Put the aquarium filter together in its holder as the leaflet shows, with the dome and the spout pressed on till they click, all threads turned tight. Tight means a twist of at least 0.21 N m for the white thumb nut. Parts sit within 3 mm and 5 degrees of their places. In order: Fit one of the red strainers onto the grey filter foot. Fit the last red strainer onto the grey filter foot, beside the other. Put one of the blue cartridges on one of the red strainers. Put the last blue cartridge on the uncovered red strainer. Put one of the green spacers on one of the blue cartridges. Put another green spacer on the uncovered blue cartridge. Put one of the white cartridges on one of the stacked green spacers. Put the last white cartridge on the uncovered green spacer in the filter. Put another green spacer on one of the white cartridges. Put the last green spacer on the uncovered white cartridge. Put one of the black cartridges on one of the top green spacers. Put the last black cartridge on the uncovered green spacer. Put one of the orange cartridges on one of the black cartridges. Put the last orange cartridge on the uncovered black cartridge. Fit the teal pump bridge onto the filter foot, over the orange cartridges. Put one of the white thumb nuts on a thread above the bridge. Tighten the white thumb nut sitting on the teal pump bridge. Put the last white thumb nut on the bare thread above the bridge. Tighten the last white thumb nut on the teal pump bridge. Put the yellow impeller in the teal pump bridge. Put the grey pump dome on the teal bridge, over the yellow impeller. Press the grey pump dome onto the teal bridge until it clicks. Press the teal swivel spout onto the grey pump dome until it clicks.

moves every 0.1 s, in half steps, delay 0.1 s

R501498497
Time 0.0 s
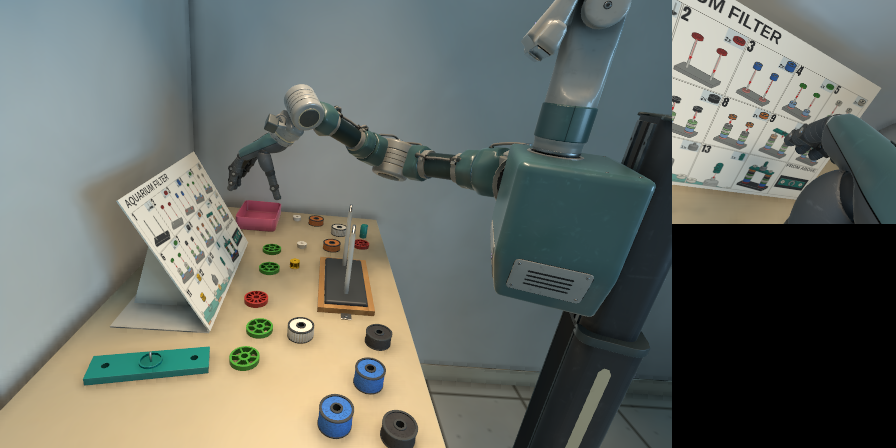C522 R460566462500600500406500535096t515488623i521606624m504606625r487607622l472604602e545549500

Rm500498500
Ri498500500m500481499r500489501l500498501
Ri496500500m500456485r500458494l502476507
Ri495500500m502445462r502436467l506446496
Rm502458456r503449447l507439468
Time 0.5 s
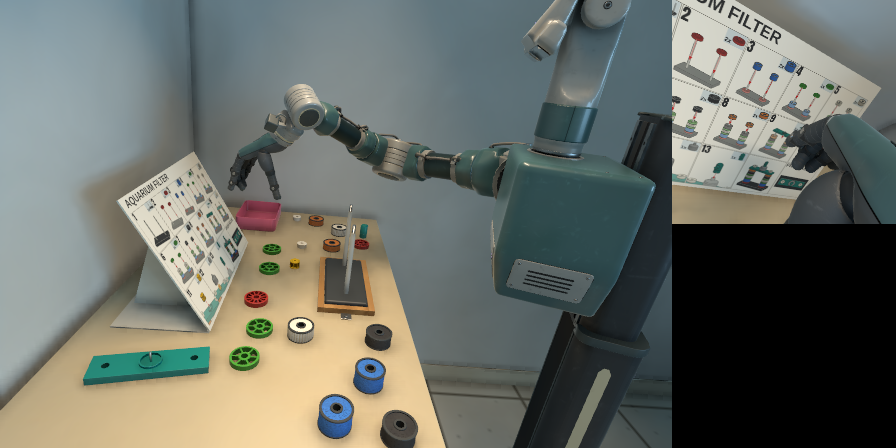C522 R460566462500600500406500535086t515488623i518605624m504573618r487578620l473590608e545549500

Ri498500500m502482468r502476456l505460455
Rl501489465
R501500497m500499494l500501483
Rm500500496r500500498l500501494
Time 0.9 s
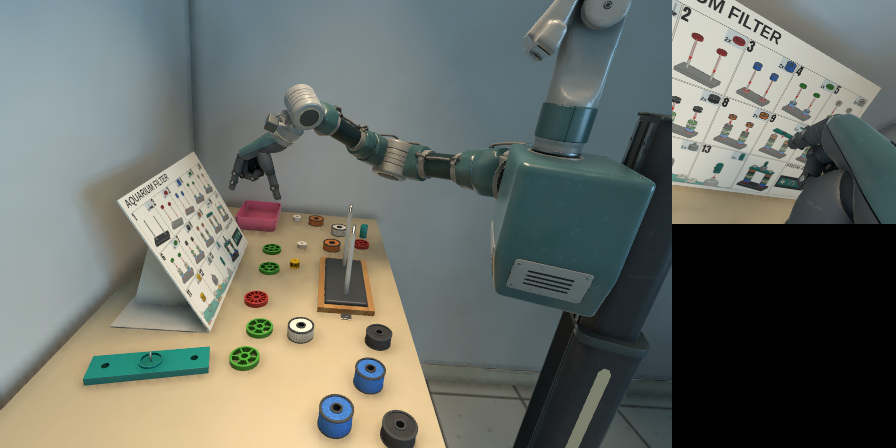C522 R460566462500600500406500535072t515488623i516605624m506544578r490539570l478539563e545549500

R501496497r500501496l501500497
R501490497e500492500
R501480497r500500498e500482500
R501472497r500500499e500472500
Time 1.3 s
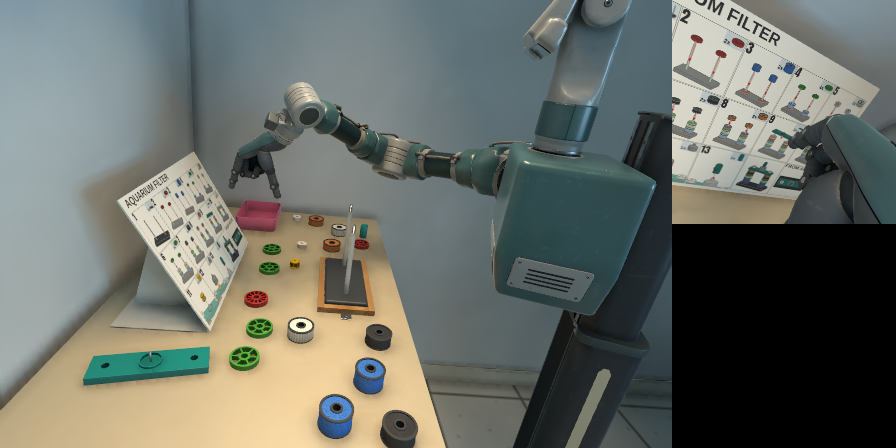C522 R460564462500600500406500535072t515488623i516605624m506544575r490540567l479539560e545547500

R503464497e500466500
R501456497e500462500
R501450497e497458499
R501458497e499462498
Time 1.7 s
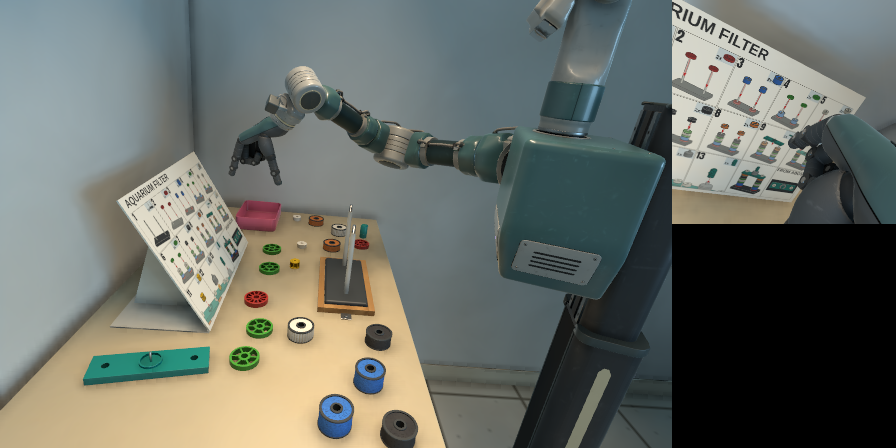C522 R460556462500600500406500535072t515488623i516605624m506544575r490540566l479539560e544541500

R501458497e500462500
R501460497e500462500
R501462497e500464500
R501466497e500466500
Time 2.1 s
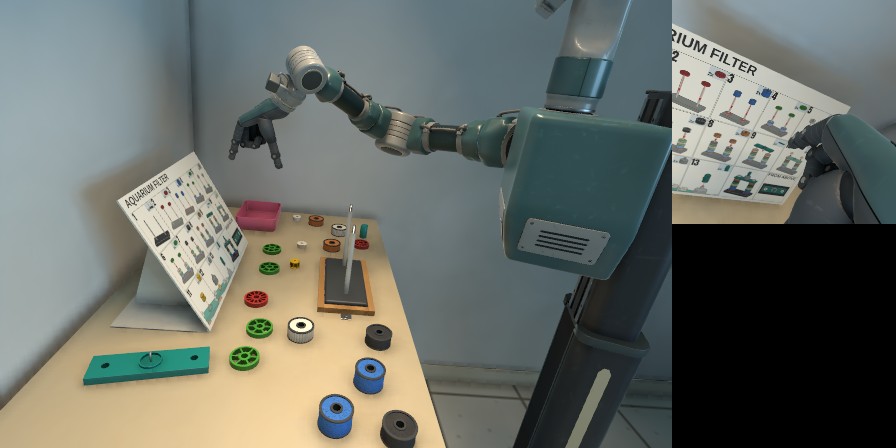C522 R460546462500600500406500535072t515488623i516605624m506544575r490540566l479539560e544530500

R501464497e500466500
R501462497e500466500
R502466495e500468500
R502470495e500470500
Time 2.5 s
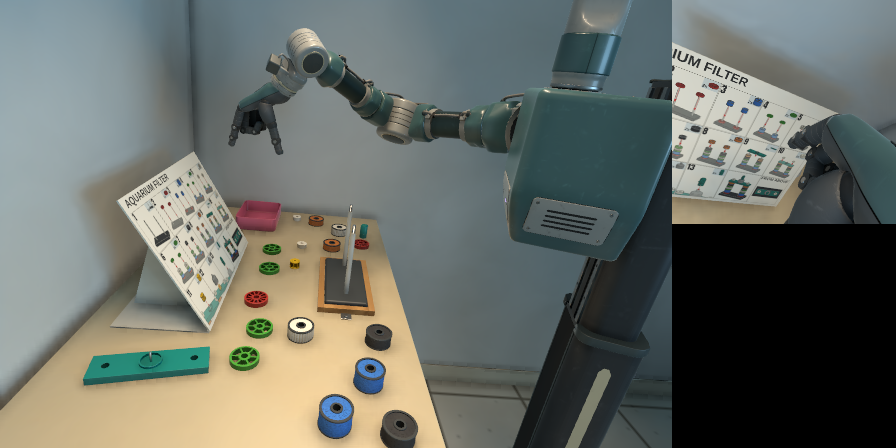C522 R460539462500600500406500535072t515488623i516605624m506544575r490540566l479539560e544523500

R501470497e499472498
R501462497e500464500
R501462497e500464500
R501464497e500466500
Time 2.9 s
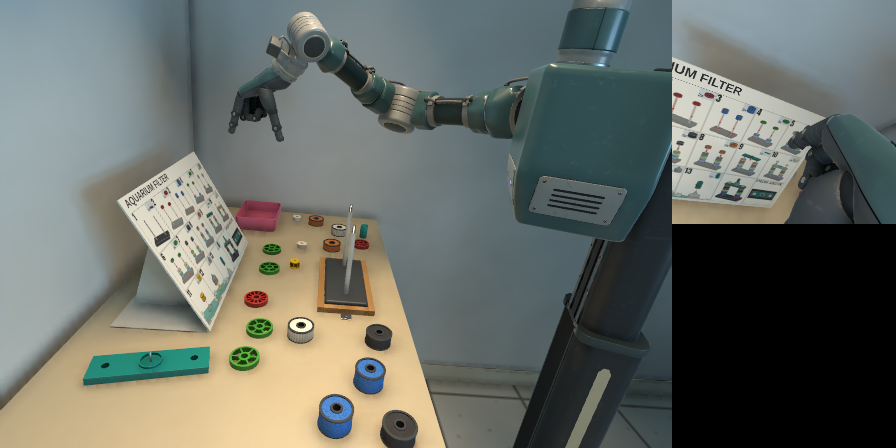C522 R460531462500600500406500535072t515488623i516605624m506544575r490540566l479539560e544515500

R501464497e500466500
R501466497e500466500
R503466497e500468500
R503468497e500470500
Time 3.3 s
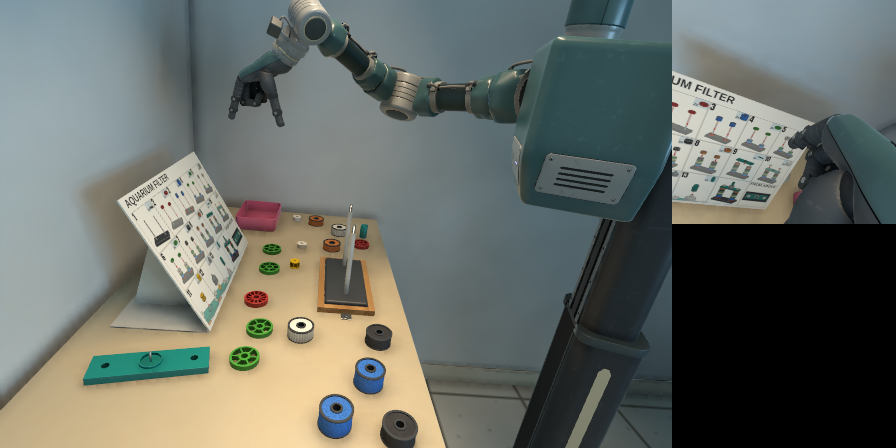C522 R460524462500600500406500535072t515488623i516605624m506544575r490540566l479539560e544508500

R501466497e500470500
R501468497e500470500
R501468496e500470500
R501470496e499472498
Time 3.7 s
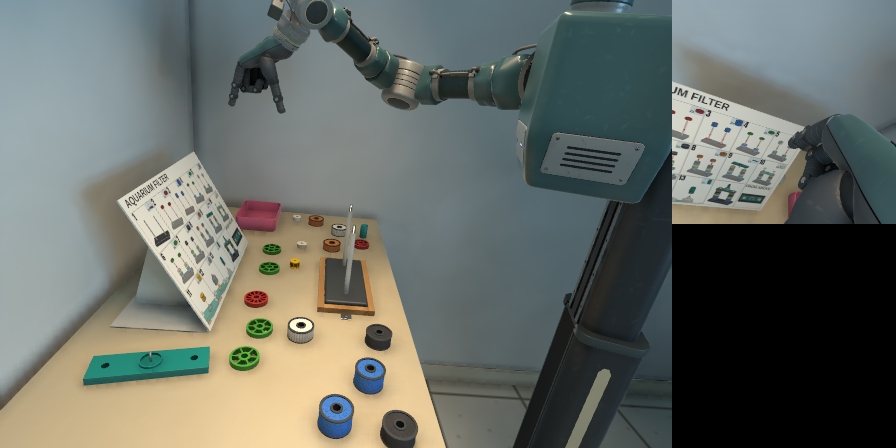C522 R460517462500600500406500535072t515488623i516605624m506544575r490540566l479539560e544501500

R503462497e499466498
R503458497e500458500
R501460497e500460500
R501460497e500462500
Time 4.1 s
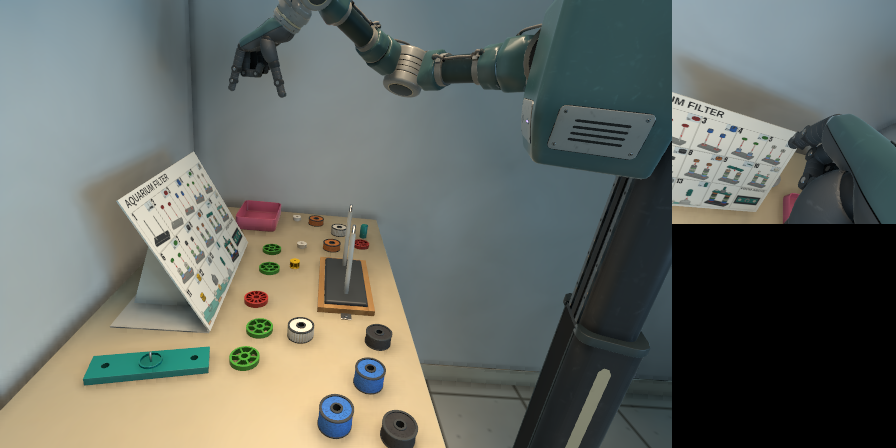C522 R460509462500600500406500535072t515488623i516605624m506544575r490540566l479539560e544493500

R501460496e500462500
R503466497e503464501
R503476497e503472501
R501486497e503484501
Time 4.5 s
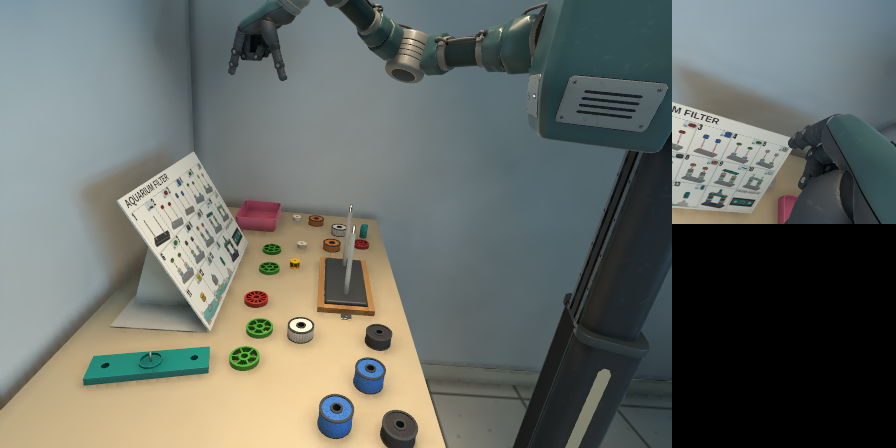C522 R460501462500600500406500535072t515488623i516605624m506544575r490540566l479539560e545485500

hold
hold
hold
hold
B500499502
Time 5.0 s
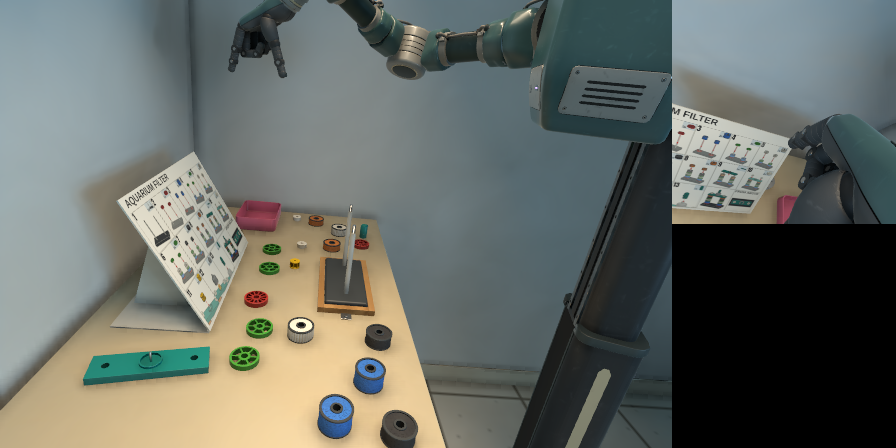C522 R460501462500600500406500535072t515488623i516605624m506544575r490540566l479539560e545484500

B501493512
B502483528
B503472545
B504464557
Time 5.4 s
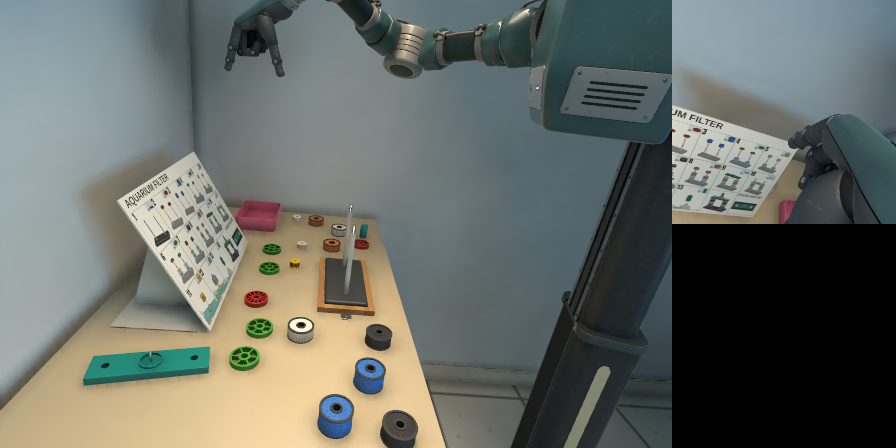C522 R458501458500600500404500529072t515488623i516605624m506544575r490540566l479539560e538484502

B505460564
B505460566
B505463562
B505468553
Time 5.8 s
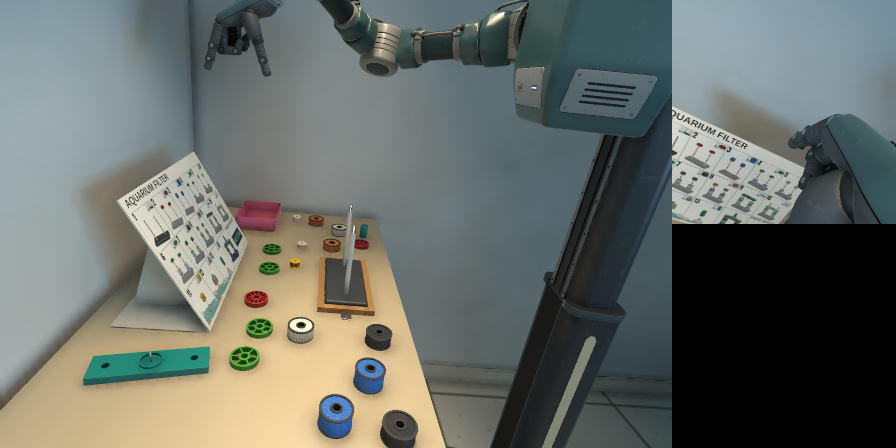C522 R451501448500600500401500511072t515488623i516605624m506544575r490540566l479539560e522484505

B503476540
B502486523
hold
hold
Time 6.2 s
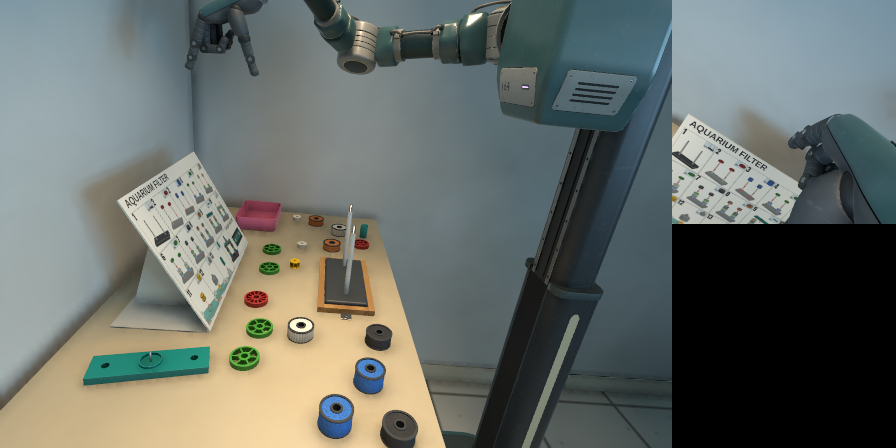C522 R448501440500600500400500500072t515488623i516605624m506544575r490540566l479539560e514484505

hold
hold
hold
hold
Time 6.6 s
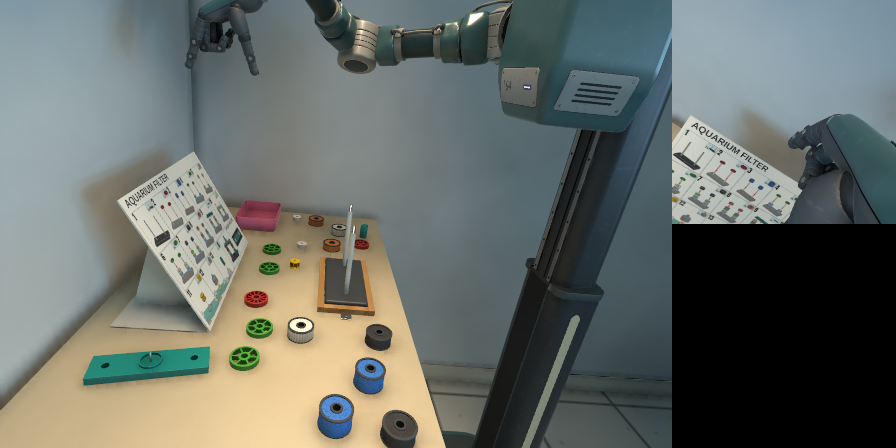C522 R448501440500600500400500500072t515488623i516605624m506544575r490540566l479539560e514484505

hold
hold
hold
R502504496500498498500
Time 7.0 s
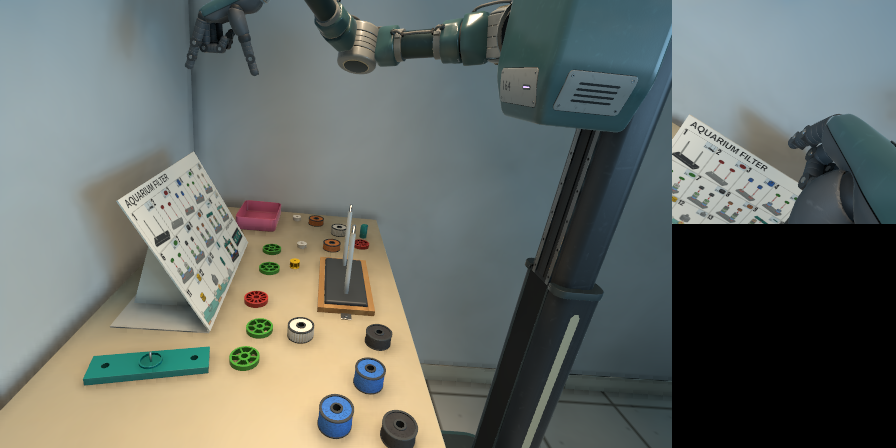C522 R448501440500600500400500500072t515488623i516605624m506544575r490540566l479539560e514484505

R502520496498492496500
R500546490498484490500
R500572486496476484500e506546494
R502596482490468480500e512566492
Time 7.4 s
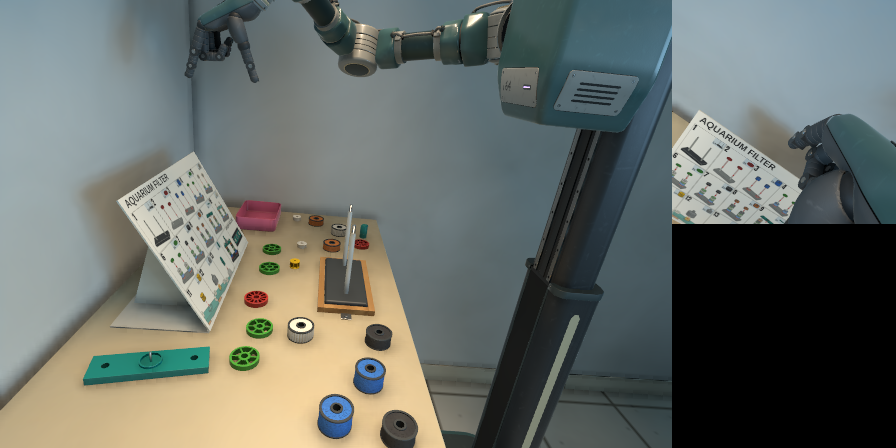C522 R448506439504600499400504494072t515488623i516605624m506544575r490540566l479539560e515487505

R506616480486462480500e520576494
R510632482482460482500e526578494
R516644484478460484500e532584492
R524652486474462488500e540588493
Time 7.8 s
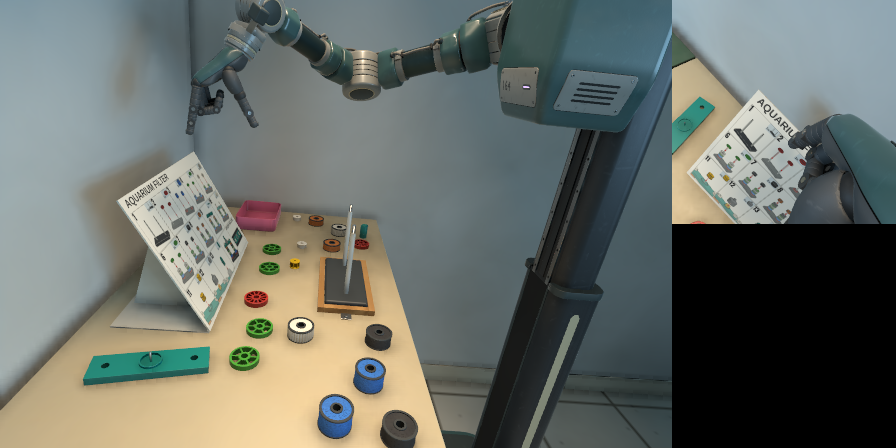C522 R450535435523597492409518462072t515488623i516605624m506544575r490540566l479539560e520507503

R530658488472468494500e548590491
R534656497472476498500e554584491
R540650503474482502500e558576491
R542640509478490506500
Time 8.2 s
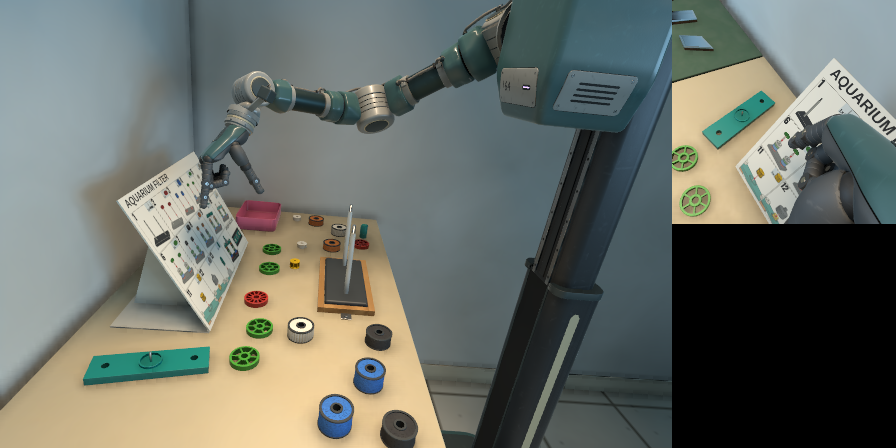C522 R456569433531593479421513439072t515488623i516605624m506544575r490540566l479539560e532525501

R544626513482494506500
R540606515488498506500
R534582513492500506500
R526556510
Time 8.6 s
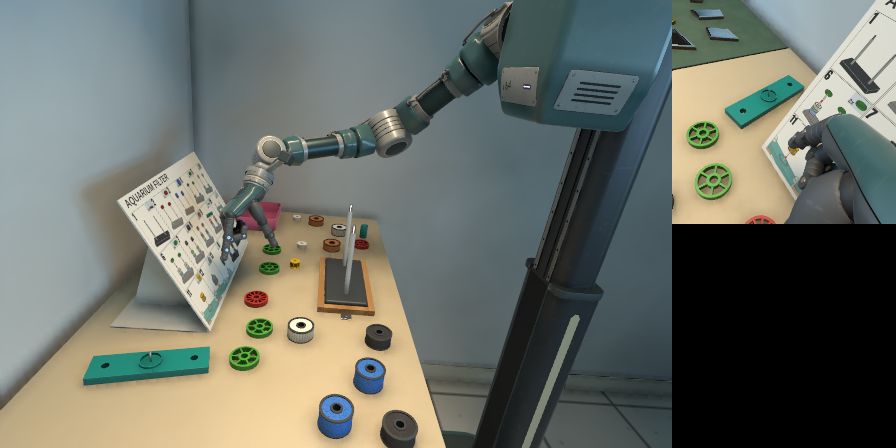C522 R465595436529591469424502435072t515488623i516605624m506544575r490540566l479539560e542535500

R514528504498502502500
hold
R502500498
hold
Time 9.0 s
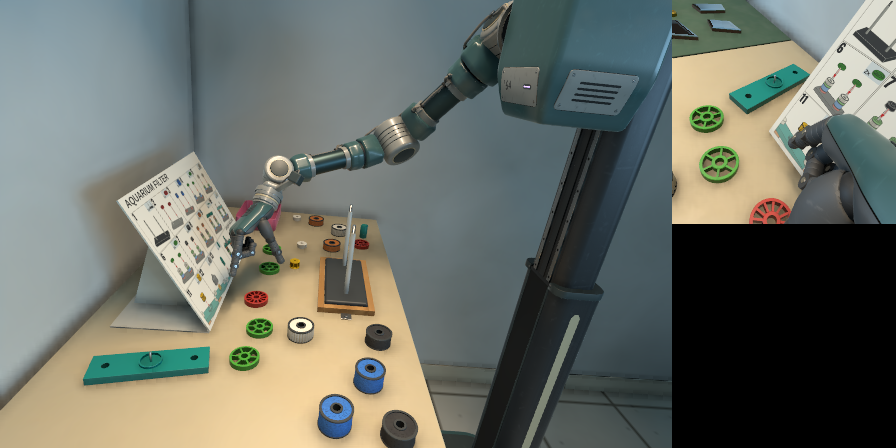C522 R467601437527590467423500436072t515488623i516605624m506544575r490540566l479539560e544537499

hold
hold
hold
R504496498
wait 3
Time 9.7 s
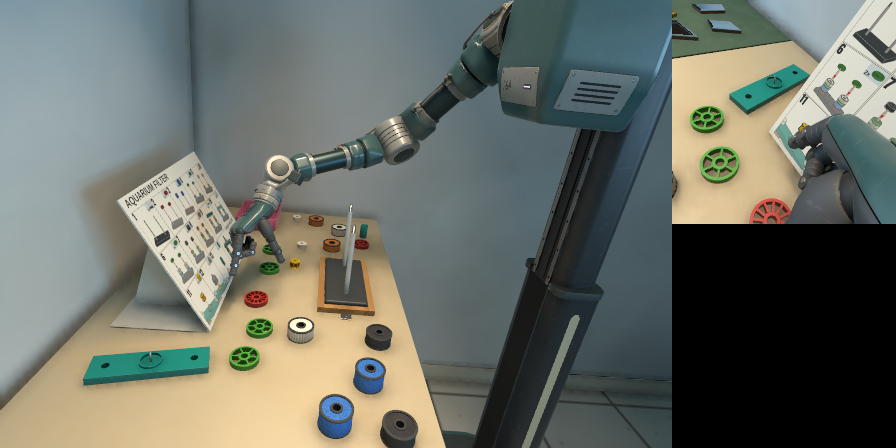C522 R467600437527590467423500436072t515488623i516605624m506544575r490540566l479539560e545537500

R502516498500494500500t500504501i500496501
R502532500500490500500t500510501i500491501
R500540500502488500500t500511501i500489501
R500540500502490502500t500508500
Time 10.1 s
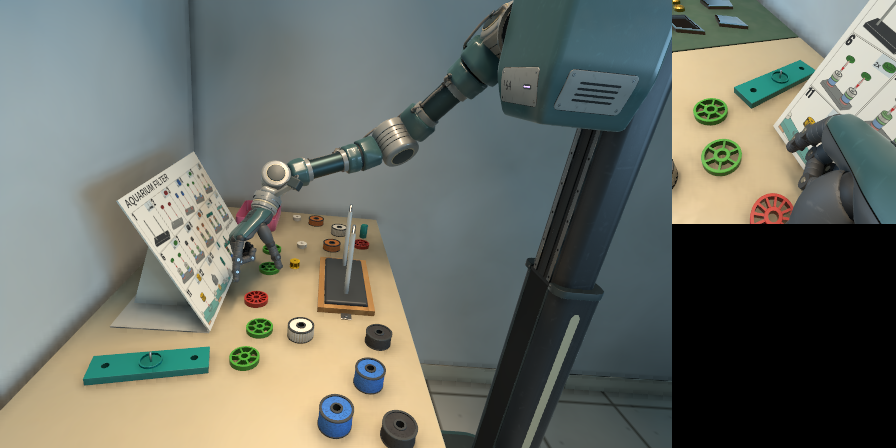C522 R467606437530590469427500431058t515497624i516596625m506544575r490540566l479539560e542537495

R500524498500494502500t500505500i500494500
R502506500t500504501i500495501l500500499
Rt500514501i500486501m500500497r500500498l500500498
Rt500502500i500499500m500499500r500500499l500500499
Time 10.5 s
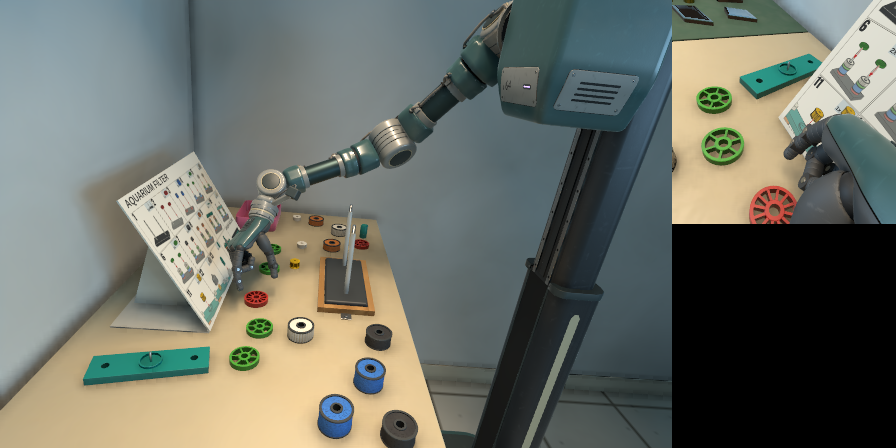C522 R467610437530591470429500429047t515504625i516588626m506544574r490540566l479539559e541538493

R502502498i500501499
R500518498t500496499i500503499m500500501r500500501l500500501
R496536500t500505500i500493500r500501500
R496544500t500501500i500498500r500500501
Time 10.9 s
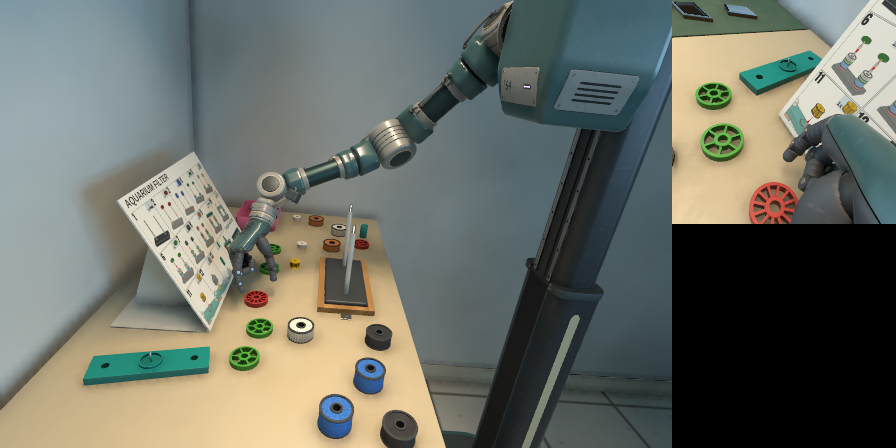C522 R466614438530591470429500429044t515505624i516586625m506544574r490540566l478539559e540538489

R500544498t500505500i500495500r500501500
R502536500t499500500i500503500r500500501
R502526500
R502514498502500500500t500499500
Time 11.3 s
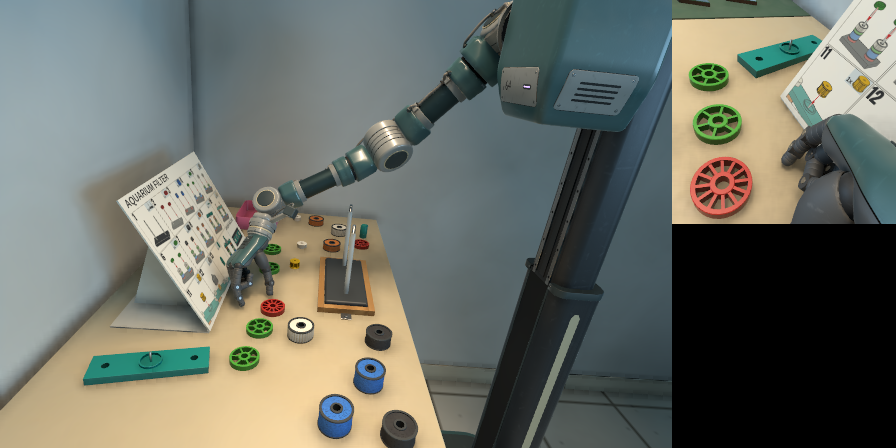C522 R465621438530590469429499429043t517507625i516585625m506544574r490540566l478539560e536537482

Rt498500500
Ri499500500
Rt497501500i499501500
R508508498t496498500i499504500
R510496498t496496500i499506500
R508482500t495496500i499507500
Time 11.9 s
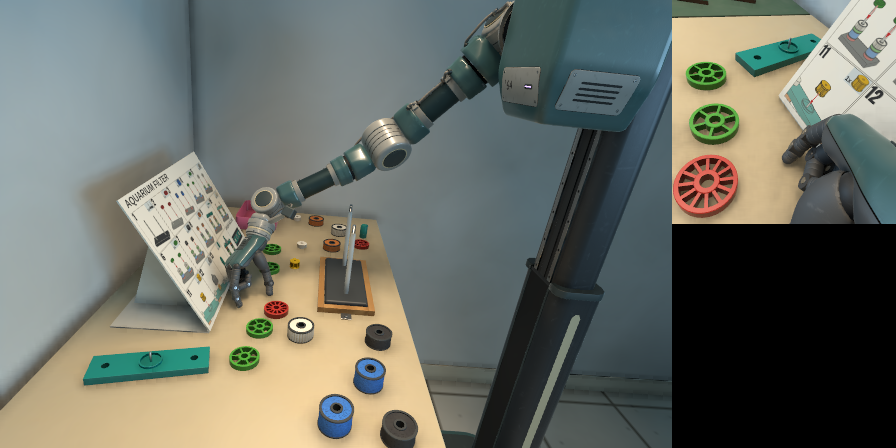C522 R465621438530591470429500429044t517506625i515587625m506544574r490540567l478539560e536537482

R506462500t497496500i500503500
R506452498t500499500i500499500
R506456498t502500500
R504466498t502501500i500499500
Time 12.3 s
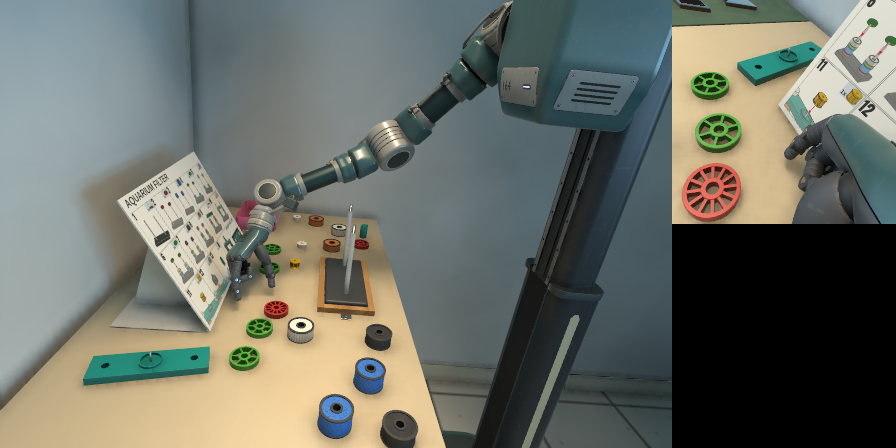C522 R466614438530591470429500429050t513502625i515591625m506544574r490540567l478539560e540538490

R502482498
hold
hold
hold
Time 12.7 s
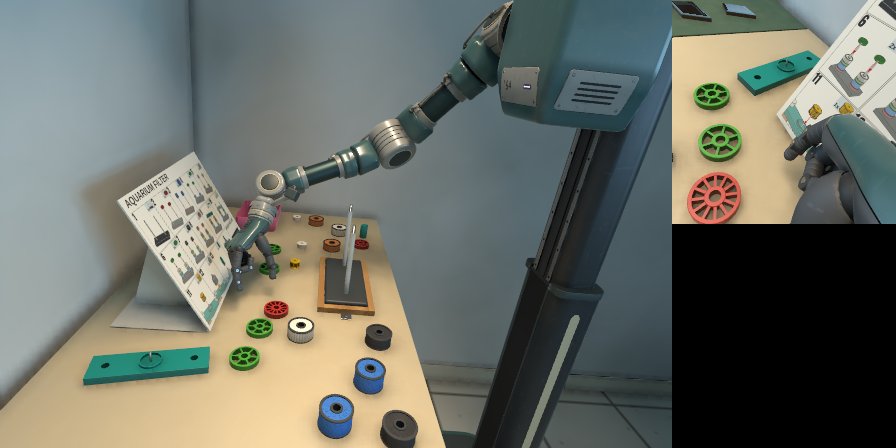C522 R466611438530591470429500429049t515503625i515590625m506544574r490540567l478539560e541538491

R506482494500490500500
R512470490500480500500e484486508
R514468488500472500500
R516472486500466500500
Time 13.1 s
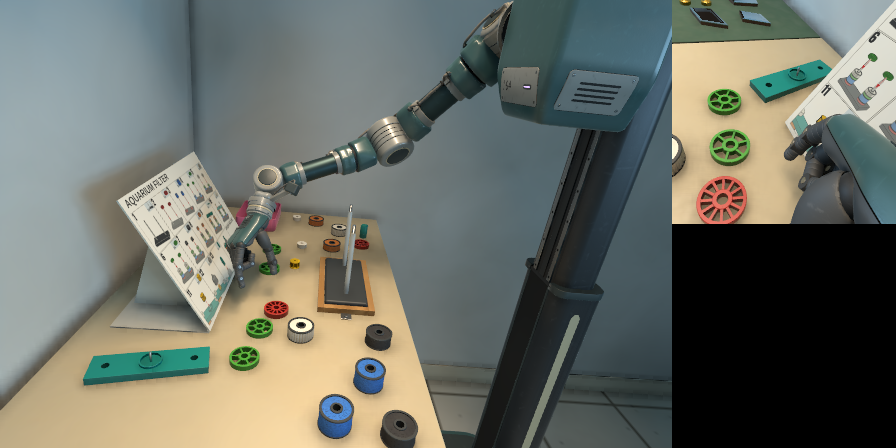C522 R468606437534591475439500421049t515503625i515590625m506544574r490540567l478539560e538536493

R518470482500464500500
R520470484500464500500
R520470484500462500500
R520468484500462500500
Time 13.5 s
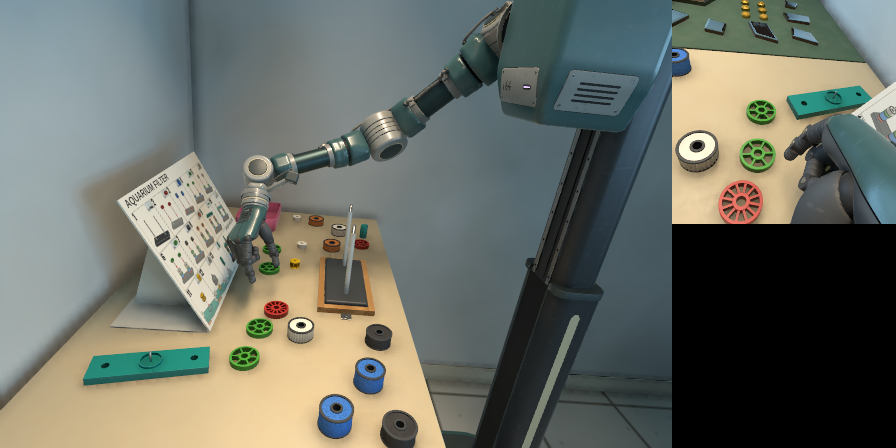C522 R472600434539591485463500407049t515503625i515590625m506544574r490540567l478539560e533533490

R520466482500462500500
R520468482500462498500
R520466482500464498500r500500499
R520466484500466500500
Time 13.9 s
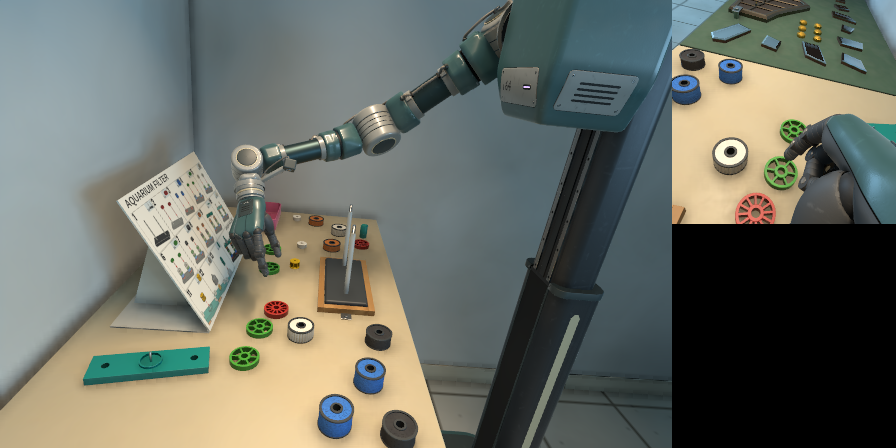C522 R476593431542591496491500400049t515503625i515590625m506544574r490540566l478539560e528529486

R518472486500470500500
R514482490500476500500
R508492494500486500500
hold
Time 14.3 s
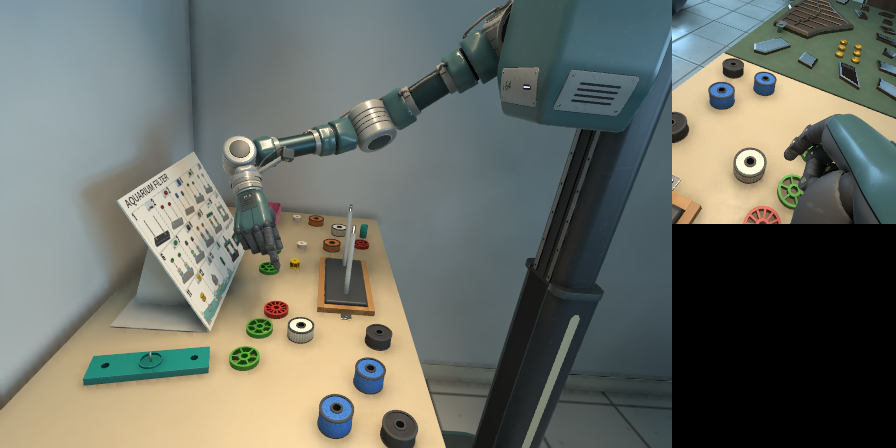C522 R479589429542591503509500400049t515503625i515590625m506544574r490540566l478539560e526527483

hold
hold
R502508498e496504498
R502524498e496520498
R502538498e496534496
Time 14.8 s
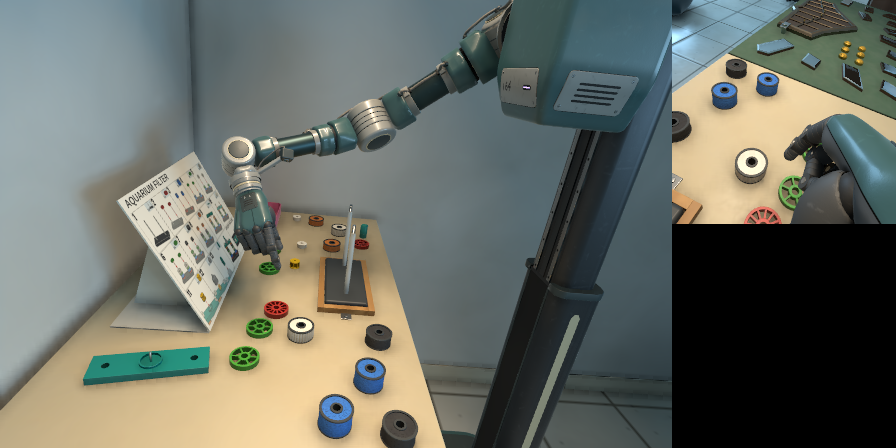C522 R479590429542591503509499400049t515503625i515590625m506544574r490540566l478539560e525529483

R502548498e496540492
R502548498e498540494
R504542498e498540496
R502538498e498538496
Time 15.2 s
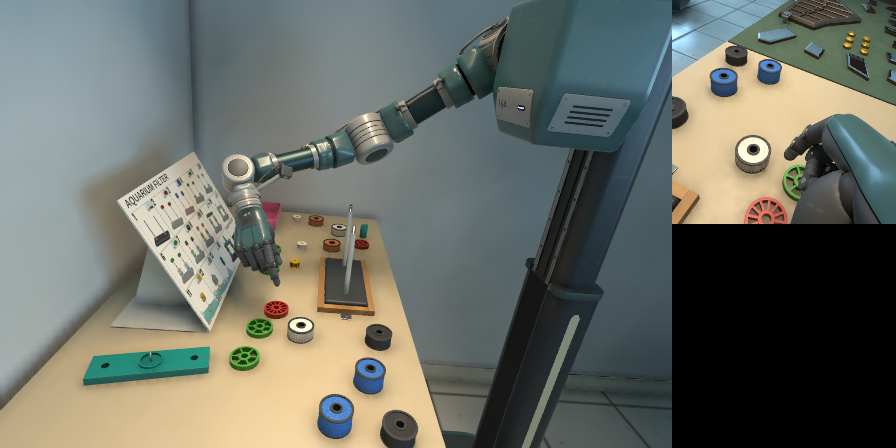C522 R479601429542591503509500400049t515503625i515590625m506544574r490540566l478539560e525538482

R502538498e498538496
R502536498e498538498
R502528498e498538502
R502514500e498526504
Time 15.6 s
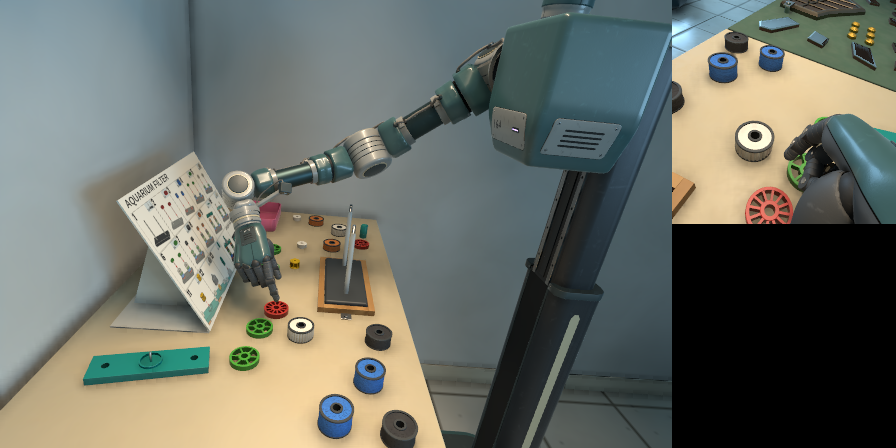C522 R479608429542591503509500400049t515503625i515590625m506544574r490540566l478539560e525545482

hold
hold
hold
hold
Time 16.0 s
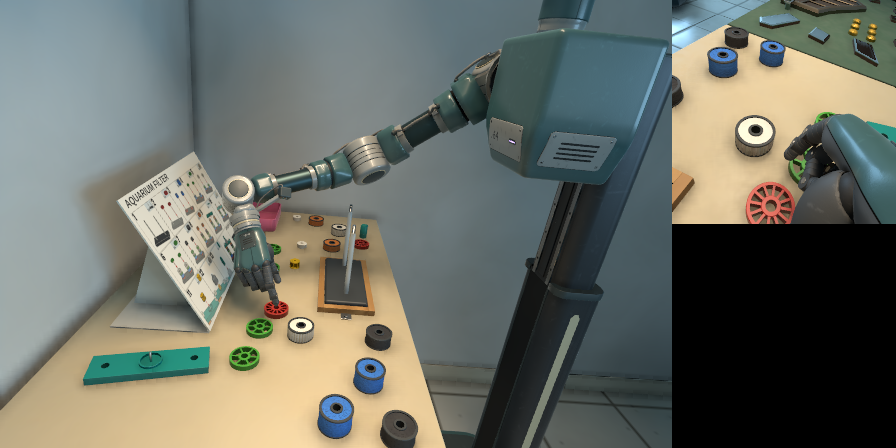C522 R479610429542591503509500400049t515503625i515590625m506544574r490540566l478539560e525548483

R504518496i500499500
R506536496t500504500i500496500
R506542496
R504540498t500499500i500499500
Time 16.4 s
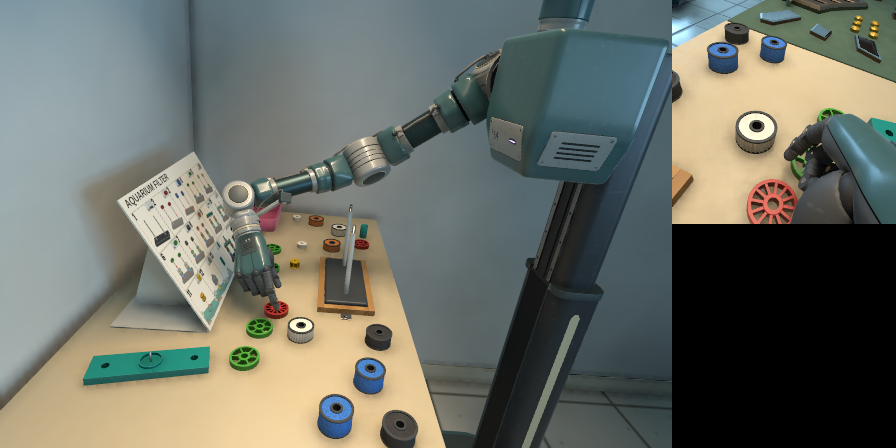C522 R479615429542591503509499400046t515505625i515588625m506544574r490540566l478539560e525549480

R502534498t501508500i501491500m500500499r500500499l501500499
R502526498t500501500i500499500m500500501r500500501l501500500
R502514498t500506500i500494500m501500500r500500499
Rt498499500i499504500m500500501r500500501
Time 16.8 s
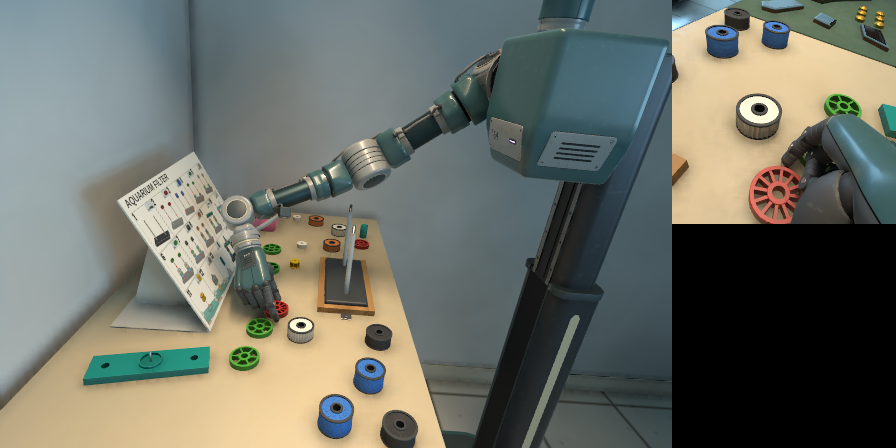C522 R479621429542591503509499400041t517508625i515583626m506544574r490540566l479539559e524549475

Ri500503500
Ri500504500
Rt498501500i500499500
R506502500t498504500i500496500
R506498500
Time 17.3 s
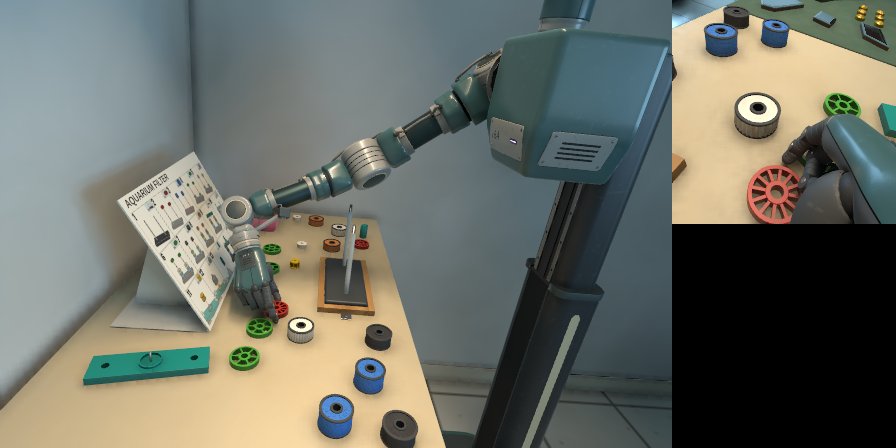C522 R479621429542591504509500400041t517508625i515585626m506544575r490540566l479539560e524549475

Ri500496500
R504498500i500496500
Rt499504500i500495500
Ri500495500
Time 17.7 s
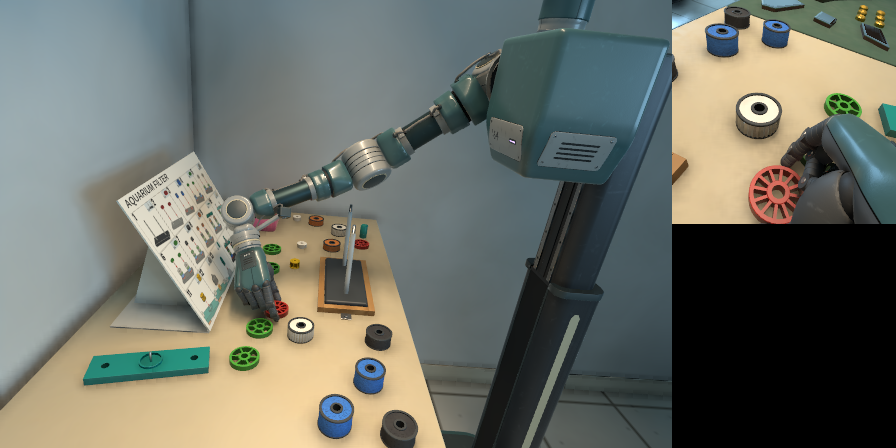C522 R479621429542591504509500400036t516511625i515579626m506544575r490540566l479539560e525549476

Rt499504500i499495500
R502496498t499500500i500498500
R504480498t500509499i501491498m500500498r500500498l500500499
R506460502500502500500t501517498i502483497m500500497r500500497l500500497
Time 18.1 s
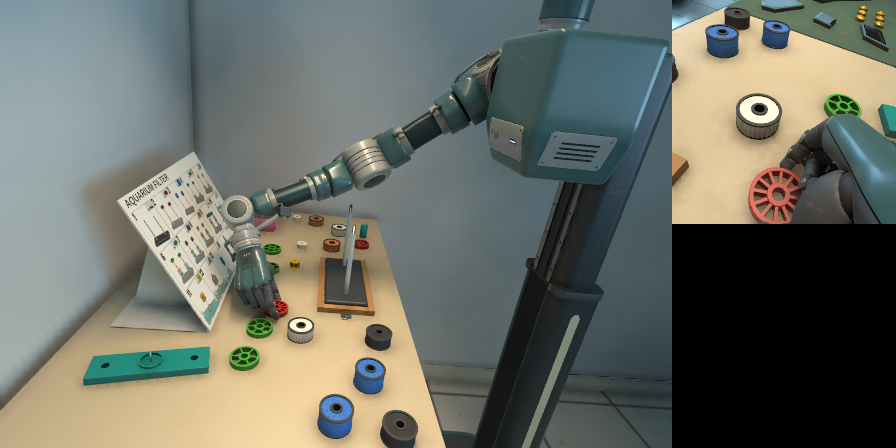C522 R479619429542591503509500400033t515512625i515576626m506544574r490540566l479539559e525549478

R516440518500506500500t502523496i502479495m500500497
R527426534500512500500m500500497r500500497l501500497e533502593
R539420549500516500500t501524496i502478495m500500497r500500497l501501497
R547422557500520498500m500500497
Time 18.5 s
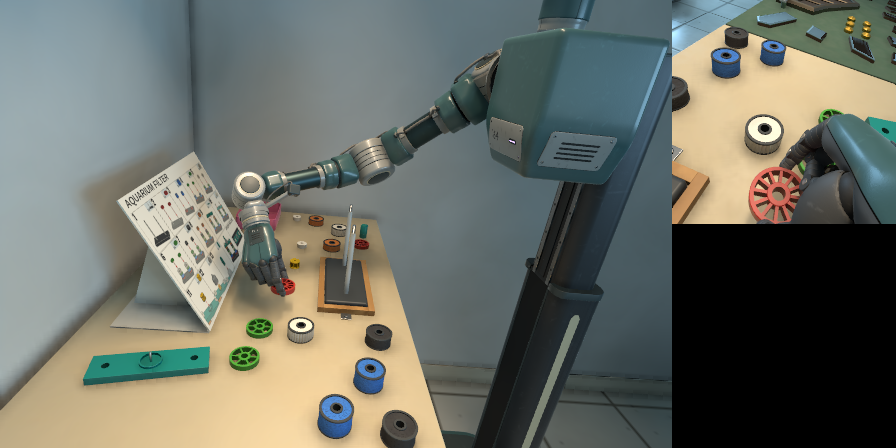C522 R484604436541591501501500400031t515514624i515575625m506544570r490540562l479539556e532550497

R547422559500520498500m500500497r500500497l500500498
R543420557500520498500t502523496m500500497l500500498
R541418553498520498500m500500497r500501497l500500498
R541418553498518498500
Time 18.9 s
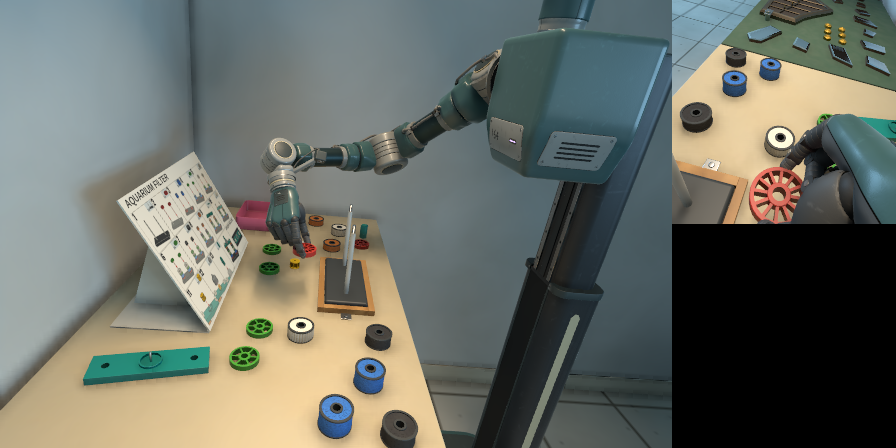C522 R494587448541591494486500401031t515514624i515575625m506544566r490540559l479540553e545546517

R543420557500520498500m500500497r500501498l500501498
R547426563500522498500
R553440569500522498500m500501498r499501499e575442579
R559454575500524498500
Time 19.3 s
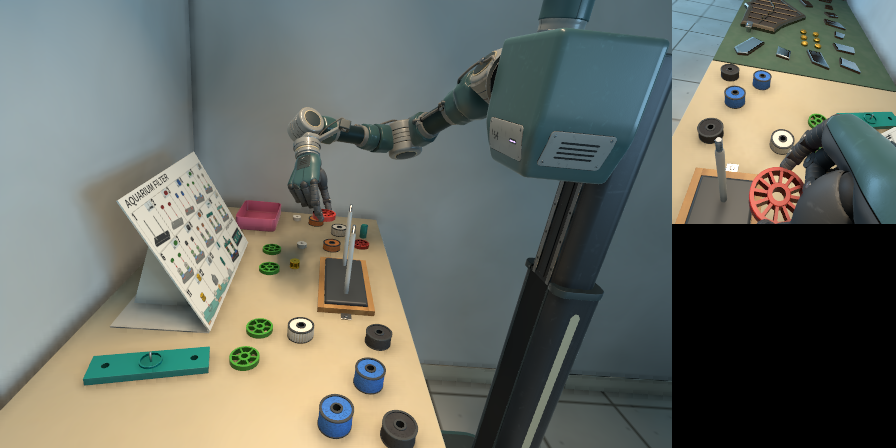C522 R504571462540591487470500405031t515514624i515575625m506544563r490541557l478541551e559536533

R563470579500526498500
R563488579500526498500r500501499l500501500
R547506561500520498500
R529518538500512500500
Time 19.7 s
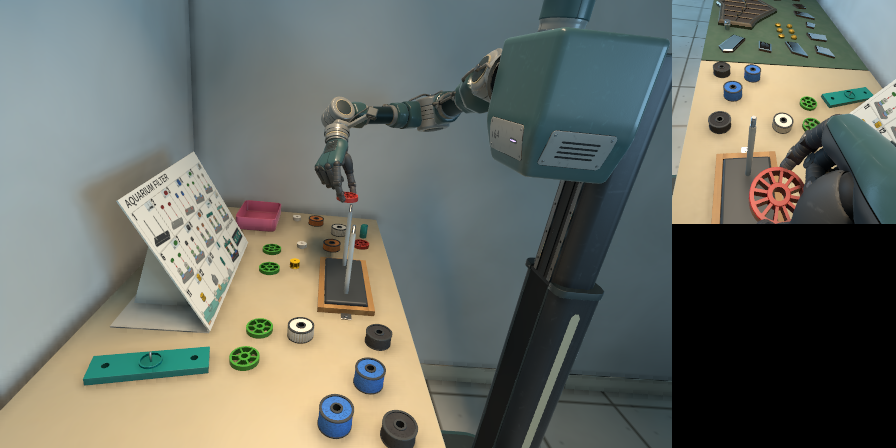C522 R516568478537591480453500412031t515514624i515575625m506545563r490542556l478542551e579517547

R514516516500506500500
hold
hold
hold
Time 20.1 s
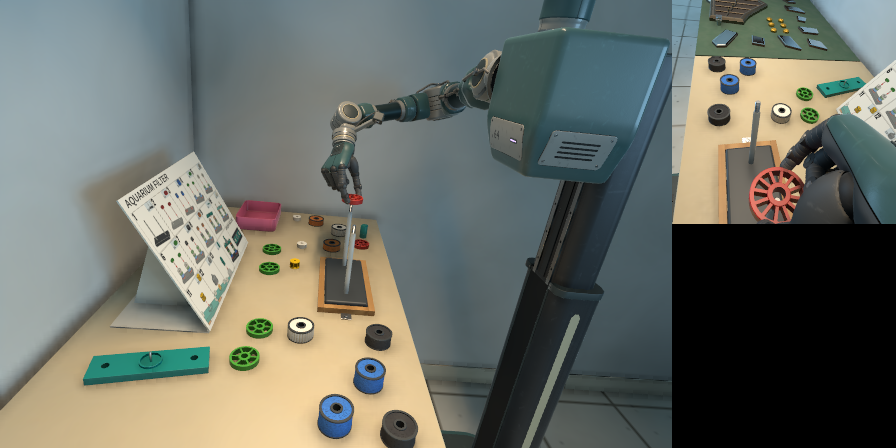C522 R518570481537591479451500413031t515514624i515575625m506545563r490542556l478542551e581513548

R504500498
hold
R502504498
R500512498
R498520496
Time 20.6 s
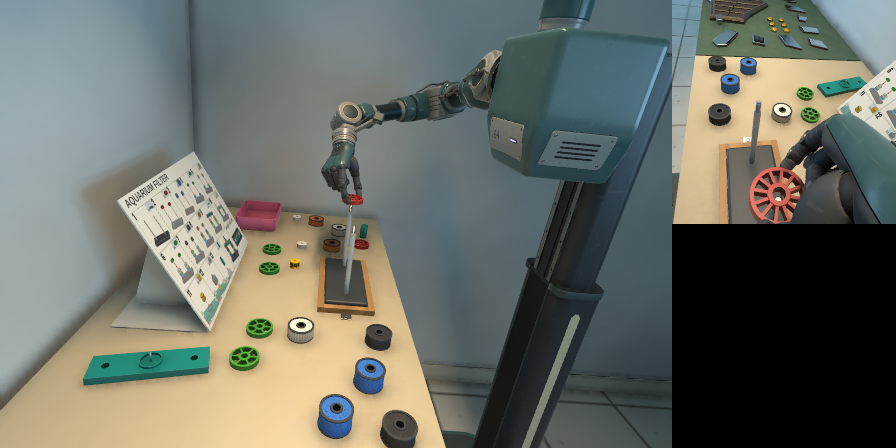C522 R518571481537591479451500413031t515514624i515575625m506545563r490542556l478542551e581514548

R500522496
R502528498
R502536498
R502550498
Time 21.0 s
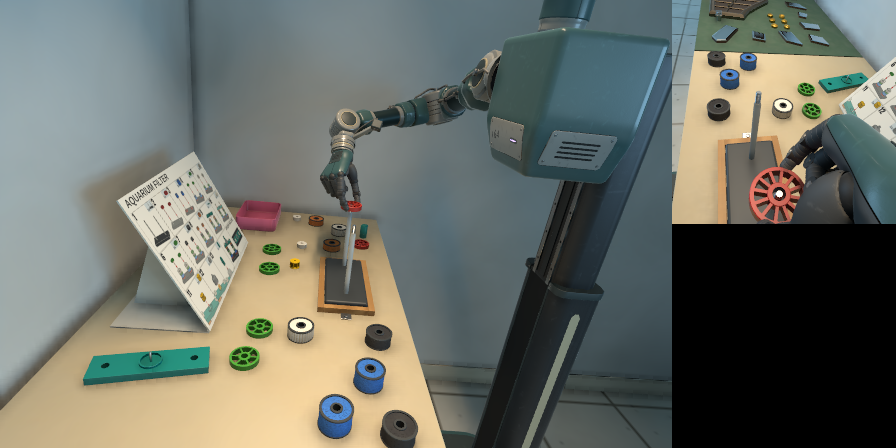C522 R518577481537591479451500413031t515514624i515575625m506545563r490542556l478542551e581518547

R502564498
R502576498
R502580498
R502578498
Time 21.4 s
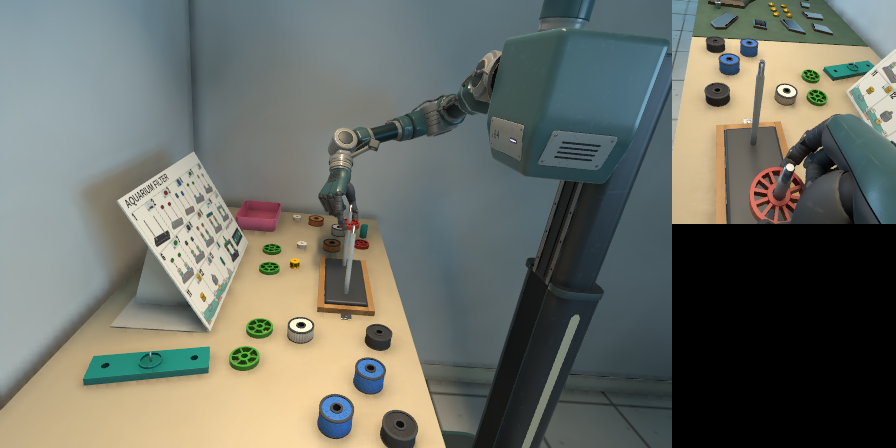C522 R518592481537590479451500413031t515514624i515575625m506545563r490542556l478542551e581528544

R502578498
R502574498
R502566498
R502552498
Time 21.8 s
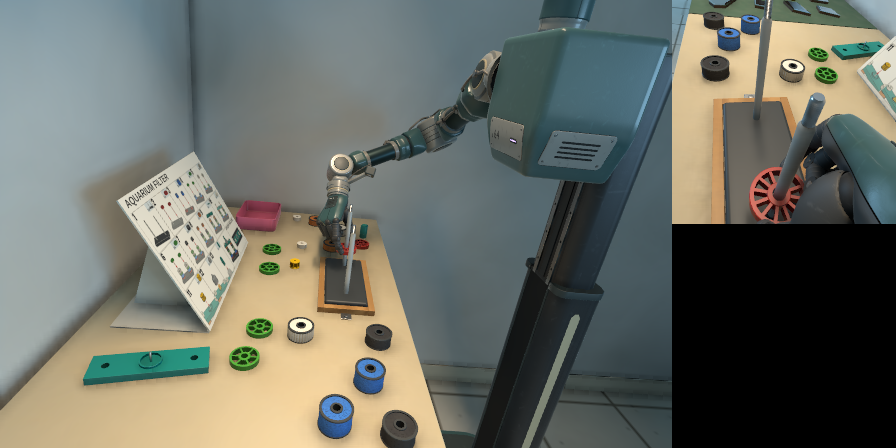C522 R518609481537590479451500413031t515514624i515575625m506545563r490542556l478542551e580538539

R502536498
R502522498
hold
hold
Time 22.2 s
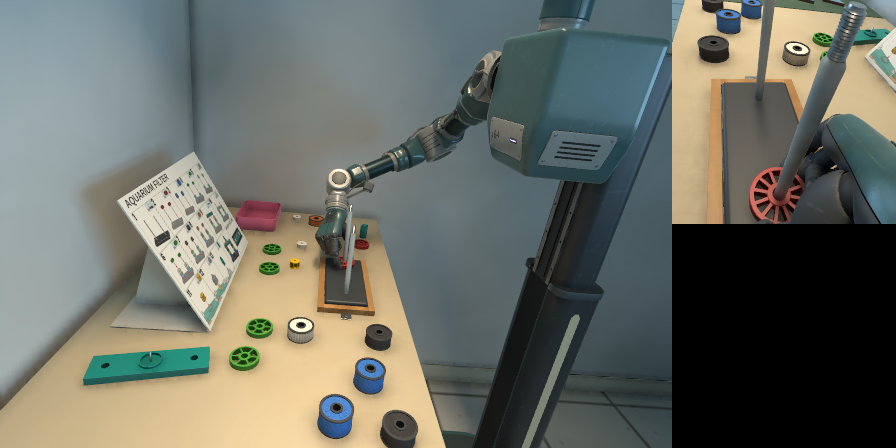C522 R517616481537591479451500413031t516514624i515575625m506545563r490542556l478542551e580541537

Rt500517498i502483497
R502500498t500506499i501494499
Rt500499500i500501500
R502496498t500499500i500501500
R496482502t500498500i500502500e496486510
R488462506t500498500i500502500
R476444514t500495500i500507500m500500502r500499501l500499501
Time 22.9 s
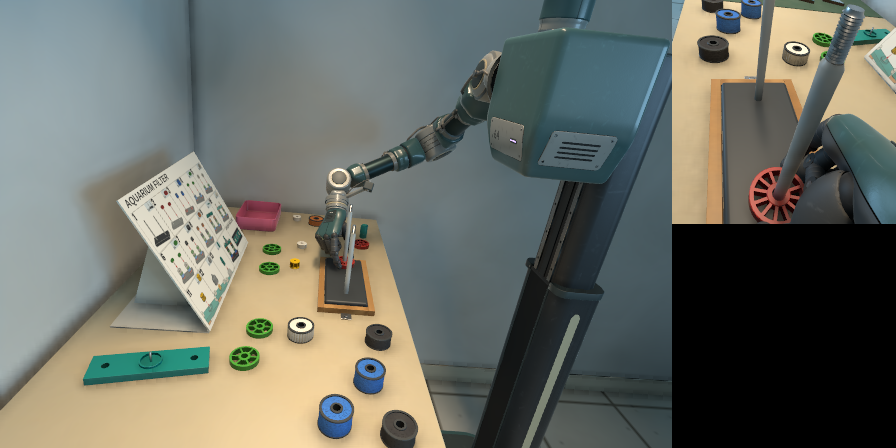C522 R517613481537591479451500413035t516511624i515578625m506545563r490542556l478542551e579538538

R470434518t500491500i500512500m500499506r500497503l500500503
R474422514i500511500m500500506r500498506l500499504
R486414508t499496500m500500506l501497504
R506412494m500500505l501498505
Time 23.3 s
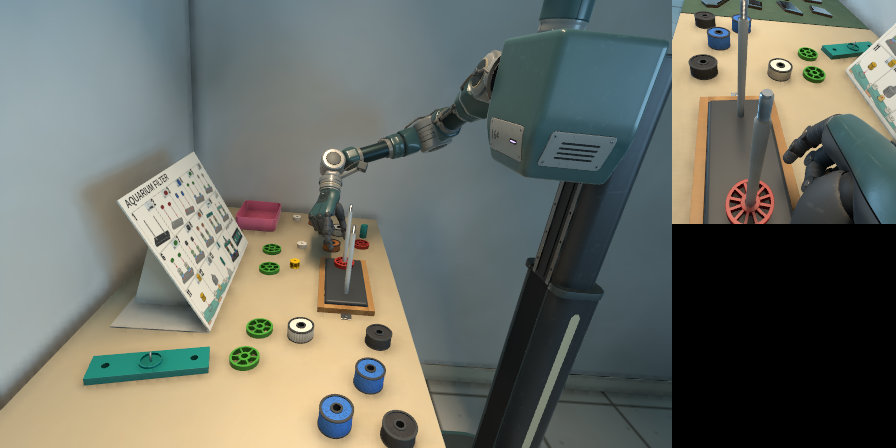C522 R511598485537591479451500413049t516503624i515589625m506544569r490540560l478541554e577531542

R524420484m500499505r500500502
R528436482r500500502
R524456484r500500502l500500502
R514478490r500500502
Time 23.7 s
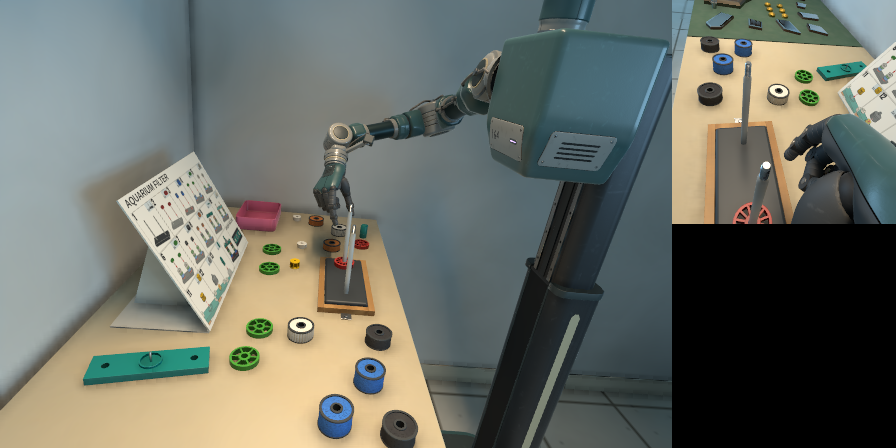C522 R515582482536591480451500413049t515503624i515590625m506543574r490540564l479539558e580521546

Rr500500502
hold
hold
R502498498
R502490498e500486500
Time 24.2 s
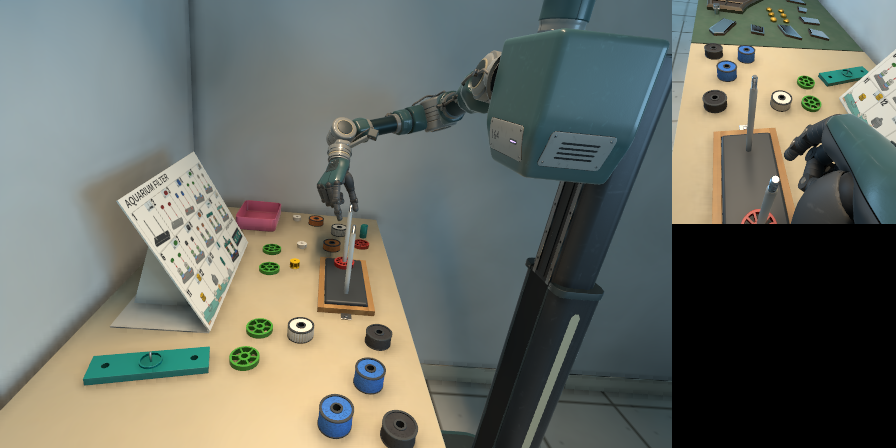C522 R516581482537591479451500413049t515503624i515590625m506543574r490540566l478539560e580521546

R502474498e500472500
R500460498e500460500
R502450498e500452502
R502446498e500450502
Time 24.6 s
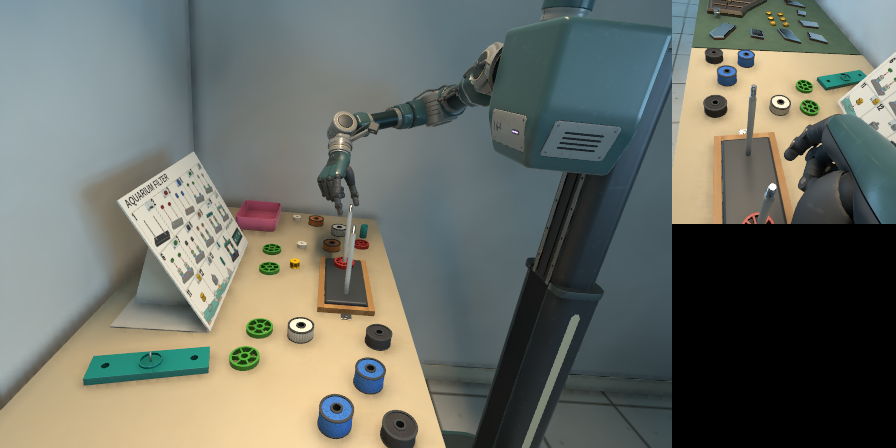C522 R516574482537591479451500413049t515503624i515590625m506543574r490540566l478539560e580513547

R502450498e500454502
R502460496e500460500
R502462496e500462500
R502462498e500462500
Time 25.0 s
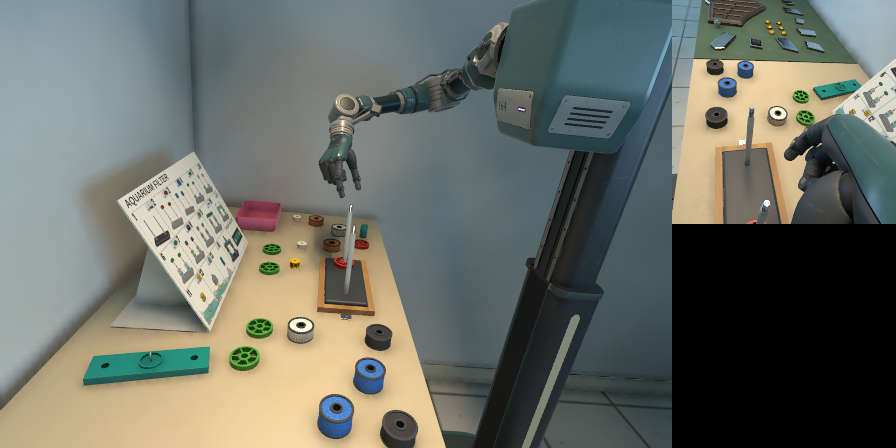C522 R516564482537591479451500413049t515503624i515590625m506543574r490540566l478539560e580503547

R502472498e500468498
Re500482498
hold
hold
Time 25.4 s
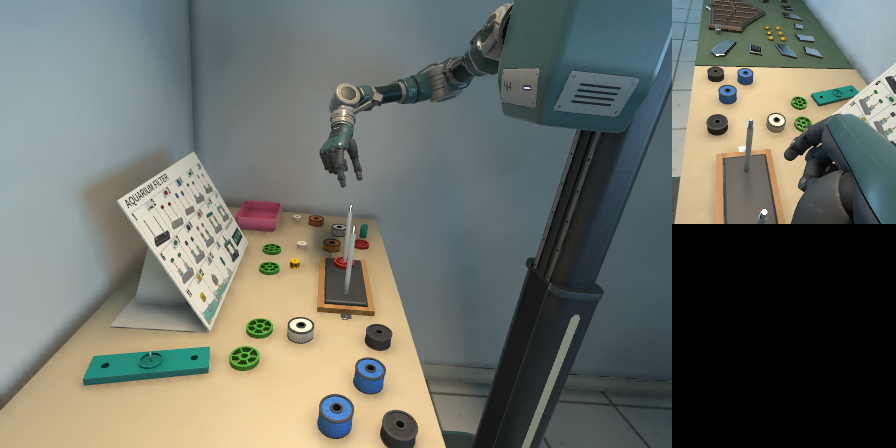C522 R516560481537591479451500413049t515503624i515590625m506543574r490540566l478539560e580499546

hold
hold
R508514516500504500500
R513532536500508500500
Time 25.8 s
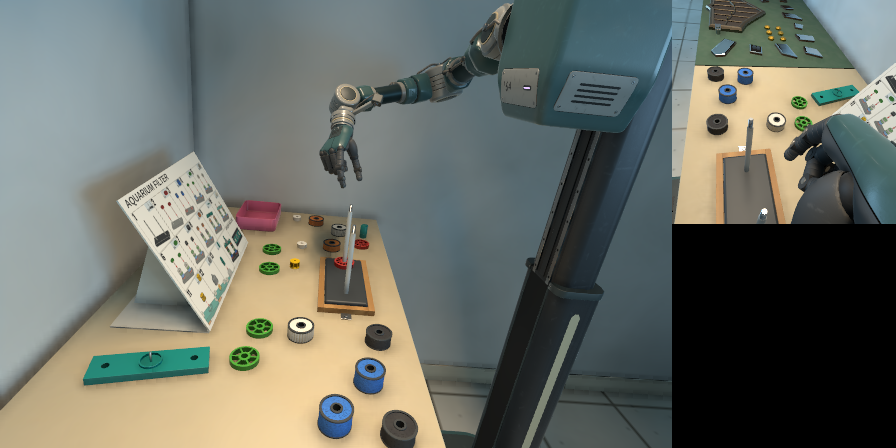C522 R516561483537591479450500414049t515503624i515590625m506543574r490540566l478539560e581498547

R517550556500516500500
R521560572500526500500
R525566574500530500500
R529570572502530500500
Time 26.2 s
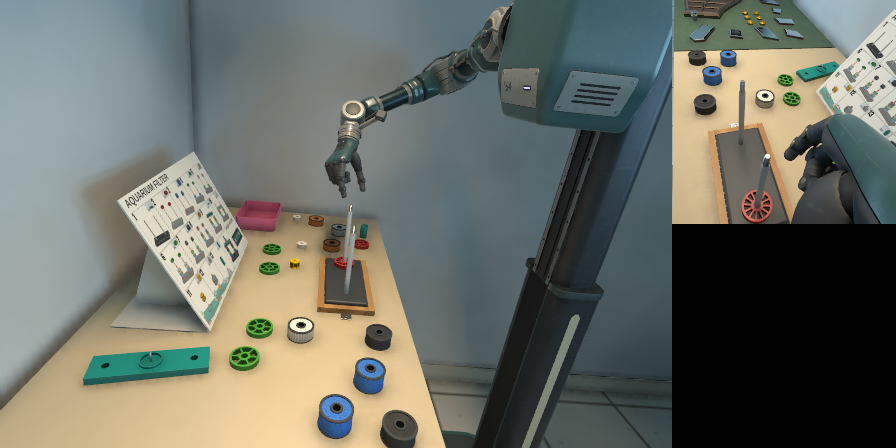C522 R520573498533590472436500423049t515503624i515590625m506543574r490540566l478539560e586491549

R529574566502528500500
R531574564502528500500
R533576563500528500500
R533576565502530500500
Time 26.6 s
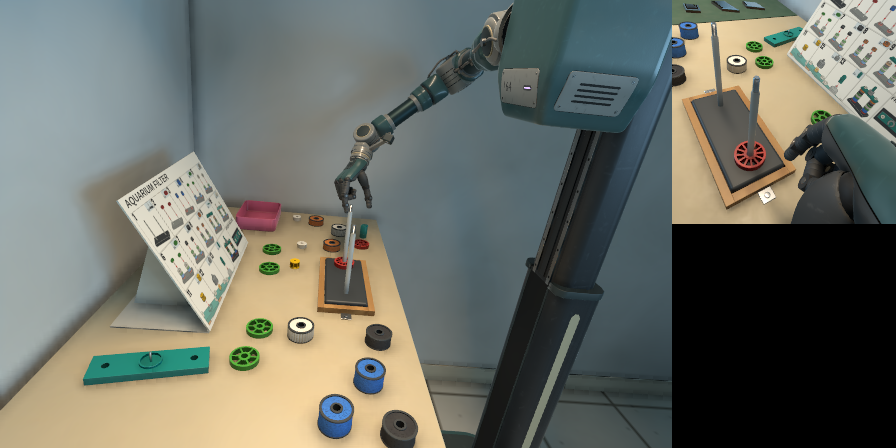C522 R526590512526590466421500439049t515503624i515590625m506543574r490540566l478539560e591493549

R533576563502530500500
R529572558502528502500
R523562542502520502500e530564474
R514550522502510500500e516556476
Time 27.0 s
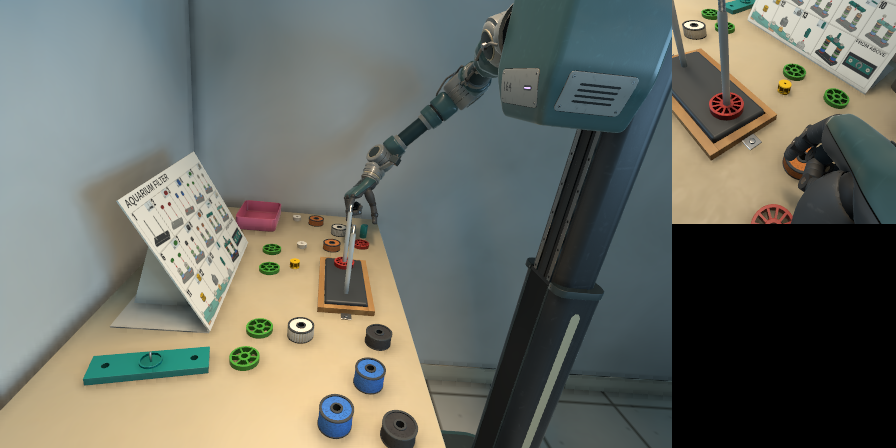C522 R532606525518591462410500456049t515503624i515590625m506543574r490540566l478539560e598504545

R506528508
hold
R500498498500500500500
hold
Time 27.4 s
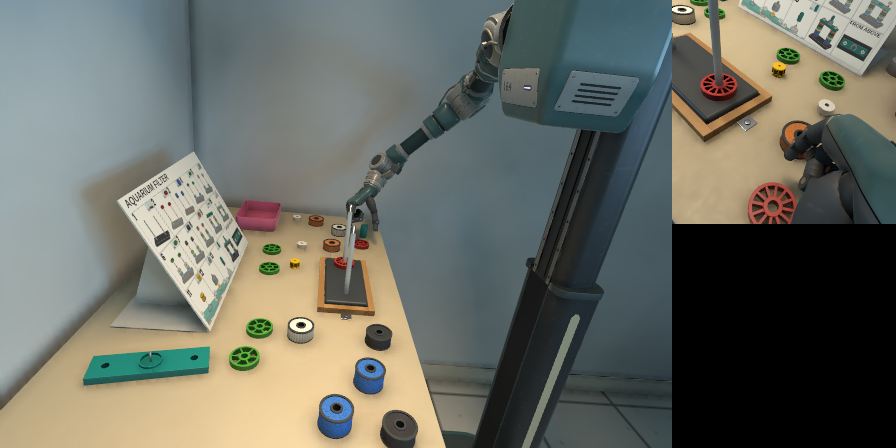C522 R532610526518590461410500457049t515503624i515590625m506543574r490540566l478539560e599508543

hold
R500518498t500502500i500497500
R498536496
R498542496t501509500i501491500m500500498r500501499l501500499
R500538496t500503500i500498500m500501500r500501500l501500500
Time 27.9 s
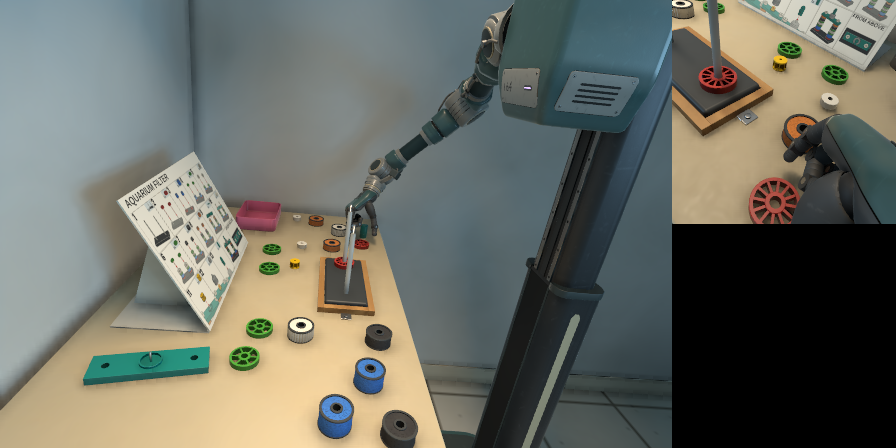C522 R532616526518590461410500457044t515506625i515586625m506543574r490540566l478539560e598515540

R500534498t501508500i501492500m500500499r500500499l500500499
R502526498t500499500i500503500m500500501r500500501l500500501
R502514498t500498500
Rr500500501
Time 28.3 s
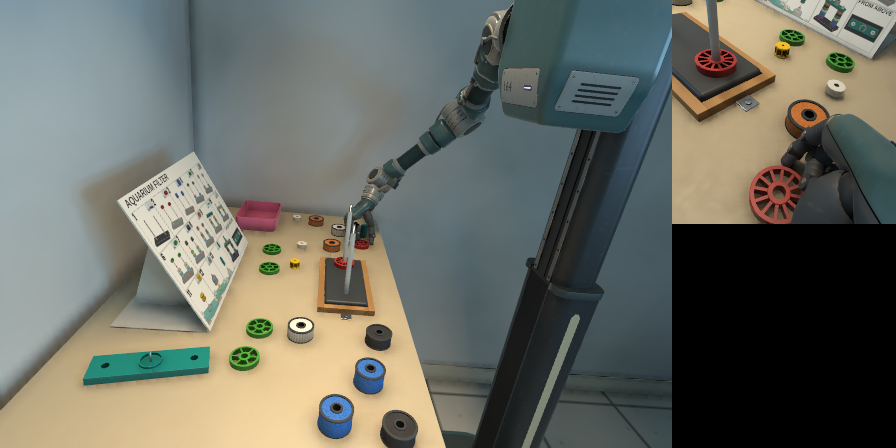C522 R532621526518590461410500457039t517510625i516583625m506544574r490540566l479539560e596520537

Rt498497500i499504500
Rt498496500l500500499
Rt498501500i499498500
R504502498t498504500i499495500
R504498498
Ri500495500
Rt499504500i500495500
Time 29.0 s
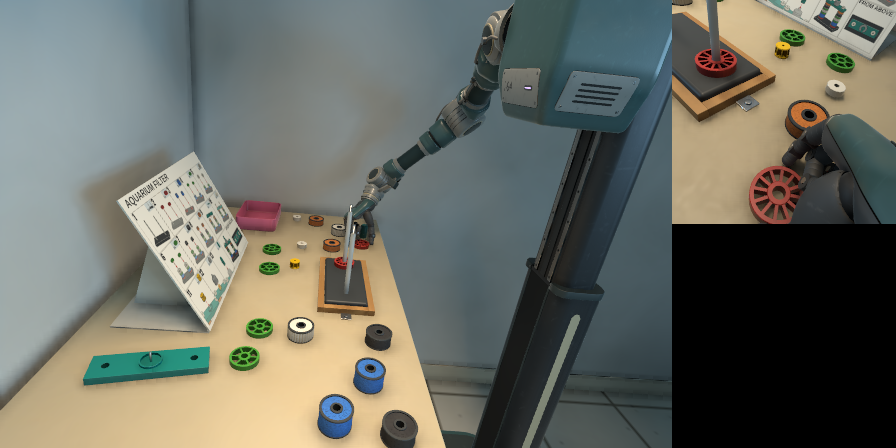C522 R532621526518590461410500457036t516512625i515581625m506544574r490540566l478539559e596520537

Ri500495500
Ri500495500
Rt499499500i500498500
R500496498t500507499i501492499m500500499r500500499
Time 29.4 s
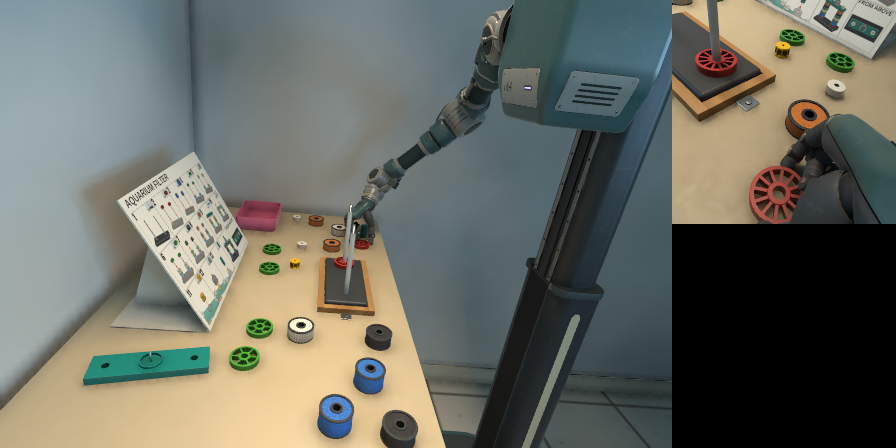C522 R532621526518590461409500457033t515513625i515578626m506544574r490540566l478539559e596520537

R500480498t501516498i502485498m500500497r500500497l501500497
R498460496t501523496i502479496
R494438484m500500497r500500497e508444530
R486422468500502500500t502524496i502478495m500500497r500500497l501500498e503426536
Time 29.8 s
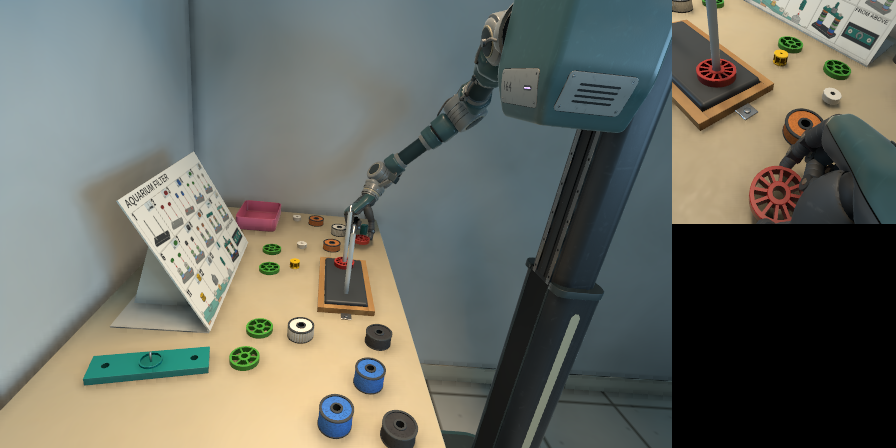C522 R531613525518591462410500457030t515515624i515576625m506544571r490540563l479539557e598512541

R477416454t502523496m500500497l501500498e493424534
R469418442500502500500m500500497r500500497l500500498e486430528
R465420439500502500500m500500497r500500497l500500498e478432524
R465422439498504500500e472434520
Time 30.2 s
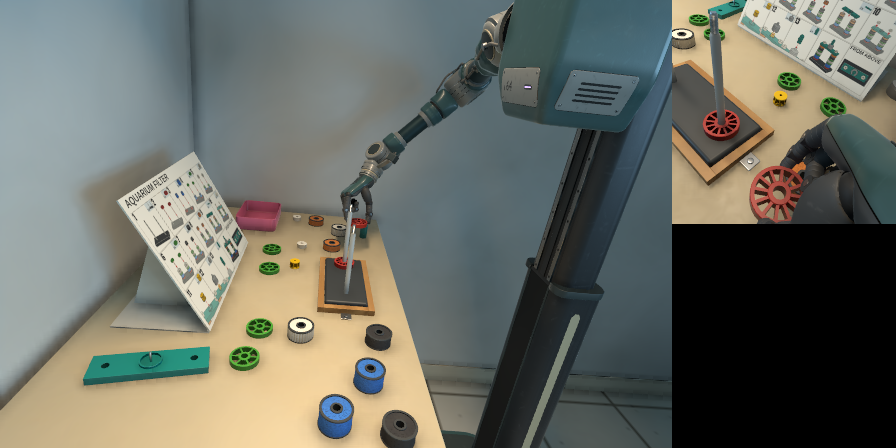C522 R525595513518591462409500459030t515515624i515576625m506544567r490540560l479539554e595495548

R467422439m500500497r500501497l500501498
R469420438
R471420436500502502500
R473426432m500501498r499501499l500501499
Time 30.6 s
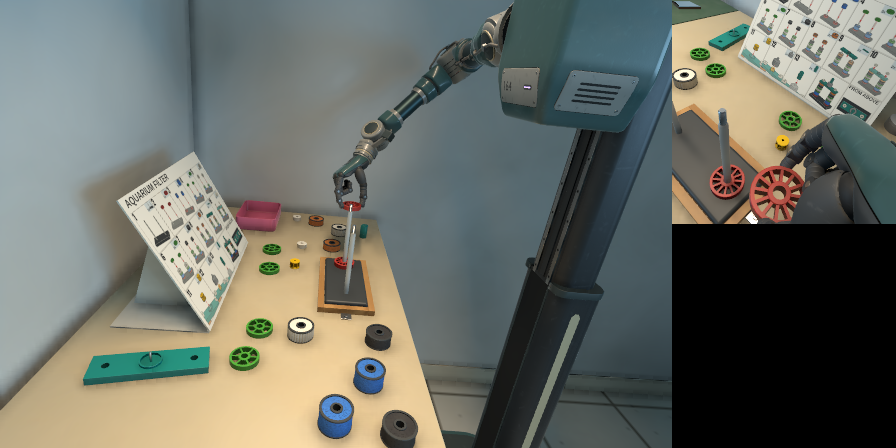C522 R518578500517591461408500461030t515515624i515576625m506544564r490541557l479540552e587479551

R481440428498502500500
R487454426
R495468424r500502499l500501499
R499478422
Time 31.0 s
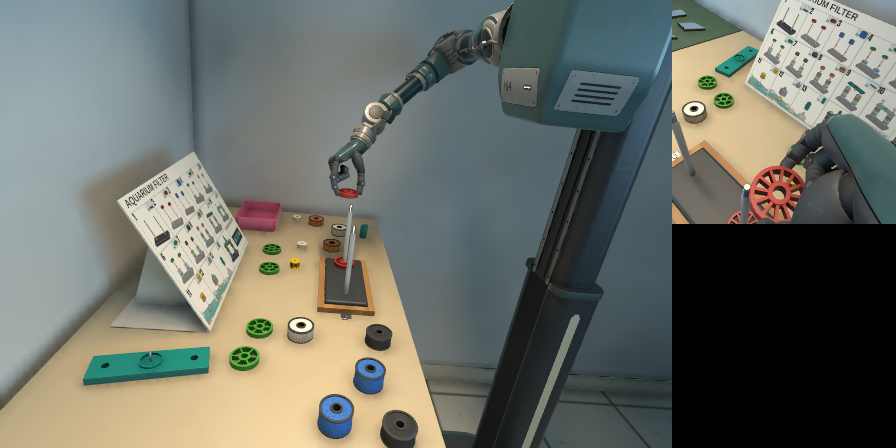C522 R515568487516591461408500461031t515515624i515576625m506545563r490542557l478541551e585477551

R501486418500502500500
R505492410500504500500
R512500400
R514506396
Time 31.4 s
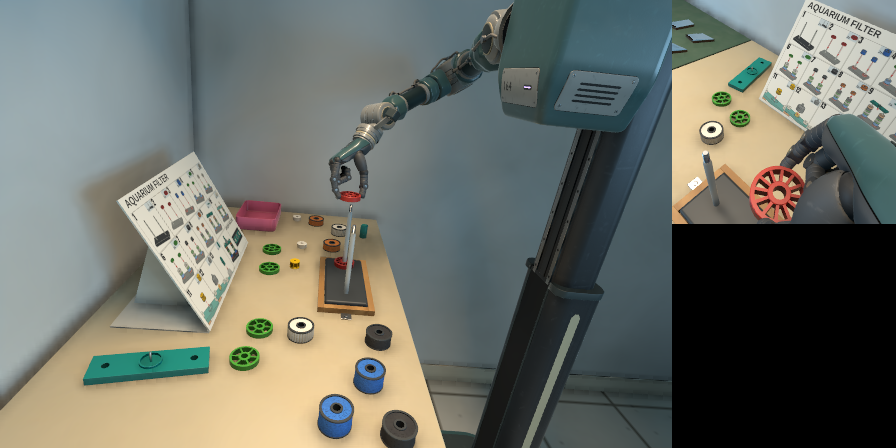C522 R516566466516590461407500463031t515515624i515576625m506545563r490543556l478542551e589499547

R514510398500502502500
R511512416
R509516438500502500500
R507512466
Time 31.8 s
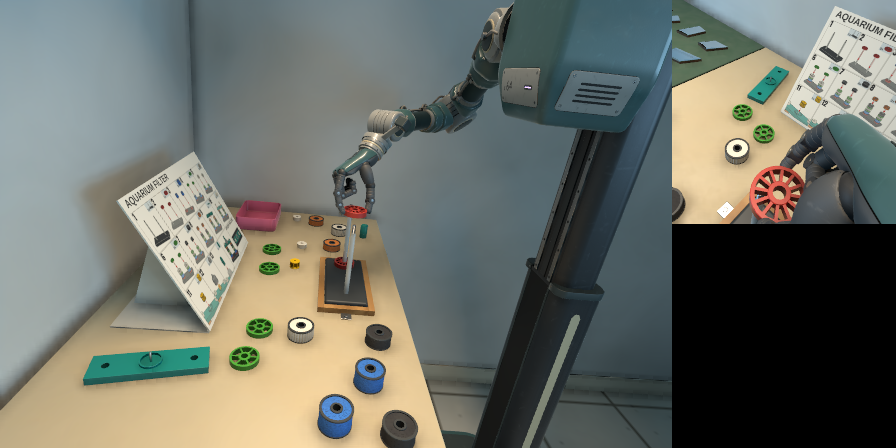C522 R518569448515590460407500464031t515515624i515576625m506545563r490543556l478542551e590521536

R504506488
hold
R502500498
hold
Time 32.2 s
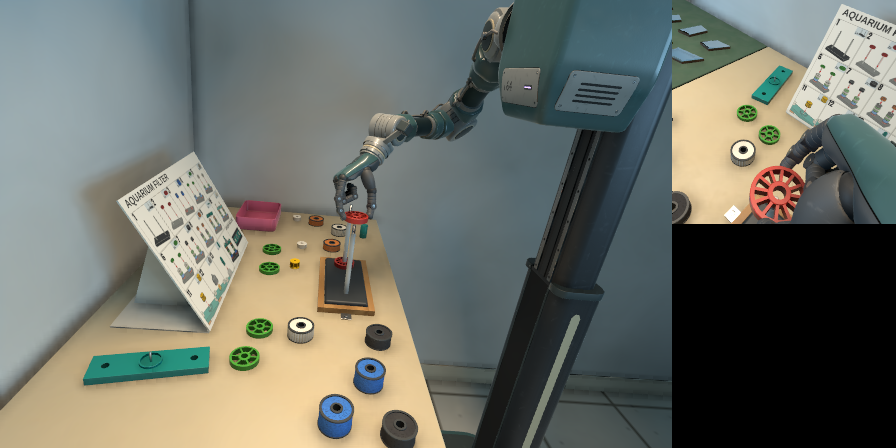C522 R518570447515590460407500464031t515515624i515576625m506545563r490543556l478542551e590523535

hold
hold
R502500498
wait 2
R500510496
R498520496
R498522496
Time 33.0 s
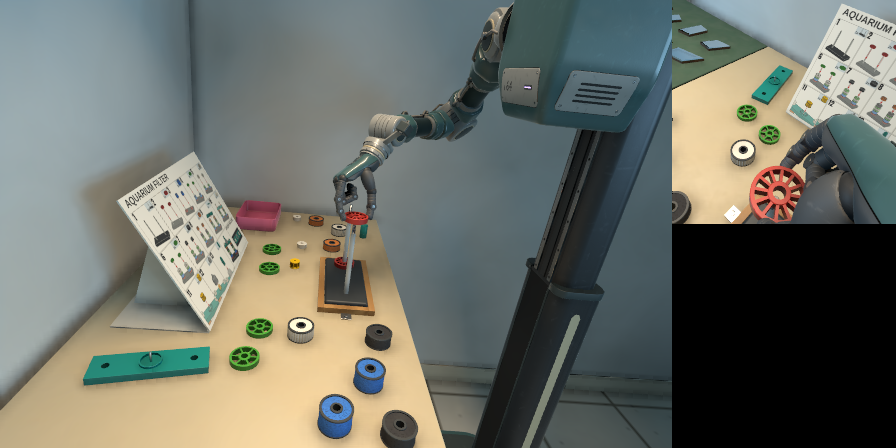C522 R518572446515590460407500465031t515515624i515576625m506545563r490543556l478542551e590524534

R500522498
R502528498
R504538498500502500500
R504556498500506500500t503523496
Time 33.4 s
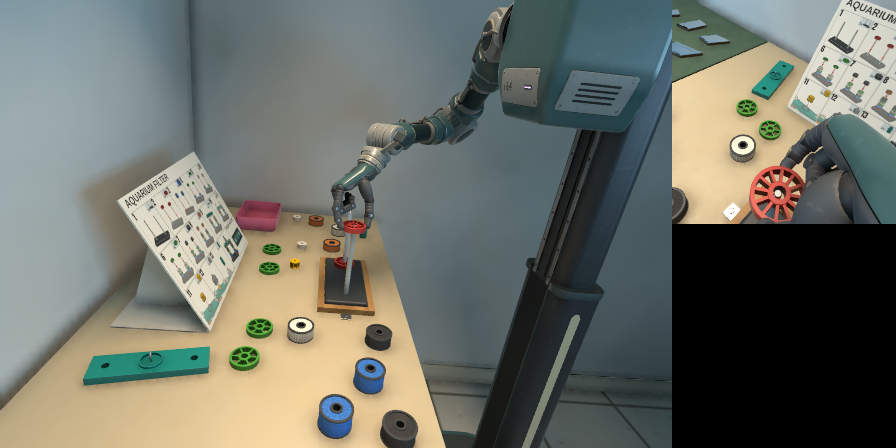C522 R517577446515590460406500465031t515515624i515576625m506545563r490543556l478542551e591526532

R502570498502508502500
R502578498502510502500
R504582498500512500500
R504584498500512500500
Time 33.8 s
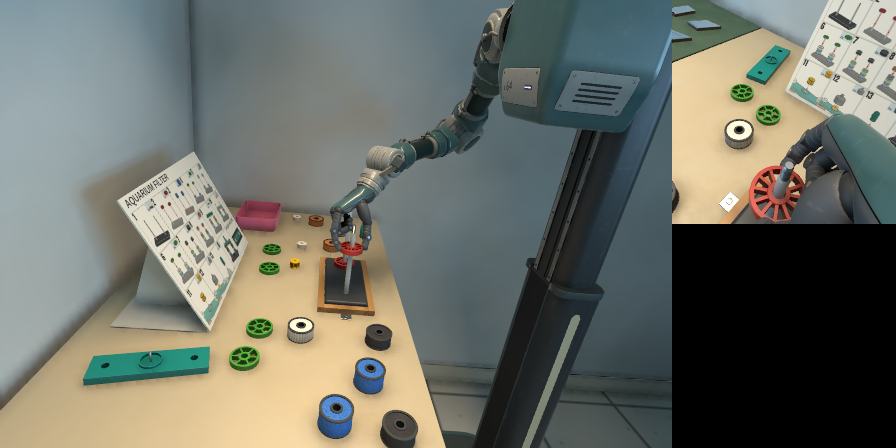C522 R518593446512591460404500471031t516515625i515576625m506545563r490543556l478542551e596533526

R502582498500512500500
R502576498500510500500
R502566498502508502500
R500548498502508502500
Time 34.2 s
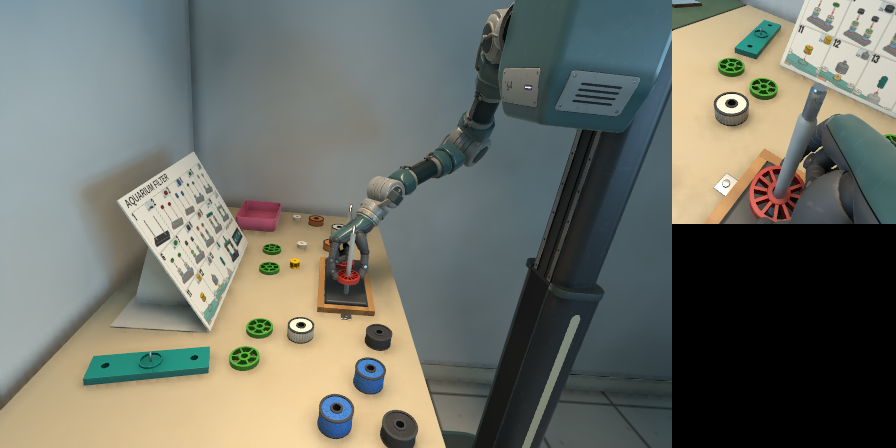C522 R518611446510590458402500478031t516515625i515576625m506545563r490543556l478542551e599540518

R502532498
R502516498500502500500
hold
hold
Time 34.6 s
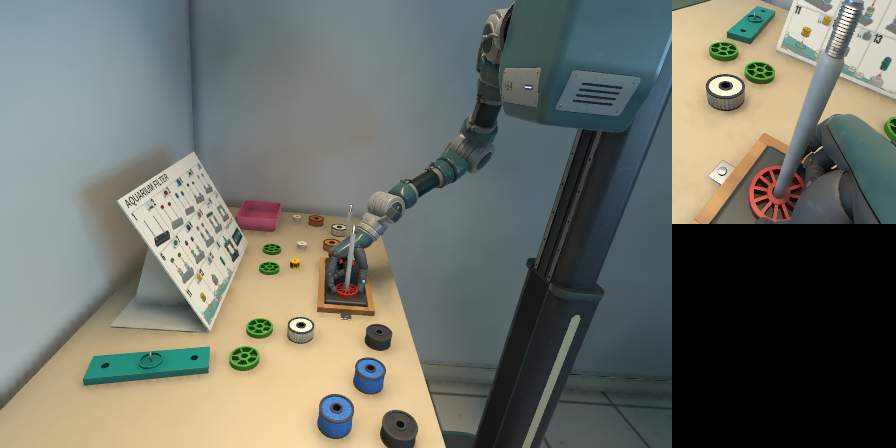C522 R518616446508591458402500481031t517515624i515577625m506545563r490543556l478542551e599541516

R502502498t500512498i501489498
Rt499500500i499500500
Rt500499500i500501500
R502498500t500498500i500501500
R500480506t500498500i500502500
R498456514t500497500i500502500
R504430514t499493500i500509500m500499504r500498503l500499503
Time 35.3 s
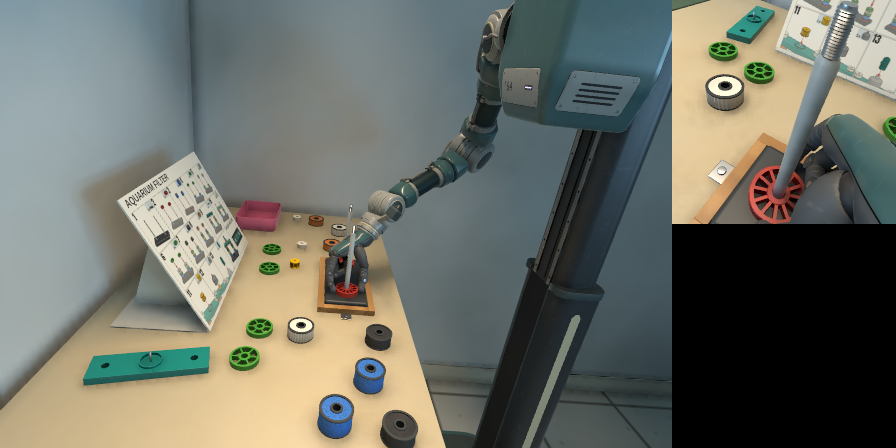C522 R518615447508591458402500481034t517512624i515579625m506545563r490543556l478542551e600541517

R510410510t499491500i500511500m500498507r500497504
R512398504500498500500t499493500m500499509r500498506l501498506
R512394498500496500500r500499503l501499504
R510396486500492500500m500501504r500500502l500500503
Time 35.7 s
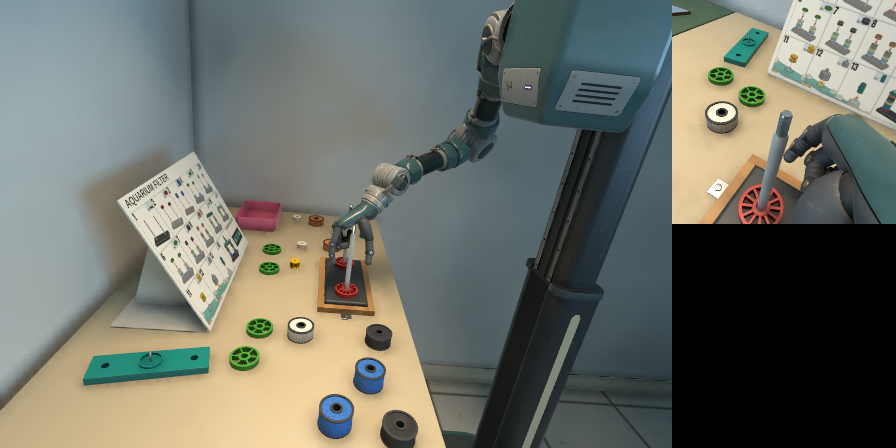C522 R519593450508591459402500480048t516503625i514589625m506543571r490540561l478540555e603532526

R506404470500488498500m500500502r500500502l500500502
R495436442500480498500m500500502
R485474414500474500500r500500502
R484510400500472500500r500500502l501500501
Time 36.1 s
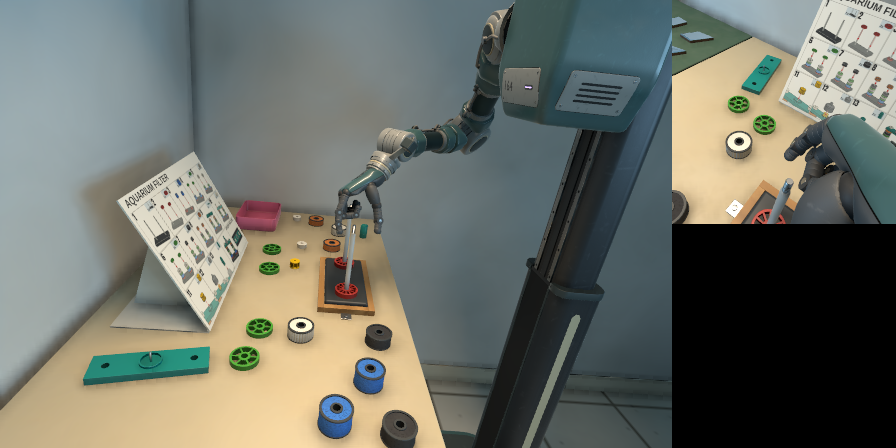C522 R520577441513591460405500469049t515503625i514590625m506543574r490540563l478540558e593535525

R490534400500474500500r500500502
R502544402500476500500r500500502
R512544402498478500500l500499501
R520544402498480502500
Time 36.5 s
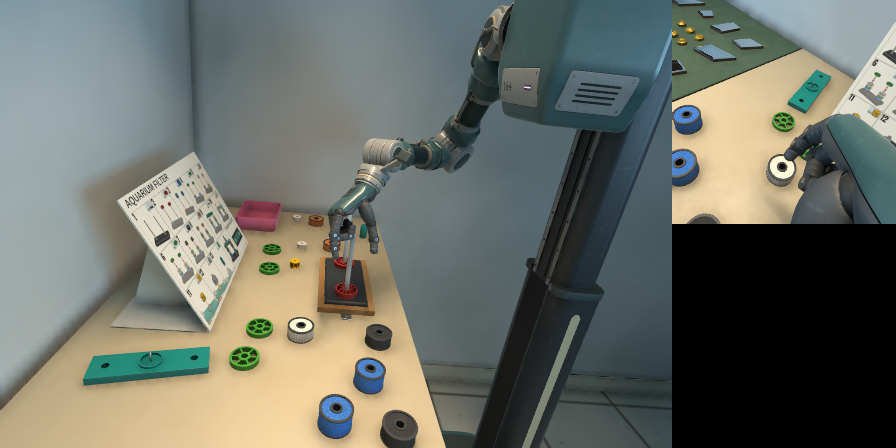C522 R518583422520591463412501453049t515503625i514590625m506543574r490540565l479540559e584543514

R523544404500482502500
R525544406500482500500
R523548406500480500500
R519552408500480502500
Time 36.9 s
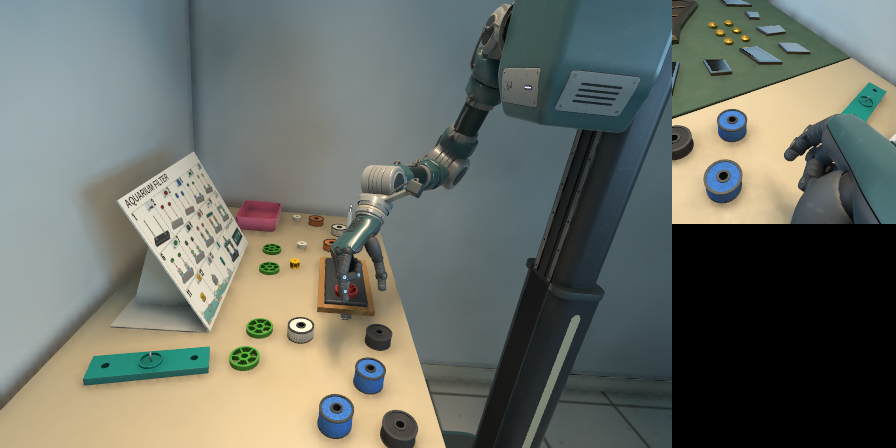C522 R523594398527590467421501439049t515503625i514590625m506543574r490540566l479539560e577552495

R517554414500482502500
R515552436500488500500
R509544462500492500500
R504524484
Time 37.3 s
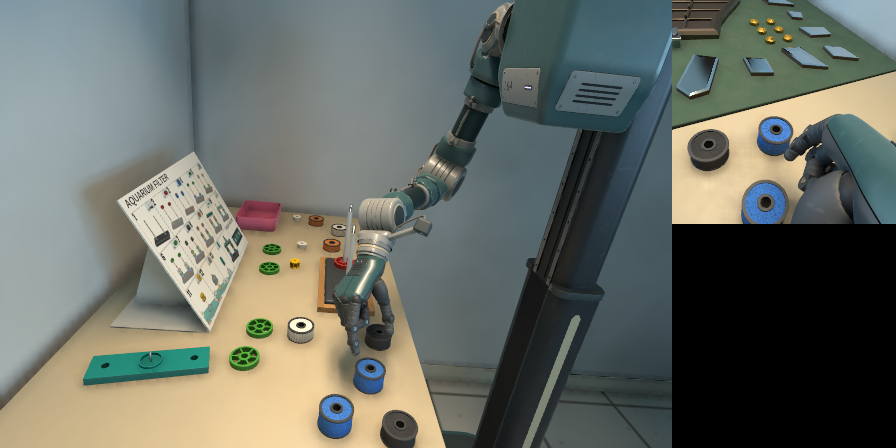C522 R526606383530591470429501430049t515503625i515590625m506543574r490540566l479539560e573555483

R504508496
hold
hold
R500518500t500502500i501497500
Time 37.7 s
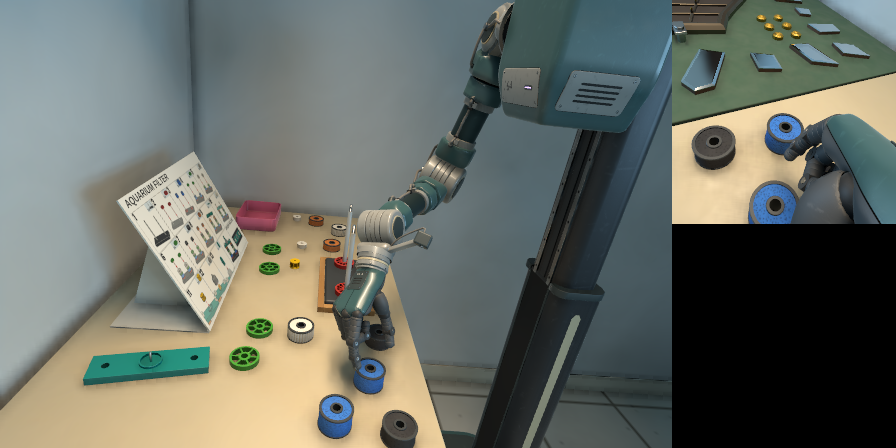C522 R527608382530591470430500429049t515503625i515590625m506543574r490540566l479539560e573555483

R500538500t500504500
R502544500i500497500
R502540500t500505500i500494500m500500499
R502534500t500501500i500499500m500501500
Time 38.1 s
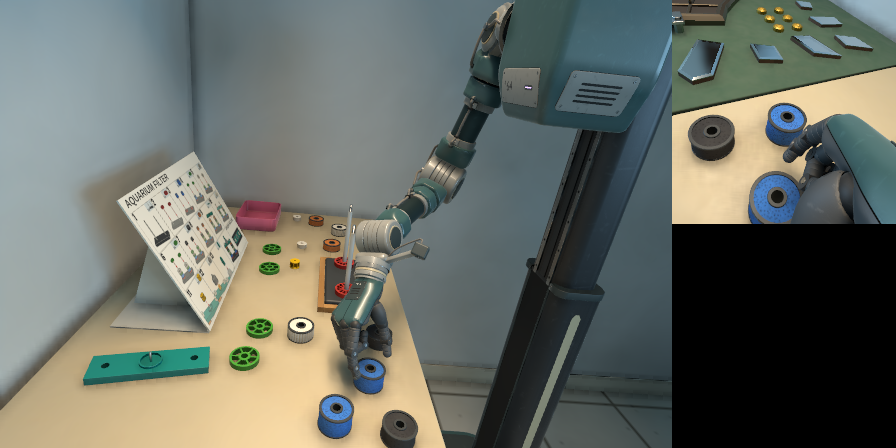C522 R527614382530590470430500429045t516506625i515587625m506543574r490540566l479539560e573555482

R502526498t500505500i501495500m500500499
R502514498t499500500i500502500m500500501
hold
hold
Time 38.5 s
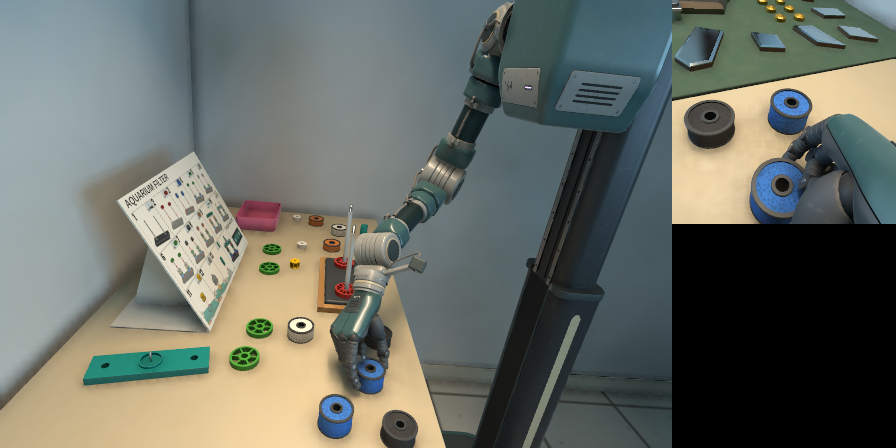C522 R527620382530590470429500429040t515509625i515584625m506544574r490540566l479539560e572555480

hold
Rt500502500i500497500
Rt500504500i500495500
R502498498i500495500
Rt500504500i500495500
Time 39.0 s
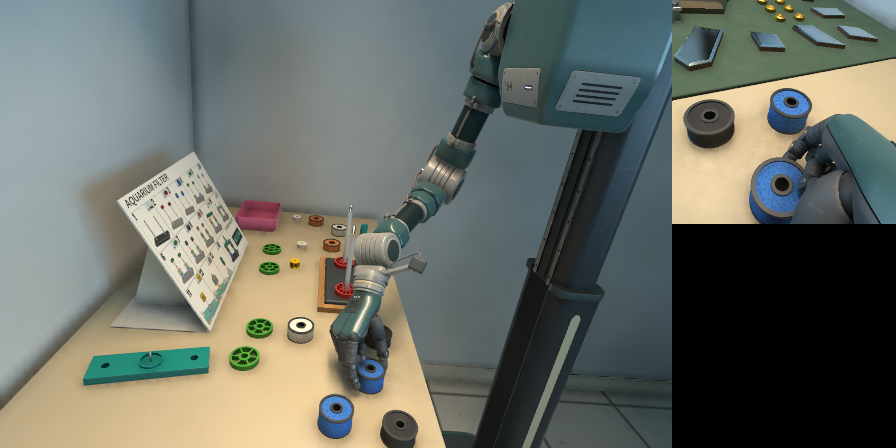C522 R527620382530591470429500429037t515510625i515582625m506544575r490540566l479539560e572555481

Rt500503500i500495500
Rt500503500i500495500
Rt501499500i500499500
R500498498t501507499i501493499m500500499r500500499l500500499
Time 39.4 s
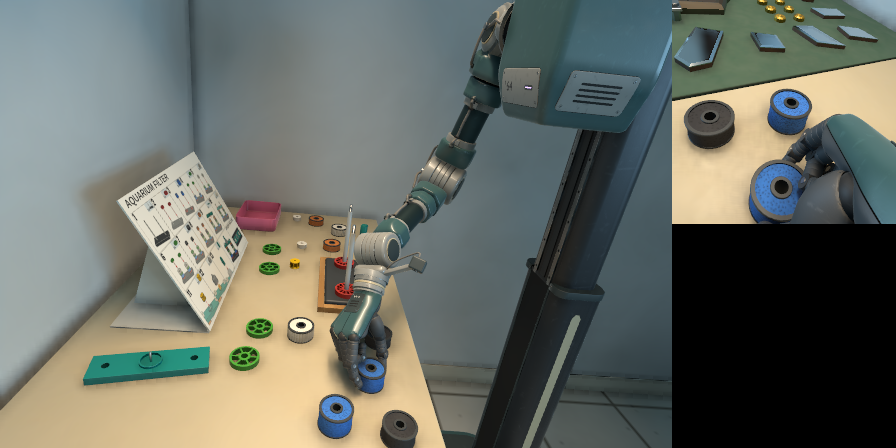C522 R527620382530591470429500429034t515512625i515578625m506544575r490540566l479539560e572555481

R500482500t501516498i501485498m500500497r500500497l501500497
R502462502t501522496i502479496
R502442520m500500497r500500497l501501497
R497430540t501523496i502478495m500500497r500500497l501501497
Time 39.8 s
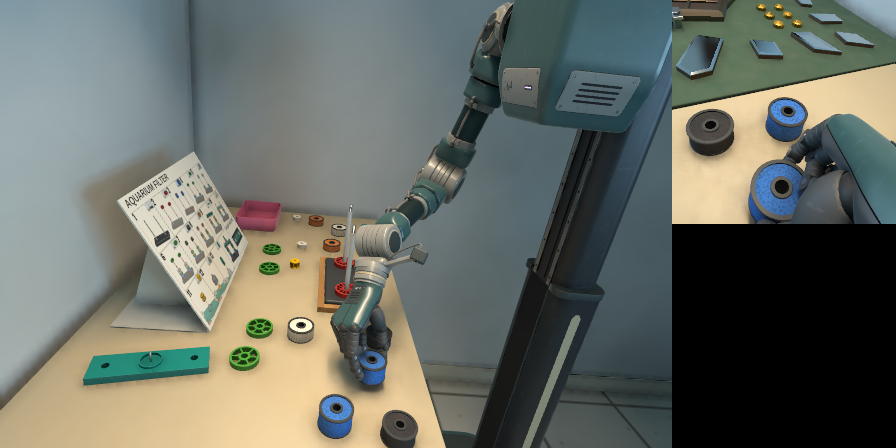C522 R527612384530591470429500429030t515515624i515577625m506544572r490540563l479539557e573555484

R495426558500502500500m500500497
R495428570m500500497r500500497l500500498
R495432576500502500500m500500497r500500497l500500498
R495434576
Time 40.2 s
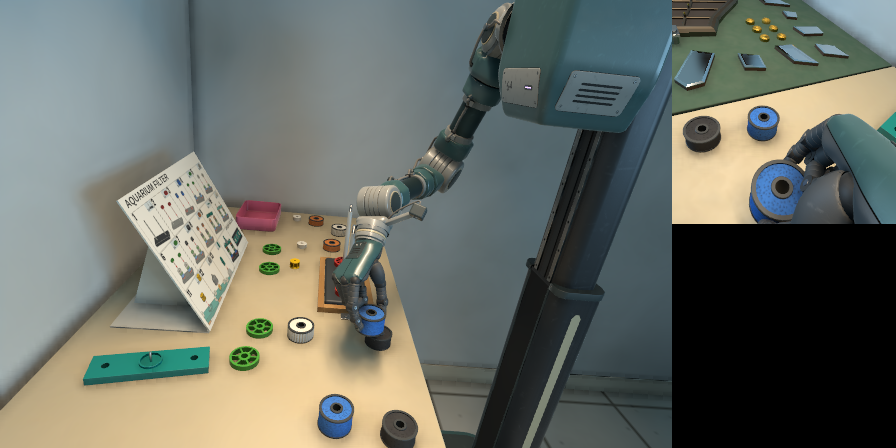C522 R525596399529591470428500431030t514515624i514576625m506544568r490540559l479540554e574550499

R497434576m500500497r500501498l500501498
R495432576500502500500
R495432576m500500497r500501498
R495434578
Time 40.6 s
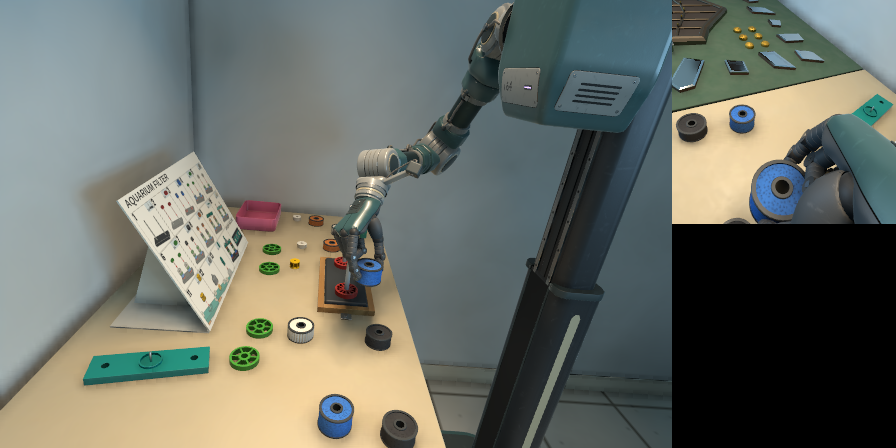C522 R524581416528591469427499432030t514515624i514576625m506544565r490541557l479541552e575541515

R493438580500500498500m500501498r499501499l500501499
R493442582500502498500
R495450586
R495458592500502500500r500502499
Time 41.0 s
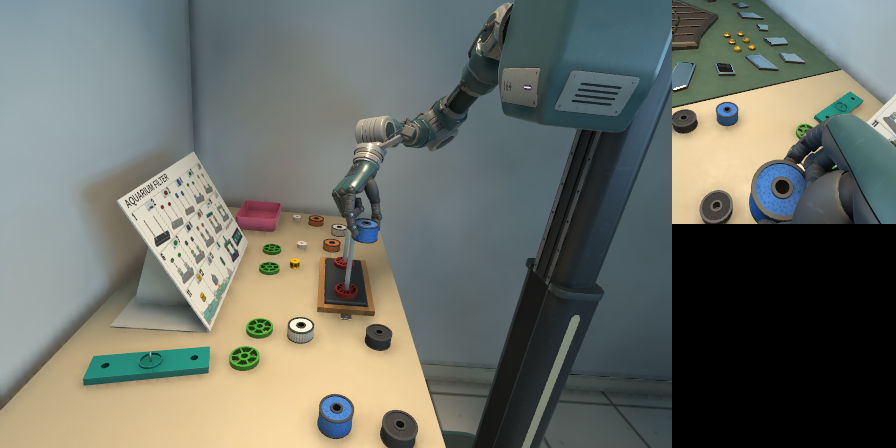C522 R522568435528591469426500432031t514515624i514576625m506545563r490542556l478542551e577526532

R493468596
R492478598
R492490600500502498500
R490498600
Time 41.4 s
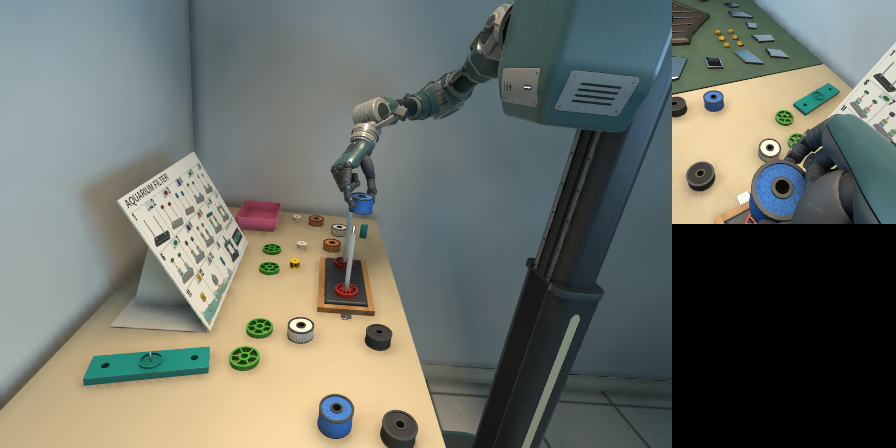C522 R520563457528590468425500433031t514515624i514576625m506545563r490543556l478542551e582505545

R492506598502502500500
R493514594502502500500
R495518576500502500500
R497518552500502500500
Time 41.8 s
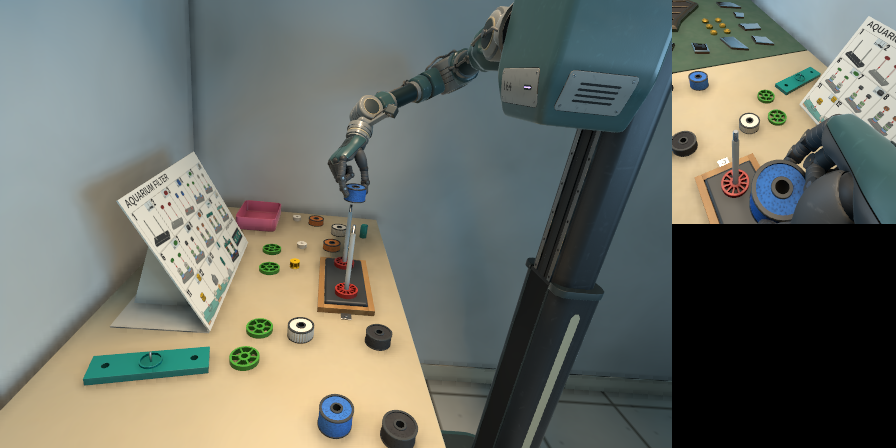C522 R518565478527591468424500435031t514515624i514576625m506545563r490543556l478542551e586490549

R500512524
hold
hold
hold
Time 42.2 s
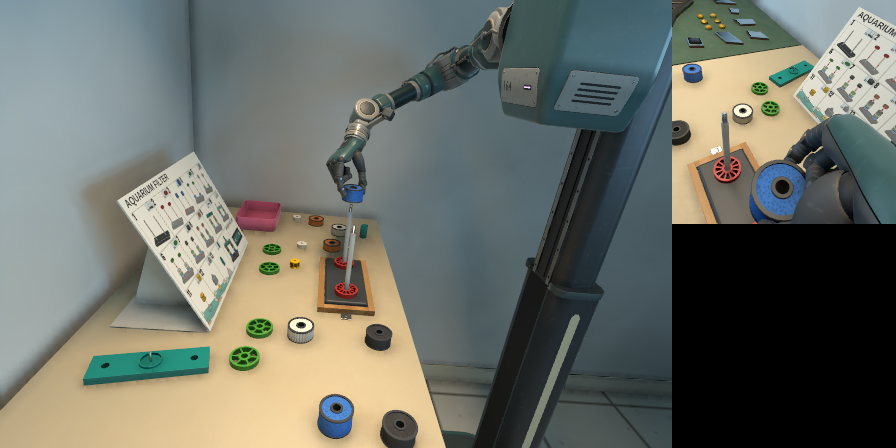C522 R518567481527591468424500435031t514515624i514576625m506545563r490543556l478542551e586489549

R502510496
R500518496
R500520496
R500520496
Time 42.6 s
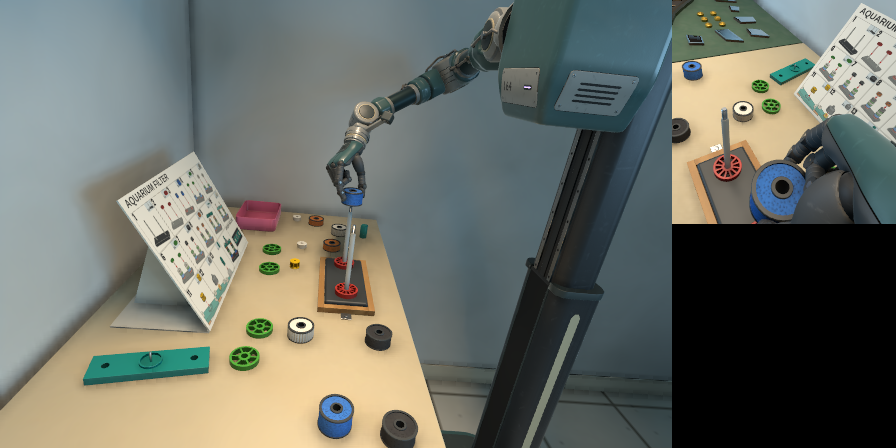C522 R517570481528590468424500435031t514515624i514576625m506545563r490543556l478542551e586493549

R502526498
R502536498
R502550496
R502562496
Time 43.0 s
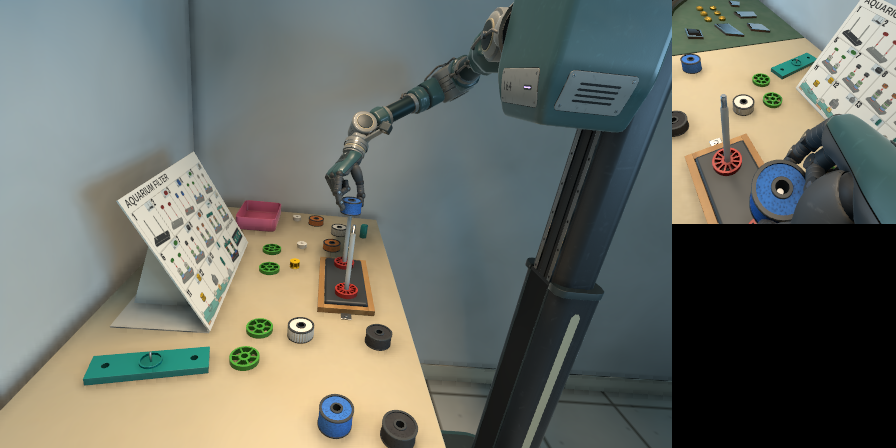C522 R518579481528590468424500435031t514515624i514576625m506545563r490543556l478542551e587500546

R502572498
R502578498
R502578498
R500576498
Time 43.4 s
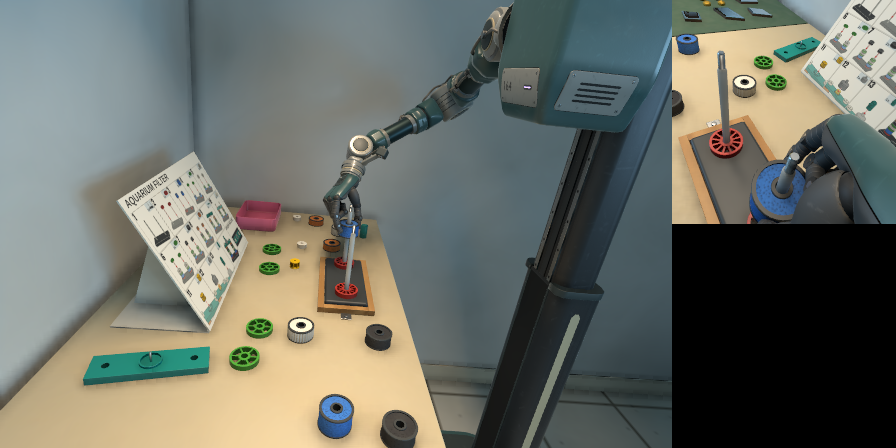C522 R517595481528590467424500435031t514515624i514576625m506545563r490543556l478542551e587514541

R502570498
R502560498
R502544498
R502528498
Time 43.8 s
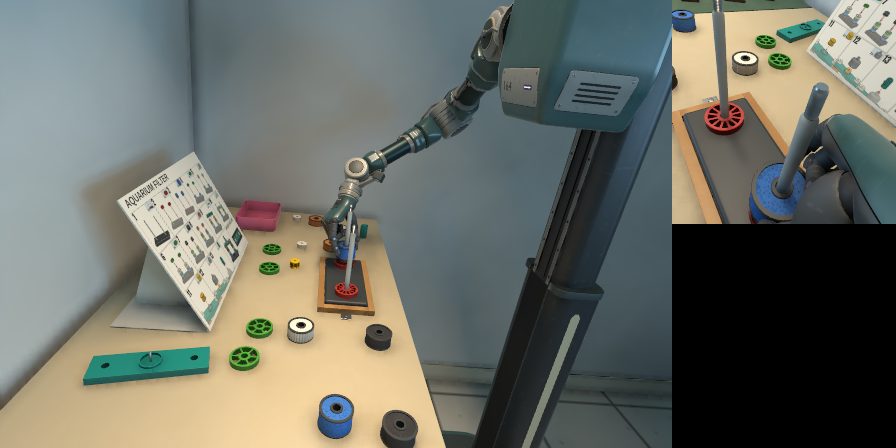C522 R517609481528590467424500435031t514515624i514576625m506545563r490543556l478542551e587523535

R502514498
Rt500522496i503477495
hold
hold
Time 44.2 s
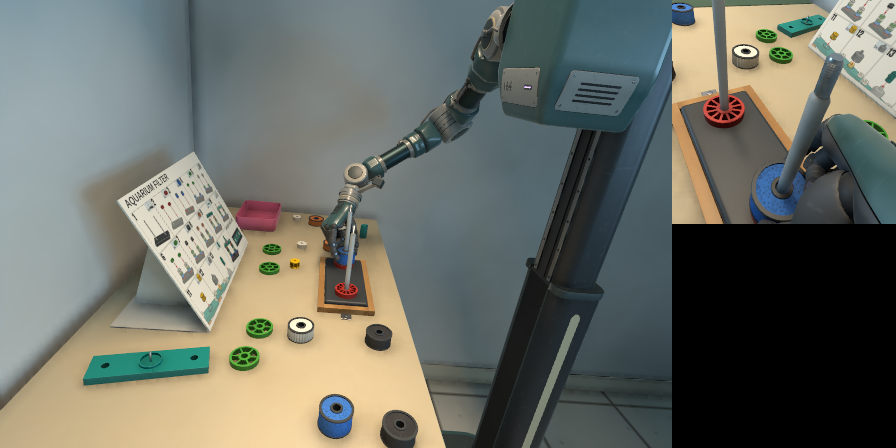C522 R518611481528590467424500435031t514514624i515576625m506545563r490543556l478542551e587524534

Rt501512499i502488499
R500498500t501500500i499500500
Rt501499500i500501500
R500494500t500498500i499501500
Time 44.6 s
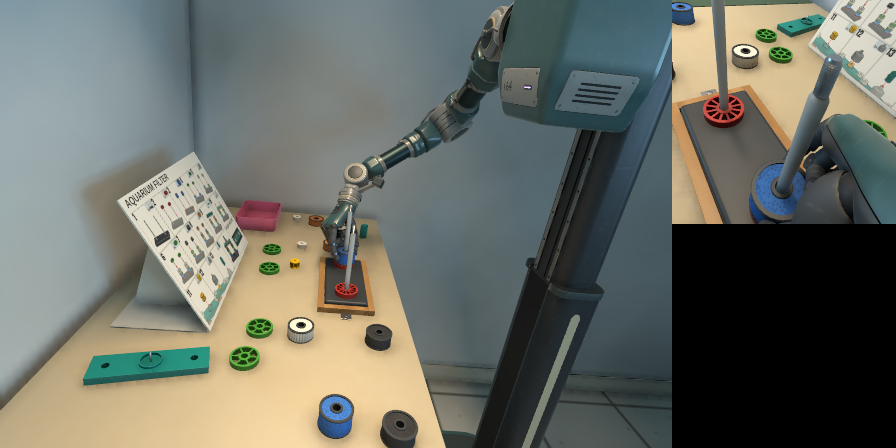C522 R517610481528590468424500435033t514513624i514578625m506545563r490543556l478542551e587524534

R496476504t500498500i500501500
R486458508t500498500i500502500
R456454501500498500500t500493500i500509500m500499504r500498504l500499503
R428462487500494500500t501491500i501511500m500498507
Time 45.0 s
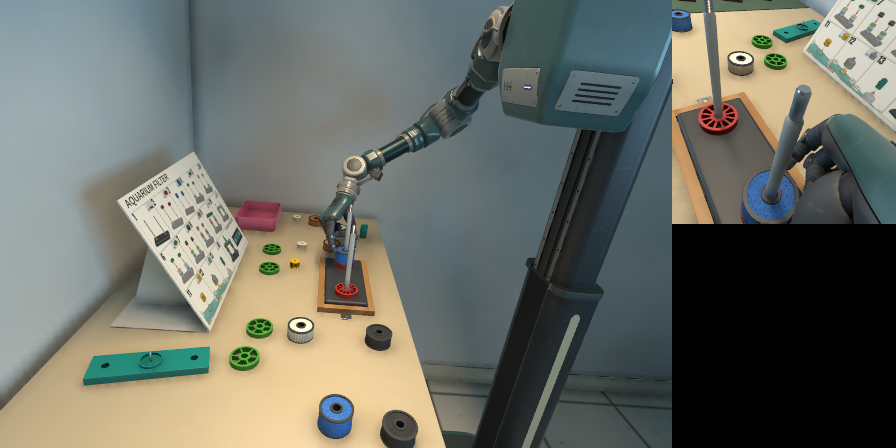C522 R513603482528591468424500434038t514510624i514582625m506544563r490543556l478541551e584522536

R425480455500494500500t501493500m500499509r500498507l501498506
R435494425500494500500r500500504
R461498403m500501504r500500504l500500503
R486498392m500500502r500500502l500500502
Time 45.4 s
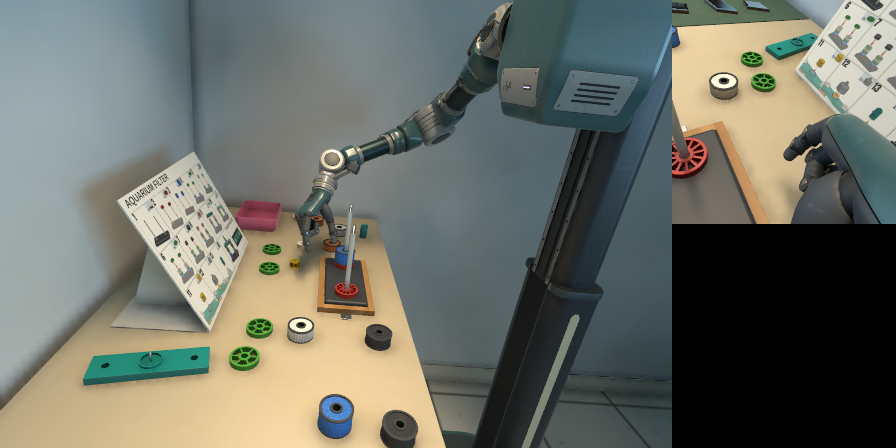C522 R499601468530590469427500431049t515503624i515590625m506543572r490541563l479540557e572529528

R504498390m500500502r500500502l500500502e476524472
R510498390r500500502l501499502
R512498390500502502500
R516498388r500499501
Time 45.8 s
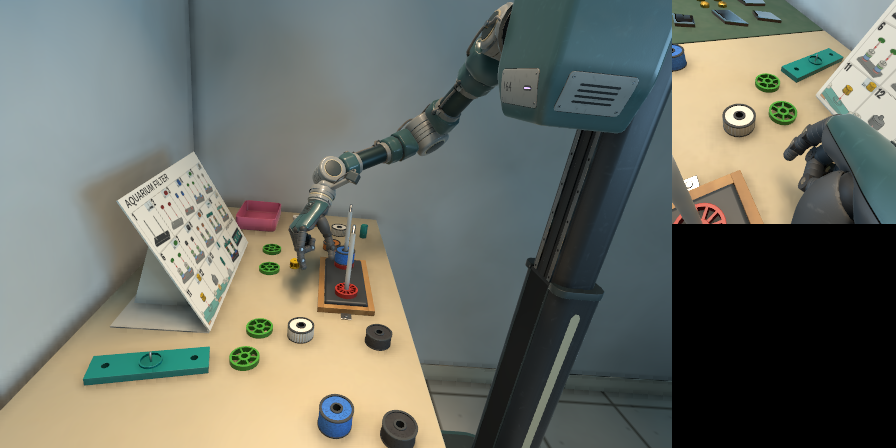C522 R500601444529591469427500432049t515503624i515590625m506543574r490541565l479539559e567535520

R518500390500502500500
R518500390
R516502390500502500500
R514504390
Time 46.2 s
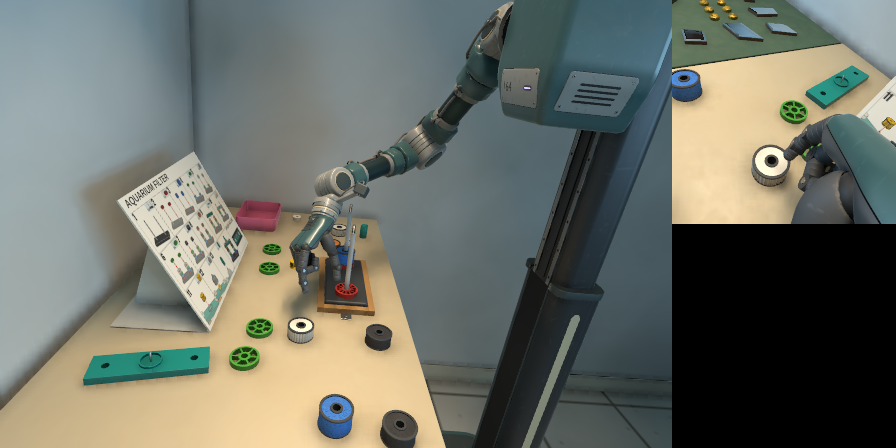C522 R503602420529590469426500433049t515503624i515590625m506543574r490540566l479539560e564543508

R514504390500502502500
R514504390500502502500
R518506392500502500500
R516506392
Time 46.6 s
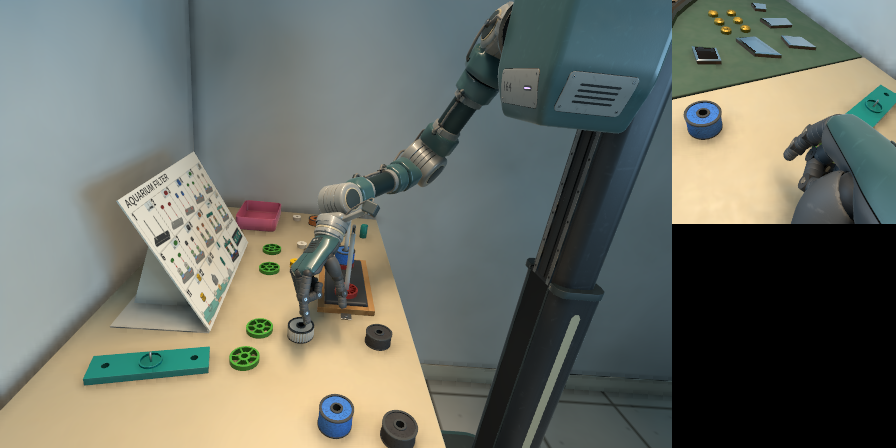C522 R506603396529590468425500434049t515503624i515590625m506543574r490540566l479539560e562550491

R518508390500502502500
R520508390
R520510392500504500500
R520510396
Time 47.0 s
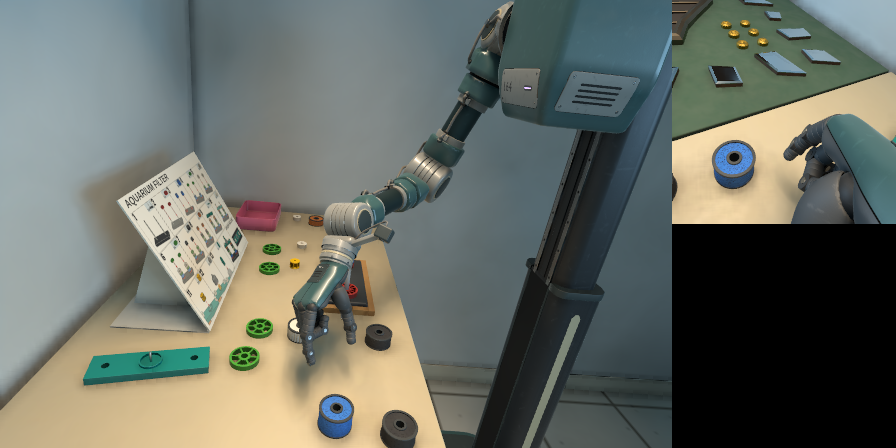C522 R509605373528590468424500435049t515503624i515590625m506543574r490540566l479539560e562554471

R517512416
R513514440
R508510470
R504502490
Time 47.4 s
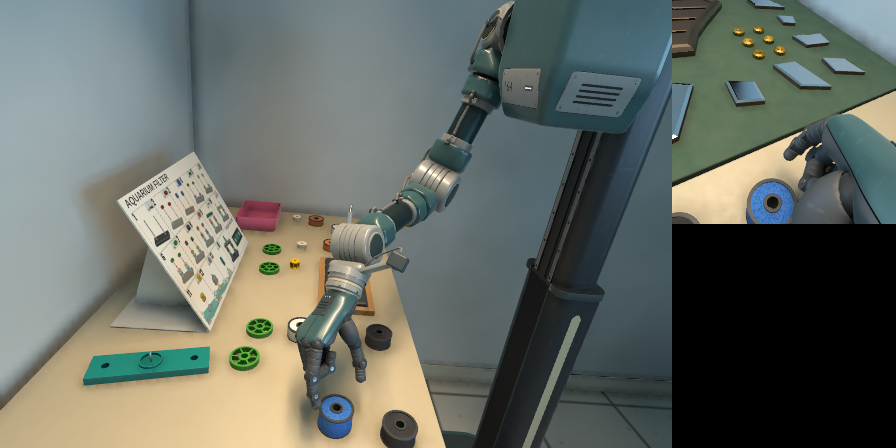C522 R512608359528590468424501435049t515503624i515590625m506543574r490540566l479539560e562554460

hold
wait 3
R500500500
R500500502
hold
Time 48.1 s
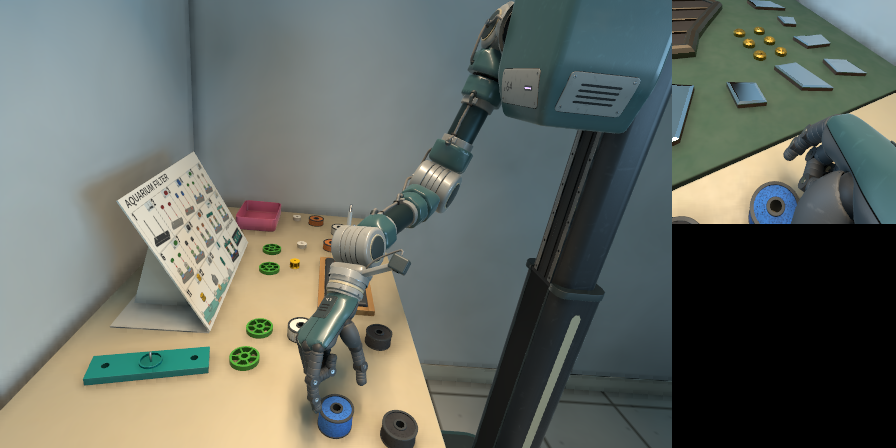C522 R512608359528591468424500435049t515503624i515590625m506543574r490540566l479539560e562554459

hold
hold
R502518500t500501500i500499500e488496506
R502538500t500507500i500493500m500500499r500500499l500500499e478492508
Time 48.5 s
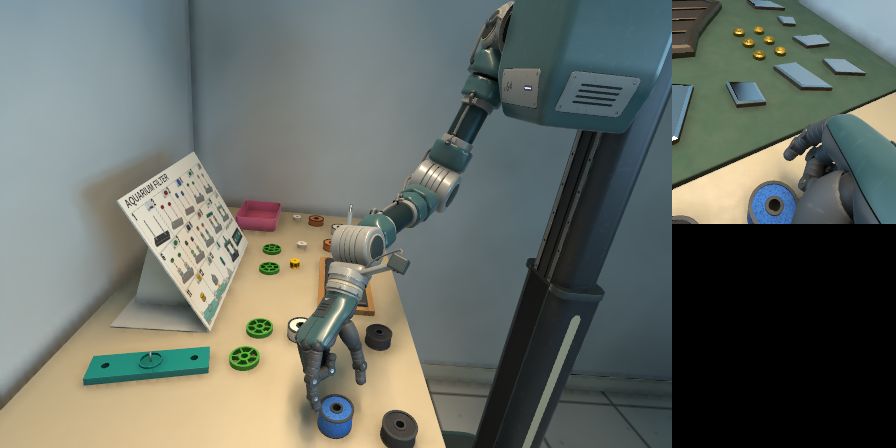C522 R512609359528591468424500435049t515503624i515590625m506543574r490540566l479539560e561554459

R500544502t500503500i500498500m500501500r500500501l500501500e484492500
R502540502t500505500i500495500m500500499r499500500l500501500e494496494
R504534500t500501500i500501500m500500501r500500501l500500501e492496494
R502526498e488496496
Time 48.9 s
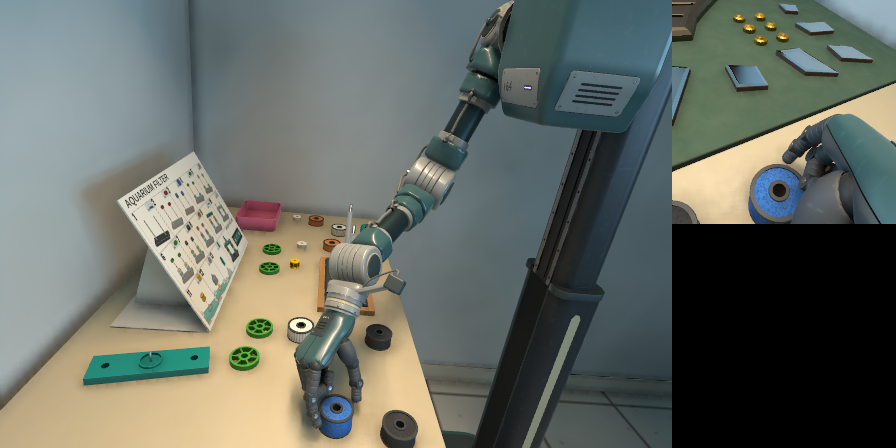C522 R512618360528591468424500435041t515508624i515585625m506544574r490540566l479540559e559552459

R500514498t500499500e492496498
Re498498500
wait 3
Rt500503500i500497500
R502498500t500505500i500495500e492496506
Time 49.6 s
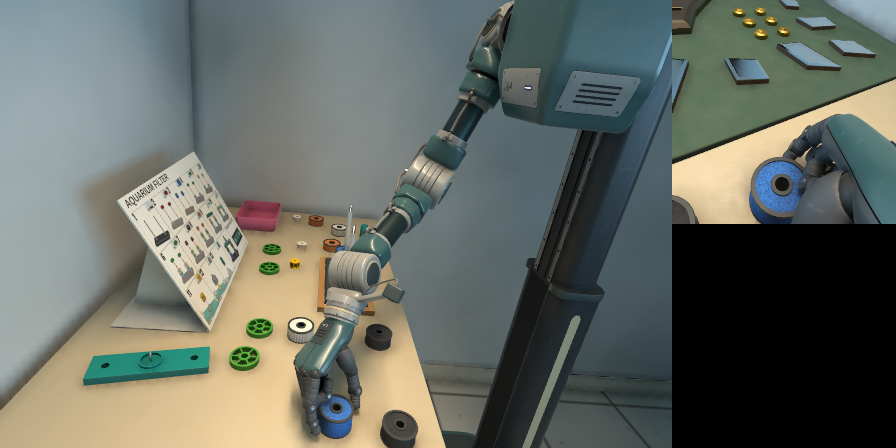C522 R512620360528591468424500435043t515507624i515586625m506544575r490540566l479539560e558552458

Re490496506
Rt500504500i500495500
Rt500503500i500495500
Rt500503500i500495500
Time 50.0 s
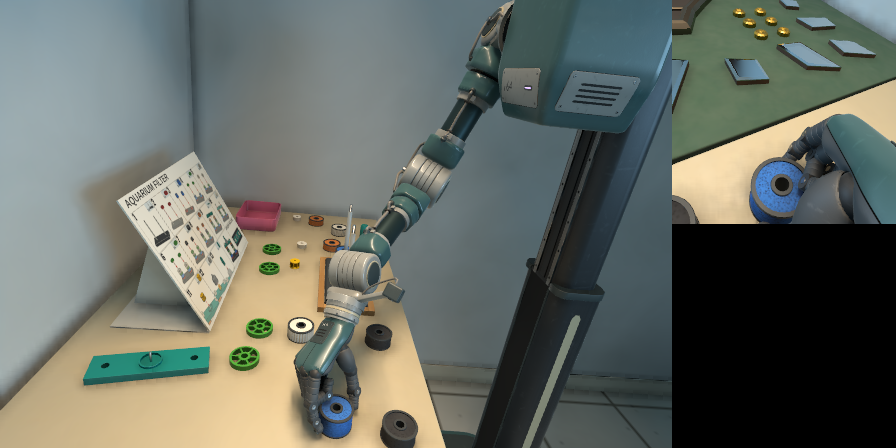C522 R512620360528591468424500435034t515512624i515580625m506544575r490540566l479539560e556551459

Rt500504500i500495500
R502496500t500506499i500493499m500500499r500500499l500500499
R502480500t501515498i501486498m500500497r500500497l500500497e494498512
R502462506500502500500t502522497i502479496l501500497e494498524
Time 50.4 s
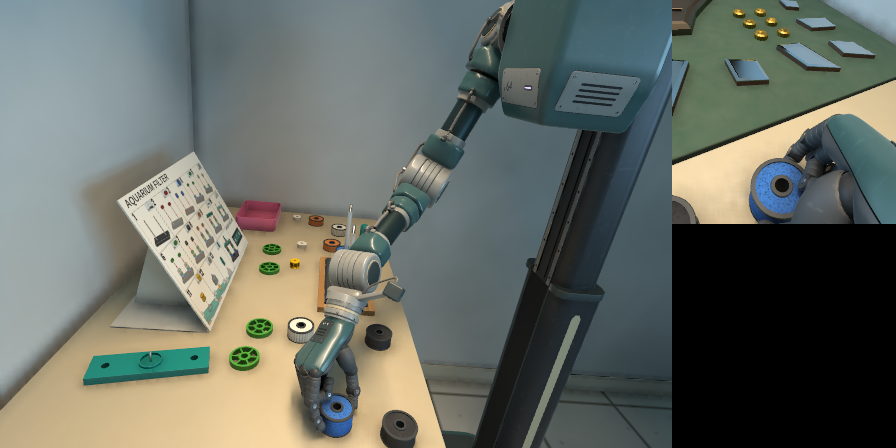C522 R512618360528591468424500435032t515514624i515577625m506544573r490540565l478539559e556551460

R504444532500504500500m500500497r500500497e505504550
R509434558500506500500t501523496i502477495m500500497r500500497l501501497e519506572
R511436580500508500500m500500497r500500497e525504586
R509440590500510500500i503477495m500500497r500500497e535504585
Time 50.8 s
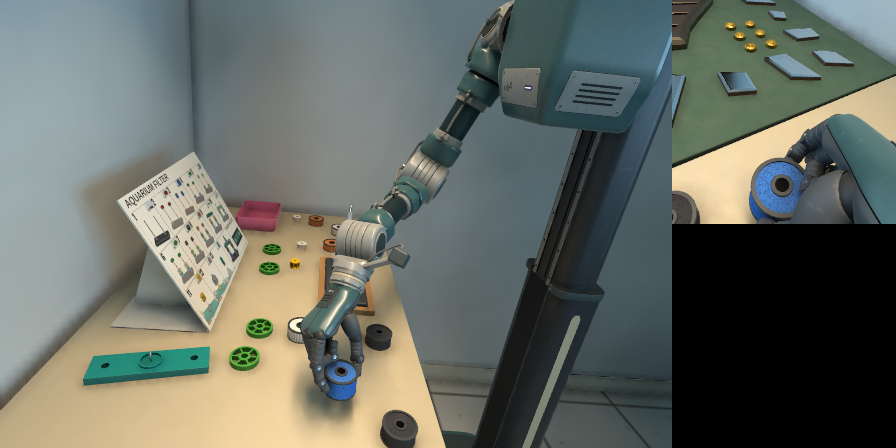C522 R512607368526591467421500438030t515515624i514577625m506544570r490540562l479540556e558552470

R509444594500510500500m500500497r500500497l500500498e539500585
R511444592500510500500e533490585
R511444592500510498500m500500497r500501497l500500498
R509444592500510498500
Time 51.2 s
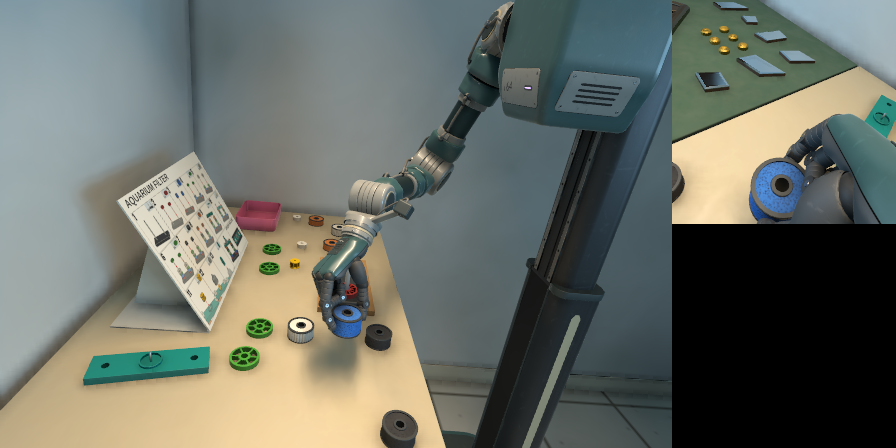C522 R514592392523591464416500446030t515515624i515577625m506544566r490540559l479540553e567551493

R509442590500510500500m500500497l500501498
R511440588500510500500
R511440588500510498500m500501498r499501499
R511440590502510498500
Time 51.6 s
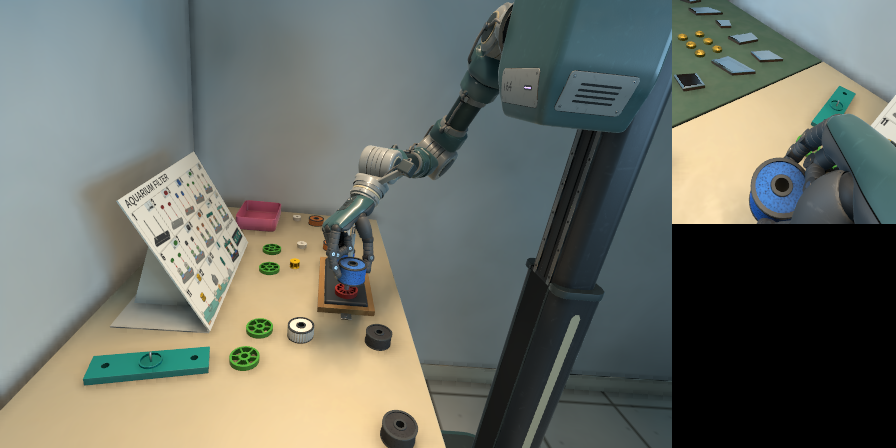C522 R516579412520590462412499453030t515515624i515577625m506544563r490541557l478541551e574544511

R509446592502510500500
R509452594500510500500r500502499l500501500
R508458598500510498500
R506468598500510498500
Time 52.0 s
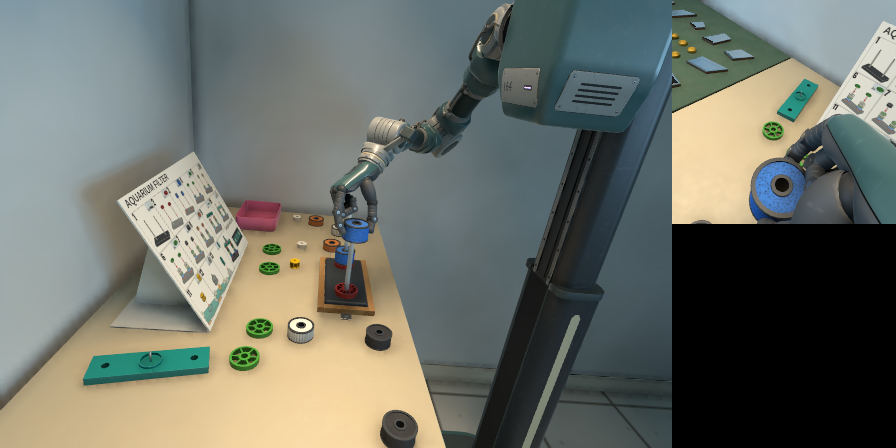C522 R518568433517591461408500460031t515515624i515577625m506545563r490543556l478542551e580529529

R505488578500508500500
R503504554500506500500
R502508526
R502504506
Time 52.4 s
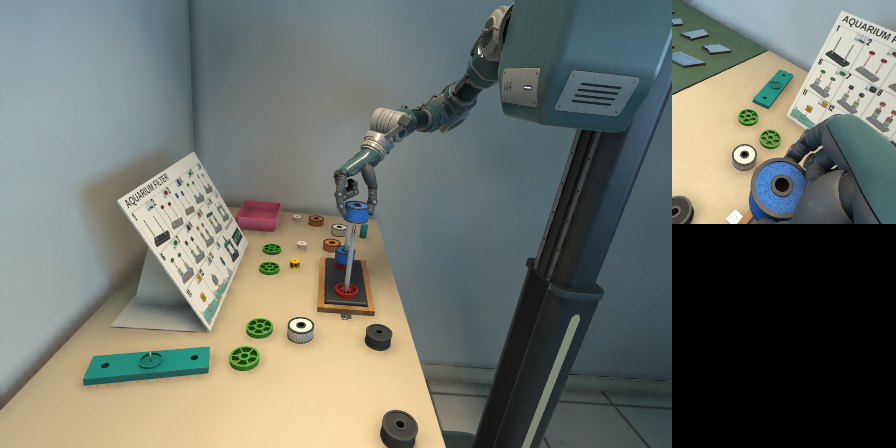C522 R518567446515590460406500465031t515515624i515577625m506545563r490543556l478542551e585517539

hold
hold
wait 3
R502500496
hold
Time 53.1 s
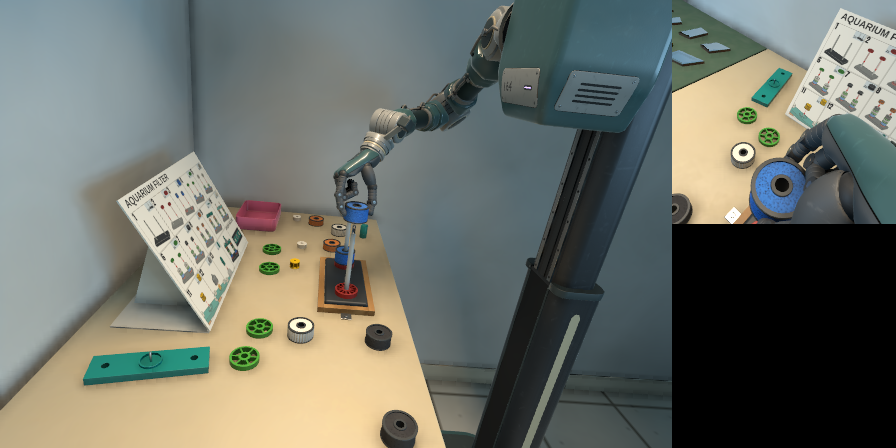C522 R518568446515591460406500465031t515515624i515577625m506545563r490543556l478542551e585517539

hold
hold
R502508498
R502518498
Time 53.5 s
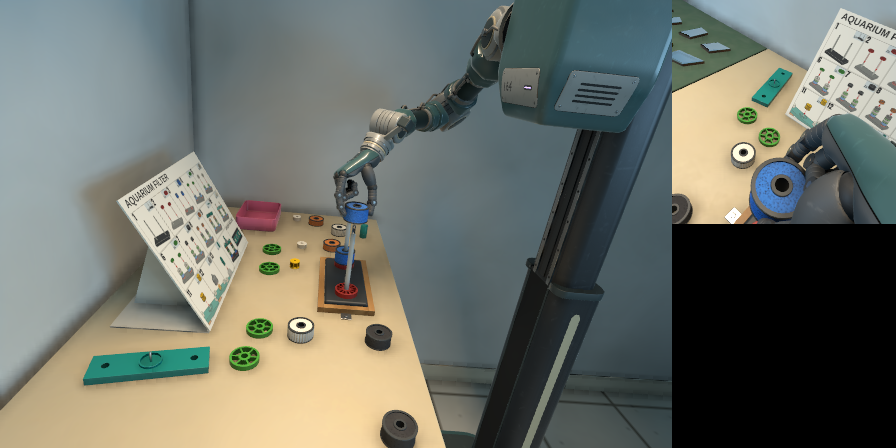C522 R518568446515591460406500465031t515515624i515577625m506545563r490543556l478542551e585517539

R502522498
R502522498
R502526498
R502534498
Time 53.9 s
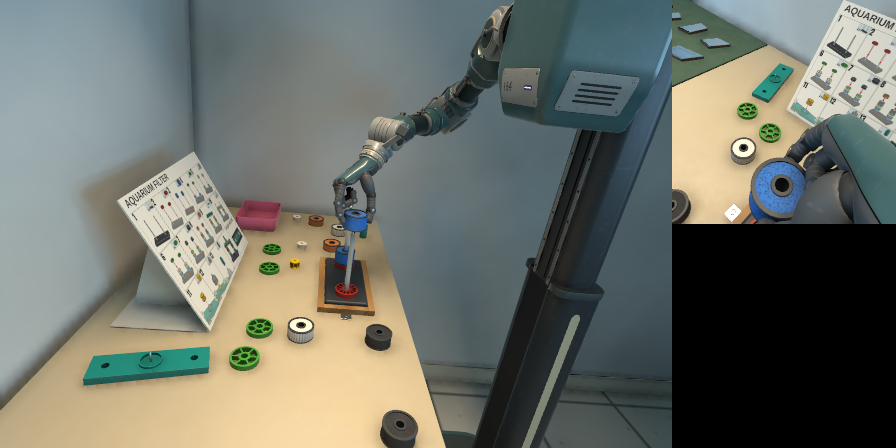C522 R518574446515591460407500464031t515515624i515577625m506545563r490543556l478542551e586519537

R502550498500506500500
R502564498500510500500
R504572498500510500500
R504578498502510502500
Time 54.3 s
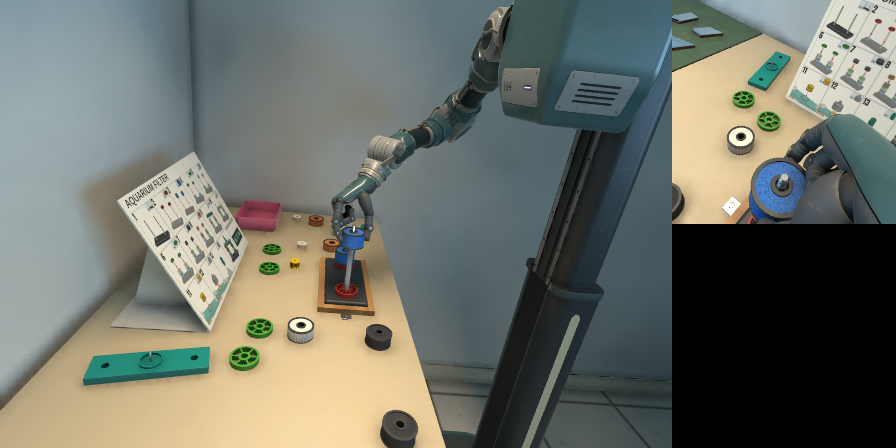C522 R518587446513590459405500470031t515515624i515577625m506545563r490543556l478542551e590526533

R502580498502512502500
R502578498500512500500
R502570498500510500500
R502560498500510500500
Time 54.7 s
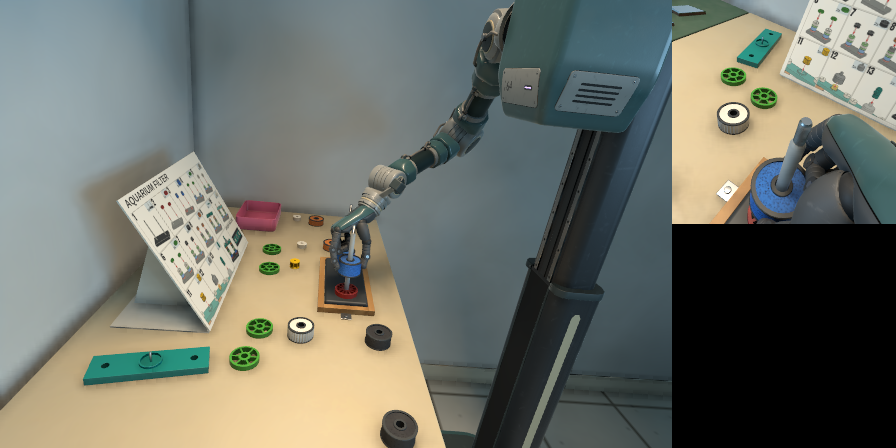C522 R518604446510590458403500477031t515515624i515577625m506545563r490543556l478542551e594534525

R502546498502508500500
R502532498
R502516498500502502500
hold
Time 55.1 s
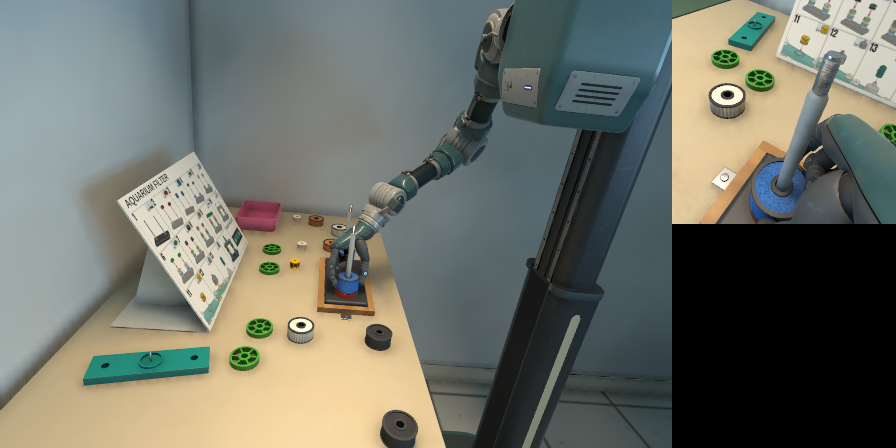C522 R518611446508590458402500481031t515515624i515577625m506545563r490543556l478542551e596538521

hold
R502500498t501517497i502483497
Rt500506499i500494499
R500498500t500499500i500501500
R500496500t500499500i500501500
R500480506t500498500i500502500
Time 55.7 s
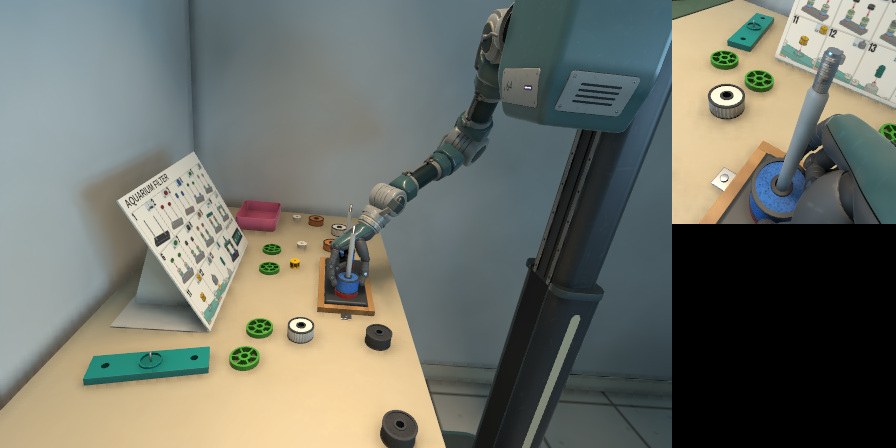C522 R518611446508591458402500481033t515513624i515579625m506545563r490543556l478542551e597537521

R498458512t500498500i500502500
R494434514500506500500t500495500i500505500m500500502r500499501l500499501e504474528
R486420514500512500500t500490500i500510500m500499506r500499502l500500503e508476522
R464428523500514500500t500492500i500509500m500498507r500498506l500499504e492480520
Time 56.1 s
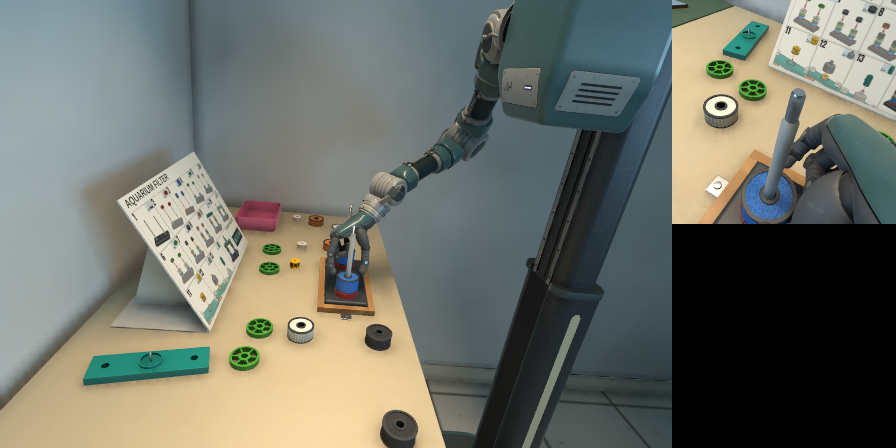C522 R517601449506591458401500484039t515510624i515583625m506545564r490543556l478541551e598533526

R439446535500514500500m500499507r500499504l501497504
R421474545500510500500m500500506r500499507l501498505
R415498549500508500500r500499505
R413518547500508500500r500499503
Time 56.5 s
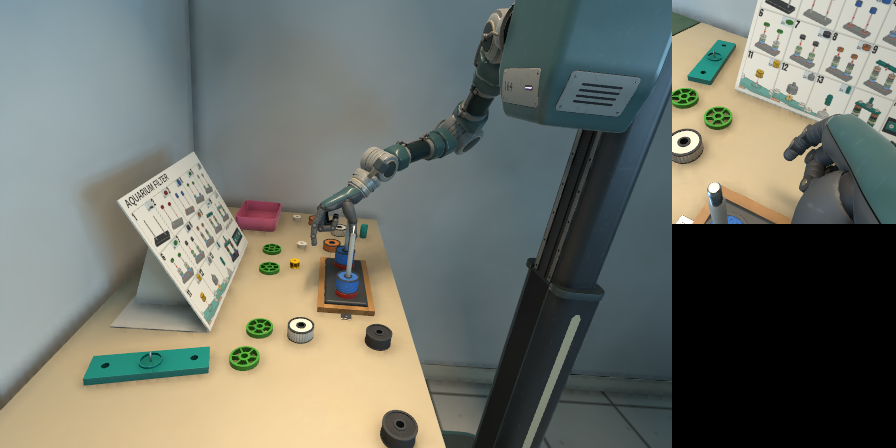C522 R502591458503590457400500493048t515503624i515590625m506543573r490541563l479539557e589530529

R417530543502508500500r500500502l500500502
R419538537502510500500r500500501
R421544535500512500500
R423548535500514502500
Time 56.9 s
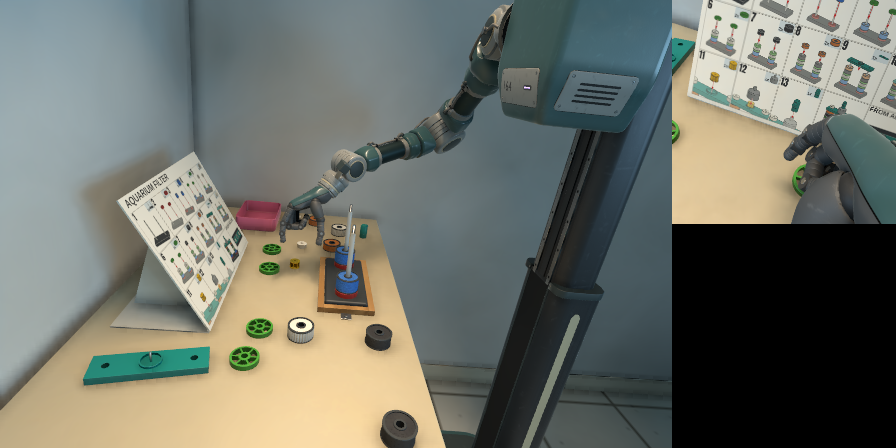C522 R484598467501591457400501500049t515503624i515590625m506543574r490540566l478539560e577533525

R427546537502512502500
R448542527502508500500
R468536518502506500500
R488522508
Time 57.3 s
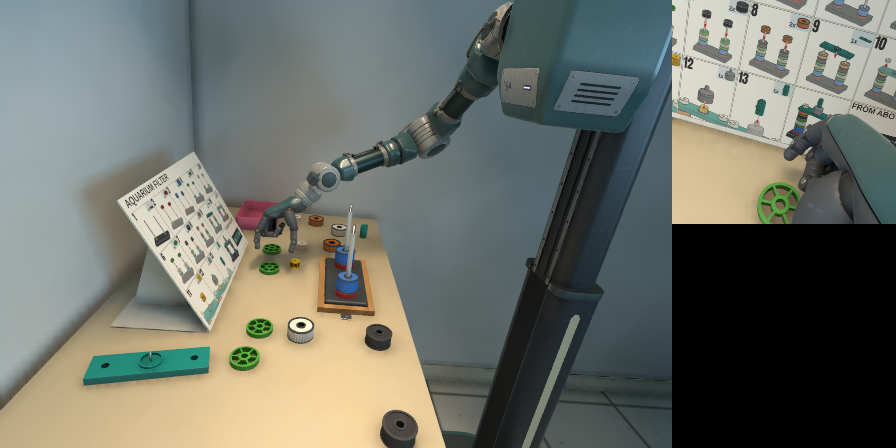C522 R470608474498590457400501507049t515503624i515590625m506543574r490540566l478539560e568536519

hold
R502498498
hold
hold
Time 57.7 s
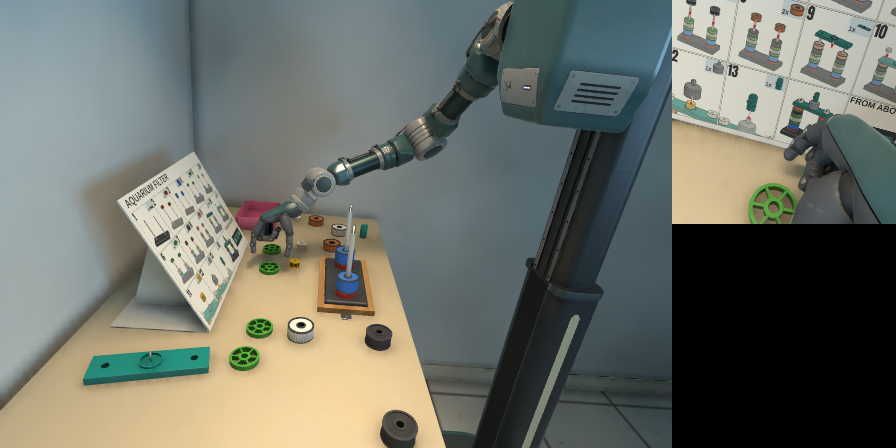C522 R468610475497591458400500508049t515503624i515590625m506543574r490540566l478539560e567536519

hold
hold
R502496496
hold
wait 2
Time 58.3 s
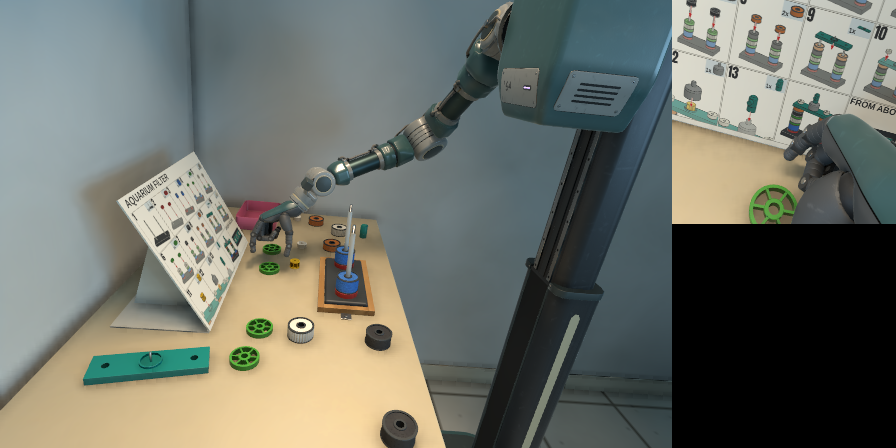C522 R468610475497591458400500509049t515503624i515590625m506543574r490540566l478539560e567536519

R502518500t501501500i500499500
R502536500t501507500i500493500r500500499l501500499
R502542500t500502500i500498500r499500500l501500500
R502538500t500505500i500495500r500500499
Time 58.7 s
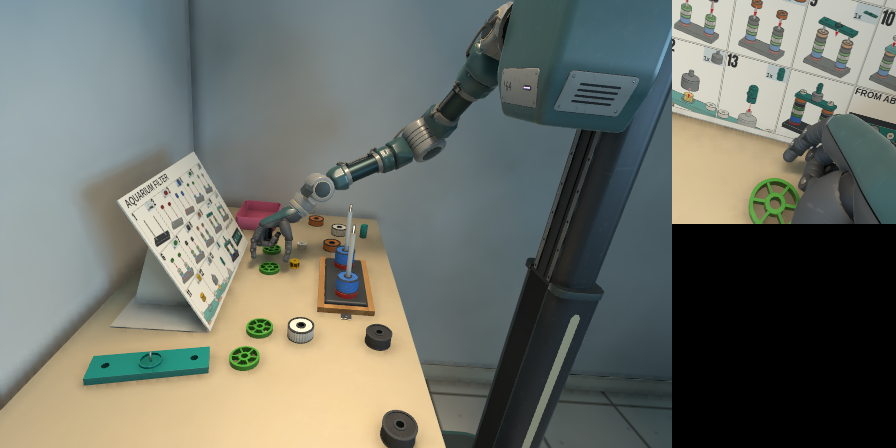C522 R468616475497591458400501508042t515507624i515586625m506543574r490540566l479539559e565537516

R502532498t499500500i500501500r500500501
R502526498
R502514498t500499500i500501500
hold
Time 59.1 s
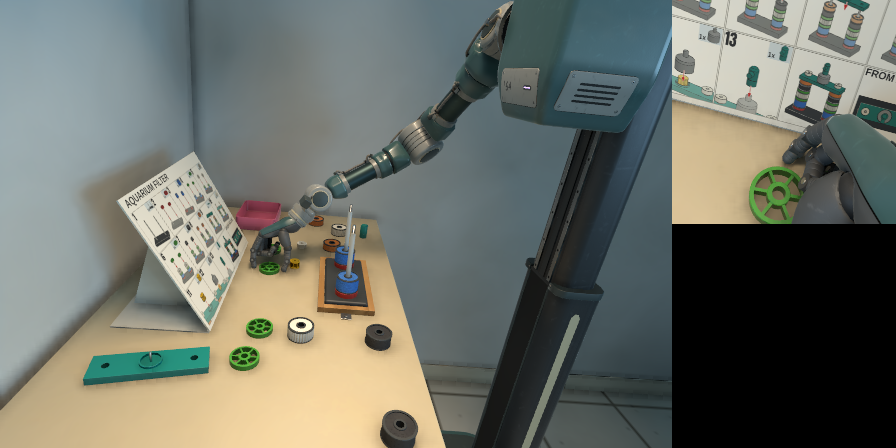C522 R468621476497591458400500509043t515506624i515586625m506543574r490540566l479539560e564538514

hold
R506502496t499503500i499497500
R506498496t499505500i499495500
Ri500495500
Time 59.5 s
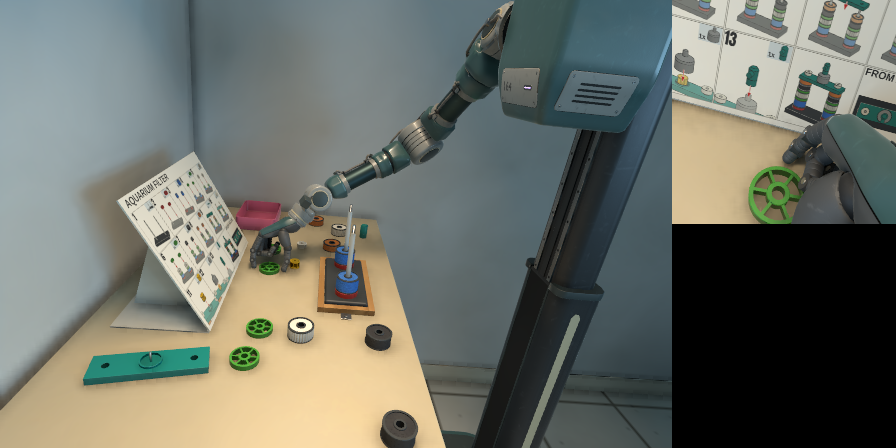C522 R468621475497591458400500508041t515508624i515585625m506543574r490540566l479539560e564538514

Rt500505500i500495500
Rt500504500i500495500
Rt500504500i500495500
Rt500504500i500495500
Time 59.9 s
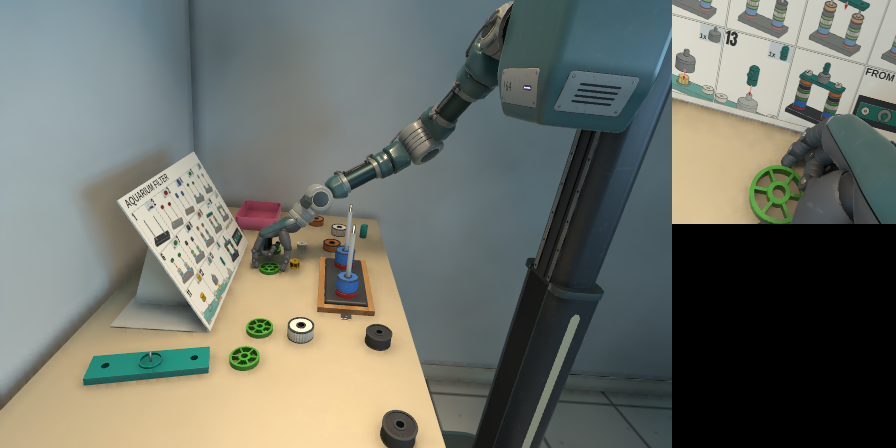C522 R468621475497591458400500508033t515513624i515579625m506543574r490540566l479539560e564538514

R502496498t500504500i500495500
R502480498t500502500i501497500r500500499
R506460498t500511499i501489498m500500498r500500498l500500498
R520438498500502502500t501519497i502482496m500500497r500500497l500500497
R536422499t502522496i502479495m500500497r500500497
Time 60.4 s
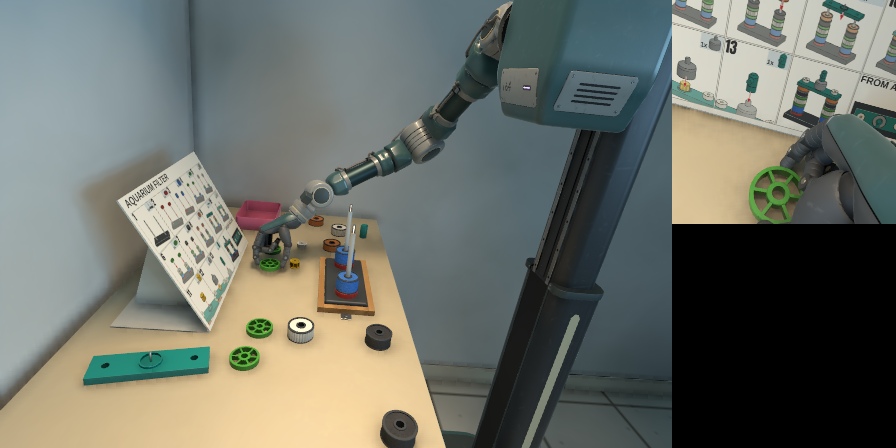C522 R469616475497591458400500509031t515514624i515577625m506544573r490540565l479539559e568537518

R552416499498502500500t502524496i502479496m500500497r500500497l501500497
R562416499498502500500m500500497r500500497
R568418499500502500500m500500497r500500497l501501498
R568418501500504498500t502522496i503478495m500500497r500500497l500500498
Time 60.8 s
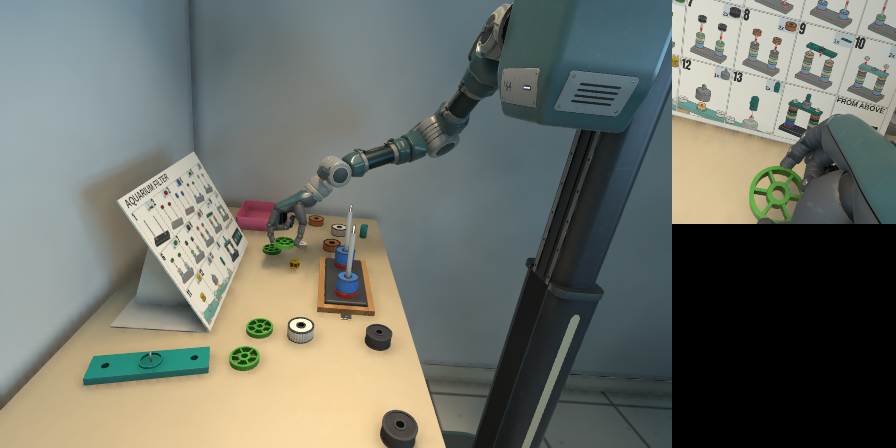C522 R479600476495591458401500511030t515515624i515576625m506544569r490540562l479539556e579533525

R566416501
R566416499498502500500m500500497r500501497l500500498e545438549
R570422501500502500500
R574430505500502498500
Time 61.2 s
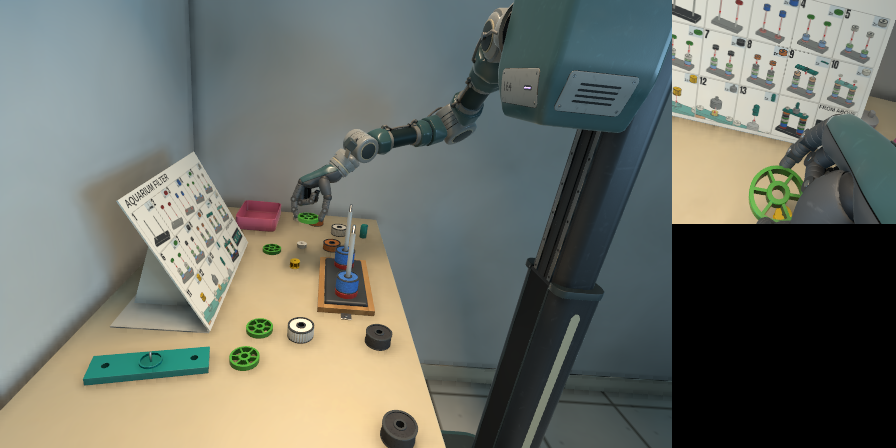C522 R495580477494591458401499514030t515515624i516576625m506544565r490540558l479540553e594520537

R576446509498502498500m500501498r500501498l500501499
R578464513498502500500e549412535
R572482513e546424525
R558500511500500498500r499502499l500501499
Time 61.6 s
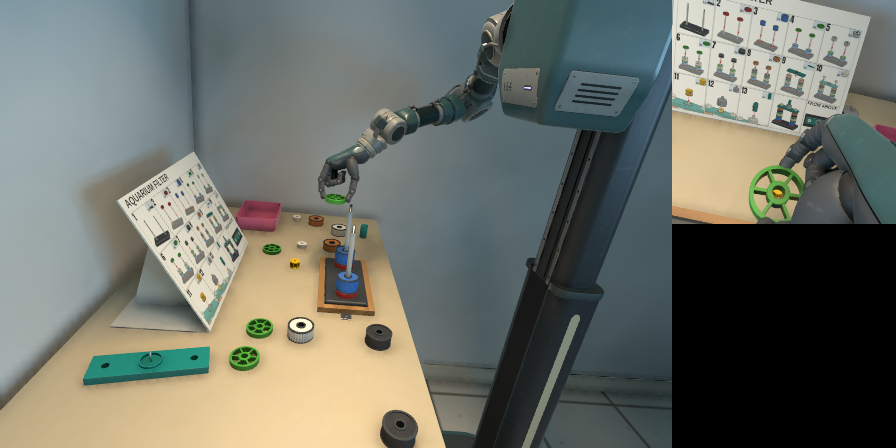C522 R511569480493591458401499516030t515515624i516576625m506545563r490541556l478541552e605503544

R538508509
R516504504
hold
hold
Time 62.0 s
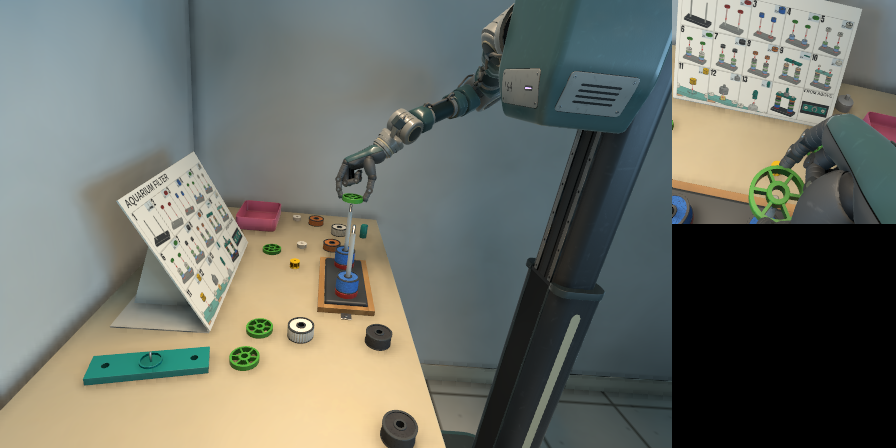C522 R518570482493591458401500516030t515515624i516576625m506545563r490543556l478542551e609501544

hold
hold
R502500496
R500502496
R500502496
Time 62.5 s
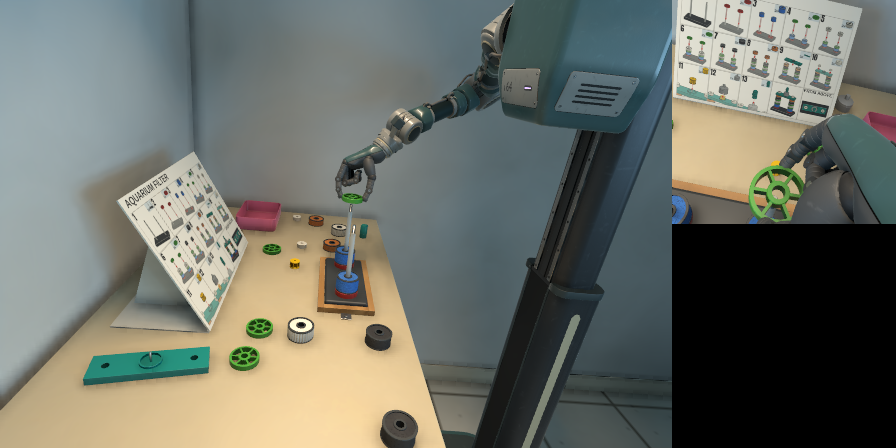C522 R518570482494591458401500516030t515515624i516576625m506545563r490543556l478542551e609501544

hold
hold
R498508496
R498518496
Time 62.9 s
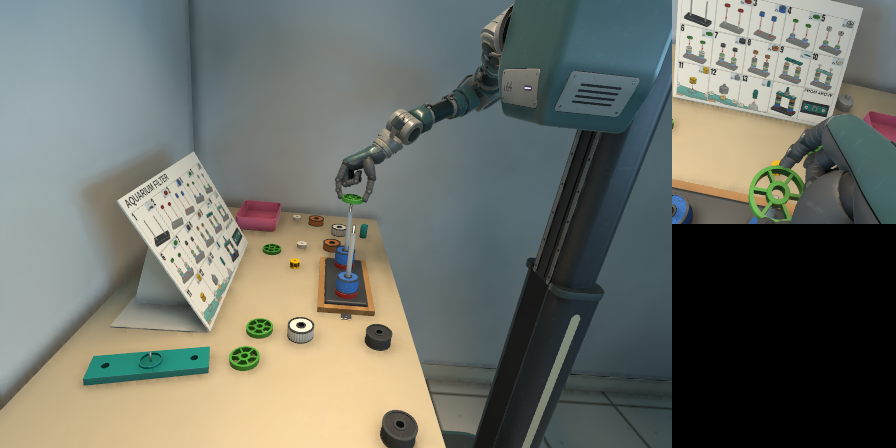C522 R518571481494591458401500516030t515515624i516576625m506545563r490543556l478542551e609502544

R498522496t503522496
R500522498
R500528498
R502536498
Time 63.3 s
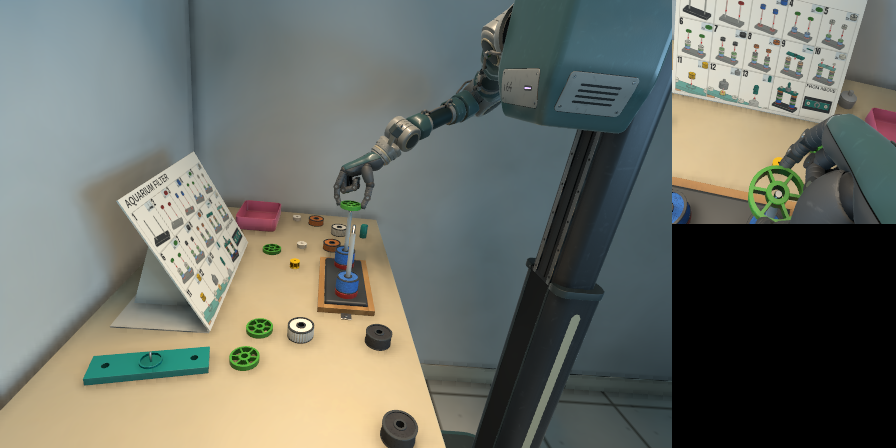C522 R517577481494591458401501516030t516515624i516576625m506545563r490543556l478542551e609506542

R500550498
R500566498
R500576498
R500576498
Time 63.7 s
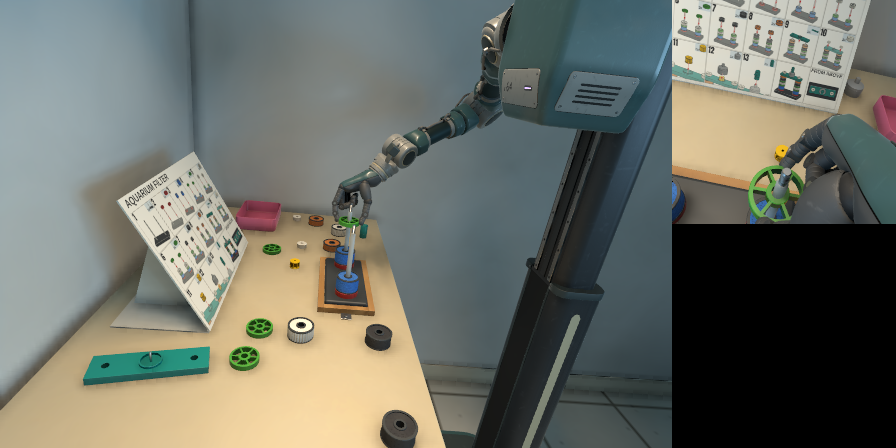C522 R517590481494591458401501516030t516515624i516576625m506545563r490543556l478542551e610515537

R500570498
R502560498
R502544498
R500530496
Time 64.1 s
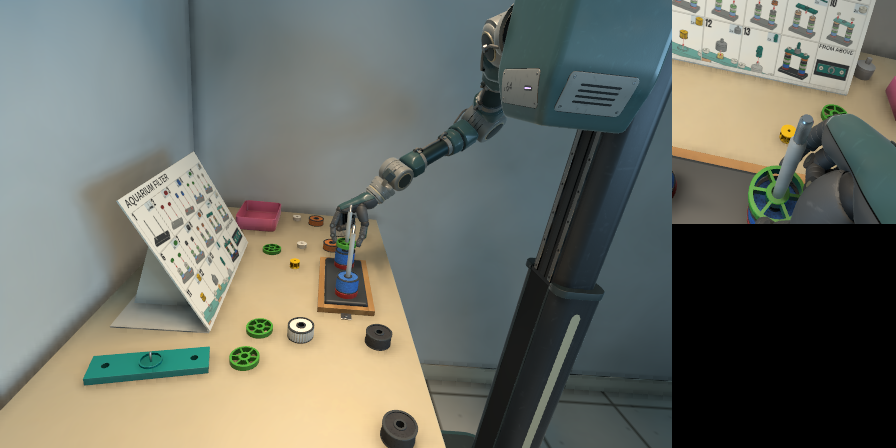C522 R517604481494591458401501516030t516515624i516576625m506545563r490543556l478542551e610522532

R500516498
hold
hold
Rt501518497i501484497
R502502498t500506499i500495499
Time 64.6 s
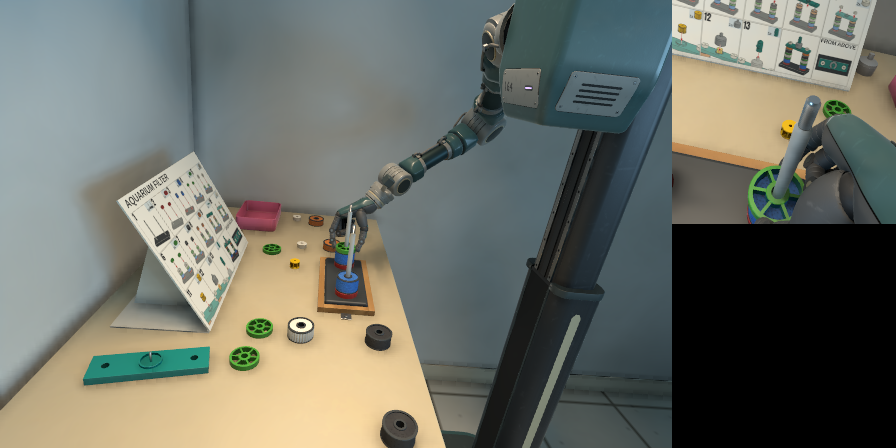C522 R517605482494591458401500516031t517514624i515576625m506545563r490543556l478542551e609523532

Rt500499500i500501500
R500500498i500501500
R502482506t500498500i500501500
R500464516t500498500i500502500
R479468536500496502500t500495500i500506500m500500502r500499501l500499501
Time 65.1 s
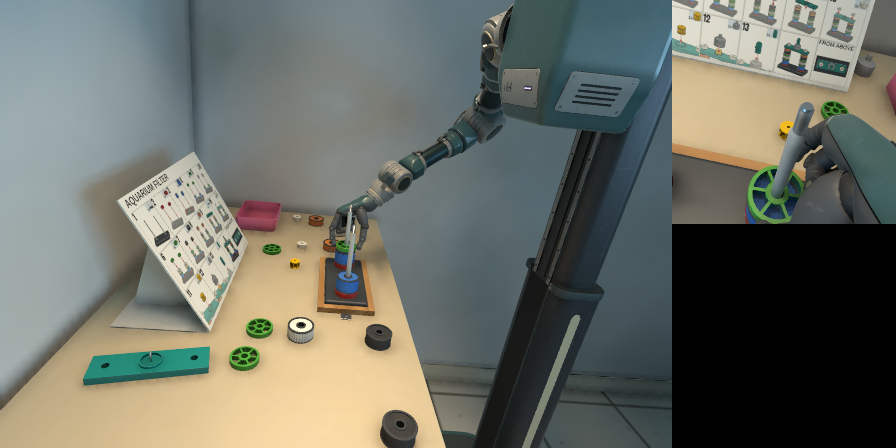C522 R517601483494591458401500516035t517512624i516579625m506545563r490543556l478542551e610520534

R455484551500492500500t499490500i500511500m500499506r500499502
R437502555500490500500t499492500i500510500m500500506r500498506l501498505
R431514549500490500500t499495500m500500506r500499504l501499504
R437516537500492500500t499499500m500500505r500499507l501498504e416478513
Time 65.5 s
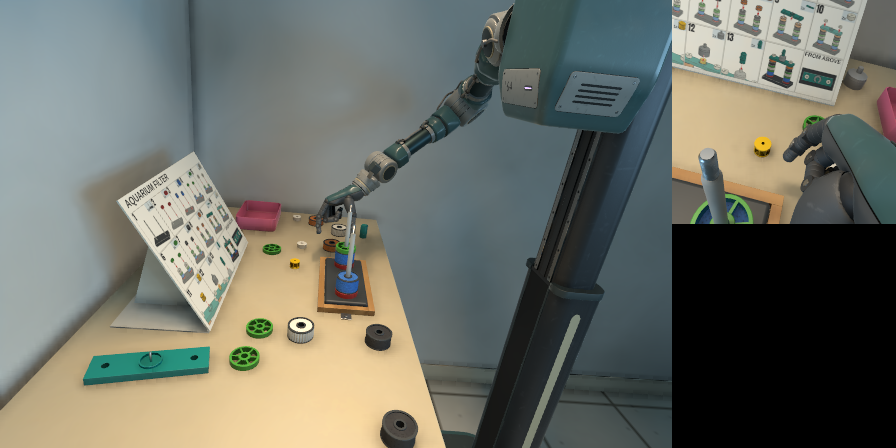C522 R505601494496590457400500509049t516503624i515590625m506544569r490541560l478540555e592511542

R446514525m500499504l501500504e434490503
R454516513500496500500m500499503r500499504e436496497
R454516511502496500500r500500502l500500502e434494495
R448514511m500500501l500500501e442504489
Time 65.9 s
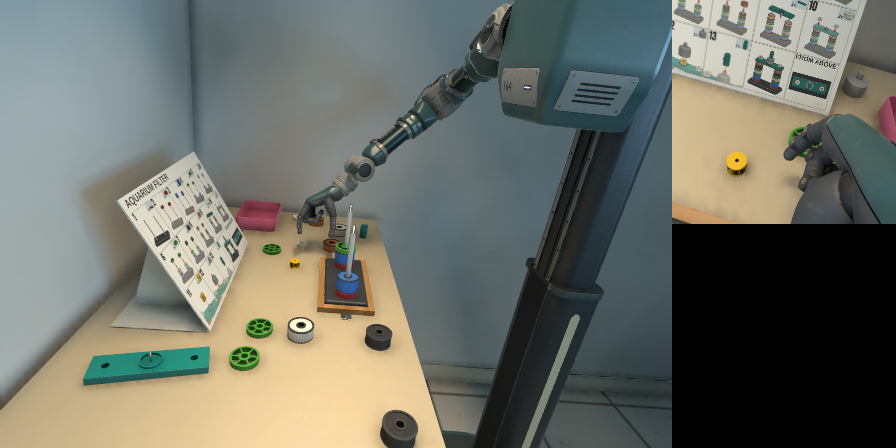C522 R493605499498591458400500505048t515503624i515590625m506543574r490540565l479539559e577509542

R442512509502498500500e464528479
R442510505500496500500
R434508505500496502500
R416508511502496502500
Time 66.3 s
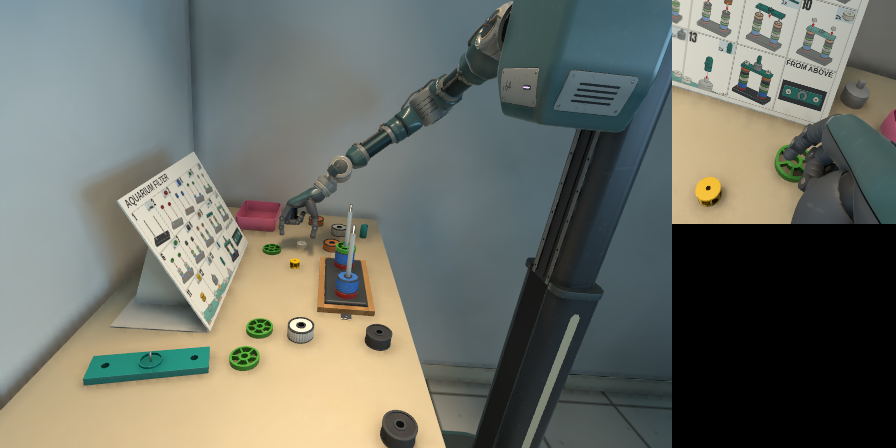C522 R482607502499590457400501503049t515503624i515590625m506543574r490540566l479539559e572514538

R418510509502496500500
R436510507500496500500
R464508503
R490502500
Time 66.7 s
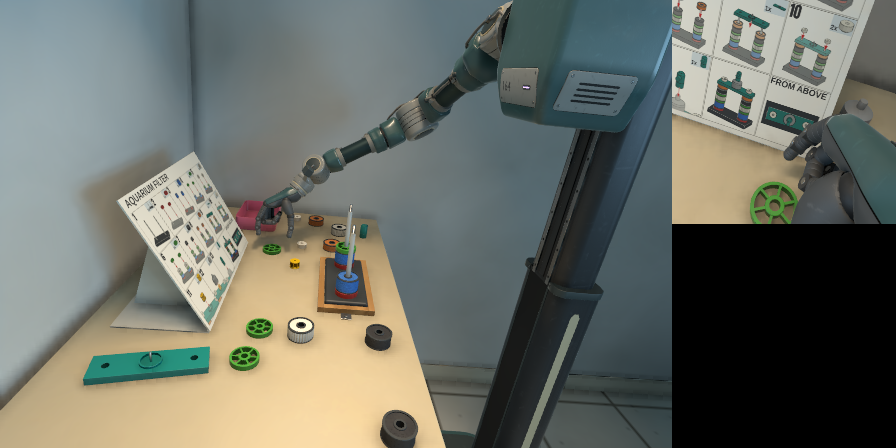C522 R465610504500590457400500500049t515503624i515590625m506543574r490540566l479539559e560526526

hold
R504498500
Ri500498500
R502510498t500501500i500497500
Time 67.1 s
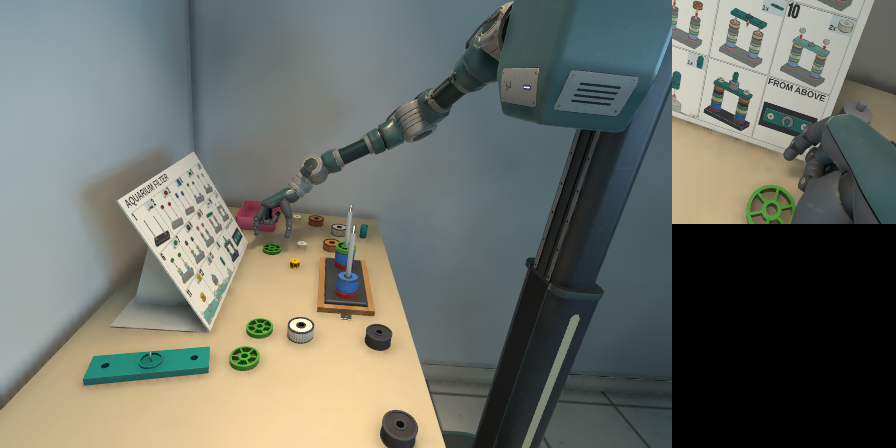C522 R465610504500590457400500500048t515503624i515590625m506543574r490540566l479539559e560526526

R506526498t500507500i500492500m500500499r500500499
R508536498t500502500i500498500m500501500r500499500
R506536498t500504500i500495500r500499500
R502532498t500501500i500502500m500500501r500500501
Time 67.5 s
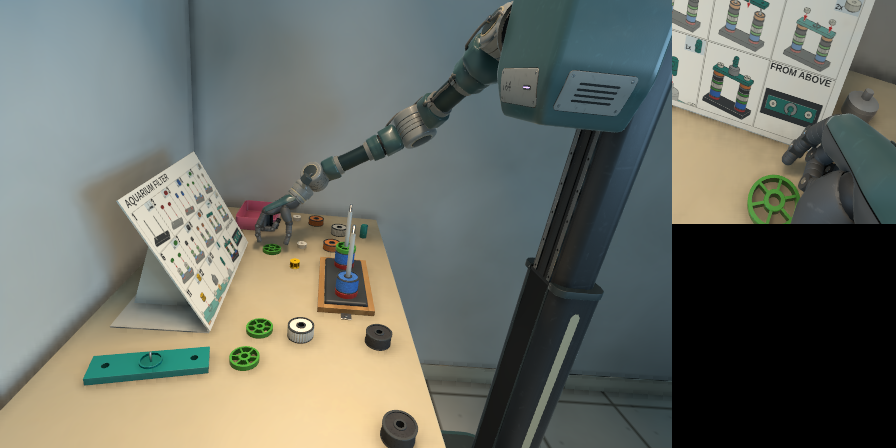C522 R466617504500590457400500500042t515507624i515585625m506544574r490540566l479539559e559530521

R502528498502500500500t500501500
R502518498
hold
hold
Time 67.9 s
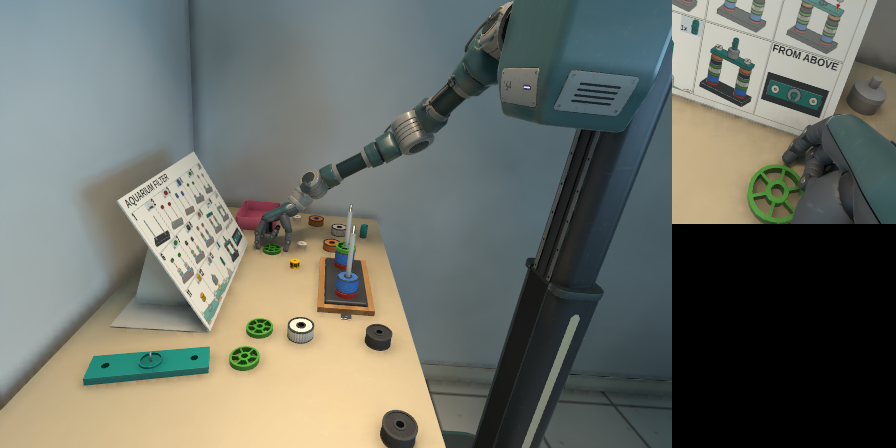C522 R466621504500590457400500500043t516507624i516586625m506544575r490540566l479539559e557533517

Rt498503500i499495500
R504500496t498505500i499494500
hold
Rt499504500i500494500
Rt499504500i500495500
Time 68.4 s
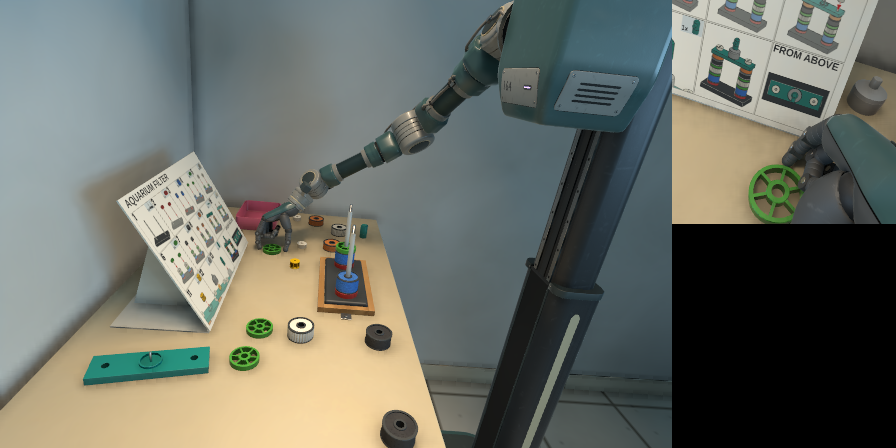C522 R466621504500591458400500500039t516509624i515582625m506544575r490540566l479539559e558533518

Rt499504500i500495500
Rt499504500i500495500
R504498498t499505500i500495500
R504484498i500495500
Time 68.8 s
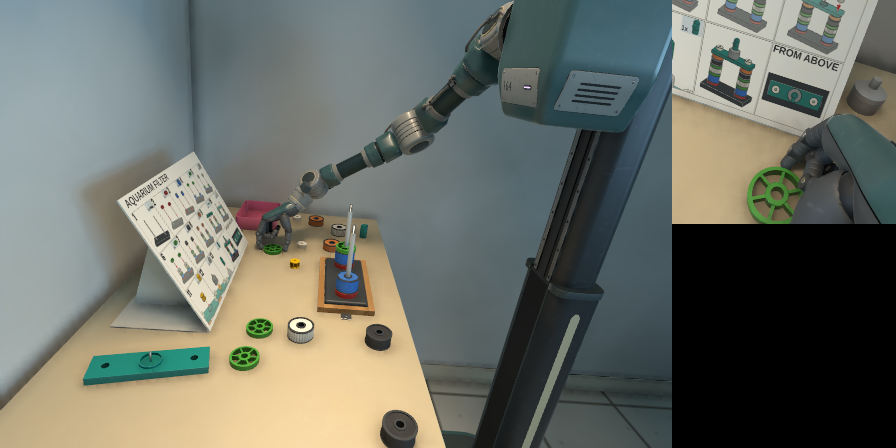C522 R466621504500591458400500500036t516510624i515578625m506544575r490540566l479539559e558533518

R506464496t500503500
R516442482t501511499i501489498m500500497r500500498l500500498e523458556
R533432465t502520497i502481496r500500497l501500497e529440568
R547432449t502522497i503479496m500500497
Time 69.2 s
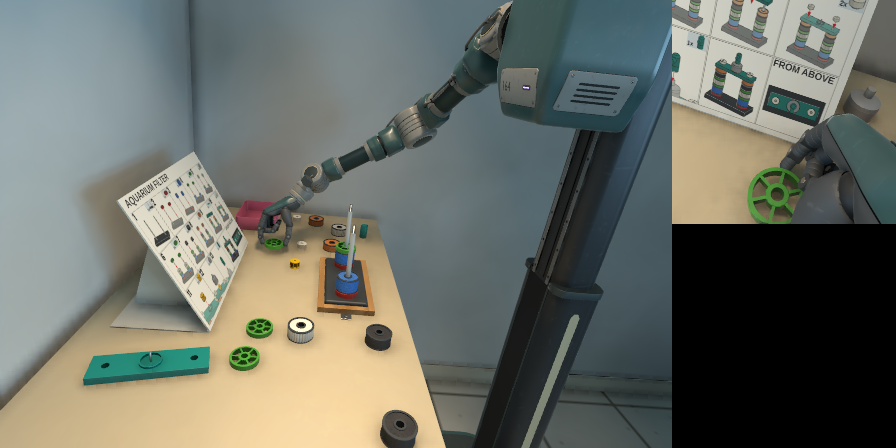C522 R468613502500591458400500500033t515512624i515576625m506544573r490540565l478539558e563524529

R555436439498498500500t502523496i503478495m500500497r500500497l501501497
R555442435m500500497r500500497
R555446437i502478495m500500497l500500498
R555444437m500500497r500500497l500500498
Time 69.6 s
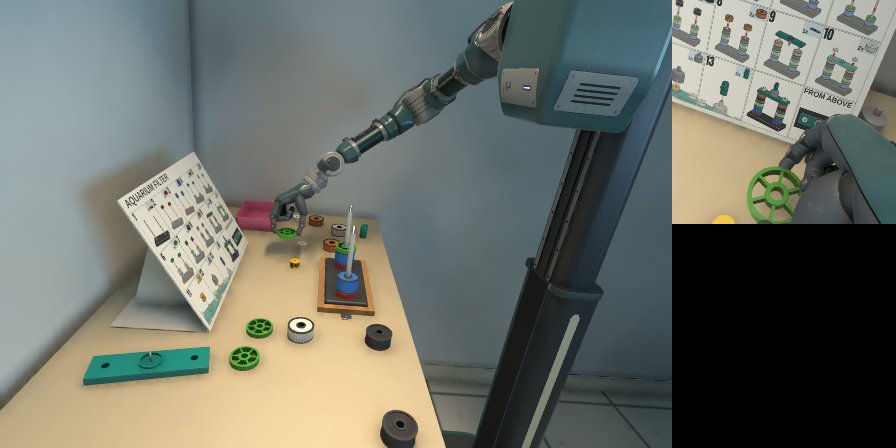C522 R479600490500591458400500499031t515513624i516575625m506544569r490540562l479540555e569512539

R557442435
R557438435498498500500m500500497r500501497l500501498
R557436437
R557438439m500500497r500501498l500501498
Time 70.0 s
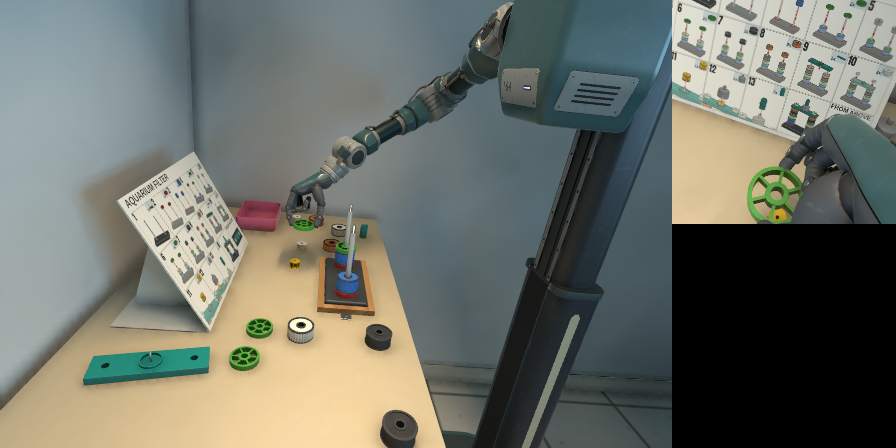C522 R491587477500591458400500499031t515513624i516575625m506544566r490540559l479540553e579511541

R559440439
R561446435
R563454431m500501499r500501499l500501499
R563462427
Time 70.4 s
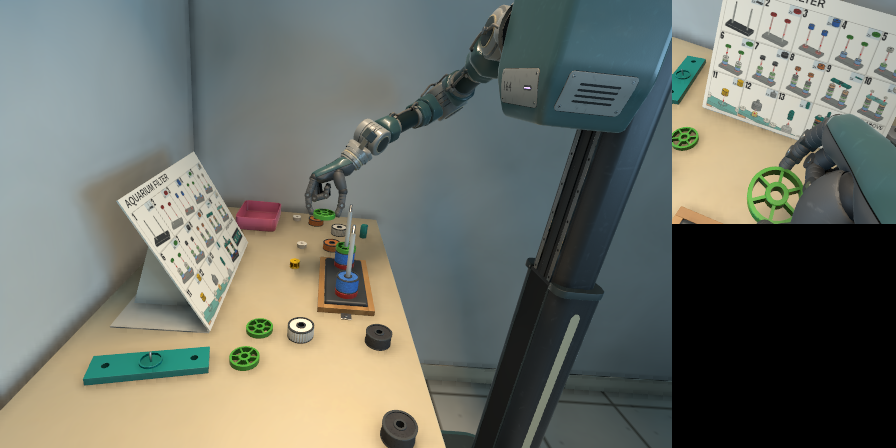C522 R504574463500591458400500499031t515513624i516575625m506544564r490541557l478541551e585511542

R563470427
R555486437r499501499
R543502453
R524508470
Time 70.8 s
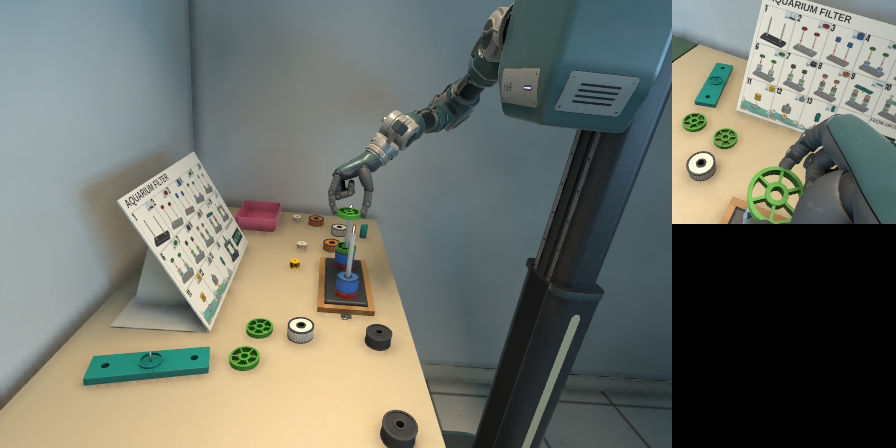C522 R516570449500591458400500499032t515513624i516575625m506545563r490542556l478542551e589519537

hold
hold
hold
R498508498
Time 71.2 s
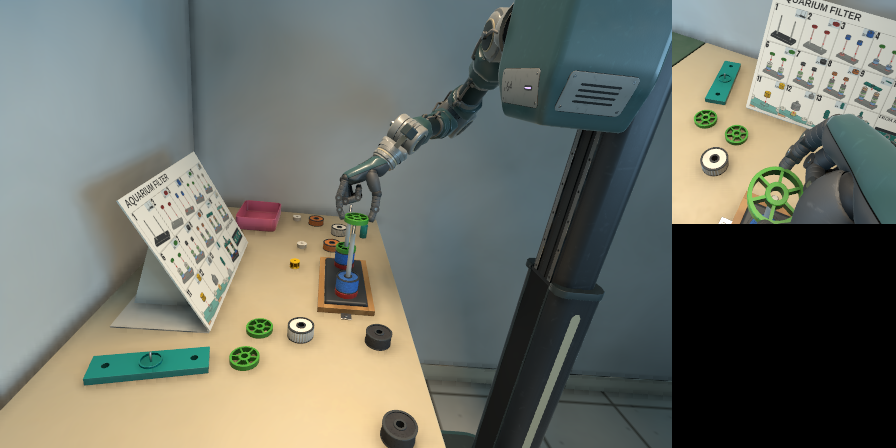C522 R518571447500591458400500499032t515513624i516575625m506545563r490542556l478542551e589521536

R496516498
R498520498t503522497r500501500
R502522498
R502528498e502502498
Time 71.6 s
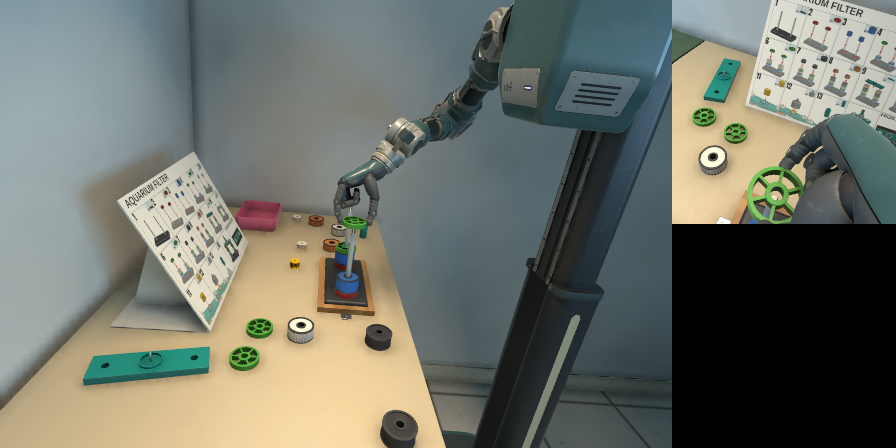C522 R517574447500591458400500499032t516513624i516575625m506545563r490543556l478542551e590522535

R502536496
R500550498
R502566498
R502574498
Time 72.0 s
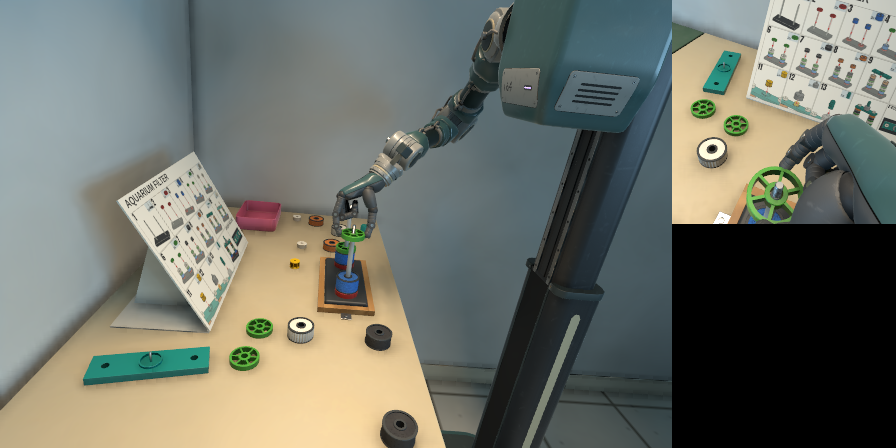C522 R517584447501591458400500499032t517513624i516575625m506545563r490543556l478542551e591526532

R502576498
R502570498
R502560498
R502546498
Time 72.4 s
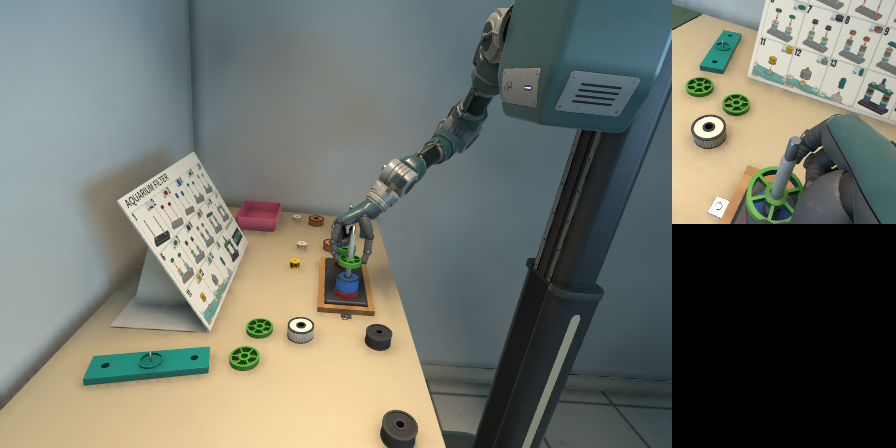C522 R517600447501591457400500499032t517513624i516575625m506545563r490543556l478542551e594532527

R502530498
R500514498
hold
R502504500
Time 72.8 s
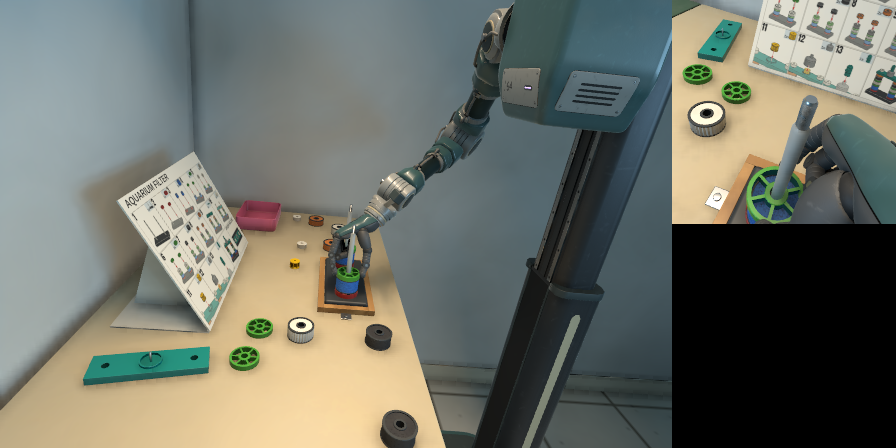C522 R517605447500590457400500499032t517513624i516575625m506545563r490543556l478542551e594534525

hold
Rt500517498i501483497
R502502498t500506499i500494499
Rt500499500i500501500
Rt500499500i500501500
R502498500t500498500i500502500
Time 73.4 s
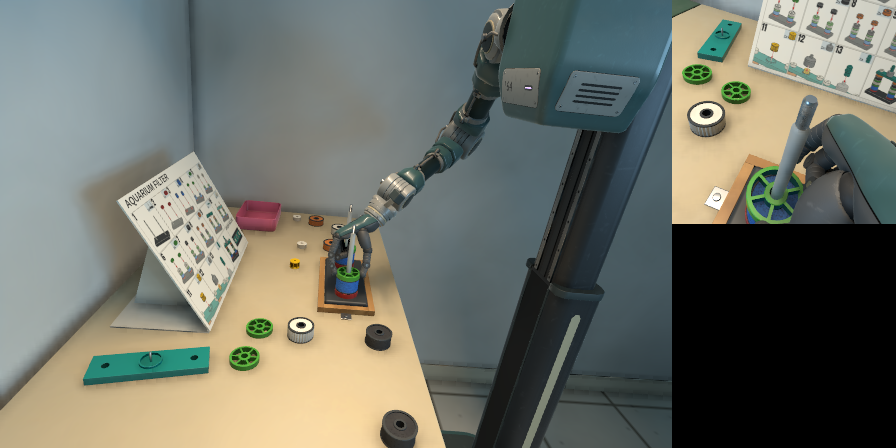C522 R517605447500591458400500499035t518511624i515577625m506545563r490543556l478542551e594534525

R502480506t500498500i500502500
R500460512t499495500i500507500m500500502r500499501l500499501e492470530
R502438516500502500500t499491500i500512500m500499506r500500503l501497503
R502420512500504500500t498494500m500498507r500498506l500499504
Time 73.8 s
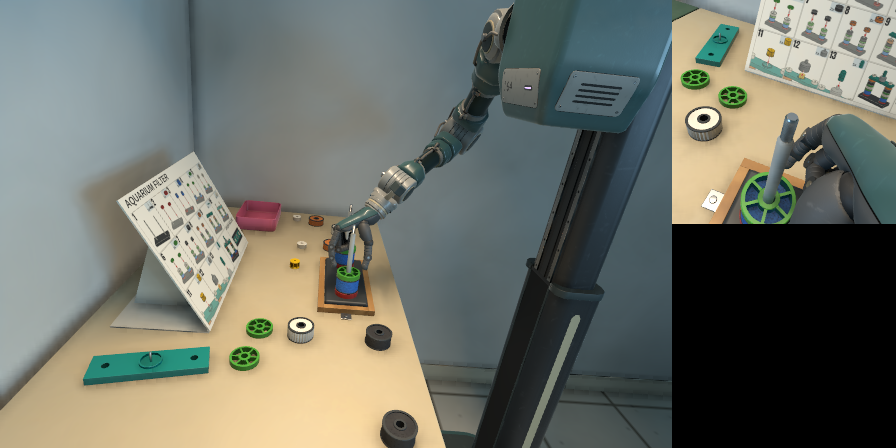C522 R517597450500591458400500499043t517506624i515584625m506544565r490542557l478541552e594529530

R500410496500508500500m500499507r500499503l501498504
R494410478500514500500m500500505r500497504l501499506
R481432452500518500500m500501504r500498504l501499504e482538468
R465462427500520500500l500500503e471574432
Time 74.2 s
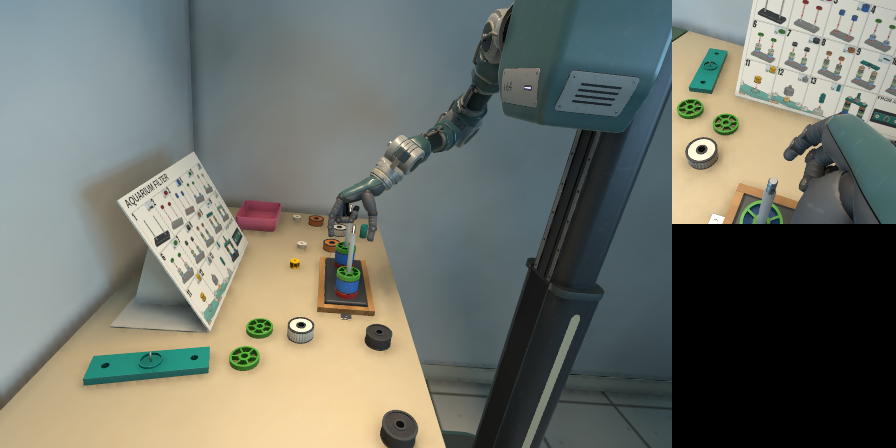C522 R515579445496590458400500509049t515503624i515590625m506543573r490540563l479539558e592530530

R455494417500522500500
R453520419502520500500r500501501l500500501
R455540423502520500500r500501501
R457552429500520500500r500501501
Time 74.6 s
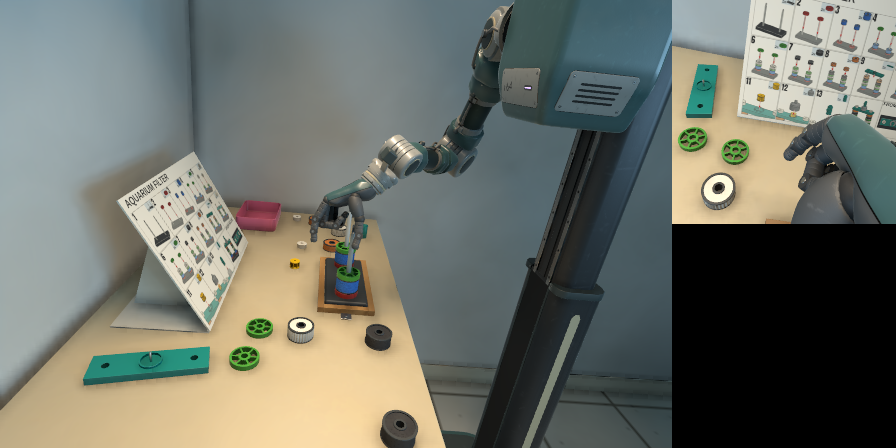C522 R505583428490591459403500525049t515503624i515590625m506544574r490540565l478539559e586548507

R463562435500518500500e485540410
R467570439500518500500e487530416
R471576446500518502500e491524420
R479576452500516502500e495518430
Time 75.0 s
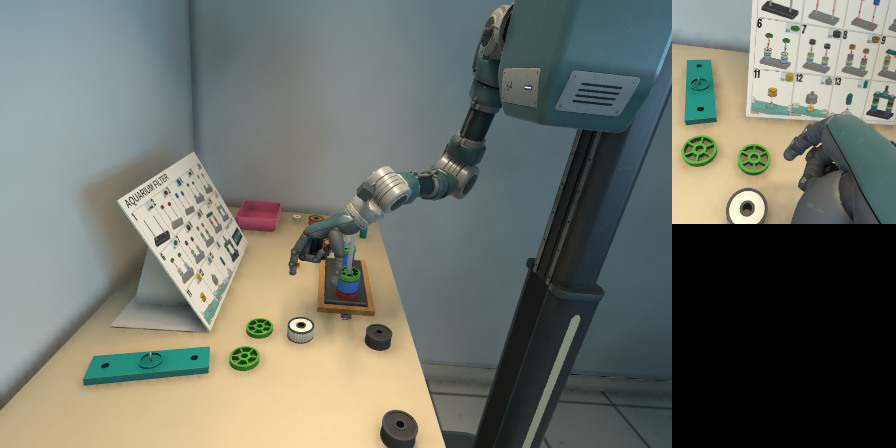C522 R496598415484591461407500538049t515503624i515590625m506544574r490540566l478539559e583555487

R488566468
R496550484500504500500
R500528496
hold
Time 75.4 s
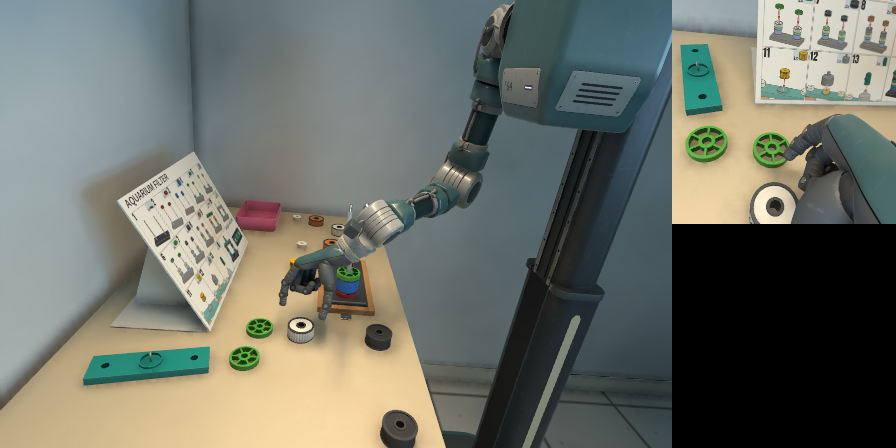C522 R494609411483591461409501542049t515503624i515590625m506544574r490540566l478539559e583557480

hold
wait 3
R502498500
hold
hold
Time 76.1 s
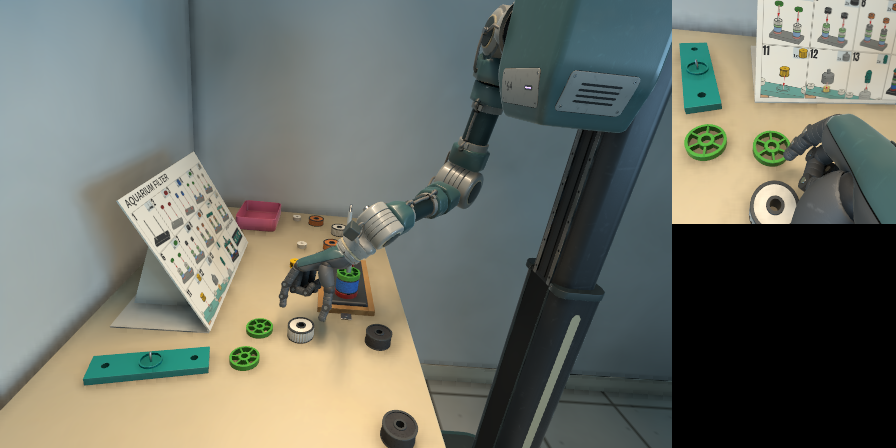C522 R494608411483591461409500542049t515503624i515590625m506544574r490540566l478539559e583557480

hold
R500518500t500502500i500499500
R500536502t500506500i500493500m500500499
R502542500t500502500i500497500m500500501
R502540498t500504500i500496500m500499500
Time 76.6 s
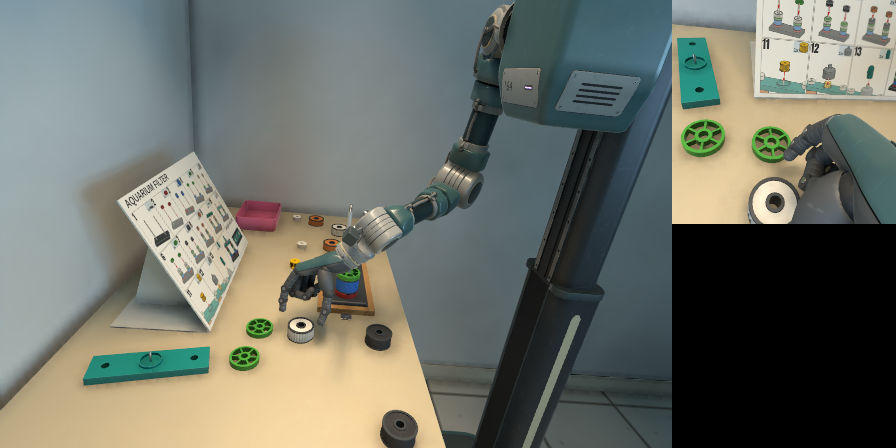C522 R494612411483591461409500542046t515505624i515588625m506544574r490540566l478539559e583557479

R502534498t500501500i500501500m500500501
R502526498
R502514498
hold
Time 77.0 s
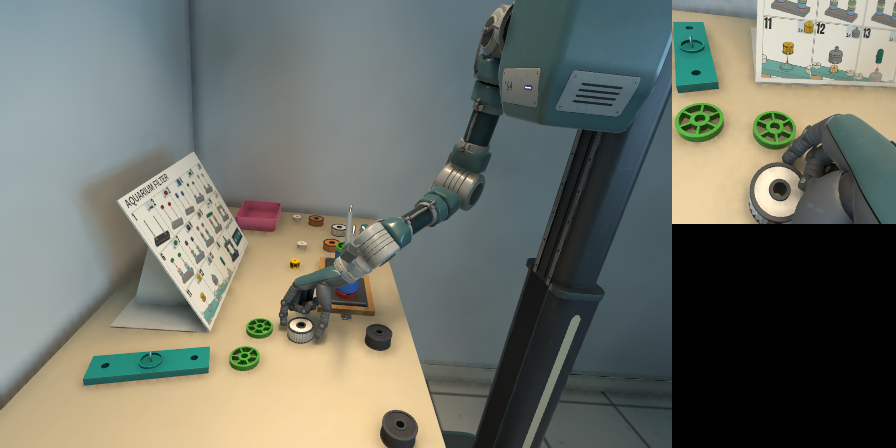C522 R494621411483591461409501542042t515507624i515586625m506544575r490540566l478539559e583557477

hold
Rt500502500i500497500
R502498498t500504500i500495500
Rt500504500i500495500
Rt500504500i500495500
Rt500504500i500495500
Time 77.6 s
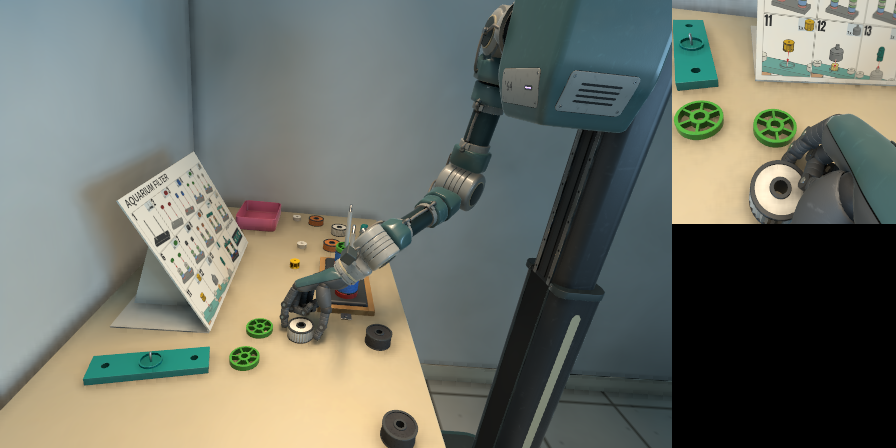C522 R494621411483591461409500542037t515511624i515581625m506544575r490540566l478539559e583557477

Ri500495500
Rt500504500i500495500
R502496500m500500499e494500506
R502480500t500512499i501489499m500500497r500500498l501500498e496498510
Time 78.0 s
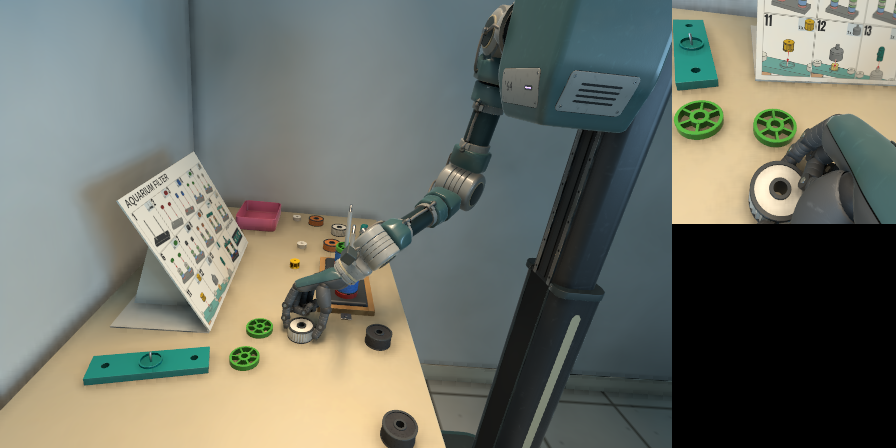C522 R494621411483591461409500542033t515513624i515578625m506544575r490540566l478539559e583557477

R500462502t501520497i502481496r500500497e500498514
R498440512t501522496i502480495m500500497l501501497e500496524
R498422526500498500500t501523496i502477495m500500497r500500497e499492540
R497416542500496500500i502478495m500500497r500500497l501500497e497488556
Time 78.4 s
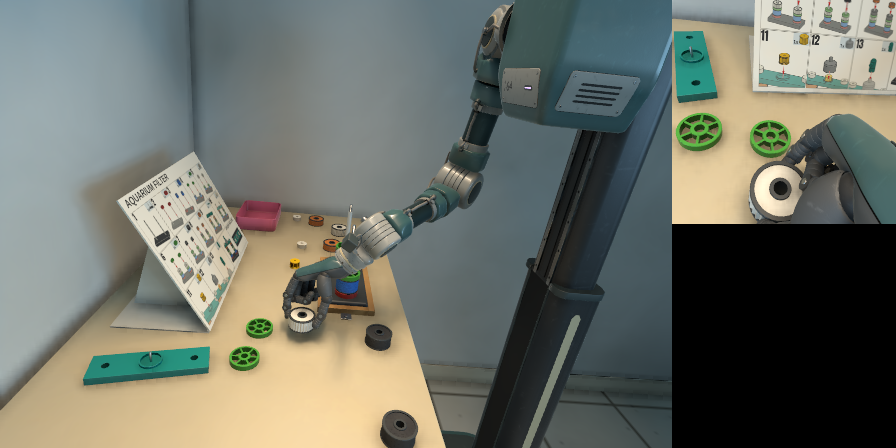C522 R494610414482591461409500542030t515515624i515576625m506544571r490540563l479540557e583556483

R497418558502496500500m500500497l500500498e495484566
R501424568500496500500m500500497r500500497l500500498e499478574
R507432574500496500500m500500497l500500498e505470580
R515438578500496500500
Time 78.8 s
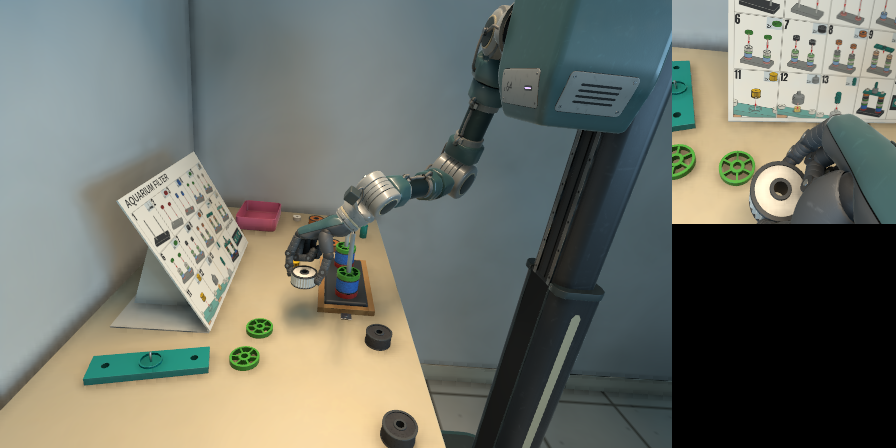C522 R494593427484591461408500539030t515514624i515576625m506544567r490540560l479540554e583551499

R521442580500496500500m500500497r500501498l500501498
R525446582500496500500
R529448584e525438592
R531450584500496500500m500501498r500501499l500501499e527424594
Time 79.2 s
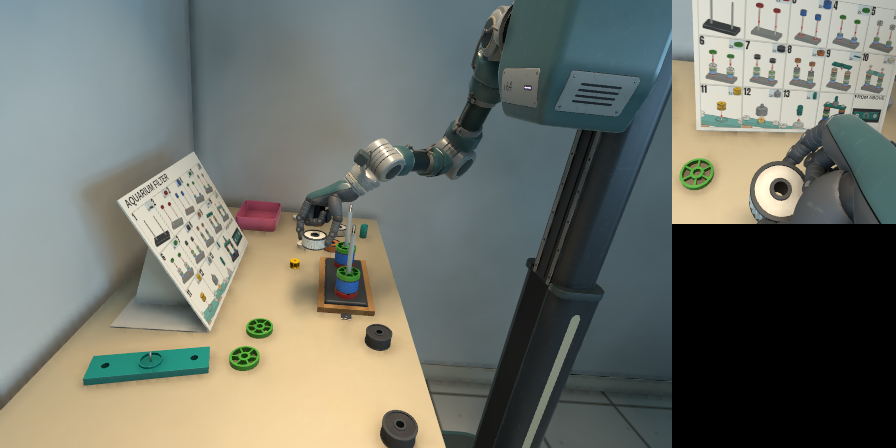C522 R498580446485591460407500537030t515514624i515576625m506544564r490541557l478541552e588540518

R533452585e531410594
R541458585500498500500e535396593
R547464583500496500500r499501499e537378589
R551474581e535362579
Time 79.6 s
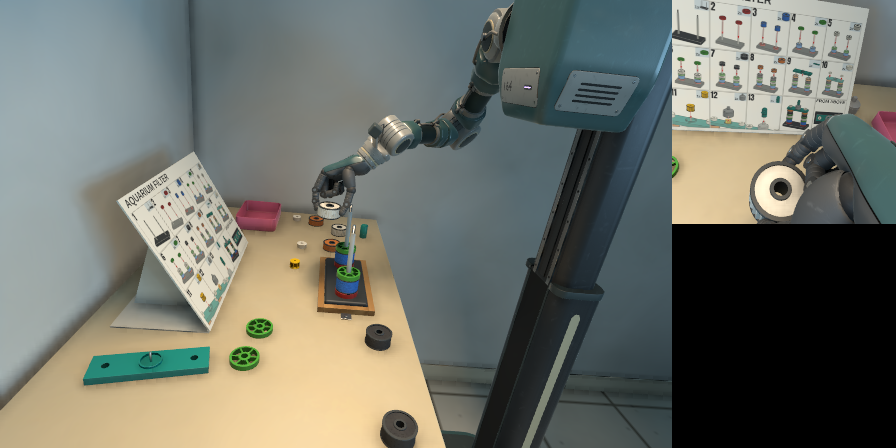C522 R506571465485590460406500535031t515514624i515576625m506545563r490542557l478541551e596518538

R553482577e521342570
R545494559e501362550
R533506539502498500500
R518508520
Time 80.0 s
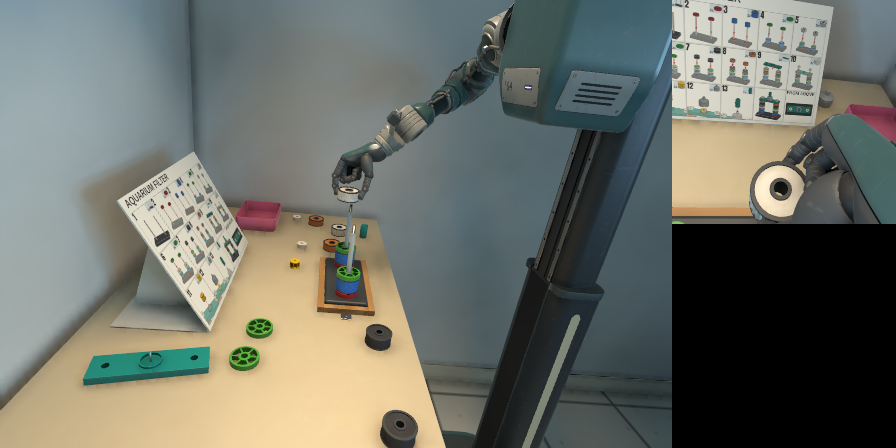C522 R516568480485590460406500534031t515514624i515576625m506545562r490542556l478542551e598491549

hold
R500500498500500498500
hold
hold
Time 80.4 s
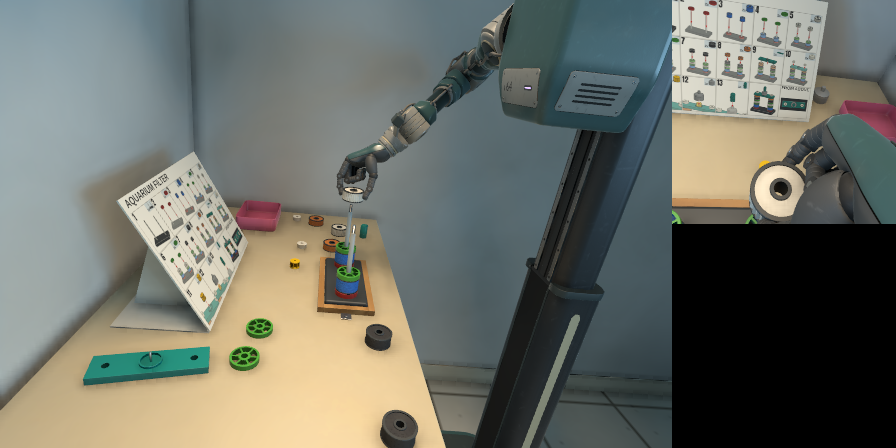C522 R518568482486591460406500533031t515514624i515576625m506545562r490542556l478542551e597489549

hold
hold
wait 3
R498510494
R494518492
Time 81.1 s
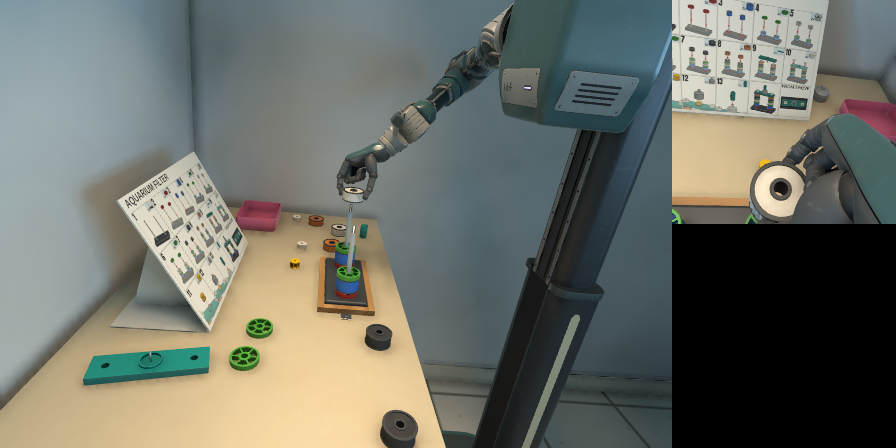C522 R518569482487591460406501533031t515514624i515576625m506545562r490542556l478542551e598490549

R494520492
R498520494
R502526496
R502532498500500502500
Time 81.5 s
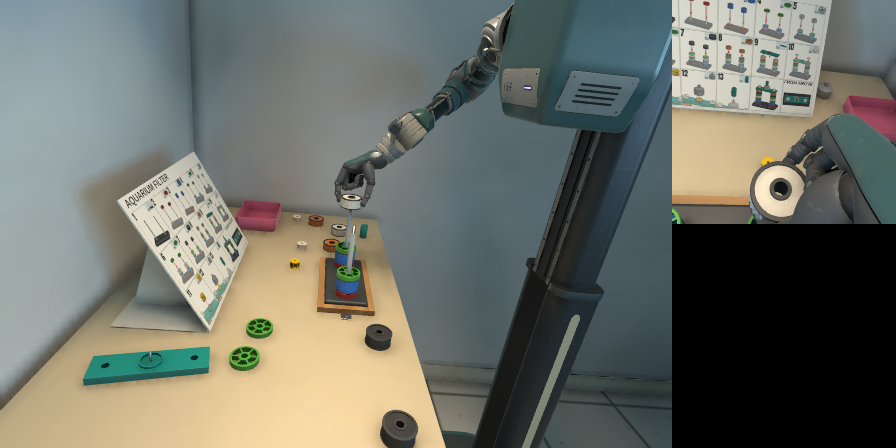C522 R517574481487591460406501533031t515514624i515576625m506545562r490542556l478542551e600498547

R500542498e512534486
R500554498
R500566498
R500574498
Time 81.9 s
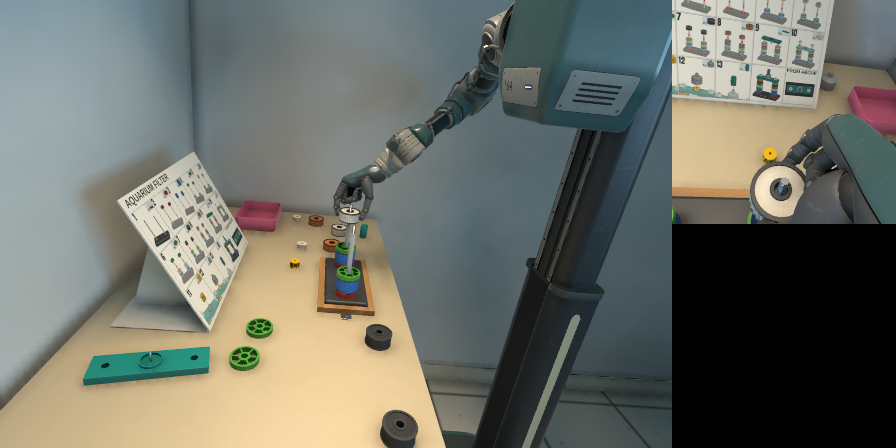C522 R517586481486591460406500533031t514514624i515576625m506545562r490542556l478542551e603508542

R500570498
R500560496
R500546496
R500530496
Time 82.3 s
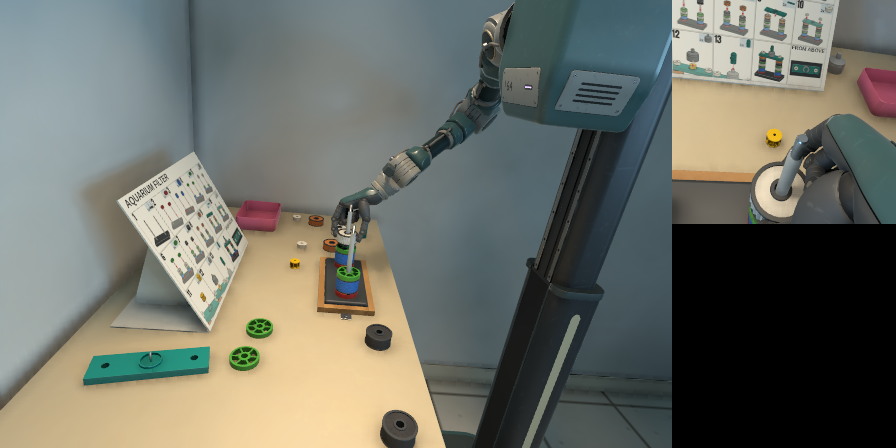C522 R517599481486591460406500533031t514514624i514576625m506545562r490542556l478542551e606518536

R500516498
hold
hold
R500504498t501518497i502484497
R500502498t501506499i501494499
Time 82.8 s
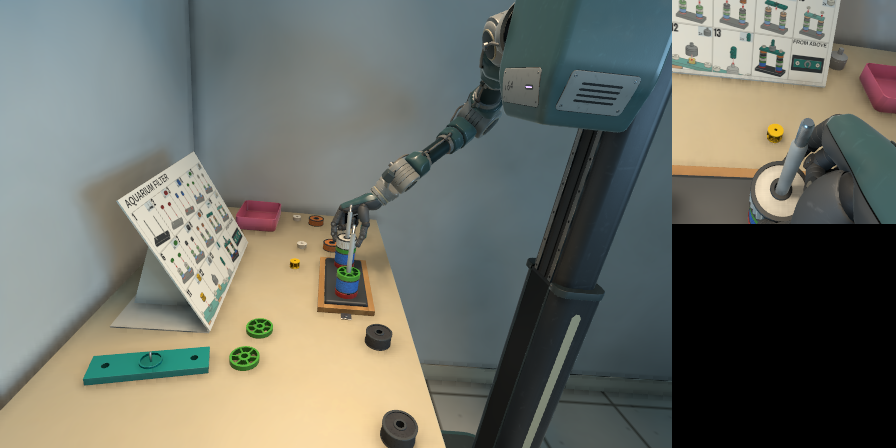C522 R517601481486590460406500533031t515514624i515576625m506545562r490542556l478542551e606519535

Rt500499500i500501500
R500498498t500499500i500501500
R504480506t500499500i500502500
R506462520500502500500t500498500i500502500e498454528
R507468552500510500500t500495500i500506500m500499502r500499501l500499501e506446530
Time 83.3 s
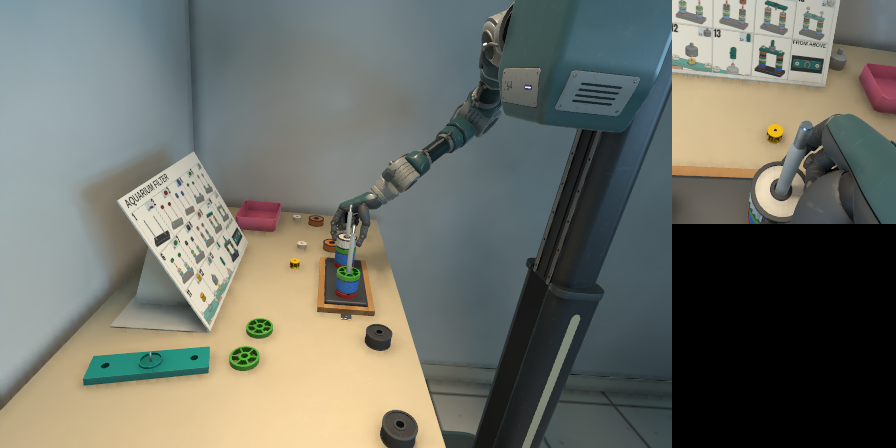C522 R517598483486591460406500533035t515512624i515578625m506545562r490542556l478542551e606514538

R507486584502520500500t500490500i500511500m500499506r501497503l500499504e518452520
R504504598500526500500t500492500i500510500m500498507r500499506l500499503e526468508
R500516602500528500500t500496500m500499507r500499505l501499505
R496522604500530500500m500500506l501499504
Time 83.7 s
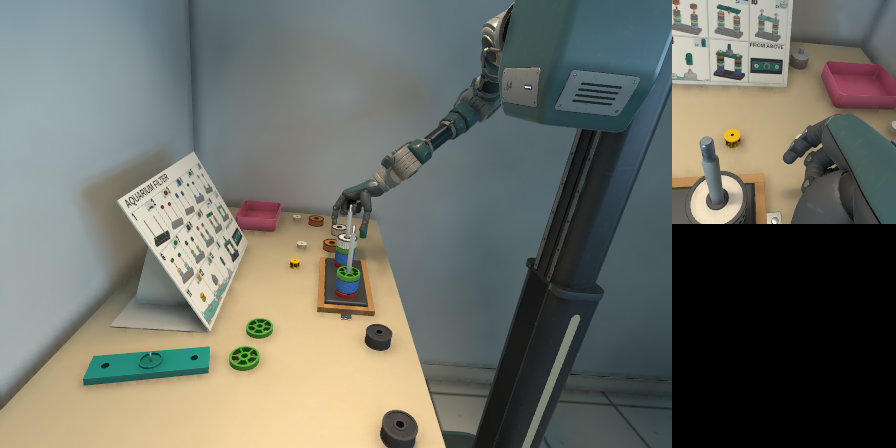C522 R518596501480590462412500547048t515503624i515589625m506543569r490540560l478540554e611507541

R494524604502532500500r500500502l501499504
R494526604502532500500r500500502
R496526602502532500500r500500502
R494526602500532500500m500500501r500500502l500500501e496512496
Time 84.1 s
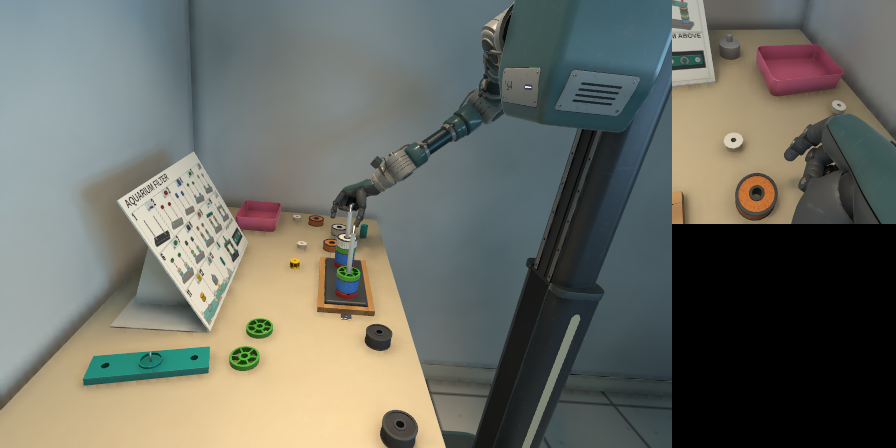C522 R517601525472590468425500567048t515503624i515590625m506543573r490540564l479539559e614510538

R494526598500530500500r500500502
R495524580502524500500
R497522554502518498500
R500514526502510498500
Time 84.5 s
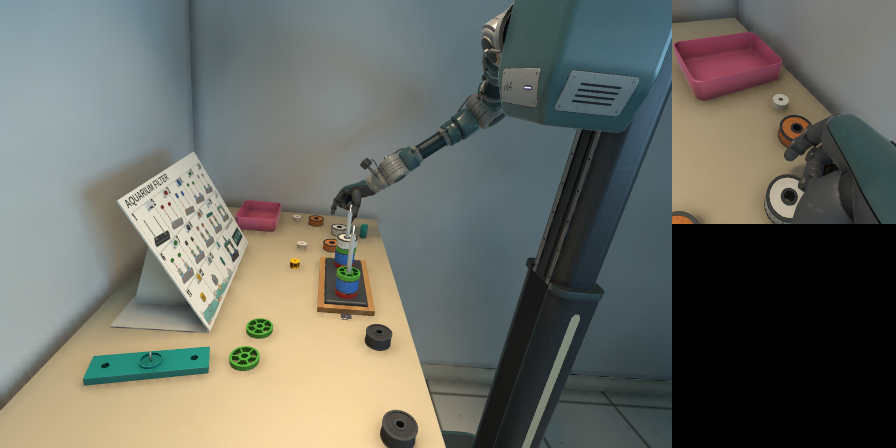C522 R515607545466590474440500580048t515503624i515590625m506543574r490540566l478539560e612513537

hold
hold
hold
hold
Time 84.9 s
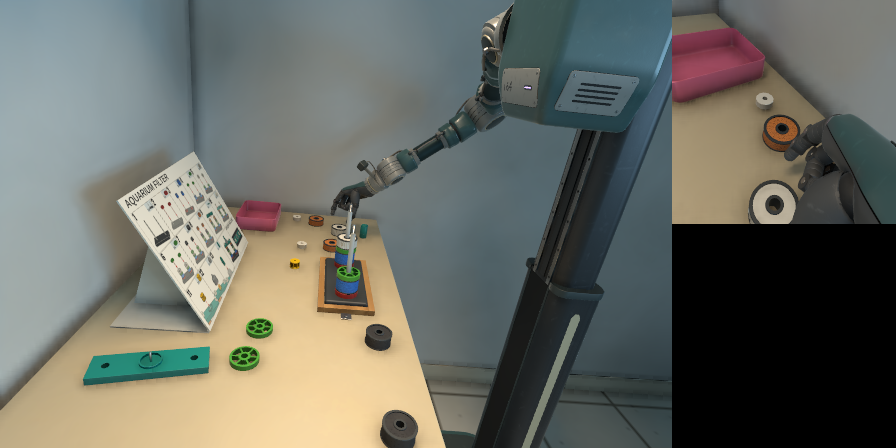C522 R515608547466591476442500582048t515503624i515590625m506543574r490540566l478539560e612514537

hold
R500498498
R500496498
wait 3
R502518500t500501500i500498500
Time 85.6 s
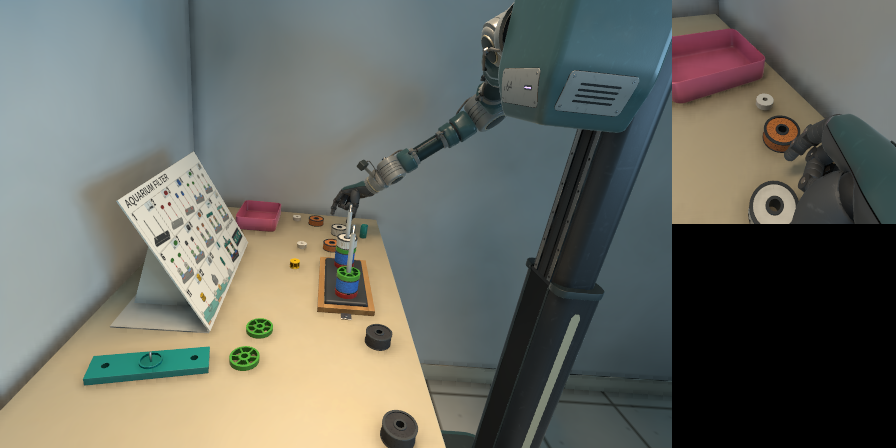C522 R515608547466591476442500582048t515503624i515590625m506543574r490540566l478539560e612514537

R502536500t501506500i501493500m500500499r500500499
R500540498t500502500i500497500m500501500r500501500
R500538498t500505500i500494500m500500499
R502534498t500501500i500501500m500500501r500500501
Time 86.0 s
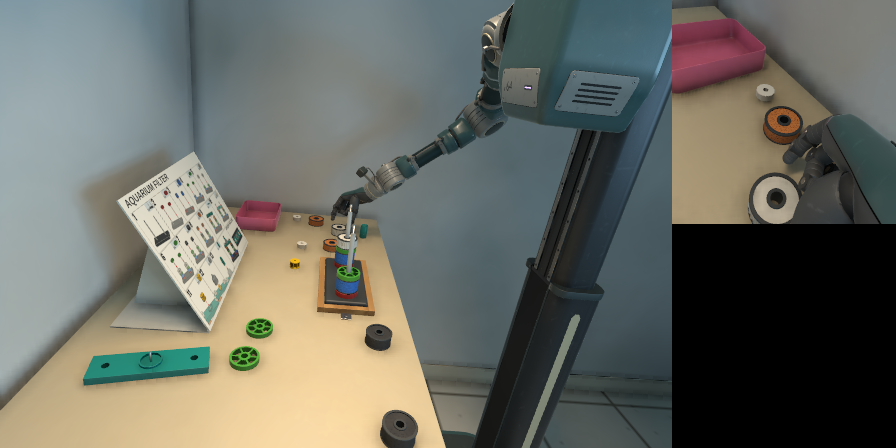C522 R515615547466591476442500582043t515507624i515585625m506544574r490540566l478539560e611521533

R502526500
R502514498t500499500
hold
hold
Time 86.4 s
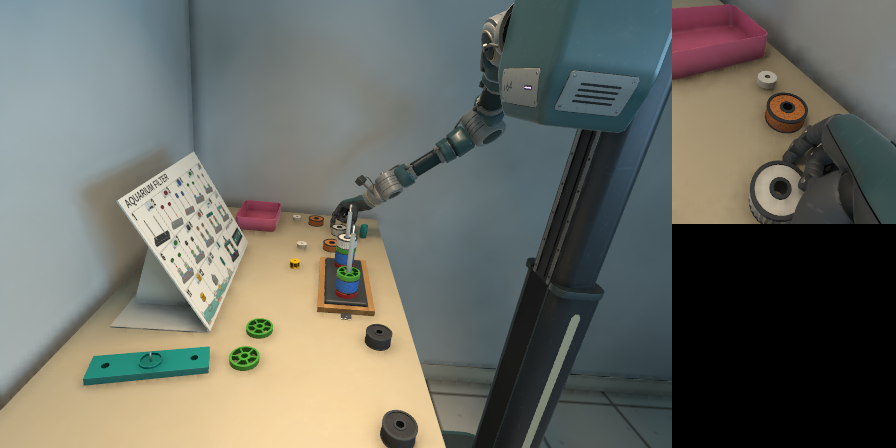C522 R515620547466591476442500582042t515508624i515586625m506543575r490540566l478539560e610524531

R500498498
Rt500502500i500496500
Rt500504500i500494500
R500496498t500504500i500494500
Rt500504500i500495500
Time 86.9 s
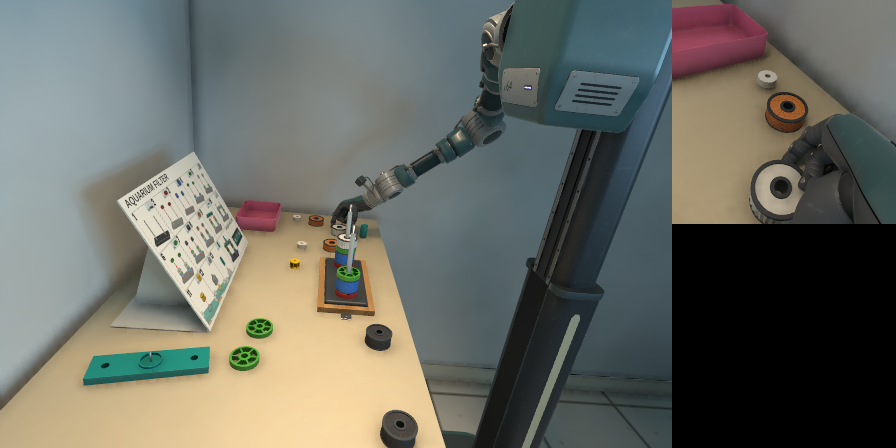C522 R515620547466591476442500582038t515510624i515581625m506543575r490540566l478539560e610524531

Rt500504500i500495500
Ri500495500
Rt500504500i500495500
Rt501506500i501494500m500500499r500500499
R502496498t501515498i501486498m500500497r500500497l501500497
R502480498t501522496i502479495
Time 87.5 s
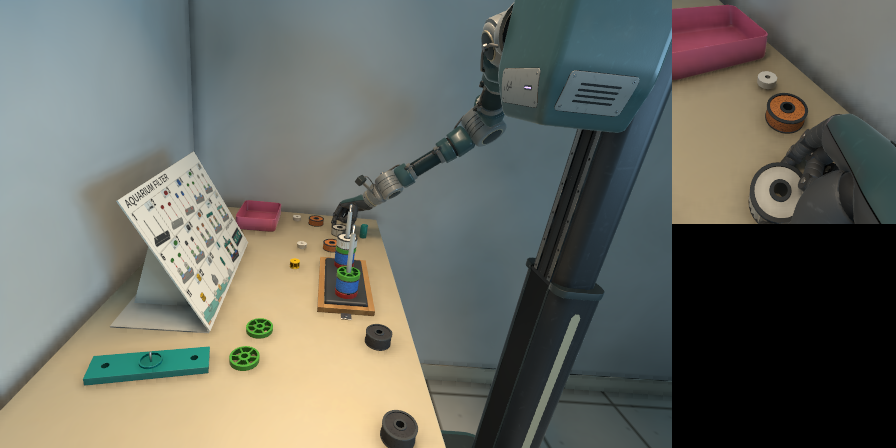C522 R515620547466591476442500582031t515513625i515576625m506544574r490540565l479539559e610524531

R498462492500498502500t501521496m500500497r500500497
R490446472500492502500t501523496i503477495m500500497r500500497l501500497e500454532
R483436450500484500500m500500497e491444538
R475438430500476500500m500500497r500500497e483450534
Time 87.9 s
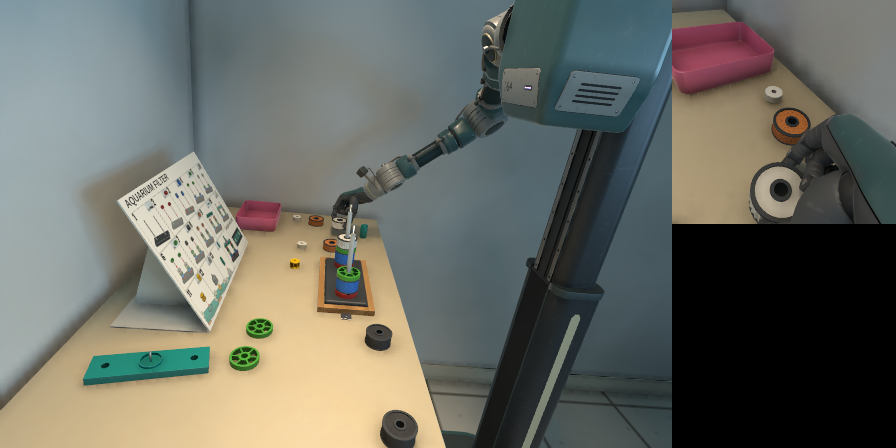C522 R513609542467591474438500578030t515514624i515575625m506544570r490540561l479539555e611515537

R471442418500472500500m500500497r500500497l500500498e476456530
R473446414500472500500
R473448414498472500500m500500497r500501497l500501498
R475448414498470500500
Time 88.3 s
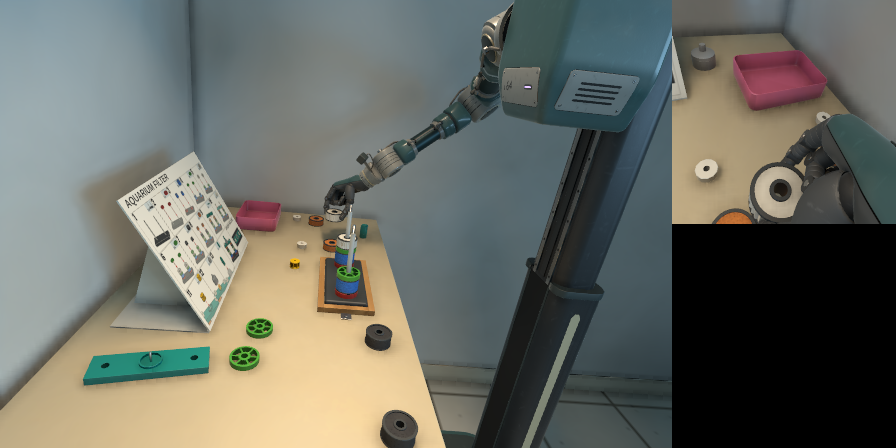C522 R508598526472591468425500566030t515514624i515575625m506544567r490540559l479539553e607508541

R475446412500470500500t502524496m500500497l500501499
R477444412500470500500
R481444412498470500500m500501498r500501499l500501499
R487446412498470500500
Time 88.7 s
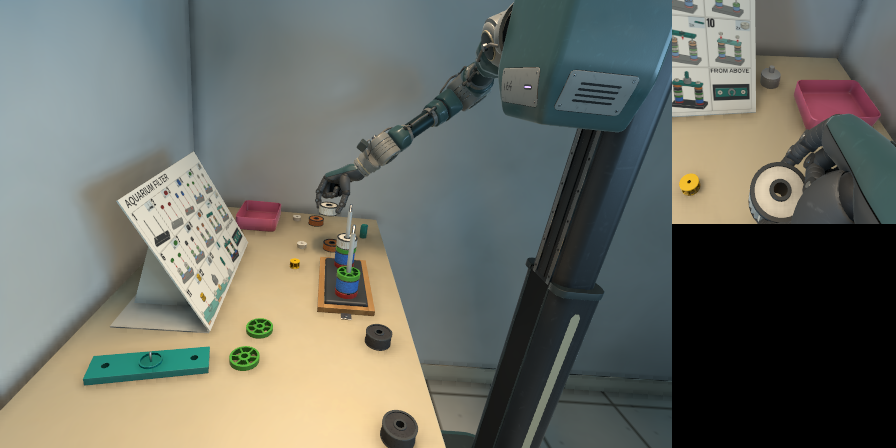C522 R503585504481591462410500545030t515514624i515575625m506544563r490541557l479541552e596500546

R491448410500470500500
R495450406500470500500t502523496r499501499
R501452404500470500500
R511458404498468500500
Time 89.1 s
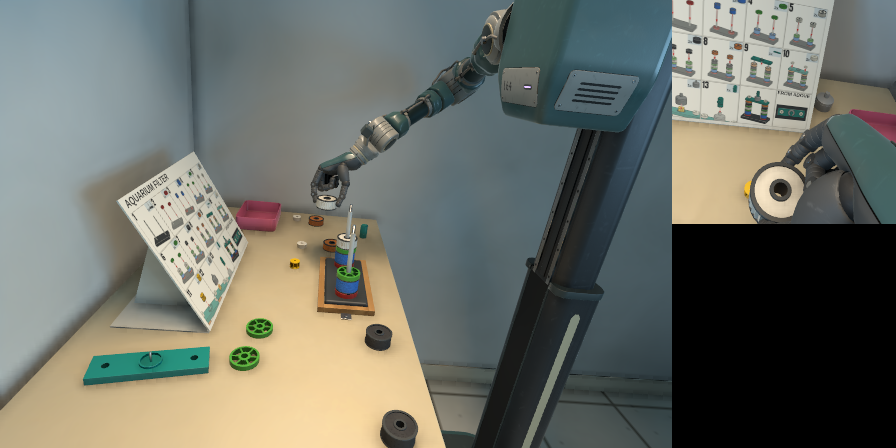C522 R502576486489591460403500526031t515514624i515575625m506545563r490542556l478541551e591499547

R519464404498468502500
R529470404500470502500
R539478405500470500500
R545484405498470500500
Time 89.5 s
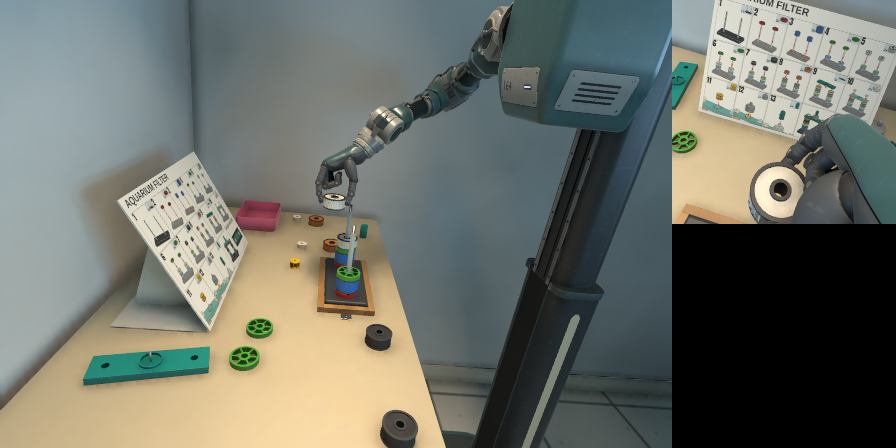C522 R508568463500591458400500500031t515514624i515575625m506545563r490542556l478541551e586506544

R547490411498470500500
R541500429500476500500
R531508450500484500500
R518506474
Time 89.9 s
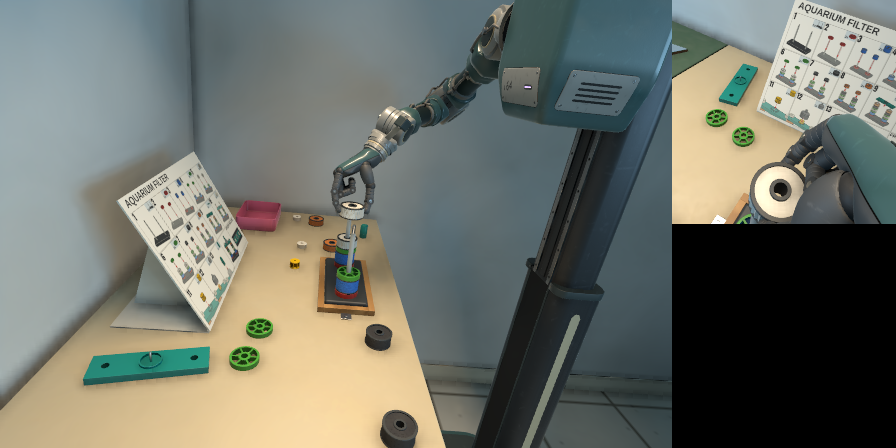C522 R517568448508591459402500482031t515514624i515575625m506545563r490542556l478541551e584514540

hold
R502500498
hold
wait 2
R500508494e496498502
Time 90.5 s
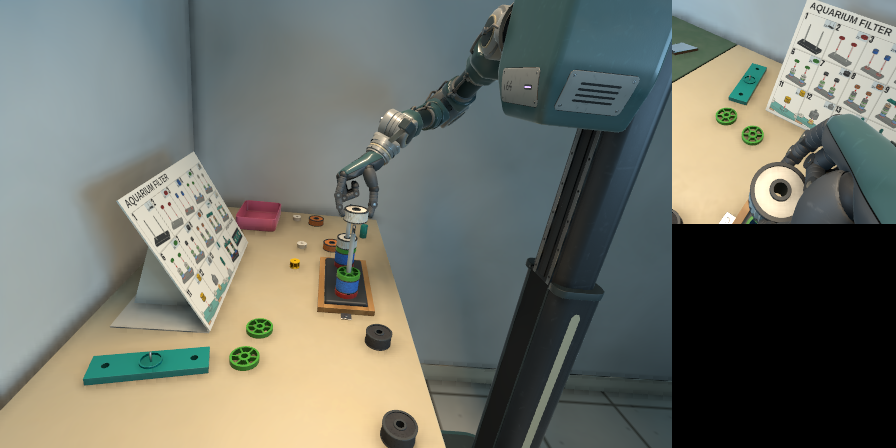C522 R517568447508591458402500482031t515514624i515575625m506545563r490542556l478541551e584515540

R500518494
R500520496
R502520496
R502524498
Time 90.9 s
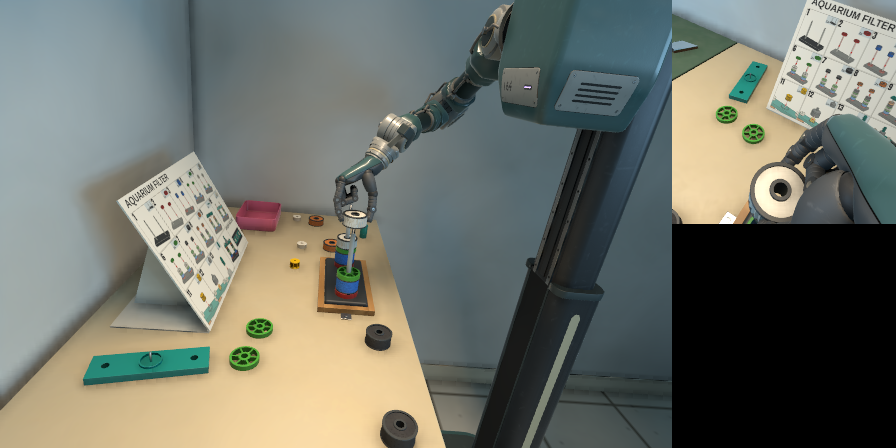C522 R517572446508591458402500482031t515514624i515575625m506545563r490542556l478541551e583517539

R502532498
R502544496
R502556498
R502568498
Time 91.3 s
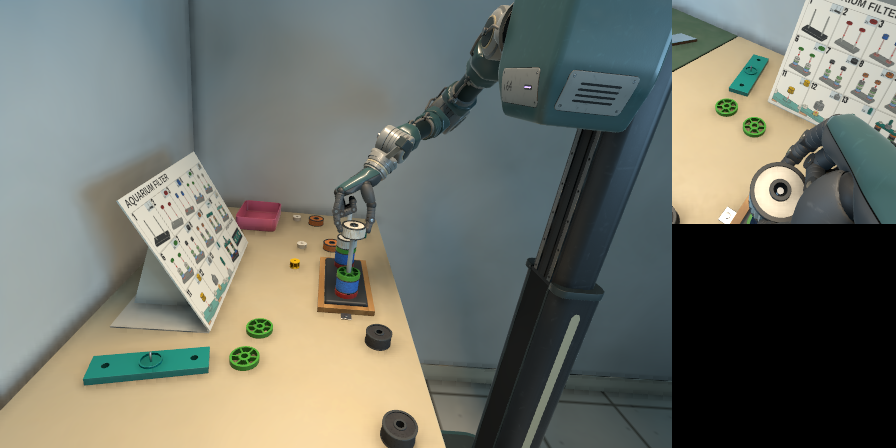C522 R517579446508591458402500482031t515514624i515575625m506545563r490542556l478541551e585519537

R502574498
R502566498
R502556498
R502542498
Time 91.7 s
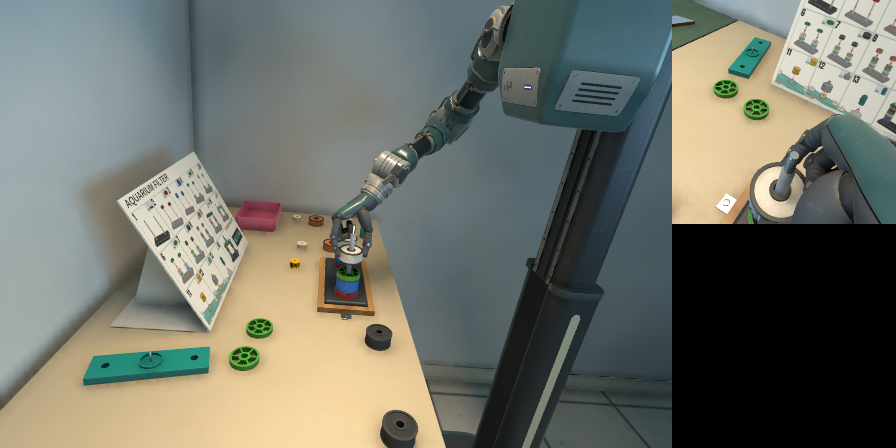C522 R517595446508590458402500481031t515514624i515575625m506545563r490542556l478541551e587527532

R502528498
R502514498t503523496r500501500
hold
hold
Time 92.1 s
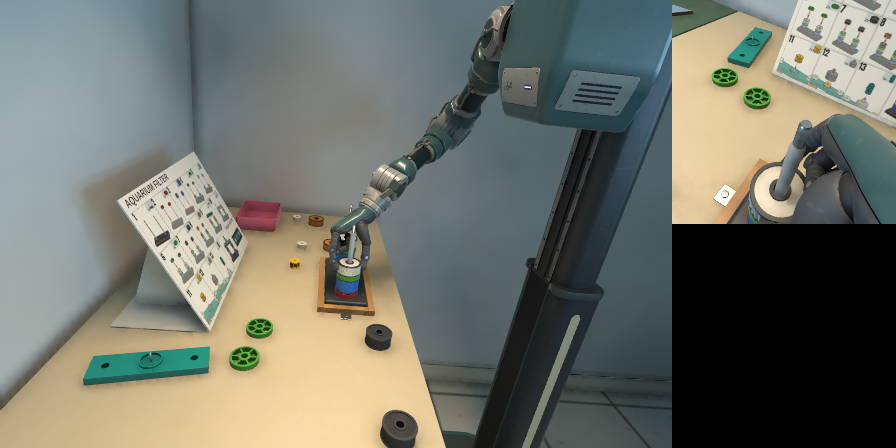C522 R517601446508590458402500482031t515514624i515575625m506545563r490542556l478541551e587529530

Rt501512499i501489498
R502500498t499500500i500499500r500499500
Rt499499500i500501500
R500496498t499499500i500501500
R500480506t500498500i500502500
R494464514500498500500t500498500i500502500
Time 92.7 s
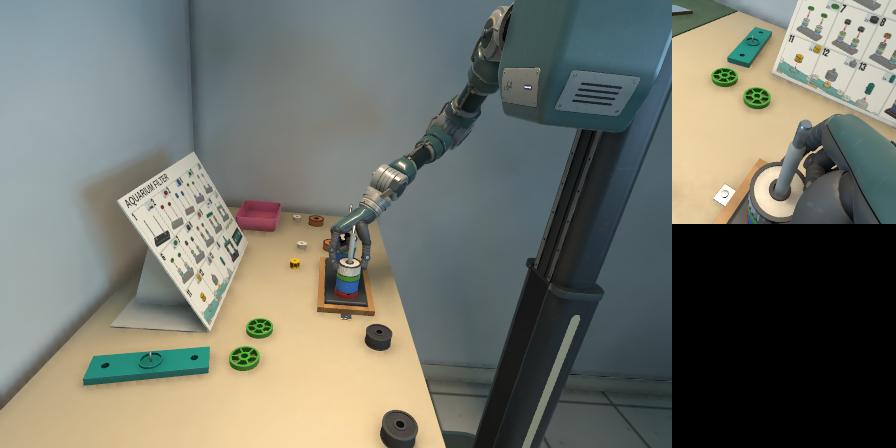C522 R517600446508591458402500482034t515512625i515578625m506545563r490542556l478541551e587527531

R472458520500494500500t500492500i500509500m500499504r500500503l500500502
R444464521500488500500t500491500i500512500m500498507r500499504l500499503
R422482505500484500500t500494500m500498508r500497504l501498506
R412498479500482500500m500500506r500499506l501498505
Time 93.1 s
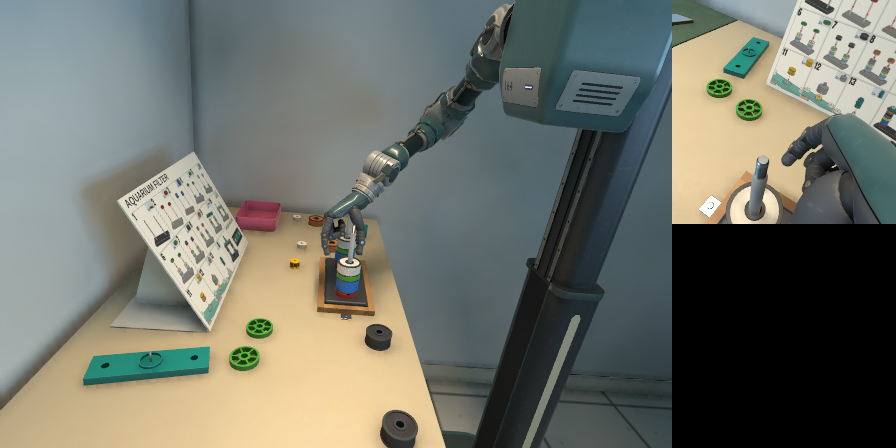C522 R509592451511591459403500475046t515504625i515588626m506543568r490541559l478541554e575521535

R421510451500484500500m500501505l500500503
R435518433500486502500l500500502
R445526423500488502500r500500502l500500502
R447530421502488502500
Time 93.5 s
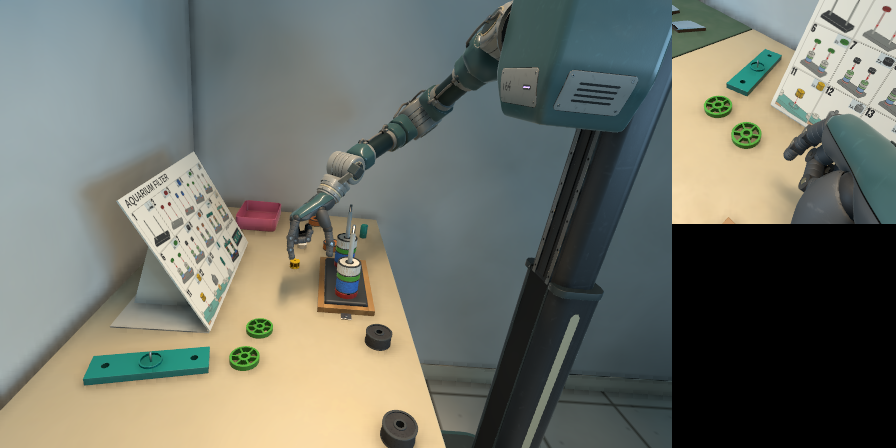C522 R492595440516590460407500464049t515503625i515590625m506543574r490540565l478540558e558527524

R449534423502488500500
R447536425500488500500
R447536425500488502500e431510423
R453534427500490502500
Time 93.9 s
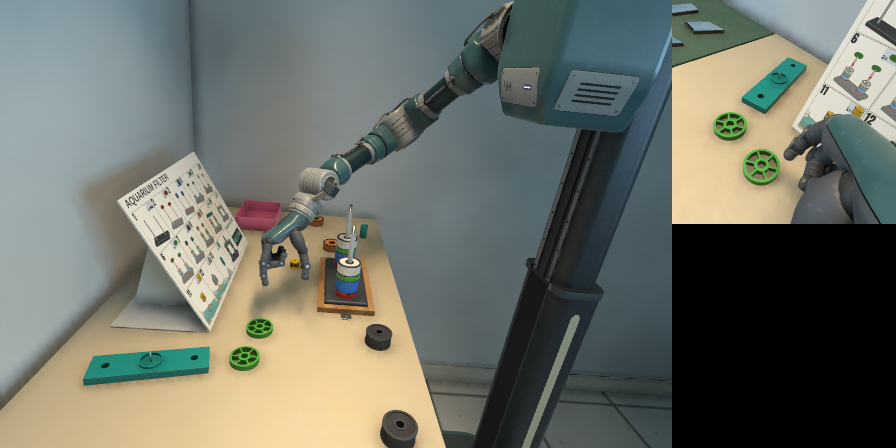C522 R480603423520590462411501455049t515503625i515590625m506544574r490540566l478539559e543531507

R465530443500492502500
R479528462502494502500
R490516482
hold
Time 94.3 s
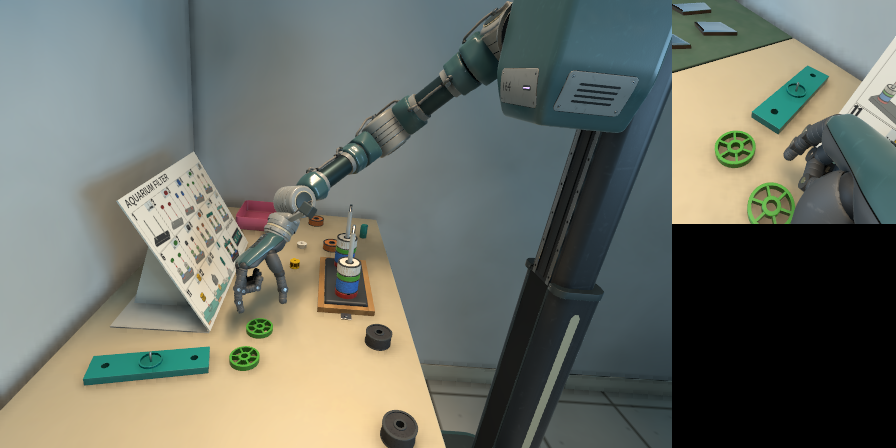C522 R473609413521591463413500450049t515503625i515590625m506544574r490540566l478539559e537533497

hold
hold
hold
hold
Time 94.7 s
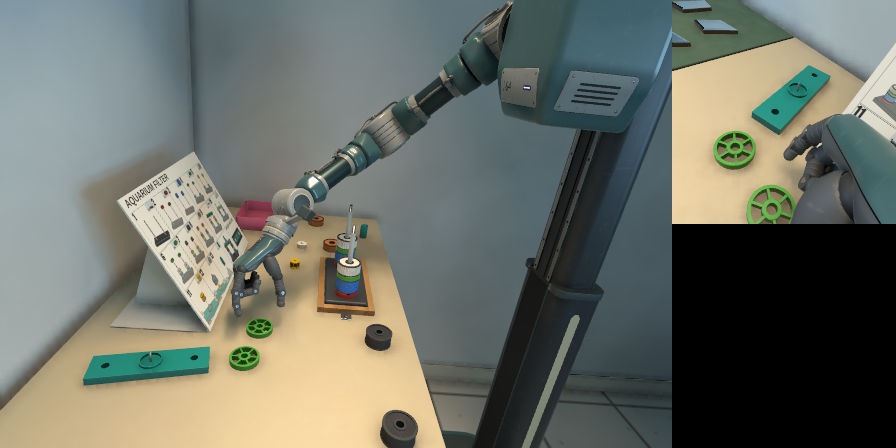C522 R473610412521591464413500450049t515503625i515590625m506544574r490540566l478539559e536533496

R504500498
hold
R504500498
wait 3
R502516498t500504500i500496500
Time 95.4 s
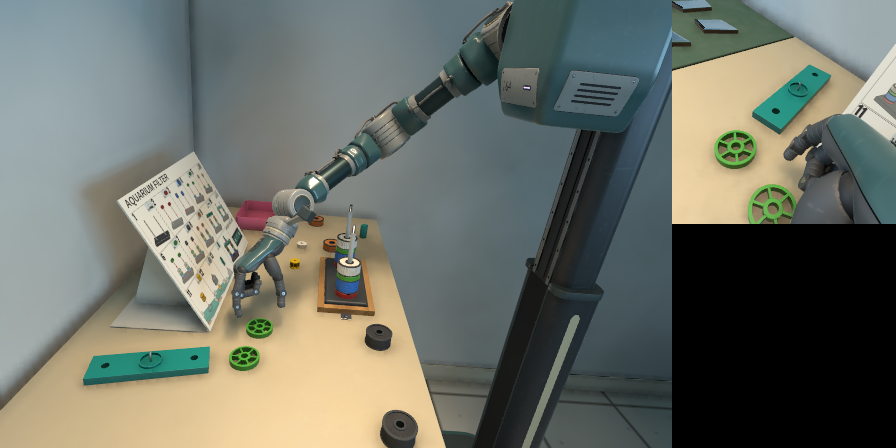C522 R473610412521591464413500450049t515503625i515590625m506544574r490540566l478539559e536533496

R502534498t500505500i500495500
R504542498t500501500i500499500
R502538498t500502500i500497500
R502532498t500510500i500489500m500500498r500501498l500500498
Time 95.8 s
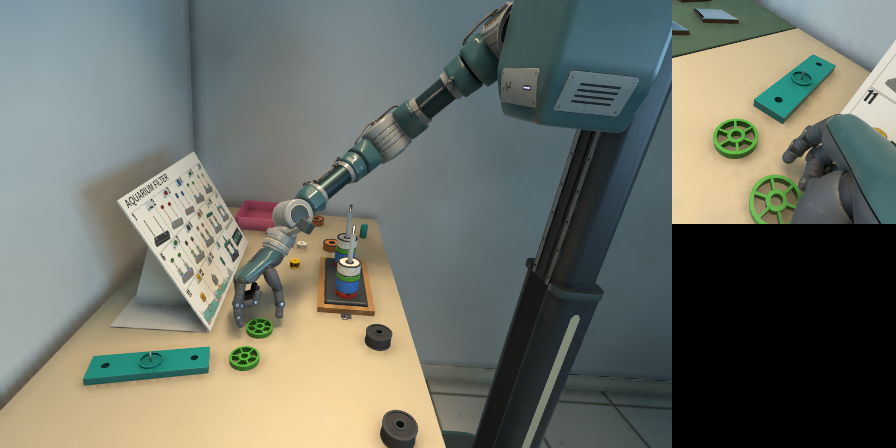C522 R473618412521591463414500450044t515506625i515587625m506544574r490540566l478539559e537536491

R502526498t500501500i500498500m500500501r500500501l501500500
R504514498i500503500m500500501r500500501
R504506500m500500501l500500501
Rt499495500
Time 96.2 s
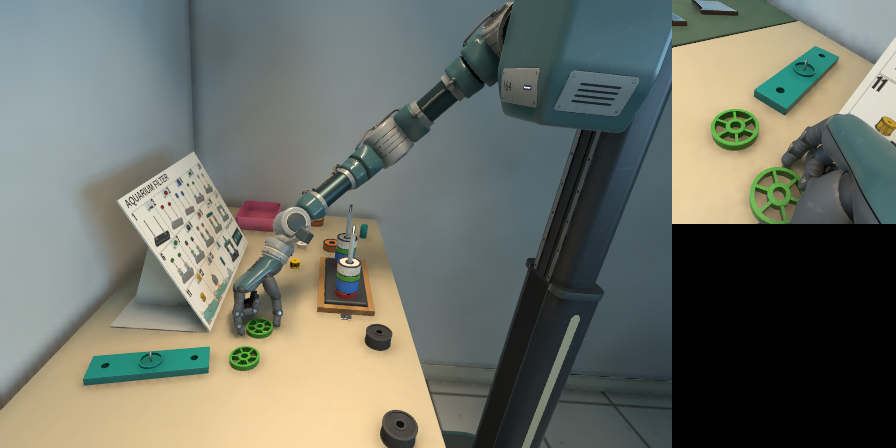C522 R473621412521591463413500450038t516511625i515585626m506544574r490540566l479539559e538537488

hold
Rt498501500i500498500
R506502500t498503500i500496500
R506500498i500496500
R504498498t498503500i500496500
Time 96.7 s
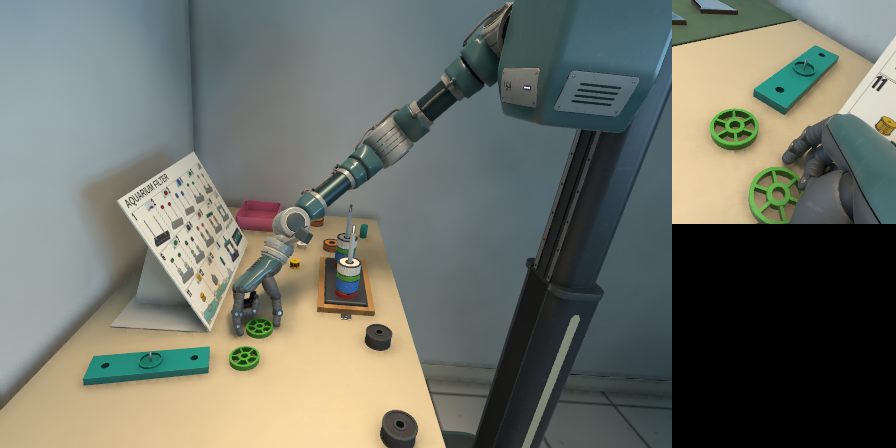C522 R473621412521591464414500450037t517511625i515584626m506544574r490540566l478539559e538537488

Rt499503500i500495500
Rt499503500i500495500
Rt499503500i500495500
Rt499504500i500495500
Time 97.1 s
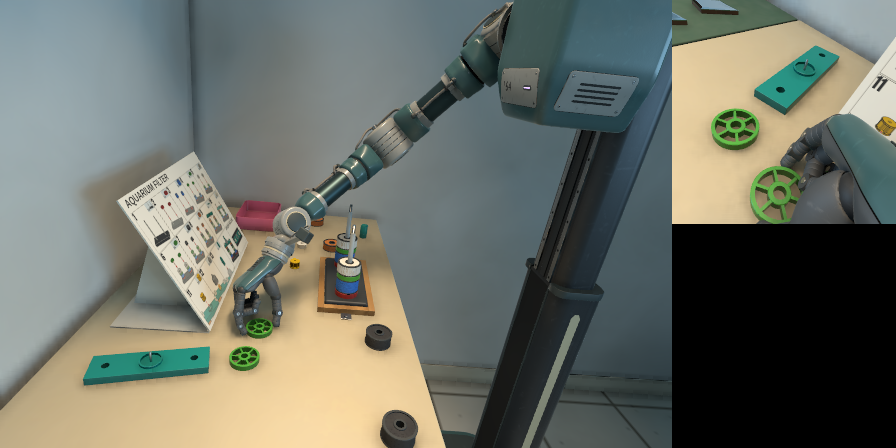C522 R473621412521591464414500450034t516512625i515579626m506544574r490540566l478539559e538537488

R504496500
R504482500t500513498i501488498m500500497r500500497l501500498
R506462504t501521497i502480496
R518444520t502521496i502479495m500500497r500500497l501500497
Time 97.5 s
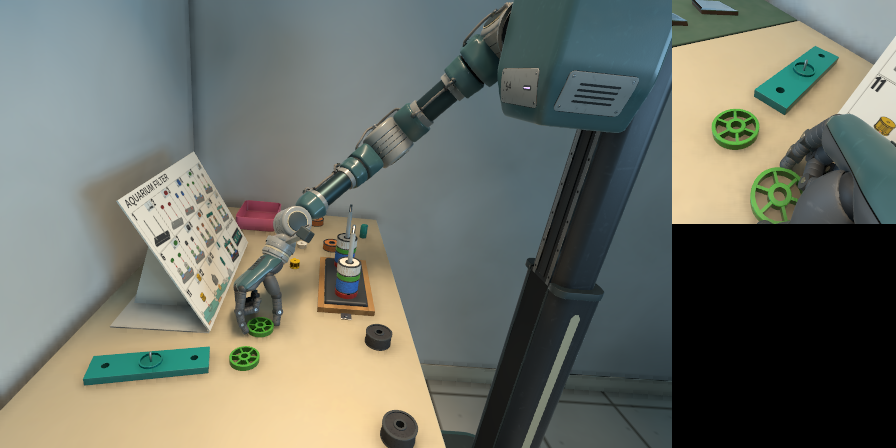C522 R473619413521591464413500450031t515514625i515577626m506544573r490540565l479539558e538536492

R531434542t502523496i502477495m500500497r500500497e511468582
R541434559m500500497r500500497l501500498
R547438567m500500497r500500497l501500498
R551442571498498498500m500500497r500500497l500500498
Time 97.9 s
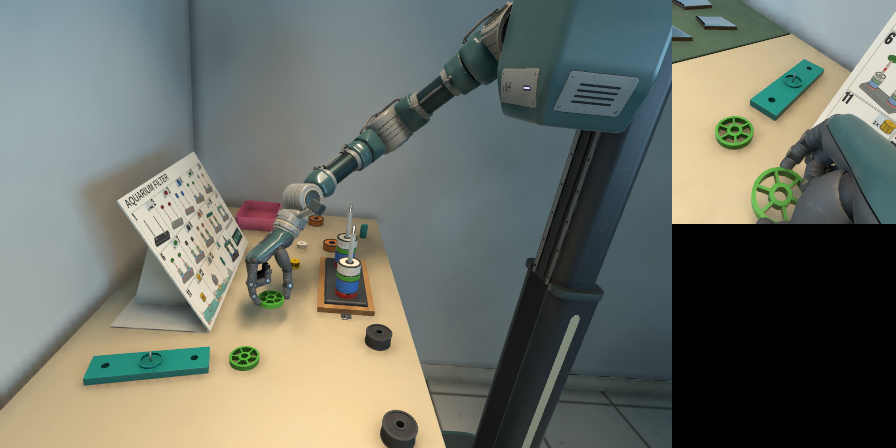C522 R480605423520591464413500450030t516515625i515576625m506544569r490540561l479539556e543529511

R551442573
R551442571m500500497r500501497l500500498
R551440571
R549438569m500500497l500501498
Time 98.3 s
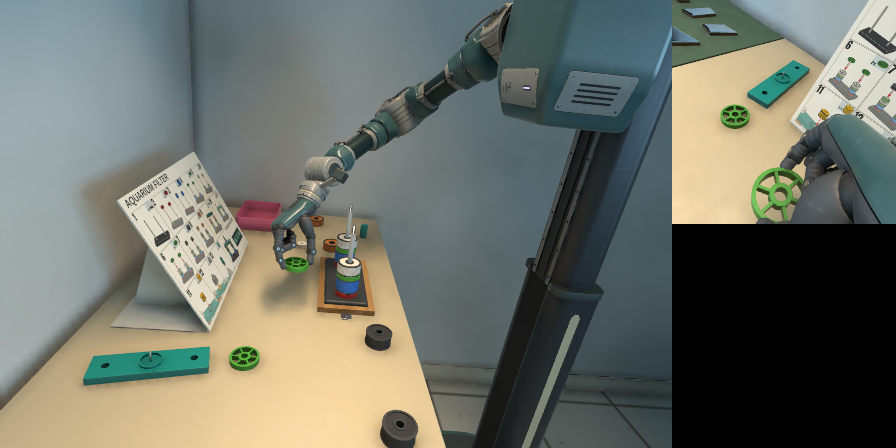C522 R490593439521591463414499450030t516515625i515576625m506544566r490540558l479539553e554518529

R549438569
R549440569m500501498r499501499
R549442571
R551446573t501523495r500501499l500501499
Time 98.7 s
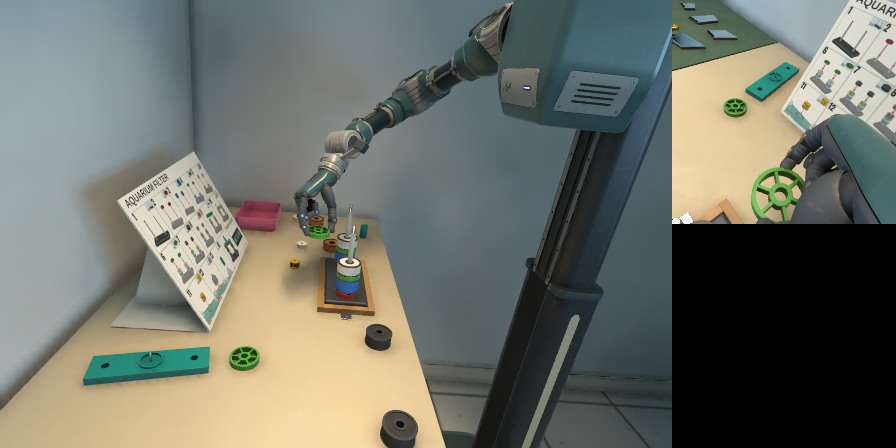C522 R501579456521591463414499450030t516515625i515576625m506544563r490541557l478540552e565503542

R553454575
R555464577500498498500
R553472575r499502499l500501500
R543490561
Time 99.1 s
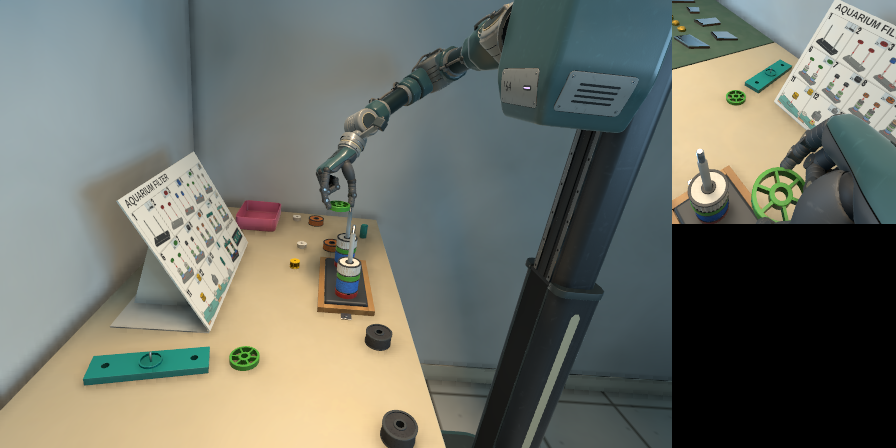C522 R512570473521591463414500449030t516515624i514576625m506545563r490542556l478541551e579485549

R531504542
R516506520502500500500
hold
R502500496
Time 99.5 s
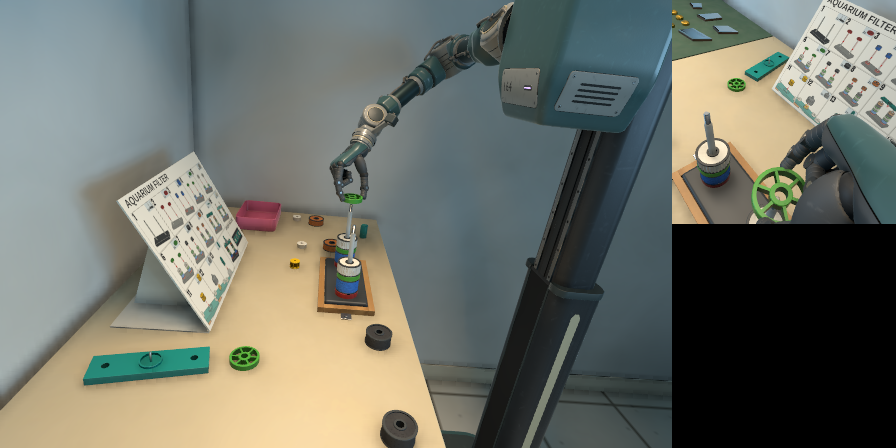C522 R518570481521591464414500449030t516515624i514576625m506545563r489543555l478542551e583481550

hold
hold
R502506492
R502516490
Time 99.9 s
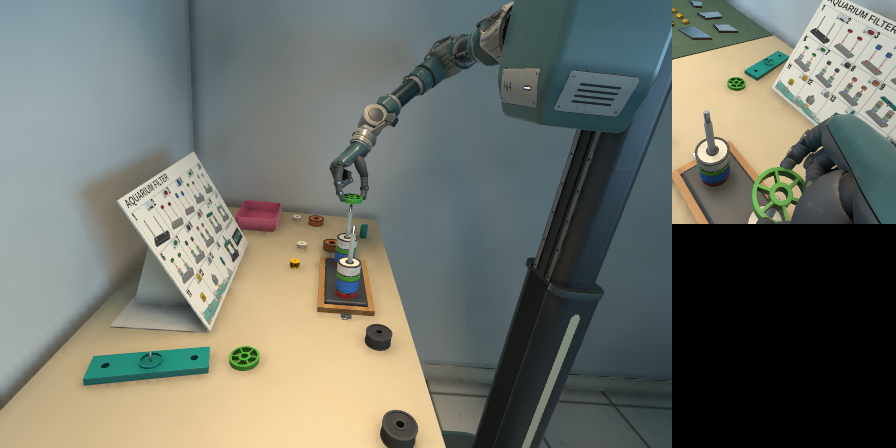C522 R518570481521591464414500449030t516515624i514576625m506545563r489543555l478542551e583481550

R500520492
R500520494500500500500
R502526496
R502534496
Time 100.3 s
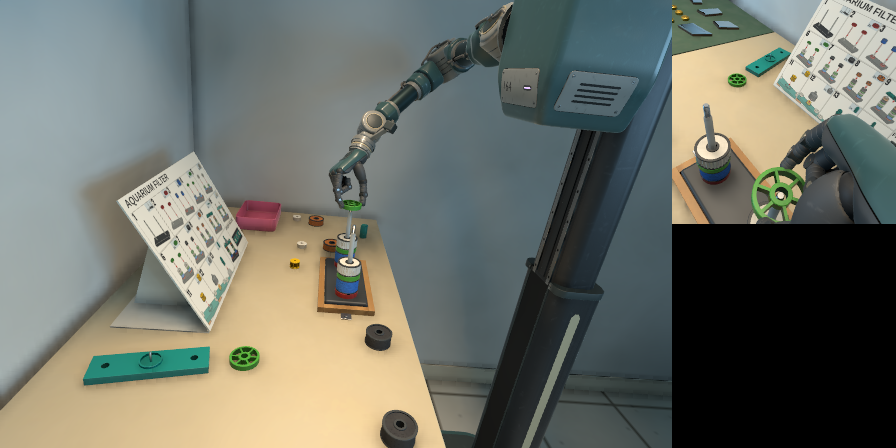C522 R518576480522591464414500449030t516515624i514576625m506545563r489543555l478542551e581485550

R502548496
R502562496
R502564498e484538490
R502556498
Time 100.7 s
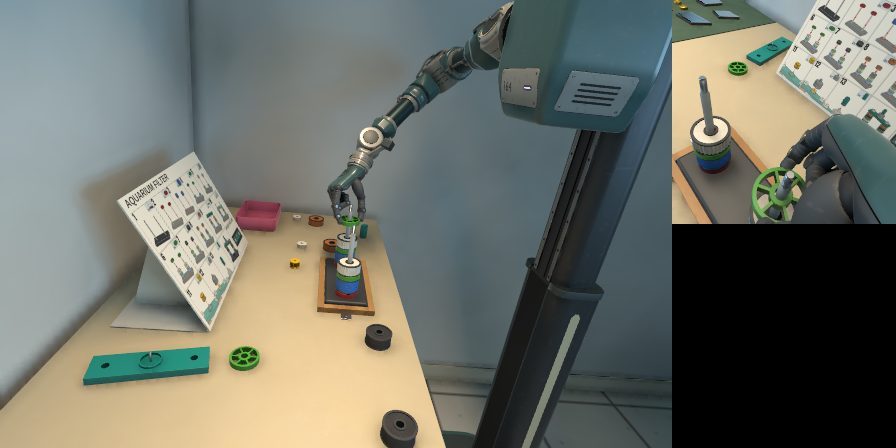C522 R518588480522590463414500449030t516515624i514576625m506545563r489543555l478542551e578493548

R500540496t500522496i503477495
R502528496
R502514498
hold
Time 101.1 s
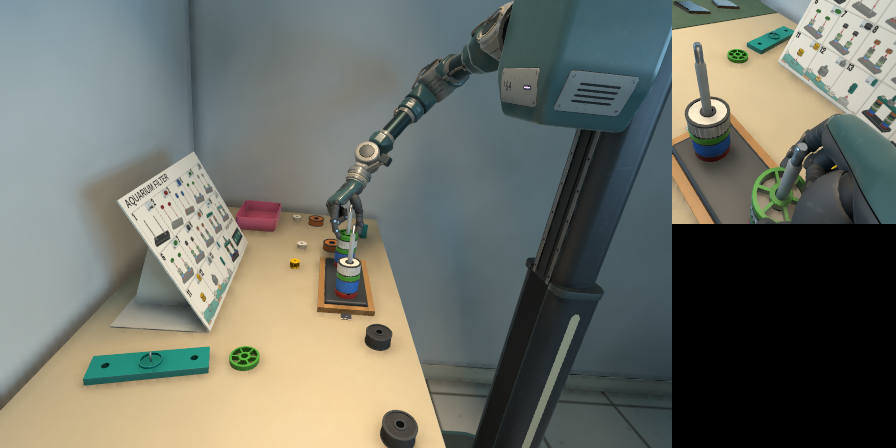C522 R517595480522590463414500449030t515515624i515576625m506545563r489543555l478542551e577498546

hold
R502500498t500517498i502482497
R502498498t500506499i501494499
Rt500499500i500501500
R502496498t500499500i500501500
R498478502t500499500i500502500
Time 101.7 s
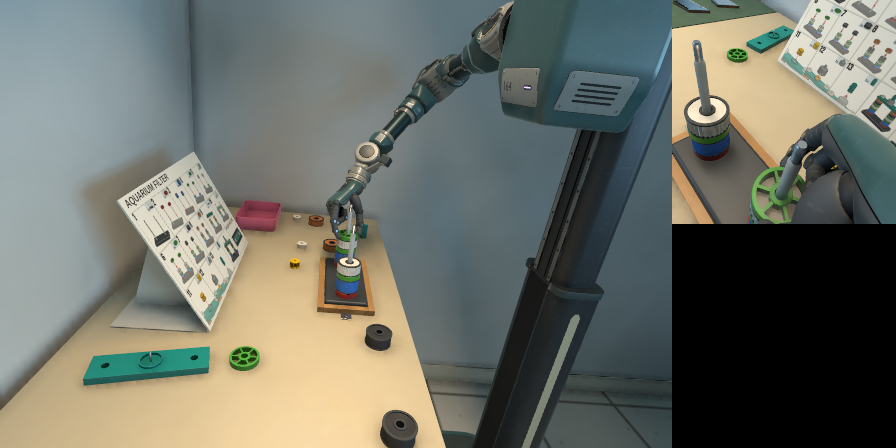C522 R517595481522591464414500449033t515513624i515578625m506545563r489543555l478542551e577498546

R490462510t500498500i500502500
R462462511500496500500t500495500i500506500m500500502r500499501l500499501
R432474505500494500500t500490500i500511500m500499506l500500503
R418494481500492500500m500498507r500498506l500499504
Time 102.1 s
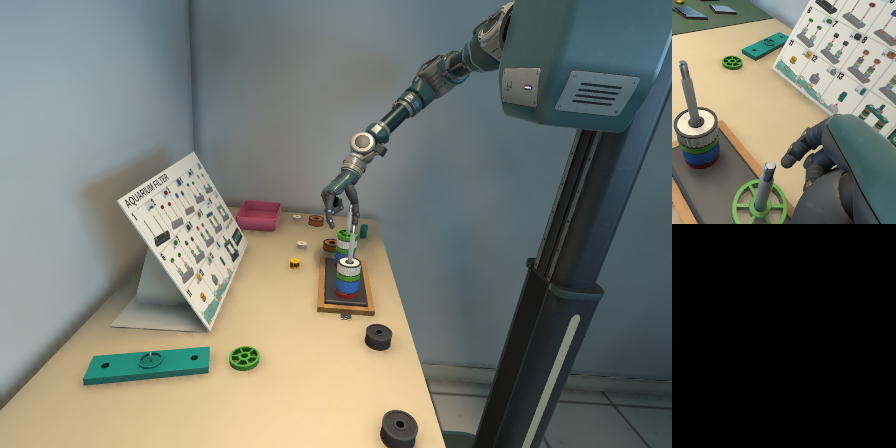C522 R509588483522591464415500447041t515508624i515584626m506544565r490542556l478542552e575496546

R421508453500492500500t500495500m500499507r500499504l501498506
R437514427m500500506r500498507l501499503
R455514411l501500502e439536465
R469514404r500499504l501500502e441530463
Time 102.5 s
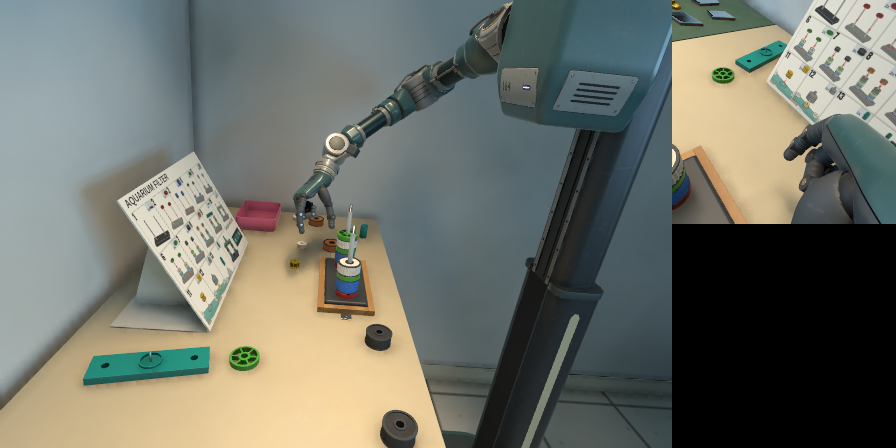C522 R495591469524590465417500444049t515503624i515590625m506543573r490540564l478540557e561506539

R471514404m500500501e443530459
R476516402r500500502e445530455
R478516402500498502500l500499501e445530451
R476516402
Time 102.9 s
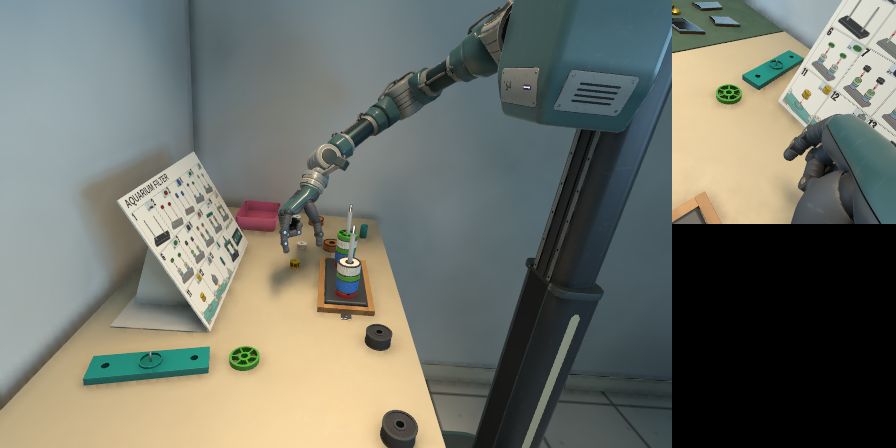C522 R488595448524590465417500443049t515503624i515590625m506543574r490540566l479540559e549513529

R474518402
R473520404
R471522404
R471522404
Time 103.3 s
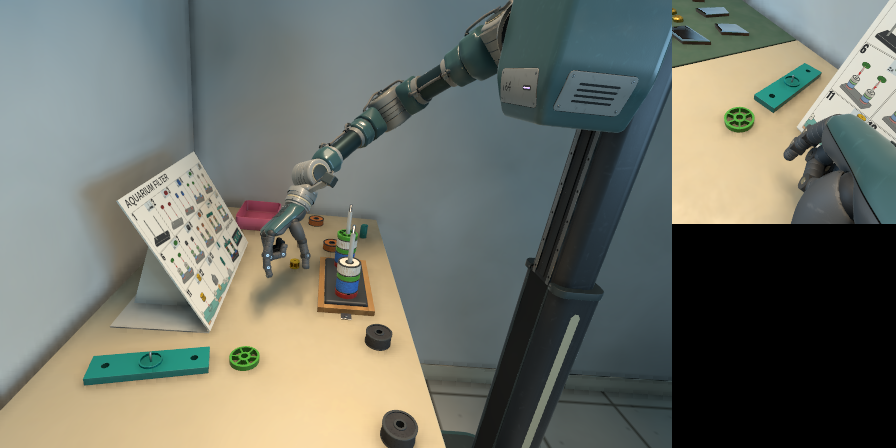C522 R482600427524590465418500443049t515503624i515590625m506543574r490540566l478539559e538521514

R471520404500500500500e457526417
R471520406
R471520406
R473520406
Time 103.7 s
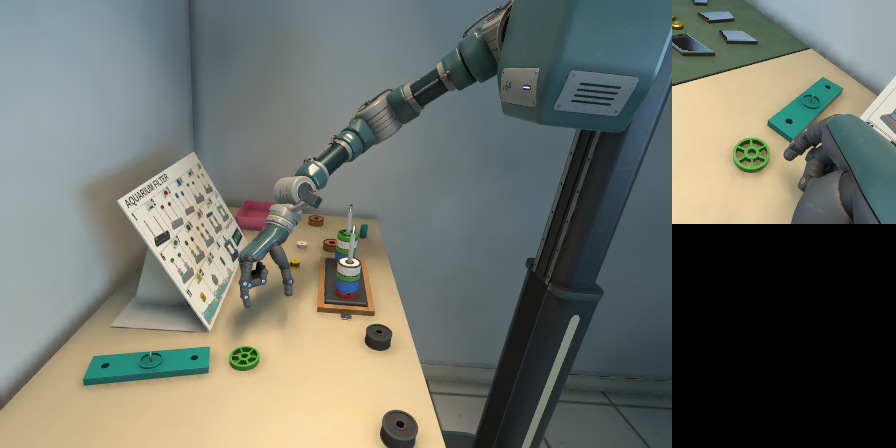C522 R475604406525590465418501443049t515503624i515590625m506543574r490540566l478539559e530527495

R475522408500500502500
R481522428
R489522450502500502500
R496514476
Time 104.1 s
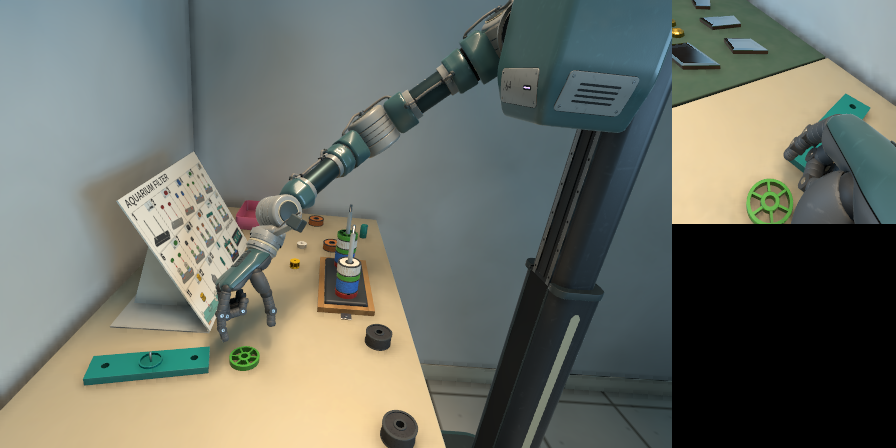C522 R470609390525590465418501443049t515503624i515590625m506543574r490540566l478539559e527530477

hold
hold
R502498500
hold
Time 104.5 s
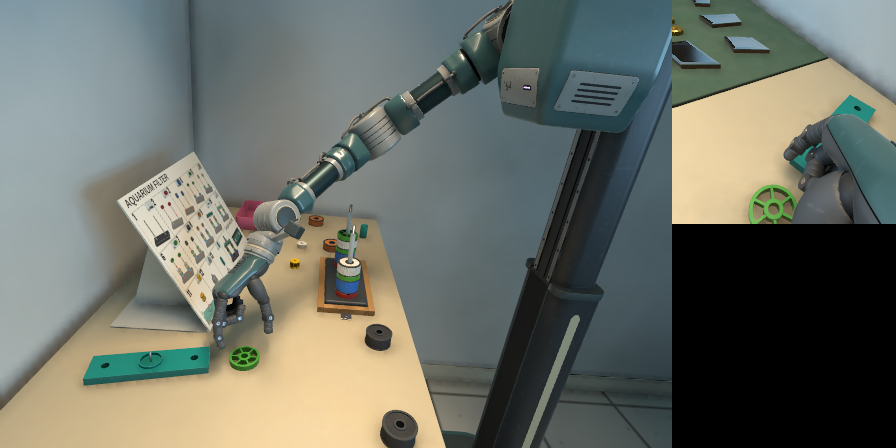C522 R470610390524591466418500443049t515503624i515590625m506543574r490540566l478539559e527530476

hold
R502518498t500501500
R502536500t500506500i500494500r500501499
R502540500t500502500i500498500r500501500
R500536498t500504500i500496500
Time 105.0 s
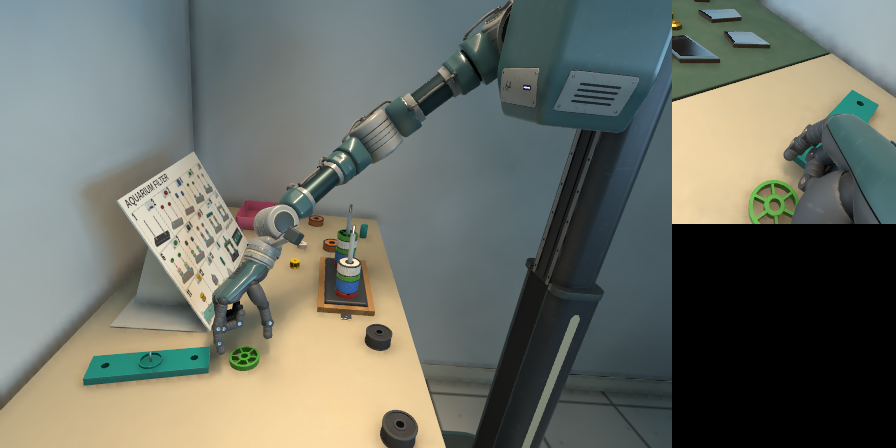C522 R470615390525591465418500443045t515506624i515587625m506543574r490540566l478539559e529533471

R502534498t501512500i501489500m500500498r500500498l501500498
R504526500t500503500i500497500m500501500r500499500l501500500
R502514500t500498500i500502500m500500501
Ri499507500r500500501
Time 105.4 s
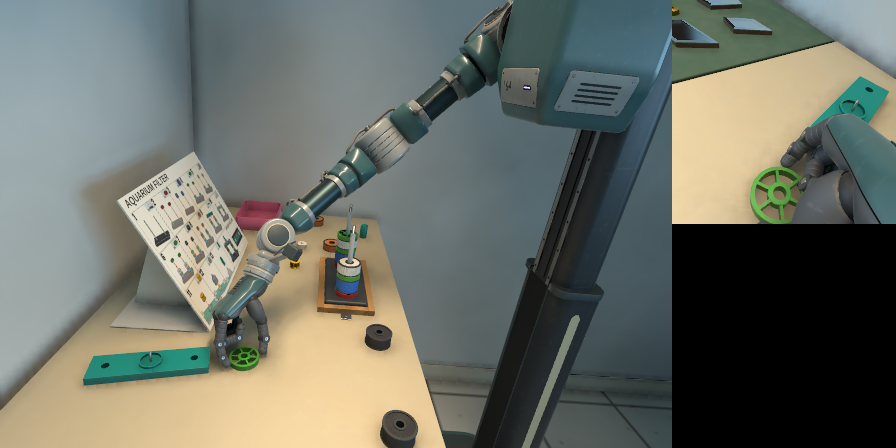C522 R470621390525590465418500443035t516512624i516581626m506544573r490540565l479539559e531536465

Rt498494500
Rt498494500
Rt498501500i500499500
R506502500t499504500i500496500
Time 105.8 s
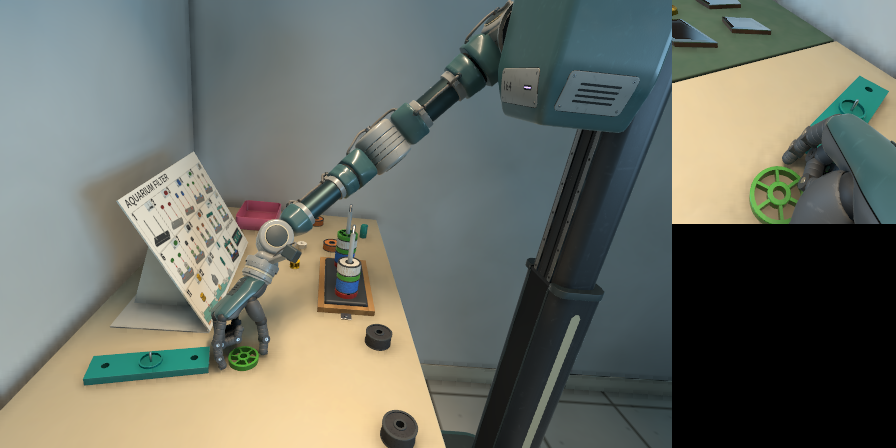C522 R470621390525590465418500443041t516509625i515586626m506543575r490540566l479539559e531536465

R506500500
R504498500t499504500i500496500
Rt499504500i500496500
Ri500496500
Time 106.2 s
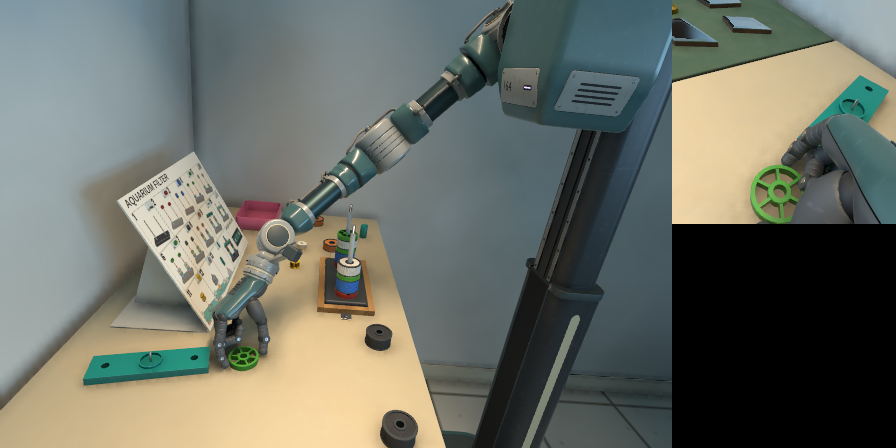C522 R470621390525591465418500443035t516512625i515581626m506543575r490540566l479539559e531536466

Rt499503500i500495500
Rt499504500i500495500
R502496498t499499500i500499500
R502482500t500508499i501493499m500500499r500500499e490490518
R504464502t501516498i502485498m500500497r500500497l500500498e481480540
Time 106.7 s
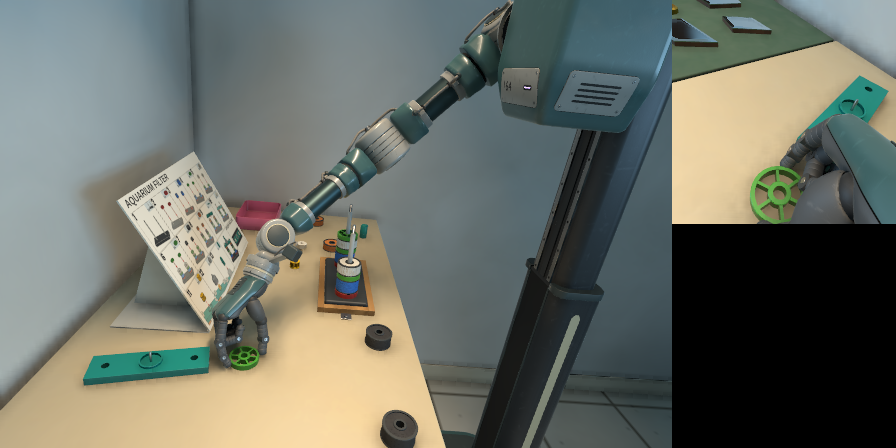C522 R470621390525591465418500443033t515512625i515578626m506543575r490540566l479539559e531536466

R516446516t502523496i502479496e479470572
R531436532m500500497r500500497l501500497
R545434549498502500500t501523496i501477495m500500497r500500497
R555438557i502477495m500500497l501501498
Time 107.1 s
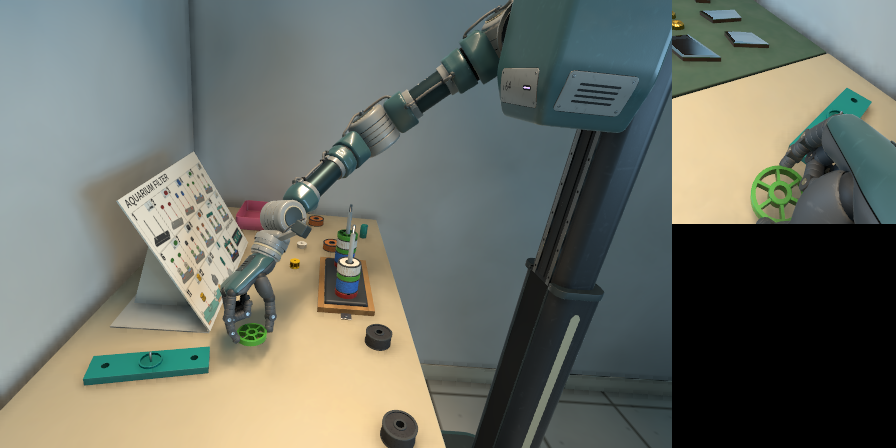C522 R475607397523591465418499443030t516515624i515577625m506543571r490540562l479539556e528528487

R557440559500502498500m500500497r500500497l500500498
R557440557m500500497l500500498
R555440557500502498500m500500497r500501497l500500498
R555440559
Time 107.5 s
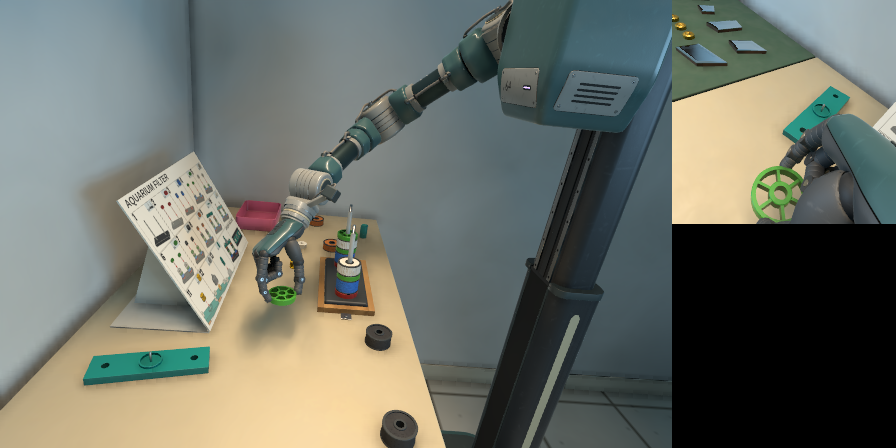C522 R487594410523591465416499445030t515515624i515577625m506543567r490540559l479540554e536524508

R555440557500502498500t502523496m500500497r500501498l500501498
R553438555
R553438555500502498500m500501498r500501498
R553440557e541448569
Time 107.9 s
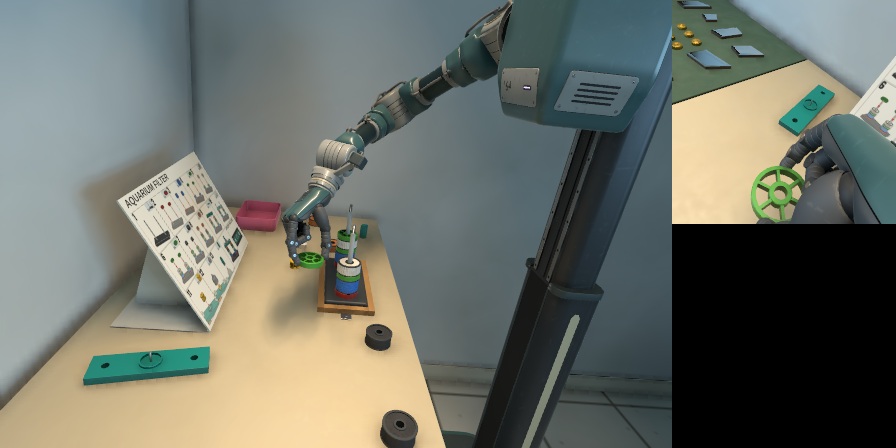C522 R498581423522591464415500447030t515515624i515577625m506544564r490541557l478540552e546517524

R555444559500502500500m500501499l500501499
R557450563r499501499
R561464567500502498500
R559476567
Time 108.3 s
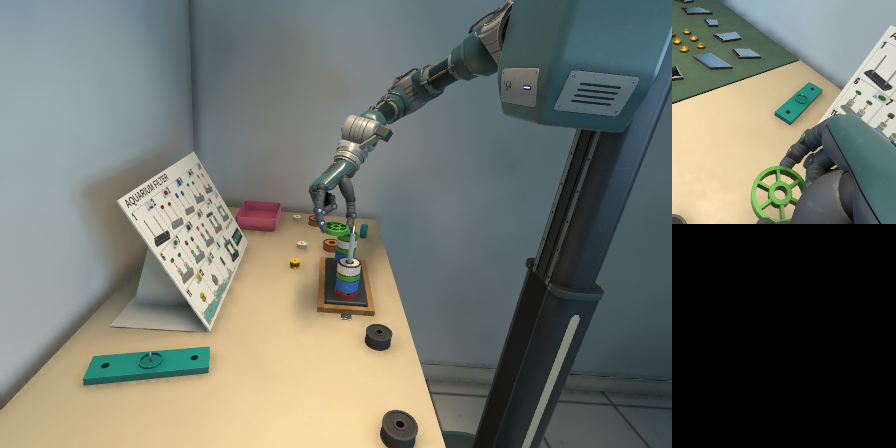C522 R511570438521591464414500448031t515515624i515577625m506545563r490542556l478541551e558506538

R545492553
R531506536
R518508516500500500500
hold
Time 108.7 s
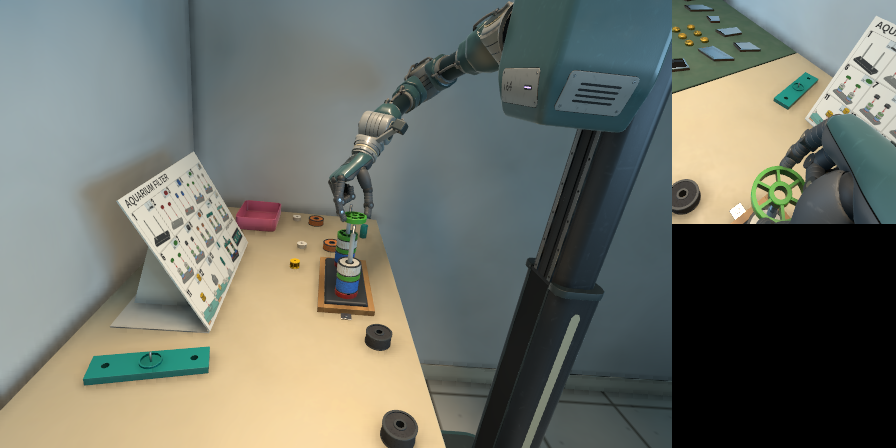C522 R518570447521591464414500449031t515515624i515577625m506545563r490542556l478541551e566499544

hold
hold
R502510496
R500518494
R500520496
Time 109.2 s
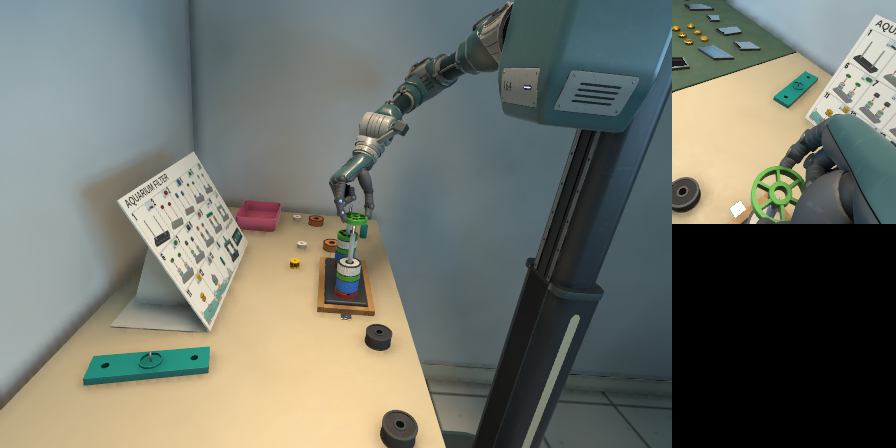C522 R518572446522591464414500449031t515515624i515577625m506545563r490542556l478541551e566500543

R502522498
R504528498500502500500
R504534496500504500500
R502548498500510500500
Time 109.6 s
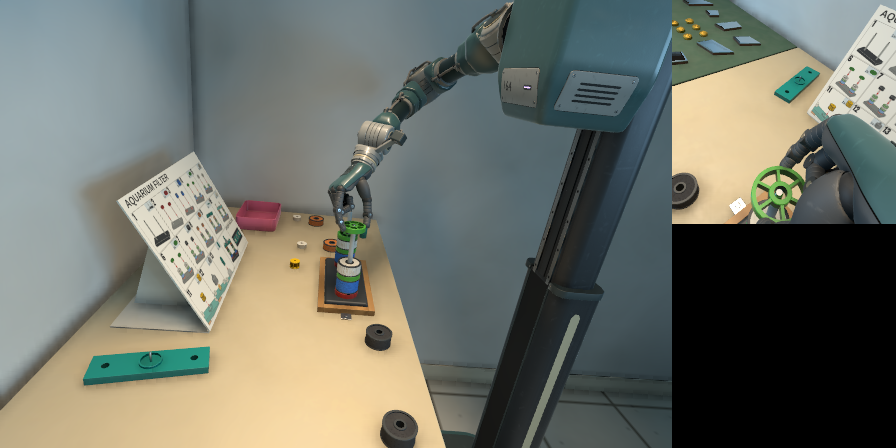C522 R518577446522590463414500449031t515515624i515577625m506545563r490542556l478541551e566503542

R502562498500516500500
R504566498500518500500
R504558498500516500500
R502544498502512502500
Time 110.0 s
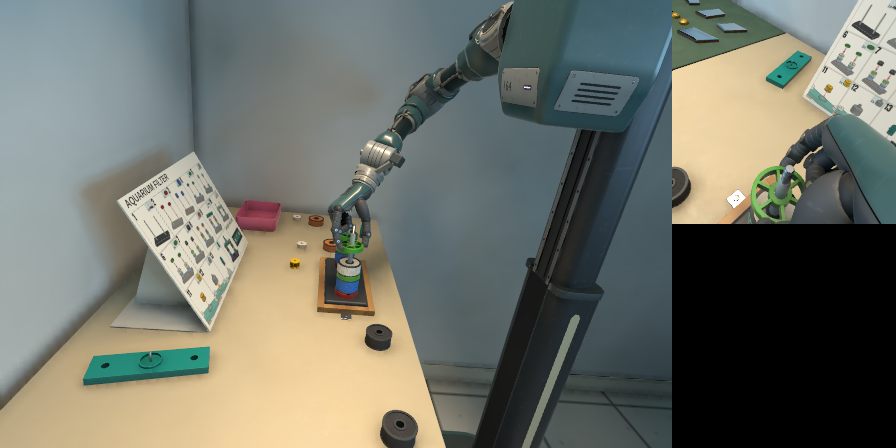C522 R518591446518590461409500459031t515515624i515577625m506545563r490542556l478541551e570513538

R502530498502510502500
R502516498
hold
hold
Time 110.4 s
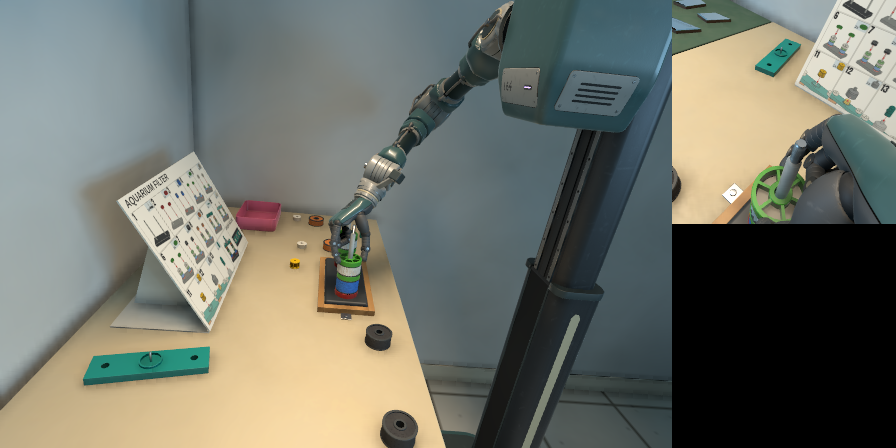C522 R518596446515591460407500464031t516515624i515576625m506545563r490542556l478541551e573517537

R502502500t501518497i501483497r500501500
R502500500t500506499i500494499r500501500
Rt500499500i500501500r500499500
R502498500t500499500r500499500
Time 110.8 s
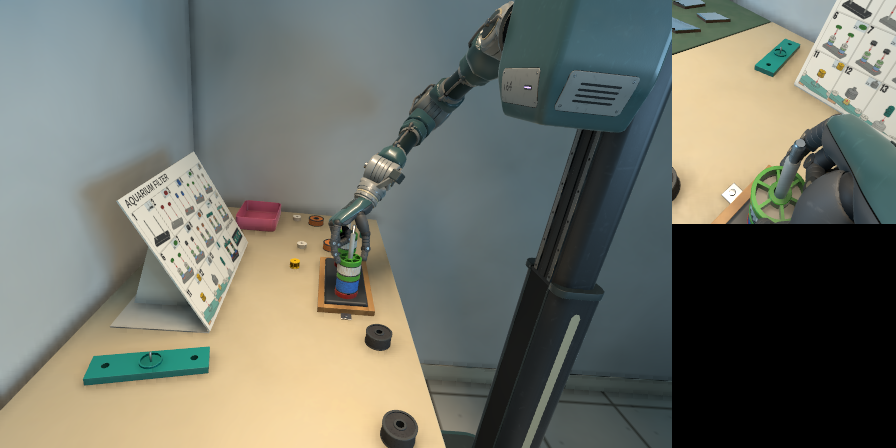C522 R517596446515591460407500464032t516514624i515578625m506545563r490543556l478541551e573517537

R500480506t500498500i501502500
R496454512t500498500i500502500e490460520
R492428504500498500500t500495500i500506500m500500502r500500501l500499501
R492416488500494500500t499491500i499511500m500499506r500498503l501498503
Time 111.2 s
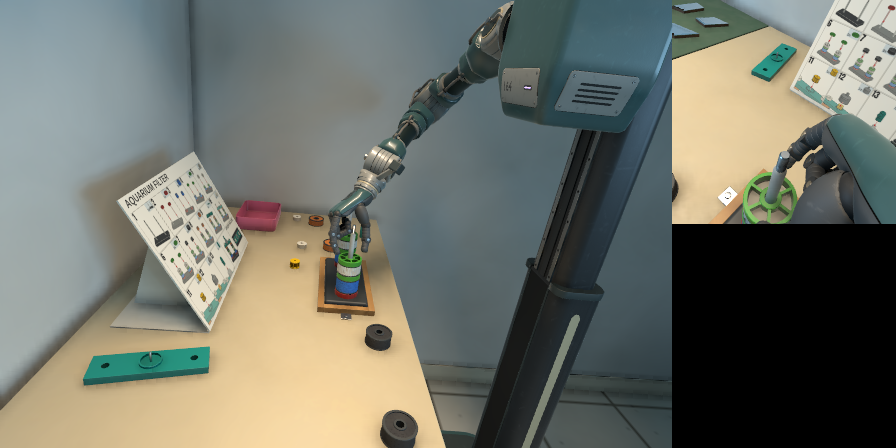C522 R516587448515591461407500464037t516511624i515581625m506545563r490542556l478541551e571510540

R501432450500490500500r500499506l501498505
R509458414500488500500m500500506l501499503
R516488394500488498500m500500506r500500503l500500502
R520510394500488500500r500500502l500500502
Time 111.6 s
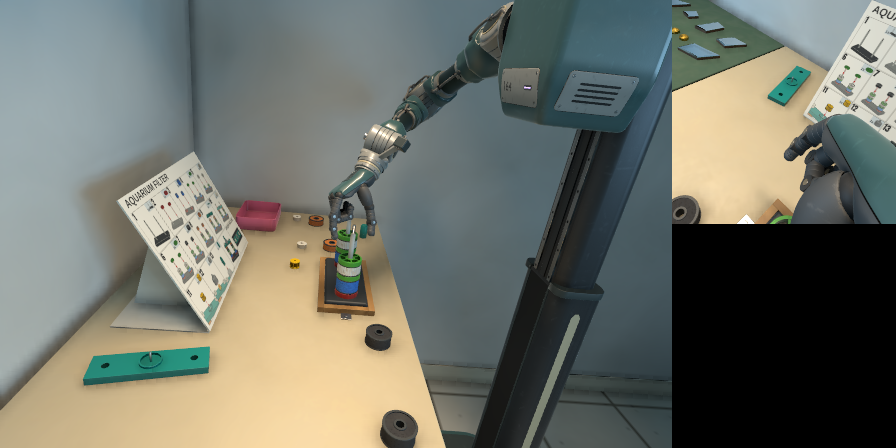C522 R517577432519591462410500457049t515503624i515590625m506544571r490541562l478539555e564516535

R524526396500490500500r500500502e469570436
R528534398500492500500m500500501r500500502e475570430
R528538400500492502500r500500502l501500502e481568426
R528542400500492502500r500500502
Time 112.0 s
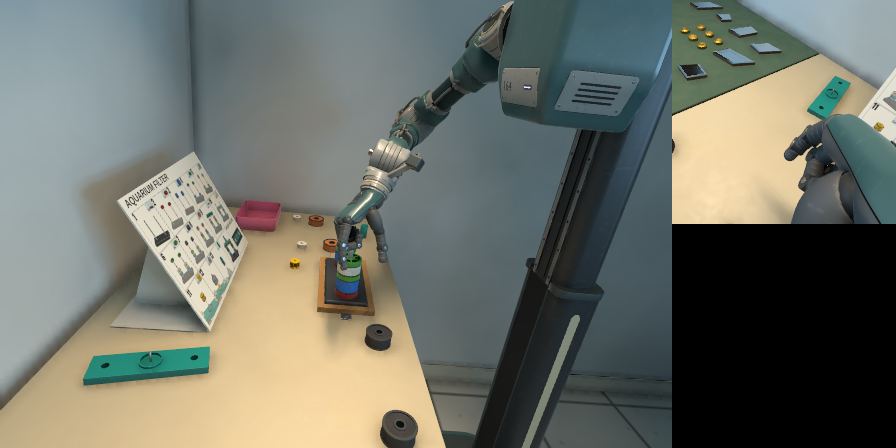C522 R522584410521591463413500450049t515503624i515590625m506544574r490540564l478539558e558532519

R526540400500492500500r500500502
R524538400500490500500l500500501
R526538400500490500500
R526536400500492502500e489536412
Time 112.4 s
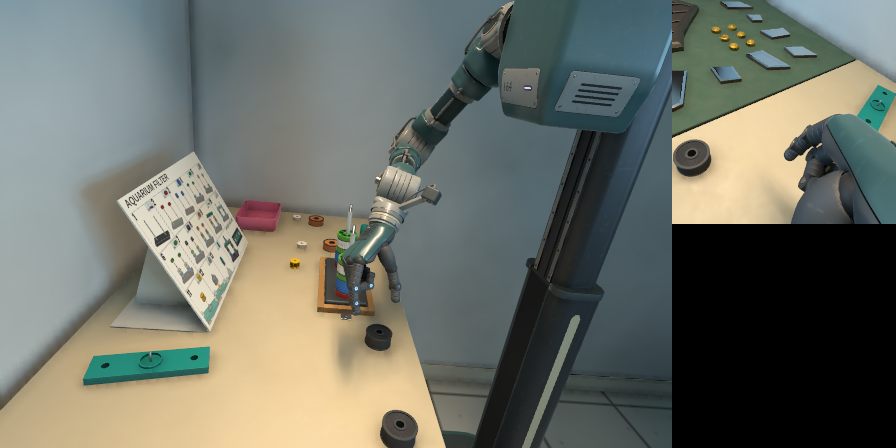C522 R528593388524591465417501444049t515503624i515590625m506544574r490540566l479539559e556544500

R526536398500492502500
R524536398500490500500
R526538400500490500500
R521538406500492502500
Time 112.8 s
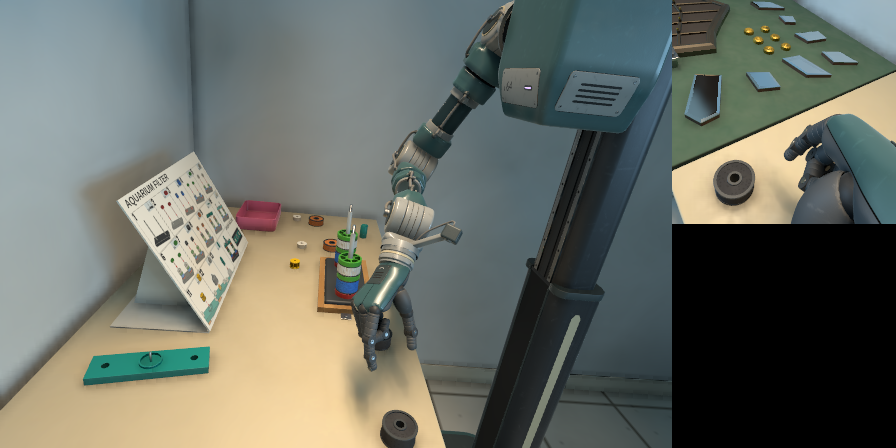C522 R533601366527591467422501438049t515503624i515590625m506544574r490540566l479539559e554550479

R519540428500494502500
R515536454
R508522480
R502506494
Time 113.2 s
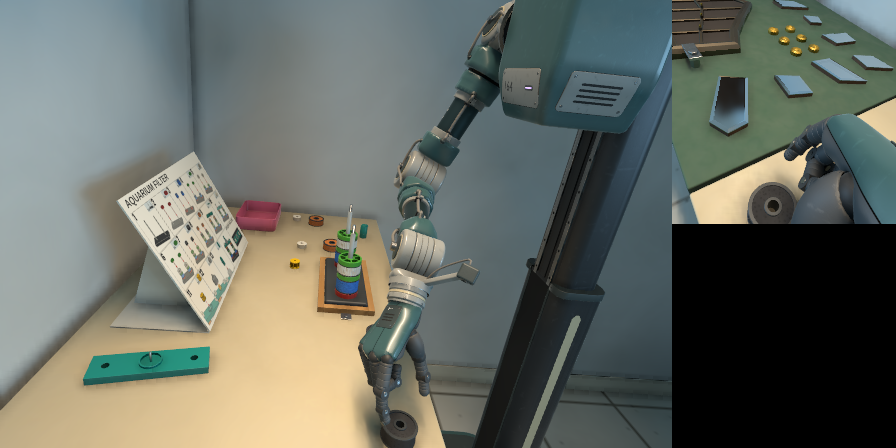C522 R536609355527591468423500436049t515503624i515590625m506544574r490540566l479539559e556552467

hold
hold
hold
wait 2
R500502502
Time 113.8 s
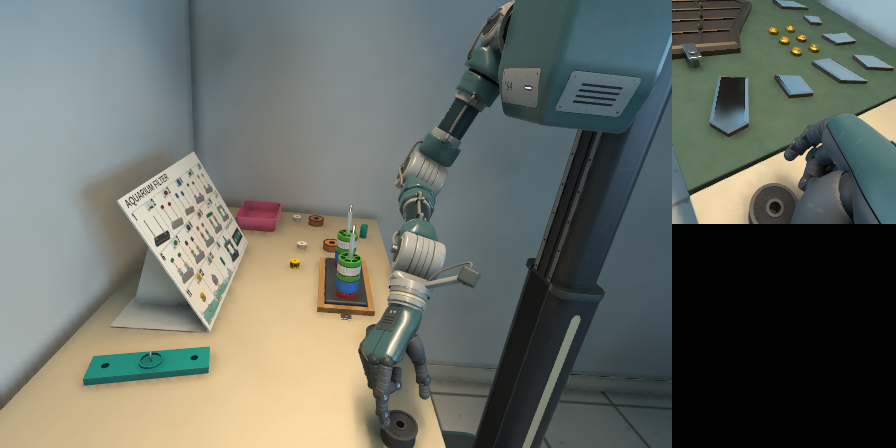C522 R535609355527591468423500436049t515503624i515590625m506544574r490540566l479539559e556552467

hold
hold
hold
R502518500t500501500e494498498
R502536500t500506500i501494500r500500499e498498494
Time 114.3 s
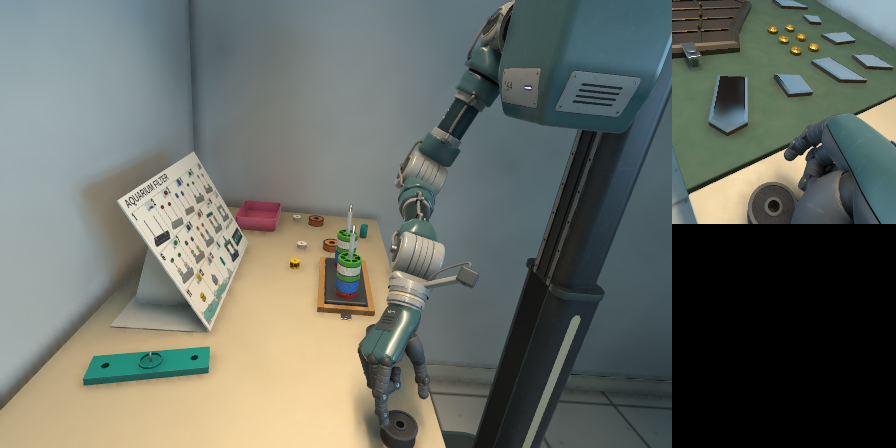C522 R535609356527591468423500436049t515503624i515590625m506544574r490540566l479539559e555551467

R502542500t500502500i500498500r500499500e504502492
R502540500t500504500i500496500r500499500e508504490
R502534500t500513500i500489500m500500498r500500498l500500498e508502490
R502526500t500503500i500497500m500500501r500501500l501500500e506502492
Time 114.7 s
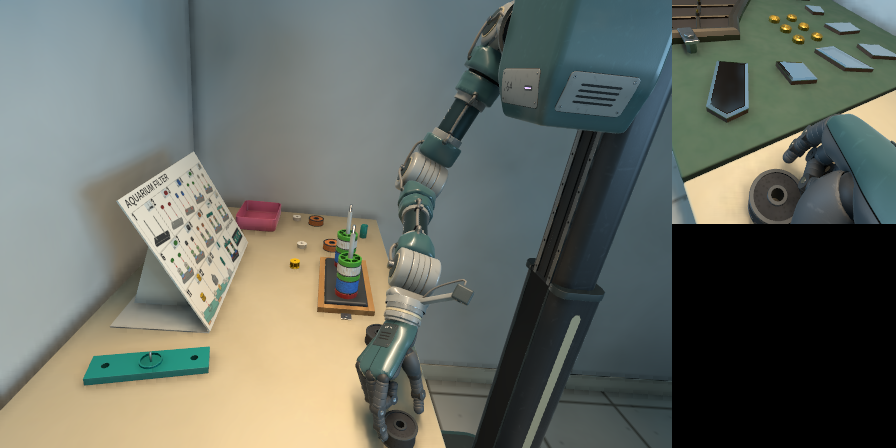C522 R535618356527591468423500436043t515507624i515586625m506544574r490540566l479539559e557552465

R502514500t500498500i500502500m500500501l500500501e504502496
R502506500500500500500t500493500i500507500e502500498
Rt500496500i500504500
Ri500501500
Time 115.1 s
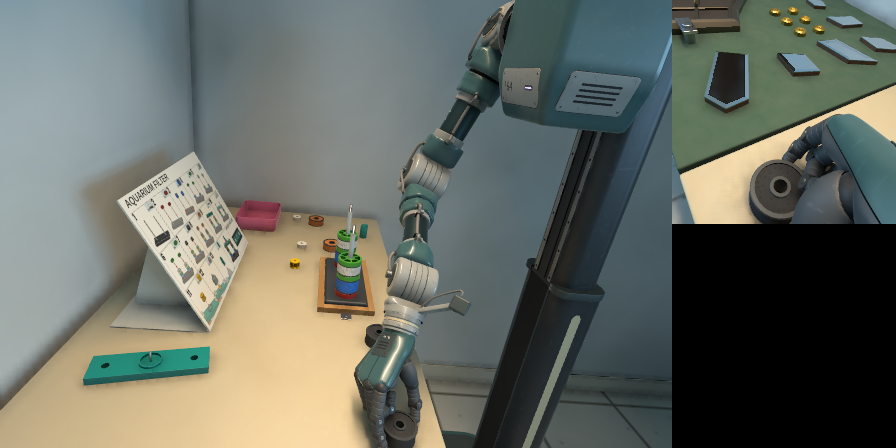C522 R535621356527591468423500436042t515508625i515586626m506544574r490541566l478539560e557552465

Rt500503500i500498500
R502498498t500505500i500496500
Ri500496500
R500498500t500504500i500496500
Rt500503500i500495500
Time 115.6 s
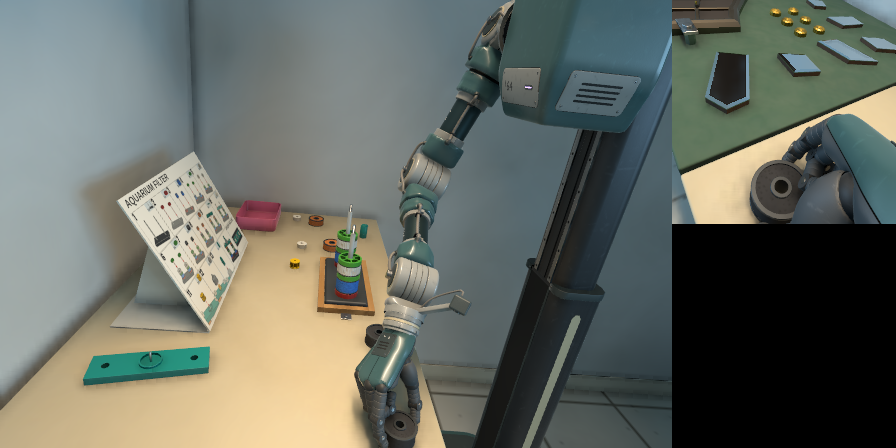C522 R535621356527591468423500436036t515512625i515582626m506544574r490541566l478539560e557552465

Rt500503500
Rt500503500i500495500
R502500498
R502496498t500511499i501488499m500500498r500500498l501500498
R502482500t501519497i502481497m500500497r500500497
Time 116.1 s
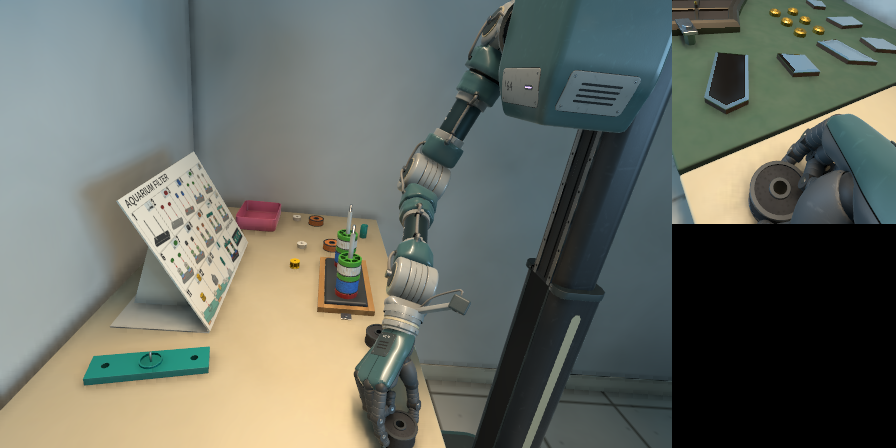C522 R535620356527591468423500436033t515513625i515578626m506544574r490541566l478539560e557552465

R502464506t501522496i502479496m500500497l501500497
R498450528t502524496i503477495m500500497r500500497l501500497
R493442554m500500497r500500497
R491444576m500500497l501500498
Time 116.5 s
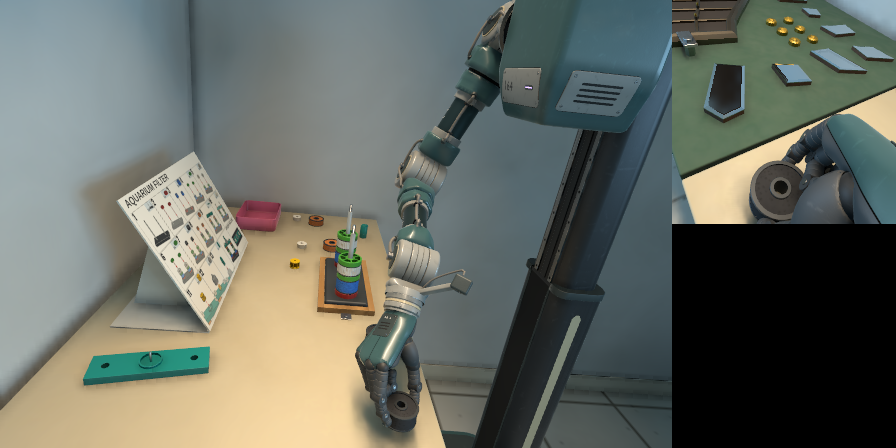C522 R534610362527591468423500436031t515515625i516577626m506544570r490540562l479539556e555551474

R491448586500498500500m500500497r500500497l500500498
R491452588e481468594
R489452588m500500497r500501497l500500498e481462592
R489452588e487456590
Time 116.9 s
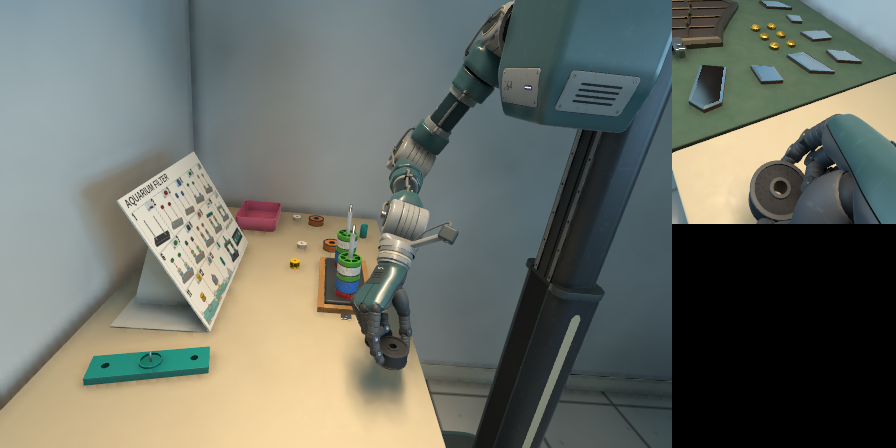C522 R532599382527591468423500436031t515515625i516577626m506544567r490540559l479539554e552545494

R489448586i501477495m500500497r500501498l500501498
R491446584
R491444584
R491444584t502523495m500501498r499501499l500501499
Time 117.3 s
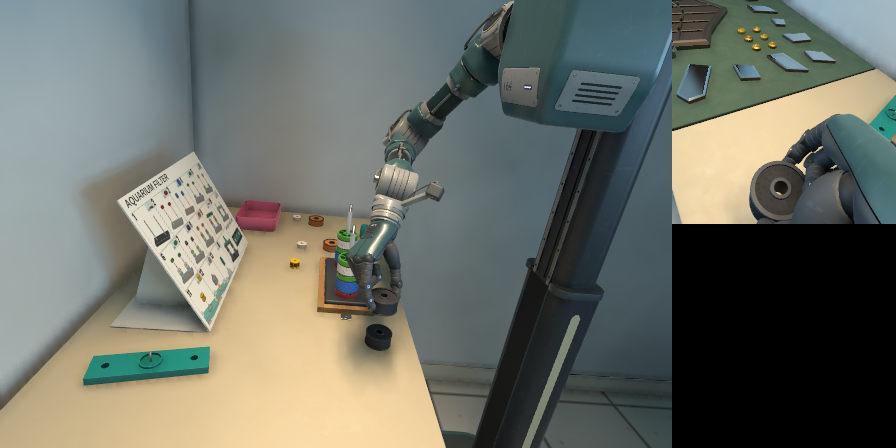C522 R530589399527591468423500436031t515515625i514577626m506544564r490541557l479540552e552537508

R491444582
R489444584
R489448586
R491454588
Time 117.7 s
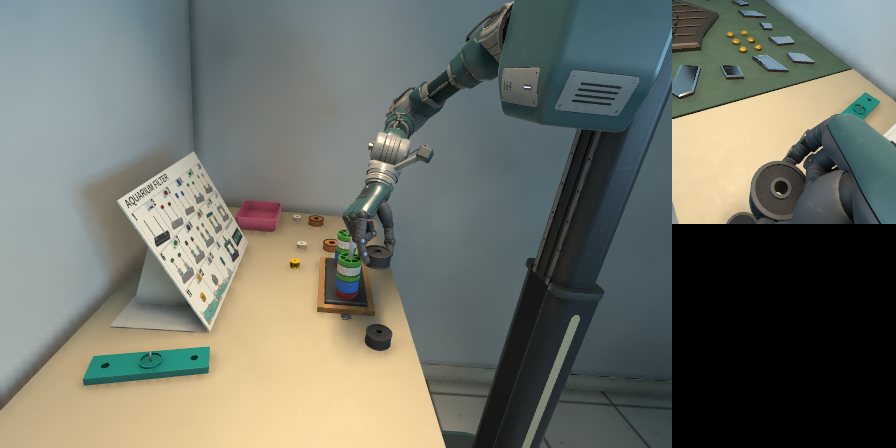C522 R527575420527591468423500436031t516515624i514577626m506545562r490542556l478541551e555517530

R491462590
R489468594
R487474596
R486480598
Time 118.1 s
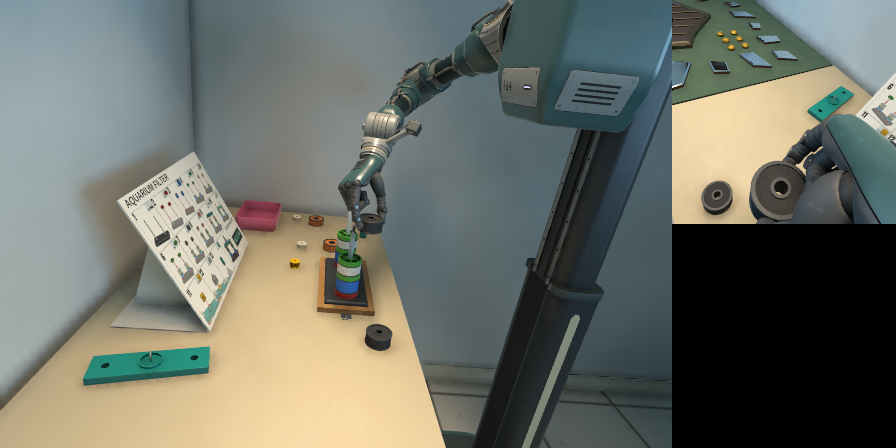C522 R524567441527591468424500435031t516515624i514577626m506545562r490542556l478541551e563498543

R486488598
R486492598
R484496598502498500500
R484502598
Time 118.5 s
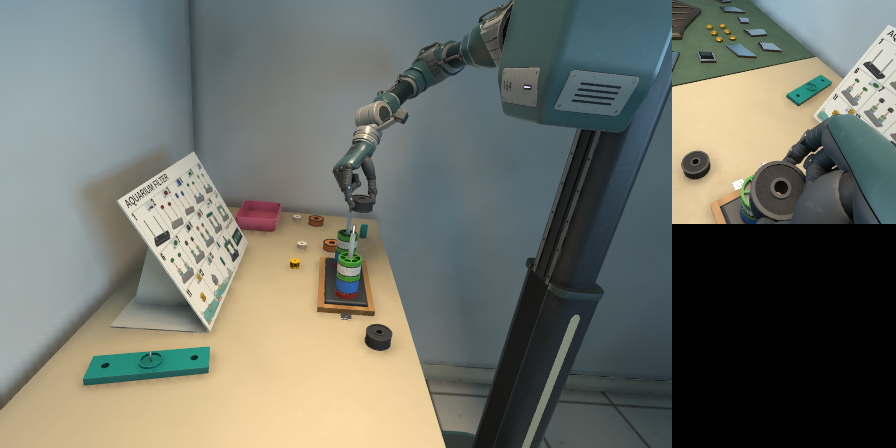C522 R520565464527591468424500435031t516515624i514577626m506545562r490542556l478541551e574485549

R487506592
R491512574t500523496r500501499l500501500
R493512550
R498508522
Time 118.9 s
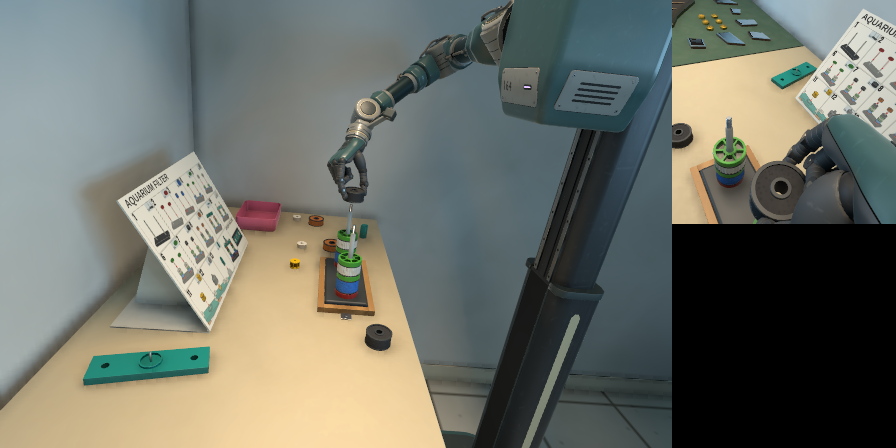C522 R518568481527591468424500435031t515515624i514577626m506545562r490543556l478542551e579481550

R500502504
hold
hold
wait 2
R502498494
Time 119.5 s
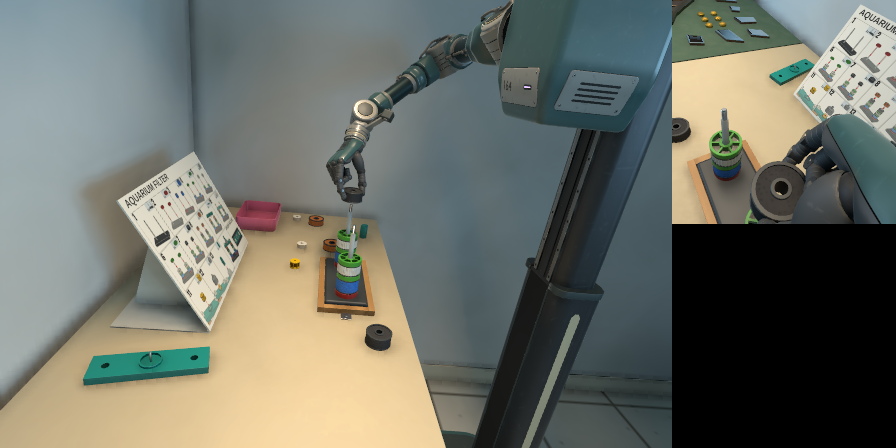C522 R518568482528591468424500435031t514515624i514577626m506545562r490543556l478542551e580481550

hold
hold
hold
R502508496
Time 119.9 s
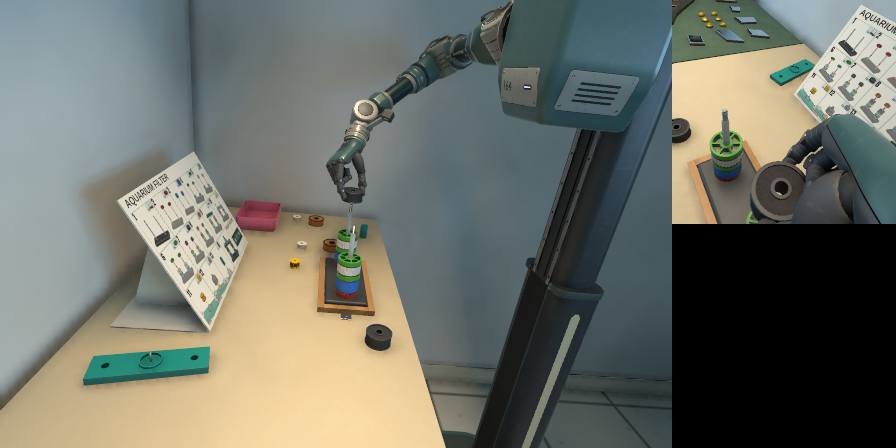C522 R518568481528591468424500435031t514515624i514577626m506545562r490543556l478542551e579481550

R502520496
R502526496
R502528496
R502536498
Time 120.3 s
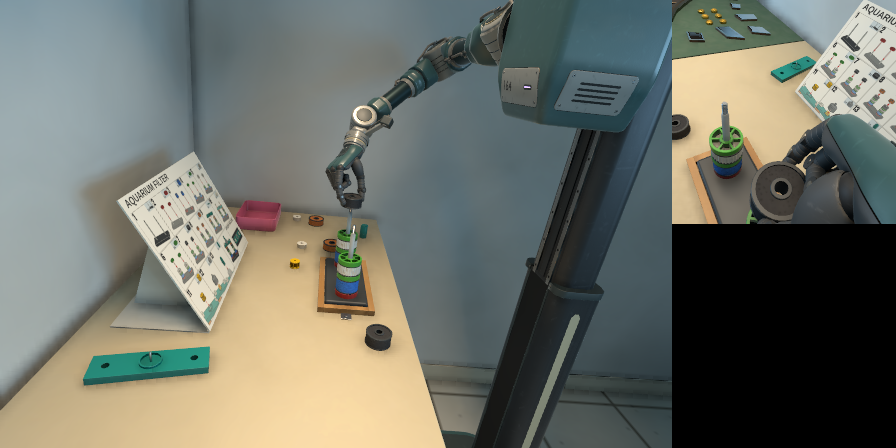C522 R517573481528591468424500435031t514515624i514577626m506545562r490543556l478542551e577484549

R502546498
R502558498e476528492
R502564496
R500552498
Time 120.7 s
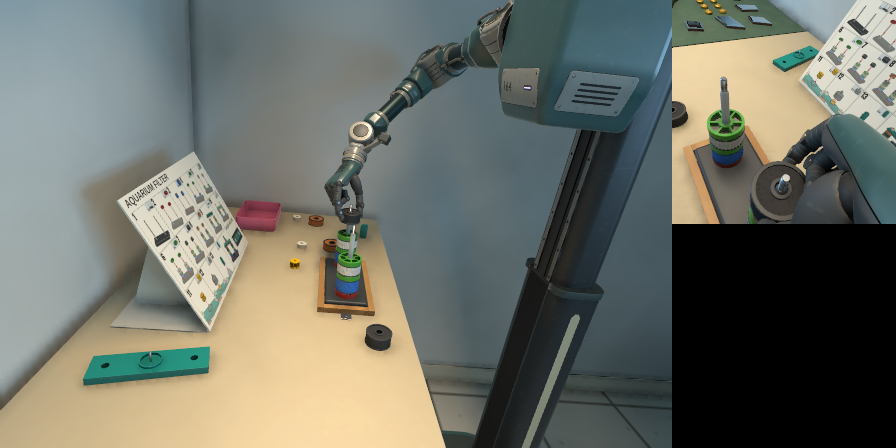C522 R517586481528591468424500435031t514515624i514577626m506545562r490543556l478542551e573490548

R502536498
R502516498
hold
hold
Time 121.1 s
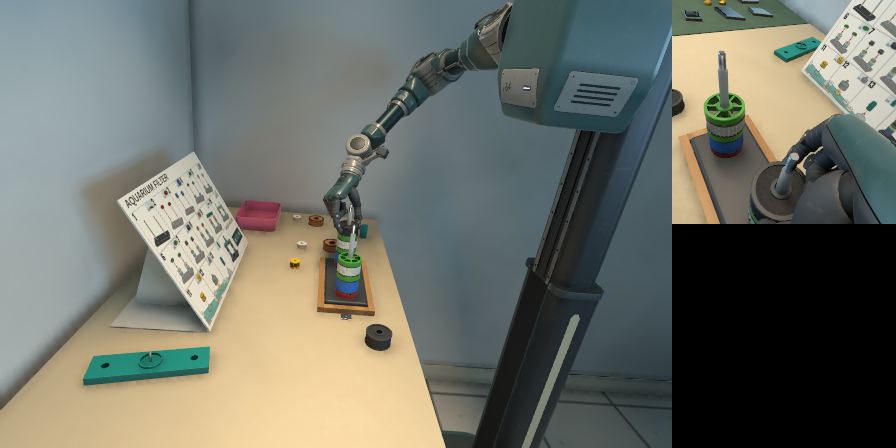C522 R517591481528591468424500435031t514515624i514577626m506545562r490543556l478542551e571493547

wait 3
R500498498
hold
hold
R502498498
hold
Rt501512498i502488498
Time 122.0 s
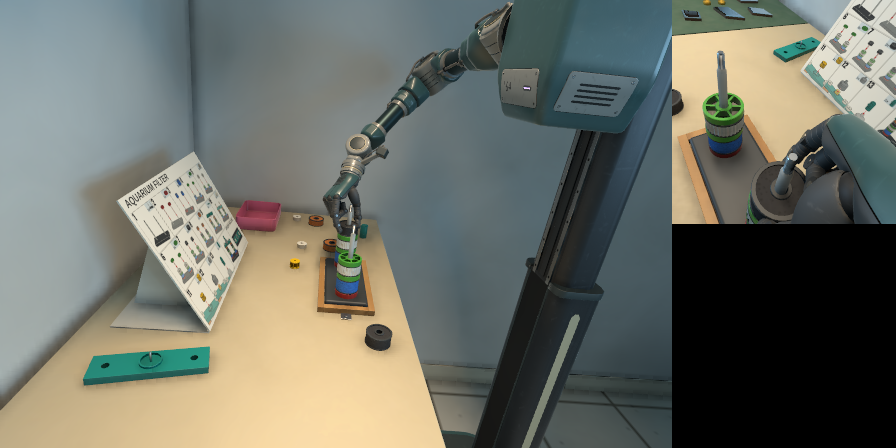C522 R517591481528591468424500435031t514515624i514577626m506545562r490543556l478542551e571493547

R502496498t499500500i500499500
Rt500499500i500501500
Rt500499500i500501500
R498486500t500499500i500502500
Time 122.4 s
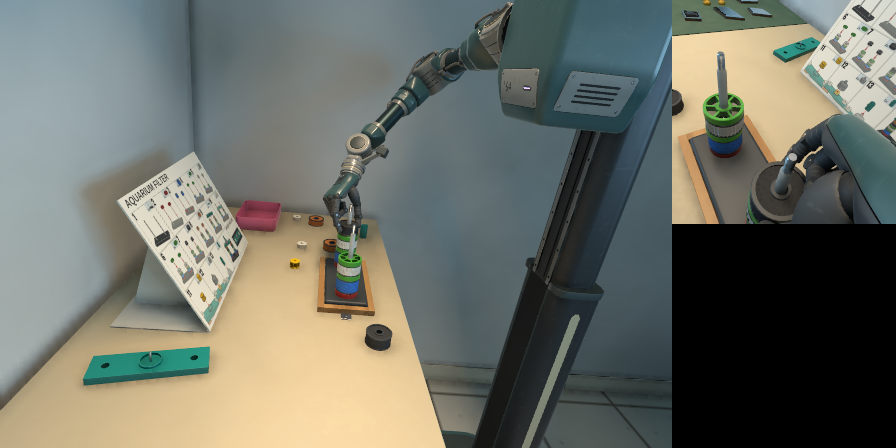C522 R517590481528591468424500435034t514513624i514579626m506545562r490543556l478542551e572493547

R494466506t500498500i500502500
R494444498t500492500i500508500m500499504r500499504l501498502
R502428474500502500500t500490500i500511500m500499506l500499503
R511428442500504500500t501493500i501508500r500498507l501498505
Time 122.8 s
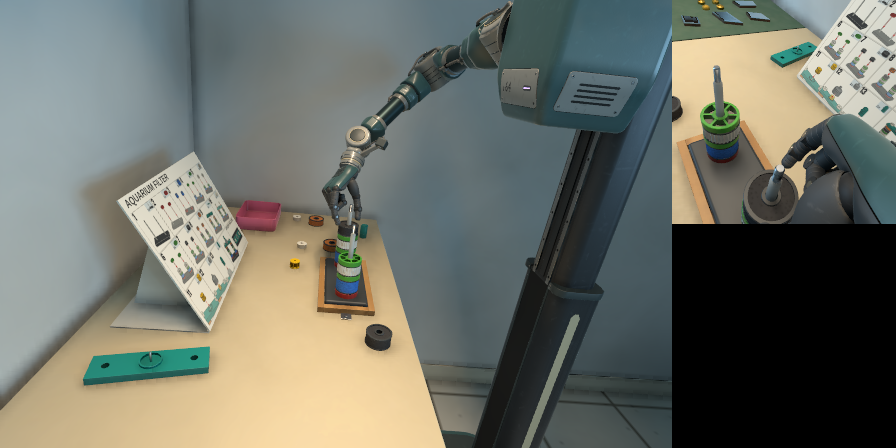C522 R516582481527591468424500435041t514508624i514584626m506544564r490542558l478541552e574487548

R519440418m500500506
R522458402500504500500m500500506r500501503
R522474392m500500505r500500502l500500502
R522488390498502498500m500500503r500500502e452530483
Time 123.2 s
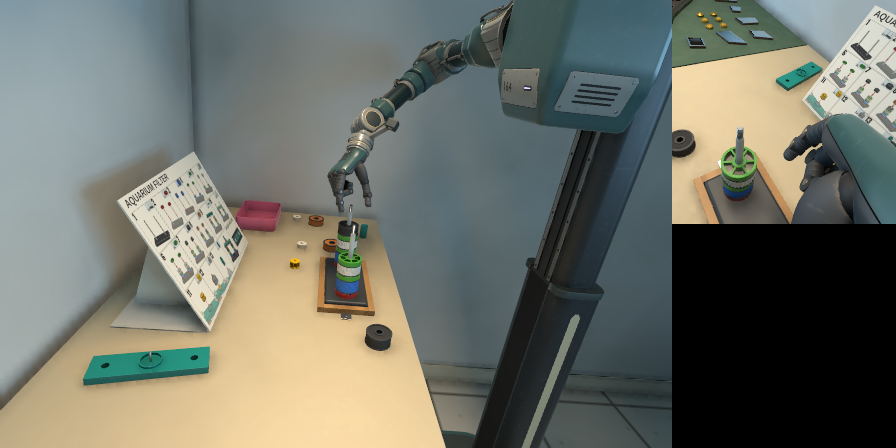C522 R520570464526591468422500437049t515503624i515590626m506544572r490541563l479540556e571488548

R524502390498502498500r500499503l500500502
R526516392500504500500r500500502
R528530396r500499501
R529542404500504500500l501500501
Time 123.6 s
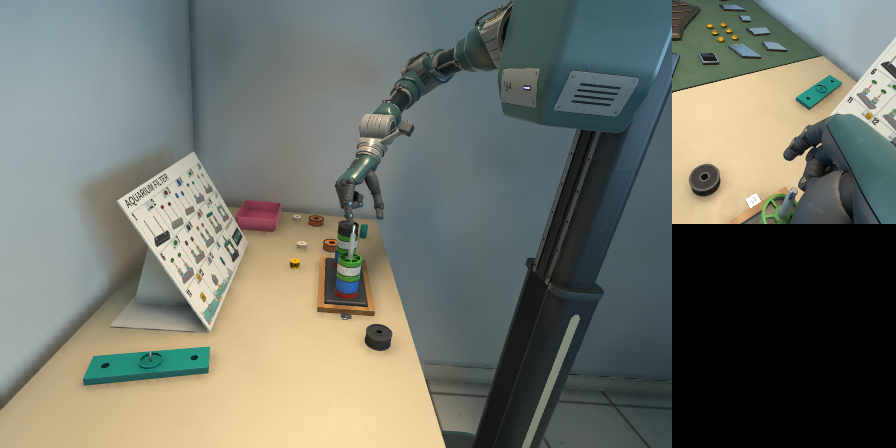C522 R524572440526591467421501438049t515503624i515590626m506544574r490541566l478540559e560502540

R529554410498504500500
R527566418500504502500
R525576426500504502500
R523584436500504502500
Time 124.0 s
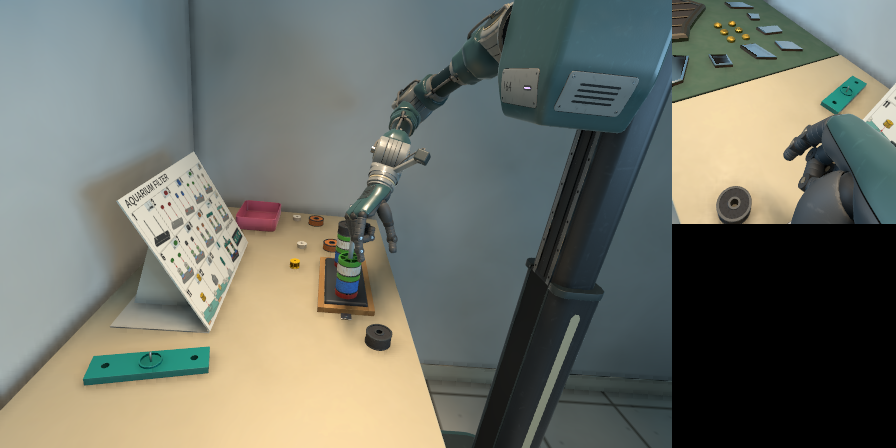C522 R530585421526591466420500440049t515503624i515590626m506544574r490540566l479539559e559523528

R519592444500504502500e517568444
R515586458500504500500
R508570476
R504546492
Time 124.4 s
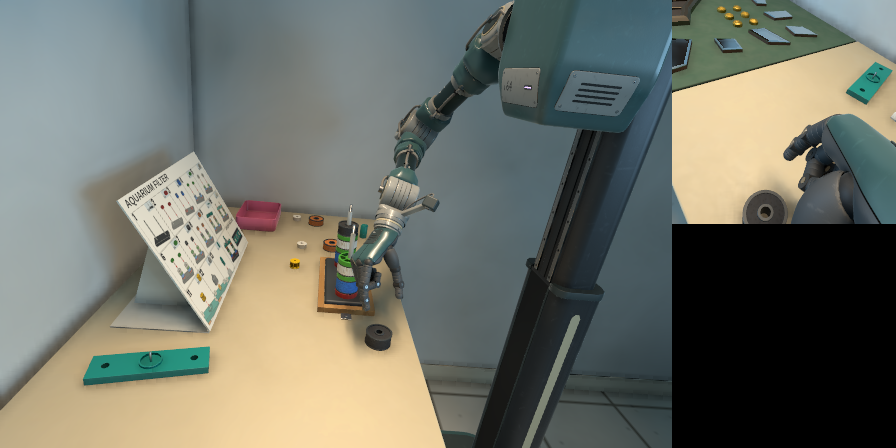C522 R533604411525590465418500442049t515503624i515590626m506544574r490540566l479539559e562536517

R502520498
hold
hold
hold
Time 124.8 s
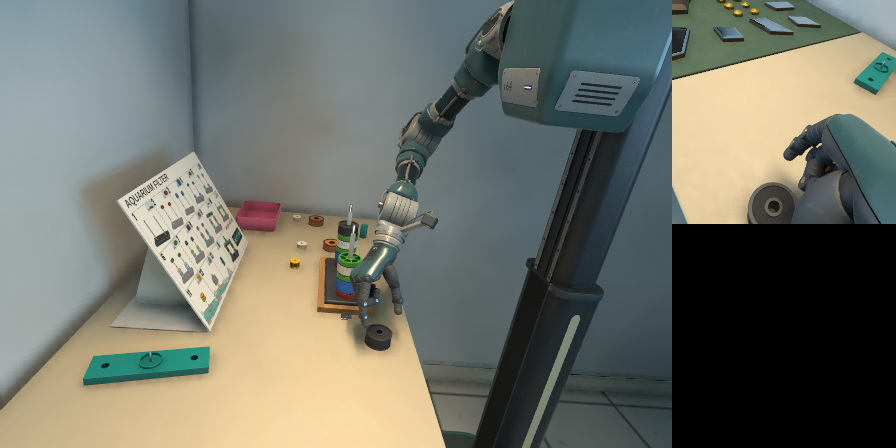C522 R533608410525590465418500443049t515503624i515590626m506544574r490540566l479539559e563537516

R504518498t500504500i500496500
R504536498
R502542500t500503500i500499500
R500540500t500510500i500492500m500500498r500501498l500500499
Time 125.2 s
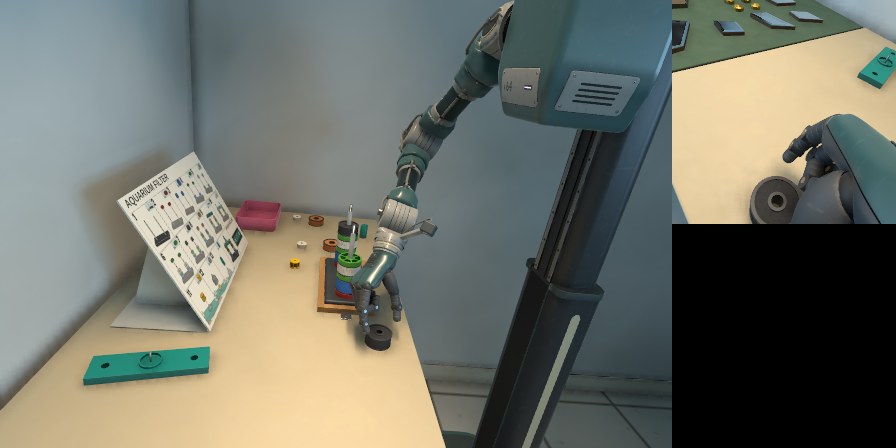C522 R533615411525590465418500443044t515506624i515587626m506544574r490540566l479539559e564539514

R502534498t500502500i500498500m499500500r500501500l500499500
R502526498t500509500i500491500m500500499r500500498l500500499
R502516500t500496500i500504500m500500501r500500501l500500501
hold
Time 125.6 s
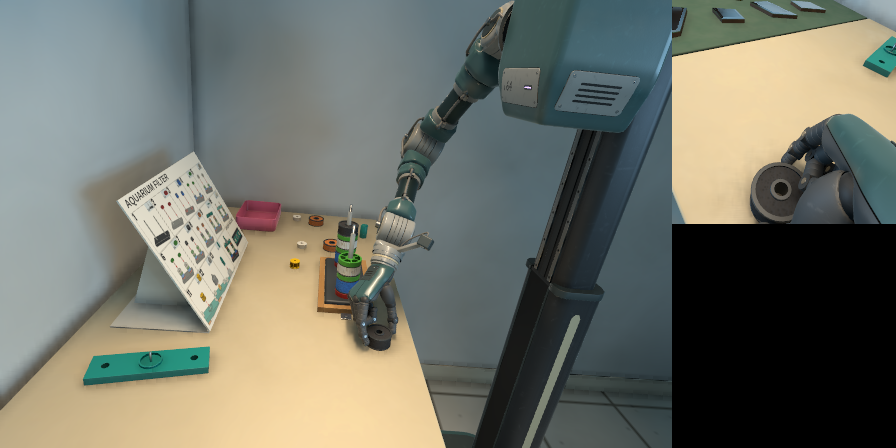C522 R533620411525590465418500442034t515513625i515581626m506544573r490540565l479539559e564540512

Rm500500501
hold
Rt500503500i500499500
R500498498t500505500i500497500
Rt500505500
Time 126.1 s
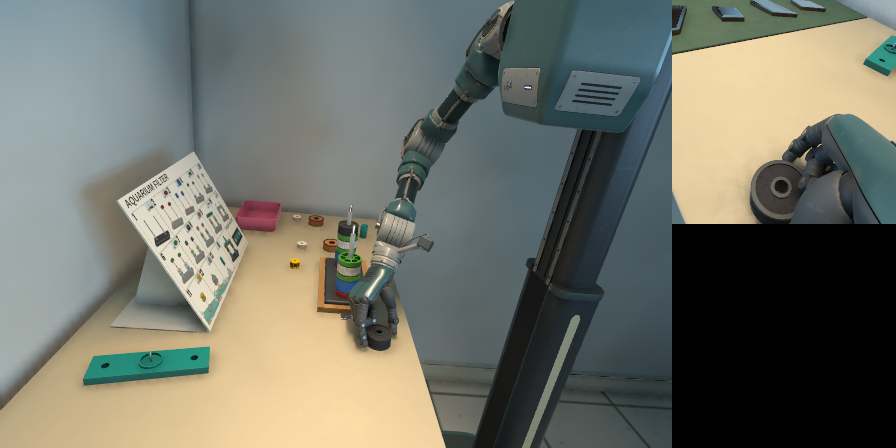C522 R533621411525590465418500443039t515510625i515585626m506544574r490541566l478539560e564541512

R502498498t500504500i500497500
Rt500503500i500496500
Rt500503500
Rt500503500i500496500
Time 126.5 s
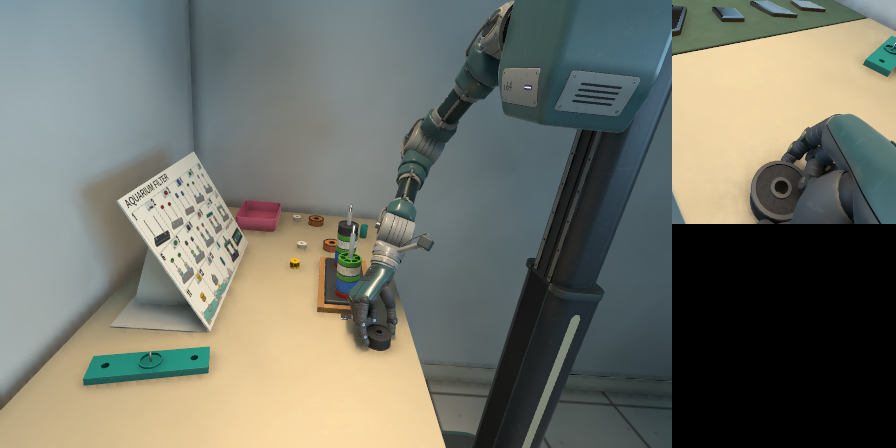C522 R533620411525590465418500443034t515514625i515581626m506544574r490541566l478539560e564540512

Rt500503500i500495500
R502496498i500496499
R502482498t501512498i501488498m500500497r500500498l500500498
R500464500t502520496i502481496r500500497l501500497
R500442506t502522496i502480497m500500497e490476528
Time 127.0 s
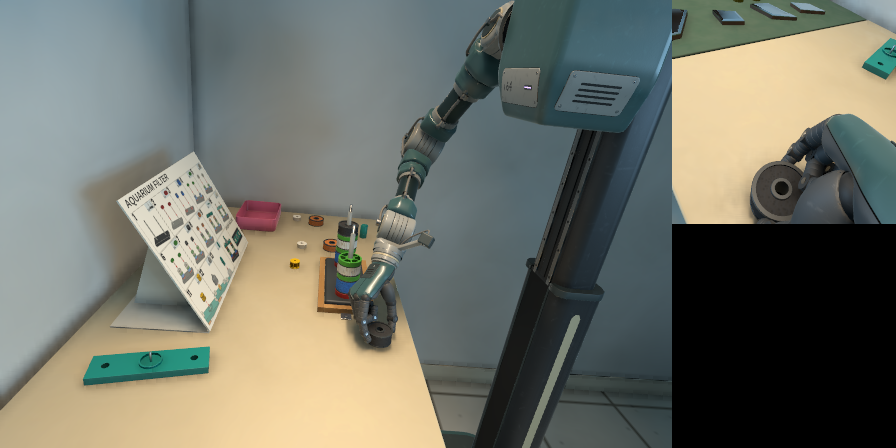C522 R533616411525590465418500443030t515516624i515578625m506544572r490540564l478539558e564539513

R500424512500502500500t502523496i502478496m500500497r500500497l501501497e489468538
R498412520m500500497r500500497e493460544
R496408530500502500500m500500497l500500498e493452548
R491410536500504500500m500500497r500500497l500500498e491444550
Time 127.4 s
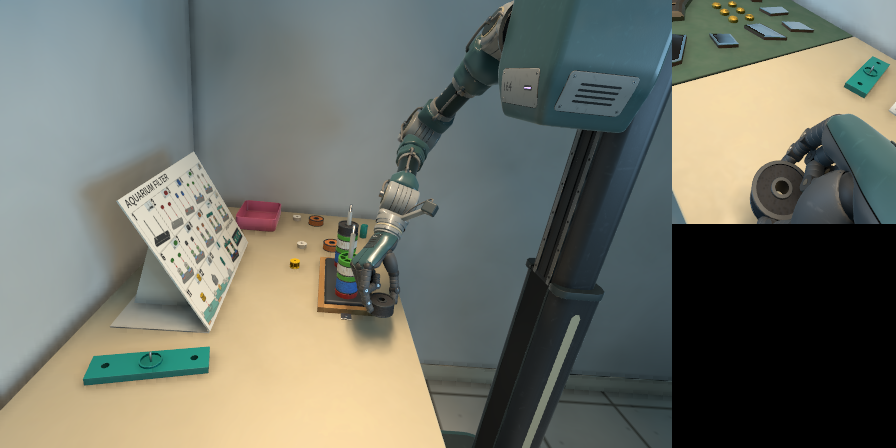C522 R533601414524590465417500444030t515516624i515578625m506544569r490540561l479540555e563534520

R487412540
R483414544500502500500m500500497r500501497l500501498
R481418548500502500500
R479424556500502500500m500500497r500501498l500501498
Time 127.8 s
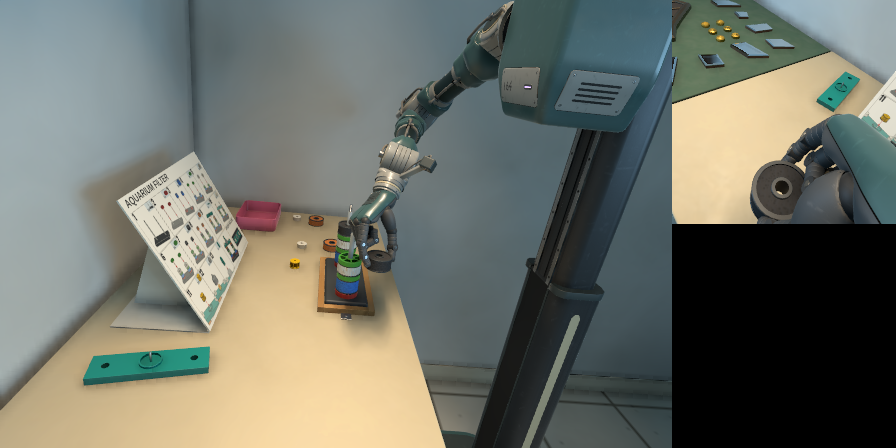C522 R529581424523591464416500446030t515516624i515578625m506544565r490541558l478541553e562521531

R475432562502502500500
R467448567502504500500
R461468571500504498500m500501499r500501499
R465488559
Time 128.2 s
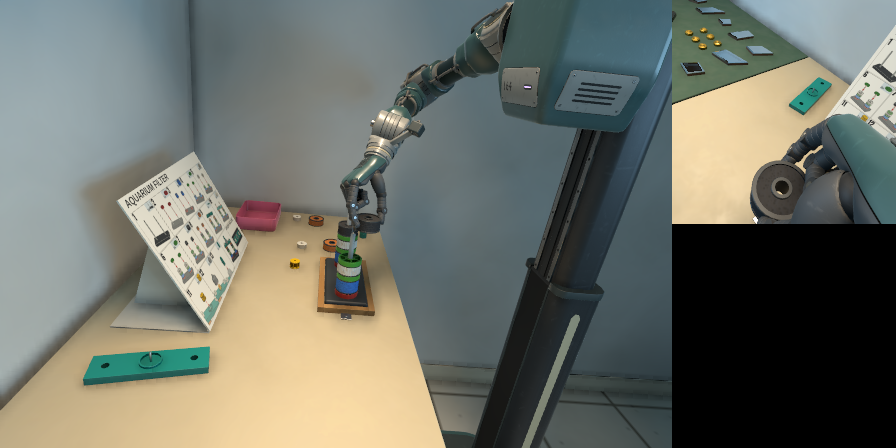C522 R521568441522591464414500448030t515516624i515578625m506544563r490542557l478541551e565500543

R473504540500502500500
R488506520
R498502504
hold
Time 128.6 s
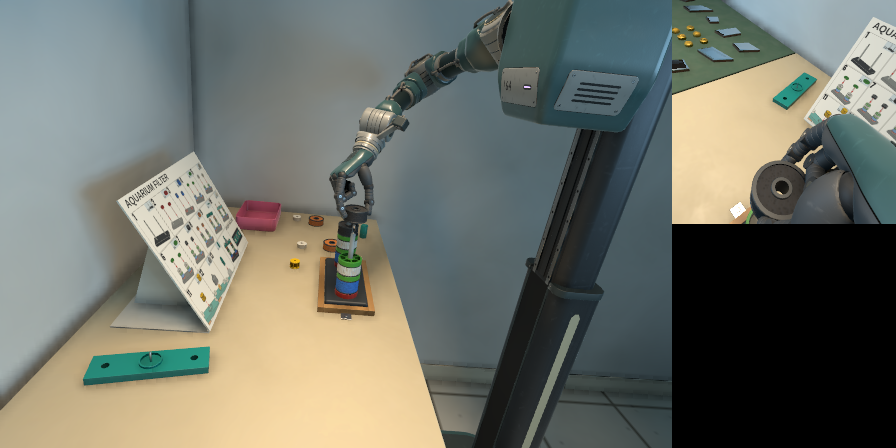C522 R518568447522591464414500449030t515516624i515578625m506545563r490542556l478541551e566496544

hold
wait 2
R504502498
R504502496
hold
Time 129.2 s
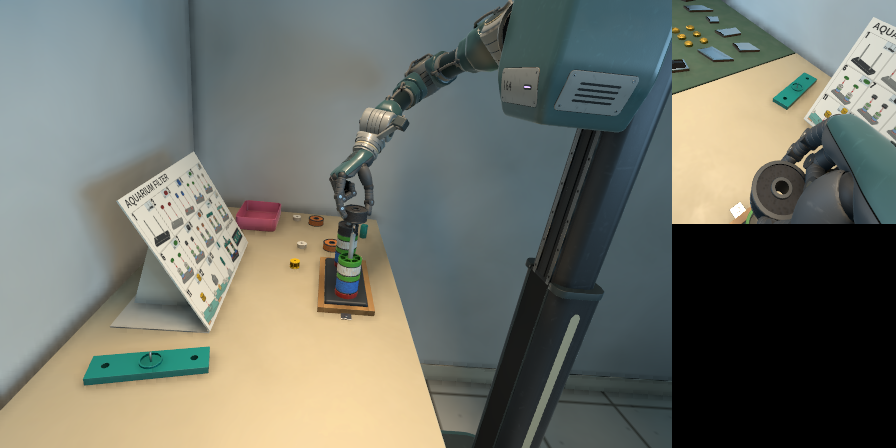C522 R518568447522591464414500449030t515516624i515578625m506545563r490542556l478541551e566497544

hold
hold
R504508498
R504518498
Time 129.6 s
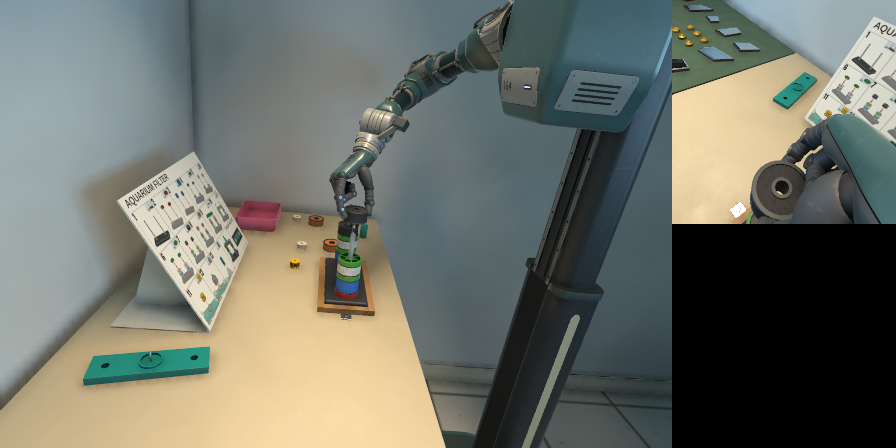C522 R518569446522591464414500449030t515516624i515578625m506545563r490542556l478541551e566497544

R502520498
R500520498
R502524498
R504530496
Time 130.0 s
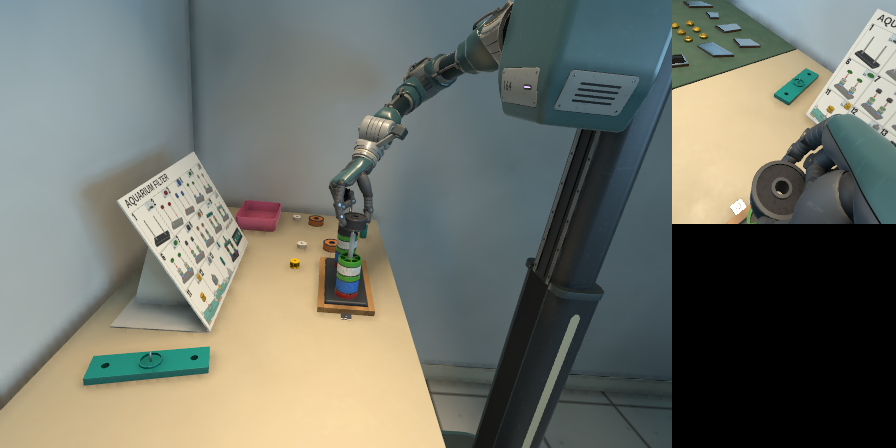C522 R518574446522591464414500449030t515516624i515578625m506545563r490542556l478541551e565500543

R502544496
R502554498
R502556498
R502550498
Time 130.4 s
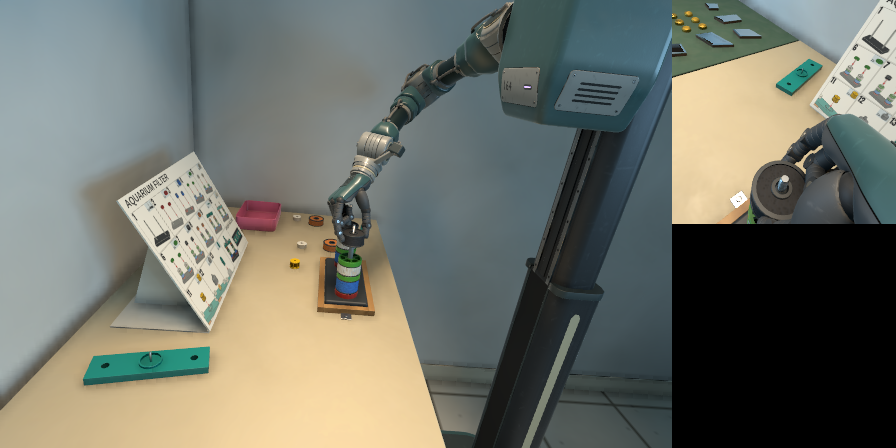C522 R518585446522591464414500449030t515516624i515578625m506545563r490542556l478541551e564505541

R502538498
R504528498
R504514498
R502504498
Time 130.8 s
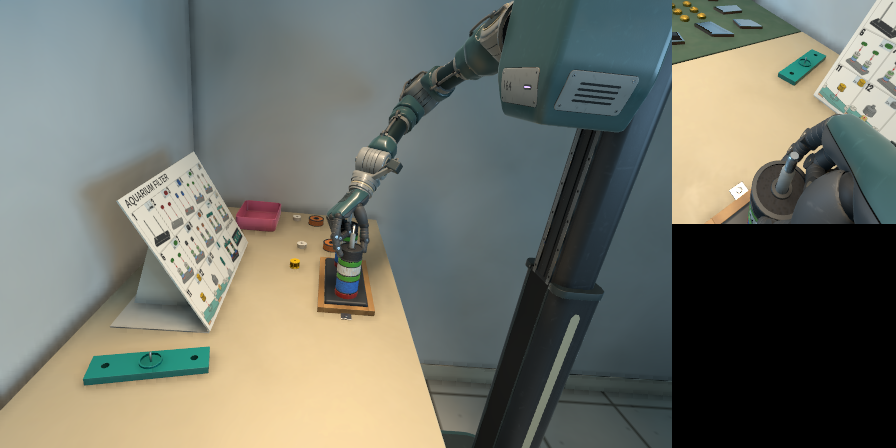C522 R518591446522591464414500449030t515516624i515578625m506545563r490542556l478541551e564509539

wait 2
R502500498t500517497i501483497
Rt500506499i500494499
Rt500499500i500501500
R502496500t500499500
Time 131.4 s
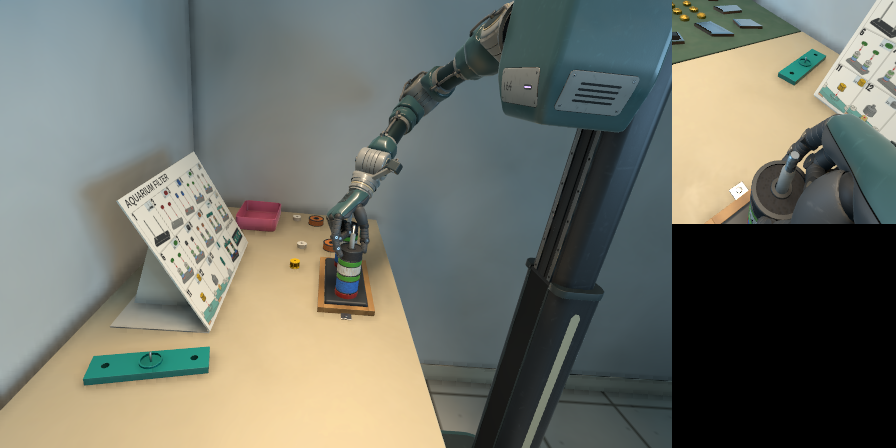C522 R518591446522591464414500449031t515516624i515579625m506545563r490542556l478541551e564509539

R498478506t500498500i500502500
R492462514t500498500i500502500
R478460526500494500500t500494500i500505500m500500502r500499501l500499501
R465466537500490500500t500489500i500510500m500499506r500499504l500499504
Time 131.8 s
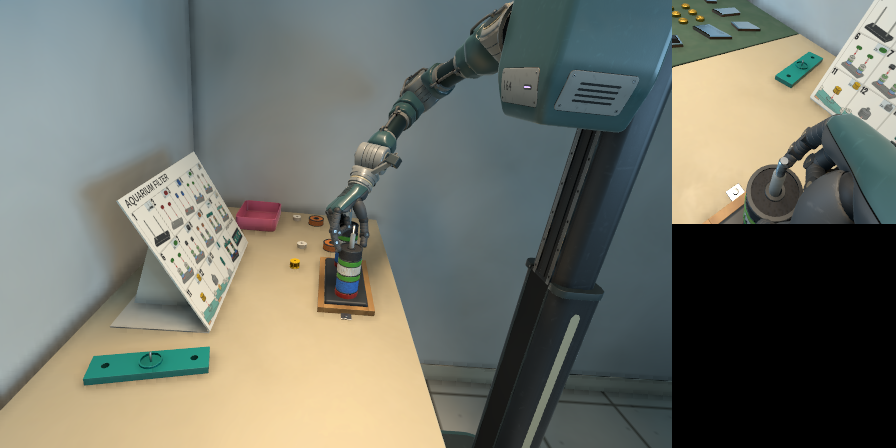C522 R517587448522591464414500449034t515514624i515581625m506545563r490542556l478541551e564505541

R457474545500490500500i500508500m500498507l500499503
R461486543500490500500t500494500m500499507r500499507l501499506
R463494541502490502500m500500506e500488504
R467496541502488500500r500499504l501499504e514512502
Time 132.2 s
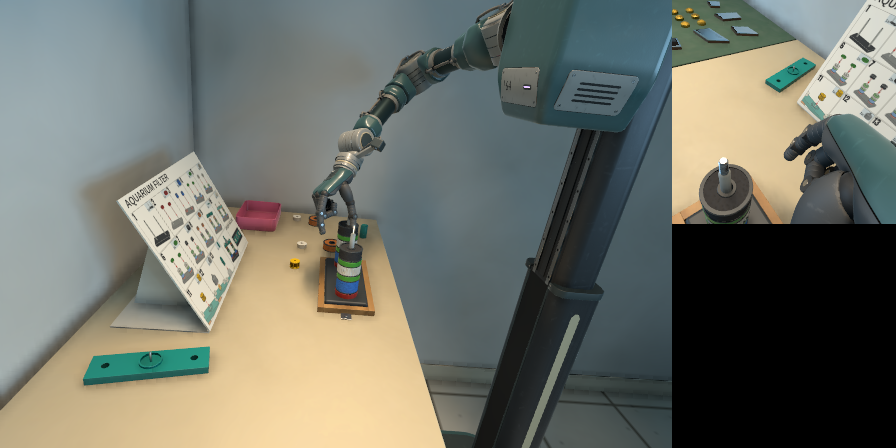C522 R508582458525591465418500443048t515503624i515590625m506543570r490541561l478540555e558494542

R469502558500484500500r500500502
R467510577500482500500m500500501
R475522590500480500500
R489532592500478500500
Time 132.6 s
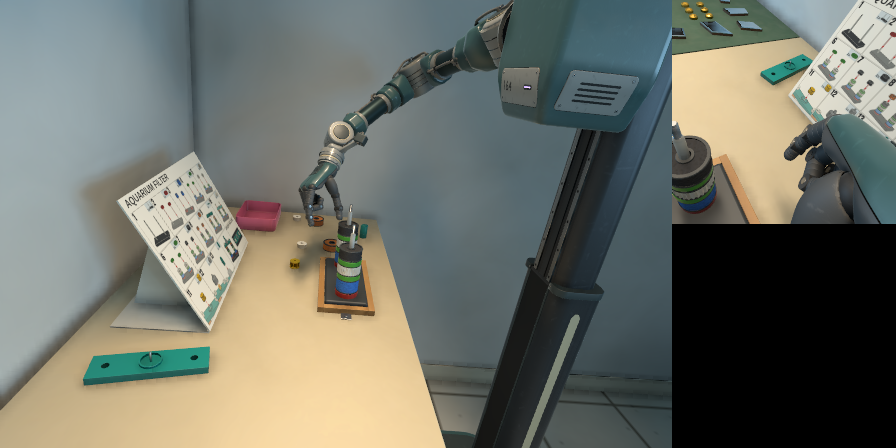C522 R500583474529591469426501433049t515503624i515590625m506543574r491540565l479539559e562497543

R503540590500478500500
R511544588500480502500
R521548586500482502500e496520492
R529550584502482500500
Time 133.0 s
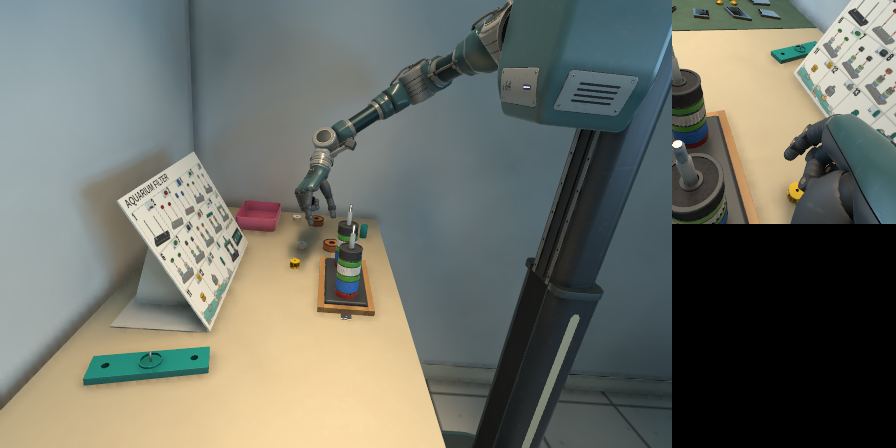C522 R501592495533590473437499422049t515503624i515590625m506543574r491540566l479539559e562502541

R531550582502482500500
R535552577502484500500
R529548558502488500500
R521542536500492500500
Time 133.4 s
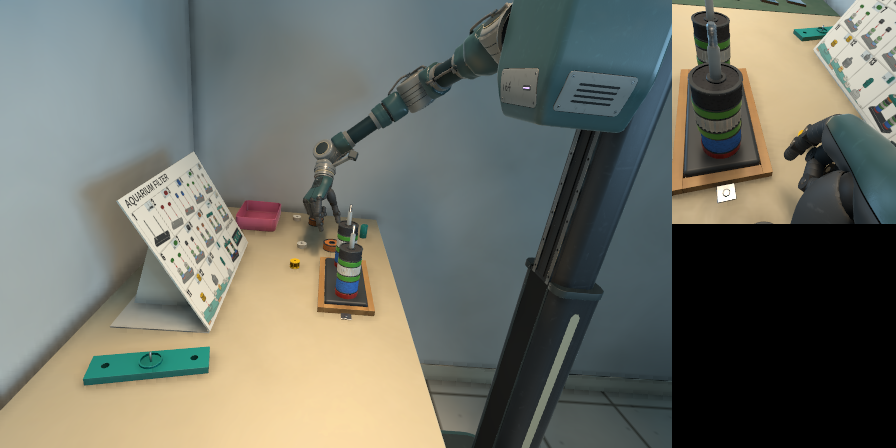C522 R507603513536591477447500415049t515503624i515590625m506543574r491540566l479539559e561509538

R512526516500494500500
R504508504502498500500
hold
hold
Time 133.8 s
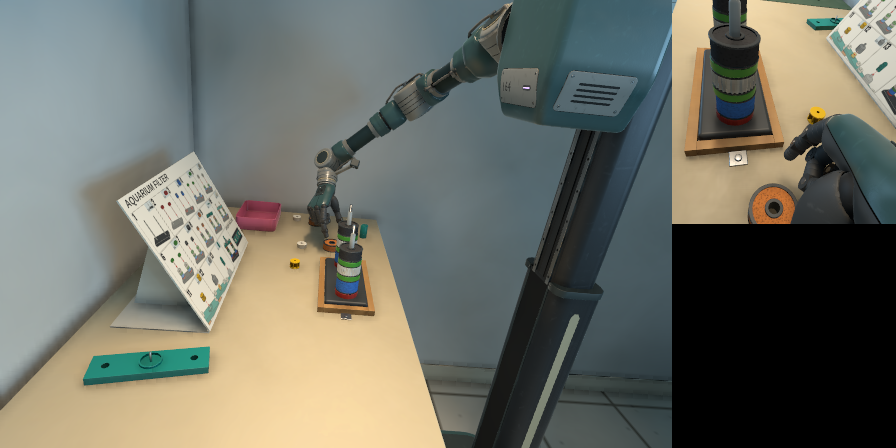C522 R509608516537591478450500413049t515503624i515590625m506543574r491540566l479539559e559511536

hold
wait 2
R500498500
hold
hold
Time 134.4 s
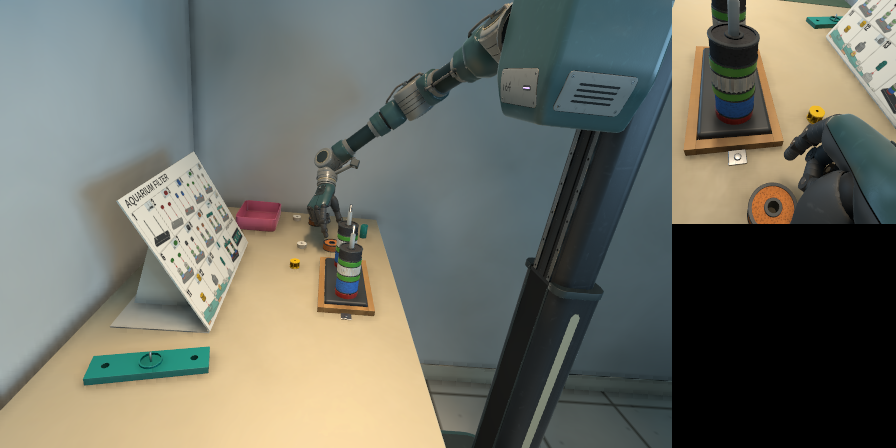C522 R509608517537591479450500413049t515503624i515590625m506543574r491540566l479539559e559511536

hold
R504516496t500504500i500496500
R504534496
R504540498t500511500i500489500m500500498r500500498l500500498
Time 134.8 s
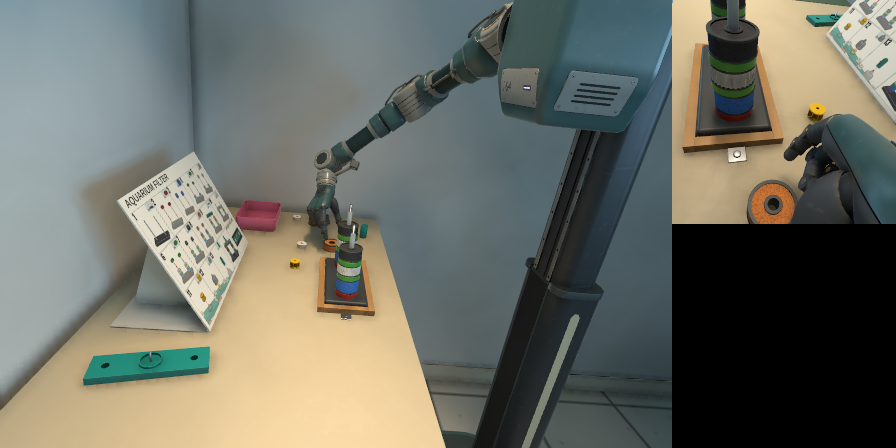C522 R509612516537591479450500413045t515505625i515587625m506543574r491540566l479539559e558514533

R502536498t500502500i500499500m500500501r500500501l500500501
R502532498m500500501l500500501
R502526498
R502514498
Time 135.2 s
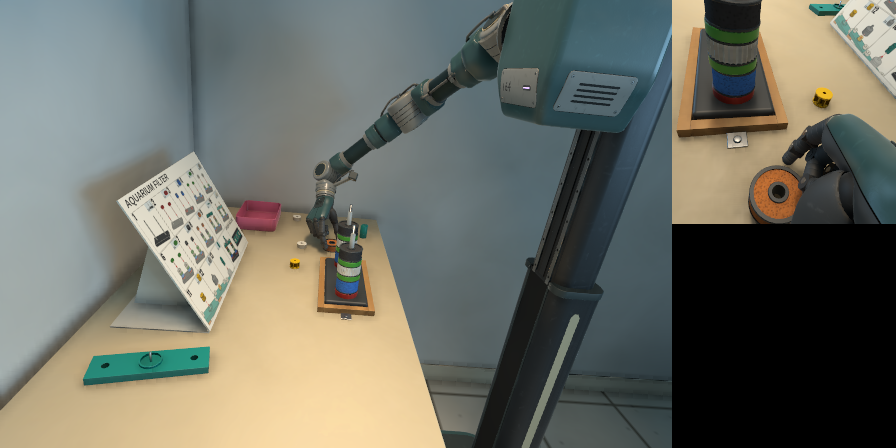C522 R509619516537590478450500414042t515508625i515586625m506543574r491540566l479539560e555521527

hold
hold
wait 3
R504496496
hold
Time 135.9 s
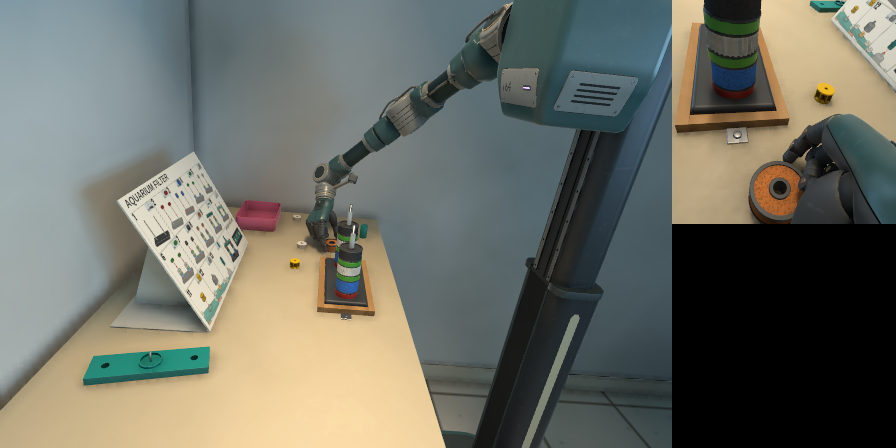C522 R509620516537591479450500413042t515508625i515586625m506543575r491540566l479539560e555521527

hold
hold
R502496498t500504500i500495500
hold
Ri500495500
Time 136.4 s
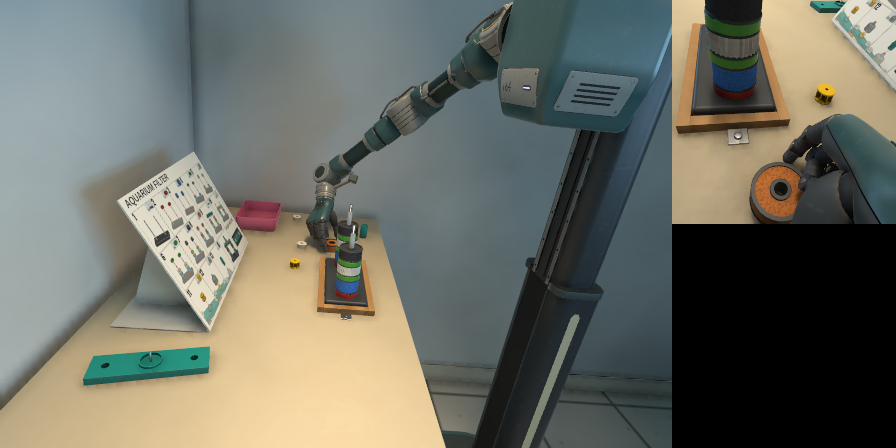C522 R509620516537591479450500413039t515509625i515584625m506543575r491540566l479539560e555521527

Rt500504500i500495500
Ri500495500
Rt500503500i500495500
Rt500499500i500499500
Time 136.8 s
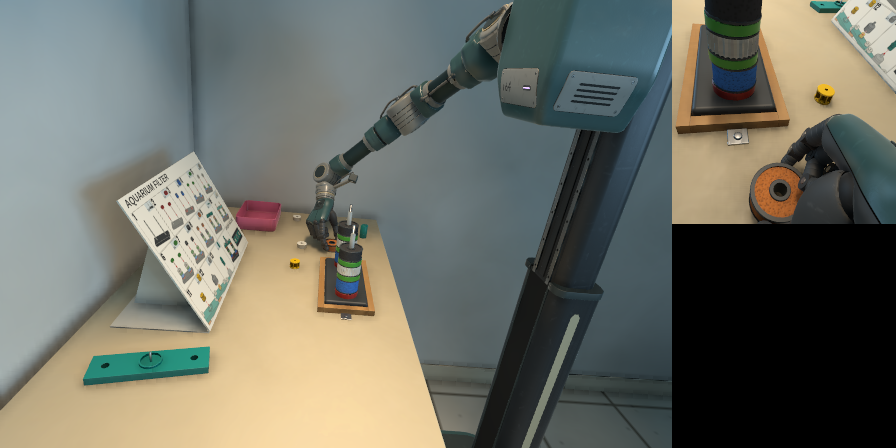C522 R509620516537591479450500413033t515513625i515578625m506543575r491540566l479539560e555521527

R502494498t500508499i501492499m500500498r500500498l500500499
R502478498t501517498i502484498m500500497r500500497l500500497e502480514
R502456494t501522496i502479496m500500497l501500497
R504432484500502500500m500500497r500500497
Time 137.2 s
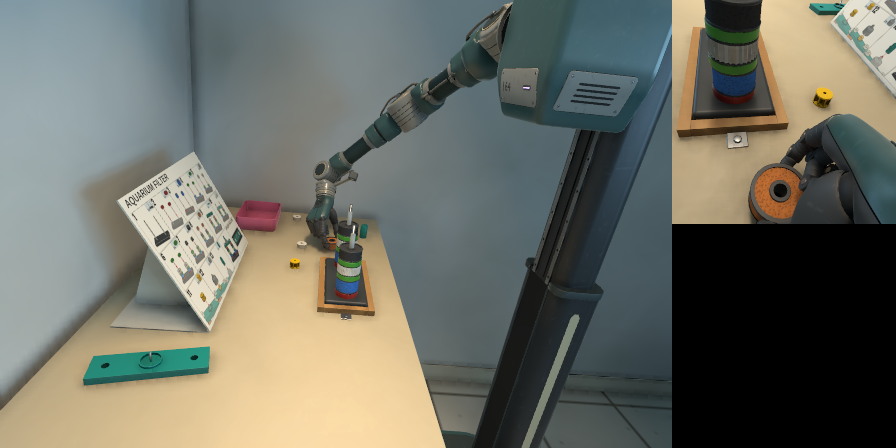C522 R509615516537591479450500413031t515514624i515577625m506543572r491540564l479539558e556516531

R504412470500504500500t502523496i502478495m500500497r499500497l501501497
R507402458500508500500m500500497
R507400450500508500500m500500497r500500497
R505400446498508500500m500500497r500501497l500500498
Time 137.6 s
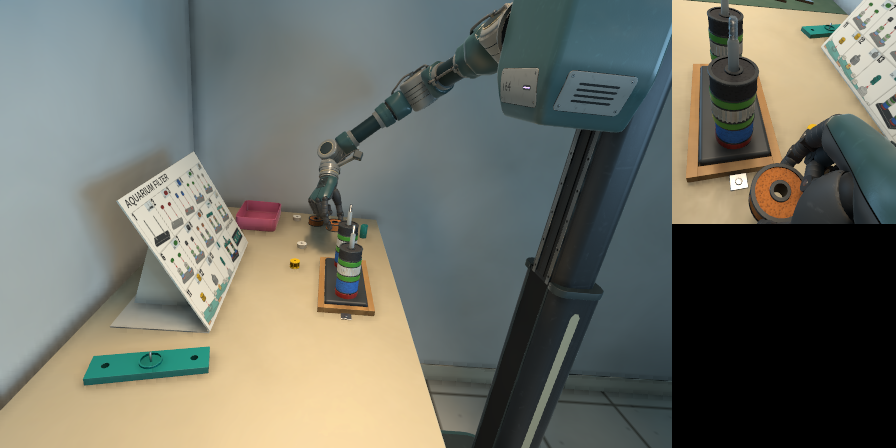C522 R510595508536591478446501416030t515515624i515576625m506543568r490540561l479540555e566501543

R505400446498508500500e528438526
R507404444498508500500m500500497r500501497l500500498
R509408440498508500500
R521422430498508500500
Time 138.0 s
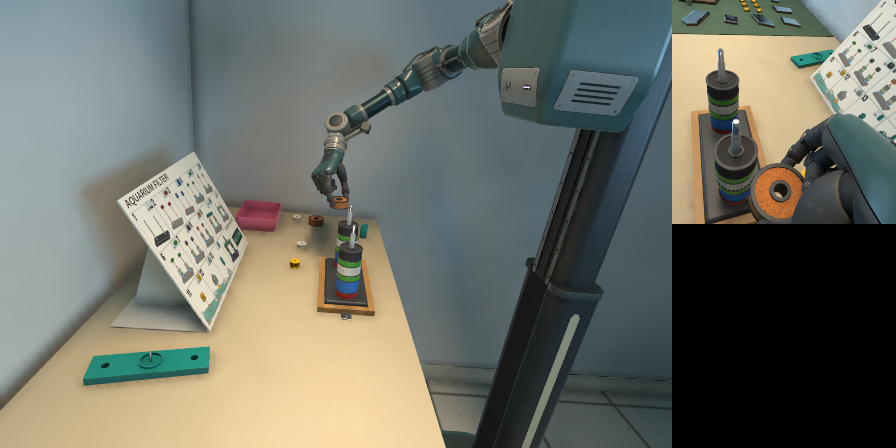C522 R511575496534591475441500419030t515515624i515576625m506543565r490541557l479540552e573488548

R531442422498508500500m500501498r499501499l500501499
R535474431500506500500
R529498448500504500500
R516504472m500501499r500501499l500501499
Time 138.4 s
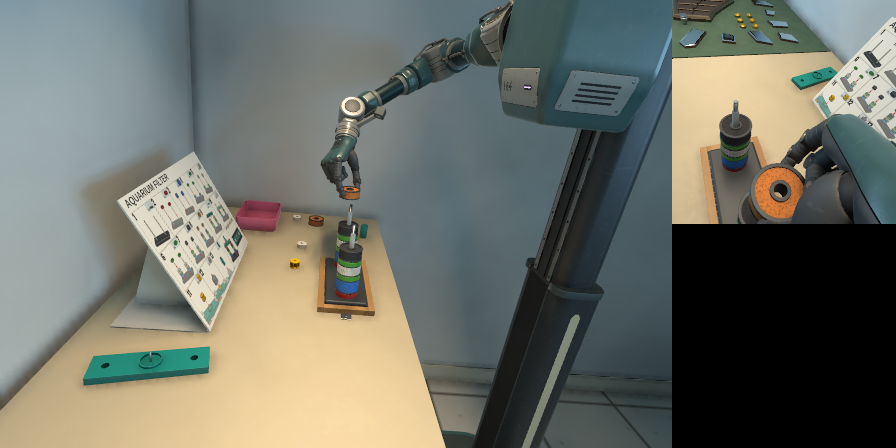C522 R517568482533591474437500422031t515515624i515576625m506544563r490542557l478541552e576485549

R506500490498502500500
hold
hold
hold
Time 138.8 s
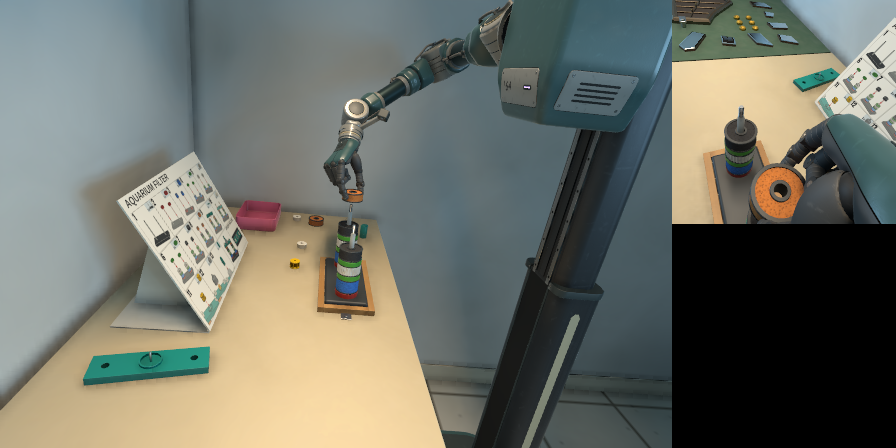C522 R518568481532591473437499423031t515515624i515576625m506545562r490543556l478542551e576485549

hold
R502502498
hold
hold
hold
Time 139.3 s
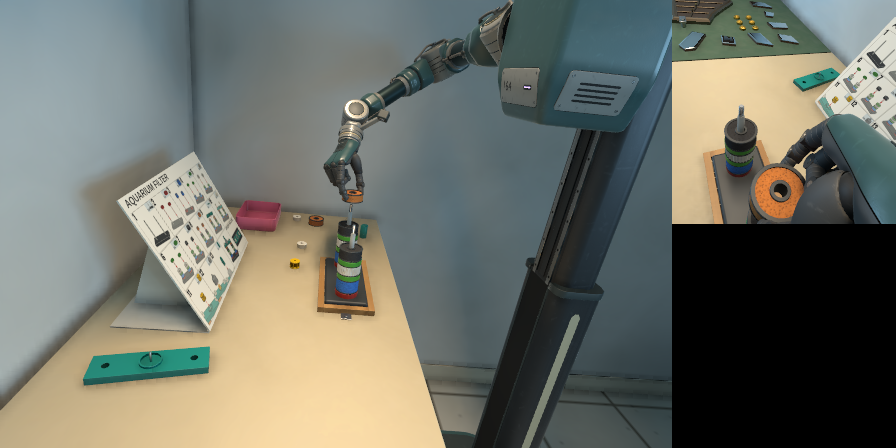C522 R518568481532591473437500423031t515515624i515576625m506545562r490543556l478542551e576485549

R500508498
R498516498
R500518498
R502520496
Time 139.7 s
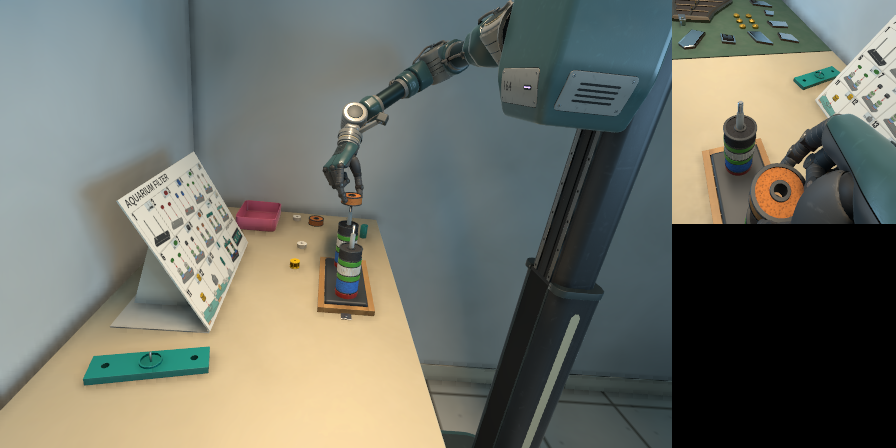C522 R517571481533591473437499423031t515515624i515576625m506545562r490543556l478542551e575486549

R502526496
R502532496
R502538496502500500500
R502542498
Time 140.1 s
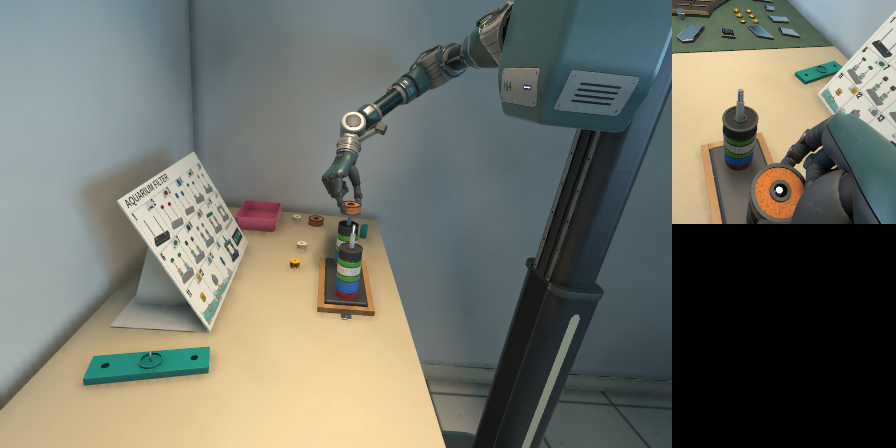C522 R517578481533591473437500423031t515515624i515576625m506545562r490543556l478542551e573490548

R502536498
R504526498
R502514498
hold
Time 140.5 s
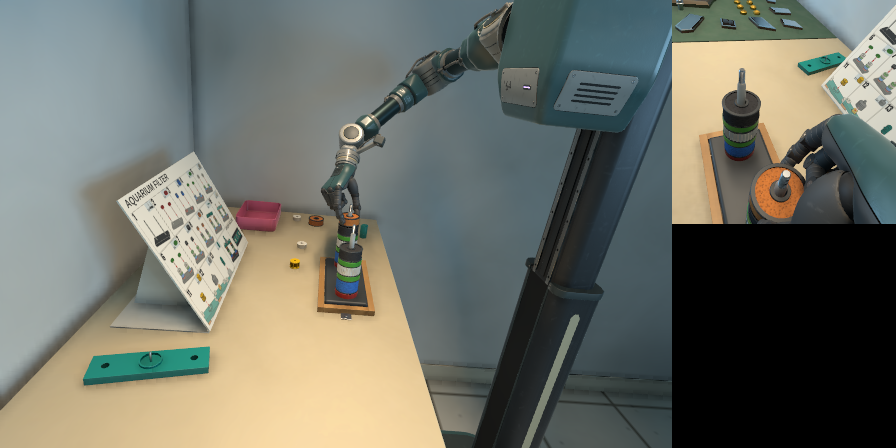C522 R517585481533591473437500423031t515515624i515576625m506545562r490543556l478542551e572494547

hold
R502498498500500500500t502517497i502483497
Rt501506499i501494499
Rt500499500i500501500
R500494498t500499500i500501500
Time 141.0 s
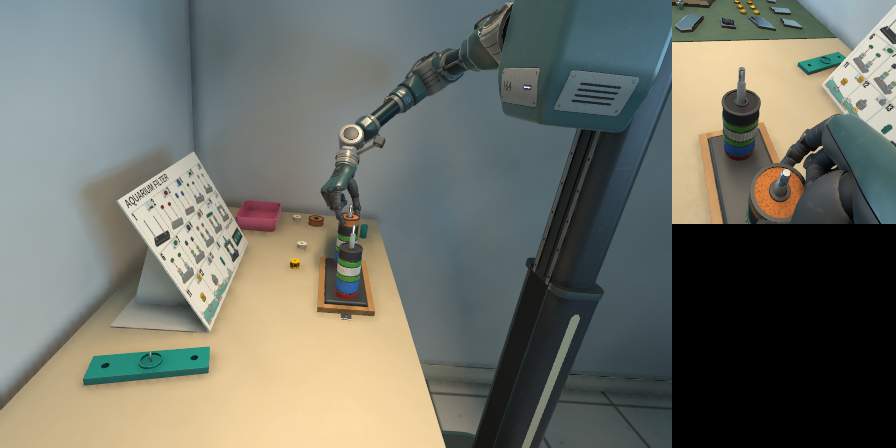C522 R517585481533591473437500423032t515514624i515577625m506545562r490543556l478542551e572494547

R496478502t500498500i500502500
R488462508500502500500t500498500i500502500
R478462518500514500500t500495500i500506500m500499502r500499502l500499501
R472472524502526502500t500490500i500511500m500499506r500497503
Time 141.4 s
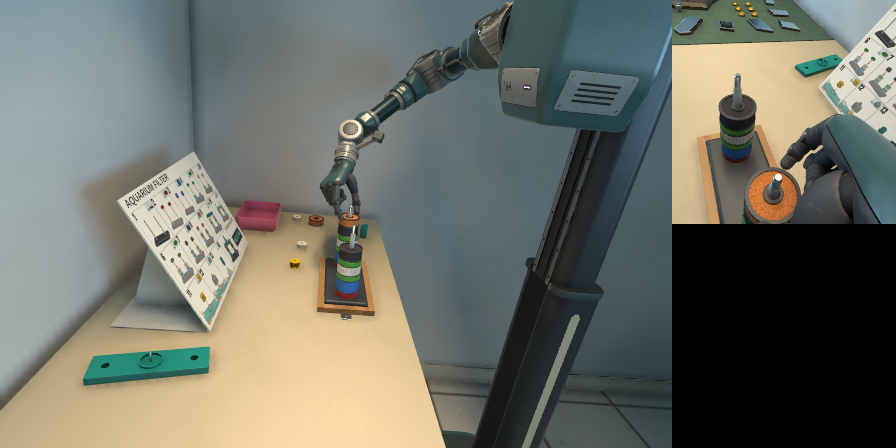C522 R516580482533591473436500423035t515512624i515579625m506545562r490543556l478542551e572492547

R470486524502534502500t500492500r500498506l501498505
R472496524502536500500m500500506r500499504l501499504
R472502522500536500500t500499500m500500506r500500503
R472504522502536502500r500500502l501499503
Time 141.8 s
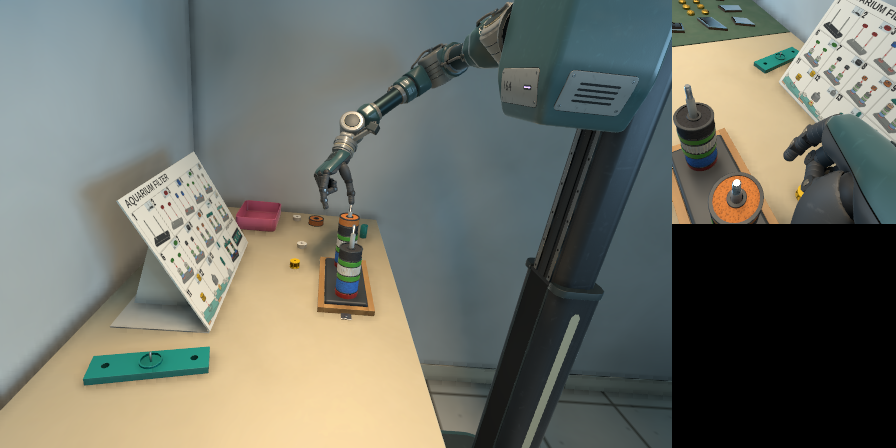C522 R508577488524591466418500443049t515503624i515590625m506544569r490540561l478540555e576488549

R472506524502536502500m500499504r500500502
R472506524502536502500r500500502l501499503
R472510526504536500500m500500501r500500502l500500502e494494500
R472510524504536500500r500500502e490492500
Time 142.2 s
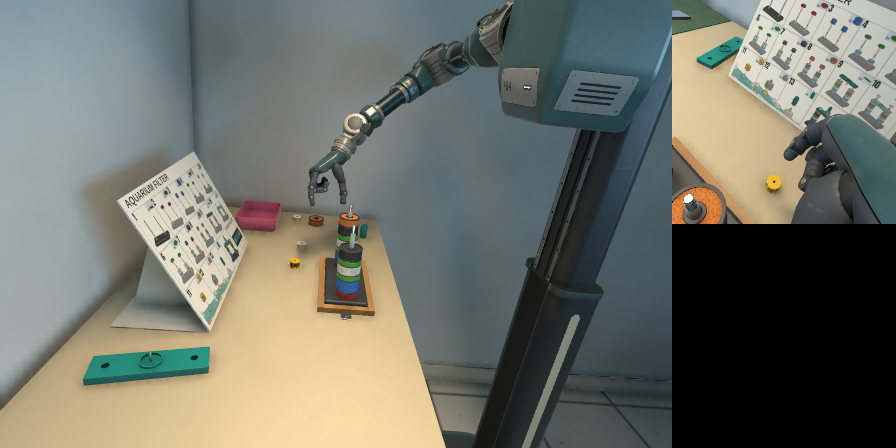C522 R501579494513592462406500467049t515503624i515590625m506543574r490540564l479538558e576486549

R474510522502532502500r500500502e492494500
R480512518500528502500e490502498
R484512516502526500500e496504500
R486510516502524500500e500512498
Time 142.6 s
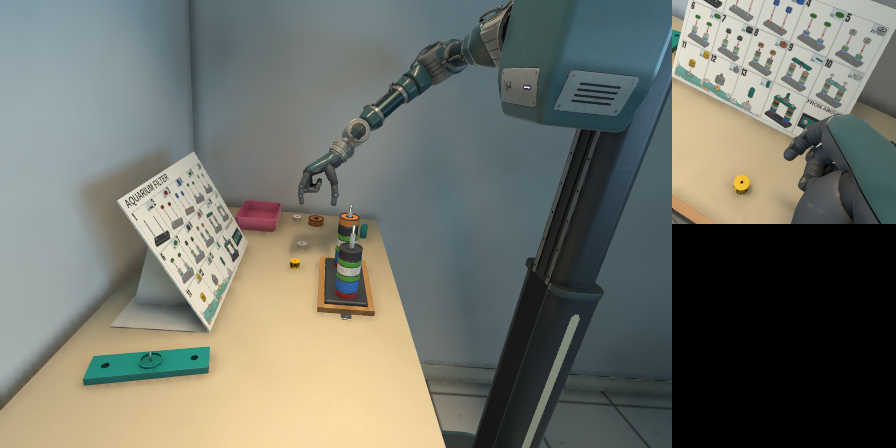C522 R495582500504592461401500490049t515503624i515590625m506544574r490540566l479539559e574486549

R486510514500524500500e504516498
R488516516500524500500e506526496
R484520522502528500500
R484524528502534500500
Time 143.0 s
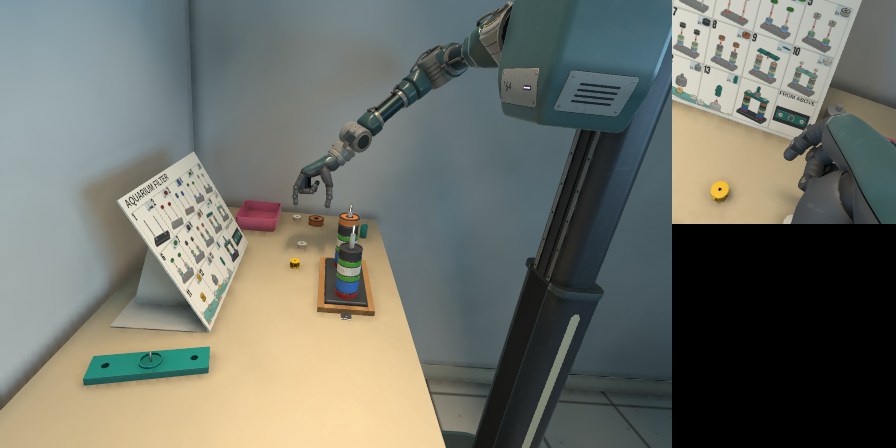C522 R491585504497592462400500508049t515503624i515590625m506544574r490540566l479539559e576491548

R482526532502538500500
R482528532502538500500
R484528530504536500500
R484528530504536500500
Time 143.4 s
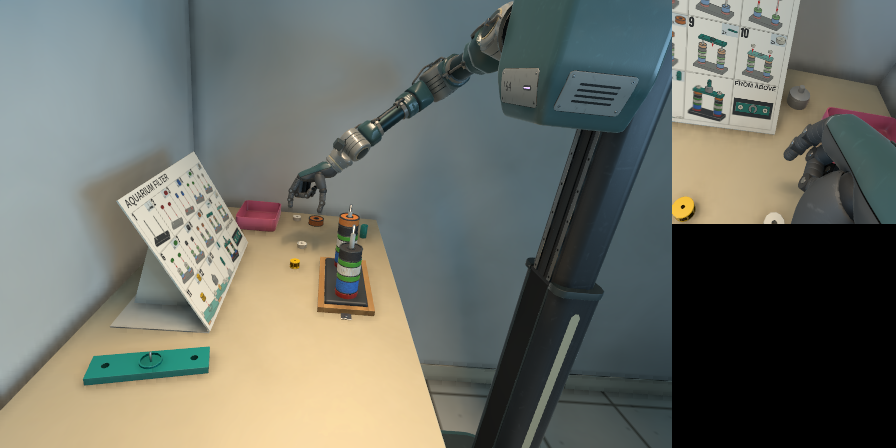C522 R486591512487593465406500535049t515503624i515590625m506544574r490540566l479539559e578501546

R486528530502536500500
R486526530502538500500
R486526530502538498500
R484528528502536498500
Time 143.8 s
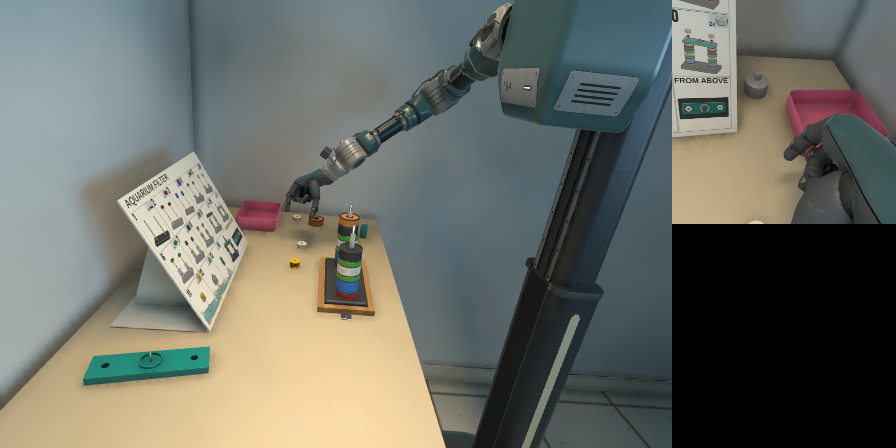C522 R482596518479593470418500557049t515503624i515590625m506544574r490540566l479539559e579508543

R482530528502536498500
R484532526502534500500
R490534520502526500500e484536474
R496534512502518498500e484528478
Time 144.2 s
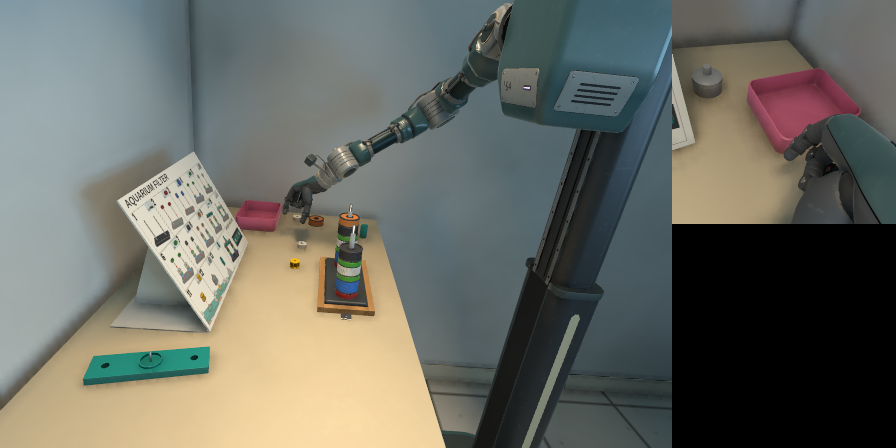C522 R478605525473594478438501578049t515503624i515590625m506544574r490540566l479539559e576519536

R498520506502510500500
hold
hold
hold
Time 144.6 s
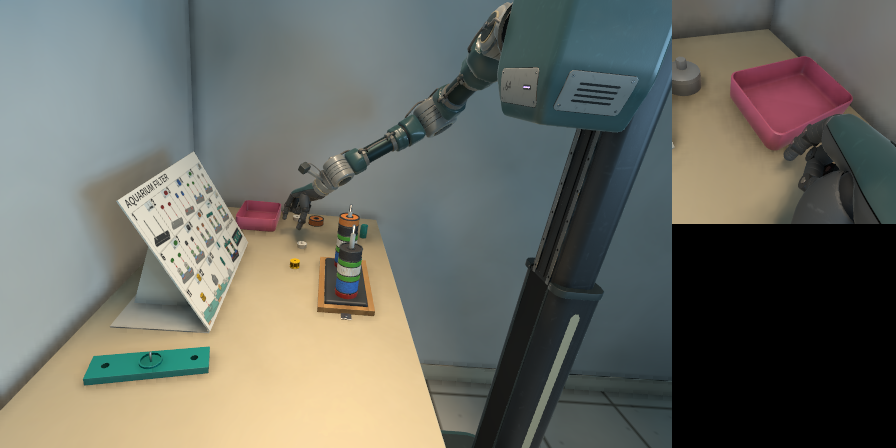C522 R477608527472594480443500582049t515503624i515590625m506544574r490540566l479539559e575522534

hold
hold
R500496498
hold
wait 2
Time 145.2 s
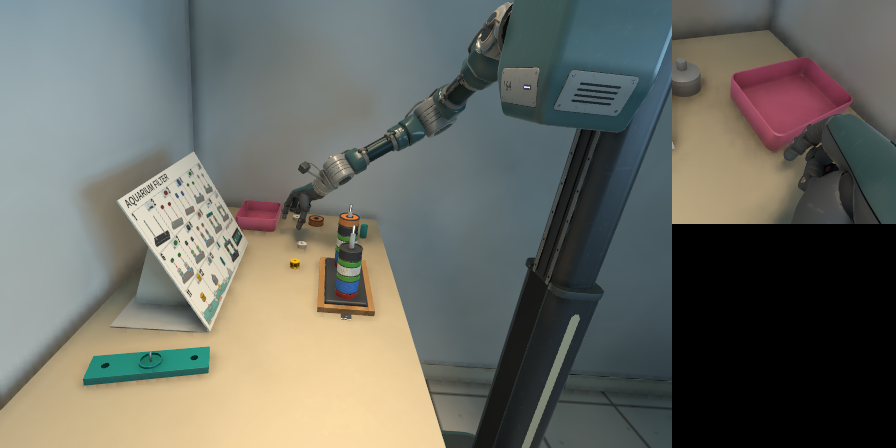C522 R477608527472594480443500582049t515503624i515590625m506544574r490540566l479539559e575522534

B499498500
B495490500
B491480500
B486471500
B483464500
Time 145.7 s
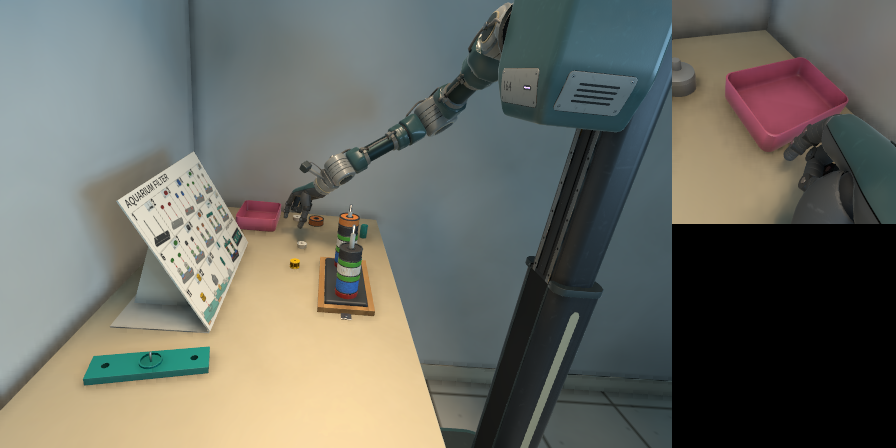C522 R479608532472594480442500582049t515503624i515590625m506544574r490540566l479539559e579521542

B481460500
B480458500
B480459500
B482462500
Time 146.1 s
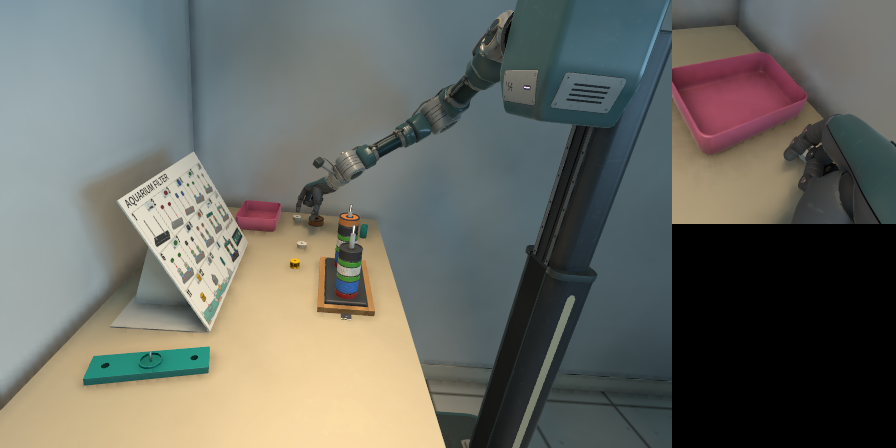C522 R488608551472594480443500582049t515503624i515590625m506544574r490540566l479539559e587521560

B485467500
B488474500
B492484501
B497493500
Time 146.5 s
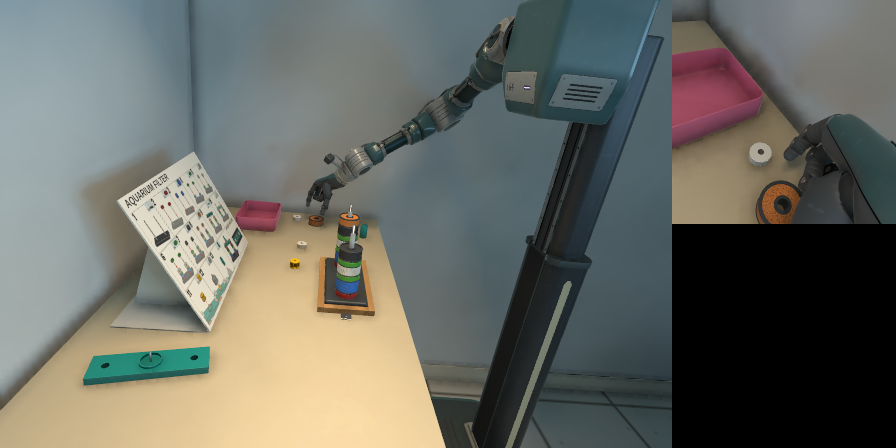C522 R494608564472594480442500582049t515503624i515590625m506544574r490540566l479539559e593522572

hold
hold
hold
hold
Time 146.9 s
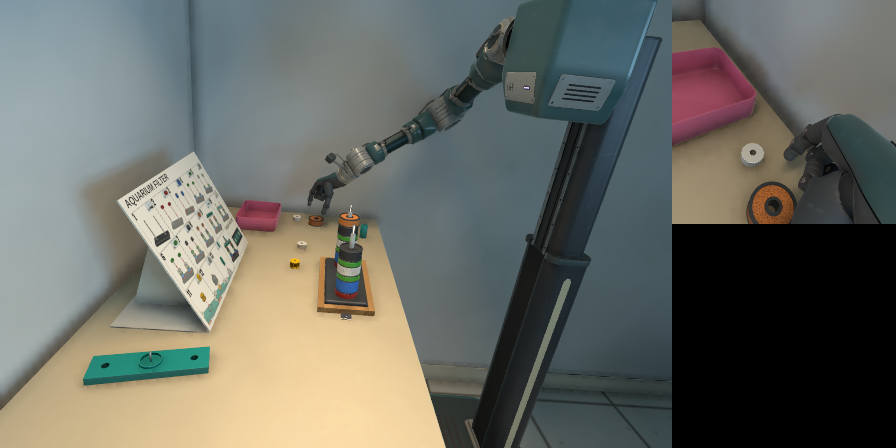C522 R494608564472594480442500582049t515503624i515590625m506544574r490540566l479539559e592522572

hold
R506516500t500501500i500499500
R506534502t500507500i500493500m500500499r500500499
R506542500500502500500t500503500i500497500m500499500r500501500
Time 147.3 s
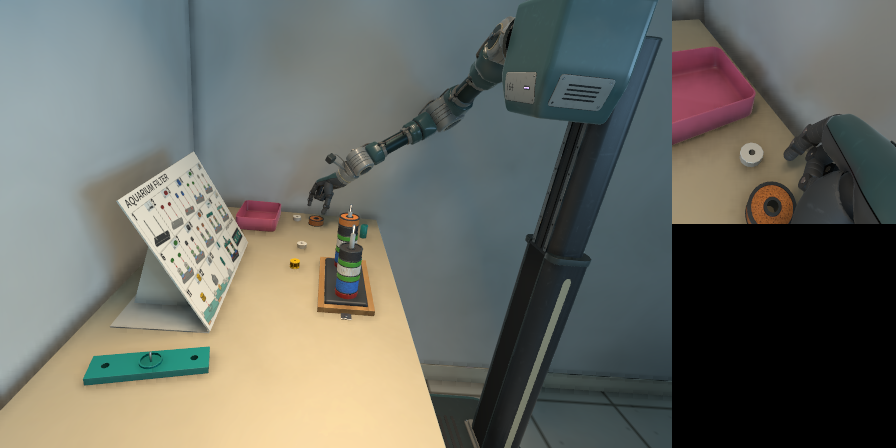C522 R495611565472594480442500582048t515503624i515590625m506544574r490540566l479539559e593524570

R504538500t500505500i500495500m500499500
R504532498t499500500i500501500m500500501r500500501
R504524498t499500500
R504514500t500499500
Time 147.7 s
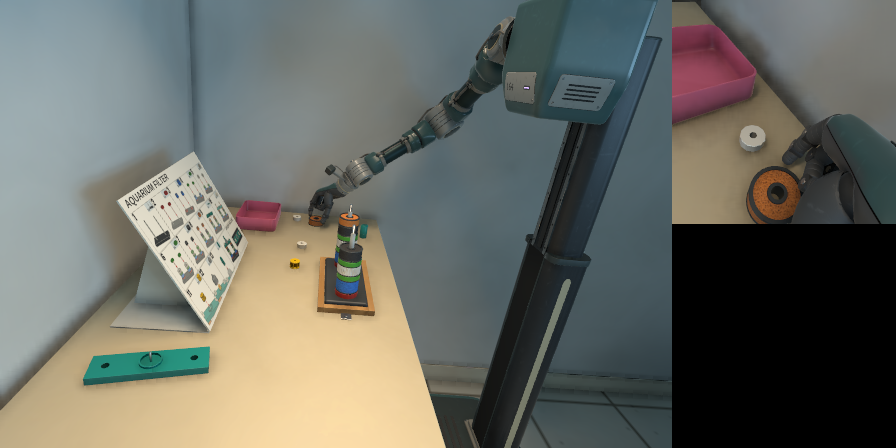C522 R495619565472594480443500582041t515508624i515585625m506543574r490540566l479539559e592528567

R502504498
hold
hold
Rt500503500i500497500
R500496498t500505500i500495500
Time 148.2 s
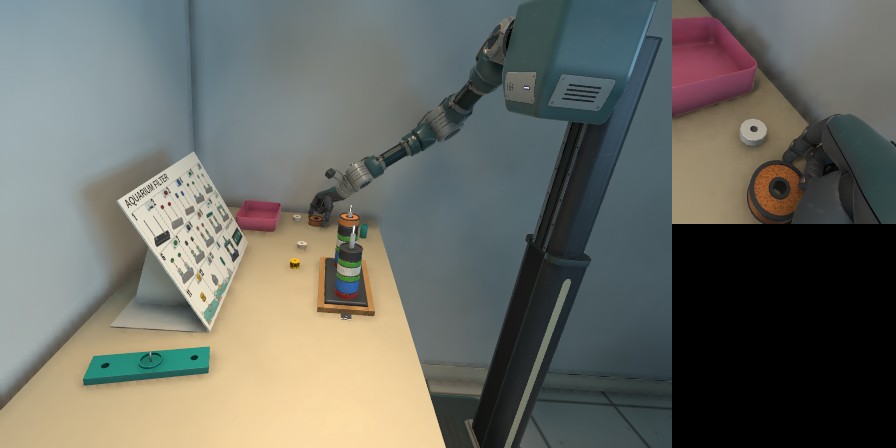C522 R496620565472594480443500582043t515507624i515586625m506543575r490540567l479539559e592529566

Ri500495500
Rt500504500i500495500
Rt500503500i500495500
Rt500503500i500495500
Rt500504500i500499500
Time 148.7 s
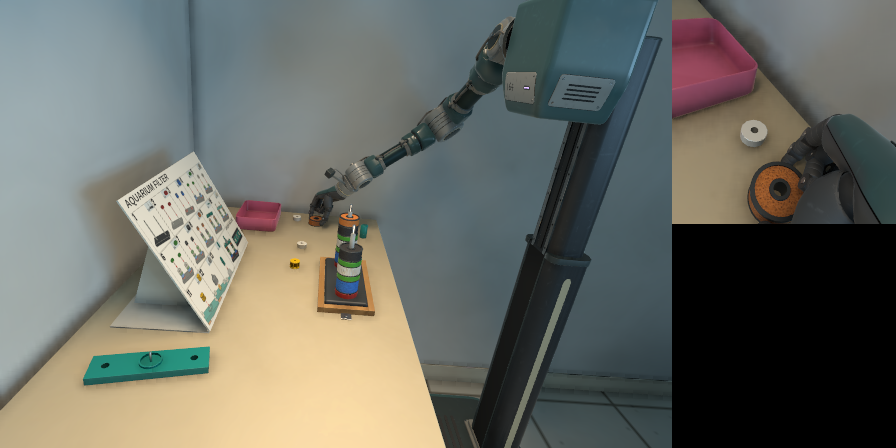C522 R495620565472594480443500582033t515513624i515579625m506543575r490540567l479539559e592529566

R502494498i500496500m500500499r500500499
R502480498t501512499i501488499m500500497r500500497l500501498
R502462492500498500500t502519497i502479496l501500497
R501448466500494500500t502521496i502479495m500500497r500500497l501500497
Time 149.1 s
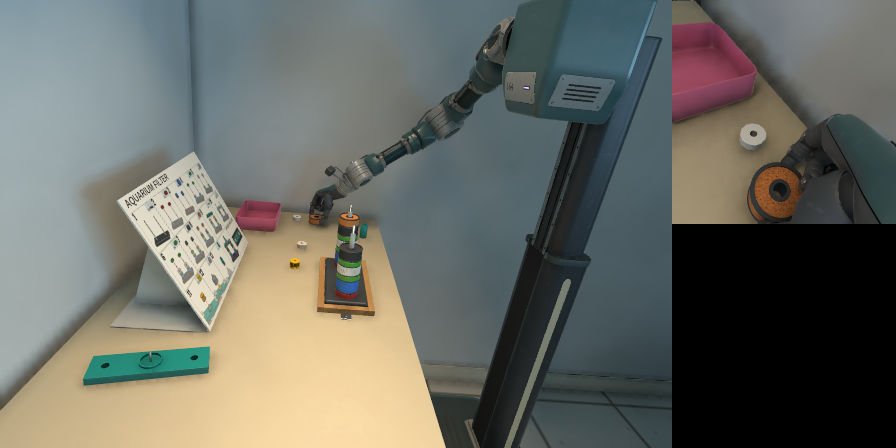C522 R495616565472594480443500582031t515514624i515577626m506544572r490540564l479539557e593527568

R499442438500490500500t502523496i502477495m500500497r500500497l501501498e502474520
R499444416500484500500t502523496m500500497r500500497l501500498e496480514
R499448408500482500500m500500497r500500497l500500498e494490506
R502454404500482500500m500500497r500500497l500500498e492498500
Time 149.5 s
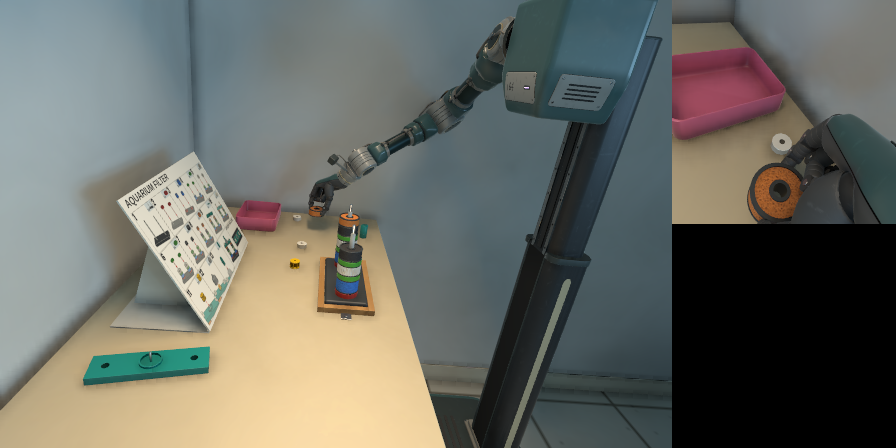C522 R495604548474594478434500576030t515514624i514576625m506544569r490540561l479539555e592523571

R500454402500482500500e488502496
R502454402500482500500m500500497r500501497l500501498e486504494
R506454404498482500500
R508452404498482500500m500500497
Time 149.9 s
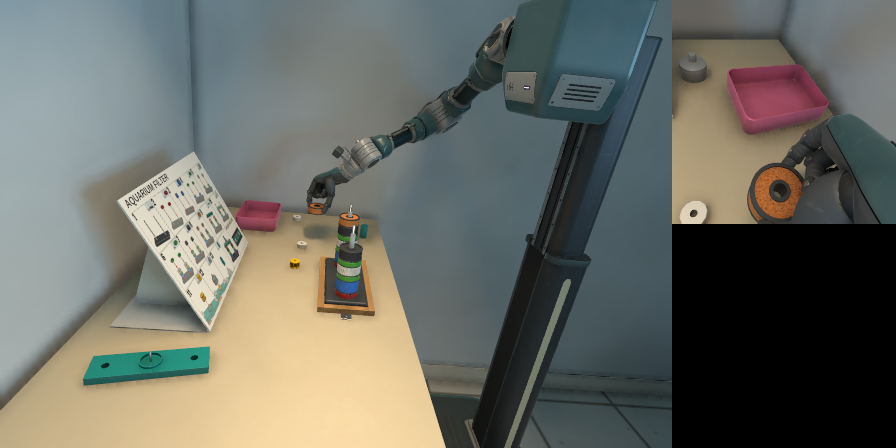C522 R495594527477594474425500566030t515514624i514576625m506544565r490541558l479540552e590524569

R512454404500480500500
R512454404500480502500m500501498r499501499l500501499
R512452404500482502500e474512484
R516452404500482500500e470510482
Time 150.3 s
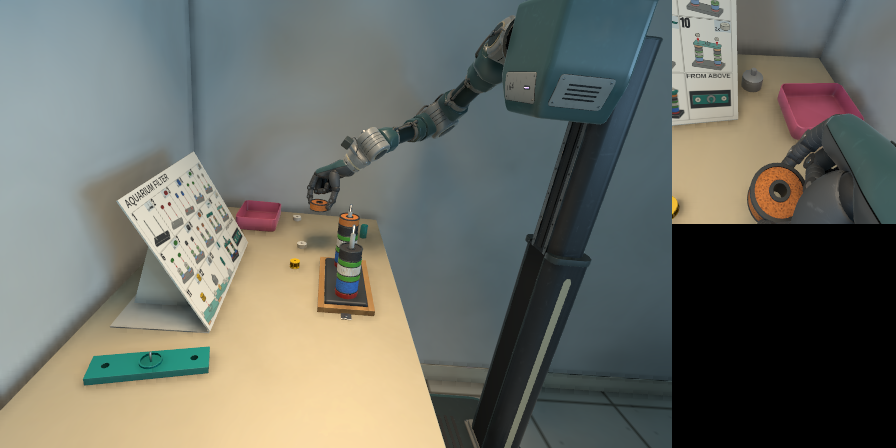C522 R498584506481594471416499555031t515514624i514576625m506544563r490542557l478541551e585527566

R517454404500480500500r500502499
R519456404500480500500
R521458404500482500500
R526462402500482500500e467520461
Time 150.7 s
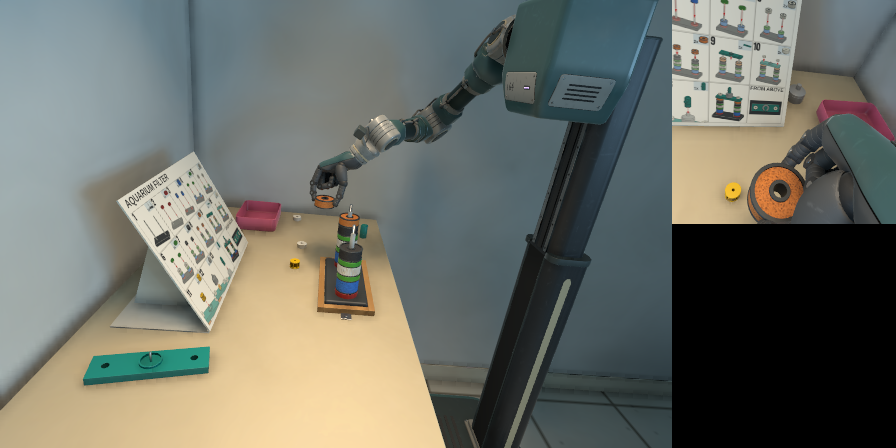C522 R502575485485594469409500542031t515514624i514576625m506545563r490543556l478541551e579532558

R532466402500480500500e467520459
R537472405500480500500e473522456
R541476405498480500500e475524452
R543482405498480500500e477524448
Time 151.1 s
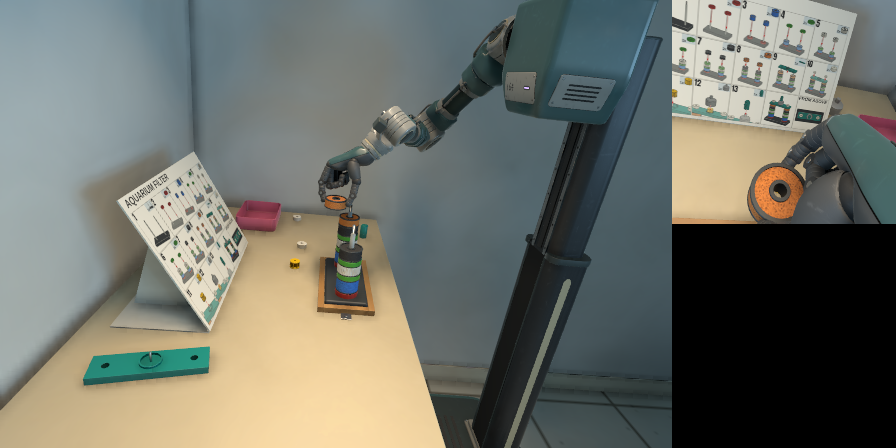C522 R508569467489594468405500530031t515514624i514576625m506545563r490543556l478541551e574536551

R545488409500482500500t501524495e481524446
R539498427500486500500e489518454
R529506448500490500500
R516508472500494500500
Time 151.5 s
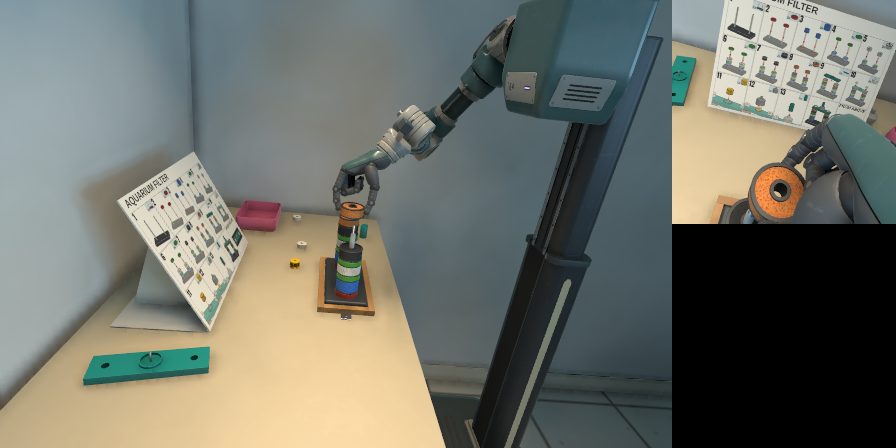C522 R517568448494594466402500518030t514515624i514577625m506545563r490543556l478541551e570541538

hold
hold
hold
hold
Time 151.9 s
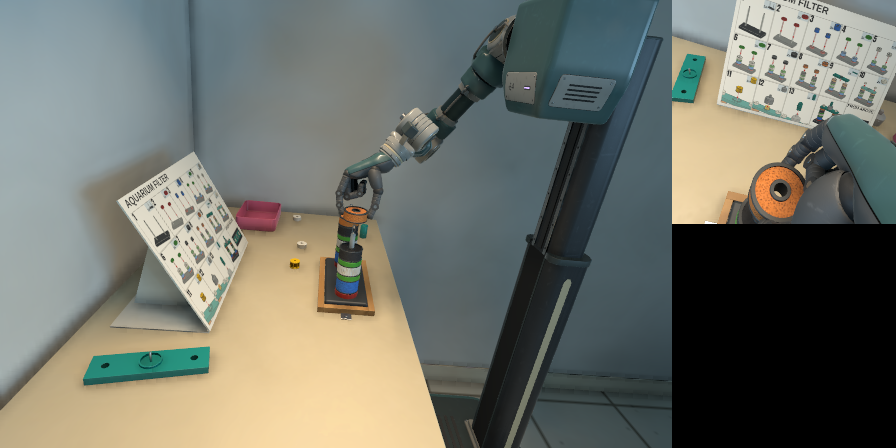C522 R518568447494594466401500517030t514515624i514577625m506545563r490543556l478541551e570542537

hold
hold
R502500496
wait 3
R502508496
R500518494
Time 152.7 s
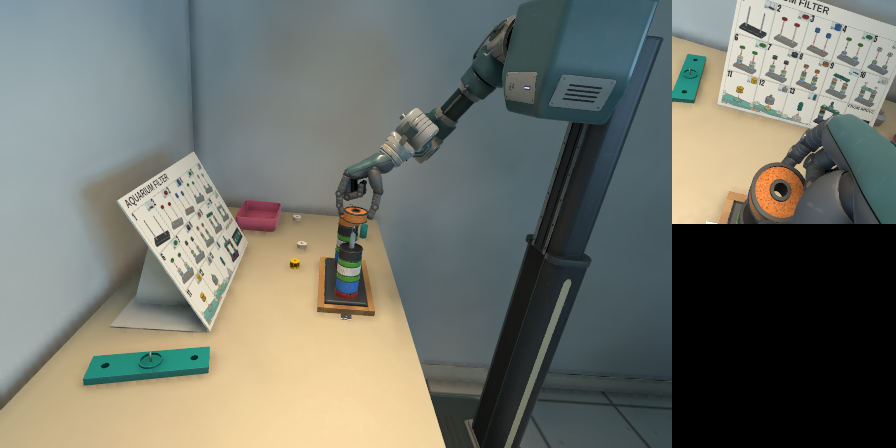C522 R518569447494594466401500517030t514515624i514577625m506545563r490543556l478541551e570542537

R500522494
R502522496
R502526498
R502532498
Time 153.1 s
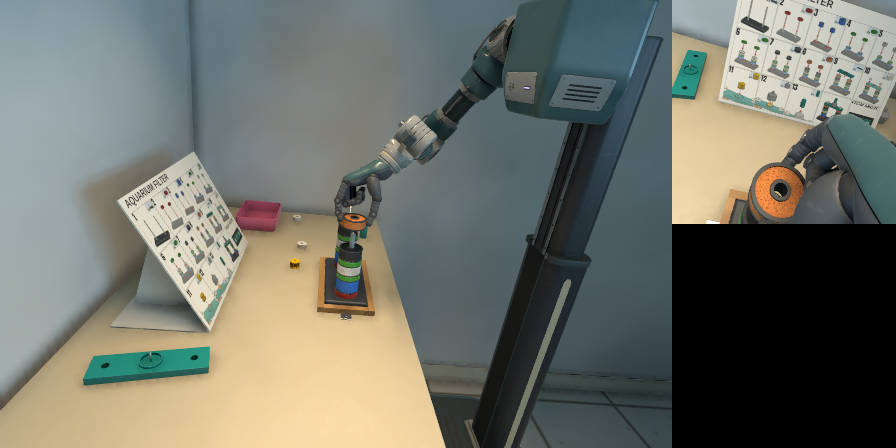C522 R517574446494594466401500517030t514515624i514577625m506545563r490543556l478541551e572543537

R502540498
R502546498500500500500e510502504
R502540498
R502530500
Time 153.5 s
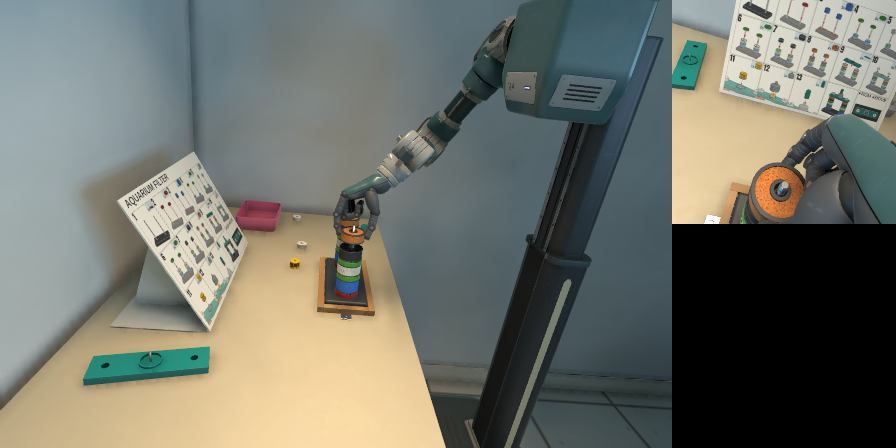C522 R517583446494594466401500517030t514515624i514577625m506545563r490543556l478541551e574544537

R502516498
hold
hold
Rt501511499i502488499
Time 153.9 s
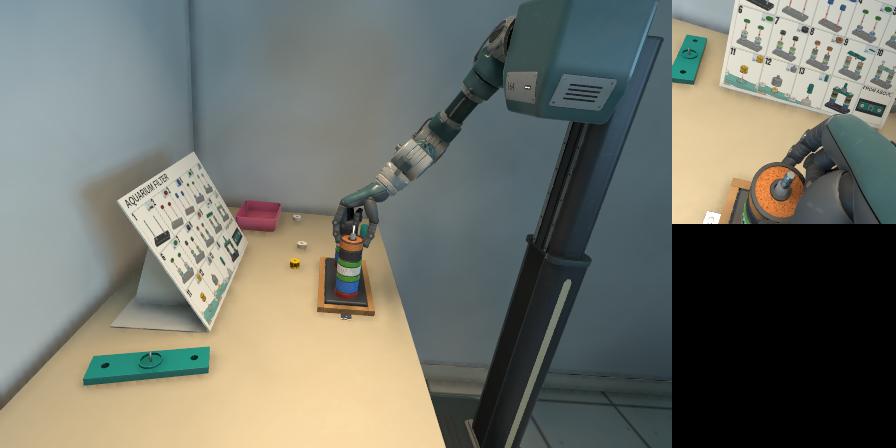C522 R517585446494594466401500517031t514515624i515577626m506545563r490543556l478541551e575544537

Rt500501500i500500501
Rt500499500i500501500
R502500500t500499500i500501500
R504482506t500498500i500501499
R504460514t500498500i500502500
R504436516t500492500i500508500m500499504r500498503l500500502
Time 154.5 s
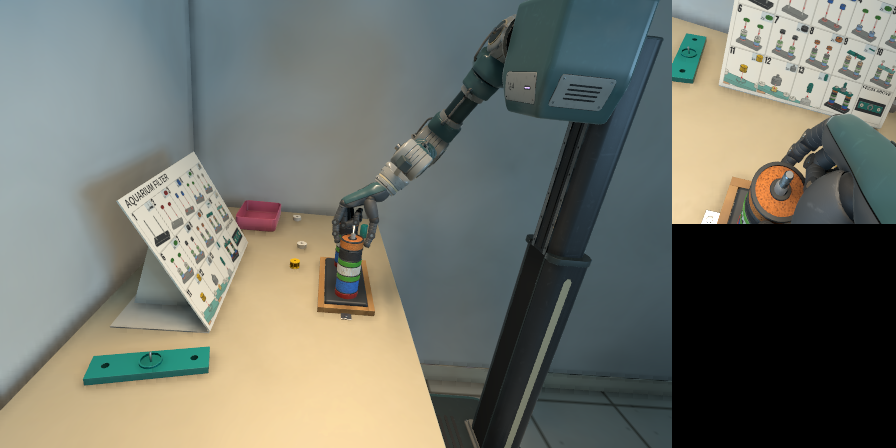C522 R518583448494594466401500517035t514512624i515579625m506545563r490543556l478541551e575544538

R506420512t500490500i500512500m500498507r500497504l500499503e478482516
R504410504t501492500m500499509r500498507l501498506e466482503
R502406494e462484489
R500404490m500501504r500499503l500500503e458486479
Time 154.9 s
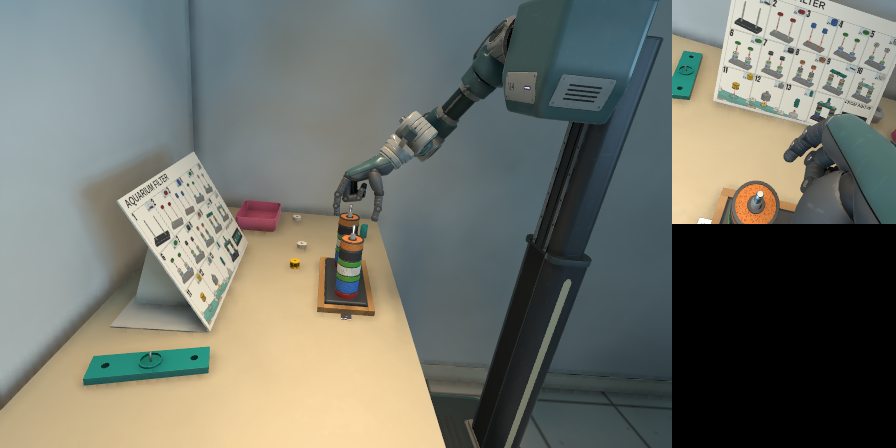C522 R518565450494594466401500517049t514503624i515591625m506543571r490540562l479540556e568540539

R500408490r500500502l500500502e456486475
R502426492m500500502r500500502l500500502e462486477
R502446496r500500502e472488484
R502470496r500500502e484494492
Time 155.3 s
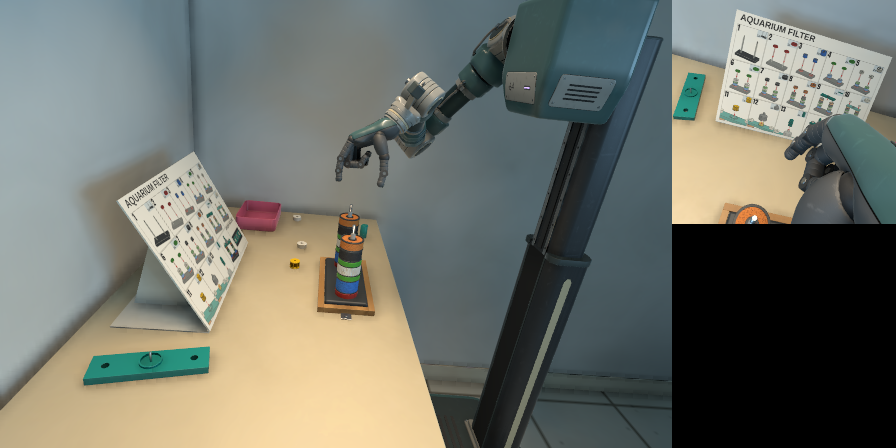C522 R518547448494594466401500517050t515502624i515591625m506543574r490540565l478540559e560537534

hold
hold
hold
B503501503
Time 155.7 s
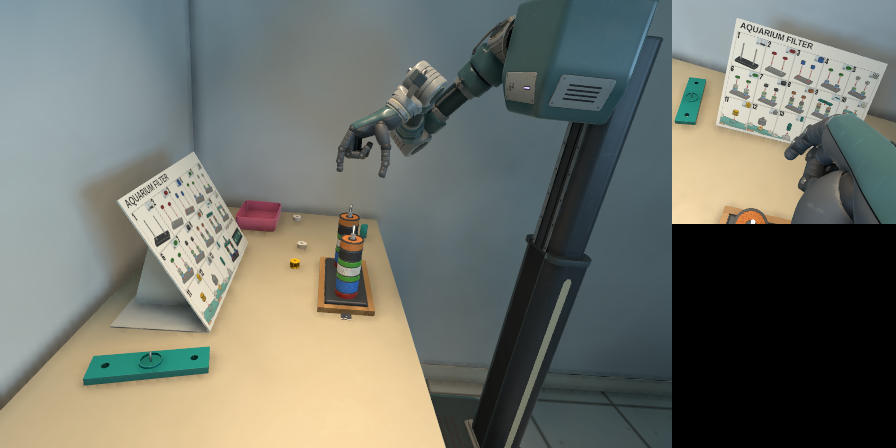C522 R518545448494594466401500517050t515502624i515591625m506543574r490540566l479540559e560537534

B509504511
B519507522
B529510533
B537513542
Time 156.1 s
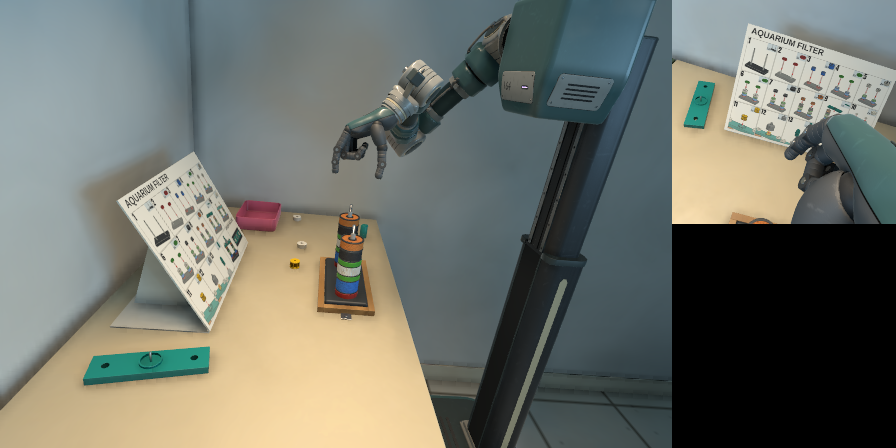C522 R514545442495594466401500512050t515502624i515591625m506543574r490540566l479540559e554537530

B543516550
B547518555
B549519557
B548519557
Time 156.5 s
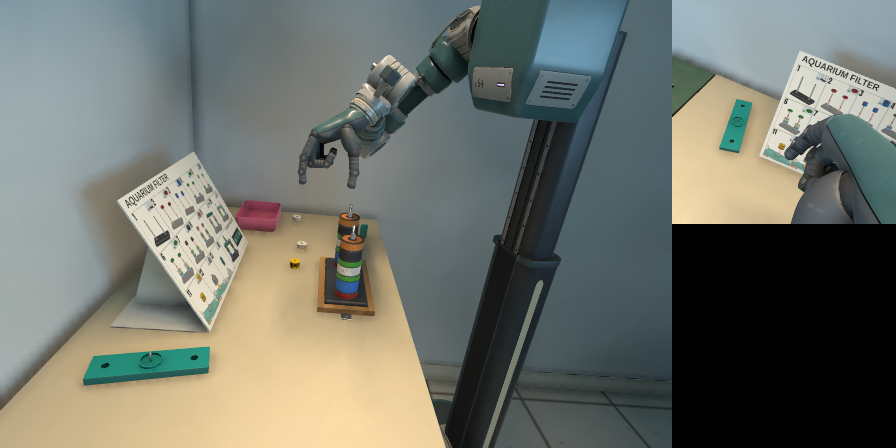C522 R497545413502594466400500494050t515502624i515591625m506543574r490540566l479540559e519537506

B546519556
B543517551
B537514544
B530511535
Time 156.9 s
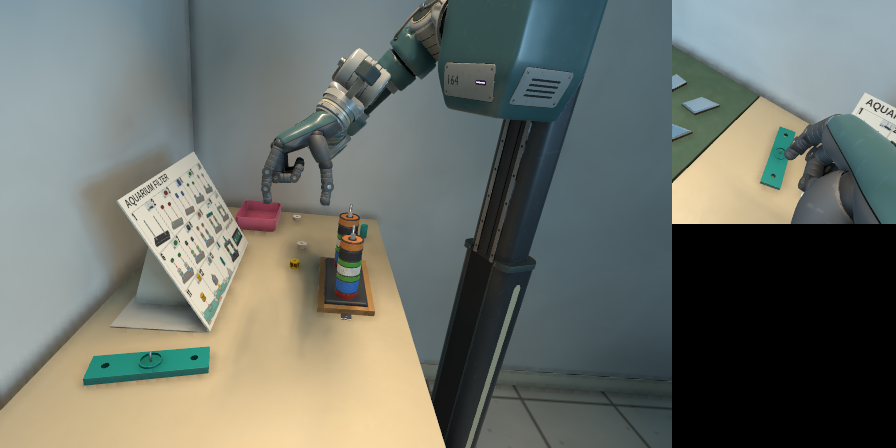C522 R487545386507594466402500479050t515502624i515591625m506543574r490540566l479540559e495537481

B521508525
B512504514
hold
hold
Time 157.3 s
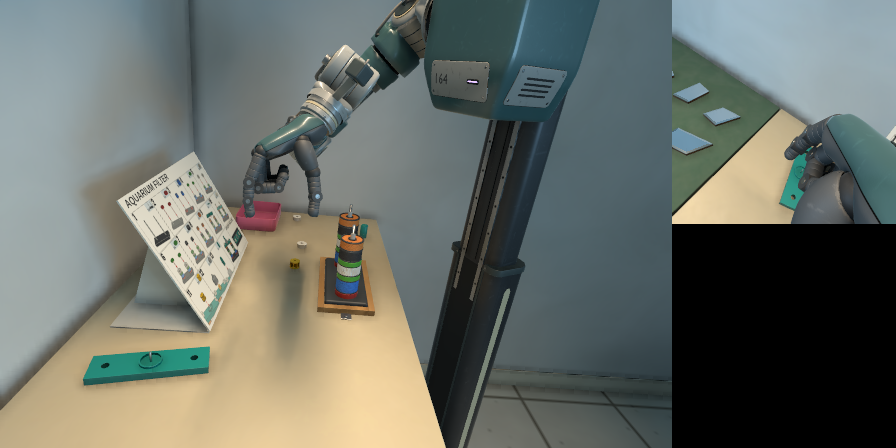C522 R485545377509594467403500474050t515502624i515591625m506543574r490540566l479540559e488537473

hold
hold
hold
hold
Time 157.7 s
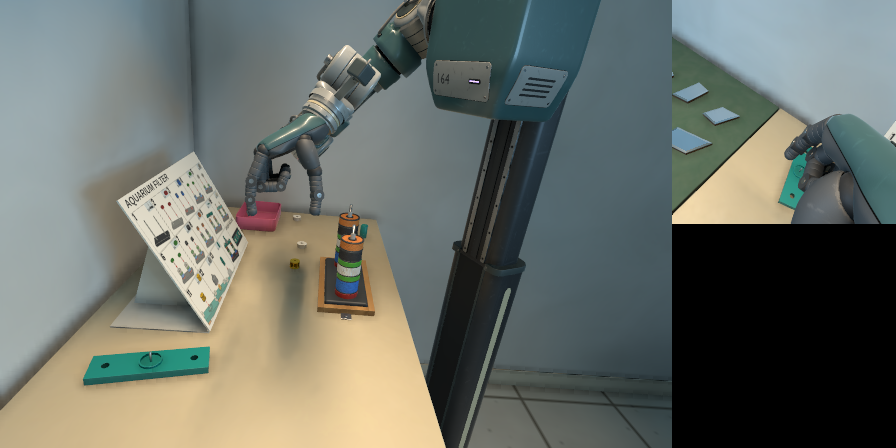C522 R485545378509594467403500474050t515502624i515591625m506543574r490540566l479540559e488537473

hold
hold
hold
hold
R491506500500510500500
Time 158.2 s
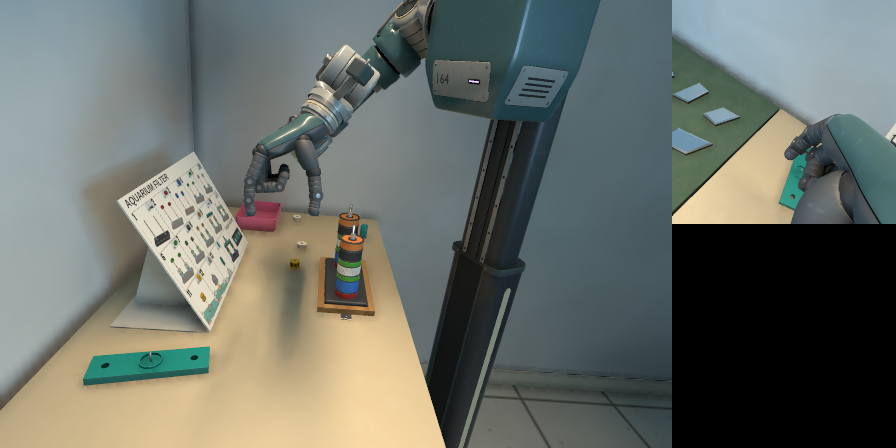C522 R485545378509594467403500474050t515502624i515591625m506543574r490540566l479540559e488537473

R479514501500520500500
R471524500498530499500
R464532501497536501500
R462538502497536501500
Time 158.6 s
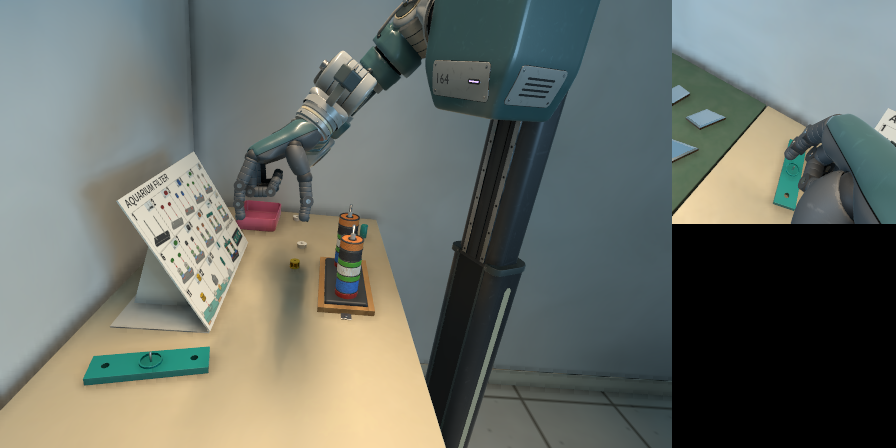C522 R480549378503593465400500491050t515502624i515591625m506543574r490540566l479540559e491540472

R460538501497536501500
R460536501497538501500e512510484
R462536502499538502500e509508480
R462536502499538502500
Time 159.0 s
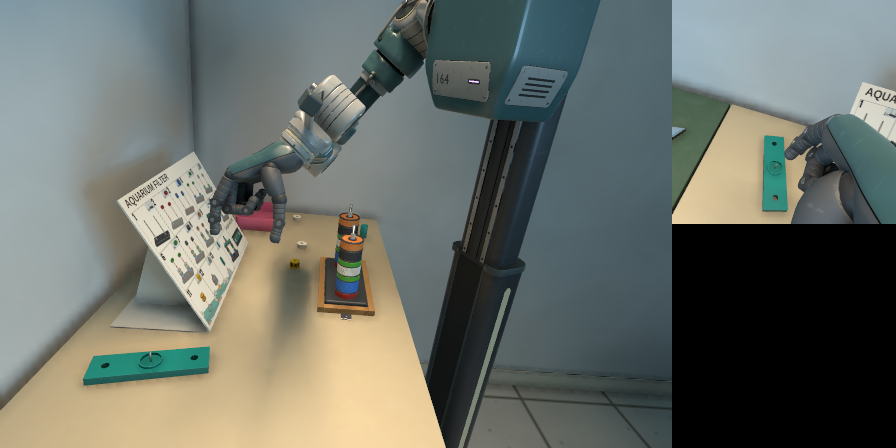C522 R471556379494593463401500516050t515502624i515591625m506543574r490540566l479540559e494542470

R462536500499538502500
R462536500499538502500
R460534501497538501500
R460534501497536501500
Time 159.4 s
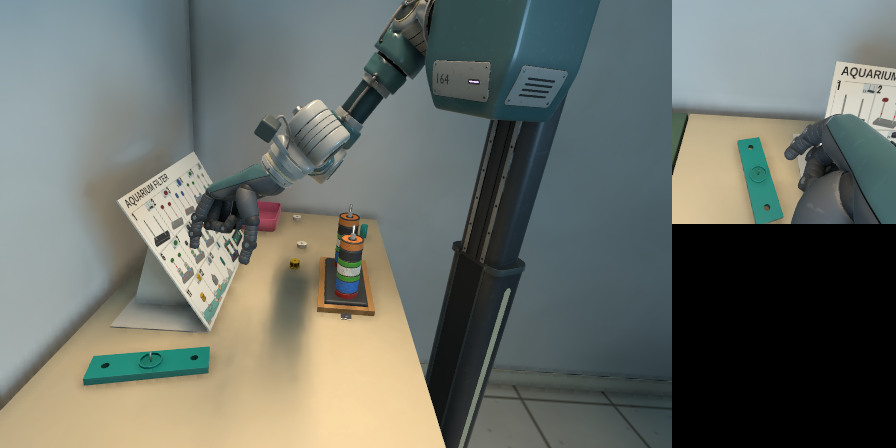C522 R460565379482592466411500546050t515502624i515591625m506543574r490540566l479540559e498545462

R460534501499536502500e506500465
R461534499499538502500e503498461
R461532499499538502500
R462532500499538502500
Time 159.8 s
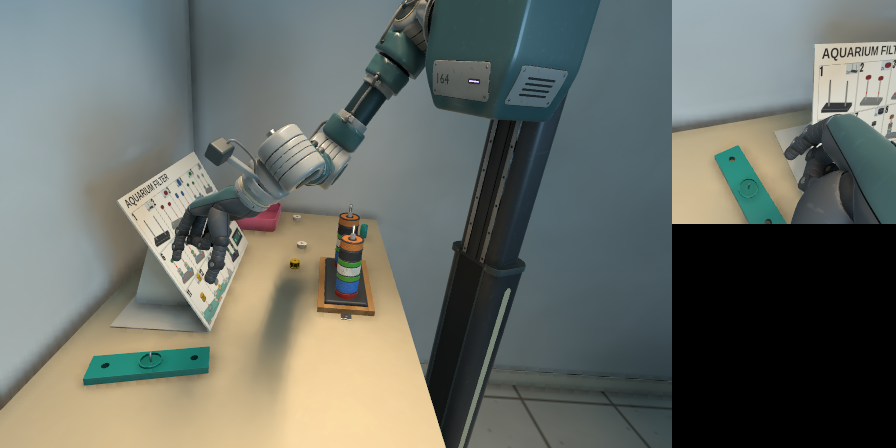C522 R450573379472592471428500569050t515502624i515591625m506543574r490540566l479540559e499545454

R462530500499536502500
R462528500499536502500
R462526500499538502500
R462528500499538502500
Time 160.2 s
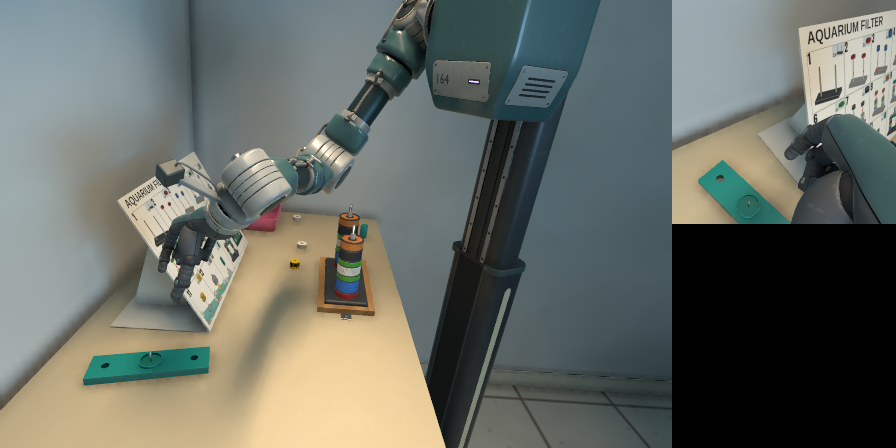C522 R441580380465591480450500587050t515502624i515591625m506543574r490540566l479540559e500544443

R462530500499536502500e483470448
R471532500499530502500e473466458
R479530499499520502500e478470467
R491518500500510500500e490482480
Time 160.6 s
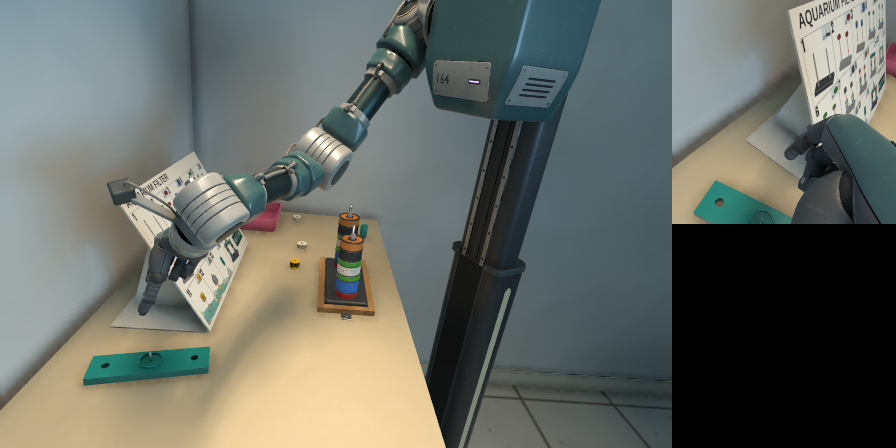C522 R433587380459591489473500596050t515502624i515591625m506543574r490540566l479540559e497537434

R499504502500504500500e495494491
hold
hold
R503498499
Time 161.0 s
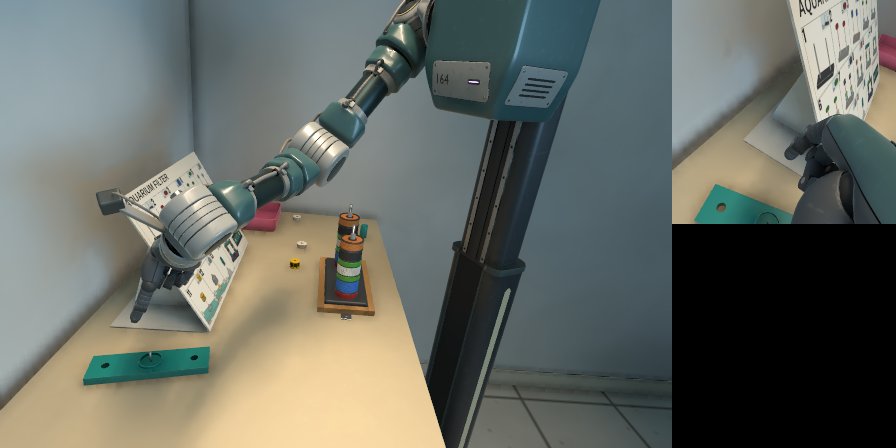C522 R432588380459591490476500597050t515502624i515591625m506543574r490540566l479540559e496537433

hold
hold
R504498502
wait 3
R502504501
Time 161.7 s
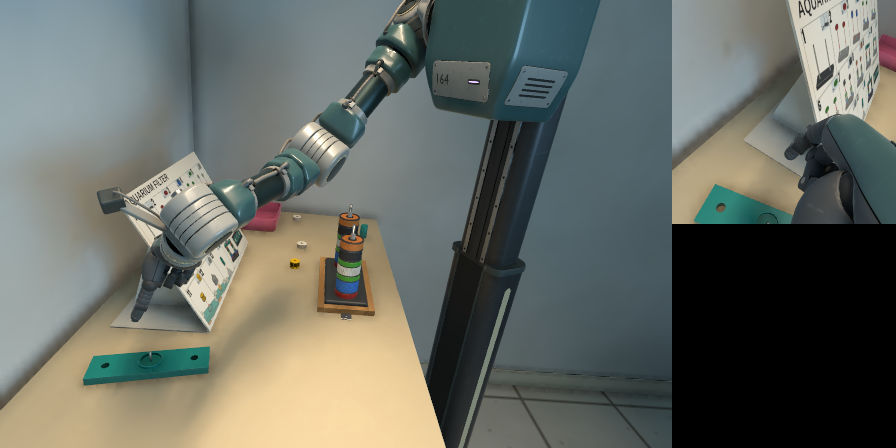C522 R432588381459591490476500597050t515502624i515591625m506543574r490540566l479540559e496537434

R502516501e499512497
R503532499e499530497
R503544499e500540496
R503548499e501540494
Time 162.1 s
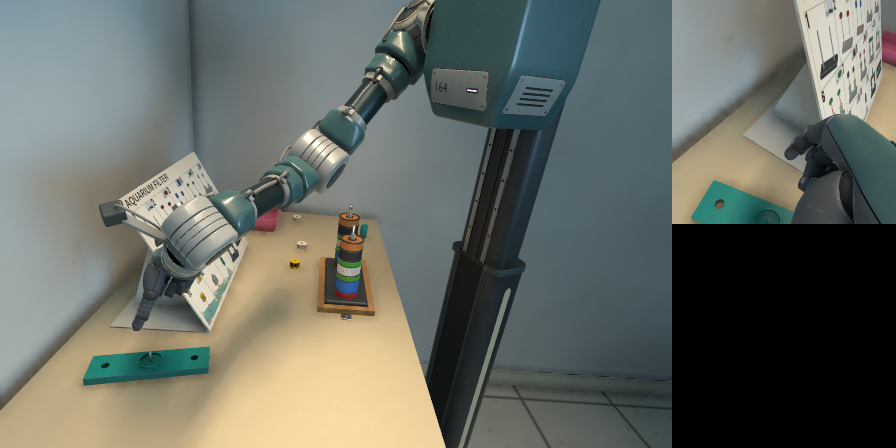C522 R432594381459591490476500597050t515502624i515591625m506543574r490540566l479540559e496540433

R503544499e500538496
R503540499e499538497
R503538499e499538497
R502536501e499538497
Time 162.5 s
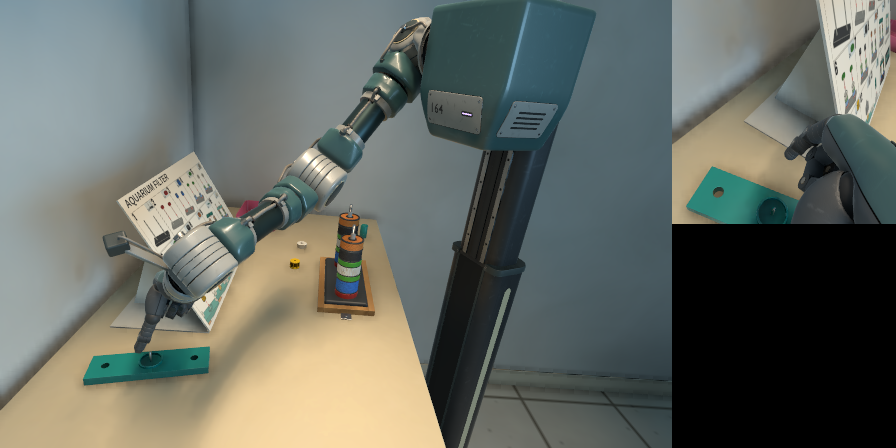C522 R432605381459591490476500597050t515502624i515591625m506543574r490540566l479540559e497551433

R502528501e497538501
R502514501e496528500
R503502499
hold
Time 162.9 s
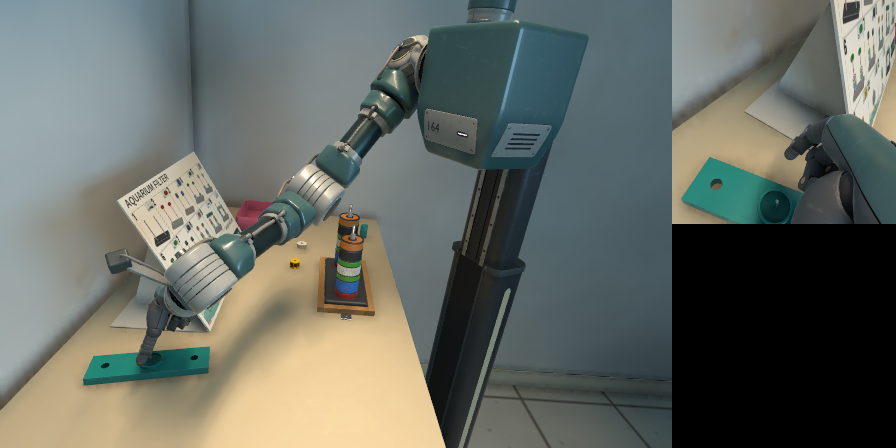C522 R432609381459591490476500597050t515502624i515591625m506543574r490540566l479540559e496558434

hold
hold
R504520500t500502500i500498500e496496498
R506538501t500503500e493494497
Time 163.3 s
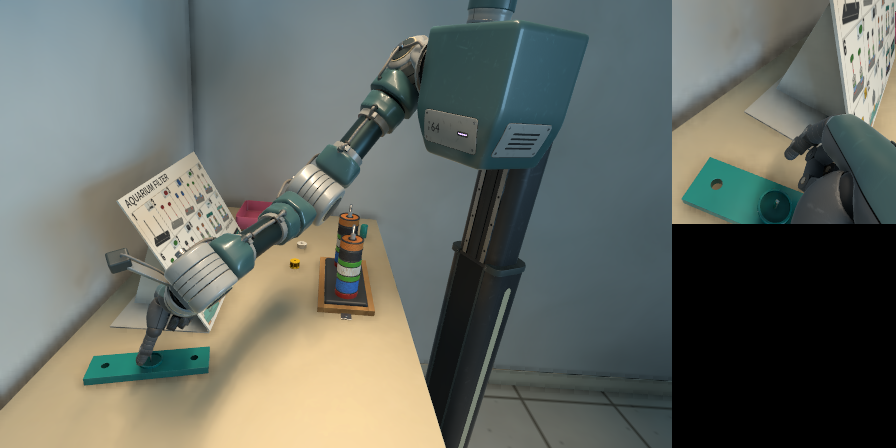C522 R433610381459591490476500597050t515503624i515591625m506543574r490540566l479540559e496557433

R504544502t500510501i501491501m500500498r500500499l500500499e494492495
R504542502500498500500t500501500i501499500m500501500r500500499l500499501e495490491
R504536500t500508500i501492500m500500499l501500500e496490489
R503526499t500498499i500502499m500500501r500500501l501500501e496492489
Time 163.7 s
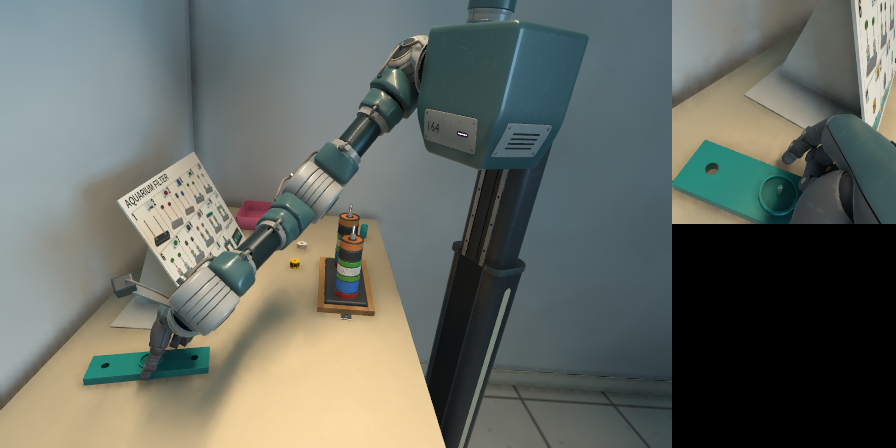C522 R433620381459591490475500597042t515508625i515586626m506544574r490540565l479539559e495555432

R502514501t500498500
hold
Rt499496500
Ri499502500
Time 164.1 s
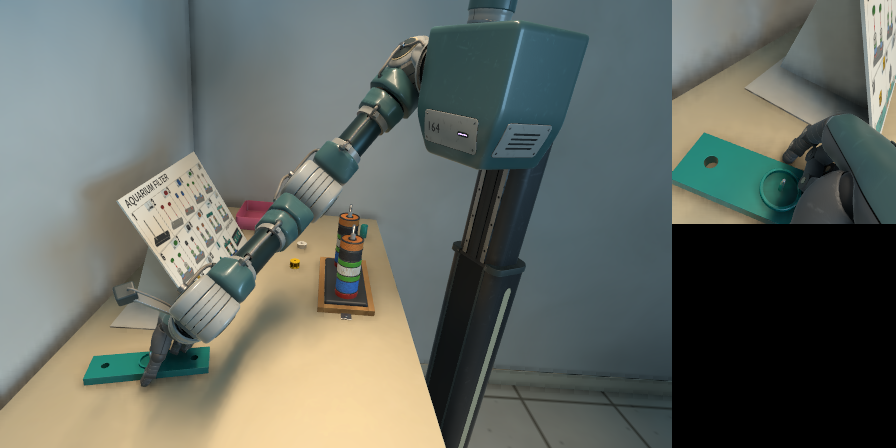C522 R433621381459590489475500597043t516507624i515587625m506544574r490540566l479539560e495555432

Rt499501500i499496501
R503500499t499504500i499494500
R504498500i500495500
R504498500t500504500
Rt500504500i500495500
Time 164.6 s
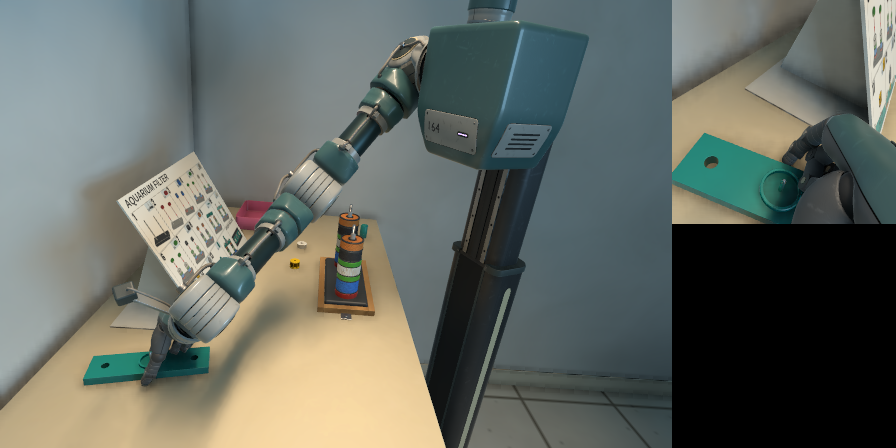C522 R433621381459591490475500597038t515510624i515582625m506544574r490540566l479539560e495555432

Ri500495500
Rt500503500i500495500
Rt500501500i500499500
R503496499t501513498i502487498m500500499r500500498l500500499e492492498
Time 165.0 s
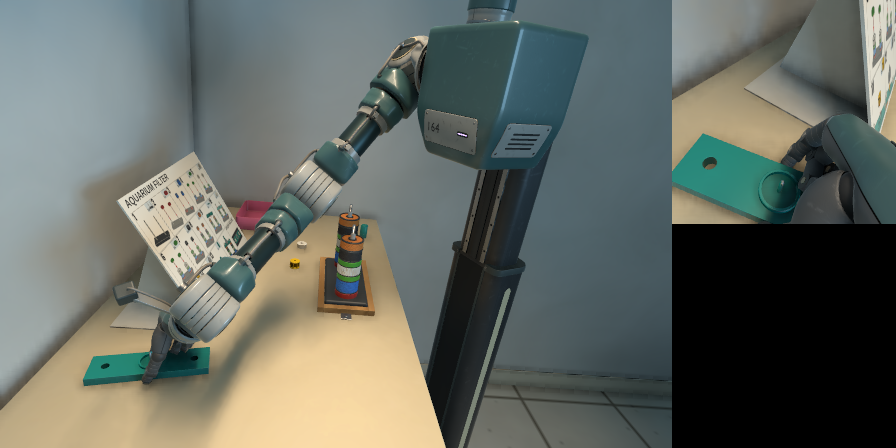C522 R433621381459591490475500597034t515512624i515579625m506544574r490540566l479539560e495555432

R503484499t502527495i503474494m500500497r500500497l500500497e485490504
R500468500t503536491i504465490
R502450501m500500497r500500497l501500497
R502438501t503537490i505464489m500500497r500500497l501500498
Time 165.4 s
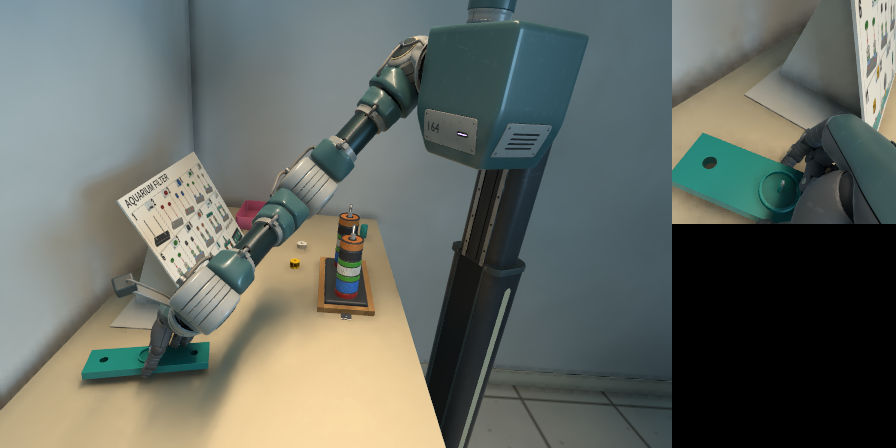C522 R433615381459591489475500597031t515514624i514577625m506544571r490540563l479539557e491554435

R502444501i505465489m500500497l501500498
R503456499m500500497r500500497l500500498
R503476499
Rm500500497r500500497l500500498
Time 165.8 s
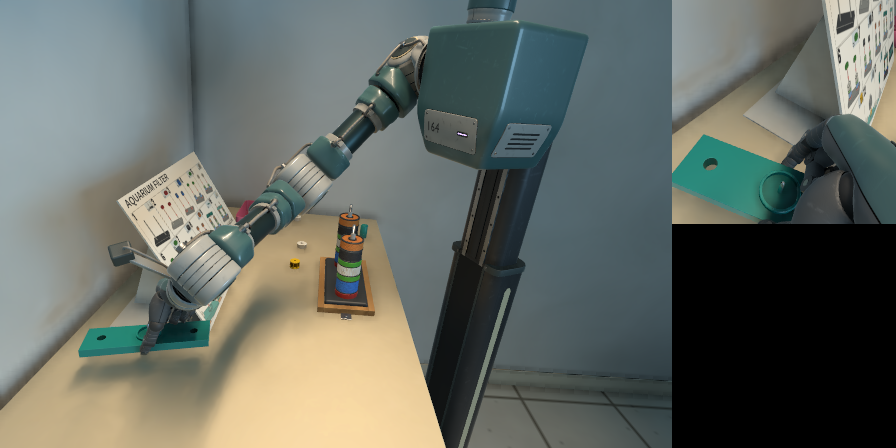C522 R433605381459591489475500597031t515514624i514576625m506544567r490540560l479539554e489553437

hold
R503498499m500500497r500501498l500501498
hold
R503490499e502490496
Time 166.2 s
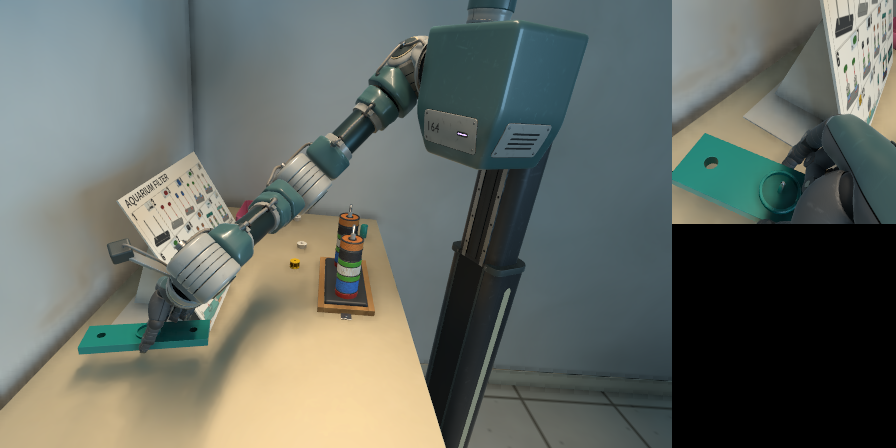C522 R433605381459591490475500597031t515514624i514576625m506544564r490541558l479540552e489553437

R503474499m500501499r499501499l500501499e502476496
R503460499e499462497
R503450499e498456499
R502448501m500501499r500502499e498456499
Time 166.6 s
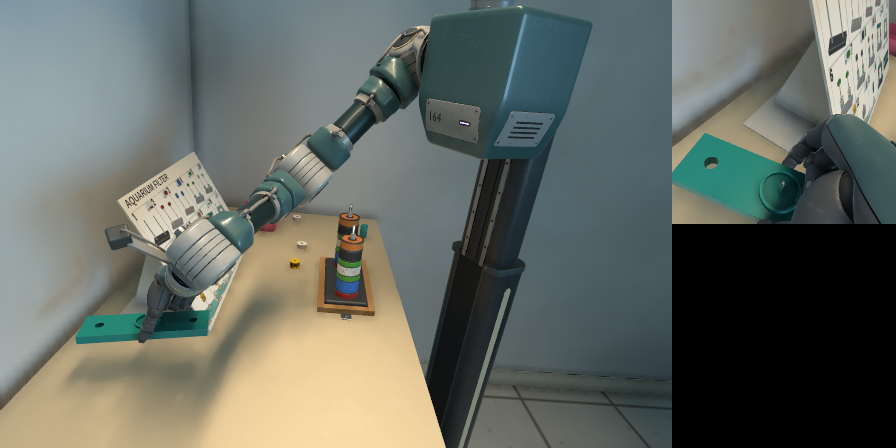C522 R433599381459591490475500597031t515514624i514576625m506545563r490541557l478541551e489549437

R502452501e499458497
R504458500e500458496
R504460500e500458496
R503462499e500458496
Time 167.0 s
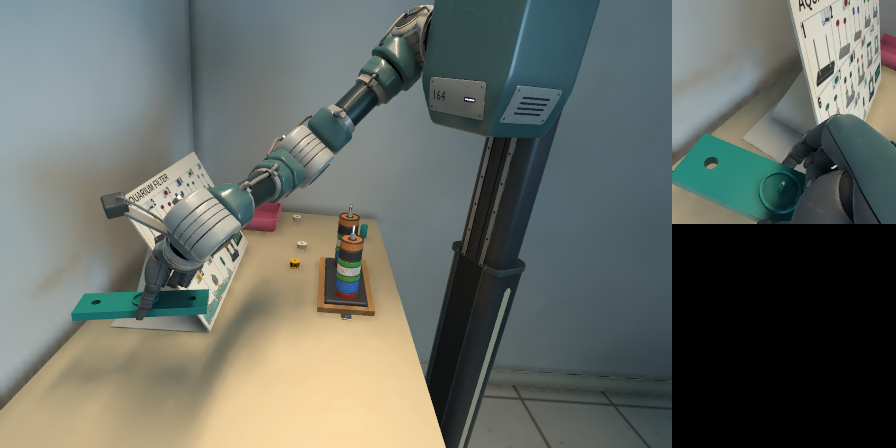C522 R433588381459591490475500597032t515514624i514576625m506545562r490543556l478541551e489537437

R503472499e503460495
R503486499e503474495
hold
hold
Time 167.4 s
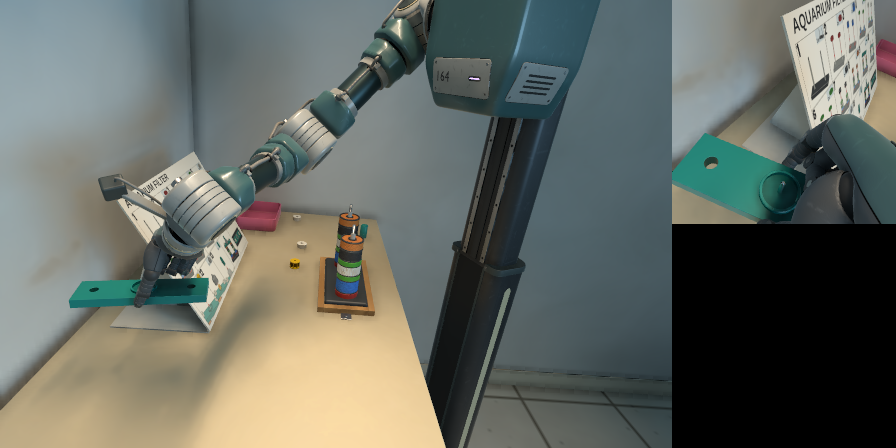C522 R433584381459591490475500597032t515514624i514576625m506545562r490543556l478541551e490532437

hold
hold
Rt502537489 B499500500
B493499500
B481497500
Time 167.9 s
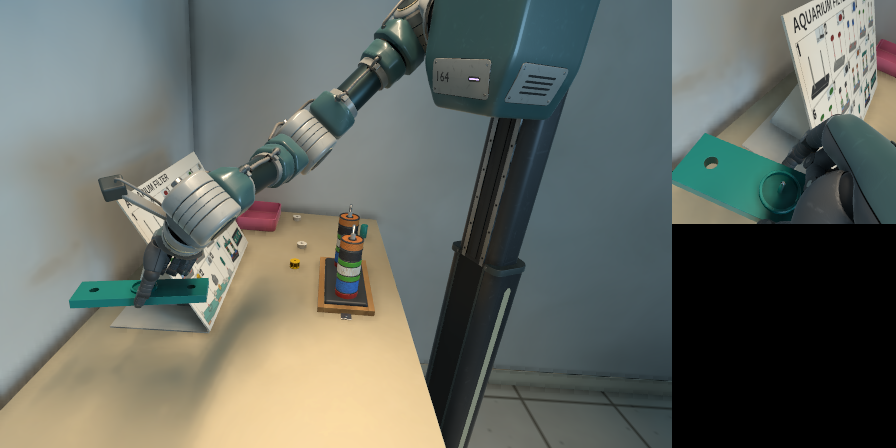C522 R433584381459591490475500597032t515514624i514577625m506545562r490543556l478541551e490532438

B467496500
B455494500
B446493500
B441492500
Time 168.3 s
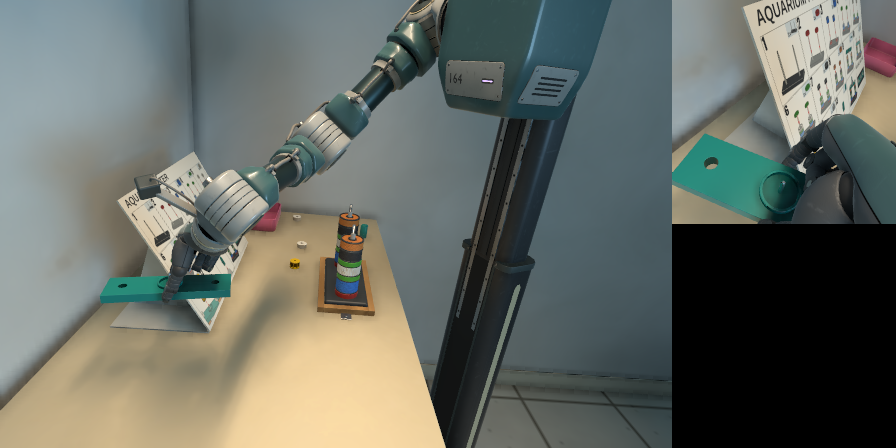C522 R446584390459591490475500597031t514515624i513577625m506545562r490543556l478541551e506533448

B439492500
B441492500
B445493500
B453494500
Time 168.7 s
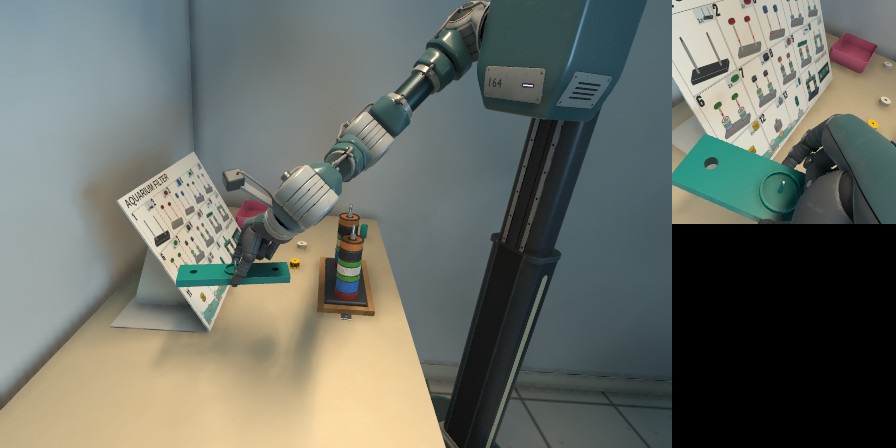C522 R469584404459591489475500597031t514515624i514577625m506545562r490543556l478541551e528532461

B464495500
B476497500
B489499500
hold
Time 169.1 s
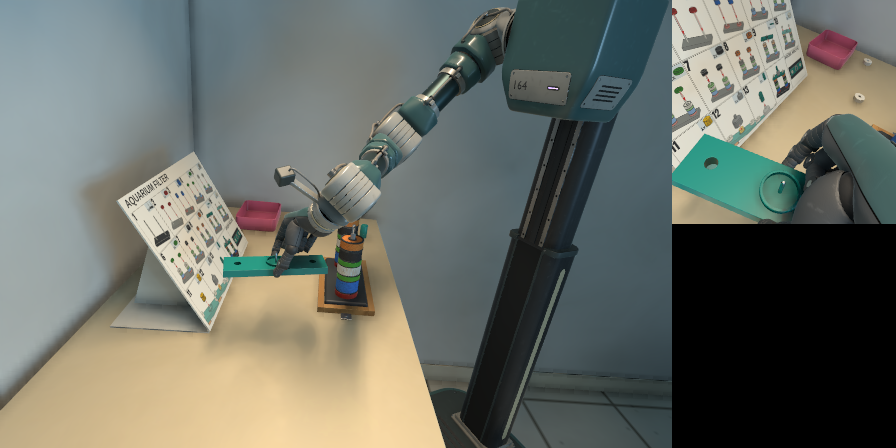C522 R481584412459590489475500597031t514515624i514577625m506545562r490543556l478541551e538532467

hold
hold
hold
hold
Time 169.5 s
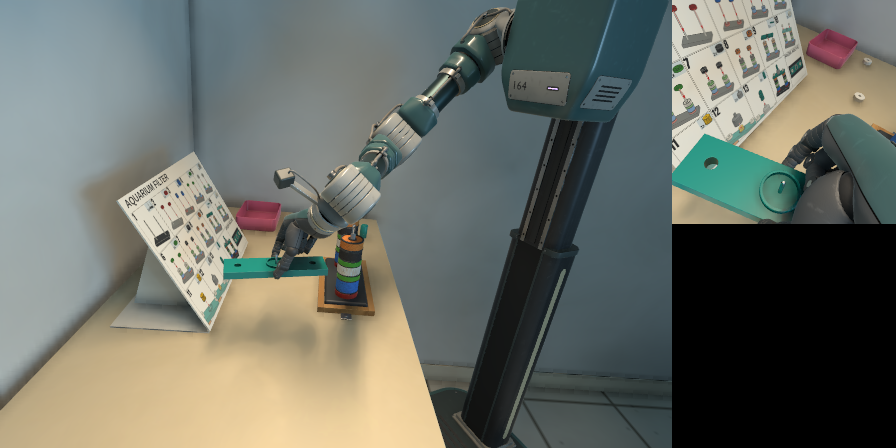C522 R480584411459591490475500597031t514515624i514577625m506545562r490543556l478541551e538532467

hold
hold
hold
hold
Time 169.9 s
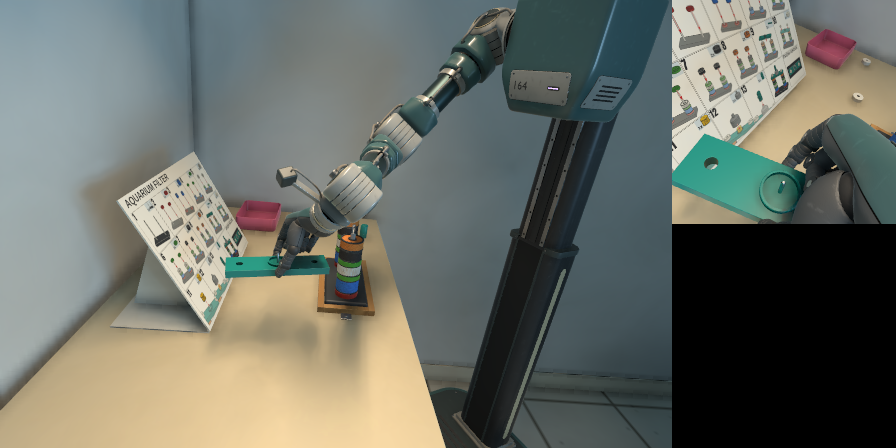C522 R481584412459591490475500597031t514515624i514577625m506545562r490543556l478541551e538532468

R508492520500490500500t501536490i506464489
R513486542500480500500
R514482555500472500500
R512480554500466500500
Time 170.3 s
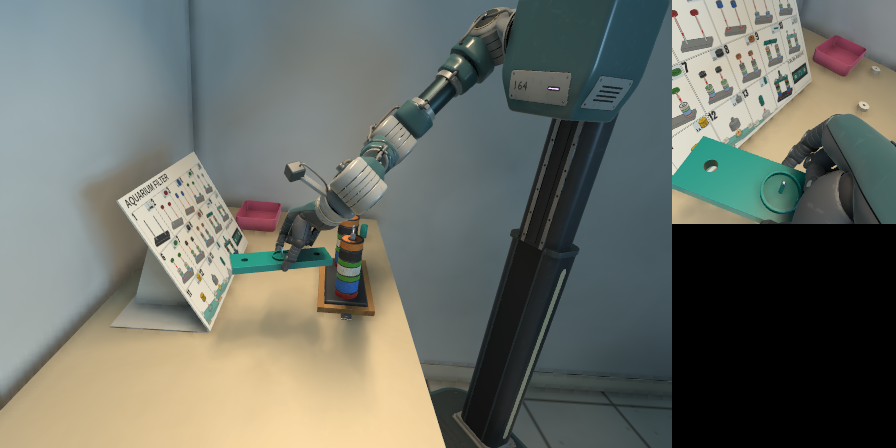C522 R483582419461591484463500593031t512515624i513577625m506545562r490543556l478541551e536535481

R514480553500462500500
R520478552500462500500e486492604
R528474553500462500500e489484606
R531472555500462500500t505536490e494478606
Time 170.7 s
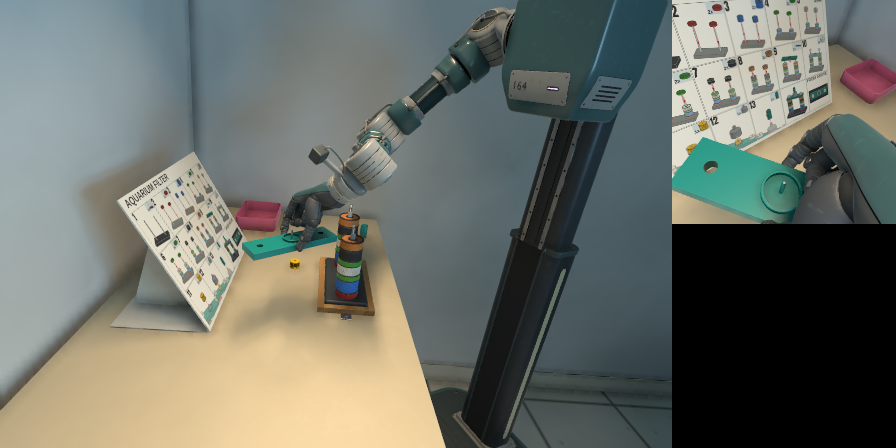C522 R487577430467591474438500578031t512515624i513577625m506545562r490543556l478541551e534534504

R535470557500462500500e500472606
R540470555500462500500e503464606
R543472554500462500500
R541474553500462500500
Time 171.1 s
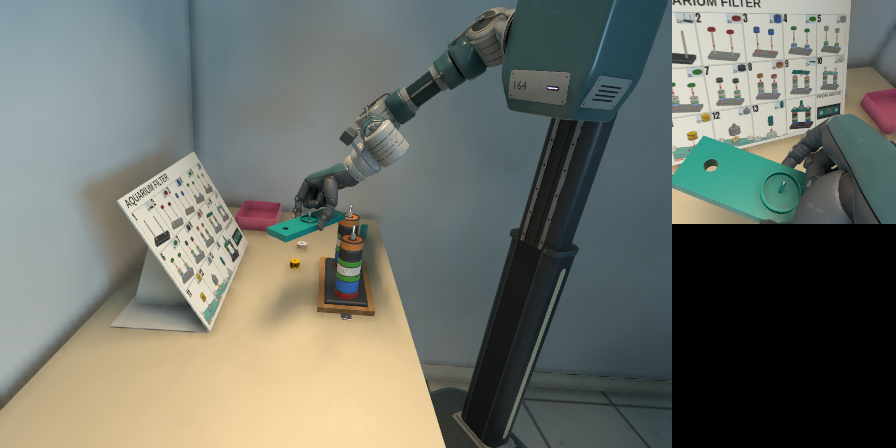C522 R495571443476591465418500557031t513515624i513577625m506545562r490543556l478541551e534527527

R540478550500462500500
R543482549500462500500
R546486548500462500500
R546490547500462500500
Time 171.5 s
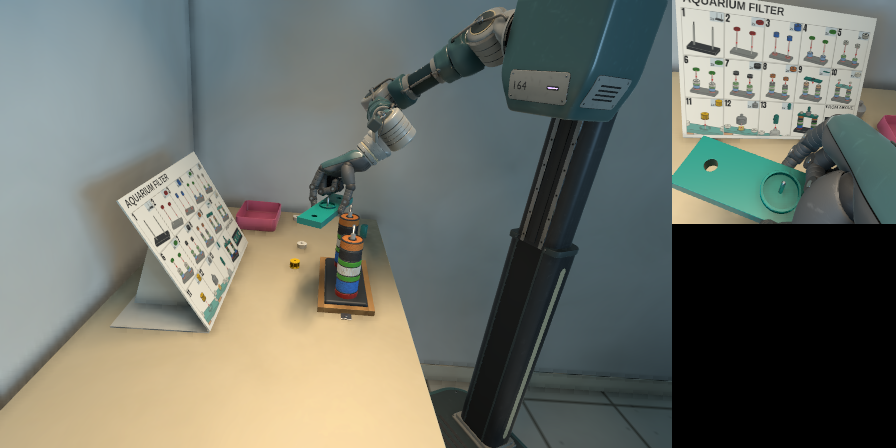C522 R504567454487591460405500531031t513515624i513577625m506545562r490543556l478541551e539515547

R549494546500462500500e526420576
R552500545500462500500e527418568
R544510537500468500500
R534516527498478499500
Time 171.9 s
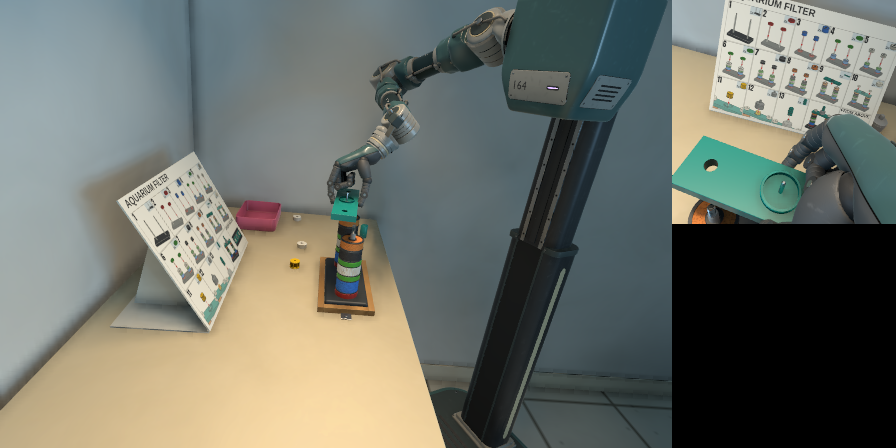C522 R515568463498591458400500504031t513515624i513577625m506545562r490543556l478541551e544500561

R518512513498488499500
R507504503
hold
hold
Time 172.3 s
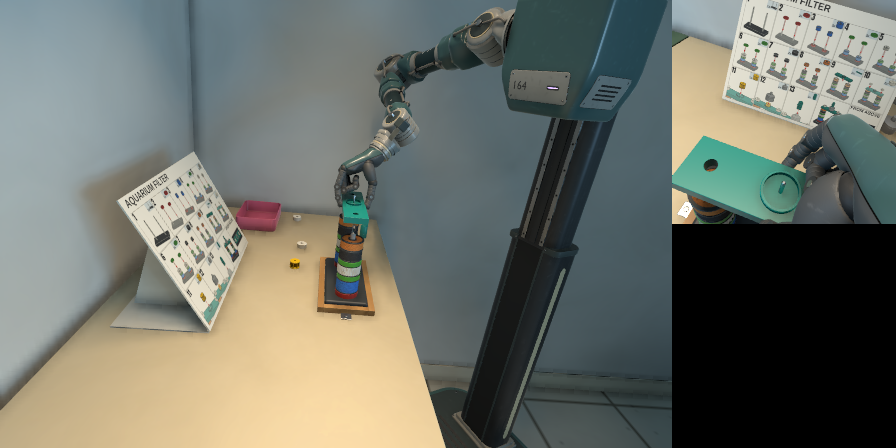C522 R517569465501591458400500499031t513515624i513577625m506545562r490543556l478541551e546497563

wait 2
R501498498
hold
R501500498
hold
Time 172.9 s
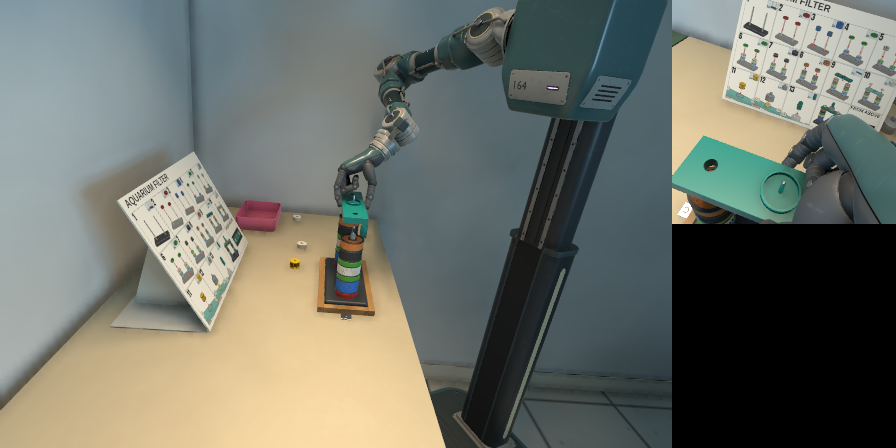C522 R517569465501591458400500499031t513515624i514577625m506545562r490543556l478541551e546497563

hold
R504506495500502500500
R506512492
R506516492502502501500
R504520497
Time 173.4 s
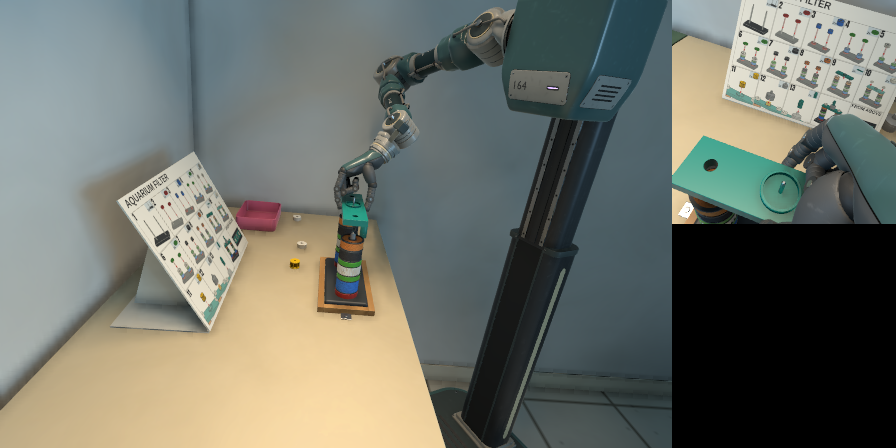C522 R517571464500591458400500500031t513515624i514577625m506545562r490543556l478541551e546500561

R503524499
R503528499
R503528499t505536490
R503524499
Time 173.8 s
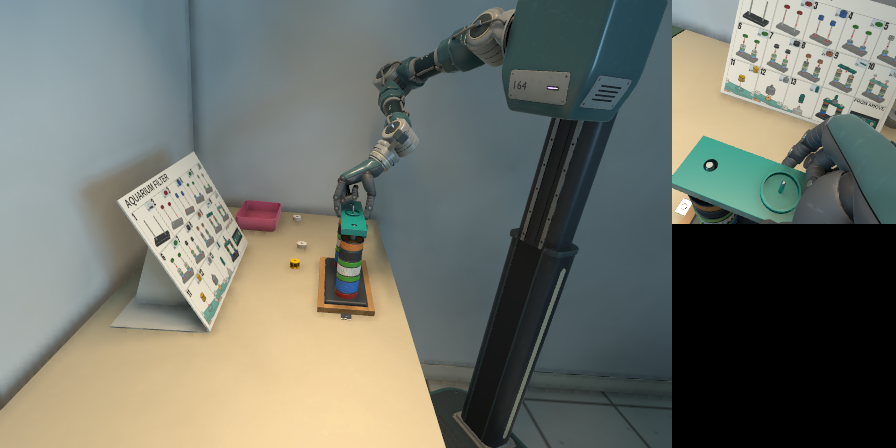C522 R517577464500591458400500500031t513515624i514577625m506545562r490543556l478541551e546504560

R503514499
hold
hold
hold
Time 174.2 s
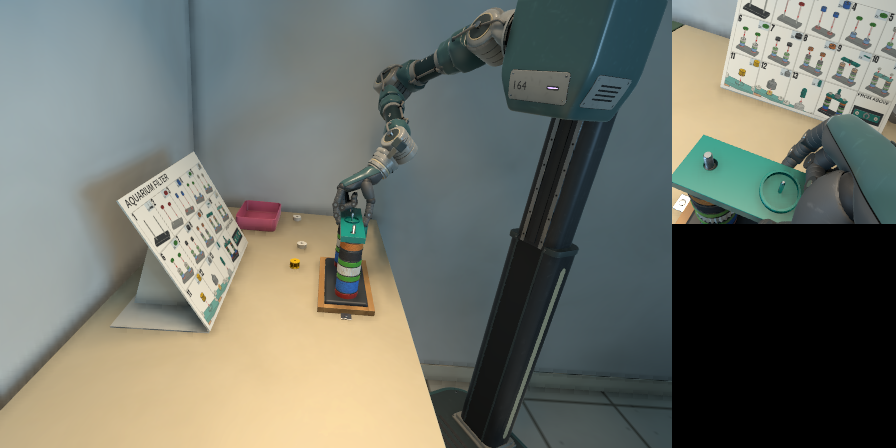C522 R517580464500591458400500500031t514515624i514577625m506545562r490543556l478541551e546505560

Rt502519497i503481497
Rt501500500i500499500
R503496499t500499500i500501500
R503494499t500498500i500501500
R503484499t500499500i500501500
R503470499t500498500i500502500
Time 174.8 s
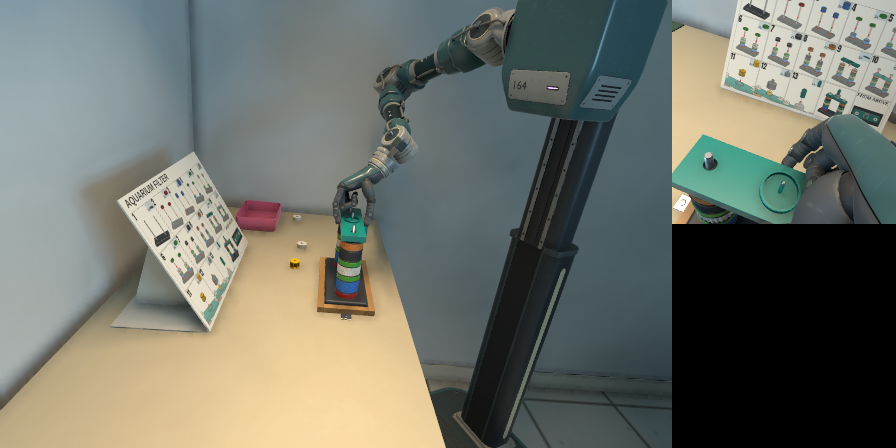C522 R517579464500591458400500500035t514512624i514579625m506545562r490543556l478541551e546504560

R503460499t500493500i500508500m500499504r500498503l500500502
R503456499t501489500i501513500m500498507r500497504l500499503
R503458499t501488500i501513500m500498507r500500505l501498506
R503466499t501493500i501507500m500499507r500499503
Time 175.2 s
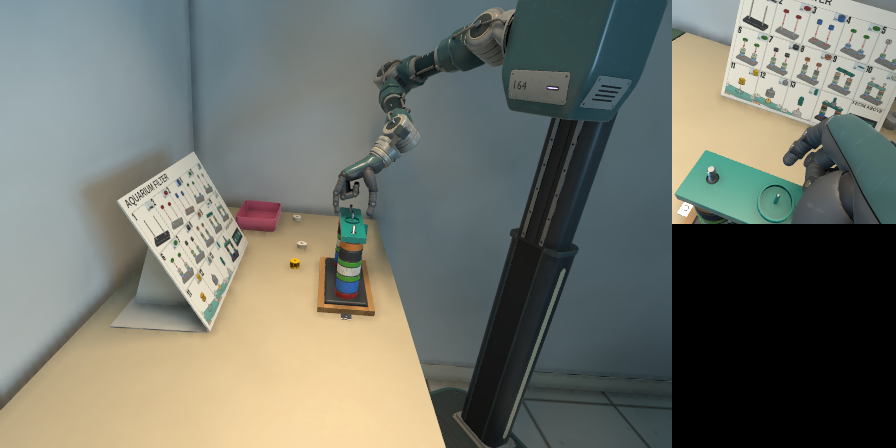C522 R517571464500591458400500501048t514504624i514590626m506544568r490541559l478541553e546499562

R504480497m500500505r500500502l500500503
Rr500500502l500500502
Rr500500502l500500502
Rm500500501r500500502
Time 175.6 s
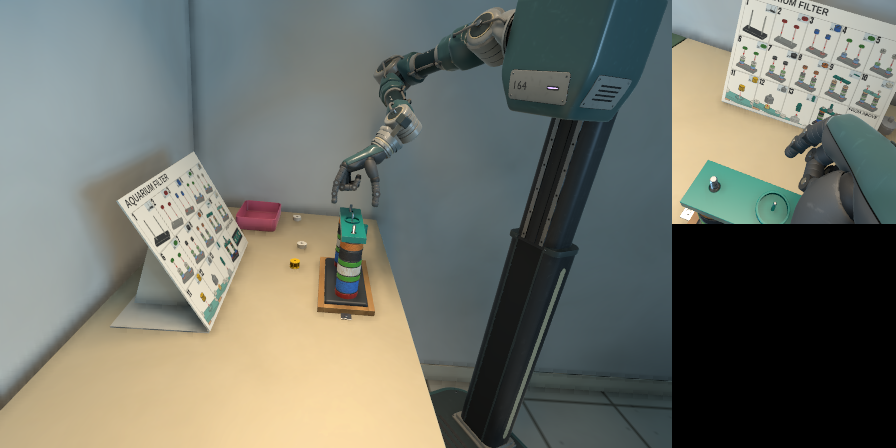C522 R517567464500591458400500501055t515499624i515594626m506543573r490541563l478540558e546498562

Rr500500502
R503500499t500499500i501502500m500500505r500500502
Rt500496500i504506500m499505523r500499501
Rt500492499i506509499m499528544r500499501
Rt500491499i507509499m500552544
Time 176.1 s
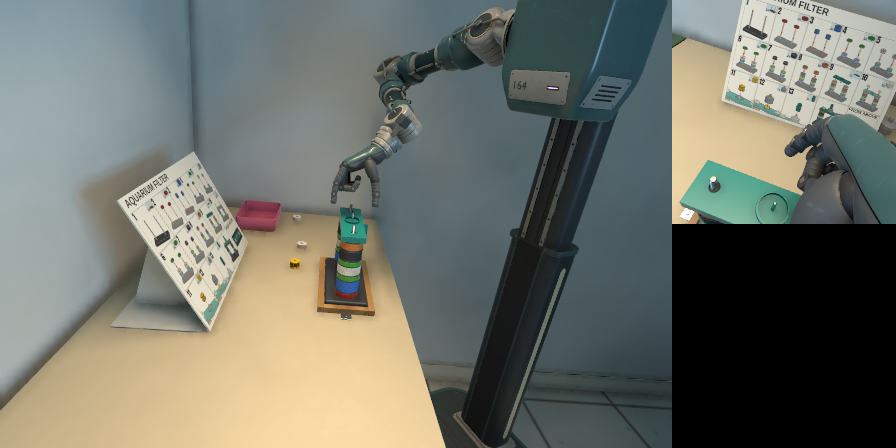C522 R517567464500591458400500500060t515496624i517598626m506544589r490540565l478539559e546498562

Rt500493499i505506499m501555527
Rm502538507
Rm501517500l500500501
hold
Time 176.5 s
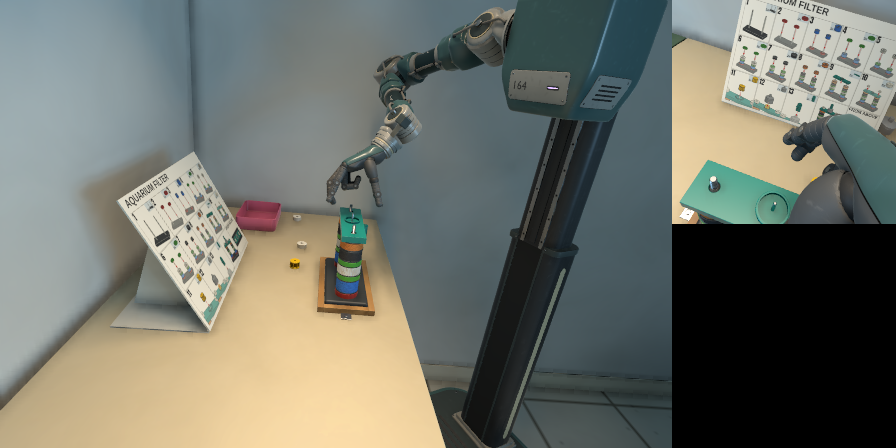C522 R517567464500591458400500500096t515488623i523606624m506603626r490540566l478539559e546498562

R501498503t500502501i500497501m500497500
R493498523502502501500t500508501i500492501m500490500
R484496548506506501500t500511501i500489501m500489500
R472500573509508500500t500513501i500488500m500488500
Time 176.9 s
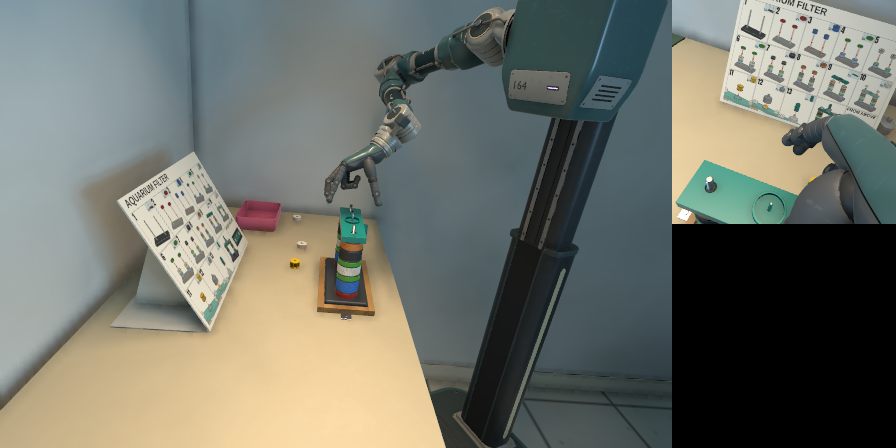C522 R516567467499591459400500502092t515492624i523600626m506599625r490540566l478539560e547494565

R466508590512510499500i500489500m500488500
R465516596512512499500t500505499i500489500m500488500
R465520596512512499500t500503498i500488500m500489500
R463526595512512499500t500508499i500496500m500495500
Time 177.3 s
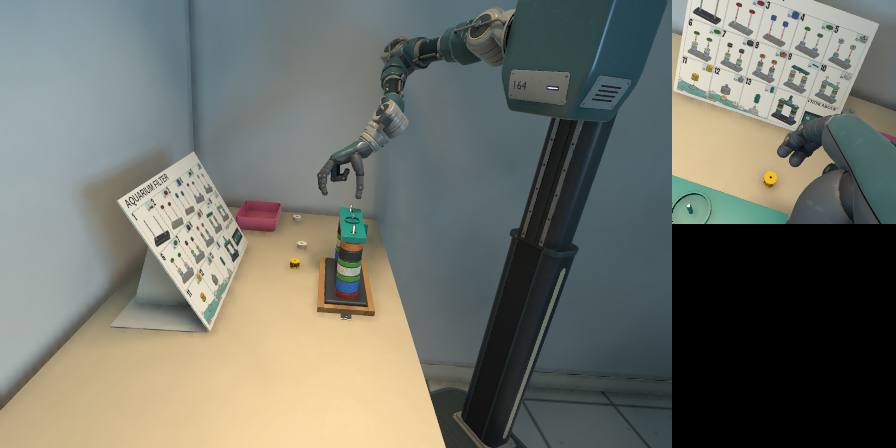C522 R508570488497594467400500510066t515504625i523585626m506584626r490540566l478539560e551480570

R464534594512512499500t500511500i500495500m500496500
R466540590512512499500t500504500m500497499l501500499
R466542590512512499500t501513499i500490499m500491498r500501498l501500498
R466542590512512499500t500502500i500499500m500499500r500501500l501500500
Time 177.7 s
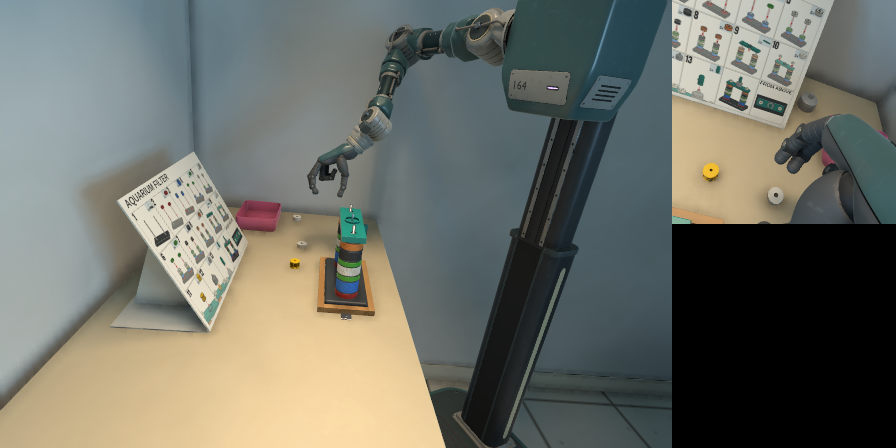C522 R499578509495597475402500519051t515512624i523579626m506578625r490540566l479539559e553476571

R466542590512512499500t500509499i500496500m500497500l500500499
R469542589511512496500t499497500i500504500m500504501l500500501
R469542589511512496500r500500501
R468540591512510499500
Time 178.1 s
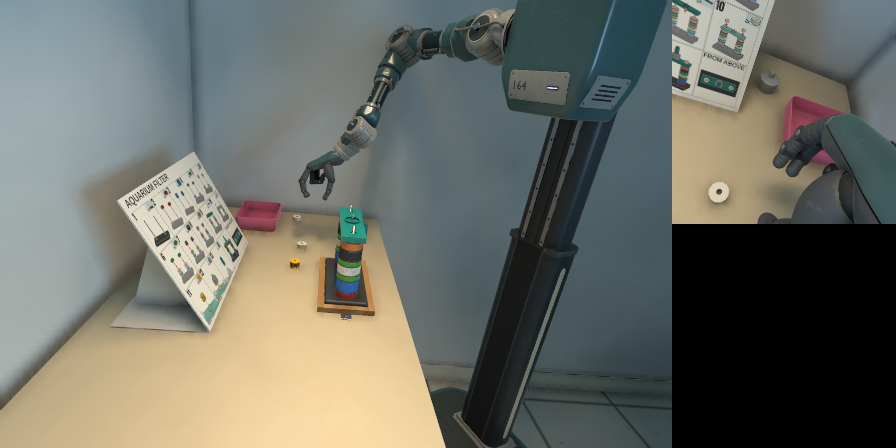C522 R493586527496598482404500526041t515519624i523575625m506575625r490541565l479539559e553476571

R467538593512510497500
R467538593512512497500
R466538590512512497500
R466542590512512497500
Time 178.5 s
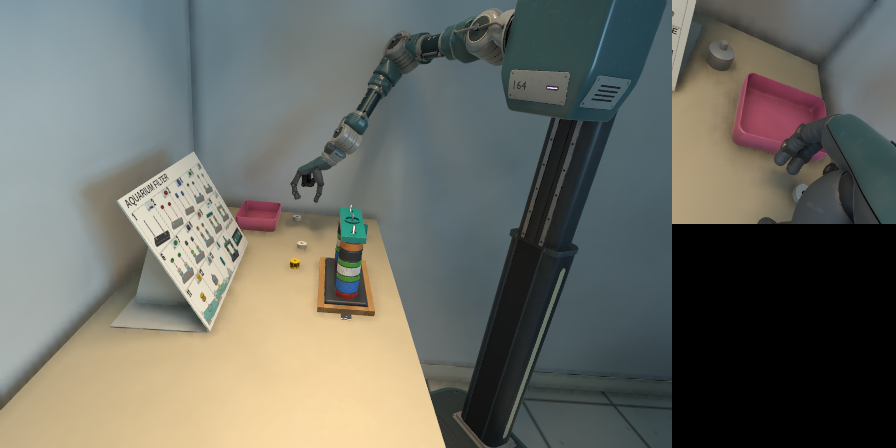C522 R485595548497600491406500534048t515515624i523578625m506578625r490541566l479539560e552481570

R468544585512512497500e480546482
R477542562510508498500e481544480
R484536539507504499500
R498524519
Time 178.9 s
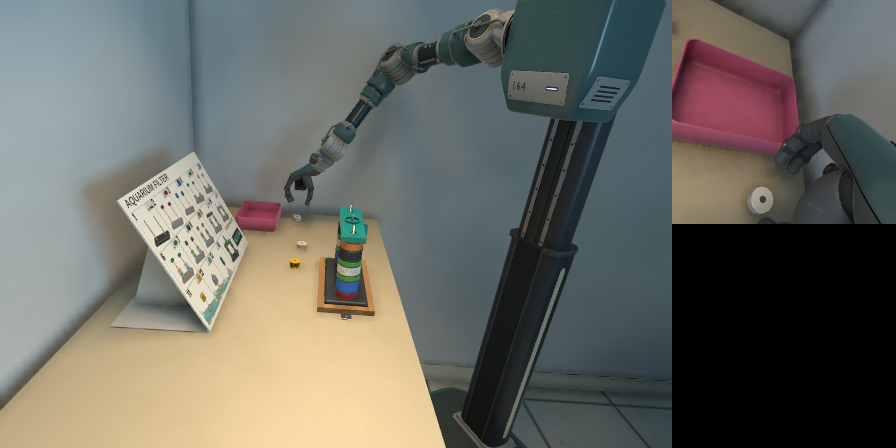C522 R477606567500600499409500542048t515515624i523578625m506578625r490541566l479539560e548492566

R501506503502502501500
hold
R504498497
hold
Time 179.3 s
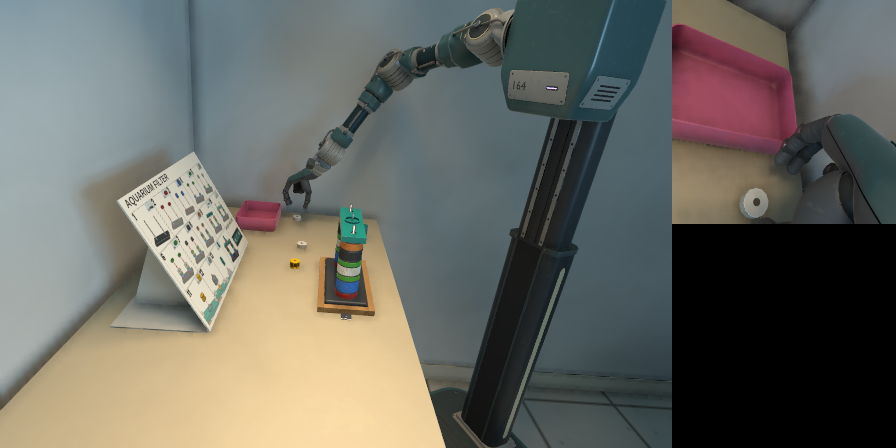C522 R477608568500600500410500543048t515515624i523578625m506578625r490541566l479539560e548493566

hold
R506516501t500504500i500495500m500496500
R509534500t501509499i500496500m500496499r500500499l500500499
R507542499t500502500i500499500m500498500r500499500l500499500
R503538499t500504500i500498500m500498500
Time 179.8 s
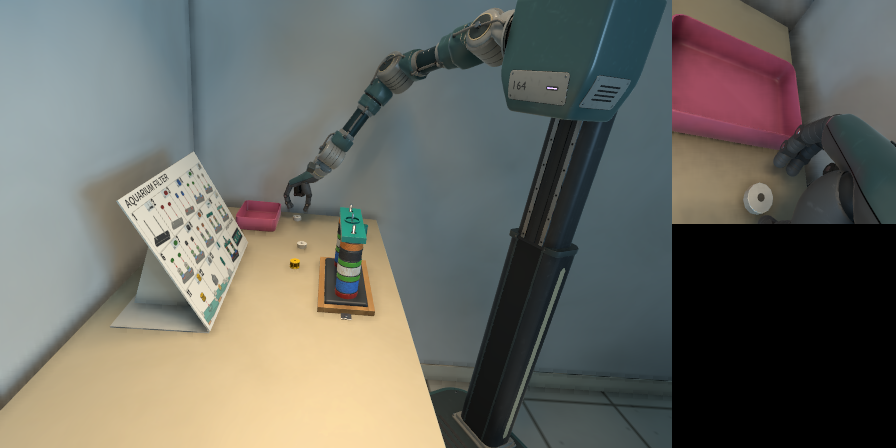C522 R478613568500600500410500543039t515521624i523575625m506575625r490541566l479539559e548498564

R503532499t501513498i499492499m500493499r500500498l500500498
R503524499500500500500t500502500i500499500m500499500r500501500l500501500
R504514500t500496501l500500501
Rr500500501
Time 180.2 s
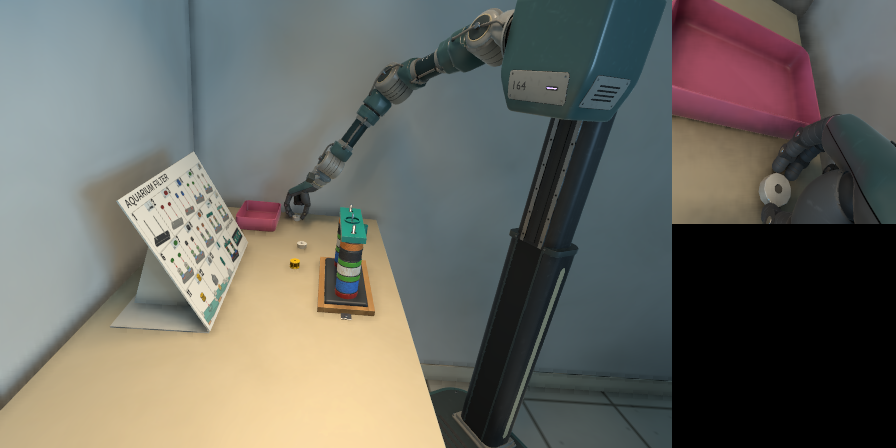C522 R478620568500600500409500543030t516527623i523572625m506571625r490540565l479539559e548504561

hold
hold
hold
R501496498t500505500i500498500m500498500
Rt500507500i500496500m500496500
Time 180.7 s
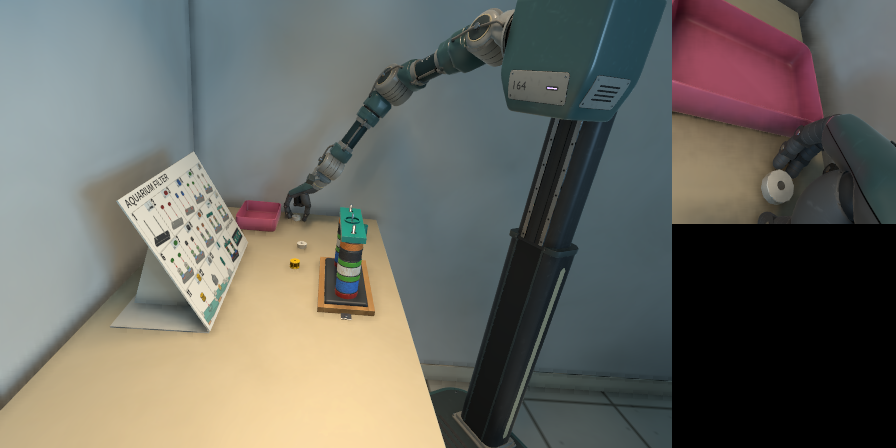C522 R478620569500600500410500543038t515520625i523574625m506573625r490540566l479539560e548504561

Ri500496500m500496500
Rt500504499i500496500m500496500
Rt500502500i500496500m500496500
R503494499t500499500i500499500m500499500
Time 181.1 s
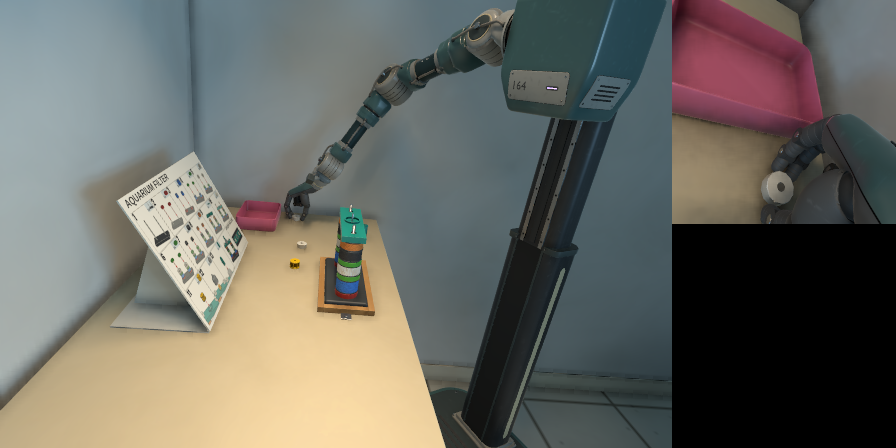C522 R478620568500600500410500543026t515527624i523569625m506568625r490540566l479539560e547504561

R504478497t500508498i500497499m500497499r500500499l500500499
R505460489500496500500t501520494i499492498m500492497r500500497l501500497
R508448464500486500500t502526491i499489497m499489496
R513444435500476500500t502521493r500500497l501501497
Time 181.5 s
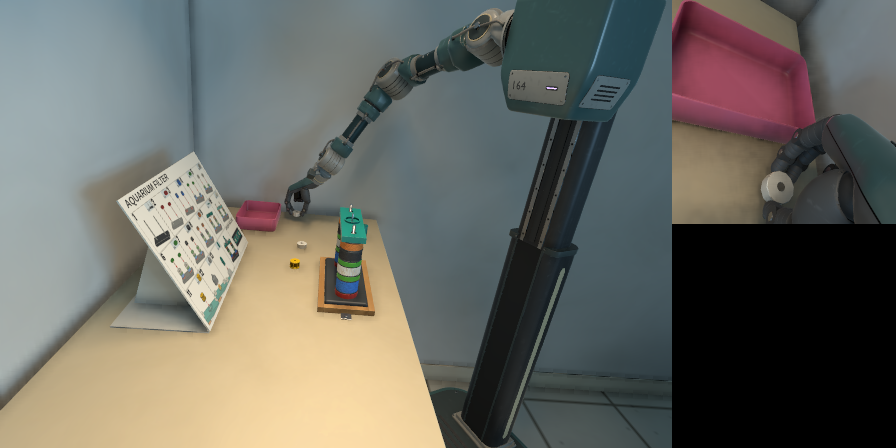C522 R478613565500600500408500538021t515531623i524568625m506567625r490540563l479539558e548497565

R518446416500468500500t502518494r500500497l501501497
R522452408499464502500t502516495i499490498m500491497
R525454406497464501500t501514496i499491498m500493498r500500497l500500498
R529456407498464499500t501512497i499493498m500494498r500500497l500500498
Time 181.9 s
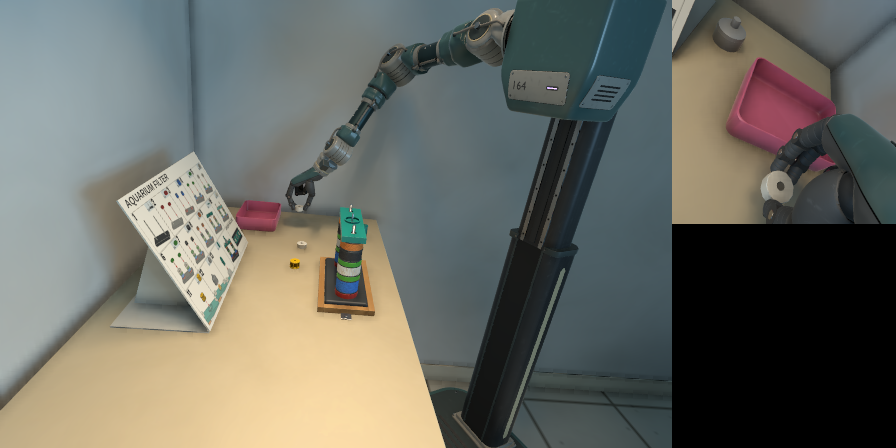C522 R482602546499600500401499514021t516531624i524568625m506566625r491540560l479540555e550488568

R531454408500462500500t500510497i499495498m500495498l500500498
R532452409500462500500t500508498i499496499m500496499r499501498l500501498
R534448410498462499500t500507498m500497499
R538448412498462499500t500508498r499501498l500501499
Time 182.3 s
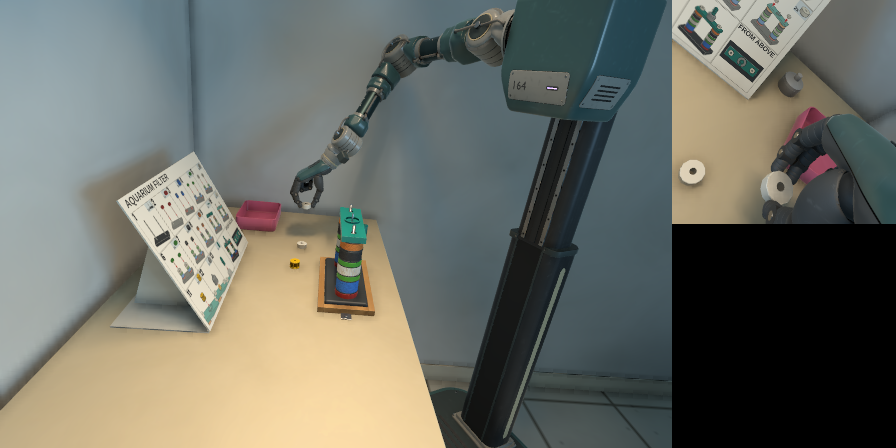C522 R489592526500600501401500485022t515530624i523568625m506567625r490541558l479540552e551482570

R540448413498464499500r500501499l500501499
R540448413498464499500
R543448414500462500500t500506499r500502499l500501499
R547446416499462502500t500507498
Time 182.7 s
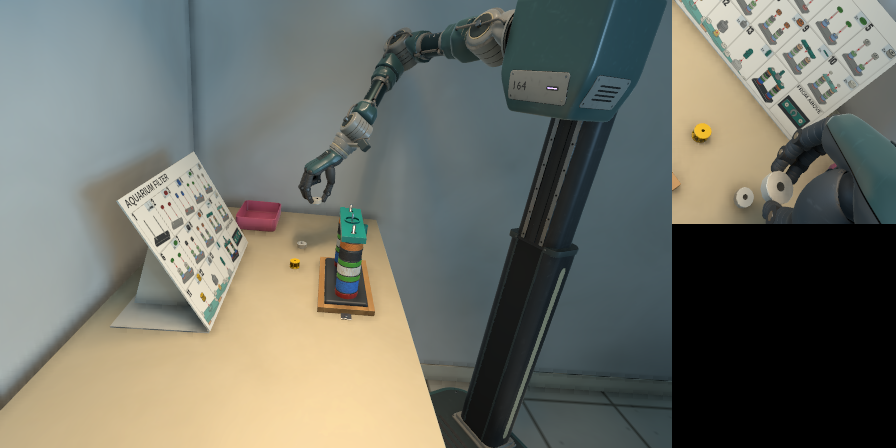C522 R497581507500600501409500458023t515530624i523568625m506567625r490542556l478542551e552478571

R551446420497462501500
R554446424498464499500t500509498i500495499
R558446426500464500500t500505499i500497499m501497499
R560448429500464500500t500507498i500496499
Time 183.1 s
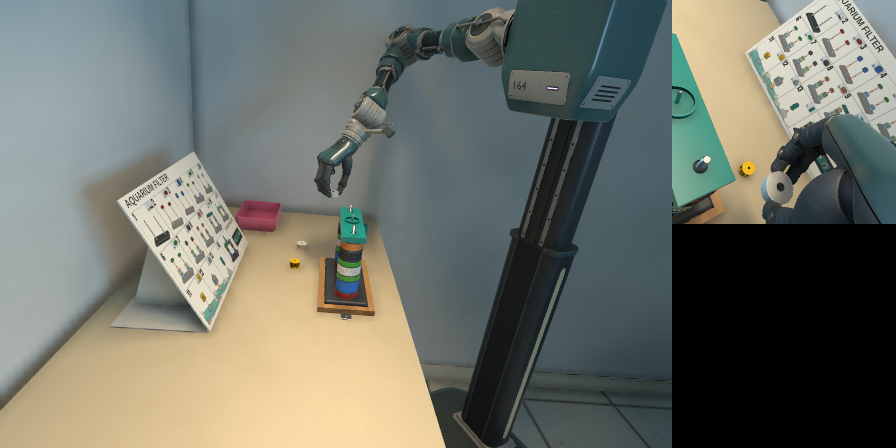C522 R509569490499600500425500434023t515529624i524567625m506567625r490543556l478542551e552476571

R554460444498470499500t500506498
R540474459498478499500t500506499i499497500r500500501l500500501
R524488478t500507499
R511496492500496500500t501508498i499496499
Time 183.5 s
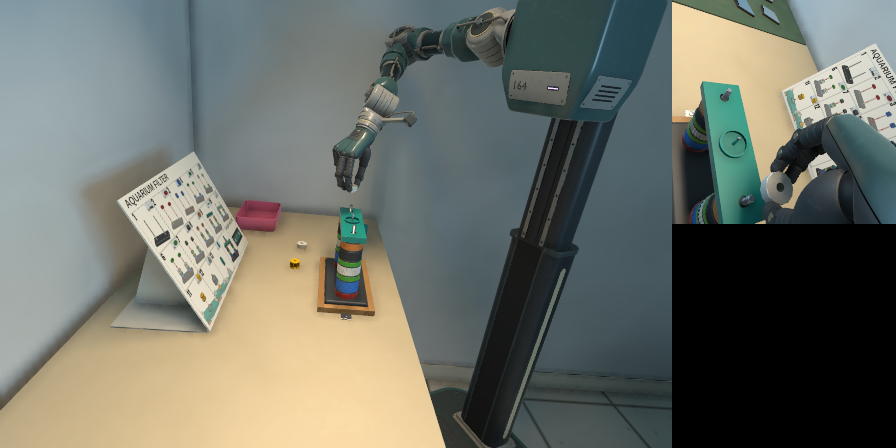C522 R517563481500600500436500423023t515529624i523567625m507567625r490543557l478542551e551477571

Rt501507498r500500499l501500500
Rt501506498i500497499m500498499
R502502501t500505499r500500501l501499500
R504514502t500506499
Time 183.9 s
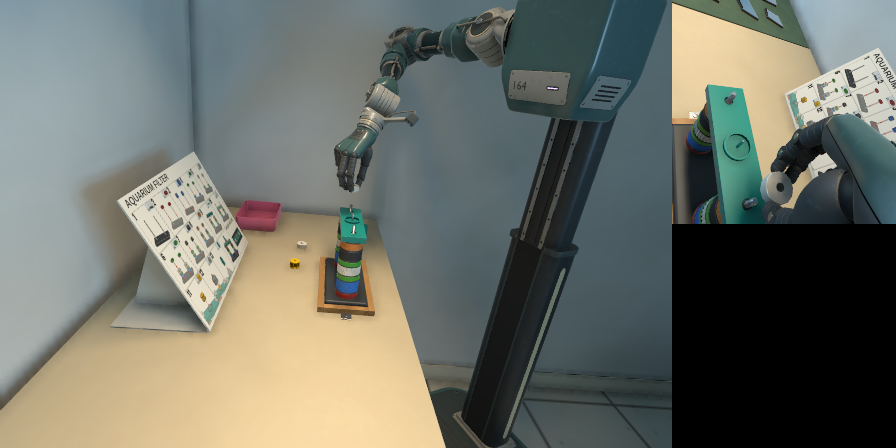C522 R517563481500600500437500422023t515529624i524567625m507567625r490543556l478542551e551477571

R503526504t500507498i499496499m499496499r500500501
R503532504t501508498r500500499
R504532502l500501499
R503526499m500497499
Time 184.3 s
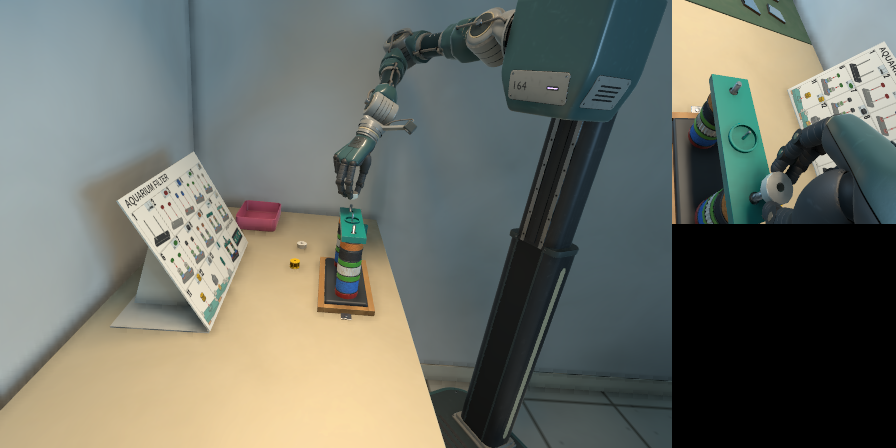C522 R517570482500600500437500422023t515529624i523567625m506566625r490543557l478541551e551480570

R503516499
R503512499
R503510499
R503506499
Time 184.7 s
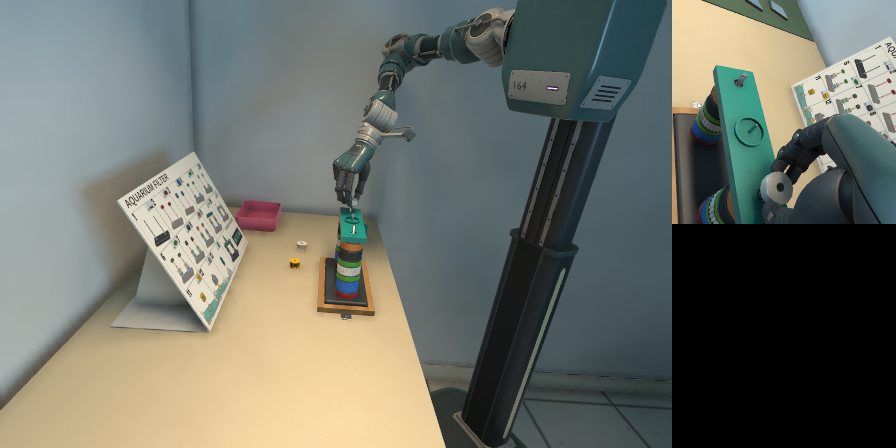C522 R517573482500600500437500422023t515529624i523567625m506566625r490543556l478542551e550482569

R503502499
hold
hold
R503508499
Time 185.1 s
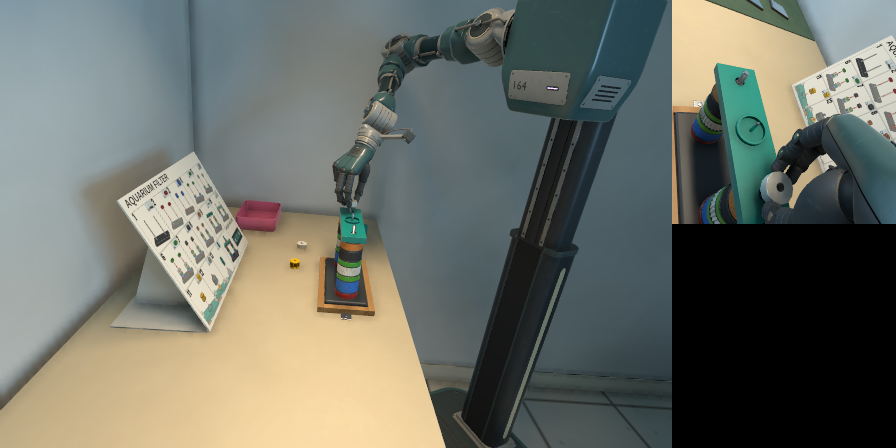C522 R517573482500600500437500422023t515529624i523567625m506566625r490543556l478542551e550482569

R503514499500504500500
R503512499501520498500
R503504499501540498500t499507499e494512495
R503502499502564501500t500509498i500495499m500496499
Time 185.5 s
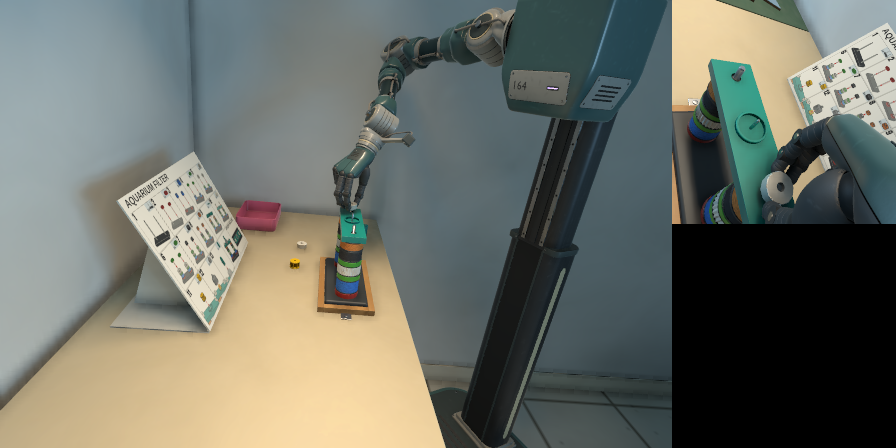C522 R517575482500600500426500433023t515530624i523568625m506567625r490543556l478542551e549485568

R502502496502584501500t501510498m500495499
R502502496500594500500t501511497i499494499
R500502496500594500500t502510497i499495499
R500502496502592501500t502509498i499496499m500497499
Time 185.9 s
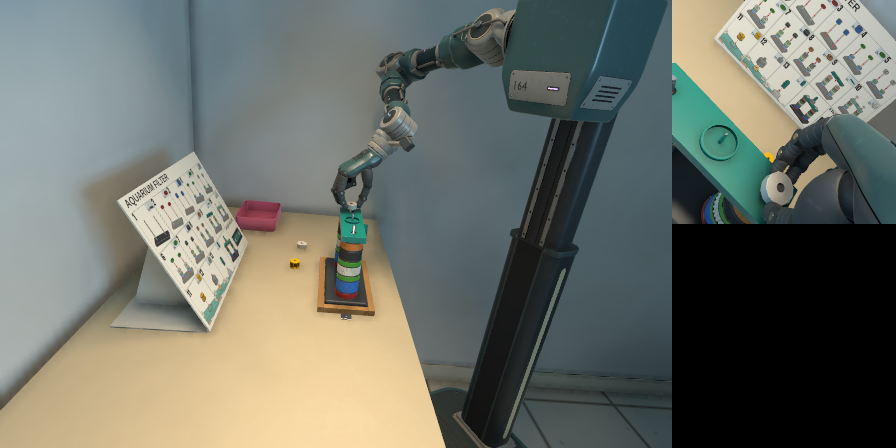C522 R518575481500600499400500492022t514529624i523566625m506566625r490543556l478542551e546500562

R500502496503590499500t502508498i500498499m500498499e482586440
R500502496503576499500t502507499i500498500
R499502497502556501500
R501500498502532501500t503509498
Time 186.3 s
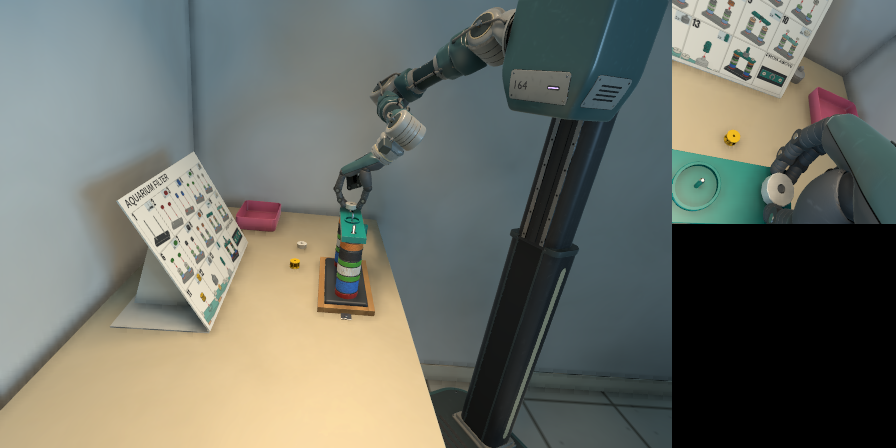C522 R518575481500600499411500546023t513528624i524566625m506566625r490543556l478542551e544515551

hold
Rt504507499i499499500m500498500
Rt503506499m500499500r500500501l500499501
Rt502504500
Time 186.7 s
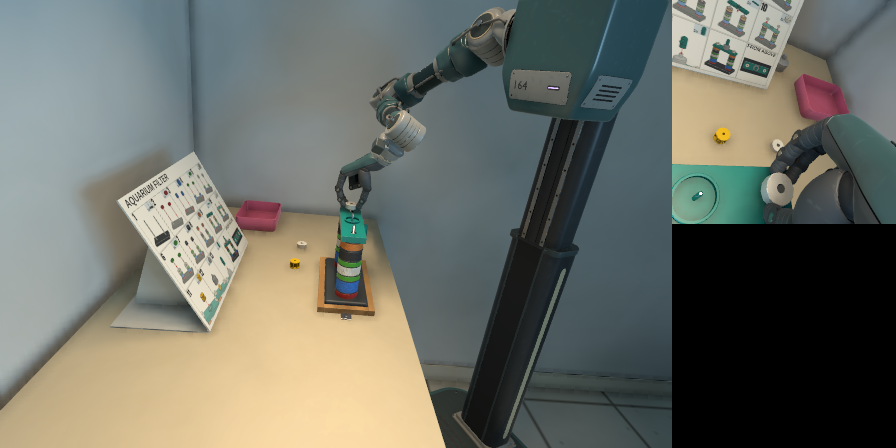C522 R518575481500600500414500550023t514528624i523567625m506566625r490543556l478542551e544517550

R501502498500498500500t500502500i500499500r499500500l500500501
R501502498500492500500t499500500i501500500m500501500r500500499l500501499
R501502498500478500500t500499500i501501500m500502500
R501500498500460500500t500498500i500502500m500503500
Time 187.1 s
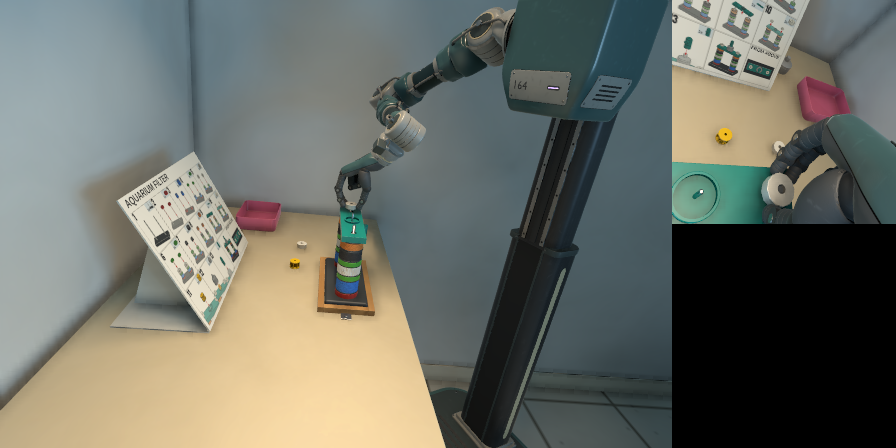C522 R517575481500600500410500543026t514526625i524567625m506567625r490543556l478542551e544515552

R501498498500432500500i500503500m500503500
R502498501500406500500t500497499i500503500m500503500
R504496502499394502500m500501500
R504496500497392501500
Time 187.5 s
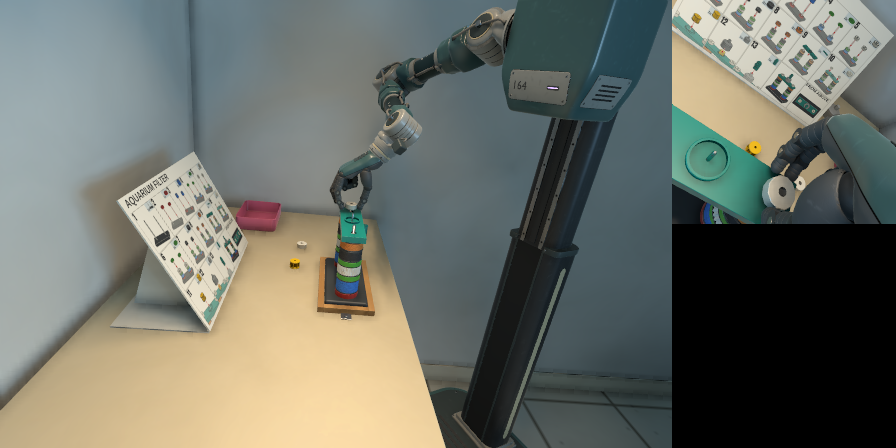C522 R517576481500600501400500491031t514524624i524570625m506570625r490543556l478542551e545504560

R505496498498400499500
R503496499498408499500t501499500i500501500m500501500r500500503l500500503
R501496498497422501500r500499504l500499504e501448512
R501496498497440501500r500498507l501497506
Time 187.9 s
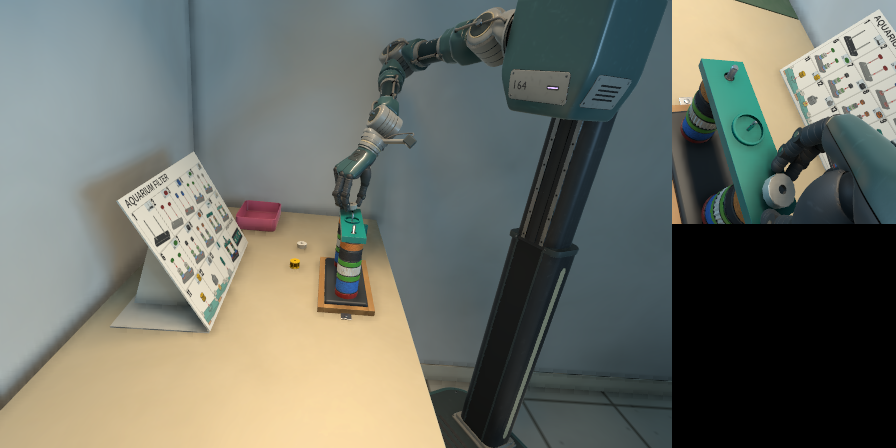C522 R517575481500600501436501423033t514522624i524571625m506571625r490542559l478542553e548484568

R501496498497452501500l501499503
R503500499498456499500r500499505
R501500498500458500500r500500502l501499503
R501498498499458502500r500500502
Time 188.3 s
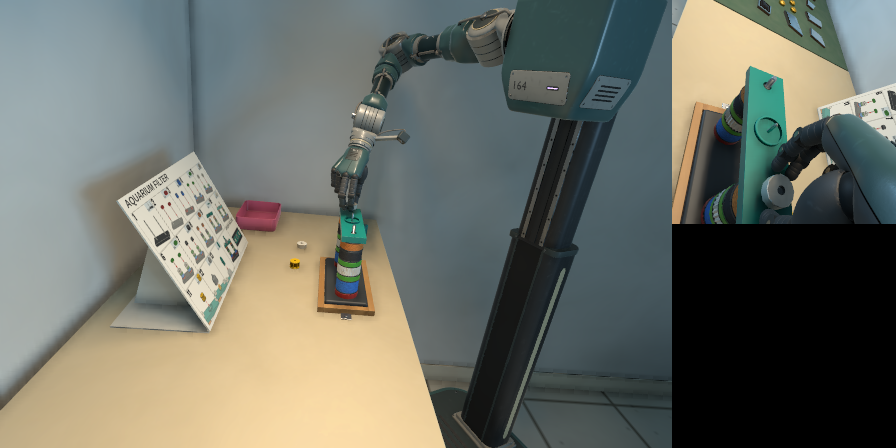C522 R517575481500600501466501406034t515522624i524571625m506571625r490540565l479540557e547482568

R504498497499458502500
R505500498500452500500l500500501e483500490
R505500498500446500500
R502498496499442502500
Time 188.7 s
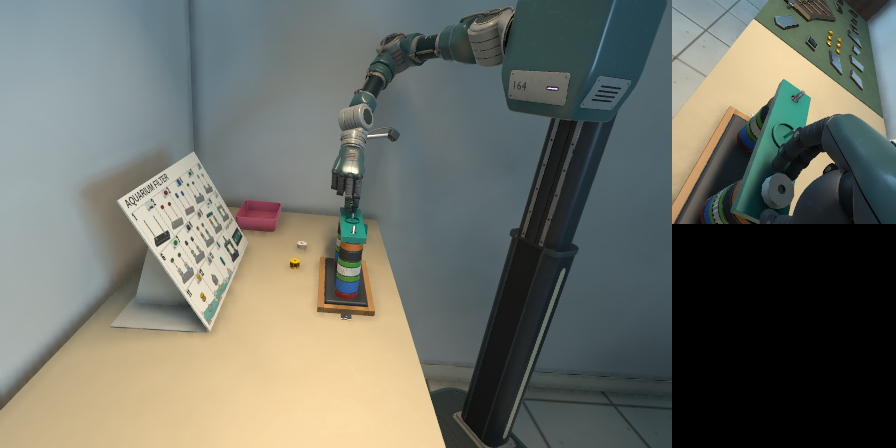C522 R517575481500600500501500400034t515522624i524571625m506571625r490540566l479539559e544482566

R506498496500436500500
R504498495500416500500
R504498497500400500500
R504498497500392500500
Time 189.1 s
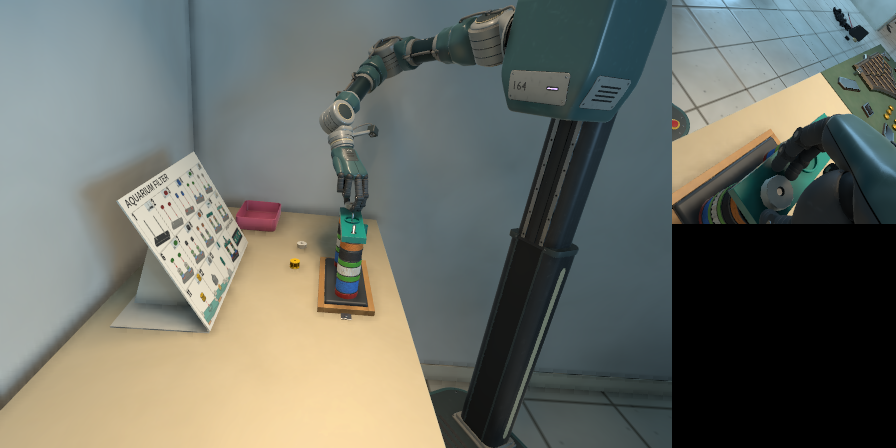C522 R518575481500600500559500419034t515522624i524571625m506571625r490540566l479539559e537488559

R503500499502392501500e445528438
R503500499502392501500
R503500499502392501500
R504500502502392501500e453514431
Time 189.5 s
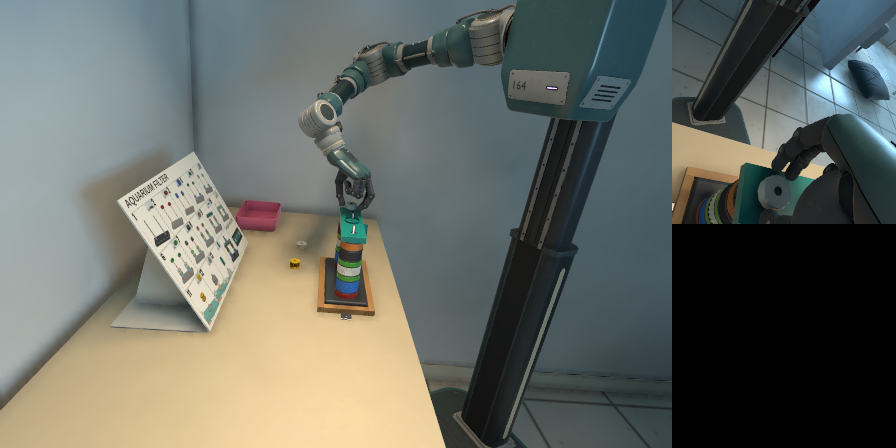C522 R518575480500600499599500487034t515522624i524571625m506571625r490540566l479539559e525494545

R504500502502390501500
R502500501501390503500
R502500501501398503500
R502500501503416504500e481498462
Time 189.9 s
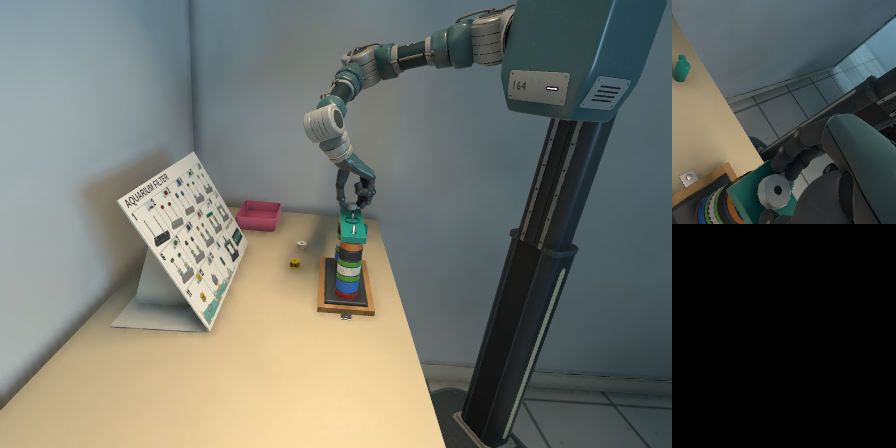C522 R518575481501600499578500562034t515522624i524571625m506571625r490540566l479539559e518495533

R503500499503440504500
R503500499502468501500
hold
hold
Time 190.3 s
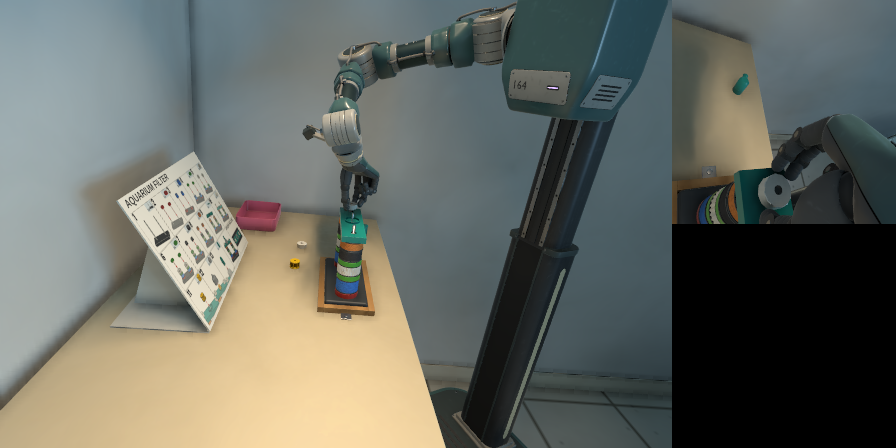C522 R518575481500600500558500582034t515522624i524571625m506571625r490540566l479539559e517495530

R501498498500504500500i500499500
R498498499500508500500t500504500i500495500m500496500
R500500500500522500500
R503500499501540503500i500495500m500496500
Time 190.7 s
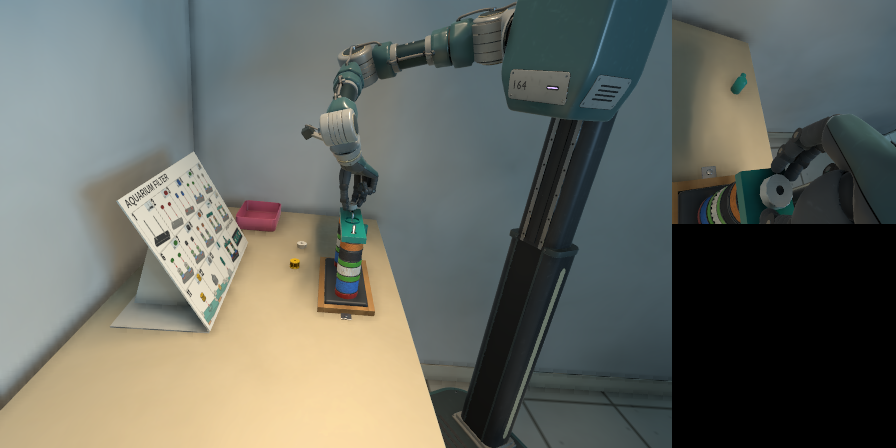C522 R517575481500600500564500577028t515525624i524568625m506568625r490540566l479539559e517495530

R503500499501568503500t500503500m500497500
R503500499500594500500t500500501i500499500m500500501
R503498499498606499500t501508499i499495499m500496499r500500499l500500499e528492553
R503498499498608499500t502517495i498491497m500492497r500500497l500500497
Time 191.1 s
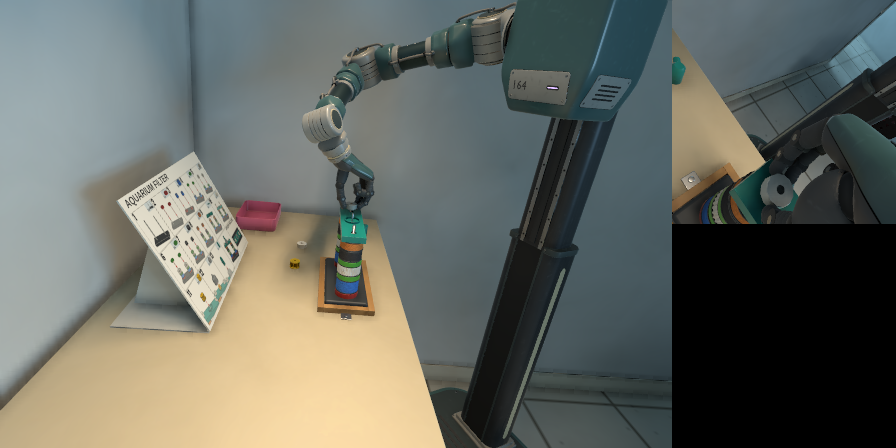C522 R517575481500600500597500523025t514526625i524566626m506566625r490540566l479539559e521494539

R503498499500610500500t503523492i498488496m500490495l501500497
R504498500500610500500t503519494i498490497m500492497r500500497
R504498500499608502500i499489497m499492497r500500497l501501498
R505498498499608502500t503516496m499493498l500500498e553466565
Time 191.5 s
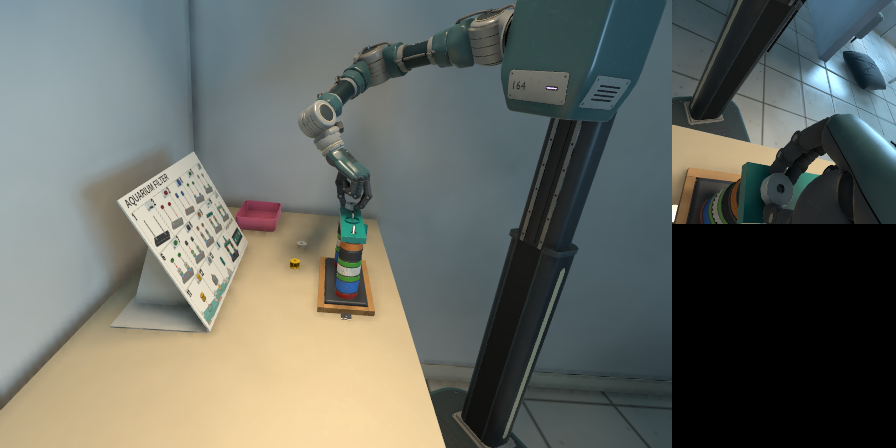C522 R517575481500600501588500453021t514528624i524565625m507565624r490540562l479539556e529492549

R505498498497608501500t503515496i499490498r500500497l500500498
R503498499497604501500t503513497i498492499m500495499r500500497l500500498
R503498499497588501500t503511497i498494498m500496499l500501498
R503500499499570502500t503508498i499495498m500497499r499501497l500501498
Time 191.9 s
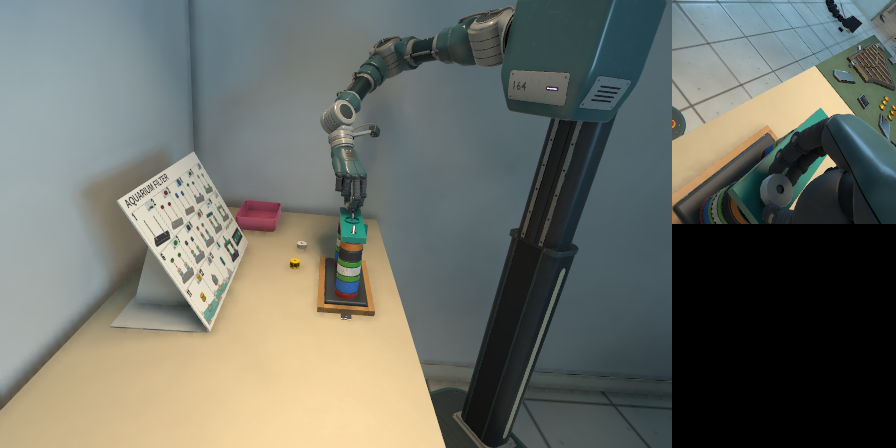C522 R517575481500600500522500402022t514528624i524565626m506565625r491540559l479540553e542484564

R503500499500562500500t502506499i499495499m500498500r499501498
R504498497500556500500t501504499i500496499m500499499r499502500l500501500
R505498498500548500500m500499500r500501501
R505500498500542500500i499496499r500501502l500500501
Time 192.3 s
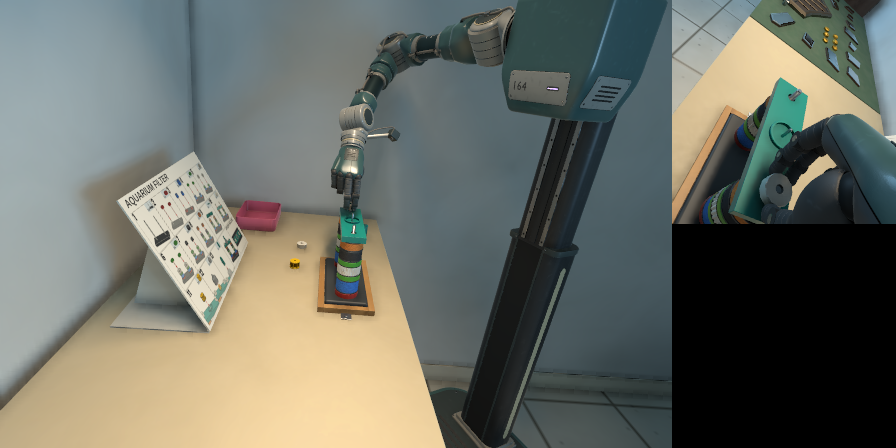C522 R517575481500600501480501402023t514527624i524565626m506565625r490542558l478541552e546481567

R505500498500542500500l500499501
R504498497500544500500t502507499i499495499m500497499
R504498497500544500500t502508499r500500499
R504500497500548500500l501501499e510514503
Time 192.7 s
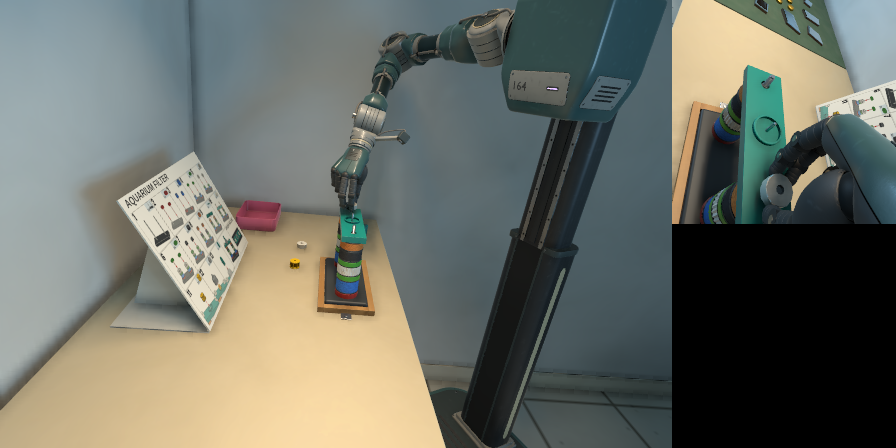C522 R517575481500600500454500411023t514527624i524564626m506565625r490542559l478540553e547481568

R504500497500560500500r500500498
R504500497500574500500t502506499i499497499m500498499r500500499e506538496
R502498496500582500500t503503499m500499499r500500501l500500501
R501500498500594500500t503503499i499498499m500499500r500499502l500499502
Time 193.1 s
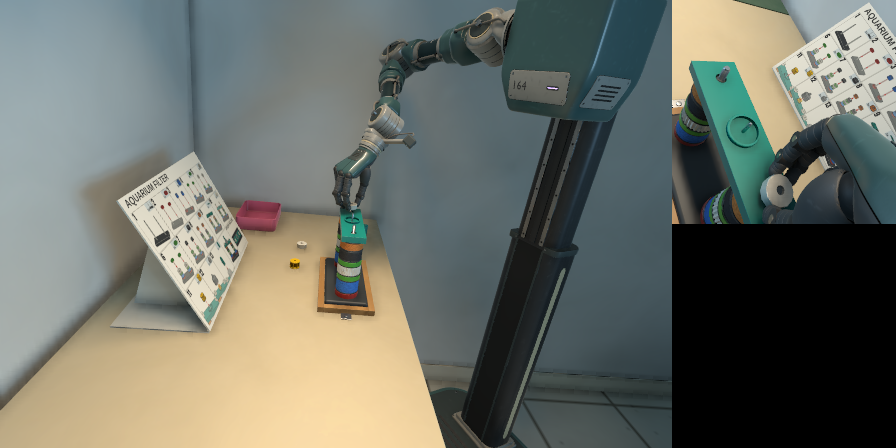C522 R517575481500600500414500450023t513527625i524565626m506565625r490542558l479541552e549490567

R501500498502606501500t503502499m500499500r500499503l500499503
R501498498502610501500t502506499
R502498496503602499500t502511498i499495499m500497499l501500500e485600435
R503500499503584499500t502514497i499494499m500495498r500501498l500501498
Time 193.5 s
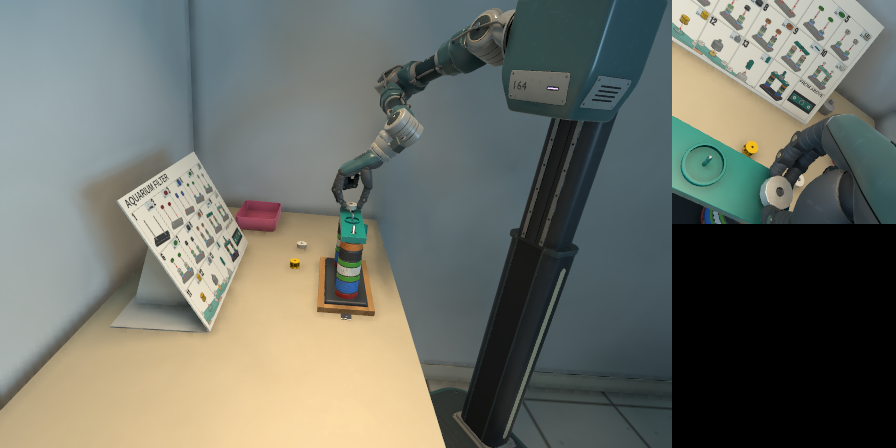C522 R517575481500600499403500525023t515527624i524564625m506566625r490541561l478540555e546511556

R503500499503558499500m500494498
R503500499503528499500t502511498r500501497l500501498
R503500499503508499500t502508499i500496499m500496499r500501497l500501498
Rt501504499i500498499m500498499
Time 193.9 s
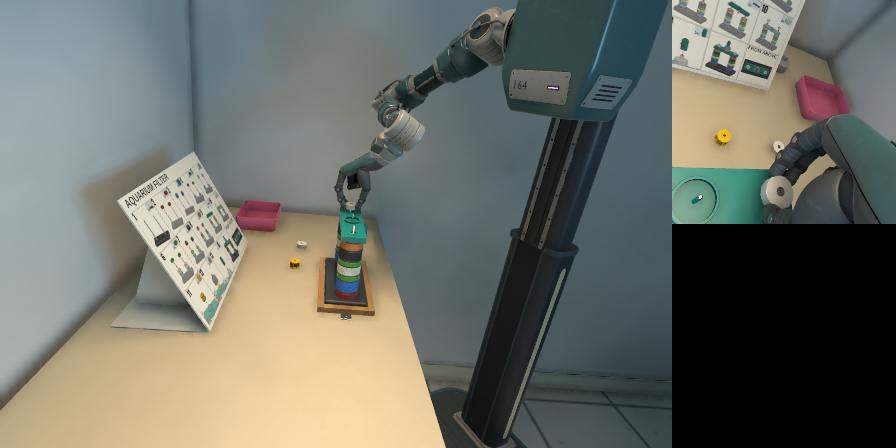C522 R517575481499600500414500550022t515527625i524563625m506565625r490542558l478541552e546518550

Rr500500501l501500501
Rt501504499r500499502l501499502
Rt501503500i500499500m500498500
R503500499500498500500t500501500m500499500r500500499l500500499
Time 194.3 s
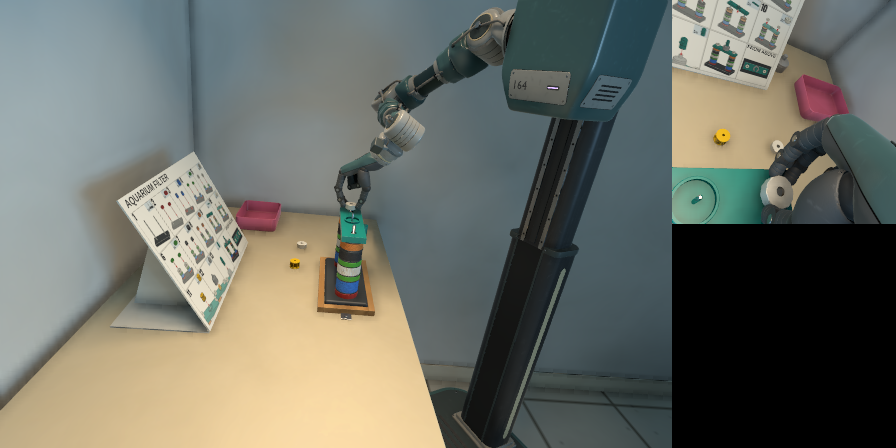C522 R517575481500600500414500550023t515526624i524564625m506565625r490542559l479541553e546519550

R503500499500494500500t500499500i500501500m500501500
R503500499500482500500
R503500499500466500500t500498500i500502500m500502500l500501499
R503500499500438500500t500498500i500503500m500503500
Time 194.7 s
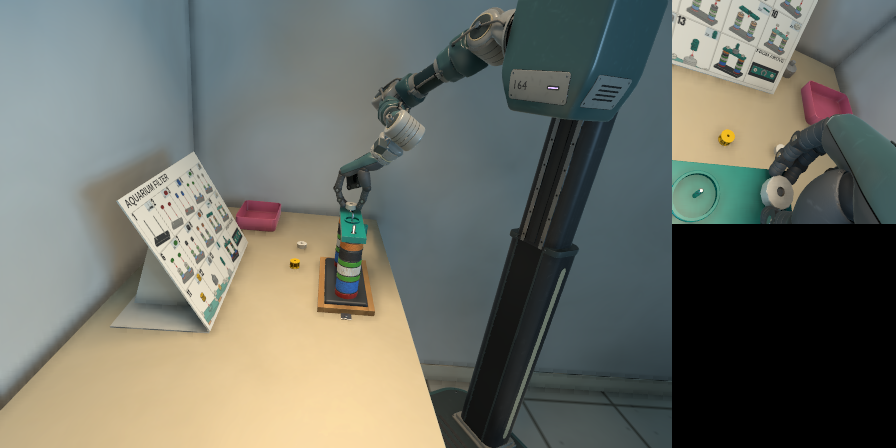C522 R517575481500600500407500537026t515525625i524565625m506567625r490542557l478541552e546515553

R503500499500410500500t500495500i500505500m500505500l500500501
R504498500499396502500i500506500r500500503l501498503
R504498500497392501500t500498500r500499504l500499503
R504498500498398499500t500501500l501498503
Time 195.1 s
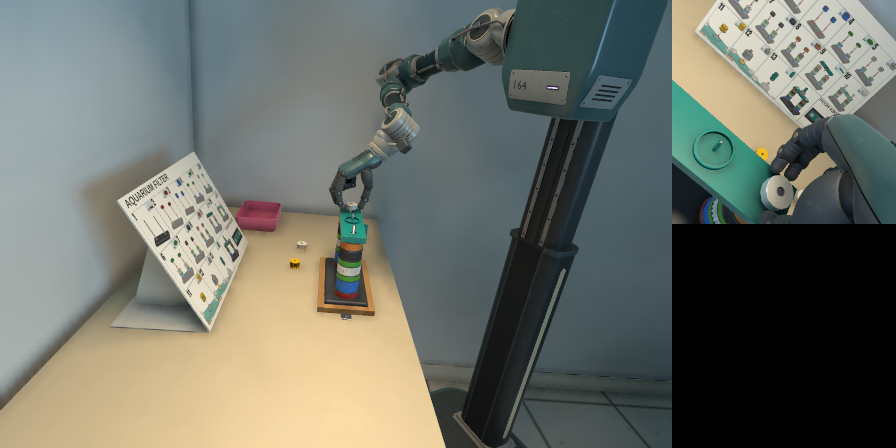C522 R517576481500600501406500466036t515520625i524571625m506571625r490542560l479540554e548495565

R503498499498404499500l501498503
R503498499497416501500r500500502l501498503e499444511
R501496498497436501500
R498496499497452501500r500500502l500500502
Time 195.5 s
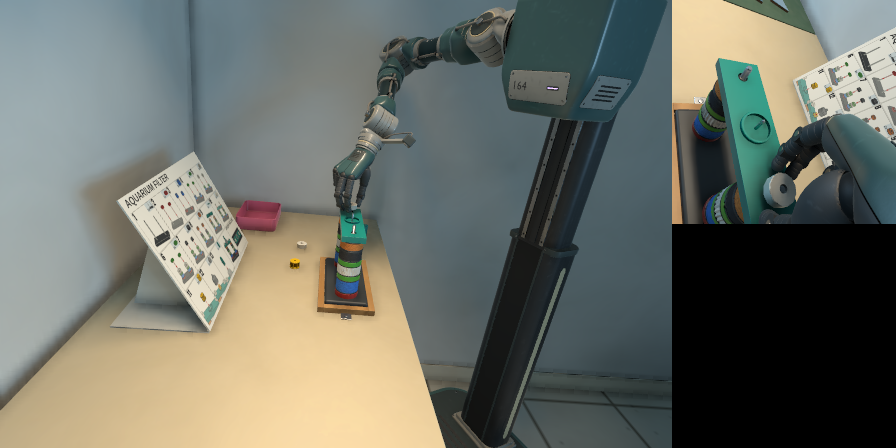C522 R517575481500600501443501418035t515522625i524572625m506572625r490541562l479538557e548483568

R503498499497456501500r500500502
R501498498499458502500
R501498498500458500500r500500502l500501501e487492494
R504500497500458500500
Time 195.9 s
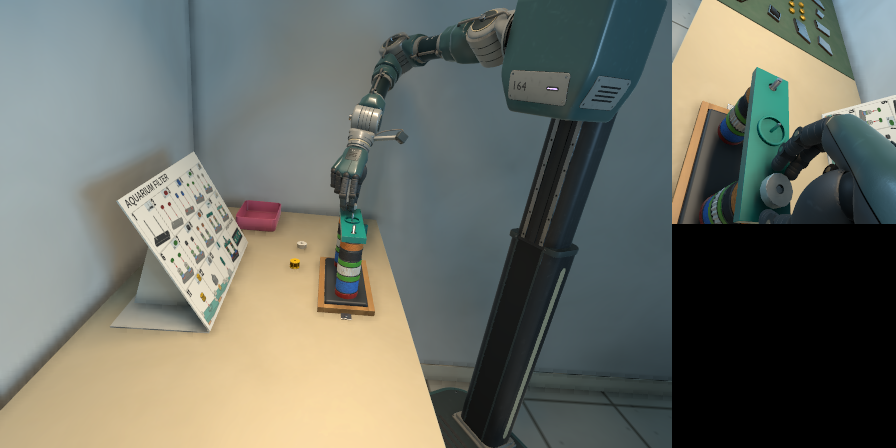C522 R517575481500600501473501404035t515522625i524572625m506572625r490541565l479539559e547482568

R502498496499454502500r500499501
R505500498500448500500r500499501
R505498498500442500500
R504498495500438500500
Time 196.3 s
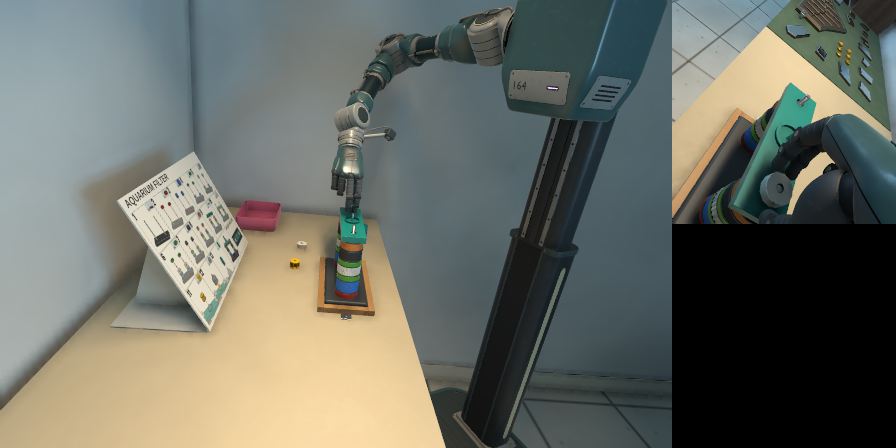C522 R517575481500600500511500401035t515522625i524572625m506572625r490540566l479539559e544483565

R504498497500420500500
R503500499500402500500
R503500499500394500500
R502498496500392500500e445534438
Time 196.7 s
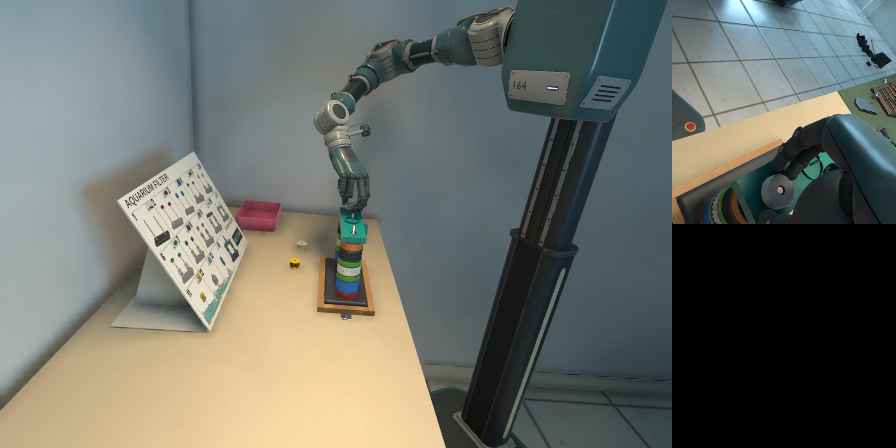C522 R517575481500600499571500430035t515522625i524572625m506572625r490540566l479539559e535491557

R503498499502392501500
R503500499502392501500e450520434
R503500499502392501500
R502500501503392504500
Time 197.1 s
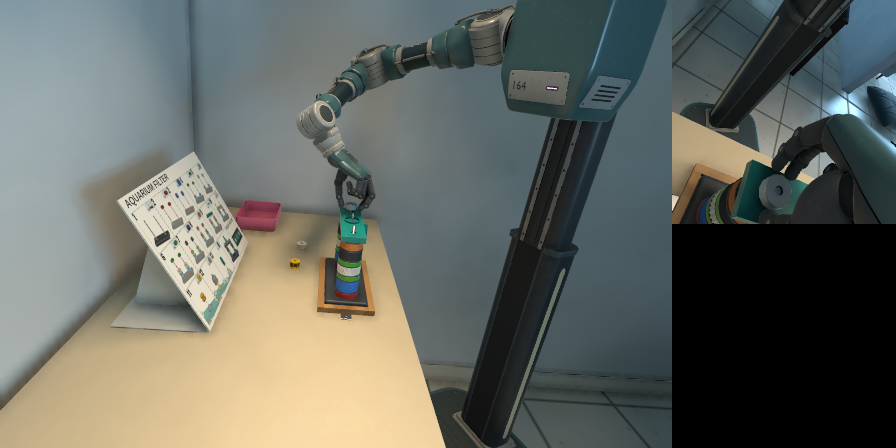C522 R518575480500600499600500494035t515522625i524572625m506572625r490540566l479539559e527495546

R502500501503392504500
R502500501502394501500e470500448
R503500499502410501500
R501500498501434503500
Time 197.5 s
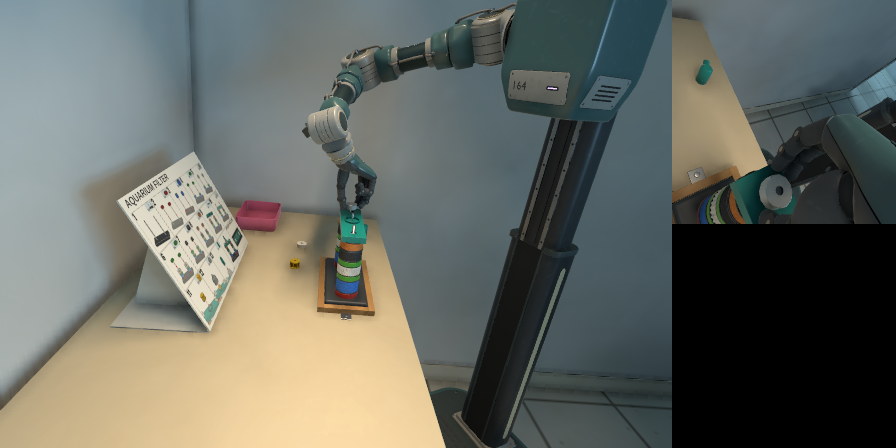C522 R517575481501600499570500571035t515522625i524572625m506572625r490540566l479539559e518496532

R503500499501464503500
hold
hold
hold
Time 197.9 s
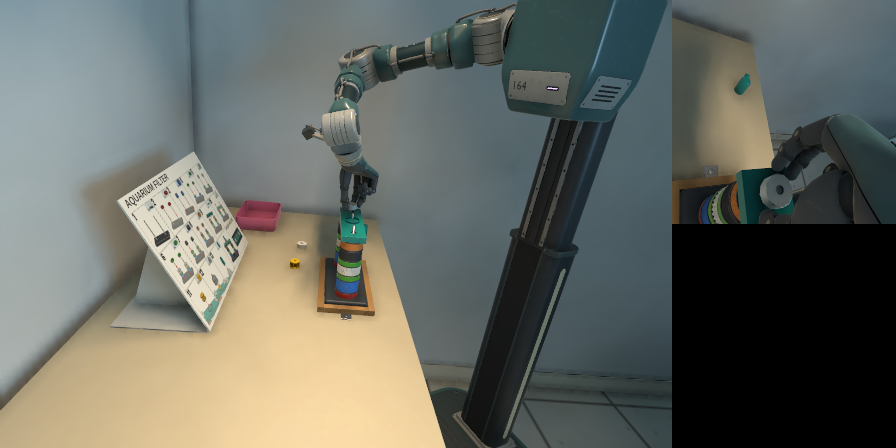C522 R517575481500600500558500582035t515522625i524572625m506572625r490540566l479539559e518497530

R503500499500502500500t500504500i500497500m500497500
R503500499500508500500t500506500i500495500m500495500
R502500501500522500500m500495500
R502500501500540500500t500502500i500499500m500499500
R503498499500568500500t501509498i499496499m500496499r500500499l500500499
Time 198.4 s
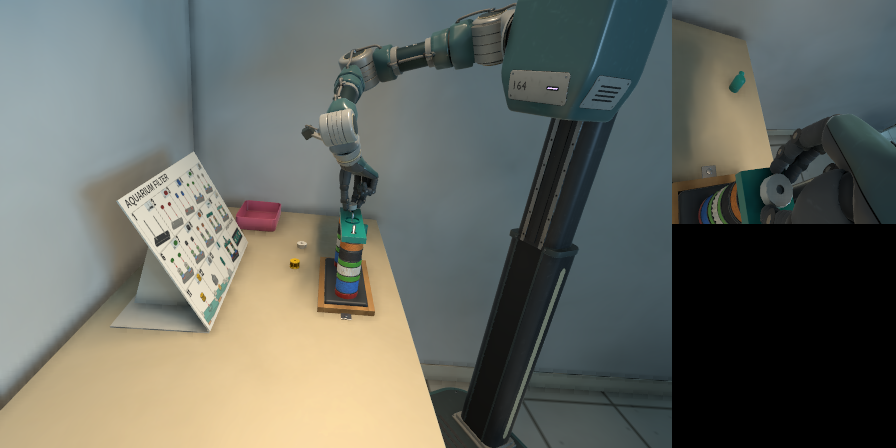C522 R517575481500600500567500574026t515527625i524567625m506567626r490540566l479539559e518497532

R503498499500594500500t502516495i499493498m500493497r500500497l500500497
R502500501500606500500t502518495i499492498m500492497l501500497e529494551
R504500502500610500500i499492498r500500497
R504498502500610500500t503518495i499491498m499492497r500500497l501501498
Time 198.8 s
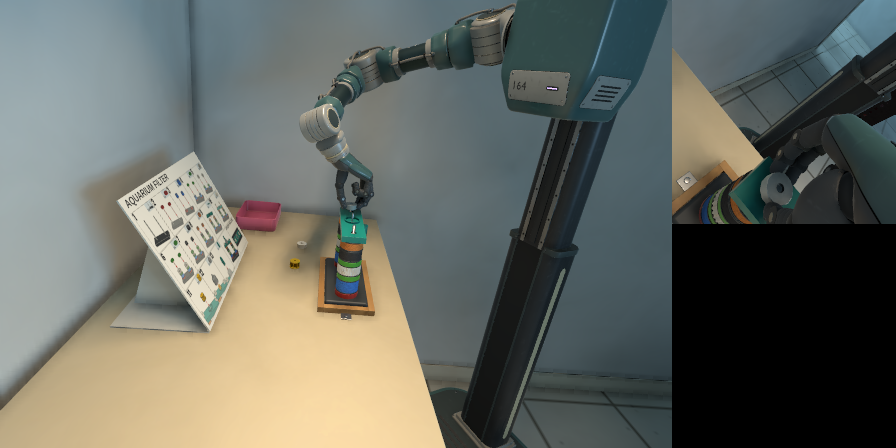C522 R517575481500600500599500514021t514529624i524566625m507565625r491540563l479539557e524496542

R504498500500608500500t504516495i499492498m499493498l500500498e545474568
R504500500500608500500t504515496i499493498r500500497l500500498
R504498500498610499500t504512497i499495499m500495499r500500497l500500498
R504498500497610501500t503510497i499496499m500496499l500501498
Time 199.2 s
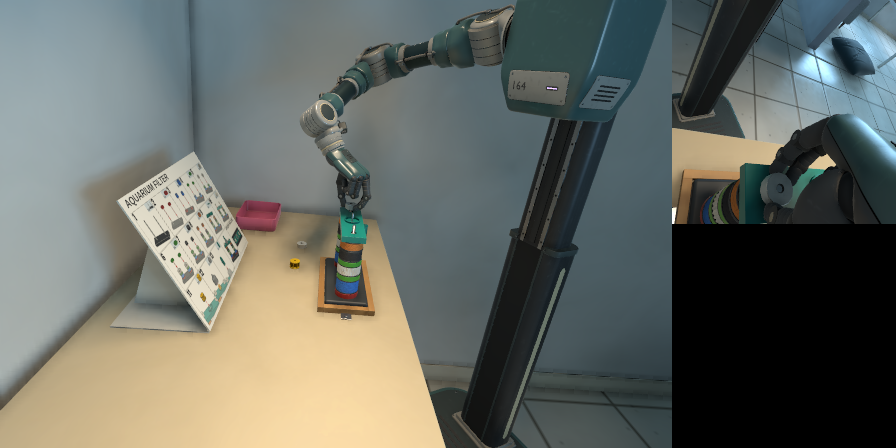C522 R517575481500600501577501437021t514529624i524565625m506565625r491540560l479540554e535490557

R504500500499606502500t503509498m500497499r499501497l500501498
R505500498500590500500t502507498i499497499m500498499l500501498
R505500498500572500500
R505500498499564502500r500502499l500501499
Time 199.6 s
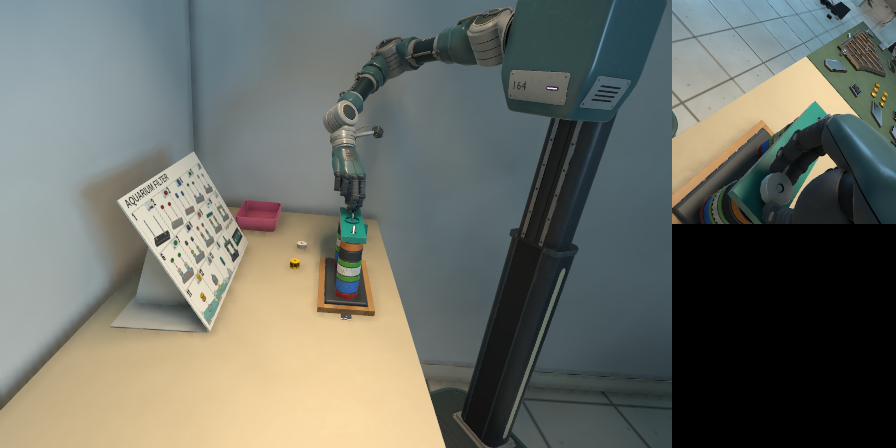C522 R517575481500600501516501401022t514529624i524566625m506565625r490541557l479541552e544484565

R505498498499556502500t502509498i499495499m500497499
R505498498498548499500t502512497i499494499m500495499
R504500497498544499500t503514496i499493498m500494498
R504498497500544500500
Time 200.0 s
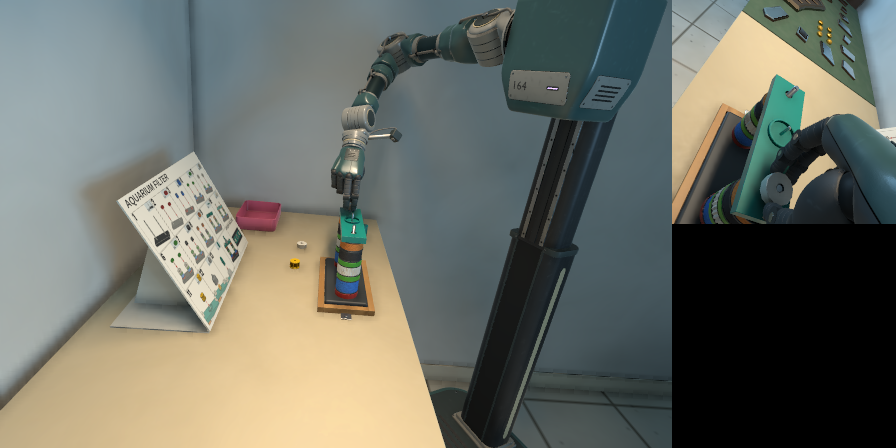C522 R517576481500600500475500403022t514529624i524566625m506565625r490542556l478542551e547482568

R504498495500544500500t503513497
R504500495500544500500t502512497r500501499
R504498495500548500500e509512504
R504500495500562500500i499494499m500496499e512528503
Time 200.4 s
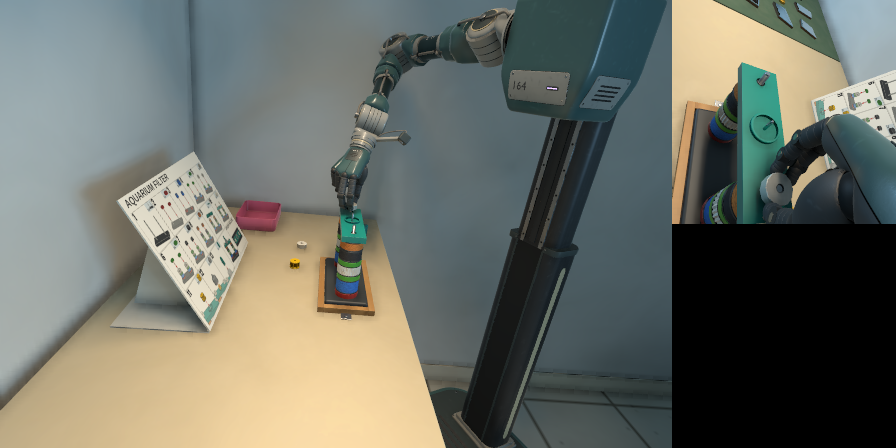C522 R517576481500600500445500416021t514529624i524566625m506565625r490543556l478542551e549483568

R504498497500572500500t503512497i499495499
R502498496500584500500t503511497
R500500496502596501500t503510498
R500498496502606501500t503510498m500497499
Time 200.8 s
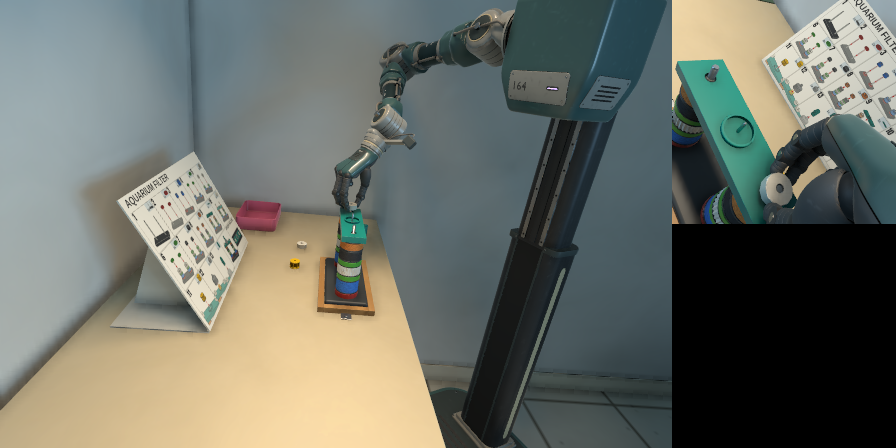C522 R517575481500600500408500460022t514528624i523566625m506565625r490543556l478542551e549495566

R500498496502610501500t503509498i500496499
R502500496503600499500t503509498i500497499m500498499
R502500496503582499500t503508498i500498499m500499499
R501498498503556499500t503507499r500500501l500500501
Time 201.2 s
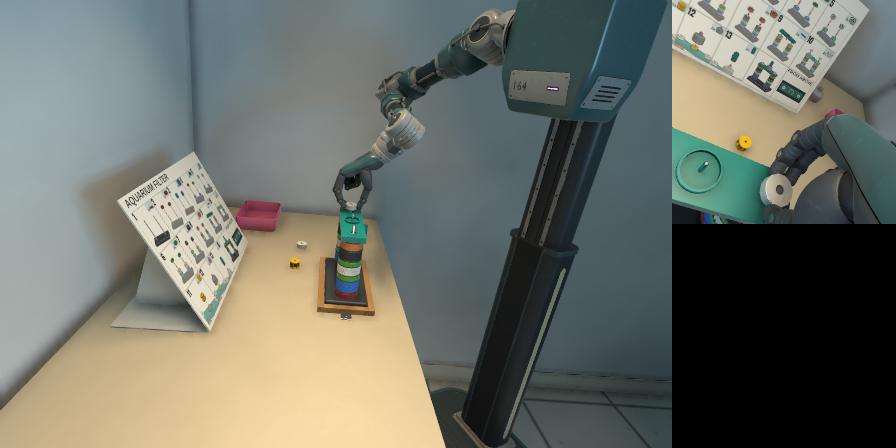C522 R517575481500600499406500534022t514528624i524565625m506565625r490543556l478542551e548517553

R501498498503526499500i499498500r500499501
Rt504510497i499496499m500497499
Rt504512497r499500500
R501498498500500500500t504510497l501500499
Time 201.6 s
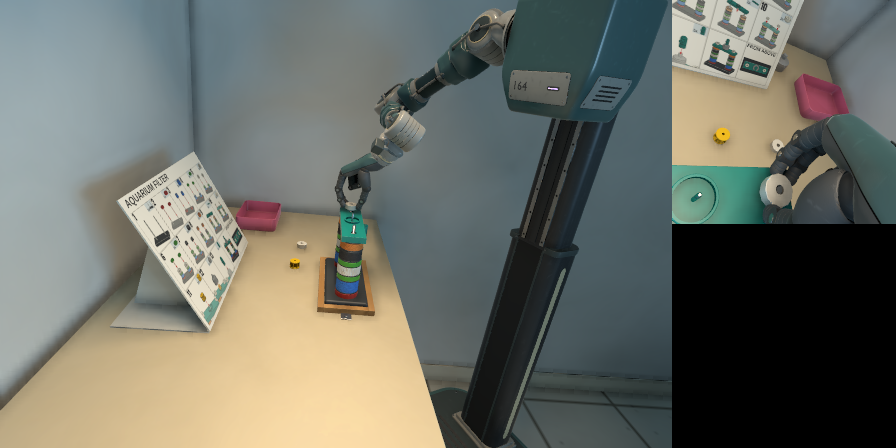C522 R518575481500600500414500550023t514528624i523565625m506565625r490542557l478542552e548521550

Rt503511497r500501499
Rt503512497i500495499m500496499l500500499
Rt502507499i500497500m500498500
R499498497500496500500t500501500i500499500m500499500r499500500l500500501
R499498497500486500500t500499500i500501500m500501500
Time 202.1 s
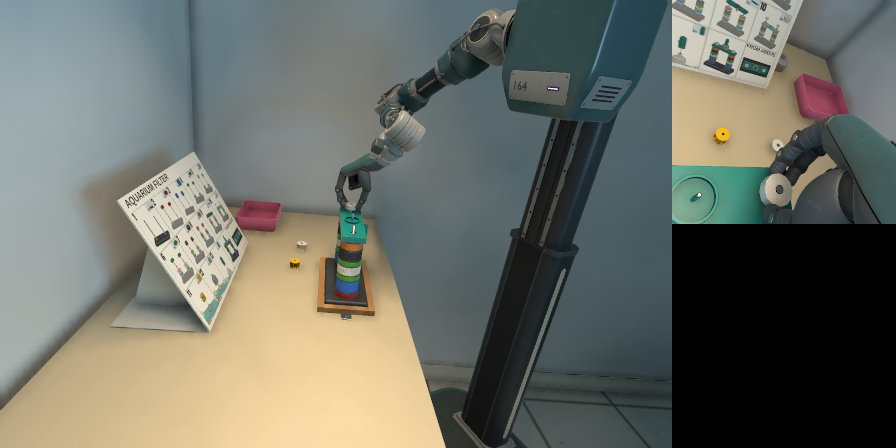C522 R517575481499600499413500550023t514527624i524565625m506565625r490543556l478542551e548520551

R502500496501472498500t500499500i500502500m500502500
R503500499503448499500t501499500i500503500m500503500
R503500499500420500500t501498500i500504500m500504500
R504500500500400500500t500497500m500504500
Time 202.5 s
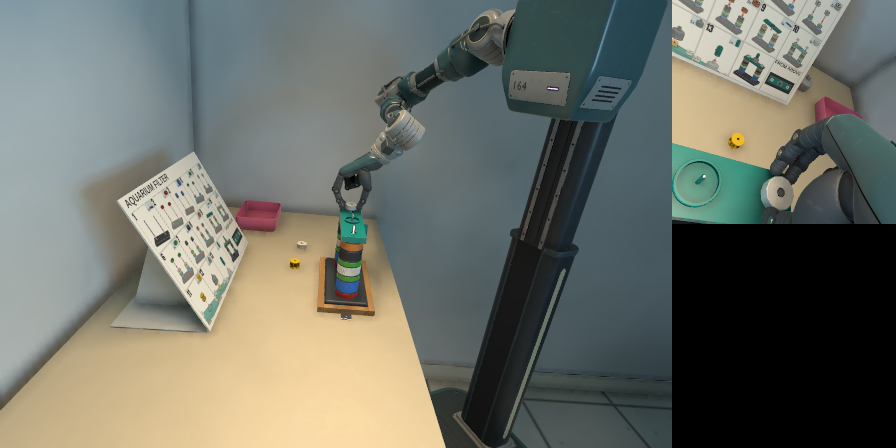C522 R517575481500600500401500514028t514524625i524568625m506568625r489543556l478542552e548510559

R505498503500392500500
R504498500498394499500
R504500500498402499500t500499500r500500502l501498502
R504500500498410499500t501500500i500501500m500501500r501497504l500499502e499432515
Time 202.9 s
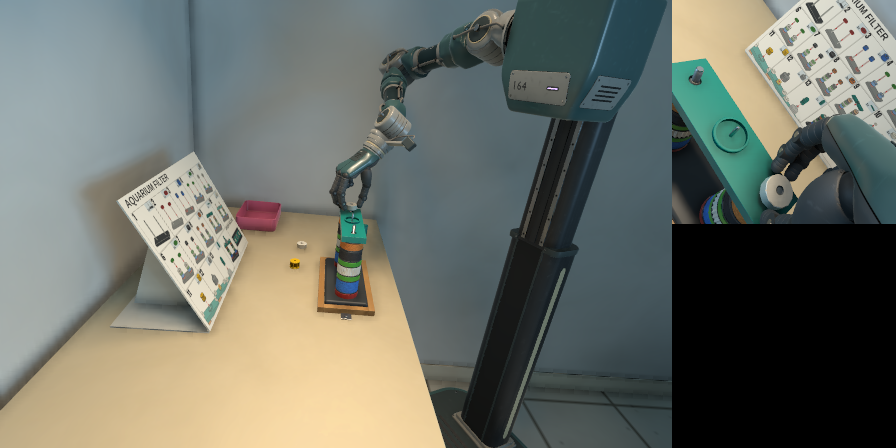C522 R517576481500600501420501440033t514522625i524570625m506571625r489543557l478541552e550489568

R501498498497430501500r501498504l501498505
R498496499497448501500i500501500r501497504
R502498501498454499500i500501500r500498503l500500503e492480498
R502498501499456502500r500499503l500500502
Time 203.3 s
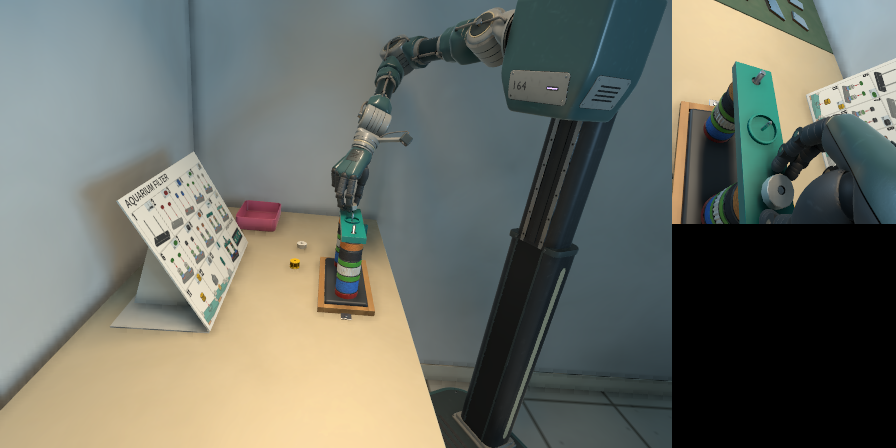C522 R517576481501600501454501411034t515522625i524571625m506571625r490539562l478539557e548483568

R501498498499456502500l500500502
R504500497500458500500r500500502l501499502
R504500497500456500500r500500502
R505500498500448500500r500501501
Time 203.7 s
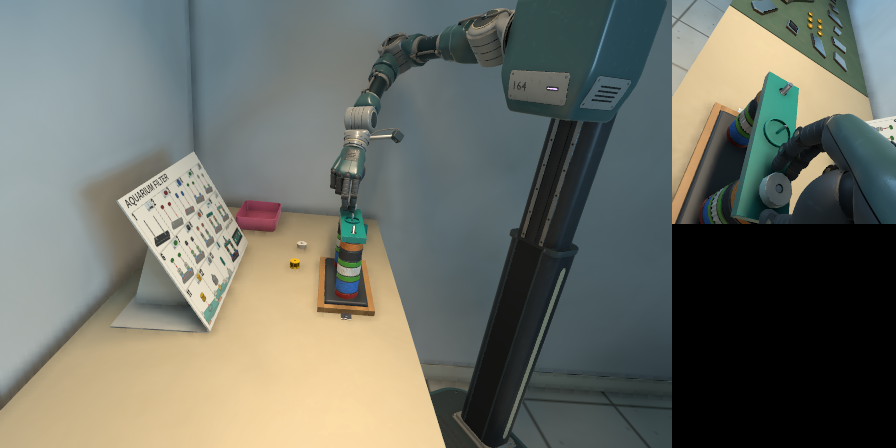C522 R517576481500600501486501401034t515522625i524571625m506571625r490539565l479539559e546482567

R504498497500442500500r500501501
R504498495500438500500
R504498497500426500500
R502498496499406502500
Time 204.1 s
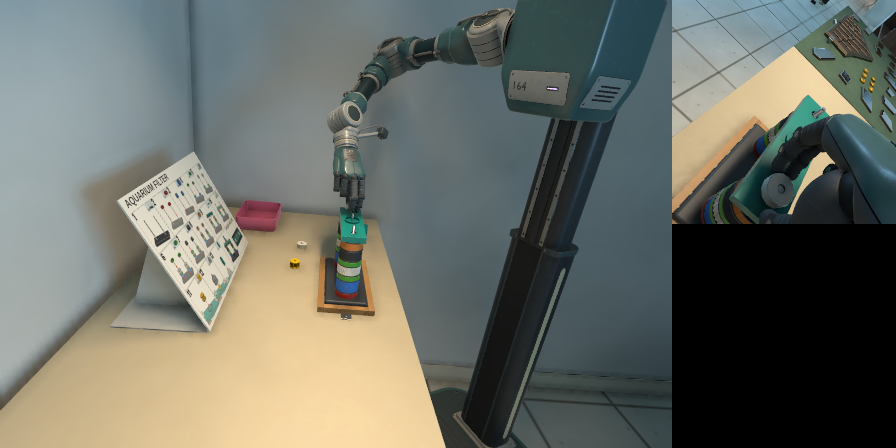C522 R517575481500600500534500406034t515522625i524572625m506571625r490540566l479539559e542487563

R502498496500394500500
R503500499500392500500e446534441
R503500499502392501500
R503500499502392501500
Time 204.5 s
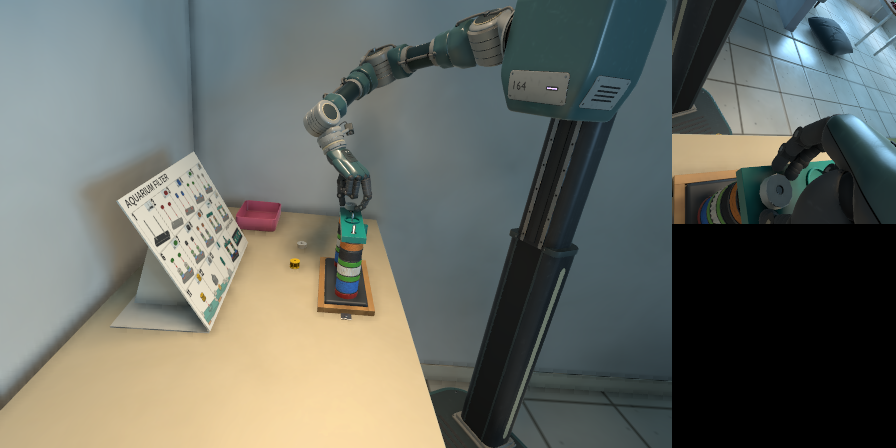C522 R517575481500600499591500459034t515522625i524572625m506571625r490540566l479539559e531495551

R502500501502392501500
R502500501502392501500e459516436
R503500499504392502500
R503500499503392504500
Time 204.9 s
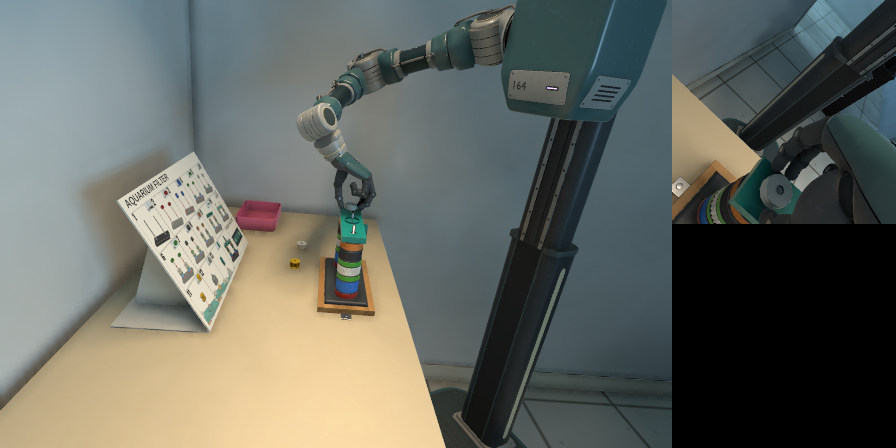C522 R517575481501600499596500528034t515522625i524572625m506571625r490540566l479539559e524498541

R502500501501406503500e477498460
R502500501502426501500
R502500501502456501500
R503500499501484503500
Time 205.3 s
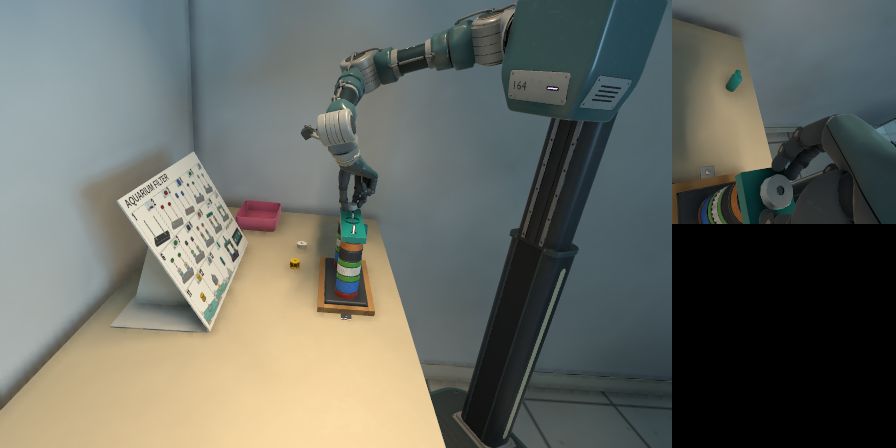C522 R517575481501600500559500581034t515522625i524572625m506571625r490540566l479539559e519499531

hold
hold
R503498499500502500500t500502500m500499500
R503498499500508500500t500506500i500496500m500495500
R503500499500522500500
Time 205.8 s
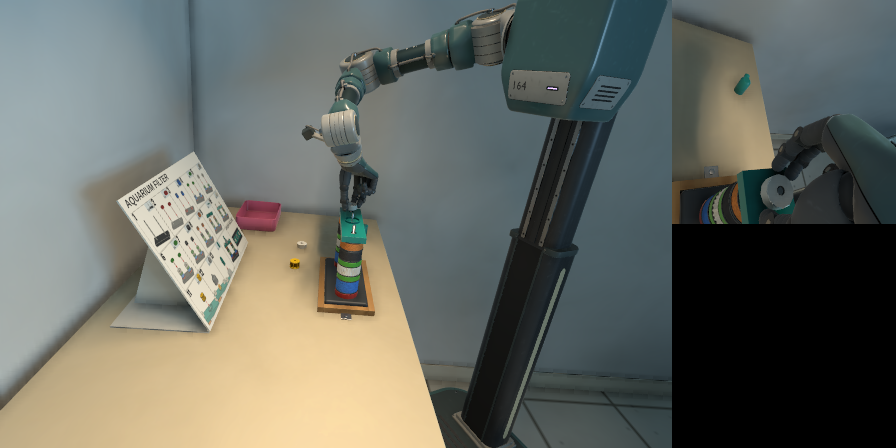C522 R517575481500600500559500581033t515523625i524571625m506571625r490540566l479539559e519499531

R503500499500540500500i500496500m500495500
R503500499500568500500t500502499i500501500m500499500
R503500499500594500500t501508498i499498500m500497499r500500499
R502500501500606500500t502516495i499494498m500493497r500500497l500500498
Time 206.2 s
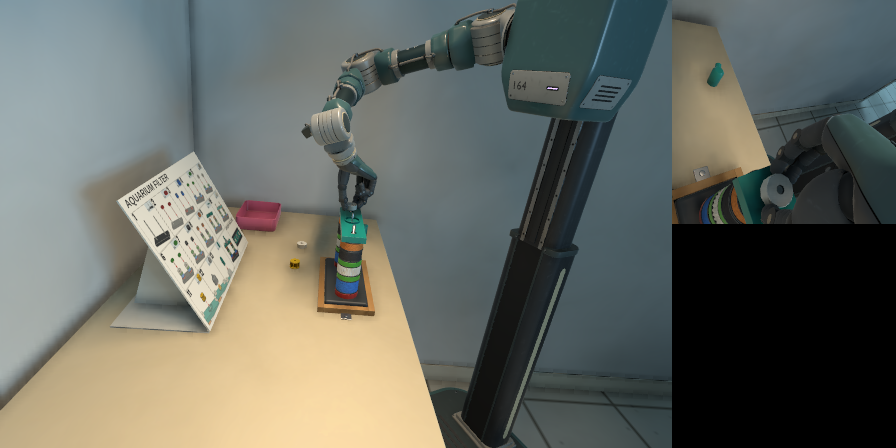C522 R517575481500600500586500551026t514527624i524568625m506567625r490540566l479539559e522499537

R504498502500608500500t503522493i499490497m499490496l501500497e532484558
R504498502500608500500r500500497
R504498500500608500500i499491498r500500497l501501497
R506498501498608499500r500500497
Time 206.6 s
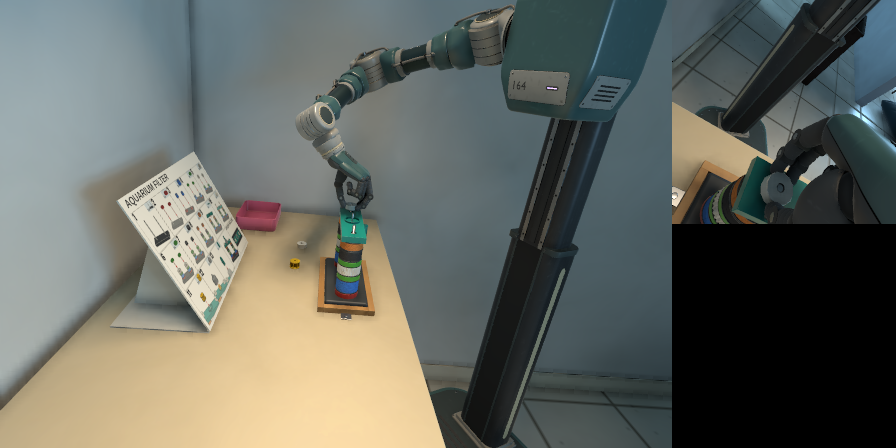C522 R517576481500600501596500473020t513530624i524566625m506565624r490540562l479539556e530495550

R506498501497608501500t504518494i499492498r500500497l500500498
R504498500500608500500t504517495i499493498m500493498r500500497l500500498
R505498498500606500500t505515496i499494498m500494498l500500498
R505498498499590502500t504514496r499501498l500501498
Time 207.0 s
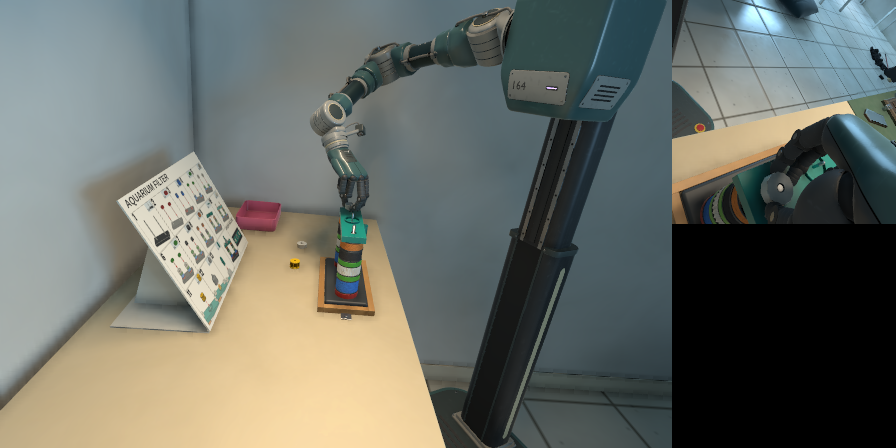C522 R517576481500600501546501411020t513530624i524566625m506565625r491540559l479539553e541488563

R505498498499572502500t504513497i499494499m500495499
R505498498499564502500t503511497i499494499m500496498l500501499
R505498498497556501500i499495499r500501499l500501499
R505498498498548499500t502510498m500496499
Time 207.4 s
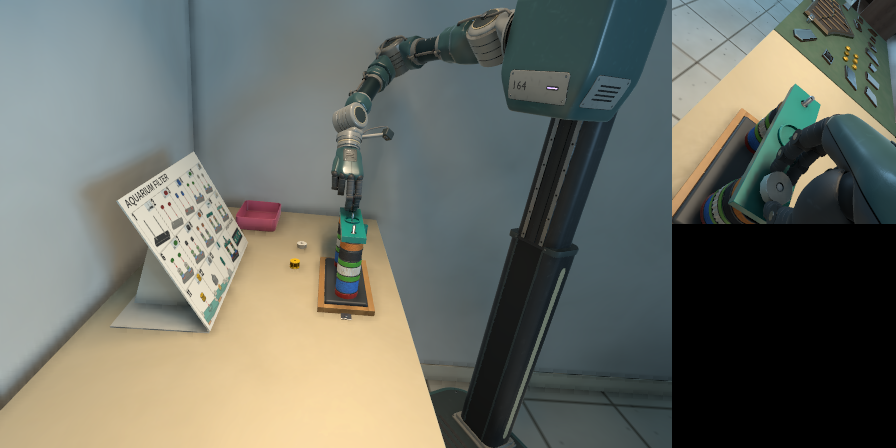C522 R517576481500600501493501400021t515530624i524567625m506565625r490540557l478541552e547483567

R506498496500544500500t502509498m500497499r500502499l500501499
R504498495500544500500
R504498495498544499500t502506498i499497499m501498499
R504498495500544500500
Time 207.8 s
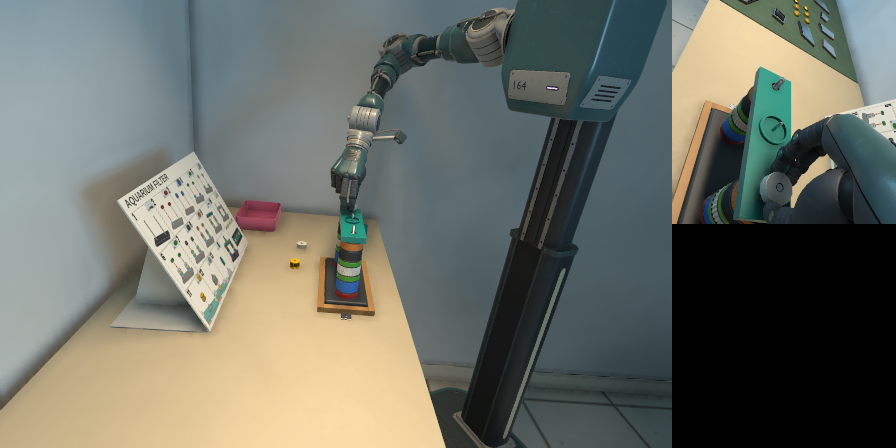C522 R517576482500600500460500408021t514529624i524567625m506565625r490542556l478542551e548482568

R504500495500550500500t502508498r500501500e512518503
R504500495500564500500t503511498i500495499m500496499
R504498497500576500500t503516496i499494499m499495498
R502498496500586500500i499493499m499493498
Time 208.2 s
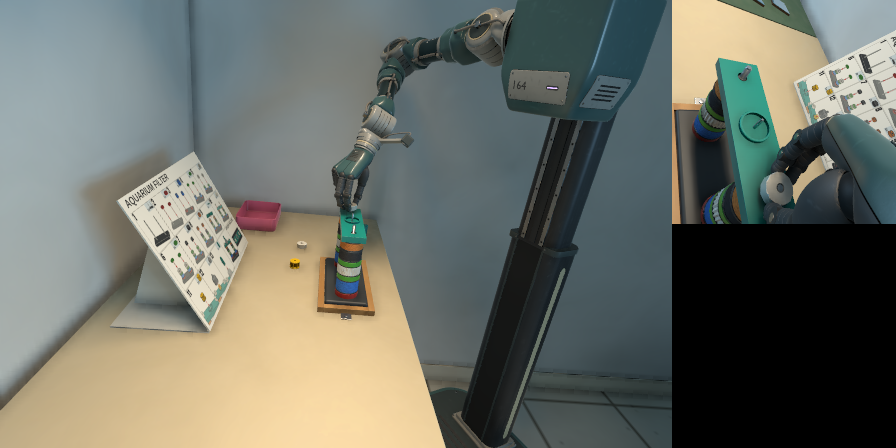C522 R517576482500600500426500433021t514529624i524567625m507565625r490543556l478542551e550488568

R500498496500600500500t504515496i499493498e503588475
R500498496502608501500t504513496m500495498
R500498496503610499500t504511497i500496499m500497499
R500498496503598499500t503509498i500497500m500498500
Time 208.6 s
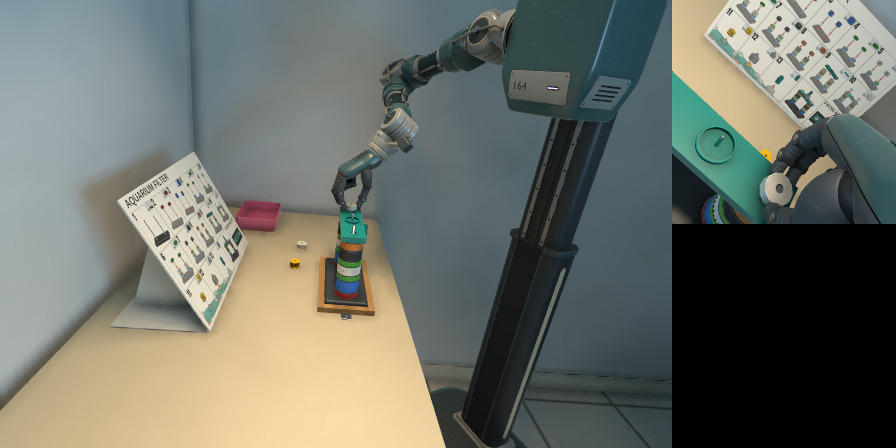C522 R517576481500600499400500501021t514529624i523566625m506564625r490543556l478542551e551510560

R500498496503580499500t503508499i500498500m500499500
R502498496503552499500
R501498498502524501500t504506498i499499499m501499499r500499501l501499501
R501498498502506501500t504505499r500499502l501499502
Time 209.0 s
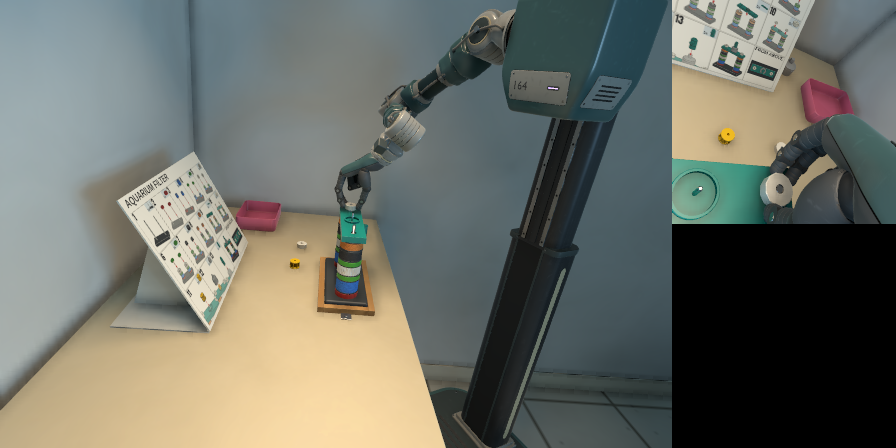C522 R518575481500600499413500550022t513529625i524566625m506565625r490543556l478542551e552523551

Rt504504499i500499500m500499500r500499503l501499503
Rt503506499i500499500m500499500r500499503l500499503
R501498498501498498500t502503499r500500501l500500501
R501500498501496498500t500501500i500500499m500500499r500500498l500500498
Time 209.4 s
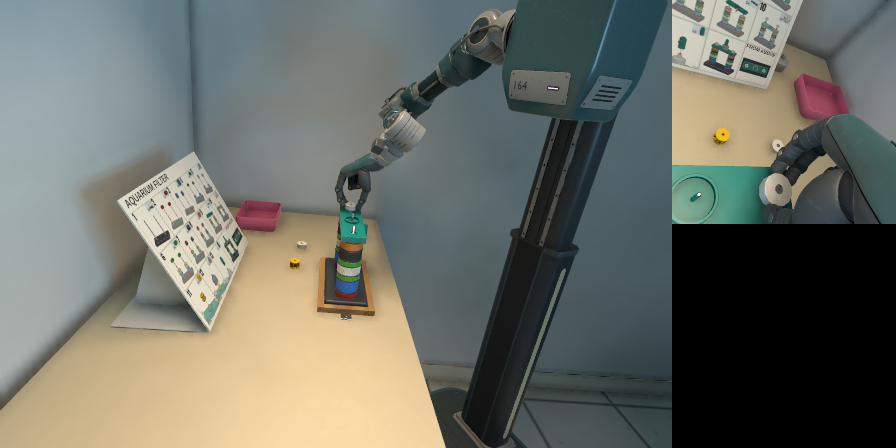C522 R518575481499600500414500550023t514528624i523567625m506565625r490542560l479540554e552523551

R502500496500486500500t500499500i500501500m500501500r500500498l500501498
R502498496500470500500t500499500i500502500m500502500r500500498
R501498498502446501500t501498500i500503500m500503500e492436545
R503500499502418501500t500497500i500504500m500503500
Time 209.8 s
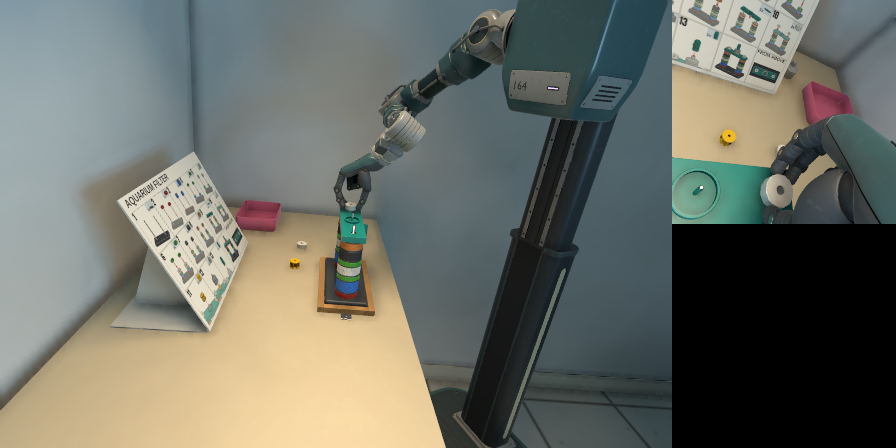C522 R517575481500600500406500535026t513526625i523568625m506567625r490542558l478541552e551517556

R504500500500400500500t500496500m500504500
R504500502498392499500i500501500
R504498502498396499500t500499500i500499500
R504498500500406500500t501499500i500499500m500501500r500499503l500500502
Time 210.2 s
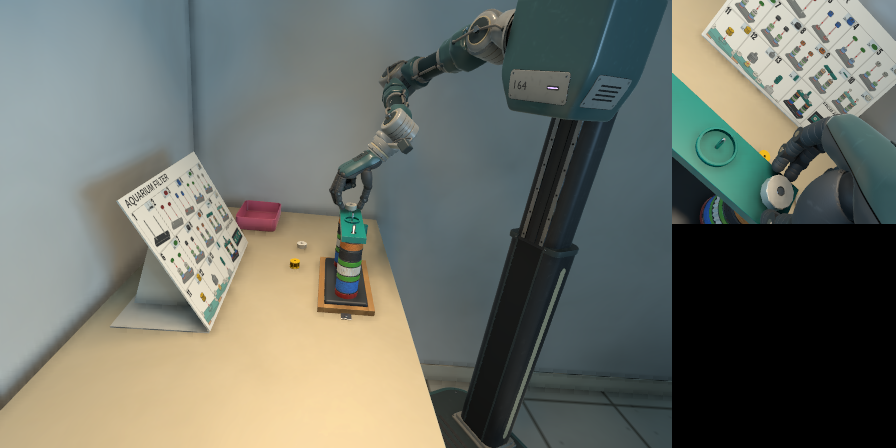C522 R517576481500600501407500462034t514522625i523571625m506571625r490542557l478541552e550493567

R504500500500414500500t501500500i500501500r500497503l501498505
R501498498498430499500r500499506
R500498500498446499500l500500503
R501498498497454501500r500501503l500500502
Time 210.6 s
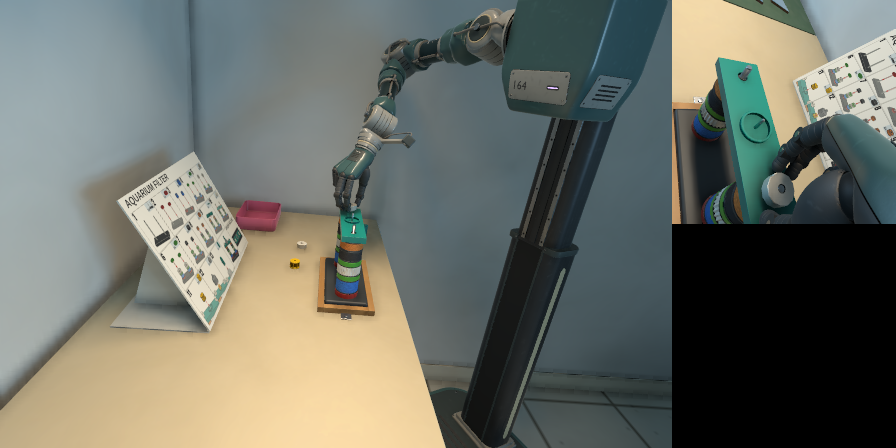C522 R517576481500600501444501417034t514522625i523571625m506571625r490540562l479539557e550485569

R501498498497456501500r500500502l500500502
R502500501500456500500r500500502l501499502
R503500499500456500500r500500502
R504500497499454502500
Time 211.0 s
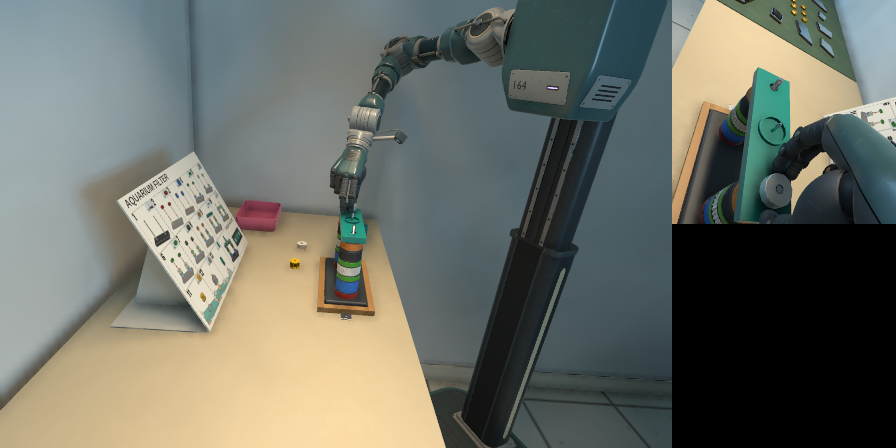C522 R517576481500600500474501403035t514522625i523572625m506571625r490540565l479539559e548484568

R505500498500446500500
R505498498500440500500
R504496495500436500500
R503498495500420500500e469534472
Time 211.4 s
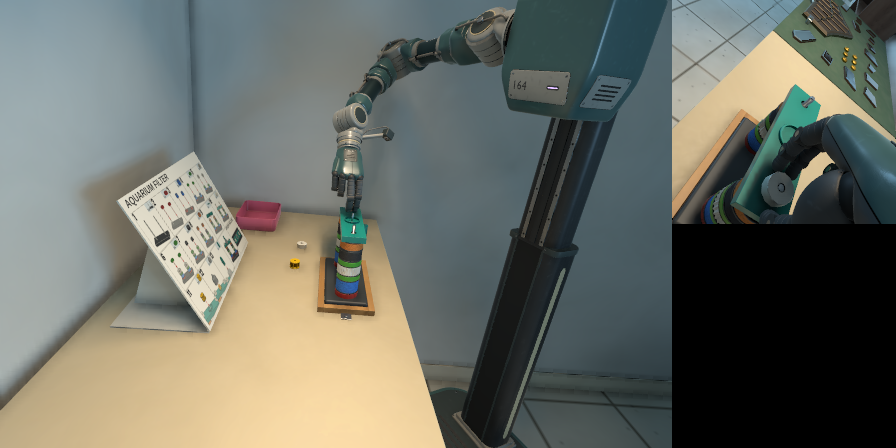C522 R517576481500600500515500401035t514522625i523572625m506571625r490540566l479539559e545488565

R504500497500402500500
R501500498499394502500
R503500499500392500500
R503498499502392501500
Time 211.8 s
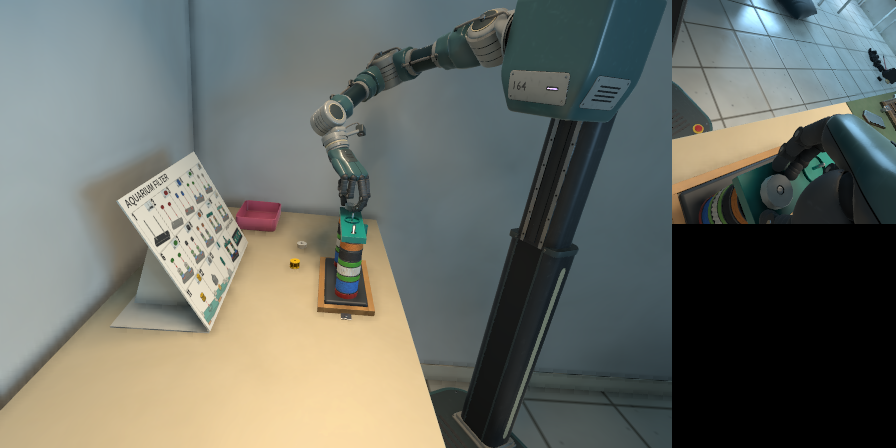C522 R517576481500600499577500437035t514522625i523572625m506571625r490540566l479539559e536499554

R503500499504392502500e452530433
R503500499504392502500e452516433
R503500499502392501500
R502500501502394501500
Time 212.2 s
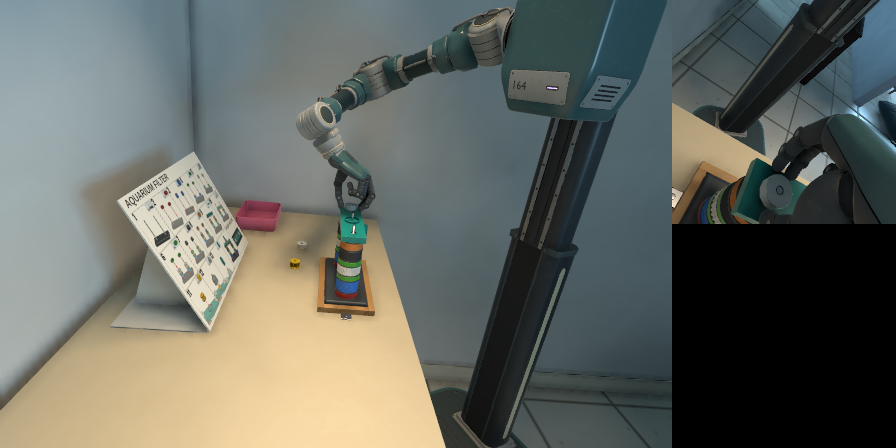C522 R517575481500600499600500503035t514522625i523572625m506572625r490540566l479539559e528503544

R502500501501396503500e470502452
R503500499501410503500e468482460
R501500498501430503500e469468467
R501500498502460501500
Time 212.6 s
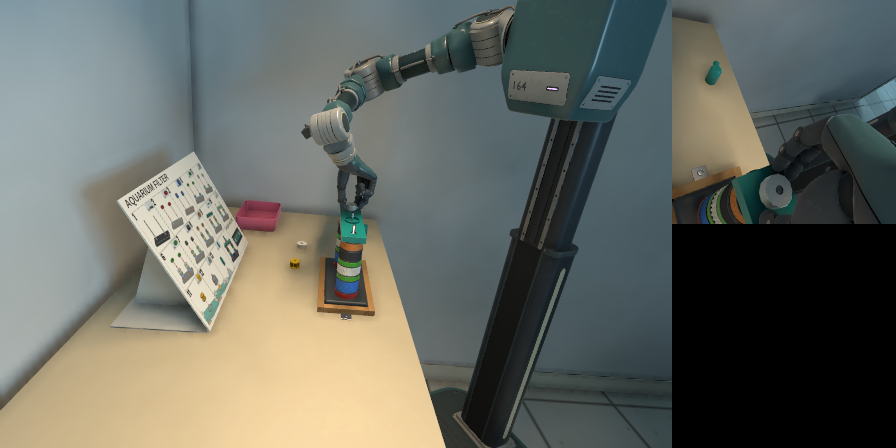C522 R517575481500600499566500575035t514522625i523572625m506572625r490540566l479539559e520500532

hold
R504500502
hold
hold
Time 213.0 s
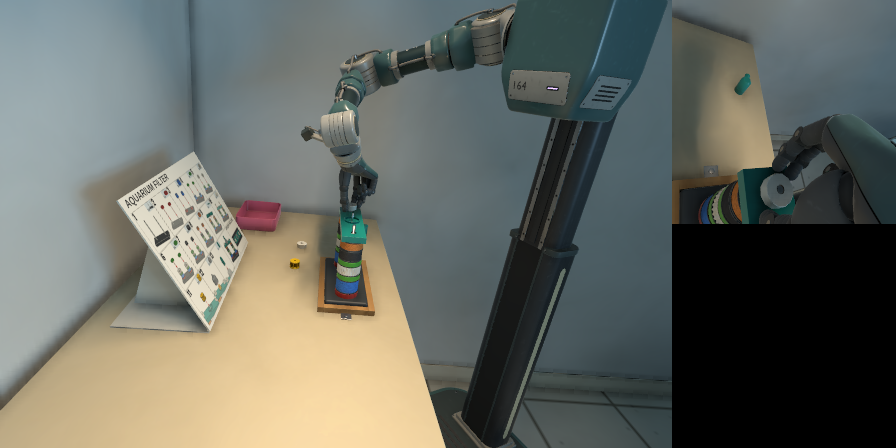C522 R517575481500600500558500582035t514522625i523572625m506572625r490540566l479539559e519500531

hold
R504498497499502502500t501506500i500496500m500495500
R503498499499508502500
R502500501500522500500t500506500m500495500
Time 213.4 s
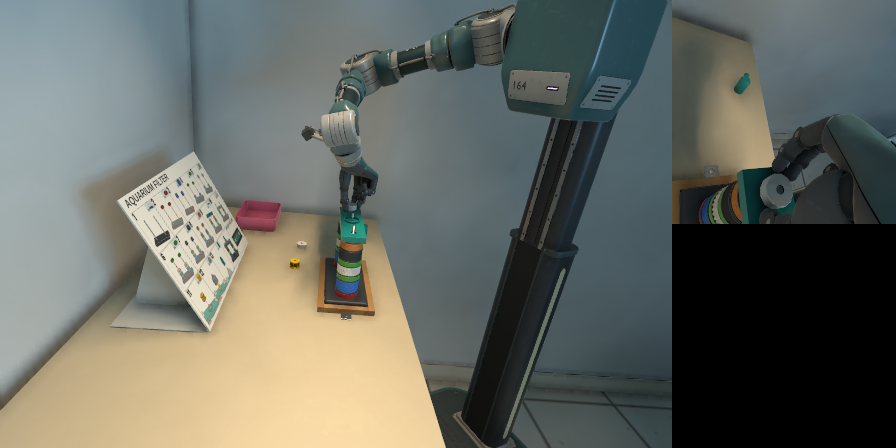C522 R517575481500600500560501580028t515526625i523569625m506568625r490540566l479539559e519500532

R502500501500540500500t500501500i500496500m500497500
R503500499500568500500t501507498i500499500m500498499e511496523
R504500500500594500500t502515496i500495499m500494498r500500497l500500498
R503498499500606500500t502521494i499493498m499491496
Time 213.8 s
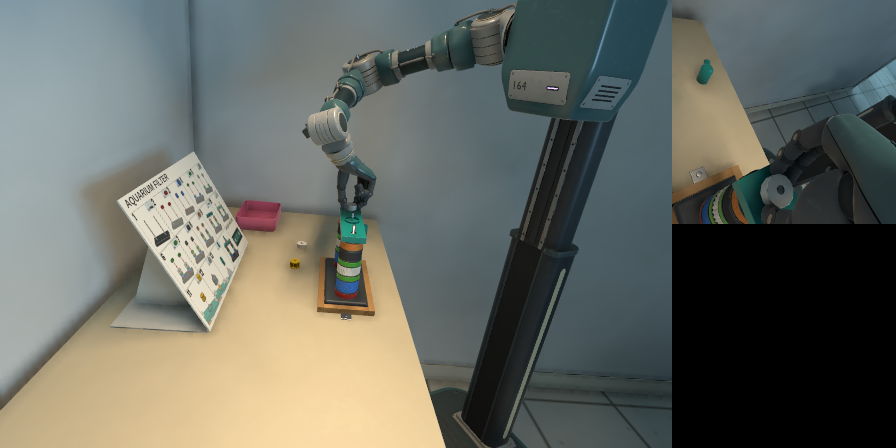C522 R517576481500600500591500542023t515528624i524566625m506566625r490540565l479539559e522499537

R504498500500608500500t502518495l501500497
R504498500500608500500i499493498m499490496r500500497e537478562
R504498500498608499500t502516495m500491497l501501497
R504498500498608499500t502515496i499495499r500500497
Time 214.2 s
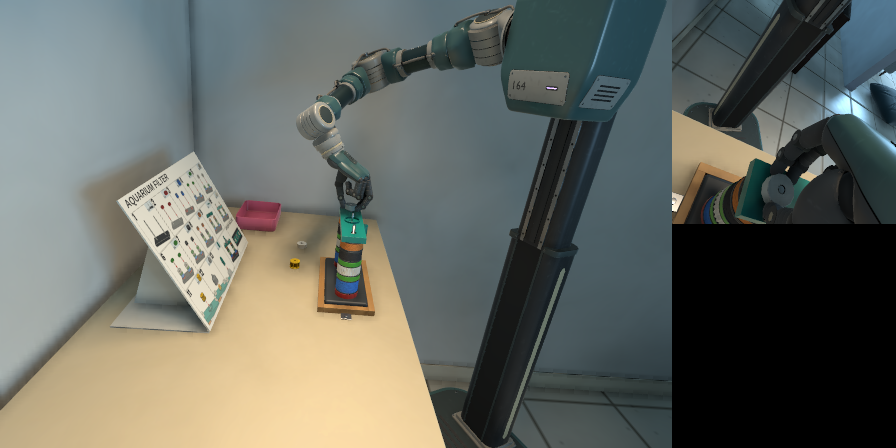C522 R517576481500600501596500473022t514529624i524565625m506566625r491540562l480539556e528497546

R504498500500608500500t502513497m500492498r500500497l500500498
R503498499499608502500t502512497i499496499m500493498l500500498
R503498499499604502500t502511497m500494498r499501497l500500498
R503498499497588501500t501509498i500497499
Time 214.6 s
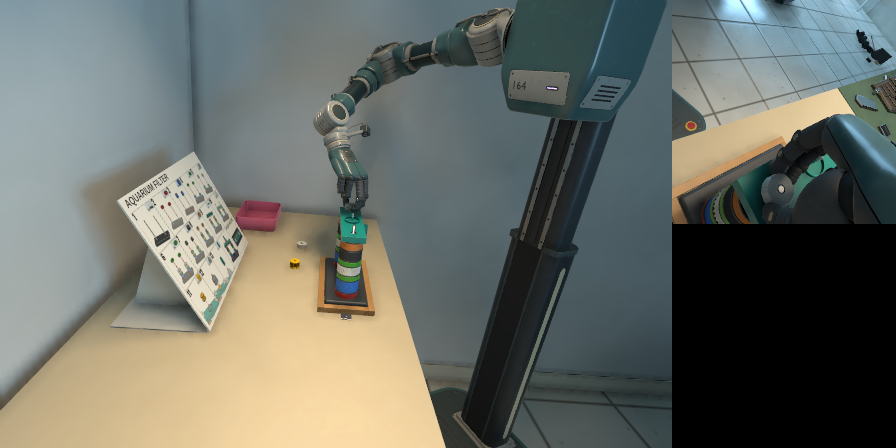C522 R517576481500600501537501407022t514529624i523566625m506566625r491540558l479540553e541488563

R503500499499572502500t501508498m500495498l500501499
R503500499499564502500t501507498r500501499l500501499
R503498499499558502500m500494498
R503498499500550500500r500502499l500501499
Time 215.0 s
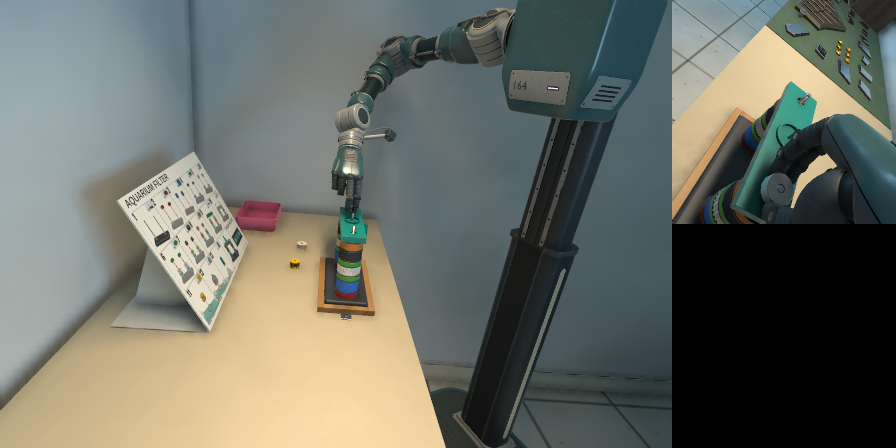C522 R517576481500600500493500400022t515529624i524567625m506567625r490541557l479541552e546484566

R504498497500544500500t500510498i499495499m500492498
R504498497500544500500t500512497i499494499m500492497
R504498497500544500500
R504498497500544500500
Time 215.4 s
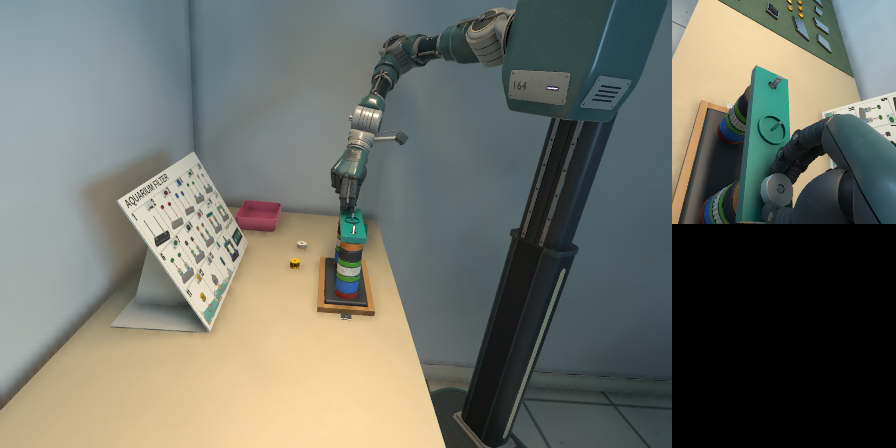C522 R517576481500600501456501410022t514529624i524566625m507566625r490543556l478541551e548483568

R503500499500550500500t501509498i499496499m499494498e512516503
R503500499500564500500t501508498i499497499m500495498
R503498499500576500500t501507498i499498499
R501498498500586500500t501506499m500495499
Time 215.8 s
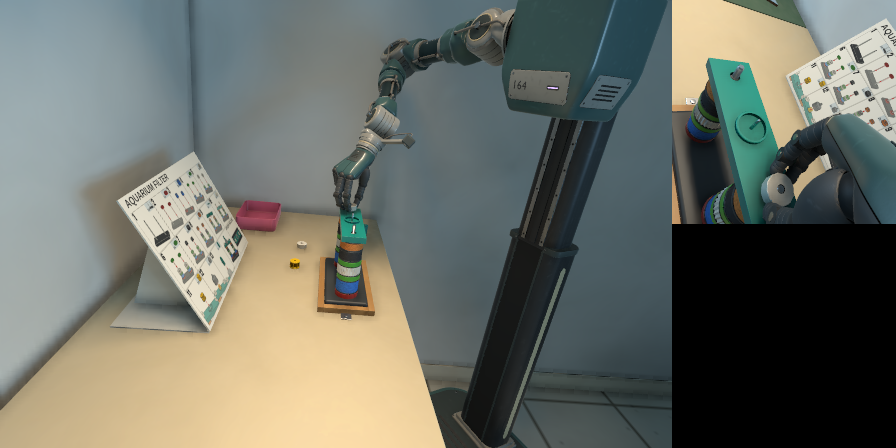C522 R517576481500600500421500439023t514528624i524566625m507566625r490543556l478541551e550488568

R501498498500598500500l500500501
R501498498502606501500t501509498i499496499m499494498e504610460
R501498498502608501500t501510498
R503500499503598499500i500498500m500495498l500500499
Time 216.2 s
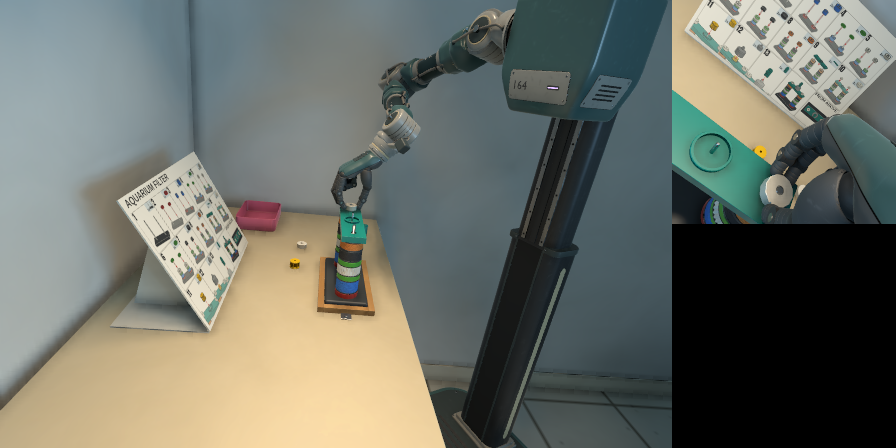C522 R517576481500600499401500512023t515527625i523565625m506565625r490543556l478542552e550510560

R503500499503578499500t501509498m500496499e493578441
R503498499503552499500t501508498l501500500
Rt501507499i499499500m500497499r500500501
Rt501505499r500499502l501499502
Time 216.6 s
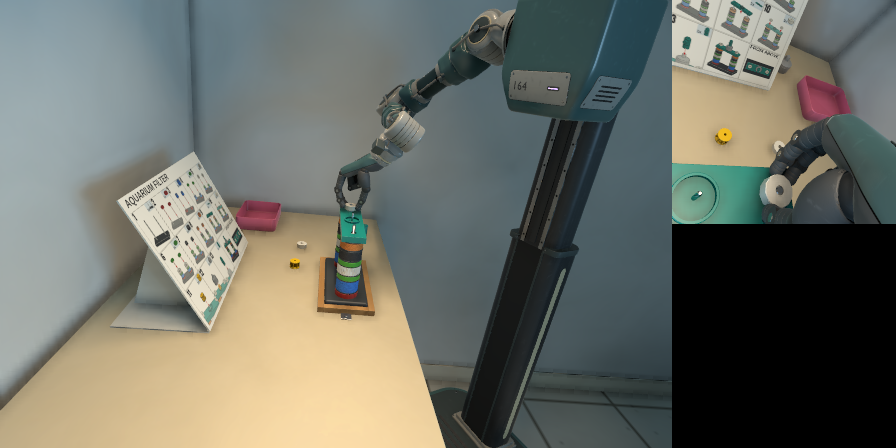C522 R517576481500600500414500550023t514527625i524566625m506565626r490543556l478542551e550522551

R503500499500500500500t501505499i499500500m500498499r500499503l501499502
Rt500504499r500499503l500499503
Rm500499499r500499503l500499503
Rt500502500m500499500r500500501l500500501
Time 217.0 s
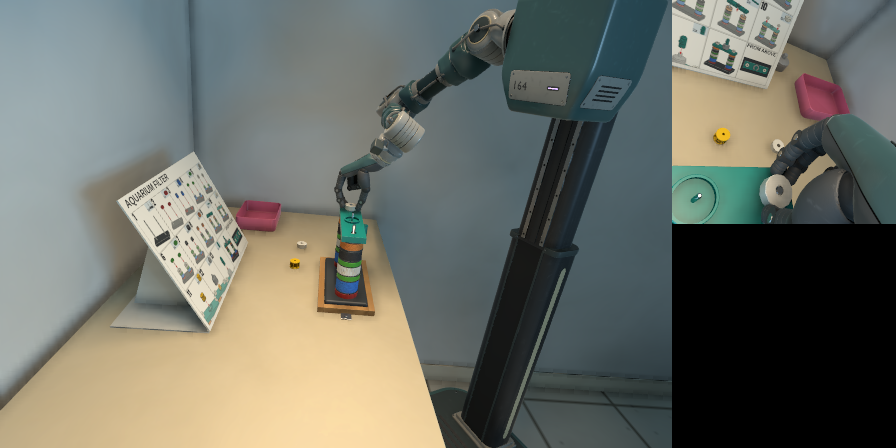C522 R517576481500600500414500550024t514527625i523566625m506566625r490542560l478540554e550522551

R503498499500496500500t501500500m500499500r500500498l500501498
R503498499500486500500t500499500i500501500m500501500r500500498l500501498
R503500499500470500500t500499500i500502500m500502500r500500498
R504500497500446500500t500498500i500503500m500503500e495438542
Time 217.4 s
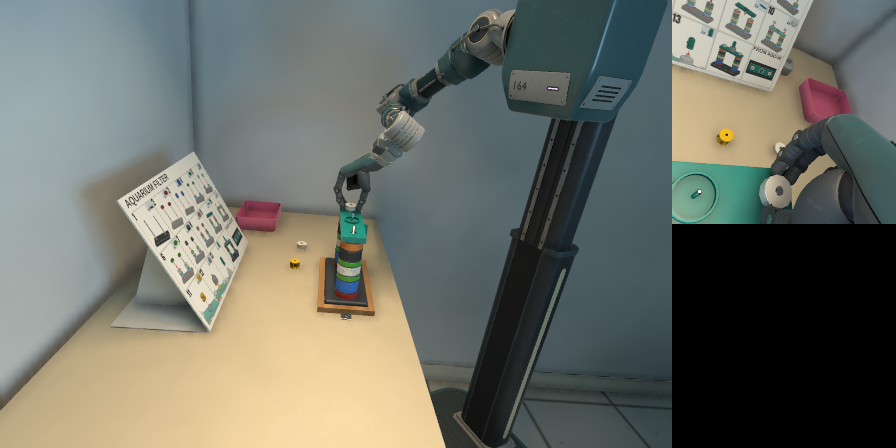C522 R517576481500600500408500540027t515525625i523567625m506567625r490541559l478541553e550519553

R503500499500418500500t500497500i500503500m500503500
R503498499499398502500t500495500i500504500m500504500r500500502l501499502
R504498500499392502500t500497499i501502500l501498503
R504498500497396501500t500499499r500497504l500499502
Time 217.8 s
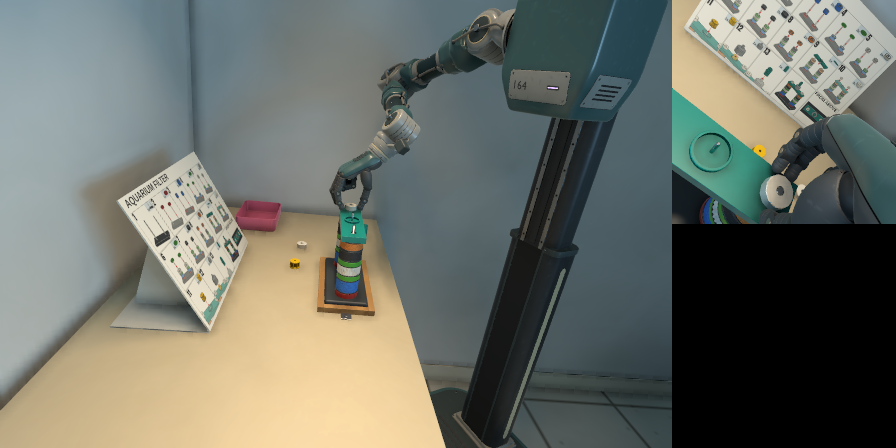C522 R517576481500600501404500471035t515521625i523571625m506571626r490542560l479540555e550498565

R504498500498404499500r500498504l500500502
R503498499498412499500t500501500l500500502
R501498498497430501500r500500502e495456506
R499496497497446501500r500500502l500500502
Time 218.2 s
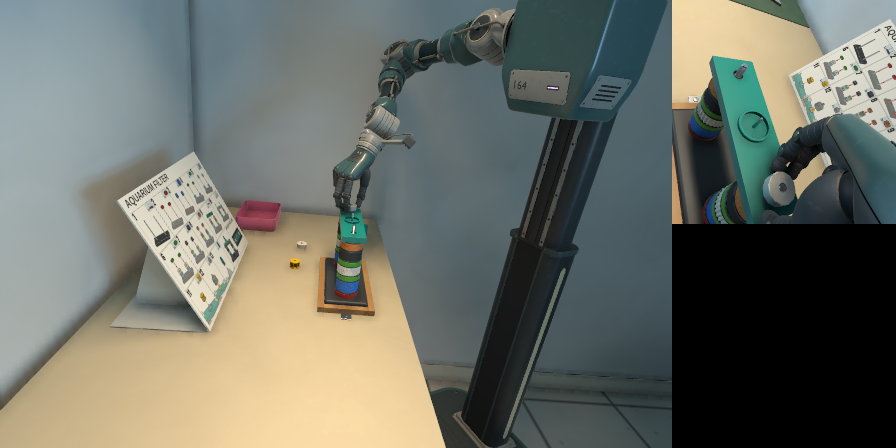C522 R517576481500600501440501420035t515522624i524571625m506572626r490539564l478539557e549485568

R501496498497454501500
R503498499498456499500l500500502e488484497
R502500501500456500500r500501501
R501498498501454503500l501500501
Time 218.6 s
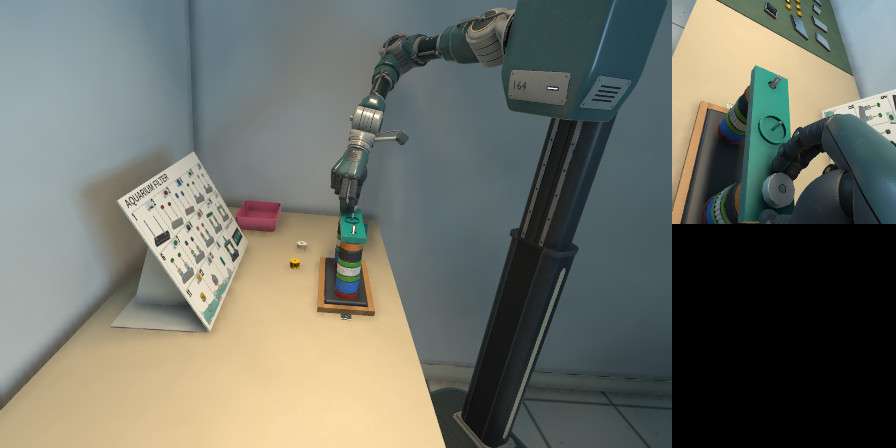C522 R517576481500600500466500406034t515522624i524571625m506572626r490539565l478539559e548482568

R504500497499454502500
R504500497500448500500
R504498497500442500500
R504498495500440500500
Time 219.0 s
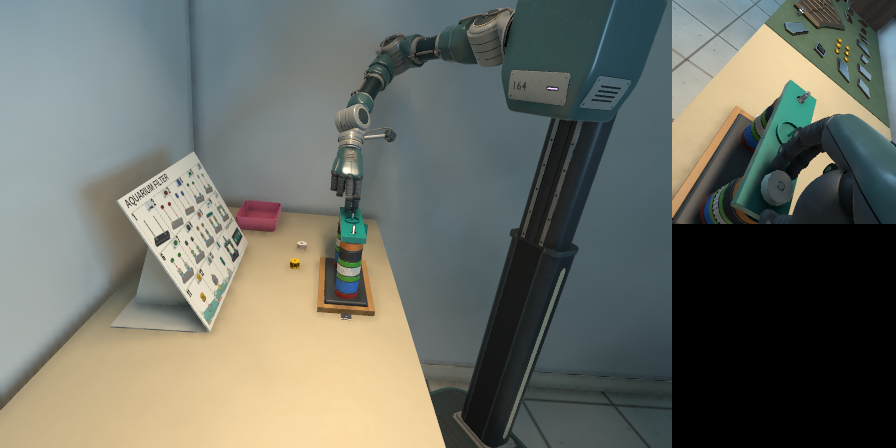C522 R517576482500600501503501400034t515522624i524571625m506572626r490540566l479539559e545483566

R504498495500424500500
R504498497500406500500
R504498497500396500500e448536446
R503500499500392500500
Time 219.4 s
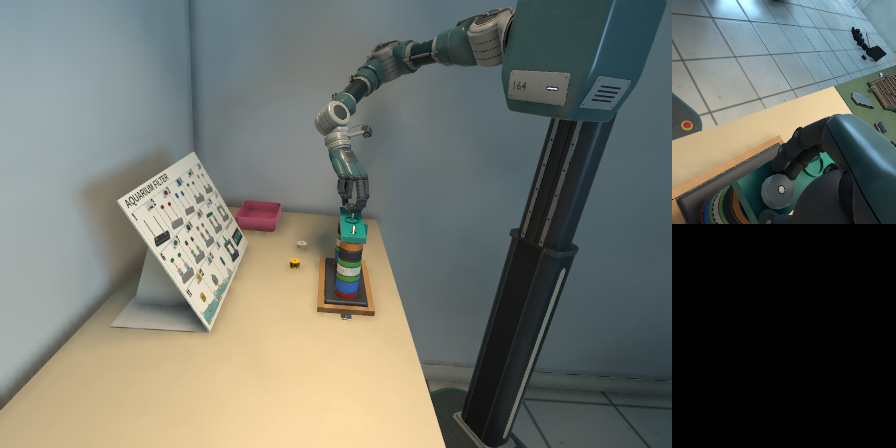C522 R517576481500600500568500427034t515522624i524571625m506572626r490540566l479539559e536491557

R503500499502392501500
R503500499502392501500e450524434
R503500499502392501500
R500500500502392501500
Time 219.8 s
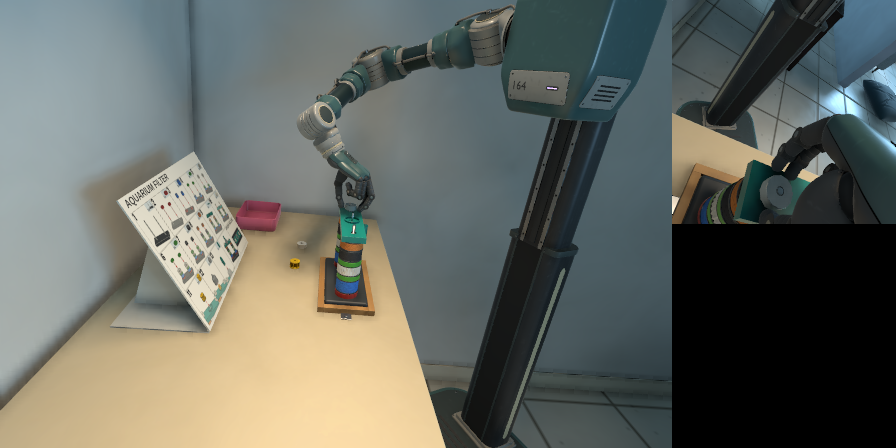C522 R517576481500600499600500500034t515522624i524571625m506572626r490540566l479539559e525496543

R502500501502392501500
R503498499501392503500e470502448
R503500499503408504500
R503500499503428504500
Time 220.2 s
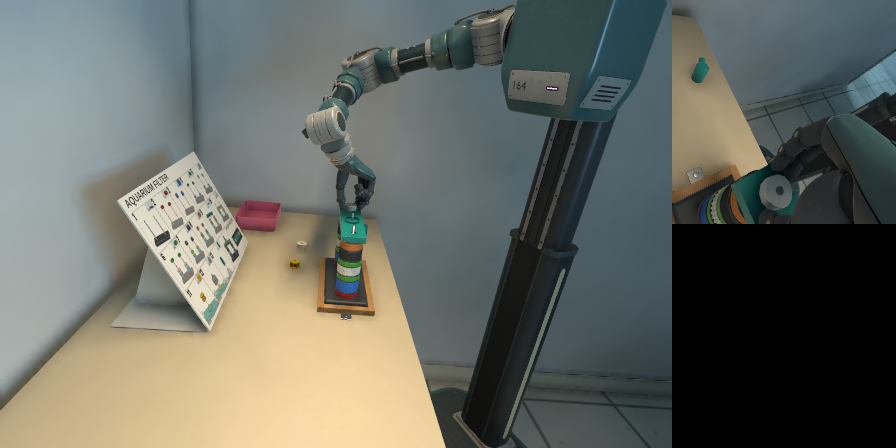C522 R517575481500600499572500569034t515522624i524571625m506572626r490540566l479539559e519498532

R503500499502458501500
hold
R502500501500498500500
hold
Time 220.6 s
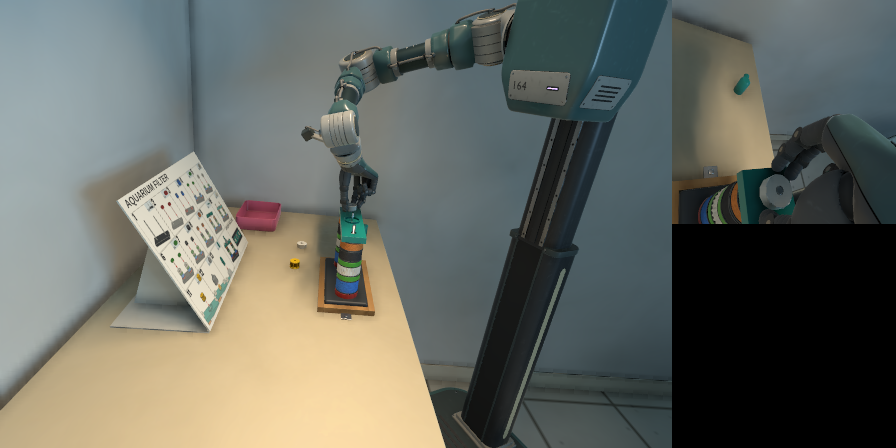C522 R517575481501600500558500582034t515522624i524571625m506572626r490540566l479539559e518498531

hold
R504500497501502503500t500502500i500498500m500498500
R503500499501508503500t500505500i500495500m500494500
R503498499500522500500t500505500
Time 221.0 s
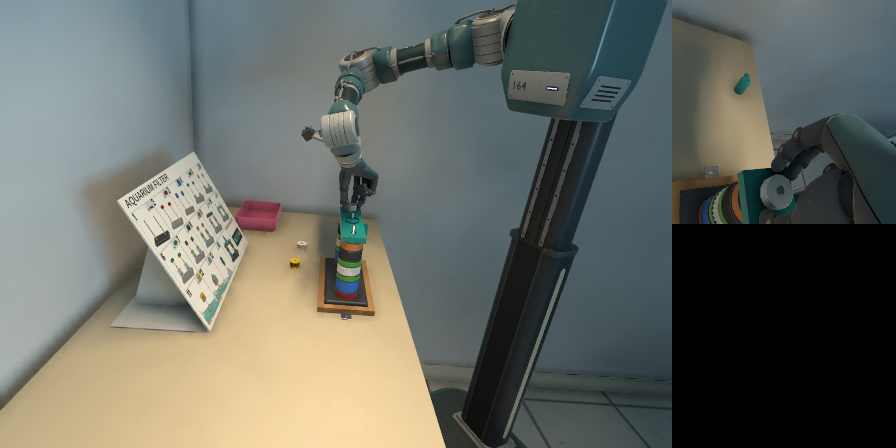C522 R517576481500600500559500581033t515523624i524570625m506571626r490540566l479539559e518498531

R503498499500540500500t500505500i500496500m500495500
R502500501500568500500t501508498i499496499m500496498r500500499
R502500501500594500500t502516496i499493498m500493497r500500497l500500497
R502500501500606500500t503519494i499492497m499492496e527490551
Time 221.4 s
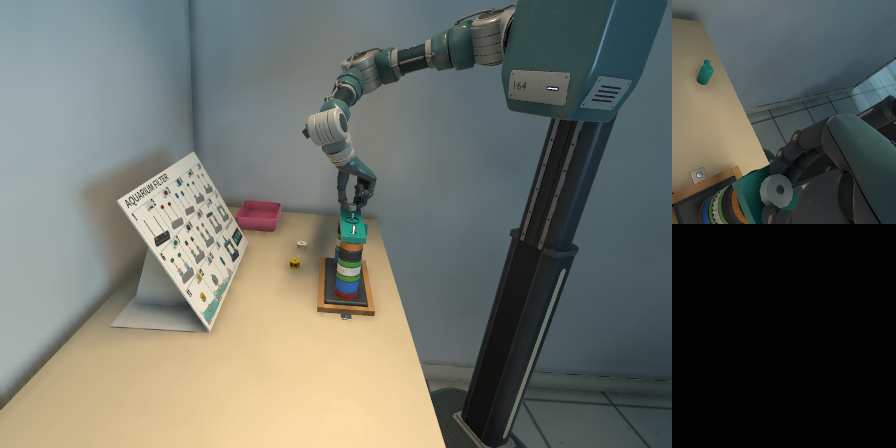C522 R517576481500600500590500543022t514528624i524565625m506565625r490540565l479539559e521498536

R502498501500610500500t503517495m499493497r500500497
R504498502500610500500i499492498m499492497r500500497l501501498
R504498502498608499500t504515496m500493498l501501498
R504498500497608501500r500500497l501501498
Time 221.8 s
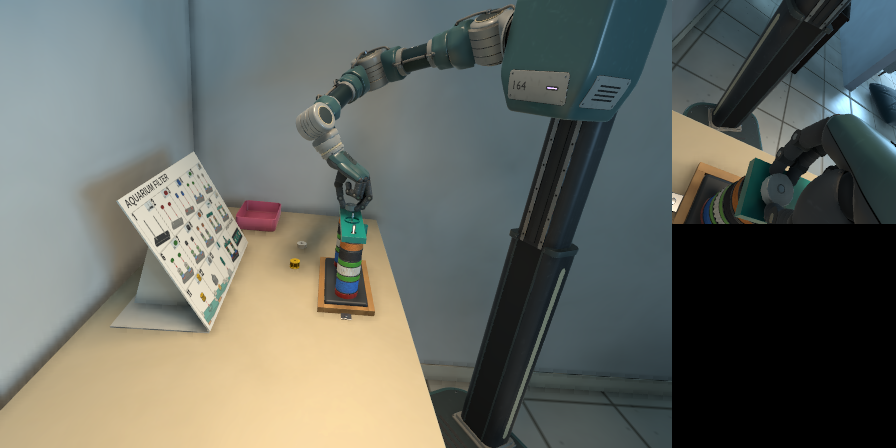C522 R517576481500600500593500463021t513529624i524565625m506565625r491540561l479540555e530495550

R504498500499610502500t504514496i499493498r500500497l500500498e553464565
R504498500500610500500t504512497i499494499m500494498l500500498
R504498500500606500500t503511498m500495499r499501497l500500498
R504498500499590502500t503509498i499495499m500496499l500501498
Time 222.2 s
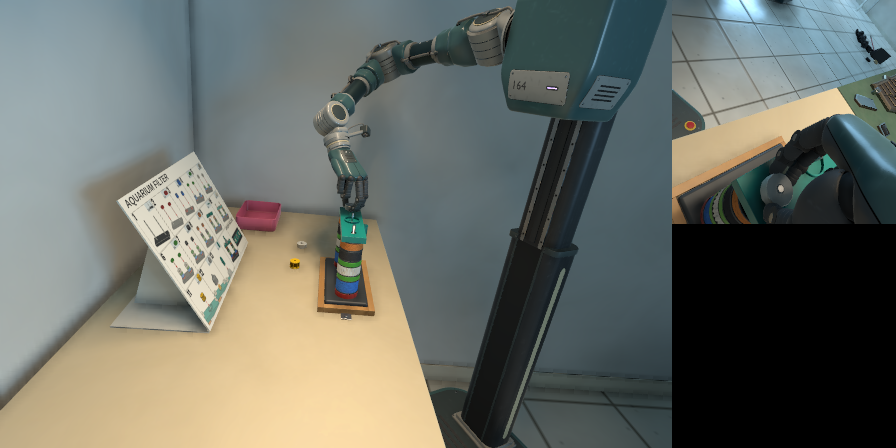C522 R517576481500600501537501407021t514528624i524565625m506565625r490540558l479540553e541487562

R504500500499572502500t503508498i499496499
R504500500498564499500t503505499i499497499m500497499r500502499l500501499
R504500500498556499500t502503499i499498499m500498499r500502500
R504500500499548502500r500501502l500499501
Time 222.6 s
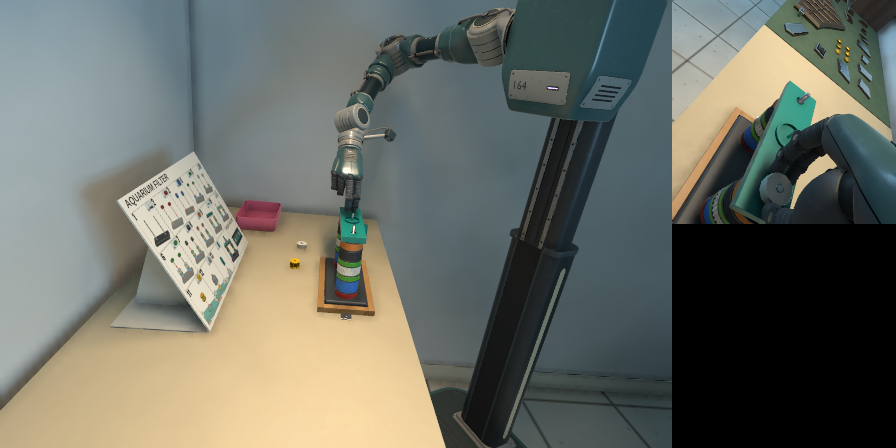C522 R517576481501600500488500401022t515528624i524566625m506565625r490542557l478542551e546483567

R505500498500544500500i500496499l500499502
R505500498500544500500t501507499i499494499m500496499
R505498498500544500500t501511497i499493498m500495498r500500499l501500500
R505498498500544500500t502513497i499492498m500493498
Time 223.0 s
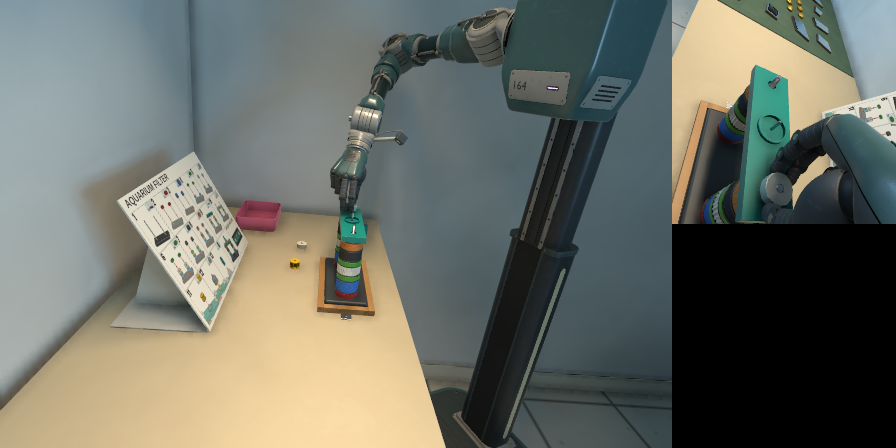C522 R517576481500600500456500410022t514528624i524566625m506565625r490542558l478541553e548482568

R505500498500548500500t502511497i499493498m500494498r500501498l500501498e512516503
R504500497500560500500t503510498
R504498497500574500500t503509498i499495499m499496499
R504498497500584500500t503508499r500500499e504558487
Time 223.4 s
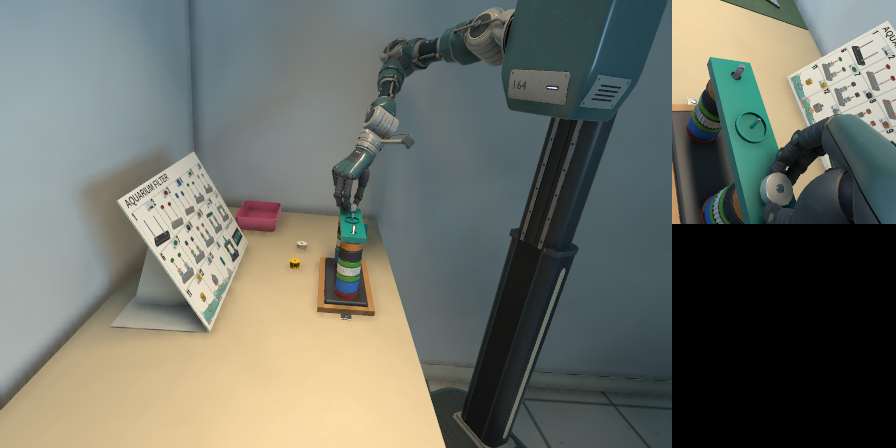C522 R517576481500600500422500438022t515528624i524566625m506565625r490543557l478542551e549487568

R502498496500596500500t502507498m500497499
R502498496503606499500t502507498i499496499
R502500496503610499500t501505499i500497499m500499499r500500501l501500501
R502500496502600501500t501505499i500498499
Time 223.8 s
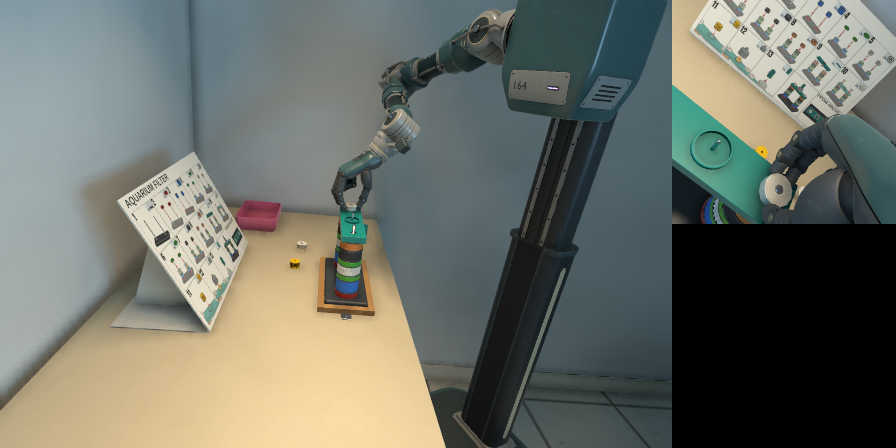C522 R517576481500600499400500510023t515527624i524565625m506564625r490543556l478542551e550509560

R504498497503582499500r500499502l501499502e495582440
R504498497503556499500t503509498i499498499m500498499
R501498498503526499500t503510498i499496499m500497499r499500500l500499500
Rt503511497i499495499m500496499r500501498l500501499
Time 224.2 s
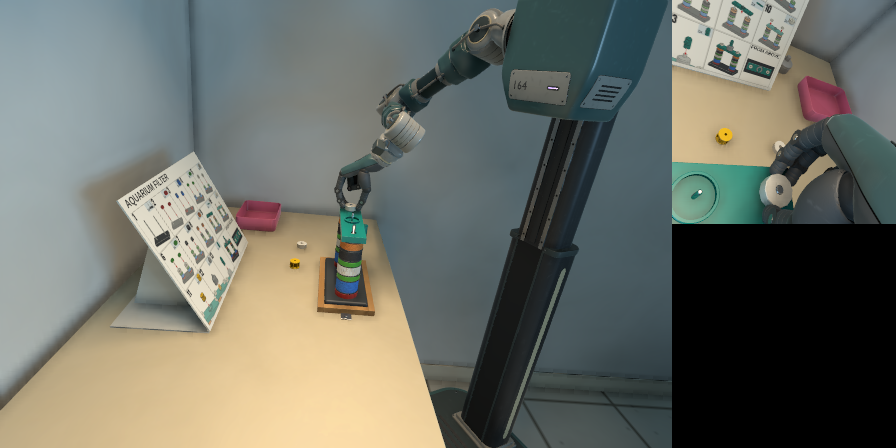C522 R517576481500600500414500551023t514527624i524565625m506564625r490542558l479541553e550522551

Rt503512497
Rl500501499
R502498496500498500500t501507498i500497499m500498499
R501498498500496500500t500501500i500499500m500500499r500500501l500499501
R501498498500486500500t500499500i500501500m500501500l500499501
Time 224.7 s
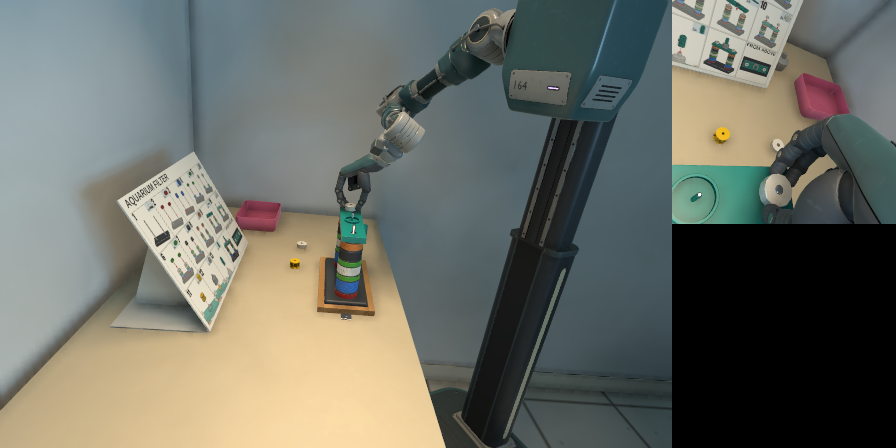C522 R517576481500600500413500550022t514527624i524565625m506564625r490543556l478542551e550522551

R502498496500472500500t500499500i500502500m500502500
R504500497500450500500t500498500i500503500m500503501
R504500500500420500500t500498500i500503500m500503500
R504500500500400500500t500497500i500503500m500504500
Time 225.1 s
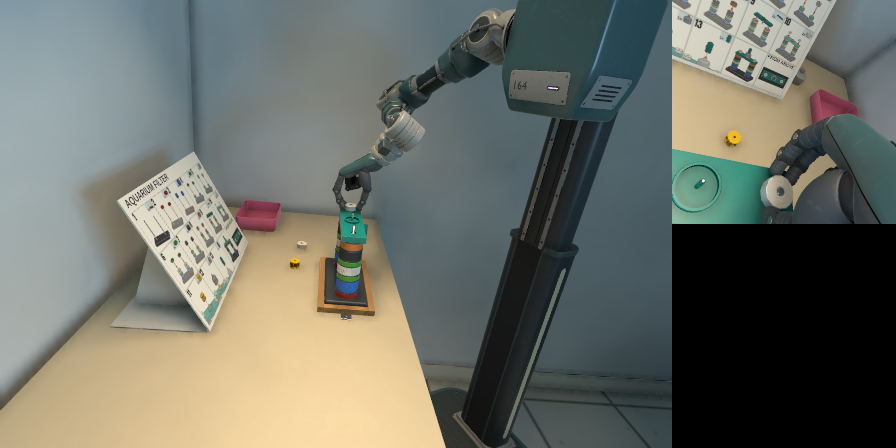C522 R517576481500600500405500530026t514525624i524567625m506566625r490543558l478541552e550516555

R504498500500392500500m500504500r500499501
R504498500498396499500t501498500i500502500r499499502l501498503
R503498499498402499500t501499500i500502500m500502500r500497504
R503498499497410501500r500497504l501499505
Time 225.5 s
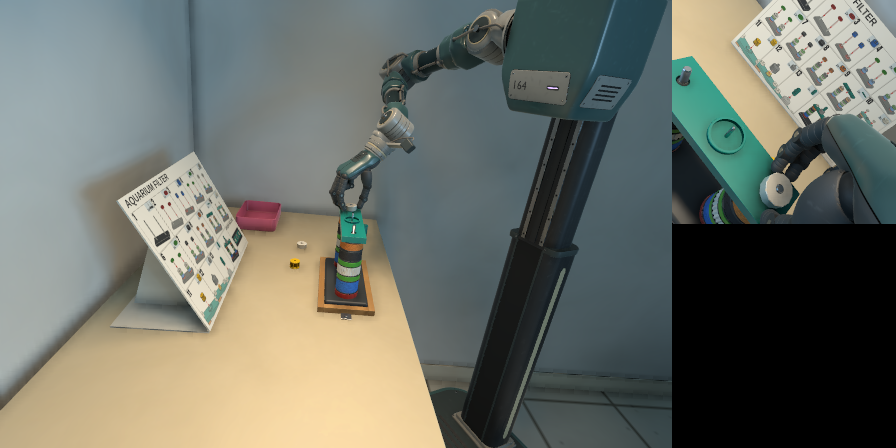C522 R517576481500600501415501448033t514522624i524570625m506571625r490542559l478540554e550490568

R503498499497428501500r500498504e493452505
R503498499497446501500r500500502
R498498499498454499500r500500502l500500502
R502500501498456499500r500500502l500500502
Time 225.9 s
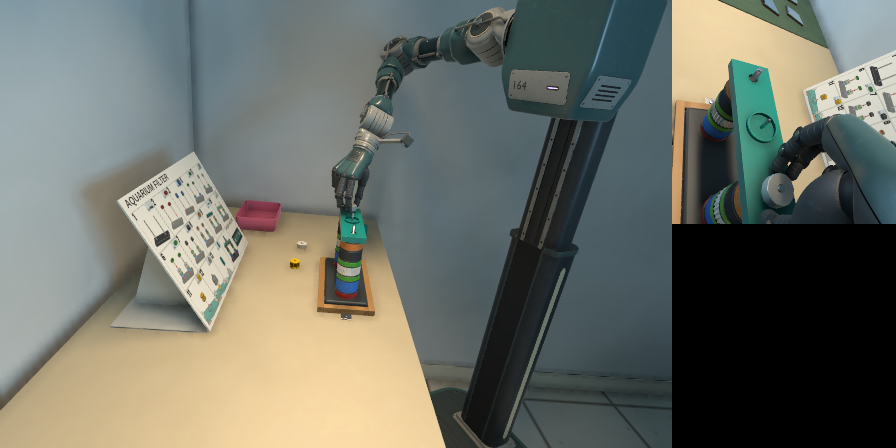C522 R517576481500600501451501413034t515522624i524571625m506571625r490539563l479539558e549483568

R501498498499458502500r500500502
R503500499499458502500r500501501
R504500497500456500500r500501501
R504498497500450500500e485504490
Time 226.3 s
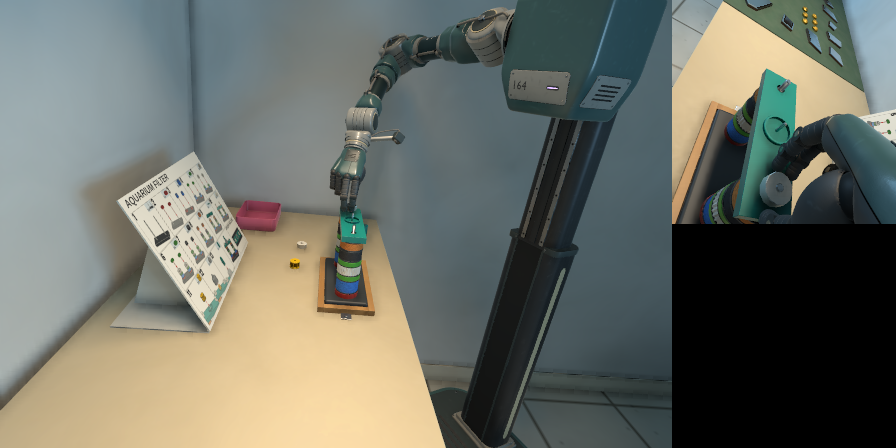C522 R517576482500600500482500402034t515522624i524571625m506571625r490540565l479539560e547483567

R504498495500444500500
R504498495500440500500
R505500498500426500500
R504498497500408500500
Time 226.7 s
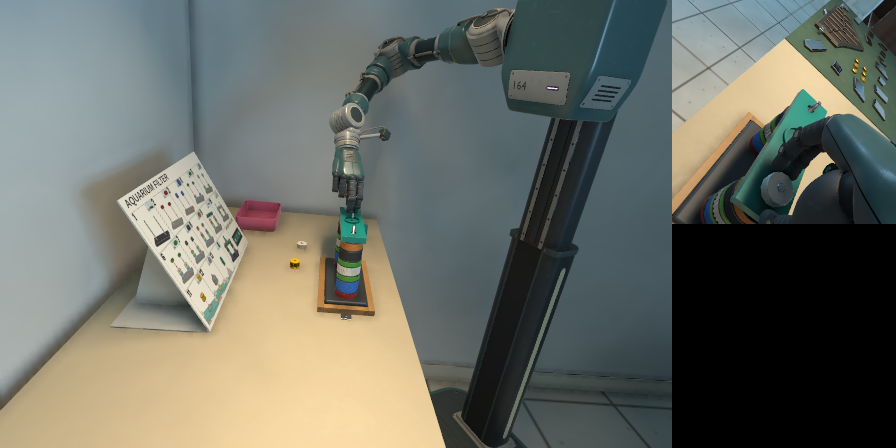C522 R517576481500600500525500403035t515522624i524571625m506571625r490540566l479539560e542487563

R502498496500396500500
R501500498500392500500e446536441
R501500498502392501500
R503498499502392501500
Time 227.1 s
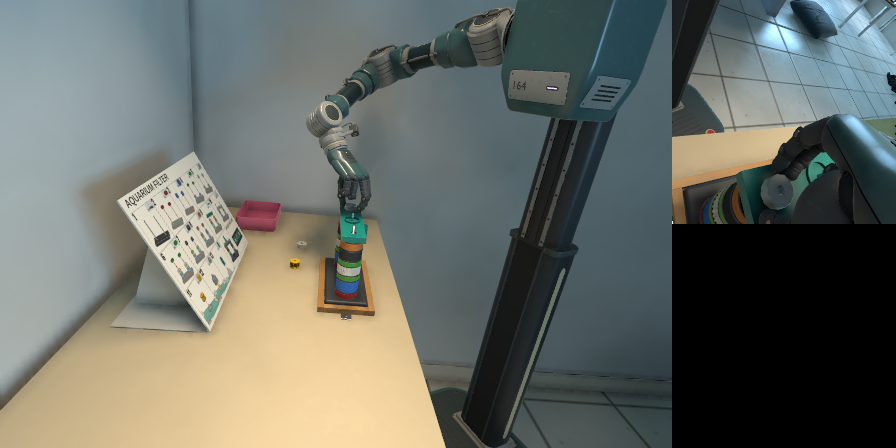C522 R517576481500600499586500448035t515522624i524571625m506571625r490540566l479539560e531495551

R503500499502392501500
R503500499501392503500e458514435
R503500499501392503500
R502500501501394503500
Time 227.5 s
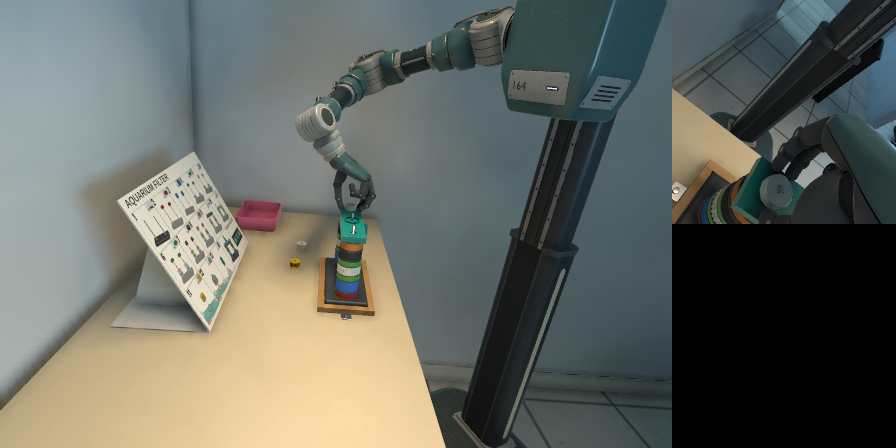C522 R517576481500600499596500527035t515522624i524571625m506571625r490540566l479539560e522499538

R502500501504408502500
R503500499503426504500
R503500499501454503500
R501500498502482501500
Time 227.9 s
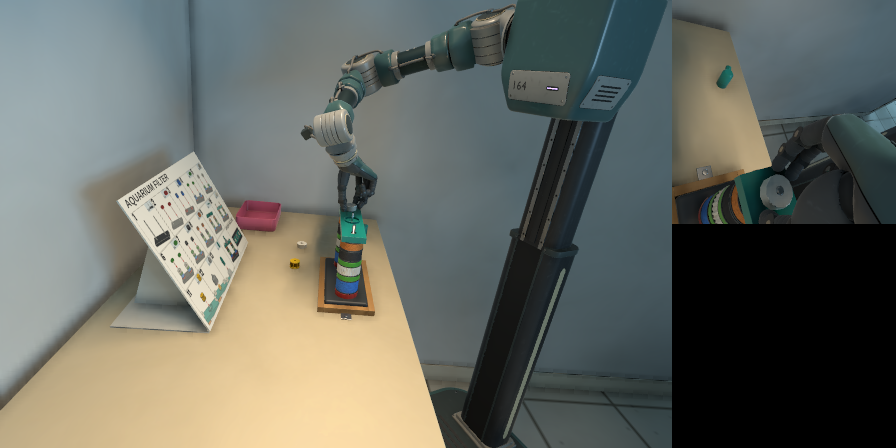C522 R517576481500600500562500578035t515522624i524571625m506571625r490540566l479539560e519500532

hold
R503500499
hold
hold
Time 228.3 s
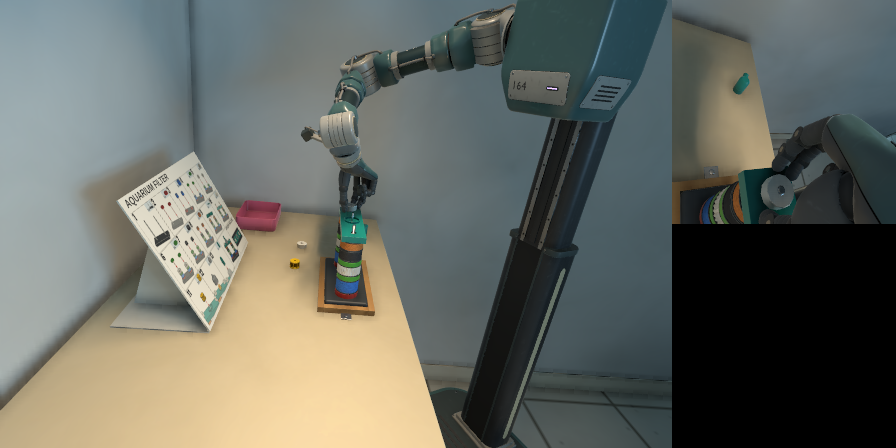C522 R517576481500600500559500581035t515522624i524571625m506571625r490540566l479539560e519500531

hold
R504498500
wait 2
R503500499500502500500t500501500
R503500499500508500500t500505500i500496500m500496500
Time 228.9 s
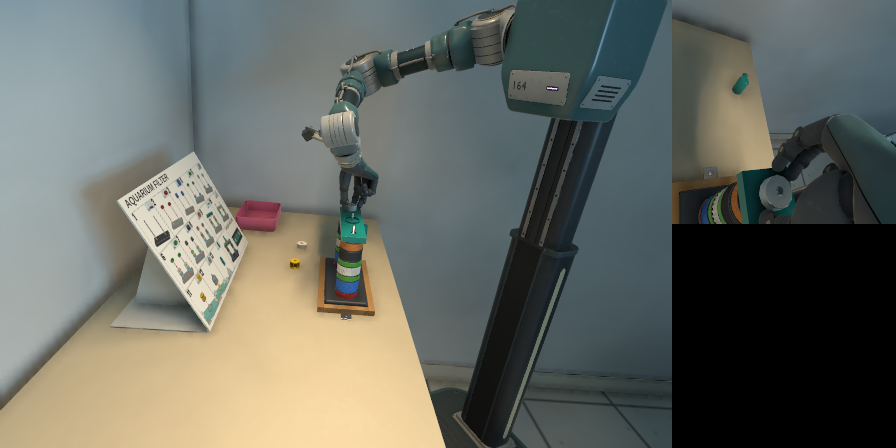C522 R517576481500600500559500581035t515522624i524571625m506571625r490540566l479539560e519500531

R503500499500522500500
R503498499499540502500t500505500m500496500
R503498499499568502500t500501500m500499500e512494526
R504500500500594500500t501509498i499497500m500497499r500500499l500500499
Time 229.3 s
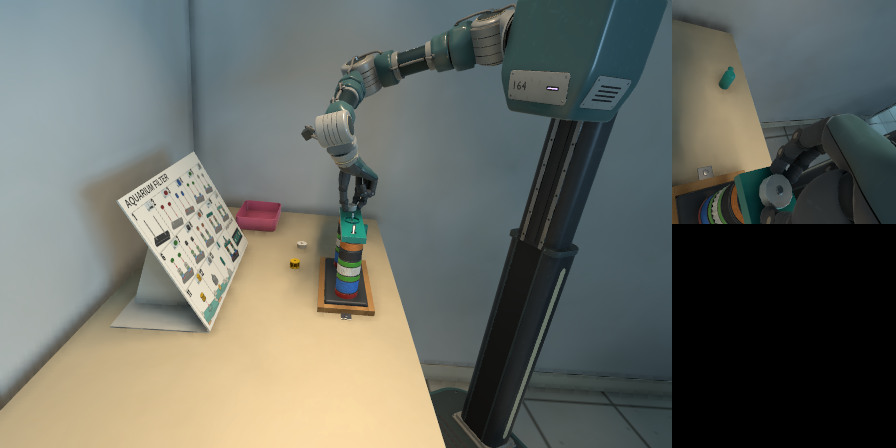C522 R517576481499600500576500565027t515526625i524568625m506567625r490540566l479539560e521500535

R504500502500606500500t502520494i499492498m500492497r500500497l500500497
R504500502500608500500t503528489i498488496m500488495l501500497
R504500502498608499500t505525491m500491497r500500497e539480563
R505498503498608499500t506524492i499489497m500491497r500500497l501501498
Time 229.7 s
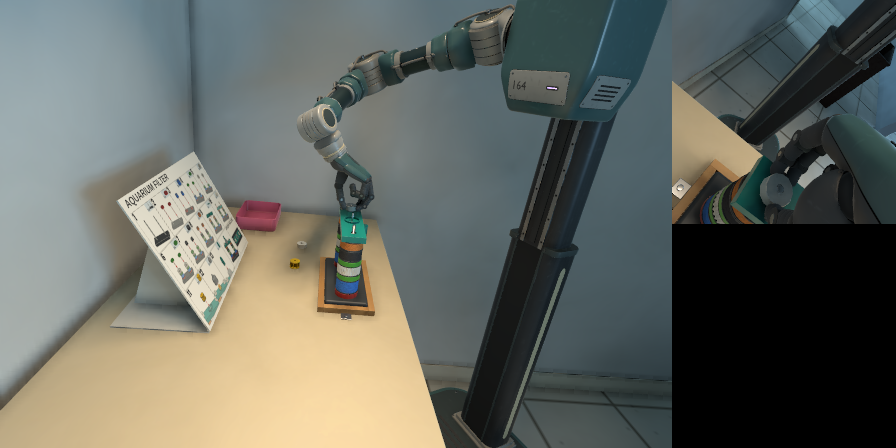C522 R517576481499600501600501491020t512530623i523565624m506564624r490540563l479539557e528498546

R506498501500608500500t506522493l501500498
R506498501500608500500t506520494i499490498m500492498r500500497l500500498
R506498501498608499500t506517495i499493498m499494498r500500497l500500498
R506500501498606499500t506513497i499495499m499496499l500500498
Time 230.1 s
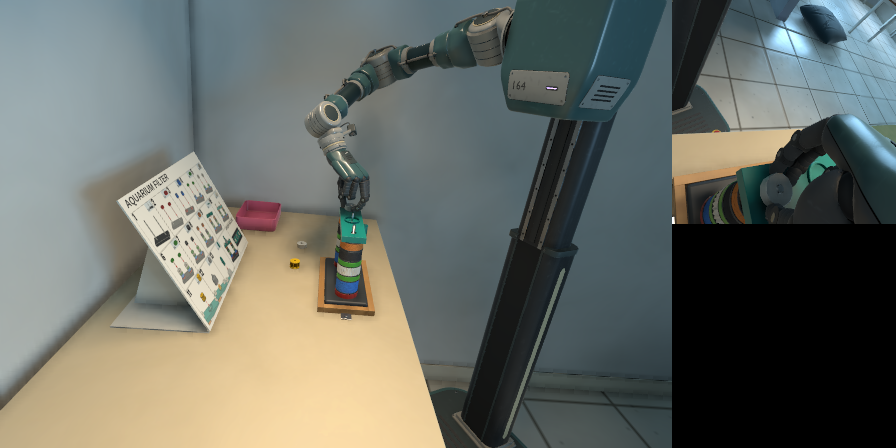C522 R517576481500600501562501422020t512529624i524565625m506564624r490540560l479540555e539491560

R506500501500590500500t505509498i499496499m500497499r500501497l500501498
R508500502500572500500t505507498i499497499m500498499l500501498
R507500499499564502500t504505499i499498499m500499499
R507500499499556502500i499496499r499502499l500501499
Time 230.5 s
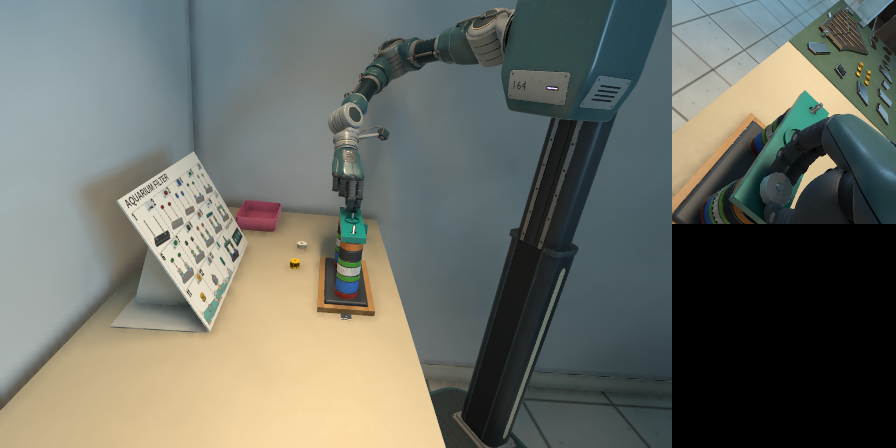C522 R517576481500600501503501400021t514529624i524567625m506565624r490541557l479541552e546484566

R507500499500548500500t503508498i499494499m500497499
R508500497500544500500t504513497i499491498m500494498
R508500497500542500500t504515496m500493498
R508498497500542500500i499491497m500493498
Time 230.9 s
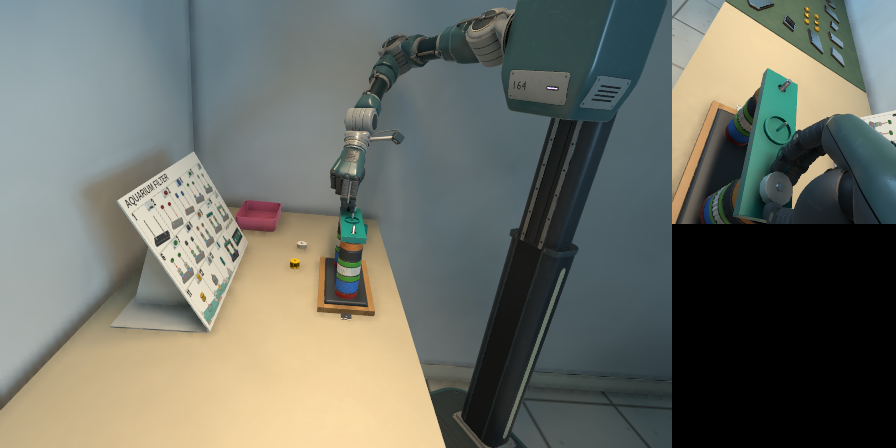C522 R517576482500600500467500406021t514529624i523566625m506564624r490542556l478541551e548483568

R508498497500544500500t503514496m500494498
R508500497500550500500t503512497i499492498m500495498e510516503
R508500497500564500500t503511497r500501499
R506498496500576500500m500495499e510542498
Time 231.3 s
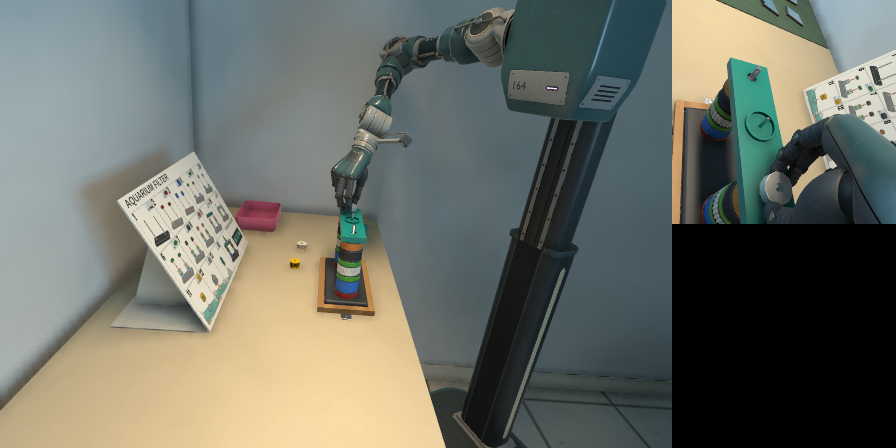C522 R517576482500600500440500420020t514530624i524566625m506564624r490542556l478541551e549484569

R504498495500588500500t504509498i499492498
R504500495500600500500m500496499
R504500495502608501500t503509498i499494498
R504498495502608501500t503509498i499495499m500497499
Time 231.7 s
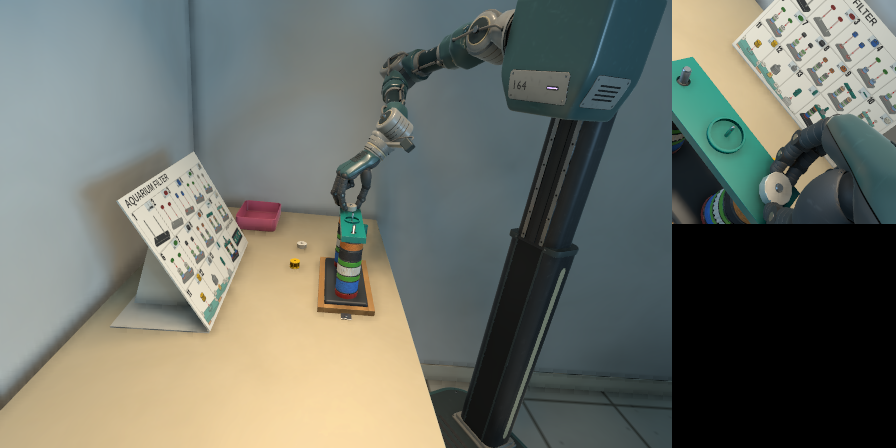C522 R517576482500600499404500473021t514529624i524566625m506564625r490543556l478541551e551498566

R504498497502596501500t503508498i499496499m500498499
R502498496503578499500e500582440
R502498496503550499500t504507498
R502498496502520501500t504507499
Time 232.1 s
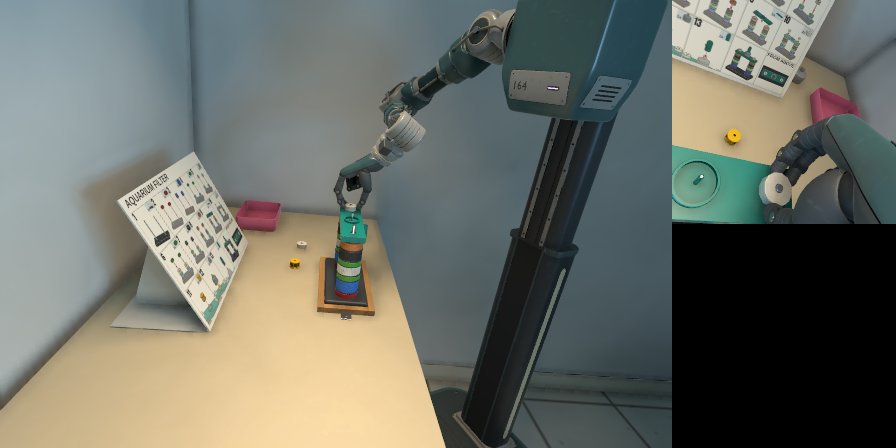C522 R518576481500600499411501546022t513529624i524566625m506565624r490543556l478541551e551523551

R503498499
Rt505509498i499495499m500496499
hold
Rm500497499
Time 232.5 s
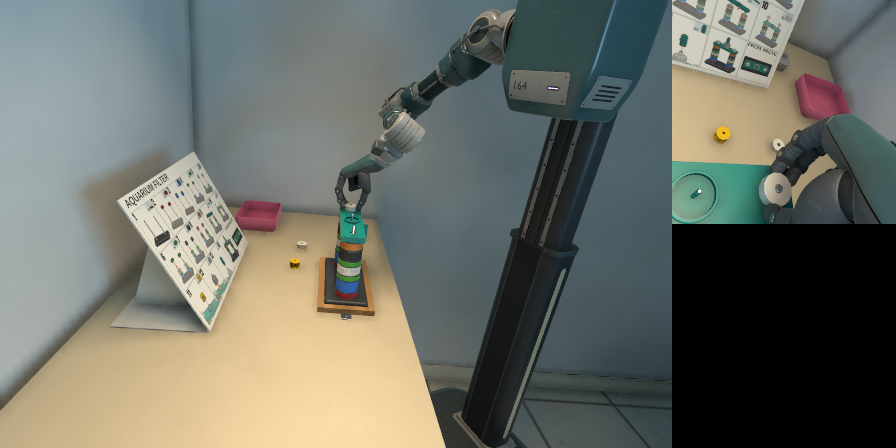C522 R518576481500600500413500550021t513529624i523566625m506564625r490543556l478541551e552523551

R502498496500502500500t504507498i499496499
R500498496t504507499m500498499
Rt505506499i500497499r500500501
Rt505507499l500500501
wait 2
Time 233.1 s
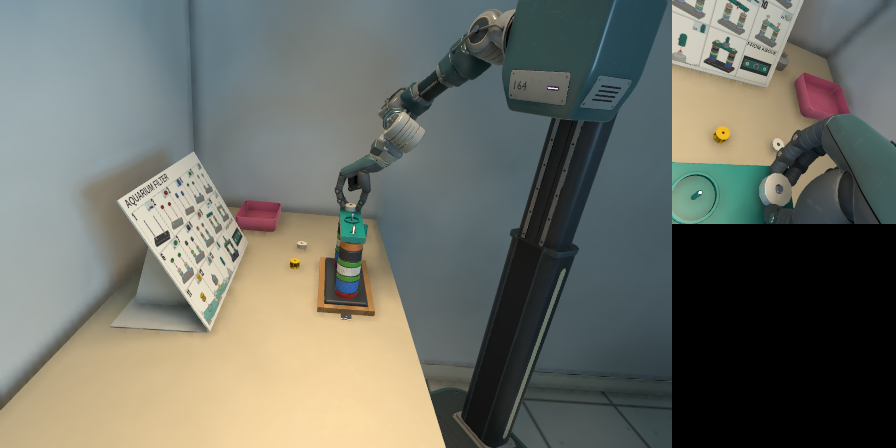C522 R518576481500600500414500550022t513528624i524566625m506564624r490543557l478542552e551524550

R501498498500498500500t504505499i499498500m500499500
R501498498500492500500t501501500i500499500
R501498498499478502500t500499500i500501500m500501500
R501498498499462502500t500498500i500501500m500502500
R502498496500438500500t500498500i500502500m500503500
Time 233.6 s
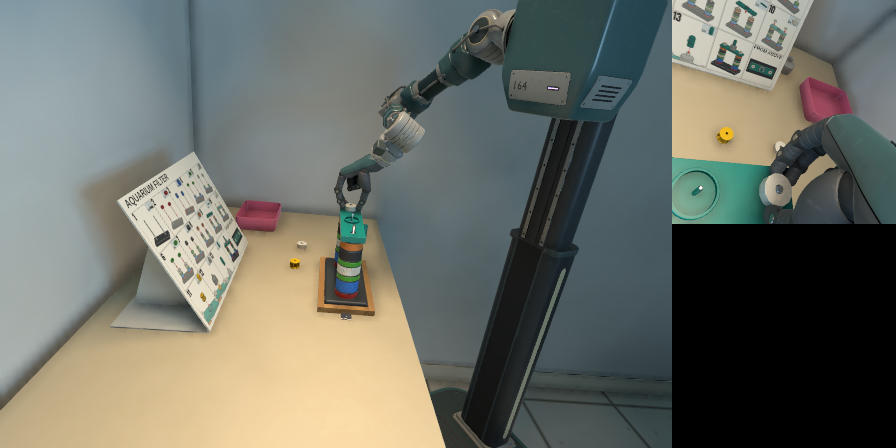C522 R517576481500600500408500540024t513527625i524566625m506565625r490543557l478542552e551519554

R503500499500418500500t500498500i500503500m500503500
R503500499499410502500t501496500i500504500m500504500r500499501l500499501
R504500500500410500500r500499502l500500503
R504498500498410499500t502497500r500497504l501498505
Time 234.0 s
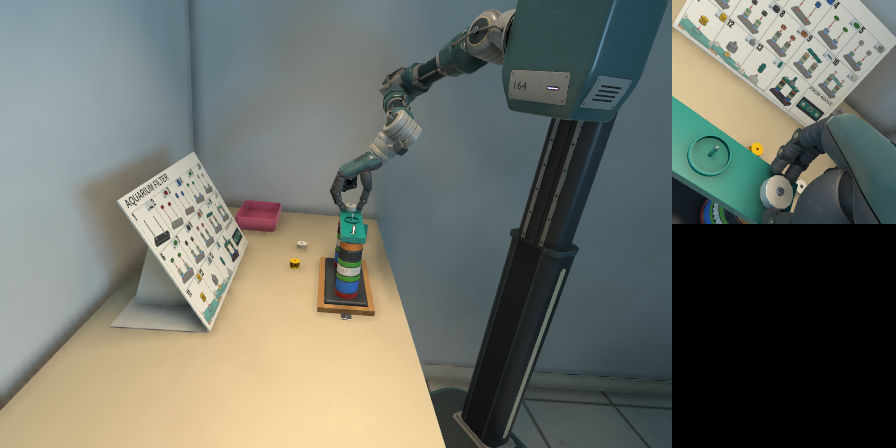C522 R517576481500600501402500480032t513523625i524570625m506569625r490542557l478541553e551500565

R503498499498414499500t501499500i500501500m500501501r500497504l500500503
R502498501497428501500t501500500r500498504
R502498501497446501500m500501500l500500502
R503498499498470499500r500500502
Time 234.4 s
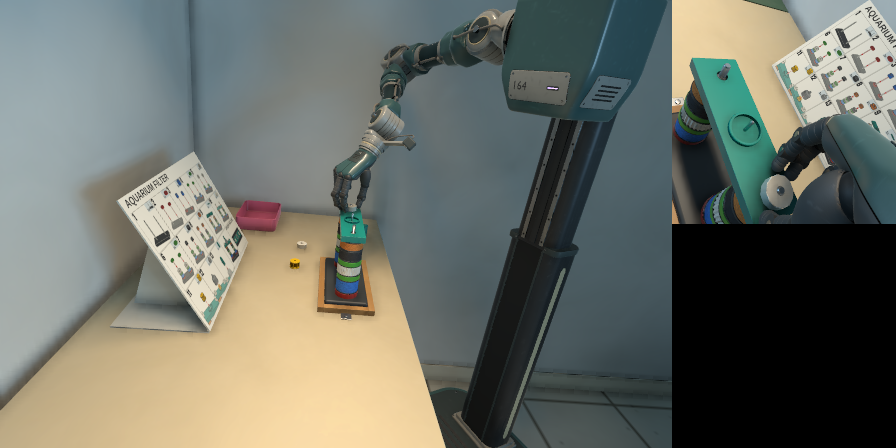C522 R517576481500600501429500429035t515522625i524571625m506571626r490539562l478541556e551487569

R501498498r500500502
Rr500500502l501500501
hold
Rr500501501
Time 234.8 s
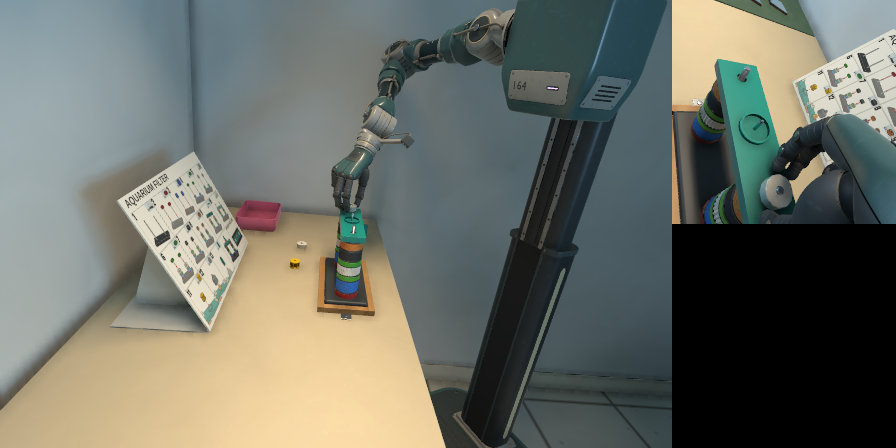C522 R517576481500600500435500424035t515522625i524571625m506572625r490540565l479540559e550486569

R503500499r500501501l500499501
hold
R504500500
hold
R503500499
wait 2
Rt500506500i500495500m500496500
R503498499500502500500
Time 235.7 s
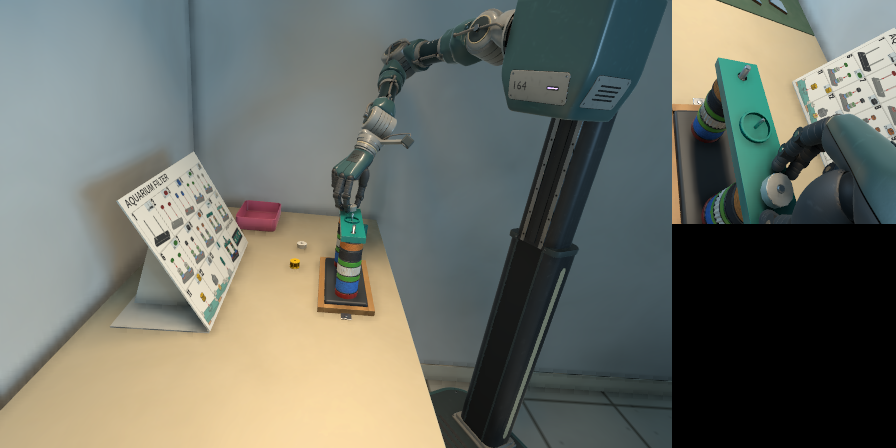C522 R517576481500600500435500424035t515522625i524571625m506572625r490540566l478539559e551486569

R503498499500504500500i500495500m500496500
R503500499502506501500t500505500i500495500m500496500
R504502497502518501500t500500499m500496500
R504502497500532500500t500502499i500499499m500501500
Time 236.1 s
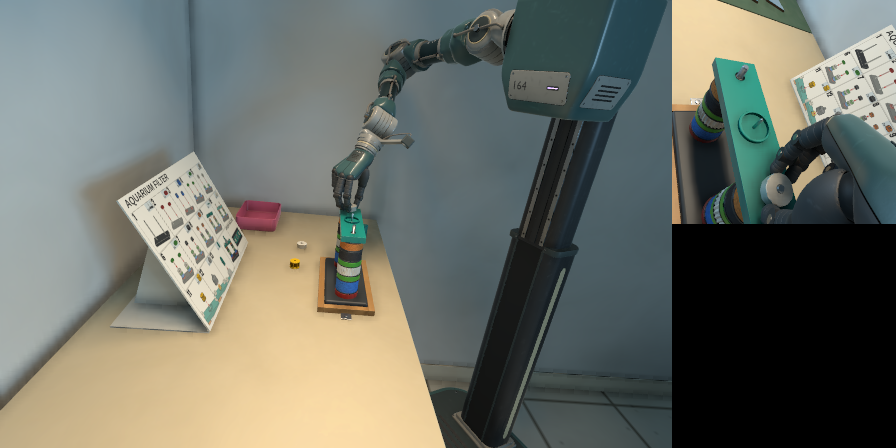C522 R517576481500600500432500427024t515527625i524566626m506567625r490540566l478539559e551487569

R503502499500546500500t502517495i499493498m500494498r500500499l501500499
R503502499500558500500t504530489i498487495m499488494r500500497l501500497
R502500501502562501500t505537484i497482494m499482492e498544486
R500500500502562501500t506534485i497484494r500500497
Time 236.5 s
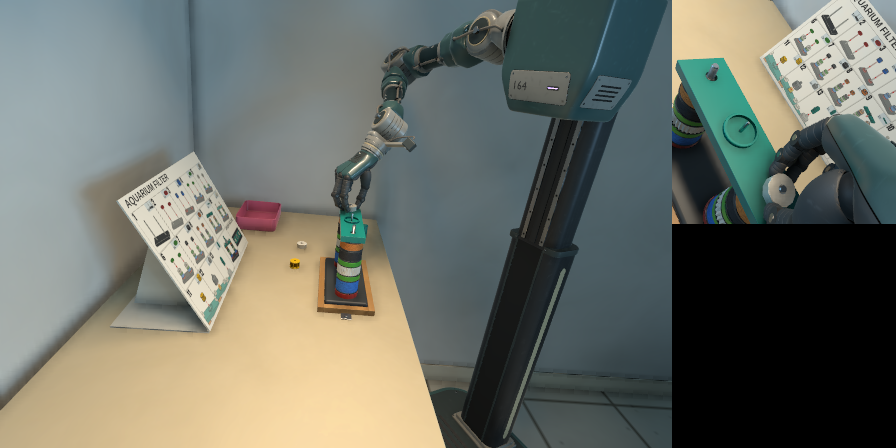C522 R518577481500600499410500457020t513530623i525564625m506567625r490540564l479539558e551496567

R498500499502562501500t506529489i497485495m500484494r500500497l501501498
R500500500502558501500t508530488l501501498
R499500502502536501500t508527490i497487496m500486495r500500497l500500498
R501500503t509524492i497490497m500488496r500500497l500500498
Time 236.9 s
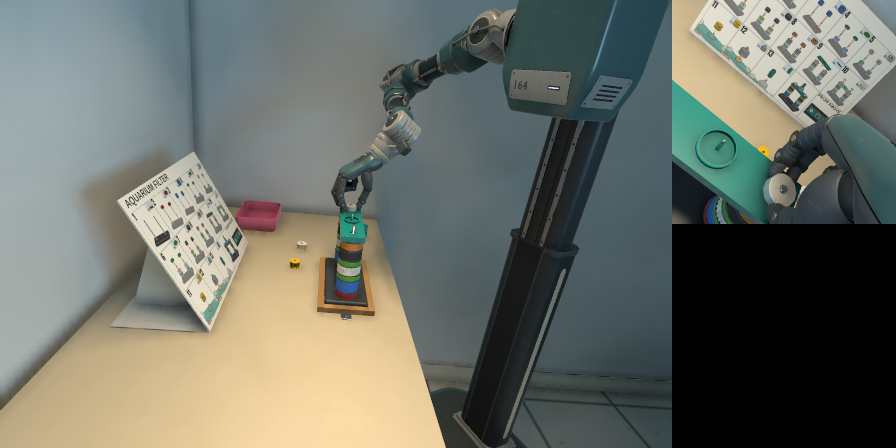C522 R517577481500600499400500498019t511530624i525563625m506566625r490540561l479540555e551507562

Rt509521493i497492497m499489495l500500498
Rt509518494m499491496r500501497l500501498
R502500501501504498500t508515496i497493498m499492497l500501498
R500500500501520498500t507516495m500492497
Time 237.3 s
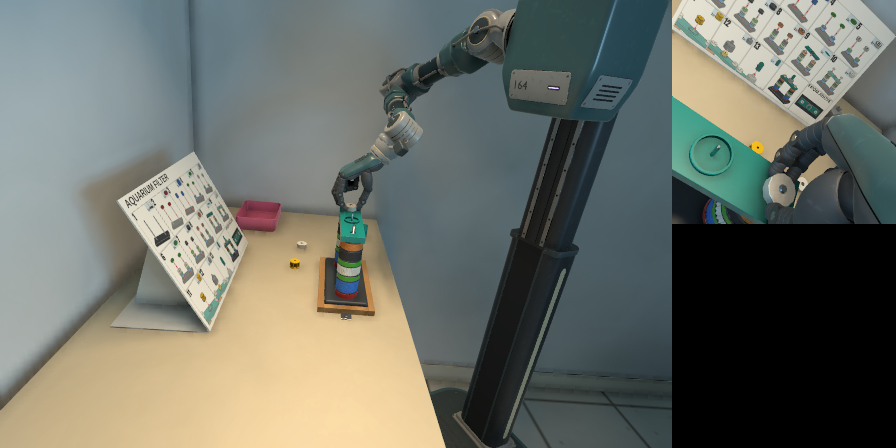C522 R517577481500600500400500500020t513530624i525564625m506566625r490541558l479540552e551508561

R500500500502538501500t507520494i497490497m500490496r499501499l500501499
R502500501502546501500t507522493
R501500503502546501500m500490496r500502499e499544469
R501500503500546500500t508521493
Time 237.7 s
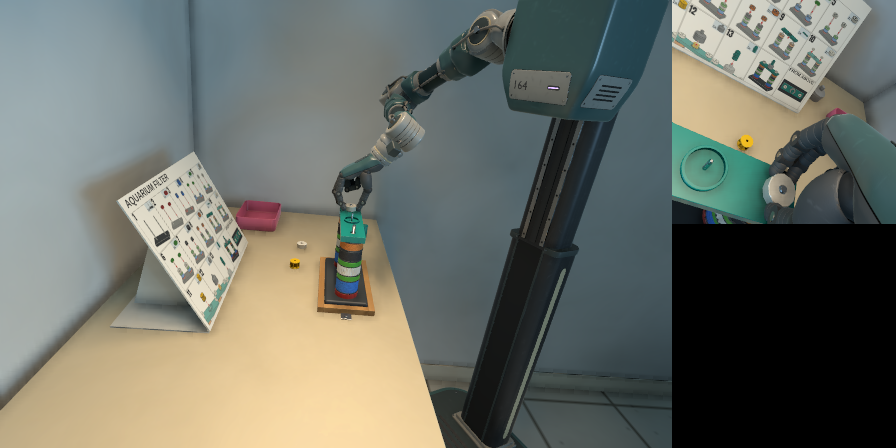C522 R517577481500600499404500527020t513530624i524564625m506566625r490542556l478542551e551518555

R501500503501544498500
R503500504503528499500
hold
Rt510522493i498489497
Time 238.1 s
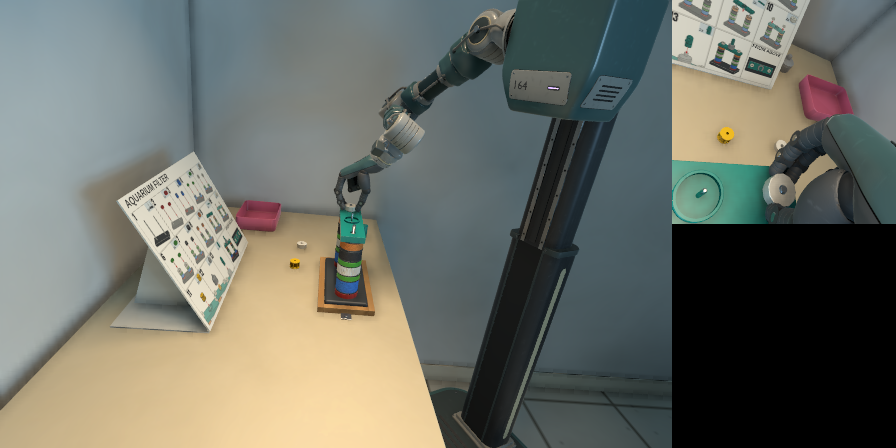C522 R517577481500600500413500550020t512529624i524564625m506566625r490543556l478542551e552524550

R502500501500502500500
R501500498
Rt506517495i498491497m500495498
R501500498500496500500t502506499i499497499m500498499
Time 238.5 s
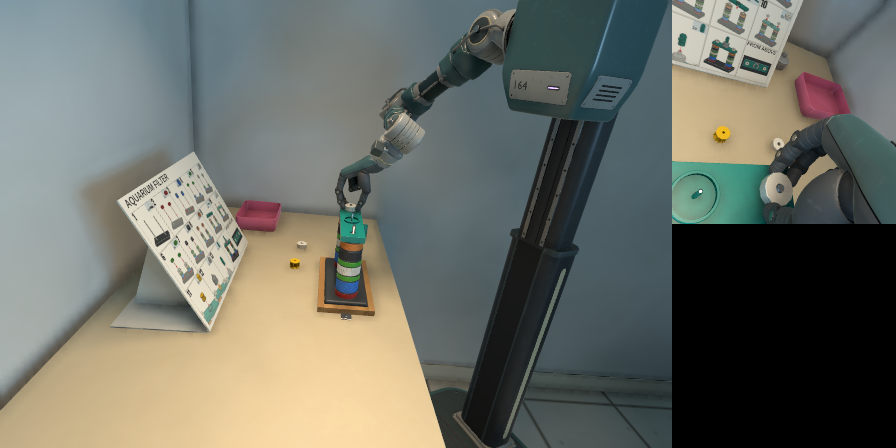C522 R518577481500600500414500551020t514529624i525565625m506564624r490543556l478542551e552524550

R501500498500490500500t500499500i500501500m500501500
R501500498500478500500t500499500i500502500m500501500
R501498498500462500500t500499500i500502500m500502500
R501498498500430500500t500498500i500502500m500503500
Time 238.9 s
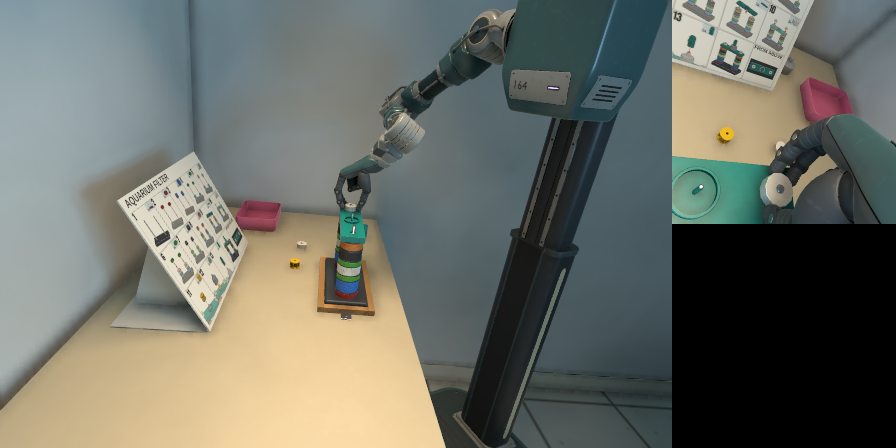C522 R517577481500600500408500540024t514527624i525567625m506565624r490543556l478542551e552519554

R503498499499400502500t500495499i500505500m500506500r500499501l500499501
R504498500499388502500t500495500m500506501r500497503l500499504
R506498501498388499500t501496500i499503500m500504501r500498506l500499503
R503496499498402499500t501499500r500499504l501498505
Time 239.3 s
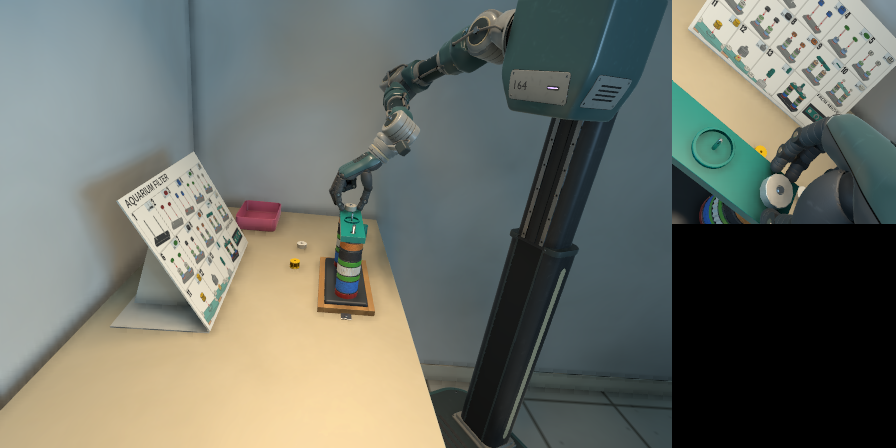C522 R517577481500600501405500468035t514522624i525572625m506571625r490541558l478541553e551495567

R504496497497420501500r500500503l500500503
R504498497498428499500t500501500r500500502l500500503
R503498499498438499500r500500502l500500502
R498498499497450501500r500500502
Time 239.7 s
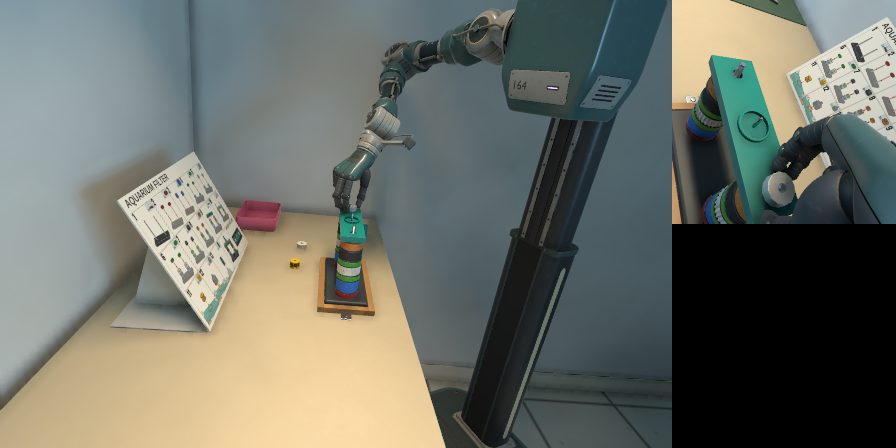C522 R517577481500600501440501420035t515521624i524572625m506572625r490540562l478540557e550485569

R501498498497456501500r500500502
R501498498497470501500r500500502l501500501
Rr500500502
hold
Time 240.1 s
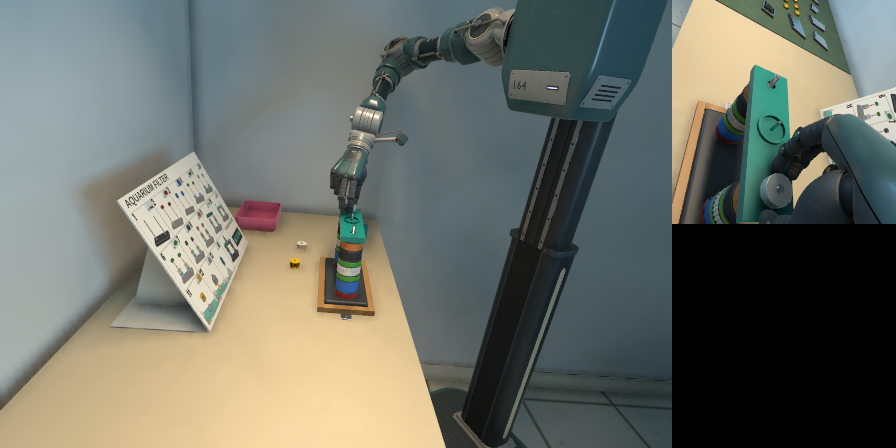C522 R517577481500600500464500407035t515522624i524572625m506572625r490540565l479539559e549484568

hold
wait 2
R505498498
hold
hold
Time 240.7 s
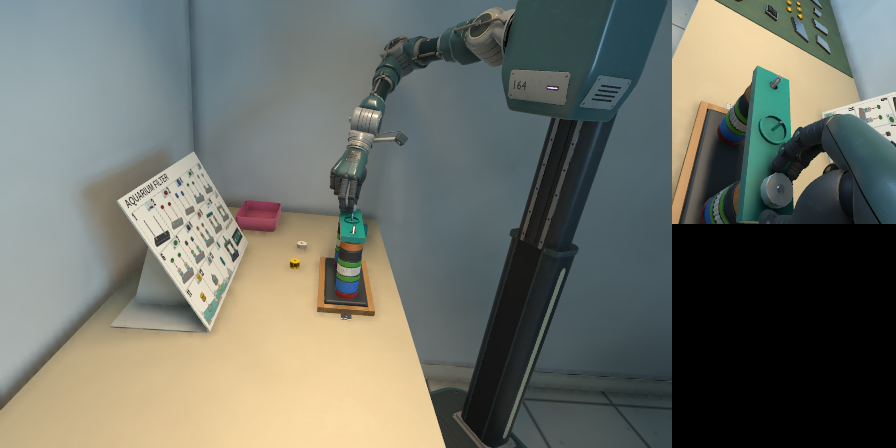C522 R517576481500600500464500407035t515522624i524572625m506572625r491540566l479539559e549484569

Rt500501500i500498500m500499500
R504500497502502501500t500505500i500495500m500496500
R504500497502504501500
R504500497500506500500t500504500i500495500m500496500
R504500500500518500500t500504500i500495500m500496500
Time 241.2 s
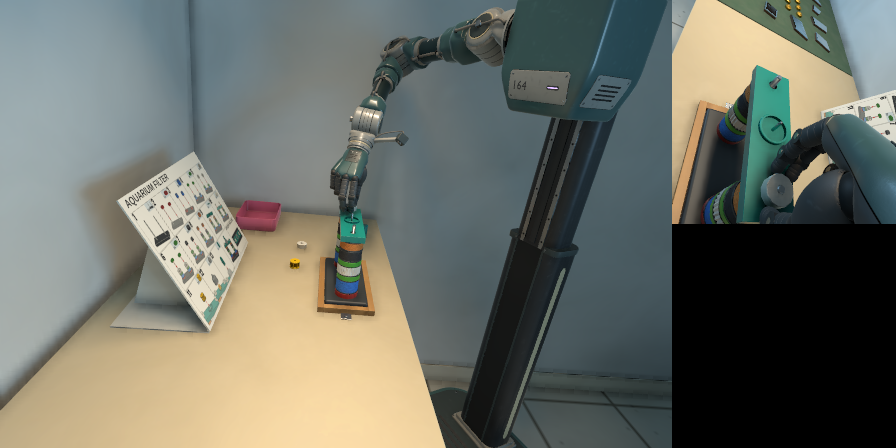C522 R517576481500600500462500408027t515526624i524567625m506568625r491540566l479539559e549484569

R505502498500532500500t500504500i500498500m500496500
R505502498501546498500t500506499i499496499m500498499
R505502498501558498500t503522493i498488496m500491496r500500498l500500498
R504500497500564500500t506535484i497482493m500484492r500500497
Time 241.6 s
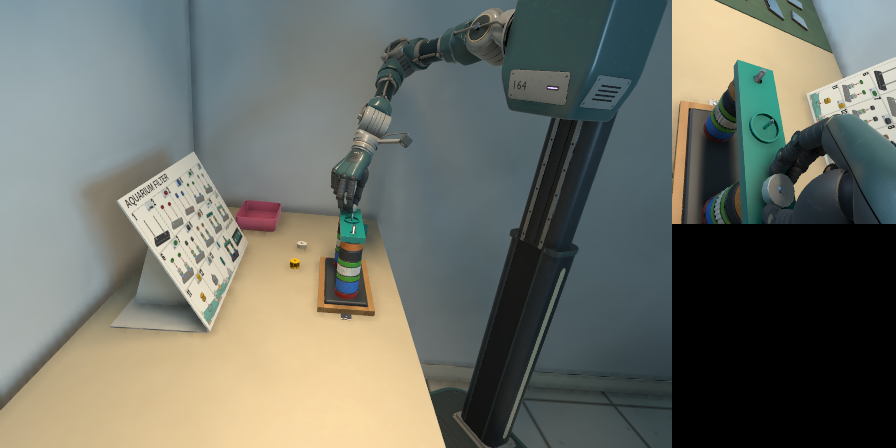C522 R517577481501600500438501422023t513528624i524565626m506566625r491540566l479539559e551487569

R501500498499566502500t508533486i498483494l500500497
R501498498502566501500t510531487m499483493r500500497
R499498502502566501500t510529488i498486495r500500497l501501498
R496498503502566501500t511526490i497489496m498483493l501501498
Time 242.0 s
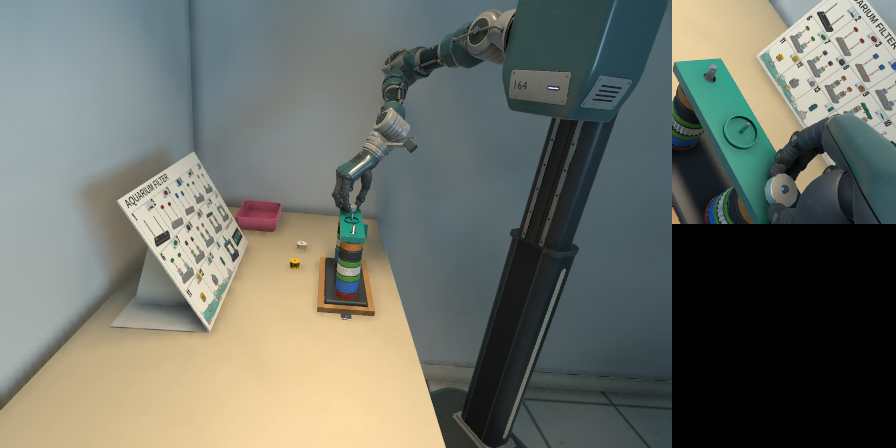C522 R518577480500600500408500460018t509531623i525561624m508568625r491540562l479540556e552498566

R498498504503566499500t513523492i497491497m498486495r499500497l500501498e500564473
R501498503503552499500t514520493i498493498m498487495l500500498
R500498504502526501500t515518495i498495499m498488496r500501497l500500498
Rt515516495i498496499m498488496r500501498l500500498
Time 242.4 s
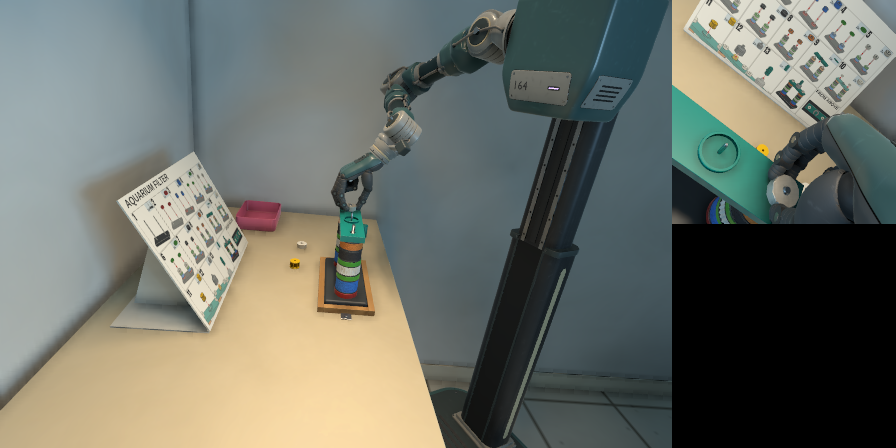C522 R518577480500600499400500499019t509530623i524560624m507568625r490540559l479541554e552508562

Rt514514496i498497499m498489496r500501498
R502500505t511513497r500501499l500501499
Rt505507498i499498499m499494498
R502498505t499500500i500499500m501500500r500500501l500500501
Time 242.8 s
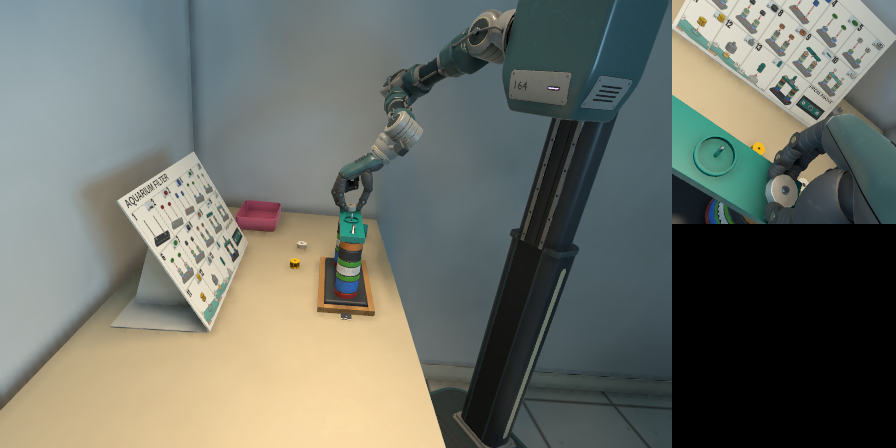C522 R518577480499600499400499499021t513529624i524562625m506568626r490541557l478541552e552508562

Rt498500500i500501500m501501500
Rt499499500m501502500
Rt499499500i499501500m500502500
R502500501t500498500i499502500m500503500
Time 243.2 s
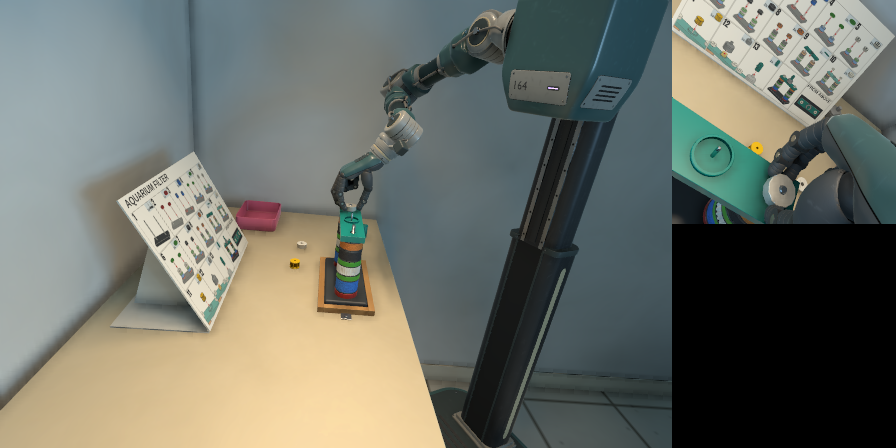C522 R517576481499600499400499500025t512527624i525565626m507570626r490541558l478541553e552508562

R502488501t501492500i500510500m500508500r500500502l500500502
R504466500t502488500i500515499m500510500r500498503l500500503
R492460512500494500500t502490500i499513499m499507499r500499506l501498505
R466474535500486500500t502495500i499506500m499501500
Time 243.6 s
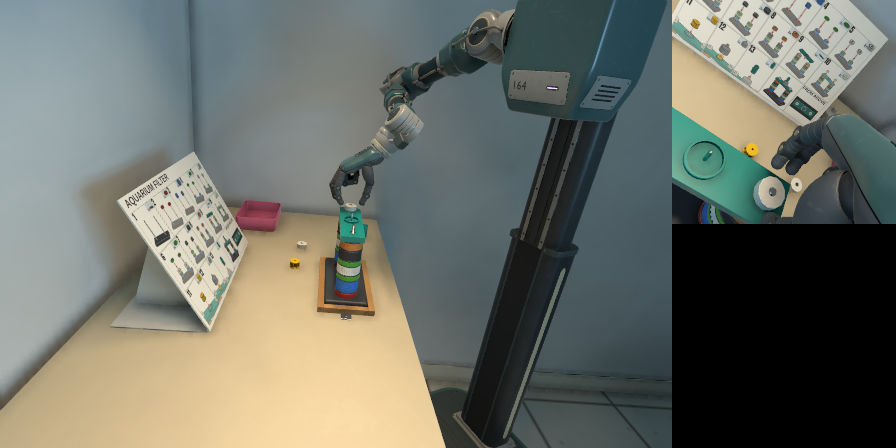C522 R516571483499600500400499499047t513517624i525578625m507580626r490540561l478540556e551504564

R447502555500480500500i499500500l501499503
R443532564500478500500r500500502l500500502
R445556560500478500500i500499500r500500502
R450572554500478500500
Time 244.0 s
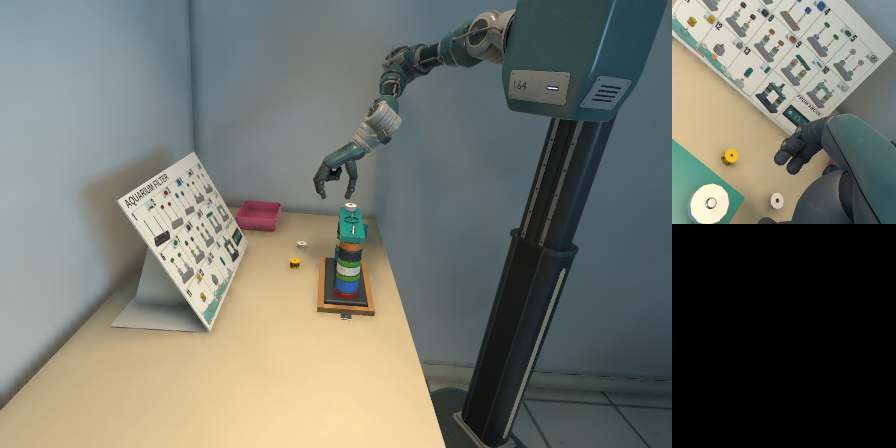C522 R504577495500600500401500483048t515515624i524579625m506578626r490540565l479539559e552489569

R454580551500478500500
R454582549500478500500
R453580548499478502500
R451578547499478502500
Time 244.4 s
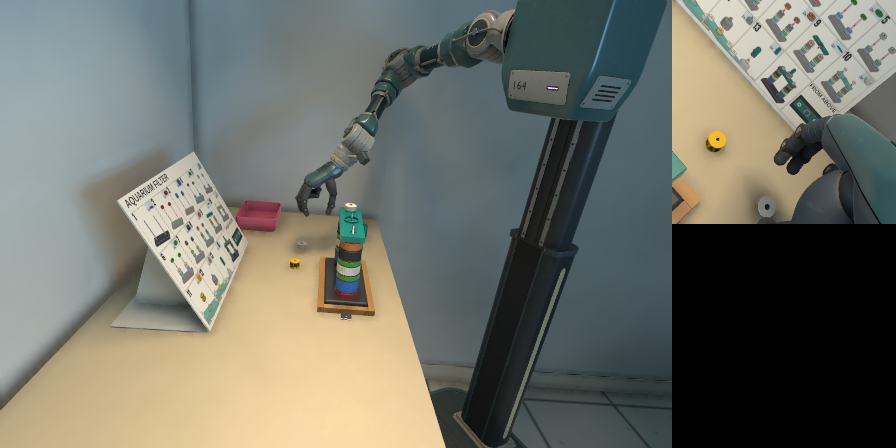C522 R493594506500600500406500467048t515515624i524579625m506578626r490540566l479539559e552494568

R460572541499482502500
R475560526499490502500
R489540513502496501500
R498516504502498501500
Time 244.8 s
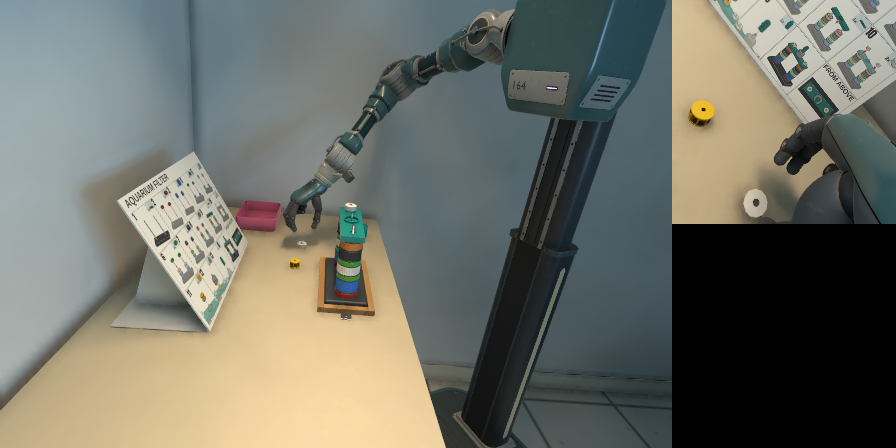C522 R486608513500600500409500458048t515515624i524579625m506578626r490540566l479539559e551502564

hold
hold
hold
R504518500t500504500i500495500m500495499
R504536502t501510499m500494499r500500499l500500499
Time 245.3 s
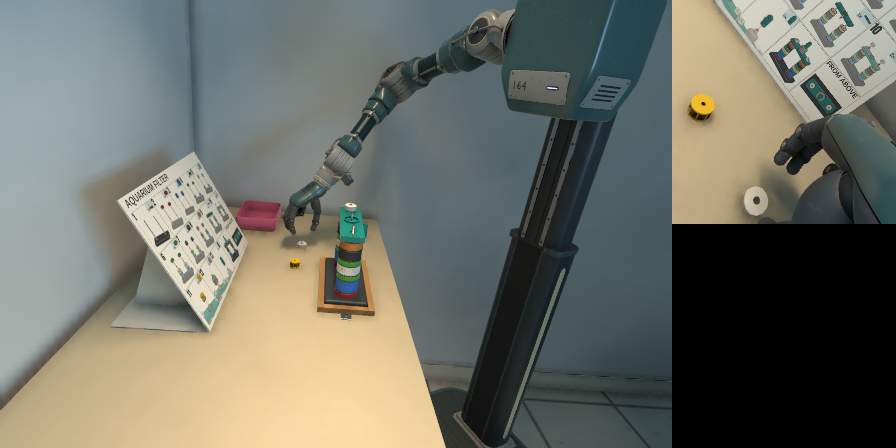C522 R486609513500600500409500458048t515516624i524578625m506578626r490540566l479539559e551503564

R504542502t500502500i500499500m500498500r499500500l501500500
R502538501t501506500i500497500m500497500
R503534499t500498500i500499500m500500501r500500501l500500501
R503526499t500499500
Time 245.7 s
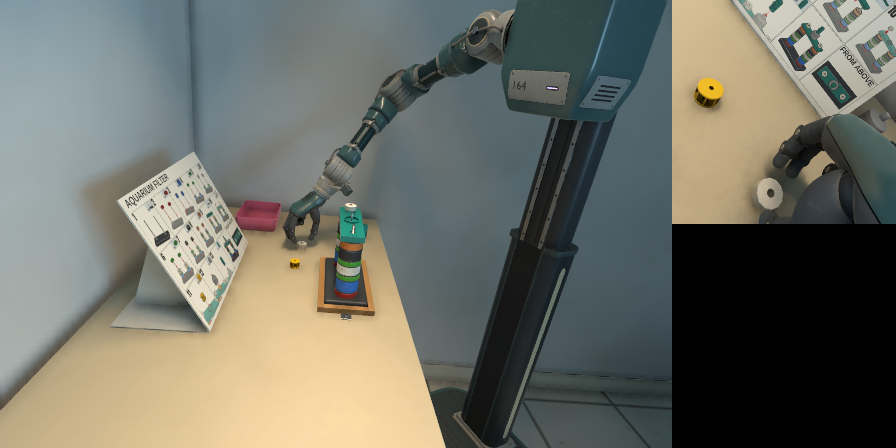C522 R486618514500600500409500458037t515522624i524574625m506573625r490540566l479539559e552511560

R503514499m500501500
hold
hold
hold
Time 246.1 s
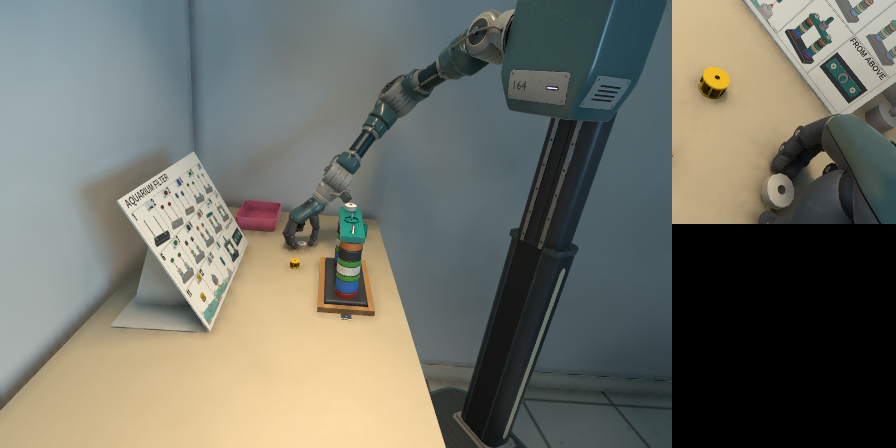C522 R486621513500600500409500458038t515520624i524573625m506574625r490540566l478539560e552512559

hold
hold
R500498500
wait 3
R503496499t500504500i500495500m500495500
hold
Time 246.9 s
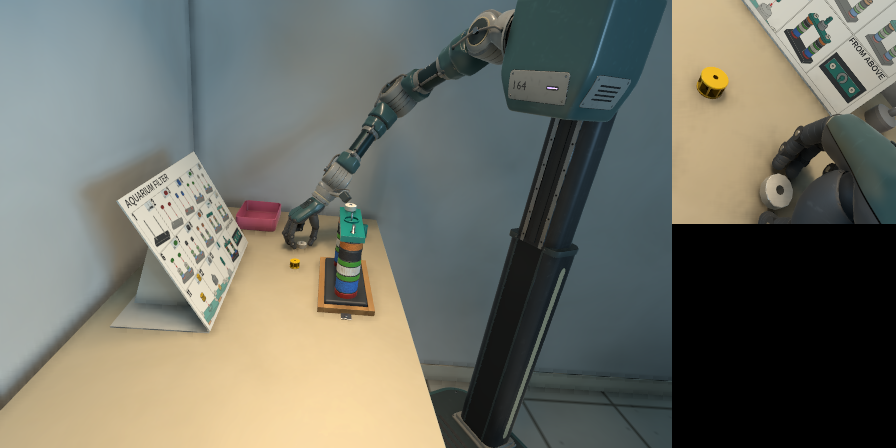C522 R486621514500600500409500458038t515520624i524573625m506574625r490540566l478539560e552512559

R503496499t500504500m500495500
Rt500503500i500496500m500496500
Rt500503500m500497500
R503496499t500501500i500501500m500499500
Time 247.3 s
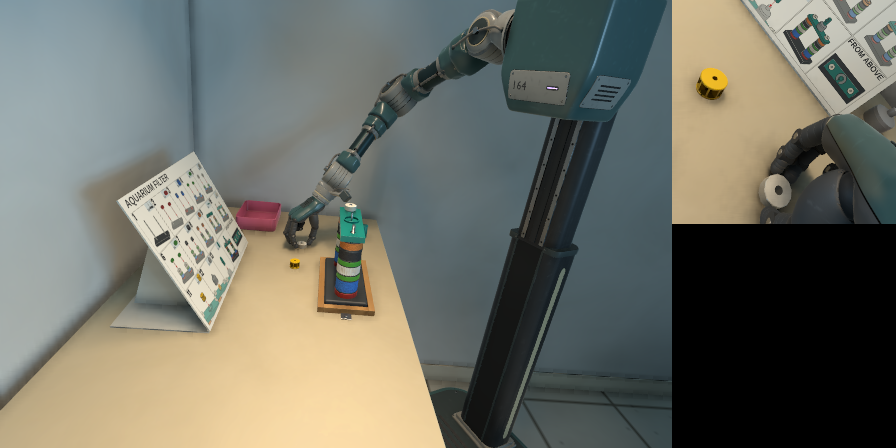C522 R486620514500600500409500458027t515525624i524567625m506567625r490540566l478539560e552512560

R503482499t500507498i499497499m500496498r500501499l500500499
R504462495t501516496i499492498m500491497r500500497l501500497
R509442477500494500500t502520494i499489497m500490496
R514430460500488500500r500500497
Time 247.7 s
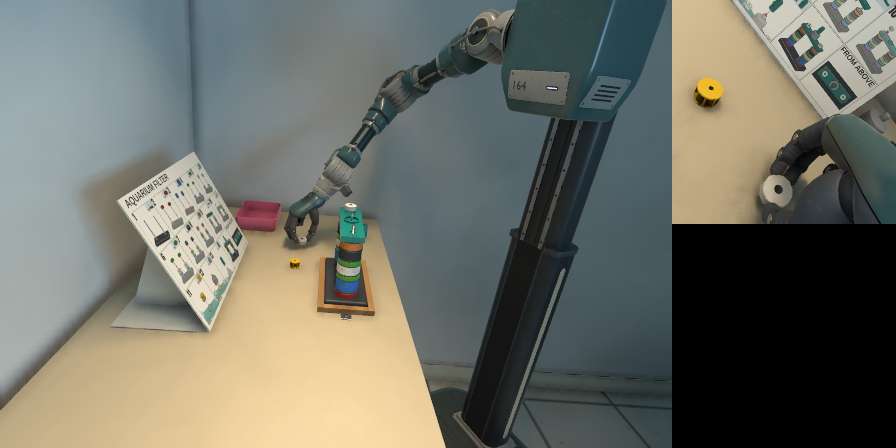C522 R486613512500600500410500457022t515528624i524565625m506565625r490540564l479539558e551506562

R519426442500484500500m499491497r500500497l501500497e478450509
R522430431500480500500t501517495r500500497
R523432424500478500500t501515496i499493498m500492497r500500497
R524434423498478499500t501513497i499494499m500493498r500500497l500500498
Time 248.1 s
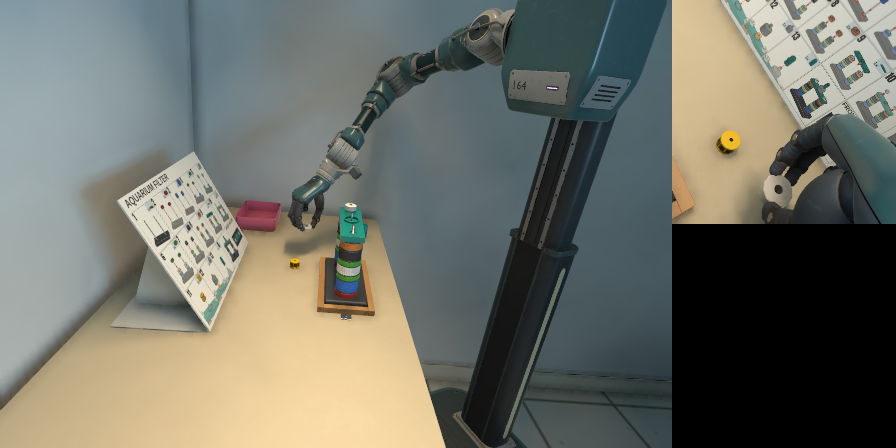C522 R490597498500600501417500444021t515528624i524565625m506565625r491540561l479539555e547497564

R525434424498480499500t501511497i499495499m500494498l500500498
R525434425500480500500t500510498m500495498r500501497l500500498
R529434425500480500500t500507498i499496499m500496498l500501498
R533436422500480500500t500506499i499497499m500497499
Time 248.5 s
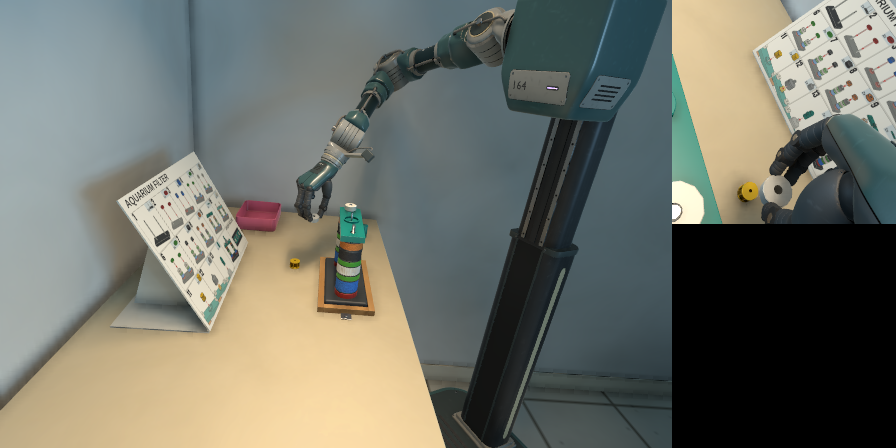C522 R495583481500600500426500432022t515528624i524565625m506565625r491540557l479540552e544494563

R537440422500480500500t500505499i499498499r499502499
R542442422500480500500l500501500
R546446422500480500500t500506499
R551452425498480499500t500508498i500497500m500496499r500501500l500501500
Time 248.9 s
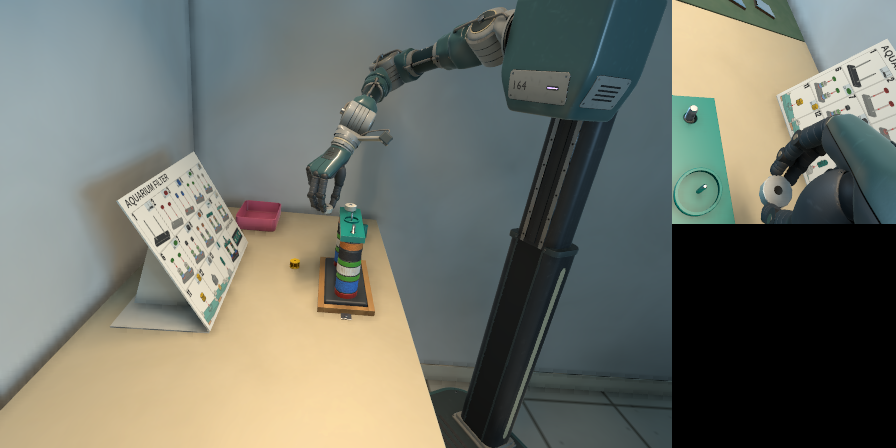C522 R503572466500600501436500423023t515527624i523566625m506565625r490542557l479541552e541496560

R556458425498480499500t501509498i500496500
R557464427500480500500m500495499r500501499e473522465
R551476440500484500500t500508498l500500499e475520468
R539486456500488500500t500506499m500496499
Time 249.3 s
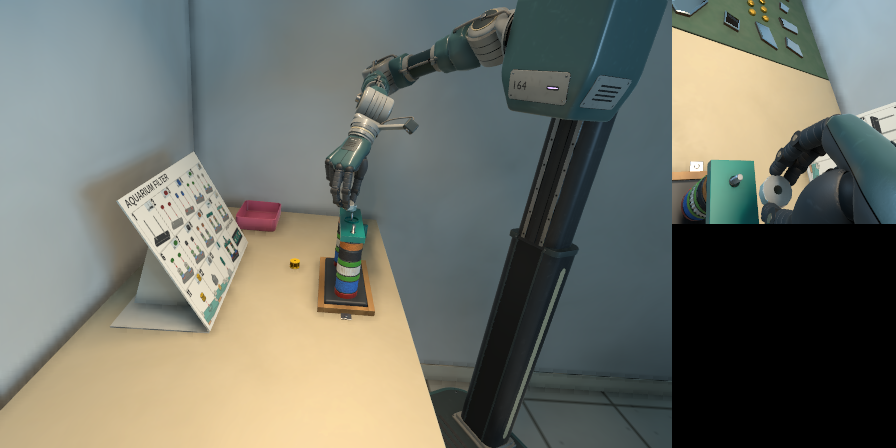C522 R515563449500600500449500414023t515527624i524565626m506565625r490543556l478542551e535502552

R522494477t500504499i500498499m500497499r500500501l500500501
Rt500503499m500498499r500499502
Rt500502500i500499500r500499503l501499503
R503500499r500499503l501499503
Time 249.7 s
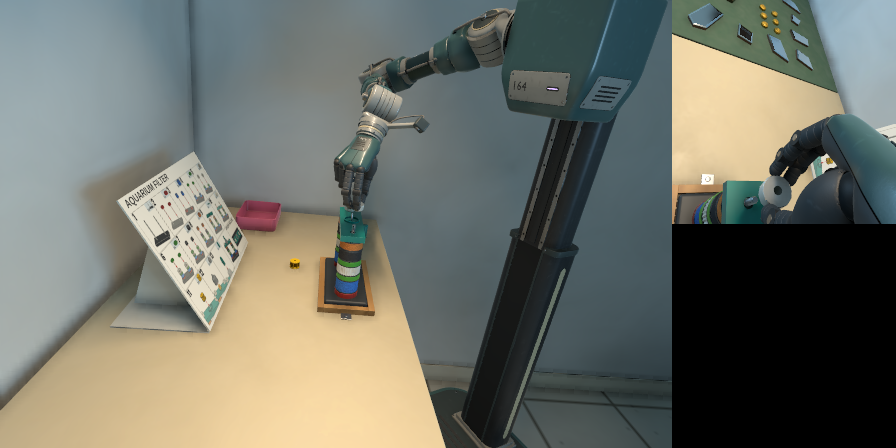C522 R518563446500600500451500413024t515526624i524565625m506565625r490542558l478541553e534504550

Rt500506499i499498500
Rt500505499
R504500497t500504499i500499499
Rt500502500m500499500r500499501
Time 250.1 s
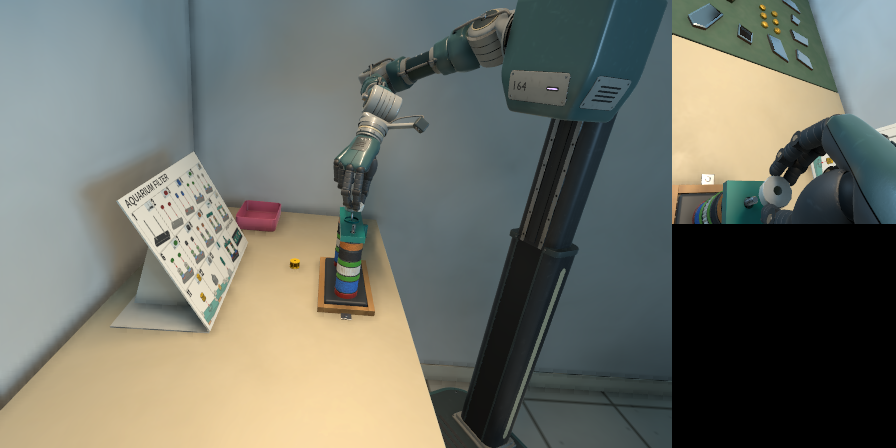C522 R518563446500600500451500413024t515526624i524565625m506565625r490542560l479540555e534504550

R504500497r500499502l500499501
hold
Rl500500501
Rr500500501l501500501
R503508499t500502499i499500500r500500501
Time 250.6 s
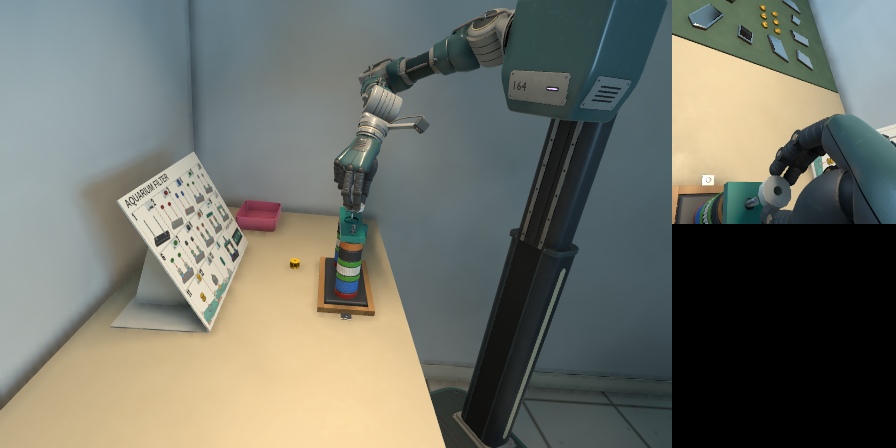C522 R518563446500600500451500413024t515526625i524565625m506565626r490541562l478540556e533504549

R503520499r500500501l501500501
R501528498t500501499r500500501l500500501
R501532498t501504499i500499500m500498499
R503528499t501508499i500497500m500496499r500500499l500500499
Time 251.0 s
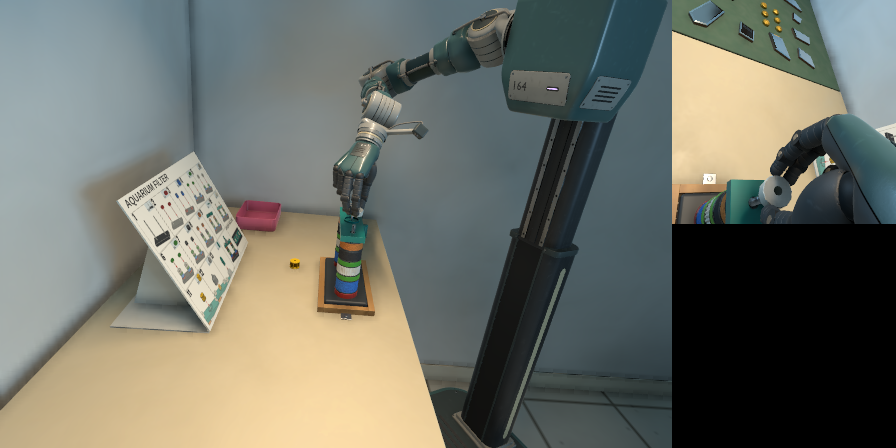C522 R517568446500600500451500413025t515526624i523566625m506565626r490541563l479540557e534507549

R503520499t501512498i500495499m500495498r500500497l500500498
R503514499
R503512499t500508498r500500497l501501498
R503508499t500505499i499497500m500497499r500500497l501501498
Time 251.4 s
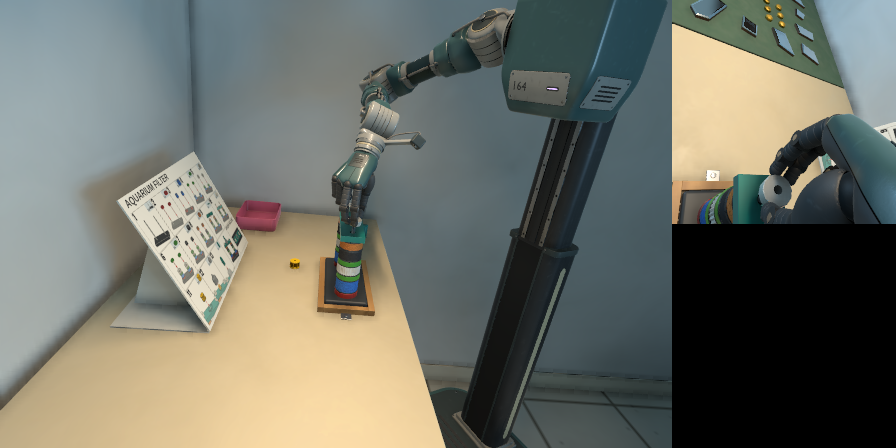C522 R517572446500600500451500413022t516528624i524565625m507565625r490541561l478540555e535508548

Rt500504499i499498500r500501498
Rt500503499i500499499m500498499l500500499
Rt500502499i500499499r500500501l500500501
Rm500499500r500500503l500499502
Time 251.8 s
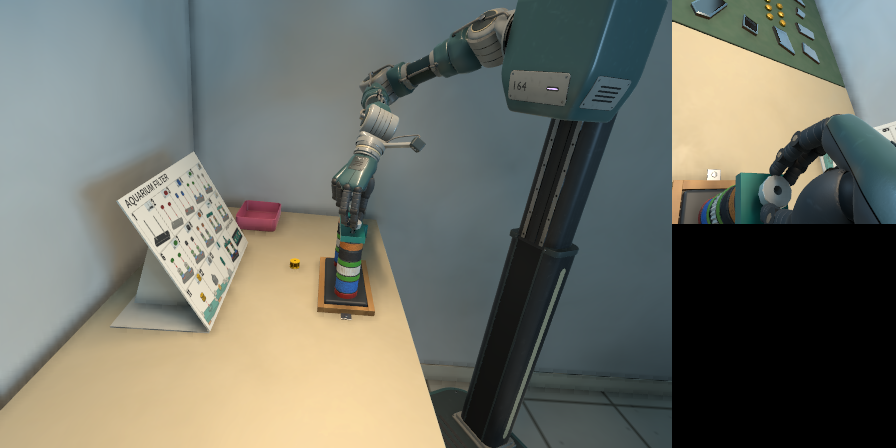C522 R517573446500600500451500413024t516527624i524565625m507565625r490541558l479541553e535508548

Rt500504499
Rt500508499i499497500m499497499l500500501
Rt500510498i499496499m499495498r499501498l500501498
hold
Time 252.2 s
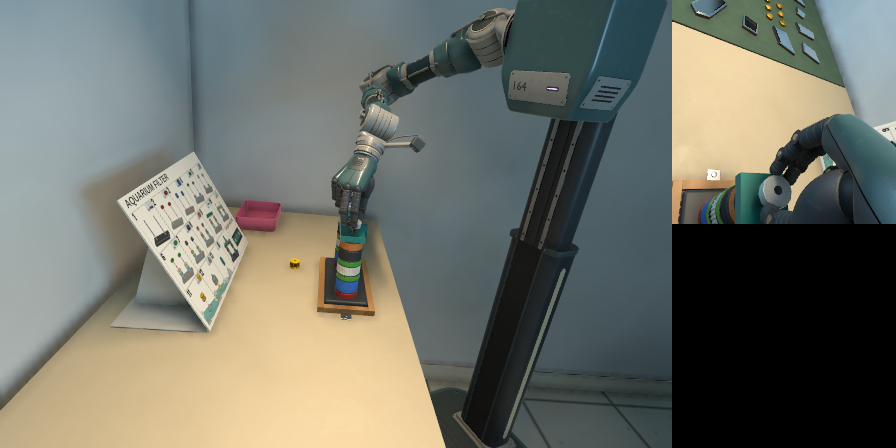C522 R517573446500600500451500413024t516527624i524566625m506566626r490541561l479540555e535508548

Rt500507498i500496499r500500497
Rt500505499i500497500m500496499r500501498l500501498
Ri500498500m500497499r500500499l500500499
R503500499t500504499l501500500
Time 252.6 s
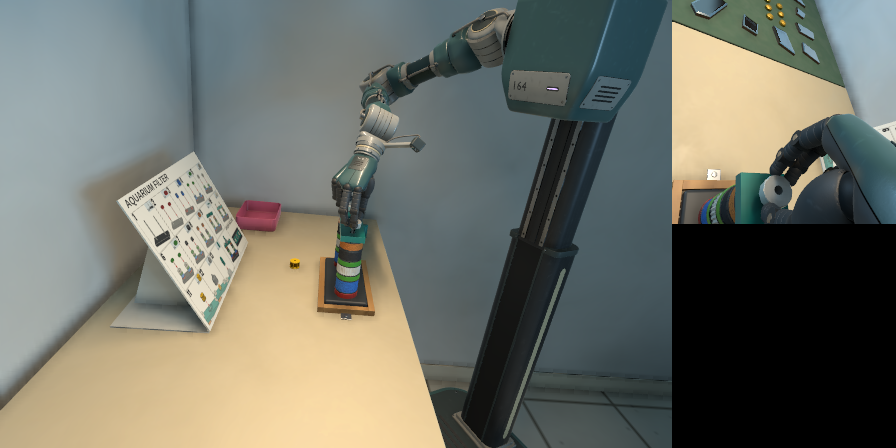C522 R517573446500600500451500413023t516527624i524565625m506565625r490542558l478541552e535508548

R503508499t500503499m500498499r500499502l501499502
R502514501500504500500t500502500i500499500
R502510501500520500500r500499503l500499503
R503504499500540500500
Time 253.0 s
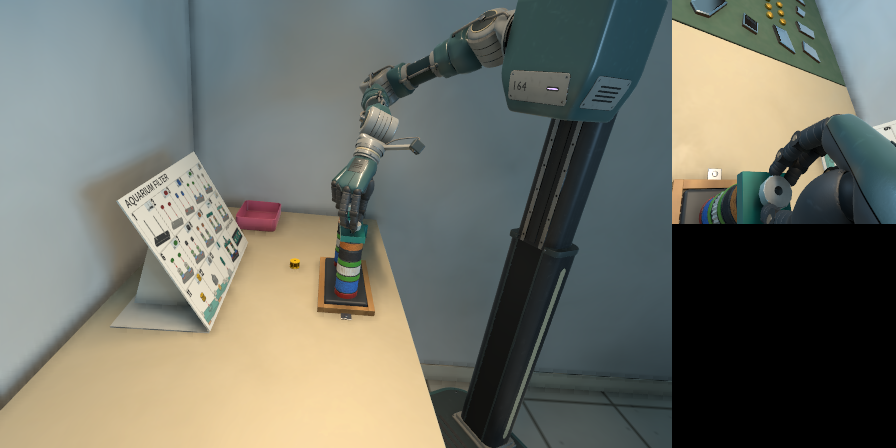C522 R517575446500600500449500414024t515526624i524565626m506565625r490541560l479540554e536510548

R505502498502570501500m500498500r500500502
R504502497502596501500e521574452
R503500499500608500500t500502500m500498500r500500501l501500501
R501500498500608500500r500500501
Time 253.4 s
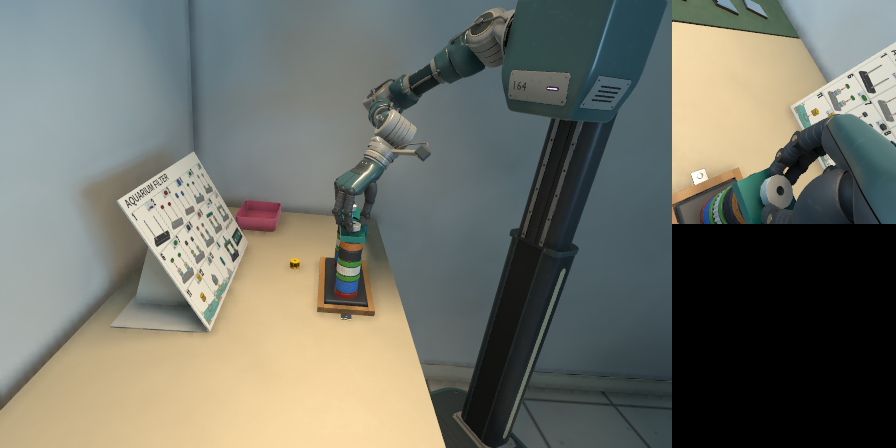C522 R517575446500600500410500456024t515526625i524565626m506566626r490541562l478540556e540525538

R503500499502592501500r500500502l500500501
R503500499502570501500t501502499l500500501e513550431
R503500499503538499500
R503498499503512499500
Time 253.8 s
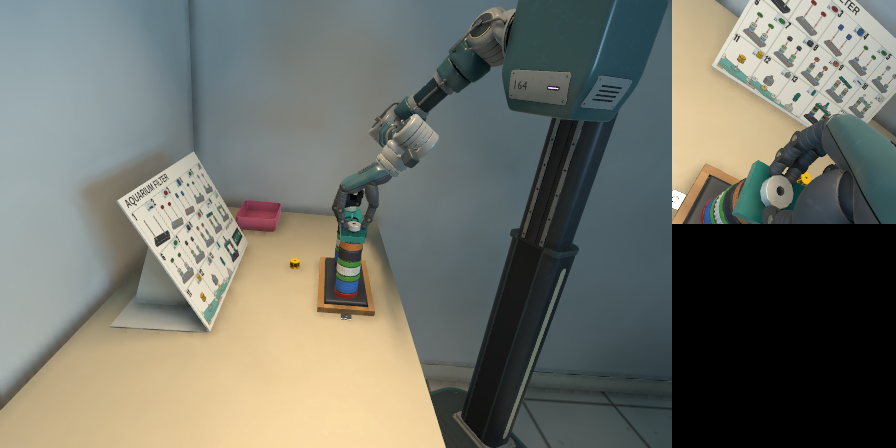C522 R517575446500600499401500516024t514526624i524565626m506565626r490541564l479540557e544537525

R503498499502502501500r500499501l500500501
Rt502502500
hold
Rt501501500m500499500
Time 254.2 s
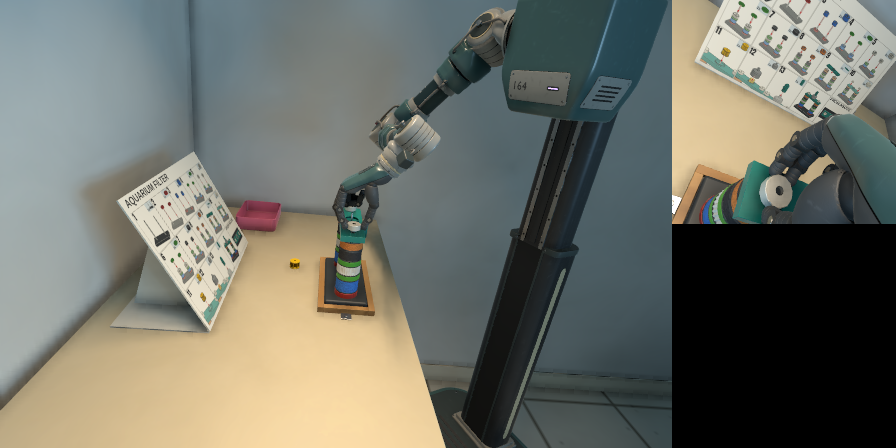C522 R517575446500600500402500518024t514526624i524565626m506565626r490540565l478540558e544537524

R503500499500496500500t500501500i499500500m500499500
R503500499500492500500t500499500i500501500m500501500
R503498499500478500500i500502500m500502500
R501498498500460500500t500498500i500502500m500503500
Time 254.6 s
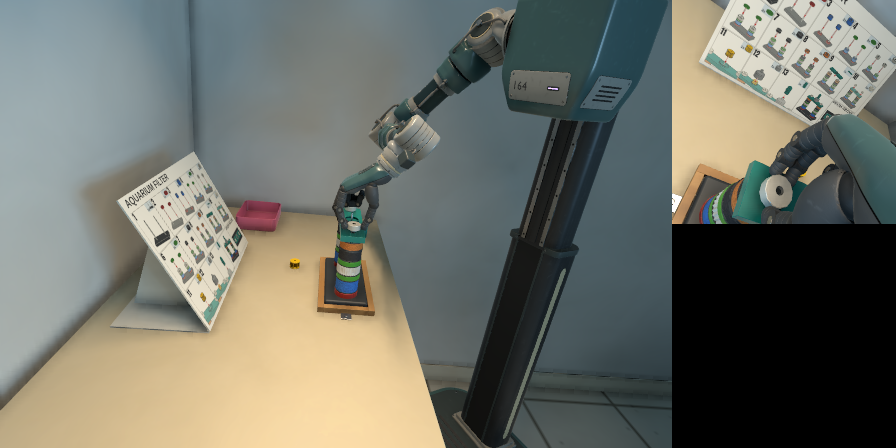C522 R517575446500600500400500510026t514525624i524566626m506566626r490540565l478540558e543535527

R503500499500430500500t500497500i500503500m500503500
R503500499500402500500t500496500i500504500m500504500e476416588
R502498501500388500500t500498500i500505500m500505500
R503498499498388499500t501500500i500503500r500500501l500500501
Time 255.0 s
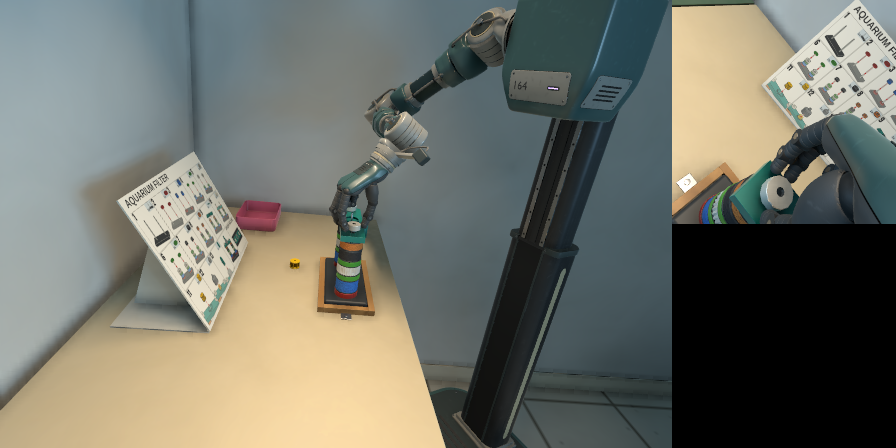C522 R517575446500600502416501446034t514521624i524571626m506570626r490540565l478540558e539520542

R503498499496400500500m500502500
R503498499496412500500
R503498499498420499500
R501498498498426499500e461442493
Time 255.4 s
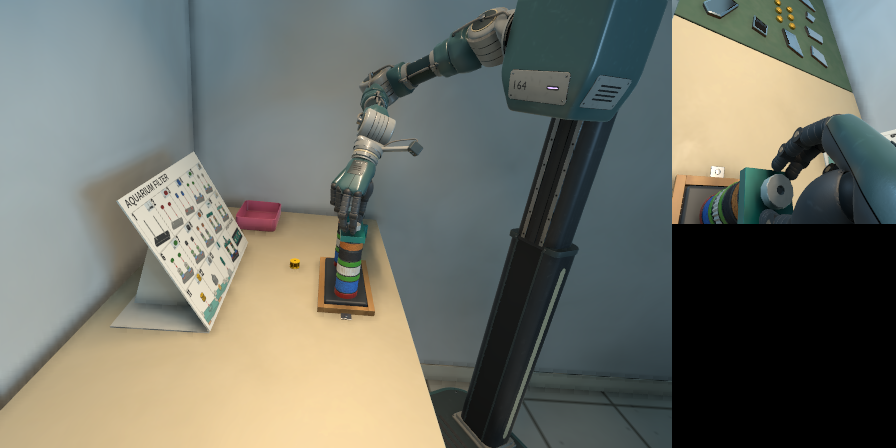C522 R517575446500600501470501405035t515522624i524572626m506572626r490540566l478540559e533506548

R501498498498430499500
R501498498499432502500
R504498497500430500500
R504498497500426500500
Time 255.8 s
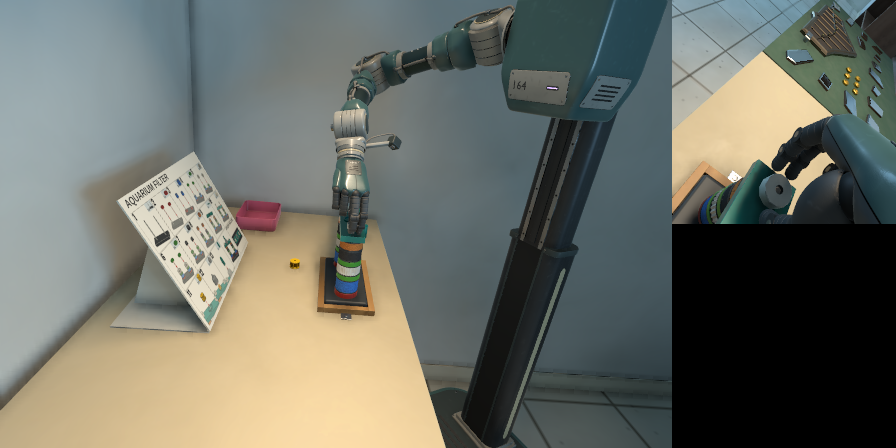C522 R517575446499600501522501402035t515522624i524572626m506572626r490540566l478540559e526499543

R504498497500420500500
R504498497500408500500
R504498497500394500500
R504498495500388500500
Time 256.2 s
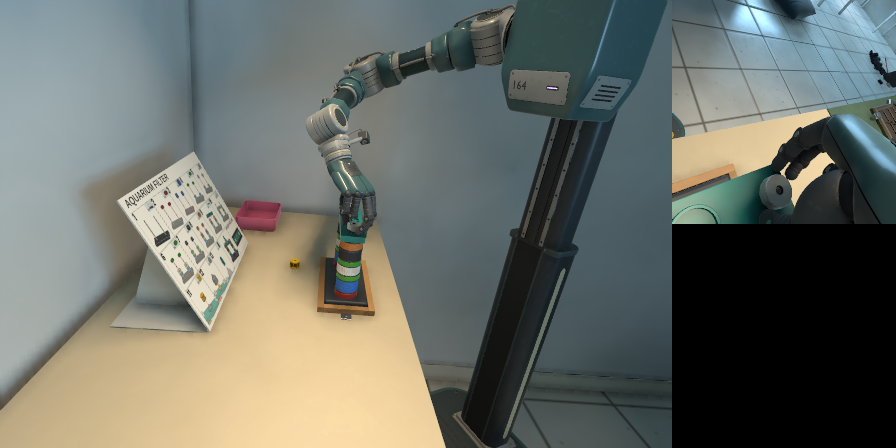C522 R517575446499600500579500439035t515522624i524572626m506572626r490540566l478540559e520502531

R504500495500386500500e462504402
R504500500502384501500
R504498500502386501500e472490405
R504500500502386501500e476480411
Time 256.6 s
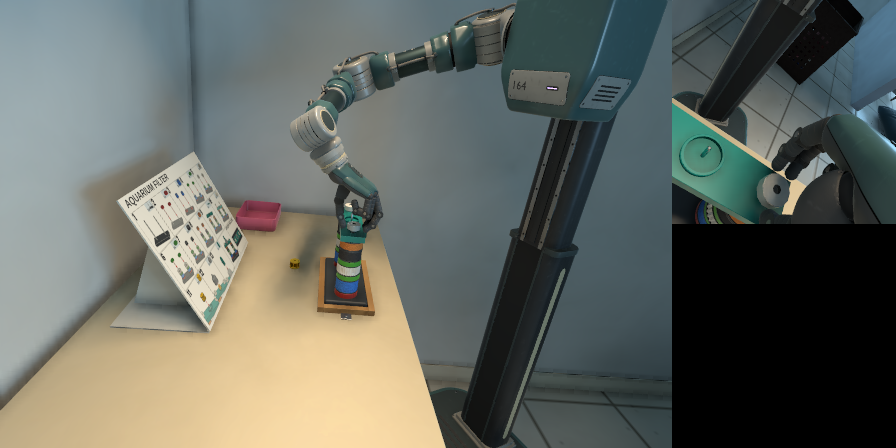C522 R518575445501600499598500520035t515522624i524572626m506572626r490540566l478540559e513502511

R502500501503386504500
R502500501503386504500
R502498501501388503500e491478445
R502498501501406503500e488460452
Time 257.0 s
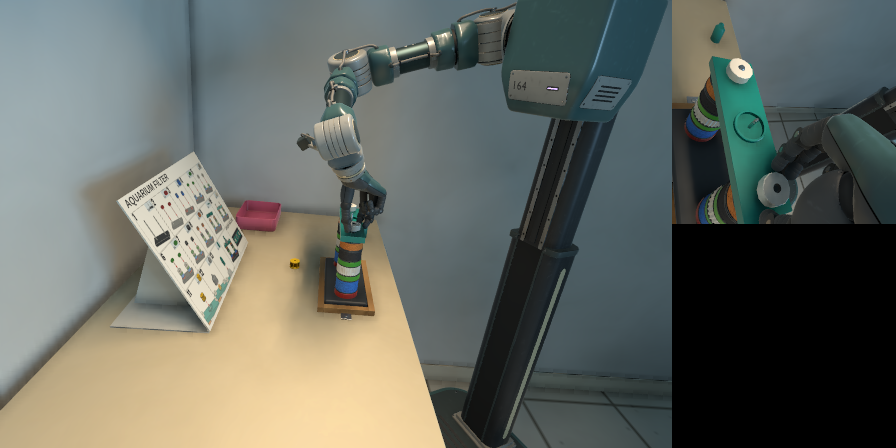C522 R518574445501600499549500587035t515522624i524572626m506572626r490540566l478540559e510498496

R502500501501428503500
R503500499502460501500
hold
hold
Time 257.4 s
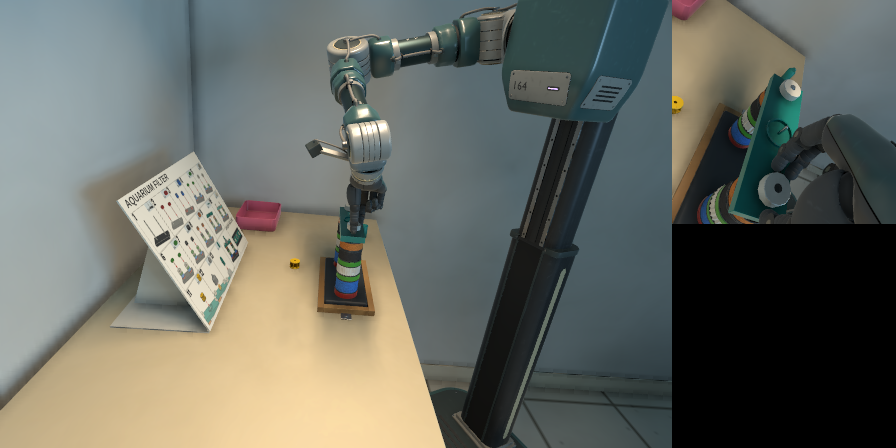C522 R518574446500600500518500598035t515522624i524572626m506572626r490540566l478540559e509494492

hold
R500498500500502500500t500503500i500496500m500496500
R499498502500508500500t500505500i500494500m500494500
R500500500499522502500t500505500i500494500m500494500e499498506
R503500499499540502500t500503499i500497499m500497499
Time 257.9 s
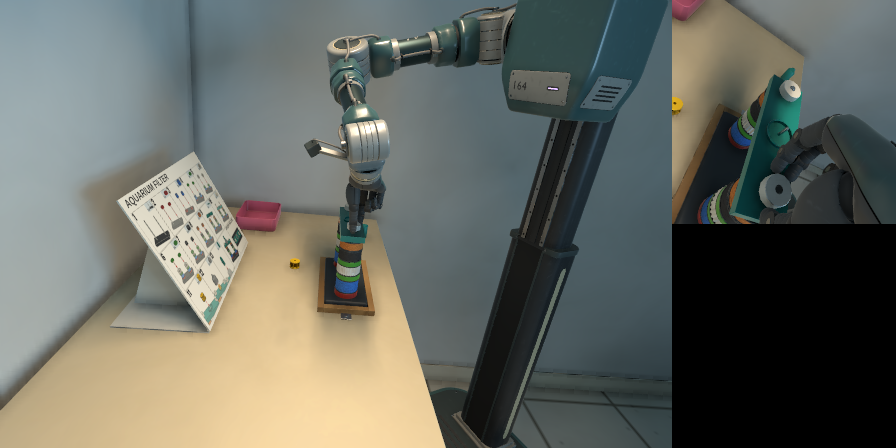C522 R518574446500600500522500597027t515525624i524568626m506568626r490540566l478540559e509494492

R503500499500572500500t501512497i499494498m500494497r500500498l501500499
R503500499500600500500t502515496i499493498m500493497r500500497l501500497
R502500501500612500500i499492498e506514556
R502500501500614500500t502518494i498490497m500491496r500500497
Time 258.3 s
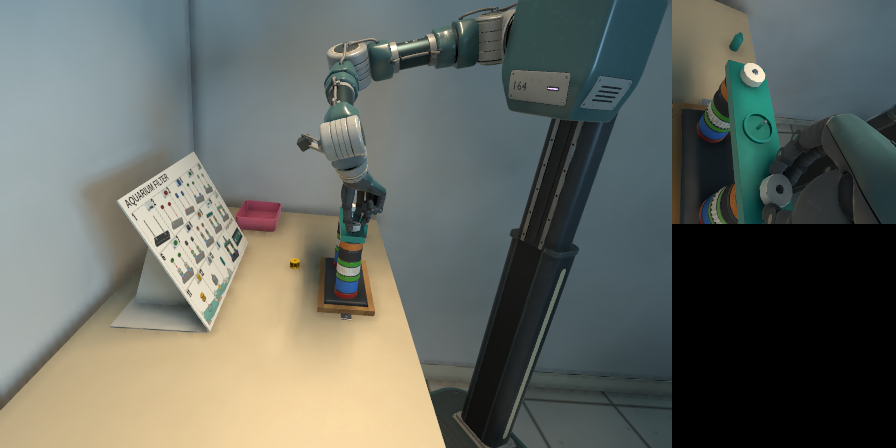C522 R517575446499600500574500568022t514528624i524565625m506566625r490540564l479540557e510497501

R503500499500614500500r500500497l500500498
R503498499498614499500t503518495m500491497l501500498e519508586
R503498499498614499500r500500497l501501498
R503500499498614499500l500501498e529494596
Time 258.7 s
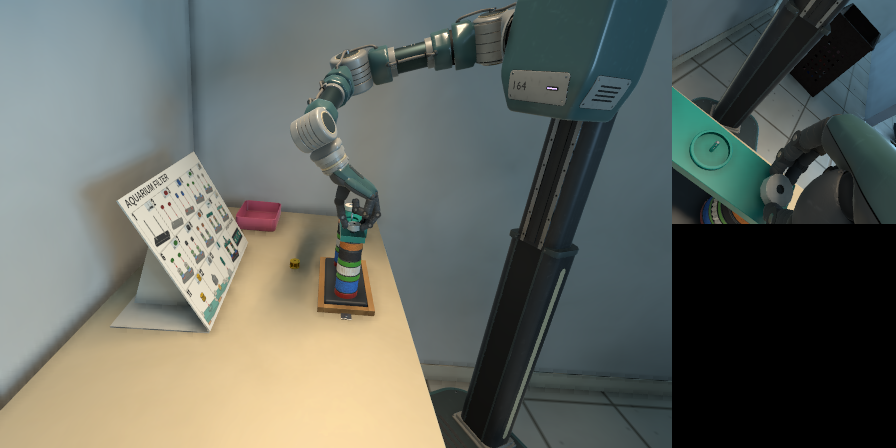C522 R517575446500600501599500488021t514529624i523565625m506565625r490540560l479540555e514499520

R503500499499614502500t503516496i499491498m499492497r500501497l500500498
R503500499499610502500t502514496i499492498l500500498
R503500499497596501500t502513497i499493498m500494498l500501498
R503500499497582501500t502511497i499494498r499501499
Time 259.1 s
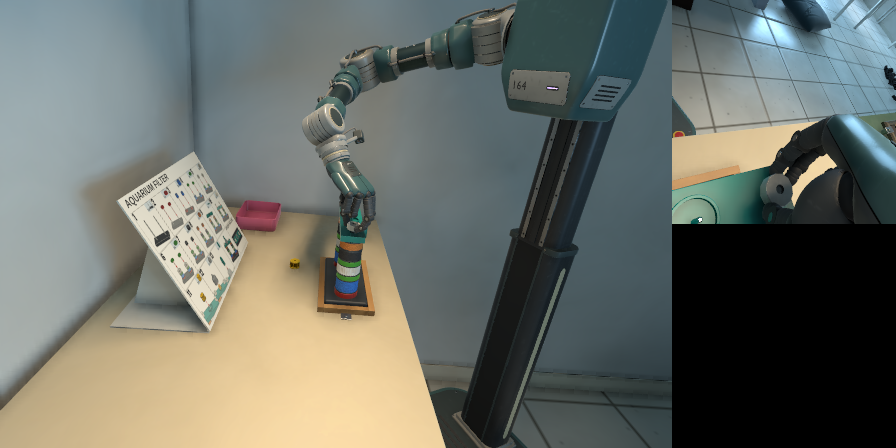C522 R517575446500600501557501418022t515529624i524565625m506565625r490541557l479540552e521496537

R503500499499574502500t502509498m500495499
R504500497500570500500i499495499r500501499e524502534
R505500498498568499500t501509498r500501499e535526534
R505500498498568499500m500496499e546550533
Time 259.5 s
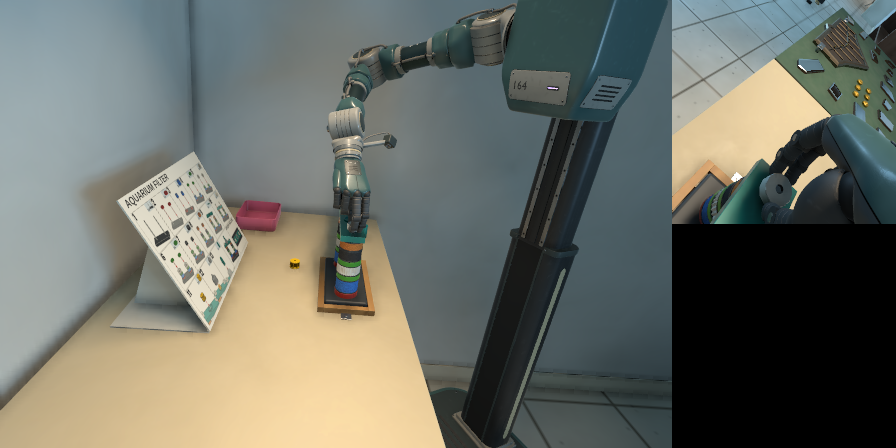C522 R517575446500600501512501401022t515528624i524565625m506565625r490541557l478541551e525495543

R505500498500572500500t501509498r500502499e552566525
R503500499502578501500t501508498i499496499m500497499
R503500499502586501500t502507498i499497499
R502500496500598500500t502506499
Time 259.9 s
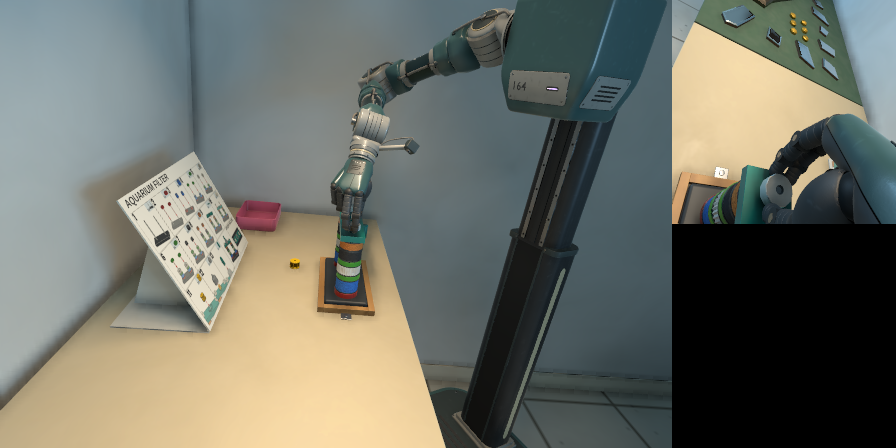C522 R517575446500600500451501413023t514528624i524565625m506566626r490543556l478541551e536511548

R501500498500610500500m500497499r500499501
R501500498502614501500t502509498i500496499
R503500499502612501500t501511497m500496498e527592411
R503498499502594501500t501512497i500495499r499501500
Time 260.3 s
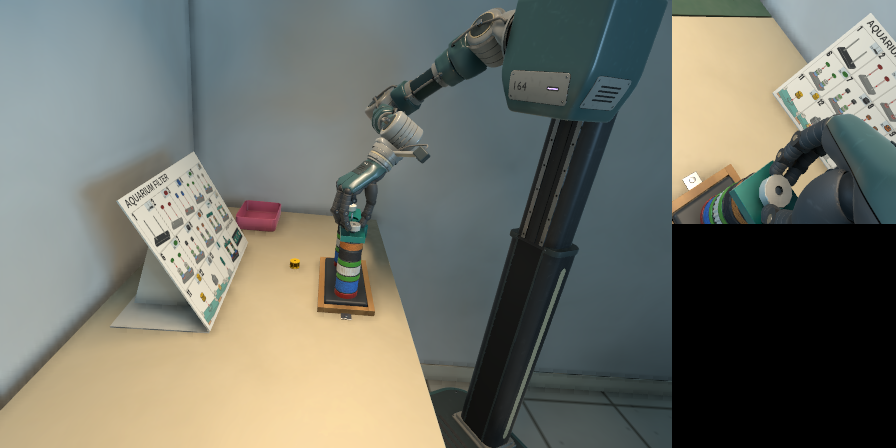C522 R517575446500600499403500475023t515527624i524564625m506565625r490542556l478541551e543531534

R503498499504570500500i499496499
R503498499504538500500m500496499
Rt503511498r500500499
hold
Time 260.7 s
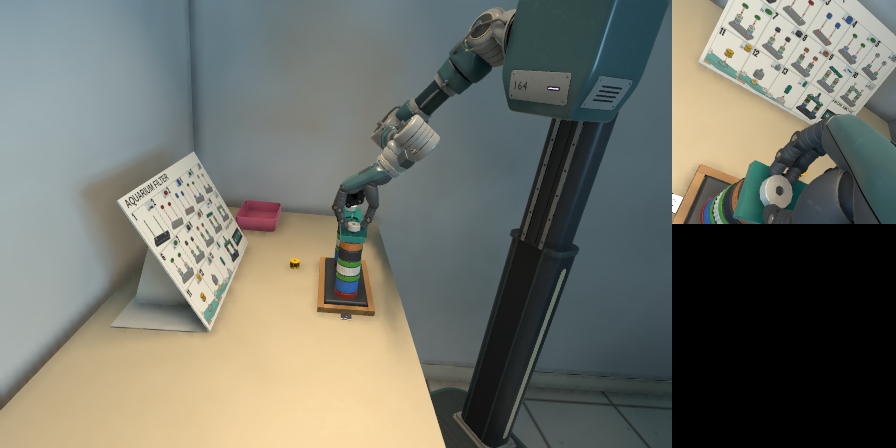C522 R518575446500600500402500518022t514527624i524564625m506565625r490543556l478541551e546538525

hold
R503500499500498500500t501507498i499497499m500497499
R501500498500492500500t500502500i500499500m500499500
R503498499500478500500t500499500i500501500m500501500
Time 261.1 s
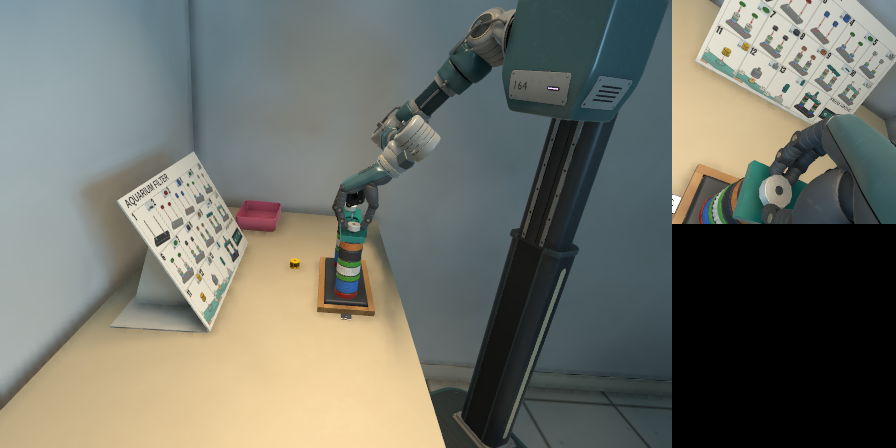C522 R518575446500600500401500516023t515527624i524564625m506565625r490543556l478541551e545537525

R503500499500460500500t500499500i500502500m500502500
R503500499500430500500t499499500i500502500m500503500e478442569
R503500499500402500500t499498500i500503500m500503500
R502500501500388500500t499496500i500505500m500505500r500499502l500499502
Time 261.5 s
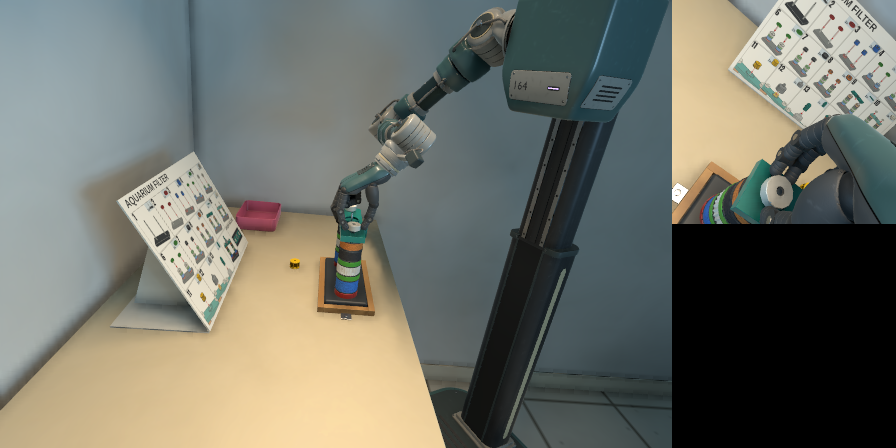C522 R517575446500600501403500476027t515524625i524566625m506567625r490543556l478541551e541526538

R504498500497386501500t500497500r500497503l500499503
R505498498496398500500i500503500r500498506
R505498498498412499500t501500500r500499503l501499505
R504498497498420499500r500500502e462432506
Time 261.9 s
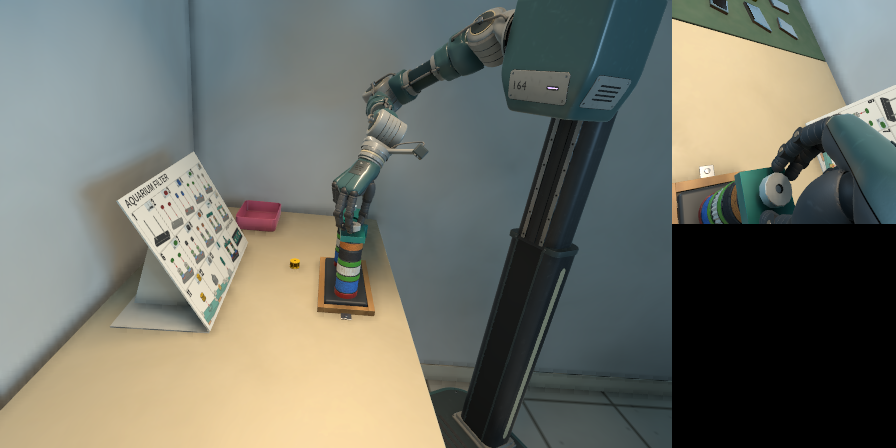C522 R517575447500600501449501414035t514522625i524571625m506572625r490540560l478540554e536509548

R502498496498426499500r500500502l500500503e454430494
R500498500498432499500l500500502e451432481
R502498501498434499500r500500502l500500502
R500498500500432500500r500500502
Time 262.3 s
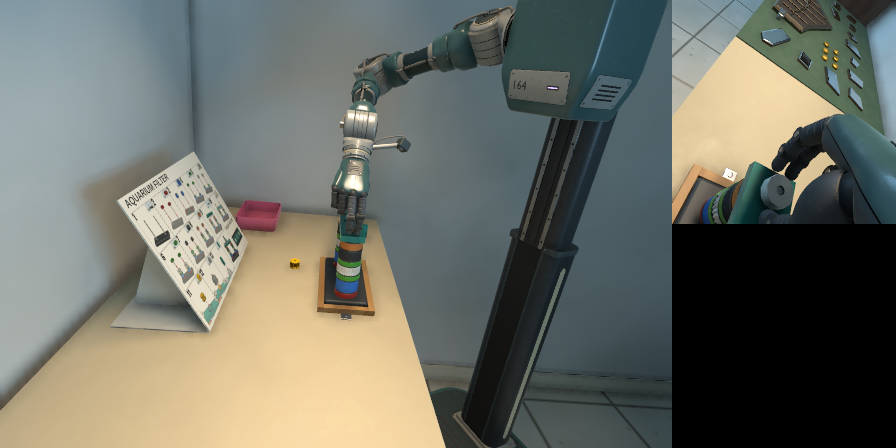C522 R517575446500600501501501400035t515522625i524571625m506572625r490541563l478540558e526497545

R504498497500430500500r500500502e473492465
R504498495500428500500r500500502
R504498497500416500500r500500502
R504500497500398500500
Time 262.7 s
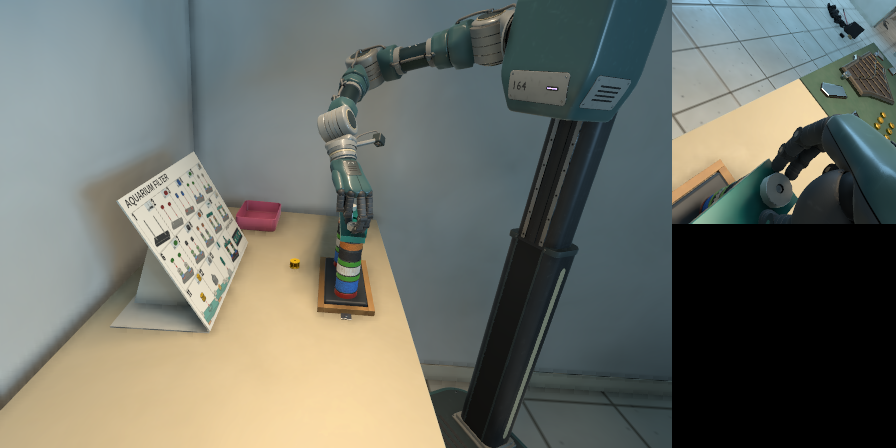C522 R517575446499600501553501415035t515522625i524571625m506572625r490540565l478540559e520497536

R502498496500388500500e464514414
R504498497500386500500
R503498499502386501500e469502403
R504500500502386501500
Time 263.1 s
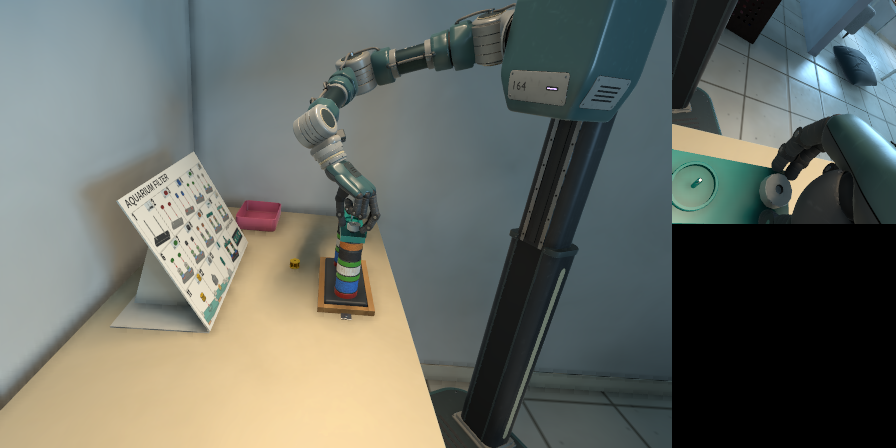C522 R517575446500600499596500472035t515522625i524571625m506572625r490540566l478540559e515499522

R503500499501386503500e478486407
R502500501501386503500e481478414
R500498500503386504500
R503500499503386504500e492482434
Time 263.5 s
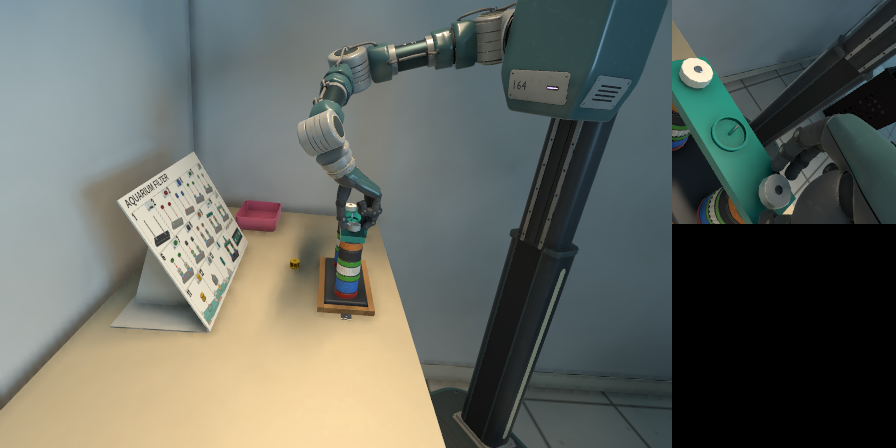C522 R518575446500600499584500554035t515522625i524571625m506572625r490540566l478540559e510497503

R503500499502400501500
R502498501502420501500
R502500501501450503500
hold
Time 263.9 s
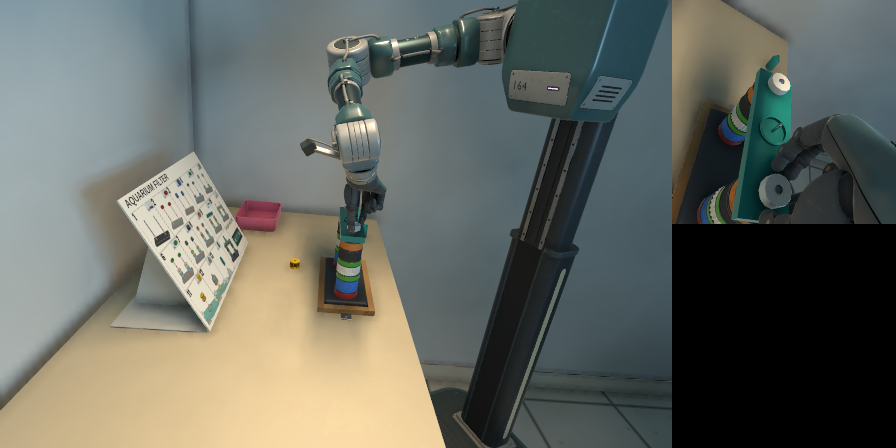C522 R518574446500600500521500598035t515522625i524571625m506572625r490540566l478540559e509493492

hold
R504500497500504500500t500502500i500499500m500499500
R504500497500508500500t500506500i500495500m500495500
R503498499500522500500
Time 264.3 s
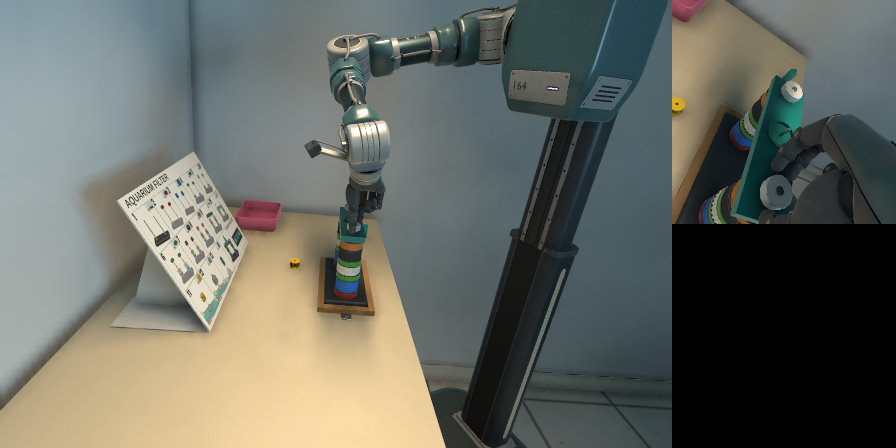C522 R518575446500600500519500598033t515523625i524571625m506571625r490540566l478540559e509493492

R503498499500540500500t500505500i500495500m500495500
R503500499500570500500t500505499i500498500m500498499e502510523
R501500498500600500500t501512497i499495499m500495498r500500497l501500498
R500500500500612500500t502515496i499493498m500494498
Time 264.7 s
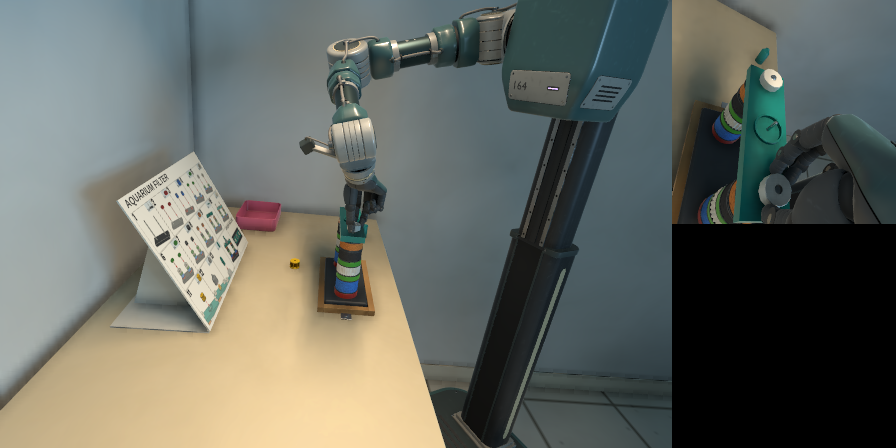C522 R518575446500600500557500582023t514528624i524567626m506566625r490540566l478540559e509496497

R501500503500614500500t503513496r500500497l501500497e509510573
R503500504500616500500t504513496i499492498m500494498r500500497
R504500502500616500500t504513497r500500497l500500498
R504498502500616500500t504511497i499494498m500496498r500500497l500500498e525502596
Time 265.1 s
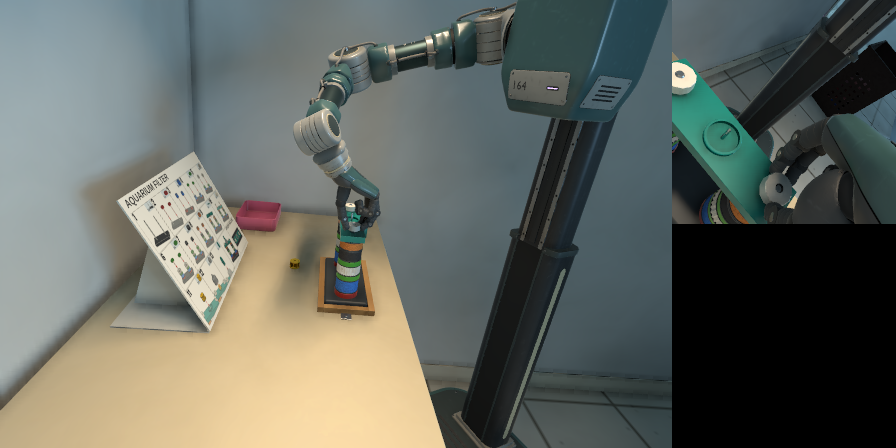C522 R517575446500600500600500510021t513529624i524566625m506565625r490540562l479540556e512498514

R504500502500616500500t504511498m500496499r500500497l500500498
R504500502498614499500t504509498i499496499m500497499l500501498e536490597
R504498502497612501500r500501497l500501498
R504500502500596500500t504508498l500501498
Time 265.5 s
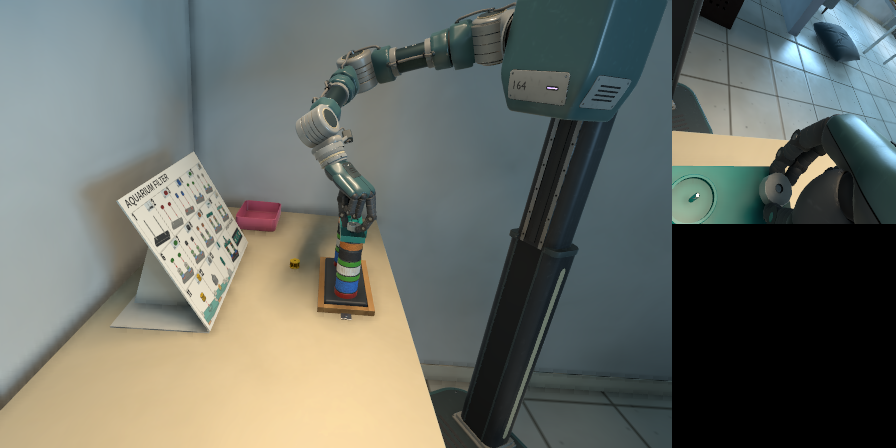C522 R517575446500600501572501431021t514529624i524566625m507565625r490540559l479540553e519496534

R506500501500580500500t503507498m499497499l500501498
R506500501500574500500t503506499r500501499
R506500501497570501500t503507499r499502499e527502537
R507500499497568501500t503508498e536526537
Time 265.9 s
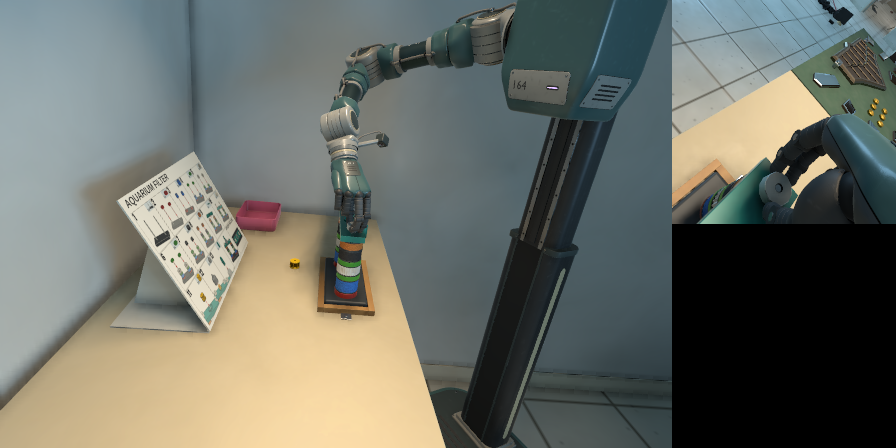C522 R517575446500600501519501402022t515529624i524566625m506565625r490541557l478542551e525495543

R507500499500568500500e546552533
R506500496500574500500m500498500e552568525
R505500498500580500500t503507499
R505498498499584502500t503508499i499495499
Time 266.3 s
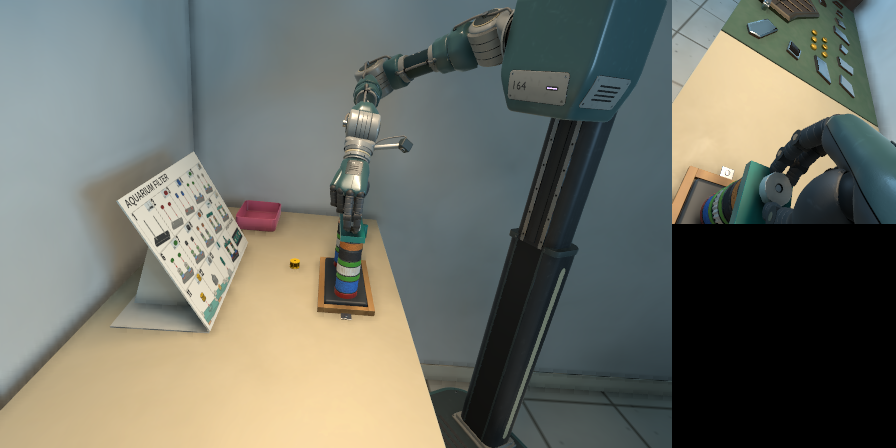C522 R517575447501600500465501406022t515529624i524566625m506565625r490543556l478542551e534507548

R504500495501596503500
R504500495502610501500
R504498495502616501500t503506498i499497499m501499499r500500501l501500501
R502498496501612503500t503505499m501500500r500499502l501499502
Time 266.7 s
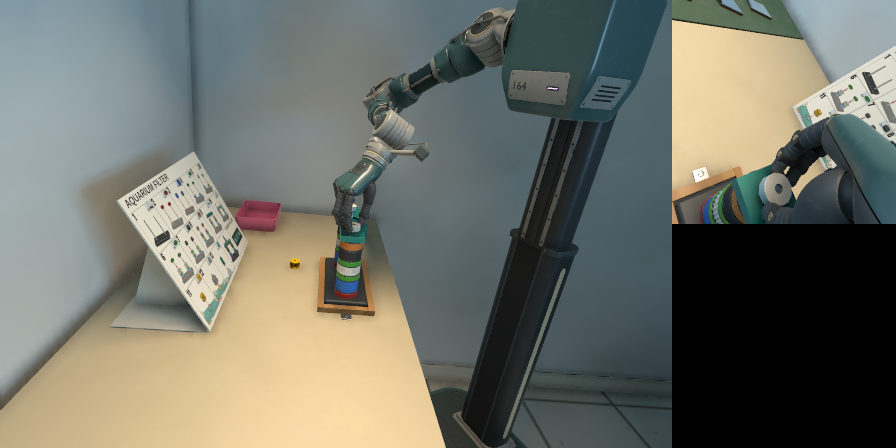C522 R517575447501600500410501455022t515528625i524566625m506564625r490543556l478542551e541526539

R502498496501594503500t502504499i500498499r500499503e522572417
R504498497502570501500r500499503l500499502
R502498496502538501500t503507499i500497500
Rm500498499r500501500
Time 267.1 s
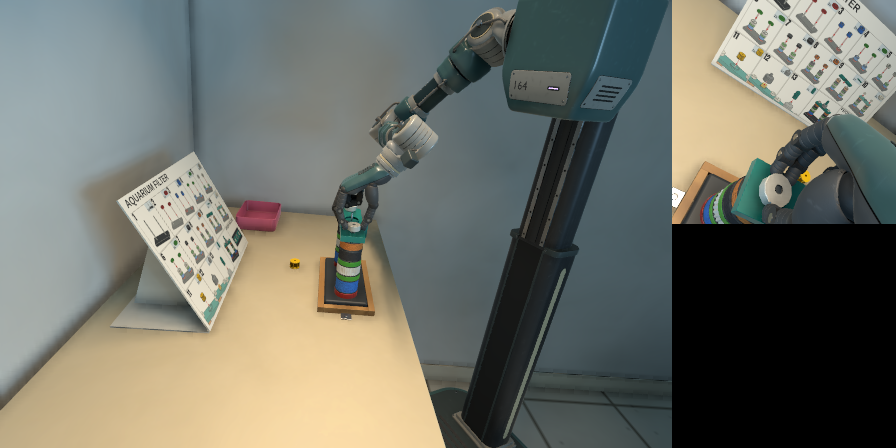C522 R518575447501600499401501516023t514528624i524566625m506565625r490541560l478540554e545537525

Rt504508498i499496499r500501499l501500499
Rt504507498i499497499
Rt502504499i500498499m500499500
R502498496501496503500t500501500i500499500m500500501l500500501
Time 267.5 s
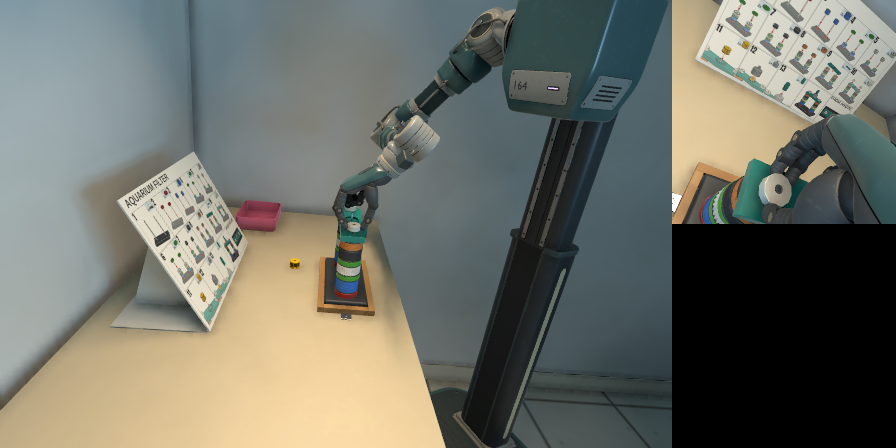C522 R518575447501600500402501518022t515528624i523566625m506565625r490542559l479540553e545537525

R502498496499490502500t500499500i500501500m500501500r500500501
R502498496500478500500t500499500i500502500m500502500
R503498499500458500500t500498500i500503500m500503499
R503498499499426502500t500498500i500503500m500503500
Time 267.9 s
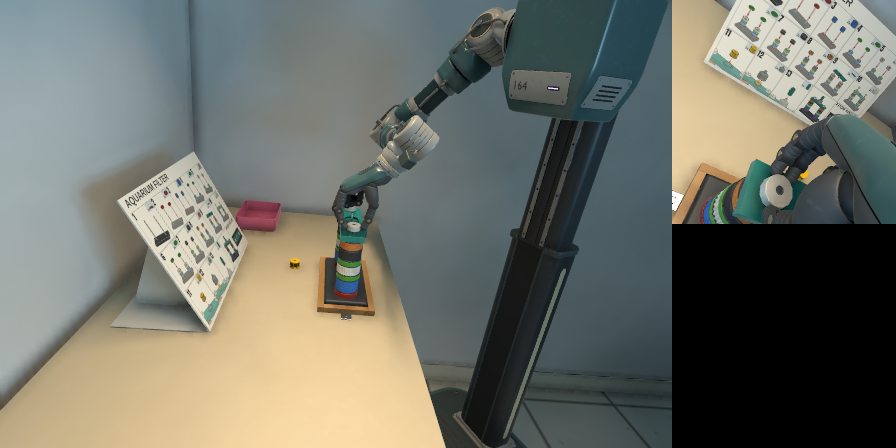C522 R517575446500600500400500505026t514526625i524567625m506566625r490542560l478540554e544534529

R502500501499398502500t500495500i500505500m500505500r500499501l500500501e472412591
R504500502500388500500t501496500i500503500r500500502l500499502
R504498502498390499500t501498500r500500502l501498503
R503496499498400499500r500500502l501499503
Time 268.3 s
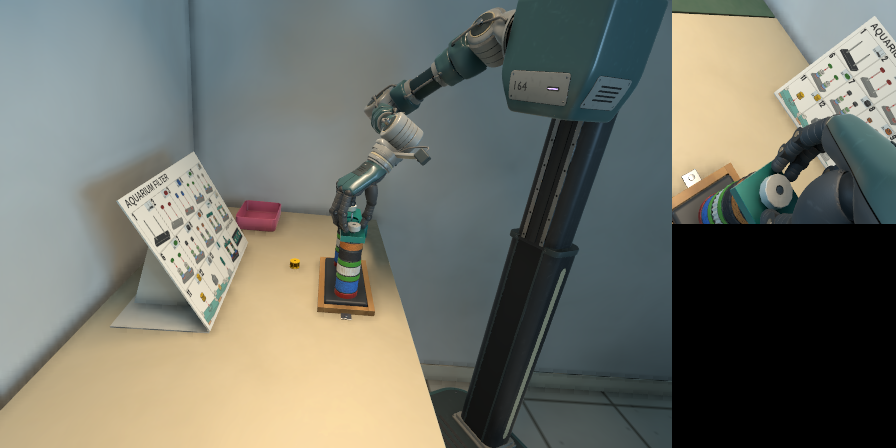C522 R517576447500600501423501436035t514522625i524572625m506571625r490542561l478540556e538516546

R503496499497412501500r500500502
R503498499497420501500r500500502l500500502
R503500499498426499500e463442494
R501498498498430499500r500499501
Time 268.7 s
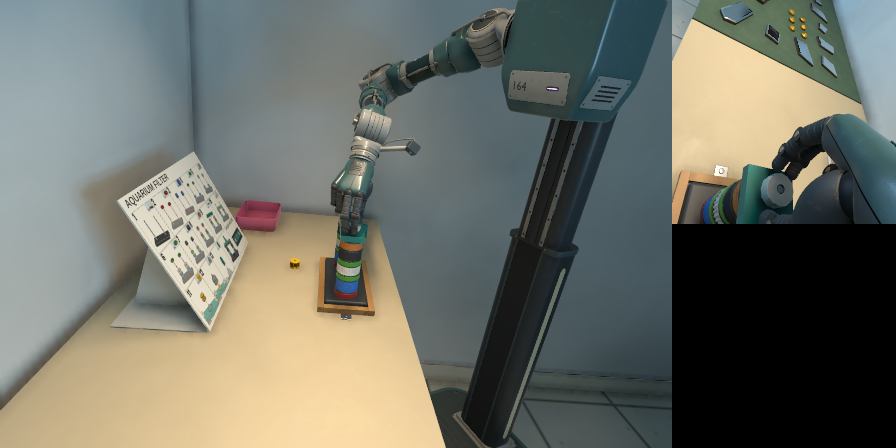C522 R518576447499600501471501404035t515522625i524572625m506572625r490542564l479539558e533506548

R498498499500432500500r500499501
R501500498500428500500
R504498497500424500500r500499501
R505498498500420500500
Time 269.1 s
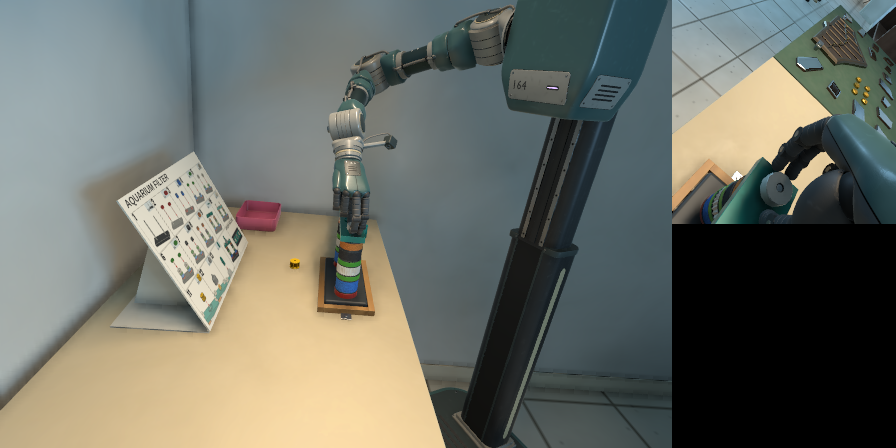C522 R517575447499600501531501405035t515522625i524572625m506572625r490541565l478539559e525500541

R504498497500408500500
R504498497500394500500
R502498496500386500500e460510408
R504500497500384500500
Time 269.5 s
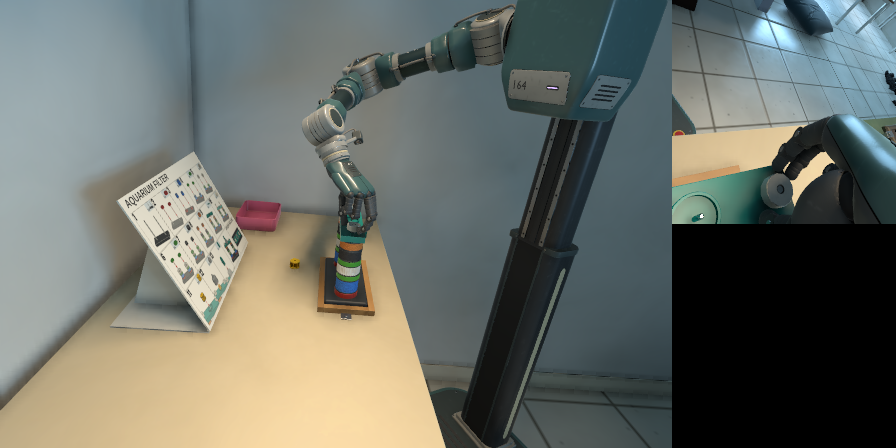C522 R517575446499600499586500449035t515522625i524572625m506572625r490540566l478539559e518503526

R503500499502386501500
R504500500502386501500e472490405
R503498499502386501500
R503498499503386504500e482478418
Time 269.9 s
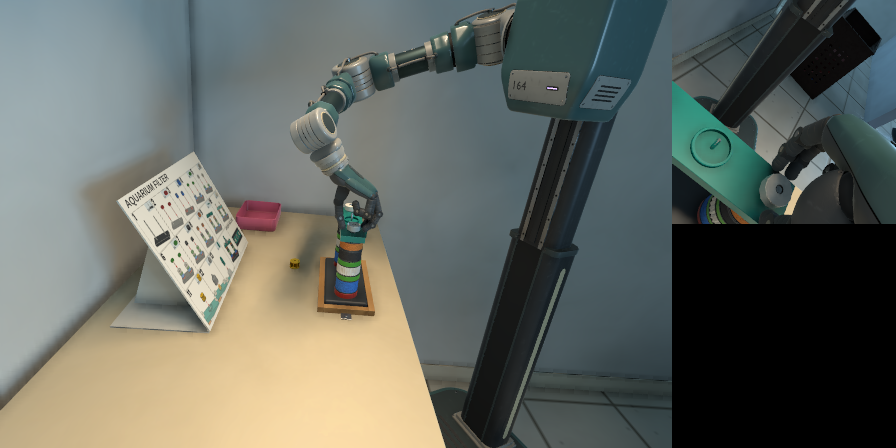C522 R518575446501600499595500533035t515522625i524572625m506572625r490540566l478539559e512501506

R502500501503386504500
R502500501501390503500e490476447
R503500499501408503500e489464453
R503498499501432503500
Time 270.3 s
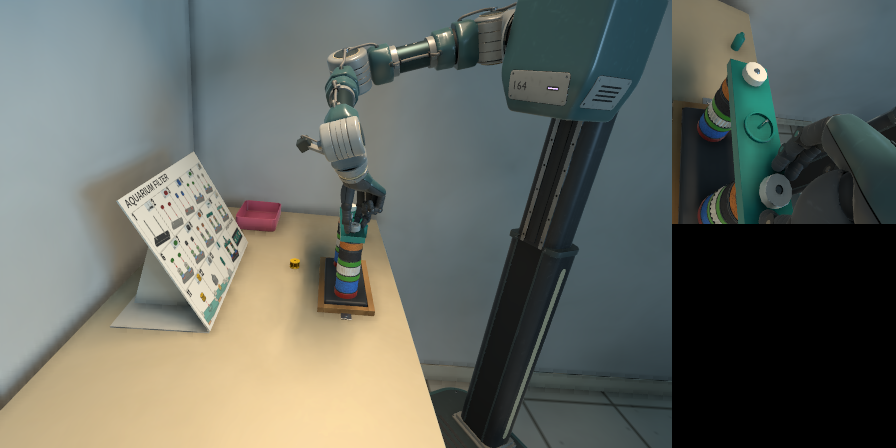C522 R518575446500600499540500592035t515522625i524572625m506572625r490540566l478539559e509495494

R503498499502464501500
R503500499502488501500
hold
hold
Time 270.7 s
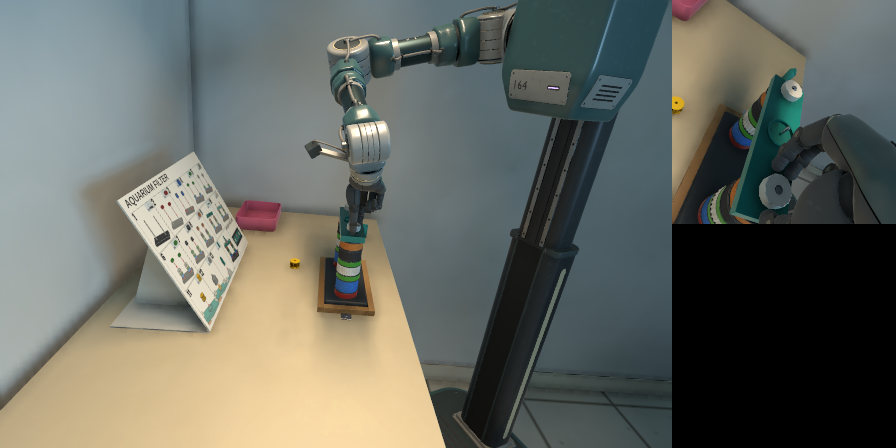C522 R518575446500600500518500598035t515522625i524572625m506572625r490540566l478539559e509494492

R503500499500504500500t500504500i500497500m500497500
R503500499500508500500t500506500i500495500m500495500
R503498499500522500500
R503498499500540500500t500501500i500498500m500498500e500504509
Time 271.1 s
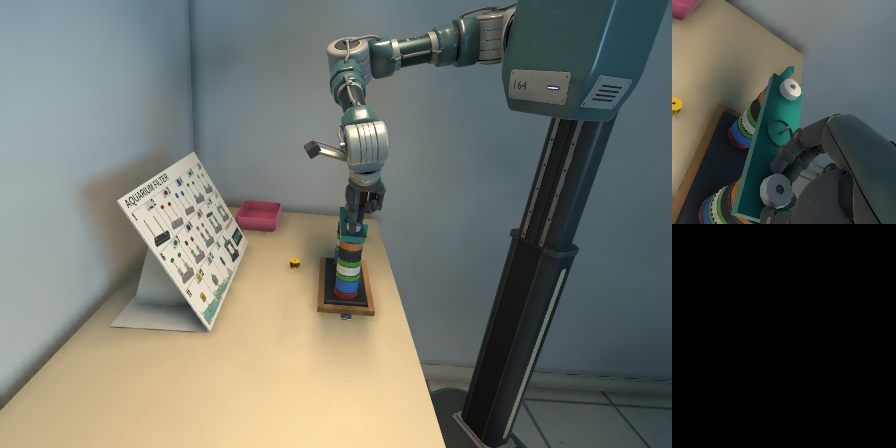C522 R518575446500600500526500597026t515526625i524568625m506568625r490540566l478539559e509494492

R502500501500570500500t501508498i500497499m500497499r500500499
R500500500500600500500t502518495i499493498m500493498r500500497l501501498
R502500501500612500500t503523492i498489497m499490496e507516559
R502500501500614500500m499490496r500500497l501501497
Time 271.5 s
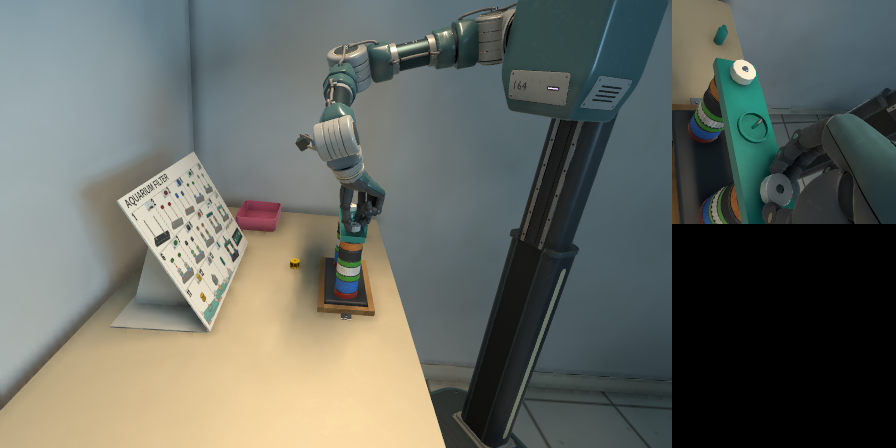C522 R517575446500600500580500560022t514529624i524566625m506566625r490540563l479539558e510497501

R504500500500614500500t503521493m499489496r500500497e513508579
R504500500500614500500t502519494m500490496l500500498
R504500500499614502500m500490497r500500497l500500498
R504500500497614501500t502517495i499492498m500491497l500500498e530496599
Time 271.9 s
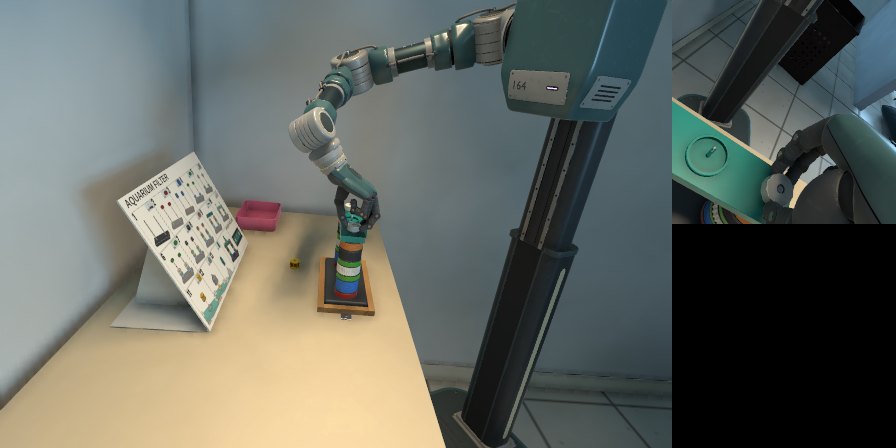C522 R517575446500600501597501477021t515529624i523565625m506566625r490540560l479540555e514499520

R503500499497614501500t502516495m500492497r500501497l500501498
R503500499500612500500t502514496i499493498l500501498
R503500499497598501500t501513497m500493498r500501498l500501498
R503500499497582501500i499494499r500501498l500501498e524480551
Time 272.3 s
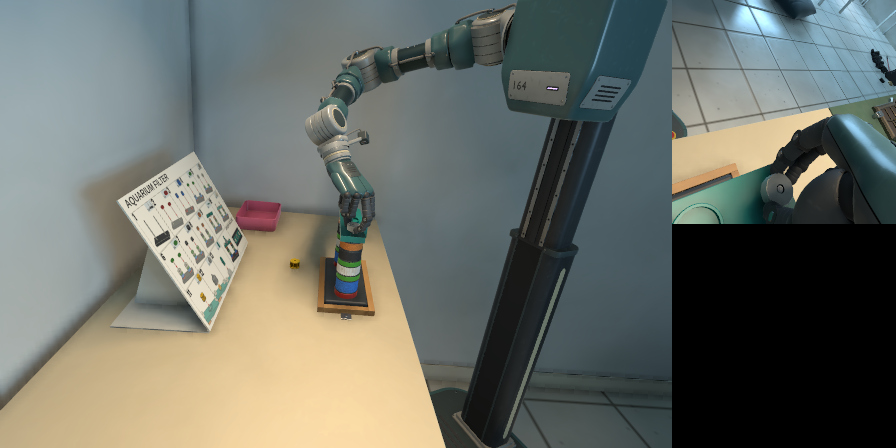C522 R517575446500600501550500414022t515529624i523566625m506566625r490541558l478541552e521497538

R503500499499574502500t501512497m500494498
R503500499500570500500r499501499e528506538
R505500498498568499500t500510497i499495498m500494498r499502499e540534537
R505500498500568500500t500509498i500496499m500495499e547552531
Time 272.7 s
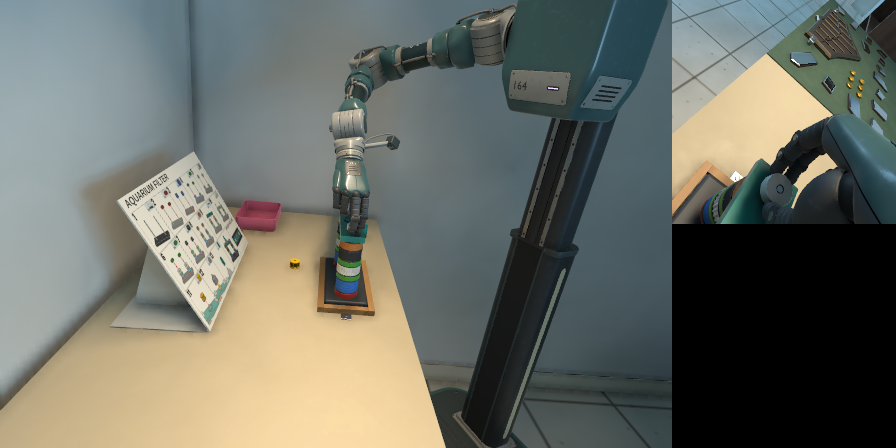C522 R517575446500600500499500400022t514529624i523566625m506566625r490542556l478542551e527498545

R504500497500572500500e552564525
R503500499500578500500m500495498
R503500499502584501500t502510497
R501500498502598501500t502508498
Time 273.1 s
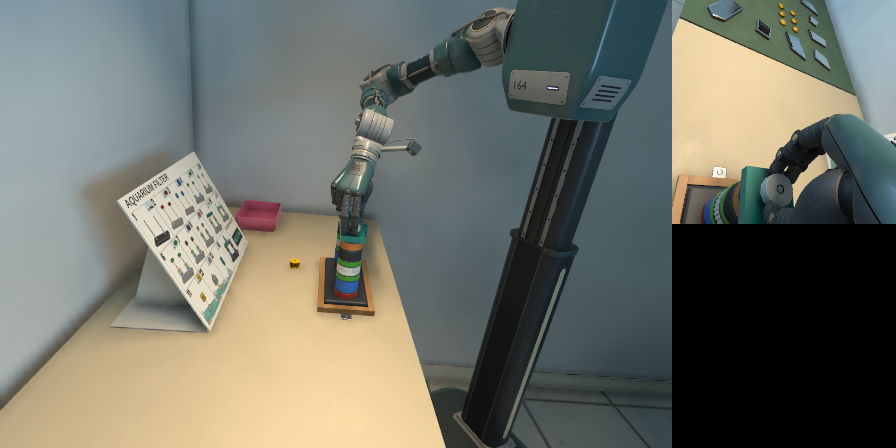C522 R517575446501600500444501417022t514529624i524566625m507567625r490543556l478542551e537511548

R501500498502610501500i499497499
R501500498502614501500
R502500496502610501500t501510498i499496499
R503498499502594501500t501512497e521574415
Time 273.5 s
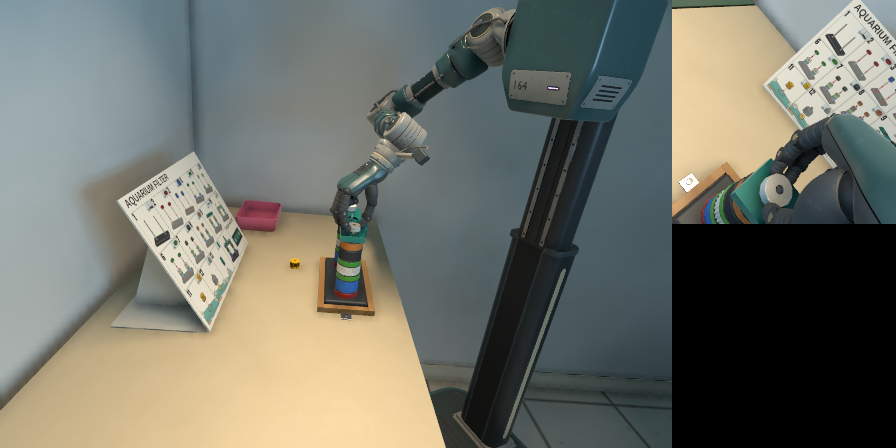C522 R518576446501600499401500485023t515528624i524565625m507566625r490543556l478542551e544531534

R503498499504570502500i499496499
R503500499504538502500
hold
hold
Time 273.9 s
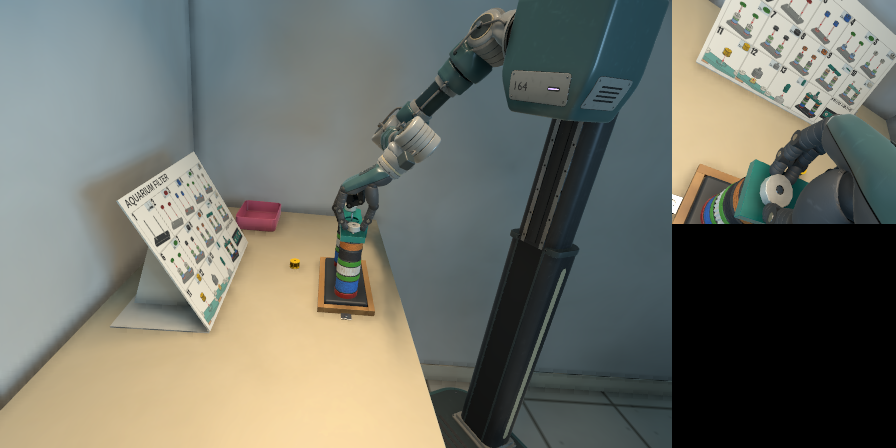C522 R518575446499600499402500518022t514528624i524565625m507566625r490543556l478542551e546538525

R503498499501496498500t501508498i499498499m499497499
R503498499501492498500t500502500i500499500m500499500
R503498499502478501500t500499500i500501500m500501500
R503500499502460501500t500499500i500501500
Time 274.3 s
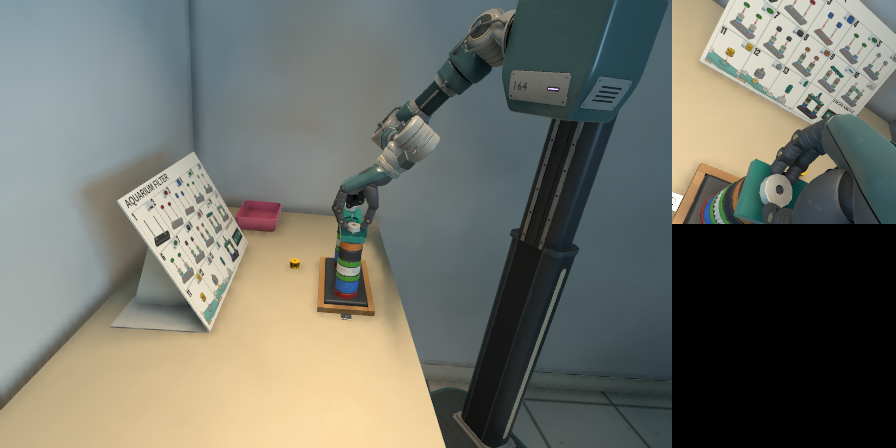C522 R518575446500600500401500510024t515527625i524566625m506566625r490543556l478542551e546537527

R502500501500428500500t499498500i500502500m500502500
R502500501500400500500t499498500i500503500m500503500e471412593
R504500502498388499500t499497499i500504500m500504500
R505500498498386499500r500499502l500499501
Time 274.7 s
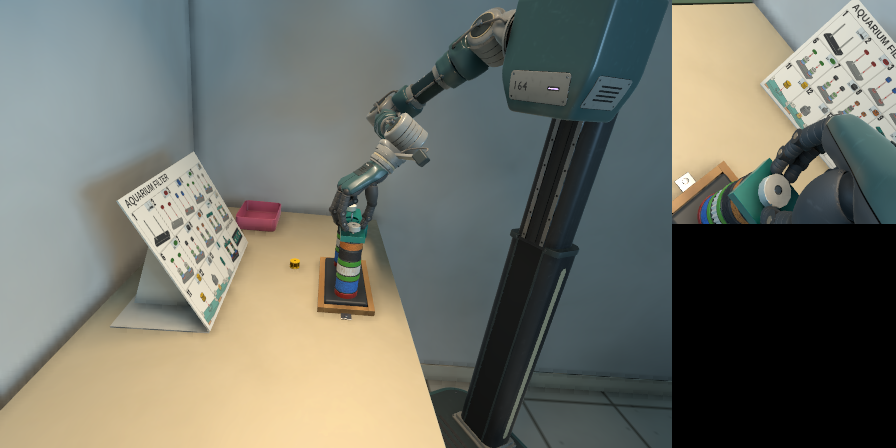C522 R517576447500600501415500447030t514524624i524569625m507570625r490543556l478542551e540521543

R505498498498398499500t500498500r501496503l501497503
R504496497498412499500i500501500r500498506l501498505
R504498497498418499500r500499504l501499503e465436508
R504498497496424498500t501500500r500500503l500500502e456432495
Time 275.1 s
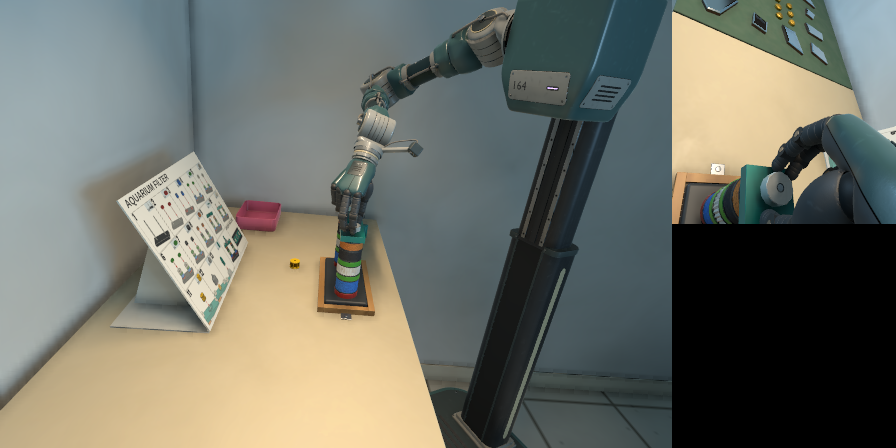C522 R518576447500600502470502405034t514522624i524571625m507571625r490541561l479539555e534506548

R503498499496430498500r500501504l500500502e450430483
R500498500497434501500e457446475
R500498500499432502500r500500502
R504498497500430500500r500500502l501500502
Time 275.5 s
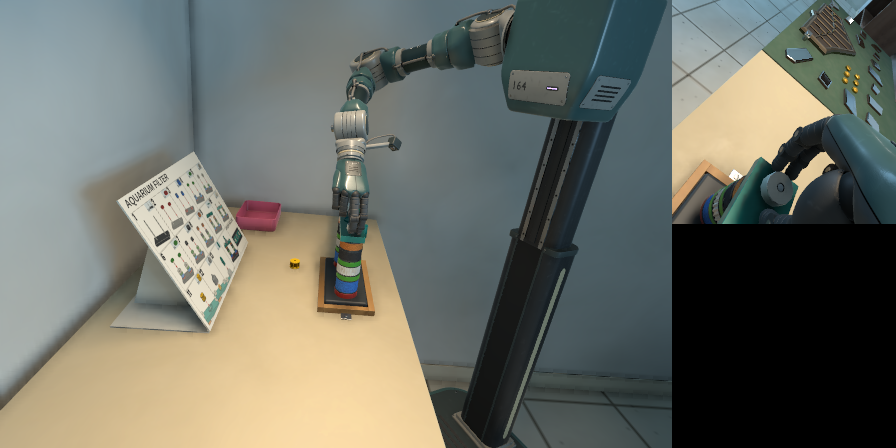C522 R517576447499600500521501402034t515522624i524571625m507571625r490541564l478539557e525496543

R504498495501428498500r500499501
R502498496500416500500r500499501
R502498496500400500500l500500501
R504500497500390500500e462510413
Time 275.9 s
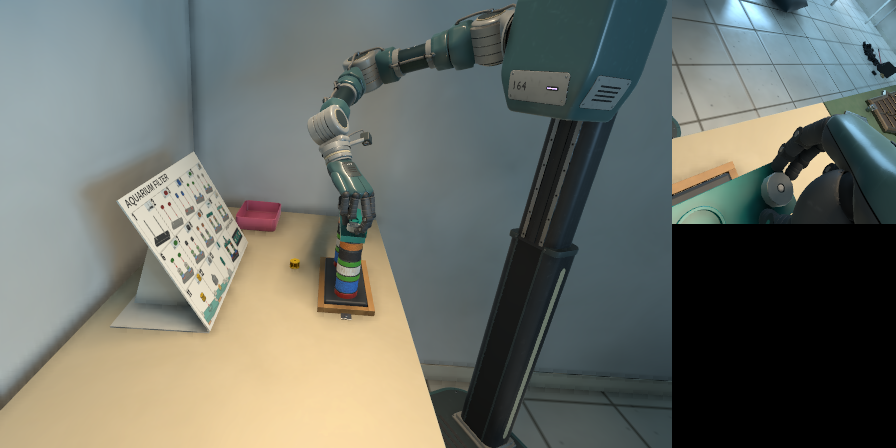C522 R517575446500600500575500434034t515522624i524571625m507571625r490540566l479539559e519499532

R504500497500386500500
R502498496502386501500
R503498499502386501500e473496403
R503500499501386503500e476484407
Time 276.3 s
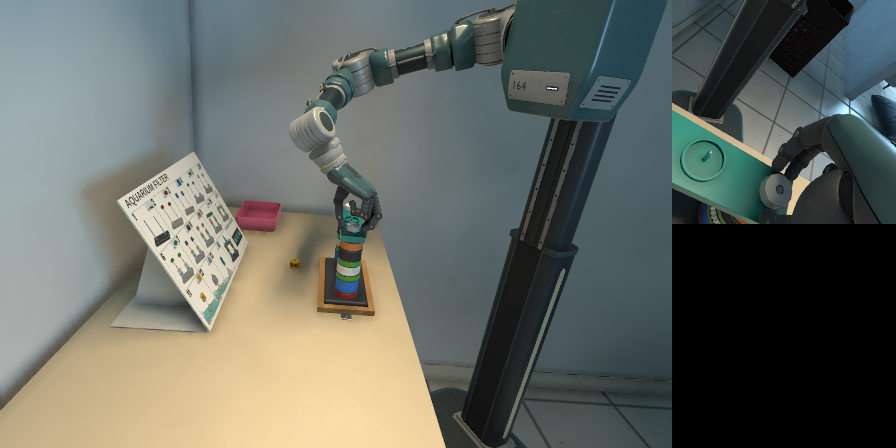C522 R517575446500600499600500503034t515522624i524571625m507571625r490540566l479539559e514500517

R503500499501386503500
R503500499501384503500e488482423
R502500501501386503500
R502498501503400504500
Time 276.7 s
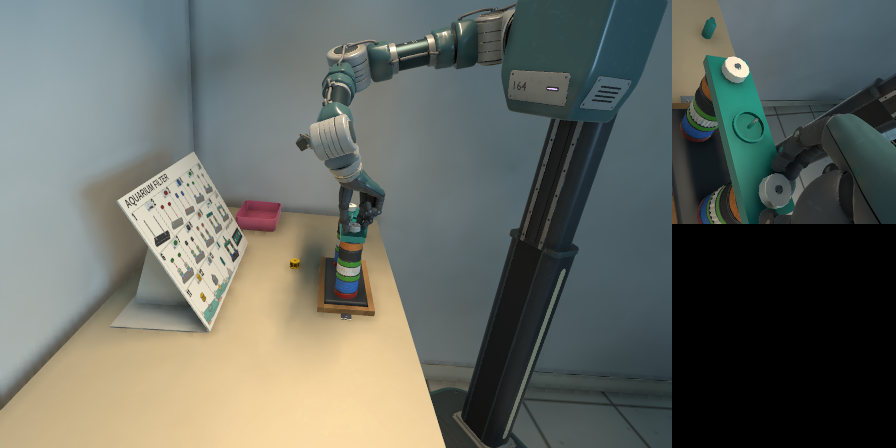C522 R518575446501600499554501584034t515522624i524571625m507571625r490540566l479539559e509495496

R503500499503420504500
R503500499501452503500e497486479
R501500498500482500500
R501500498500496500500
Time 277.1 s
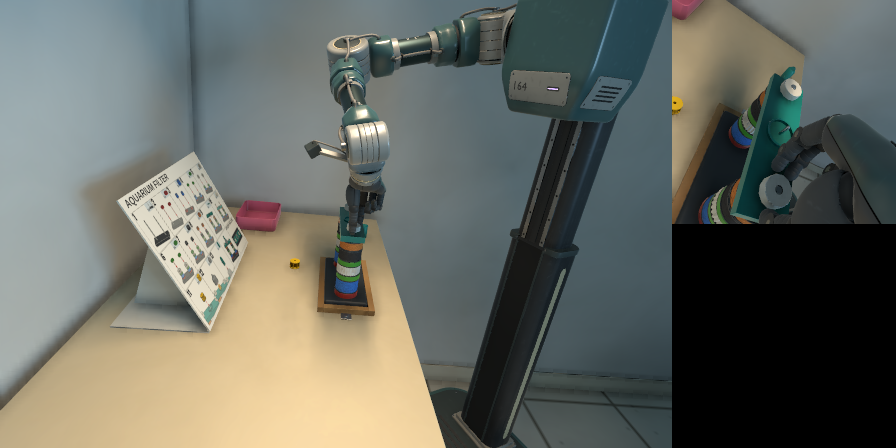C522 R517575446500600500518500598034t515522624i524571625m507571625r490540566l479539559e509493491

hold
Rt500501500
R504498500500502500500t500505500i500496500m500496500
R503498499500506500500
R503500499500518500500t500504500i500496500m500496500
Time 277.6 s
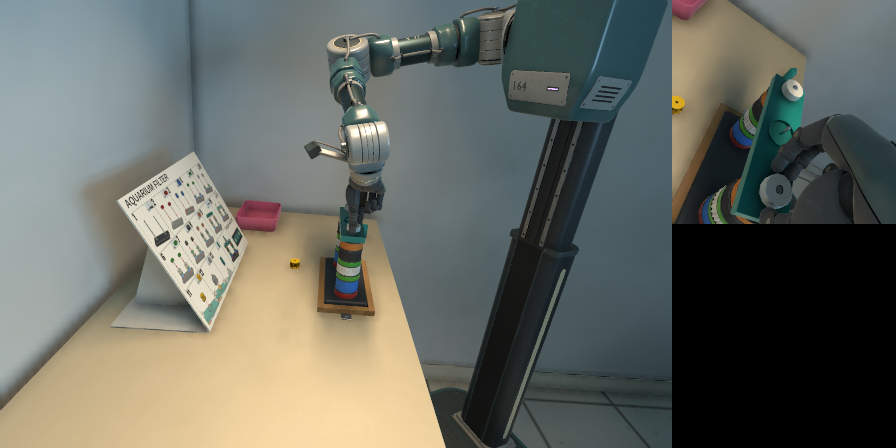C522 R518575446500600500520500598028t515526624i524568625m507568625r490540566l479539559e509493492

R503500499500532500500t500501500i499500500m499500500
R502500501500562500500t501512497i499495499m500495499r500501499l500500499
R502500501502592501500t502524492i499489497m499489496r500500497l501500497
R502500501502610501500t504531488i499485495m500486494e506514552
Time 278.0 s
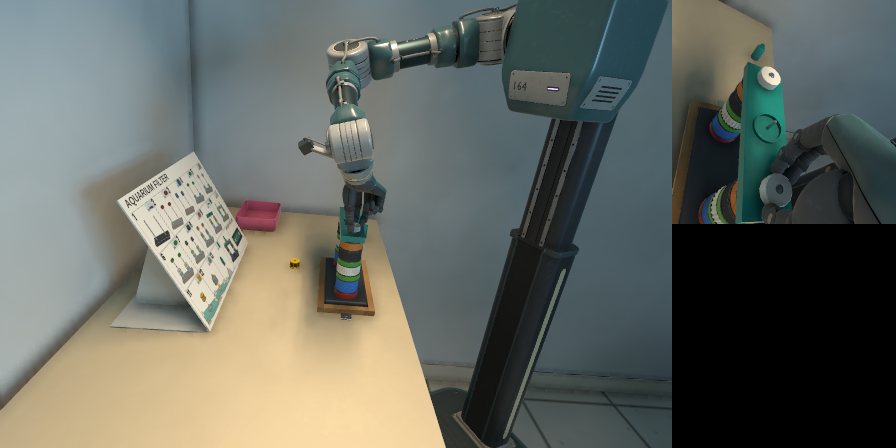C522 R517575446500600500560500580021t514529624i523566625m506565624r490540565l479539558e510496497

R502498501500614500500t505527490i498487496m499489496r500500497
R503498504500616500500t505525491r500500497l501500498
R503498504500616500500t505522493i498489497m500491497l501500498e517506590
R504498502500616500500t505519494i499491498m500493498r500500497l500500498
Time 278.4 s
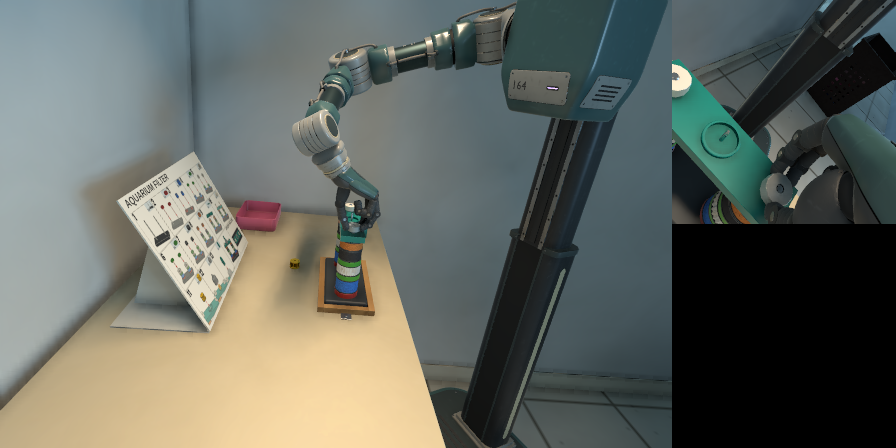C522 R517575446500600501600500506020t513530624i523566625m505564624r490540561l479539555e512498513

R504500502500616500500t505516495i499493498m500495498r500500497l500500498
R504500502497614501500t504512497i499494499m500496499l500500498e535492599
R505500503497614501500t504510498i499495499m500497499r500501498l500501498
R505500503500602500500t503508498i500495499m500497499r500501498
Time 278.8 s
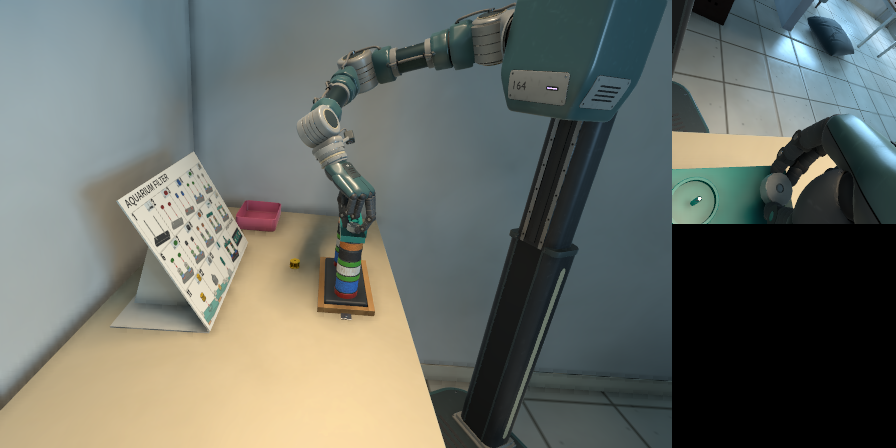C522 R517575446500600500569501428021t514529624i523566625m506565625r490540558l479539553e519497533

R504500500500584500500t503507498m500498499l500501499
R504500500500574500500t504506499i500495499r499501499l500501499e520484541
R506500501498572499500i499496499
R507500499497570501500t504509498i499494499m500496499r499502499l500501499e534520536
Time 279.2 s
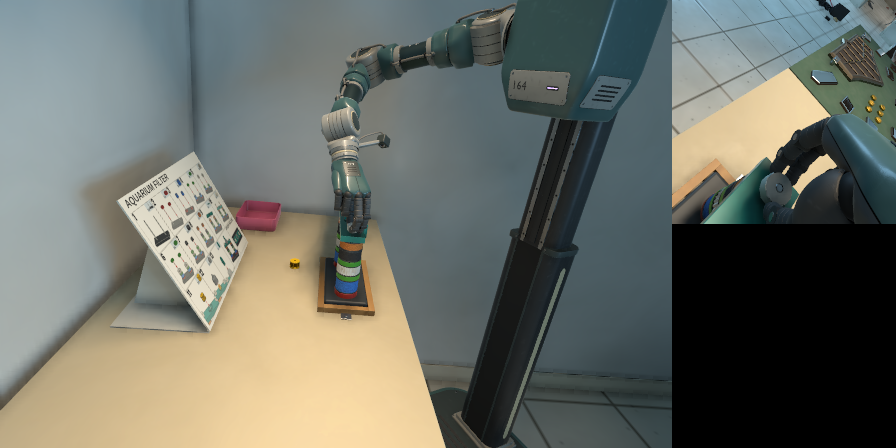C522 R517576446500600501516501401022t515529624i524567625m506565625r490541557l478541551e524494543

R507500499499568502500e547550536
R507500499500570500500m500497499e555568529
R507500499500576500500t503509498i499495498
R505500498500582500500t503507498m500498499
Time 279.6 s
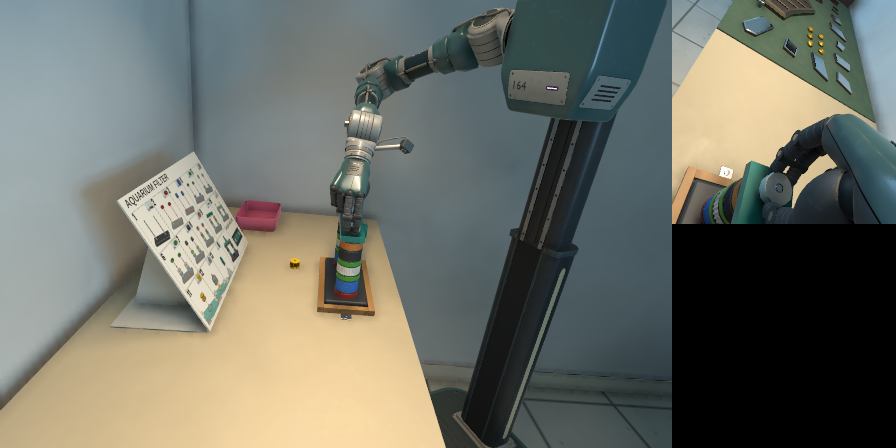C522 R517576447501600500463501407021t515529624i524567626m506565625r490543556l478541551e534506548

R506500496502594501500
R504500495501608503500t503508498
R504498495501614503500t503512497i499493499m500496499
R504498497501614503500t503516495i499491498m500494498
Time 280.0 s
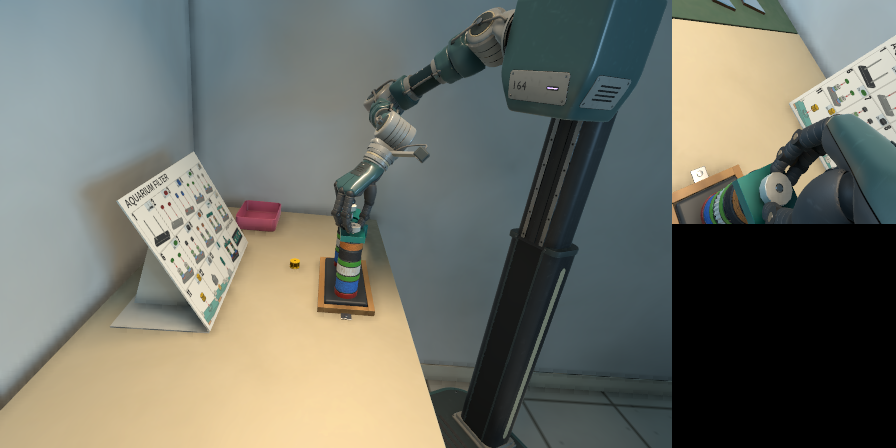C522 R518576447501600500409501459022t515529624i524567625m506565624r490543556l478541551e541524540

R502498496502600501500e523580414
R502498496502580501500t503515496
R502498496501548503500t503514497m500495499
Rt504513497i499493498m500496499
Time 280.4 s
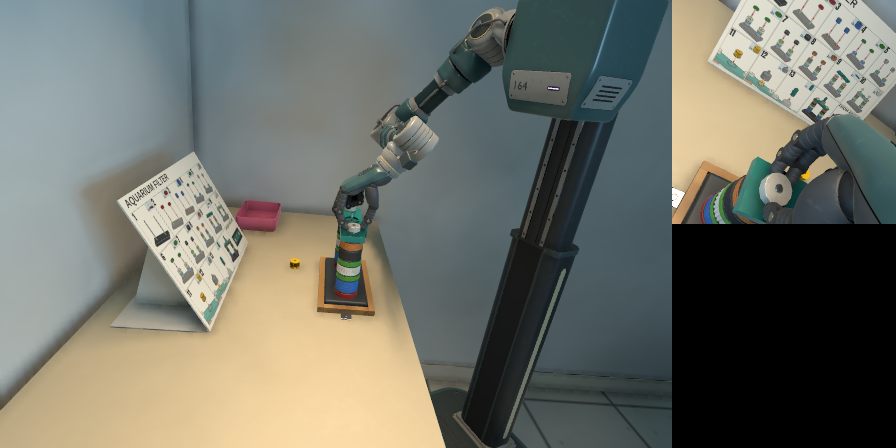C522 R518576447500600499401500516021t514529624i524566625m506564624r490543556l478541551e546538525

Rt504512497m500497499
Rt504510498i499495499m500498499
Rt503507498i499496499
R502498496500498500500t501503500i500498500m500499500
R501498498500494500500t500500499i501500500m500500501
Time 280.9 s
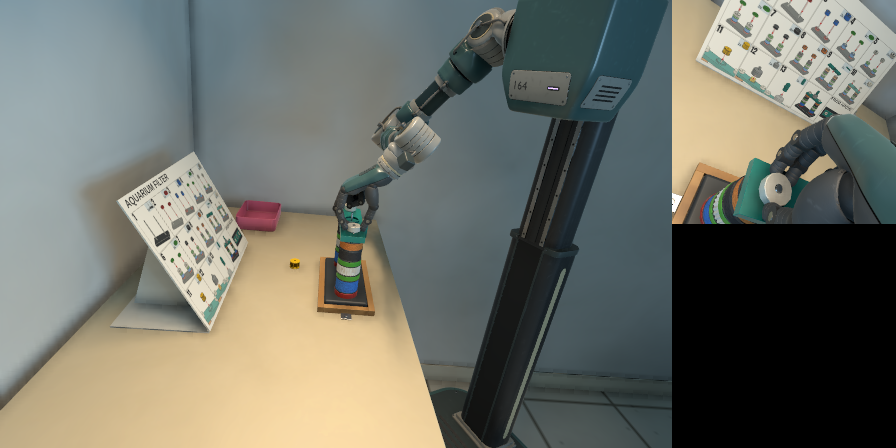C522 R518576447500600500402500517022t515529624i524566625m506565625r490543556l478541551e546538525

R501498498500482500500t500499500i500501500m500501500
R504500497500466500500t500499500i500502500m500502500
R503500499500436500500t500499500i500503500m500503500e479448563
R503498499500406500500t500496500i500505500m500505500
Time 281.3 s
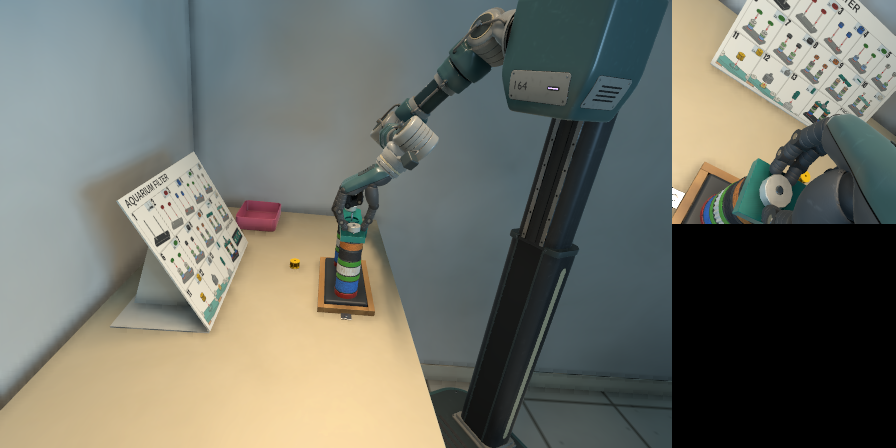C522 R518576446500600500400500497026t514526624i524568625m506567625r490543556l478541551e543532532

R504498502499390502500t500495500m500505500r500499504l501498503
R504498502497386501500t501496500i499502500l501498505
R502498501498396499500t501499500r500498507l500499504
R503498499498410499500l500499502e469422527
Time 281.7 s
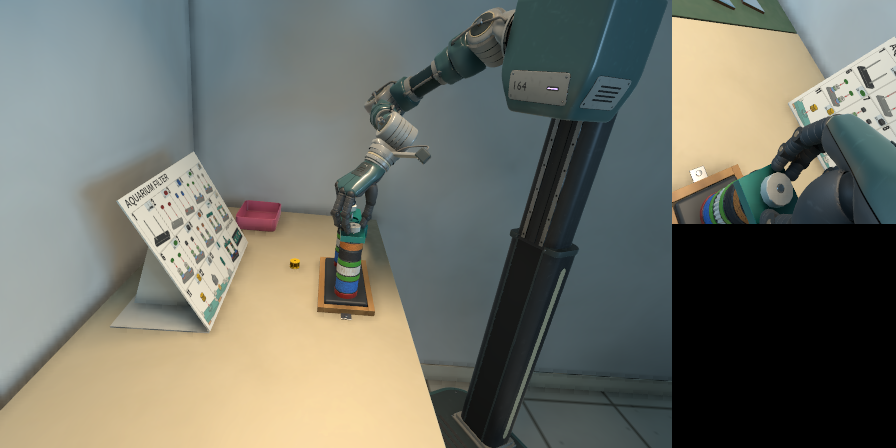C522 R517576447500600501433501426035t515522624i524572625m506572625r490541560l479539554e538513547

R503498499498418499500r500499505l500500502
R501498498497424501500r500500502
R500498500497430501500r500500502l501500502e464454487
R500498500500432500500
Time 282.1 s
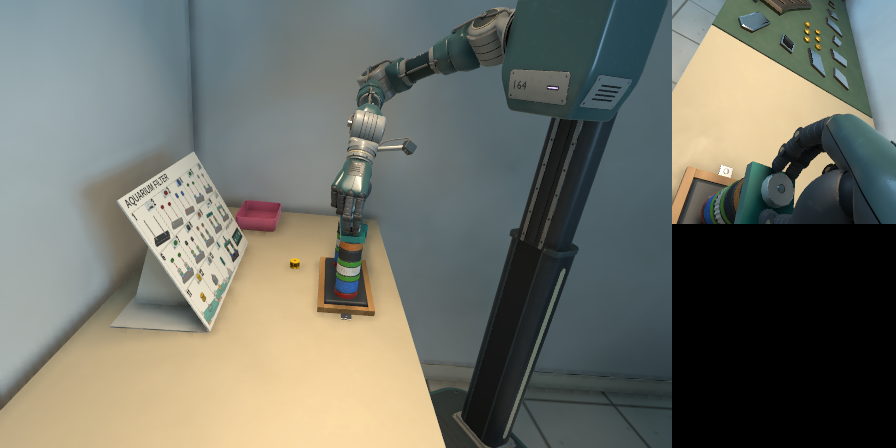C522 R518576447499600501487500401035t515522624i523572625m506572625r490540565l478539557e530502547

R500498500500430500500l500500502
R504498497498426499500l500500502
R504498497500424500500
R504500497500412500500
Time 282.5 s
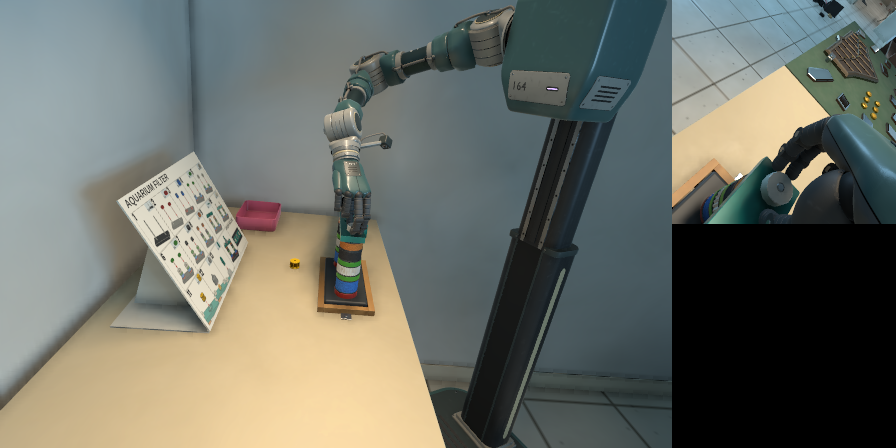C522 R517576447499600500540500408035t515522624i523572625m506572625r490540566l478539559e524500540

R502500496500396500500
R502498496500386500500
R504498497502386501500e462506402
R504500497502386501500
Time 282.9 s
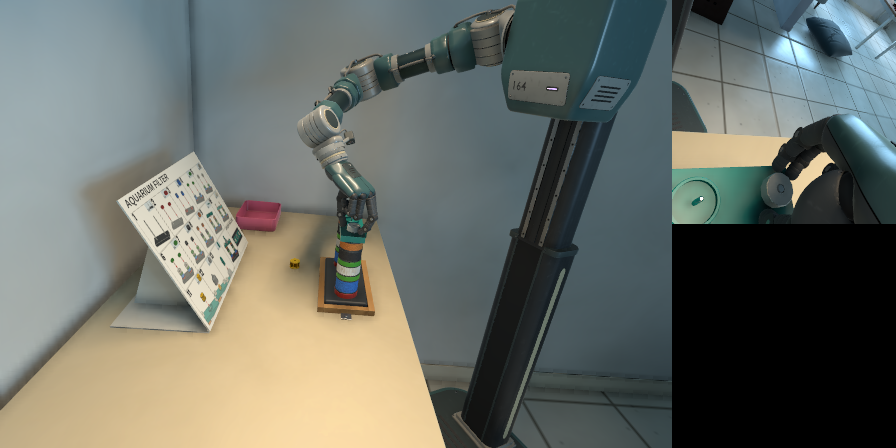C522 R517576446500600499593500463035t515522624i523572625m506572625r490540566l478539559e517503522

R504500497502386501500e470490401
R503500499504386502500
R502498501503386504500e482484418
R502500501501384503500
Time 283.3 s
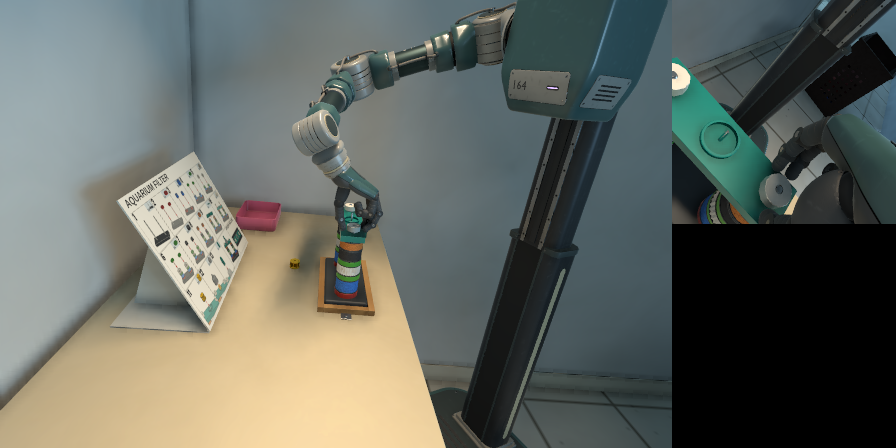C522 R517575446500600499589500546035t515522624i523572625m506572625r490540566l478539559e511501503

R503498499501386503500e489478439
R503498499501402503500e487462447
R503500499501424503500e489462459
R503500499502454501500
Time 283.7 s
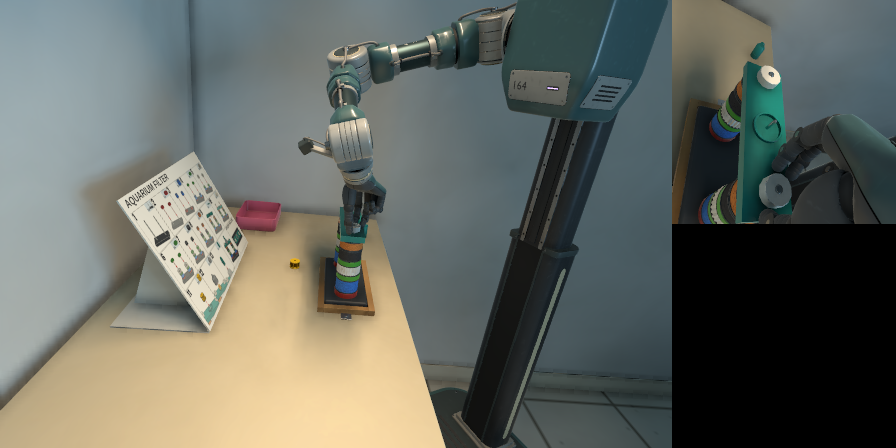C522 R517575446500600499531501595035t515522624i523572625m506572625r490540566l478539559e509494493

hold
hold
hold
R503500499500502500500t500502500i500498500m501499500
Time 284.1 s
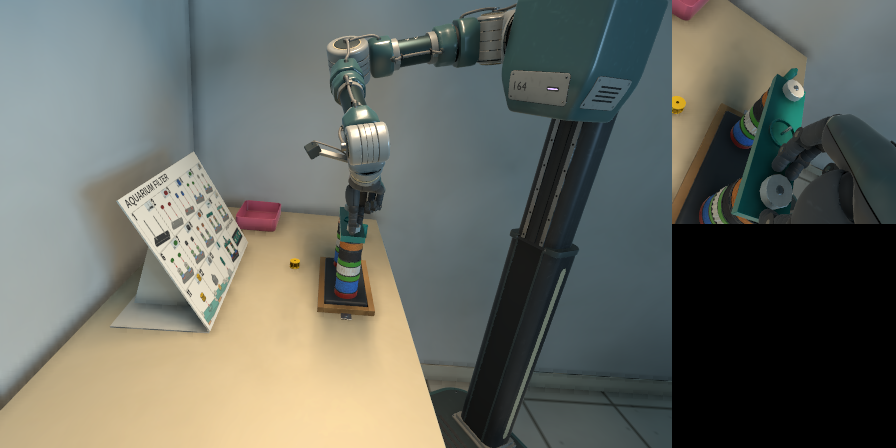C522 R517575446500600500518500598035t515522624i523572625m506572625r490540566l478539559e509494492

R503500499500508500500t500505500i500495500m501495500
R503500499500522500500t500505500m500495500
R503498499500540500500t500505500i500495500m500495500
R502498501500572500500t500504499i500498499m500499499
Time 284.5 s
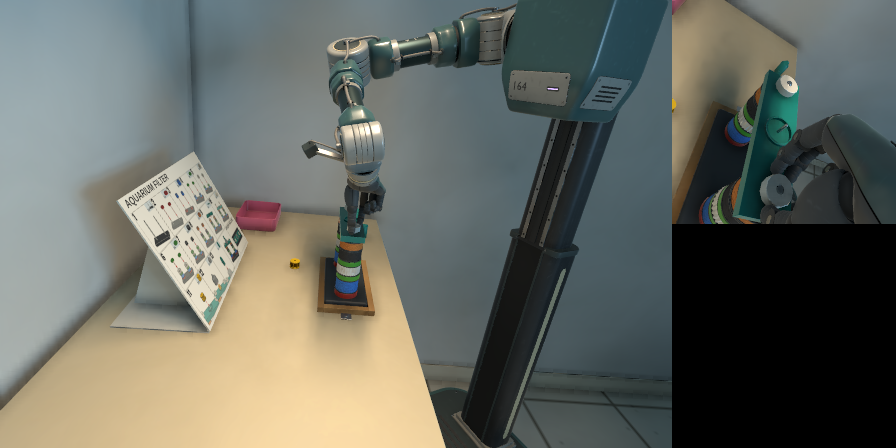C522 R518575446500600500534500594026t515526625i523567625m506567625r490540566l478539559e509495493

R502500501502600501500t501513496i500494498m500495498r500500498l501500498e506516543
R502500501500612500500t502521493i499491497m499491496r500500497
R503500499500614500500t503522493i499490497m499490496l501500497
R504500500500614500500t503521493i498490497m499489496r500500497e513508579
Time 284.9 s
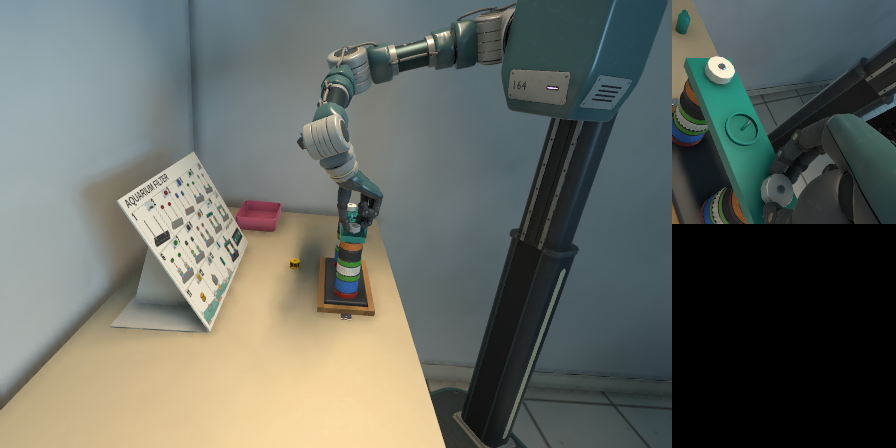C522 R517576446500600500591500541021t514530623i524565625m506566624r490540564l479539557e511499505

R504498500500614500500t503522493i498489497m500489496r500500497l501500497
R504498500500614500500t503521493
R504500500497614501500i499490497r500500497l500500498e530496599
R504500500497614501500t503519494i499491498m500491497l500500498
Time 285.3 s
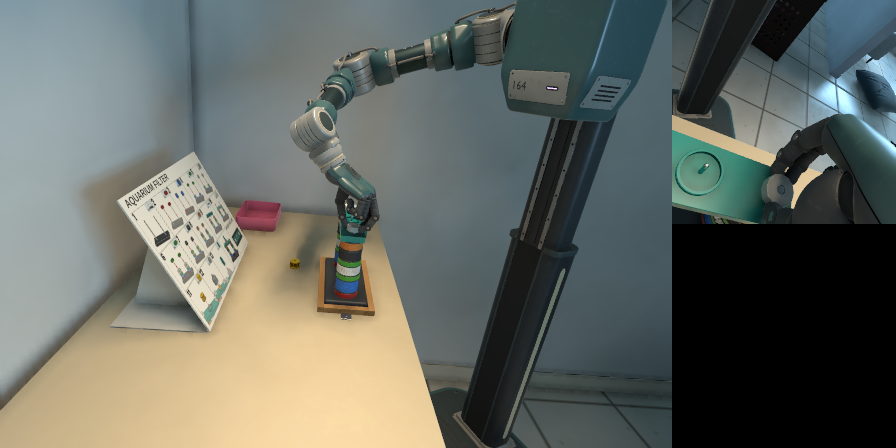C522 R517576446500600501590500457021t515529624i524565625m506566624r490540560l479539554e516499525

R503500499499610502500t502517495i499492498r500501497l500501498
R503498499500596500500t502515496i498493499m499492498l500501498
R503500499497582501500t502514496i498493498m499493498r500501498e526482552
R503500499499574502500t502511497i499494498r500501498l500501499
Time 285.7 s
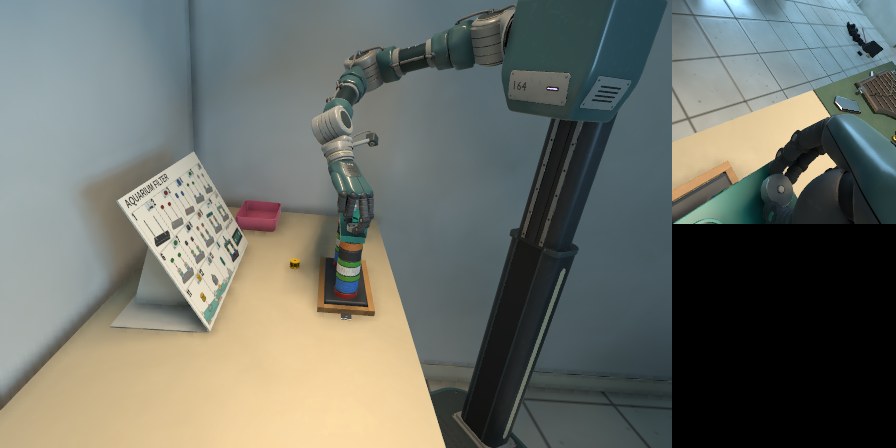C522 R517576446500600501537501407021t515529624i524565625m506566625r490541558l479540552e523496540

R504500500499570502500t502510497i499495498m500495498r500501499e528504538
R504500500498570499500t501509498r500501499l500501499e542534538
R504500500498570499500i499495499r500502499e549552532
R505500498500574500500t501513497i499493499m500493498e553566523
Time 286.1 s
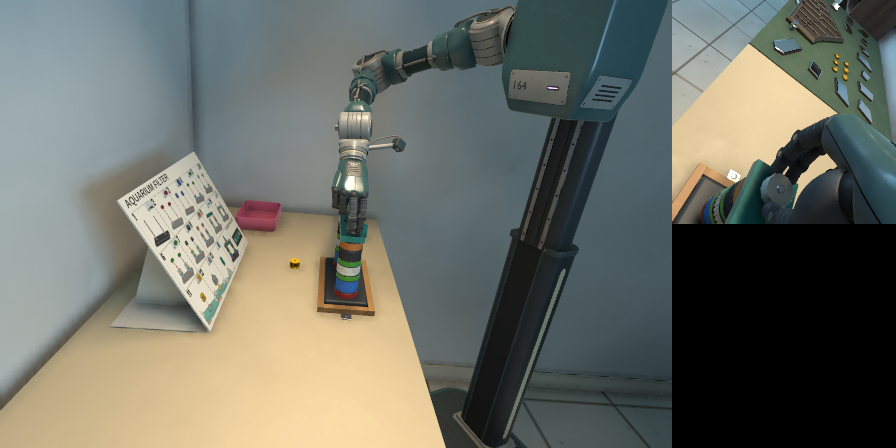C522 R517576446500600500485500401022t515529624i524565625m506566625r490542556l478541551e530502547

R503500499502580501500t502514496i499493498
R503500499502586501500i499492498m500492498
R503500499502598501500t502512497i499493498m500492498
R501500498502610501500t501511497m500493498
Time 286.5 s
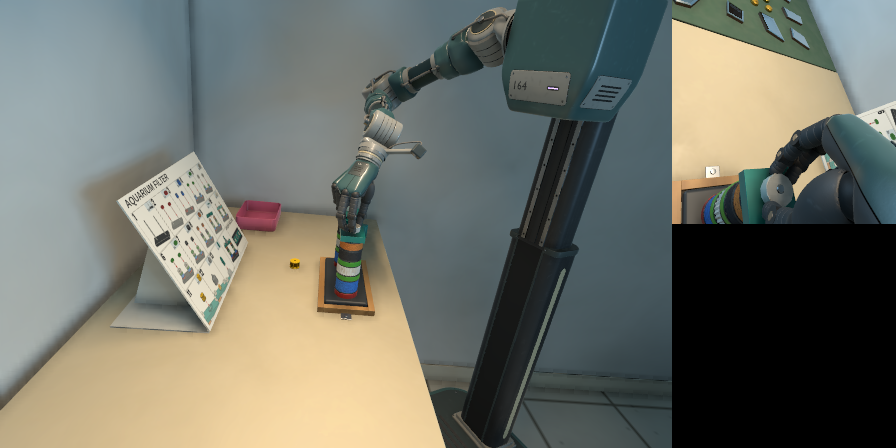C522 R518576446500600500428500431021t516529624i524565625m506566625r490543556l478541551e539517546

R501500498502616501500t500510498i499494499m500494498
R503500499502610501500t500510498i499495499e527592411
R503500499502592501500t500509498i499496499m500496499
R503500499503566499500t500507498i499497499m500497499
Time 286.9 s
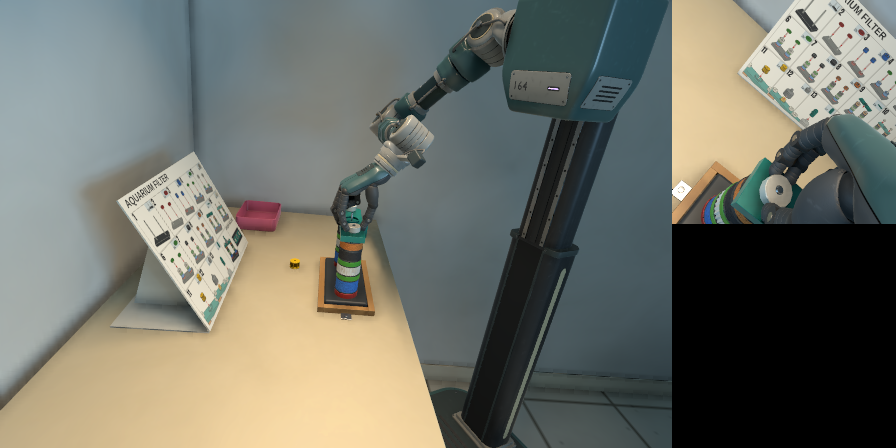C522 R518576446500600499400500503022t515528625i524565625m506566625r490543556l478541551e546536529

R504500500503534499500t500506498i499498499m500498499r499500501l500500501
Rt500505499i499499500
Rr500499502l501499502
Rt501509498i499496499m500496499
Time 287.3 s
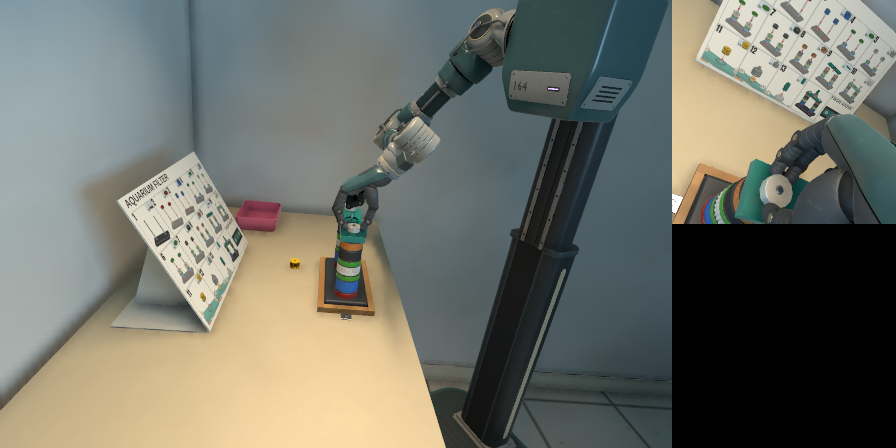C522 R518576446500600499402500518023t515527624i524565626m507566625r490543557l478541552e547539525

Rt500507498i499497499m500497499
R503500499502496501500t500501500i500499500m500499500r500501499l500501499
R503500499502488501500t500499500i500501500m500501500
R503498499500474500500t500498500i500502500m500502500
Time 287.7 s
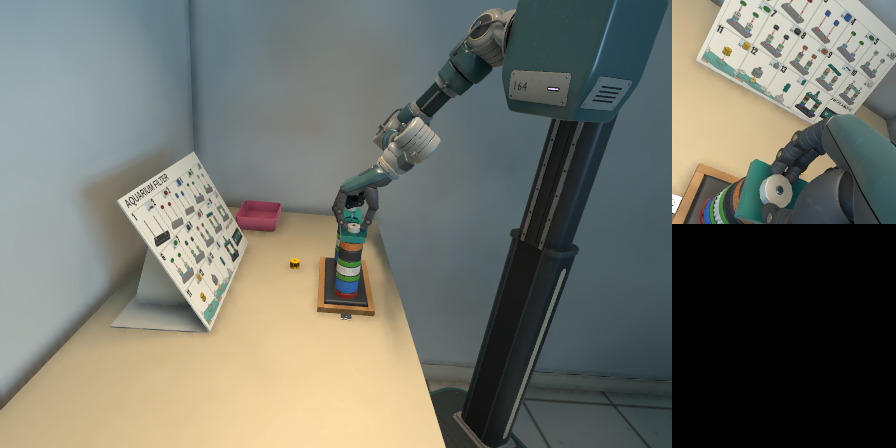C522 R518576446499600500401499516024t515527624i524566626m507566625r490543557l478541552e547539525

R503500499500454500500t499498500i500503500m500503500
R503500499500422500500t499497500i500503500m500503500e475434577
R503498499500396500500t499496500i500504500m500503500
R504498500498384499500
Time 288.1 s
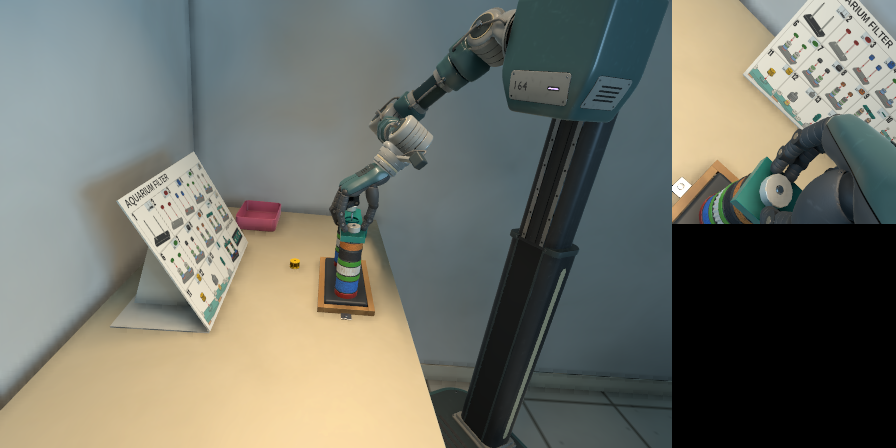C522 R517576447500600501404500472030t515524625i524569626m507569625r490543557l478542552e544531534

R505498498498388499500t500498500r500498504l500498503
R503498499498400499500m500501500r500499504l501498503
R504498497496412498500r500498506l501497504
R504496497496420500500r500500504l501499504
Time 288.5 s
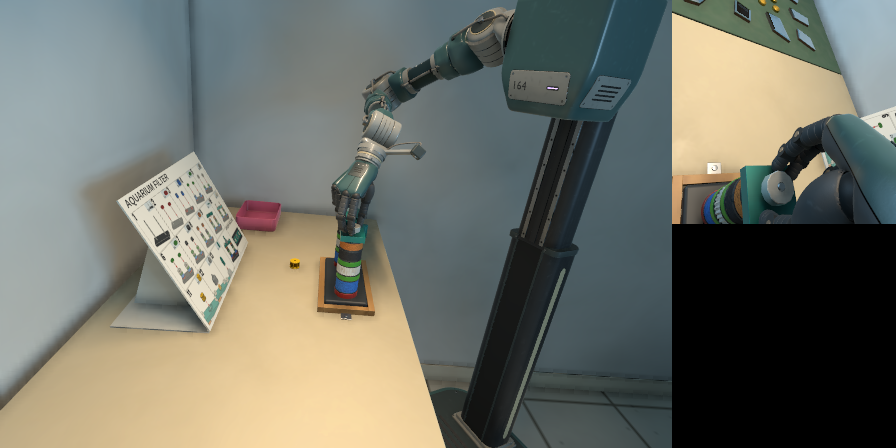C522 R518577447500600502459502409035t515521625i524571625m507571625r490541561l479539555e536509548

R501496498497424501500e459440494
R501496498498428499500r500500502l500501503e449436478
R499498497498430499500l500500502
R501498498498428499500r500499502e468480469
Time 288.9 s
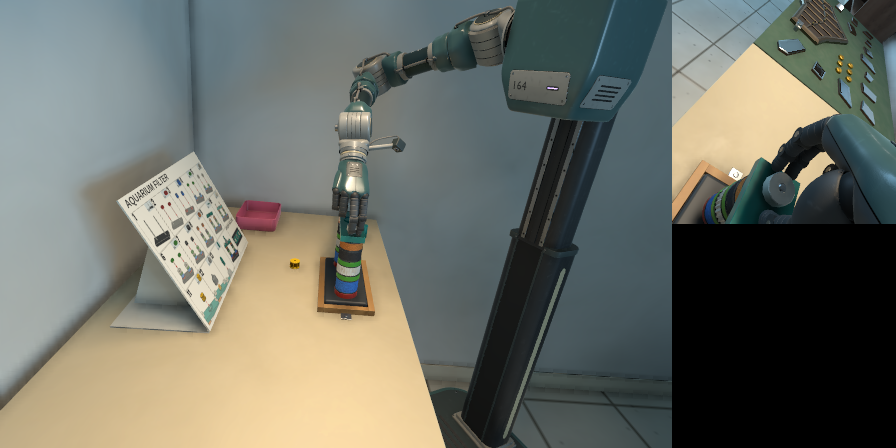C522 R517576447500600501513501401035t515521625i524571625m507571625r490541565l479539559e527499544

R504496497498426499500l500500501
R502496496500422500500
R504498497500408500500
R502498496500392500500e465514421
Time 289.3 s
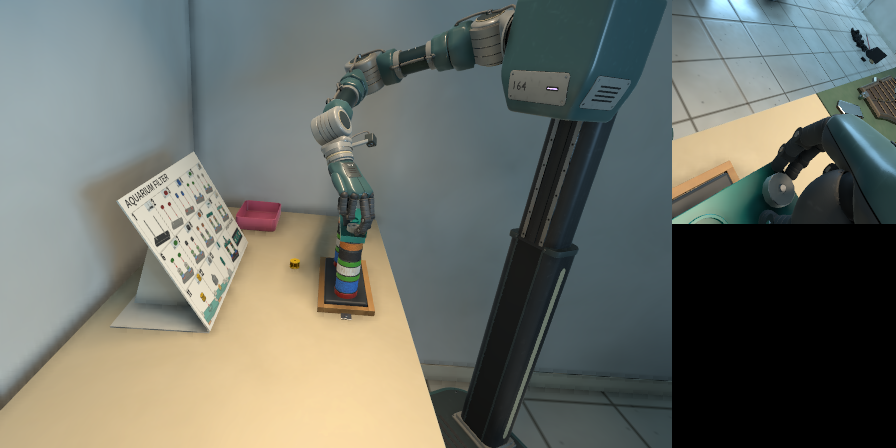C522 R517576447500600500568500427035t515521625i524571625m507571625r490540566l479539560e521500534

R502498496500386500500
R502500496500384500500e465504401
R504500497502384501500
R504498497501384503500
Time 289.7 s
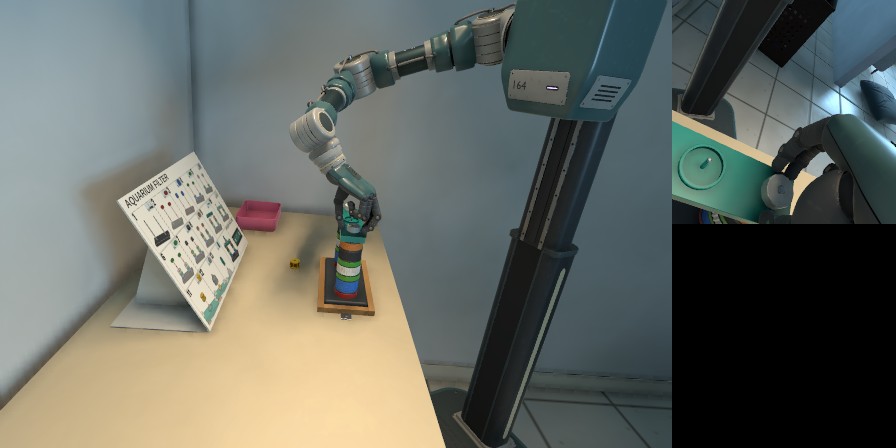C522 R517576446500600499600500505035t515521625i524571625m507571625r490540566l479539560e513501514

R503498499501386503500e481490414
R503498499501390503500
R501500498503404504500
R500500500504428502500
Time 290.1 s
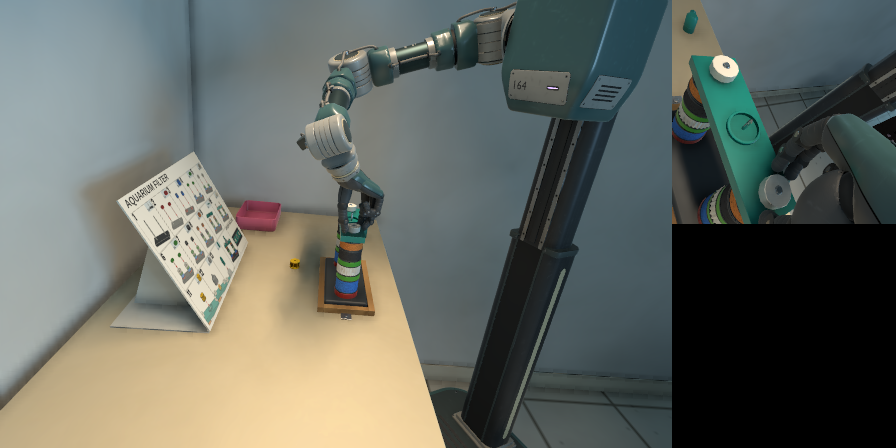C522 R518576446500600499566500575035t515521625i524571625m507571625r490540566l479539560e511499499

R500498500502462501500
R503498499499488502500
hold
R503500499502500501500
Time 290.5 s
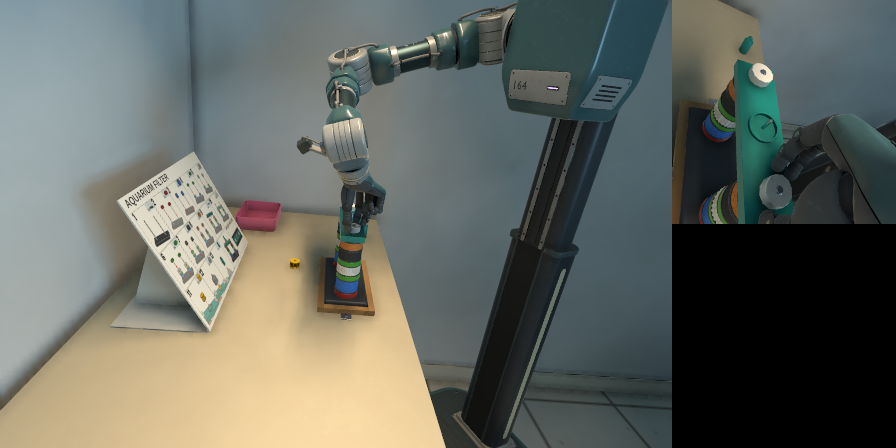C522 R517575446500600499552500585035t515521625i524571625m507571625r490540566l479539560e510499497

hold
hold
R503500499500504500500t500504500i500496500m500497500e498494499
R503500499500508500500t500506500i500495500m500495500
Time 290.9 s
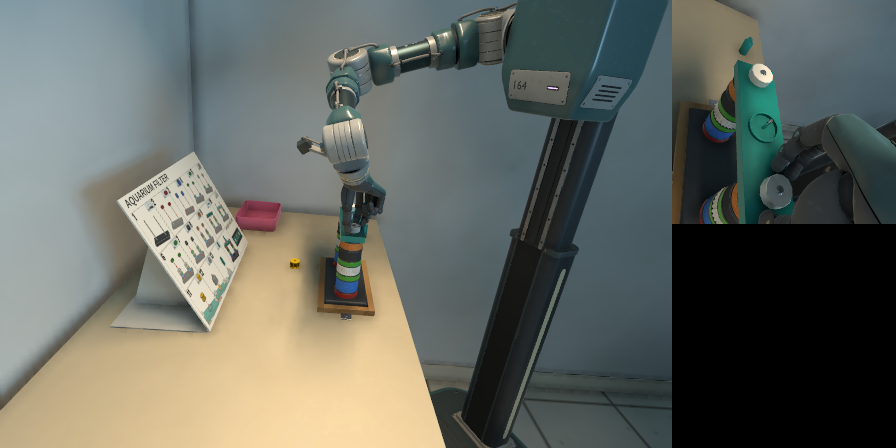C522 R517576446500600500553500585034t515522625i524571625m507571625r490540566l479539560e510498496

R503498499499522502500i500495500
R503498499499540502500t500501500i500499500m500499500
R502500501500570500500t501509498i499495499m500496499r500500499l500500499
R502500501500600500500t502519494i499491497m499492497r500500497l501500497e508512557
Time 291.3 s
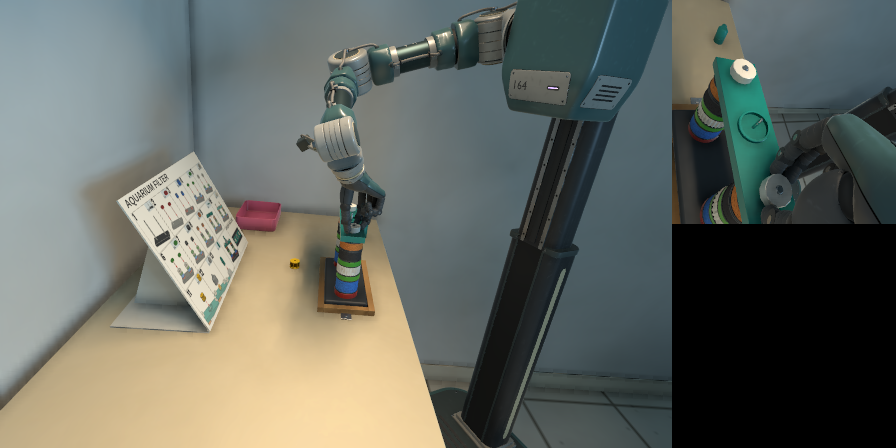C522 R517576446499600500577500564025t515527624i524566625m507567625r490540566l479539560e511500501

R502500501500614500500t502523492i499488496m499490496
R502500501498614499500t502520494i499490497r500500497l501501497
R504498502498614499500r500500497l501500497e524502593
R504498500500616500500t503518495
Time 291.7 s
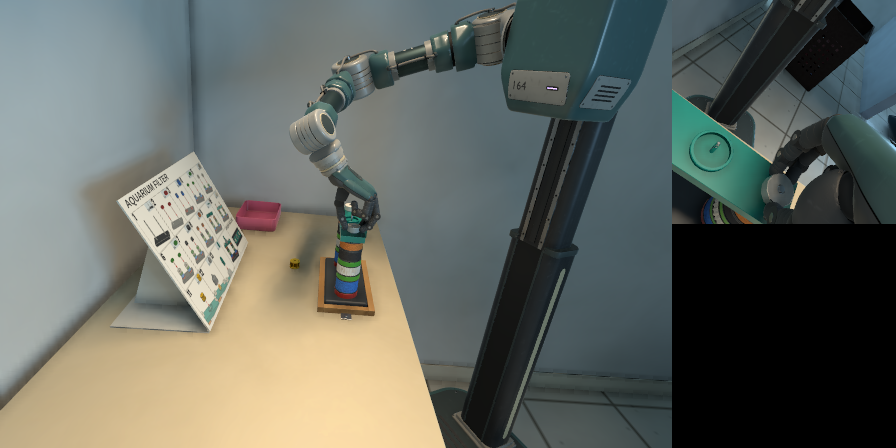C522 R517576446500600500599500483021t513529624i524564625m506566625r490540562l479540556e515501519

R503500499500616500500t504516495i498492498m500491497r500500497l500500498
R503498499497612501500t504515496i499493498m500492497r500500497l500500498e538486591
R502498501497598501500t503513497m500493498l500500498
R502500501497584501500t502512497i499493498m500494498r500501498l500501498
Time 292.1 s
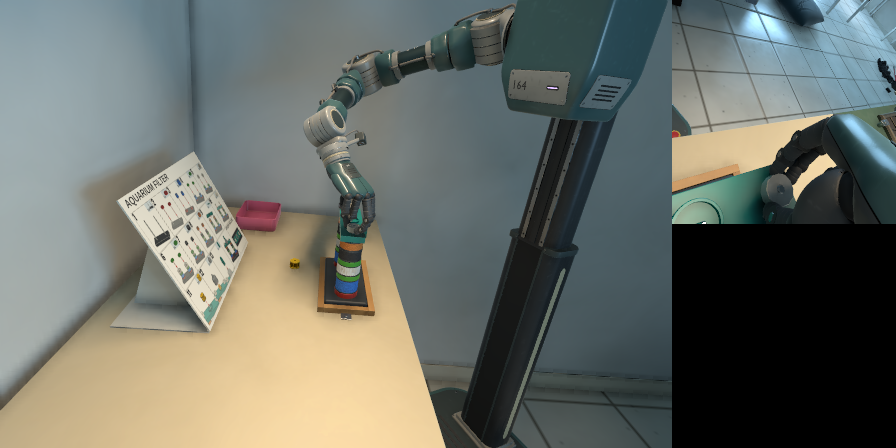C522 R517576446500600500555500417021t515529624i524565625m506566625r491540559l479539553e522499537

R502500501499578502500t502511497i499494498
R504500500500574500500t502510498r499501499
R504500500500572500500t501509498i499494499m500494498r499501499l500501499e535520534
R505500498500572500500e548548534
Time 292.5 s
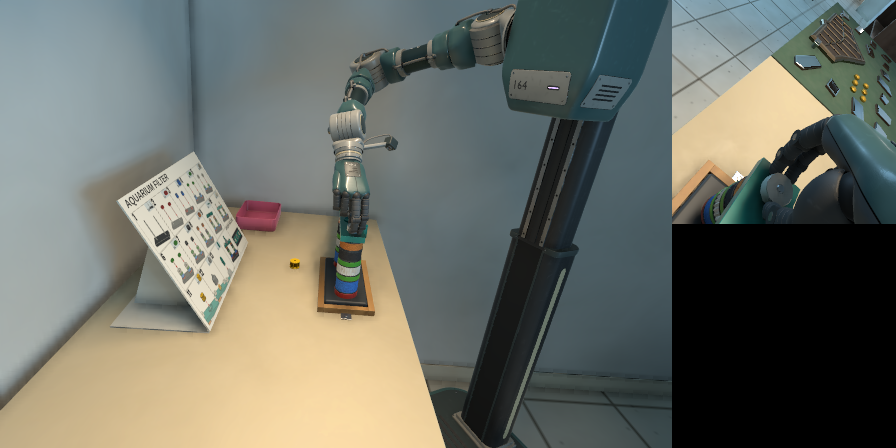C522 R517576446501600501501501400022t515529624i524565625m507566625r490541557l479541552e528499545

R504500500500574500500r500501499l500501499e551558524
R504500500499576502500t502509498r500501499
R504500500501582503500t502507498i499495498m499496498
R503500499502596501500t502506499i499495499m499496499r500501499
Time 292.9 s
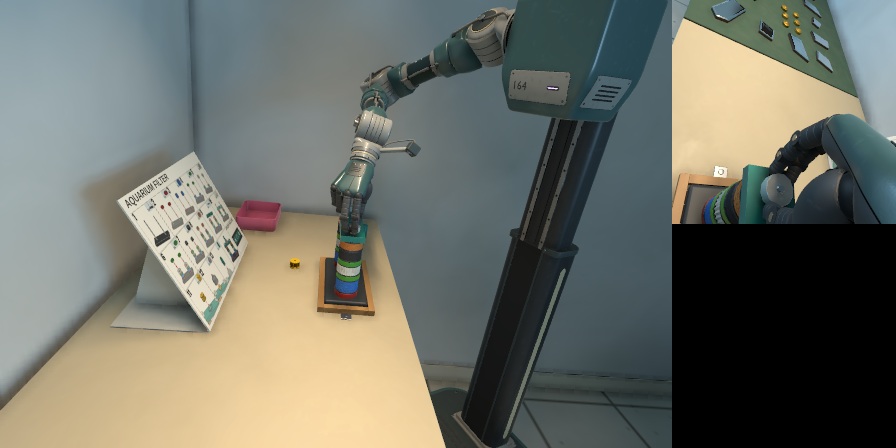C522 R517576447500600500446500416022t515529624i524565625m507567625r490542556l478542551e538512548

R504500497502610501500t501505499i499496499r500501500
R504498497502616501500t501508498i498495499m500495499e530596428
R503498499502612501500i498494498
R503500499502596501500
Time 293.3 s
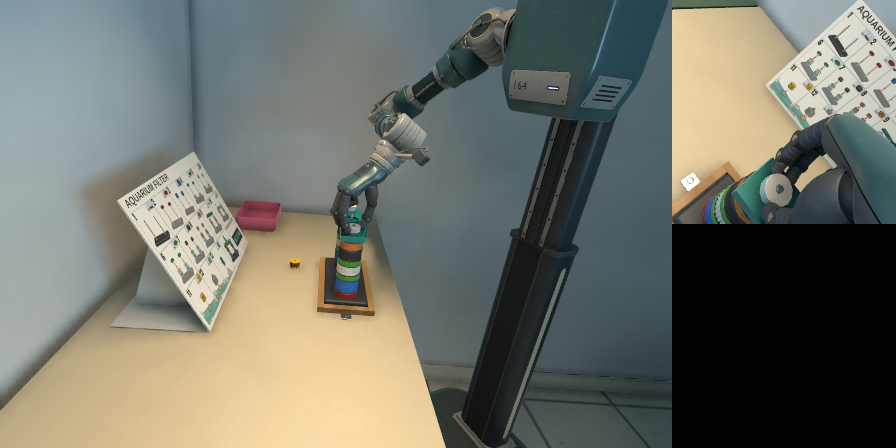C522 R518576446501600499401500483023t515528624i523565625m506566625r490543556l478542551e545532535

R504498500504574502500t501508498i499495499
R504498500504540502500i500496499m500497499
hold
hold
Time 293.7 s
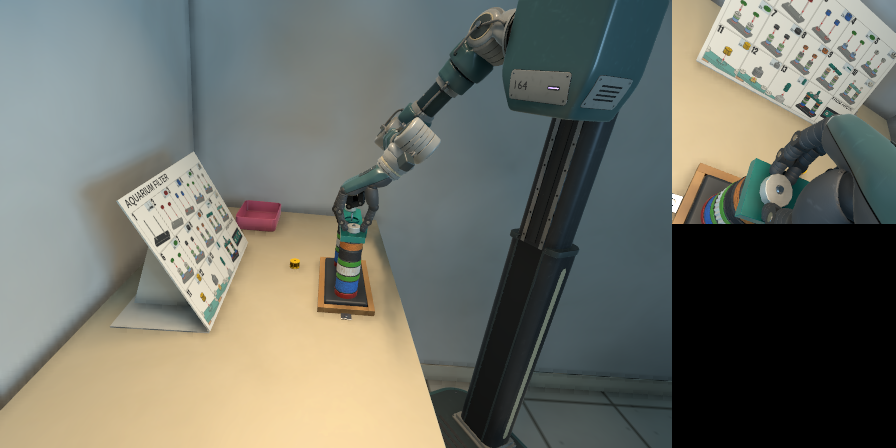C522 R518576446500600500402500518023t515528624i524565625m506566625r490543556l478542551e548539525

hold
R503498499500496500500t500505499i499497499m500497499
R503498499500492500500t500501500i500499500m500499500e489490508
R503498499500478500500t500499500i500501500m500501500
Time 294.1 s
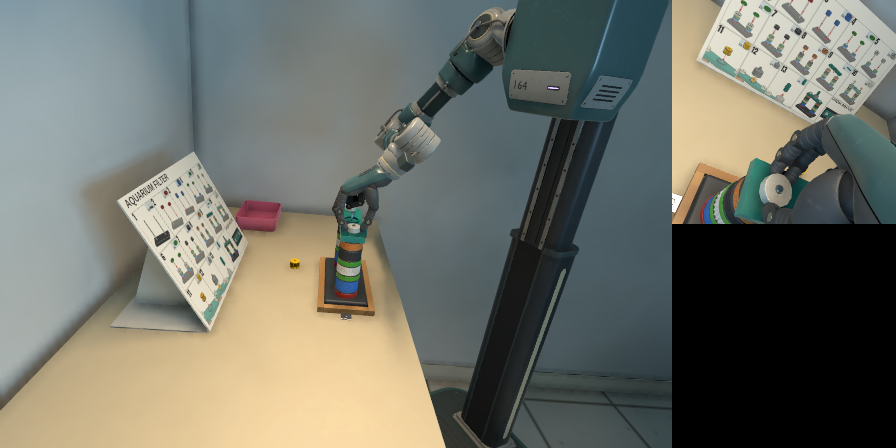C522 R518576446500600500401500515023t516528624i524566625m506566625r490543556l478542551e548539525

R503500499500460500500t500499500i500501500m500502500
R503500499500428500500t499498500i500502500m500503500
R503500499500398500500t499498500i500503500m500503500
R504498500500386500500t499496500i500504500m500504500e465398587
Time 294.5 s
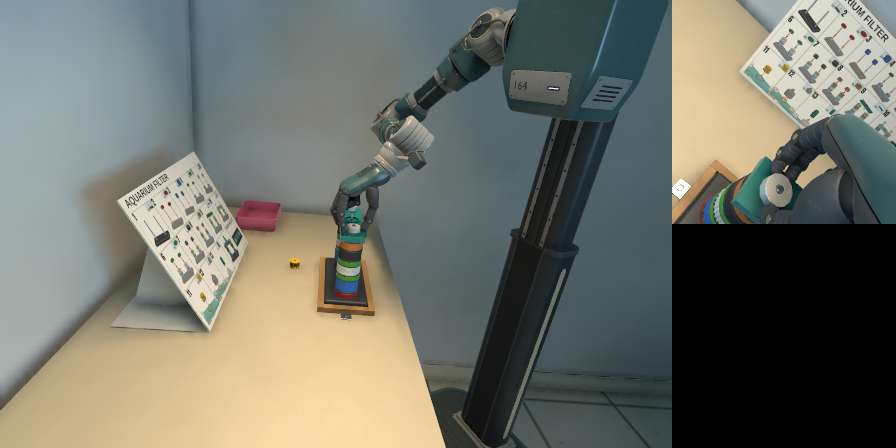C522 R517576447500600501406500465028t516525625i524568626m506569625r490543556l478542551e543528539

R505498498498388499500
R504498497497404501500
R501496498497426501500i500501500r500499502l500499504
R503496499498458499500r500498506l500499503
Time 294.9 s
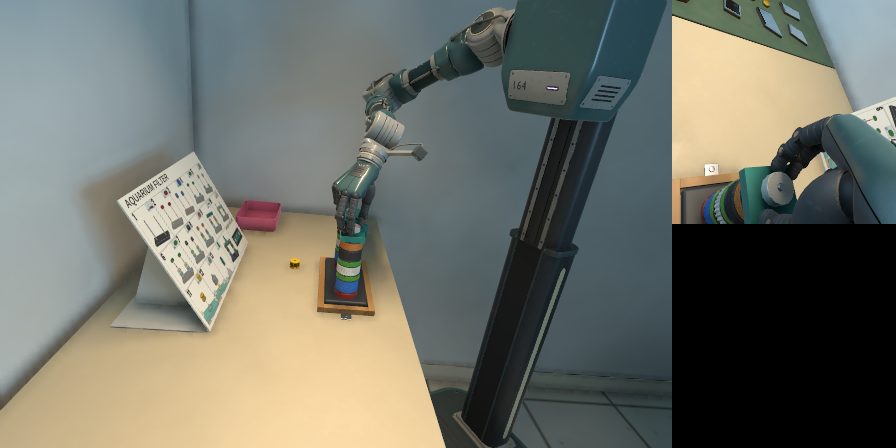C522 R517576447499600501451501413034t515522625i524571625m506572625r490543557l478541552e537511548

R503496499498484499500r500499504l501498506
R504498497i499500500l500500503
R503500499498500499500r500500502l500500503
Rl500500502
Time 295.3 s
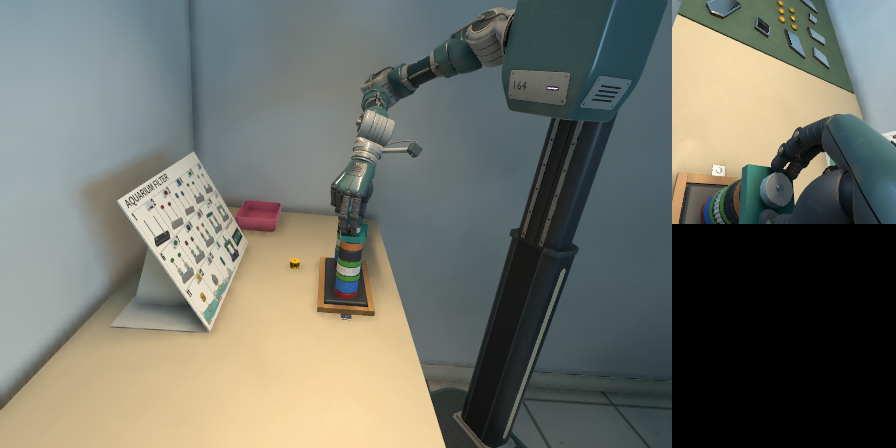C522 R517576447500600500457500410035t515522625i524571625m506572625r490541561l478540557e536509549

Rr500500502
Rt500504500i500497500m500497500r500499504l501499502
R503498499500502500500t500506500i500495500m500495500
Ri500495500m500495500
R504500497500504500500t500505500i500495500m500495500
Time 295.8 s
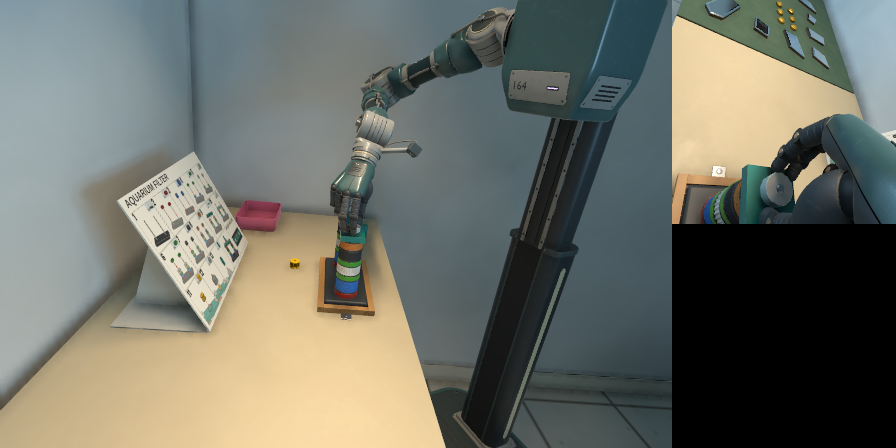C522 R517576447500600500457500410027t515526625i523568626m506568625r490540566l479539559e536509549

R504500497500506500500t500501500i500498500m500499500
R504500500502518501500t501511497i499494498m500496498r500500499l500500499
R504502500502532501500t503523492i499489496m499490496r500500497l500500498
R505502498500546500500t504530488i498485495m499486494l501500497
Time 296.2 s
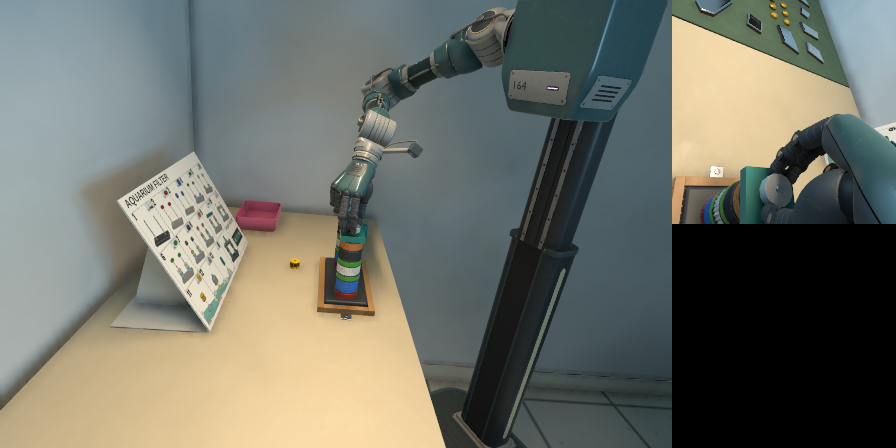C522 R517576447500600500448500415022t514529624i524566625m506566625r490540566l479539559e538513548

R504502497500556500500t505528489r500500497
R504500497500562500500t505528489i498484495m500486494r500500497l501501497e517546475
R504500497502562501500r500500497
R504502497502562501500t505526490m500487495r500500497l500500498
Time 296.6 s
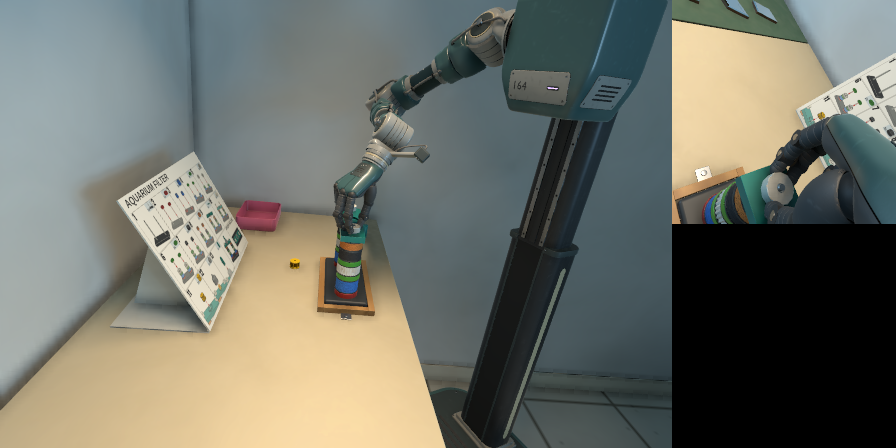C522 R518576447500600500417500444020t513531624i524566625m506565625r490540562l479540555e542523543

R504500497500558500500t506525491i497486496m499488496r500500497l500500498
R504500497502536501500t506523492i497488496m499489496l500500498
R504500497502514501500t506521493i497488497r500501498l500501498
Rt506520494i498489497m500490497
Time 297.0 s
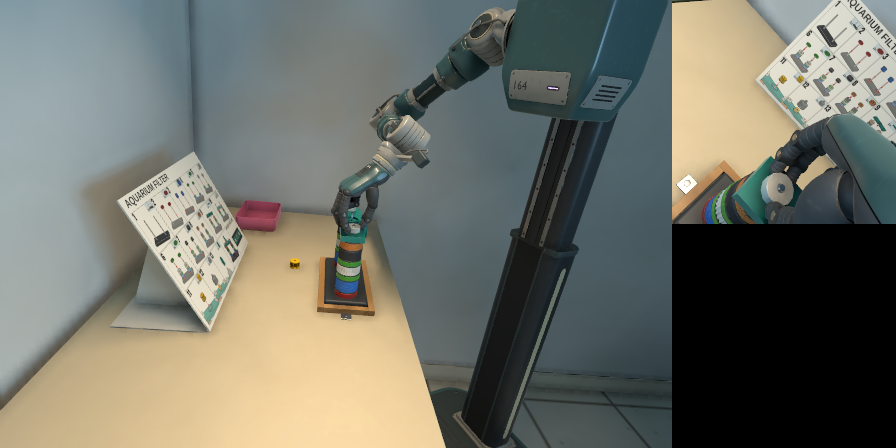C522 R518576446500600500403500474020t513530624i524566625m506565625r491540558l479540553e545530536

Rt506519494m500491497r499501498l500501499
R503500499500502500500t506518495i498489497r499501499l500501499
R504502497500516500500t506517495i498490497m499492497
R502502496500530500500t505516495r500502499l500501499e504520473
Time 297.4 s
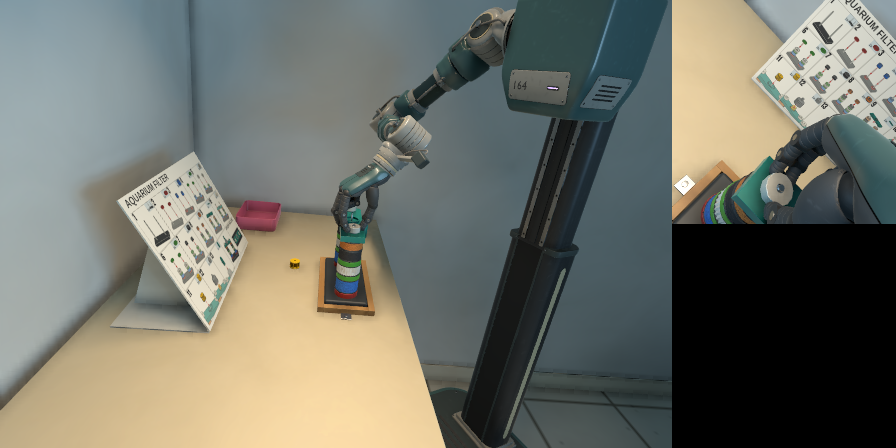C522 R518576447500600500403500477021t514530624i524566625m506565625r490541557l478541551e545532535

R504500497501536498500
R503500499503538499500t506517495
R503502499502540501500t507518494
R503500499500538500500t507519494m500492497
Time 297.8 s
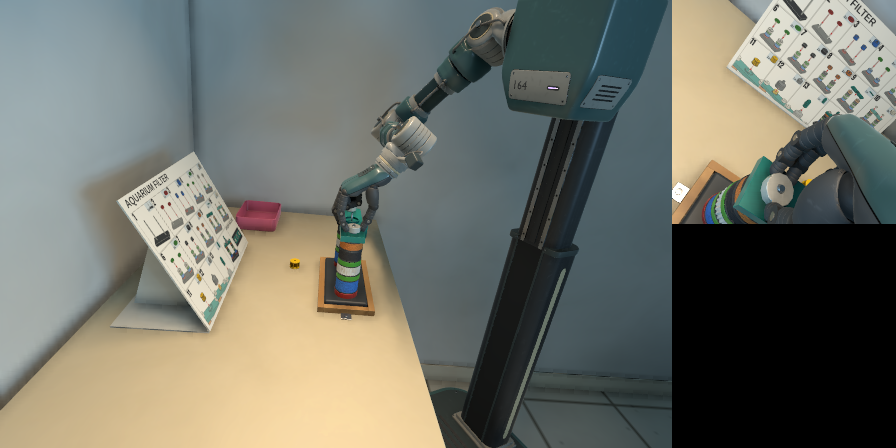C522 R518576446500600500400500504021t513529624i524565625m506565625r490543556l478542551e547537527

R503500499500524500500i498490497m500491497
Rt507520494i498489497
hold
hold
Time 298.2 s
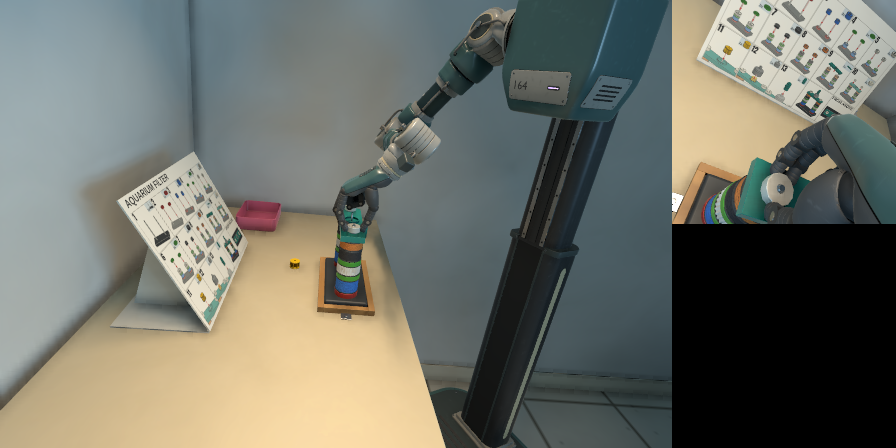C522 R518576446500600500402500518021t513530624i523565625m506565625r490543556l478542551e548540524

R503500499500498500500t504510497i499494498m500495498
R501500498500492500500t500499500i500499500m500499500
R503500499500478500500i500501500m500501500
R503500499500462500500t500499500i500502500m500502500
R503500499500436500500t500499500i500502500m500503500e476448564
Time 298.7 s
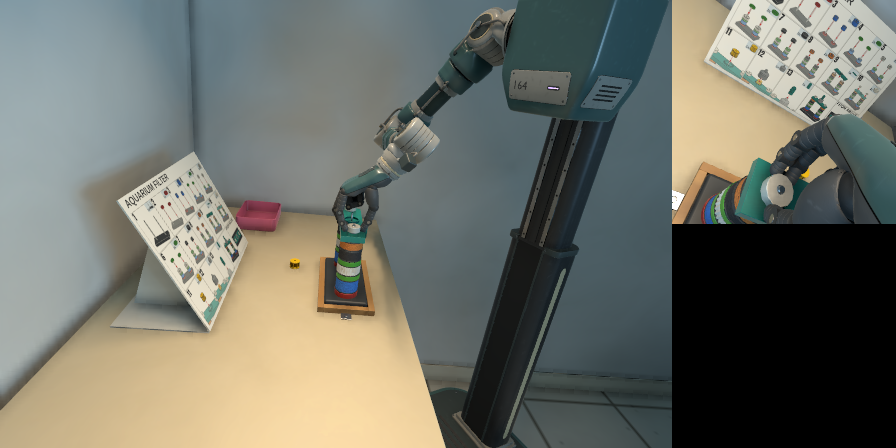C522 R518576446500600500400500505024t513527624i524567626m506566625r490543556l478542551e547536529

R503498499499414502500t500498500i500503500m500503500
R504496502499404502500t501494500i500505500m500505500r500498503l500499503
R504496502500402500500t501494500i500503500m500504500r500497504
R502496501498402499500t501496500m500502500r500498506l501498506
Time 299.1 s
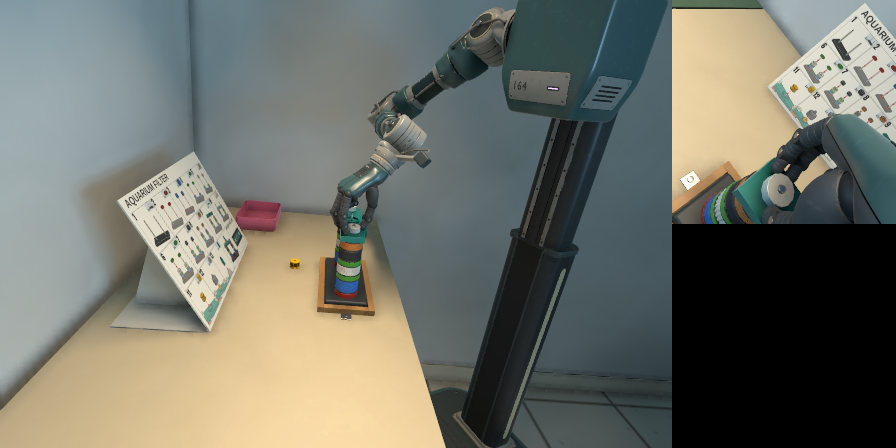C522 R518576447500600501417500445032t514524624i524571625m506571625r490542558l478541552e541520544

R500498500498406499500t501499500l500499503e466416535
R500498500497416501500l500500503
R500496500497424501500t501501500r500500502l500500502
R501496498498430499500r500500502
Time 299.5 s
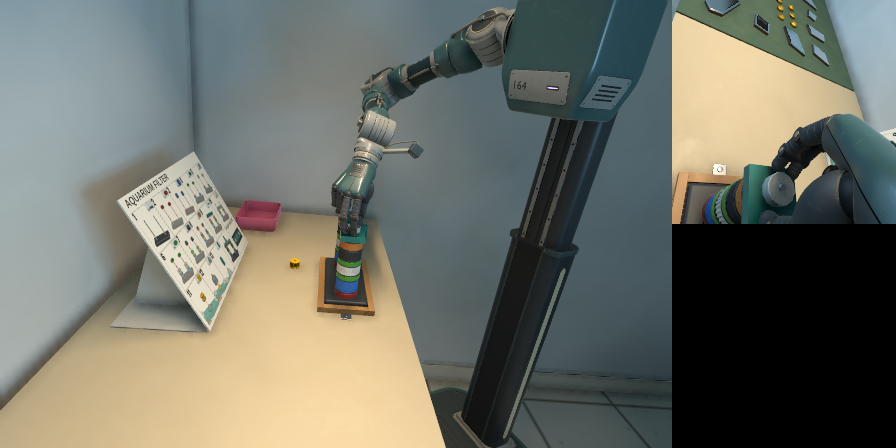C522 R518576447500600501470501405035t515521624i524572625m506572625r490540562l478540557e534506548

R499498497498432499500r500500502
R499498497498432499500r500500502l500500501
R501498498500434500500r500500502
R503498499500438500500
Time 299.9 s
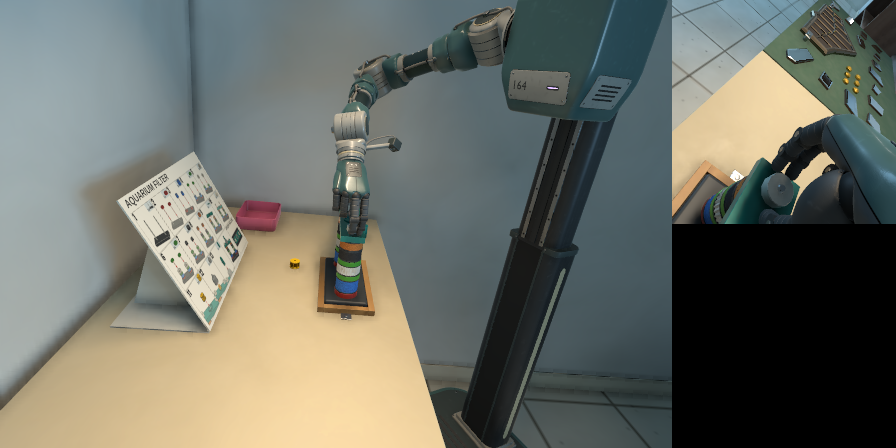C522 R517576447500600500521500402035t515522624i524572625m506572625r490540565l478540558e527501543

R504498497500454500500l501499501e483500476
R504498497500478500500
R503500499500494500500
hold
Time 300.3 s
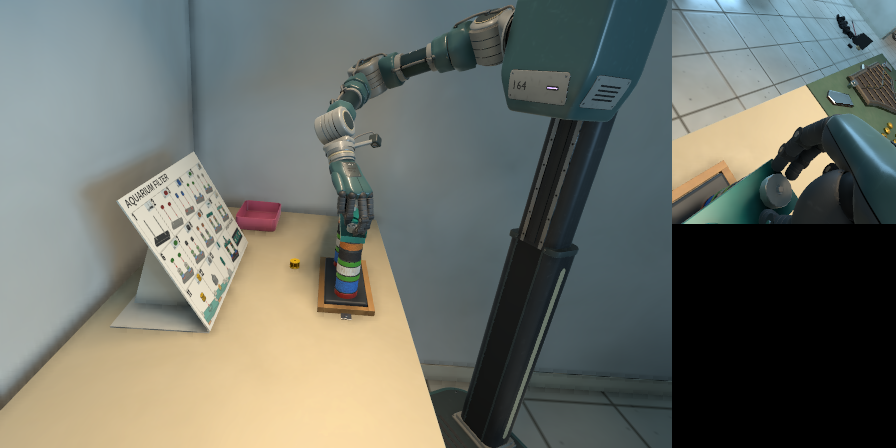C522 R518576446500600500546500411035t515522624i524572625m506572625r490540566l479539559e525502540

hold
R503498499
Rt500502500i500498500m500498500
R503500499500502500500t500505500i500495500m500495500
R504500500500506500500i500495500
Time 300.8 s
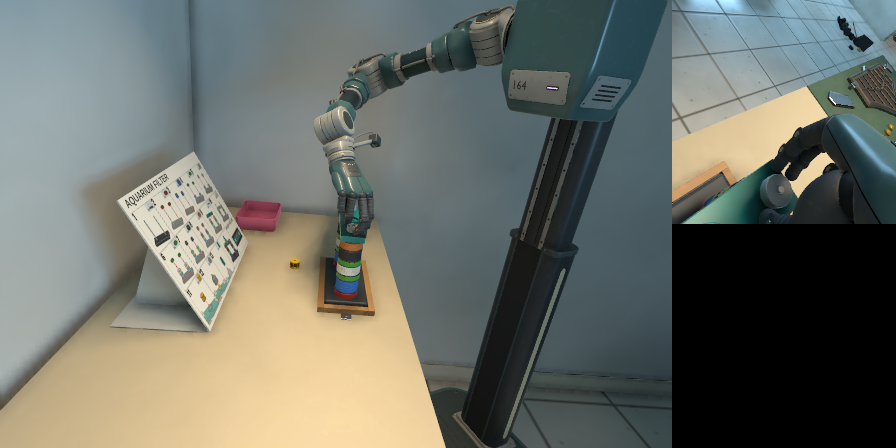C522 R517576446500600500546500411031t515524624i524570625m506570625r490540566l479539559e525502540

R504500500500520500500t500504500i500495500m501495500
R503500499500536500500i500498500m500499500
R503500499502554501500t501512497i499494498m500494498r500500498l500500499
R504500500500568500500t502522493i498489497m499489496r500500497l500500497e533514533
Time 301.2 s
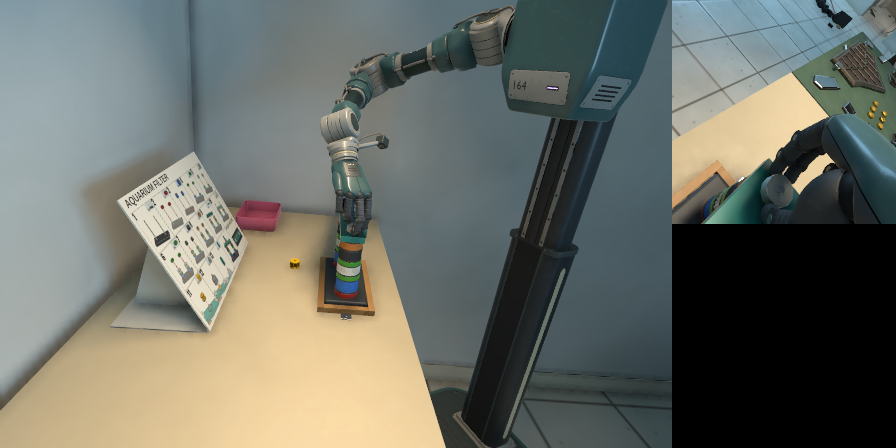C522 R518576447500600501521501402023t515528624i524566625m506567626r490540566l479539559e527501544

R504498497500574500500m500488495l501500497e551546533
R501498498500578500500t504519494r500500497e561566525
R501498498500584500500t506516496i499492498m500489496r500500497l501501498
R500498500501590503500t507514496i499494498m499491497l500500498e554566499
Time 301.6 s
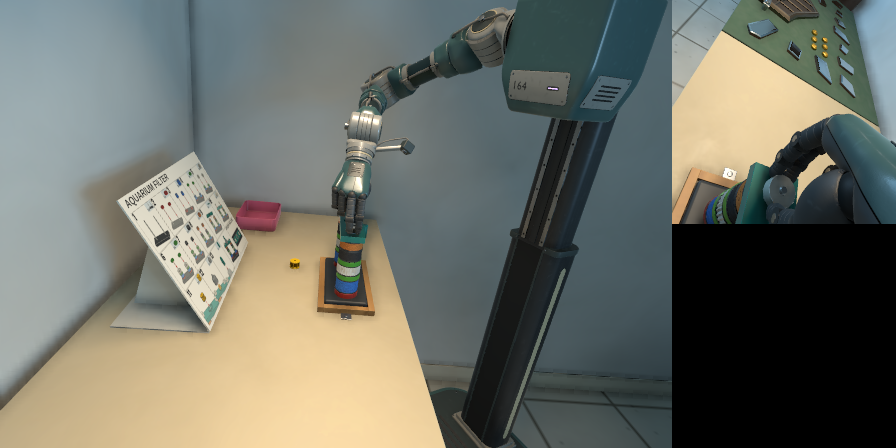C522 R518576446501600500464500407021t511530623i524564625m507568625r490540562l479539556e539513549

R498498499501596503500t508511497i499495498m499492497r500500497l500500498
R498498499502600501500t508508498i499497499m499493498l500500498
R498498499502602501500t508505499i498497499m500494498r500501497l500501498
R500498500501600503500l500501498e536584424
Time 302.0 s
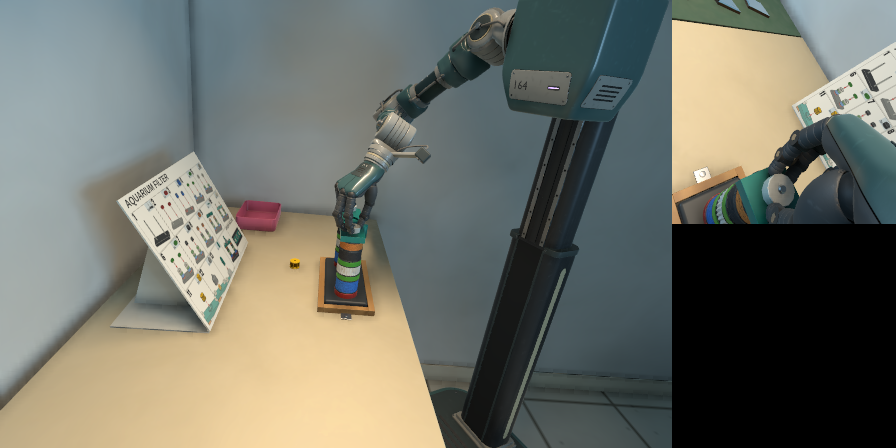C522 R517576447501600500411500455021t512529624i525565625m506565625r490540559l479540553e550531541

R504498495502594501500m500498500
R505498494502578501500m500499500r499501499l500501499
R507498490500558500500
R503498493502534501500t505506499r500502499
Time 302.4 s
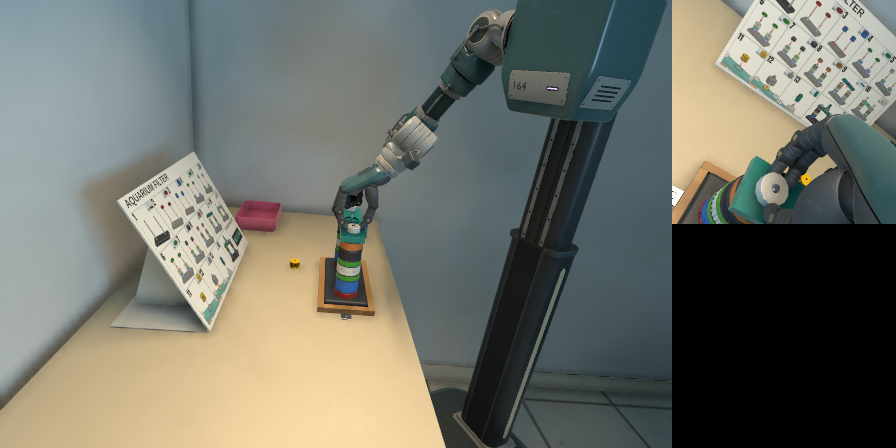C522 R518576447500600499401500513022t515528624i524566625m506564625r490541557l478541552e556544525

Rm500498499
Rt505508499m500497499
Rt505508498i499495499
R503500495500498500500t504506499i499496499m500498499
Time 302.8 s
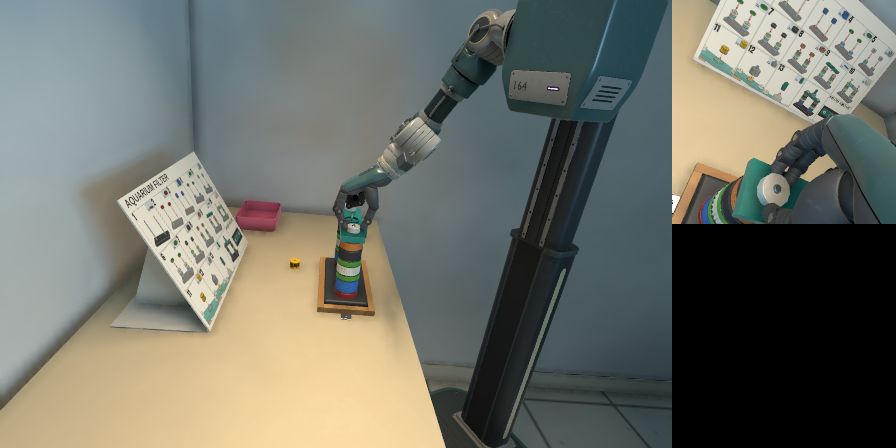C522 R518576447500600500402500518022t514528624i524566625m506564625r490543557l478541552e557545523

R503500495500496500500t501502500i500499500m500499500
R503498495500490500500t500499500i500501500m500501500
R504500495500478500500t500498500m500502500
R504500497500460500500t501498500i500502500m500503500e480470546
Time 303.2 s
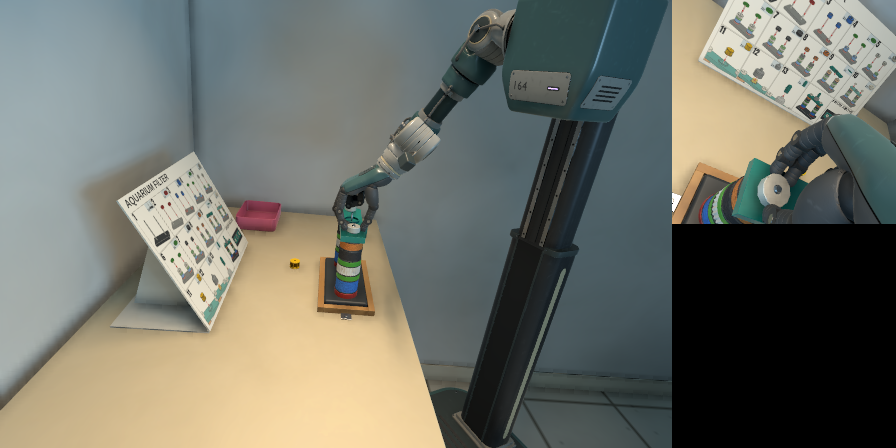C522 R518576446500600500401500510025t514526624i524567626m506565625r490543557l478541552e556544525

R503500499500428500500t501498500i500503500m500503500
R503500499500400500500t500496500i500504500m500504500
R504500500498388499500t500497500
R504498500498388499500m500503500r500499502l500499502e449392578
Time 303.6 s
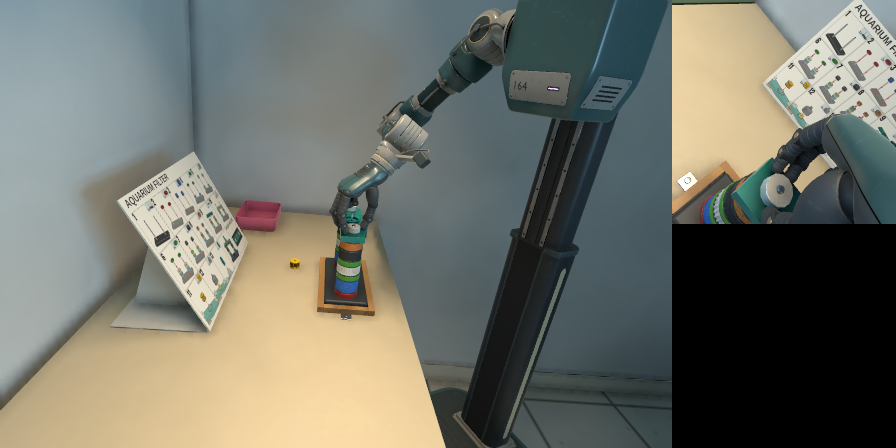C522 R518576446500600501416501446032t514523624i524571626m506570625r490543557l478541552e548529542

R503498499497404501500r500498503l501498503
R500496500497426501500r500497504l500498505
R500498500498458499500t501499500r500499506l500500503
Rl500500503
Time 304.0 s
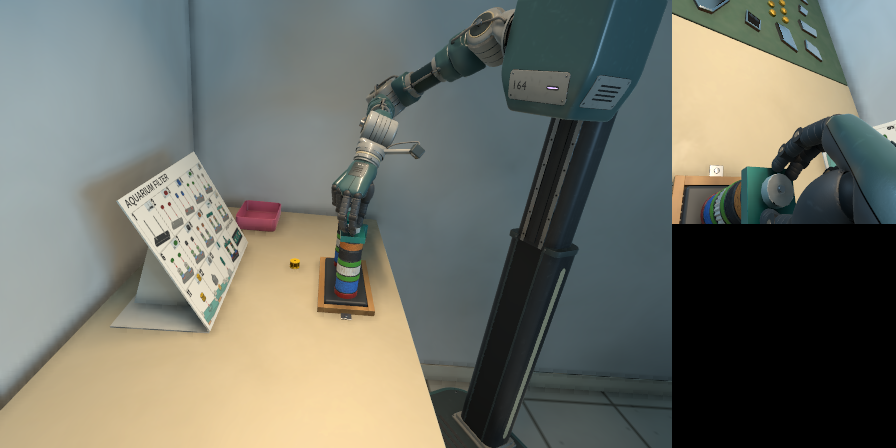C522 R517576447499600501455500411034t514523624i524571626m506571625r490540561l478539556e541516548

Rl501499502
R503498499r500500502l501499503
Rt500503500i500496500m500498501
Rt500505500i500494500m500496501
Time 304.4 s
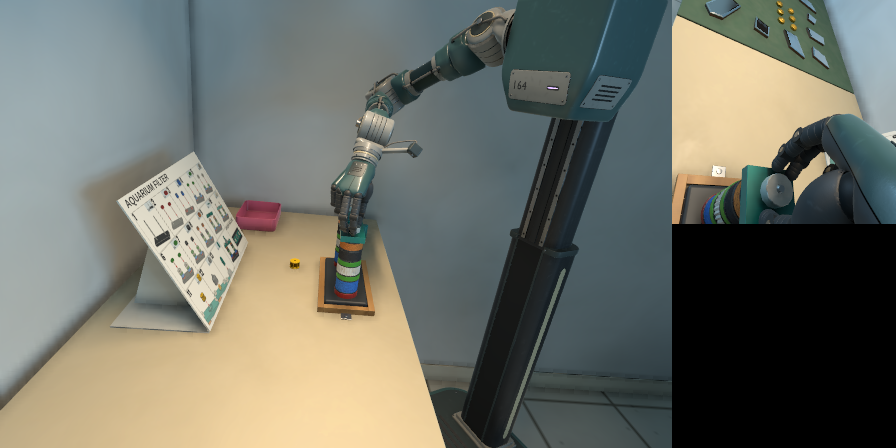C522 R518576447500600500457500410034t515522624i524571626m506571625r490540565l479539559e540514549

R503500499500502500500i500494500m500495500
R503500499500504500500t500504500i500495500m500494500
R504500500500506500500t500504500i500499500m500495500
R504500500500518500500t500502500i500498499m500499499
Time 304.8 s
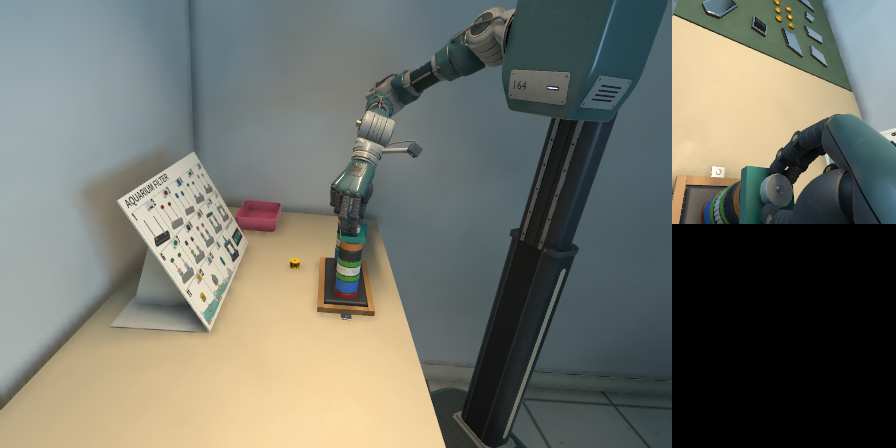C522 R517576446500600500455500411024t515527624i524566626m506566626r490540566l479539559e541515549

R504502500500532500500t501512497i499492498m500493497r500500499l500501499
R504502500500546500500t503524491i498485495m499487494r500500497l500500498
R503502499502558501500t504528489i498484495m499484493l501500497
R503502499502562501500t505525490i497486495r500500497l501500497
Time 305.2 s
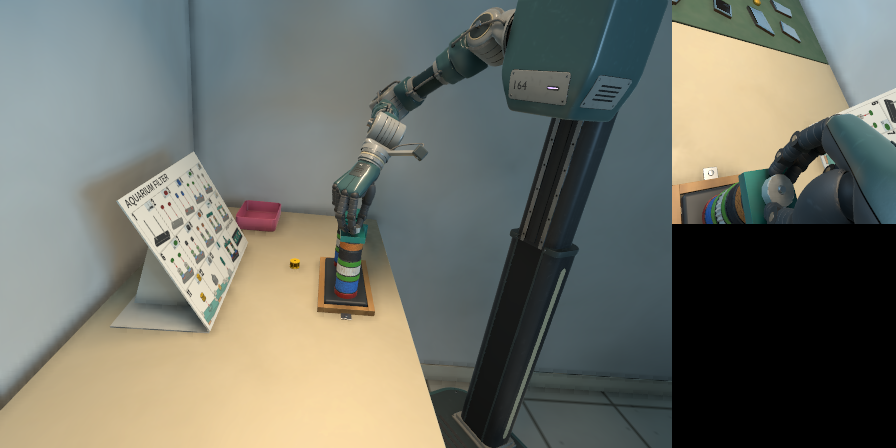C522 R518577446500600500428500430020t512530623i525563625m506566625r491540563l479539558e546523546

R501500498502562501500t507523492i497487496m500485494r500500497
R500500500502562501500t510521492i497488496m500486494l500500498e523552458
R500500500502558501500t511520494i497490497m500487495r499500497l500500498
R501500503502538501500t512518494i497491497m499488495l500500498
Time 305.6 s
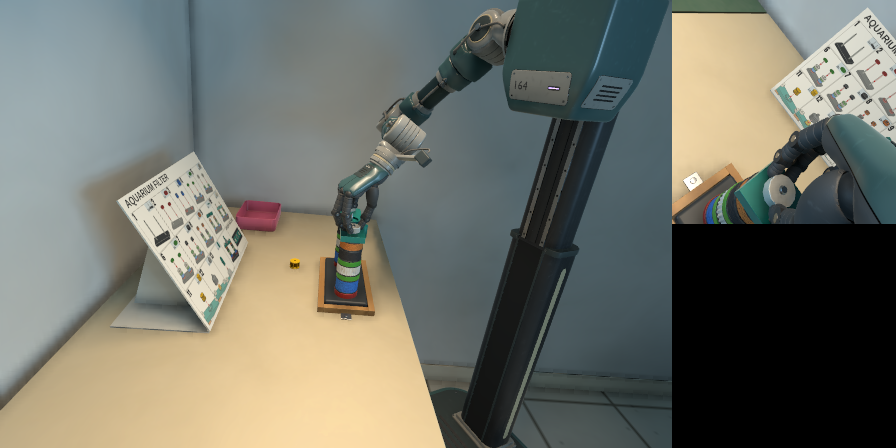C522 R518577446500600499405500468019t509530623i525562625m507566625r490540560l479539555e551534537

Rt512517495i497492497m499489496r500501497l500501498
Rt513516495l500501498
Rm499491497r500501498
R504500497500502500500t510515495i497489497m499493497r499501498l500501499
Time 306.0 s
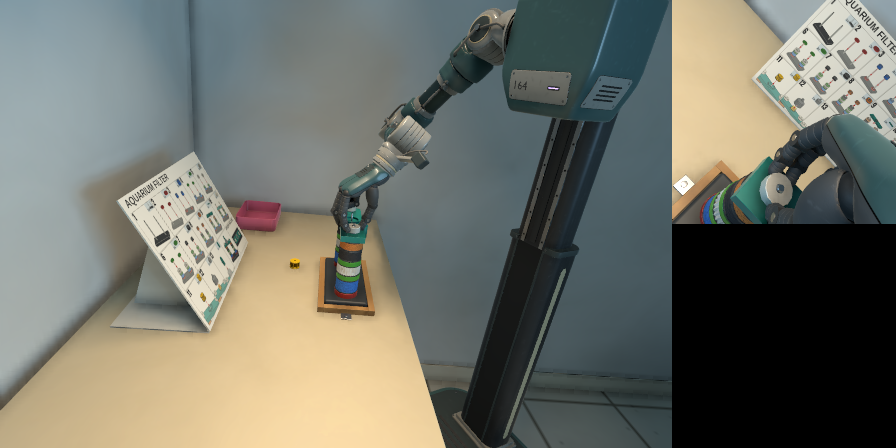C522 R518577447499600500403499474020t513530623i525565625m506564625r490541557l479540552e552536536

R504500495500516500500t509517495i497488497l500501499
R504500497500532500500t510519494i497487496m500492497r500501499
R504500497501538498500t511521493i497487496m500491497r500502499l500501499
R504500497501540498500
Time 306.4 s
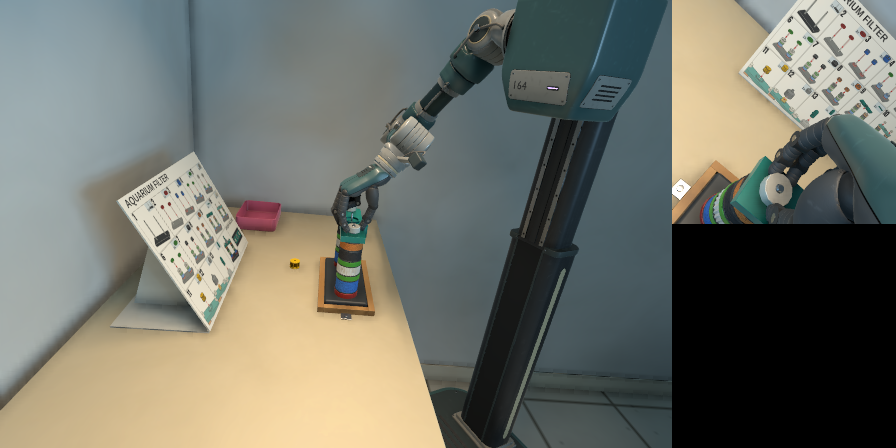C522 R518577447500600500400500493020t511529623i524564625m506564625r490542556l478541551e554540530

R504500497500540500500t513520494m500491497e510524460
R504500497500538500500m500492497
R504500497500524500500t514519494i497488496
Rt514518494i497489496
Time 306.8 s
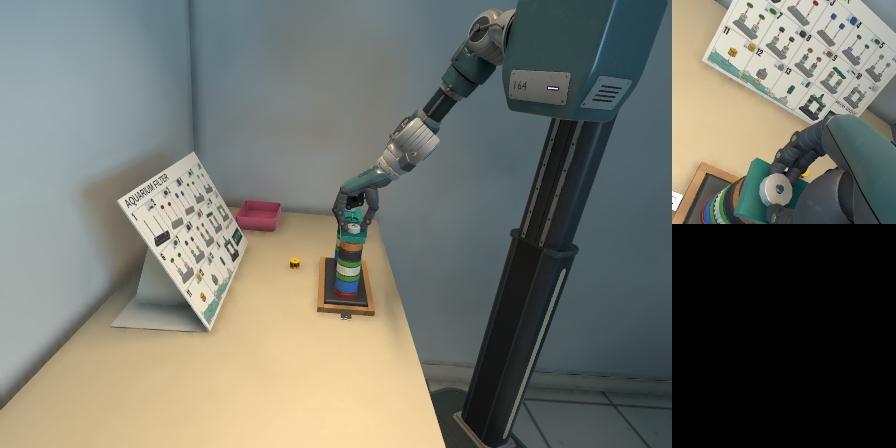C522 R518577446500600500401500517020t511529623i524564625m506564625r490543556l478542551e556545523

Rt513517495i497490497m499493497
Rt513516496
Rt510512497i498492498m500495498
R504500497500500500500t504504499i500497499m500498499
R504500497500494500500t500499500i501500500m501500500
R504498497502480501500i500501500m500501500
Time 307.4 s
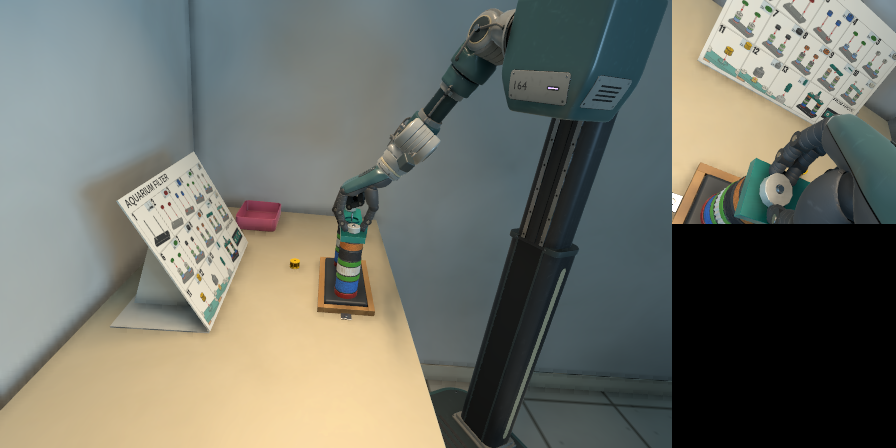C522 R518577446500600500401500515022t510528623i525565625m506565625r490543556l478542551e556544524

R503498499500462500500t501498500i500502500m500502500
R503498499500430500500t501498500i499502500m500502500
R504498502500400500500t502495500i500505500m500505500r500499501l500499501e457416599
R504498502500388500500t502495500m500506500r500499502
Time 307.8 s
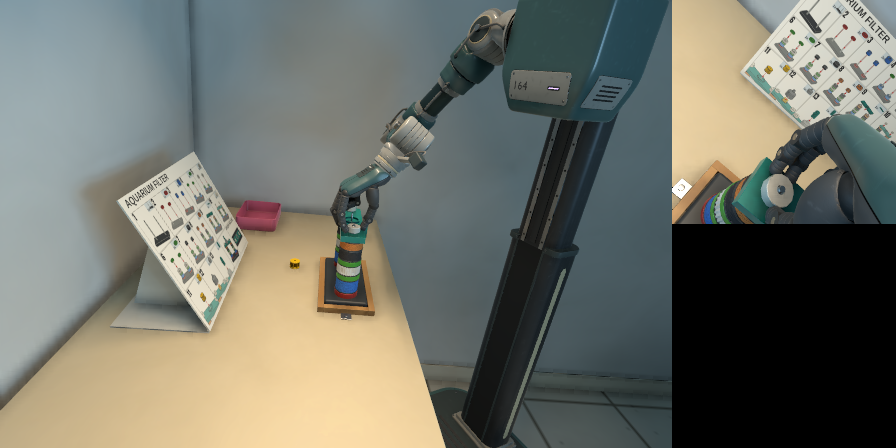C522 R518577446500600501406500465028t511525624i524568626m506569625r490543556l478542551e550534538

R502496501498388499500t503497500m500505500r500498506l501498505
R501496498497404501500t503499501m500501501r500499504l501499503
R501496498497428501500i499501500r500498507l501499506
R502498501498460499500m500499500r500499505
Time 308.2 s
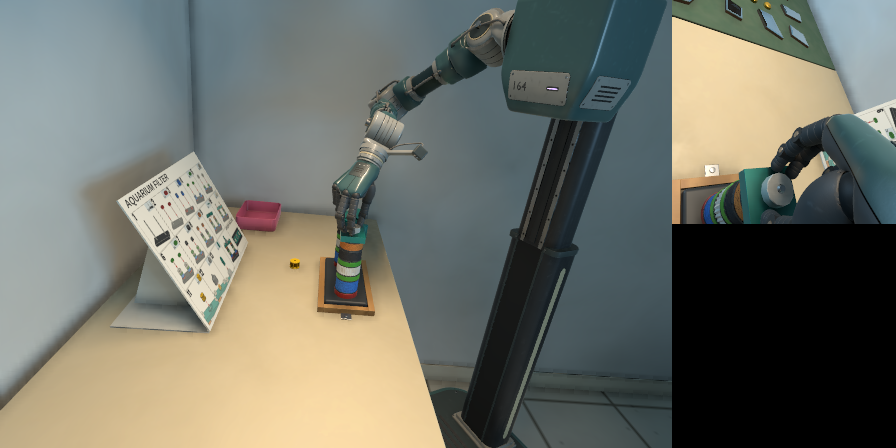C522 R518576446499600501452501412035t514522624i524571626m506572626r490541561l478540555e541517548

R500498500498486499500l500499504
Rr500500502l500500502
hold
Rt500503500i500496500m500497500
R503500499500502500500t500506500i500494500m500495500
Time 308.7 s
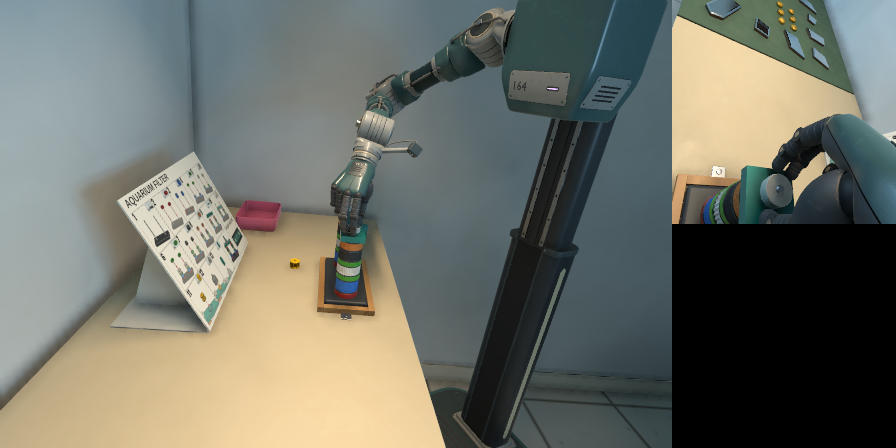C522 R518576446500600500457500410034t515522625i523572626m506572625r490540566l478539559e541515549

R503500499500504500500i500494500
Rt500505500i500494500m500495500
R504500497500506500500t500501500i500498500m500498500
R504500500500518500500t501513497i499492498m500494498r500500499l501500499
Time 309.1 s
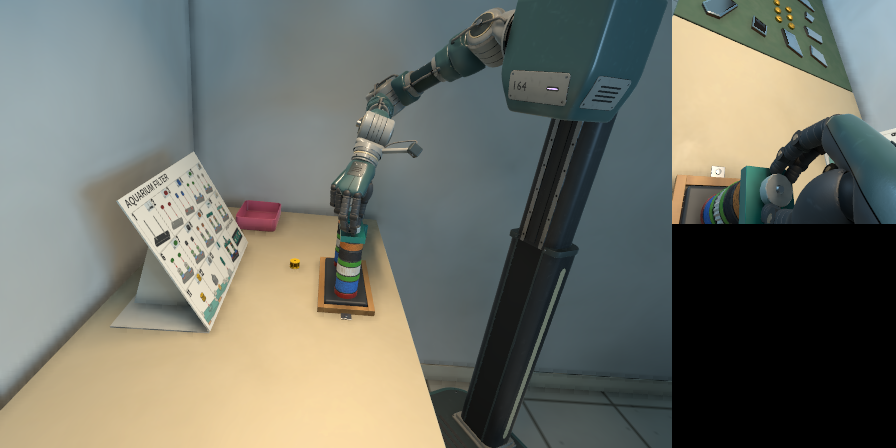C522 R517576446500600500455500411024t515527625i524567626m506567626r490540566l478539559e541516549

R504502500500532500500t503526490i498487495m500489495r500500497l501500497
R503502499500546500500t504529488i498485494m499487494e519530489
R503502499502556501500t505525490i498486495m499489495r500500497
R502500496502562501500t507525491i498485495m499488495r500500497l500500498
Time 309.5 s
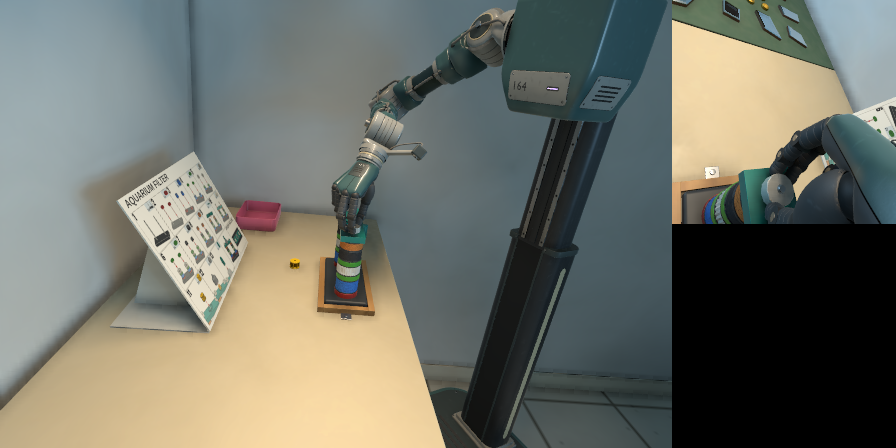C522 R518577446500600500433500426020t511531623i524565625m506566625r490540563l479539557e545523546

R501500498502564501500m500487496l501500498
R501500498502562501500t513525491i497487496r500500497l501501498
R502500501502558501500t515523493i497489497m499487496r500500497l500501498
R502500501500538500500t518521494i497491498m499488496l500500498
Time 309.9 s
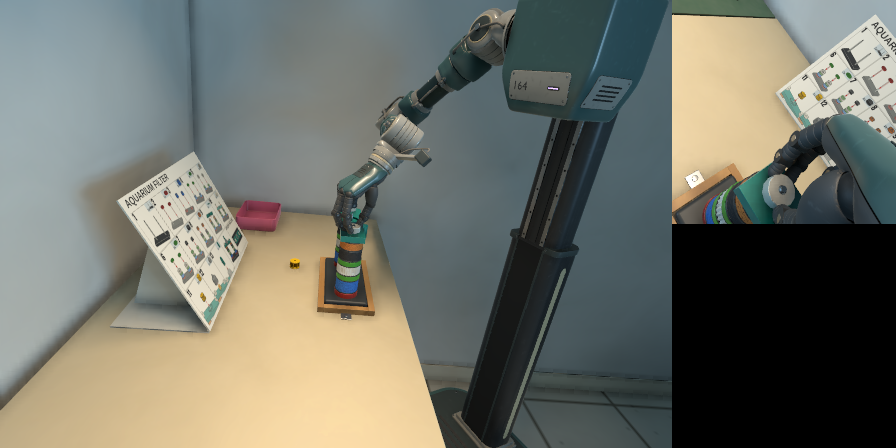C522 R518577446500600500407500464018t504531622i525562625m507566625r490540560l479540554e551535537

Rt521518495i497492498m499490496r500501498l500500498
Rt519515497i497493498m499492497r500501498l500501498
Rt517511498i497493498m499494498
Rt515508499i497494498m500496498r499501499
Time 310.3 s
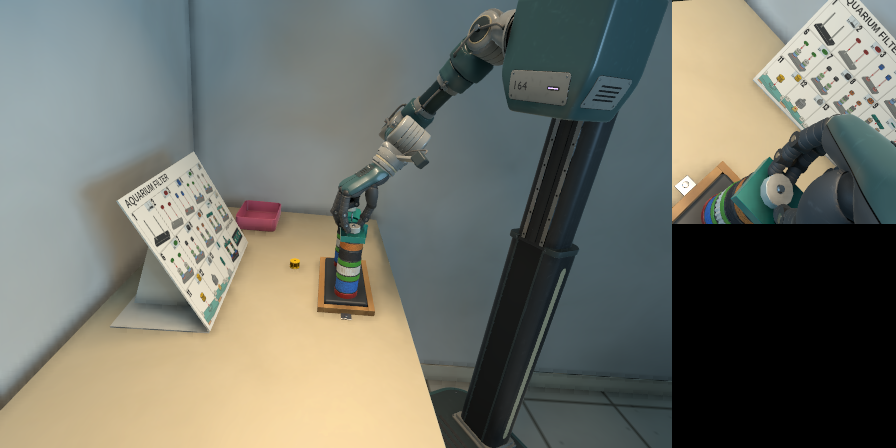C522 R518577446500600499403500474018t505532623i525564626m506565625r490541558l479540552e552536536

Rt514506499i497495498l500501499
Rt507503500i499497499m500498499r500501500
R503498499t500501500i500499500m500499500r501500500l500499500
Rt500499500i500501500m500501500l500499501
Ri500502500m500501500r500499500
Rt501498500i500502500m500502500
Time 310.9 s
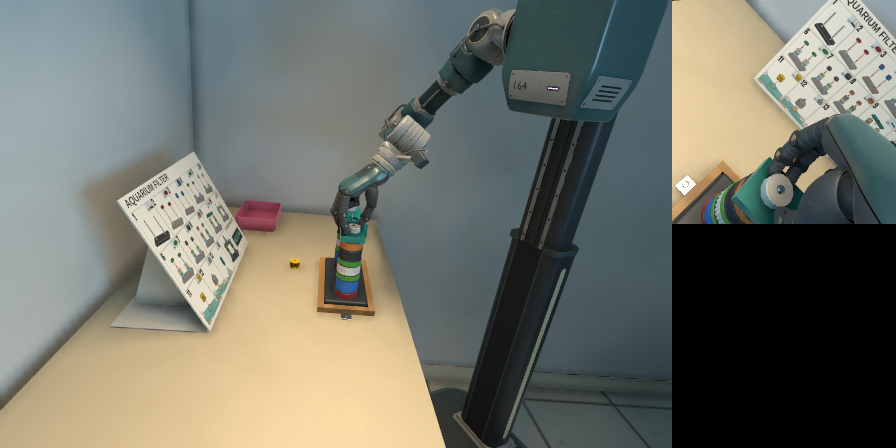C522 R518576446500600500403500474022t504529623i525566626m506567625r491541557l478541552e552536536

Rt501498500i500502500m500503500
R504486497t505490501i499508500m500509500r500500503l501499502
R503464499t507488501i499512500m500511500r500499504l501499504e485490499
R493458505502494501500t508490501i499509500m500507500l500499503
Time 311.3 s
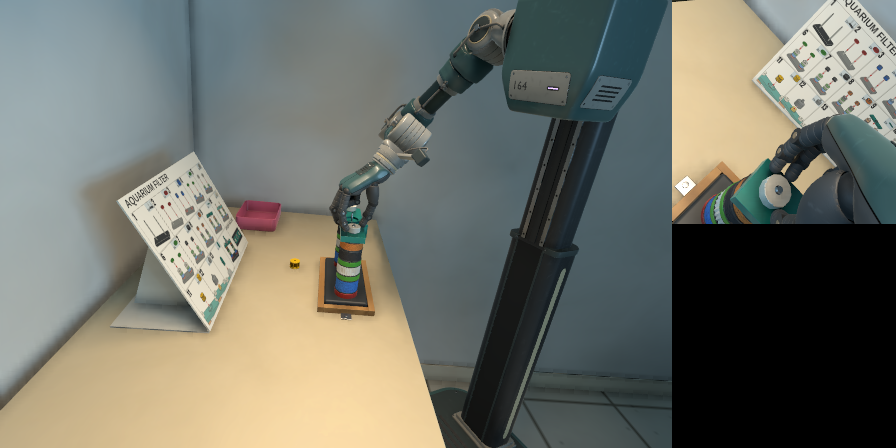C522 R518573446500600499403500475038t508521624i525574626m506575625r491540559l479540554e551536535

R479470516502480501500i499504500r500500505
R466486526500470500500t503498500l500500502
R460498532500466500500t502499500
R459508534500462500500r500500502
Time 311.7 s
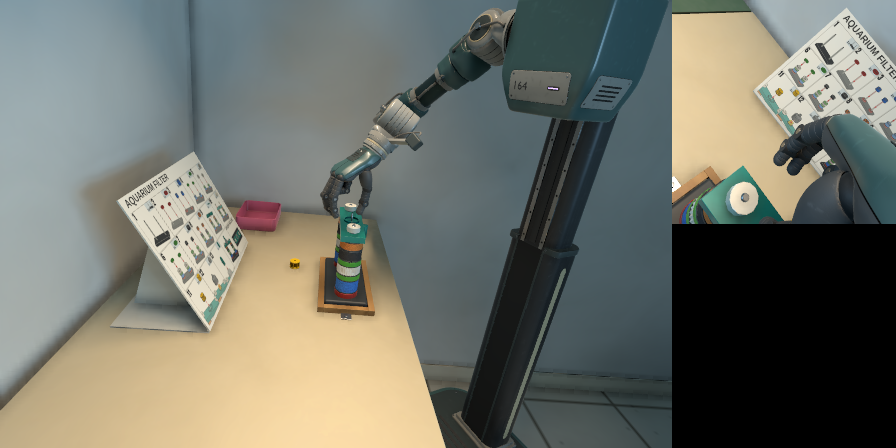C522 R511569451500600501410500456046t514516624i524578626m506578625r491540564l478540557e547526544

R459514534500462500500r500500502l500500502
R462518533497464501500
R467524533497464501500
R468532534500462500500l501499501
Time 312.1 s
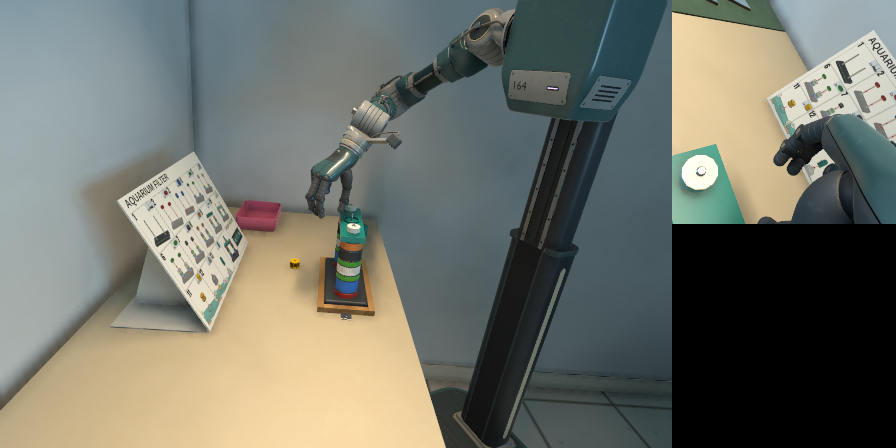C522 R502573459500600500426500432047t515516624i524578626m506578625r491540566l478540558e545513554

R469536536500462500500
R469540536500464500500
R474546536499464502500
R476548535499464502500
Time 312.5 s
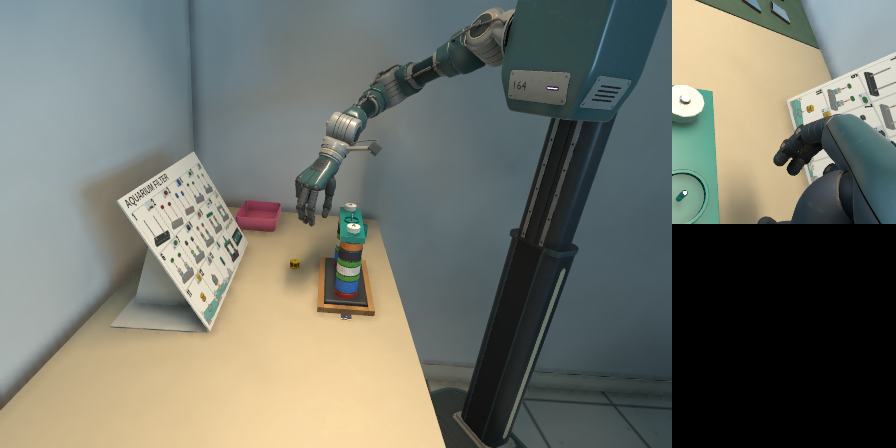C522 R495583467500600500448500414047t515516624i524578626m506578625r491540566l479539559e543506556

R476550537500464500500
R475548534500464500500
R477548534499462502500
R479548534501462503500
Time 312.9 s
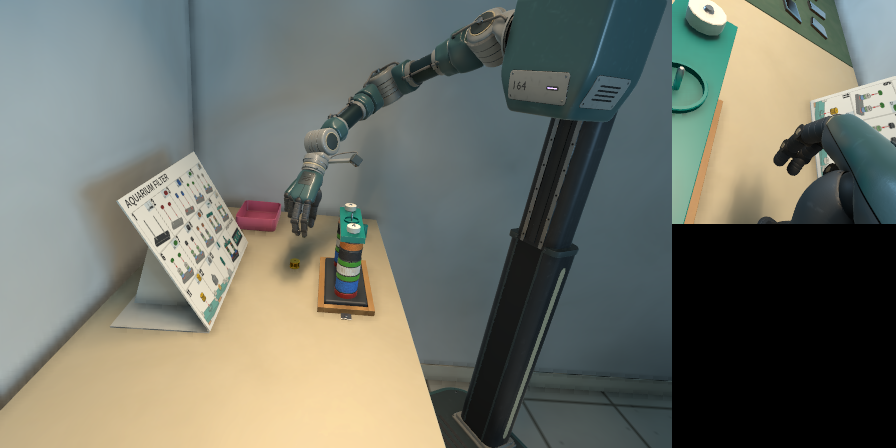C522 R489594475500600500474500404047t515516624i524578626m506578625r491540566l479539559e540507554

R477548534502462501500
R483550527500466500500
R487550518499476502500
R495538511499486502500
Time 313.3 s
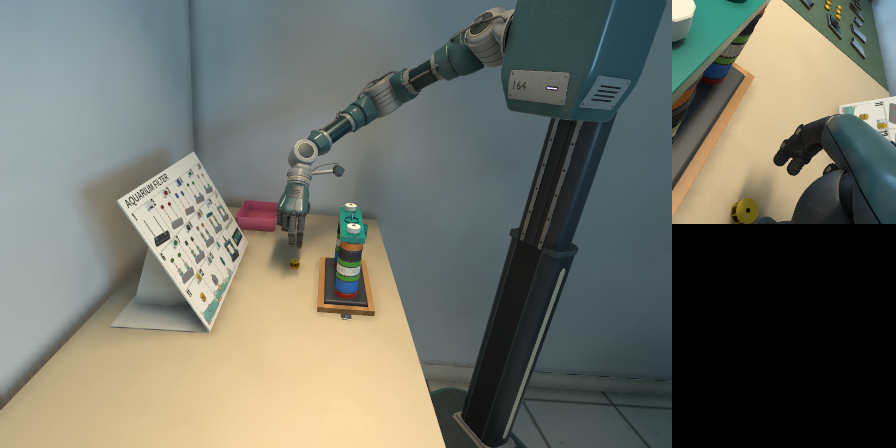C522 R484605481500600500497500400047t515516624i524578626m506578625r491540566l479539559e539515547

R500516504
hold
hold
R502516501t500503500i500497500m501497500
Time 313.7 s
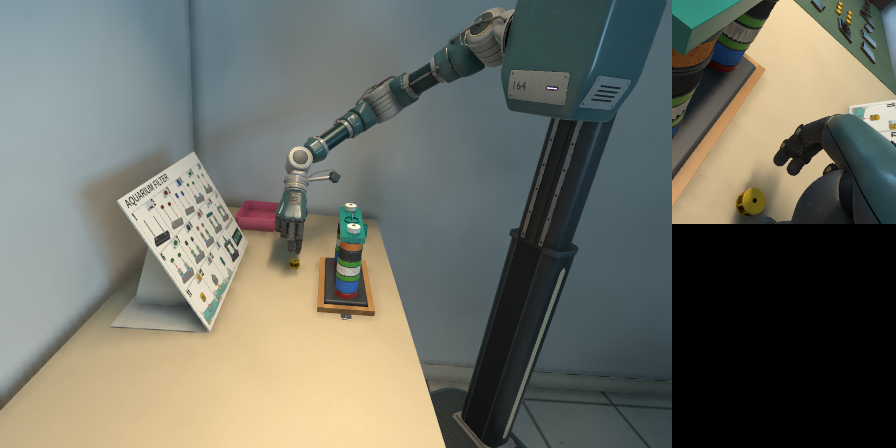C522 R484607482500600500500500400047t515516624i524578626m506578625r491540566l479539559e539517546

R502534501t501504500m500498500
R504542500t502519497i499490498m500491498r499500498l500501499
R504538500t500503500i500497500m500497500r499500500l500500501
R503532499t501511498i499493499m500493499r500500499l500500499
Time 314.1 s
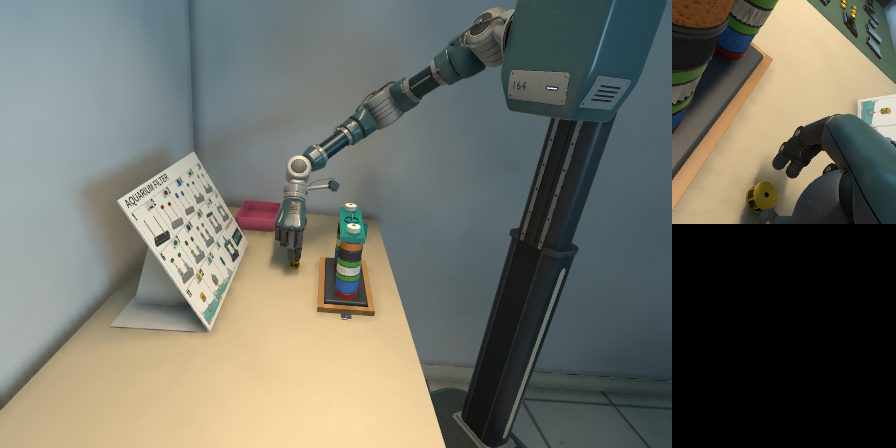C522 R484615482500600500500500400028t516528623i523570625m506571624r490540565l479539559e539522541

R503524499t499493502i500502501m500502501r500500501l500500501
R503512499
Rt499493501
hold
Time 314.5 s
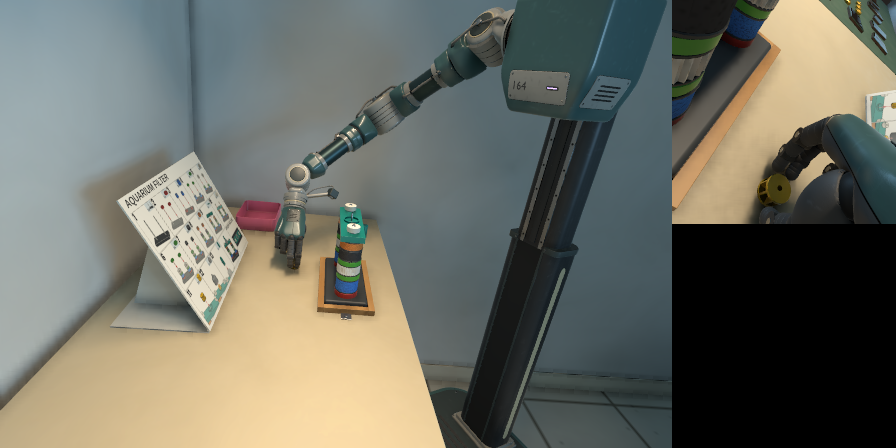C522 R484619482500600500500500400035t515522625i523572626m506572625r490540566l479539559e540524539

hold
Rt500504500i500496500m500498500
Rt500505500i500494500m500495500
Rt500505500
R503496499t500504500i500496500m500495500
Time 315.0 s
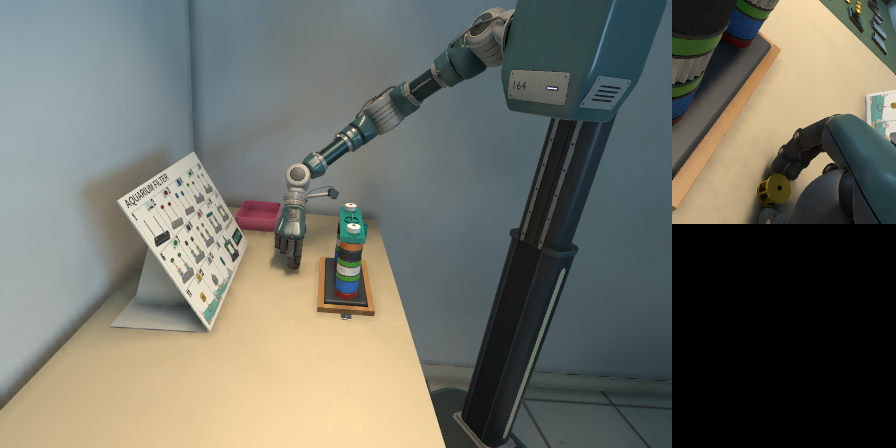C522 R484619482500600500500500400029t515525624i523568626m506570625r490540566l479539560e540524539

Ri500497499m500499499
R503496499t501513497i500492498m500494498r500500498l500500498
R503482499t500501500i500498500m500499500r500501500l501500500
R504464497t501507498i500496499m500497500r500500499l500500499
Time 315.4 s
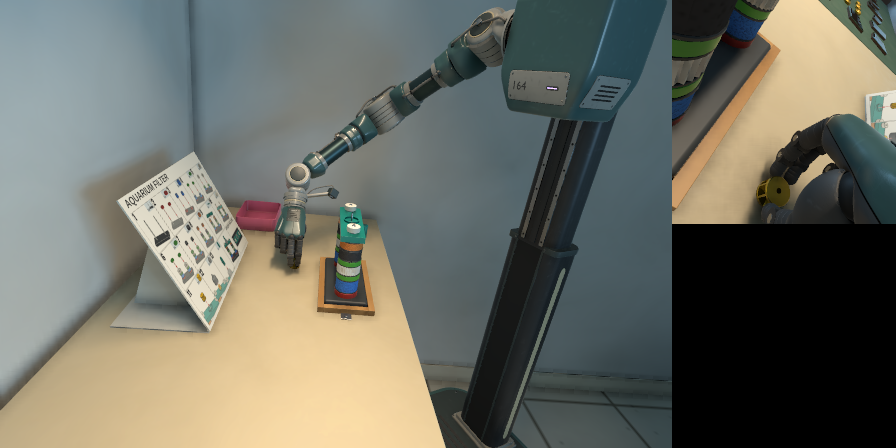C522 R484618482500600500499500400022t515528624i523564625m506566624r490540566l479539559e540524539

R510442494500504500500t501512497i499493498m500495499r500500497l501500497e494462535
R520426485500508500500t501511497r500500497l501500497
R530418479500510500500r500500497
R538416472501512498500t501508498i499495499m500496499r500500497l500500498
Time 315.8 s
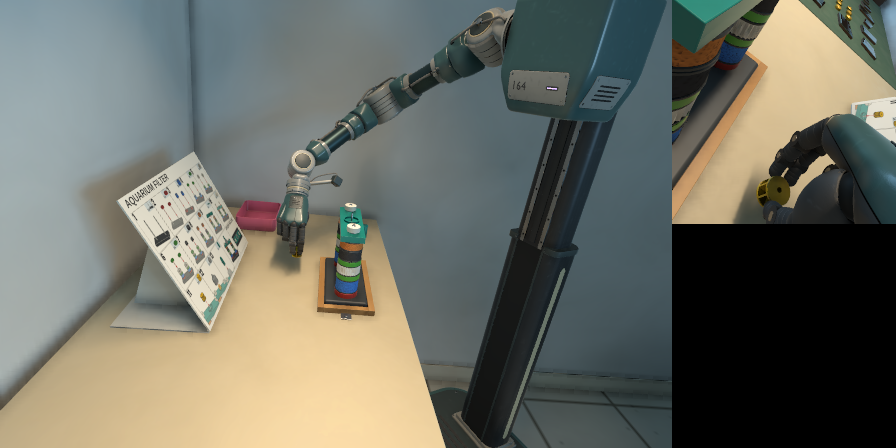C522 R487605480499600500496500400019t515530624i524564625m506565625r490540563l479539556e540513550

R539414470501514498500t501507499m500497499l500500498
R540414468498514499500t501506499i499496499r500500497l500500498
R539414470498514499500t501504499m500498499r500501497l500501498
R542416472500514500500t501503499i499497499m500499499r500501498
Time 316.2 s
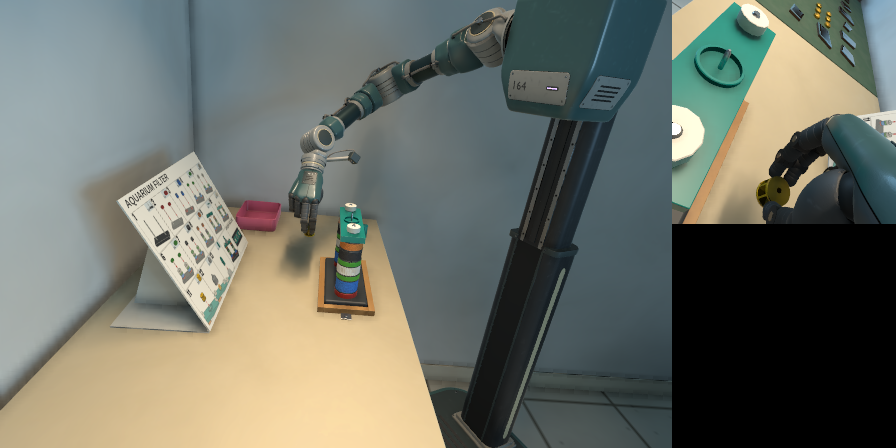C522 R495586474499600500485500401020t515529624i524564625m506565625r490540560l479539554e541501557

R550418470500516500500t501502500i500498500r500502500l500501500
R559426470499516497500m500500501r500501502l500500502
R569436471499514497500
R574448471499512497500t501503499r500500502
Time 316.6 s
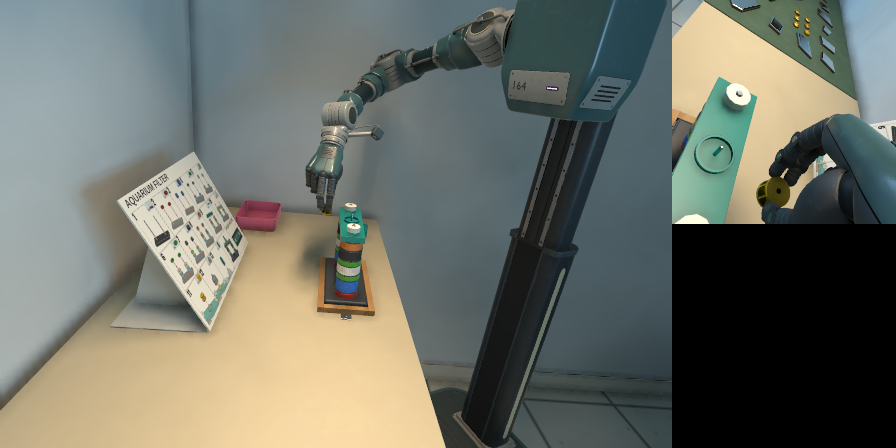C522 R504571469499600500476500403021t515528625i524564626m506565625r490542559l478540554e542495561

R564466477500510500500t501502499m500499499l501500501
R548482483500508500500i499498499m500500499r500499502l501500502
R527492491t500501499
R511498496t500501500i500499499r500499502l500499502
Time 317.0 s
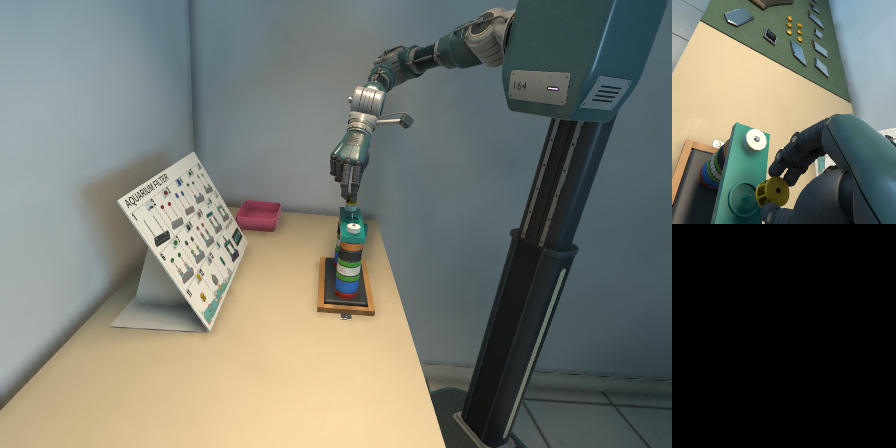C522 R518563464499600500468500405022t515528624i524564626m506565625r490541562l479540556e544493563

Rt500504500i500498500m500499500
Rt501509498i499496499m500497499r500500499l500500499
R504502497t501511498i499494499m500496499r500500497l500500498
R501514498t501508498i499495499m500497499
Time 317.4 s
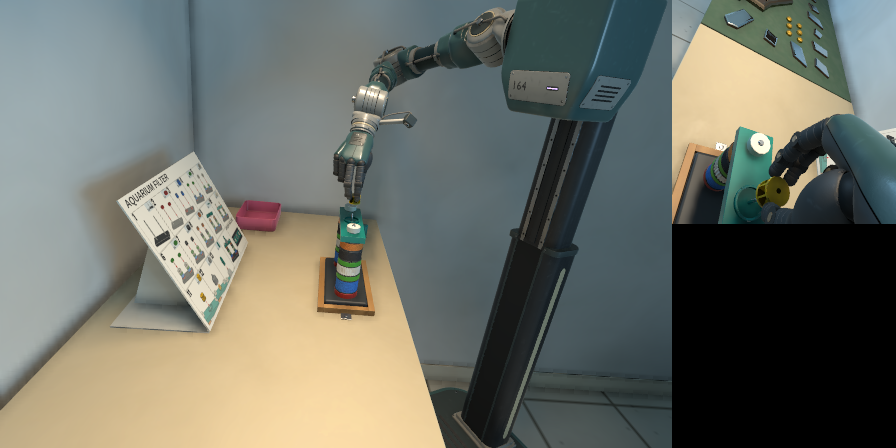C522 R518563464500600500468500405021t515528624i524564626m506565625r490540563l479539557e544493563

R498528499t500505499r500500497l501501498
R500530500t500503499i499496499m500498500r499501498
R503524499i500497499m500499500l500501499
R503518499t501502499r500501501
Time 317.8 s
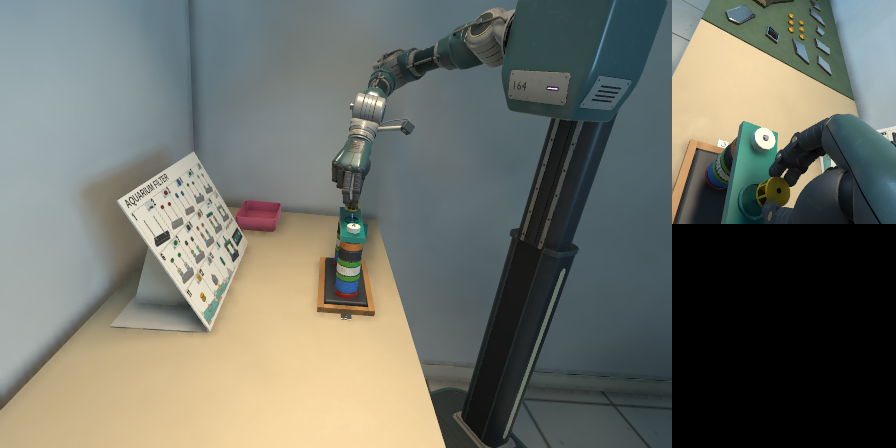C522 R517569464500600500468500405021t515528624i524563626m506565625r490541559l479540554e544496562

R504514497t501502500i500498500r500500502l500499501
R504508497r500500503l500499502
Rl501499502
Ri499499499m501500500r500500502l500500502
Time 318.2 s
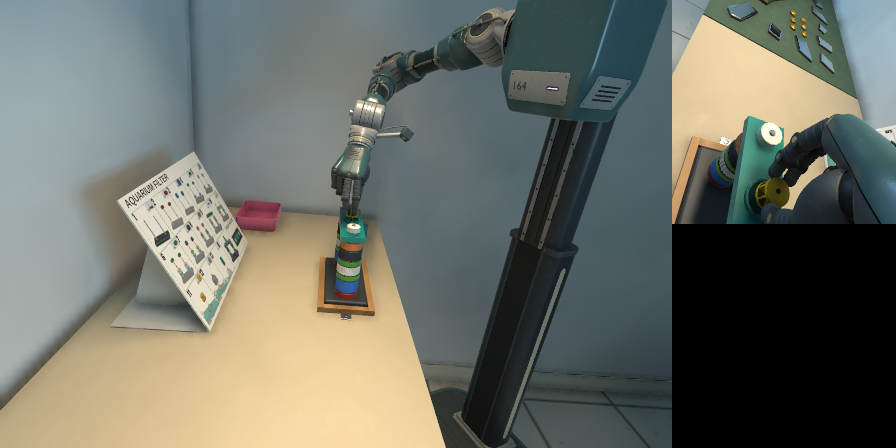C522 R517571464500600500468500405022t515527625i524563626m506565625r490541561l478540555e544497562

hold
Rt500502499i500499499r500499502l500500501
Rm499500500l501500501
hold
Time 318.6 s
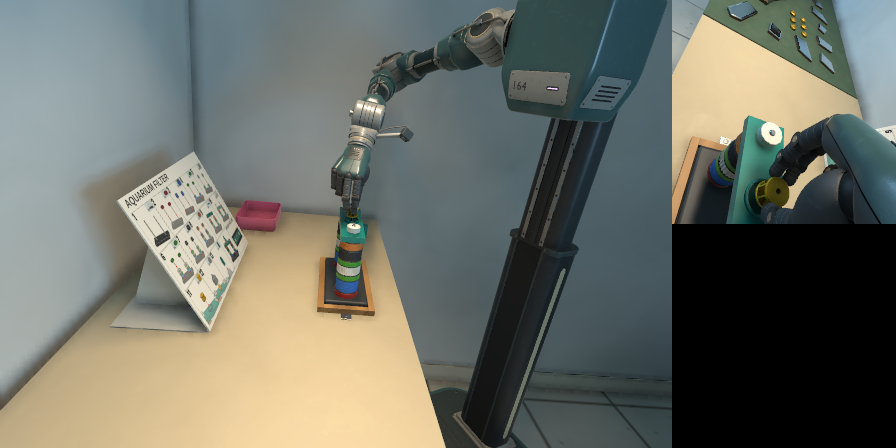C522 R517571464500600500468500405022t515528625i524564625m507565625r490541563l478540557e544497562

R503500499t500503500
R503506499t500505499i499497499m500498499r500501499
R503512499r500501498l500500499
R503514499l500500498
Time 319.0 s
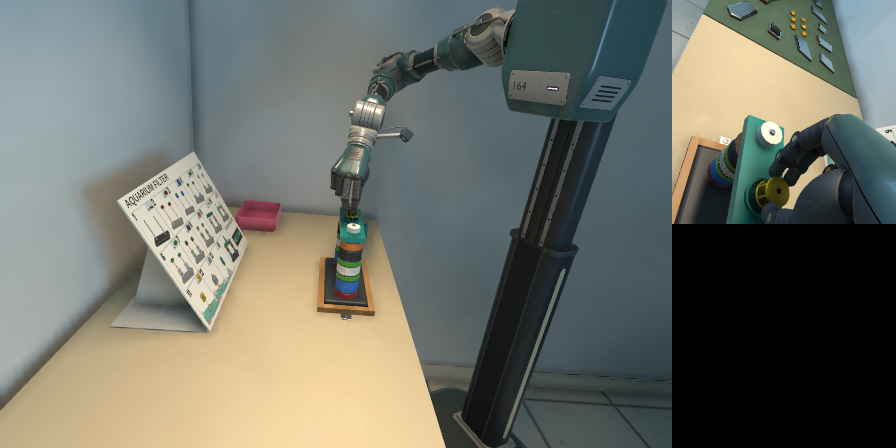C522 R517572464500600500468500405021t515528624i524564625m506565625r490541564l479540558e544498562

R503514499r500500498
Rr500500498
R503502499
Rt501505499l500501499
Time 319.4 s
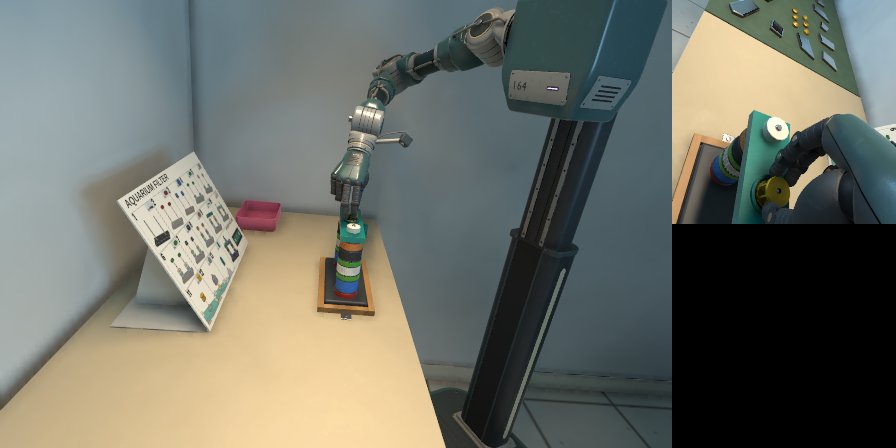C522 R517575464500600500468500405021t515528624i524564625m506565625r490541562l479540556e544499561

hold
Rt501504500
Rt500502500i500499500m500499500l500499500
R503498499t500499500i500501500m500501500l500499501
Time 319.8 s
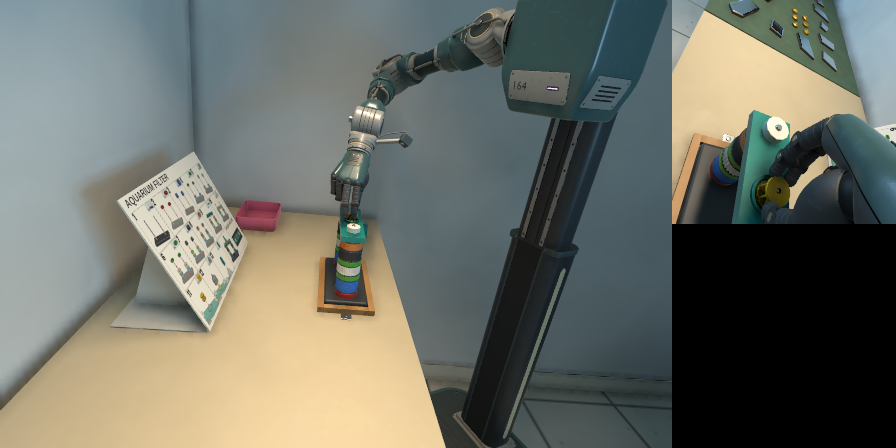C522 R517575464500600500468500405021t516528624i524564625m506564625r490541561l478541555e544499561

hold
R503496499t500498500i500502500m500502500
R501478498500502500500t500497500i500503500m500503500
R497458501t500495500i500506500m500506500r500500501
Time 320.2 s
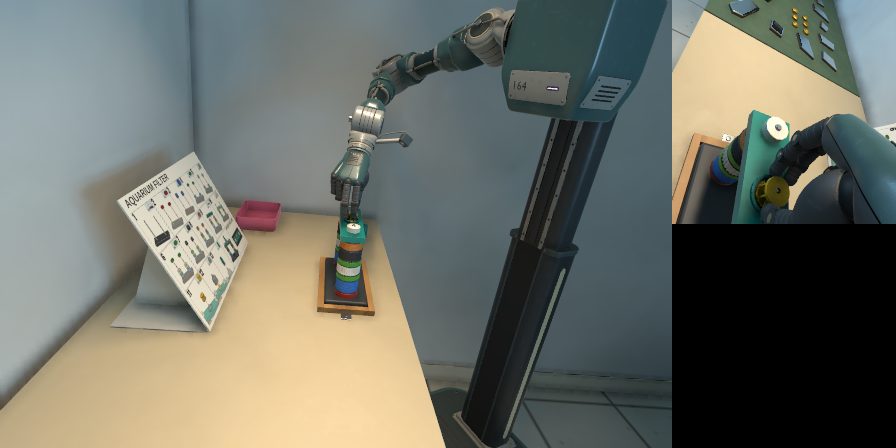C522 R517574464500600500467500405024t515526624i524566625m506566625r490541561l478540556e544498562

R471458519500512500500t500490500i500511500m500511500r500500502l501500502
R438472541500522500500t500486500i500515500m500515500
R416484555500530500500t500482500i500518500m500517501r500500502
R410490559500532500500t500487500r500500502l500500502
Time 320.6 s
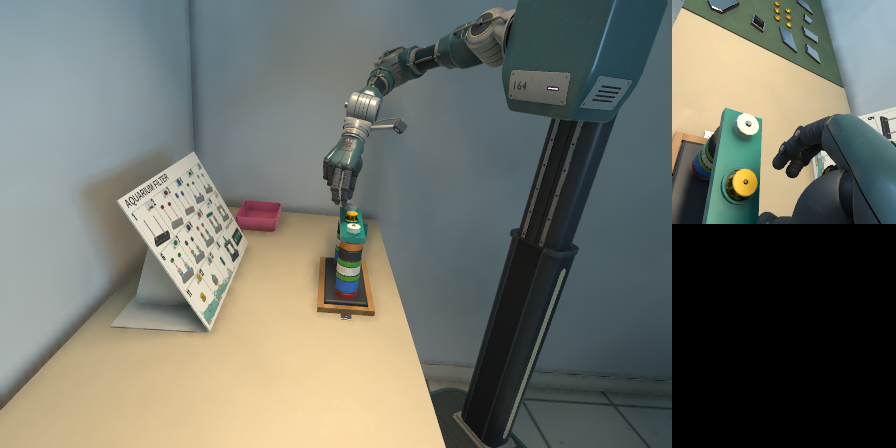C522 R507566470500600500457500410050t515515625i524579625m506580625r490541563l479539557e545490565

R411492557500532500500m500507500r500500502
R411494557502532501500r500500502
R412494558502532501500
R412494560502532501500r500499501
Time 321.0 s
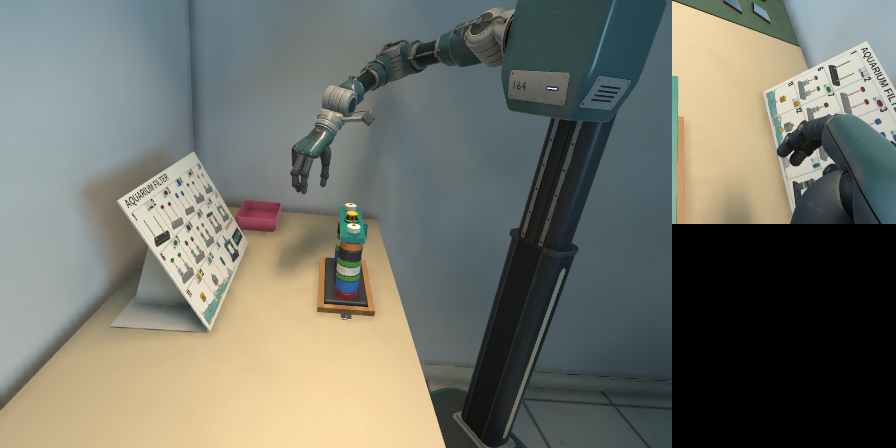C522 R487565483500600500436500423070t515504625i524589625m506589625r490541565l478539559e546488566

R412494560500532500500e493496497
R412494560499532502500
R413494561501532503500
R415494561502532501500
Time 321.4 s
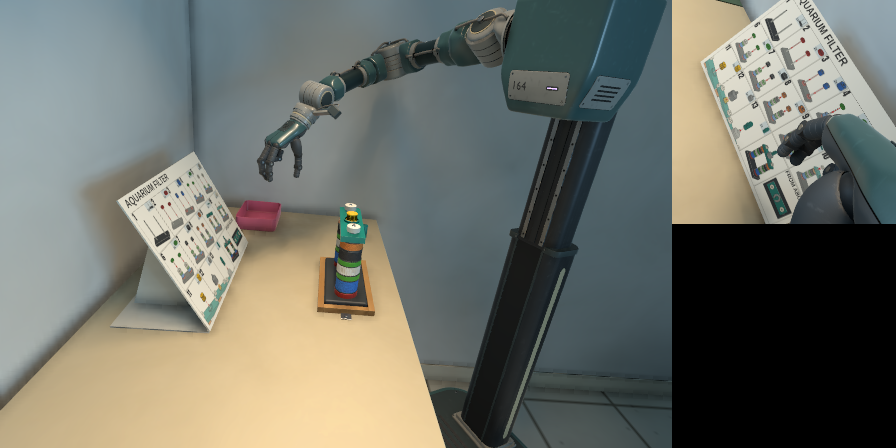C522 R469564495500600499421500439070t515504625i524589625m506589625r490540566l479539559e544488565

R413492561502532501500
R412494560502532501500
R411496557502532501500
R407496551501532503500
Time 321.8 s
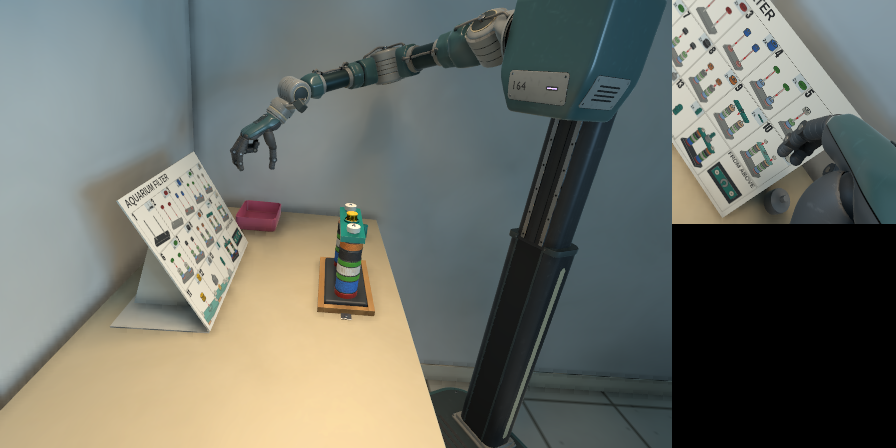C522 R447563511501600500407501462070t515504625i524589625m506589625r490540566l479539559e538494558

R405496546501532503500
R405498541503532504500
R421502531504526502500
R443506522502518501500
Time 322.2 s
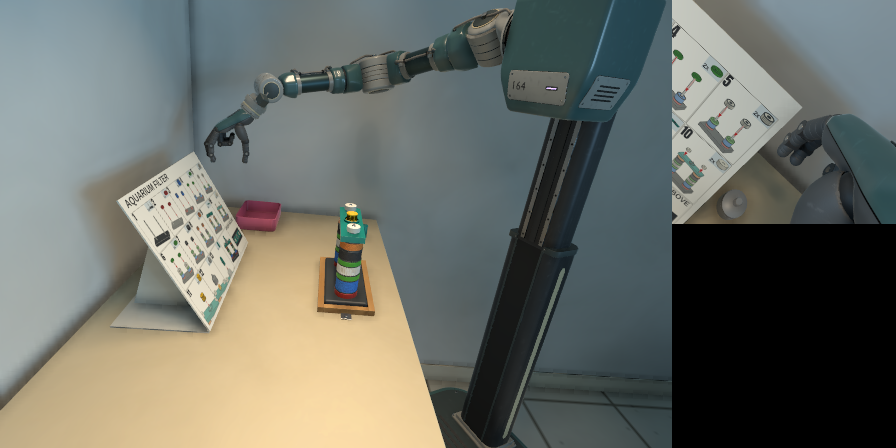C522 R428562520500600499401500483070t515504625i524589625m506589625r490540566l479539559e531499549

R472504511501510503500
R495500502
hold
R505498498502500501500
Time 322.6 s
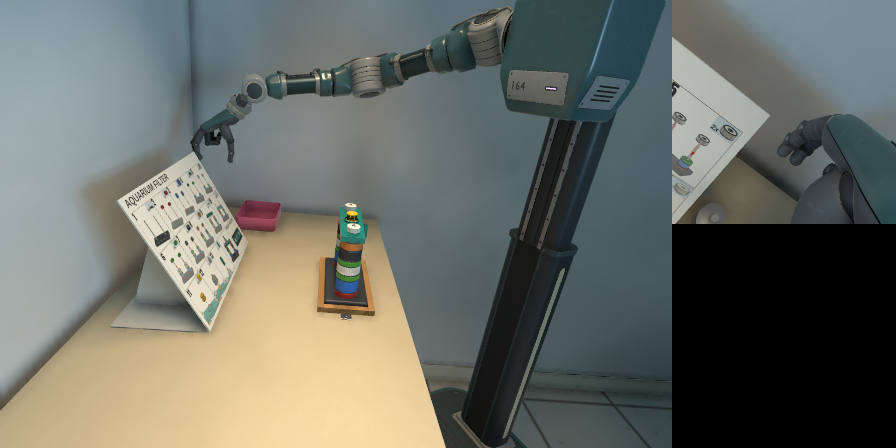C522 R420564523500600499400500492070t515504625i524589625m506589625r490540566l479539559e525501541

hold
hold
R503504499
R504514500e495512493
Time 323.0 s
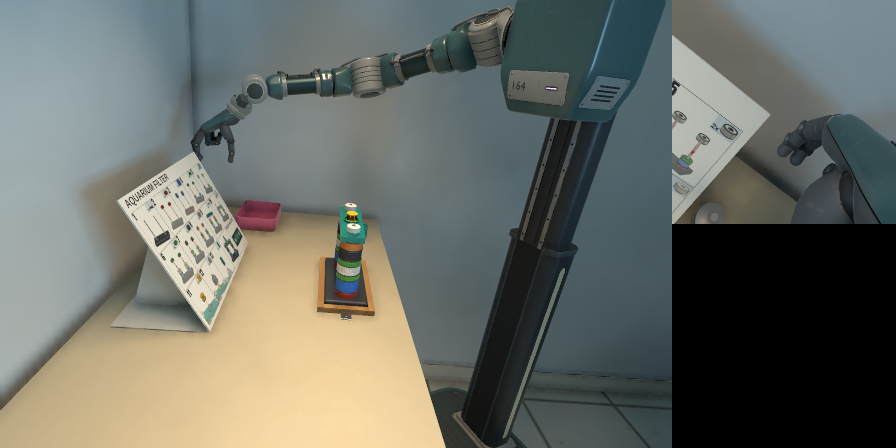C522 R420564523500600500400500492070t515504625i524589625m506589625r490540566l479539559e525501541

R505526498e495526496
R503534499e495538496
R503544499e495546491
R504544500e497546492
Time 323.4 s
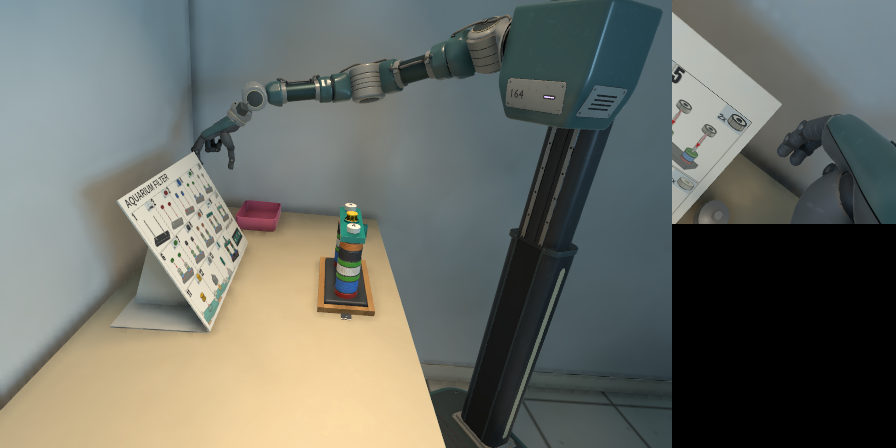C522 R420571523500600500400500492070t515504625i524589625m506589625r490540566l479539559e525509540

R505540498e496542494
R504538497e496542494
R504538497e496544494
R505540498e496546494
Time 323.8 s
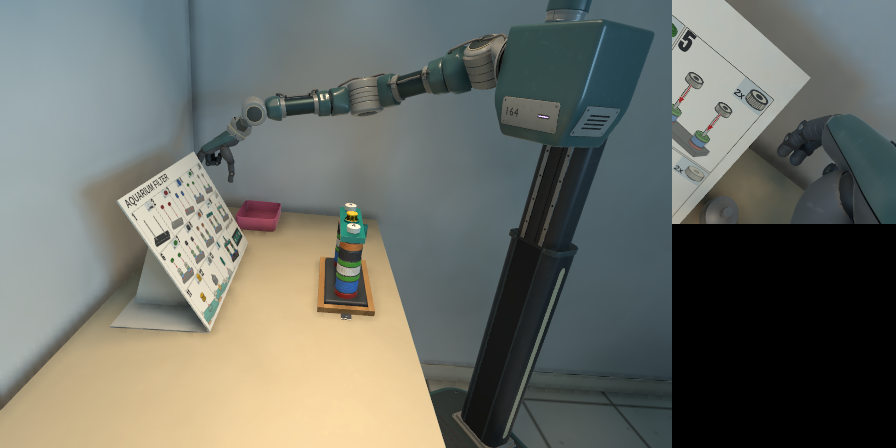C522 R420581523500600500400500492070t515504625i524589625m506589625r490540566l479539559e525518540

R505540498e496544494
R505536498e496542494
R503534499e496540494
R503536499e496542494
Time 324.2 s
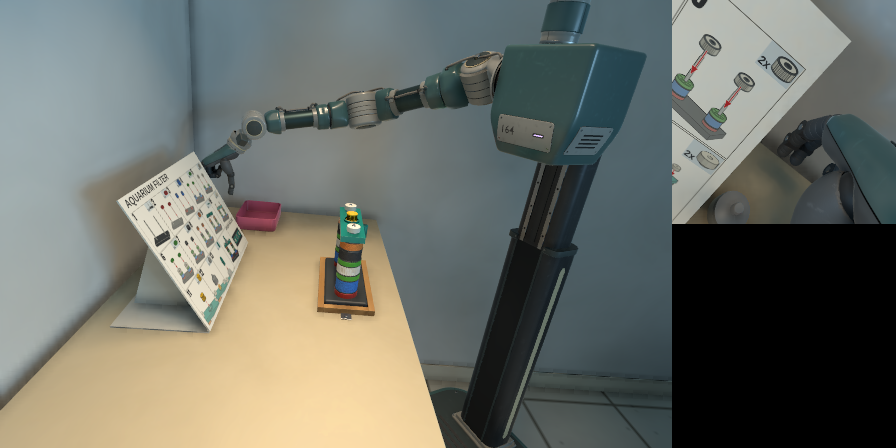C522 R420590523500600500400500492070t515504625i524589625m506589625r490540566l479539559e525527540

R503538499e496544494
R505538498e498544495
R505536498e498540495
R504534497e496538494
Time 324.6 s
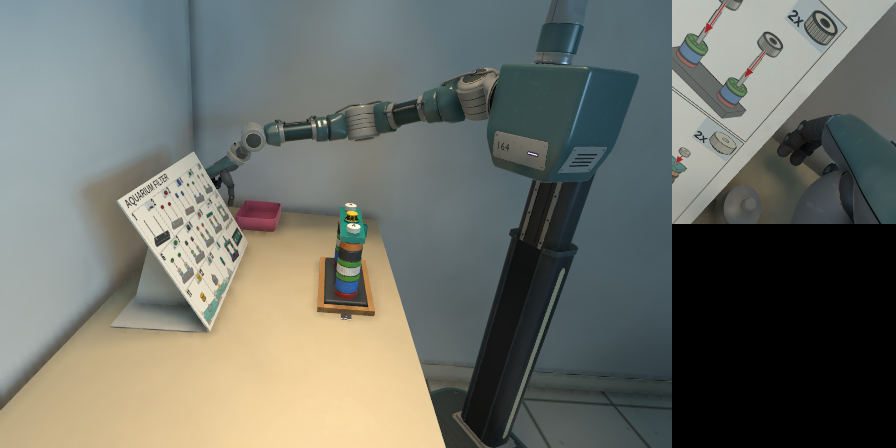C522 R420598523500600500400500492070t515504625i524589625m506589625r490540566l479539559e525534540

R503532499e495538496
R503528499e496538498
R504516500e498528499
R505504498
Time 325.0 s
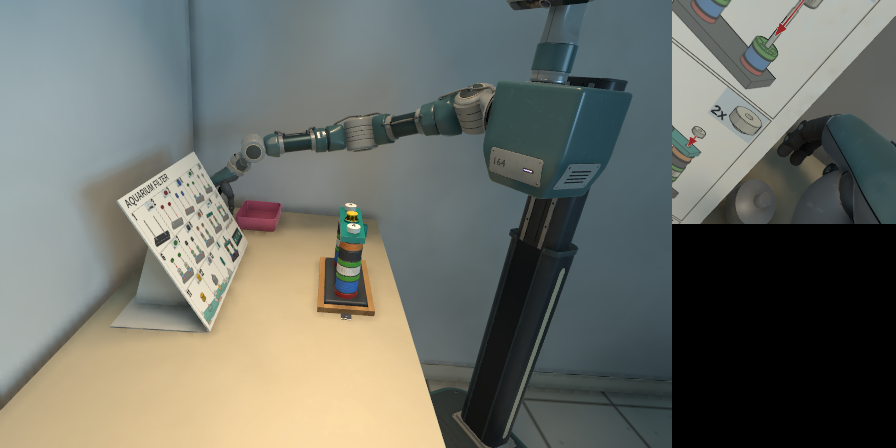C522 R420606523500600500400500492070t515504625i524589625m506589625r490540566l479539559e525543541

hold
hold
hold
R503500499
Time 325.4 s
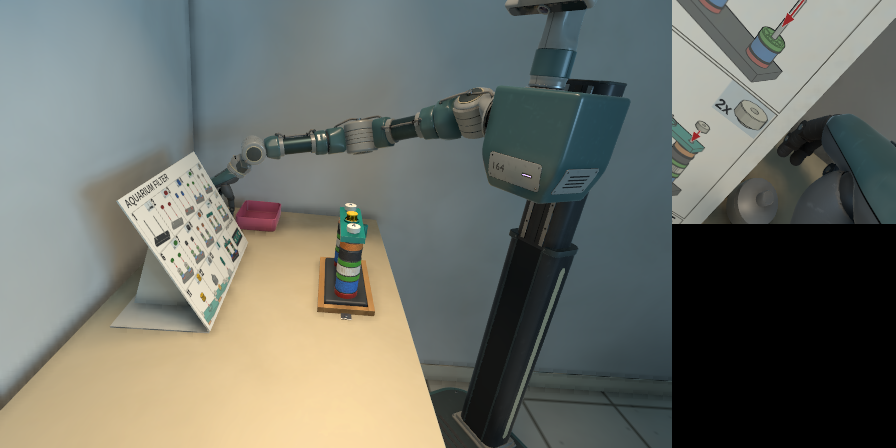C522 R420606523500600500400500492070t515504625i524589625m506589625r490540566l479539559e525543541

R503504499t500503500i500496500m500497500
R504518500t500505500i500497500
R507536503t501519499i499491500m500491499r500501498l500500499
R505544503t500501500i500499500m500499500r499500500l500500501
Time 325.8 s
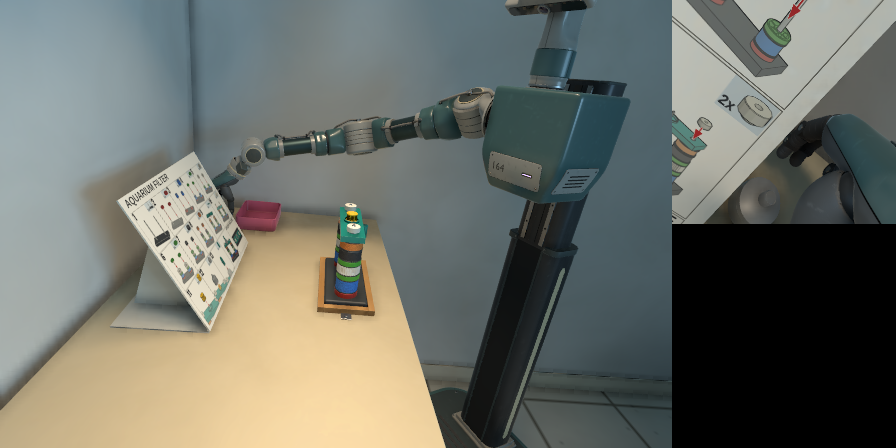C522 R420609523500600500400500492064t515508625i524586625m506587625r490540566l479539559e525545540

R504542500t500512499i500493500m500493499r500500499l500500499
R504534500t499492500i500503500m500502501r500500501l501500501
R505524498
R505512498i500504500r500500501
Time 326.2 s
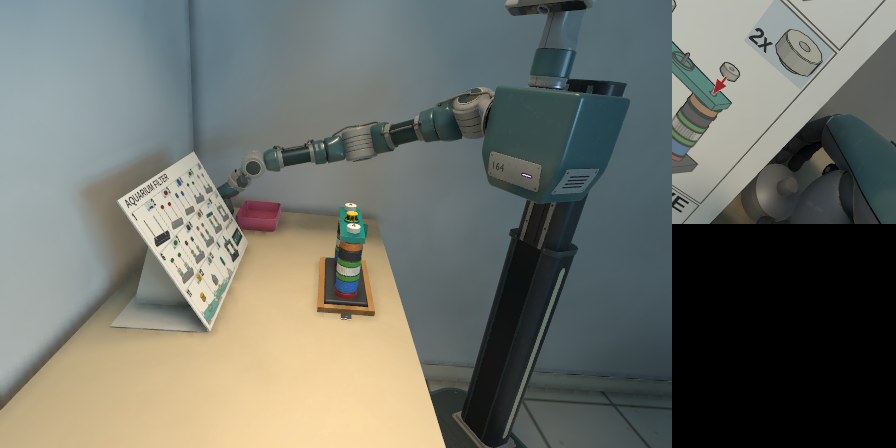C522 R421618524500600500400500492053t515514624i523582625m506583625r490540565l479539559e524548536

hold
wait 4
R504496497
hold
hold
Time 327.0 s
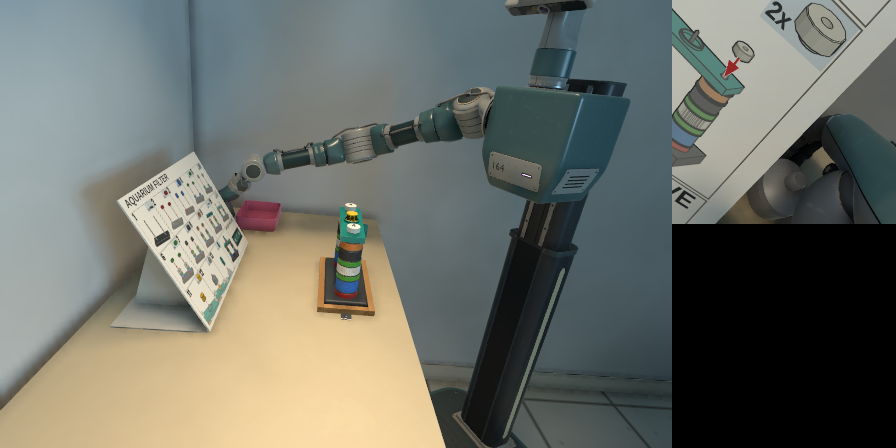C522 R421619524500600500400500492061t515508624i523585625m506585626r490540566l479539560e524548536

Rt500502500m500499500
R505496498t500507500i500494500m500494500
R505494498t500512500i500488500m500489500
Rt501511499i500495500m500495499r500500499l500500499
Rt502527494i499488498m500488496r500500497l500500497
Rt504540486i498481495m499481493
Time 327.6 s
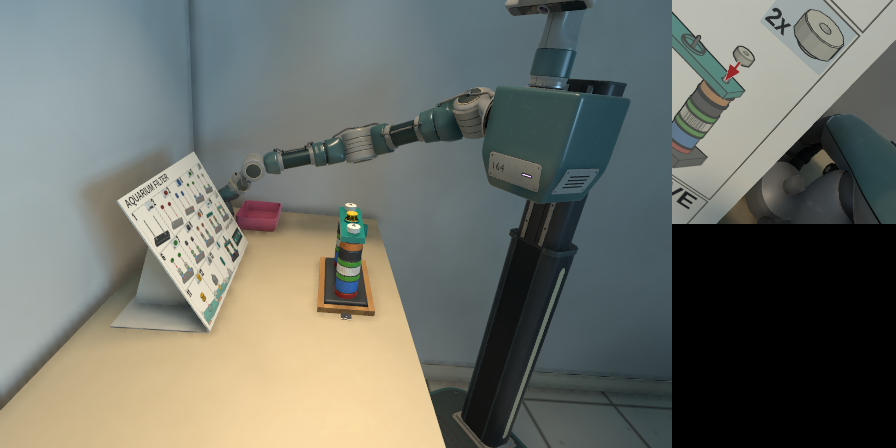C522 R421619523500600500400500492045t515518624i524578626m506578625r490540566l479539559e524548536

R503494499t504539486i498478495m499479493r500500497
R503480499m500478494r500500497l501500498
R504464502t503534489i498480496m500480495l501501498
R498444508t502530491i499484497m500484496r500500497l501501498
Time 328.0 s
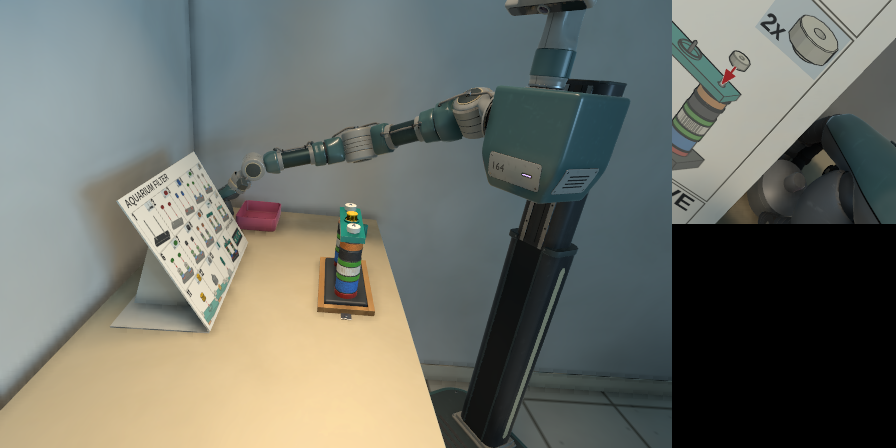C522 R420617523500600500400500492041t516520624i523576625m506577625r490540562l479539556e525548537

R494432513t501524494i499488498m500488497r500500497l500500498
R502442501t500518497i499492499m500491498l500500498
R513462486t499512498i499494499m500493498r500501497l500500498
R513480486t499509499i499496500m500495499l500501498
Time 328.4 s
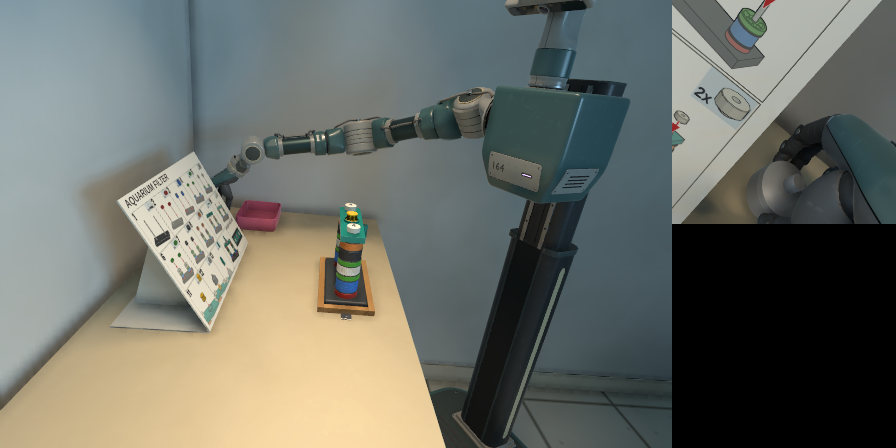C522 R420605525500600500400500492042t515519624i524576625m506576625r490540559l479540553e526542542

R507492495t500508499i500497500m500496499
Rt501510498i500496499m500495499r499501499l500501499
Rt501515497i499494499m500493498
Rt501517497i499492499m500492498r499502499 B499500500
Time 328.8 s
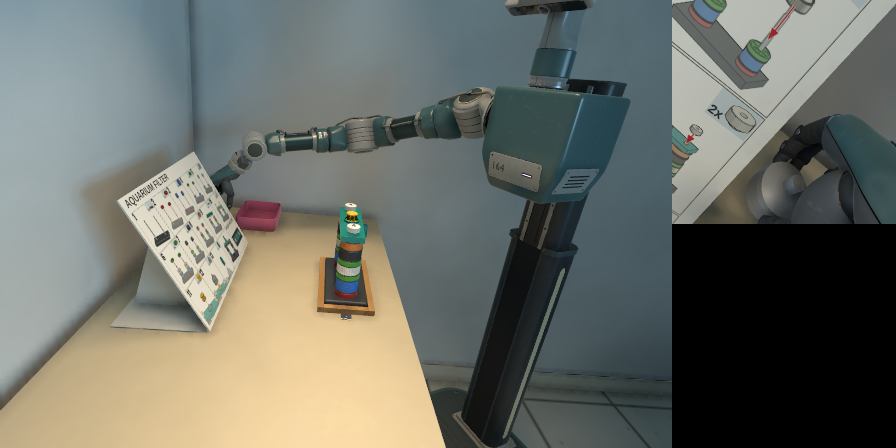C522 R421603524500600500400500492043t515518624i524576625m506577625r490541557l478541552e526542542

Rt501521495i499490498m500490497 B491504500
Rt501522495m500489497 B477510500
Rt502523495i499489498m500488497 B466514500
Rt502522495 B463515500
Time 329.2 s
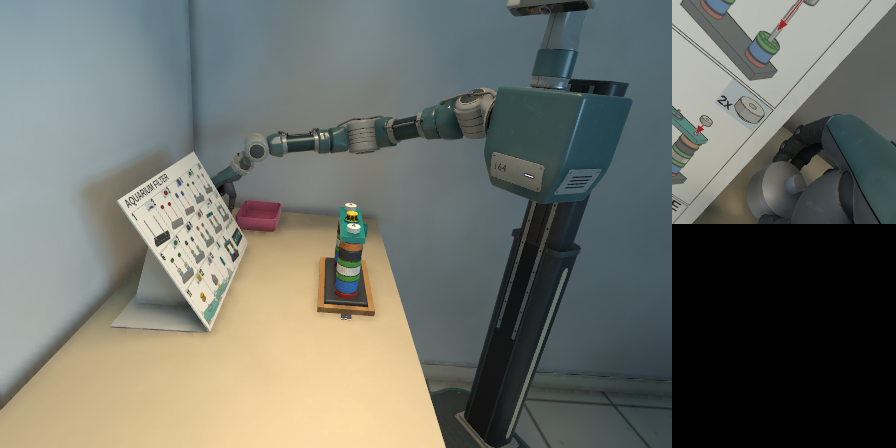C522 R427604523500600500400500492042t514519624i524576625m506576625r490543556l478541551e535542544

B471512499
B486506500
Rt502521495m500489497
hold
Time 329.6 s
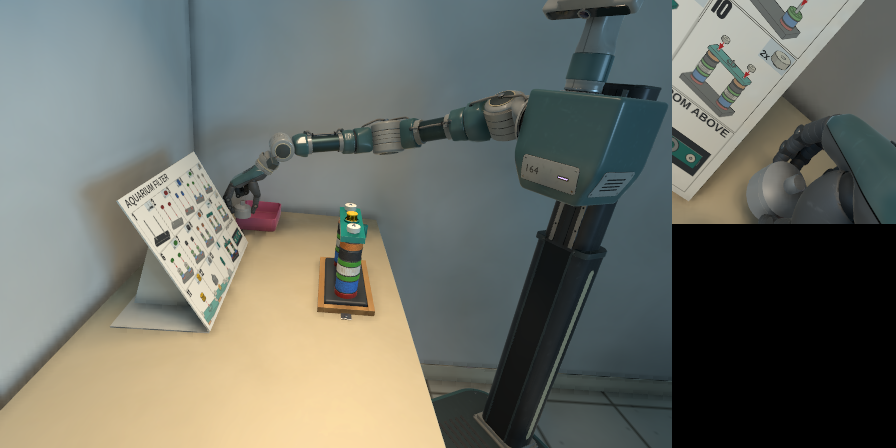C522 R440602525499600500400499492042t515519624i524575625m506576625r490543556l478541551e543542543

hold
hold
hold
Rt501520496i499490499
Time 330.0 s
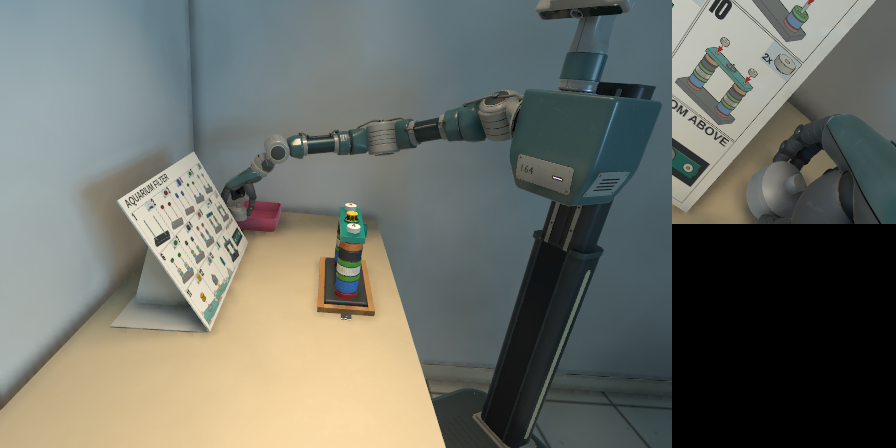C522 R438603524500600500400500492042t515519624i524575625m506576625r490543556l478541551e543542543

hold
hold
Rt502519496i498491498m500490498
R505496498t502518496
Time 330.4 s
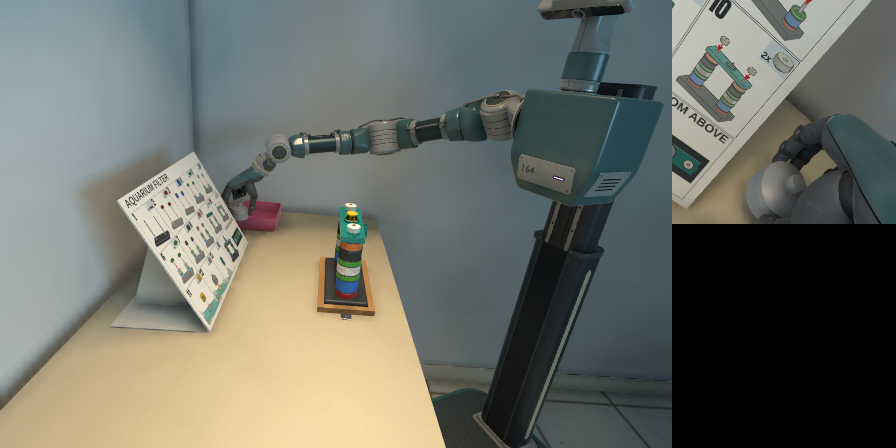C522 R438603524500600500400500492042t515519624i524575626m506576625r490543556l478541551e543542543

R523486489i499492498m500491498
R545474480500498500500t501517497
R568458473500492500500t501518497
R584446467500490500500t501519496i499491499m500490498
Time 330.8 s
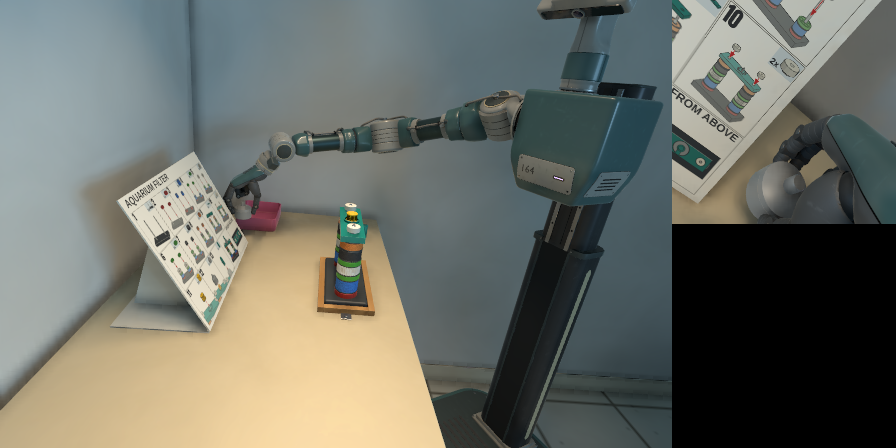C522 R442601522500600500400500491042t515519624i524576625m506576625r490543556l478541551e546541548

R591442459498488499500t501520496
R587444453498486499500
R582448444499486497500t501519496
R580452434499486497500
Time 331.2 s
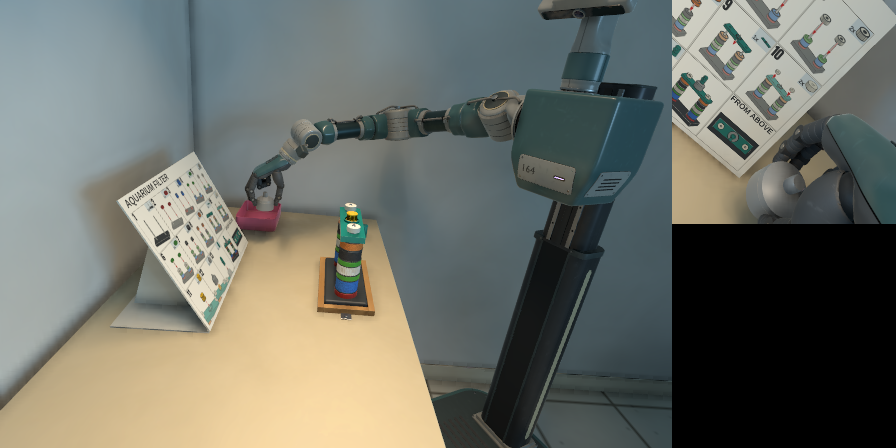C522 R463588513499600500402499481042t515519624i524575625m507576626r490543556l478541551e557530563

R577456428499486497500t501517497i498492499m500491498
R576458425501486498500
R574456424500486500500
R576454425498484499500t501516497m500492498
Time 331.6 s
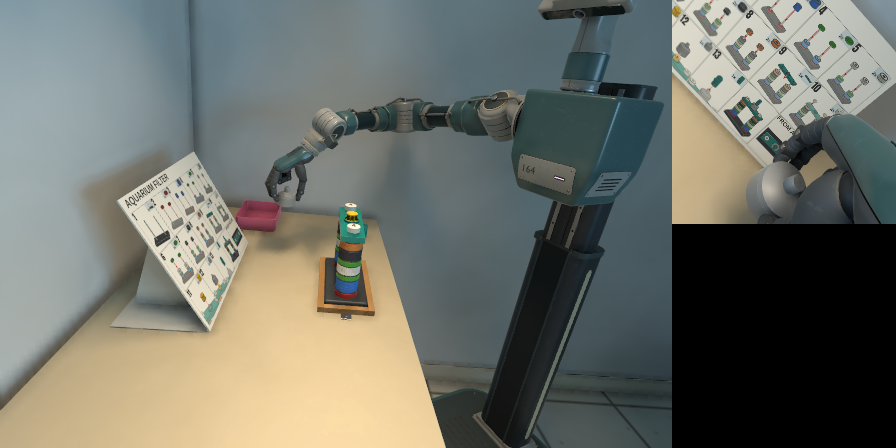C522 R477580499499600500404500473042t515519624i524576626m507576626r490543556l478541551e559527565

R578454429499484497500
R579456432501486498500
R581462432500486500500
R584468431498486499500e487502489
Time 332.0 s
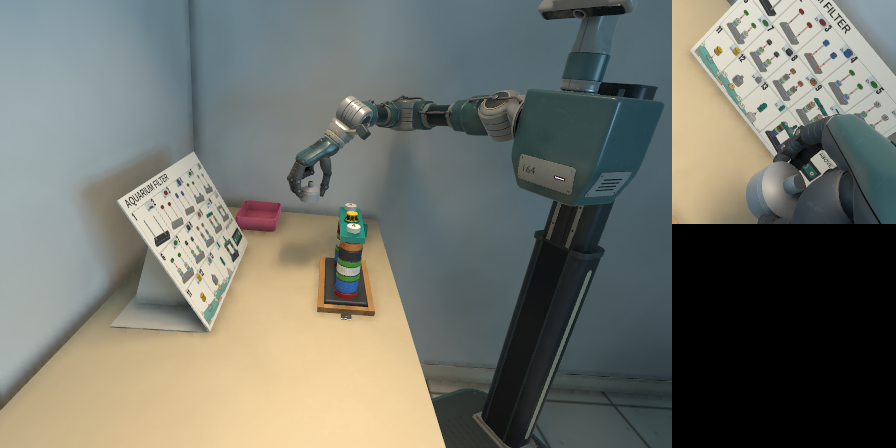C522 R493570484499600501407500462042t515518624i523576626m507576626r490543556l478541551e559526564

R586476432499486497500
R583482433501486498500
R569496444500488500500
R553508459500492500500
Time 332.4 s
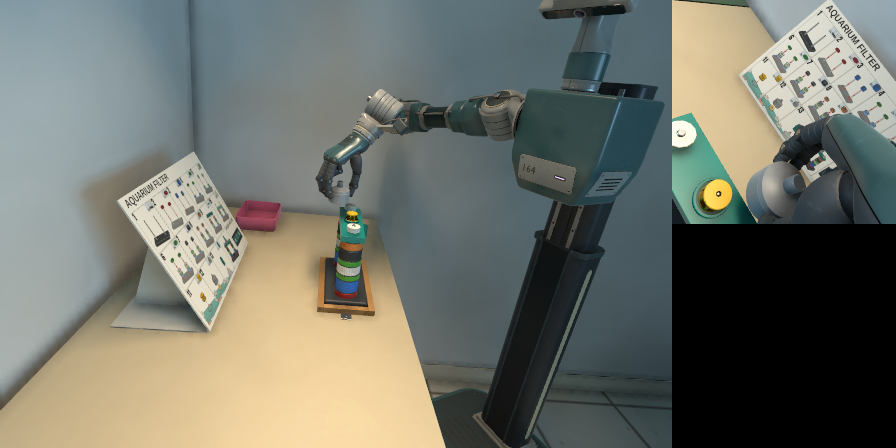C522 R513565468499600500412499452042t515518624i523576626m507576626r490543556l478541551e553530559

R530508479
R511502492499498497500
R503500499
hold
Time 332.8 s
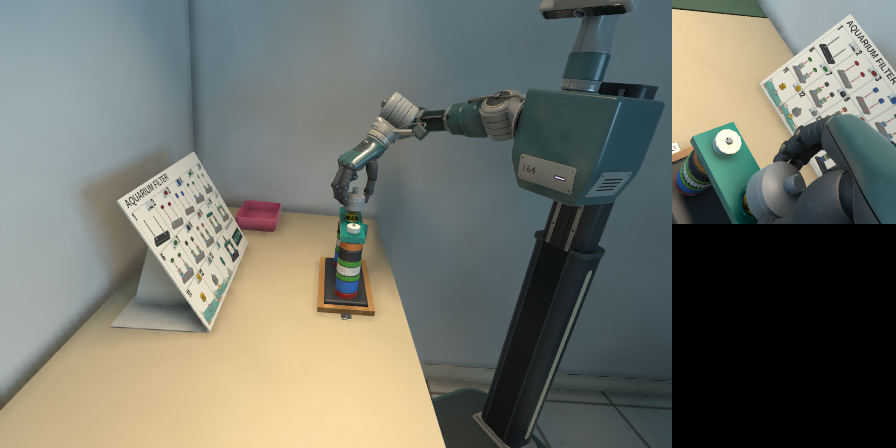C522 R518566464500600500414500449042t515518624i523576626m507576626r490543556l478541551e552532557

hold
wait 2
R501500498
hold
hold
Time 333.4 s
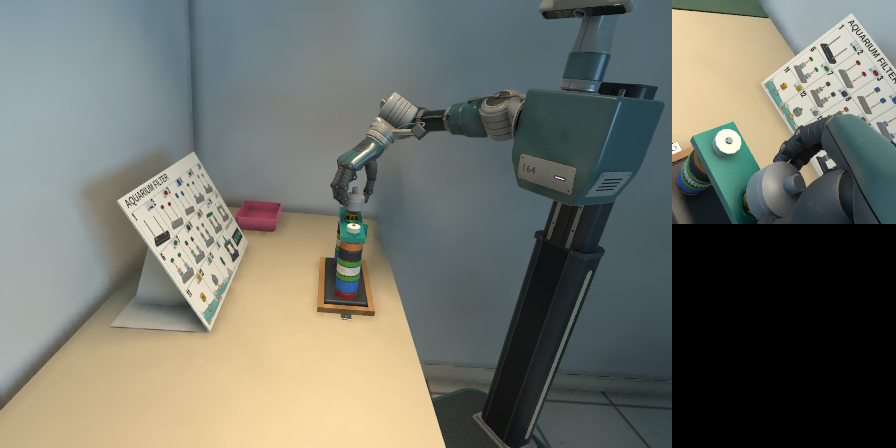C522 R518566464500600500414500449042t515518624i523576626m507576626r490543556l478541551e552532557

R503500499
hold
R503504499
R504516500
R504526502
R502528501
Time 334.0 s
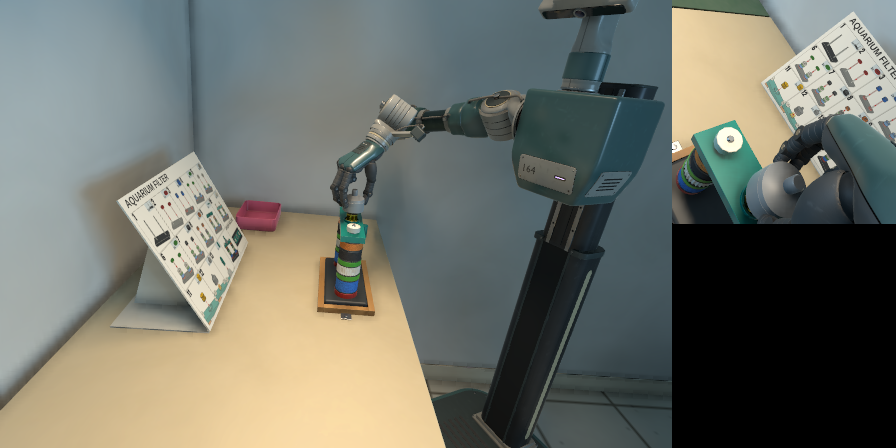C522 R518569464500600500414500449042t515518624i523576626m507576626r490543556l478541551e553533558

R503524499
R504516497
R504512497
R503510499
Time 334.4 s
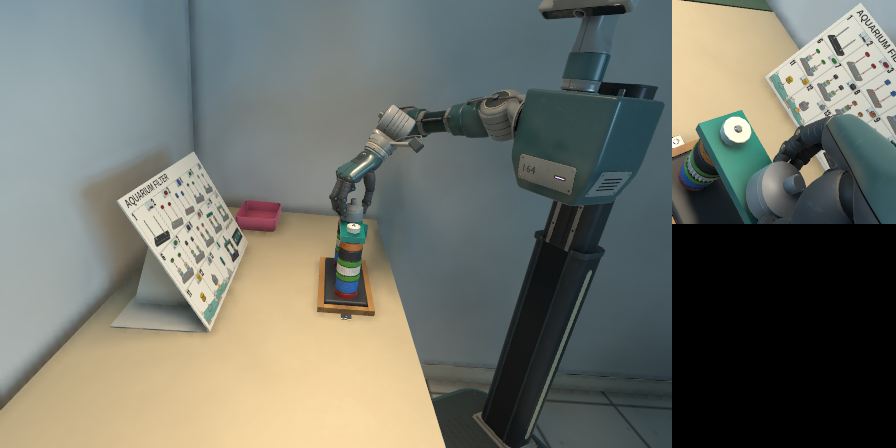C522 R518574464500600500414500449042t515518624i523576626m507576626r490543556l478541551e554534558

R503510499
R503512499
R503516499
R503520499t501519496i500492498m500491498
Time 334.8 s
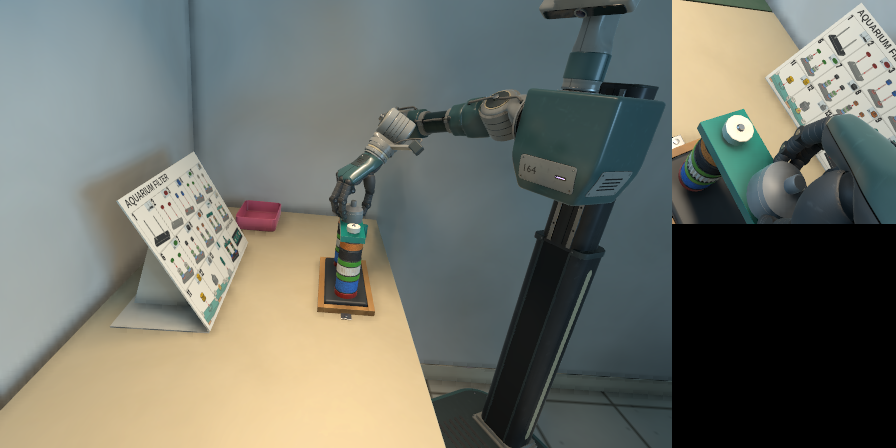C522 R518575464500600499414499449042t515518624i523575625m507576625r490543556l478541551e554534558

R503522499t501521496i500491498
Rt501523495i499491498m499490498
R502514501t502525494i499490498m499489497
R502506501t502526494i499489498m500488497
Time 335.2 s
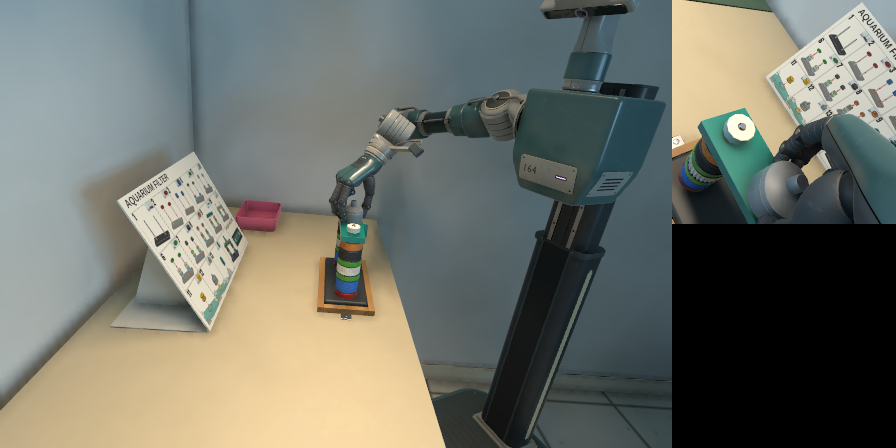C522 R518575464499600499414499449042t515518624i524574625m506575625r490543556l478541551e554534558

R502500501m500488497
R503494499502500501500
R504490500
Rt502523495i498490499m500489497
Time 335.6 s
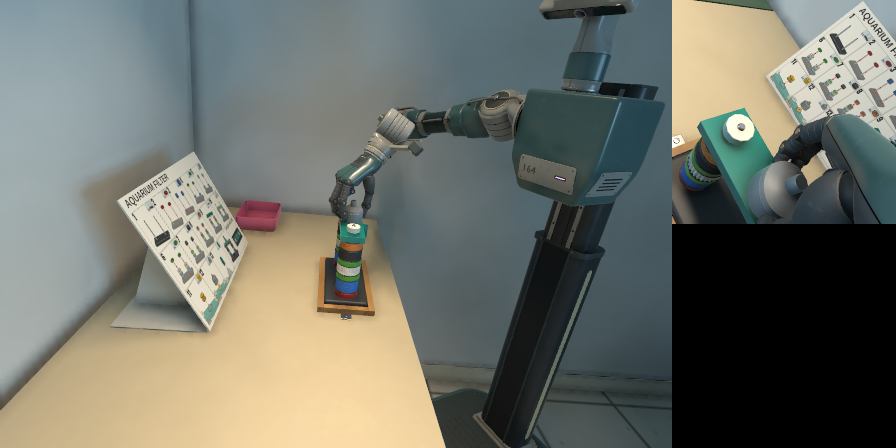C522 R518575464500600500414500449042t515518624i524575625m506576625r490543556l478541551e553534558

Rt501522495i498491499
Rt501521496m500490498
Rt501519496i499491498
R503494499t501518497i499492499m500491498
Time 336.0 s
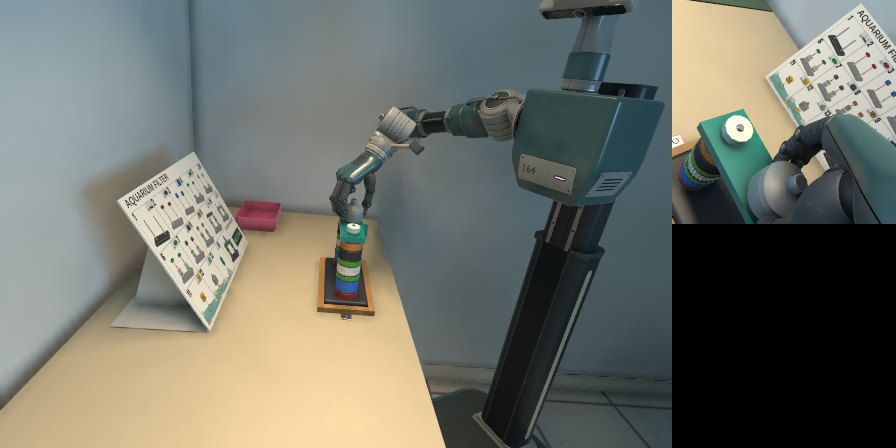C522 R518574464500600500414500449042t515519624i524575625m506576625r490543556l478541551e554534558

R503486499t501517497
R503484499
R503490499
Rt500516497i499493499m500492498
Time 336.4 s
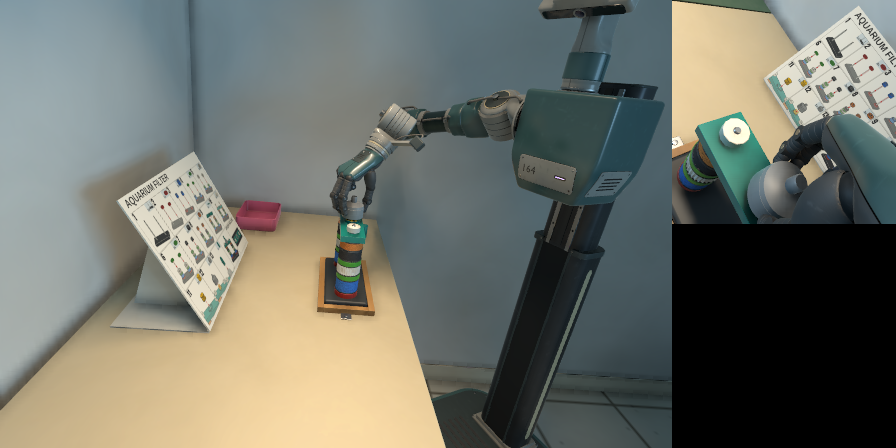C522 R518572464500600500414500449042t515518624i524575625m506576625r490543556l478541551e553533558

hold
hold
R502508496t501515497
R502516496
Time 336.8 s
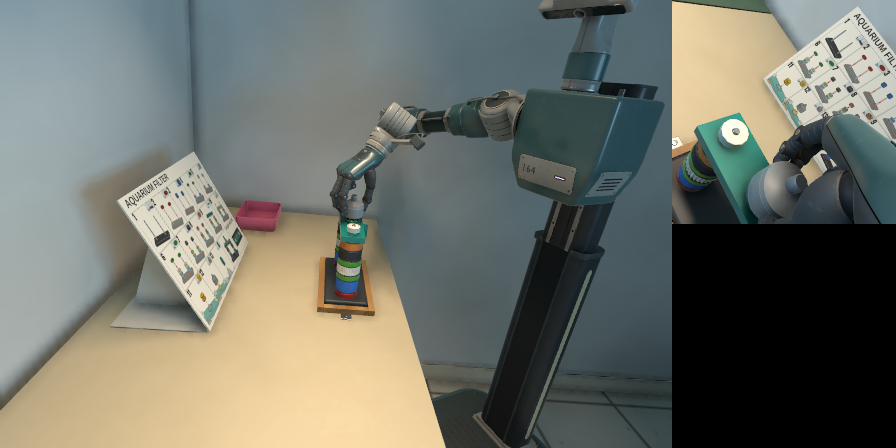C522 R518572464499600500414500449042t515518624i524575625m506576625r490543556l478541551e553534558

R501518498
R503512499
R503510499t501517497m500491498
R503510499t501518497i499492499
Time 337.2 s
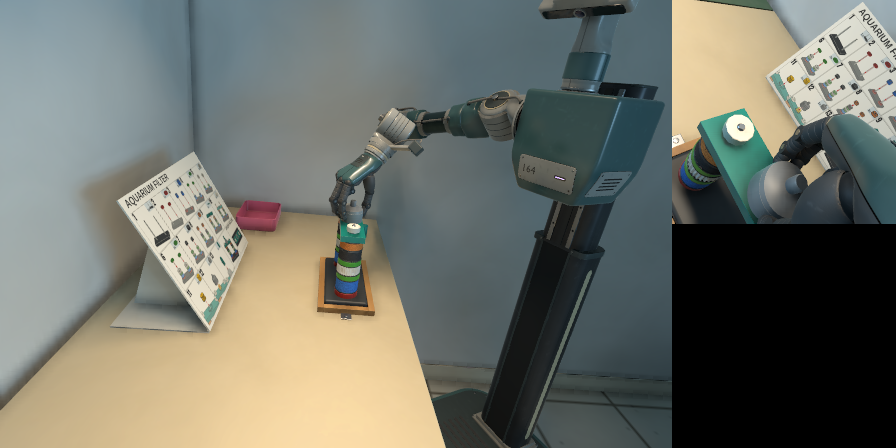C522 R518575464499600500414500449042t515518624i524575625m507576625r490543556l478541551e554535558

R503514499t501519497
R503518499
R503522499
R503526499
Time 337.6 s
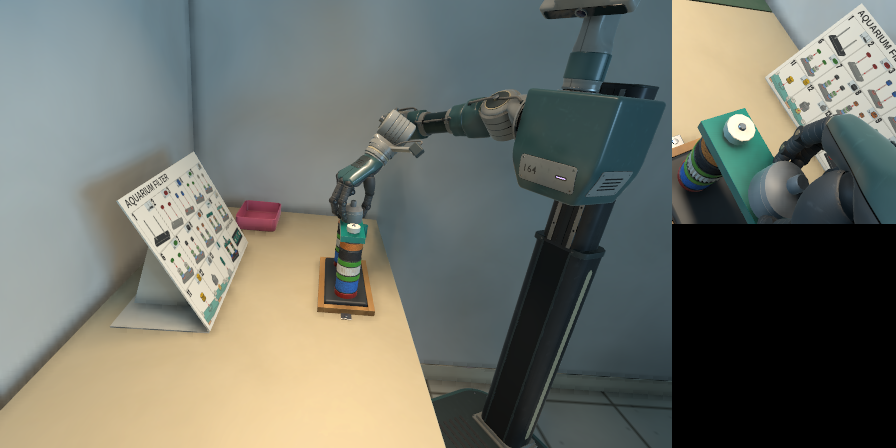C522 R518576464499600500414499449042t515518624i524575625m507575625r490543556l478541551e554535558

hold
R502514501
R502508501
R502500501
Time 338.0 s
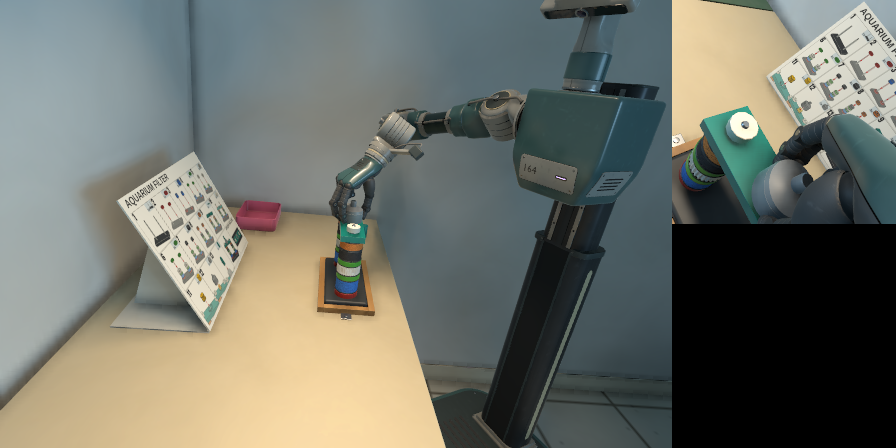C522 R518577464499600500414499449042t515518624i524574625m507575625r490543556l478541551e554535558

R502492501
R502486501t501517497i499493499
R503486499t501515497i499494499m499492498
Rt500514498m499493498
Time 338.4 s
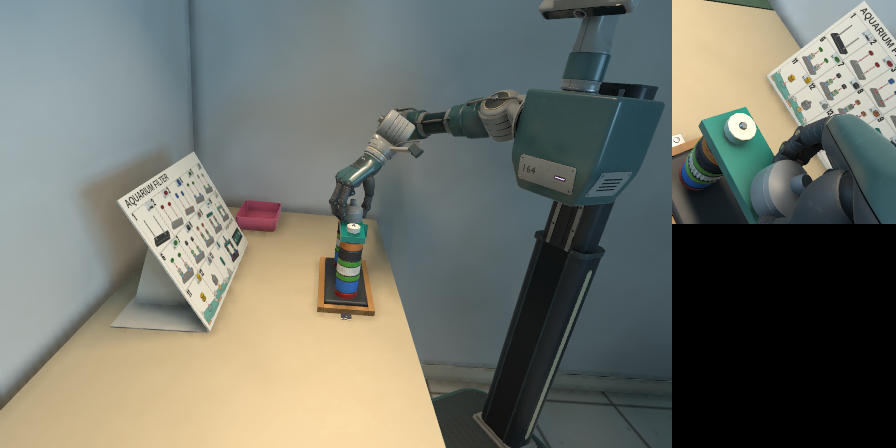C522 R517575464500600500414500449042t515518625i524575626m507576626r490543556l478541551e554535558

Rt500513498i499495499
Rt500512498
R503500499i500495499
R503506499t500514497
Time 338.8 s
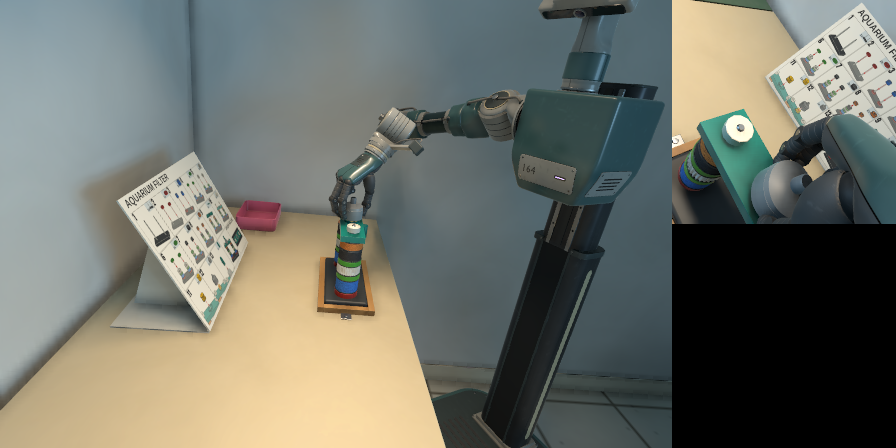C522 R518575464500600500414500449042t515518625i523575625m506576625r490543556l478541551e553535558

R503510499t500515497i500494499
Rm501492498
Rt501517497i499493499m500491498
Rt501518496i499492498m500490497
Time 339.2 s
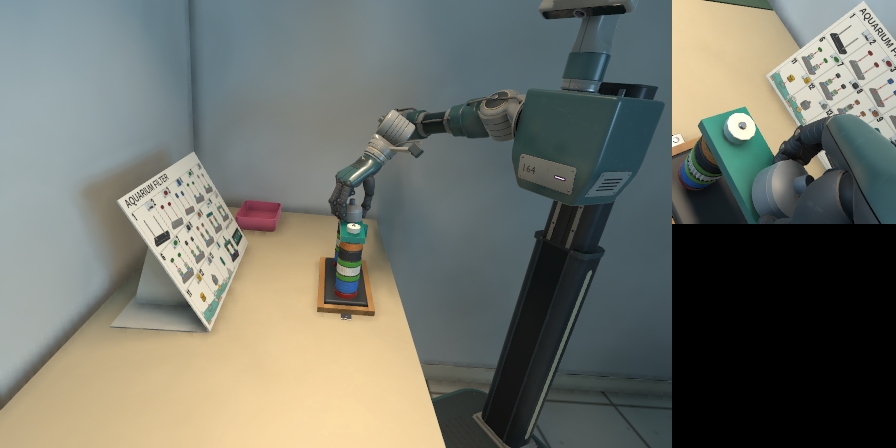C522 R518576464500600500414500449042t515518624i524575625m506576625r490543556l478541551e554535558

hold
R503502499t501514498i499494499m500492498
Rt500505500i500498500m500498500
Rt500499500i500501500m500501500
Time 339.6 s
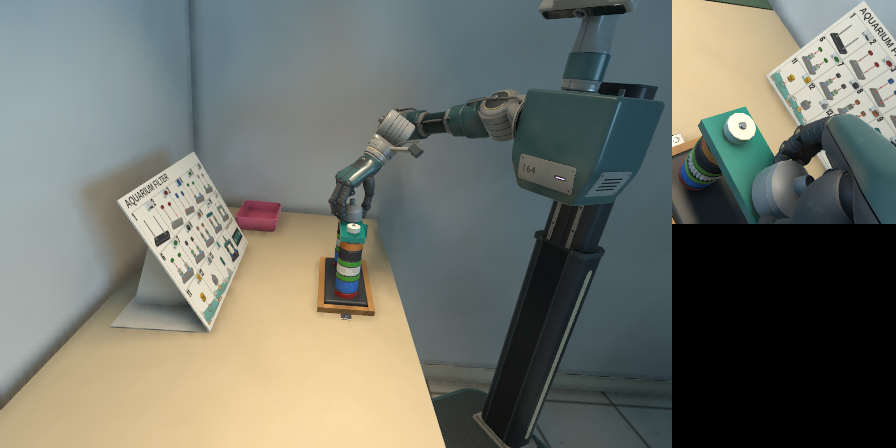C522 R517576464500600500414500449042t515518624i524575625m506576625r490543556l478541551e554535558

Rt500499500i500502500m500502500
Rt500499500i500502500m500502500
Rt500498500i500503500m500503500
Rt500494500i500505500m500505500r500499501l500499501
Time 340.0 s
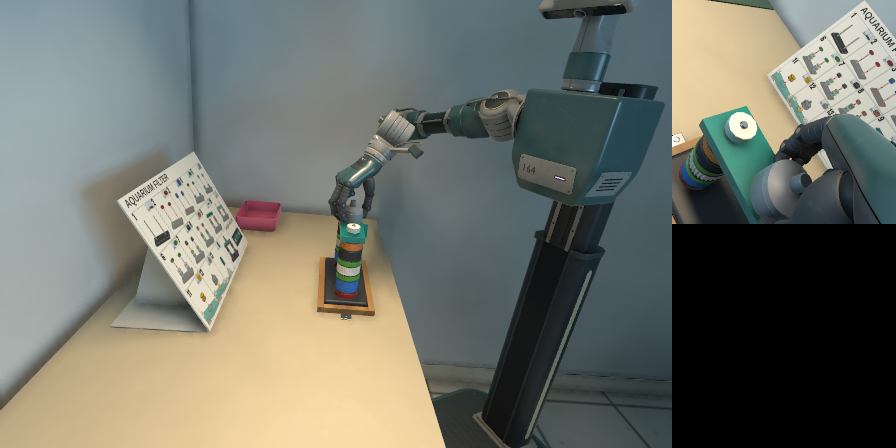C522 R518576464500600500414500449047t515516625i524577625m506578625r490543556l478541551e554535558

Rt500492500i500508500m500507500r500497503l500499504
Rm500505500r500498506l500499503
Rt500497500l501499506
hold
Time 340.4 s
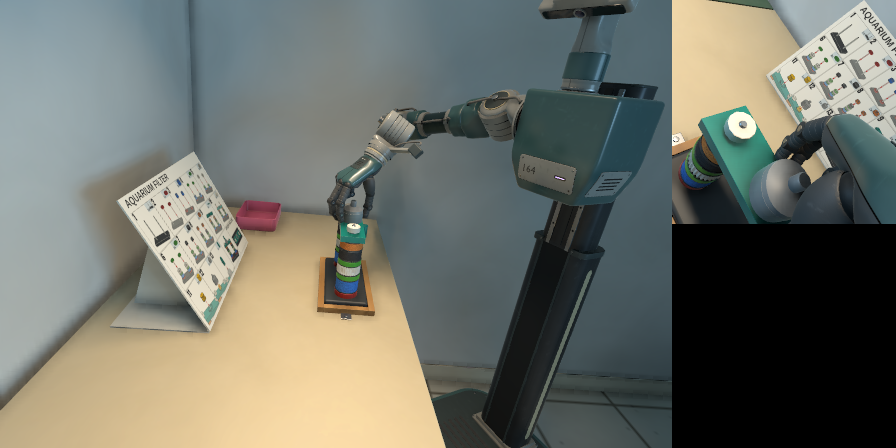C522 R518576464500600500414500449061t515509625i524585625m506585625r490540560l478540555e554535558

Rr500500502l501499504
Rr500500502
Rr500500502
Rr500500502
Rr500500502
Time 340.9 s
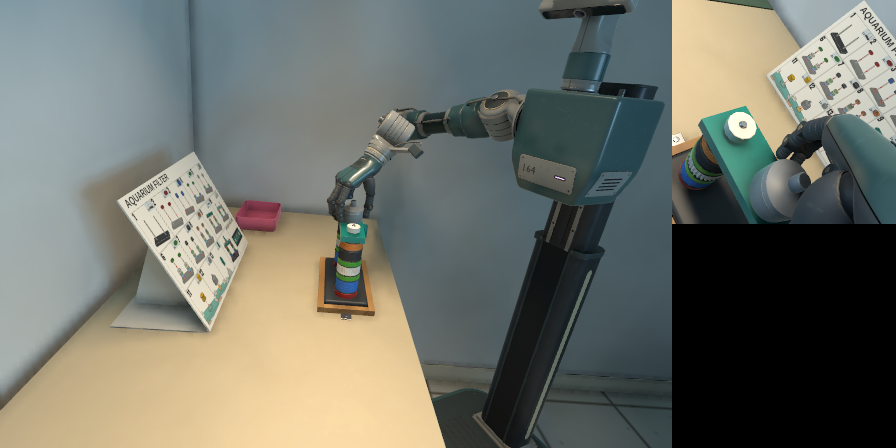C522 R518576464500600500414500449062t515508625i524585625m506585625r490540565l479539559e554535558

R503498499
R503492499
R503486499
hold
hold
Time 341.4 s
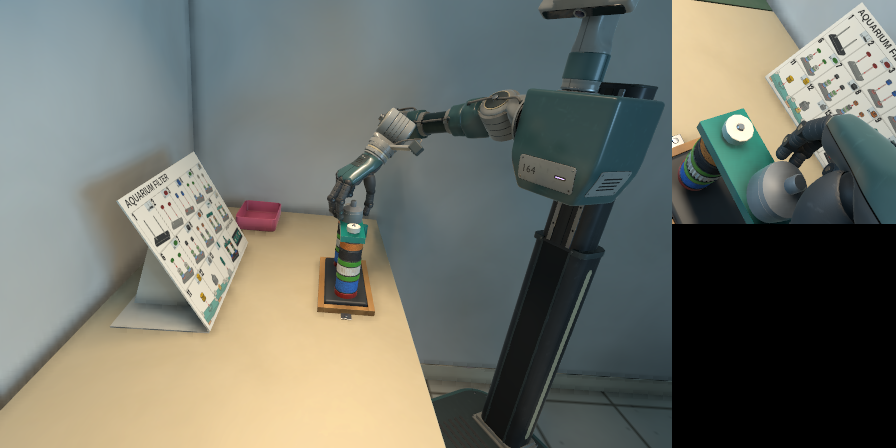C522 R518574464500600500414500449062t515508625i524585625m506585625r490540566l479539559e554534558

hold
Rt500505500i500494500m500494500
Rt500511500i500488500m500489500
Rt500507500i500492500m500492500
Rt501511499i499495500m500495499r500500499l500500499
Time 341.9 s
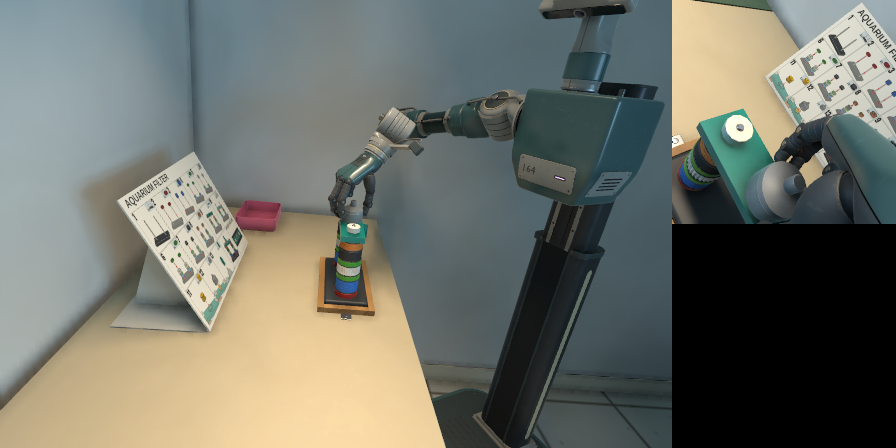C522 R518575464500600500414500449046t515516625i524576625m506577626r490540566l479539559e554535558

Rt502526494i498488498m500488496r500500497l500500498
Rt504541486i498480495m499480493l501500497
Rt503540485i498479495m499480493r500500497
Rt503538487i498478495m500479493r500500497l501501497
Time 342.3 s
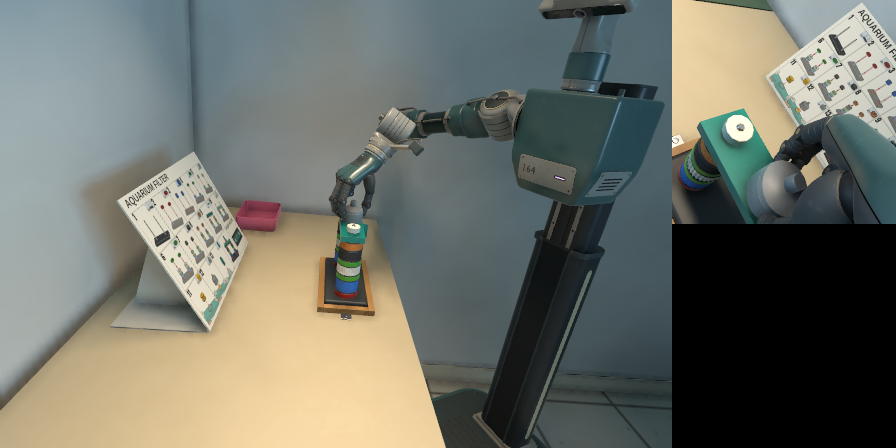C522 R518575464500600500414500449041t516520624i524575625m505576625r490540563l479539557e554535558

Rt502533490i498481496m500482495
R501498498t501527492i499485497m500485496r500500497l500500498
Rt500521495i499489498m500489497r500501497l500500498
Rt500515497i499492499m500492498l500500498
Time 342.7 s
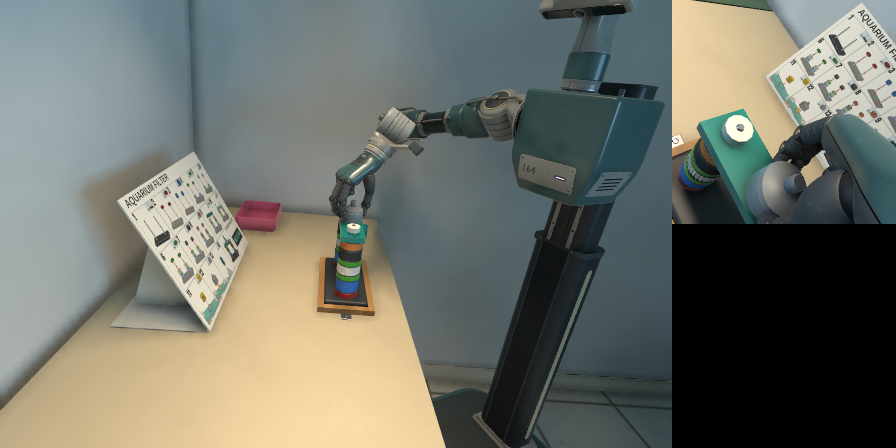C522 R517575464500600500414500449042t515519624i524575625m506576625r490540559l479540554e554535558

Rt500511498i499494499m500494499r500501497l500501498
Rt500509498i499496499m500495499r500501498l500501498
Rt500508499
Rt500513498i499494499m500493498r500501499l500501499
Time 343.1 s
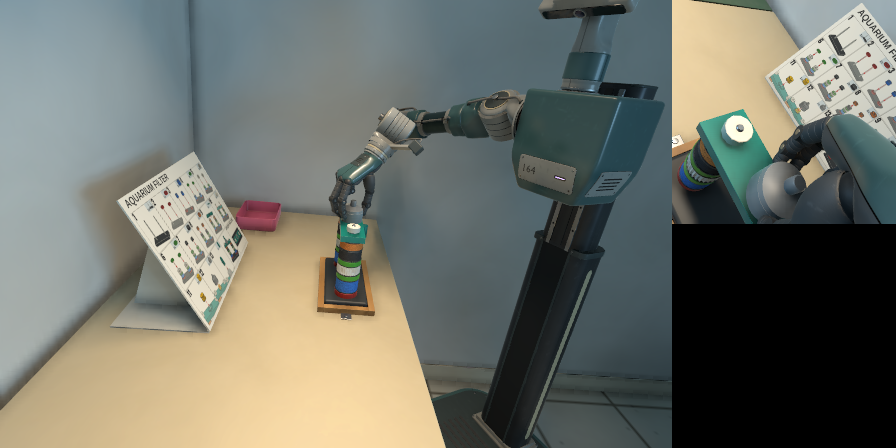C522 R517574464500600500414500449043t515517624i524575625m506576625r490541557l478541552e553535558

Rt501520497i499491499m500490498r500502499
R503494499t501526494i499488498m500488497
R503486499
R503484499t501523495e498486504
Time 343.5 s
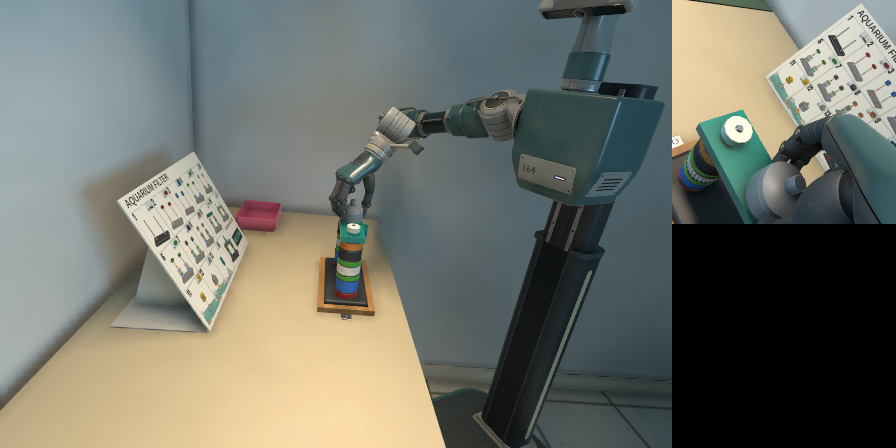C522 R517573464500600500414500449042t514518624i524575625m506576625r490543556l478542551e553534558

Rt501521496i498489498
Rt501519496i498490498m499489497
Rt501518497i499491499m499490498
R504498497t501517497i499492499m500491498
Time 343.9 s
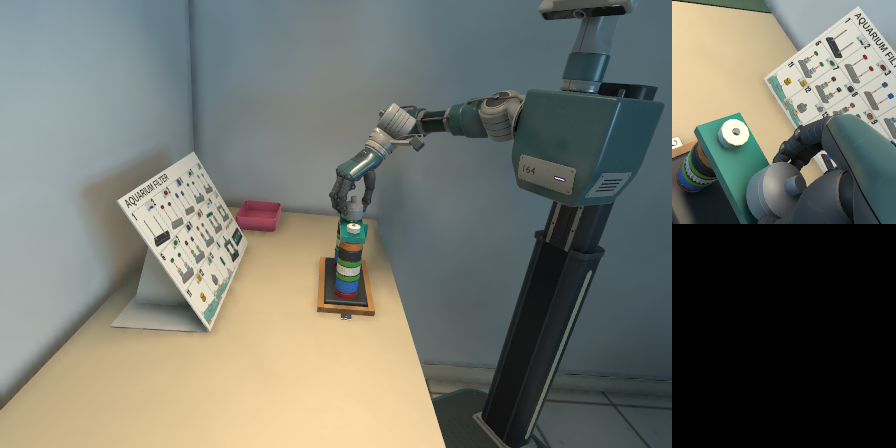C522 R517572464500600500414500449042t514518624i524575625m506575625r490543556l478542551e553533558

Rt501516497
R503502499t501515498i499493499m500492498
R503508499t501514498
R503512499i499494499m500493498
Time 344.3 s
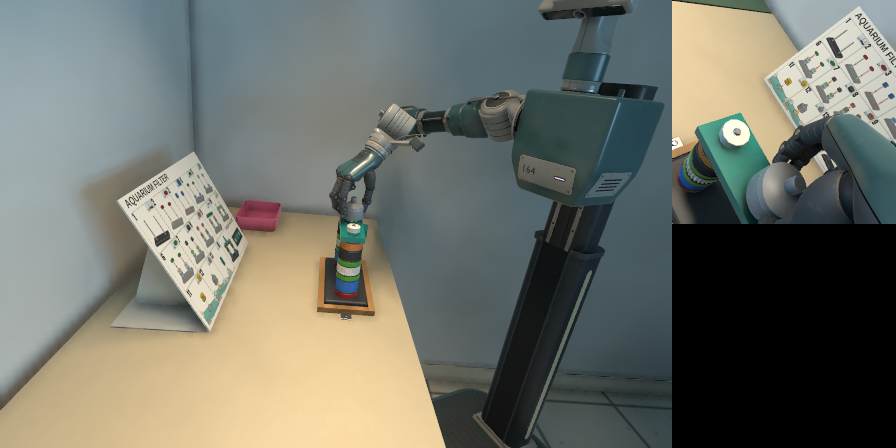C522 R517573464500600500414500449042t514517625i524574625m506575626r490543556l478542551e553533558

R504510497t501514498
R504508497
R503508499
R503510499
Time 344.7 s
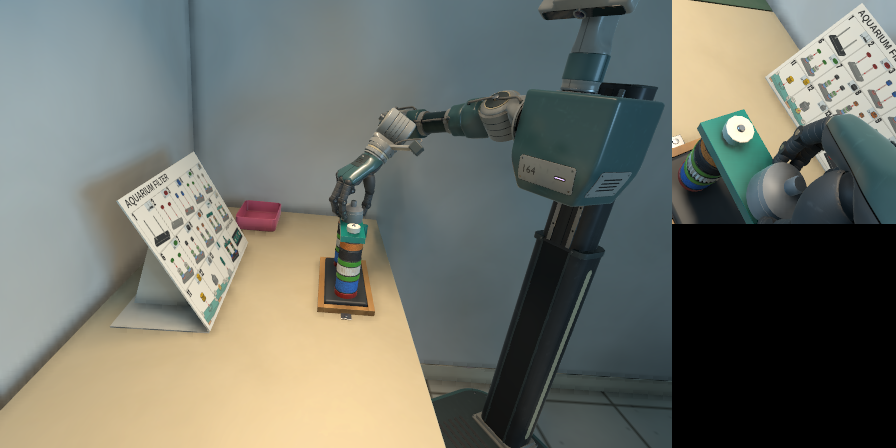C522 R518575464499600500414500449043t514517625i524574625m506575625r490543556l478542551e553534558

R503514499t502515497i499493499
R503518499t502516497m500493498
R503520499t502518497i499493499m500492499
R503522499t502523495i499491498m500490498
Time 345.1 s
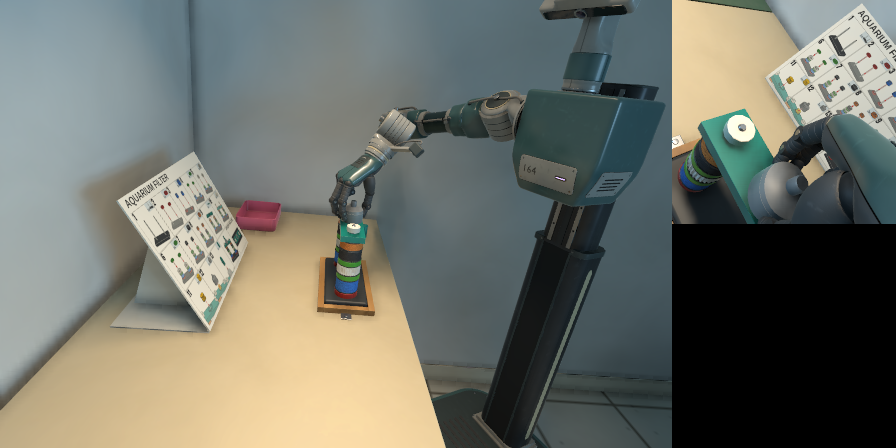C522 R518576463499600500414499449042t515517624i524574625m506575625r490543556l478542551e553534558

R502522501t502525495i499489498m500489498
R502522501i499490498
Rt502524495
R502514501
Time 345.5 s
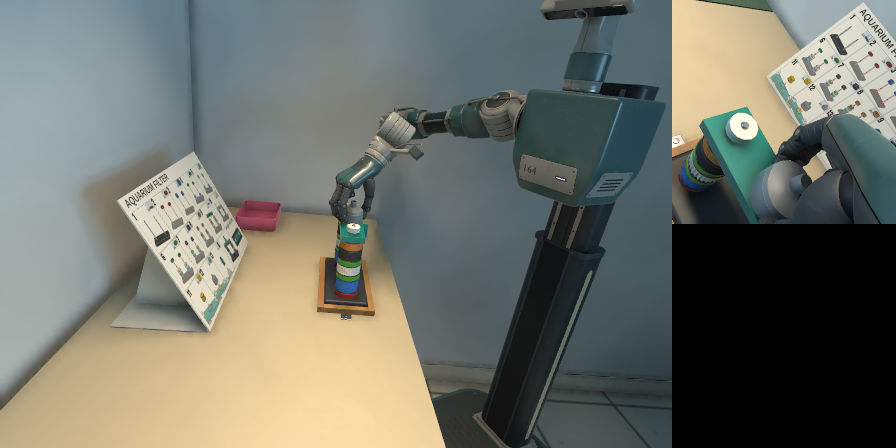C522 R518577463499600500414499449041t515518624i524573625m506575625r490543556l478542551e554535558

R502508501
R502502501
R504496502
R504490500t502522495
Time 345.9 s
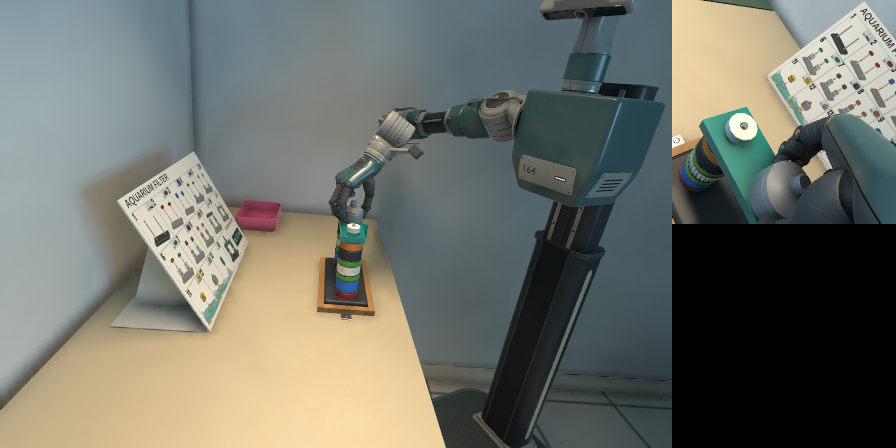C522 R518576464500600500414500449042t515518624i524574625m507575625r490543556l478542551e553534558

R503486499t501521496i499491498m499490497
R503484499t501519496
Rt501518497i499492499
Rt501516497m500491498
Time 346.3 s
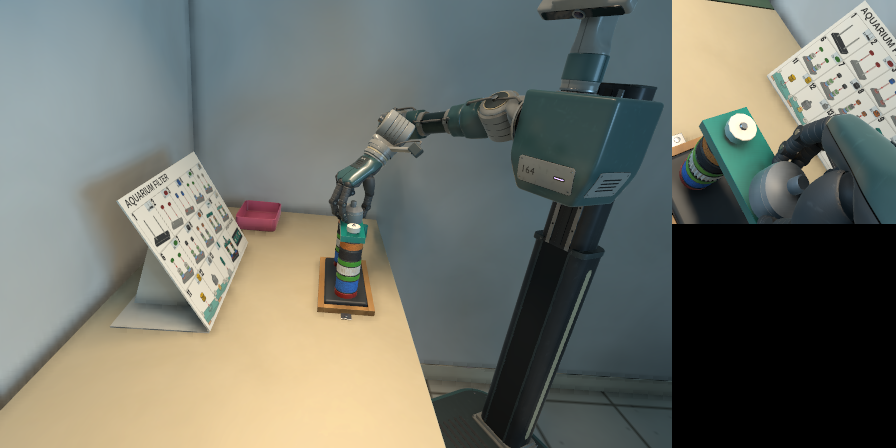C522 R518576464500600500414500449042t515518624i524574625m506575626r490543556l478542551e553534558

Rt501514498i499493499m500492498
R503488499t500513498i499494499m500493498
Rt500507499i499497499m500496499
R502490501t499500500i500499500m500499500
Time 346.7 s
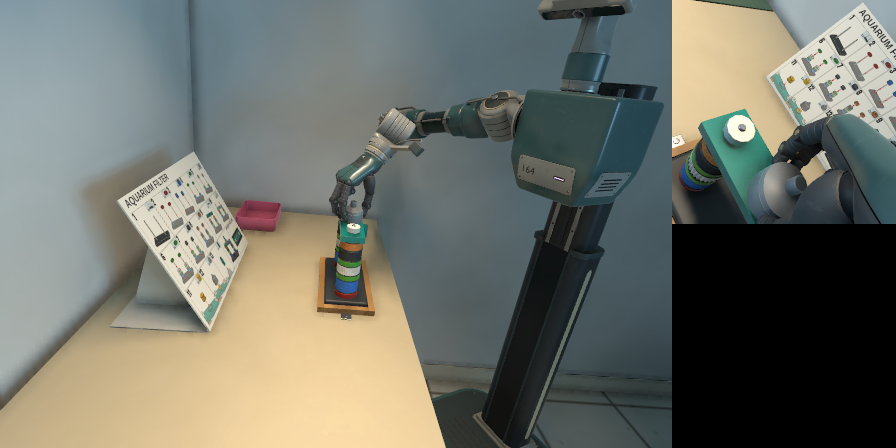C522 R518575464500600500414500449043t515517625i525574626m506576626r490543556l478542551e553534558

Rt500499500i500501500m500501500
Rt500499500i500502500m500502500
R503488499t500498500i500502500m500502500
R504468497
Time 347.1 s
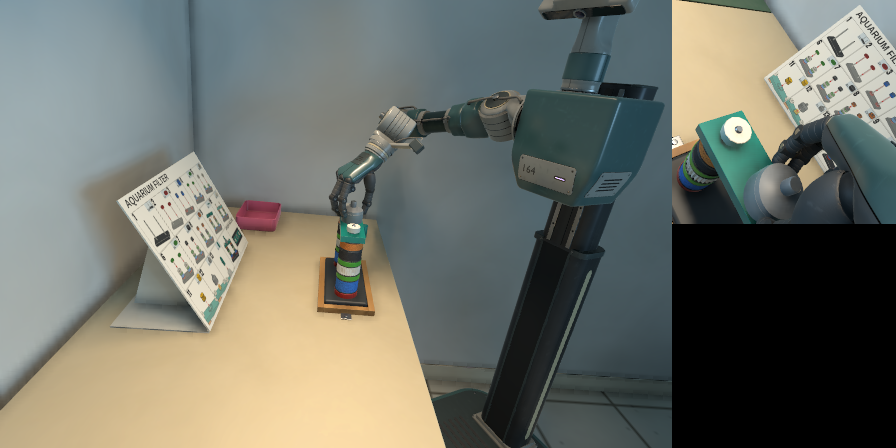C522 R517573464499600500414499449047t515515625i525577626m506578626r490543556l478542551e553533558

R499456506500492500500
R489458519500480500500t500500499m500500499r500498504l500500502
R481470531500472500500t500501500i499500500r500499503l500499503
R480484537500466500500m500499500r500498507l501497504
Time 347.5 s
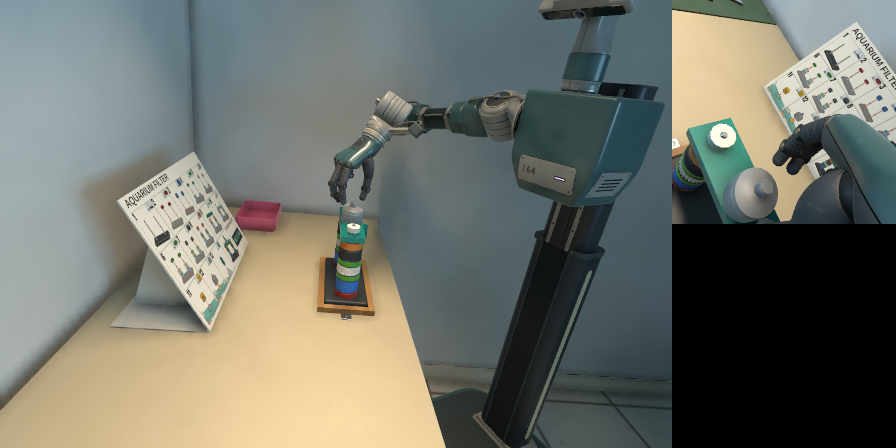C522 R515564468499600500421500438048t515515624i525577626m506578625r490542559l478541553e556527562

R478496541500464500500t500501500m500499500l501498505
R480500542500464500500t500501500r500500504l500500503
R483502541500464500500r500500502l500500503
R486506540500464500500r500500502
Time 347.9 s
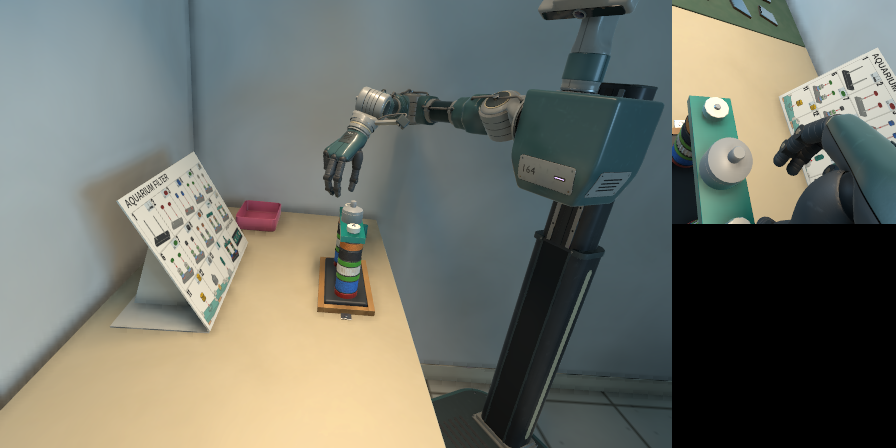C522 R510564477500600500441500419047t515516625i524577626m506577625r490541564l478540557e564519568

R490510540500464500500
R494510541499462502500l501500501
R499512544499462502500r500499501
R502516543500464500500l500500501
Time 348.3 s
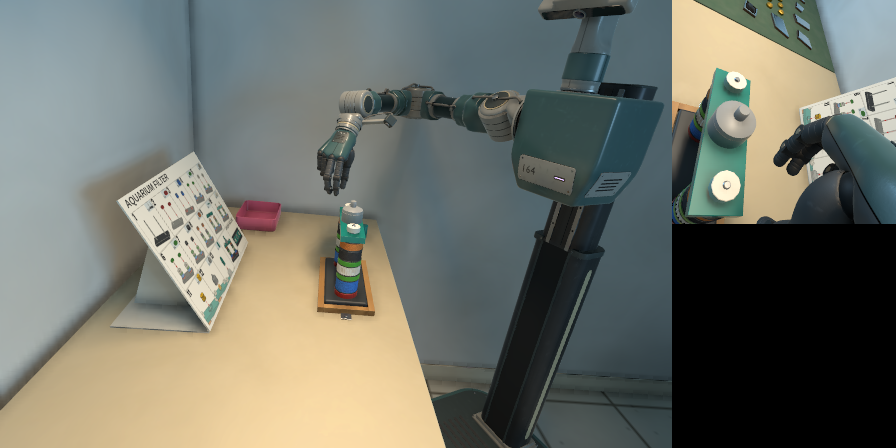C522 R508567486500600499466499406046t515516625i524577626m506577625r490541565l479539559e568515571

R506520543502464501500
R510524545502462501500
R512526544500462500500
R513528542500462500500
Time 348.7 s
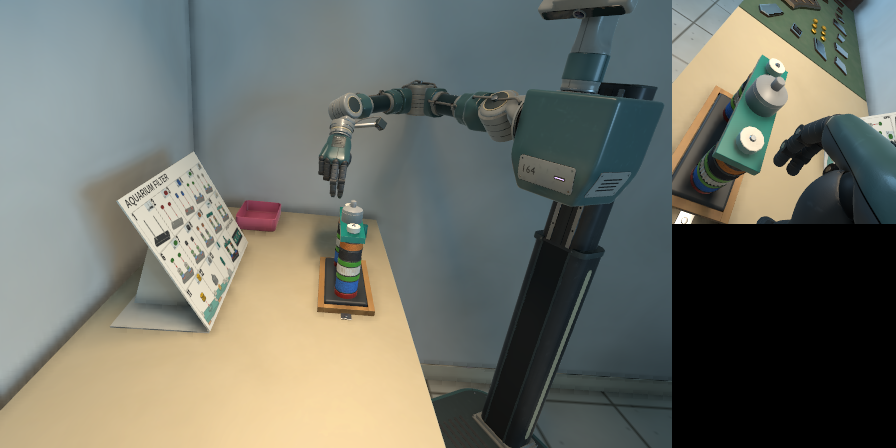C522 R510572496500600499493499400046t515516625i524577626m506577625r490540566l478539559e570513572

R513530542502462501500
R513532542502464501500
R515536543500464500500
R515538543501462498500
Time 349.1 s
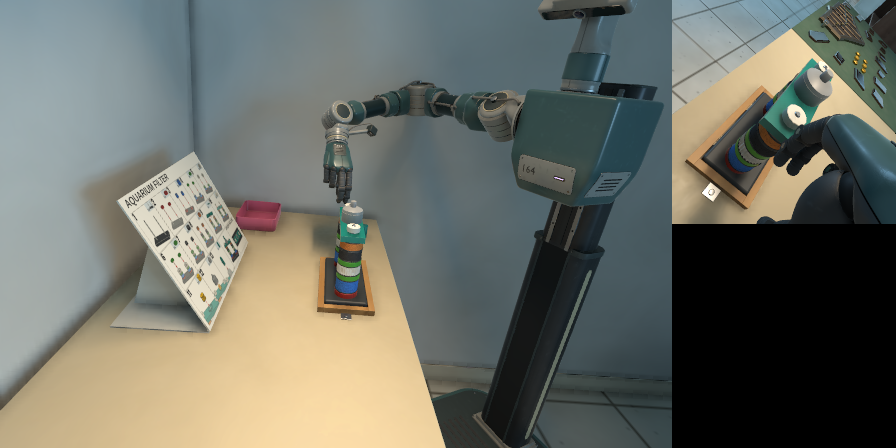C522 R512579506499600499521499402046t515516625i524577626m506577625r490540566l478539559e570513572

R513538542502462501500
R513540542502464501500
R516542545502464501500
R520540547500462500500
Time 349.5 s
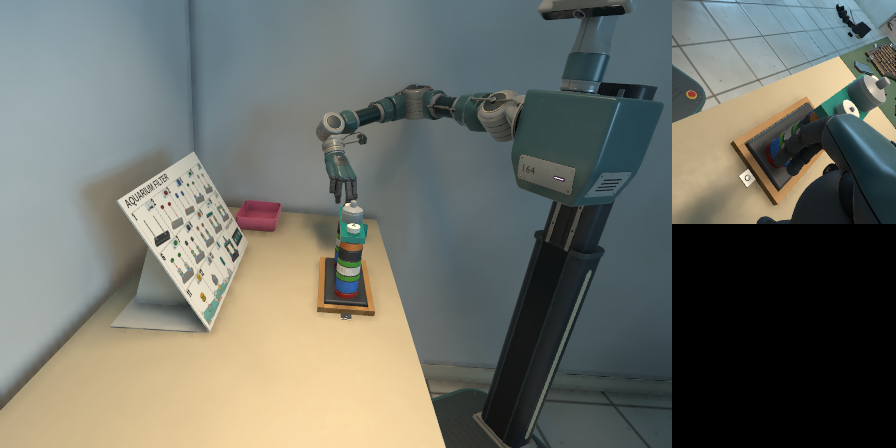C522 R515588515499600500547500412046t515516625i524577626m506577625r490540566l478539559e568516571

R526538548500462500500
R531538550503464499500
R537534553502464501500
R542532556500464500500
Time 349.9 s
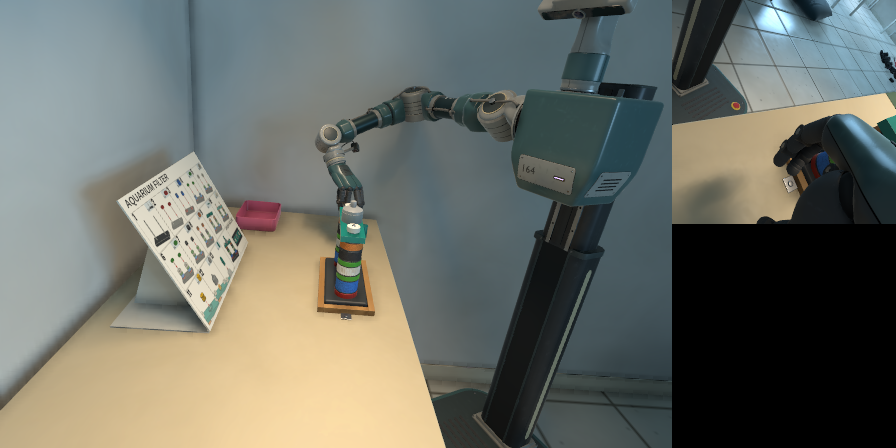C522 R521597527500600500570500429046t515516625i524577626m506577625r490540566l478539559e569516571

R549530559500464500500
R554530563502462501500
R552526558502466501500
R545522546500474500500
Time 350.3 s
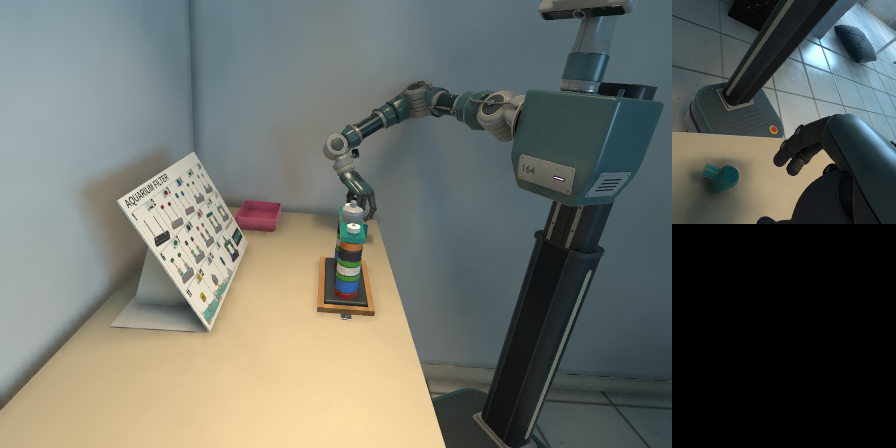C522 R531603540499600500587500450046t515516625i524577626m506577625r490540566l478539559e572512573

R531514528501484498500
R515506511
hold
hold
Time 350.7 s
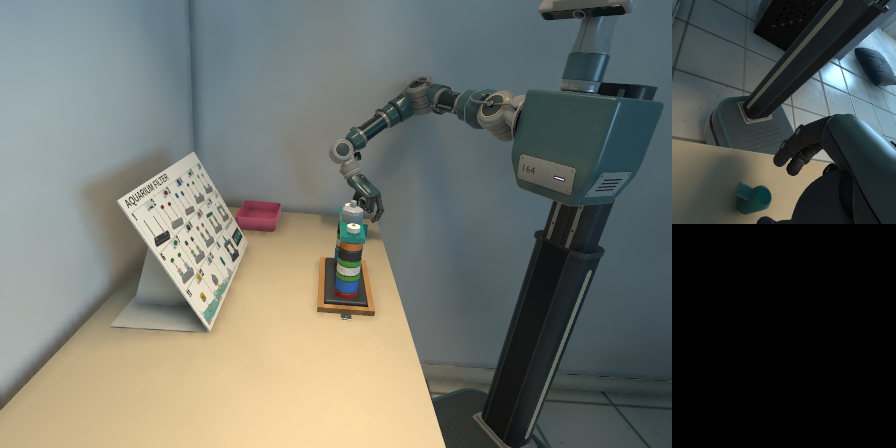C522 R535605544500600500590500457046t515516625i524577626m506577625r490540566l478539559e572510573

R502518496t500503500i500497500m500497500
R502538496t500505499m500498499
R502546496t501518497i499491499m500492498r500501498l501500498
R503542499t500501500i500499500m500499500r499500500l501500500
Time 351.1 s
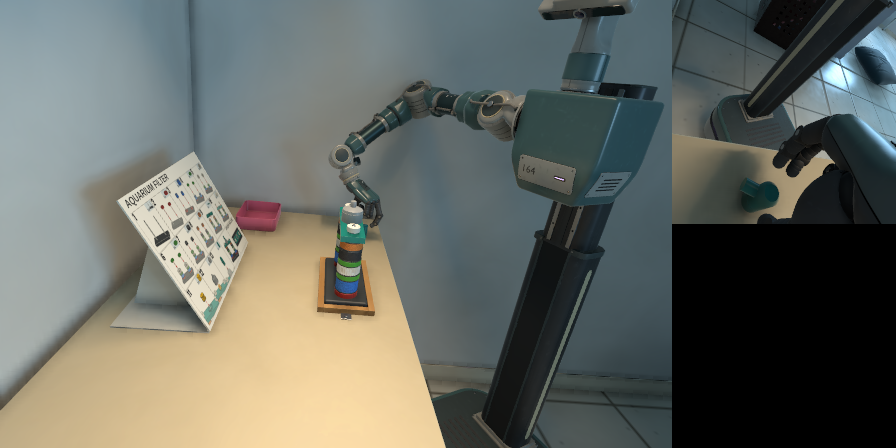C522 R535612544500600500590500456036t515522624i524573625m506574624r490540566l479539559e570515572

R504534497t500511498i499493499m500494499r500500499l500500499
R504526497t499494501i500502500m500501501r500500501l500500501
R503514499
hold
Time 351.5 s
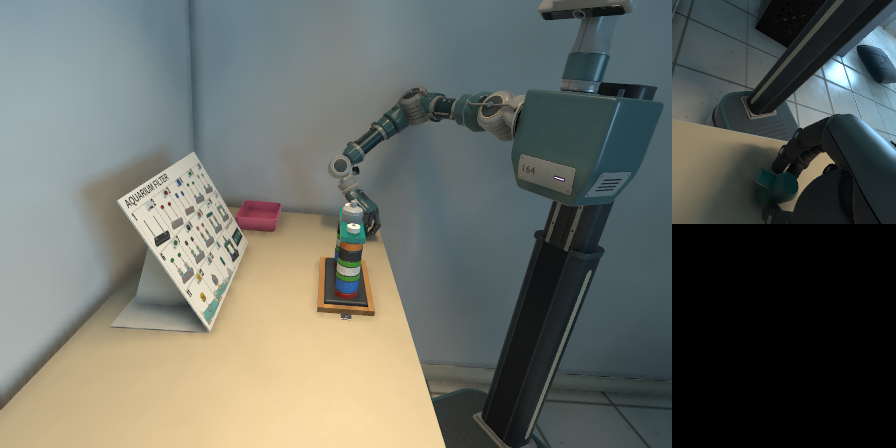C522 R535618543500600500590500456032t515524624i523571625m506572625r490540566l479539559e569518571

hold
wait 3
Rt500505500i500495500m500495500
R501498498t500511500i500490500m500489500
Ri500489500m500489500
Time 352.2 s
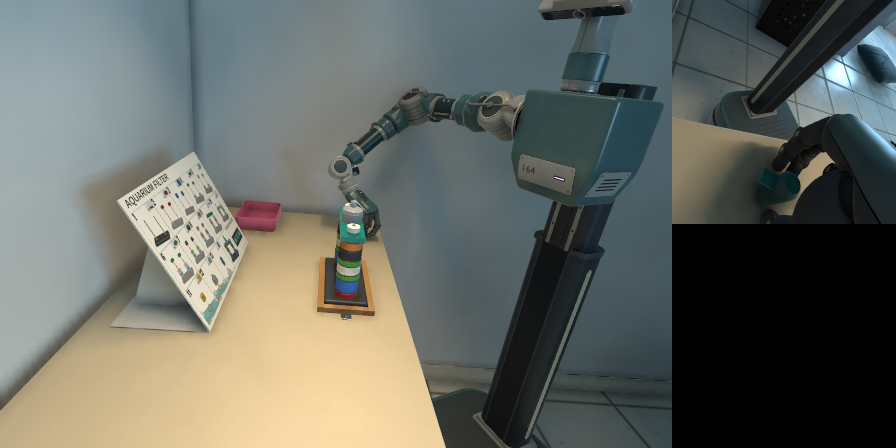C522 R535618544500600500590500456027t515526624i523568625m506568625r490540566l479539559e569518571

Rt501510498i500496499m500496498r500500499l500500499
R503498499t503524491i499489496m500490495r500500497l500500498
R503496499t505538481i497482492m499484491l501500497
R500482496t505537481i497479492m499482492r500500497
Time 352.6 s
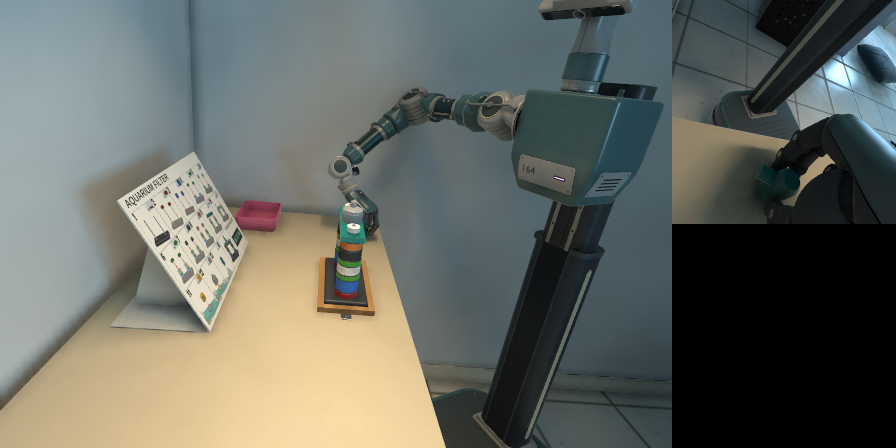C522 R535618544500600500590500456015t515534623i524565625m506562624r490540564l479539558e569518571

R496468489499502502500i497478491m499482491r500500497l501501497
R484458468499510502500i497477491
R471452444500520500500t504533483i497478492m500483492r500500497l500500498
R465448430501526498500t504531486i496480493m500484493r500500497l500500498
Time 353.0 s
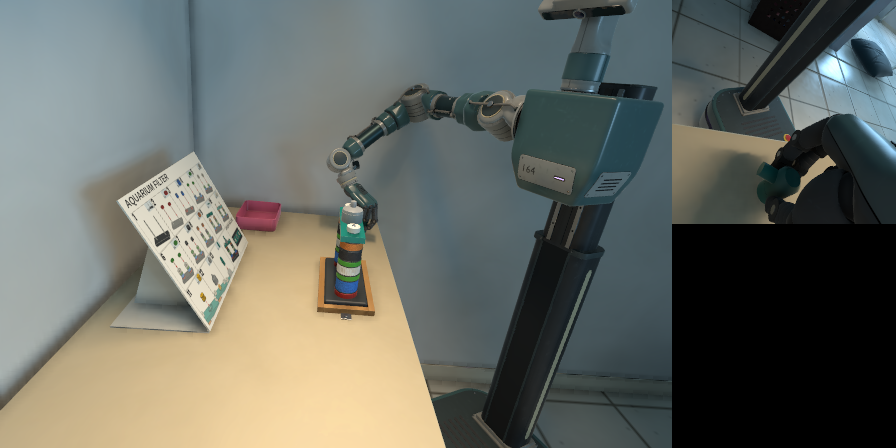C522 R531610537499600500586500450014t515534623i524565625m506562624r490540560l479540555e569516572

R464444427500528500500t503528487i497481493m500486493l500500498
R469438425500530500500t503526489i496482494m499487494r500501498l500501498
R475434426500532500500t502523491i498484494m500488495r499501498
R483432430500532500500t501516495i498487496m500492497l500501498
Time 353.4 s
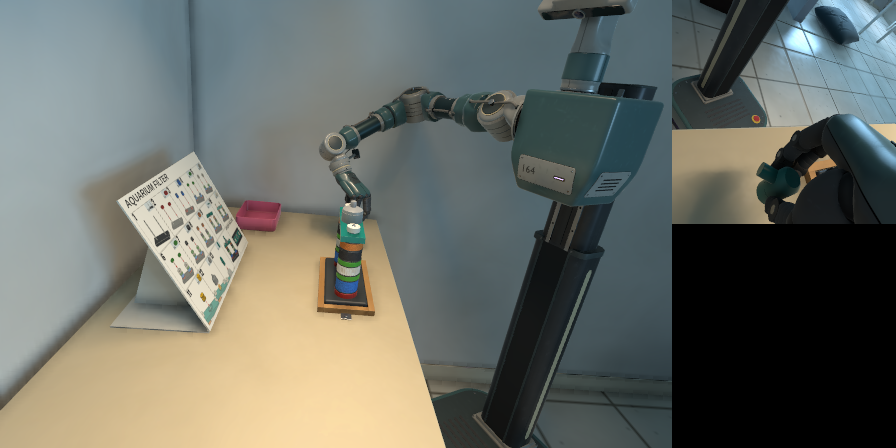C522 R525598523500600500575500434015t515534623i524565625m506562624r491541558l479540552e568517571

R486428431499532502500t501515495i498488496m500493497r499501498
R491426431499534502500t501515495i498490497m500494498l500501499
R495426431498534499500t501514495i498491497m500495498r500502499
R493426430498534499500t502517494i498490497m500494498
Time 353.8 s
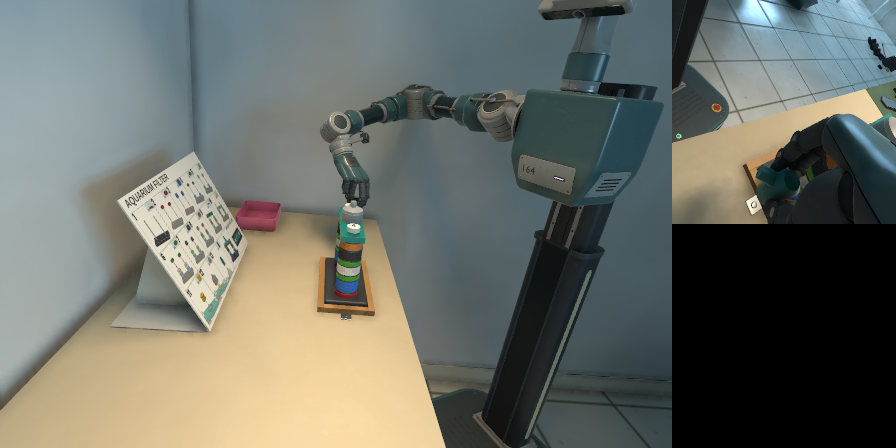C522 R521581506500600500553500415016t515532624i524564625m506562624r490542556l478541551e568515571

R492428428500534500500t502521492i498487496m500491497
R492432425500534500500t503523491i498486495m500491496
R491436421497536501500t503524491m500490496
R494444415497536501500t502518494i498488496m499493497e471520482
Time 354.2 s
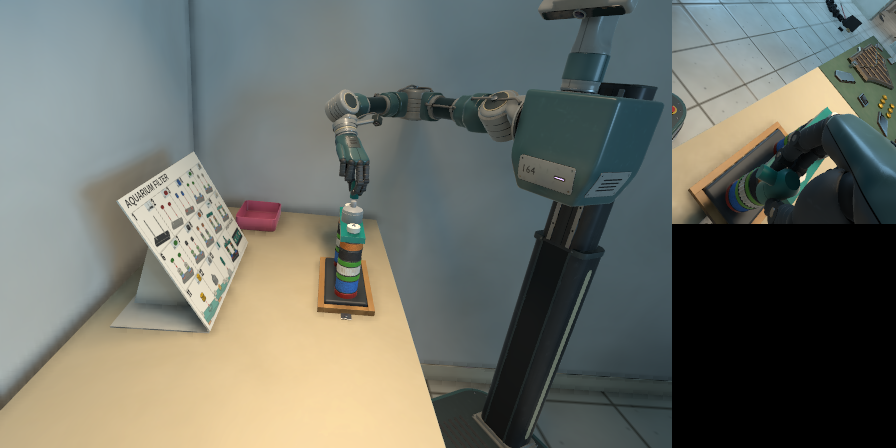C522 R519567492500600500533500406015t515533623i524564625m506561624r490543556l478542551e566517570

R498450412500534500500t502520493e463522476
R498456411500534500500t502518494i498489497
R500462411500534500500t502517494m500494497
R502472426498528499500
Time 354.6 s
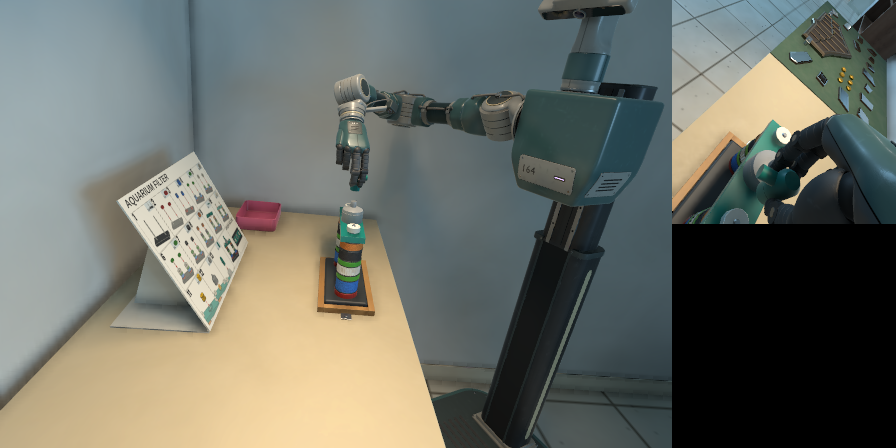C522 R518556471500600501504501400015t515533623i524564625m505561624r490543556l478542551e555524562

R504482444497520501500t502516495m501494498
R505492471
R504498491500502500500m500494498
R503500499
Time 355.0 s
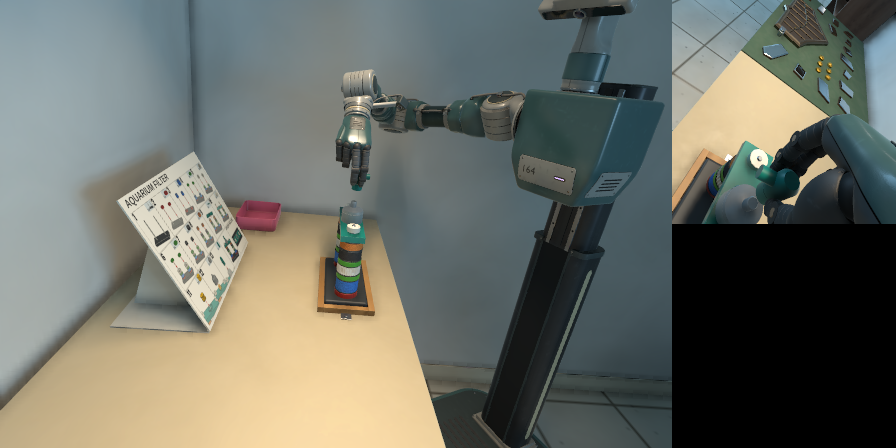C522 R518554463500600500495500400016t515532624i524564625m506562625r490543556l478542551e551527558

hold
R503502499
R503512504500502500500t502515495i498490497m500495498
R500522509
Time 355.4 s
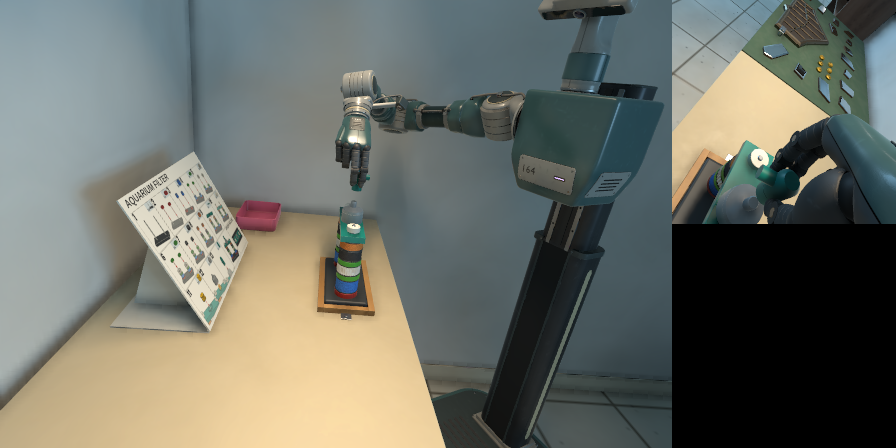C522 R518555463500600500494500400016t515532624i524564625m506562625r490543556l478542551e552527558

R501528507500502500500
R501526503
R503520499
R503512499
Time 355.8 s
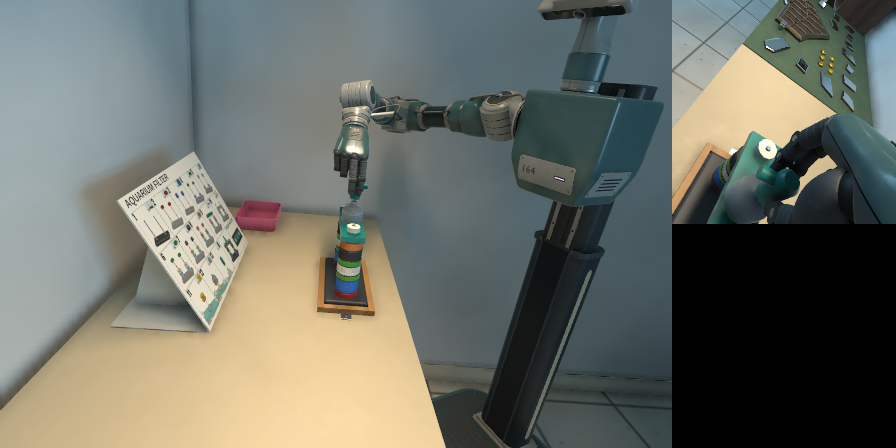C522 R517561465500600500494500400016t515532624i524564625m506562625r490543556l478542551e553527560

R503510499
R503510499
Rt502517494i498489496
Rt502521493i498487496m500494498
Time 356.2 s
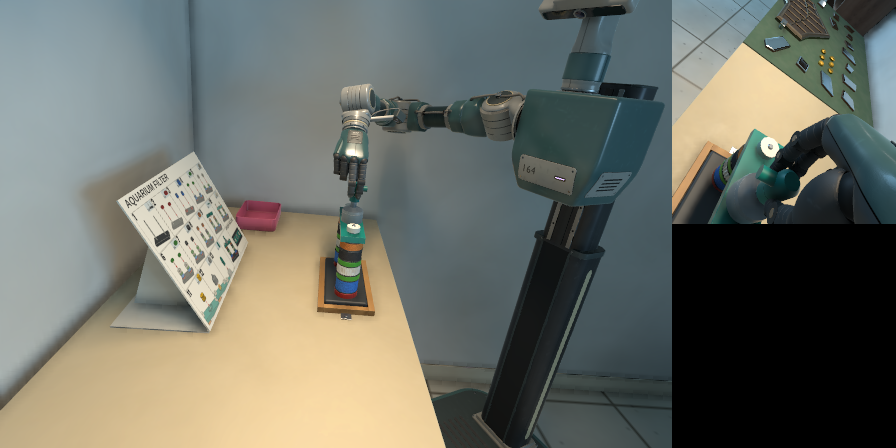C522 R517562465500600499494499400015t515532624i524564625m506561624r490543556l478542551e553527560

Rt503525490i497486495m500492497
Rt504528488i497485494m500491496
Rt504527489
R503502499
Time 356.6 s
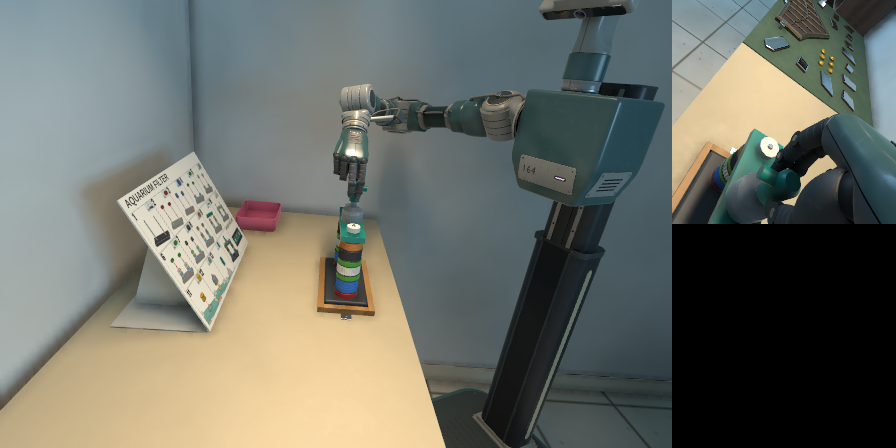C522 R517562465500600499494499400015t515533623i524564625m506561624r490543556l478542551e553527560

R503496499t504527488i497484494m500490496
R503490499
R503486499t503526489
R505490498
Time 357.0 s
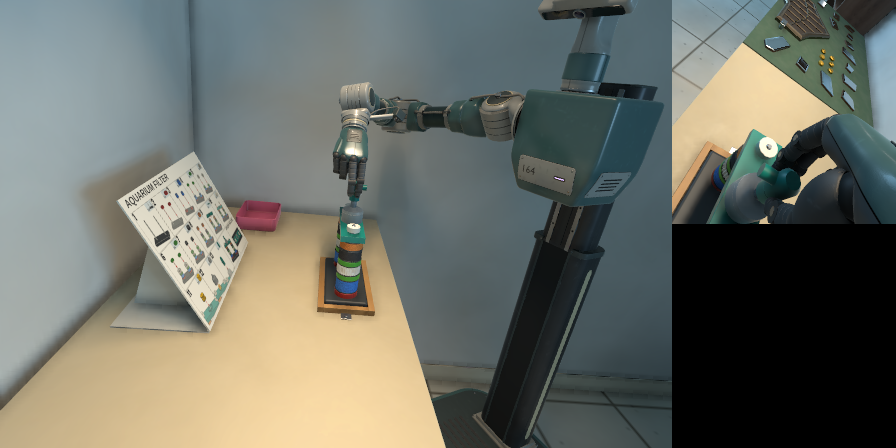C522 R517560465500600500494500400015t515533623i523565625m506562624r490543556l478542551e553527560

hold
R503498499t502522492i499485495m499492497
Rt501516494i499488496m500495498
hold
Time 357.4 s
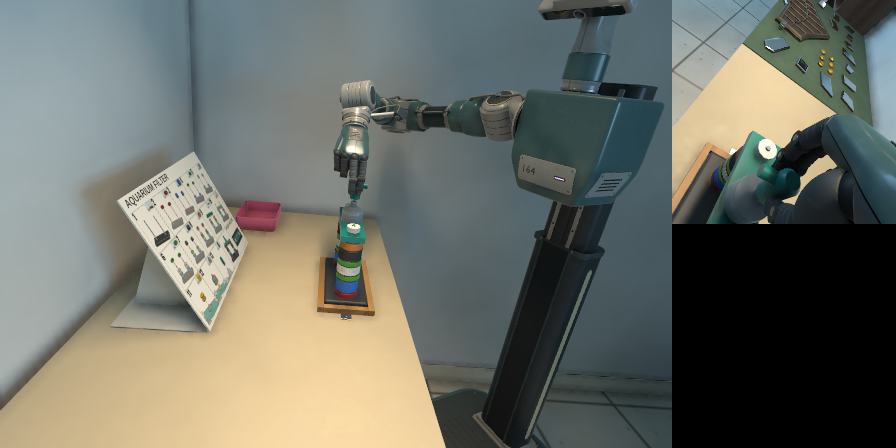C522 R517560465500600500494500400015t515533623i524564625m506562624r490543556l478542551e553527560

Rt502516495m500495498
R503500499500498500500
R501502498500494500500t502519494i498488496m500494498
R501506498500492500500
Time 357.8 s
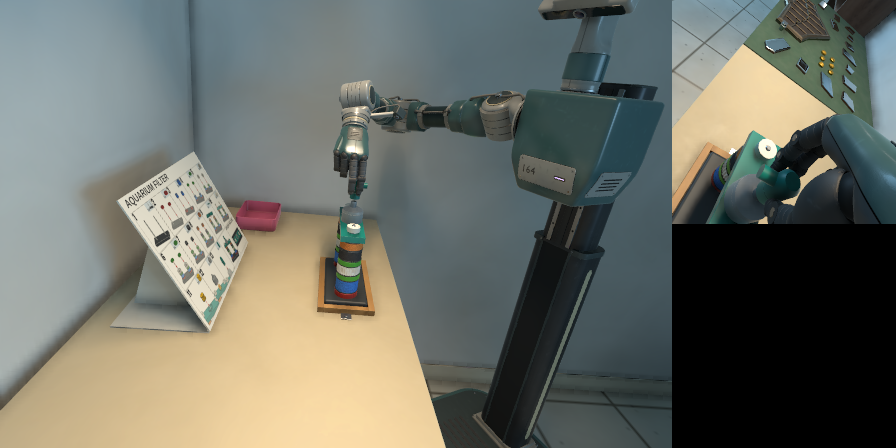C522 R517560465500600500496500400015t515532624i524564625m506562624r490543556l478542551e553527559

R503508499
R504510497
R504510497
R503510499t502517494
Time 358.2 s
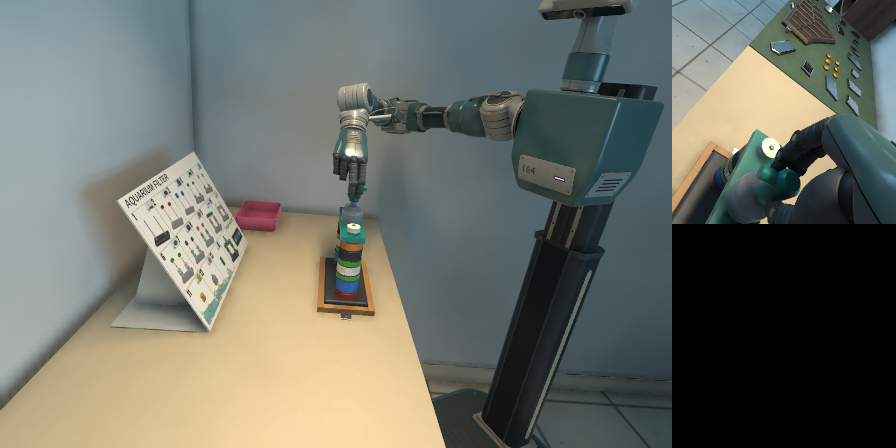C522 R517562464500600499498499400015t515533624i524564625m507562625r490543556l478542551e553528559

Rt502520493i497487496m499493498
hold
Rm500493497
Rt502519493
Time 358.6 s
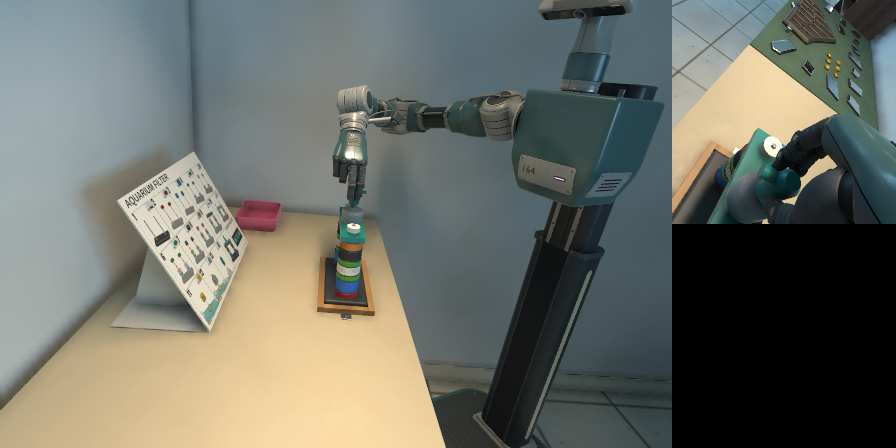C522 R517563465500600500498500400015t515533624i523565625m506562625r490543556l478542551e553528559

R503502499
R503508499501502503500t502518494
R503512499
R503510499500502500500t502515495i499488496m500495498
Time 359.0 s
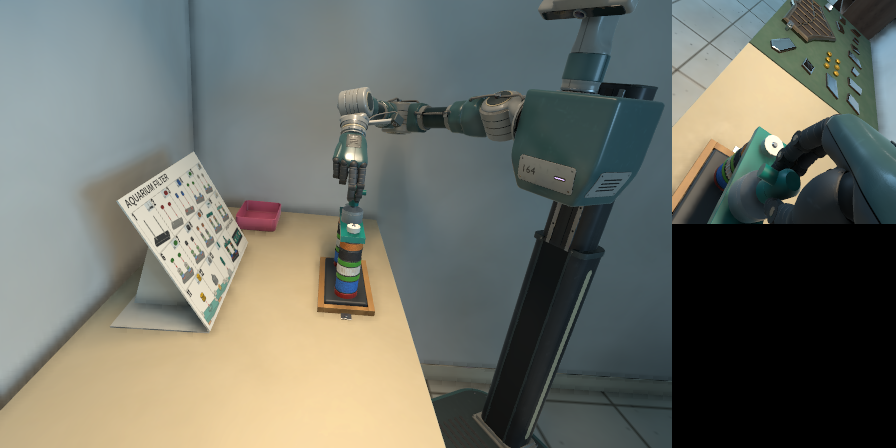C522 R517565464499600500497500400015t515533624i523565625m506562625r490543556l478542551e553528560

R503510499t502518494i498487496m500494498
R502512501t502521492i498485495m500493497
R502516501t502524490i497484494m500491496
R503520499t503525489
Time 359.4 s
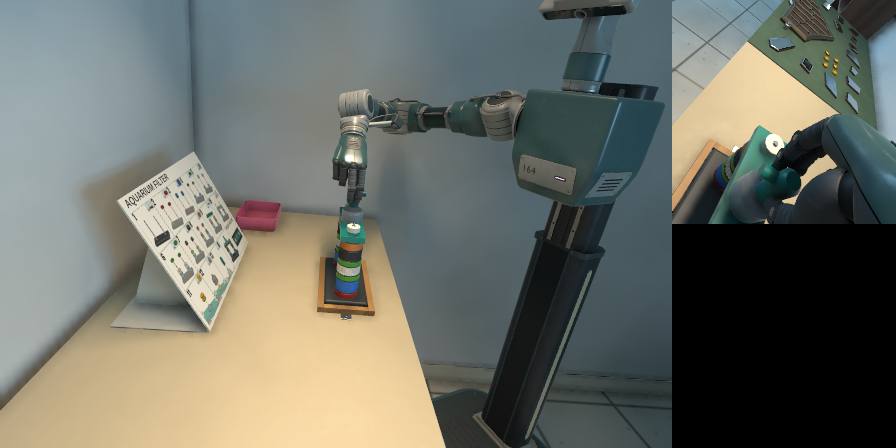C522 R517565464499600499496499400015t515533624i524564625m506562624r490543556l478542551e554528560

R504522500t503526489i497483494m499490496
Rt504529487i498484495m499487494
R502514501t504532485i498483494m499486493
R502508501
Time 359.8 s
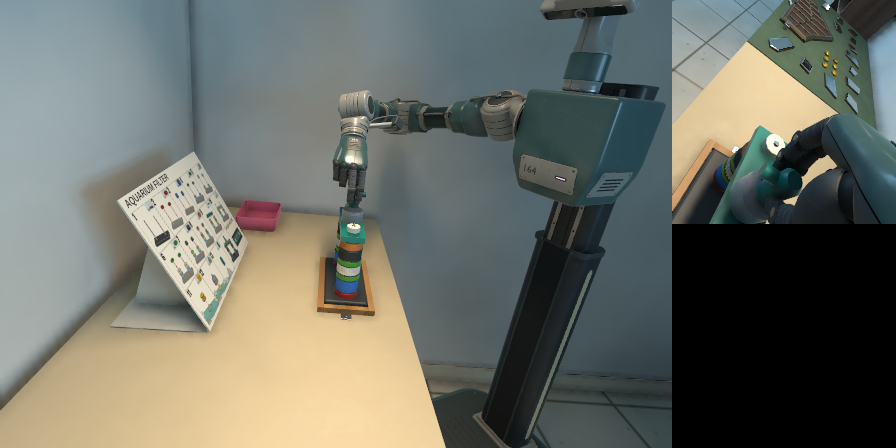C522 R517566464499600499496499400014t515533623i524564625m506562624r490543556l478542551e554529560

R502500501
R502492501t504530486m500486494
R502490501t504529487i497483495
Rt504528488i497484495m500487494
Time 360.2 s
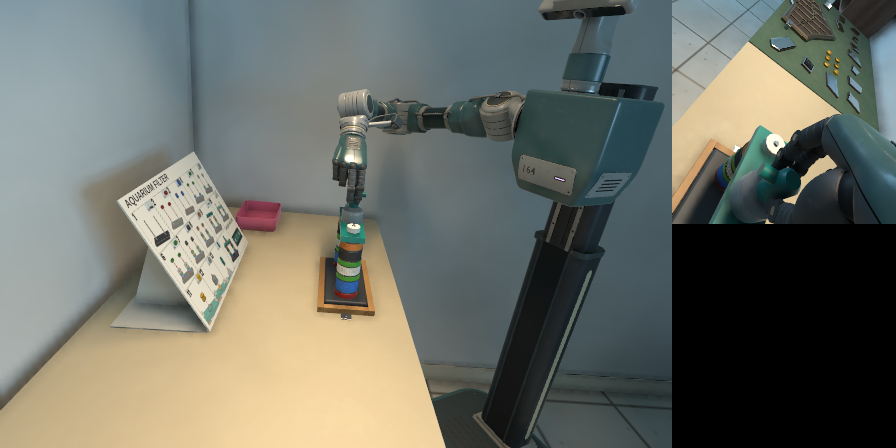C522 R517565464500600500496500400015t515534623i524565625m506562624r490543556l478542551e553529560

Rt503527489
Rt502524490i498484495m499488495
R503492499t502522491i498485495m499489495
Rt501512496i499493498m500494498
R503490499t501500500i499500500m501500500
Rt500499500i499501500m501501500
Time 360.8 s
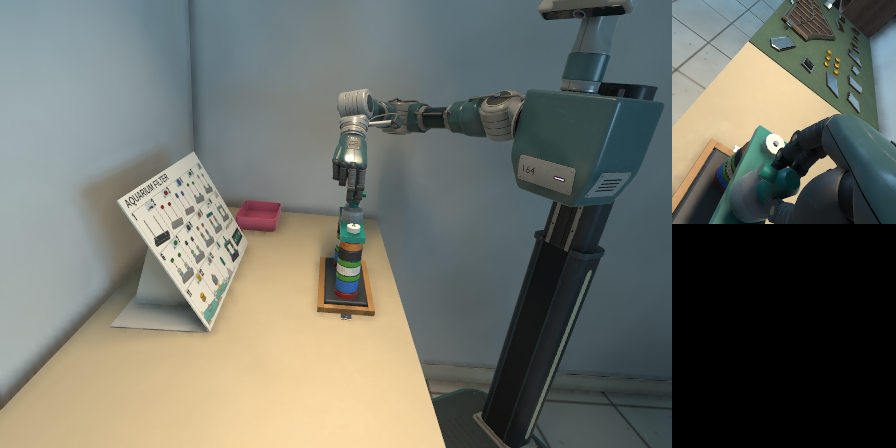C522 R517565465500600500496500400016t515533624i524566626m506563625r490543556l478542551e553528560

Rt500499500i500501500m500502500
R503484499t500498499i500501499m500502499
R503468499t500497500i500502500m500502500
R502454501t500490501i500508500m500509500r500499504l500499503
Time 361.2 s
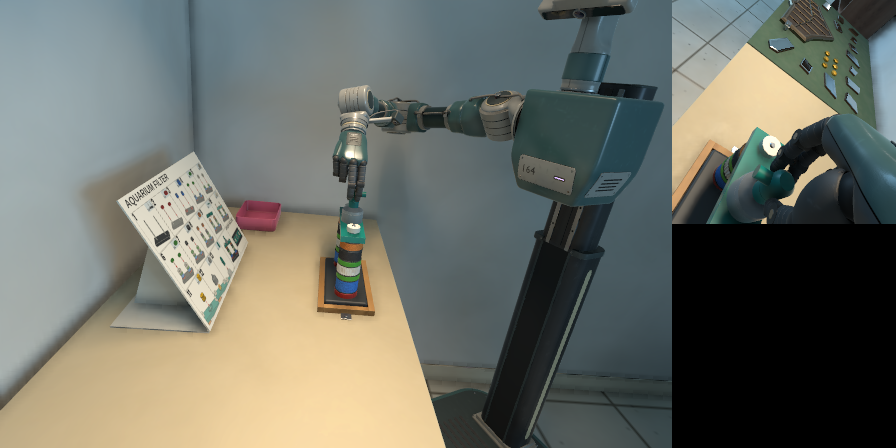C522 R517561465500600500496500400022t515531623i524569625m506566625r490543556l478542551e553528559

R501444503500504500500t500485501i500514500m500513500
R494442513500512500500t500481501i500516500m500517500r500498507l501498506
R483448532502522501500t500484500i500512500m500513500l500499504
R476462546500528500500i500505500r500501503l500500503
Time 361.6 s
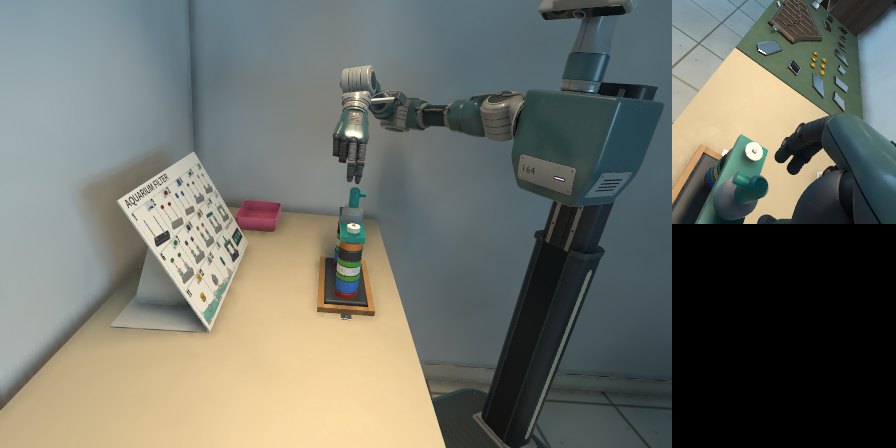C522 R515549468499600500487500401057t515512625i524586626m506583625r490541562l478540556e554524560

R477480553500532500500r500500502l500500502
R478490556500532500500r500500502
R480496555500532500500m500501500
R485498550502528501500l501500501
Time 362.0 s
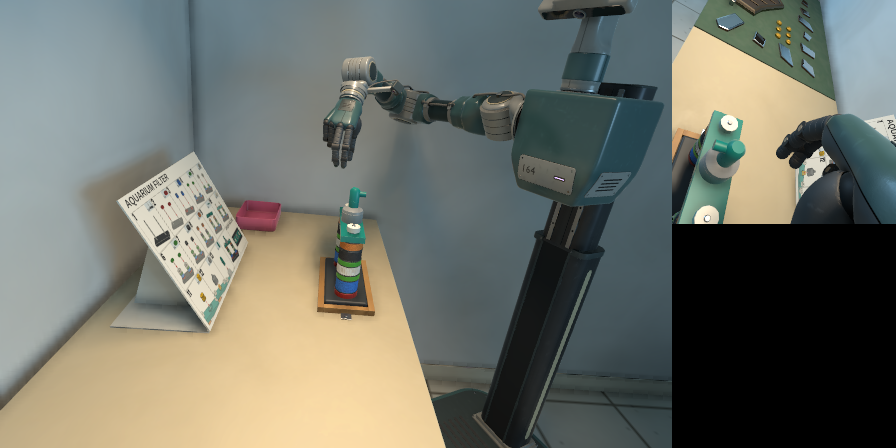C522 R509546481500600499464499407064t515507624i524587626m506586625r490541565l478540558e563518568

R488496543502520501500r500499501
R491494529500512500500
R497496512l500500501
hold
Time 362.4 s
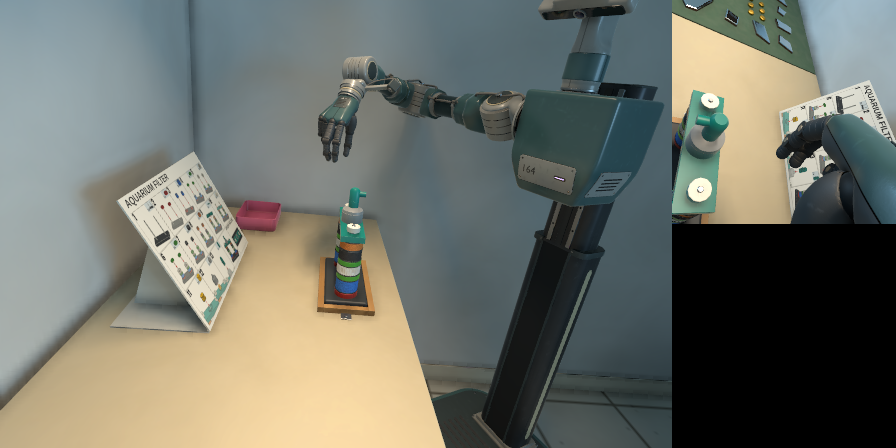C522 R507546488500600500454500411064t515507624i524587626m506586625r490540566l479540559e567514571

hold
hold
hold
hold
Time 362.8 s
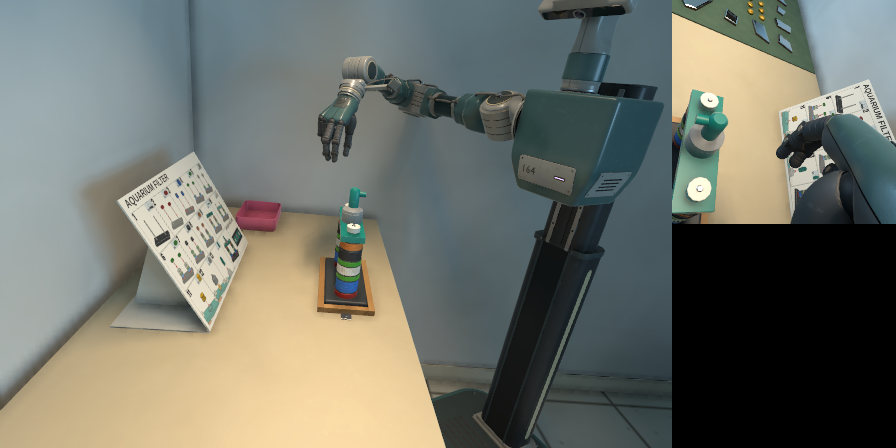C522 R507546487500600500454500411064t515507624i524587626m506586625r490540566l479539560e568514571

hold
hold
hold
hold
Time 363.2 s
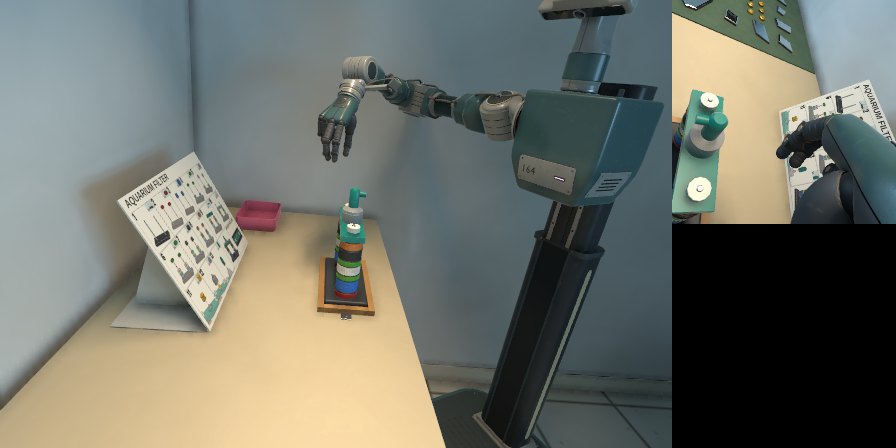C522 R507546487500600500454500411064t515507624i524587626m506586625r490540566l479539560e568514571

done
